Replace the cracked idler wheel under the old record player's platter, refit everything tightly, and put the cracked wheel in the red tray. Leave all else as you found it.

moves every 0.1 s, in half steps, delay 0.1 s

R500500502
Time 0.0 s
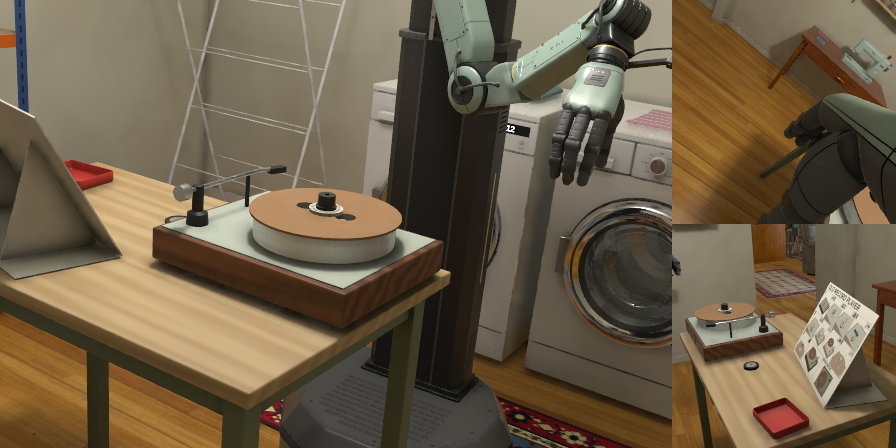C519 R611590593500600500449500414115t519487648i527625649m505626650r484626645e580577683

E491499
R500502502 E467495
E434491
E402486
E380483
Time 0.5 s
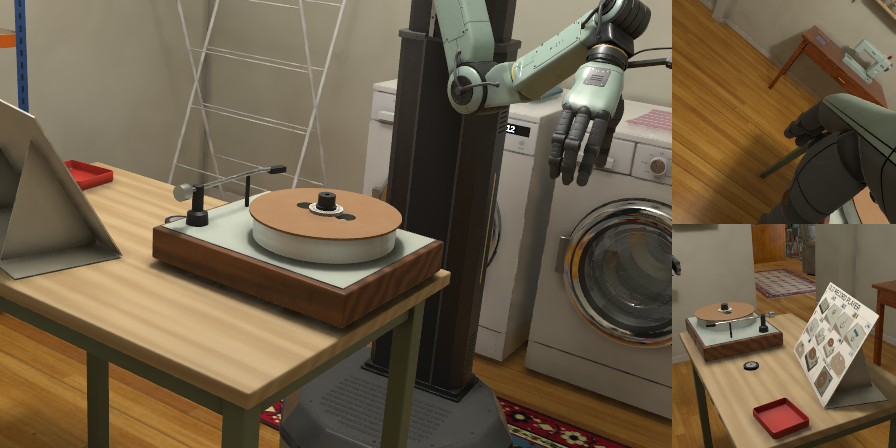C519 R611590593500600500449500414115t519487648i527625649m505626650r484626645e580577683

E371482
E379483
R503502503 E401486
E436491
hold
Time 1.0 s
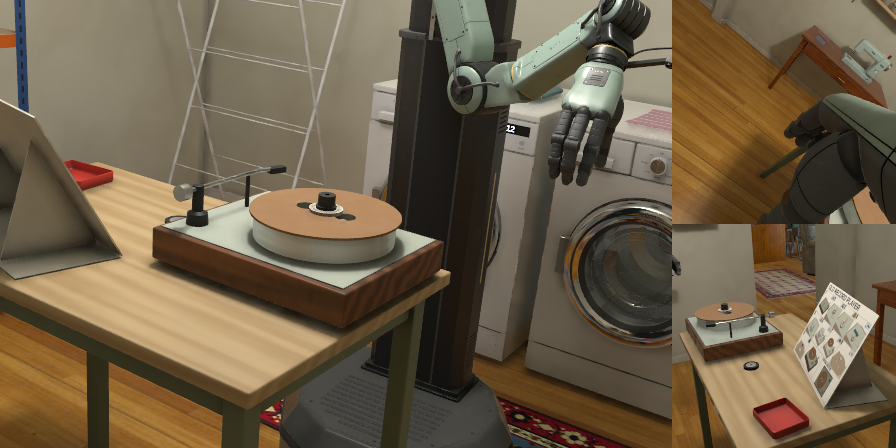C519 R611590593500600500449500414115t519487648i527625649m505626650r484626645e580577683

hold
hold
R503500504
hold
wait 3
Ri501500500m501500500r500485501
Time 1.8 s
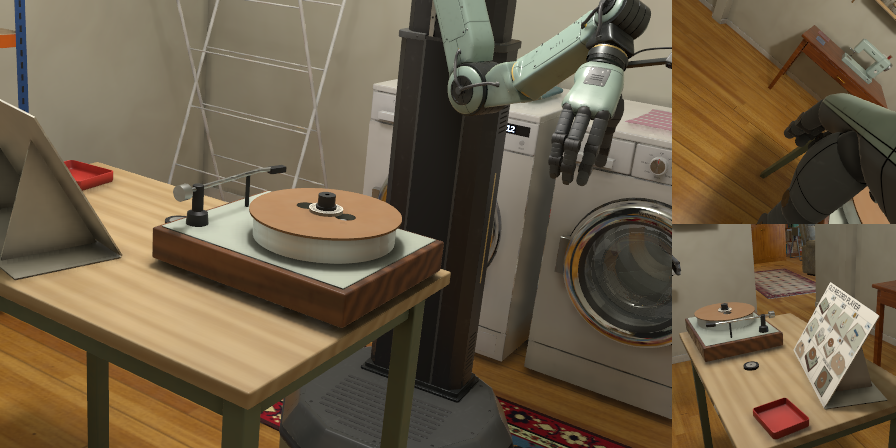C519 R611590593500600500449500414115t519487648i527625649m505626650r484626645e580577683

Ri502500500m502500500r500454492
Ri503500500m502500500r502429461
Rm502500500r503442442
Rr503473450
hold
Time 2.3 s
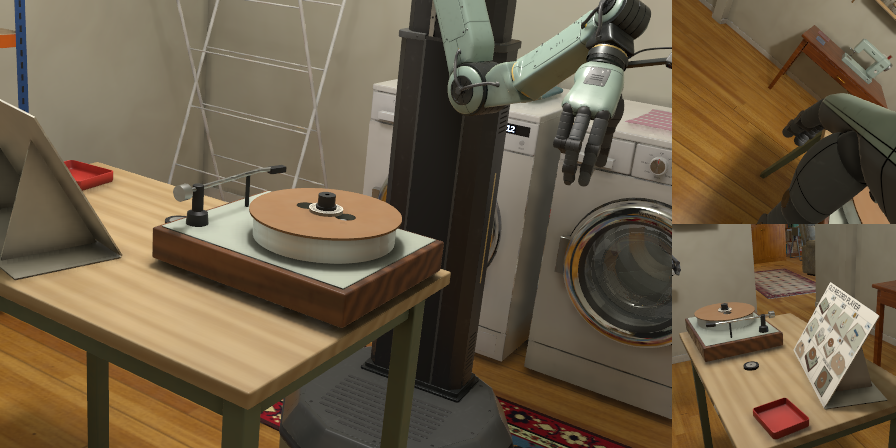C519 R611590593500600500449500414115t519487647i530625649m508626650r486549598e580577683

Rr500499492
Rr500501495
R501496503r500501496e495490484
R501482503e495474484
R501464503e495458484
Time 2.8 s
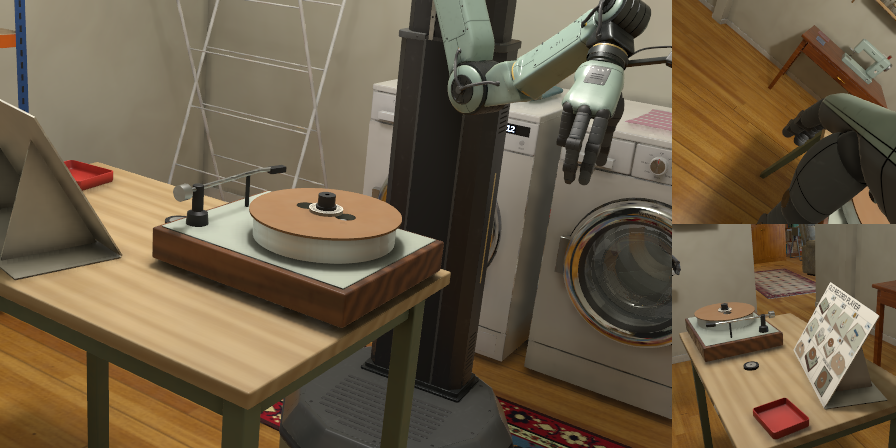C519 R611589593500600500449500414115t519487647i530625649m508626650r487548580e580577683

R501454503e496452482
R503450504e499452479
R504456502e496454480
R502462501e496454482
R501472503e491458487
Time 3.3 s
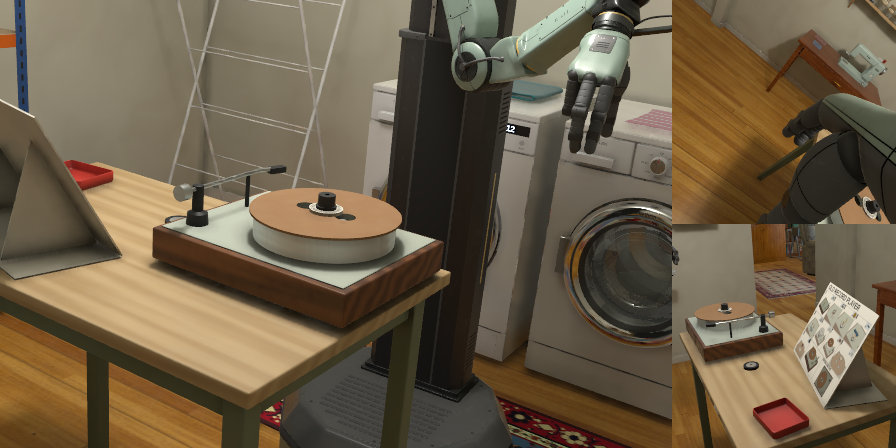C519 R611576593500600500449500414115t519487647i530625649m508626650r487548580e580566683

Re490472488
R503500504
hold
hold
hold
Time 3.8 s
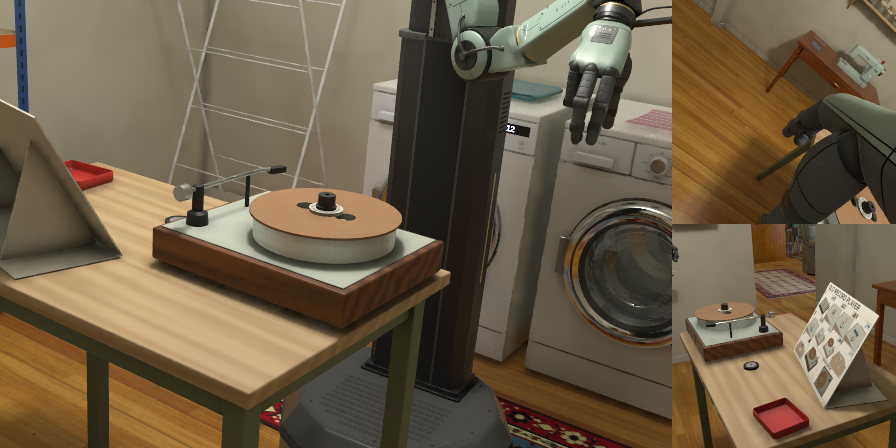C519 R611573593500600500449500414115t519487647i530625649m508626650r487548580e580560684

hold
B492500492
B479500477
R503498508 B467501464
R503496512 B461501458
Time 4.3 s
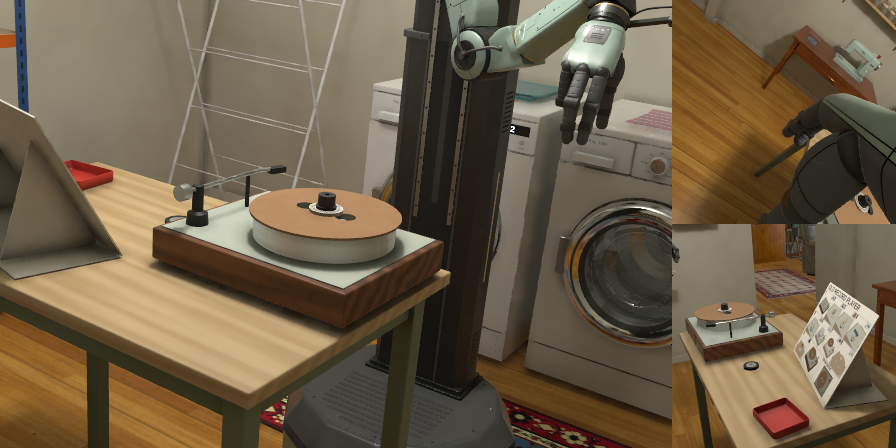C519 R607574595501600501445501417115t519487647i530625649m508626650r487548580e580560687

B463501461
B472501469
B486500484
R501506492 B499500491
B508500484
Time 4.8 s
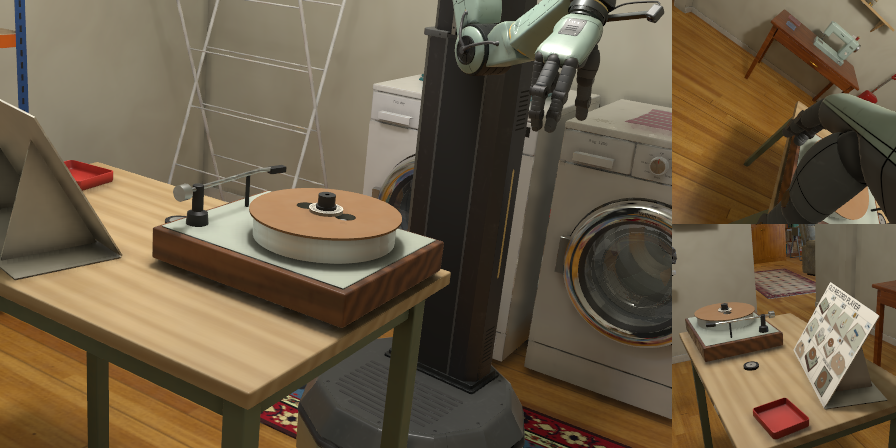C519 R600573605500600500436500423115t519487647i530625649m508626650r487548580e583561699

R498502499 B512500470
B515499458
B517499450
B519499448
B518499450
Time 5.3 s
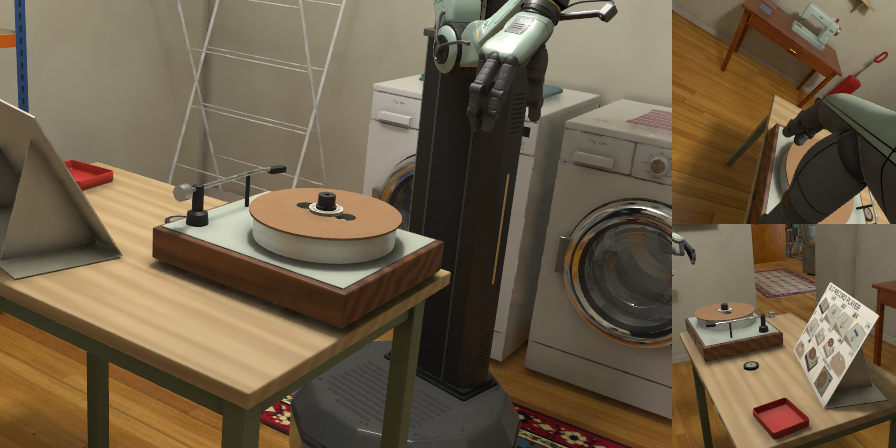C519 R573573597500600500425500434115t519487647i530625649m508626650r487548580e572560693

B515499458
B510500470
B506500482
hold
R508500502
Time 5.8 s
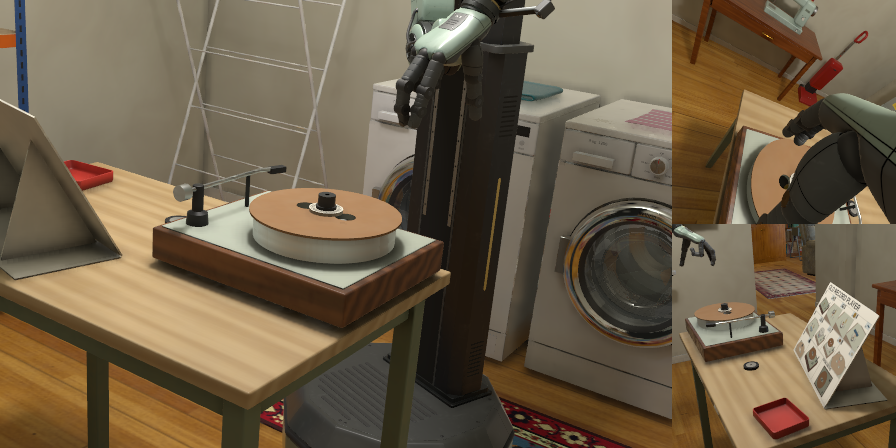C519 R549573593501600500418501443115t519487647i530625649m508626650r487548580e559560689

hold
hold
hold
hold
hold
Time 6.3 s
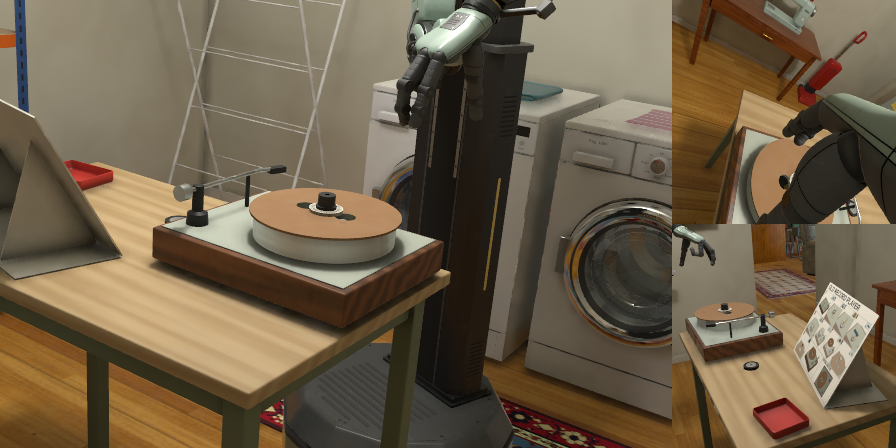C519 R550573593500600500418500443115t519487647i530625649m508626650r487548580e559560689

hold
hold
hold
R500500504 E506500
R502500504 E529502
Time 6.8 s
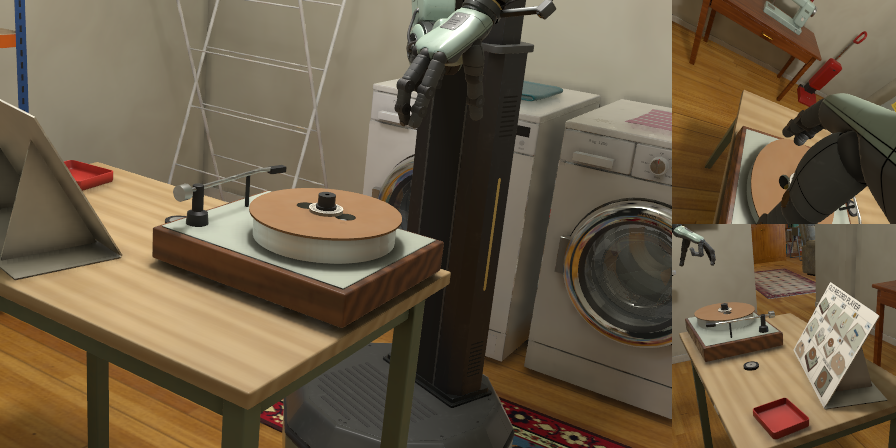C519 R550573593500600500418500443115t519487647i530625649m508626650r487548580e559560689

E561505
E592507
E611509
E612509
E594508
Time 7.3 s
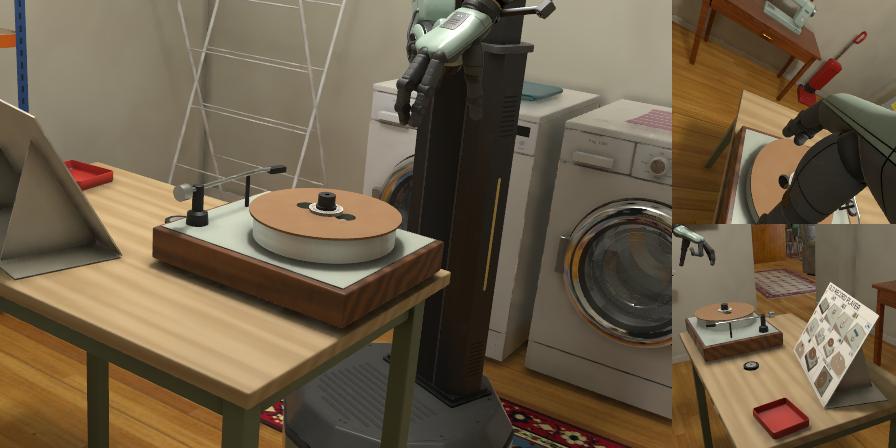C519 R550573594500600500418500443115t519487647i530625649m508626650r487548580e559560689

E562505
hold
hold
hold
hold
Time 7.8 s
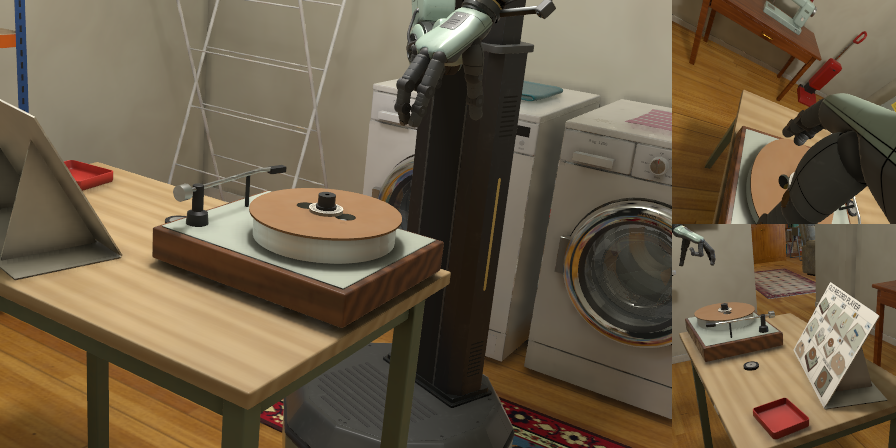C519 R550573594500600500418500443115t519487647i530625649m508626650r487548580e559560689

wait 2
R500502503t500501500i500497501m500499500
R497504503t500504501i500493501m500496500
R492506503500498500500t500507501i500490501m500492500
R486508504t500509501i500490500m500490500
R481510507500498500500t500511500i500490499m500489500
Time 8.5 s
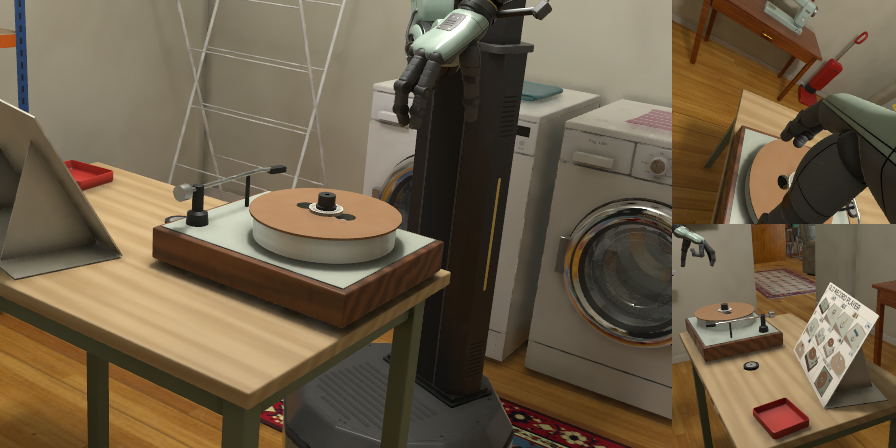C519 R548574594500600500418500442106t520493649i530615650m508620650r487548580e558561689

R476512509500496500500t500511500i500490500m500489500
R472514510500494500500t500511500i500490500m500489500
R467516511499496502500t500510500i500490500m500490500
R465516509499496502500t500511500i500489500m500490500
R467518511500494500500t500510500i500489500m500489500
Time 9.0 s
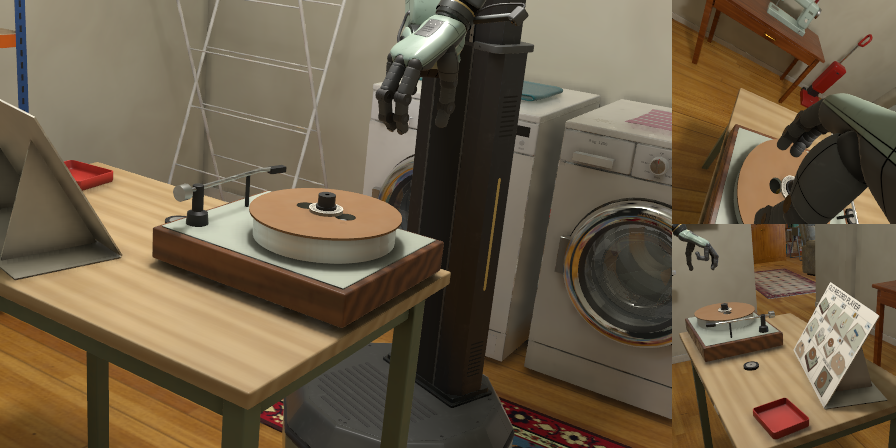C519 R539577596500600500420500439072t520510649i530599650m508602650r487548580e554563694

R465516512500494500500t500510500i500489500m500489500
R464518511499496502500t500510500i500495500m500489500
R464518511499496502500t500509500i500495500m500495500
R465516509500494500500t500508500i500496500m500495500
R467516511500494500500t500503500m500496500
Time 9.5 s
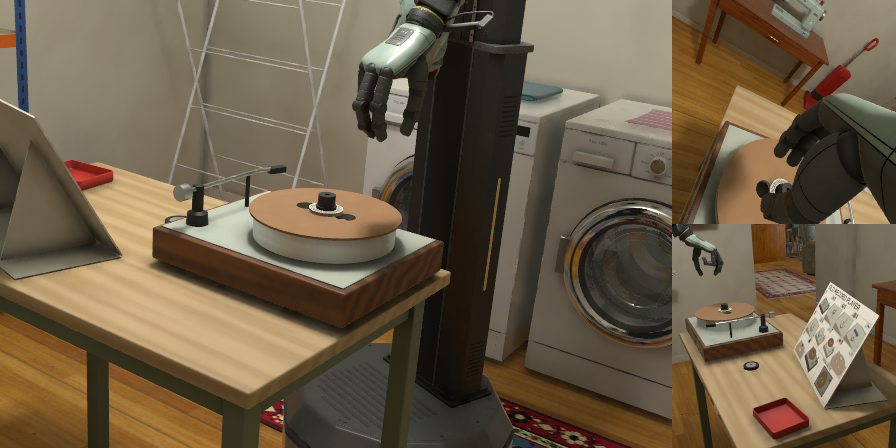C519 R529582598501600500424500435043t520525649i530586650m508588650r487548580e550565699

R464518511499496502500t500499500m500499500
R464518511499496502500t500507499i500495499m500496499r500500498
R465518512500494500500t500501500i501500500m500499500r500500499
R467516511500494500500t500505499i500498499m500497499
R465516509499496502500t500498500i500502500m500501500r500500501
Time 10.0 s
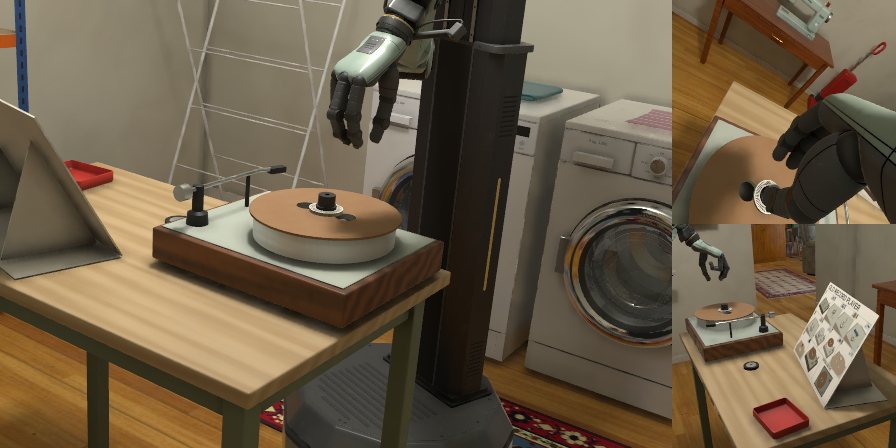C519 R518586601501600500427501431034t520530649i531582650m508583650r487548579e547566704

R464518511500496503500
R467518511502494501500
R471514509500496500500
R476512509499498502500
R481510507499498502500
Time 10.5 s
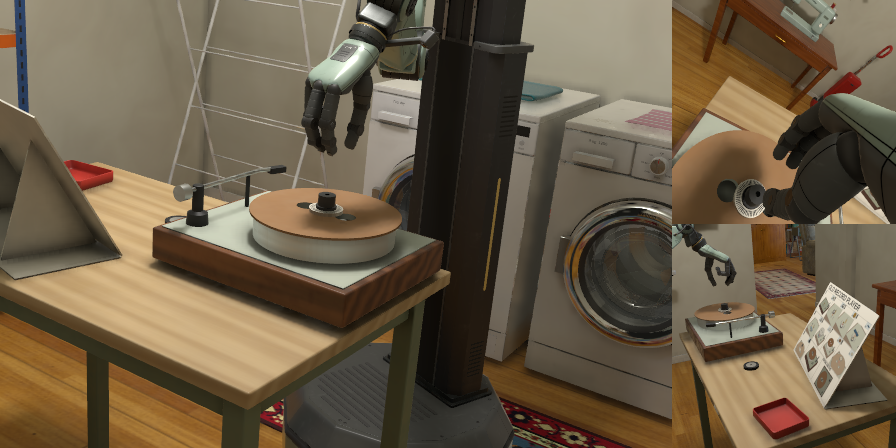C519 R508590603500600500430501428036t520529648i531583650m508584649r487548580e544567708

R486508507
R490506505500498500500
R496504502
R502502501
R503502503
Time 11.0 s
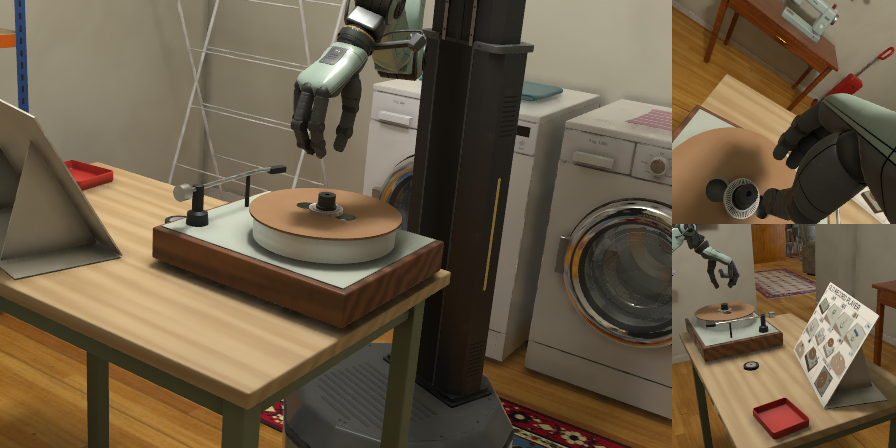C519 R505592604500600500432500427036t520529648i530583650m508584649r487548580e544568709

hold
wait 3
R506502502
hold
hold
hold
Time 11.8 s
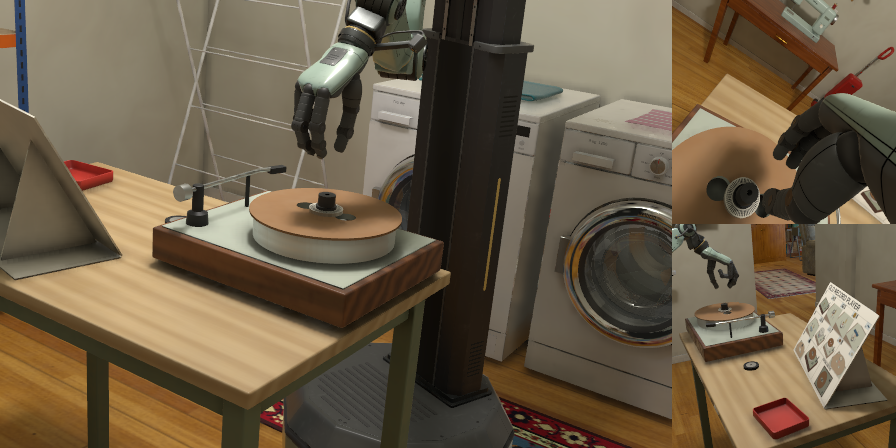C519 R505592604500600500432500427036t520529648i530583650m508584649r487548580e544568710

R503506500500514500500
R504514501500534500500
R504520501500552500500
R504524501502564501500
R506526500502568501500
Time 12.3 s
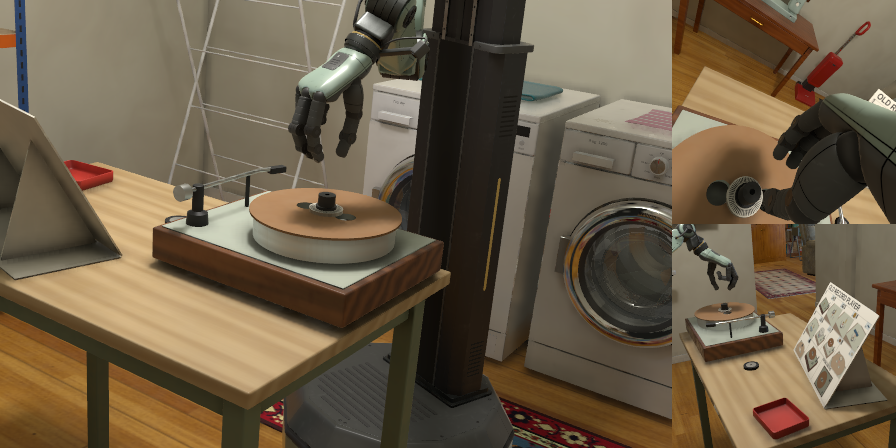C519 R505594604501600500416500445036t520529648i530583650m508584649r487548580e545567707

R506526500502570501500
R504526501502570501500
R504524501500568500500
R504520501500556500500
R504514501502540501500
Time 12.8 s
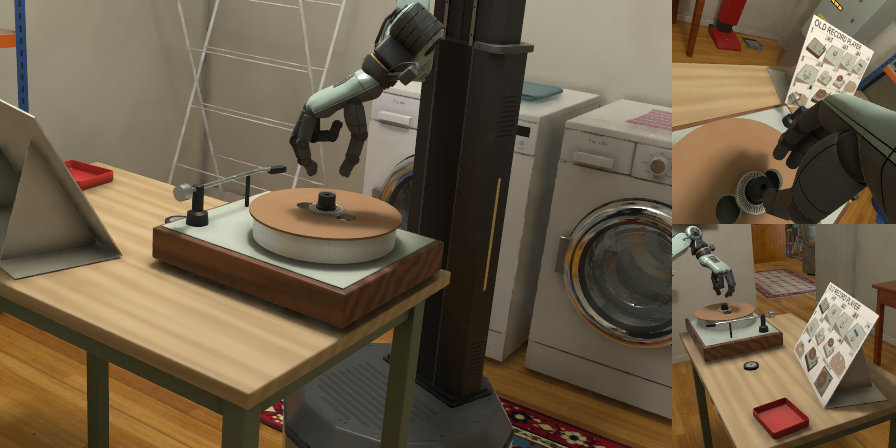C519 R506601604500600499400500509036t520529648i530583650m508584649r487548580e546563692

R503506503503522500500
hold
hold
hold
R503512503500504500500
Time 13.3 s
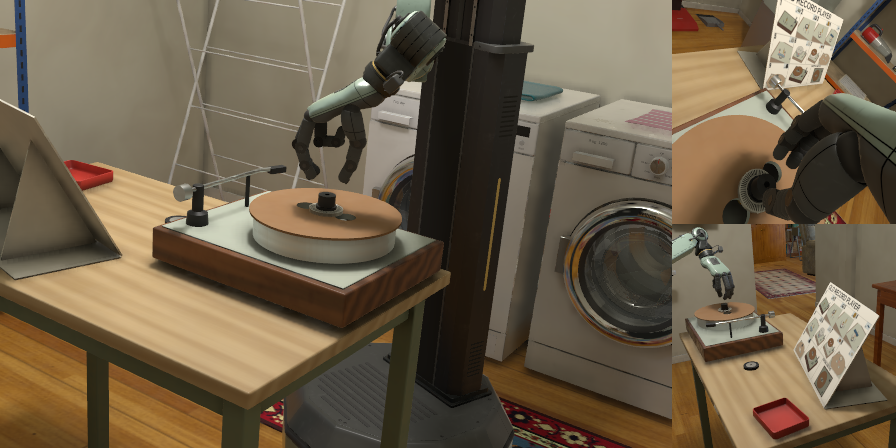C519 R506603604500600500404500529036t520529648i530583650m508584649r487548580e546560687

R506524502500510500500
R506534502500512500500
R506536502500510500500
R503532503
R502524501t500501500m500499500
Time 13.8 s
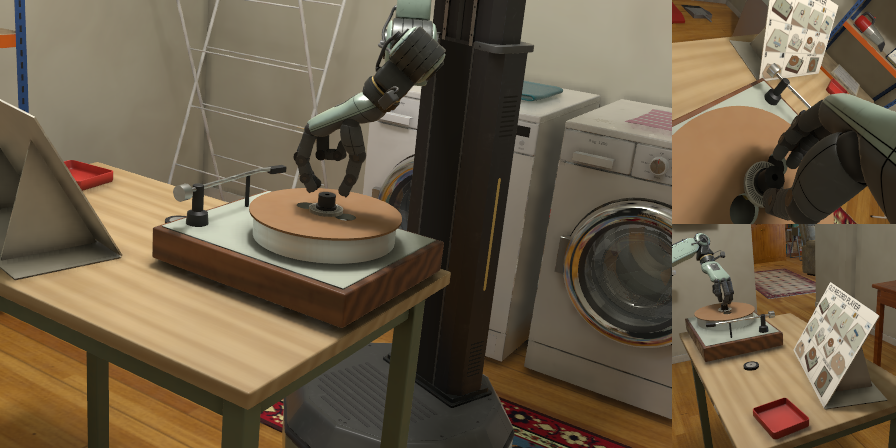C519 R507610604500600501407500536036t520529648i530583650m508584649r487548580e546559685

R502516504t500504500i500496500m500496500
R503510503
Rt500504500i500496500m500496500
Rt500503500i500496500m500496500
R502500501t500503500i500496500m500496500
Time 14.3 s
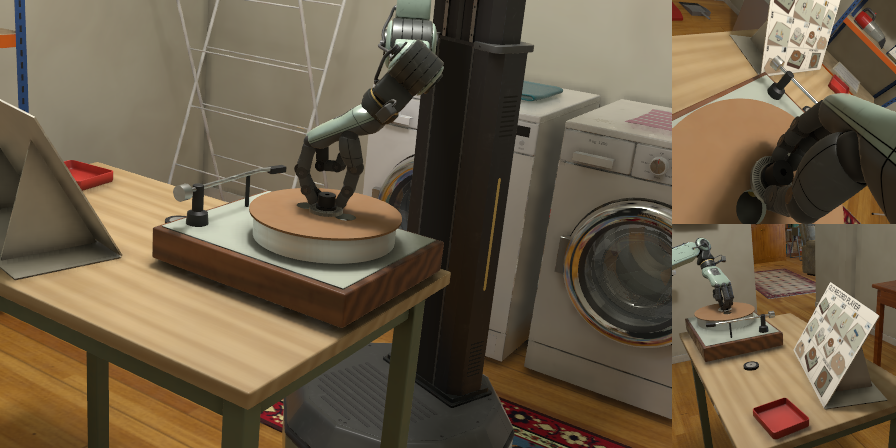C519 R507614604500600500407500536028t520533648i530579650m508580649r487548580e546560686

Rt500503500i500501500m500496500
Rt499500500m500496500
Ri500499500m500501500
Rt501509498i500494499m500497499r500500499
Rt502517496i499490498m500493497r500500496
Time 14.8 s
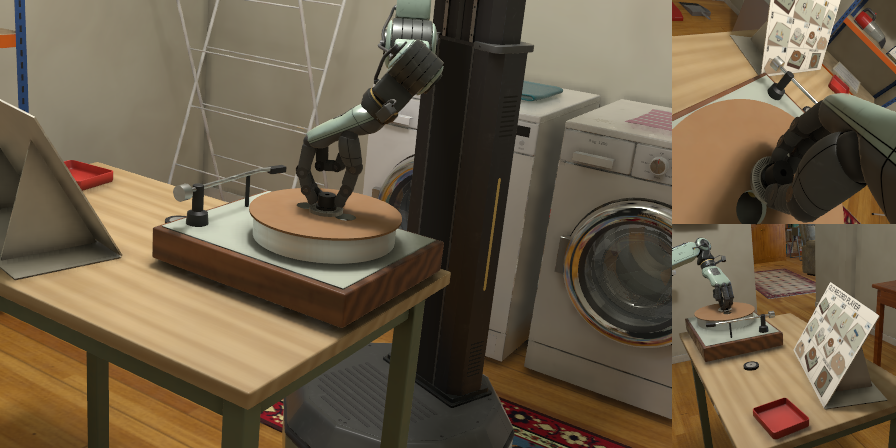C519 R506614604500600500407500536024t519534649i531578650m508576650r487548580e546560686

R503500503499498502500i499492498
R503500503499482502500t501516495i499492498m500493497r500500496
R502500501500462500500r500500497
R502500501500440500500r500500497
R502500501500424500500r500501497
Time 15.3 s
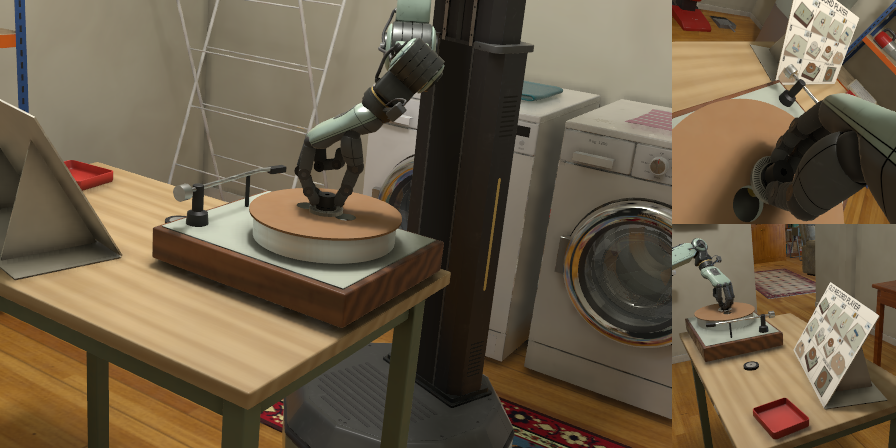C519 R507614604500600501401500516020t520537648i531577650m508575649r487549574e546562690

R502500501497422500500t502517495i498491497m500492497r500501497
R502500501497424500500t502520494i498489497m499491497r500501497
R503500503499428502500t502522493m499490496r500501497
R503500503499434502500i498488497
R502500501498436499500t502524492i498487496m500489496r500501498
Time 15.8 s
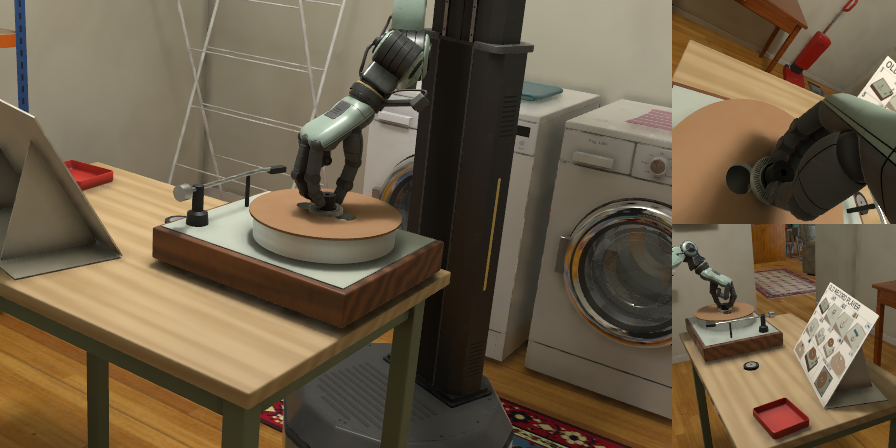C519 R506614604500600501415500447019t520537648i531577650m507575649r487550569e546568710

R502500501498438499500r500501499
R503500503498442499500
R503500503500444500500
R503500503499444502500
R503500503500444500500
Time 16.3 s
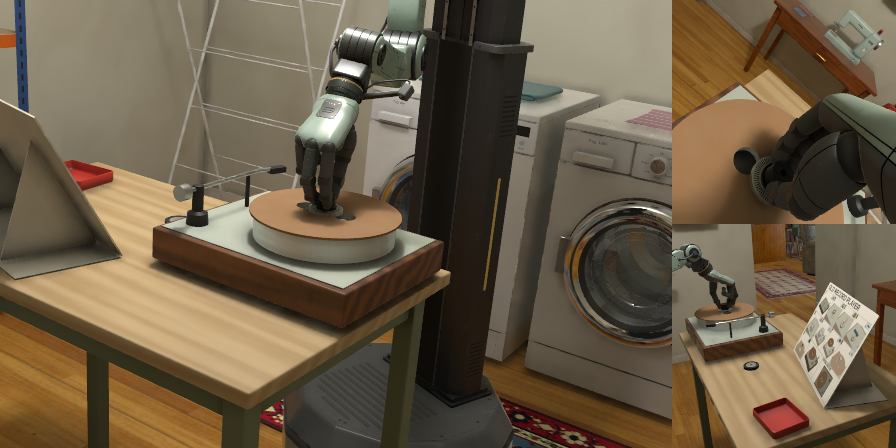C519 R506614605500600500458500409019t520537648i531576650m508574649r487551568e544569718

R503500503500444500500
R502500501500442500500
R502500501500440500500
R503500503501438498500
R503500503501434498500
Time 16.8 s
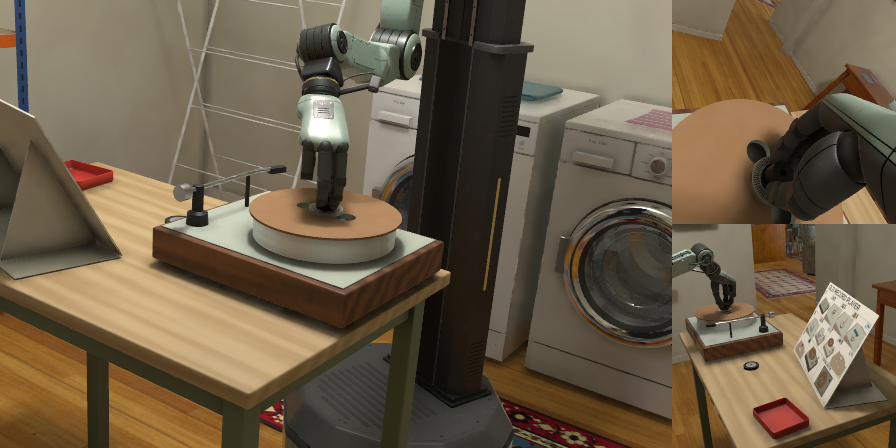C519 R506614605499600500513500401019t520537648i531576650m508574650r487551568e540568714

R502502501501430498500
R503502503500426500500
R503500503500422500500
R504500501503418500500
R504502501503416500500
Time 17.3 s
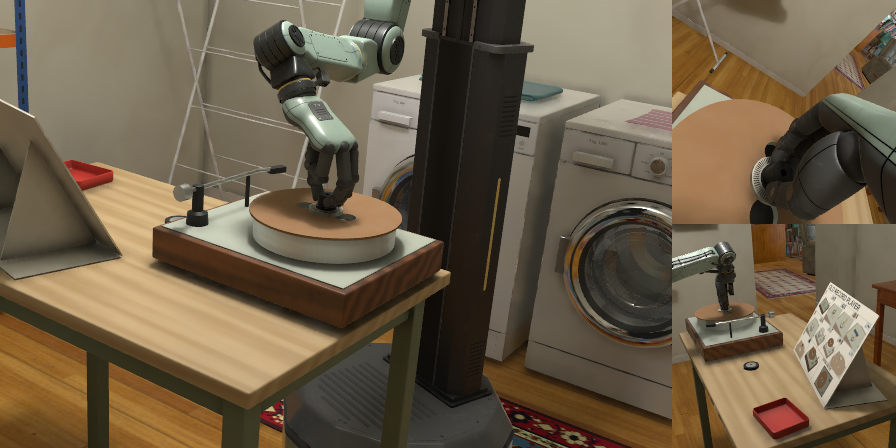C519 R506614604500600499575500434019t520537648i531576650m508574650r487551568e530563699

R503500503501424498500
R503500503501442498500
R503500503502464501500t500512497i499493498m500495498
R505500504502484501500t500499500i500499500m500499500
Ri500501500m500501500
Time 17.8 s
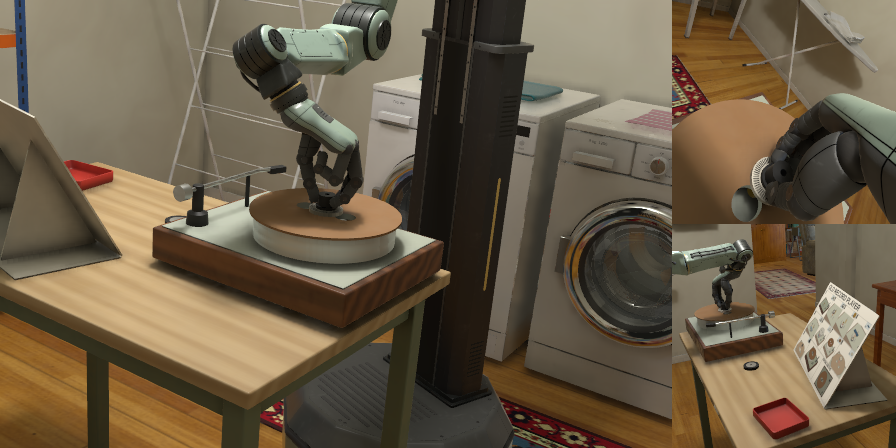C519 R506614604500600500599500483020t520536648i531576650m508574650r487551568e521554683

R503500503
Rt500501500i500501500m500501500
Rt500500499i500501500m500501500
Rt500498500i500503500m500503500
Rm500503500
Ri500501500
Rm500502500r500499503
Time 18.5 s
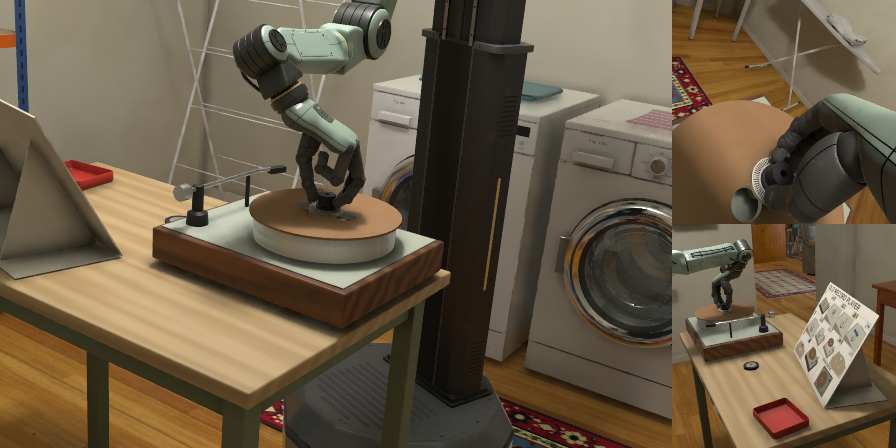C519 R506614604500600500599500483027t520533648i531580650m507578650r487551568e521553682

Rr500499506
Rr500499506
Rm501501500r500499507
Rr500499506
hold
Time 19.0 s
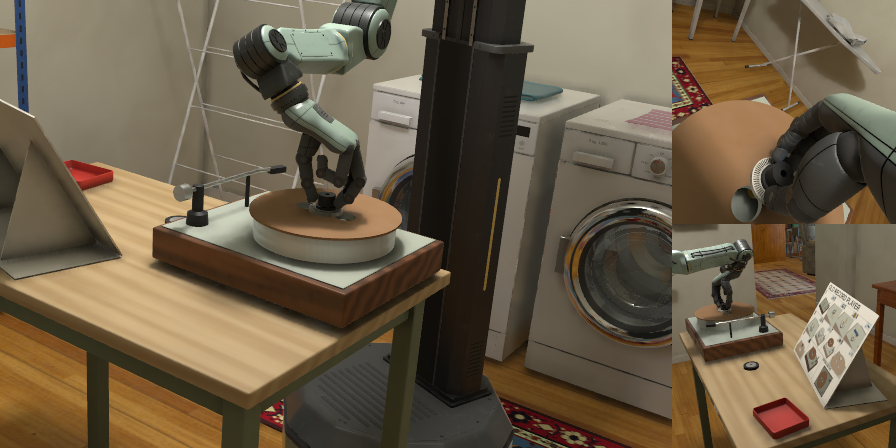C519 R506614604500600500599500483029t519532649i531580650m508580650r487550575e521553682

R503500503500510500500r500499502
R503500503500528500500
R502502504499550502500
R502502504499572502500
R505502504500584500500
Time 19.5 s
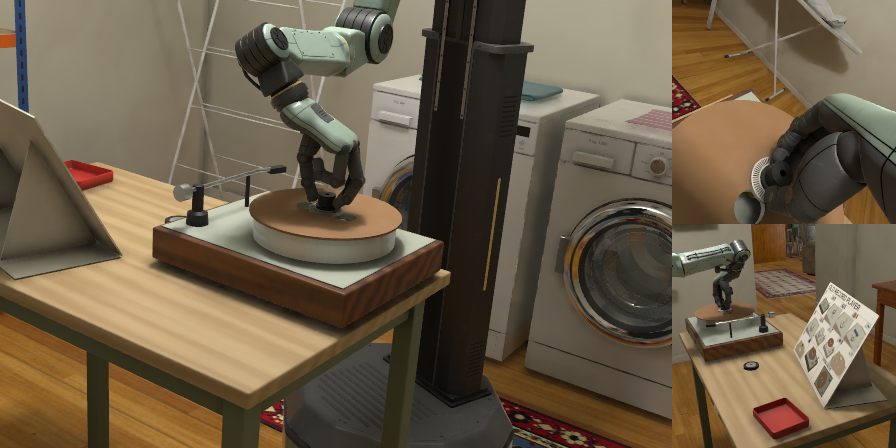C519 R506614604500600501593500462029t519532649i531580650m508580650r487548579e523557688

R503500503497584500500
R503502503497580500500
R504502501499574502500
R504502501499570502500
R504502501499568502500
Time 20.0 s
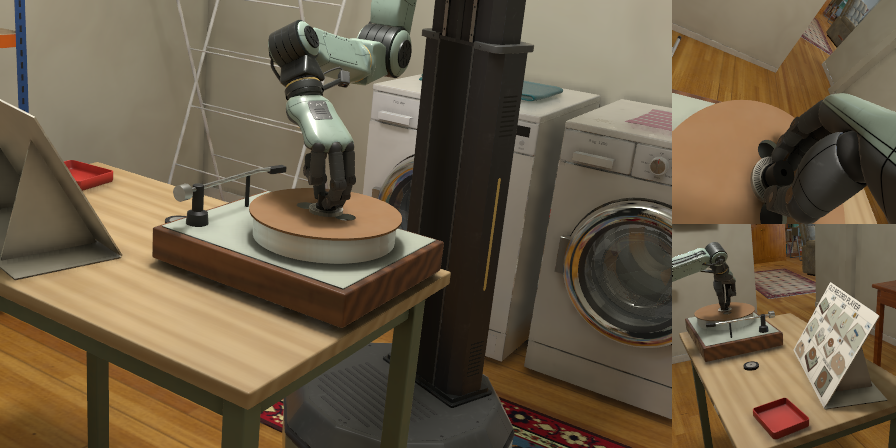C519 R506614604501600500540500408029t519532649i531580650m508580650r487548579e535566707

R504502501499564502500
R504502501500560503500
R503502503500560503500
R504502501499558502500
R504502501499556502500
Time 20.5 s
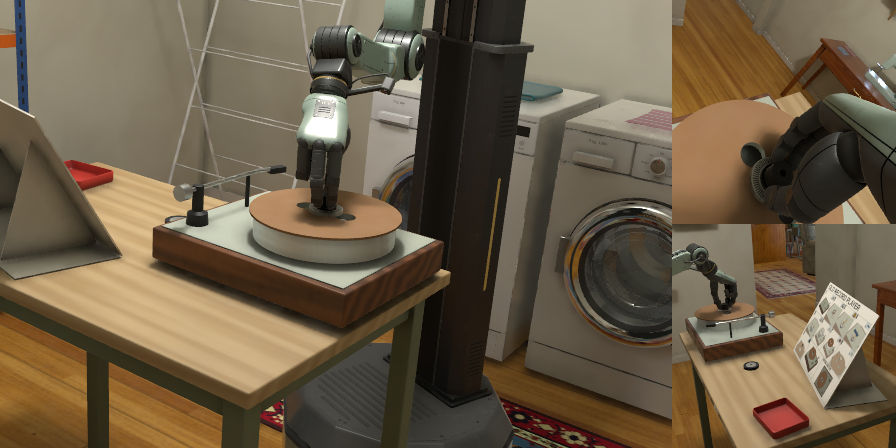C519 R506614605500600500480500402029t519532649i531580650m508580650r487548579e543569717

R504502501500556503500
R504502501502556501500
R504502501502556501500
R504502501502558501500
R506500500500562500500
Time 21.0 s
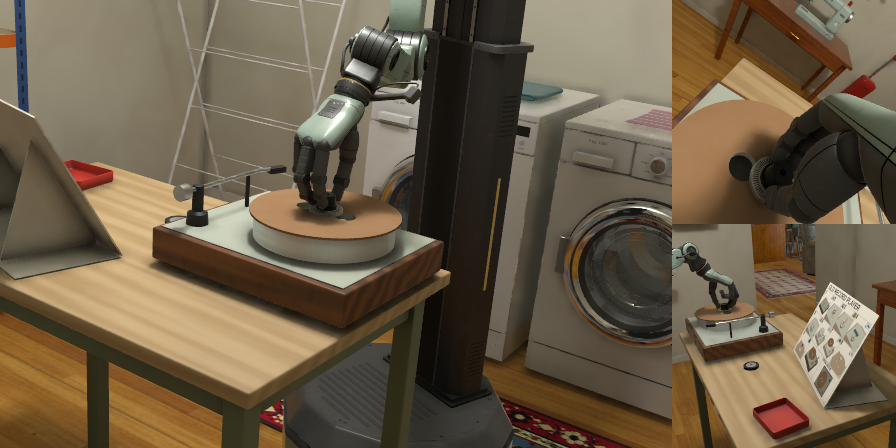C519 R506614605500600500432500427029t519532649i531580650m508580650r487548579e545569716

R506502500500566500500
R504502498502570501500
R503500500503574500500
R503500500503578500500
R503502500503582500500
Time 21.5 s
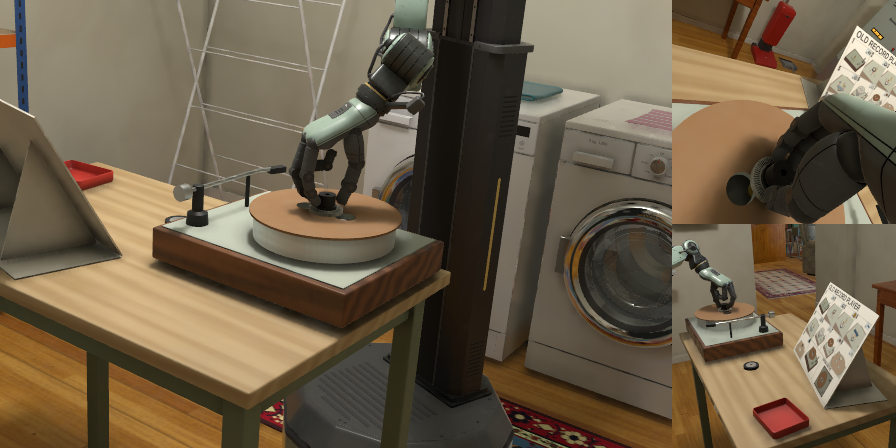C519 R506614604500600499401500484029t519532649i531580650m508580650r487548579e546566702

R503500500503574500500t500504500i500496500m500496500
R503498500503556500500t500505500i500495500m500495500
R503498503503534500500t500505500i500495500m500495500
R502500504501514498500t500501500i500499500m500499500
R503500503t501508498i499497499m499496498r500500499
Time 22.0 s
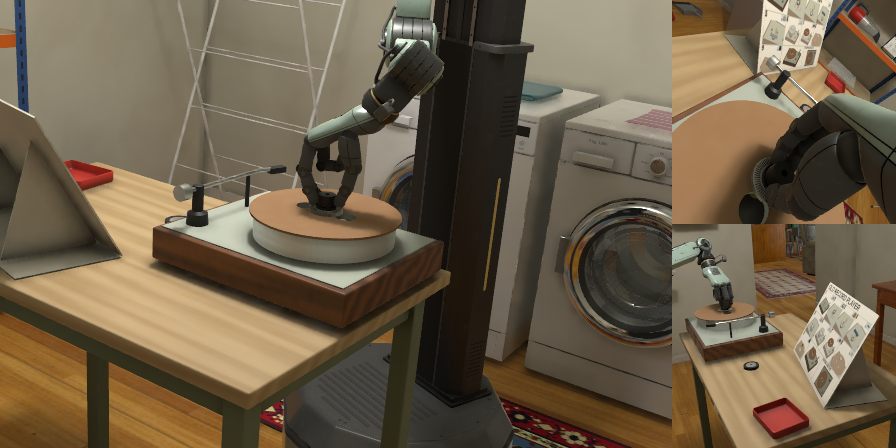C519 R506614604499600500409500542023t519534649i531576650m509577650r487548579e546559684

Rt502515496i499494498m499493497r500500496
Rt503518494i499492497m499492496
R503500503502488501500t502511497i499494498m500495498r500500496
R502500504500470500500r500500497
R502500504500448500500r500500497
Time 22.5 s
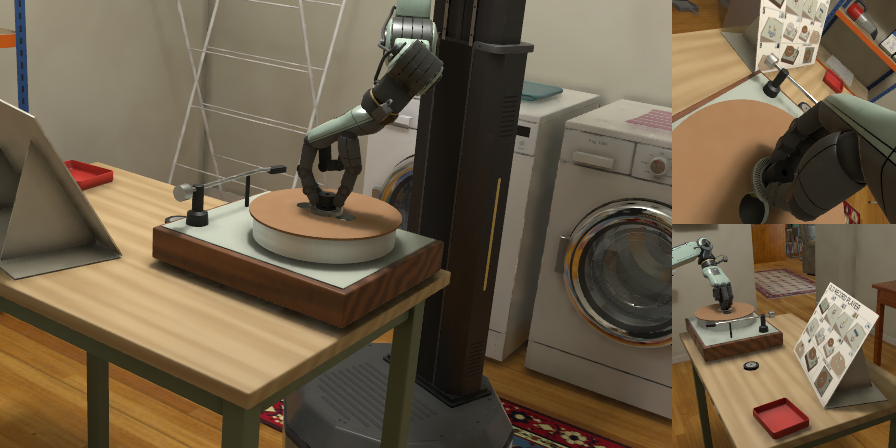C519 R507614604500600500408500540021t520536648i531576650m508576649r487548575e546559685

R503500503500428500500r500501497
R503500503500420500500t500512497r500501497
R503500503497420500500t500514496i499493498m500494498r500501497
R503500503497424500500t500516495i499491497m500493497r500501497
R502500504497430500500
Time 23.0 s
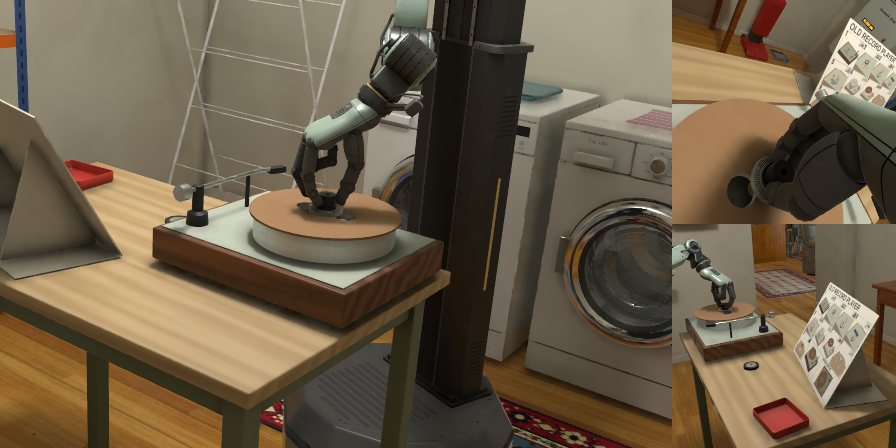C519 R507614604500600501403501476021t520536648i531576650m508576649r487549570e546566703

R502500501497432500500r500502498
R502500501499436502500
R502498501497440500500
R502500501498442499500
R502500501498444499500
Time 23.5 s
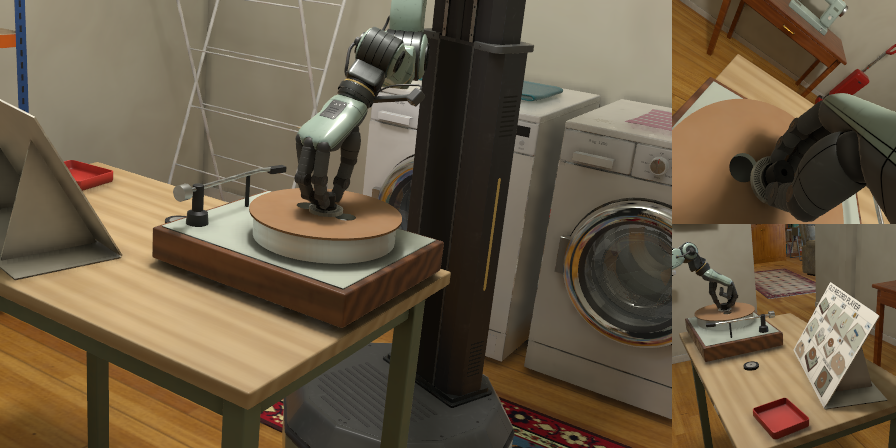C519 R506614605500600501436500423021t520536648i531576649m508576649r487552567e545569716

R502498501498444499500
R502500501500444500500
R502500501499444502500
R502498501498442499500
R502500501500440500500
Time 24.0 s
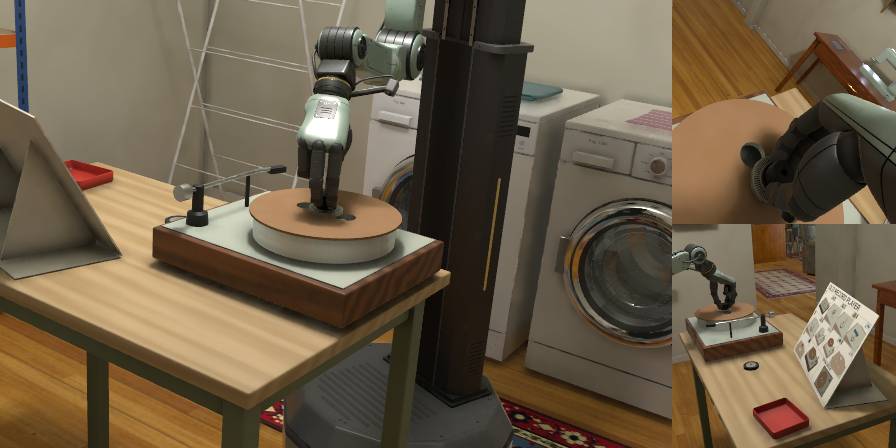C519 R506614605500600500486500401021t520536648i531576649m508576649r487552567e543569717

R502500501500436500500
R502500501500434500500
R502500501501432498500
R503500500501426498500
R503500500501420498500
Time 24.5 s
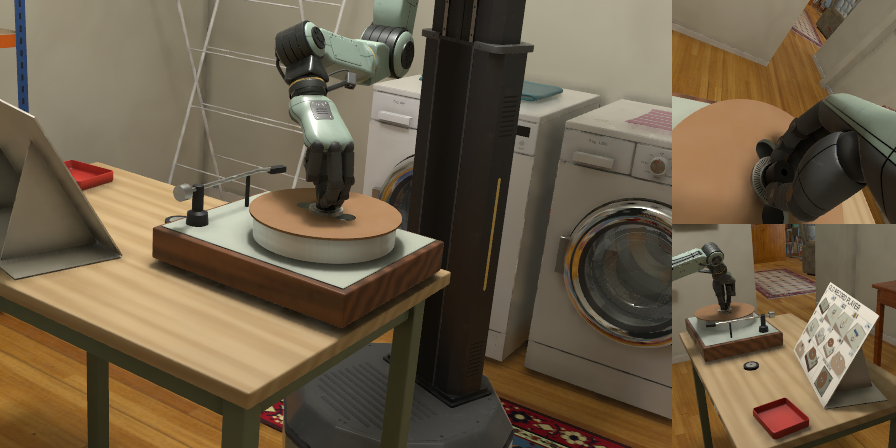C519 R506614605500600500546500411021t520536648i531576649m508576649r487552567e534566706

R503500500503416500500
R503500500503414500500t501515496i499493498m500495498
R504498501501426498500t500507498i499497499m500498499
R504498501501444498500t499500500i499500500m499500500
R506498502502480501500t499499500i500501500m500501500
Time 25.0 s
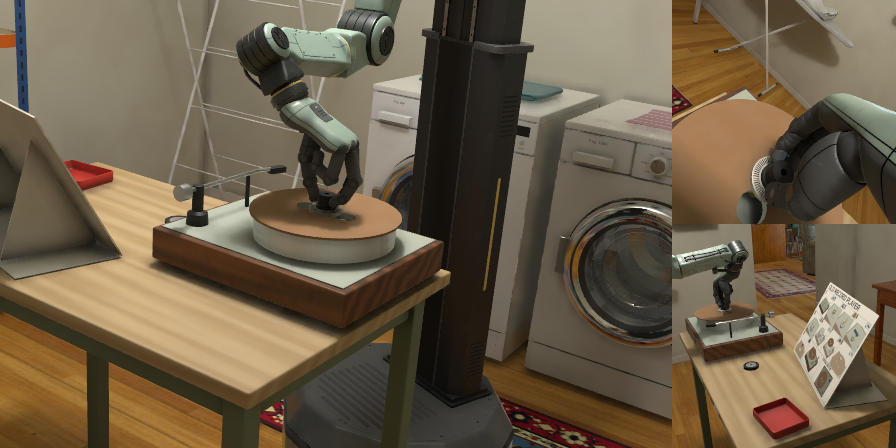C519 R506614604500600499595499468021t520536648i531576649m508576649r487552567e523557687

R505500504502520501500t499499500
R503500505502552501500i500501500m500502500
R503502505503576500500t500499500m500502500
R505502504500584500500
R503502503500582500500
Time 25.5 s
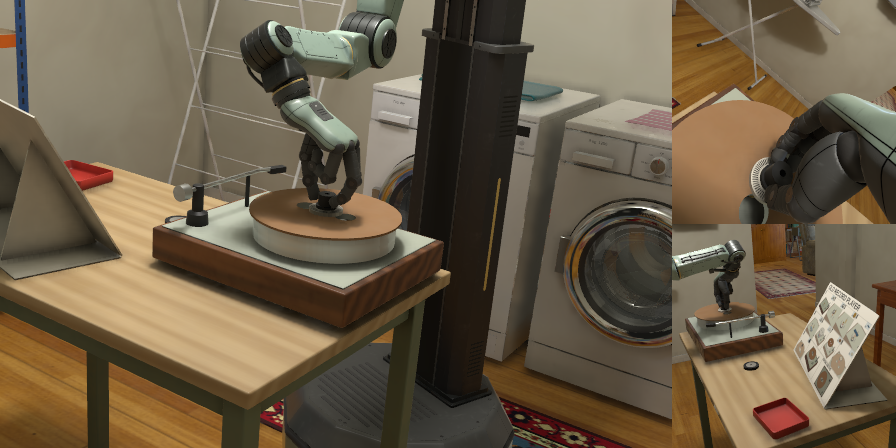C519 R506613604500600500584500445026t519533648i531578650m508578649r487552567e526560693

R503504503500578500500t501500500
R504504504499574501500t500501500
R504504504499572501500r500499502
R504502504500568503500
R506502502500562503500t500499500i500501500m500501500r500499503
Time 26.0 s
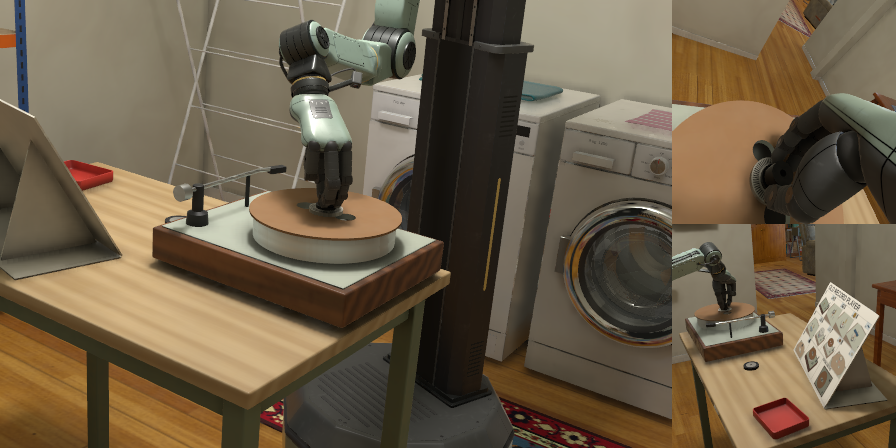C519 R506613604501600500525500403026t520533648i531578650m508579649r487551568e538567710

R504502501499560501500t500499500
R504502501499560501500r500500501
R504504501502558501500r500499502
R504502501502556501500i500501500r500498505
R503502503500556503500r500499506
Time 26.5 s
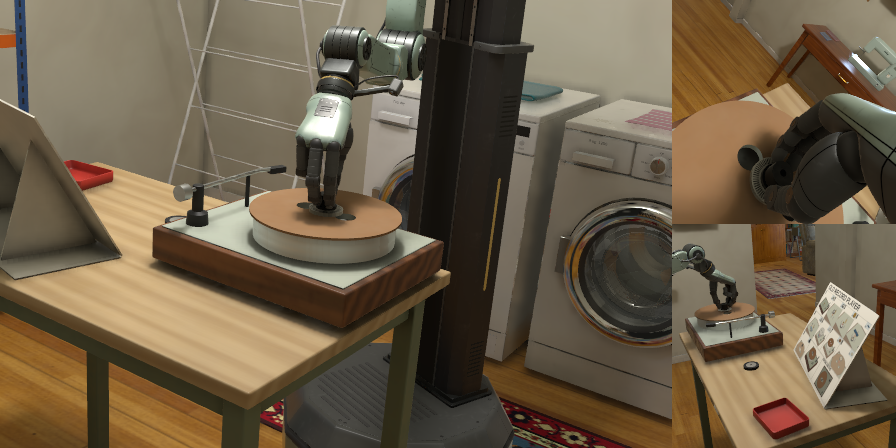C519 R506613604501600500467500406028t519533648i531579650m508579649r487550571e544569717

R504502501500556503500r500499506
R504504501502556501500
R504502501500558500500r500500503
R504500501500562500500
R504502501502566501500r500500501
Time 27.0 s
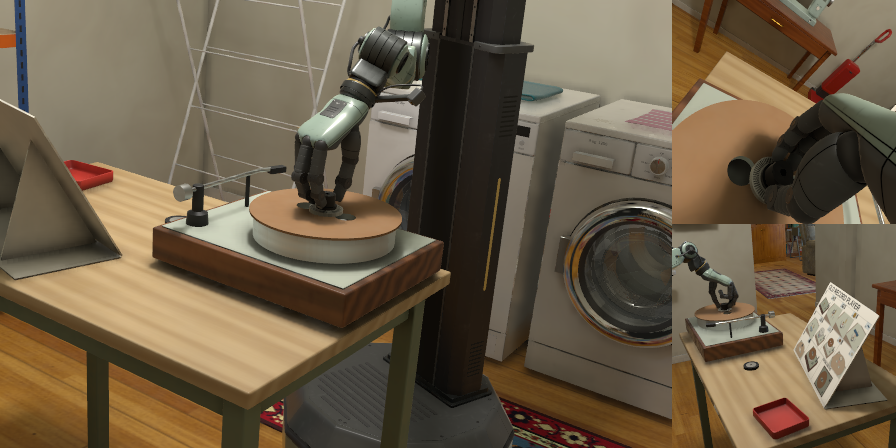C519 R506613604501600499422500437028t519533648i531580650m508579649r487548579e545569714

R504502498502570501500
R504502498503574500500
R503500500503580500500
R502500501503582500500
R504500501503568500500t500504500i500496500m500497500
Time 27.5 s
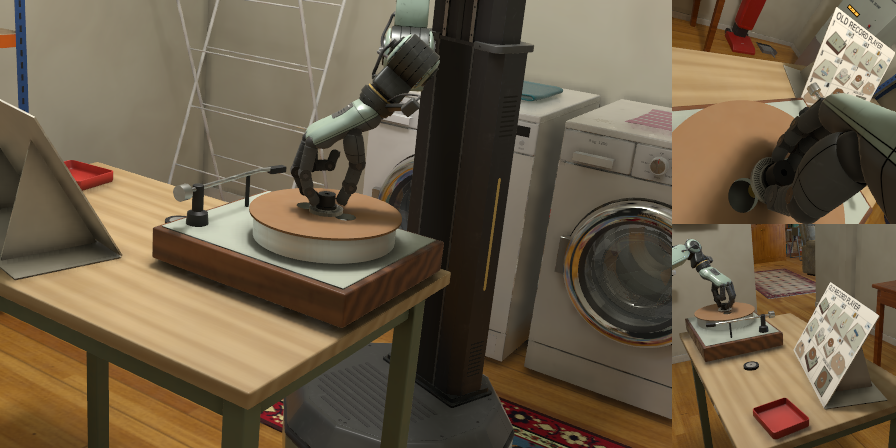C519 R506614604500600499400500502028t519533648i531580650m508580649r487548580e546564697

R502500501503552500500m500496500
R502500501503530500500t500504500i500496500
R503500503501510498500t500499500i500495500m500501500
Rt501500500i499500500m499500500
Rt501506499i499498499m500496499r500500499
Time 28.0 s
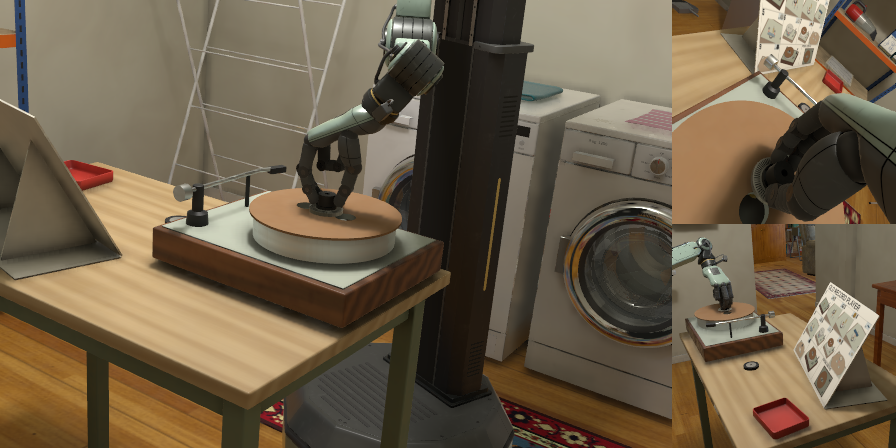C519 R506614604500600500409500542024t519534649i531576650m508578650r487548580e546559684

R503500503t501512497i499496498m500494498r500500496
R503500503500484500500t501509498m500496499
R503500503500466500500t501510498i499495499m500495499r500500496
R503500503500444500500t500511497i499494499m500495498r500500497
R502500504500426500500r500500497
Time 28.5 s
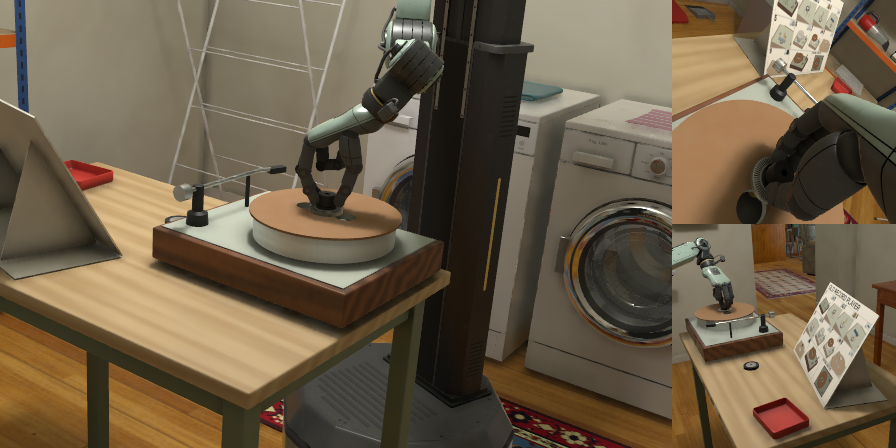C519 R507614604500600500405500530021t520536649i531576650m508577650r487548576e546561688

R502500504499420502500t500512497i499493498m499494498r500500497
R503500503499422502500t500515496i499493498m499493498r500501497
R502500504497426500500t501517495i499492497m500492497r500501497
R502500504497430500500r500501497
R502500504497434500500
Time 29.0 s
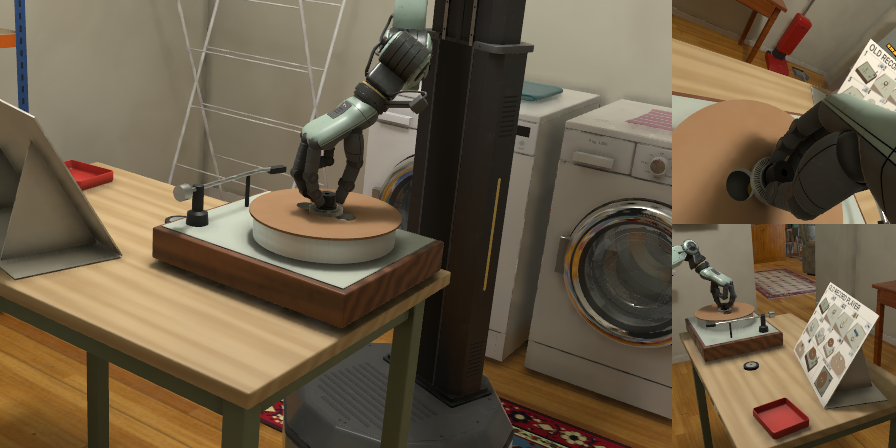C519 R507614604500600501409500459020t520536649i531575650m508576650r487549571e546567708

R502500501498438499500t500516495r500501498
R502500501500442500500
R502500501497444500500
R502500501497444500500r499501499
R500500503498444499500
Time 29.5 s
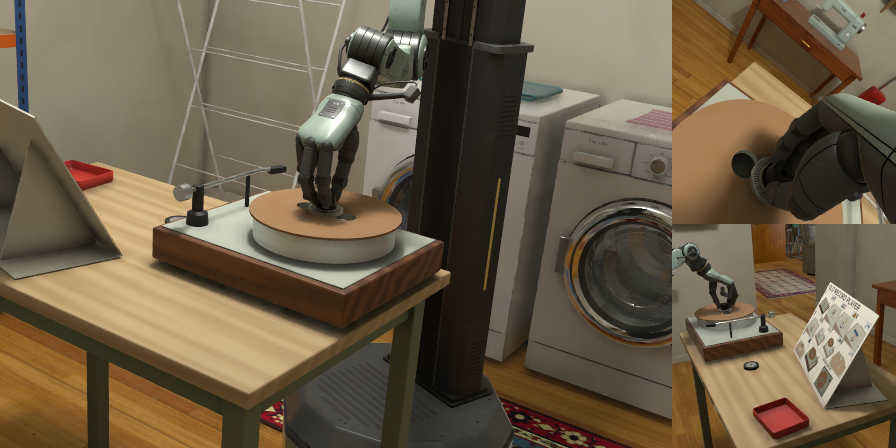C519 R506614604500600501447500415020t520536648i531575649m508576649r487551568e545569717

R502500501498444499500
R502500501500442500500
R502500501500440500500
R502500501500440500500
R502500501501438498500
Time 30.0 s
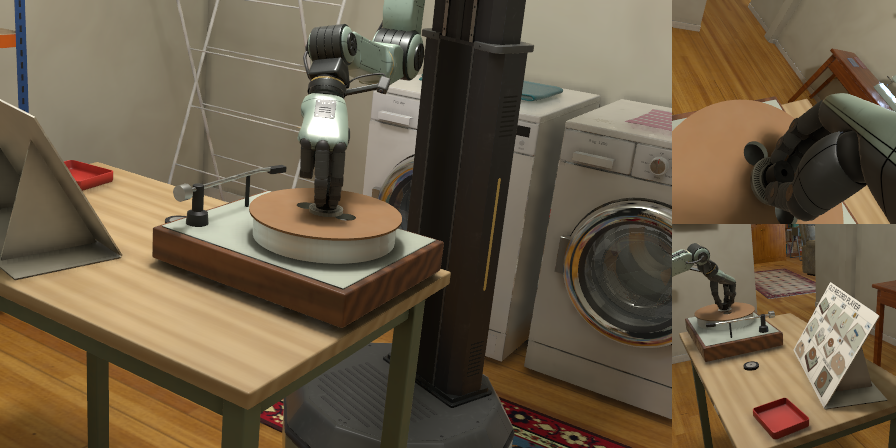C519 R506614605499600500500500400020t520536648i531575649m508576649r486551567e541568715

R502500501501434498500
R502500501501430498500
R502500501501426498500
R503500500501420498500
R503500500501416498500
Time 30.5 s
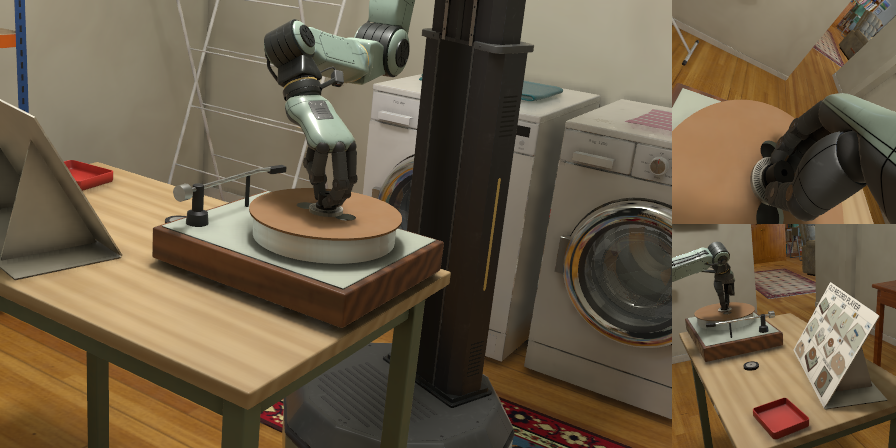C519 R506614605500600500561500421020t520536648i531575649m508576649r486551567e531564702

R503500500501416498500t500513497i499495499m499494498
R503500500503430500500t500505499i500498500m500498499
R504500501502450501500t500499500i500501500m500501500
R504500501502488501500
R503500503503528500500m500501500
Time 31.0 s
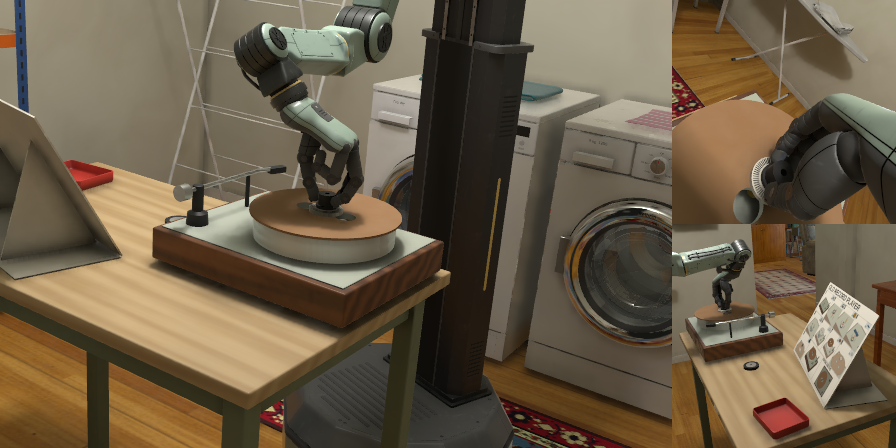C519 R506613604500600499597500477022t521535649i531576650m508577649r486551567e522555684

R503500503501558498500t499500500i500501500m500501500
R505502504500578500500t499499500i500502500m500502500
R503502505500584500500
R503502505500582500500
R503502503499576501500
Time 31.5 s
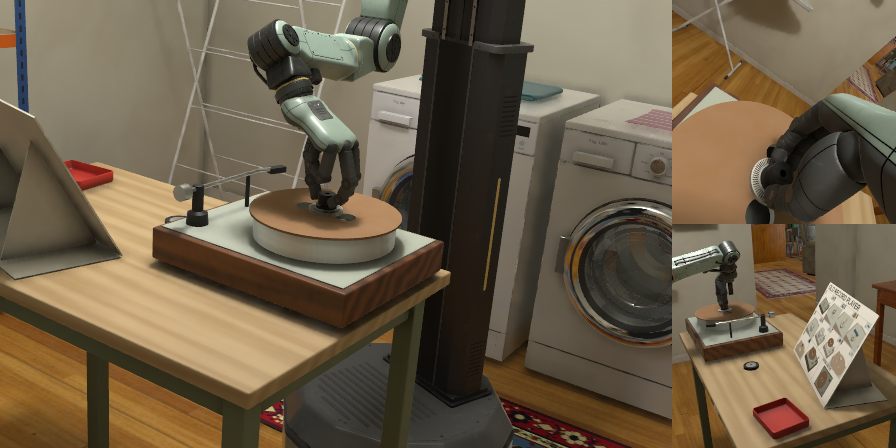C519 R506613604501600500571500430027t520533649i531578650m508579650r486551567e529563698

R504504501500574503500i500499500
R504504501500570503500i500501500r500498505
R504502504499564501500t500499500r501499506
R504502504499562501500r501499506
R504502501499560501500m500501500r500499507
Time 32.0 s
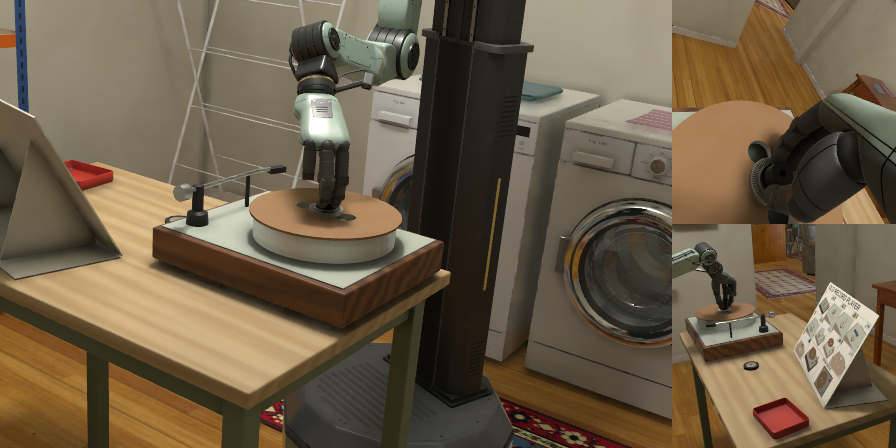C519 R506613605501600500510500401027t520533649i531579650m508580650r486550571e540568713

R504502501500558500500r500499506
R504504501502558501500r500499505
R504502501500556503500i500501500
R506502502500556503500
R504502501502556501500
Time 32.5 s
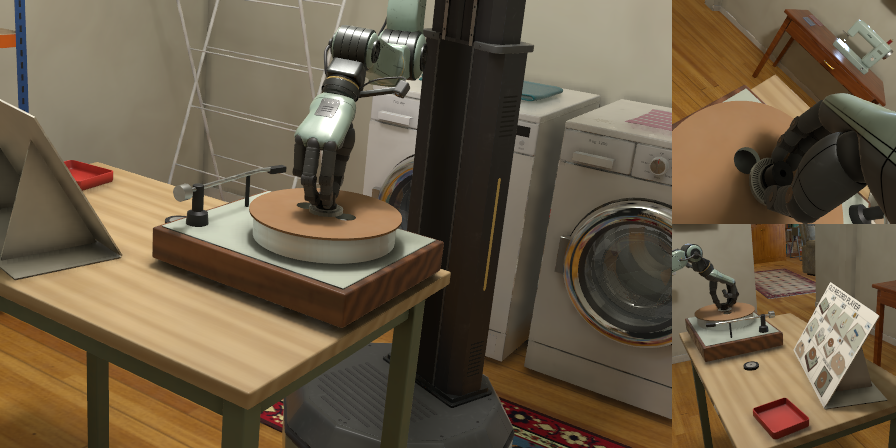C519 R506613604501600500455500411029t520532649i531580650m508580650r487548579e544569718

R504502501502556501500
R504502501502560501500
R503502500502564501500
R503502500502566501500
R506500500502570501500
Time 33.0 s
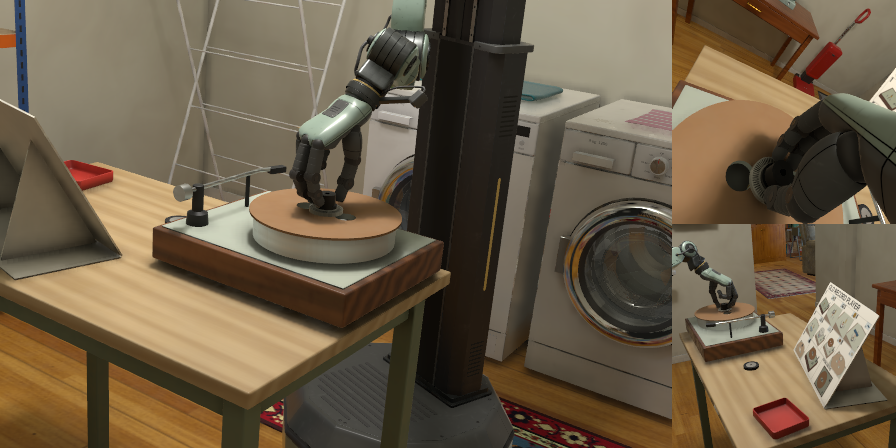C519 R506613605500600500414500450029t520532649i531580650m508580650r487548580e546568711

R504500501503576500500
R503502500503580500500
R503500500503580500500t500502500i500499500m500499500
R503500500503566500500t500505500i500496500m500495500
R502500501503548500500t500505500
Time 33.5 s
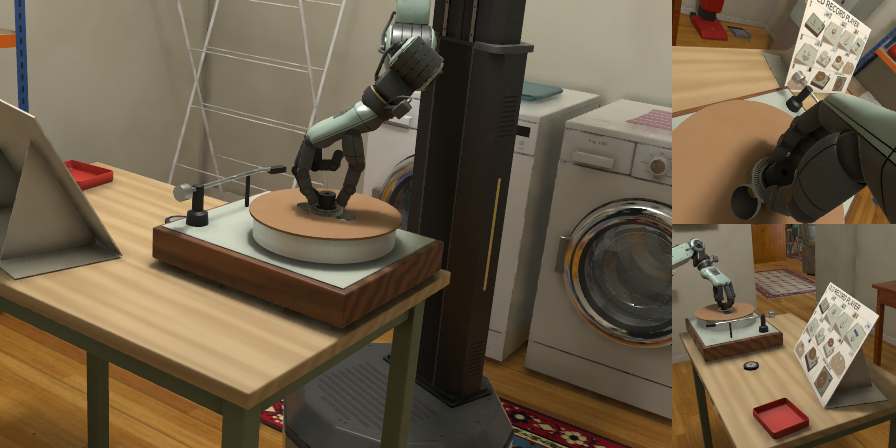C519 R507614604500600499402500520029t520532649i531580650m508580650r487548580e546562691

R502498504501526498500t500505500i500496500m500499500
Rt500499500i500496501m500501500
R503500503t500501499i500501500m500499499
Rt501508498i499498499m499495499r500500499
R503502503502496501500t501512497i499496498m499493498r500500496
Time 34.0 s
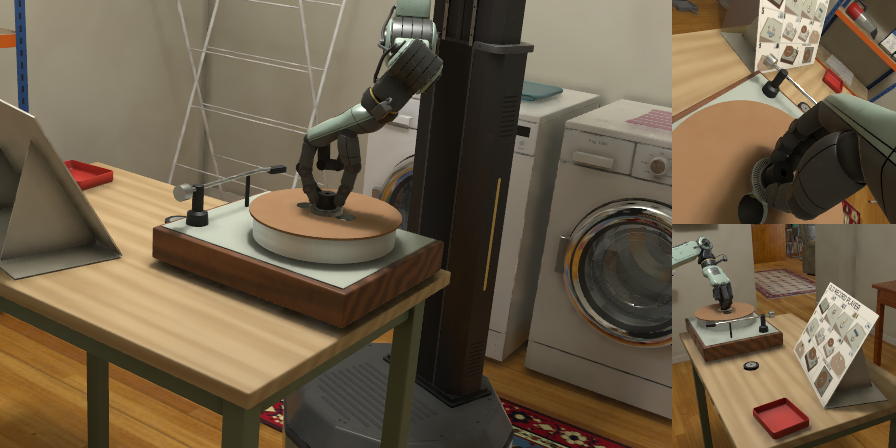C519 R506613604500600500409500542024t519534649i531576651m508579650r487548580e545559684

R503500503500480500500t501510498i499496499m500495499
R503500503500462500500t501511497i499496499m500495498r500500496
R503500503500440500500t500513497i499495499m500494498r500500497
R502500504500424500500t500514496i499493498m500493497r500500497
R502500504497420500500t500515496m500492497r500501497
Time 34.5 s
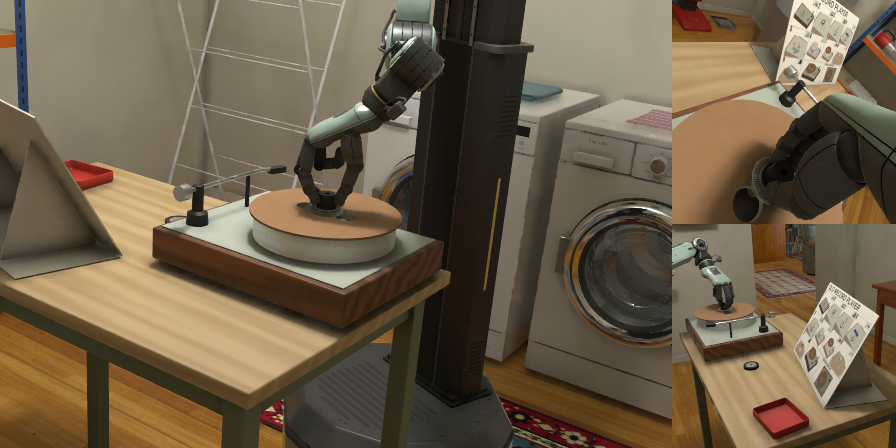C519 R507613604500600501401500515021t520537648i530576650m508577650r487549574e546562692

R502500504497422500500t500517495i499492498r500501497
R502500501499428502500m500491497r500501497
R502500501499432502500r500501497
R502500501497434500500
R502500501498438499500
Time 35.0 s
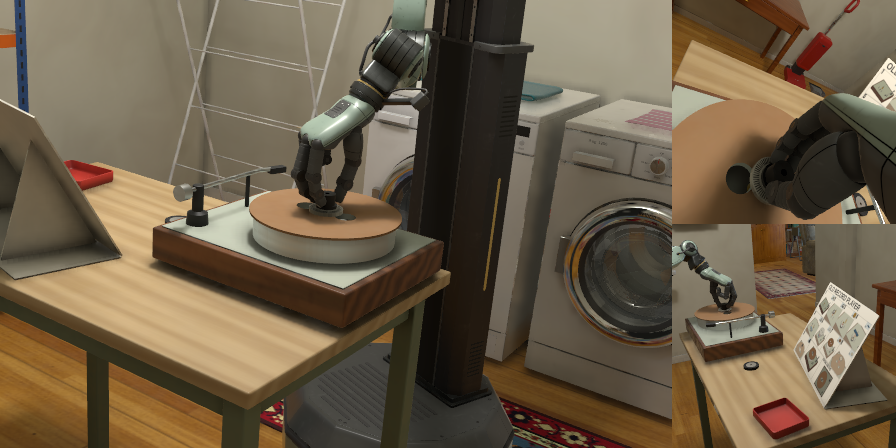C519 R507613604500600501416500445020t520537649i531576650m508577650r487550570e546568711

R502500501498442499500r500502499
R502500501497442500500
R502500501497442500500
R502500501498444499500
R502500501500444500500
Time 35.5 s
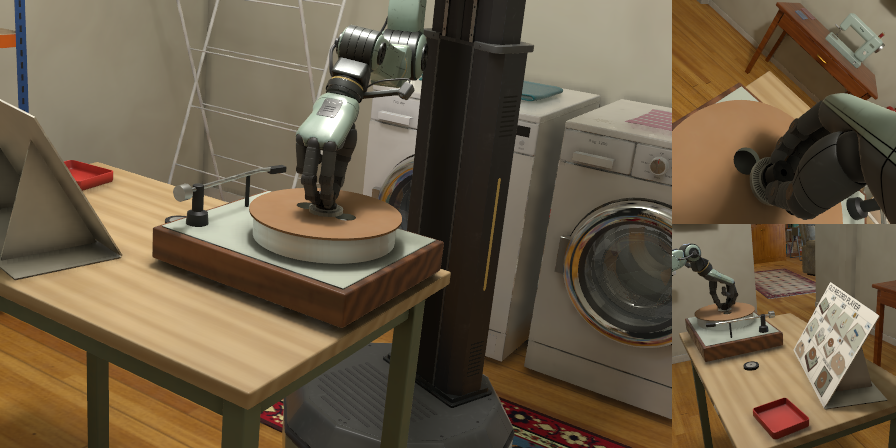C519 R506613605500600500460500408020t520537649i531575650m508577650r487552568e544569718

R502502501500442500500
R502500501500442500500
R502500501500440500500
R503502500501436498500
R503502500501432498500
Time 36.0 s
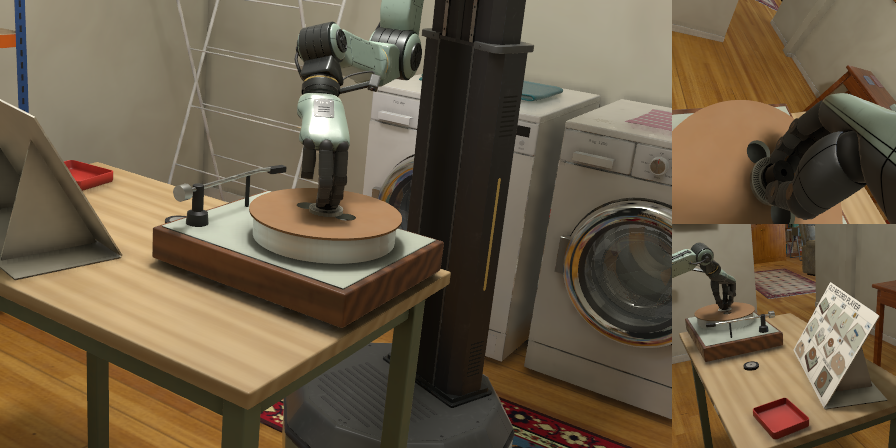C519 R506613605499600500515500401020t520537649i531575650m508577650r487552568e539568713

R502502501501428498500
R502500501501422498500
R503502500503416500500
R503502500503414500500
R504500501501420498500t499511497i499496498m500495498
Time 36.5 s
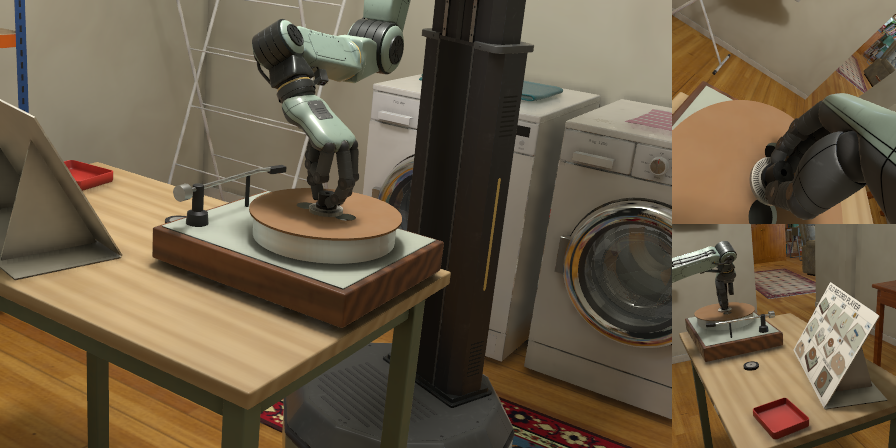C519 R506613604500600499577500436020t520537649i531575650m508577650r487552568e528562696

R504500501501436498500t500502500i500499500m500499500
R504500501503464500500t500499500i500501500m500501500
R506500502502504501500
R505502504502540501500t499500500i500501500m500501500
R503502505502568501500t499500500m500502500
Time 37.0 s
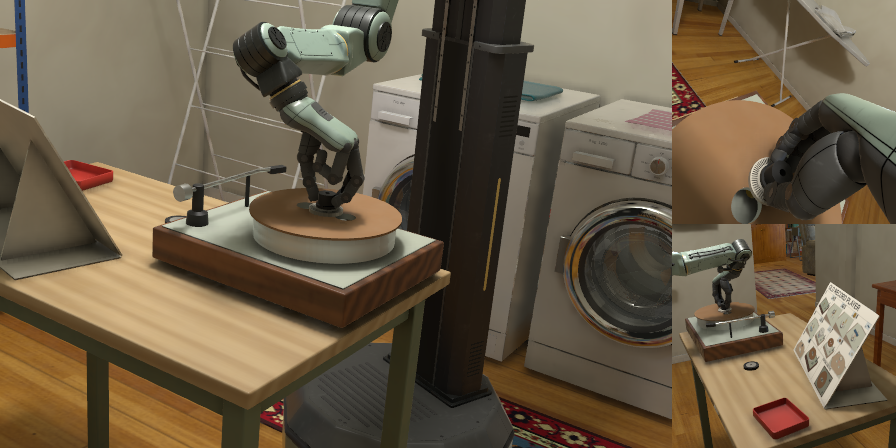C519 R506613604500600499596499473024t521534649i531577650m508578650r487552568e522556685

R505502504502582501500t500498500i500503500m500503500
R503502503500584500500t500498499i500503500
R503502503500582500500t500498499
R504504504500576500500
R504504504499572501500r500498504
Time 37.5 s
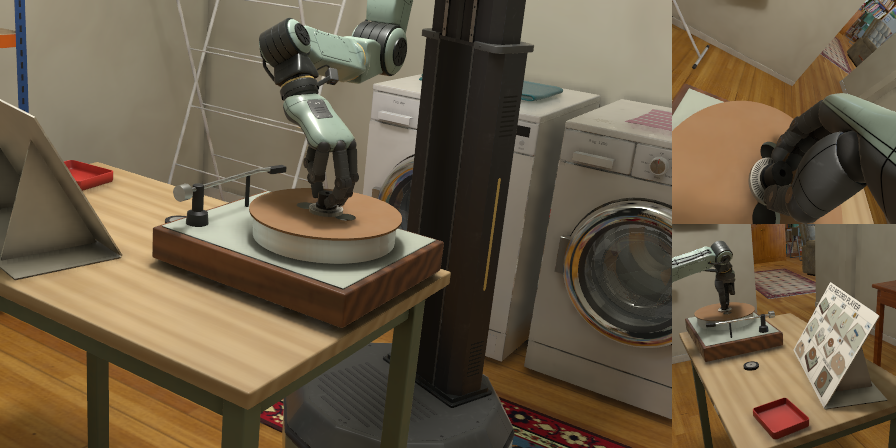C519 R506613604500600501553500416029t520532648i531580650m508581650r487552568e532565703

R504502504499568501500r500497508
R506502502499564501500r500497508
R504504501500560503500r500499506
R504504501500558503500r500499504
R504502501500558503500
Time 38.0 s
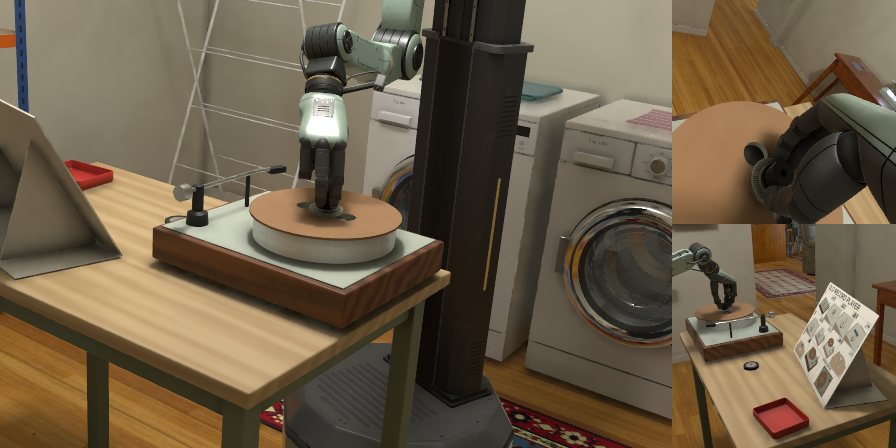C519 R506613604501600500492500400030t520532648i531581650m508581650r487549577e542569715

R503502503502556501500r500500502
R504502501500556500500
R504502501499558502500
R504502501502558501500
R504502501502560501500
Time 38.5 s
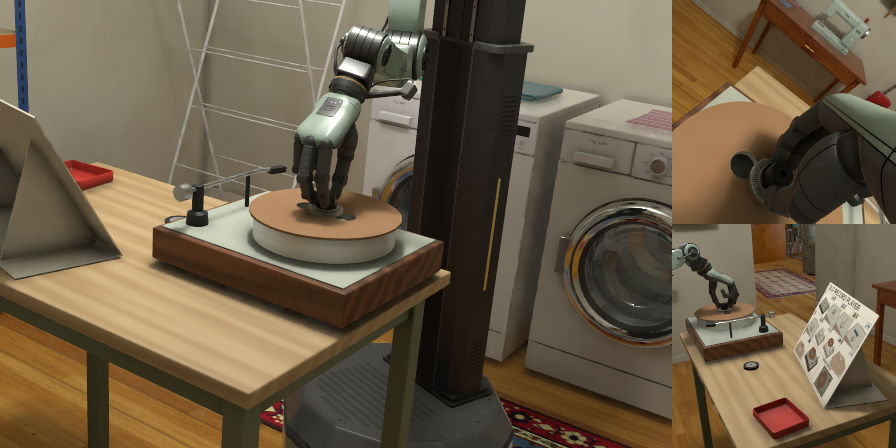C519 R506613604501600499441500419030t520532648i531581650m508581650r487549580e545569717

R504502501502562501500
R504502501502564501500
R503502500502568501500
R503502500503574500500
R503500500503578500500
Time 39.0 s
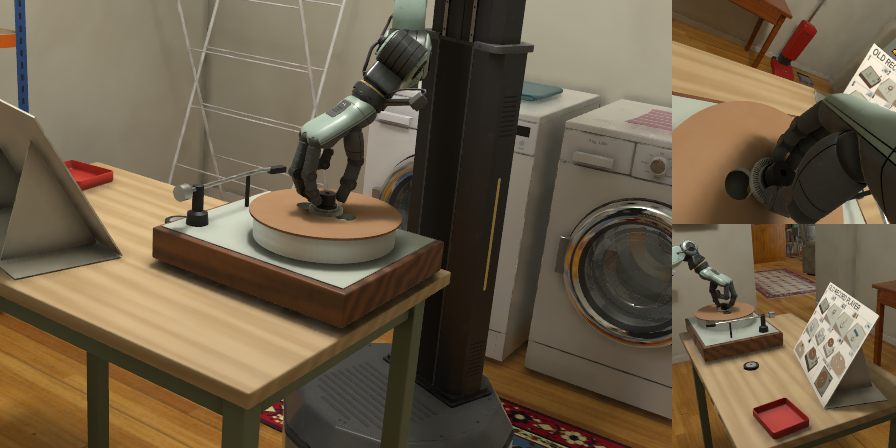C519 R506613604500600499405500468030t520532648i531581650m508581650r487549580e546567707

R504500501503580500500t500499501i500499500m500499500
R504500501503572500500t500502501i500495500m500495500
R502500501503556500500t500504500i500494500m500494500
R502500501503534500500t500506500i500494500m500494500
R503500503503514500500t500506500i500494500m500500499
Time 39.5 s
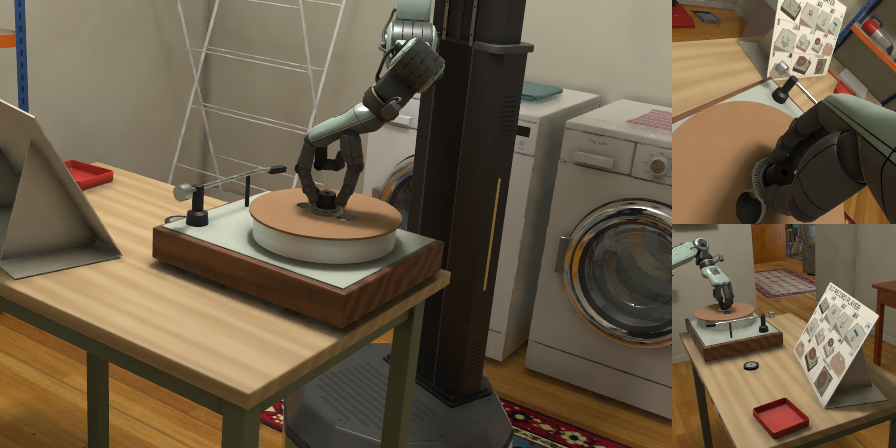C519 R506613604499600499407500536025t520533649i531576650m509578651r487549580e546560687

Rt500501500i499498500m500497499
Rt501508497i499496498m499493497r500500498
Rt501513496i498494497m499491497r500500496
R503500503500488500500t501515495i498492497m499491496
R505500504498470499500t501516495i498492497m500490496r500500496
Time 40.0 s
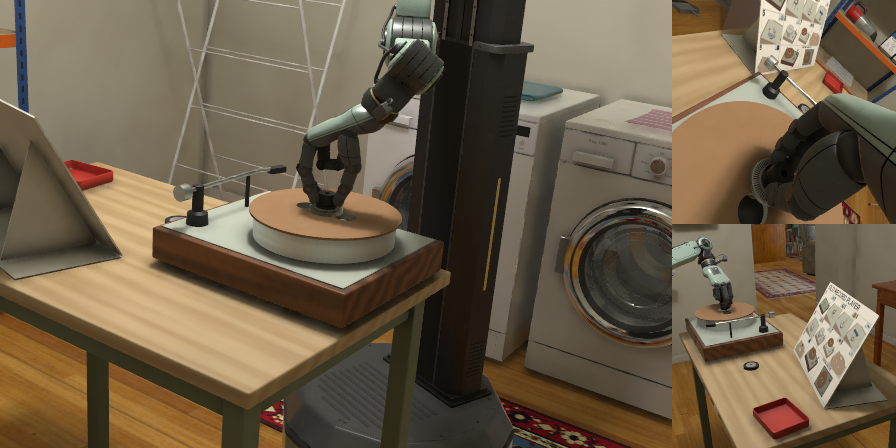C519 R506613604499600500409499541021t520536649i531574650m508577650r487549578e546559684

R505500504498448499500t500511497i499494498m500493497r500500497
R505500504500428500500t500512497i499493498m500491497r500500497
R505500504500420500500t500515496i499492498m500490497r500501497
R505500504500422500500t500516495i499491497r500501497
R505500504498424499500r500501497
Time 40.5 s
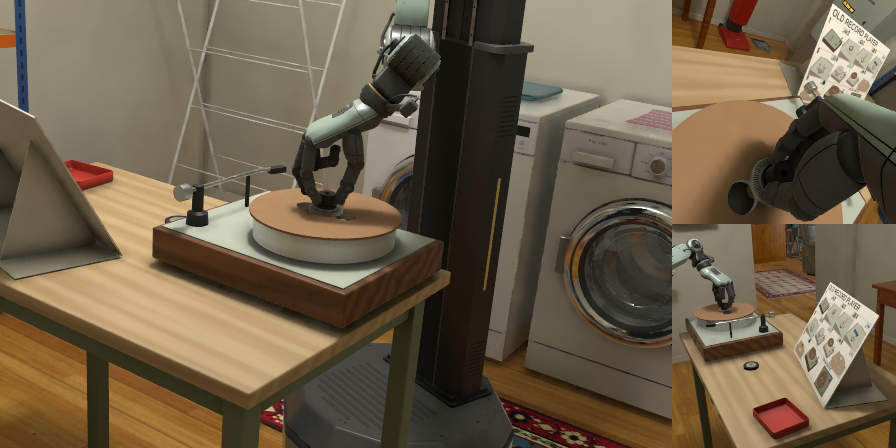C519 R506613604500600501401500490020t521536648i531574650m508577650r487549572e546565699

R503500503497428500500r500501497
R503500503497432500500m499489496
R505500504498436499500
R502500504498440499500t499516495i498492498r500501499
R502500504498442499500
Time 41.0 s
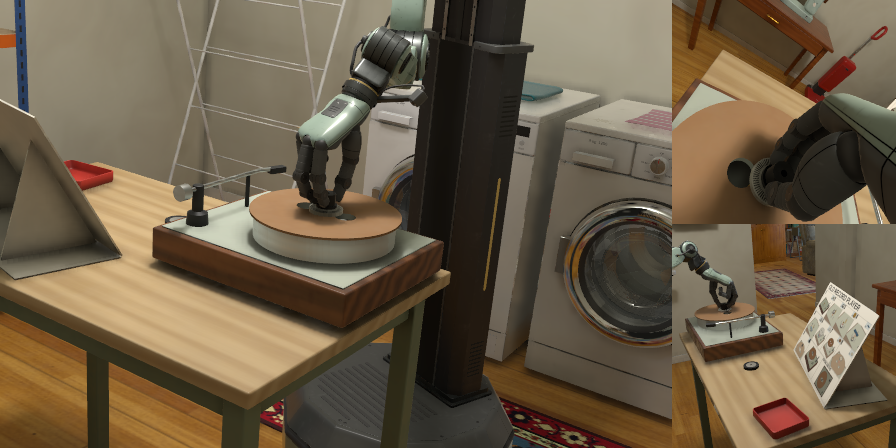C519 R506613604500600501428500430020t521536648i531574650m508577650r487551568e545569715

R502500504499442499500
R502500504500442500500
R502500504500444500500
R502500504500442500500
R500500503500440500500
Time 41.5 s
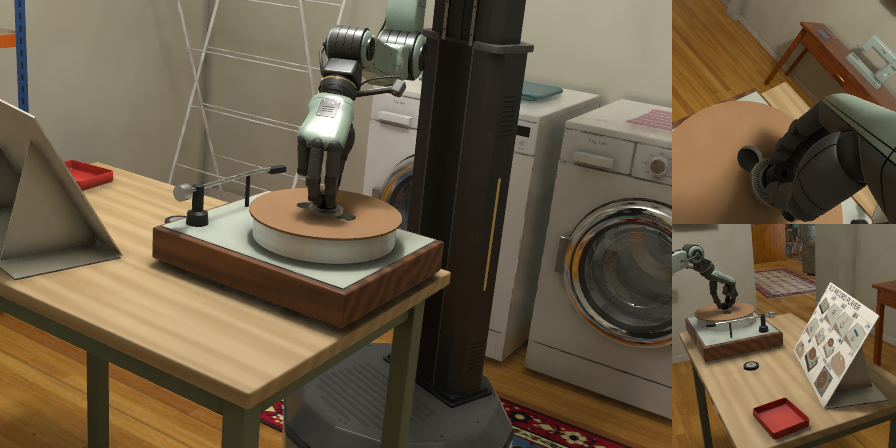C519 R506613604499600500476500403020t520536648i531574650m508577650r487551568e543569717

R500500503501440499500
R500500503501438499500
R500500503501434499500
R500500503501430499500
R500500503501424498500
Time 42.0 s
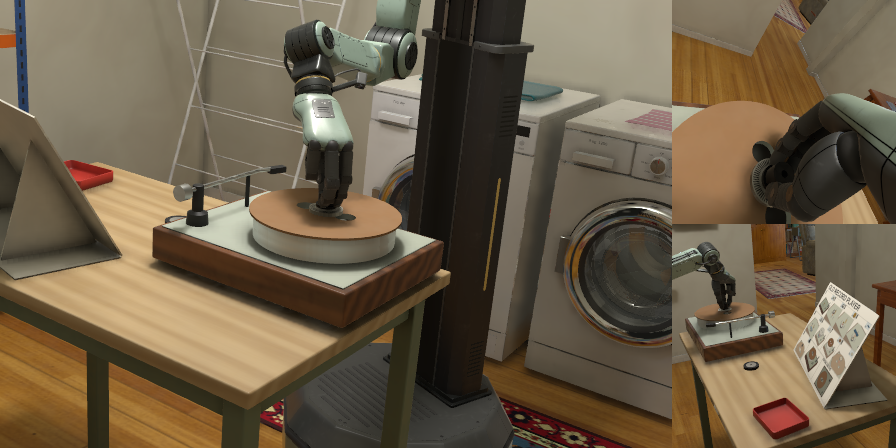C519 R506613604499600500534500406020t520536648i531573650m508576650r487551568e537567709

R499500502501418498500
R499500502501414498500
R500500500502416501500t499513496i499494498m500492497
R500500500502430501500t500505499i500498499m500497499
R500498500501450498500t499500500i500501500m500501500
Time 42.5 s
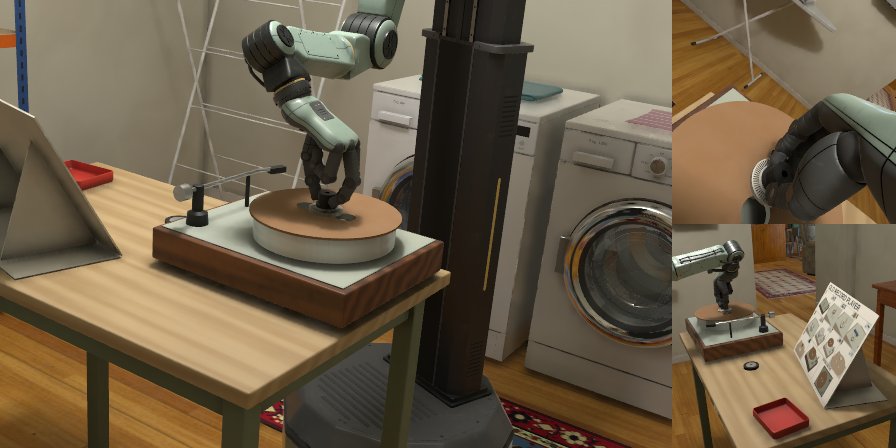C519 R506613604500600499590500457020t520536648i531573650m508576650r487551568e524559690

R502500501501488498500t500499500
R502500501500526500500i500501500m500501500
R502500501500556503500t500499500m500501500
R503500503500578503500t500498500i500502500m500503500
R503500503500584500500i499502500
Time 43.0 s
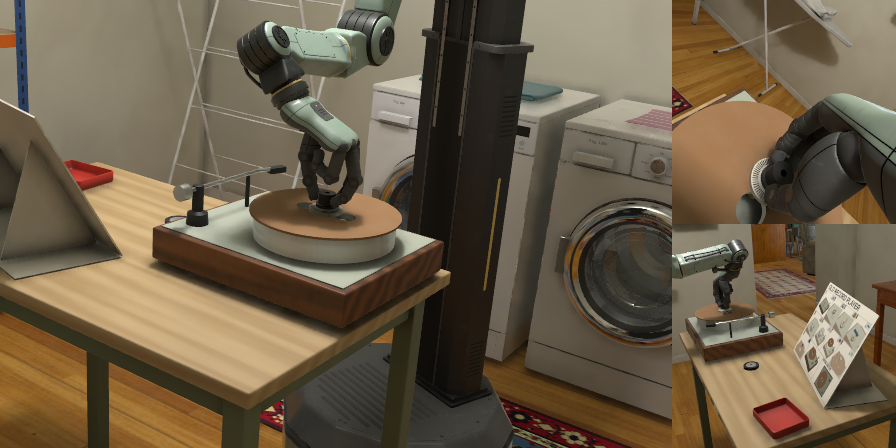C519 R506613604500600500589500455024t520534648i531576650m508577650r487551568e524558690

R503502503498582499500
R502502501499578502500m500501500r500499501
R503502503499572502500i500502500r500498506
R505502504499568502500r500497507
R505502504499564502500r500499506
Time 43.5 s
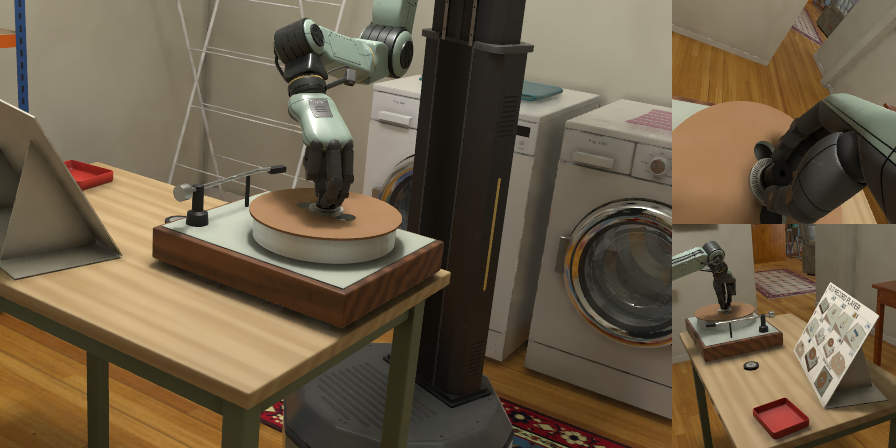C519 R506613604501600501533500406028t520532648i530578650m508580650r487550570e536567708

R504502501499562502500r500500504
R504502501499560502500r500500504
R504502501500556503500
R504504501500554503500r500500503
R504502501500556503500
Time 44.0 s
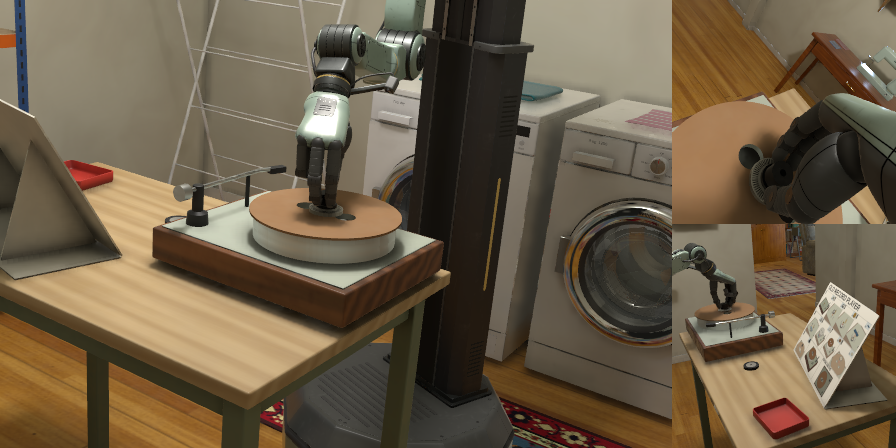C519 R506613605501600500474500403029t520532648i530580650m508581650r487549578e543569717

R504502501502556501500r500500501
R504502501500556500500
R504504501500558500500
R504502501502562501500
R503500500502564501500
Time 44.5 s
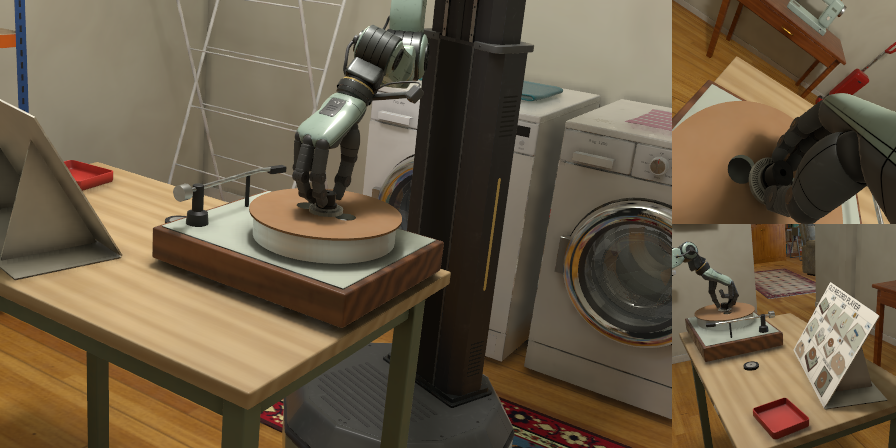C519 R506613605501600499428500431029t520532648i530580650m508581650r487549580e545569715

R504502501503568500500
R504502501503572500500
R503502500503574500500
R503502500503578500500
R503500500503576500500t500502500i500497500m500497499
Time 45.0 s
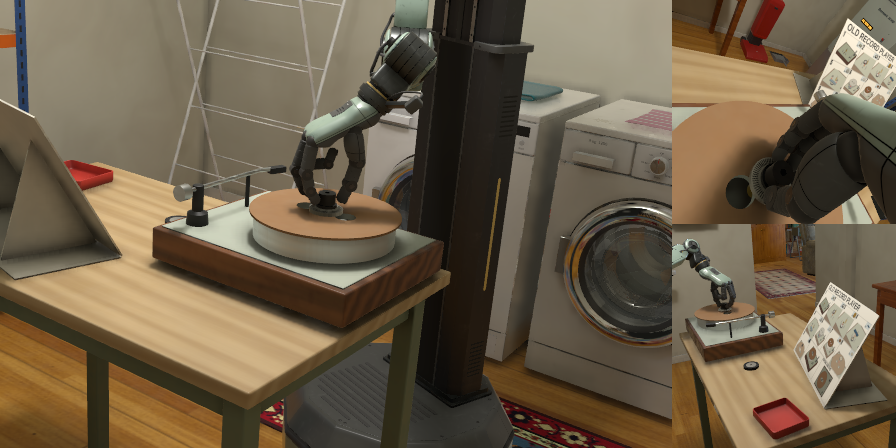C519 R506613604500600499400500491029t520532648i530580650m508581650r487549580e546565700

R503498500503564500500t500504500i500495500m500494499
R503500503503544500500t500504500i500494500
R503500503501522498500t500504500i500494500m501500500
Rt500501500i500498500m500499500
Rt501507498i499496498m500496498r500500498
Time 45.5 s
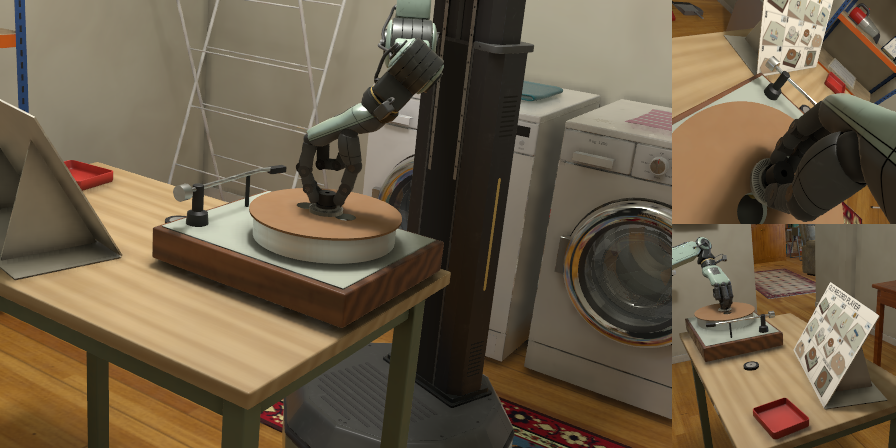C519 R506613604500600499409500541023t520535649i531575651m508578650r487549580e546559685

Rt501514496i499493497m500492497r500500496
R503502503502494501500t501516495i498491497m500491497
R503500503500478500500r500500496
R503500503500458500500t501512497i499493498m500494498r500500497
R503500503500436500500t501509498i499493498m500495498r500500497
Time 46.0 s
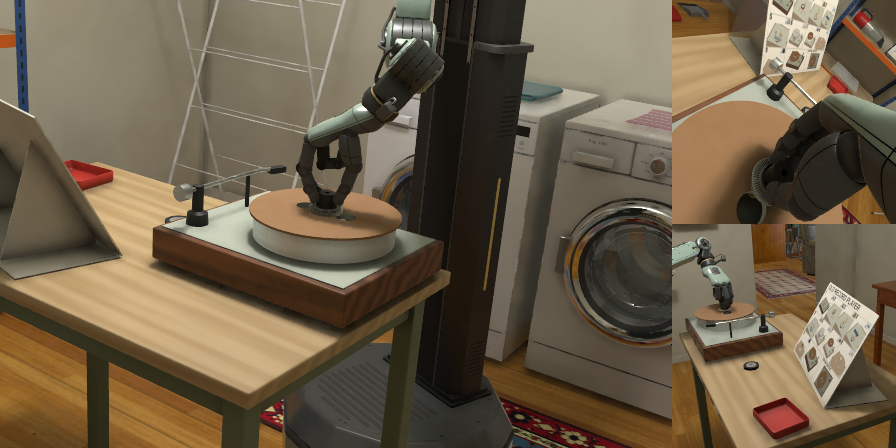C519 R506613604500600500406500534020t520537648i531575650m508576650r487549575e546560686

R503500503500422500500t501511497m500494498r500501497
R502500504497420500500t501513496i498492497m500493497r500501497
R503500503497424500500t501515495i498491497m500492497r500501497
R503500503499428502500r500501497
R503500503497432500500
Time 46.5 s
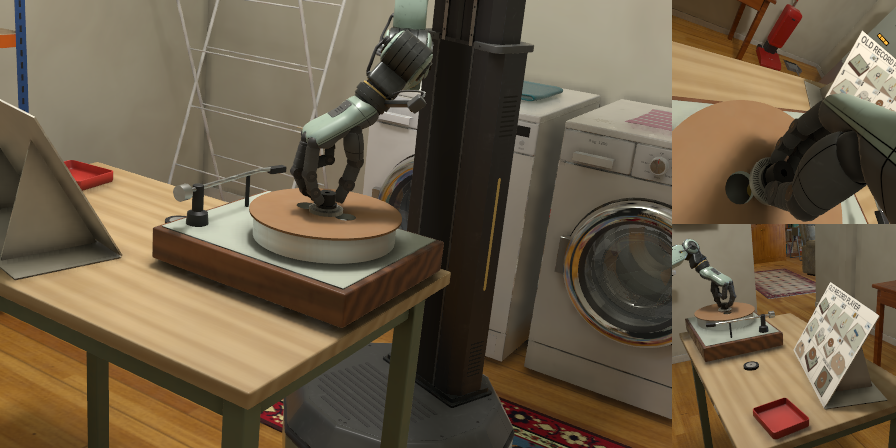C519 R506613604500600501406501466020t521537648i531575650m508576649r487550570e546567706

R503500503497436500500t500515496r500501498
R503500503498438499500
R503500503498442499500
R502500504497442500500
R500500503498444499500
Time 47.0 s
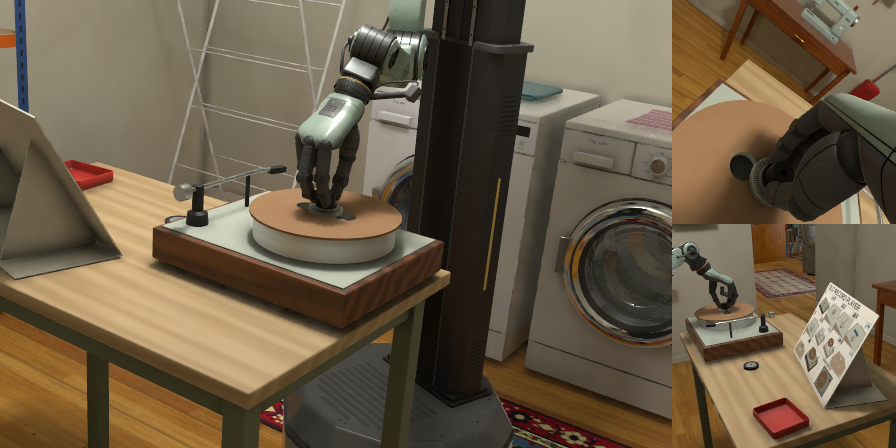C519 R506613604500600501443501418020t520537648i531575650m508576649r487551567e545569717

R502500501500444500500
R501500501500444500500
R501500501499442499500
R501500501499440499500
R501500501500440500500
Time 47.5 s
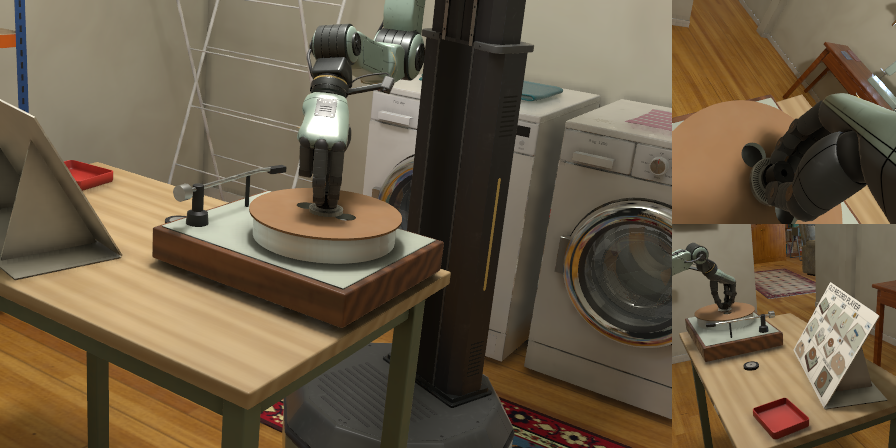C519 R506613604500600500495500400020t520537648i531575650m508576649r487551567e542569715

R502500501501436498500
R502500501501432498500
R502500501500428500500
R502500501500422500500
R502500501501418498500
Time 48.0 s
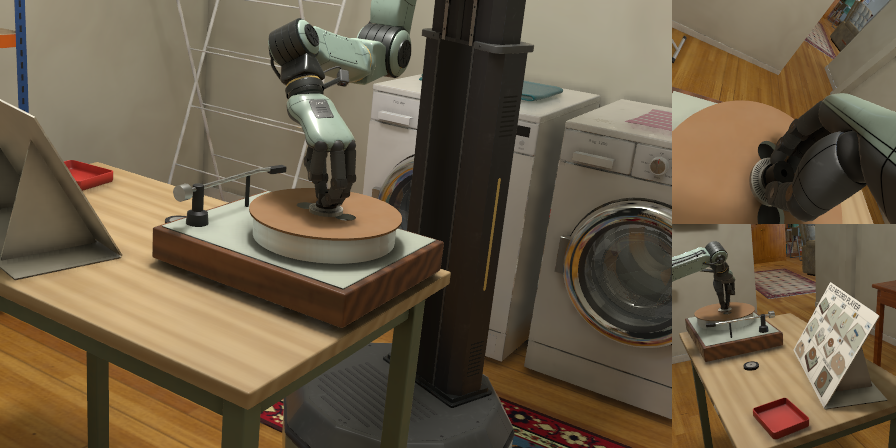C519 R506613604499600499555500417020t520537648i531575650m508576649r487551567e533565704

R502500501503414500500
R502500501503422500500t500508498i499496499m500496499
R503500500501440498500t500499500i500499500m500499500
Ri500501500m500501500
R503500503502512501500
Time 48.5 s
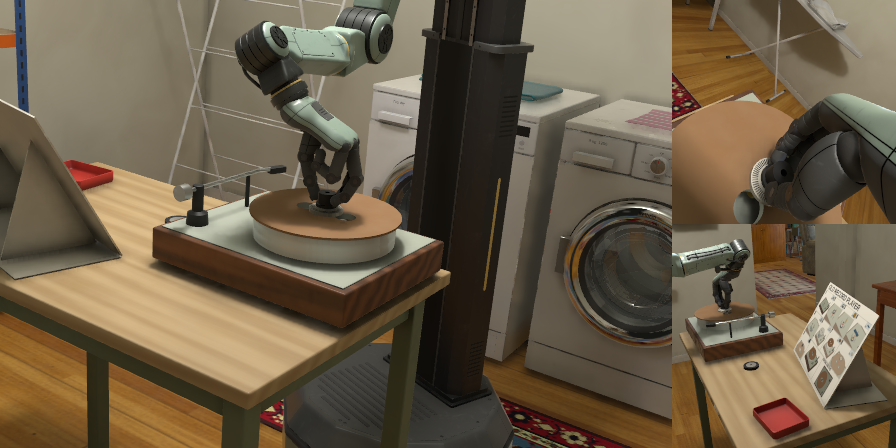C519 R506613604500600499597499475021t521536648i531575650m508576650r487551567e522555685

R503500503502548501500t499500500i500501500m500502500
R503502503502572501500t499499500i500501500
R502502504500584500500t500498500i499502500m500502500
R503502505500586500500
R505502504500582500500
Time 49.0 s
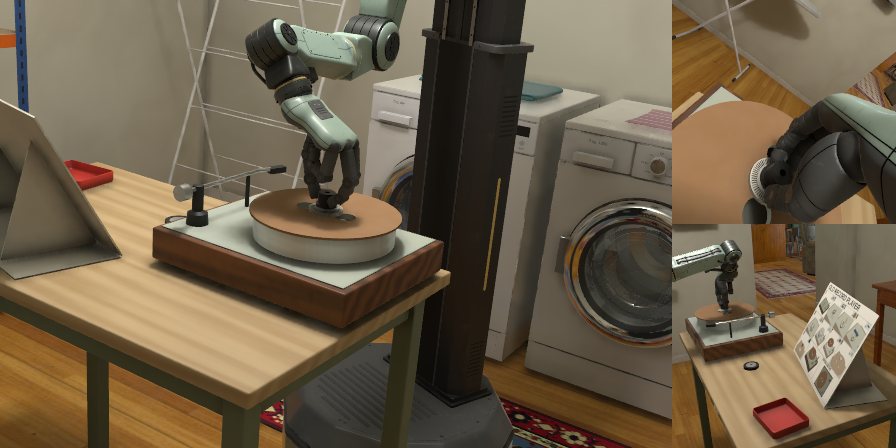C519 R506613604500600500575500434026t520533649i531578650m508578650r487551567e528562696

R504502501499574502500i500501500m500501500r500499503
R504502501499570502500t500501500r500498504
R505502504499566502500r500498505
R504504504499562501500t499500500r500499506
R504504501500560503500r500499506
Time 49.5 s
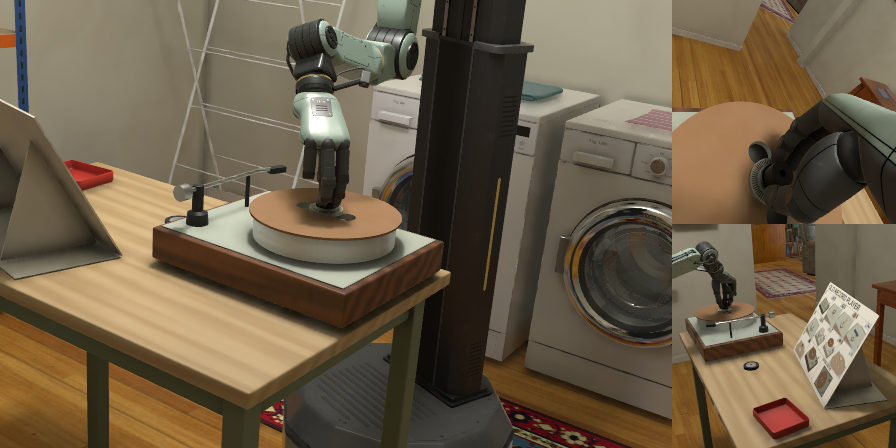C519 R506613604501600500513500401028t520533648i530579650m508580650r487549571e539568712

R504502501500558503500i500501500r500500505
R504502501499558502500r500500503
R504502501499556502500r500500502
R504502501502556501500
R504502501502558501500r500500501
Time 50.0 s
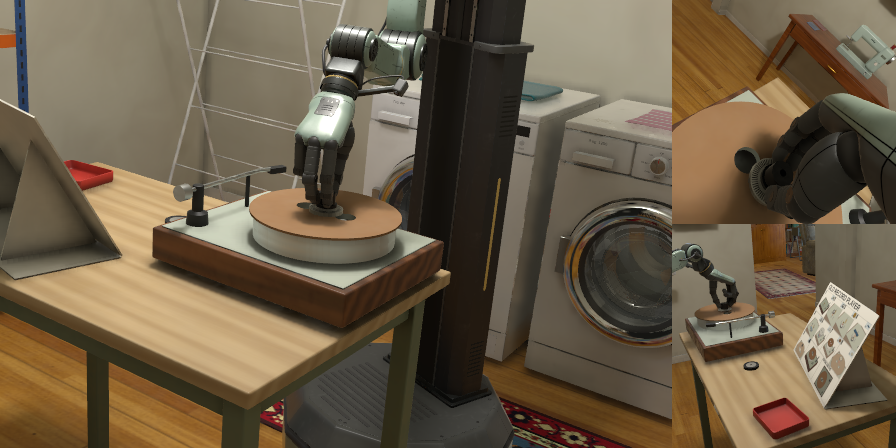C519 R506613604501600499458500409028t519533648i530580650m508580650r487549579e544569718

R504502501502558501500
R504502501502560501500
R504502501502562501500
R504502501502564501500
R503500500502570501500
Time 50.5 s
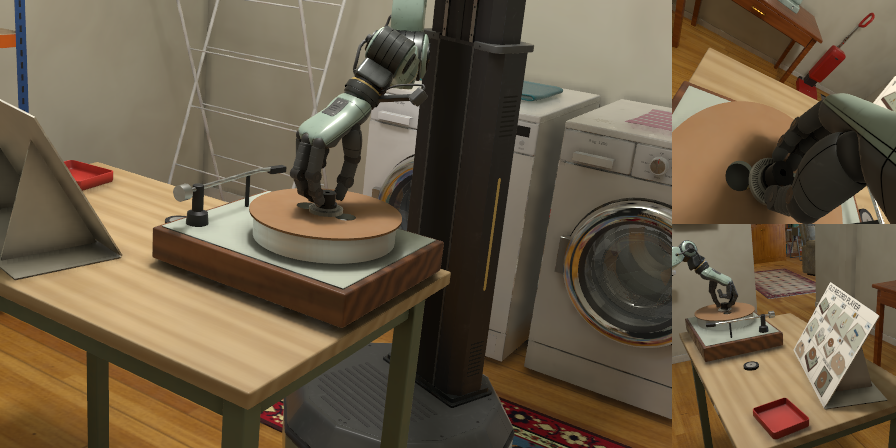C519 R506613605500600499415500447028t519533648i530580650m508580650r487549579e546568712

R503502500503574500500
R504502498503578500500
R503500500503580500500i500498500m500499500
R504500501503570500500t500504500i500495500m500496500
R503500503503552500500i500494500m500495500
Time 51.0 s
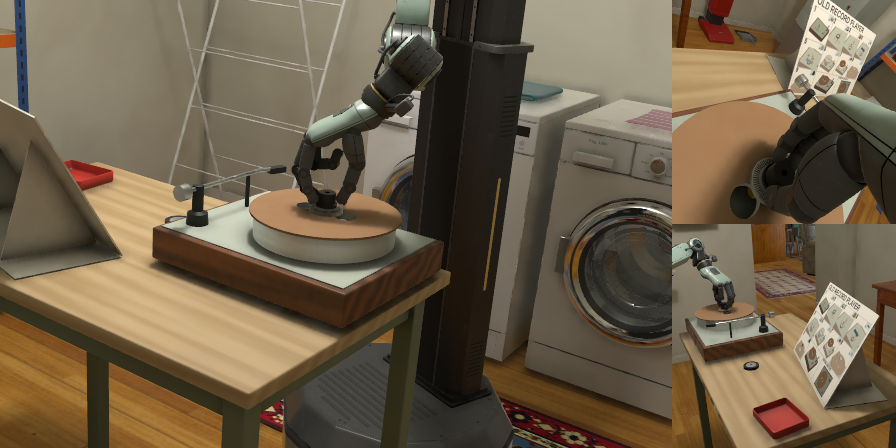C519 R506613604500600499401500516028t519533648i530580650m508580650r487549579e546563692

R503498503503530500500t500504500i500494500m500499500
Rt501501500i500498499m500498499
R503500503t501508498i499496498m500495498r500500498
Rt502512497i499493498m500493498r500500496
R503500503500498500500i499493498
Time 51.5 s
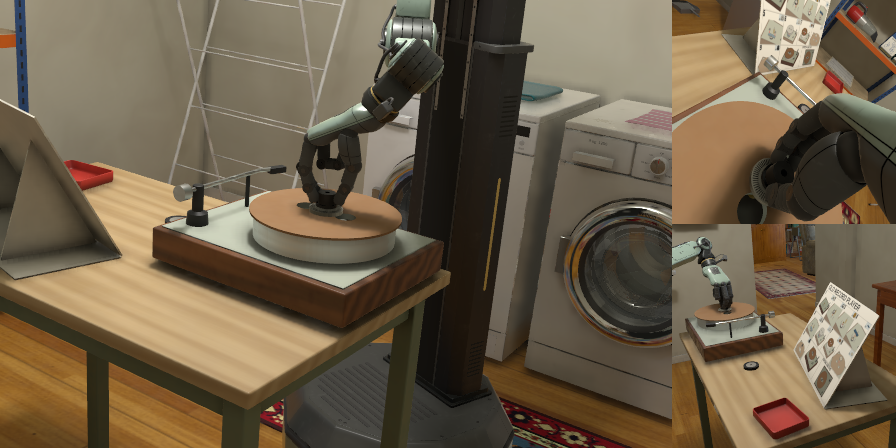C519 R506613604500600500409500541022t519535649i531576650m508577650r487549579e546559684

R503500503500484500500t501512497i499492498r500500497
R503500503500466500500r500500497
R503500503498446499500t501513497r500500497
R503500503498428499500t501512497r500501497
R503500503499420502500t501514496m499494498r500501497
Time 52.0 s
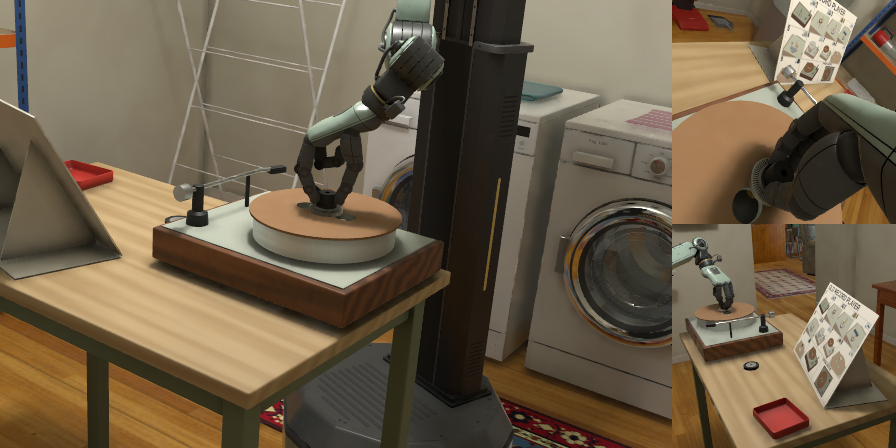C519 R506613604500600500401500517020t520536649i531575650m508576650r487549573e546562692

R503500503499422502500t501516495i498491497m499493497r500501497
R503500503499426502500t501517495i498490497r500501497
R503500503497430500500
R502500504498434499500m500493497r500501498
R500500503498438499500r500501499
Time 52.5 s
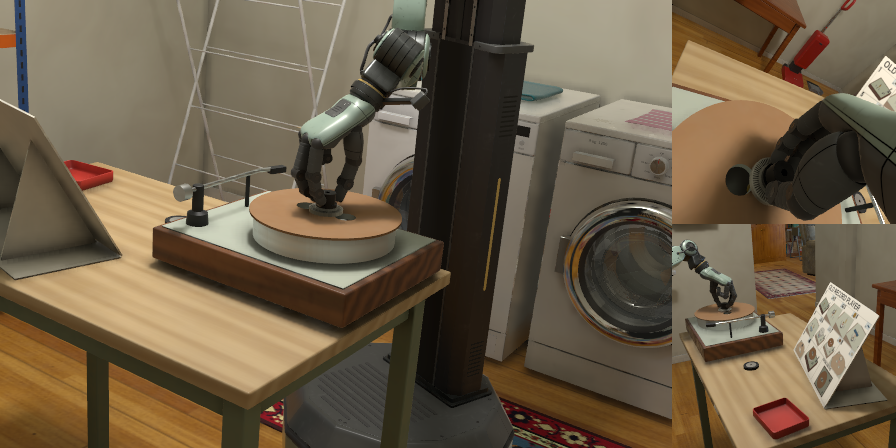C519 R507613604500600501415500447019t520537648i531575650m507576650r487550569e546568711

R502500501497442500500
R503500503497442500500
R501500501499442499500
R502500501498444499500
R502500501500444500500
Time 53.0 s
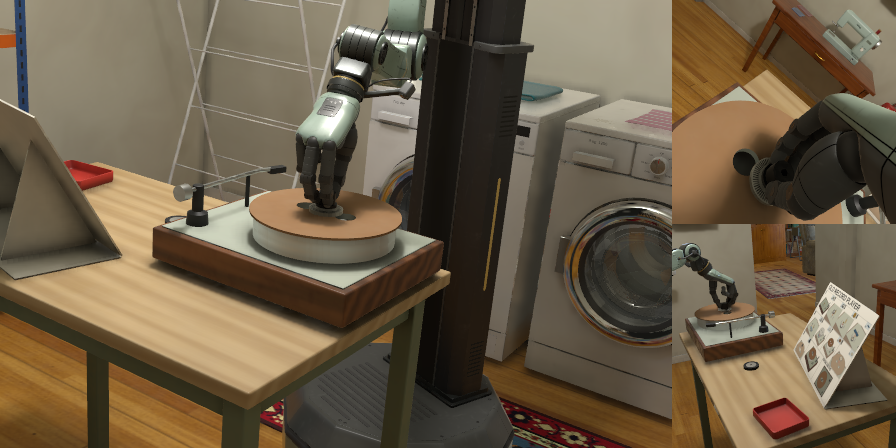C519 R506613604500600500458500409019t520537648i531575650m508576649r487551568e544569718

R502500501500444500500
R502500501500442500500
R502500501500440500500t500516495
R502500501500438500500
R502500501500434500500
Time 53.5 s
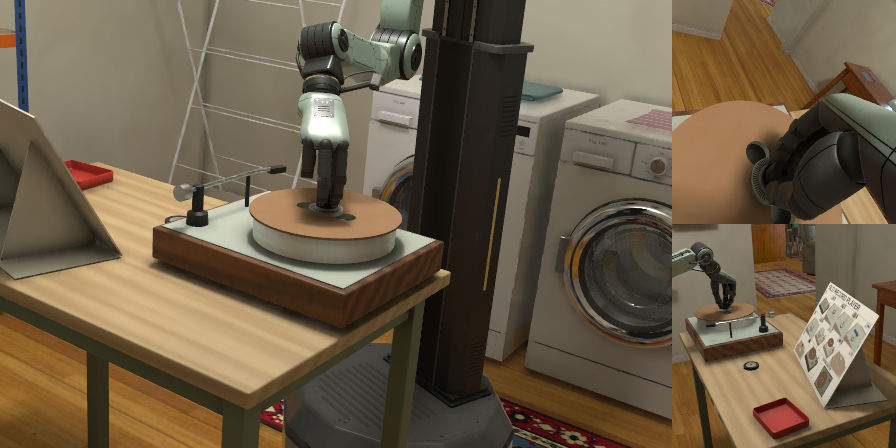C519 R506613605500600500512500401019t520537648i531575650m508575649r487551568e540568713

R502500501501428498500
R502500501501422498500
R502500501501420498500
R502500501502416501500
R503500500502418501500t500512497i499493498m500495499
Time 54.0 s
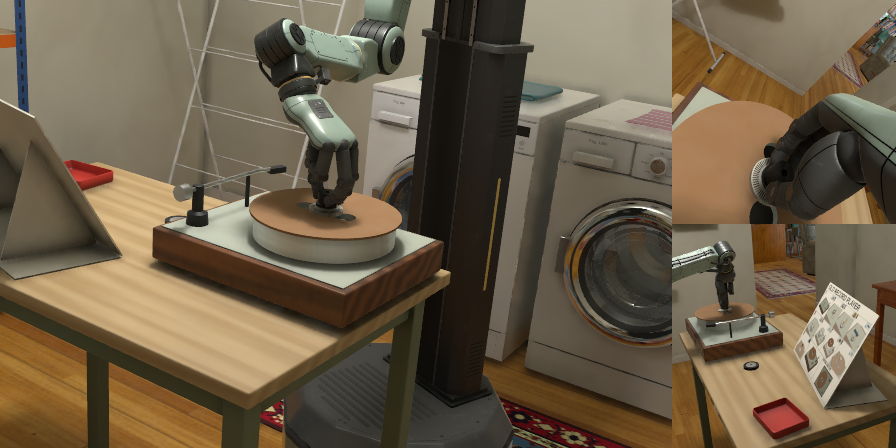C519 R506613605500600499574500433019t520537648i531575650m508575649r487551568e528562698

R503500500503432500500t500503499i500498499m500499499
R504498501503458500500t500499500i500501500m500501500
R503500503503496500500
R503500503502532501500t499500500i499501500m500501500
R503500503500562500500t499500500m500501500
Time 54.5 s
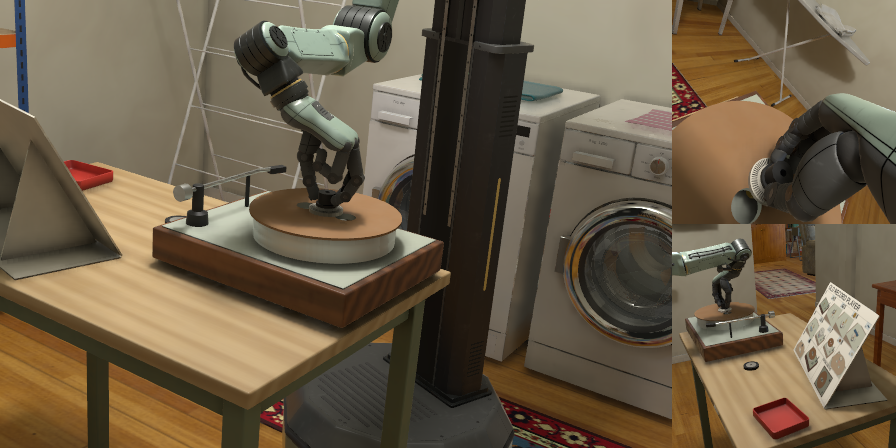C519 R506613604500600500596500473023t521535649i531577650m508576649r487551568e522555685

R503502503500580500500t500498500i500502500m500503500
R503502505500586500500i500502500m500502500
R505502504500584500500t501498499
R505504504499576502500t500499500i500502500r500499502
R505504504500572503500i500501500m500501500r500499506
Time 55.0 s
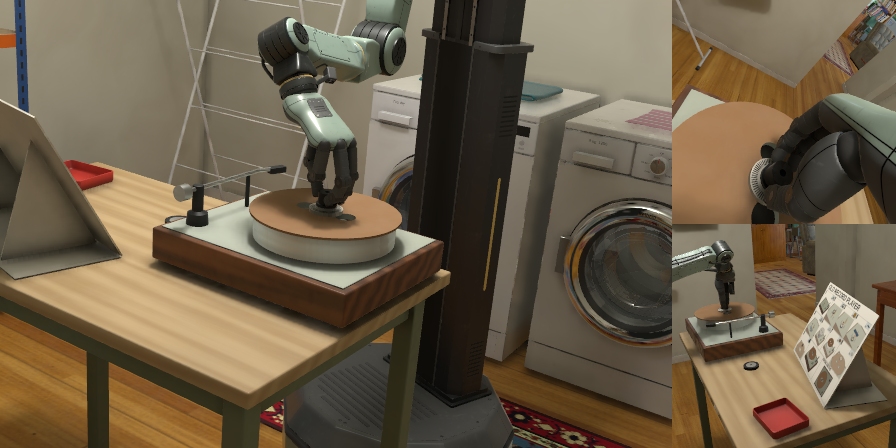C519 R506612604501600500555500417028t520532648i531579650m508579649r487551568e532565703

R506502502499568501500r500497508
R504502501499564501500r500498508
R503504503501560501500r500499506
R503504503501558501500m501500500
R504502501499558502500
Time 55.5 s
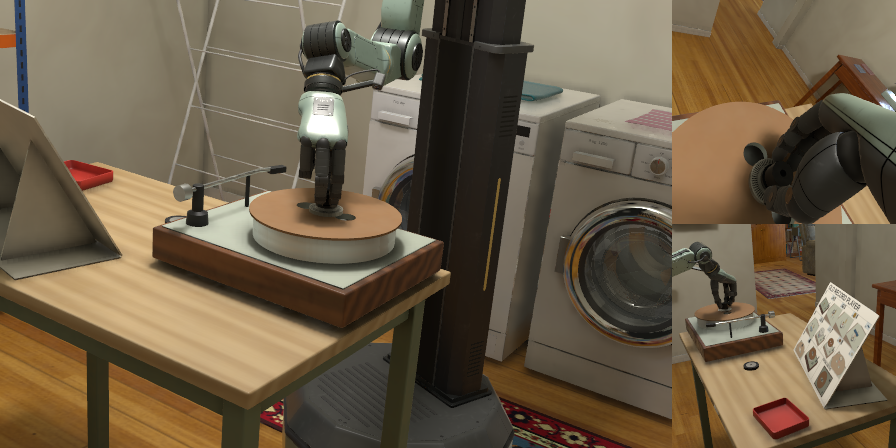C519 R506612605501600500495500400029t520532649i531580650m508580649r487548578e541568715

R506502502499558502500
R506502502500558503500
R504502501500558503500
R504502501502558501500
R503502500502558501500
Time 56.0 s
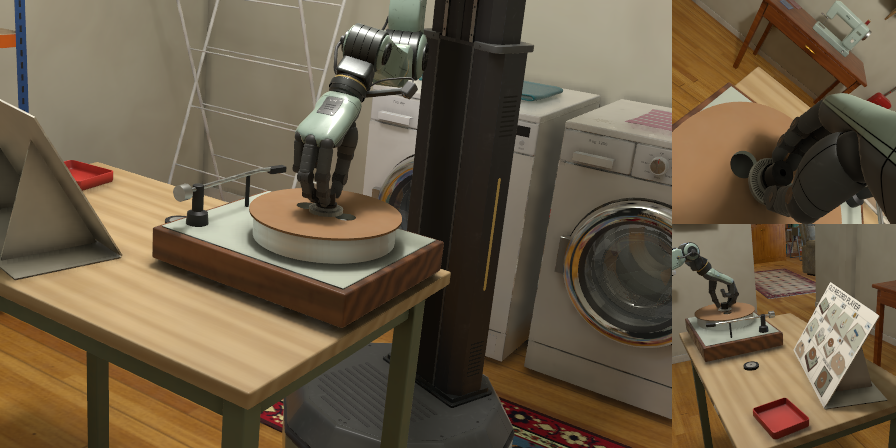C519 R506612605500600499442500419029t520532649i531580650m509580649r487548579e545569717

R503502500502560501500
R504502501502564501500
R504502501502568501500
R504502501503572500500
R503502500503576500500
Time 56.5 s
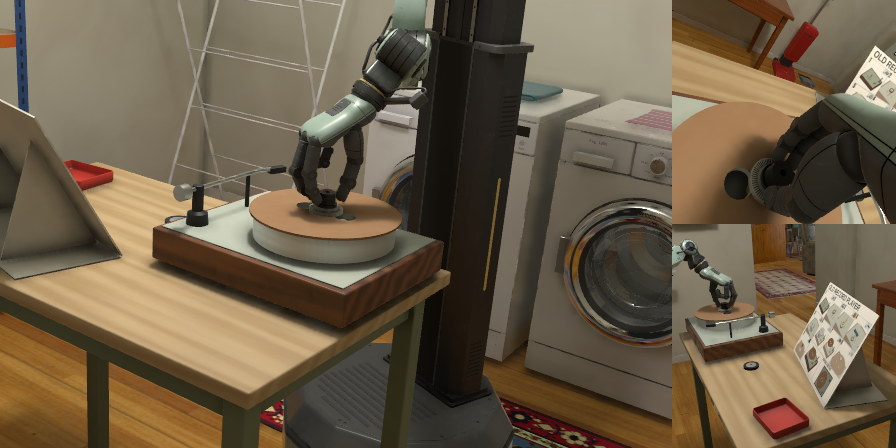C519 R506613604500600499406500467029t520532649i531580650m509580649r487548579e546567707

R503502500503580500500
R503500500503574500500t500504500i500495500m500497500
R503498503503558500500t500505500i500494500m500496500
R503498503503536500500t500505500i500494500m500495500
R503500503503516500500t500501500i500499500m500501500
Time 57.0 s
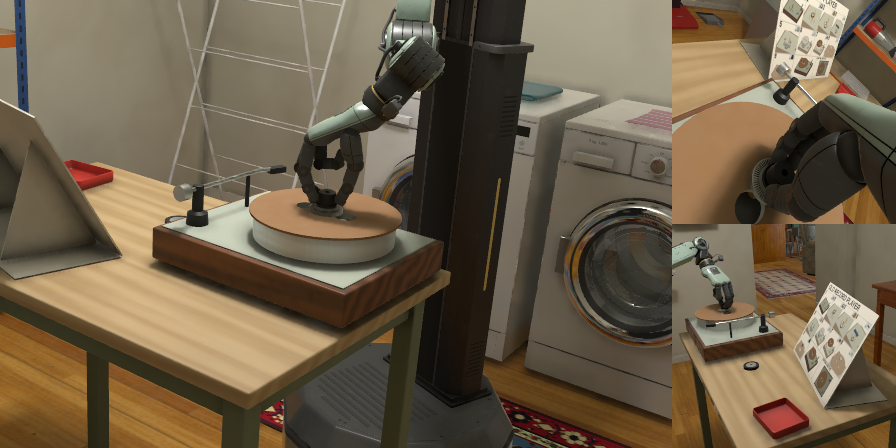C519 R506613604500600499406500534024t520534649i531577650m509578650r487548579e546560687

Rt501506498i499496498m499498499
Rt501513496i499493497m499494497r500500497
Rt502518495i498490497m499491497
R503500503500488500500t502516495r500500496
R502500504500470500500i498490497r500500497
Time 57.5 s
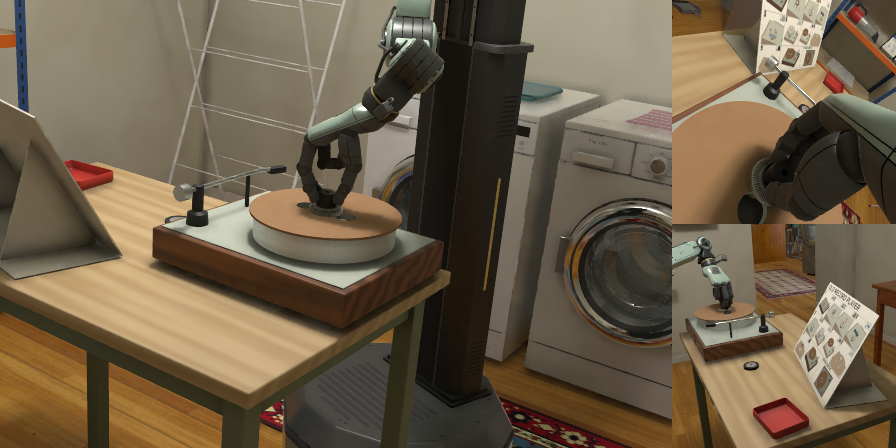C519 R506613604500600500409500541020t520537648i531576650m508576649r487549577e546559684

R502500504500450500500t501510497i499492498m500496499r500500497
R503500503498430499500r500500497
R503500503498420499500t499513496i499491497r500501497
R503500503499420502500t500515496i498490497m500495498r500501497
R503500503499424502500t500516496m500494498r500501497
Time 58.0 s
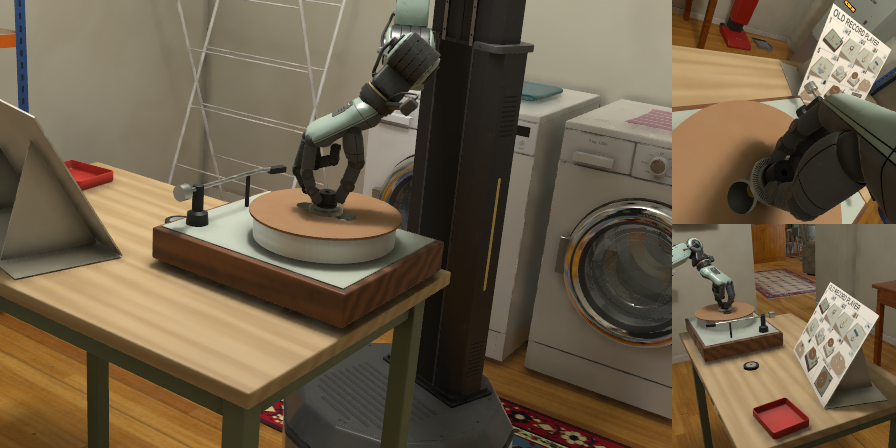C519 R507613604501600501401501489020t521537648i531575650m507576649r487549572e546565699

R502500504497430500500r500501497
R502500504497434500500
R500500503497436500500t500516495r500502498
R500500503499440499500
R501500501499442499500
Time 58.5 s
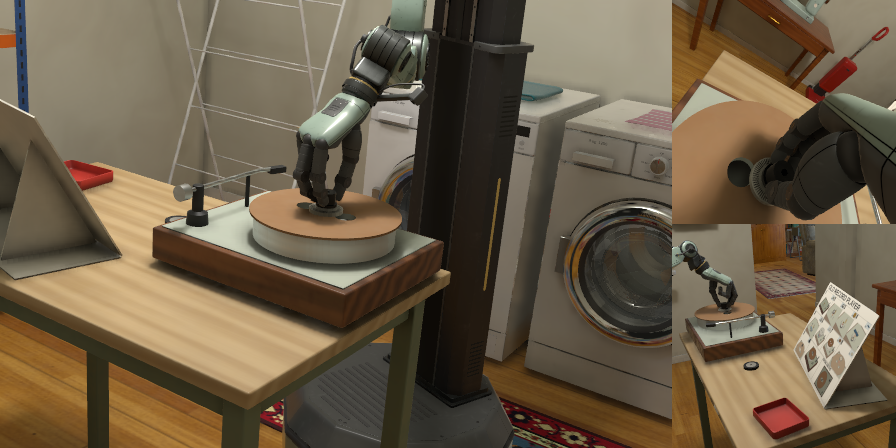C519 R506613604500600501429500430019t521537648i531575650m507576649r487551568e545569715

R501500501499442501500
R501500501499442501500
R502500501498442499500
R502500501498442499500
R502500501498442499500
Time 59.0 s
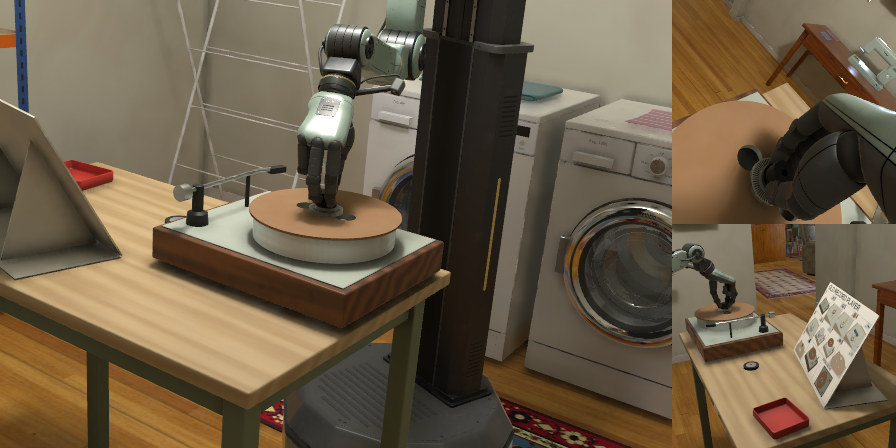C519 R506613605500600500478500402019t520537648i531575650m507576649r487552567e543569717

R502500501500440500500t499516495
R502500501501438498500
R502500501501434498500
R500500500500430500500
R500500500500424500500
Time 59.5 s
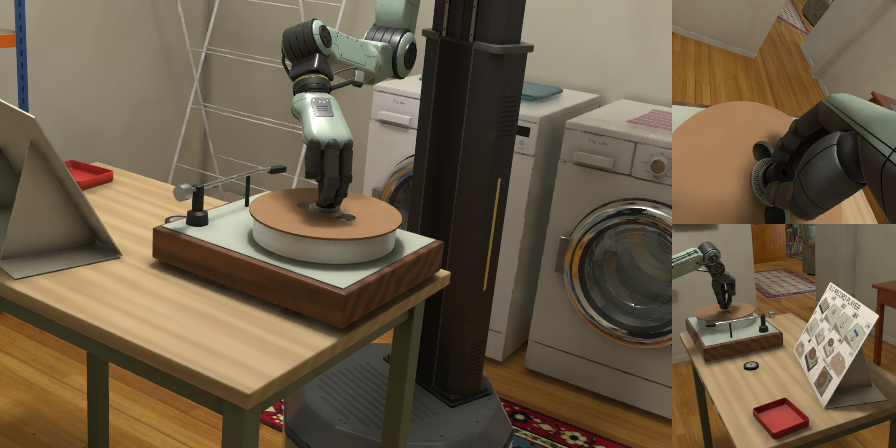C519 R506613605500600500537500407019t520537648i530575650m507576649r487552567e536567708

R501500498501418498500
R503500500503416500500
R502500501503412500500
R503500500503420500500
R503500500503440500500
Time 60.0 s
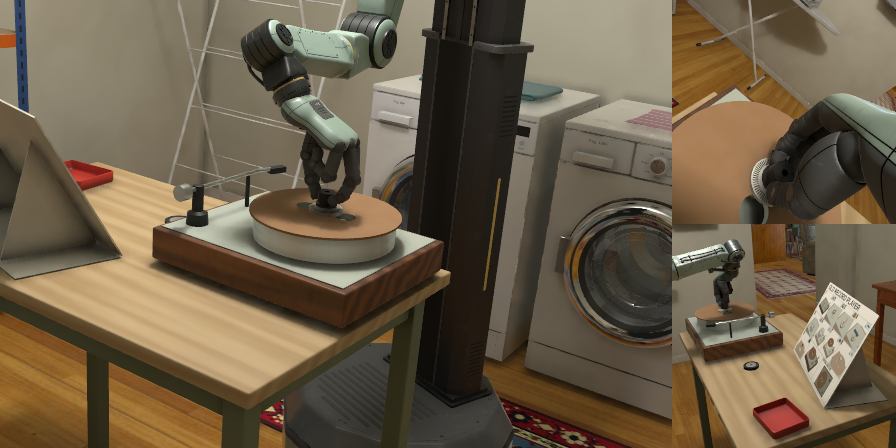C519 R506613605500600499592500461019t519537648i531575650m507576650r487552567e524558689

R504496501502462501500
R504494501500484500500
R504494501
Rt500513497i499491498m501495498
R503500503502500501500t500515495i499491497m501494497
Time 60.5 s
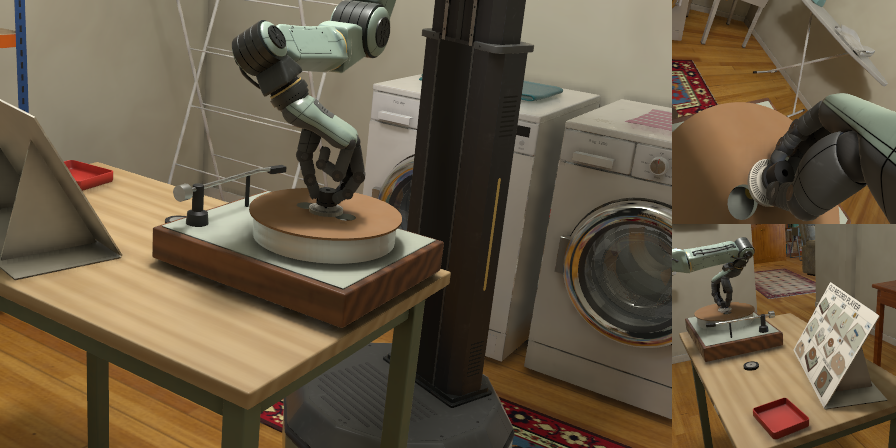C519 R506612604501600499600499491019t519537648i531575650m507576650r487552567e520552680

Rt500513496m501495497
Rt500511497i498493498m500496498
R503492503t501511497
R503478503
R506468502500502500500i499493498m500496499
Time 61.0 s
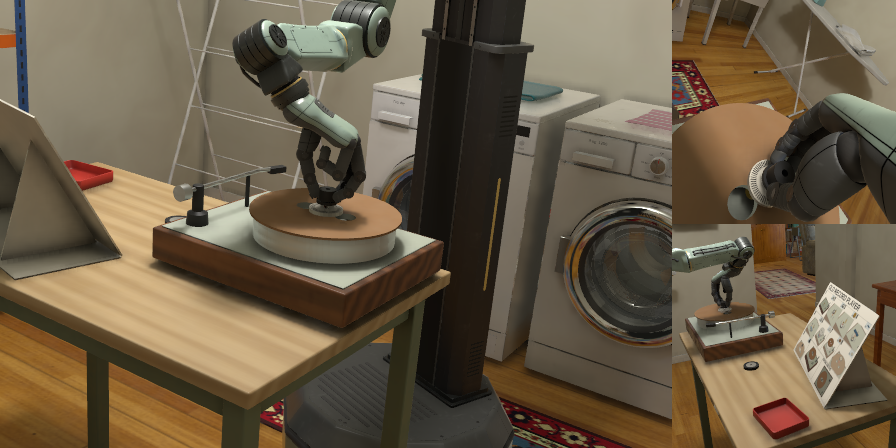C519 R506611604500600500600500491020t518536648i531575650m508576649r487552567e520552680

R510464504500504500500
R529464507500510500500
R556468512500522500500
R576476516500532500500t502513497i498492498m500495498
R595488520500542500500t502515496i498491497m500494498
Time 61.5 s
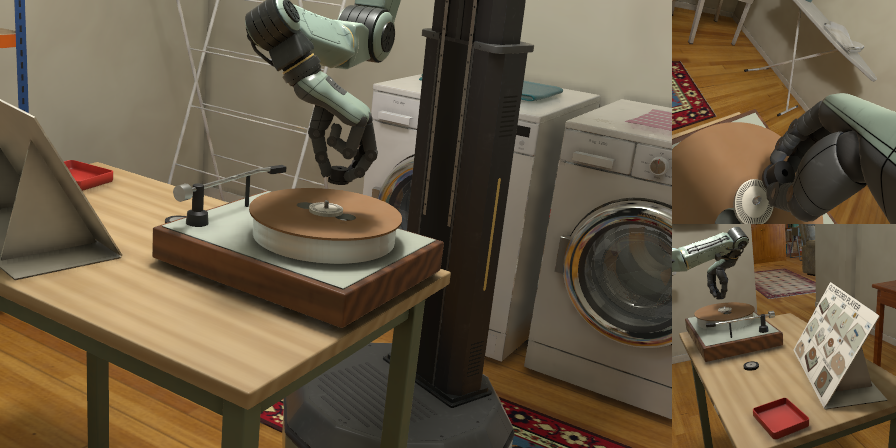C519 R512601605500600500598500482020t518537648i531575650m508577650r487552567e525556685

R606504522501546499500t503516496i498490497m500493498
R608524523501546499500m500493497
R601544522499542499500
R586568520499536499500t502516495
R567580514499530499500
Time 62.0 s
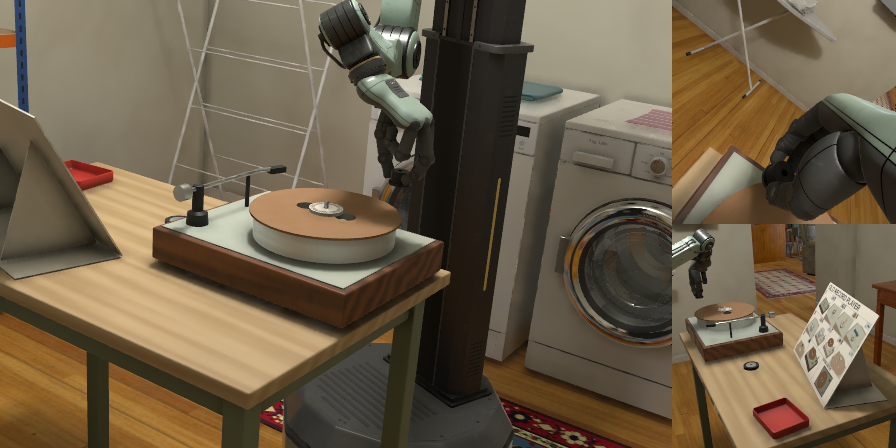C519 R539604611500600500583500444020t519537648i531575650m508576649r487552567e540567706

R545580510498518499500
R523572507500510500500
R510556504
R506540502
R503530503497500500500
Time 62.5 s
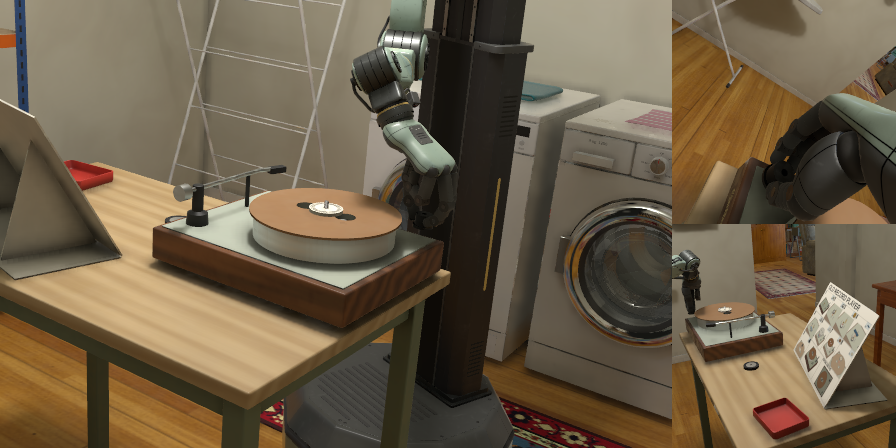C519 R549623613500600501572501431019t519537648i531575650m508576649r487552567e545569716

R503524503t501510497i499493498m500496499
R502514501t500502500i500498500m500499500
R502506501t500499500i500501500m500501500
hold
Ri499501500m500501500
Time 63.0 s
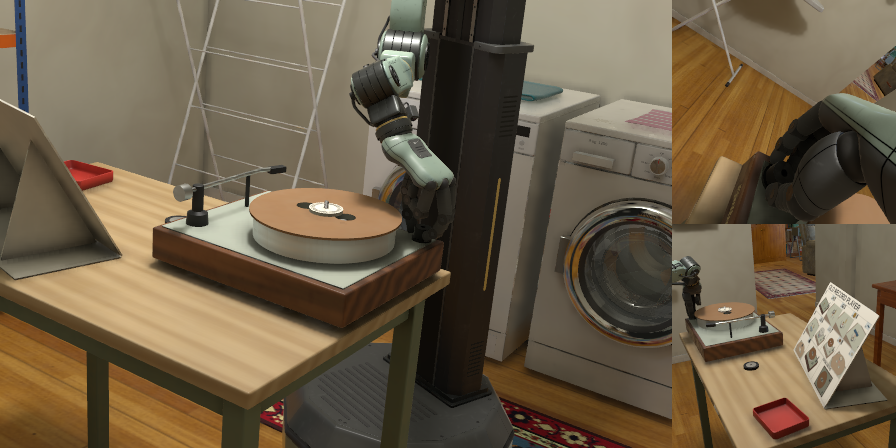C519 R549628613500600500572500431022t519535649i531576650m508577649r487552567e545569717

Rt500499500i500501500m500501500
Rt500497500i500504500m500504500
Rt500493500i500509499m500508500r500498504
Rm500509500r500497507
Rt500497500i500504500m500503500r500498509
Rr500499507
R504498501i500499500m500498500r500499505
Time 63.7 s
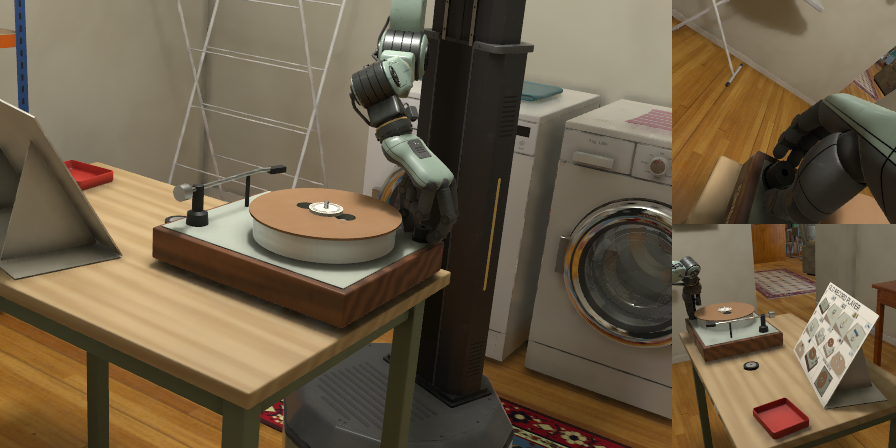C519 R549628613500600500572500431038t519528648i531585650m508586649r487549574e545569717

R503488503
R502476501r500500502
R502460501
R503452503
R503462503
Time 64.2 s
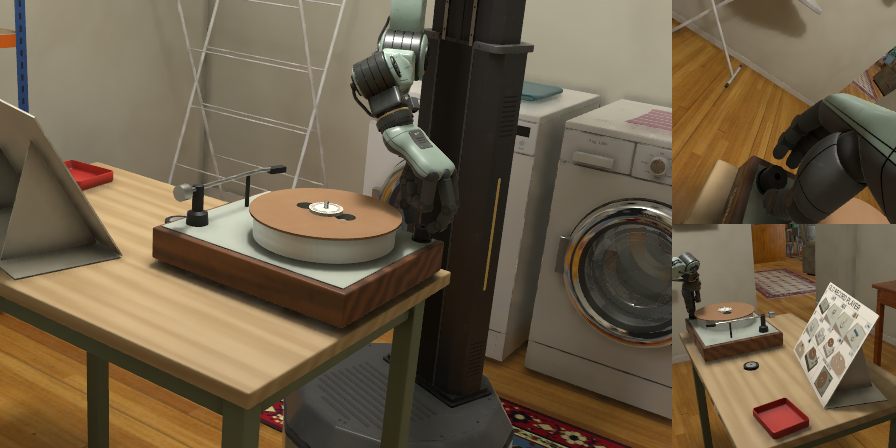C519 R549622613500600500572500431037t519528648i531584650m508584649r487548580e545569717

R504478501
R503492500
hold
hold
hold
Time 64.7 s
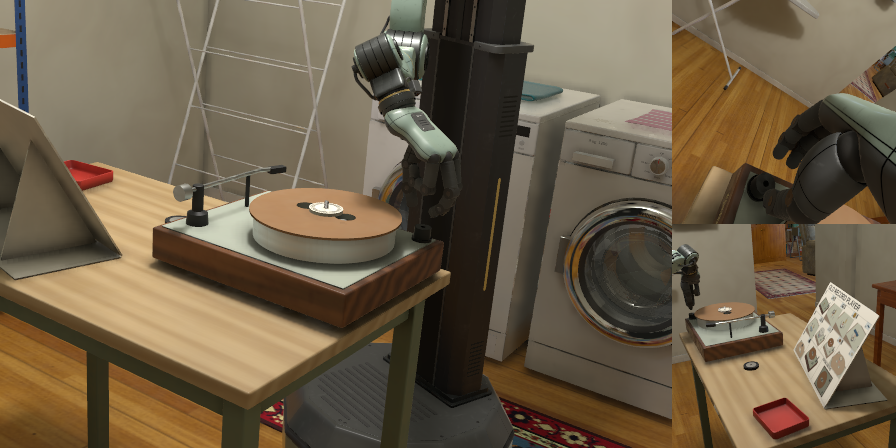C519 R549616613500600500572500431037t519528648i531584650m508584649r487549580e545569716

Rt500498501i499503501m500498500
Rt500488502i497515503m499485490
Rt500473502i495529502m499472470
Rt501465499i492532498m499475454
Rt501471497i493524496m502485459
Ri494512497m501496476
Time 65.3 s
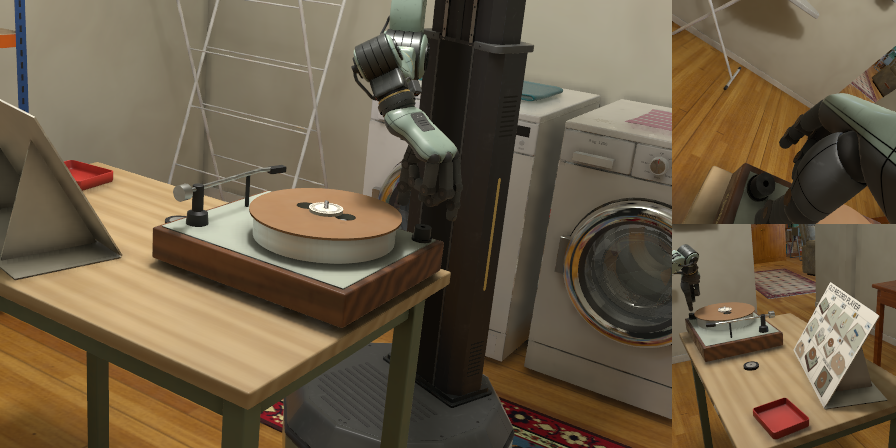C519 R549616613500600500572500431063t519502651i526613652m507556618r487549580e545569716

Ri497505498m501498490
Rm500500494
Rt500501500i500499500m500500496
R502496501t500504501i500497500
R497490500t500507501i500495500
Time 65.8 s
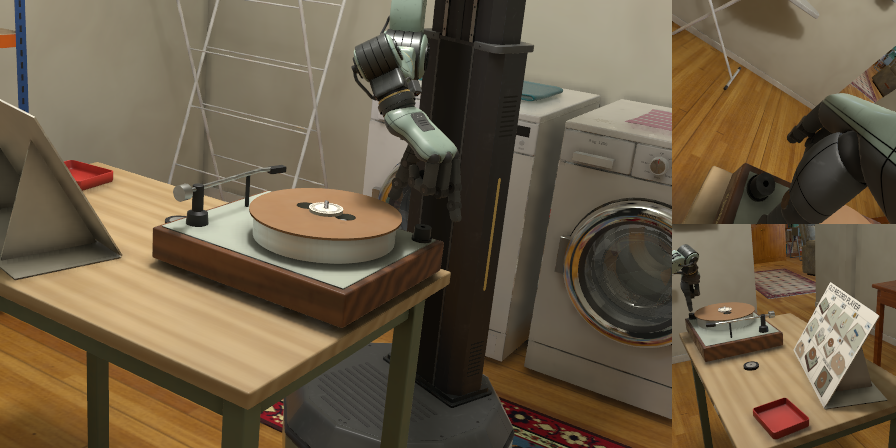C519 R549616613500600500572500431080t520487648i520620650m508552591r487549580e545569716

R484484497500498500500t500509501i500494499
R470482495500496500500t500510500i500496498
R453482493500494500500t500510500i500497498
R440486490502494501500t499510500i499496499
R434488487502492501500t499511500i499495500
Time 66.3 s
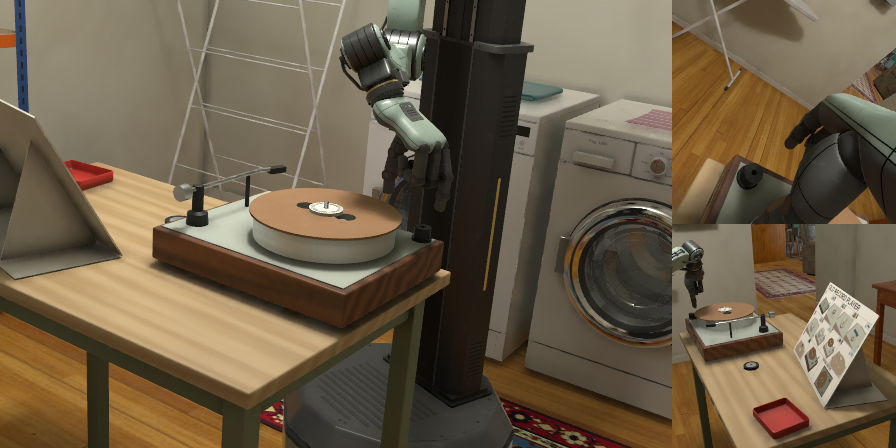C519 R542612611500600500574500433061t520501649i520610650m508552590r487549580e543568713

R434492487500492500500t500505500i500494500
R434494487500494500500t500504500i500494500
R433496489502494501500t500499500i500499500
R433498489502492501500t500505500i500495500m500500499r500500499
R434502487499492502500t500501500i500498500r500499500
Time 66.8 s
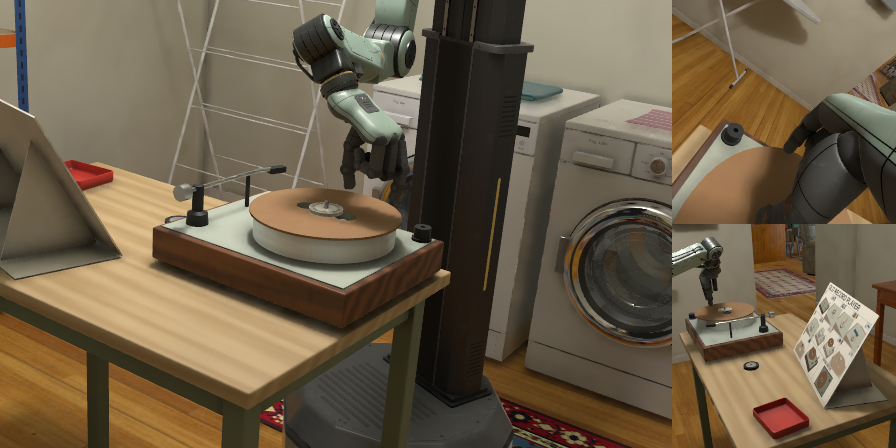C519 R523609607501600500579500438048t519510649i519602650m508552590r487549580e535565702

R441504488499494502500t500503500i500496500r500499500
R448506492502494501500t500501500i500500501r500500501
R464508495t500501500i500501500
R481508497500498503500i500501500
R494506500
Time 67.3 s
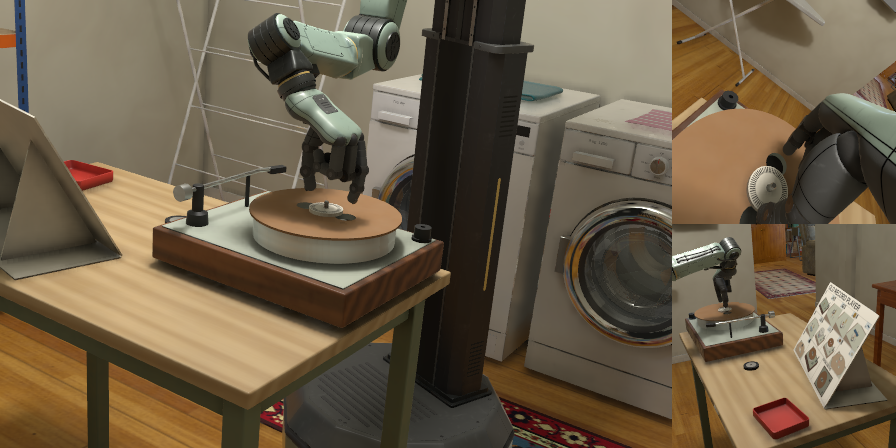C519 R507611604501600500582499443044t519513649i519600650m508552589r487548580e526561694

hold
R503502503500500500500
hold
hold
R503510503
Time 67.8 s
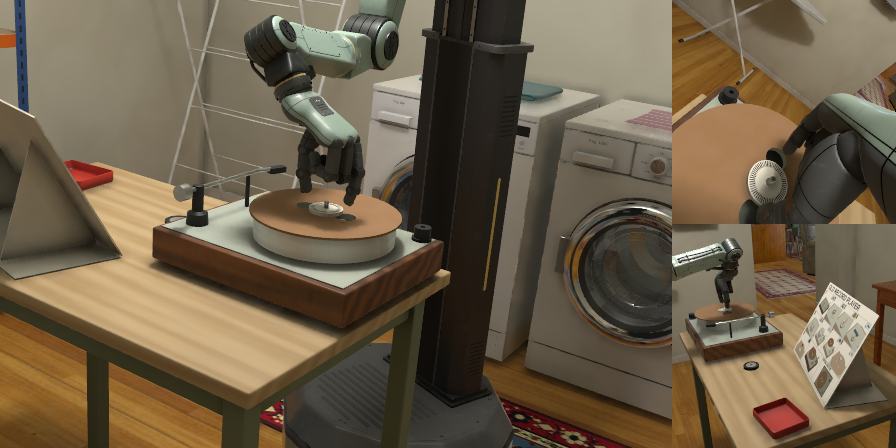C519 R506611604500600500583500444044t519513649i519600650m508552589r487548580e526560693

R503522503
R503528503
R502528501
R503522503t500504500i500496500
R503512503t500505500
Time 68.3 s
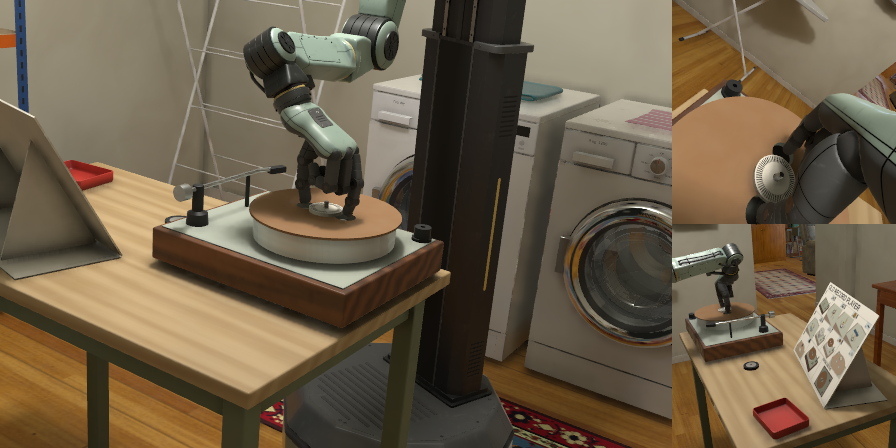C519 R506617604500600500583500444044t519513649i519600650m508552589r487548580e526560693

R503506503t500505500i500495500
Rt500504500i500495500
Rt500504500i500495500
R503500500t500504500i500495500
Rt500502500i500497500r500500499
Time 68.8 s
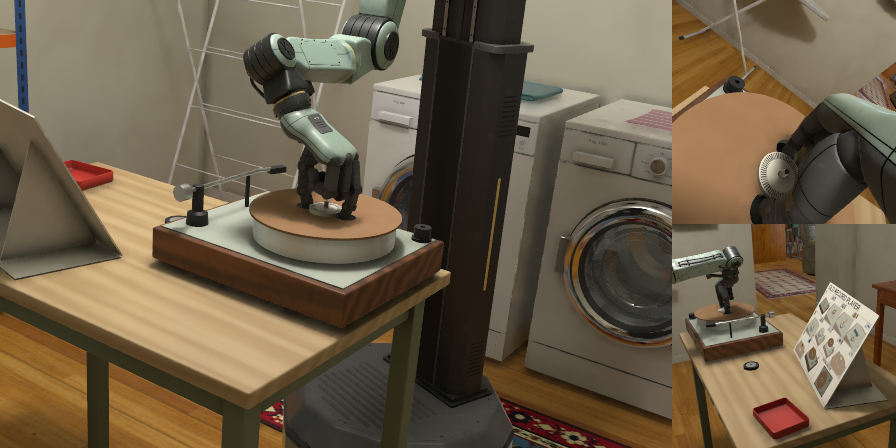C519 R506619604500600500583500444035t519519649i519593650m508552589r487548580e526560693

Rt501506499i501494499m500500498r500500497
Rt501510499i501490499m500500496r500500496
Rr500500496
Rt500511499i501489499m500500496r500500496
R503492503m500500496r500500497
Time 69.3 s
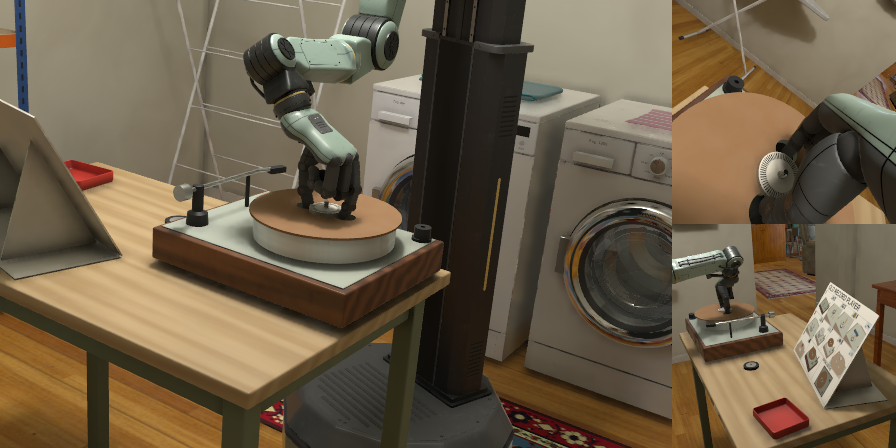C519 R506619604500600500583500444033t520519649i519592650m508552585r487548576e526560693

R503478503m500500496r500500497
R502468501m500500496r500501497
R502462501
R512460505500502500500m500500496r500501497
R526458507500504500500
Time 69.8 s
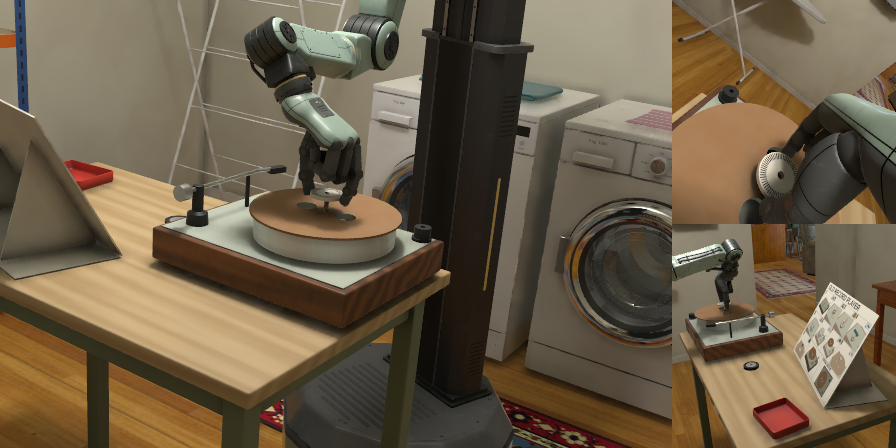C519 R506611604500600500583500444033t519520649i519592650m508552579r487549571e526560693

R552460511500508500500m500501497r500501497
R579462516500512500500
R595474520500516500500
R602486521501518498500m500501500r500502499
R602506521501516498500
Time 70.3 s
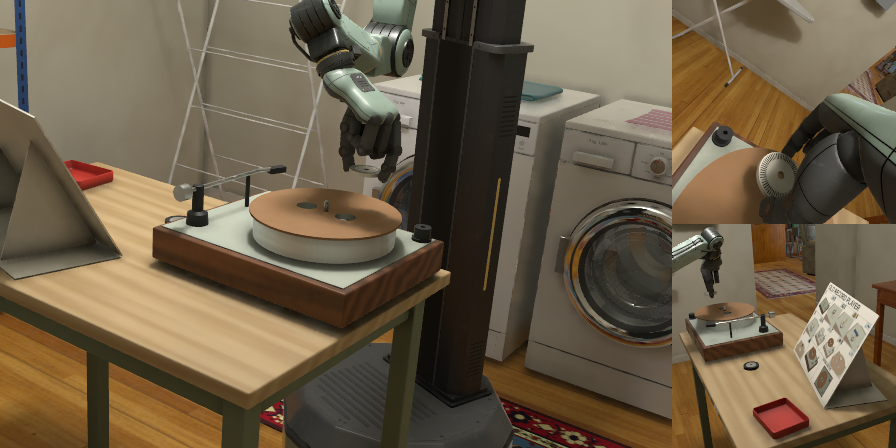C519 R525601608500600500576500435034t519520649i519592650m508553576r487550568e535565701

R598524519500516500500
R585546516498514499500
R570568514498512499500
R546574511
R526568507498504499500
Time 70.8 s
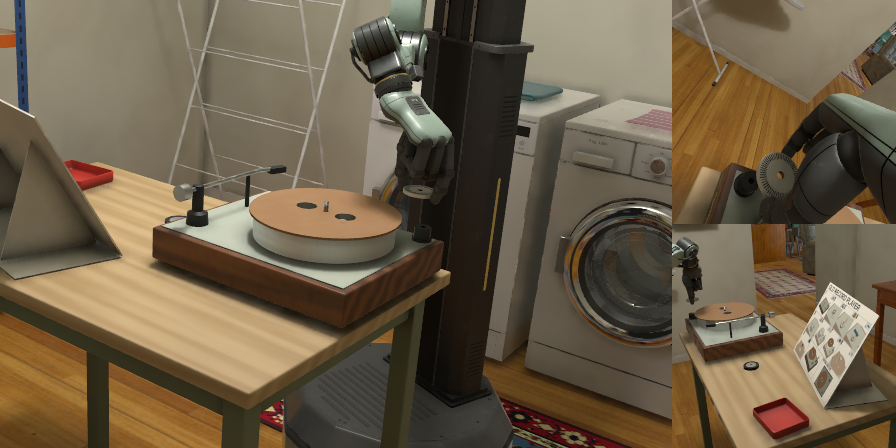C519 R547612612500600501566501425034t519520649i519592650m508554576r487552567e545569716

R511552502
R503540503
R502530501
R503524503500500500500t501510499i501490499
R503516503t500505500i500496500
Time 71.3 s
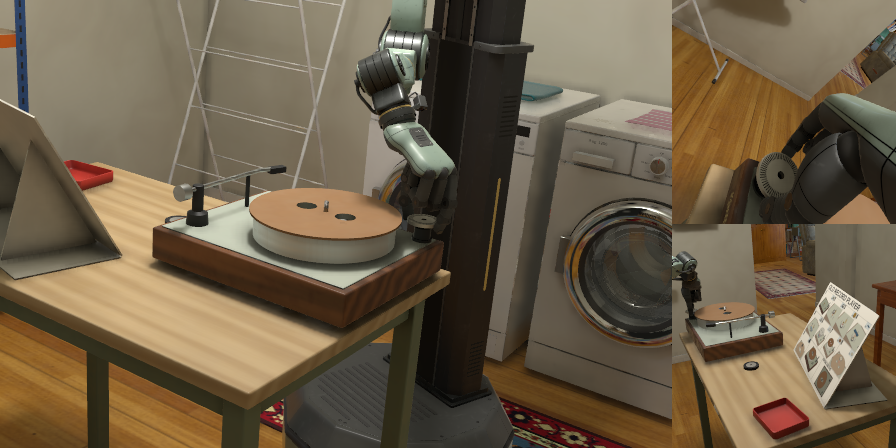C519 R549624612500600500565500424034t519520649i519592650m508554576r487552567e546569719

Rt500499500i500501500
R502502501
R502502501t500499500
Rt500499500i500501500
Rt500498500i500502500
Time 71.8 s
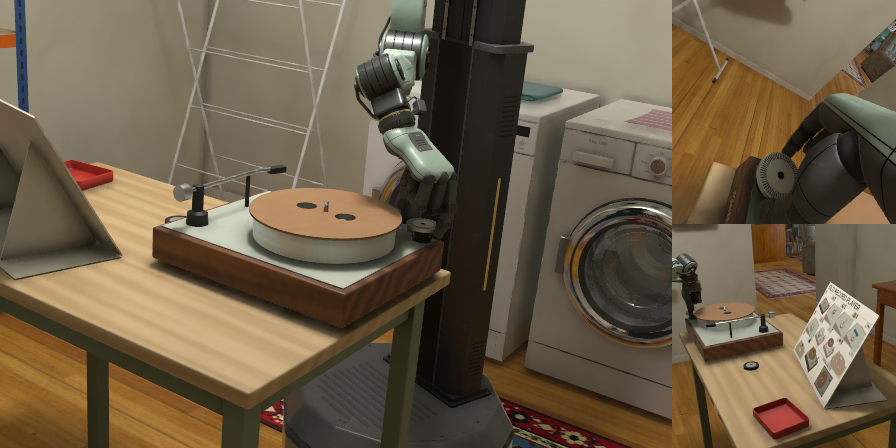C519 R549625612500600500565500424037t519518649i519594650m508554576r487552567e546569719

Rt500495500i500506500m500499502r500499502
Rt500495500i500506500m500499507r500497507
Rm500498509r500497508
Ri500501500m500499508r500498508
Rm500500506r500499506
R503492503m500501504
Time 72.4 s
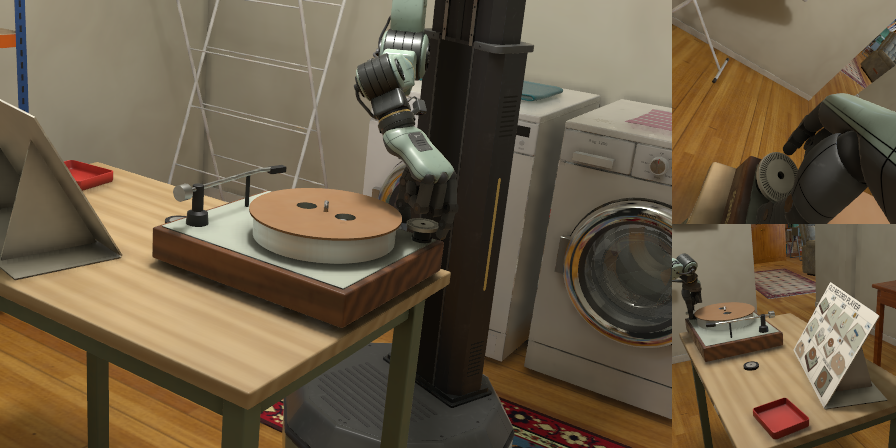C519 R549625612500600500565500424044t519512649i519600650m508552585r487549575e546569719

R503478503r500500502
R502466501t500504500i500497500r500500501
R499458502i500496500m500500501
R482454508498496499500t500504500i500496500
R460456518497490497500t500504500i500495500
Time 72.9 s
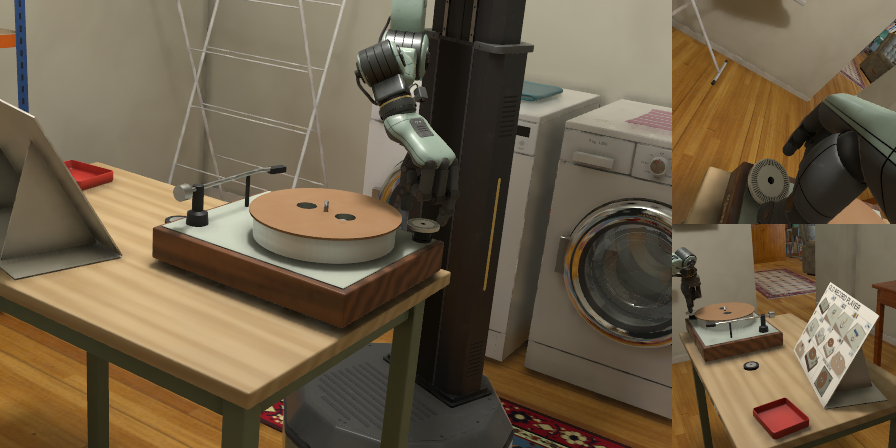C519 R549618612500600500565500424041t519515649i519597650m508553589r487548579e546569719

R437470529495484496500t500504500i500495500
R419488535497480495500t500499500i500499500
R427502532497484495500t501504499i501495499m500500499r500500499
R450506523498490496500t500501500i500499500m500499500r500500501
R475506513500494500500t500502500i500497500m500500499r500500501
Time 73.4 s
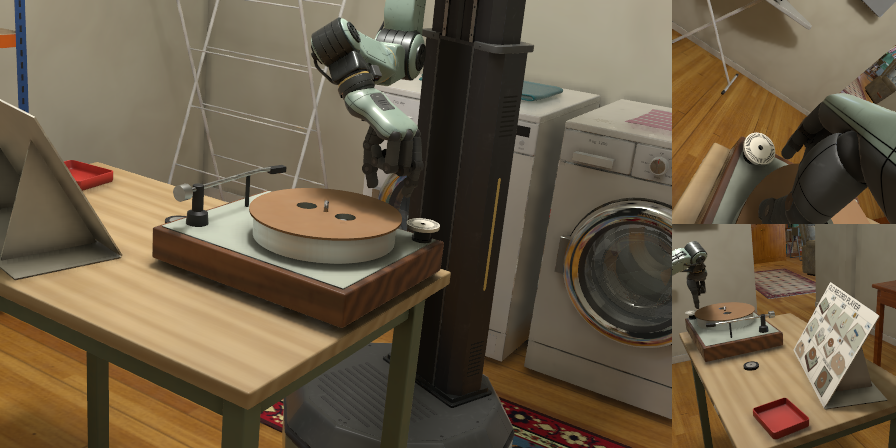C519 R532611619505600495575493434035t519518649i520592650m508553589r487548579e542569718

Ri500501500m500500501
Rt500501500i500501500
hold
hold
B505500500
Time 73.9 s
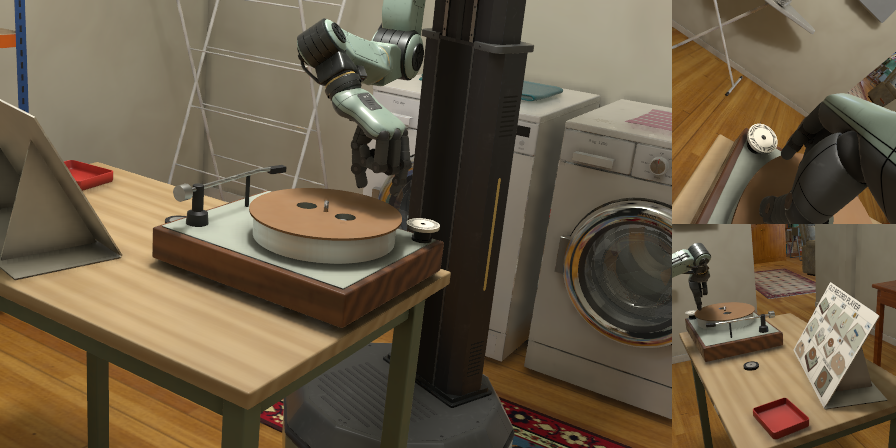C519 R528611620505600495576493436032t519520649i520592650m508552590r487548580e541569717

B517500500
R500504500 B531500499
B542500499
B546500499
B542500499
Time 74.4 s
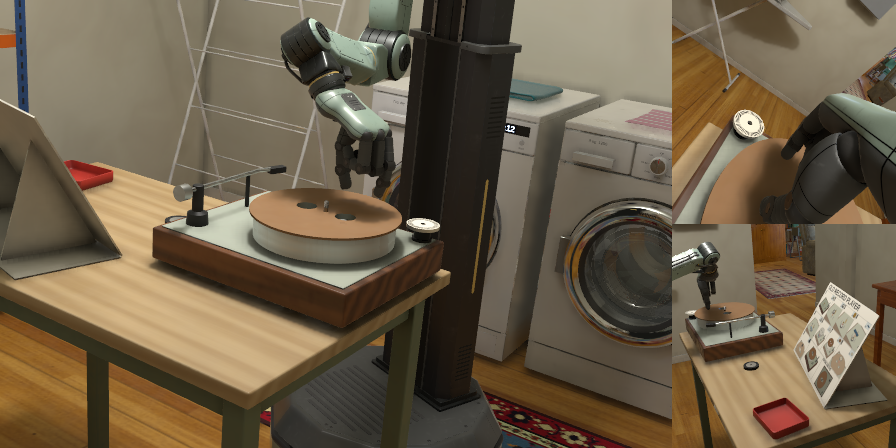C519 R519611614505600495576493436032t519520649i520592650m508552590r487548580e531569710

B534500498
B521500499
hold
hold
R507504504 B500500500
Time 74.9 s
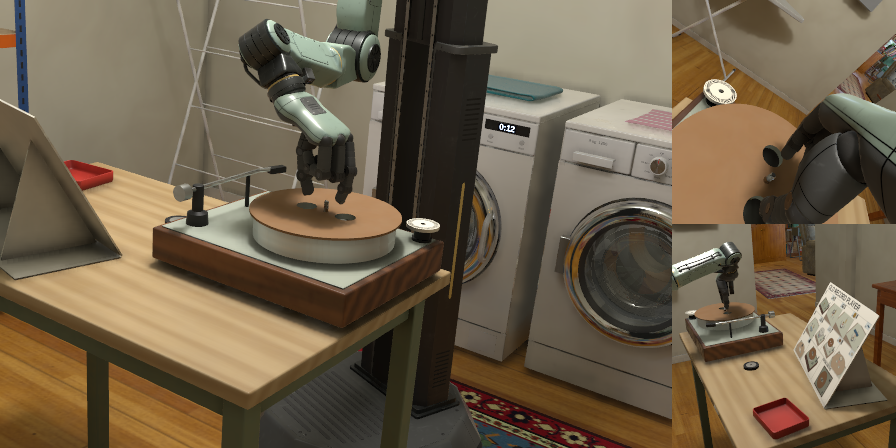C519 R505612605506600496576493436032t519520649i520592650m508552590r487548580e519569701

R507510501500498500500
R504510498500498500500
hold
hold
hold
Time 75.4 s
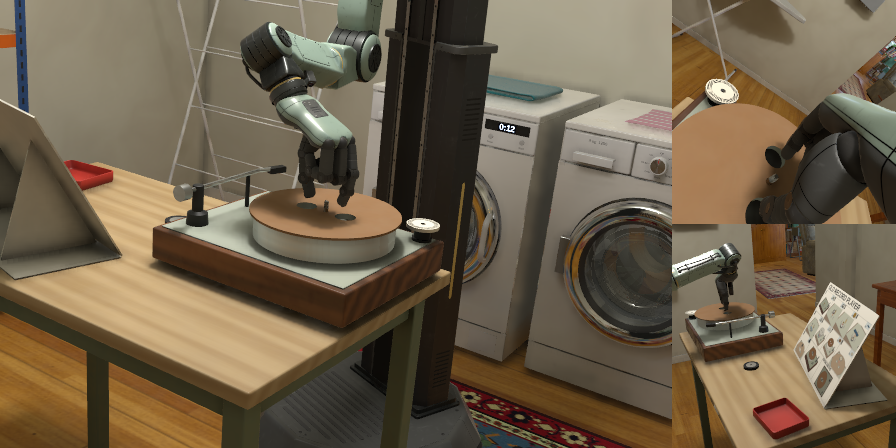C519 R506613605505600496577493436032t519520649i520592650m508552590r487548580e519569701

hold
R502510501
R500520500
R502526501
R503526503
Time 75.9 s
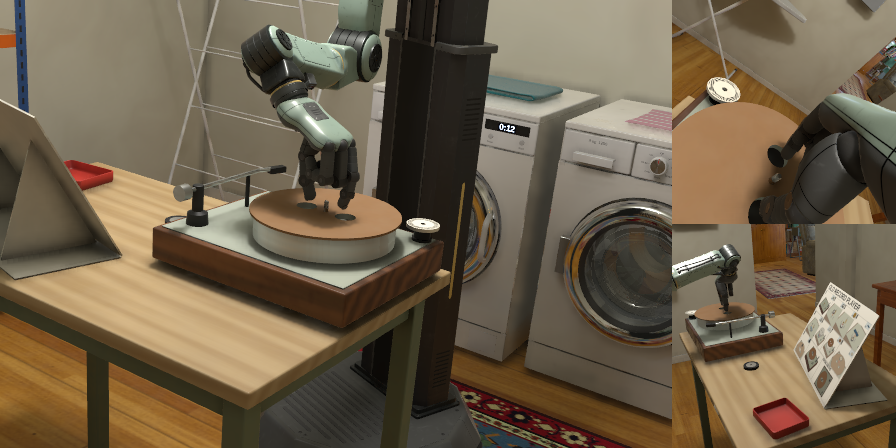C519 R506615605505600496577493436032t519520649i520592650m508552590r487548580e519569702

R503524503
R502518501
R503512503
hold
hold
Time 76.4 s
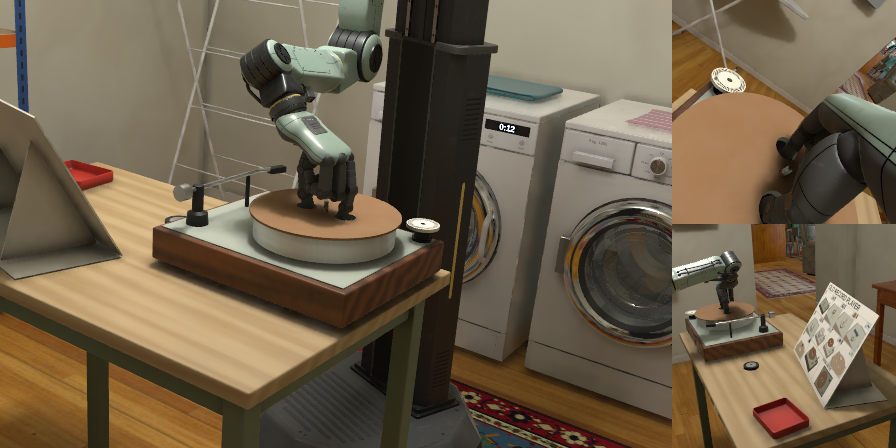C519 R506620605505600496577493436032t519520649i520592650m508552590r487548580e519569702

hold
R503504500
R501506498t500502500i500498500
R502506501t500505500i500495500
R502506501t500505500i500495500
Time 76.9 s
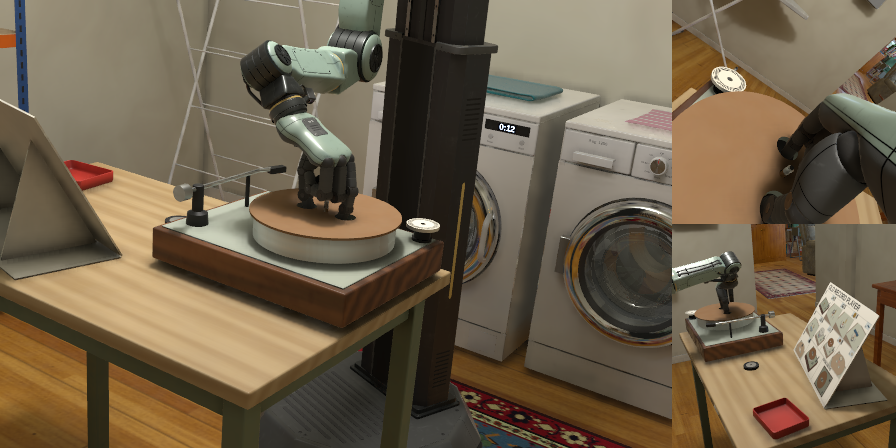C519 R506621605505600495577493436032t519521649i520591650m508552590r487548580e519569702

Rt500505500i500495500
Rt500504500i500499500
Rt500504500
Rt500500499i500498500
Rt501515496i502482496m500500498r500500498
Rt503531491i505467490m500499496r500500496
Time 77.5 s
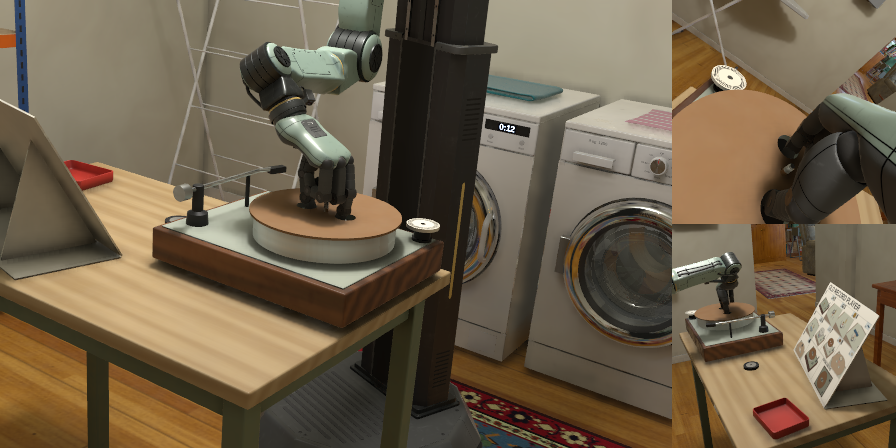C519 R506621605505600495577493436024t520527648i520588650m508552590r487548580e519569702

Rt504542485i507457483
Rm500500496r500500496
Rt504541484i506458483m500500496r500500497
Ri505458483m500500496r500500497
Rt507541484m500500496r500500497
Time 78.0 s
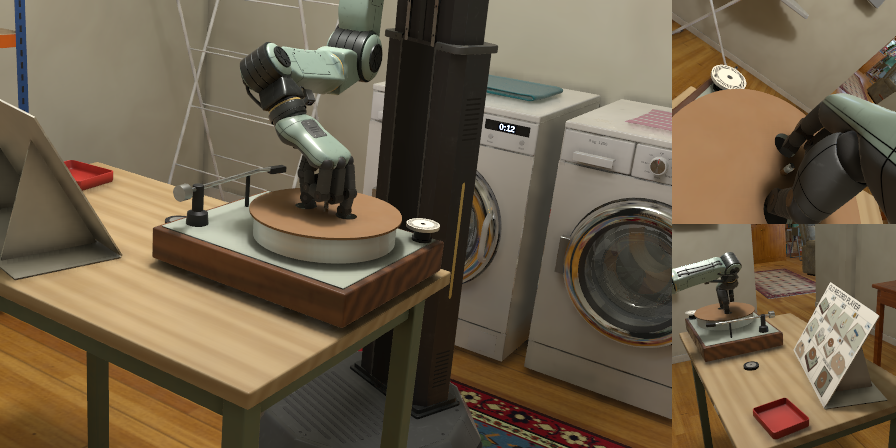C519 R506621605505600495577493436019t518530648i524585650m508552583r487548574e519569702

hold
Rm500500496r500501497
hold
R503500503m500501497r500501497
R503494503
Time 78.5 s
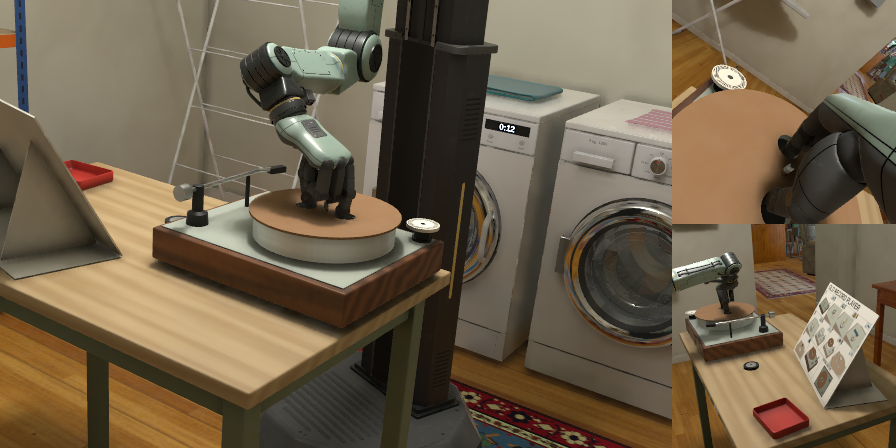C519 R506621605505600496577493436019t519530648i520585650m508552578r487549570e519569702

R503486503m500502498r500501498
R503472503
R502456501r500502499
R502450501
R503444503
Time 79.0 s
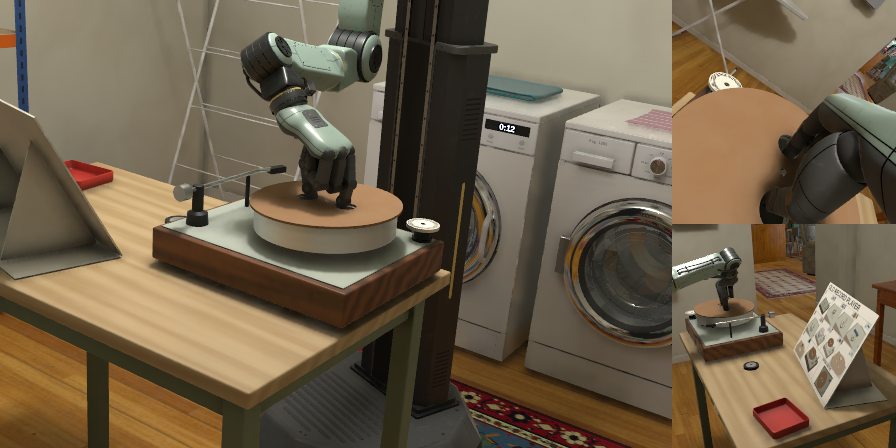C519 R506616605505600496577493436021t520529649i520584650m508554576r487551567e519569702

R503448503
R502452501
R502456501
R502456501
R500458497500504500500
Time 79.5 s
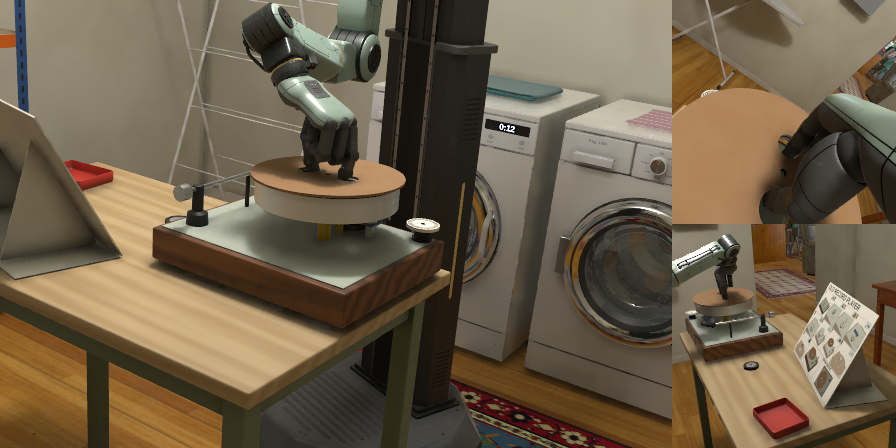C519 R506604604505600495577493436021t520529649i520584650m508554576r487552567e518569700

R495462490500508500500
R487468478500514500500
R481476467500522500500
R473484461500528500500
R470490458500528500500
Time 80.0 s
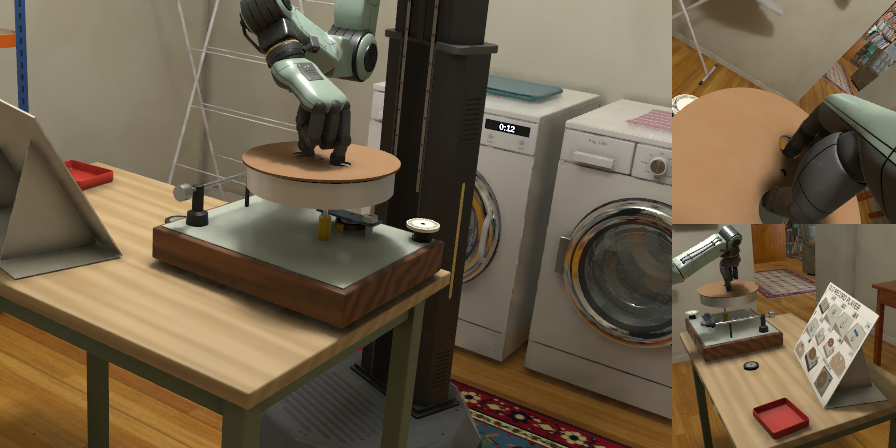C519 R502597598505600495567493426021t520529649i520584650m508554576r487552567e516568696

R469494457499530502500
R469498460497530500500
R466500460497530500500
R466502460499530502500
R466504460499528502500
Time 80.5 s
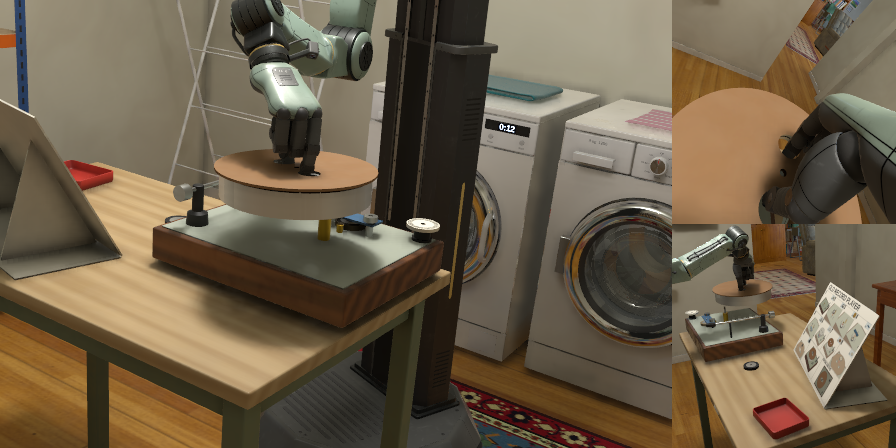C519 R492598585504600494543493410021t521529649i520584650m508554576r487552567e514566691

R463504460497528503500
R462506461497530503500
R462506461499530502500
R461506463499530502500
R459506464497530503500
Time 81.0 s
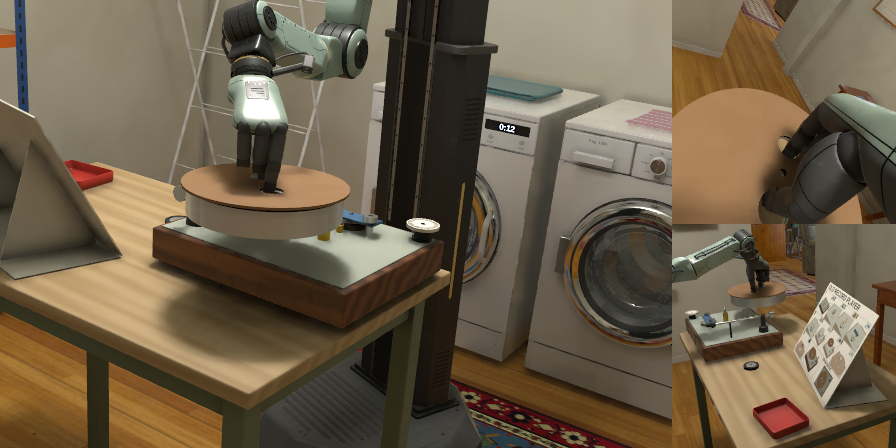C519 R481602574502600494517494402021t521529649i520584650m508554576r487552567e511564685

R459508464497530503500
R458508463499530502500
R457506465497530503500
R455508466497530503500t503542483
R457510467499530502500
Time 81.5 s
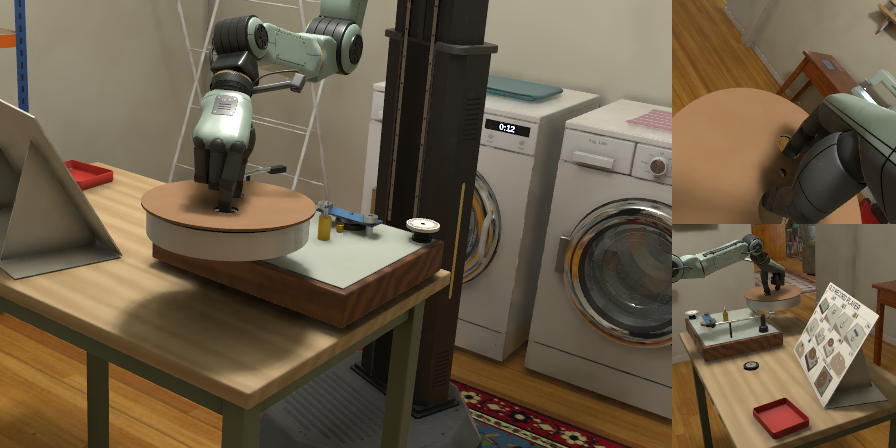C519 R468607562500600494488494401021t521529649i520584650m508554576r487552567e508561678

R454508468497530503500
R454508468497528503500
R455508469497528503500
R459504474497526503500
R465502480497522503500
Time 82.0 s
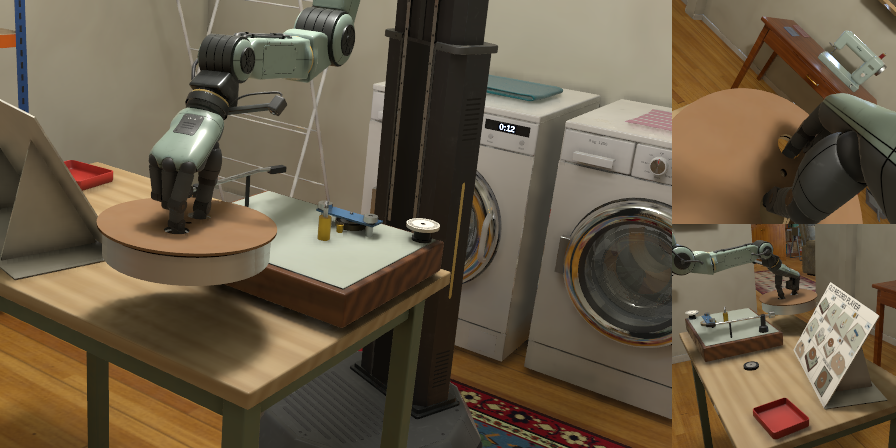C519 R455613553498600494462494408021t520529648i520584650m508554576r487552567e504556668

R476498487497516503500
R488494495500508503500
R497490500500504503500
hold
hold
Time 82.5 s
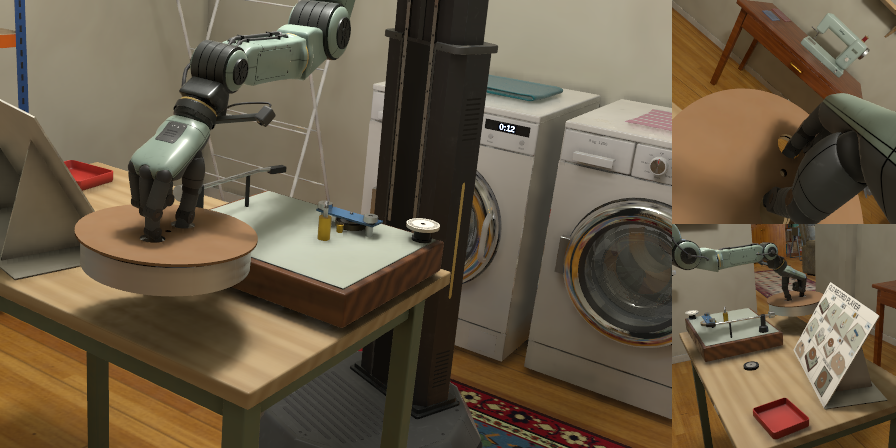C519 R449615549497600495452494413021t519529648i520584650m508554576r487552567e501552662

hold
hold
hold
R503488505
R502486507
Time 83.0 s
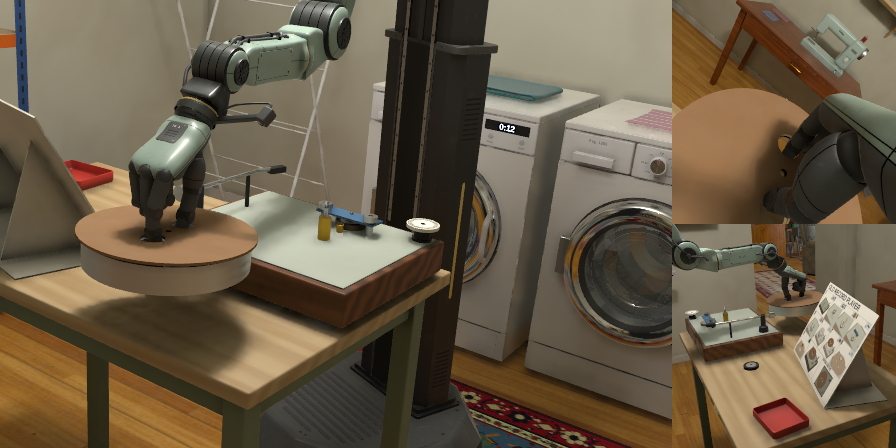C519 R449615549496600495452494412021t519529648i520584650m508554576r487552567e502552662

hold
hold
hold
R505492504
R505502504e478490473
R505518504e478508473
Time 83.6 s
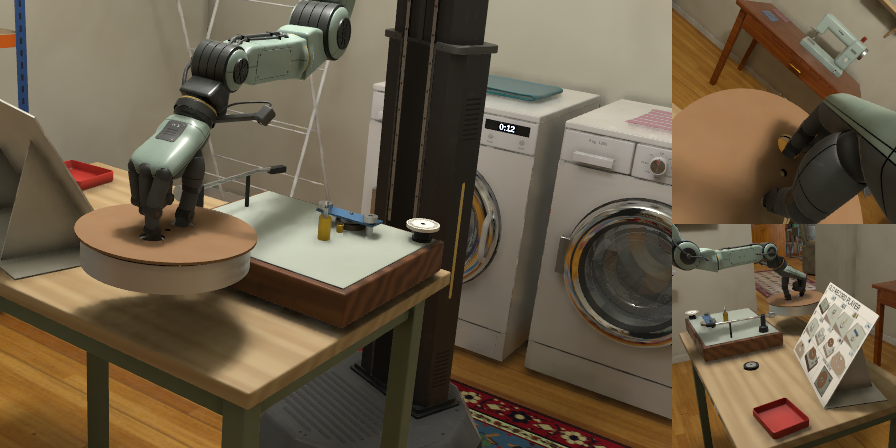C519 R449615550496600495452494412021t519529648i520584650m508554576r487552567e502552663

R503532505e478518473
R505540504e478518473
R505538504e478518473
R505534504e480518474
R502528504e480518474
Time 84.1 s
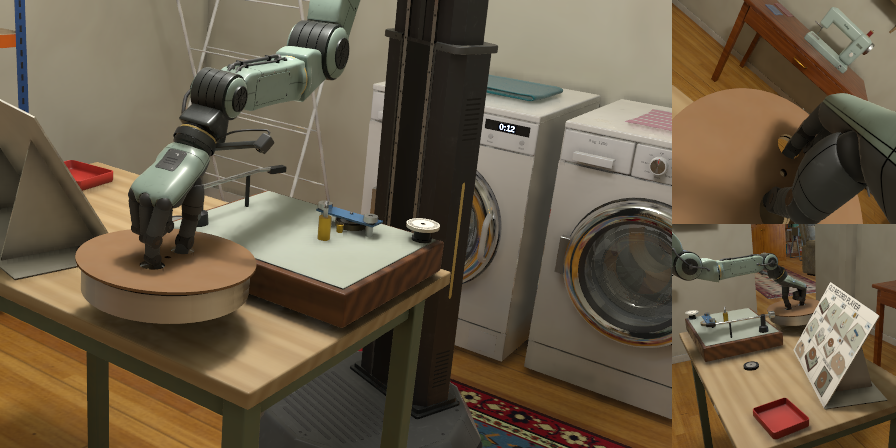C519 R449627550497600495452494412021t519529648i520584650m508554576r487552567e501562662

R503530505e480518474
R503528505e480518474
R505526504e480518474
R505518504e481520476
R505502504e480504474
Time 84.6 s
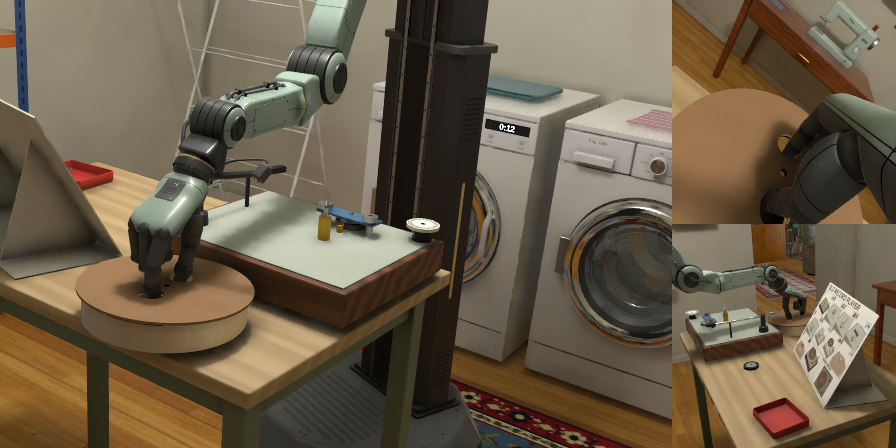C519 R449638550496600495452494412021t519529648i520584650m508554576r487552567e501574662

hold
hold
hold
hold
R505492507497500500500
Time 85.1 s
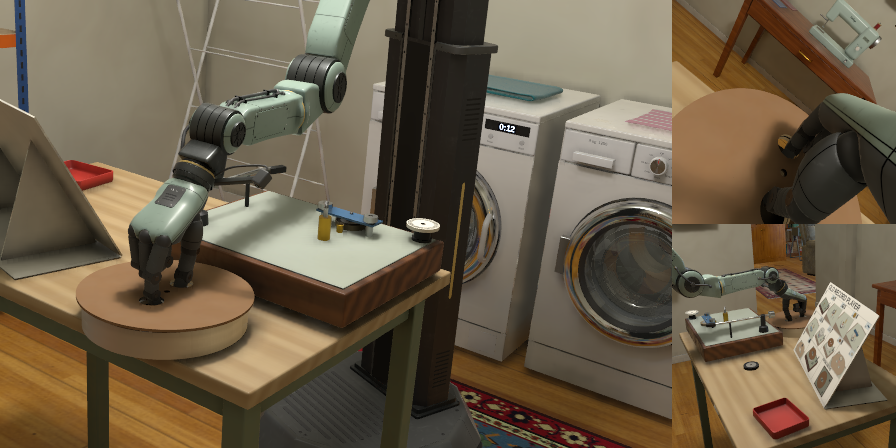C519 R449639550497600495452494412021t519529648i520584650m508554576r487552567e501577662

R505500507t503532489i506468489
Rt501511498i502489498
R506500505t500499500i500501500
hold
hold
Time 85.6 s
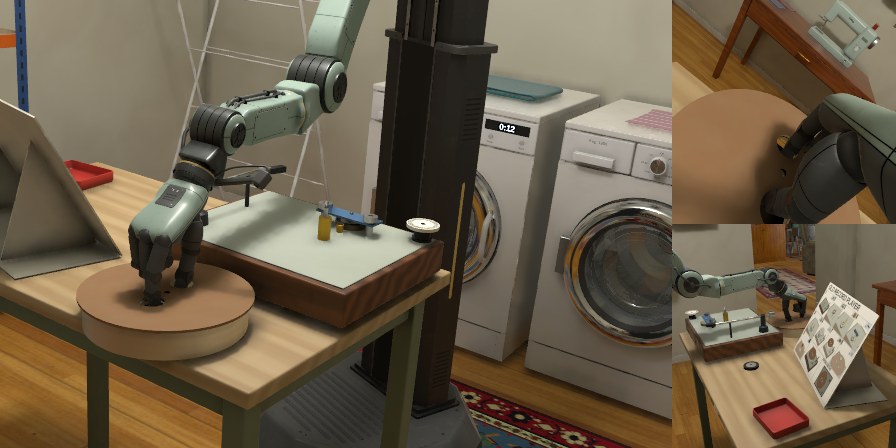C519 R449639550497600494452493413023t520528649i520586650m508554576r487552567e501577663

Rt500500499i500500499
Rt500498500i500502500
Rt500492500i500506500m500499504r500499503
Rt500492500i500508500m500498508r500499506
Rt501495500i500505500m500498509r500499506
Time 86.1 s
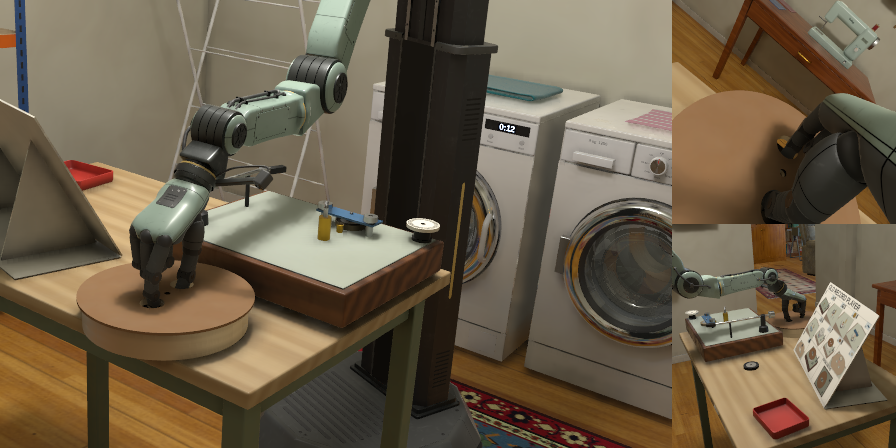C519 R449639550497600494452493413028t519525648i520590650m508554576r487552568e502577663

Ri500501500m500500507r500499507
Rt500501500i500497500m500501506r500499506
Ri500497500r500498505
hold
Ri500499500m500500501
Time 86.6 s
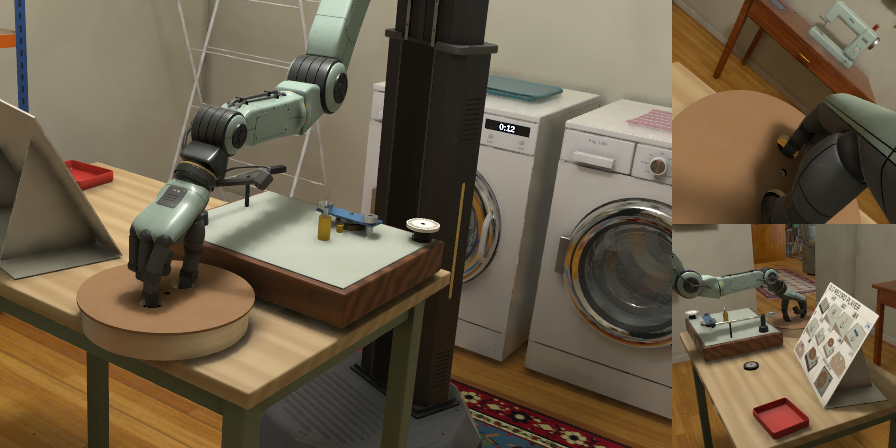C519 R450639550497600494452493413033t519520648i520593650m508553588r487549578e502577663

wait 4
R502502501
hold
hold
hold
R504496501
R504484501e481464476
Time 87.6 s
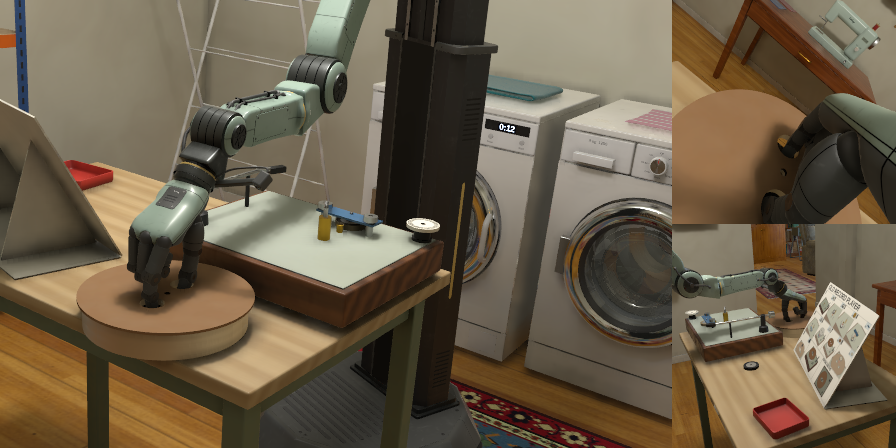C519 R449640550497600494452493413033t519520648i520592650m508553589r487548579e501577663

R503468503e481448476
R503456503e480440477
R503454503e480440477
R503458503e481440476
R503460503e481440476
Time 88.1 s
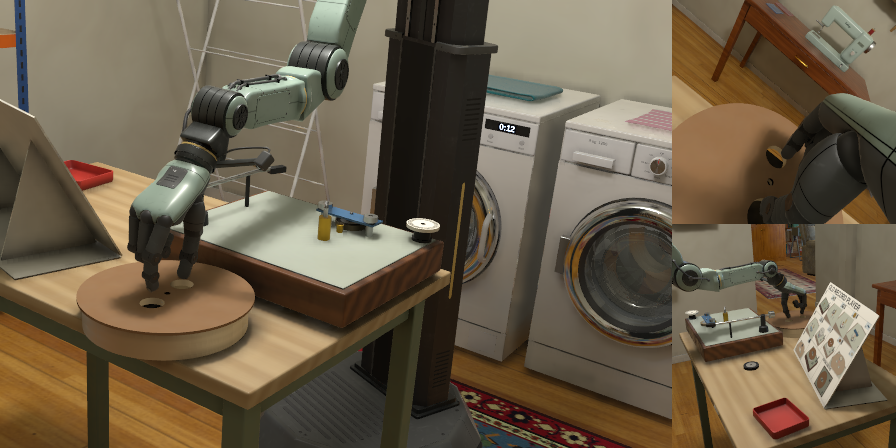C519 R449631550496600493452493413033t519520648i520592650m508553589r487548579e502570663

R503462503e480440474
R503464503e480440474
R503464503e480440474
R503464503e480440474
R503466503e478438473
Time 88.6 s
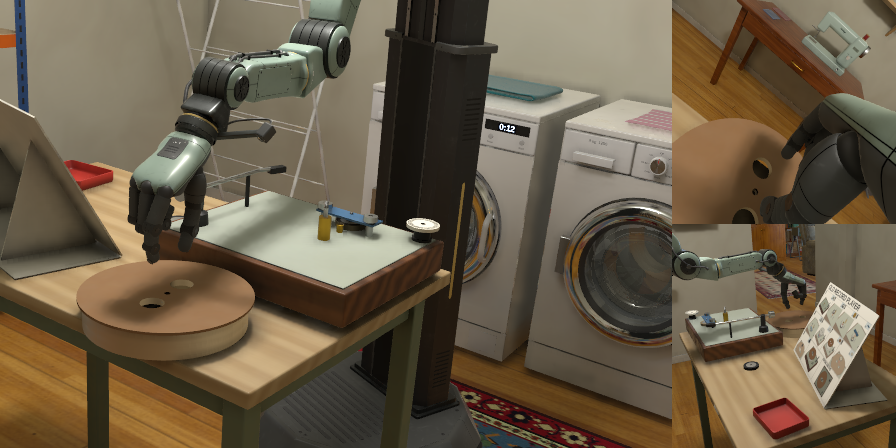C519 R450620550497600494452493413033t519520648i520592650m508553589r487548579e502560663

R503474503e478436473
Re478452473
hold
hold
hold
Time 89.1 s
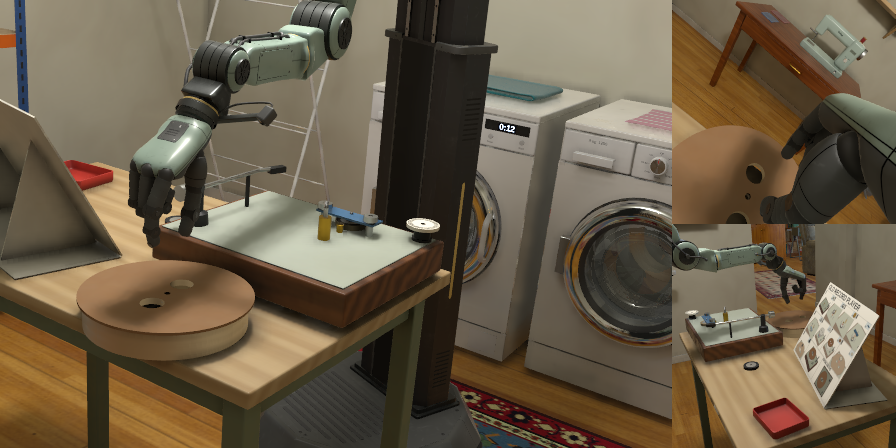C519 R450615550497600494452493413033t519520648i520592650m508553589r487548579e502553663

hold
hold
B492500500
B478500500
B465500500
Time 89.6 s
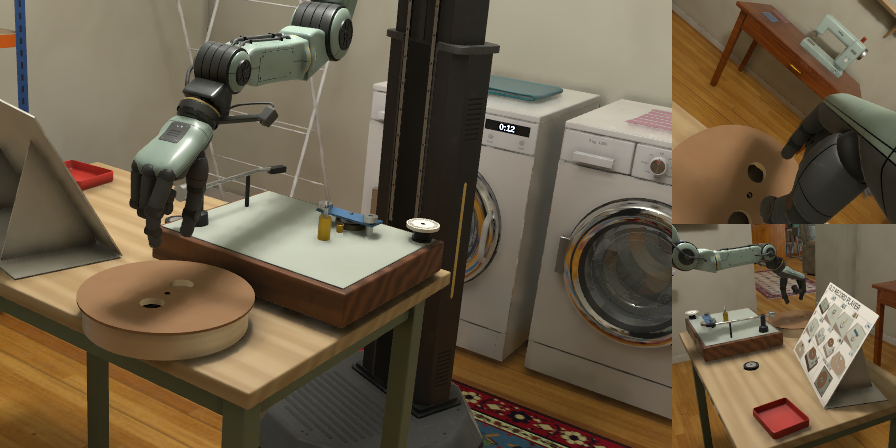C519 R451616551497600494452493413033t519520648i520592650m508553589r487548579e503553664

B457500500
B455500499
B460500499
B470500500
B484500500
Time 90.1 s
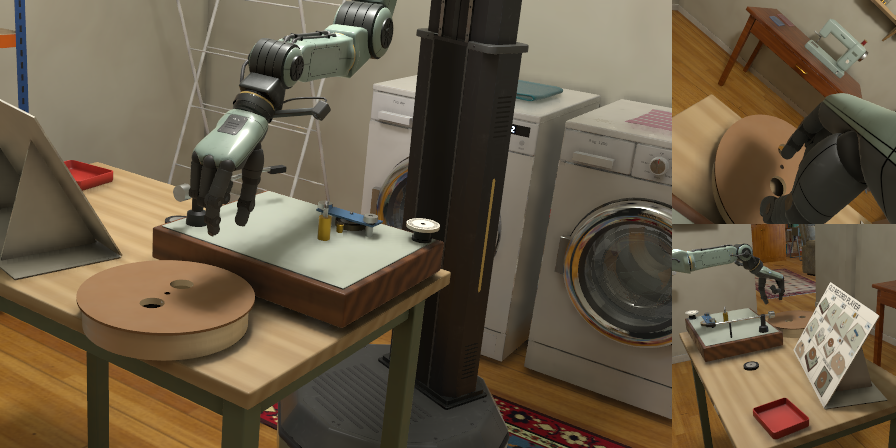C519 R470614565496600493452492413033t519520648i520592650m508553589r487548579e521553676

hold
hold
hold
hold
hold
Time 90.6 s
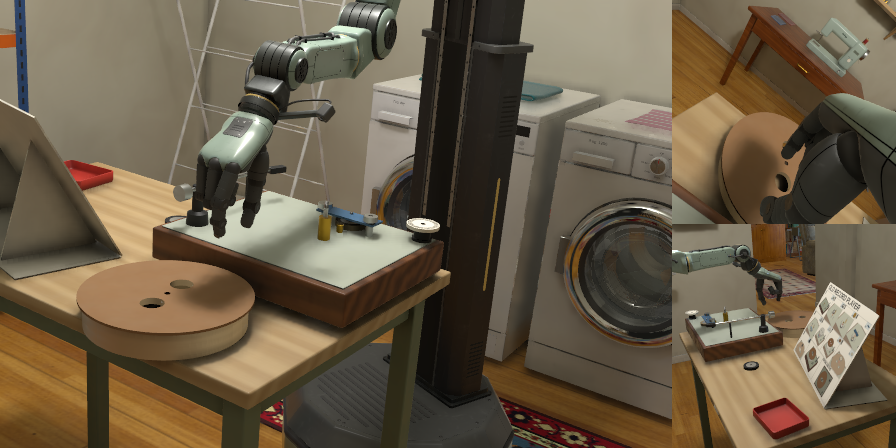C519 R471615565497600494452493413033t519520648i520592650m508553589r487548579e524553678

hold
hold
R500500503
Rt500499501i500502501m500500502
R505498504t500491502i502511502m499502516
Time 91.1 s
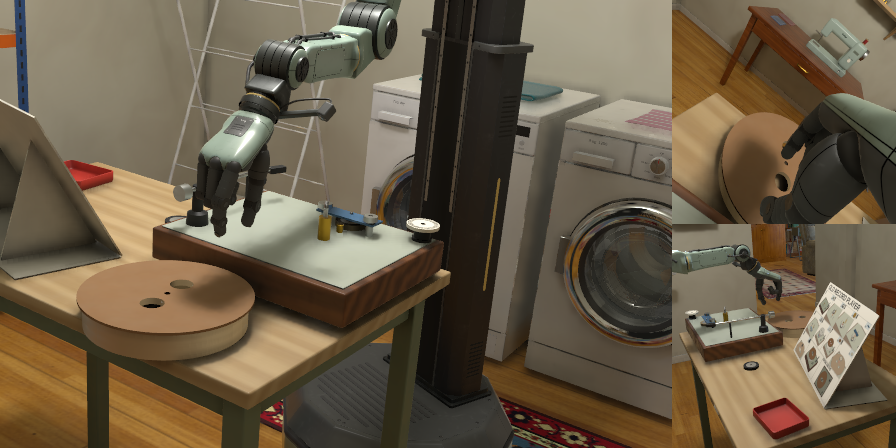C519 R471615565497600494452493413033t519520648i520592650m508553589r487548579e524553679

Rt500479502i505518502m498514540
Rt500472499i508523500m499549554
Rt501477497i507521497m501562540
Ri506514497m502555517
Rm502530502
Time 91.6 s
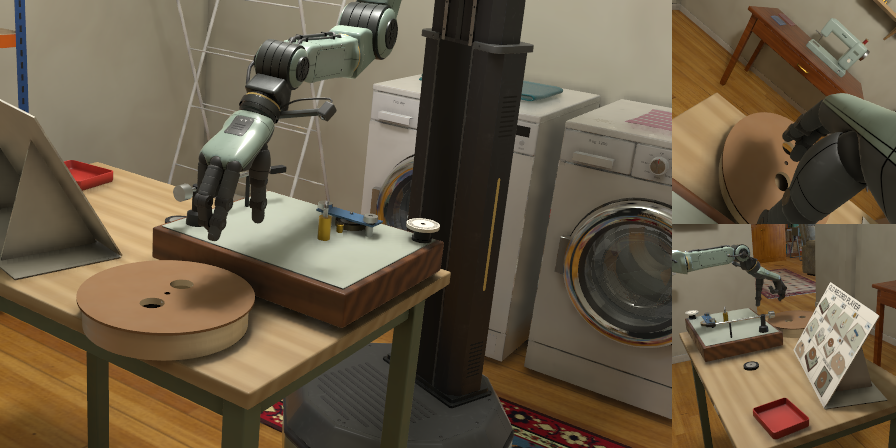C519 R471615565497600494452493413104t520490648i528620651m507606649r487548579e524553679

hold
Ri501500500m500500499
R505498504500502500500t500503501i500495501m500494500
R508494507500504500500t500507501i500492501m500490500
R514490512500508500500t500510501i500491500m500490501
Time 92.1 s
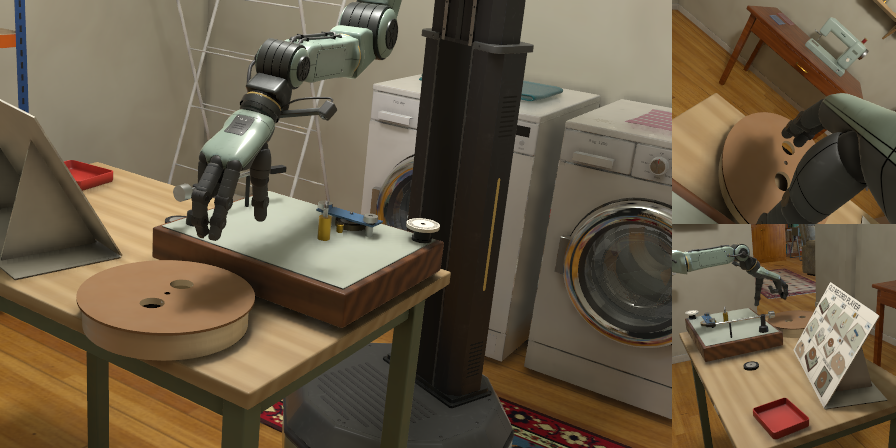C519 R472614566497600494451493413113t520489648i530621650m508621649r487548579e524553679

R523486520500514500500t499510500i500491499m500489500
R533484526500520500500t499510500i500490500m500489500
R541484533503526500500t500510500i500490500m500489500
R545484537503530500500t500511500i500489500m500490500
R549484538503532500500t500511500i500489500m500490500
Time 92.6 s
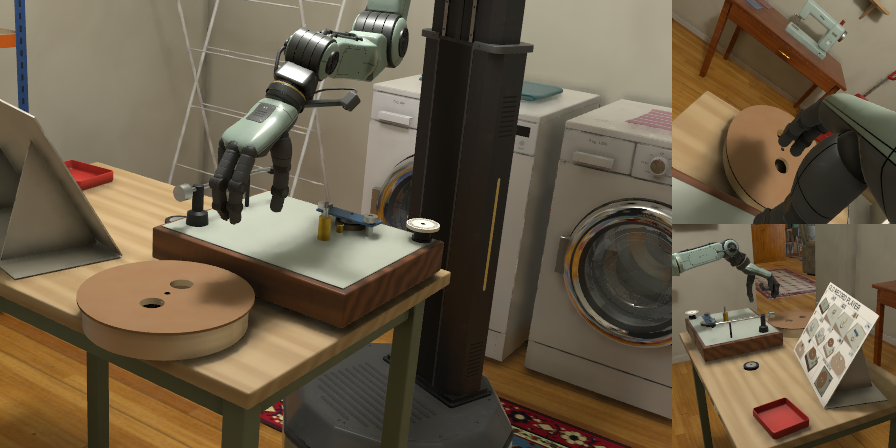C519 R479610572496600495436493424079t520506649i530605650m508603650r487548579e530557684

R551486539503532500500t500510500i500490500m500489500
R551488542503532497500t500510500i500490500m500489500
R551490542503534497500t500510500i500489500m500489500
R550490541504534498500t500509500i500489500m500495500
R550492541504534498500t500510500i500495500m500495500
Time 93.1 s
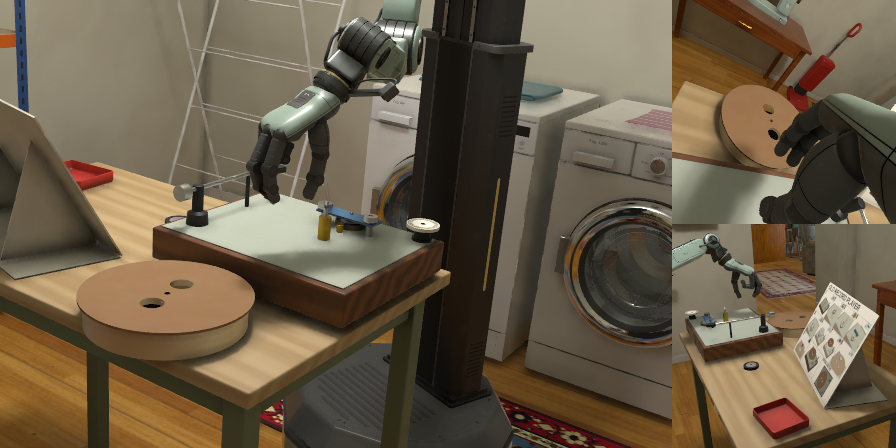C519 R492606583496600496415495448046t519522649i530587650m508586650r487548579e539562691

R550494541503534500500t500503500i500496500m500496500
R551496542504534498500t500504500m500497500
R551496542503534497500t500504499i500497499m500498499
R551498542503534497500t501513497i500493498m500495498r500500497
R551500542503534497500t500501500i500499500m500499500r500500501
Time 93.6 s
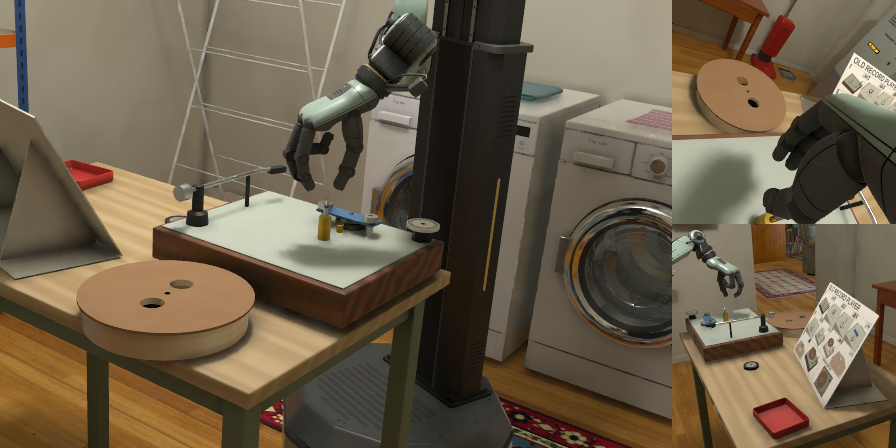C519 R505604595497600498402497478031t520531648i530581649m508581649r487548579e545563693

R552504540503534497500i500502501m500502501r500500501
R552508540503534497500m500503501
R550514541503532497500
R548518539503532497500
R545526537503530497500
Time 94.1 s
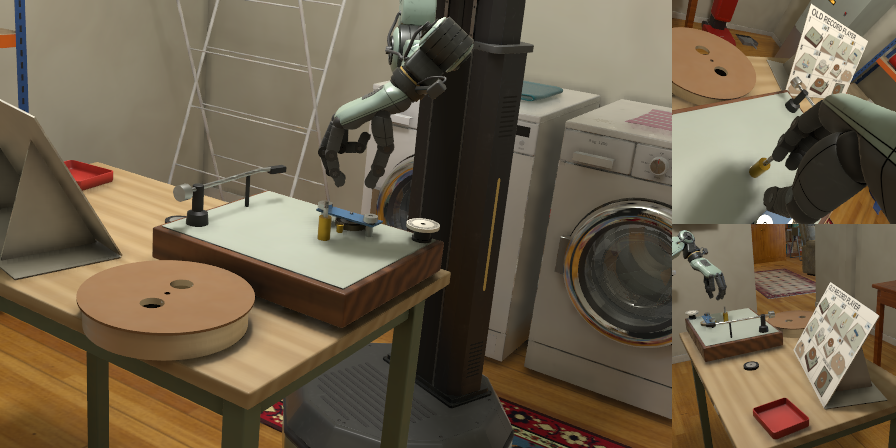C519 R519605606499600499401499510032t519531649i530581650m508582650r487548580e549564695

R537532530501524498500
R527536524501518498500
R518536516501510498500
R511532509501506498500
R505522504
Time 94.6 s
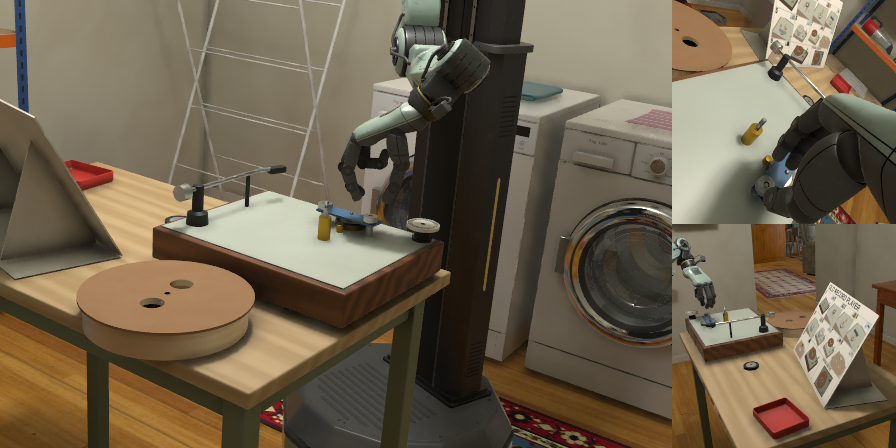C519 R526614612500600499404500528032t519530649i530581650m508582650r487548580e552564696

R503512503
hold
hold
R502502501
R502510501
R502520501
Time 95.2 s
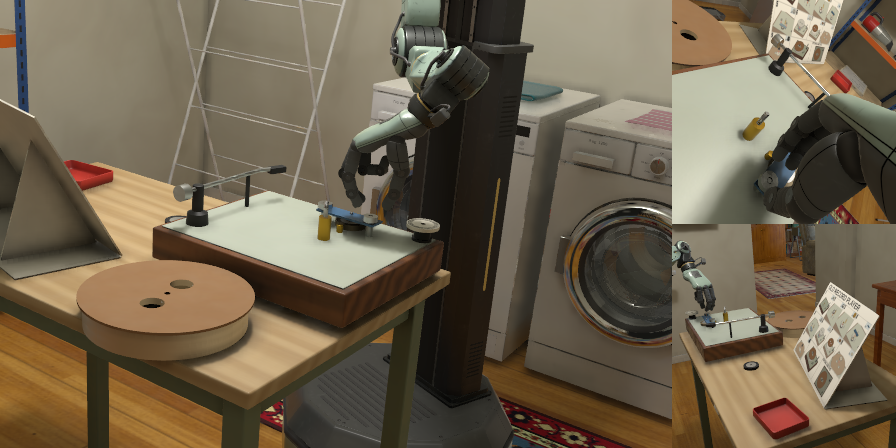C519 R526616612500600500404500529032t519530649i530581650m508582650r487548580e552564696

R503524503
R503522503t500503500i500498500m500499500
R503516503t500506500i500495500m500495500
R502510501t500506500
R502506501t500505500i500495500m500495500
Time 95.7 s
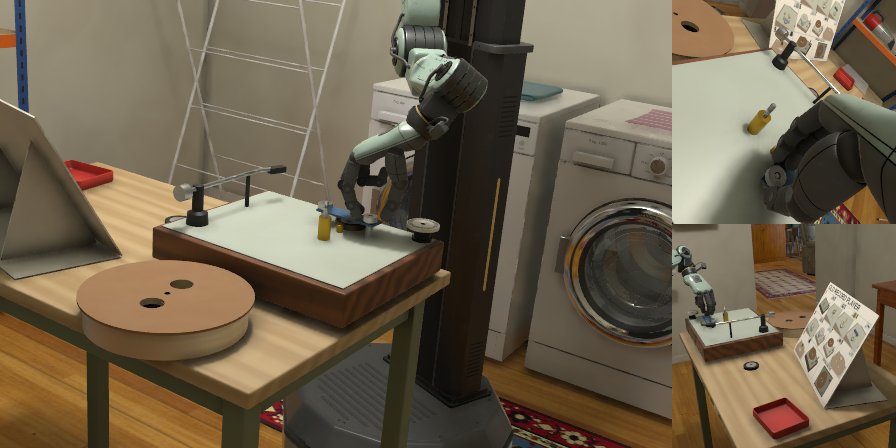C519 R526622612500600500404500529028t519533649i530579650m508580650r487548580e552564696

Rt500505500i500495500m500495500
Rt500499500i500495500m500495500
Ri500500499m500495500
Rt501506498i500496499m500499499
Rt501517496i499492498m500496498r500500497
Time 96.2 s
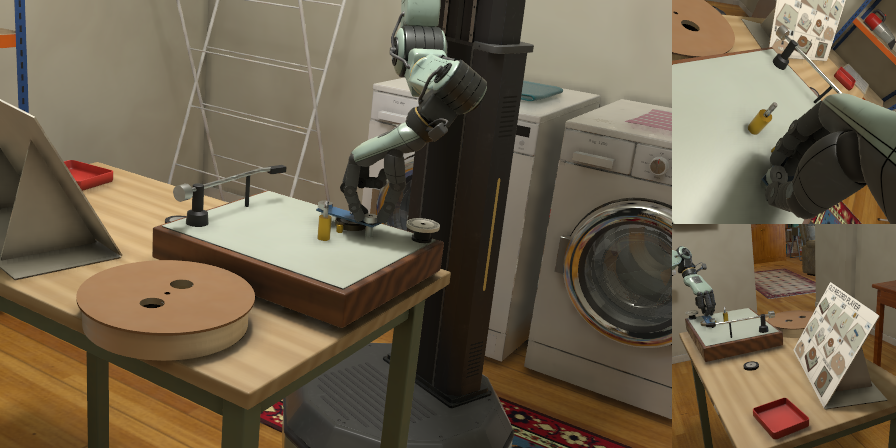C519 R526622612500600500404500529019t519535649i531574650m508573650r487548580e552564696

Rt502521494i499490497m499494497r500500496
Rm499493497
R502500501502498501500i498490497r500500496
R502500501502482501500m500492497
R500502503500460500500r500500497
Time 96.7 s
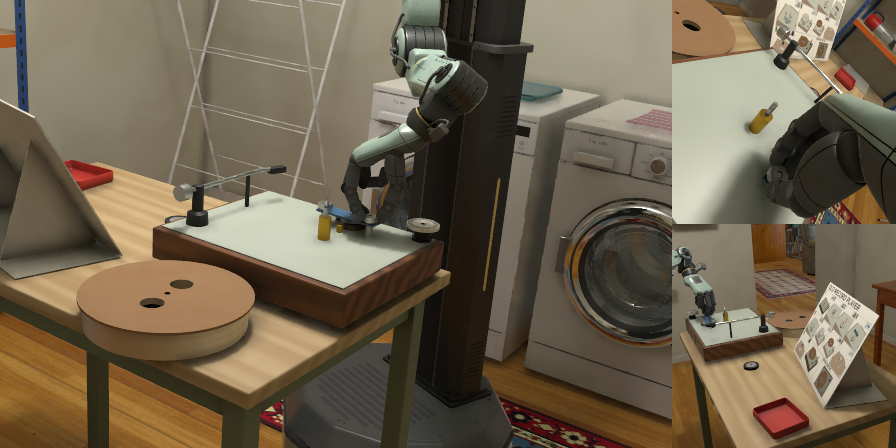C519 R526622612500600500404500528015t519539648i531573650m508573649r487548575e552564696

R502502504498438499500t502519494r500501497
R503502503498422499500t502522493i498489496m500492496r500501497
R502502501499418502500t502524492i498488496m500490496r500501497
R502502501499420502500t502525491i498487495m500490495r500501497
R502502501497426500500
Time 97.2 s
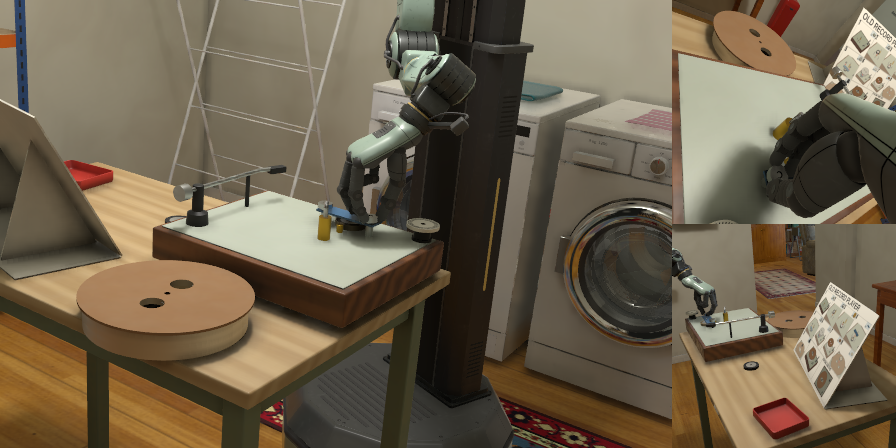C519 R526622612501600501405501469014t520539649i531573650m508572649r487549570e549569713

R502502501497434500500r500502499
R503502503497438500500
R502502501497442500500
R502502501497446500500
R502502501497448500500
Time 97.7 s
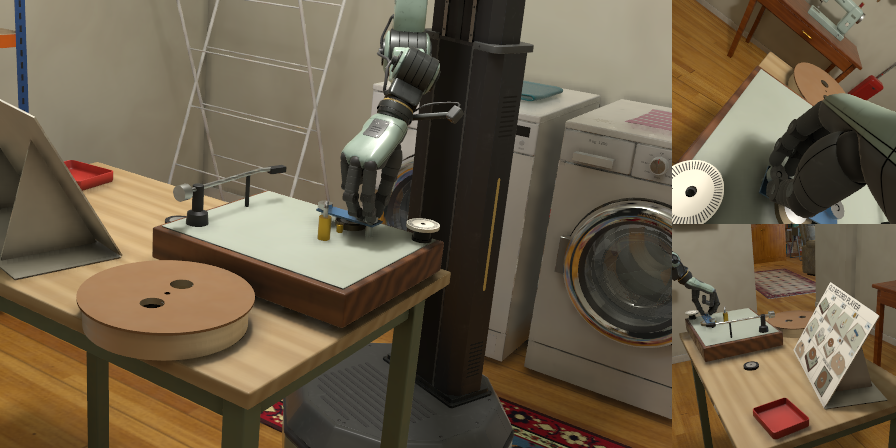C519 R526622612500600501442501419014t520539648i532572650m508572649r487552568e548570728

R502502501500450500500
R502502501500450500500
R502502501498448499500
R502502501498448499500
R503502500500446500500
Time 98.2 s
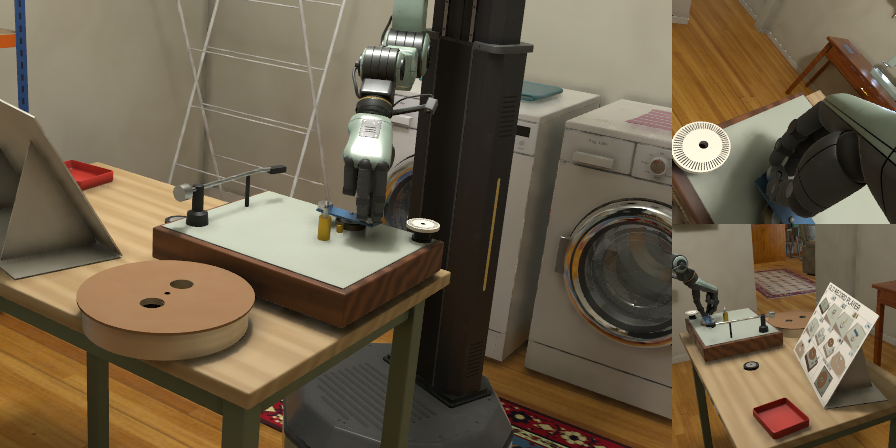C519 R526622612500600500488500401014t520540648i532573650m508573649r487552568e548570729

R503502500500444500500
R503502500500442500500
R503502500500438500500
R504502501500434500500
R503502503501428498500
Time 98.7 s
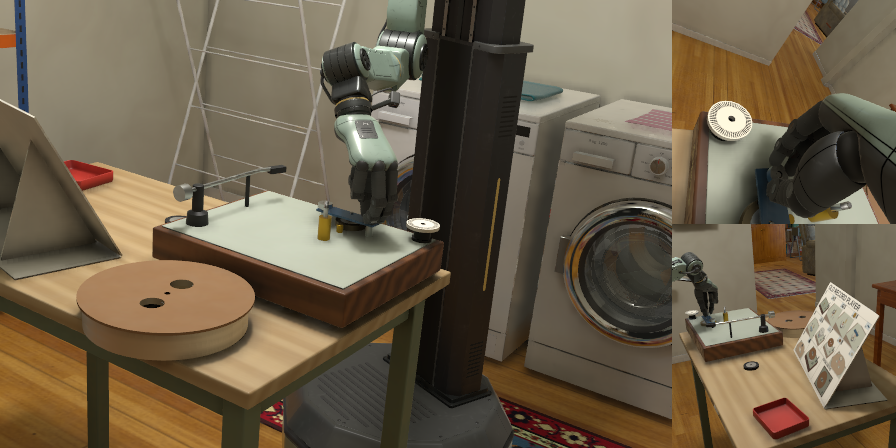C519 R526622612500600500542500409014t520540648i532573650m508573649r487552568e544569720

R502502501503420500500
R503502500503416500500
R504502501501414498500
R503502503501412498500
R504502501502412501500
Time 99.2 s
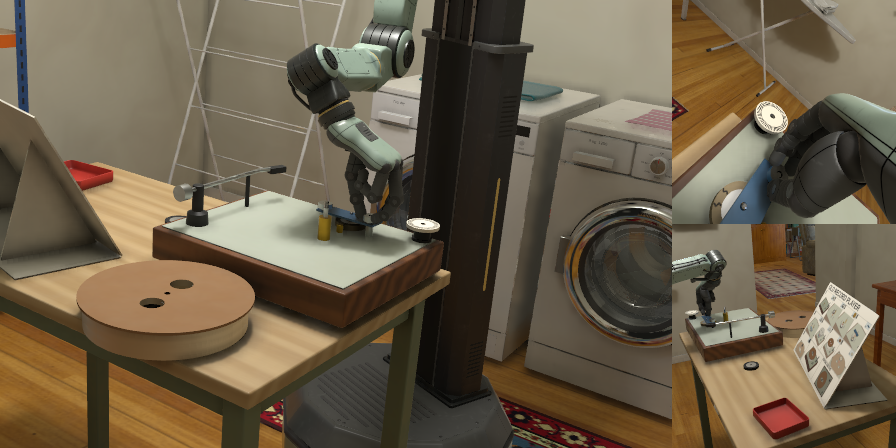C519 R525622612500600499593500464014t519540648i532572650m508573649r487552568e534564700

R504502501502420501500
R503502503503436500500
R505502504503458500500t502515496i498492498m500493498
R505502504502480501500t500502500i500499500m500499500
Rt500499500i500501500m500501500
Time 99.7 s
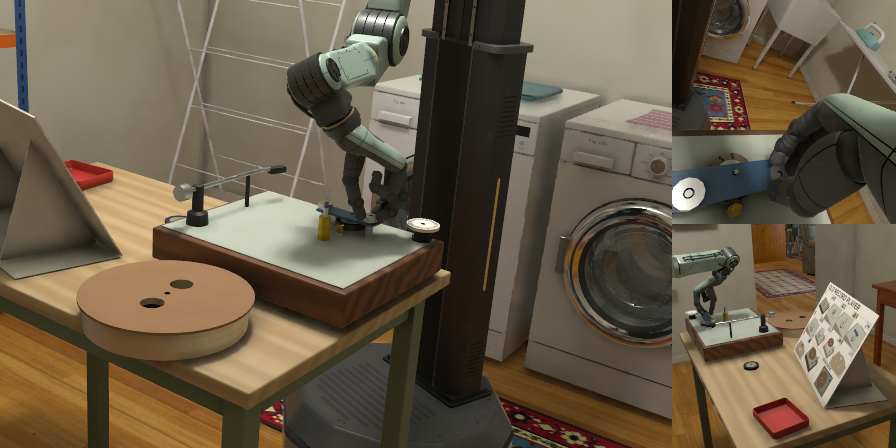C519 R526622612500600500596500529014t519540648i532573650m508573649r487552568e530556681

hold
Rt500500499i500501499m500501499
Ri500501500m500502500
Rt500498500i500504500m500504500
Rt500497500m500505500
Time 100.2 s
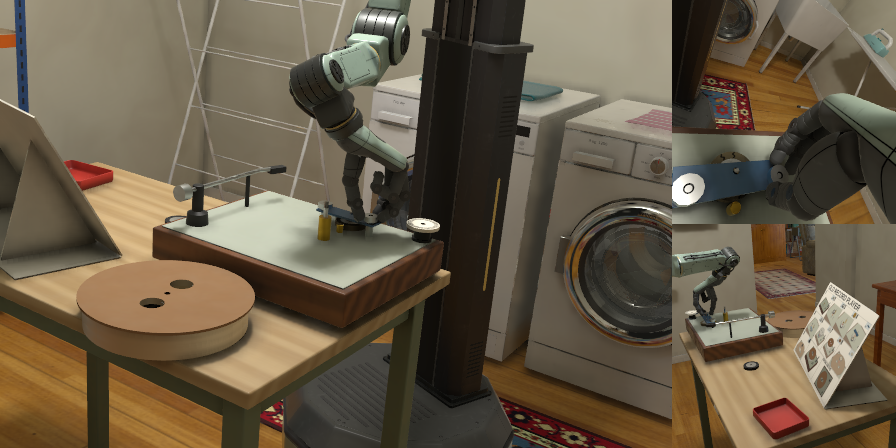C519 R526622612500600500595500532019t519537648i532575650m508575649r487552568e531556681

Rm500503500
Rm500500501r500499502
Ri499501500r500498506
Rr500499506
Rm500501500r500499507
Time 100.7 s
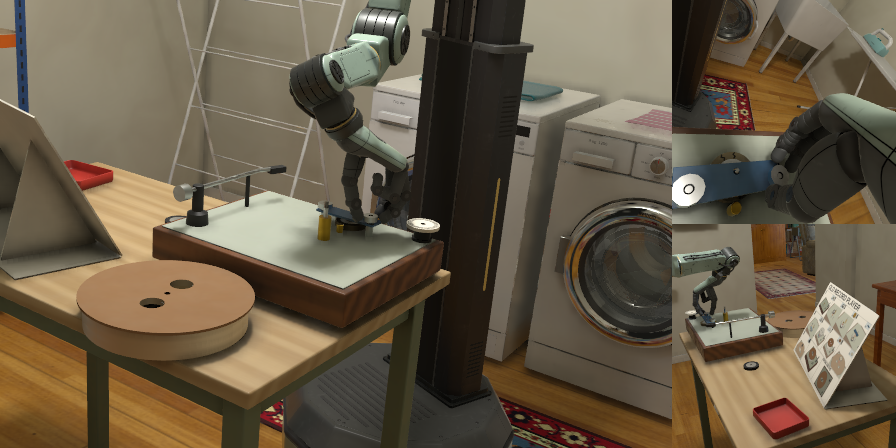C519 R526622612500600500595500531025t519534648i531578650m508578650r487550572e531556681

Rm500501500r500499506
hold
R502500501500508500500r500499502
R502500501500524500500
R503500503500542500500
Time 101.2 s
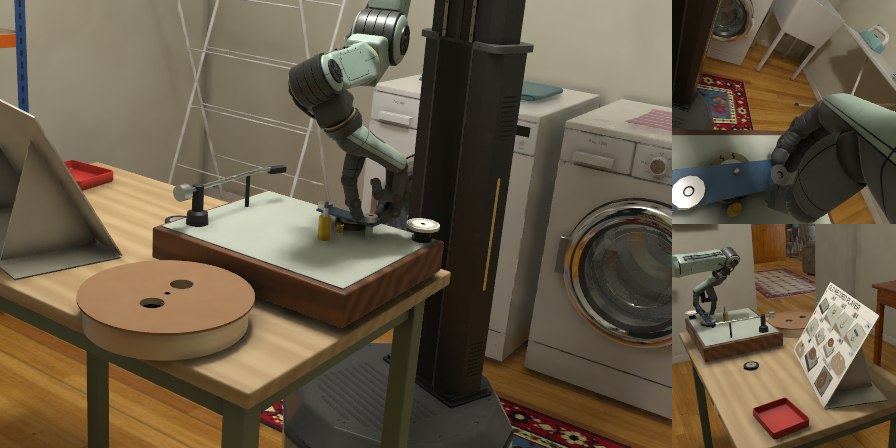C519 R526622612500600500596500526026t519534648i531579650m508579650r487549579e530556681

R502500504500564500500
R502502504497580500500
R503502505497584500500r500500501
R503502505500584500500
R503502503499584502500
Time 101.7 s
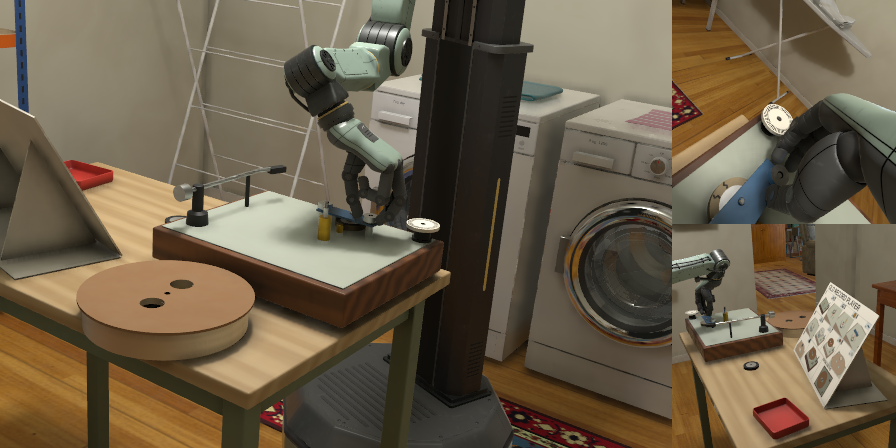C519 R526622612500600501592500460026t519534648i531579650m508579650r487548580e534564698

R502502501497582500500
R503502503497578500500
R503502503499574502500
R504502501499568502500
R504502501499562502500
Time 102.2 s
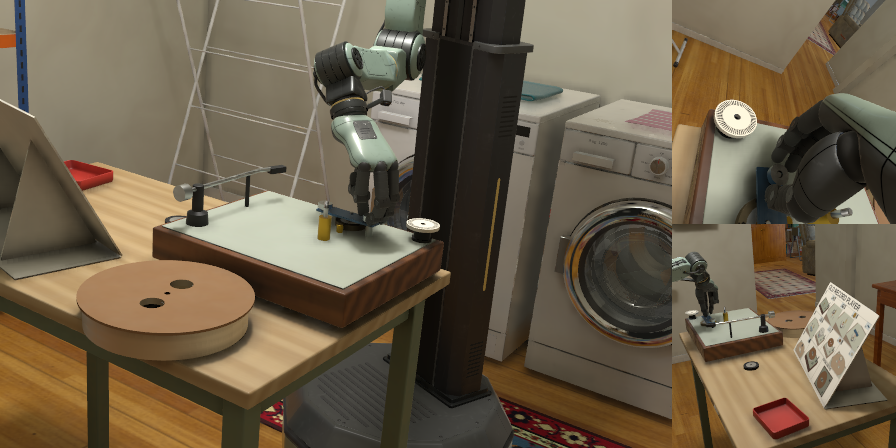C519 R526622612501600501539500408026t519534648i531579650m508579650r487548580e543569719

R504502501499558502500
R504502501499556502500
R504502501499554502500
R506502502500552503500
R504500501500550503500
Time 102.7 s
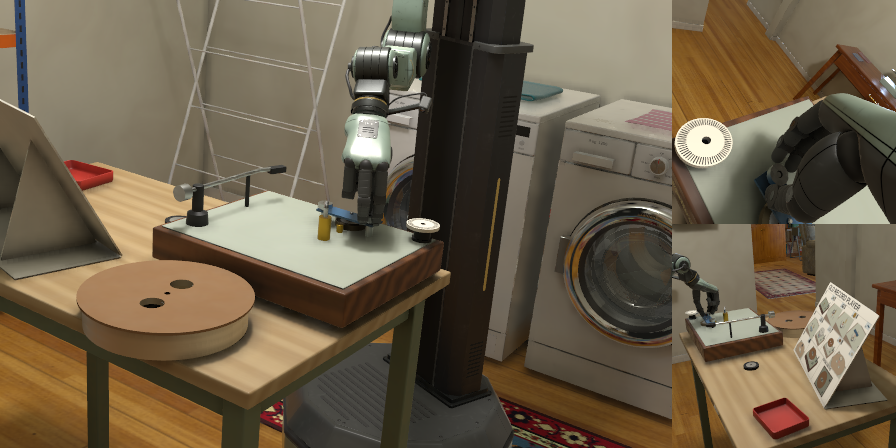C519 R526622612501600500485500401026t519534648i531579650m508579650r487548580e548570729

R504502501499550502500
R504502501499550502500
R504502501502552501500
R504502501502556501500
R504502501500558500500
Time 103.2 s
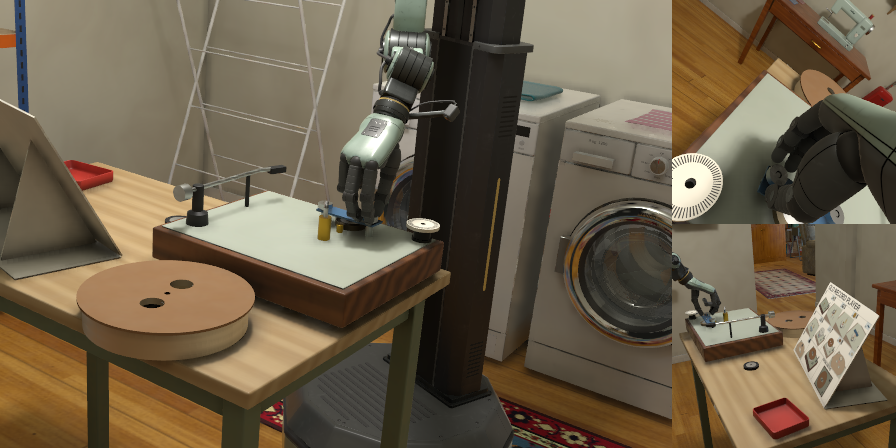C519 R526622613500600500440500420026t519534648i531579650m508579650r487548580e548570729

R506502500500562500500
R506502500503566500500
R504502498503572500500
R503502500503578500500
R503502500503582500500
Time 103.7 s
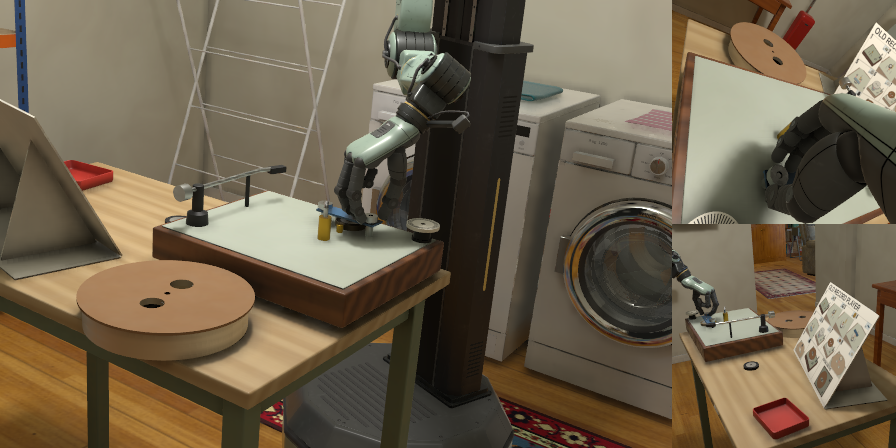C519 R526622612500600499404500473026t519534648i531579650m508579650r487548580e549569716

R503500500503584500500
R503500500503576500500t500502500i500498500m500497500
R503500500501560498500t500504500i500496500m500495500
R502500501501538498500m500495500
R502500504503516500500t500503500i500496500m500499499
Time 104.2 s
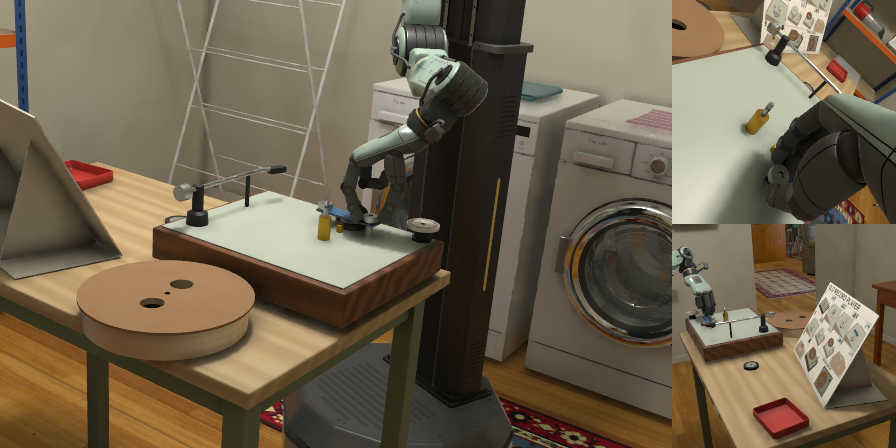C519 R526622612500600499408500539020t519536648i531576650m508576650r487548580e552563694

Rt500499500i500496500m500500499
Ri500501500m500499500
Rt501506498i499498499m500496499r500500499
Rt501512497i499495498m500494498r500500496
Rt501511498i499495499
R503502503t501511497m500495498r500500496
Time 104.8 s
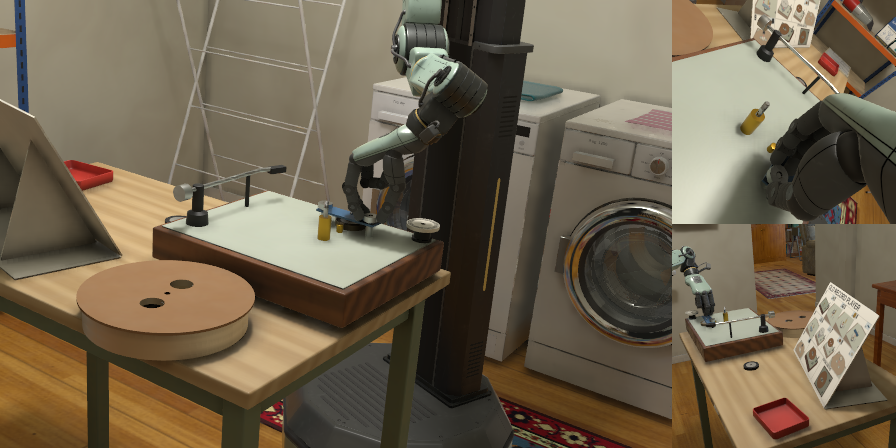C519 R526622612500600500409500542017t520537648i531574650m508573649r487548579e552562691

Rr500500497
Rt501511497i499494498r500500497
R502502501r500500497
Rr500501497
Rr500501497
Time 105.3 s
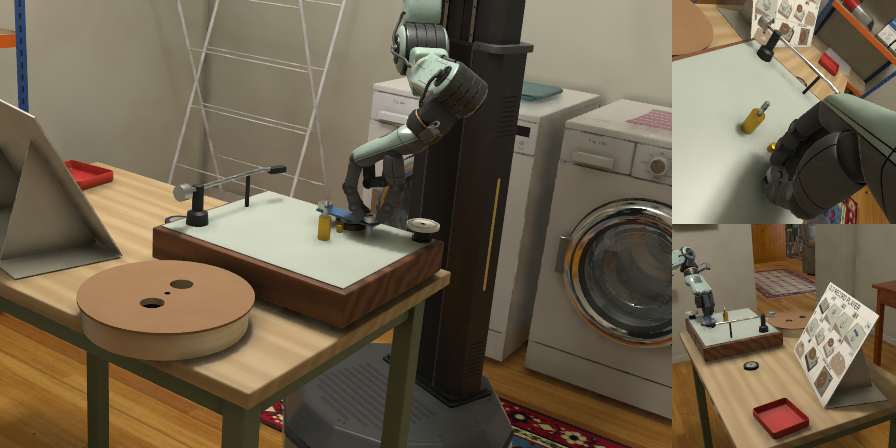C519 R526622612500600500409500542016t520538648i531574650m508573649r487548573e552562691

R503502503500484500500
R503502503500464500500r500501497
R503502503500444500500t501512497m499494498
R503502503498426499500t501513496i499493498m499493498r500501498
R503502503498416499500t501515496i498492498r499502499
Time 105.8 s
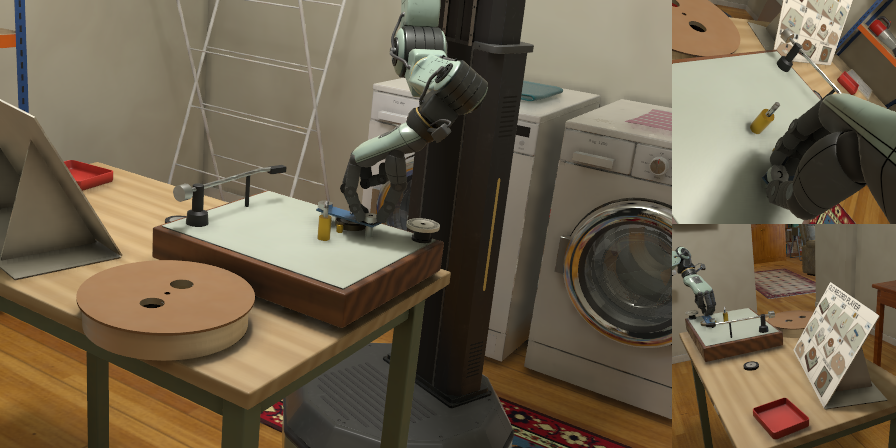C519 R526622612500600501402500518016t520538648i531574650m508573649r487550568e551565699

R503502503499416502500t501516495m500493497
R503502503499420502500
R503502503497426500500i499491497
R503502503497432500500
R503502503497438500500
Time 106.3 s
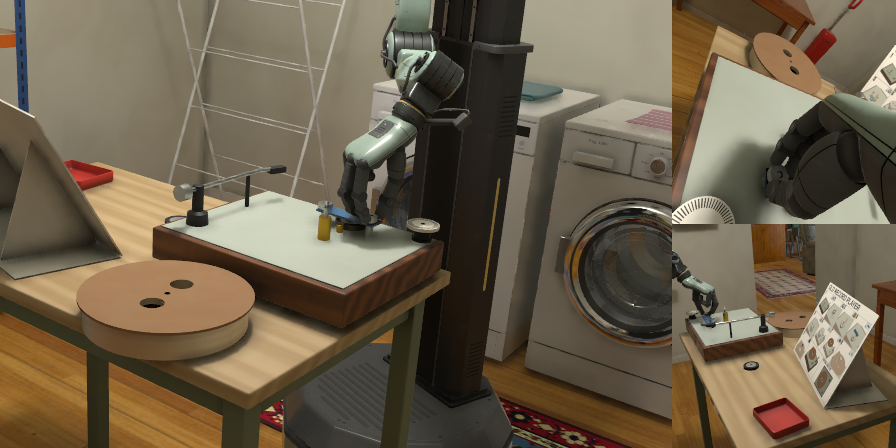C519 R526622612500600501416501445015t520539648i531574650m508573649r486552567e548569721

R503502503498440499500
R503502503500444500500
R503502503499448502500
R503502503497448500500
R503502503498448499500
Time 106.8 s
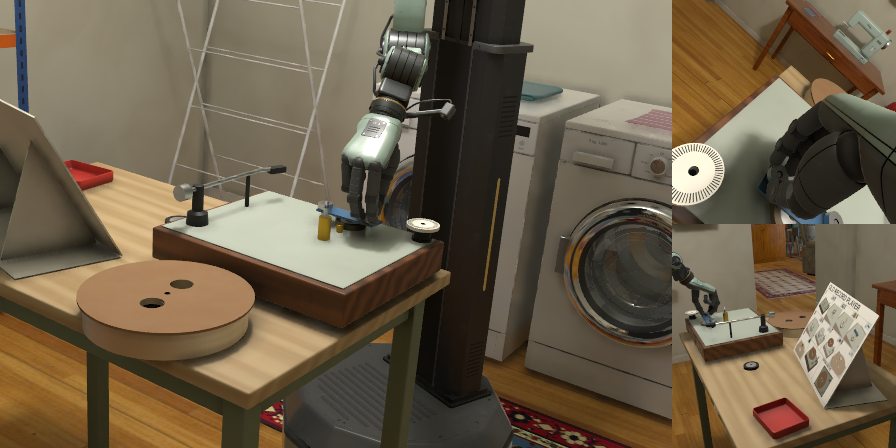C519 R526622612500600501459500409015t520539648i531573650m508573649r486552567e548570730

R503502503500450500500
R504502501500448500500t500515495m500492497
R504502501500446500500
R503502503500444500500
R503502503500442500500
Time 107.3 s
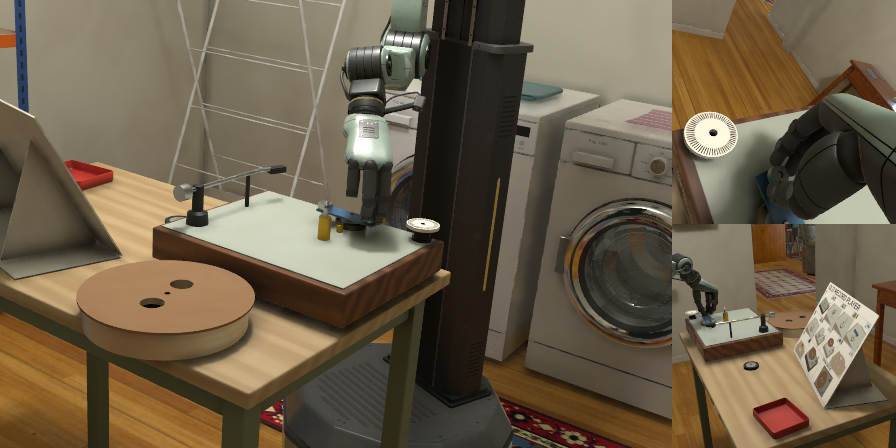C519 R526622612500600500508500400015t519539648i531573650m508573649r486552567e547570727

R503502500501438498500
R503502503501432498500
R503502503500428500500
R503504503502424501500
R504502501503420500500
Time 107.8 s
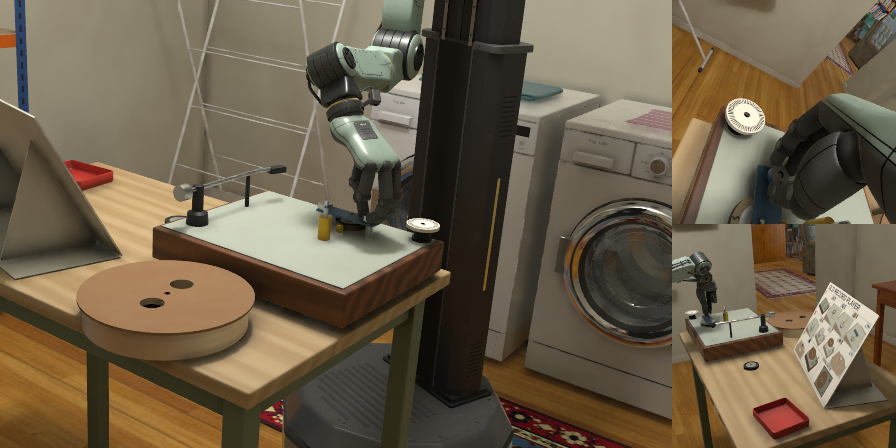C519 R526622612500600499565500424015t518539648i531573649m508573649r486552567e541568714

R502502501501416498500
R502502501501416498500
R504502501502418501500t503516496i498493498
R504502501502420501500t502512497i499495498m500494498
R503502503503434500500t500504499i500498499m500498499
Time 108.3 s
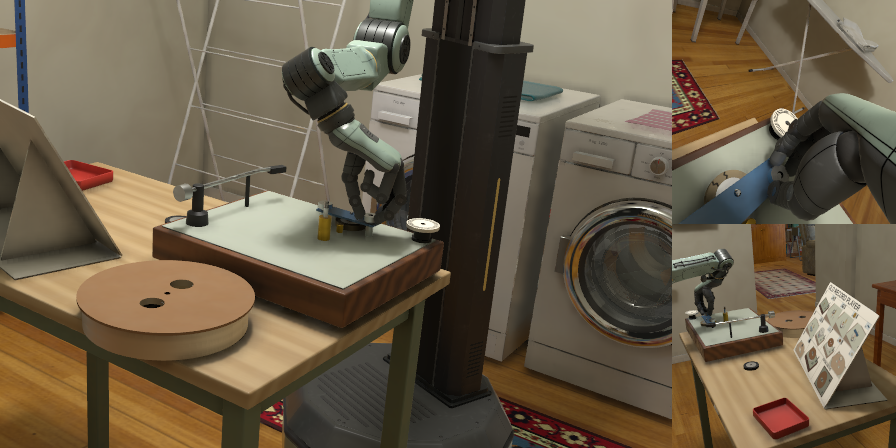C519 R526622612500600499600500494015t518538648i531572649m508572649r486552567e532561691

R503502503503456500500t499500500i501500500m500501500
R503502503500494500500i500501500m500501500
R503502503499530502500t499500499m500502500
R502502504499558502500t500500499i500502500
R502502504500578500500t500499499i500503500m500503500
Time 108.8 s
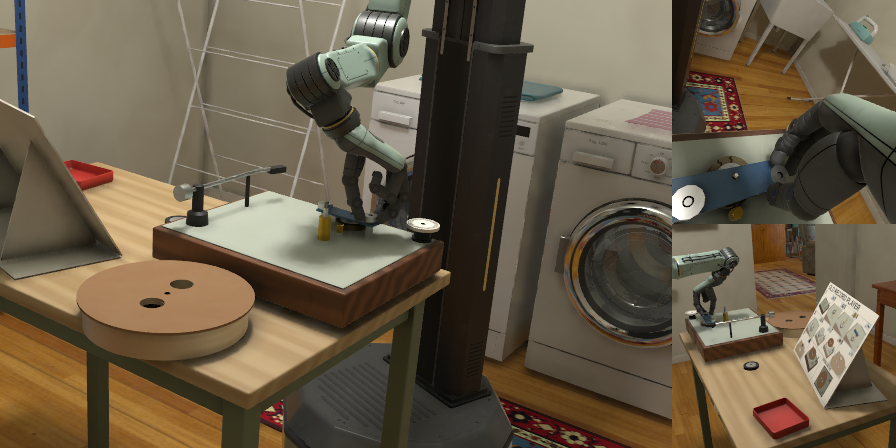C519 R526622612500600500598500517019t518536648i531574649m508574649r486552567e531558685

R503502503500586500500t501499500
R502502501500586500500
R502500501497586500500
R502500501497586500500t500501500
R503500503499580502500i500501500m500501500r500499503
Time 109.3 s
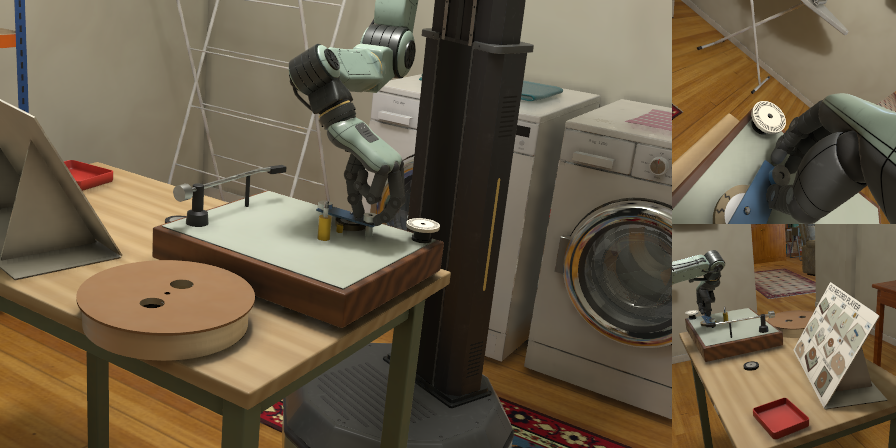C519 R526622612500600501582500443023t518535648i531577649m508577649r486552567e537566706

R503500500499576502500t501500500r500499506
R503500500497572500500m500501500r500498506
R503500500496564502500
R503500500497562503500
R503500500499558502500r501499502
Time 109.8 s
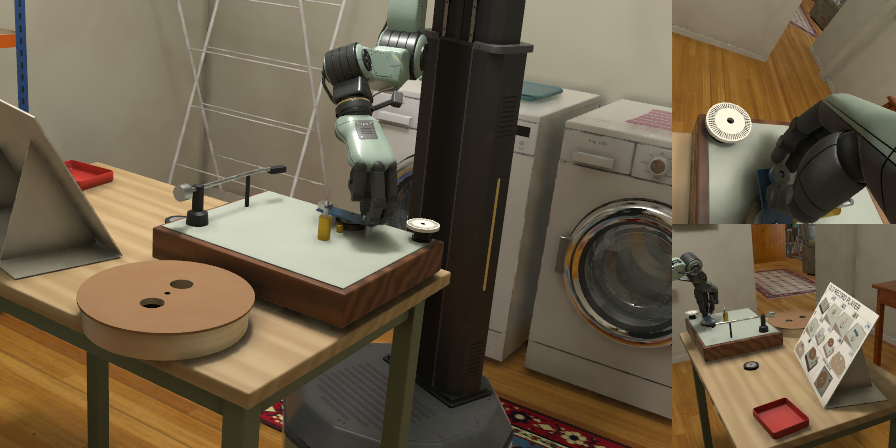C519 R526622613501600501527501404024t519535648i531578649m508578649r486550574e546570723

R504500501499554502500t500499501i499501501r501499504
R504500501499554502500r500499504
R503500500499554502500r500499503
R503500500499552502500t501500500r500500502
R504500501499552502500
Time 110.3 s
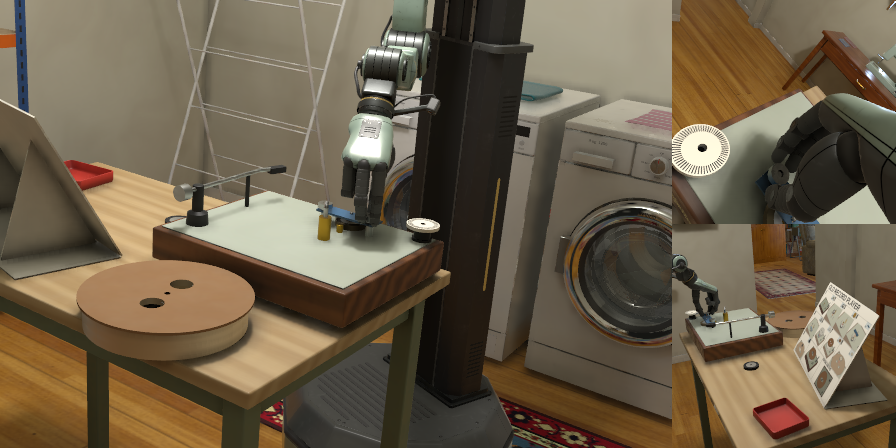C519 R526622613501600501474501404026t519534649i530579650m508578649r486548578e548570730

R506502500499552502500r500500501
R506502500499554502500
R504502501500558500500
R503500500502560501500
R503502500503566500500
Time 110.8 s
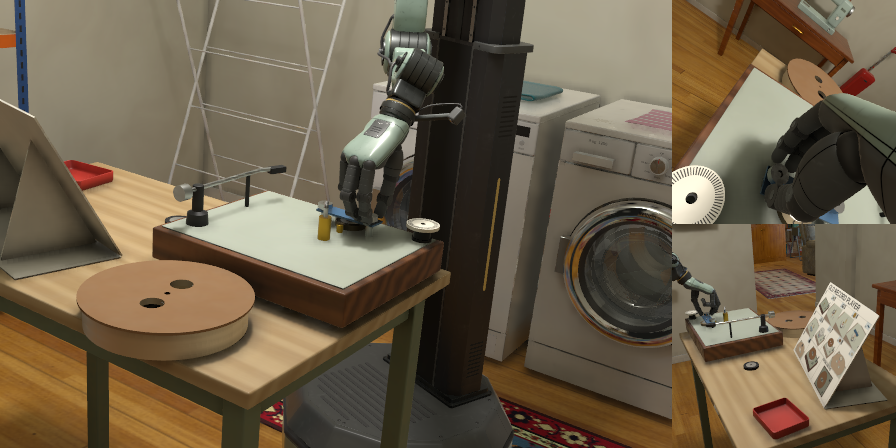C519 R526622613500600499429500430025t520534649i530579650m508578649r487548580e548570726

R506502500501570498500
R506502500500576500500
R503500500502582501500
R503500500503584500500
R503500500504578498500t500502500i500496499m500498500
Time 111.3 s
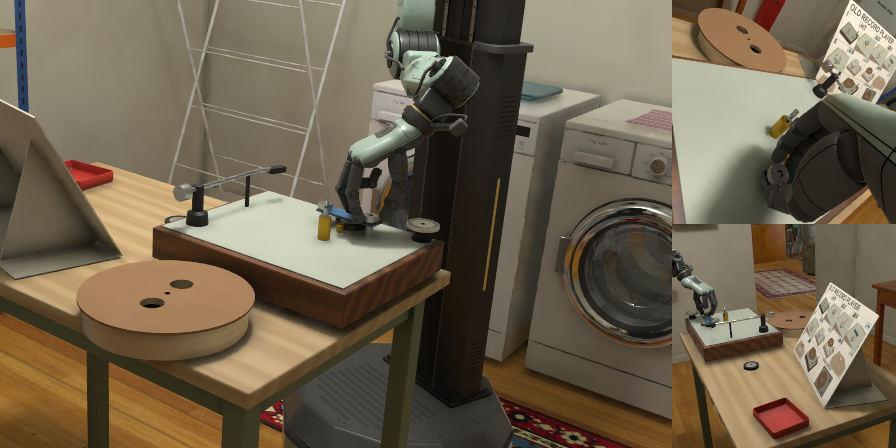C519 R526622612500600499400500493025t520534649i530579650m508578649r487548580e551567708

R501500498504562498500t500505500i500494499m500496500
R503500500501542498500i500494500m500496500
R503500503501522498500t500504500i500499500m500496500
Rt500503499i500499499m500499499
Rt501510497i499496498m500496498r500500497
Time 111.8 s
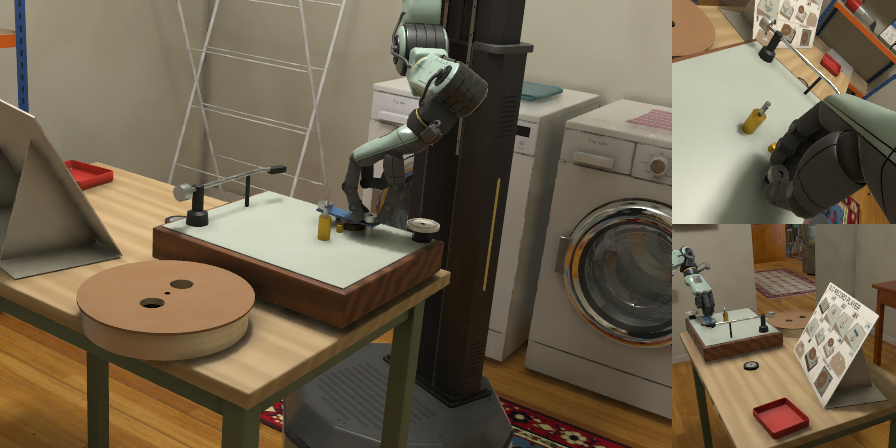C519 R526622612500600499409500542019t519537649i531575650m508575650r487548580e552562692

Rt502516495i499492498m500494497r500500496
R502500501500494500500t502516495i499492498
R500500503500478500500t502516495i499491497m500493497r500500496
R502500504500458500500i498491497
R503500503500438500500r500500497
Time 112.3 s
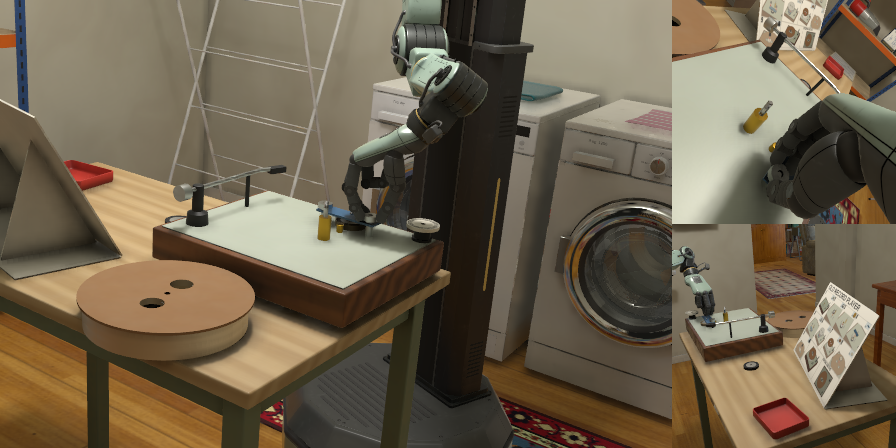C519 R526622612500600500406500535015t520539648i531574650m508574649r487548575e552563693

R502500501499422502500r500501497
R502500504497416500500
R503500503497418500500m499494498r500501497
R502500501497424500500
R502500501497428500500r500501497
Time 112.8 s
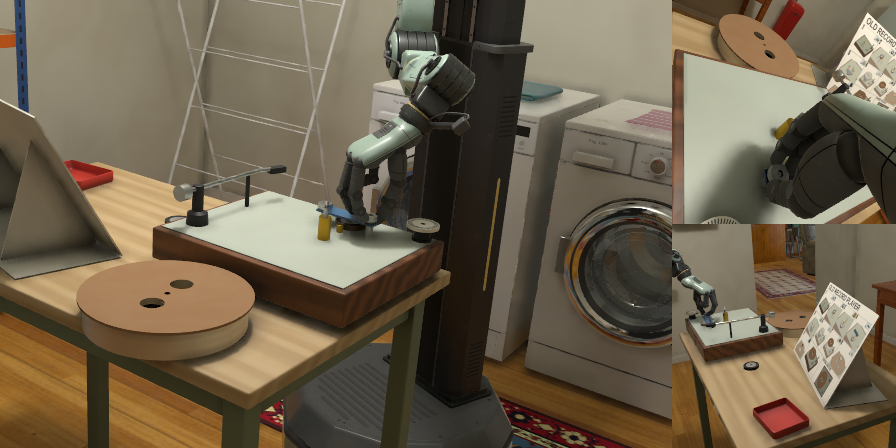C519 R526622612500600501406500466015t520539648i531574649m508574649r487549571e549569715

R502500501497434500500
R502500501498440499500
R502500501500442500500t501516495r500501499
R502500501497446500500
R502500501497448500500
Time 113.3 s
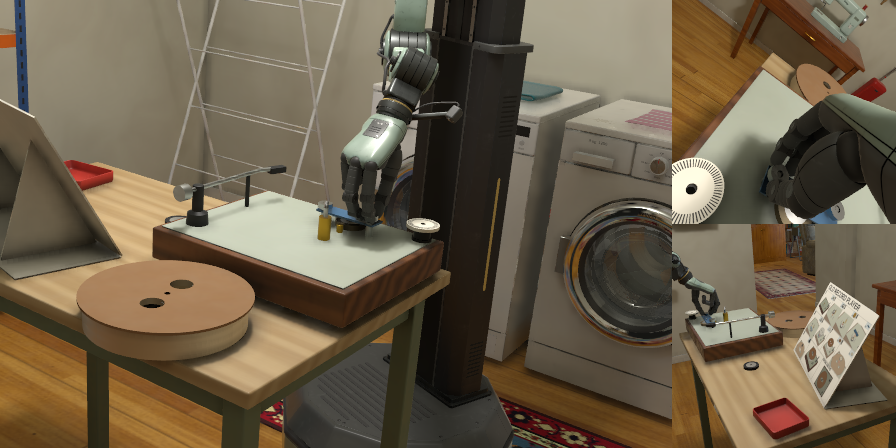C519 R526622612500600501444501417015t520539648i531574649m507573649r487551567e548570728

R503500503498448499500
R503500503500448500500
R503500500500448500500
R503500500500448500500
R503500503500446500500
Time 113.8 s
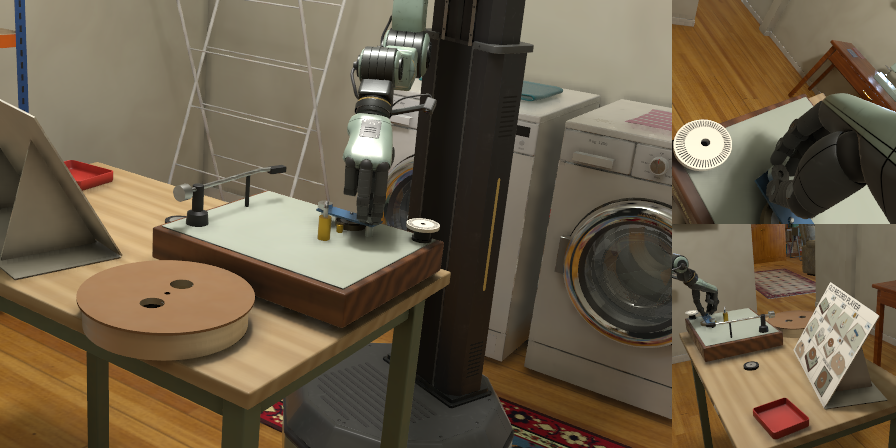C519 R526622612500600500491500400015t520539648i530574649m507573649r487551567e548570729

R503500500500444500500
R503502500501442498500
R503500503501436498500
R504500501500430500500
R503502500500426500500
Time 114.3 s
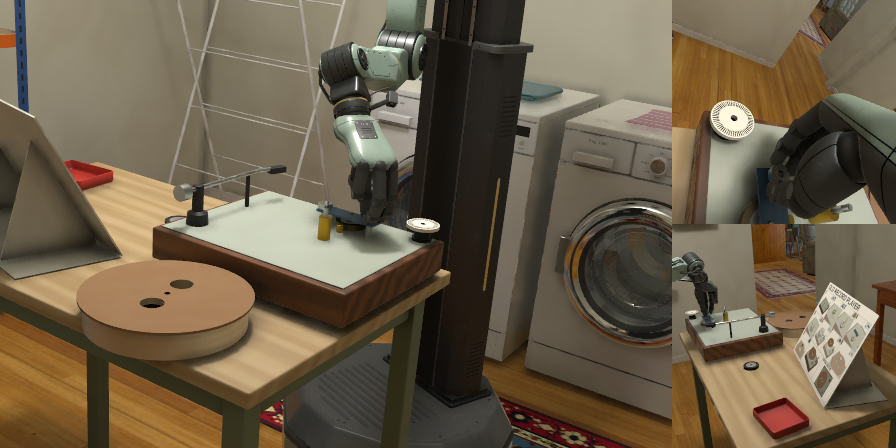C519 R526622613500600500545500411015t519539648i530574649m507573649r487551567e544569720

R503500500501422498500
R504500501503418500500
R504502501502416501500
R504500501502416501500
R504500501503416500500
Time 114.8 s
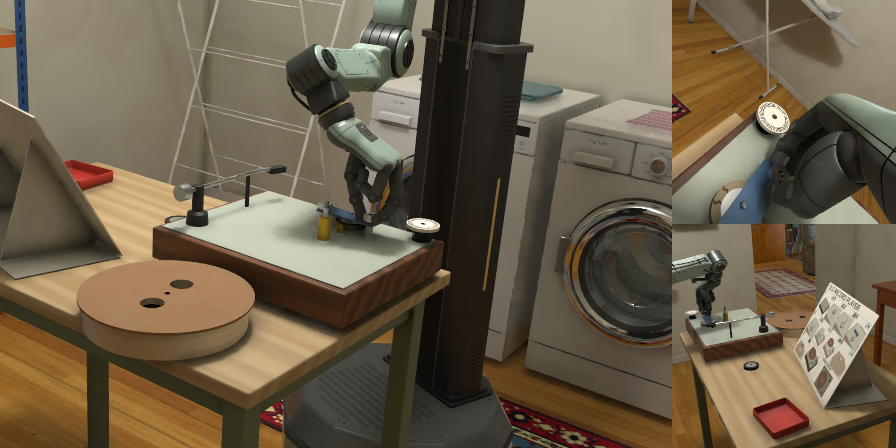C519 R526622612500600499594500467015t520539648i530573649m507573649r487551567e534564699

R504500501503424500500t500509498i499495499m500497499
R506500502502442501500t500501500i500499500m500499500
R506500502502470501500t500499500i500501500m500501500
R505500504503508503500
R503502505503542503500t499500500i500501500m500502500
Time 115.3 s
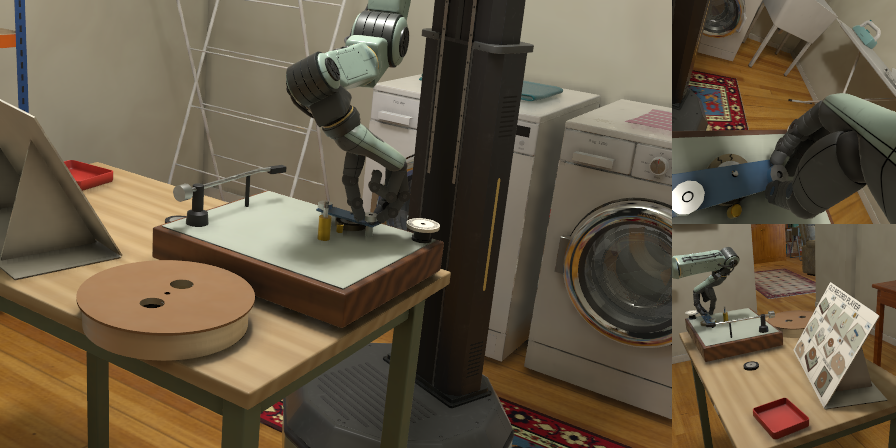C519 R526622612501600499597499525018t520537649i531574650m507573649r487551567e530557683

R502502504500566500500i500501500m500502500
R502502504500578500500t500499499i500503500m500502500
R502502504500584500500
R505502504499584502500t501499499i500501500m500501500
R505504504499584502500
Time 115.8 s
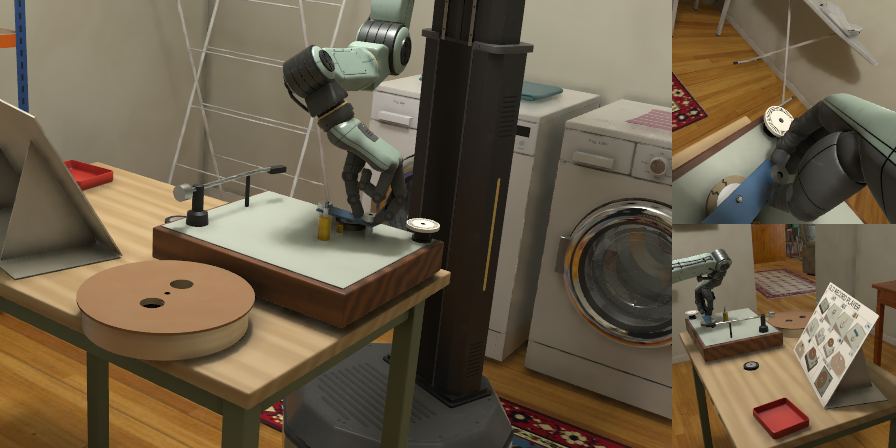C519 R526622612500600500594500465023t519535648i531577650m507576649r487551567e534564699

R503504503499582502500m500501500r500499504
R503502503499578502500t500499501m501502501r500497507
R503502503499574502500i500501500r500498509
R503504503499568502500r500499507
R503504503499562502500r500500505
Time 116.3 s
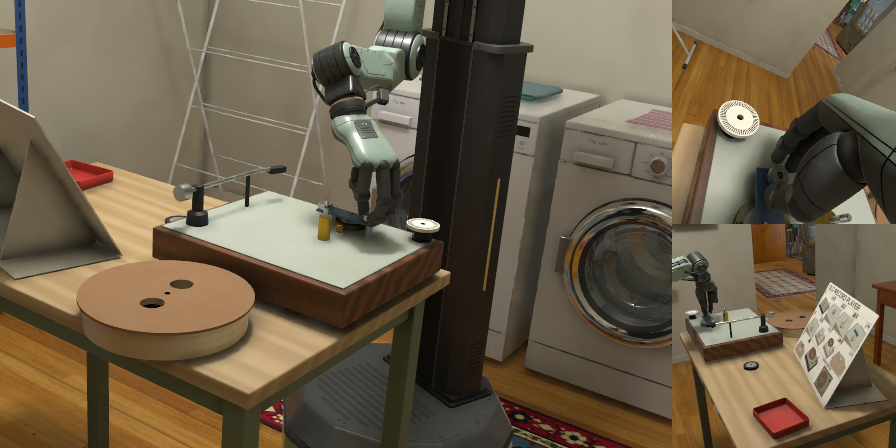C519 R526622612501600501544500410025t519534649i531578650m508578650r487549574e544569719

R503502503499558502500r500500503
R506502502499556502500
R504502501499554502500
R504502501500552503500
R504502501500552503500
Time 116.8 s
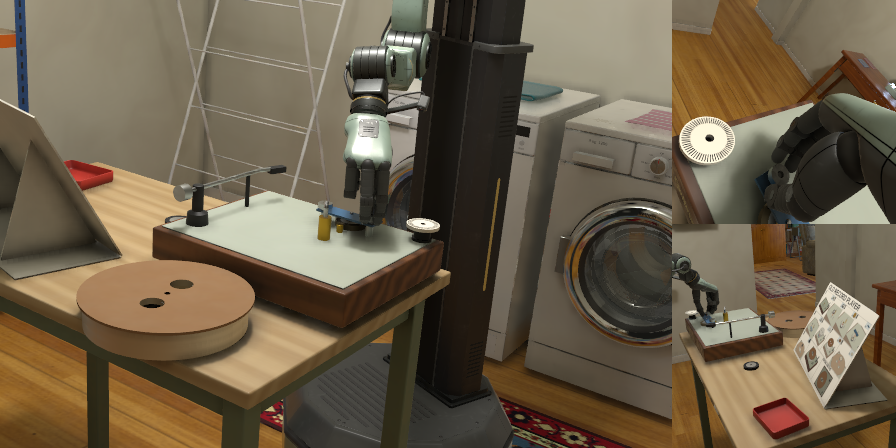C519 R526622612501600500490500401026t519534649i531578650m508578650r487549579e548570729

R504502501499552502500
R504502501499552502500
R504502501502552501500
R504502501502554501500
R504502501500558500500
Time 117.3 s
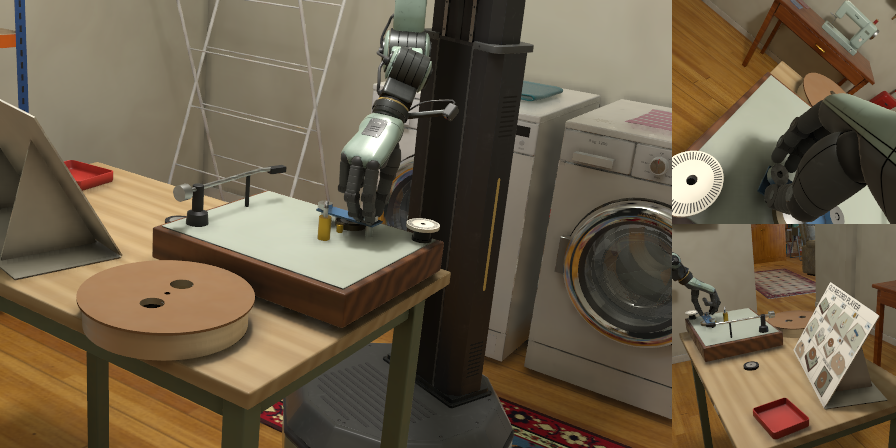C519 R526622612500600500443500418026t519534649i531578650m508578650r487549579e548570729

R504502501500562500500
R503502500502566501500
R504502498503572500500
R506502500503580500500
R504502501503582500500
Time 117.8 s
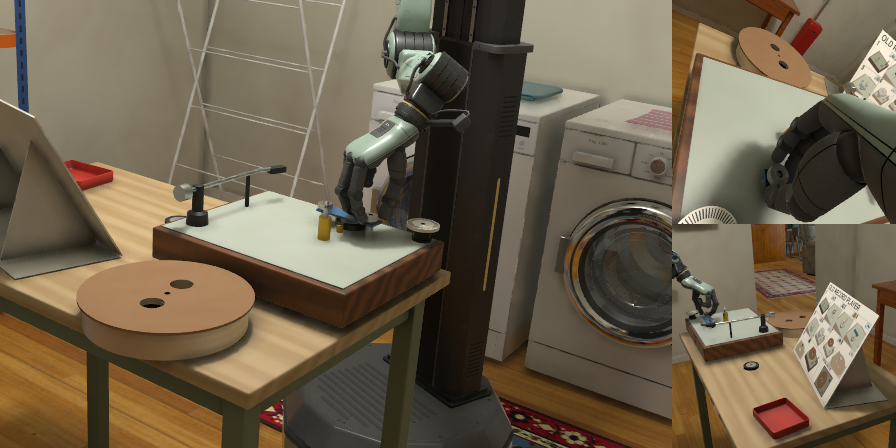C519 R526622612500600499406500467026t519534649i531578650m508578650r487549579e549569715

R503500500503582500500t500501500m500499500
R503500500503572500500t500504500i500497500m500496500
R502500501503554500500t500505500i500496500m500494500
R502500501501534498500t500505500i500496500m500494500
R502500501501514498500t500500499i500495500m500500499
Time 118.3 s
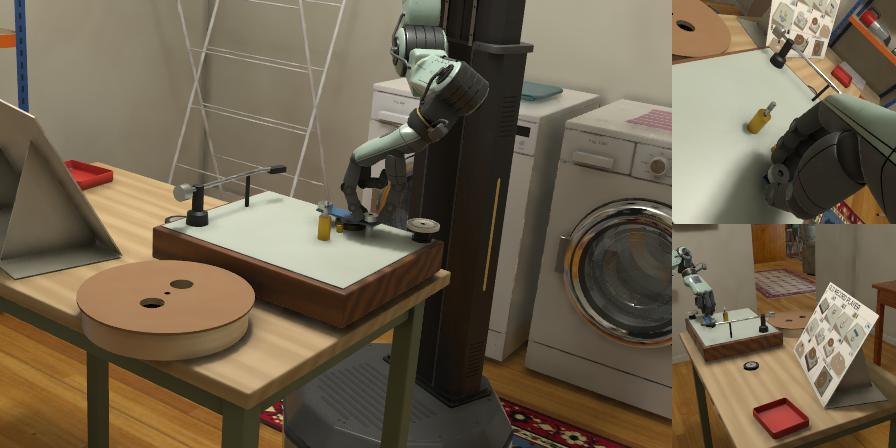C519 R526622612499600499406500535020t519536649i531576650m508576650r487549579e552563694

Rt501502499i500499500m500497499
Rt501509498i499498499m499494498r500500499
Rt502515496i499496498m499492497r500500496
R503500503500488500500i499495498
R503500503500468500500r500500496
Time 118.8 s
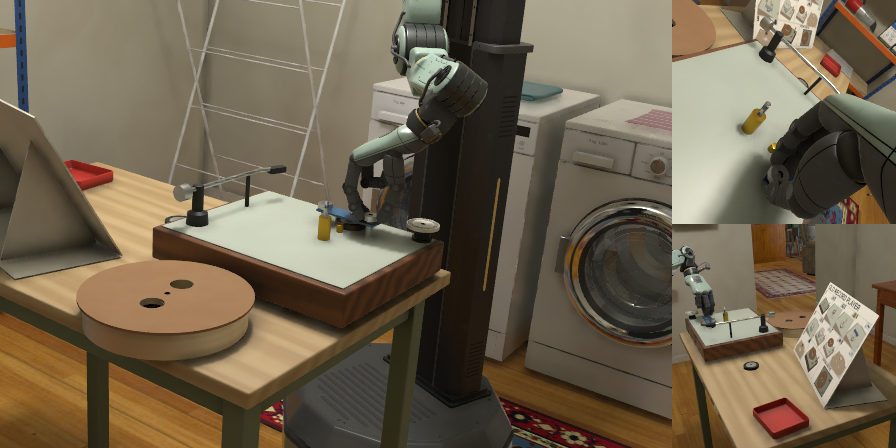C519 R526622612500600500408500540017t519538648i531574650m508574650r487549577e552562692

R503500503500446500500t501512497r500500497
R503500503500428500500t500512497r500500497
R502500501500418500500t500513496i499494498m500493497r500501497
R502500501497418500500t500515496i499493498m500492497r500501497
R503500503497422500500t500517495i499492498m500491497r500501497
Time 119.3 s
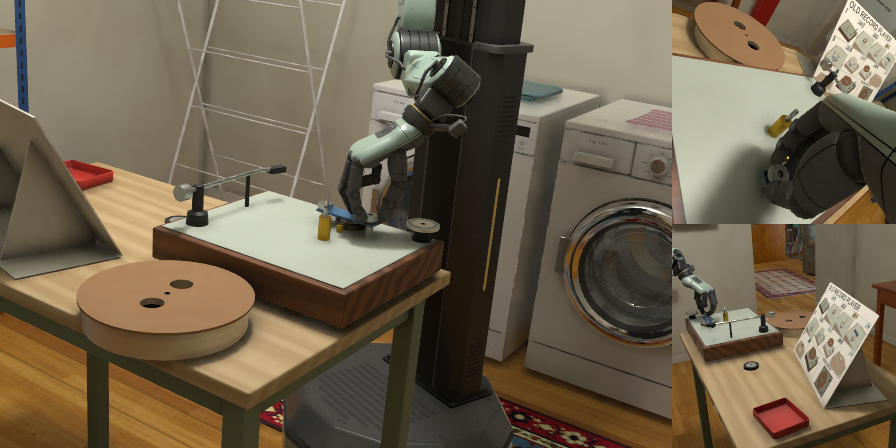C519 R526622612500600501402501479017t520538648i530574649m508574650r487549572e550567708

R503500503497428500500r500501497
R502500501497434500500m500490496
R502500501497438500500t501517495r500501498
R503500503498444499500
R503500503498448499500
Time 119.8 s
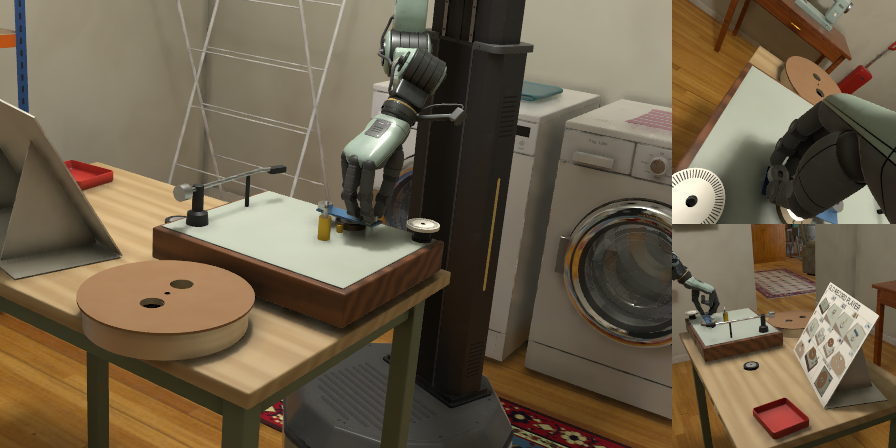C519 R526622612500600501435500424016t519538648i531574650m508574650r487551568e548570726

R503500503498448499500
R503500503498448499500
R503500503499448502500
R504500501499448502500
R504500501500448500500
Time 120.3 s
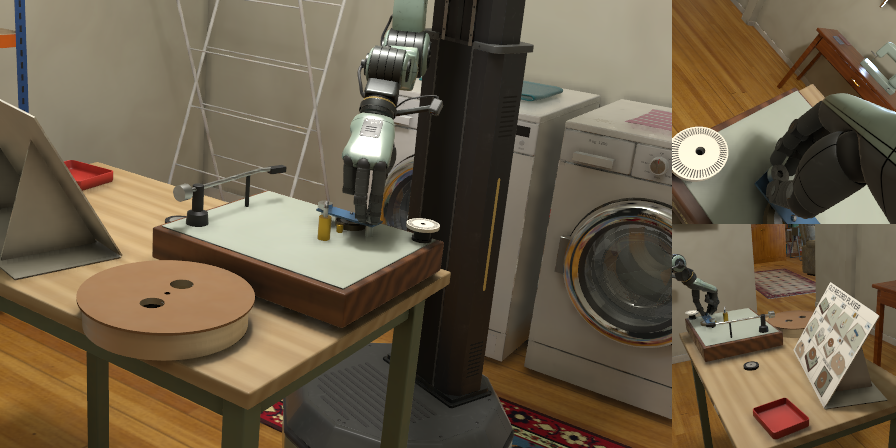C519 R526622612499600500480500402016t519538648i531574650m508574650r487551567e548570730

R503500503501446498500
R503500503500446500500
R503500503500444500500
R503500503501438498500
R503500503501434498500
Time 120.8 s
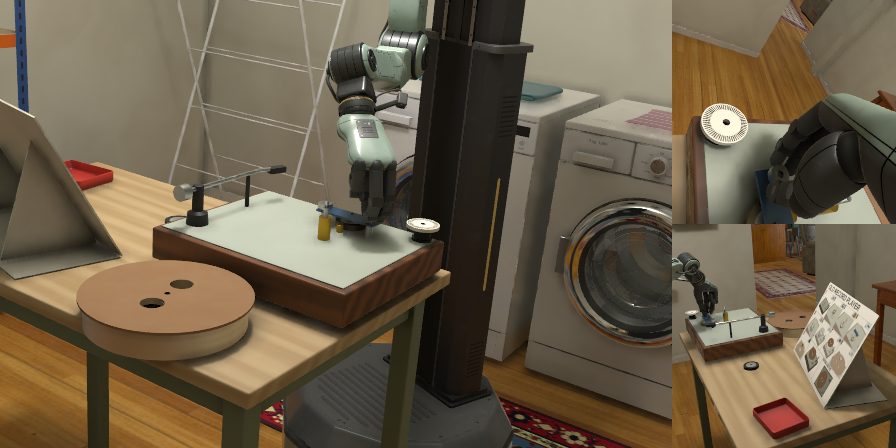C519 R526622612500600500533500406016t519538648i531573650m508574650r487551567e546570724

R504500501500430500500
R504500501500424500500
R503500503503418500500
R502500501503414500500
R504500501500412500500
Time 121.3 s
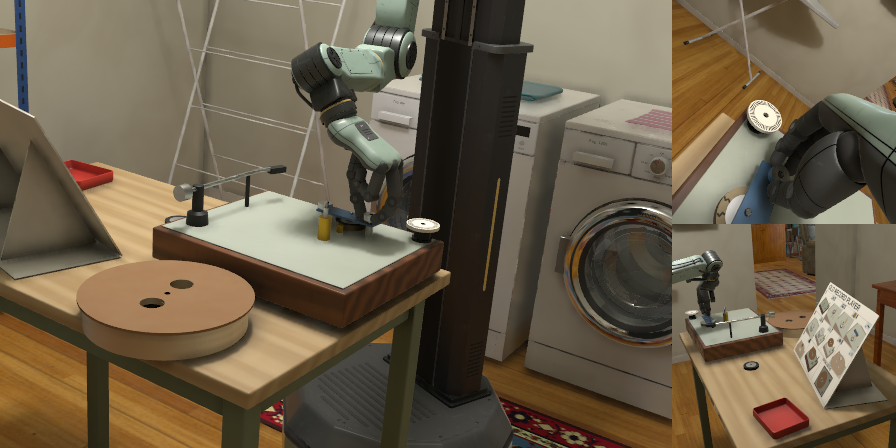C519 R526622612500600500588500452016t518538649i531573650m508574650r487551567e537566706

R504500501500410500500
R503500503503416500500t501511497i499496499m500494498
R504500501503434500500t500502500i500499500m500499500
R504500501502464501500t500499500i500501500m500501500
R503500503502506501500
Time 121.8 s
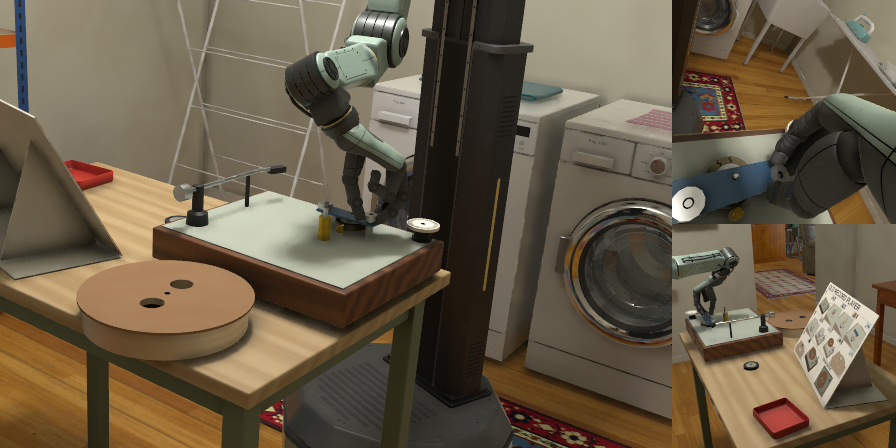C519 R526622612501600500597499523018t519536649i531574650m508574651r487551567e530557684

R502500504502542501500t499500500i500501500m500501500
R502502504499570502500i500501500m500501500
R502502504499586502500t500497500i500504500m500504500
R503502503500592500500
R503502503500590500500r500500501
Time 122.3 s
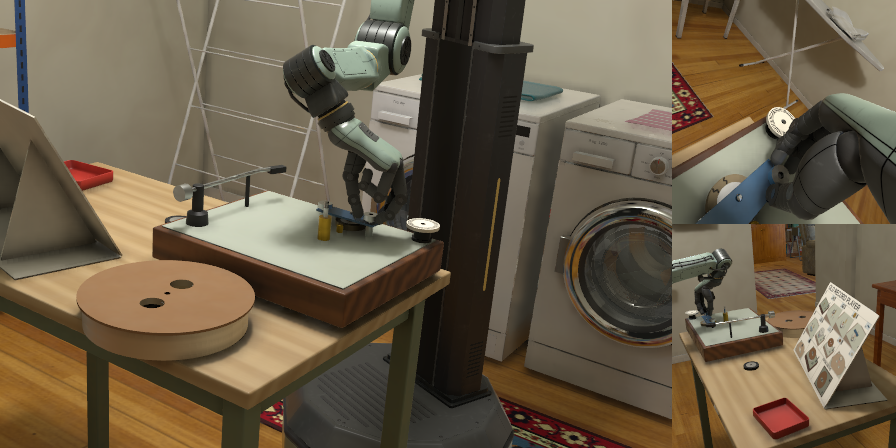C519 R526622612500600501595500469024t518534649i531577650m508578650r487551567e533563695

R503504503499586502500t501500499r500498506
R503502503497582503500m500500499
R503502503499576502500t501501500r500499507
R503502503497570500500r500499507
R502502501496566502500
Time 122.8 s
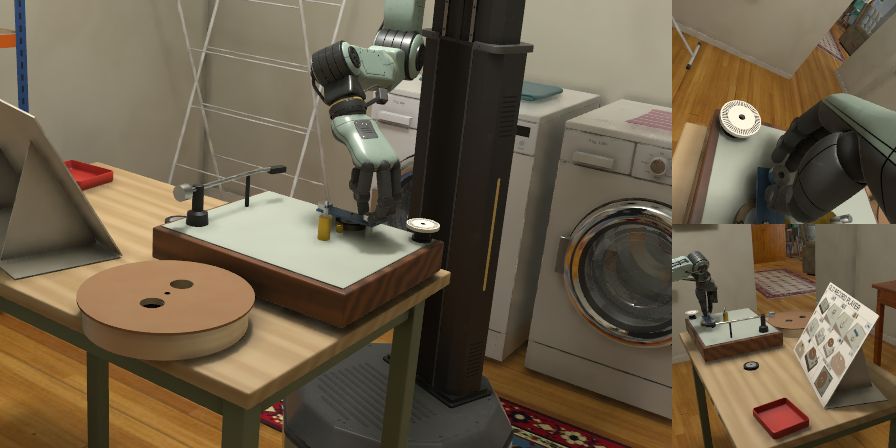C519 R526622613501600501546501411026t519534648i531578650m508579650r487549575e543569717

R503502500497560503500
R504502501499556502500r500500501
R504500501499556502500r500500501
R504500501499554502500
R504500501499552502500
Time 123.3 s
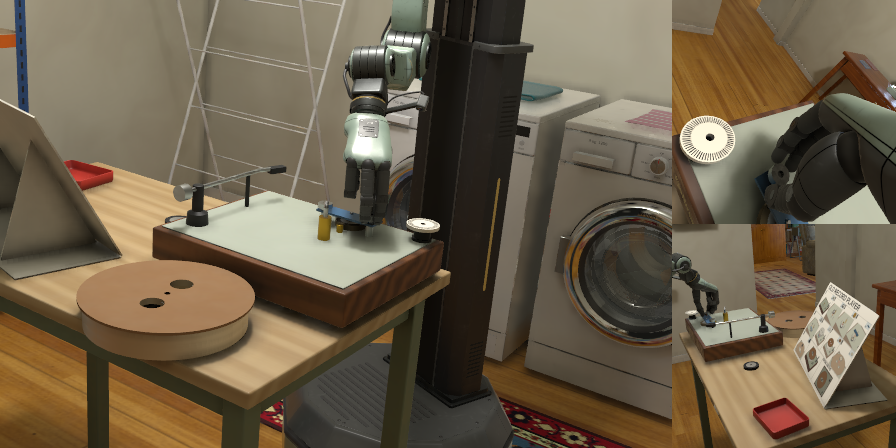C519 R526622613501600500491500400026t519534649i531578650m508579650r487548579e547570729

R504502501500552503500
R504502501500552503500
R503502500500552500500
R503502500500552500500
R504502501502554501500
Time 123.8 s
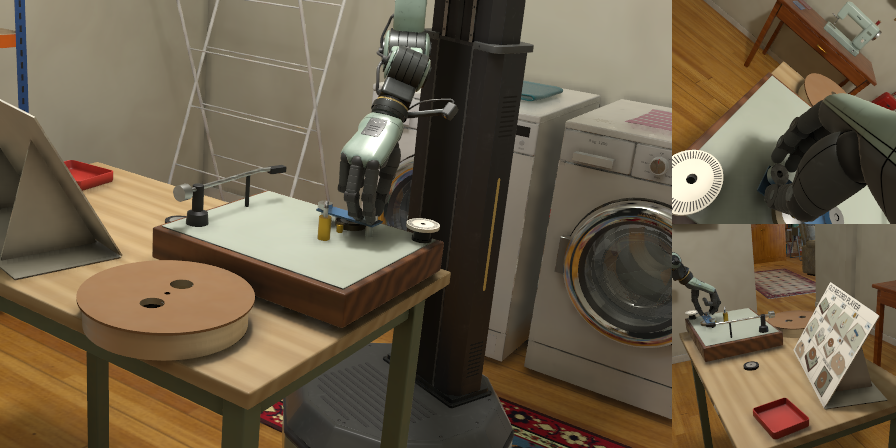C519 R526622612501600500444500417026t519534649i531578650m508579650r487548580e548570729

R506502500502558501500
R504502501500562500500
R503500500500566500500
R503502500502572501500
R504502498503578500500
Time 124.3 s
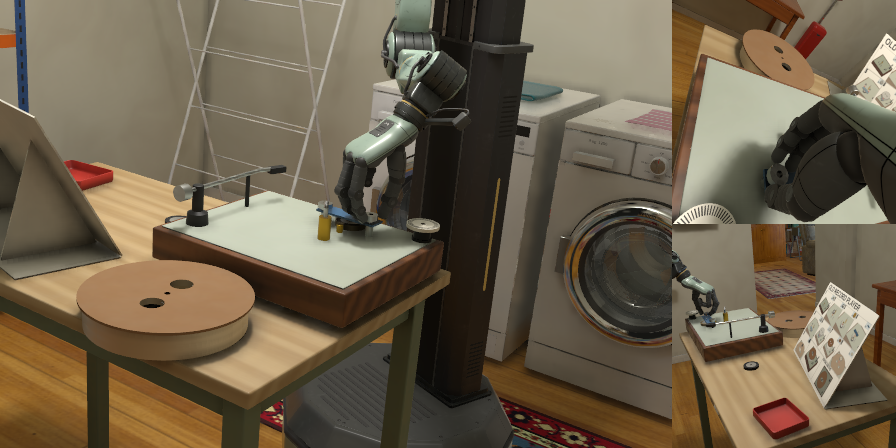C519 R526622612500600499407500464026t519534649i531578650m508579650r487548580e549569718

R504502498503584500500
R503500500503584500500t500502500i500499500m500498500
R503500500503568500500t500505500i500496500m500495500
R502500501501548498500t500505500i500496500
R500500503501524498500t500505500i500495500m500495500
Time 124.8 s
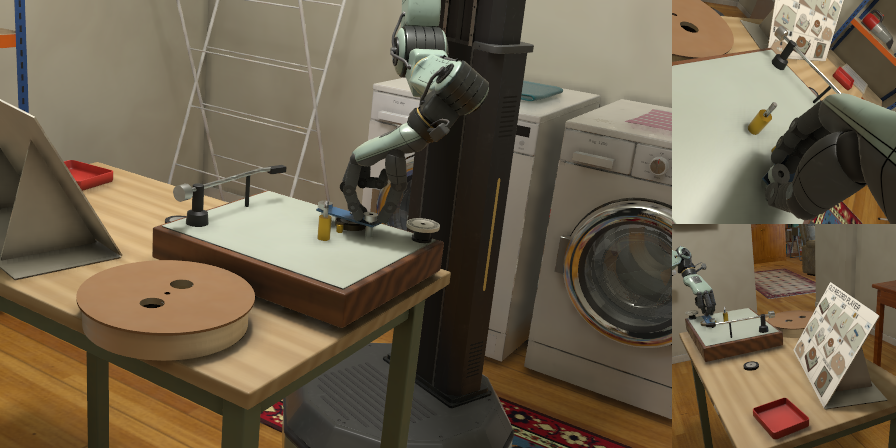C519 R526622612499600499406500534020t519536649i531576650m508576650r487548580e552564696

Rt501502500i499500500m500499500
R503500503t501509497i499498499m500497498r500500499
Rt502516495i499495498m500494497r500500496
R502500501500496500500t502519494i499492498m499492497
R502500501500480500500r500500496
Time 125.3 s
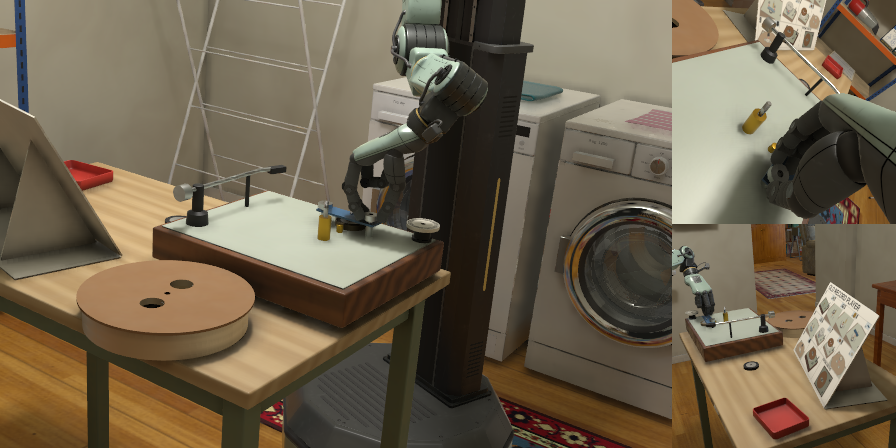C519 R526622612500600500408500539017t519538649i531575650m508574649r487548577e552563692

R502500504500458500500i499492498r500500497
R502500504500434500500i499491497r500500497
R502500501500420500500r500501497
R502500501500418500500
R503500503497420500500r500501497
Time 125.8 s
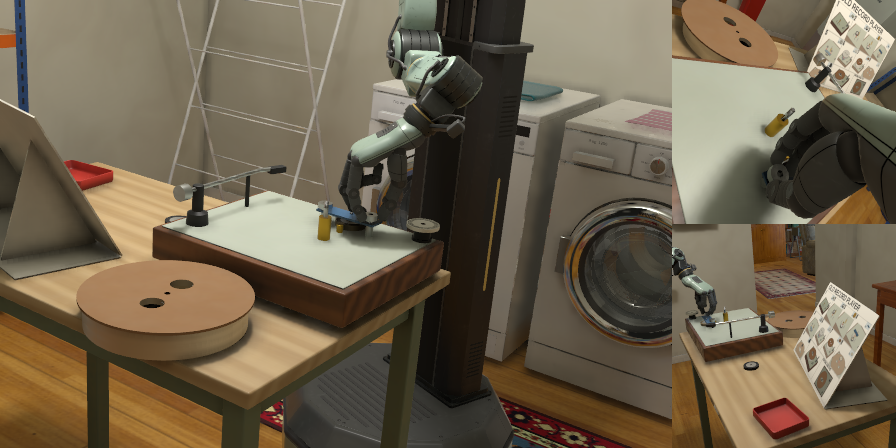C519 R526622612500600501401500486016t520538649i531575650m507573649r487549572e551567706

R503500503497424500500
R503500503497430500500r500501497
R502500501497434500500
R502500501498440499500
R504500501498444499500t500518494r500502499
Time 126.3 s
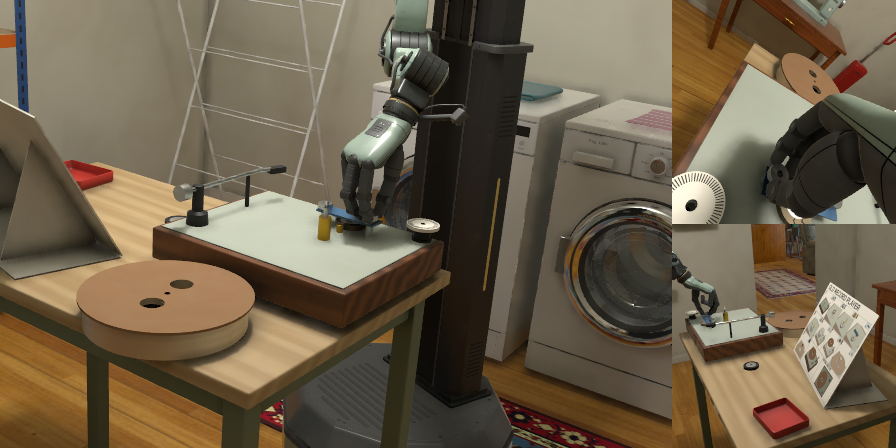C519 R526622613500600501433500426016t520539649i531575650m507573649r487550568e548570725

R504500501497446500500
R502500501498448499500
R502500501498448499500
R504500501498448499500
R504500501500448500500
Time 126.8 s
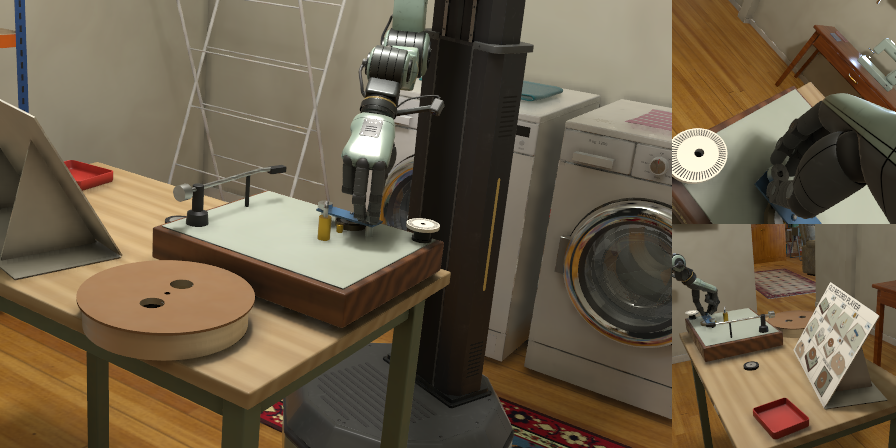C519 R526622613500600500478500402016t519539648i531575650m507573649r487552567e548570730

R504500501500448500500
R504500501500446500500
R504500501500444500500
R504500501500440500500
R504500501501436498500
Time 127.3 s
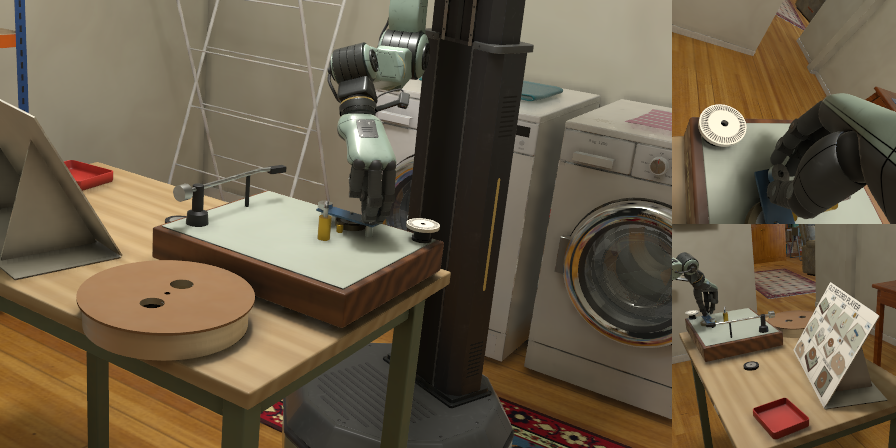C519 R526622612500600500530500405016t518539648i531575650m507573649r487552567e546570725

R504500501501432498500
R504500501503426500500
R504500501502420501500
R504500501502414501500
R504500501503410500500
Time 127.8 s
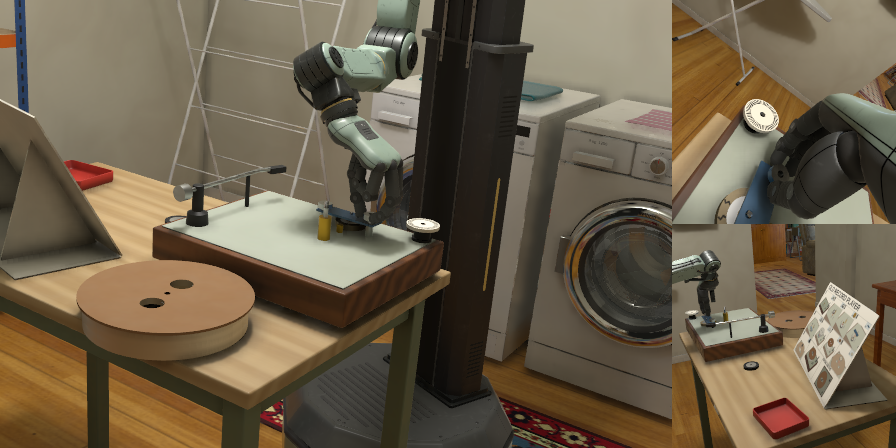C519 R526622612499600499585500447016t518539648i531574650m507573649r487552567e538567708

R504500501503410500500
R504500501503414500500t501512496i499494498m500496498
R506500502503430500500t500503499i500498499m500499499
R505500504503456500500t499500500i500501500m500501500
R505500504503496503500t499500500
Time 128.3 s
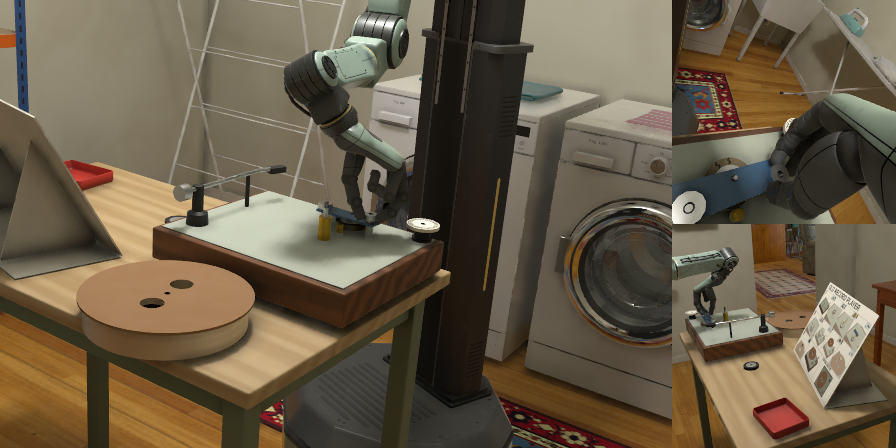C519 R526622612501600499598499519018t519537648i531575649m507573649r487552567e531558685

R503500505503534503500t499500500i500501500m500501500
R503500505502564501500i500501500m500502500
R502502504500582500500t501498499i500503500m500503500
R503504505499590502500i500502500m500503500
R503502505499590502500i500501500m500502500
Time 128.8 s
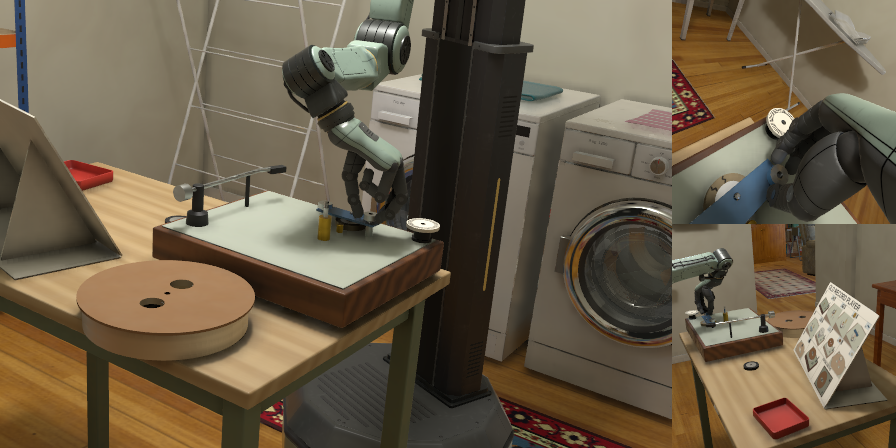C519 R526622612500600500596500471023t518535648i531577650m507576649r487552567e533562694

R503502503500586500500t501499500r500498505
R503504503500584500500m500501500r500496508
R503504503499576502500t501500501r500497508
R503502503497570503500i500501501m501501501r500499506
R505502504499566502500i500501500r500500504
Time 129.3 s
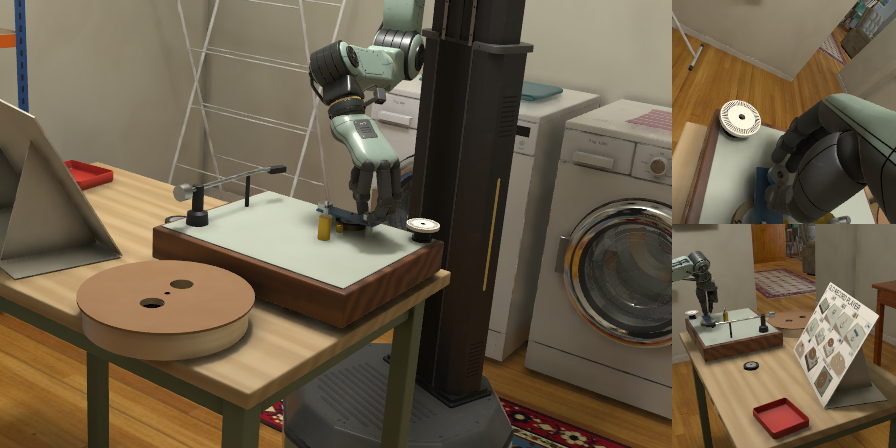C519 R526622612501600501548500412025t519534648i531578650m507578649r487548576e542569717

R505502504499560502500r500500503
R504502501499556502500
R504504501499556502500
R504504501499554502500
R504502501500552503500
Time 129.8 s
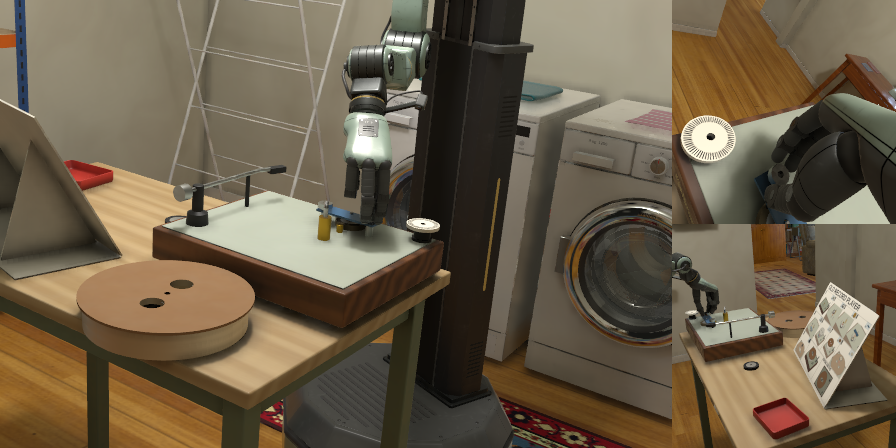C519 R526622613501600500493500400026t519534649i531579650m508579650r487548579e547570728

R504500501500552503500
R504502501499552502500
R504502501500554500500
R504502501502554501500
R504502501502554501500
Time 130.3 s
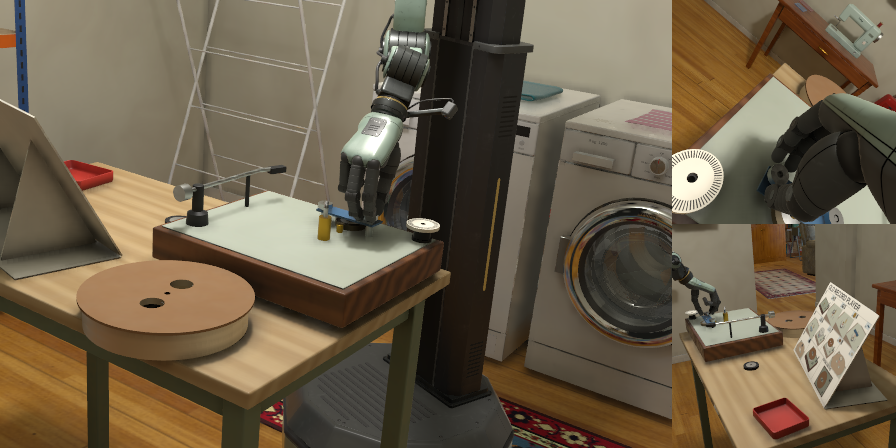C519 R526622612501600500445500417026t519534649i531579650m508579650r487549579e548570729

R503502500500558500500
R503502500500562500500
R503502500502566501500
R504502501503572500500
R506502500503576500500
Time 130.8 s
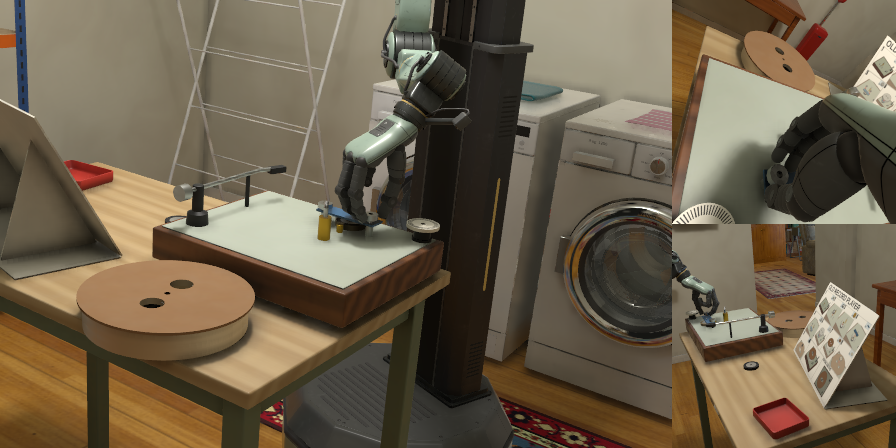C519 R526622612500600499407500462026t519534649i531579650m508579650r487549579e549569719

R504502498503582500500
R503500500503582500500t500502500i500499501m500497500
R503500500503568500500t500505500i500496501m500494500
R502500501503548500500t500505500i500495500m500494500
R500500503501524498500t500505500i500493499m500499499
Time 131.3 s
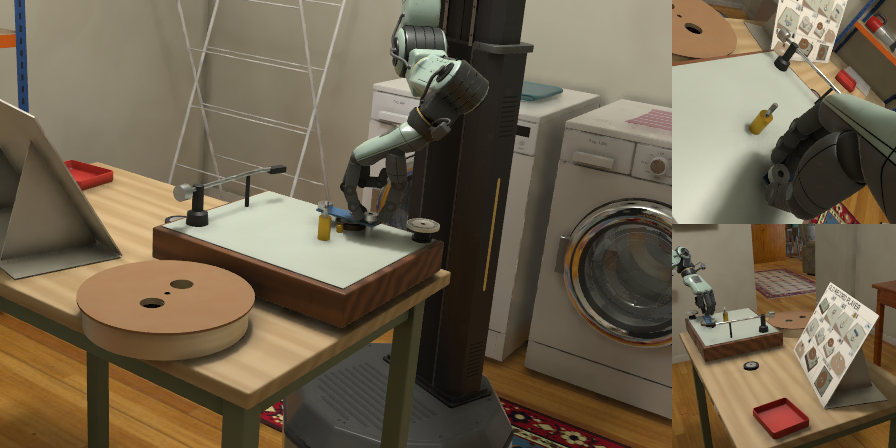C519 R526622612499600499405500532020t519537649i531577651m508575651r487549579e552564697

R503500503501508498500t500501500i500498500m500498499
R503500503t501508498i499496499m500495498r500500499
Rt502514496i498493498m499492498r500500496
R502500501500494500500
R503500503500478500500t501514496i499492498m499493498r500500496
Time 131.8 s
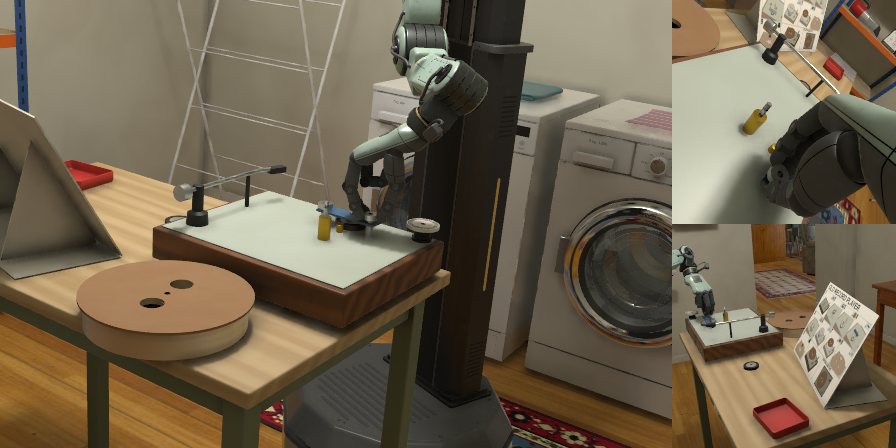C519 R526622612500600500407500538016t519539649i531574650m508573650r487549577e552563693

R503500503500458500500r500500497
R503500503500436500500r500500497
R503500503500420500500t501515495i498492497m500493497r500501497
R503500503498418499500t501517495i498491497m500492497r500501497
R502502504497420500500t501518494i498490497m500491496r500501497
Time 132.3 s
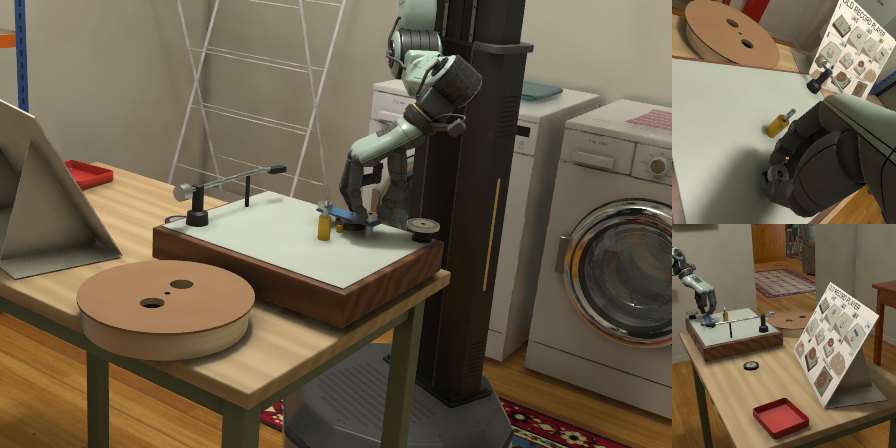C519 R526622612500600501401501484015t520539649i531574650m507572650r487549572e551567707

R503500503497426500500r500501497
R503500503497432500500t500518494m500492497
R502500501497434500500
R502500501498440499500r500501499
R502500501498444499500
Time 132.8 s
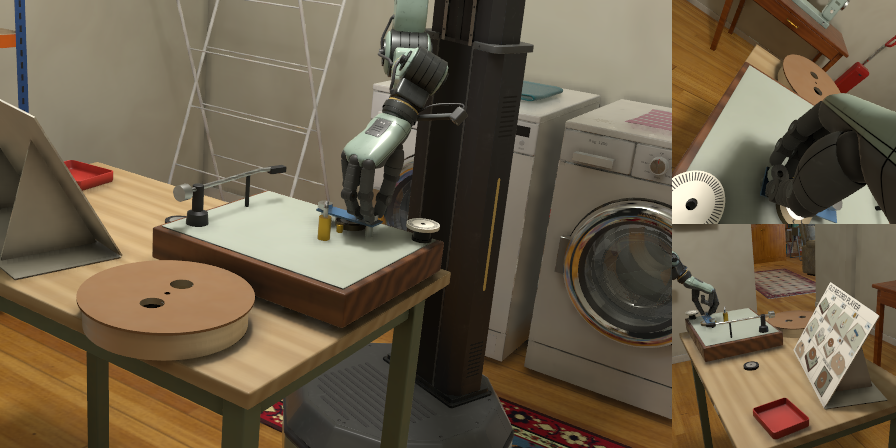C519 R526622612500600501434500425014t520539649i531573650m508572650r487550568e548570725

R503500503497446500500
R503500503497448500500
R503500503498448499500
R503500500500448500500
R503500500500448500500
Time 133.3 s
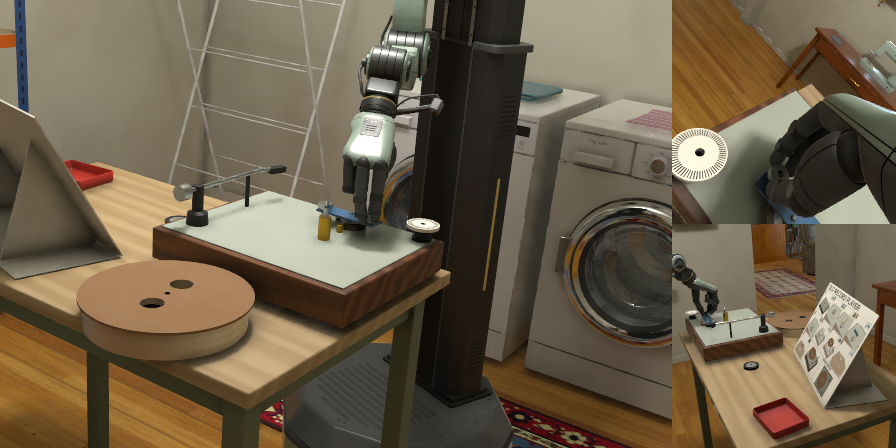C519 R526622612500600500479500402014t520539649i531573650m508572650r487551568e548570730

R503500503500446500500
R503502503500446500500
R504502501501446498500
R503500503501440498500
R502500501500436500500
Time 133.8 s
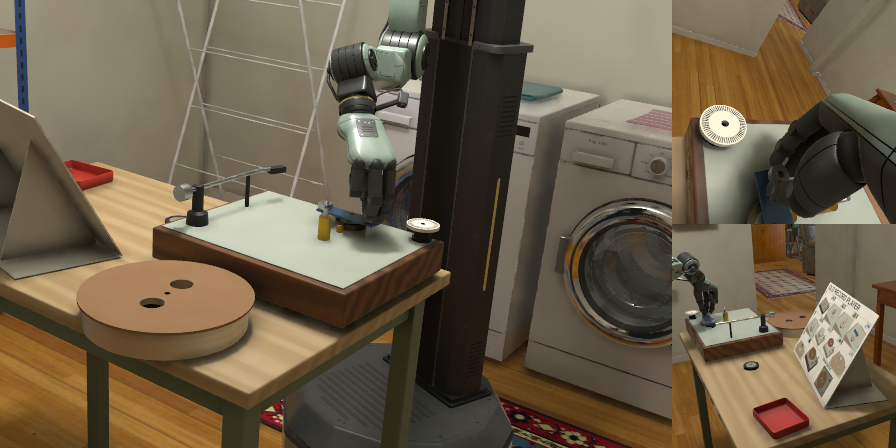C519 R526622612500600500531500405014t519539649i531573650m508572650r487551568e546570724

R503502500502432501500
R504500501502424501500
R503500503503418500500t500518495
R502502501503416500500
R503502500503414500500
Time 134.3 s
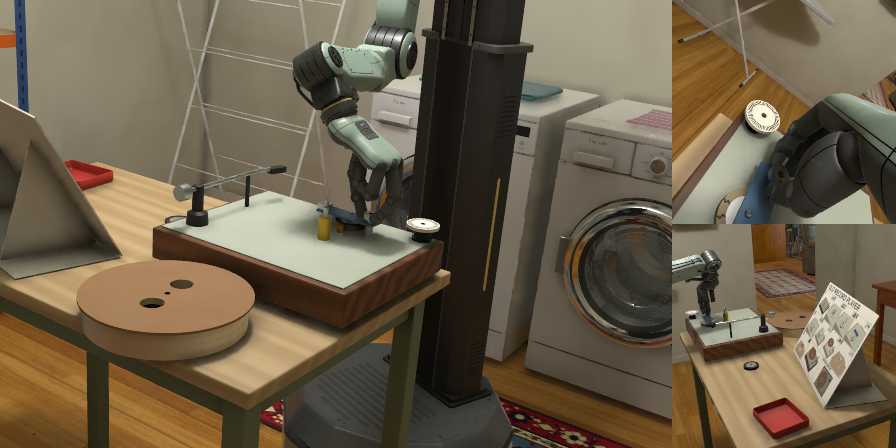C519 R526622612500600500586500449014t519539649i531573650m508572650r487551568e537567707

R504500501503412500500
R503500503502416501500t500512496i499494498m500495498
R504500501500434500500t500503499i500499499m500499499
R504500501502460501500t500499500i500501500m500501500
R503500503502500501500
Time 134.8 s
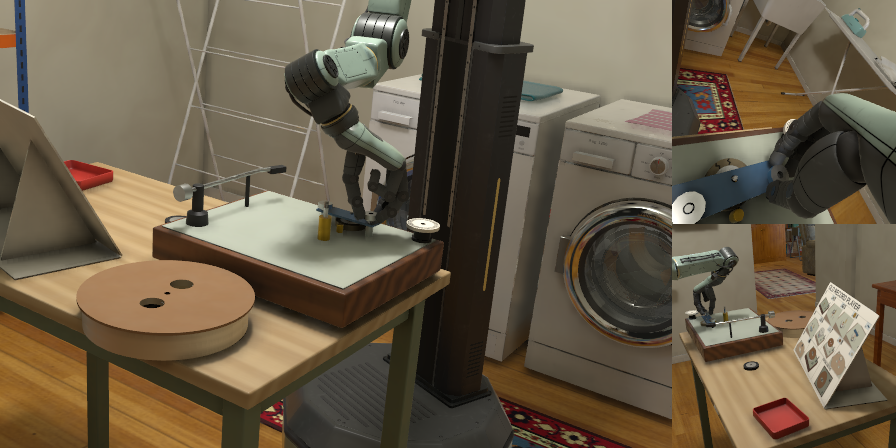C519 R526622612500600499598500519016t519537649i531573650m507572650r487551568e531558685

R503502503502538501500i500501500m500501500
R502502504500568500500t500500499i500501500m500502500
R502502504500584500500t500497500i500504500m500504500
R502502504500588500500t501496500i499506500m500505500r500498504
R503502503499590502500i499504500r500497507
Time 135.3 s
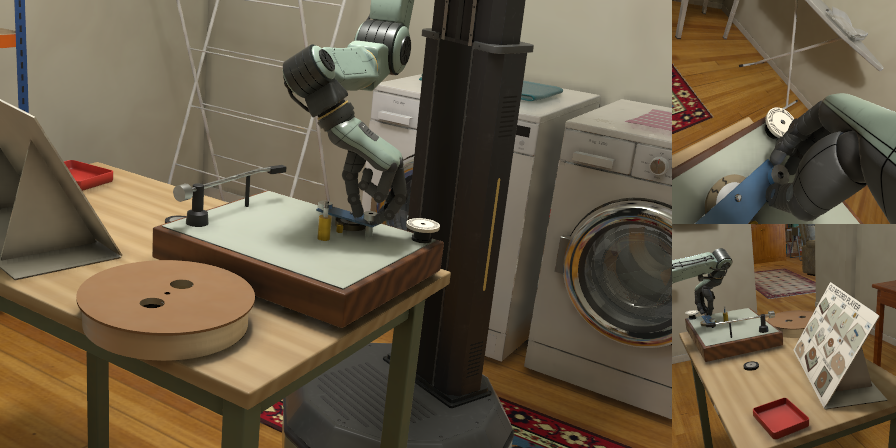C519 R526622612500600501595500469023t518534649i531577650m507576650r487551568e533563695

R503502503499586502500t501499500i500501500r500497508
R503502503497582500500m501500500r500499507
R503502503499576502500t500501500r500500505
R503502503499570502500
R504502501497566503500
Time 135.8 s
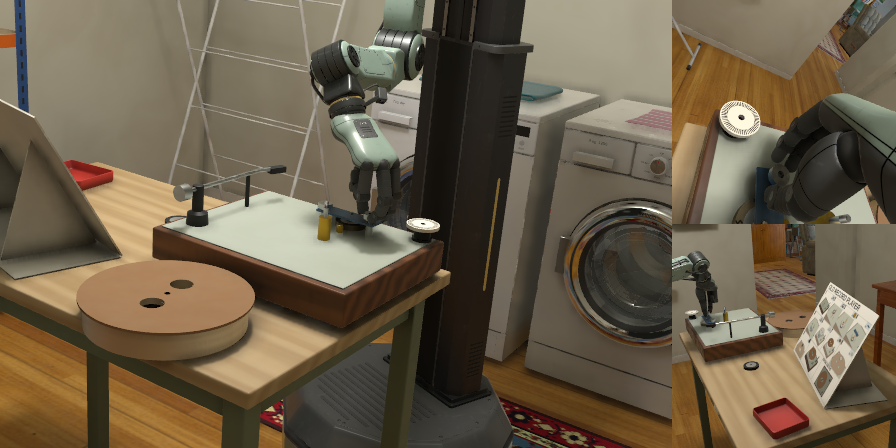C519 R526621612501600501546501411027t519533649i531579650m508579650r487548579e542569717

R504502501497560503500
R504502501499554502500
R504502501499554502500
R503502500499554502500
R503502500499552502500
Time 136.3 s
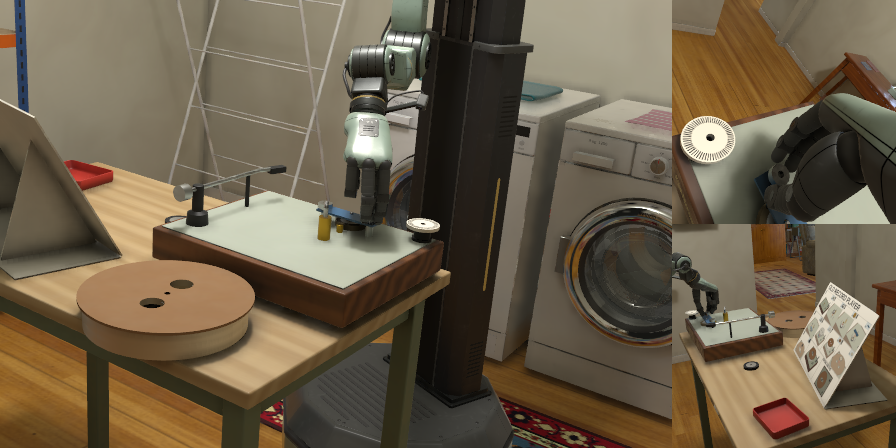C519 R526622612501600500492500400027t519533649i531579650m508579650r487548579e547570728

R504502501499552502500
R506500502500552503500
R504500501502552501500
R504502501500554500500
R504502501500556500500
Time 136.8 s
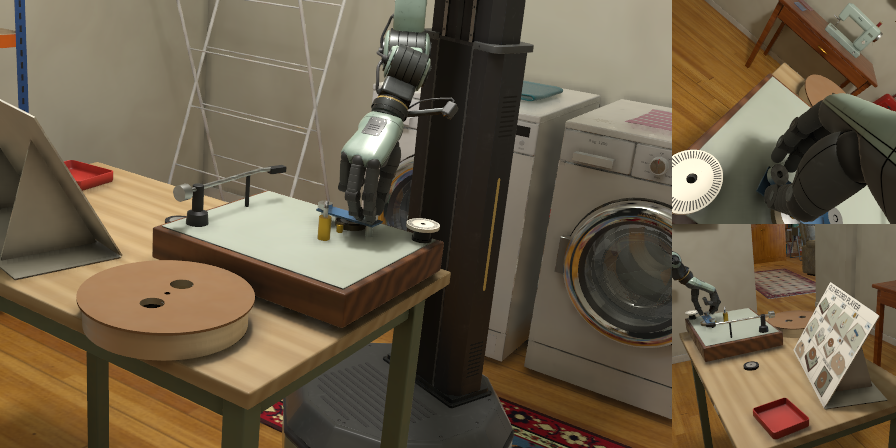C519 R526621612501600500444500417027t519533649i531579650m508579650r487548579e548570729

R503502500502560501500
R503502500502564501500
R506502500502568501500
R506502500503574500500
R503502500501578498500
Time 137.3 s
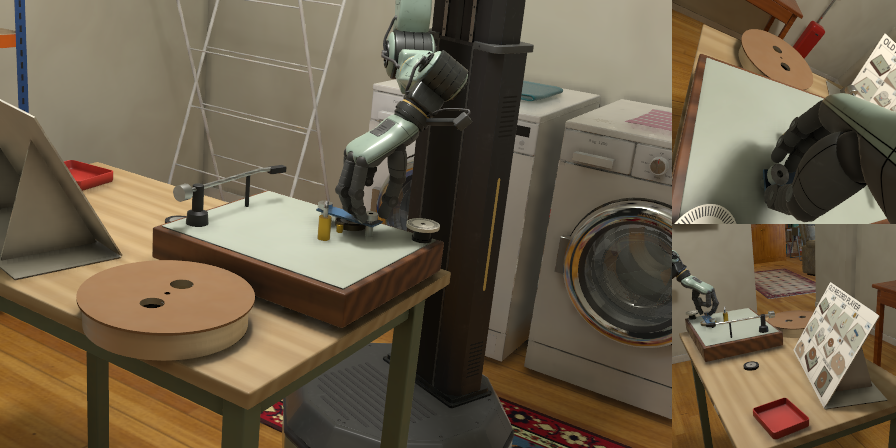C519 R526622612500600499406500465027t519533649i531579650m508579650r487548579e549569718

R503500500501584498500
R503500500503580500500t500504500i500496500m500496500
R503500500503564500500t500506500i500494500m500494500
R502502501503544500500t500506500i500493500m500494500
R502500501503520500500t500503499i500493499m500499499
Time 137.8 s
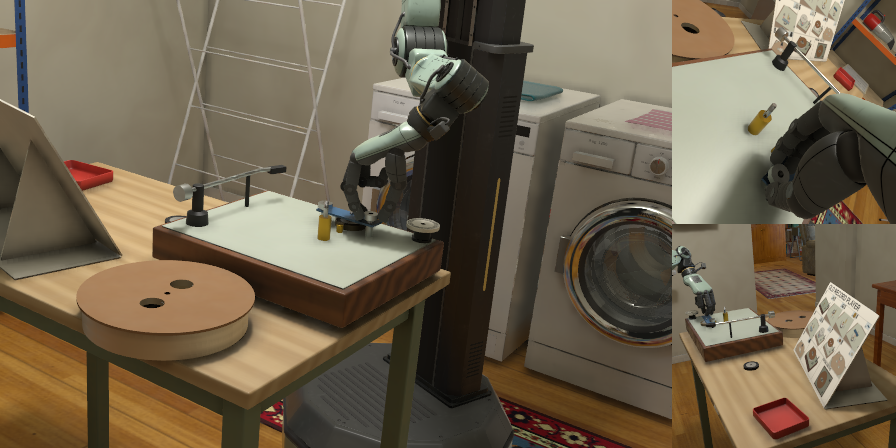C519 R526622612499600499406500533019t519537649i531575650m509576651r487548579e552564696

R503500503t501506498i499497499m499496498
R503502503501500498500t502513496i498496498m499493497r500501497
Rt502514496i498495498m499492497r500500496
R503500503500492500500i499494498
R503500503500476500500r500500497
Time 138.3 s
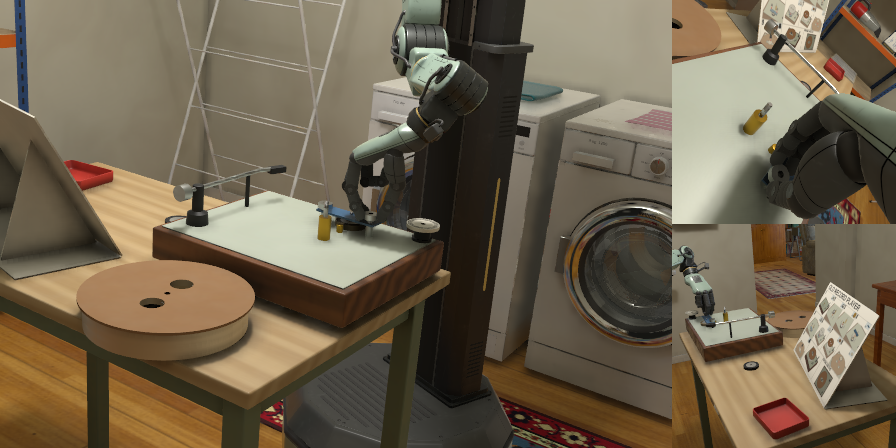C519 R526622612500600500407500537016t519538648i531573650m508574650r487549576e552563693

R503500503500456500500r500500497
R502500504498434499500r500500497
R503500503498422499500t501514496i499493498m500493497r500501497
R503500503499418502500t501516495i499492497m500492497r500501497
R503500503499420502500t501518495i498491497m500491497r500501497
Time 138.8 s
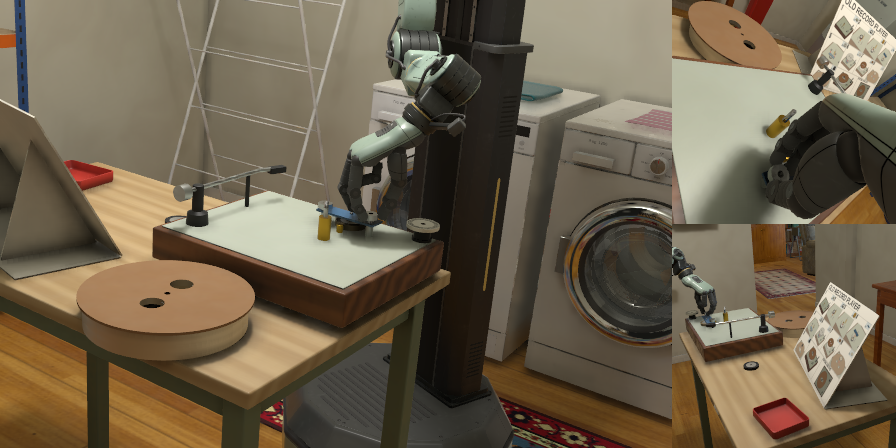C519 R526622612501600501402501482016t520538648i531573650m508574650r487549571e550567707

R503500503497426500500r500501497
R503500503497430500500t500518495
R503500503497436500500r500502499
R502500501498442499500
R502500501498446499500
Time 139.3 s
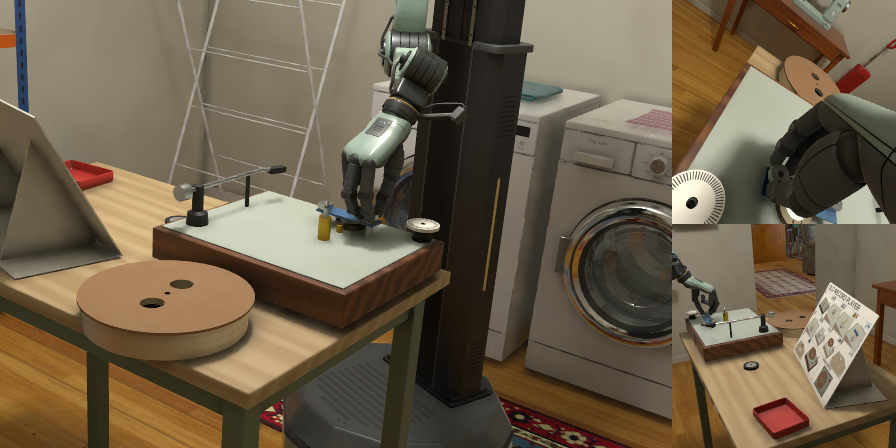C519 R526622612500600501434500424016t519539649i531573650m508574650r487551568e548570725

R503500503498446499500
R503500503498448499500
R502500501498450499500
R502500501497448500500
R503500503499448502500
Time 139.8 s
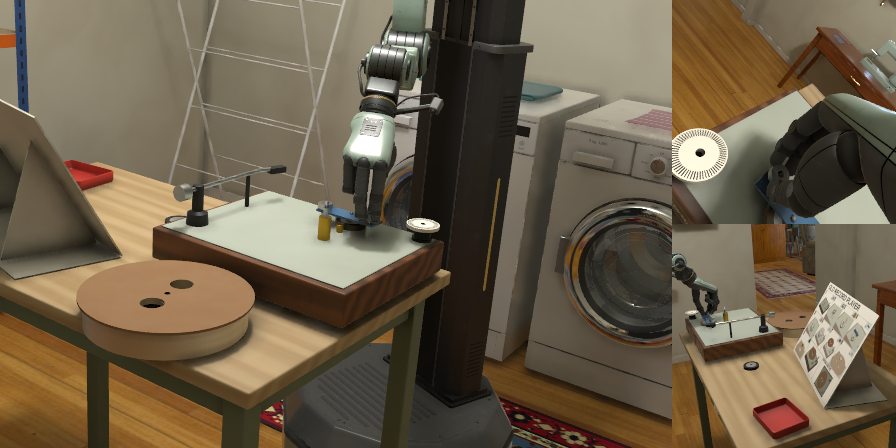C519 R526622612500600500480500402016t519539649i531573650m508574650r487552568e548570730

R502500501500448500500
R502500501501446498500
R502500501500442500500
R502502501500440500500
R502500501501436498500
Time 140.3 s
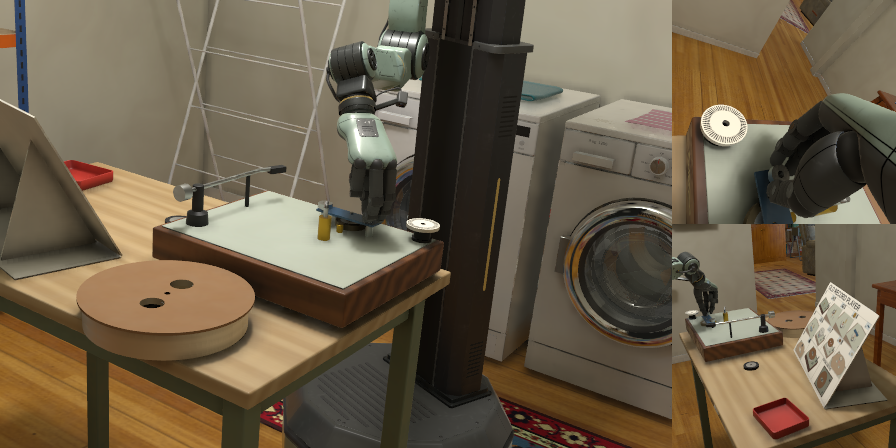C519 R526622612500600500533500405016t519539649i531573650m508574650r487552568e546570724

R503500500501428498500
R503502500502424501500
R502502501502420501500
R502500501503416500500
R503500500503414500500
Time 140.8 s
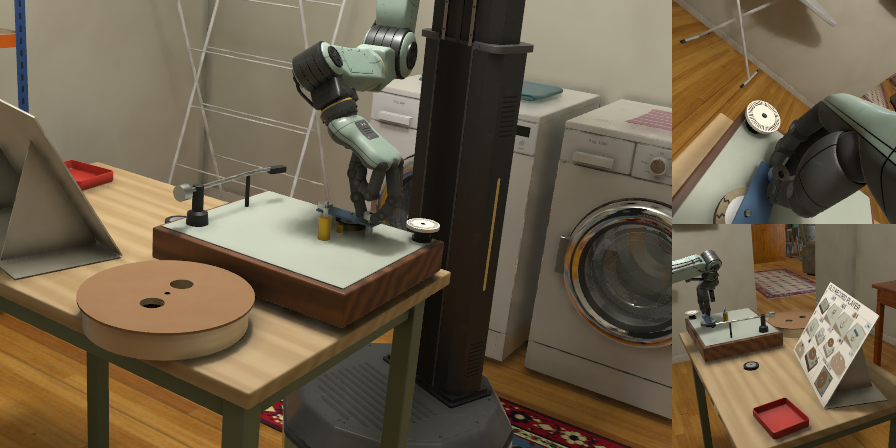C519 R526622612500600499587500450015t518539649i531573650m508574650r487552568e537567707

R504502501503420500500
R503500503503438500500
R504498501503458500500
R504496501502478501500
R503494503
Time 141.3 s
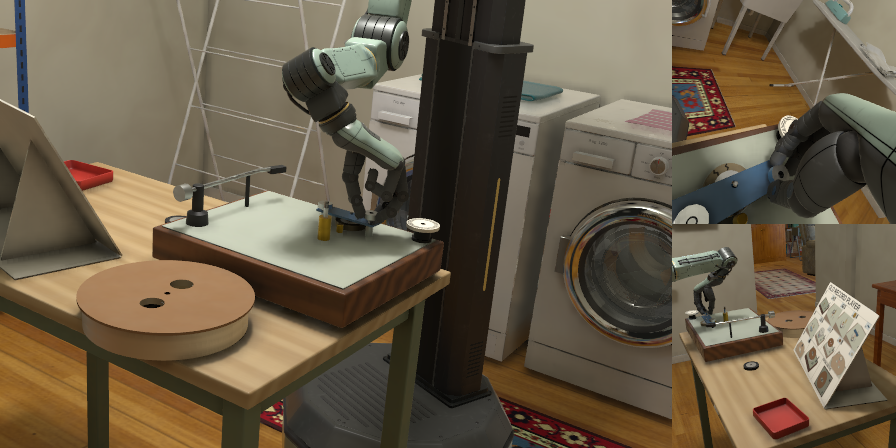C519 R526621612501600500600499507015t518539649i531573650m508574650r487552568e531559688

Rt503517495m500491496r500500499
Rt502512496i499494498m500493497
hold
hold
R503488503
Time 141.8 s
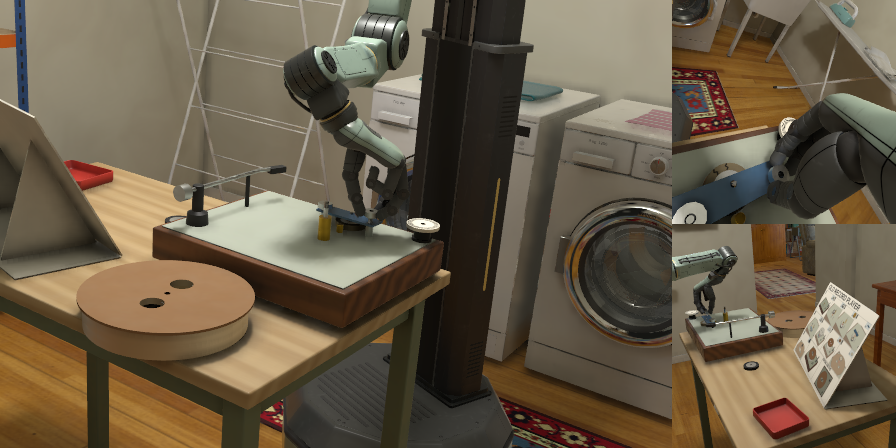C519 R526621612500600500600500508016t518538648i531572650m508574650r487552567e531559687

R503474503
R503466500500504500500
R502466491500512500500
R497468473500532500500
R493472454500554500500
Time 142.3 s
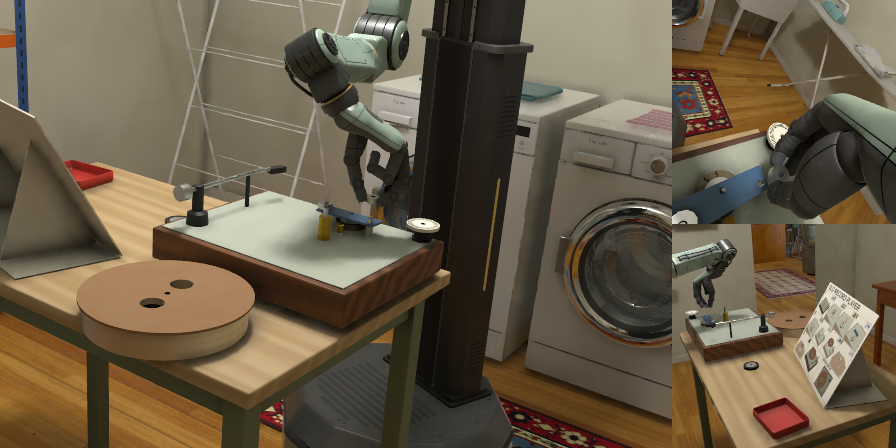C519 R526613610500600500600500500016t518538648i531572650m508574650r487552567e531559688

R492480442500566500500t503514497
R492486440500572500500t503515496i499493498m500492497
R493494438499574502500t503517495m500491496
R493502438499574502500t503518495i498492498
R493508438497574500500
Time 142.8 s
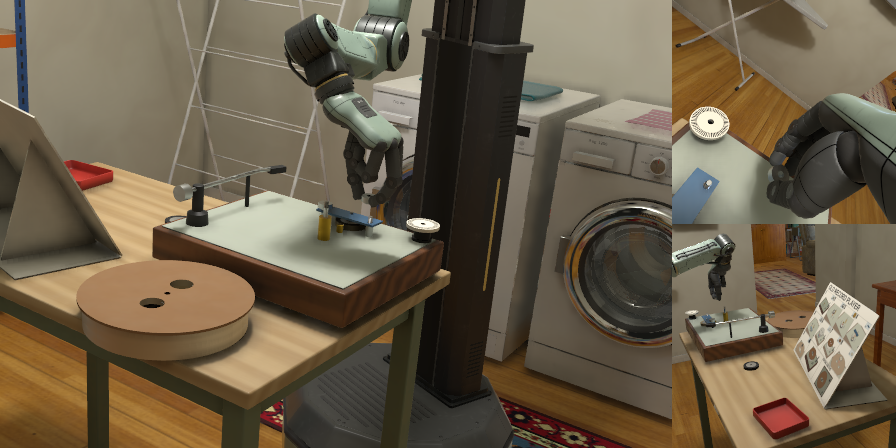C519 R523609593500600501579501439015t519539649i531573650m508574650r487552567e531560689

R493516438497574500500i498492497
R493530441497572503500
R493540444497568503500
R494554455497554503500
R496562468497538503500
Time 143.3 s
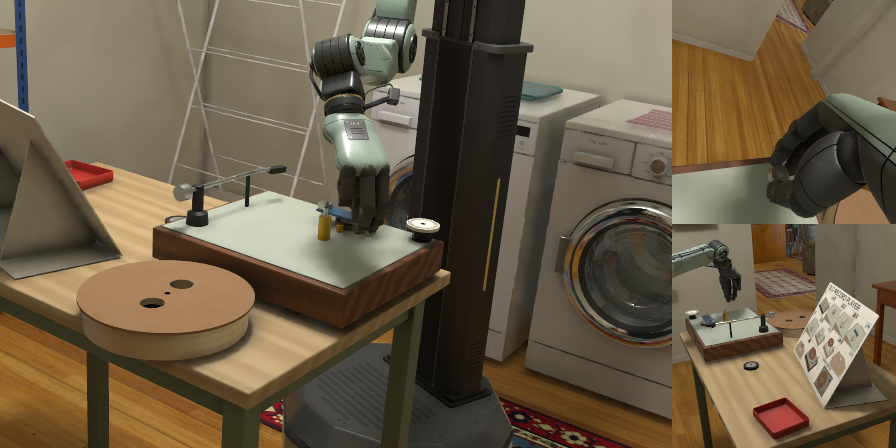C519 R520616576501600501524501403015t519539649i531573650m508574650r487552567e535561689

R500556484496522502500
R503540497
R503530503499502502500
R503524505t502514496i499493498m500493497
R503516503499500502500t501505499i499497500m500497499
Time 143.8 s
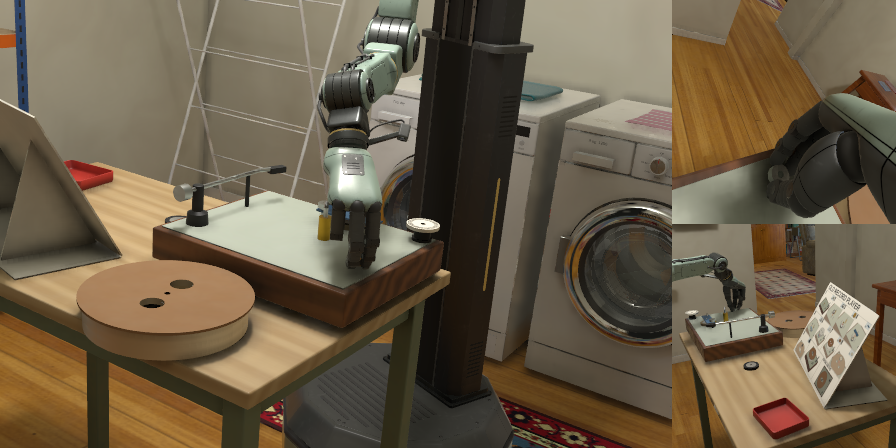C519 R519628573501600501510501401015t519539649i531573650m508574650r487552567e537560687

R503508503t500499500i500501500m500501500
hold
Rt500499500
Rt500499500i500501500m500501500
Rt500497500i500502500m500503500
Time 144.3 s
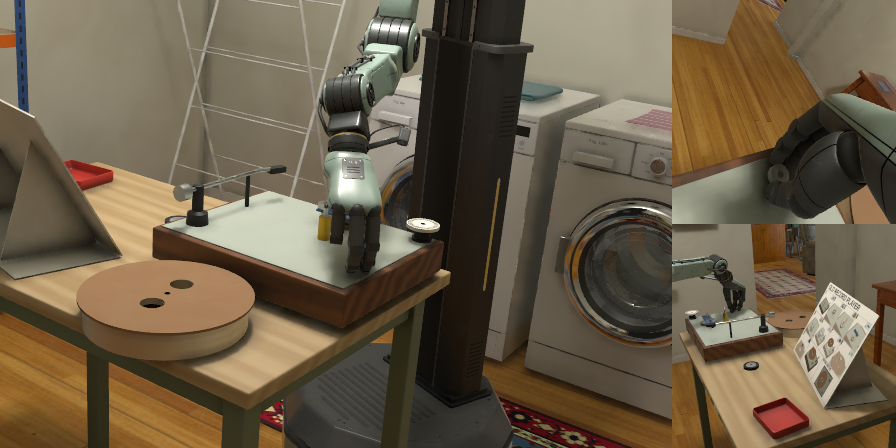C519 R519629573500600500510500401019t519537649i531575650m508575650r487552567e537560688

Rt500493500i499507500m500507500r500499503
Rt500491500i499508499m500508499r500498506
Rt500491500i500505500m500507499r500499506
Rt500493500i500501500m500502500r500499507
R503502503m500499500r500499506
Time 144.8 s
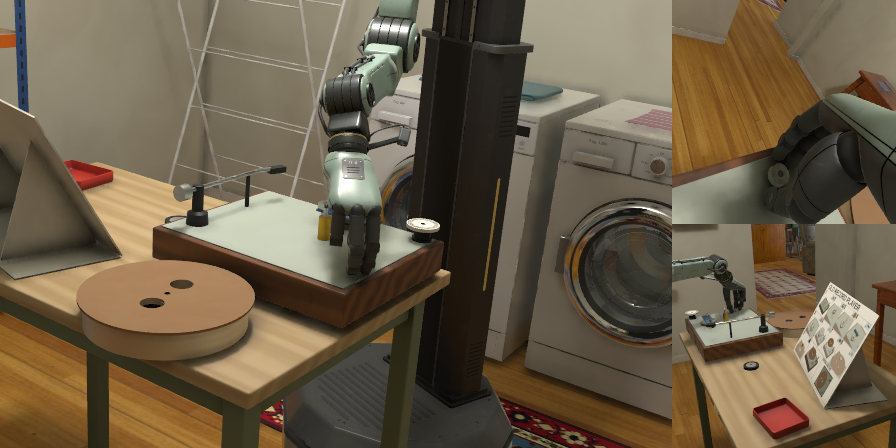C519 R519629573500600500510500401035t519530648i531583650m508584649r487550573e537560688

R503492503t501504500m500499500r500498505
R502480504t501514498i500496499m500496499r500499500
R502470507500504500500t502521496i499493498m500494498r500500496
R501464511500510500500t500498501i500501501m500500501r500500502
R497462524500526500500i500503501m500502501
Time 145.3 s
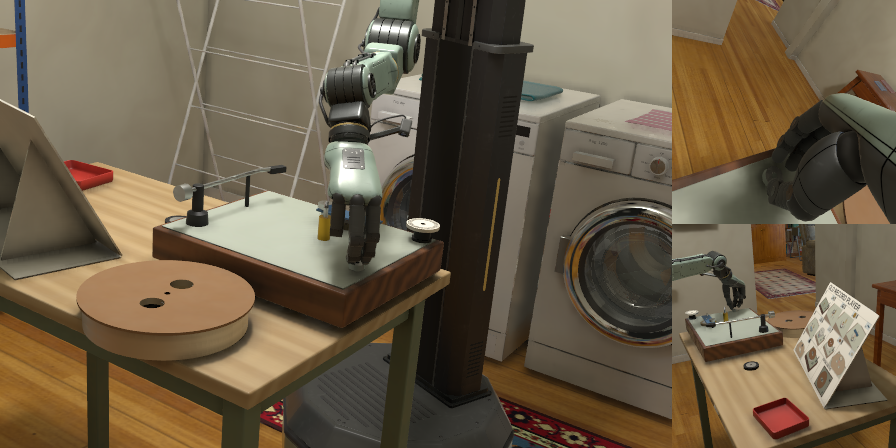C519 R519624574500600500508500400016t521543646i530577648m508579648r487549576e537561689

R494460540500546500500i501504501
R492464552502556501500r500500501
R490468555502558501500
R491474553502560501500
R488478553502562501500
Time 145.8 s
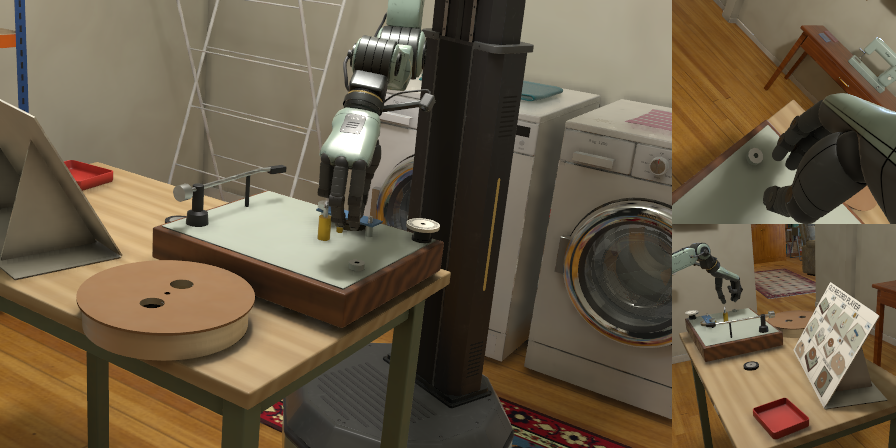C519 R516614586501600499462500407032t520531649i531582650m508582650r487548580e542566701

R488478556502564501500
R490480560502568501500
R489480562503570500500
R487484563503570500500
R487488560504570501500
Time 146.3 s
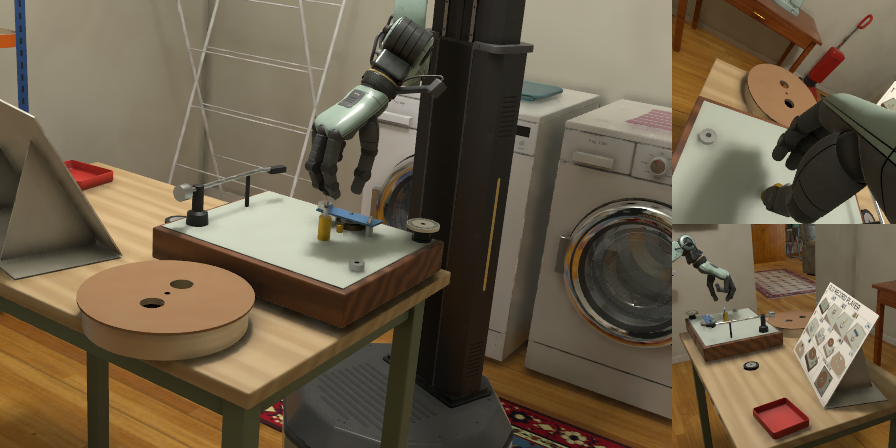C519 R512607601501600499414500449032t520531649i531582650m508582650r487548580e546568708

R487494560504572501500
R489498562503572500500
R487508563503570500500
R487518560504568501500
R489534552504560501500
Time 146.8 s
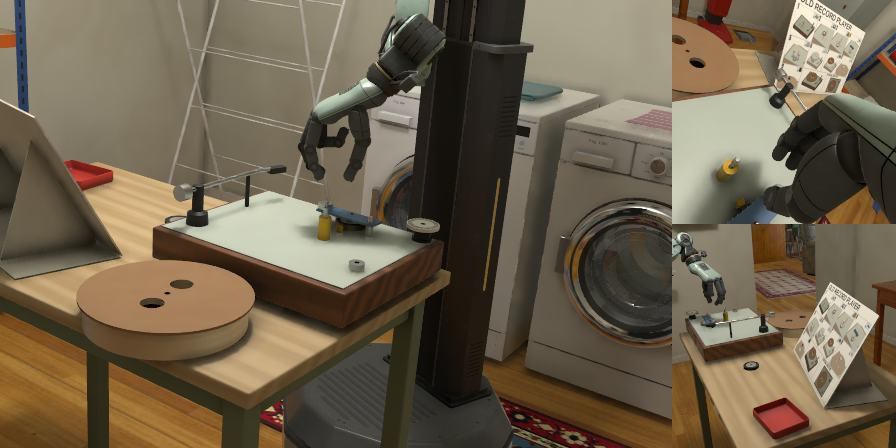C519 R508607618500600499401501514032t520531649i531582650m508582650r487548580e547567706

R493544539503544500500
R497544524503526500500
R501534511
R502516504500502500500
hold
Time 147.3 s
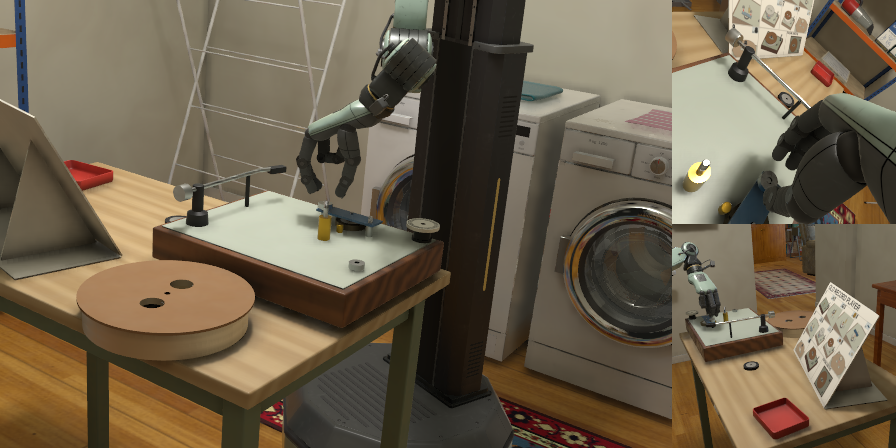C519 R506616626500600500409500542032t520531649i531582650m508582650r487548580e546567705

hold
R503512500
R503522500
R503524503
R503522503t500503500i500498500m500499500
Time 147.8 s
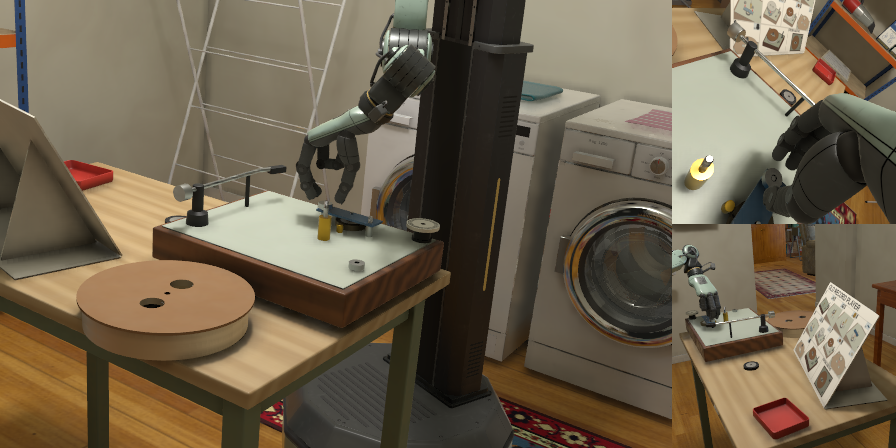C519 R506619625500600500409500542032t520531649i531582650m508582650r487548580e546567705

R503516503t500506500i500495500m500495500
R503510503t500506500
Rt500505500i500495500m500495500
R503502500t500505500i500495500m500495500
Rt499500500i500495500m500495500
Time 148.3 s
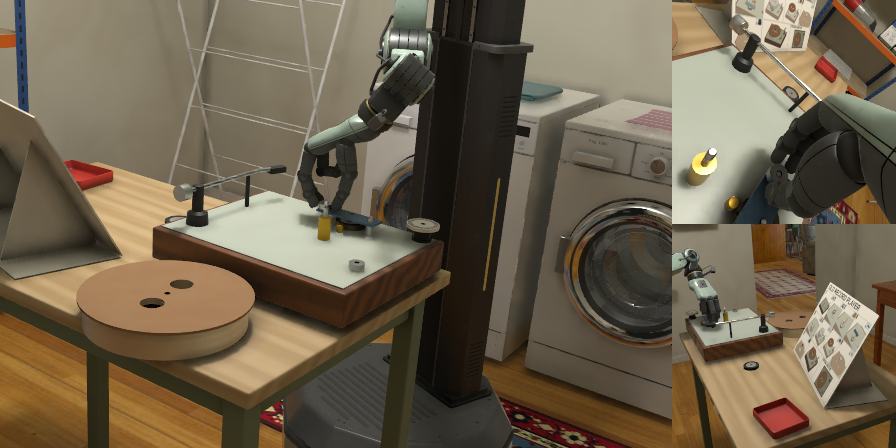C519 R507622626500600500409500542020t520537649i531576650m508576650r487548580e546567705

Ri500500499m500495500
Rt501507498i499496499m500498499r500500499
Rt502518495i498492498m500495497r500500497
Rt503525492i498488497m499492496r500500496
Rt502519494i498490497m500493497r500500496
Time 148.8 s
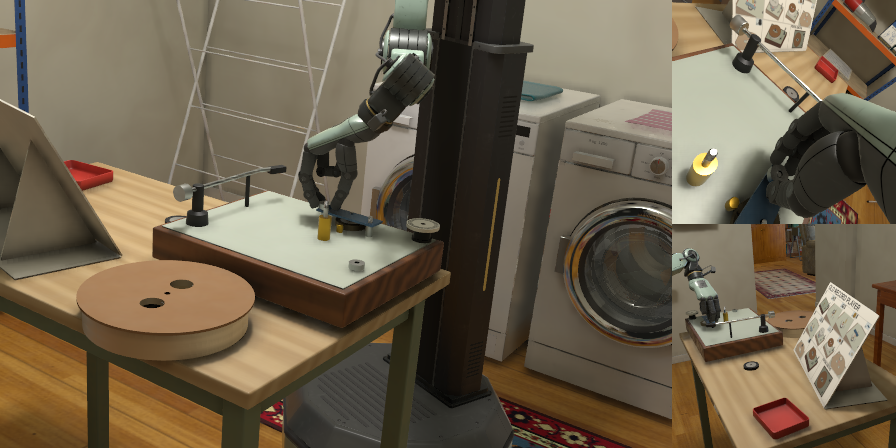C519 R507622625500600500409500542016t519539649i531575650m508574650r487548578e546567705

R502502501500498500500r500500496
R500502503500482500500r500500497
R503500503500460500500r500500497
R503502503500438500500t503521493i499489496m499492496r500501497
R502502501500422500500t503523492i498487496m499491496r500501497
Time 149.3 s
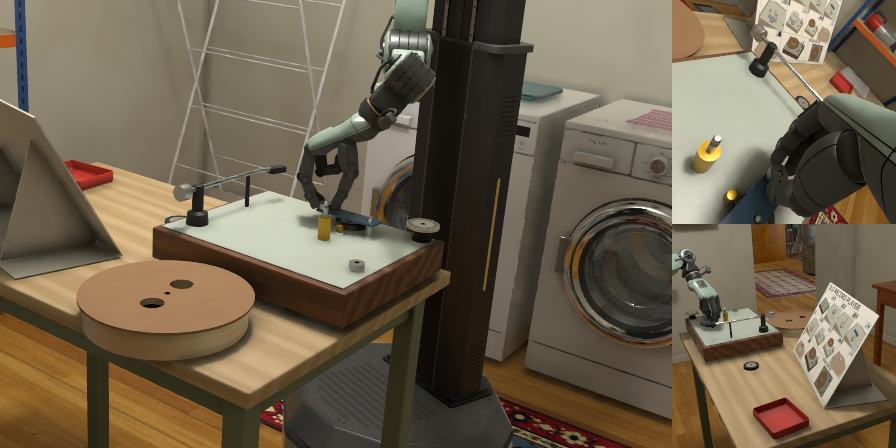C519 R507622625501600500402501521016t519540649i531575650m508573649r487548572e547568710

R503500503499420502500t503525491i498486496m499490496r500501497
R503500503499424502500r500501497
R502502501497430500500i498486495r500501498
R502502501497436500500t501524491r500502499
R502500501497440500500
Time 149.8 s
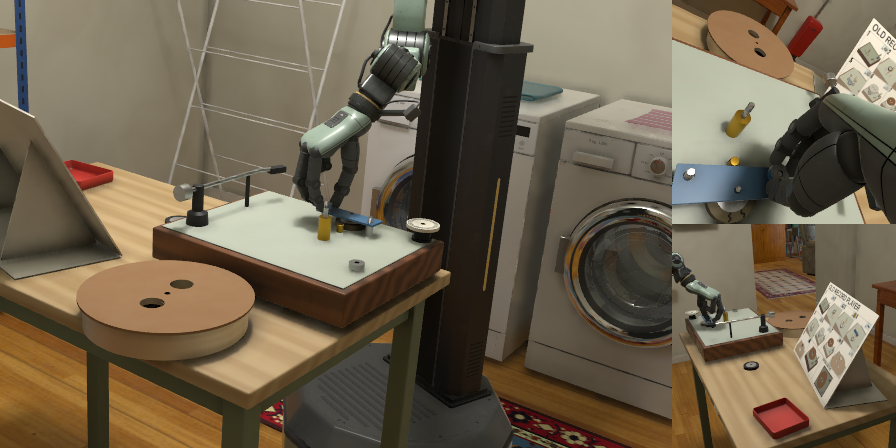C519 R506623626500600501413501451014t521540648i532574650m507572649r487550568e548570730

R502500501497444500500
R502500501499448502500
R503502500499450502500
R503502500498450499500
R503500500498450499500
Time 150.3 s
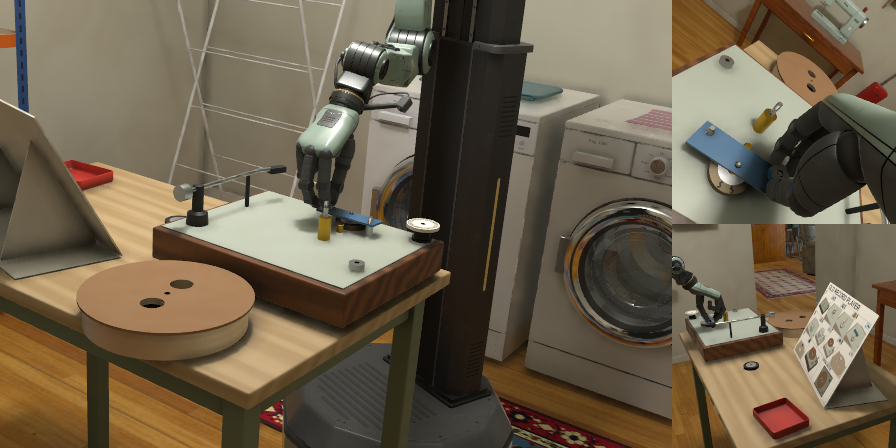C519 R506623626500600500449500414014t520540648i532573650m507572649r487552568e550570738

R503500500500450500500
R503502500500450500500
R503502500500448500500
R503502500500446500500
R503502500500444500500
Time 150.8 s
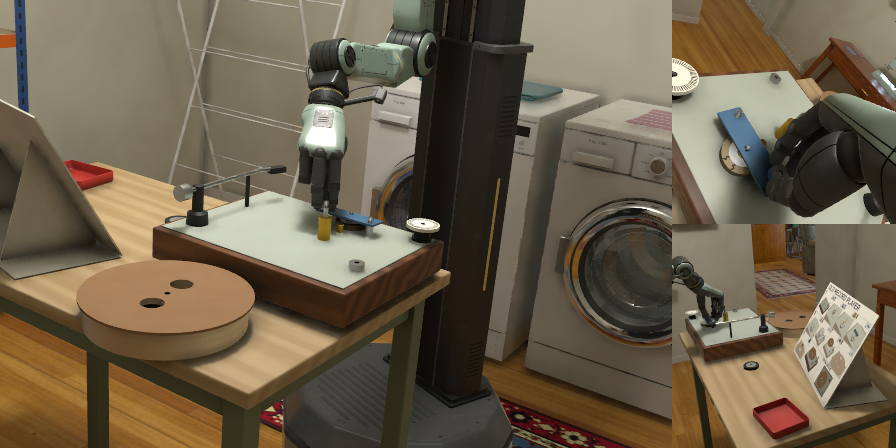C519 R506622626500600500496500400014t520540648i532573650m507572649r487552568e550570734

R504502501500440500500
R506502500501432498500
R504502498503426500500
R504502501503418500500
R504502501501414498500
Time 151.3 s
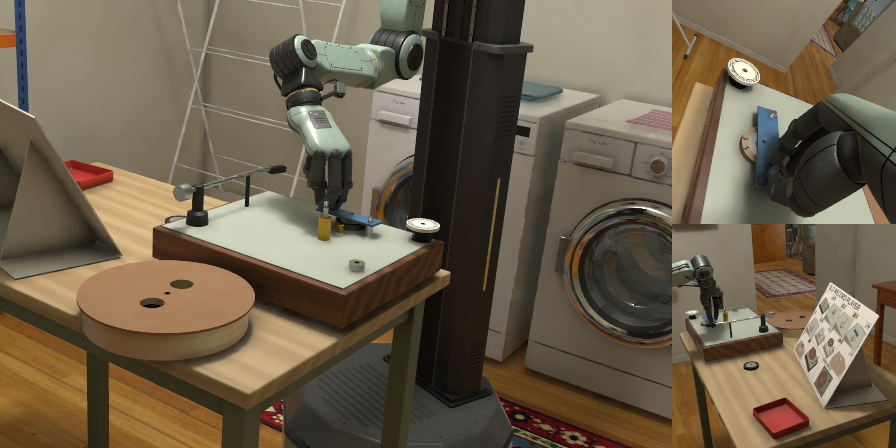C519 R506622626499600499556500417014t520540648i532573650m507572649r487552568e542569722

R504502501501412498500
R504502501503414500500t500524491i497488496r500500499
R506500500504430498500
R507500501504452498500t500517494i498491497m501494497
R506500502503476500500t500505499i500497499m500498499r500500501
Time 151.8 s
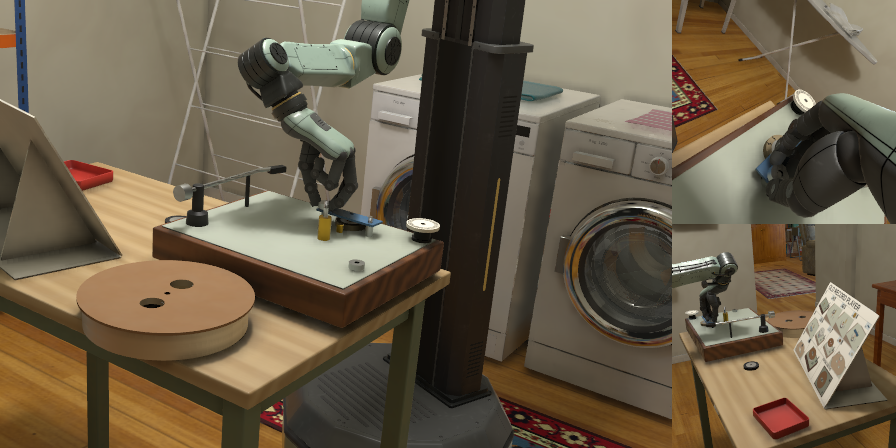C519 R505622625500600499597499477014t520540648i531574650m507572649r487552567e528564702

Rt501500500i501500500m500501500r500500501
Rt500499500i500501500
Rm500501500
Ri500501500m500501500
Rt500498500i500503500m500504500
Rt500498499i500504500m500505500
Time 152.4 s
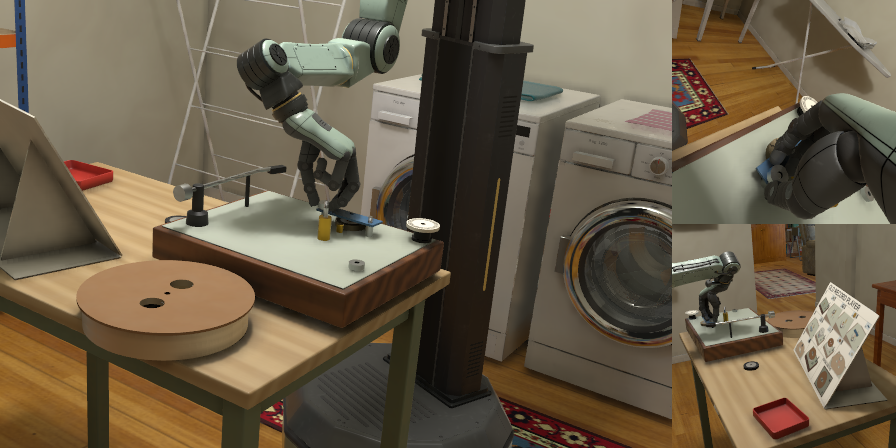C519 R506622625500600500599500483019t521537649i532575650m507574649r487552568e527563699

Rt500498499i500502500m500503500
R503502503i500501500
Rr500498504
Rt499499501i499500500r500499506
Rm501501501r500499506
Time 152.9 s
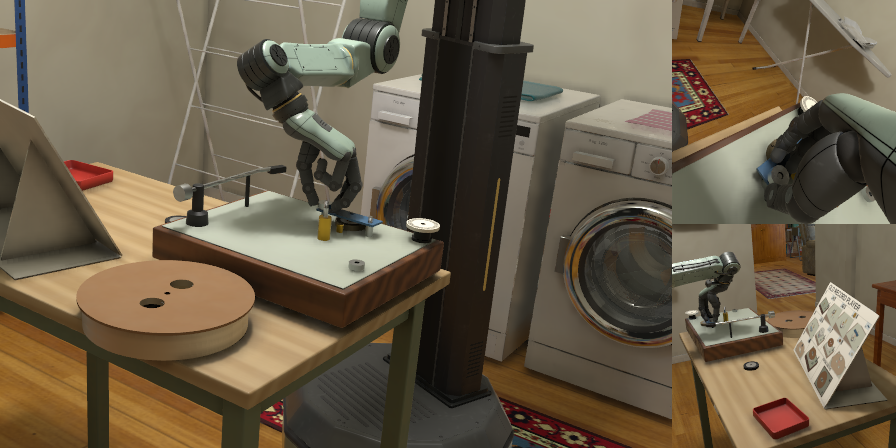C519 R506622626500600500599500483024t520534648i532578650m507578649r487551569e527563699

Rr500499506
Rr500498505
R503500503500504500500r500499504
R503500503500520500500
R502502501500540500500
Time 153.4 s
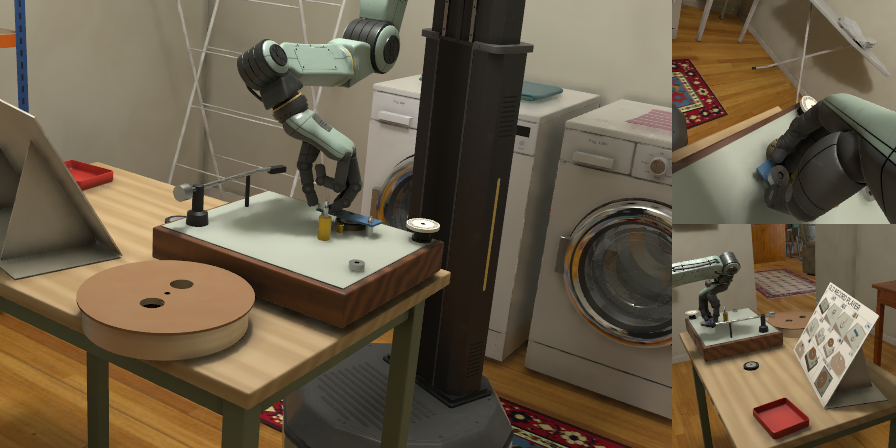C519 R506622626500600500598500482026t520533649i531578650m508579650r487548578e527563700

R503502503499564502500r500500501
R503502503499582502500
R505500504500588500500
R503500503500588500500
R503502503499580502500
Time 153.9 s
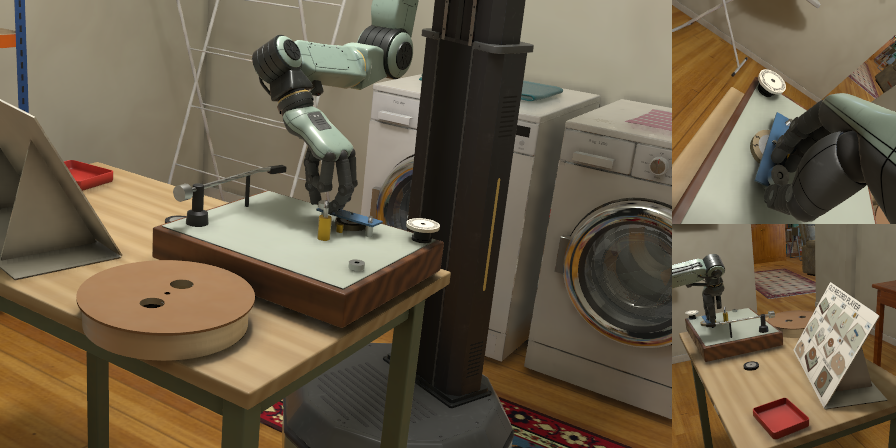C519 R506622626501600501569500427026t520533649i531578650m508579650r487549580e537568715

R503504503499576502500
R504502501499570502500
R504500501497562503500
R504502501497558503500
R504502501499554502500
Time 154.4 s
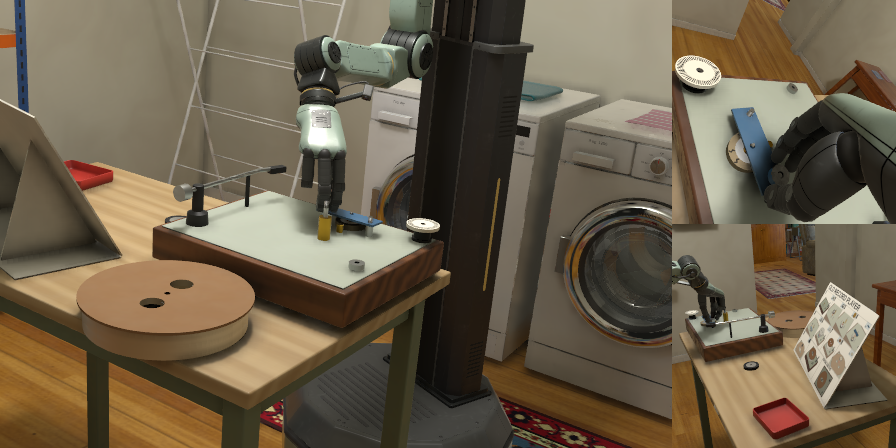C519 R506622626501600501505501400026t520533649i531578650m508579650r487549580e548570731

R504502501499552502500
R504502501499550502500
R506504502502550501500
R504502501502550501500
R503500500499550502500
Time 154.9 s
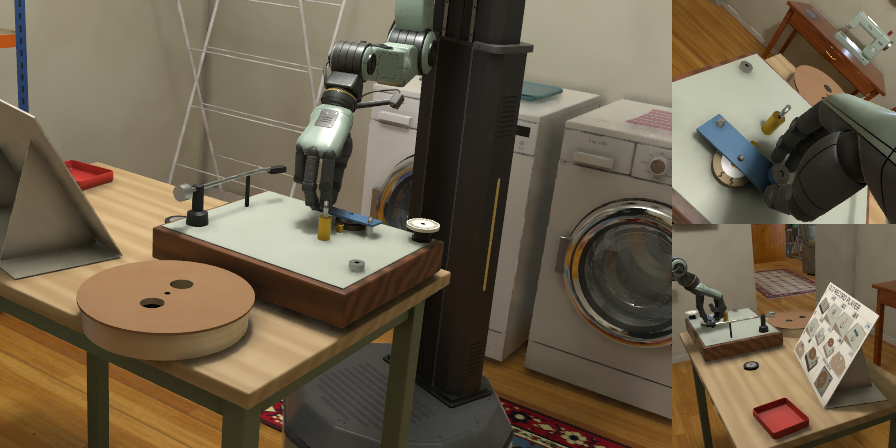C519 R506623626501600500456501410026t520533649i531578650m508579650r487549580e551570738

R503500500499550502500
R506502500500552500500
R506502500500556500500
R504502501502558501500
R503502500503562500500
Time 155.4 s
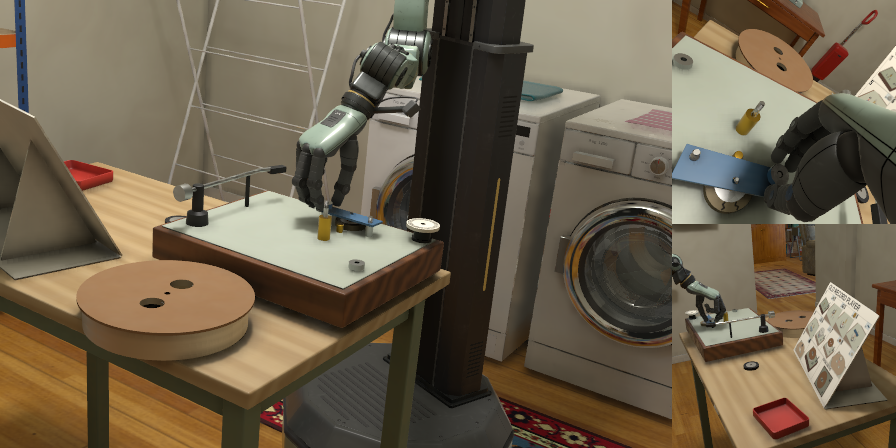C519 R506622626500600499418500443026t520533649i531578650m508579650r487549580e549570734

R503502500501570498500
R504502498501574498500
R503502500501580498500i500501500
R503502500503580500500t500503500i500498500m500497500
R504502501503566500500t500506500i500495500m500494500
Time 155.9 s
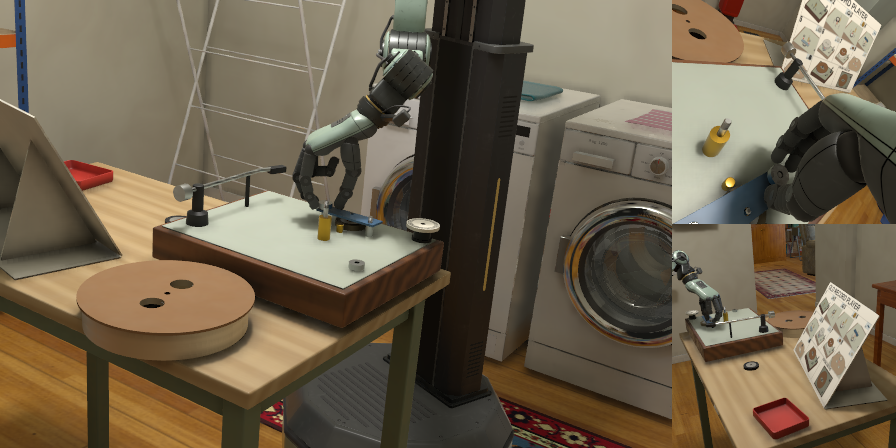C519 R506622626500600499400500508026t520533649i531578650m508579650r487549580e547569717

R504500501501546498500t500506500
R502500501503522497500t500506500i500498500m500494500
Rt501505498i499498499m500497498
R503502503t502512496i499495498m500494497r500500497
R503502503500500500500t502514495i499494498r500500496
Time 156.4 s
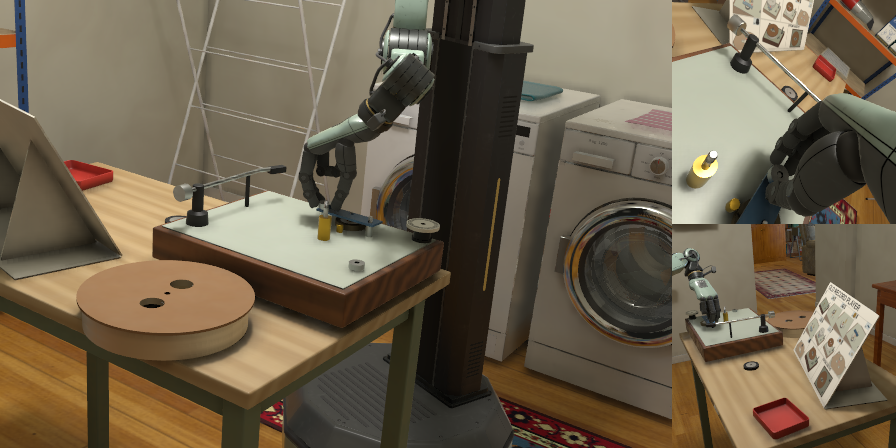C519 R506622625500600500410500543018t519537649i531575650m508574651r487549580e546567705

Ri499493498m499494497
R503500503500494500500r500500497
R503500503500478500500t501512497r500500497
R503500503500456500500t501513497m500494498r500500497
R503500503500434500500r500501497
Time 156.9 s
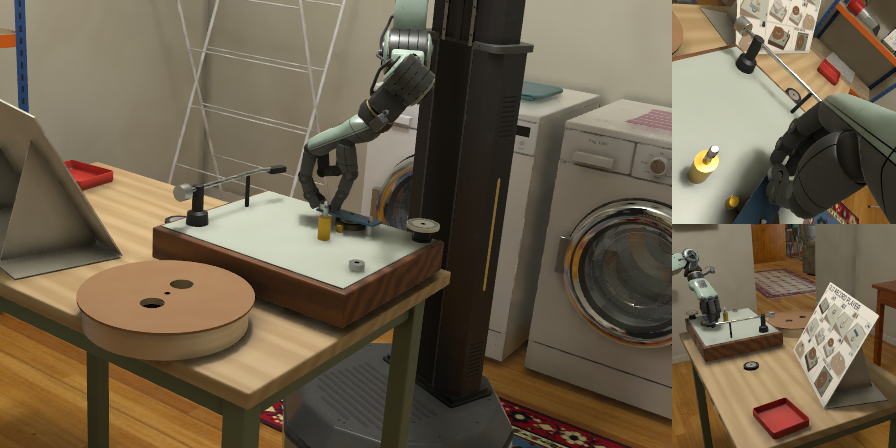C519 R506623625500600500407500536016t520539648i531575650m508573649r487549574e546567707

R503500503499420502500t501515496i498492498m500493498r500501497
R503500503497420500500t501517495i498491498m500492497r500501497
R503500503497424500500i498490497r500501497
R502500501499430502500r500501497
R502502501499438502500t499517495r500501498
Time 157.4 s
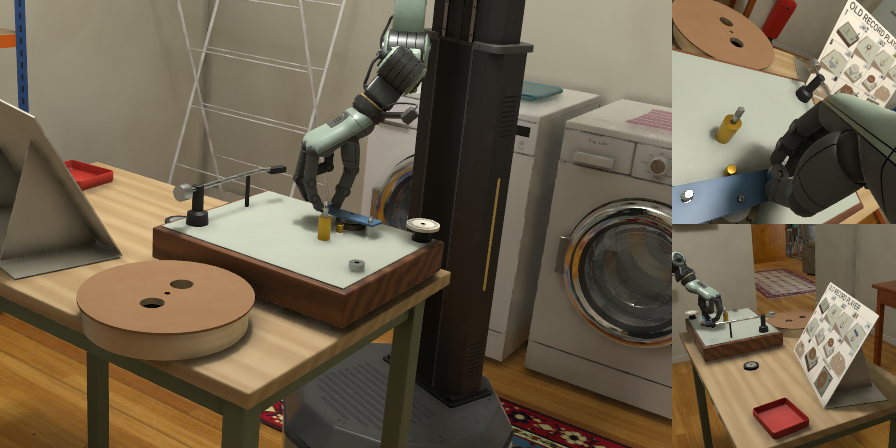C519 R506622626500600501405501467016t521539649i531575650m508573650r487550570e548570727

R503502503497440500500
R503500503498444499500
R502500501498448499500
R503502503498450499500
R503502503497450500500
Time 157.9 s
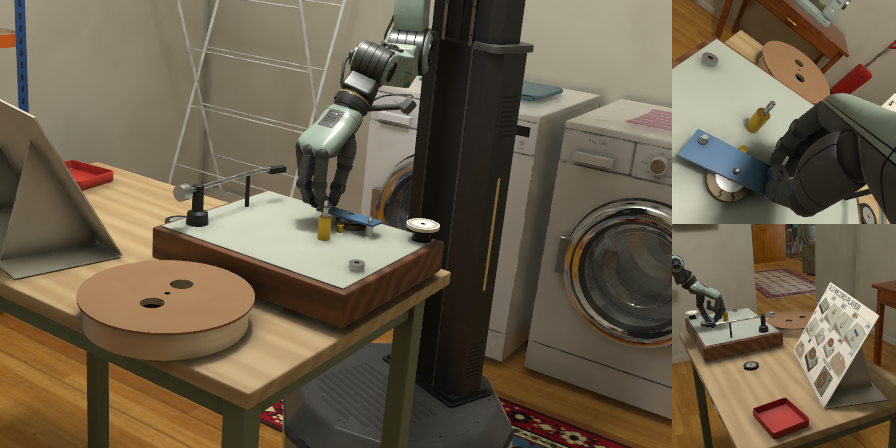C519 R506622626500600501438501422015t520539649i531575650m508573650r487551568e550570737

R504500501499450502500
R503500500500450500500
R503502500500450500500
R504500501500448500500
R504500501500444500500
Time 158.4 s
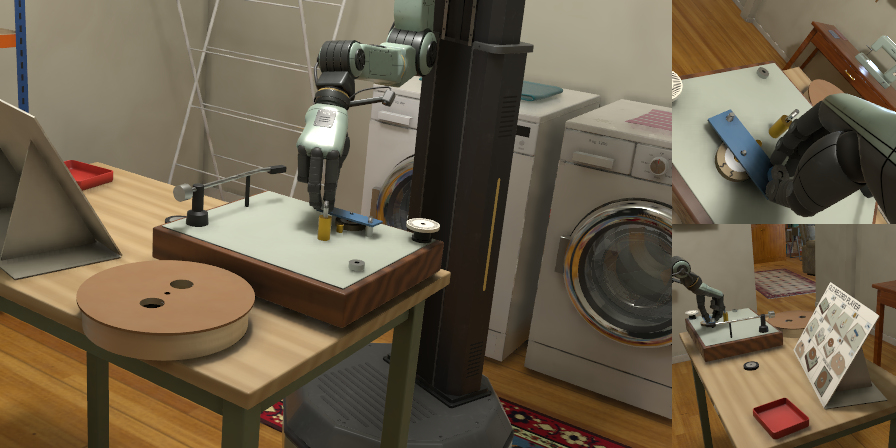C519 R506622626500600500482500402015t520539649i531574650m508573650r487551568e551570735

R503502500500442500500
R503502500501438498500
R504502501501432498500
R504502501500424500500
R504502501501418498500
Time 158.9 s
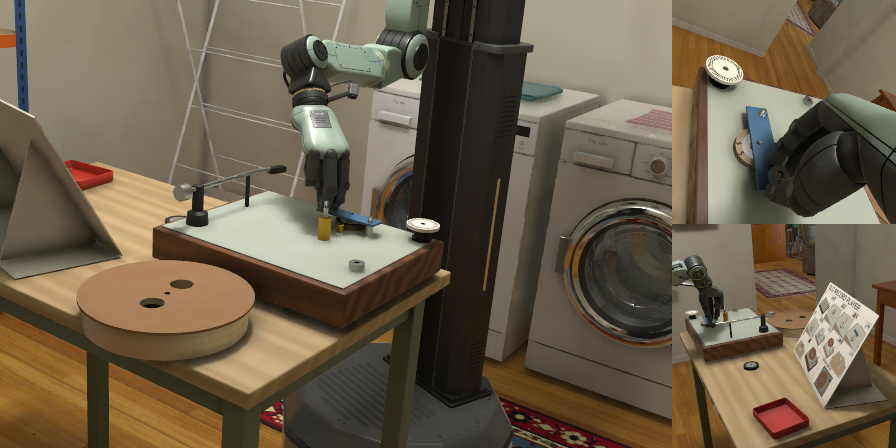C519 R506622626500600500539500408015t520539649i531574650m508573650r487551568e544570724

R504502501503414500500
R504502501503410500500
R504500501503418500500t500511497i499495499m500496498
R504500501503436500500t500502500i500499500m500499500
R504502501503464500500t500499500i500501500m500501500
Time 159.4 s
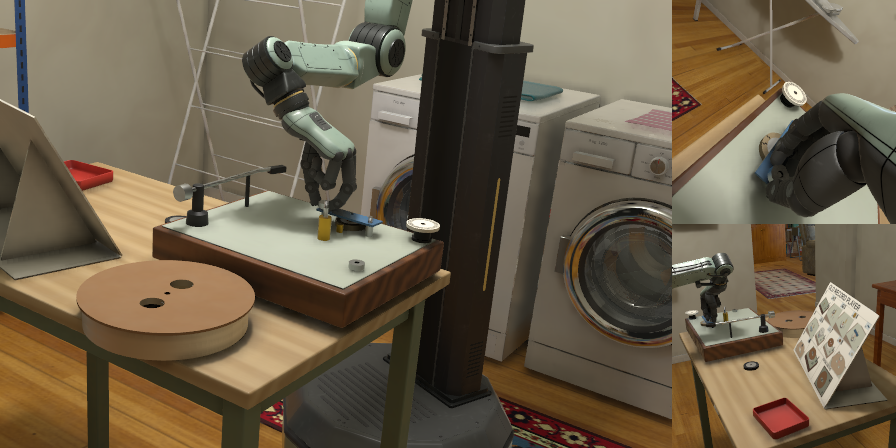C519 R506622626500600499593500464016t520539649i531574650m508573650r487551568e530565705

R505502504503504500500
R505502504502540501500t499500500i500501500m500502500
R505502504500568500500t500500499i500501500
R505502504500584500500t501497500i500504500m500504500
R505502504500590500500t501497499i500503500
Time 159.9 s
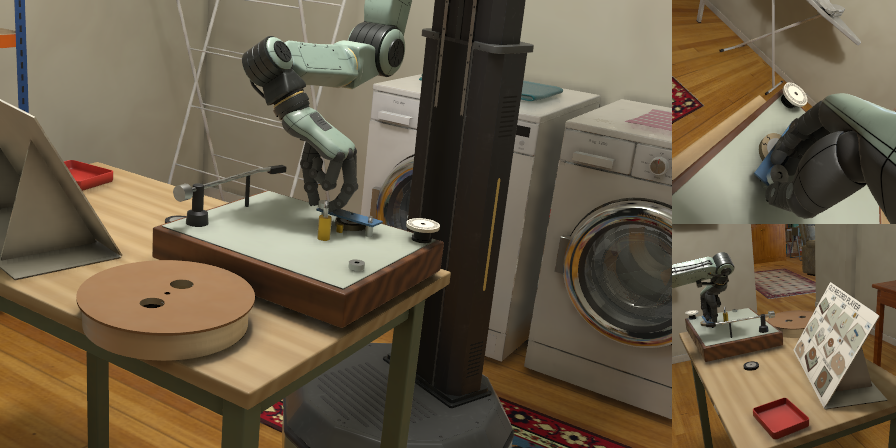C519 R506622625500600500588500452021t519535649i531576650m508575650r487551568e531566708

R503502503499588502500i500501500
R503504503499582502500m500501500r500498505
R503504503499576502500t500501500r500499506
R503502503499568502500t500501500r500500508
R504502501499560502500r500499507
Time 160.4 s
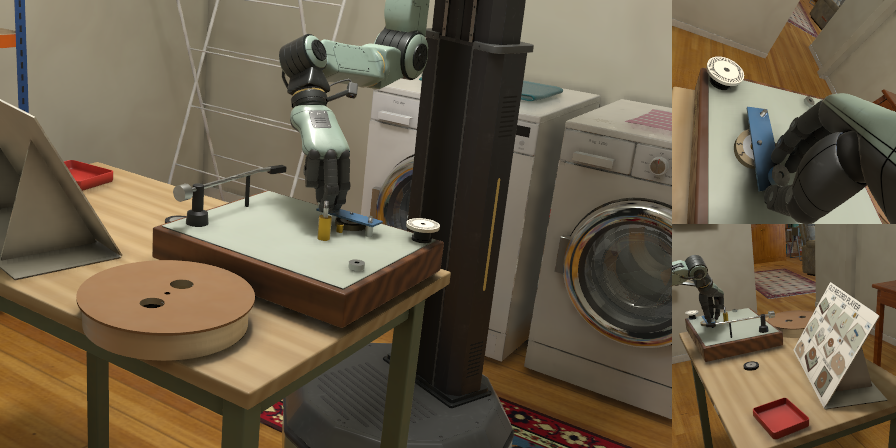C519 R506622626501600501527500404026t519533648i531578650m508578650r487550572e545570726

R504502501499558502500i500501500
R504502501499556502500r500499503
R504502501500552503500
R504500501500550503500
R504502501499550502500
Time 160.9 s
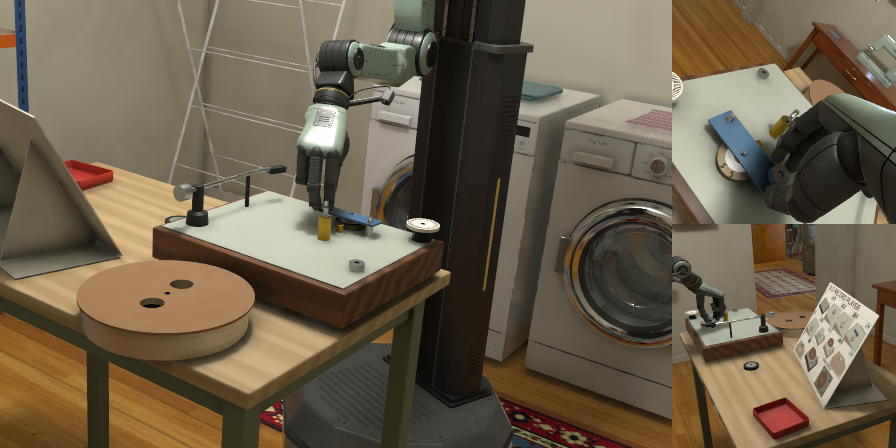C519 R506622626501600500473501404026t520533649i531579650m508578650r487549579e551570736

R504502501499550502500
R504502501502550501500
R503502500502552501500
R504502498499554502500
R504502498500556500500
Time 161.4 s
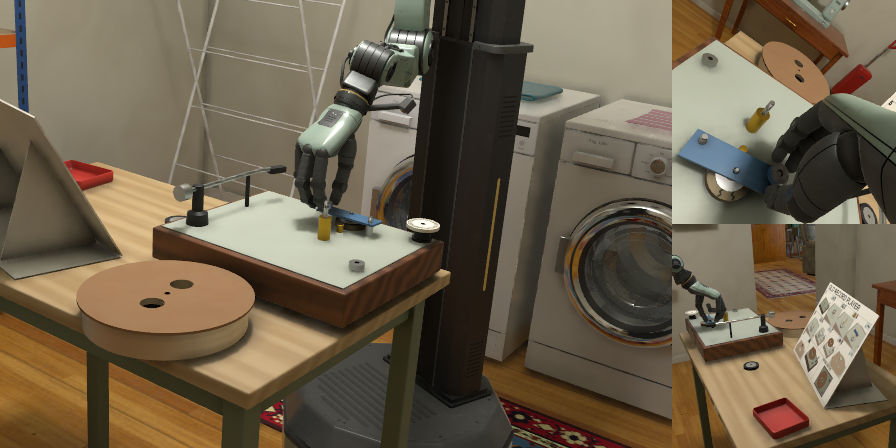C519 R506622626500600500430500428026t520533649i531579650m508578650r487549579e550570737

R504502501500558500500
R503500500502564501500
R504502501503570500500
R504502498501576498500
R504502498501582498500
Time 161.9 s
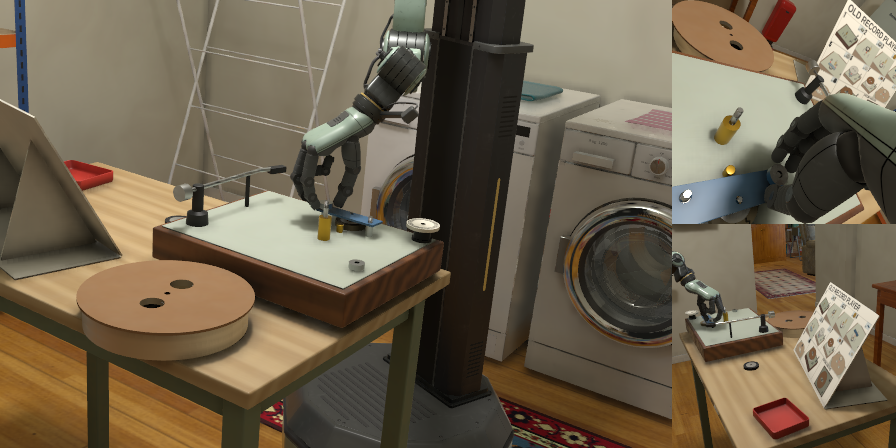C519 R506622626500600499402500481026t520533649i531579650m508578650r487549579e547570725

R503500500503578500500t500503500i500497500m500496500
R503500500503562500500t500505500i500495500m500495500
R502500501501540498500i500495500m500495500
R502502501501518498500t500504500i500494500m500494500
R503502503t501503499i500498499m500498499
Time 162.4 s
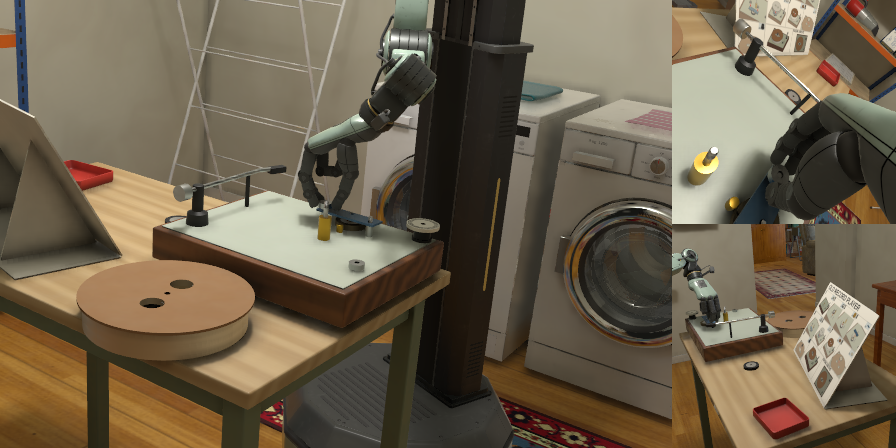C519 R506622625499600499409500541020t519536649i531575650m508575650r487549579e546567706

Rt502510497i499496498m500496497r500500498
Rt502517495i498494497m500493496r500500496
Rt502518495i498492498m500492497
R502500501500498500500r500500497
R502500501500482500500t502516495m499492497r500500497
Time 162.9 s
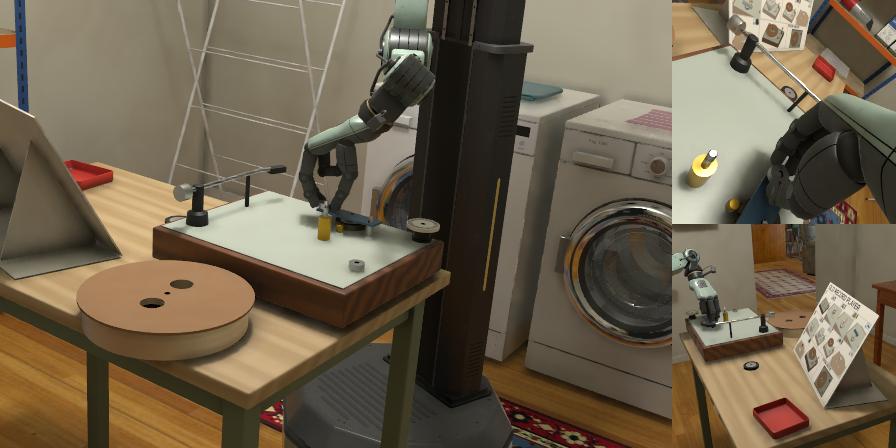C519 R506622625500600500410500543017t519538648i531575650m508573650r487549576e546567705

R503500503500462500500i499491497r500500497
R503500503500440500500r500501497
R503502503500422500500m500493497r500501497
R503500503498420499500
R503500503497422500500r500501497
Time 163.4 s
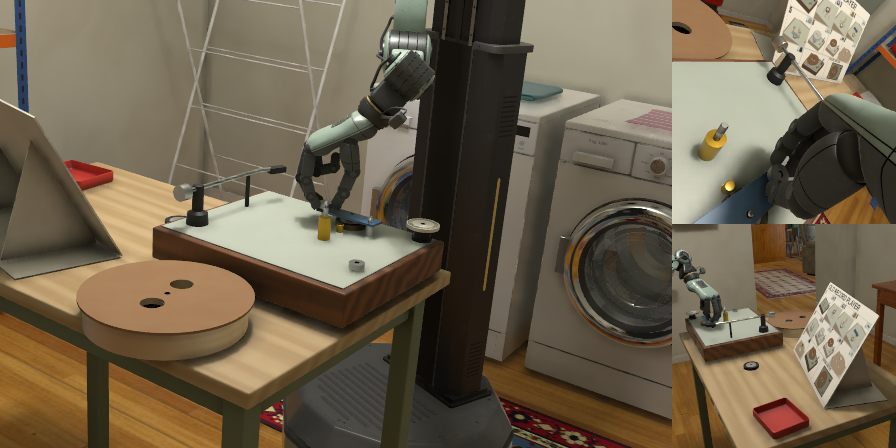C519 R506622626500600501400500500016t520538648i531574650m507572650r487550571e547569718

R502502501497428500500
R503500500497436500500
R504500501497440500500t500516495r500501499
R504500501497444500500
R504500501499446502500
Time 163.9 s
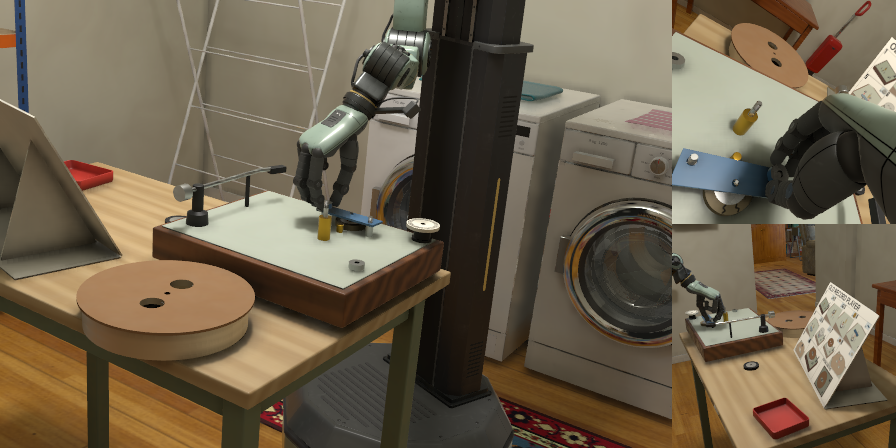C519 R506622626500600501421501438016t521539648i531575650m508572650r487551568e549570735

R504502501500448500500
R504500501498450499500
R504500501498450499500
R504500501500450500500
R504500501500450500500
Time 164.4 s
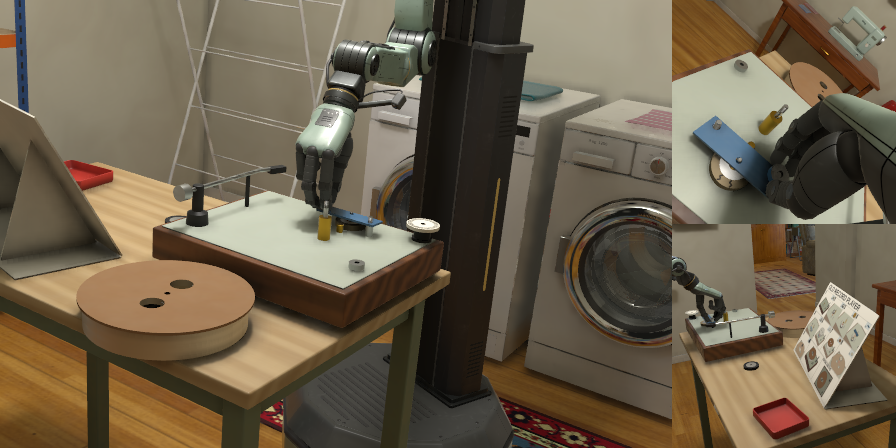C519 R506622626500600500461500408016t520539648i531575650m508572650r487551568e551570737

R504502501500448500500
R504502501500446500500
R504500501500444500500
R504500501500438500500
R504502501501432498500
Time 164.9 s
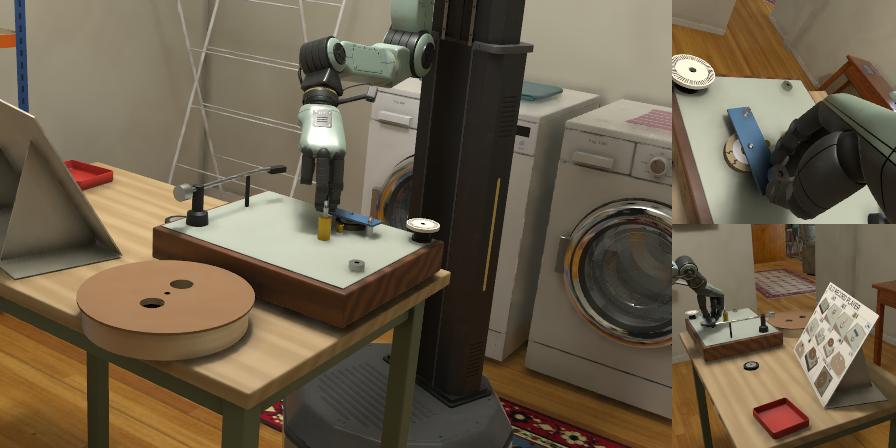C519 R506622626500600500511500401016t520539648i531574650m508572650r487551568e548570730

R504502501501428498500
R504500501501420498500
R504500501503414500500
R504502501503412500500
R504500501503414500500t500512496i499494498m500495498
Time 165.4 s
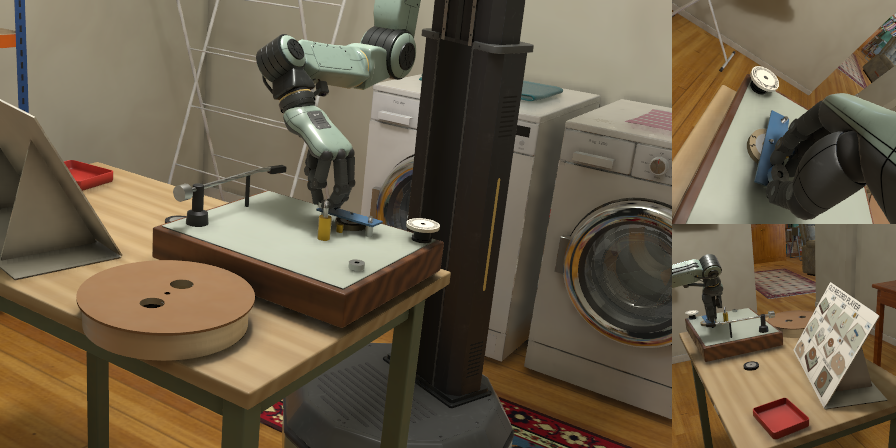C519 R506622626500600499575500434016t520538648i531574650m508572650r487551568e535568714

R503500503501430498500t500504499i500498500m500499500
R505500504501454498500t500500499i500501500m500501500
R505500504502492501500t500499500
R503502503502532501500i500501500m500501500
R503502503500562500500i500502500m500501500
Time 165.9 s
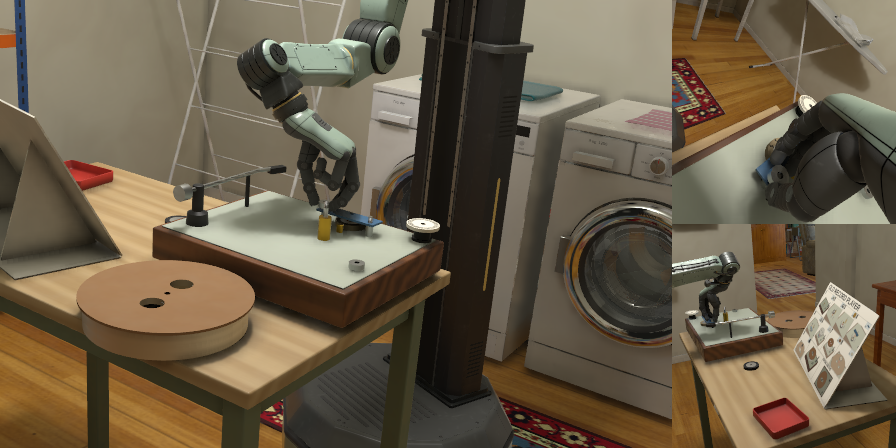C519 R506622626500600500598500479019t520536648i531575650m507573650r487551568e528564701

R503502503500582500500t501499500i500503500m500503500
R503502503500590500500
R503502503499590502500m500502500
R503502503499584502500m500502500r500499504
R503502503499578502500r500499506
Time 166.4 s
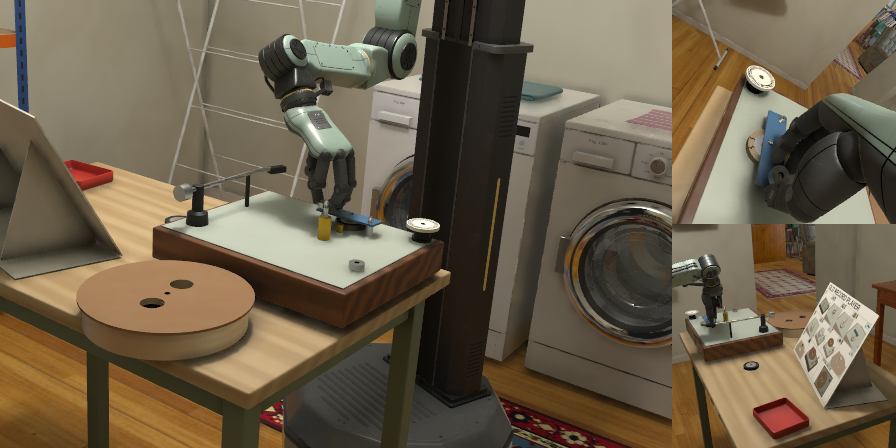C519 R506622626501600501558500419024t520534648i531578650m508577650r487551568e539569718

R502502501499572502500t499499500r500499506
R502500501497564503500m501501500r500499506
R504500501497560503500r500498505
R504502501499558502500r500499504
R504502501499554502500
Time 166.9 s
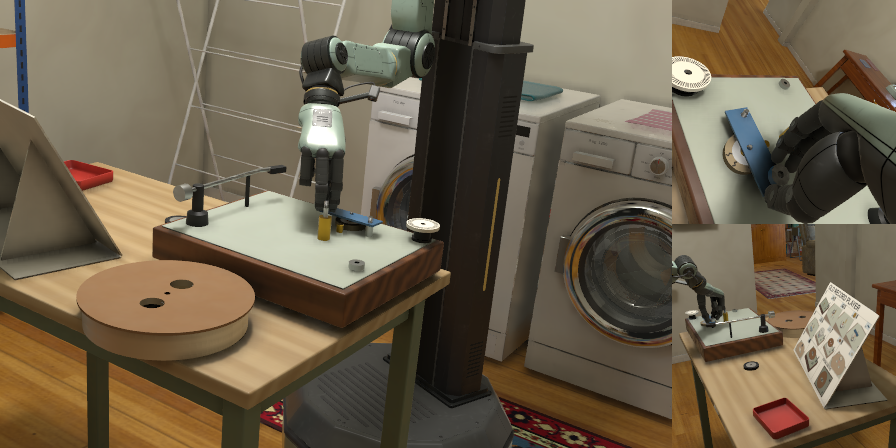C519 R506622626501600500496500400026t519534648i531578650m508579650r487549577e550570733

R503500500499550502500r500500501
R504502501500550503500r500500501
R504502501500550503500
R504502501500550500500
R503500500500552500500
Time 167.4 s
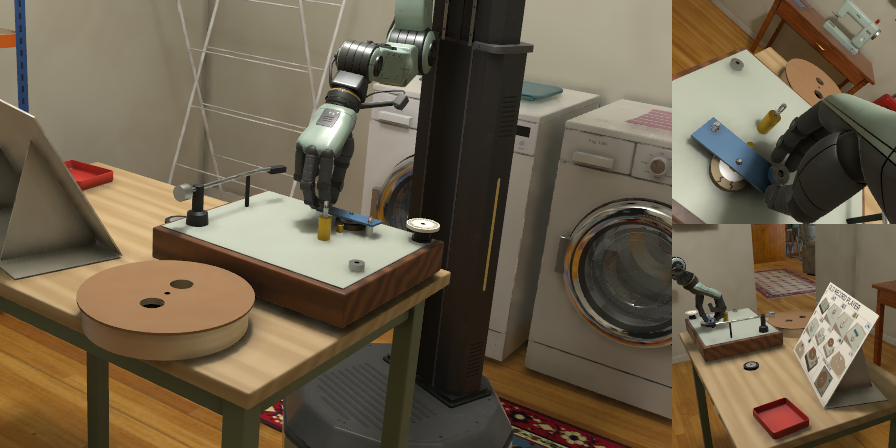C519 R506622626500600500448500414026t519533648i531578650m509579650r487549580e551570738

R503500500499554502500
R504502498500556500500
R506504500500558500500
R503502500502562501500
R504502501503568500500
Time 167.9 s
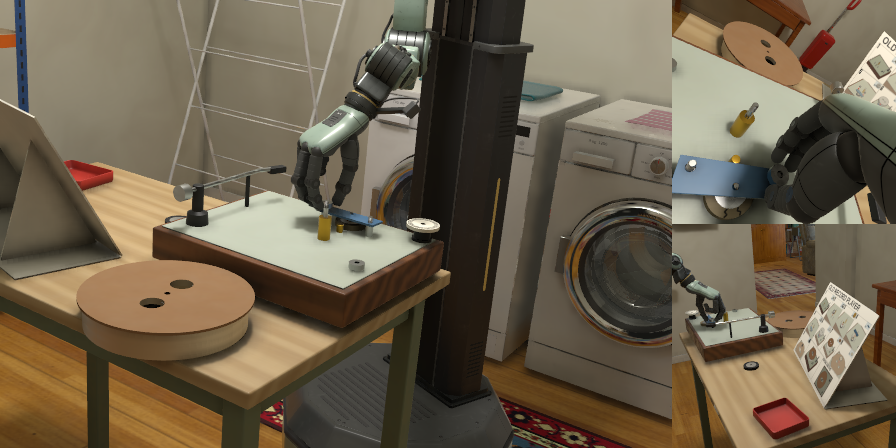C519 R506622626500600499412500452026t519533648i531578650m509579650r487549580e548570732

R506502500501574498500
R503502500501580498500
R503502500503582500500t500501500i500498500m500498500
R503500500503568500500t500504500i500495500m500495500
R503500500501548498500
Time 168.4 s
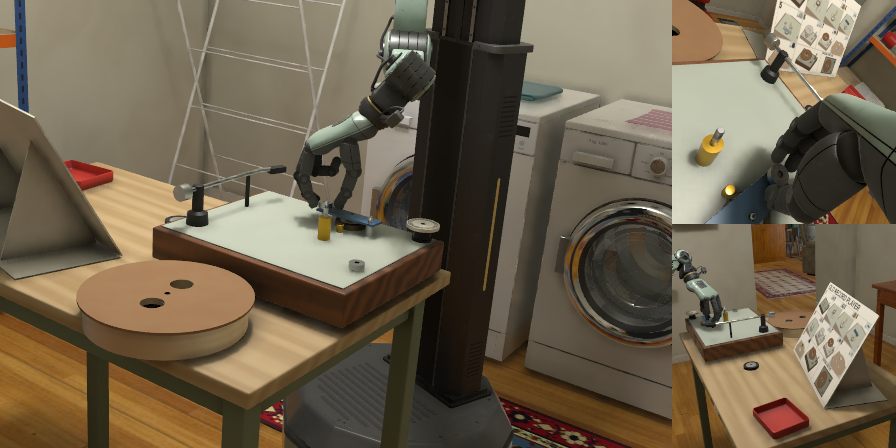C519 R506622626499600499403500523025t519534648i531578650m509578650r487549580e547568712

R502500501503524497500t500504500i500495500m500495500
Rt500499500i499499500m500499499
R503502503t501506498i499497499m499496498r500500498
Rt502514496i499494498m499493497r500500496
R503502503500496500500t502517495i499492497m499491496
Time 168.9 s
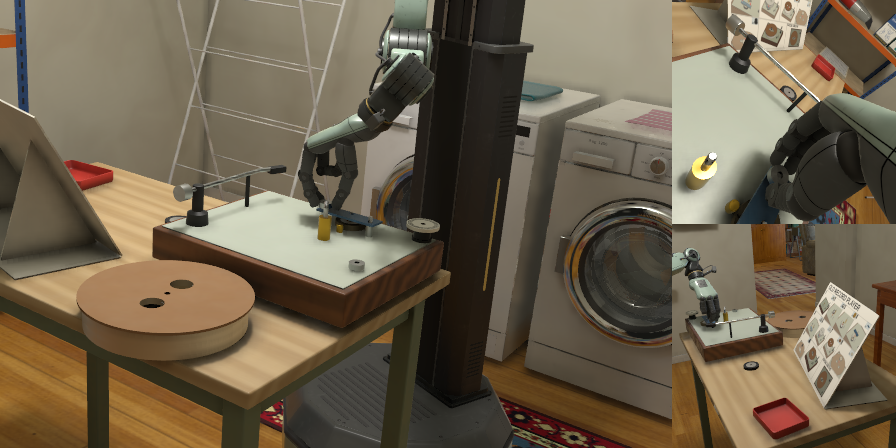C519 R506622625500600500410500544019t519536648i531574650m508575650r487549579e546567704

R503502503500480500500m500492497r500500496
R503500503500458500500i498492498m500492497r500500497
R503500503500434500500r500500497
R503502503499420502500r500501497
R503502503497420500500i499491497r500501497
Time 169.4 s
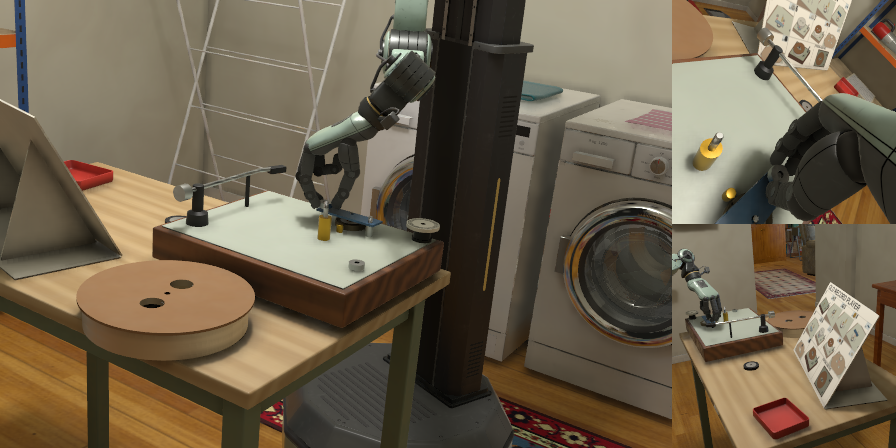C519 R506622625500600501401500514017t520538648i531573650m508574649r487549573e547569713

R503502503498424499500
R503500503499428502500t500516496r500501497
R503500503497436500500
R503502503497440500500
R503502503497442500500r500501499
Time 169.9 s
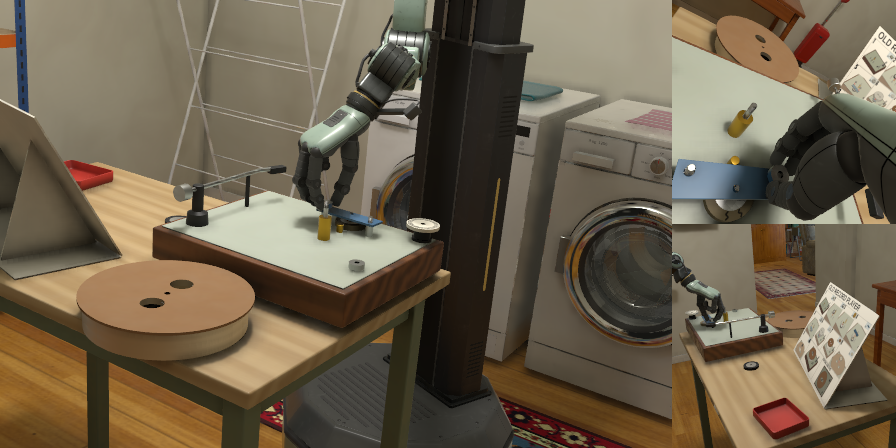C519 R506622626500600501415501447017t520538648i531573650m508574650r487551569e548570732

R503502503497446500500
R503502503498450499500
R503502503500450500500
R503502503499450502500
R503502503498450499500
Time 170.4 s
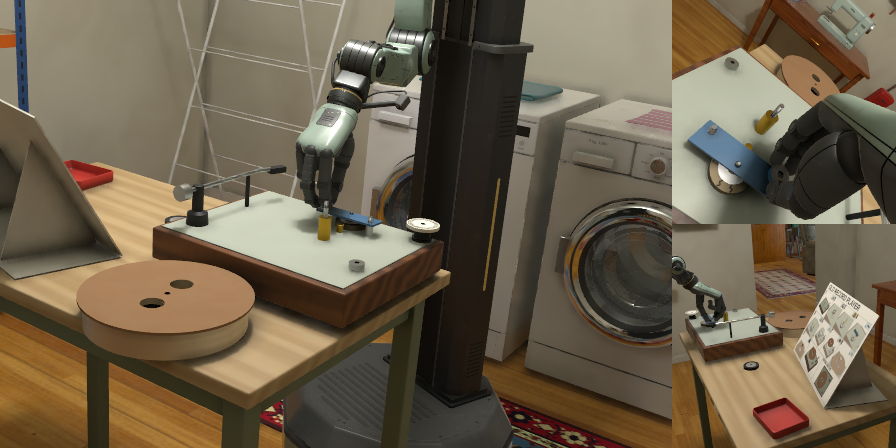C519 R506622626500600501453501412016t519538648i531573650m508574650r487552568e551570737

R503502503498450499500
R502502501500446500500
R502502501500444500500
R503502503500444500500
R503502503500438500500
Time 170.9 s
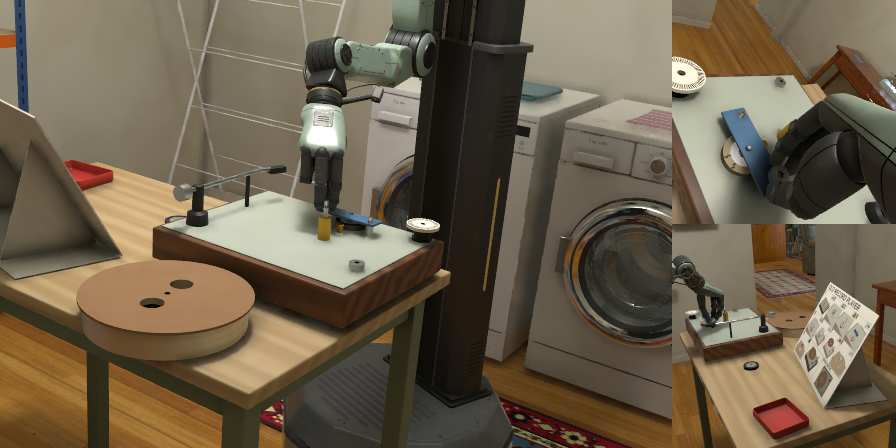C519 R506622626500600500502500400017t519538648i531573650m508574650r487552568e549570732

R502502501501430498500
R502502501501426498500
R503502500502420501500
R503502500502414501500
R502502501501410498500
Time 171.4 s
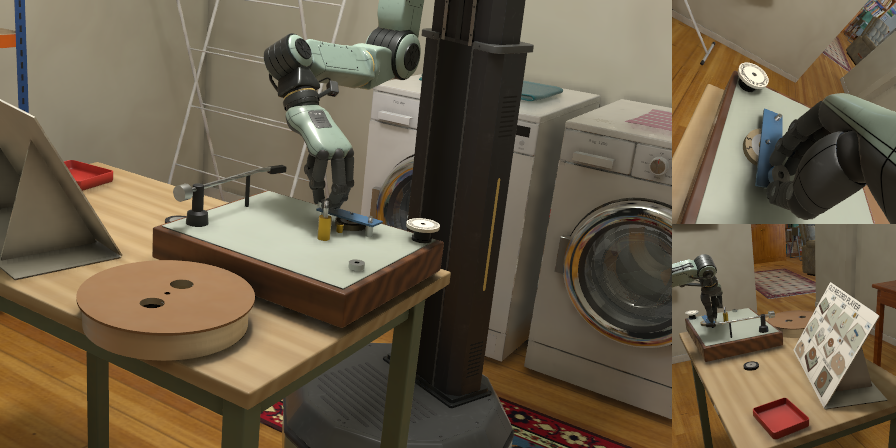C519 R506622626499600500565500424016t519538648i531573650m508574650r487552568e538569717

R503502500501416498500t501511497i499495499m500495498
R503502500503434500500t500502500i500499500m500499500
R504500501503462500500t500499500i500501500m500501500
R504502501502502501500
R503502503500538500500i500501500m500501500
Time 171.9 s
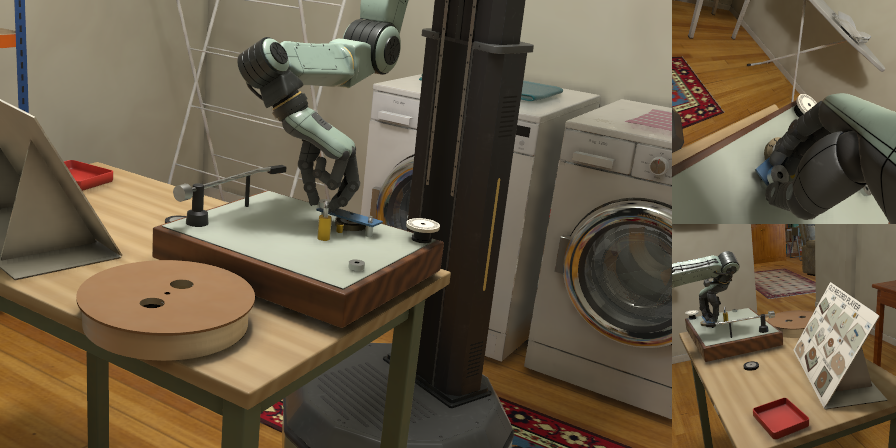C519 R506622626500600500598500480019t519536649i531574650m508574650r487552568e527563700

R502502504500566500500t500500499i500501500m500502500
R503502503500584500500t500498500i500503500m500503500
R503502503499590502500m500503500
R503502503499588502500i500503500m500502500r500499501
R503502503499582502500r500498505
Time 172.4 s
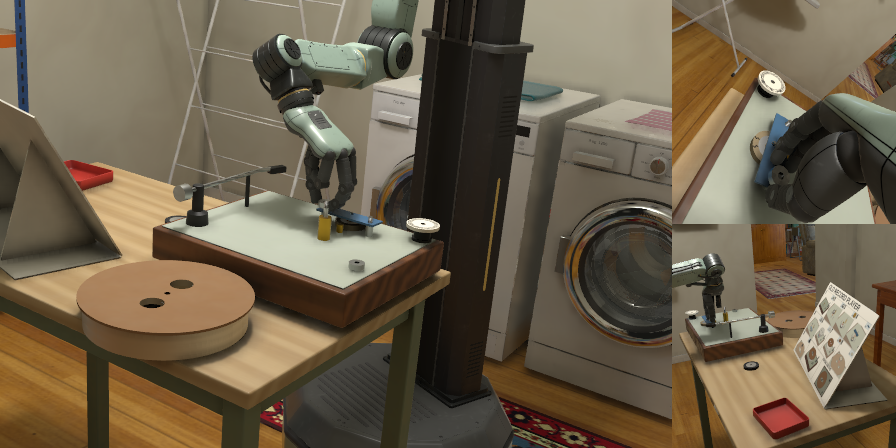C519 R506622626500600501568500427024t519534649i531576650m508578650r487552568e537568715

R502502501499578502500t501500500r500499506
R503502500499570502500i500501500r500499507
R504502501499562502500r500499506
R504500501497560503500r500499505
R503500500497556503500
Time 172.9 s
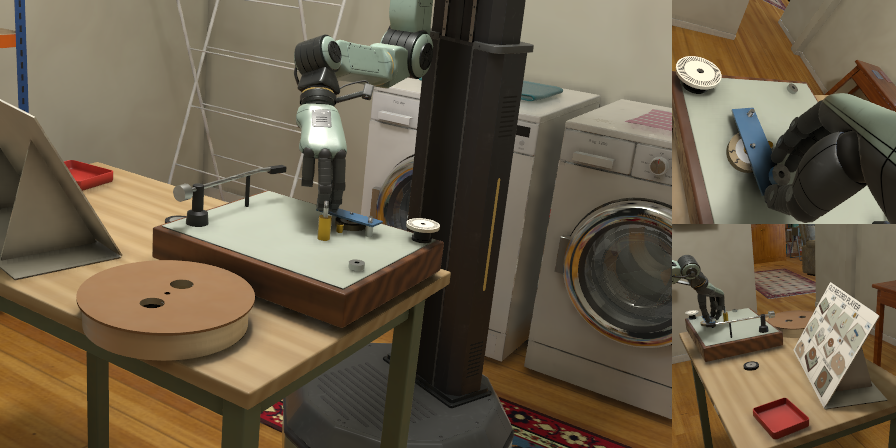C519 R506622626501600501505501400026t519533649i531578650m508579650r487549576e548570731

R503502500499554502500r500500502
R503502500499552502500
R504502501500550503500
R504500501500550503500
R504500501500550500500
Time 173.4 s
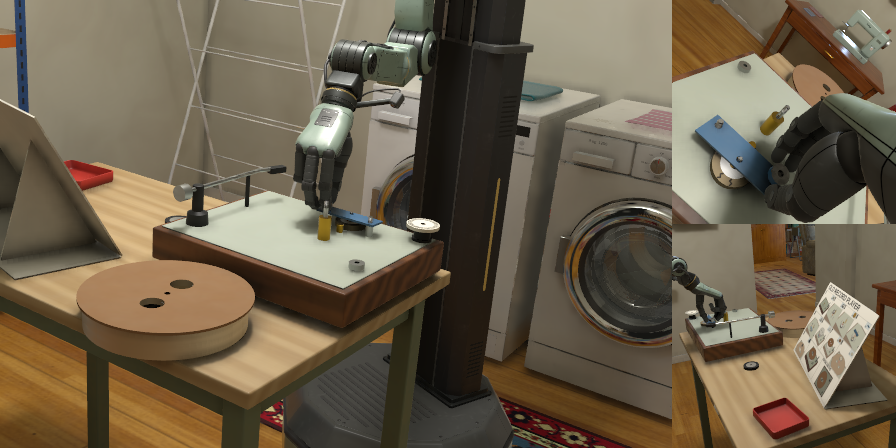C519 R506622626500600500455501411026t519533649i531579650m508579650r487549580e551570737

R504500501500550500500
R504502498499554502500
R504502498499558502500
R504502501502558501500
R503502500503562500500
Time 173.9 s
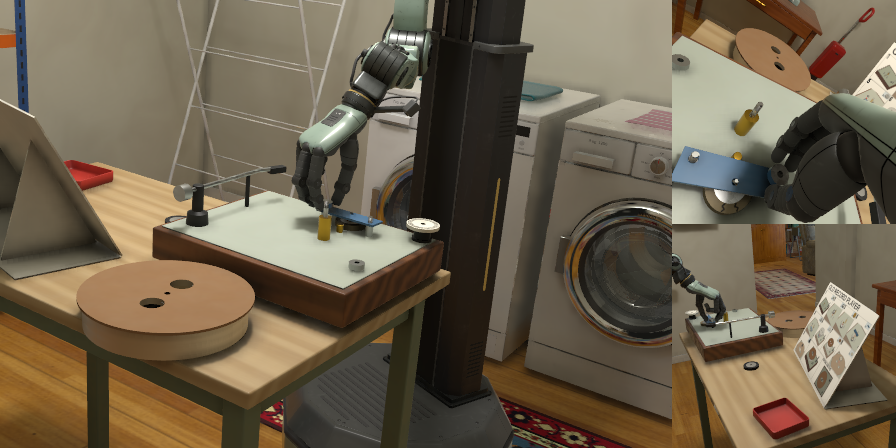C519 R506622626500600499417500445026t519533649i531579650m508579650r487549580e549570734

R503502500501570498500
R504502498501576498500
R506502500501582498500
R503502500503580500500t500503500i500497500m500497500
R503502500503564500500t500505500i500495500m500495500
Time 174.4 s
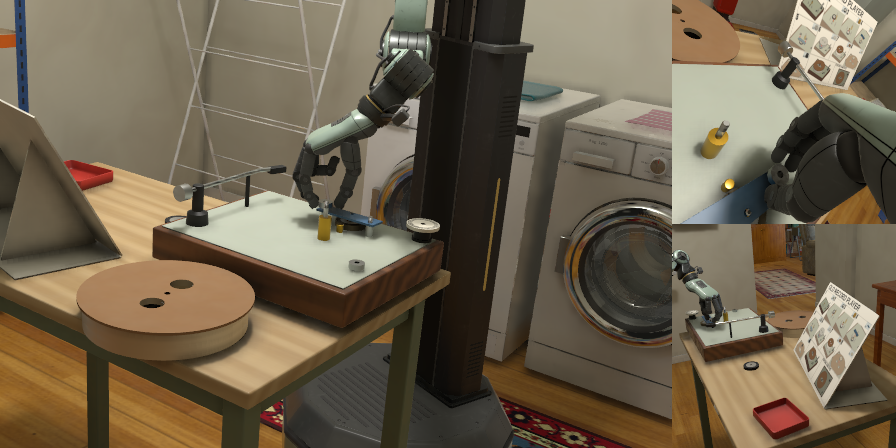C519 R506622626500600499401500511026t519533649i531579650m508579650r487549580e547569716

R502500501501542498500t500505500i500495500m500495500
R503500503501520498500t500505500i500495500m500499500
Rt500499500i500497500
Rt501506498i499497499m500496498r500500499
R503502503501500498500t501512496i498495498m499492497r500500496
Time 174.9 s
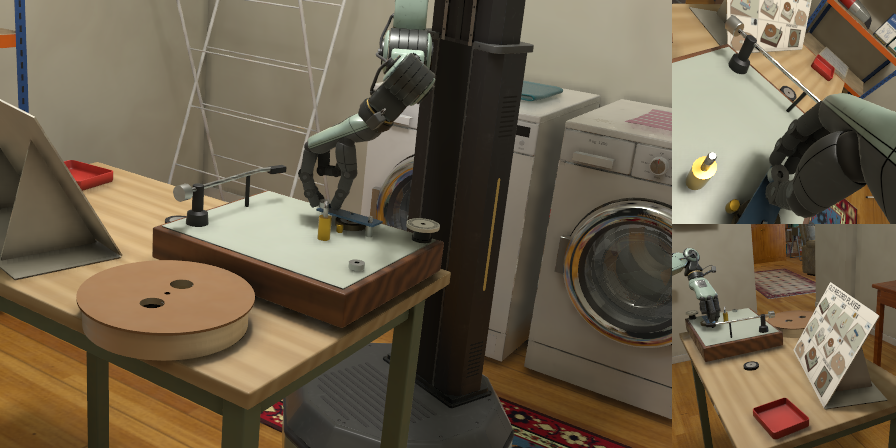C519 R506622625499600499410500544019t519537649i532574651m509576650r487549580e546567705

R503502503501494498500t501509497i499496498m499495498
R503500503500476500500t501510497i499495498m500495498r500500496
R503500503500452500500t501511497i499494498m500494498r500500497
R503500503500430500500t501513496i499493498r500500497
R503500503499420502500t501515496i498492498m500493498r500500497
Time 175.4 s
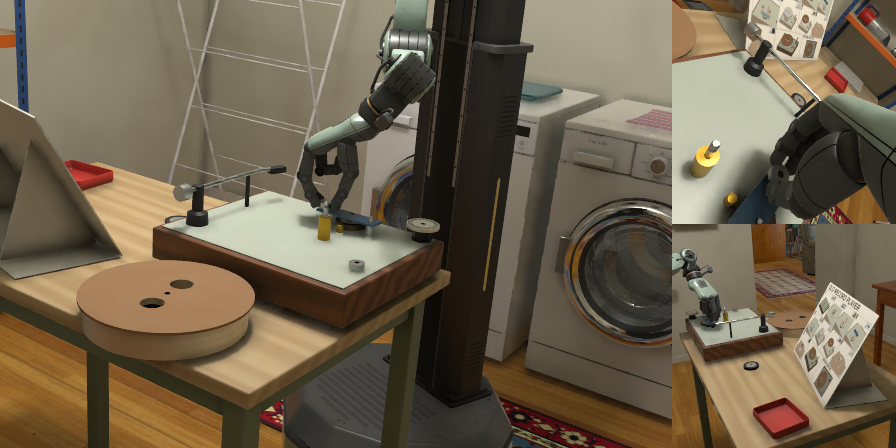C519 R506622625500600500404500526016t520538648i531573650m508574649r487549574e547568710

R503500503497420500500t501517495i498491497m500492497r500501497
R503500503497424500500r500501497
R503500503499432502500t500516495r500501497
R503500503499438502500r500501497
R503500503497440500500
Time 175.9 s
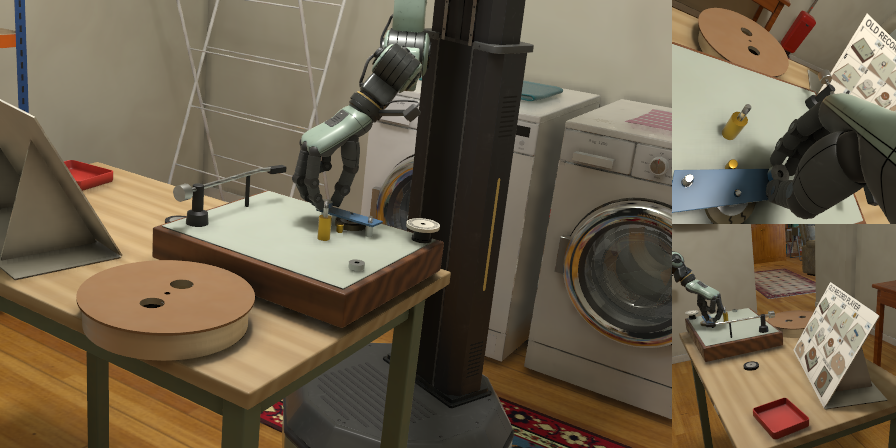C519 R506622626500600501410500456016t520539648i531573650m508574650r487550570e548570730

R503500503498444499500
R502500501498448499500
R503500503498450499500
R503500503497450500500
R503500503497450500500
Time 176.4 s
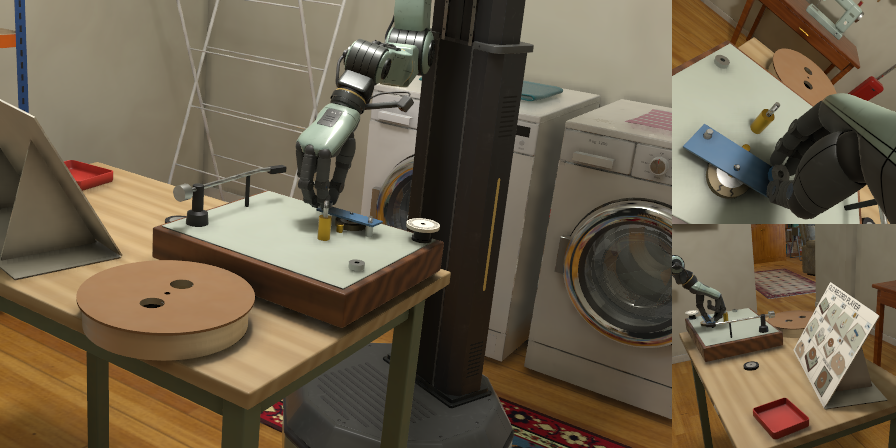C519 R506622626500600501446501416015t519539648i531573650m508574650r487551568e550570737

R502500501498448499500
R502500501500448500500
R503500503500448500500
R504500501500446500500
R502500501500442500500
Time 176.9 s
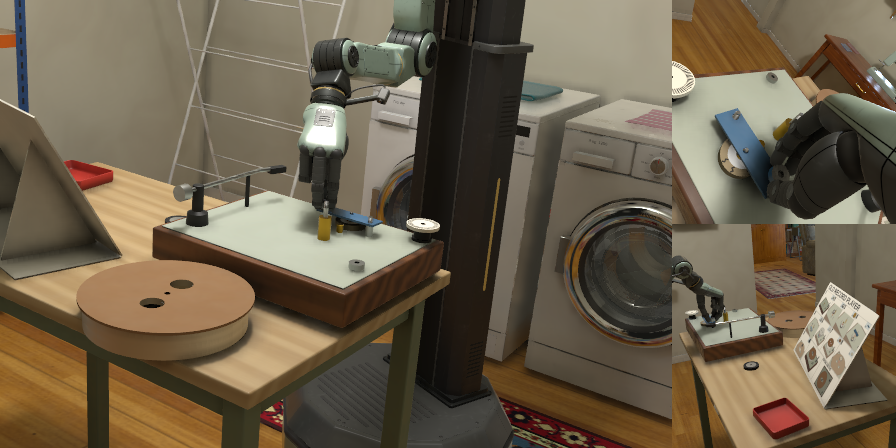C519 R506622626500600500492500400015t519539648i531573650m508574650r487551568e550570734

R502500501501436498500
R503500500501430498500
R503500500500424500500
R502500501500418500500
R502500501503414500500
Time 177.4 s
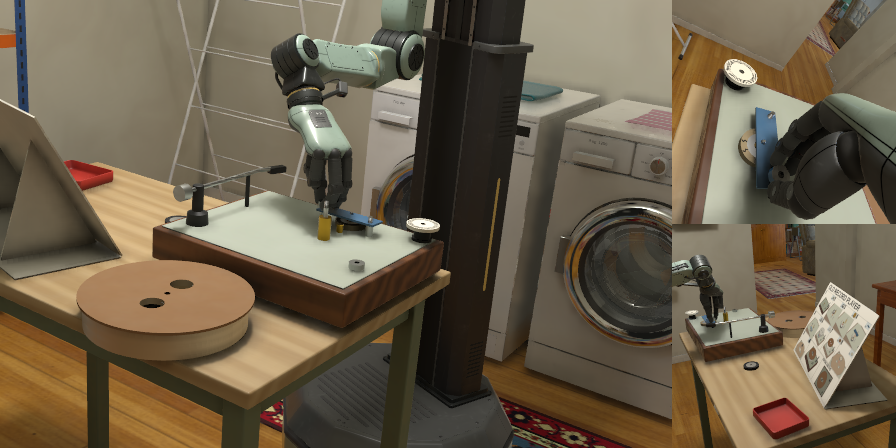C519 R506622626500600499554499416015t518539648i531572649m508574650r487551568e541569721

R503500500503412500500
R503500500503420500500t501509498i499496499m500496499r500501500
R504500501503438500500t500501500i500499500m500499500r500501500
R504500501502468501500t499500500i500501500m500501500r500499500
R503500503502508501500t500500499r500499500
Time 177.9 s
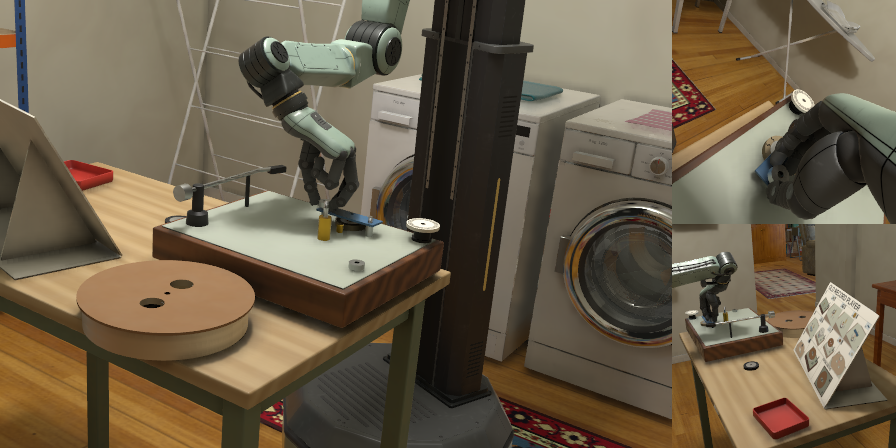C519 R506622626500600499597500475017t519538649i531573650m508574650r487551568e528564702

R503502503502544501500i500501500m500501500
R503502503500570500500t500500499i500501500m500502500
R503502503500584500500t500498500i500503500m500503500
R505502504500590500500t500498500i500503499
R505502504499586502500t500498500i500502500
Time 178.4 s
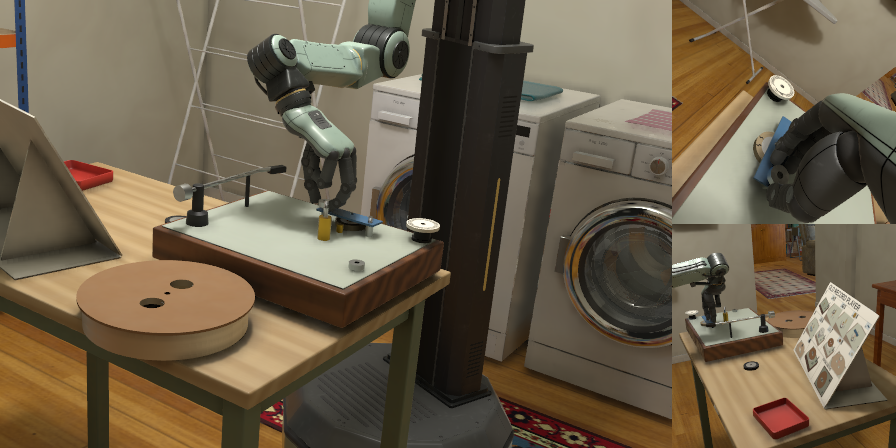C519 R506622626500600501577500437022t518535648i531576650m508577650r487550568e534567712

R503502503499580502500t500499500m500501500r500500502
R503502503499576502500t501500501r500499506
R504504501499568502500i500501500r500499506
R504502501499560502500r500499507
R504502501499558502500t501500500r500499506
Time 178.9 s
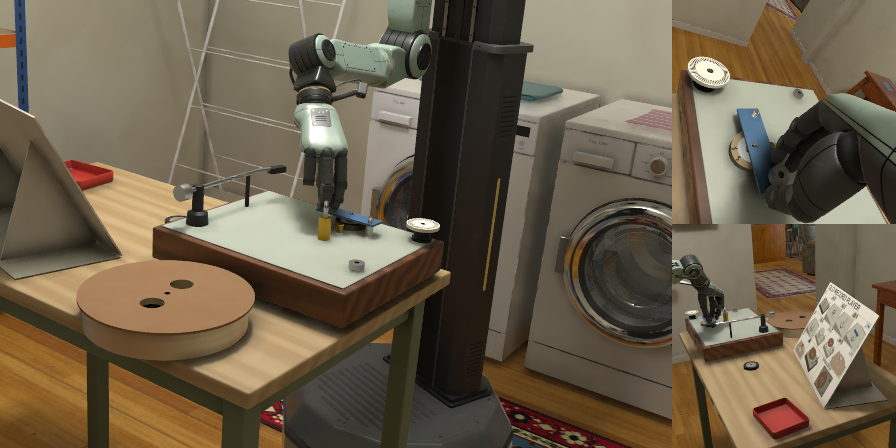C519 R506622626501600501514501401025t519534649i531578650m508579650r487549573e547570729

R504502501497556503500r500499505
R504502501500552503500
R503502500500550503500
R503502500500550503500
R504502501499550502500
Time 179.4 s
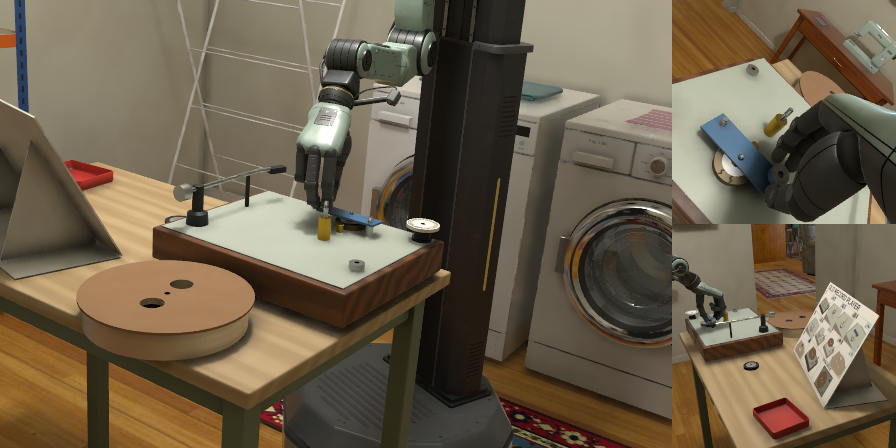C519 R506622626501600500462501407026t520534649i531579650m508579650r487548579e551570737

R504502501499550502500
R504502501500550500500
R503500500500554500500
R503502500502556501500
R506502500502558501500
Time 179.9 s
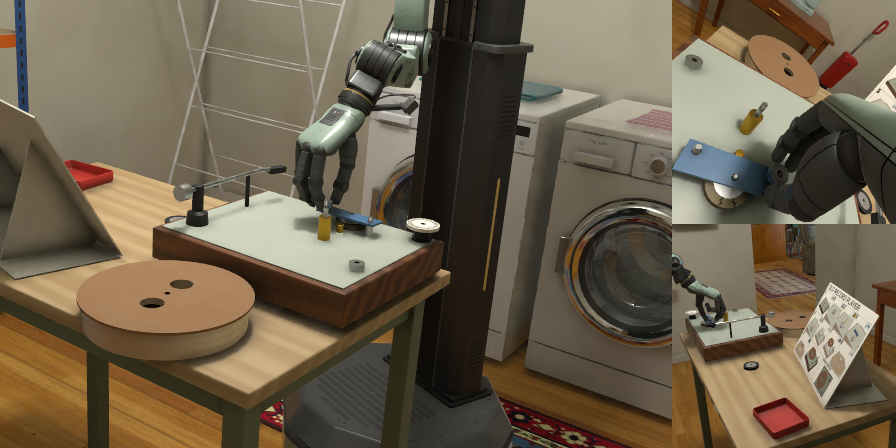C519 R506622626500600499422500437026t520534649i531579650m508579650r487548579e549570735

R506502500500564500500
R504502501501570498500
R503502500503578500500
R504502498503584500500
R504502498501576498500t500504500i500497500m500496500
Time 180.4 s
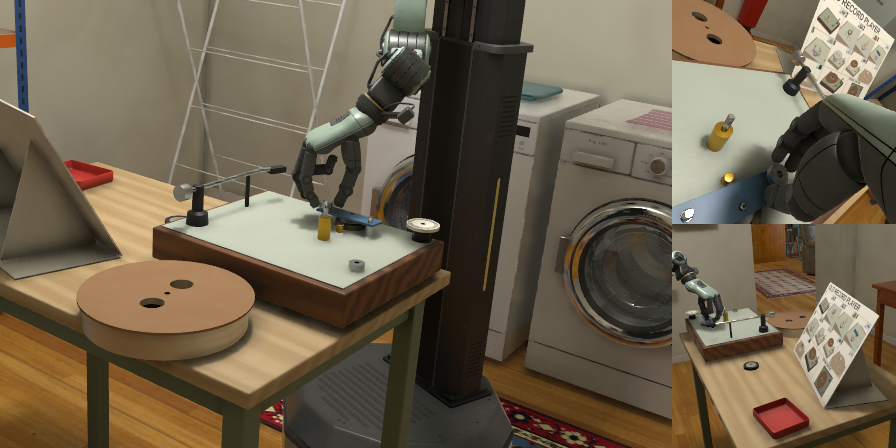C519 R506622626500600499400499497026t520534649i531579650m508579650r487548579e547569720

R503500500503560497500t500505500i500496500m500494500
R502500501503538497500t500505500i500496500
R503500503501516498500t500505500i500496500m500500499
Rt500501499i499500500m500498499
R503502503t501508498i499497499m500495498r500500499
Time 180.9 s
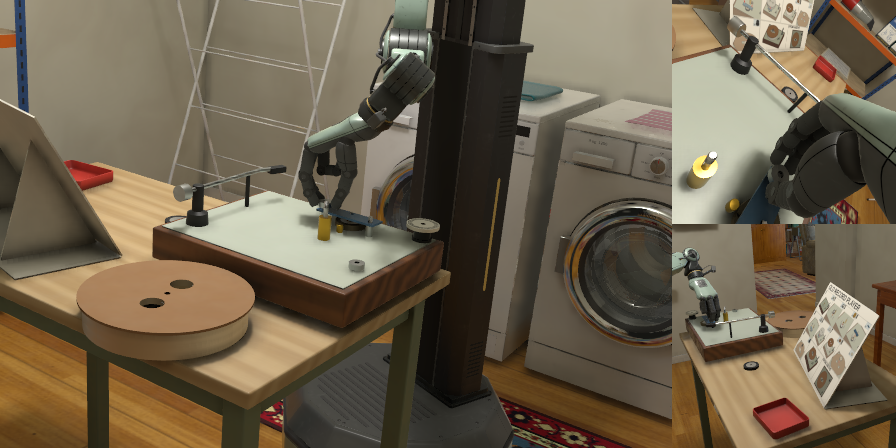C519 R506622625500600499410500543018t519538649i531575650m508575650r487548579e546567705

Rt501513496i499494498m499492498r500500496
R503502503502490501500
R503502503500472500500r500500496
R503502503500450500500t501513496i499494498r500500497
R502502504500428500500t500515496i499493498m500493497r500500497
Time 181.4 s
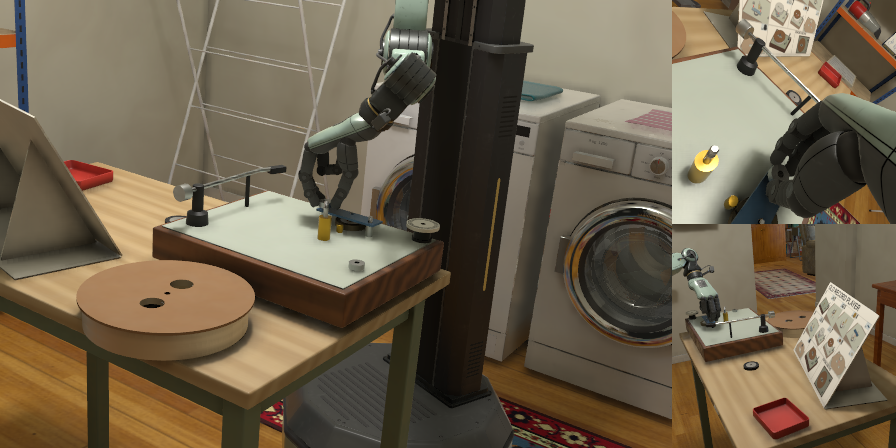C519 R507622625500600500406500534015t520539648i531574650m507573650r487548575e546567708

R502502504500418500500t500516495m500492497r500501497
R502502504497420500500t500517495i498492498r500501497
R502500501497428500500r500501497
R502500501499434502500r500501497
R502502501497438500500
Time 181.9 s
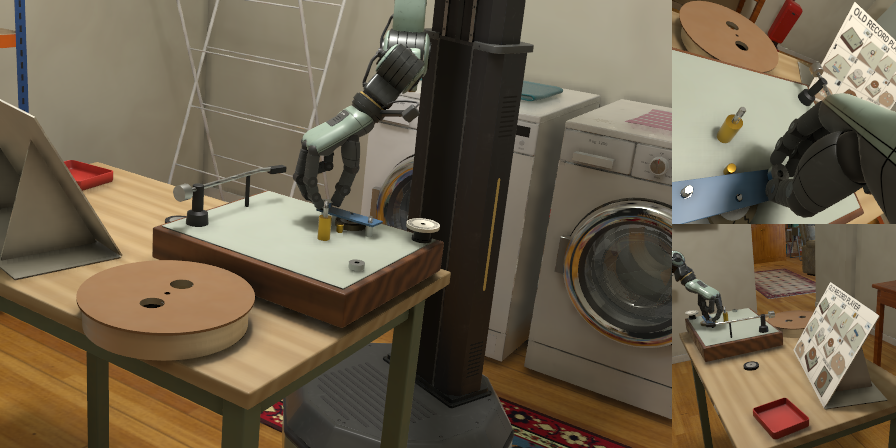C519 R507622626500600501407501464015t521540648i531574650m507573650r487549570e548570728

R503502503497442500500
R503502503497446500500t499517494r499502499
R502502501498450499500
R502502501500450500500
R502502501499450502500
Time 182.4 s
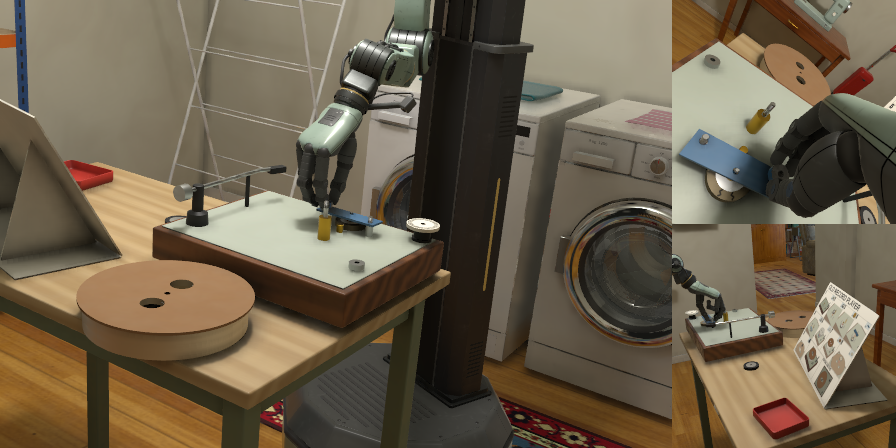C519 R506622626500600500439500421015t520540648i531574650m507573650r486552568e550570737

R502502501498450499500
R502502501500450500500
R503502500500450500500
R503502500500448500500
R502502501500444500500
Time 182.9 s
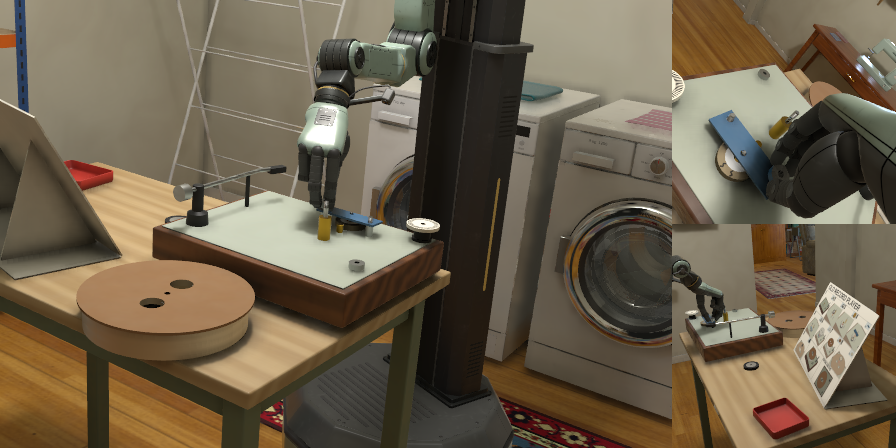C519 R506622626500600500483500401015t520539648i531574650m507573650r486552568e551570735

R502502501500442500500
R503502500501436498500
R503502500503430500500
R503502500503422500500
R503502500501416498500
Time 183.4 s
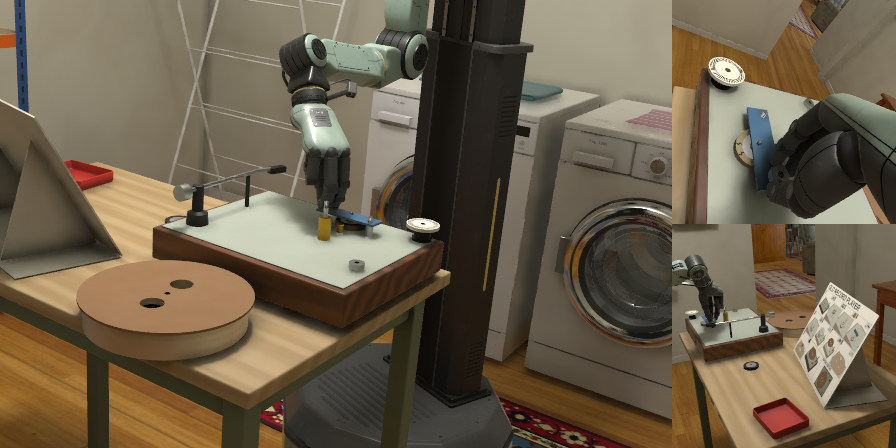C519 R506622626500600500541500409015t519539648i530573650m507573650r486552568e543570724

R503502500501414498500
R503502500503412500500t499516495m500493497
R504500501503424500500t499508498i500497499m500497499
R504500501503442500500t500499500i499500500m500500501
R504502501503476500500i500501500m500501500
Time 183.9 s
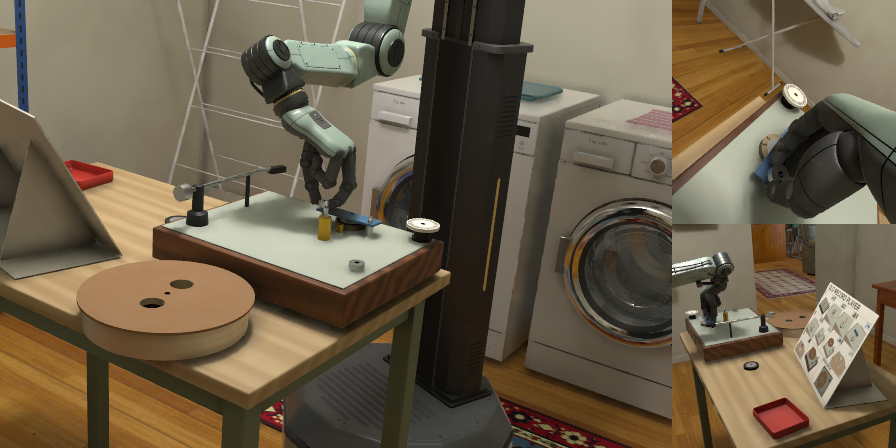C519 R506622626500600499594499465015t519539648i531573650m507573650r486552568e529565704

R504502501502514501500i500501500
R505502504502548501500t499500500i500501500m500502500
R505502504502574501500t500499500i500502500m500502500
R505502504500586500500t501497500i500504500m500504500
R505502504500588500500i500503500
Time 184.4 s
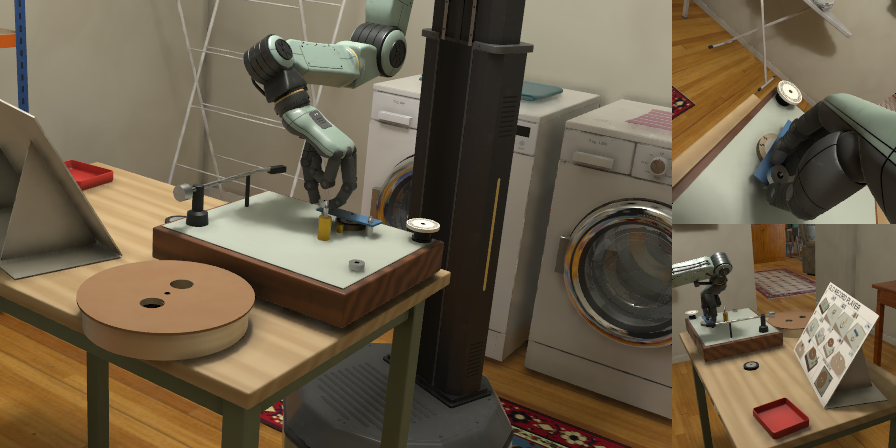C519 R506622626500600500584500446021t519536649i531576650m507575650r486552568e533567709

R505504504500584500500t501499499i500501500m500502500
R503504503499578502500m500501500r500498505
R503502503499572502500m501501500r500499506
R504502501500566503500t500500501r500499506
R504502501500562503500r501499506
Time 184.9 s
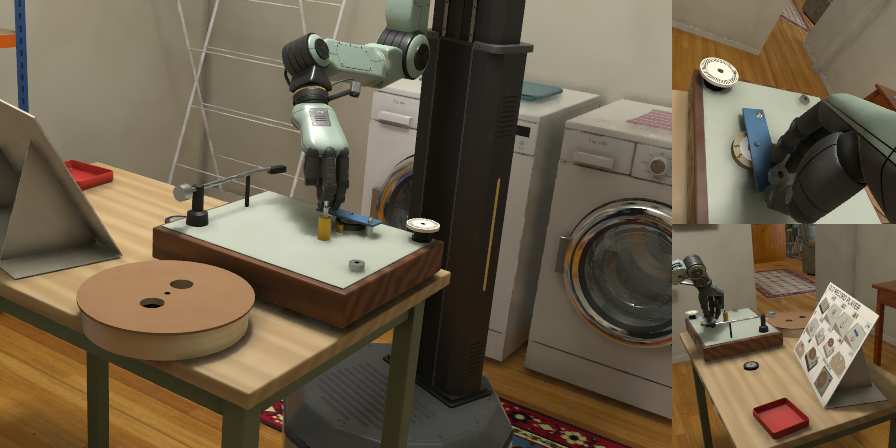C519 R506622626501600500523500403025t520534648i531578650m507578650r486550572e546570728

R504502501499558502500r501498505
R504502501499554502500i500501500r500498504
R504502501500550503500
R504502501500550503500
R504502501499550502500r500500501
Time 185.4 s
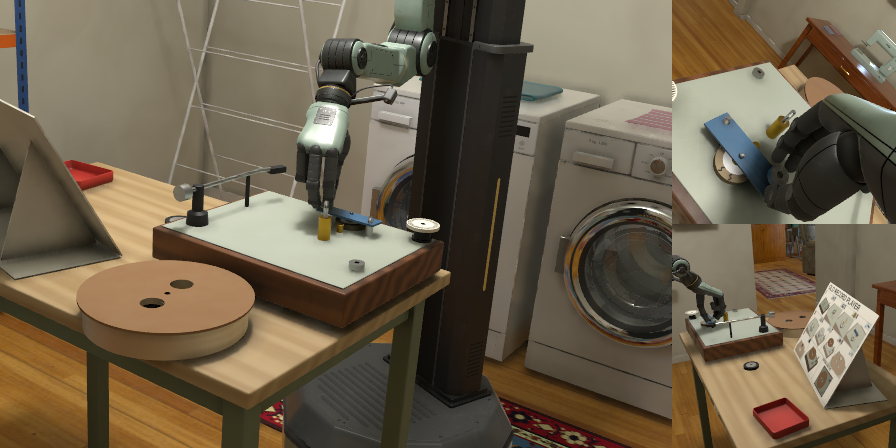C519 R506622626501600500469500405026t520534649i531579650m508579650r486548579e551570736

R504502501499550502500
R504502501500550500500
R504502501500552500500
R503502500502556501500
R504502498502558501500
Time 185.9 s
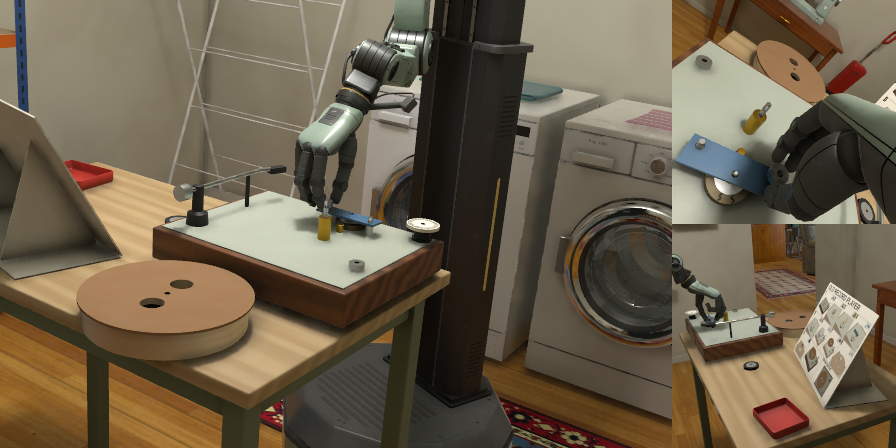C519 R506622626500600499427500431026t520534649i531579650m508579650r486548580e550570737

R506502500501560498500
R504502501501564498500
R503502500503570500500
R503502500503578500500
R503502500503582500500t500502500i500499500m500498500
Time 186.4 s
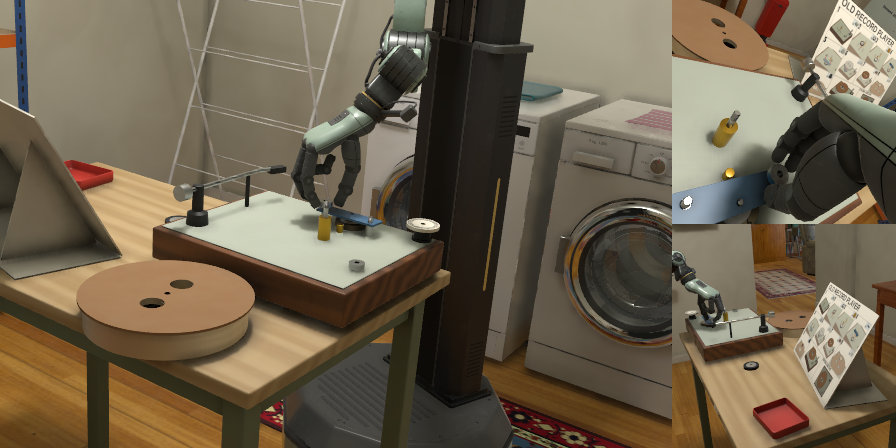C519 R506622626500600499401500486026t520534649i531579650m508579650r486548580e547570723

R503502500503570500500t500506500i500495500m500494500
R503500500501552498500
R503500503501528498500t500506500i500495500m500494500
Rt500503499i500499500m500498499
Rt501510497i499496499m500495498r500501498
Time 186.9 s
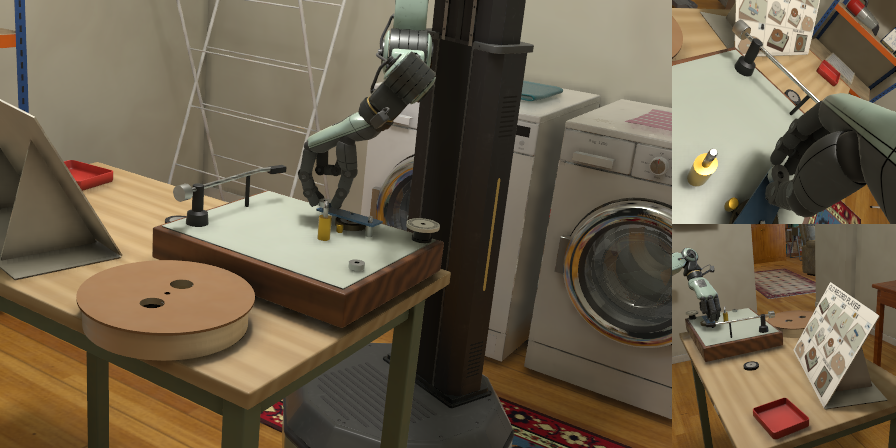C519 R506622625499600499409500540018t519537650i531575650m508574651r486548580e546567706

R503502503501500498500t502517494i499493497m499493496r500500496
Rt502519494i498491497m499491496
R503500503500484500500t502516495i499493498m499493497r500500496
R503500503500462500500t501512497i499494499m500495498r500500497
R503500503500440500500i499494498r500500497
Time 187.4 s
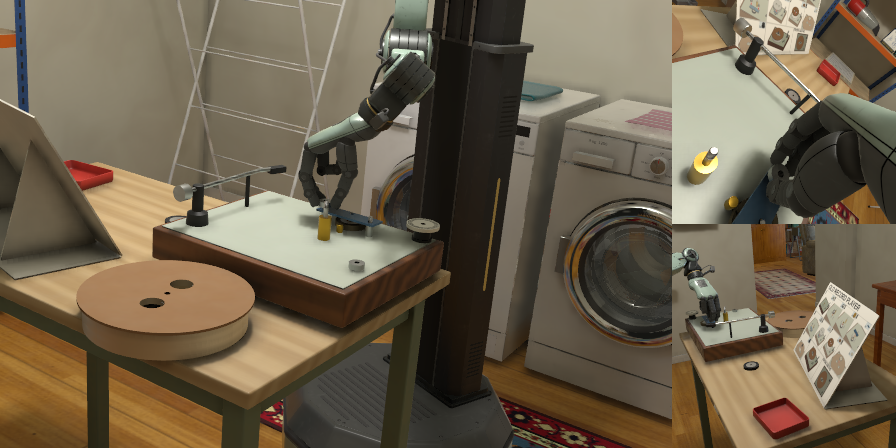C519 R506622625500600500407500536015t520539649i531575650m507573650r486548575e546567707

R503500503500424500500t500513496m500494498r500501497
R503500503499420502500t500514496i499493498r500501497
R503500503497424500500t500515495i499492498m500493497r500501497
R502500501497430500500t500517494i498491497m500492496r500501497
R502500501497438500500
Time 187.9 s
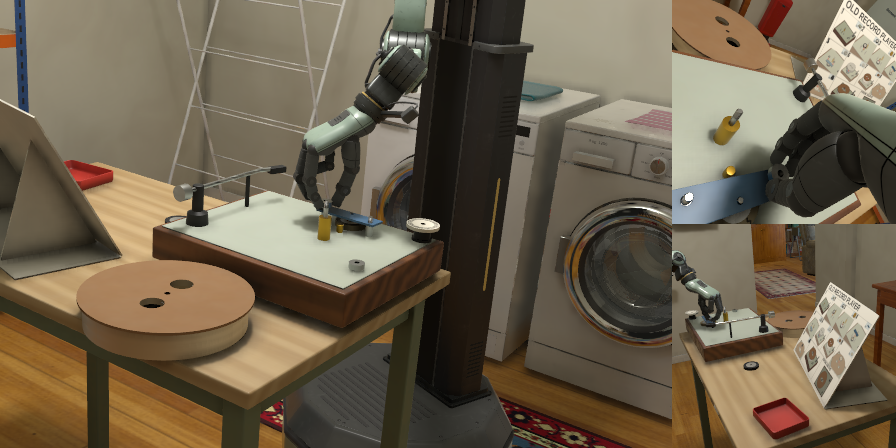C519 R507622626500600501405501470015t521540649i531575650m507573650r486549570e548570727

R502500501497442500500r500501498
R502500501497444500500m500493497r500502499
R503500503497446500500
R503500503499448502500
R503500500500450500500
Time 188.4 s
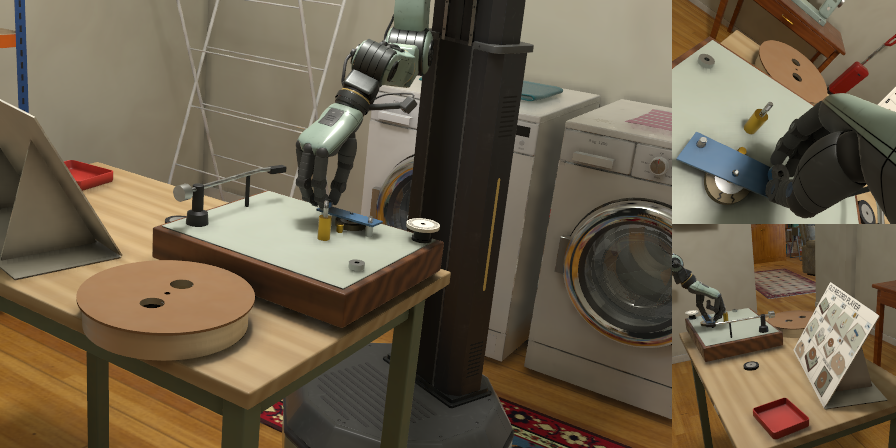C519 R506622626500600500436500423015t521539648i530574650m507572649r486552568e550570737

R503500500500450500500
R503500500500448500500
R503500500500448500500
R503500500498448499500t499517495
R504500501498444499500
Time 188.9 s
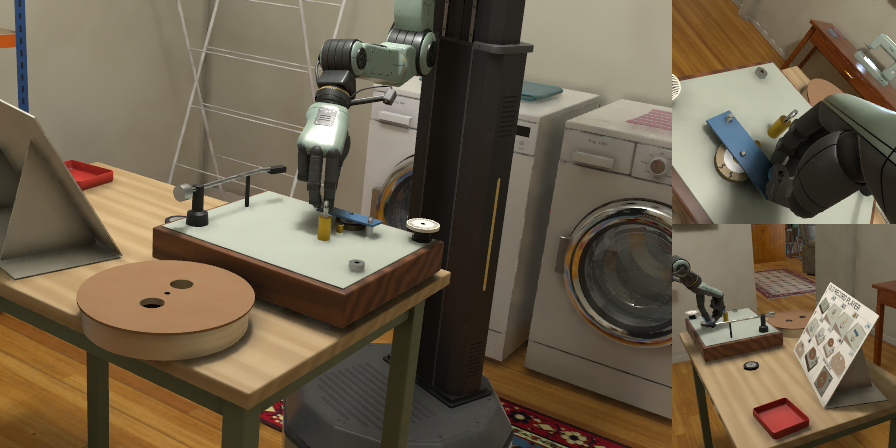C519 R506622626500600500481500402015t521539648i530574650m508572649r486552568e551570735

R504500501500442500500
R503500500502438501500
R503500500503430500500
R503500500501426498500
R503500500501420498500
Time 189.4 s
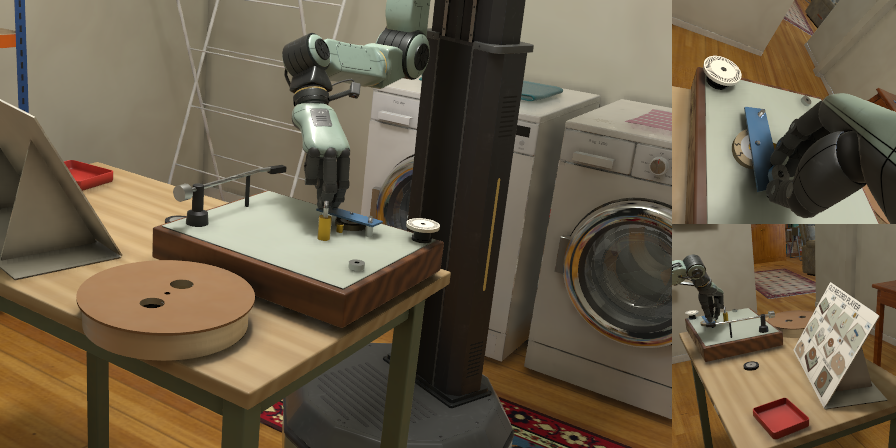C519 R506622626499600500538500408015t520539649i530574649m508573649r486552568e544570725

R504500501503414500500
R504500501503412500500
R504500501501418498500t500511497i499495499m500496499
R504500501503436500500t500502500i500499500m500499500
R504500501503464500500t500499500i500501500m500501500
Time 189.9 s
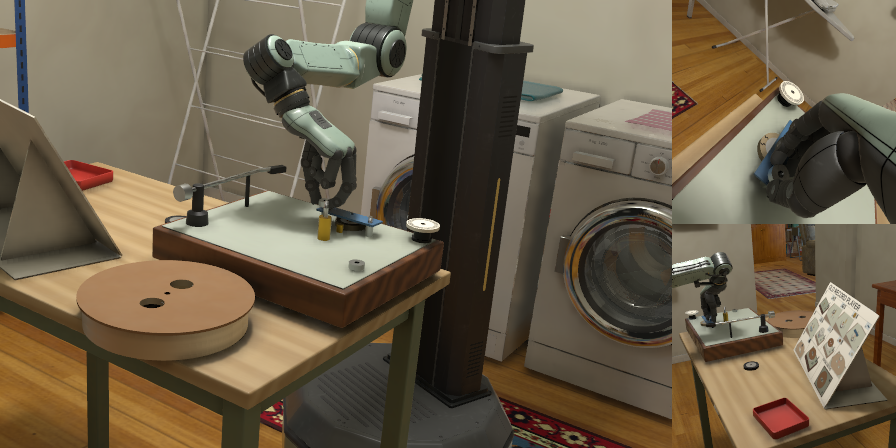C519 R506622626500600498592500462015t520539649i530574650m508573650r486552568e530565706

R506500502503504500500
R505502504503540500500t499500500i500501500m500501500
R503502505503566500500t499500500m500502500
R503502505500582500500t500498500i500503500m500504500
R505502504500588500500t501498499
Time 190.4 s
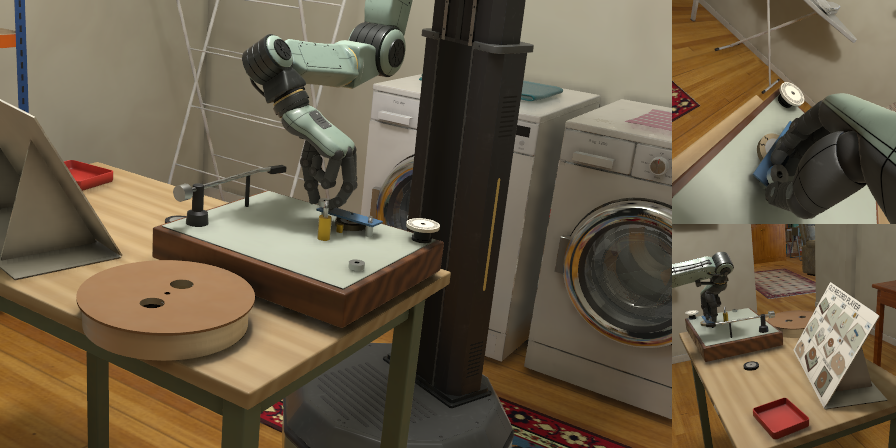C519 R506621625500600500587500450020t519536649i531576650m507574650r486552568e532566708

R505502504500586500500t501498499
R506504502499580502500i500499500m500501500r500498503
R505504504500574503500t500499500i500499500r500497507
R505504504500566503500i500500501m501501500r500497508
R506504502499562502500i500501500r500499507
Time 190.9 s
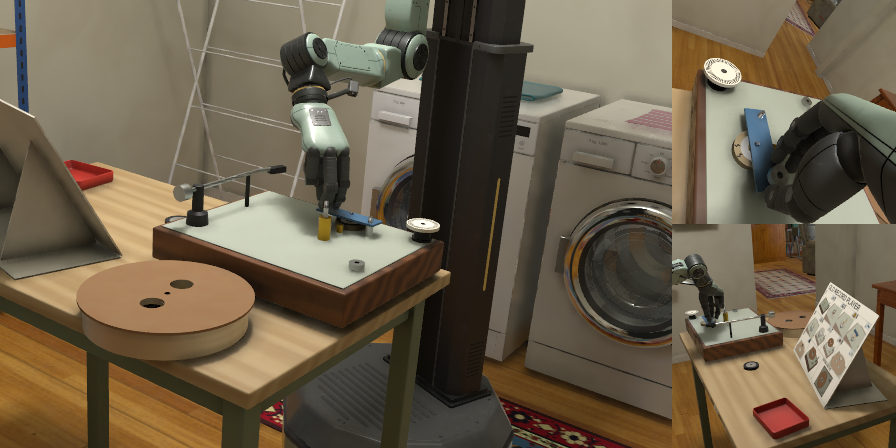C519 R506621626500600501526500403025t520533648i531578650m507578650r486550571e546570727

R506504502499560502500r500500505
R504502501499556502500r500500503
R504502501500552500500
R504504501502550501500
R504504501500550503500r500500501
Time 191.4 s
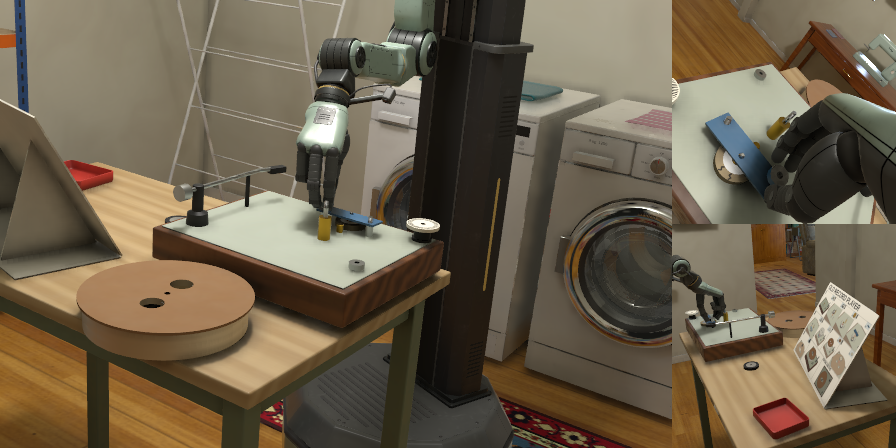C519 R506621626501600500471500404026t520533648i531578650m508578650r486549579e551570736

R504502501499550502500
R504500501500552500500
R504502501502552501500
R504502501502554501500
R504502501500556500500
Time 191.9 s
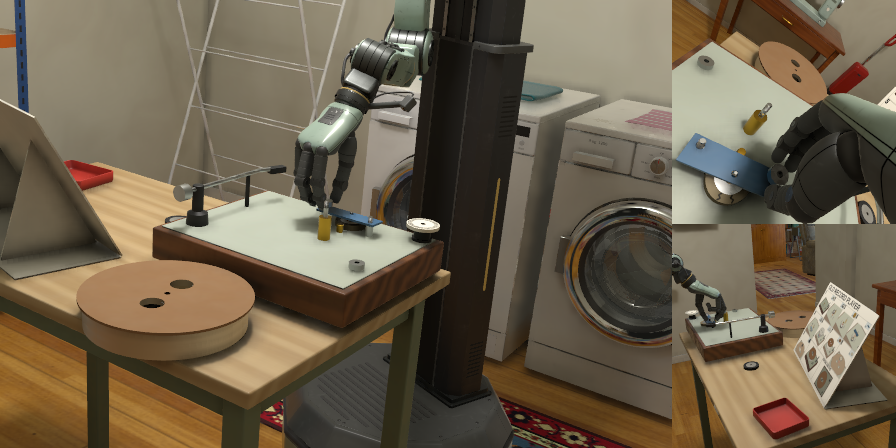C519 R506621626500600500429500430026t520533648i531578650m508578650r486549580e550570736

R504502498500558500500
R504502498502564501500
R504502501503570500500
R504502501501576498500
R503502500501582498500m500499500
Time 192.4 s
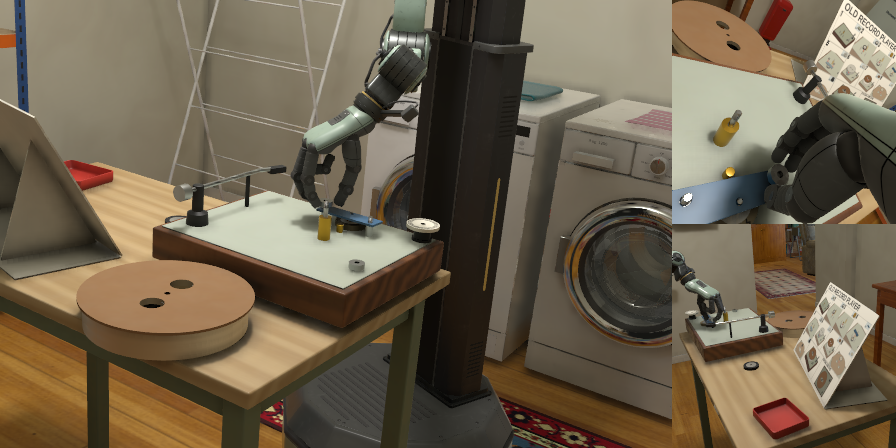C519 R506621626500600499402500483026t520533648i531579650m508579650r486549580e547570724

R503502500503574500500t500504500i500496500m500496500
R503500500504556498500m500495500
R503500500503532497500t500504500i500495500m500495500
R503500503501512498500t500504500i500501500m500495500
Rt500501500i500499500m500498499
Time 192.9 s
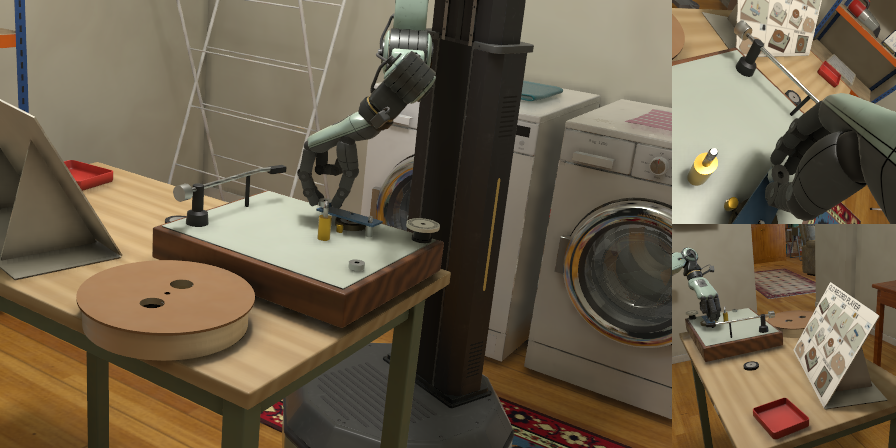C519 R506622625500600499408500540020t520536649i531575650m509575650r486549580e546567706

Rt500508498i499496499m499496498r500500498
Rt501511497i499493498m499495497r500500496
R503502500500486500500t500510497
R503502503500468500500t501510497r500500496
R503502503500446500500t501510497i499494498r500500497
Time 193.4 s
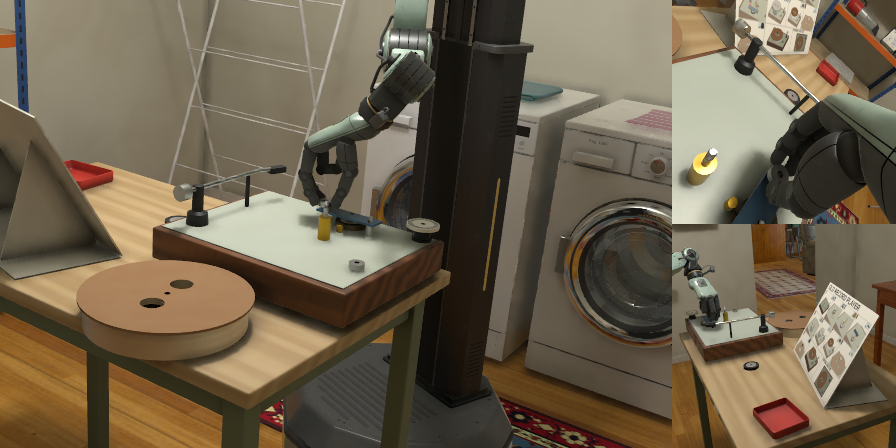C519 R506622625500600500407500537016t520538648i531575650m508573649r486549576e546567707

R503502503500426500500t500511497m500495498r500500497
R503500503500420500500t500512496i499493498m500494498r500501497
R503500503497422500500t500514496i499492498r500501497
R503502503497428500500i498491497m500493497r500501497
R503500503497436500500r500501497
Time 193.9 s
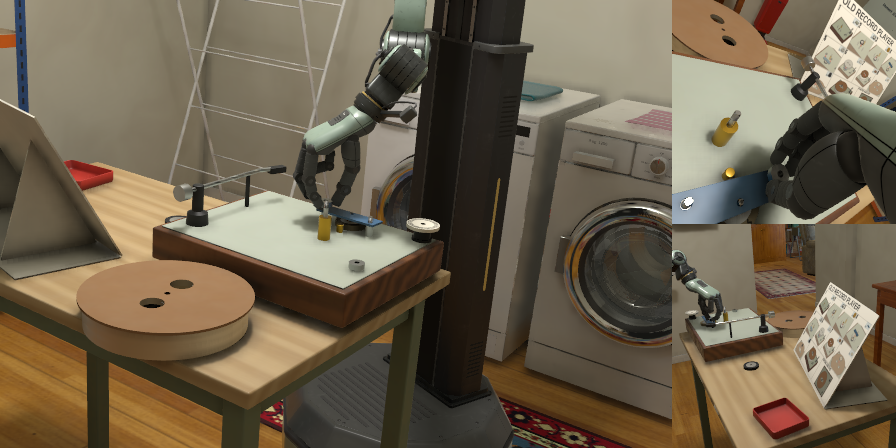C519 R506622626501600501404501472015t520539648i531574650m508573649r486550571e547570726

R502500501497440500500r500501497
R502502501497442500500r500501498
R503500503499446502500
R503500503499450502500
R503502503498450499500
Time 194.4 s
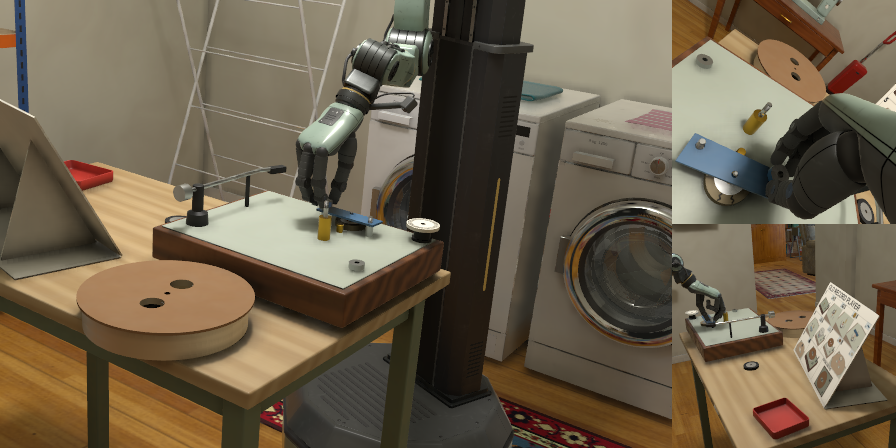C519 R506622626500600501435500424015t520539648i530574649m508572649r486551568e550570737

R503500503498450499500
R504500501500450500500
R504502501500450500500t499514496m500494498r500501500
R503500503500448500500
R503500503500446500500
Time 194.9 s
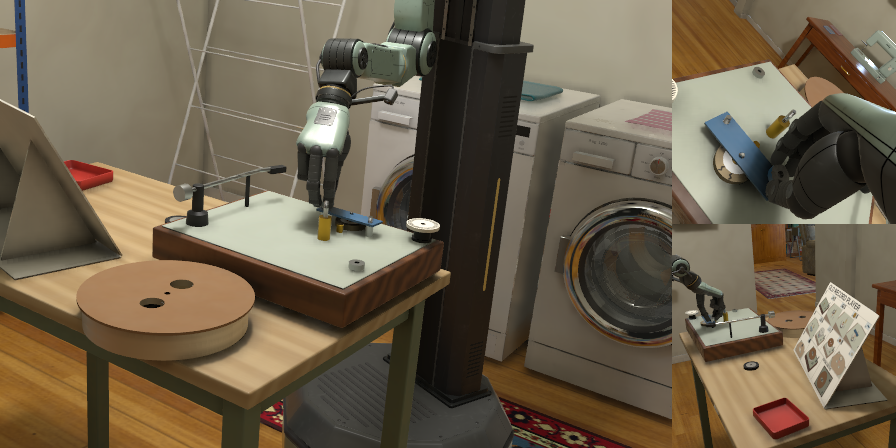C519 R506622626500600500478500402015t520539648i530574649m508572649r486551568e551570736

R503502500500444500500
R504502501500438500500
R503502503500432500500
R502502501501426498500
R503502500501422498500
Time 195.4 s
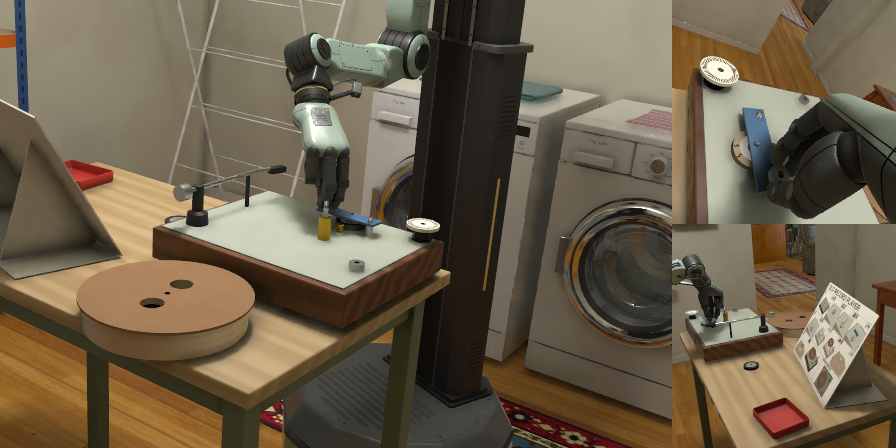C519 R506621626499600500535500406015t519539648i530574649m508573650r486552568e545570725

R503502500501416498500
R502502501503414500500
R503500500502422501500
R503500500500440500500
R504500501501458498500
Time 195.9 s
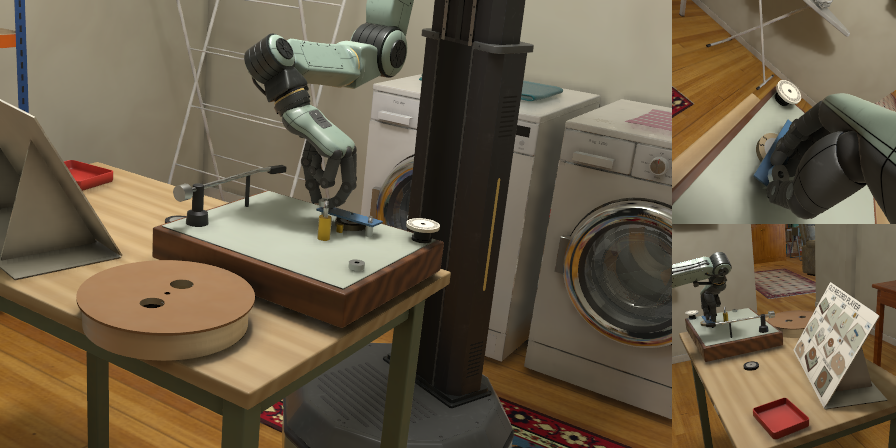C519 R506621626500600499591500458015t519539648i530574649m508573649r486552568e531566706

R504496501503480500500
R504494501
hold
hold
R503488503
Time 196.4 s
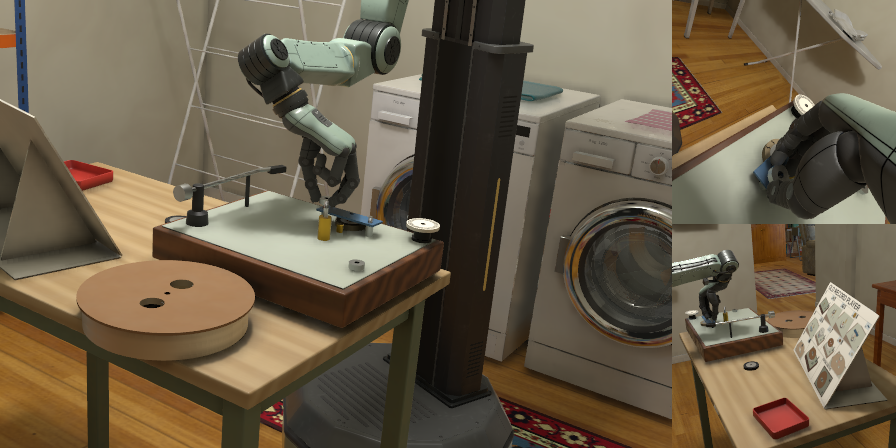C519 R506620626500600500597500476015t519538648i530574649m508572649r486552568e528564701

R503472503
R503460497500504500500
R501456487500514500500
R499458465500536500500
R497462439500558500500
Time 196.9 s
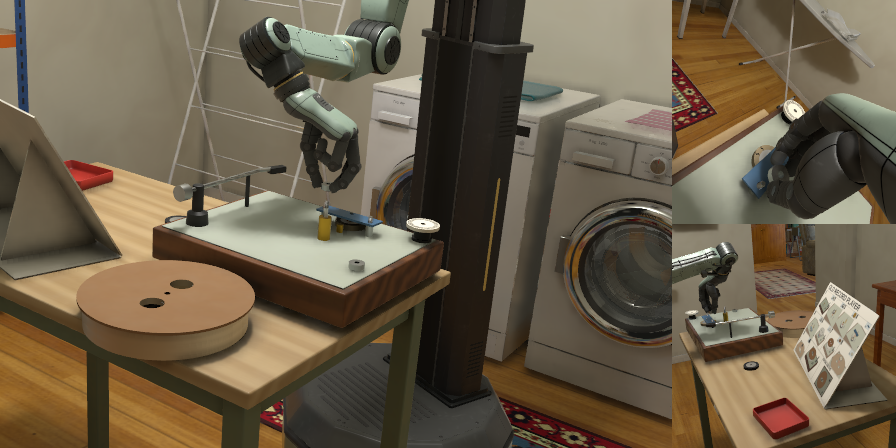C519 R506612624500600500596500472015t519539648i530574649m508573649r486552568e528564701

R496476425500570500500
R497490421500576500500
R499504419499578502500
R499514419497576503500
R498530424497574503500
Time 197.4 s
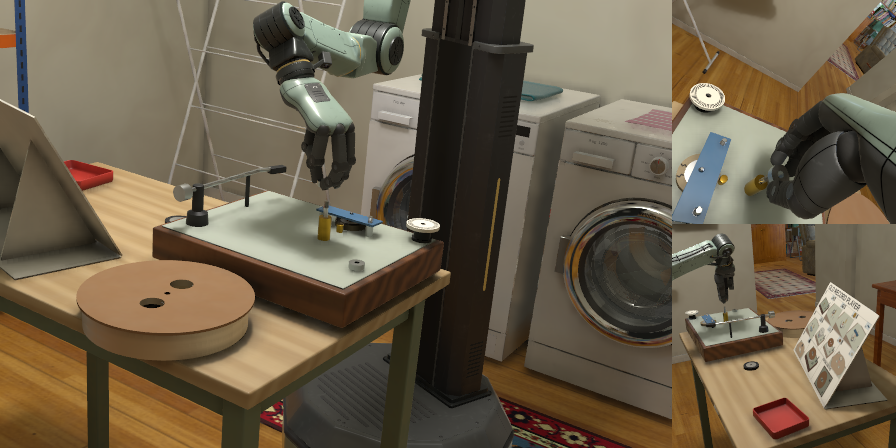C519 R504607604501600501559501419015t519539648i530574649m508573649r486552568e530564700

R496542428496570502500
R499558441496558502500t500515495i499493498
R500572455497544503500
R501566474497528503500
R504548493
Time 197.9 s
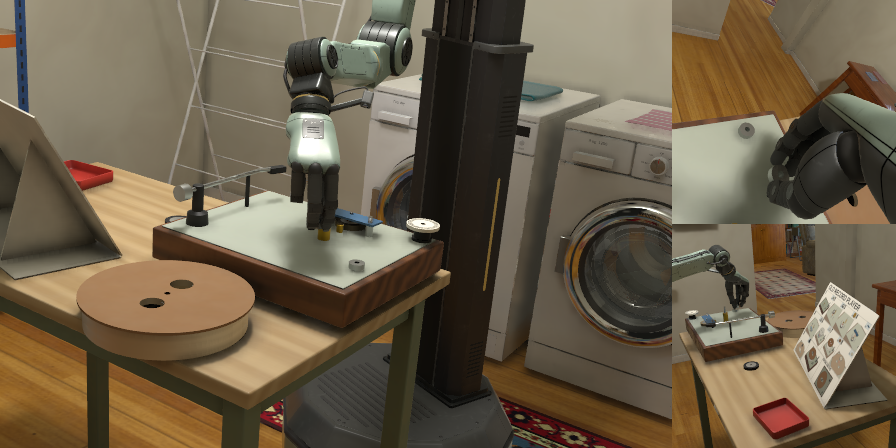C519 R503620586501600501503501400015t519539648i531574649m508573650r486552568e534563697

R503532503
R503526503t500512496i499493498m500495498
R503518503t500505498i499497499m500498499
Rt500499500i500501500m500501500
hold
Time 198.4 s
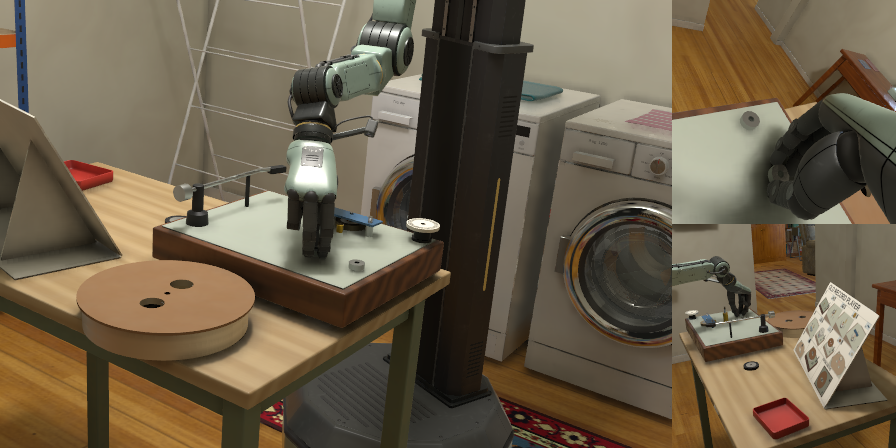C519 R503629584500600500499500400016t519539648i531574650m508573650r486552568e534563696

R503502503i500501500m500501500
Rt500499500i500501500m500501500
Rt500498500i500502500m500502500
Rt500494500i500506500m500508500r500499502
Rt500492500i500507500r500497507
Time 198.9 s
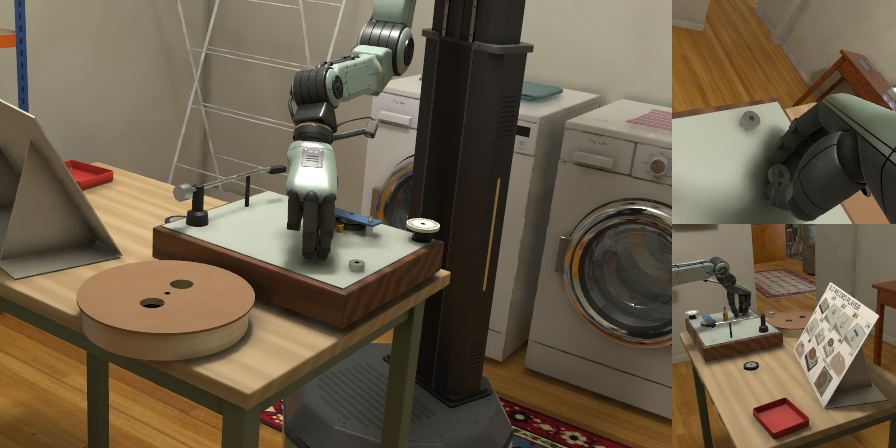C519 R503629584500600500499500400020t519537648i531577650m508575650r486552568e534563697

Rt500492501i500507500m500505500r500497508
Rt501494501i499505500m501501500r500498508
Rr500499505
R503492503i500498500r500500503
R503478503500502500500t501495500i501499500m500503500r500500502
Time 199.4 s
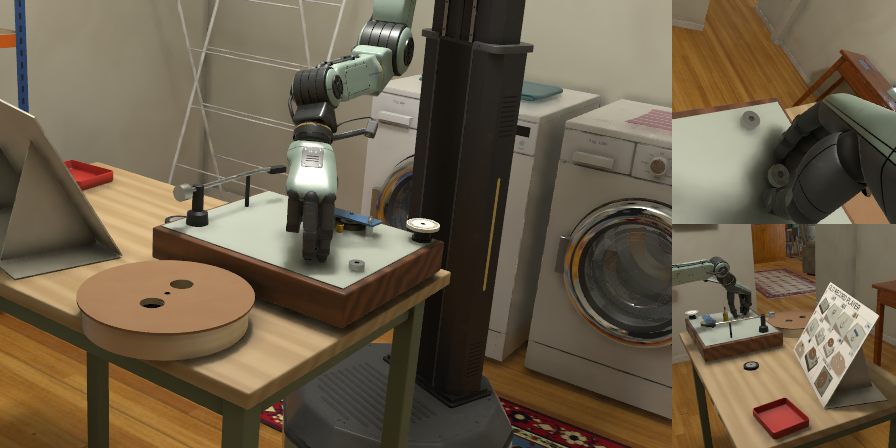C519 R503629584500600500499500400036t519529649i530585650m508582650r486548578e534563697

R502464501t500497500i501501500m500504500
R503456503t500499500
R505442515500506500500t499501500
R509430529500512500500
R513432546500520500500
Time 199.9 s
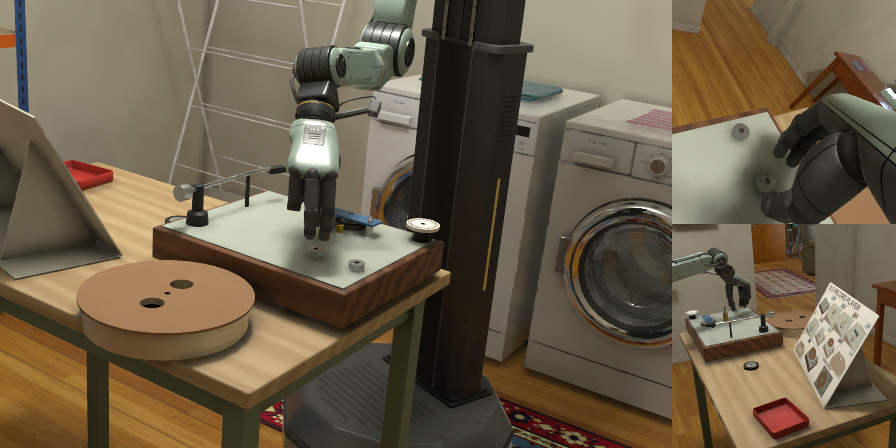C519 R503618585500600500496500400042t520525649i531586650m509586650r486548580e535564699

R516438564500526500500
R520454581500534500500
R525472593499540502500
R525496599499544502500
R524520598500542500500
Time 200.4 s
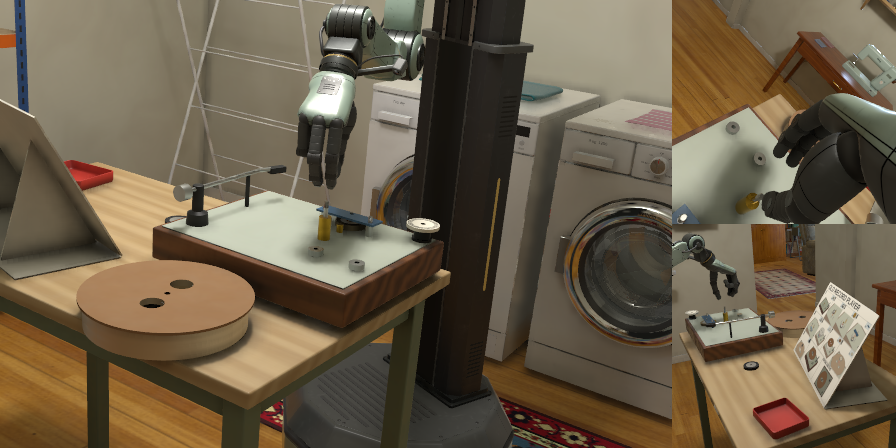C519 R507603604500600498468498405041t519526649i531586650m509586650r486548580e543569717

R521546582502536501500
R518568561502526501500
R512570537502516501500
R507552517502508501500
R503530505
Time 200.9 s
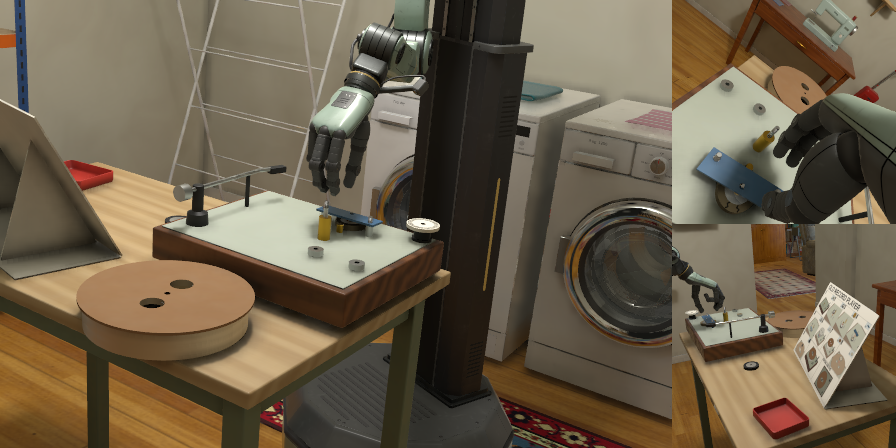C519 R511615623498600497442497419041t519526649i531586650m509586650r486548580e550570738

R504514501
hold
hold
R503502503
R503514503
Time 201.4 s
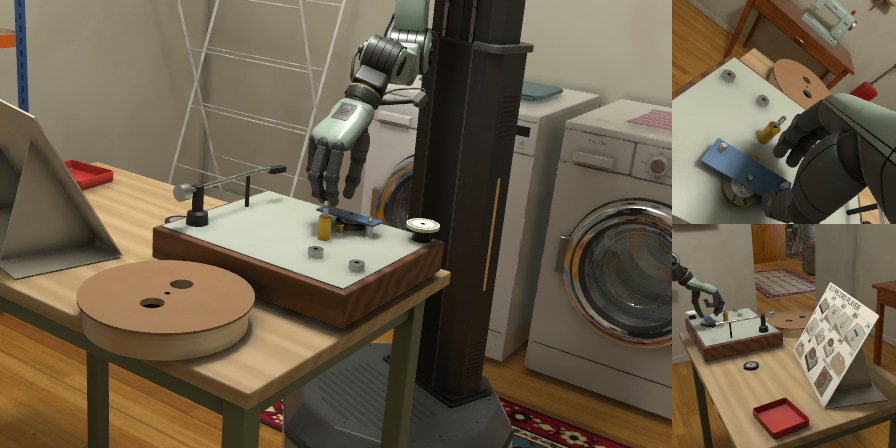C519 R511619624498600498441497419041t519526649i531586650m509586650r486548580e550569739

R503526503
R504532501
R506530502t500502500i500499500m500498500
R503520503t500506500i500496500m500495500
R503512503
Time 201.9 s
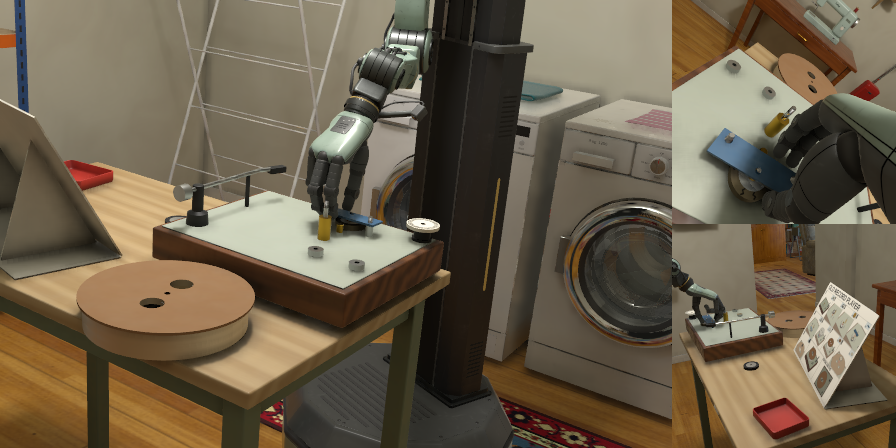C519 R512625624498600498441497419039t519527649i531585650m508585650r486548580e550569739

Rt500505500i500496500m500495500
Rt500499500i500496500m499500500
Rt500499500i500496500
Rt501509498i499498499m500496498r500500499
Rt502518496i498494498m500491497r500500496
Rt502524493i498490497m500488496
Rr500500496
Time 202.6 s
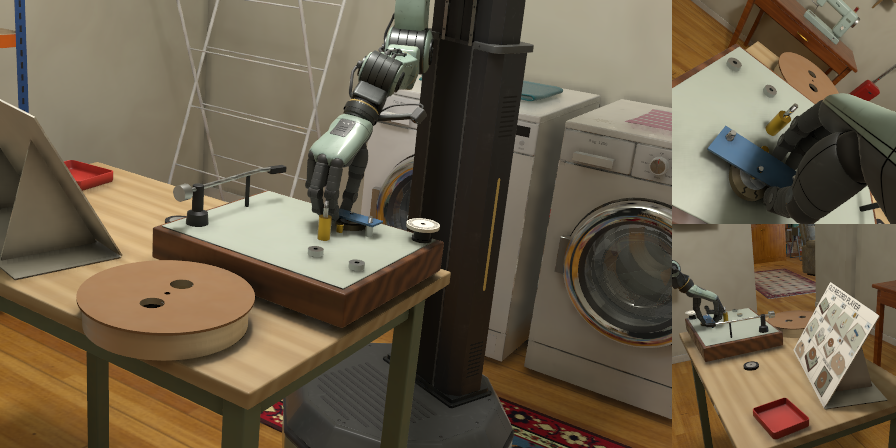C519 R512626624498600498441497419031t519532649i531581649m508582649r486548578e550569739

Rr500500497
R503500500t502521494r500500497
R503490500r500501497
R504476501r500501497
R504466501
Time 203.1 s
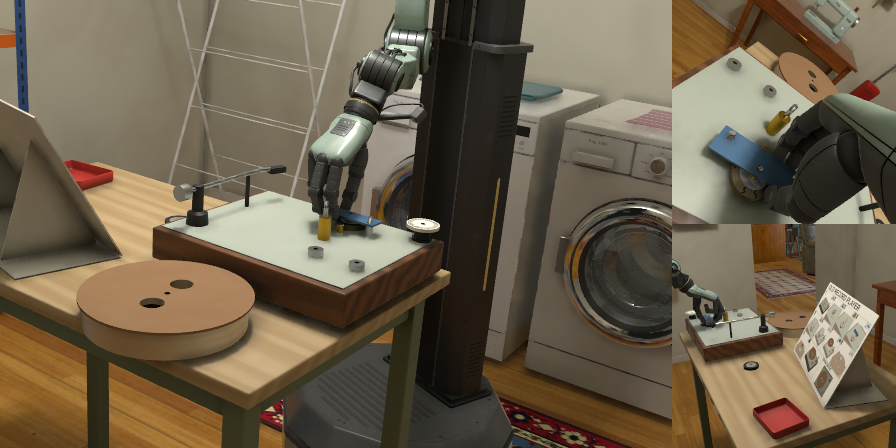C519 R512625624498600498441497419029t519533648i530581649m508581649r486549573e550569739

R503460500r500501497
R501450493
R500446482
R498450453t501521494r500502498
R495458429
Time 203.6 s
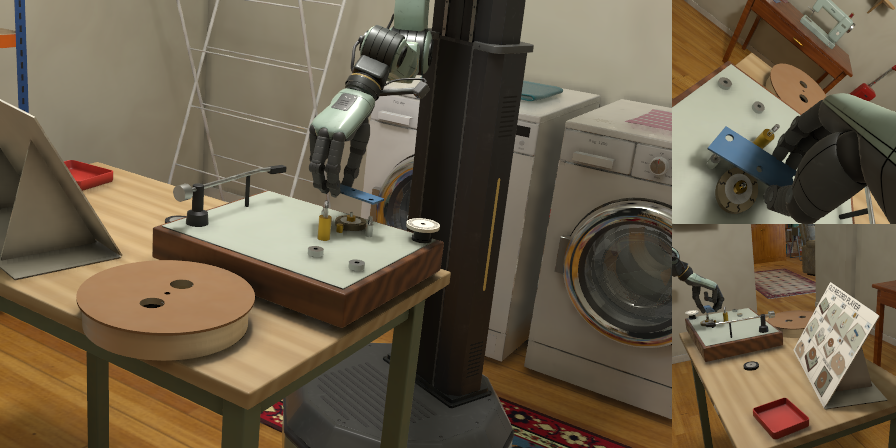C519 R511613622498600497441497419029t520533648i530581649m508581649r486550569e549570736

R492476411
R489496403
R489514403498502499500
R489528409
R493546420
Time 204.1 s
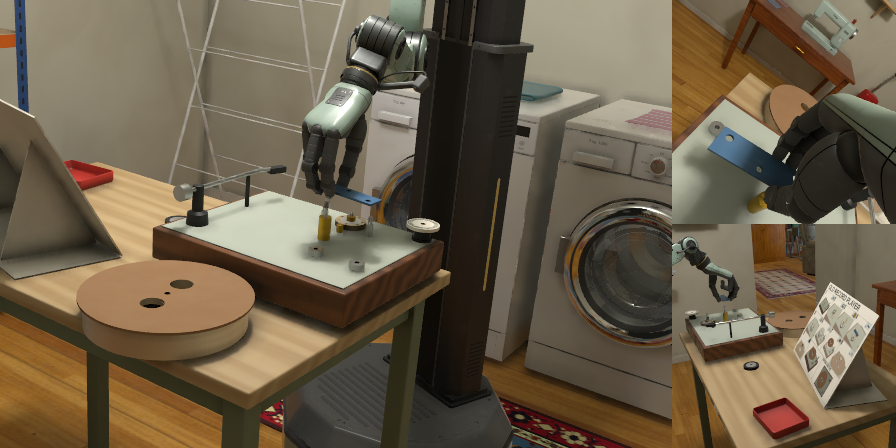C519 R508608598498600498441498420029t519533648i530581649m508581649r486552567e544568711

R494558434
R497558460
R500550484
R503538500
R503528503
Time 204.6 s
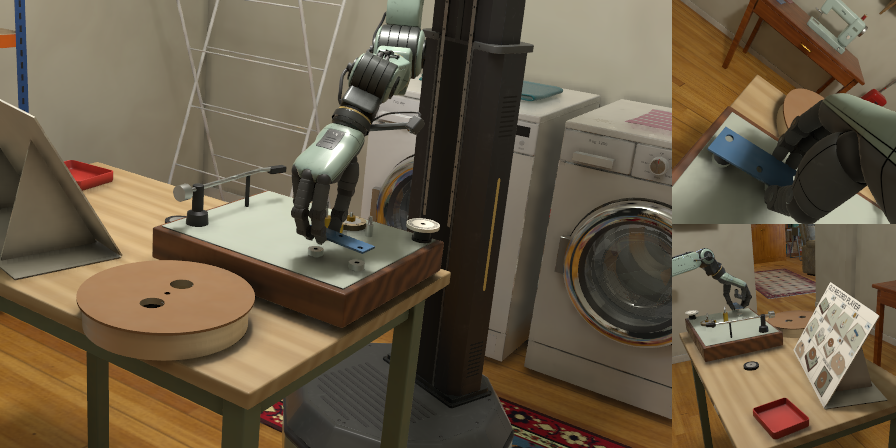C519 R506622582499600498440498420029t519533648i530581649m508581649r486552567e542564697

R503524503
R503520503t501516496i500492498m499491497
R503514503t500505499i500497499m500497499
R503506503t500499500i500501500m500501500
R503502503
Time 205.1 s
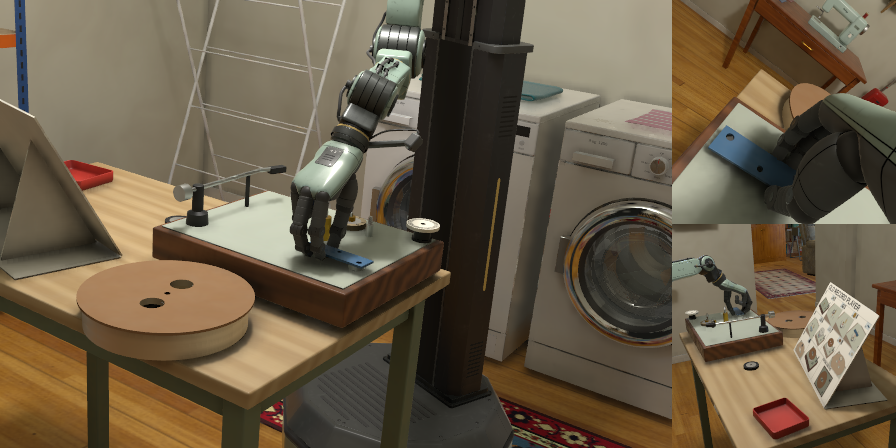C519 R506628582498600497440497420030t519532648i531581649m508581649r486552567e542564698

Ri500501500m500501500
Rt500499500i500501500m500501500
Rt500497500i500503500m500503500
Rt500497500
Rt500497500r500499501
Rr500498506
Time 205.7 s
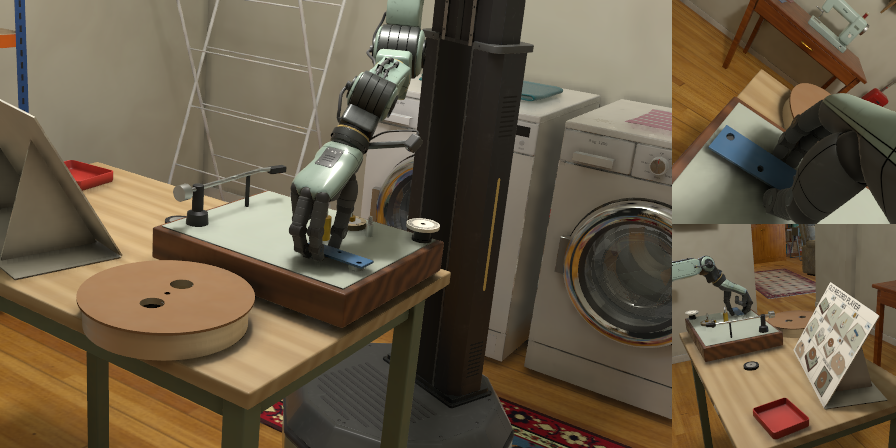C519 R506628582499600497440497420038t519528649i531585650m508585650r486552567e542564698

Rr500497508
Rr500497508
R502490501r500499506
R503480503r500500504
R503476503
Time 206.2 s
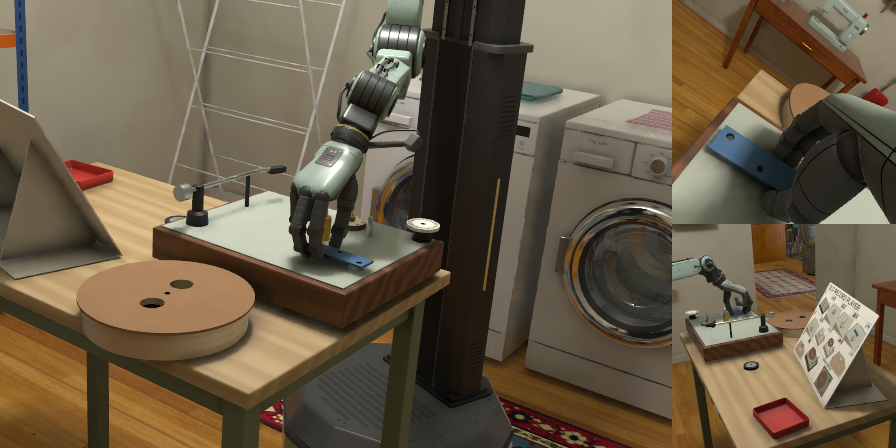C519 R506628582499600497440497420040t519527648i531585650m508586650r486548577e542564698

R503478503i500501500
R502486501r500500501
hold
hold
hold
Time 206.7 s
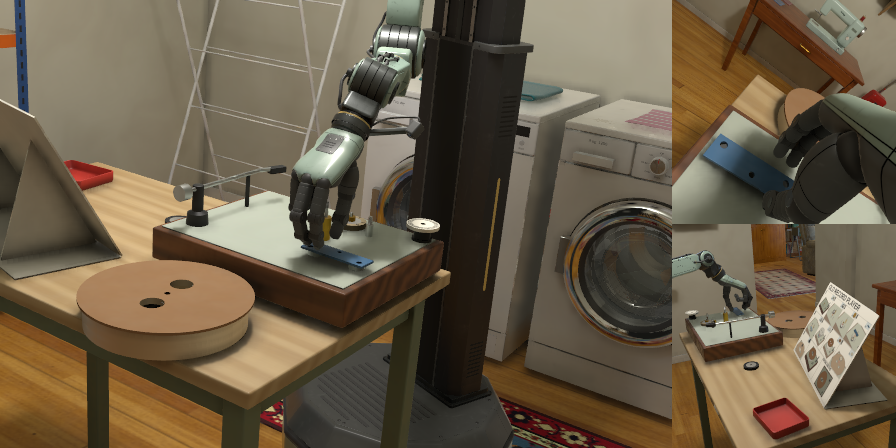C519 R506623582499600497440497420040t519527648i531586650m508586650r486549579e542565698

Rt500498501i499502501
Rt500490502i498511503m499491496
Rt500477502i495525502m498471473
Rt500469499i492530499m499470455
Rt501471497i492525496m500482455
Ri494513496m501494473
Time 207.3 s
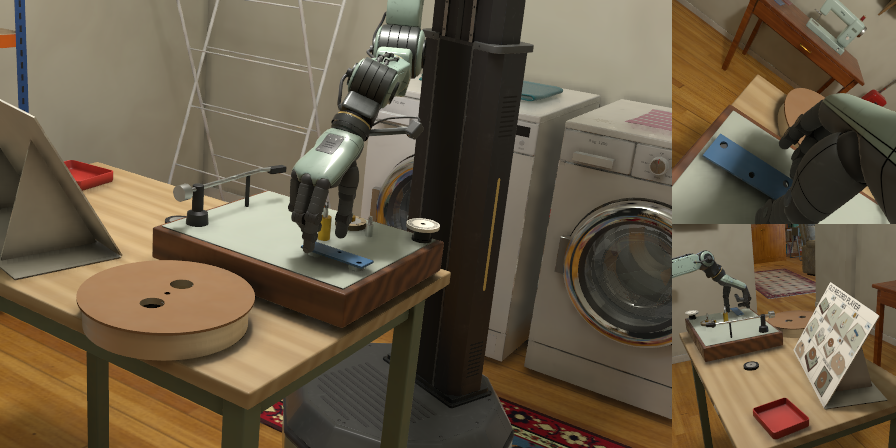C519 R506623582499600497440497420061t519505651i526612652m506558622r486549580e542565698

Ri497505498m501497488
Rm501499493
Rm500500495
hold
hold
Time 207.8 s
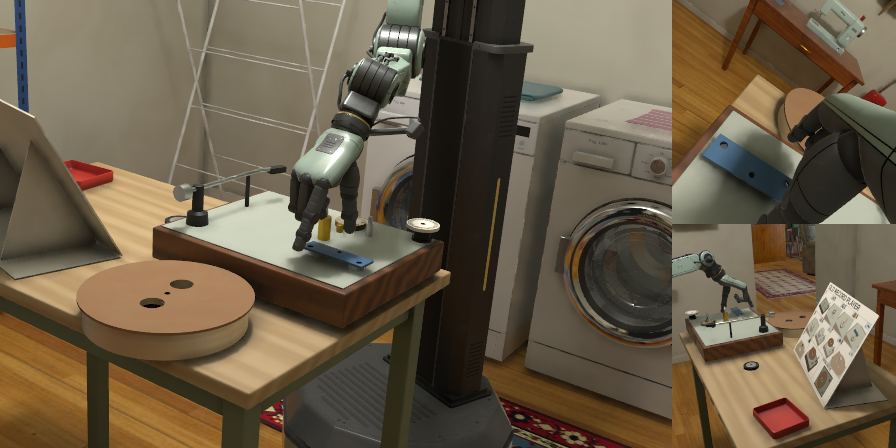C519 R506623582499600497440497420081t520487647i520623649m508552591r486549580e542565698

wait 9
R505500504t500505501i500498500
R505498507t500509501i500495501
R505494512500496500500t500511501i500493501
R507492519500494500500t500511500i500494499
R510490525499492502500t499510500i499497498
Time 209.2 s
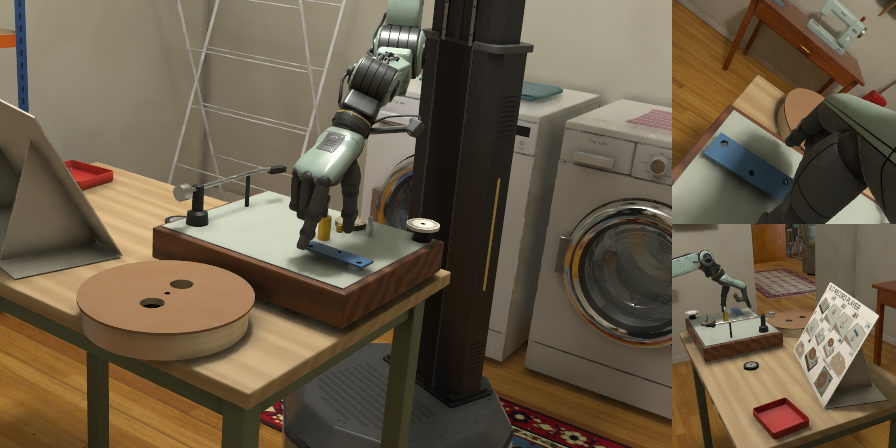C519 R506622583499600497441497419068t520496649i520613652m507552590r486549580e542565699

R510486528499490502500t499510500
R511484533500490500500t500509498i500496499
R512484537500488500500t500510492i500493500
R514486542499486502500t501511485i500490496
R514486542499486502500t502510483i500490490
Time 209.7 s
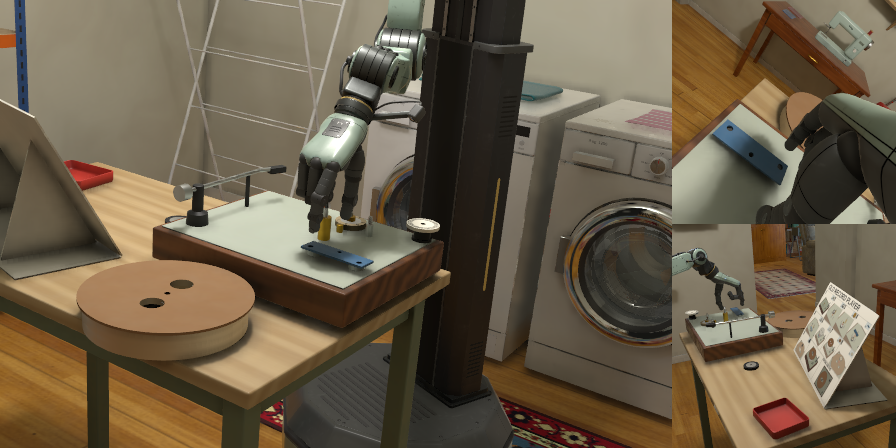C519 R509618591498600496449496414047t520513646i519606650m507552590r486549580e543568709

R514486542500486500500t502506488i502490485
R514488542500486500500t502506494i503491485
R513490543499486502500t500507498i502491491
R513492543499486502500i501491496
R516494543500486500500t500507500
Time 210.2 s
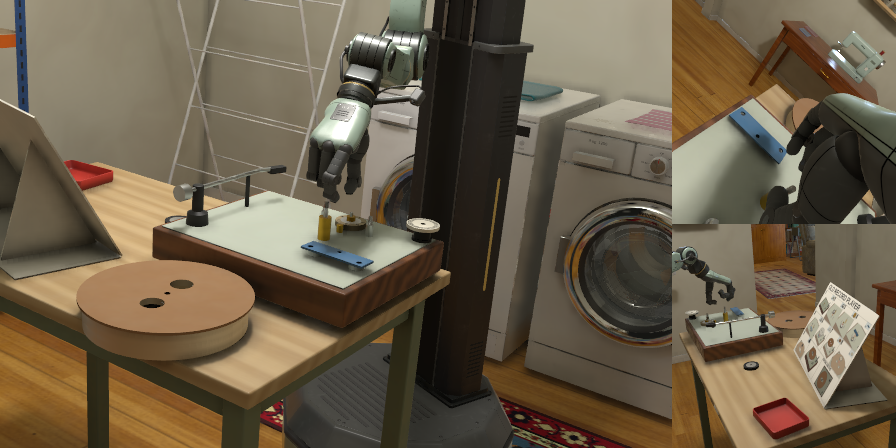C519 R512614603497600494462494408025t522526629i522588631m507552590r486549580e546569721

R516498543498486499500i501495500
R513502543498486499500t501501500i501496500
R514508542500486500500t501500500i500497500
R514512536500488500500t500501500
R511516530500490500500t500500499i500498499m500500499
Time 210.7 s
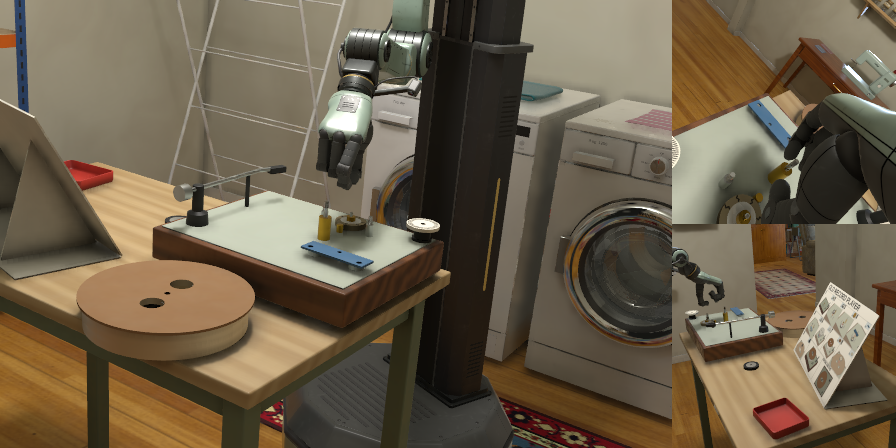C519 R515613614498600493475492404015t523532629i523579630m507552590r486549580e549570733

R509522526499492502500t500504498i501494498m500500497r500500497
R509526521499492502500t499500500i500499500m500501500r501500500
R508530515500494500500t500501501i500502501m500500501r500500501
R506530511
R505528507
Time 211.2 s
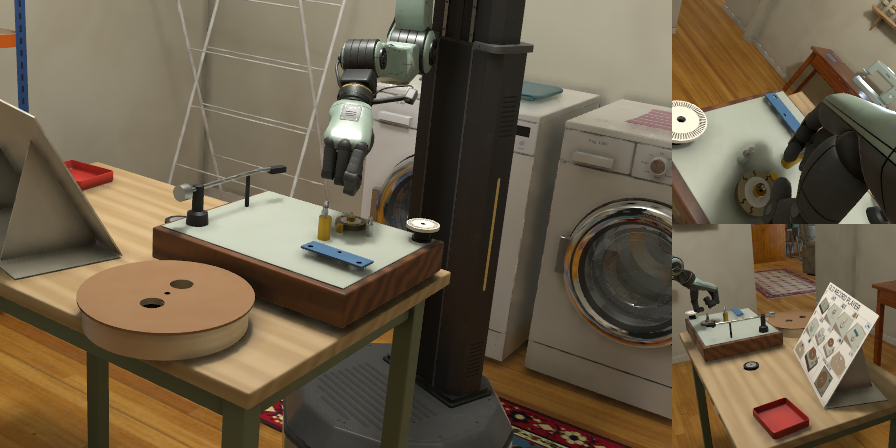C519 R517619620498600492483491402012t522534628i523578630m508552589r487549579e551569739

R505524504500498500500
R503516503
R503510503
hold
hold
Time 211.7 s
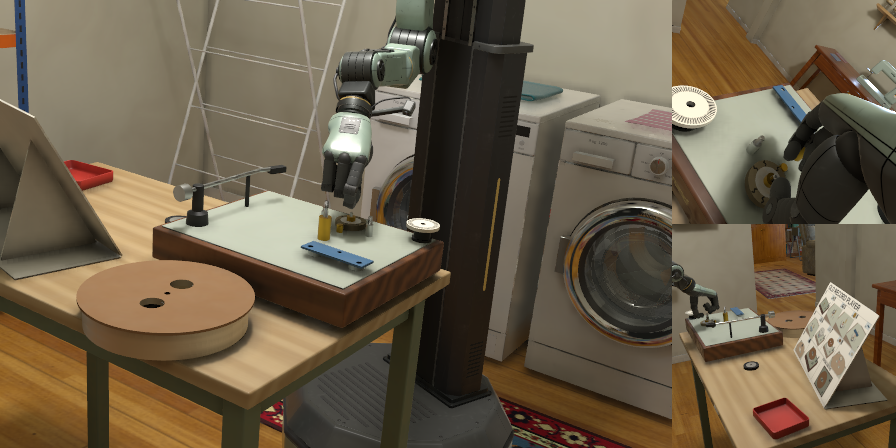C519 R517624621499600492484492402012t523534629i524579631m508552589r486549580e552569740

hold
R503514500
R502528501
R502532501
R502528501t500502500i500498500
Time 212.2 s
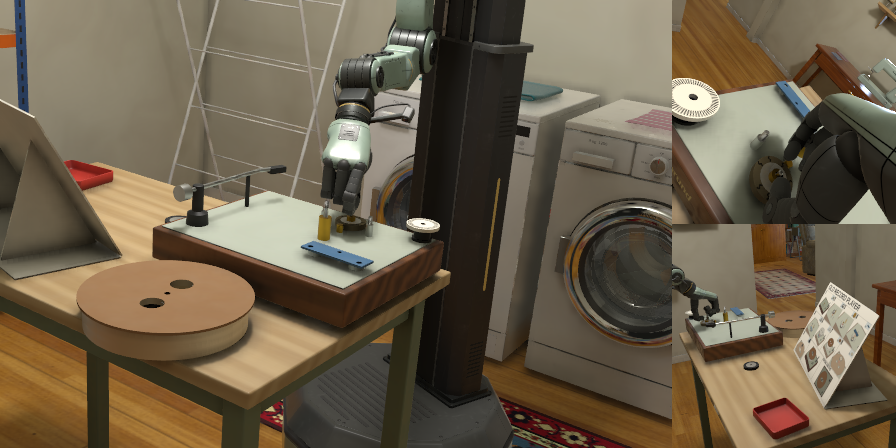C519 R517628621499600492484492402012t523534629i524579631m508552589r486549580e552569740

R504520501t499505500i500495500
R504512501
Rt500503500i501495500
R503506503i500495500
Ri500495500
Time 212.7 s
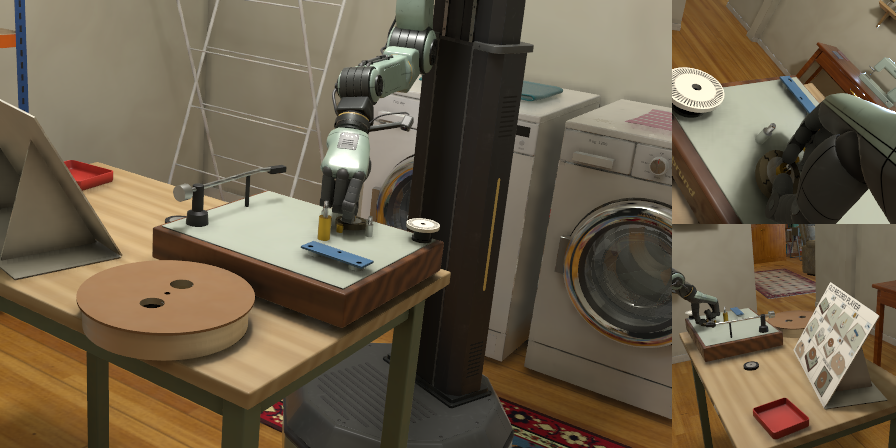C519 R517631621499600492484491402005t522539628i524574631m508552589r486549580e552569740

Rt500501500i500495500
Rt500497501i500498500
Rt500501499i500497498m500500499r500500499
Rt500505498i501494497m500500497r500500496
Rt501508496i502492495m500500496
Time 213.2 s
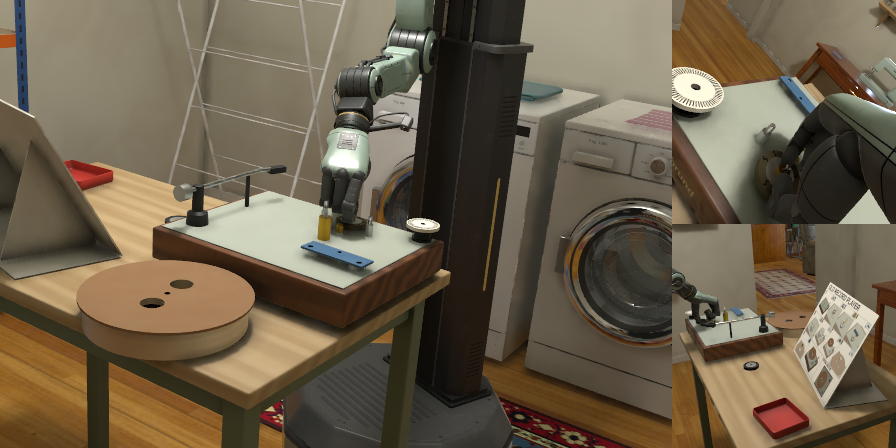C519 R517631621499600492484491402003t522539628i524570630m508552589r486549579e551569740

R504502501t501507497m500500496r500500496
R504492501t501508497i501491496m500500496r500500497
R504478501t501507498i501493497m500500496r500500497
R503464503m500500496r500501497
R499454502m500500496r500501497
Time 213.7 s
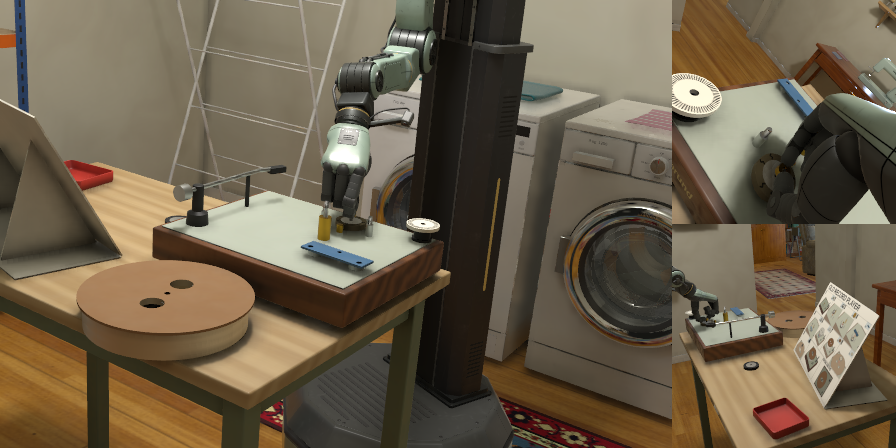C519 R517628621499600492484492402001t522540628i524569630m508552582r486549573e552569740

R483448496m501500496r500501497
R462446488
R439462484t501508497i501492496m500501498r500501497
R418484482500498500500m500501498
R409512479t502509497i502491496m500502498r500501498
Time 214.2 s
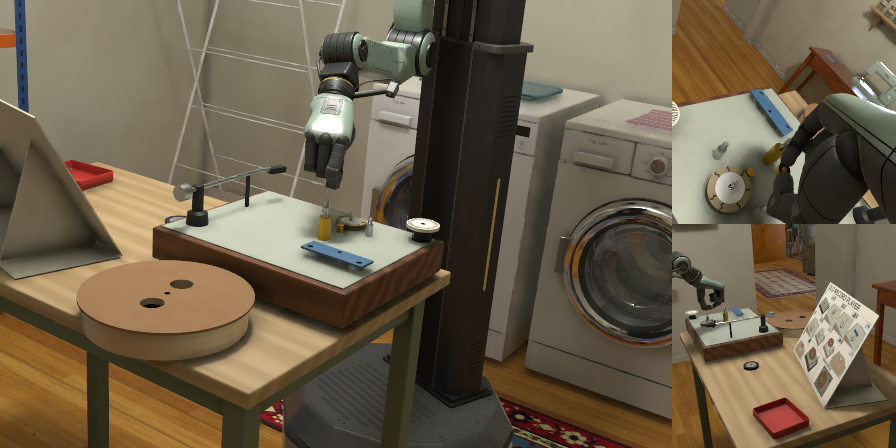C519 R506615619499600491484491402001t522541628i524569630m508553577r486551569e550570735

R415536479502498501500r500501499
R432556483502498501500
R453566490
R477558496499500502500
R496544499
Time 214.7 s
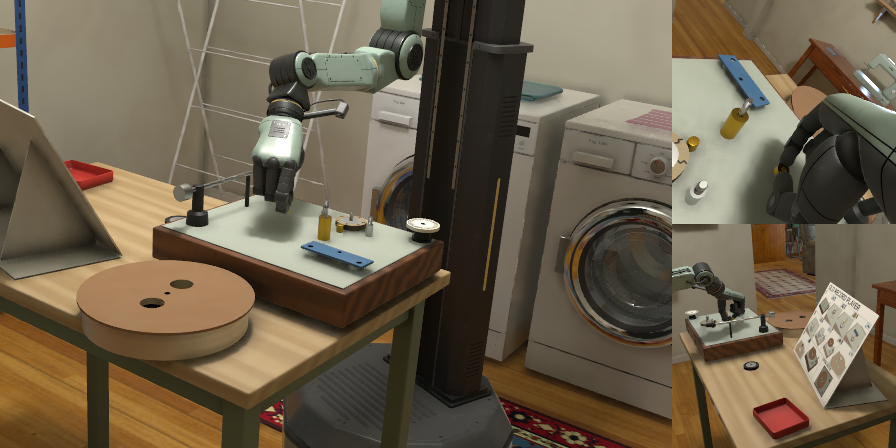C519 R486628614500600492486492401002t523541628i525569631m508554575r486552567e542569721

R503530503
R505522504t501507497i500493497
R504514501t500502499i500497499
R503508500t500499500i501500500
Ri501501500
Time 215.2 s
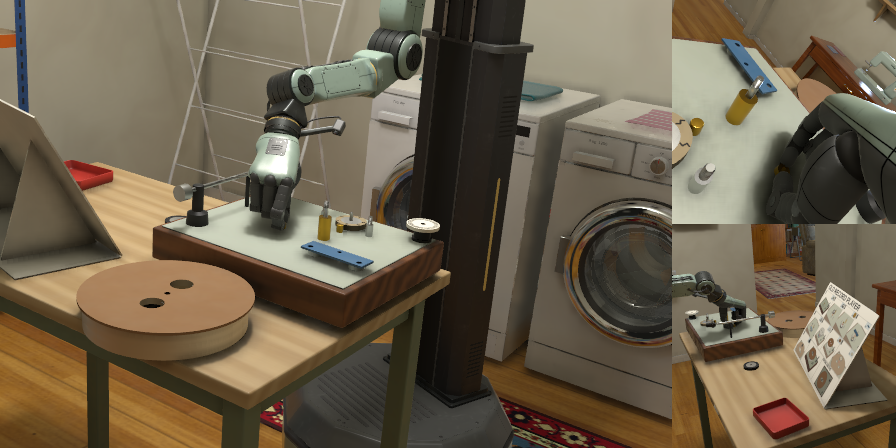C519 R486634614499600492486492401002t522540628i525569631m508554575r486552567e541569720

Rt500499500
Rt500499500i499501499
Rt500496500i499503499
Rt500492501i499509499m500499504r500499503
Rt500490503i498509500m500498508r500499506
Rt500491501i499506500m500498509r500499506
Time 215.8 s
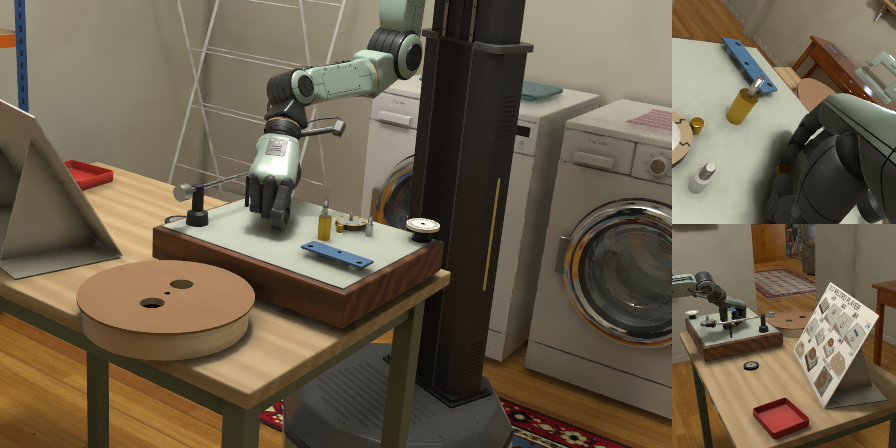C519 R486634614499600492486492401008t522537627i525574630m508554576r486551568e541569720

Rt500493501i499501500m499499508r500499507
R503504503m499500506r500499506
R503496503r500498505
R503486503t500498501
R502472501t500502500m500500501
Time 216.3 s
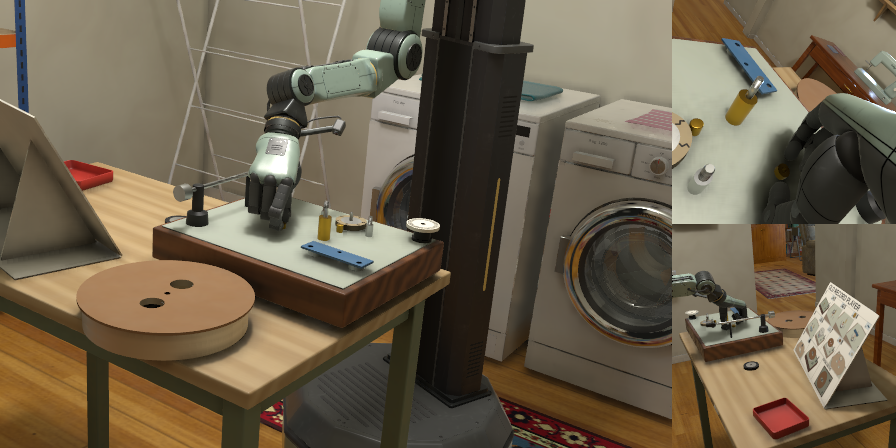C519 R486634614499600492486492401019t522528629i523579630m508552588r486549578e541569720

R502460501t500505500
R503466503t500505500
R503480500
R503492500t500502500
hold
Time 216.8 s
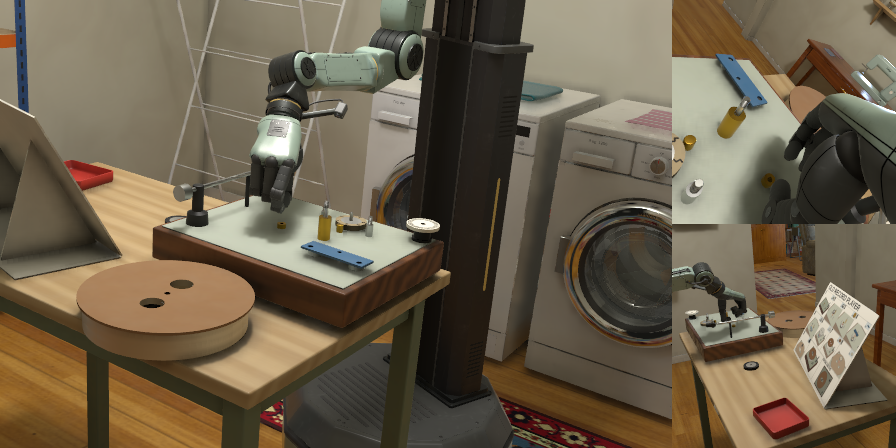C519 R486626614499600492486491401014t522533629i523579630m508552589r486548579e541569721

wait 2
R502500501i500500501
Rt500497505i499504507
Rt500485515i497518516
Rt500471519i497535517
Rt501463513i498534510
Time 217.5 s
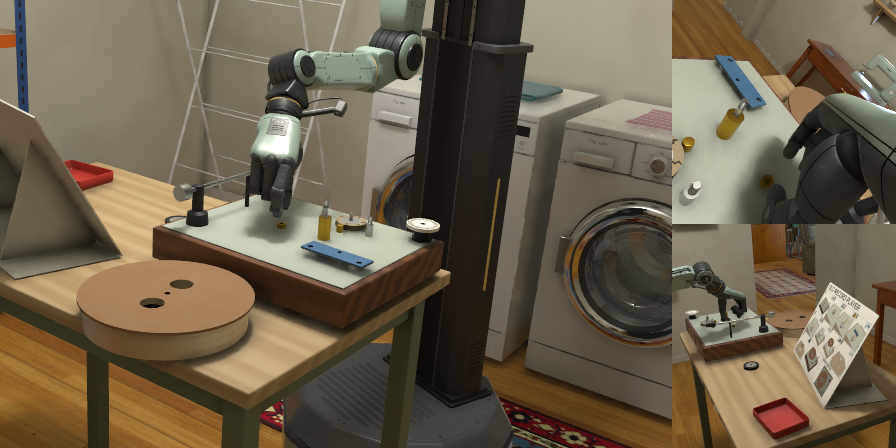C519 R486625614499600492486492401029t522524640i521593644m508552589r486548579e541569721

Rt499470504i500525501
Rt497484499
Rt497493498
hold
hold
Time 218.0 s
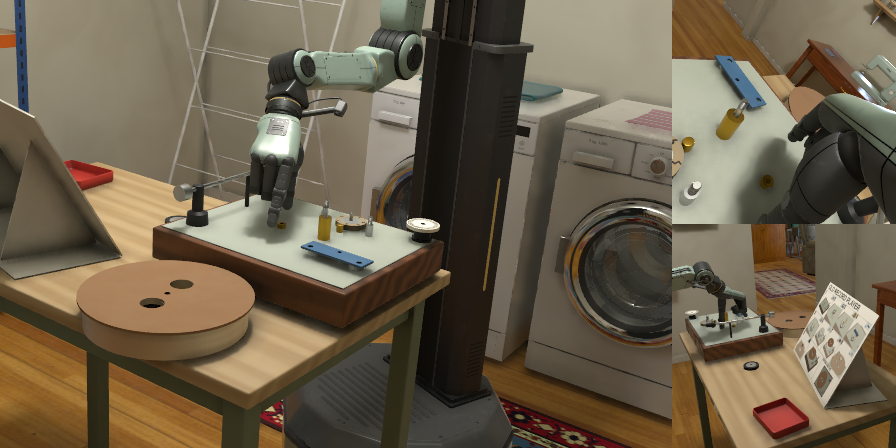C519 R486625614499600492486492401080t520488648i520624649m508552589r486548579e541569721

hold
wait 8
R504492501t500509502i500497501
R507482504t500512501i500493501
R517468504t500514501i500490501
R530456508503498500500t500512500i500490500
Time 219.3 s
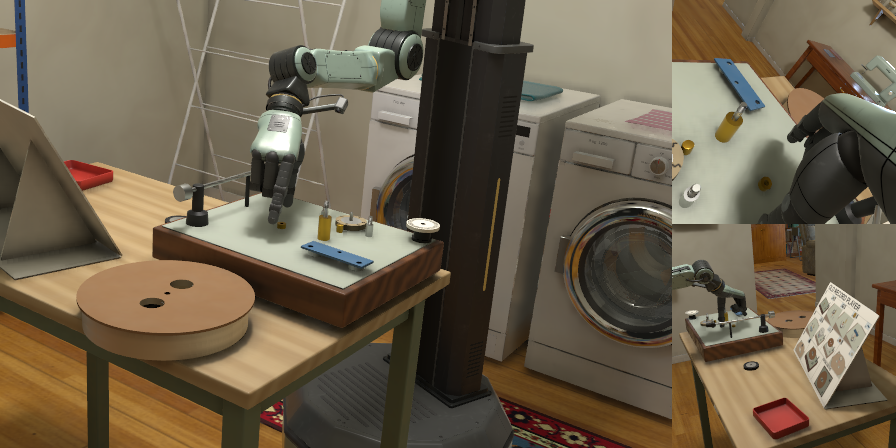C519 R487623614499600491486491401072t520495649i520620650m508552589r486548579e542569721

R543452511504496501500t500511500i500491500
R556454515504494498500t500511500i500490500
R566462515504494498500t500506500i500490500
R571472516506494500500t500504500i500497500
R571486516507494498500t500502500i500497500
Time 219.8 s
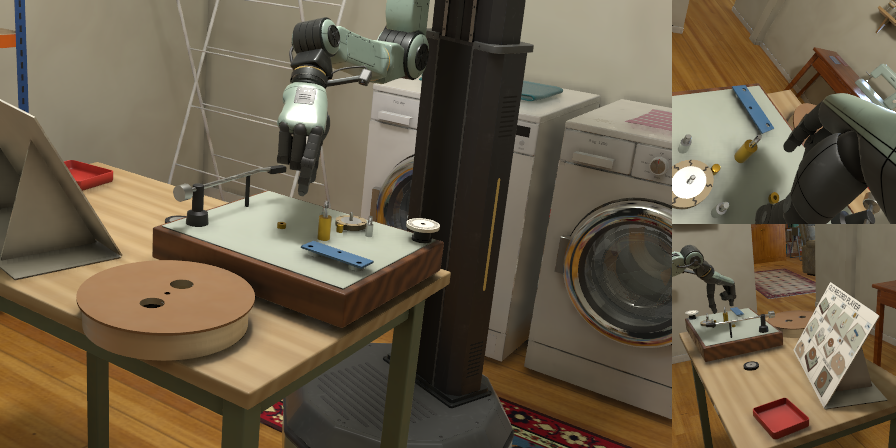C519 R499610617499600494489494401046t520512649i520603650m508552589r486548579e546570726

R568500517507494498500t500501500
R559518514504494498500t500506500i500492500m500500498r500501498
R548534512503496500500t499501500i499499500m500501500r500500501
R533546508501498498500t500503500i500498500r500500501
R522552506501498498500t500498500i500502500
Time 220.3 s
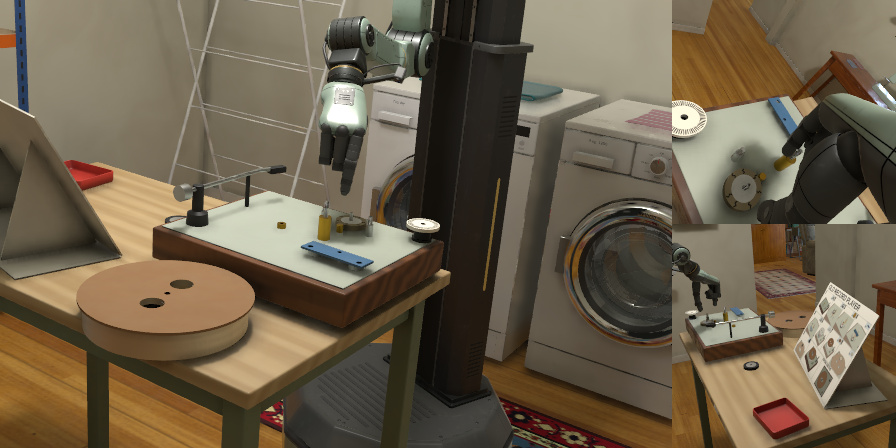C519 R515612621499600499494499400039t520516649i520596650m508552588r486549579e549570733

R512540505m500500501
R506526502
R504514501
hold
hold
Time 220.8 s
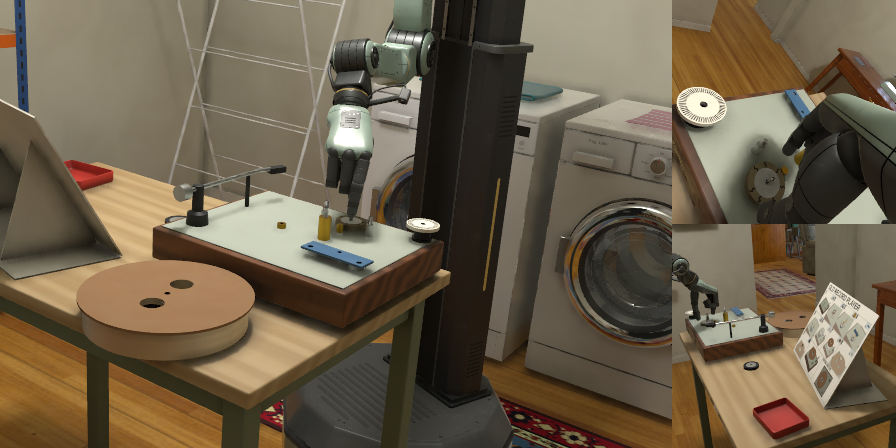C519 R518621622500600500495500400042t520514649i520598650m508553590r486548580e550570735

R502516501
R502530501
R503534503
R504530501t500502500i500499500
R504522501t500505500i500496500
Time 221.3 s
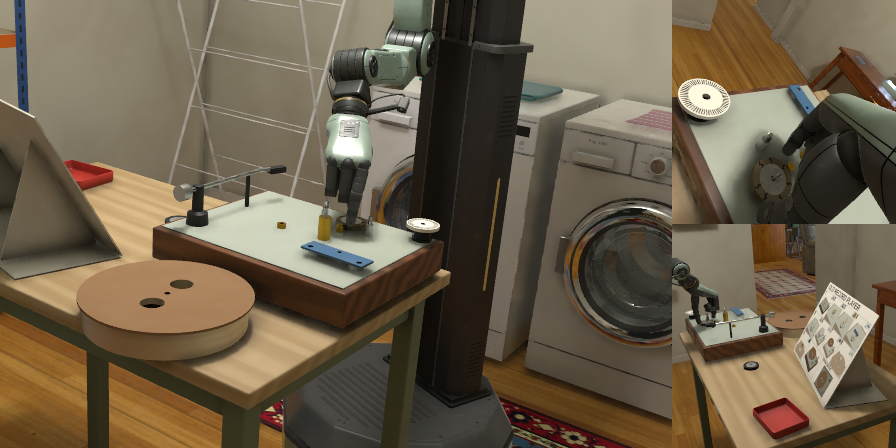C519 R518626622500600500495500400042t520514649i520598650m508553590r486548580e550570735

R503512503
Rt500504500i500495500
Rt500504500i500495500
Rt500504500i500495500
Ri500499500
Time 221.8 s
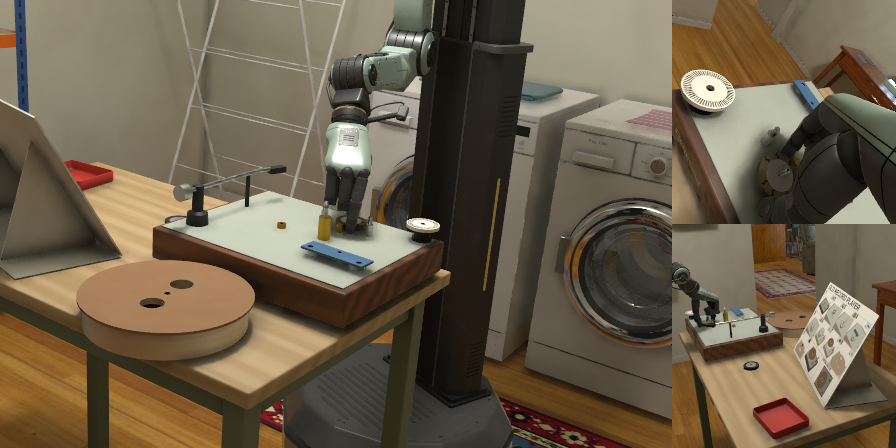C519 R518629622500600500495500400033t519520649i520593650m508553590r486548580e550570735

Rt500502499i500496499m500500499r500500499
Rt500505499i500493499m500500496r500500497
R503502500r500500496
Rt501506500i501492499m500500496
R504498501m500500496r500500497
R504488501i501493499r500500497
R503476503t500506499m500500496r500500497
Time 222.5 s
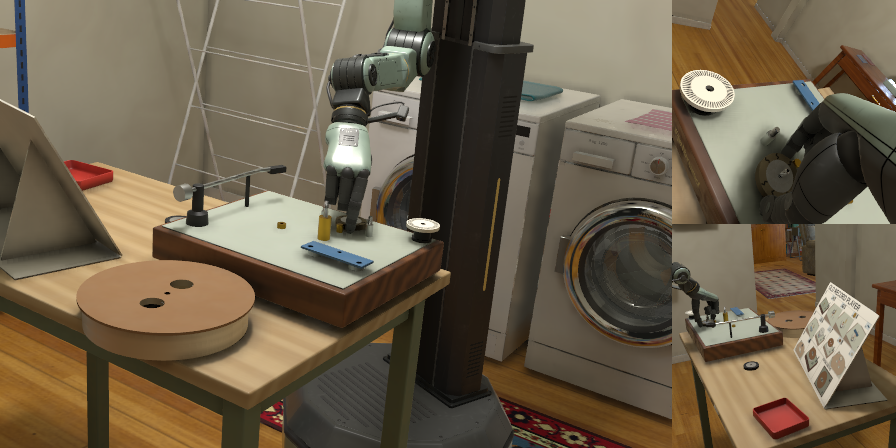C519 R518629622500600500495500400032t520521649i520591650m508553584r486548575e550570735

R503466503m501500496r500501497
R503460503
R498456506500502500500m500501498r500501498
R488454511500504500500
R470452519500508500500r500501498
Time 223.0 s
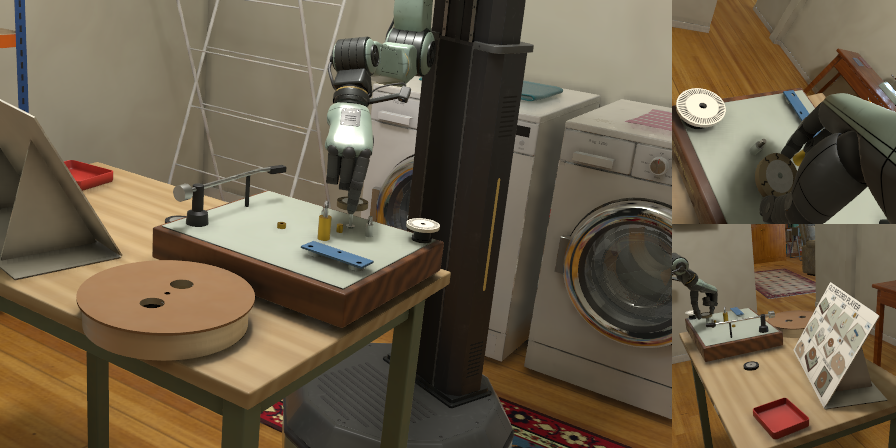C519 R517619622500600499495499400032t519521649i520591650m508553579r486549571e550570735

R452452530502514501500
R436458543503518500500
R425466549501522498500
R417472552500524500500
R413478554502524501500
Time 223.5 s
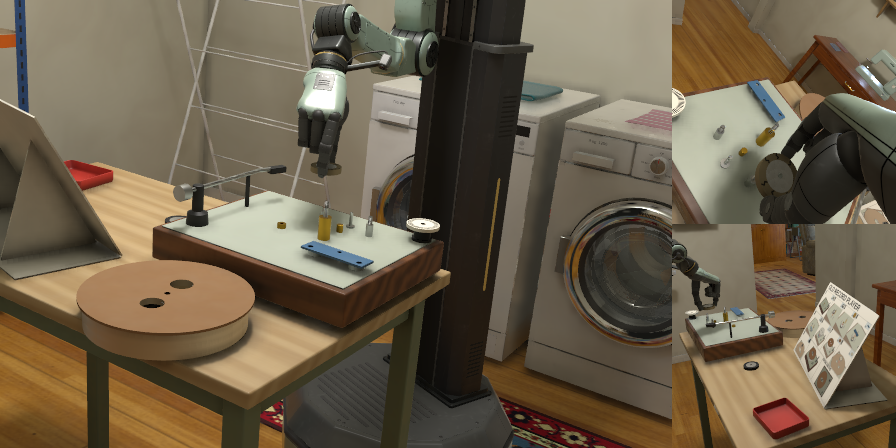C519 R503606631501600499481499402032t519521648i520591650m508554578r486550569e552570736

R413484554502526501500
R413486554502526501500
R413488554503524503500
R412492556503524503500
R409494556502526501500
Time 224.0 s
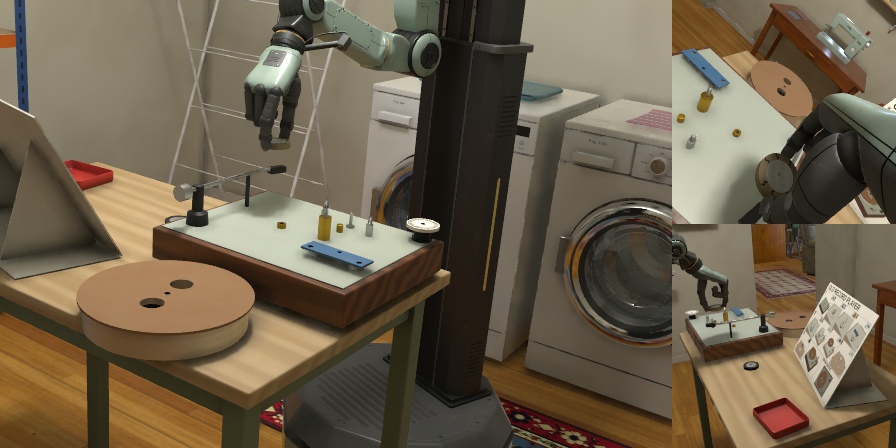C519 R478601646501600499458499409032t519521648i520591650m508554578r486550569e551570733

R409496556502526501500
R412496556502526501500
R412498556502526501500
R409498556503526503500
R410500557503526503500
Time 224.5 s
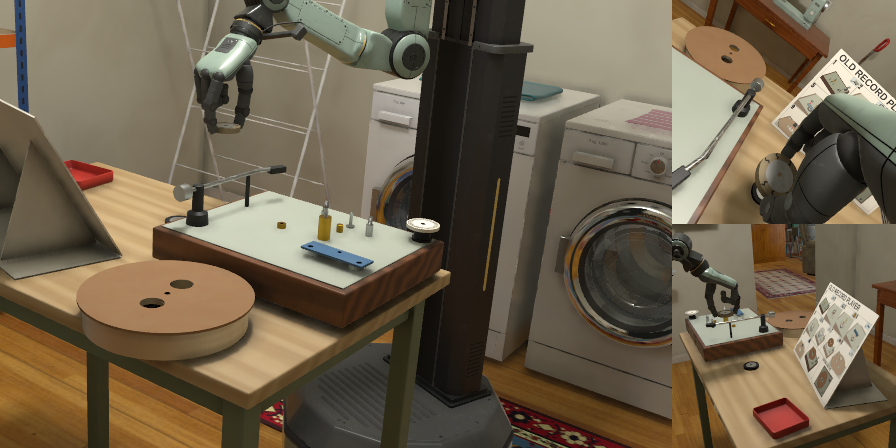C519 R453599660501600499438500422032t519521648i520591650m508554578r486550569e544570728

R410500557500526503500
R409500556500526503500
R410502557502526501500
R412502556502524501500
R412502556500526503500
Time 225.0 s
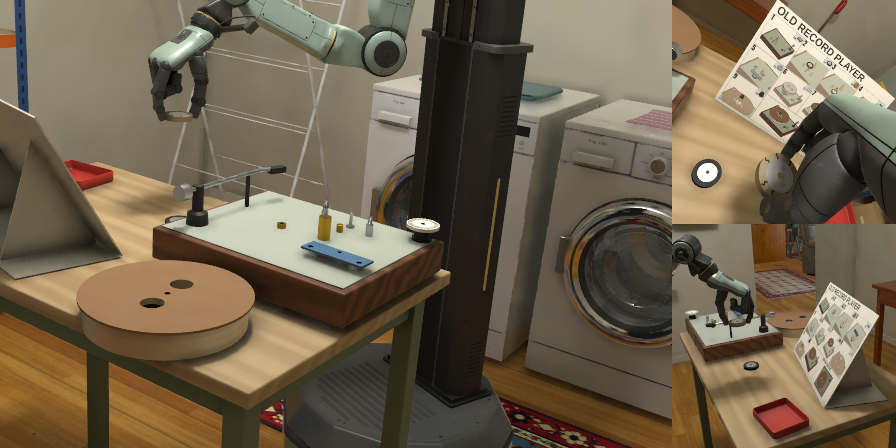C519 R429599675501600499421500439032t519521648i520591650m508554578r486550569e531568725

R409502556500526503500
R410504557502526501500
R412504556502526501500
R412506556502526501500
R410504557502526504500
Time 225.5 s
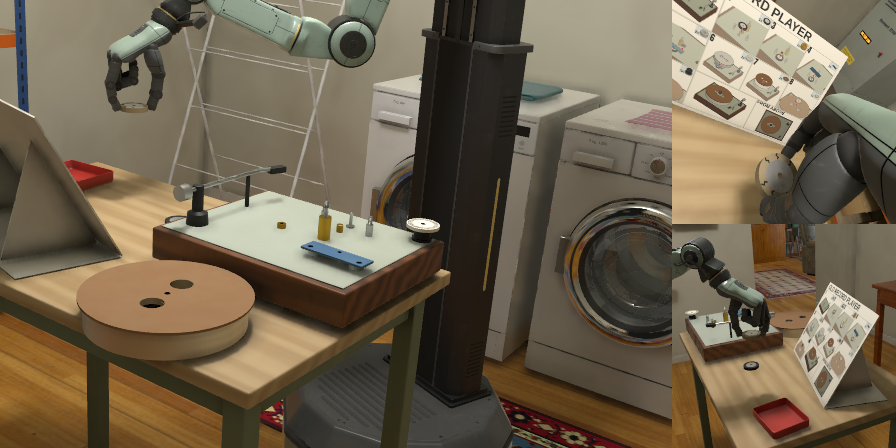C519 R404600690501600499409501460032t519521648i520591650m508554578r486550569e515564724

R412504556500524503500
R412506556500524503500
R413506554500526503500
R421506551502524501500
R442502539503518503500
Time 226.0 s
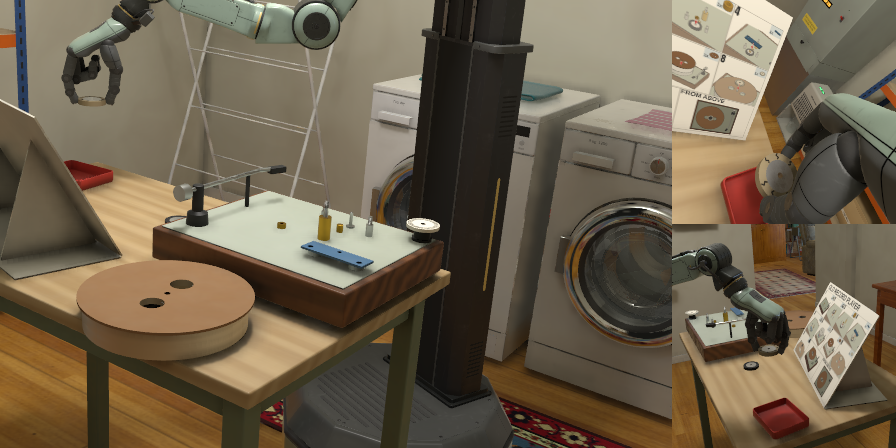C519 R379602705501600499402501482032t519521648i520591650m508554578r486550569e496556726

R465500525502512504500
R485500511
hold
R503500503
hold
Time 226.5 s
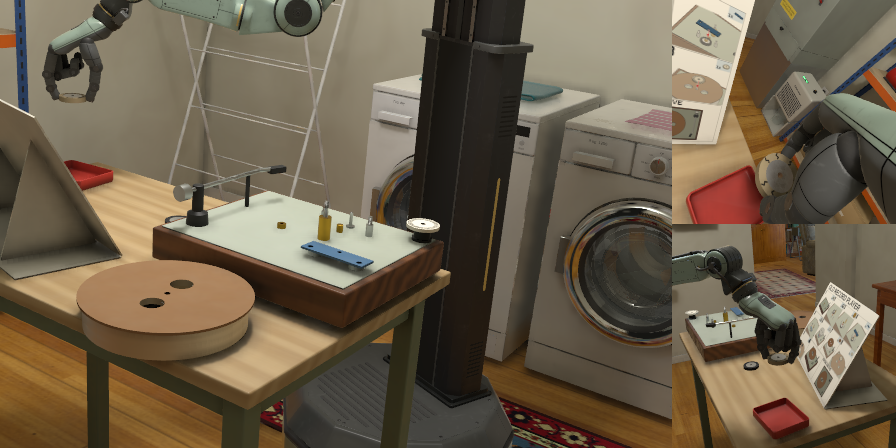C519 R369602711500600500400500492032t519521648i520591650m508554578r486550569e489551726

hold
R502506501e469484489
R502520501e469496489
R503534503e469510489
R503544503e471518491
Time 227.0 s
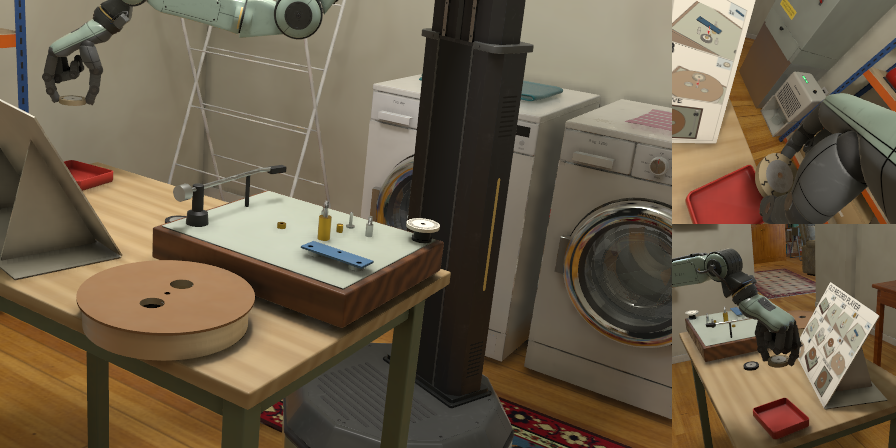C519 R369605711500600500400500491032t519521648i520591650m508554578r486550569e489553726

R503552503e471520491
R503548503e471518491
R504538501e471516491
R504534501e469516489
R503536503e469516489
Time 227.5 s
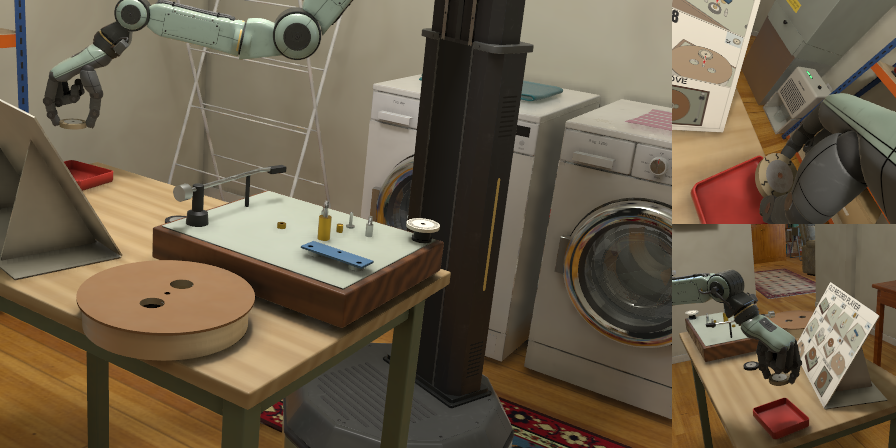C519 R369617711500600500400500491032t519521648i520591650m508554578r486550569e489564726

R502538501e471516491
R502538501e471516491
R503536503e471518491
R503538503e471520491
R504540501e471520491
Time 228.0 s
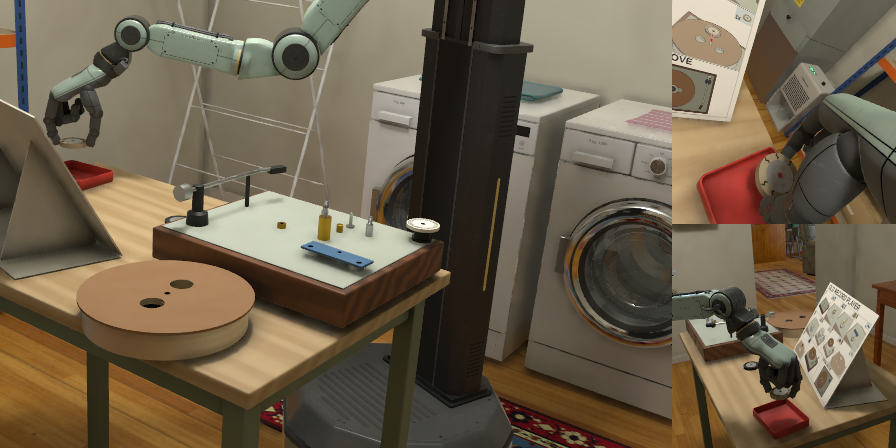C519 R369628711500600500400500491032t519521648i520591650m508554578r486550569e489575726

R504532501e474518490
R503520503e473510492
Re471494491
hold
hold
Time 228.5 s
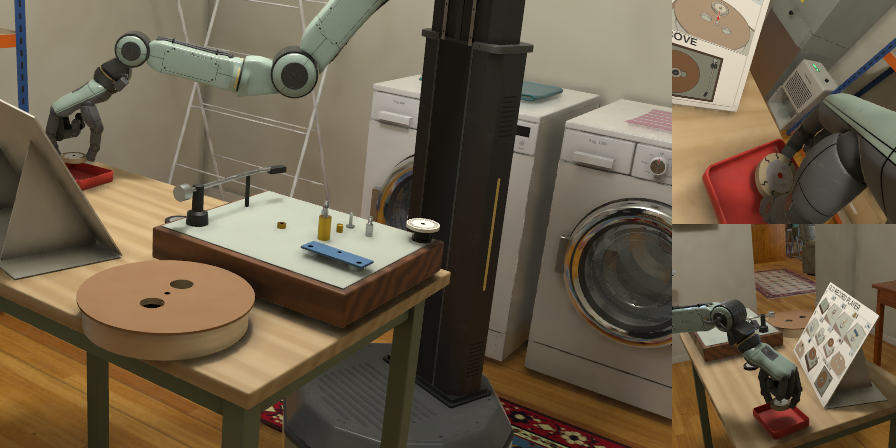C519 R369635711500600500400500491032t519521648i520591650m508554578r486550569e488583726

hold
R505514504
R506526508500502500500
R506538508
R505542504
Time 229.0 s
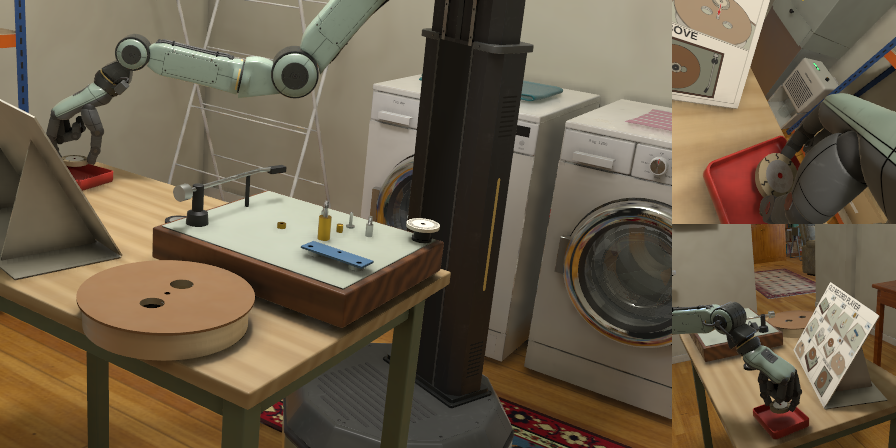C519 R369638712500600500400500492032t519521648i520591650m508554578r486550569e489584726

R503536503
R503524503t500505500i501496500
R503512503t500502500i500499500
R504506501t500499500i500501500
hold
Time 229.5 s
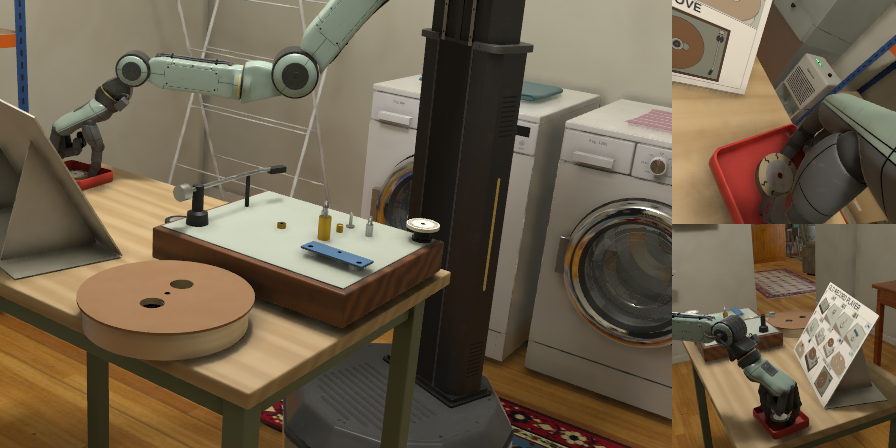C519 R369646712500600500400500492033t519520649i520591650m508554578r486550569e489584727

Rt500498500
Ri500501500
Rt500496500i500503500
Rt500494500i500505500
Rt500494500i500505500
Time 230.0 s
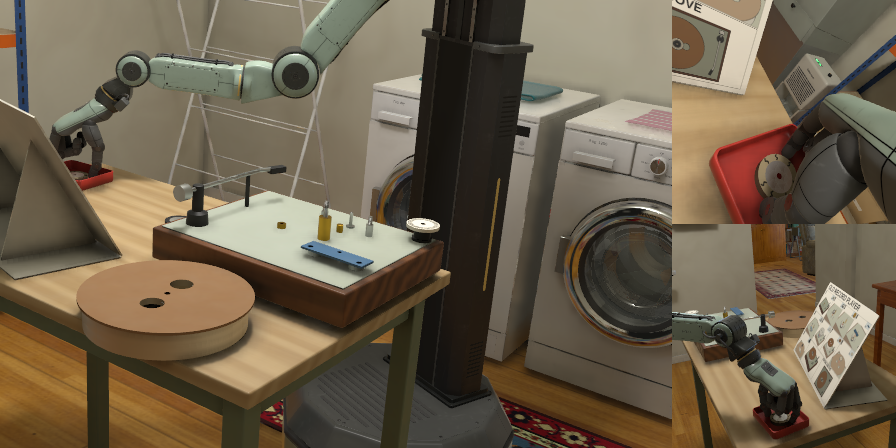C519 R369646712499600500400499492036t519518648i520594650m508554578r486550569e489584727

Rt500495500i500504500
hold
Rt501497500
R503496503e473470492
R503482503e473458492
R503466503t500501500i500499500m500499503r500499503e471444491
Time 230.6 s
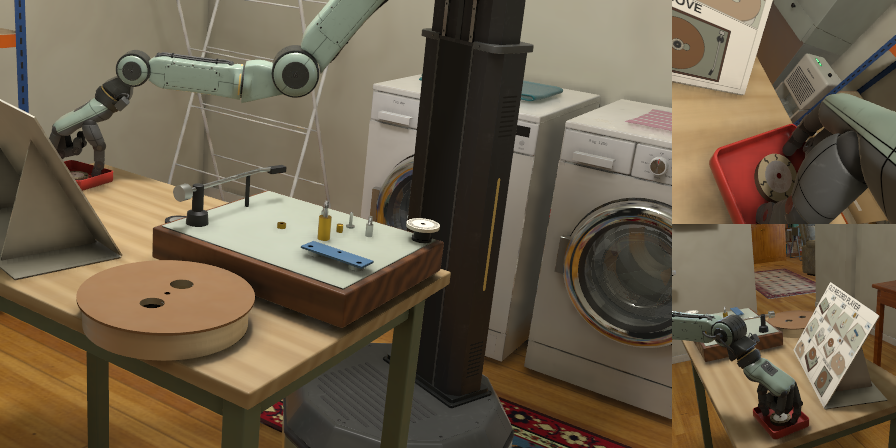C519 R369645712500600500400500492045t520512648i520598650m508554578r486550569e489583727

R504454501t499503500m500499506r500499506e471438491
R504448501m500500507r500499507e471436491
R503452503m500500507r500499506e470436492
R503458503m500500505r500499504e470436492
R503458503e468436491
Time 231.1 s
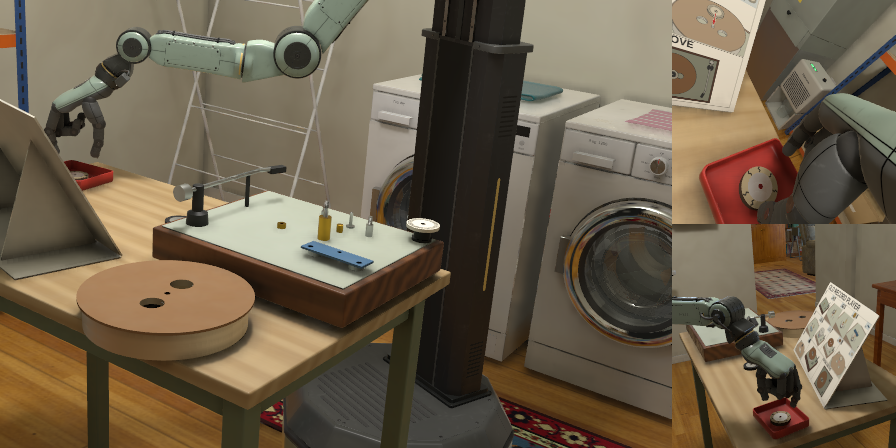C519 R370632712499600500400499492041t519515648i520597650m508553587r486549577e489573727

R503460503r500500502e468436491
R503462503m500500501e468436491
R504462501e468436491
R504460501e468436491
R503458503e468436491
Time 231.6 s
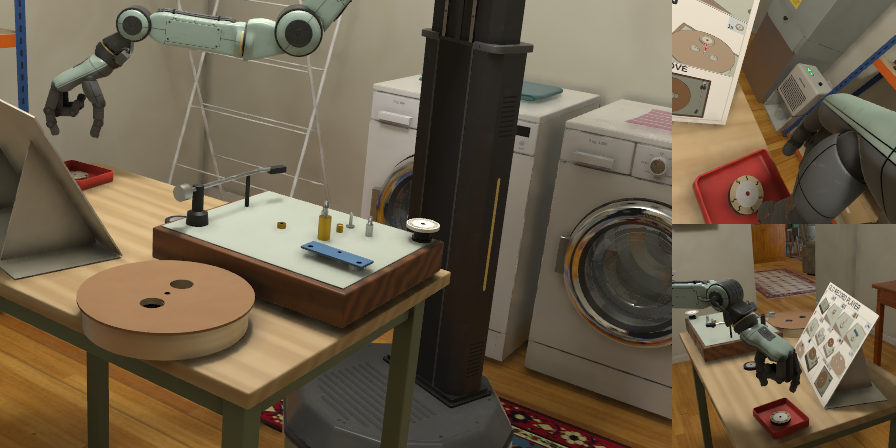C519 R370621712500600500400500492041t519515648i520597650m508553589r486548580e490561727

R503462503e467436490
R503474503e465434491
R502488501e465450491
hold
hold
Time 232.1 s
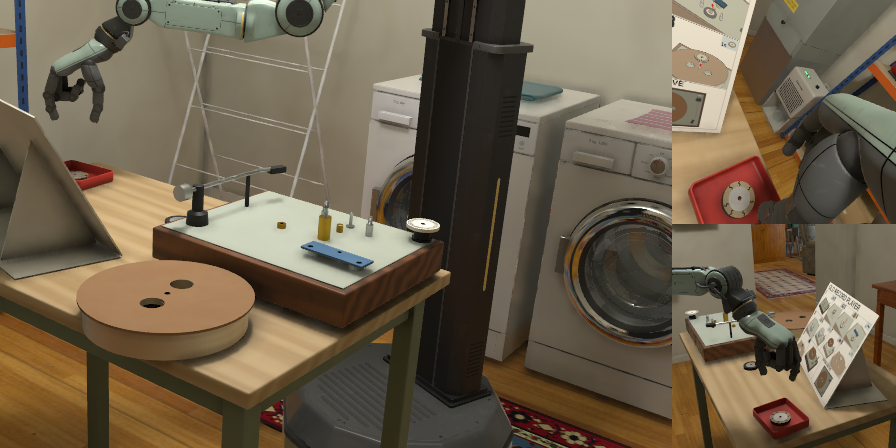C519 R369614712500600500400500492041t519515648i520597650m508553589r486548580e489551727

hold
hold
R518502492500498500500t501499500i500501500
R533510478500492500500
R551520460500486500500t500499500
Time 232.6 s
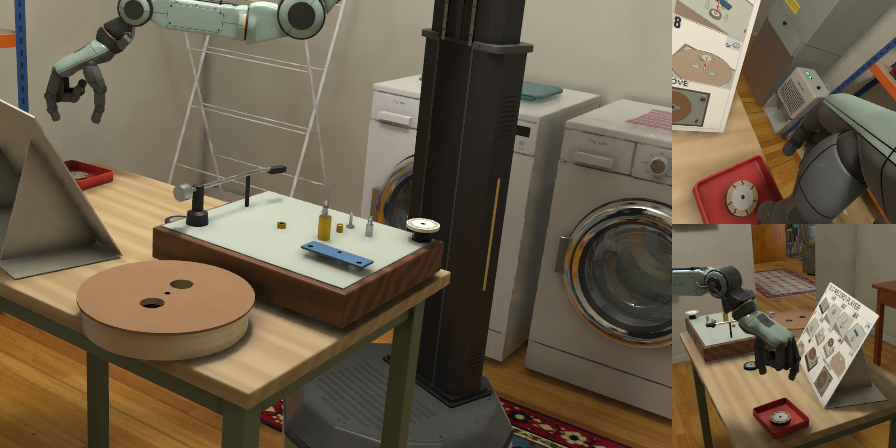C519 R371614710500600500400500491042t520515648i520598650m508553589r486548580e491552726

R568526443497482500500
R579530436498478499500
R581530435500476500500
R579530436500476500500
R581532435498478499500
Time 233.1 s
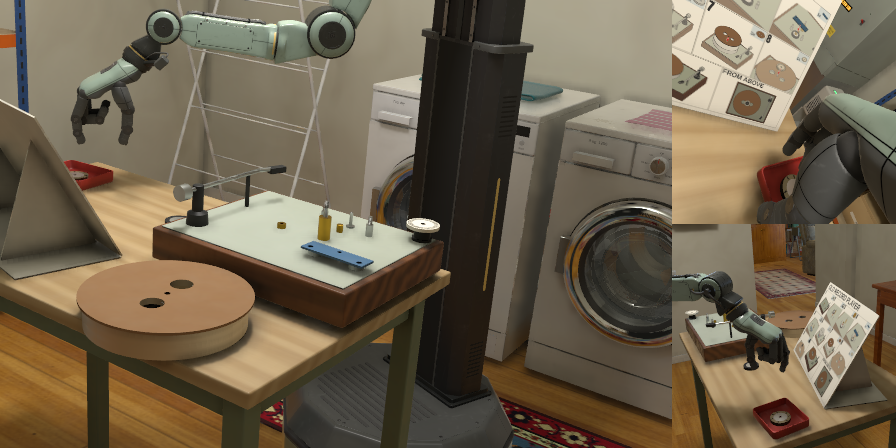C519 R391622694499600500404499471042t520514648i520598650m508553589r486548580e506561724

R579532434498478499500
R579532434498476499500
R582530433498476499500
R581530435498478499500
R579532434498478499500
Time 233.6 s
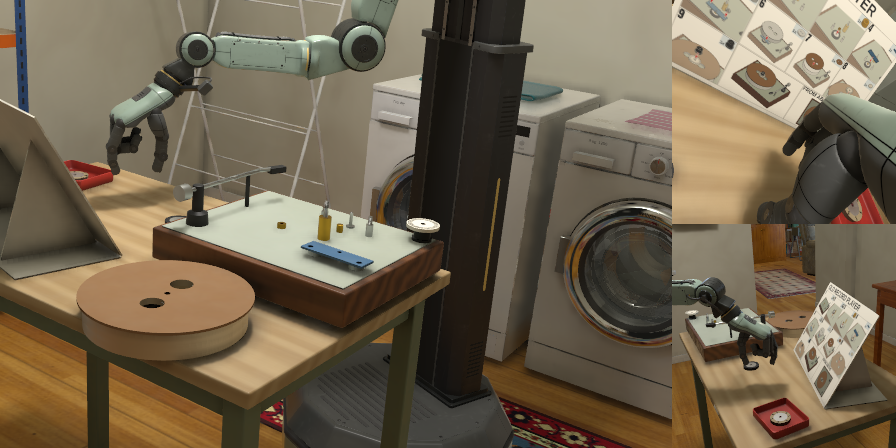C519 R412630675499600500413500451042t519514648i520598650m508553589r486548580e521566722

R579532434498476499500
R578530435497476500500
R574528440497480500500
R557520456498484499500
R535514472498490499500
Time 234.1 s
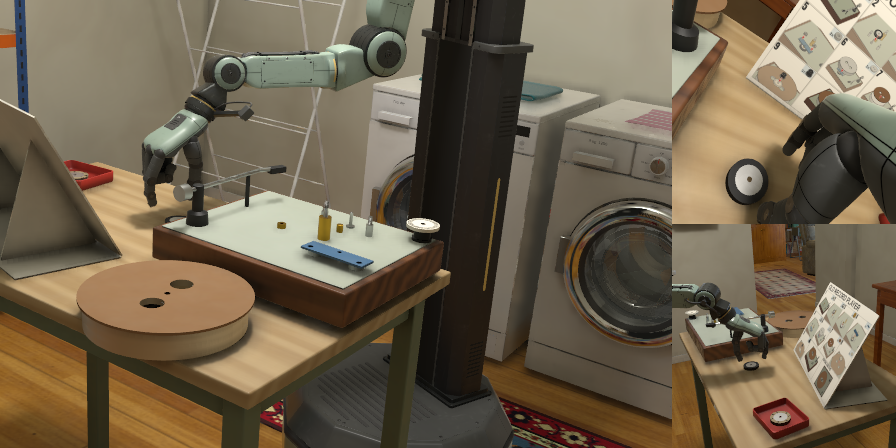C519 R433638657499600500425500434042t520514648i520598650m508553589r486548580e532568722

R516506488
R507502498498498499500
hold
hold
R502508504
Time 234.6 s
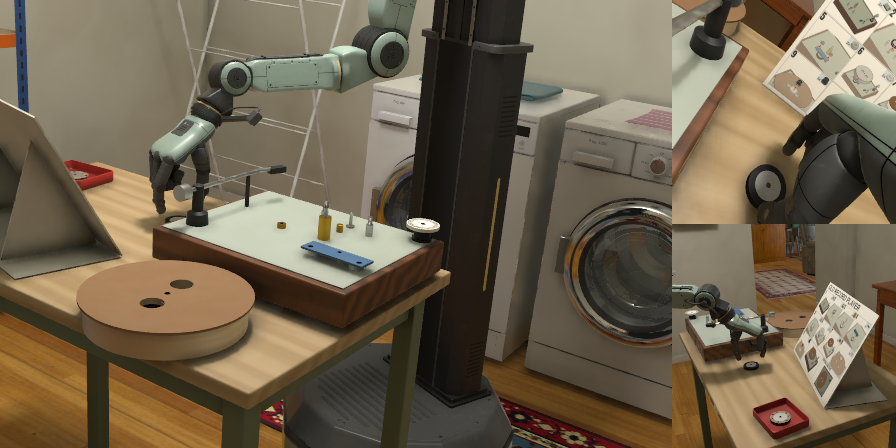C519 R436639654500600500427500431042t519514648i520598650m508553589r486548580e533569722

R502518507
R502524507
R500526506
R502524504
R503518503t500502500i500498500
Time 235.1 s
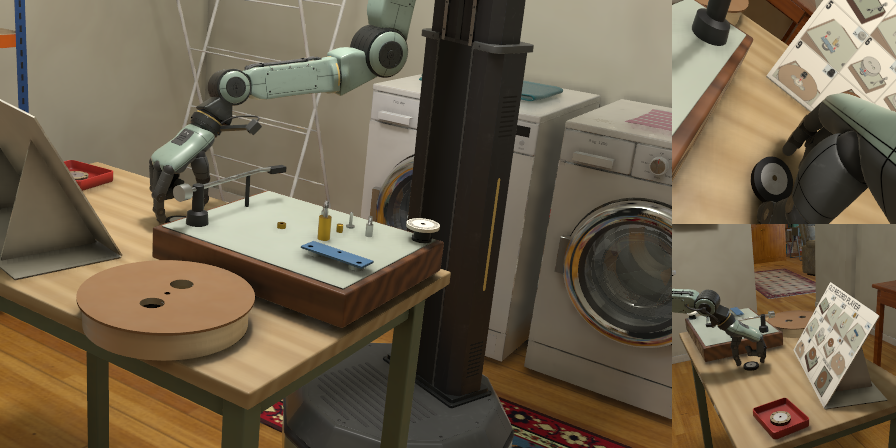C519 R436645655500600500427500431042t519514648i520598650m508553589r486548580e533569722

R502512501t500505500i500495500
R502508501t500505500i500495500
Rt500505500i500495500
Rt500504500i500495500
Ri500495500
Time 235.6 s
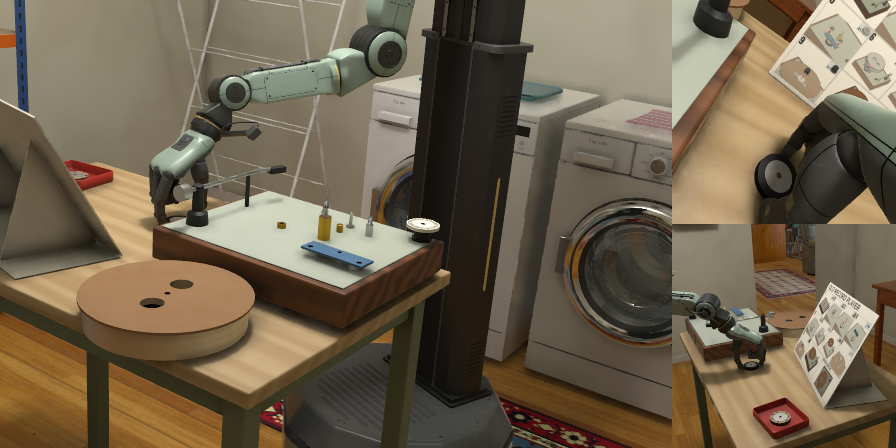C519 R436647655500600499427499431035t519519648i520593650m508553589r486548580e532568722

Rt500504500i499500500
R503506503t500502500i500498500r500500499
Rt501505500i501495500m500500496r500500497
Rr500500496
Rt500506499i500494499m500500496
R503504503i500494499m500500496r500500497
R503492503m500500496r500500497
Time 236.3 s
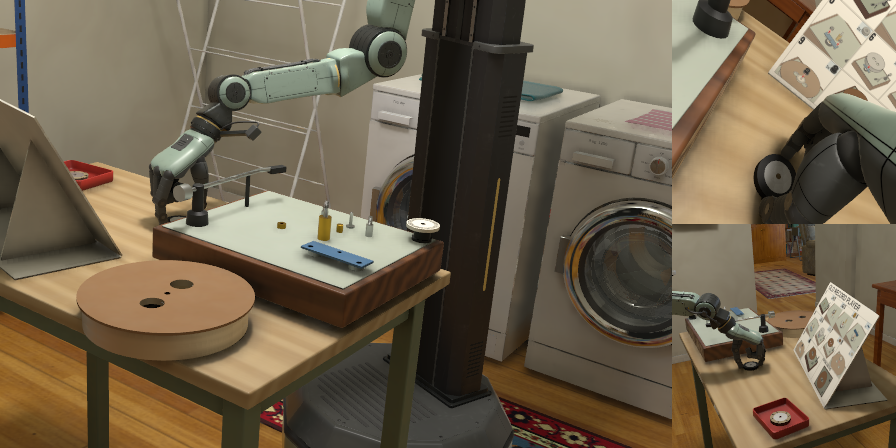C519 R436647655500600499427499431033t520519649i520591650m508553585r486548576e532568722

R503478503
R502466501m500500498r500501497
R504460501
R506452500
R507448501500502500500
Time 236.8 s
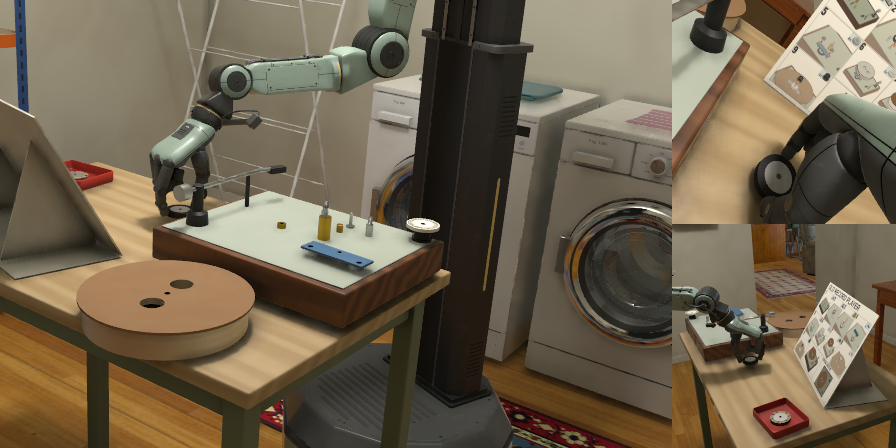C519 R436640655500600499427499432033t519520648i519591650m508553581r486549572e534569722

R511442499
R518434495500502500500
R529426488500504500500
R543420484500506497500
R555422479500508497500
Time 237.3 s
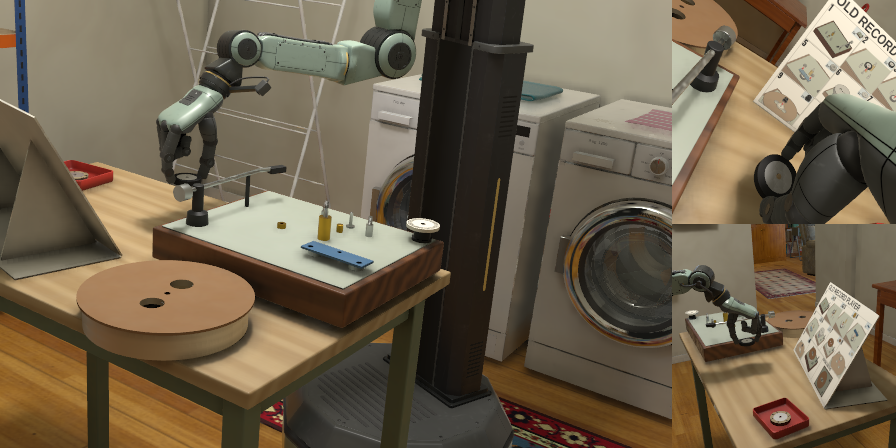C519 R440622654499600499425499433033t519520648i519591650m508553581r486550571e538569724

R566430476500510500500
R579442470500510500500
R586452466501512498500
R590466464501512498500
R594476462500512497500
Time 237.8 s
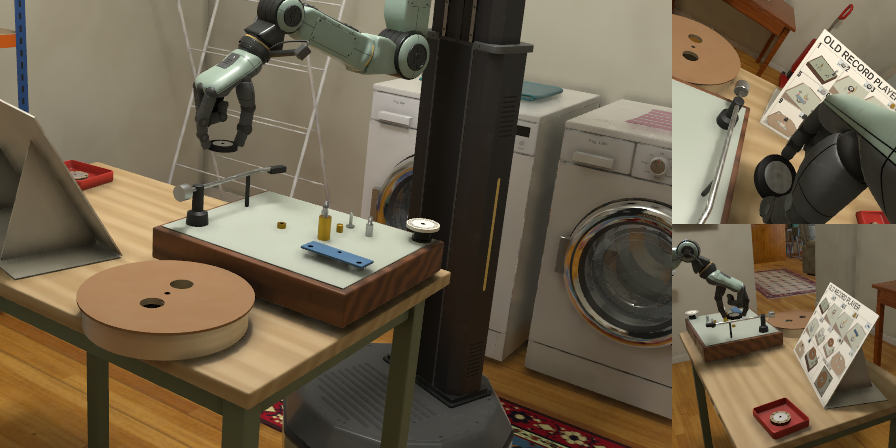C519 R459603646499600499419499441033t519520648i519591650m508553581r486550571e545570727

R598486461500514497500
R598494461500514500500
R599504462500514500500
R599512462500514497500
R598520461500512497500
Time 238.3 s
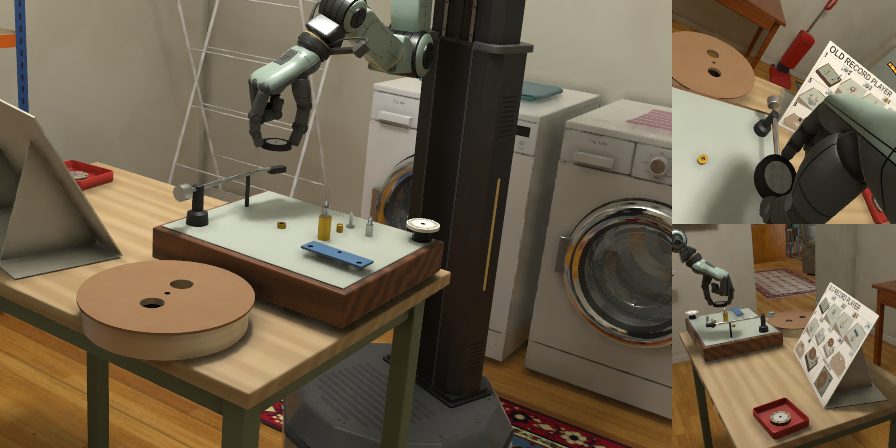C519 R484599636498600499412498453033t519520648i519591650m508553581r486550571e548570731

R595528461500512497500
R594538462500512497500
R588548466501512498500
R576560471501510498500
R561566476500508497500
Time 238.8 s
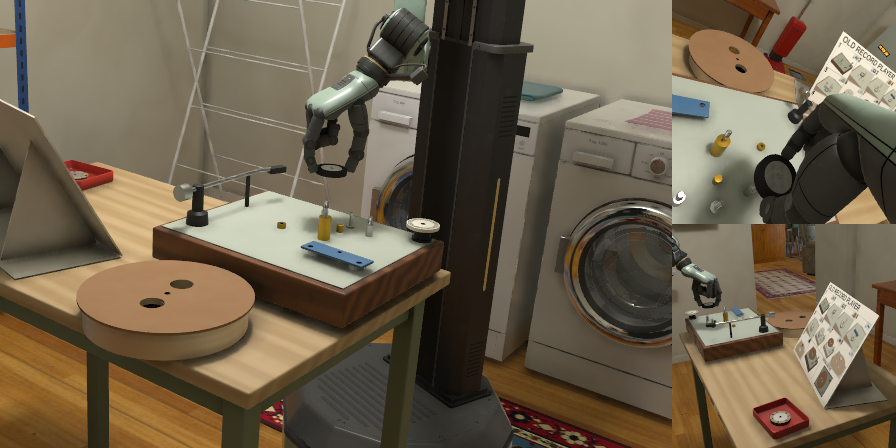C519 R509607625499600499406498465033t519520648i519591650m508553581r486550571e548570727

R537558488
R517540496
R506520502
R503506503
hold
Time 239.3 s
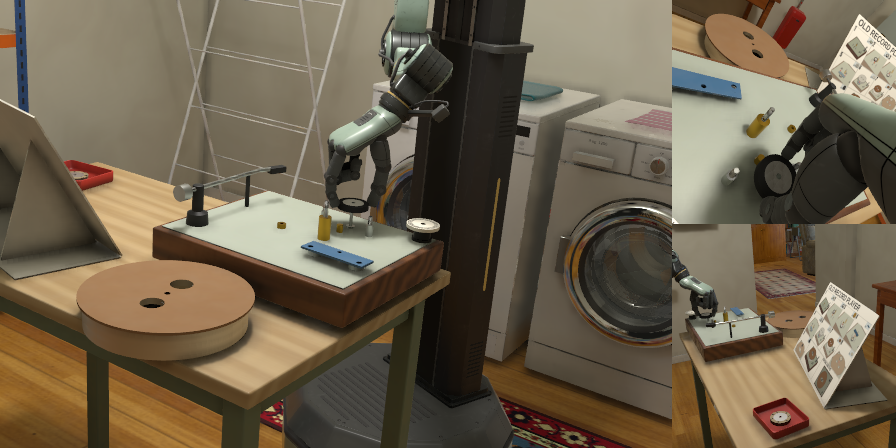C519 R518620622499600499405499468033t519520648i519591650m508553581r486550571e548570725

hold
R502504501
R502508501
R502510501
R502510501
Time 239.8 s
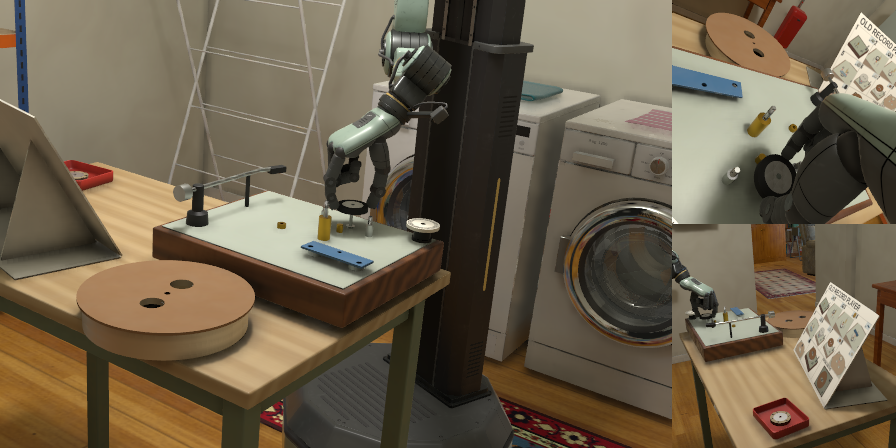C519 R518621622500600499405500468033t519520648i519591650m508553581r486550571e548570725

R503510500
R503512500
R504512501
R503512503
R503512503
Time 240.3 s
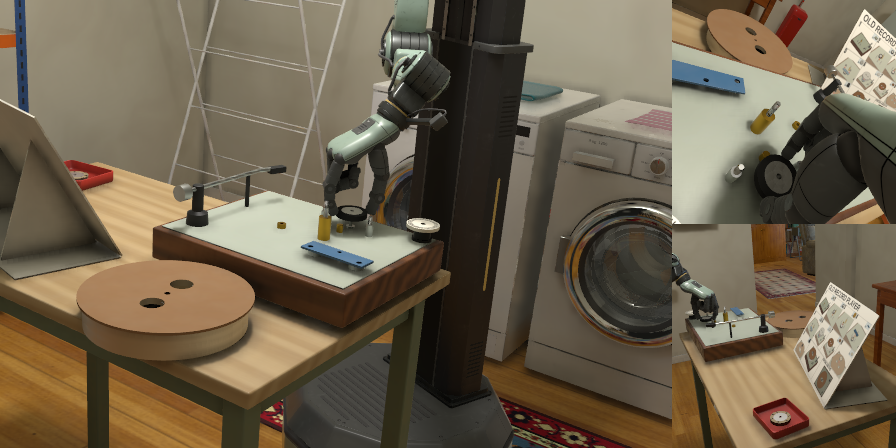C519 R518624622500600499405500468033t519520648i519591650m508553581r486550571e548570725

R503512503500502500500
R502512501
R503510500
R504510501
R503510503
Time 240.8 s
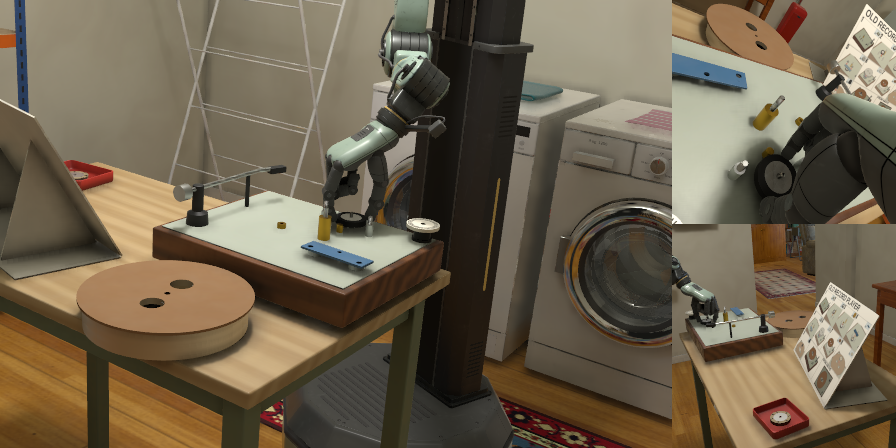C519 R518627622500600499405500469033t519520648i519591650m508553581r486550571e548570724

R503508503
Rt499506500m500500499r500501500
hold
hold
R502504501t500503500i500497500
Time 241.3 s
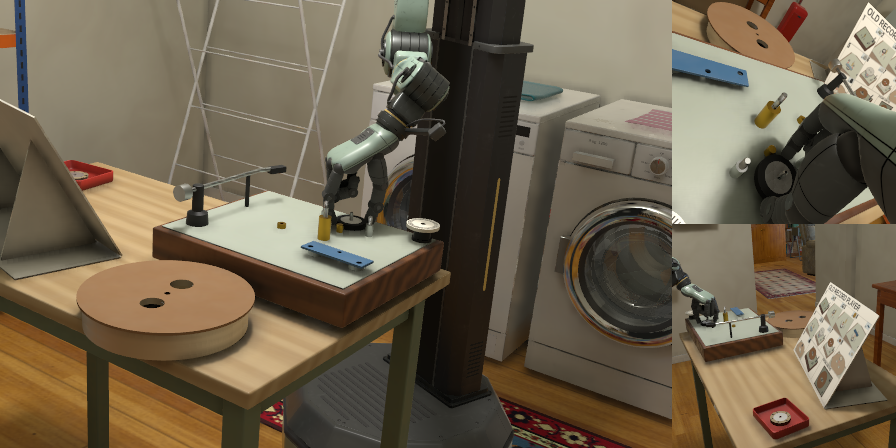C519 R518628622500600499405500469033t518520649i519591650m508553580r486550571e548570725

Rt501500500i500499500m500500501r500499500
Rt501499500i500501500
hold
Rt500499500i500501500
Rt500499500i500502500
R504502501t500495500i500505500
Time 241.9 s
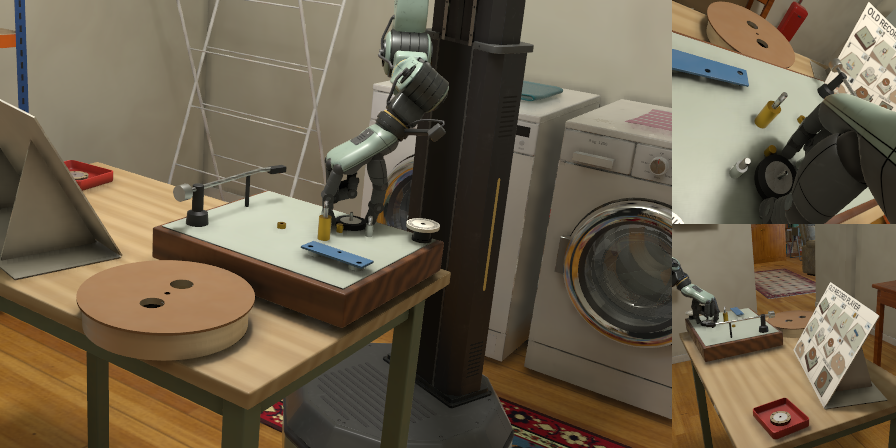C519 R518628622500600499405500469036t519518649i519592650m508553581r486549571e548570724

Ri500505500m500500504r500499504
Rt501497500m500499506r500499506
Rm500500506r500499506
R502500501m500500504r500500504
R503490503m500500503
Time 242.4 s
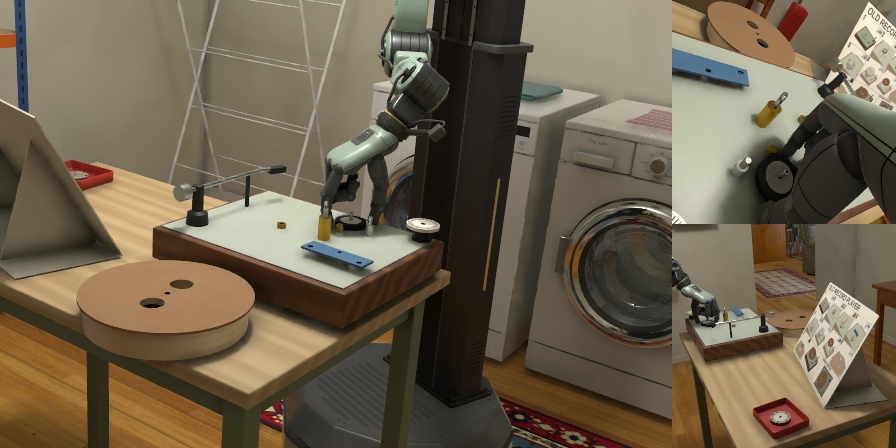C519 R518629622500600499405500469042t519514649i519597650m508552587r486548578e548570724

R503478503
R503474503r500500501
R503476500
R503488500
hold
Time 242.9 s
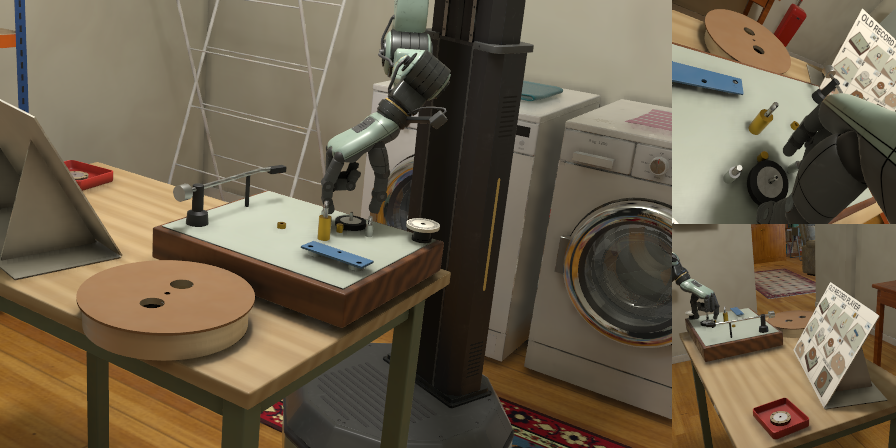C519 R518623622500600499405500469042t520514649i519597650m508552589r486548579e548570725

R503502503
hold
Ri501501500
Rt500497501i501505501
Rt500489501i500513501
Rt500481500i500521500
Rt500479498i500521498
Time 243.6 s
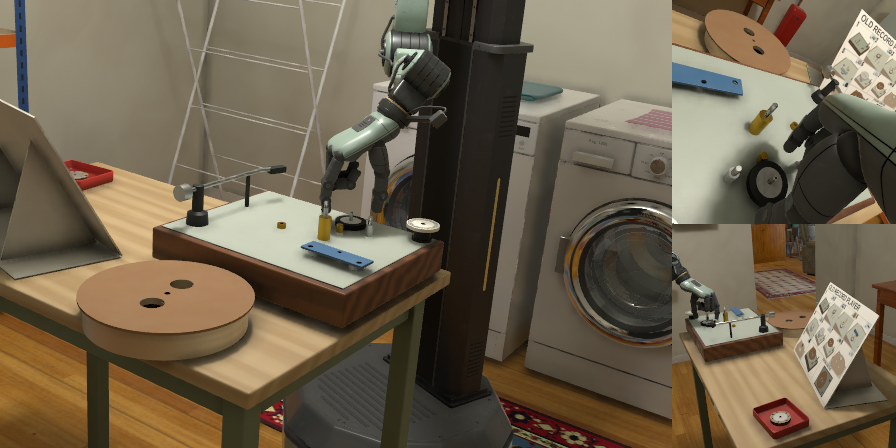C519 R518623622500600499405500469055t520506650i519608651m508552589r486548580e548570725

Rt500485497
Rt500492498
hold
hold
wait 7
R503498500t500506502i500494502
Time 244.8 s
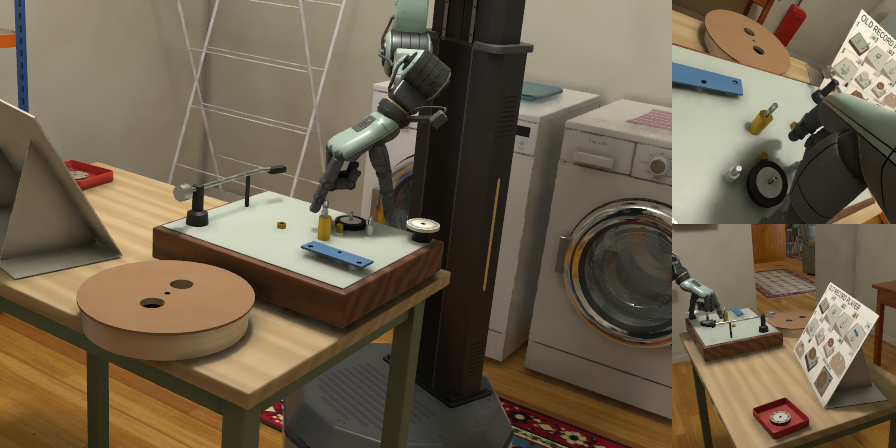C519 R518623622500600499405500469082t519487647i520625648m508552589r486548580e548570725

R502496501t500510502i500490502
R497494500t500512501i500488501
R494494500t500512500i500489500
R489492498499500502500t500509499i500491499
R484490497t500509500i500491499
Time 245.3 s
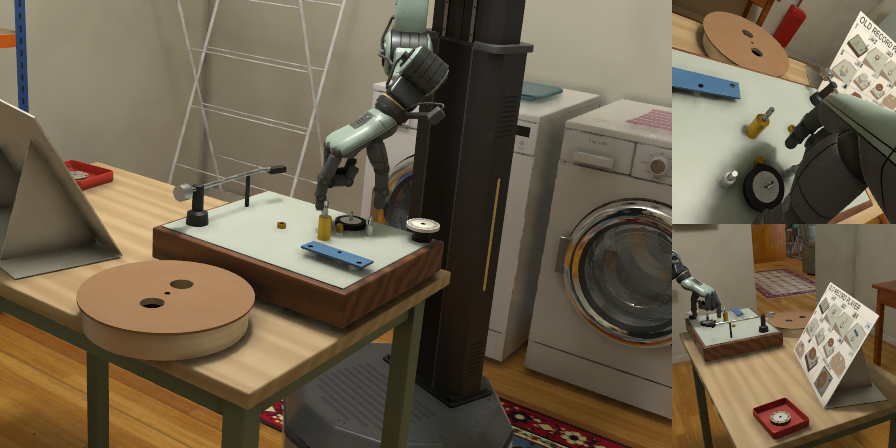C519 R516621621500600499405500469059t519502649i520609650m508552589r486548580e548570724

R480488496500498503500t500508498i500490493
R474490496t500510492i500490488
R470490495499500504500t502511484i502491484
R470492495t502510482i502491487
R468494494499498502500t502508488i502491493
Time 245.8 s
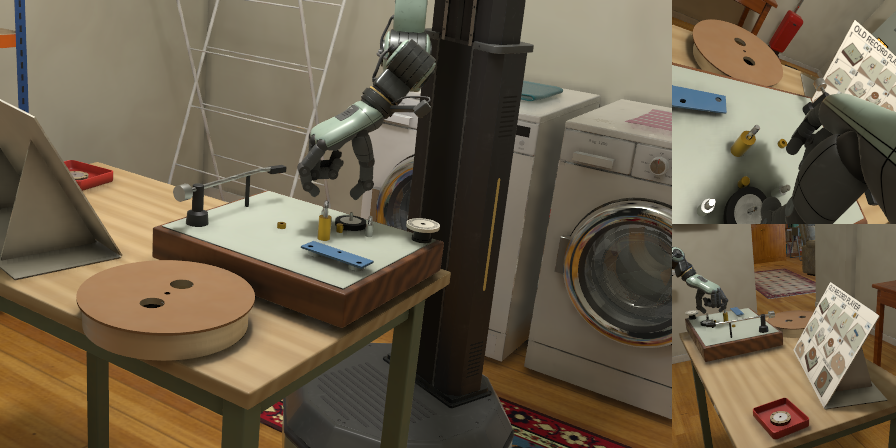C519 R508618620497600499405497468034t521519637i521592635m508552589r486548580e547570723

R468494494497498503500t501508495i502490498
R468496494499500504500t500509499i501495500
R466500494499500504500t500508500i501495500
R466502494t500504500i499500500
R467504495499500504500t500496499i500495499m500500499r500500499
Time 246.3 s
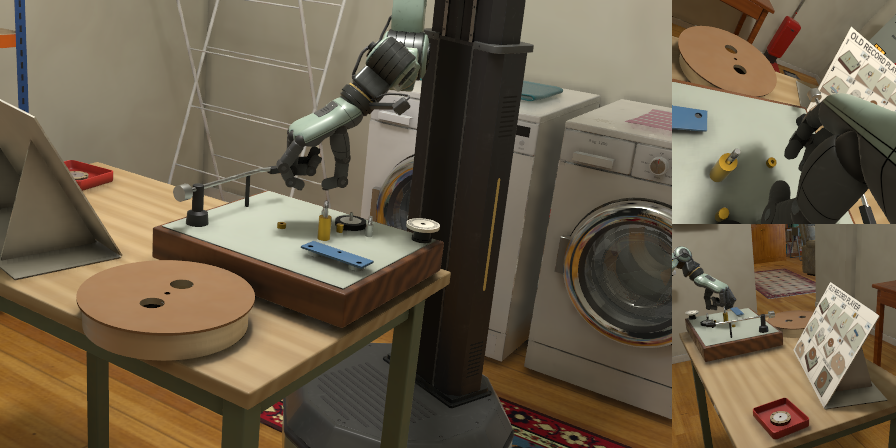C519 R498617617496600498406495467016t522532629i523581630m508552589r486548580e546570720

R470508495499498504500t500496500i500499500m500500501r501500500
R474512496t500501500i500499500m500500501r500500501
R477514496r500500501
R480518496497500503500
R484520497t500501499i500498499m500500498r500500498
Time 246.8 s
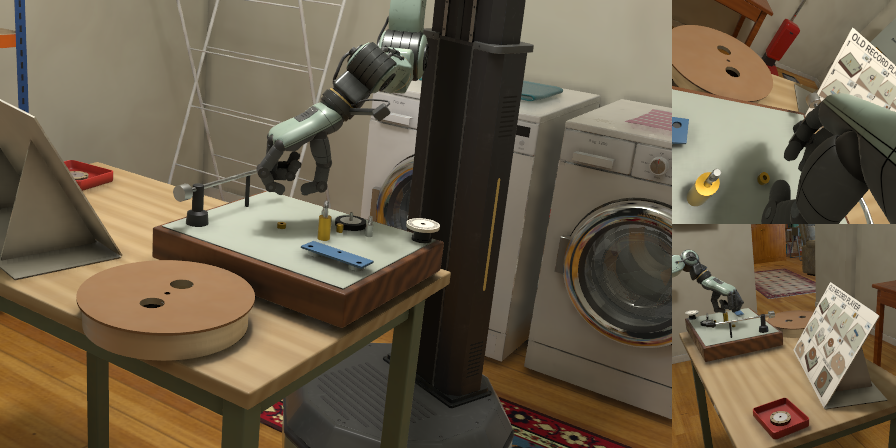C519 R490619616494600497406493466015t522532629i523579630m508552590r487548580e545569718

R490522499500500503500t500501500i500500501m500501500r500500499
R494524500t500501500i500499500
R496524502i500501500m500500501r500500501
R499520502t500501500
R500516500
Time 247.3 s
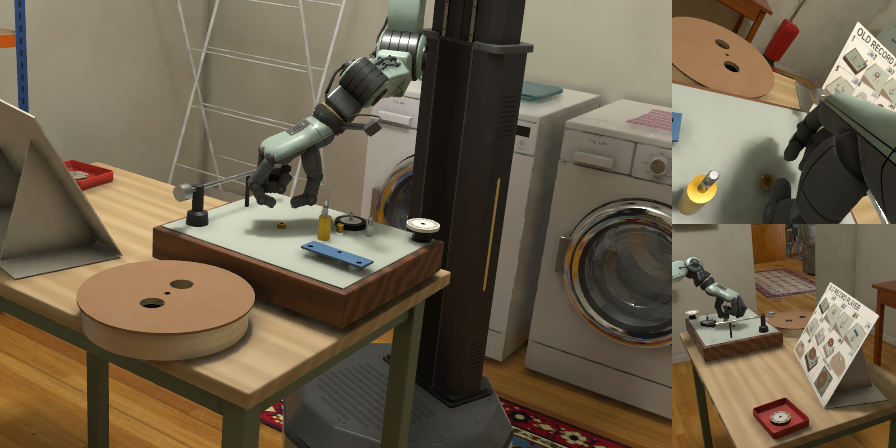C519 R487626615493600497406492466013t522533628i523579630m508553590r487548579e544569717

R502510501
R503506503
hold
hold
hold
R503514500
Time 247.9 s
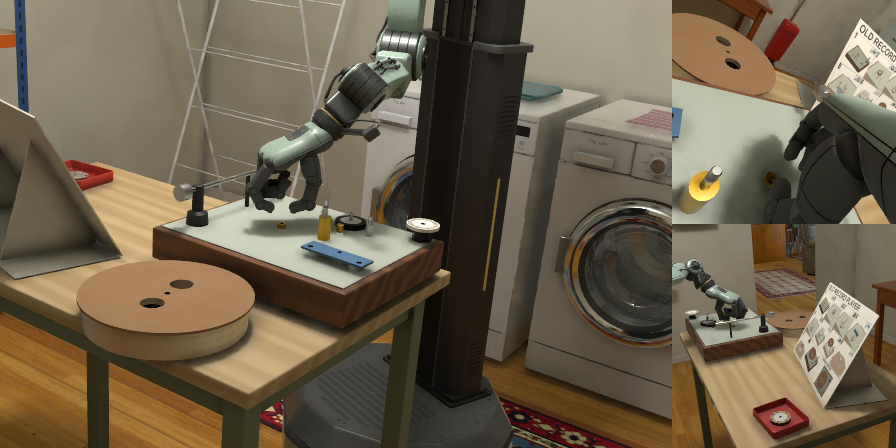C519 R487627615492600497406492466013t522534628i523579630m508552590r487548580e544569717

R504528501
R503532503
R502528501t500501500i500499500
R502520501t500505500i500495500
R503510503
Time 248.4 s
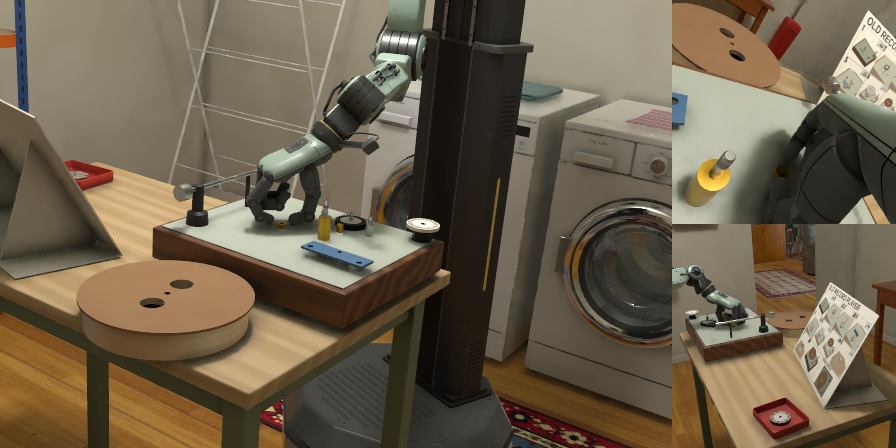C519 R487634615492600497406492466013t522534628i523579630m508552590r487548580e544569716

R503506503i500495500
Ri501495500
Ri501495500
Rt500501501i501495500
Rt500498501i499500500
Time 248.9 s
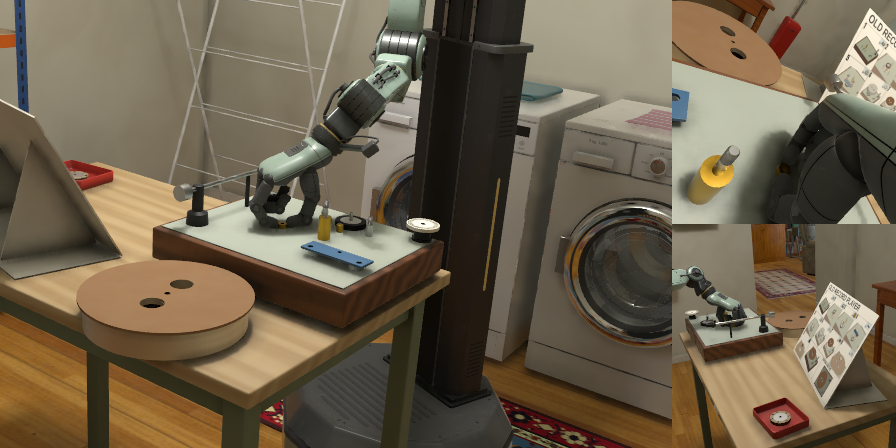C519 R487634615493600497406492466004t522538628i524571631m508552590r487548580e544569716

Rt500501499i500498498m500500499r500500499
Rt501505498i501494497m500499496r500500496
Rt501508497i501492496
R502502501i501493497m500500496r500500496
R503492503t501509497i501492497m500500496r500500497
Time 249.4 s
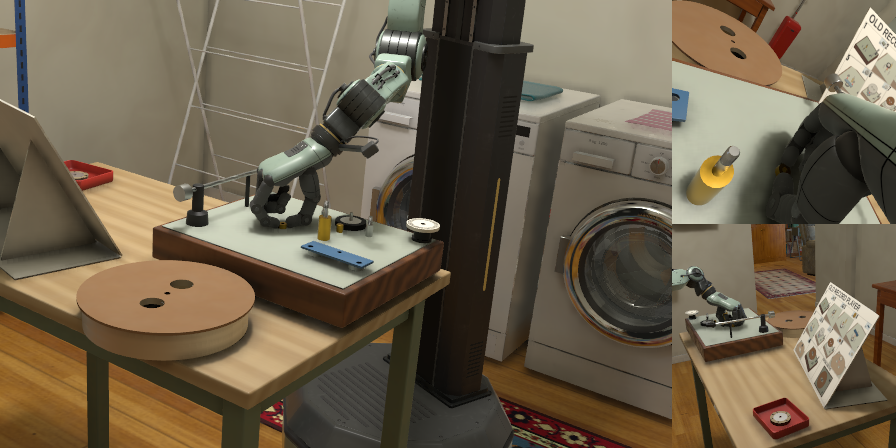C519 R487634615493600497406492466002t522539627i525569629m508552586r487548576e544569716

R503478503m500500496r500500497
R507462501t501509497m500500496r500501497
R516452503t501509497i502491496m500500496r500501497
R536452510500502500500
R561458516500504500500t501509496m500500497r500501497
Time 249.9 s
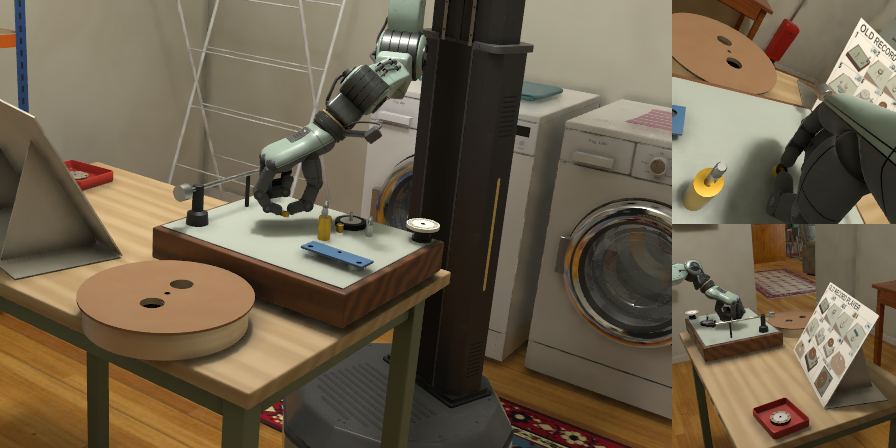C519 R488627615492600497406492466001t522541628i524568631m508552580r487549571e545569718

R581474520500506500500
R592494522500508500500m500501498r500501498
R592512522501508498500
R585522521501506498500m500502499r500501499
R561526516501504498500
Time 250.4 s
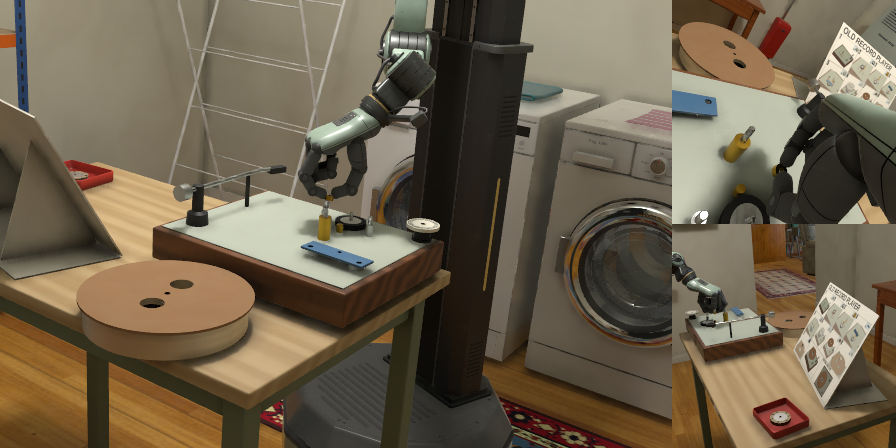C519 R509621620492600496404491472001t523541628i525568631m508553577r487551568e548570724

R537524509501502498500
R517516504
R507506501
hold
hold
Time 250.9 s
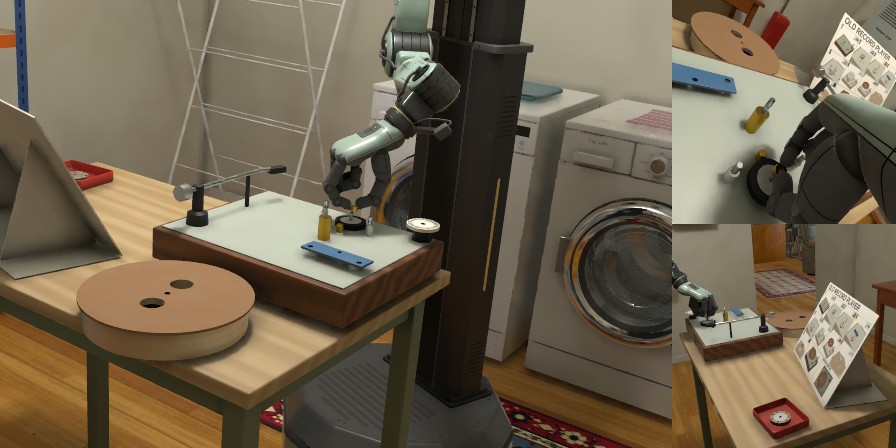C519 R517625623492600497404491474001t523541628i525568631m508554576r487551568e548570725

hold
R500504500
R498506499
R498508499
R498508499
R500510500
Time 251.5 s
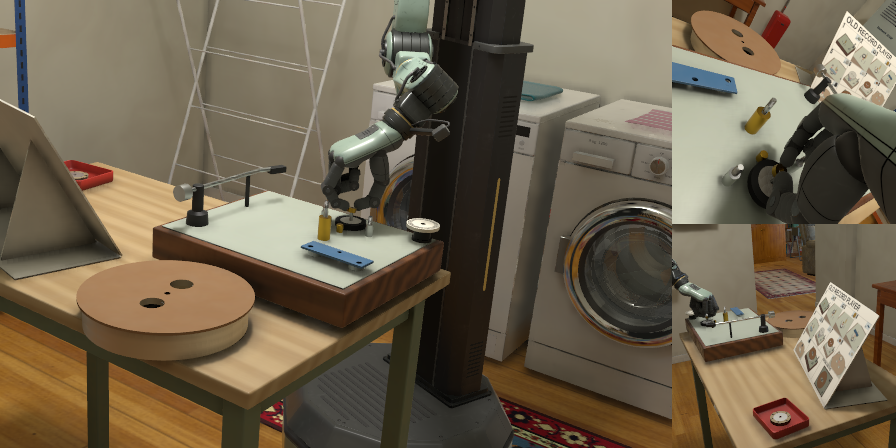C519 R517626622492600497404492474001t523541628i525568631m508554576r487551568e548570725

R502514501
R503516503
R502500501
hold
hold
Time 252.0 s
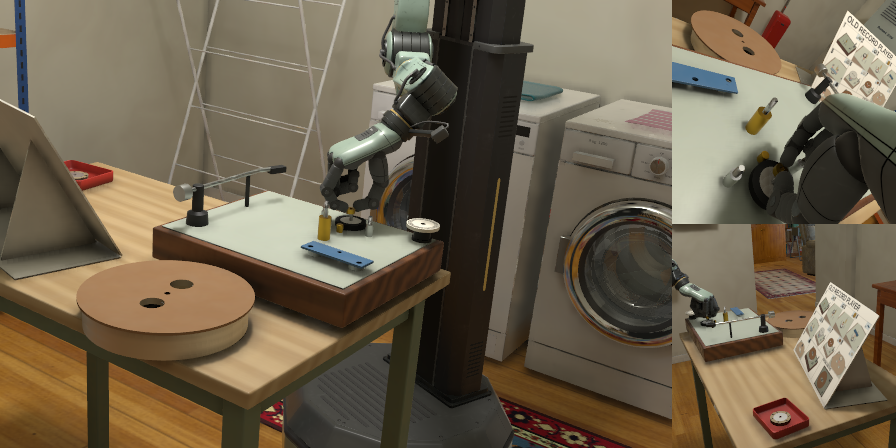C519 R516626622492600497404492474001t522541628i525568631m508554576r487551568e548570724

hold
hold
hold
R503502503498500499500
R503502503492500493500
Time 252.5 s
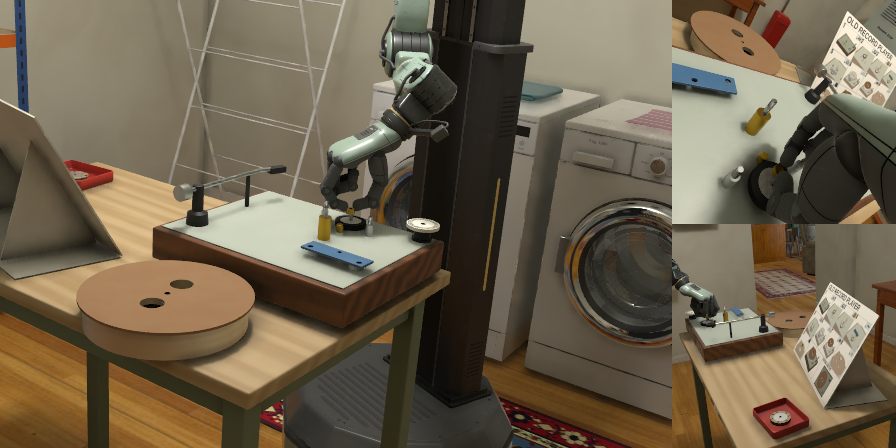C519 R516626622492600497404492474001t522541628i525568631m508554576r487551568e548570724

R499502502485500490500
R497500500481500489500
R499500502482500490500
R500504500
R502510501
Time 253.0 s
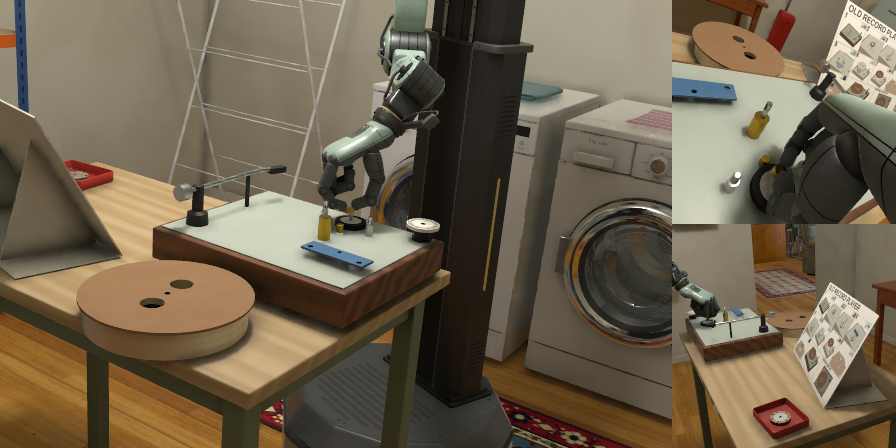C519 R516626621501599484403497475001t522541628i525568631m508554576r487551568e548570731

R503510500
R504510501
R503510503498500499500
R503514503
R502500501
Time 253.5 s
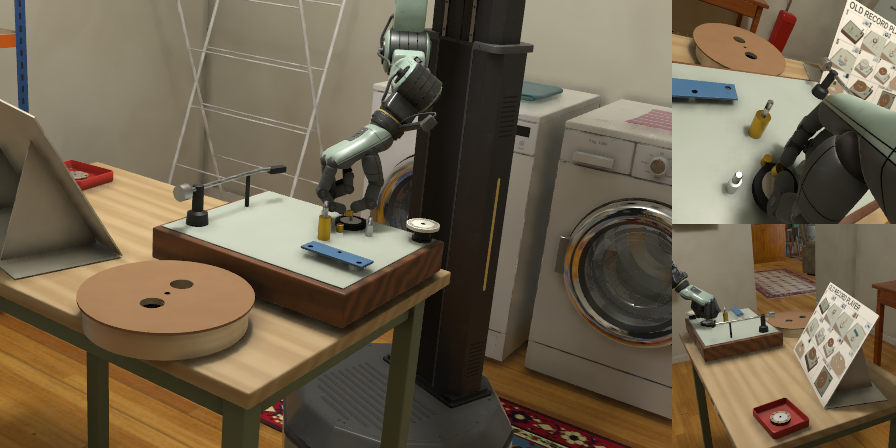C519 R516627621502598483403497475001t522541627i525568631m508554576r487551568e548570731

Rt501508498i501490494
hold
hold
hold
R504502501
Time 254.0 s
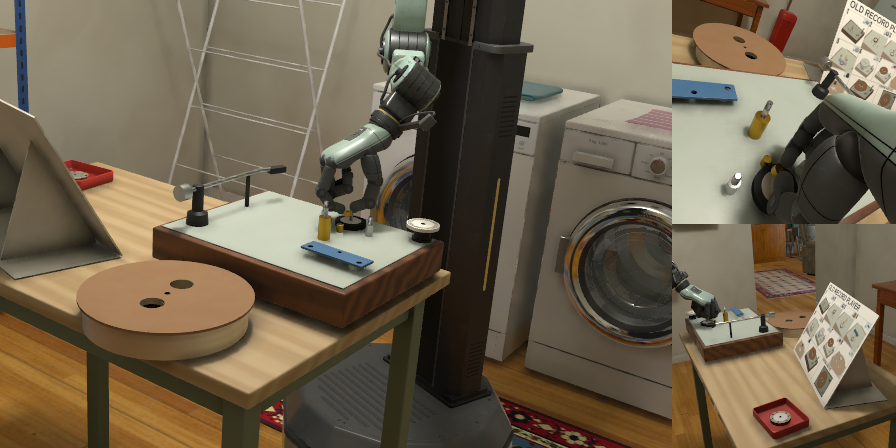C519 R515627621502599483403498475001t522541628i524568631m508554576r487551568e548570731

R504502501502500501500
R507502501509500502500t502505498i502493495m500500499
R508500499516498503500t501503499i501495497
R510500498517498504500
R508500497519500506500t500503499
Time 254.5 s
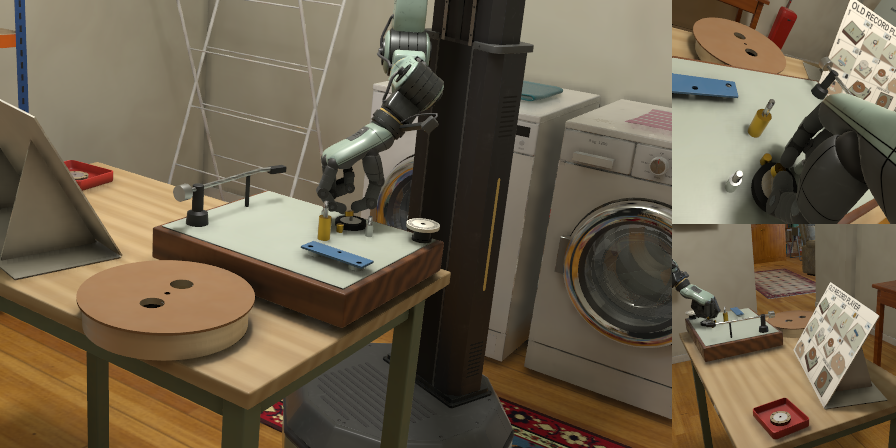C519 R516627621501599489403498474001t523541628i525568631m508554575r487551568e548570728

R506504500513500503500
R504508501
R503510503
R502510504
R503510503
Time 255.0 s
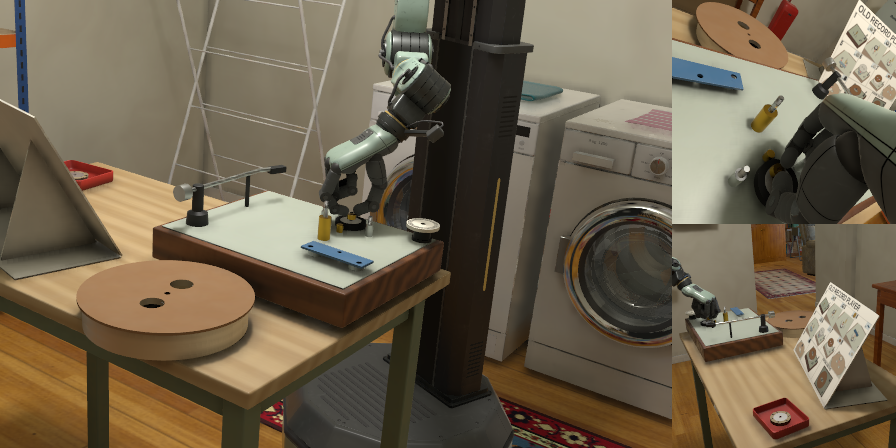C519 R517628621498600498404498474001t523540629i525568631m508554575r487551568e548570723

R502510501
R502510501
R502510501
Rt501505498m500500501
Rt501506498i501495498
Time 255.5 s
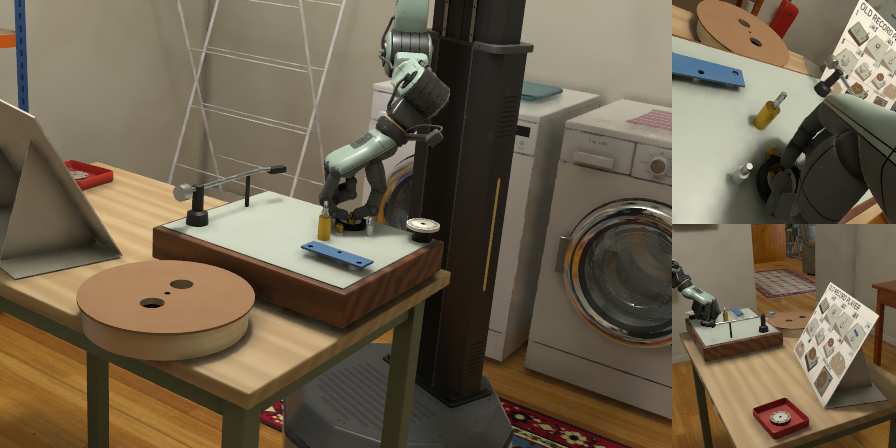C519 R517630621498600498404498474001t523540628i525567630m508554575r487551568e548570723

Rt501507497i501494497
Rt500508497
Rt501509496i502492496
Rt500508497i501494497
R503508503t500503499i500497499
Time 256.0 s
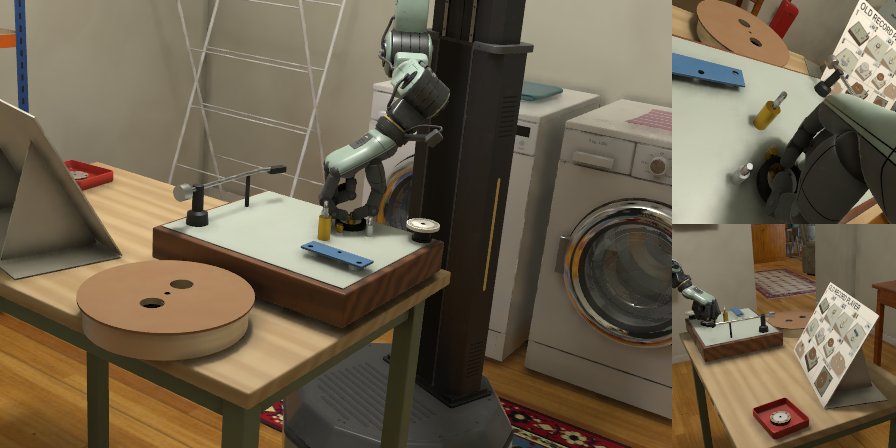C519 R517630621498600497404498474001t523540628i525567630m508554576r487551568e548570723

Rt500499500i499500500
R503510503i500501500
Rt500499500
Rt500498500i500502500
Rt500497500i499504500
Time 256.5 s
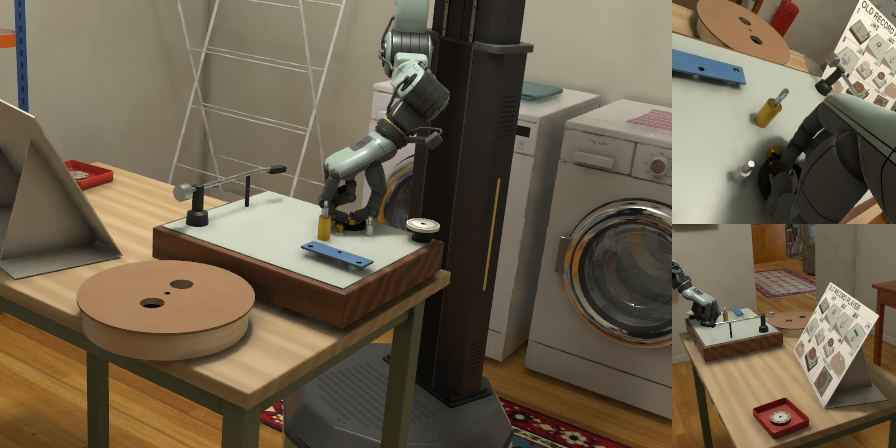C519 R517631621498600498403498474003t523539628i525568630m508554576r487551568e548570723

Rt500493501i499509500m500499503r500499503
Ri499510501m500498508r500499506
Rm500498509r500499506
Rt499498500m500500507r500499507
R503500503m500501505r500499506
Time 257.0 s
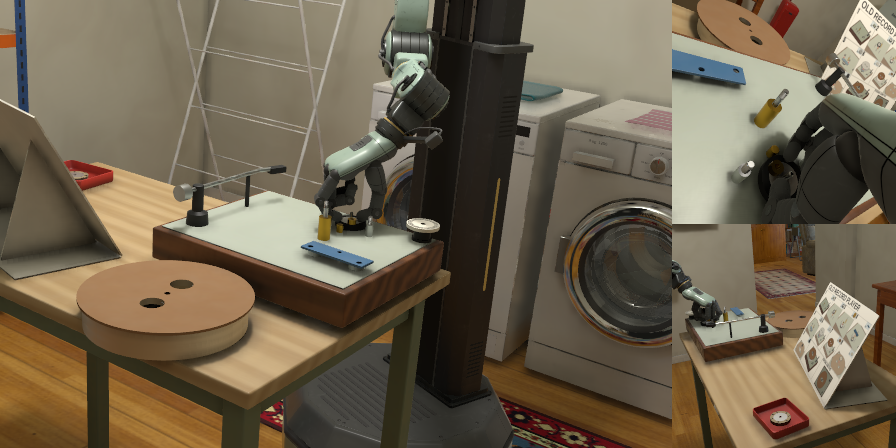C519 R517631621498600498404498474013t523533629i524578630m508552583r487550573e548570723

R503492503i499501500m500501504r500499505
R502482501
R503472500t500502500
R504468501500502500500
R505474497500510503500
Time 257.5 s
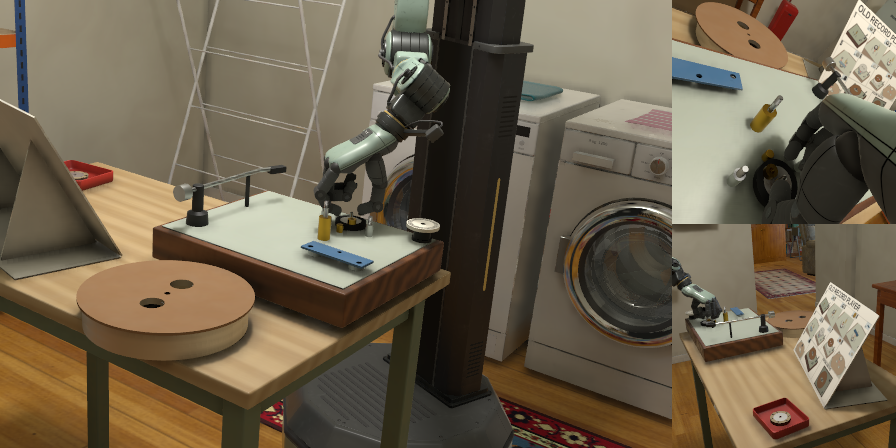C519 R516627621498600498404498474015t522532629i523580631m508553589r487549580e548570723

R508486494502522507500
R511498491502526510500
R509508492502526510500i500499500
R507506495502516507500
R503502500500506503500
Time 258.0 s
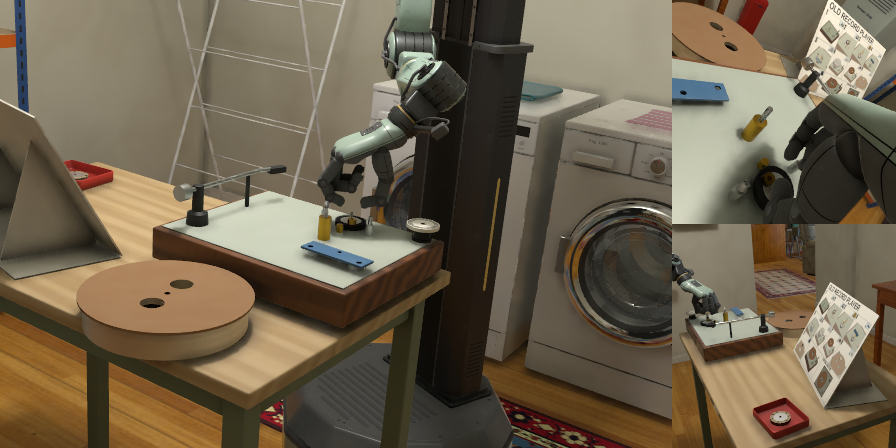C519 R518624619492600499401492492014t522534628i523580631m508553589r487549580e549569715

hold
hold
R503516500
R503530500
R503532503
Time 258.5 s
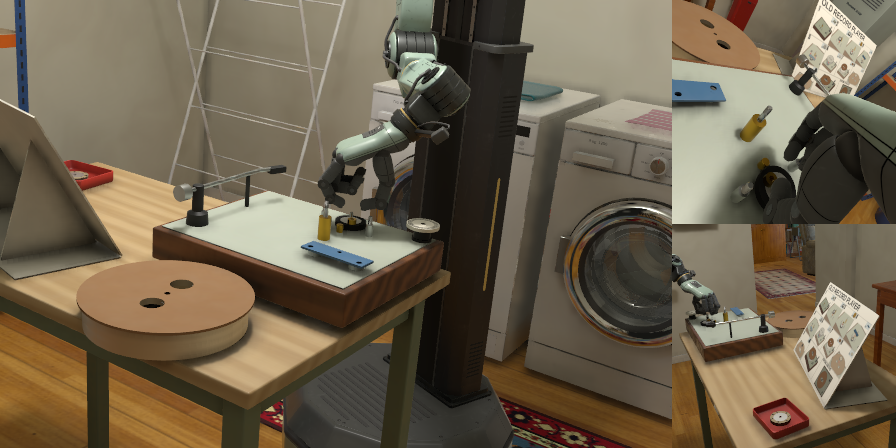C519 R518625619491600499401491495013t522534628i523579631m508553589r487549580e549569714

R503526503t500501500i500498500
R503520503t500504500i501495500
R503512500i501495500
Rt500504500i501495500
R503504503i500495500
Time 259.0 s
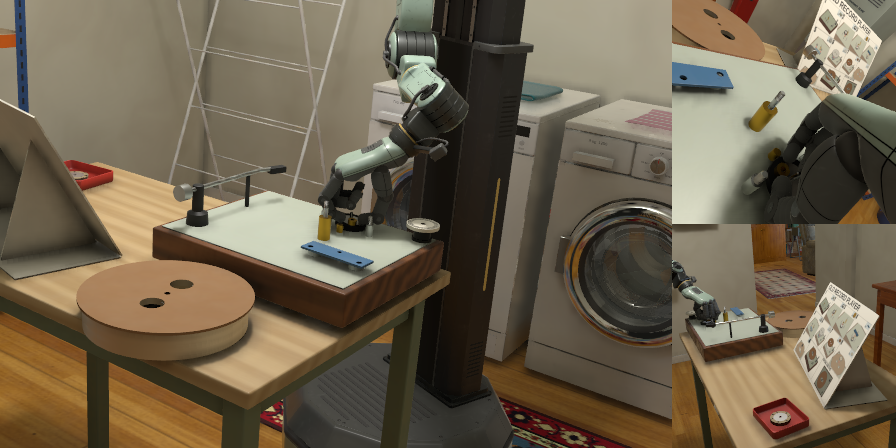C519 R518631619491600499401491495008t522537628i524575631m508553589r487549580e549569713

Ri500495500
Rt500502500i500495500
Rt500498500i500499499
Rt500501499i500498498m500500498r500500498
Rt501503498i501497497m500499496r500500496
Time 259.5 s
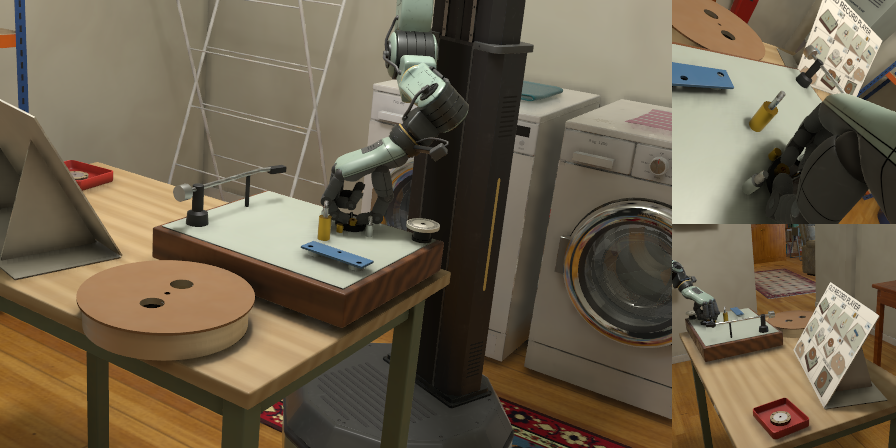C519 R518631619491600499401491495003t522539628i524570631m508553589r487549580e549569713

Ri501497499
R502500501t501504499i501496499m500500496r500500497
R502492501t500502500i500497500m500500496r500500497
R502480501t500501501i500499500m500500496r500500497
R503470503t500501500m500500497r500501497
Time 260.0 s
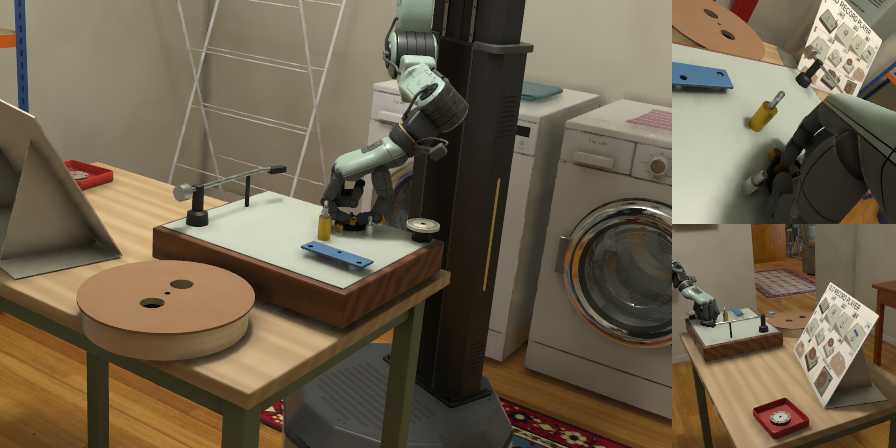C519 R518631619491600499401491495002t523539628i525569630m508552583r487549575e549569713

R503466505t500502500i500498500
R501474514
R500486521t500503499m500500501
R500504518i501497499r500500501
R501514511
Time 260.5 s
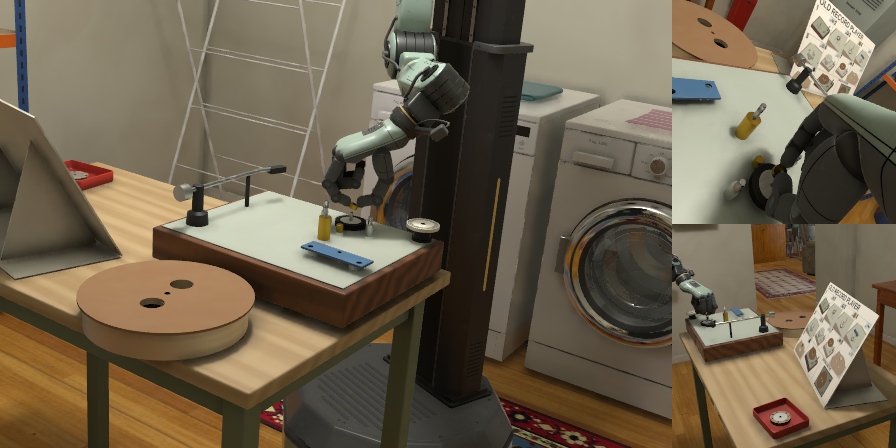C519 R517623622491600499401491495002t523539628i524568631m508552581r487550572e549569716

R502514507
hold
hold
hold
R502500501499500489500
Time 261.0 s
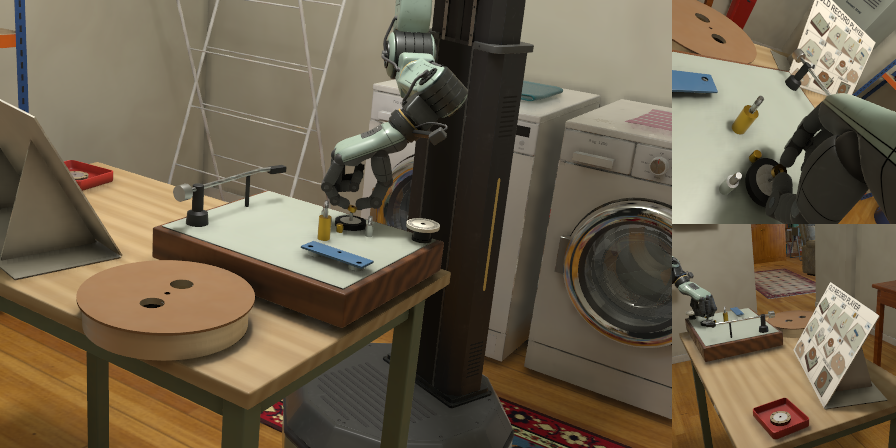C519 R517625623491600499401491495002t523540628i525568631m508552582r487550573e549569718

R500502503500500479500
R497502503501500474500
R497502503500500473500
R499502502497500473500t500503499
R500502503498500477500
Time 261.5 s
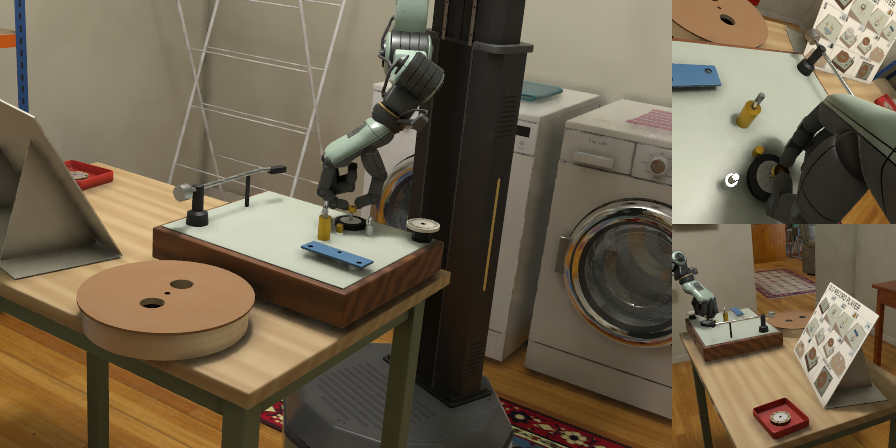C519 R517626623512599499401512495002t523540628i525568631m508552582r487550573e548569718

R502502501501500487500
hold
hold
R503500503
hold
R503506503498500499500
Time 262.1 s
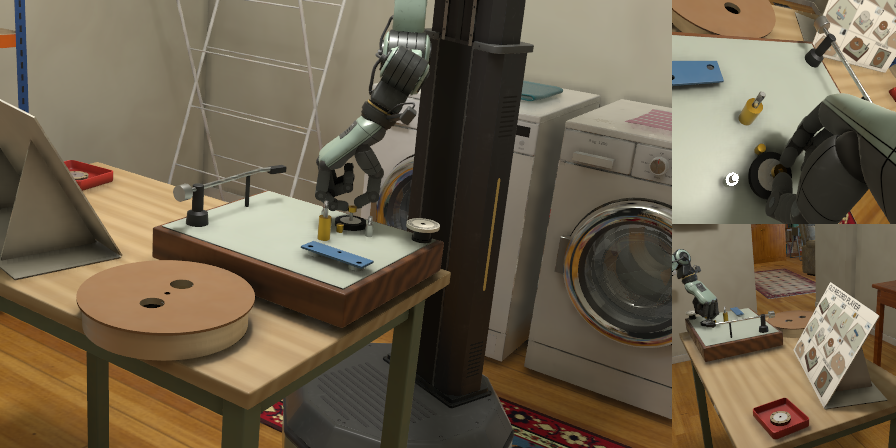C519 R517626623521598499402520495002t523539629i525568631m508552582r487550573e547569718

R502510501
R502510501
R502510501499500502500
R503510503
R503510503
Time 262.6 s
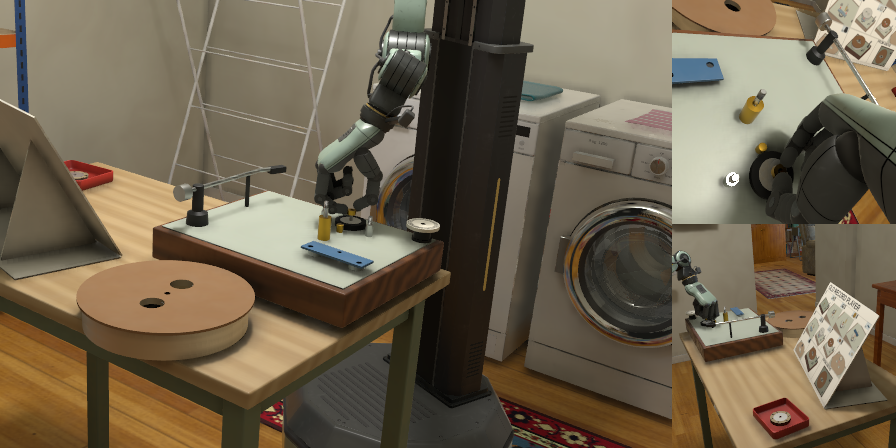C519 R517628623521598498402521494002t523540629i525568631m508552582r487550573e547569719

R503510503t500504499m500500499r500500499
R504512501i500496498m500501499
R504512501t500505498m500501498r500501498
R502500501i500495498m500501498r500501497
Rm500501497
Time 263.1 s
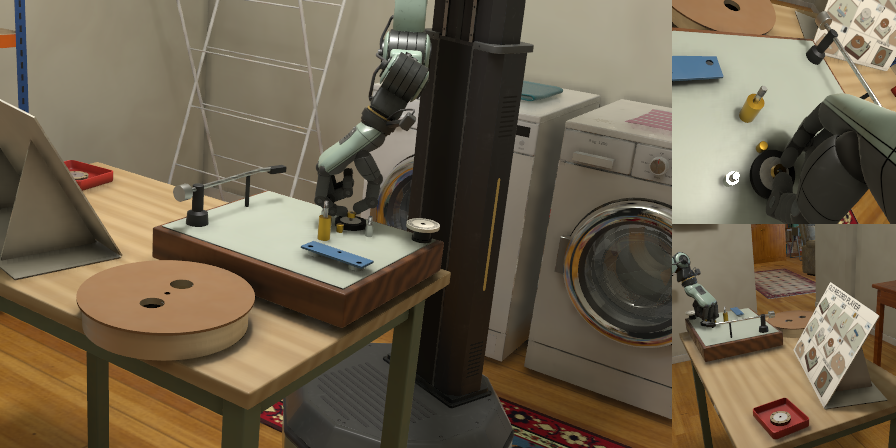C519 R517629624520598498402520495001t522540629i524568631m509553580r487550571e547569719

Rr500501498
Ri501495497r500501498
hold
hold
R504504501i501496498
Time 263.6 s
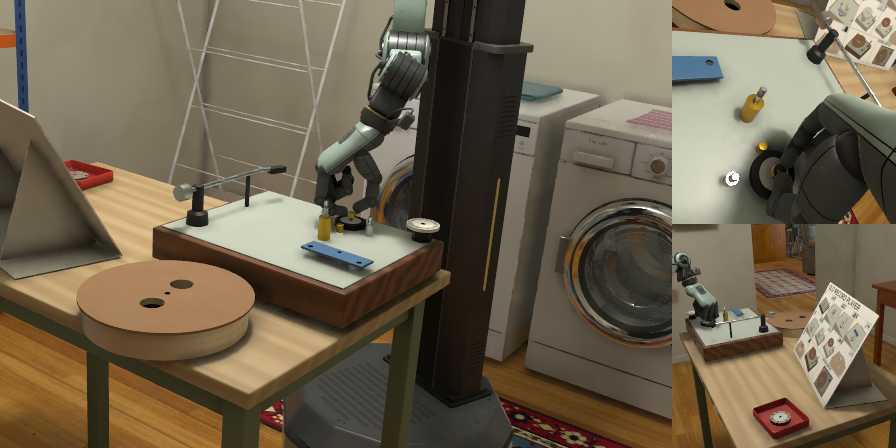C519 R517628624521598498402520494002t522540629i524568631m509554577r487552568e547569719

R504506501t500504498i500497498
Rt500501499i500499499
R503504500t500499500i500501500
hold
Rt500499500i500501500
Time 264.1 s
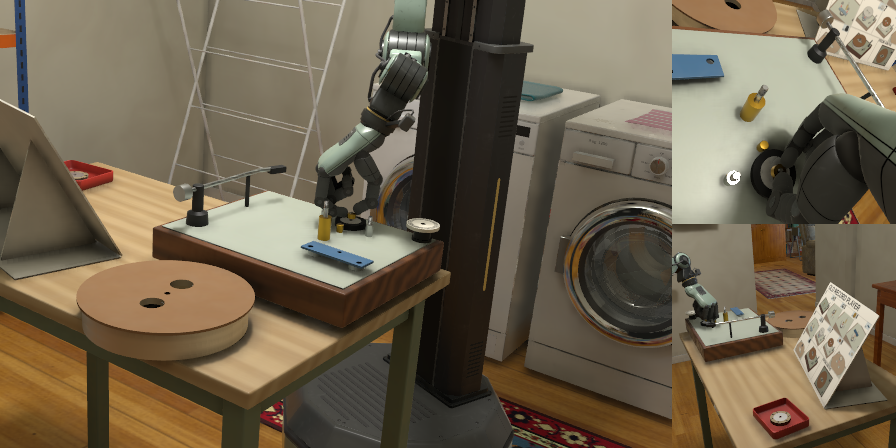C519 R517629623520598498402520494002t522540629i524568631m509553576r487552567e547569719

Rt500498500i500502500
Rt500496500i499504500
Rt500493500i499508500m500500503r500499503
Ri499509500m499500506r500499506
Rt500498500i499508499m499499507r500499506
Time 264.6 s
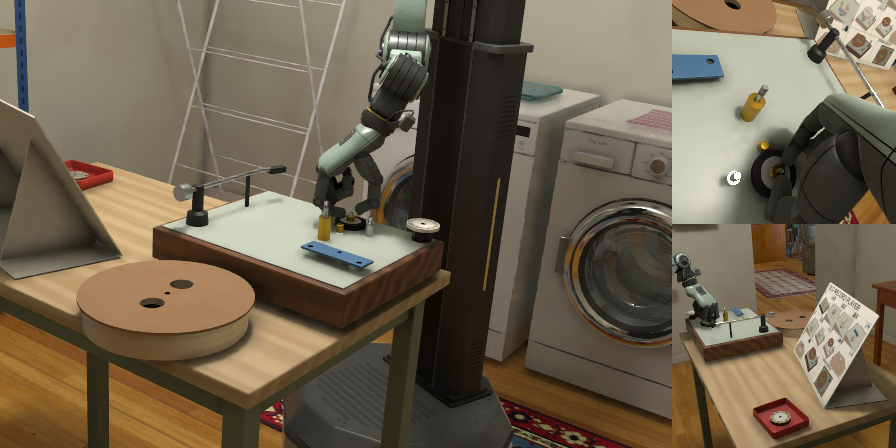C519 R517629623520598498402520495009t522535629i524573631m509553577r487552568e547569719

Rt500501500i499506500m499500513r500499506
Rm499501512r500499505
R496504502m499503511r500498505
Rm499505510
R497494500m499506509
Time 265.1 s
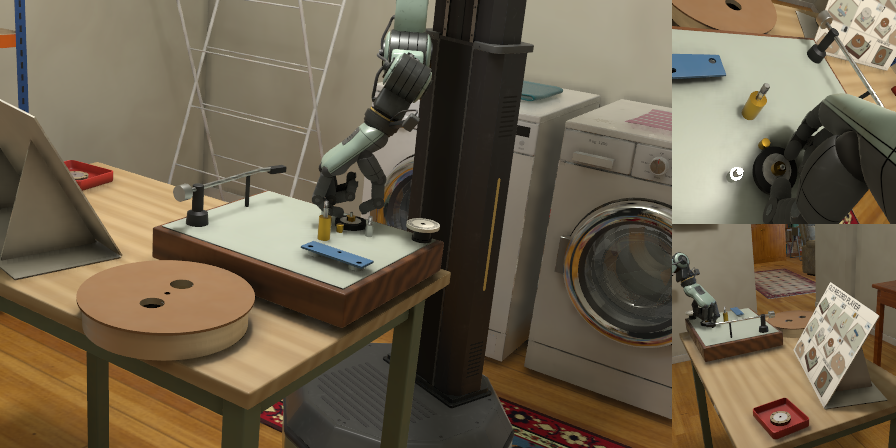C519 R519629624520598498402519495011t522534629i523580630m508549588r487549578e547569719

R500480500500500500500m500505508
R504466501504500511500i499500500m500503504
R510454504503498524500i500498500m500498497
R514460502502498525500
R511472502503500521500i500498500m500498496
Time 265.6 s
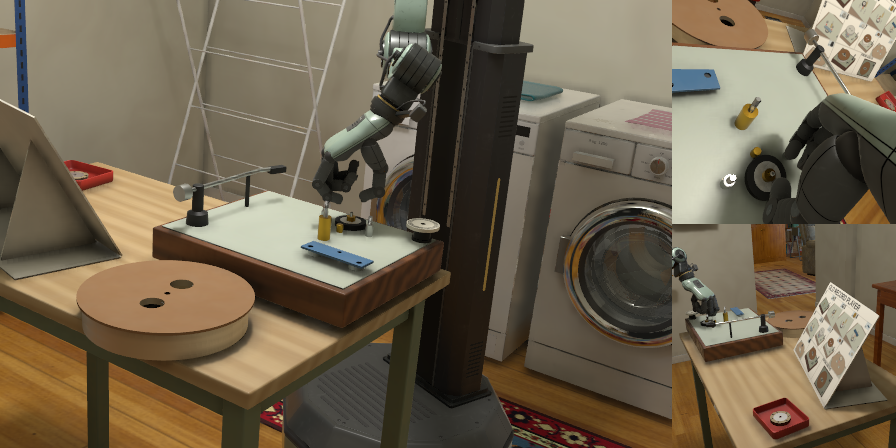C519 R518621624510599499401510495014t522534629i523581631m508554596r487548579e548569719

R506486500m500499497
R501498498500500503500
Rm500500498
Rm500501499
R505502504
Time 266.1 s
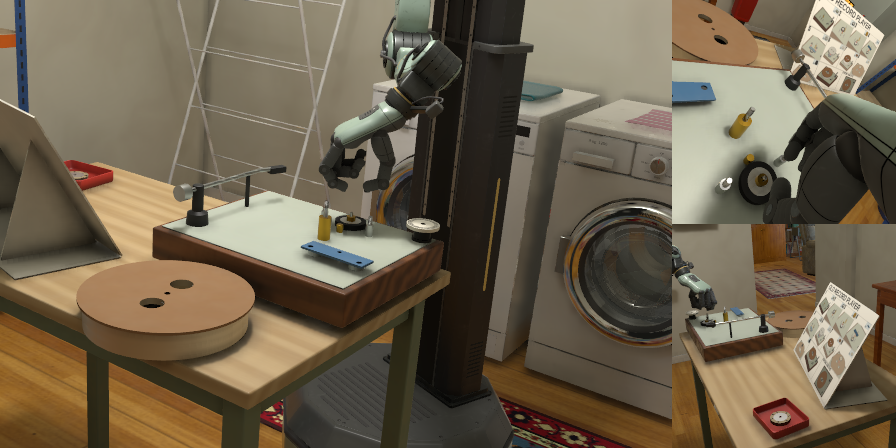C519 R519618623500600500400500495012t522534629i523579631m508551591r487548579e548569718

Rt500497505i500505507m500501505
Rt500485516i500519517m499505524
Rt501469519i503534518m498529548
Rt499462513i504534510m500556550
Rt499471503i507524501m502565531
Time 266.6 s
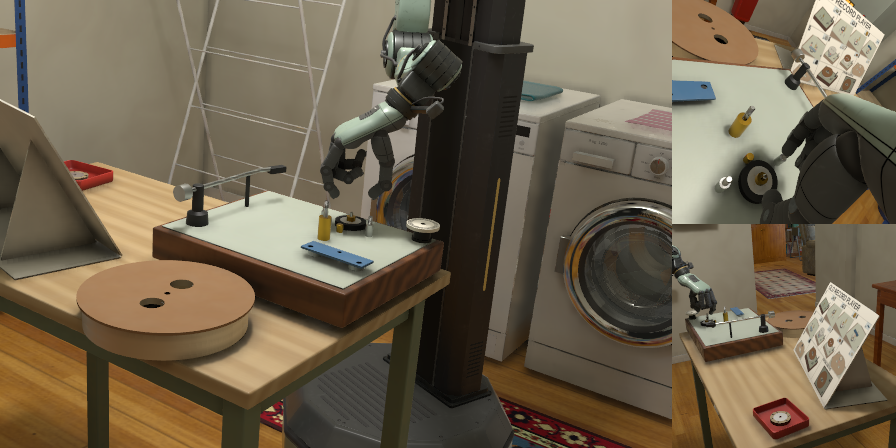C519 R519618624500600500400500495042t523518645i523600648m506559619r487548579e549569718

Rt497485499m502539510
Rt498493498i504505499m501521501
hold
hold
hold
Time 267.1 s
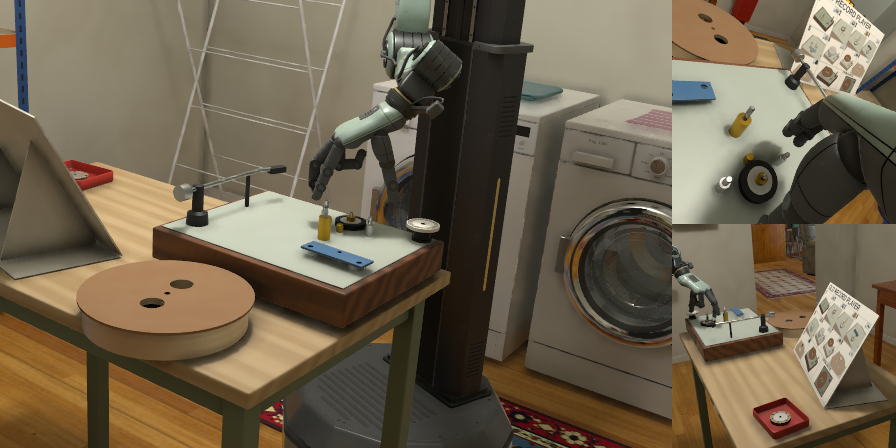C519 R519618624500600500400500495115t520487647i531626649m508624650r487548579e549569718

R502496501t500507502i500498501m500499500
R503490500t500510502i500495501m500495500
R503480497502498501500t500513501i500492501m500491500
R499472492502494501500t500512500i500491500m500490500
R496470483500488500500t500509500i500490500m500490500
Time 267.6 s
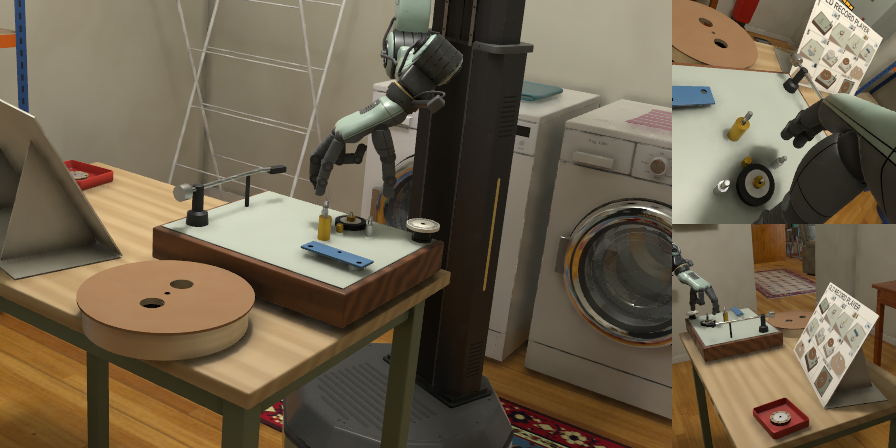C519 R519614623500600500400500493100t520499649i531618650m508619650r487548579e549569717

R494472473500482500500t500509500i500490500m500490500
R492478461499476502500t500509500i500490500m500489500
R488482453499472502500t500510500i500490500m500489500
R487490448499468502500t500510500i500490500m500489500
R486496446499466502500t500509500i500489500m500489500
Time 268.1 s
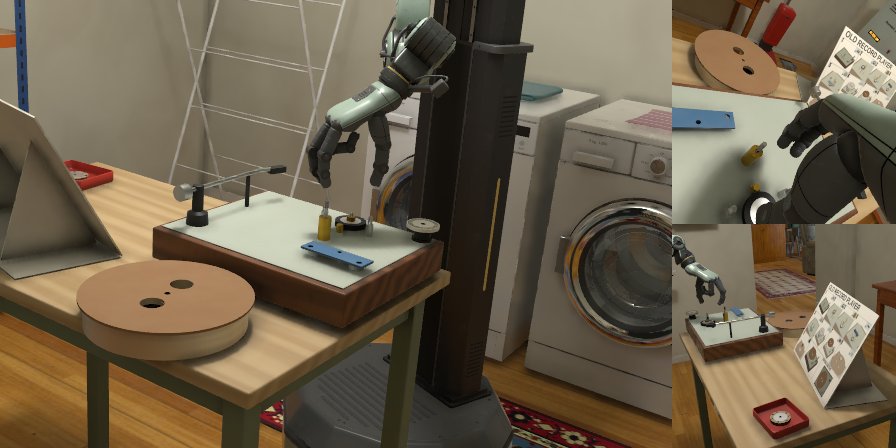C519 R515607612500600500404500472069t520514649i531602650m508602650r487548579e548569713

R486502446499466502500t500508500i500489500m500489500
R485508447499468502500t500503500i500494500m500498500
R486512446499468502500t500502499m500497499
R486516446496468502500t500499500i500498500m500498500
R487520448496468502500t500502500i500496500m500495500
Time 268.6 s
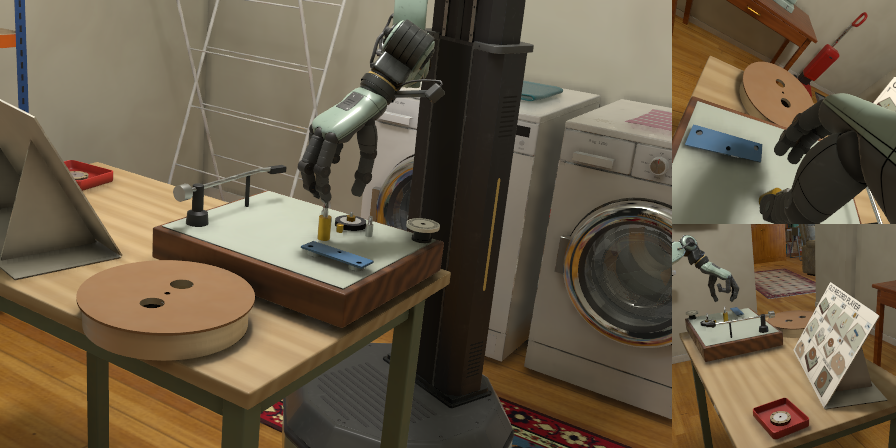C519 R511609597499600500418499443049t520522649i531590650m508591650r487548579e546567705

R488526453497470500500t500501500i500498500m501500500
R488530455497472500500t500506499i500496499m500498499r500500499
R490532462497476500500t500502500i500499500m500498500r500500501
R494532473497482500500t500501500i500498500m500499500r500500501
R499532483497488500500t500504500i500497500m500497500r500500498
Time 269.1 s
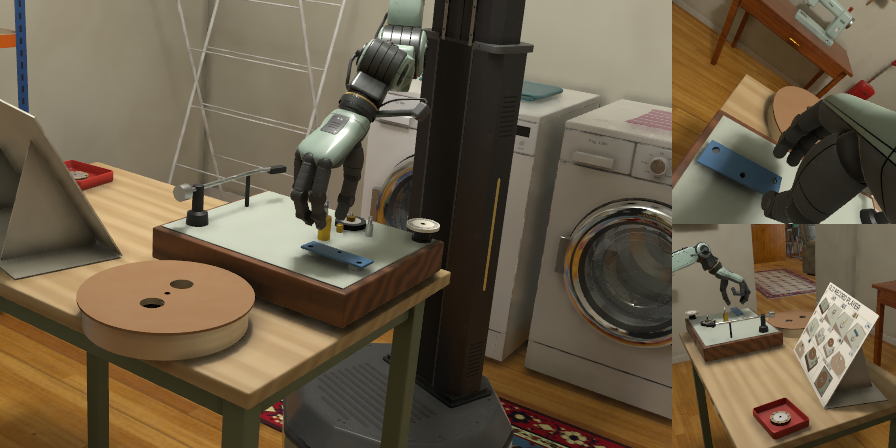C519 R507616584499600499435498424042t520526648i531586650m508587650r487548579e543565698

R501524493497494500500t500501500i500499500m500499500r500501500
R503514500i500501500r500500501
R503508503i500502500
hold
hold
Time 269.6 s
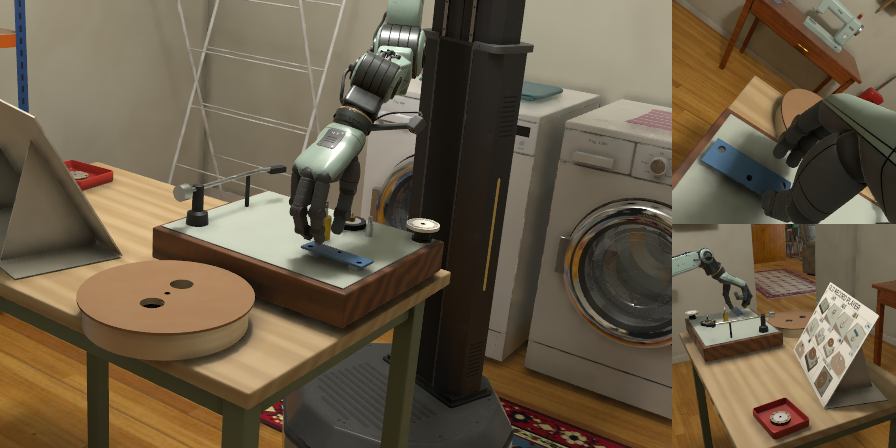C519 R506621582498600498439497421040t520527649i531586650m508586650r487548580e542564697

hold
R503514503
R503528503
R502532501
R502528501t500502500i500498500m500499500
R504518501t500505500i500495500m500495500
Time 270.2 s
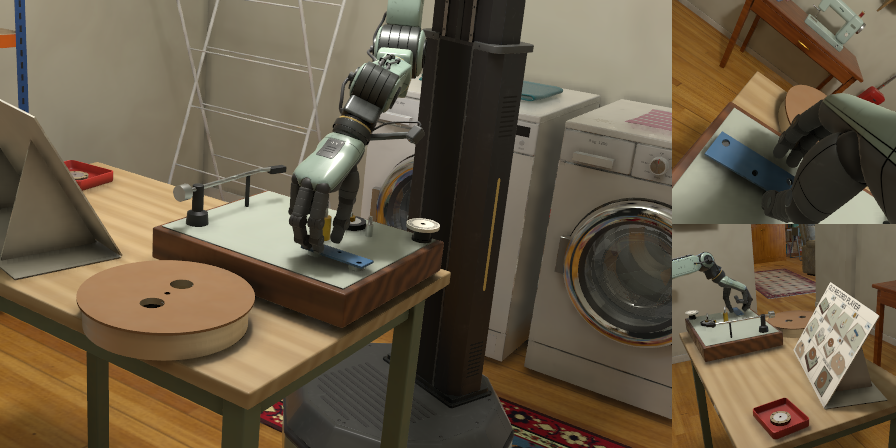C519 R506626582498600498439497421040t520527649i531586650m508586650r487548580e542564697

R503510503i500495500
R503506503t499504500i500495500m500495500
Rt499500500i500499500m500499500
R503502503t500508498i499496499m500497499r500500498
Rt501517496i499492498m500493497r500500496
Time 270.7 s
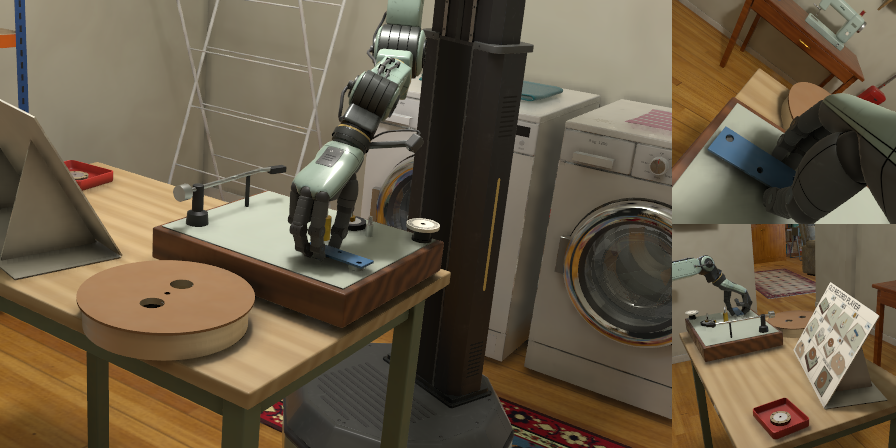C519 R506628582498600497439497421033t520530649i531581650m508582650r487548580e542564697

Rt502523494i499489497m499490496
Rt502521494r500500496
Rt502522494i498488497m499489497r500500497
Rr500500497
R502500501r500500497
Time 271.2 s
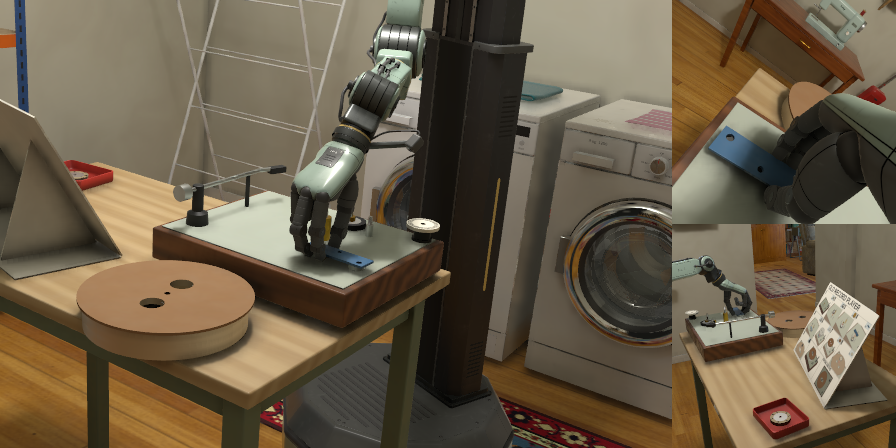C519 R506628582499600498439497421029t520532648i531580650m508581649r487548574e542564697

R502490501r500501497
R503476503
R503464503r500501497
R503458505
R507446519
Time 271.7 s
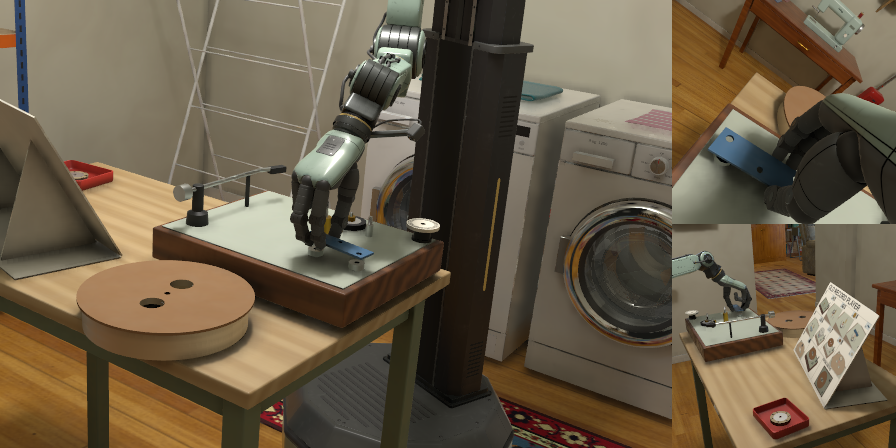C519 R506622582498600497439497421029t520532648i530580650m508581650r487550570e542565698

R508438539r500501498
R510444562
R513456580500498500500
R515472593
R515486598503498500500
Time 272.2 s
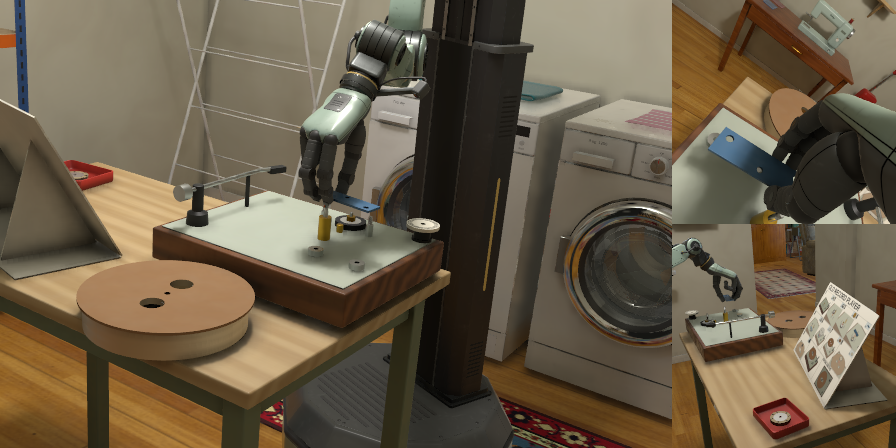C519 R508608597498600496439496421029t520532648i530580650m508581650r487551567e544568709

R515504595
R515522593
R514542578
R511552560500498500500
R507548535
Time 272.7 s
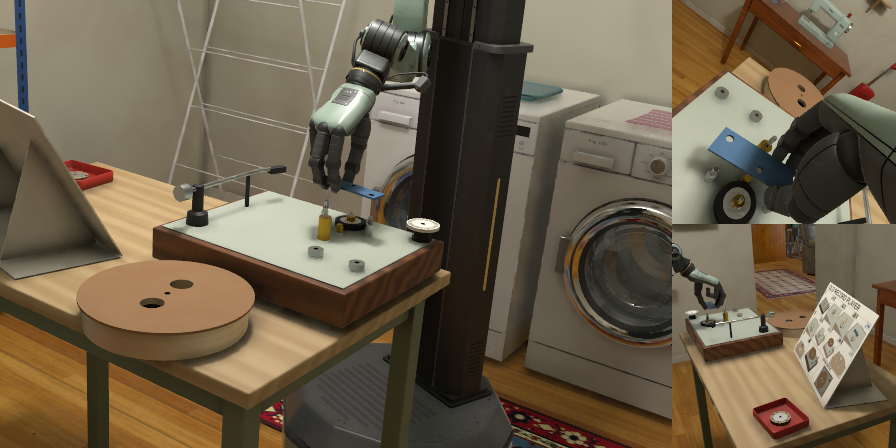C519 R511613621498600497440497420029t520532648i530580650m508581650r487551567e549570733

R504536514
R503520503
R504508501
hold
hold
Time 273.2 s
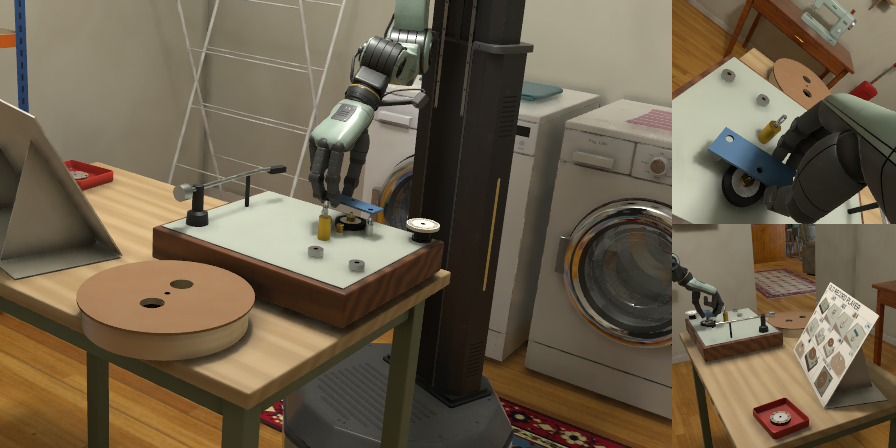C519 R512619624498600497441497420029t520532648i530580650m508581650r487551567e550570739

hold
R504506501
R503510500
R503510500500498500500
R503510500
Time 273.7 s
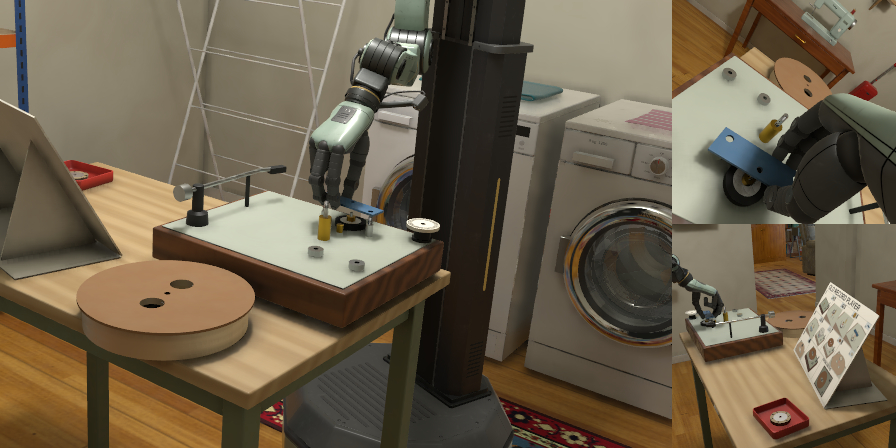C519 R512620624498600497441497419029t520532648i530580650m508581650r487551567e550570739

R503512503
R503512503
R504512501
R504512501
R504512501
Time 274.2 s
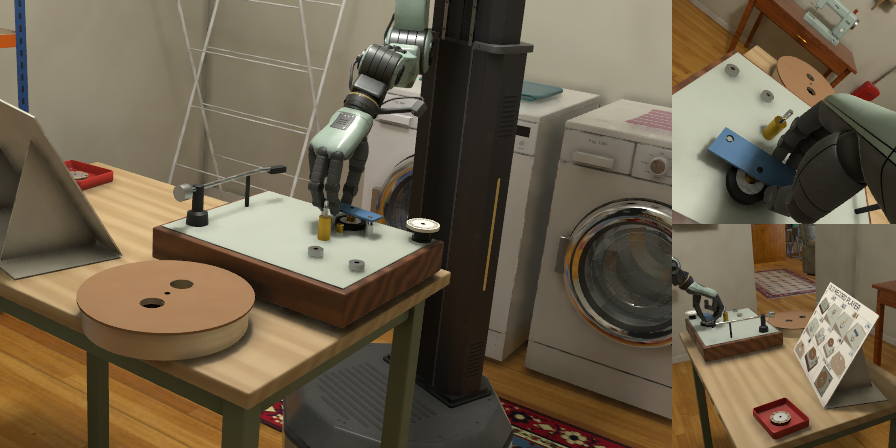C519 R512623624498600497441497419029t520532648i530580650m508581650r487551567e550570739

R503510503
R502510501
R503510500
R504506501
hold
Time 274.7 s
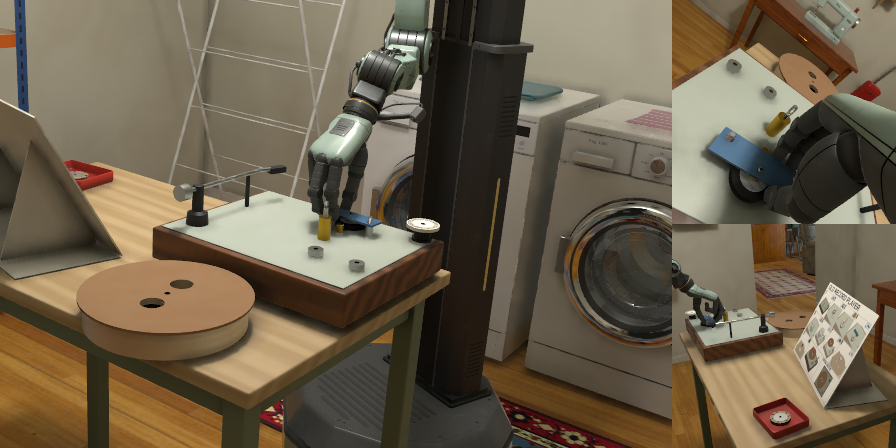C519 R511626624498600497441497419029t519532648i530580650m508581650r487551567e550570739

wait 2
Rt501511497i500494498m500495498r500501500
R504504501t499500500i500499500m500499500r500500501
Rt500499500i500501500m500501500r500499500
Rr500499500
Rt501500500i500501500m500501500
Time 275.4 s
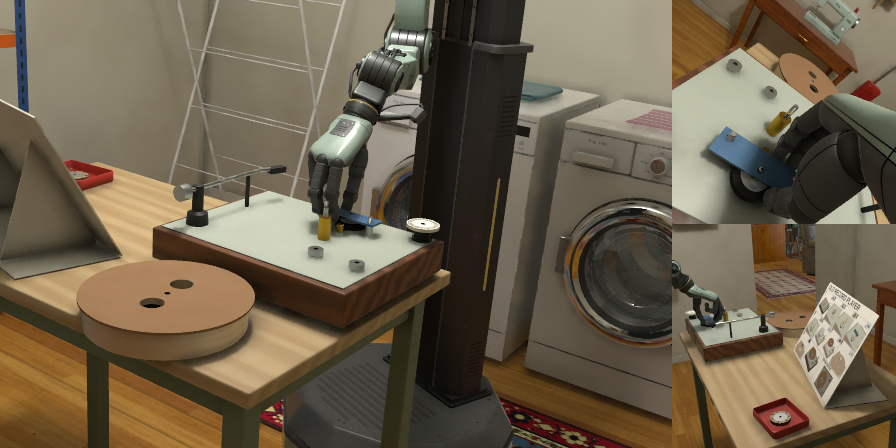C519 R512626624498600497441497419033t519529649i530581650m508582650r487550568e550570739

Ri500501500m500501500
Rt500496500i500505500m500505500
Ri500504500m500504500
hold
Rt500499500r500499506
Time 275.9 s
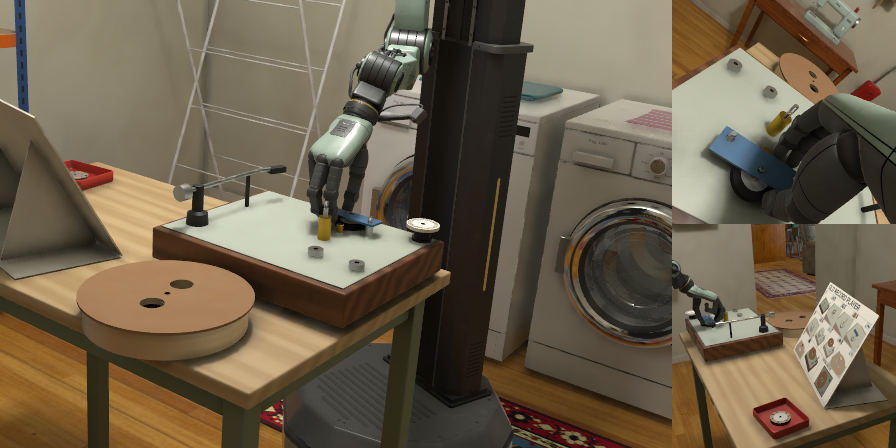C519 R512626624498600497441497419041t519526649i530586650m508586650r487550568e550570739

R502500501r500498509
R502490501r500499509
R504476501t500503500i500498500m500498500r500500507
R504466501t500501500i500499500m500499500r500500504
R504460501500498500500t501507499i500496499m500497499r500500501
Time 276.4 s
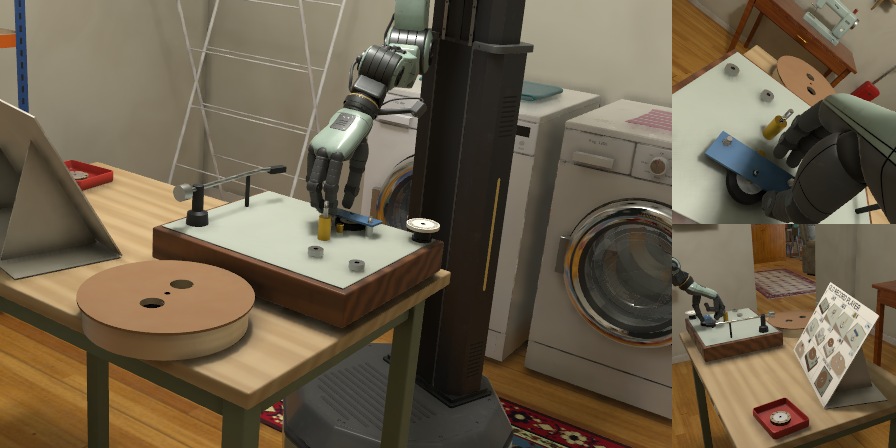C519 R512622624498600497441497419039t519527649i530585650m508586650r487549579e550570739

R504452495500496500500t500501500i500498500m500498500r500500501
R506446487503494500500t500502500i500499500m500499500
R509446468503486500500t500509498i500496499m500495499r500500498
R511454448500476500500t499500500i500499500m500499500r500500499
R512476425501464498500t500503500i500498500m500498500
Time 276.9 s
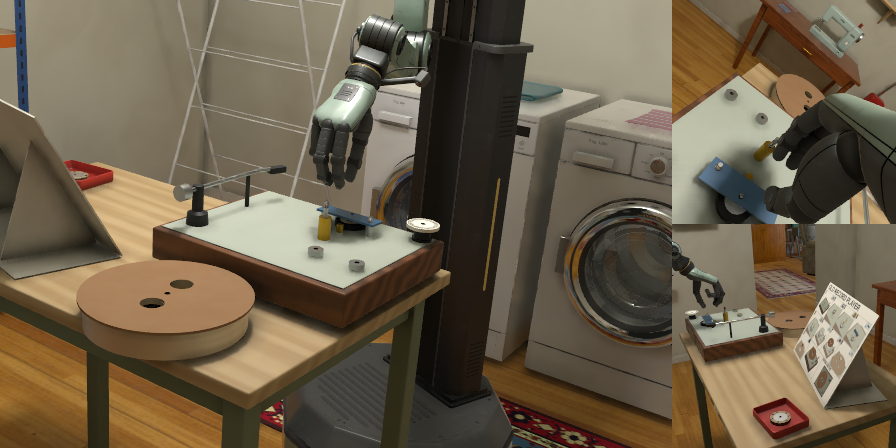C519 R513608619499600498449497414028t520534648i530581649m508581649r487549579e549570734

R517500411503456500500t500496501i500501501m500501501r500500501
R517516404501456498500
R516530405501456498500
R517538411500456500500
R515542415498458499500
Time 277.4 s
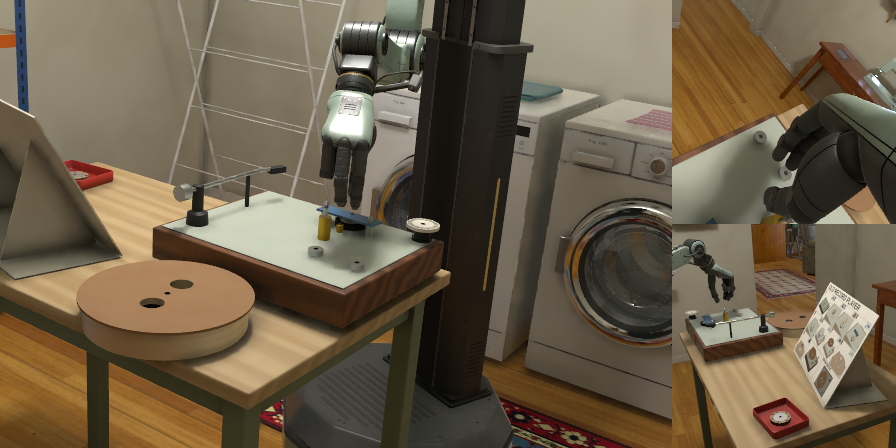C519 R516611593500600500488500401032t520531648i530582650m508582650r487548579e543568711

R513544424498464499500
R512542431498468499500
R513536445498474499500
R510528464497480500500
R507516482497488500500
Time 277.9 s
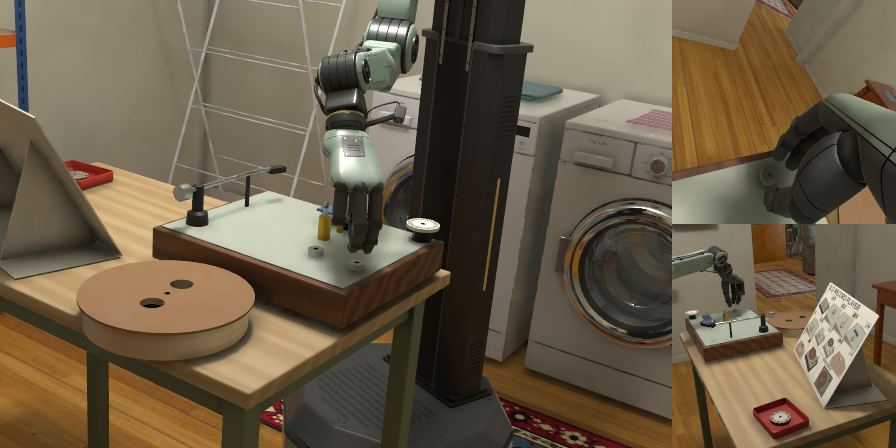C519 R519621574500600501519501402032t520531648i530582650m508582650r487549579e536561689

hold
R503502503
hold
hold
R503508503
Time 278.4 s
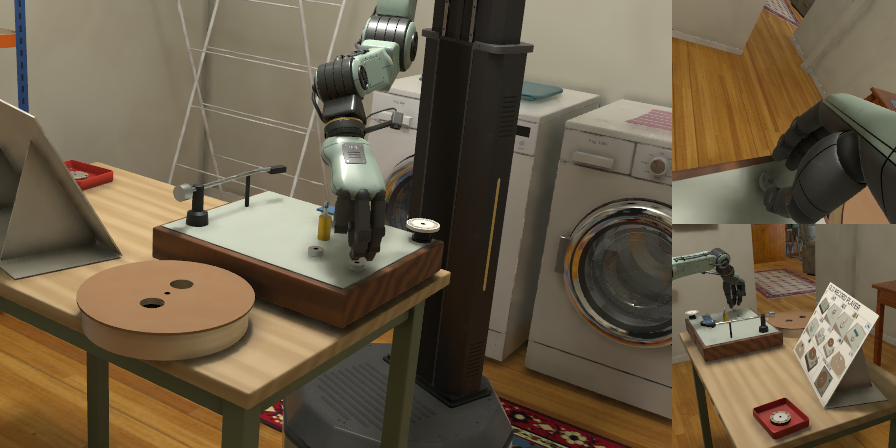C519 R520623573500600500522500402032t520531648i530582650m508582650r487548579e535559686

R503518503
R503522503
R502522501i500499500m500499500
R502520501t500504500i500495500m500496500
R503514503t500505500i500494500m500495500
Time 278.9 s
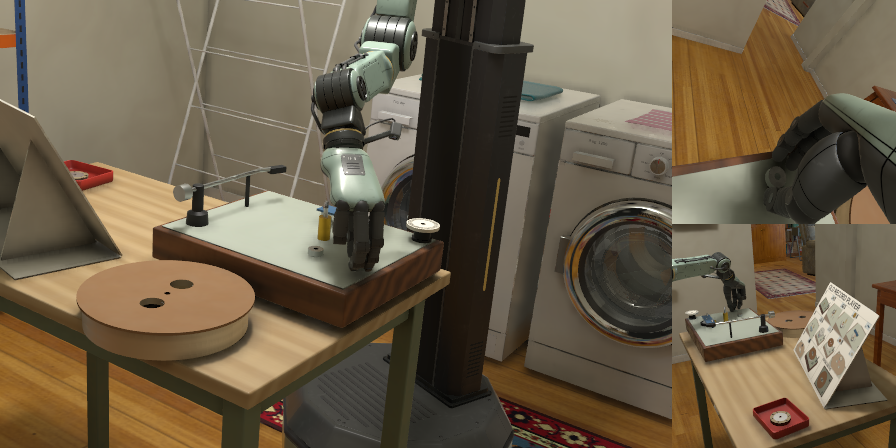C519 R520628572500600500522500403031t520531648i530581650m508581650r487548579e535559686

Ri500494500m500495500
R505502504t500504500i500494500m500495500
Rt500503500i500494500m500495500
Rt500499500m500494499
Rt500504499i500497499m500498499
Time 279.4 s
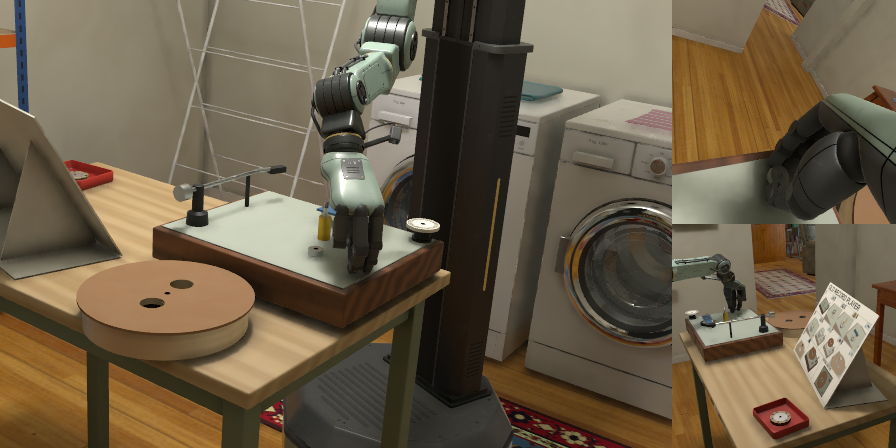C519 R520629572500600500522500402019t520535649i531573651m508574651r487548579e535559686

Rt501512497i499495498m500497498r500500497
Rt502519495i499493497m500494497r500500496
Rt502518495m500493497
Rt502518495i498491497m500491497r500500497
R502492501r500500497
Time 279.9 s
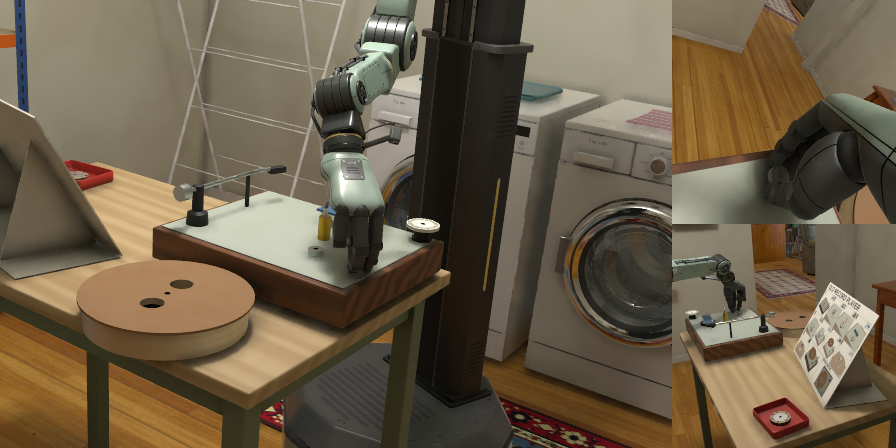C519 R520629573500600500522500402016t519538648i531572650m508574650r487549576e535559686

R503480503r500500497
R504468511500490500500m499491496r500501497
R506462527500474500500r500501497
R509464545500456500500
R511470560500440500500r500501497
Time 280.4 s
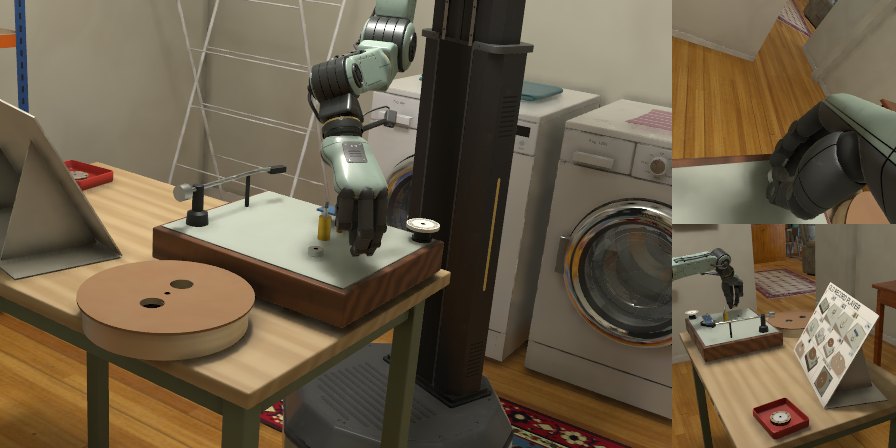C519 R520622576500600500535500406016t519538648i530572650m507573650r487550571e535560687

R512476569500430500500
R512480574503424500500
R512484577503422500500r500501499
R512488577503422500500
R515494577504422498500
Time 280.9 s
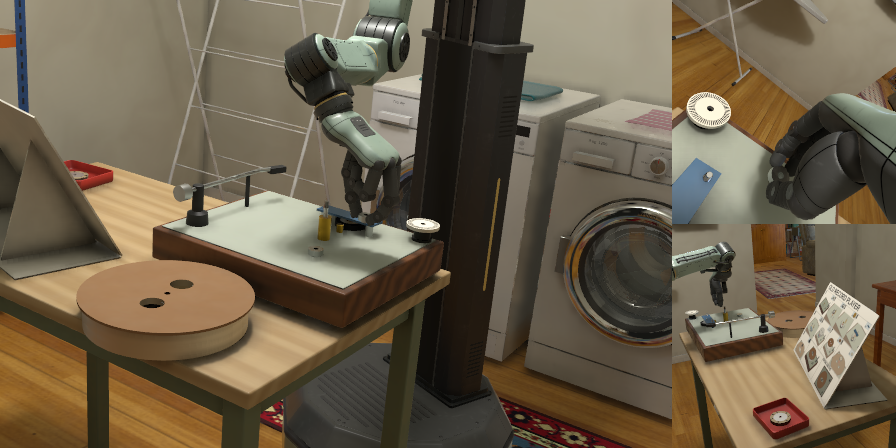C519 R523616596499600499587500450016t519538648i530572650m507573650r487551568e532560690

R514500576504422498500
R510508565503432500500
R507516543503454500500
R506516524503476500500
R505510510
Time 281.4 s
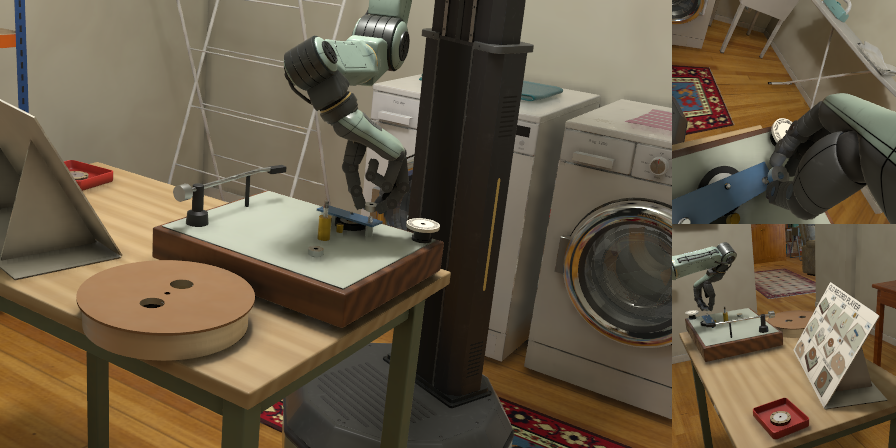C519 R526618612500600499600500505016t519538648i530572650m507573650r487551568e531560688

hold
hold
hold
R503504503
R502508501
R502510501
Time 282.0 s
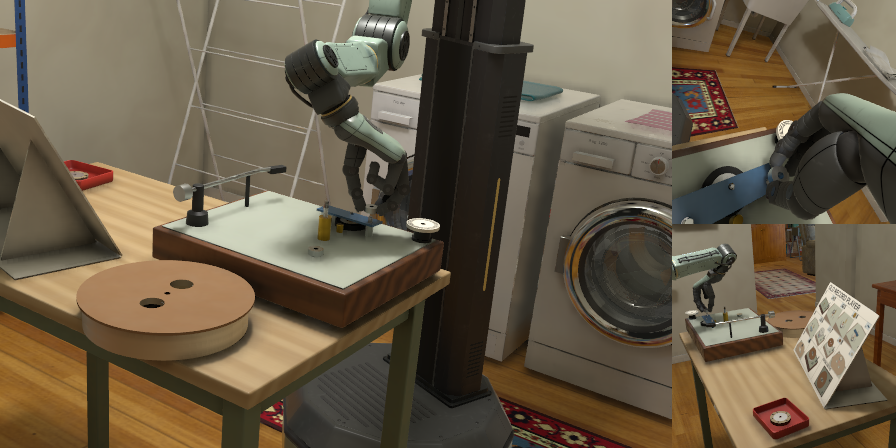C519 R526619612500600500600500507016t519538648i530572650m507573650r487551568e531559688

R503510503
R503510503
R503510503
hold
hold
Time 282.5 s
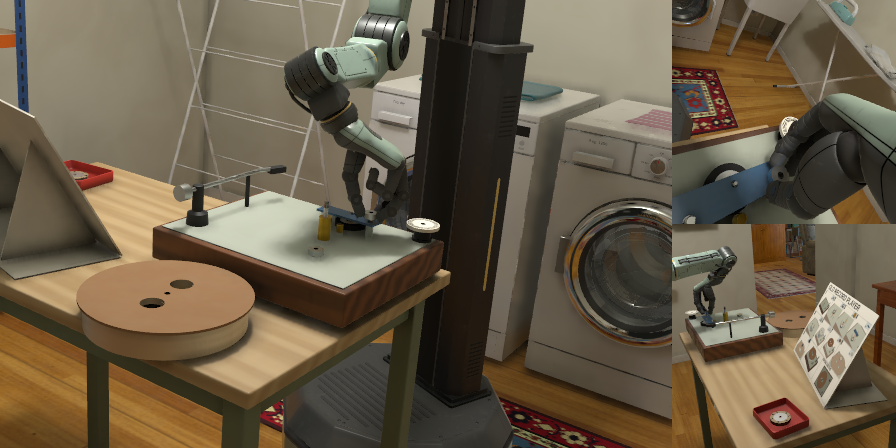C519 R526621612500600500600500507016t519538648i530572650m507573650r487551568e531559687

R500502503
hold
hold
R503502503500516500500
R503502503500538500500
R502502504500562500500
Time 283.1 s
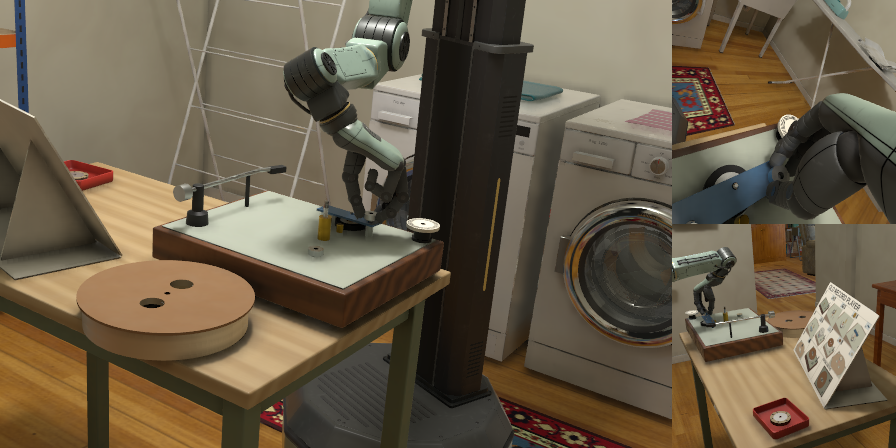C519 R526621612500600500600500498015t519538648i530572650m507573650r487551568e531560689

R502502504500580500500
R503502503499586502500
R503502503499586502500
R503502503497582500500
R503502503499578502500
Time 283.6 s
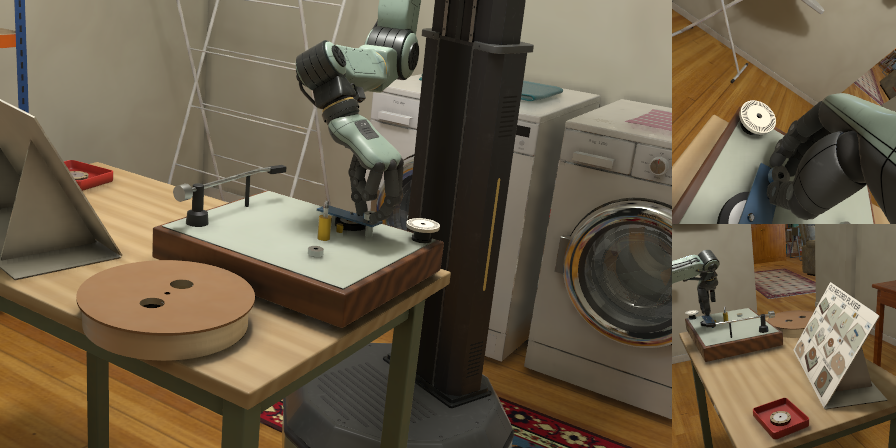C519 R526621612500600501571500430015t518538648i530572650m507573650r487551568e538567709

R503502503499572502500
R503502503499566502500
R503502503499562502500
R503502503499558502500
R503502503499556502500
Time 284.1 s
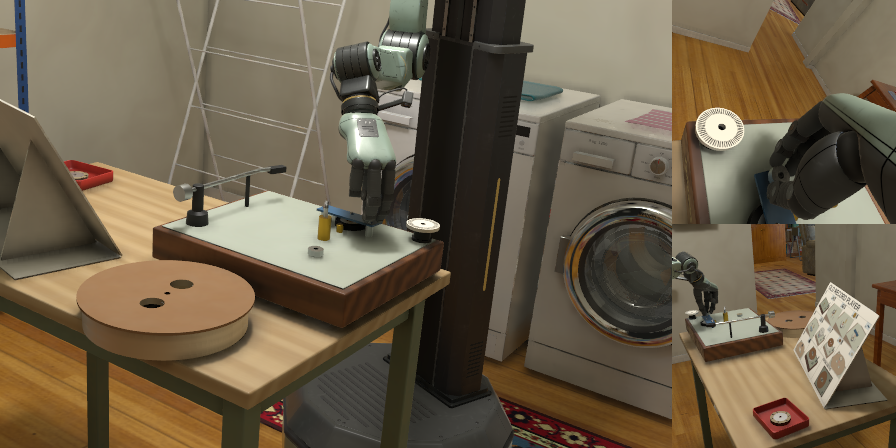C519 R526622612500600501514500401015t518538648i531572650m507573650r487551568e546570725

R503502503499554502500t504517495
R503502503499552502500
R503502503500552500500
R503502503500554500500
R504502501502554501500
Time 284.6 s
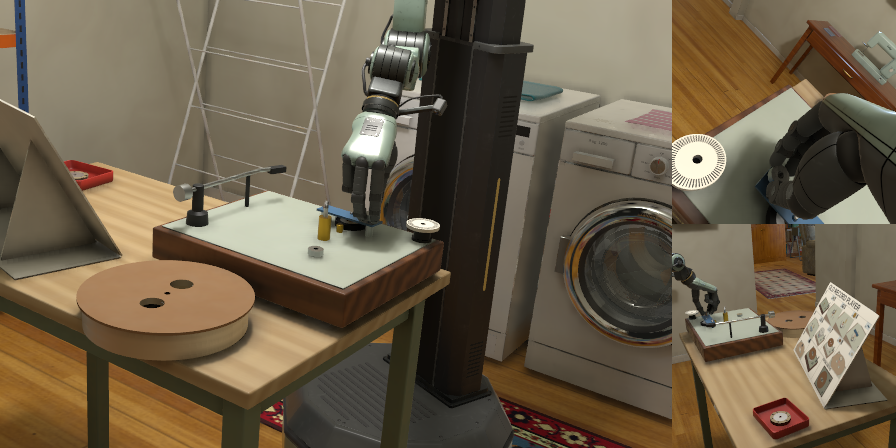C519 R526622612501600500463500407015t519538648i531572650m507573650r487551568e548570730

R504502501502554501500
R504502501500556500500
R504502501500558500500
R504502501502564501500
R504502501503570500500
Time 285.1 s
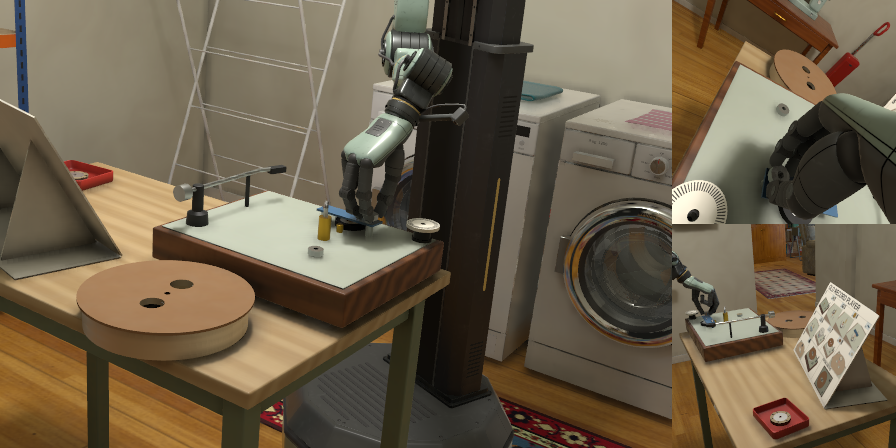C519 R526622612500600499420500440015t519538648i531572650m507573650r487551568e548570724

R504502501501574498500
R503502500500578500500
R503502500503580500500t502512497i499493498m500494498
R503500500503566500500t501503499i500498499m500498499
R503500500503542500500t500499500i500501500m500501500
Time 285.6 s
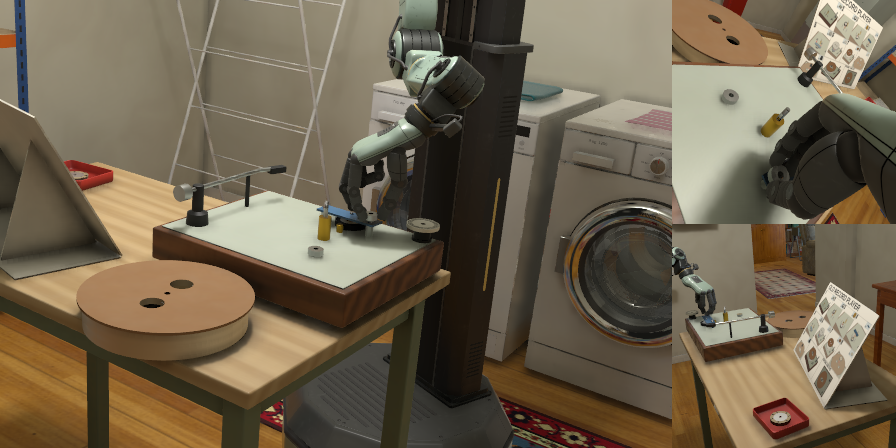C519 R526622612500600499400500509016t519538648i531572650m507574650r487551568e551567704

R503502503501502498500
R502502504501464498500t500499500i499501500
R503500505500436500500t500499500i500501500m500501500
R503502503498422499500t500497500i500503500m500503500
R503502503498420499500t500497500i500503500m500504500
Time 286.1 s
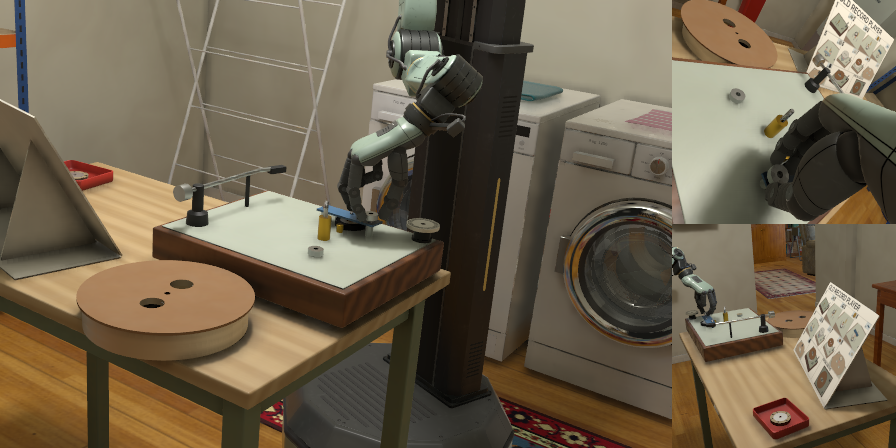C519 R526622612500600501401500486021t520535649i531575651m507576650r487551568e551567706

R503502503499424502500
R503502503497428500500t500500499m500501500
R502500501497436500500t500501500i500501500r500499502
R502500501497440500500r500499506
R502500501498442499500m501500500r500497508
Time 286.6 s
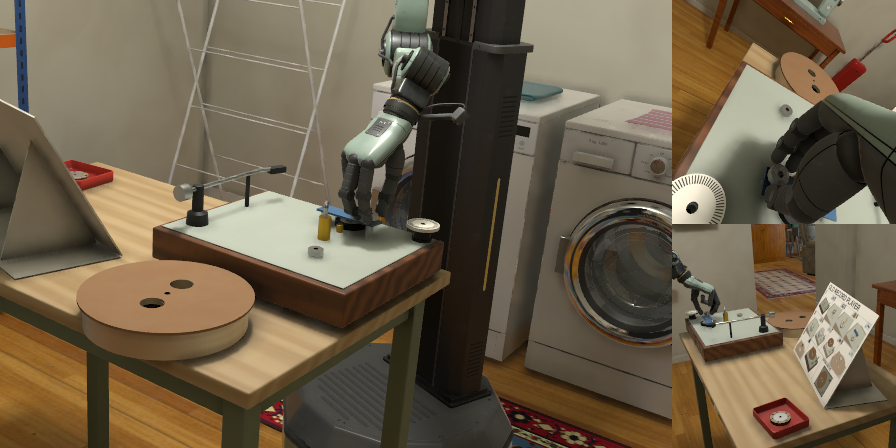C519 R526622612500600501432501427026t520534648i531578651m507579650r487551569e548570725

R502500501497446500500r500498508
R502500501497448500500r500499506
R502502501498448499500
R502502501498448499500
R502500501498450499500
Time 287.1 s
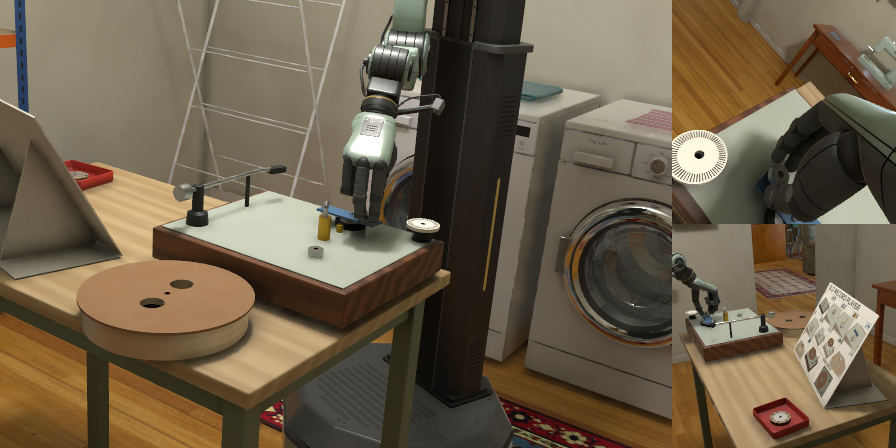C519 R526622612500600501477501403026t520534649i531578651m508579650r487548579e548570730

R502500501500450500500
R502502501500448500500i500500499
R502502501500444500500
R502502501500440500500
R502500501500436500500
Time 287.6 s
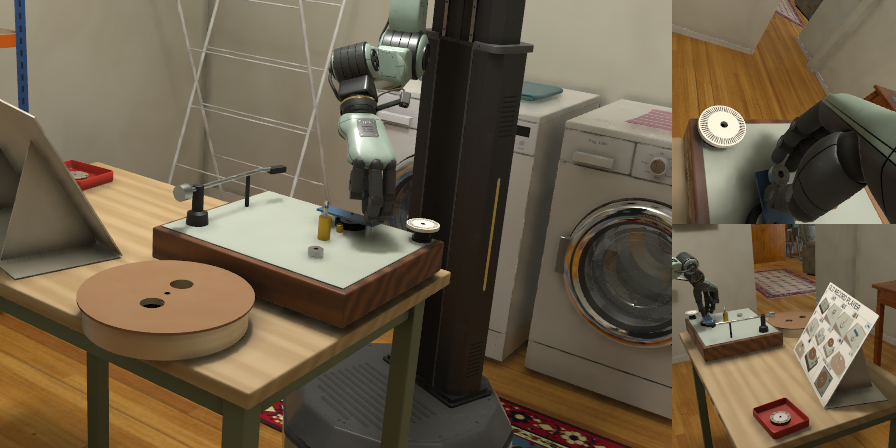C519 R526622612500600500529500404026t520534649i531578650m508579650r487548579e546570725

R502502501501432498500
R503502500501426498500
R502500501503420500500
R502500501502416501500
R500500500503412500500
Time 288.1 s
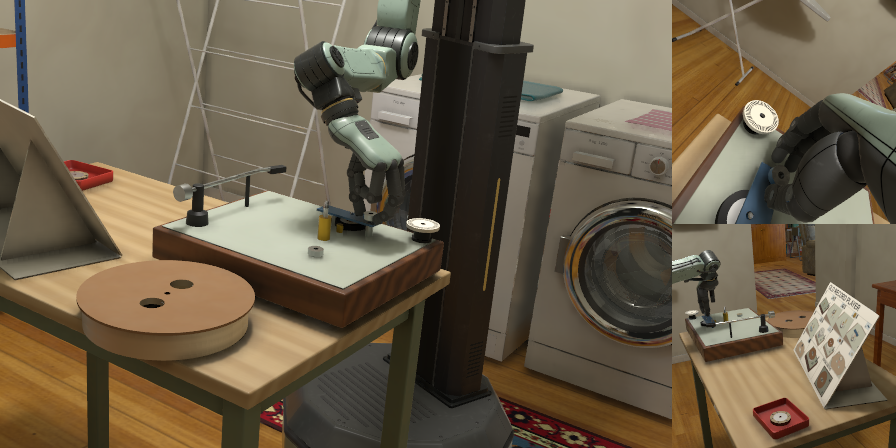C519 R526622612500600499584500446026t520534649i531578650m508579650r487548579e538567708

R503500500503412500500t500501500m500498500
R503500500503428500500t500505500i500496500m500495500
R503500503503446500500m500494500
R503498503502470501500t500501500i500496500m500494500
Rt500499500m500499500
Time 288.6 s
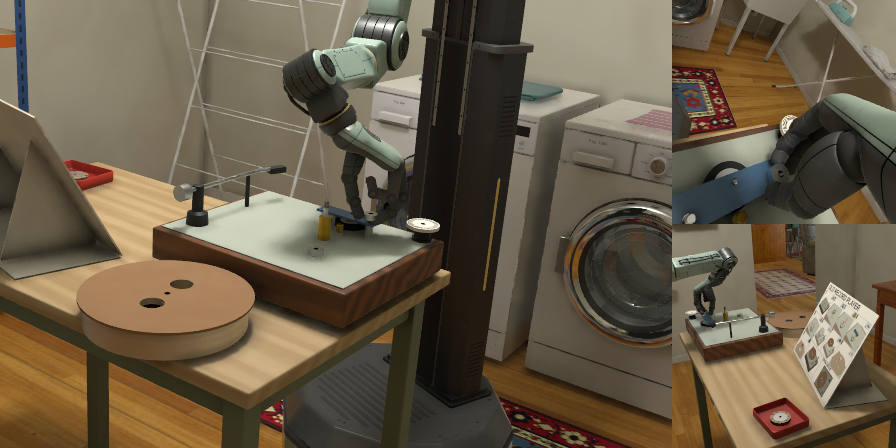C519 R526622612500600499600500510020t520536649i531576650m508575651r487548579e531559688

Rt500507498m500497498
Rt501515496i499496499m499495497r500500497
Rt501520494i499493498m499492496r500500496
hold
R505500504500508500500m500491497r500500497
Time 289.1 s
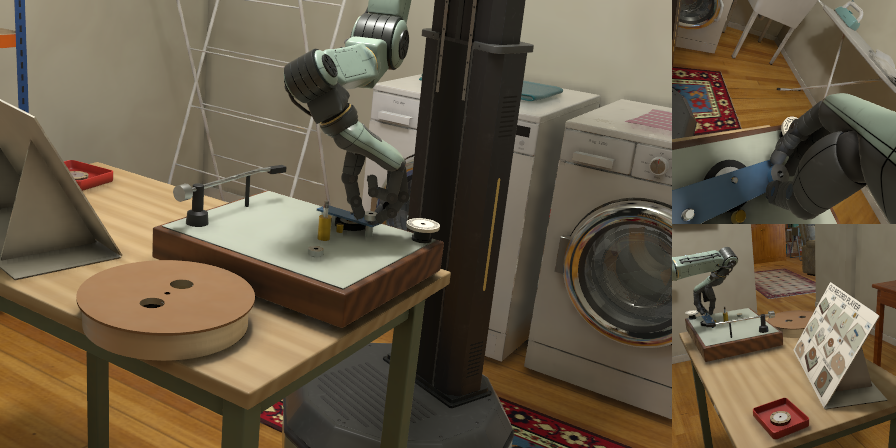C519 R526622612500600500599500511017t520538648i531574650m508573650r487549576e531559686

R505500504500526500500i499493498r500500497
R505500504500550500500r500500497
R502500504500572500500r500501497
R503500505500586500500r500501497
R505502504499588502500
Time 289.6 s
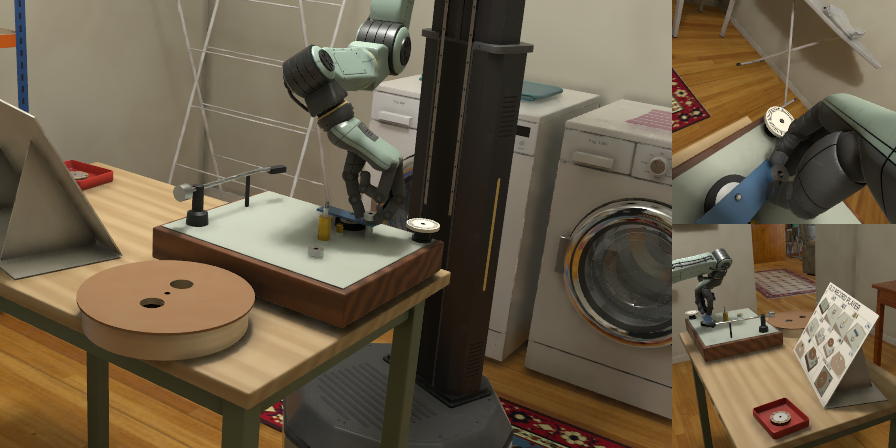C519 R526622612500600501595500467017t519538648i531574650m508573650r487549571e533563696

R505502504499586502500r500501497
R505500504499582502500
R505502504499578502500
R505502504497570500500t503518495r499502499
R505500504497564500500
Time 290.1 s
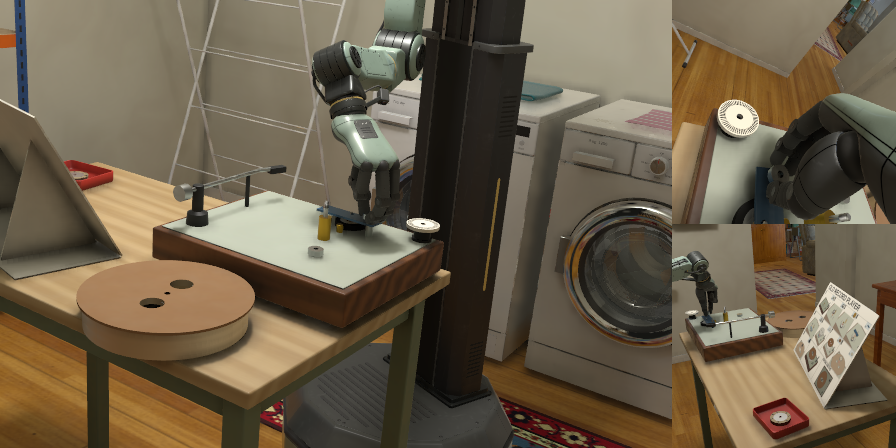C519 R526622612500600501544501410017t519538648i531574650m508573650r487550568e543569718

R504500501500562500500
R504502501500558500500
R506500502499554502500
R506500502499552502500
R504502501499552502500
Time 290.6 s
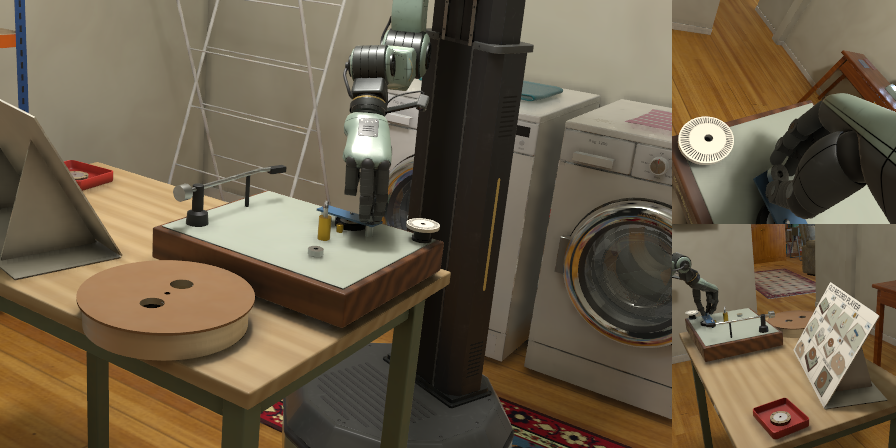C519 R526622612501600500490500400017t520538649i531574650m508573650r486552567e547570729

R504500501500552503500
R504500501502552501500
R506502500500552500500
R506500500500554500500
R504500501500556500500
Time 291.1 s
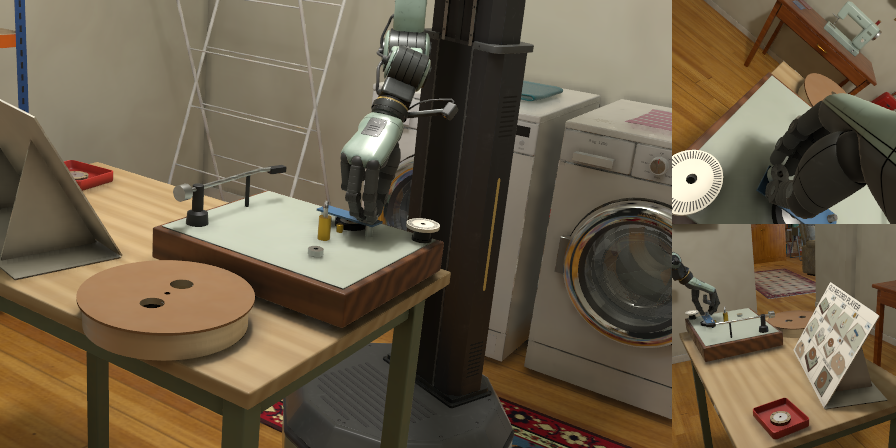C519 R526622613501600500443500418016t520538649i531574650m508573650r486552567e548570729

R503502500502558501500
R504502498502564501500
R504500498502568501500
R503500500503574500500
R503502500501580498500t502517495i498492497m499491496
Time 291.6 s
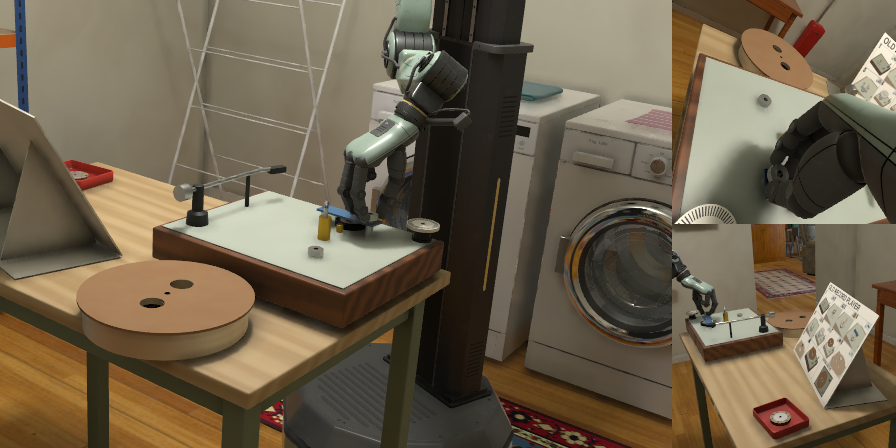C519 R526622612500600499406500465016t520538649i531574650m508573650r486552567e549569718

R503502500502580501500t501511497i499495498m500494497
R503500500503566500500t500503500i500499500m500499500
R503500500503540500500t500499500i500501500m500501500
R502500501503500500500i500501500
R502502501501462498500i500501500m500500499
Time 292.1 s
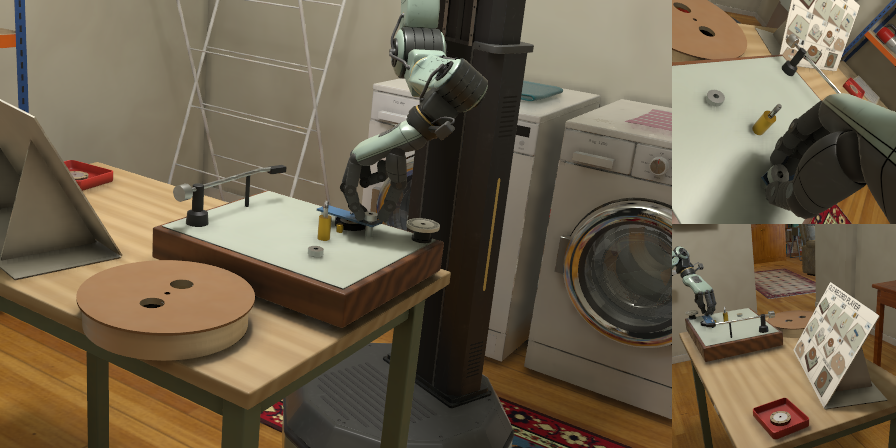C519 R526622612500600500402500519020t519536649i531575650m508575651r486552567e552565699

R503502503500434500500t501500500i500501500m500501500
R502500504500420500500t500497500i500504500m500504500
R502500504500420500500
R503502503497424500500i500502500m500503500r500499501
R503502503497432500500r500498505
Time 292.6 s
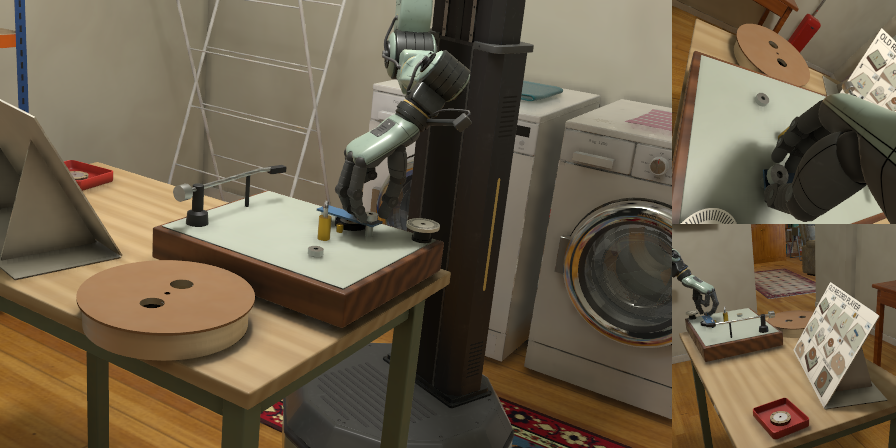C519 R526622612500600501411501455026t520533649i531579650m508578650r486552567e549569715

R500502503497438500500i500499500r501497508
R500502503498440499500r501497508
R503502503498442499500r500499506
R503500503497446500500r500500504
R502500501497450500500
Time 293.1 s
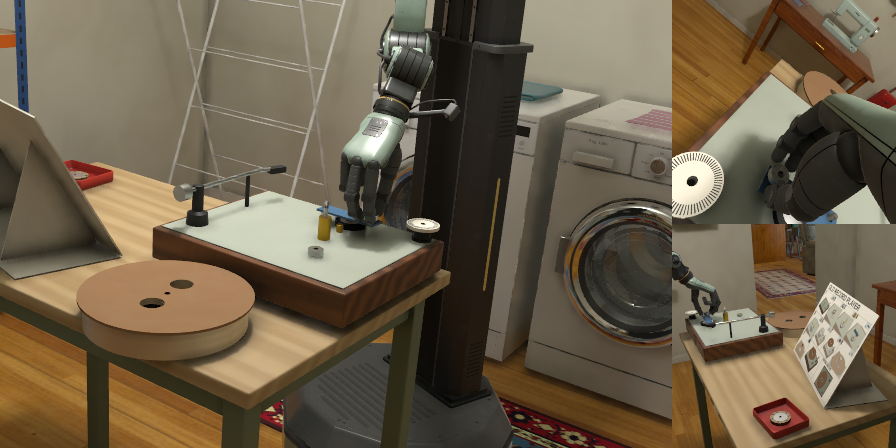C519 R526622612500600501451501413027t520533649i531578650m508579650r486548577e548570728

R502502501500450500500r500500502
R503502503500448500500
R502502501498448499500
R502502501498450499500
R502502501500448500500
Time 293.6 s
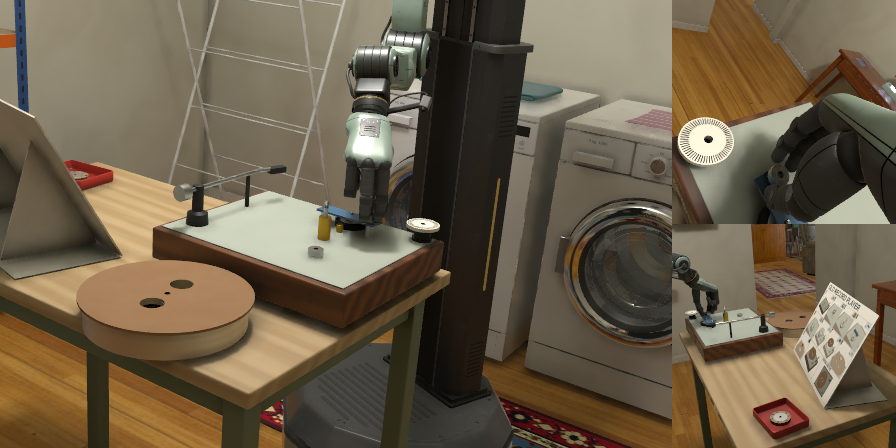C519 R526622612500600500498500400027t520533649i531578650m508579650r486549580e548570729

R502502501500444500500
R502502501501440498500
R502500501503436500500
R502500501502430501500
R502502501501426498500
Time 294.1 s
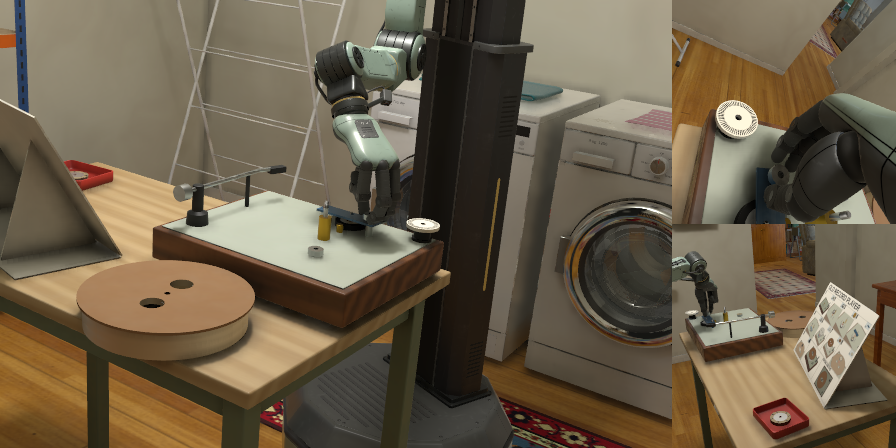C519 R526622612499600500553500415027t520533649i531578650m508579650r486549580e543569719

R502502501501420498500
R502500501503416500500
R502500501503412500500
R503500500503414500500t500502500i500499501m500497500
R503500500503430500500t500506500i500496501m500494500
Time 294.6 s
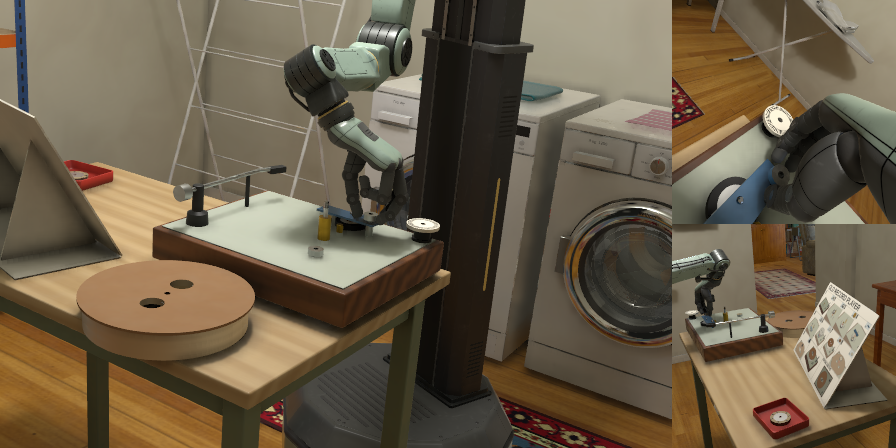C519 R526622612500600499598500479027t520533649i531578650m508579650r486549580e534564698

R503500503502448501500i500495500
R503500503502472501500t500505499i500492499m500494499
Rt499499499i500497499m500497499
R503500503t500507498i499495498m500497498r500500499
Rt501515496i498493498m500495498r500500496
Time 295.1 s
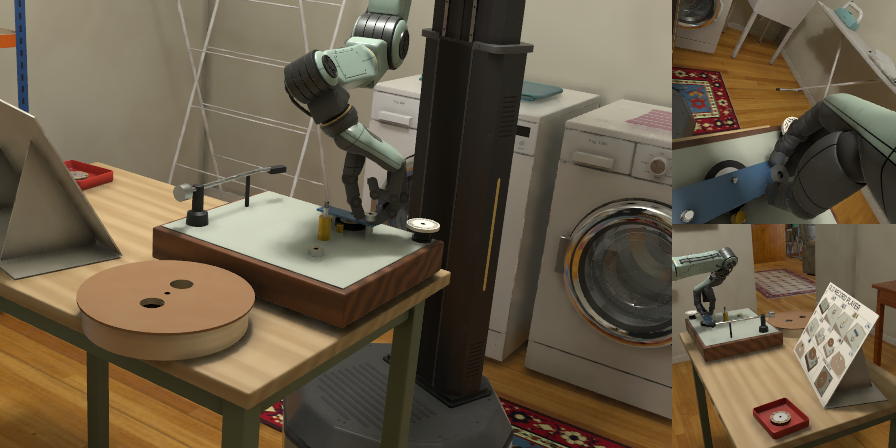C519 R526622612500600500599500511018t520536649i531574650m508573650r486549580e531559686

Rt502521494i498491497m500493497
Rt502519494r500500496
R503498503m500492497r500500497
Ri498491497r500500497
R502498504r500501497
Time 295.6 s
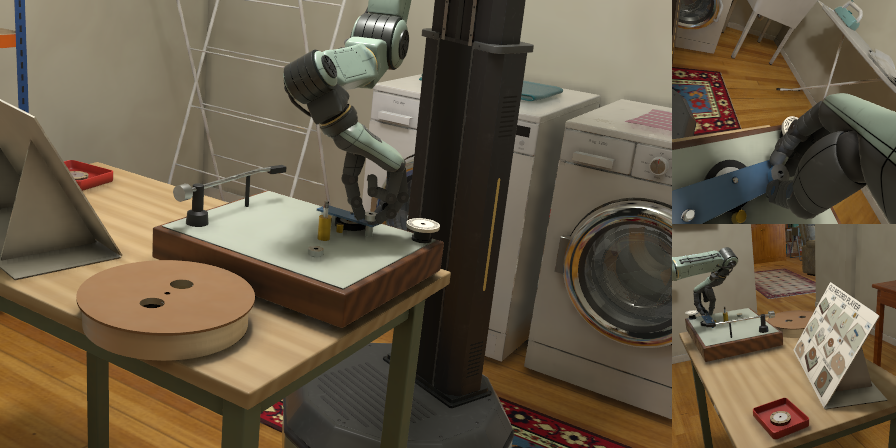C519 R526622612500600500599500511015t520539648i531573650m508572650r486549574e531559686

hold
Rt502517495r500501497
hold
R503498503500510500500m499492496r500501497
R503498503500528500500
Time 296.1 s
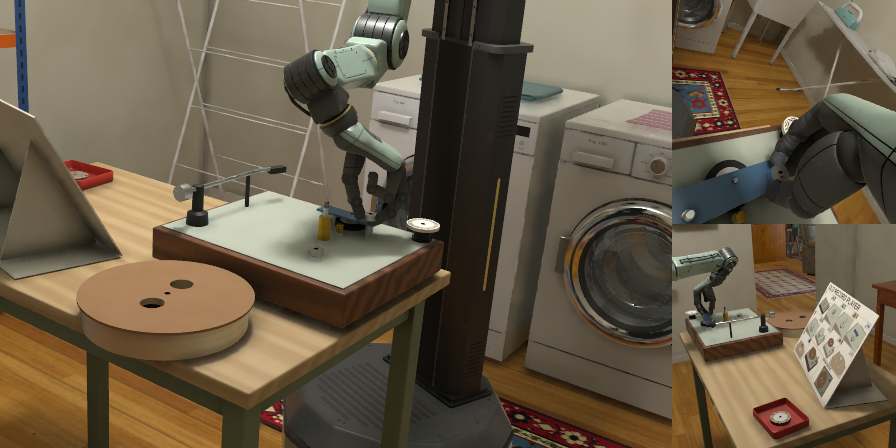C519 R526622612500600500600500510015t520538648i531574650m508572650r486550570e531559686

R502498504500552500500
R502498504499574502500r500501499
R502498504499586502500
R505498504500588500500
R503498503500584500500
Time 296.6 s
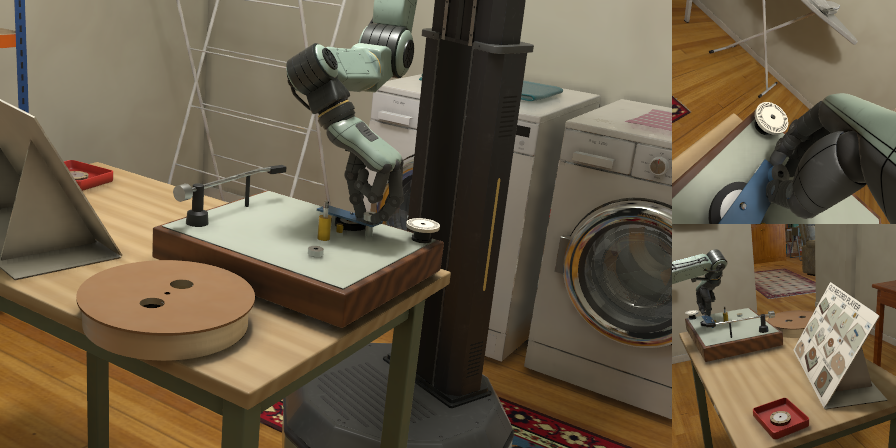C519 R526622612500600501586500450015t520539648i531574650m508572650r486552568e535565701

R503498503499578502500
R503498503497576503500
R503498503497570503500
R503498503497562500500
R503498503497560500500
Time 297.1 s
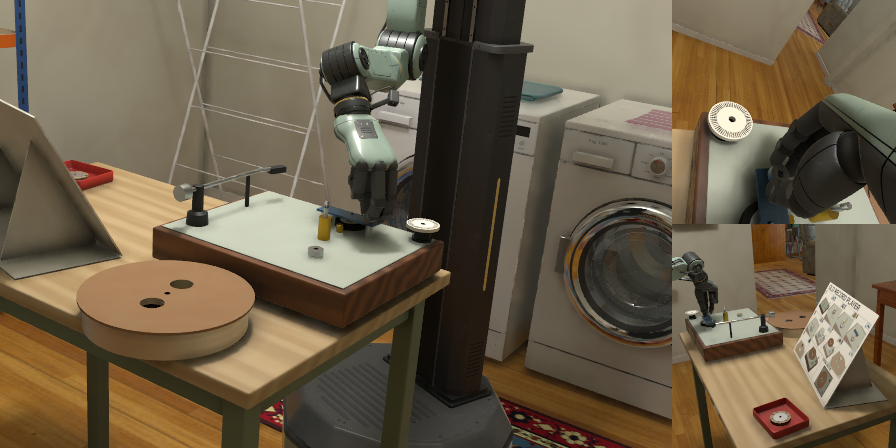C519 R526622612500600501532501405015t520539648i531574650m508572650r486552568e544570721

R503498503499556502500
R504498501500552503500
R504498501500552503500
R503498503499552502500
R503498503499552502500
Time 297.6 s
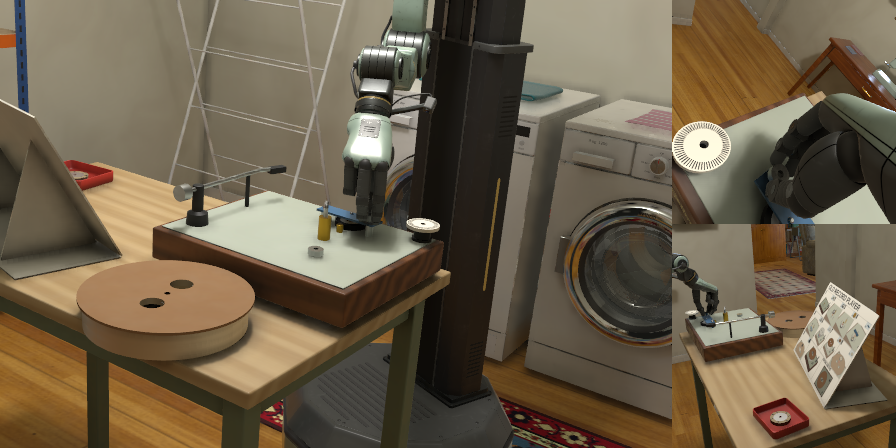C519 R526622612501600501480501402015t520539648i531574650m508572650r486552568e548570729

R504498501499552502500
R503498500500552500500
R503498500500554500500
R503498500502556501500t500517495
R503498500502558501500
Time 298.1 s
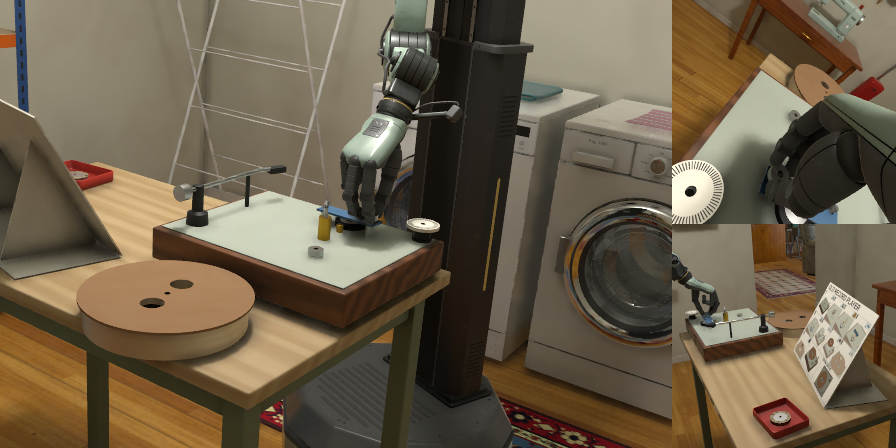C519 R526622612500600500434500425015t521539648i531574650m508572649r486552568e548570728

R503498500500562500500
R502498501500568500500
R502498501501574498500
R502498501503580500500
R502498501503578500500t501511497i499494498m500496498
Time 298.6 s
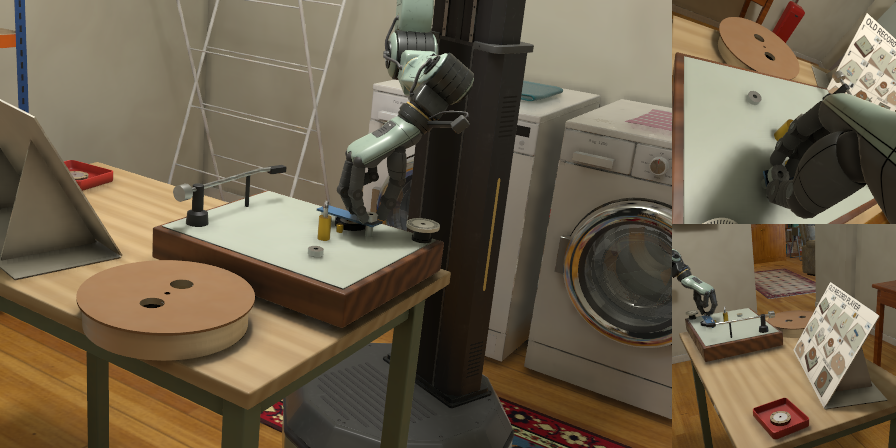C519 R526622612501600499402500480015t520538649i531574650m508572649r486552568e550569714

R502498501503564500500t500502500i500499500m500499500
R502498501503536500500t500499500i500501500m500501500
R503498503501496498500
R502500504501460498500t501500500i500501500
R502502504500434500500t501500500i500501500m500501500
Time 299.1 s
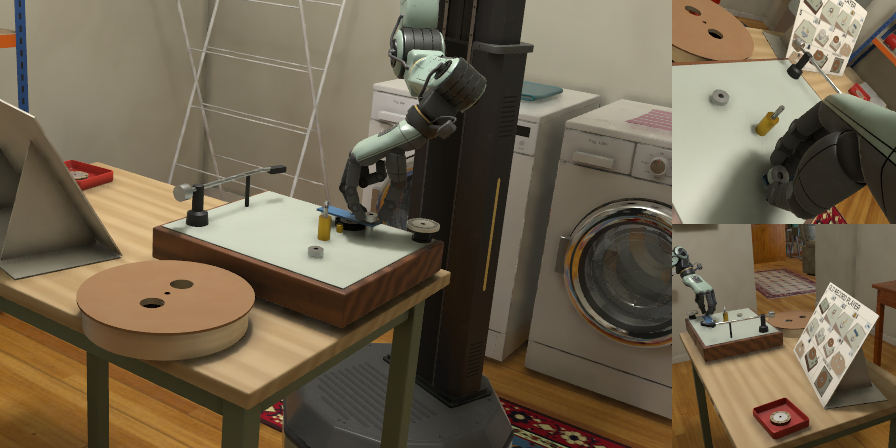C519 R526622612500600500400500510019t519536649i531575650m508574650r486552568e551566701

R502502504500420500500t500497500i500504500m500504500
R503502503500420500500t500496500
R503502503500426500500t500497499
R502504504497432500500t500499500m500501500r500499503
R502502504497438500500t500501500r500497507
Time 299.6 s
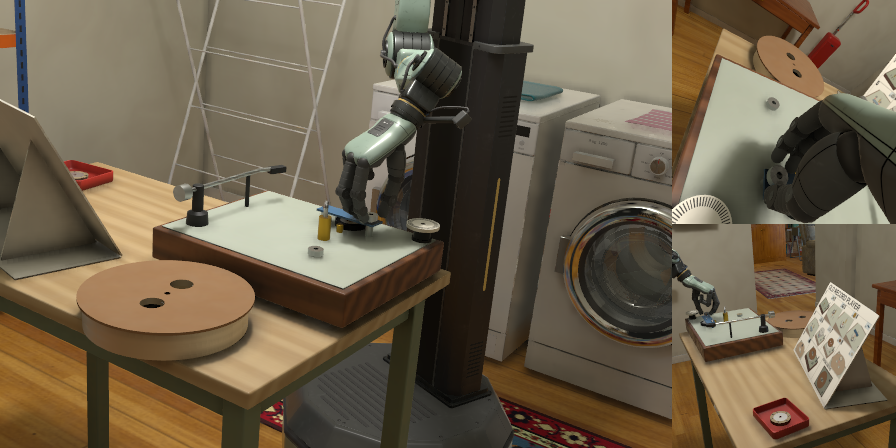C519 R526621612500600501418501443027t520532649i531579650m508578650r486552568e548569719

R503502505498440499500r500497508
R503502503498444499500m501501500r500499507
R502502501497448500500r500500505
R502502501497448500500
R503504503500448500500r500500502
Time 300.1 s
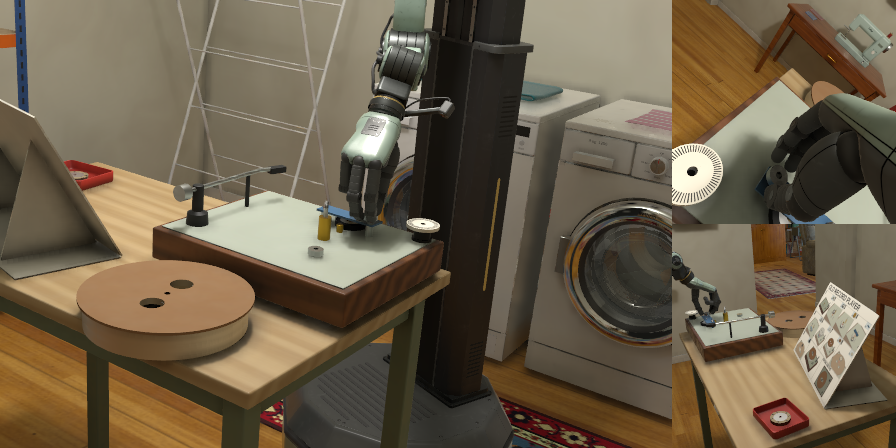C519 R526622612500600500460500408026t520533649i531579650m508579650r486549578e548570729

R503502503500450500500
R503500503498450499500
R503502503500450497500
R502502501501446498500
R500502500500442500500
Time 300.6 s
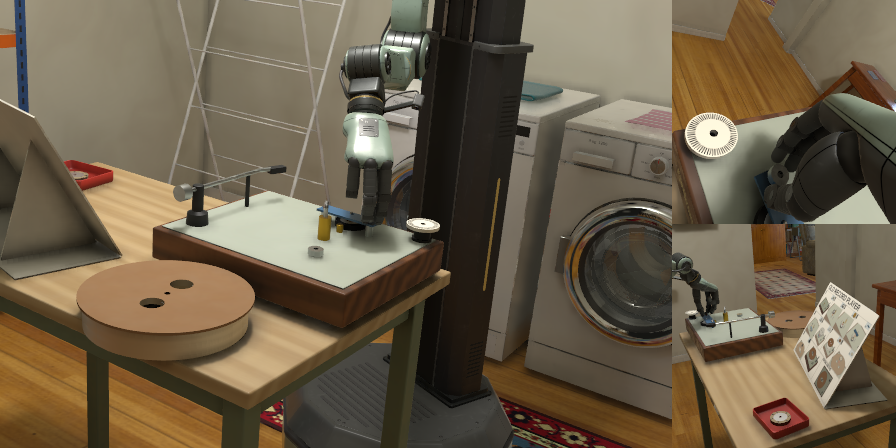C519 R526622613500600500509500400026t520533649i531579650m509579650r486549580e547570728

R502502501500442500500
R502502501500438500500
R502502501503430500500
R502500501503424500500
R503500500501420498500
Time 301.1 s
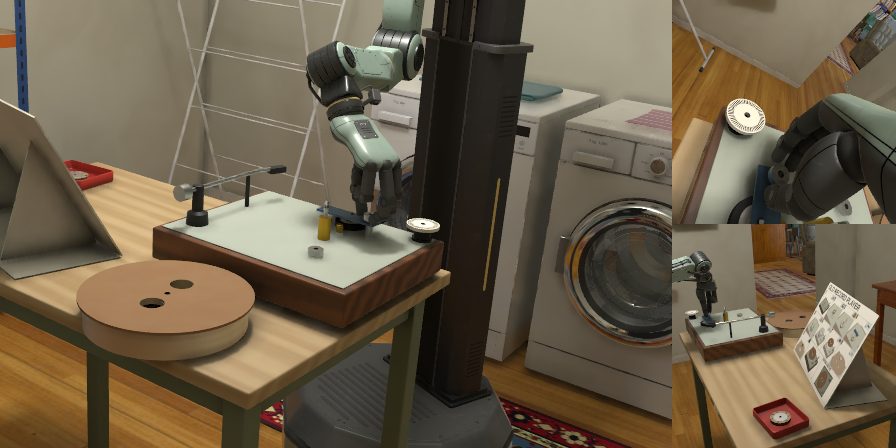C519 R526622612500600500565500424026t520533649i531579650m509579650r486549580e542569715

R502502501503416500500
R502500501502412501500
R502500501503414500500t500503500i500497500m500498500
R502500501503430500500t500506500i500494500m500495500
R504498501503452500500i500494500
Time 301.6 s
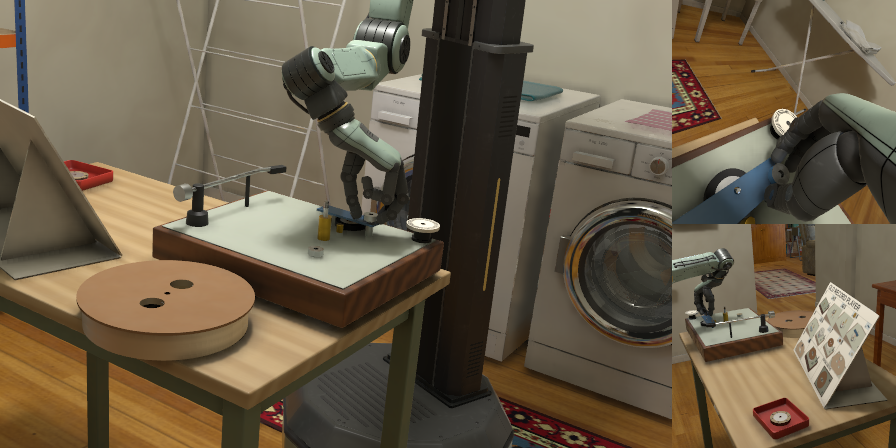C519 R525622612500600499600500494024t520535649i531577650m509578650r486549580e532562693

R505498504503476500500t500505500i500494500m500495500
Rt500504499i499497499m500498499
Rt500511497i499495498m499496498r500500497
Rt501518494i498493497m499493496r500500496
R503500503502504501500t502519494i499492497
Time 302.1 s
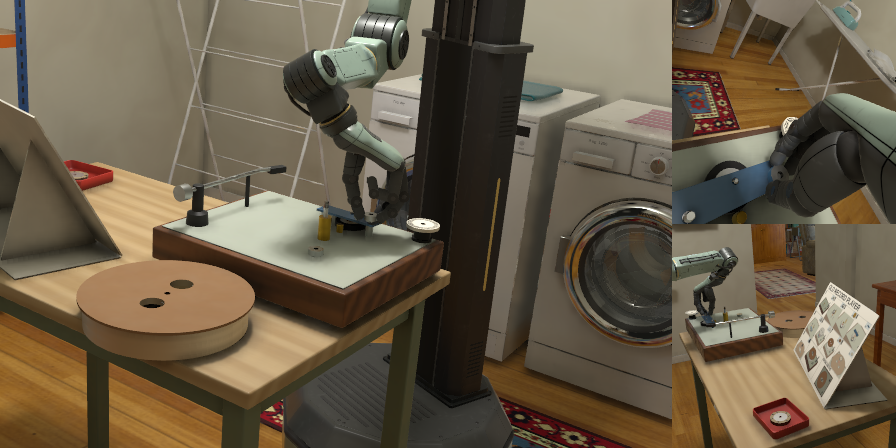C519 R526622612500600500599500510016t520538649i531573650m508574650r486549578e531559686

R503500503499520502500t502519494i499491497m500491497r500500497
R503500503499542502500r500500497
R503500503500566500500m500492497r500500497
R503500503500582500500r500501497
R503500503499586502500r500501497
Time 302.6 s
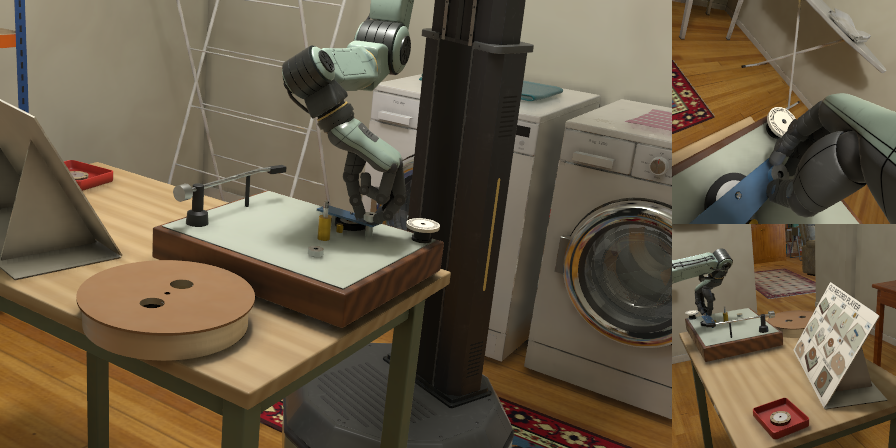C519 R525622612500600501596500471015t519539649i532573650m508573650r486549573e533562695

R503500503499586502500
R503500503497582500500r500501497
R503500503497578500500
R503500503499572502500
R504500501499564502500r500501499
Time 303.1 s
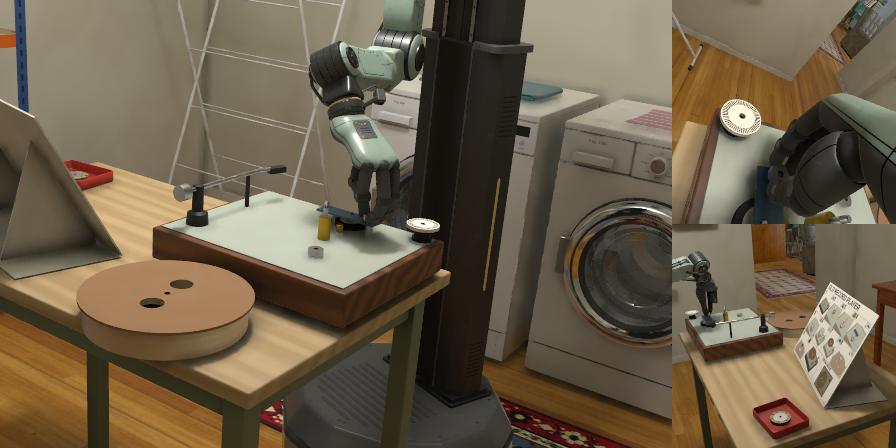C519 R526622612501600501547500412015t519539649i532573650m508574650r486551569e542569717

R504500501499562502500
R504500501499558502500
R503500500499554502500
R502500501499552502500
R502500501500550503500
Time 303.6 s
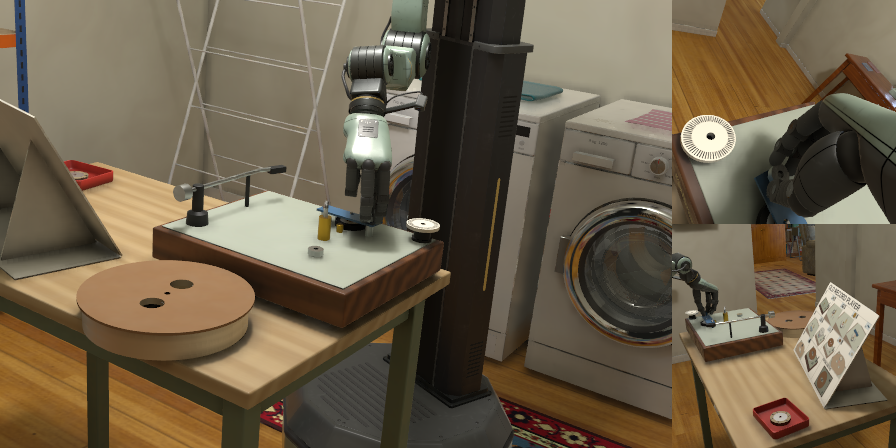C519 R526622613501600500493500400015t519539649i532573650m508574650r486551568e547570728

R503500500500550503500
R503500500500552500500
R502500501500552500500
R502500501500552500500
R503500500500556500500
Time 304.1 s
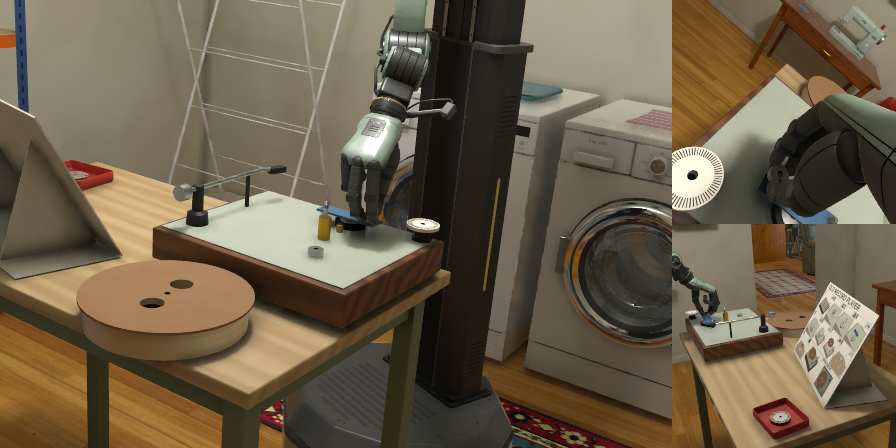C519 R526622612501600500447500415015t520539649i532573650m508573649r486551568e548570729

R503500500502558501500
R502500501502562501500
R502500501502566501500
R502500501503572500500
R502500501501578498500
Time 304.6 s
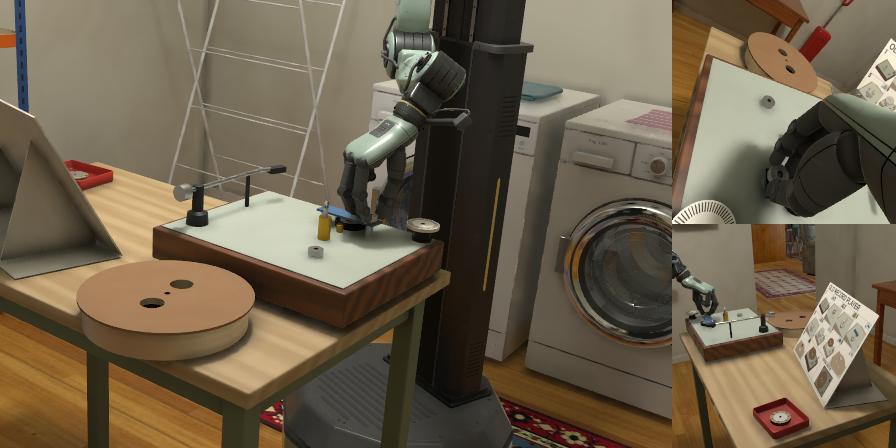C519 R526622612500600499408500460015t519539649i532573650m508573649r486551568e549569719

R502500501501580498500t502515496i498493498m500494498
R502500501503570500500t501506498i499497499m500498499
R502500501503550500500t500499500i500501500m500501500
R502500501503512500500
R500500503503474500500t501500500i500501500
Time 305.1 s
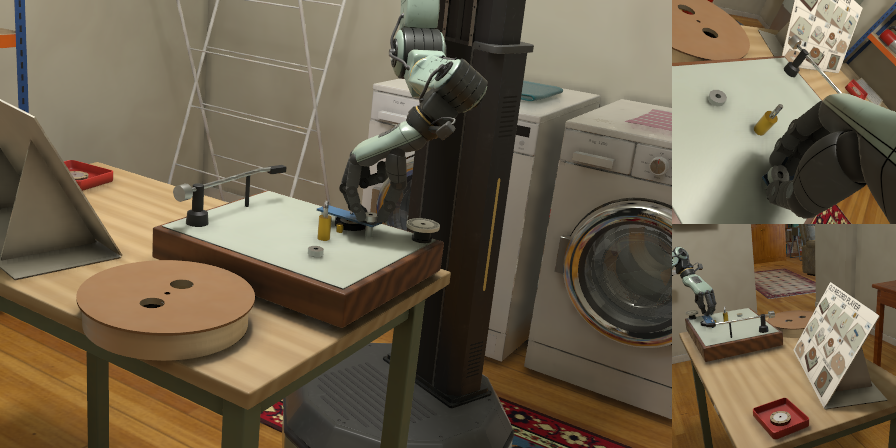C519 R526622612500600499402500518018t519537649i532573650m508575650r486551568e551565700

R502500504501442498500t501500500i500501500m500501500
R502502504501424498500t500499500i500503500m500503500
R502502504500420500500t499497500i500504500m500505500
R502502504497424500500t499497499m500503500
R503502503497428500500m500501500
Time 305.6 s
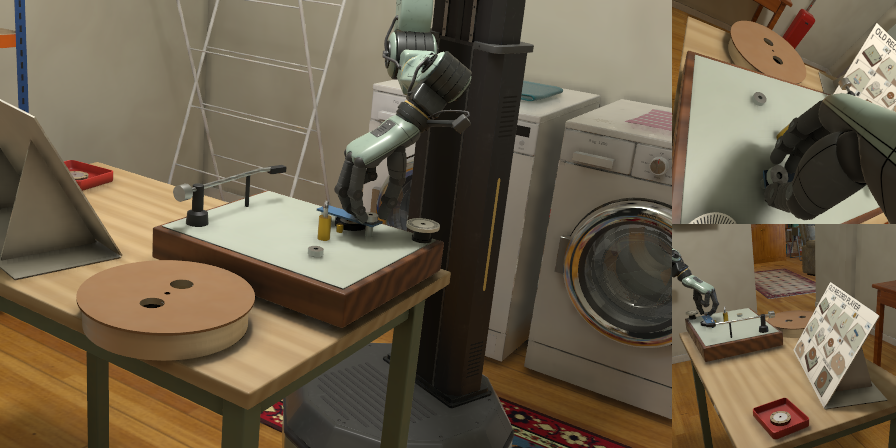C519 R526622612500600501409500459025t519534649i532577650m508579650r486551568e549569714

R502502504500436500500i500501500m500499500r500498504
R502502504498440499500r500497507
R503504503498442499500t500501500i499501500r500497508
R503502503497446500500r500499507
R503502503498448499500m500501500
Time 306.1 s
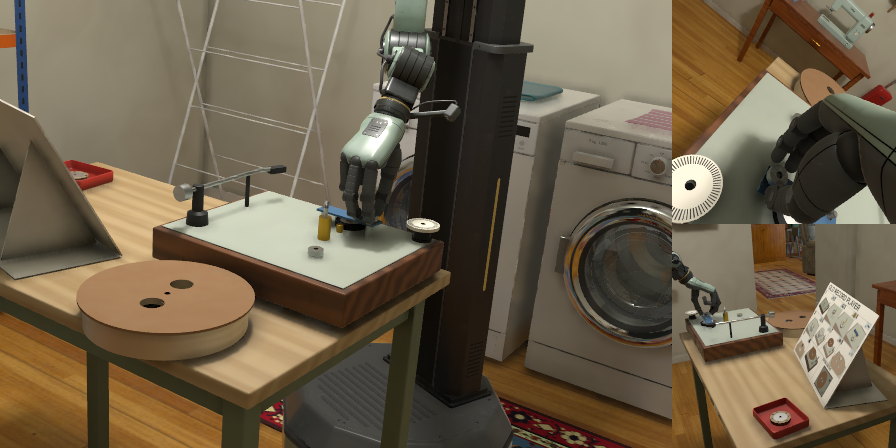C519 R526622612500600501448501415026t519533648i531579650m508578650r486548576e548570728

R503502503498448499500r500500503
R503502503498450499500
R502502501500450500500r500500501
R502502501500448500500
R502502501500448500500
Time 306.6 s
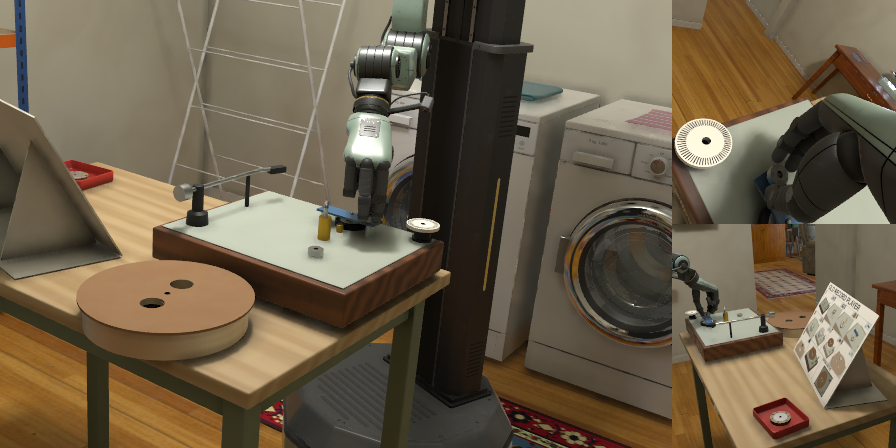C519 R526622612500600500495500400026t519534648i531579650m508579650r486548580e548570729

R502502501500446500500
R502502501501442498500
R502502501501438498500
R502500501500432500500
R502500501500428500500
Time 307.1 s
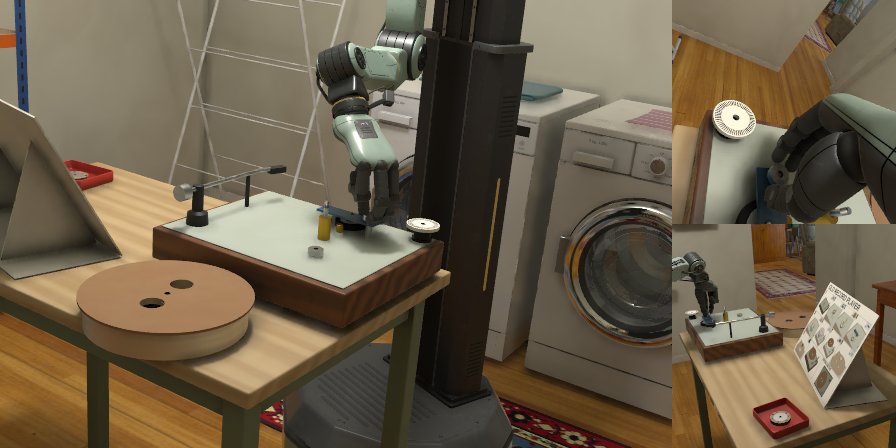C519 R526622612500600500549500413026t519534648i531579650m508579650r486548580e544569720

R502502501503422500500
R503502500503418500500
R503500500503414500500
R502500501503412500500
R502500501503424500500t500503500i500496500m500496500
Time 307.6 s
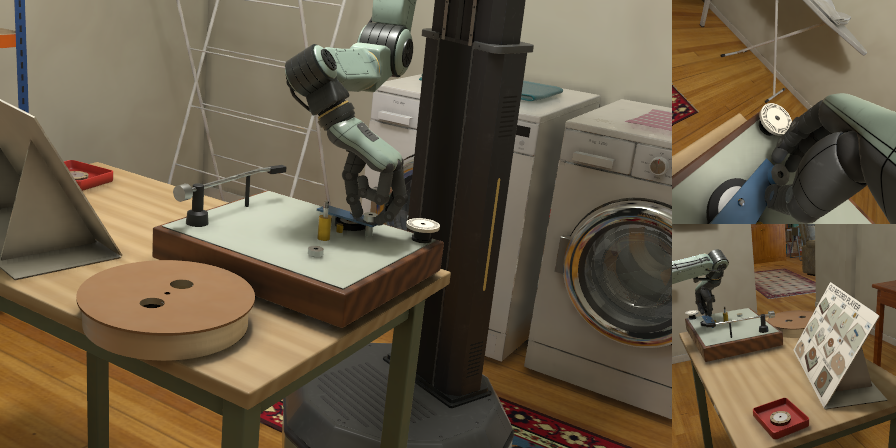C519 R526622612500600499596500473026t519534648i531579650m508579650r486548580e534564700

R504498501503442500500t500504500i500495500m500495500
R505498504503466500500i500495500m500495500
R505500504502488501500t500503500i500495500m500495500
Rt500503499i500498499m500498499
Rt501510497i499496498m500496498r500501497
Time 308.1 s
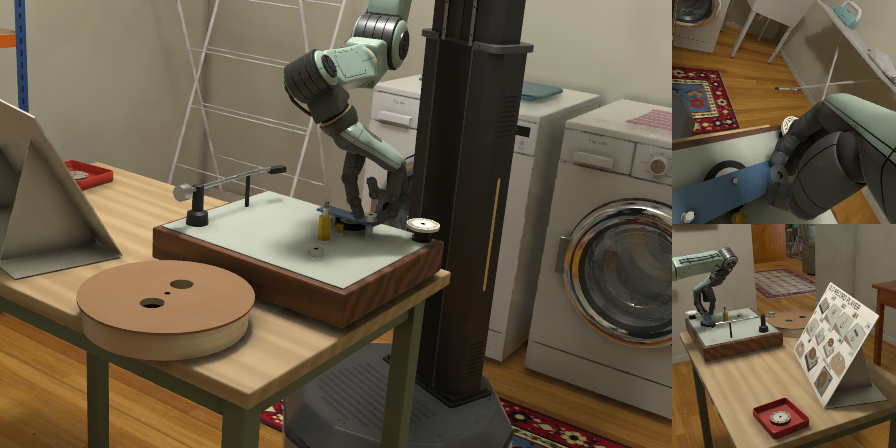C519 R526622612500600500600500510019t520536649i531574650m508574650r486548580e531559687

Rt502517495i499494498m500494497r500500496
R500500503500514500500i499494498
R502500504500532500500t501511497i499495499m500495498r500500497
R503500505500556500500r500500497
R502502504500578500500t502512497i499494498m500493497r500500497
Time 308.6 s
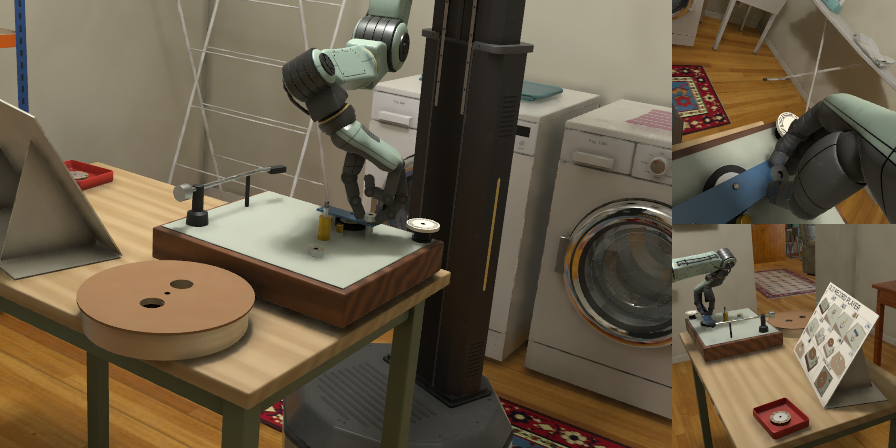C519 R526622612500600500600500492016t519538648i531573650m508574650r486549575e531560690

R503502503500586500500t502514496r500501497
R503502503499586502500t503515496i499493498m499491497r500501497
R503502503499584502500t503516495r500501497
R503500503499580502500r500501497
R503500503499574502500
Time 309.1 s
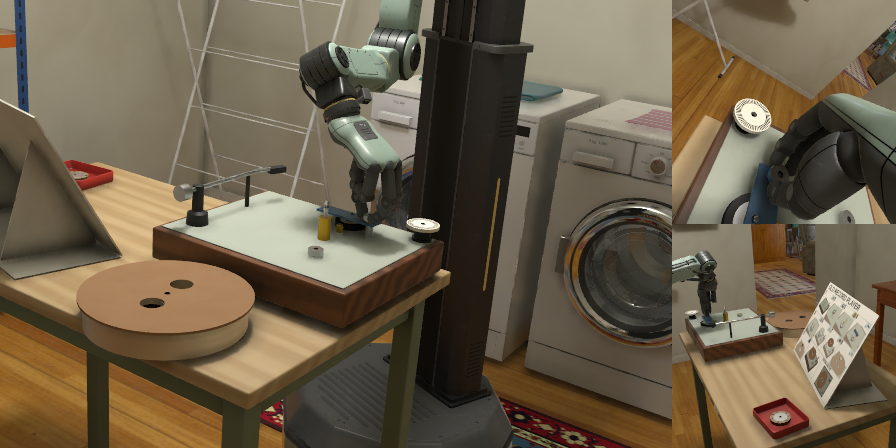C519 R526622612500600501564501423015t519539648i531573650m507573650r486550570e540568711

R503502503499568502500
R503502503499562502500i498492497r500502499
R504500501499558502500
R504502501499556502500
R504500501499552502500
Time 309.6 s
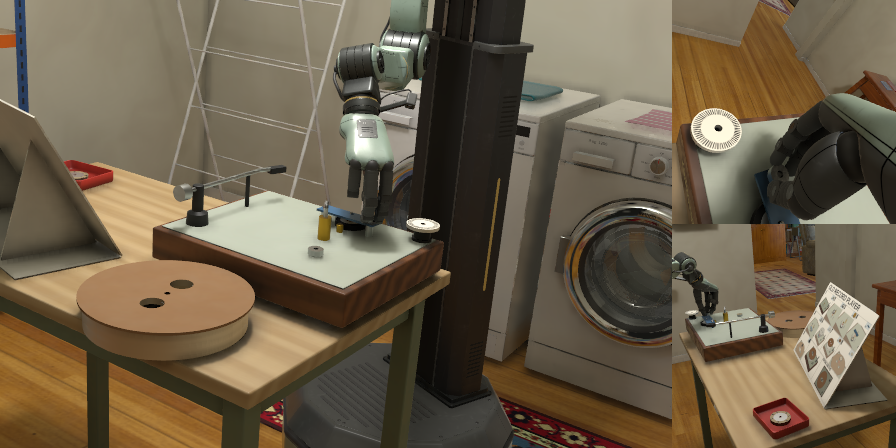C519 R526622612501600501508501400015t519539648i531573650m507573650r486552568e547570726

R503500503499552502500
R503502500499552502500
R503500500499550502500
R503500503500550500500
R502502501500552500500
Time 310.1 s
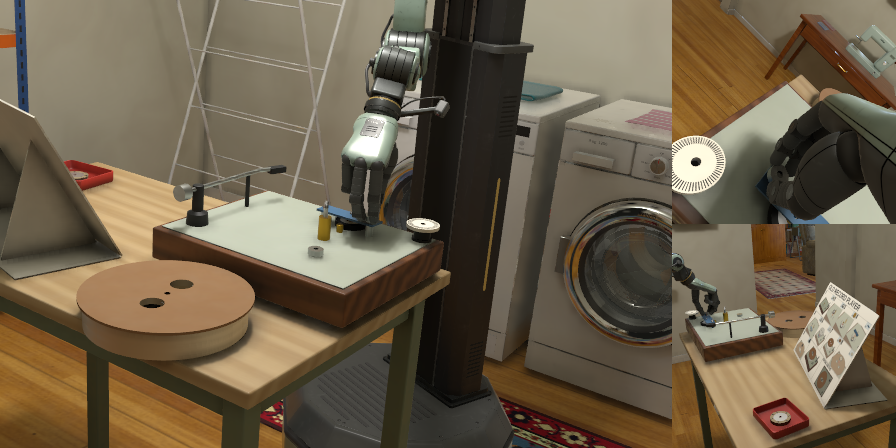C519 R526622612500600500459500409015t519539648i531573649m507573650r486552568e548570730

R503500500502556501500
R504500501502558501500
R503502500500558500500
R502502501500564500500
R502500501502570501500
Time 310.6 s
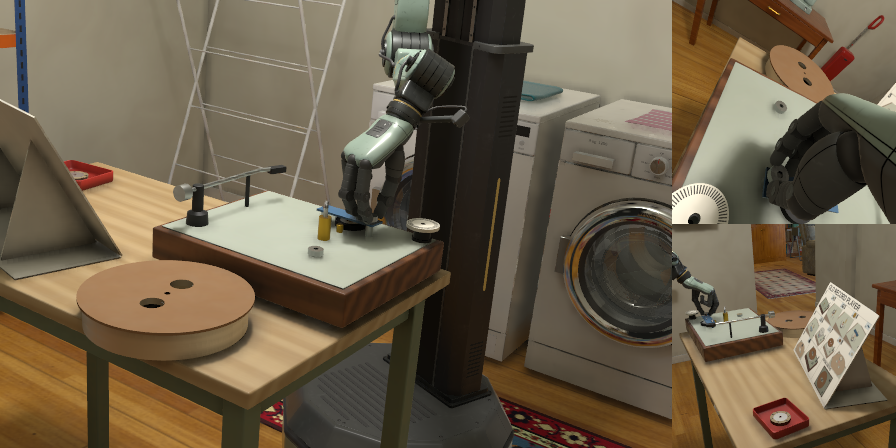C519 R526622612501600499417500444015t519538648i531573649m507572650r486552568e548570723

R503502500503574500500
R503502500501580498500
R502500501501574498500t502508498i499496499m500497498
R502500501503560500500t501500500i501500500m500499500
Rt500499500i500501500m500501500
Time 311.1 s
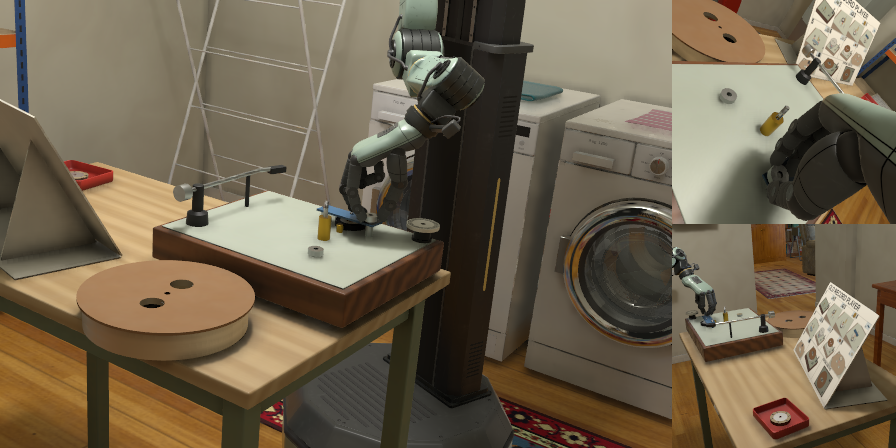C519 R526622612500600499401500510016t519538648i531573649m507573650r486552568e551567704

R502500501501488498500
R503502503501452498500t501500500i499501500m500501500
R502502504500428500500t501499500i500502500m500501500
R502502504500420500500t500498500i500503500m500502500
R502502504500424500500
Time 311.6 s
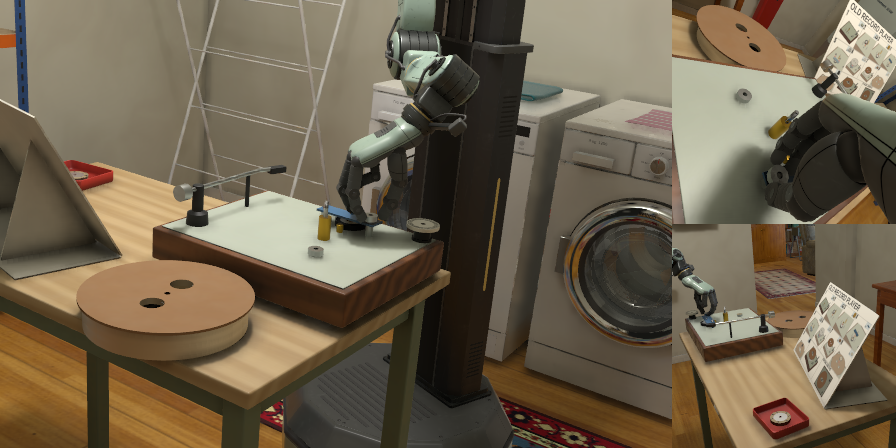C519 R526622612500600501402500478021t520535648i531576650m507575650r486552568e550568709

R503502503497426500500i500501500
R503502503497432500500m500502500r500498504
R503502503497440500500i500501500m501502500r500499506
R503502503498442499500m501502500r500499506
R502502501498444499500r500499506
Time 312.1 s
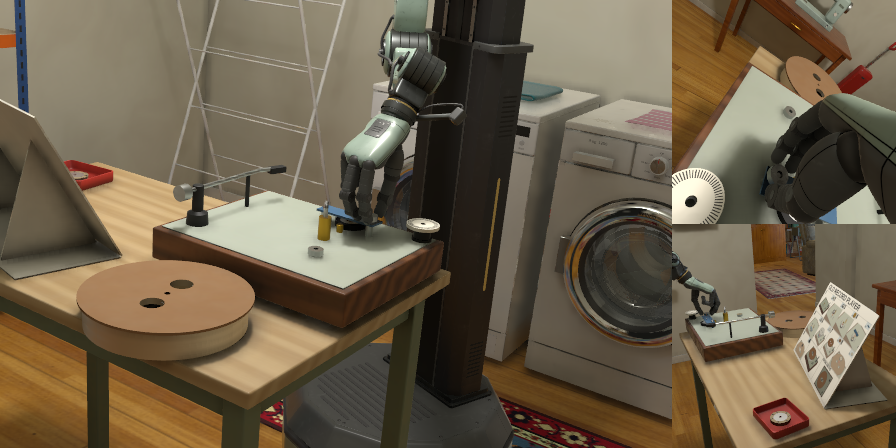C519 R526622612500600501435500424024t520534648i531578650m508578650r486551572e548570726

R502502501498446499500r500498505
R502500501498448499500r500498504
R503502503498450499500r500499503
R503502503498450499500
R502502501500450500500
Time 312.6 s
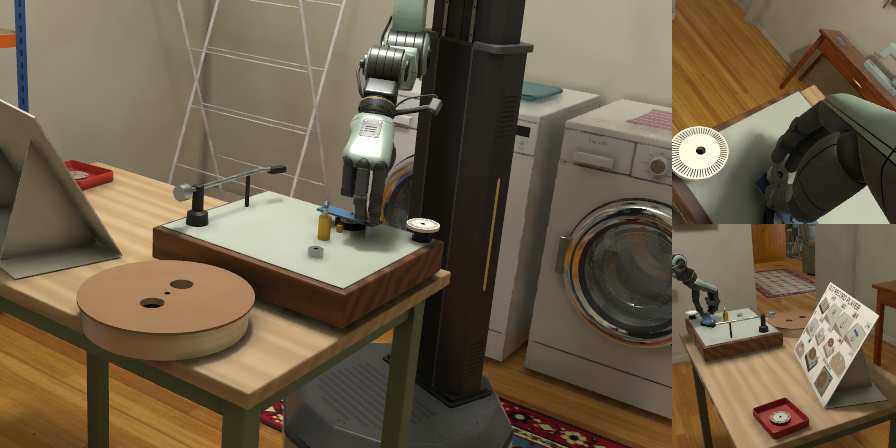C519 R526622612500600501481501402025t520534648i531578650m508579650r486548579e548570730

R502502501500450500500
R502502501500446500500
R502500501500442500500
R502502501500440500500
R502502501501436498500
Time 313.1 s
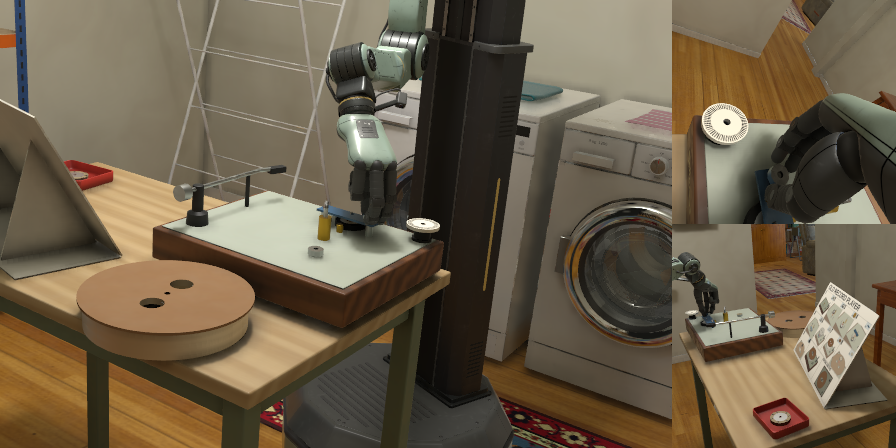C519 R526622612499600500533500406025t520534648i531578650m508579650r486548580e546570724

R502502501501430498500
R502500501500424500500
R502500501503420500500
R502500501503414500500
R501500498503412500500
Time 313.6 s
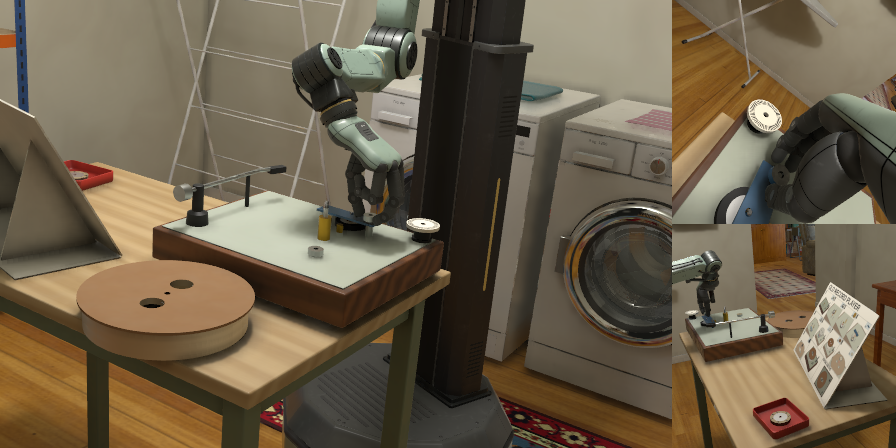C519 R526622612499600499587500451025t520534648i531578650m508579650r486548580e537567706

R503500500503418500500t500501501i500498501m500497500
R503500503503436500500t500504501i500496501m500495500
R503500503503456500500t500504500i500495500m500495500
R503498503502480501500t500506500i500493500m500494500
Rt500503499i500497499m500498499
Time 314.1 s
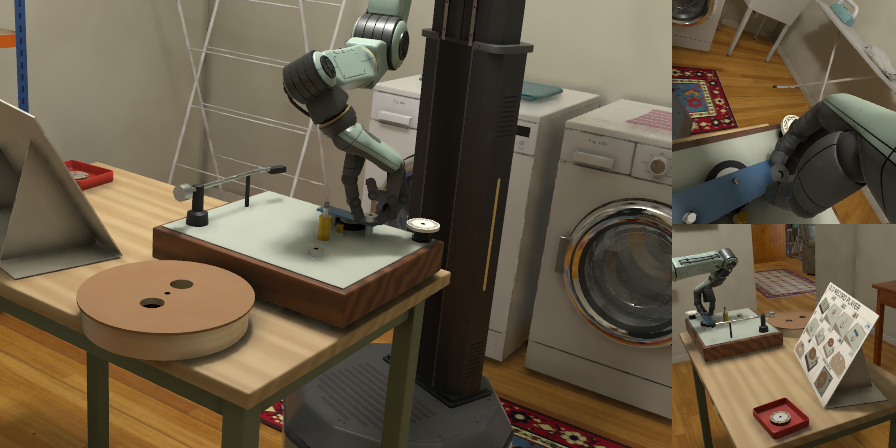C519 R526622612500600500600500509019t520536649i531575651m508575651r486548580e531559687

Rt500510497i499494498m500496497r500500498
Rt501517495i498492497m500493496r500500496
R502500504500506500500t501518494
R502500504500524500500t501513496i499494498m499494498r500500496
R503500503500546500500r500500497
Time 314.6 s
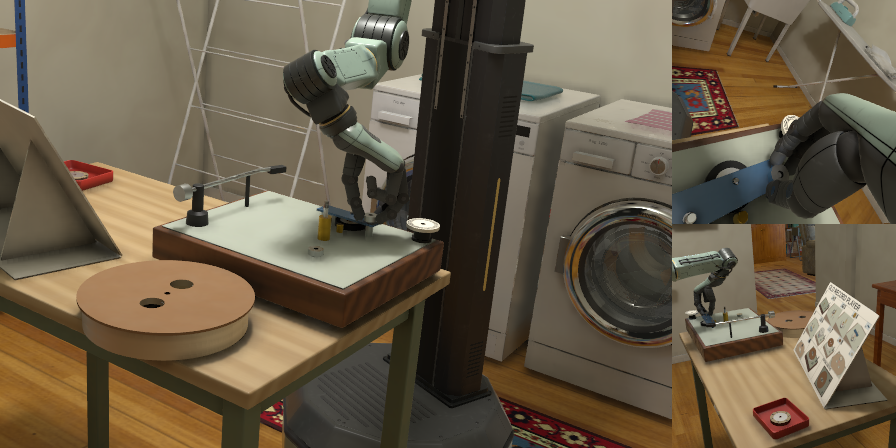C519 R526622612500600500600500505016t520538649i531573650m508574650r486548576e531559687

R503500503500570500500t502513496i499493497m500493497r500500497
R503500503500584500500i498494498r500501497
R503500503499588502500t502515496i498493498m500492497r500501497
R503500503499584502500t503518495i498492498m499491497r500501497
R503500503499580502500r500501497
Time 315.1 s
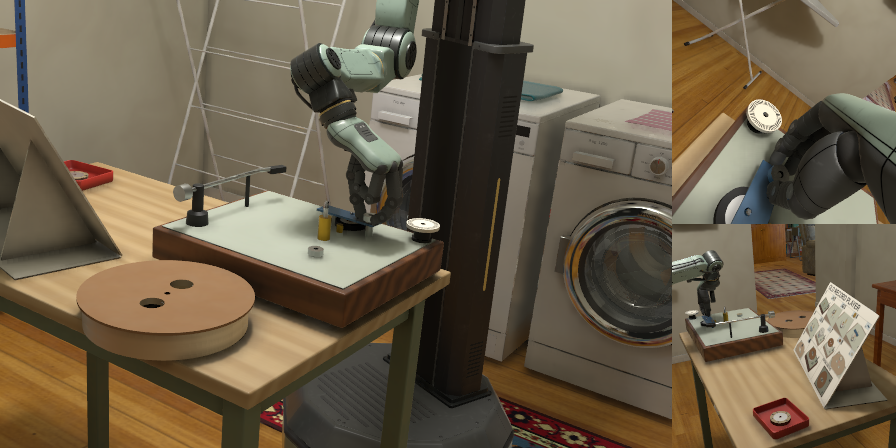C519 R526622612500600501578500438016t519538648i531573650m508574650r486549571e537566705

R503500503499576502500
R503500503499570502500r500501498
R503500503499564502500
R504500501497560503500
R504500501497556503500
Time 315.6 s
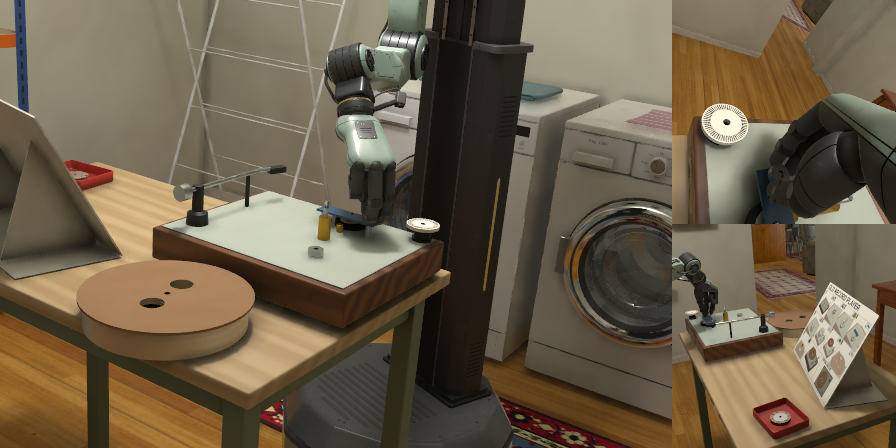C519 R526622612501600501522501402016t519539648i531573650m507574650r486551568e545570723

R503500503499554502500
R502500501500552500500
R503500500500550500500
R504500501499552502500
R504500501500552503500
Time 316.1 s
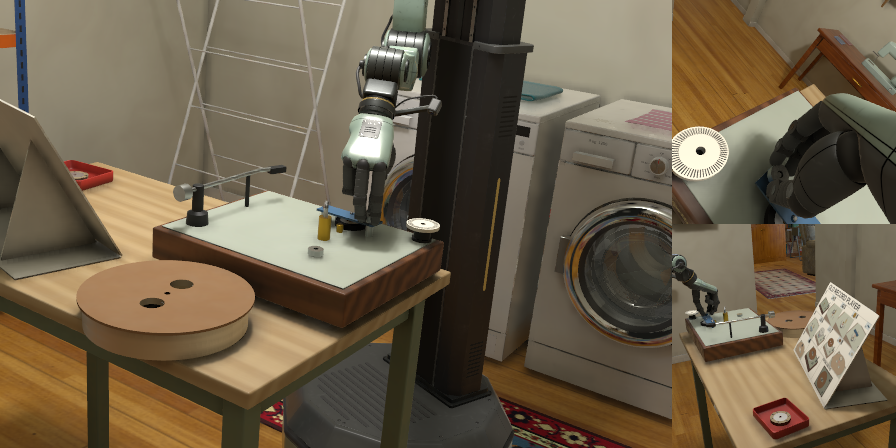C519 R526622612501600500471500404015t519539649i531573650m507573650r486551568e548570730

R503500500502550501500
R502500501500554500500
R502500501500558500500
R503500500500558500500
R502500501501562498500
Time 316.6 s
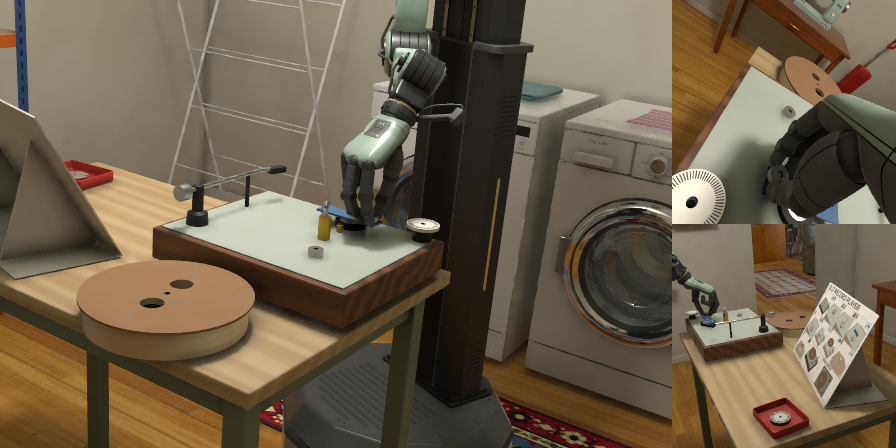C519 R526622612500600499427500432015t519539649i531573650m507573650r486551568e548570726

R502500501503568500500
R503500500503572500500
R502500501503578500500
R502500501503580500500t503512497i499494498m500495498r500501500
R502500501503568500500t501504499i500498499m500498499r500501500
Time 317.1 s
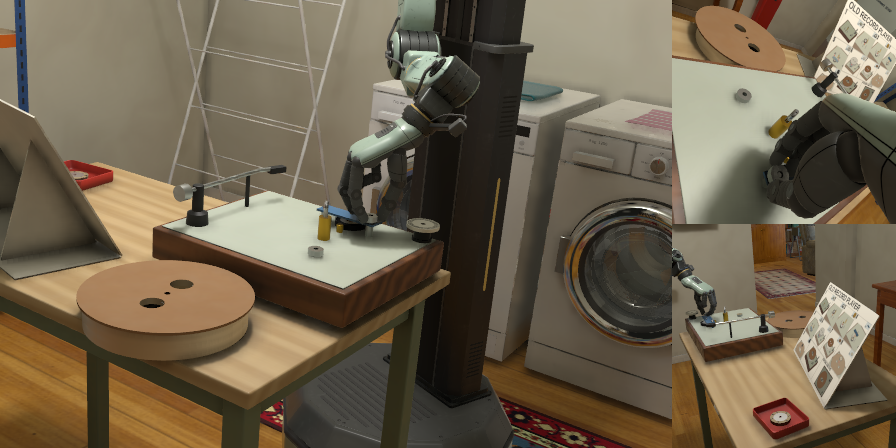C519 R526622612500600499400500494015t519539649i531573650m507573650r486551567e550568709

R502500501501544498500t500499500i500501500m500501500r500499500
R500500503501502498500r500499500
R502500504501466498500t501500500i500501500m500501500
R502502504500438500500t501500500i500502500
R503502503500420500500t500498500i500504500m500503500
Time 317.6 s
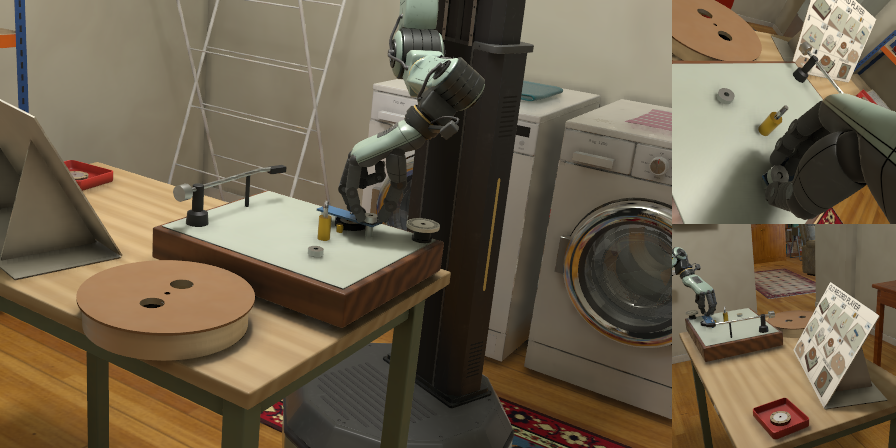C519 R526622612500600500400500502020t520536649i531574650m507575650r486551567e551566702

R502502504500418500500t499496499i500504500m500504499
R502502504500424500500m500503500
R502502504500430500500t500499500i500502500r500499505
R503502503497436500500r500498507
R503504503497440500500m501500500r500498508
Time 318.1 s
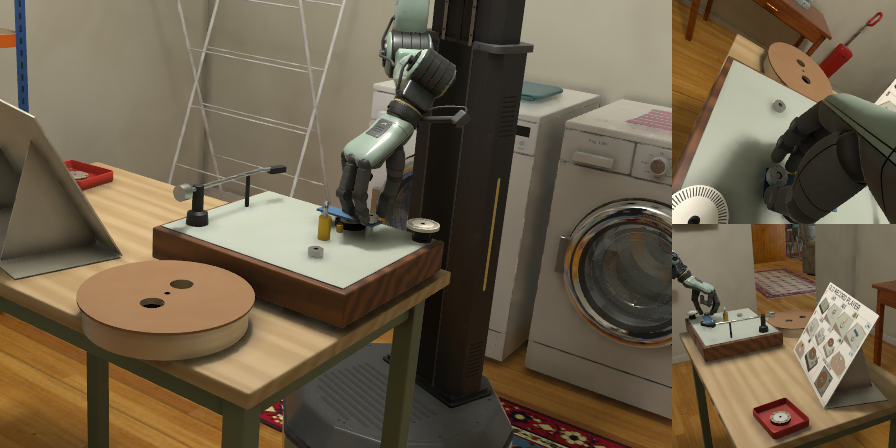C519 R526622612500600501424501435027t519532649i531579650m507579650r486550570e548570722

R502504504498442499500t500501500i499500500r500499507
R502502504498446499500
R503502503498448499500r500500503
R503502503498448499500
R502502501498448499500
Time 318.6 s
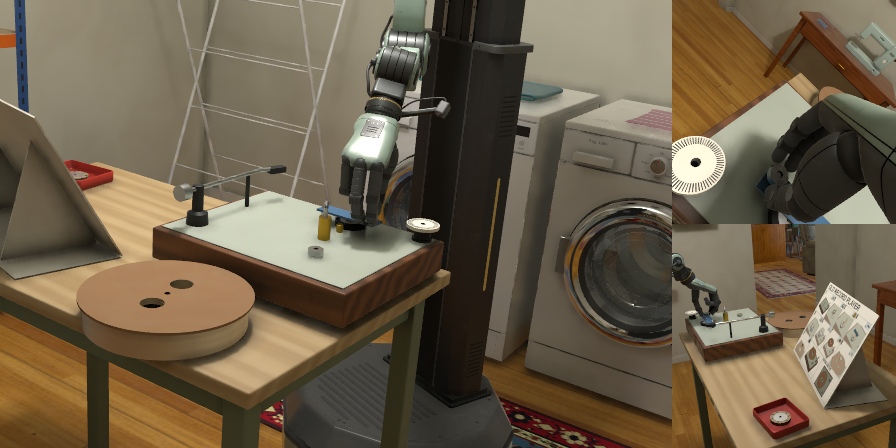C519 R526622612500600501468501405027t519533649i530579650m508579650r486548579e548570730

R502502501500448500500
R502500501500448500500
R502500501498448499500
R502502501498444499500
R503502503500442500500
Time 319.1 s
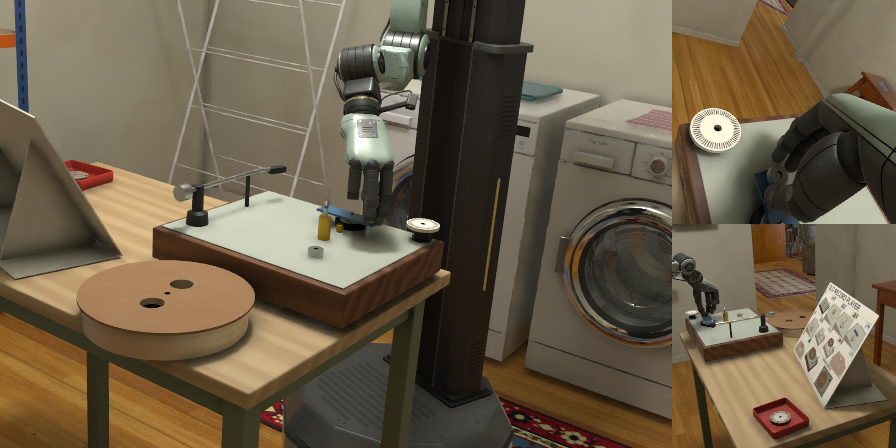C519 R526622612500600500518500402027t519533649i530579650m508579650r486548579e547570726

R503500500500438500500
R502502501503430500500
R502502501503424500500
R500502500501420498500
R502502501503416500500
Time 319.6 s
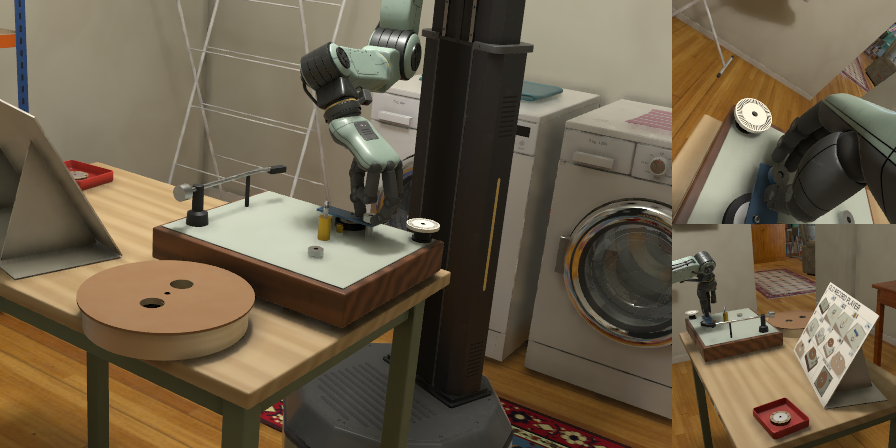C519 R526622612500600499575500434027t519533649i530579650m508579650r486548579e540568712

R502500501502412501500
R503498500503412500500t500502500i500498500m500498500
R503498500503428500500t500505500i500494500m500495500
R504500501503448500500t500505500m500494500
R505500504503470500500t500505500i500494500m500494500
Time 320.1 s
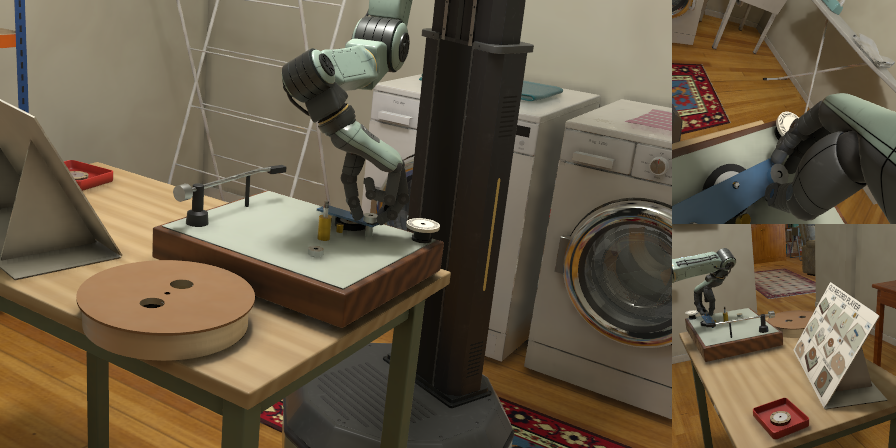C519 R526622612500600499600500503021t520536649i530576650m508576650r486548579e531560690

Rt500503499i500498499m500499499
Rt500510497i500495498m500497498r500500498
Rt501517495i499493497m499494497r500500496
R502500504500502500500t502519494i499492497m499492497
R503500503499516502500t502519494i499491497r500500496
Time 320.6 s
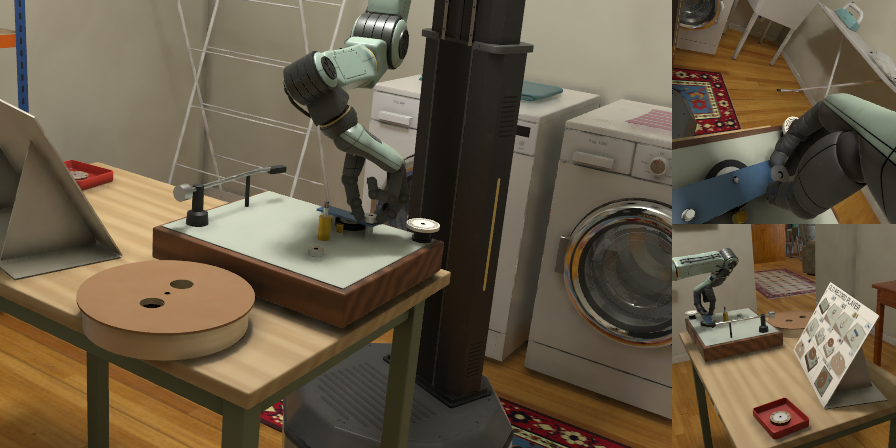C519 R526622612501600500599499511017t519537649i531573650m508573650r486548577e531558686

R503500503500534503500m500492497r500500497
R502500504500556500500r500500497
R502500504500574500500r500501497
R503500503500582500500
R503500503499582502500r500501497
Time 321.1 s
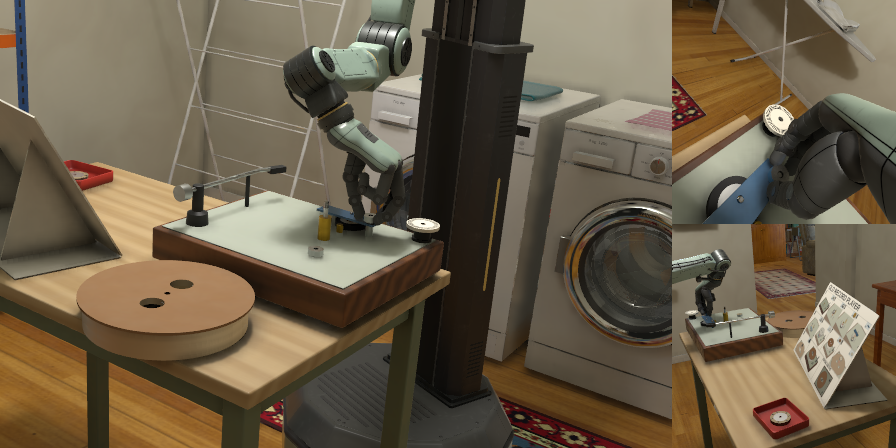C519 R526622612500600501593500463016t519538648i532573650m508574650r486549572e533563697

R503500503499582502500
R503500503499580502500t503518495r500501497
R503500503499574502500
R503500503499568502500
R503500503499564502500r500502499
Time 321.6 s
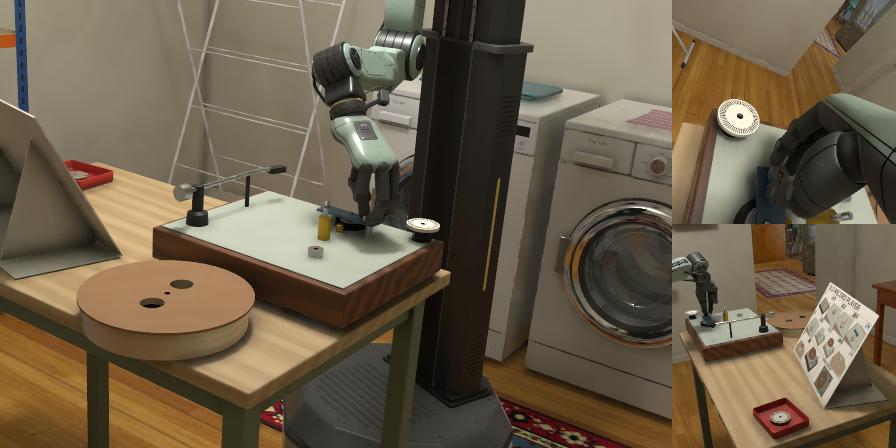C519 R526622612501600501543501410016t519538649i532573650m508574650r486550568e543569718

R503500503499558502500
R503500503499554502500
R503500503499554502500
R504500501499554502500
R504500501499552502500
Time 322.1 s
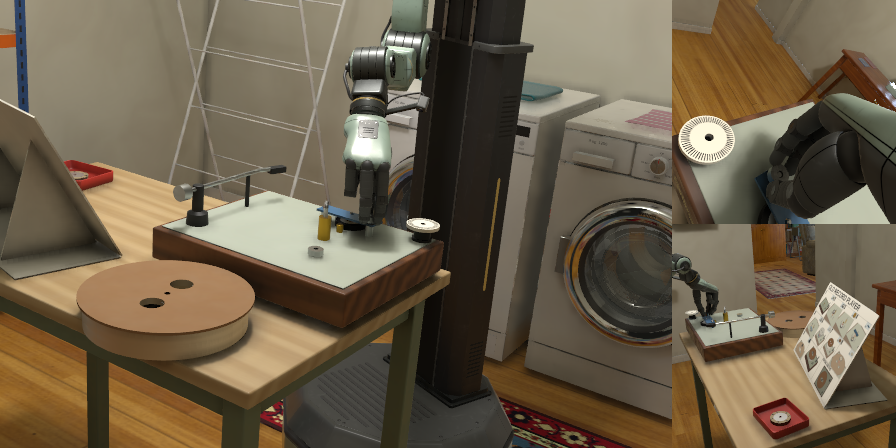C519 R526622612501600500490501401016t519538649i532573650m508574650r486552567e548570729

R504500501500552503500
R504500501500552503500
R503500500500552500500
R502500501500554500500
R502500501500556500500t504518494i497491497m499491496
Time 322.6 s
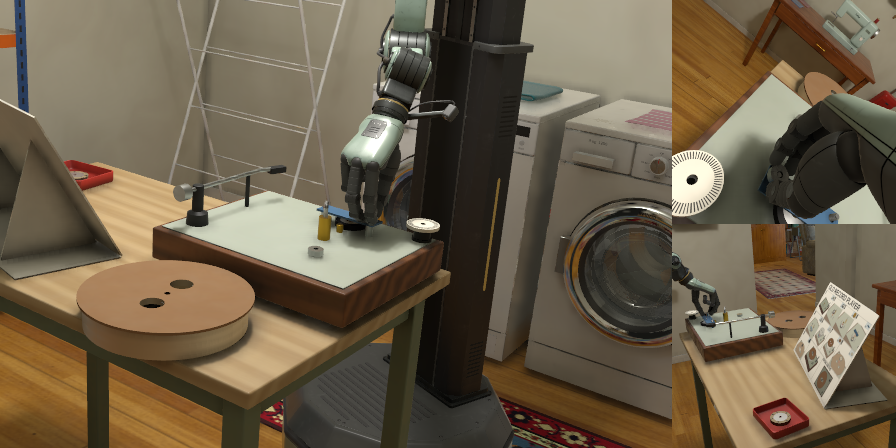C519 R526622612501600500443500418016t519538649i532573650m508574650r486552567e548570729

R503500500500560500500
R503500500502564501500
R503500500502570501500
R503500500501574498500
R502500501501578498500
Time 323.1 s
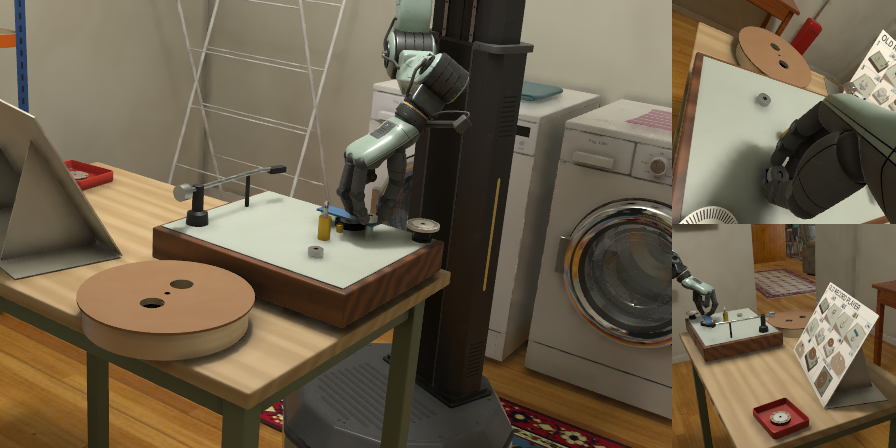C519 R526623612500600499406500467016t521538649i530574650m507573649r486552567e549569717

R502500501503578500500t501514496i499493498m500495498
R502500501503566500500t500505499i500498500m500498500
R502498501503544500500t500499500i500501500m500501500
R502500501501506498500
R503500503501470498500m500500499
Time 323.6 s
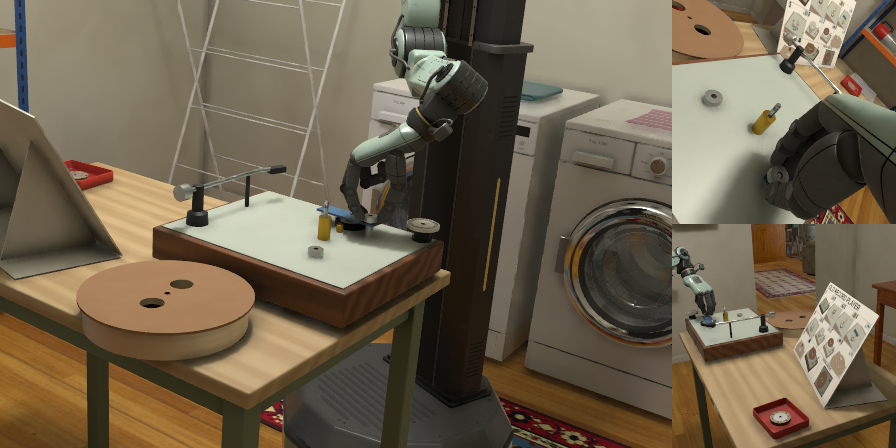C519 R526622612500600499403500522020t520536649i530575650m507574650r486552567e552565698

R503502505501442498500t501500500i500501500m500501500
R502502504500426500500t500498500i500503500m500503500
R502502504500422500500t500497500i500503500
R503502503500422500500t500498500r500500501
R503502503497428500500t499499500m500502500r500498505
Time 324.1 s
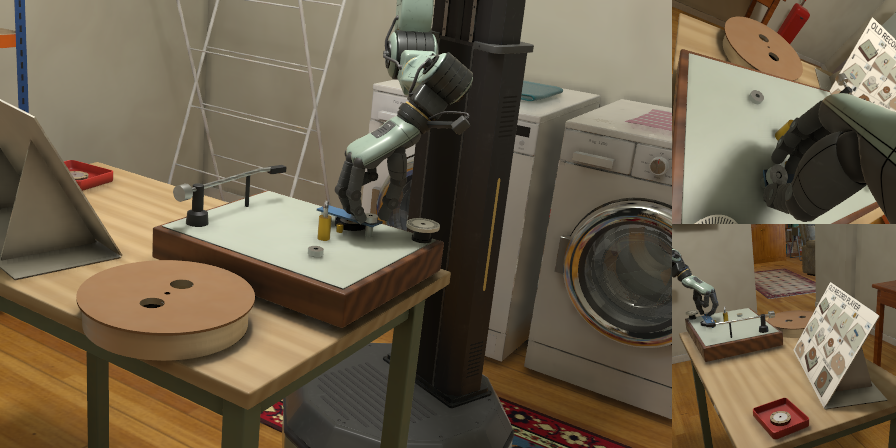C519 R526622612500600501407501463025t521533649i530578650m507577650r486552567e549569713

R503502503497434500500t499500500r500499506
R503502503497438500500m501501500r500499506
R502502501498442499500r500499506
R502502501498444499500r500498505
R502502504498446499500r500498505
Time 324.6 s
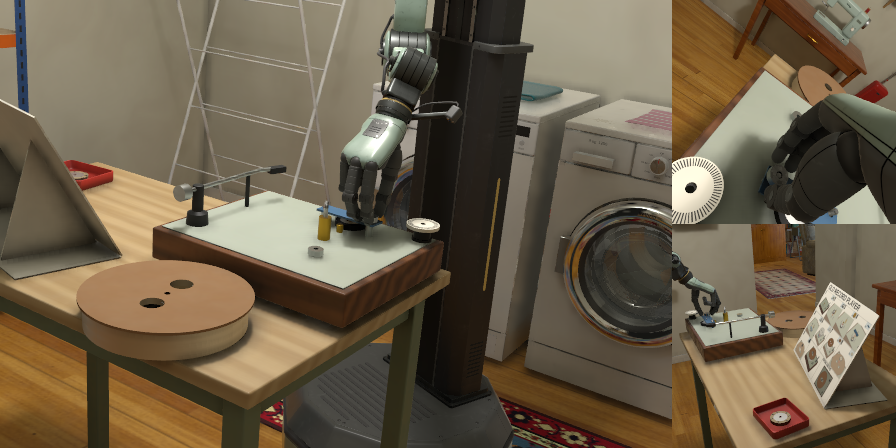C519 R526622612500600501445501416026t520533649i530579650m508578650r486550576e548570727

R503500503498448499500
R503500503498448499500
R502502501498448499500
R502502501498448499500
R502502501500448500500
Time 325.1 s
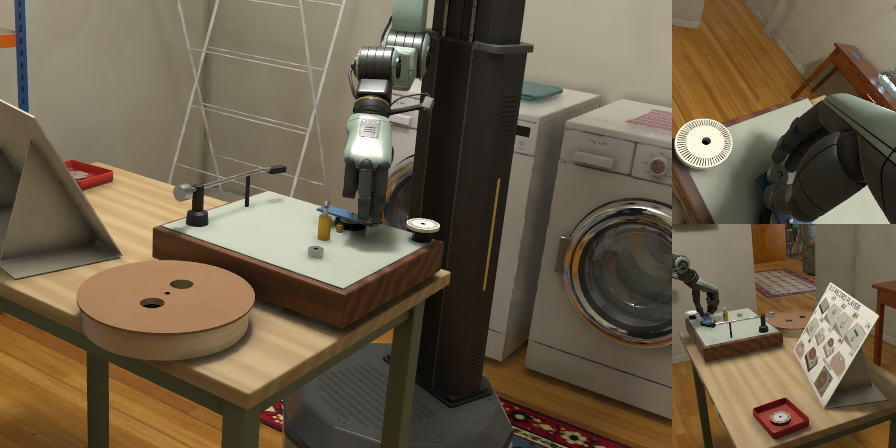C519 R526622612500600500494500400026t520533649i530579650m508578650r486548580e548570729

R502502501500448500500
R503502500500442500500
R503502500500436500500
R502500501501432498500
R502500501501428498500
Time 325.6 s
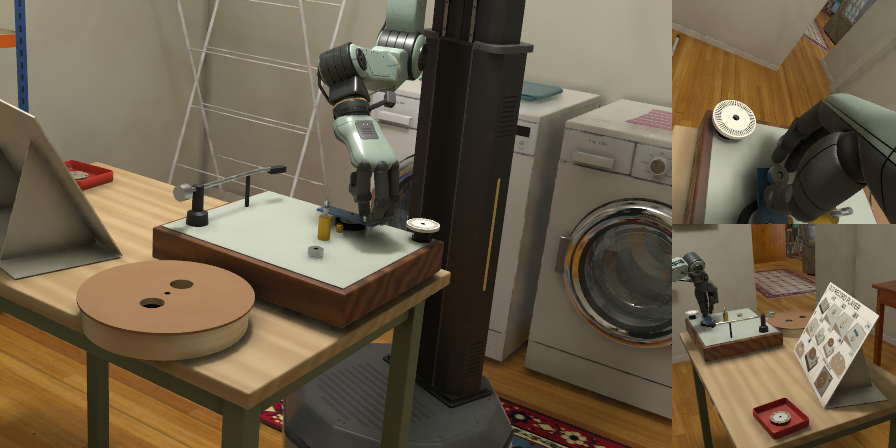C519 R526622612500600500548500412026t520533649i530579650m508578650r486548580e544569720

R502502501500422500500
R502502501502420501500
R502500501503418500500
R502500501503416500500
R502500501503420500500t500503500i500498500m500498500
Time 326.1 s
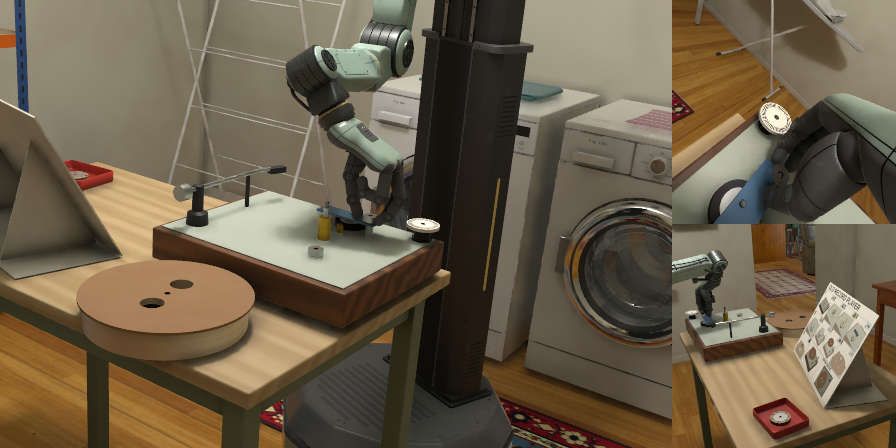C519 R526622612500600499595500470026t520533649i530579650m508578650r486548580e535565701

R504500501503436500500t500506500i500495500m500495500
R504498501503456500500
R503498503503478503500t500505500i500495500m500495500
R503500503502494501500t500502499i500498499m500499499
Rt500509497i500496498m500497498r500500498
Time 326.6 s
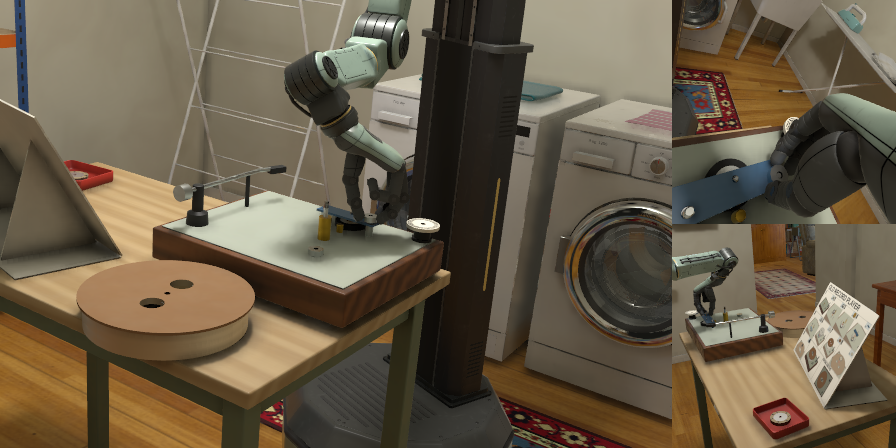C519 R526622612500600500599500513018t520537649i531575651m508574650r486548580e531558686

Rt501516495i499493497m499494497r500500496
R503500503500504500500t502520494i499491498m499492497
R503500503500518500500t502520494i498491498m499491497r500500496
R503500503500538500500r500500497
R505500504499560502500i498491497r500500497
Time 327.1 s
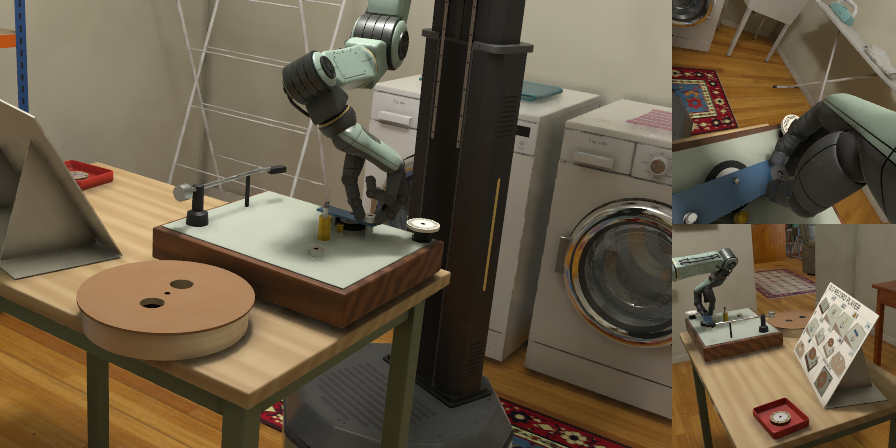C519 R525622612500600500600500503015t520539648i531574650m508573649r486548575e531559687

R503500503499574502500r500501497
R503500503500580500500r500501497
R503500503500582500500
R503500503499582502500r500501497
R503500503499580502500
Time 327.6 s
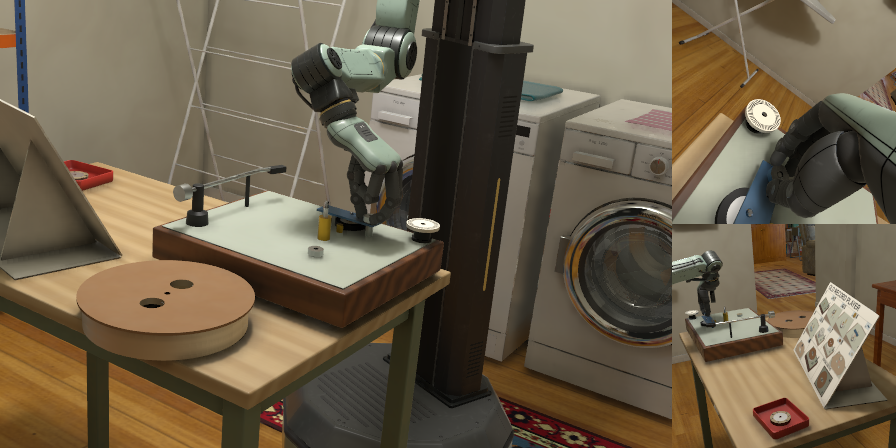C519 R526622612500600501577501436015t520539649i530574650m507573650r486549570e537567706

R503500503499574502500
R503500503499568502500m500492496r500502499
R503500503499562502500
R504500501499558502500
R504500501497556503500
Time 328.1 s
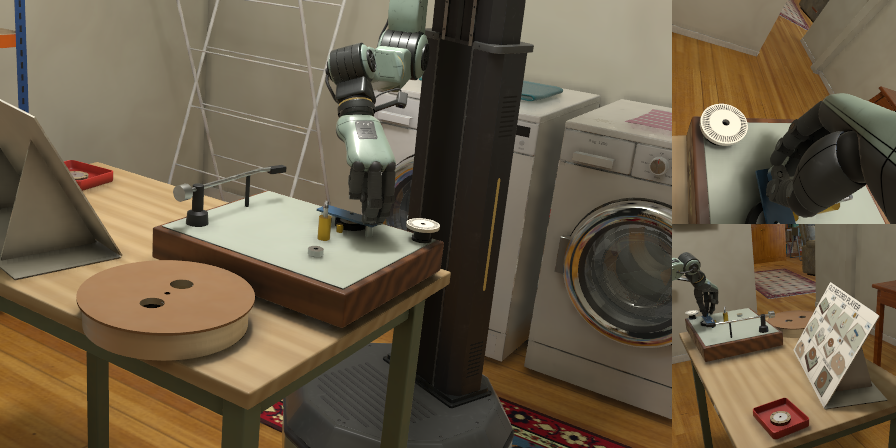C519 R526622612501600501520501402015t520540649i531574650m508573649r486552568e546570723

R503500503497552503500
R503500500499550502500
R503500500500552500500
R502500501500552500500
R503500500499552502500
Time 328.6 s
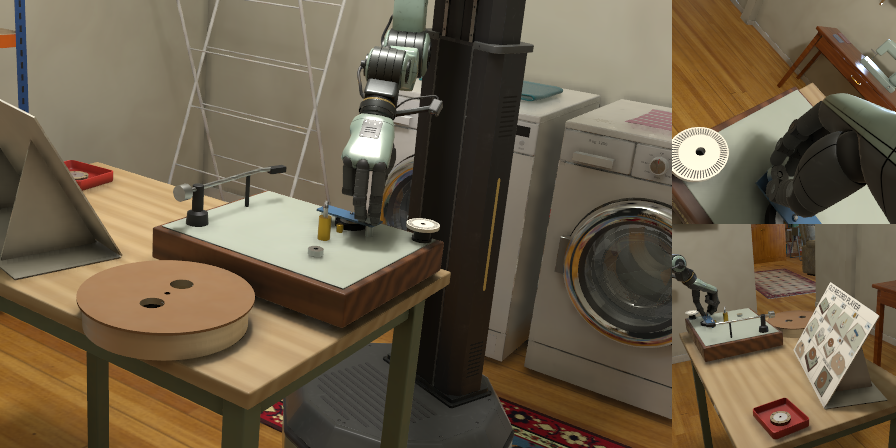C519 R526622613501600500470500405015t520540649i531574650m508573649r486552568e548570730

R503500500499552502500
R502500501500554500500
R502500501503558500500
R503500500502560501500
R502500501502564501500
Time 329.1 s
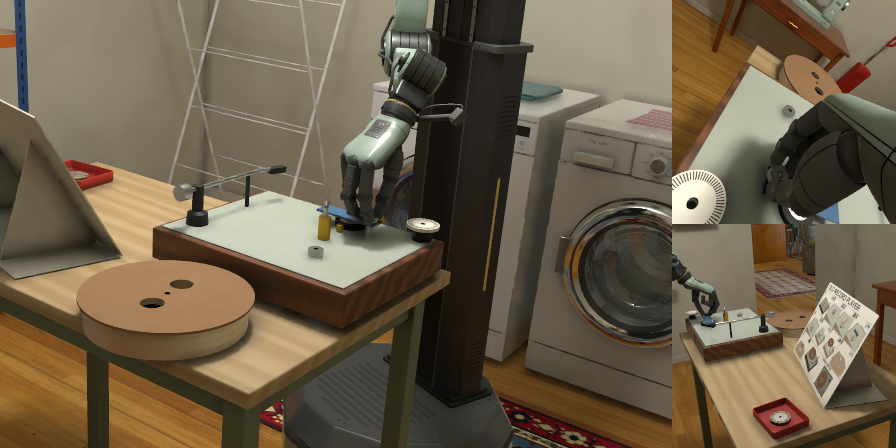C519 R526622612501600500426500433015t519539649i531574650m508573649r486552568e548570726

R502500501503570500500
R502500501503568500500
R500500503502556501500
R500500503503538500500
R499500504503518500500t508519494i498491497m500490496
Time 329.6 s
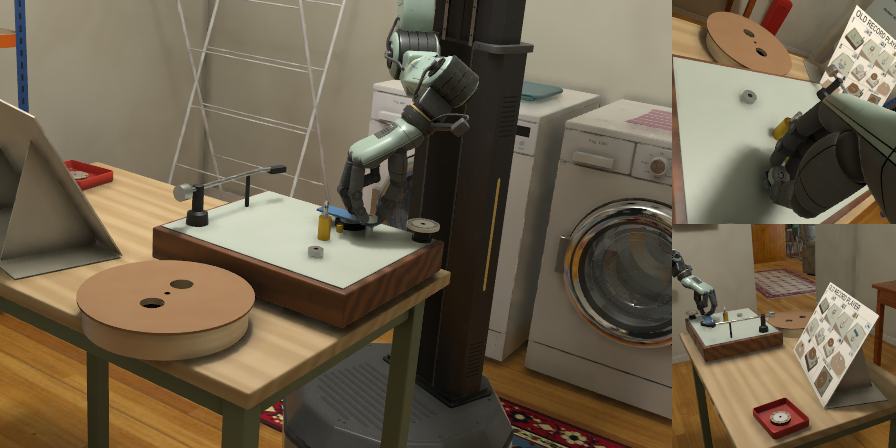C519 R526622612500600499401500484015t515539648i531573650m508574649r486552568e550568711

R500500506
Rt510520494
hold
Rt506511497i499495498m499494498
R500502506t500501500i500499500m500499500
Rt500499500i500501500m500501500
R502504504
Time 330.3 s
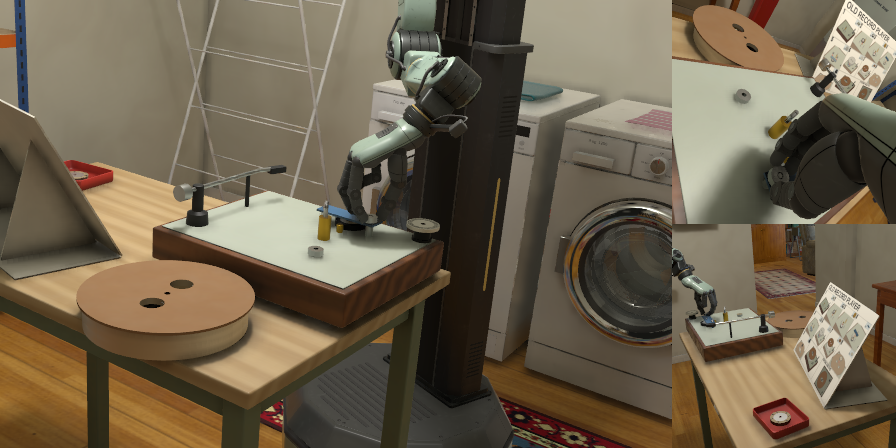C519 R526622612500600500401500488017t515538648i531573650m508574650r486552568e550568708

Rt500500499i500501500m500502500
Ri500501500
Rt500496500i500505500m500505500
Rt503492500i500508500m500506500r500498505
Rt504493500i500506500m500504500r500499506
Rt504497500r500499506
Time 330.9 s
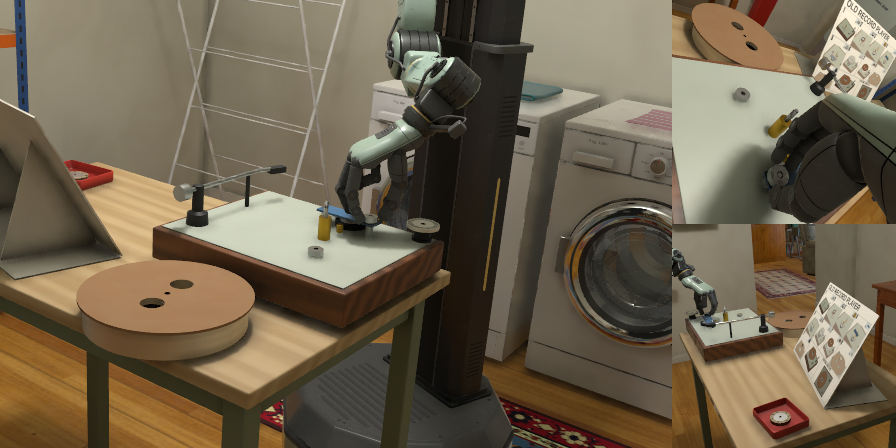C519 R526623612500600500401500488027t515533648i531579650m508580650r486551569e550568708

Rr500499506
Rr500498505
Rr500498504
Rr500499502
hold
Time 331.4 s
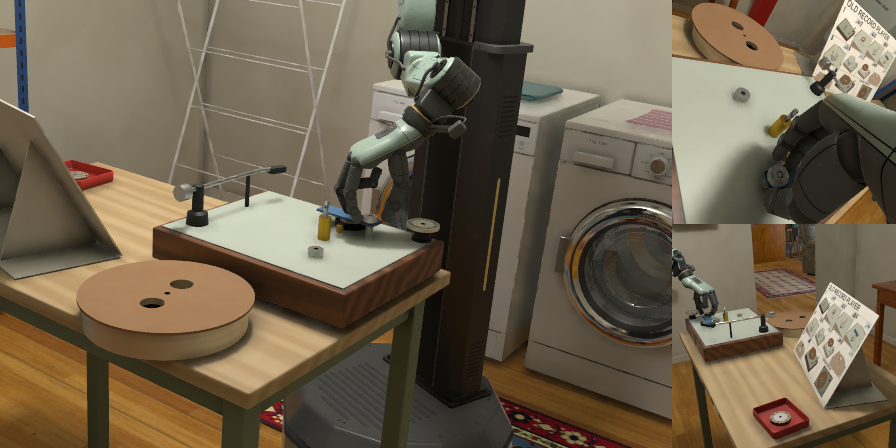C519 R526623612500600500401500488033t519530648i531582650m508582650r486548579e550568708

hold
R504490501
R504476501
R502464501500498500500
R498458499500494500500
R491456486500478500500
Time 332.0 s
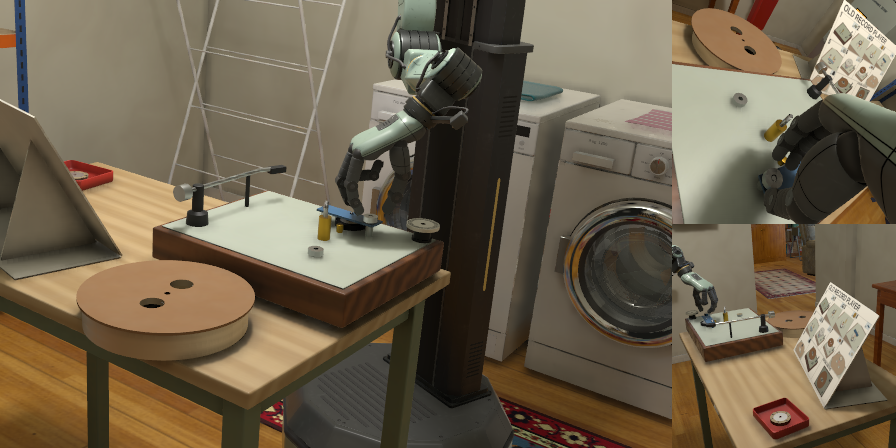C519 R526618612500600500401500488033t519530648i531582650m508582650r486548579e550568708

R480458474500460500500
R472470468500446500500
R469482462500438500500
R469494462499436502500
R471502464497438500500
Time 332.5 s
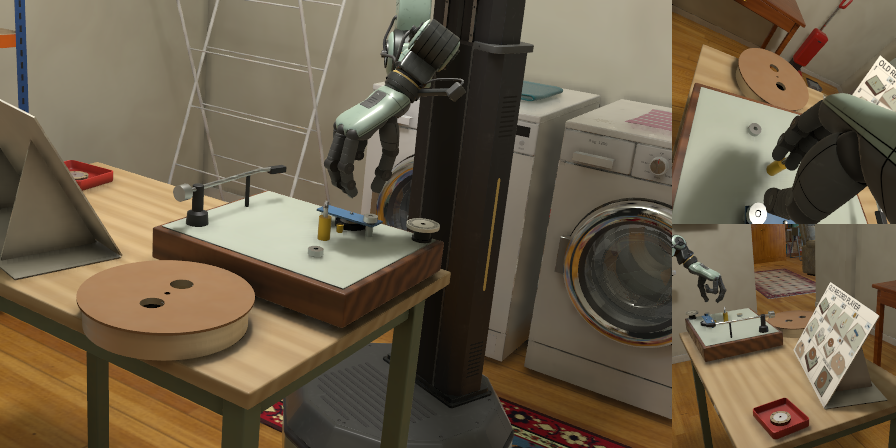C519 R520608605500600501414501449033t519530648i531582650m508582650r486548579e548568710

R472508465497440500500
R474512466497442500500
R474516466498444499500
R474520466498446499500
R474522466497446500500
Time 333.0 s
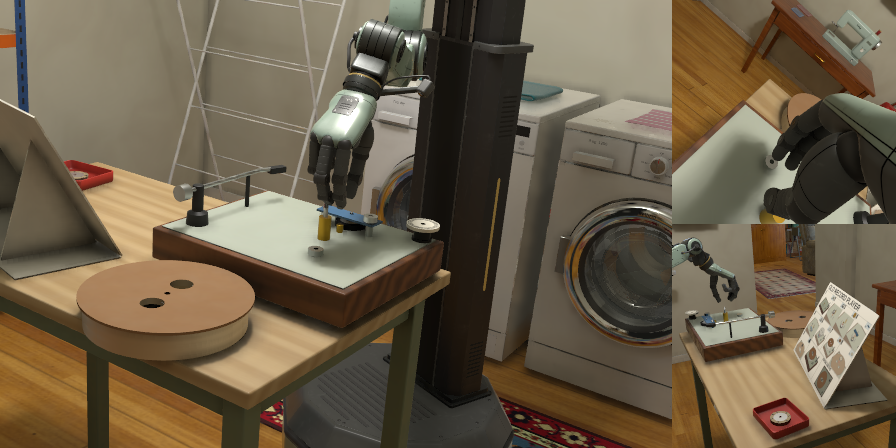C519 R512610594500600501455501411033t519530648i531582650m508582650r486548579e543568708

R475530468497446500500
R474538469498448499500
R477542472498454499500
R486538483498470499500
R497530495498486499500
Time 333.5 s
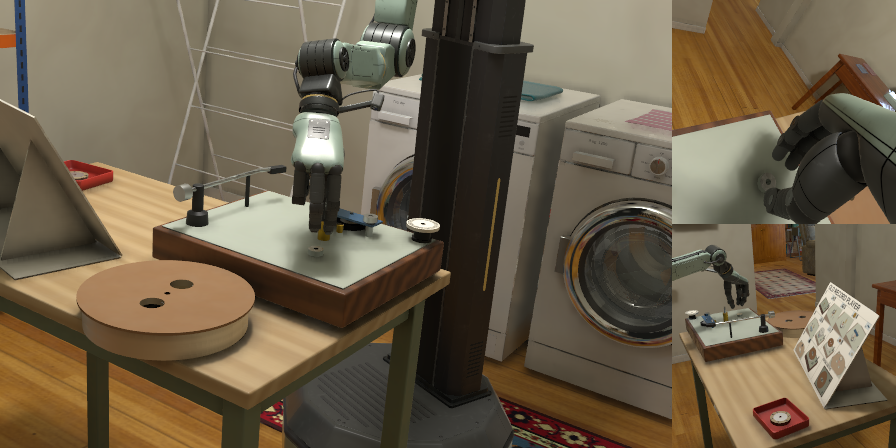C519 R504619585499600501504501400033t519530648i531582650m508582650r486548579e535564697

R502516501
hold
hold
hold
R504512501
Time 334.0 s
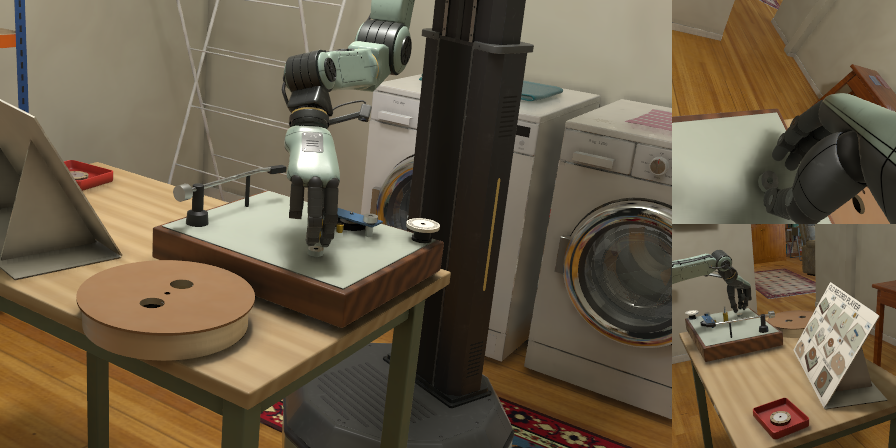C519 R503623584500600500510500400033t519530648i531582650m508582650r486548579e533563695

R503522503
R505524504
R503522503i500498500m500498500
R503518503t500504500i500495500m500495500
R502510501
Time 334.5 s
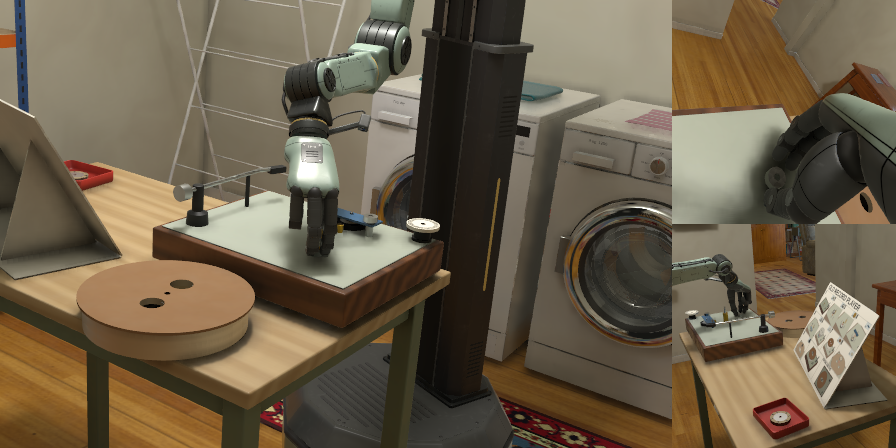C519 R503628584500600500510500400032t519530648i531582650m508581650r486548579e533563695

R502504501i500495500m500495500
R503502503t500503500i500495500m500495500
Rt500503500i500495500m500495500
Rt500503501i500495500m500495500
Rt500499501i500495500m500499500
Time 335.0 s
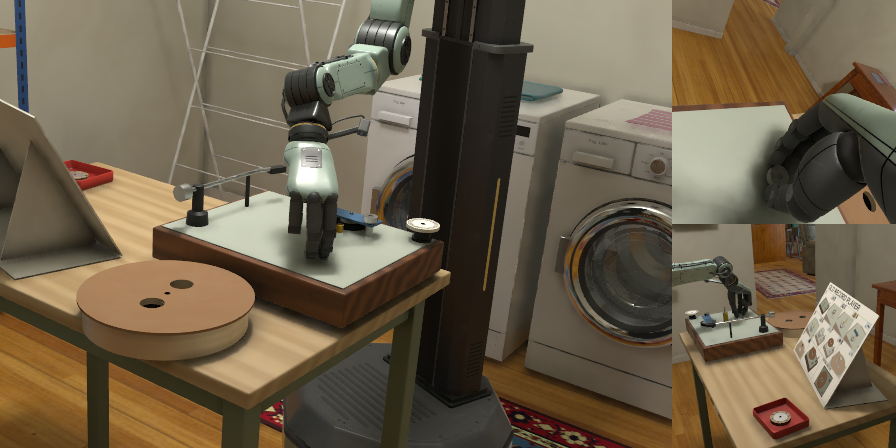C519 R503629584500600500510500400020t519535648i531574650m508573650r486548579e533563695

Rt500503499i499498499m500498499
Rt501510497i499496498m499495497r500501498
Rt502517495i498494497m499493496r500500496
R503498503t502513497i499495499m499494498
R503488503i499494498r500500497
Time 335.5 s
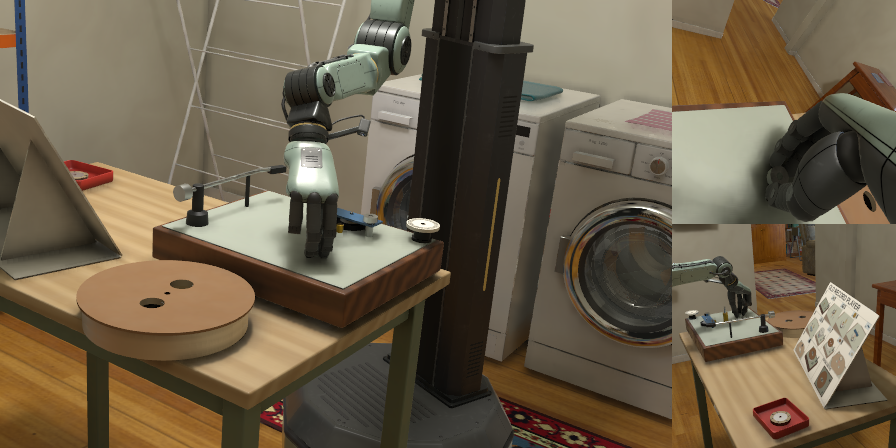C519 R503629584500600500510500400016t519536648i531571650m508571649r486549577e533563695

R503474503t501511497r500500497
R502460504500496500500r500500497
R504448511500490500500r500501497
R503436527500478500500t501512497r500501497
R505430546500462500500t501514496i499493498m500493497r500501497
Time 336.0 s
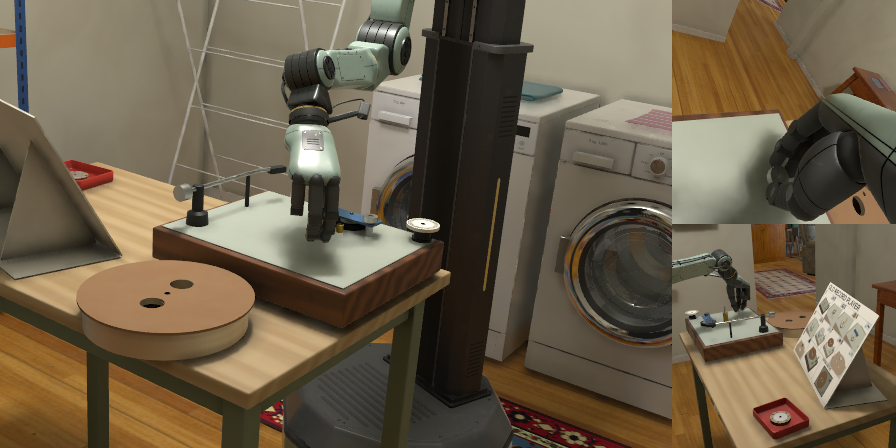C519 R503620585500600500513500401016t519537648i531571650m507571650r486549572e533563696

R506438566500444500500t501516496i498492498r500501497
R507454580501432498500t501517495m500492496
R507474586504428498500i498491497m500492497r500501498
R507488586504428498500t501516495r500502499
R509506584501428498500
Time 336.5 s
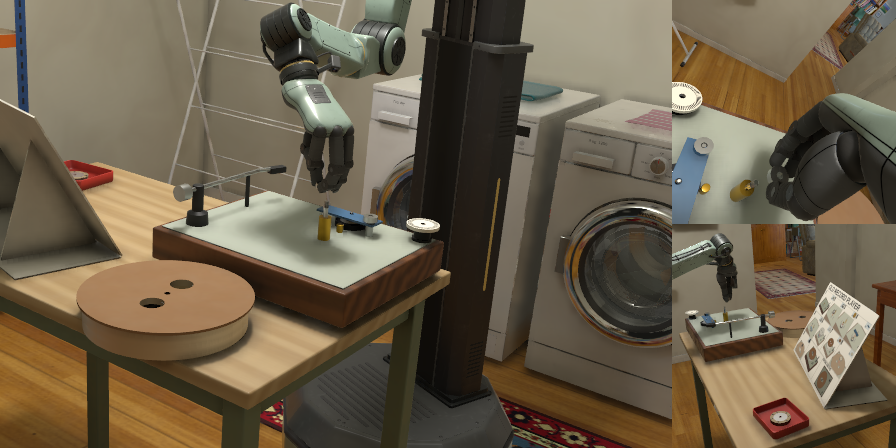C519 R504606604499600499562500421015t519537648i531572650m508571650r486551568e530564700

R507520583501428498500
R507540575504438498500
R505552558504452498500
R505550536503470500500
R504538517503486500500
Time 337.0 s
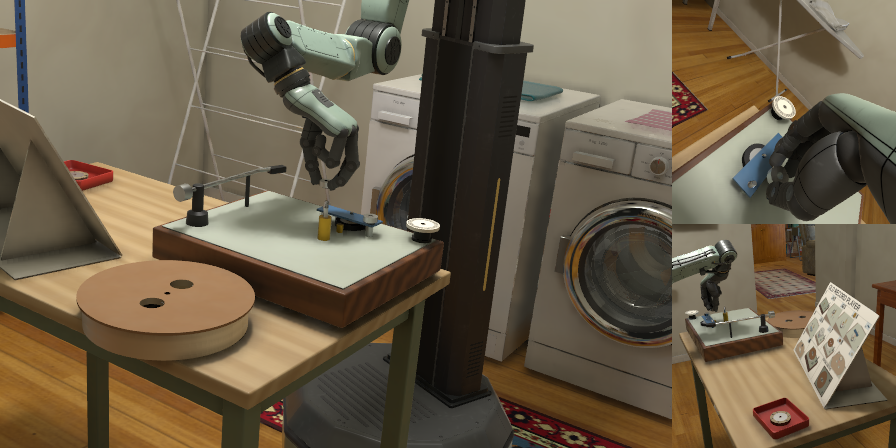C519 R506613624500600499595500470015t519537648i531571650m508571650r486552568e528564701

R502522507
hold
hold
hold
R504502501
R504506501
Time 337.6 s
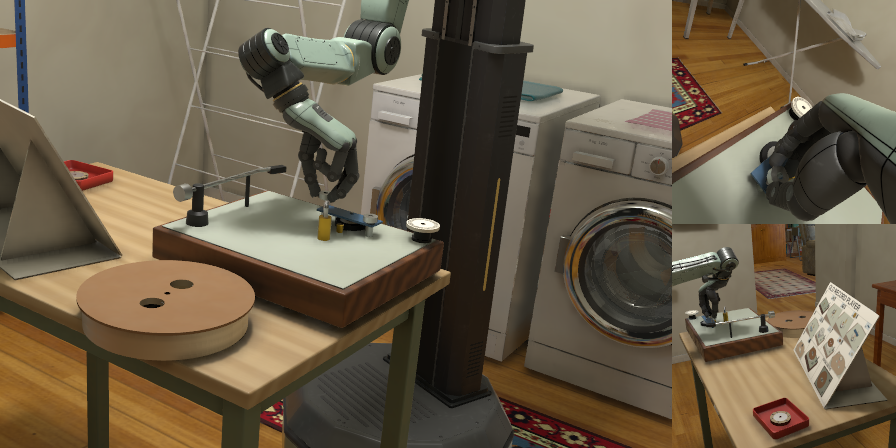C519 R506618626500600500597500476015t519537648i531571650m508571650r486552568e528564701

R504510501
R502512501
R502512501
R502510501
R503508503
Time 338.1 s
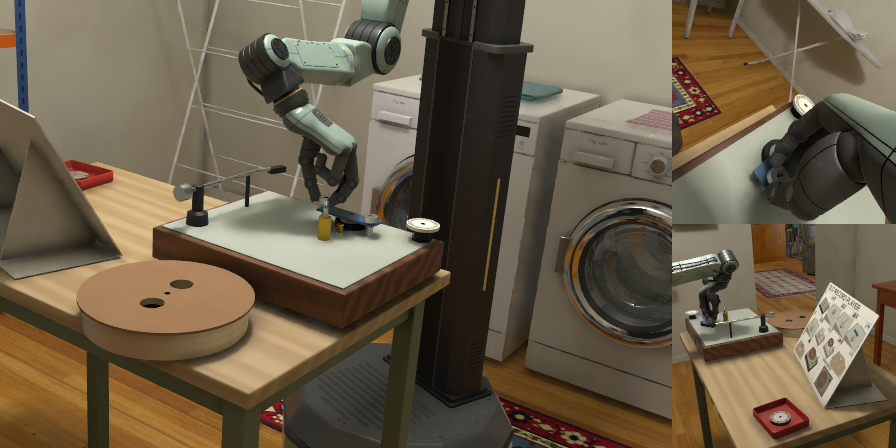C519 R506620626500600500597500476015t519537648i531571650m508571650r486552568e528564701

R503504503
hold
hold
hold
R503500503500518500500
R503500503500540500500
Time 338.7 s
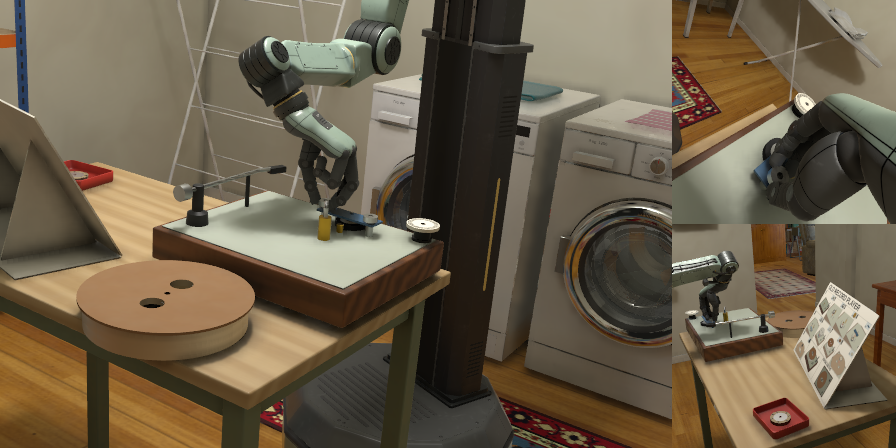C519 R506621625500600500597500474015t519537648i531571650m508571650r486552568e528564701

R503502503499562502500
R503502503499580502500
R502502504499586502500
R502502504499584502500
R503502503499580502500
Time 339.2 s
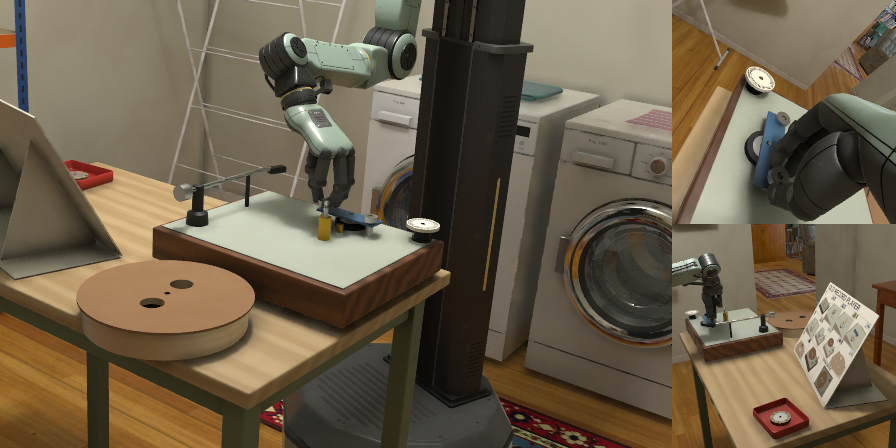C519 R506621625500600501559500419015t518537648i531571650m508571650r486552568e538569716

R503502503499574502500
R503500503499568502500
R503502503499562502500
R503502503499558502500
R503500503499556502500
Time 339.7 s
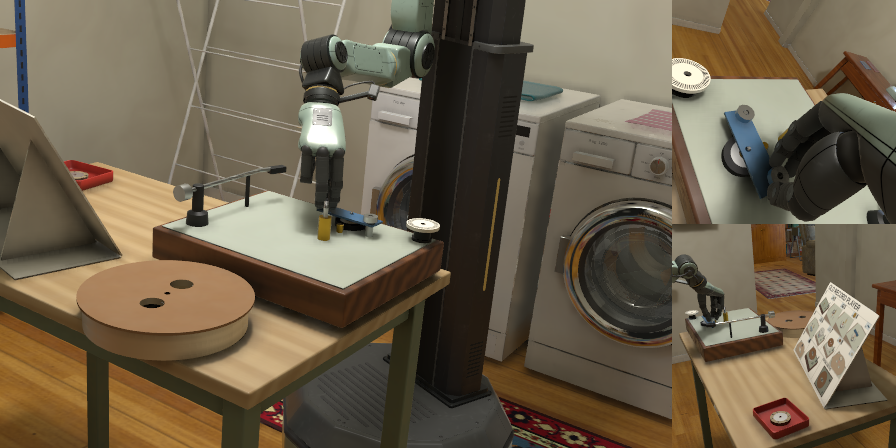C519 R506622625501600500497500400015t518537648i531571650m508571650r486552568e549570731

R503500503500554500500
R503502503502552501500
R503502503500552503500
R503500503499552502500
R503500503500552500500
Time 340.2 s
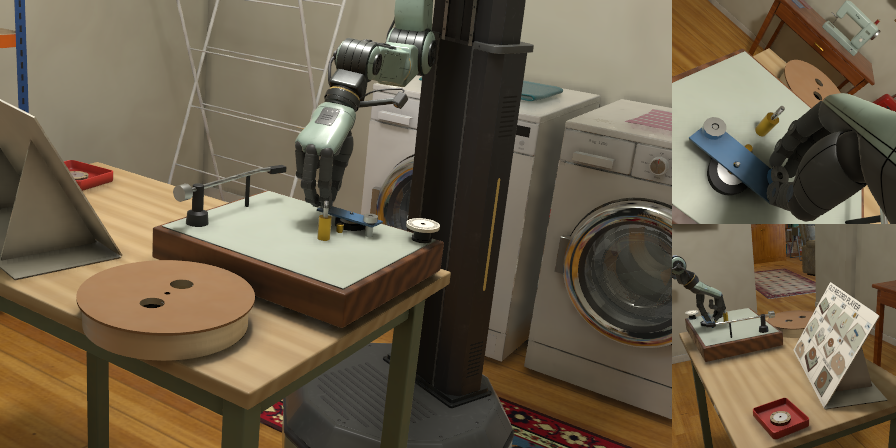C519 R506622625501600500448500415015t518537648i531571650m508571650r486552568e551570737

R503502503502550501500
R503502503502552501500
R503500503502558501500
R504500501502560501500
R504502501501564498500
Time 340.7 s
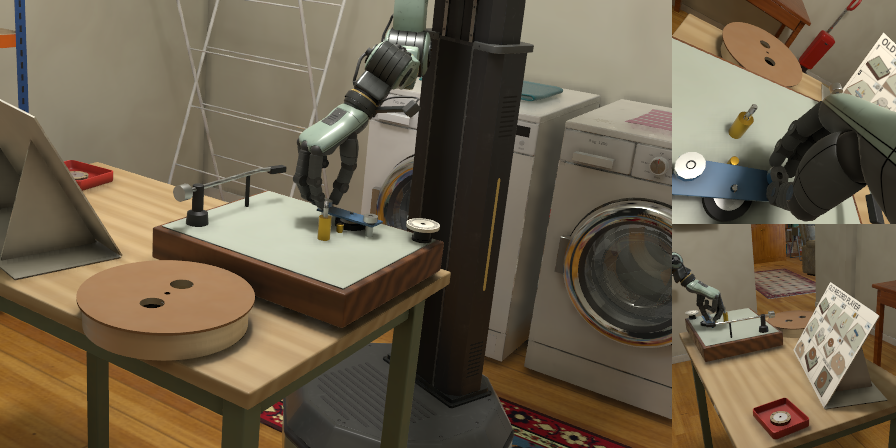C519 R506622626500600500412500452015t519537648i531571650m508571650r486552568e548570733

R503502503501570498500
R503500503503576500500
R504502501503582500500
R504502501500580500500t502510498i499495499m500495498
R503500503500562500500t500502500i500499500m500499500
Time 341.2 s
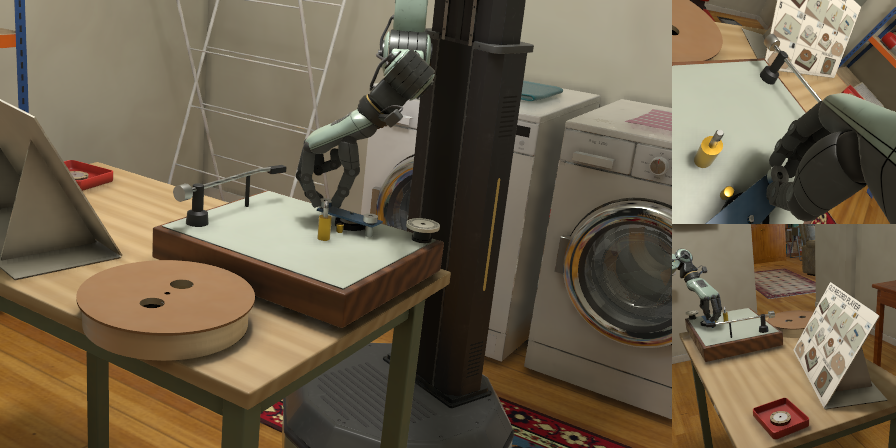C519 R506622626500600499403500523015t519537648i531571650m508571650r486552568e547569714

R504500501501534498500t500499500i500501500m500501500
R504502501501496498500
R504502501501462498500t500499499i500501499m500500499
R504502501500436500500t500499500i500501500m500501500
R504502501500422500500t500496500i500503500m500504500
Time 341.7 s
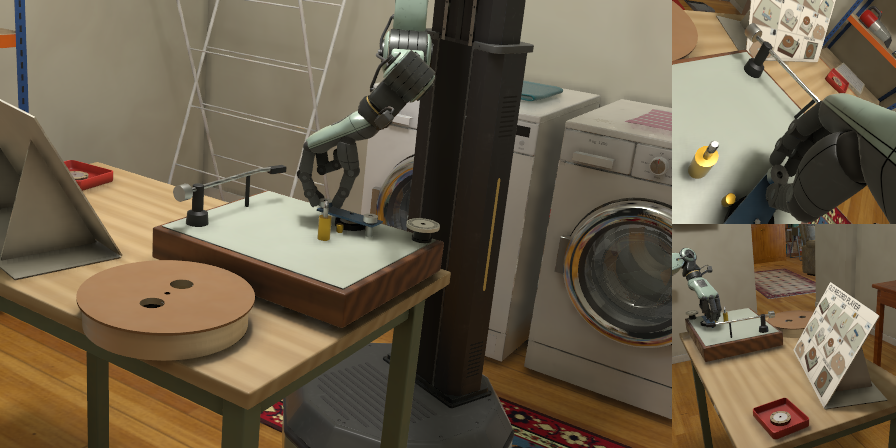C519 R506622626500600500403500525019t519535648i531574650m508573650r486552568e546568709

R503500503500420500500t500497500i499503500m500504500
R502502501497424500500t500499500i499503500m500504500
R502502501497430500500t500501500i500501500r500500501
R503500503497434500500t501501500i500501500m500502500r500498505
R503500503497440500500i500501500r500499506
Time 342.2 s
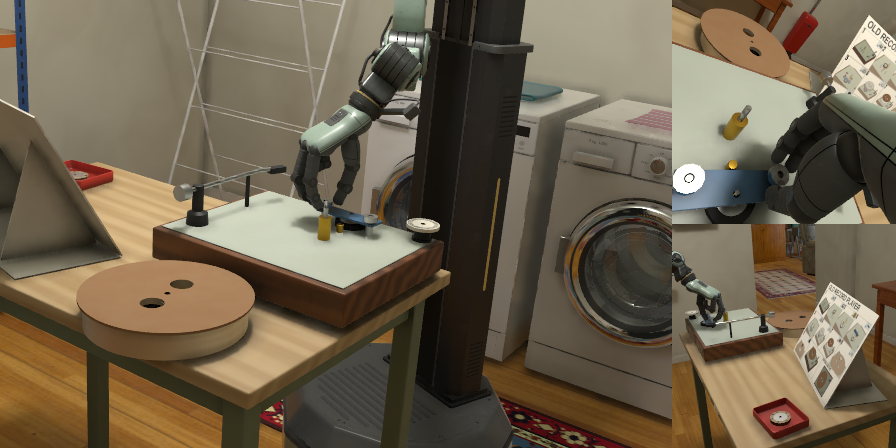C519 R506622625501600501411501454026t518533648i531578650m508578650r486552568e548570729

R502502504497444500500r500499506
R503502503497446500500r500499506
R502502501497448500500t500500501r500498505
R500502503498450499500r500498504
R502500501498450499500
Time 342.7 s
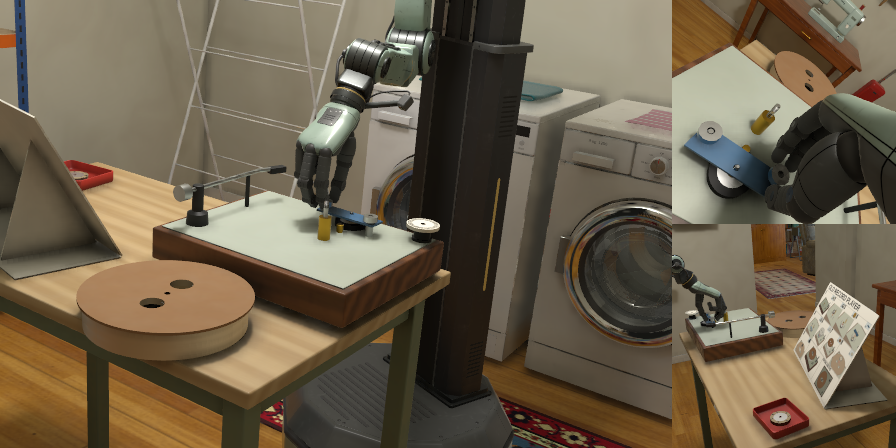C519 R506622626500600500447500415026t519533649i531579650m508579650r486549578e550570737

R502500501500448500500
R502502501500448500500
R502502501500448500500
R503502503500446500500
R502502501500442500500
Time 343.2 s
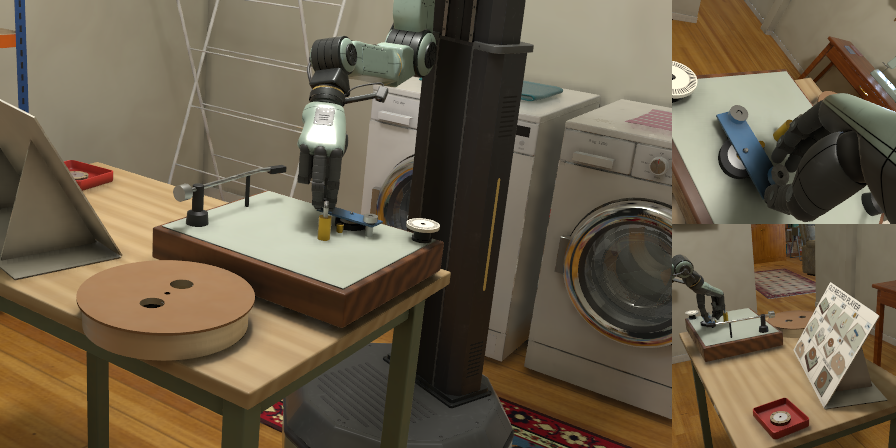C519 R506621626500600500495500400026t519533649i531579650m508579650r486548579e550570734

R502502501500438500500
R502502501501432498500
R502502501501426498500
R500502500501422498500
R500502500503420500500
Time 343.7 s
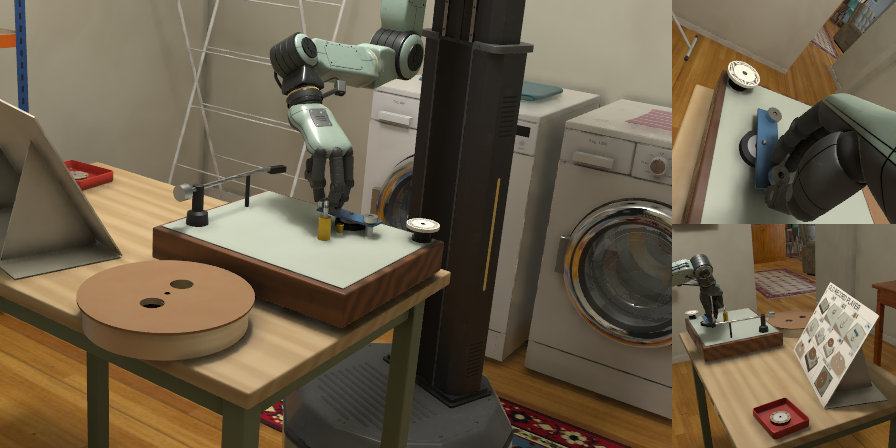C519 R506622626500600499557500418026t519533649i531579650m508579650r486548579e542569722

R502500501503418500500
R503500503503416500500
R502500501503426500500t500505500i500496500m500496500
R503500500503444500500t500506500i500494500m500494500
R504500501503466500500t500506500i500494500m500494500
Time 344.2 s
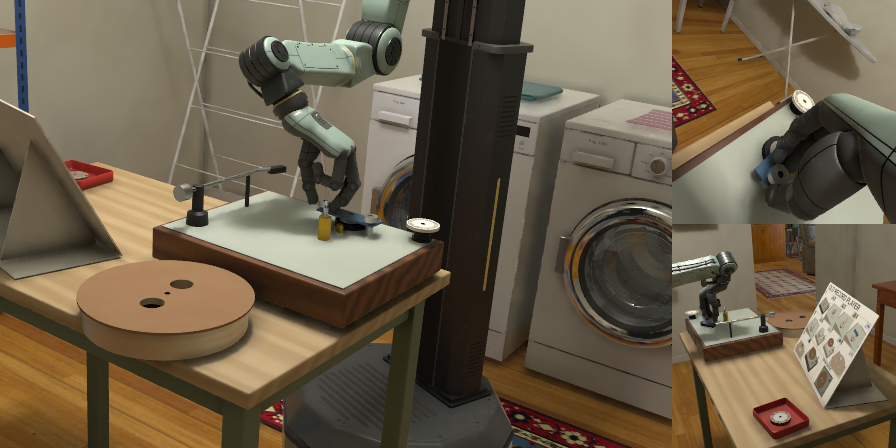C519 R506622625500600499597500477022t519536649i531577650m508577650r486548579e528564703

R503500503503486500500t500501500i500499500m500494500
Rt500505499i500497499m500498499
R503502503t501511496i499494498m500496497r500500498
Rt501516496i499493498m500494497r500500496
hold
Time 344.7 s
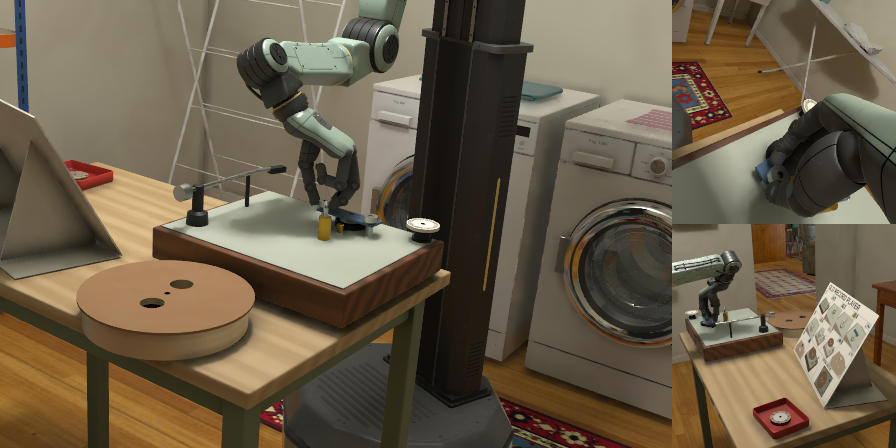C519 R506622625500600500599500487016t520538649i531573650m508573650r486548578e526562698

R503500503499502502500t501514496r500500496
R505500504499518502500r500500497
R505502504500536500500m500494497r500500497
R503502503500558500500t501514496i499494498r500501497
R503502503500574500500t502516495i499493498m499493497r500501497
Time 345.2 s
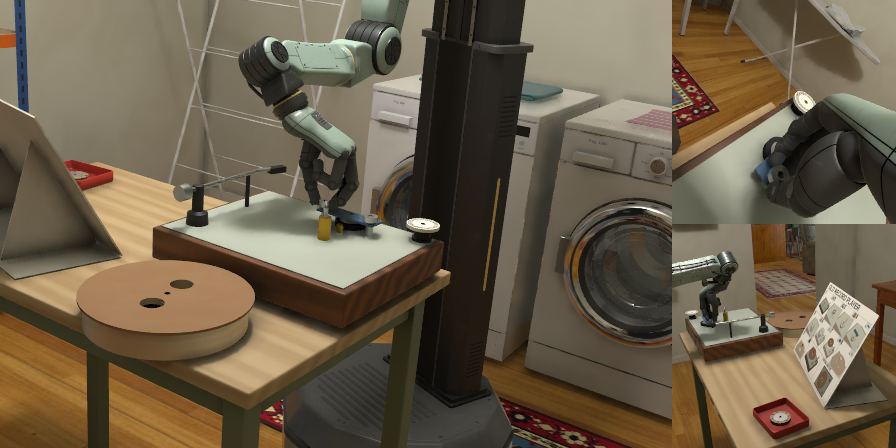C519 R506622626500600501595500468016t519538649i531573650m508573650r487548573e528564702

R503500503499582502500t503518495m499492497r500501497
R503500503499584502500t503519494i498492497m499491496r500501497
R503502503499582502500r500501498
R504502501499580502500r500502499
R504500501499574502500
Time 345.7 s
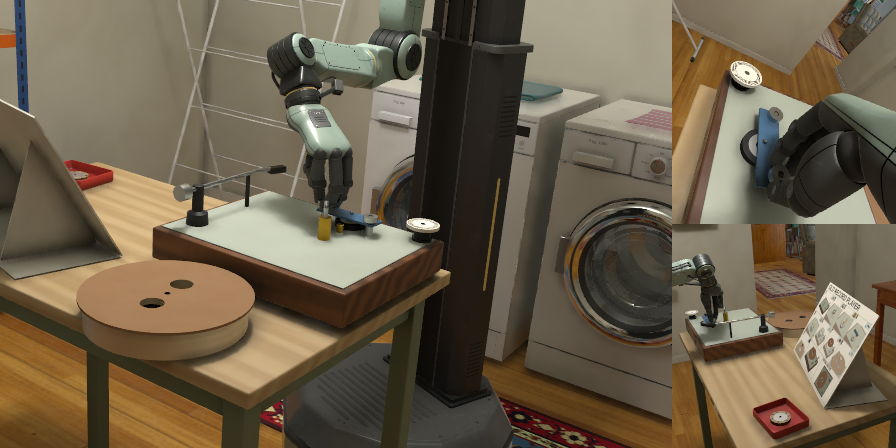C519 R506622626500600501545501411015t518539649i531573650m507573649r486550568e541569720

R503500503499566502500
R503500503499564502500
R504500501497558503500
R504500501497554503500
R503500500499554502500
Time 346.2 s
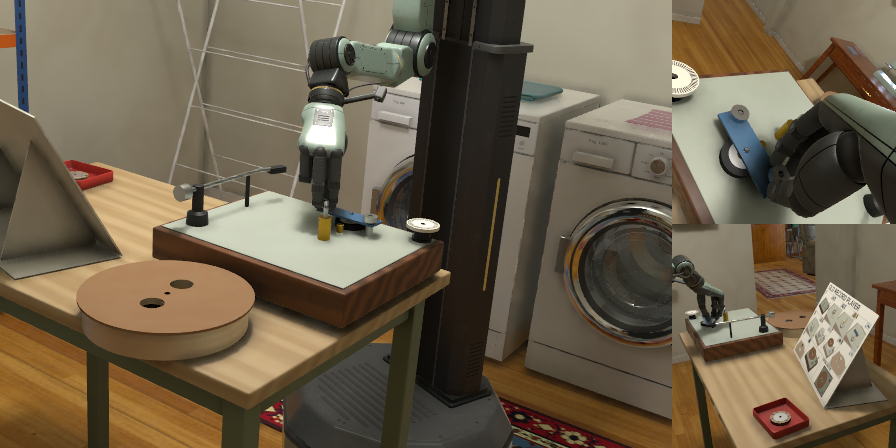C519 R506622626500600501486501401015t518539649i531573650m507573649r486552568e550570734

R503500500500552500500
R503500500499550502500
R503500500499550502500
R503500500500552500500
R503500500502554501500
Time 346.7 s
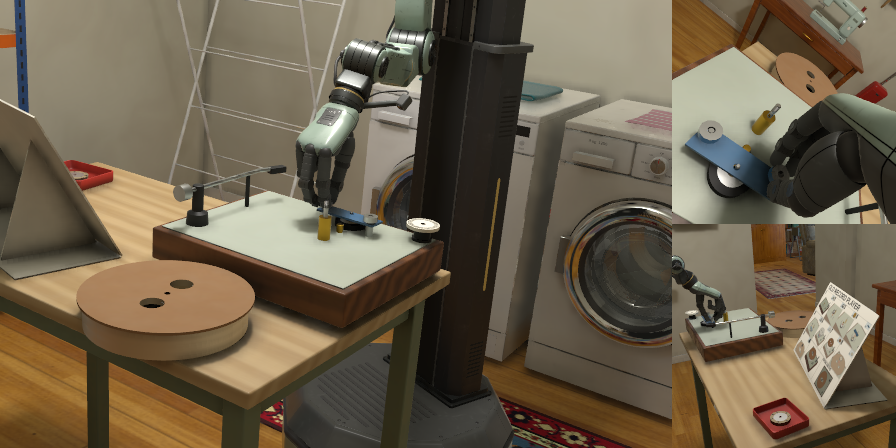C519 R506622626501600500440500420015t519539649i531573650m507573649r486552568e551570738

R503500500502554501500
R502500501500556500500
R502500501500560500500
R503500500502564501500
R503500500503572500500
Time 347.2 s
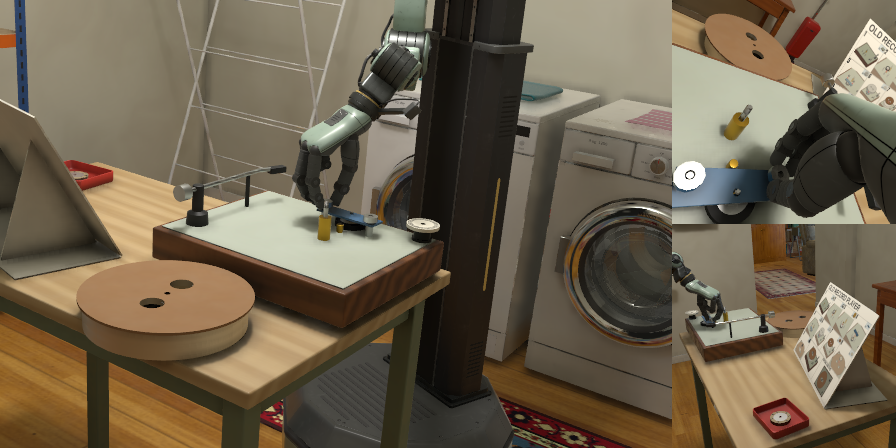C519 R506622626500600499407500463015t519539649i531573650m507573649r486552568e548570731

R502500501501578498500
R502500501501580498500
R502500501501578498500t502513496i499494498m500495498
R502500501503564500500t501504499i500498499m500498499
R502500501503540500500t500499500i500501500m500501500
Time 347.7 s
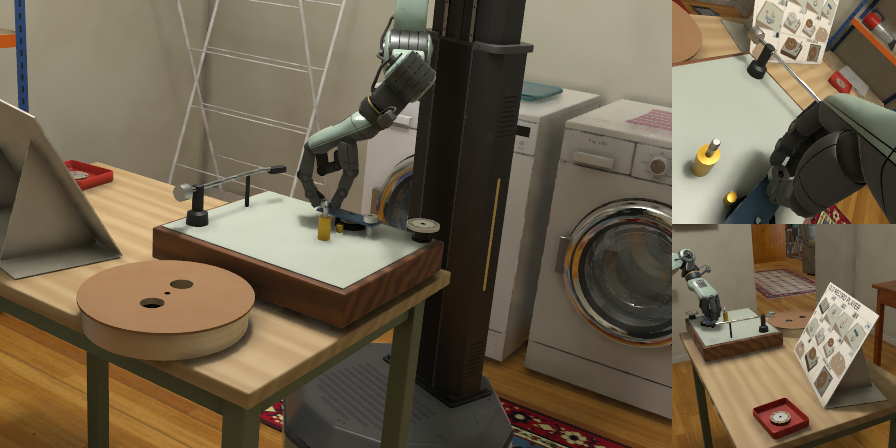C519 R506622625500600499406500534015t519539649i531573650m507573649r486552568e547568710

R503500503501504498500
R502500504501468498500t501500500i500501500m500501500
R502502504501440498500t501500500i500501500
R505502504501424498500t500498500i500504500m500503500
R505502504500420500500t499497499m500504499
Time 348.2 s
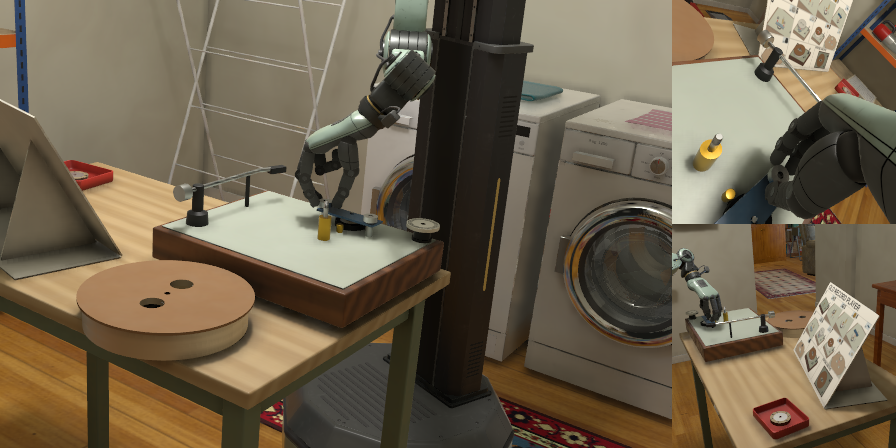C519 R506622625500600500401500514020t520536649i531575650m507575650r486552568e547568712

R502502504497420500500t499497499
R502502504497426500500m500501500r500499503
R503502503499432502500t500499500m501500501r500498507
R503502503499438502500r500497508
R503502503498442499500r500498507
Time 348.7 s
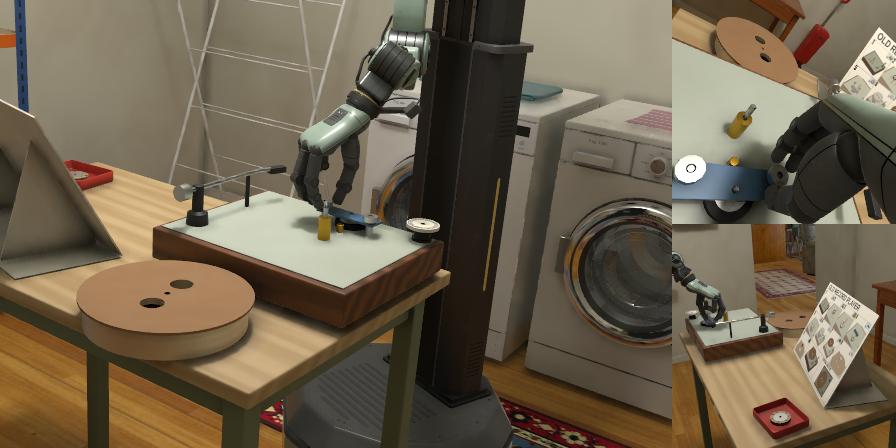C519 R506622626500600501416500446026t519533648i531578650m508579650r487550573e548570731

R503502503498446499500r500499505
R503502503497448500500
R502502504497448500500
R502502501498448499500
R502502501498450499500
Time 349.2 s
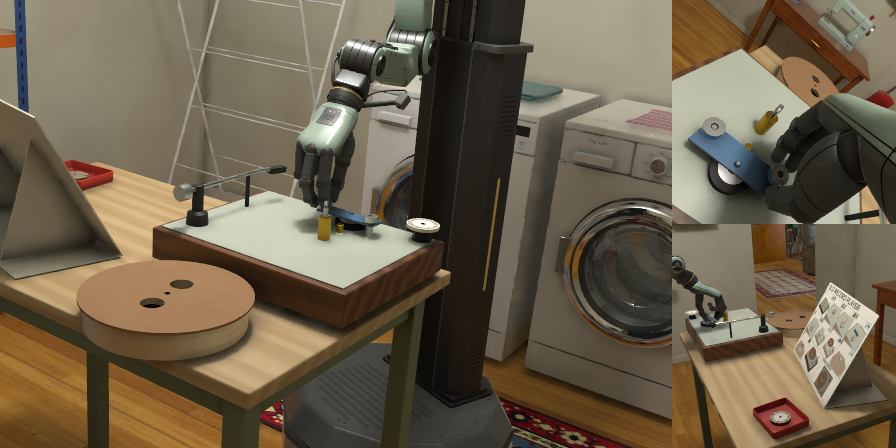C519 R506622626500600500454500411026t519533648i531578650m508578650r487548579e551570738

R502502501500450500500
R502502501500450500500
R502502501500448500500
R502502501500444500500
R502500501500440500500
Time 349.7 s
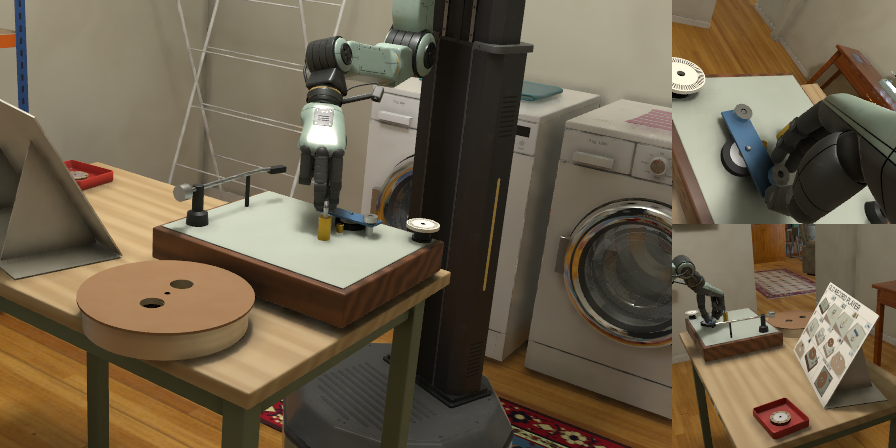C519 R506622626500600500502500400026t519533648i531578650m508578650r487548579e550570733

R502502501501436498500
R502502501501428498500
R502502501501422498500
R502502501503420500500
R502500501503418500500
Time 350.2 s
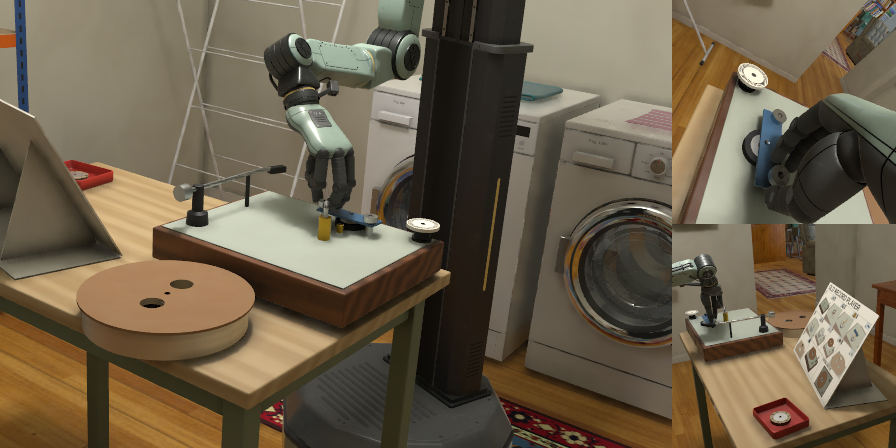C519 R506622626500600499564500424026t519533648i531578650m508578650r487548579e540569719

R503500500503418500500
R502500501503422500500t501501500i500499500m500498500
R503500503503436500500t501504500i500496500m500495500
R504500501503454500500m500495500
R503500503503476500500t500504500i499495500m500495500
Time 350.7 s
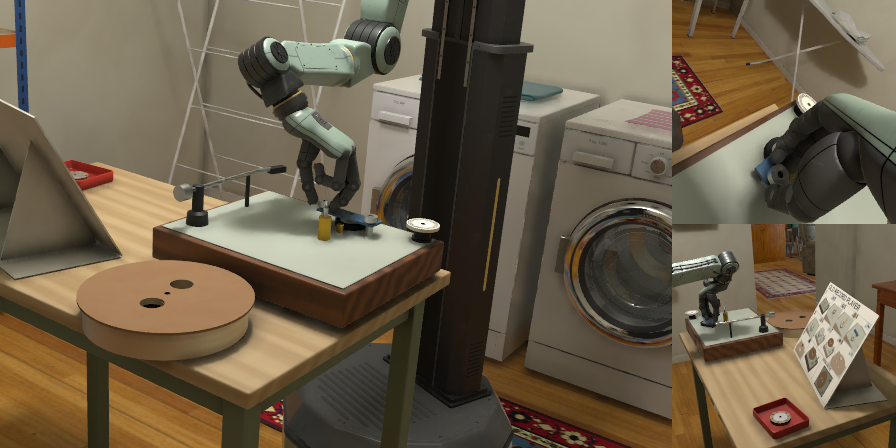C519 R506622625500600499598500482021t520535648i531576650m508575650r487548579e528564701

R503500503t500499500i499495500m500501500
Rt499500500i499500500m500499499
Rt500507498i500498499m500496498r500500499
Rt501513497i500496499m500493498r500500496
Ri500496498
R503500503500512500500i499495498r500500496
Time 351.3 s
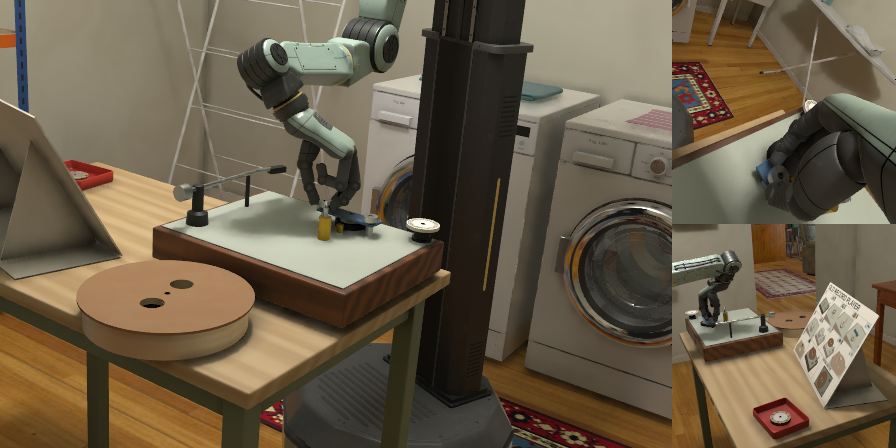C519 R506622626500600500599500489018t520536648i531573650m508574650r487548578e526562698

R503502503500528500500m499493497r500500497
R503502503499550502500i499496499r500500497
R503500503499570502500t501511497r500501497
R502502504500580500500t501513496r500501497
R503502503500582500500t501515496i499494498m500492497r500501497
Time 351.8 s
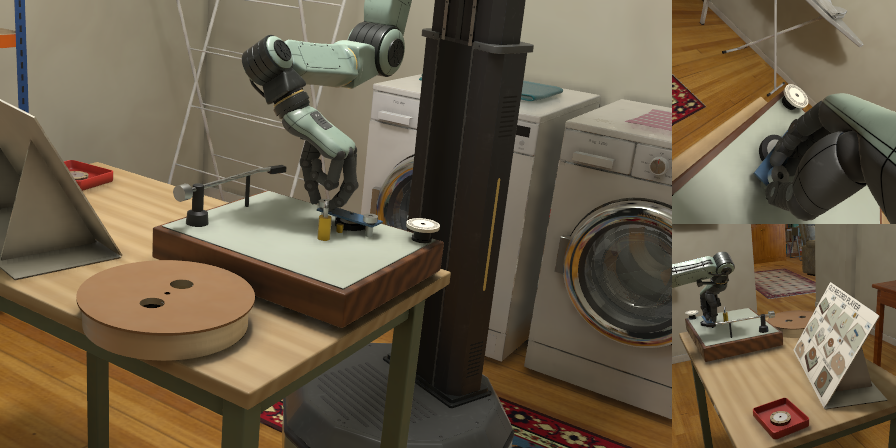C519 R506622626500600501589500454017t520537648i531573649m508574650r487549572e531566707

R503502503499582502500t502516495i499493498m500491496r500501497
R503502503499580502500
R503502503499576502500r500501498
R503502503499570502500r500502499
R503502503499564502500
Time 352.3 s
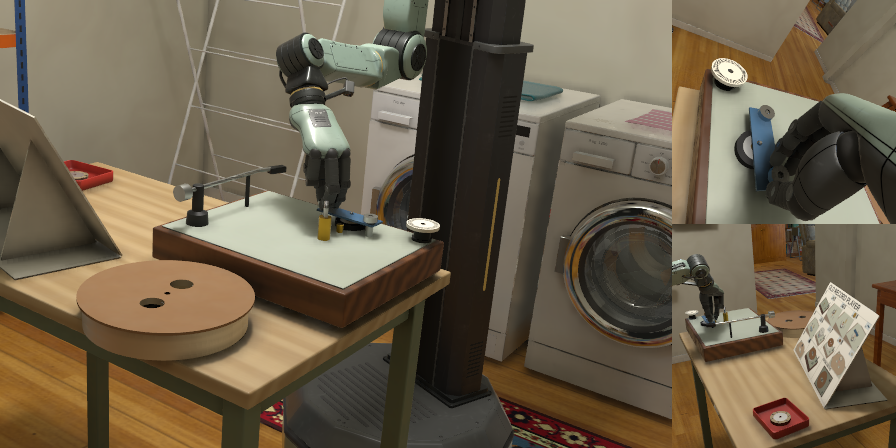C519 R506622626501600501531501405016t520538648i531572649m508574650r486550568e545570725

R503502503499558502500
R503502503500554503500
R503502503500552503500
R503502503499550502500
R503502503499550502500
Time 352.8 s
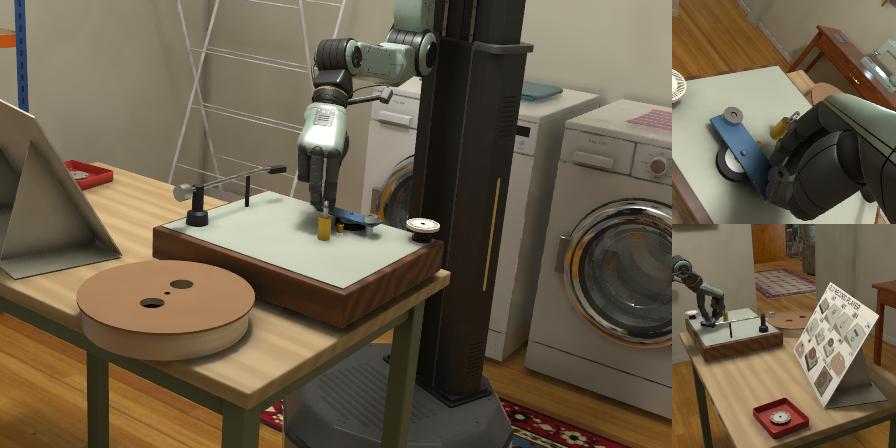C519 R506622626501600500476500403016t520538648i531572650m508574650r486552567e551570736

R504500501502550501500
R504500501502550501500
R503502503500552500500
R503502503500554500500
R504502501502556501500
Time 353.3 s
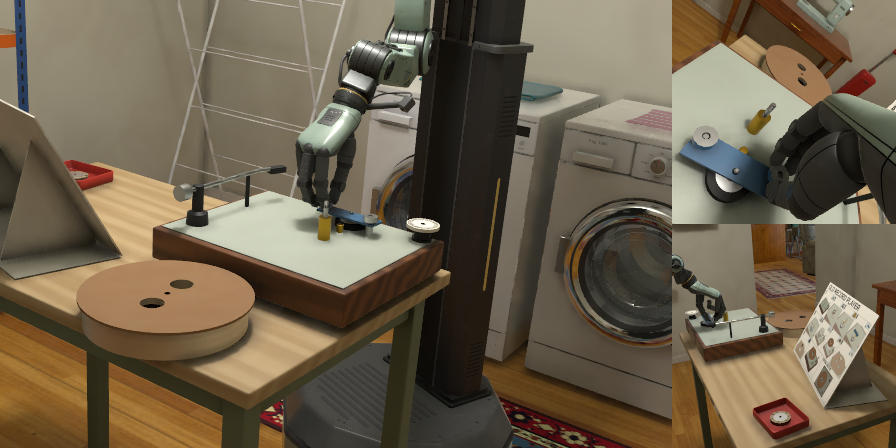C519 R506622626501600500433500426016t520538648i531573650m508574650r486552567e550570737

R504502501502558501500
R503500503500562500500
R503502503501568498500
R504502501501574498500
R504502501501580498500
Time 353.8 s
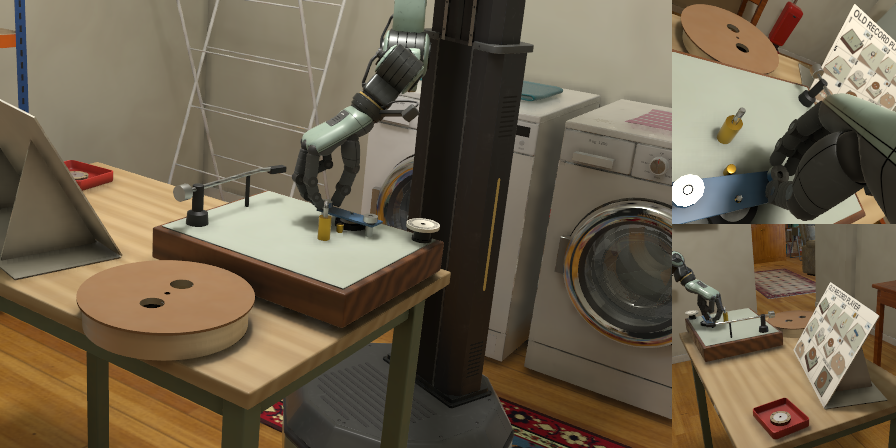C519 R506622626500600499403500476016t520538648i531573650m508574650r486552567e547570726

R503502500503582500500t501514496
R503500500503570500500t500507498i499497499m500496498
R503500503501552498500t500501500i500501500m500501500
R503500503501520498500t500499500
R503500503501484498500i500501500
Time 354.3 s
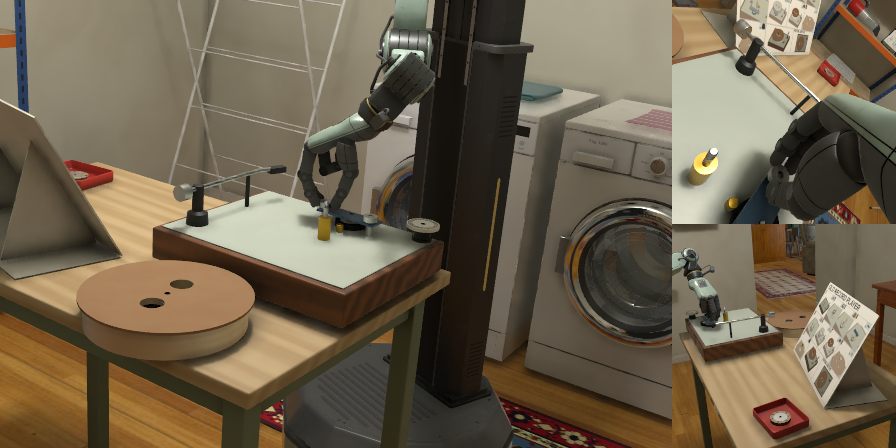C519 R506622625500600499410500543018t520537648i531573650m508575650r486552567e546567705

R503502503500454500500t501499500i500501500m500500499
R503502503500430500500t500499500i500501500m500501500
R503502503500418500500t500498500i500502500m500502500
R503502503499418502500
R503500503497424500500t500500499
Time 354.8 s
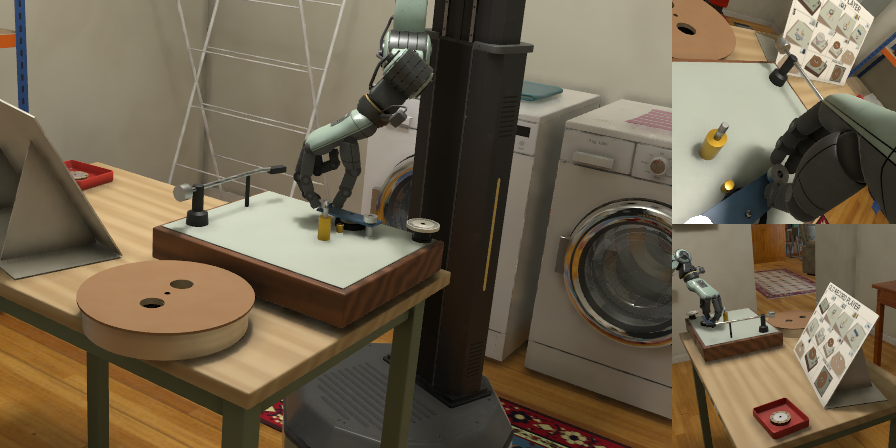C519 R506622626501600501400501498022t520535648i531576650m508576650r486552567e547569718

R503500503497430500500t500501500i500502500m500502500r500499503
R502500501497434500500t499500500r500499506
R502500501497438500500t499499501m500501500r500499506
R502500501496444502500r500499506
R503500503496446502500r500498505
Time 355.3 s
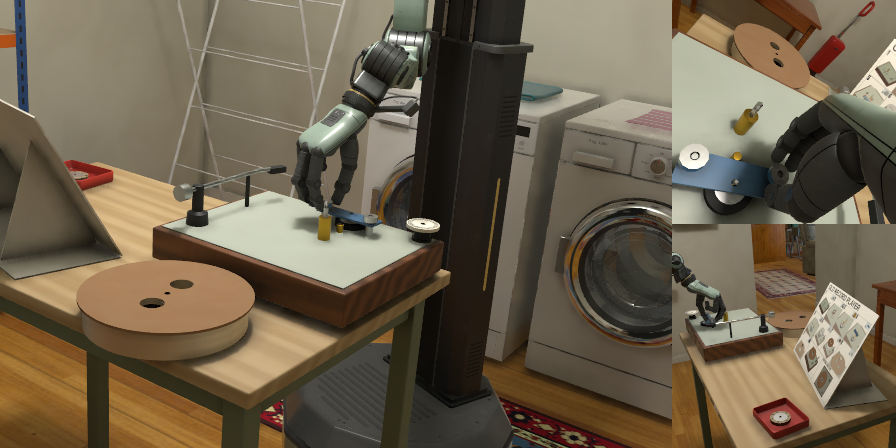C519 R506622626501600501422502437025t520534648i531578650m508579650r487551573e549570734

R503500503497446500500r500498505
R502500501497448500500
R500500500499450502500
R502502501500450500500
R503502500498450499500
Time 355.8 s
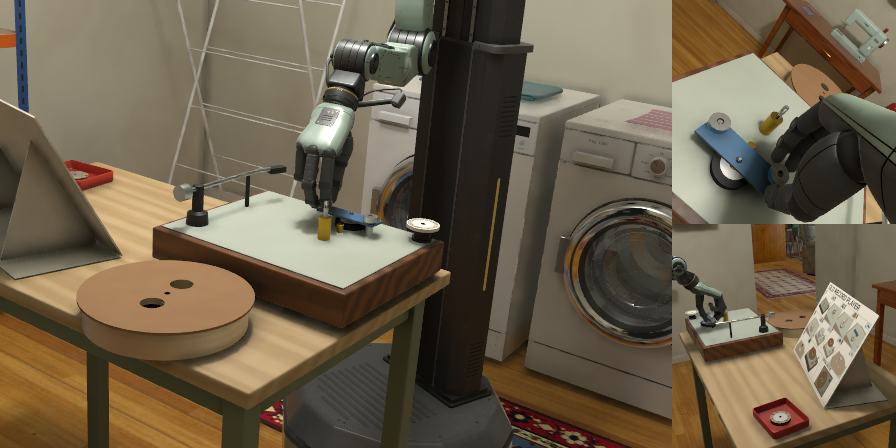C519 R506622626500600500463500407026t520534649i531578650m508579650r487548579e551570737

R503500500498450499500
R503502503500446500500
R502502501500442500500
R502502501500438500500
R500500500501432498500
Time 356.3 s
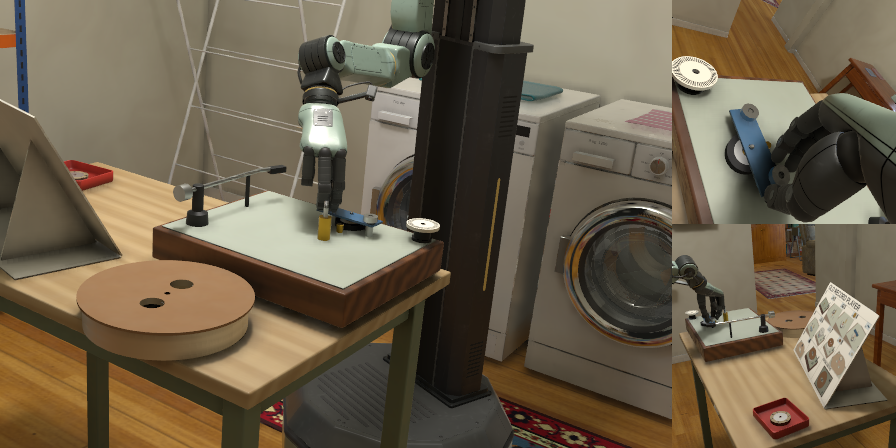C519 R506622626500600500513500401026t520534649i531578650m508579650r487548579e548570730

R500502500503426500500
R502502501502420501500
R502502501503418500500
R502500501503418500500
R502500501501418498500t500501500
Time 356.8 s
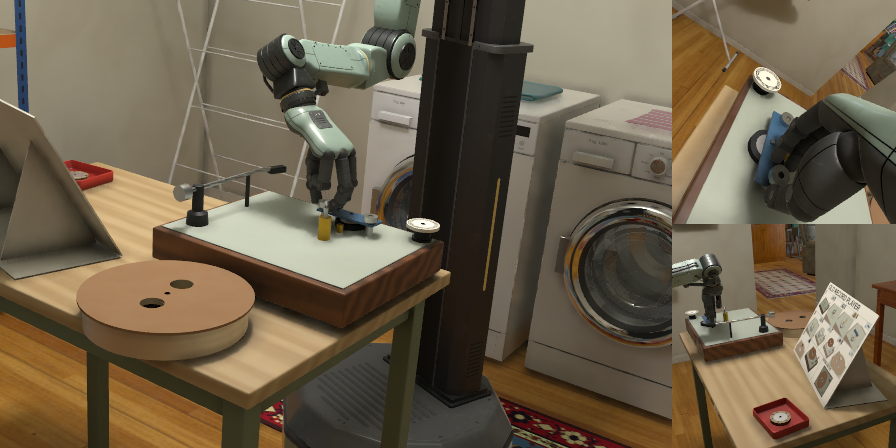C519 R506622626499600499576500435026t520534649i531578650m508579650r487549579e535568713

R502500501503428500500t500504500i500496500m500496500
R502500501503446500500t500505500i500495500m500495500
R504500501503466500500t500505500i500495500m500495500
Rt499500500i499500500m500495500
Rt500502500i499499500m500499500
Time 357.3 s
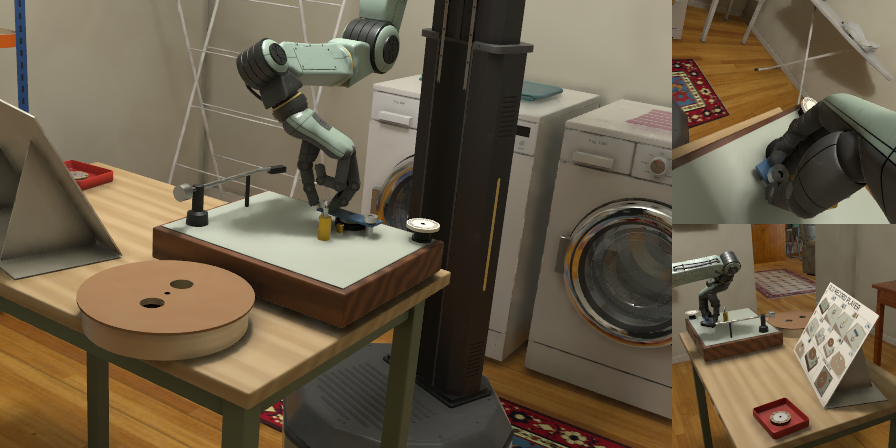C519 R506622625500600499599500488019t520537649i531575650m508575650r487549579e527563699

Rt500509498i499496499m500498499r500500499
Rt501516496i499492498m499495498r500500496
R503502503500512500500t501510497i500495498m500497498
R503500503500528500500t501511497m500496498r500500496
R503500503500548500500t501513496i499494498r500500497
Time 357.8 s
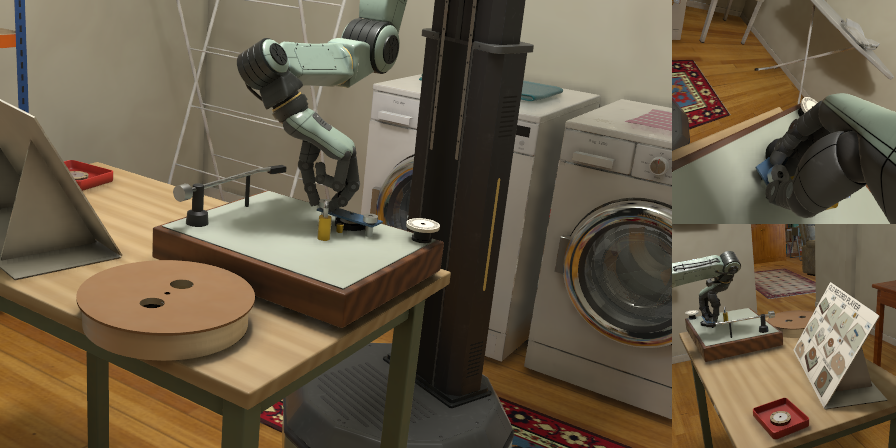C519 R506622625500600500598500482017t519537649i531574650m508573650r487549576e527563699

R503500503500570500500t502515496m499495498r500500497
R505500504499582502500t502516495i498492498m499494497r500501497
R505502504499584502500t503517495m499493497r500501497
R503502503499582502500t503518494i498491497r500501497
R503500503499580502500m500493497r500501497
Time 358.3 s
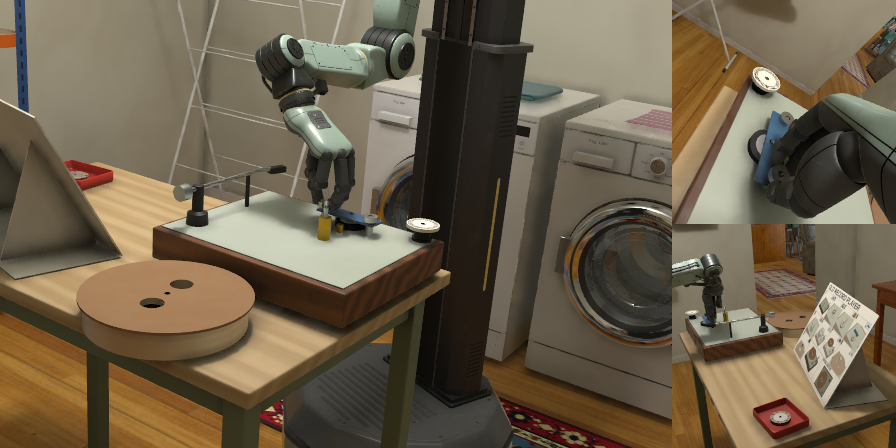C519 R506622626500600501564500423016t519538649i531574650m507573649r487550571e536568715

R504500501499576502500
R504500501499570502500
R504500501499564502500r500501499
R504500501499560502500
R504500501499556502500
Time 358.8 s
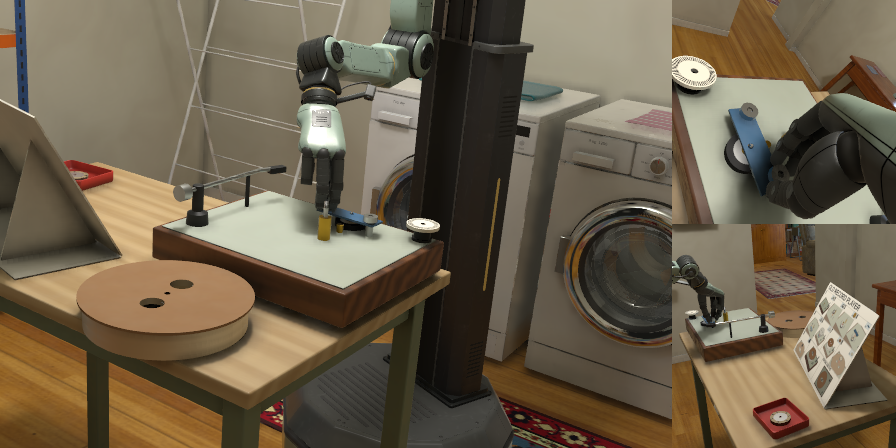C519 R506622626501600501501501400016t520539648i530574650m508573649r487551568e548570730

R504500501499554502500
R504500501499552502500
R504500501500550503500
R504500501500550503500
R504500501500550500500
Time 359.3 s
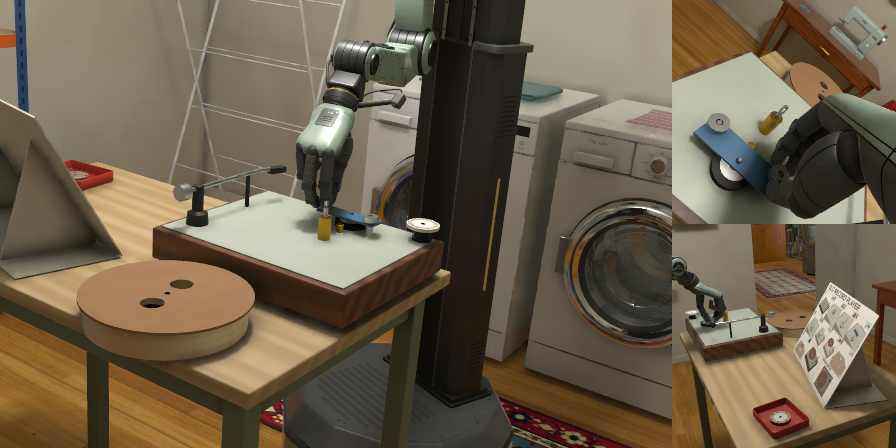C519 R506622626500600500452500412016t520539648i530575650m508573649r487551567e551570737

R503500500500552500500
R503500500502554501500
R504500501502556501500
R503500500500558500500
R503500500500562500500
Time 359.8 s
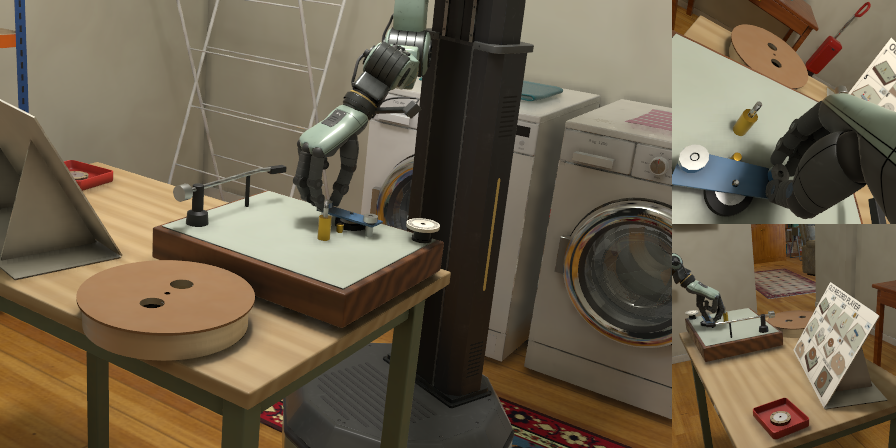C519 R506622626500600500415500448016t520539648i530575650m508573649r487551567e549570734

R503500500500568500500
R503500500501574498500
R503500500503580500500
R503500500503582500500t501515496m500494498
R502500501501570498500t500507498i500496499m500497499
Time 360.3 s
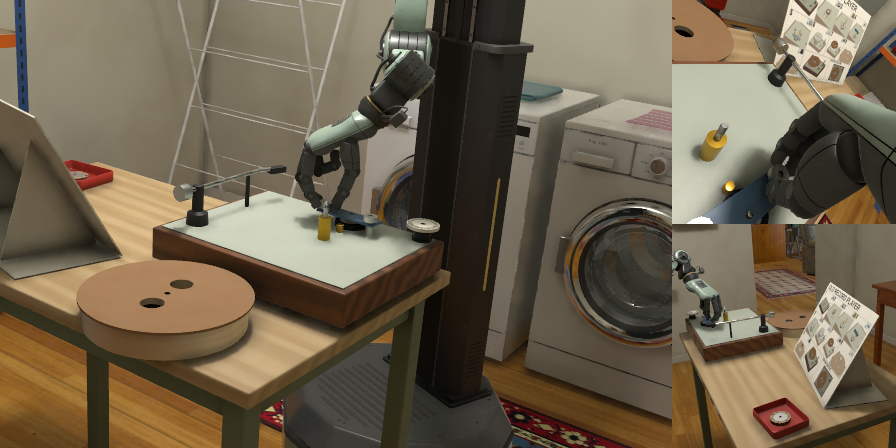C519 R506622625500600499401500515016t520539648i530574650m508573649r487551567e547569717

R502500501501552498500t500499500i500501500m500500499
R502500501501518498500m500501500
R503500503501482498500t501500500
R503500503501450498500t501500500i500501500m500501500
R503502503501428498500t500499500i500502500m500502500
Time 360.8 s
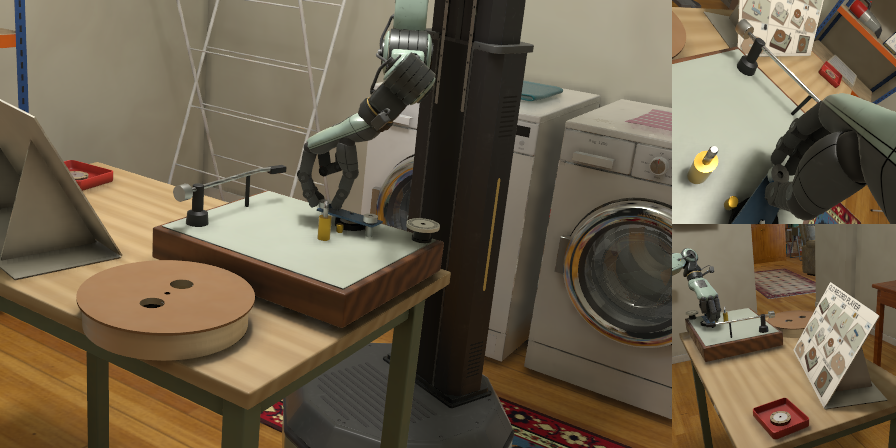C519 R506622625500600500406500533020t520536649i531576650m508575649r487551567e546567707

R503502503500420500500t500498500i500503500m500503500
R503502503499420502500i500501500
R502502504497424500500
R502502504497430500500r500498505
R503502503497436500500t500499500i500501500m500501500r500497508
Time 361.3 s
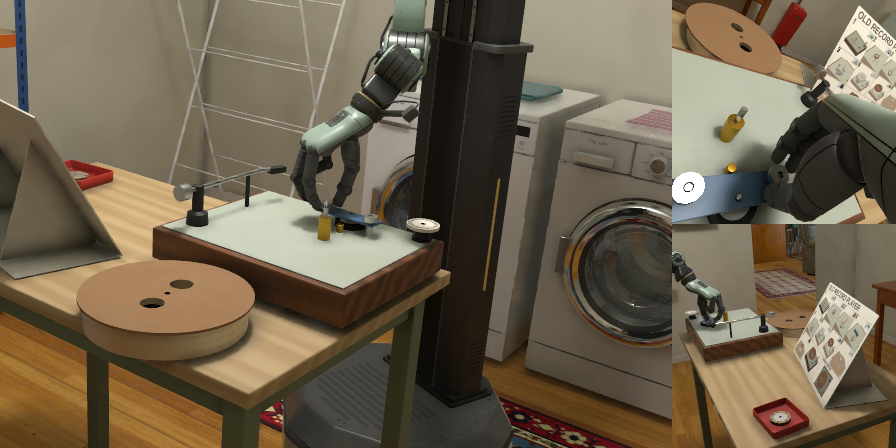C519 R506622626500600501408501461024t520534649i531578650m508578649r487551568e548570727

R503502503497442500500i500501500r500498509
R503502503498446499500r500499506
R503502503500446500500r500500504
R502502501499448502500
R502502501497450500500
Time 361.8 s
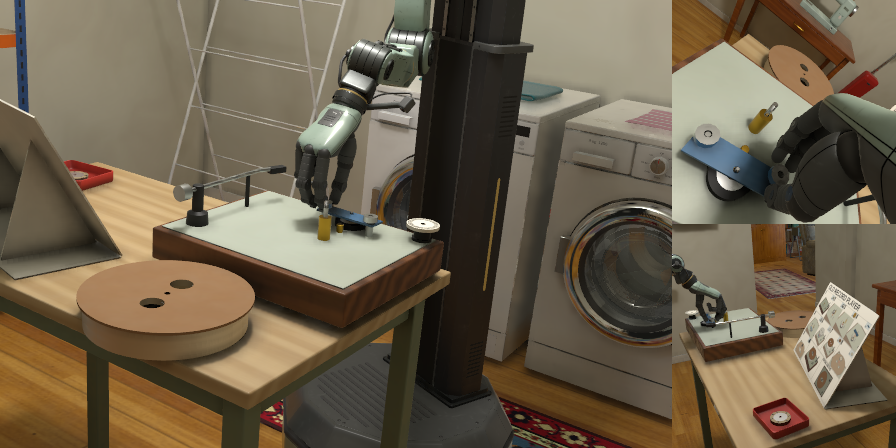C519 R506622626500600501442501418026t520534649i531579650m508578649r487548579e550570737

R503500503498450499500r500500501
R503500503498450499500
R502502501500450500500
R502502501500450500500
R502502501500446500500
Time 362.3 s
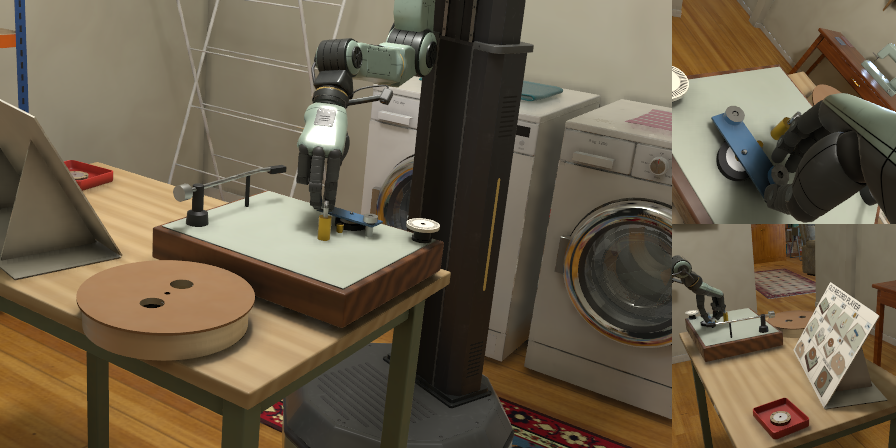C519 R506622626500600500487500401026t520534649i531579650m508578649r487548580e551570735

R502502501500442500500
R502502501501438498500
R502502501501432498500
R502502501501424498500
R502502501501420498500
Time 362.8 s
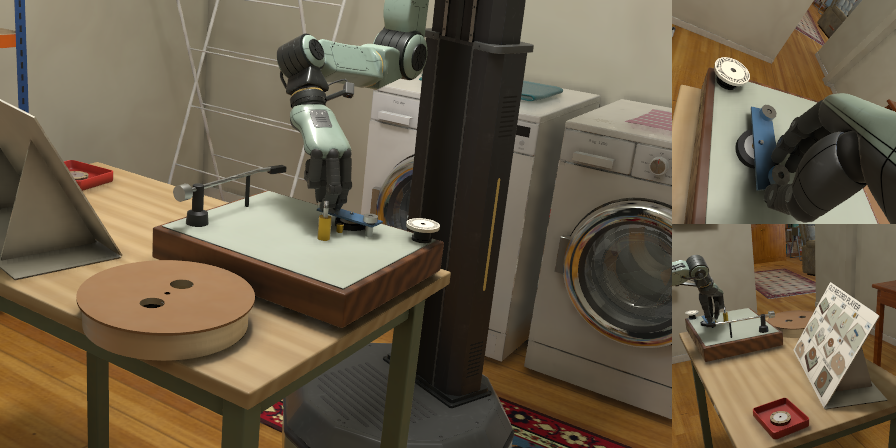C519 R506622626500600500546500411026t520534649i531579650m508578649r487548580e544570724

R500500500503420500500
R502500501503418500500
R502500501503418500500t500501500i500499500
R502500501503430500500t500504500i500496500m500497500
R504500501503448500500t500505500i500495500m500496500
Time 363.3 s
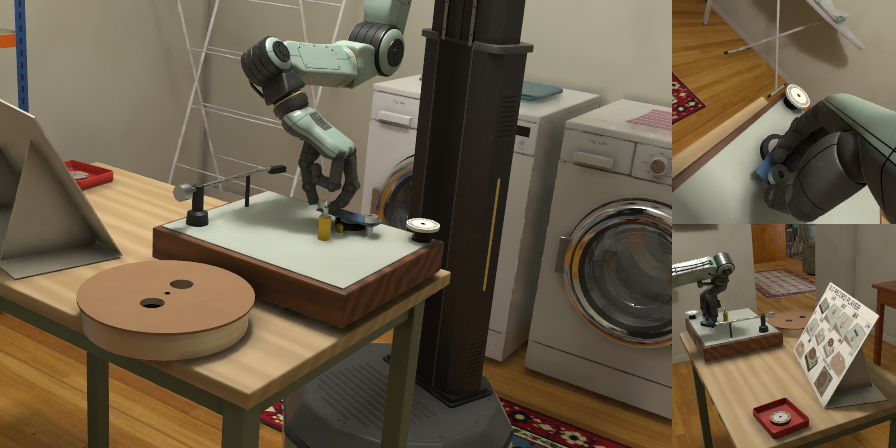C519 R506622626500600499595500469025t520534649i531578650m508578649r487548580e530565705

R504500501503468500500t500505500i500495500m500496500
Rt500499500i500495500m500496500
Rt499501500i500499500m501500500
Rt500509498i499497499m500498499r500500499
Rt501516496i499495498m500495498r500500496
Rt501519494i499492497m499492497
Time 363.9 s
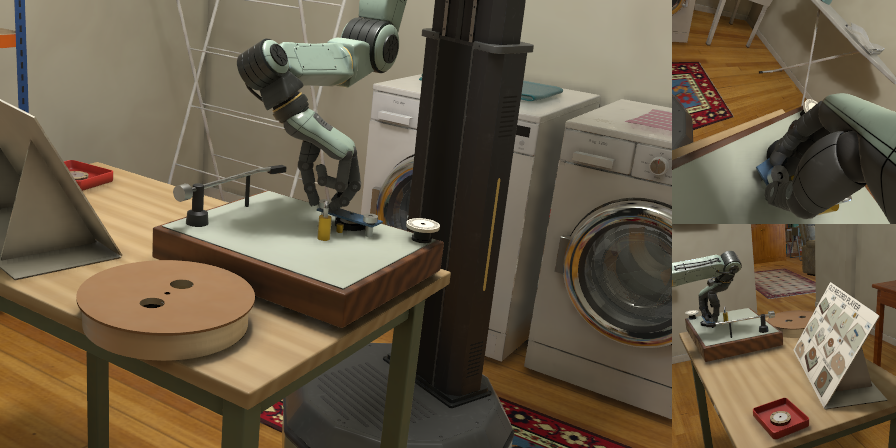C519 R506622626500600500599500488018t520537649i531573650m508575650r487548580e526562698

R503500503499506502500r500500496
R503500503499524502500t501518494i499491497m500492497r500500497
R503500503500544500500r500500497
R503500503500566500500r500501497
R505502504500584500500
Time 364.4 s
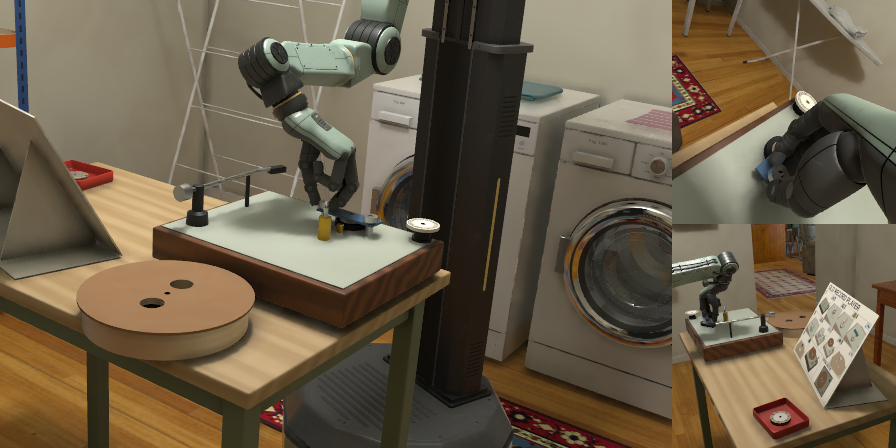C519 R506622626500600501595500470015t519539648i532572650m508573649r487548574e528564702

R506502502499590502500r500501497
R506502502499590502500
R504500501499582502500t503518495r500501497
R504500501499574502500
R504502501499568502500
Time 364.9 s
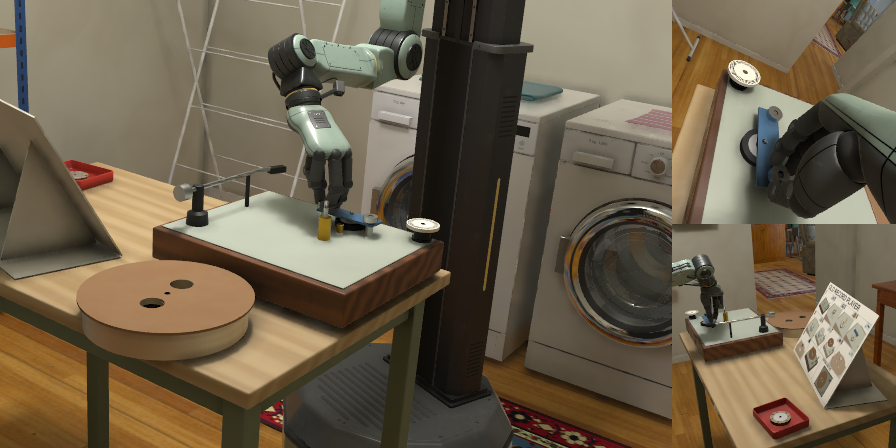C519 R506622626501600501544501410015t519539648i532572650m508574649r487550569e542570722

R503502503499564502500t504518494r500501499
R504500501499560502500
R504500501499556502500
R504502501499552502500
R504502501500550503500
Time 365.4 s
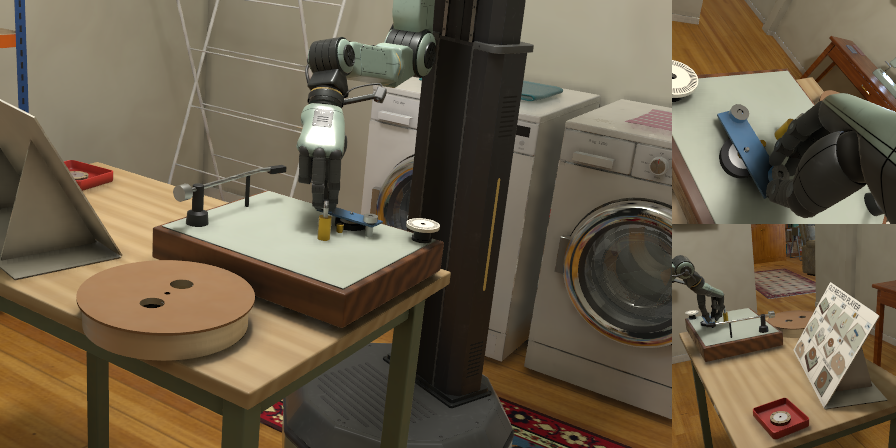C519 R506622626501600500485501401015t520539648i532572650m508574649r487551568e550570734

R504502501500550503500
R504502501500550503500
R504500501500550500500
R503500500500550500500
R503500500500552500500
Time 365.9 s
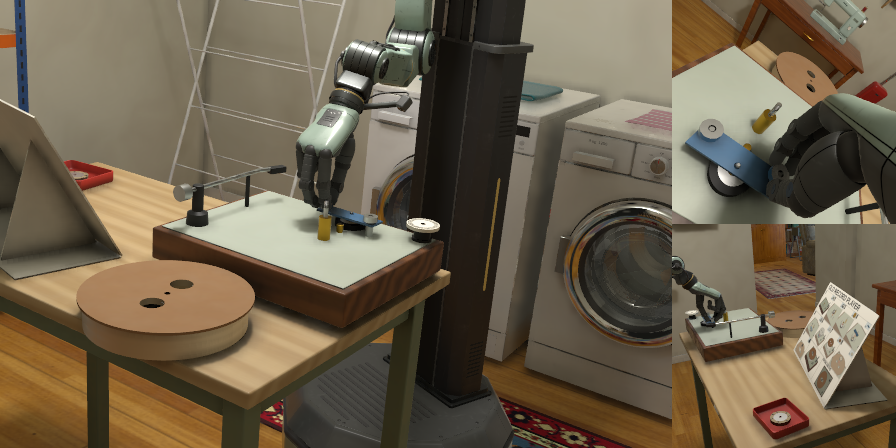C519 R506622626500600500441500420014t520540648i532573650m508574649r487551568e550570738

R503500500500556500500
R503502500500558500500
R503500500502560501500
R503500500503566500500
R503502500501574498500
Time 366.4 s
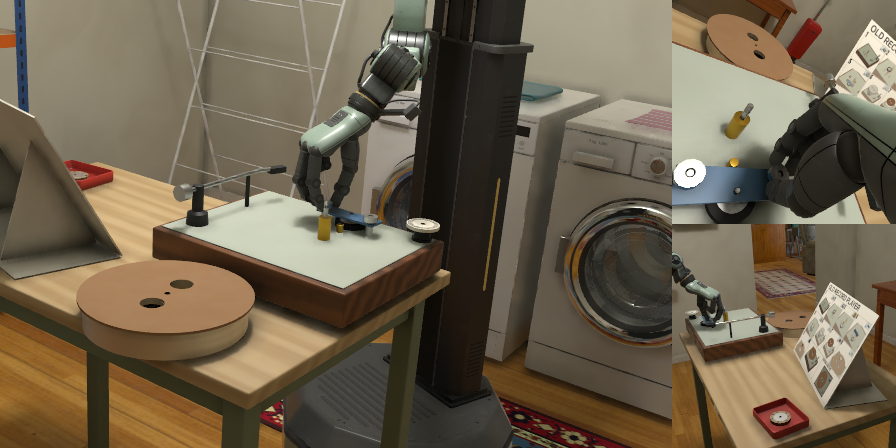C519 R506622626500600499408500462015t520539648i532573650m508573649r487551568e548570730

R502502501501580498500
R502500501501582498500t503515496i498492498
R502500501503572500500t501506498i499497499m500497499
R502500501503554500500t499500500i500501500m500501500
R502500501501516498500t500499500
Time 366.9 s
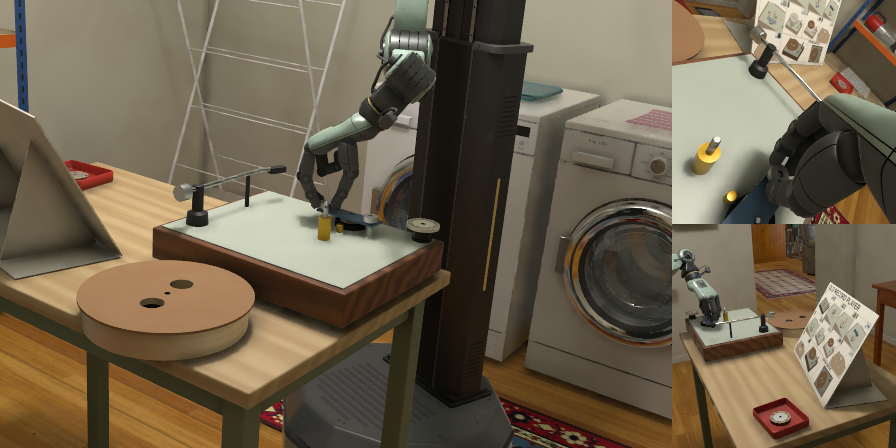C519 R506622625499600499406500533015t520539649i532573650m508573649r487551568e547568709

R503502503501476498500i500501500m500501500
R503502503501444498500t501500500i500501500m500501500
R503502503501424498500t500499500i500503500m500503500
R503502503500420500500t500497500i500504500m500504500
R502502504499422502500t500497500i500503500
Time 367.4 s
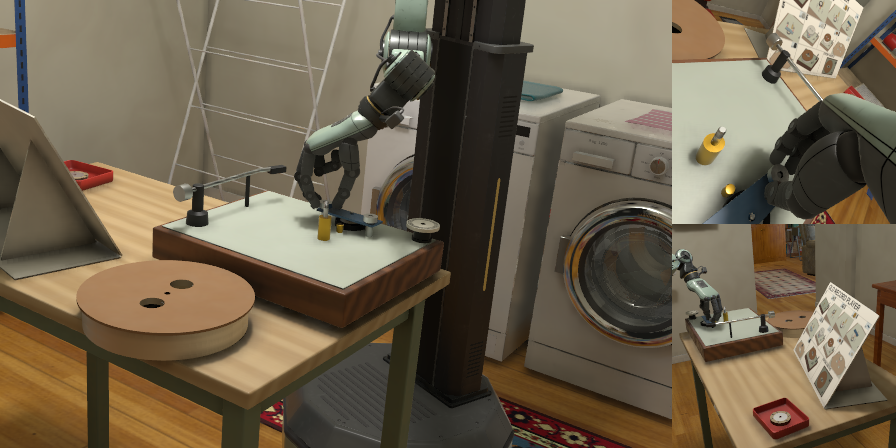C519 R506622625500600501400500506020t521536649i532575650m508576650r487551568e547569716

R502502504497426500500t500498499m500501500r500500501
R503502503498432499500r500498506
R503502503497438500500t499500500i499500500r500499506
R503502503497442500500r500499507
R503502503498444499500r500499506
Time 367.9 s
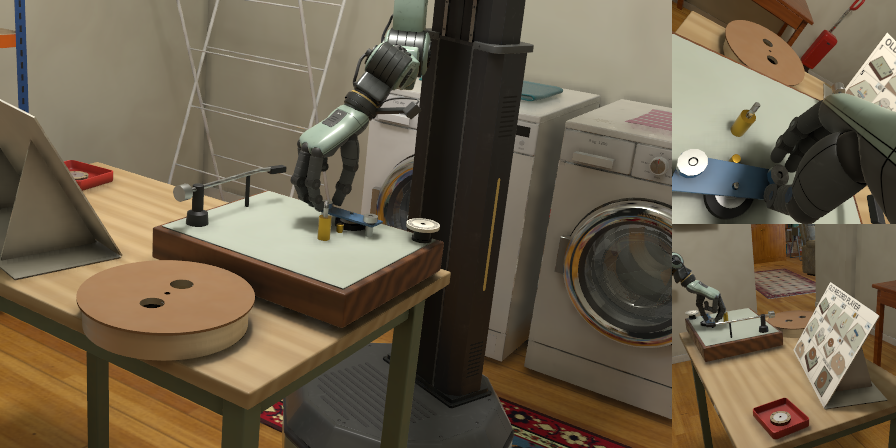C519 R506622626500600501419500442026t520533648i532578650m508579650r487550572e549570733

R503502503498448499500r500499505
R502504504498450499500r500499503
R502502501497450500500
R502500501499450502500
R502500501500450500500
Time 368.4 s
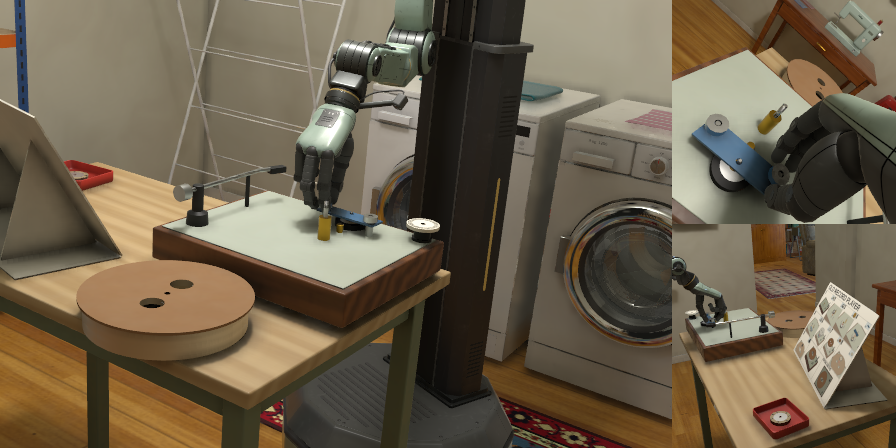C519 R506622626500600500458500409026t520534649i531578650m508579650r487548579e551570737

R502500501500450500500
R502502501500446500500
R503504503501444498500
R502502501501442498500
R502502501500436500500
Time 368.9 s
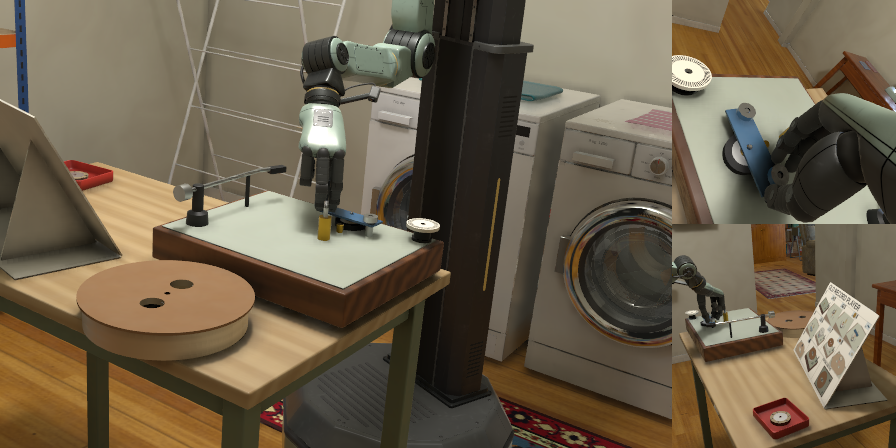C519 R506622626500600500508500400026t520534649i531578650m508579650r487548579e549570731

R502502501500430500500
R502502501501424498500
R500502500503418500500
R500500500503414500500
R502500501503412500500
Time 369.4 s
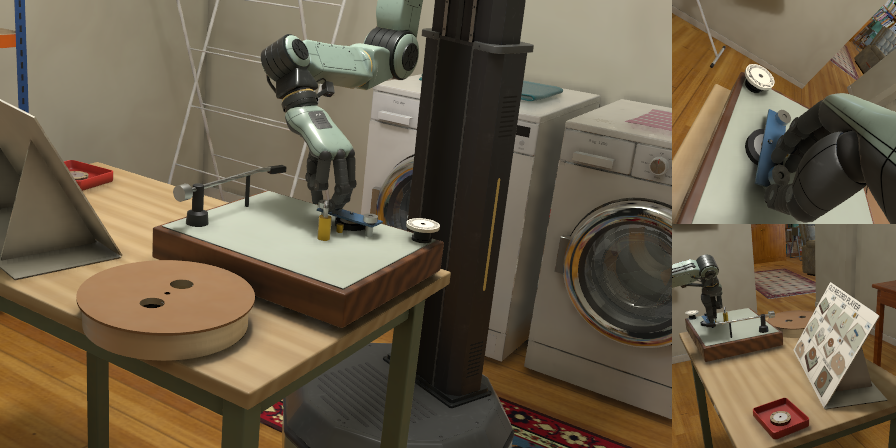C519 R506622626499600499570500429026t520534649i531578650m508579650r487548579e537568716

R502500501503420500500t500503500i500496500m500497500
R504500501503438500500t500505500i500495500m500495500
R504500501503462500500t500505500i500495500
R503500503503484500500t500502500i500494500m500495500
Rt500503499i500498499m500499499
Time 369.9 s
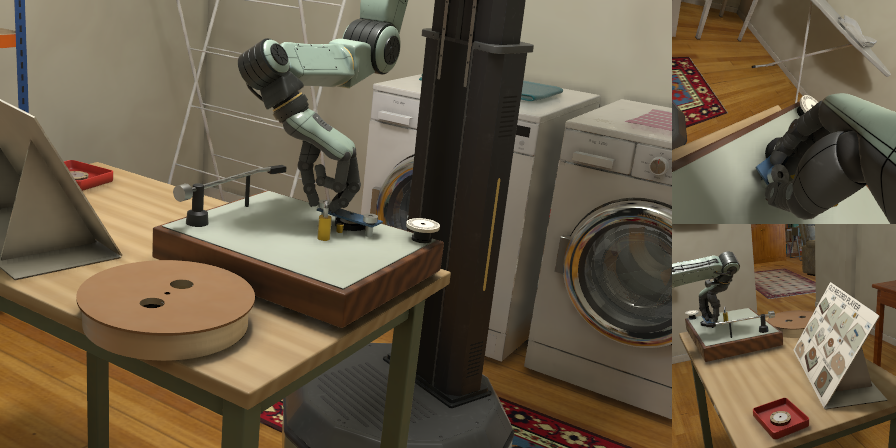C519 R506622625500600499599500485019t520536649i531574650m508575650r487548579e527563699

Rt500510497i499495498m500496498r500500498
Rt501517495i498493497m500494497r500500496
Rt501518495i498492498m500492497
R503500503500504500500r500500496
R503500503500520500500t501517495i499491497r500500497
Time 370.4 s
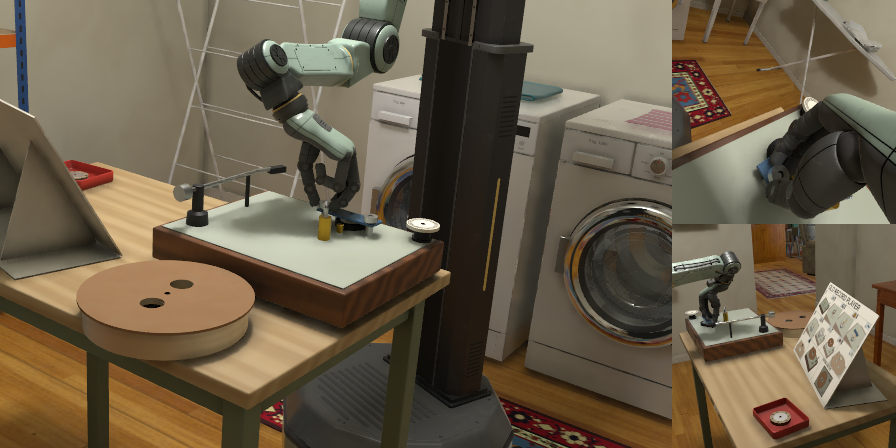C519 R506622625500600500599500486016t520538648i531573650m508574649r487548576e527563699

R503500503500538500500r500500497
R503500503500562500500r500501497
R503500503499582502500
R503500503499586502500t503517495i498493498m499492497r500501497
R503500503499586502500
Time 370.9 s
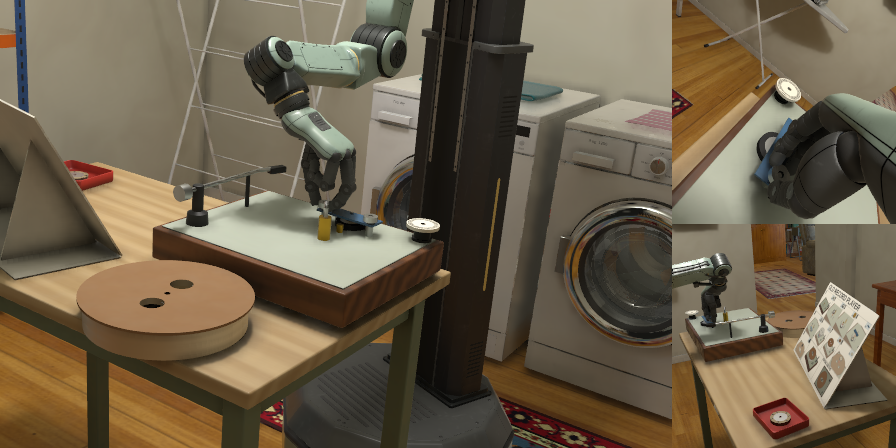C519 R506622626500600501582500443015t518539648i531572650m508574650r487549571e533567710

R503500503499582502500t504517495r500501498
R504500501499576502500
R504500501499570502500i498492497r500502499
R504500501499564502500
R504500501499560502500
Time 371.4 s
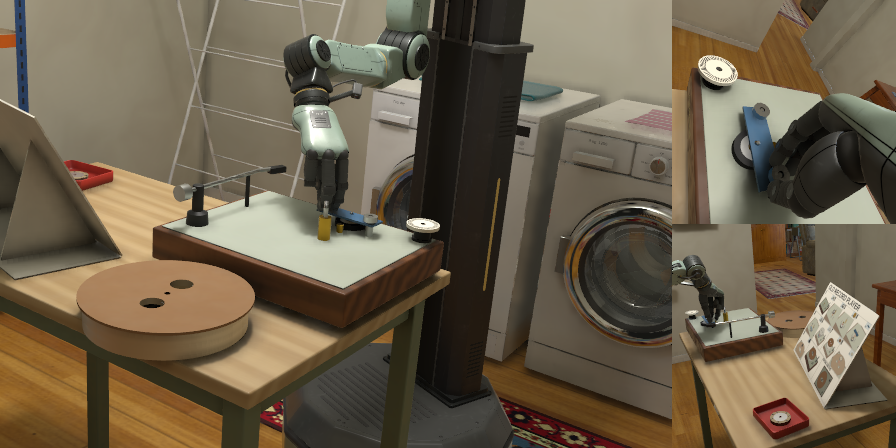C519 R506622626501600501521501402015t519539648i531572650m507574650r487551568e546570728

R504500501499556502500
R502500501499552502500
R503500503500550503500
R504502501500550503500
R504502501500552503500
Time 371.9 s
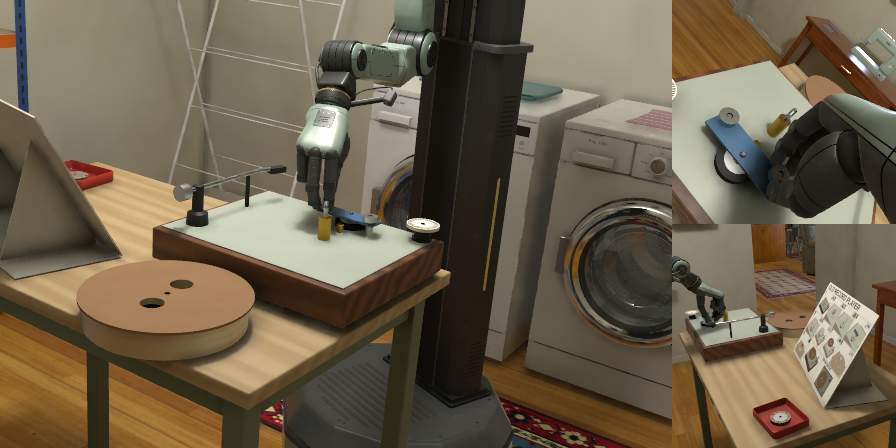C519 R506622626501600500468501405015t519539648i531573650m507574650r487552568e551570737

R504500501500552500500
R503500500500550500500
R502500501500552500500
R503500500500556500500
R503500500502560501500
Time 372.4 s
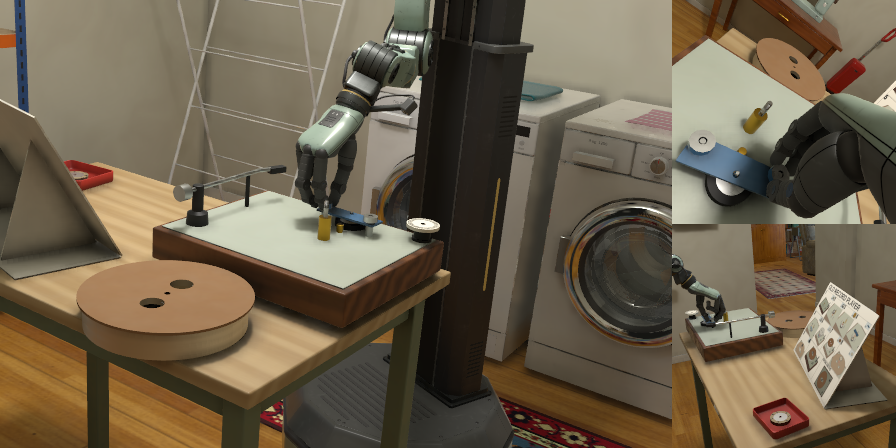C519 R506622626501600500426500432015t519539648i531573650m507573649r487552568e549570736

R502500501502562501500
R502500501500568500500
R503500500501574498500
R502502501501578498500
R502500501501582498500t503515495m500493497
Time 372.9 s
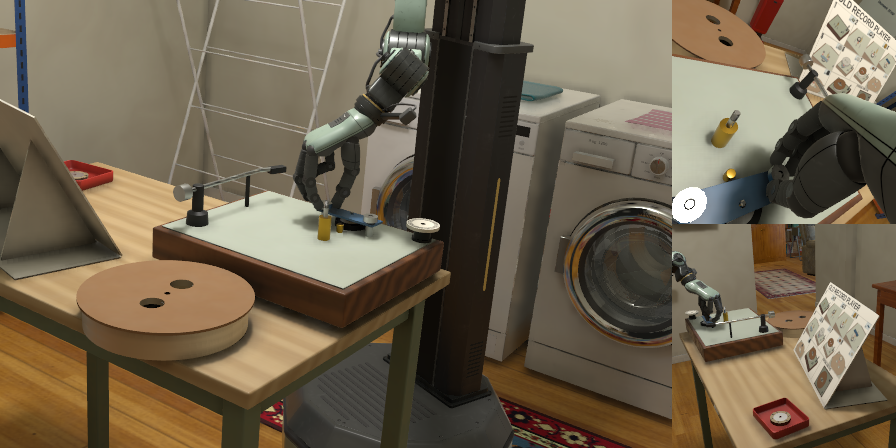C519 R506622626500600499401500489015t520539648i531573650m507573649r487552568e547570722

R502500501503574500500t501507498i499496499m500497499
R502500501503556500500t500501500i500501500m500501500
R503500503501520498500t501500500
R503500503501480498500t501500500i500501500m500501500
R502502504501446498500t501500500i500501500
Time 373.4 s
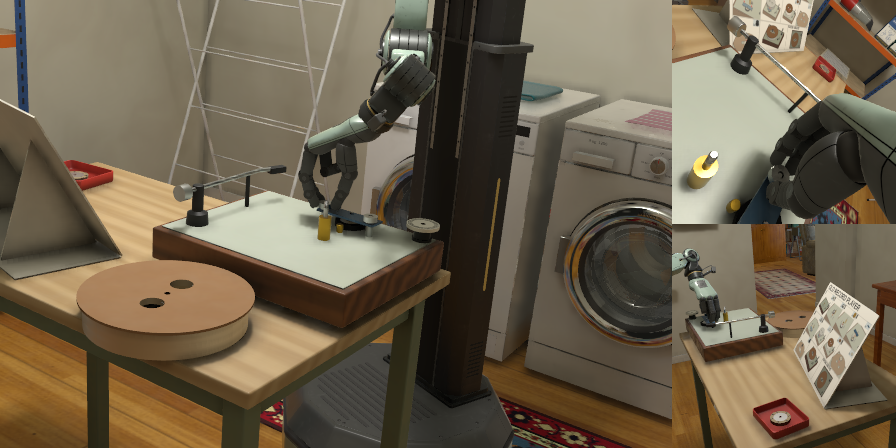C519 R506622625499600499409500542018t519537649i531574650m507575650r487552568e546567706

R503502503501424498500t500499500i500502500m500502500
R503502503500418500500t499497500i500504500m500504500
R502502504500420500500t499497499i500503500m500503500
R502502504497426500500m500501500r500500501
R503502503497432500500r500498505
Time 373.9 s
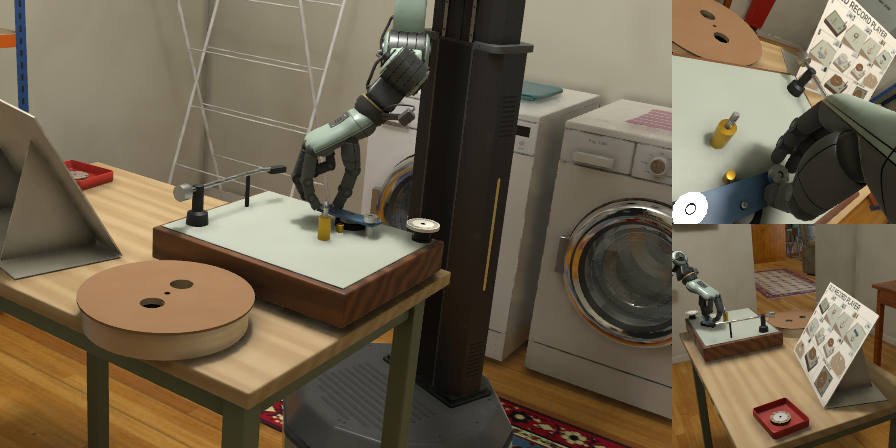C519 R506622626500600501402501478025t520534649i531578650m507578650r487552568e547570724

R505502504497438500500m501500500r500497508
R503502503497442500500r500497508
R503502503497446500500t500500501r500499506
R503502503498450499500r500500504
R502502504500450500500
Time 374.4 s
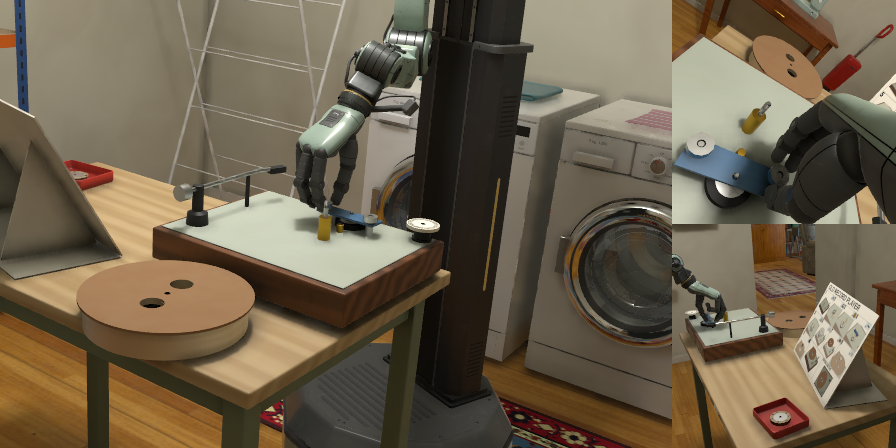C519 R506622626500600500432500427026t520533648i531578650m508578650r487548577e550570736

R502502501500450500500
R502502501498450499500
R502500501498450499500
R502500501498450499500
R502502501500448500500
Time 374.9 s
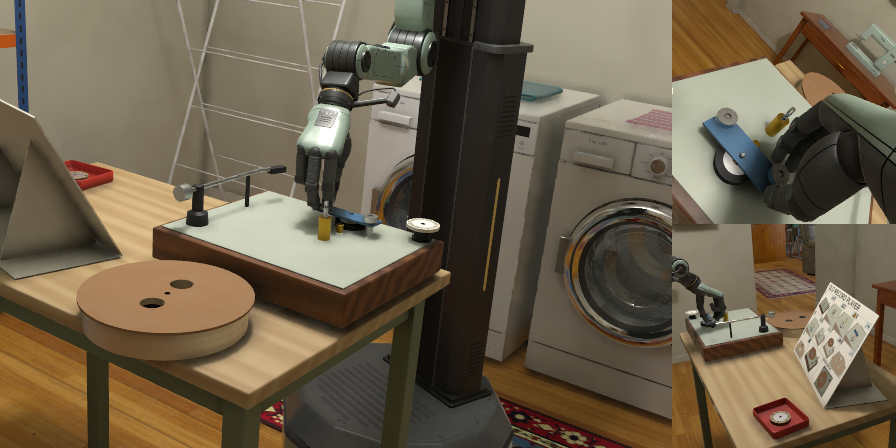C519 R506622626500600500474500404026t520533649i531578650m508578650r487549579e551570736

R503502503500444500500
R502502501500442500500
R502502501500436500500
R502502501501430498500
R502502501503426500500
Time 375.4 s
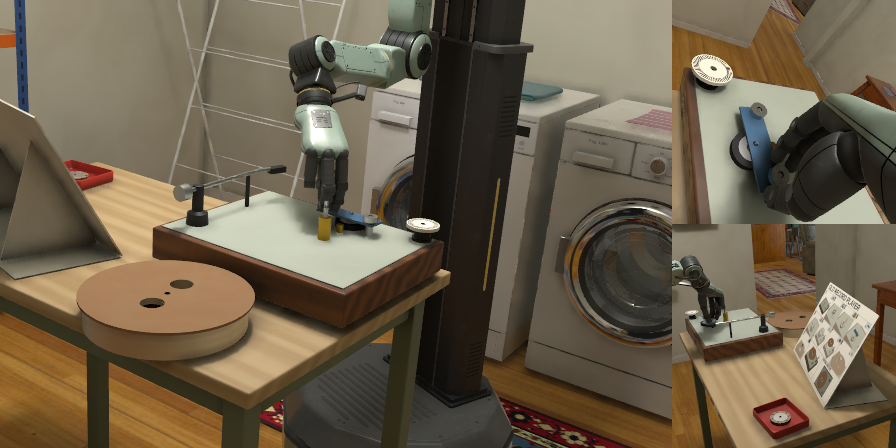C519 R506622626500600499529500404026t520533649i531578650m508578650r487549579e546570727

R502502501503420500500
R502502501501416498500
R500500500501412498500
R502500501503416500500t500504500i500497500m500498500
R504500501503432500500t500506500i500495500m500495500
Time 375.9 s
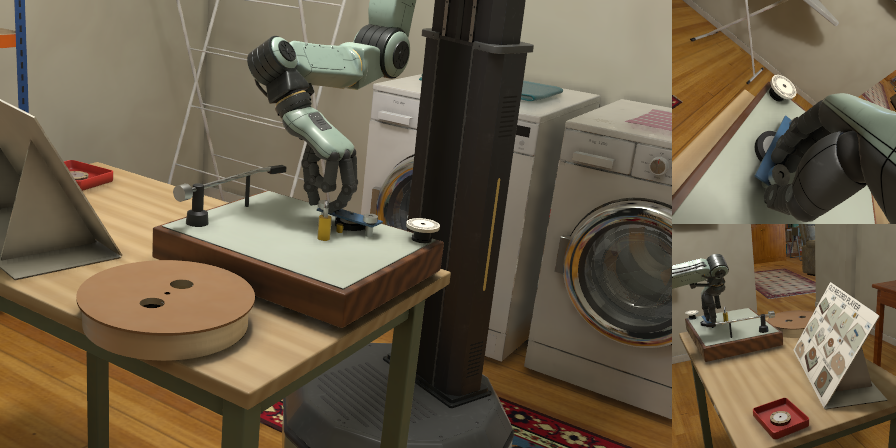C519 R506623626500600499588500452026t520533649i531578650m508578650r487549579e532566708

R504500501503454500500t500506500i500495500m500495500
R503500503503478500500t500501500i500495500m500495500
R503500503t499504499i500499500m500499500
Rt500511497i499496498m500496498r500500499
Rt501518495i498493498m500494497r500500496
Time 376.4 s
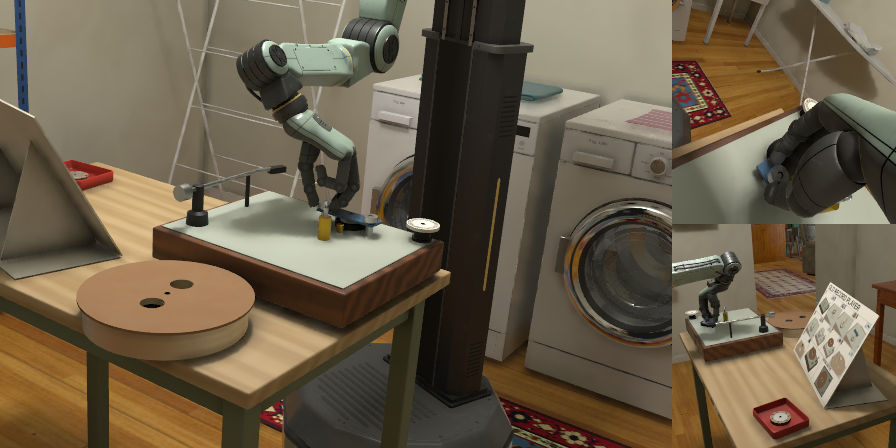C519 R506622626500600500599500487019t520536650i531574651m508574650r487549579e527563698

R503500503502506501500t501521493i498491497m499492496
R503500503500522500500t501519494r500500496
R503500503499544502500m499491496r500500497
R504500501499568502500t500514496i499494498m500493497r500500497
R504500501500584500500t501516495i499493498m500492497r500501497
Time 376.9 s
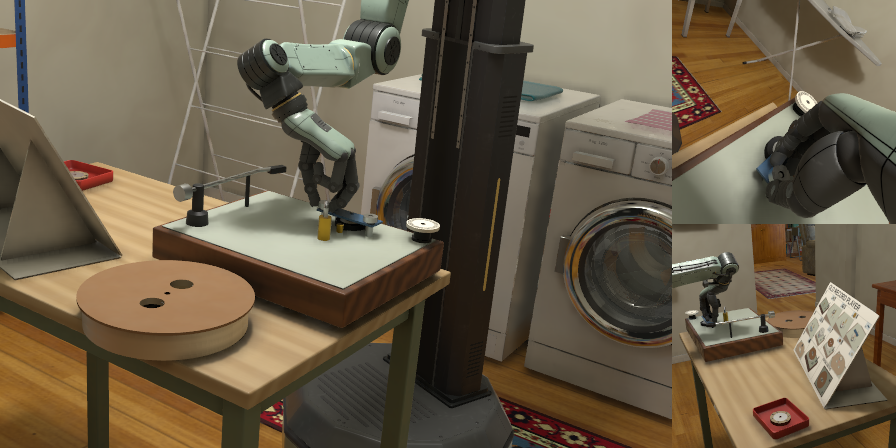C519 R506623626500600500595500470016t520538649i531573650m508574650r487549574e529564703

R503500503500588500500t501518495m500491497r500501497
R503500503499586502500t502520494i499492497r500501497
R503500503499580502500t502519494m500490496r500501497
R503500503499574502500
R502500501499568502500t503519494r500501498
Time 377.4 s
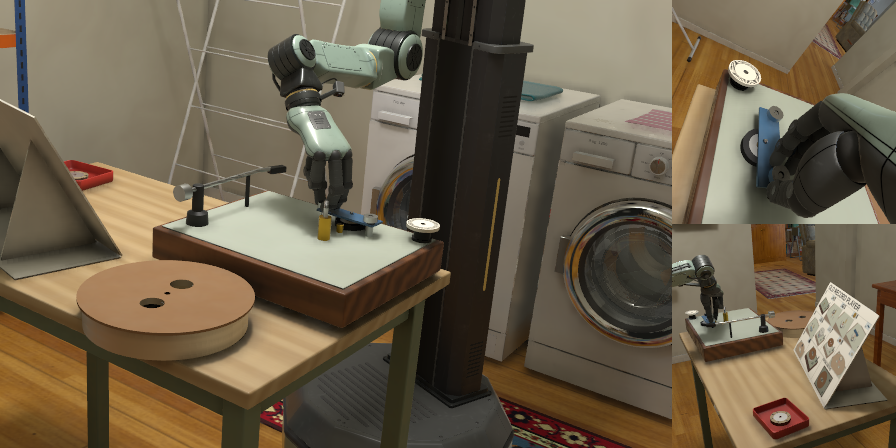C519 R506622626501600501544501410016t519538649i531572650m508575650r487550569e542570722

R503500503499562502500
R504500501499558504500
R504500501500556503500
R503500503499554502500
R503500503499552502500
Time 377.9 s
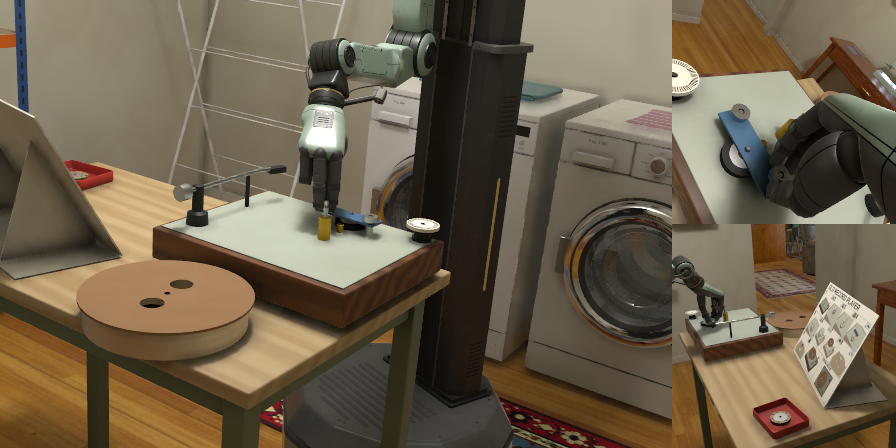C519 R506623626501600501486501401016t519539649i531572649m509575650r487551567e550570734

R503500503502550501500
R503500503500550500500
R503500503500550500500
R503500503500550500500
R503500500500552500500
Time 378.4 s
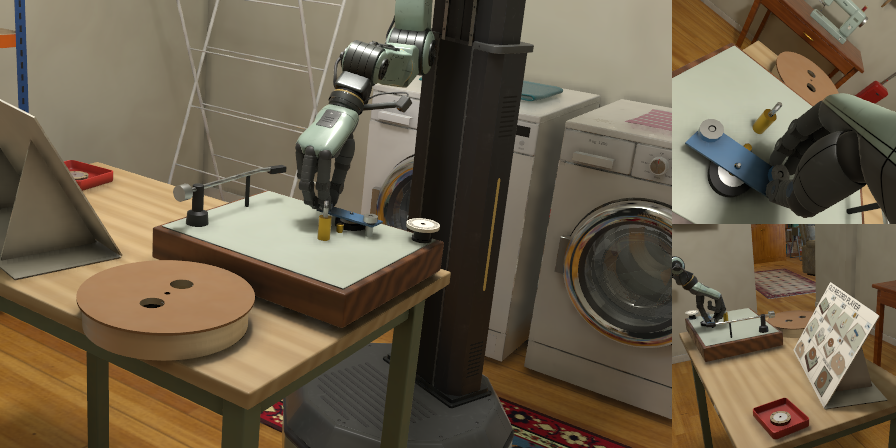C519 R506623626501600500441500420016t520539649i531573650m509575650r487551567e550570738

R503500500502554501500
R503500503502556501500
R502500501500560500500
R502500501500568500500
R503500503501574498500
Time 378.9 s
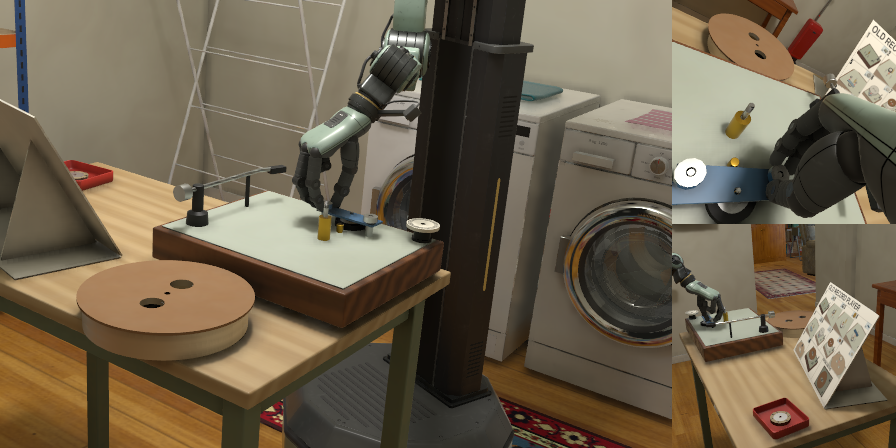C519 R506623626500600499408500461016t520538649i531572649m509574650r487551567e548570730

R502500501501578498500
R502500501503582500500t503517495i498493498
R503500503503574500500t501508498i499497499m500496498
R503500503503556500500t499500500i500501500m500501500
R503500503501520498500t500499500
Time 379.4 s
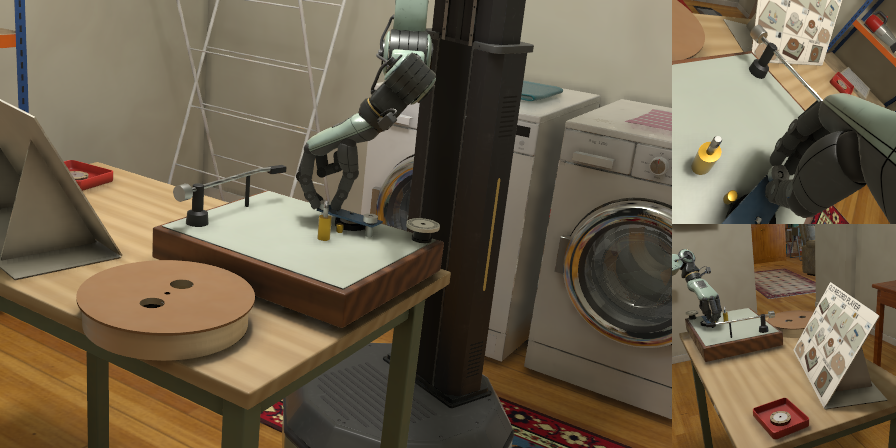C519 R506623625500600499406500533016t520538649i531573650m509575650r487551567e547568709

R503500503501478498500i500501500
R503500503500446500500t500499500m500501500
R503500503500424500500t500499500i500502500m500502500
R503502503500416500500t499497500i500504500m500504500
R503502503499420502500
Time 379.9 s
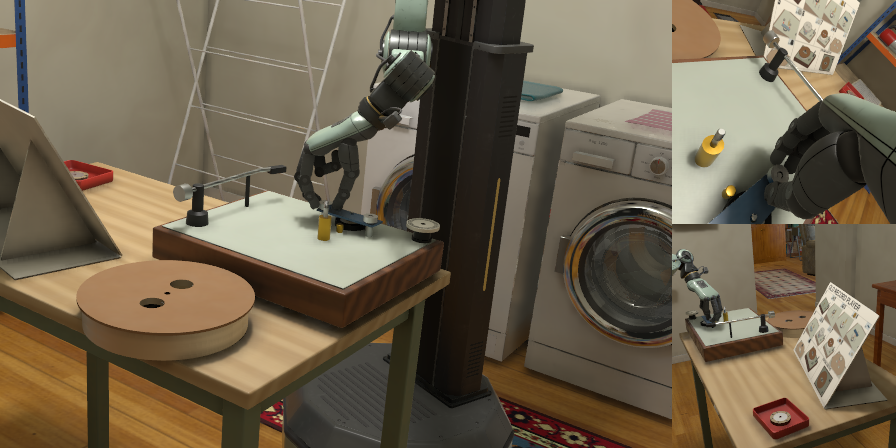C519 R506622626501600501400501509022t520535649i531576650m509577650r487551567e547569715

R503500503497424500500m500501500r500499502
R503500503497432500500r500498506
R503500503496438502500r500499506
R503502503497440500500r500499507
R502502501497444500500t500500499r500499506
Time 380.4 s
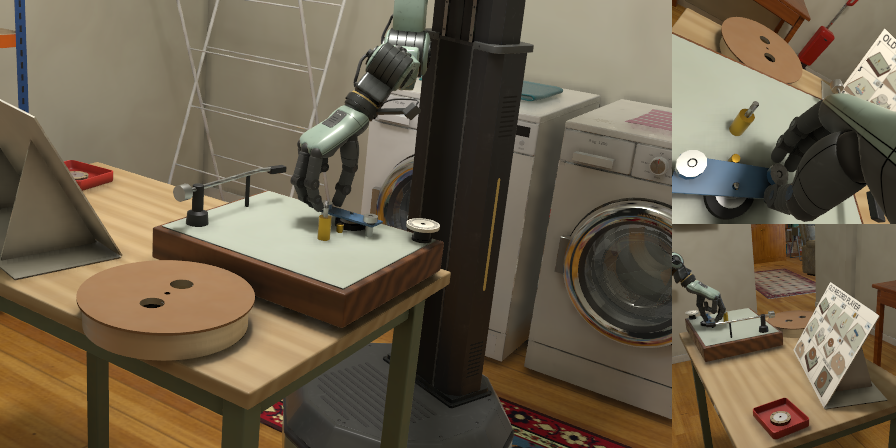C519 R506622626500600501417501444027t519533649i531579650m509579650r487549573e548570733

R502500501497448500500i499500500r500499505
R503502503499450502500
R503502500499450502500
R503500500498450499500r500500501
R502498501498450499500
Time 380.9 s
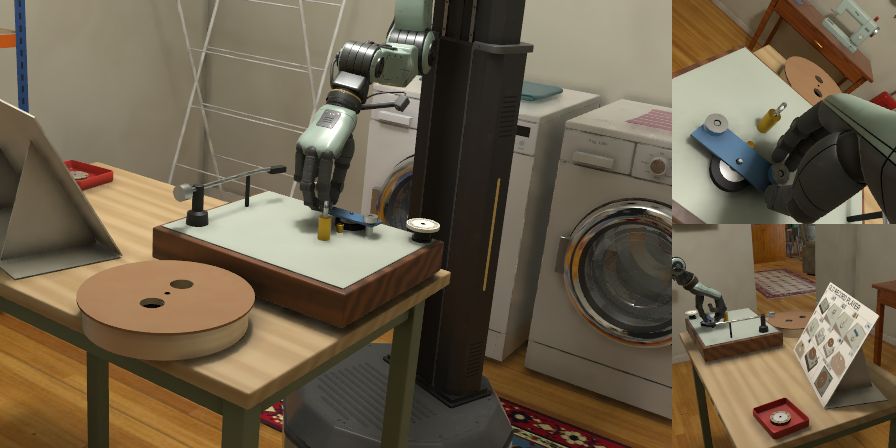C519 R506623626500600501456501410027t520533648i530579650m509579650r487548579e551570737

R502500501498450499500
R502502501500448500500
R502502501500444500500
R502500501500442500500
R502502501500436500500
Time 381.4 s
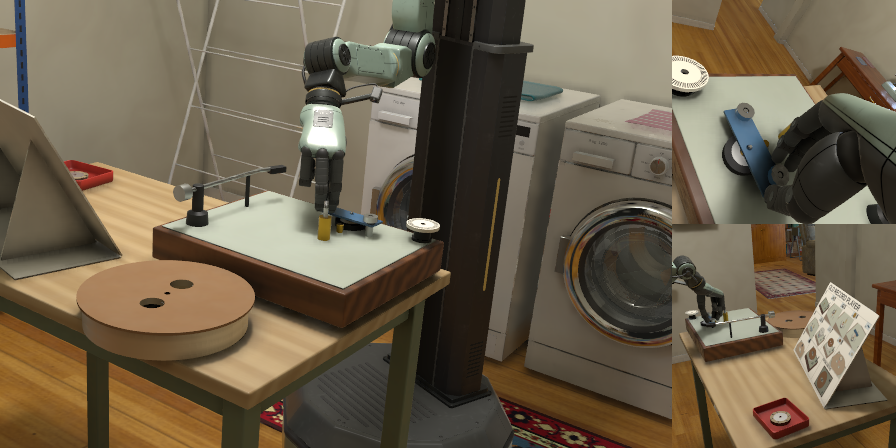C519 R506622626500600500505500400027t520533648i530579650m509579650r487548580e549570732

R502502501501432498500
R502502501501426498500
R502502501503420500500
R500502500503416500500
R500500500503412500500
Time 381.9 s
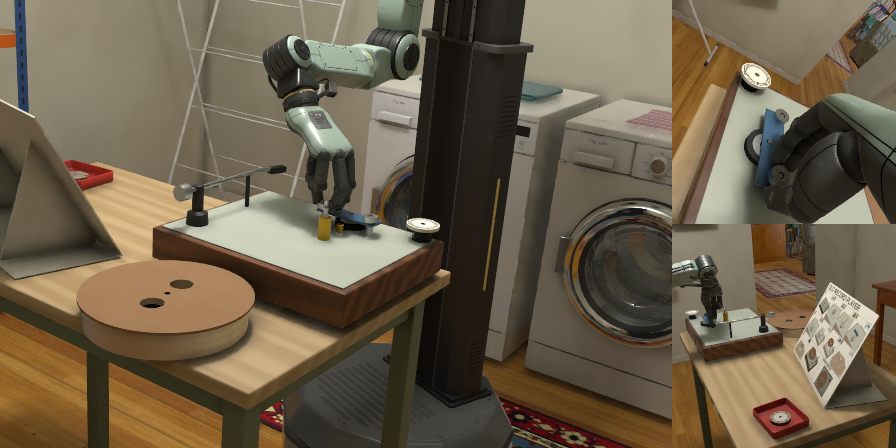C519 R506623626500600500567500425027t520533648i530579650m509579650r487548580e538569717

R502500501503416500500t500501500i500498500m499497499
R504500501503432500500t500504500i500496500m500494499
R504500501503454500500i500495500
R503500503503478500500t500503500i500495500m500496500
Rt500499500i501500500m500501500
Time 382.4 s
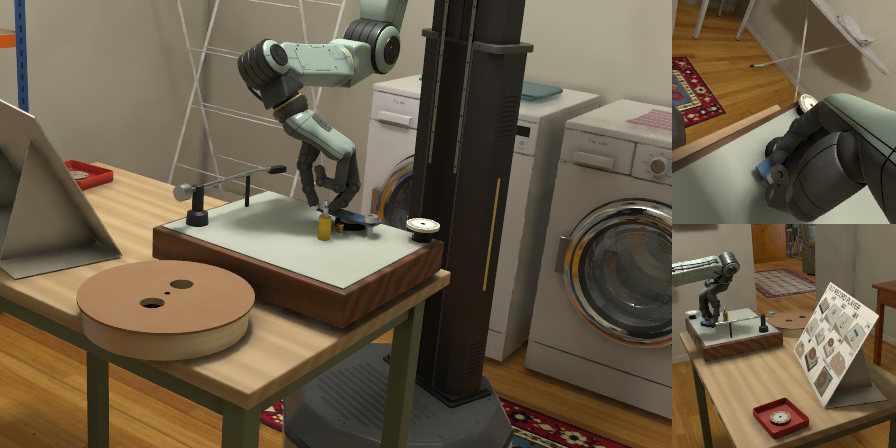C519 R506623625500600500599500484020t520535648i530575650m509574649r487548580e527563699

R503500503500498500500t500506499i500497499m499498499r500500499
R503500503500500500500t501513497i499494498m499495498r500500496
R503502503500506500500t502519494i498491497m499491497
R503502503500522500500m500492497r500500496
R503500503500542500500t502516495r500500497
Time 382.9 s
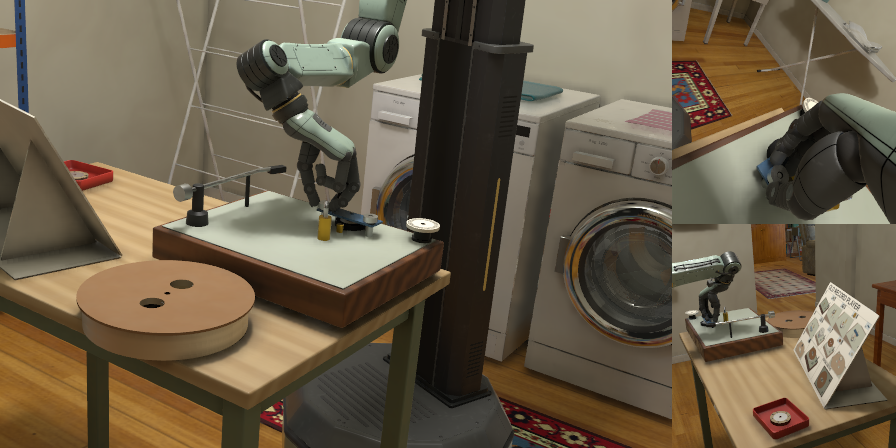C519 R506623626500600500599500486017t519538648i531574650m508573649r487548577e527563699

R503500503500562500500i499491497r500500497
R503502503499578502500t502518495i499490497m500492497r500500497
R505502504499584502500r500501497
R505500504500582500500
R503502503500580500500r500501497
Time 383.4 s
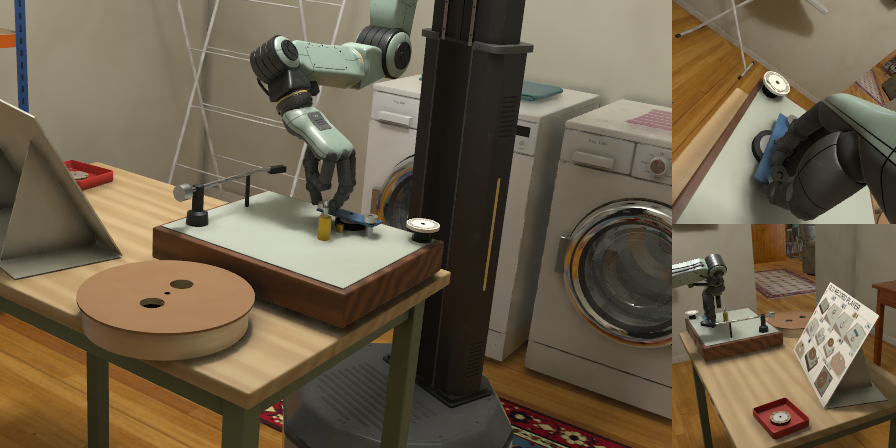C519 R506622626500600500573500431016t519538648i531573650m508573649r487549572e536568714

R503502503499576502500
R505500504499570502500
R505502504499566502500t503518494m499491496r500502498
R503502503499562502500
R504500501499556502500
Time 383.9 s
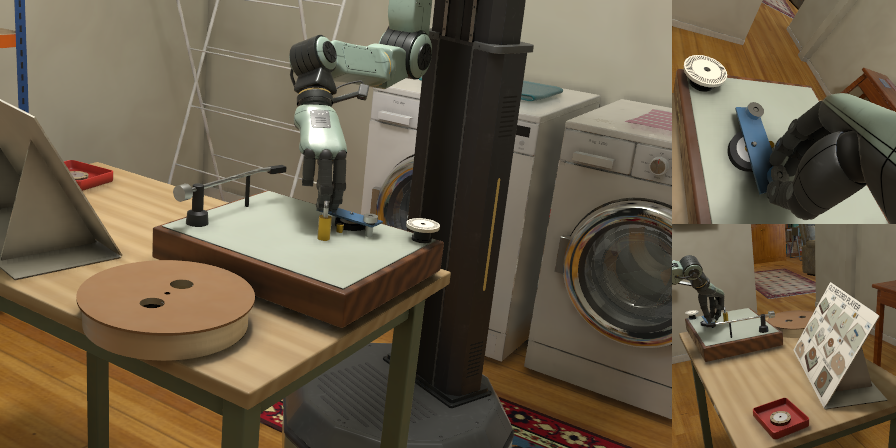C519 R506622626501600501511501401016t519538648i531573650m508573649r487550568e548570730

R504500501500552503500
R504500501500552503500
R504502501499552502500
R504500501499552502500
R504500501499550502500
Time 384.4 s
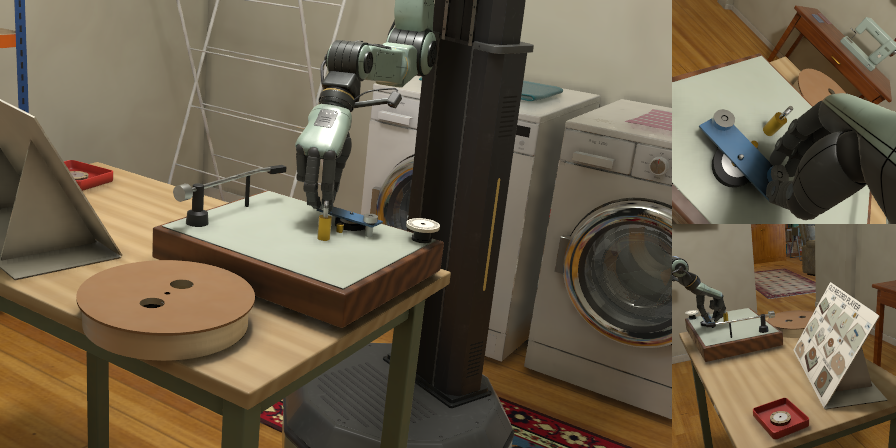C519 R506623626501600500460500408015t520538648i531574650m508572649r487552567e551570737

R504500501500552500500
R504500501500552500500
R504500501502554501500
R504500501502558501500
R503502500500562500500i497489497
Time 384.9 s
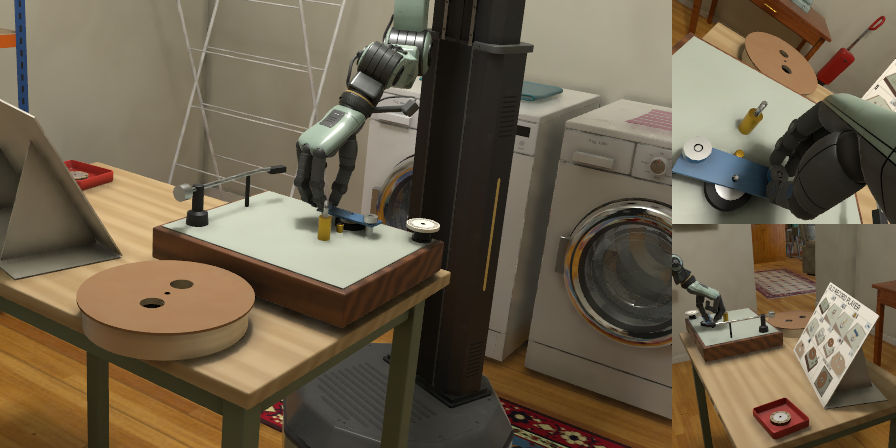C519 R506622626500600500421500439015t520539648i531574650m508572649r487552567e549570735

R503502500500568500500
R504500501501574498500
R504500501501574498500
R503502503503562500500t505515496i499491497m500492497
R503500503503544500500t507517495m500490496
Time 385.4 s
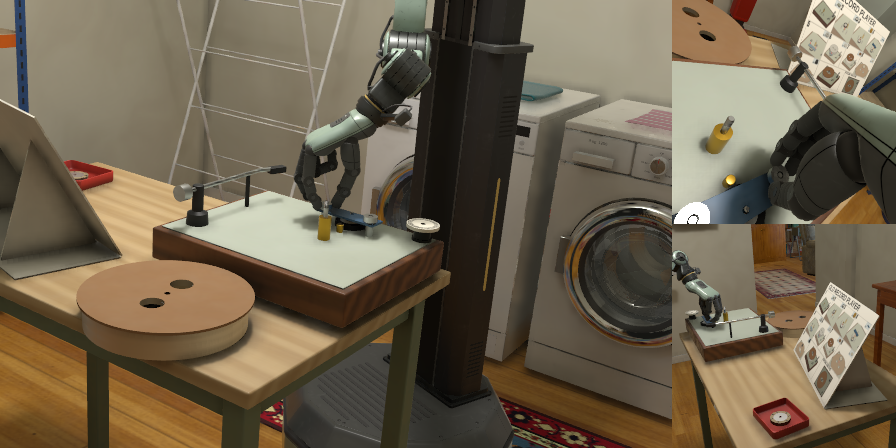C519 R506622625500600499400500501016t517538648i530573650m508574650r487552567e547569719

R503500503503522500500t508519495i498491497m500489496
hold
R503500503500502500500
Rt509519494m499488495
hold
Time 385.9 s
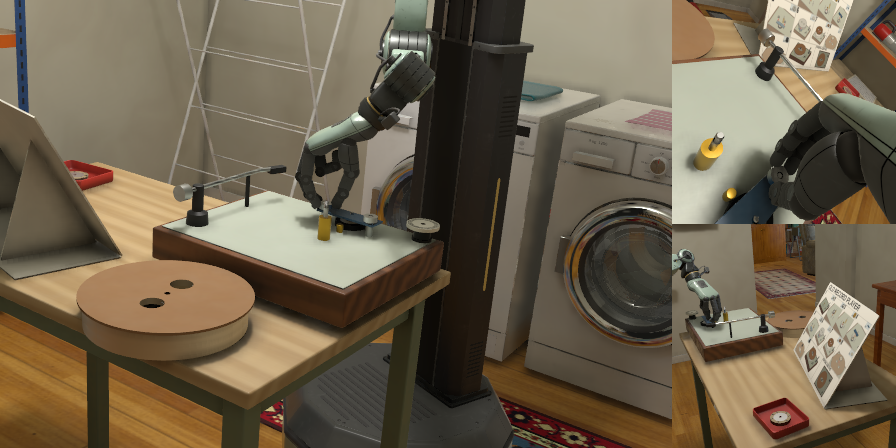C519 R506622625500600500402500522016t516538648i530572650m509575650r487552567e547568712

Rt507513497i499494498m499491497
R503502503t502504499i500498499m500497499
R505504504t498500500i500501500m500501500
Rt498499500
Rt499499500i499501500
R503504503t500499500m500501500
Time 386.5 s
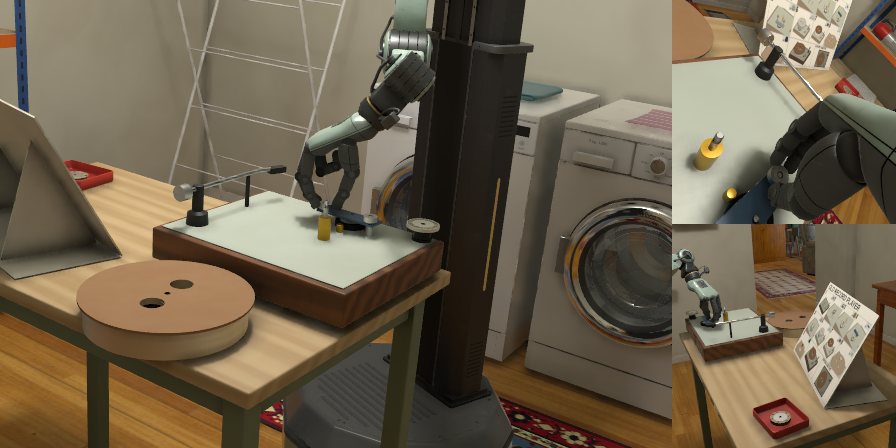C519 R506622625500600500402500522019t516537648i531574650m509576650r487552567e547568712

Rt500497500i500503500m500503500
Rt501493500i500508500m500507500r500498504
Rt502492500i500509500m500505500r500497507
Rt503493500i500505500r500497508
Rt503495500i500501500m499500499r500499507
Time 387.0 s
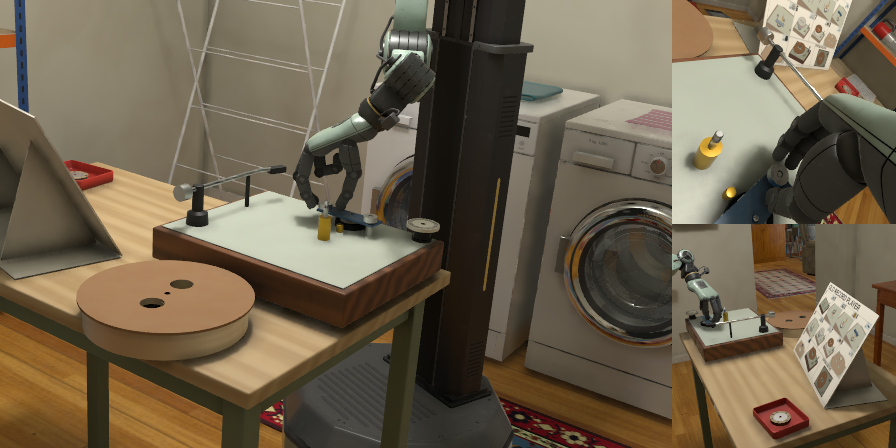C519 R506623626500600500402500522034t518530648i530583650m509582650r487549573e547568712

R502498501t503498500i500499500r500500505
R502492501
R503486503t500503500r500500502
R504482501
R503484500t499503500
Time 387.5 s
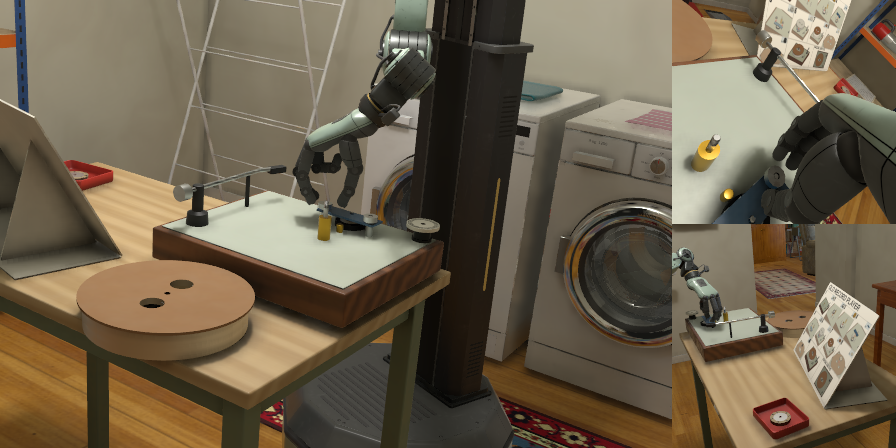C519 R506620626500600500402500522035t521528648i530582650m508582649r487548579e547568712

R502490501
hold
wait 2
Rt499499501i500502501m500499500
Rt499489503i498514503m499488493
Rt500474502i496528502m499477473
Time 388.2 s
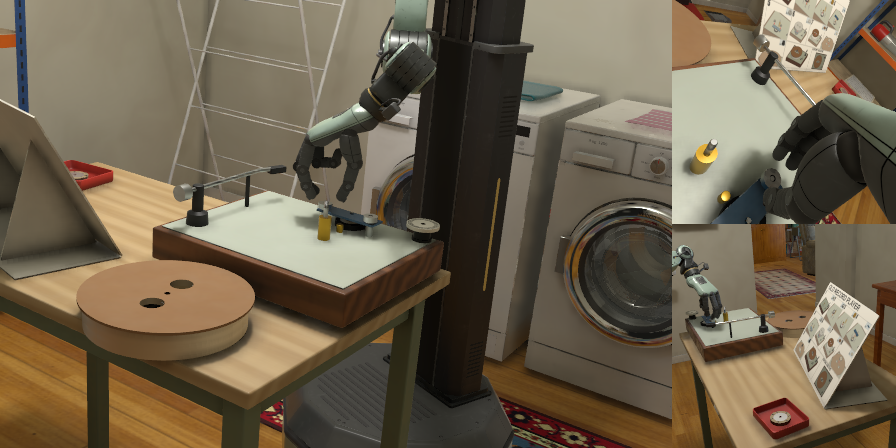C519 R506618626500600500402500522034t519529649i530584651m508581649r487548580e547568712

Rt500466499i494535498m500473451
Rt500469497i493528496m499485458
Rt500481497m501495475
Ri495505498m501499488
hold
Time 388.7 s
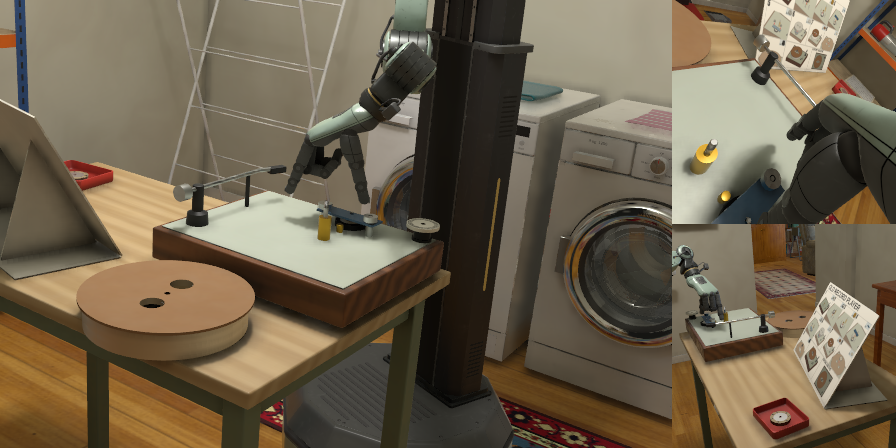C519 R506618626500600500402500522081t519488648i522624649m507552596r487548580e547568712

Rt500501500i498499500m501500496
R503496500500498500500t500504501i500496501
R501490498t500508501i500493501
R495482488500492500500t500510501i500491501
R487474475499484502500t500511500i500490500
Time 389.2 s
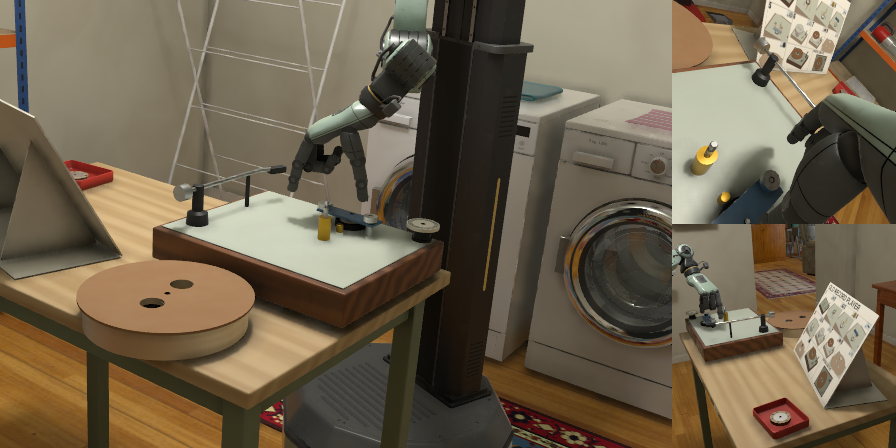C519 R506617625500600500402500520072t519494649i520618650m508552590r487548580e547568711

R479470460500476503500t500510500i500490500
R472474449500468503500t500510500i500490500
R469478441500464503500t500510500i500490500
R468482440500462503500t500511500i500489500
R466484439497460503500t500510500i500489500
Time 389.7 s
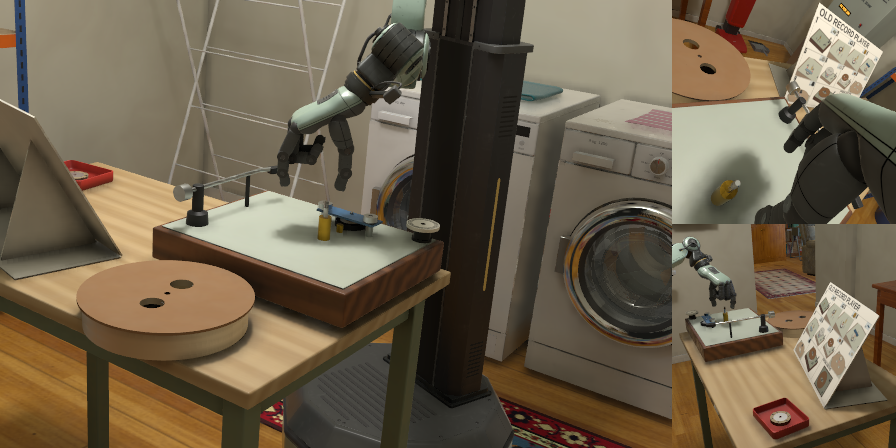C519 R498610611499600501400499492048t519510649i520601650m508552590r487548580e545567706

R468486440497460503500t500509500i500495500
R466488439497460503500t500502500i500496500
R466490439496460502500t500502500
R466492439496462502500i500496500m500500499
R466494439497460503500t501509499i501490499m500500497r500500497
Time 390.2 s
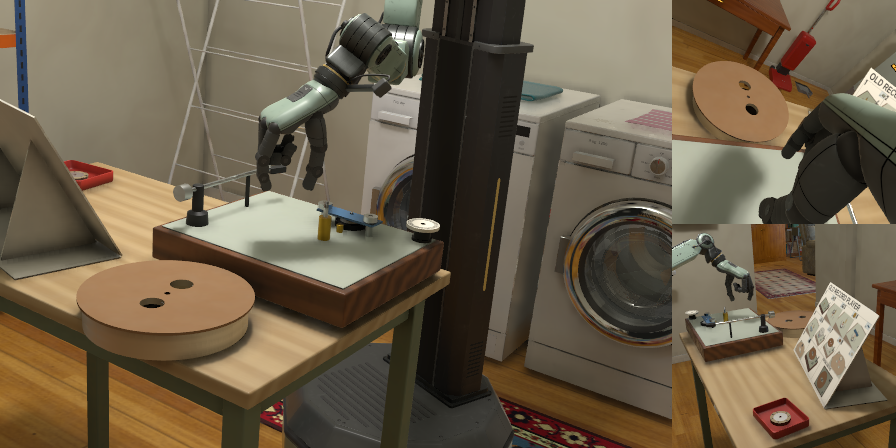C519 R488606594497600499411497455034t519519649i520592650m508552590r487548580e540564698

R466496439496460502500t500500499i500499500m499500500r500500501
R466496439496460502500t500499500i500503500m500500501r500500501
R466496439496460502500
R466498439496460502500
R469500444496464502500
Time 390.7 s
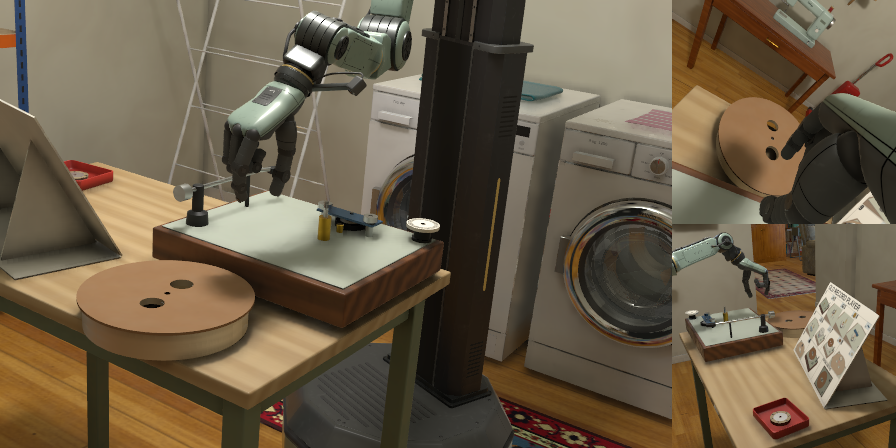C519 R478605576496600497434495425033t519520649i520591650m508552590r487548580e532559687

R474502454496470499500
R482504469496478499500
R492506482497486500500
R498506493497494500500
hold
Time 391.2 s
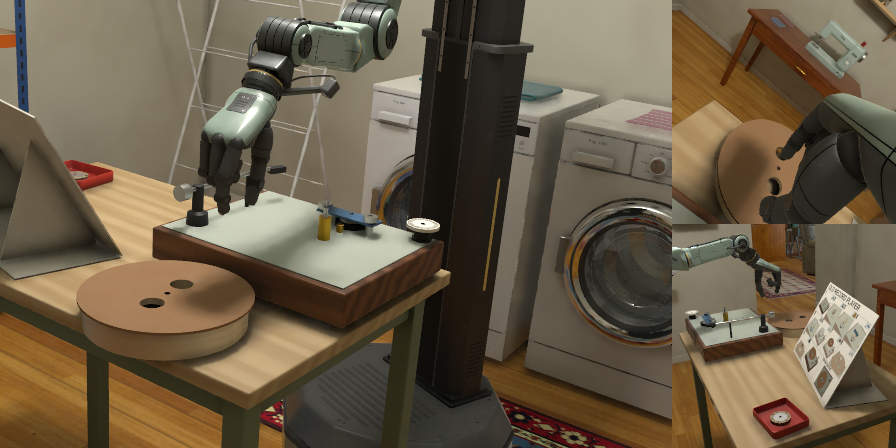C519 R472606565497600495452494412033t519520649i520592650m508552590r487548580e524553678

hold
hold
B504500500
B516500500
B530500501
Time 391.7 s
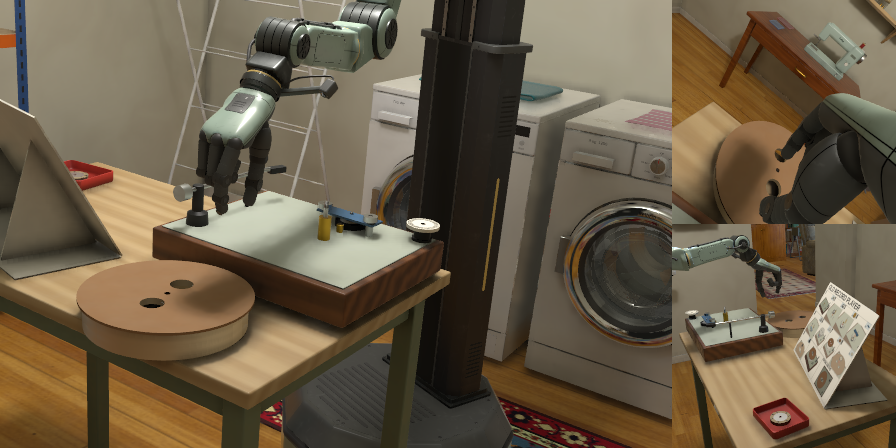C519 R471606565497600494452493412033t519520649i520592650m508552590r487548580e524553678

B540500502
B545500501
B545500501
B538500501
B526500501
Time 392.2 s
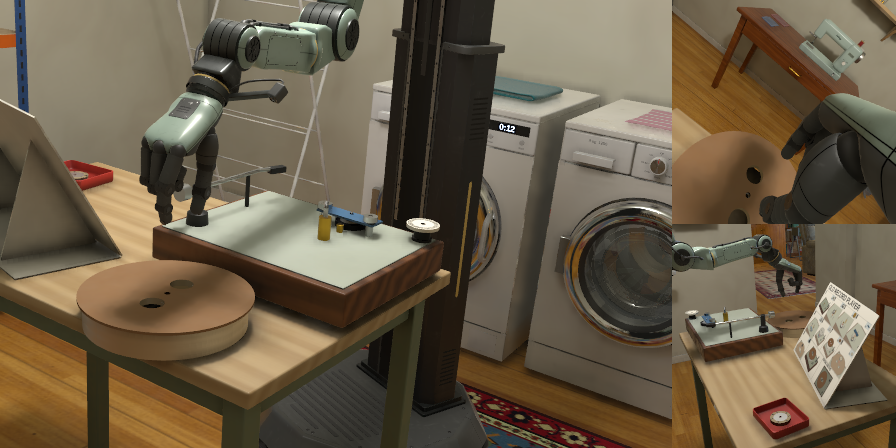C519 R452607551497600494452493412033t519520649i520592650m508552590r487548580e506553666

B512500501
hold
hold
hold
hold
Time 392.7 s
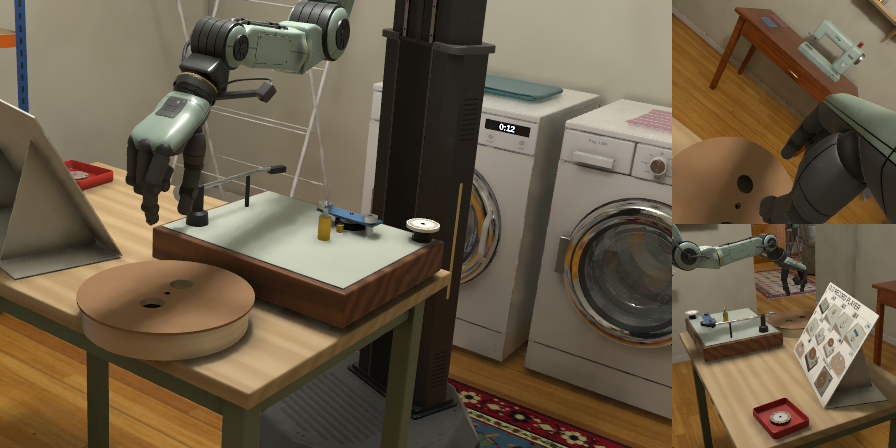C519 R449606549497600494453493412033t519520649i520592650m508552590r487548580e501553662

hold
hold
hold
R505498504
R502506504e480486477
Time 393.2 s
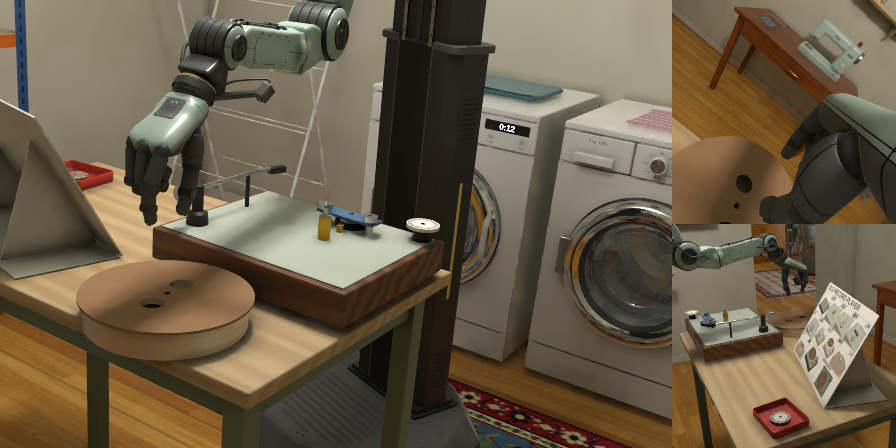C519 R449606549497600494452493412033t519520649i520592650m508552590r487548580e500553662

R502522504e480500477
R503538503e480512474
R504548501e480518474
R504548501e480518474
R503542503e480518474
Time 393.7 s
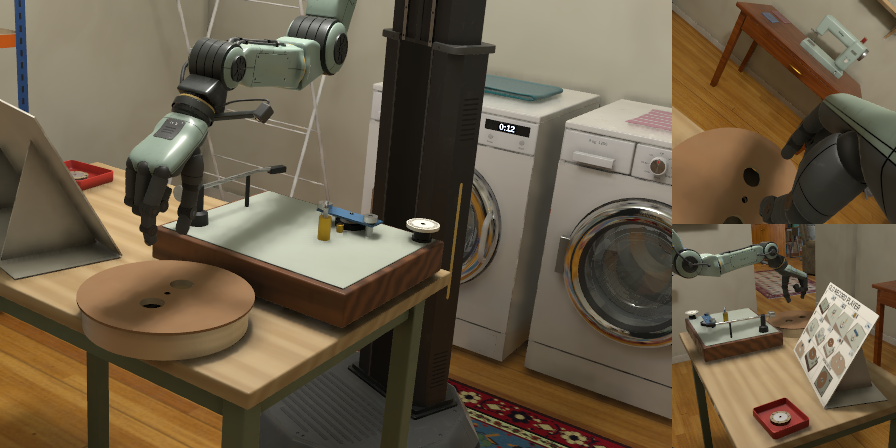C519 R449615549497600494452493412033t519520649i520592650m508552590r487548580e500559662

R502538501e480518474
R502540501e480520474
R503542503e481522476
R503540503e480522477
R503534503e480520477
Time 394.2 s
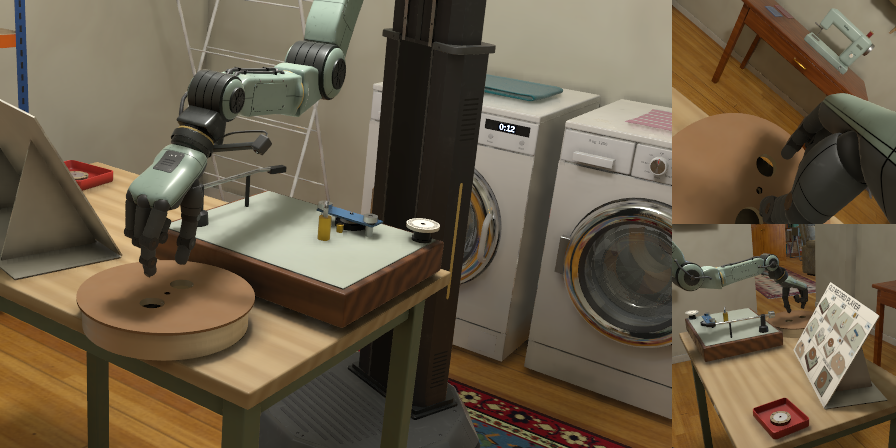C519 R449627549497600494452493412033t519520649i520592650m508552590r487548580e500571662

R503524503e481516476
hold
hold
hold
hold
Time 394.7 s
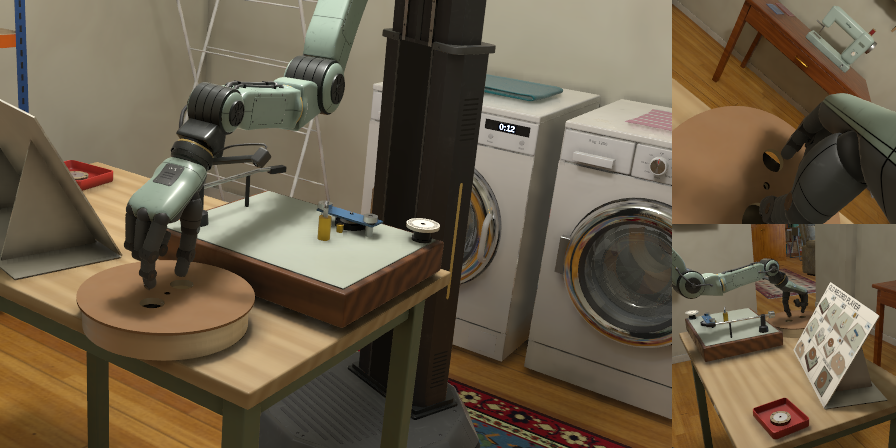C519 R449631549497600494452493412033t519520649i520592650m508552590r487548580e500578662

hold
R503510505
R506518508
R509524508
R509526505
R505526504
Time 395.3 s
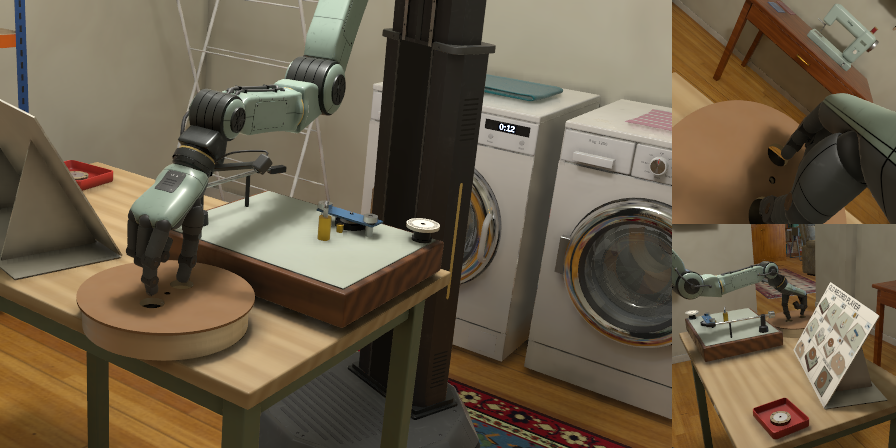C519 R449634550497600494452493412033t519520649i520592650m508552590r487548580e501578663

R503520503
R503510503
hold
hold
hold
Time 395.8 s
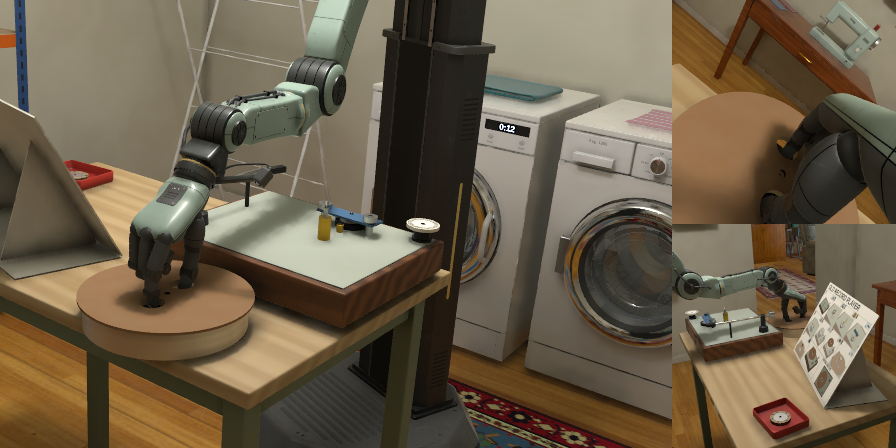C519 R450638550497600494452493412033t519520649i520592650m508552590r487548580e501579663

hold
R502502501
R500506503t500502500i500499500
R500506503t500506500i500496500
R503504503
Rt500505500i500496500
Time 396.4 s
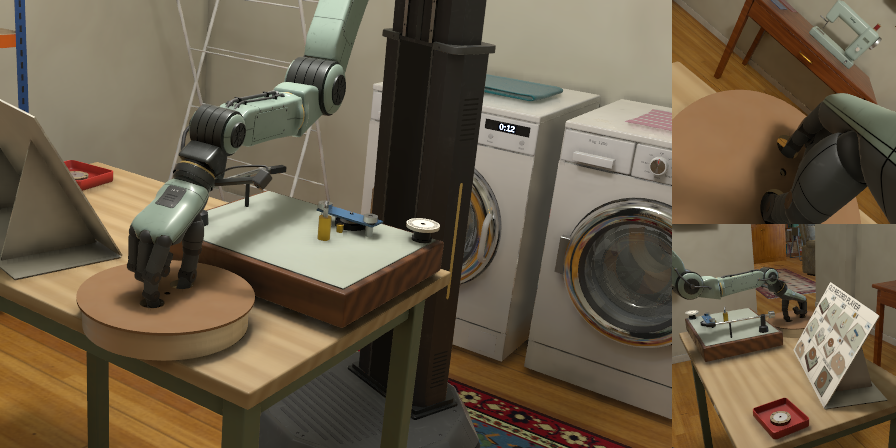C519 R449640550497600494452493412028t520524649i520589650m508552590r487548580e501578663

Rt500504500i500499500
Rt500504500i500501500
Rt500504500
Rt500506499i500493499m500500499
Rt502522494i503476495m500500497r500500497
Rt504536487i506462488m500499496r500500496
Rt505541484i507459485m500500496
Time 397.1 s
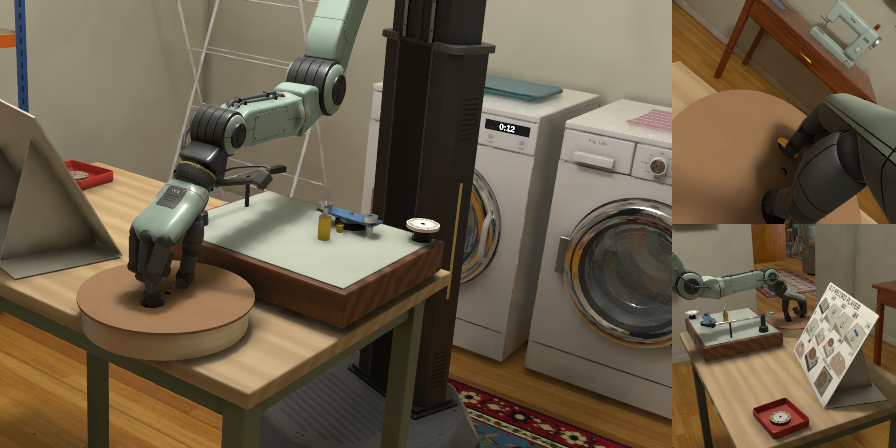C519 R450640550497600494452493412021t519530648i519588650m508552588r487548579e501578663

Rt505542483i507458484m500500496r500500496
Rm500500496
Rm500500496r500500497
Rm500500496r500501497
hold
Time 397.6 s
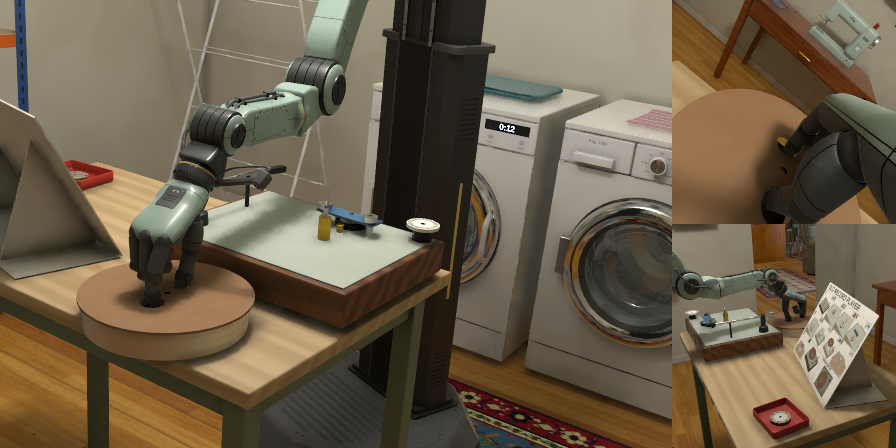C519 R449640550497600494452493412019t520532648i521587650m508552582r487548573e501579663

R504492501m500500496r500501497e481470476
R504476501e481456476
R503458500m500501498r500501497e481444476
R501436498e480440474
R503426503m500502499r500502498e481440476
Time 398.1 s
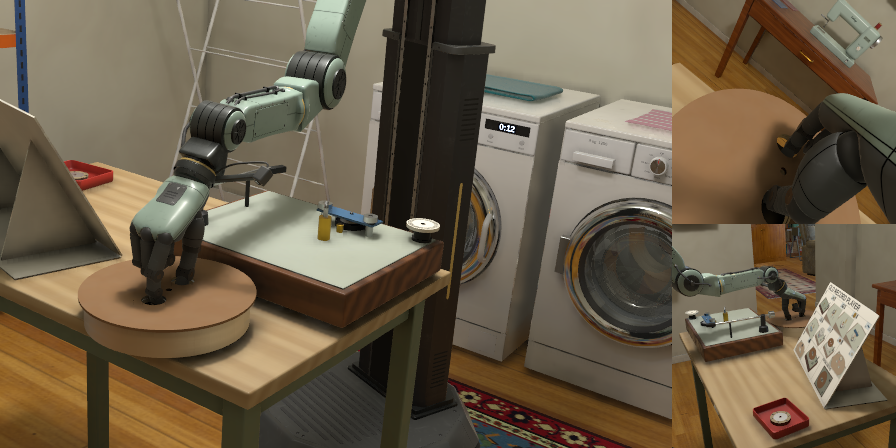C519 R450637550497600495452494412019t520531648i521586650m508552577r487550569e501574663

R503434505e481440476
R503446503e481438476
R503454503e480438474
R503450503e480438474
R505450504e480438474
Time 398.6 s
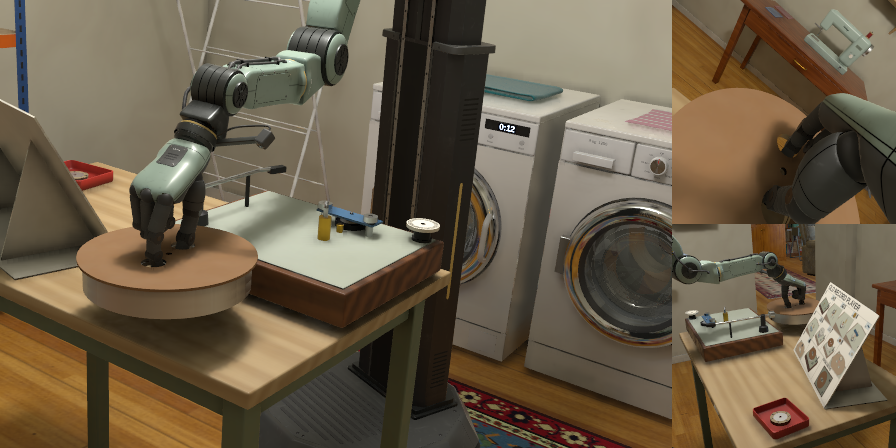C519 R450623550497600494452494412020t520531648i521586650m508554576r487552567e501563663

R503454505e480438474
R503466505e480440474
Re478456473
R503488503499500502500
R505490504
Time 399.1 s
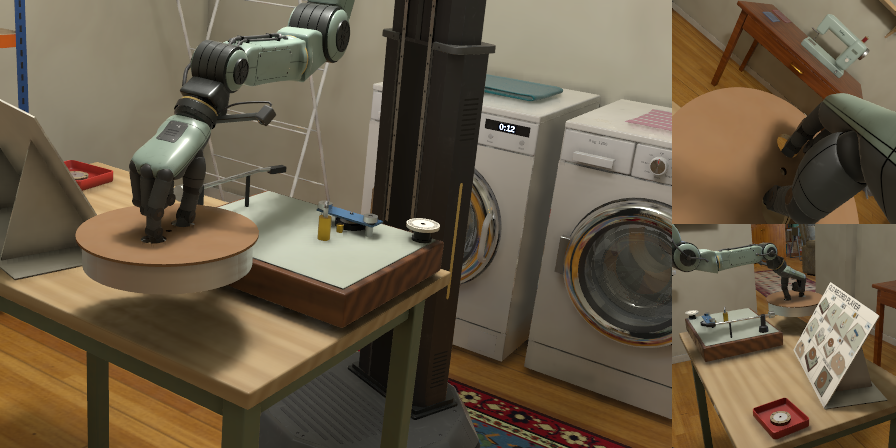C519 R449615550497600494452493412020t520531648i521586650m508554576r487552567e501553663

hold
hold
hold
hold
hold
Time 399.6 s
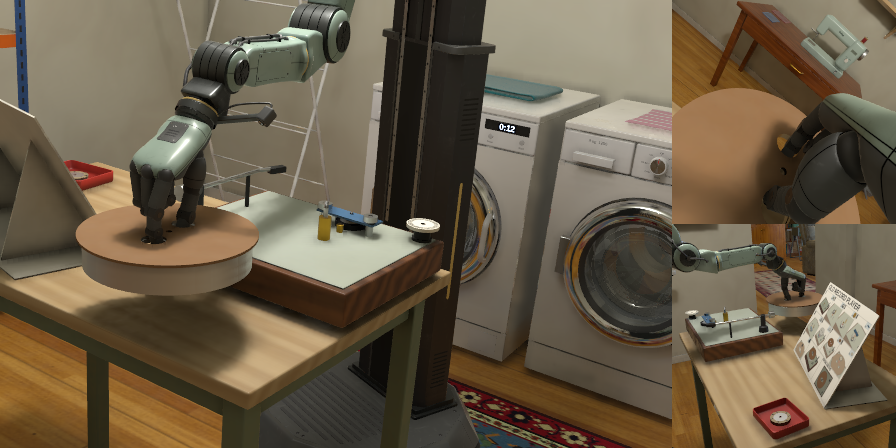C519 R450615550497600494452493412020t520531648i521586650m508554576r487552567e501554663

R509486508500496500500
R518482513500492500500
R530478521499486502500
R540476530499478502500
R549472535498474499500
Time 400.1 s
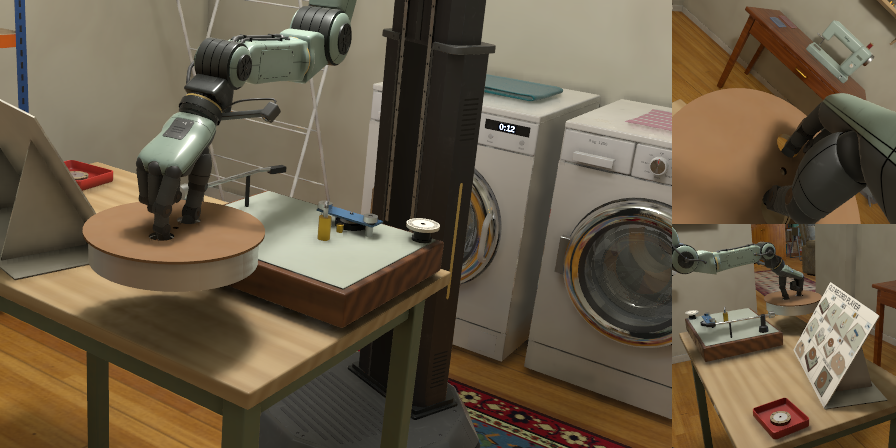C519 R453614552497600494458493410020t520531648i521586650m508554576r487552567e503556666

R554470539498470499500
R555468540500468500500
R554470542500468500500
R554472542501468498500
R552474543501468498500
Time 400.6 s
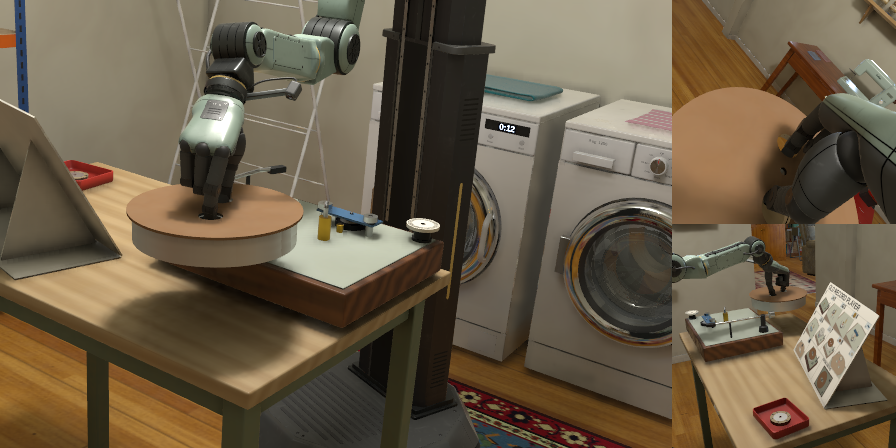C519 R466608561498600492485492401020t520531648i521586650m508554576r487552567e507562677

R552474543500470497500
R551474545500470497500
R550474546501468498500t506541483
R547476546501468498500
R547478546501468498500
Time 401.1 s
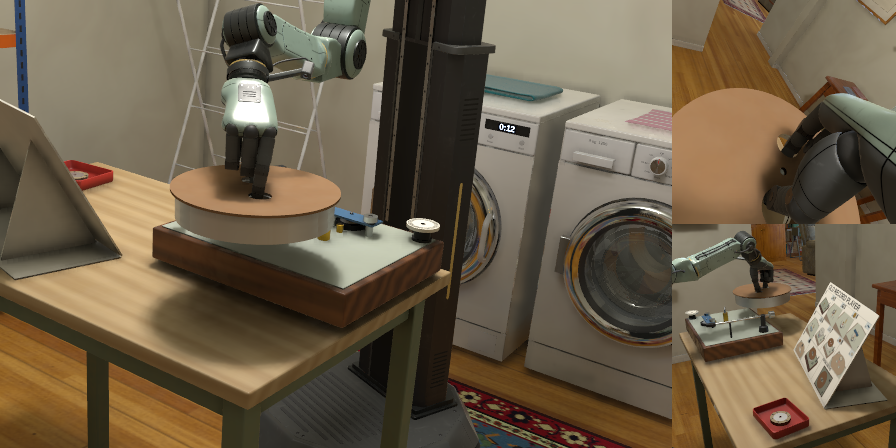C519 R480602573500600492514492401020t520531648i521586650m508554576r487552567e511565685

R546480548501468498500
R546480548501468498500
R544482550501468498500
R542482550501470498500
R540486551501470498500
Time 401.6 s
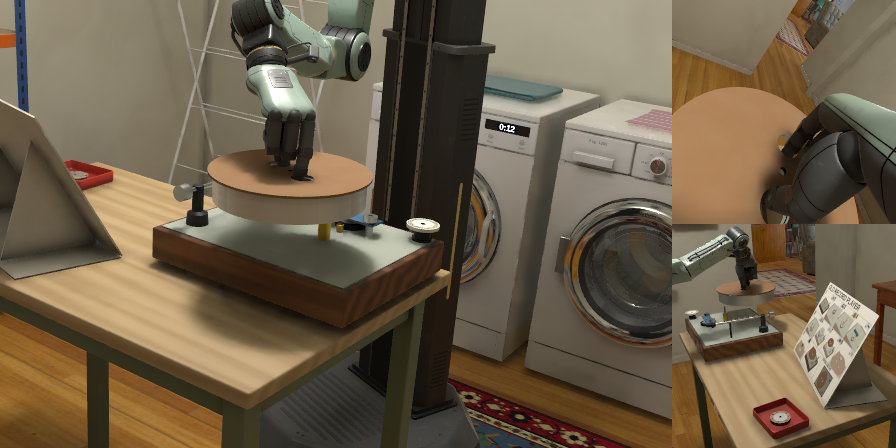C519 R491598585502600493543493410020t521531649i521586650m508554576r487552567e513567691

R540488551501468498500
R540492551501468498500
R540498551501468498500
R536504550501470498500
R528514541503476497500
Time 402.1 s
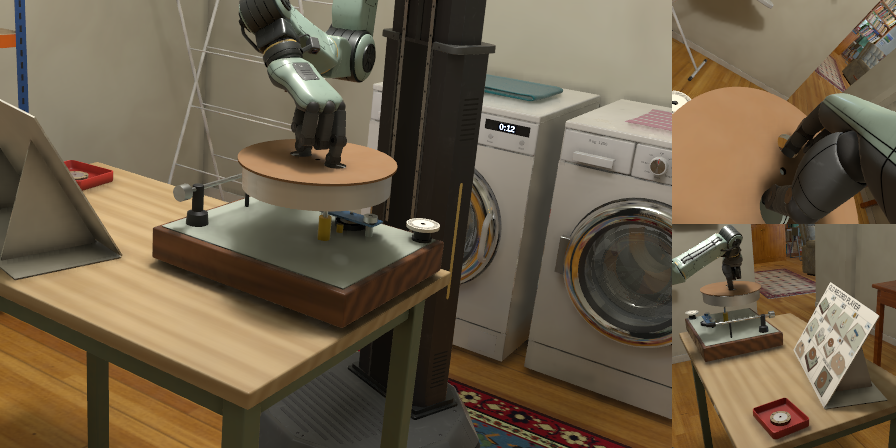C519 R501597598504600494567493426020t521531649i521586650m508554576r487552567e516568697

R520522528503484497500
R511526518501492498500
R508524509
R506522505500498500500
R505520504
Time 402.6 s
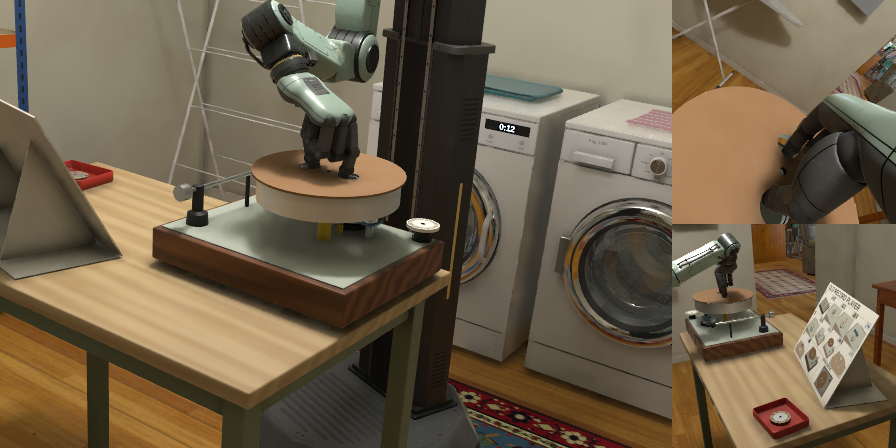C519 R505604604505600495576493436020t521531649i521586650m508554576r487552567e518569701

R502520504
R502518504
R503514503
R503510503
hold
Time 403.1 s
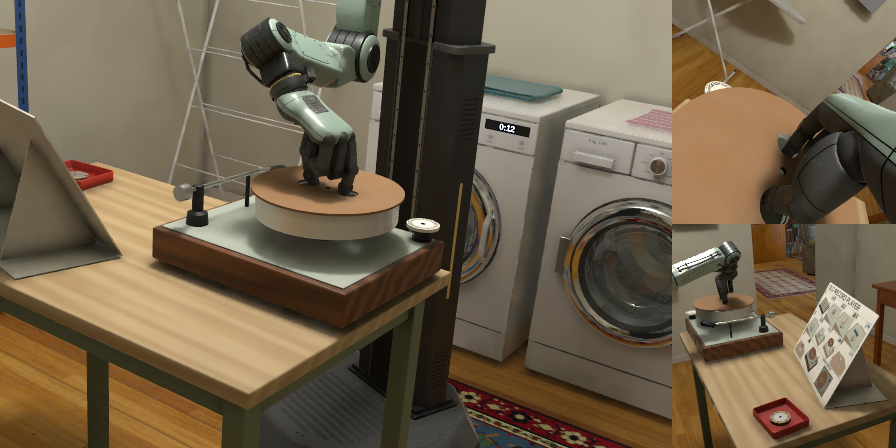C519 R506611604505600495577493436020t521531649i521586650m508554576r487552567e518569701

hold
R503492503
hold
hold
R503494503
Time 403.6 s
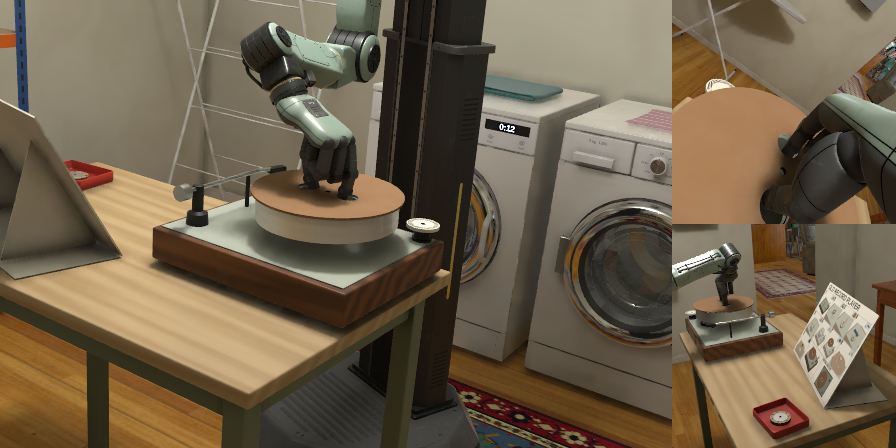C519 R506613605505600495577493436020t521531649i521586650m508554576r487552567e518569702

R502496501
R502498501
R502498501
R503500503
R503500503
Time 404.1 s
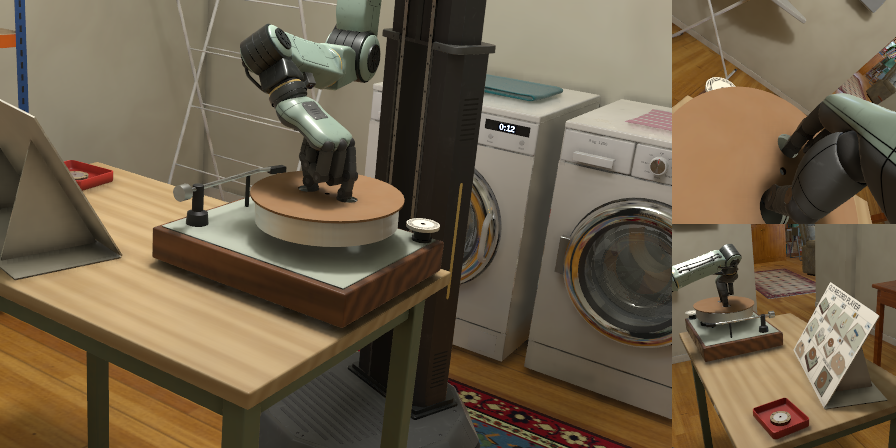C519 R506614604505600495577493436020t521531649i521586650m508554576r487552567e518569702

R505500504
R503500503
R503500503
R503500503
Rt503541483
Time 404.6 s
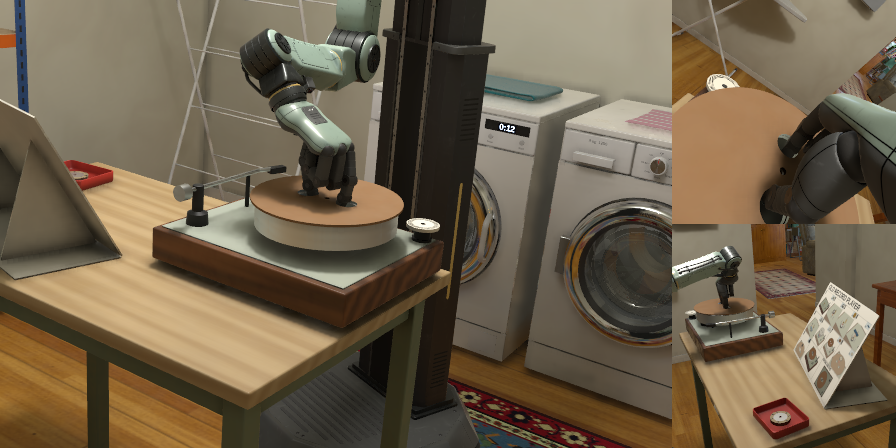C519 R506616604505600495577493436020t521531649i521586650m508554576r487552567e518569702

hold
hold
hold
R503494503
R502496504
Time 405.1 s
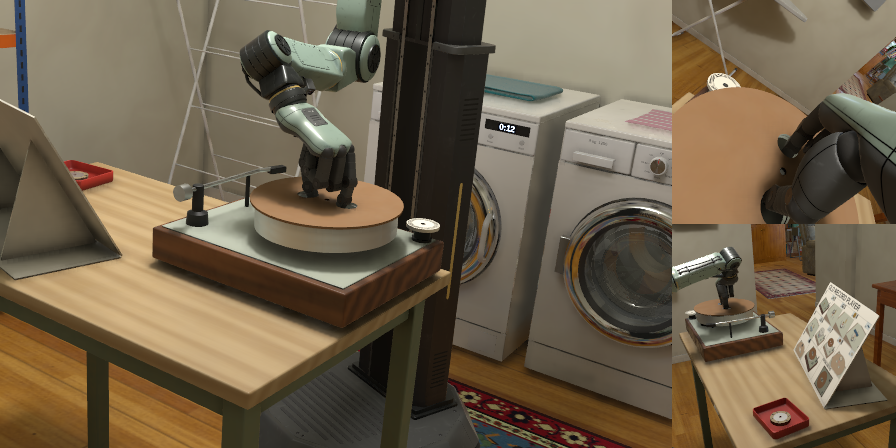C519 R506616604505600495577493436020t521531649i521586650m508554576r487552567e518569702

R502498504
R503500503
R503502503
R503502503
R503502503
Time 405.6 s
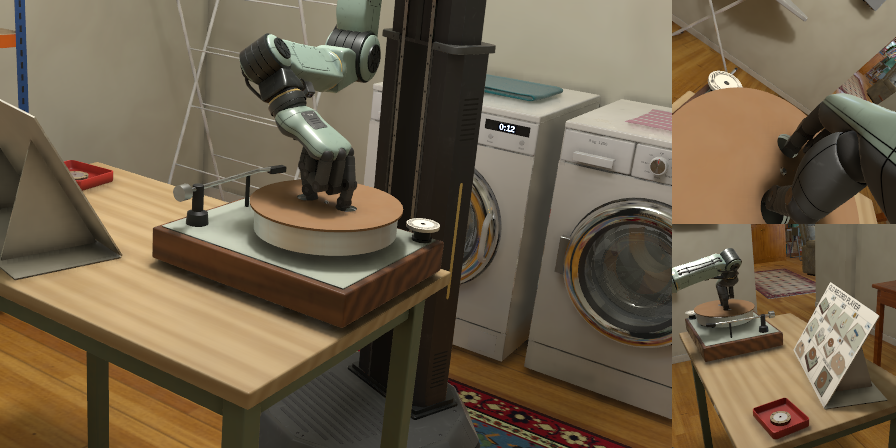C519 R506618604505600495577493436020t521531649i521586650m508554576r487552567e518569702

R503502503
R505502504
R503502503
R503502503
R503502503
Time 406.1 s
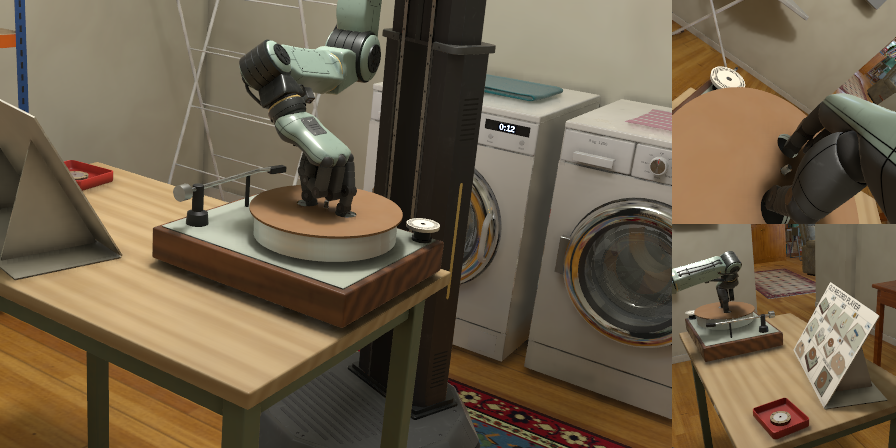C519 R506620604505600495577493436020t520531649i521586650m508554576r487552567e518569702

R503500503
hold
hold
R503508503t502522494i502478494
Rt499500500i500499500
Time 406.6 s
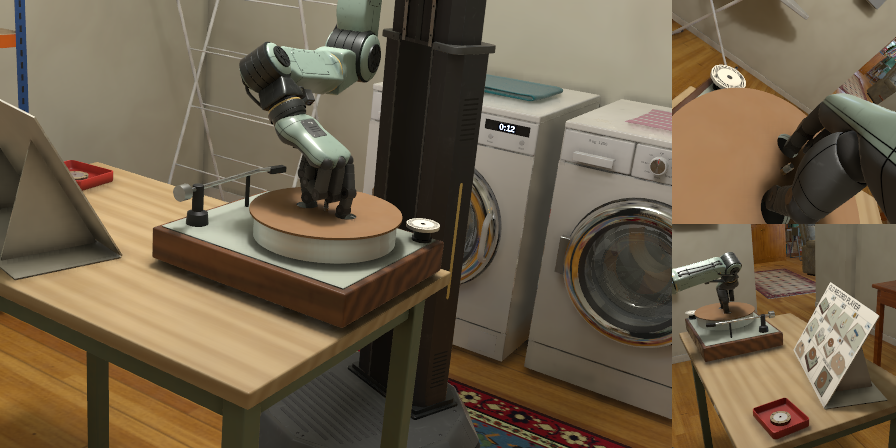C519 R506621604505600495577493436020t520531648i521586650m508554576r487552567e518569702

R503508503t500499500i500501500
hold
Rt501500500i501500500
Ri500501500
Rt500496499i500504500m500500501r500500501
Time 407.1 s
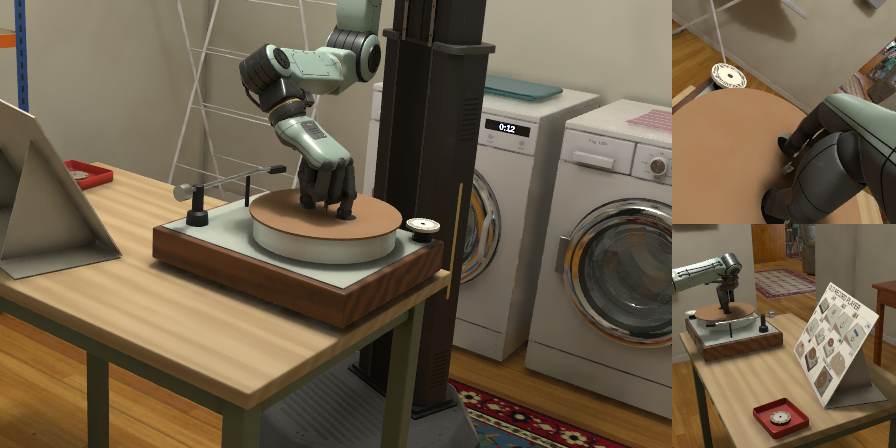C519 R506622604505600495577493436024t520528649i521588650m508554576r487552567e518569702

Rt499491499i499508500m500499506r500498505
Rt499491500m500499507r500498506
Rt500495500i499502500m500500507r500499506
Rt500500501m500500507r500499507
Ri499497500m500499506r500499506
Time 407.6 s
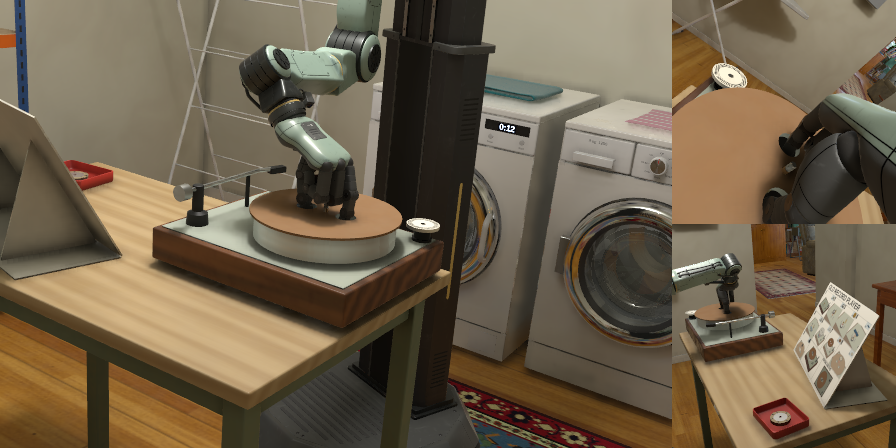C519 R506622604505600495577493436036t520519648i520596650m508553583r487550573e518569702

Rt500501500i500497500r500499504
Ri500497500m500500502
hold
Rr500500501
R503500503
R503492503
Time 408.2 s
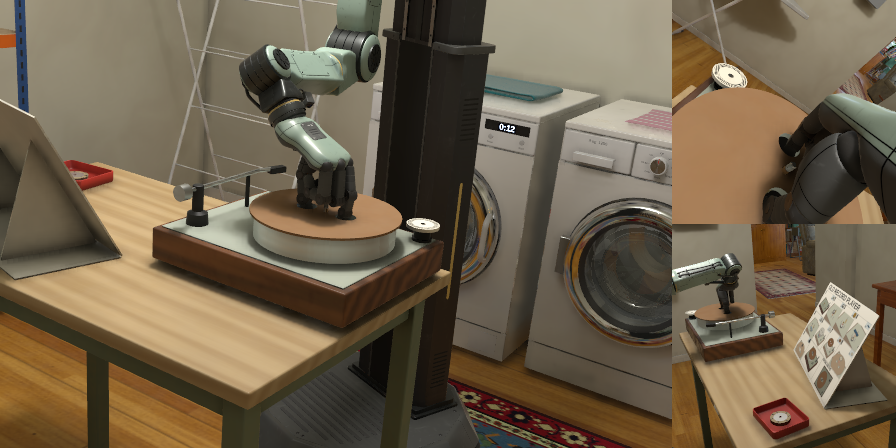C519 R506622604505600495577493436033t520521648i520592650m508553589r487549580e518569702

R502480501
R502468501
R502460501
R503464503
R504476501
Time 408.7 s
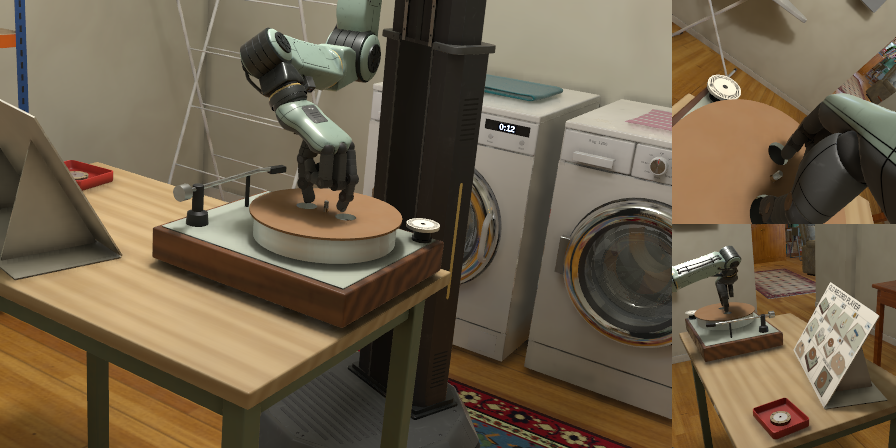C519 R505614605505600495577493436033t520521648i520592650m508553589r487549580e518569702

R503490500
hold
hold
hold
hold
B492500500
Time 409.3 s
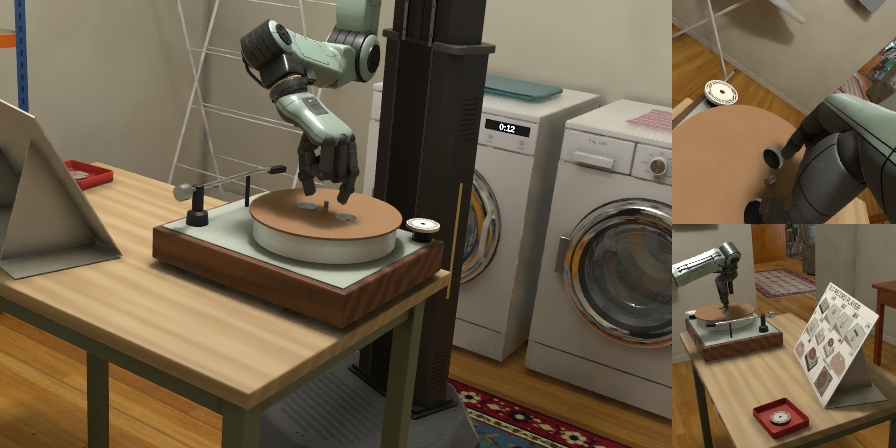C519 R506612604505600495577493436033t520521648i520592650m508553589r487549580e518569701

B479500500
R506500505500500500500 B466500501
B457500501
R510498506 B454500500
B457500500
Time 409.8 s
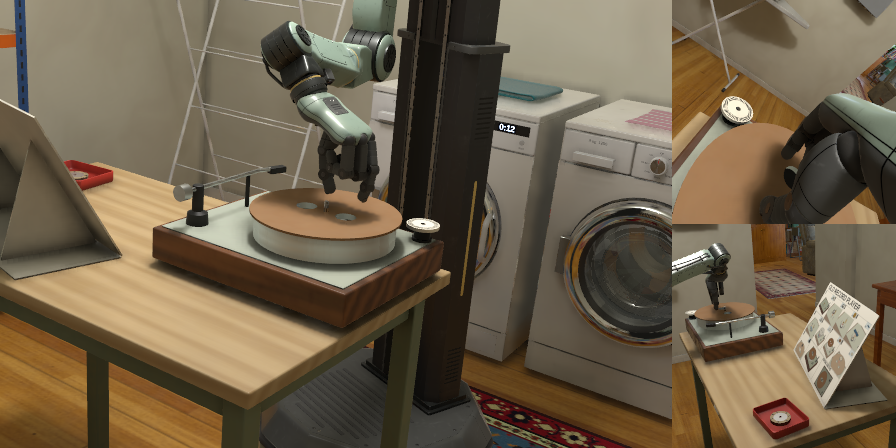C519 R517612612506600495577492437033t520521648i520592650m508553589r487549580e529569709

B465500500
R497504497 B477500500
hold
hold
hold
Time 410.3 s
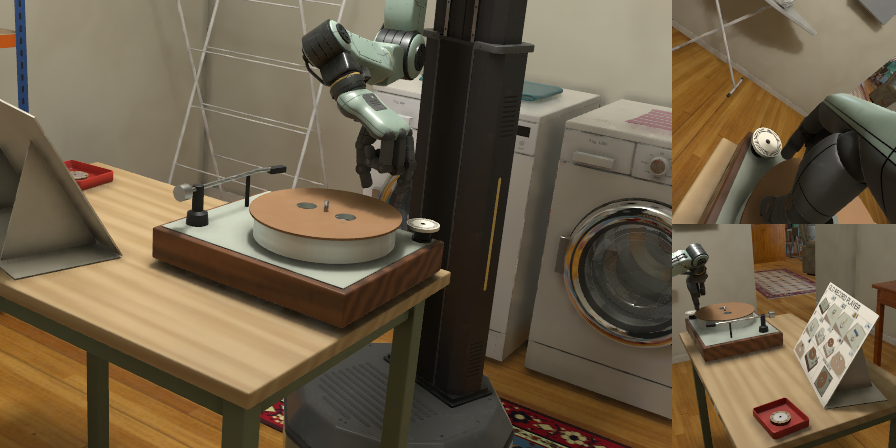C519 R531611622505600495577493437033t520521648i520592650m508553589r487549580e542569718

hold
hold
R507498504t500499500i500501500
R515496498502504501500t500496500i500504500
R529496488503508503500t500492500i500508500
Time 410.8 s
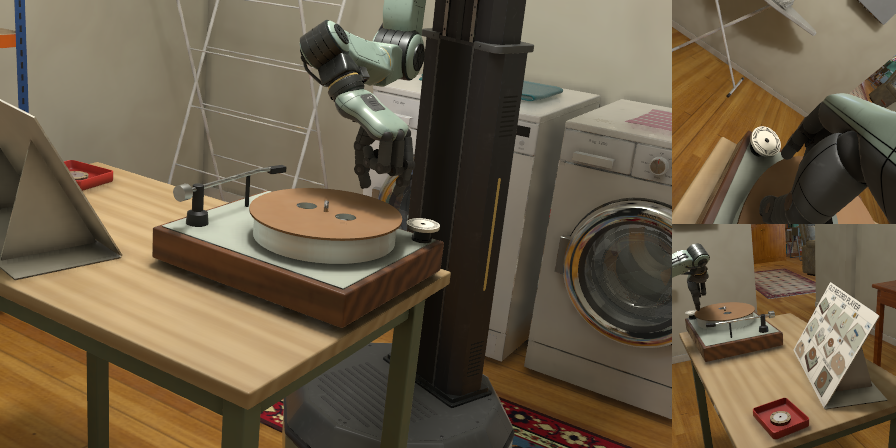C519 R530611621506600495577493437033t520520648i520592650m508553589r487549580e542569718

R554496475503514505500
R576500465505518507500
R576514468503518505500
R561530476502514504500
R536536486502508501500
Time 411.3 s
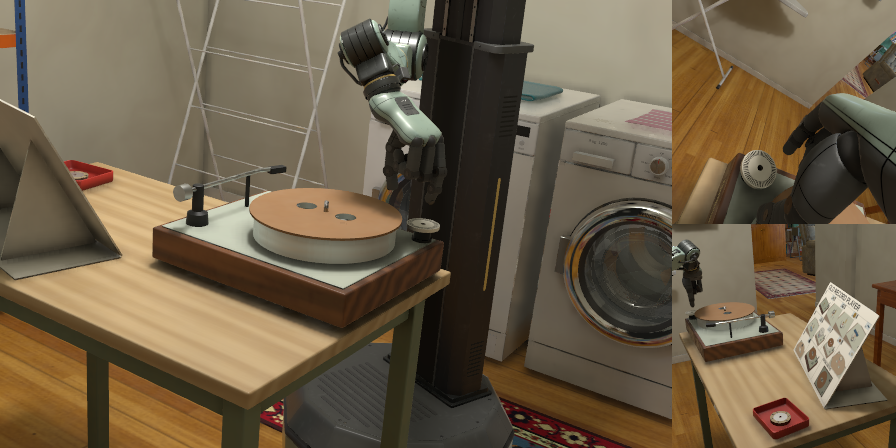C519 R544612614501600499568499427044t519513648i520600650m508553589r487549580e545569718

R515532495500504500500
R506520500
hold
hold
hold
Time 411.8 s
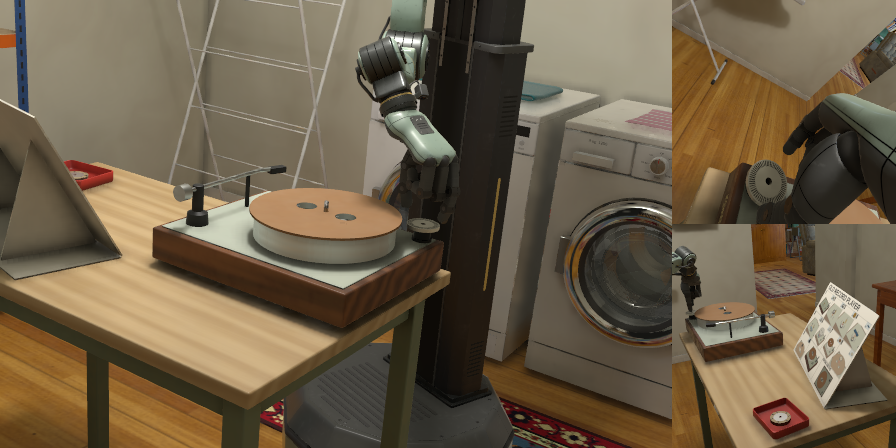C519 R549618612500600500565500424044t520513648i520600650m508553589r487549580e546569719

R502514501
R502526501
R503530503
R504526501t500504500i500498500
R504520501t500507500i500495500
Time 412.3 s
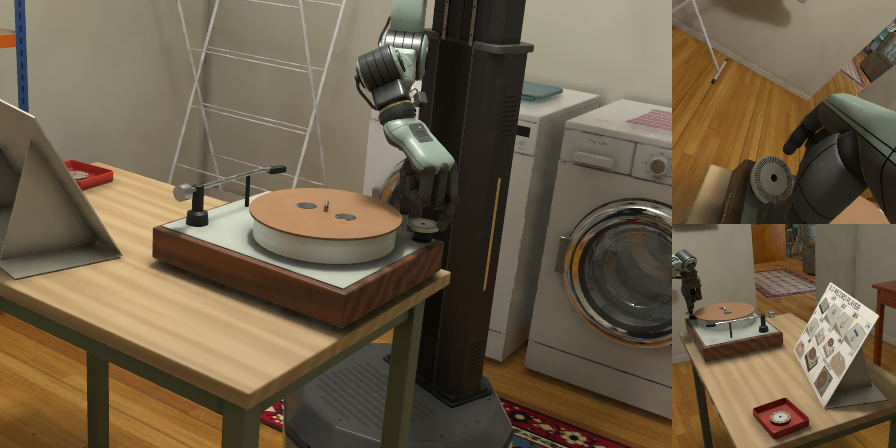C519 R549622612500600500565500424044t520513648i520600650m508553589r487549580e546569719

R502512501
Rt500505500i500495500
Rt500504500i500495500
Rt500499500i500499500
Rt500502500i500497500r500500499
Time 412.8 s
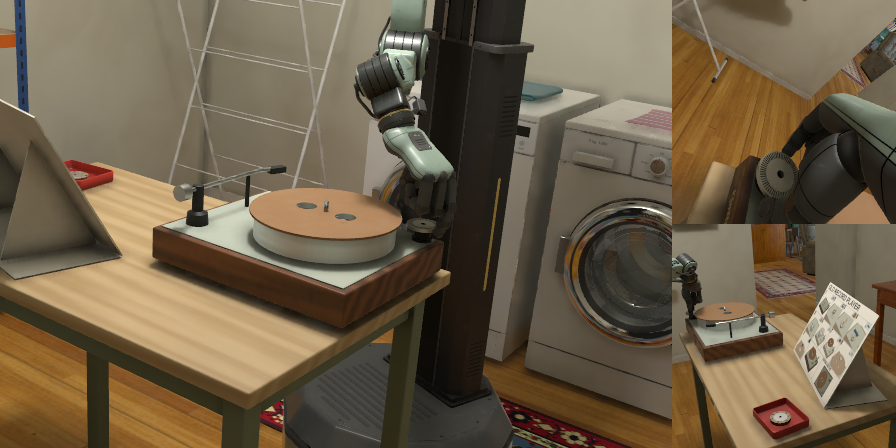C519 R549625612500600500565500424035t519519649i519594650m508553589r487549580e546569719

Rt501507499i501493499m500500497r500500497
Rt501510499i501490499m500499496r500500496
Rt501510499
Rt501511499i501490499m500500496r500500497
R504500501m500500496r500500497
R504488501m500500496r500500497
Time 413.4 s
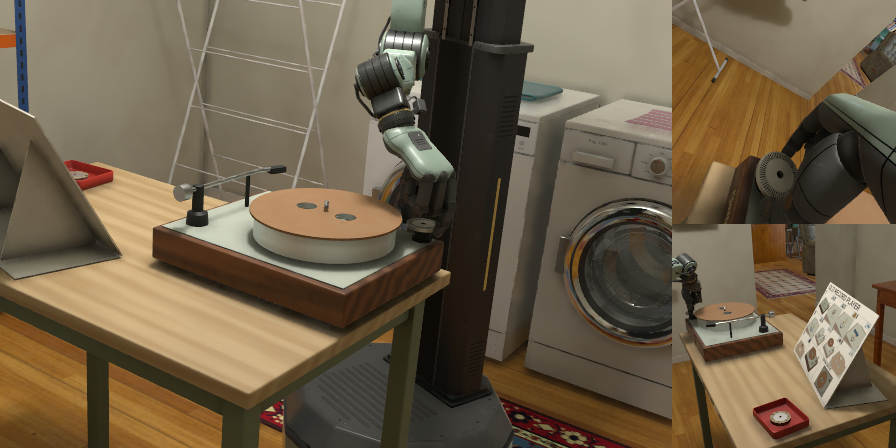C519 R549625612500600500565500424033t520520648i520592650m508552585r487549575e546569719

R502476501m500500496r500501497
R500464503m500500496r500501497
R494456500
R474450496500496500500m500501497r500501497
R451450492502490501500
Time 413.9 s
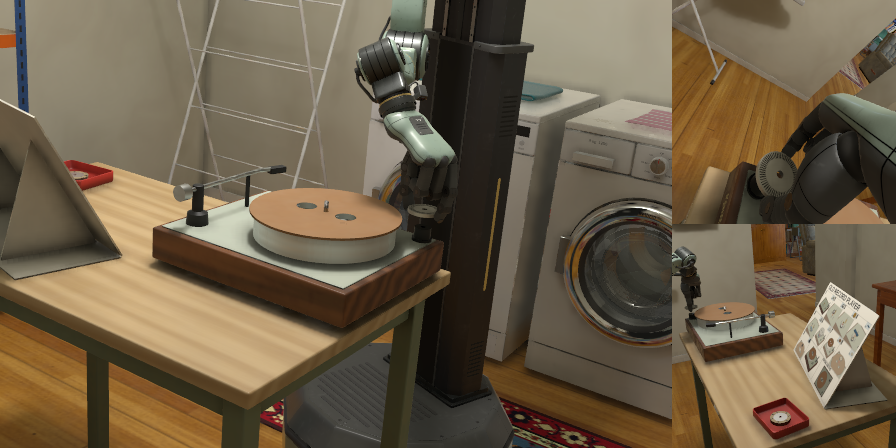C519 R548617612500600499565500424033t520520649i520592650m508552578r487550571e546569719

R428460488503486500500
R410476482501482498500m500501499r500501498
R401492482500480500500
R400502484502482501500
R403510484502482501500
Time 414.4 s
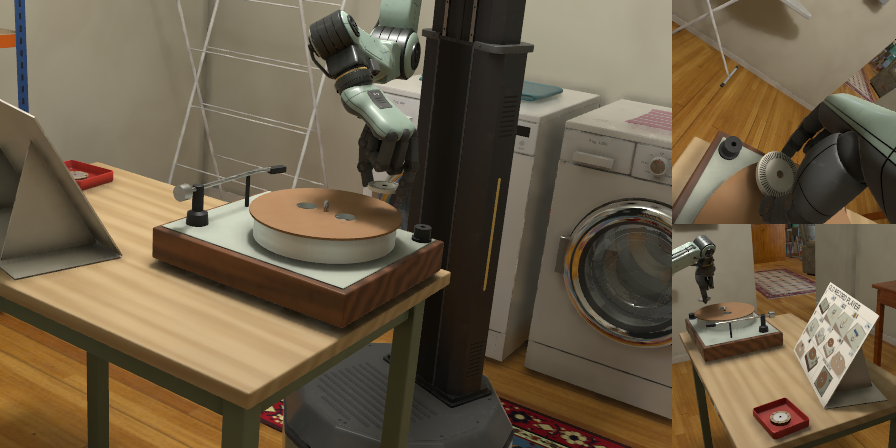C519 R527608608500600499575499434034t520520649i520592650m508554576r487551567e538566705

R413516484502484501500
R438520488500488503500
R464518495500492503500
R487510499
R500502503
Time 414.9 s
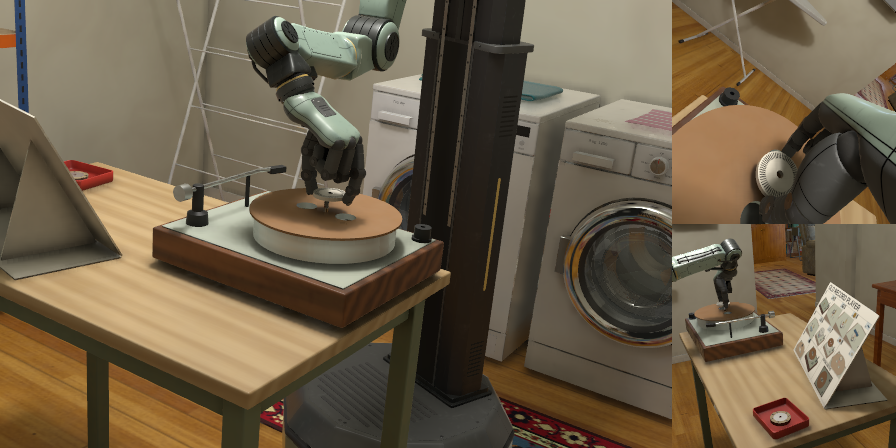C519 R506612604500600500583500445034t520520649i520592650m508554576r487552567e526560693

hold
hold
hold
R502504501
R502508501
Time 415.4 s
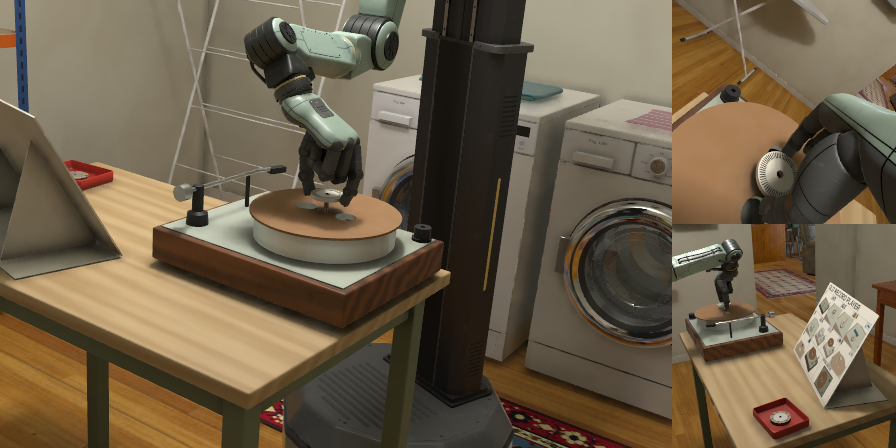C519 R506612604500600500583500445034t520520649i520592650m508554576r487552567e526560693

R502510501
R502510501
R502510501
R502510501
R503510503
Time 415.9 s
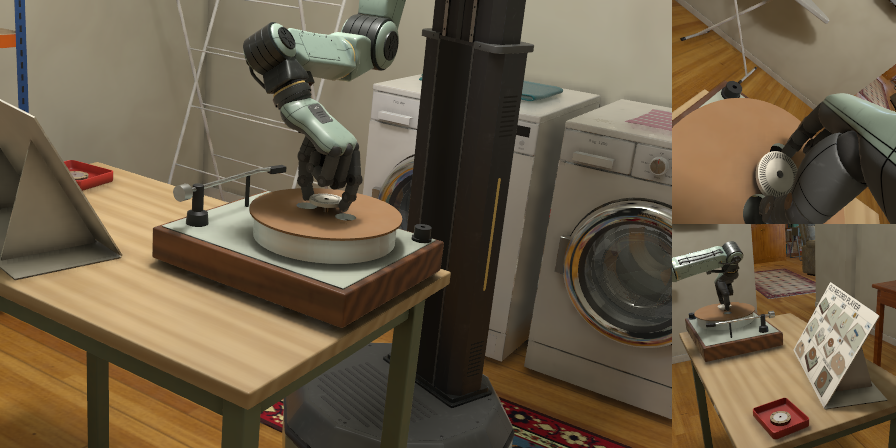C519 R506615604500600500583500445034t520520649i520592650m508554576r487552567e526560693

R503510503
R503510503
R502510501
R502510501
R504508501
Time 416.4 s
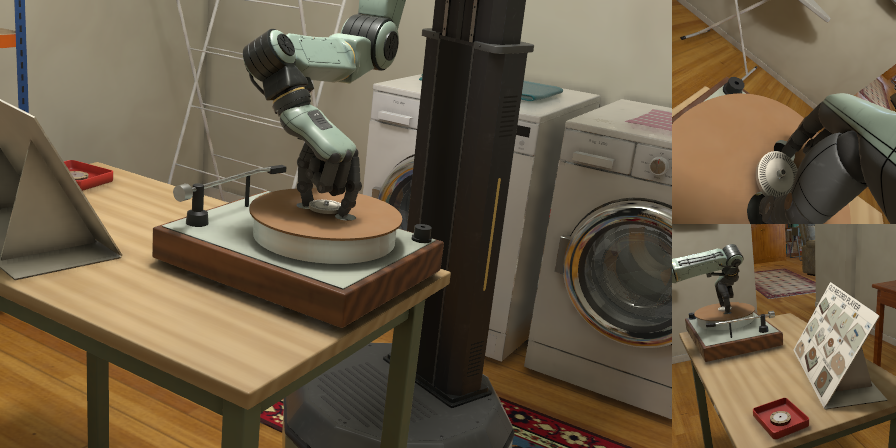C519 R506617604500600500583500445034t520520649i520592650m508554576r487552567e526560693

R504504501
R503502503
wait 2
Rt500505500i501495500
R503504503t501500500i500499500
Rt500499500i500501500
hold
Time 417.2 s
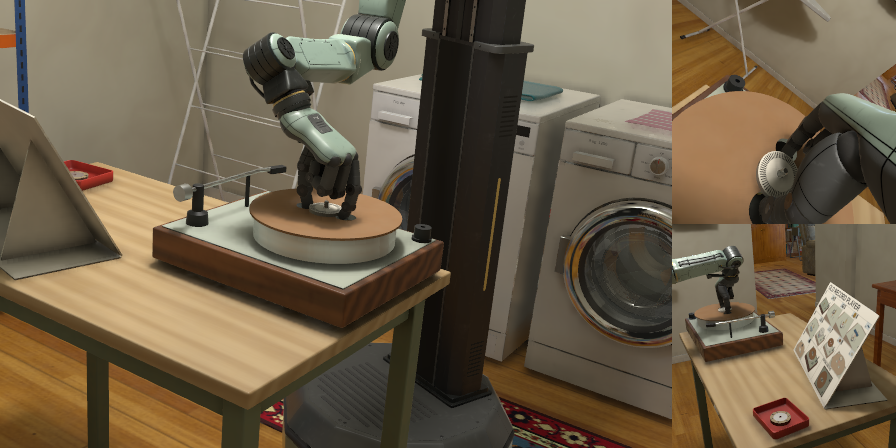C519 R506619604500600500583500445035t520519649i520593650m508554576r487552567e526560693

Rt500499500i500501500
Rt500499500i500501500
Rt500495500i500505500m500500501r500500501
Rt500494500i500506500m500499506r500498506
R502500501i500504500m500499507r500497508
Rm500500507r500497508
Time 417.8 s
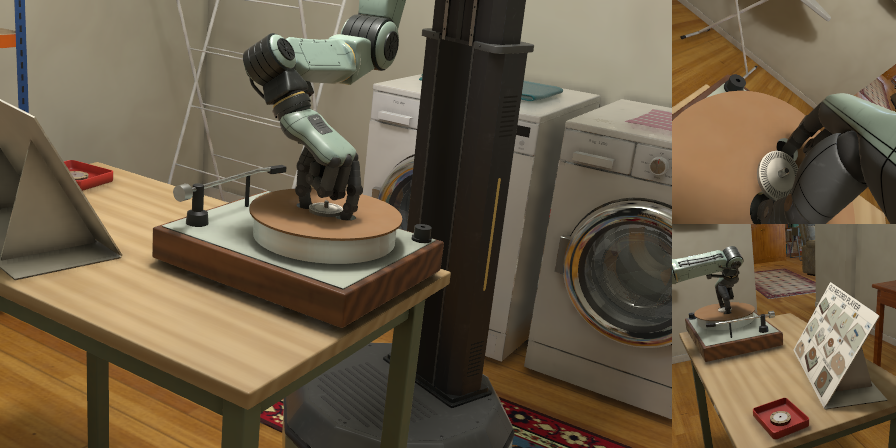C519 R506619604500600500583500445042t520515649i520599650m508554578r487551569e526560693

Rm500500507r500499506
Rm500499506r500500504
R503494503r500500503
R503482503m499500502
R503474503r500500501
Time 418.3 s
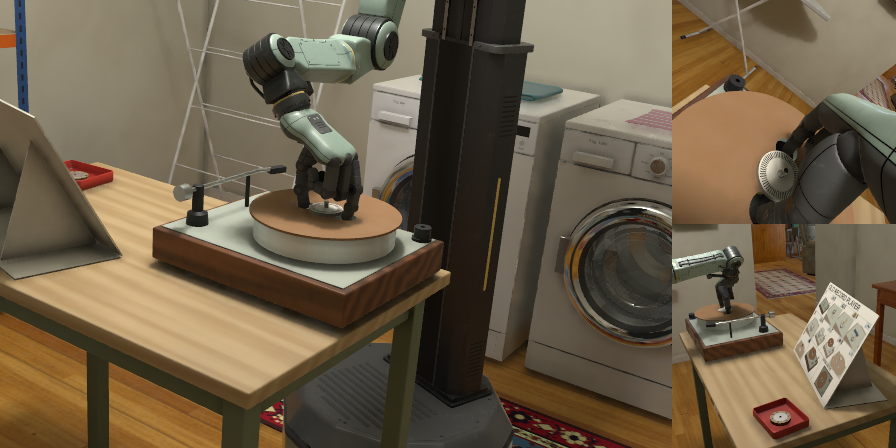C519 R506618604500600500583500445045t520512649i520600650m508552588r487548579e526560693

R502474501m500500501
R502480501
hold
R503498503
hold
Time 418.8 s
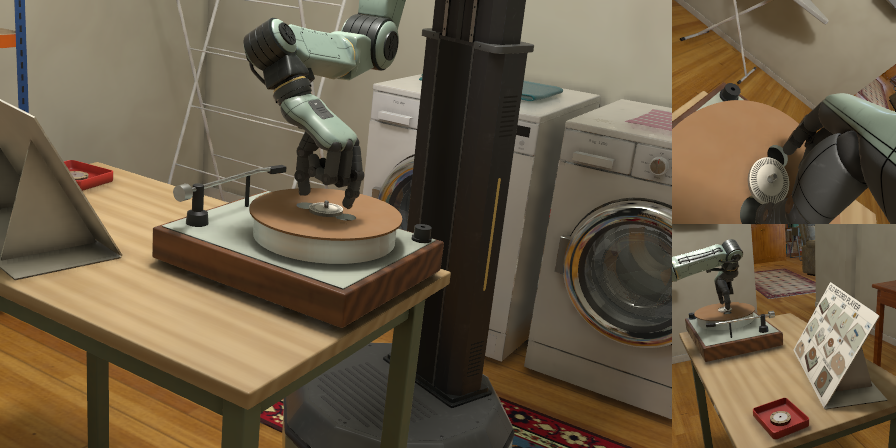C519 R506613604500600500583500445045t520512649i520600650m508552590r487548580e526560693

hold
Ri500501500m500500501
Rt500494501i502508501m499501513
Rt500485501i506517501m498517540
Rt500479499i508517500m499543554
Rt500482498i507513499m501568542
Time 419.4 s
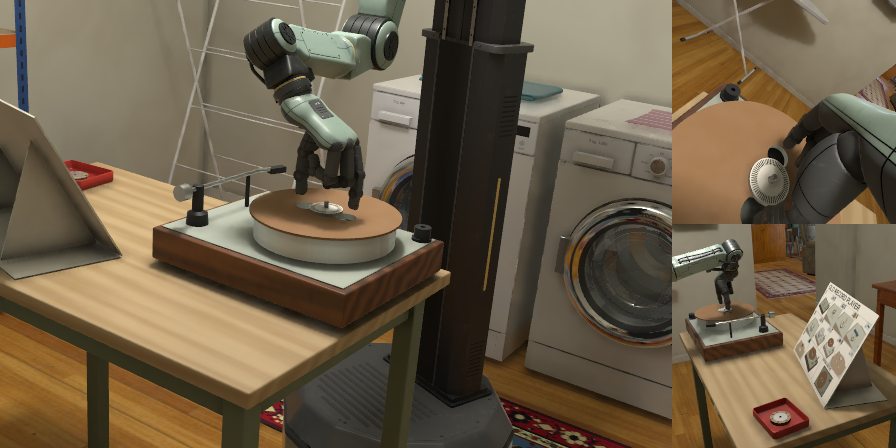C519 R506612604500600500583500445066t520501650i524613651m506560620r487548580e526560693

Ri506509498m502549518
Rm502530502
Rm501512499
Rm500507500
Rt500503501i500499499m500493500
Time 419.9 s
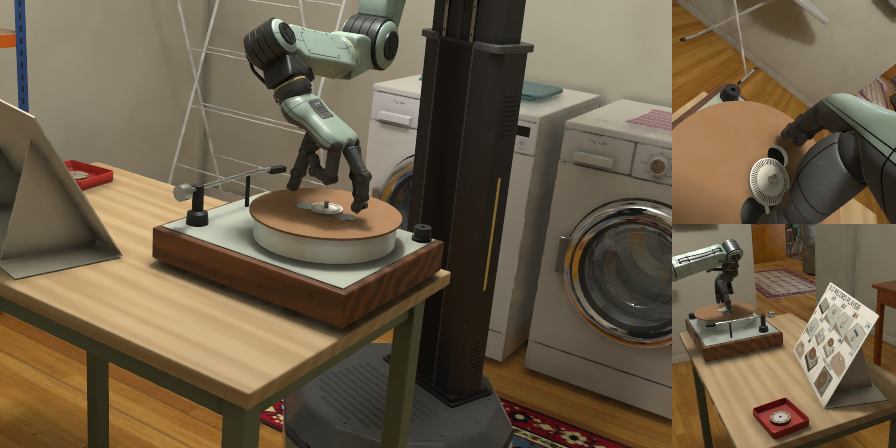C519 R506612604500600500583500445115t520487648i531621651m508625650r487548580e526560693

R504498501t500506501i500496499m500488500
R510494504500502500500t500509501i500494499m500488500
R517492505500506500500t500510500i500494498m500491500
R526490507500508500500t500510500i500493499m500491500
R533490508500510500500t500510500i500492500m500490500
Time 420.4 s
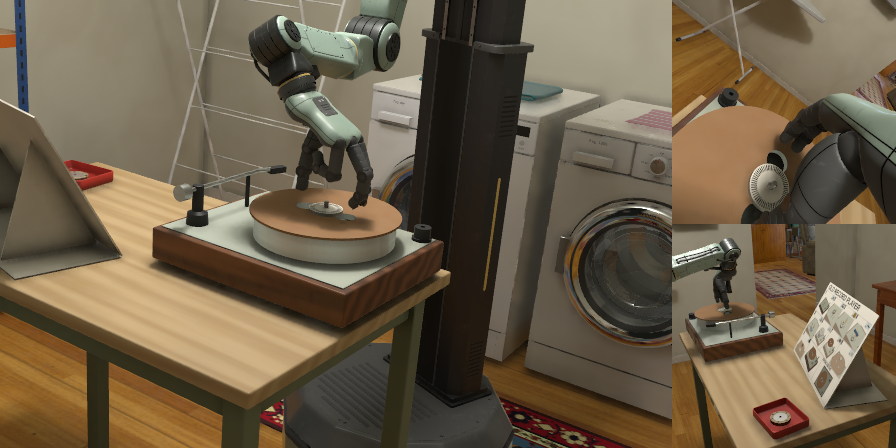C519 R508611604500600500582500442093t520499649i530612650m508610650r487548580e527561694

R539492510500512500500t500511500i500490500m500489500
R543492509500514500500t500511500i500490500m500489500
R547494510498514499500t500510500i500489500m500489500
R549496511498514499500t500510500i500489500m500489500
R549498511500516500500t500510500i500489500m500489500
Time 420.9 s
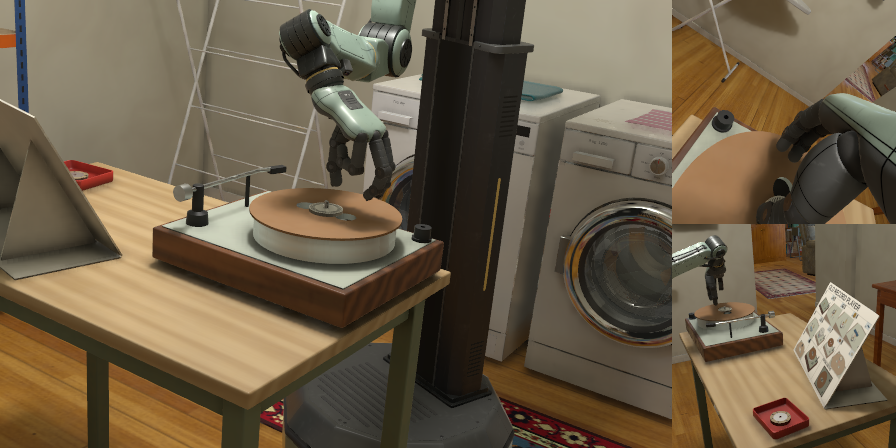C519 R519608607500600500574500432060t520515649i530596650m508593650r487548580e534565702

R549500511500516500500t500509500i500490500m500495500
R550502512500516500500t500509500i500495500m500496500
R549502511500516500500t500503500i500496500
R549504511500516500500t500504500m500499500
R549508511500514500500t500503499i500497499m500498499r500500499
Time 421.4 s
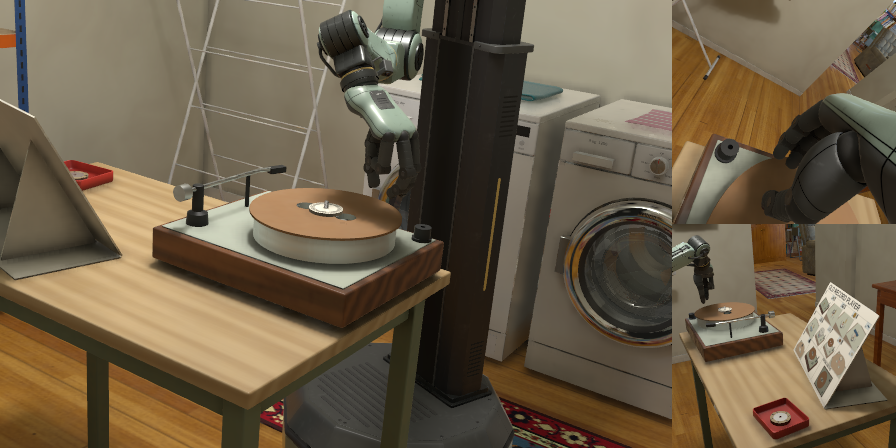C519 R532608609500600500562500422038t520527649i530584650m508584650r487548580e541568711

R548512513500514500500t500501500i501500500m500501500r500501500
R547514510498514499500t499500500i500501500m500501500r500500501
R545520510498514499500r500500501
R539524510499512502500
R533526508499510502500
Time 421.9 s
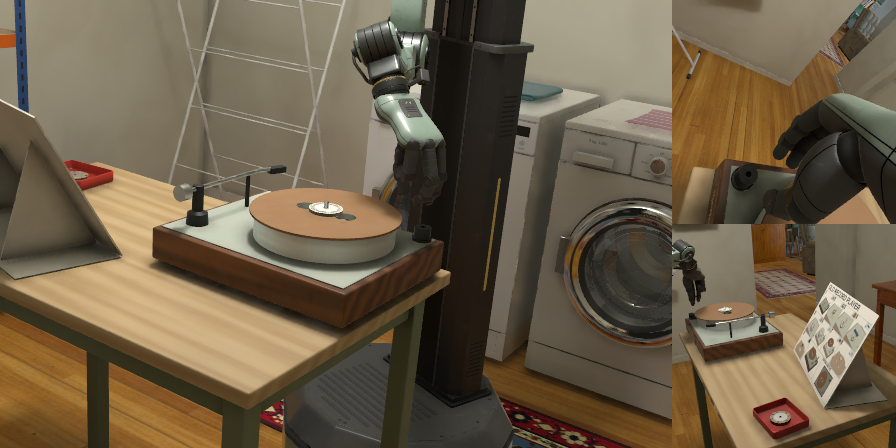C519 R544612612500600500551500414037t519528649i530584650m508584650r487548580e546569720

R526530507500508500500
R517530505498506499500
R513526503
R507520504
R503514503500500500500
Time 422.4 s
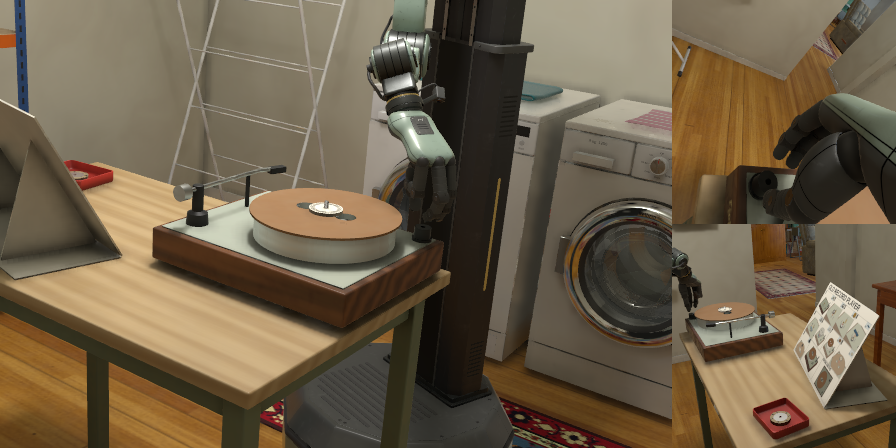C519 R549619613500600500546500411037t519528649i530584650m508584650r487548580e547570725

R502508501
R503504500
hold
hold
hold
R503514503
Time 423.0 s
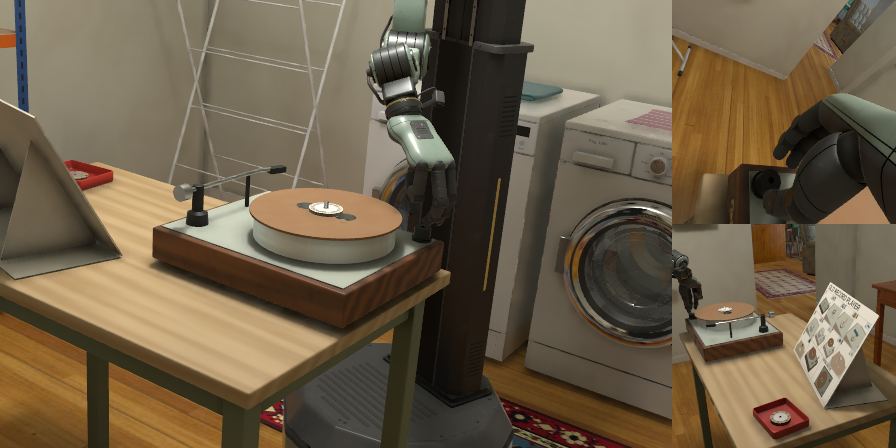C519 R549620613500600500546500411037t519528649i530584650m508584650r487548580e547570725

R503528503
R503532503
R504528501t500502500i500499500m500499500
R503520503t500506500i500496500m500495500
R502512501
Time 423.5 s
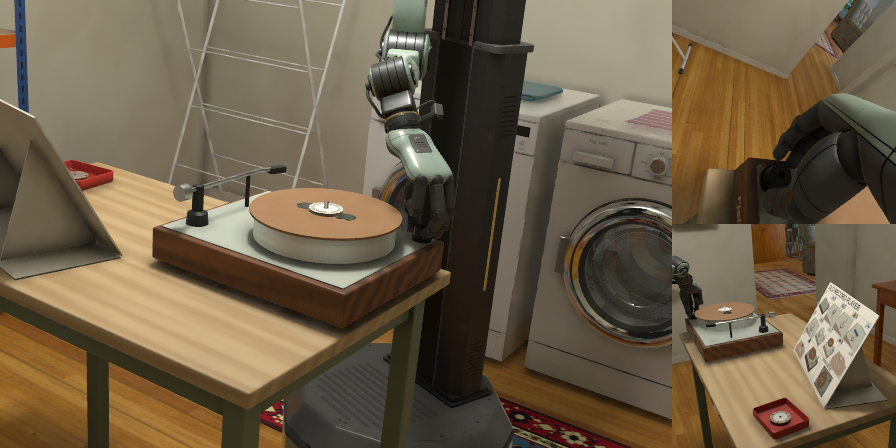C519 R549627613500600500546500411035t519529649i530583650m508584650r487548580e547570725

Rt500505500i500496500m500495500
Rt500504500i500496500m500495500
Rt500504500i500496500m500495500
Rt500499500i500496500m500501500
Rt500502500i501500500m500499500
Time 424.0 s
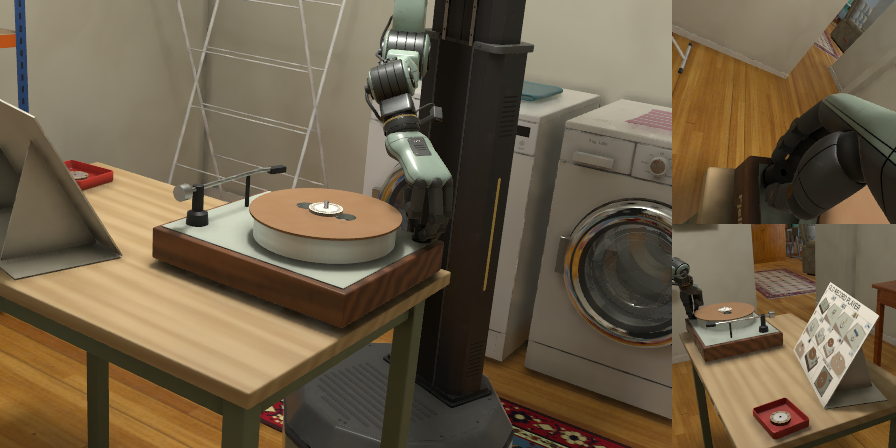C519 R549628613500600500546500411023t519535649i530577650m508577650r487548580e547570725

Rt501509497i500498499m500496498r500500498
Rt502516496i499495499m500493498r500500496
Rt501514496i499495498
R504500501t501512497i499494498r500500496
R504490501r500500497
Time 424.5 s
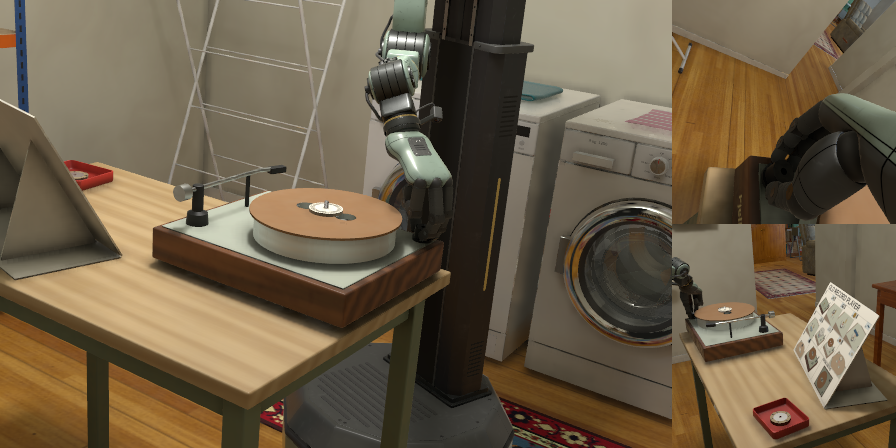C519 R549628613500600500546500411021t520537648i531577650m508577650r487548576e547570725

R503476503m499493497r500500497
R503466503r500500497
R502462501
R497456500500498500500m500494498r500501497
R489452498502492501500
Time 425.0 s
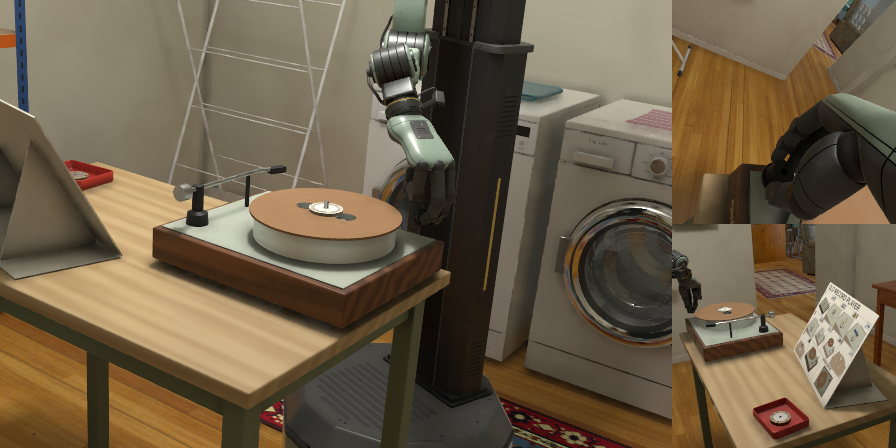C519 R549619613500600499546500411021t520537648i531577649m508577650r487549572e547570725

R467450492502476501500t501513497r500501497
R443450490500458500500t501514496i499493498m500492497r500501498
R421462484501446498500t501516495r500501498
R407478482503438500500t501517495i499492498m500491497r500502499
R404488482502436501500
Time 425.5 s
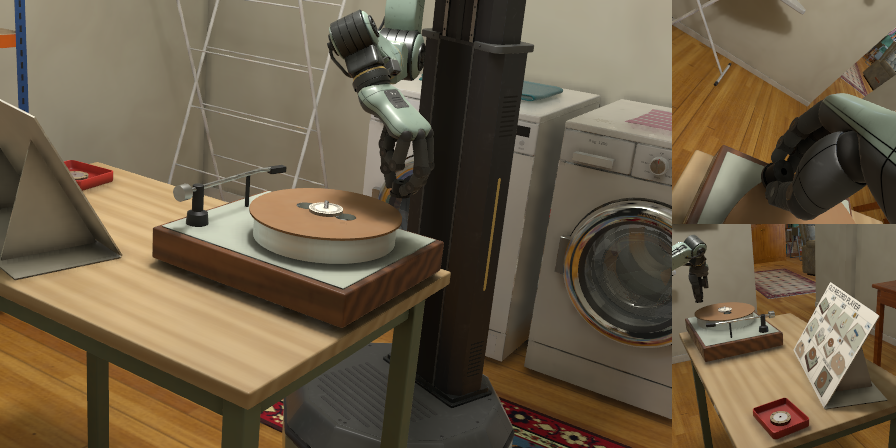C519 R534607610500600499574500432021t520537648i531577649m508577650r487550568e542568712

R408496483502438501500
R417502486503444500500
R426508488503450500500
R440510490500458500500
R460512494499470502500
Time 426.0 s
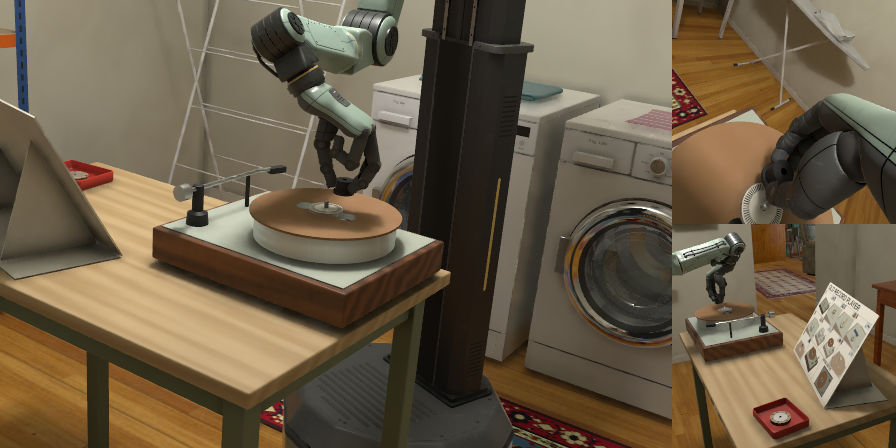C519 R511607605501600500598499480021t520537648i531577650m509577650r487552568e525557686

R479510500500484503500
R495504503502494501500
R502500501
hold
hold
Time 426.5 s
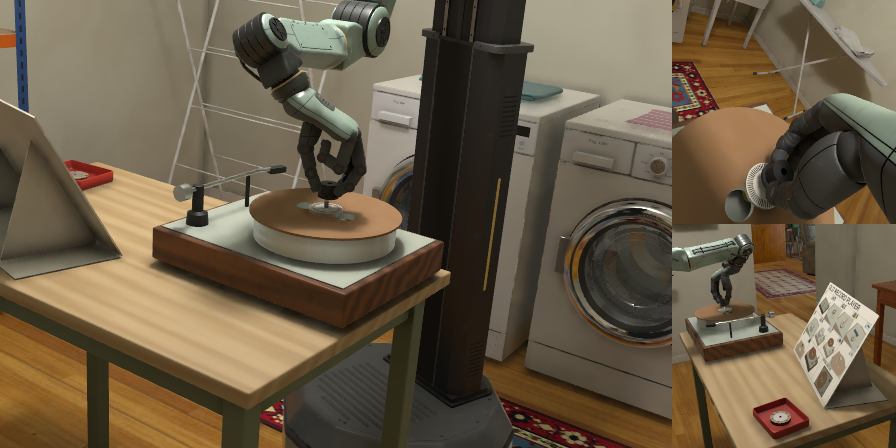C519 R506609604500600500600500491021t520537648i531577650m509577650r487552568e520552680

R502502501
R502506501
R500508503
R500508503
R500508503
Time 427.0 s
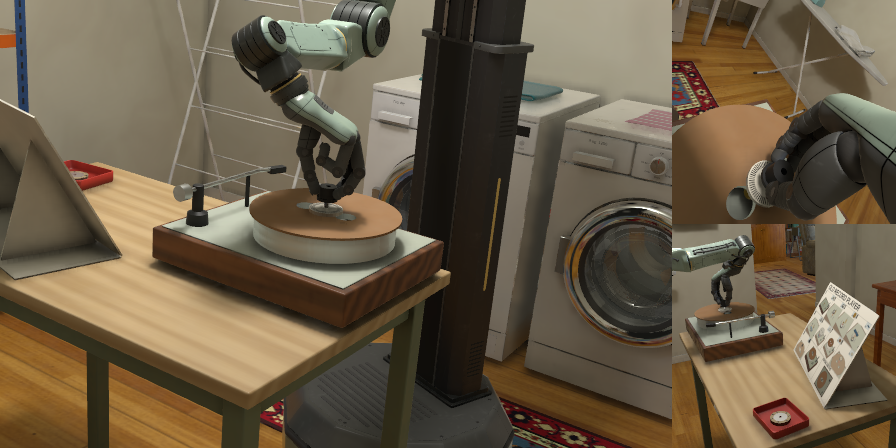C519 R506610604500600500600500491021t520537648i531577650m509577650r487552568e520552680

R503508503
R503510503
R503510503
R503506503
hold
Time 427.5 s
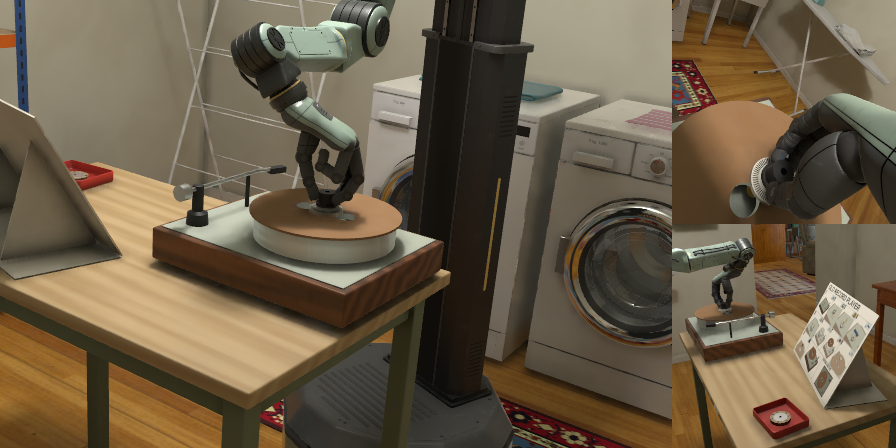C519 R506613604500600500600500491021t520537648i531577650m509577650r487552568e520552680

hold
R503502503499518502500
R503502503499538502500
R502502504500560500500
R502502504500576500500
R502504504500582500500
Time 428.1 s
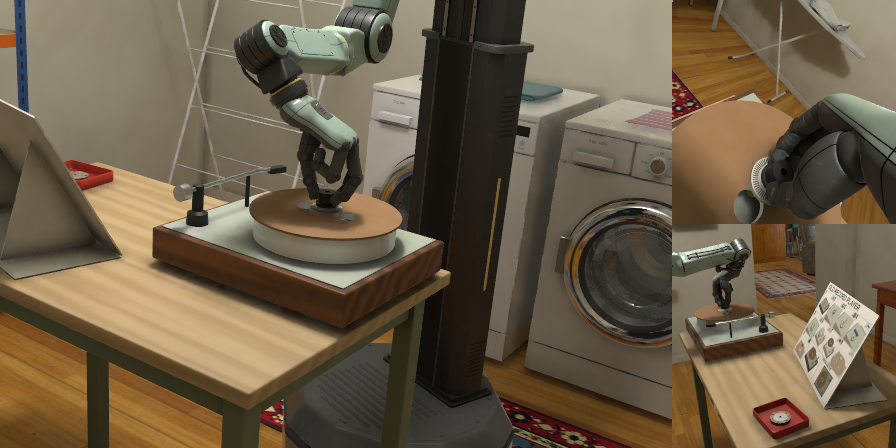C519 R506613604500600500593500464021t519537648i531576649m509577650r487552568e523557687

R502504504499584502500
R503502505499580502500
R505502504499576502500
R503504503500572500500
R505502504500568500500
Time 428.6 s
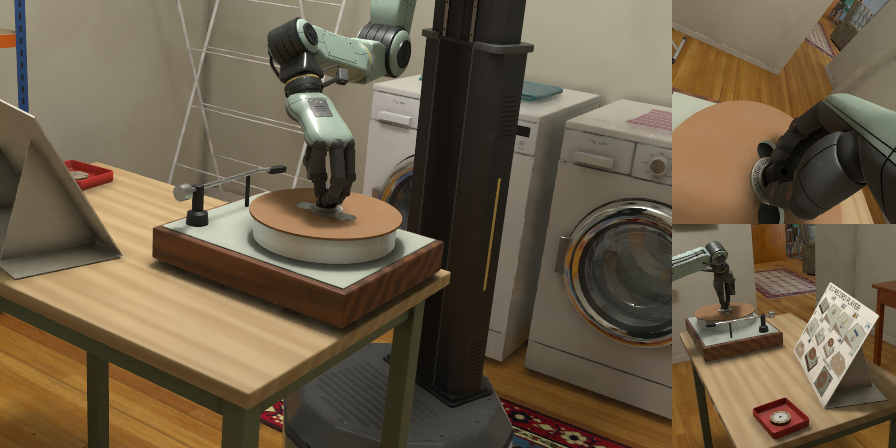C519 R506613605500600500543500410021t519537648i531576649m509577650r487552568e535566707

R505502504500566503500
R505502504500562503500
R505502504499558502500
R505502504499558502500
R503502503500558500500
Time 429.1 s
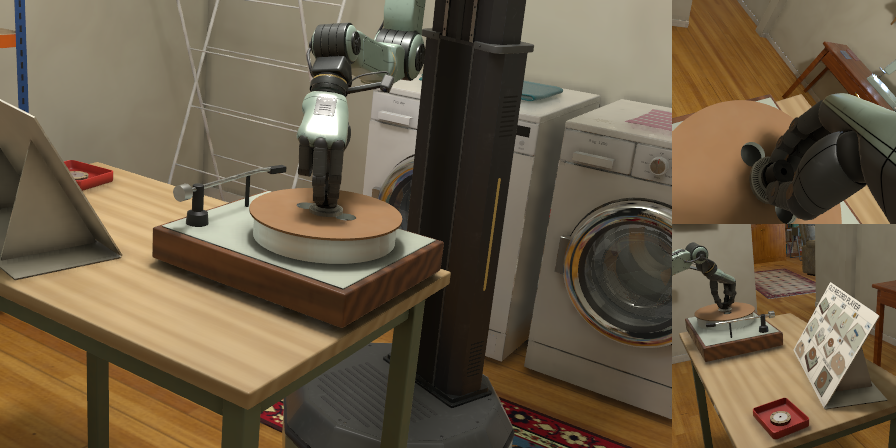C519 R506613605500600500483500401021t519537648i531577650m509577650r487552568e543569717

R503502503502558501500
R505502504502558501500
R506502502500558500500
R504502501500558500500t502516496m499490496
R504502501502562501500
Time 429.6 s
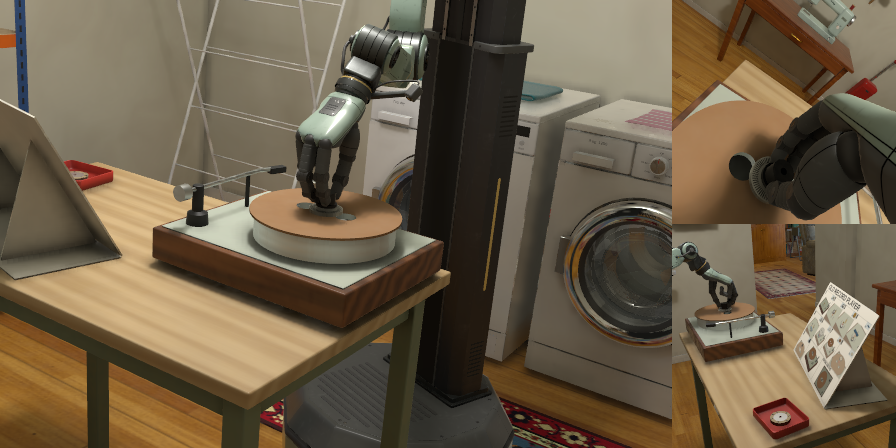C519 R507613605500600500433500426021t520537648i531577650m509577650r487552568e545569717

R504502501503566500500
R504502501503570500500
R504502501502574501500
R504502501500576500500
R504502501501580498500
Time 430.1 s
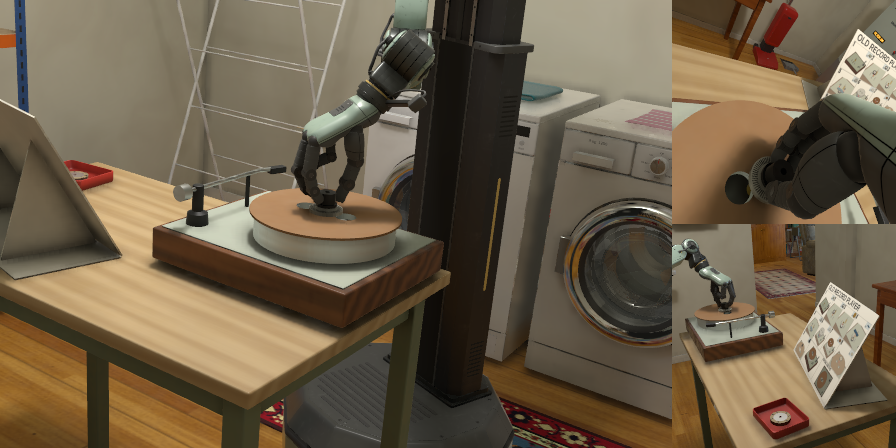C519 R507613605500600500402500482021t520537649i531577650m508577650r487552568e546566702

R503502500503578500500t501511497i499494499m499493498
R503502500503562500500t500503499i500498499m500498499
R504502501501538498500t500499500i500501500m500501500
R502502501500502500500
R500502503500464500500t500499500i500501500m500501500
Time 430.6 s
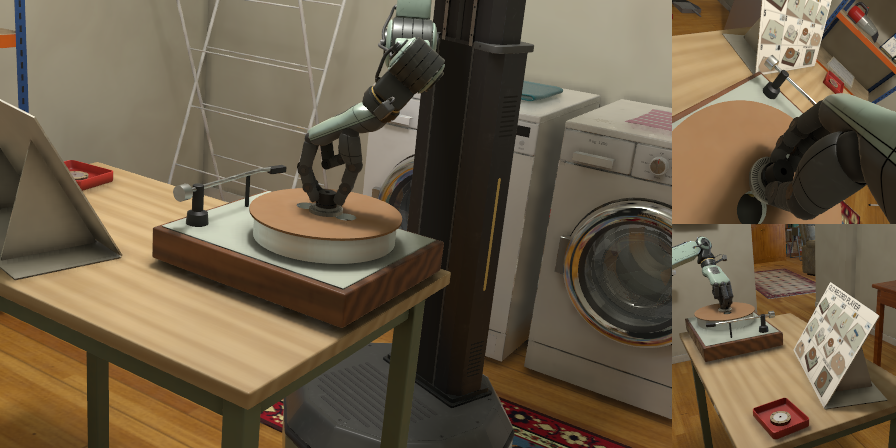C519 R507613604500600500410500543023t520536649i531578650m508578650r487552568e546559684

R500502503500436500500t500499500i500501500
R500500503500420500500t500498500i500503500m500503500
R500500503500416500500m500501500
R503500503497418500500t500497500i500501500m500501500r500499502
R502500501497424500500t500498500r500498506
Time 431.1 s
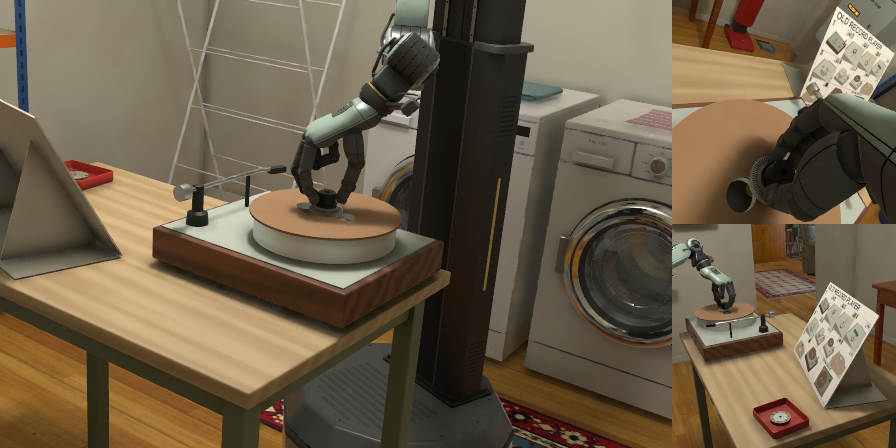C519 R507613604501600502401501486028t520533649i531581650m508580650r487552568e546565700

R502500501497428500500i499499500r500499506
R502498501496432502500r500499507
R502498501496436502500t499500500r500499506
R502500501497440500500r500498505
R502500501497440500500
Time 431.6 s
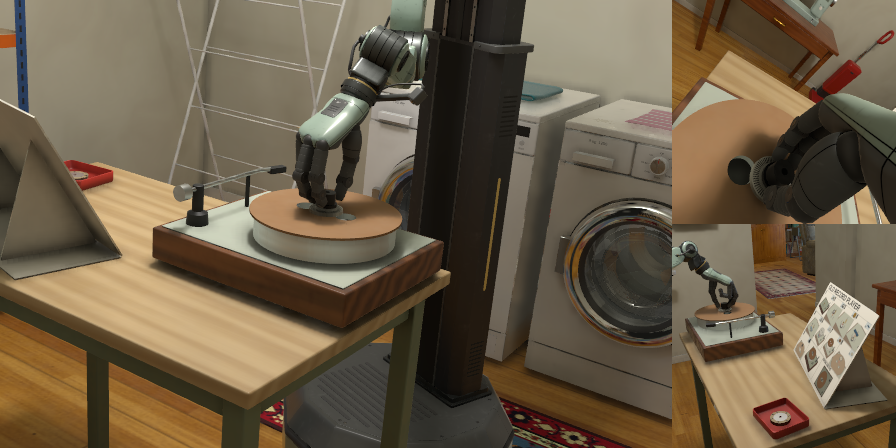C519 R507613605500600501431501427029t520532649i530580650m508580650r487549577e545569715

R500498500497442500500
R502498501497444500500
R502500501497444500500
R499500502500442500500
R499500502500440500500
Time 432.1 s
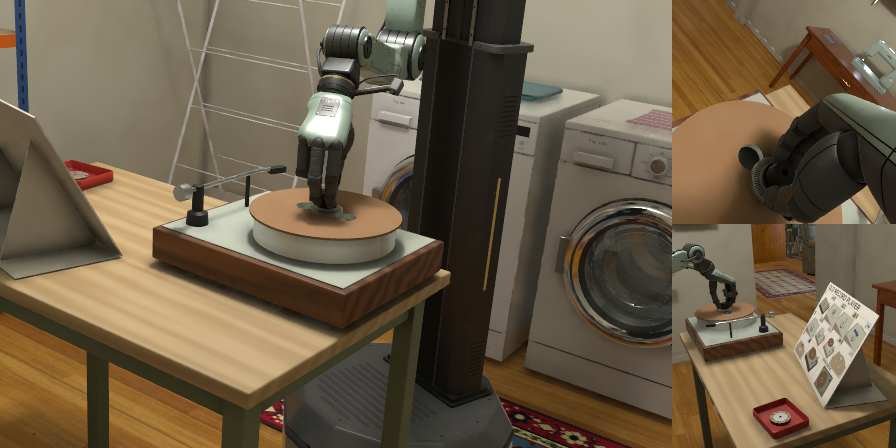C519 R507613605499600500480500402030t519532649i530580650m508580650r487548579e543569717

R500500500498440499500
R502500501500436500500
R502500501500432500500
R502500501501428498500
R500500500501422498500
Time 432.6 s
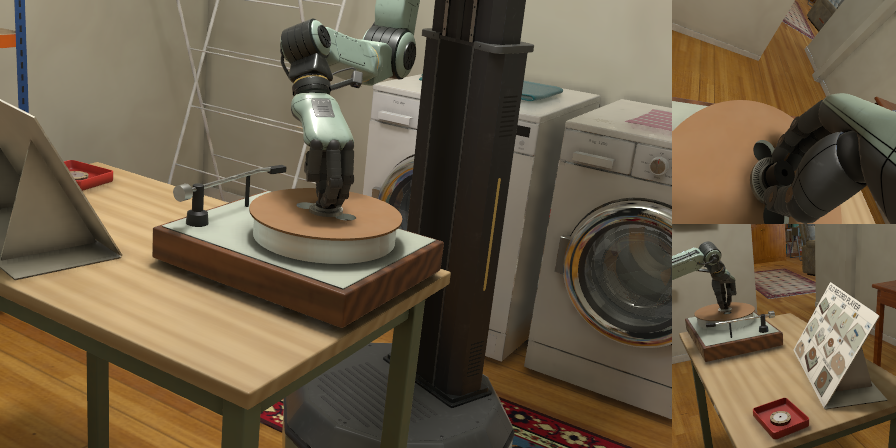C519 R506613605499600499540500408030t519532649i530580650m508580650r487548579e536567708

R500500500501418498500
R502500501501416498500
R502498501501418498500t500502500i500499500m500498500
R503498500502430501500t500506500i500496500m500495500
R504498501502448501500m500495500
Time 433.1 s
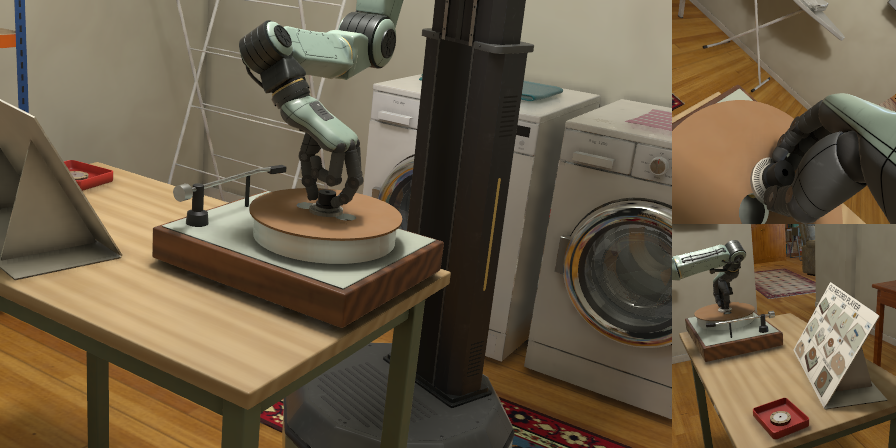C519 R506613604500600499593500463029t519532649i530580650m508580650r487548579e523558688

R503498503503472500500t500502500i500496500m500495500
R503498503503490500500t500504499i500499500m500498499
Rt501511497i500496499m500495498r500501498
Rt501518495i499494498m499493497r500500496
R502500504500504500500t502519494i499492497m499491496
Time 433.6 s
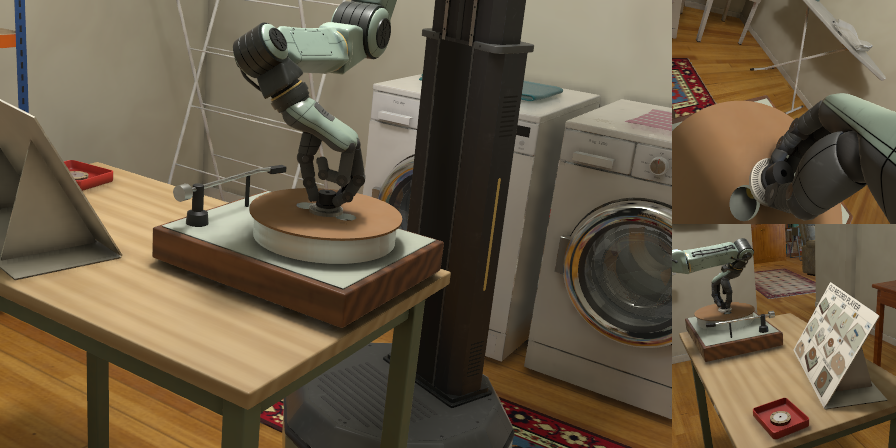C519 R506613604500600500599500488023t520535649i531577650m508577650r487548579e521553681

R502500504500518500500t502519495m500490496r500500497
R503498503500538500500i499492498m500490496r500500497
R505500504499560502500t502518495r500500497
R505500504499576502500r500501497
R505500504500584500500r500501497
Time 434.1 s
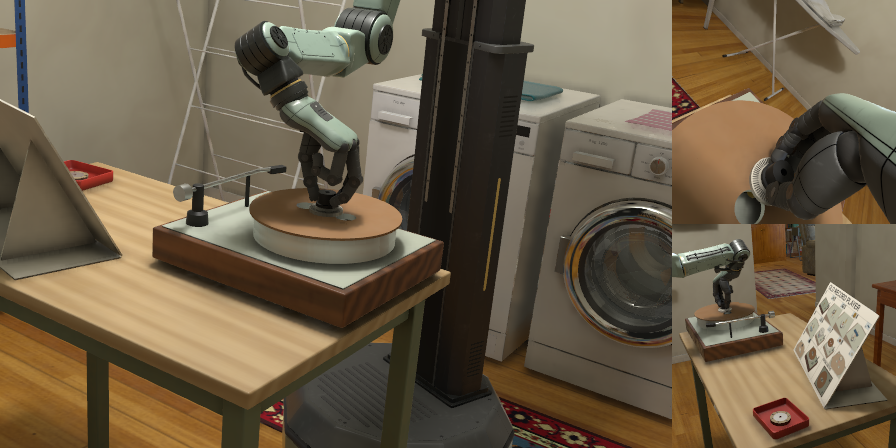C519 R506613604500600500592500461021t519536649i531576650m508577650r487548573e523558688

R503500503500584500500
R503500503499580502500r500501497
R505500504500576503500
R506500502500572503500
R504500501499568502500t504518495r500502499
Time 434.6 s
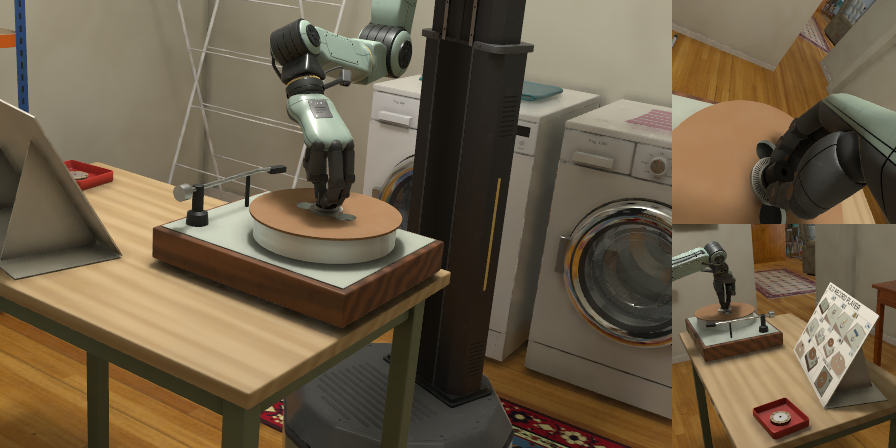C519 R506613605500600500538500408021t518537649i531576650m508577650r487550569e535567707

R504500501499562502500
R504500501499560502500
R504500501499558502500
R504500501502558501500
R504500501502558501500
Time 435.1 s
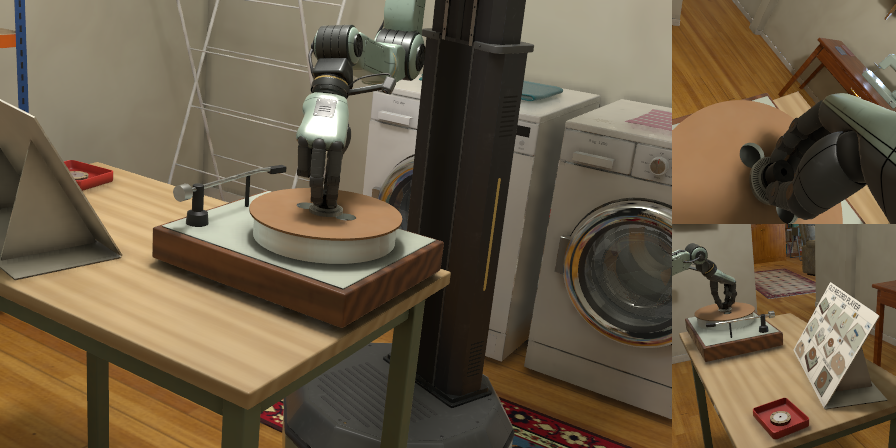C519 R506613605500600500479500402021t519537649i531576650m508577650r487552568e543569717

R504500501502556501500
R504500501500556500500
R504500501500558500500
R504500501502562501500
R504500501502564501500
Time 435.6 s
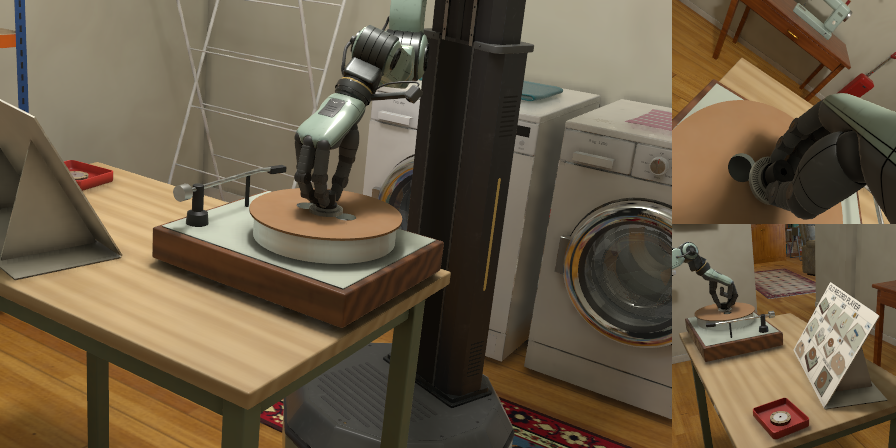C519 R506613605500600500430500428021t519537649i531577650m508577650r487552568e545569716

R503500500502566501500
R503500500501572498500
R503500500501578498500
R503500500503582500500
R503500500503582500500t502516495
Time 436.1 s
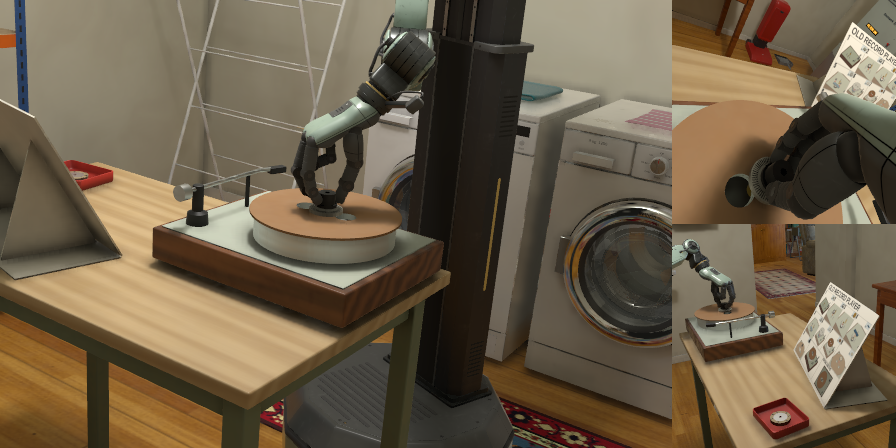C519 R506613605500600499401500488021t519537649i531577650m508576650r487552568e546566701

R503500500501572498500t501507498i499496499m500496498
R502500501501556498500t501500500i500501500m500501500
R502498501501520498500t501499500
R502500501501480498500i500501500m500501500
R503500503500446500500t501500500i500501500m500501500
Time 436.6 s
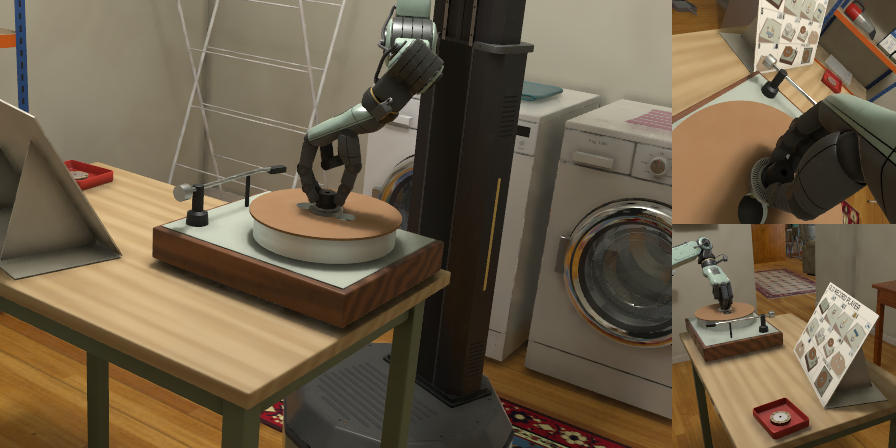C519 R506613604500600500409500541024t519535649i531578650m508577650r487552568e546559684

R503500503500424500500t500499500i500502500m500502500
R502502504500418500500t500497500i500503500m500504500
R502502504498418499500i500502500
R503502503497422500500m500502500
R503502503497428500500i500499500m500499500r500498504
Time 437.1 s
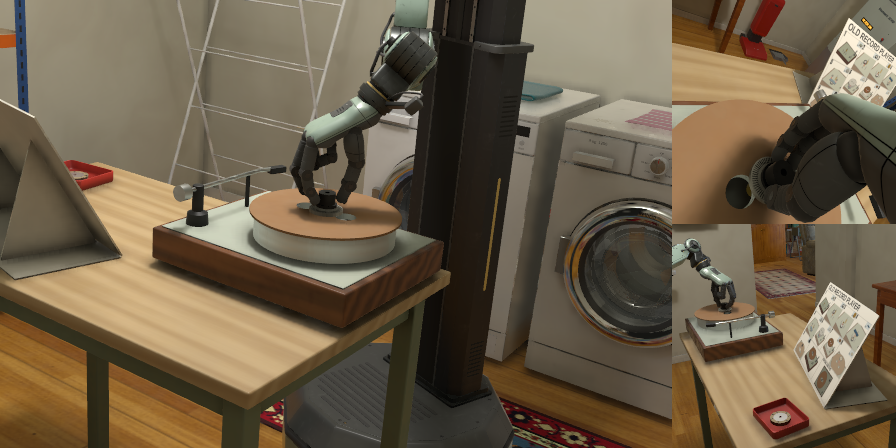C519 R507613604501600501403501477030t519532649i531581650m508581650r487552568e546566703

R503502503499432502500r500499506
R502500504497434500500r500499506
R502502504498438499500r500499506
R502502501498442499500r500498505
R502502501498444499500r500498504
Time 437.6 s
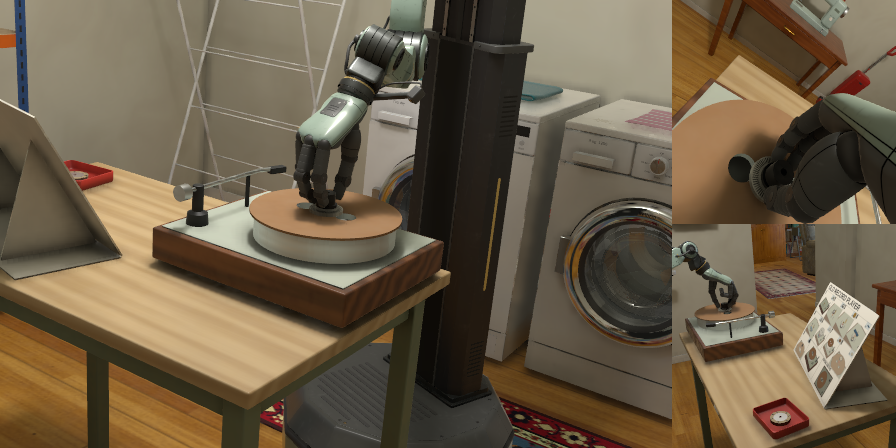C519 R507613605500600501437501422029t519532649i531580650m508581650r487550575e545569716

R502502501498444499500
R502500501498444499500r500500501
R502500501498442499500r500500501
R500502503500442500500
R500502503500442500500
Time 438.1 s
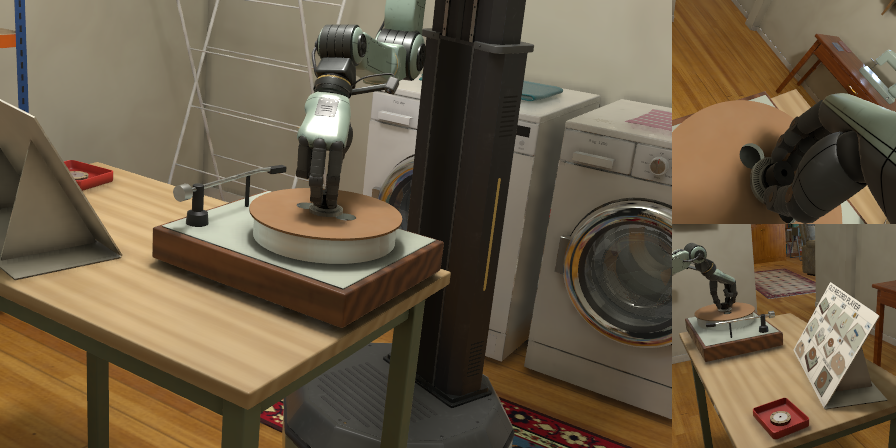C519 R506613605500600500487500401029t519532649i531580650m508580650r487548579e542569716

R502502501498438499500
R502500501498434499500
R502500501501430498500
R502500501503424500500
R500500500503420500500
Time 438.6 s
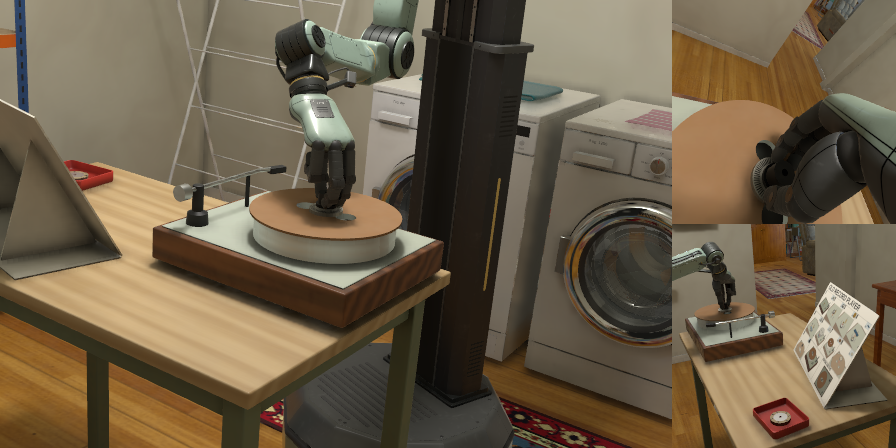C519 R506613605499600499547500412029t520532649i531580650m508580650r487548580e534566706

R503500500501418498500
R502500501501416498500
R503498503503424500500t500504500i500496500m500496500
R503498503503440500500t500506500i500494500m500494500
R505498504503462500500m500494500
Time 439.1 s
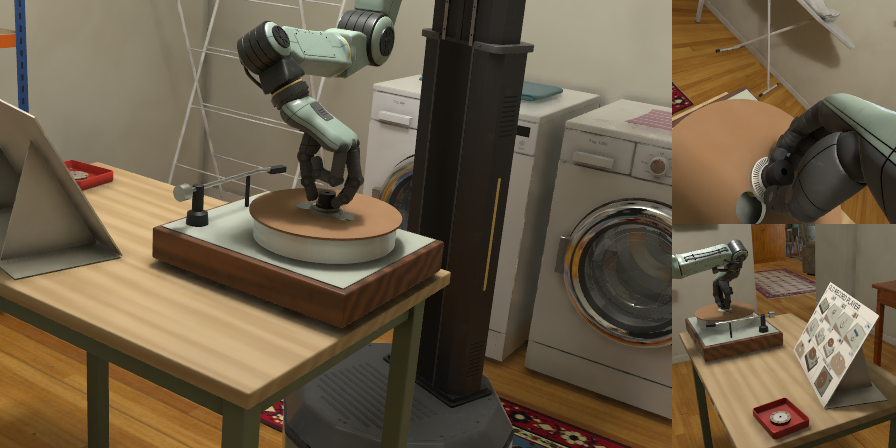C519 R506613604499600499595500470028t520532649i531579650m508580650r487548580e523557687

R505498504503484500500t500501499i499498499m500498499
Rt500507498i499496499m500496498r500500499
Rt501514496i499495498m500494497r500500496
hold
R502500501500510500500t502514497i499495499m500493497r500500496
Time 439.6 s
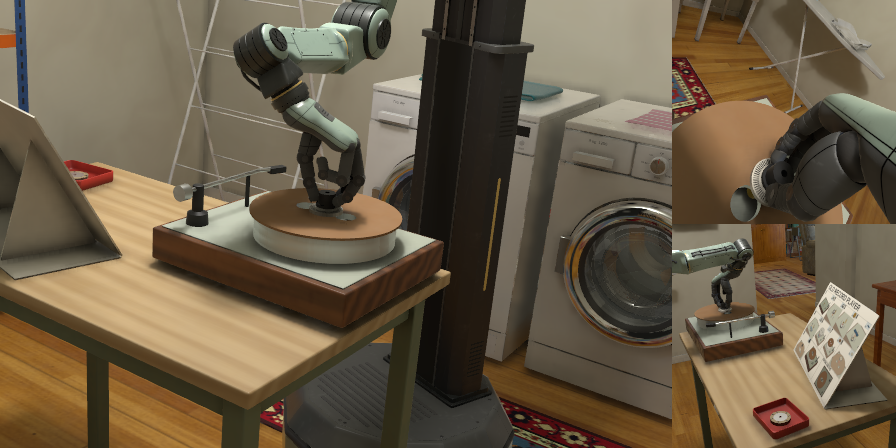C519 R506613604500600500599500487022t519535649i531575650m508577650r487548578e521553681

R503500503500528500500i499495499r500500497
R503500503499552502500m500492497r500500497
R503500503499572502500r500500497
R503500503500582500500t501515495i499493498m500491496r500501497
R503502503500582500500t502517495m500490496r500501497
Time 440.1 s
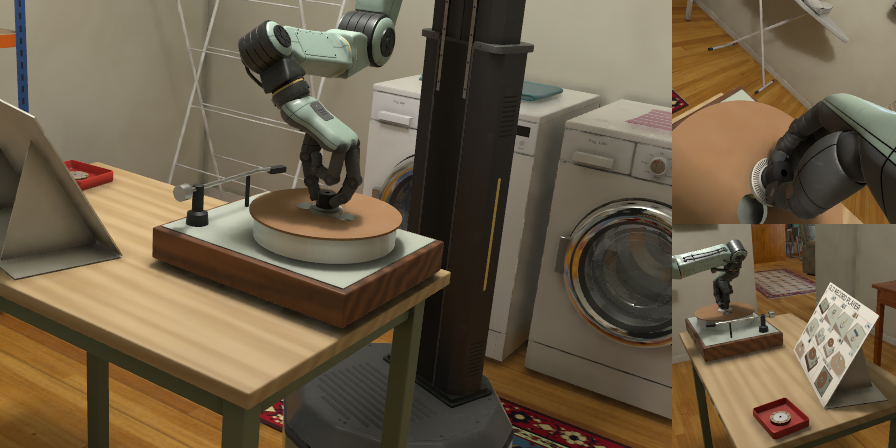C519 R506613604500600500587500451021t519536649i531575650m508577651r487548573e525559691

R503500503499580502500t502518494i499492497m499489495r500501497
R503500503499578502500r500501498
R503500503499574502500r500501498
R503500503500568503500t502518495i498493498r500502499
R503500503500562503500
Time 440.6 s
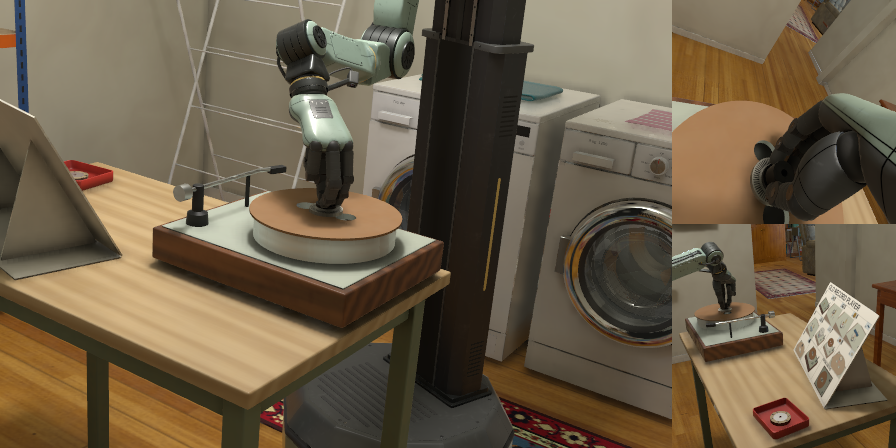C519 R506613604501600500530500405020t519536648i531574649m507577650r487550568e537567710

R503500503499560502500
R503500503499560502500
R503500503502558501500
R503500503502556501500
R503500503502556501500
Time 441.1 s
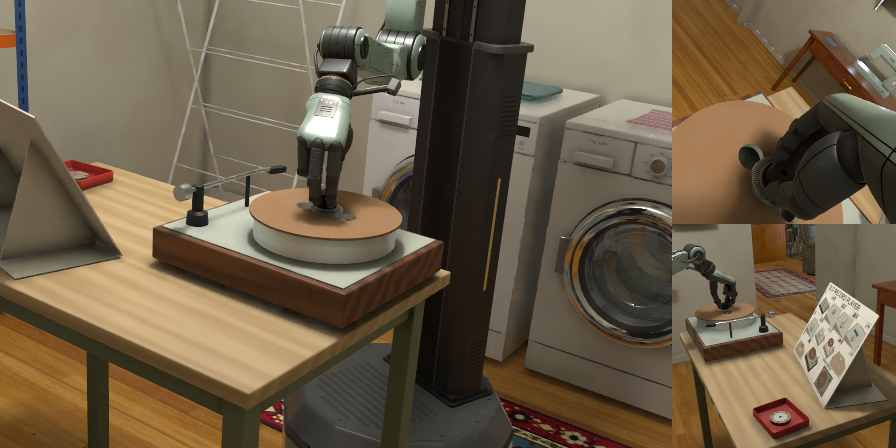C519 R506613605500600500472500404020t520537648i531575650m507577650r487552568e544569718

R503500503500558500500
R503500503500558500500
R503500503502560501500
R503500503502562501500
R502500501501566498500
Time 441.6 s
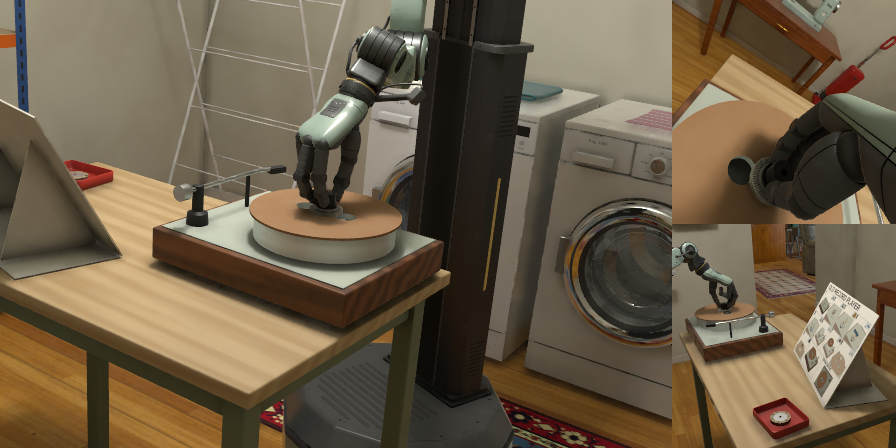C519 R506613604500600500425500434020t520537649i531575650m507577650r487552568e545569715

R502500501501570498500
R503500503503574500500
R503500503503578500500
R502500501500582500500
R502500501500578500500t500510498i499495499m500493498
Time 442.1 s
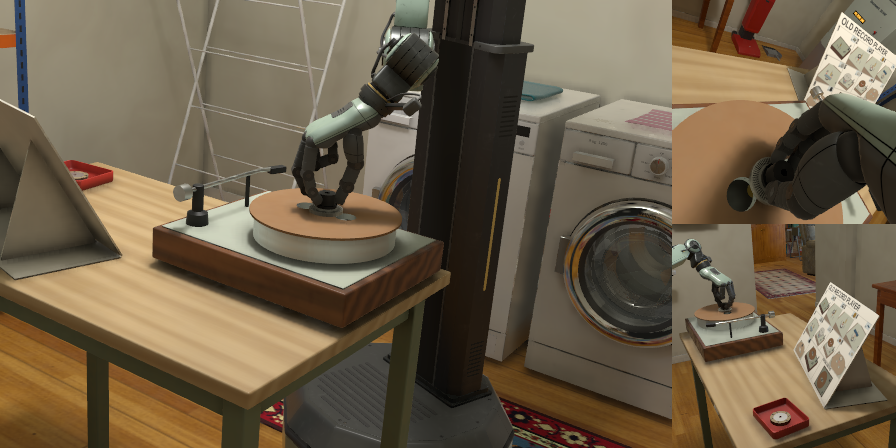C519 R506613604500600500400500497020t520537649i531575650m507577650r487552568e546565698

R503500503501564498500t500502500i500499500m500499500
R503500503501536498500t501500500i500501500m500501500
R503500503501494498500t501500500
R503500503501458498500t501499500i500501500m500502500
R503500503500432500500i500501500m500502500
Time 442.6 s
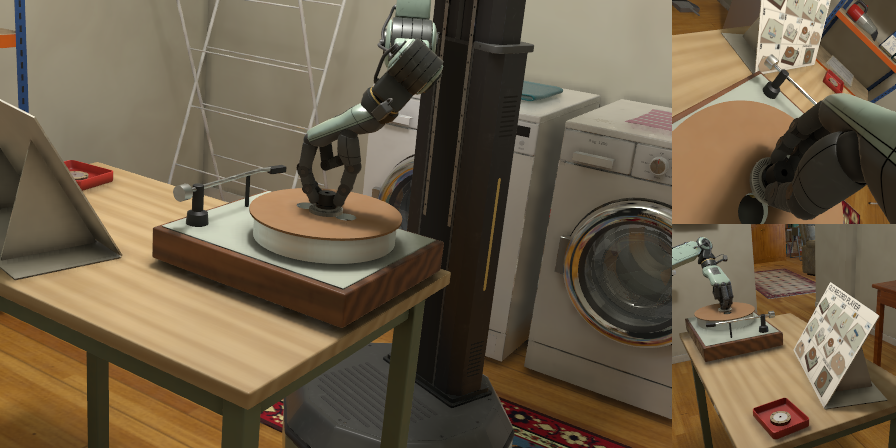C519 R506613604500600500408500538023t520535649i531577650m507578650r487552568e546559685

R503502503500418500500t499497500i500503500m500503500
R502502504499418502500t499497499i500503500
R502500504497420500500m500501500
R502500501497424500500r500499502
R502500501497428500500r500498506
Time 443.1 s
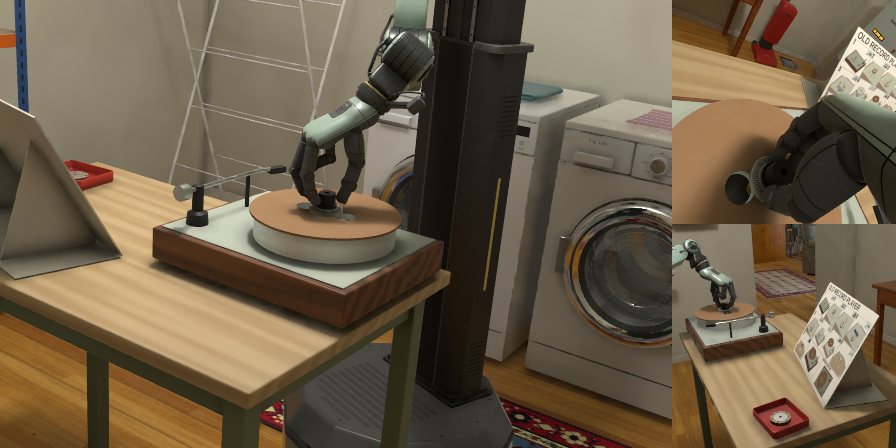C519 R506613605501600501405501469030t520532648i531580650m507581651r487552568e546567705

R503500503497432500500r500497508
R502500501497438500500m501499500r500498508
R502500501497440500500
R502500501497442500500r500500503
R502500501497442500500r500500502
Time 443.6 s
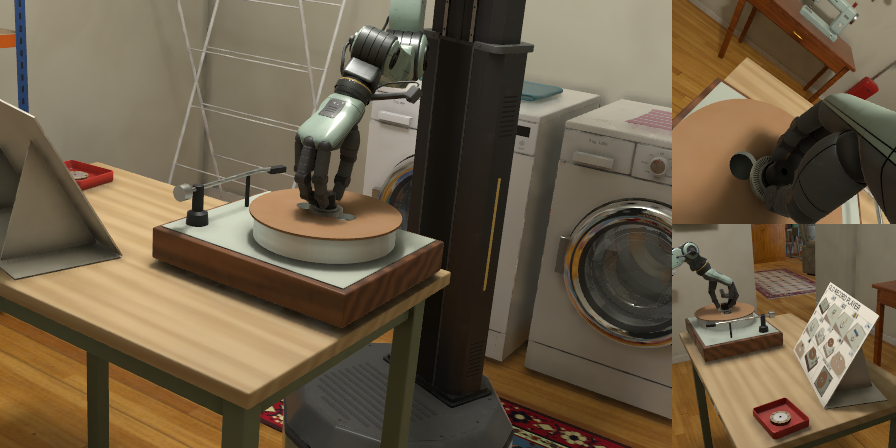C519 R507613605500600501442501418030t520532648i531580650m508581650r487548578e545569717

R502500501497442500500
R502500501497444500500
R500500500500444500500
R500500500500442500500
R502500501498440499500
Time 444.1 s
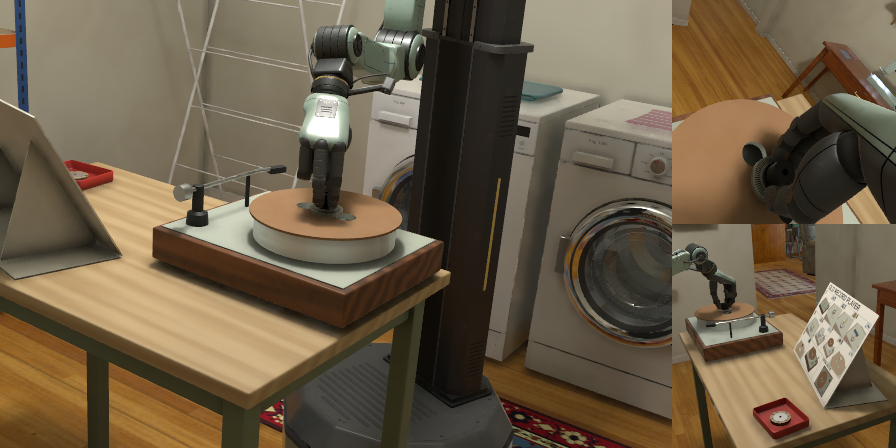C519 R506613605499600500494500400030t520532648i531580650m508580650r487548580e542569716

R502500501500434497500
R502500501501430498500
R500500500500426500500
R502502501500422500500
R502500501503420500500
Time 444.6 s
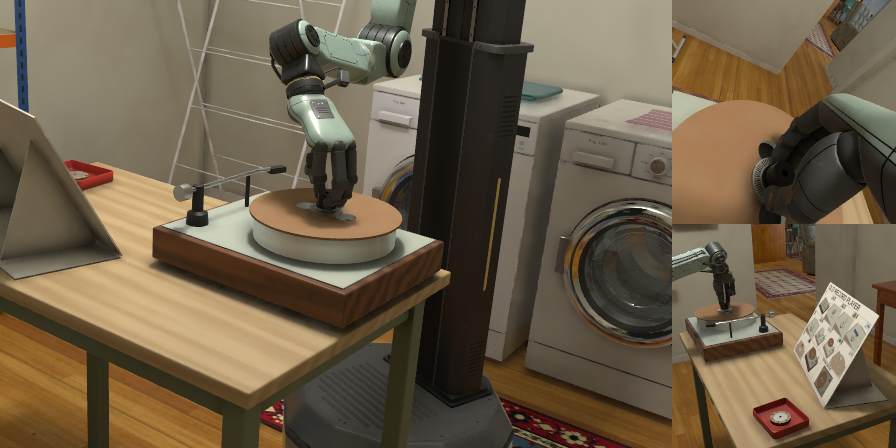C519 R506613605499600499556500417030t520532648i531580650m508580650r487548580e533565704

R502500501503418500500
R502498501501418498500i500497500m500496500
R503498500501432498500t499503501i500494500m500494500
R504498501503452500500i500494500m500493500
R505498504503476500500t500504500i500494500m500499499
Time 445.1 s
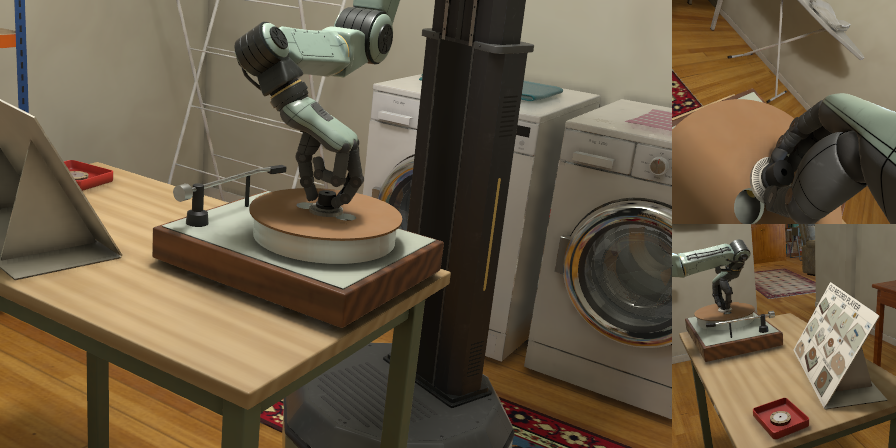C519 R506613604500600499597500476026t520532648i531578650m508578651r487548580e522555685

Rt500502499i500498499m500498498
Rt501509497i499496498m500495497r500500498
Rt501515496i499494497m499491497r500500496
R502500501500504500500t501513497m499492498
R502500501499520502500t501514497r500500496
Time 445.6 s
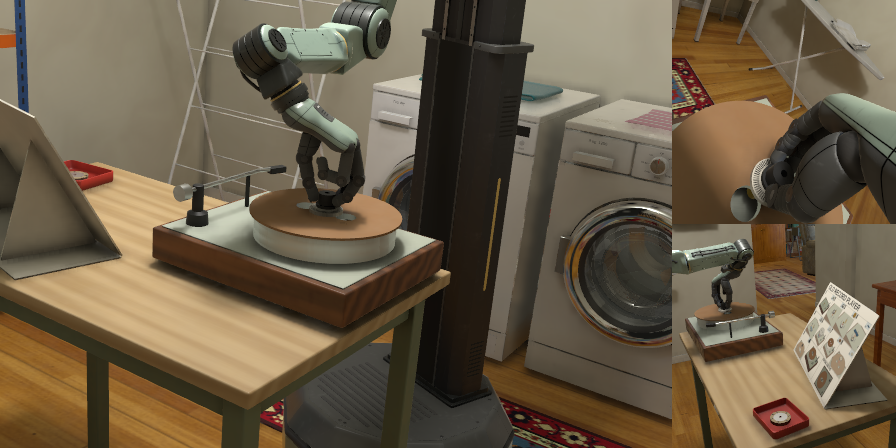C519 R506613604501600500599499487022t520534648i531574650m508576650r487548578e521553681

R502500504500542503500m500492497r500500497
R502500504500566500500r500500497
R503500503500582500500t501512497r500501497
R503500503499586502500t502514496i498493498m500490496r500501497
R503500503499584502500t502517495i498492498m500489495r500501497
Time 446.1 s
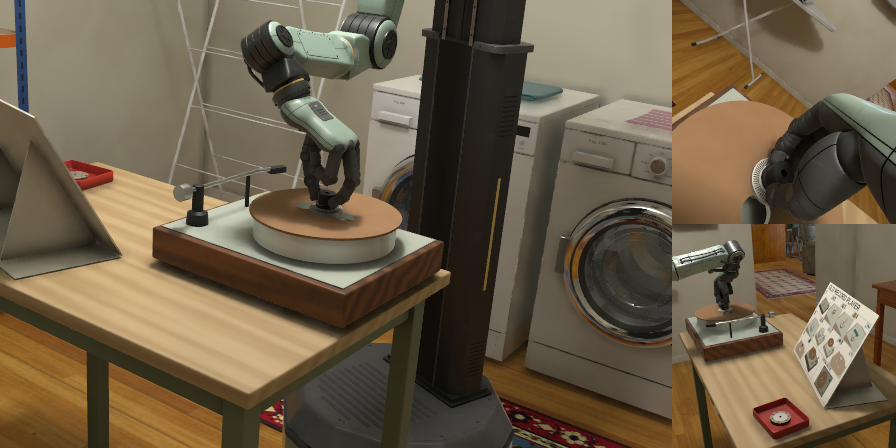C519 R506613604500600500582500443021t519535649i531574649m508576651r487549572e526561694

R503500503500578500500r500501497
R503500503500574500500
R503500503499570502500r499501498
R503500503500564503500
R503500503500562503500
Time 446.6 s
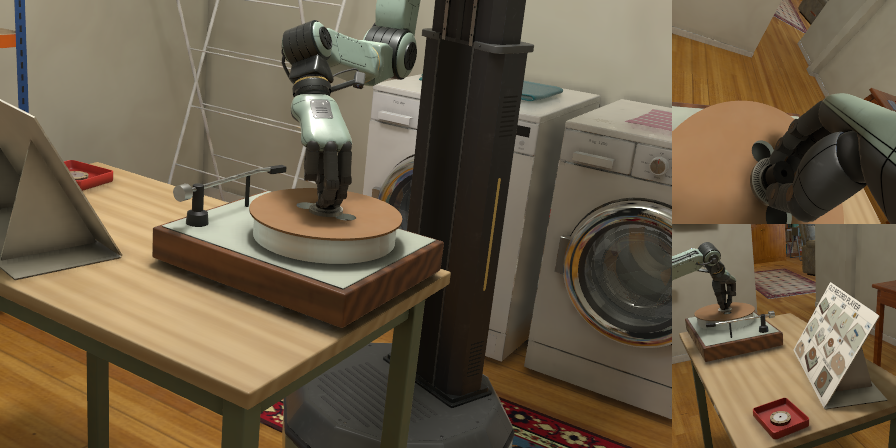C519 R506613604501600500522500402021t519535648i531574650m509576650r487550568e538568711

R503500503499560502500
R503500503499556502500
R503500503502556501500
R503500503502556501500
R503500503502558501500
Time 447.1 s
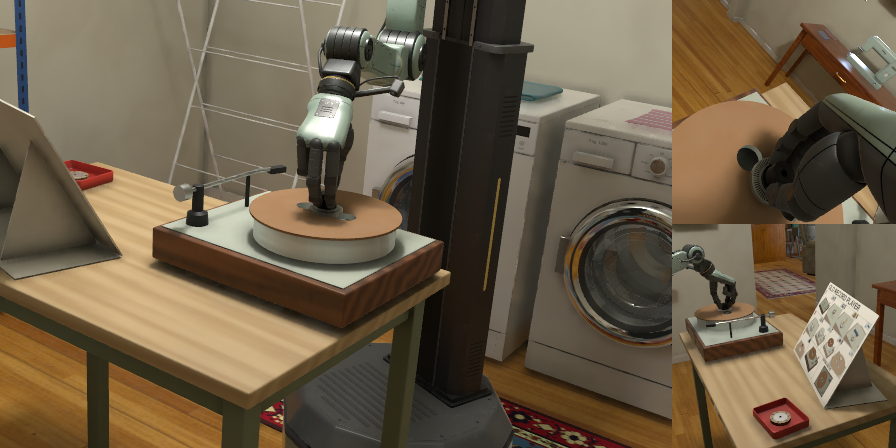C519 R506613604500600500466500406021t519535648i531574650m509576650r486551567e544569718

R503500503500558500500t503516495m499488495r500501500
R503500503500558500500
R503500503500562500500
R503500503503564500500
R503500503503568500500
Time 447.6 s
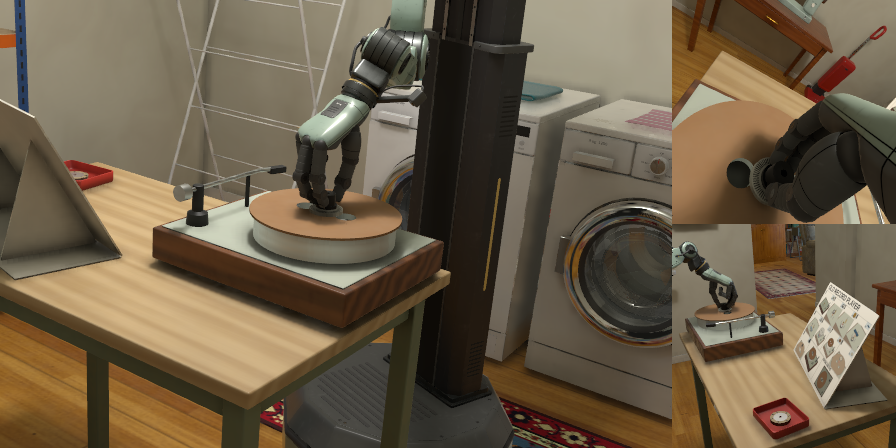C519 R506613604500600499420500440021t520535648i531574650m508576650r486552567e545568713

R503500503500574500500
R504500501500576500500
R504500501501580498500
R504500501501580498500t502513497i499494499m499491497
R504500501501568498500t501504499i500498499m500497499
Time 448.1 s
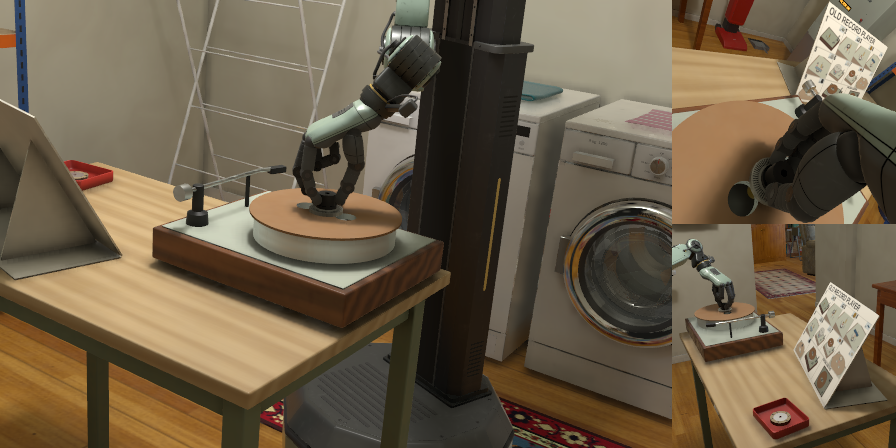C519 R506613604500600499400500507021t520535648i531574650m508576650r486552567e546564695

R503500503501546498500t500499500i500501500m500501500
R503500503501506498500
R503500503501468498500t500499500i500501500m500501500
R503500503501440498500t500499500i500501500m500501500
R503502503500422500500t500498500i500502500m500503500
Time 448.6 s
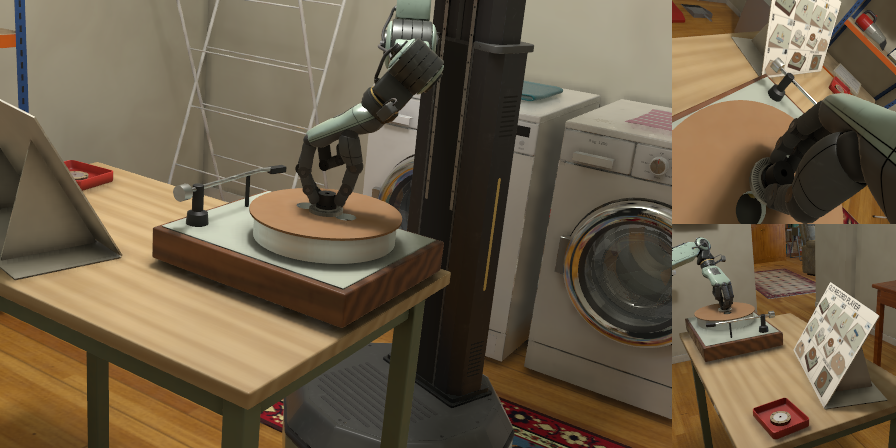C519 R506613604500600500405500531024t520533648i531576650m508577651r486552567e546560687

R503502503497418500500t500498500
R503502503497420500500t500499500i499501499
R503500503499422502500t500501500
R503500503499428502500t500501500i500501500r500499502
R502500501497432500500i500501500r500498504
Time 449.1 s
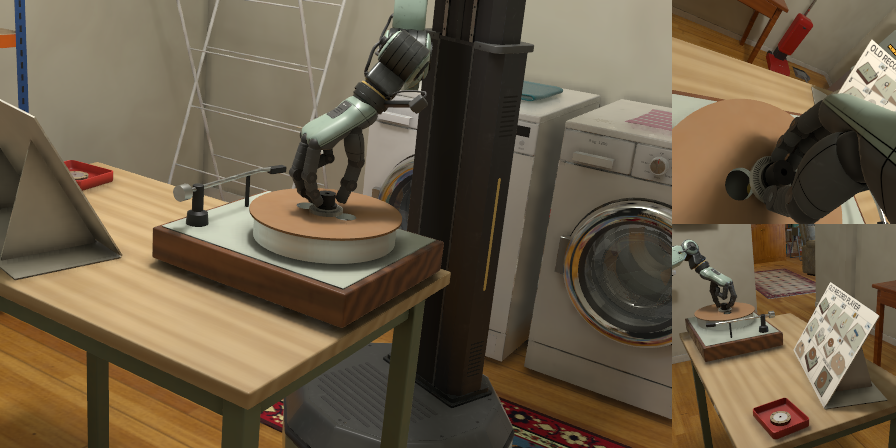C519 R507613604500600501409501458028t520532648i531578649m508580651r486552567e546567708

R502500501497436500500
R500500503497440500500r500499503
R500502503498442499500r500500503
R502500501498442499500m500500499r501499504
R502500501497444500500i500501500r501499505
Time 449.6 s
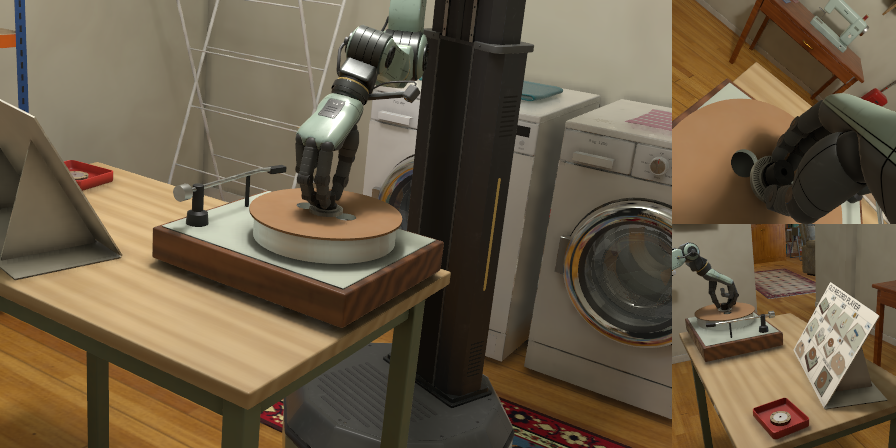C519 R506613605500600501449501414028t520533648i531579649m508580651r486550572e545569717

R502500501497444500500r500499505
R502502501498444499500
R502500501498442499500r500500502
R500500500500440500500
R502502501501438498500r500500501
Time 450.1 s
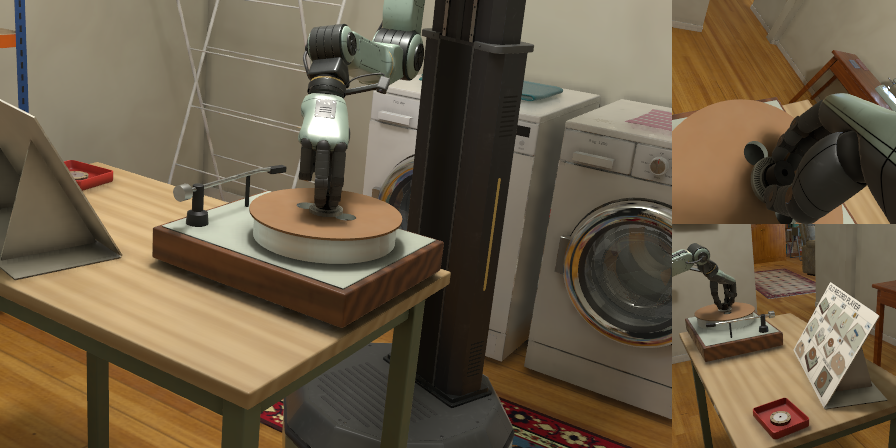C519 R506613605499600500502500400029t520533648i531580649m508580650r486548579e541569715

R502500501501434498500
R500500500500430500500
R500500500501424498500
R502500501501420498500t499500500
R502500501501416498500
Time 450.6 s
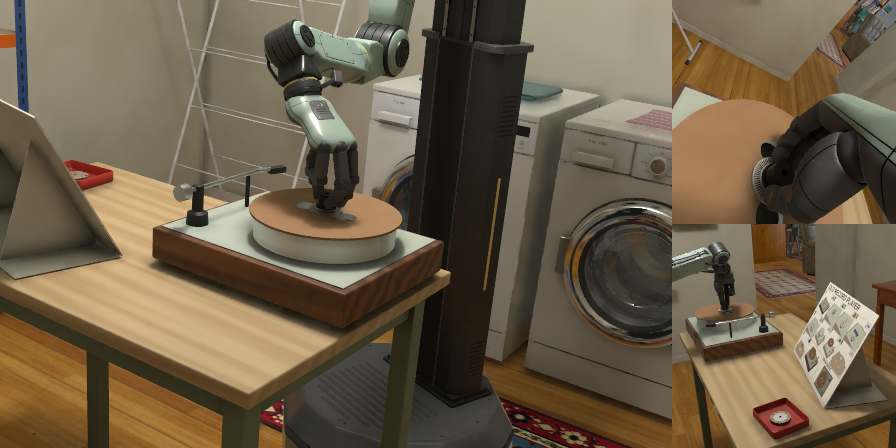C519 R506614604499600500563500422029t520533648i531580649m508580650r486548580e531564701

R502500501501414498500m500499500
R502498501503428500500t500504500i500497500m500496500
R503498503503448500500m500495500
R505498504503472500500t500504500i500497500m500495500
R505498504500490500500t500499500i500496500m500500501
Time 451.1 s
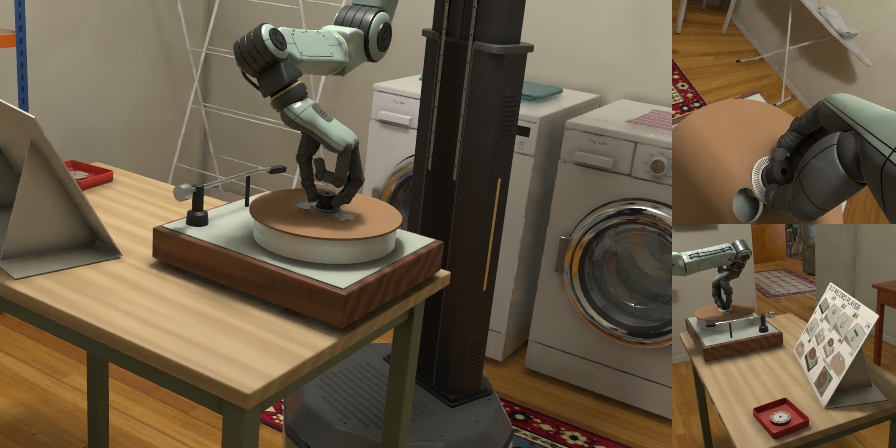C519 R506614604500600499598500481024t519534649i531578649m508577650r486548580e521554683

Rm500501500
Rt500501499i500501500m500499499
Rt501509498i499499499m500495498r500500499
Rt502514497i499496499m500493498r500500496
R502500501t501509498i500497499m500495498
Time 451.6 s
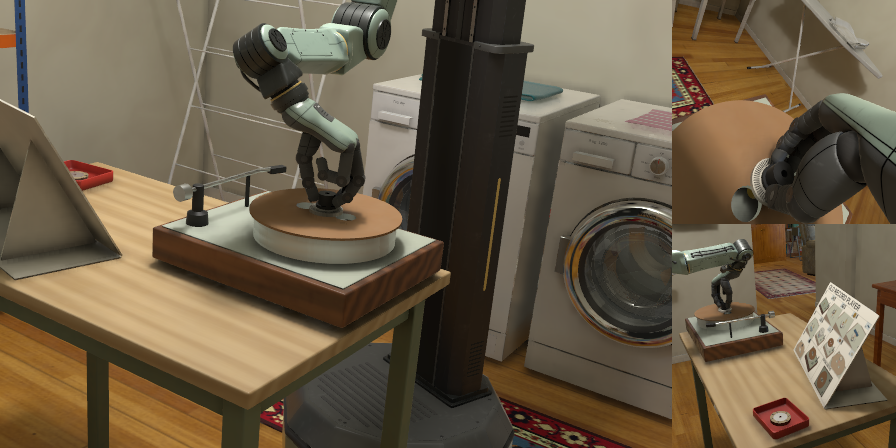C519 R506613604500600499599500486023t519534648i530577649m508577650r486548579e521554682

Rt501510498i500497499m500494498r500500496
Rt501511497i499496499m499493497r500500497
Rt501512497m499492497r500500497
R500500503502500501500r500501497
Ri500495499m500494498r500501497
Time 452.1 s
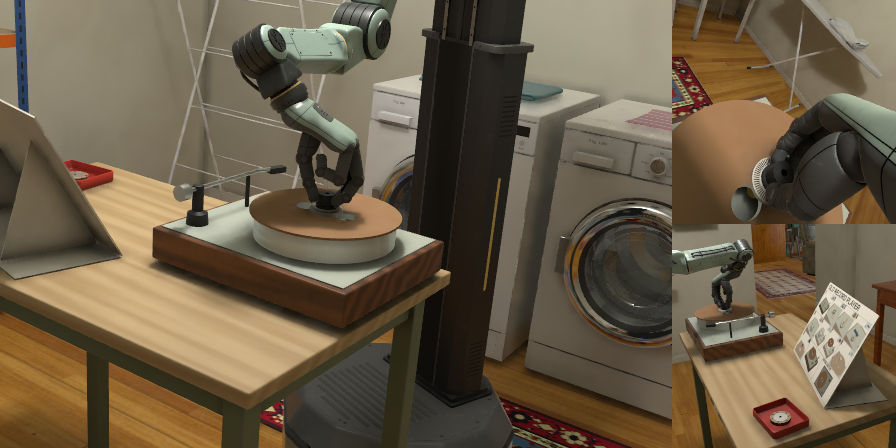C519 R506613604500600499599500486021t519536648i530577650m508575649r486548573e521553682

R503500503500510500500r500501497
R503500503500528500500r500501497
R502500504499548502500
R502502504499570502500r500501498
R503502503500584500500t501512497r500502499
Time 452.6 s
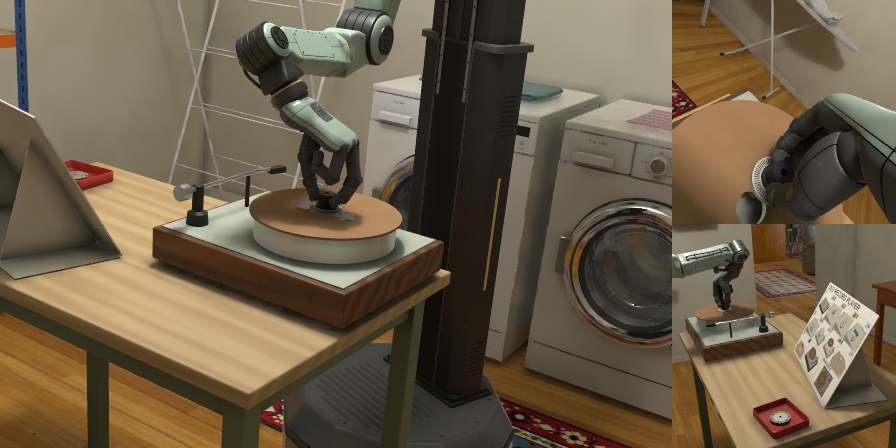C519 R506613604500600500591500459021t519536648i531576650m508576650r486550569e523557687

R503502503500584500500t501514496i498494498m500492497
R503502503499580502500t502516496i498492498m500491497
R503502503499576502500
R503502503499574502500
R503502503499568502500
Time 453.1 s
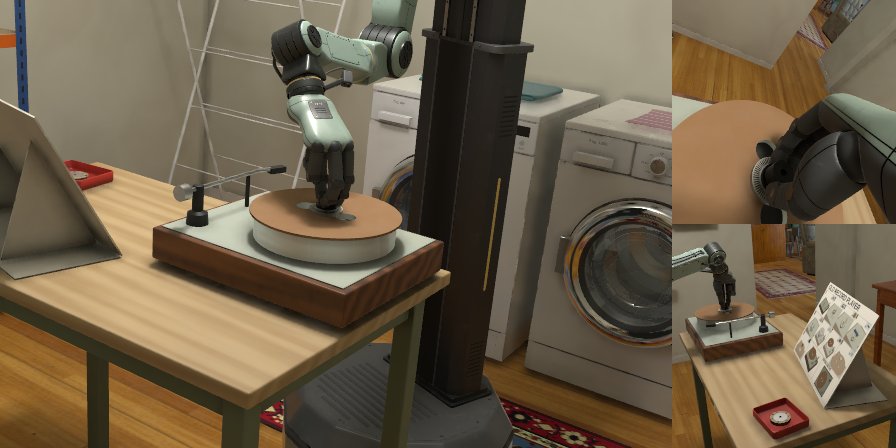C519 R506613605500600500536500407021t520536648i530576650m509575650r486552568e534566706

R503502503500562503500
R503502503500560503500
R503502503499560502500
R503502503500558500500
R503502503500556500500
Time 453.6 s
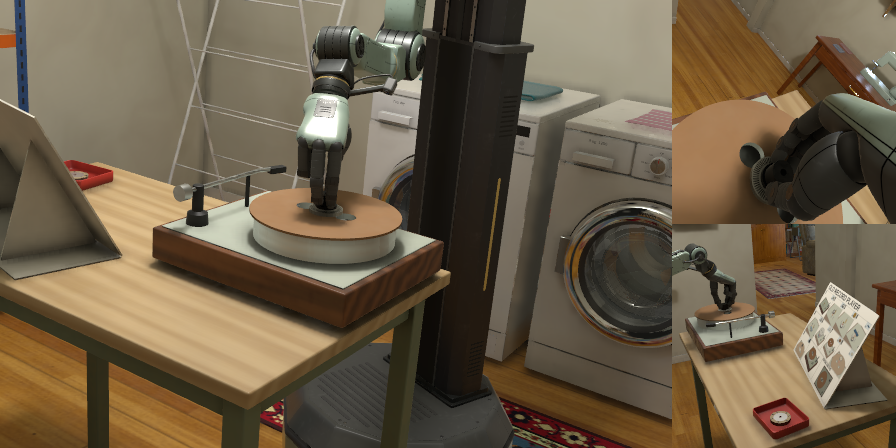C519 R506613605500600500477500403020t520536648i530576650m509575650r486552568e543569717

R503502503502558501500
R503502503502558501500
R502502501500558500500
R502502501500558500500
R503502500502562501500
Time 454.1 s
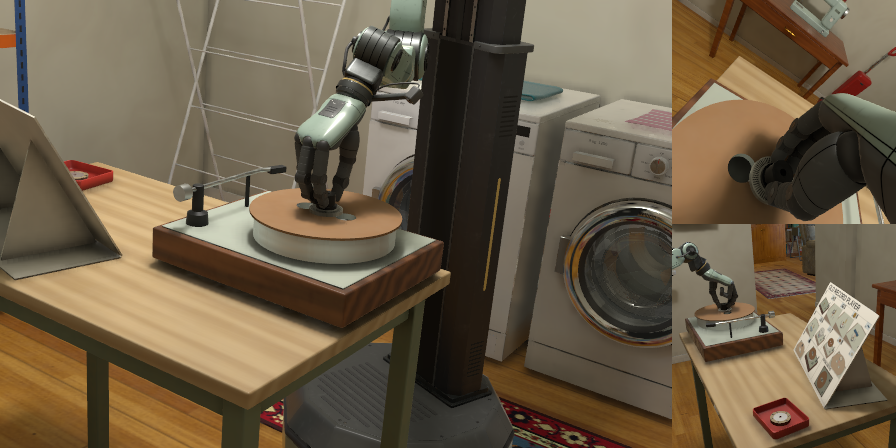C519 R506613605500600500429500429020t520536649i530576650m509575650r486552568e545569716

R503502500502566501500
R503502500500570500500t500516495i499492497
R502502501500574500500
R502502501503578500500
R503502500503582500500
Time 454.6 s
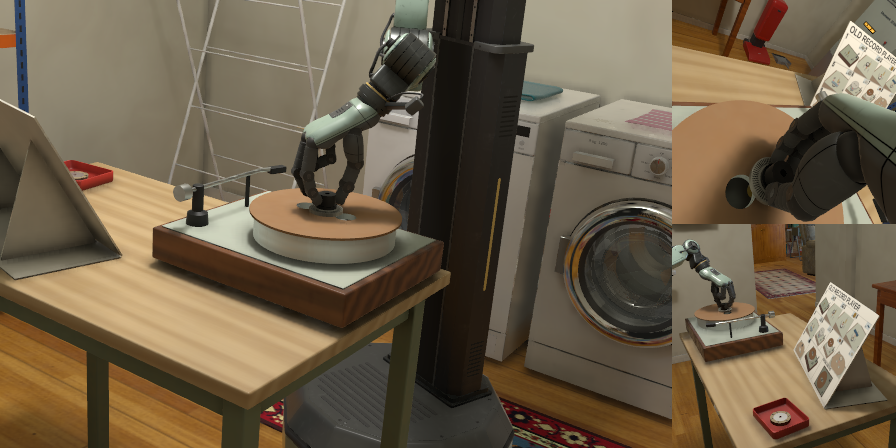C519 R506614604500600499401500489020t520536648i531576649m509574650r486552568e546566703

R502502501501576498500t500509498i499496499m499496499
R502500501501560498500t500501500i500499500m500499500
R502500501501532498500t501500500i500501500m500501500
R503502503500490500500t501500500i500501500
R503502503500456500500t501500500i500501500m500501500
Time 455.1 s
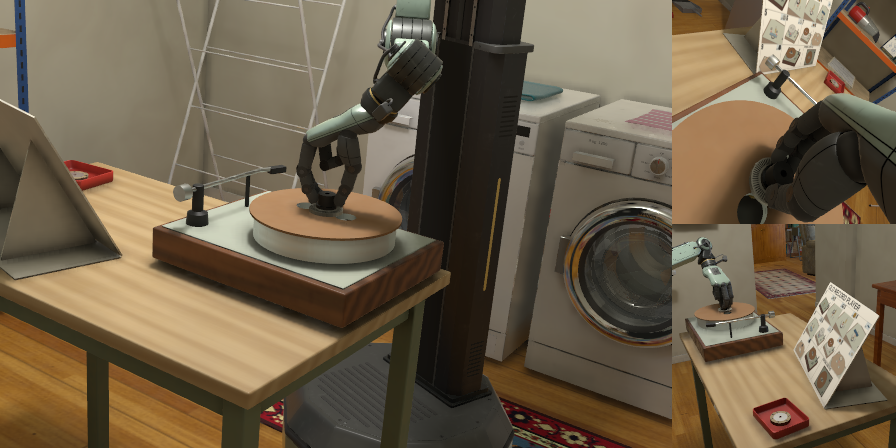C519 R506613604500600500408500539023t519534649i531577650m508576650r486552568e545559685

R503502503500432500500t500499500i500501500m500501500
R502502501500420500500t500498500i500502500m500503500
R502502501500418500500i500502500
R503502503497422500500i500501500m501503500
R503500503497426500500m500503500r500498503
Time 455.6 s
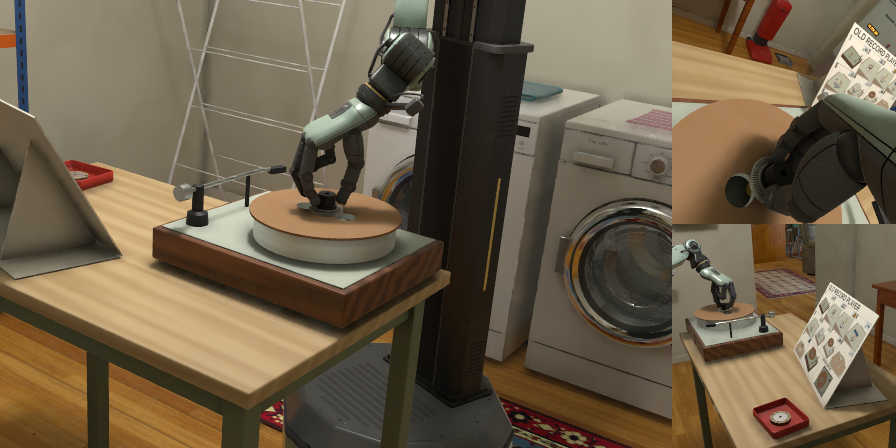C519 R506614604500600502404501473028t520532649i531579650m508578650r486552568e546566702

R503500503497430500500m500502500r500497507
R500500503497436500500r500497508
R500502503497440500500r500499507
R502500501498442499500i500501500r500500505
R503500503498442499500r500500503
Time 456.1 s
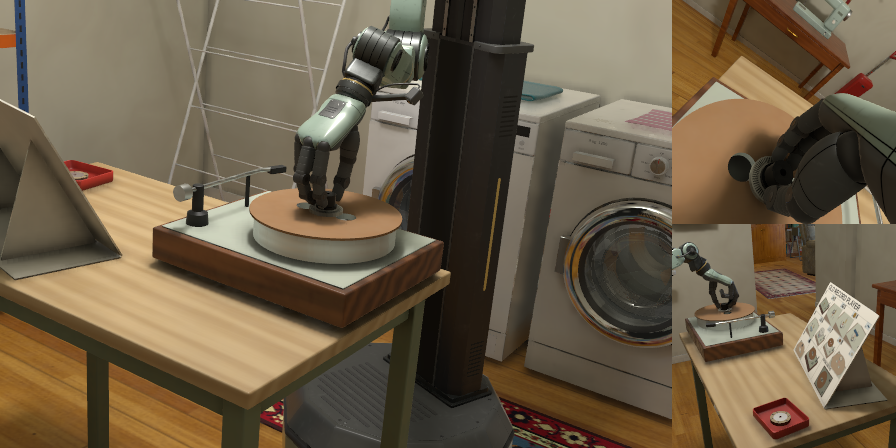C519 R506614605500600501439501421029t520532649i531580650m508581650r486549577e545569716

R502500501497442500500
R502502501498444499500
R502502501498444499500r500500501
R502502501500442500500
R502500501500440500500
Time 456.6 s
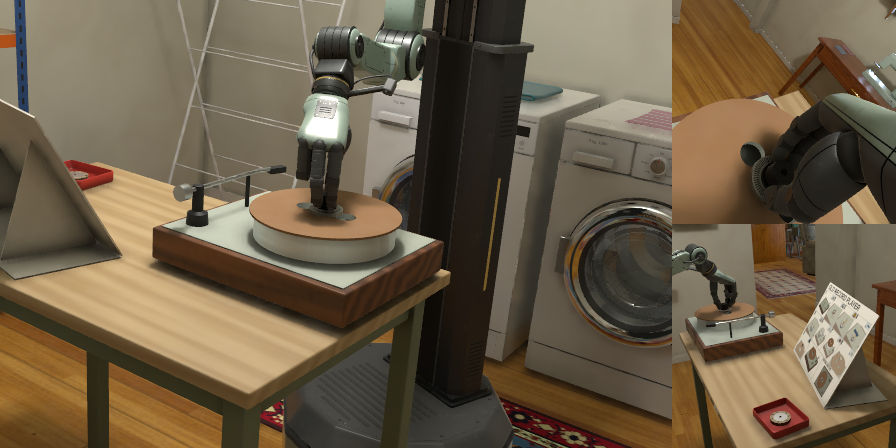C519 R506614605499600500490500401030t520532649i531580650m508581650r486549580e543569717

R502500501501440498500
R502500501501436498500
R502500501501432498500
R502500501501428498500
R502502501501422498500
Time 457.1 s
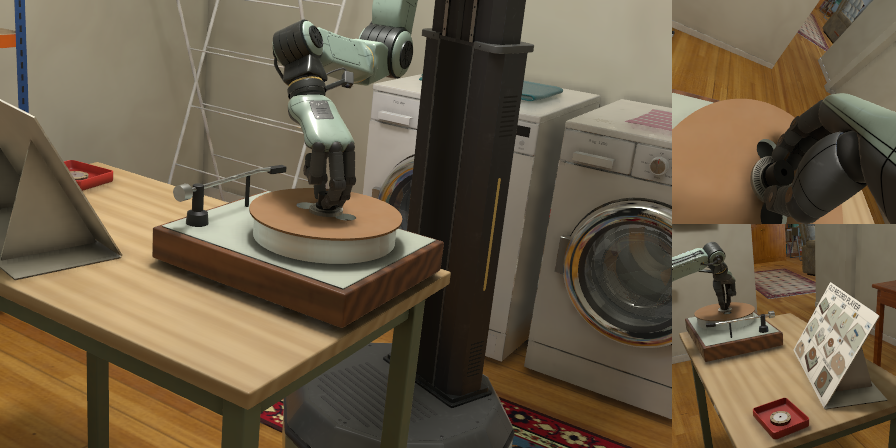C519 R506614605499600500550500413030t520532649i531580650m508581650r486549580e535566707

R502500501501418498500
R502500501501414498500
R502498501501420498500t500504500i500498500m500497500
R503498503501438498500t500505500i500496500m500495500
R505498504503460500500t500505500m500495500
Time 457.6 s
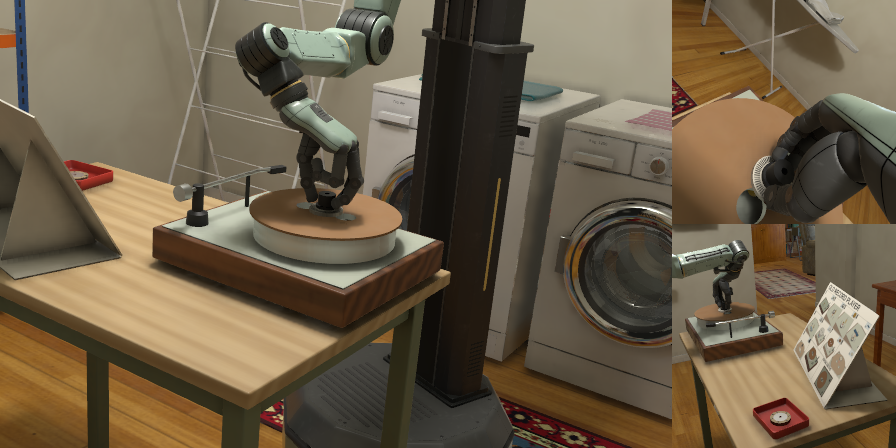C519 R506614604500600499596500472027t520534649i531580650m508579650r486549580e523557687

R505498504503482500500t500505500i500501500m499500500
Rt500503499i500499500m500498499
Rt501510497i499496499m500495498r500500497
Rt501516495i499492498m500491497r500500496
R503500503502508501500t501517495i499492498
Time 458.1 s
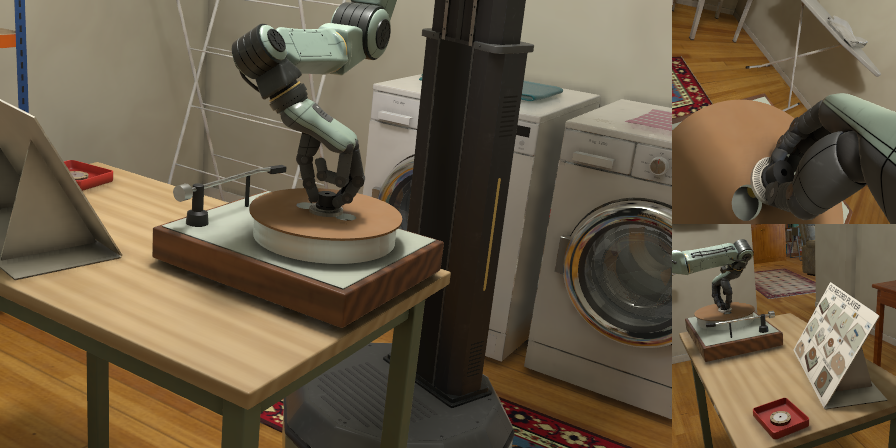C519 R506614604501600500599499484022t520536649i531578650m508578650r486549578e521554682

R503500503502526501500t501518495m500490496r500500497
R502500504499548502500t501512497i499495499m500492497r500500497
R502500504499572502500t502513496r500500497
R503502503500584500500r500501497
R503502503499584502500t503515496i499494498m499491496r500501497
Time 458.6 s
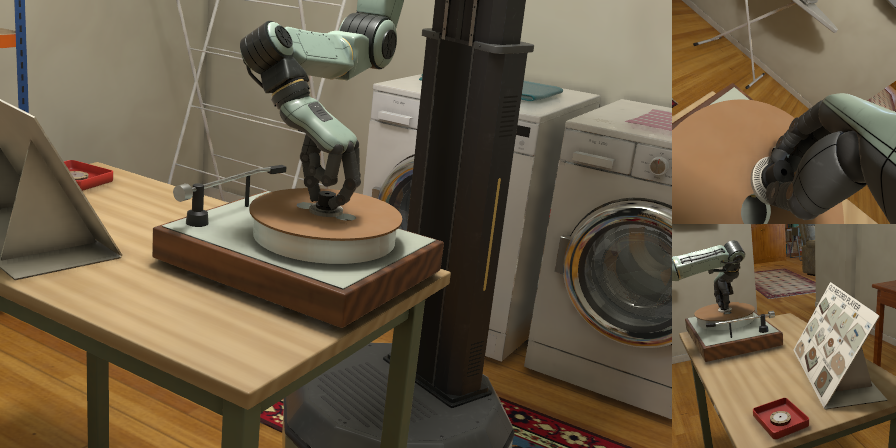C519 R506614604500600500583500444021t519537648i531577650m508578650r486549573e525559692

R503500503500580503500t503517495i499493498m499490496r500501497
R503500503500576503500r500501497
R503500503499572502500r500501497
R503500503499568502500r500501498
R504500501499564502500
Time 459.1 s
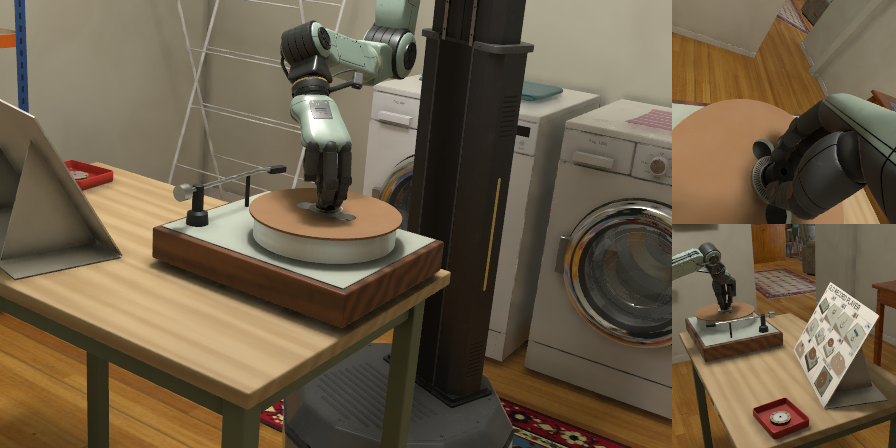C519 R506614605500600500523500403021t519537648i531577650m507577650r486551568e537567710

R504500501499562502500
R503500500502560501500
R503500500502558501500
R503500500500556503500
R503500500499556502500
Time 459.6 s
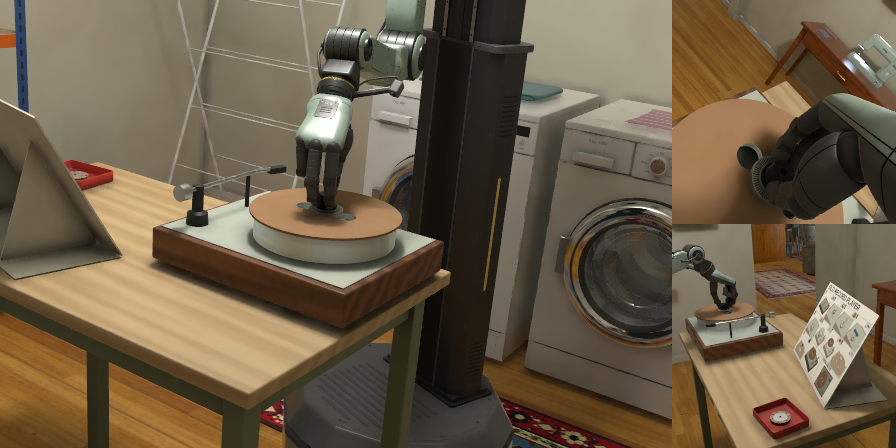C519 R506614605500600500466500406020t520537648i531577650m507577650r486551568e543569717

R503500500500558500500
R503500500500558500500
R503500500502558501500t501517495i498492498m501494498
R503500500502562501500
R503500500501566498500
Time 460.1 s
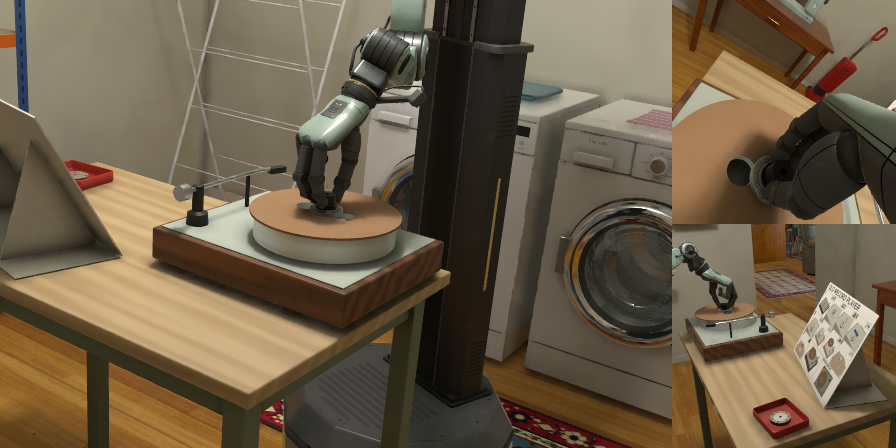C519 R506614605500600500421500439019t520537648i531577650m508575649r486551568e545569715

R501500498501570498500
R500502500503574500500
R502502501503580500500
R500500500503582500500
R500500500503574500500t501509498i499496499m500497499
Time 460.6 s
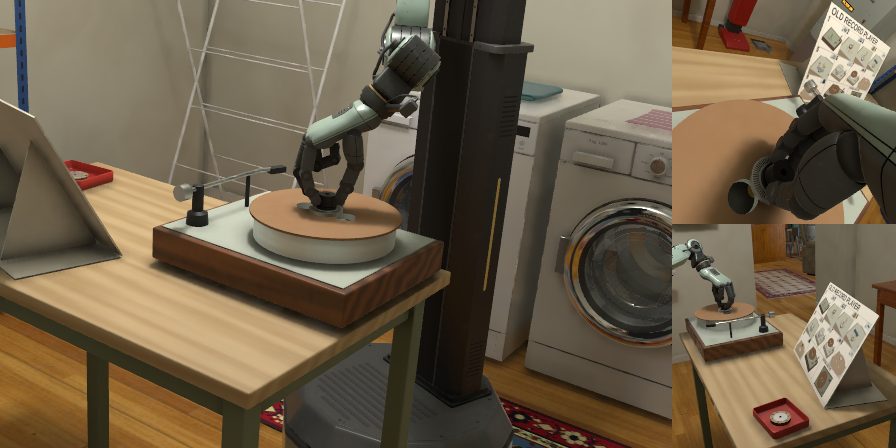C519 R506614604500600499400500506020t519537649i531576650m508575649r486551568e546565698

R502500501503558500500t501500500i500501500m500499500
Rt501500500m500501500
R500500503501488498500t501500500i500501500
R502502501501454498500t501500500i500501500m500501500
R503502503501430498500t501500500i500502500m500501500
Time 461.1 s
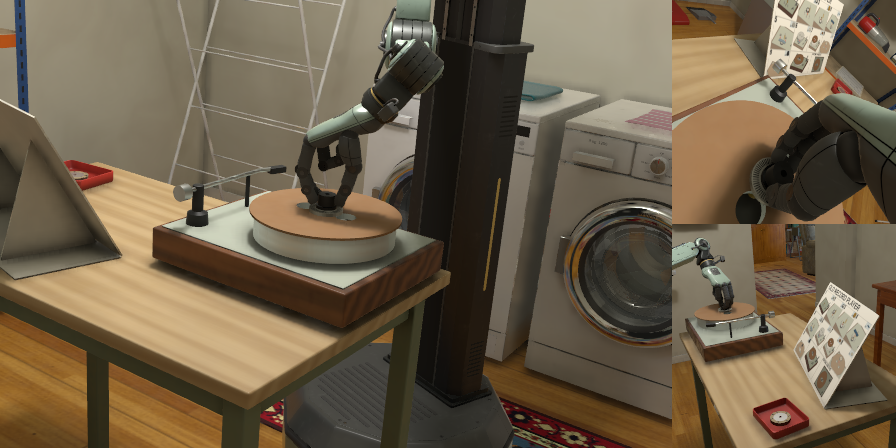C519 R506614604500600500404500529024t518534649i531578650m508576650r486551568e546560687

R502502504500420500500t500498500i500502500m500503500
R502502504500422500500t500498499i500501500
R503502503498424499500t500498499
R503502503497428500500
R502502504497432500500t500501500
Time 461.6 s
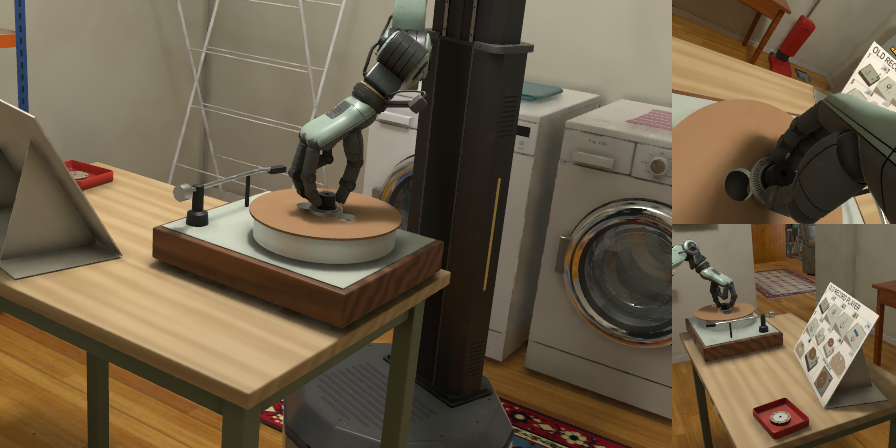C519 R506614604500600501410501457028t519532648i531580650m508579650r486551568e546567706

R502502504498436499500t500500501r500498505
R502502504498440499500m500501500r500499506
R503502503498444499500r500499506
R503502503498444499500i500501500r500499506
R502502501498444499500r500499506
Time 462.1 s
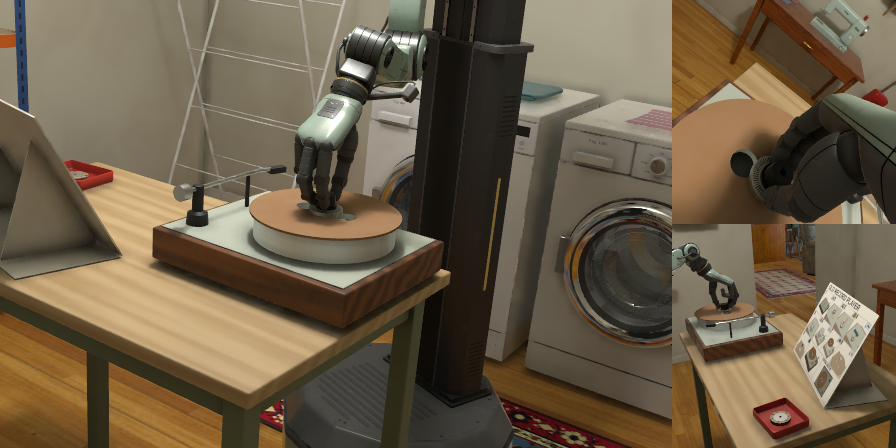C519 R506614605500600501449500414029t519532649i531580650m508580650r486550574e545569717

R503504503498444499500
R503502503500442500500
R502502501500442500500
R500500500498440499500
R502502501501438498500
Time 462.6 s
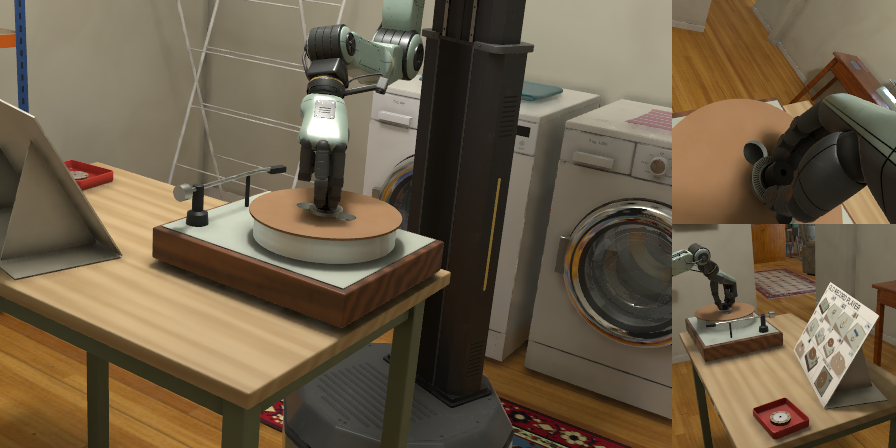C519 R506614605499600500503500400030t519532649i531580650m508580650r486549579e542569715

R502500501501434498500
R502500501501430498500
R502502501501426498500
R502502501501422498500
R503500503501418498500
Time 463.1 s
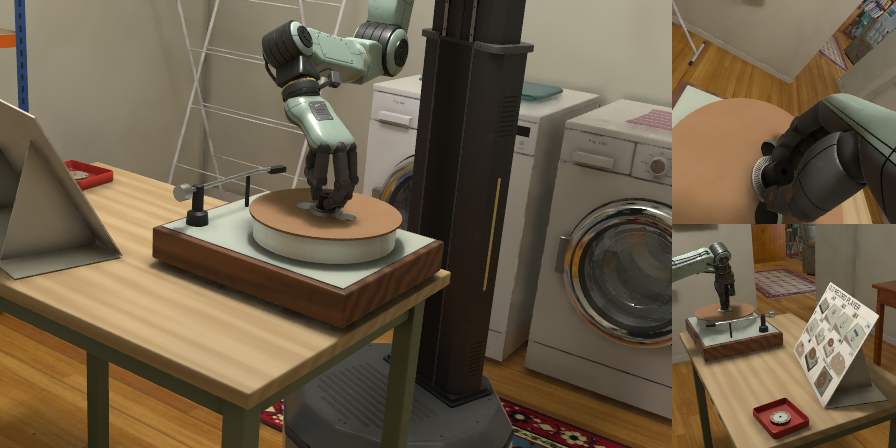C519 R506614604499600499565500424030t519532649i531580650m508580650r486549579e532565703

R503498503503414500500t500502499
R503498503503424500500t500506499i500496500m500496500
R503498503503442500500t500506500i500495500m500495500
R503500503503464500500i500495500m500495500
Rt500502499i499498499m500499499
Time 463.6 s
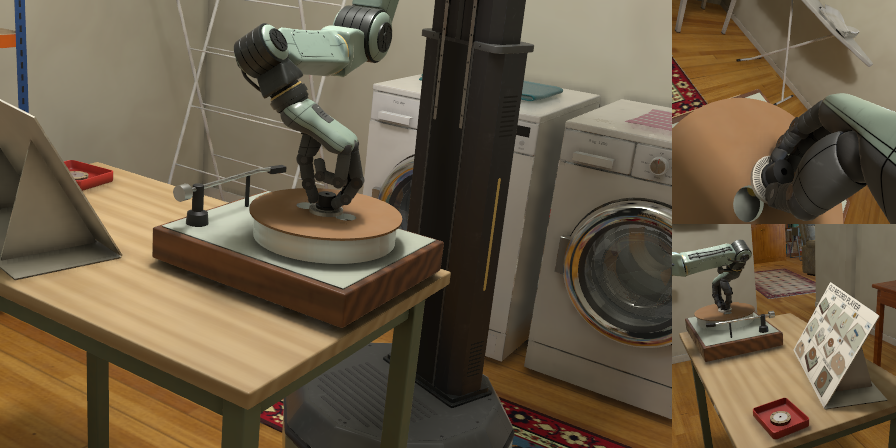C519 R506614604500600499598500480023t519535649i531578650m508577650r486549579e522555684

Rt501509497i499496498m500496498r500500498
Rt501515495i499493498m500493497r500500496
Rt502517495i499492498
R503498505500512500500i499491498m499491497r500500497
R503498505500530500500r500500497
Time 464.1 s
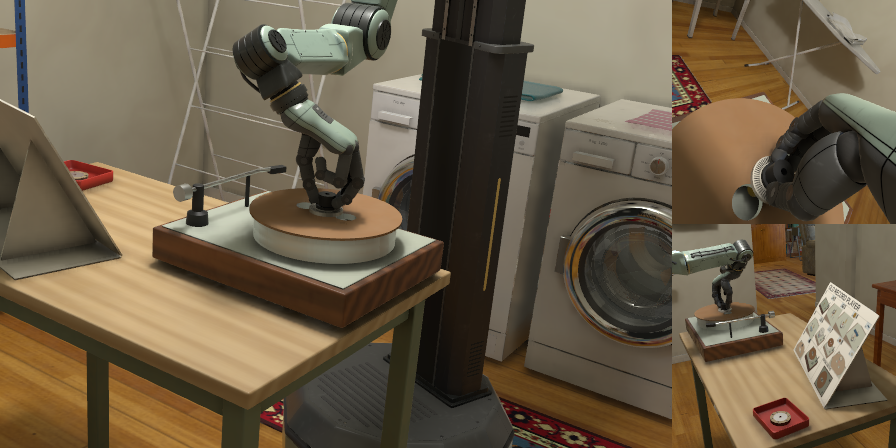C519 R506614604500600500598500482021t519537648i531577650m508577650r486549576e521554682

R502500504500554500500r500500497
R503500503500576500500r500501497
R505500504499586502500r500501497
R505500504499584502500
R503500503500580500500r500501497
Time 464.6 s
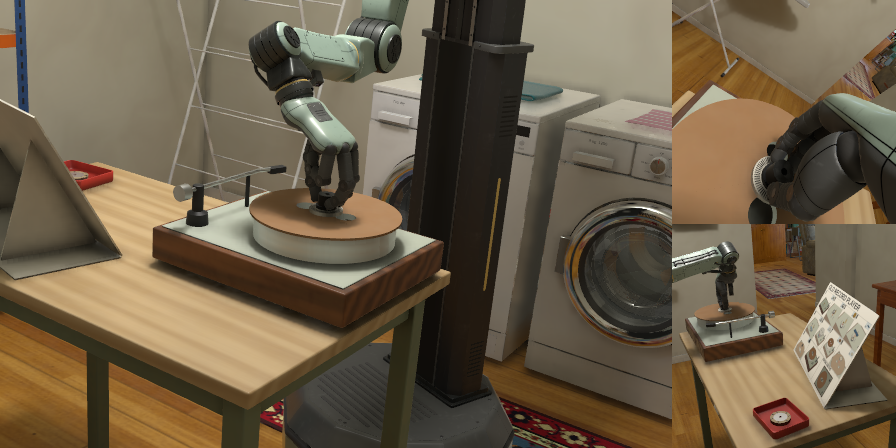C519 R506614604500600500569500428020t518537648i531577650m507577650r486550571e528562697

R503500503500576500500
R503500503499572502500
R504500501500566503500r500501498
R504500501500562503500
R504500501499560502500
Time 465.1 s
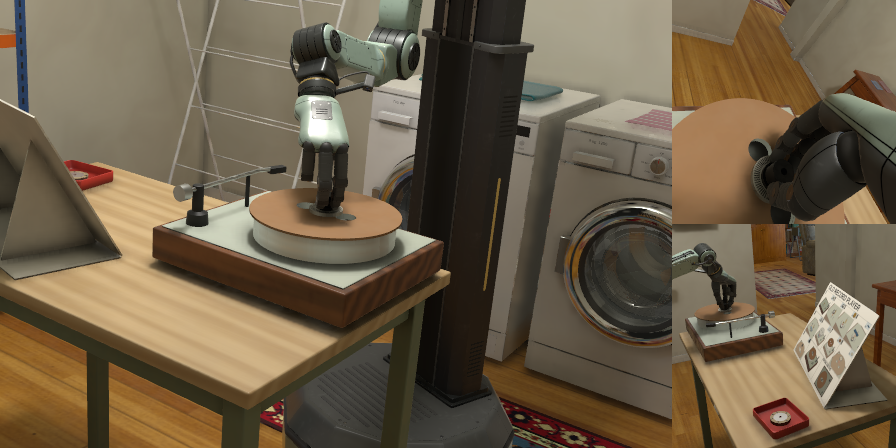C519 R506614605500600501508501400020t518537648i531577650m507576650r486551568e539568712

R504498501499558502500
R504498501499558502500
R504498501500558500500
R503498500502556501500
R503500500502556501500
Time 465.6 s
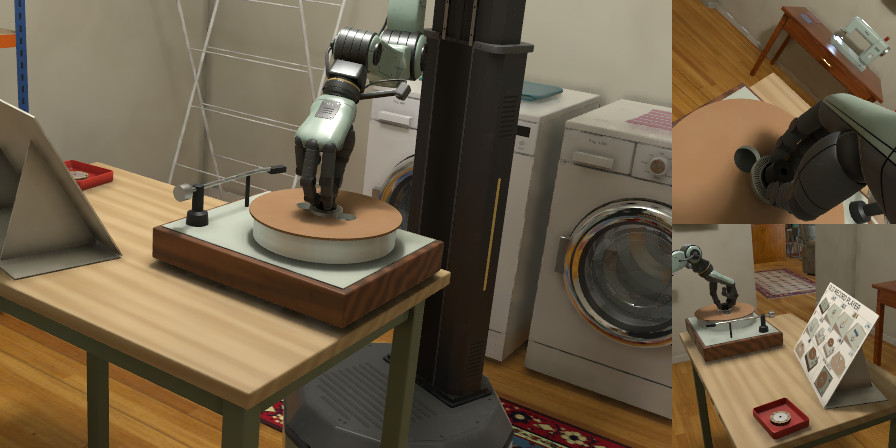C519 R506614605500600500453500412020t519537648i532577650m507576650r486552567e544569718

R503500500500558500500
R503500500500560500500
R503500500502562501500
R503500500502566501500
R503500500500570500500
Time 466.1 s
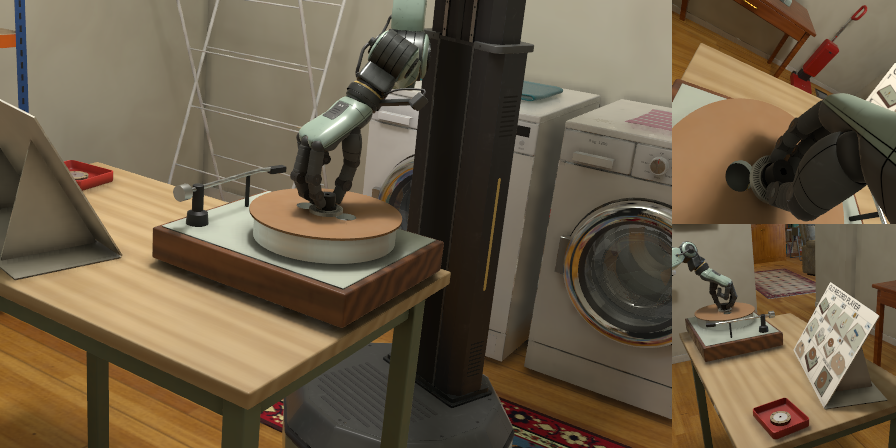C519 R506614605500600500412500452020t519537648i531576650m507576650r486552567e546568712

R503500500501574498500
R501500498501580498500
R501500498501584498500
R500500500503576500500t502509498i499496499m500496499
R500498500503560500500t501501500i500499500m500499500
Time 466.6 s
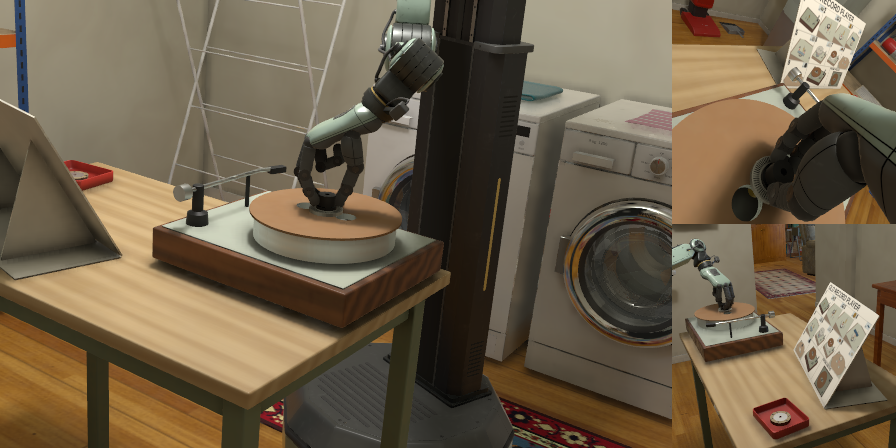C519 R506614604500600499403500524020t518537648i531576650m507576650r486552567e546563692

R500498500501532498500t501500500i500501500m500501500
R500500503501494498500t501500500i500501500
R502500504501460498500t501500500i500502500m500502500
R502502504500434497500t501500500i500502500m500502500
R502502504498422499500t500499499i500502500m500503500
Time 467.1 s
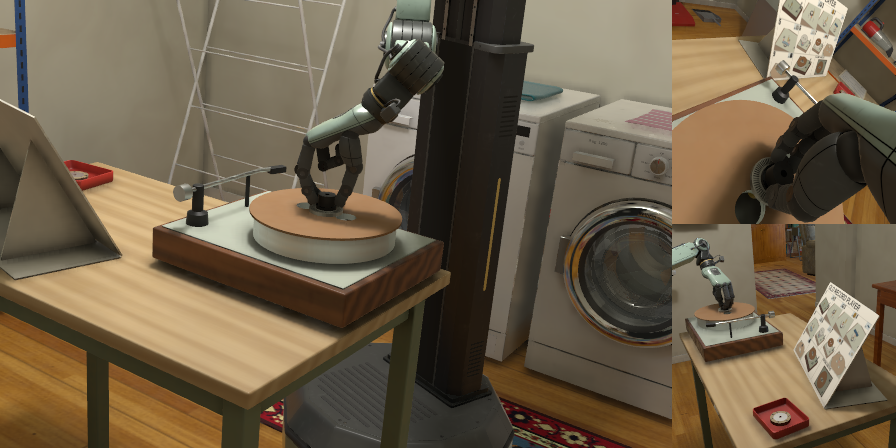C519 R506614604500600500403500524025t518534649i532578650m507577650r486552567e546561687

R502502504500418500500
R503502503500420500500i500501500m500501500
R502502504499426502500
R502502504497430500500
R503502503498434499500r500499501
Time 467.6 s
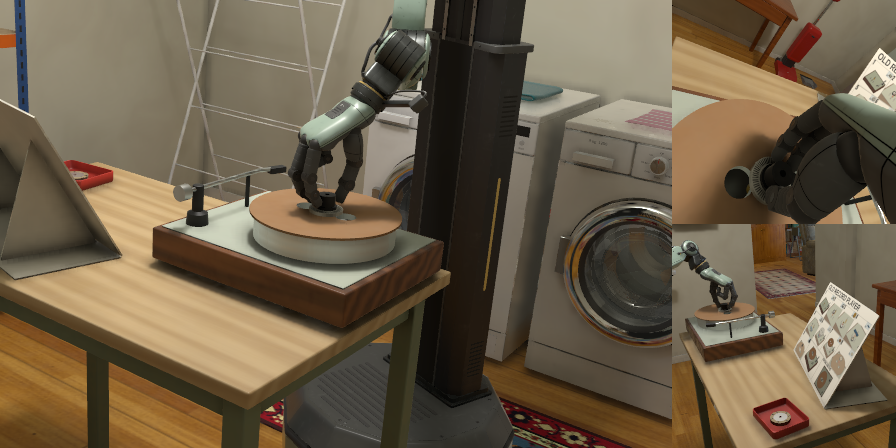C519 R506614604500600501412500452028t518533648i532580650m507580650r486552567e546567708

R503502503498438499500t501500501r500498506
R503502503497440500500m501500500r500497508
R502502504497440500500t501499501i499500500r500498508
R502502501498442499500r500499506
R502502501498442499500r500500504
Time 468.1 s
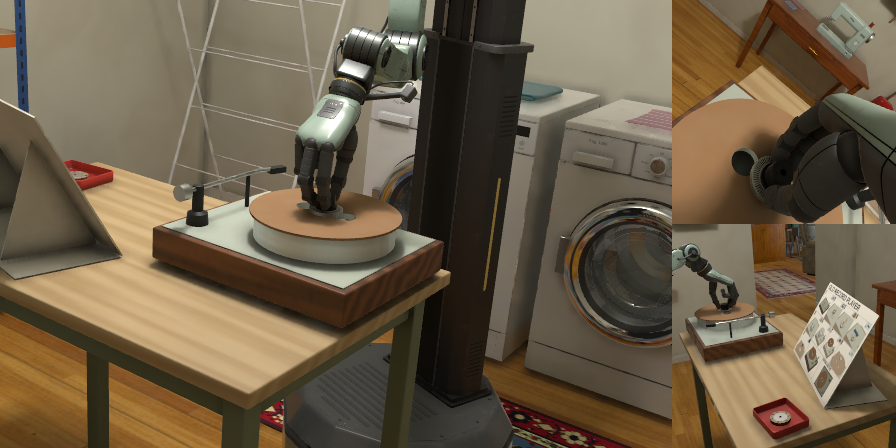C519 R506614605499600501453500412028t519532649i531580650m508580650r486548576e545569717

R502502501498442499500m500501500r500500503
R500500503500444500500
R502500501500442500500
R502500501498440499500
R502502501500438497500
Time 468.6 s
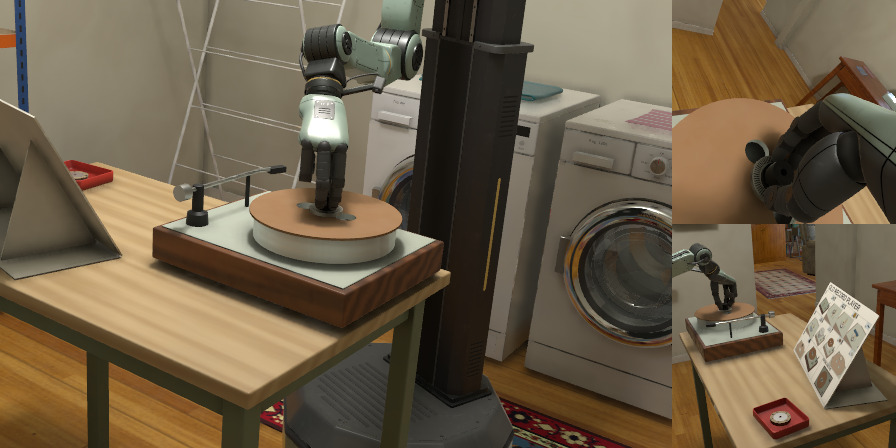C519 R506614605499600500508500400029t519532649i531580650m508581650r486548580e541568715

R502502501501432498500
R502500501501428498500
R502500501501424498500
R502500501501420498500
R502500501501418498500
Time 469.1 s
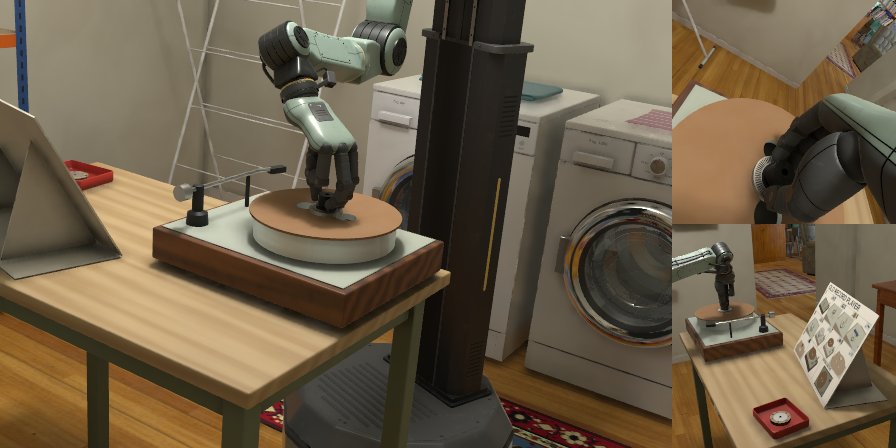C519 R506614605499600500569500428029t519532649i531580650m508581650r486548580e531564701

R502498501501418498500
R502498501501426498500t500504500i500497500m500496500
R503498503503444500500t500506500i500495500m500495500
R505498504502466501500t500506500i500499500m500495500
R505498504500486500500t500505500i500501500m500500499
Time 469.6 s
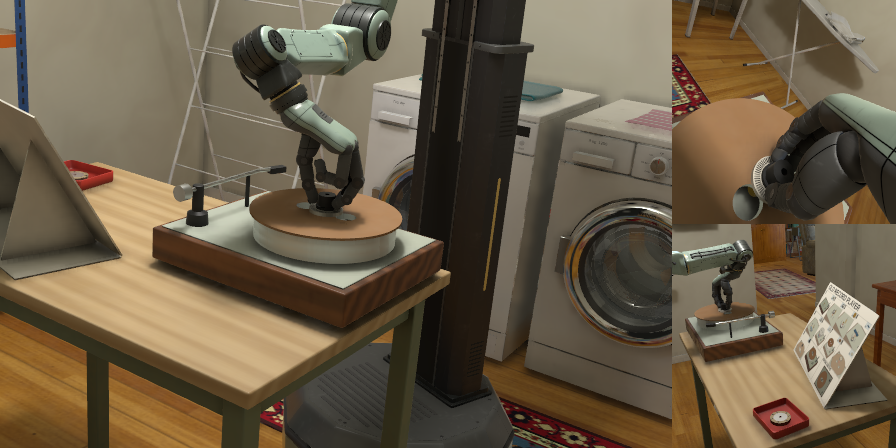C519 R506614604500600499599500485024t520535649i531578650m508578650r486548580e521554683

Rt500507498i500496499m500497498r500500499
Rt501513496i499492498m500494497r500500497
Rt502518494i499490497m500491497r500500496
R503500503502510501500t502520494m500490497r500500496
R503500503502526501500i499491498m500490497r500500497
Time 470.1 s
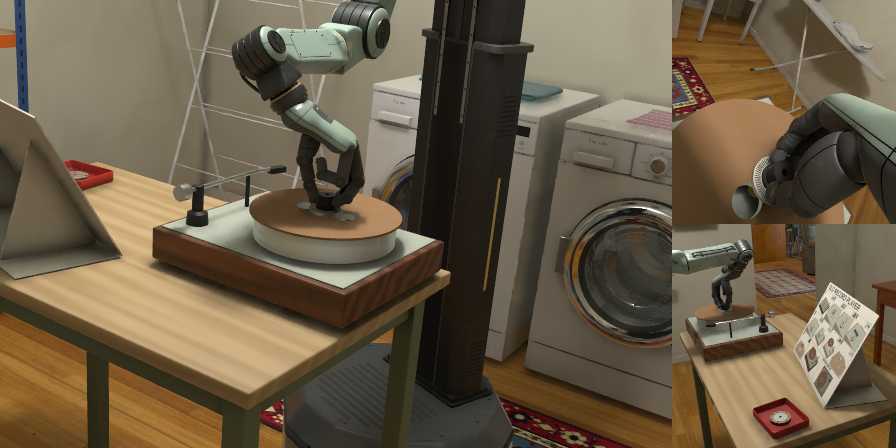C519 R506614604500600500599500487020t519537649i531575649m508577649r486548576e521553681

R503500503500546500500t502520494r500500497
R503500503500566500500r500501497
R503502503499578502500t503521493r500501497
R503502503499582502500r500501497
R503502503499580502500
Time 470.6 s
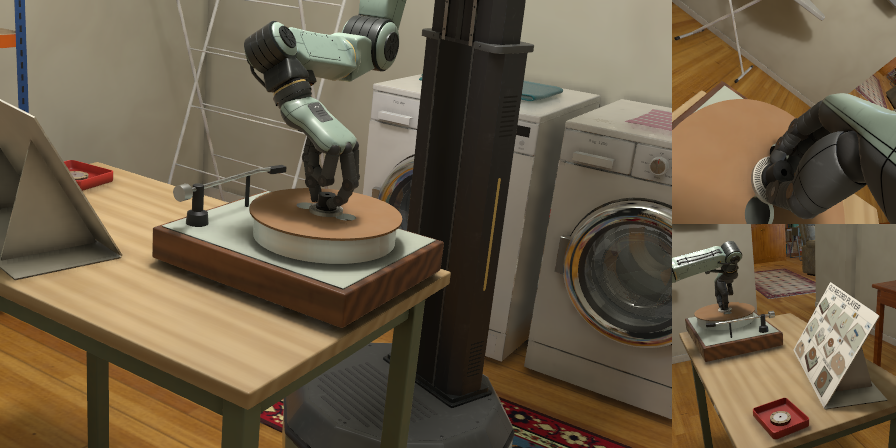C519 R506614605500600500577500436019t519537649i531575650m509576650r486549571e526561694

R503502503499578502500r500501497
R503502503499574502500
R503502503500568500500
R503502503502566501500i498491497r500502499
R504500501500562503500
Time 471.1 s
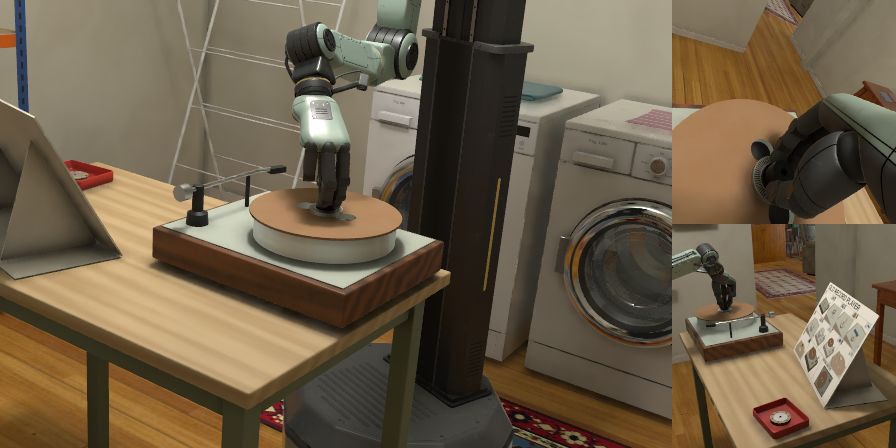C519 R506614605501600500516500401019t520538649i532575650m509576650r486550568e538568711

R504500501499558502500
R502500501500556500500
R502500501502556501500
R503500500502556501500
R502500501500556500500
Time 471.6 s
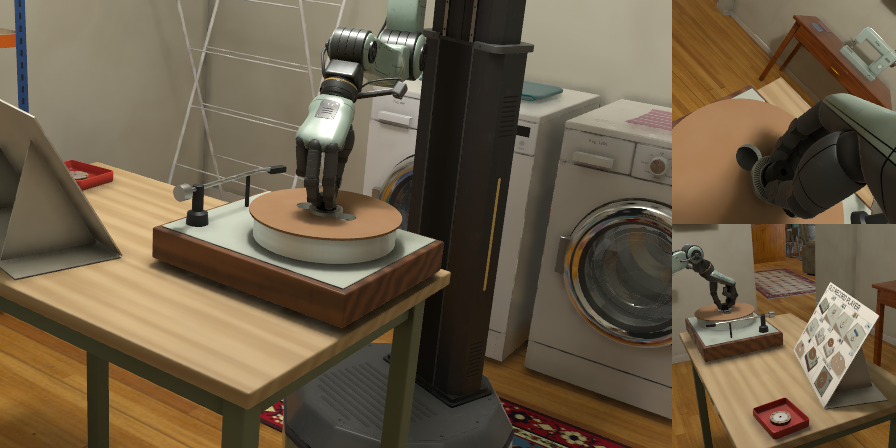C519 R506614605500600500461500408019t520537649i531575650m509576650r486552567e544569718

R502500501500558500500
R502500501502558501500
R502500501502560501500
R502500501500564500500
R502500501500566500500
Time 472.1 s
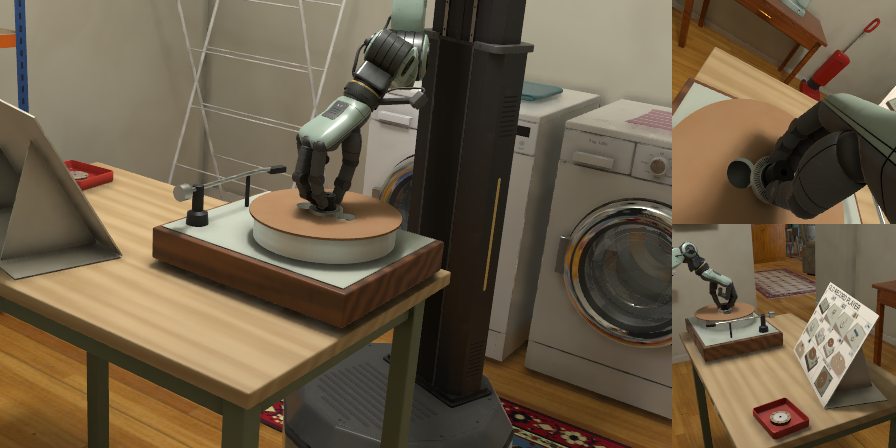C519 R506614604500600500417500444019t519537649i531575650m509576650r486552567e545569714

R502500501503570500500
R500500503503576500500
R500500503501568498500t507521493
R499500504501552498500
R500500506501532498500
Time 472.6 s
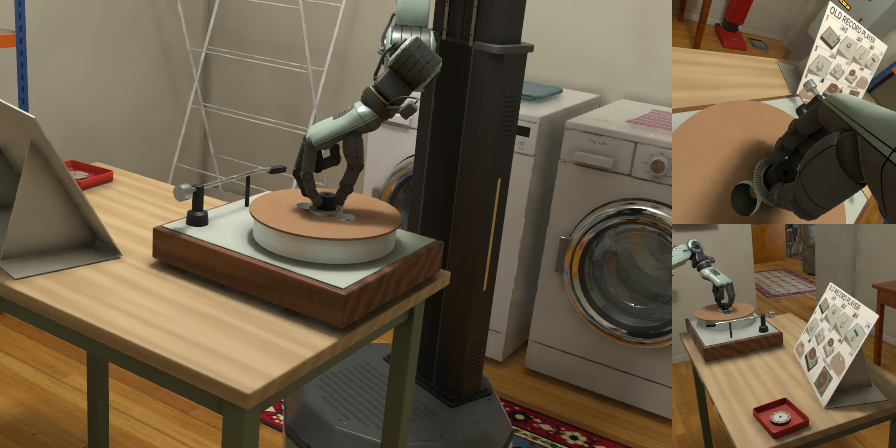C519 R506614604500600499400500504019t514537648i532573649m509577650r486552567e546564697

Rt512521494i498494498
hold
R502500507501502498500t514521494i498493498
Rt512519494m499492497
Rt504509498i499496499m499497499
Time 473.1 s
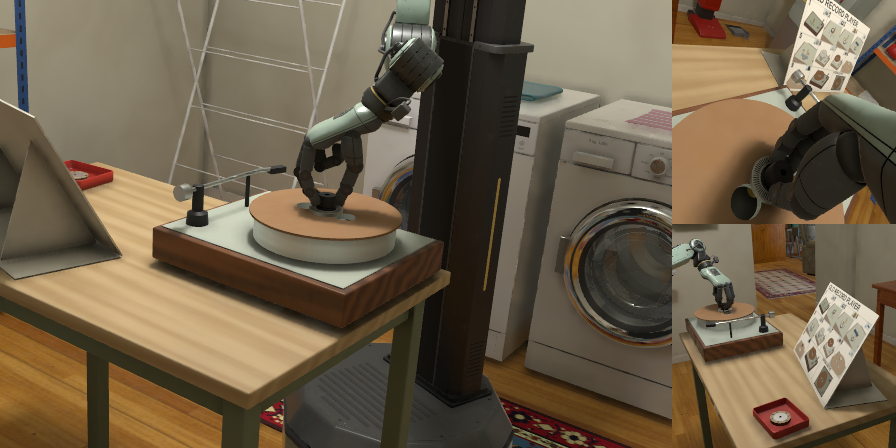C519 R506614604500600500401500514019t516537648i532575650m509575649r486552567e546563693

R500502500t498500500i500499500m500501500
Rt498500500i500500499m501502500
Rt499500499m501502500
Rt500500499i500501500m500502500
R503502503t500499499i500502500m500503500
Rt501494500i500506500m500506500r500499502
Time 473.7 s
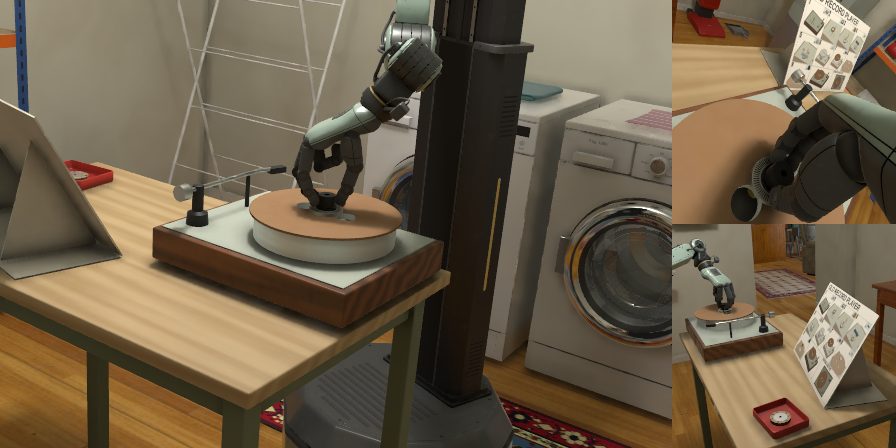C519 R506614604500600500401500514023t513534648i532576649m509577649r486552567e546563693

Rt504492500i499507500m500506500r500498506
Rt505495501r500499506
Rm499501500r500499507
Rt502501500r500499506
R502494501t501501500r500498505
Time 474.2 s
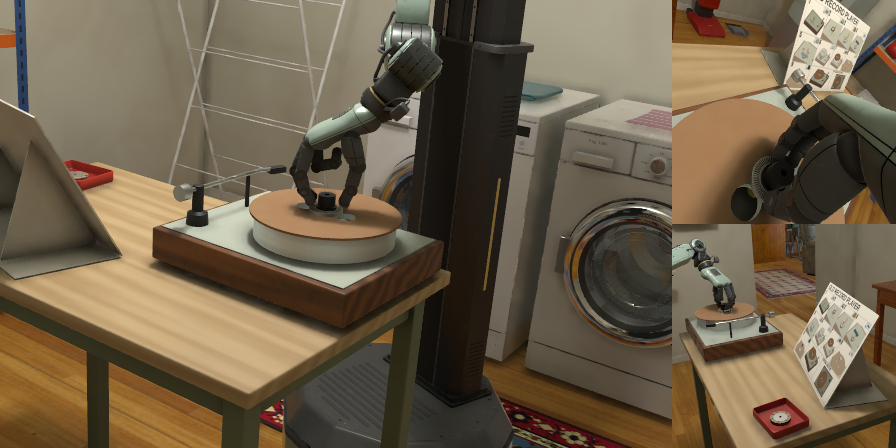C519 R506614604500600500401500514037t518527649i531583650m509584649r486550574e546563693

R502486501
R503478503r500499502
R503472503t501499500i500502500m500501500
R503468503t501495500i500505500m500505500
R503466503500498500500t500492500i500508500m500508500
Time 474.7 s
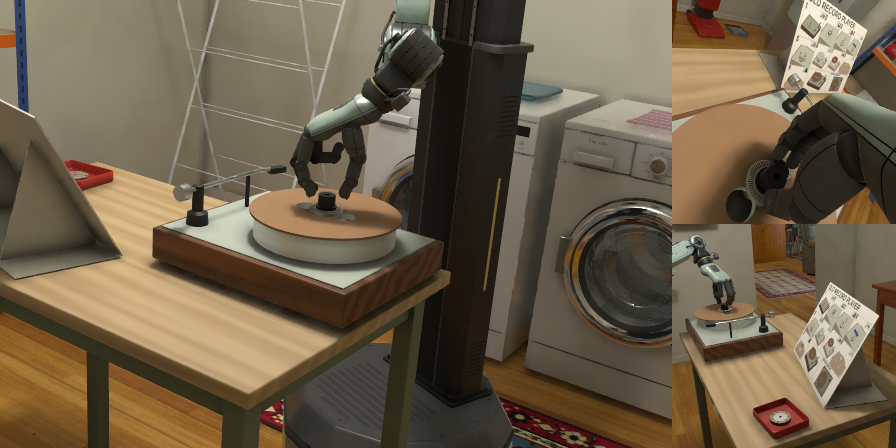C519 R506609604500600500401500514037t519528649i531584650m508584649r486548580e546563692

R505462507500486500500t500490500i500510500m500510500
R507456517502468501500t500489500i500511500m500511500
R509456524502456501500t500489500i500511500m500511500
R512458526500448500500t500489500i500510500m500510500
R510464528500444500500m500507500
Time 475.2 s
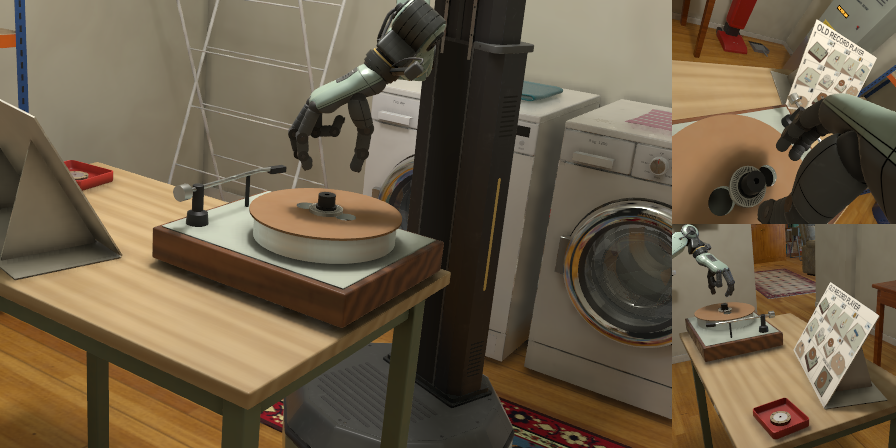C519 R507598607500600501400500493066t519514649i531599650m508599650r486548580e546565699

R510468528500442500500
R512472526500444500500
R512474526500446500500
R510480522500458500500
R508488515498472499500
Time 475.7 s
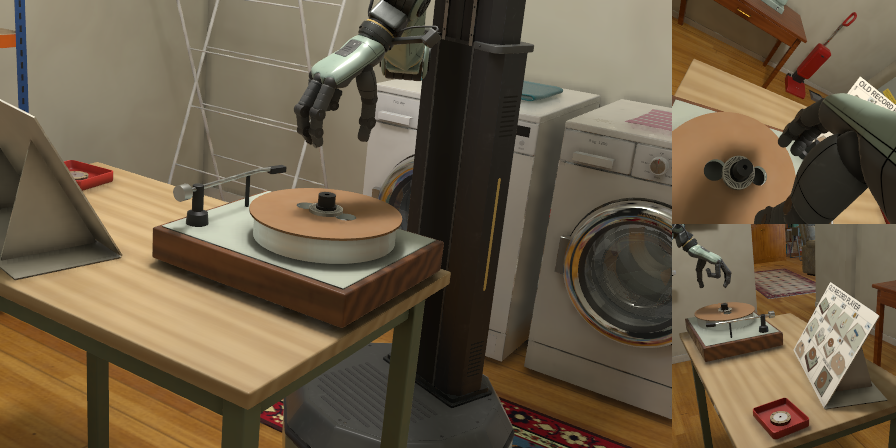C519 R509589614500600501418500442080t519507649i531605650m508606650r486548580e546569715

R506496508498484499500
R505500504
hold
hold
hold
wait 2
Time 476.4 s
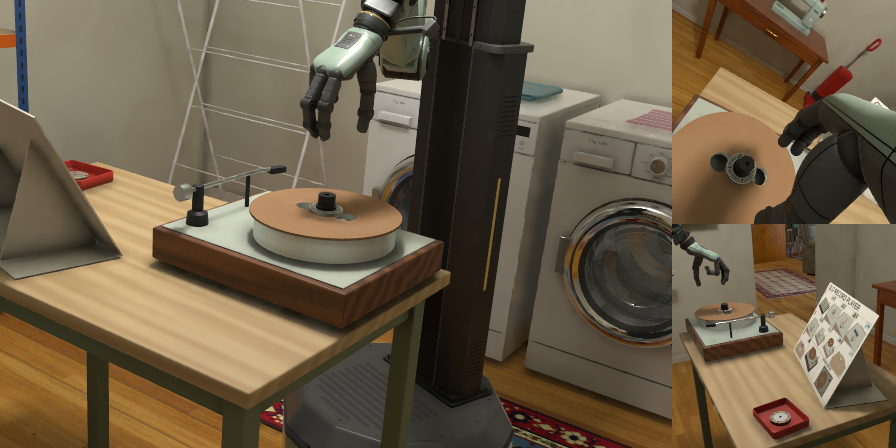C519 R510587616500600500427500431080t519507649i531605650m508606650r486548580e546569718

R504504501
hold
hold
hold
hold
hold
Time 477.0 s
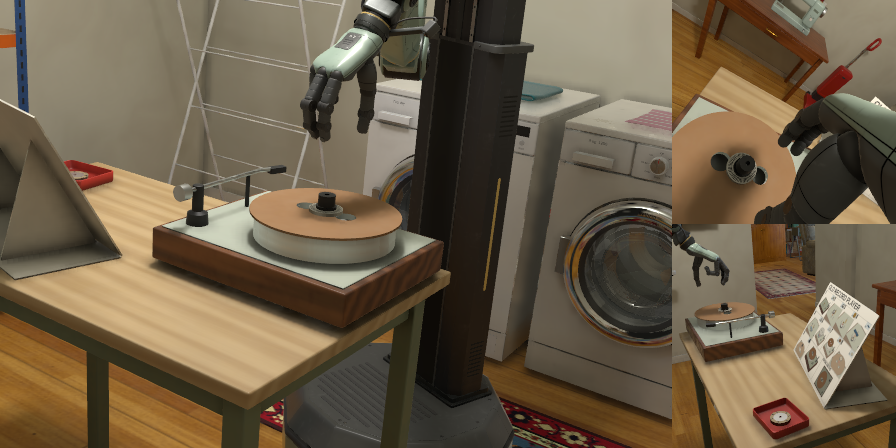C519 R510587616500600500427500431080t519507649i531605650m508606650r486548580e546569718

hold
hold
hold
hold
hold
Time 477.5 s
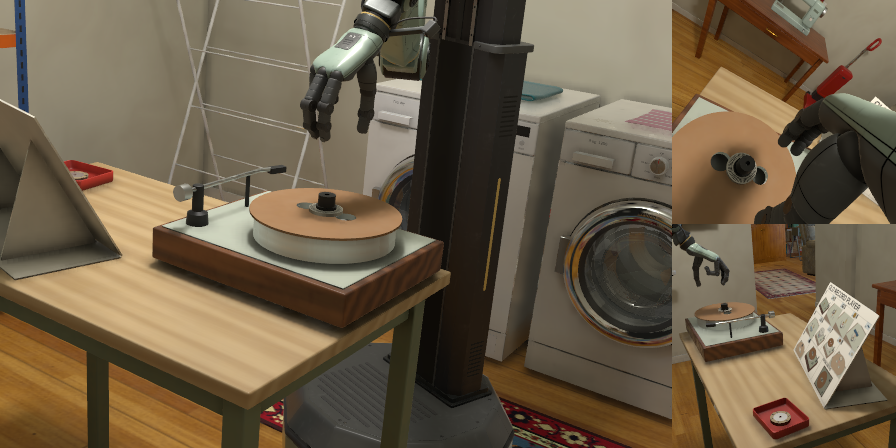C519 R510587616500600500427500431080t519507649i531605650m508606650r486548580e546569718

done
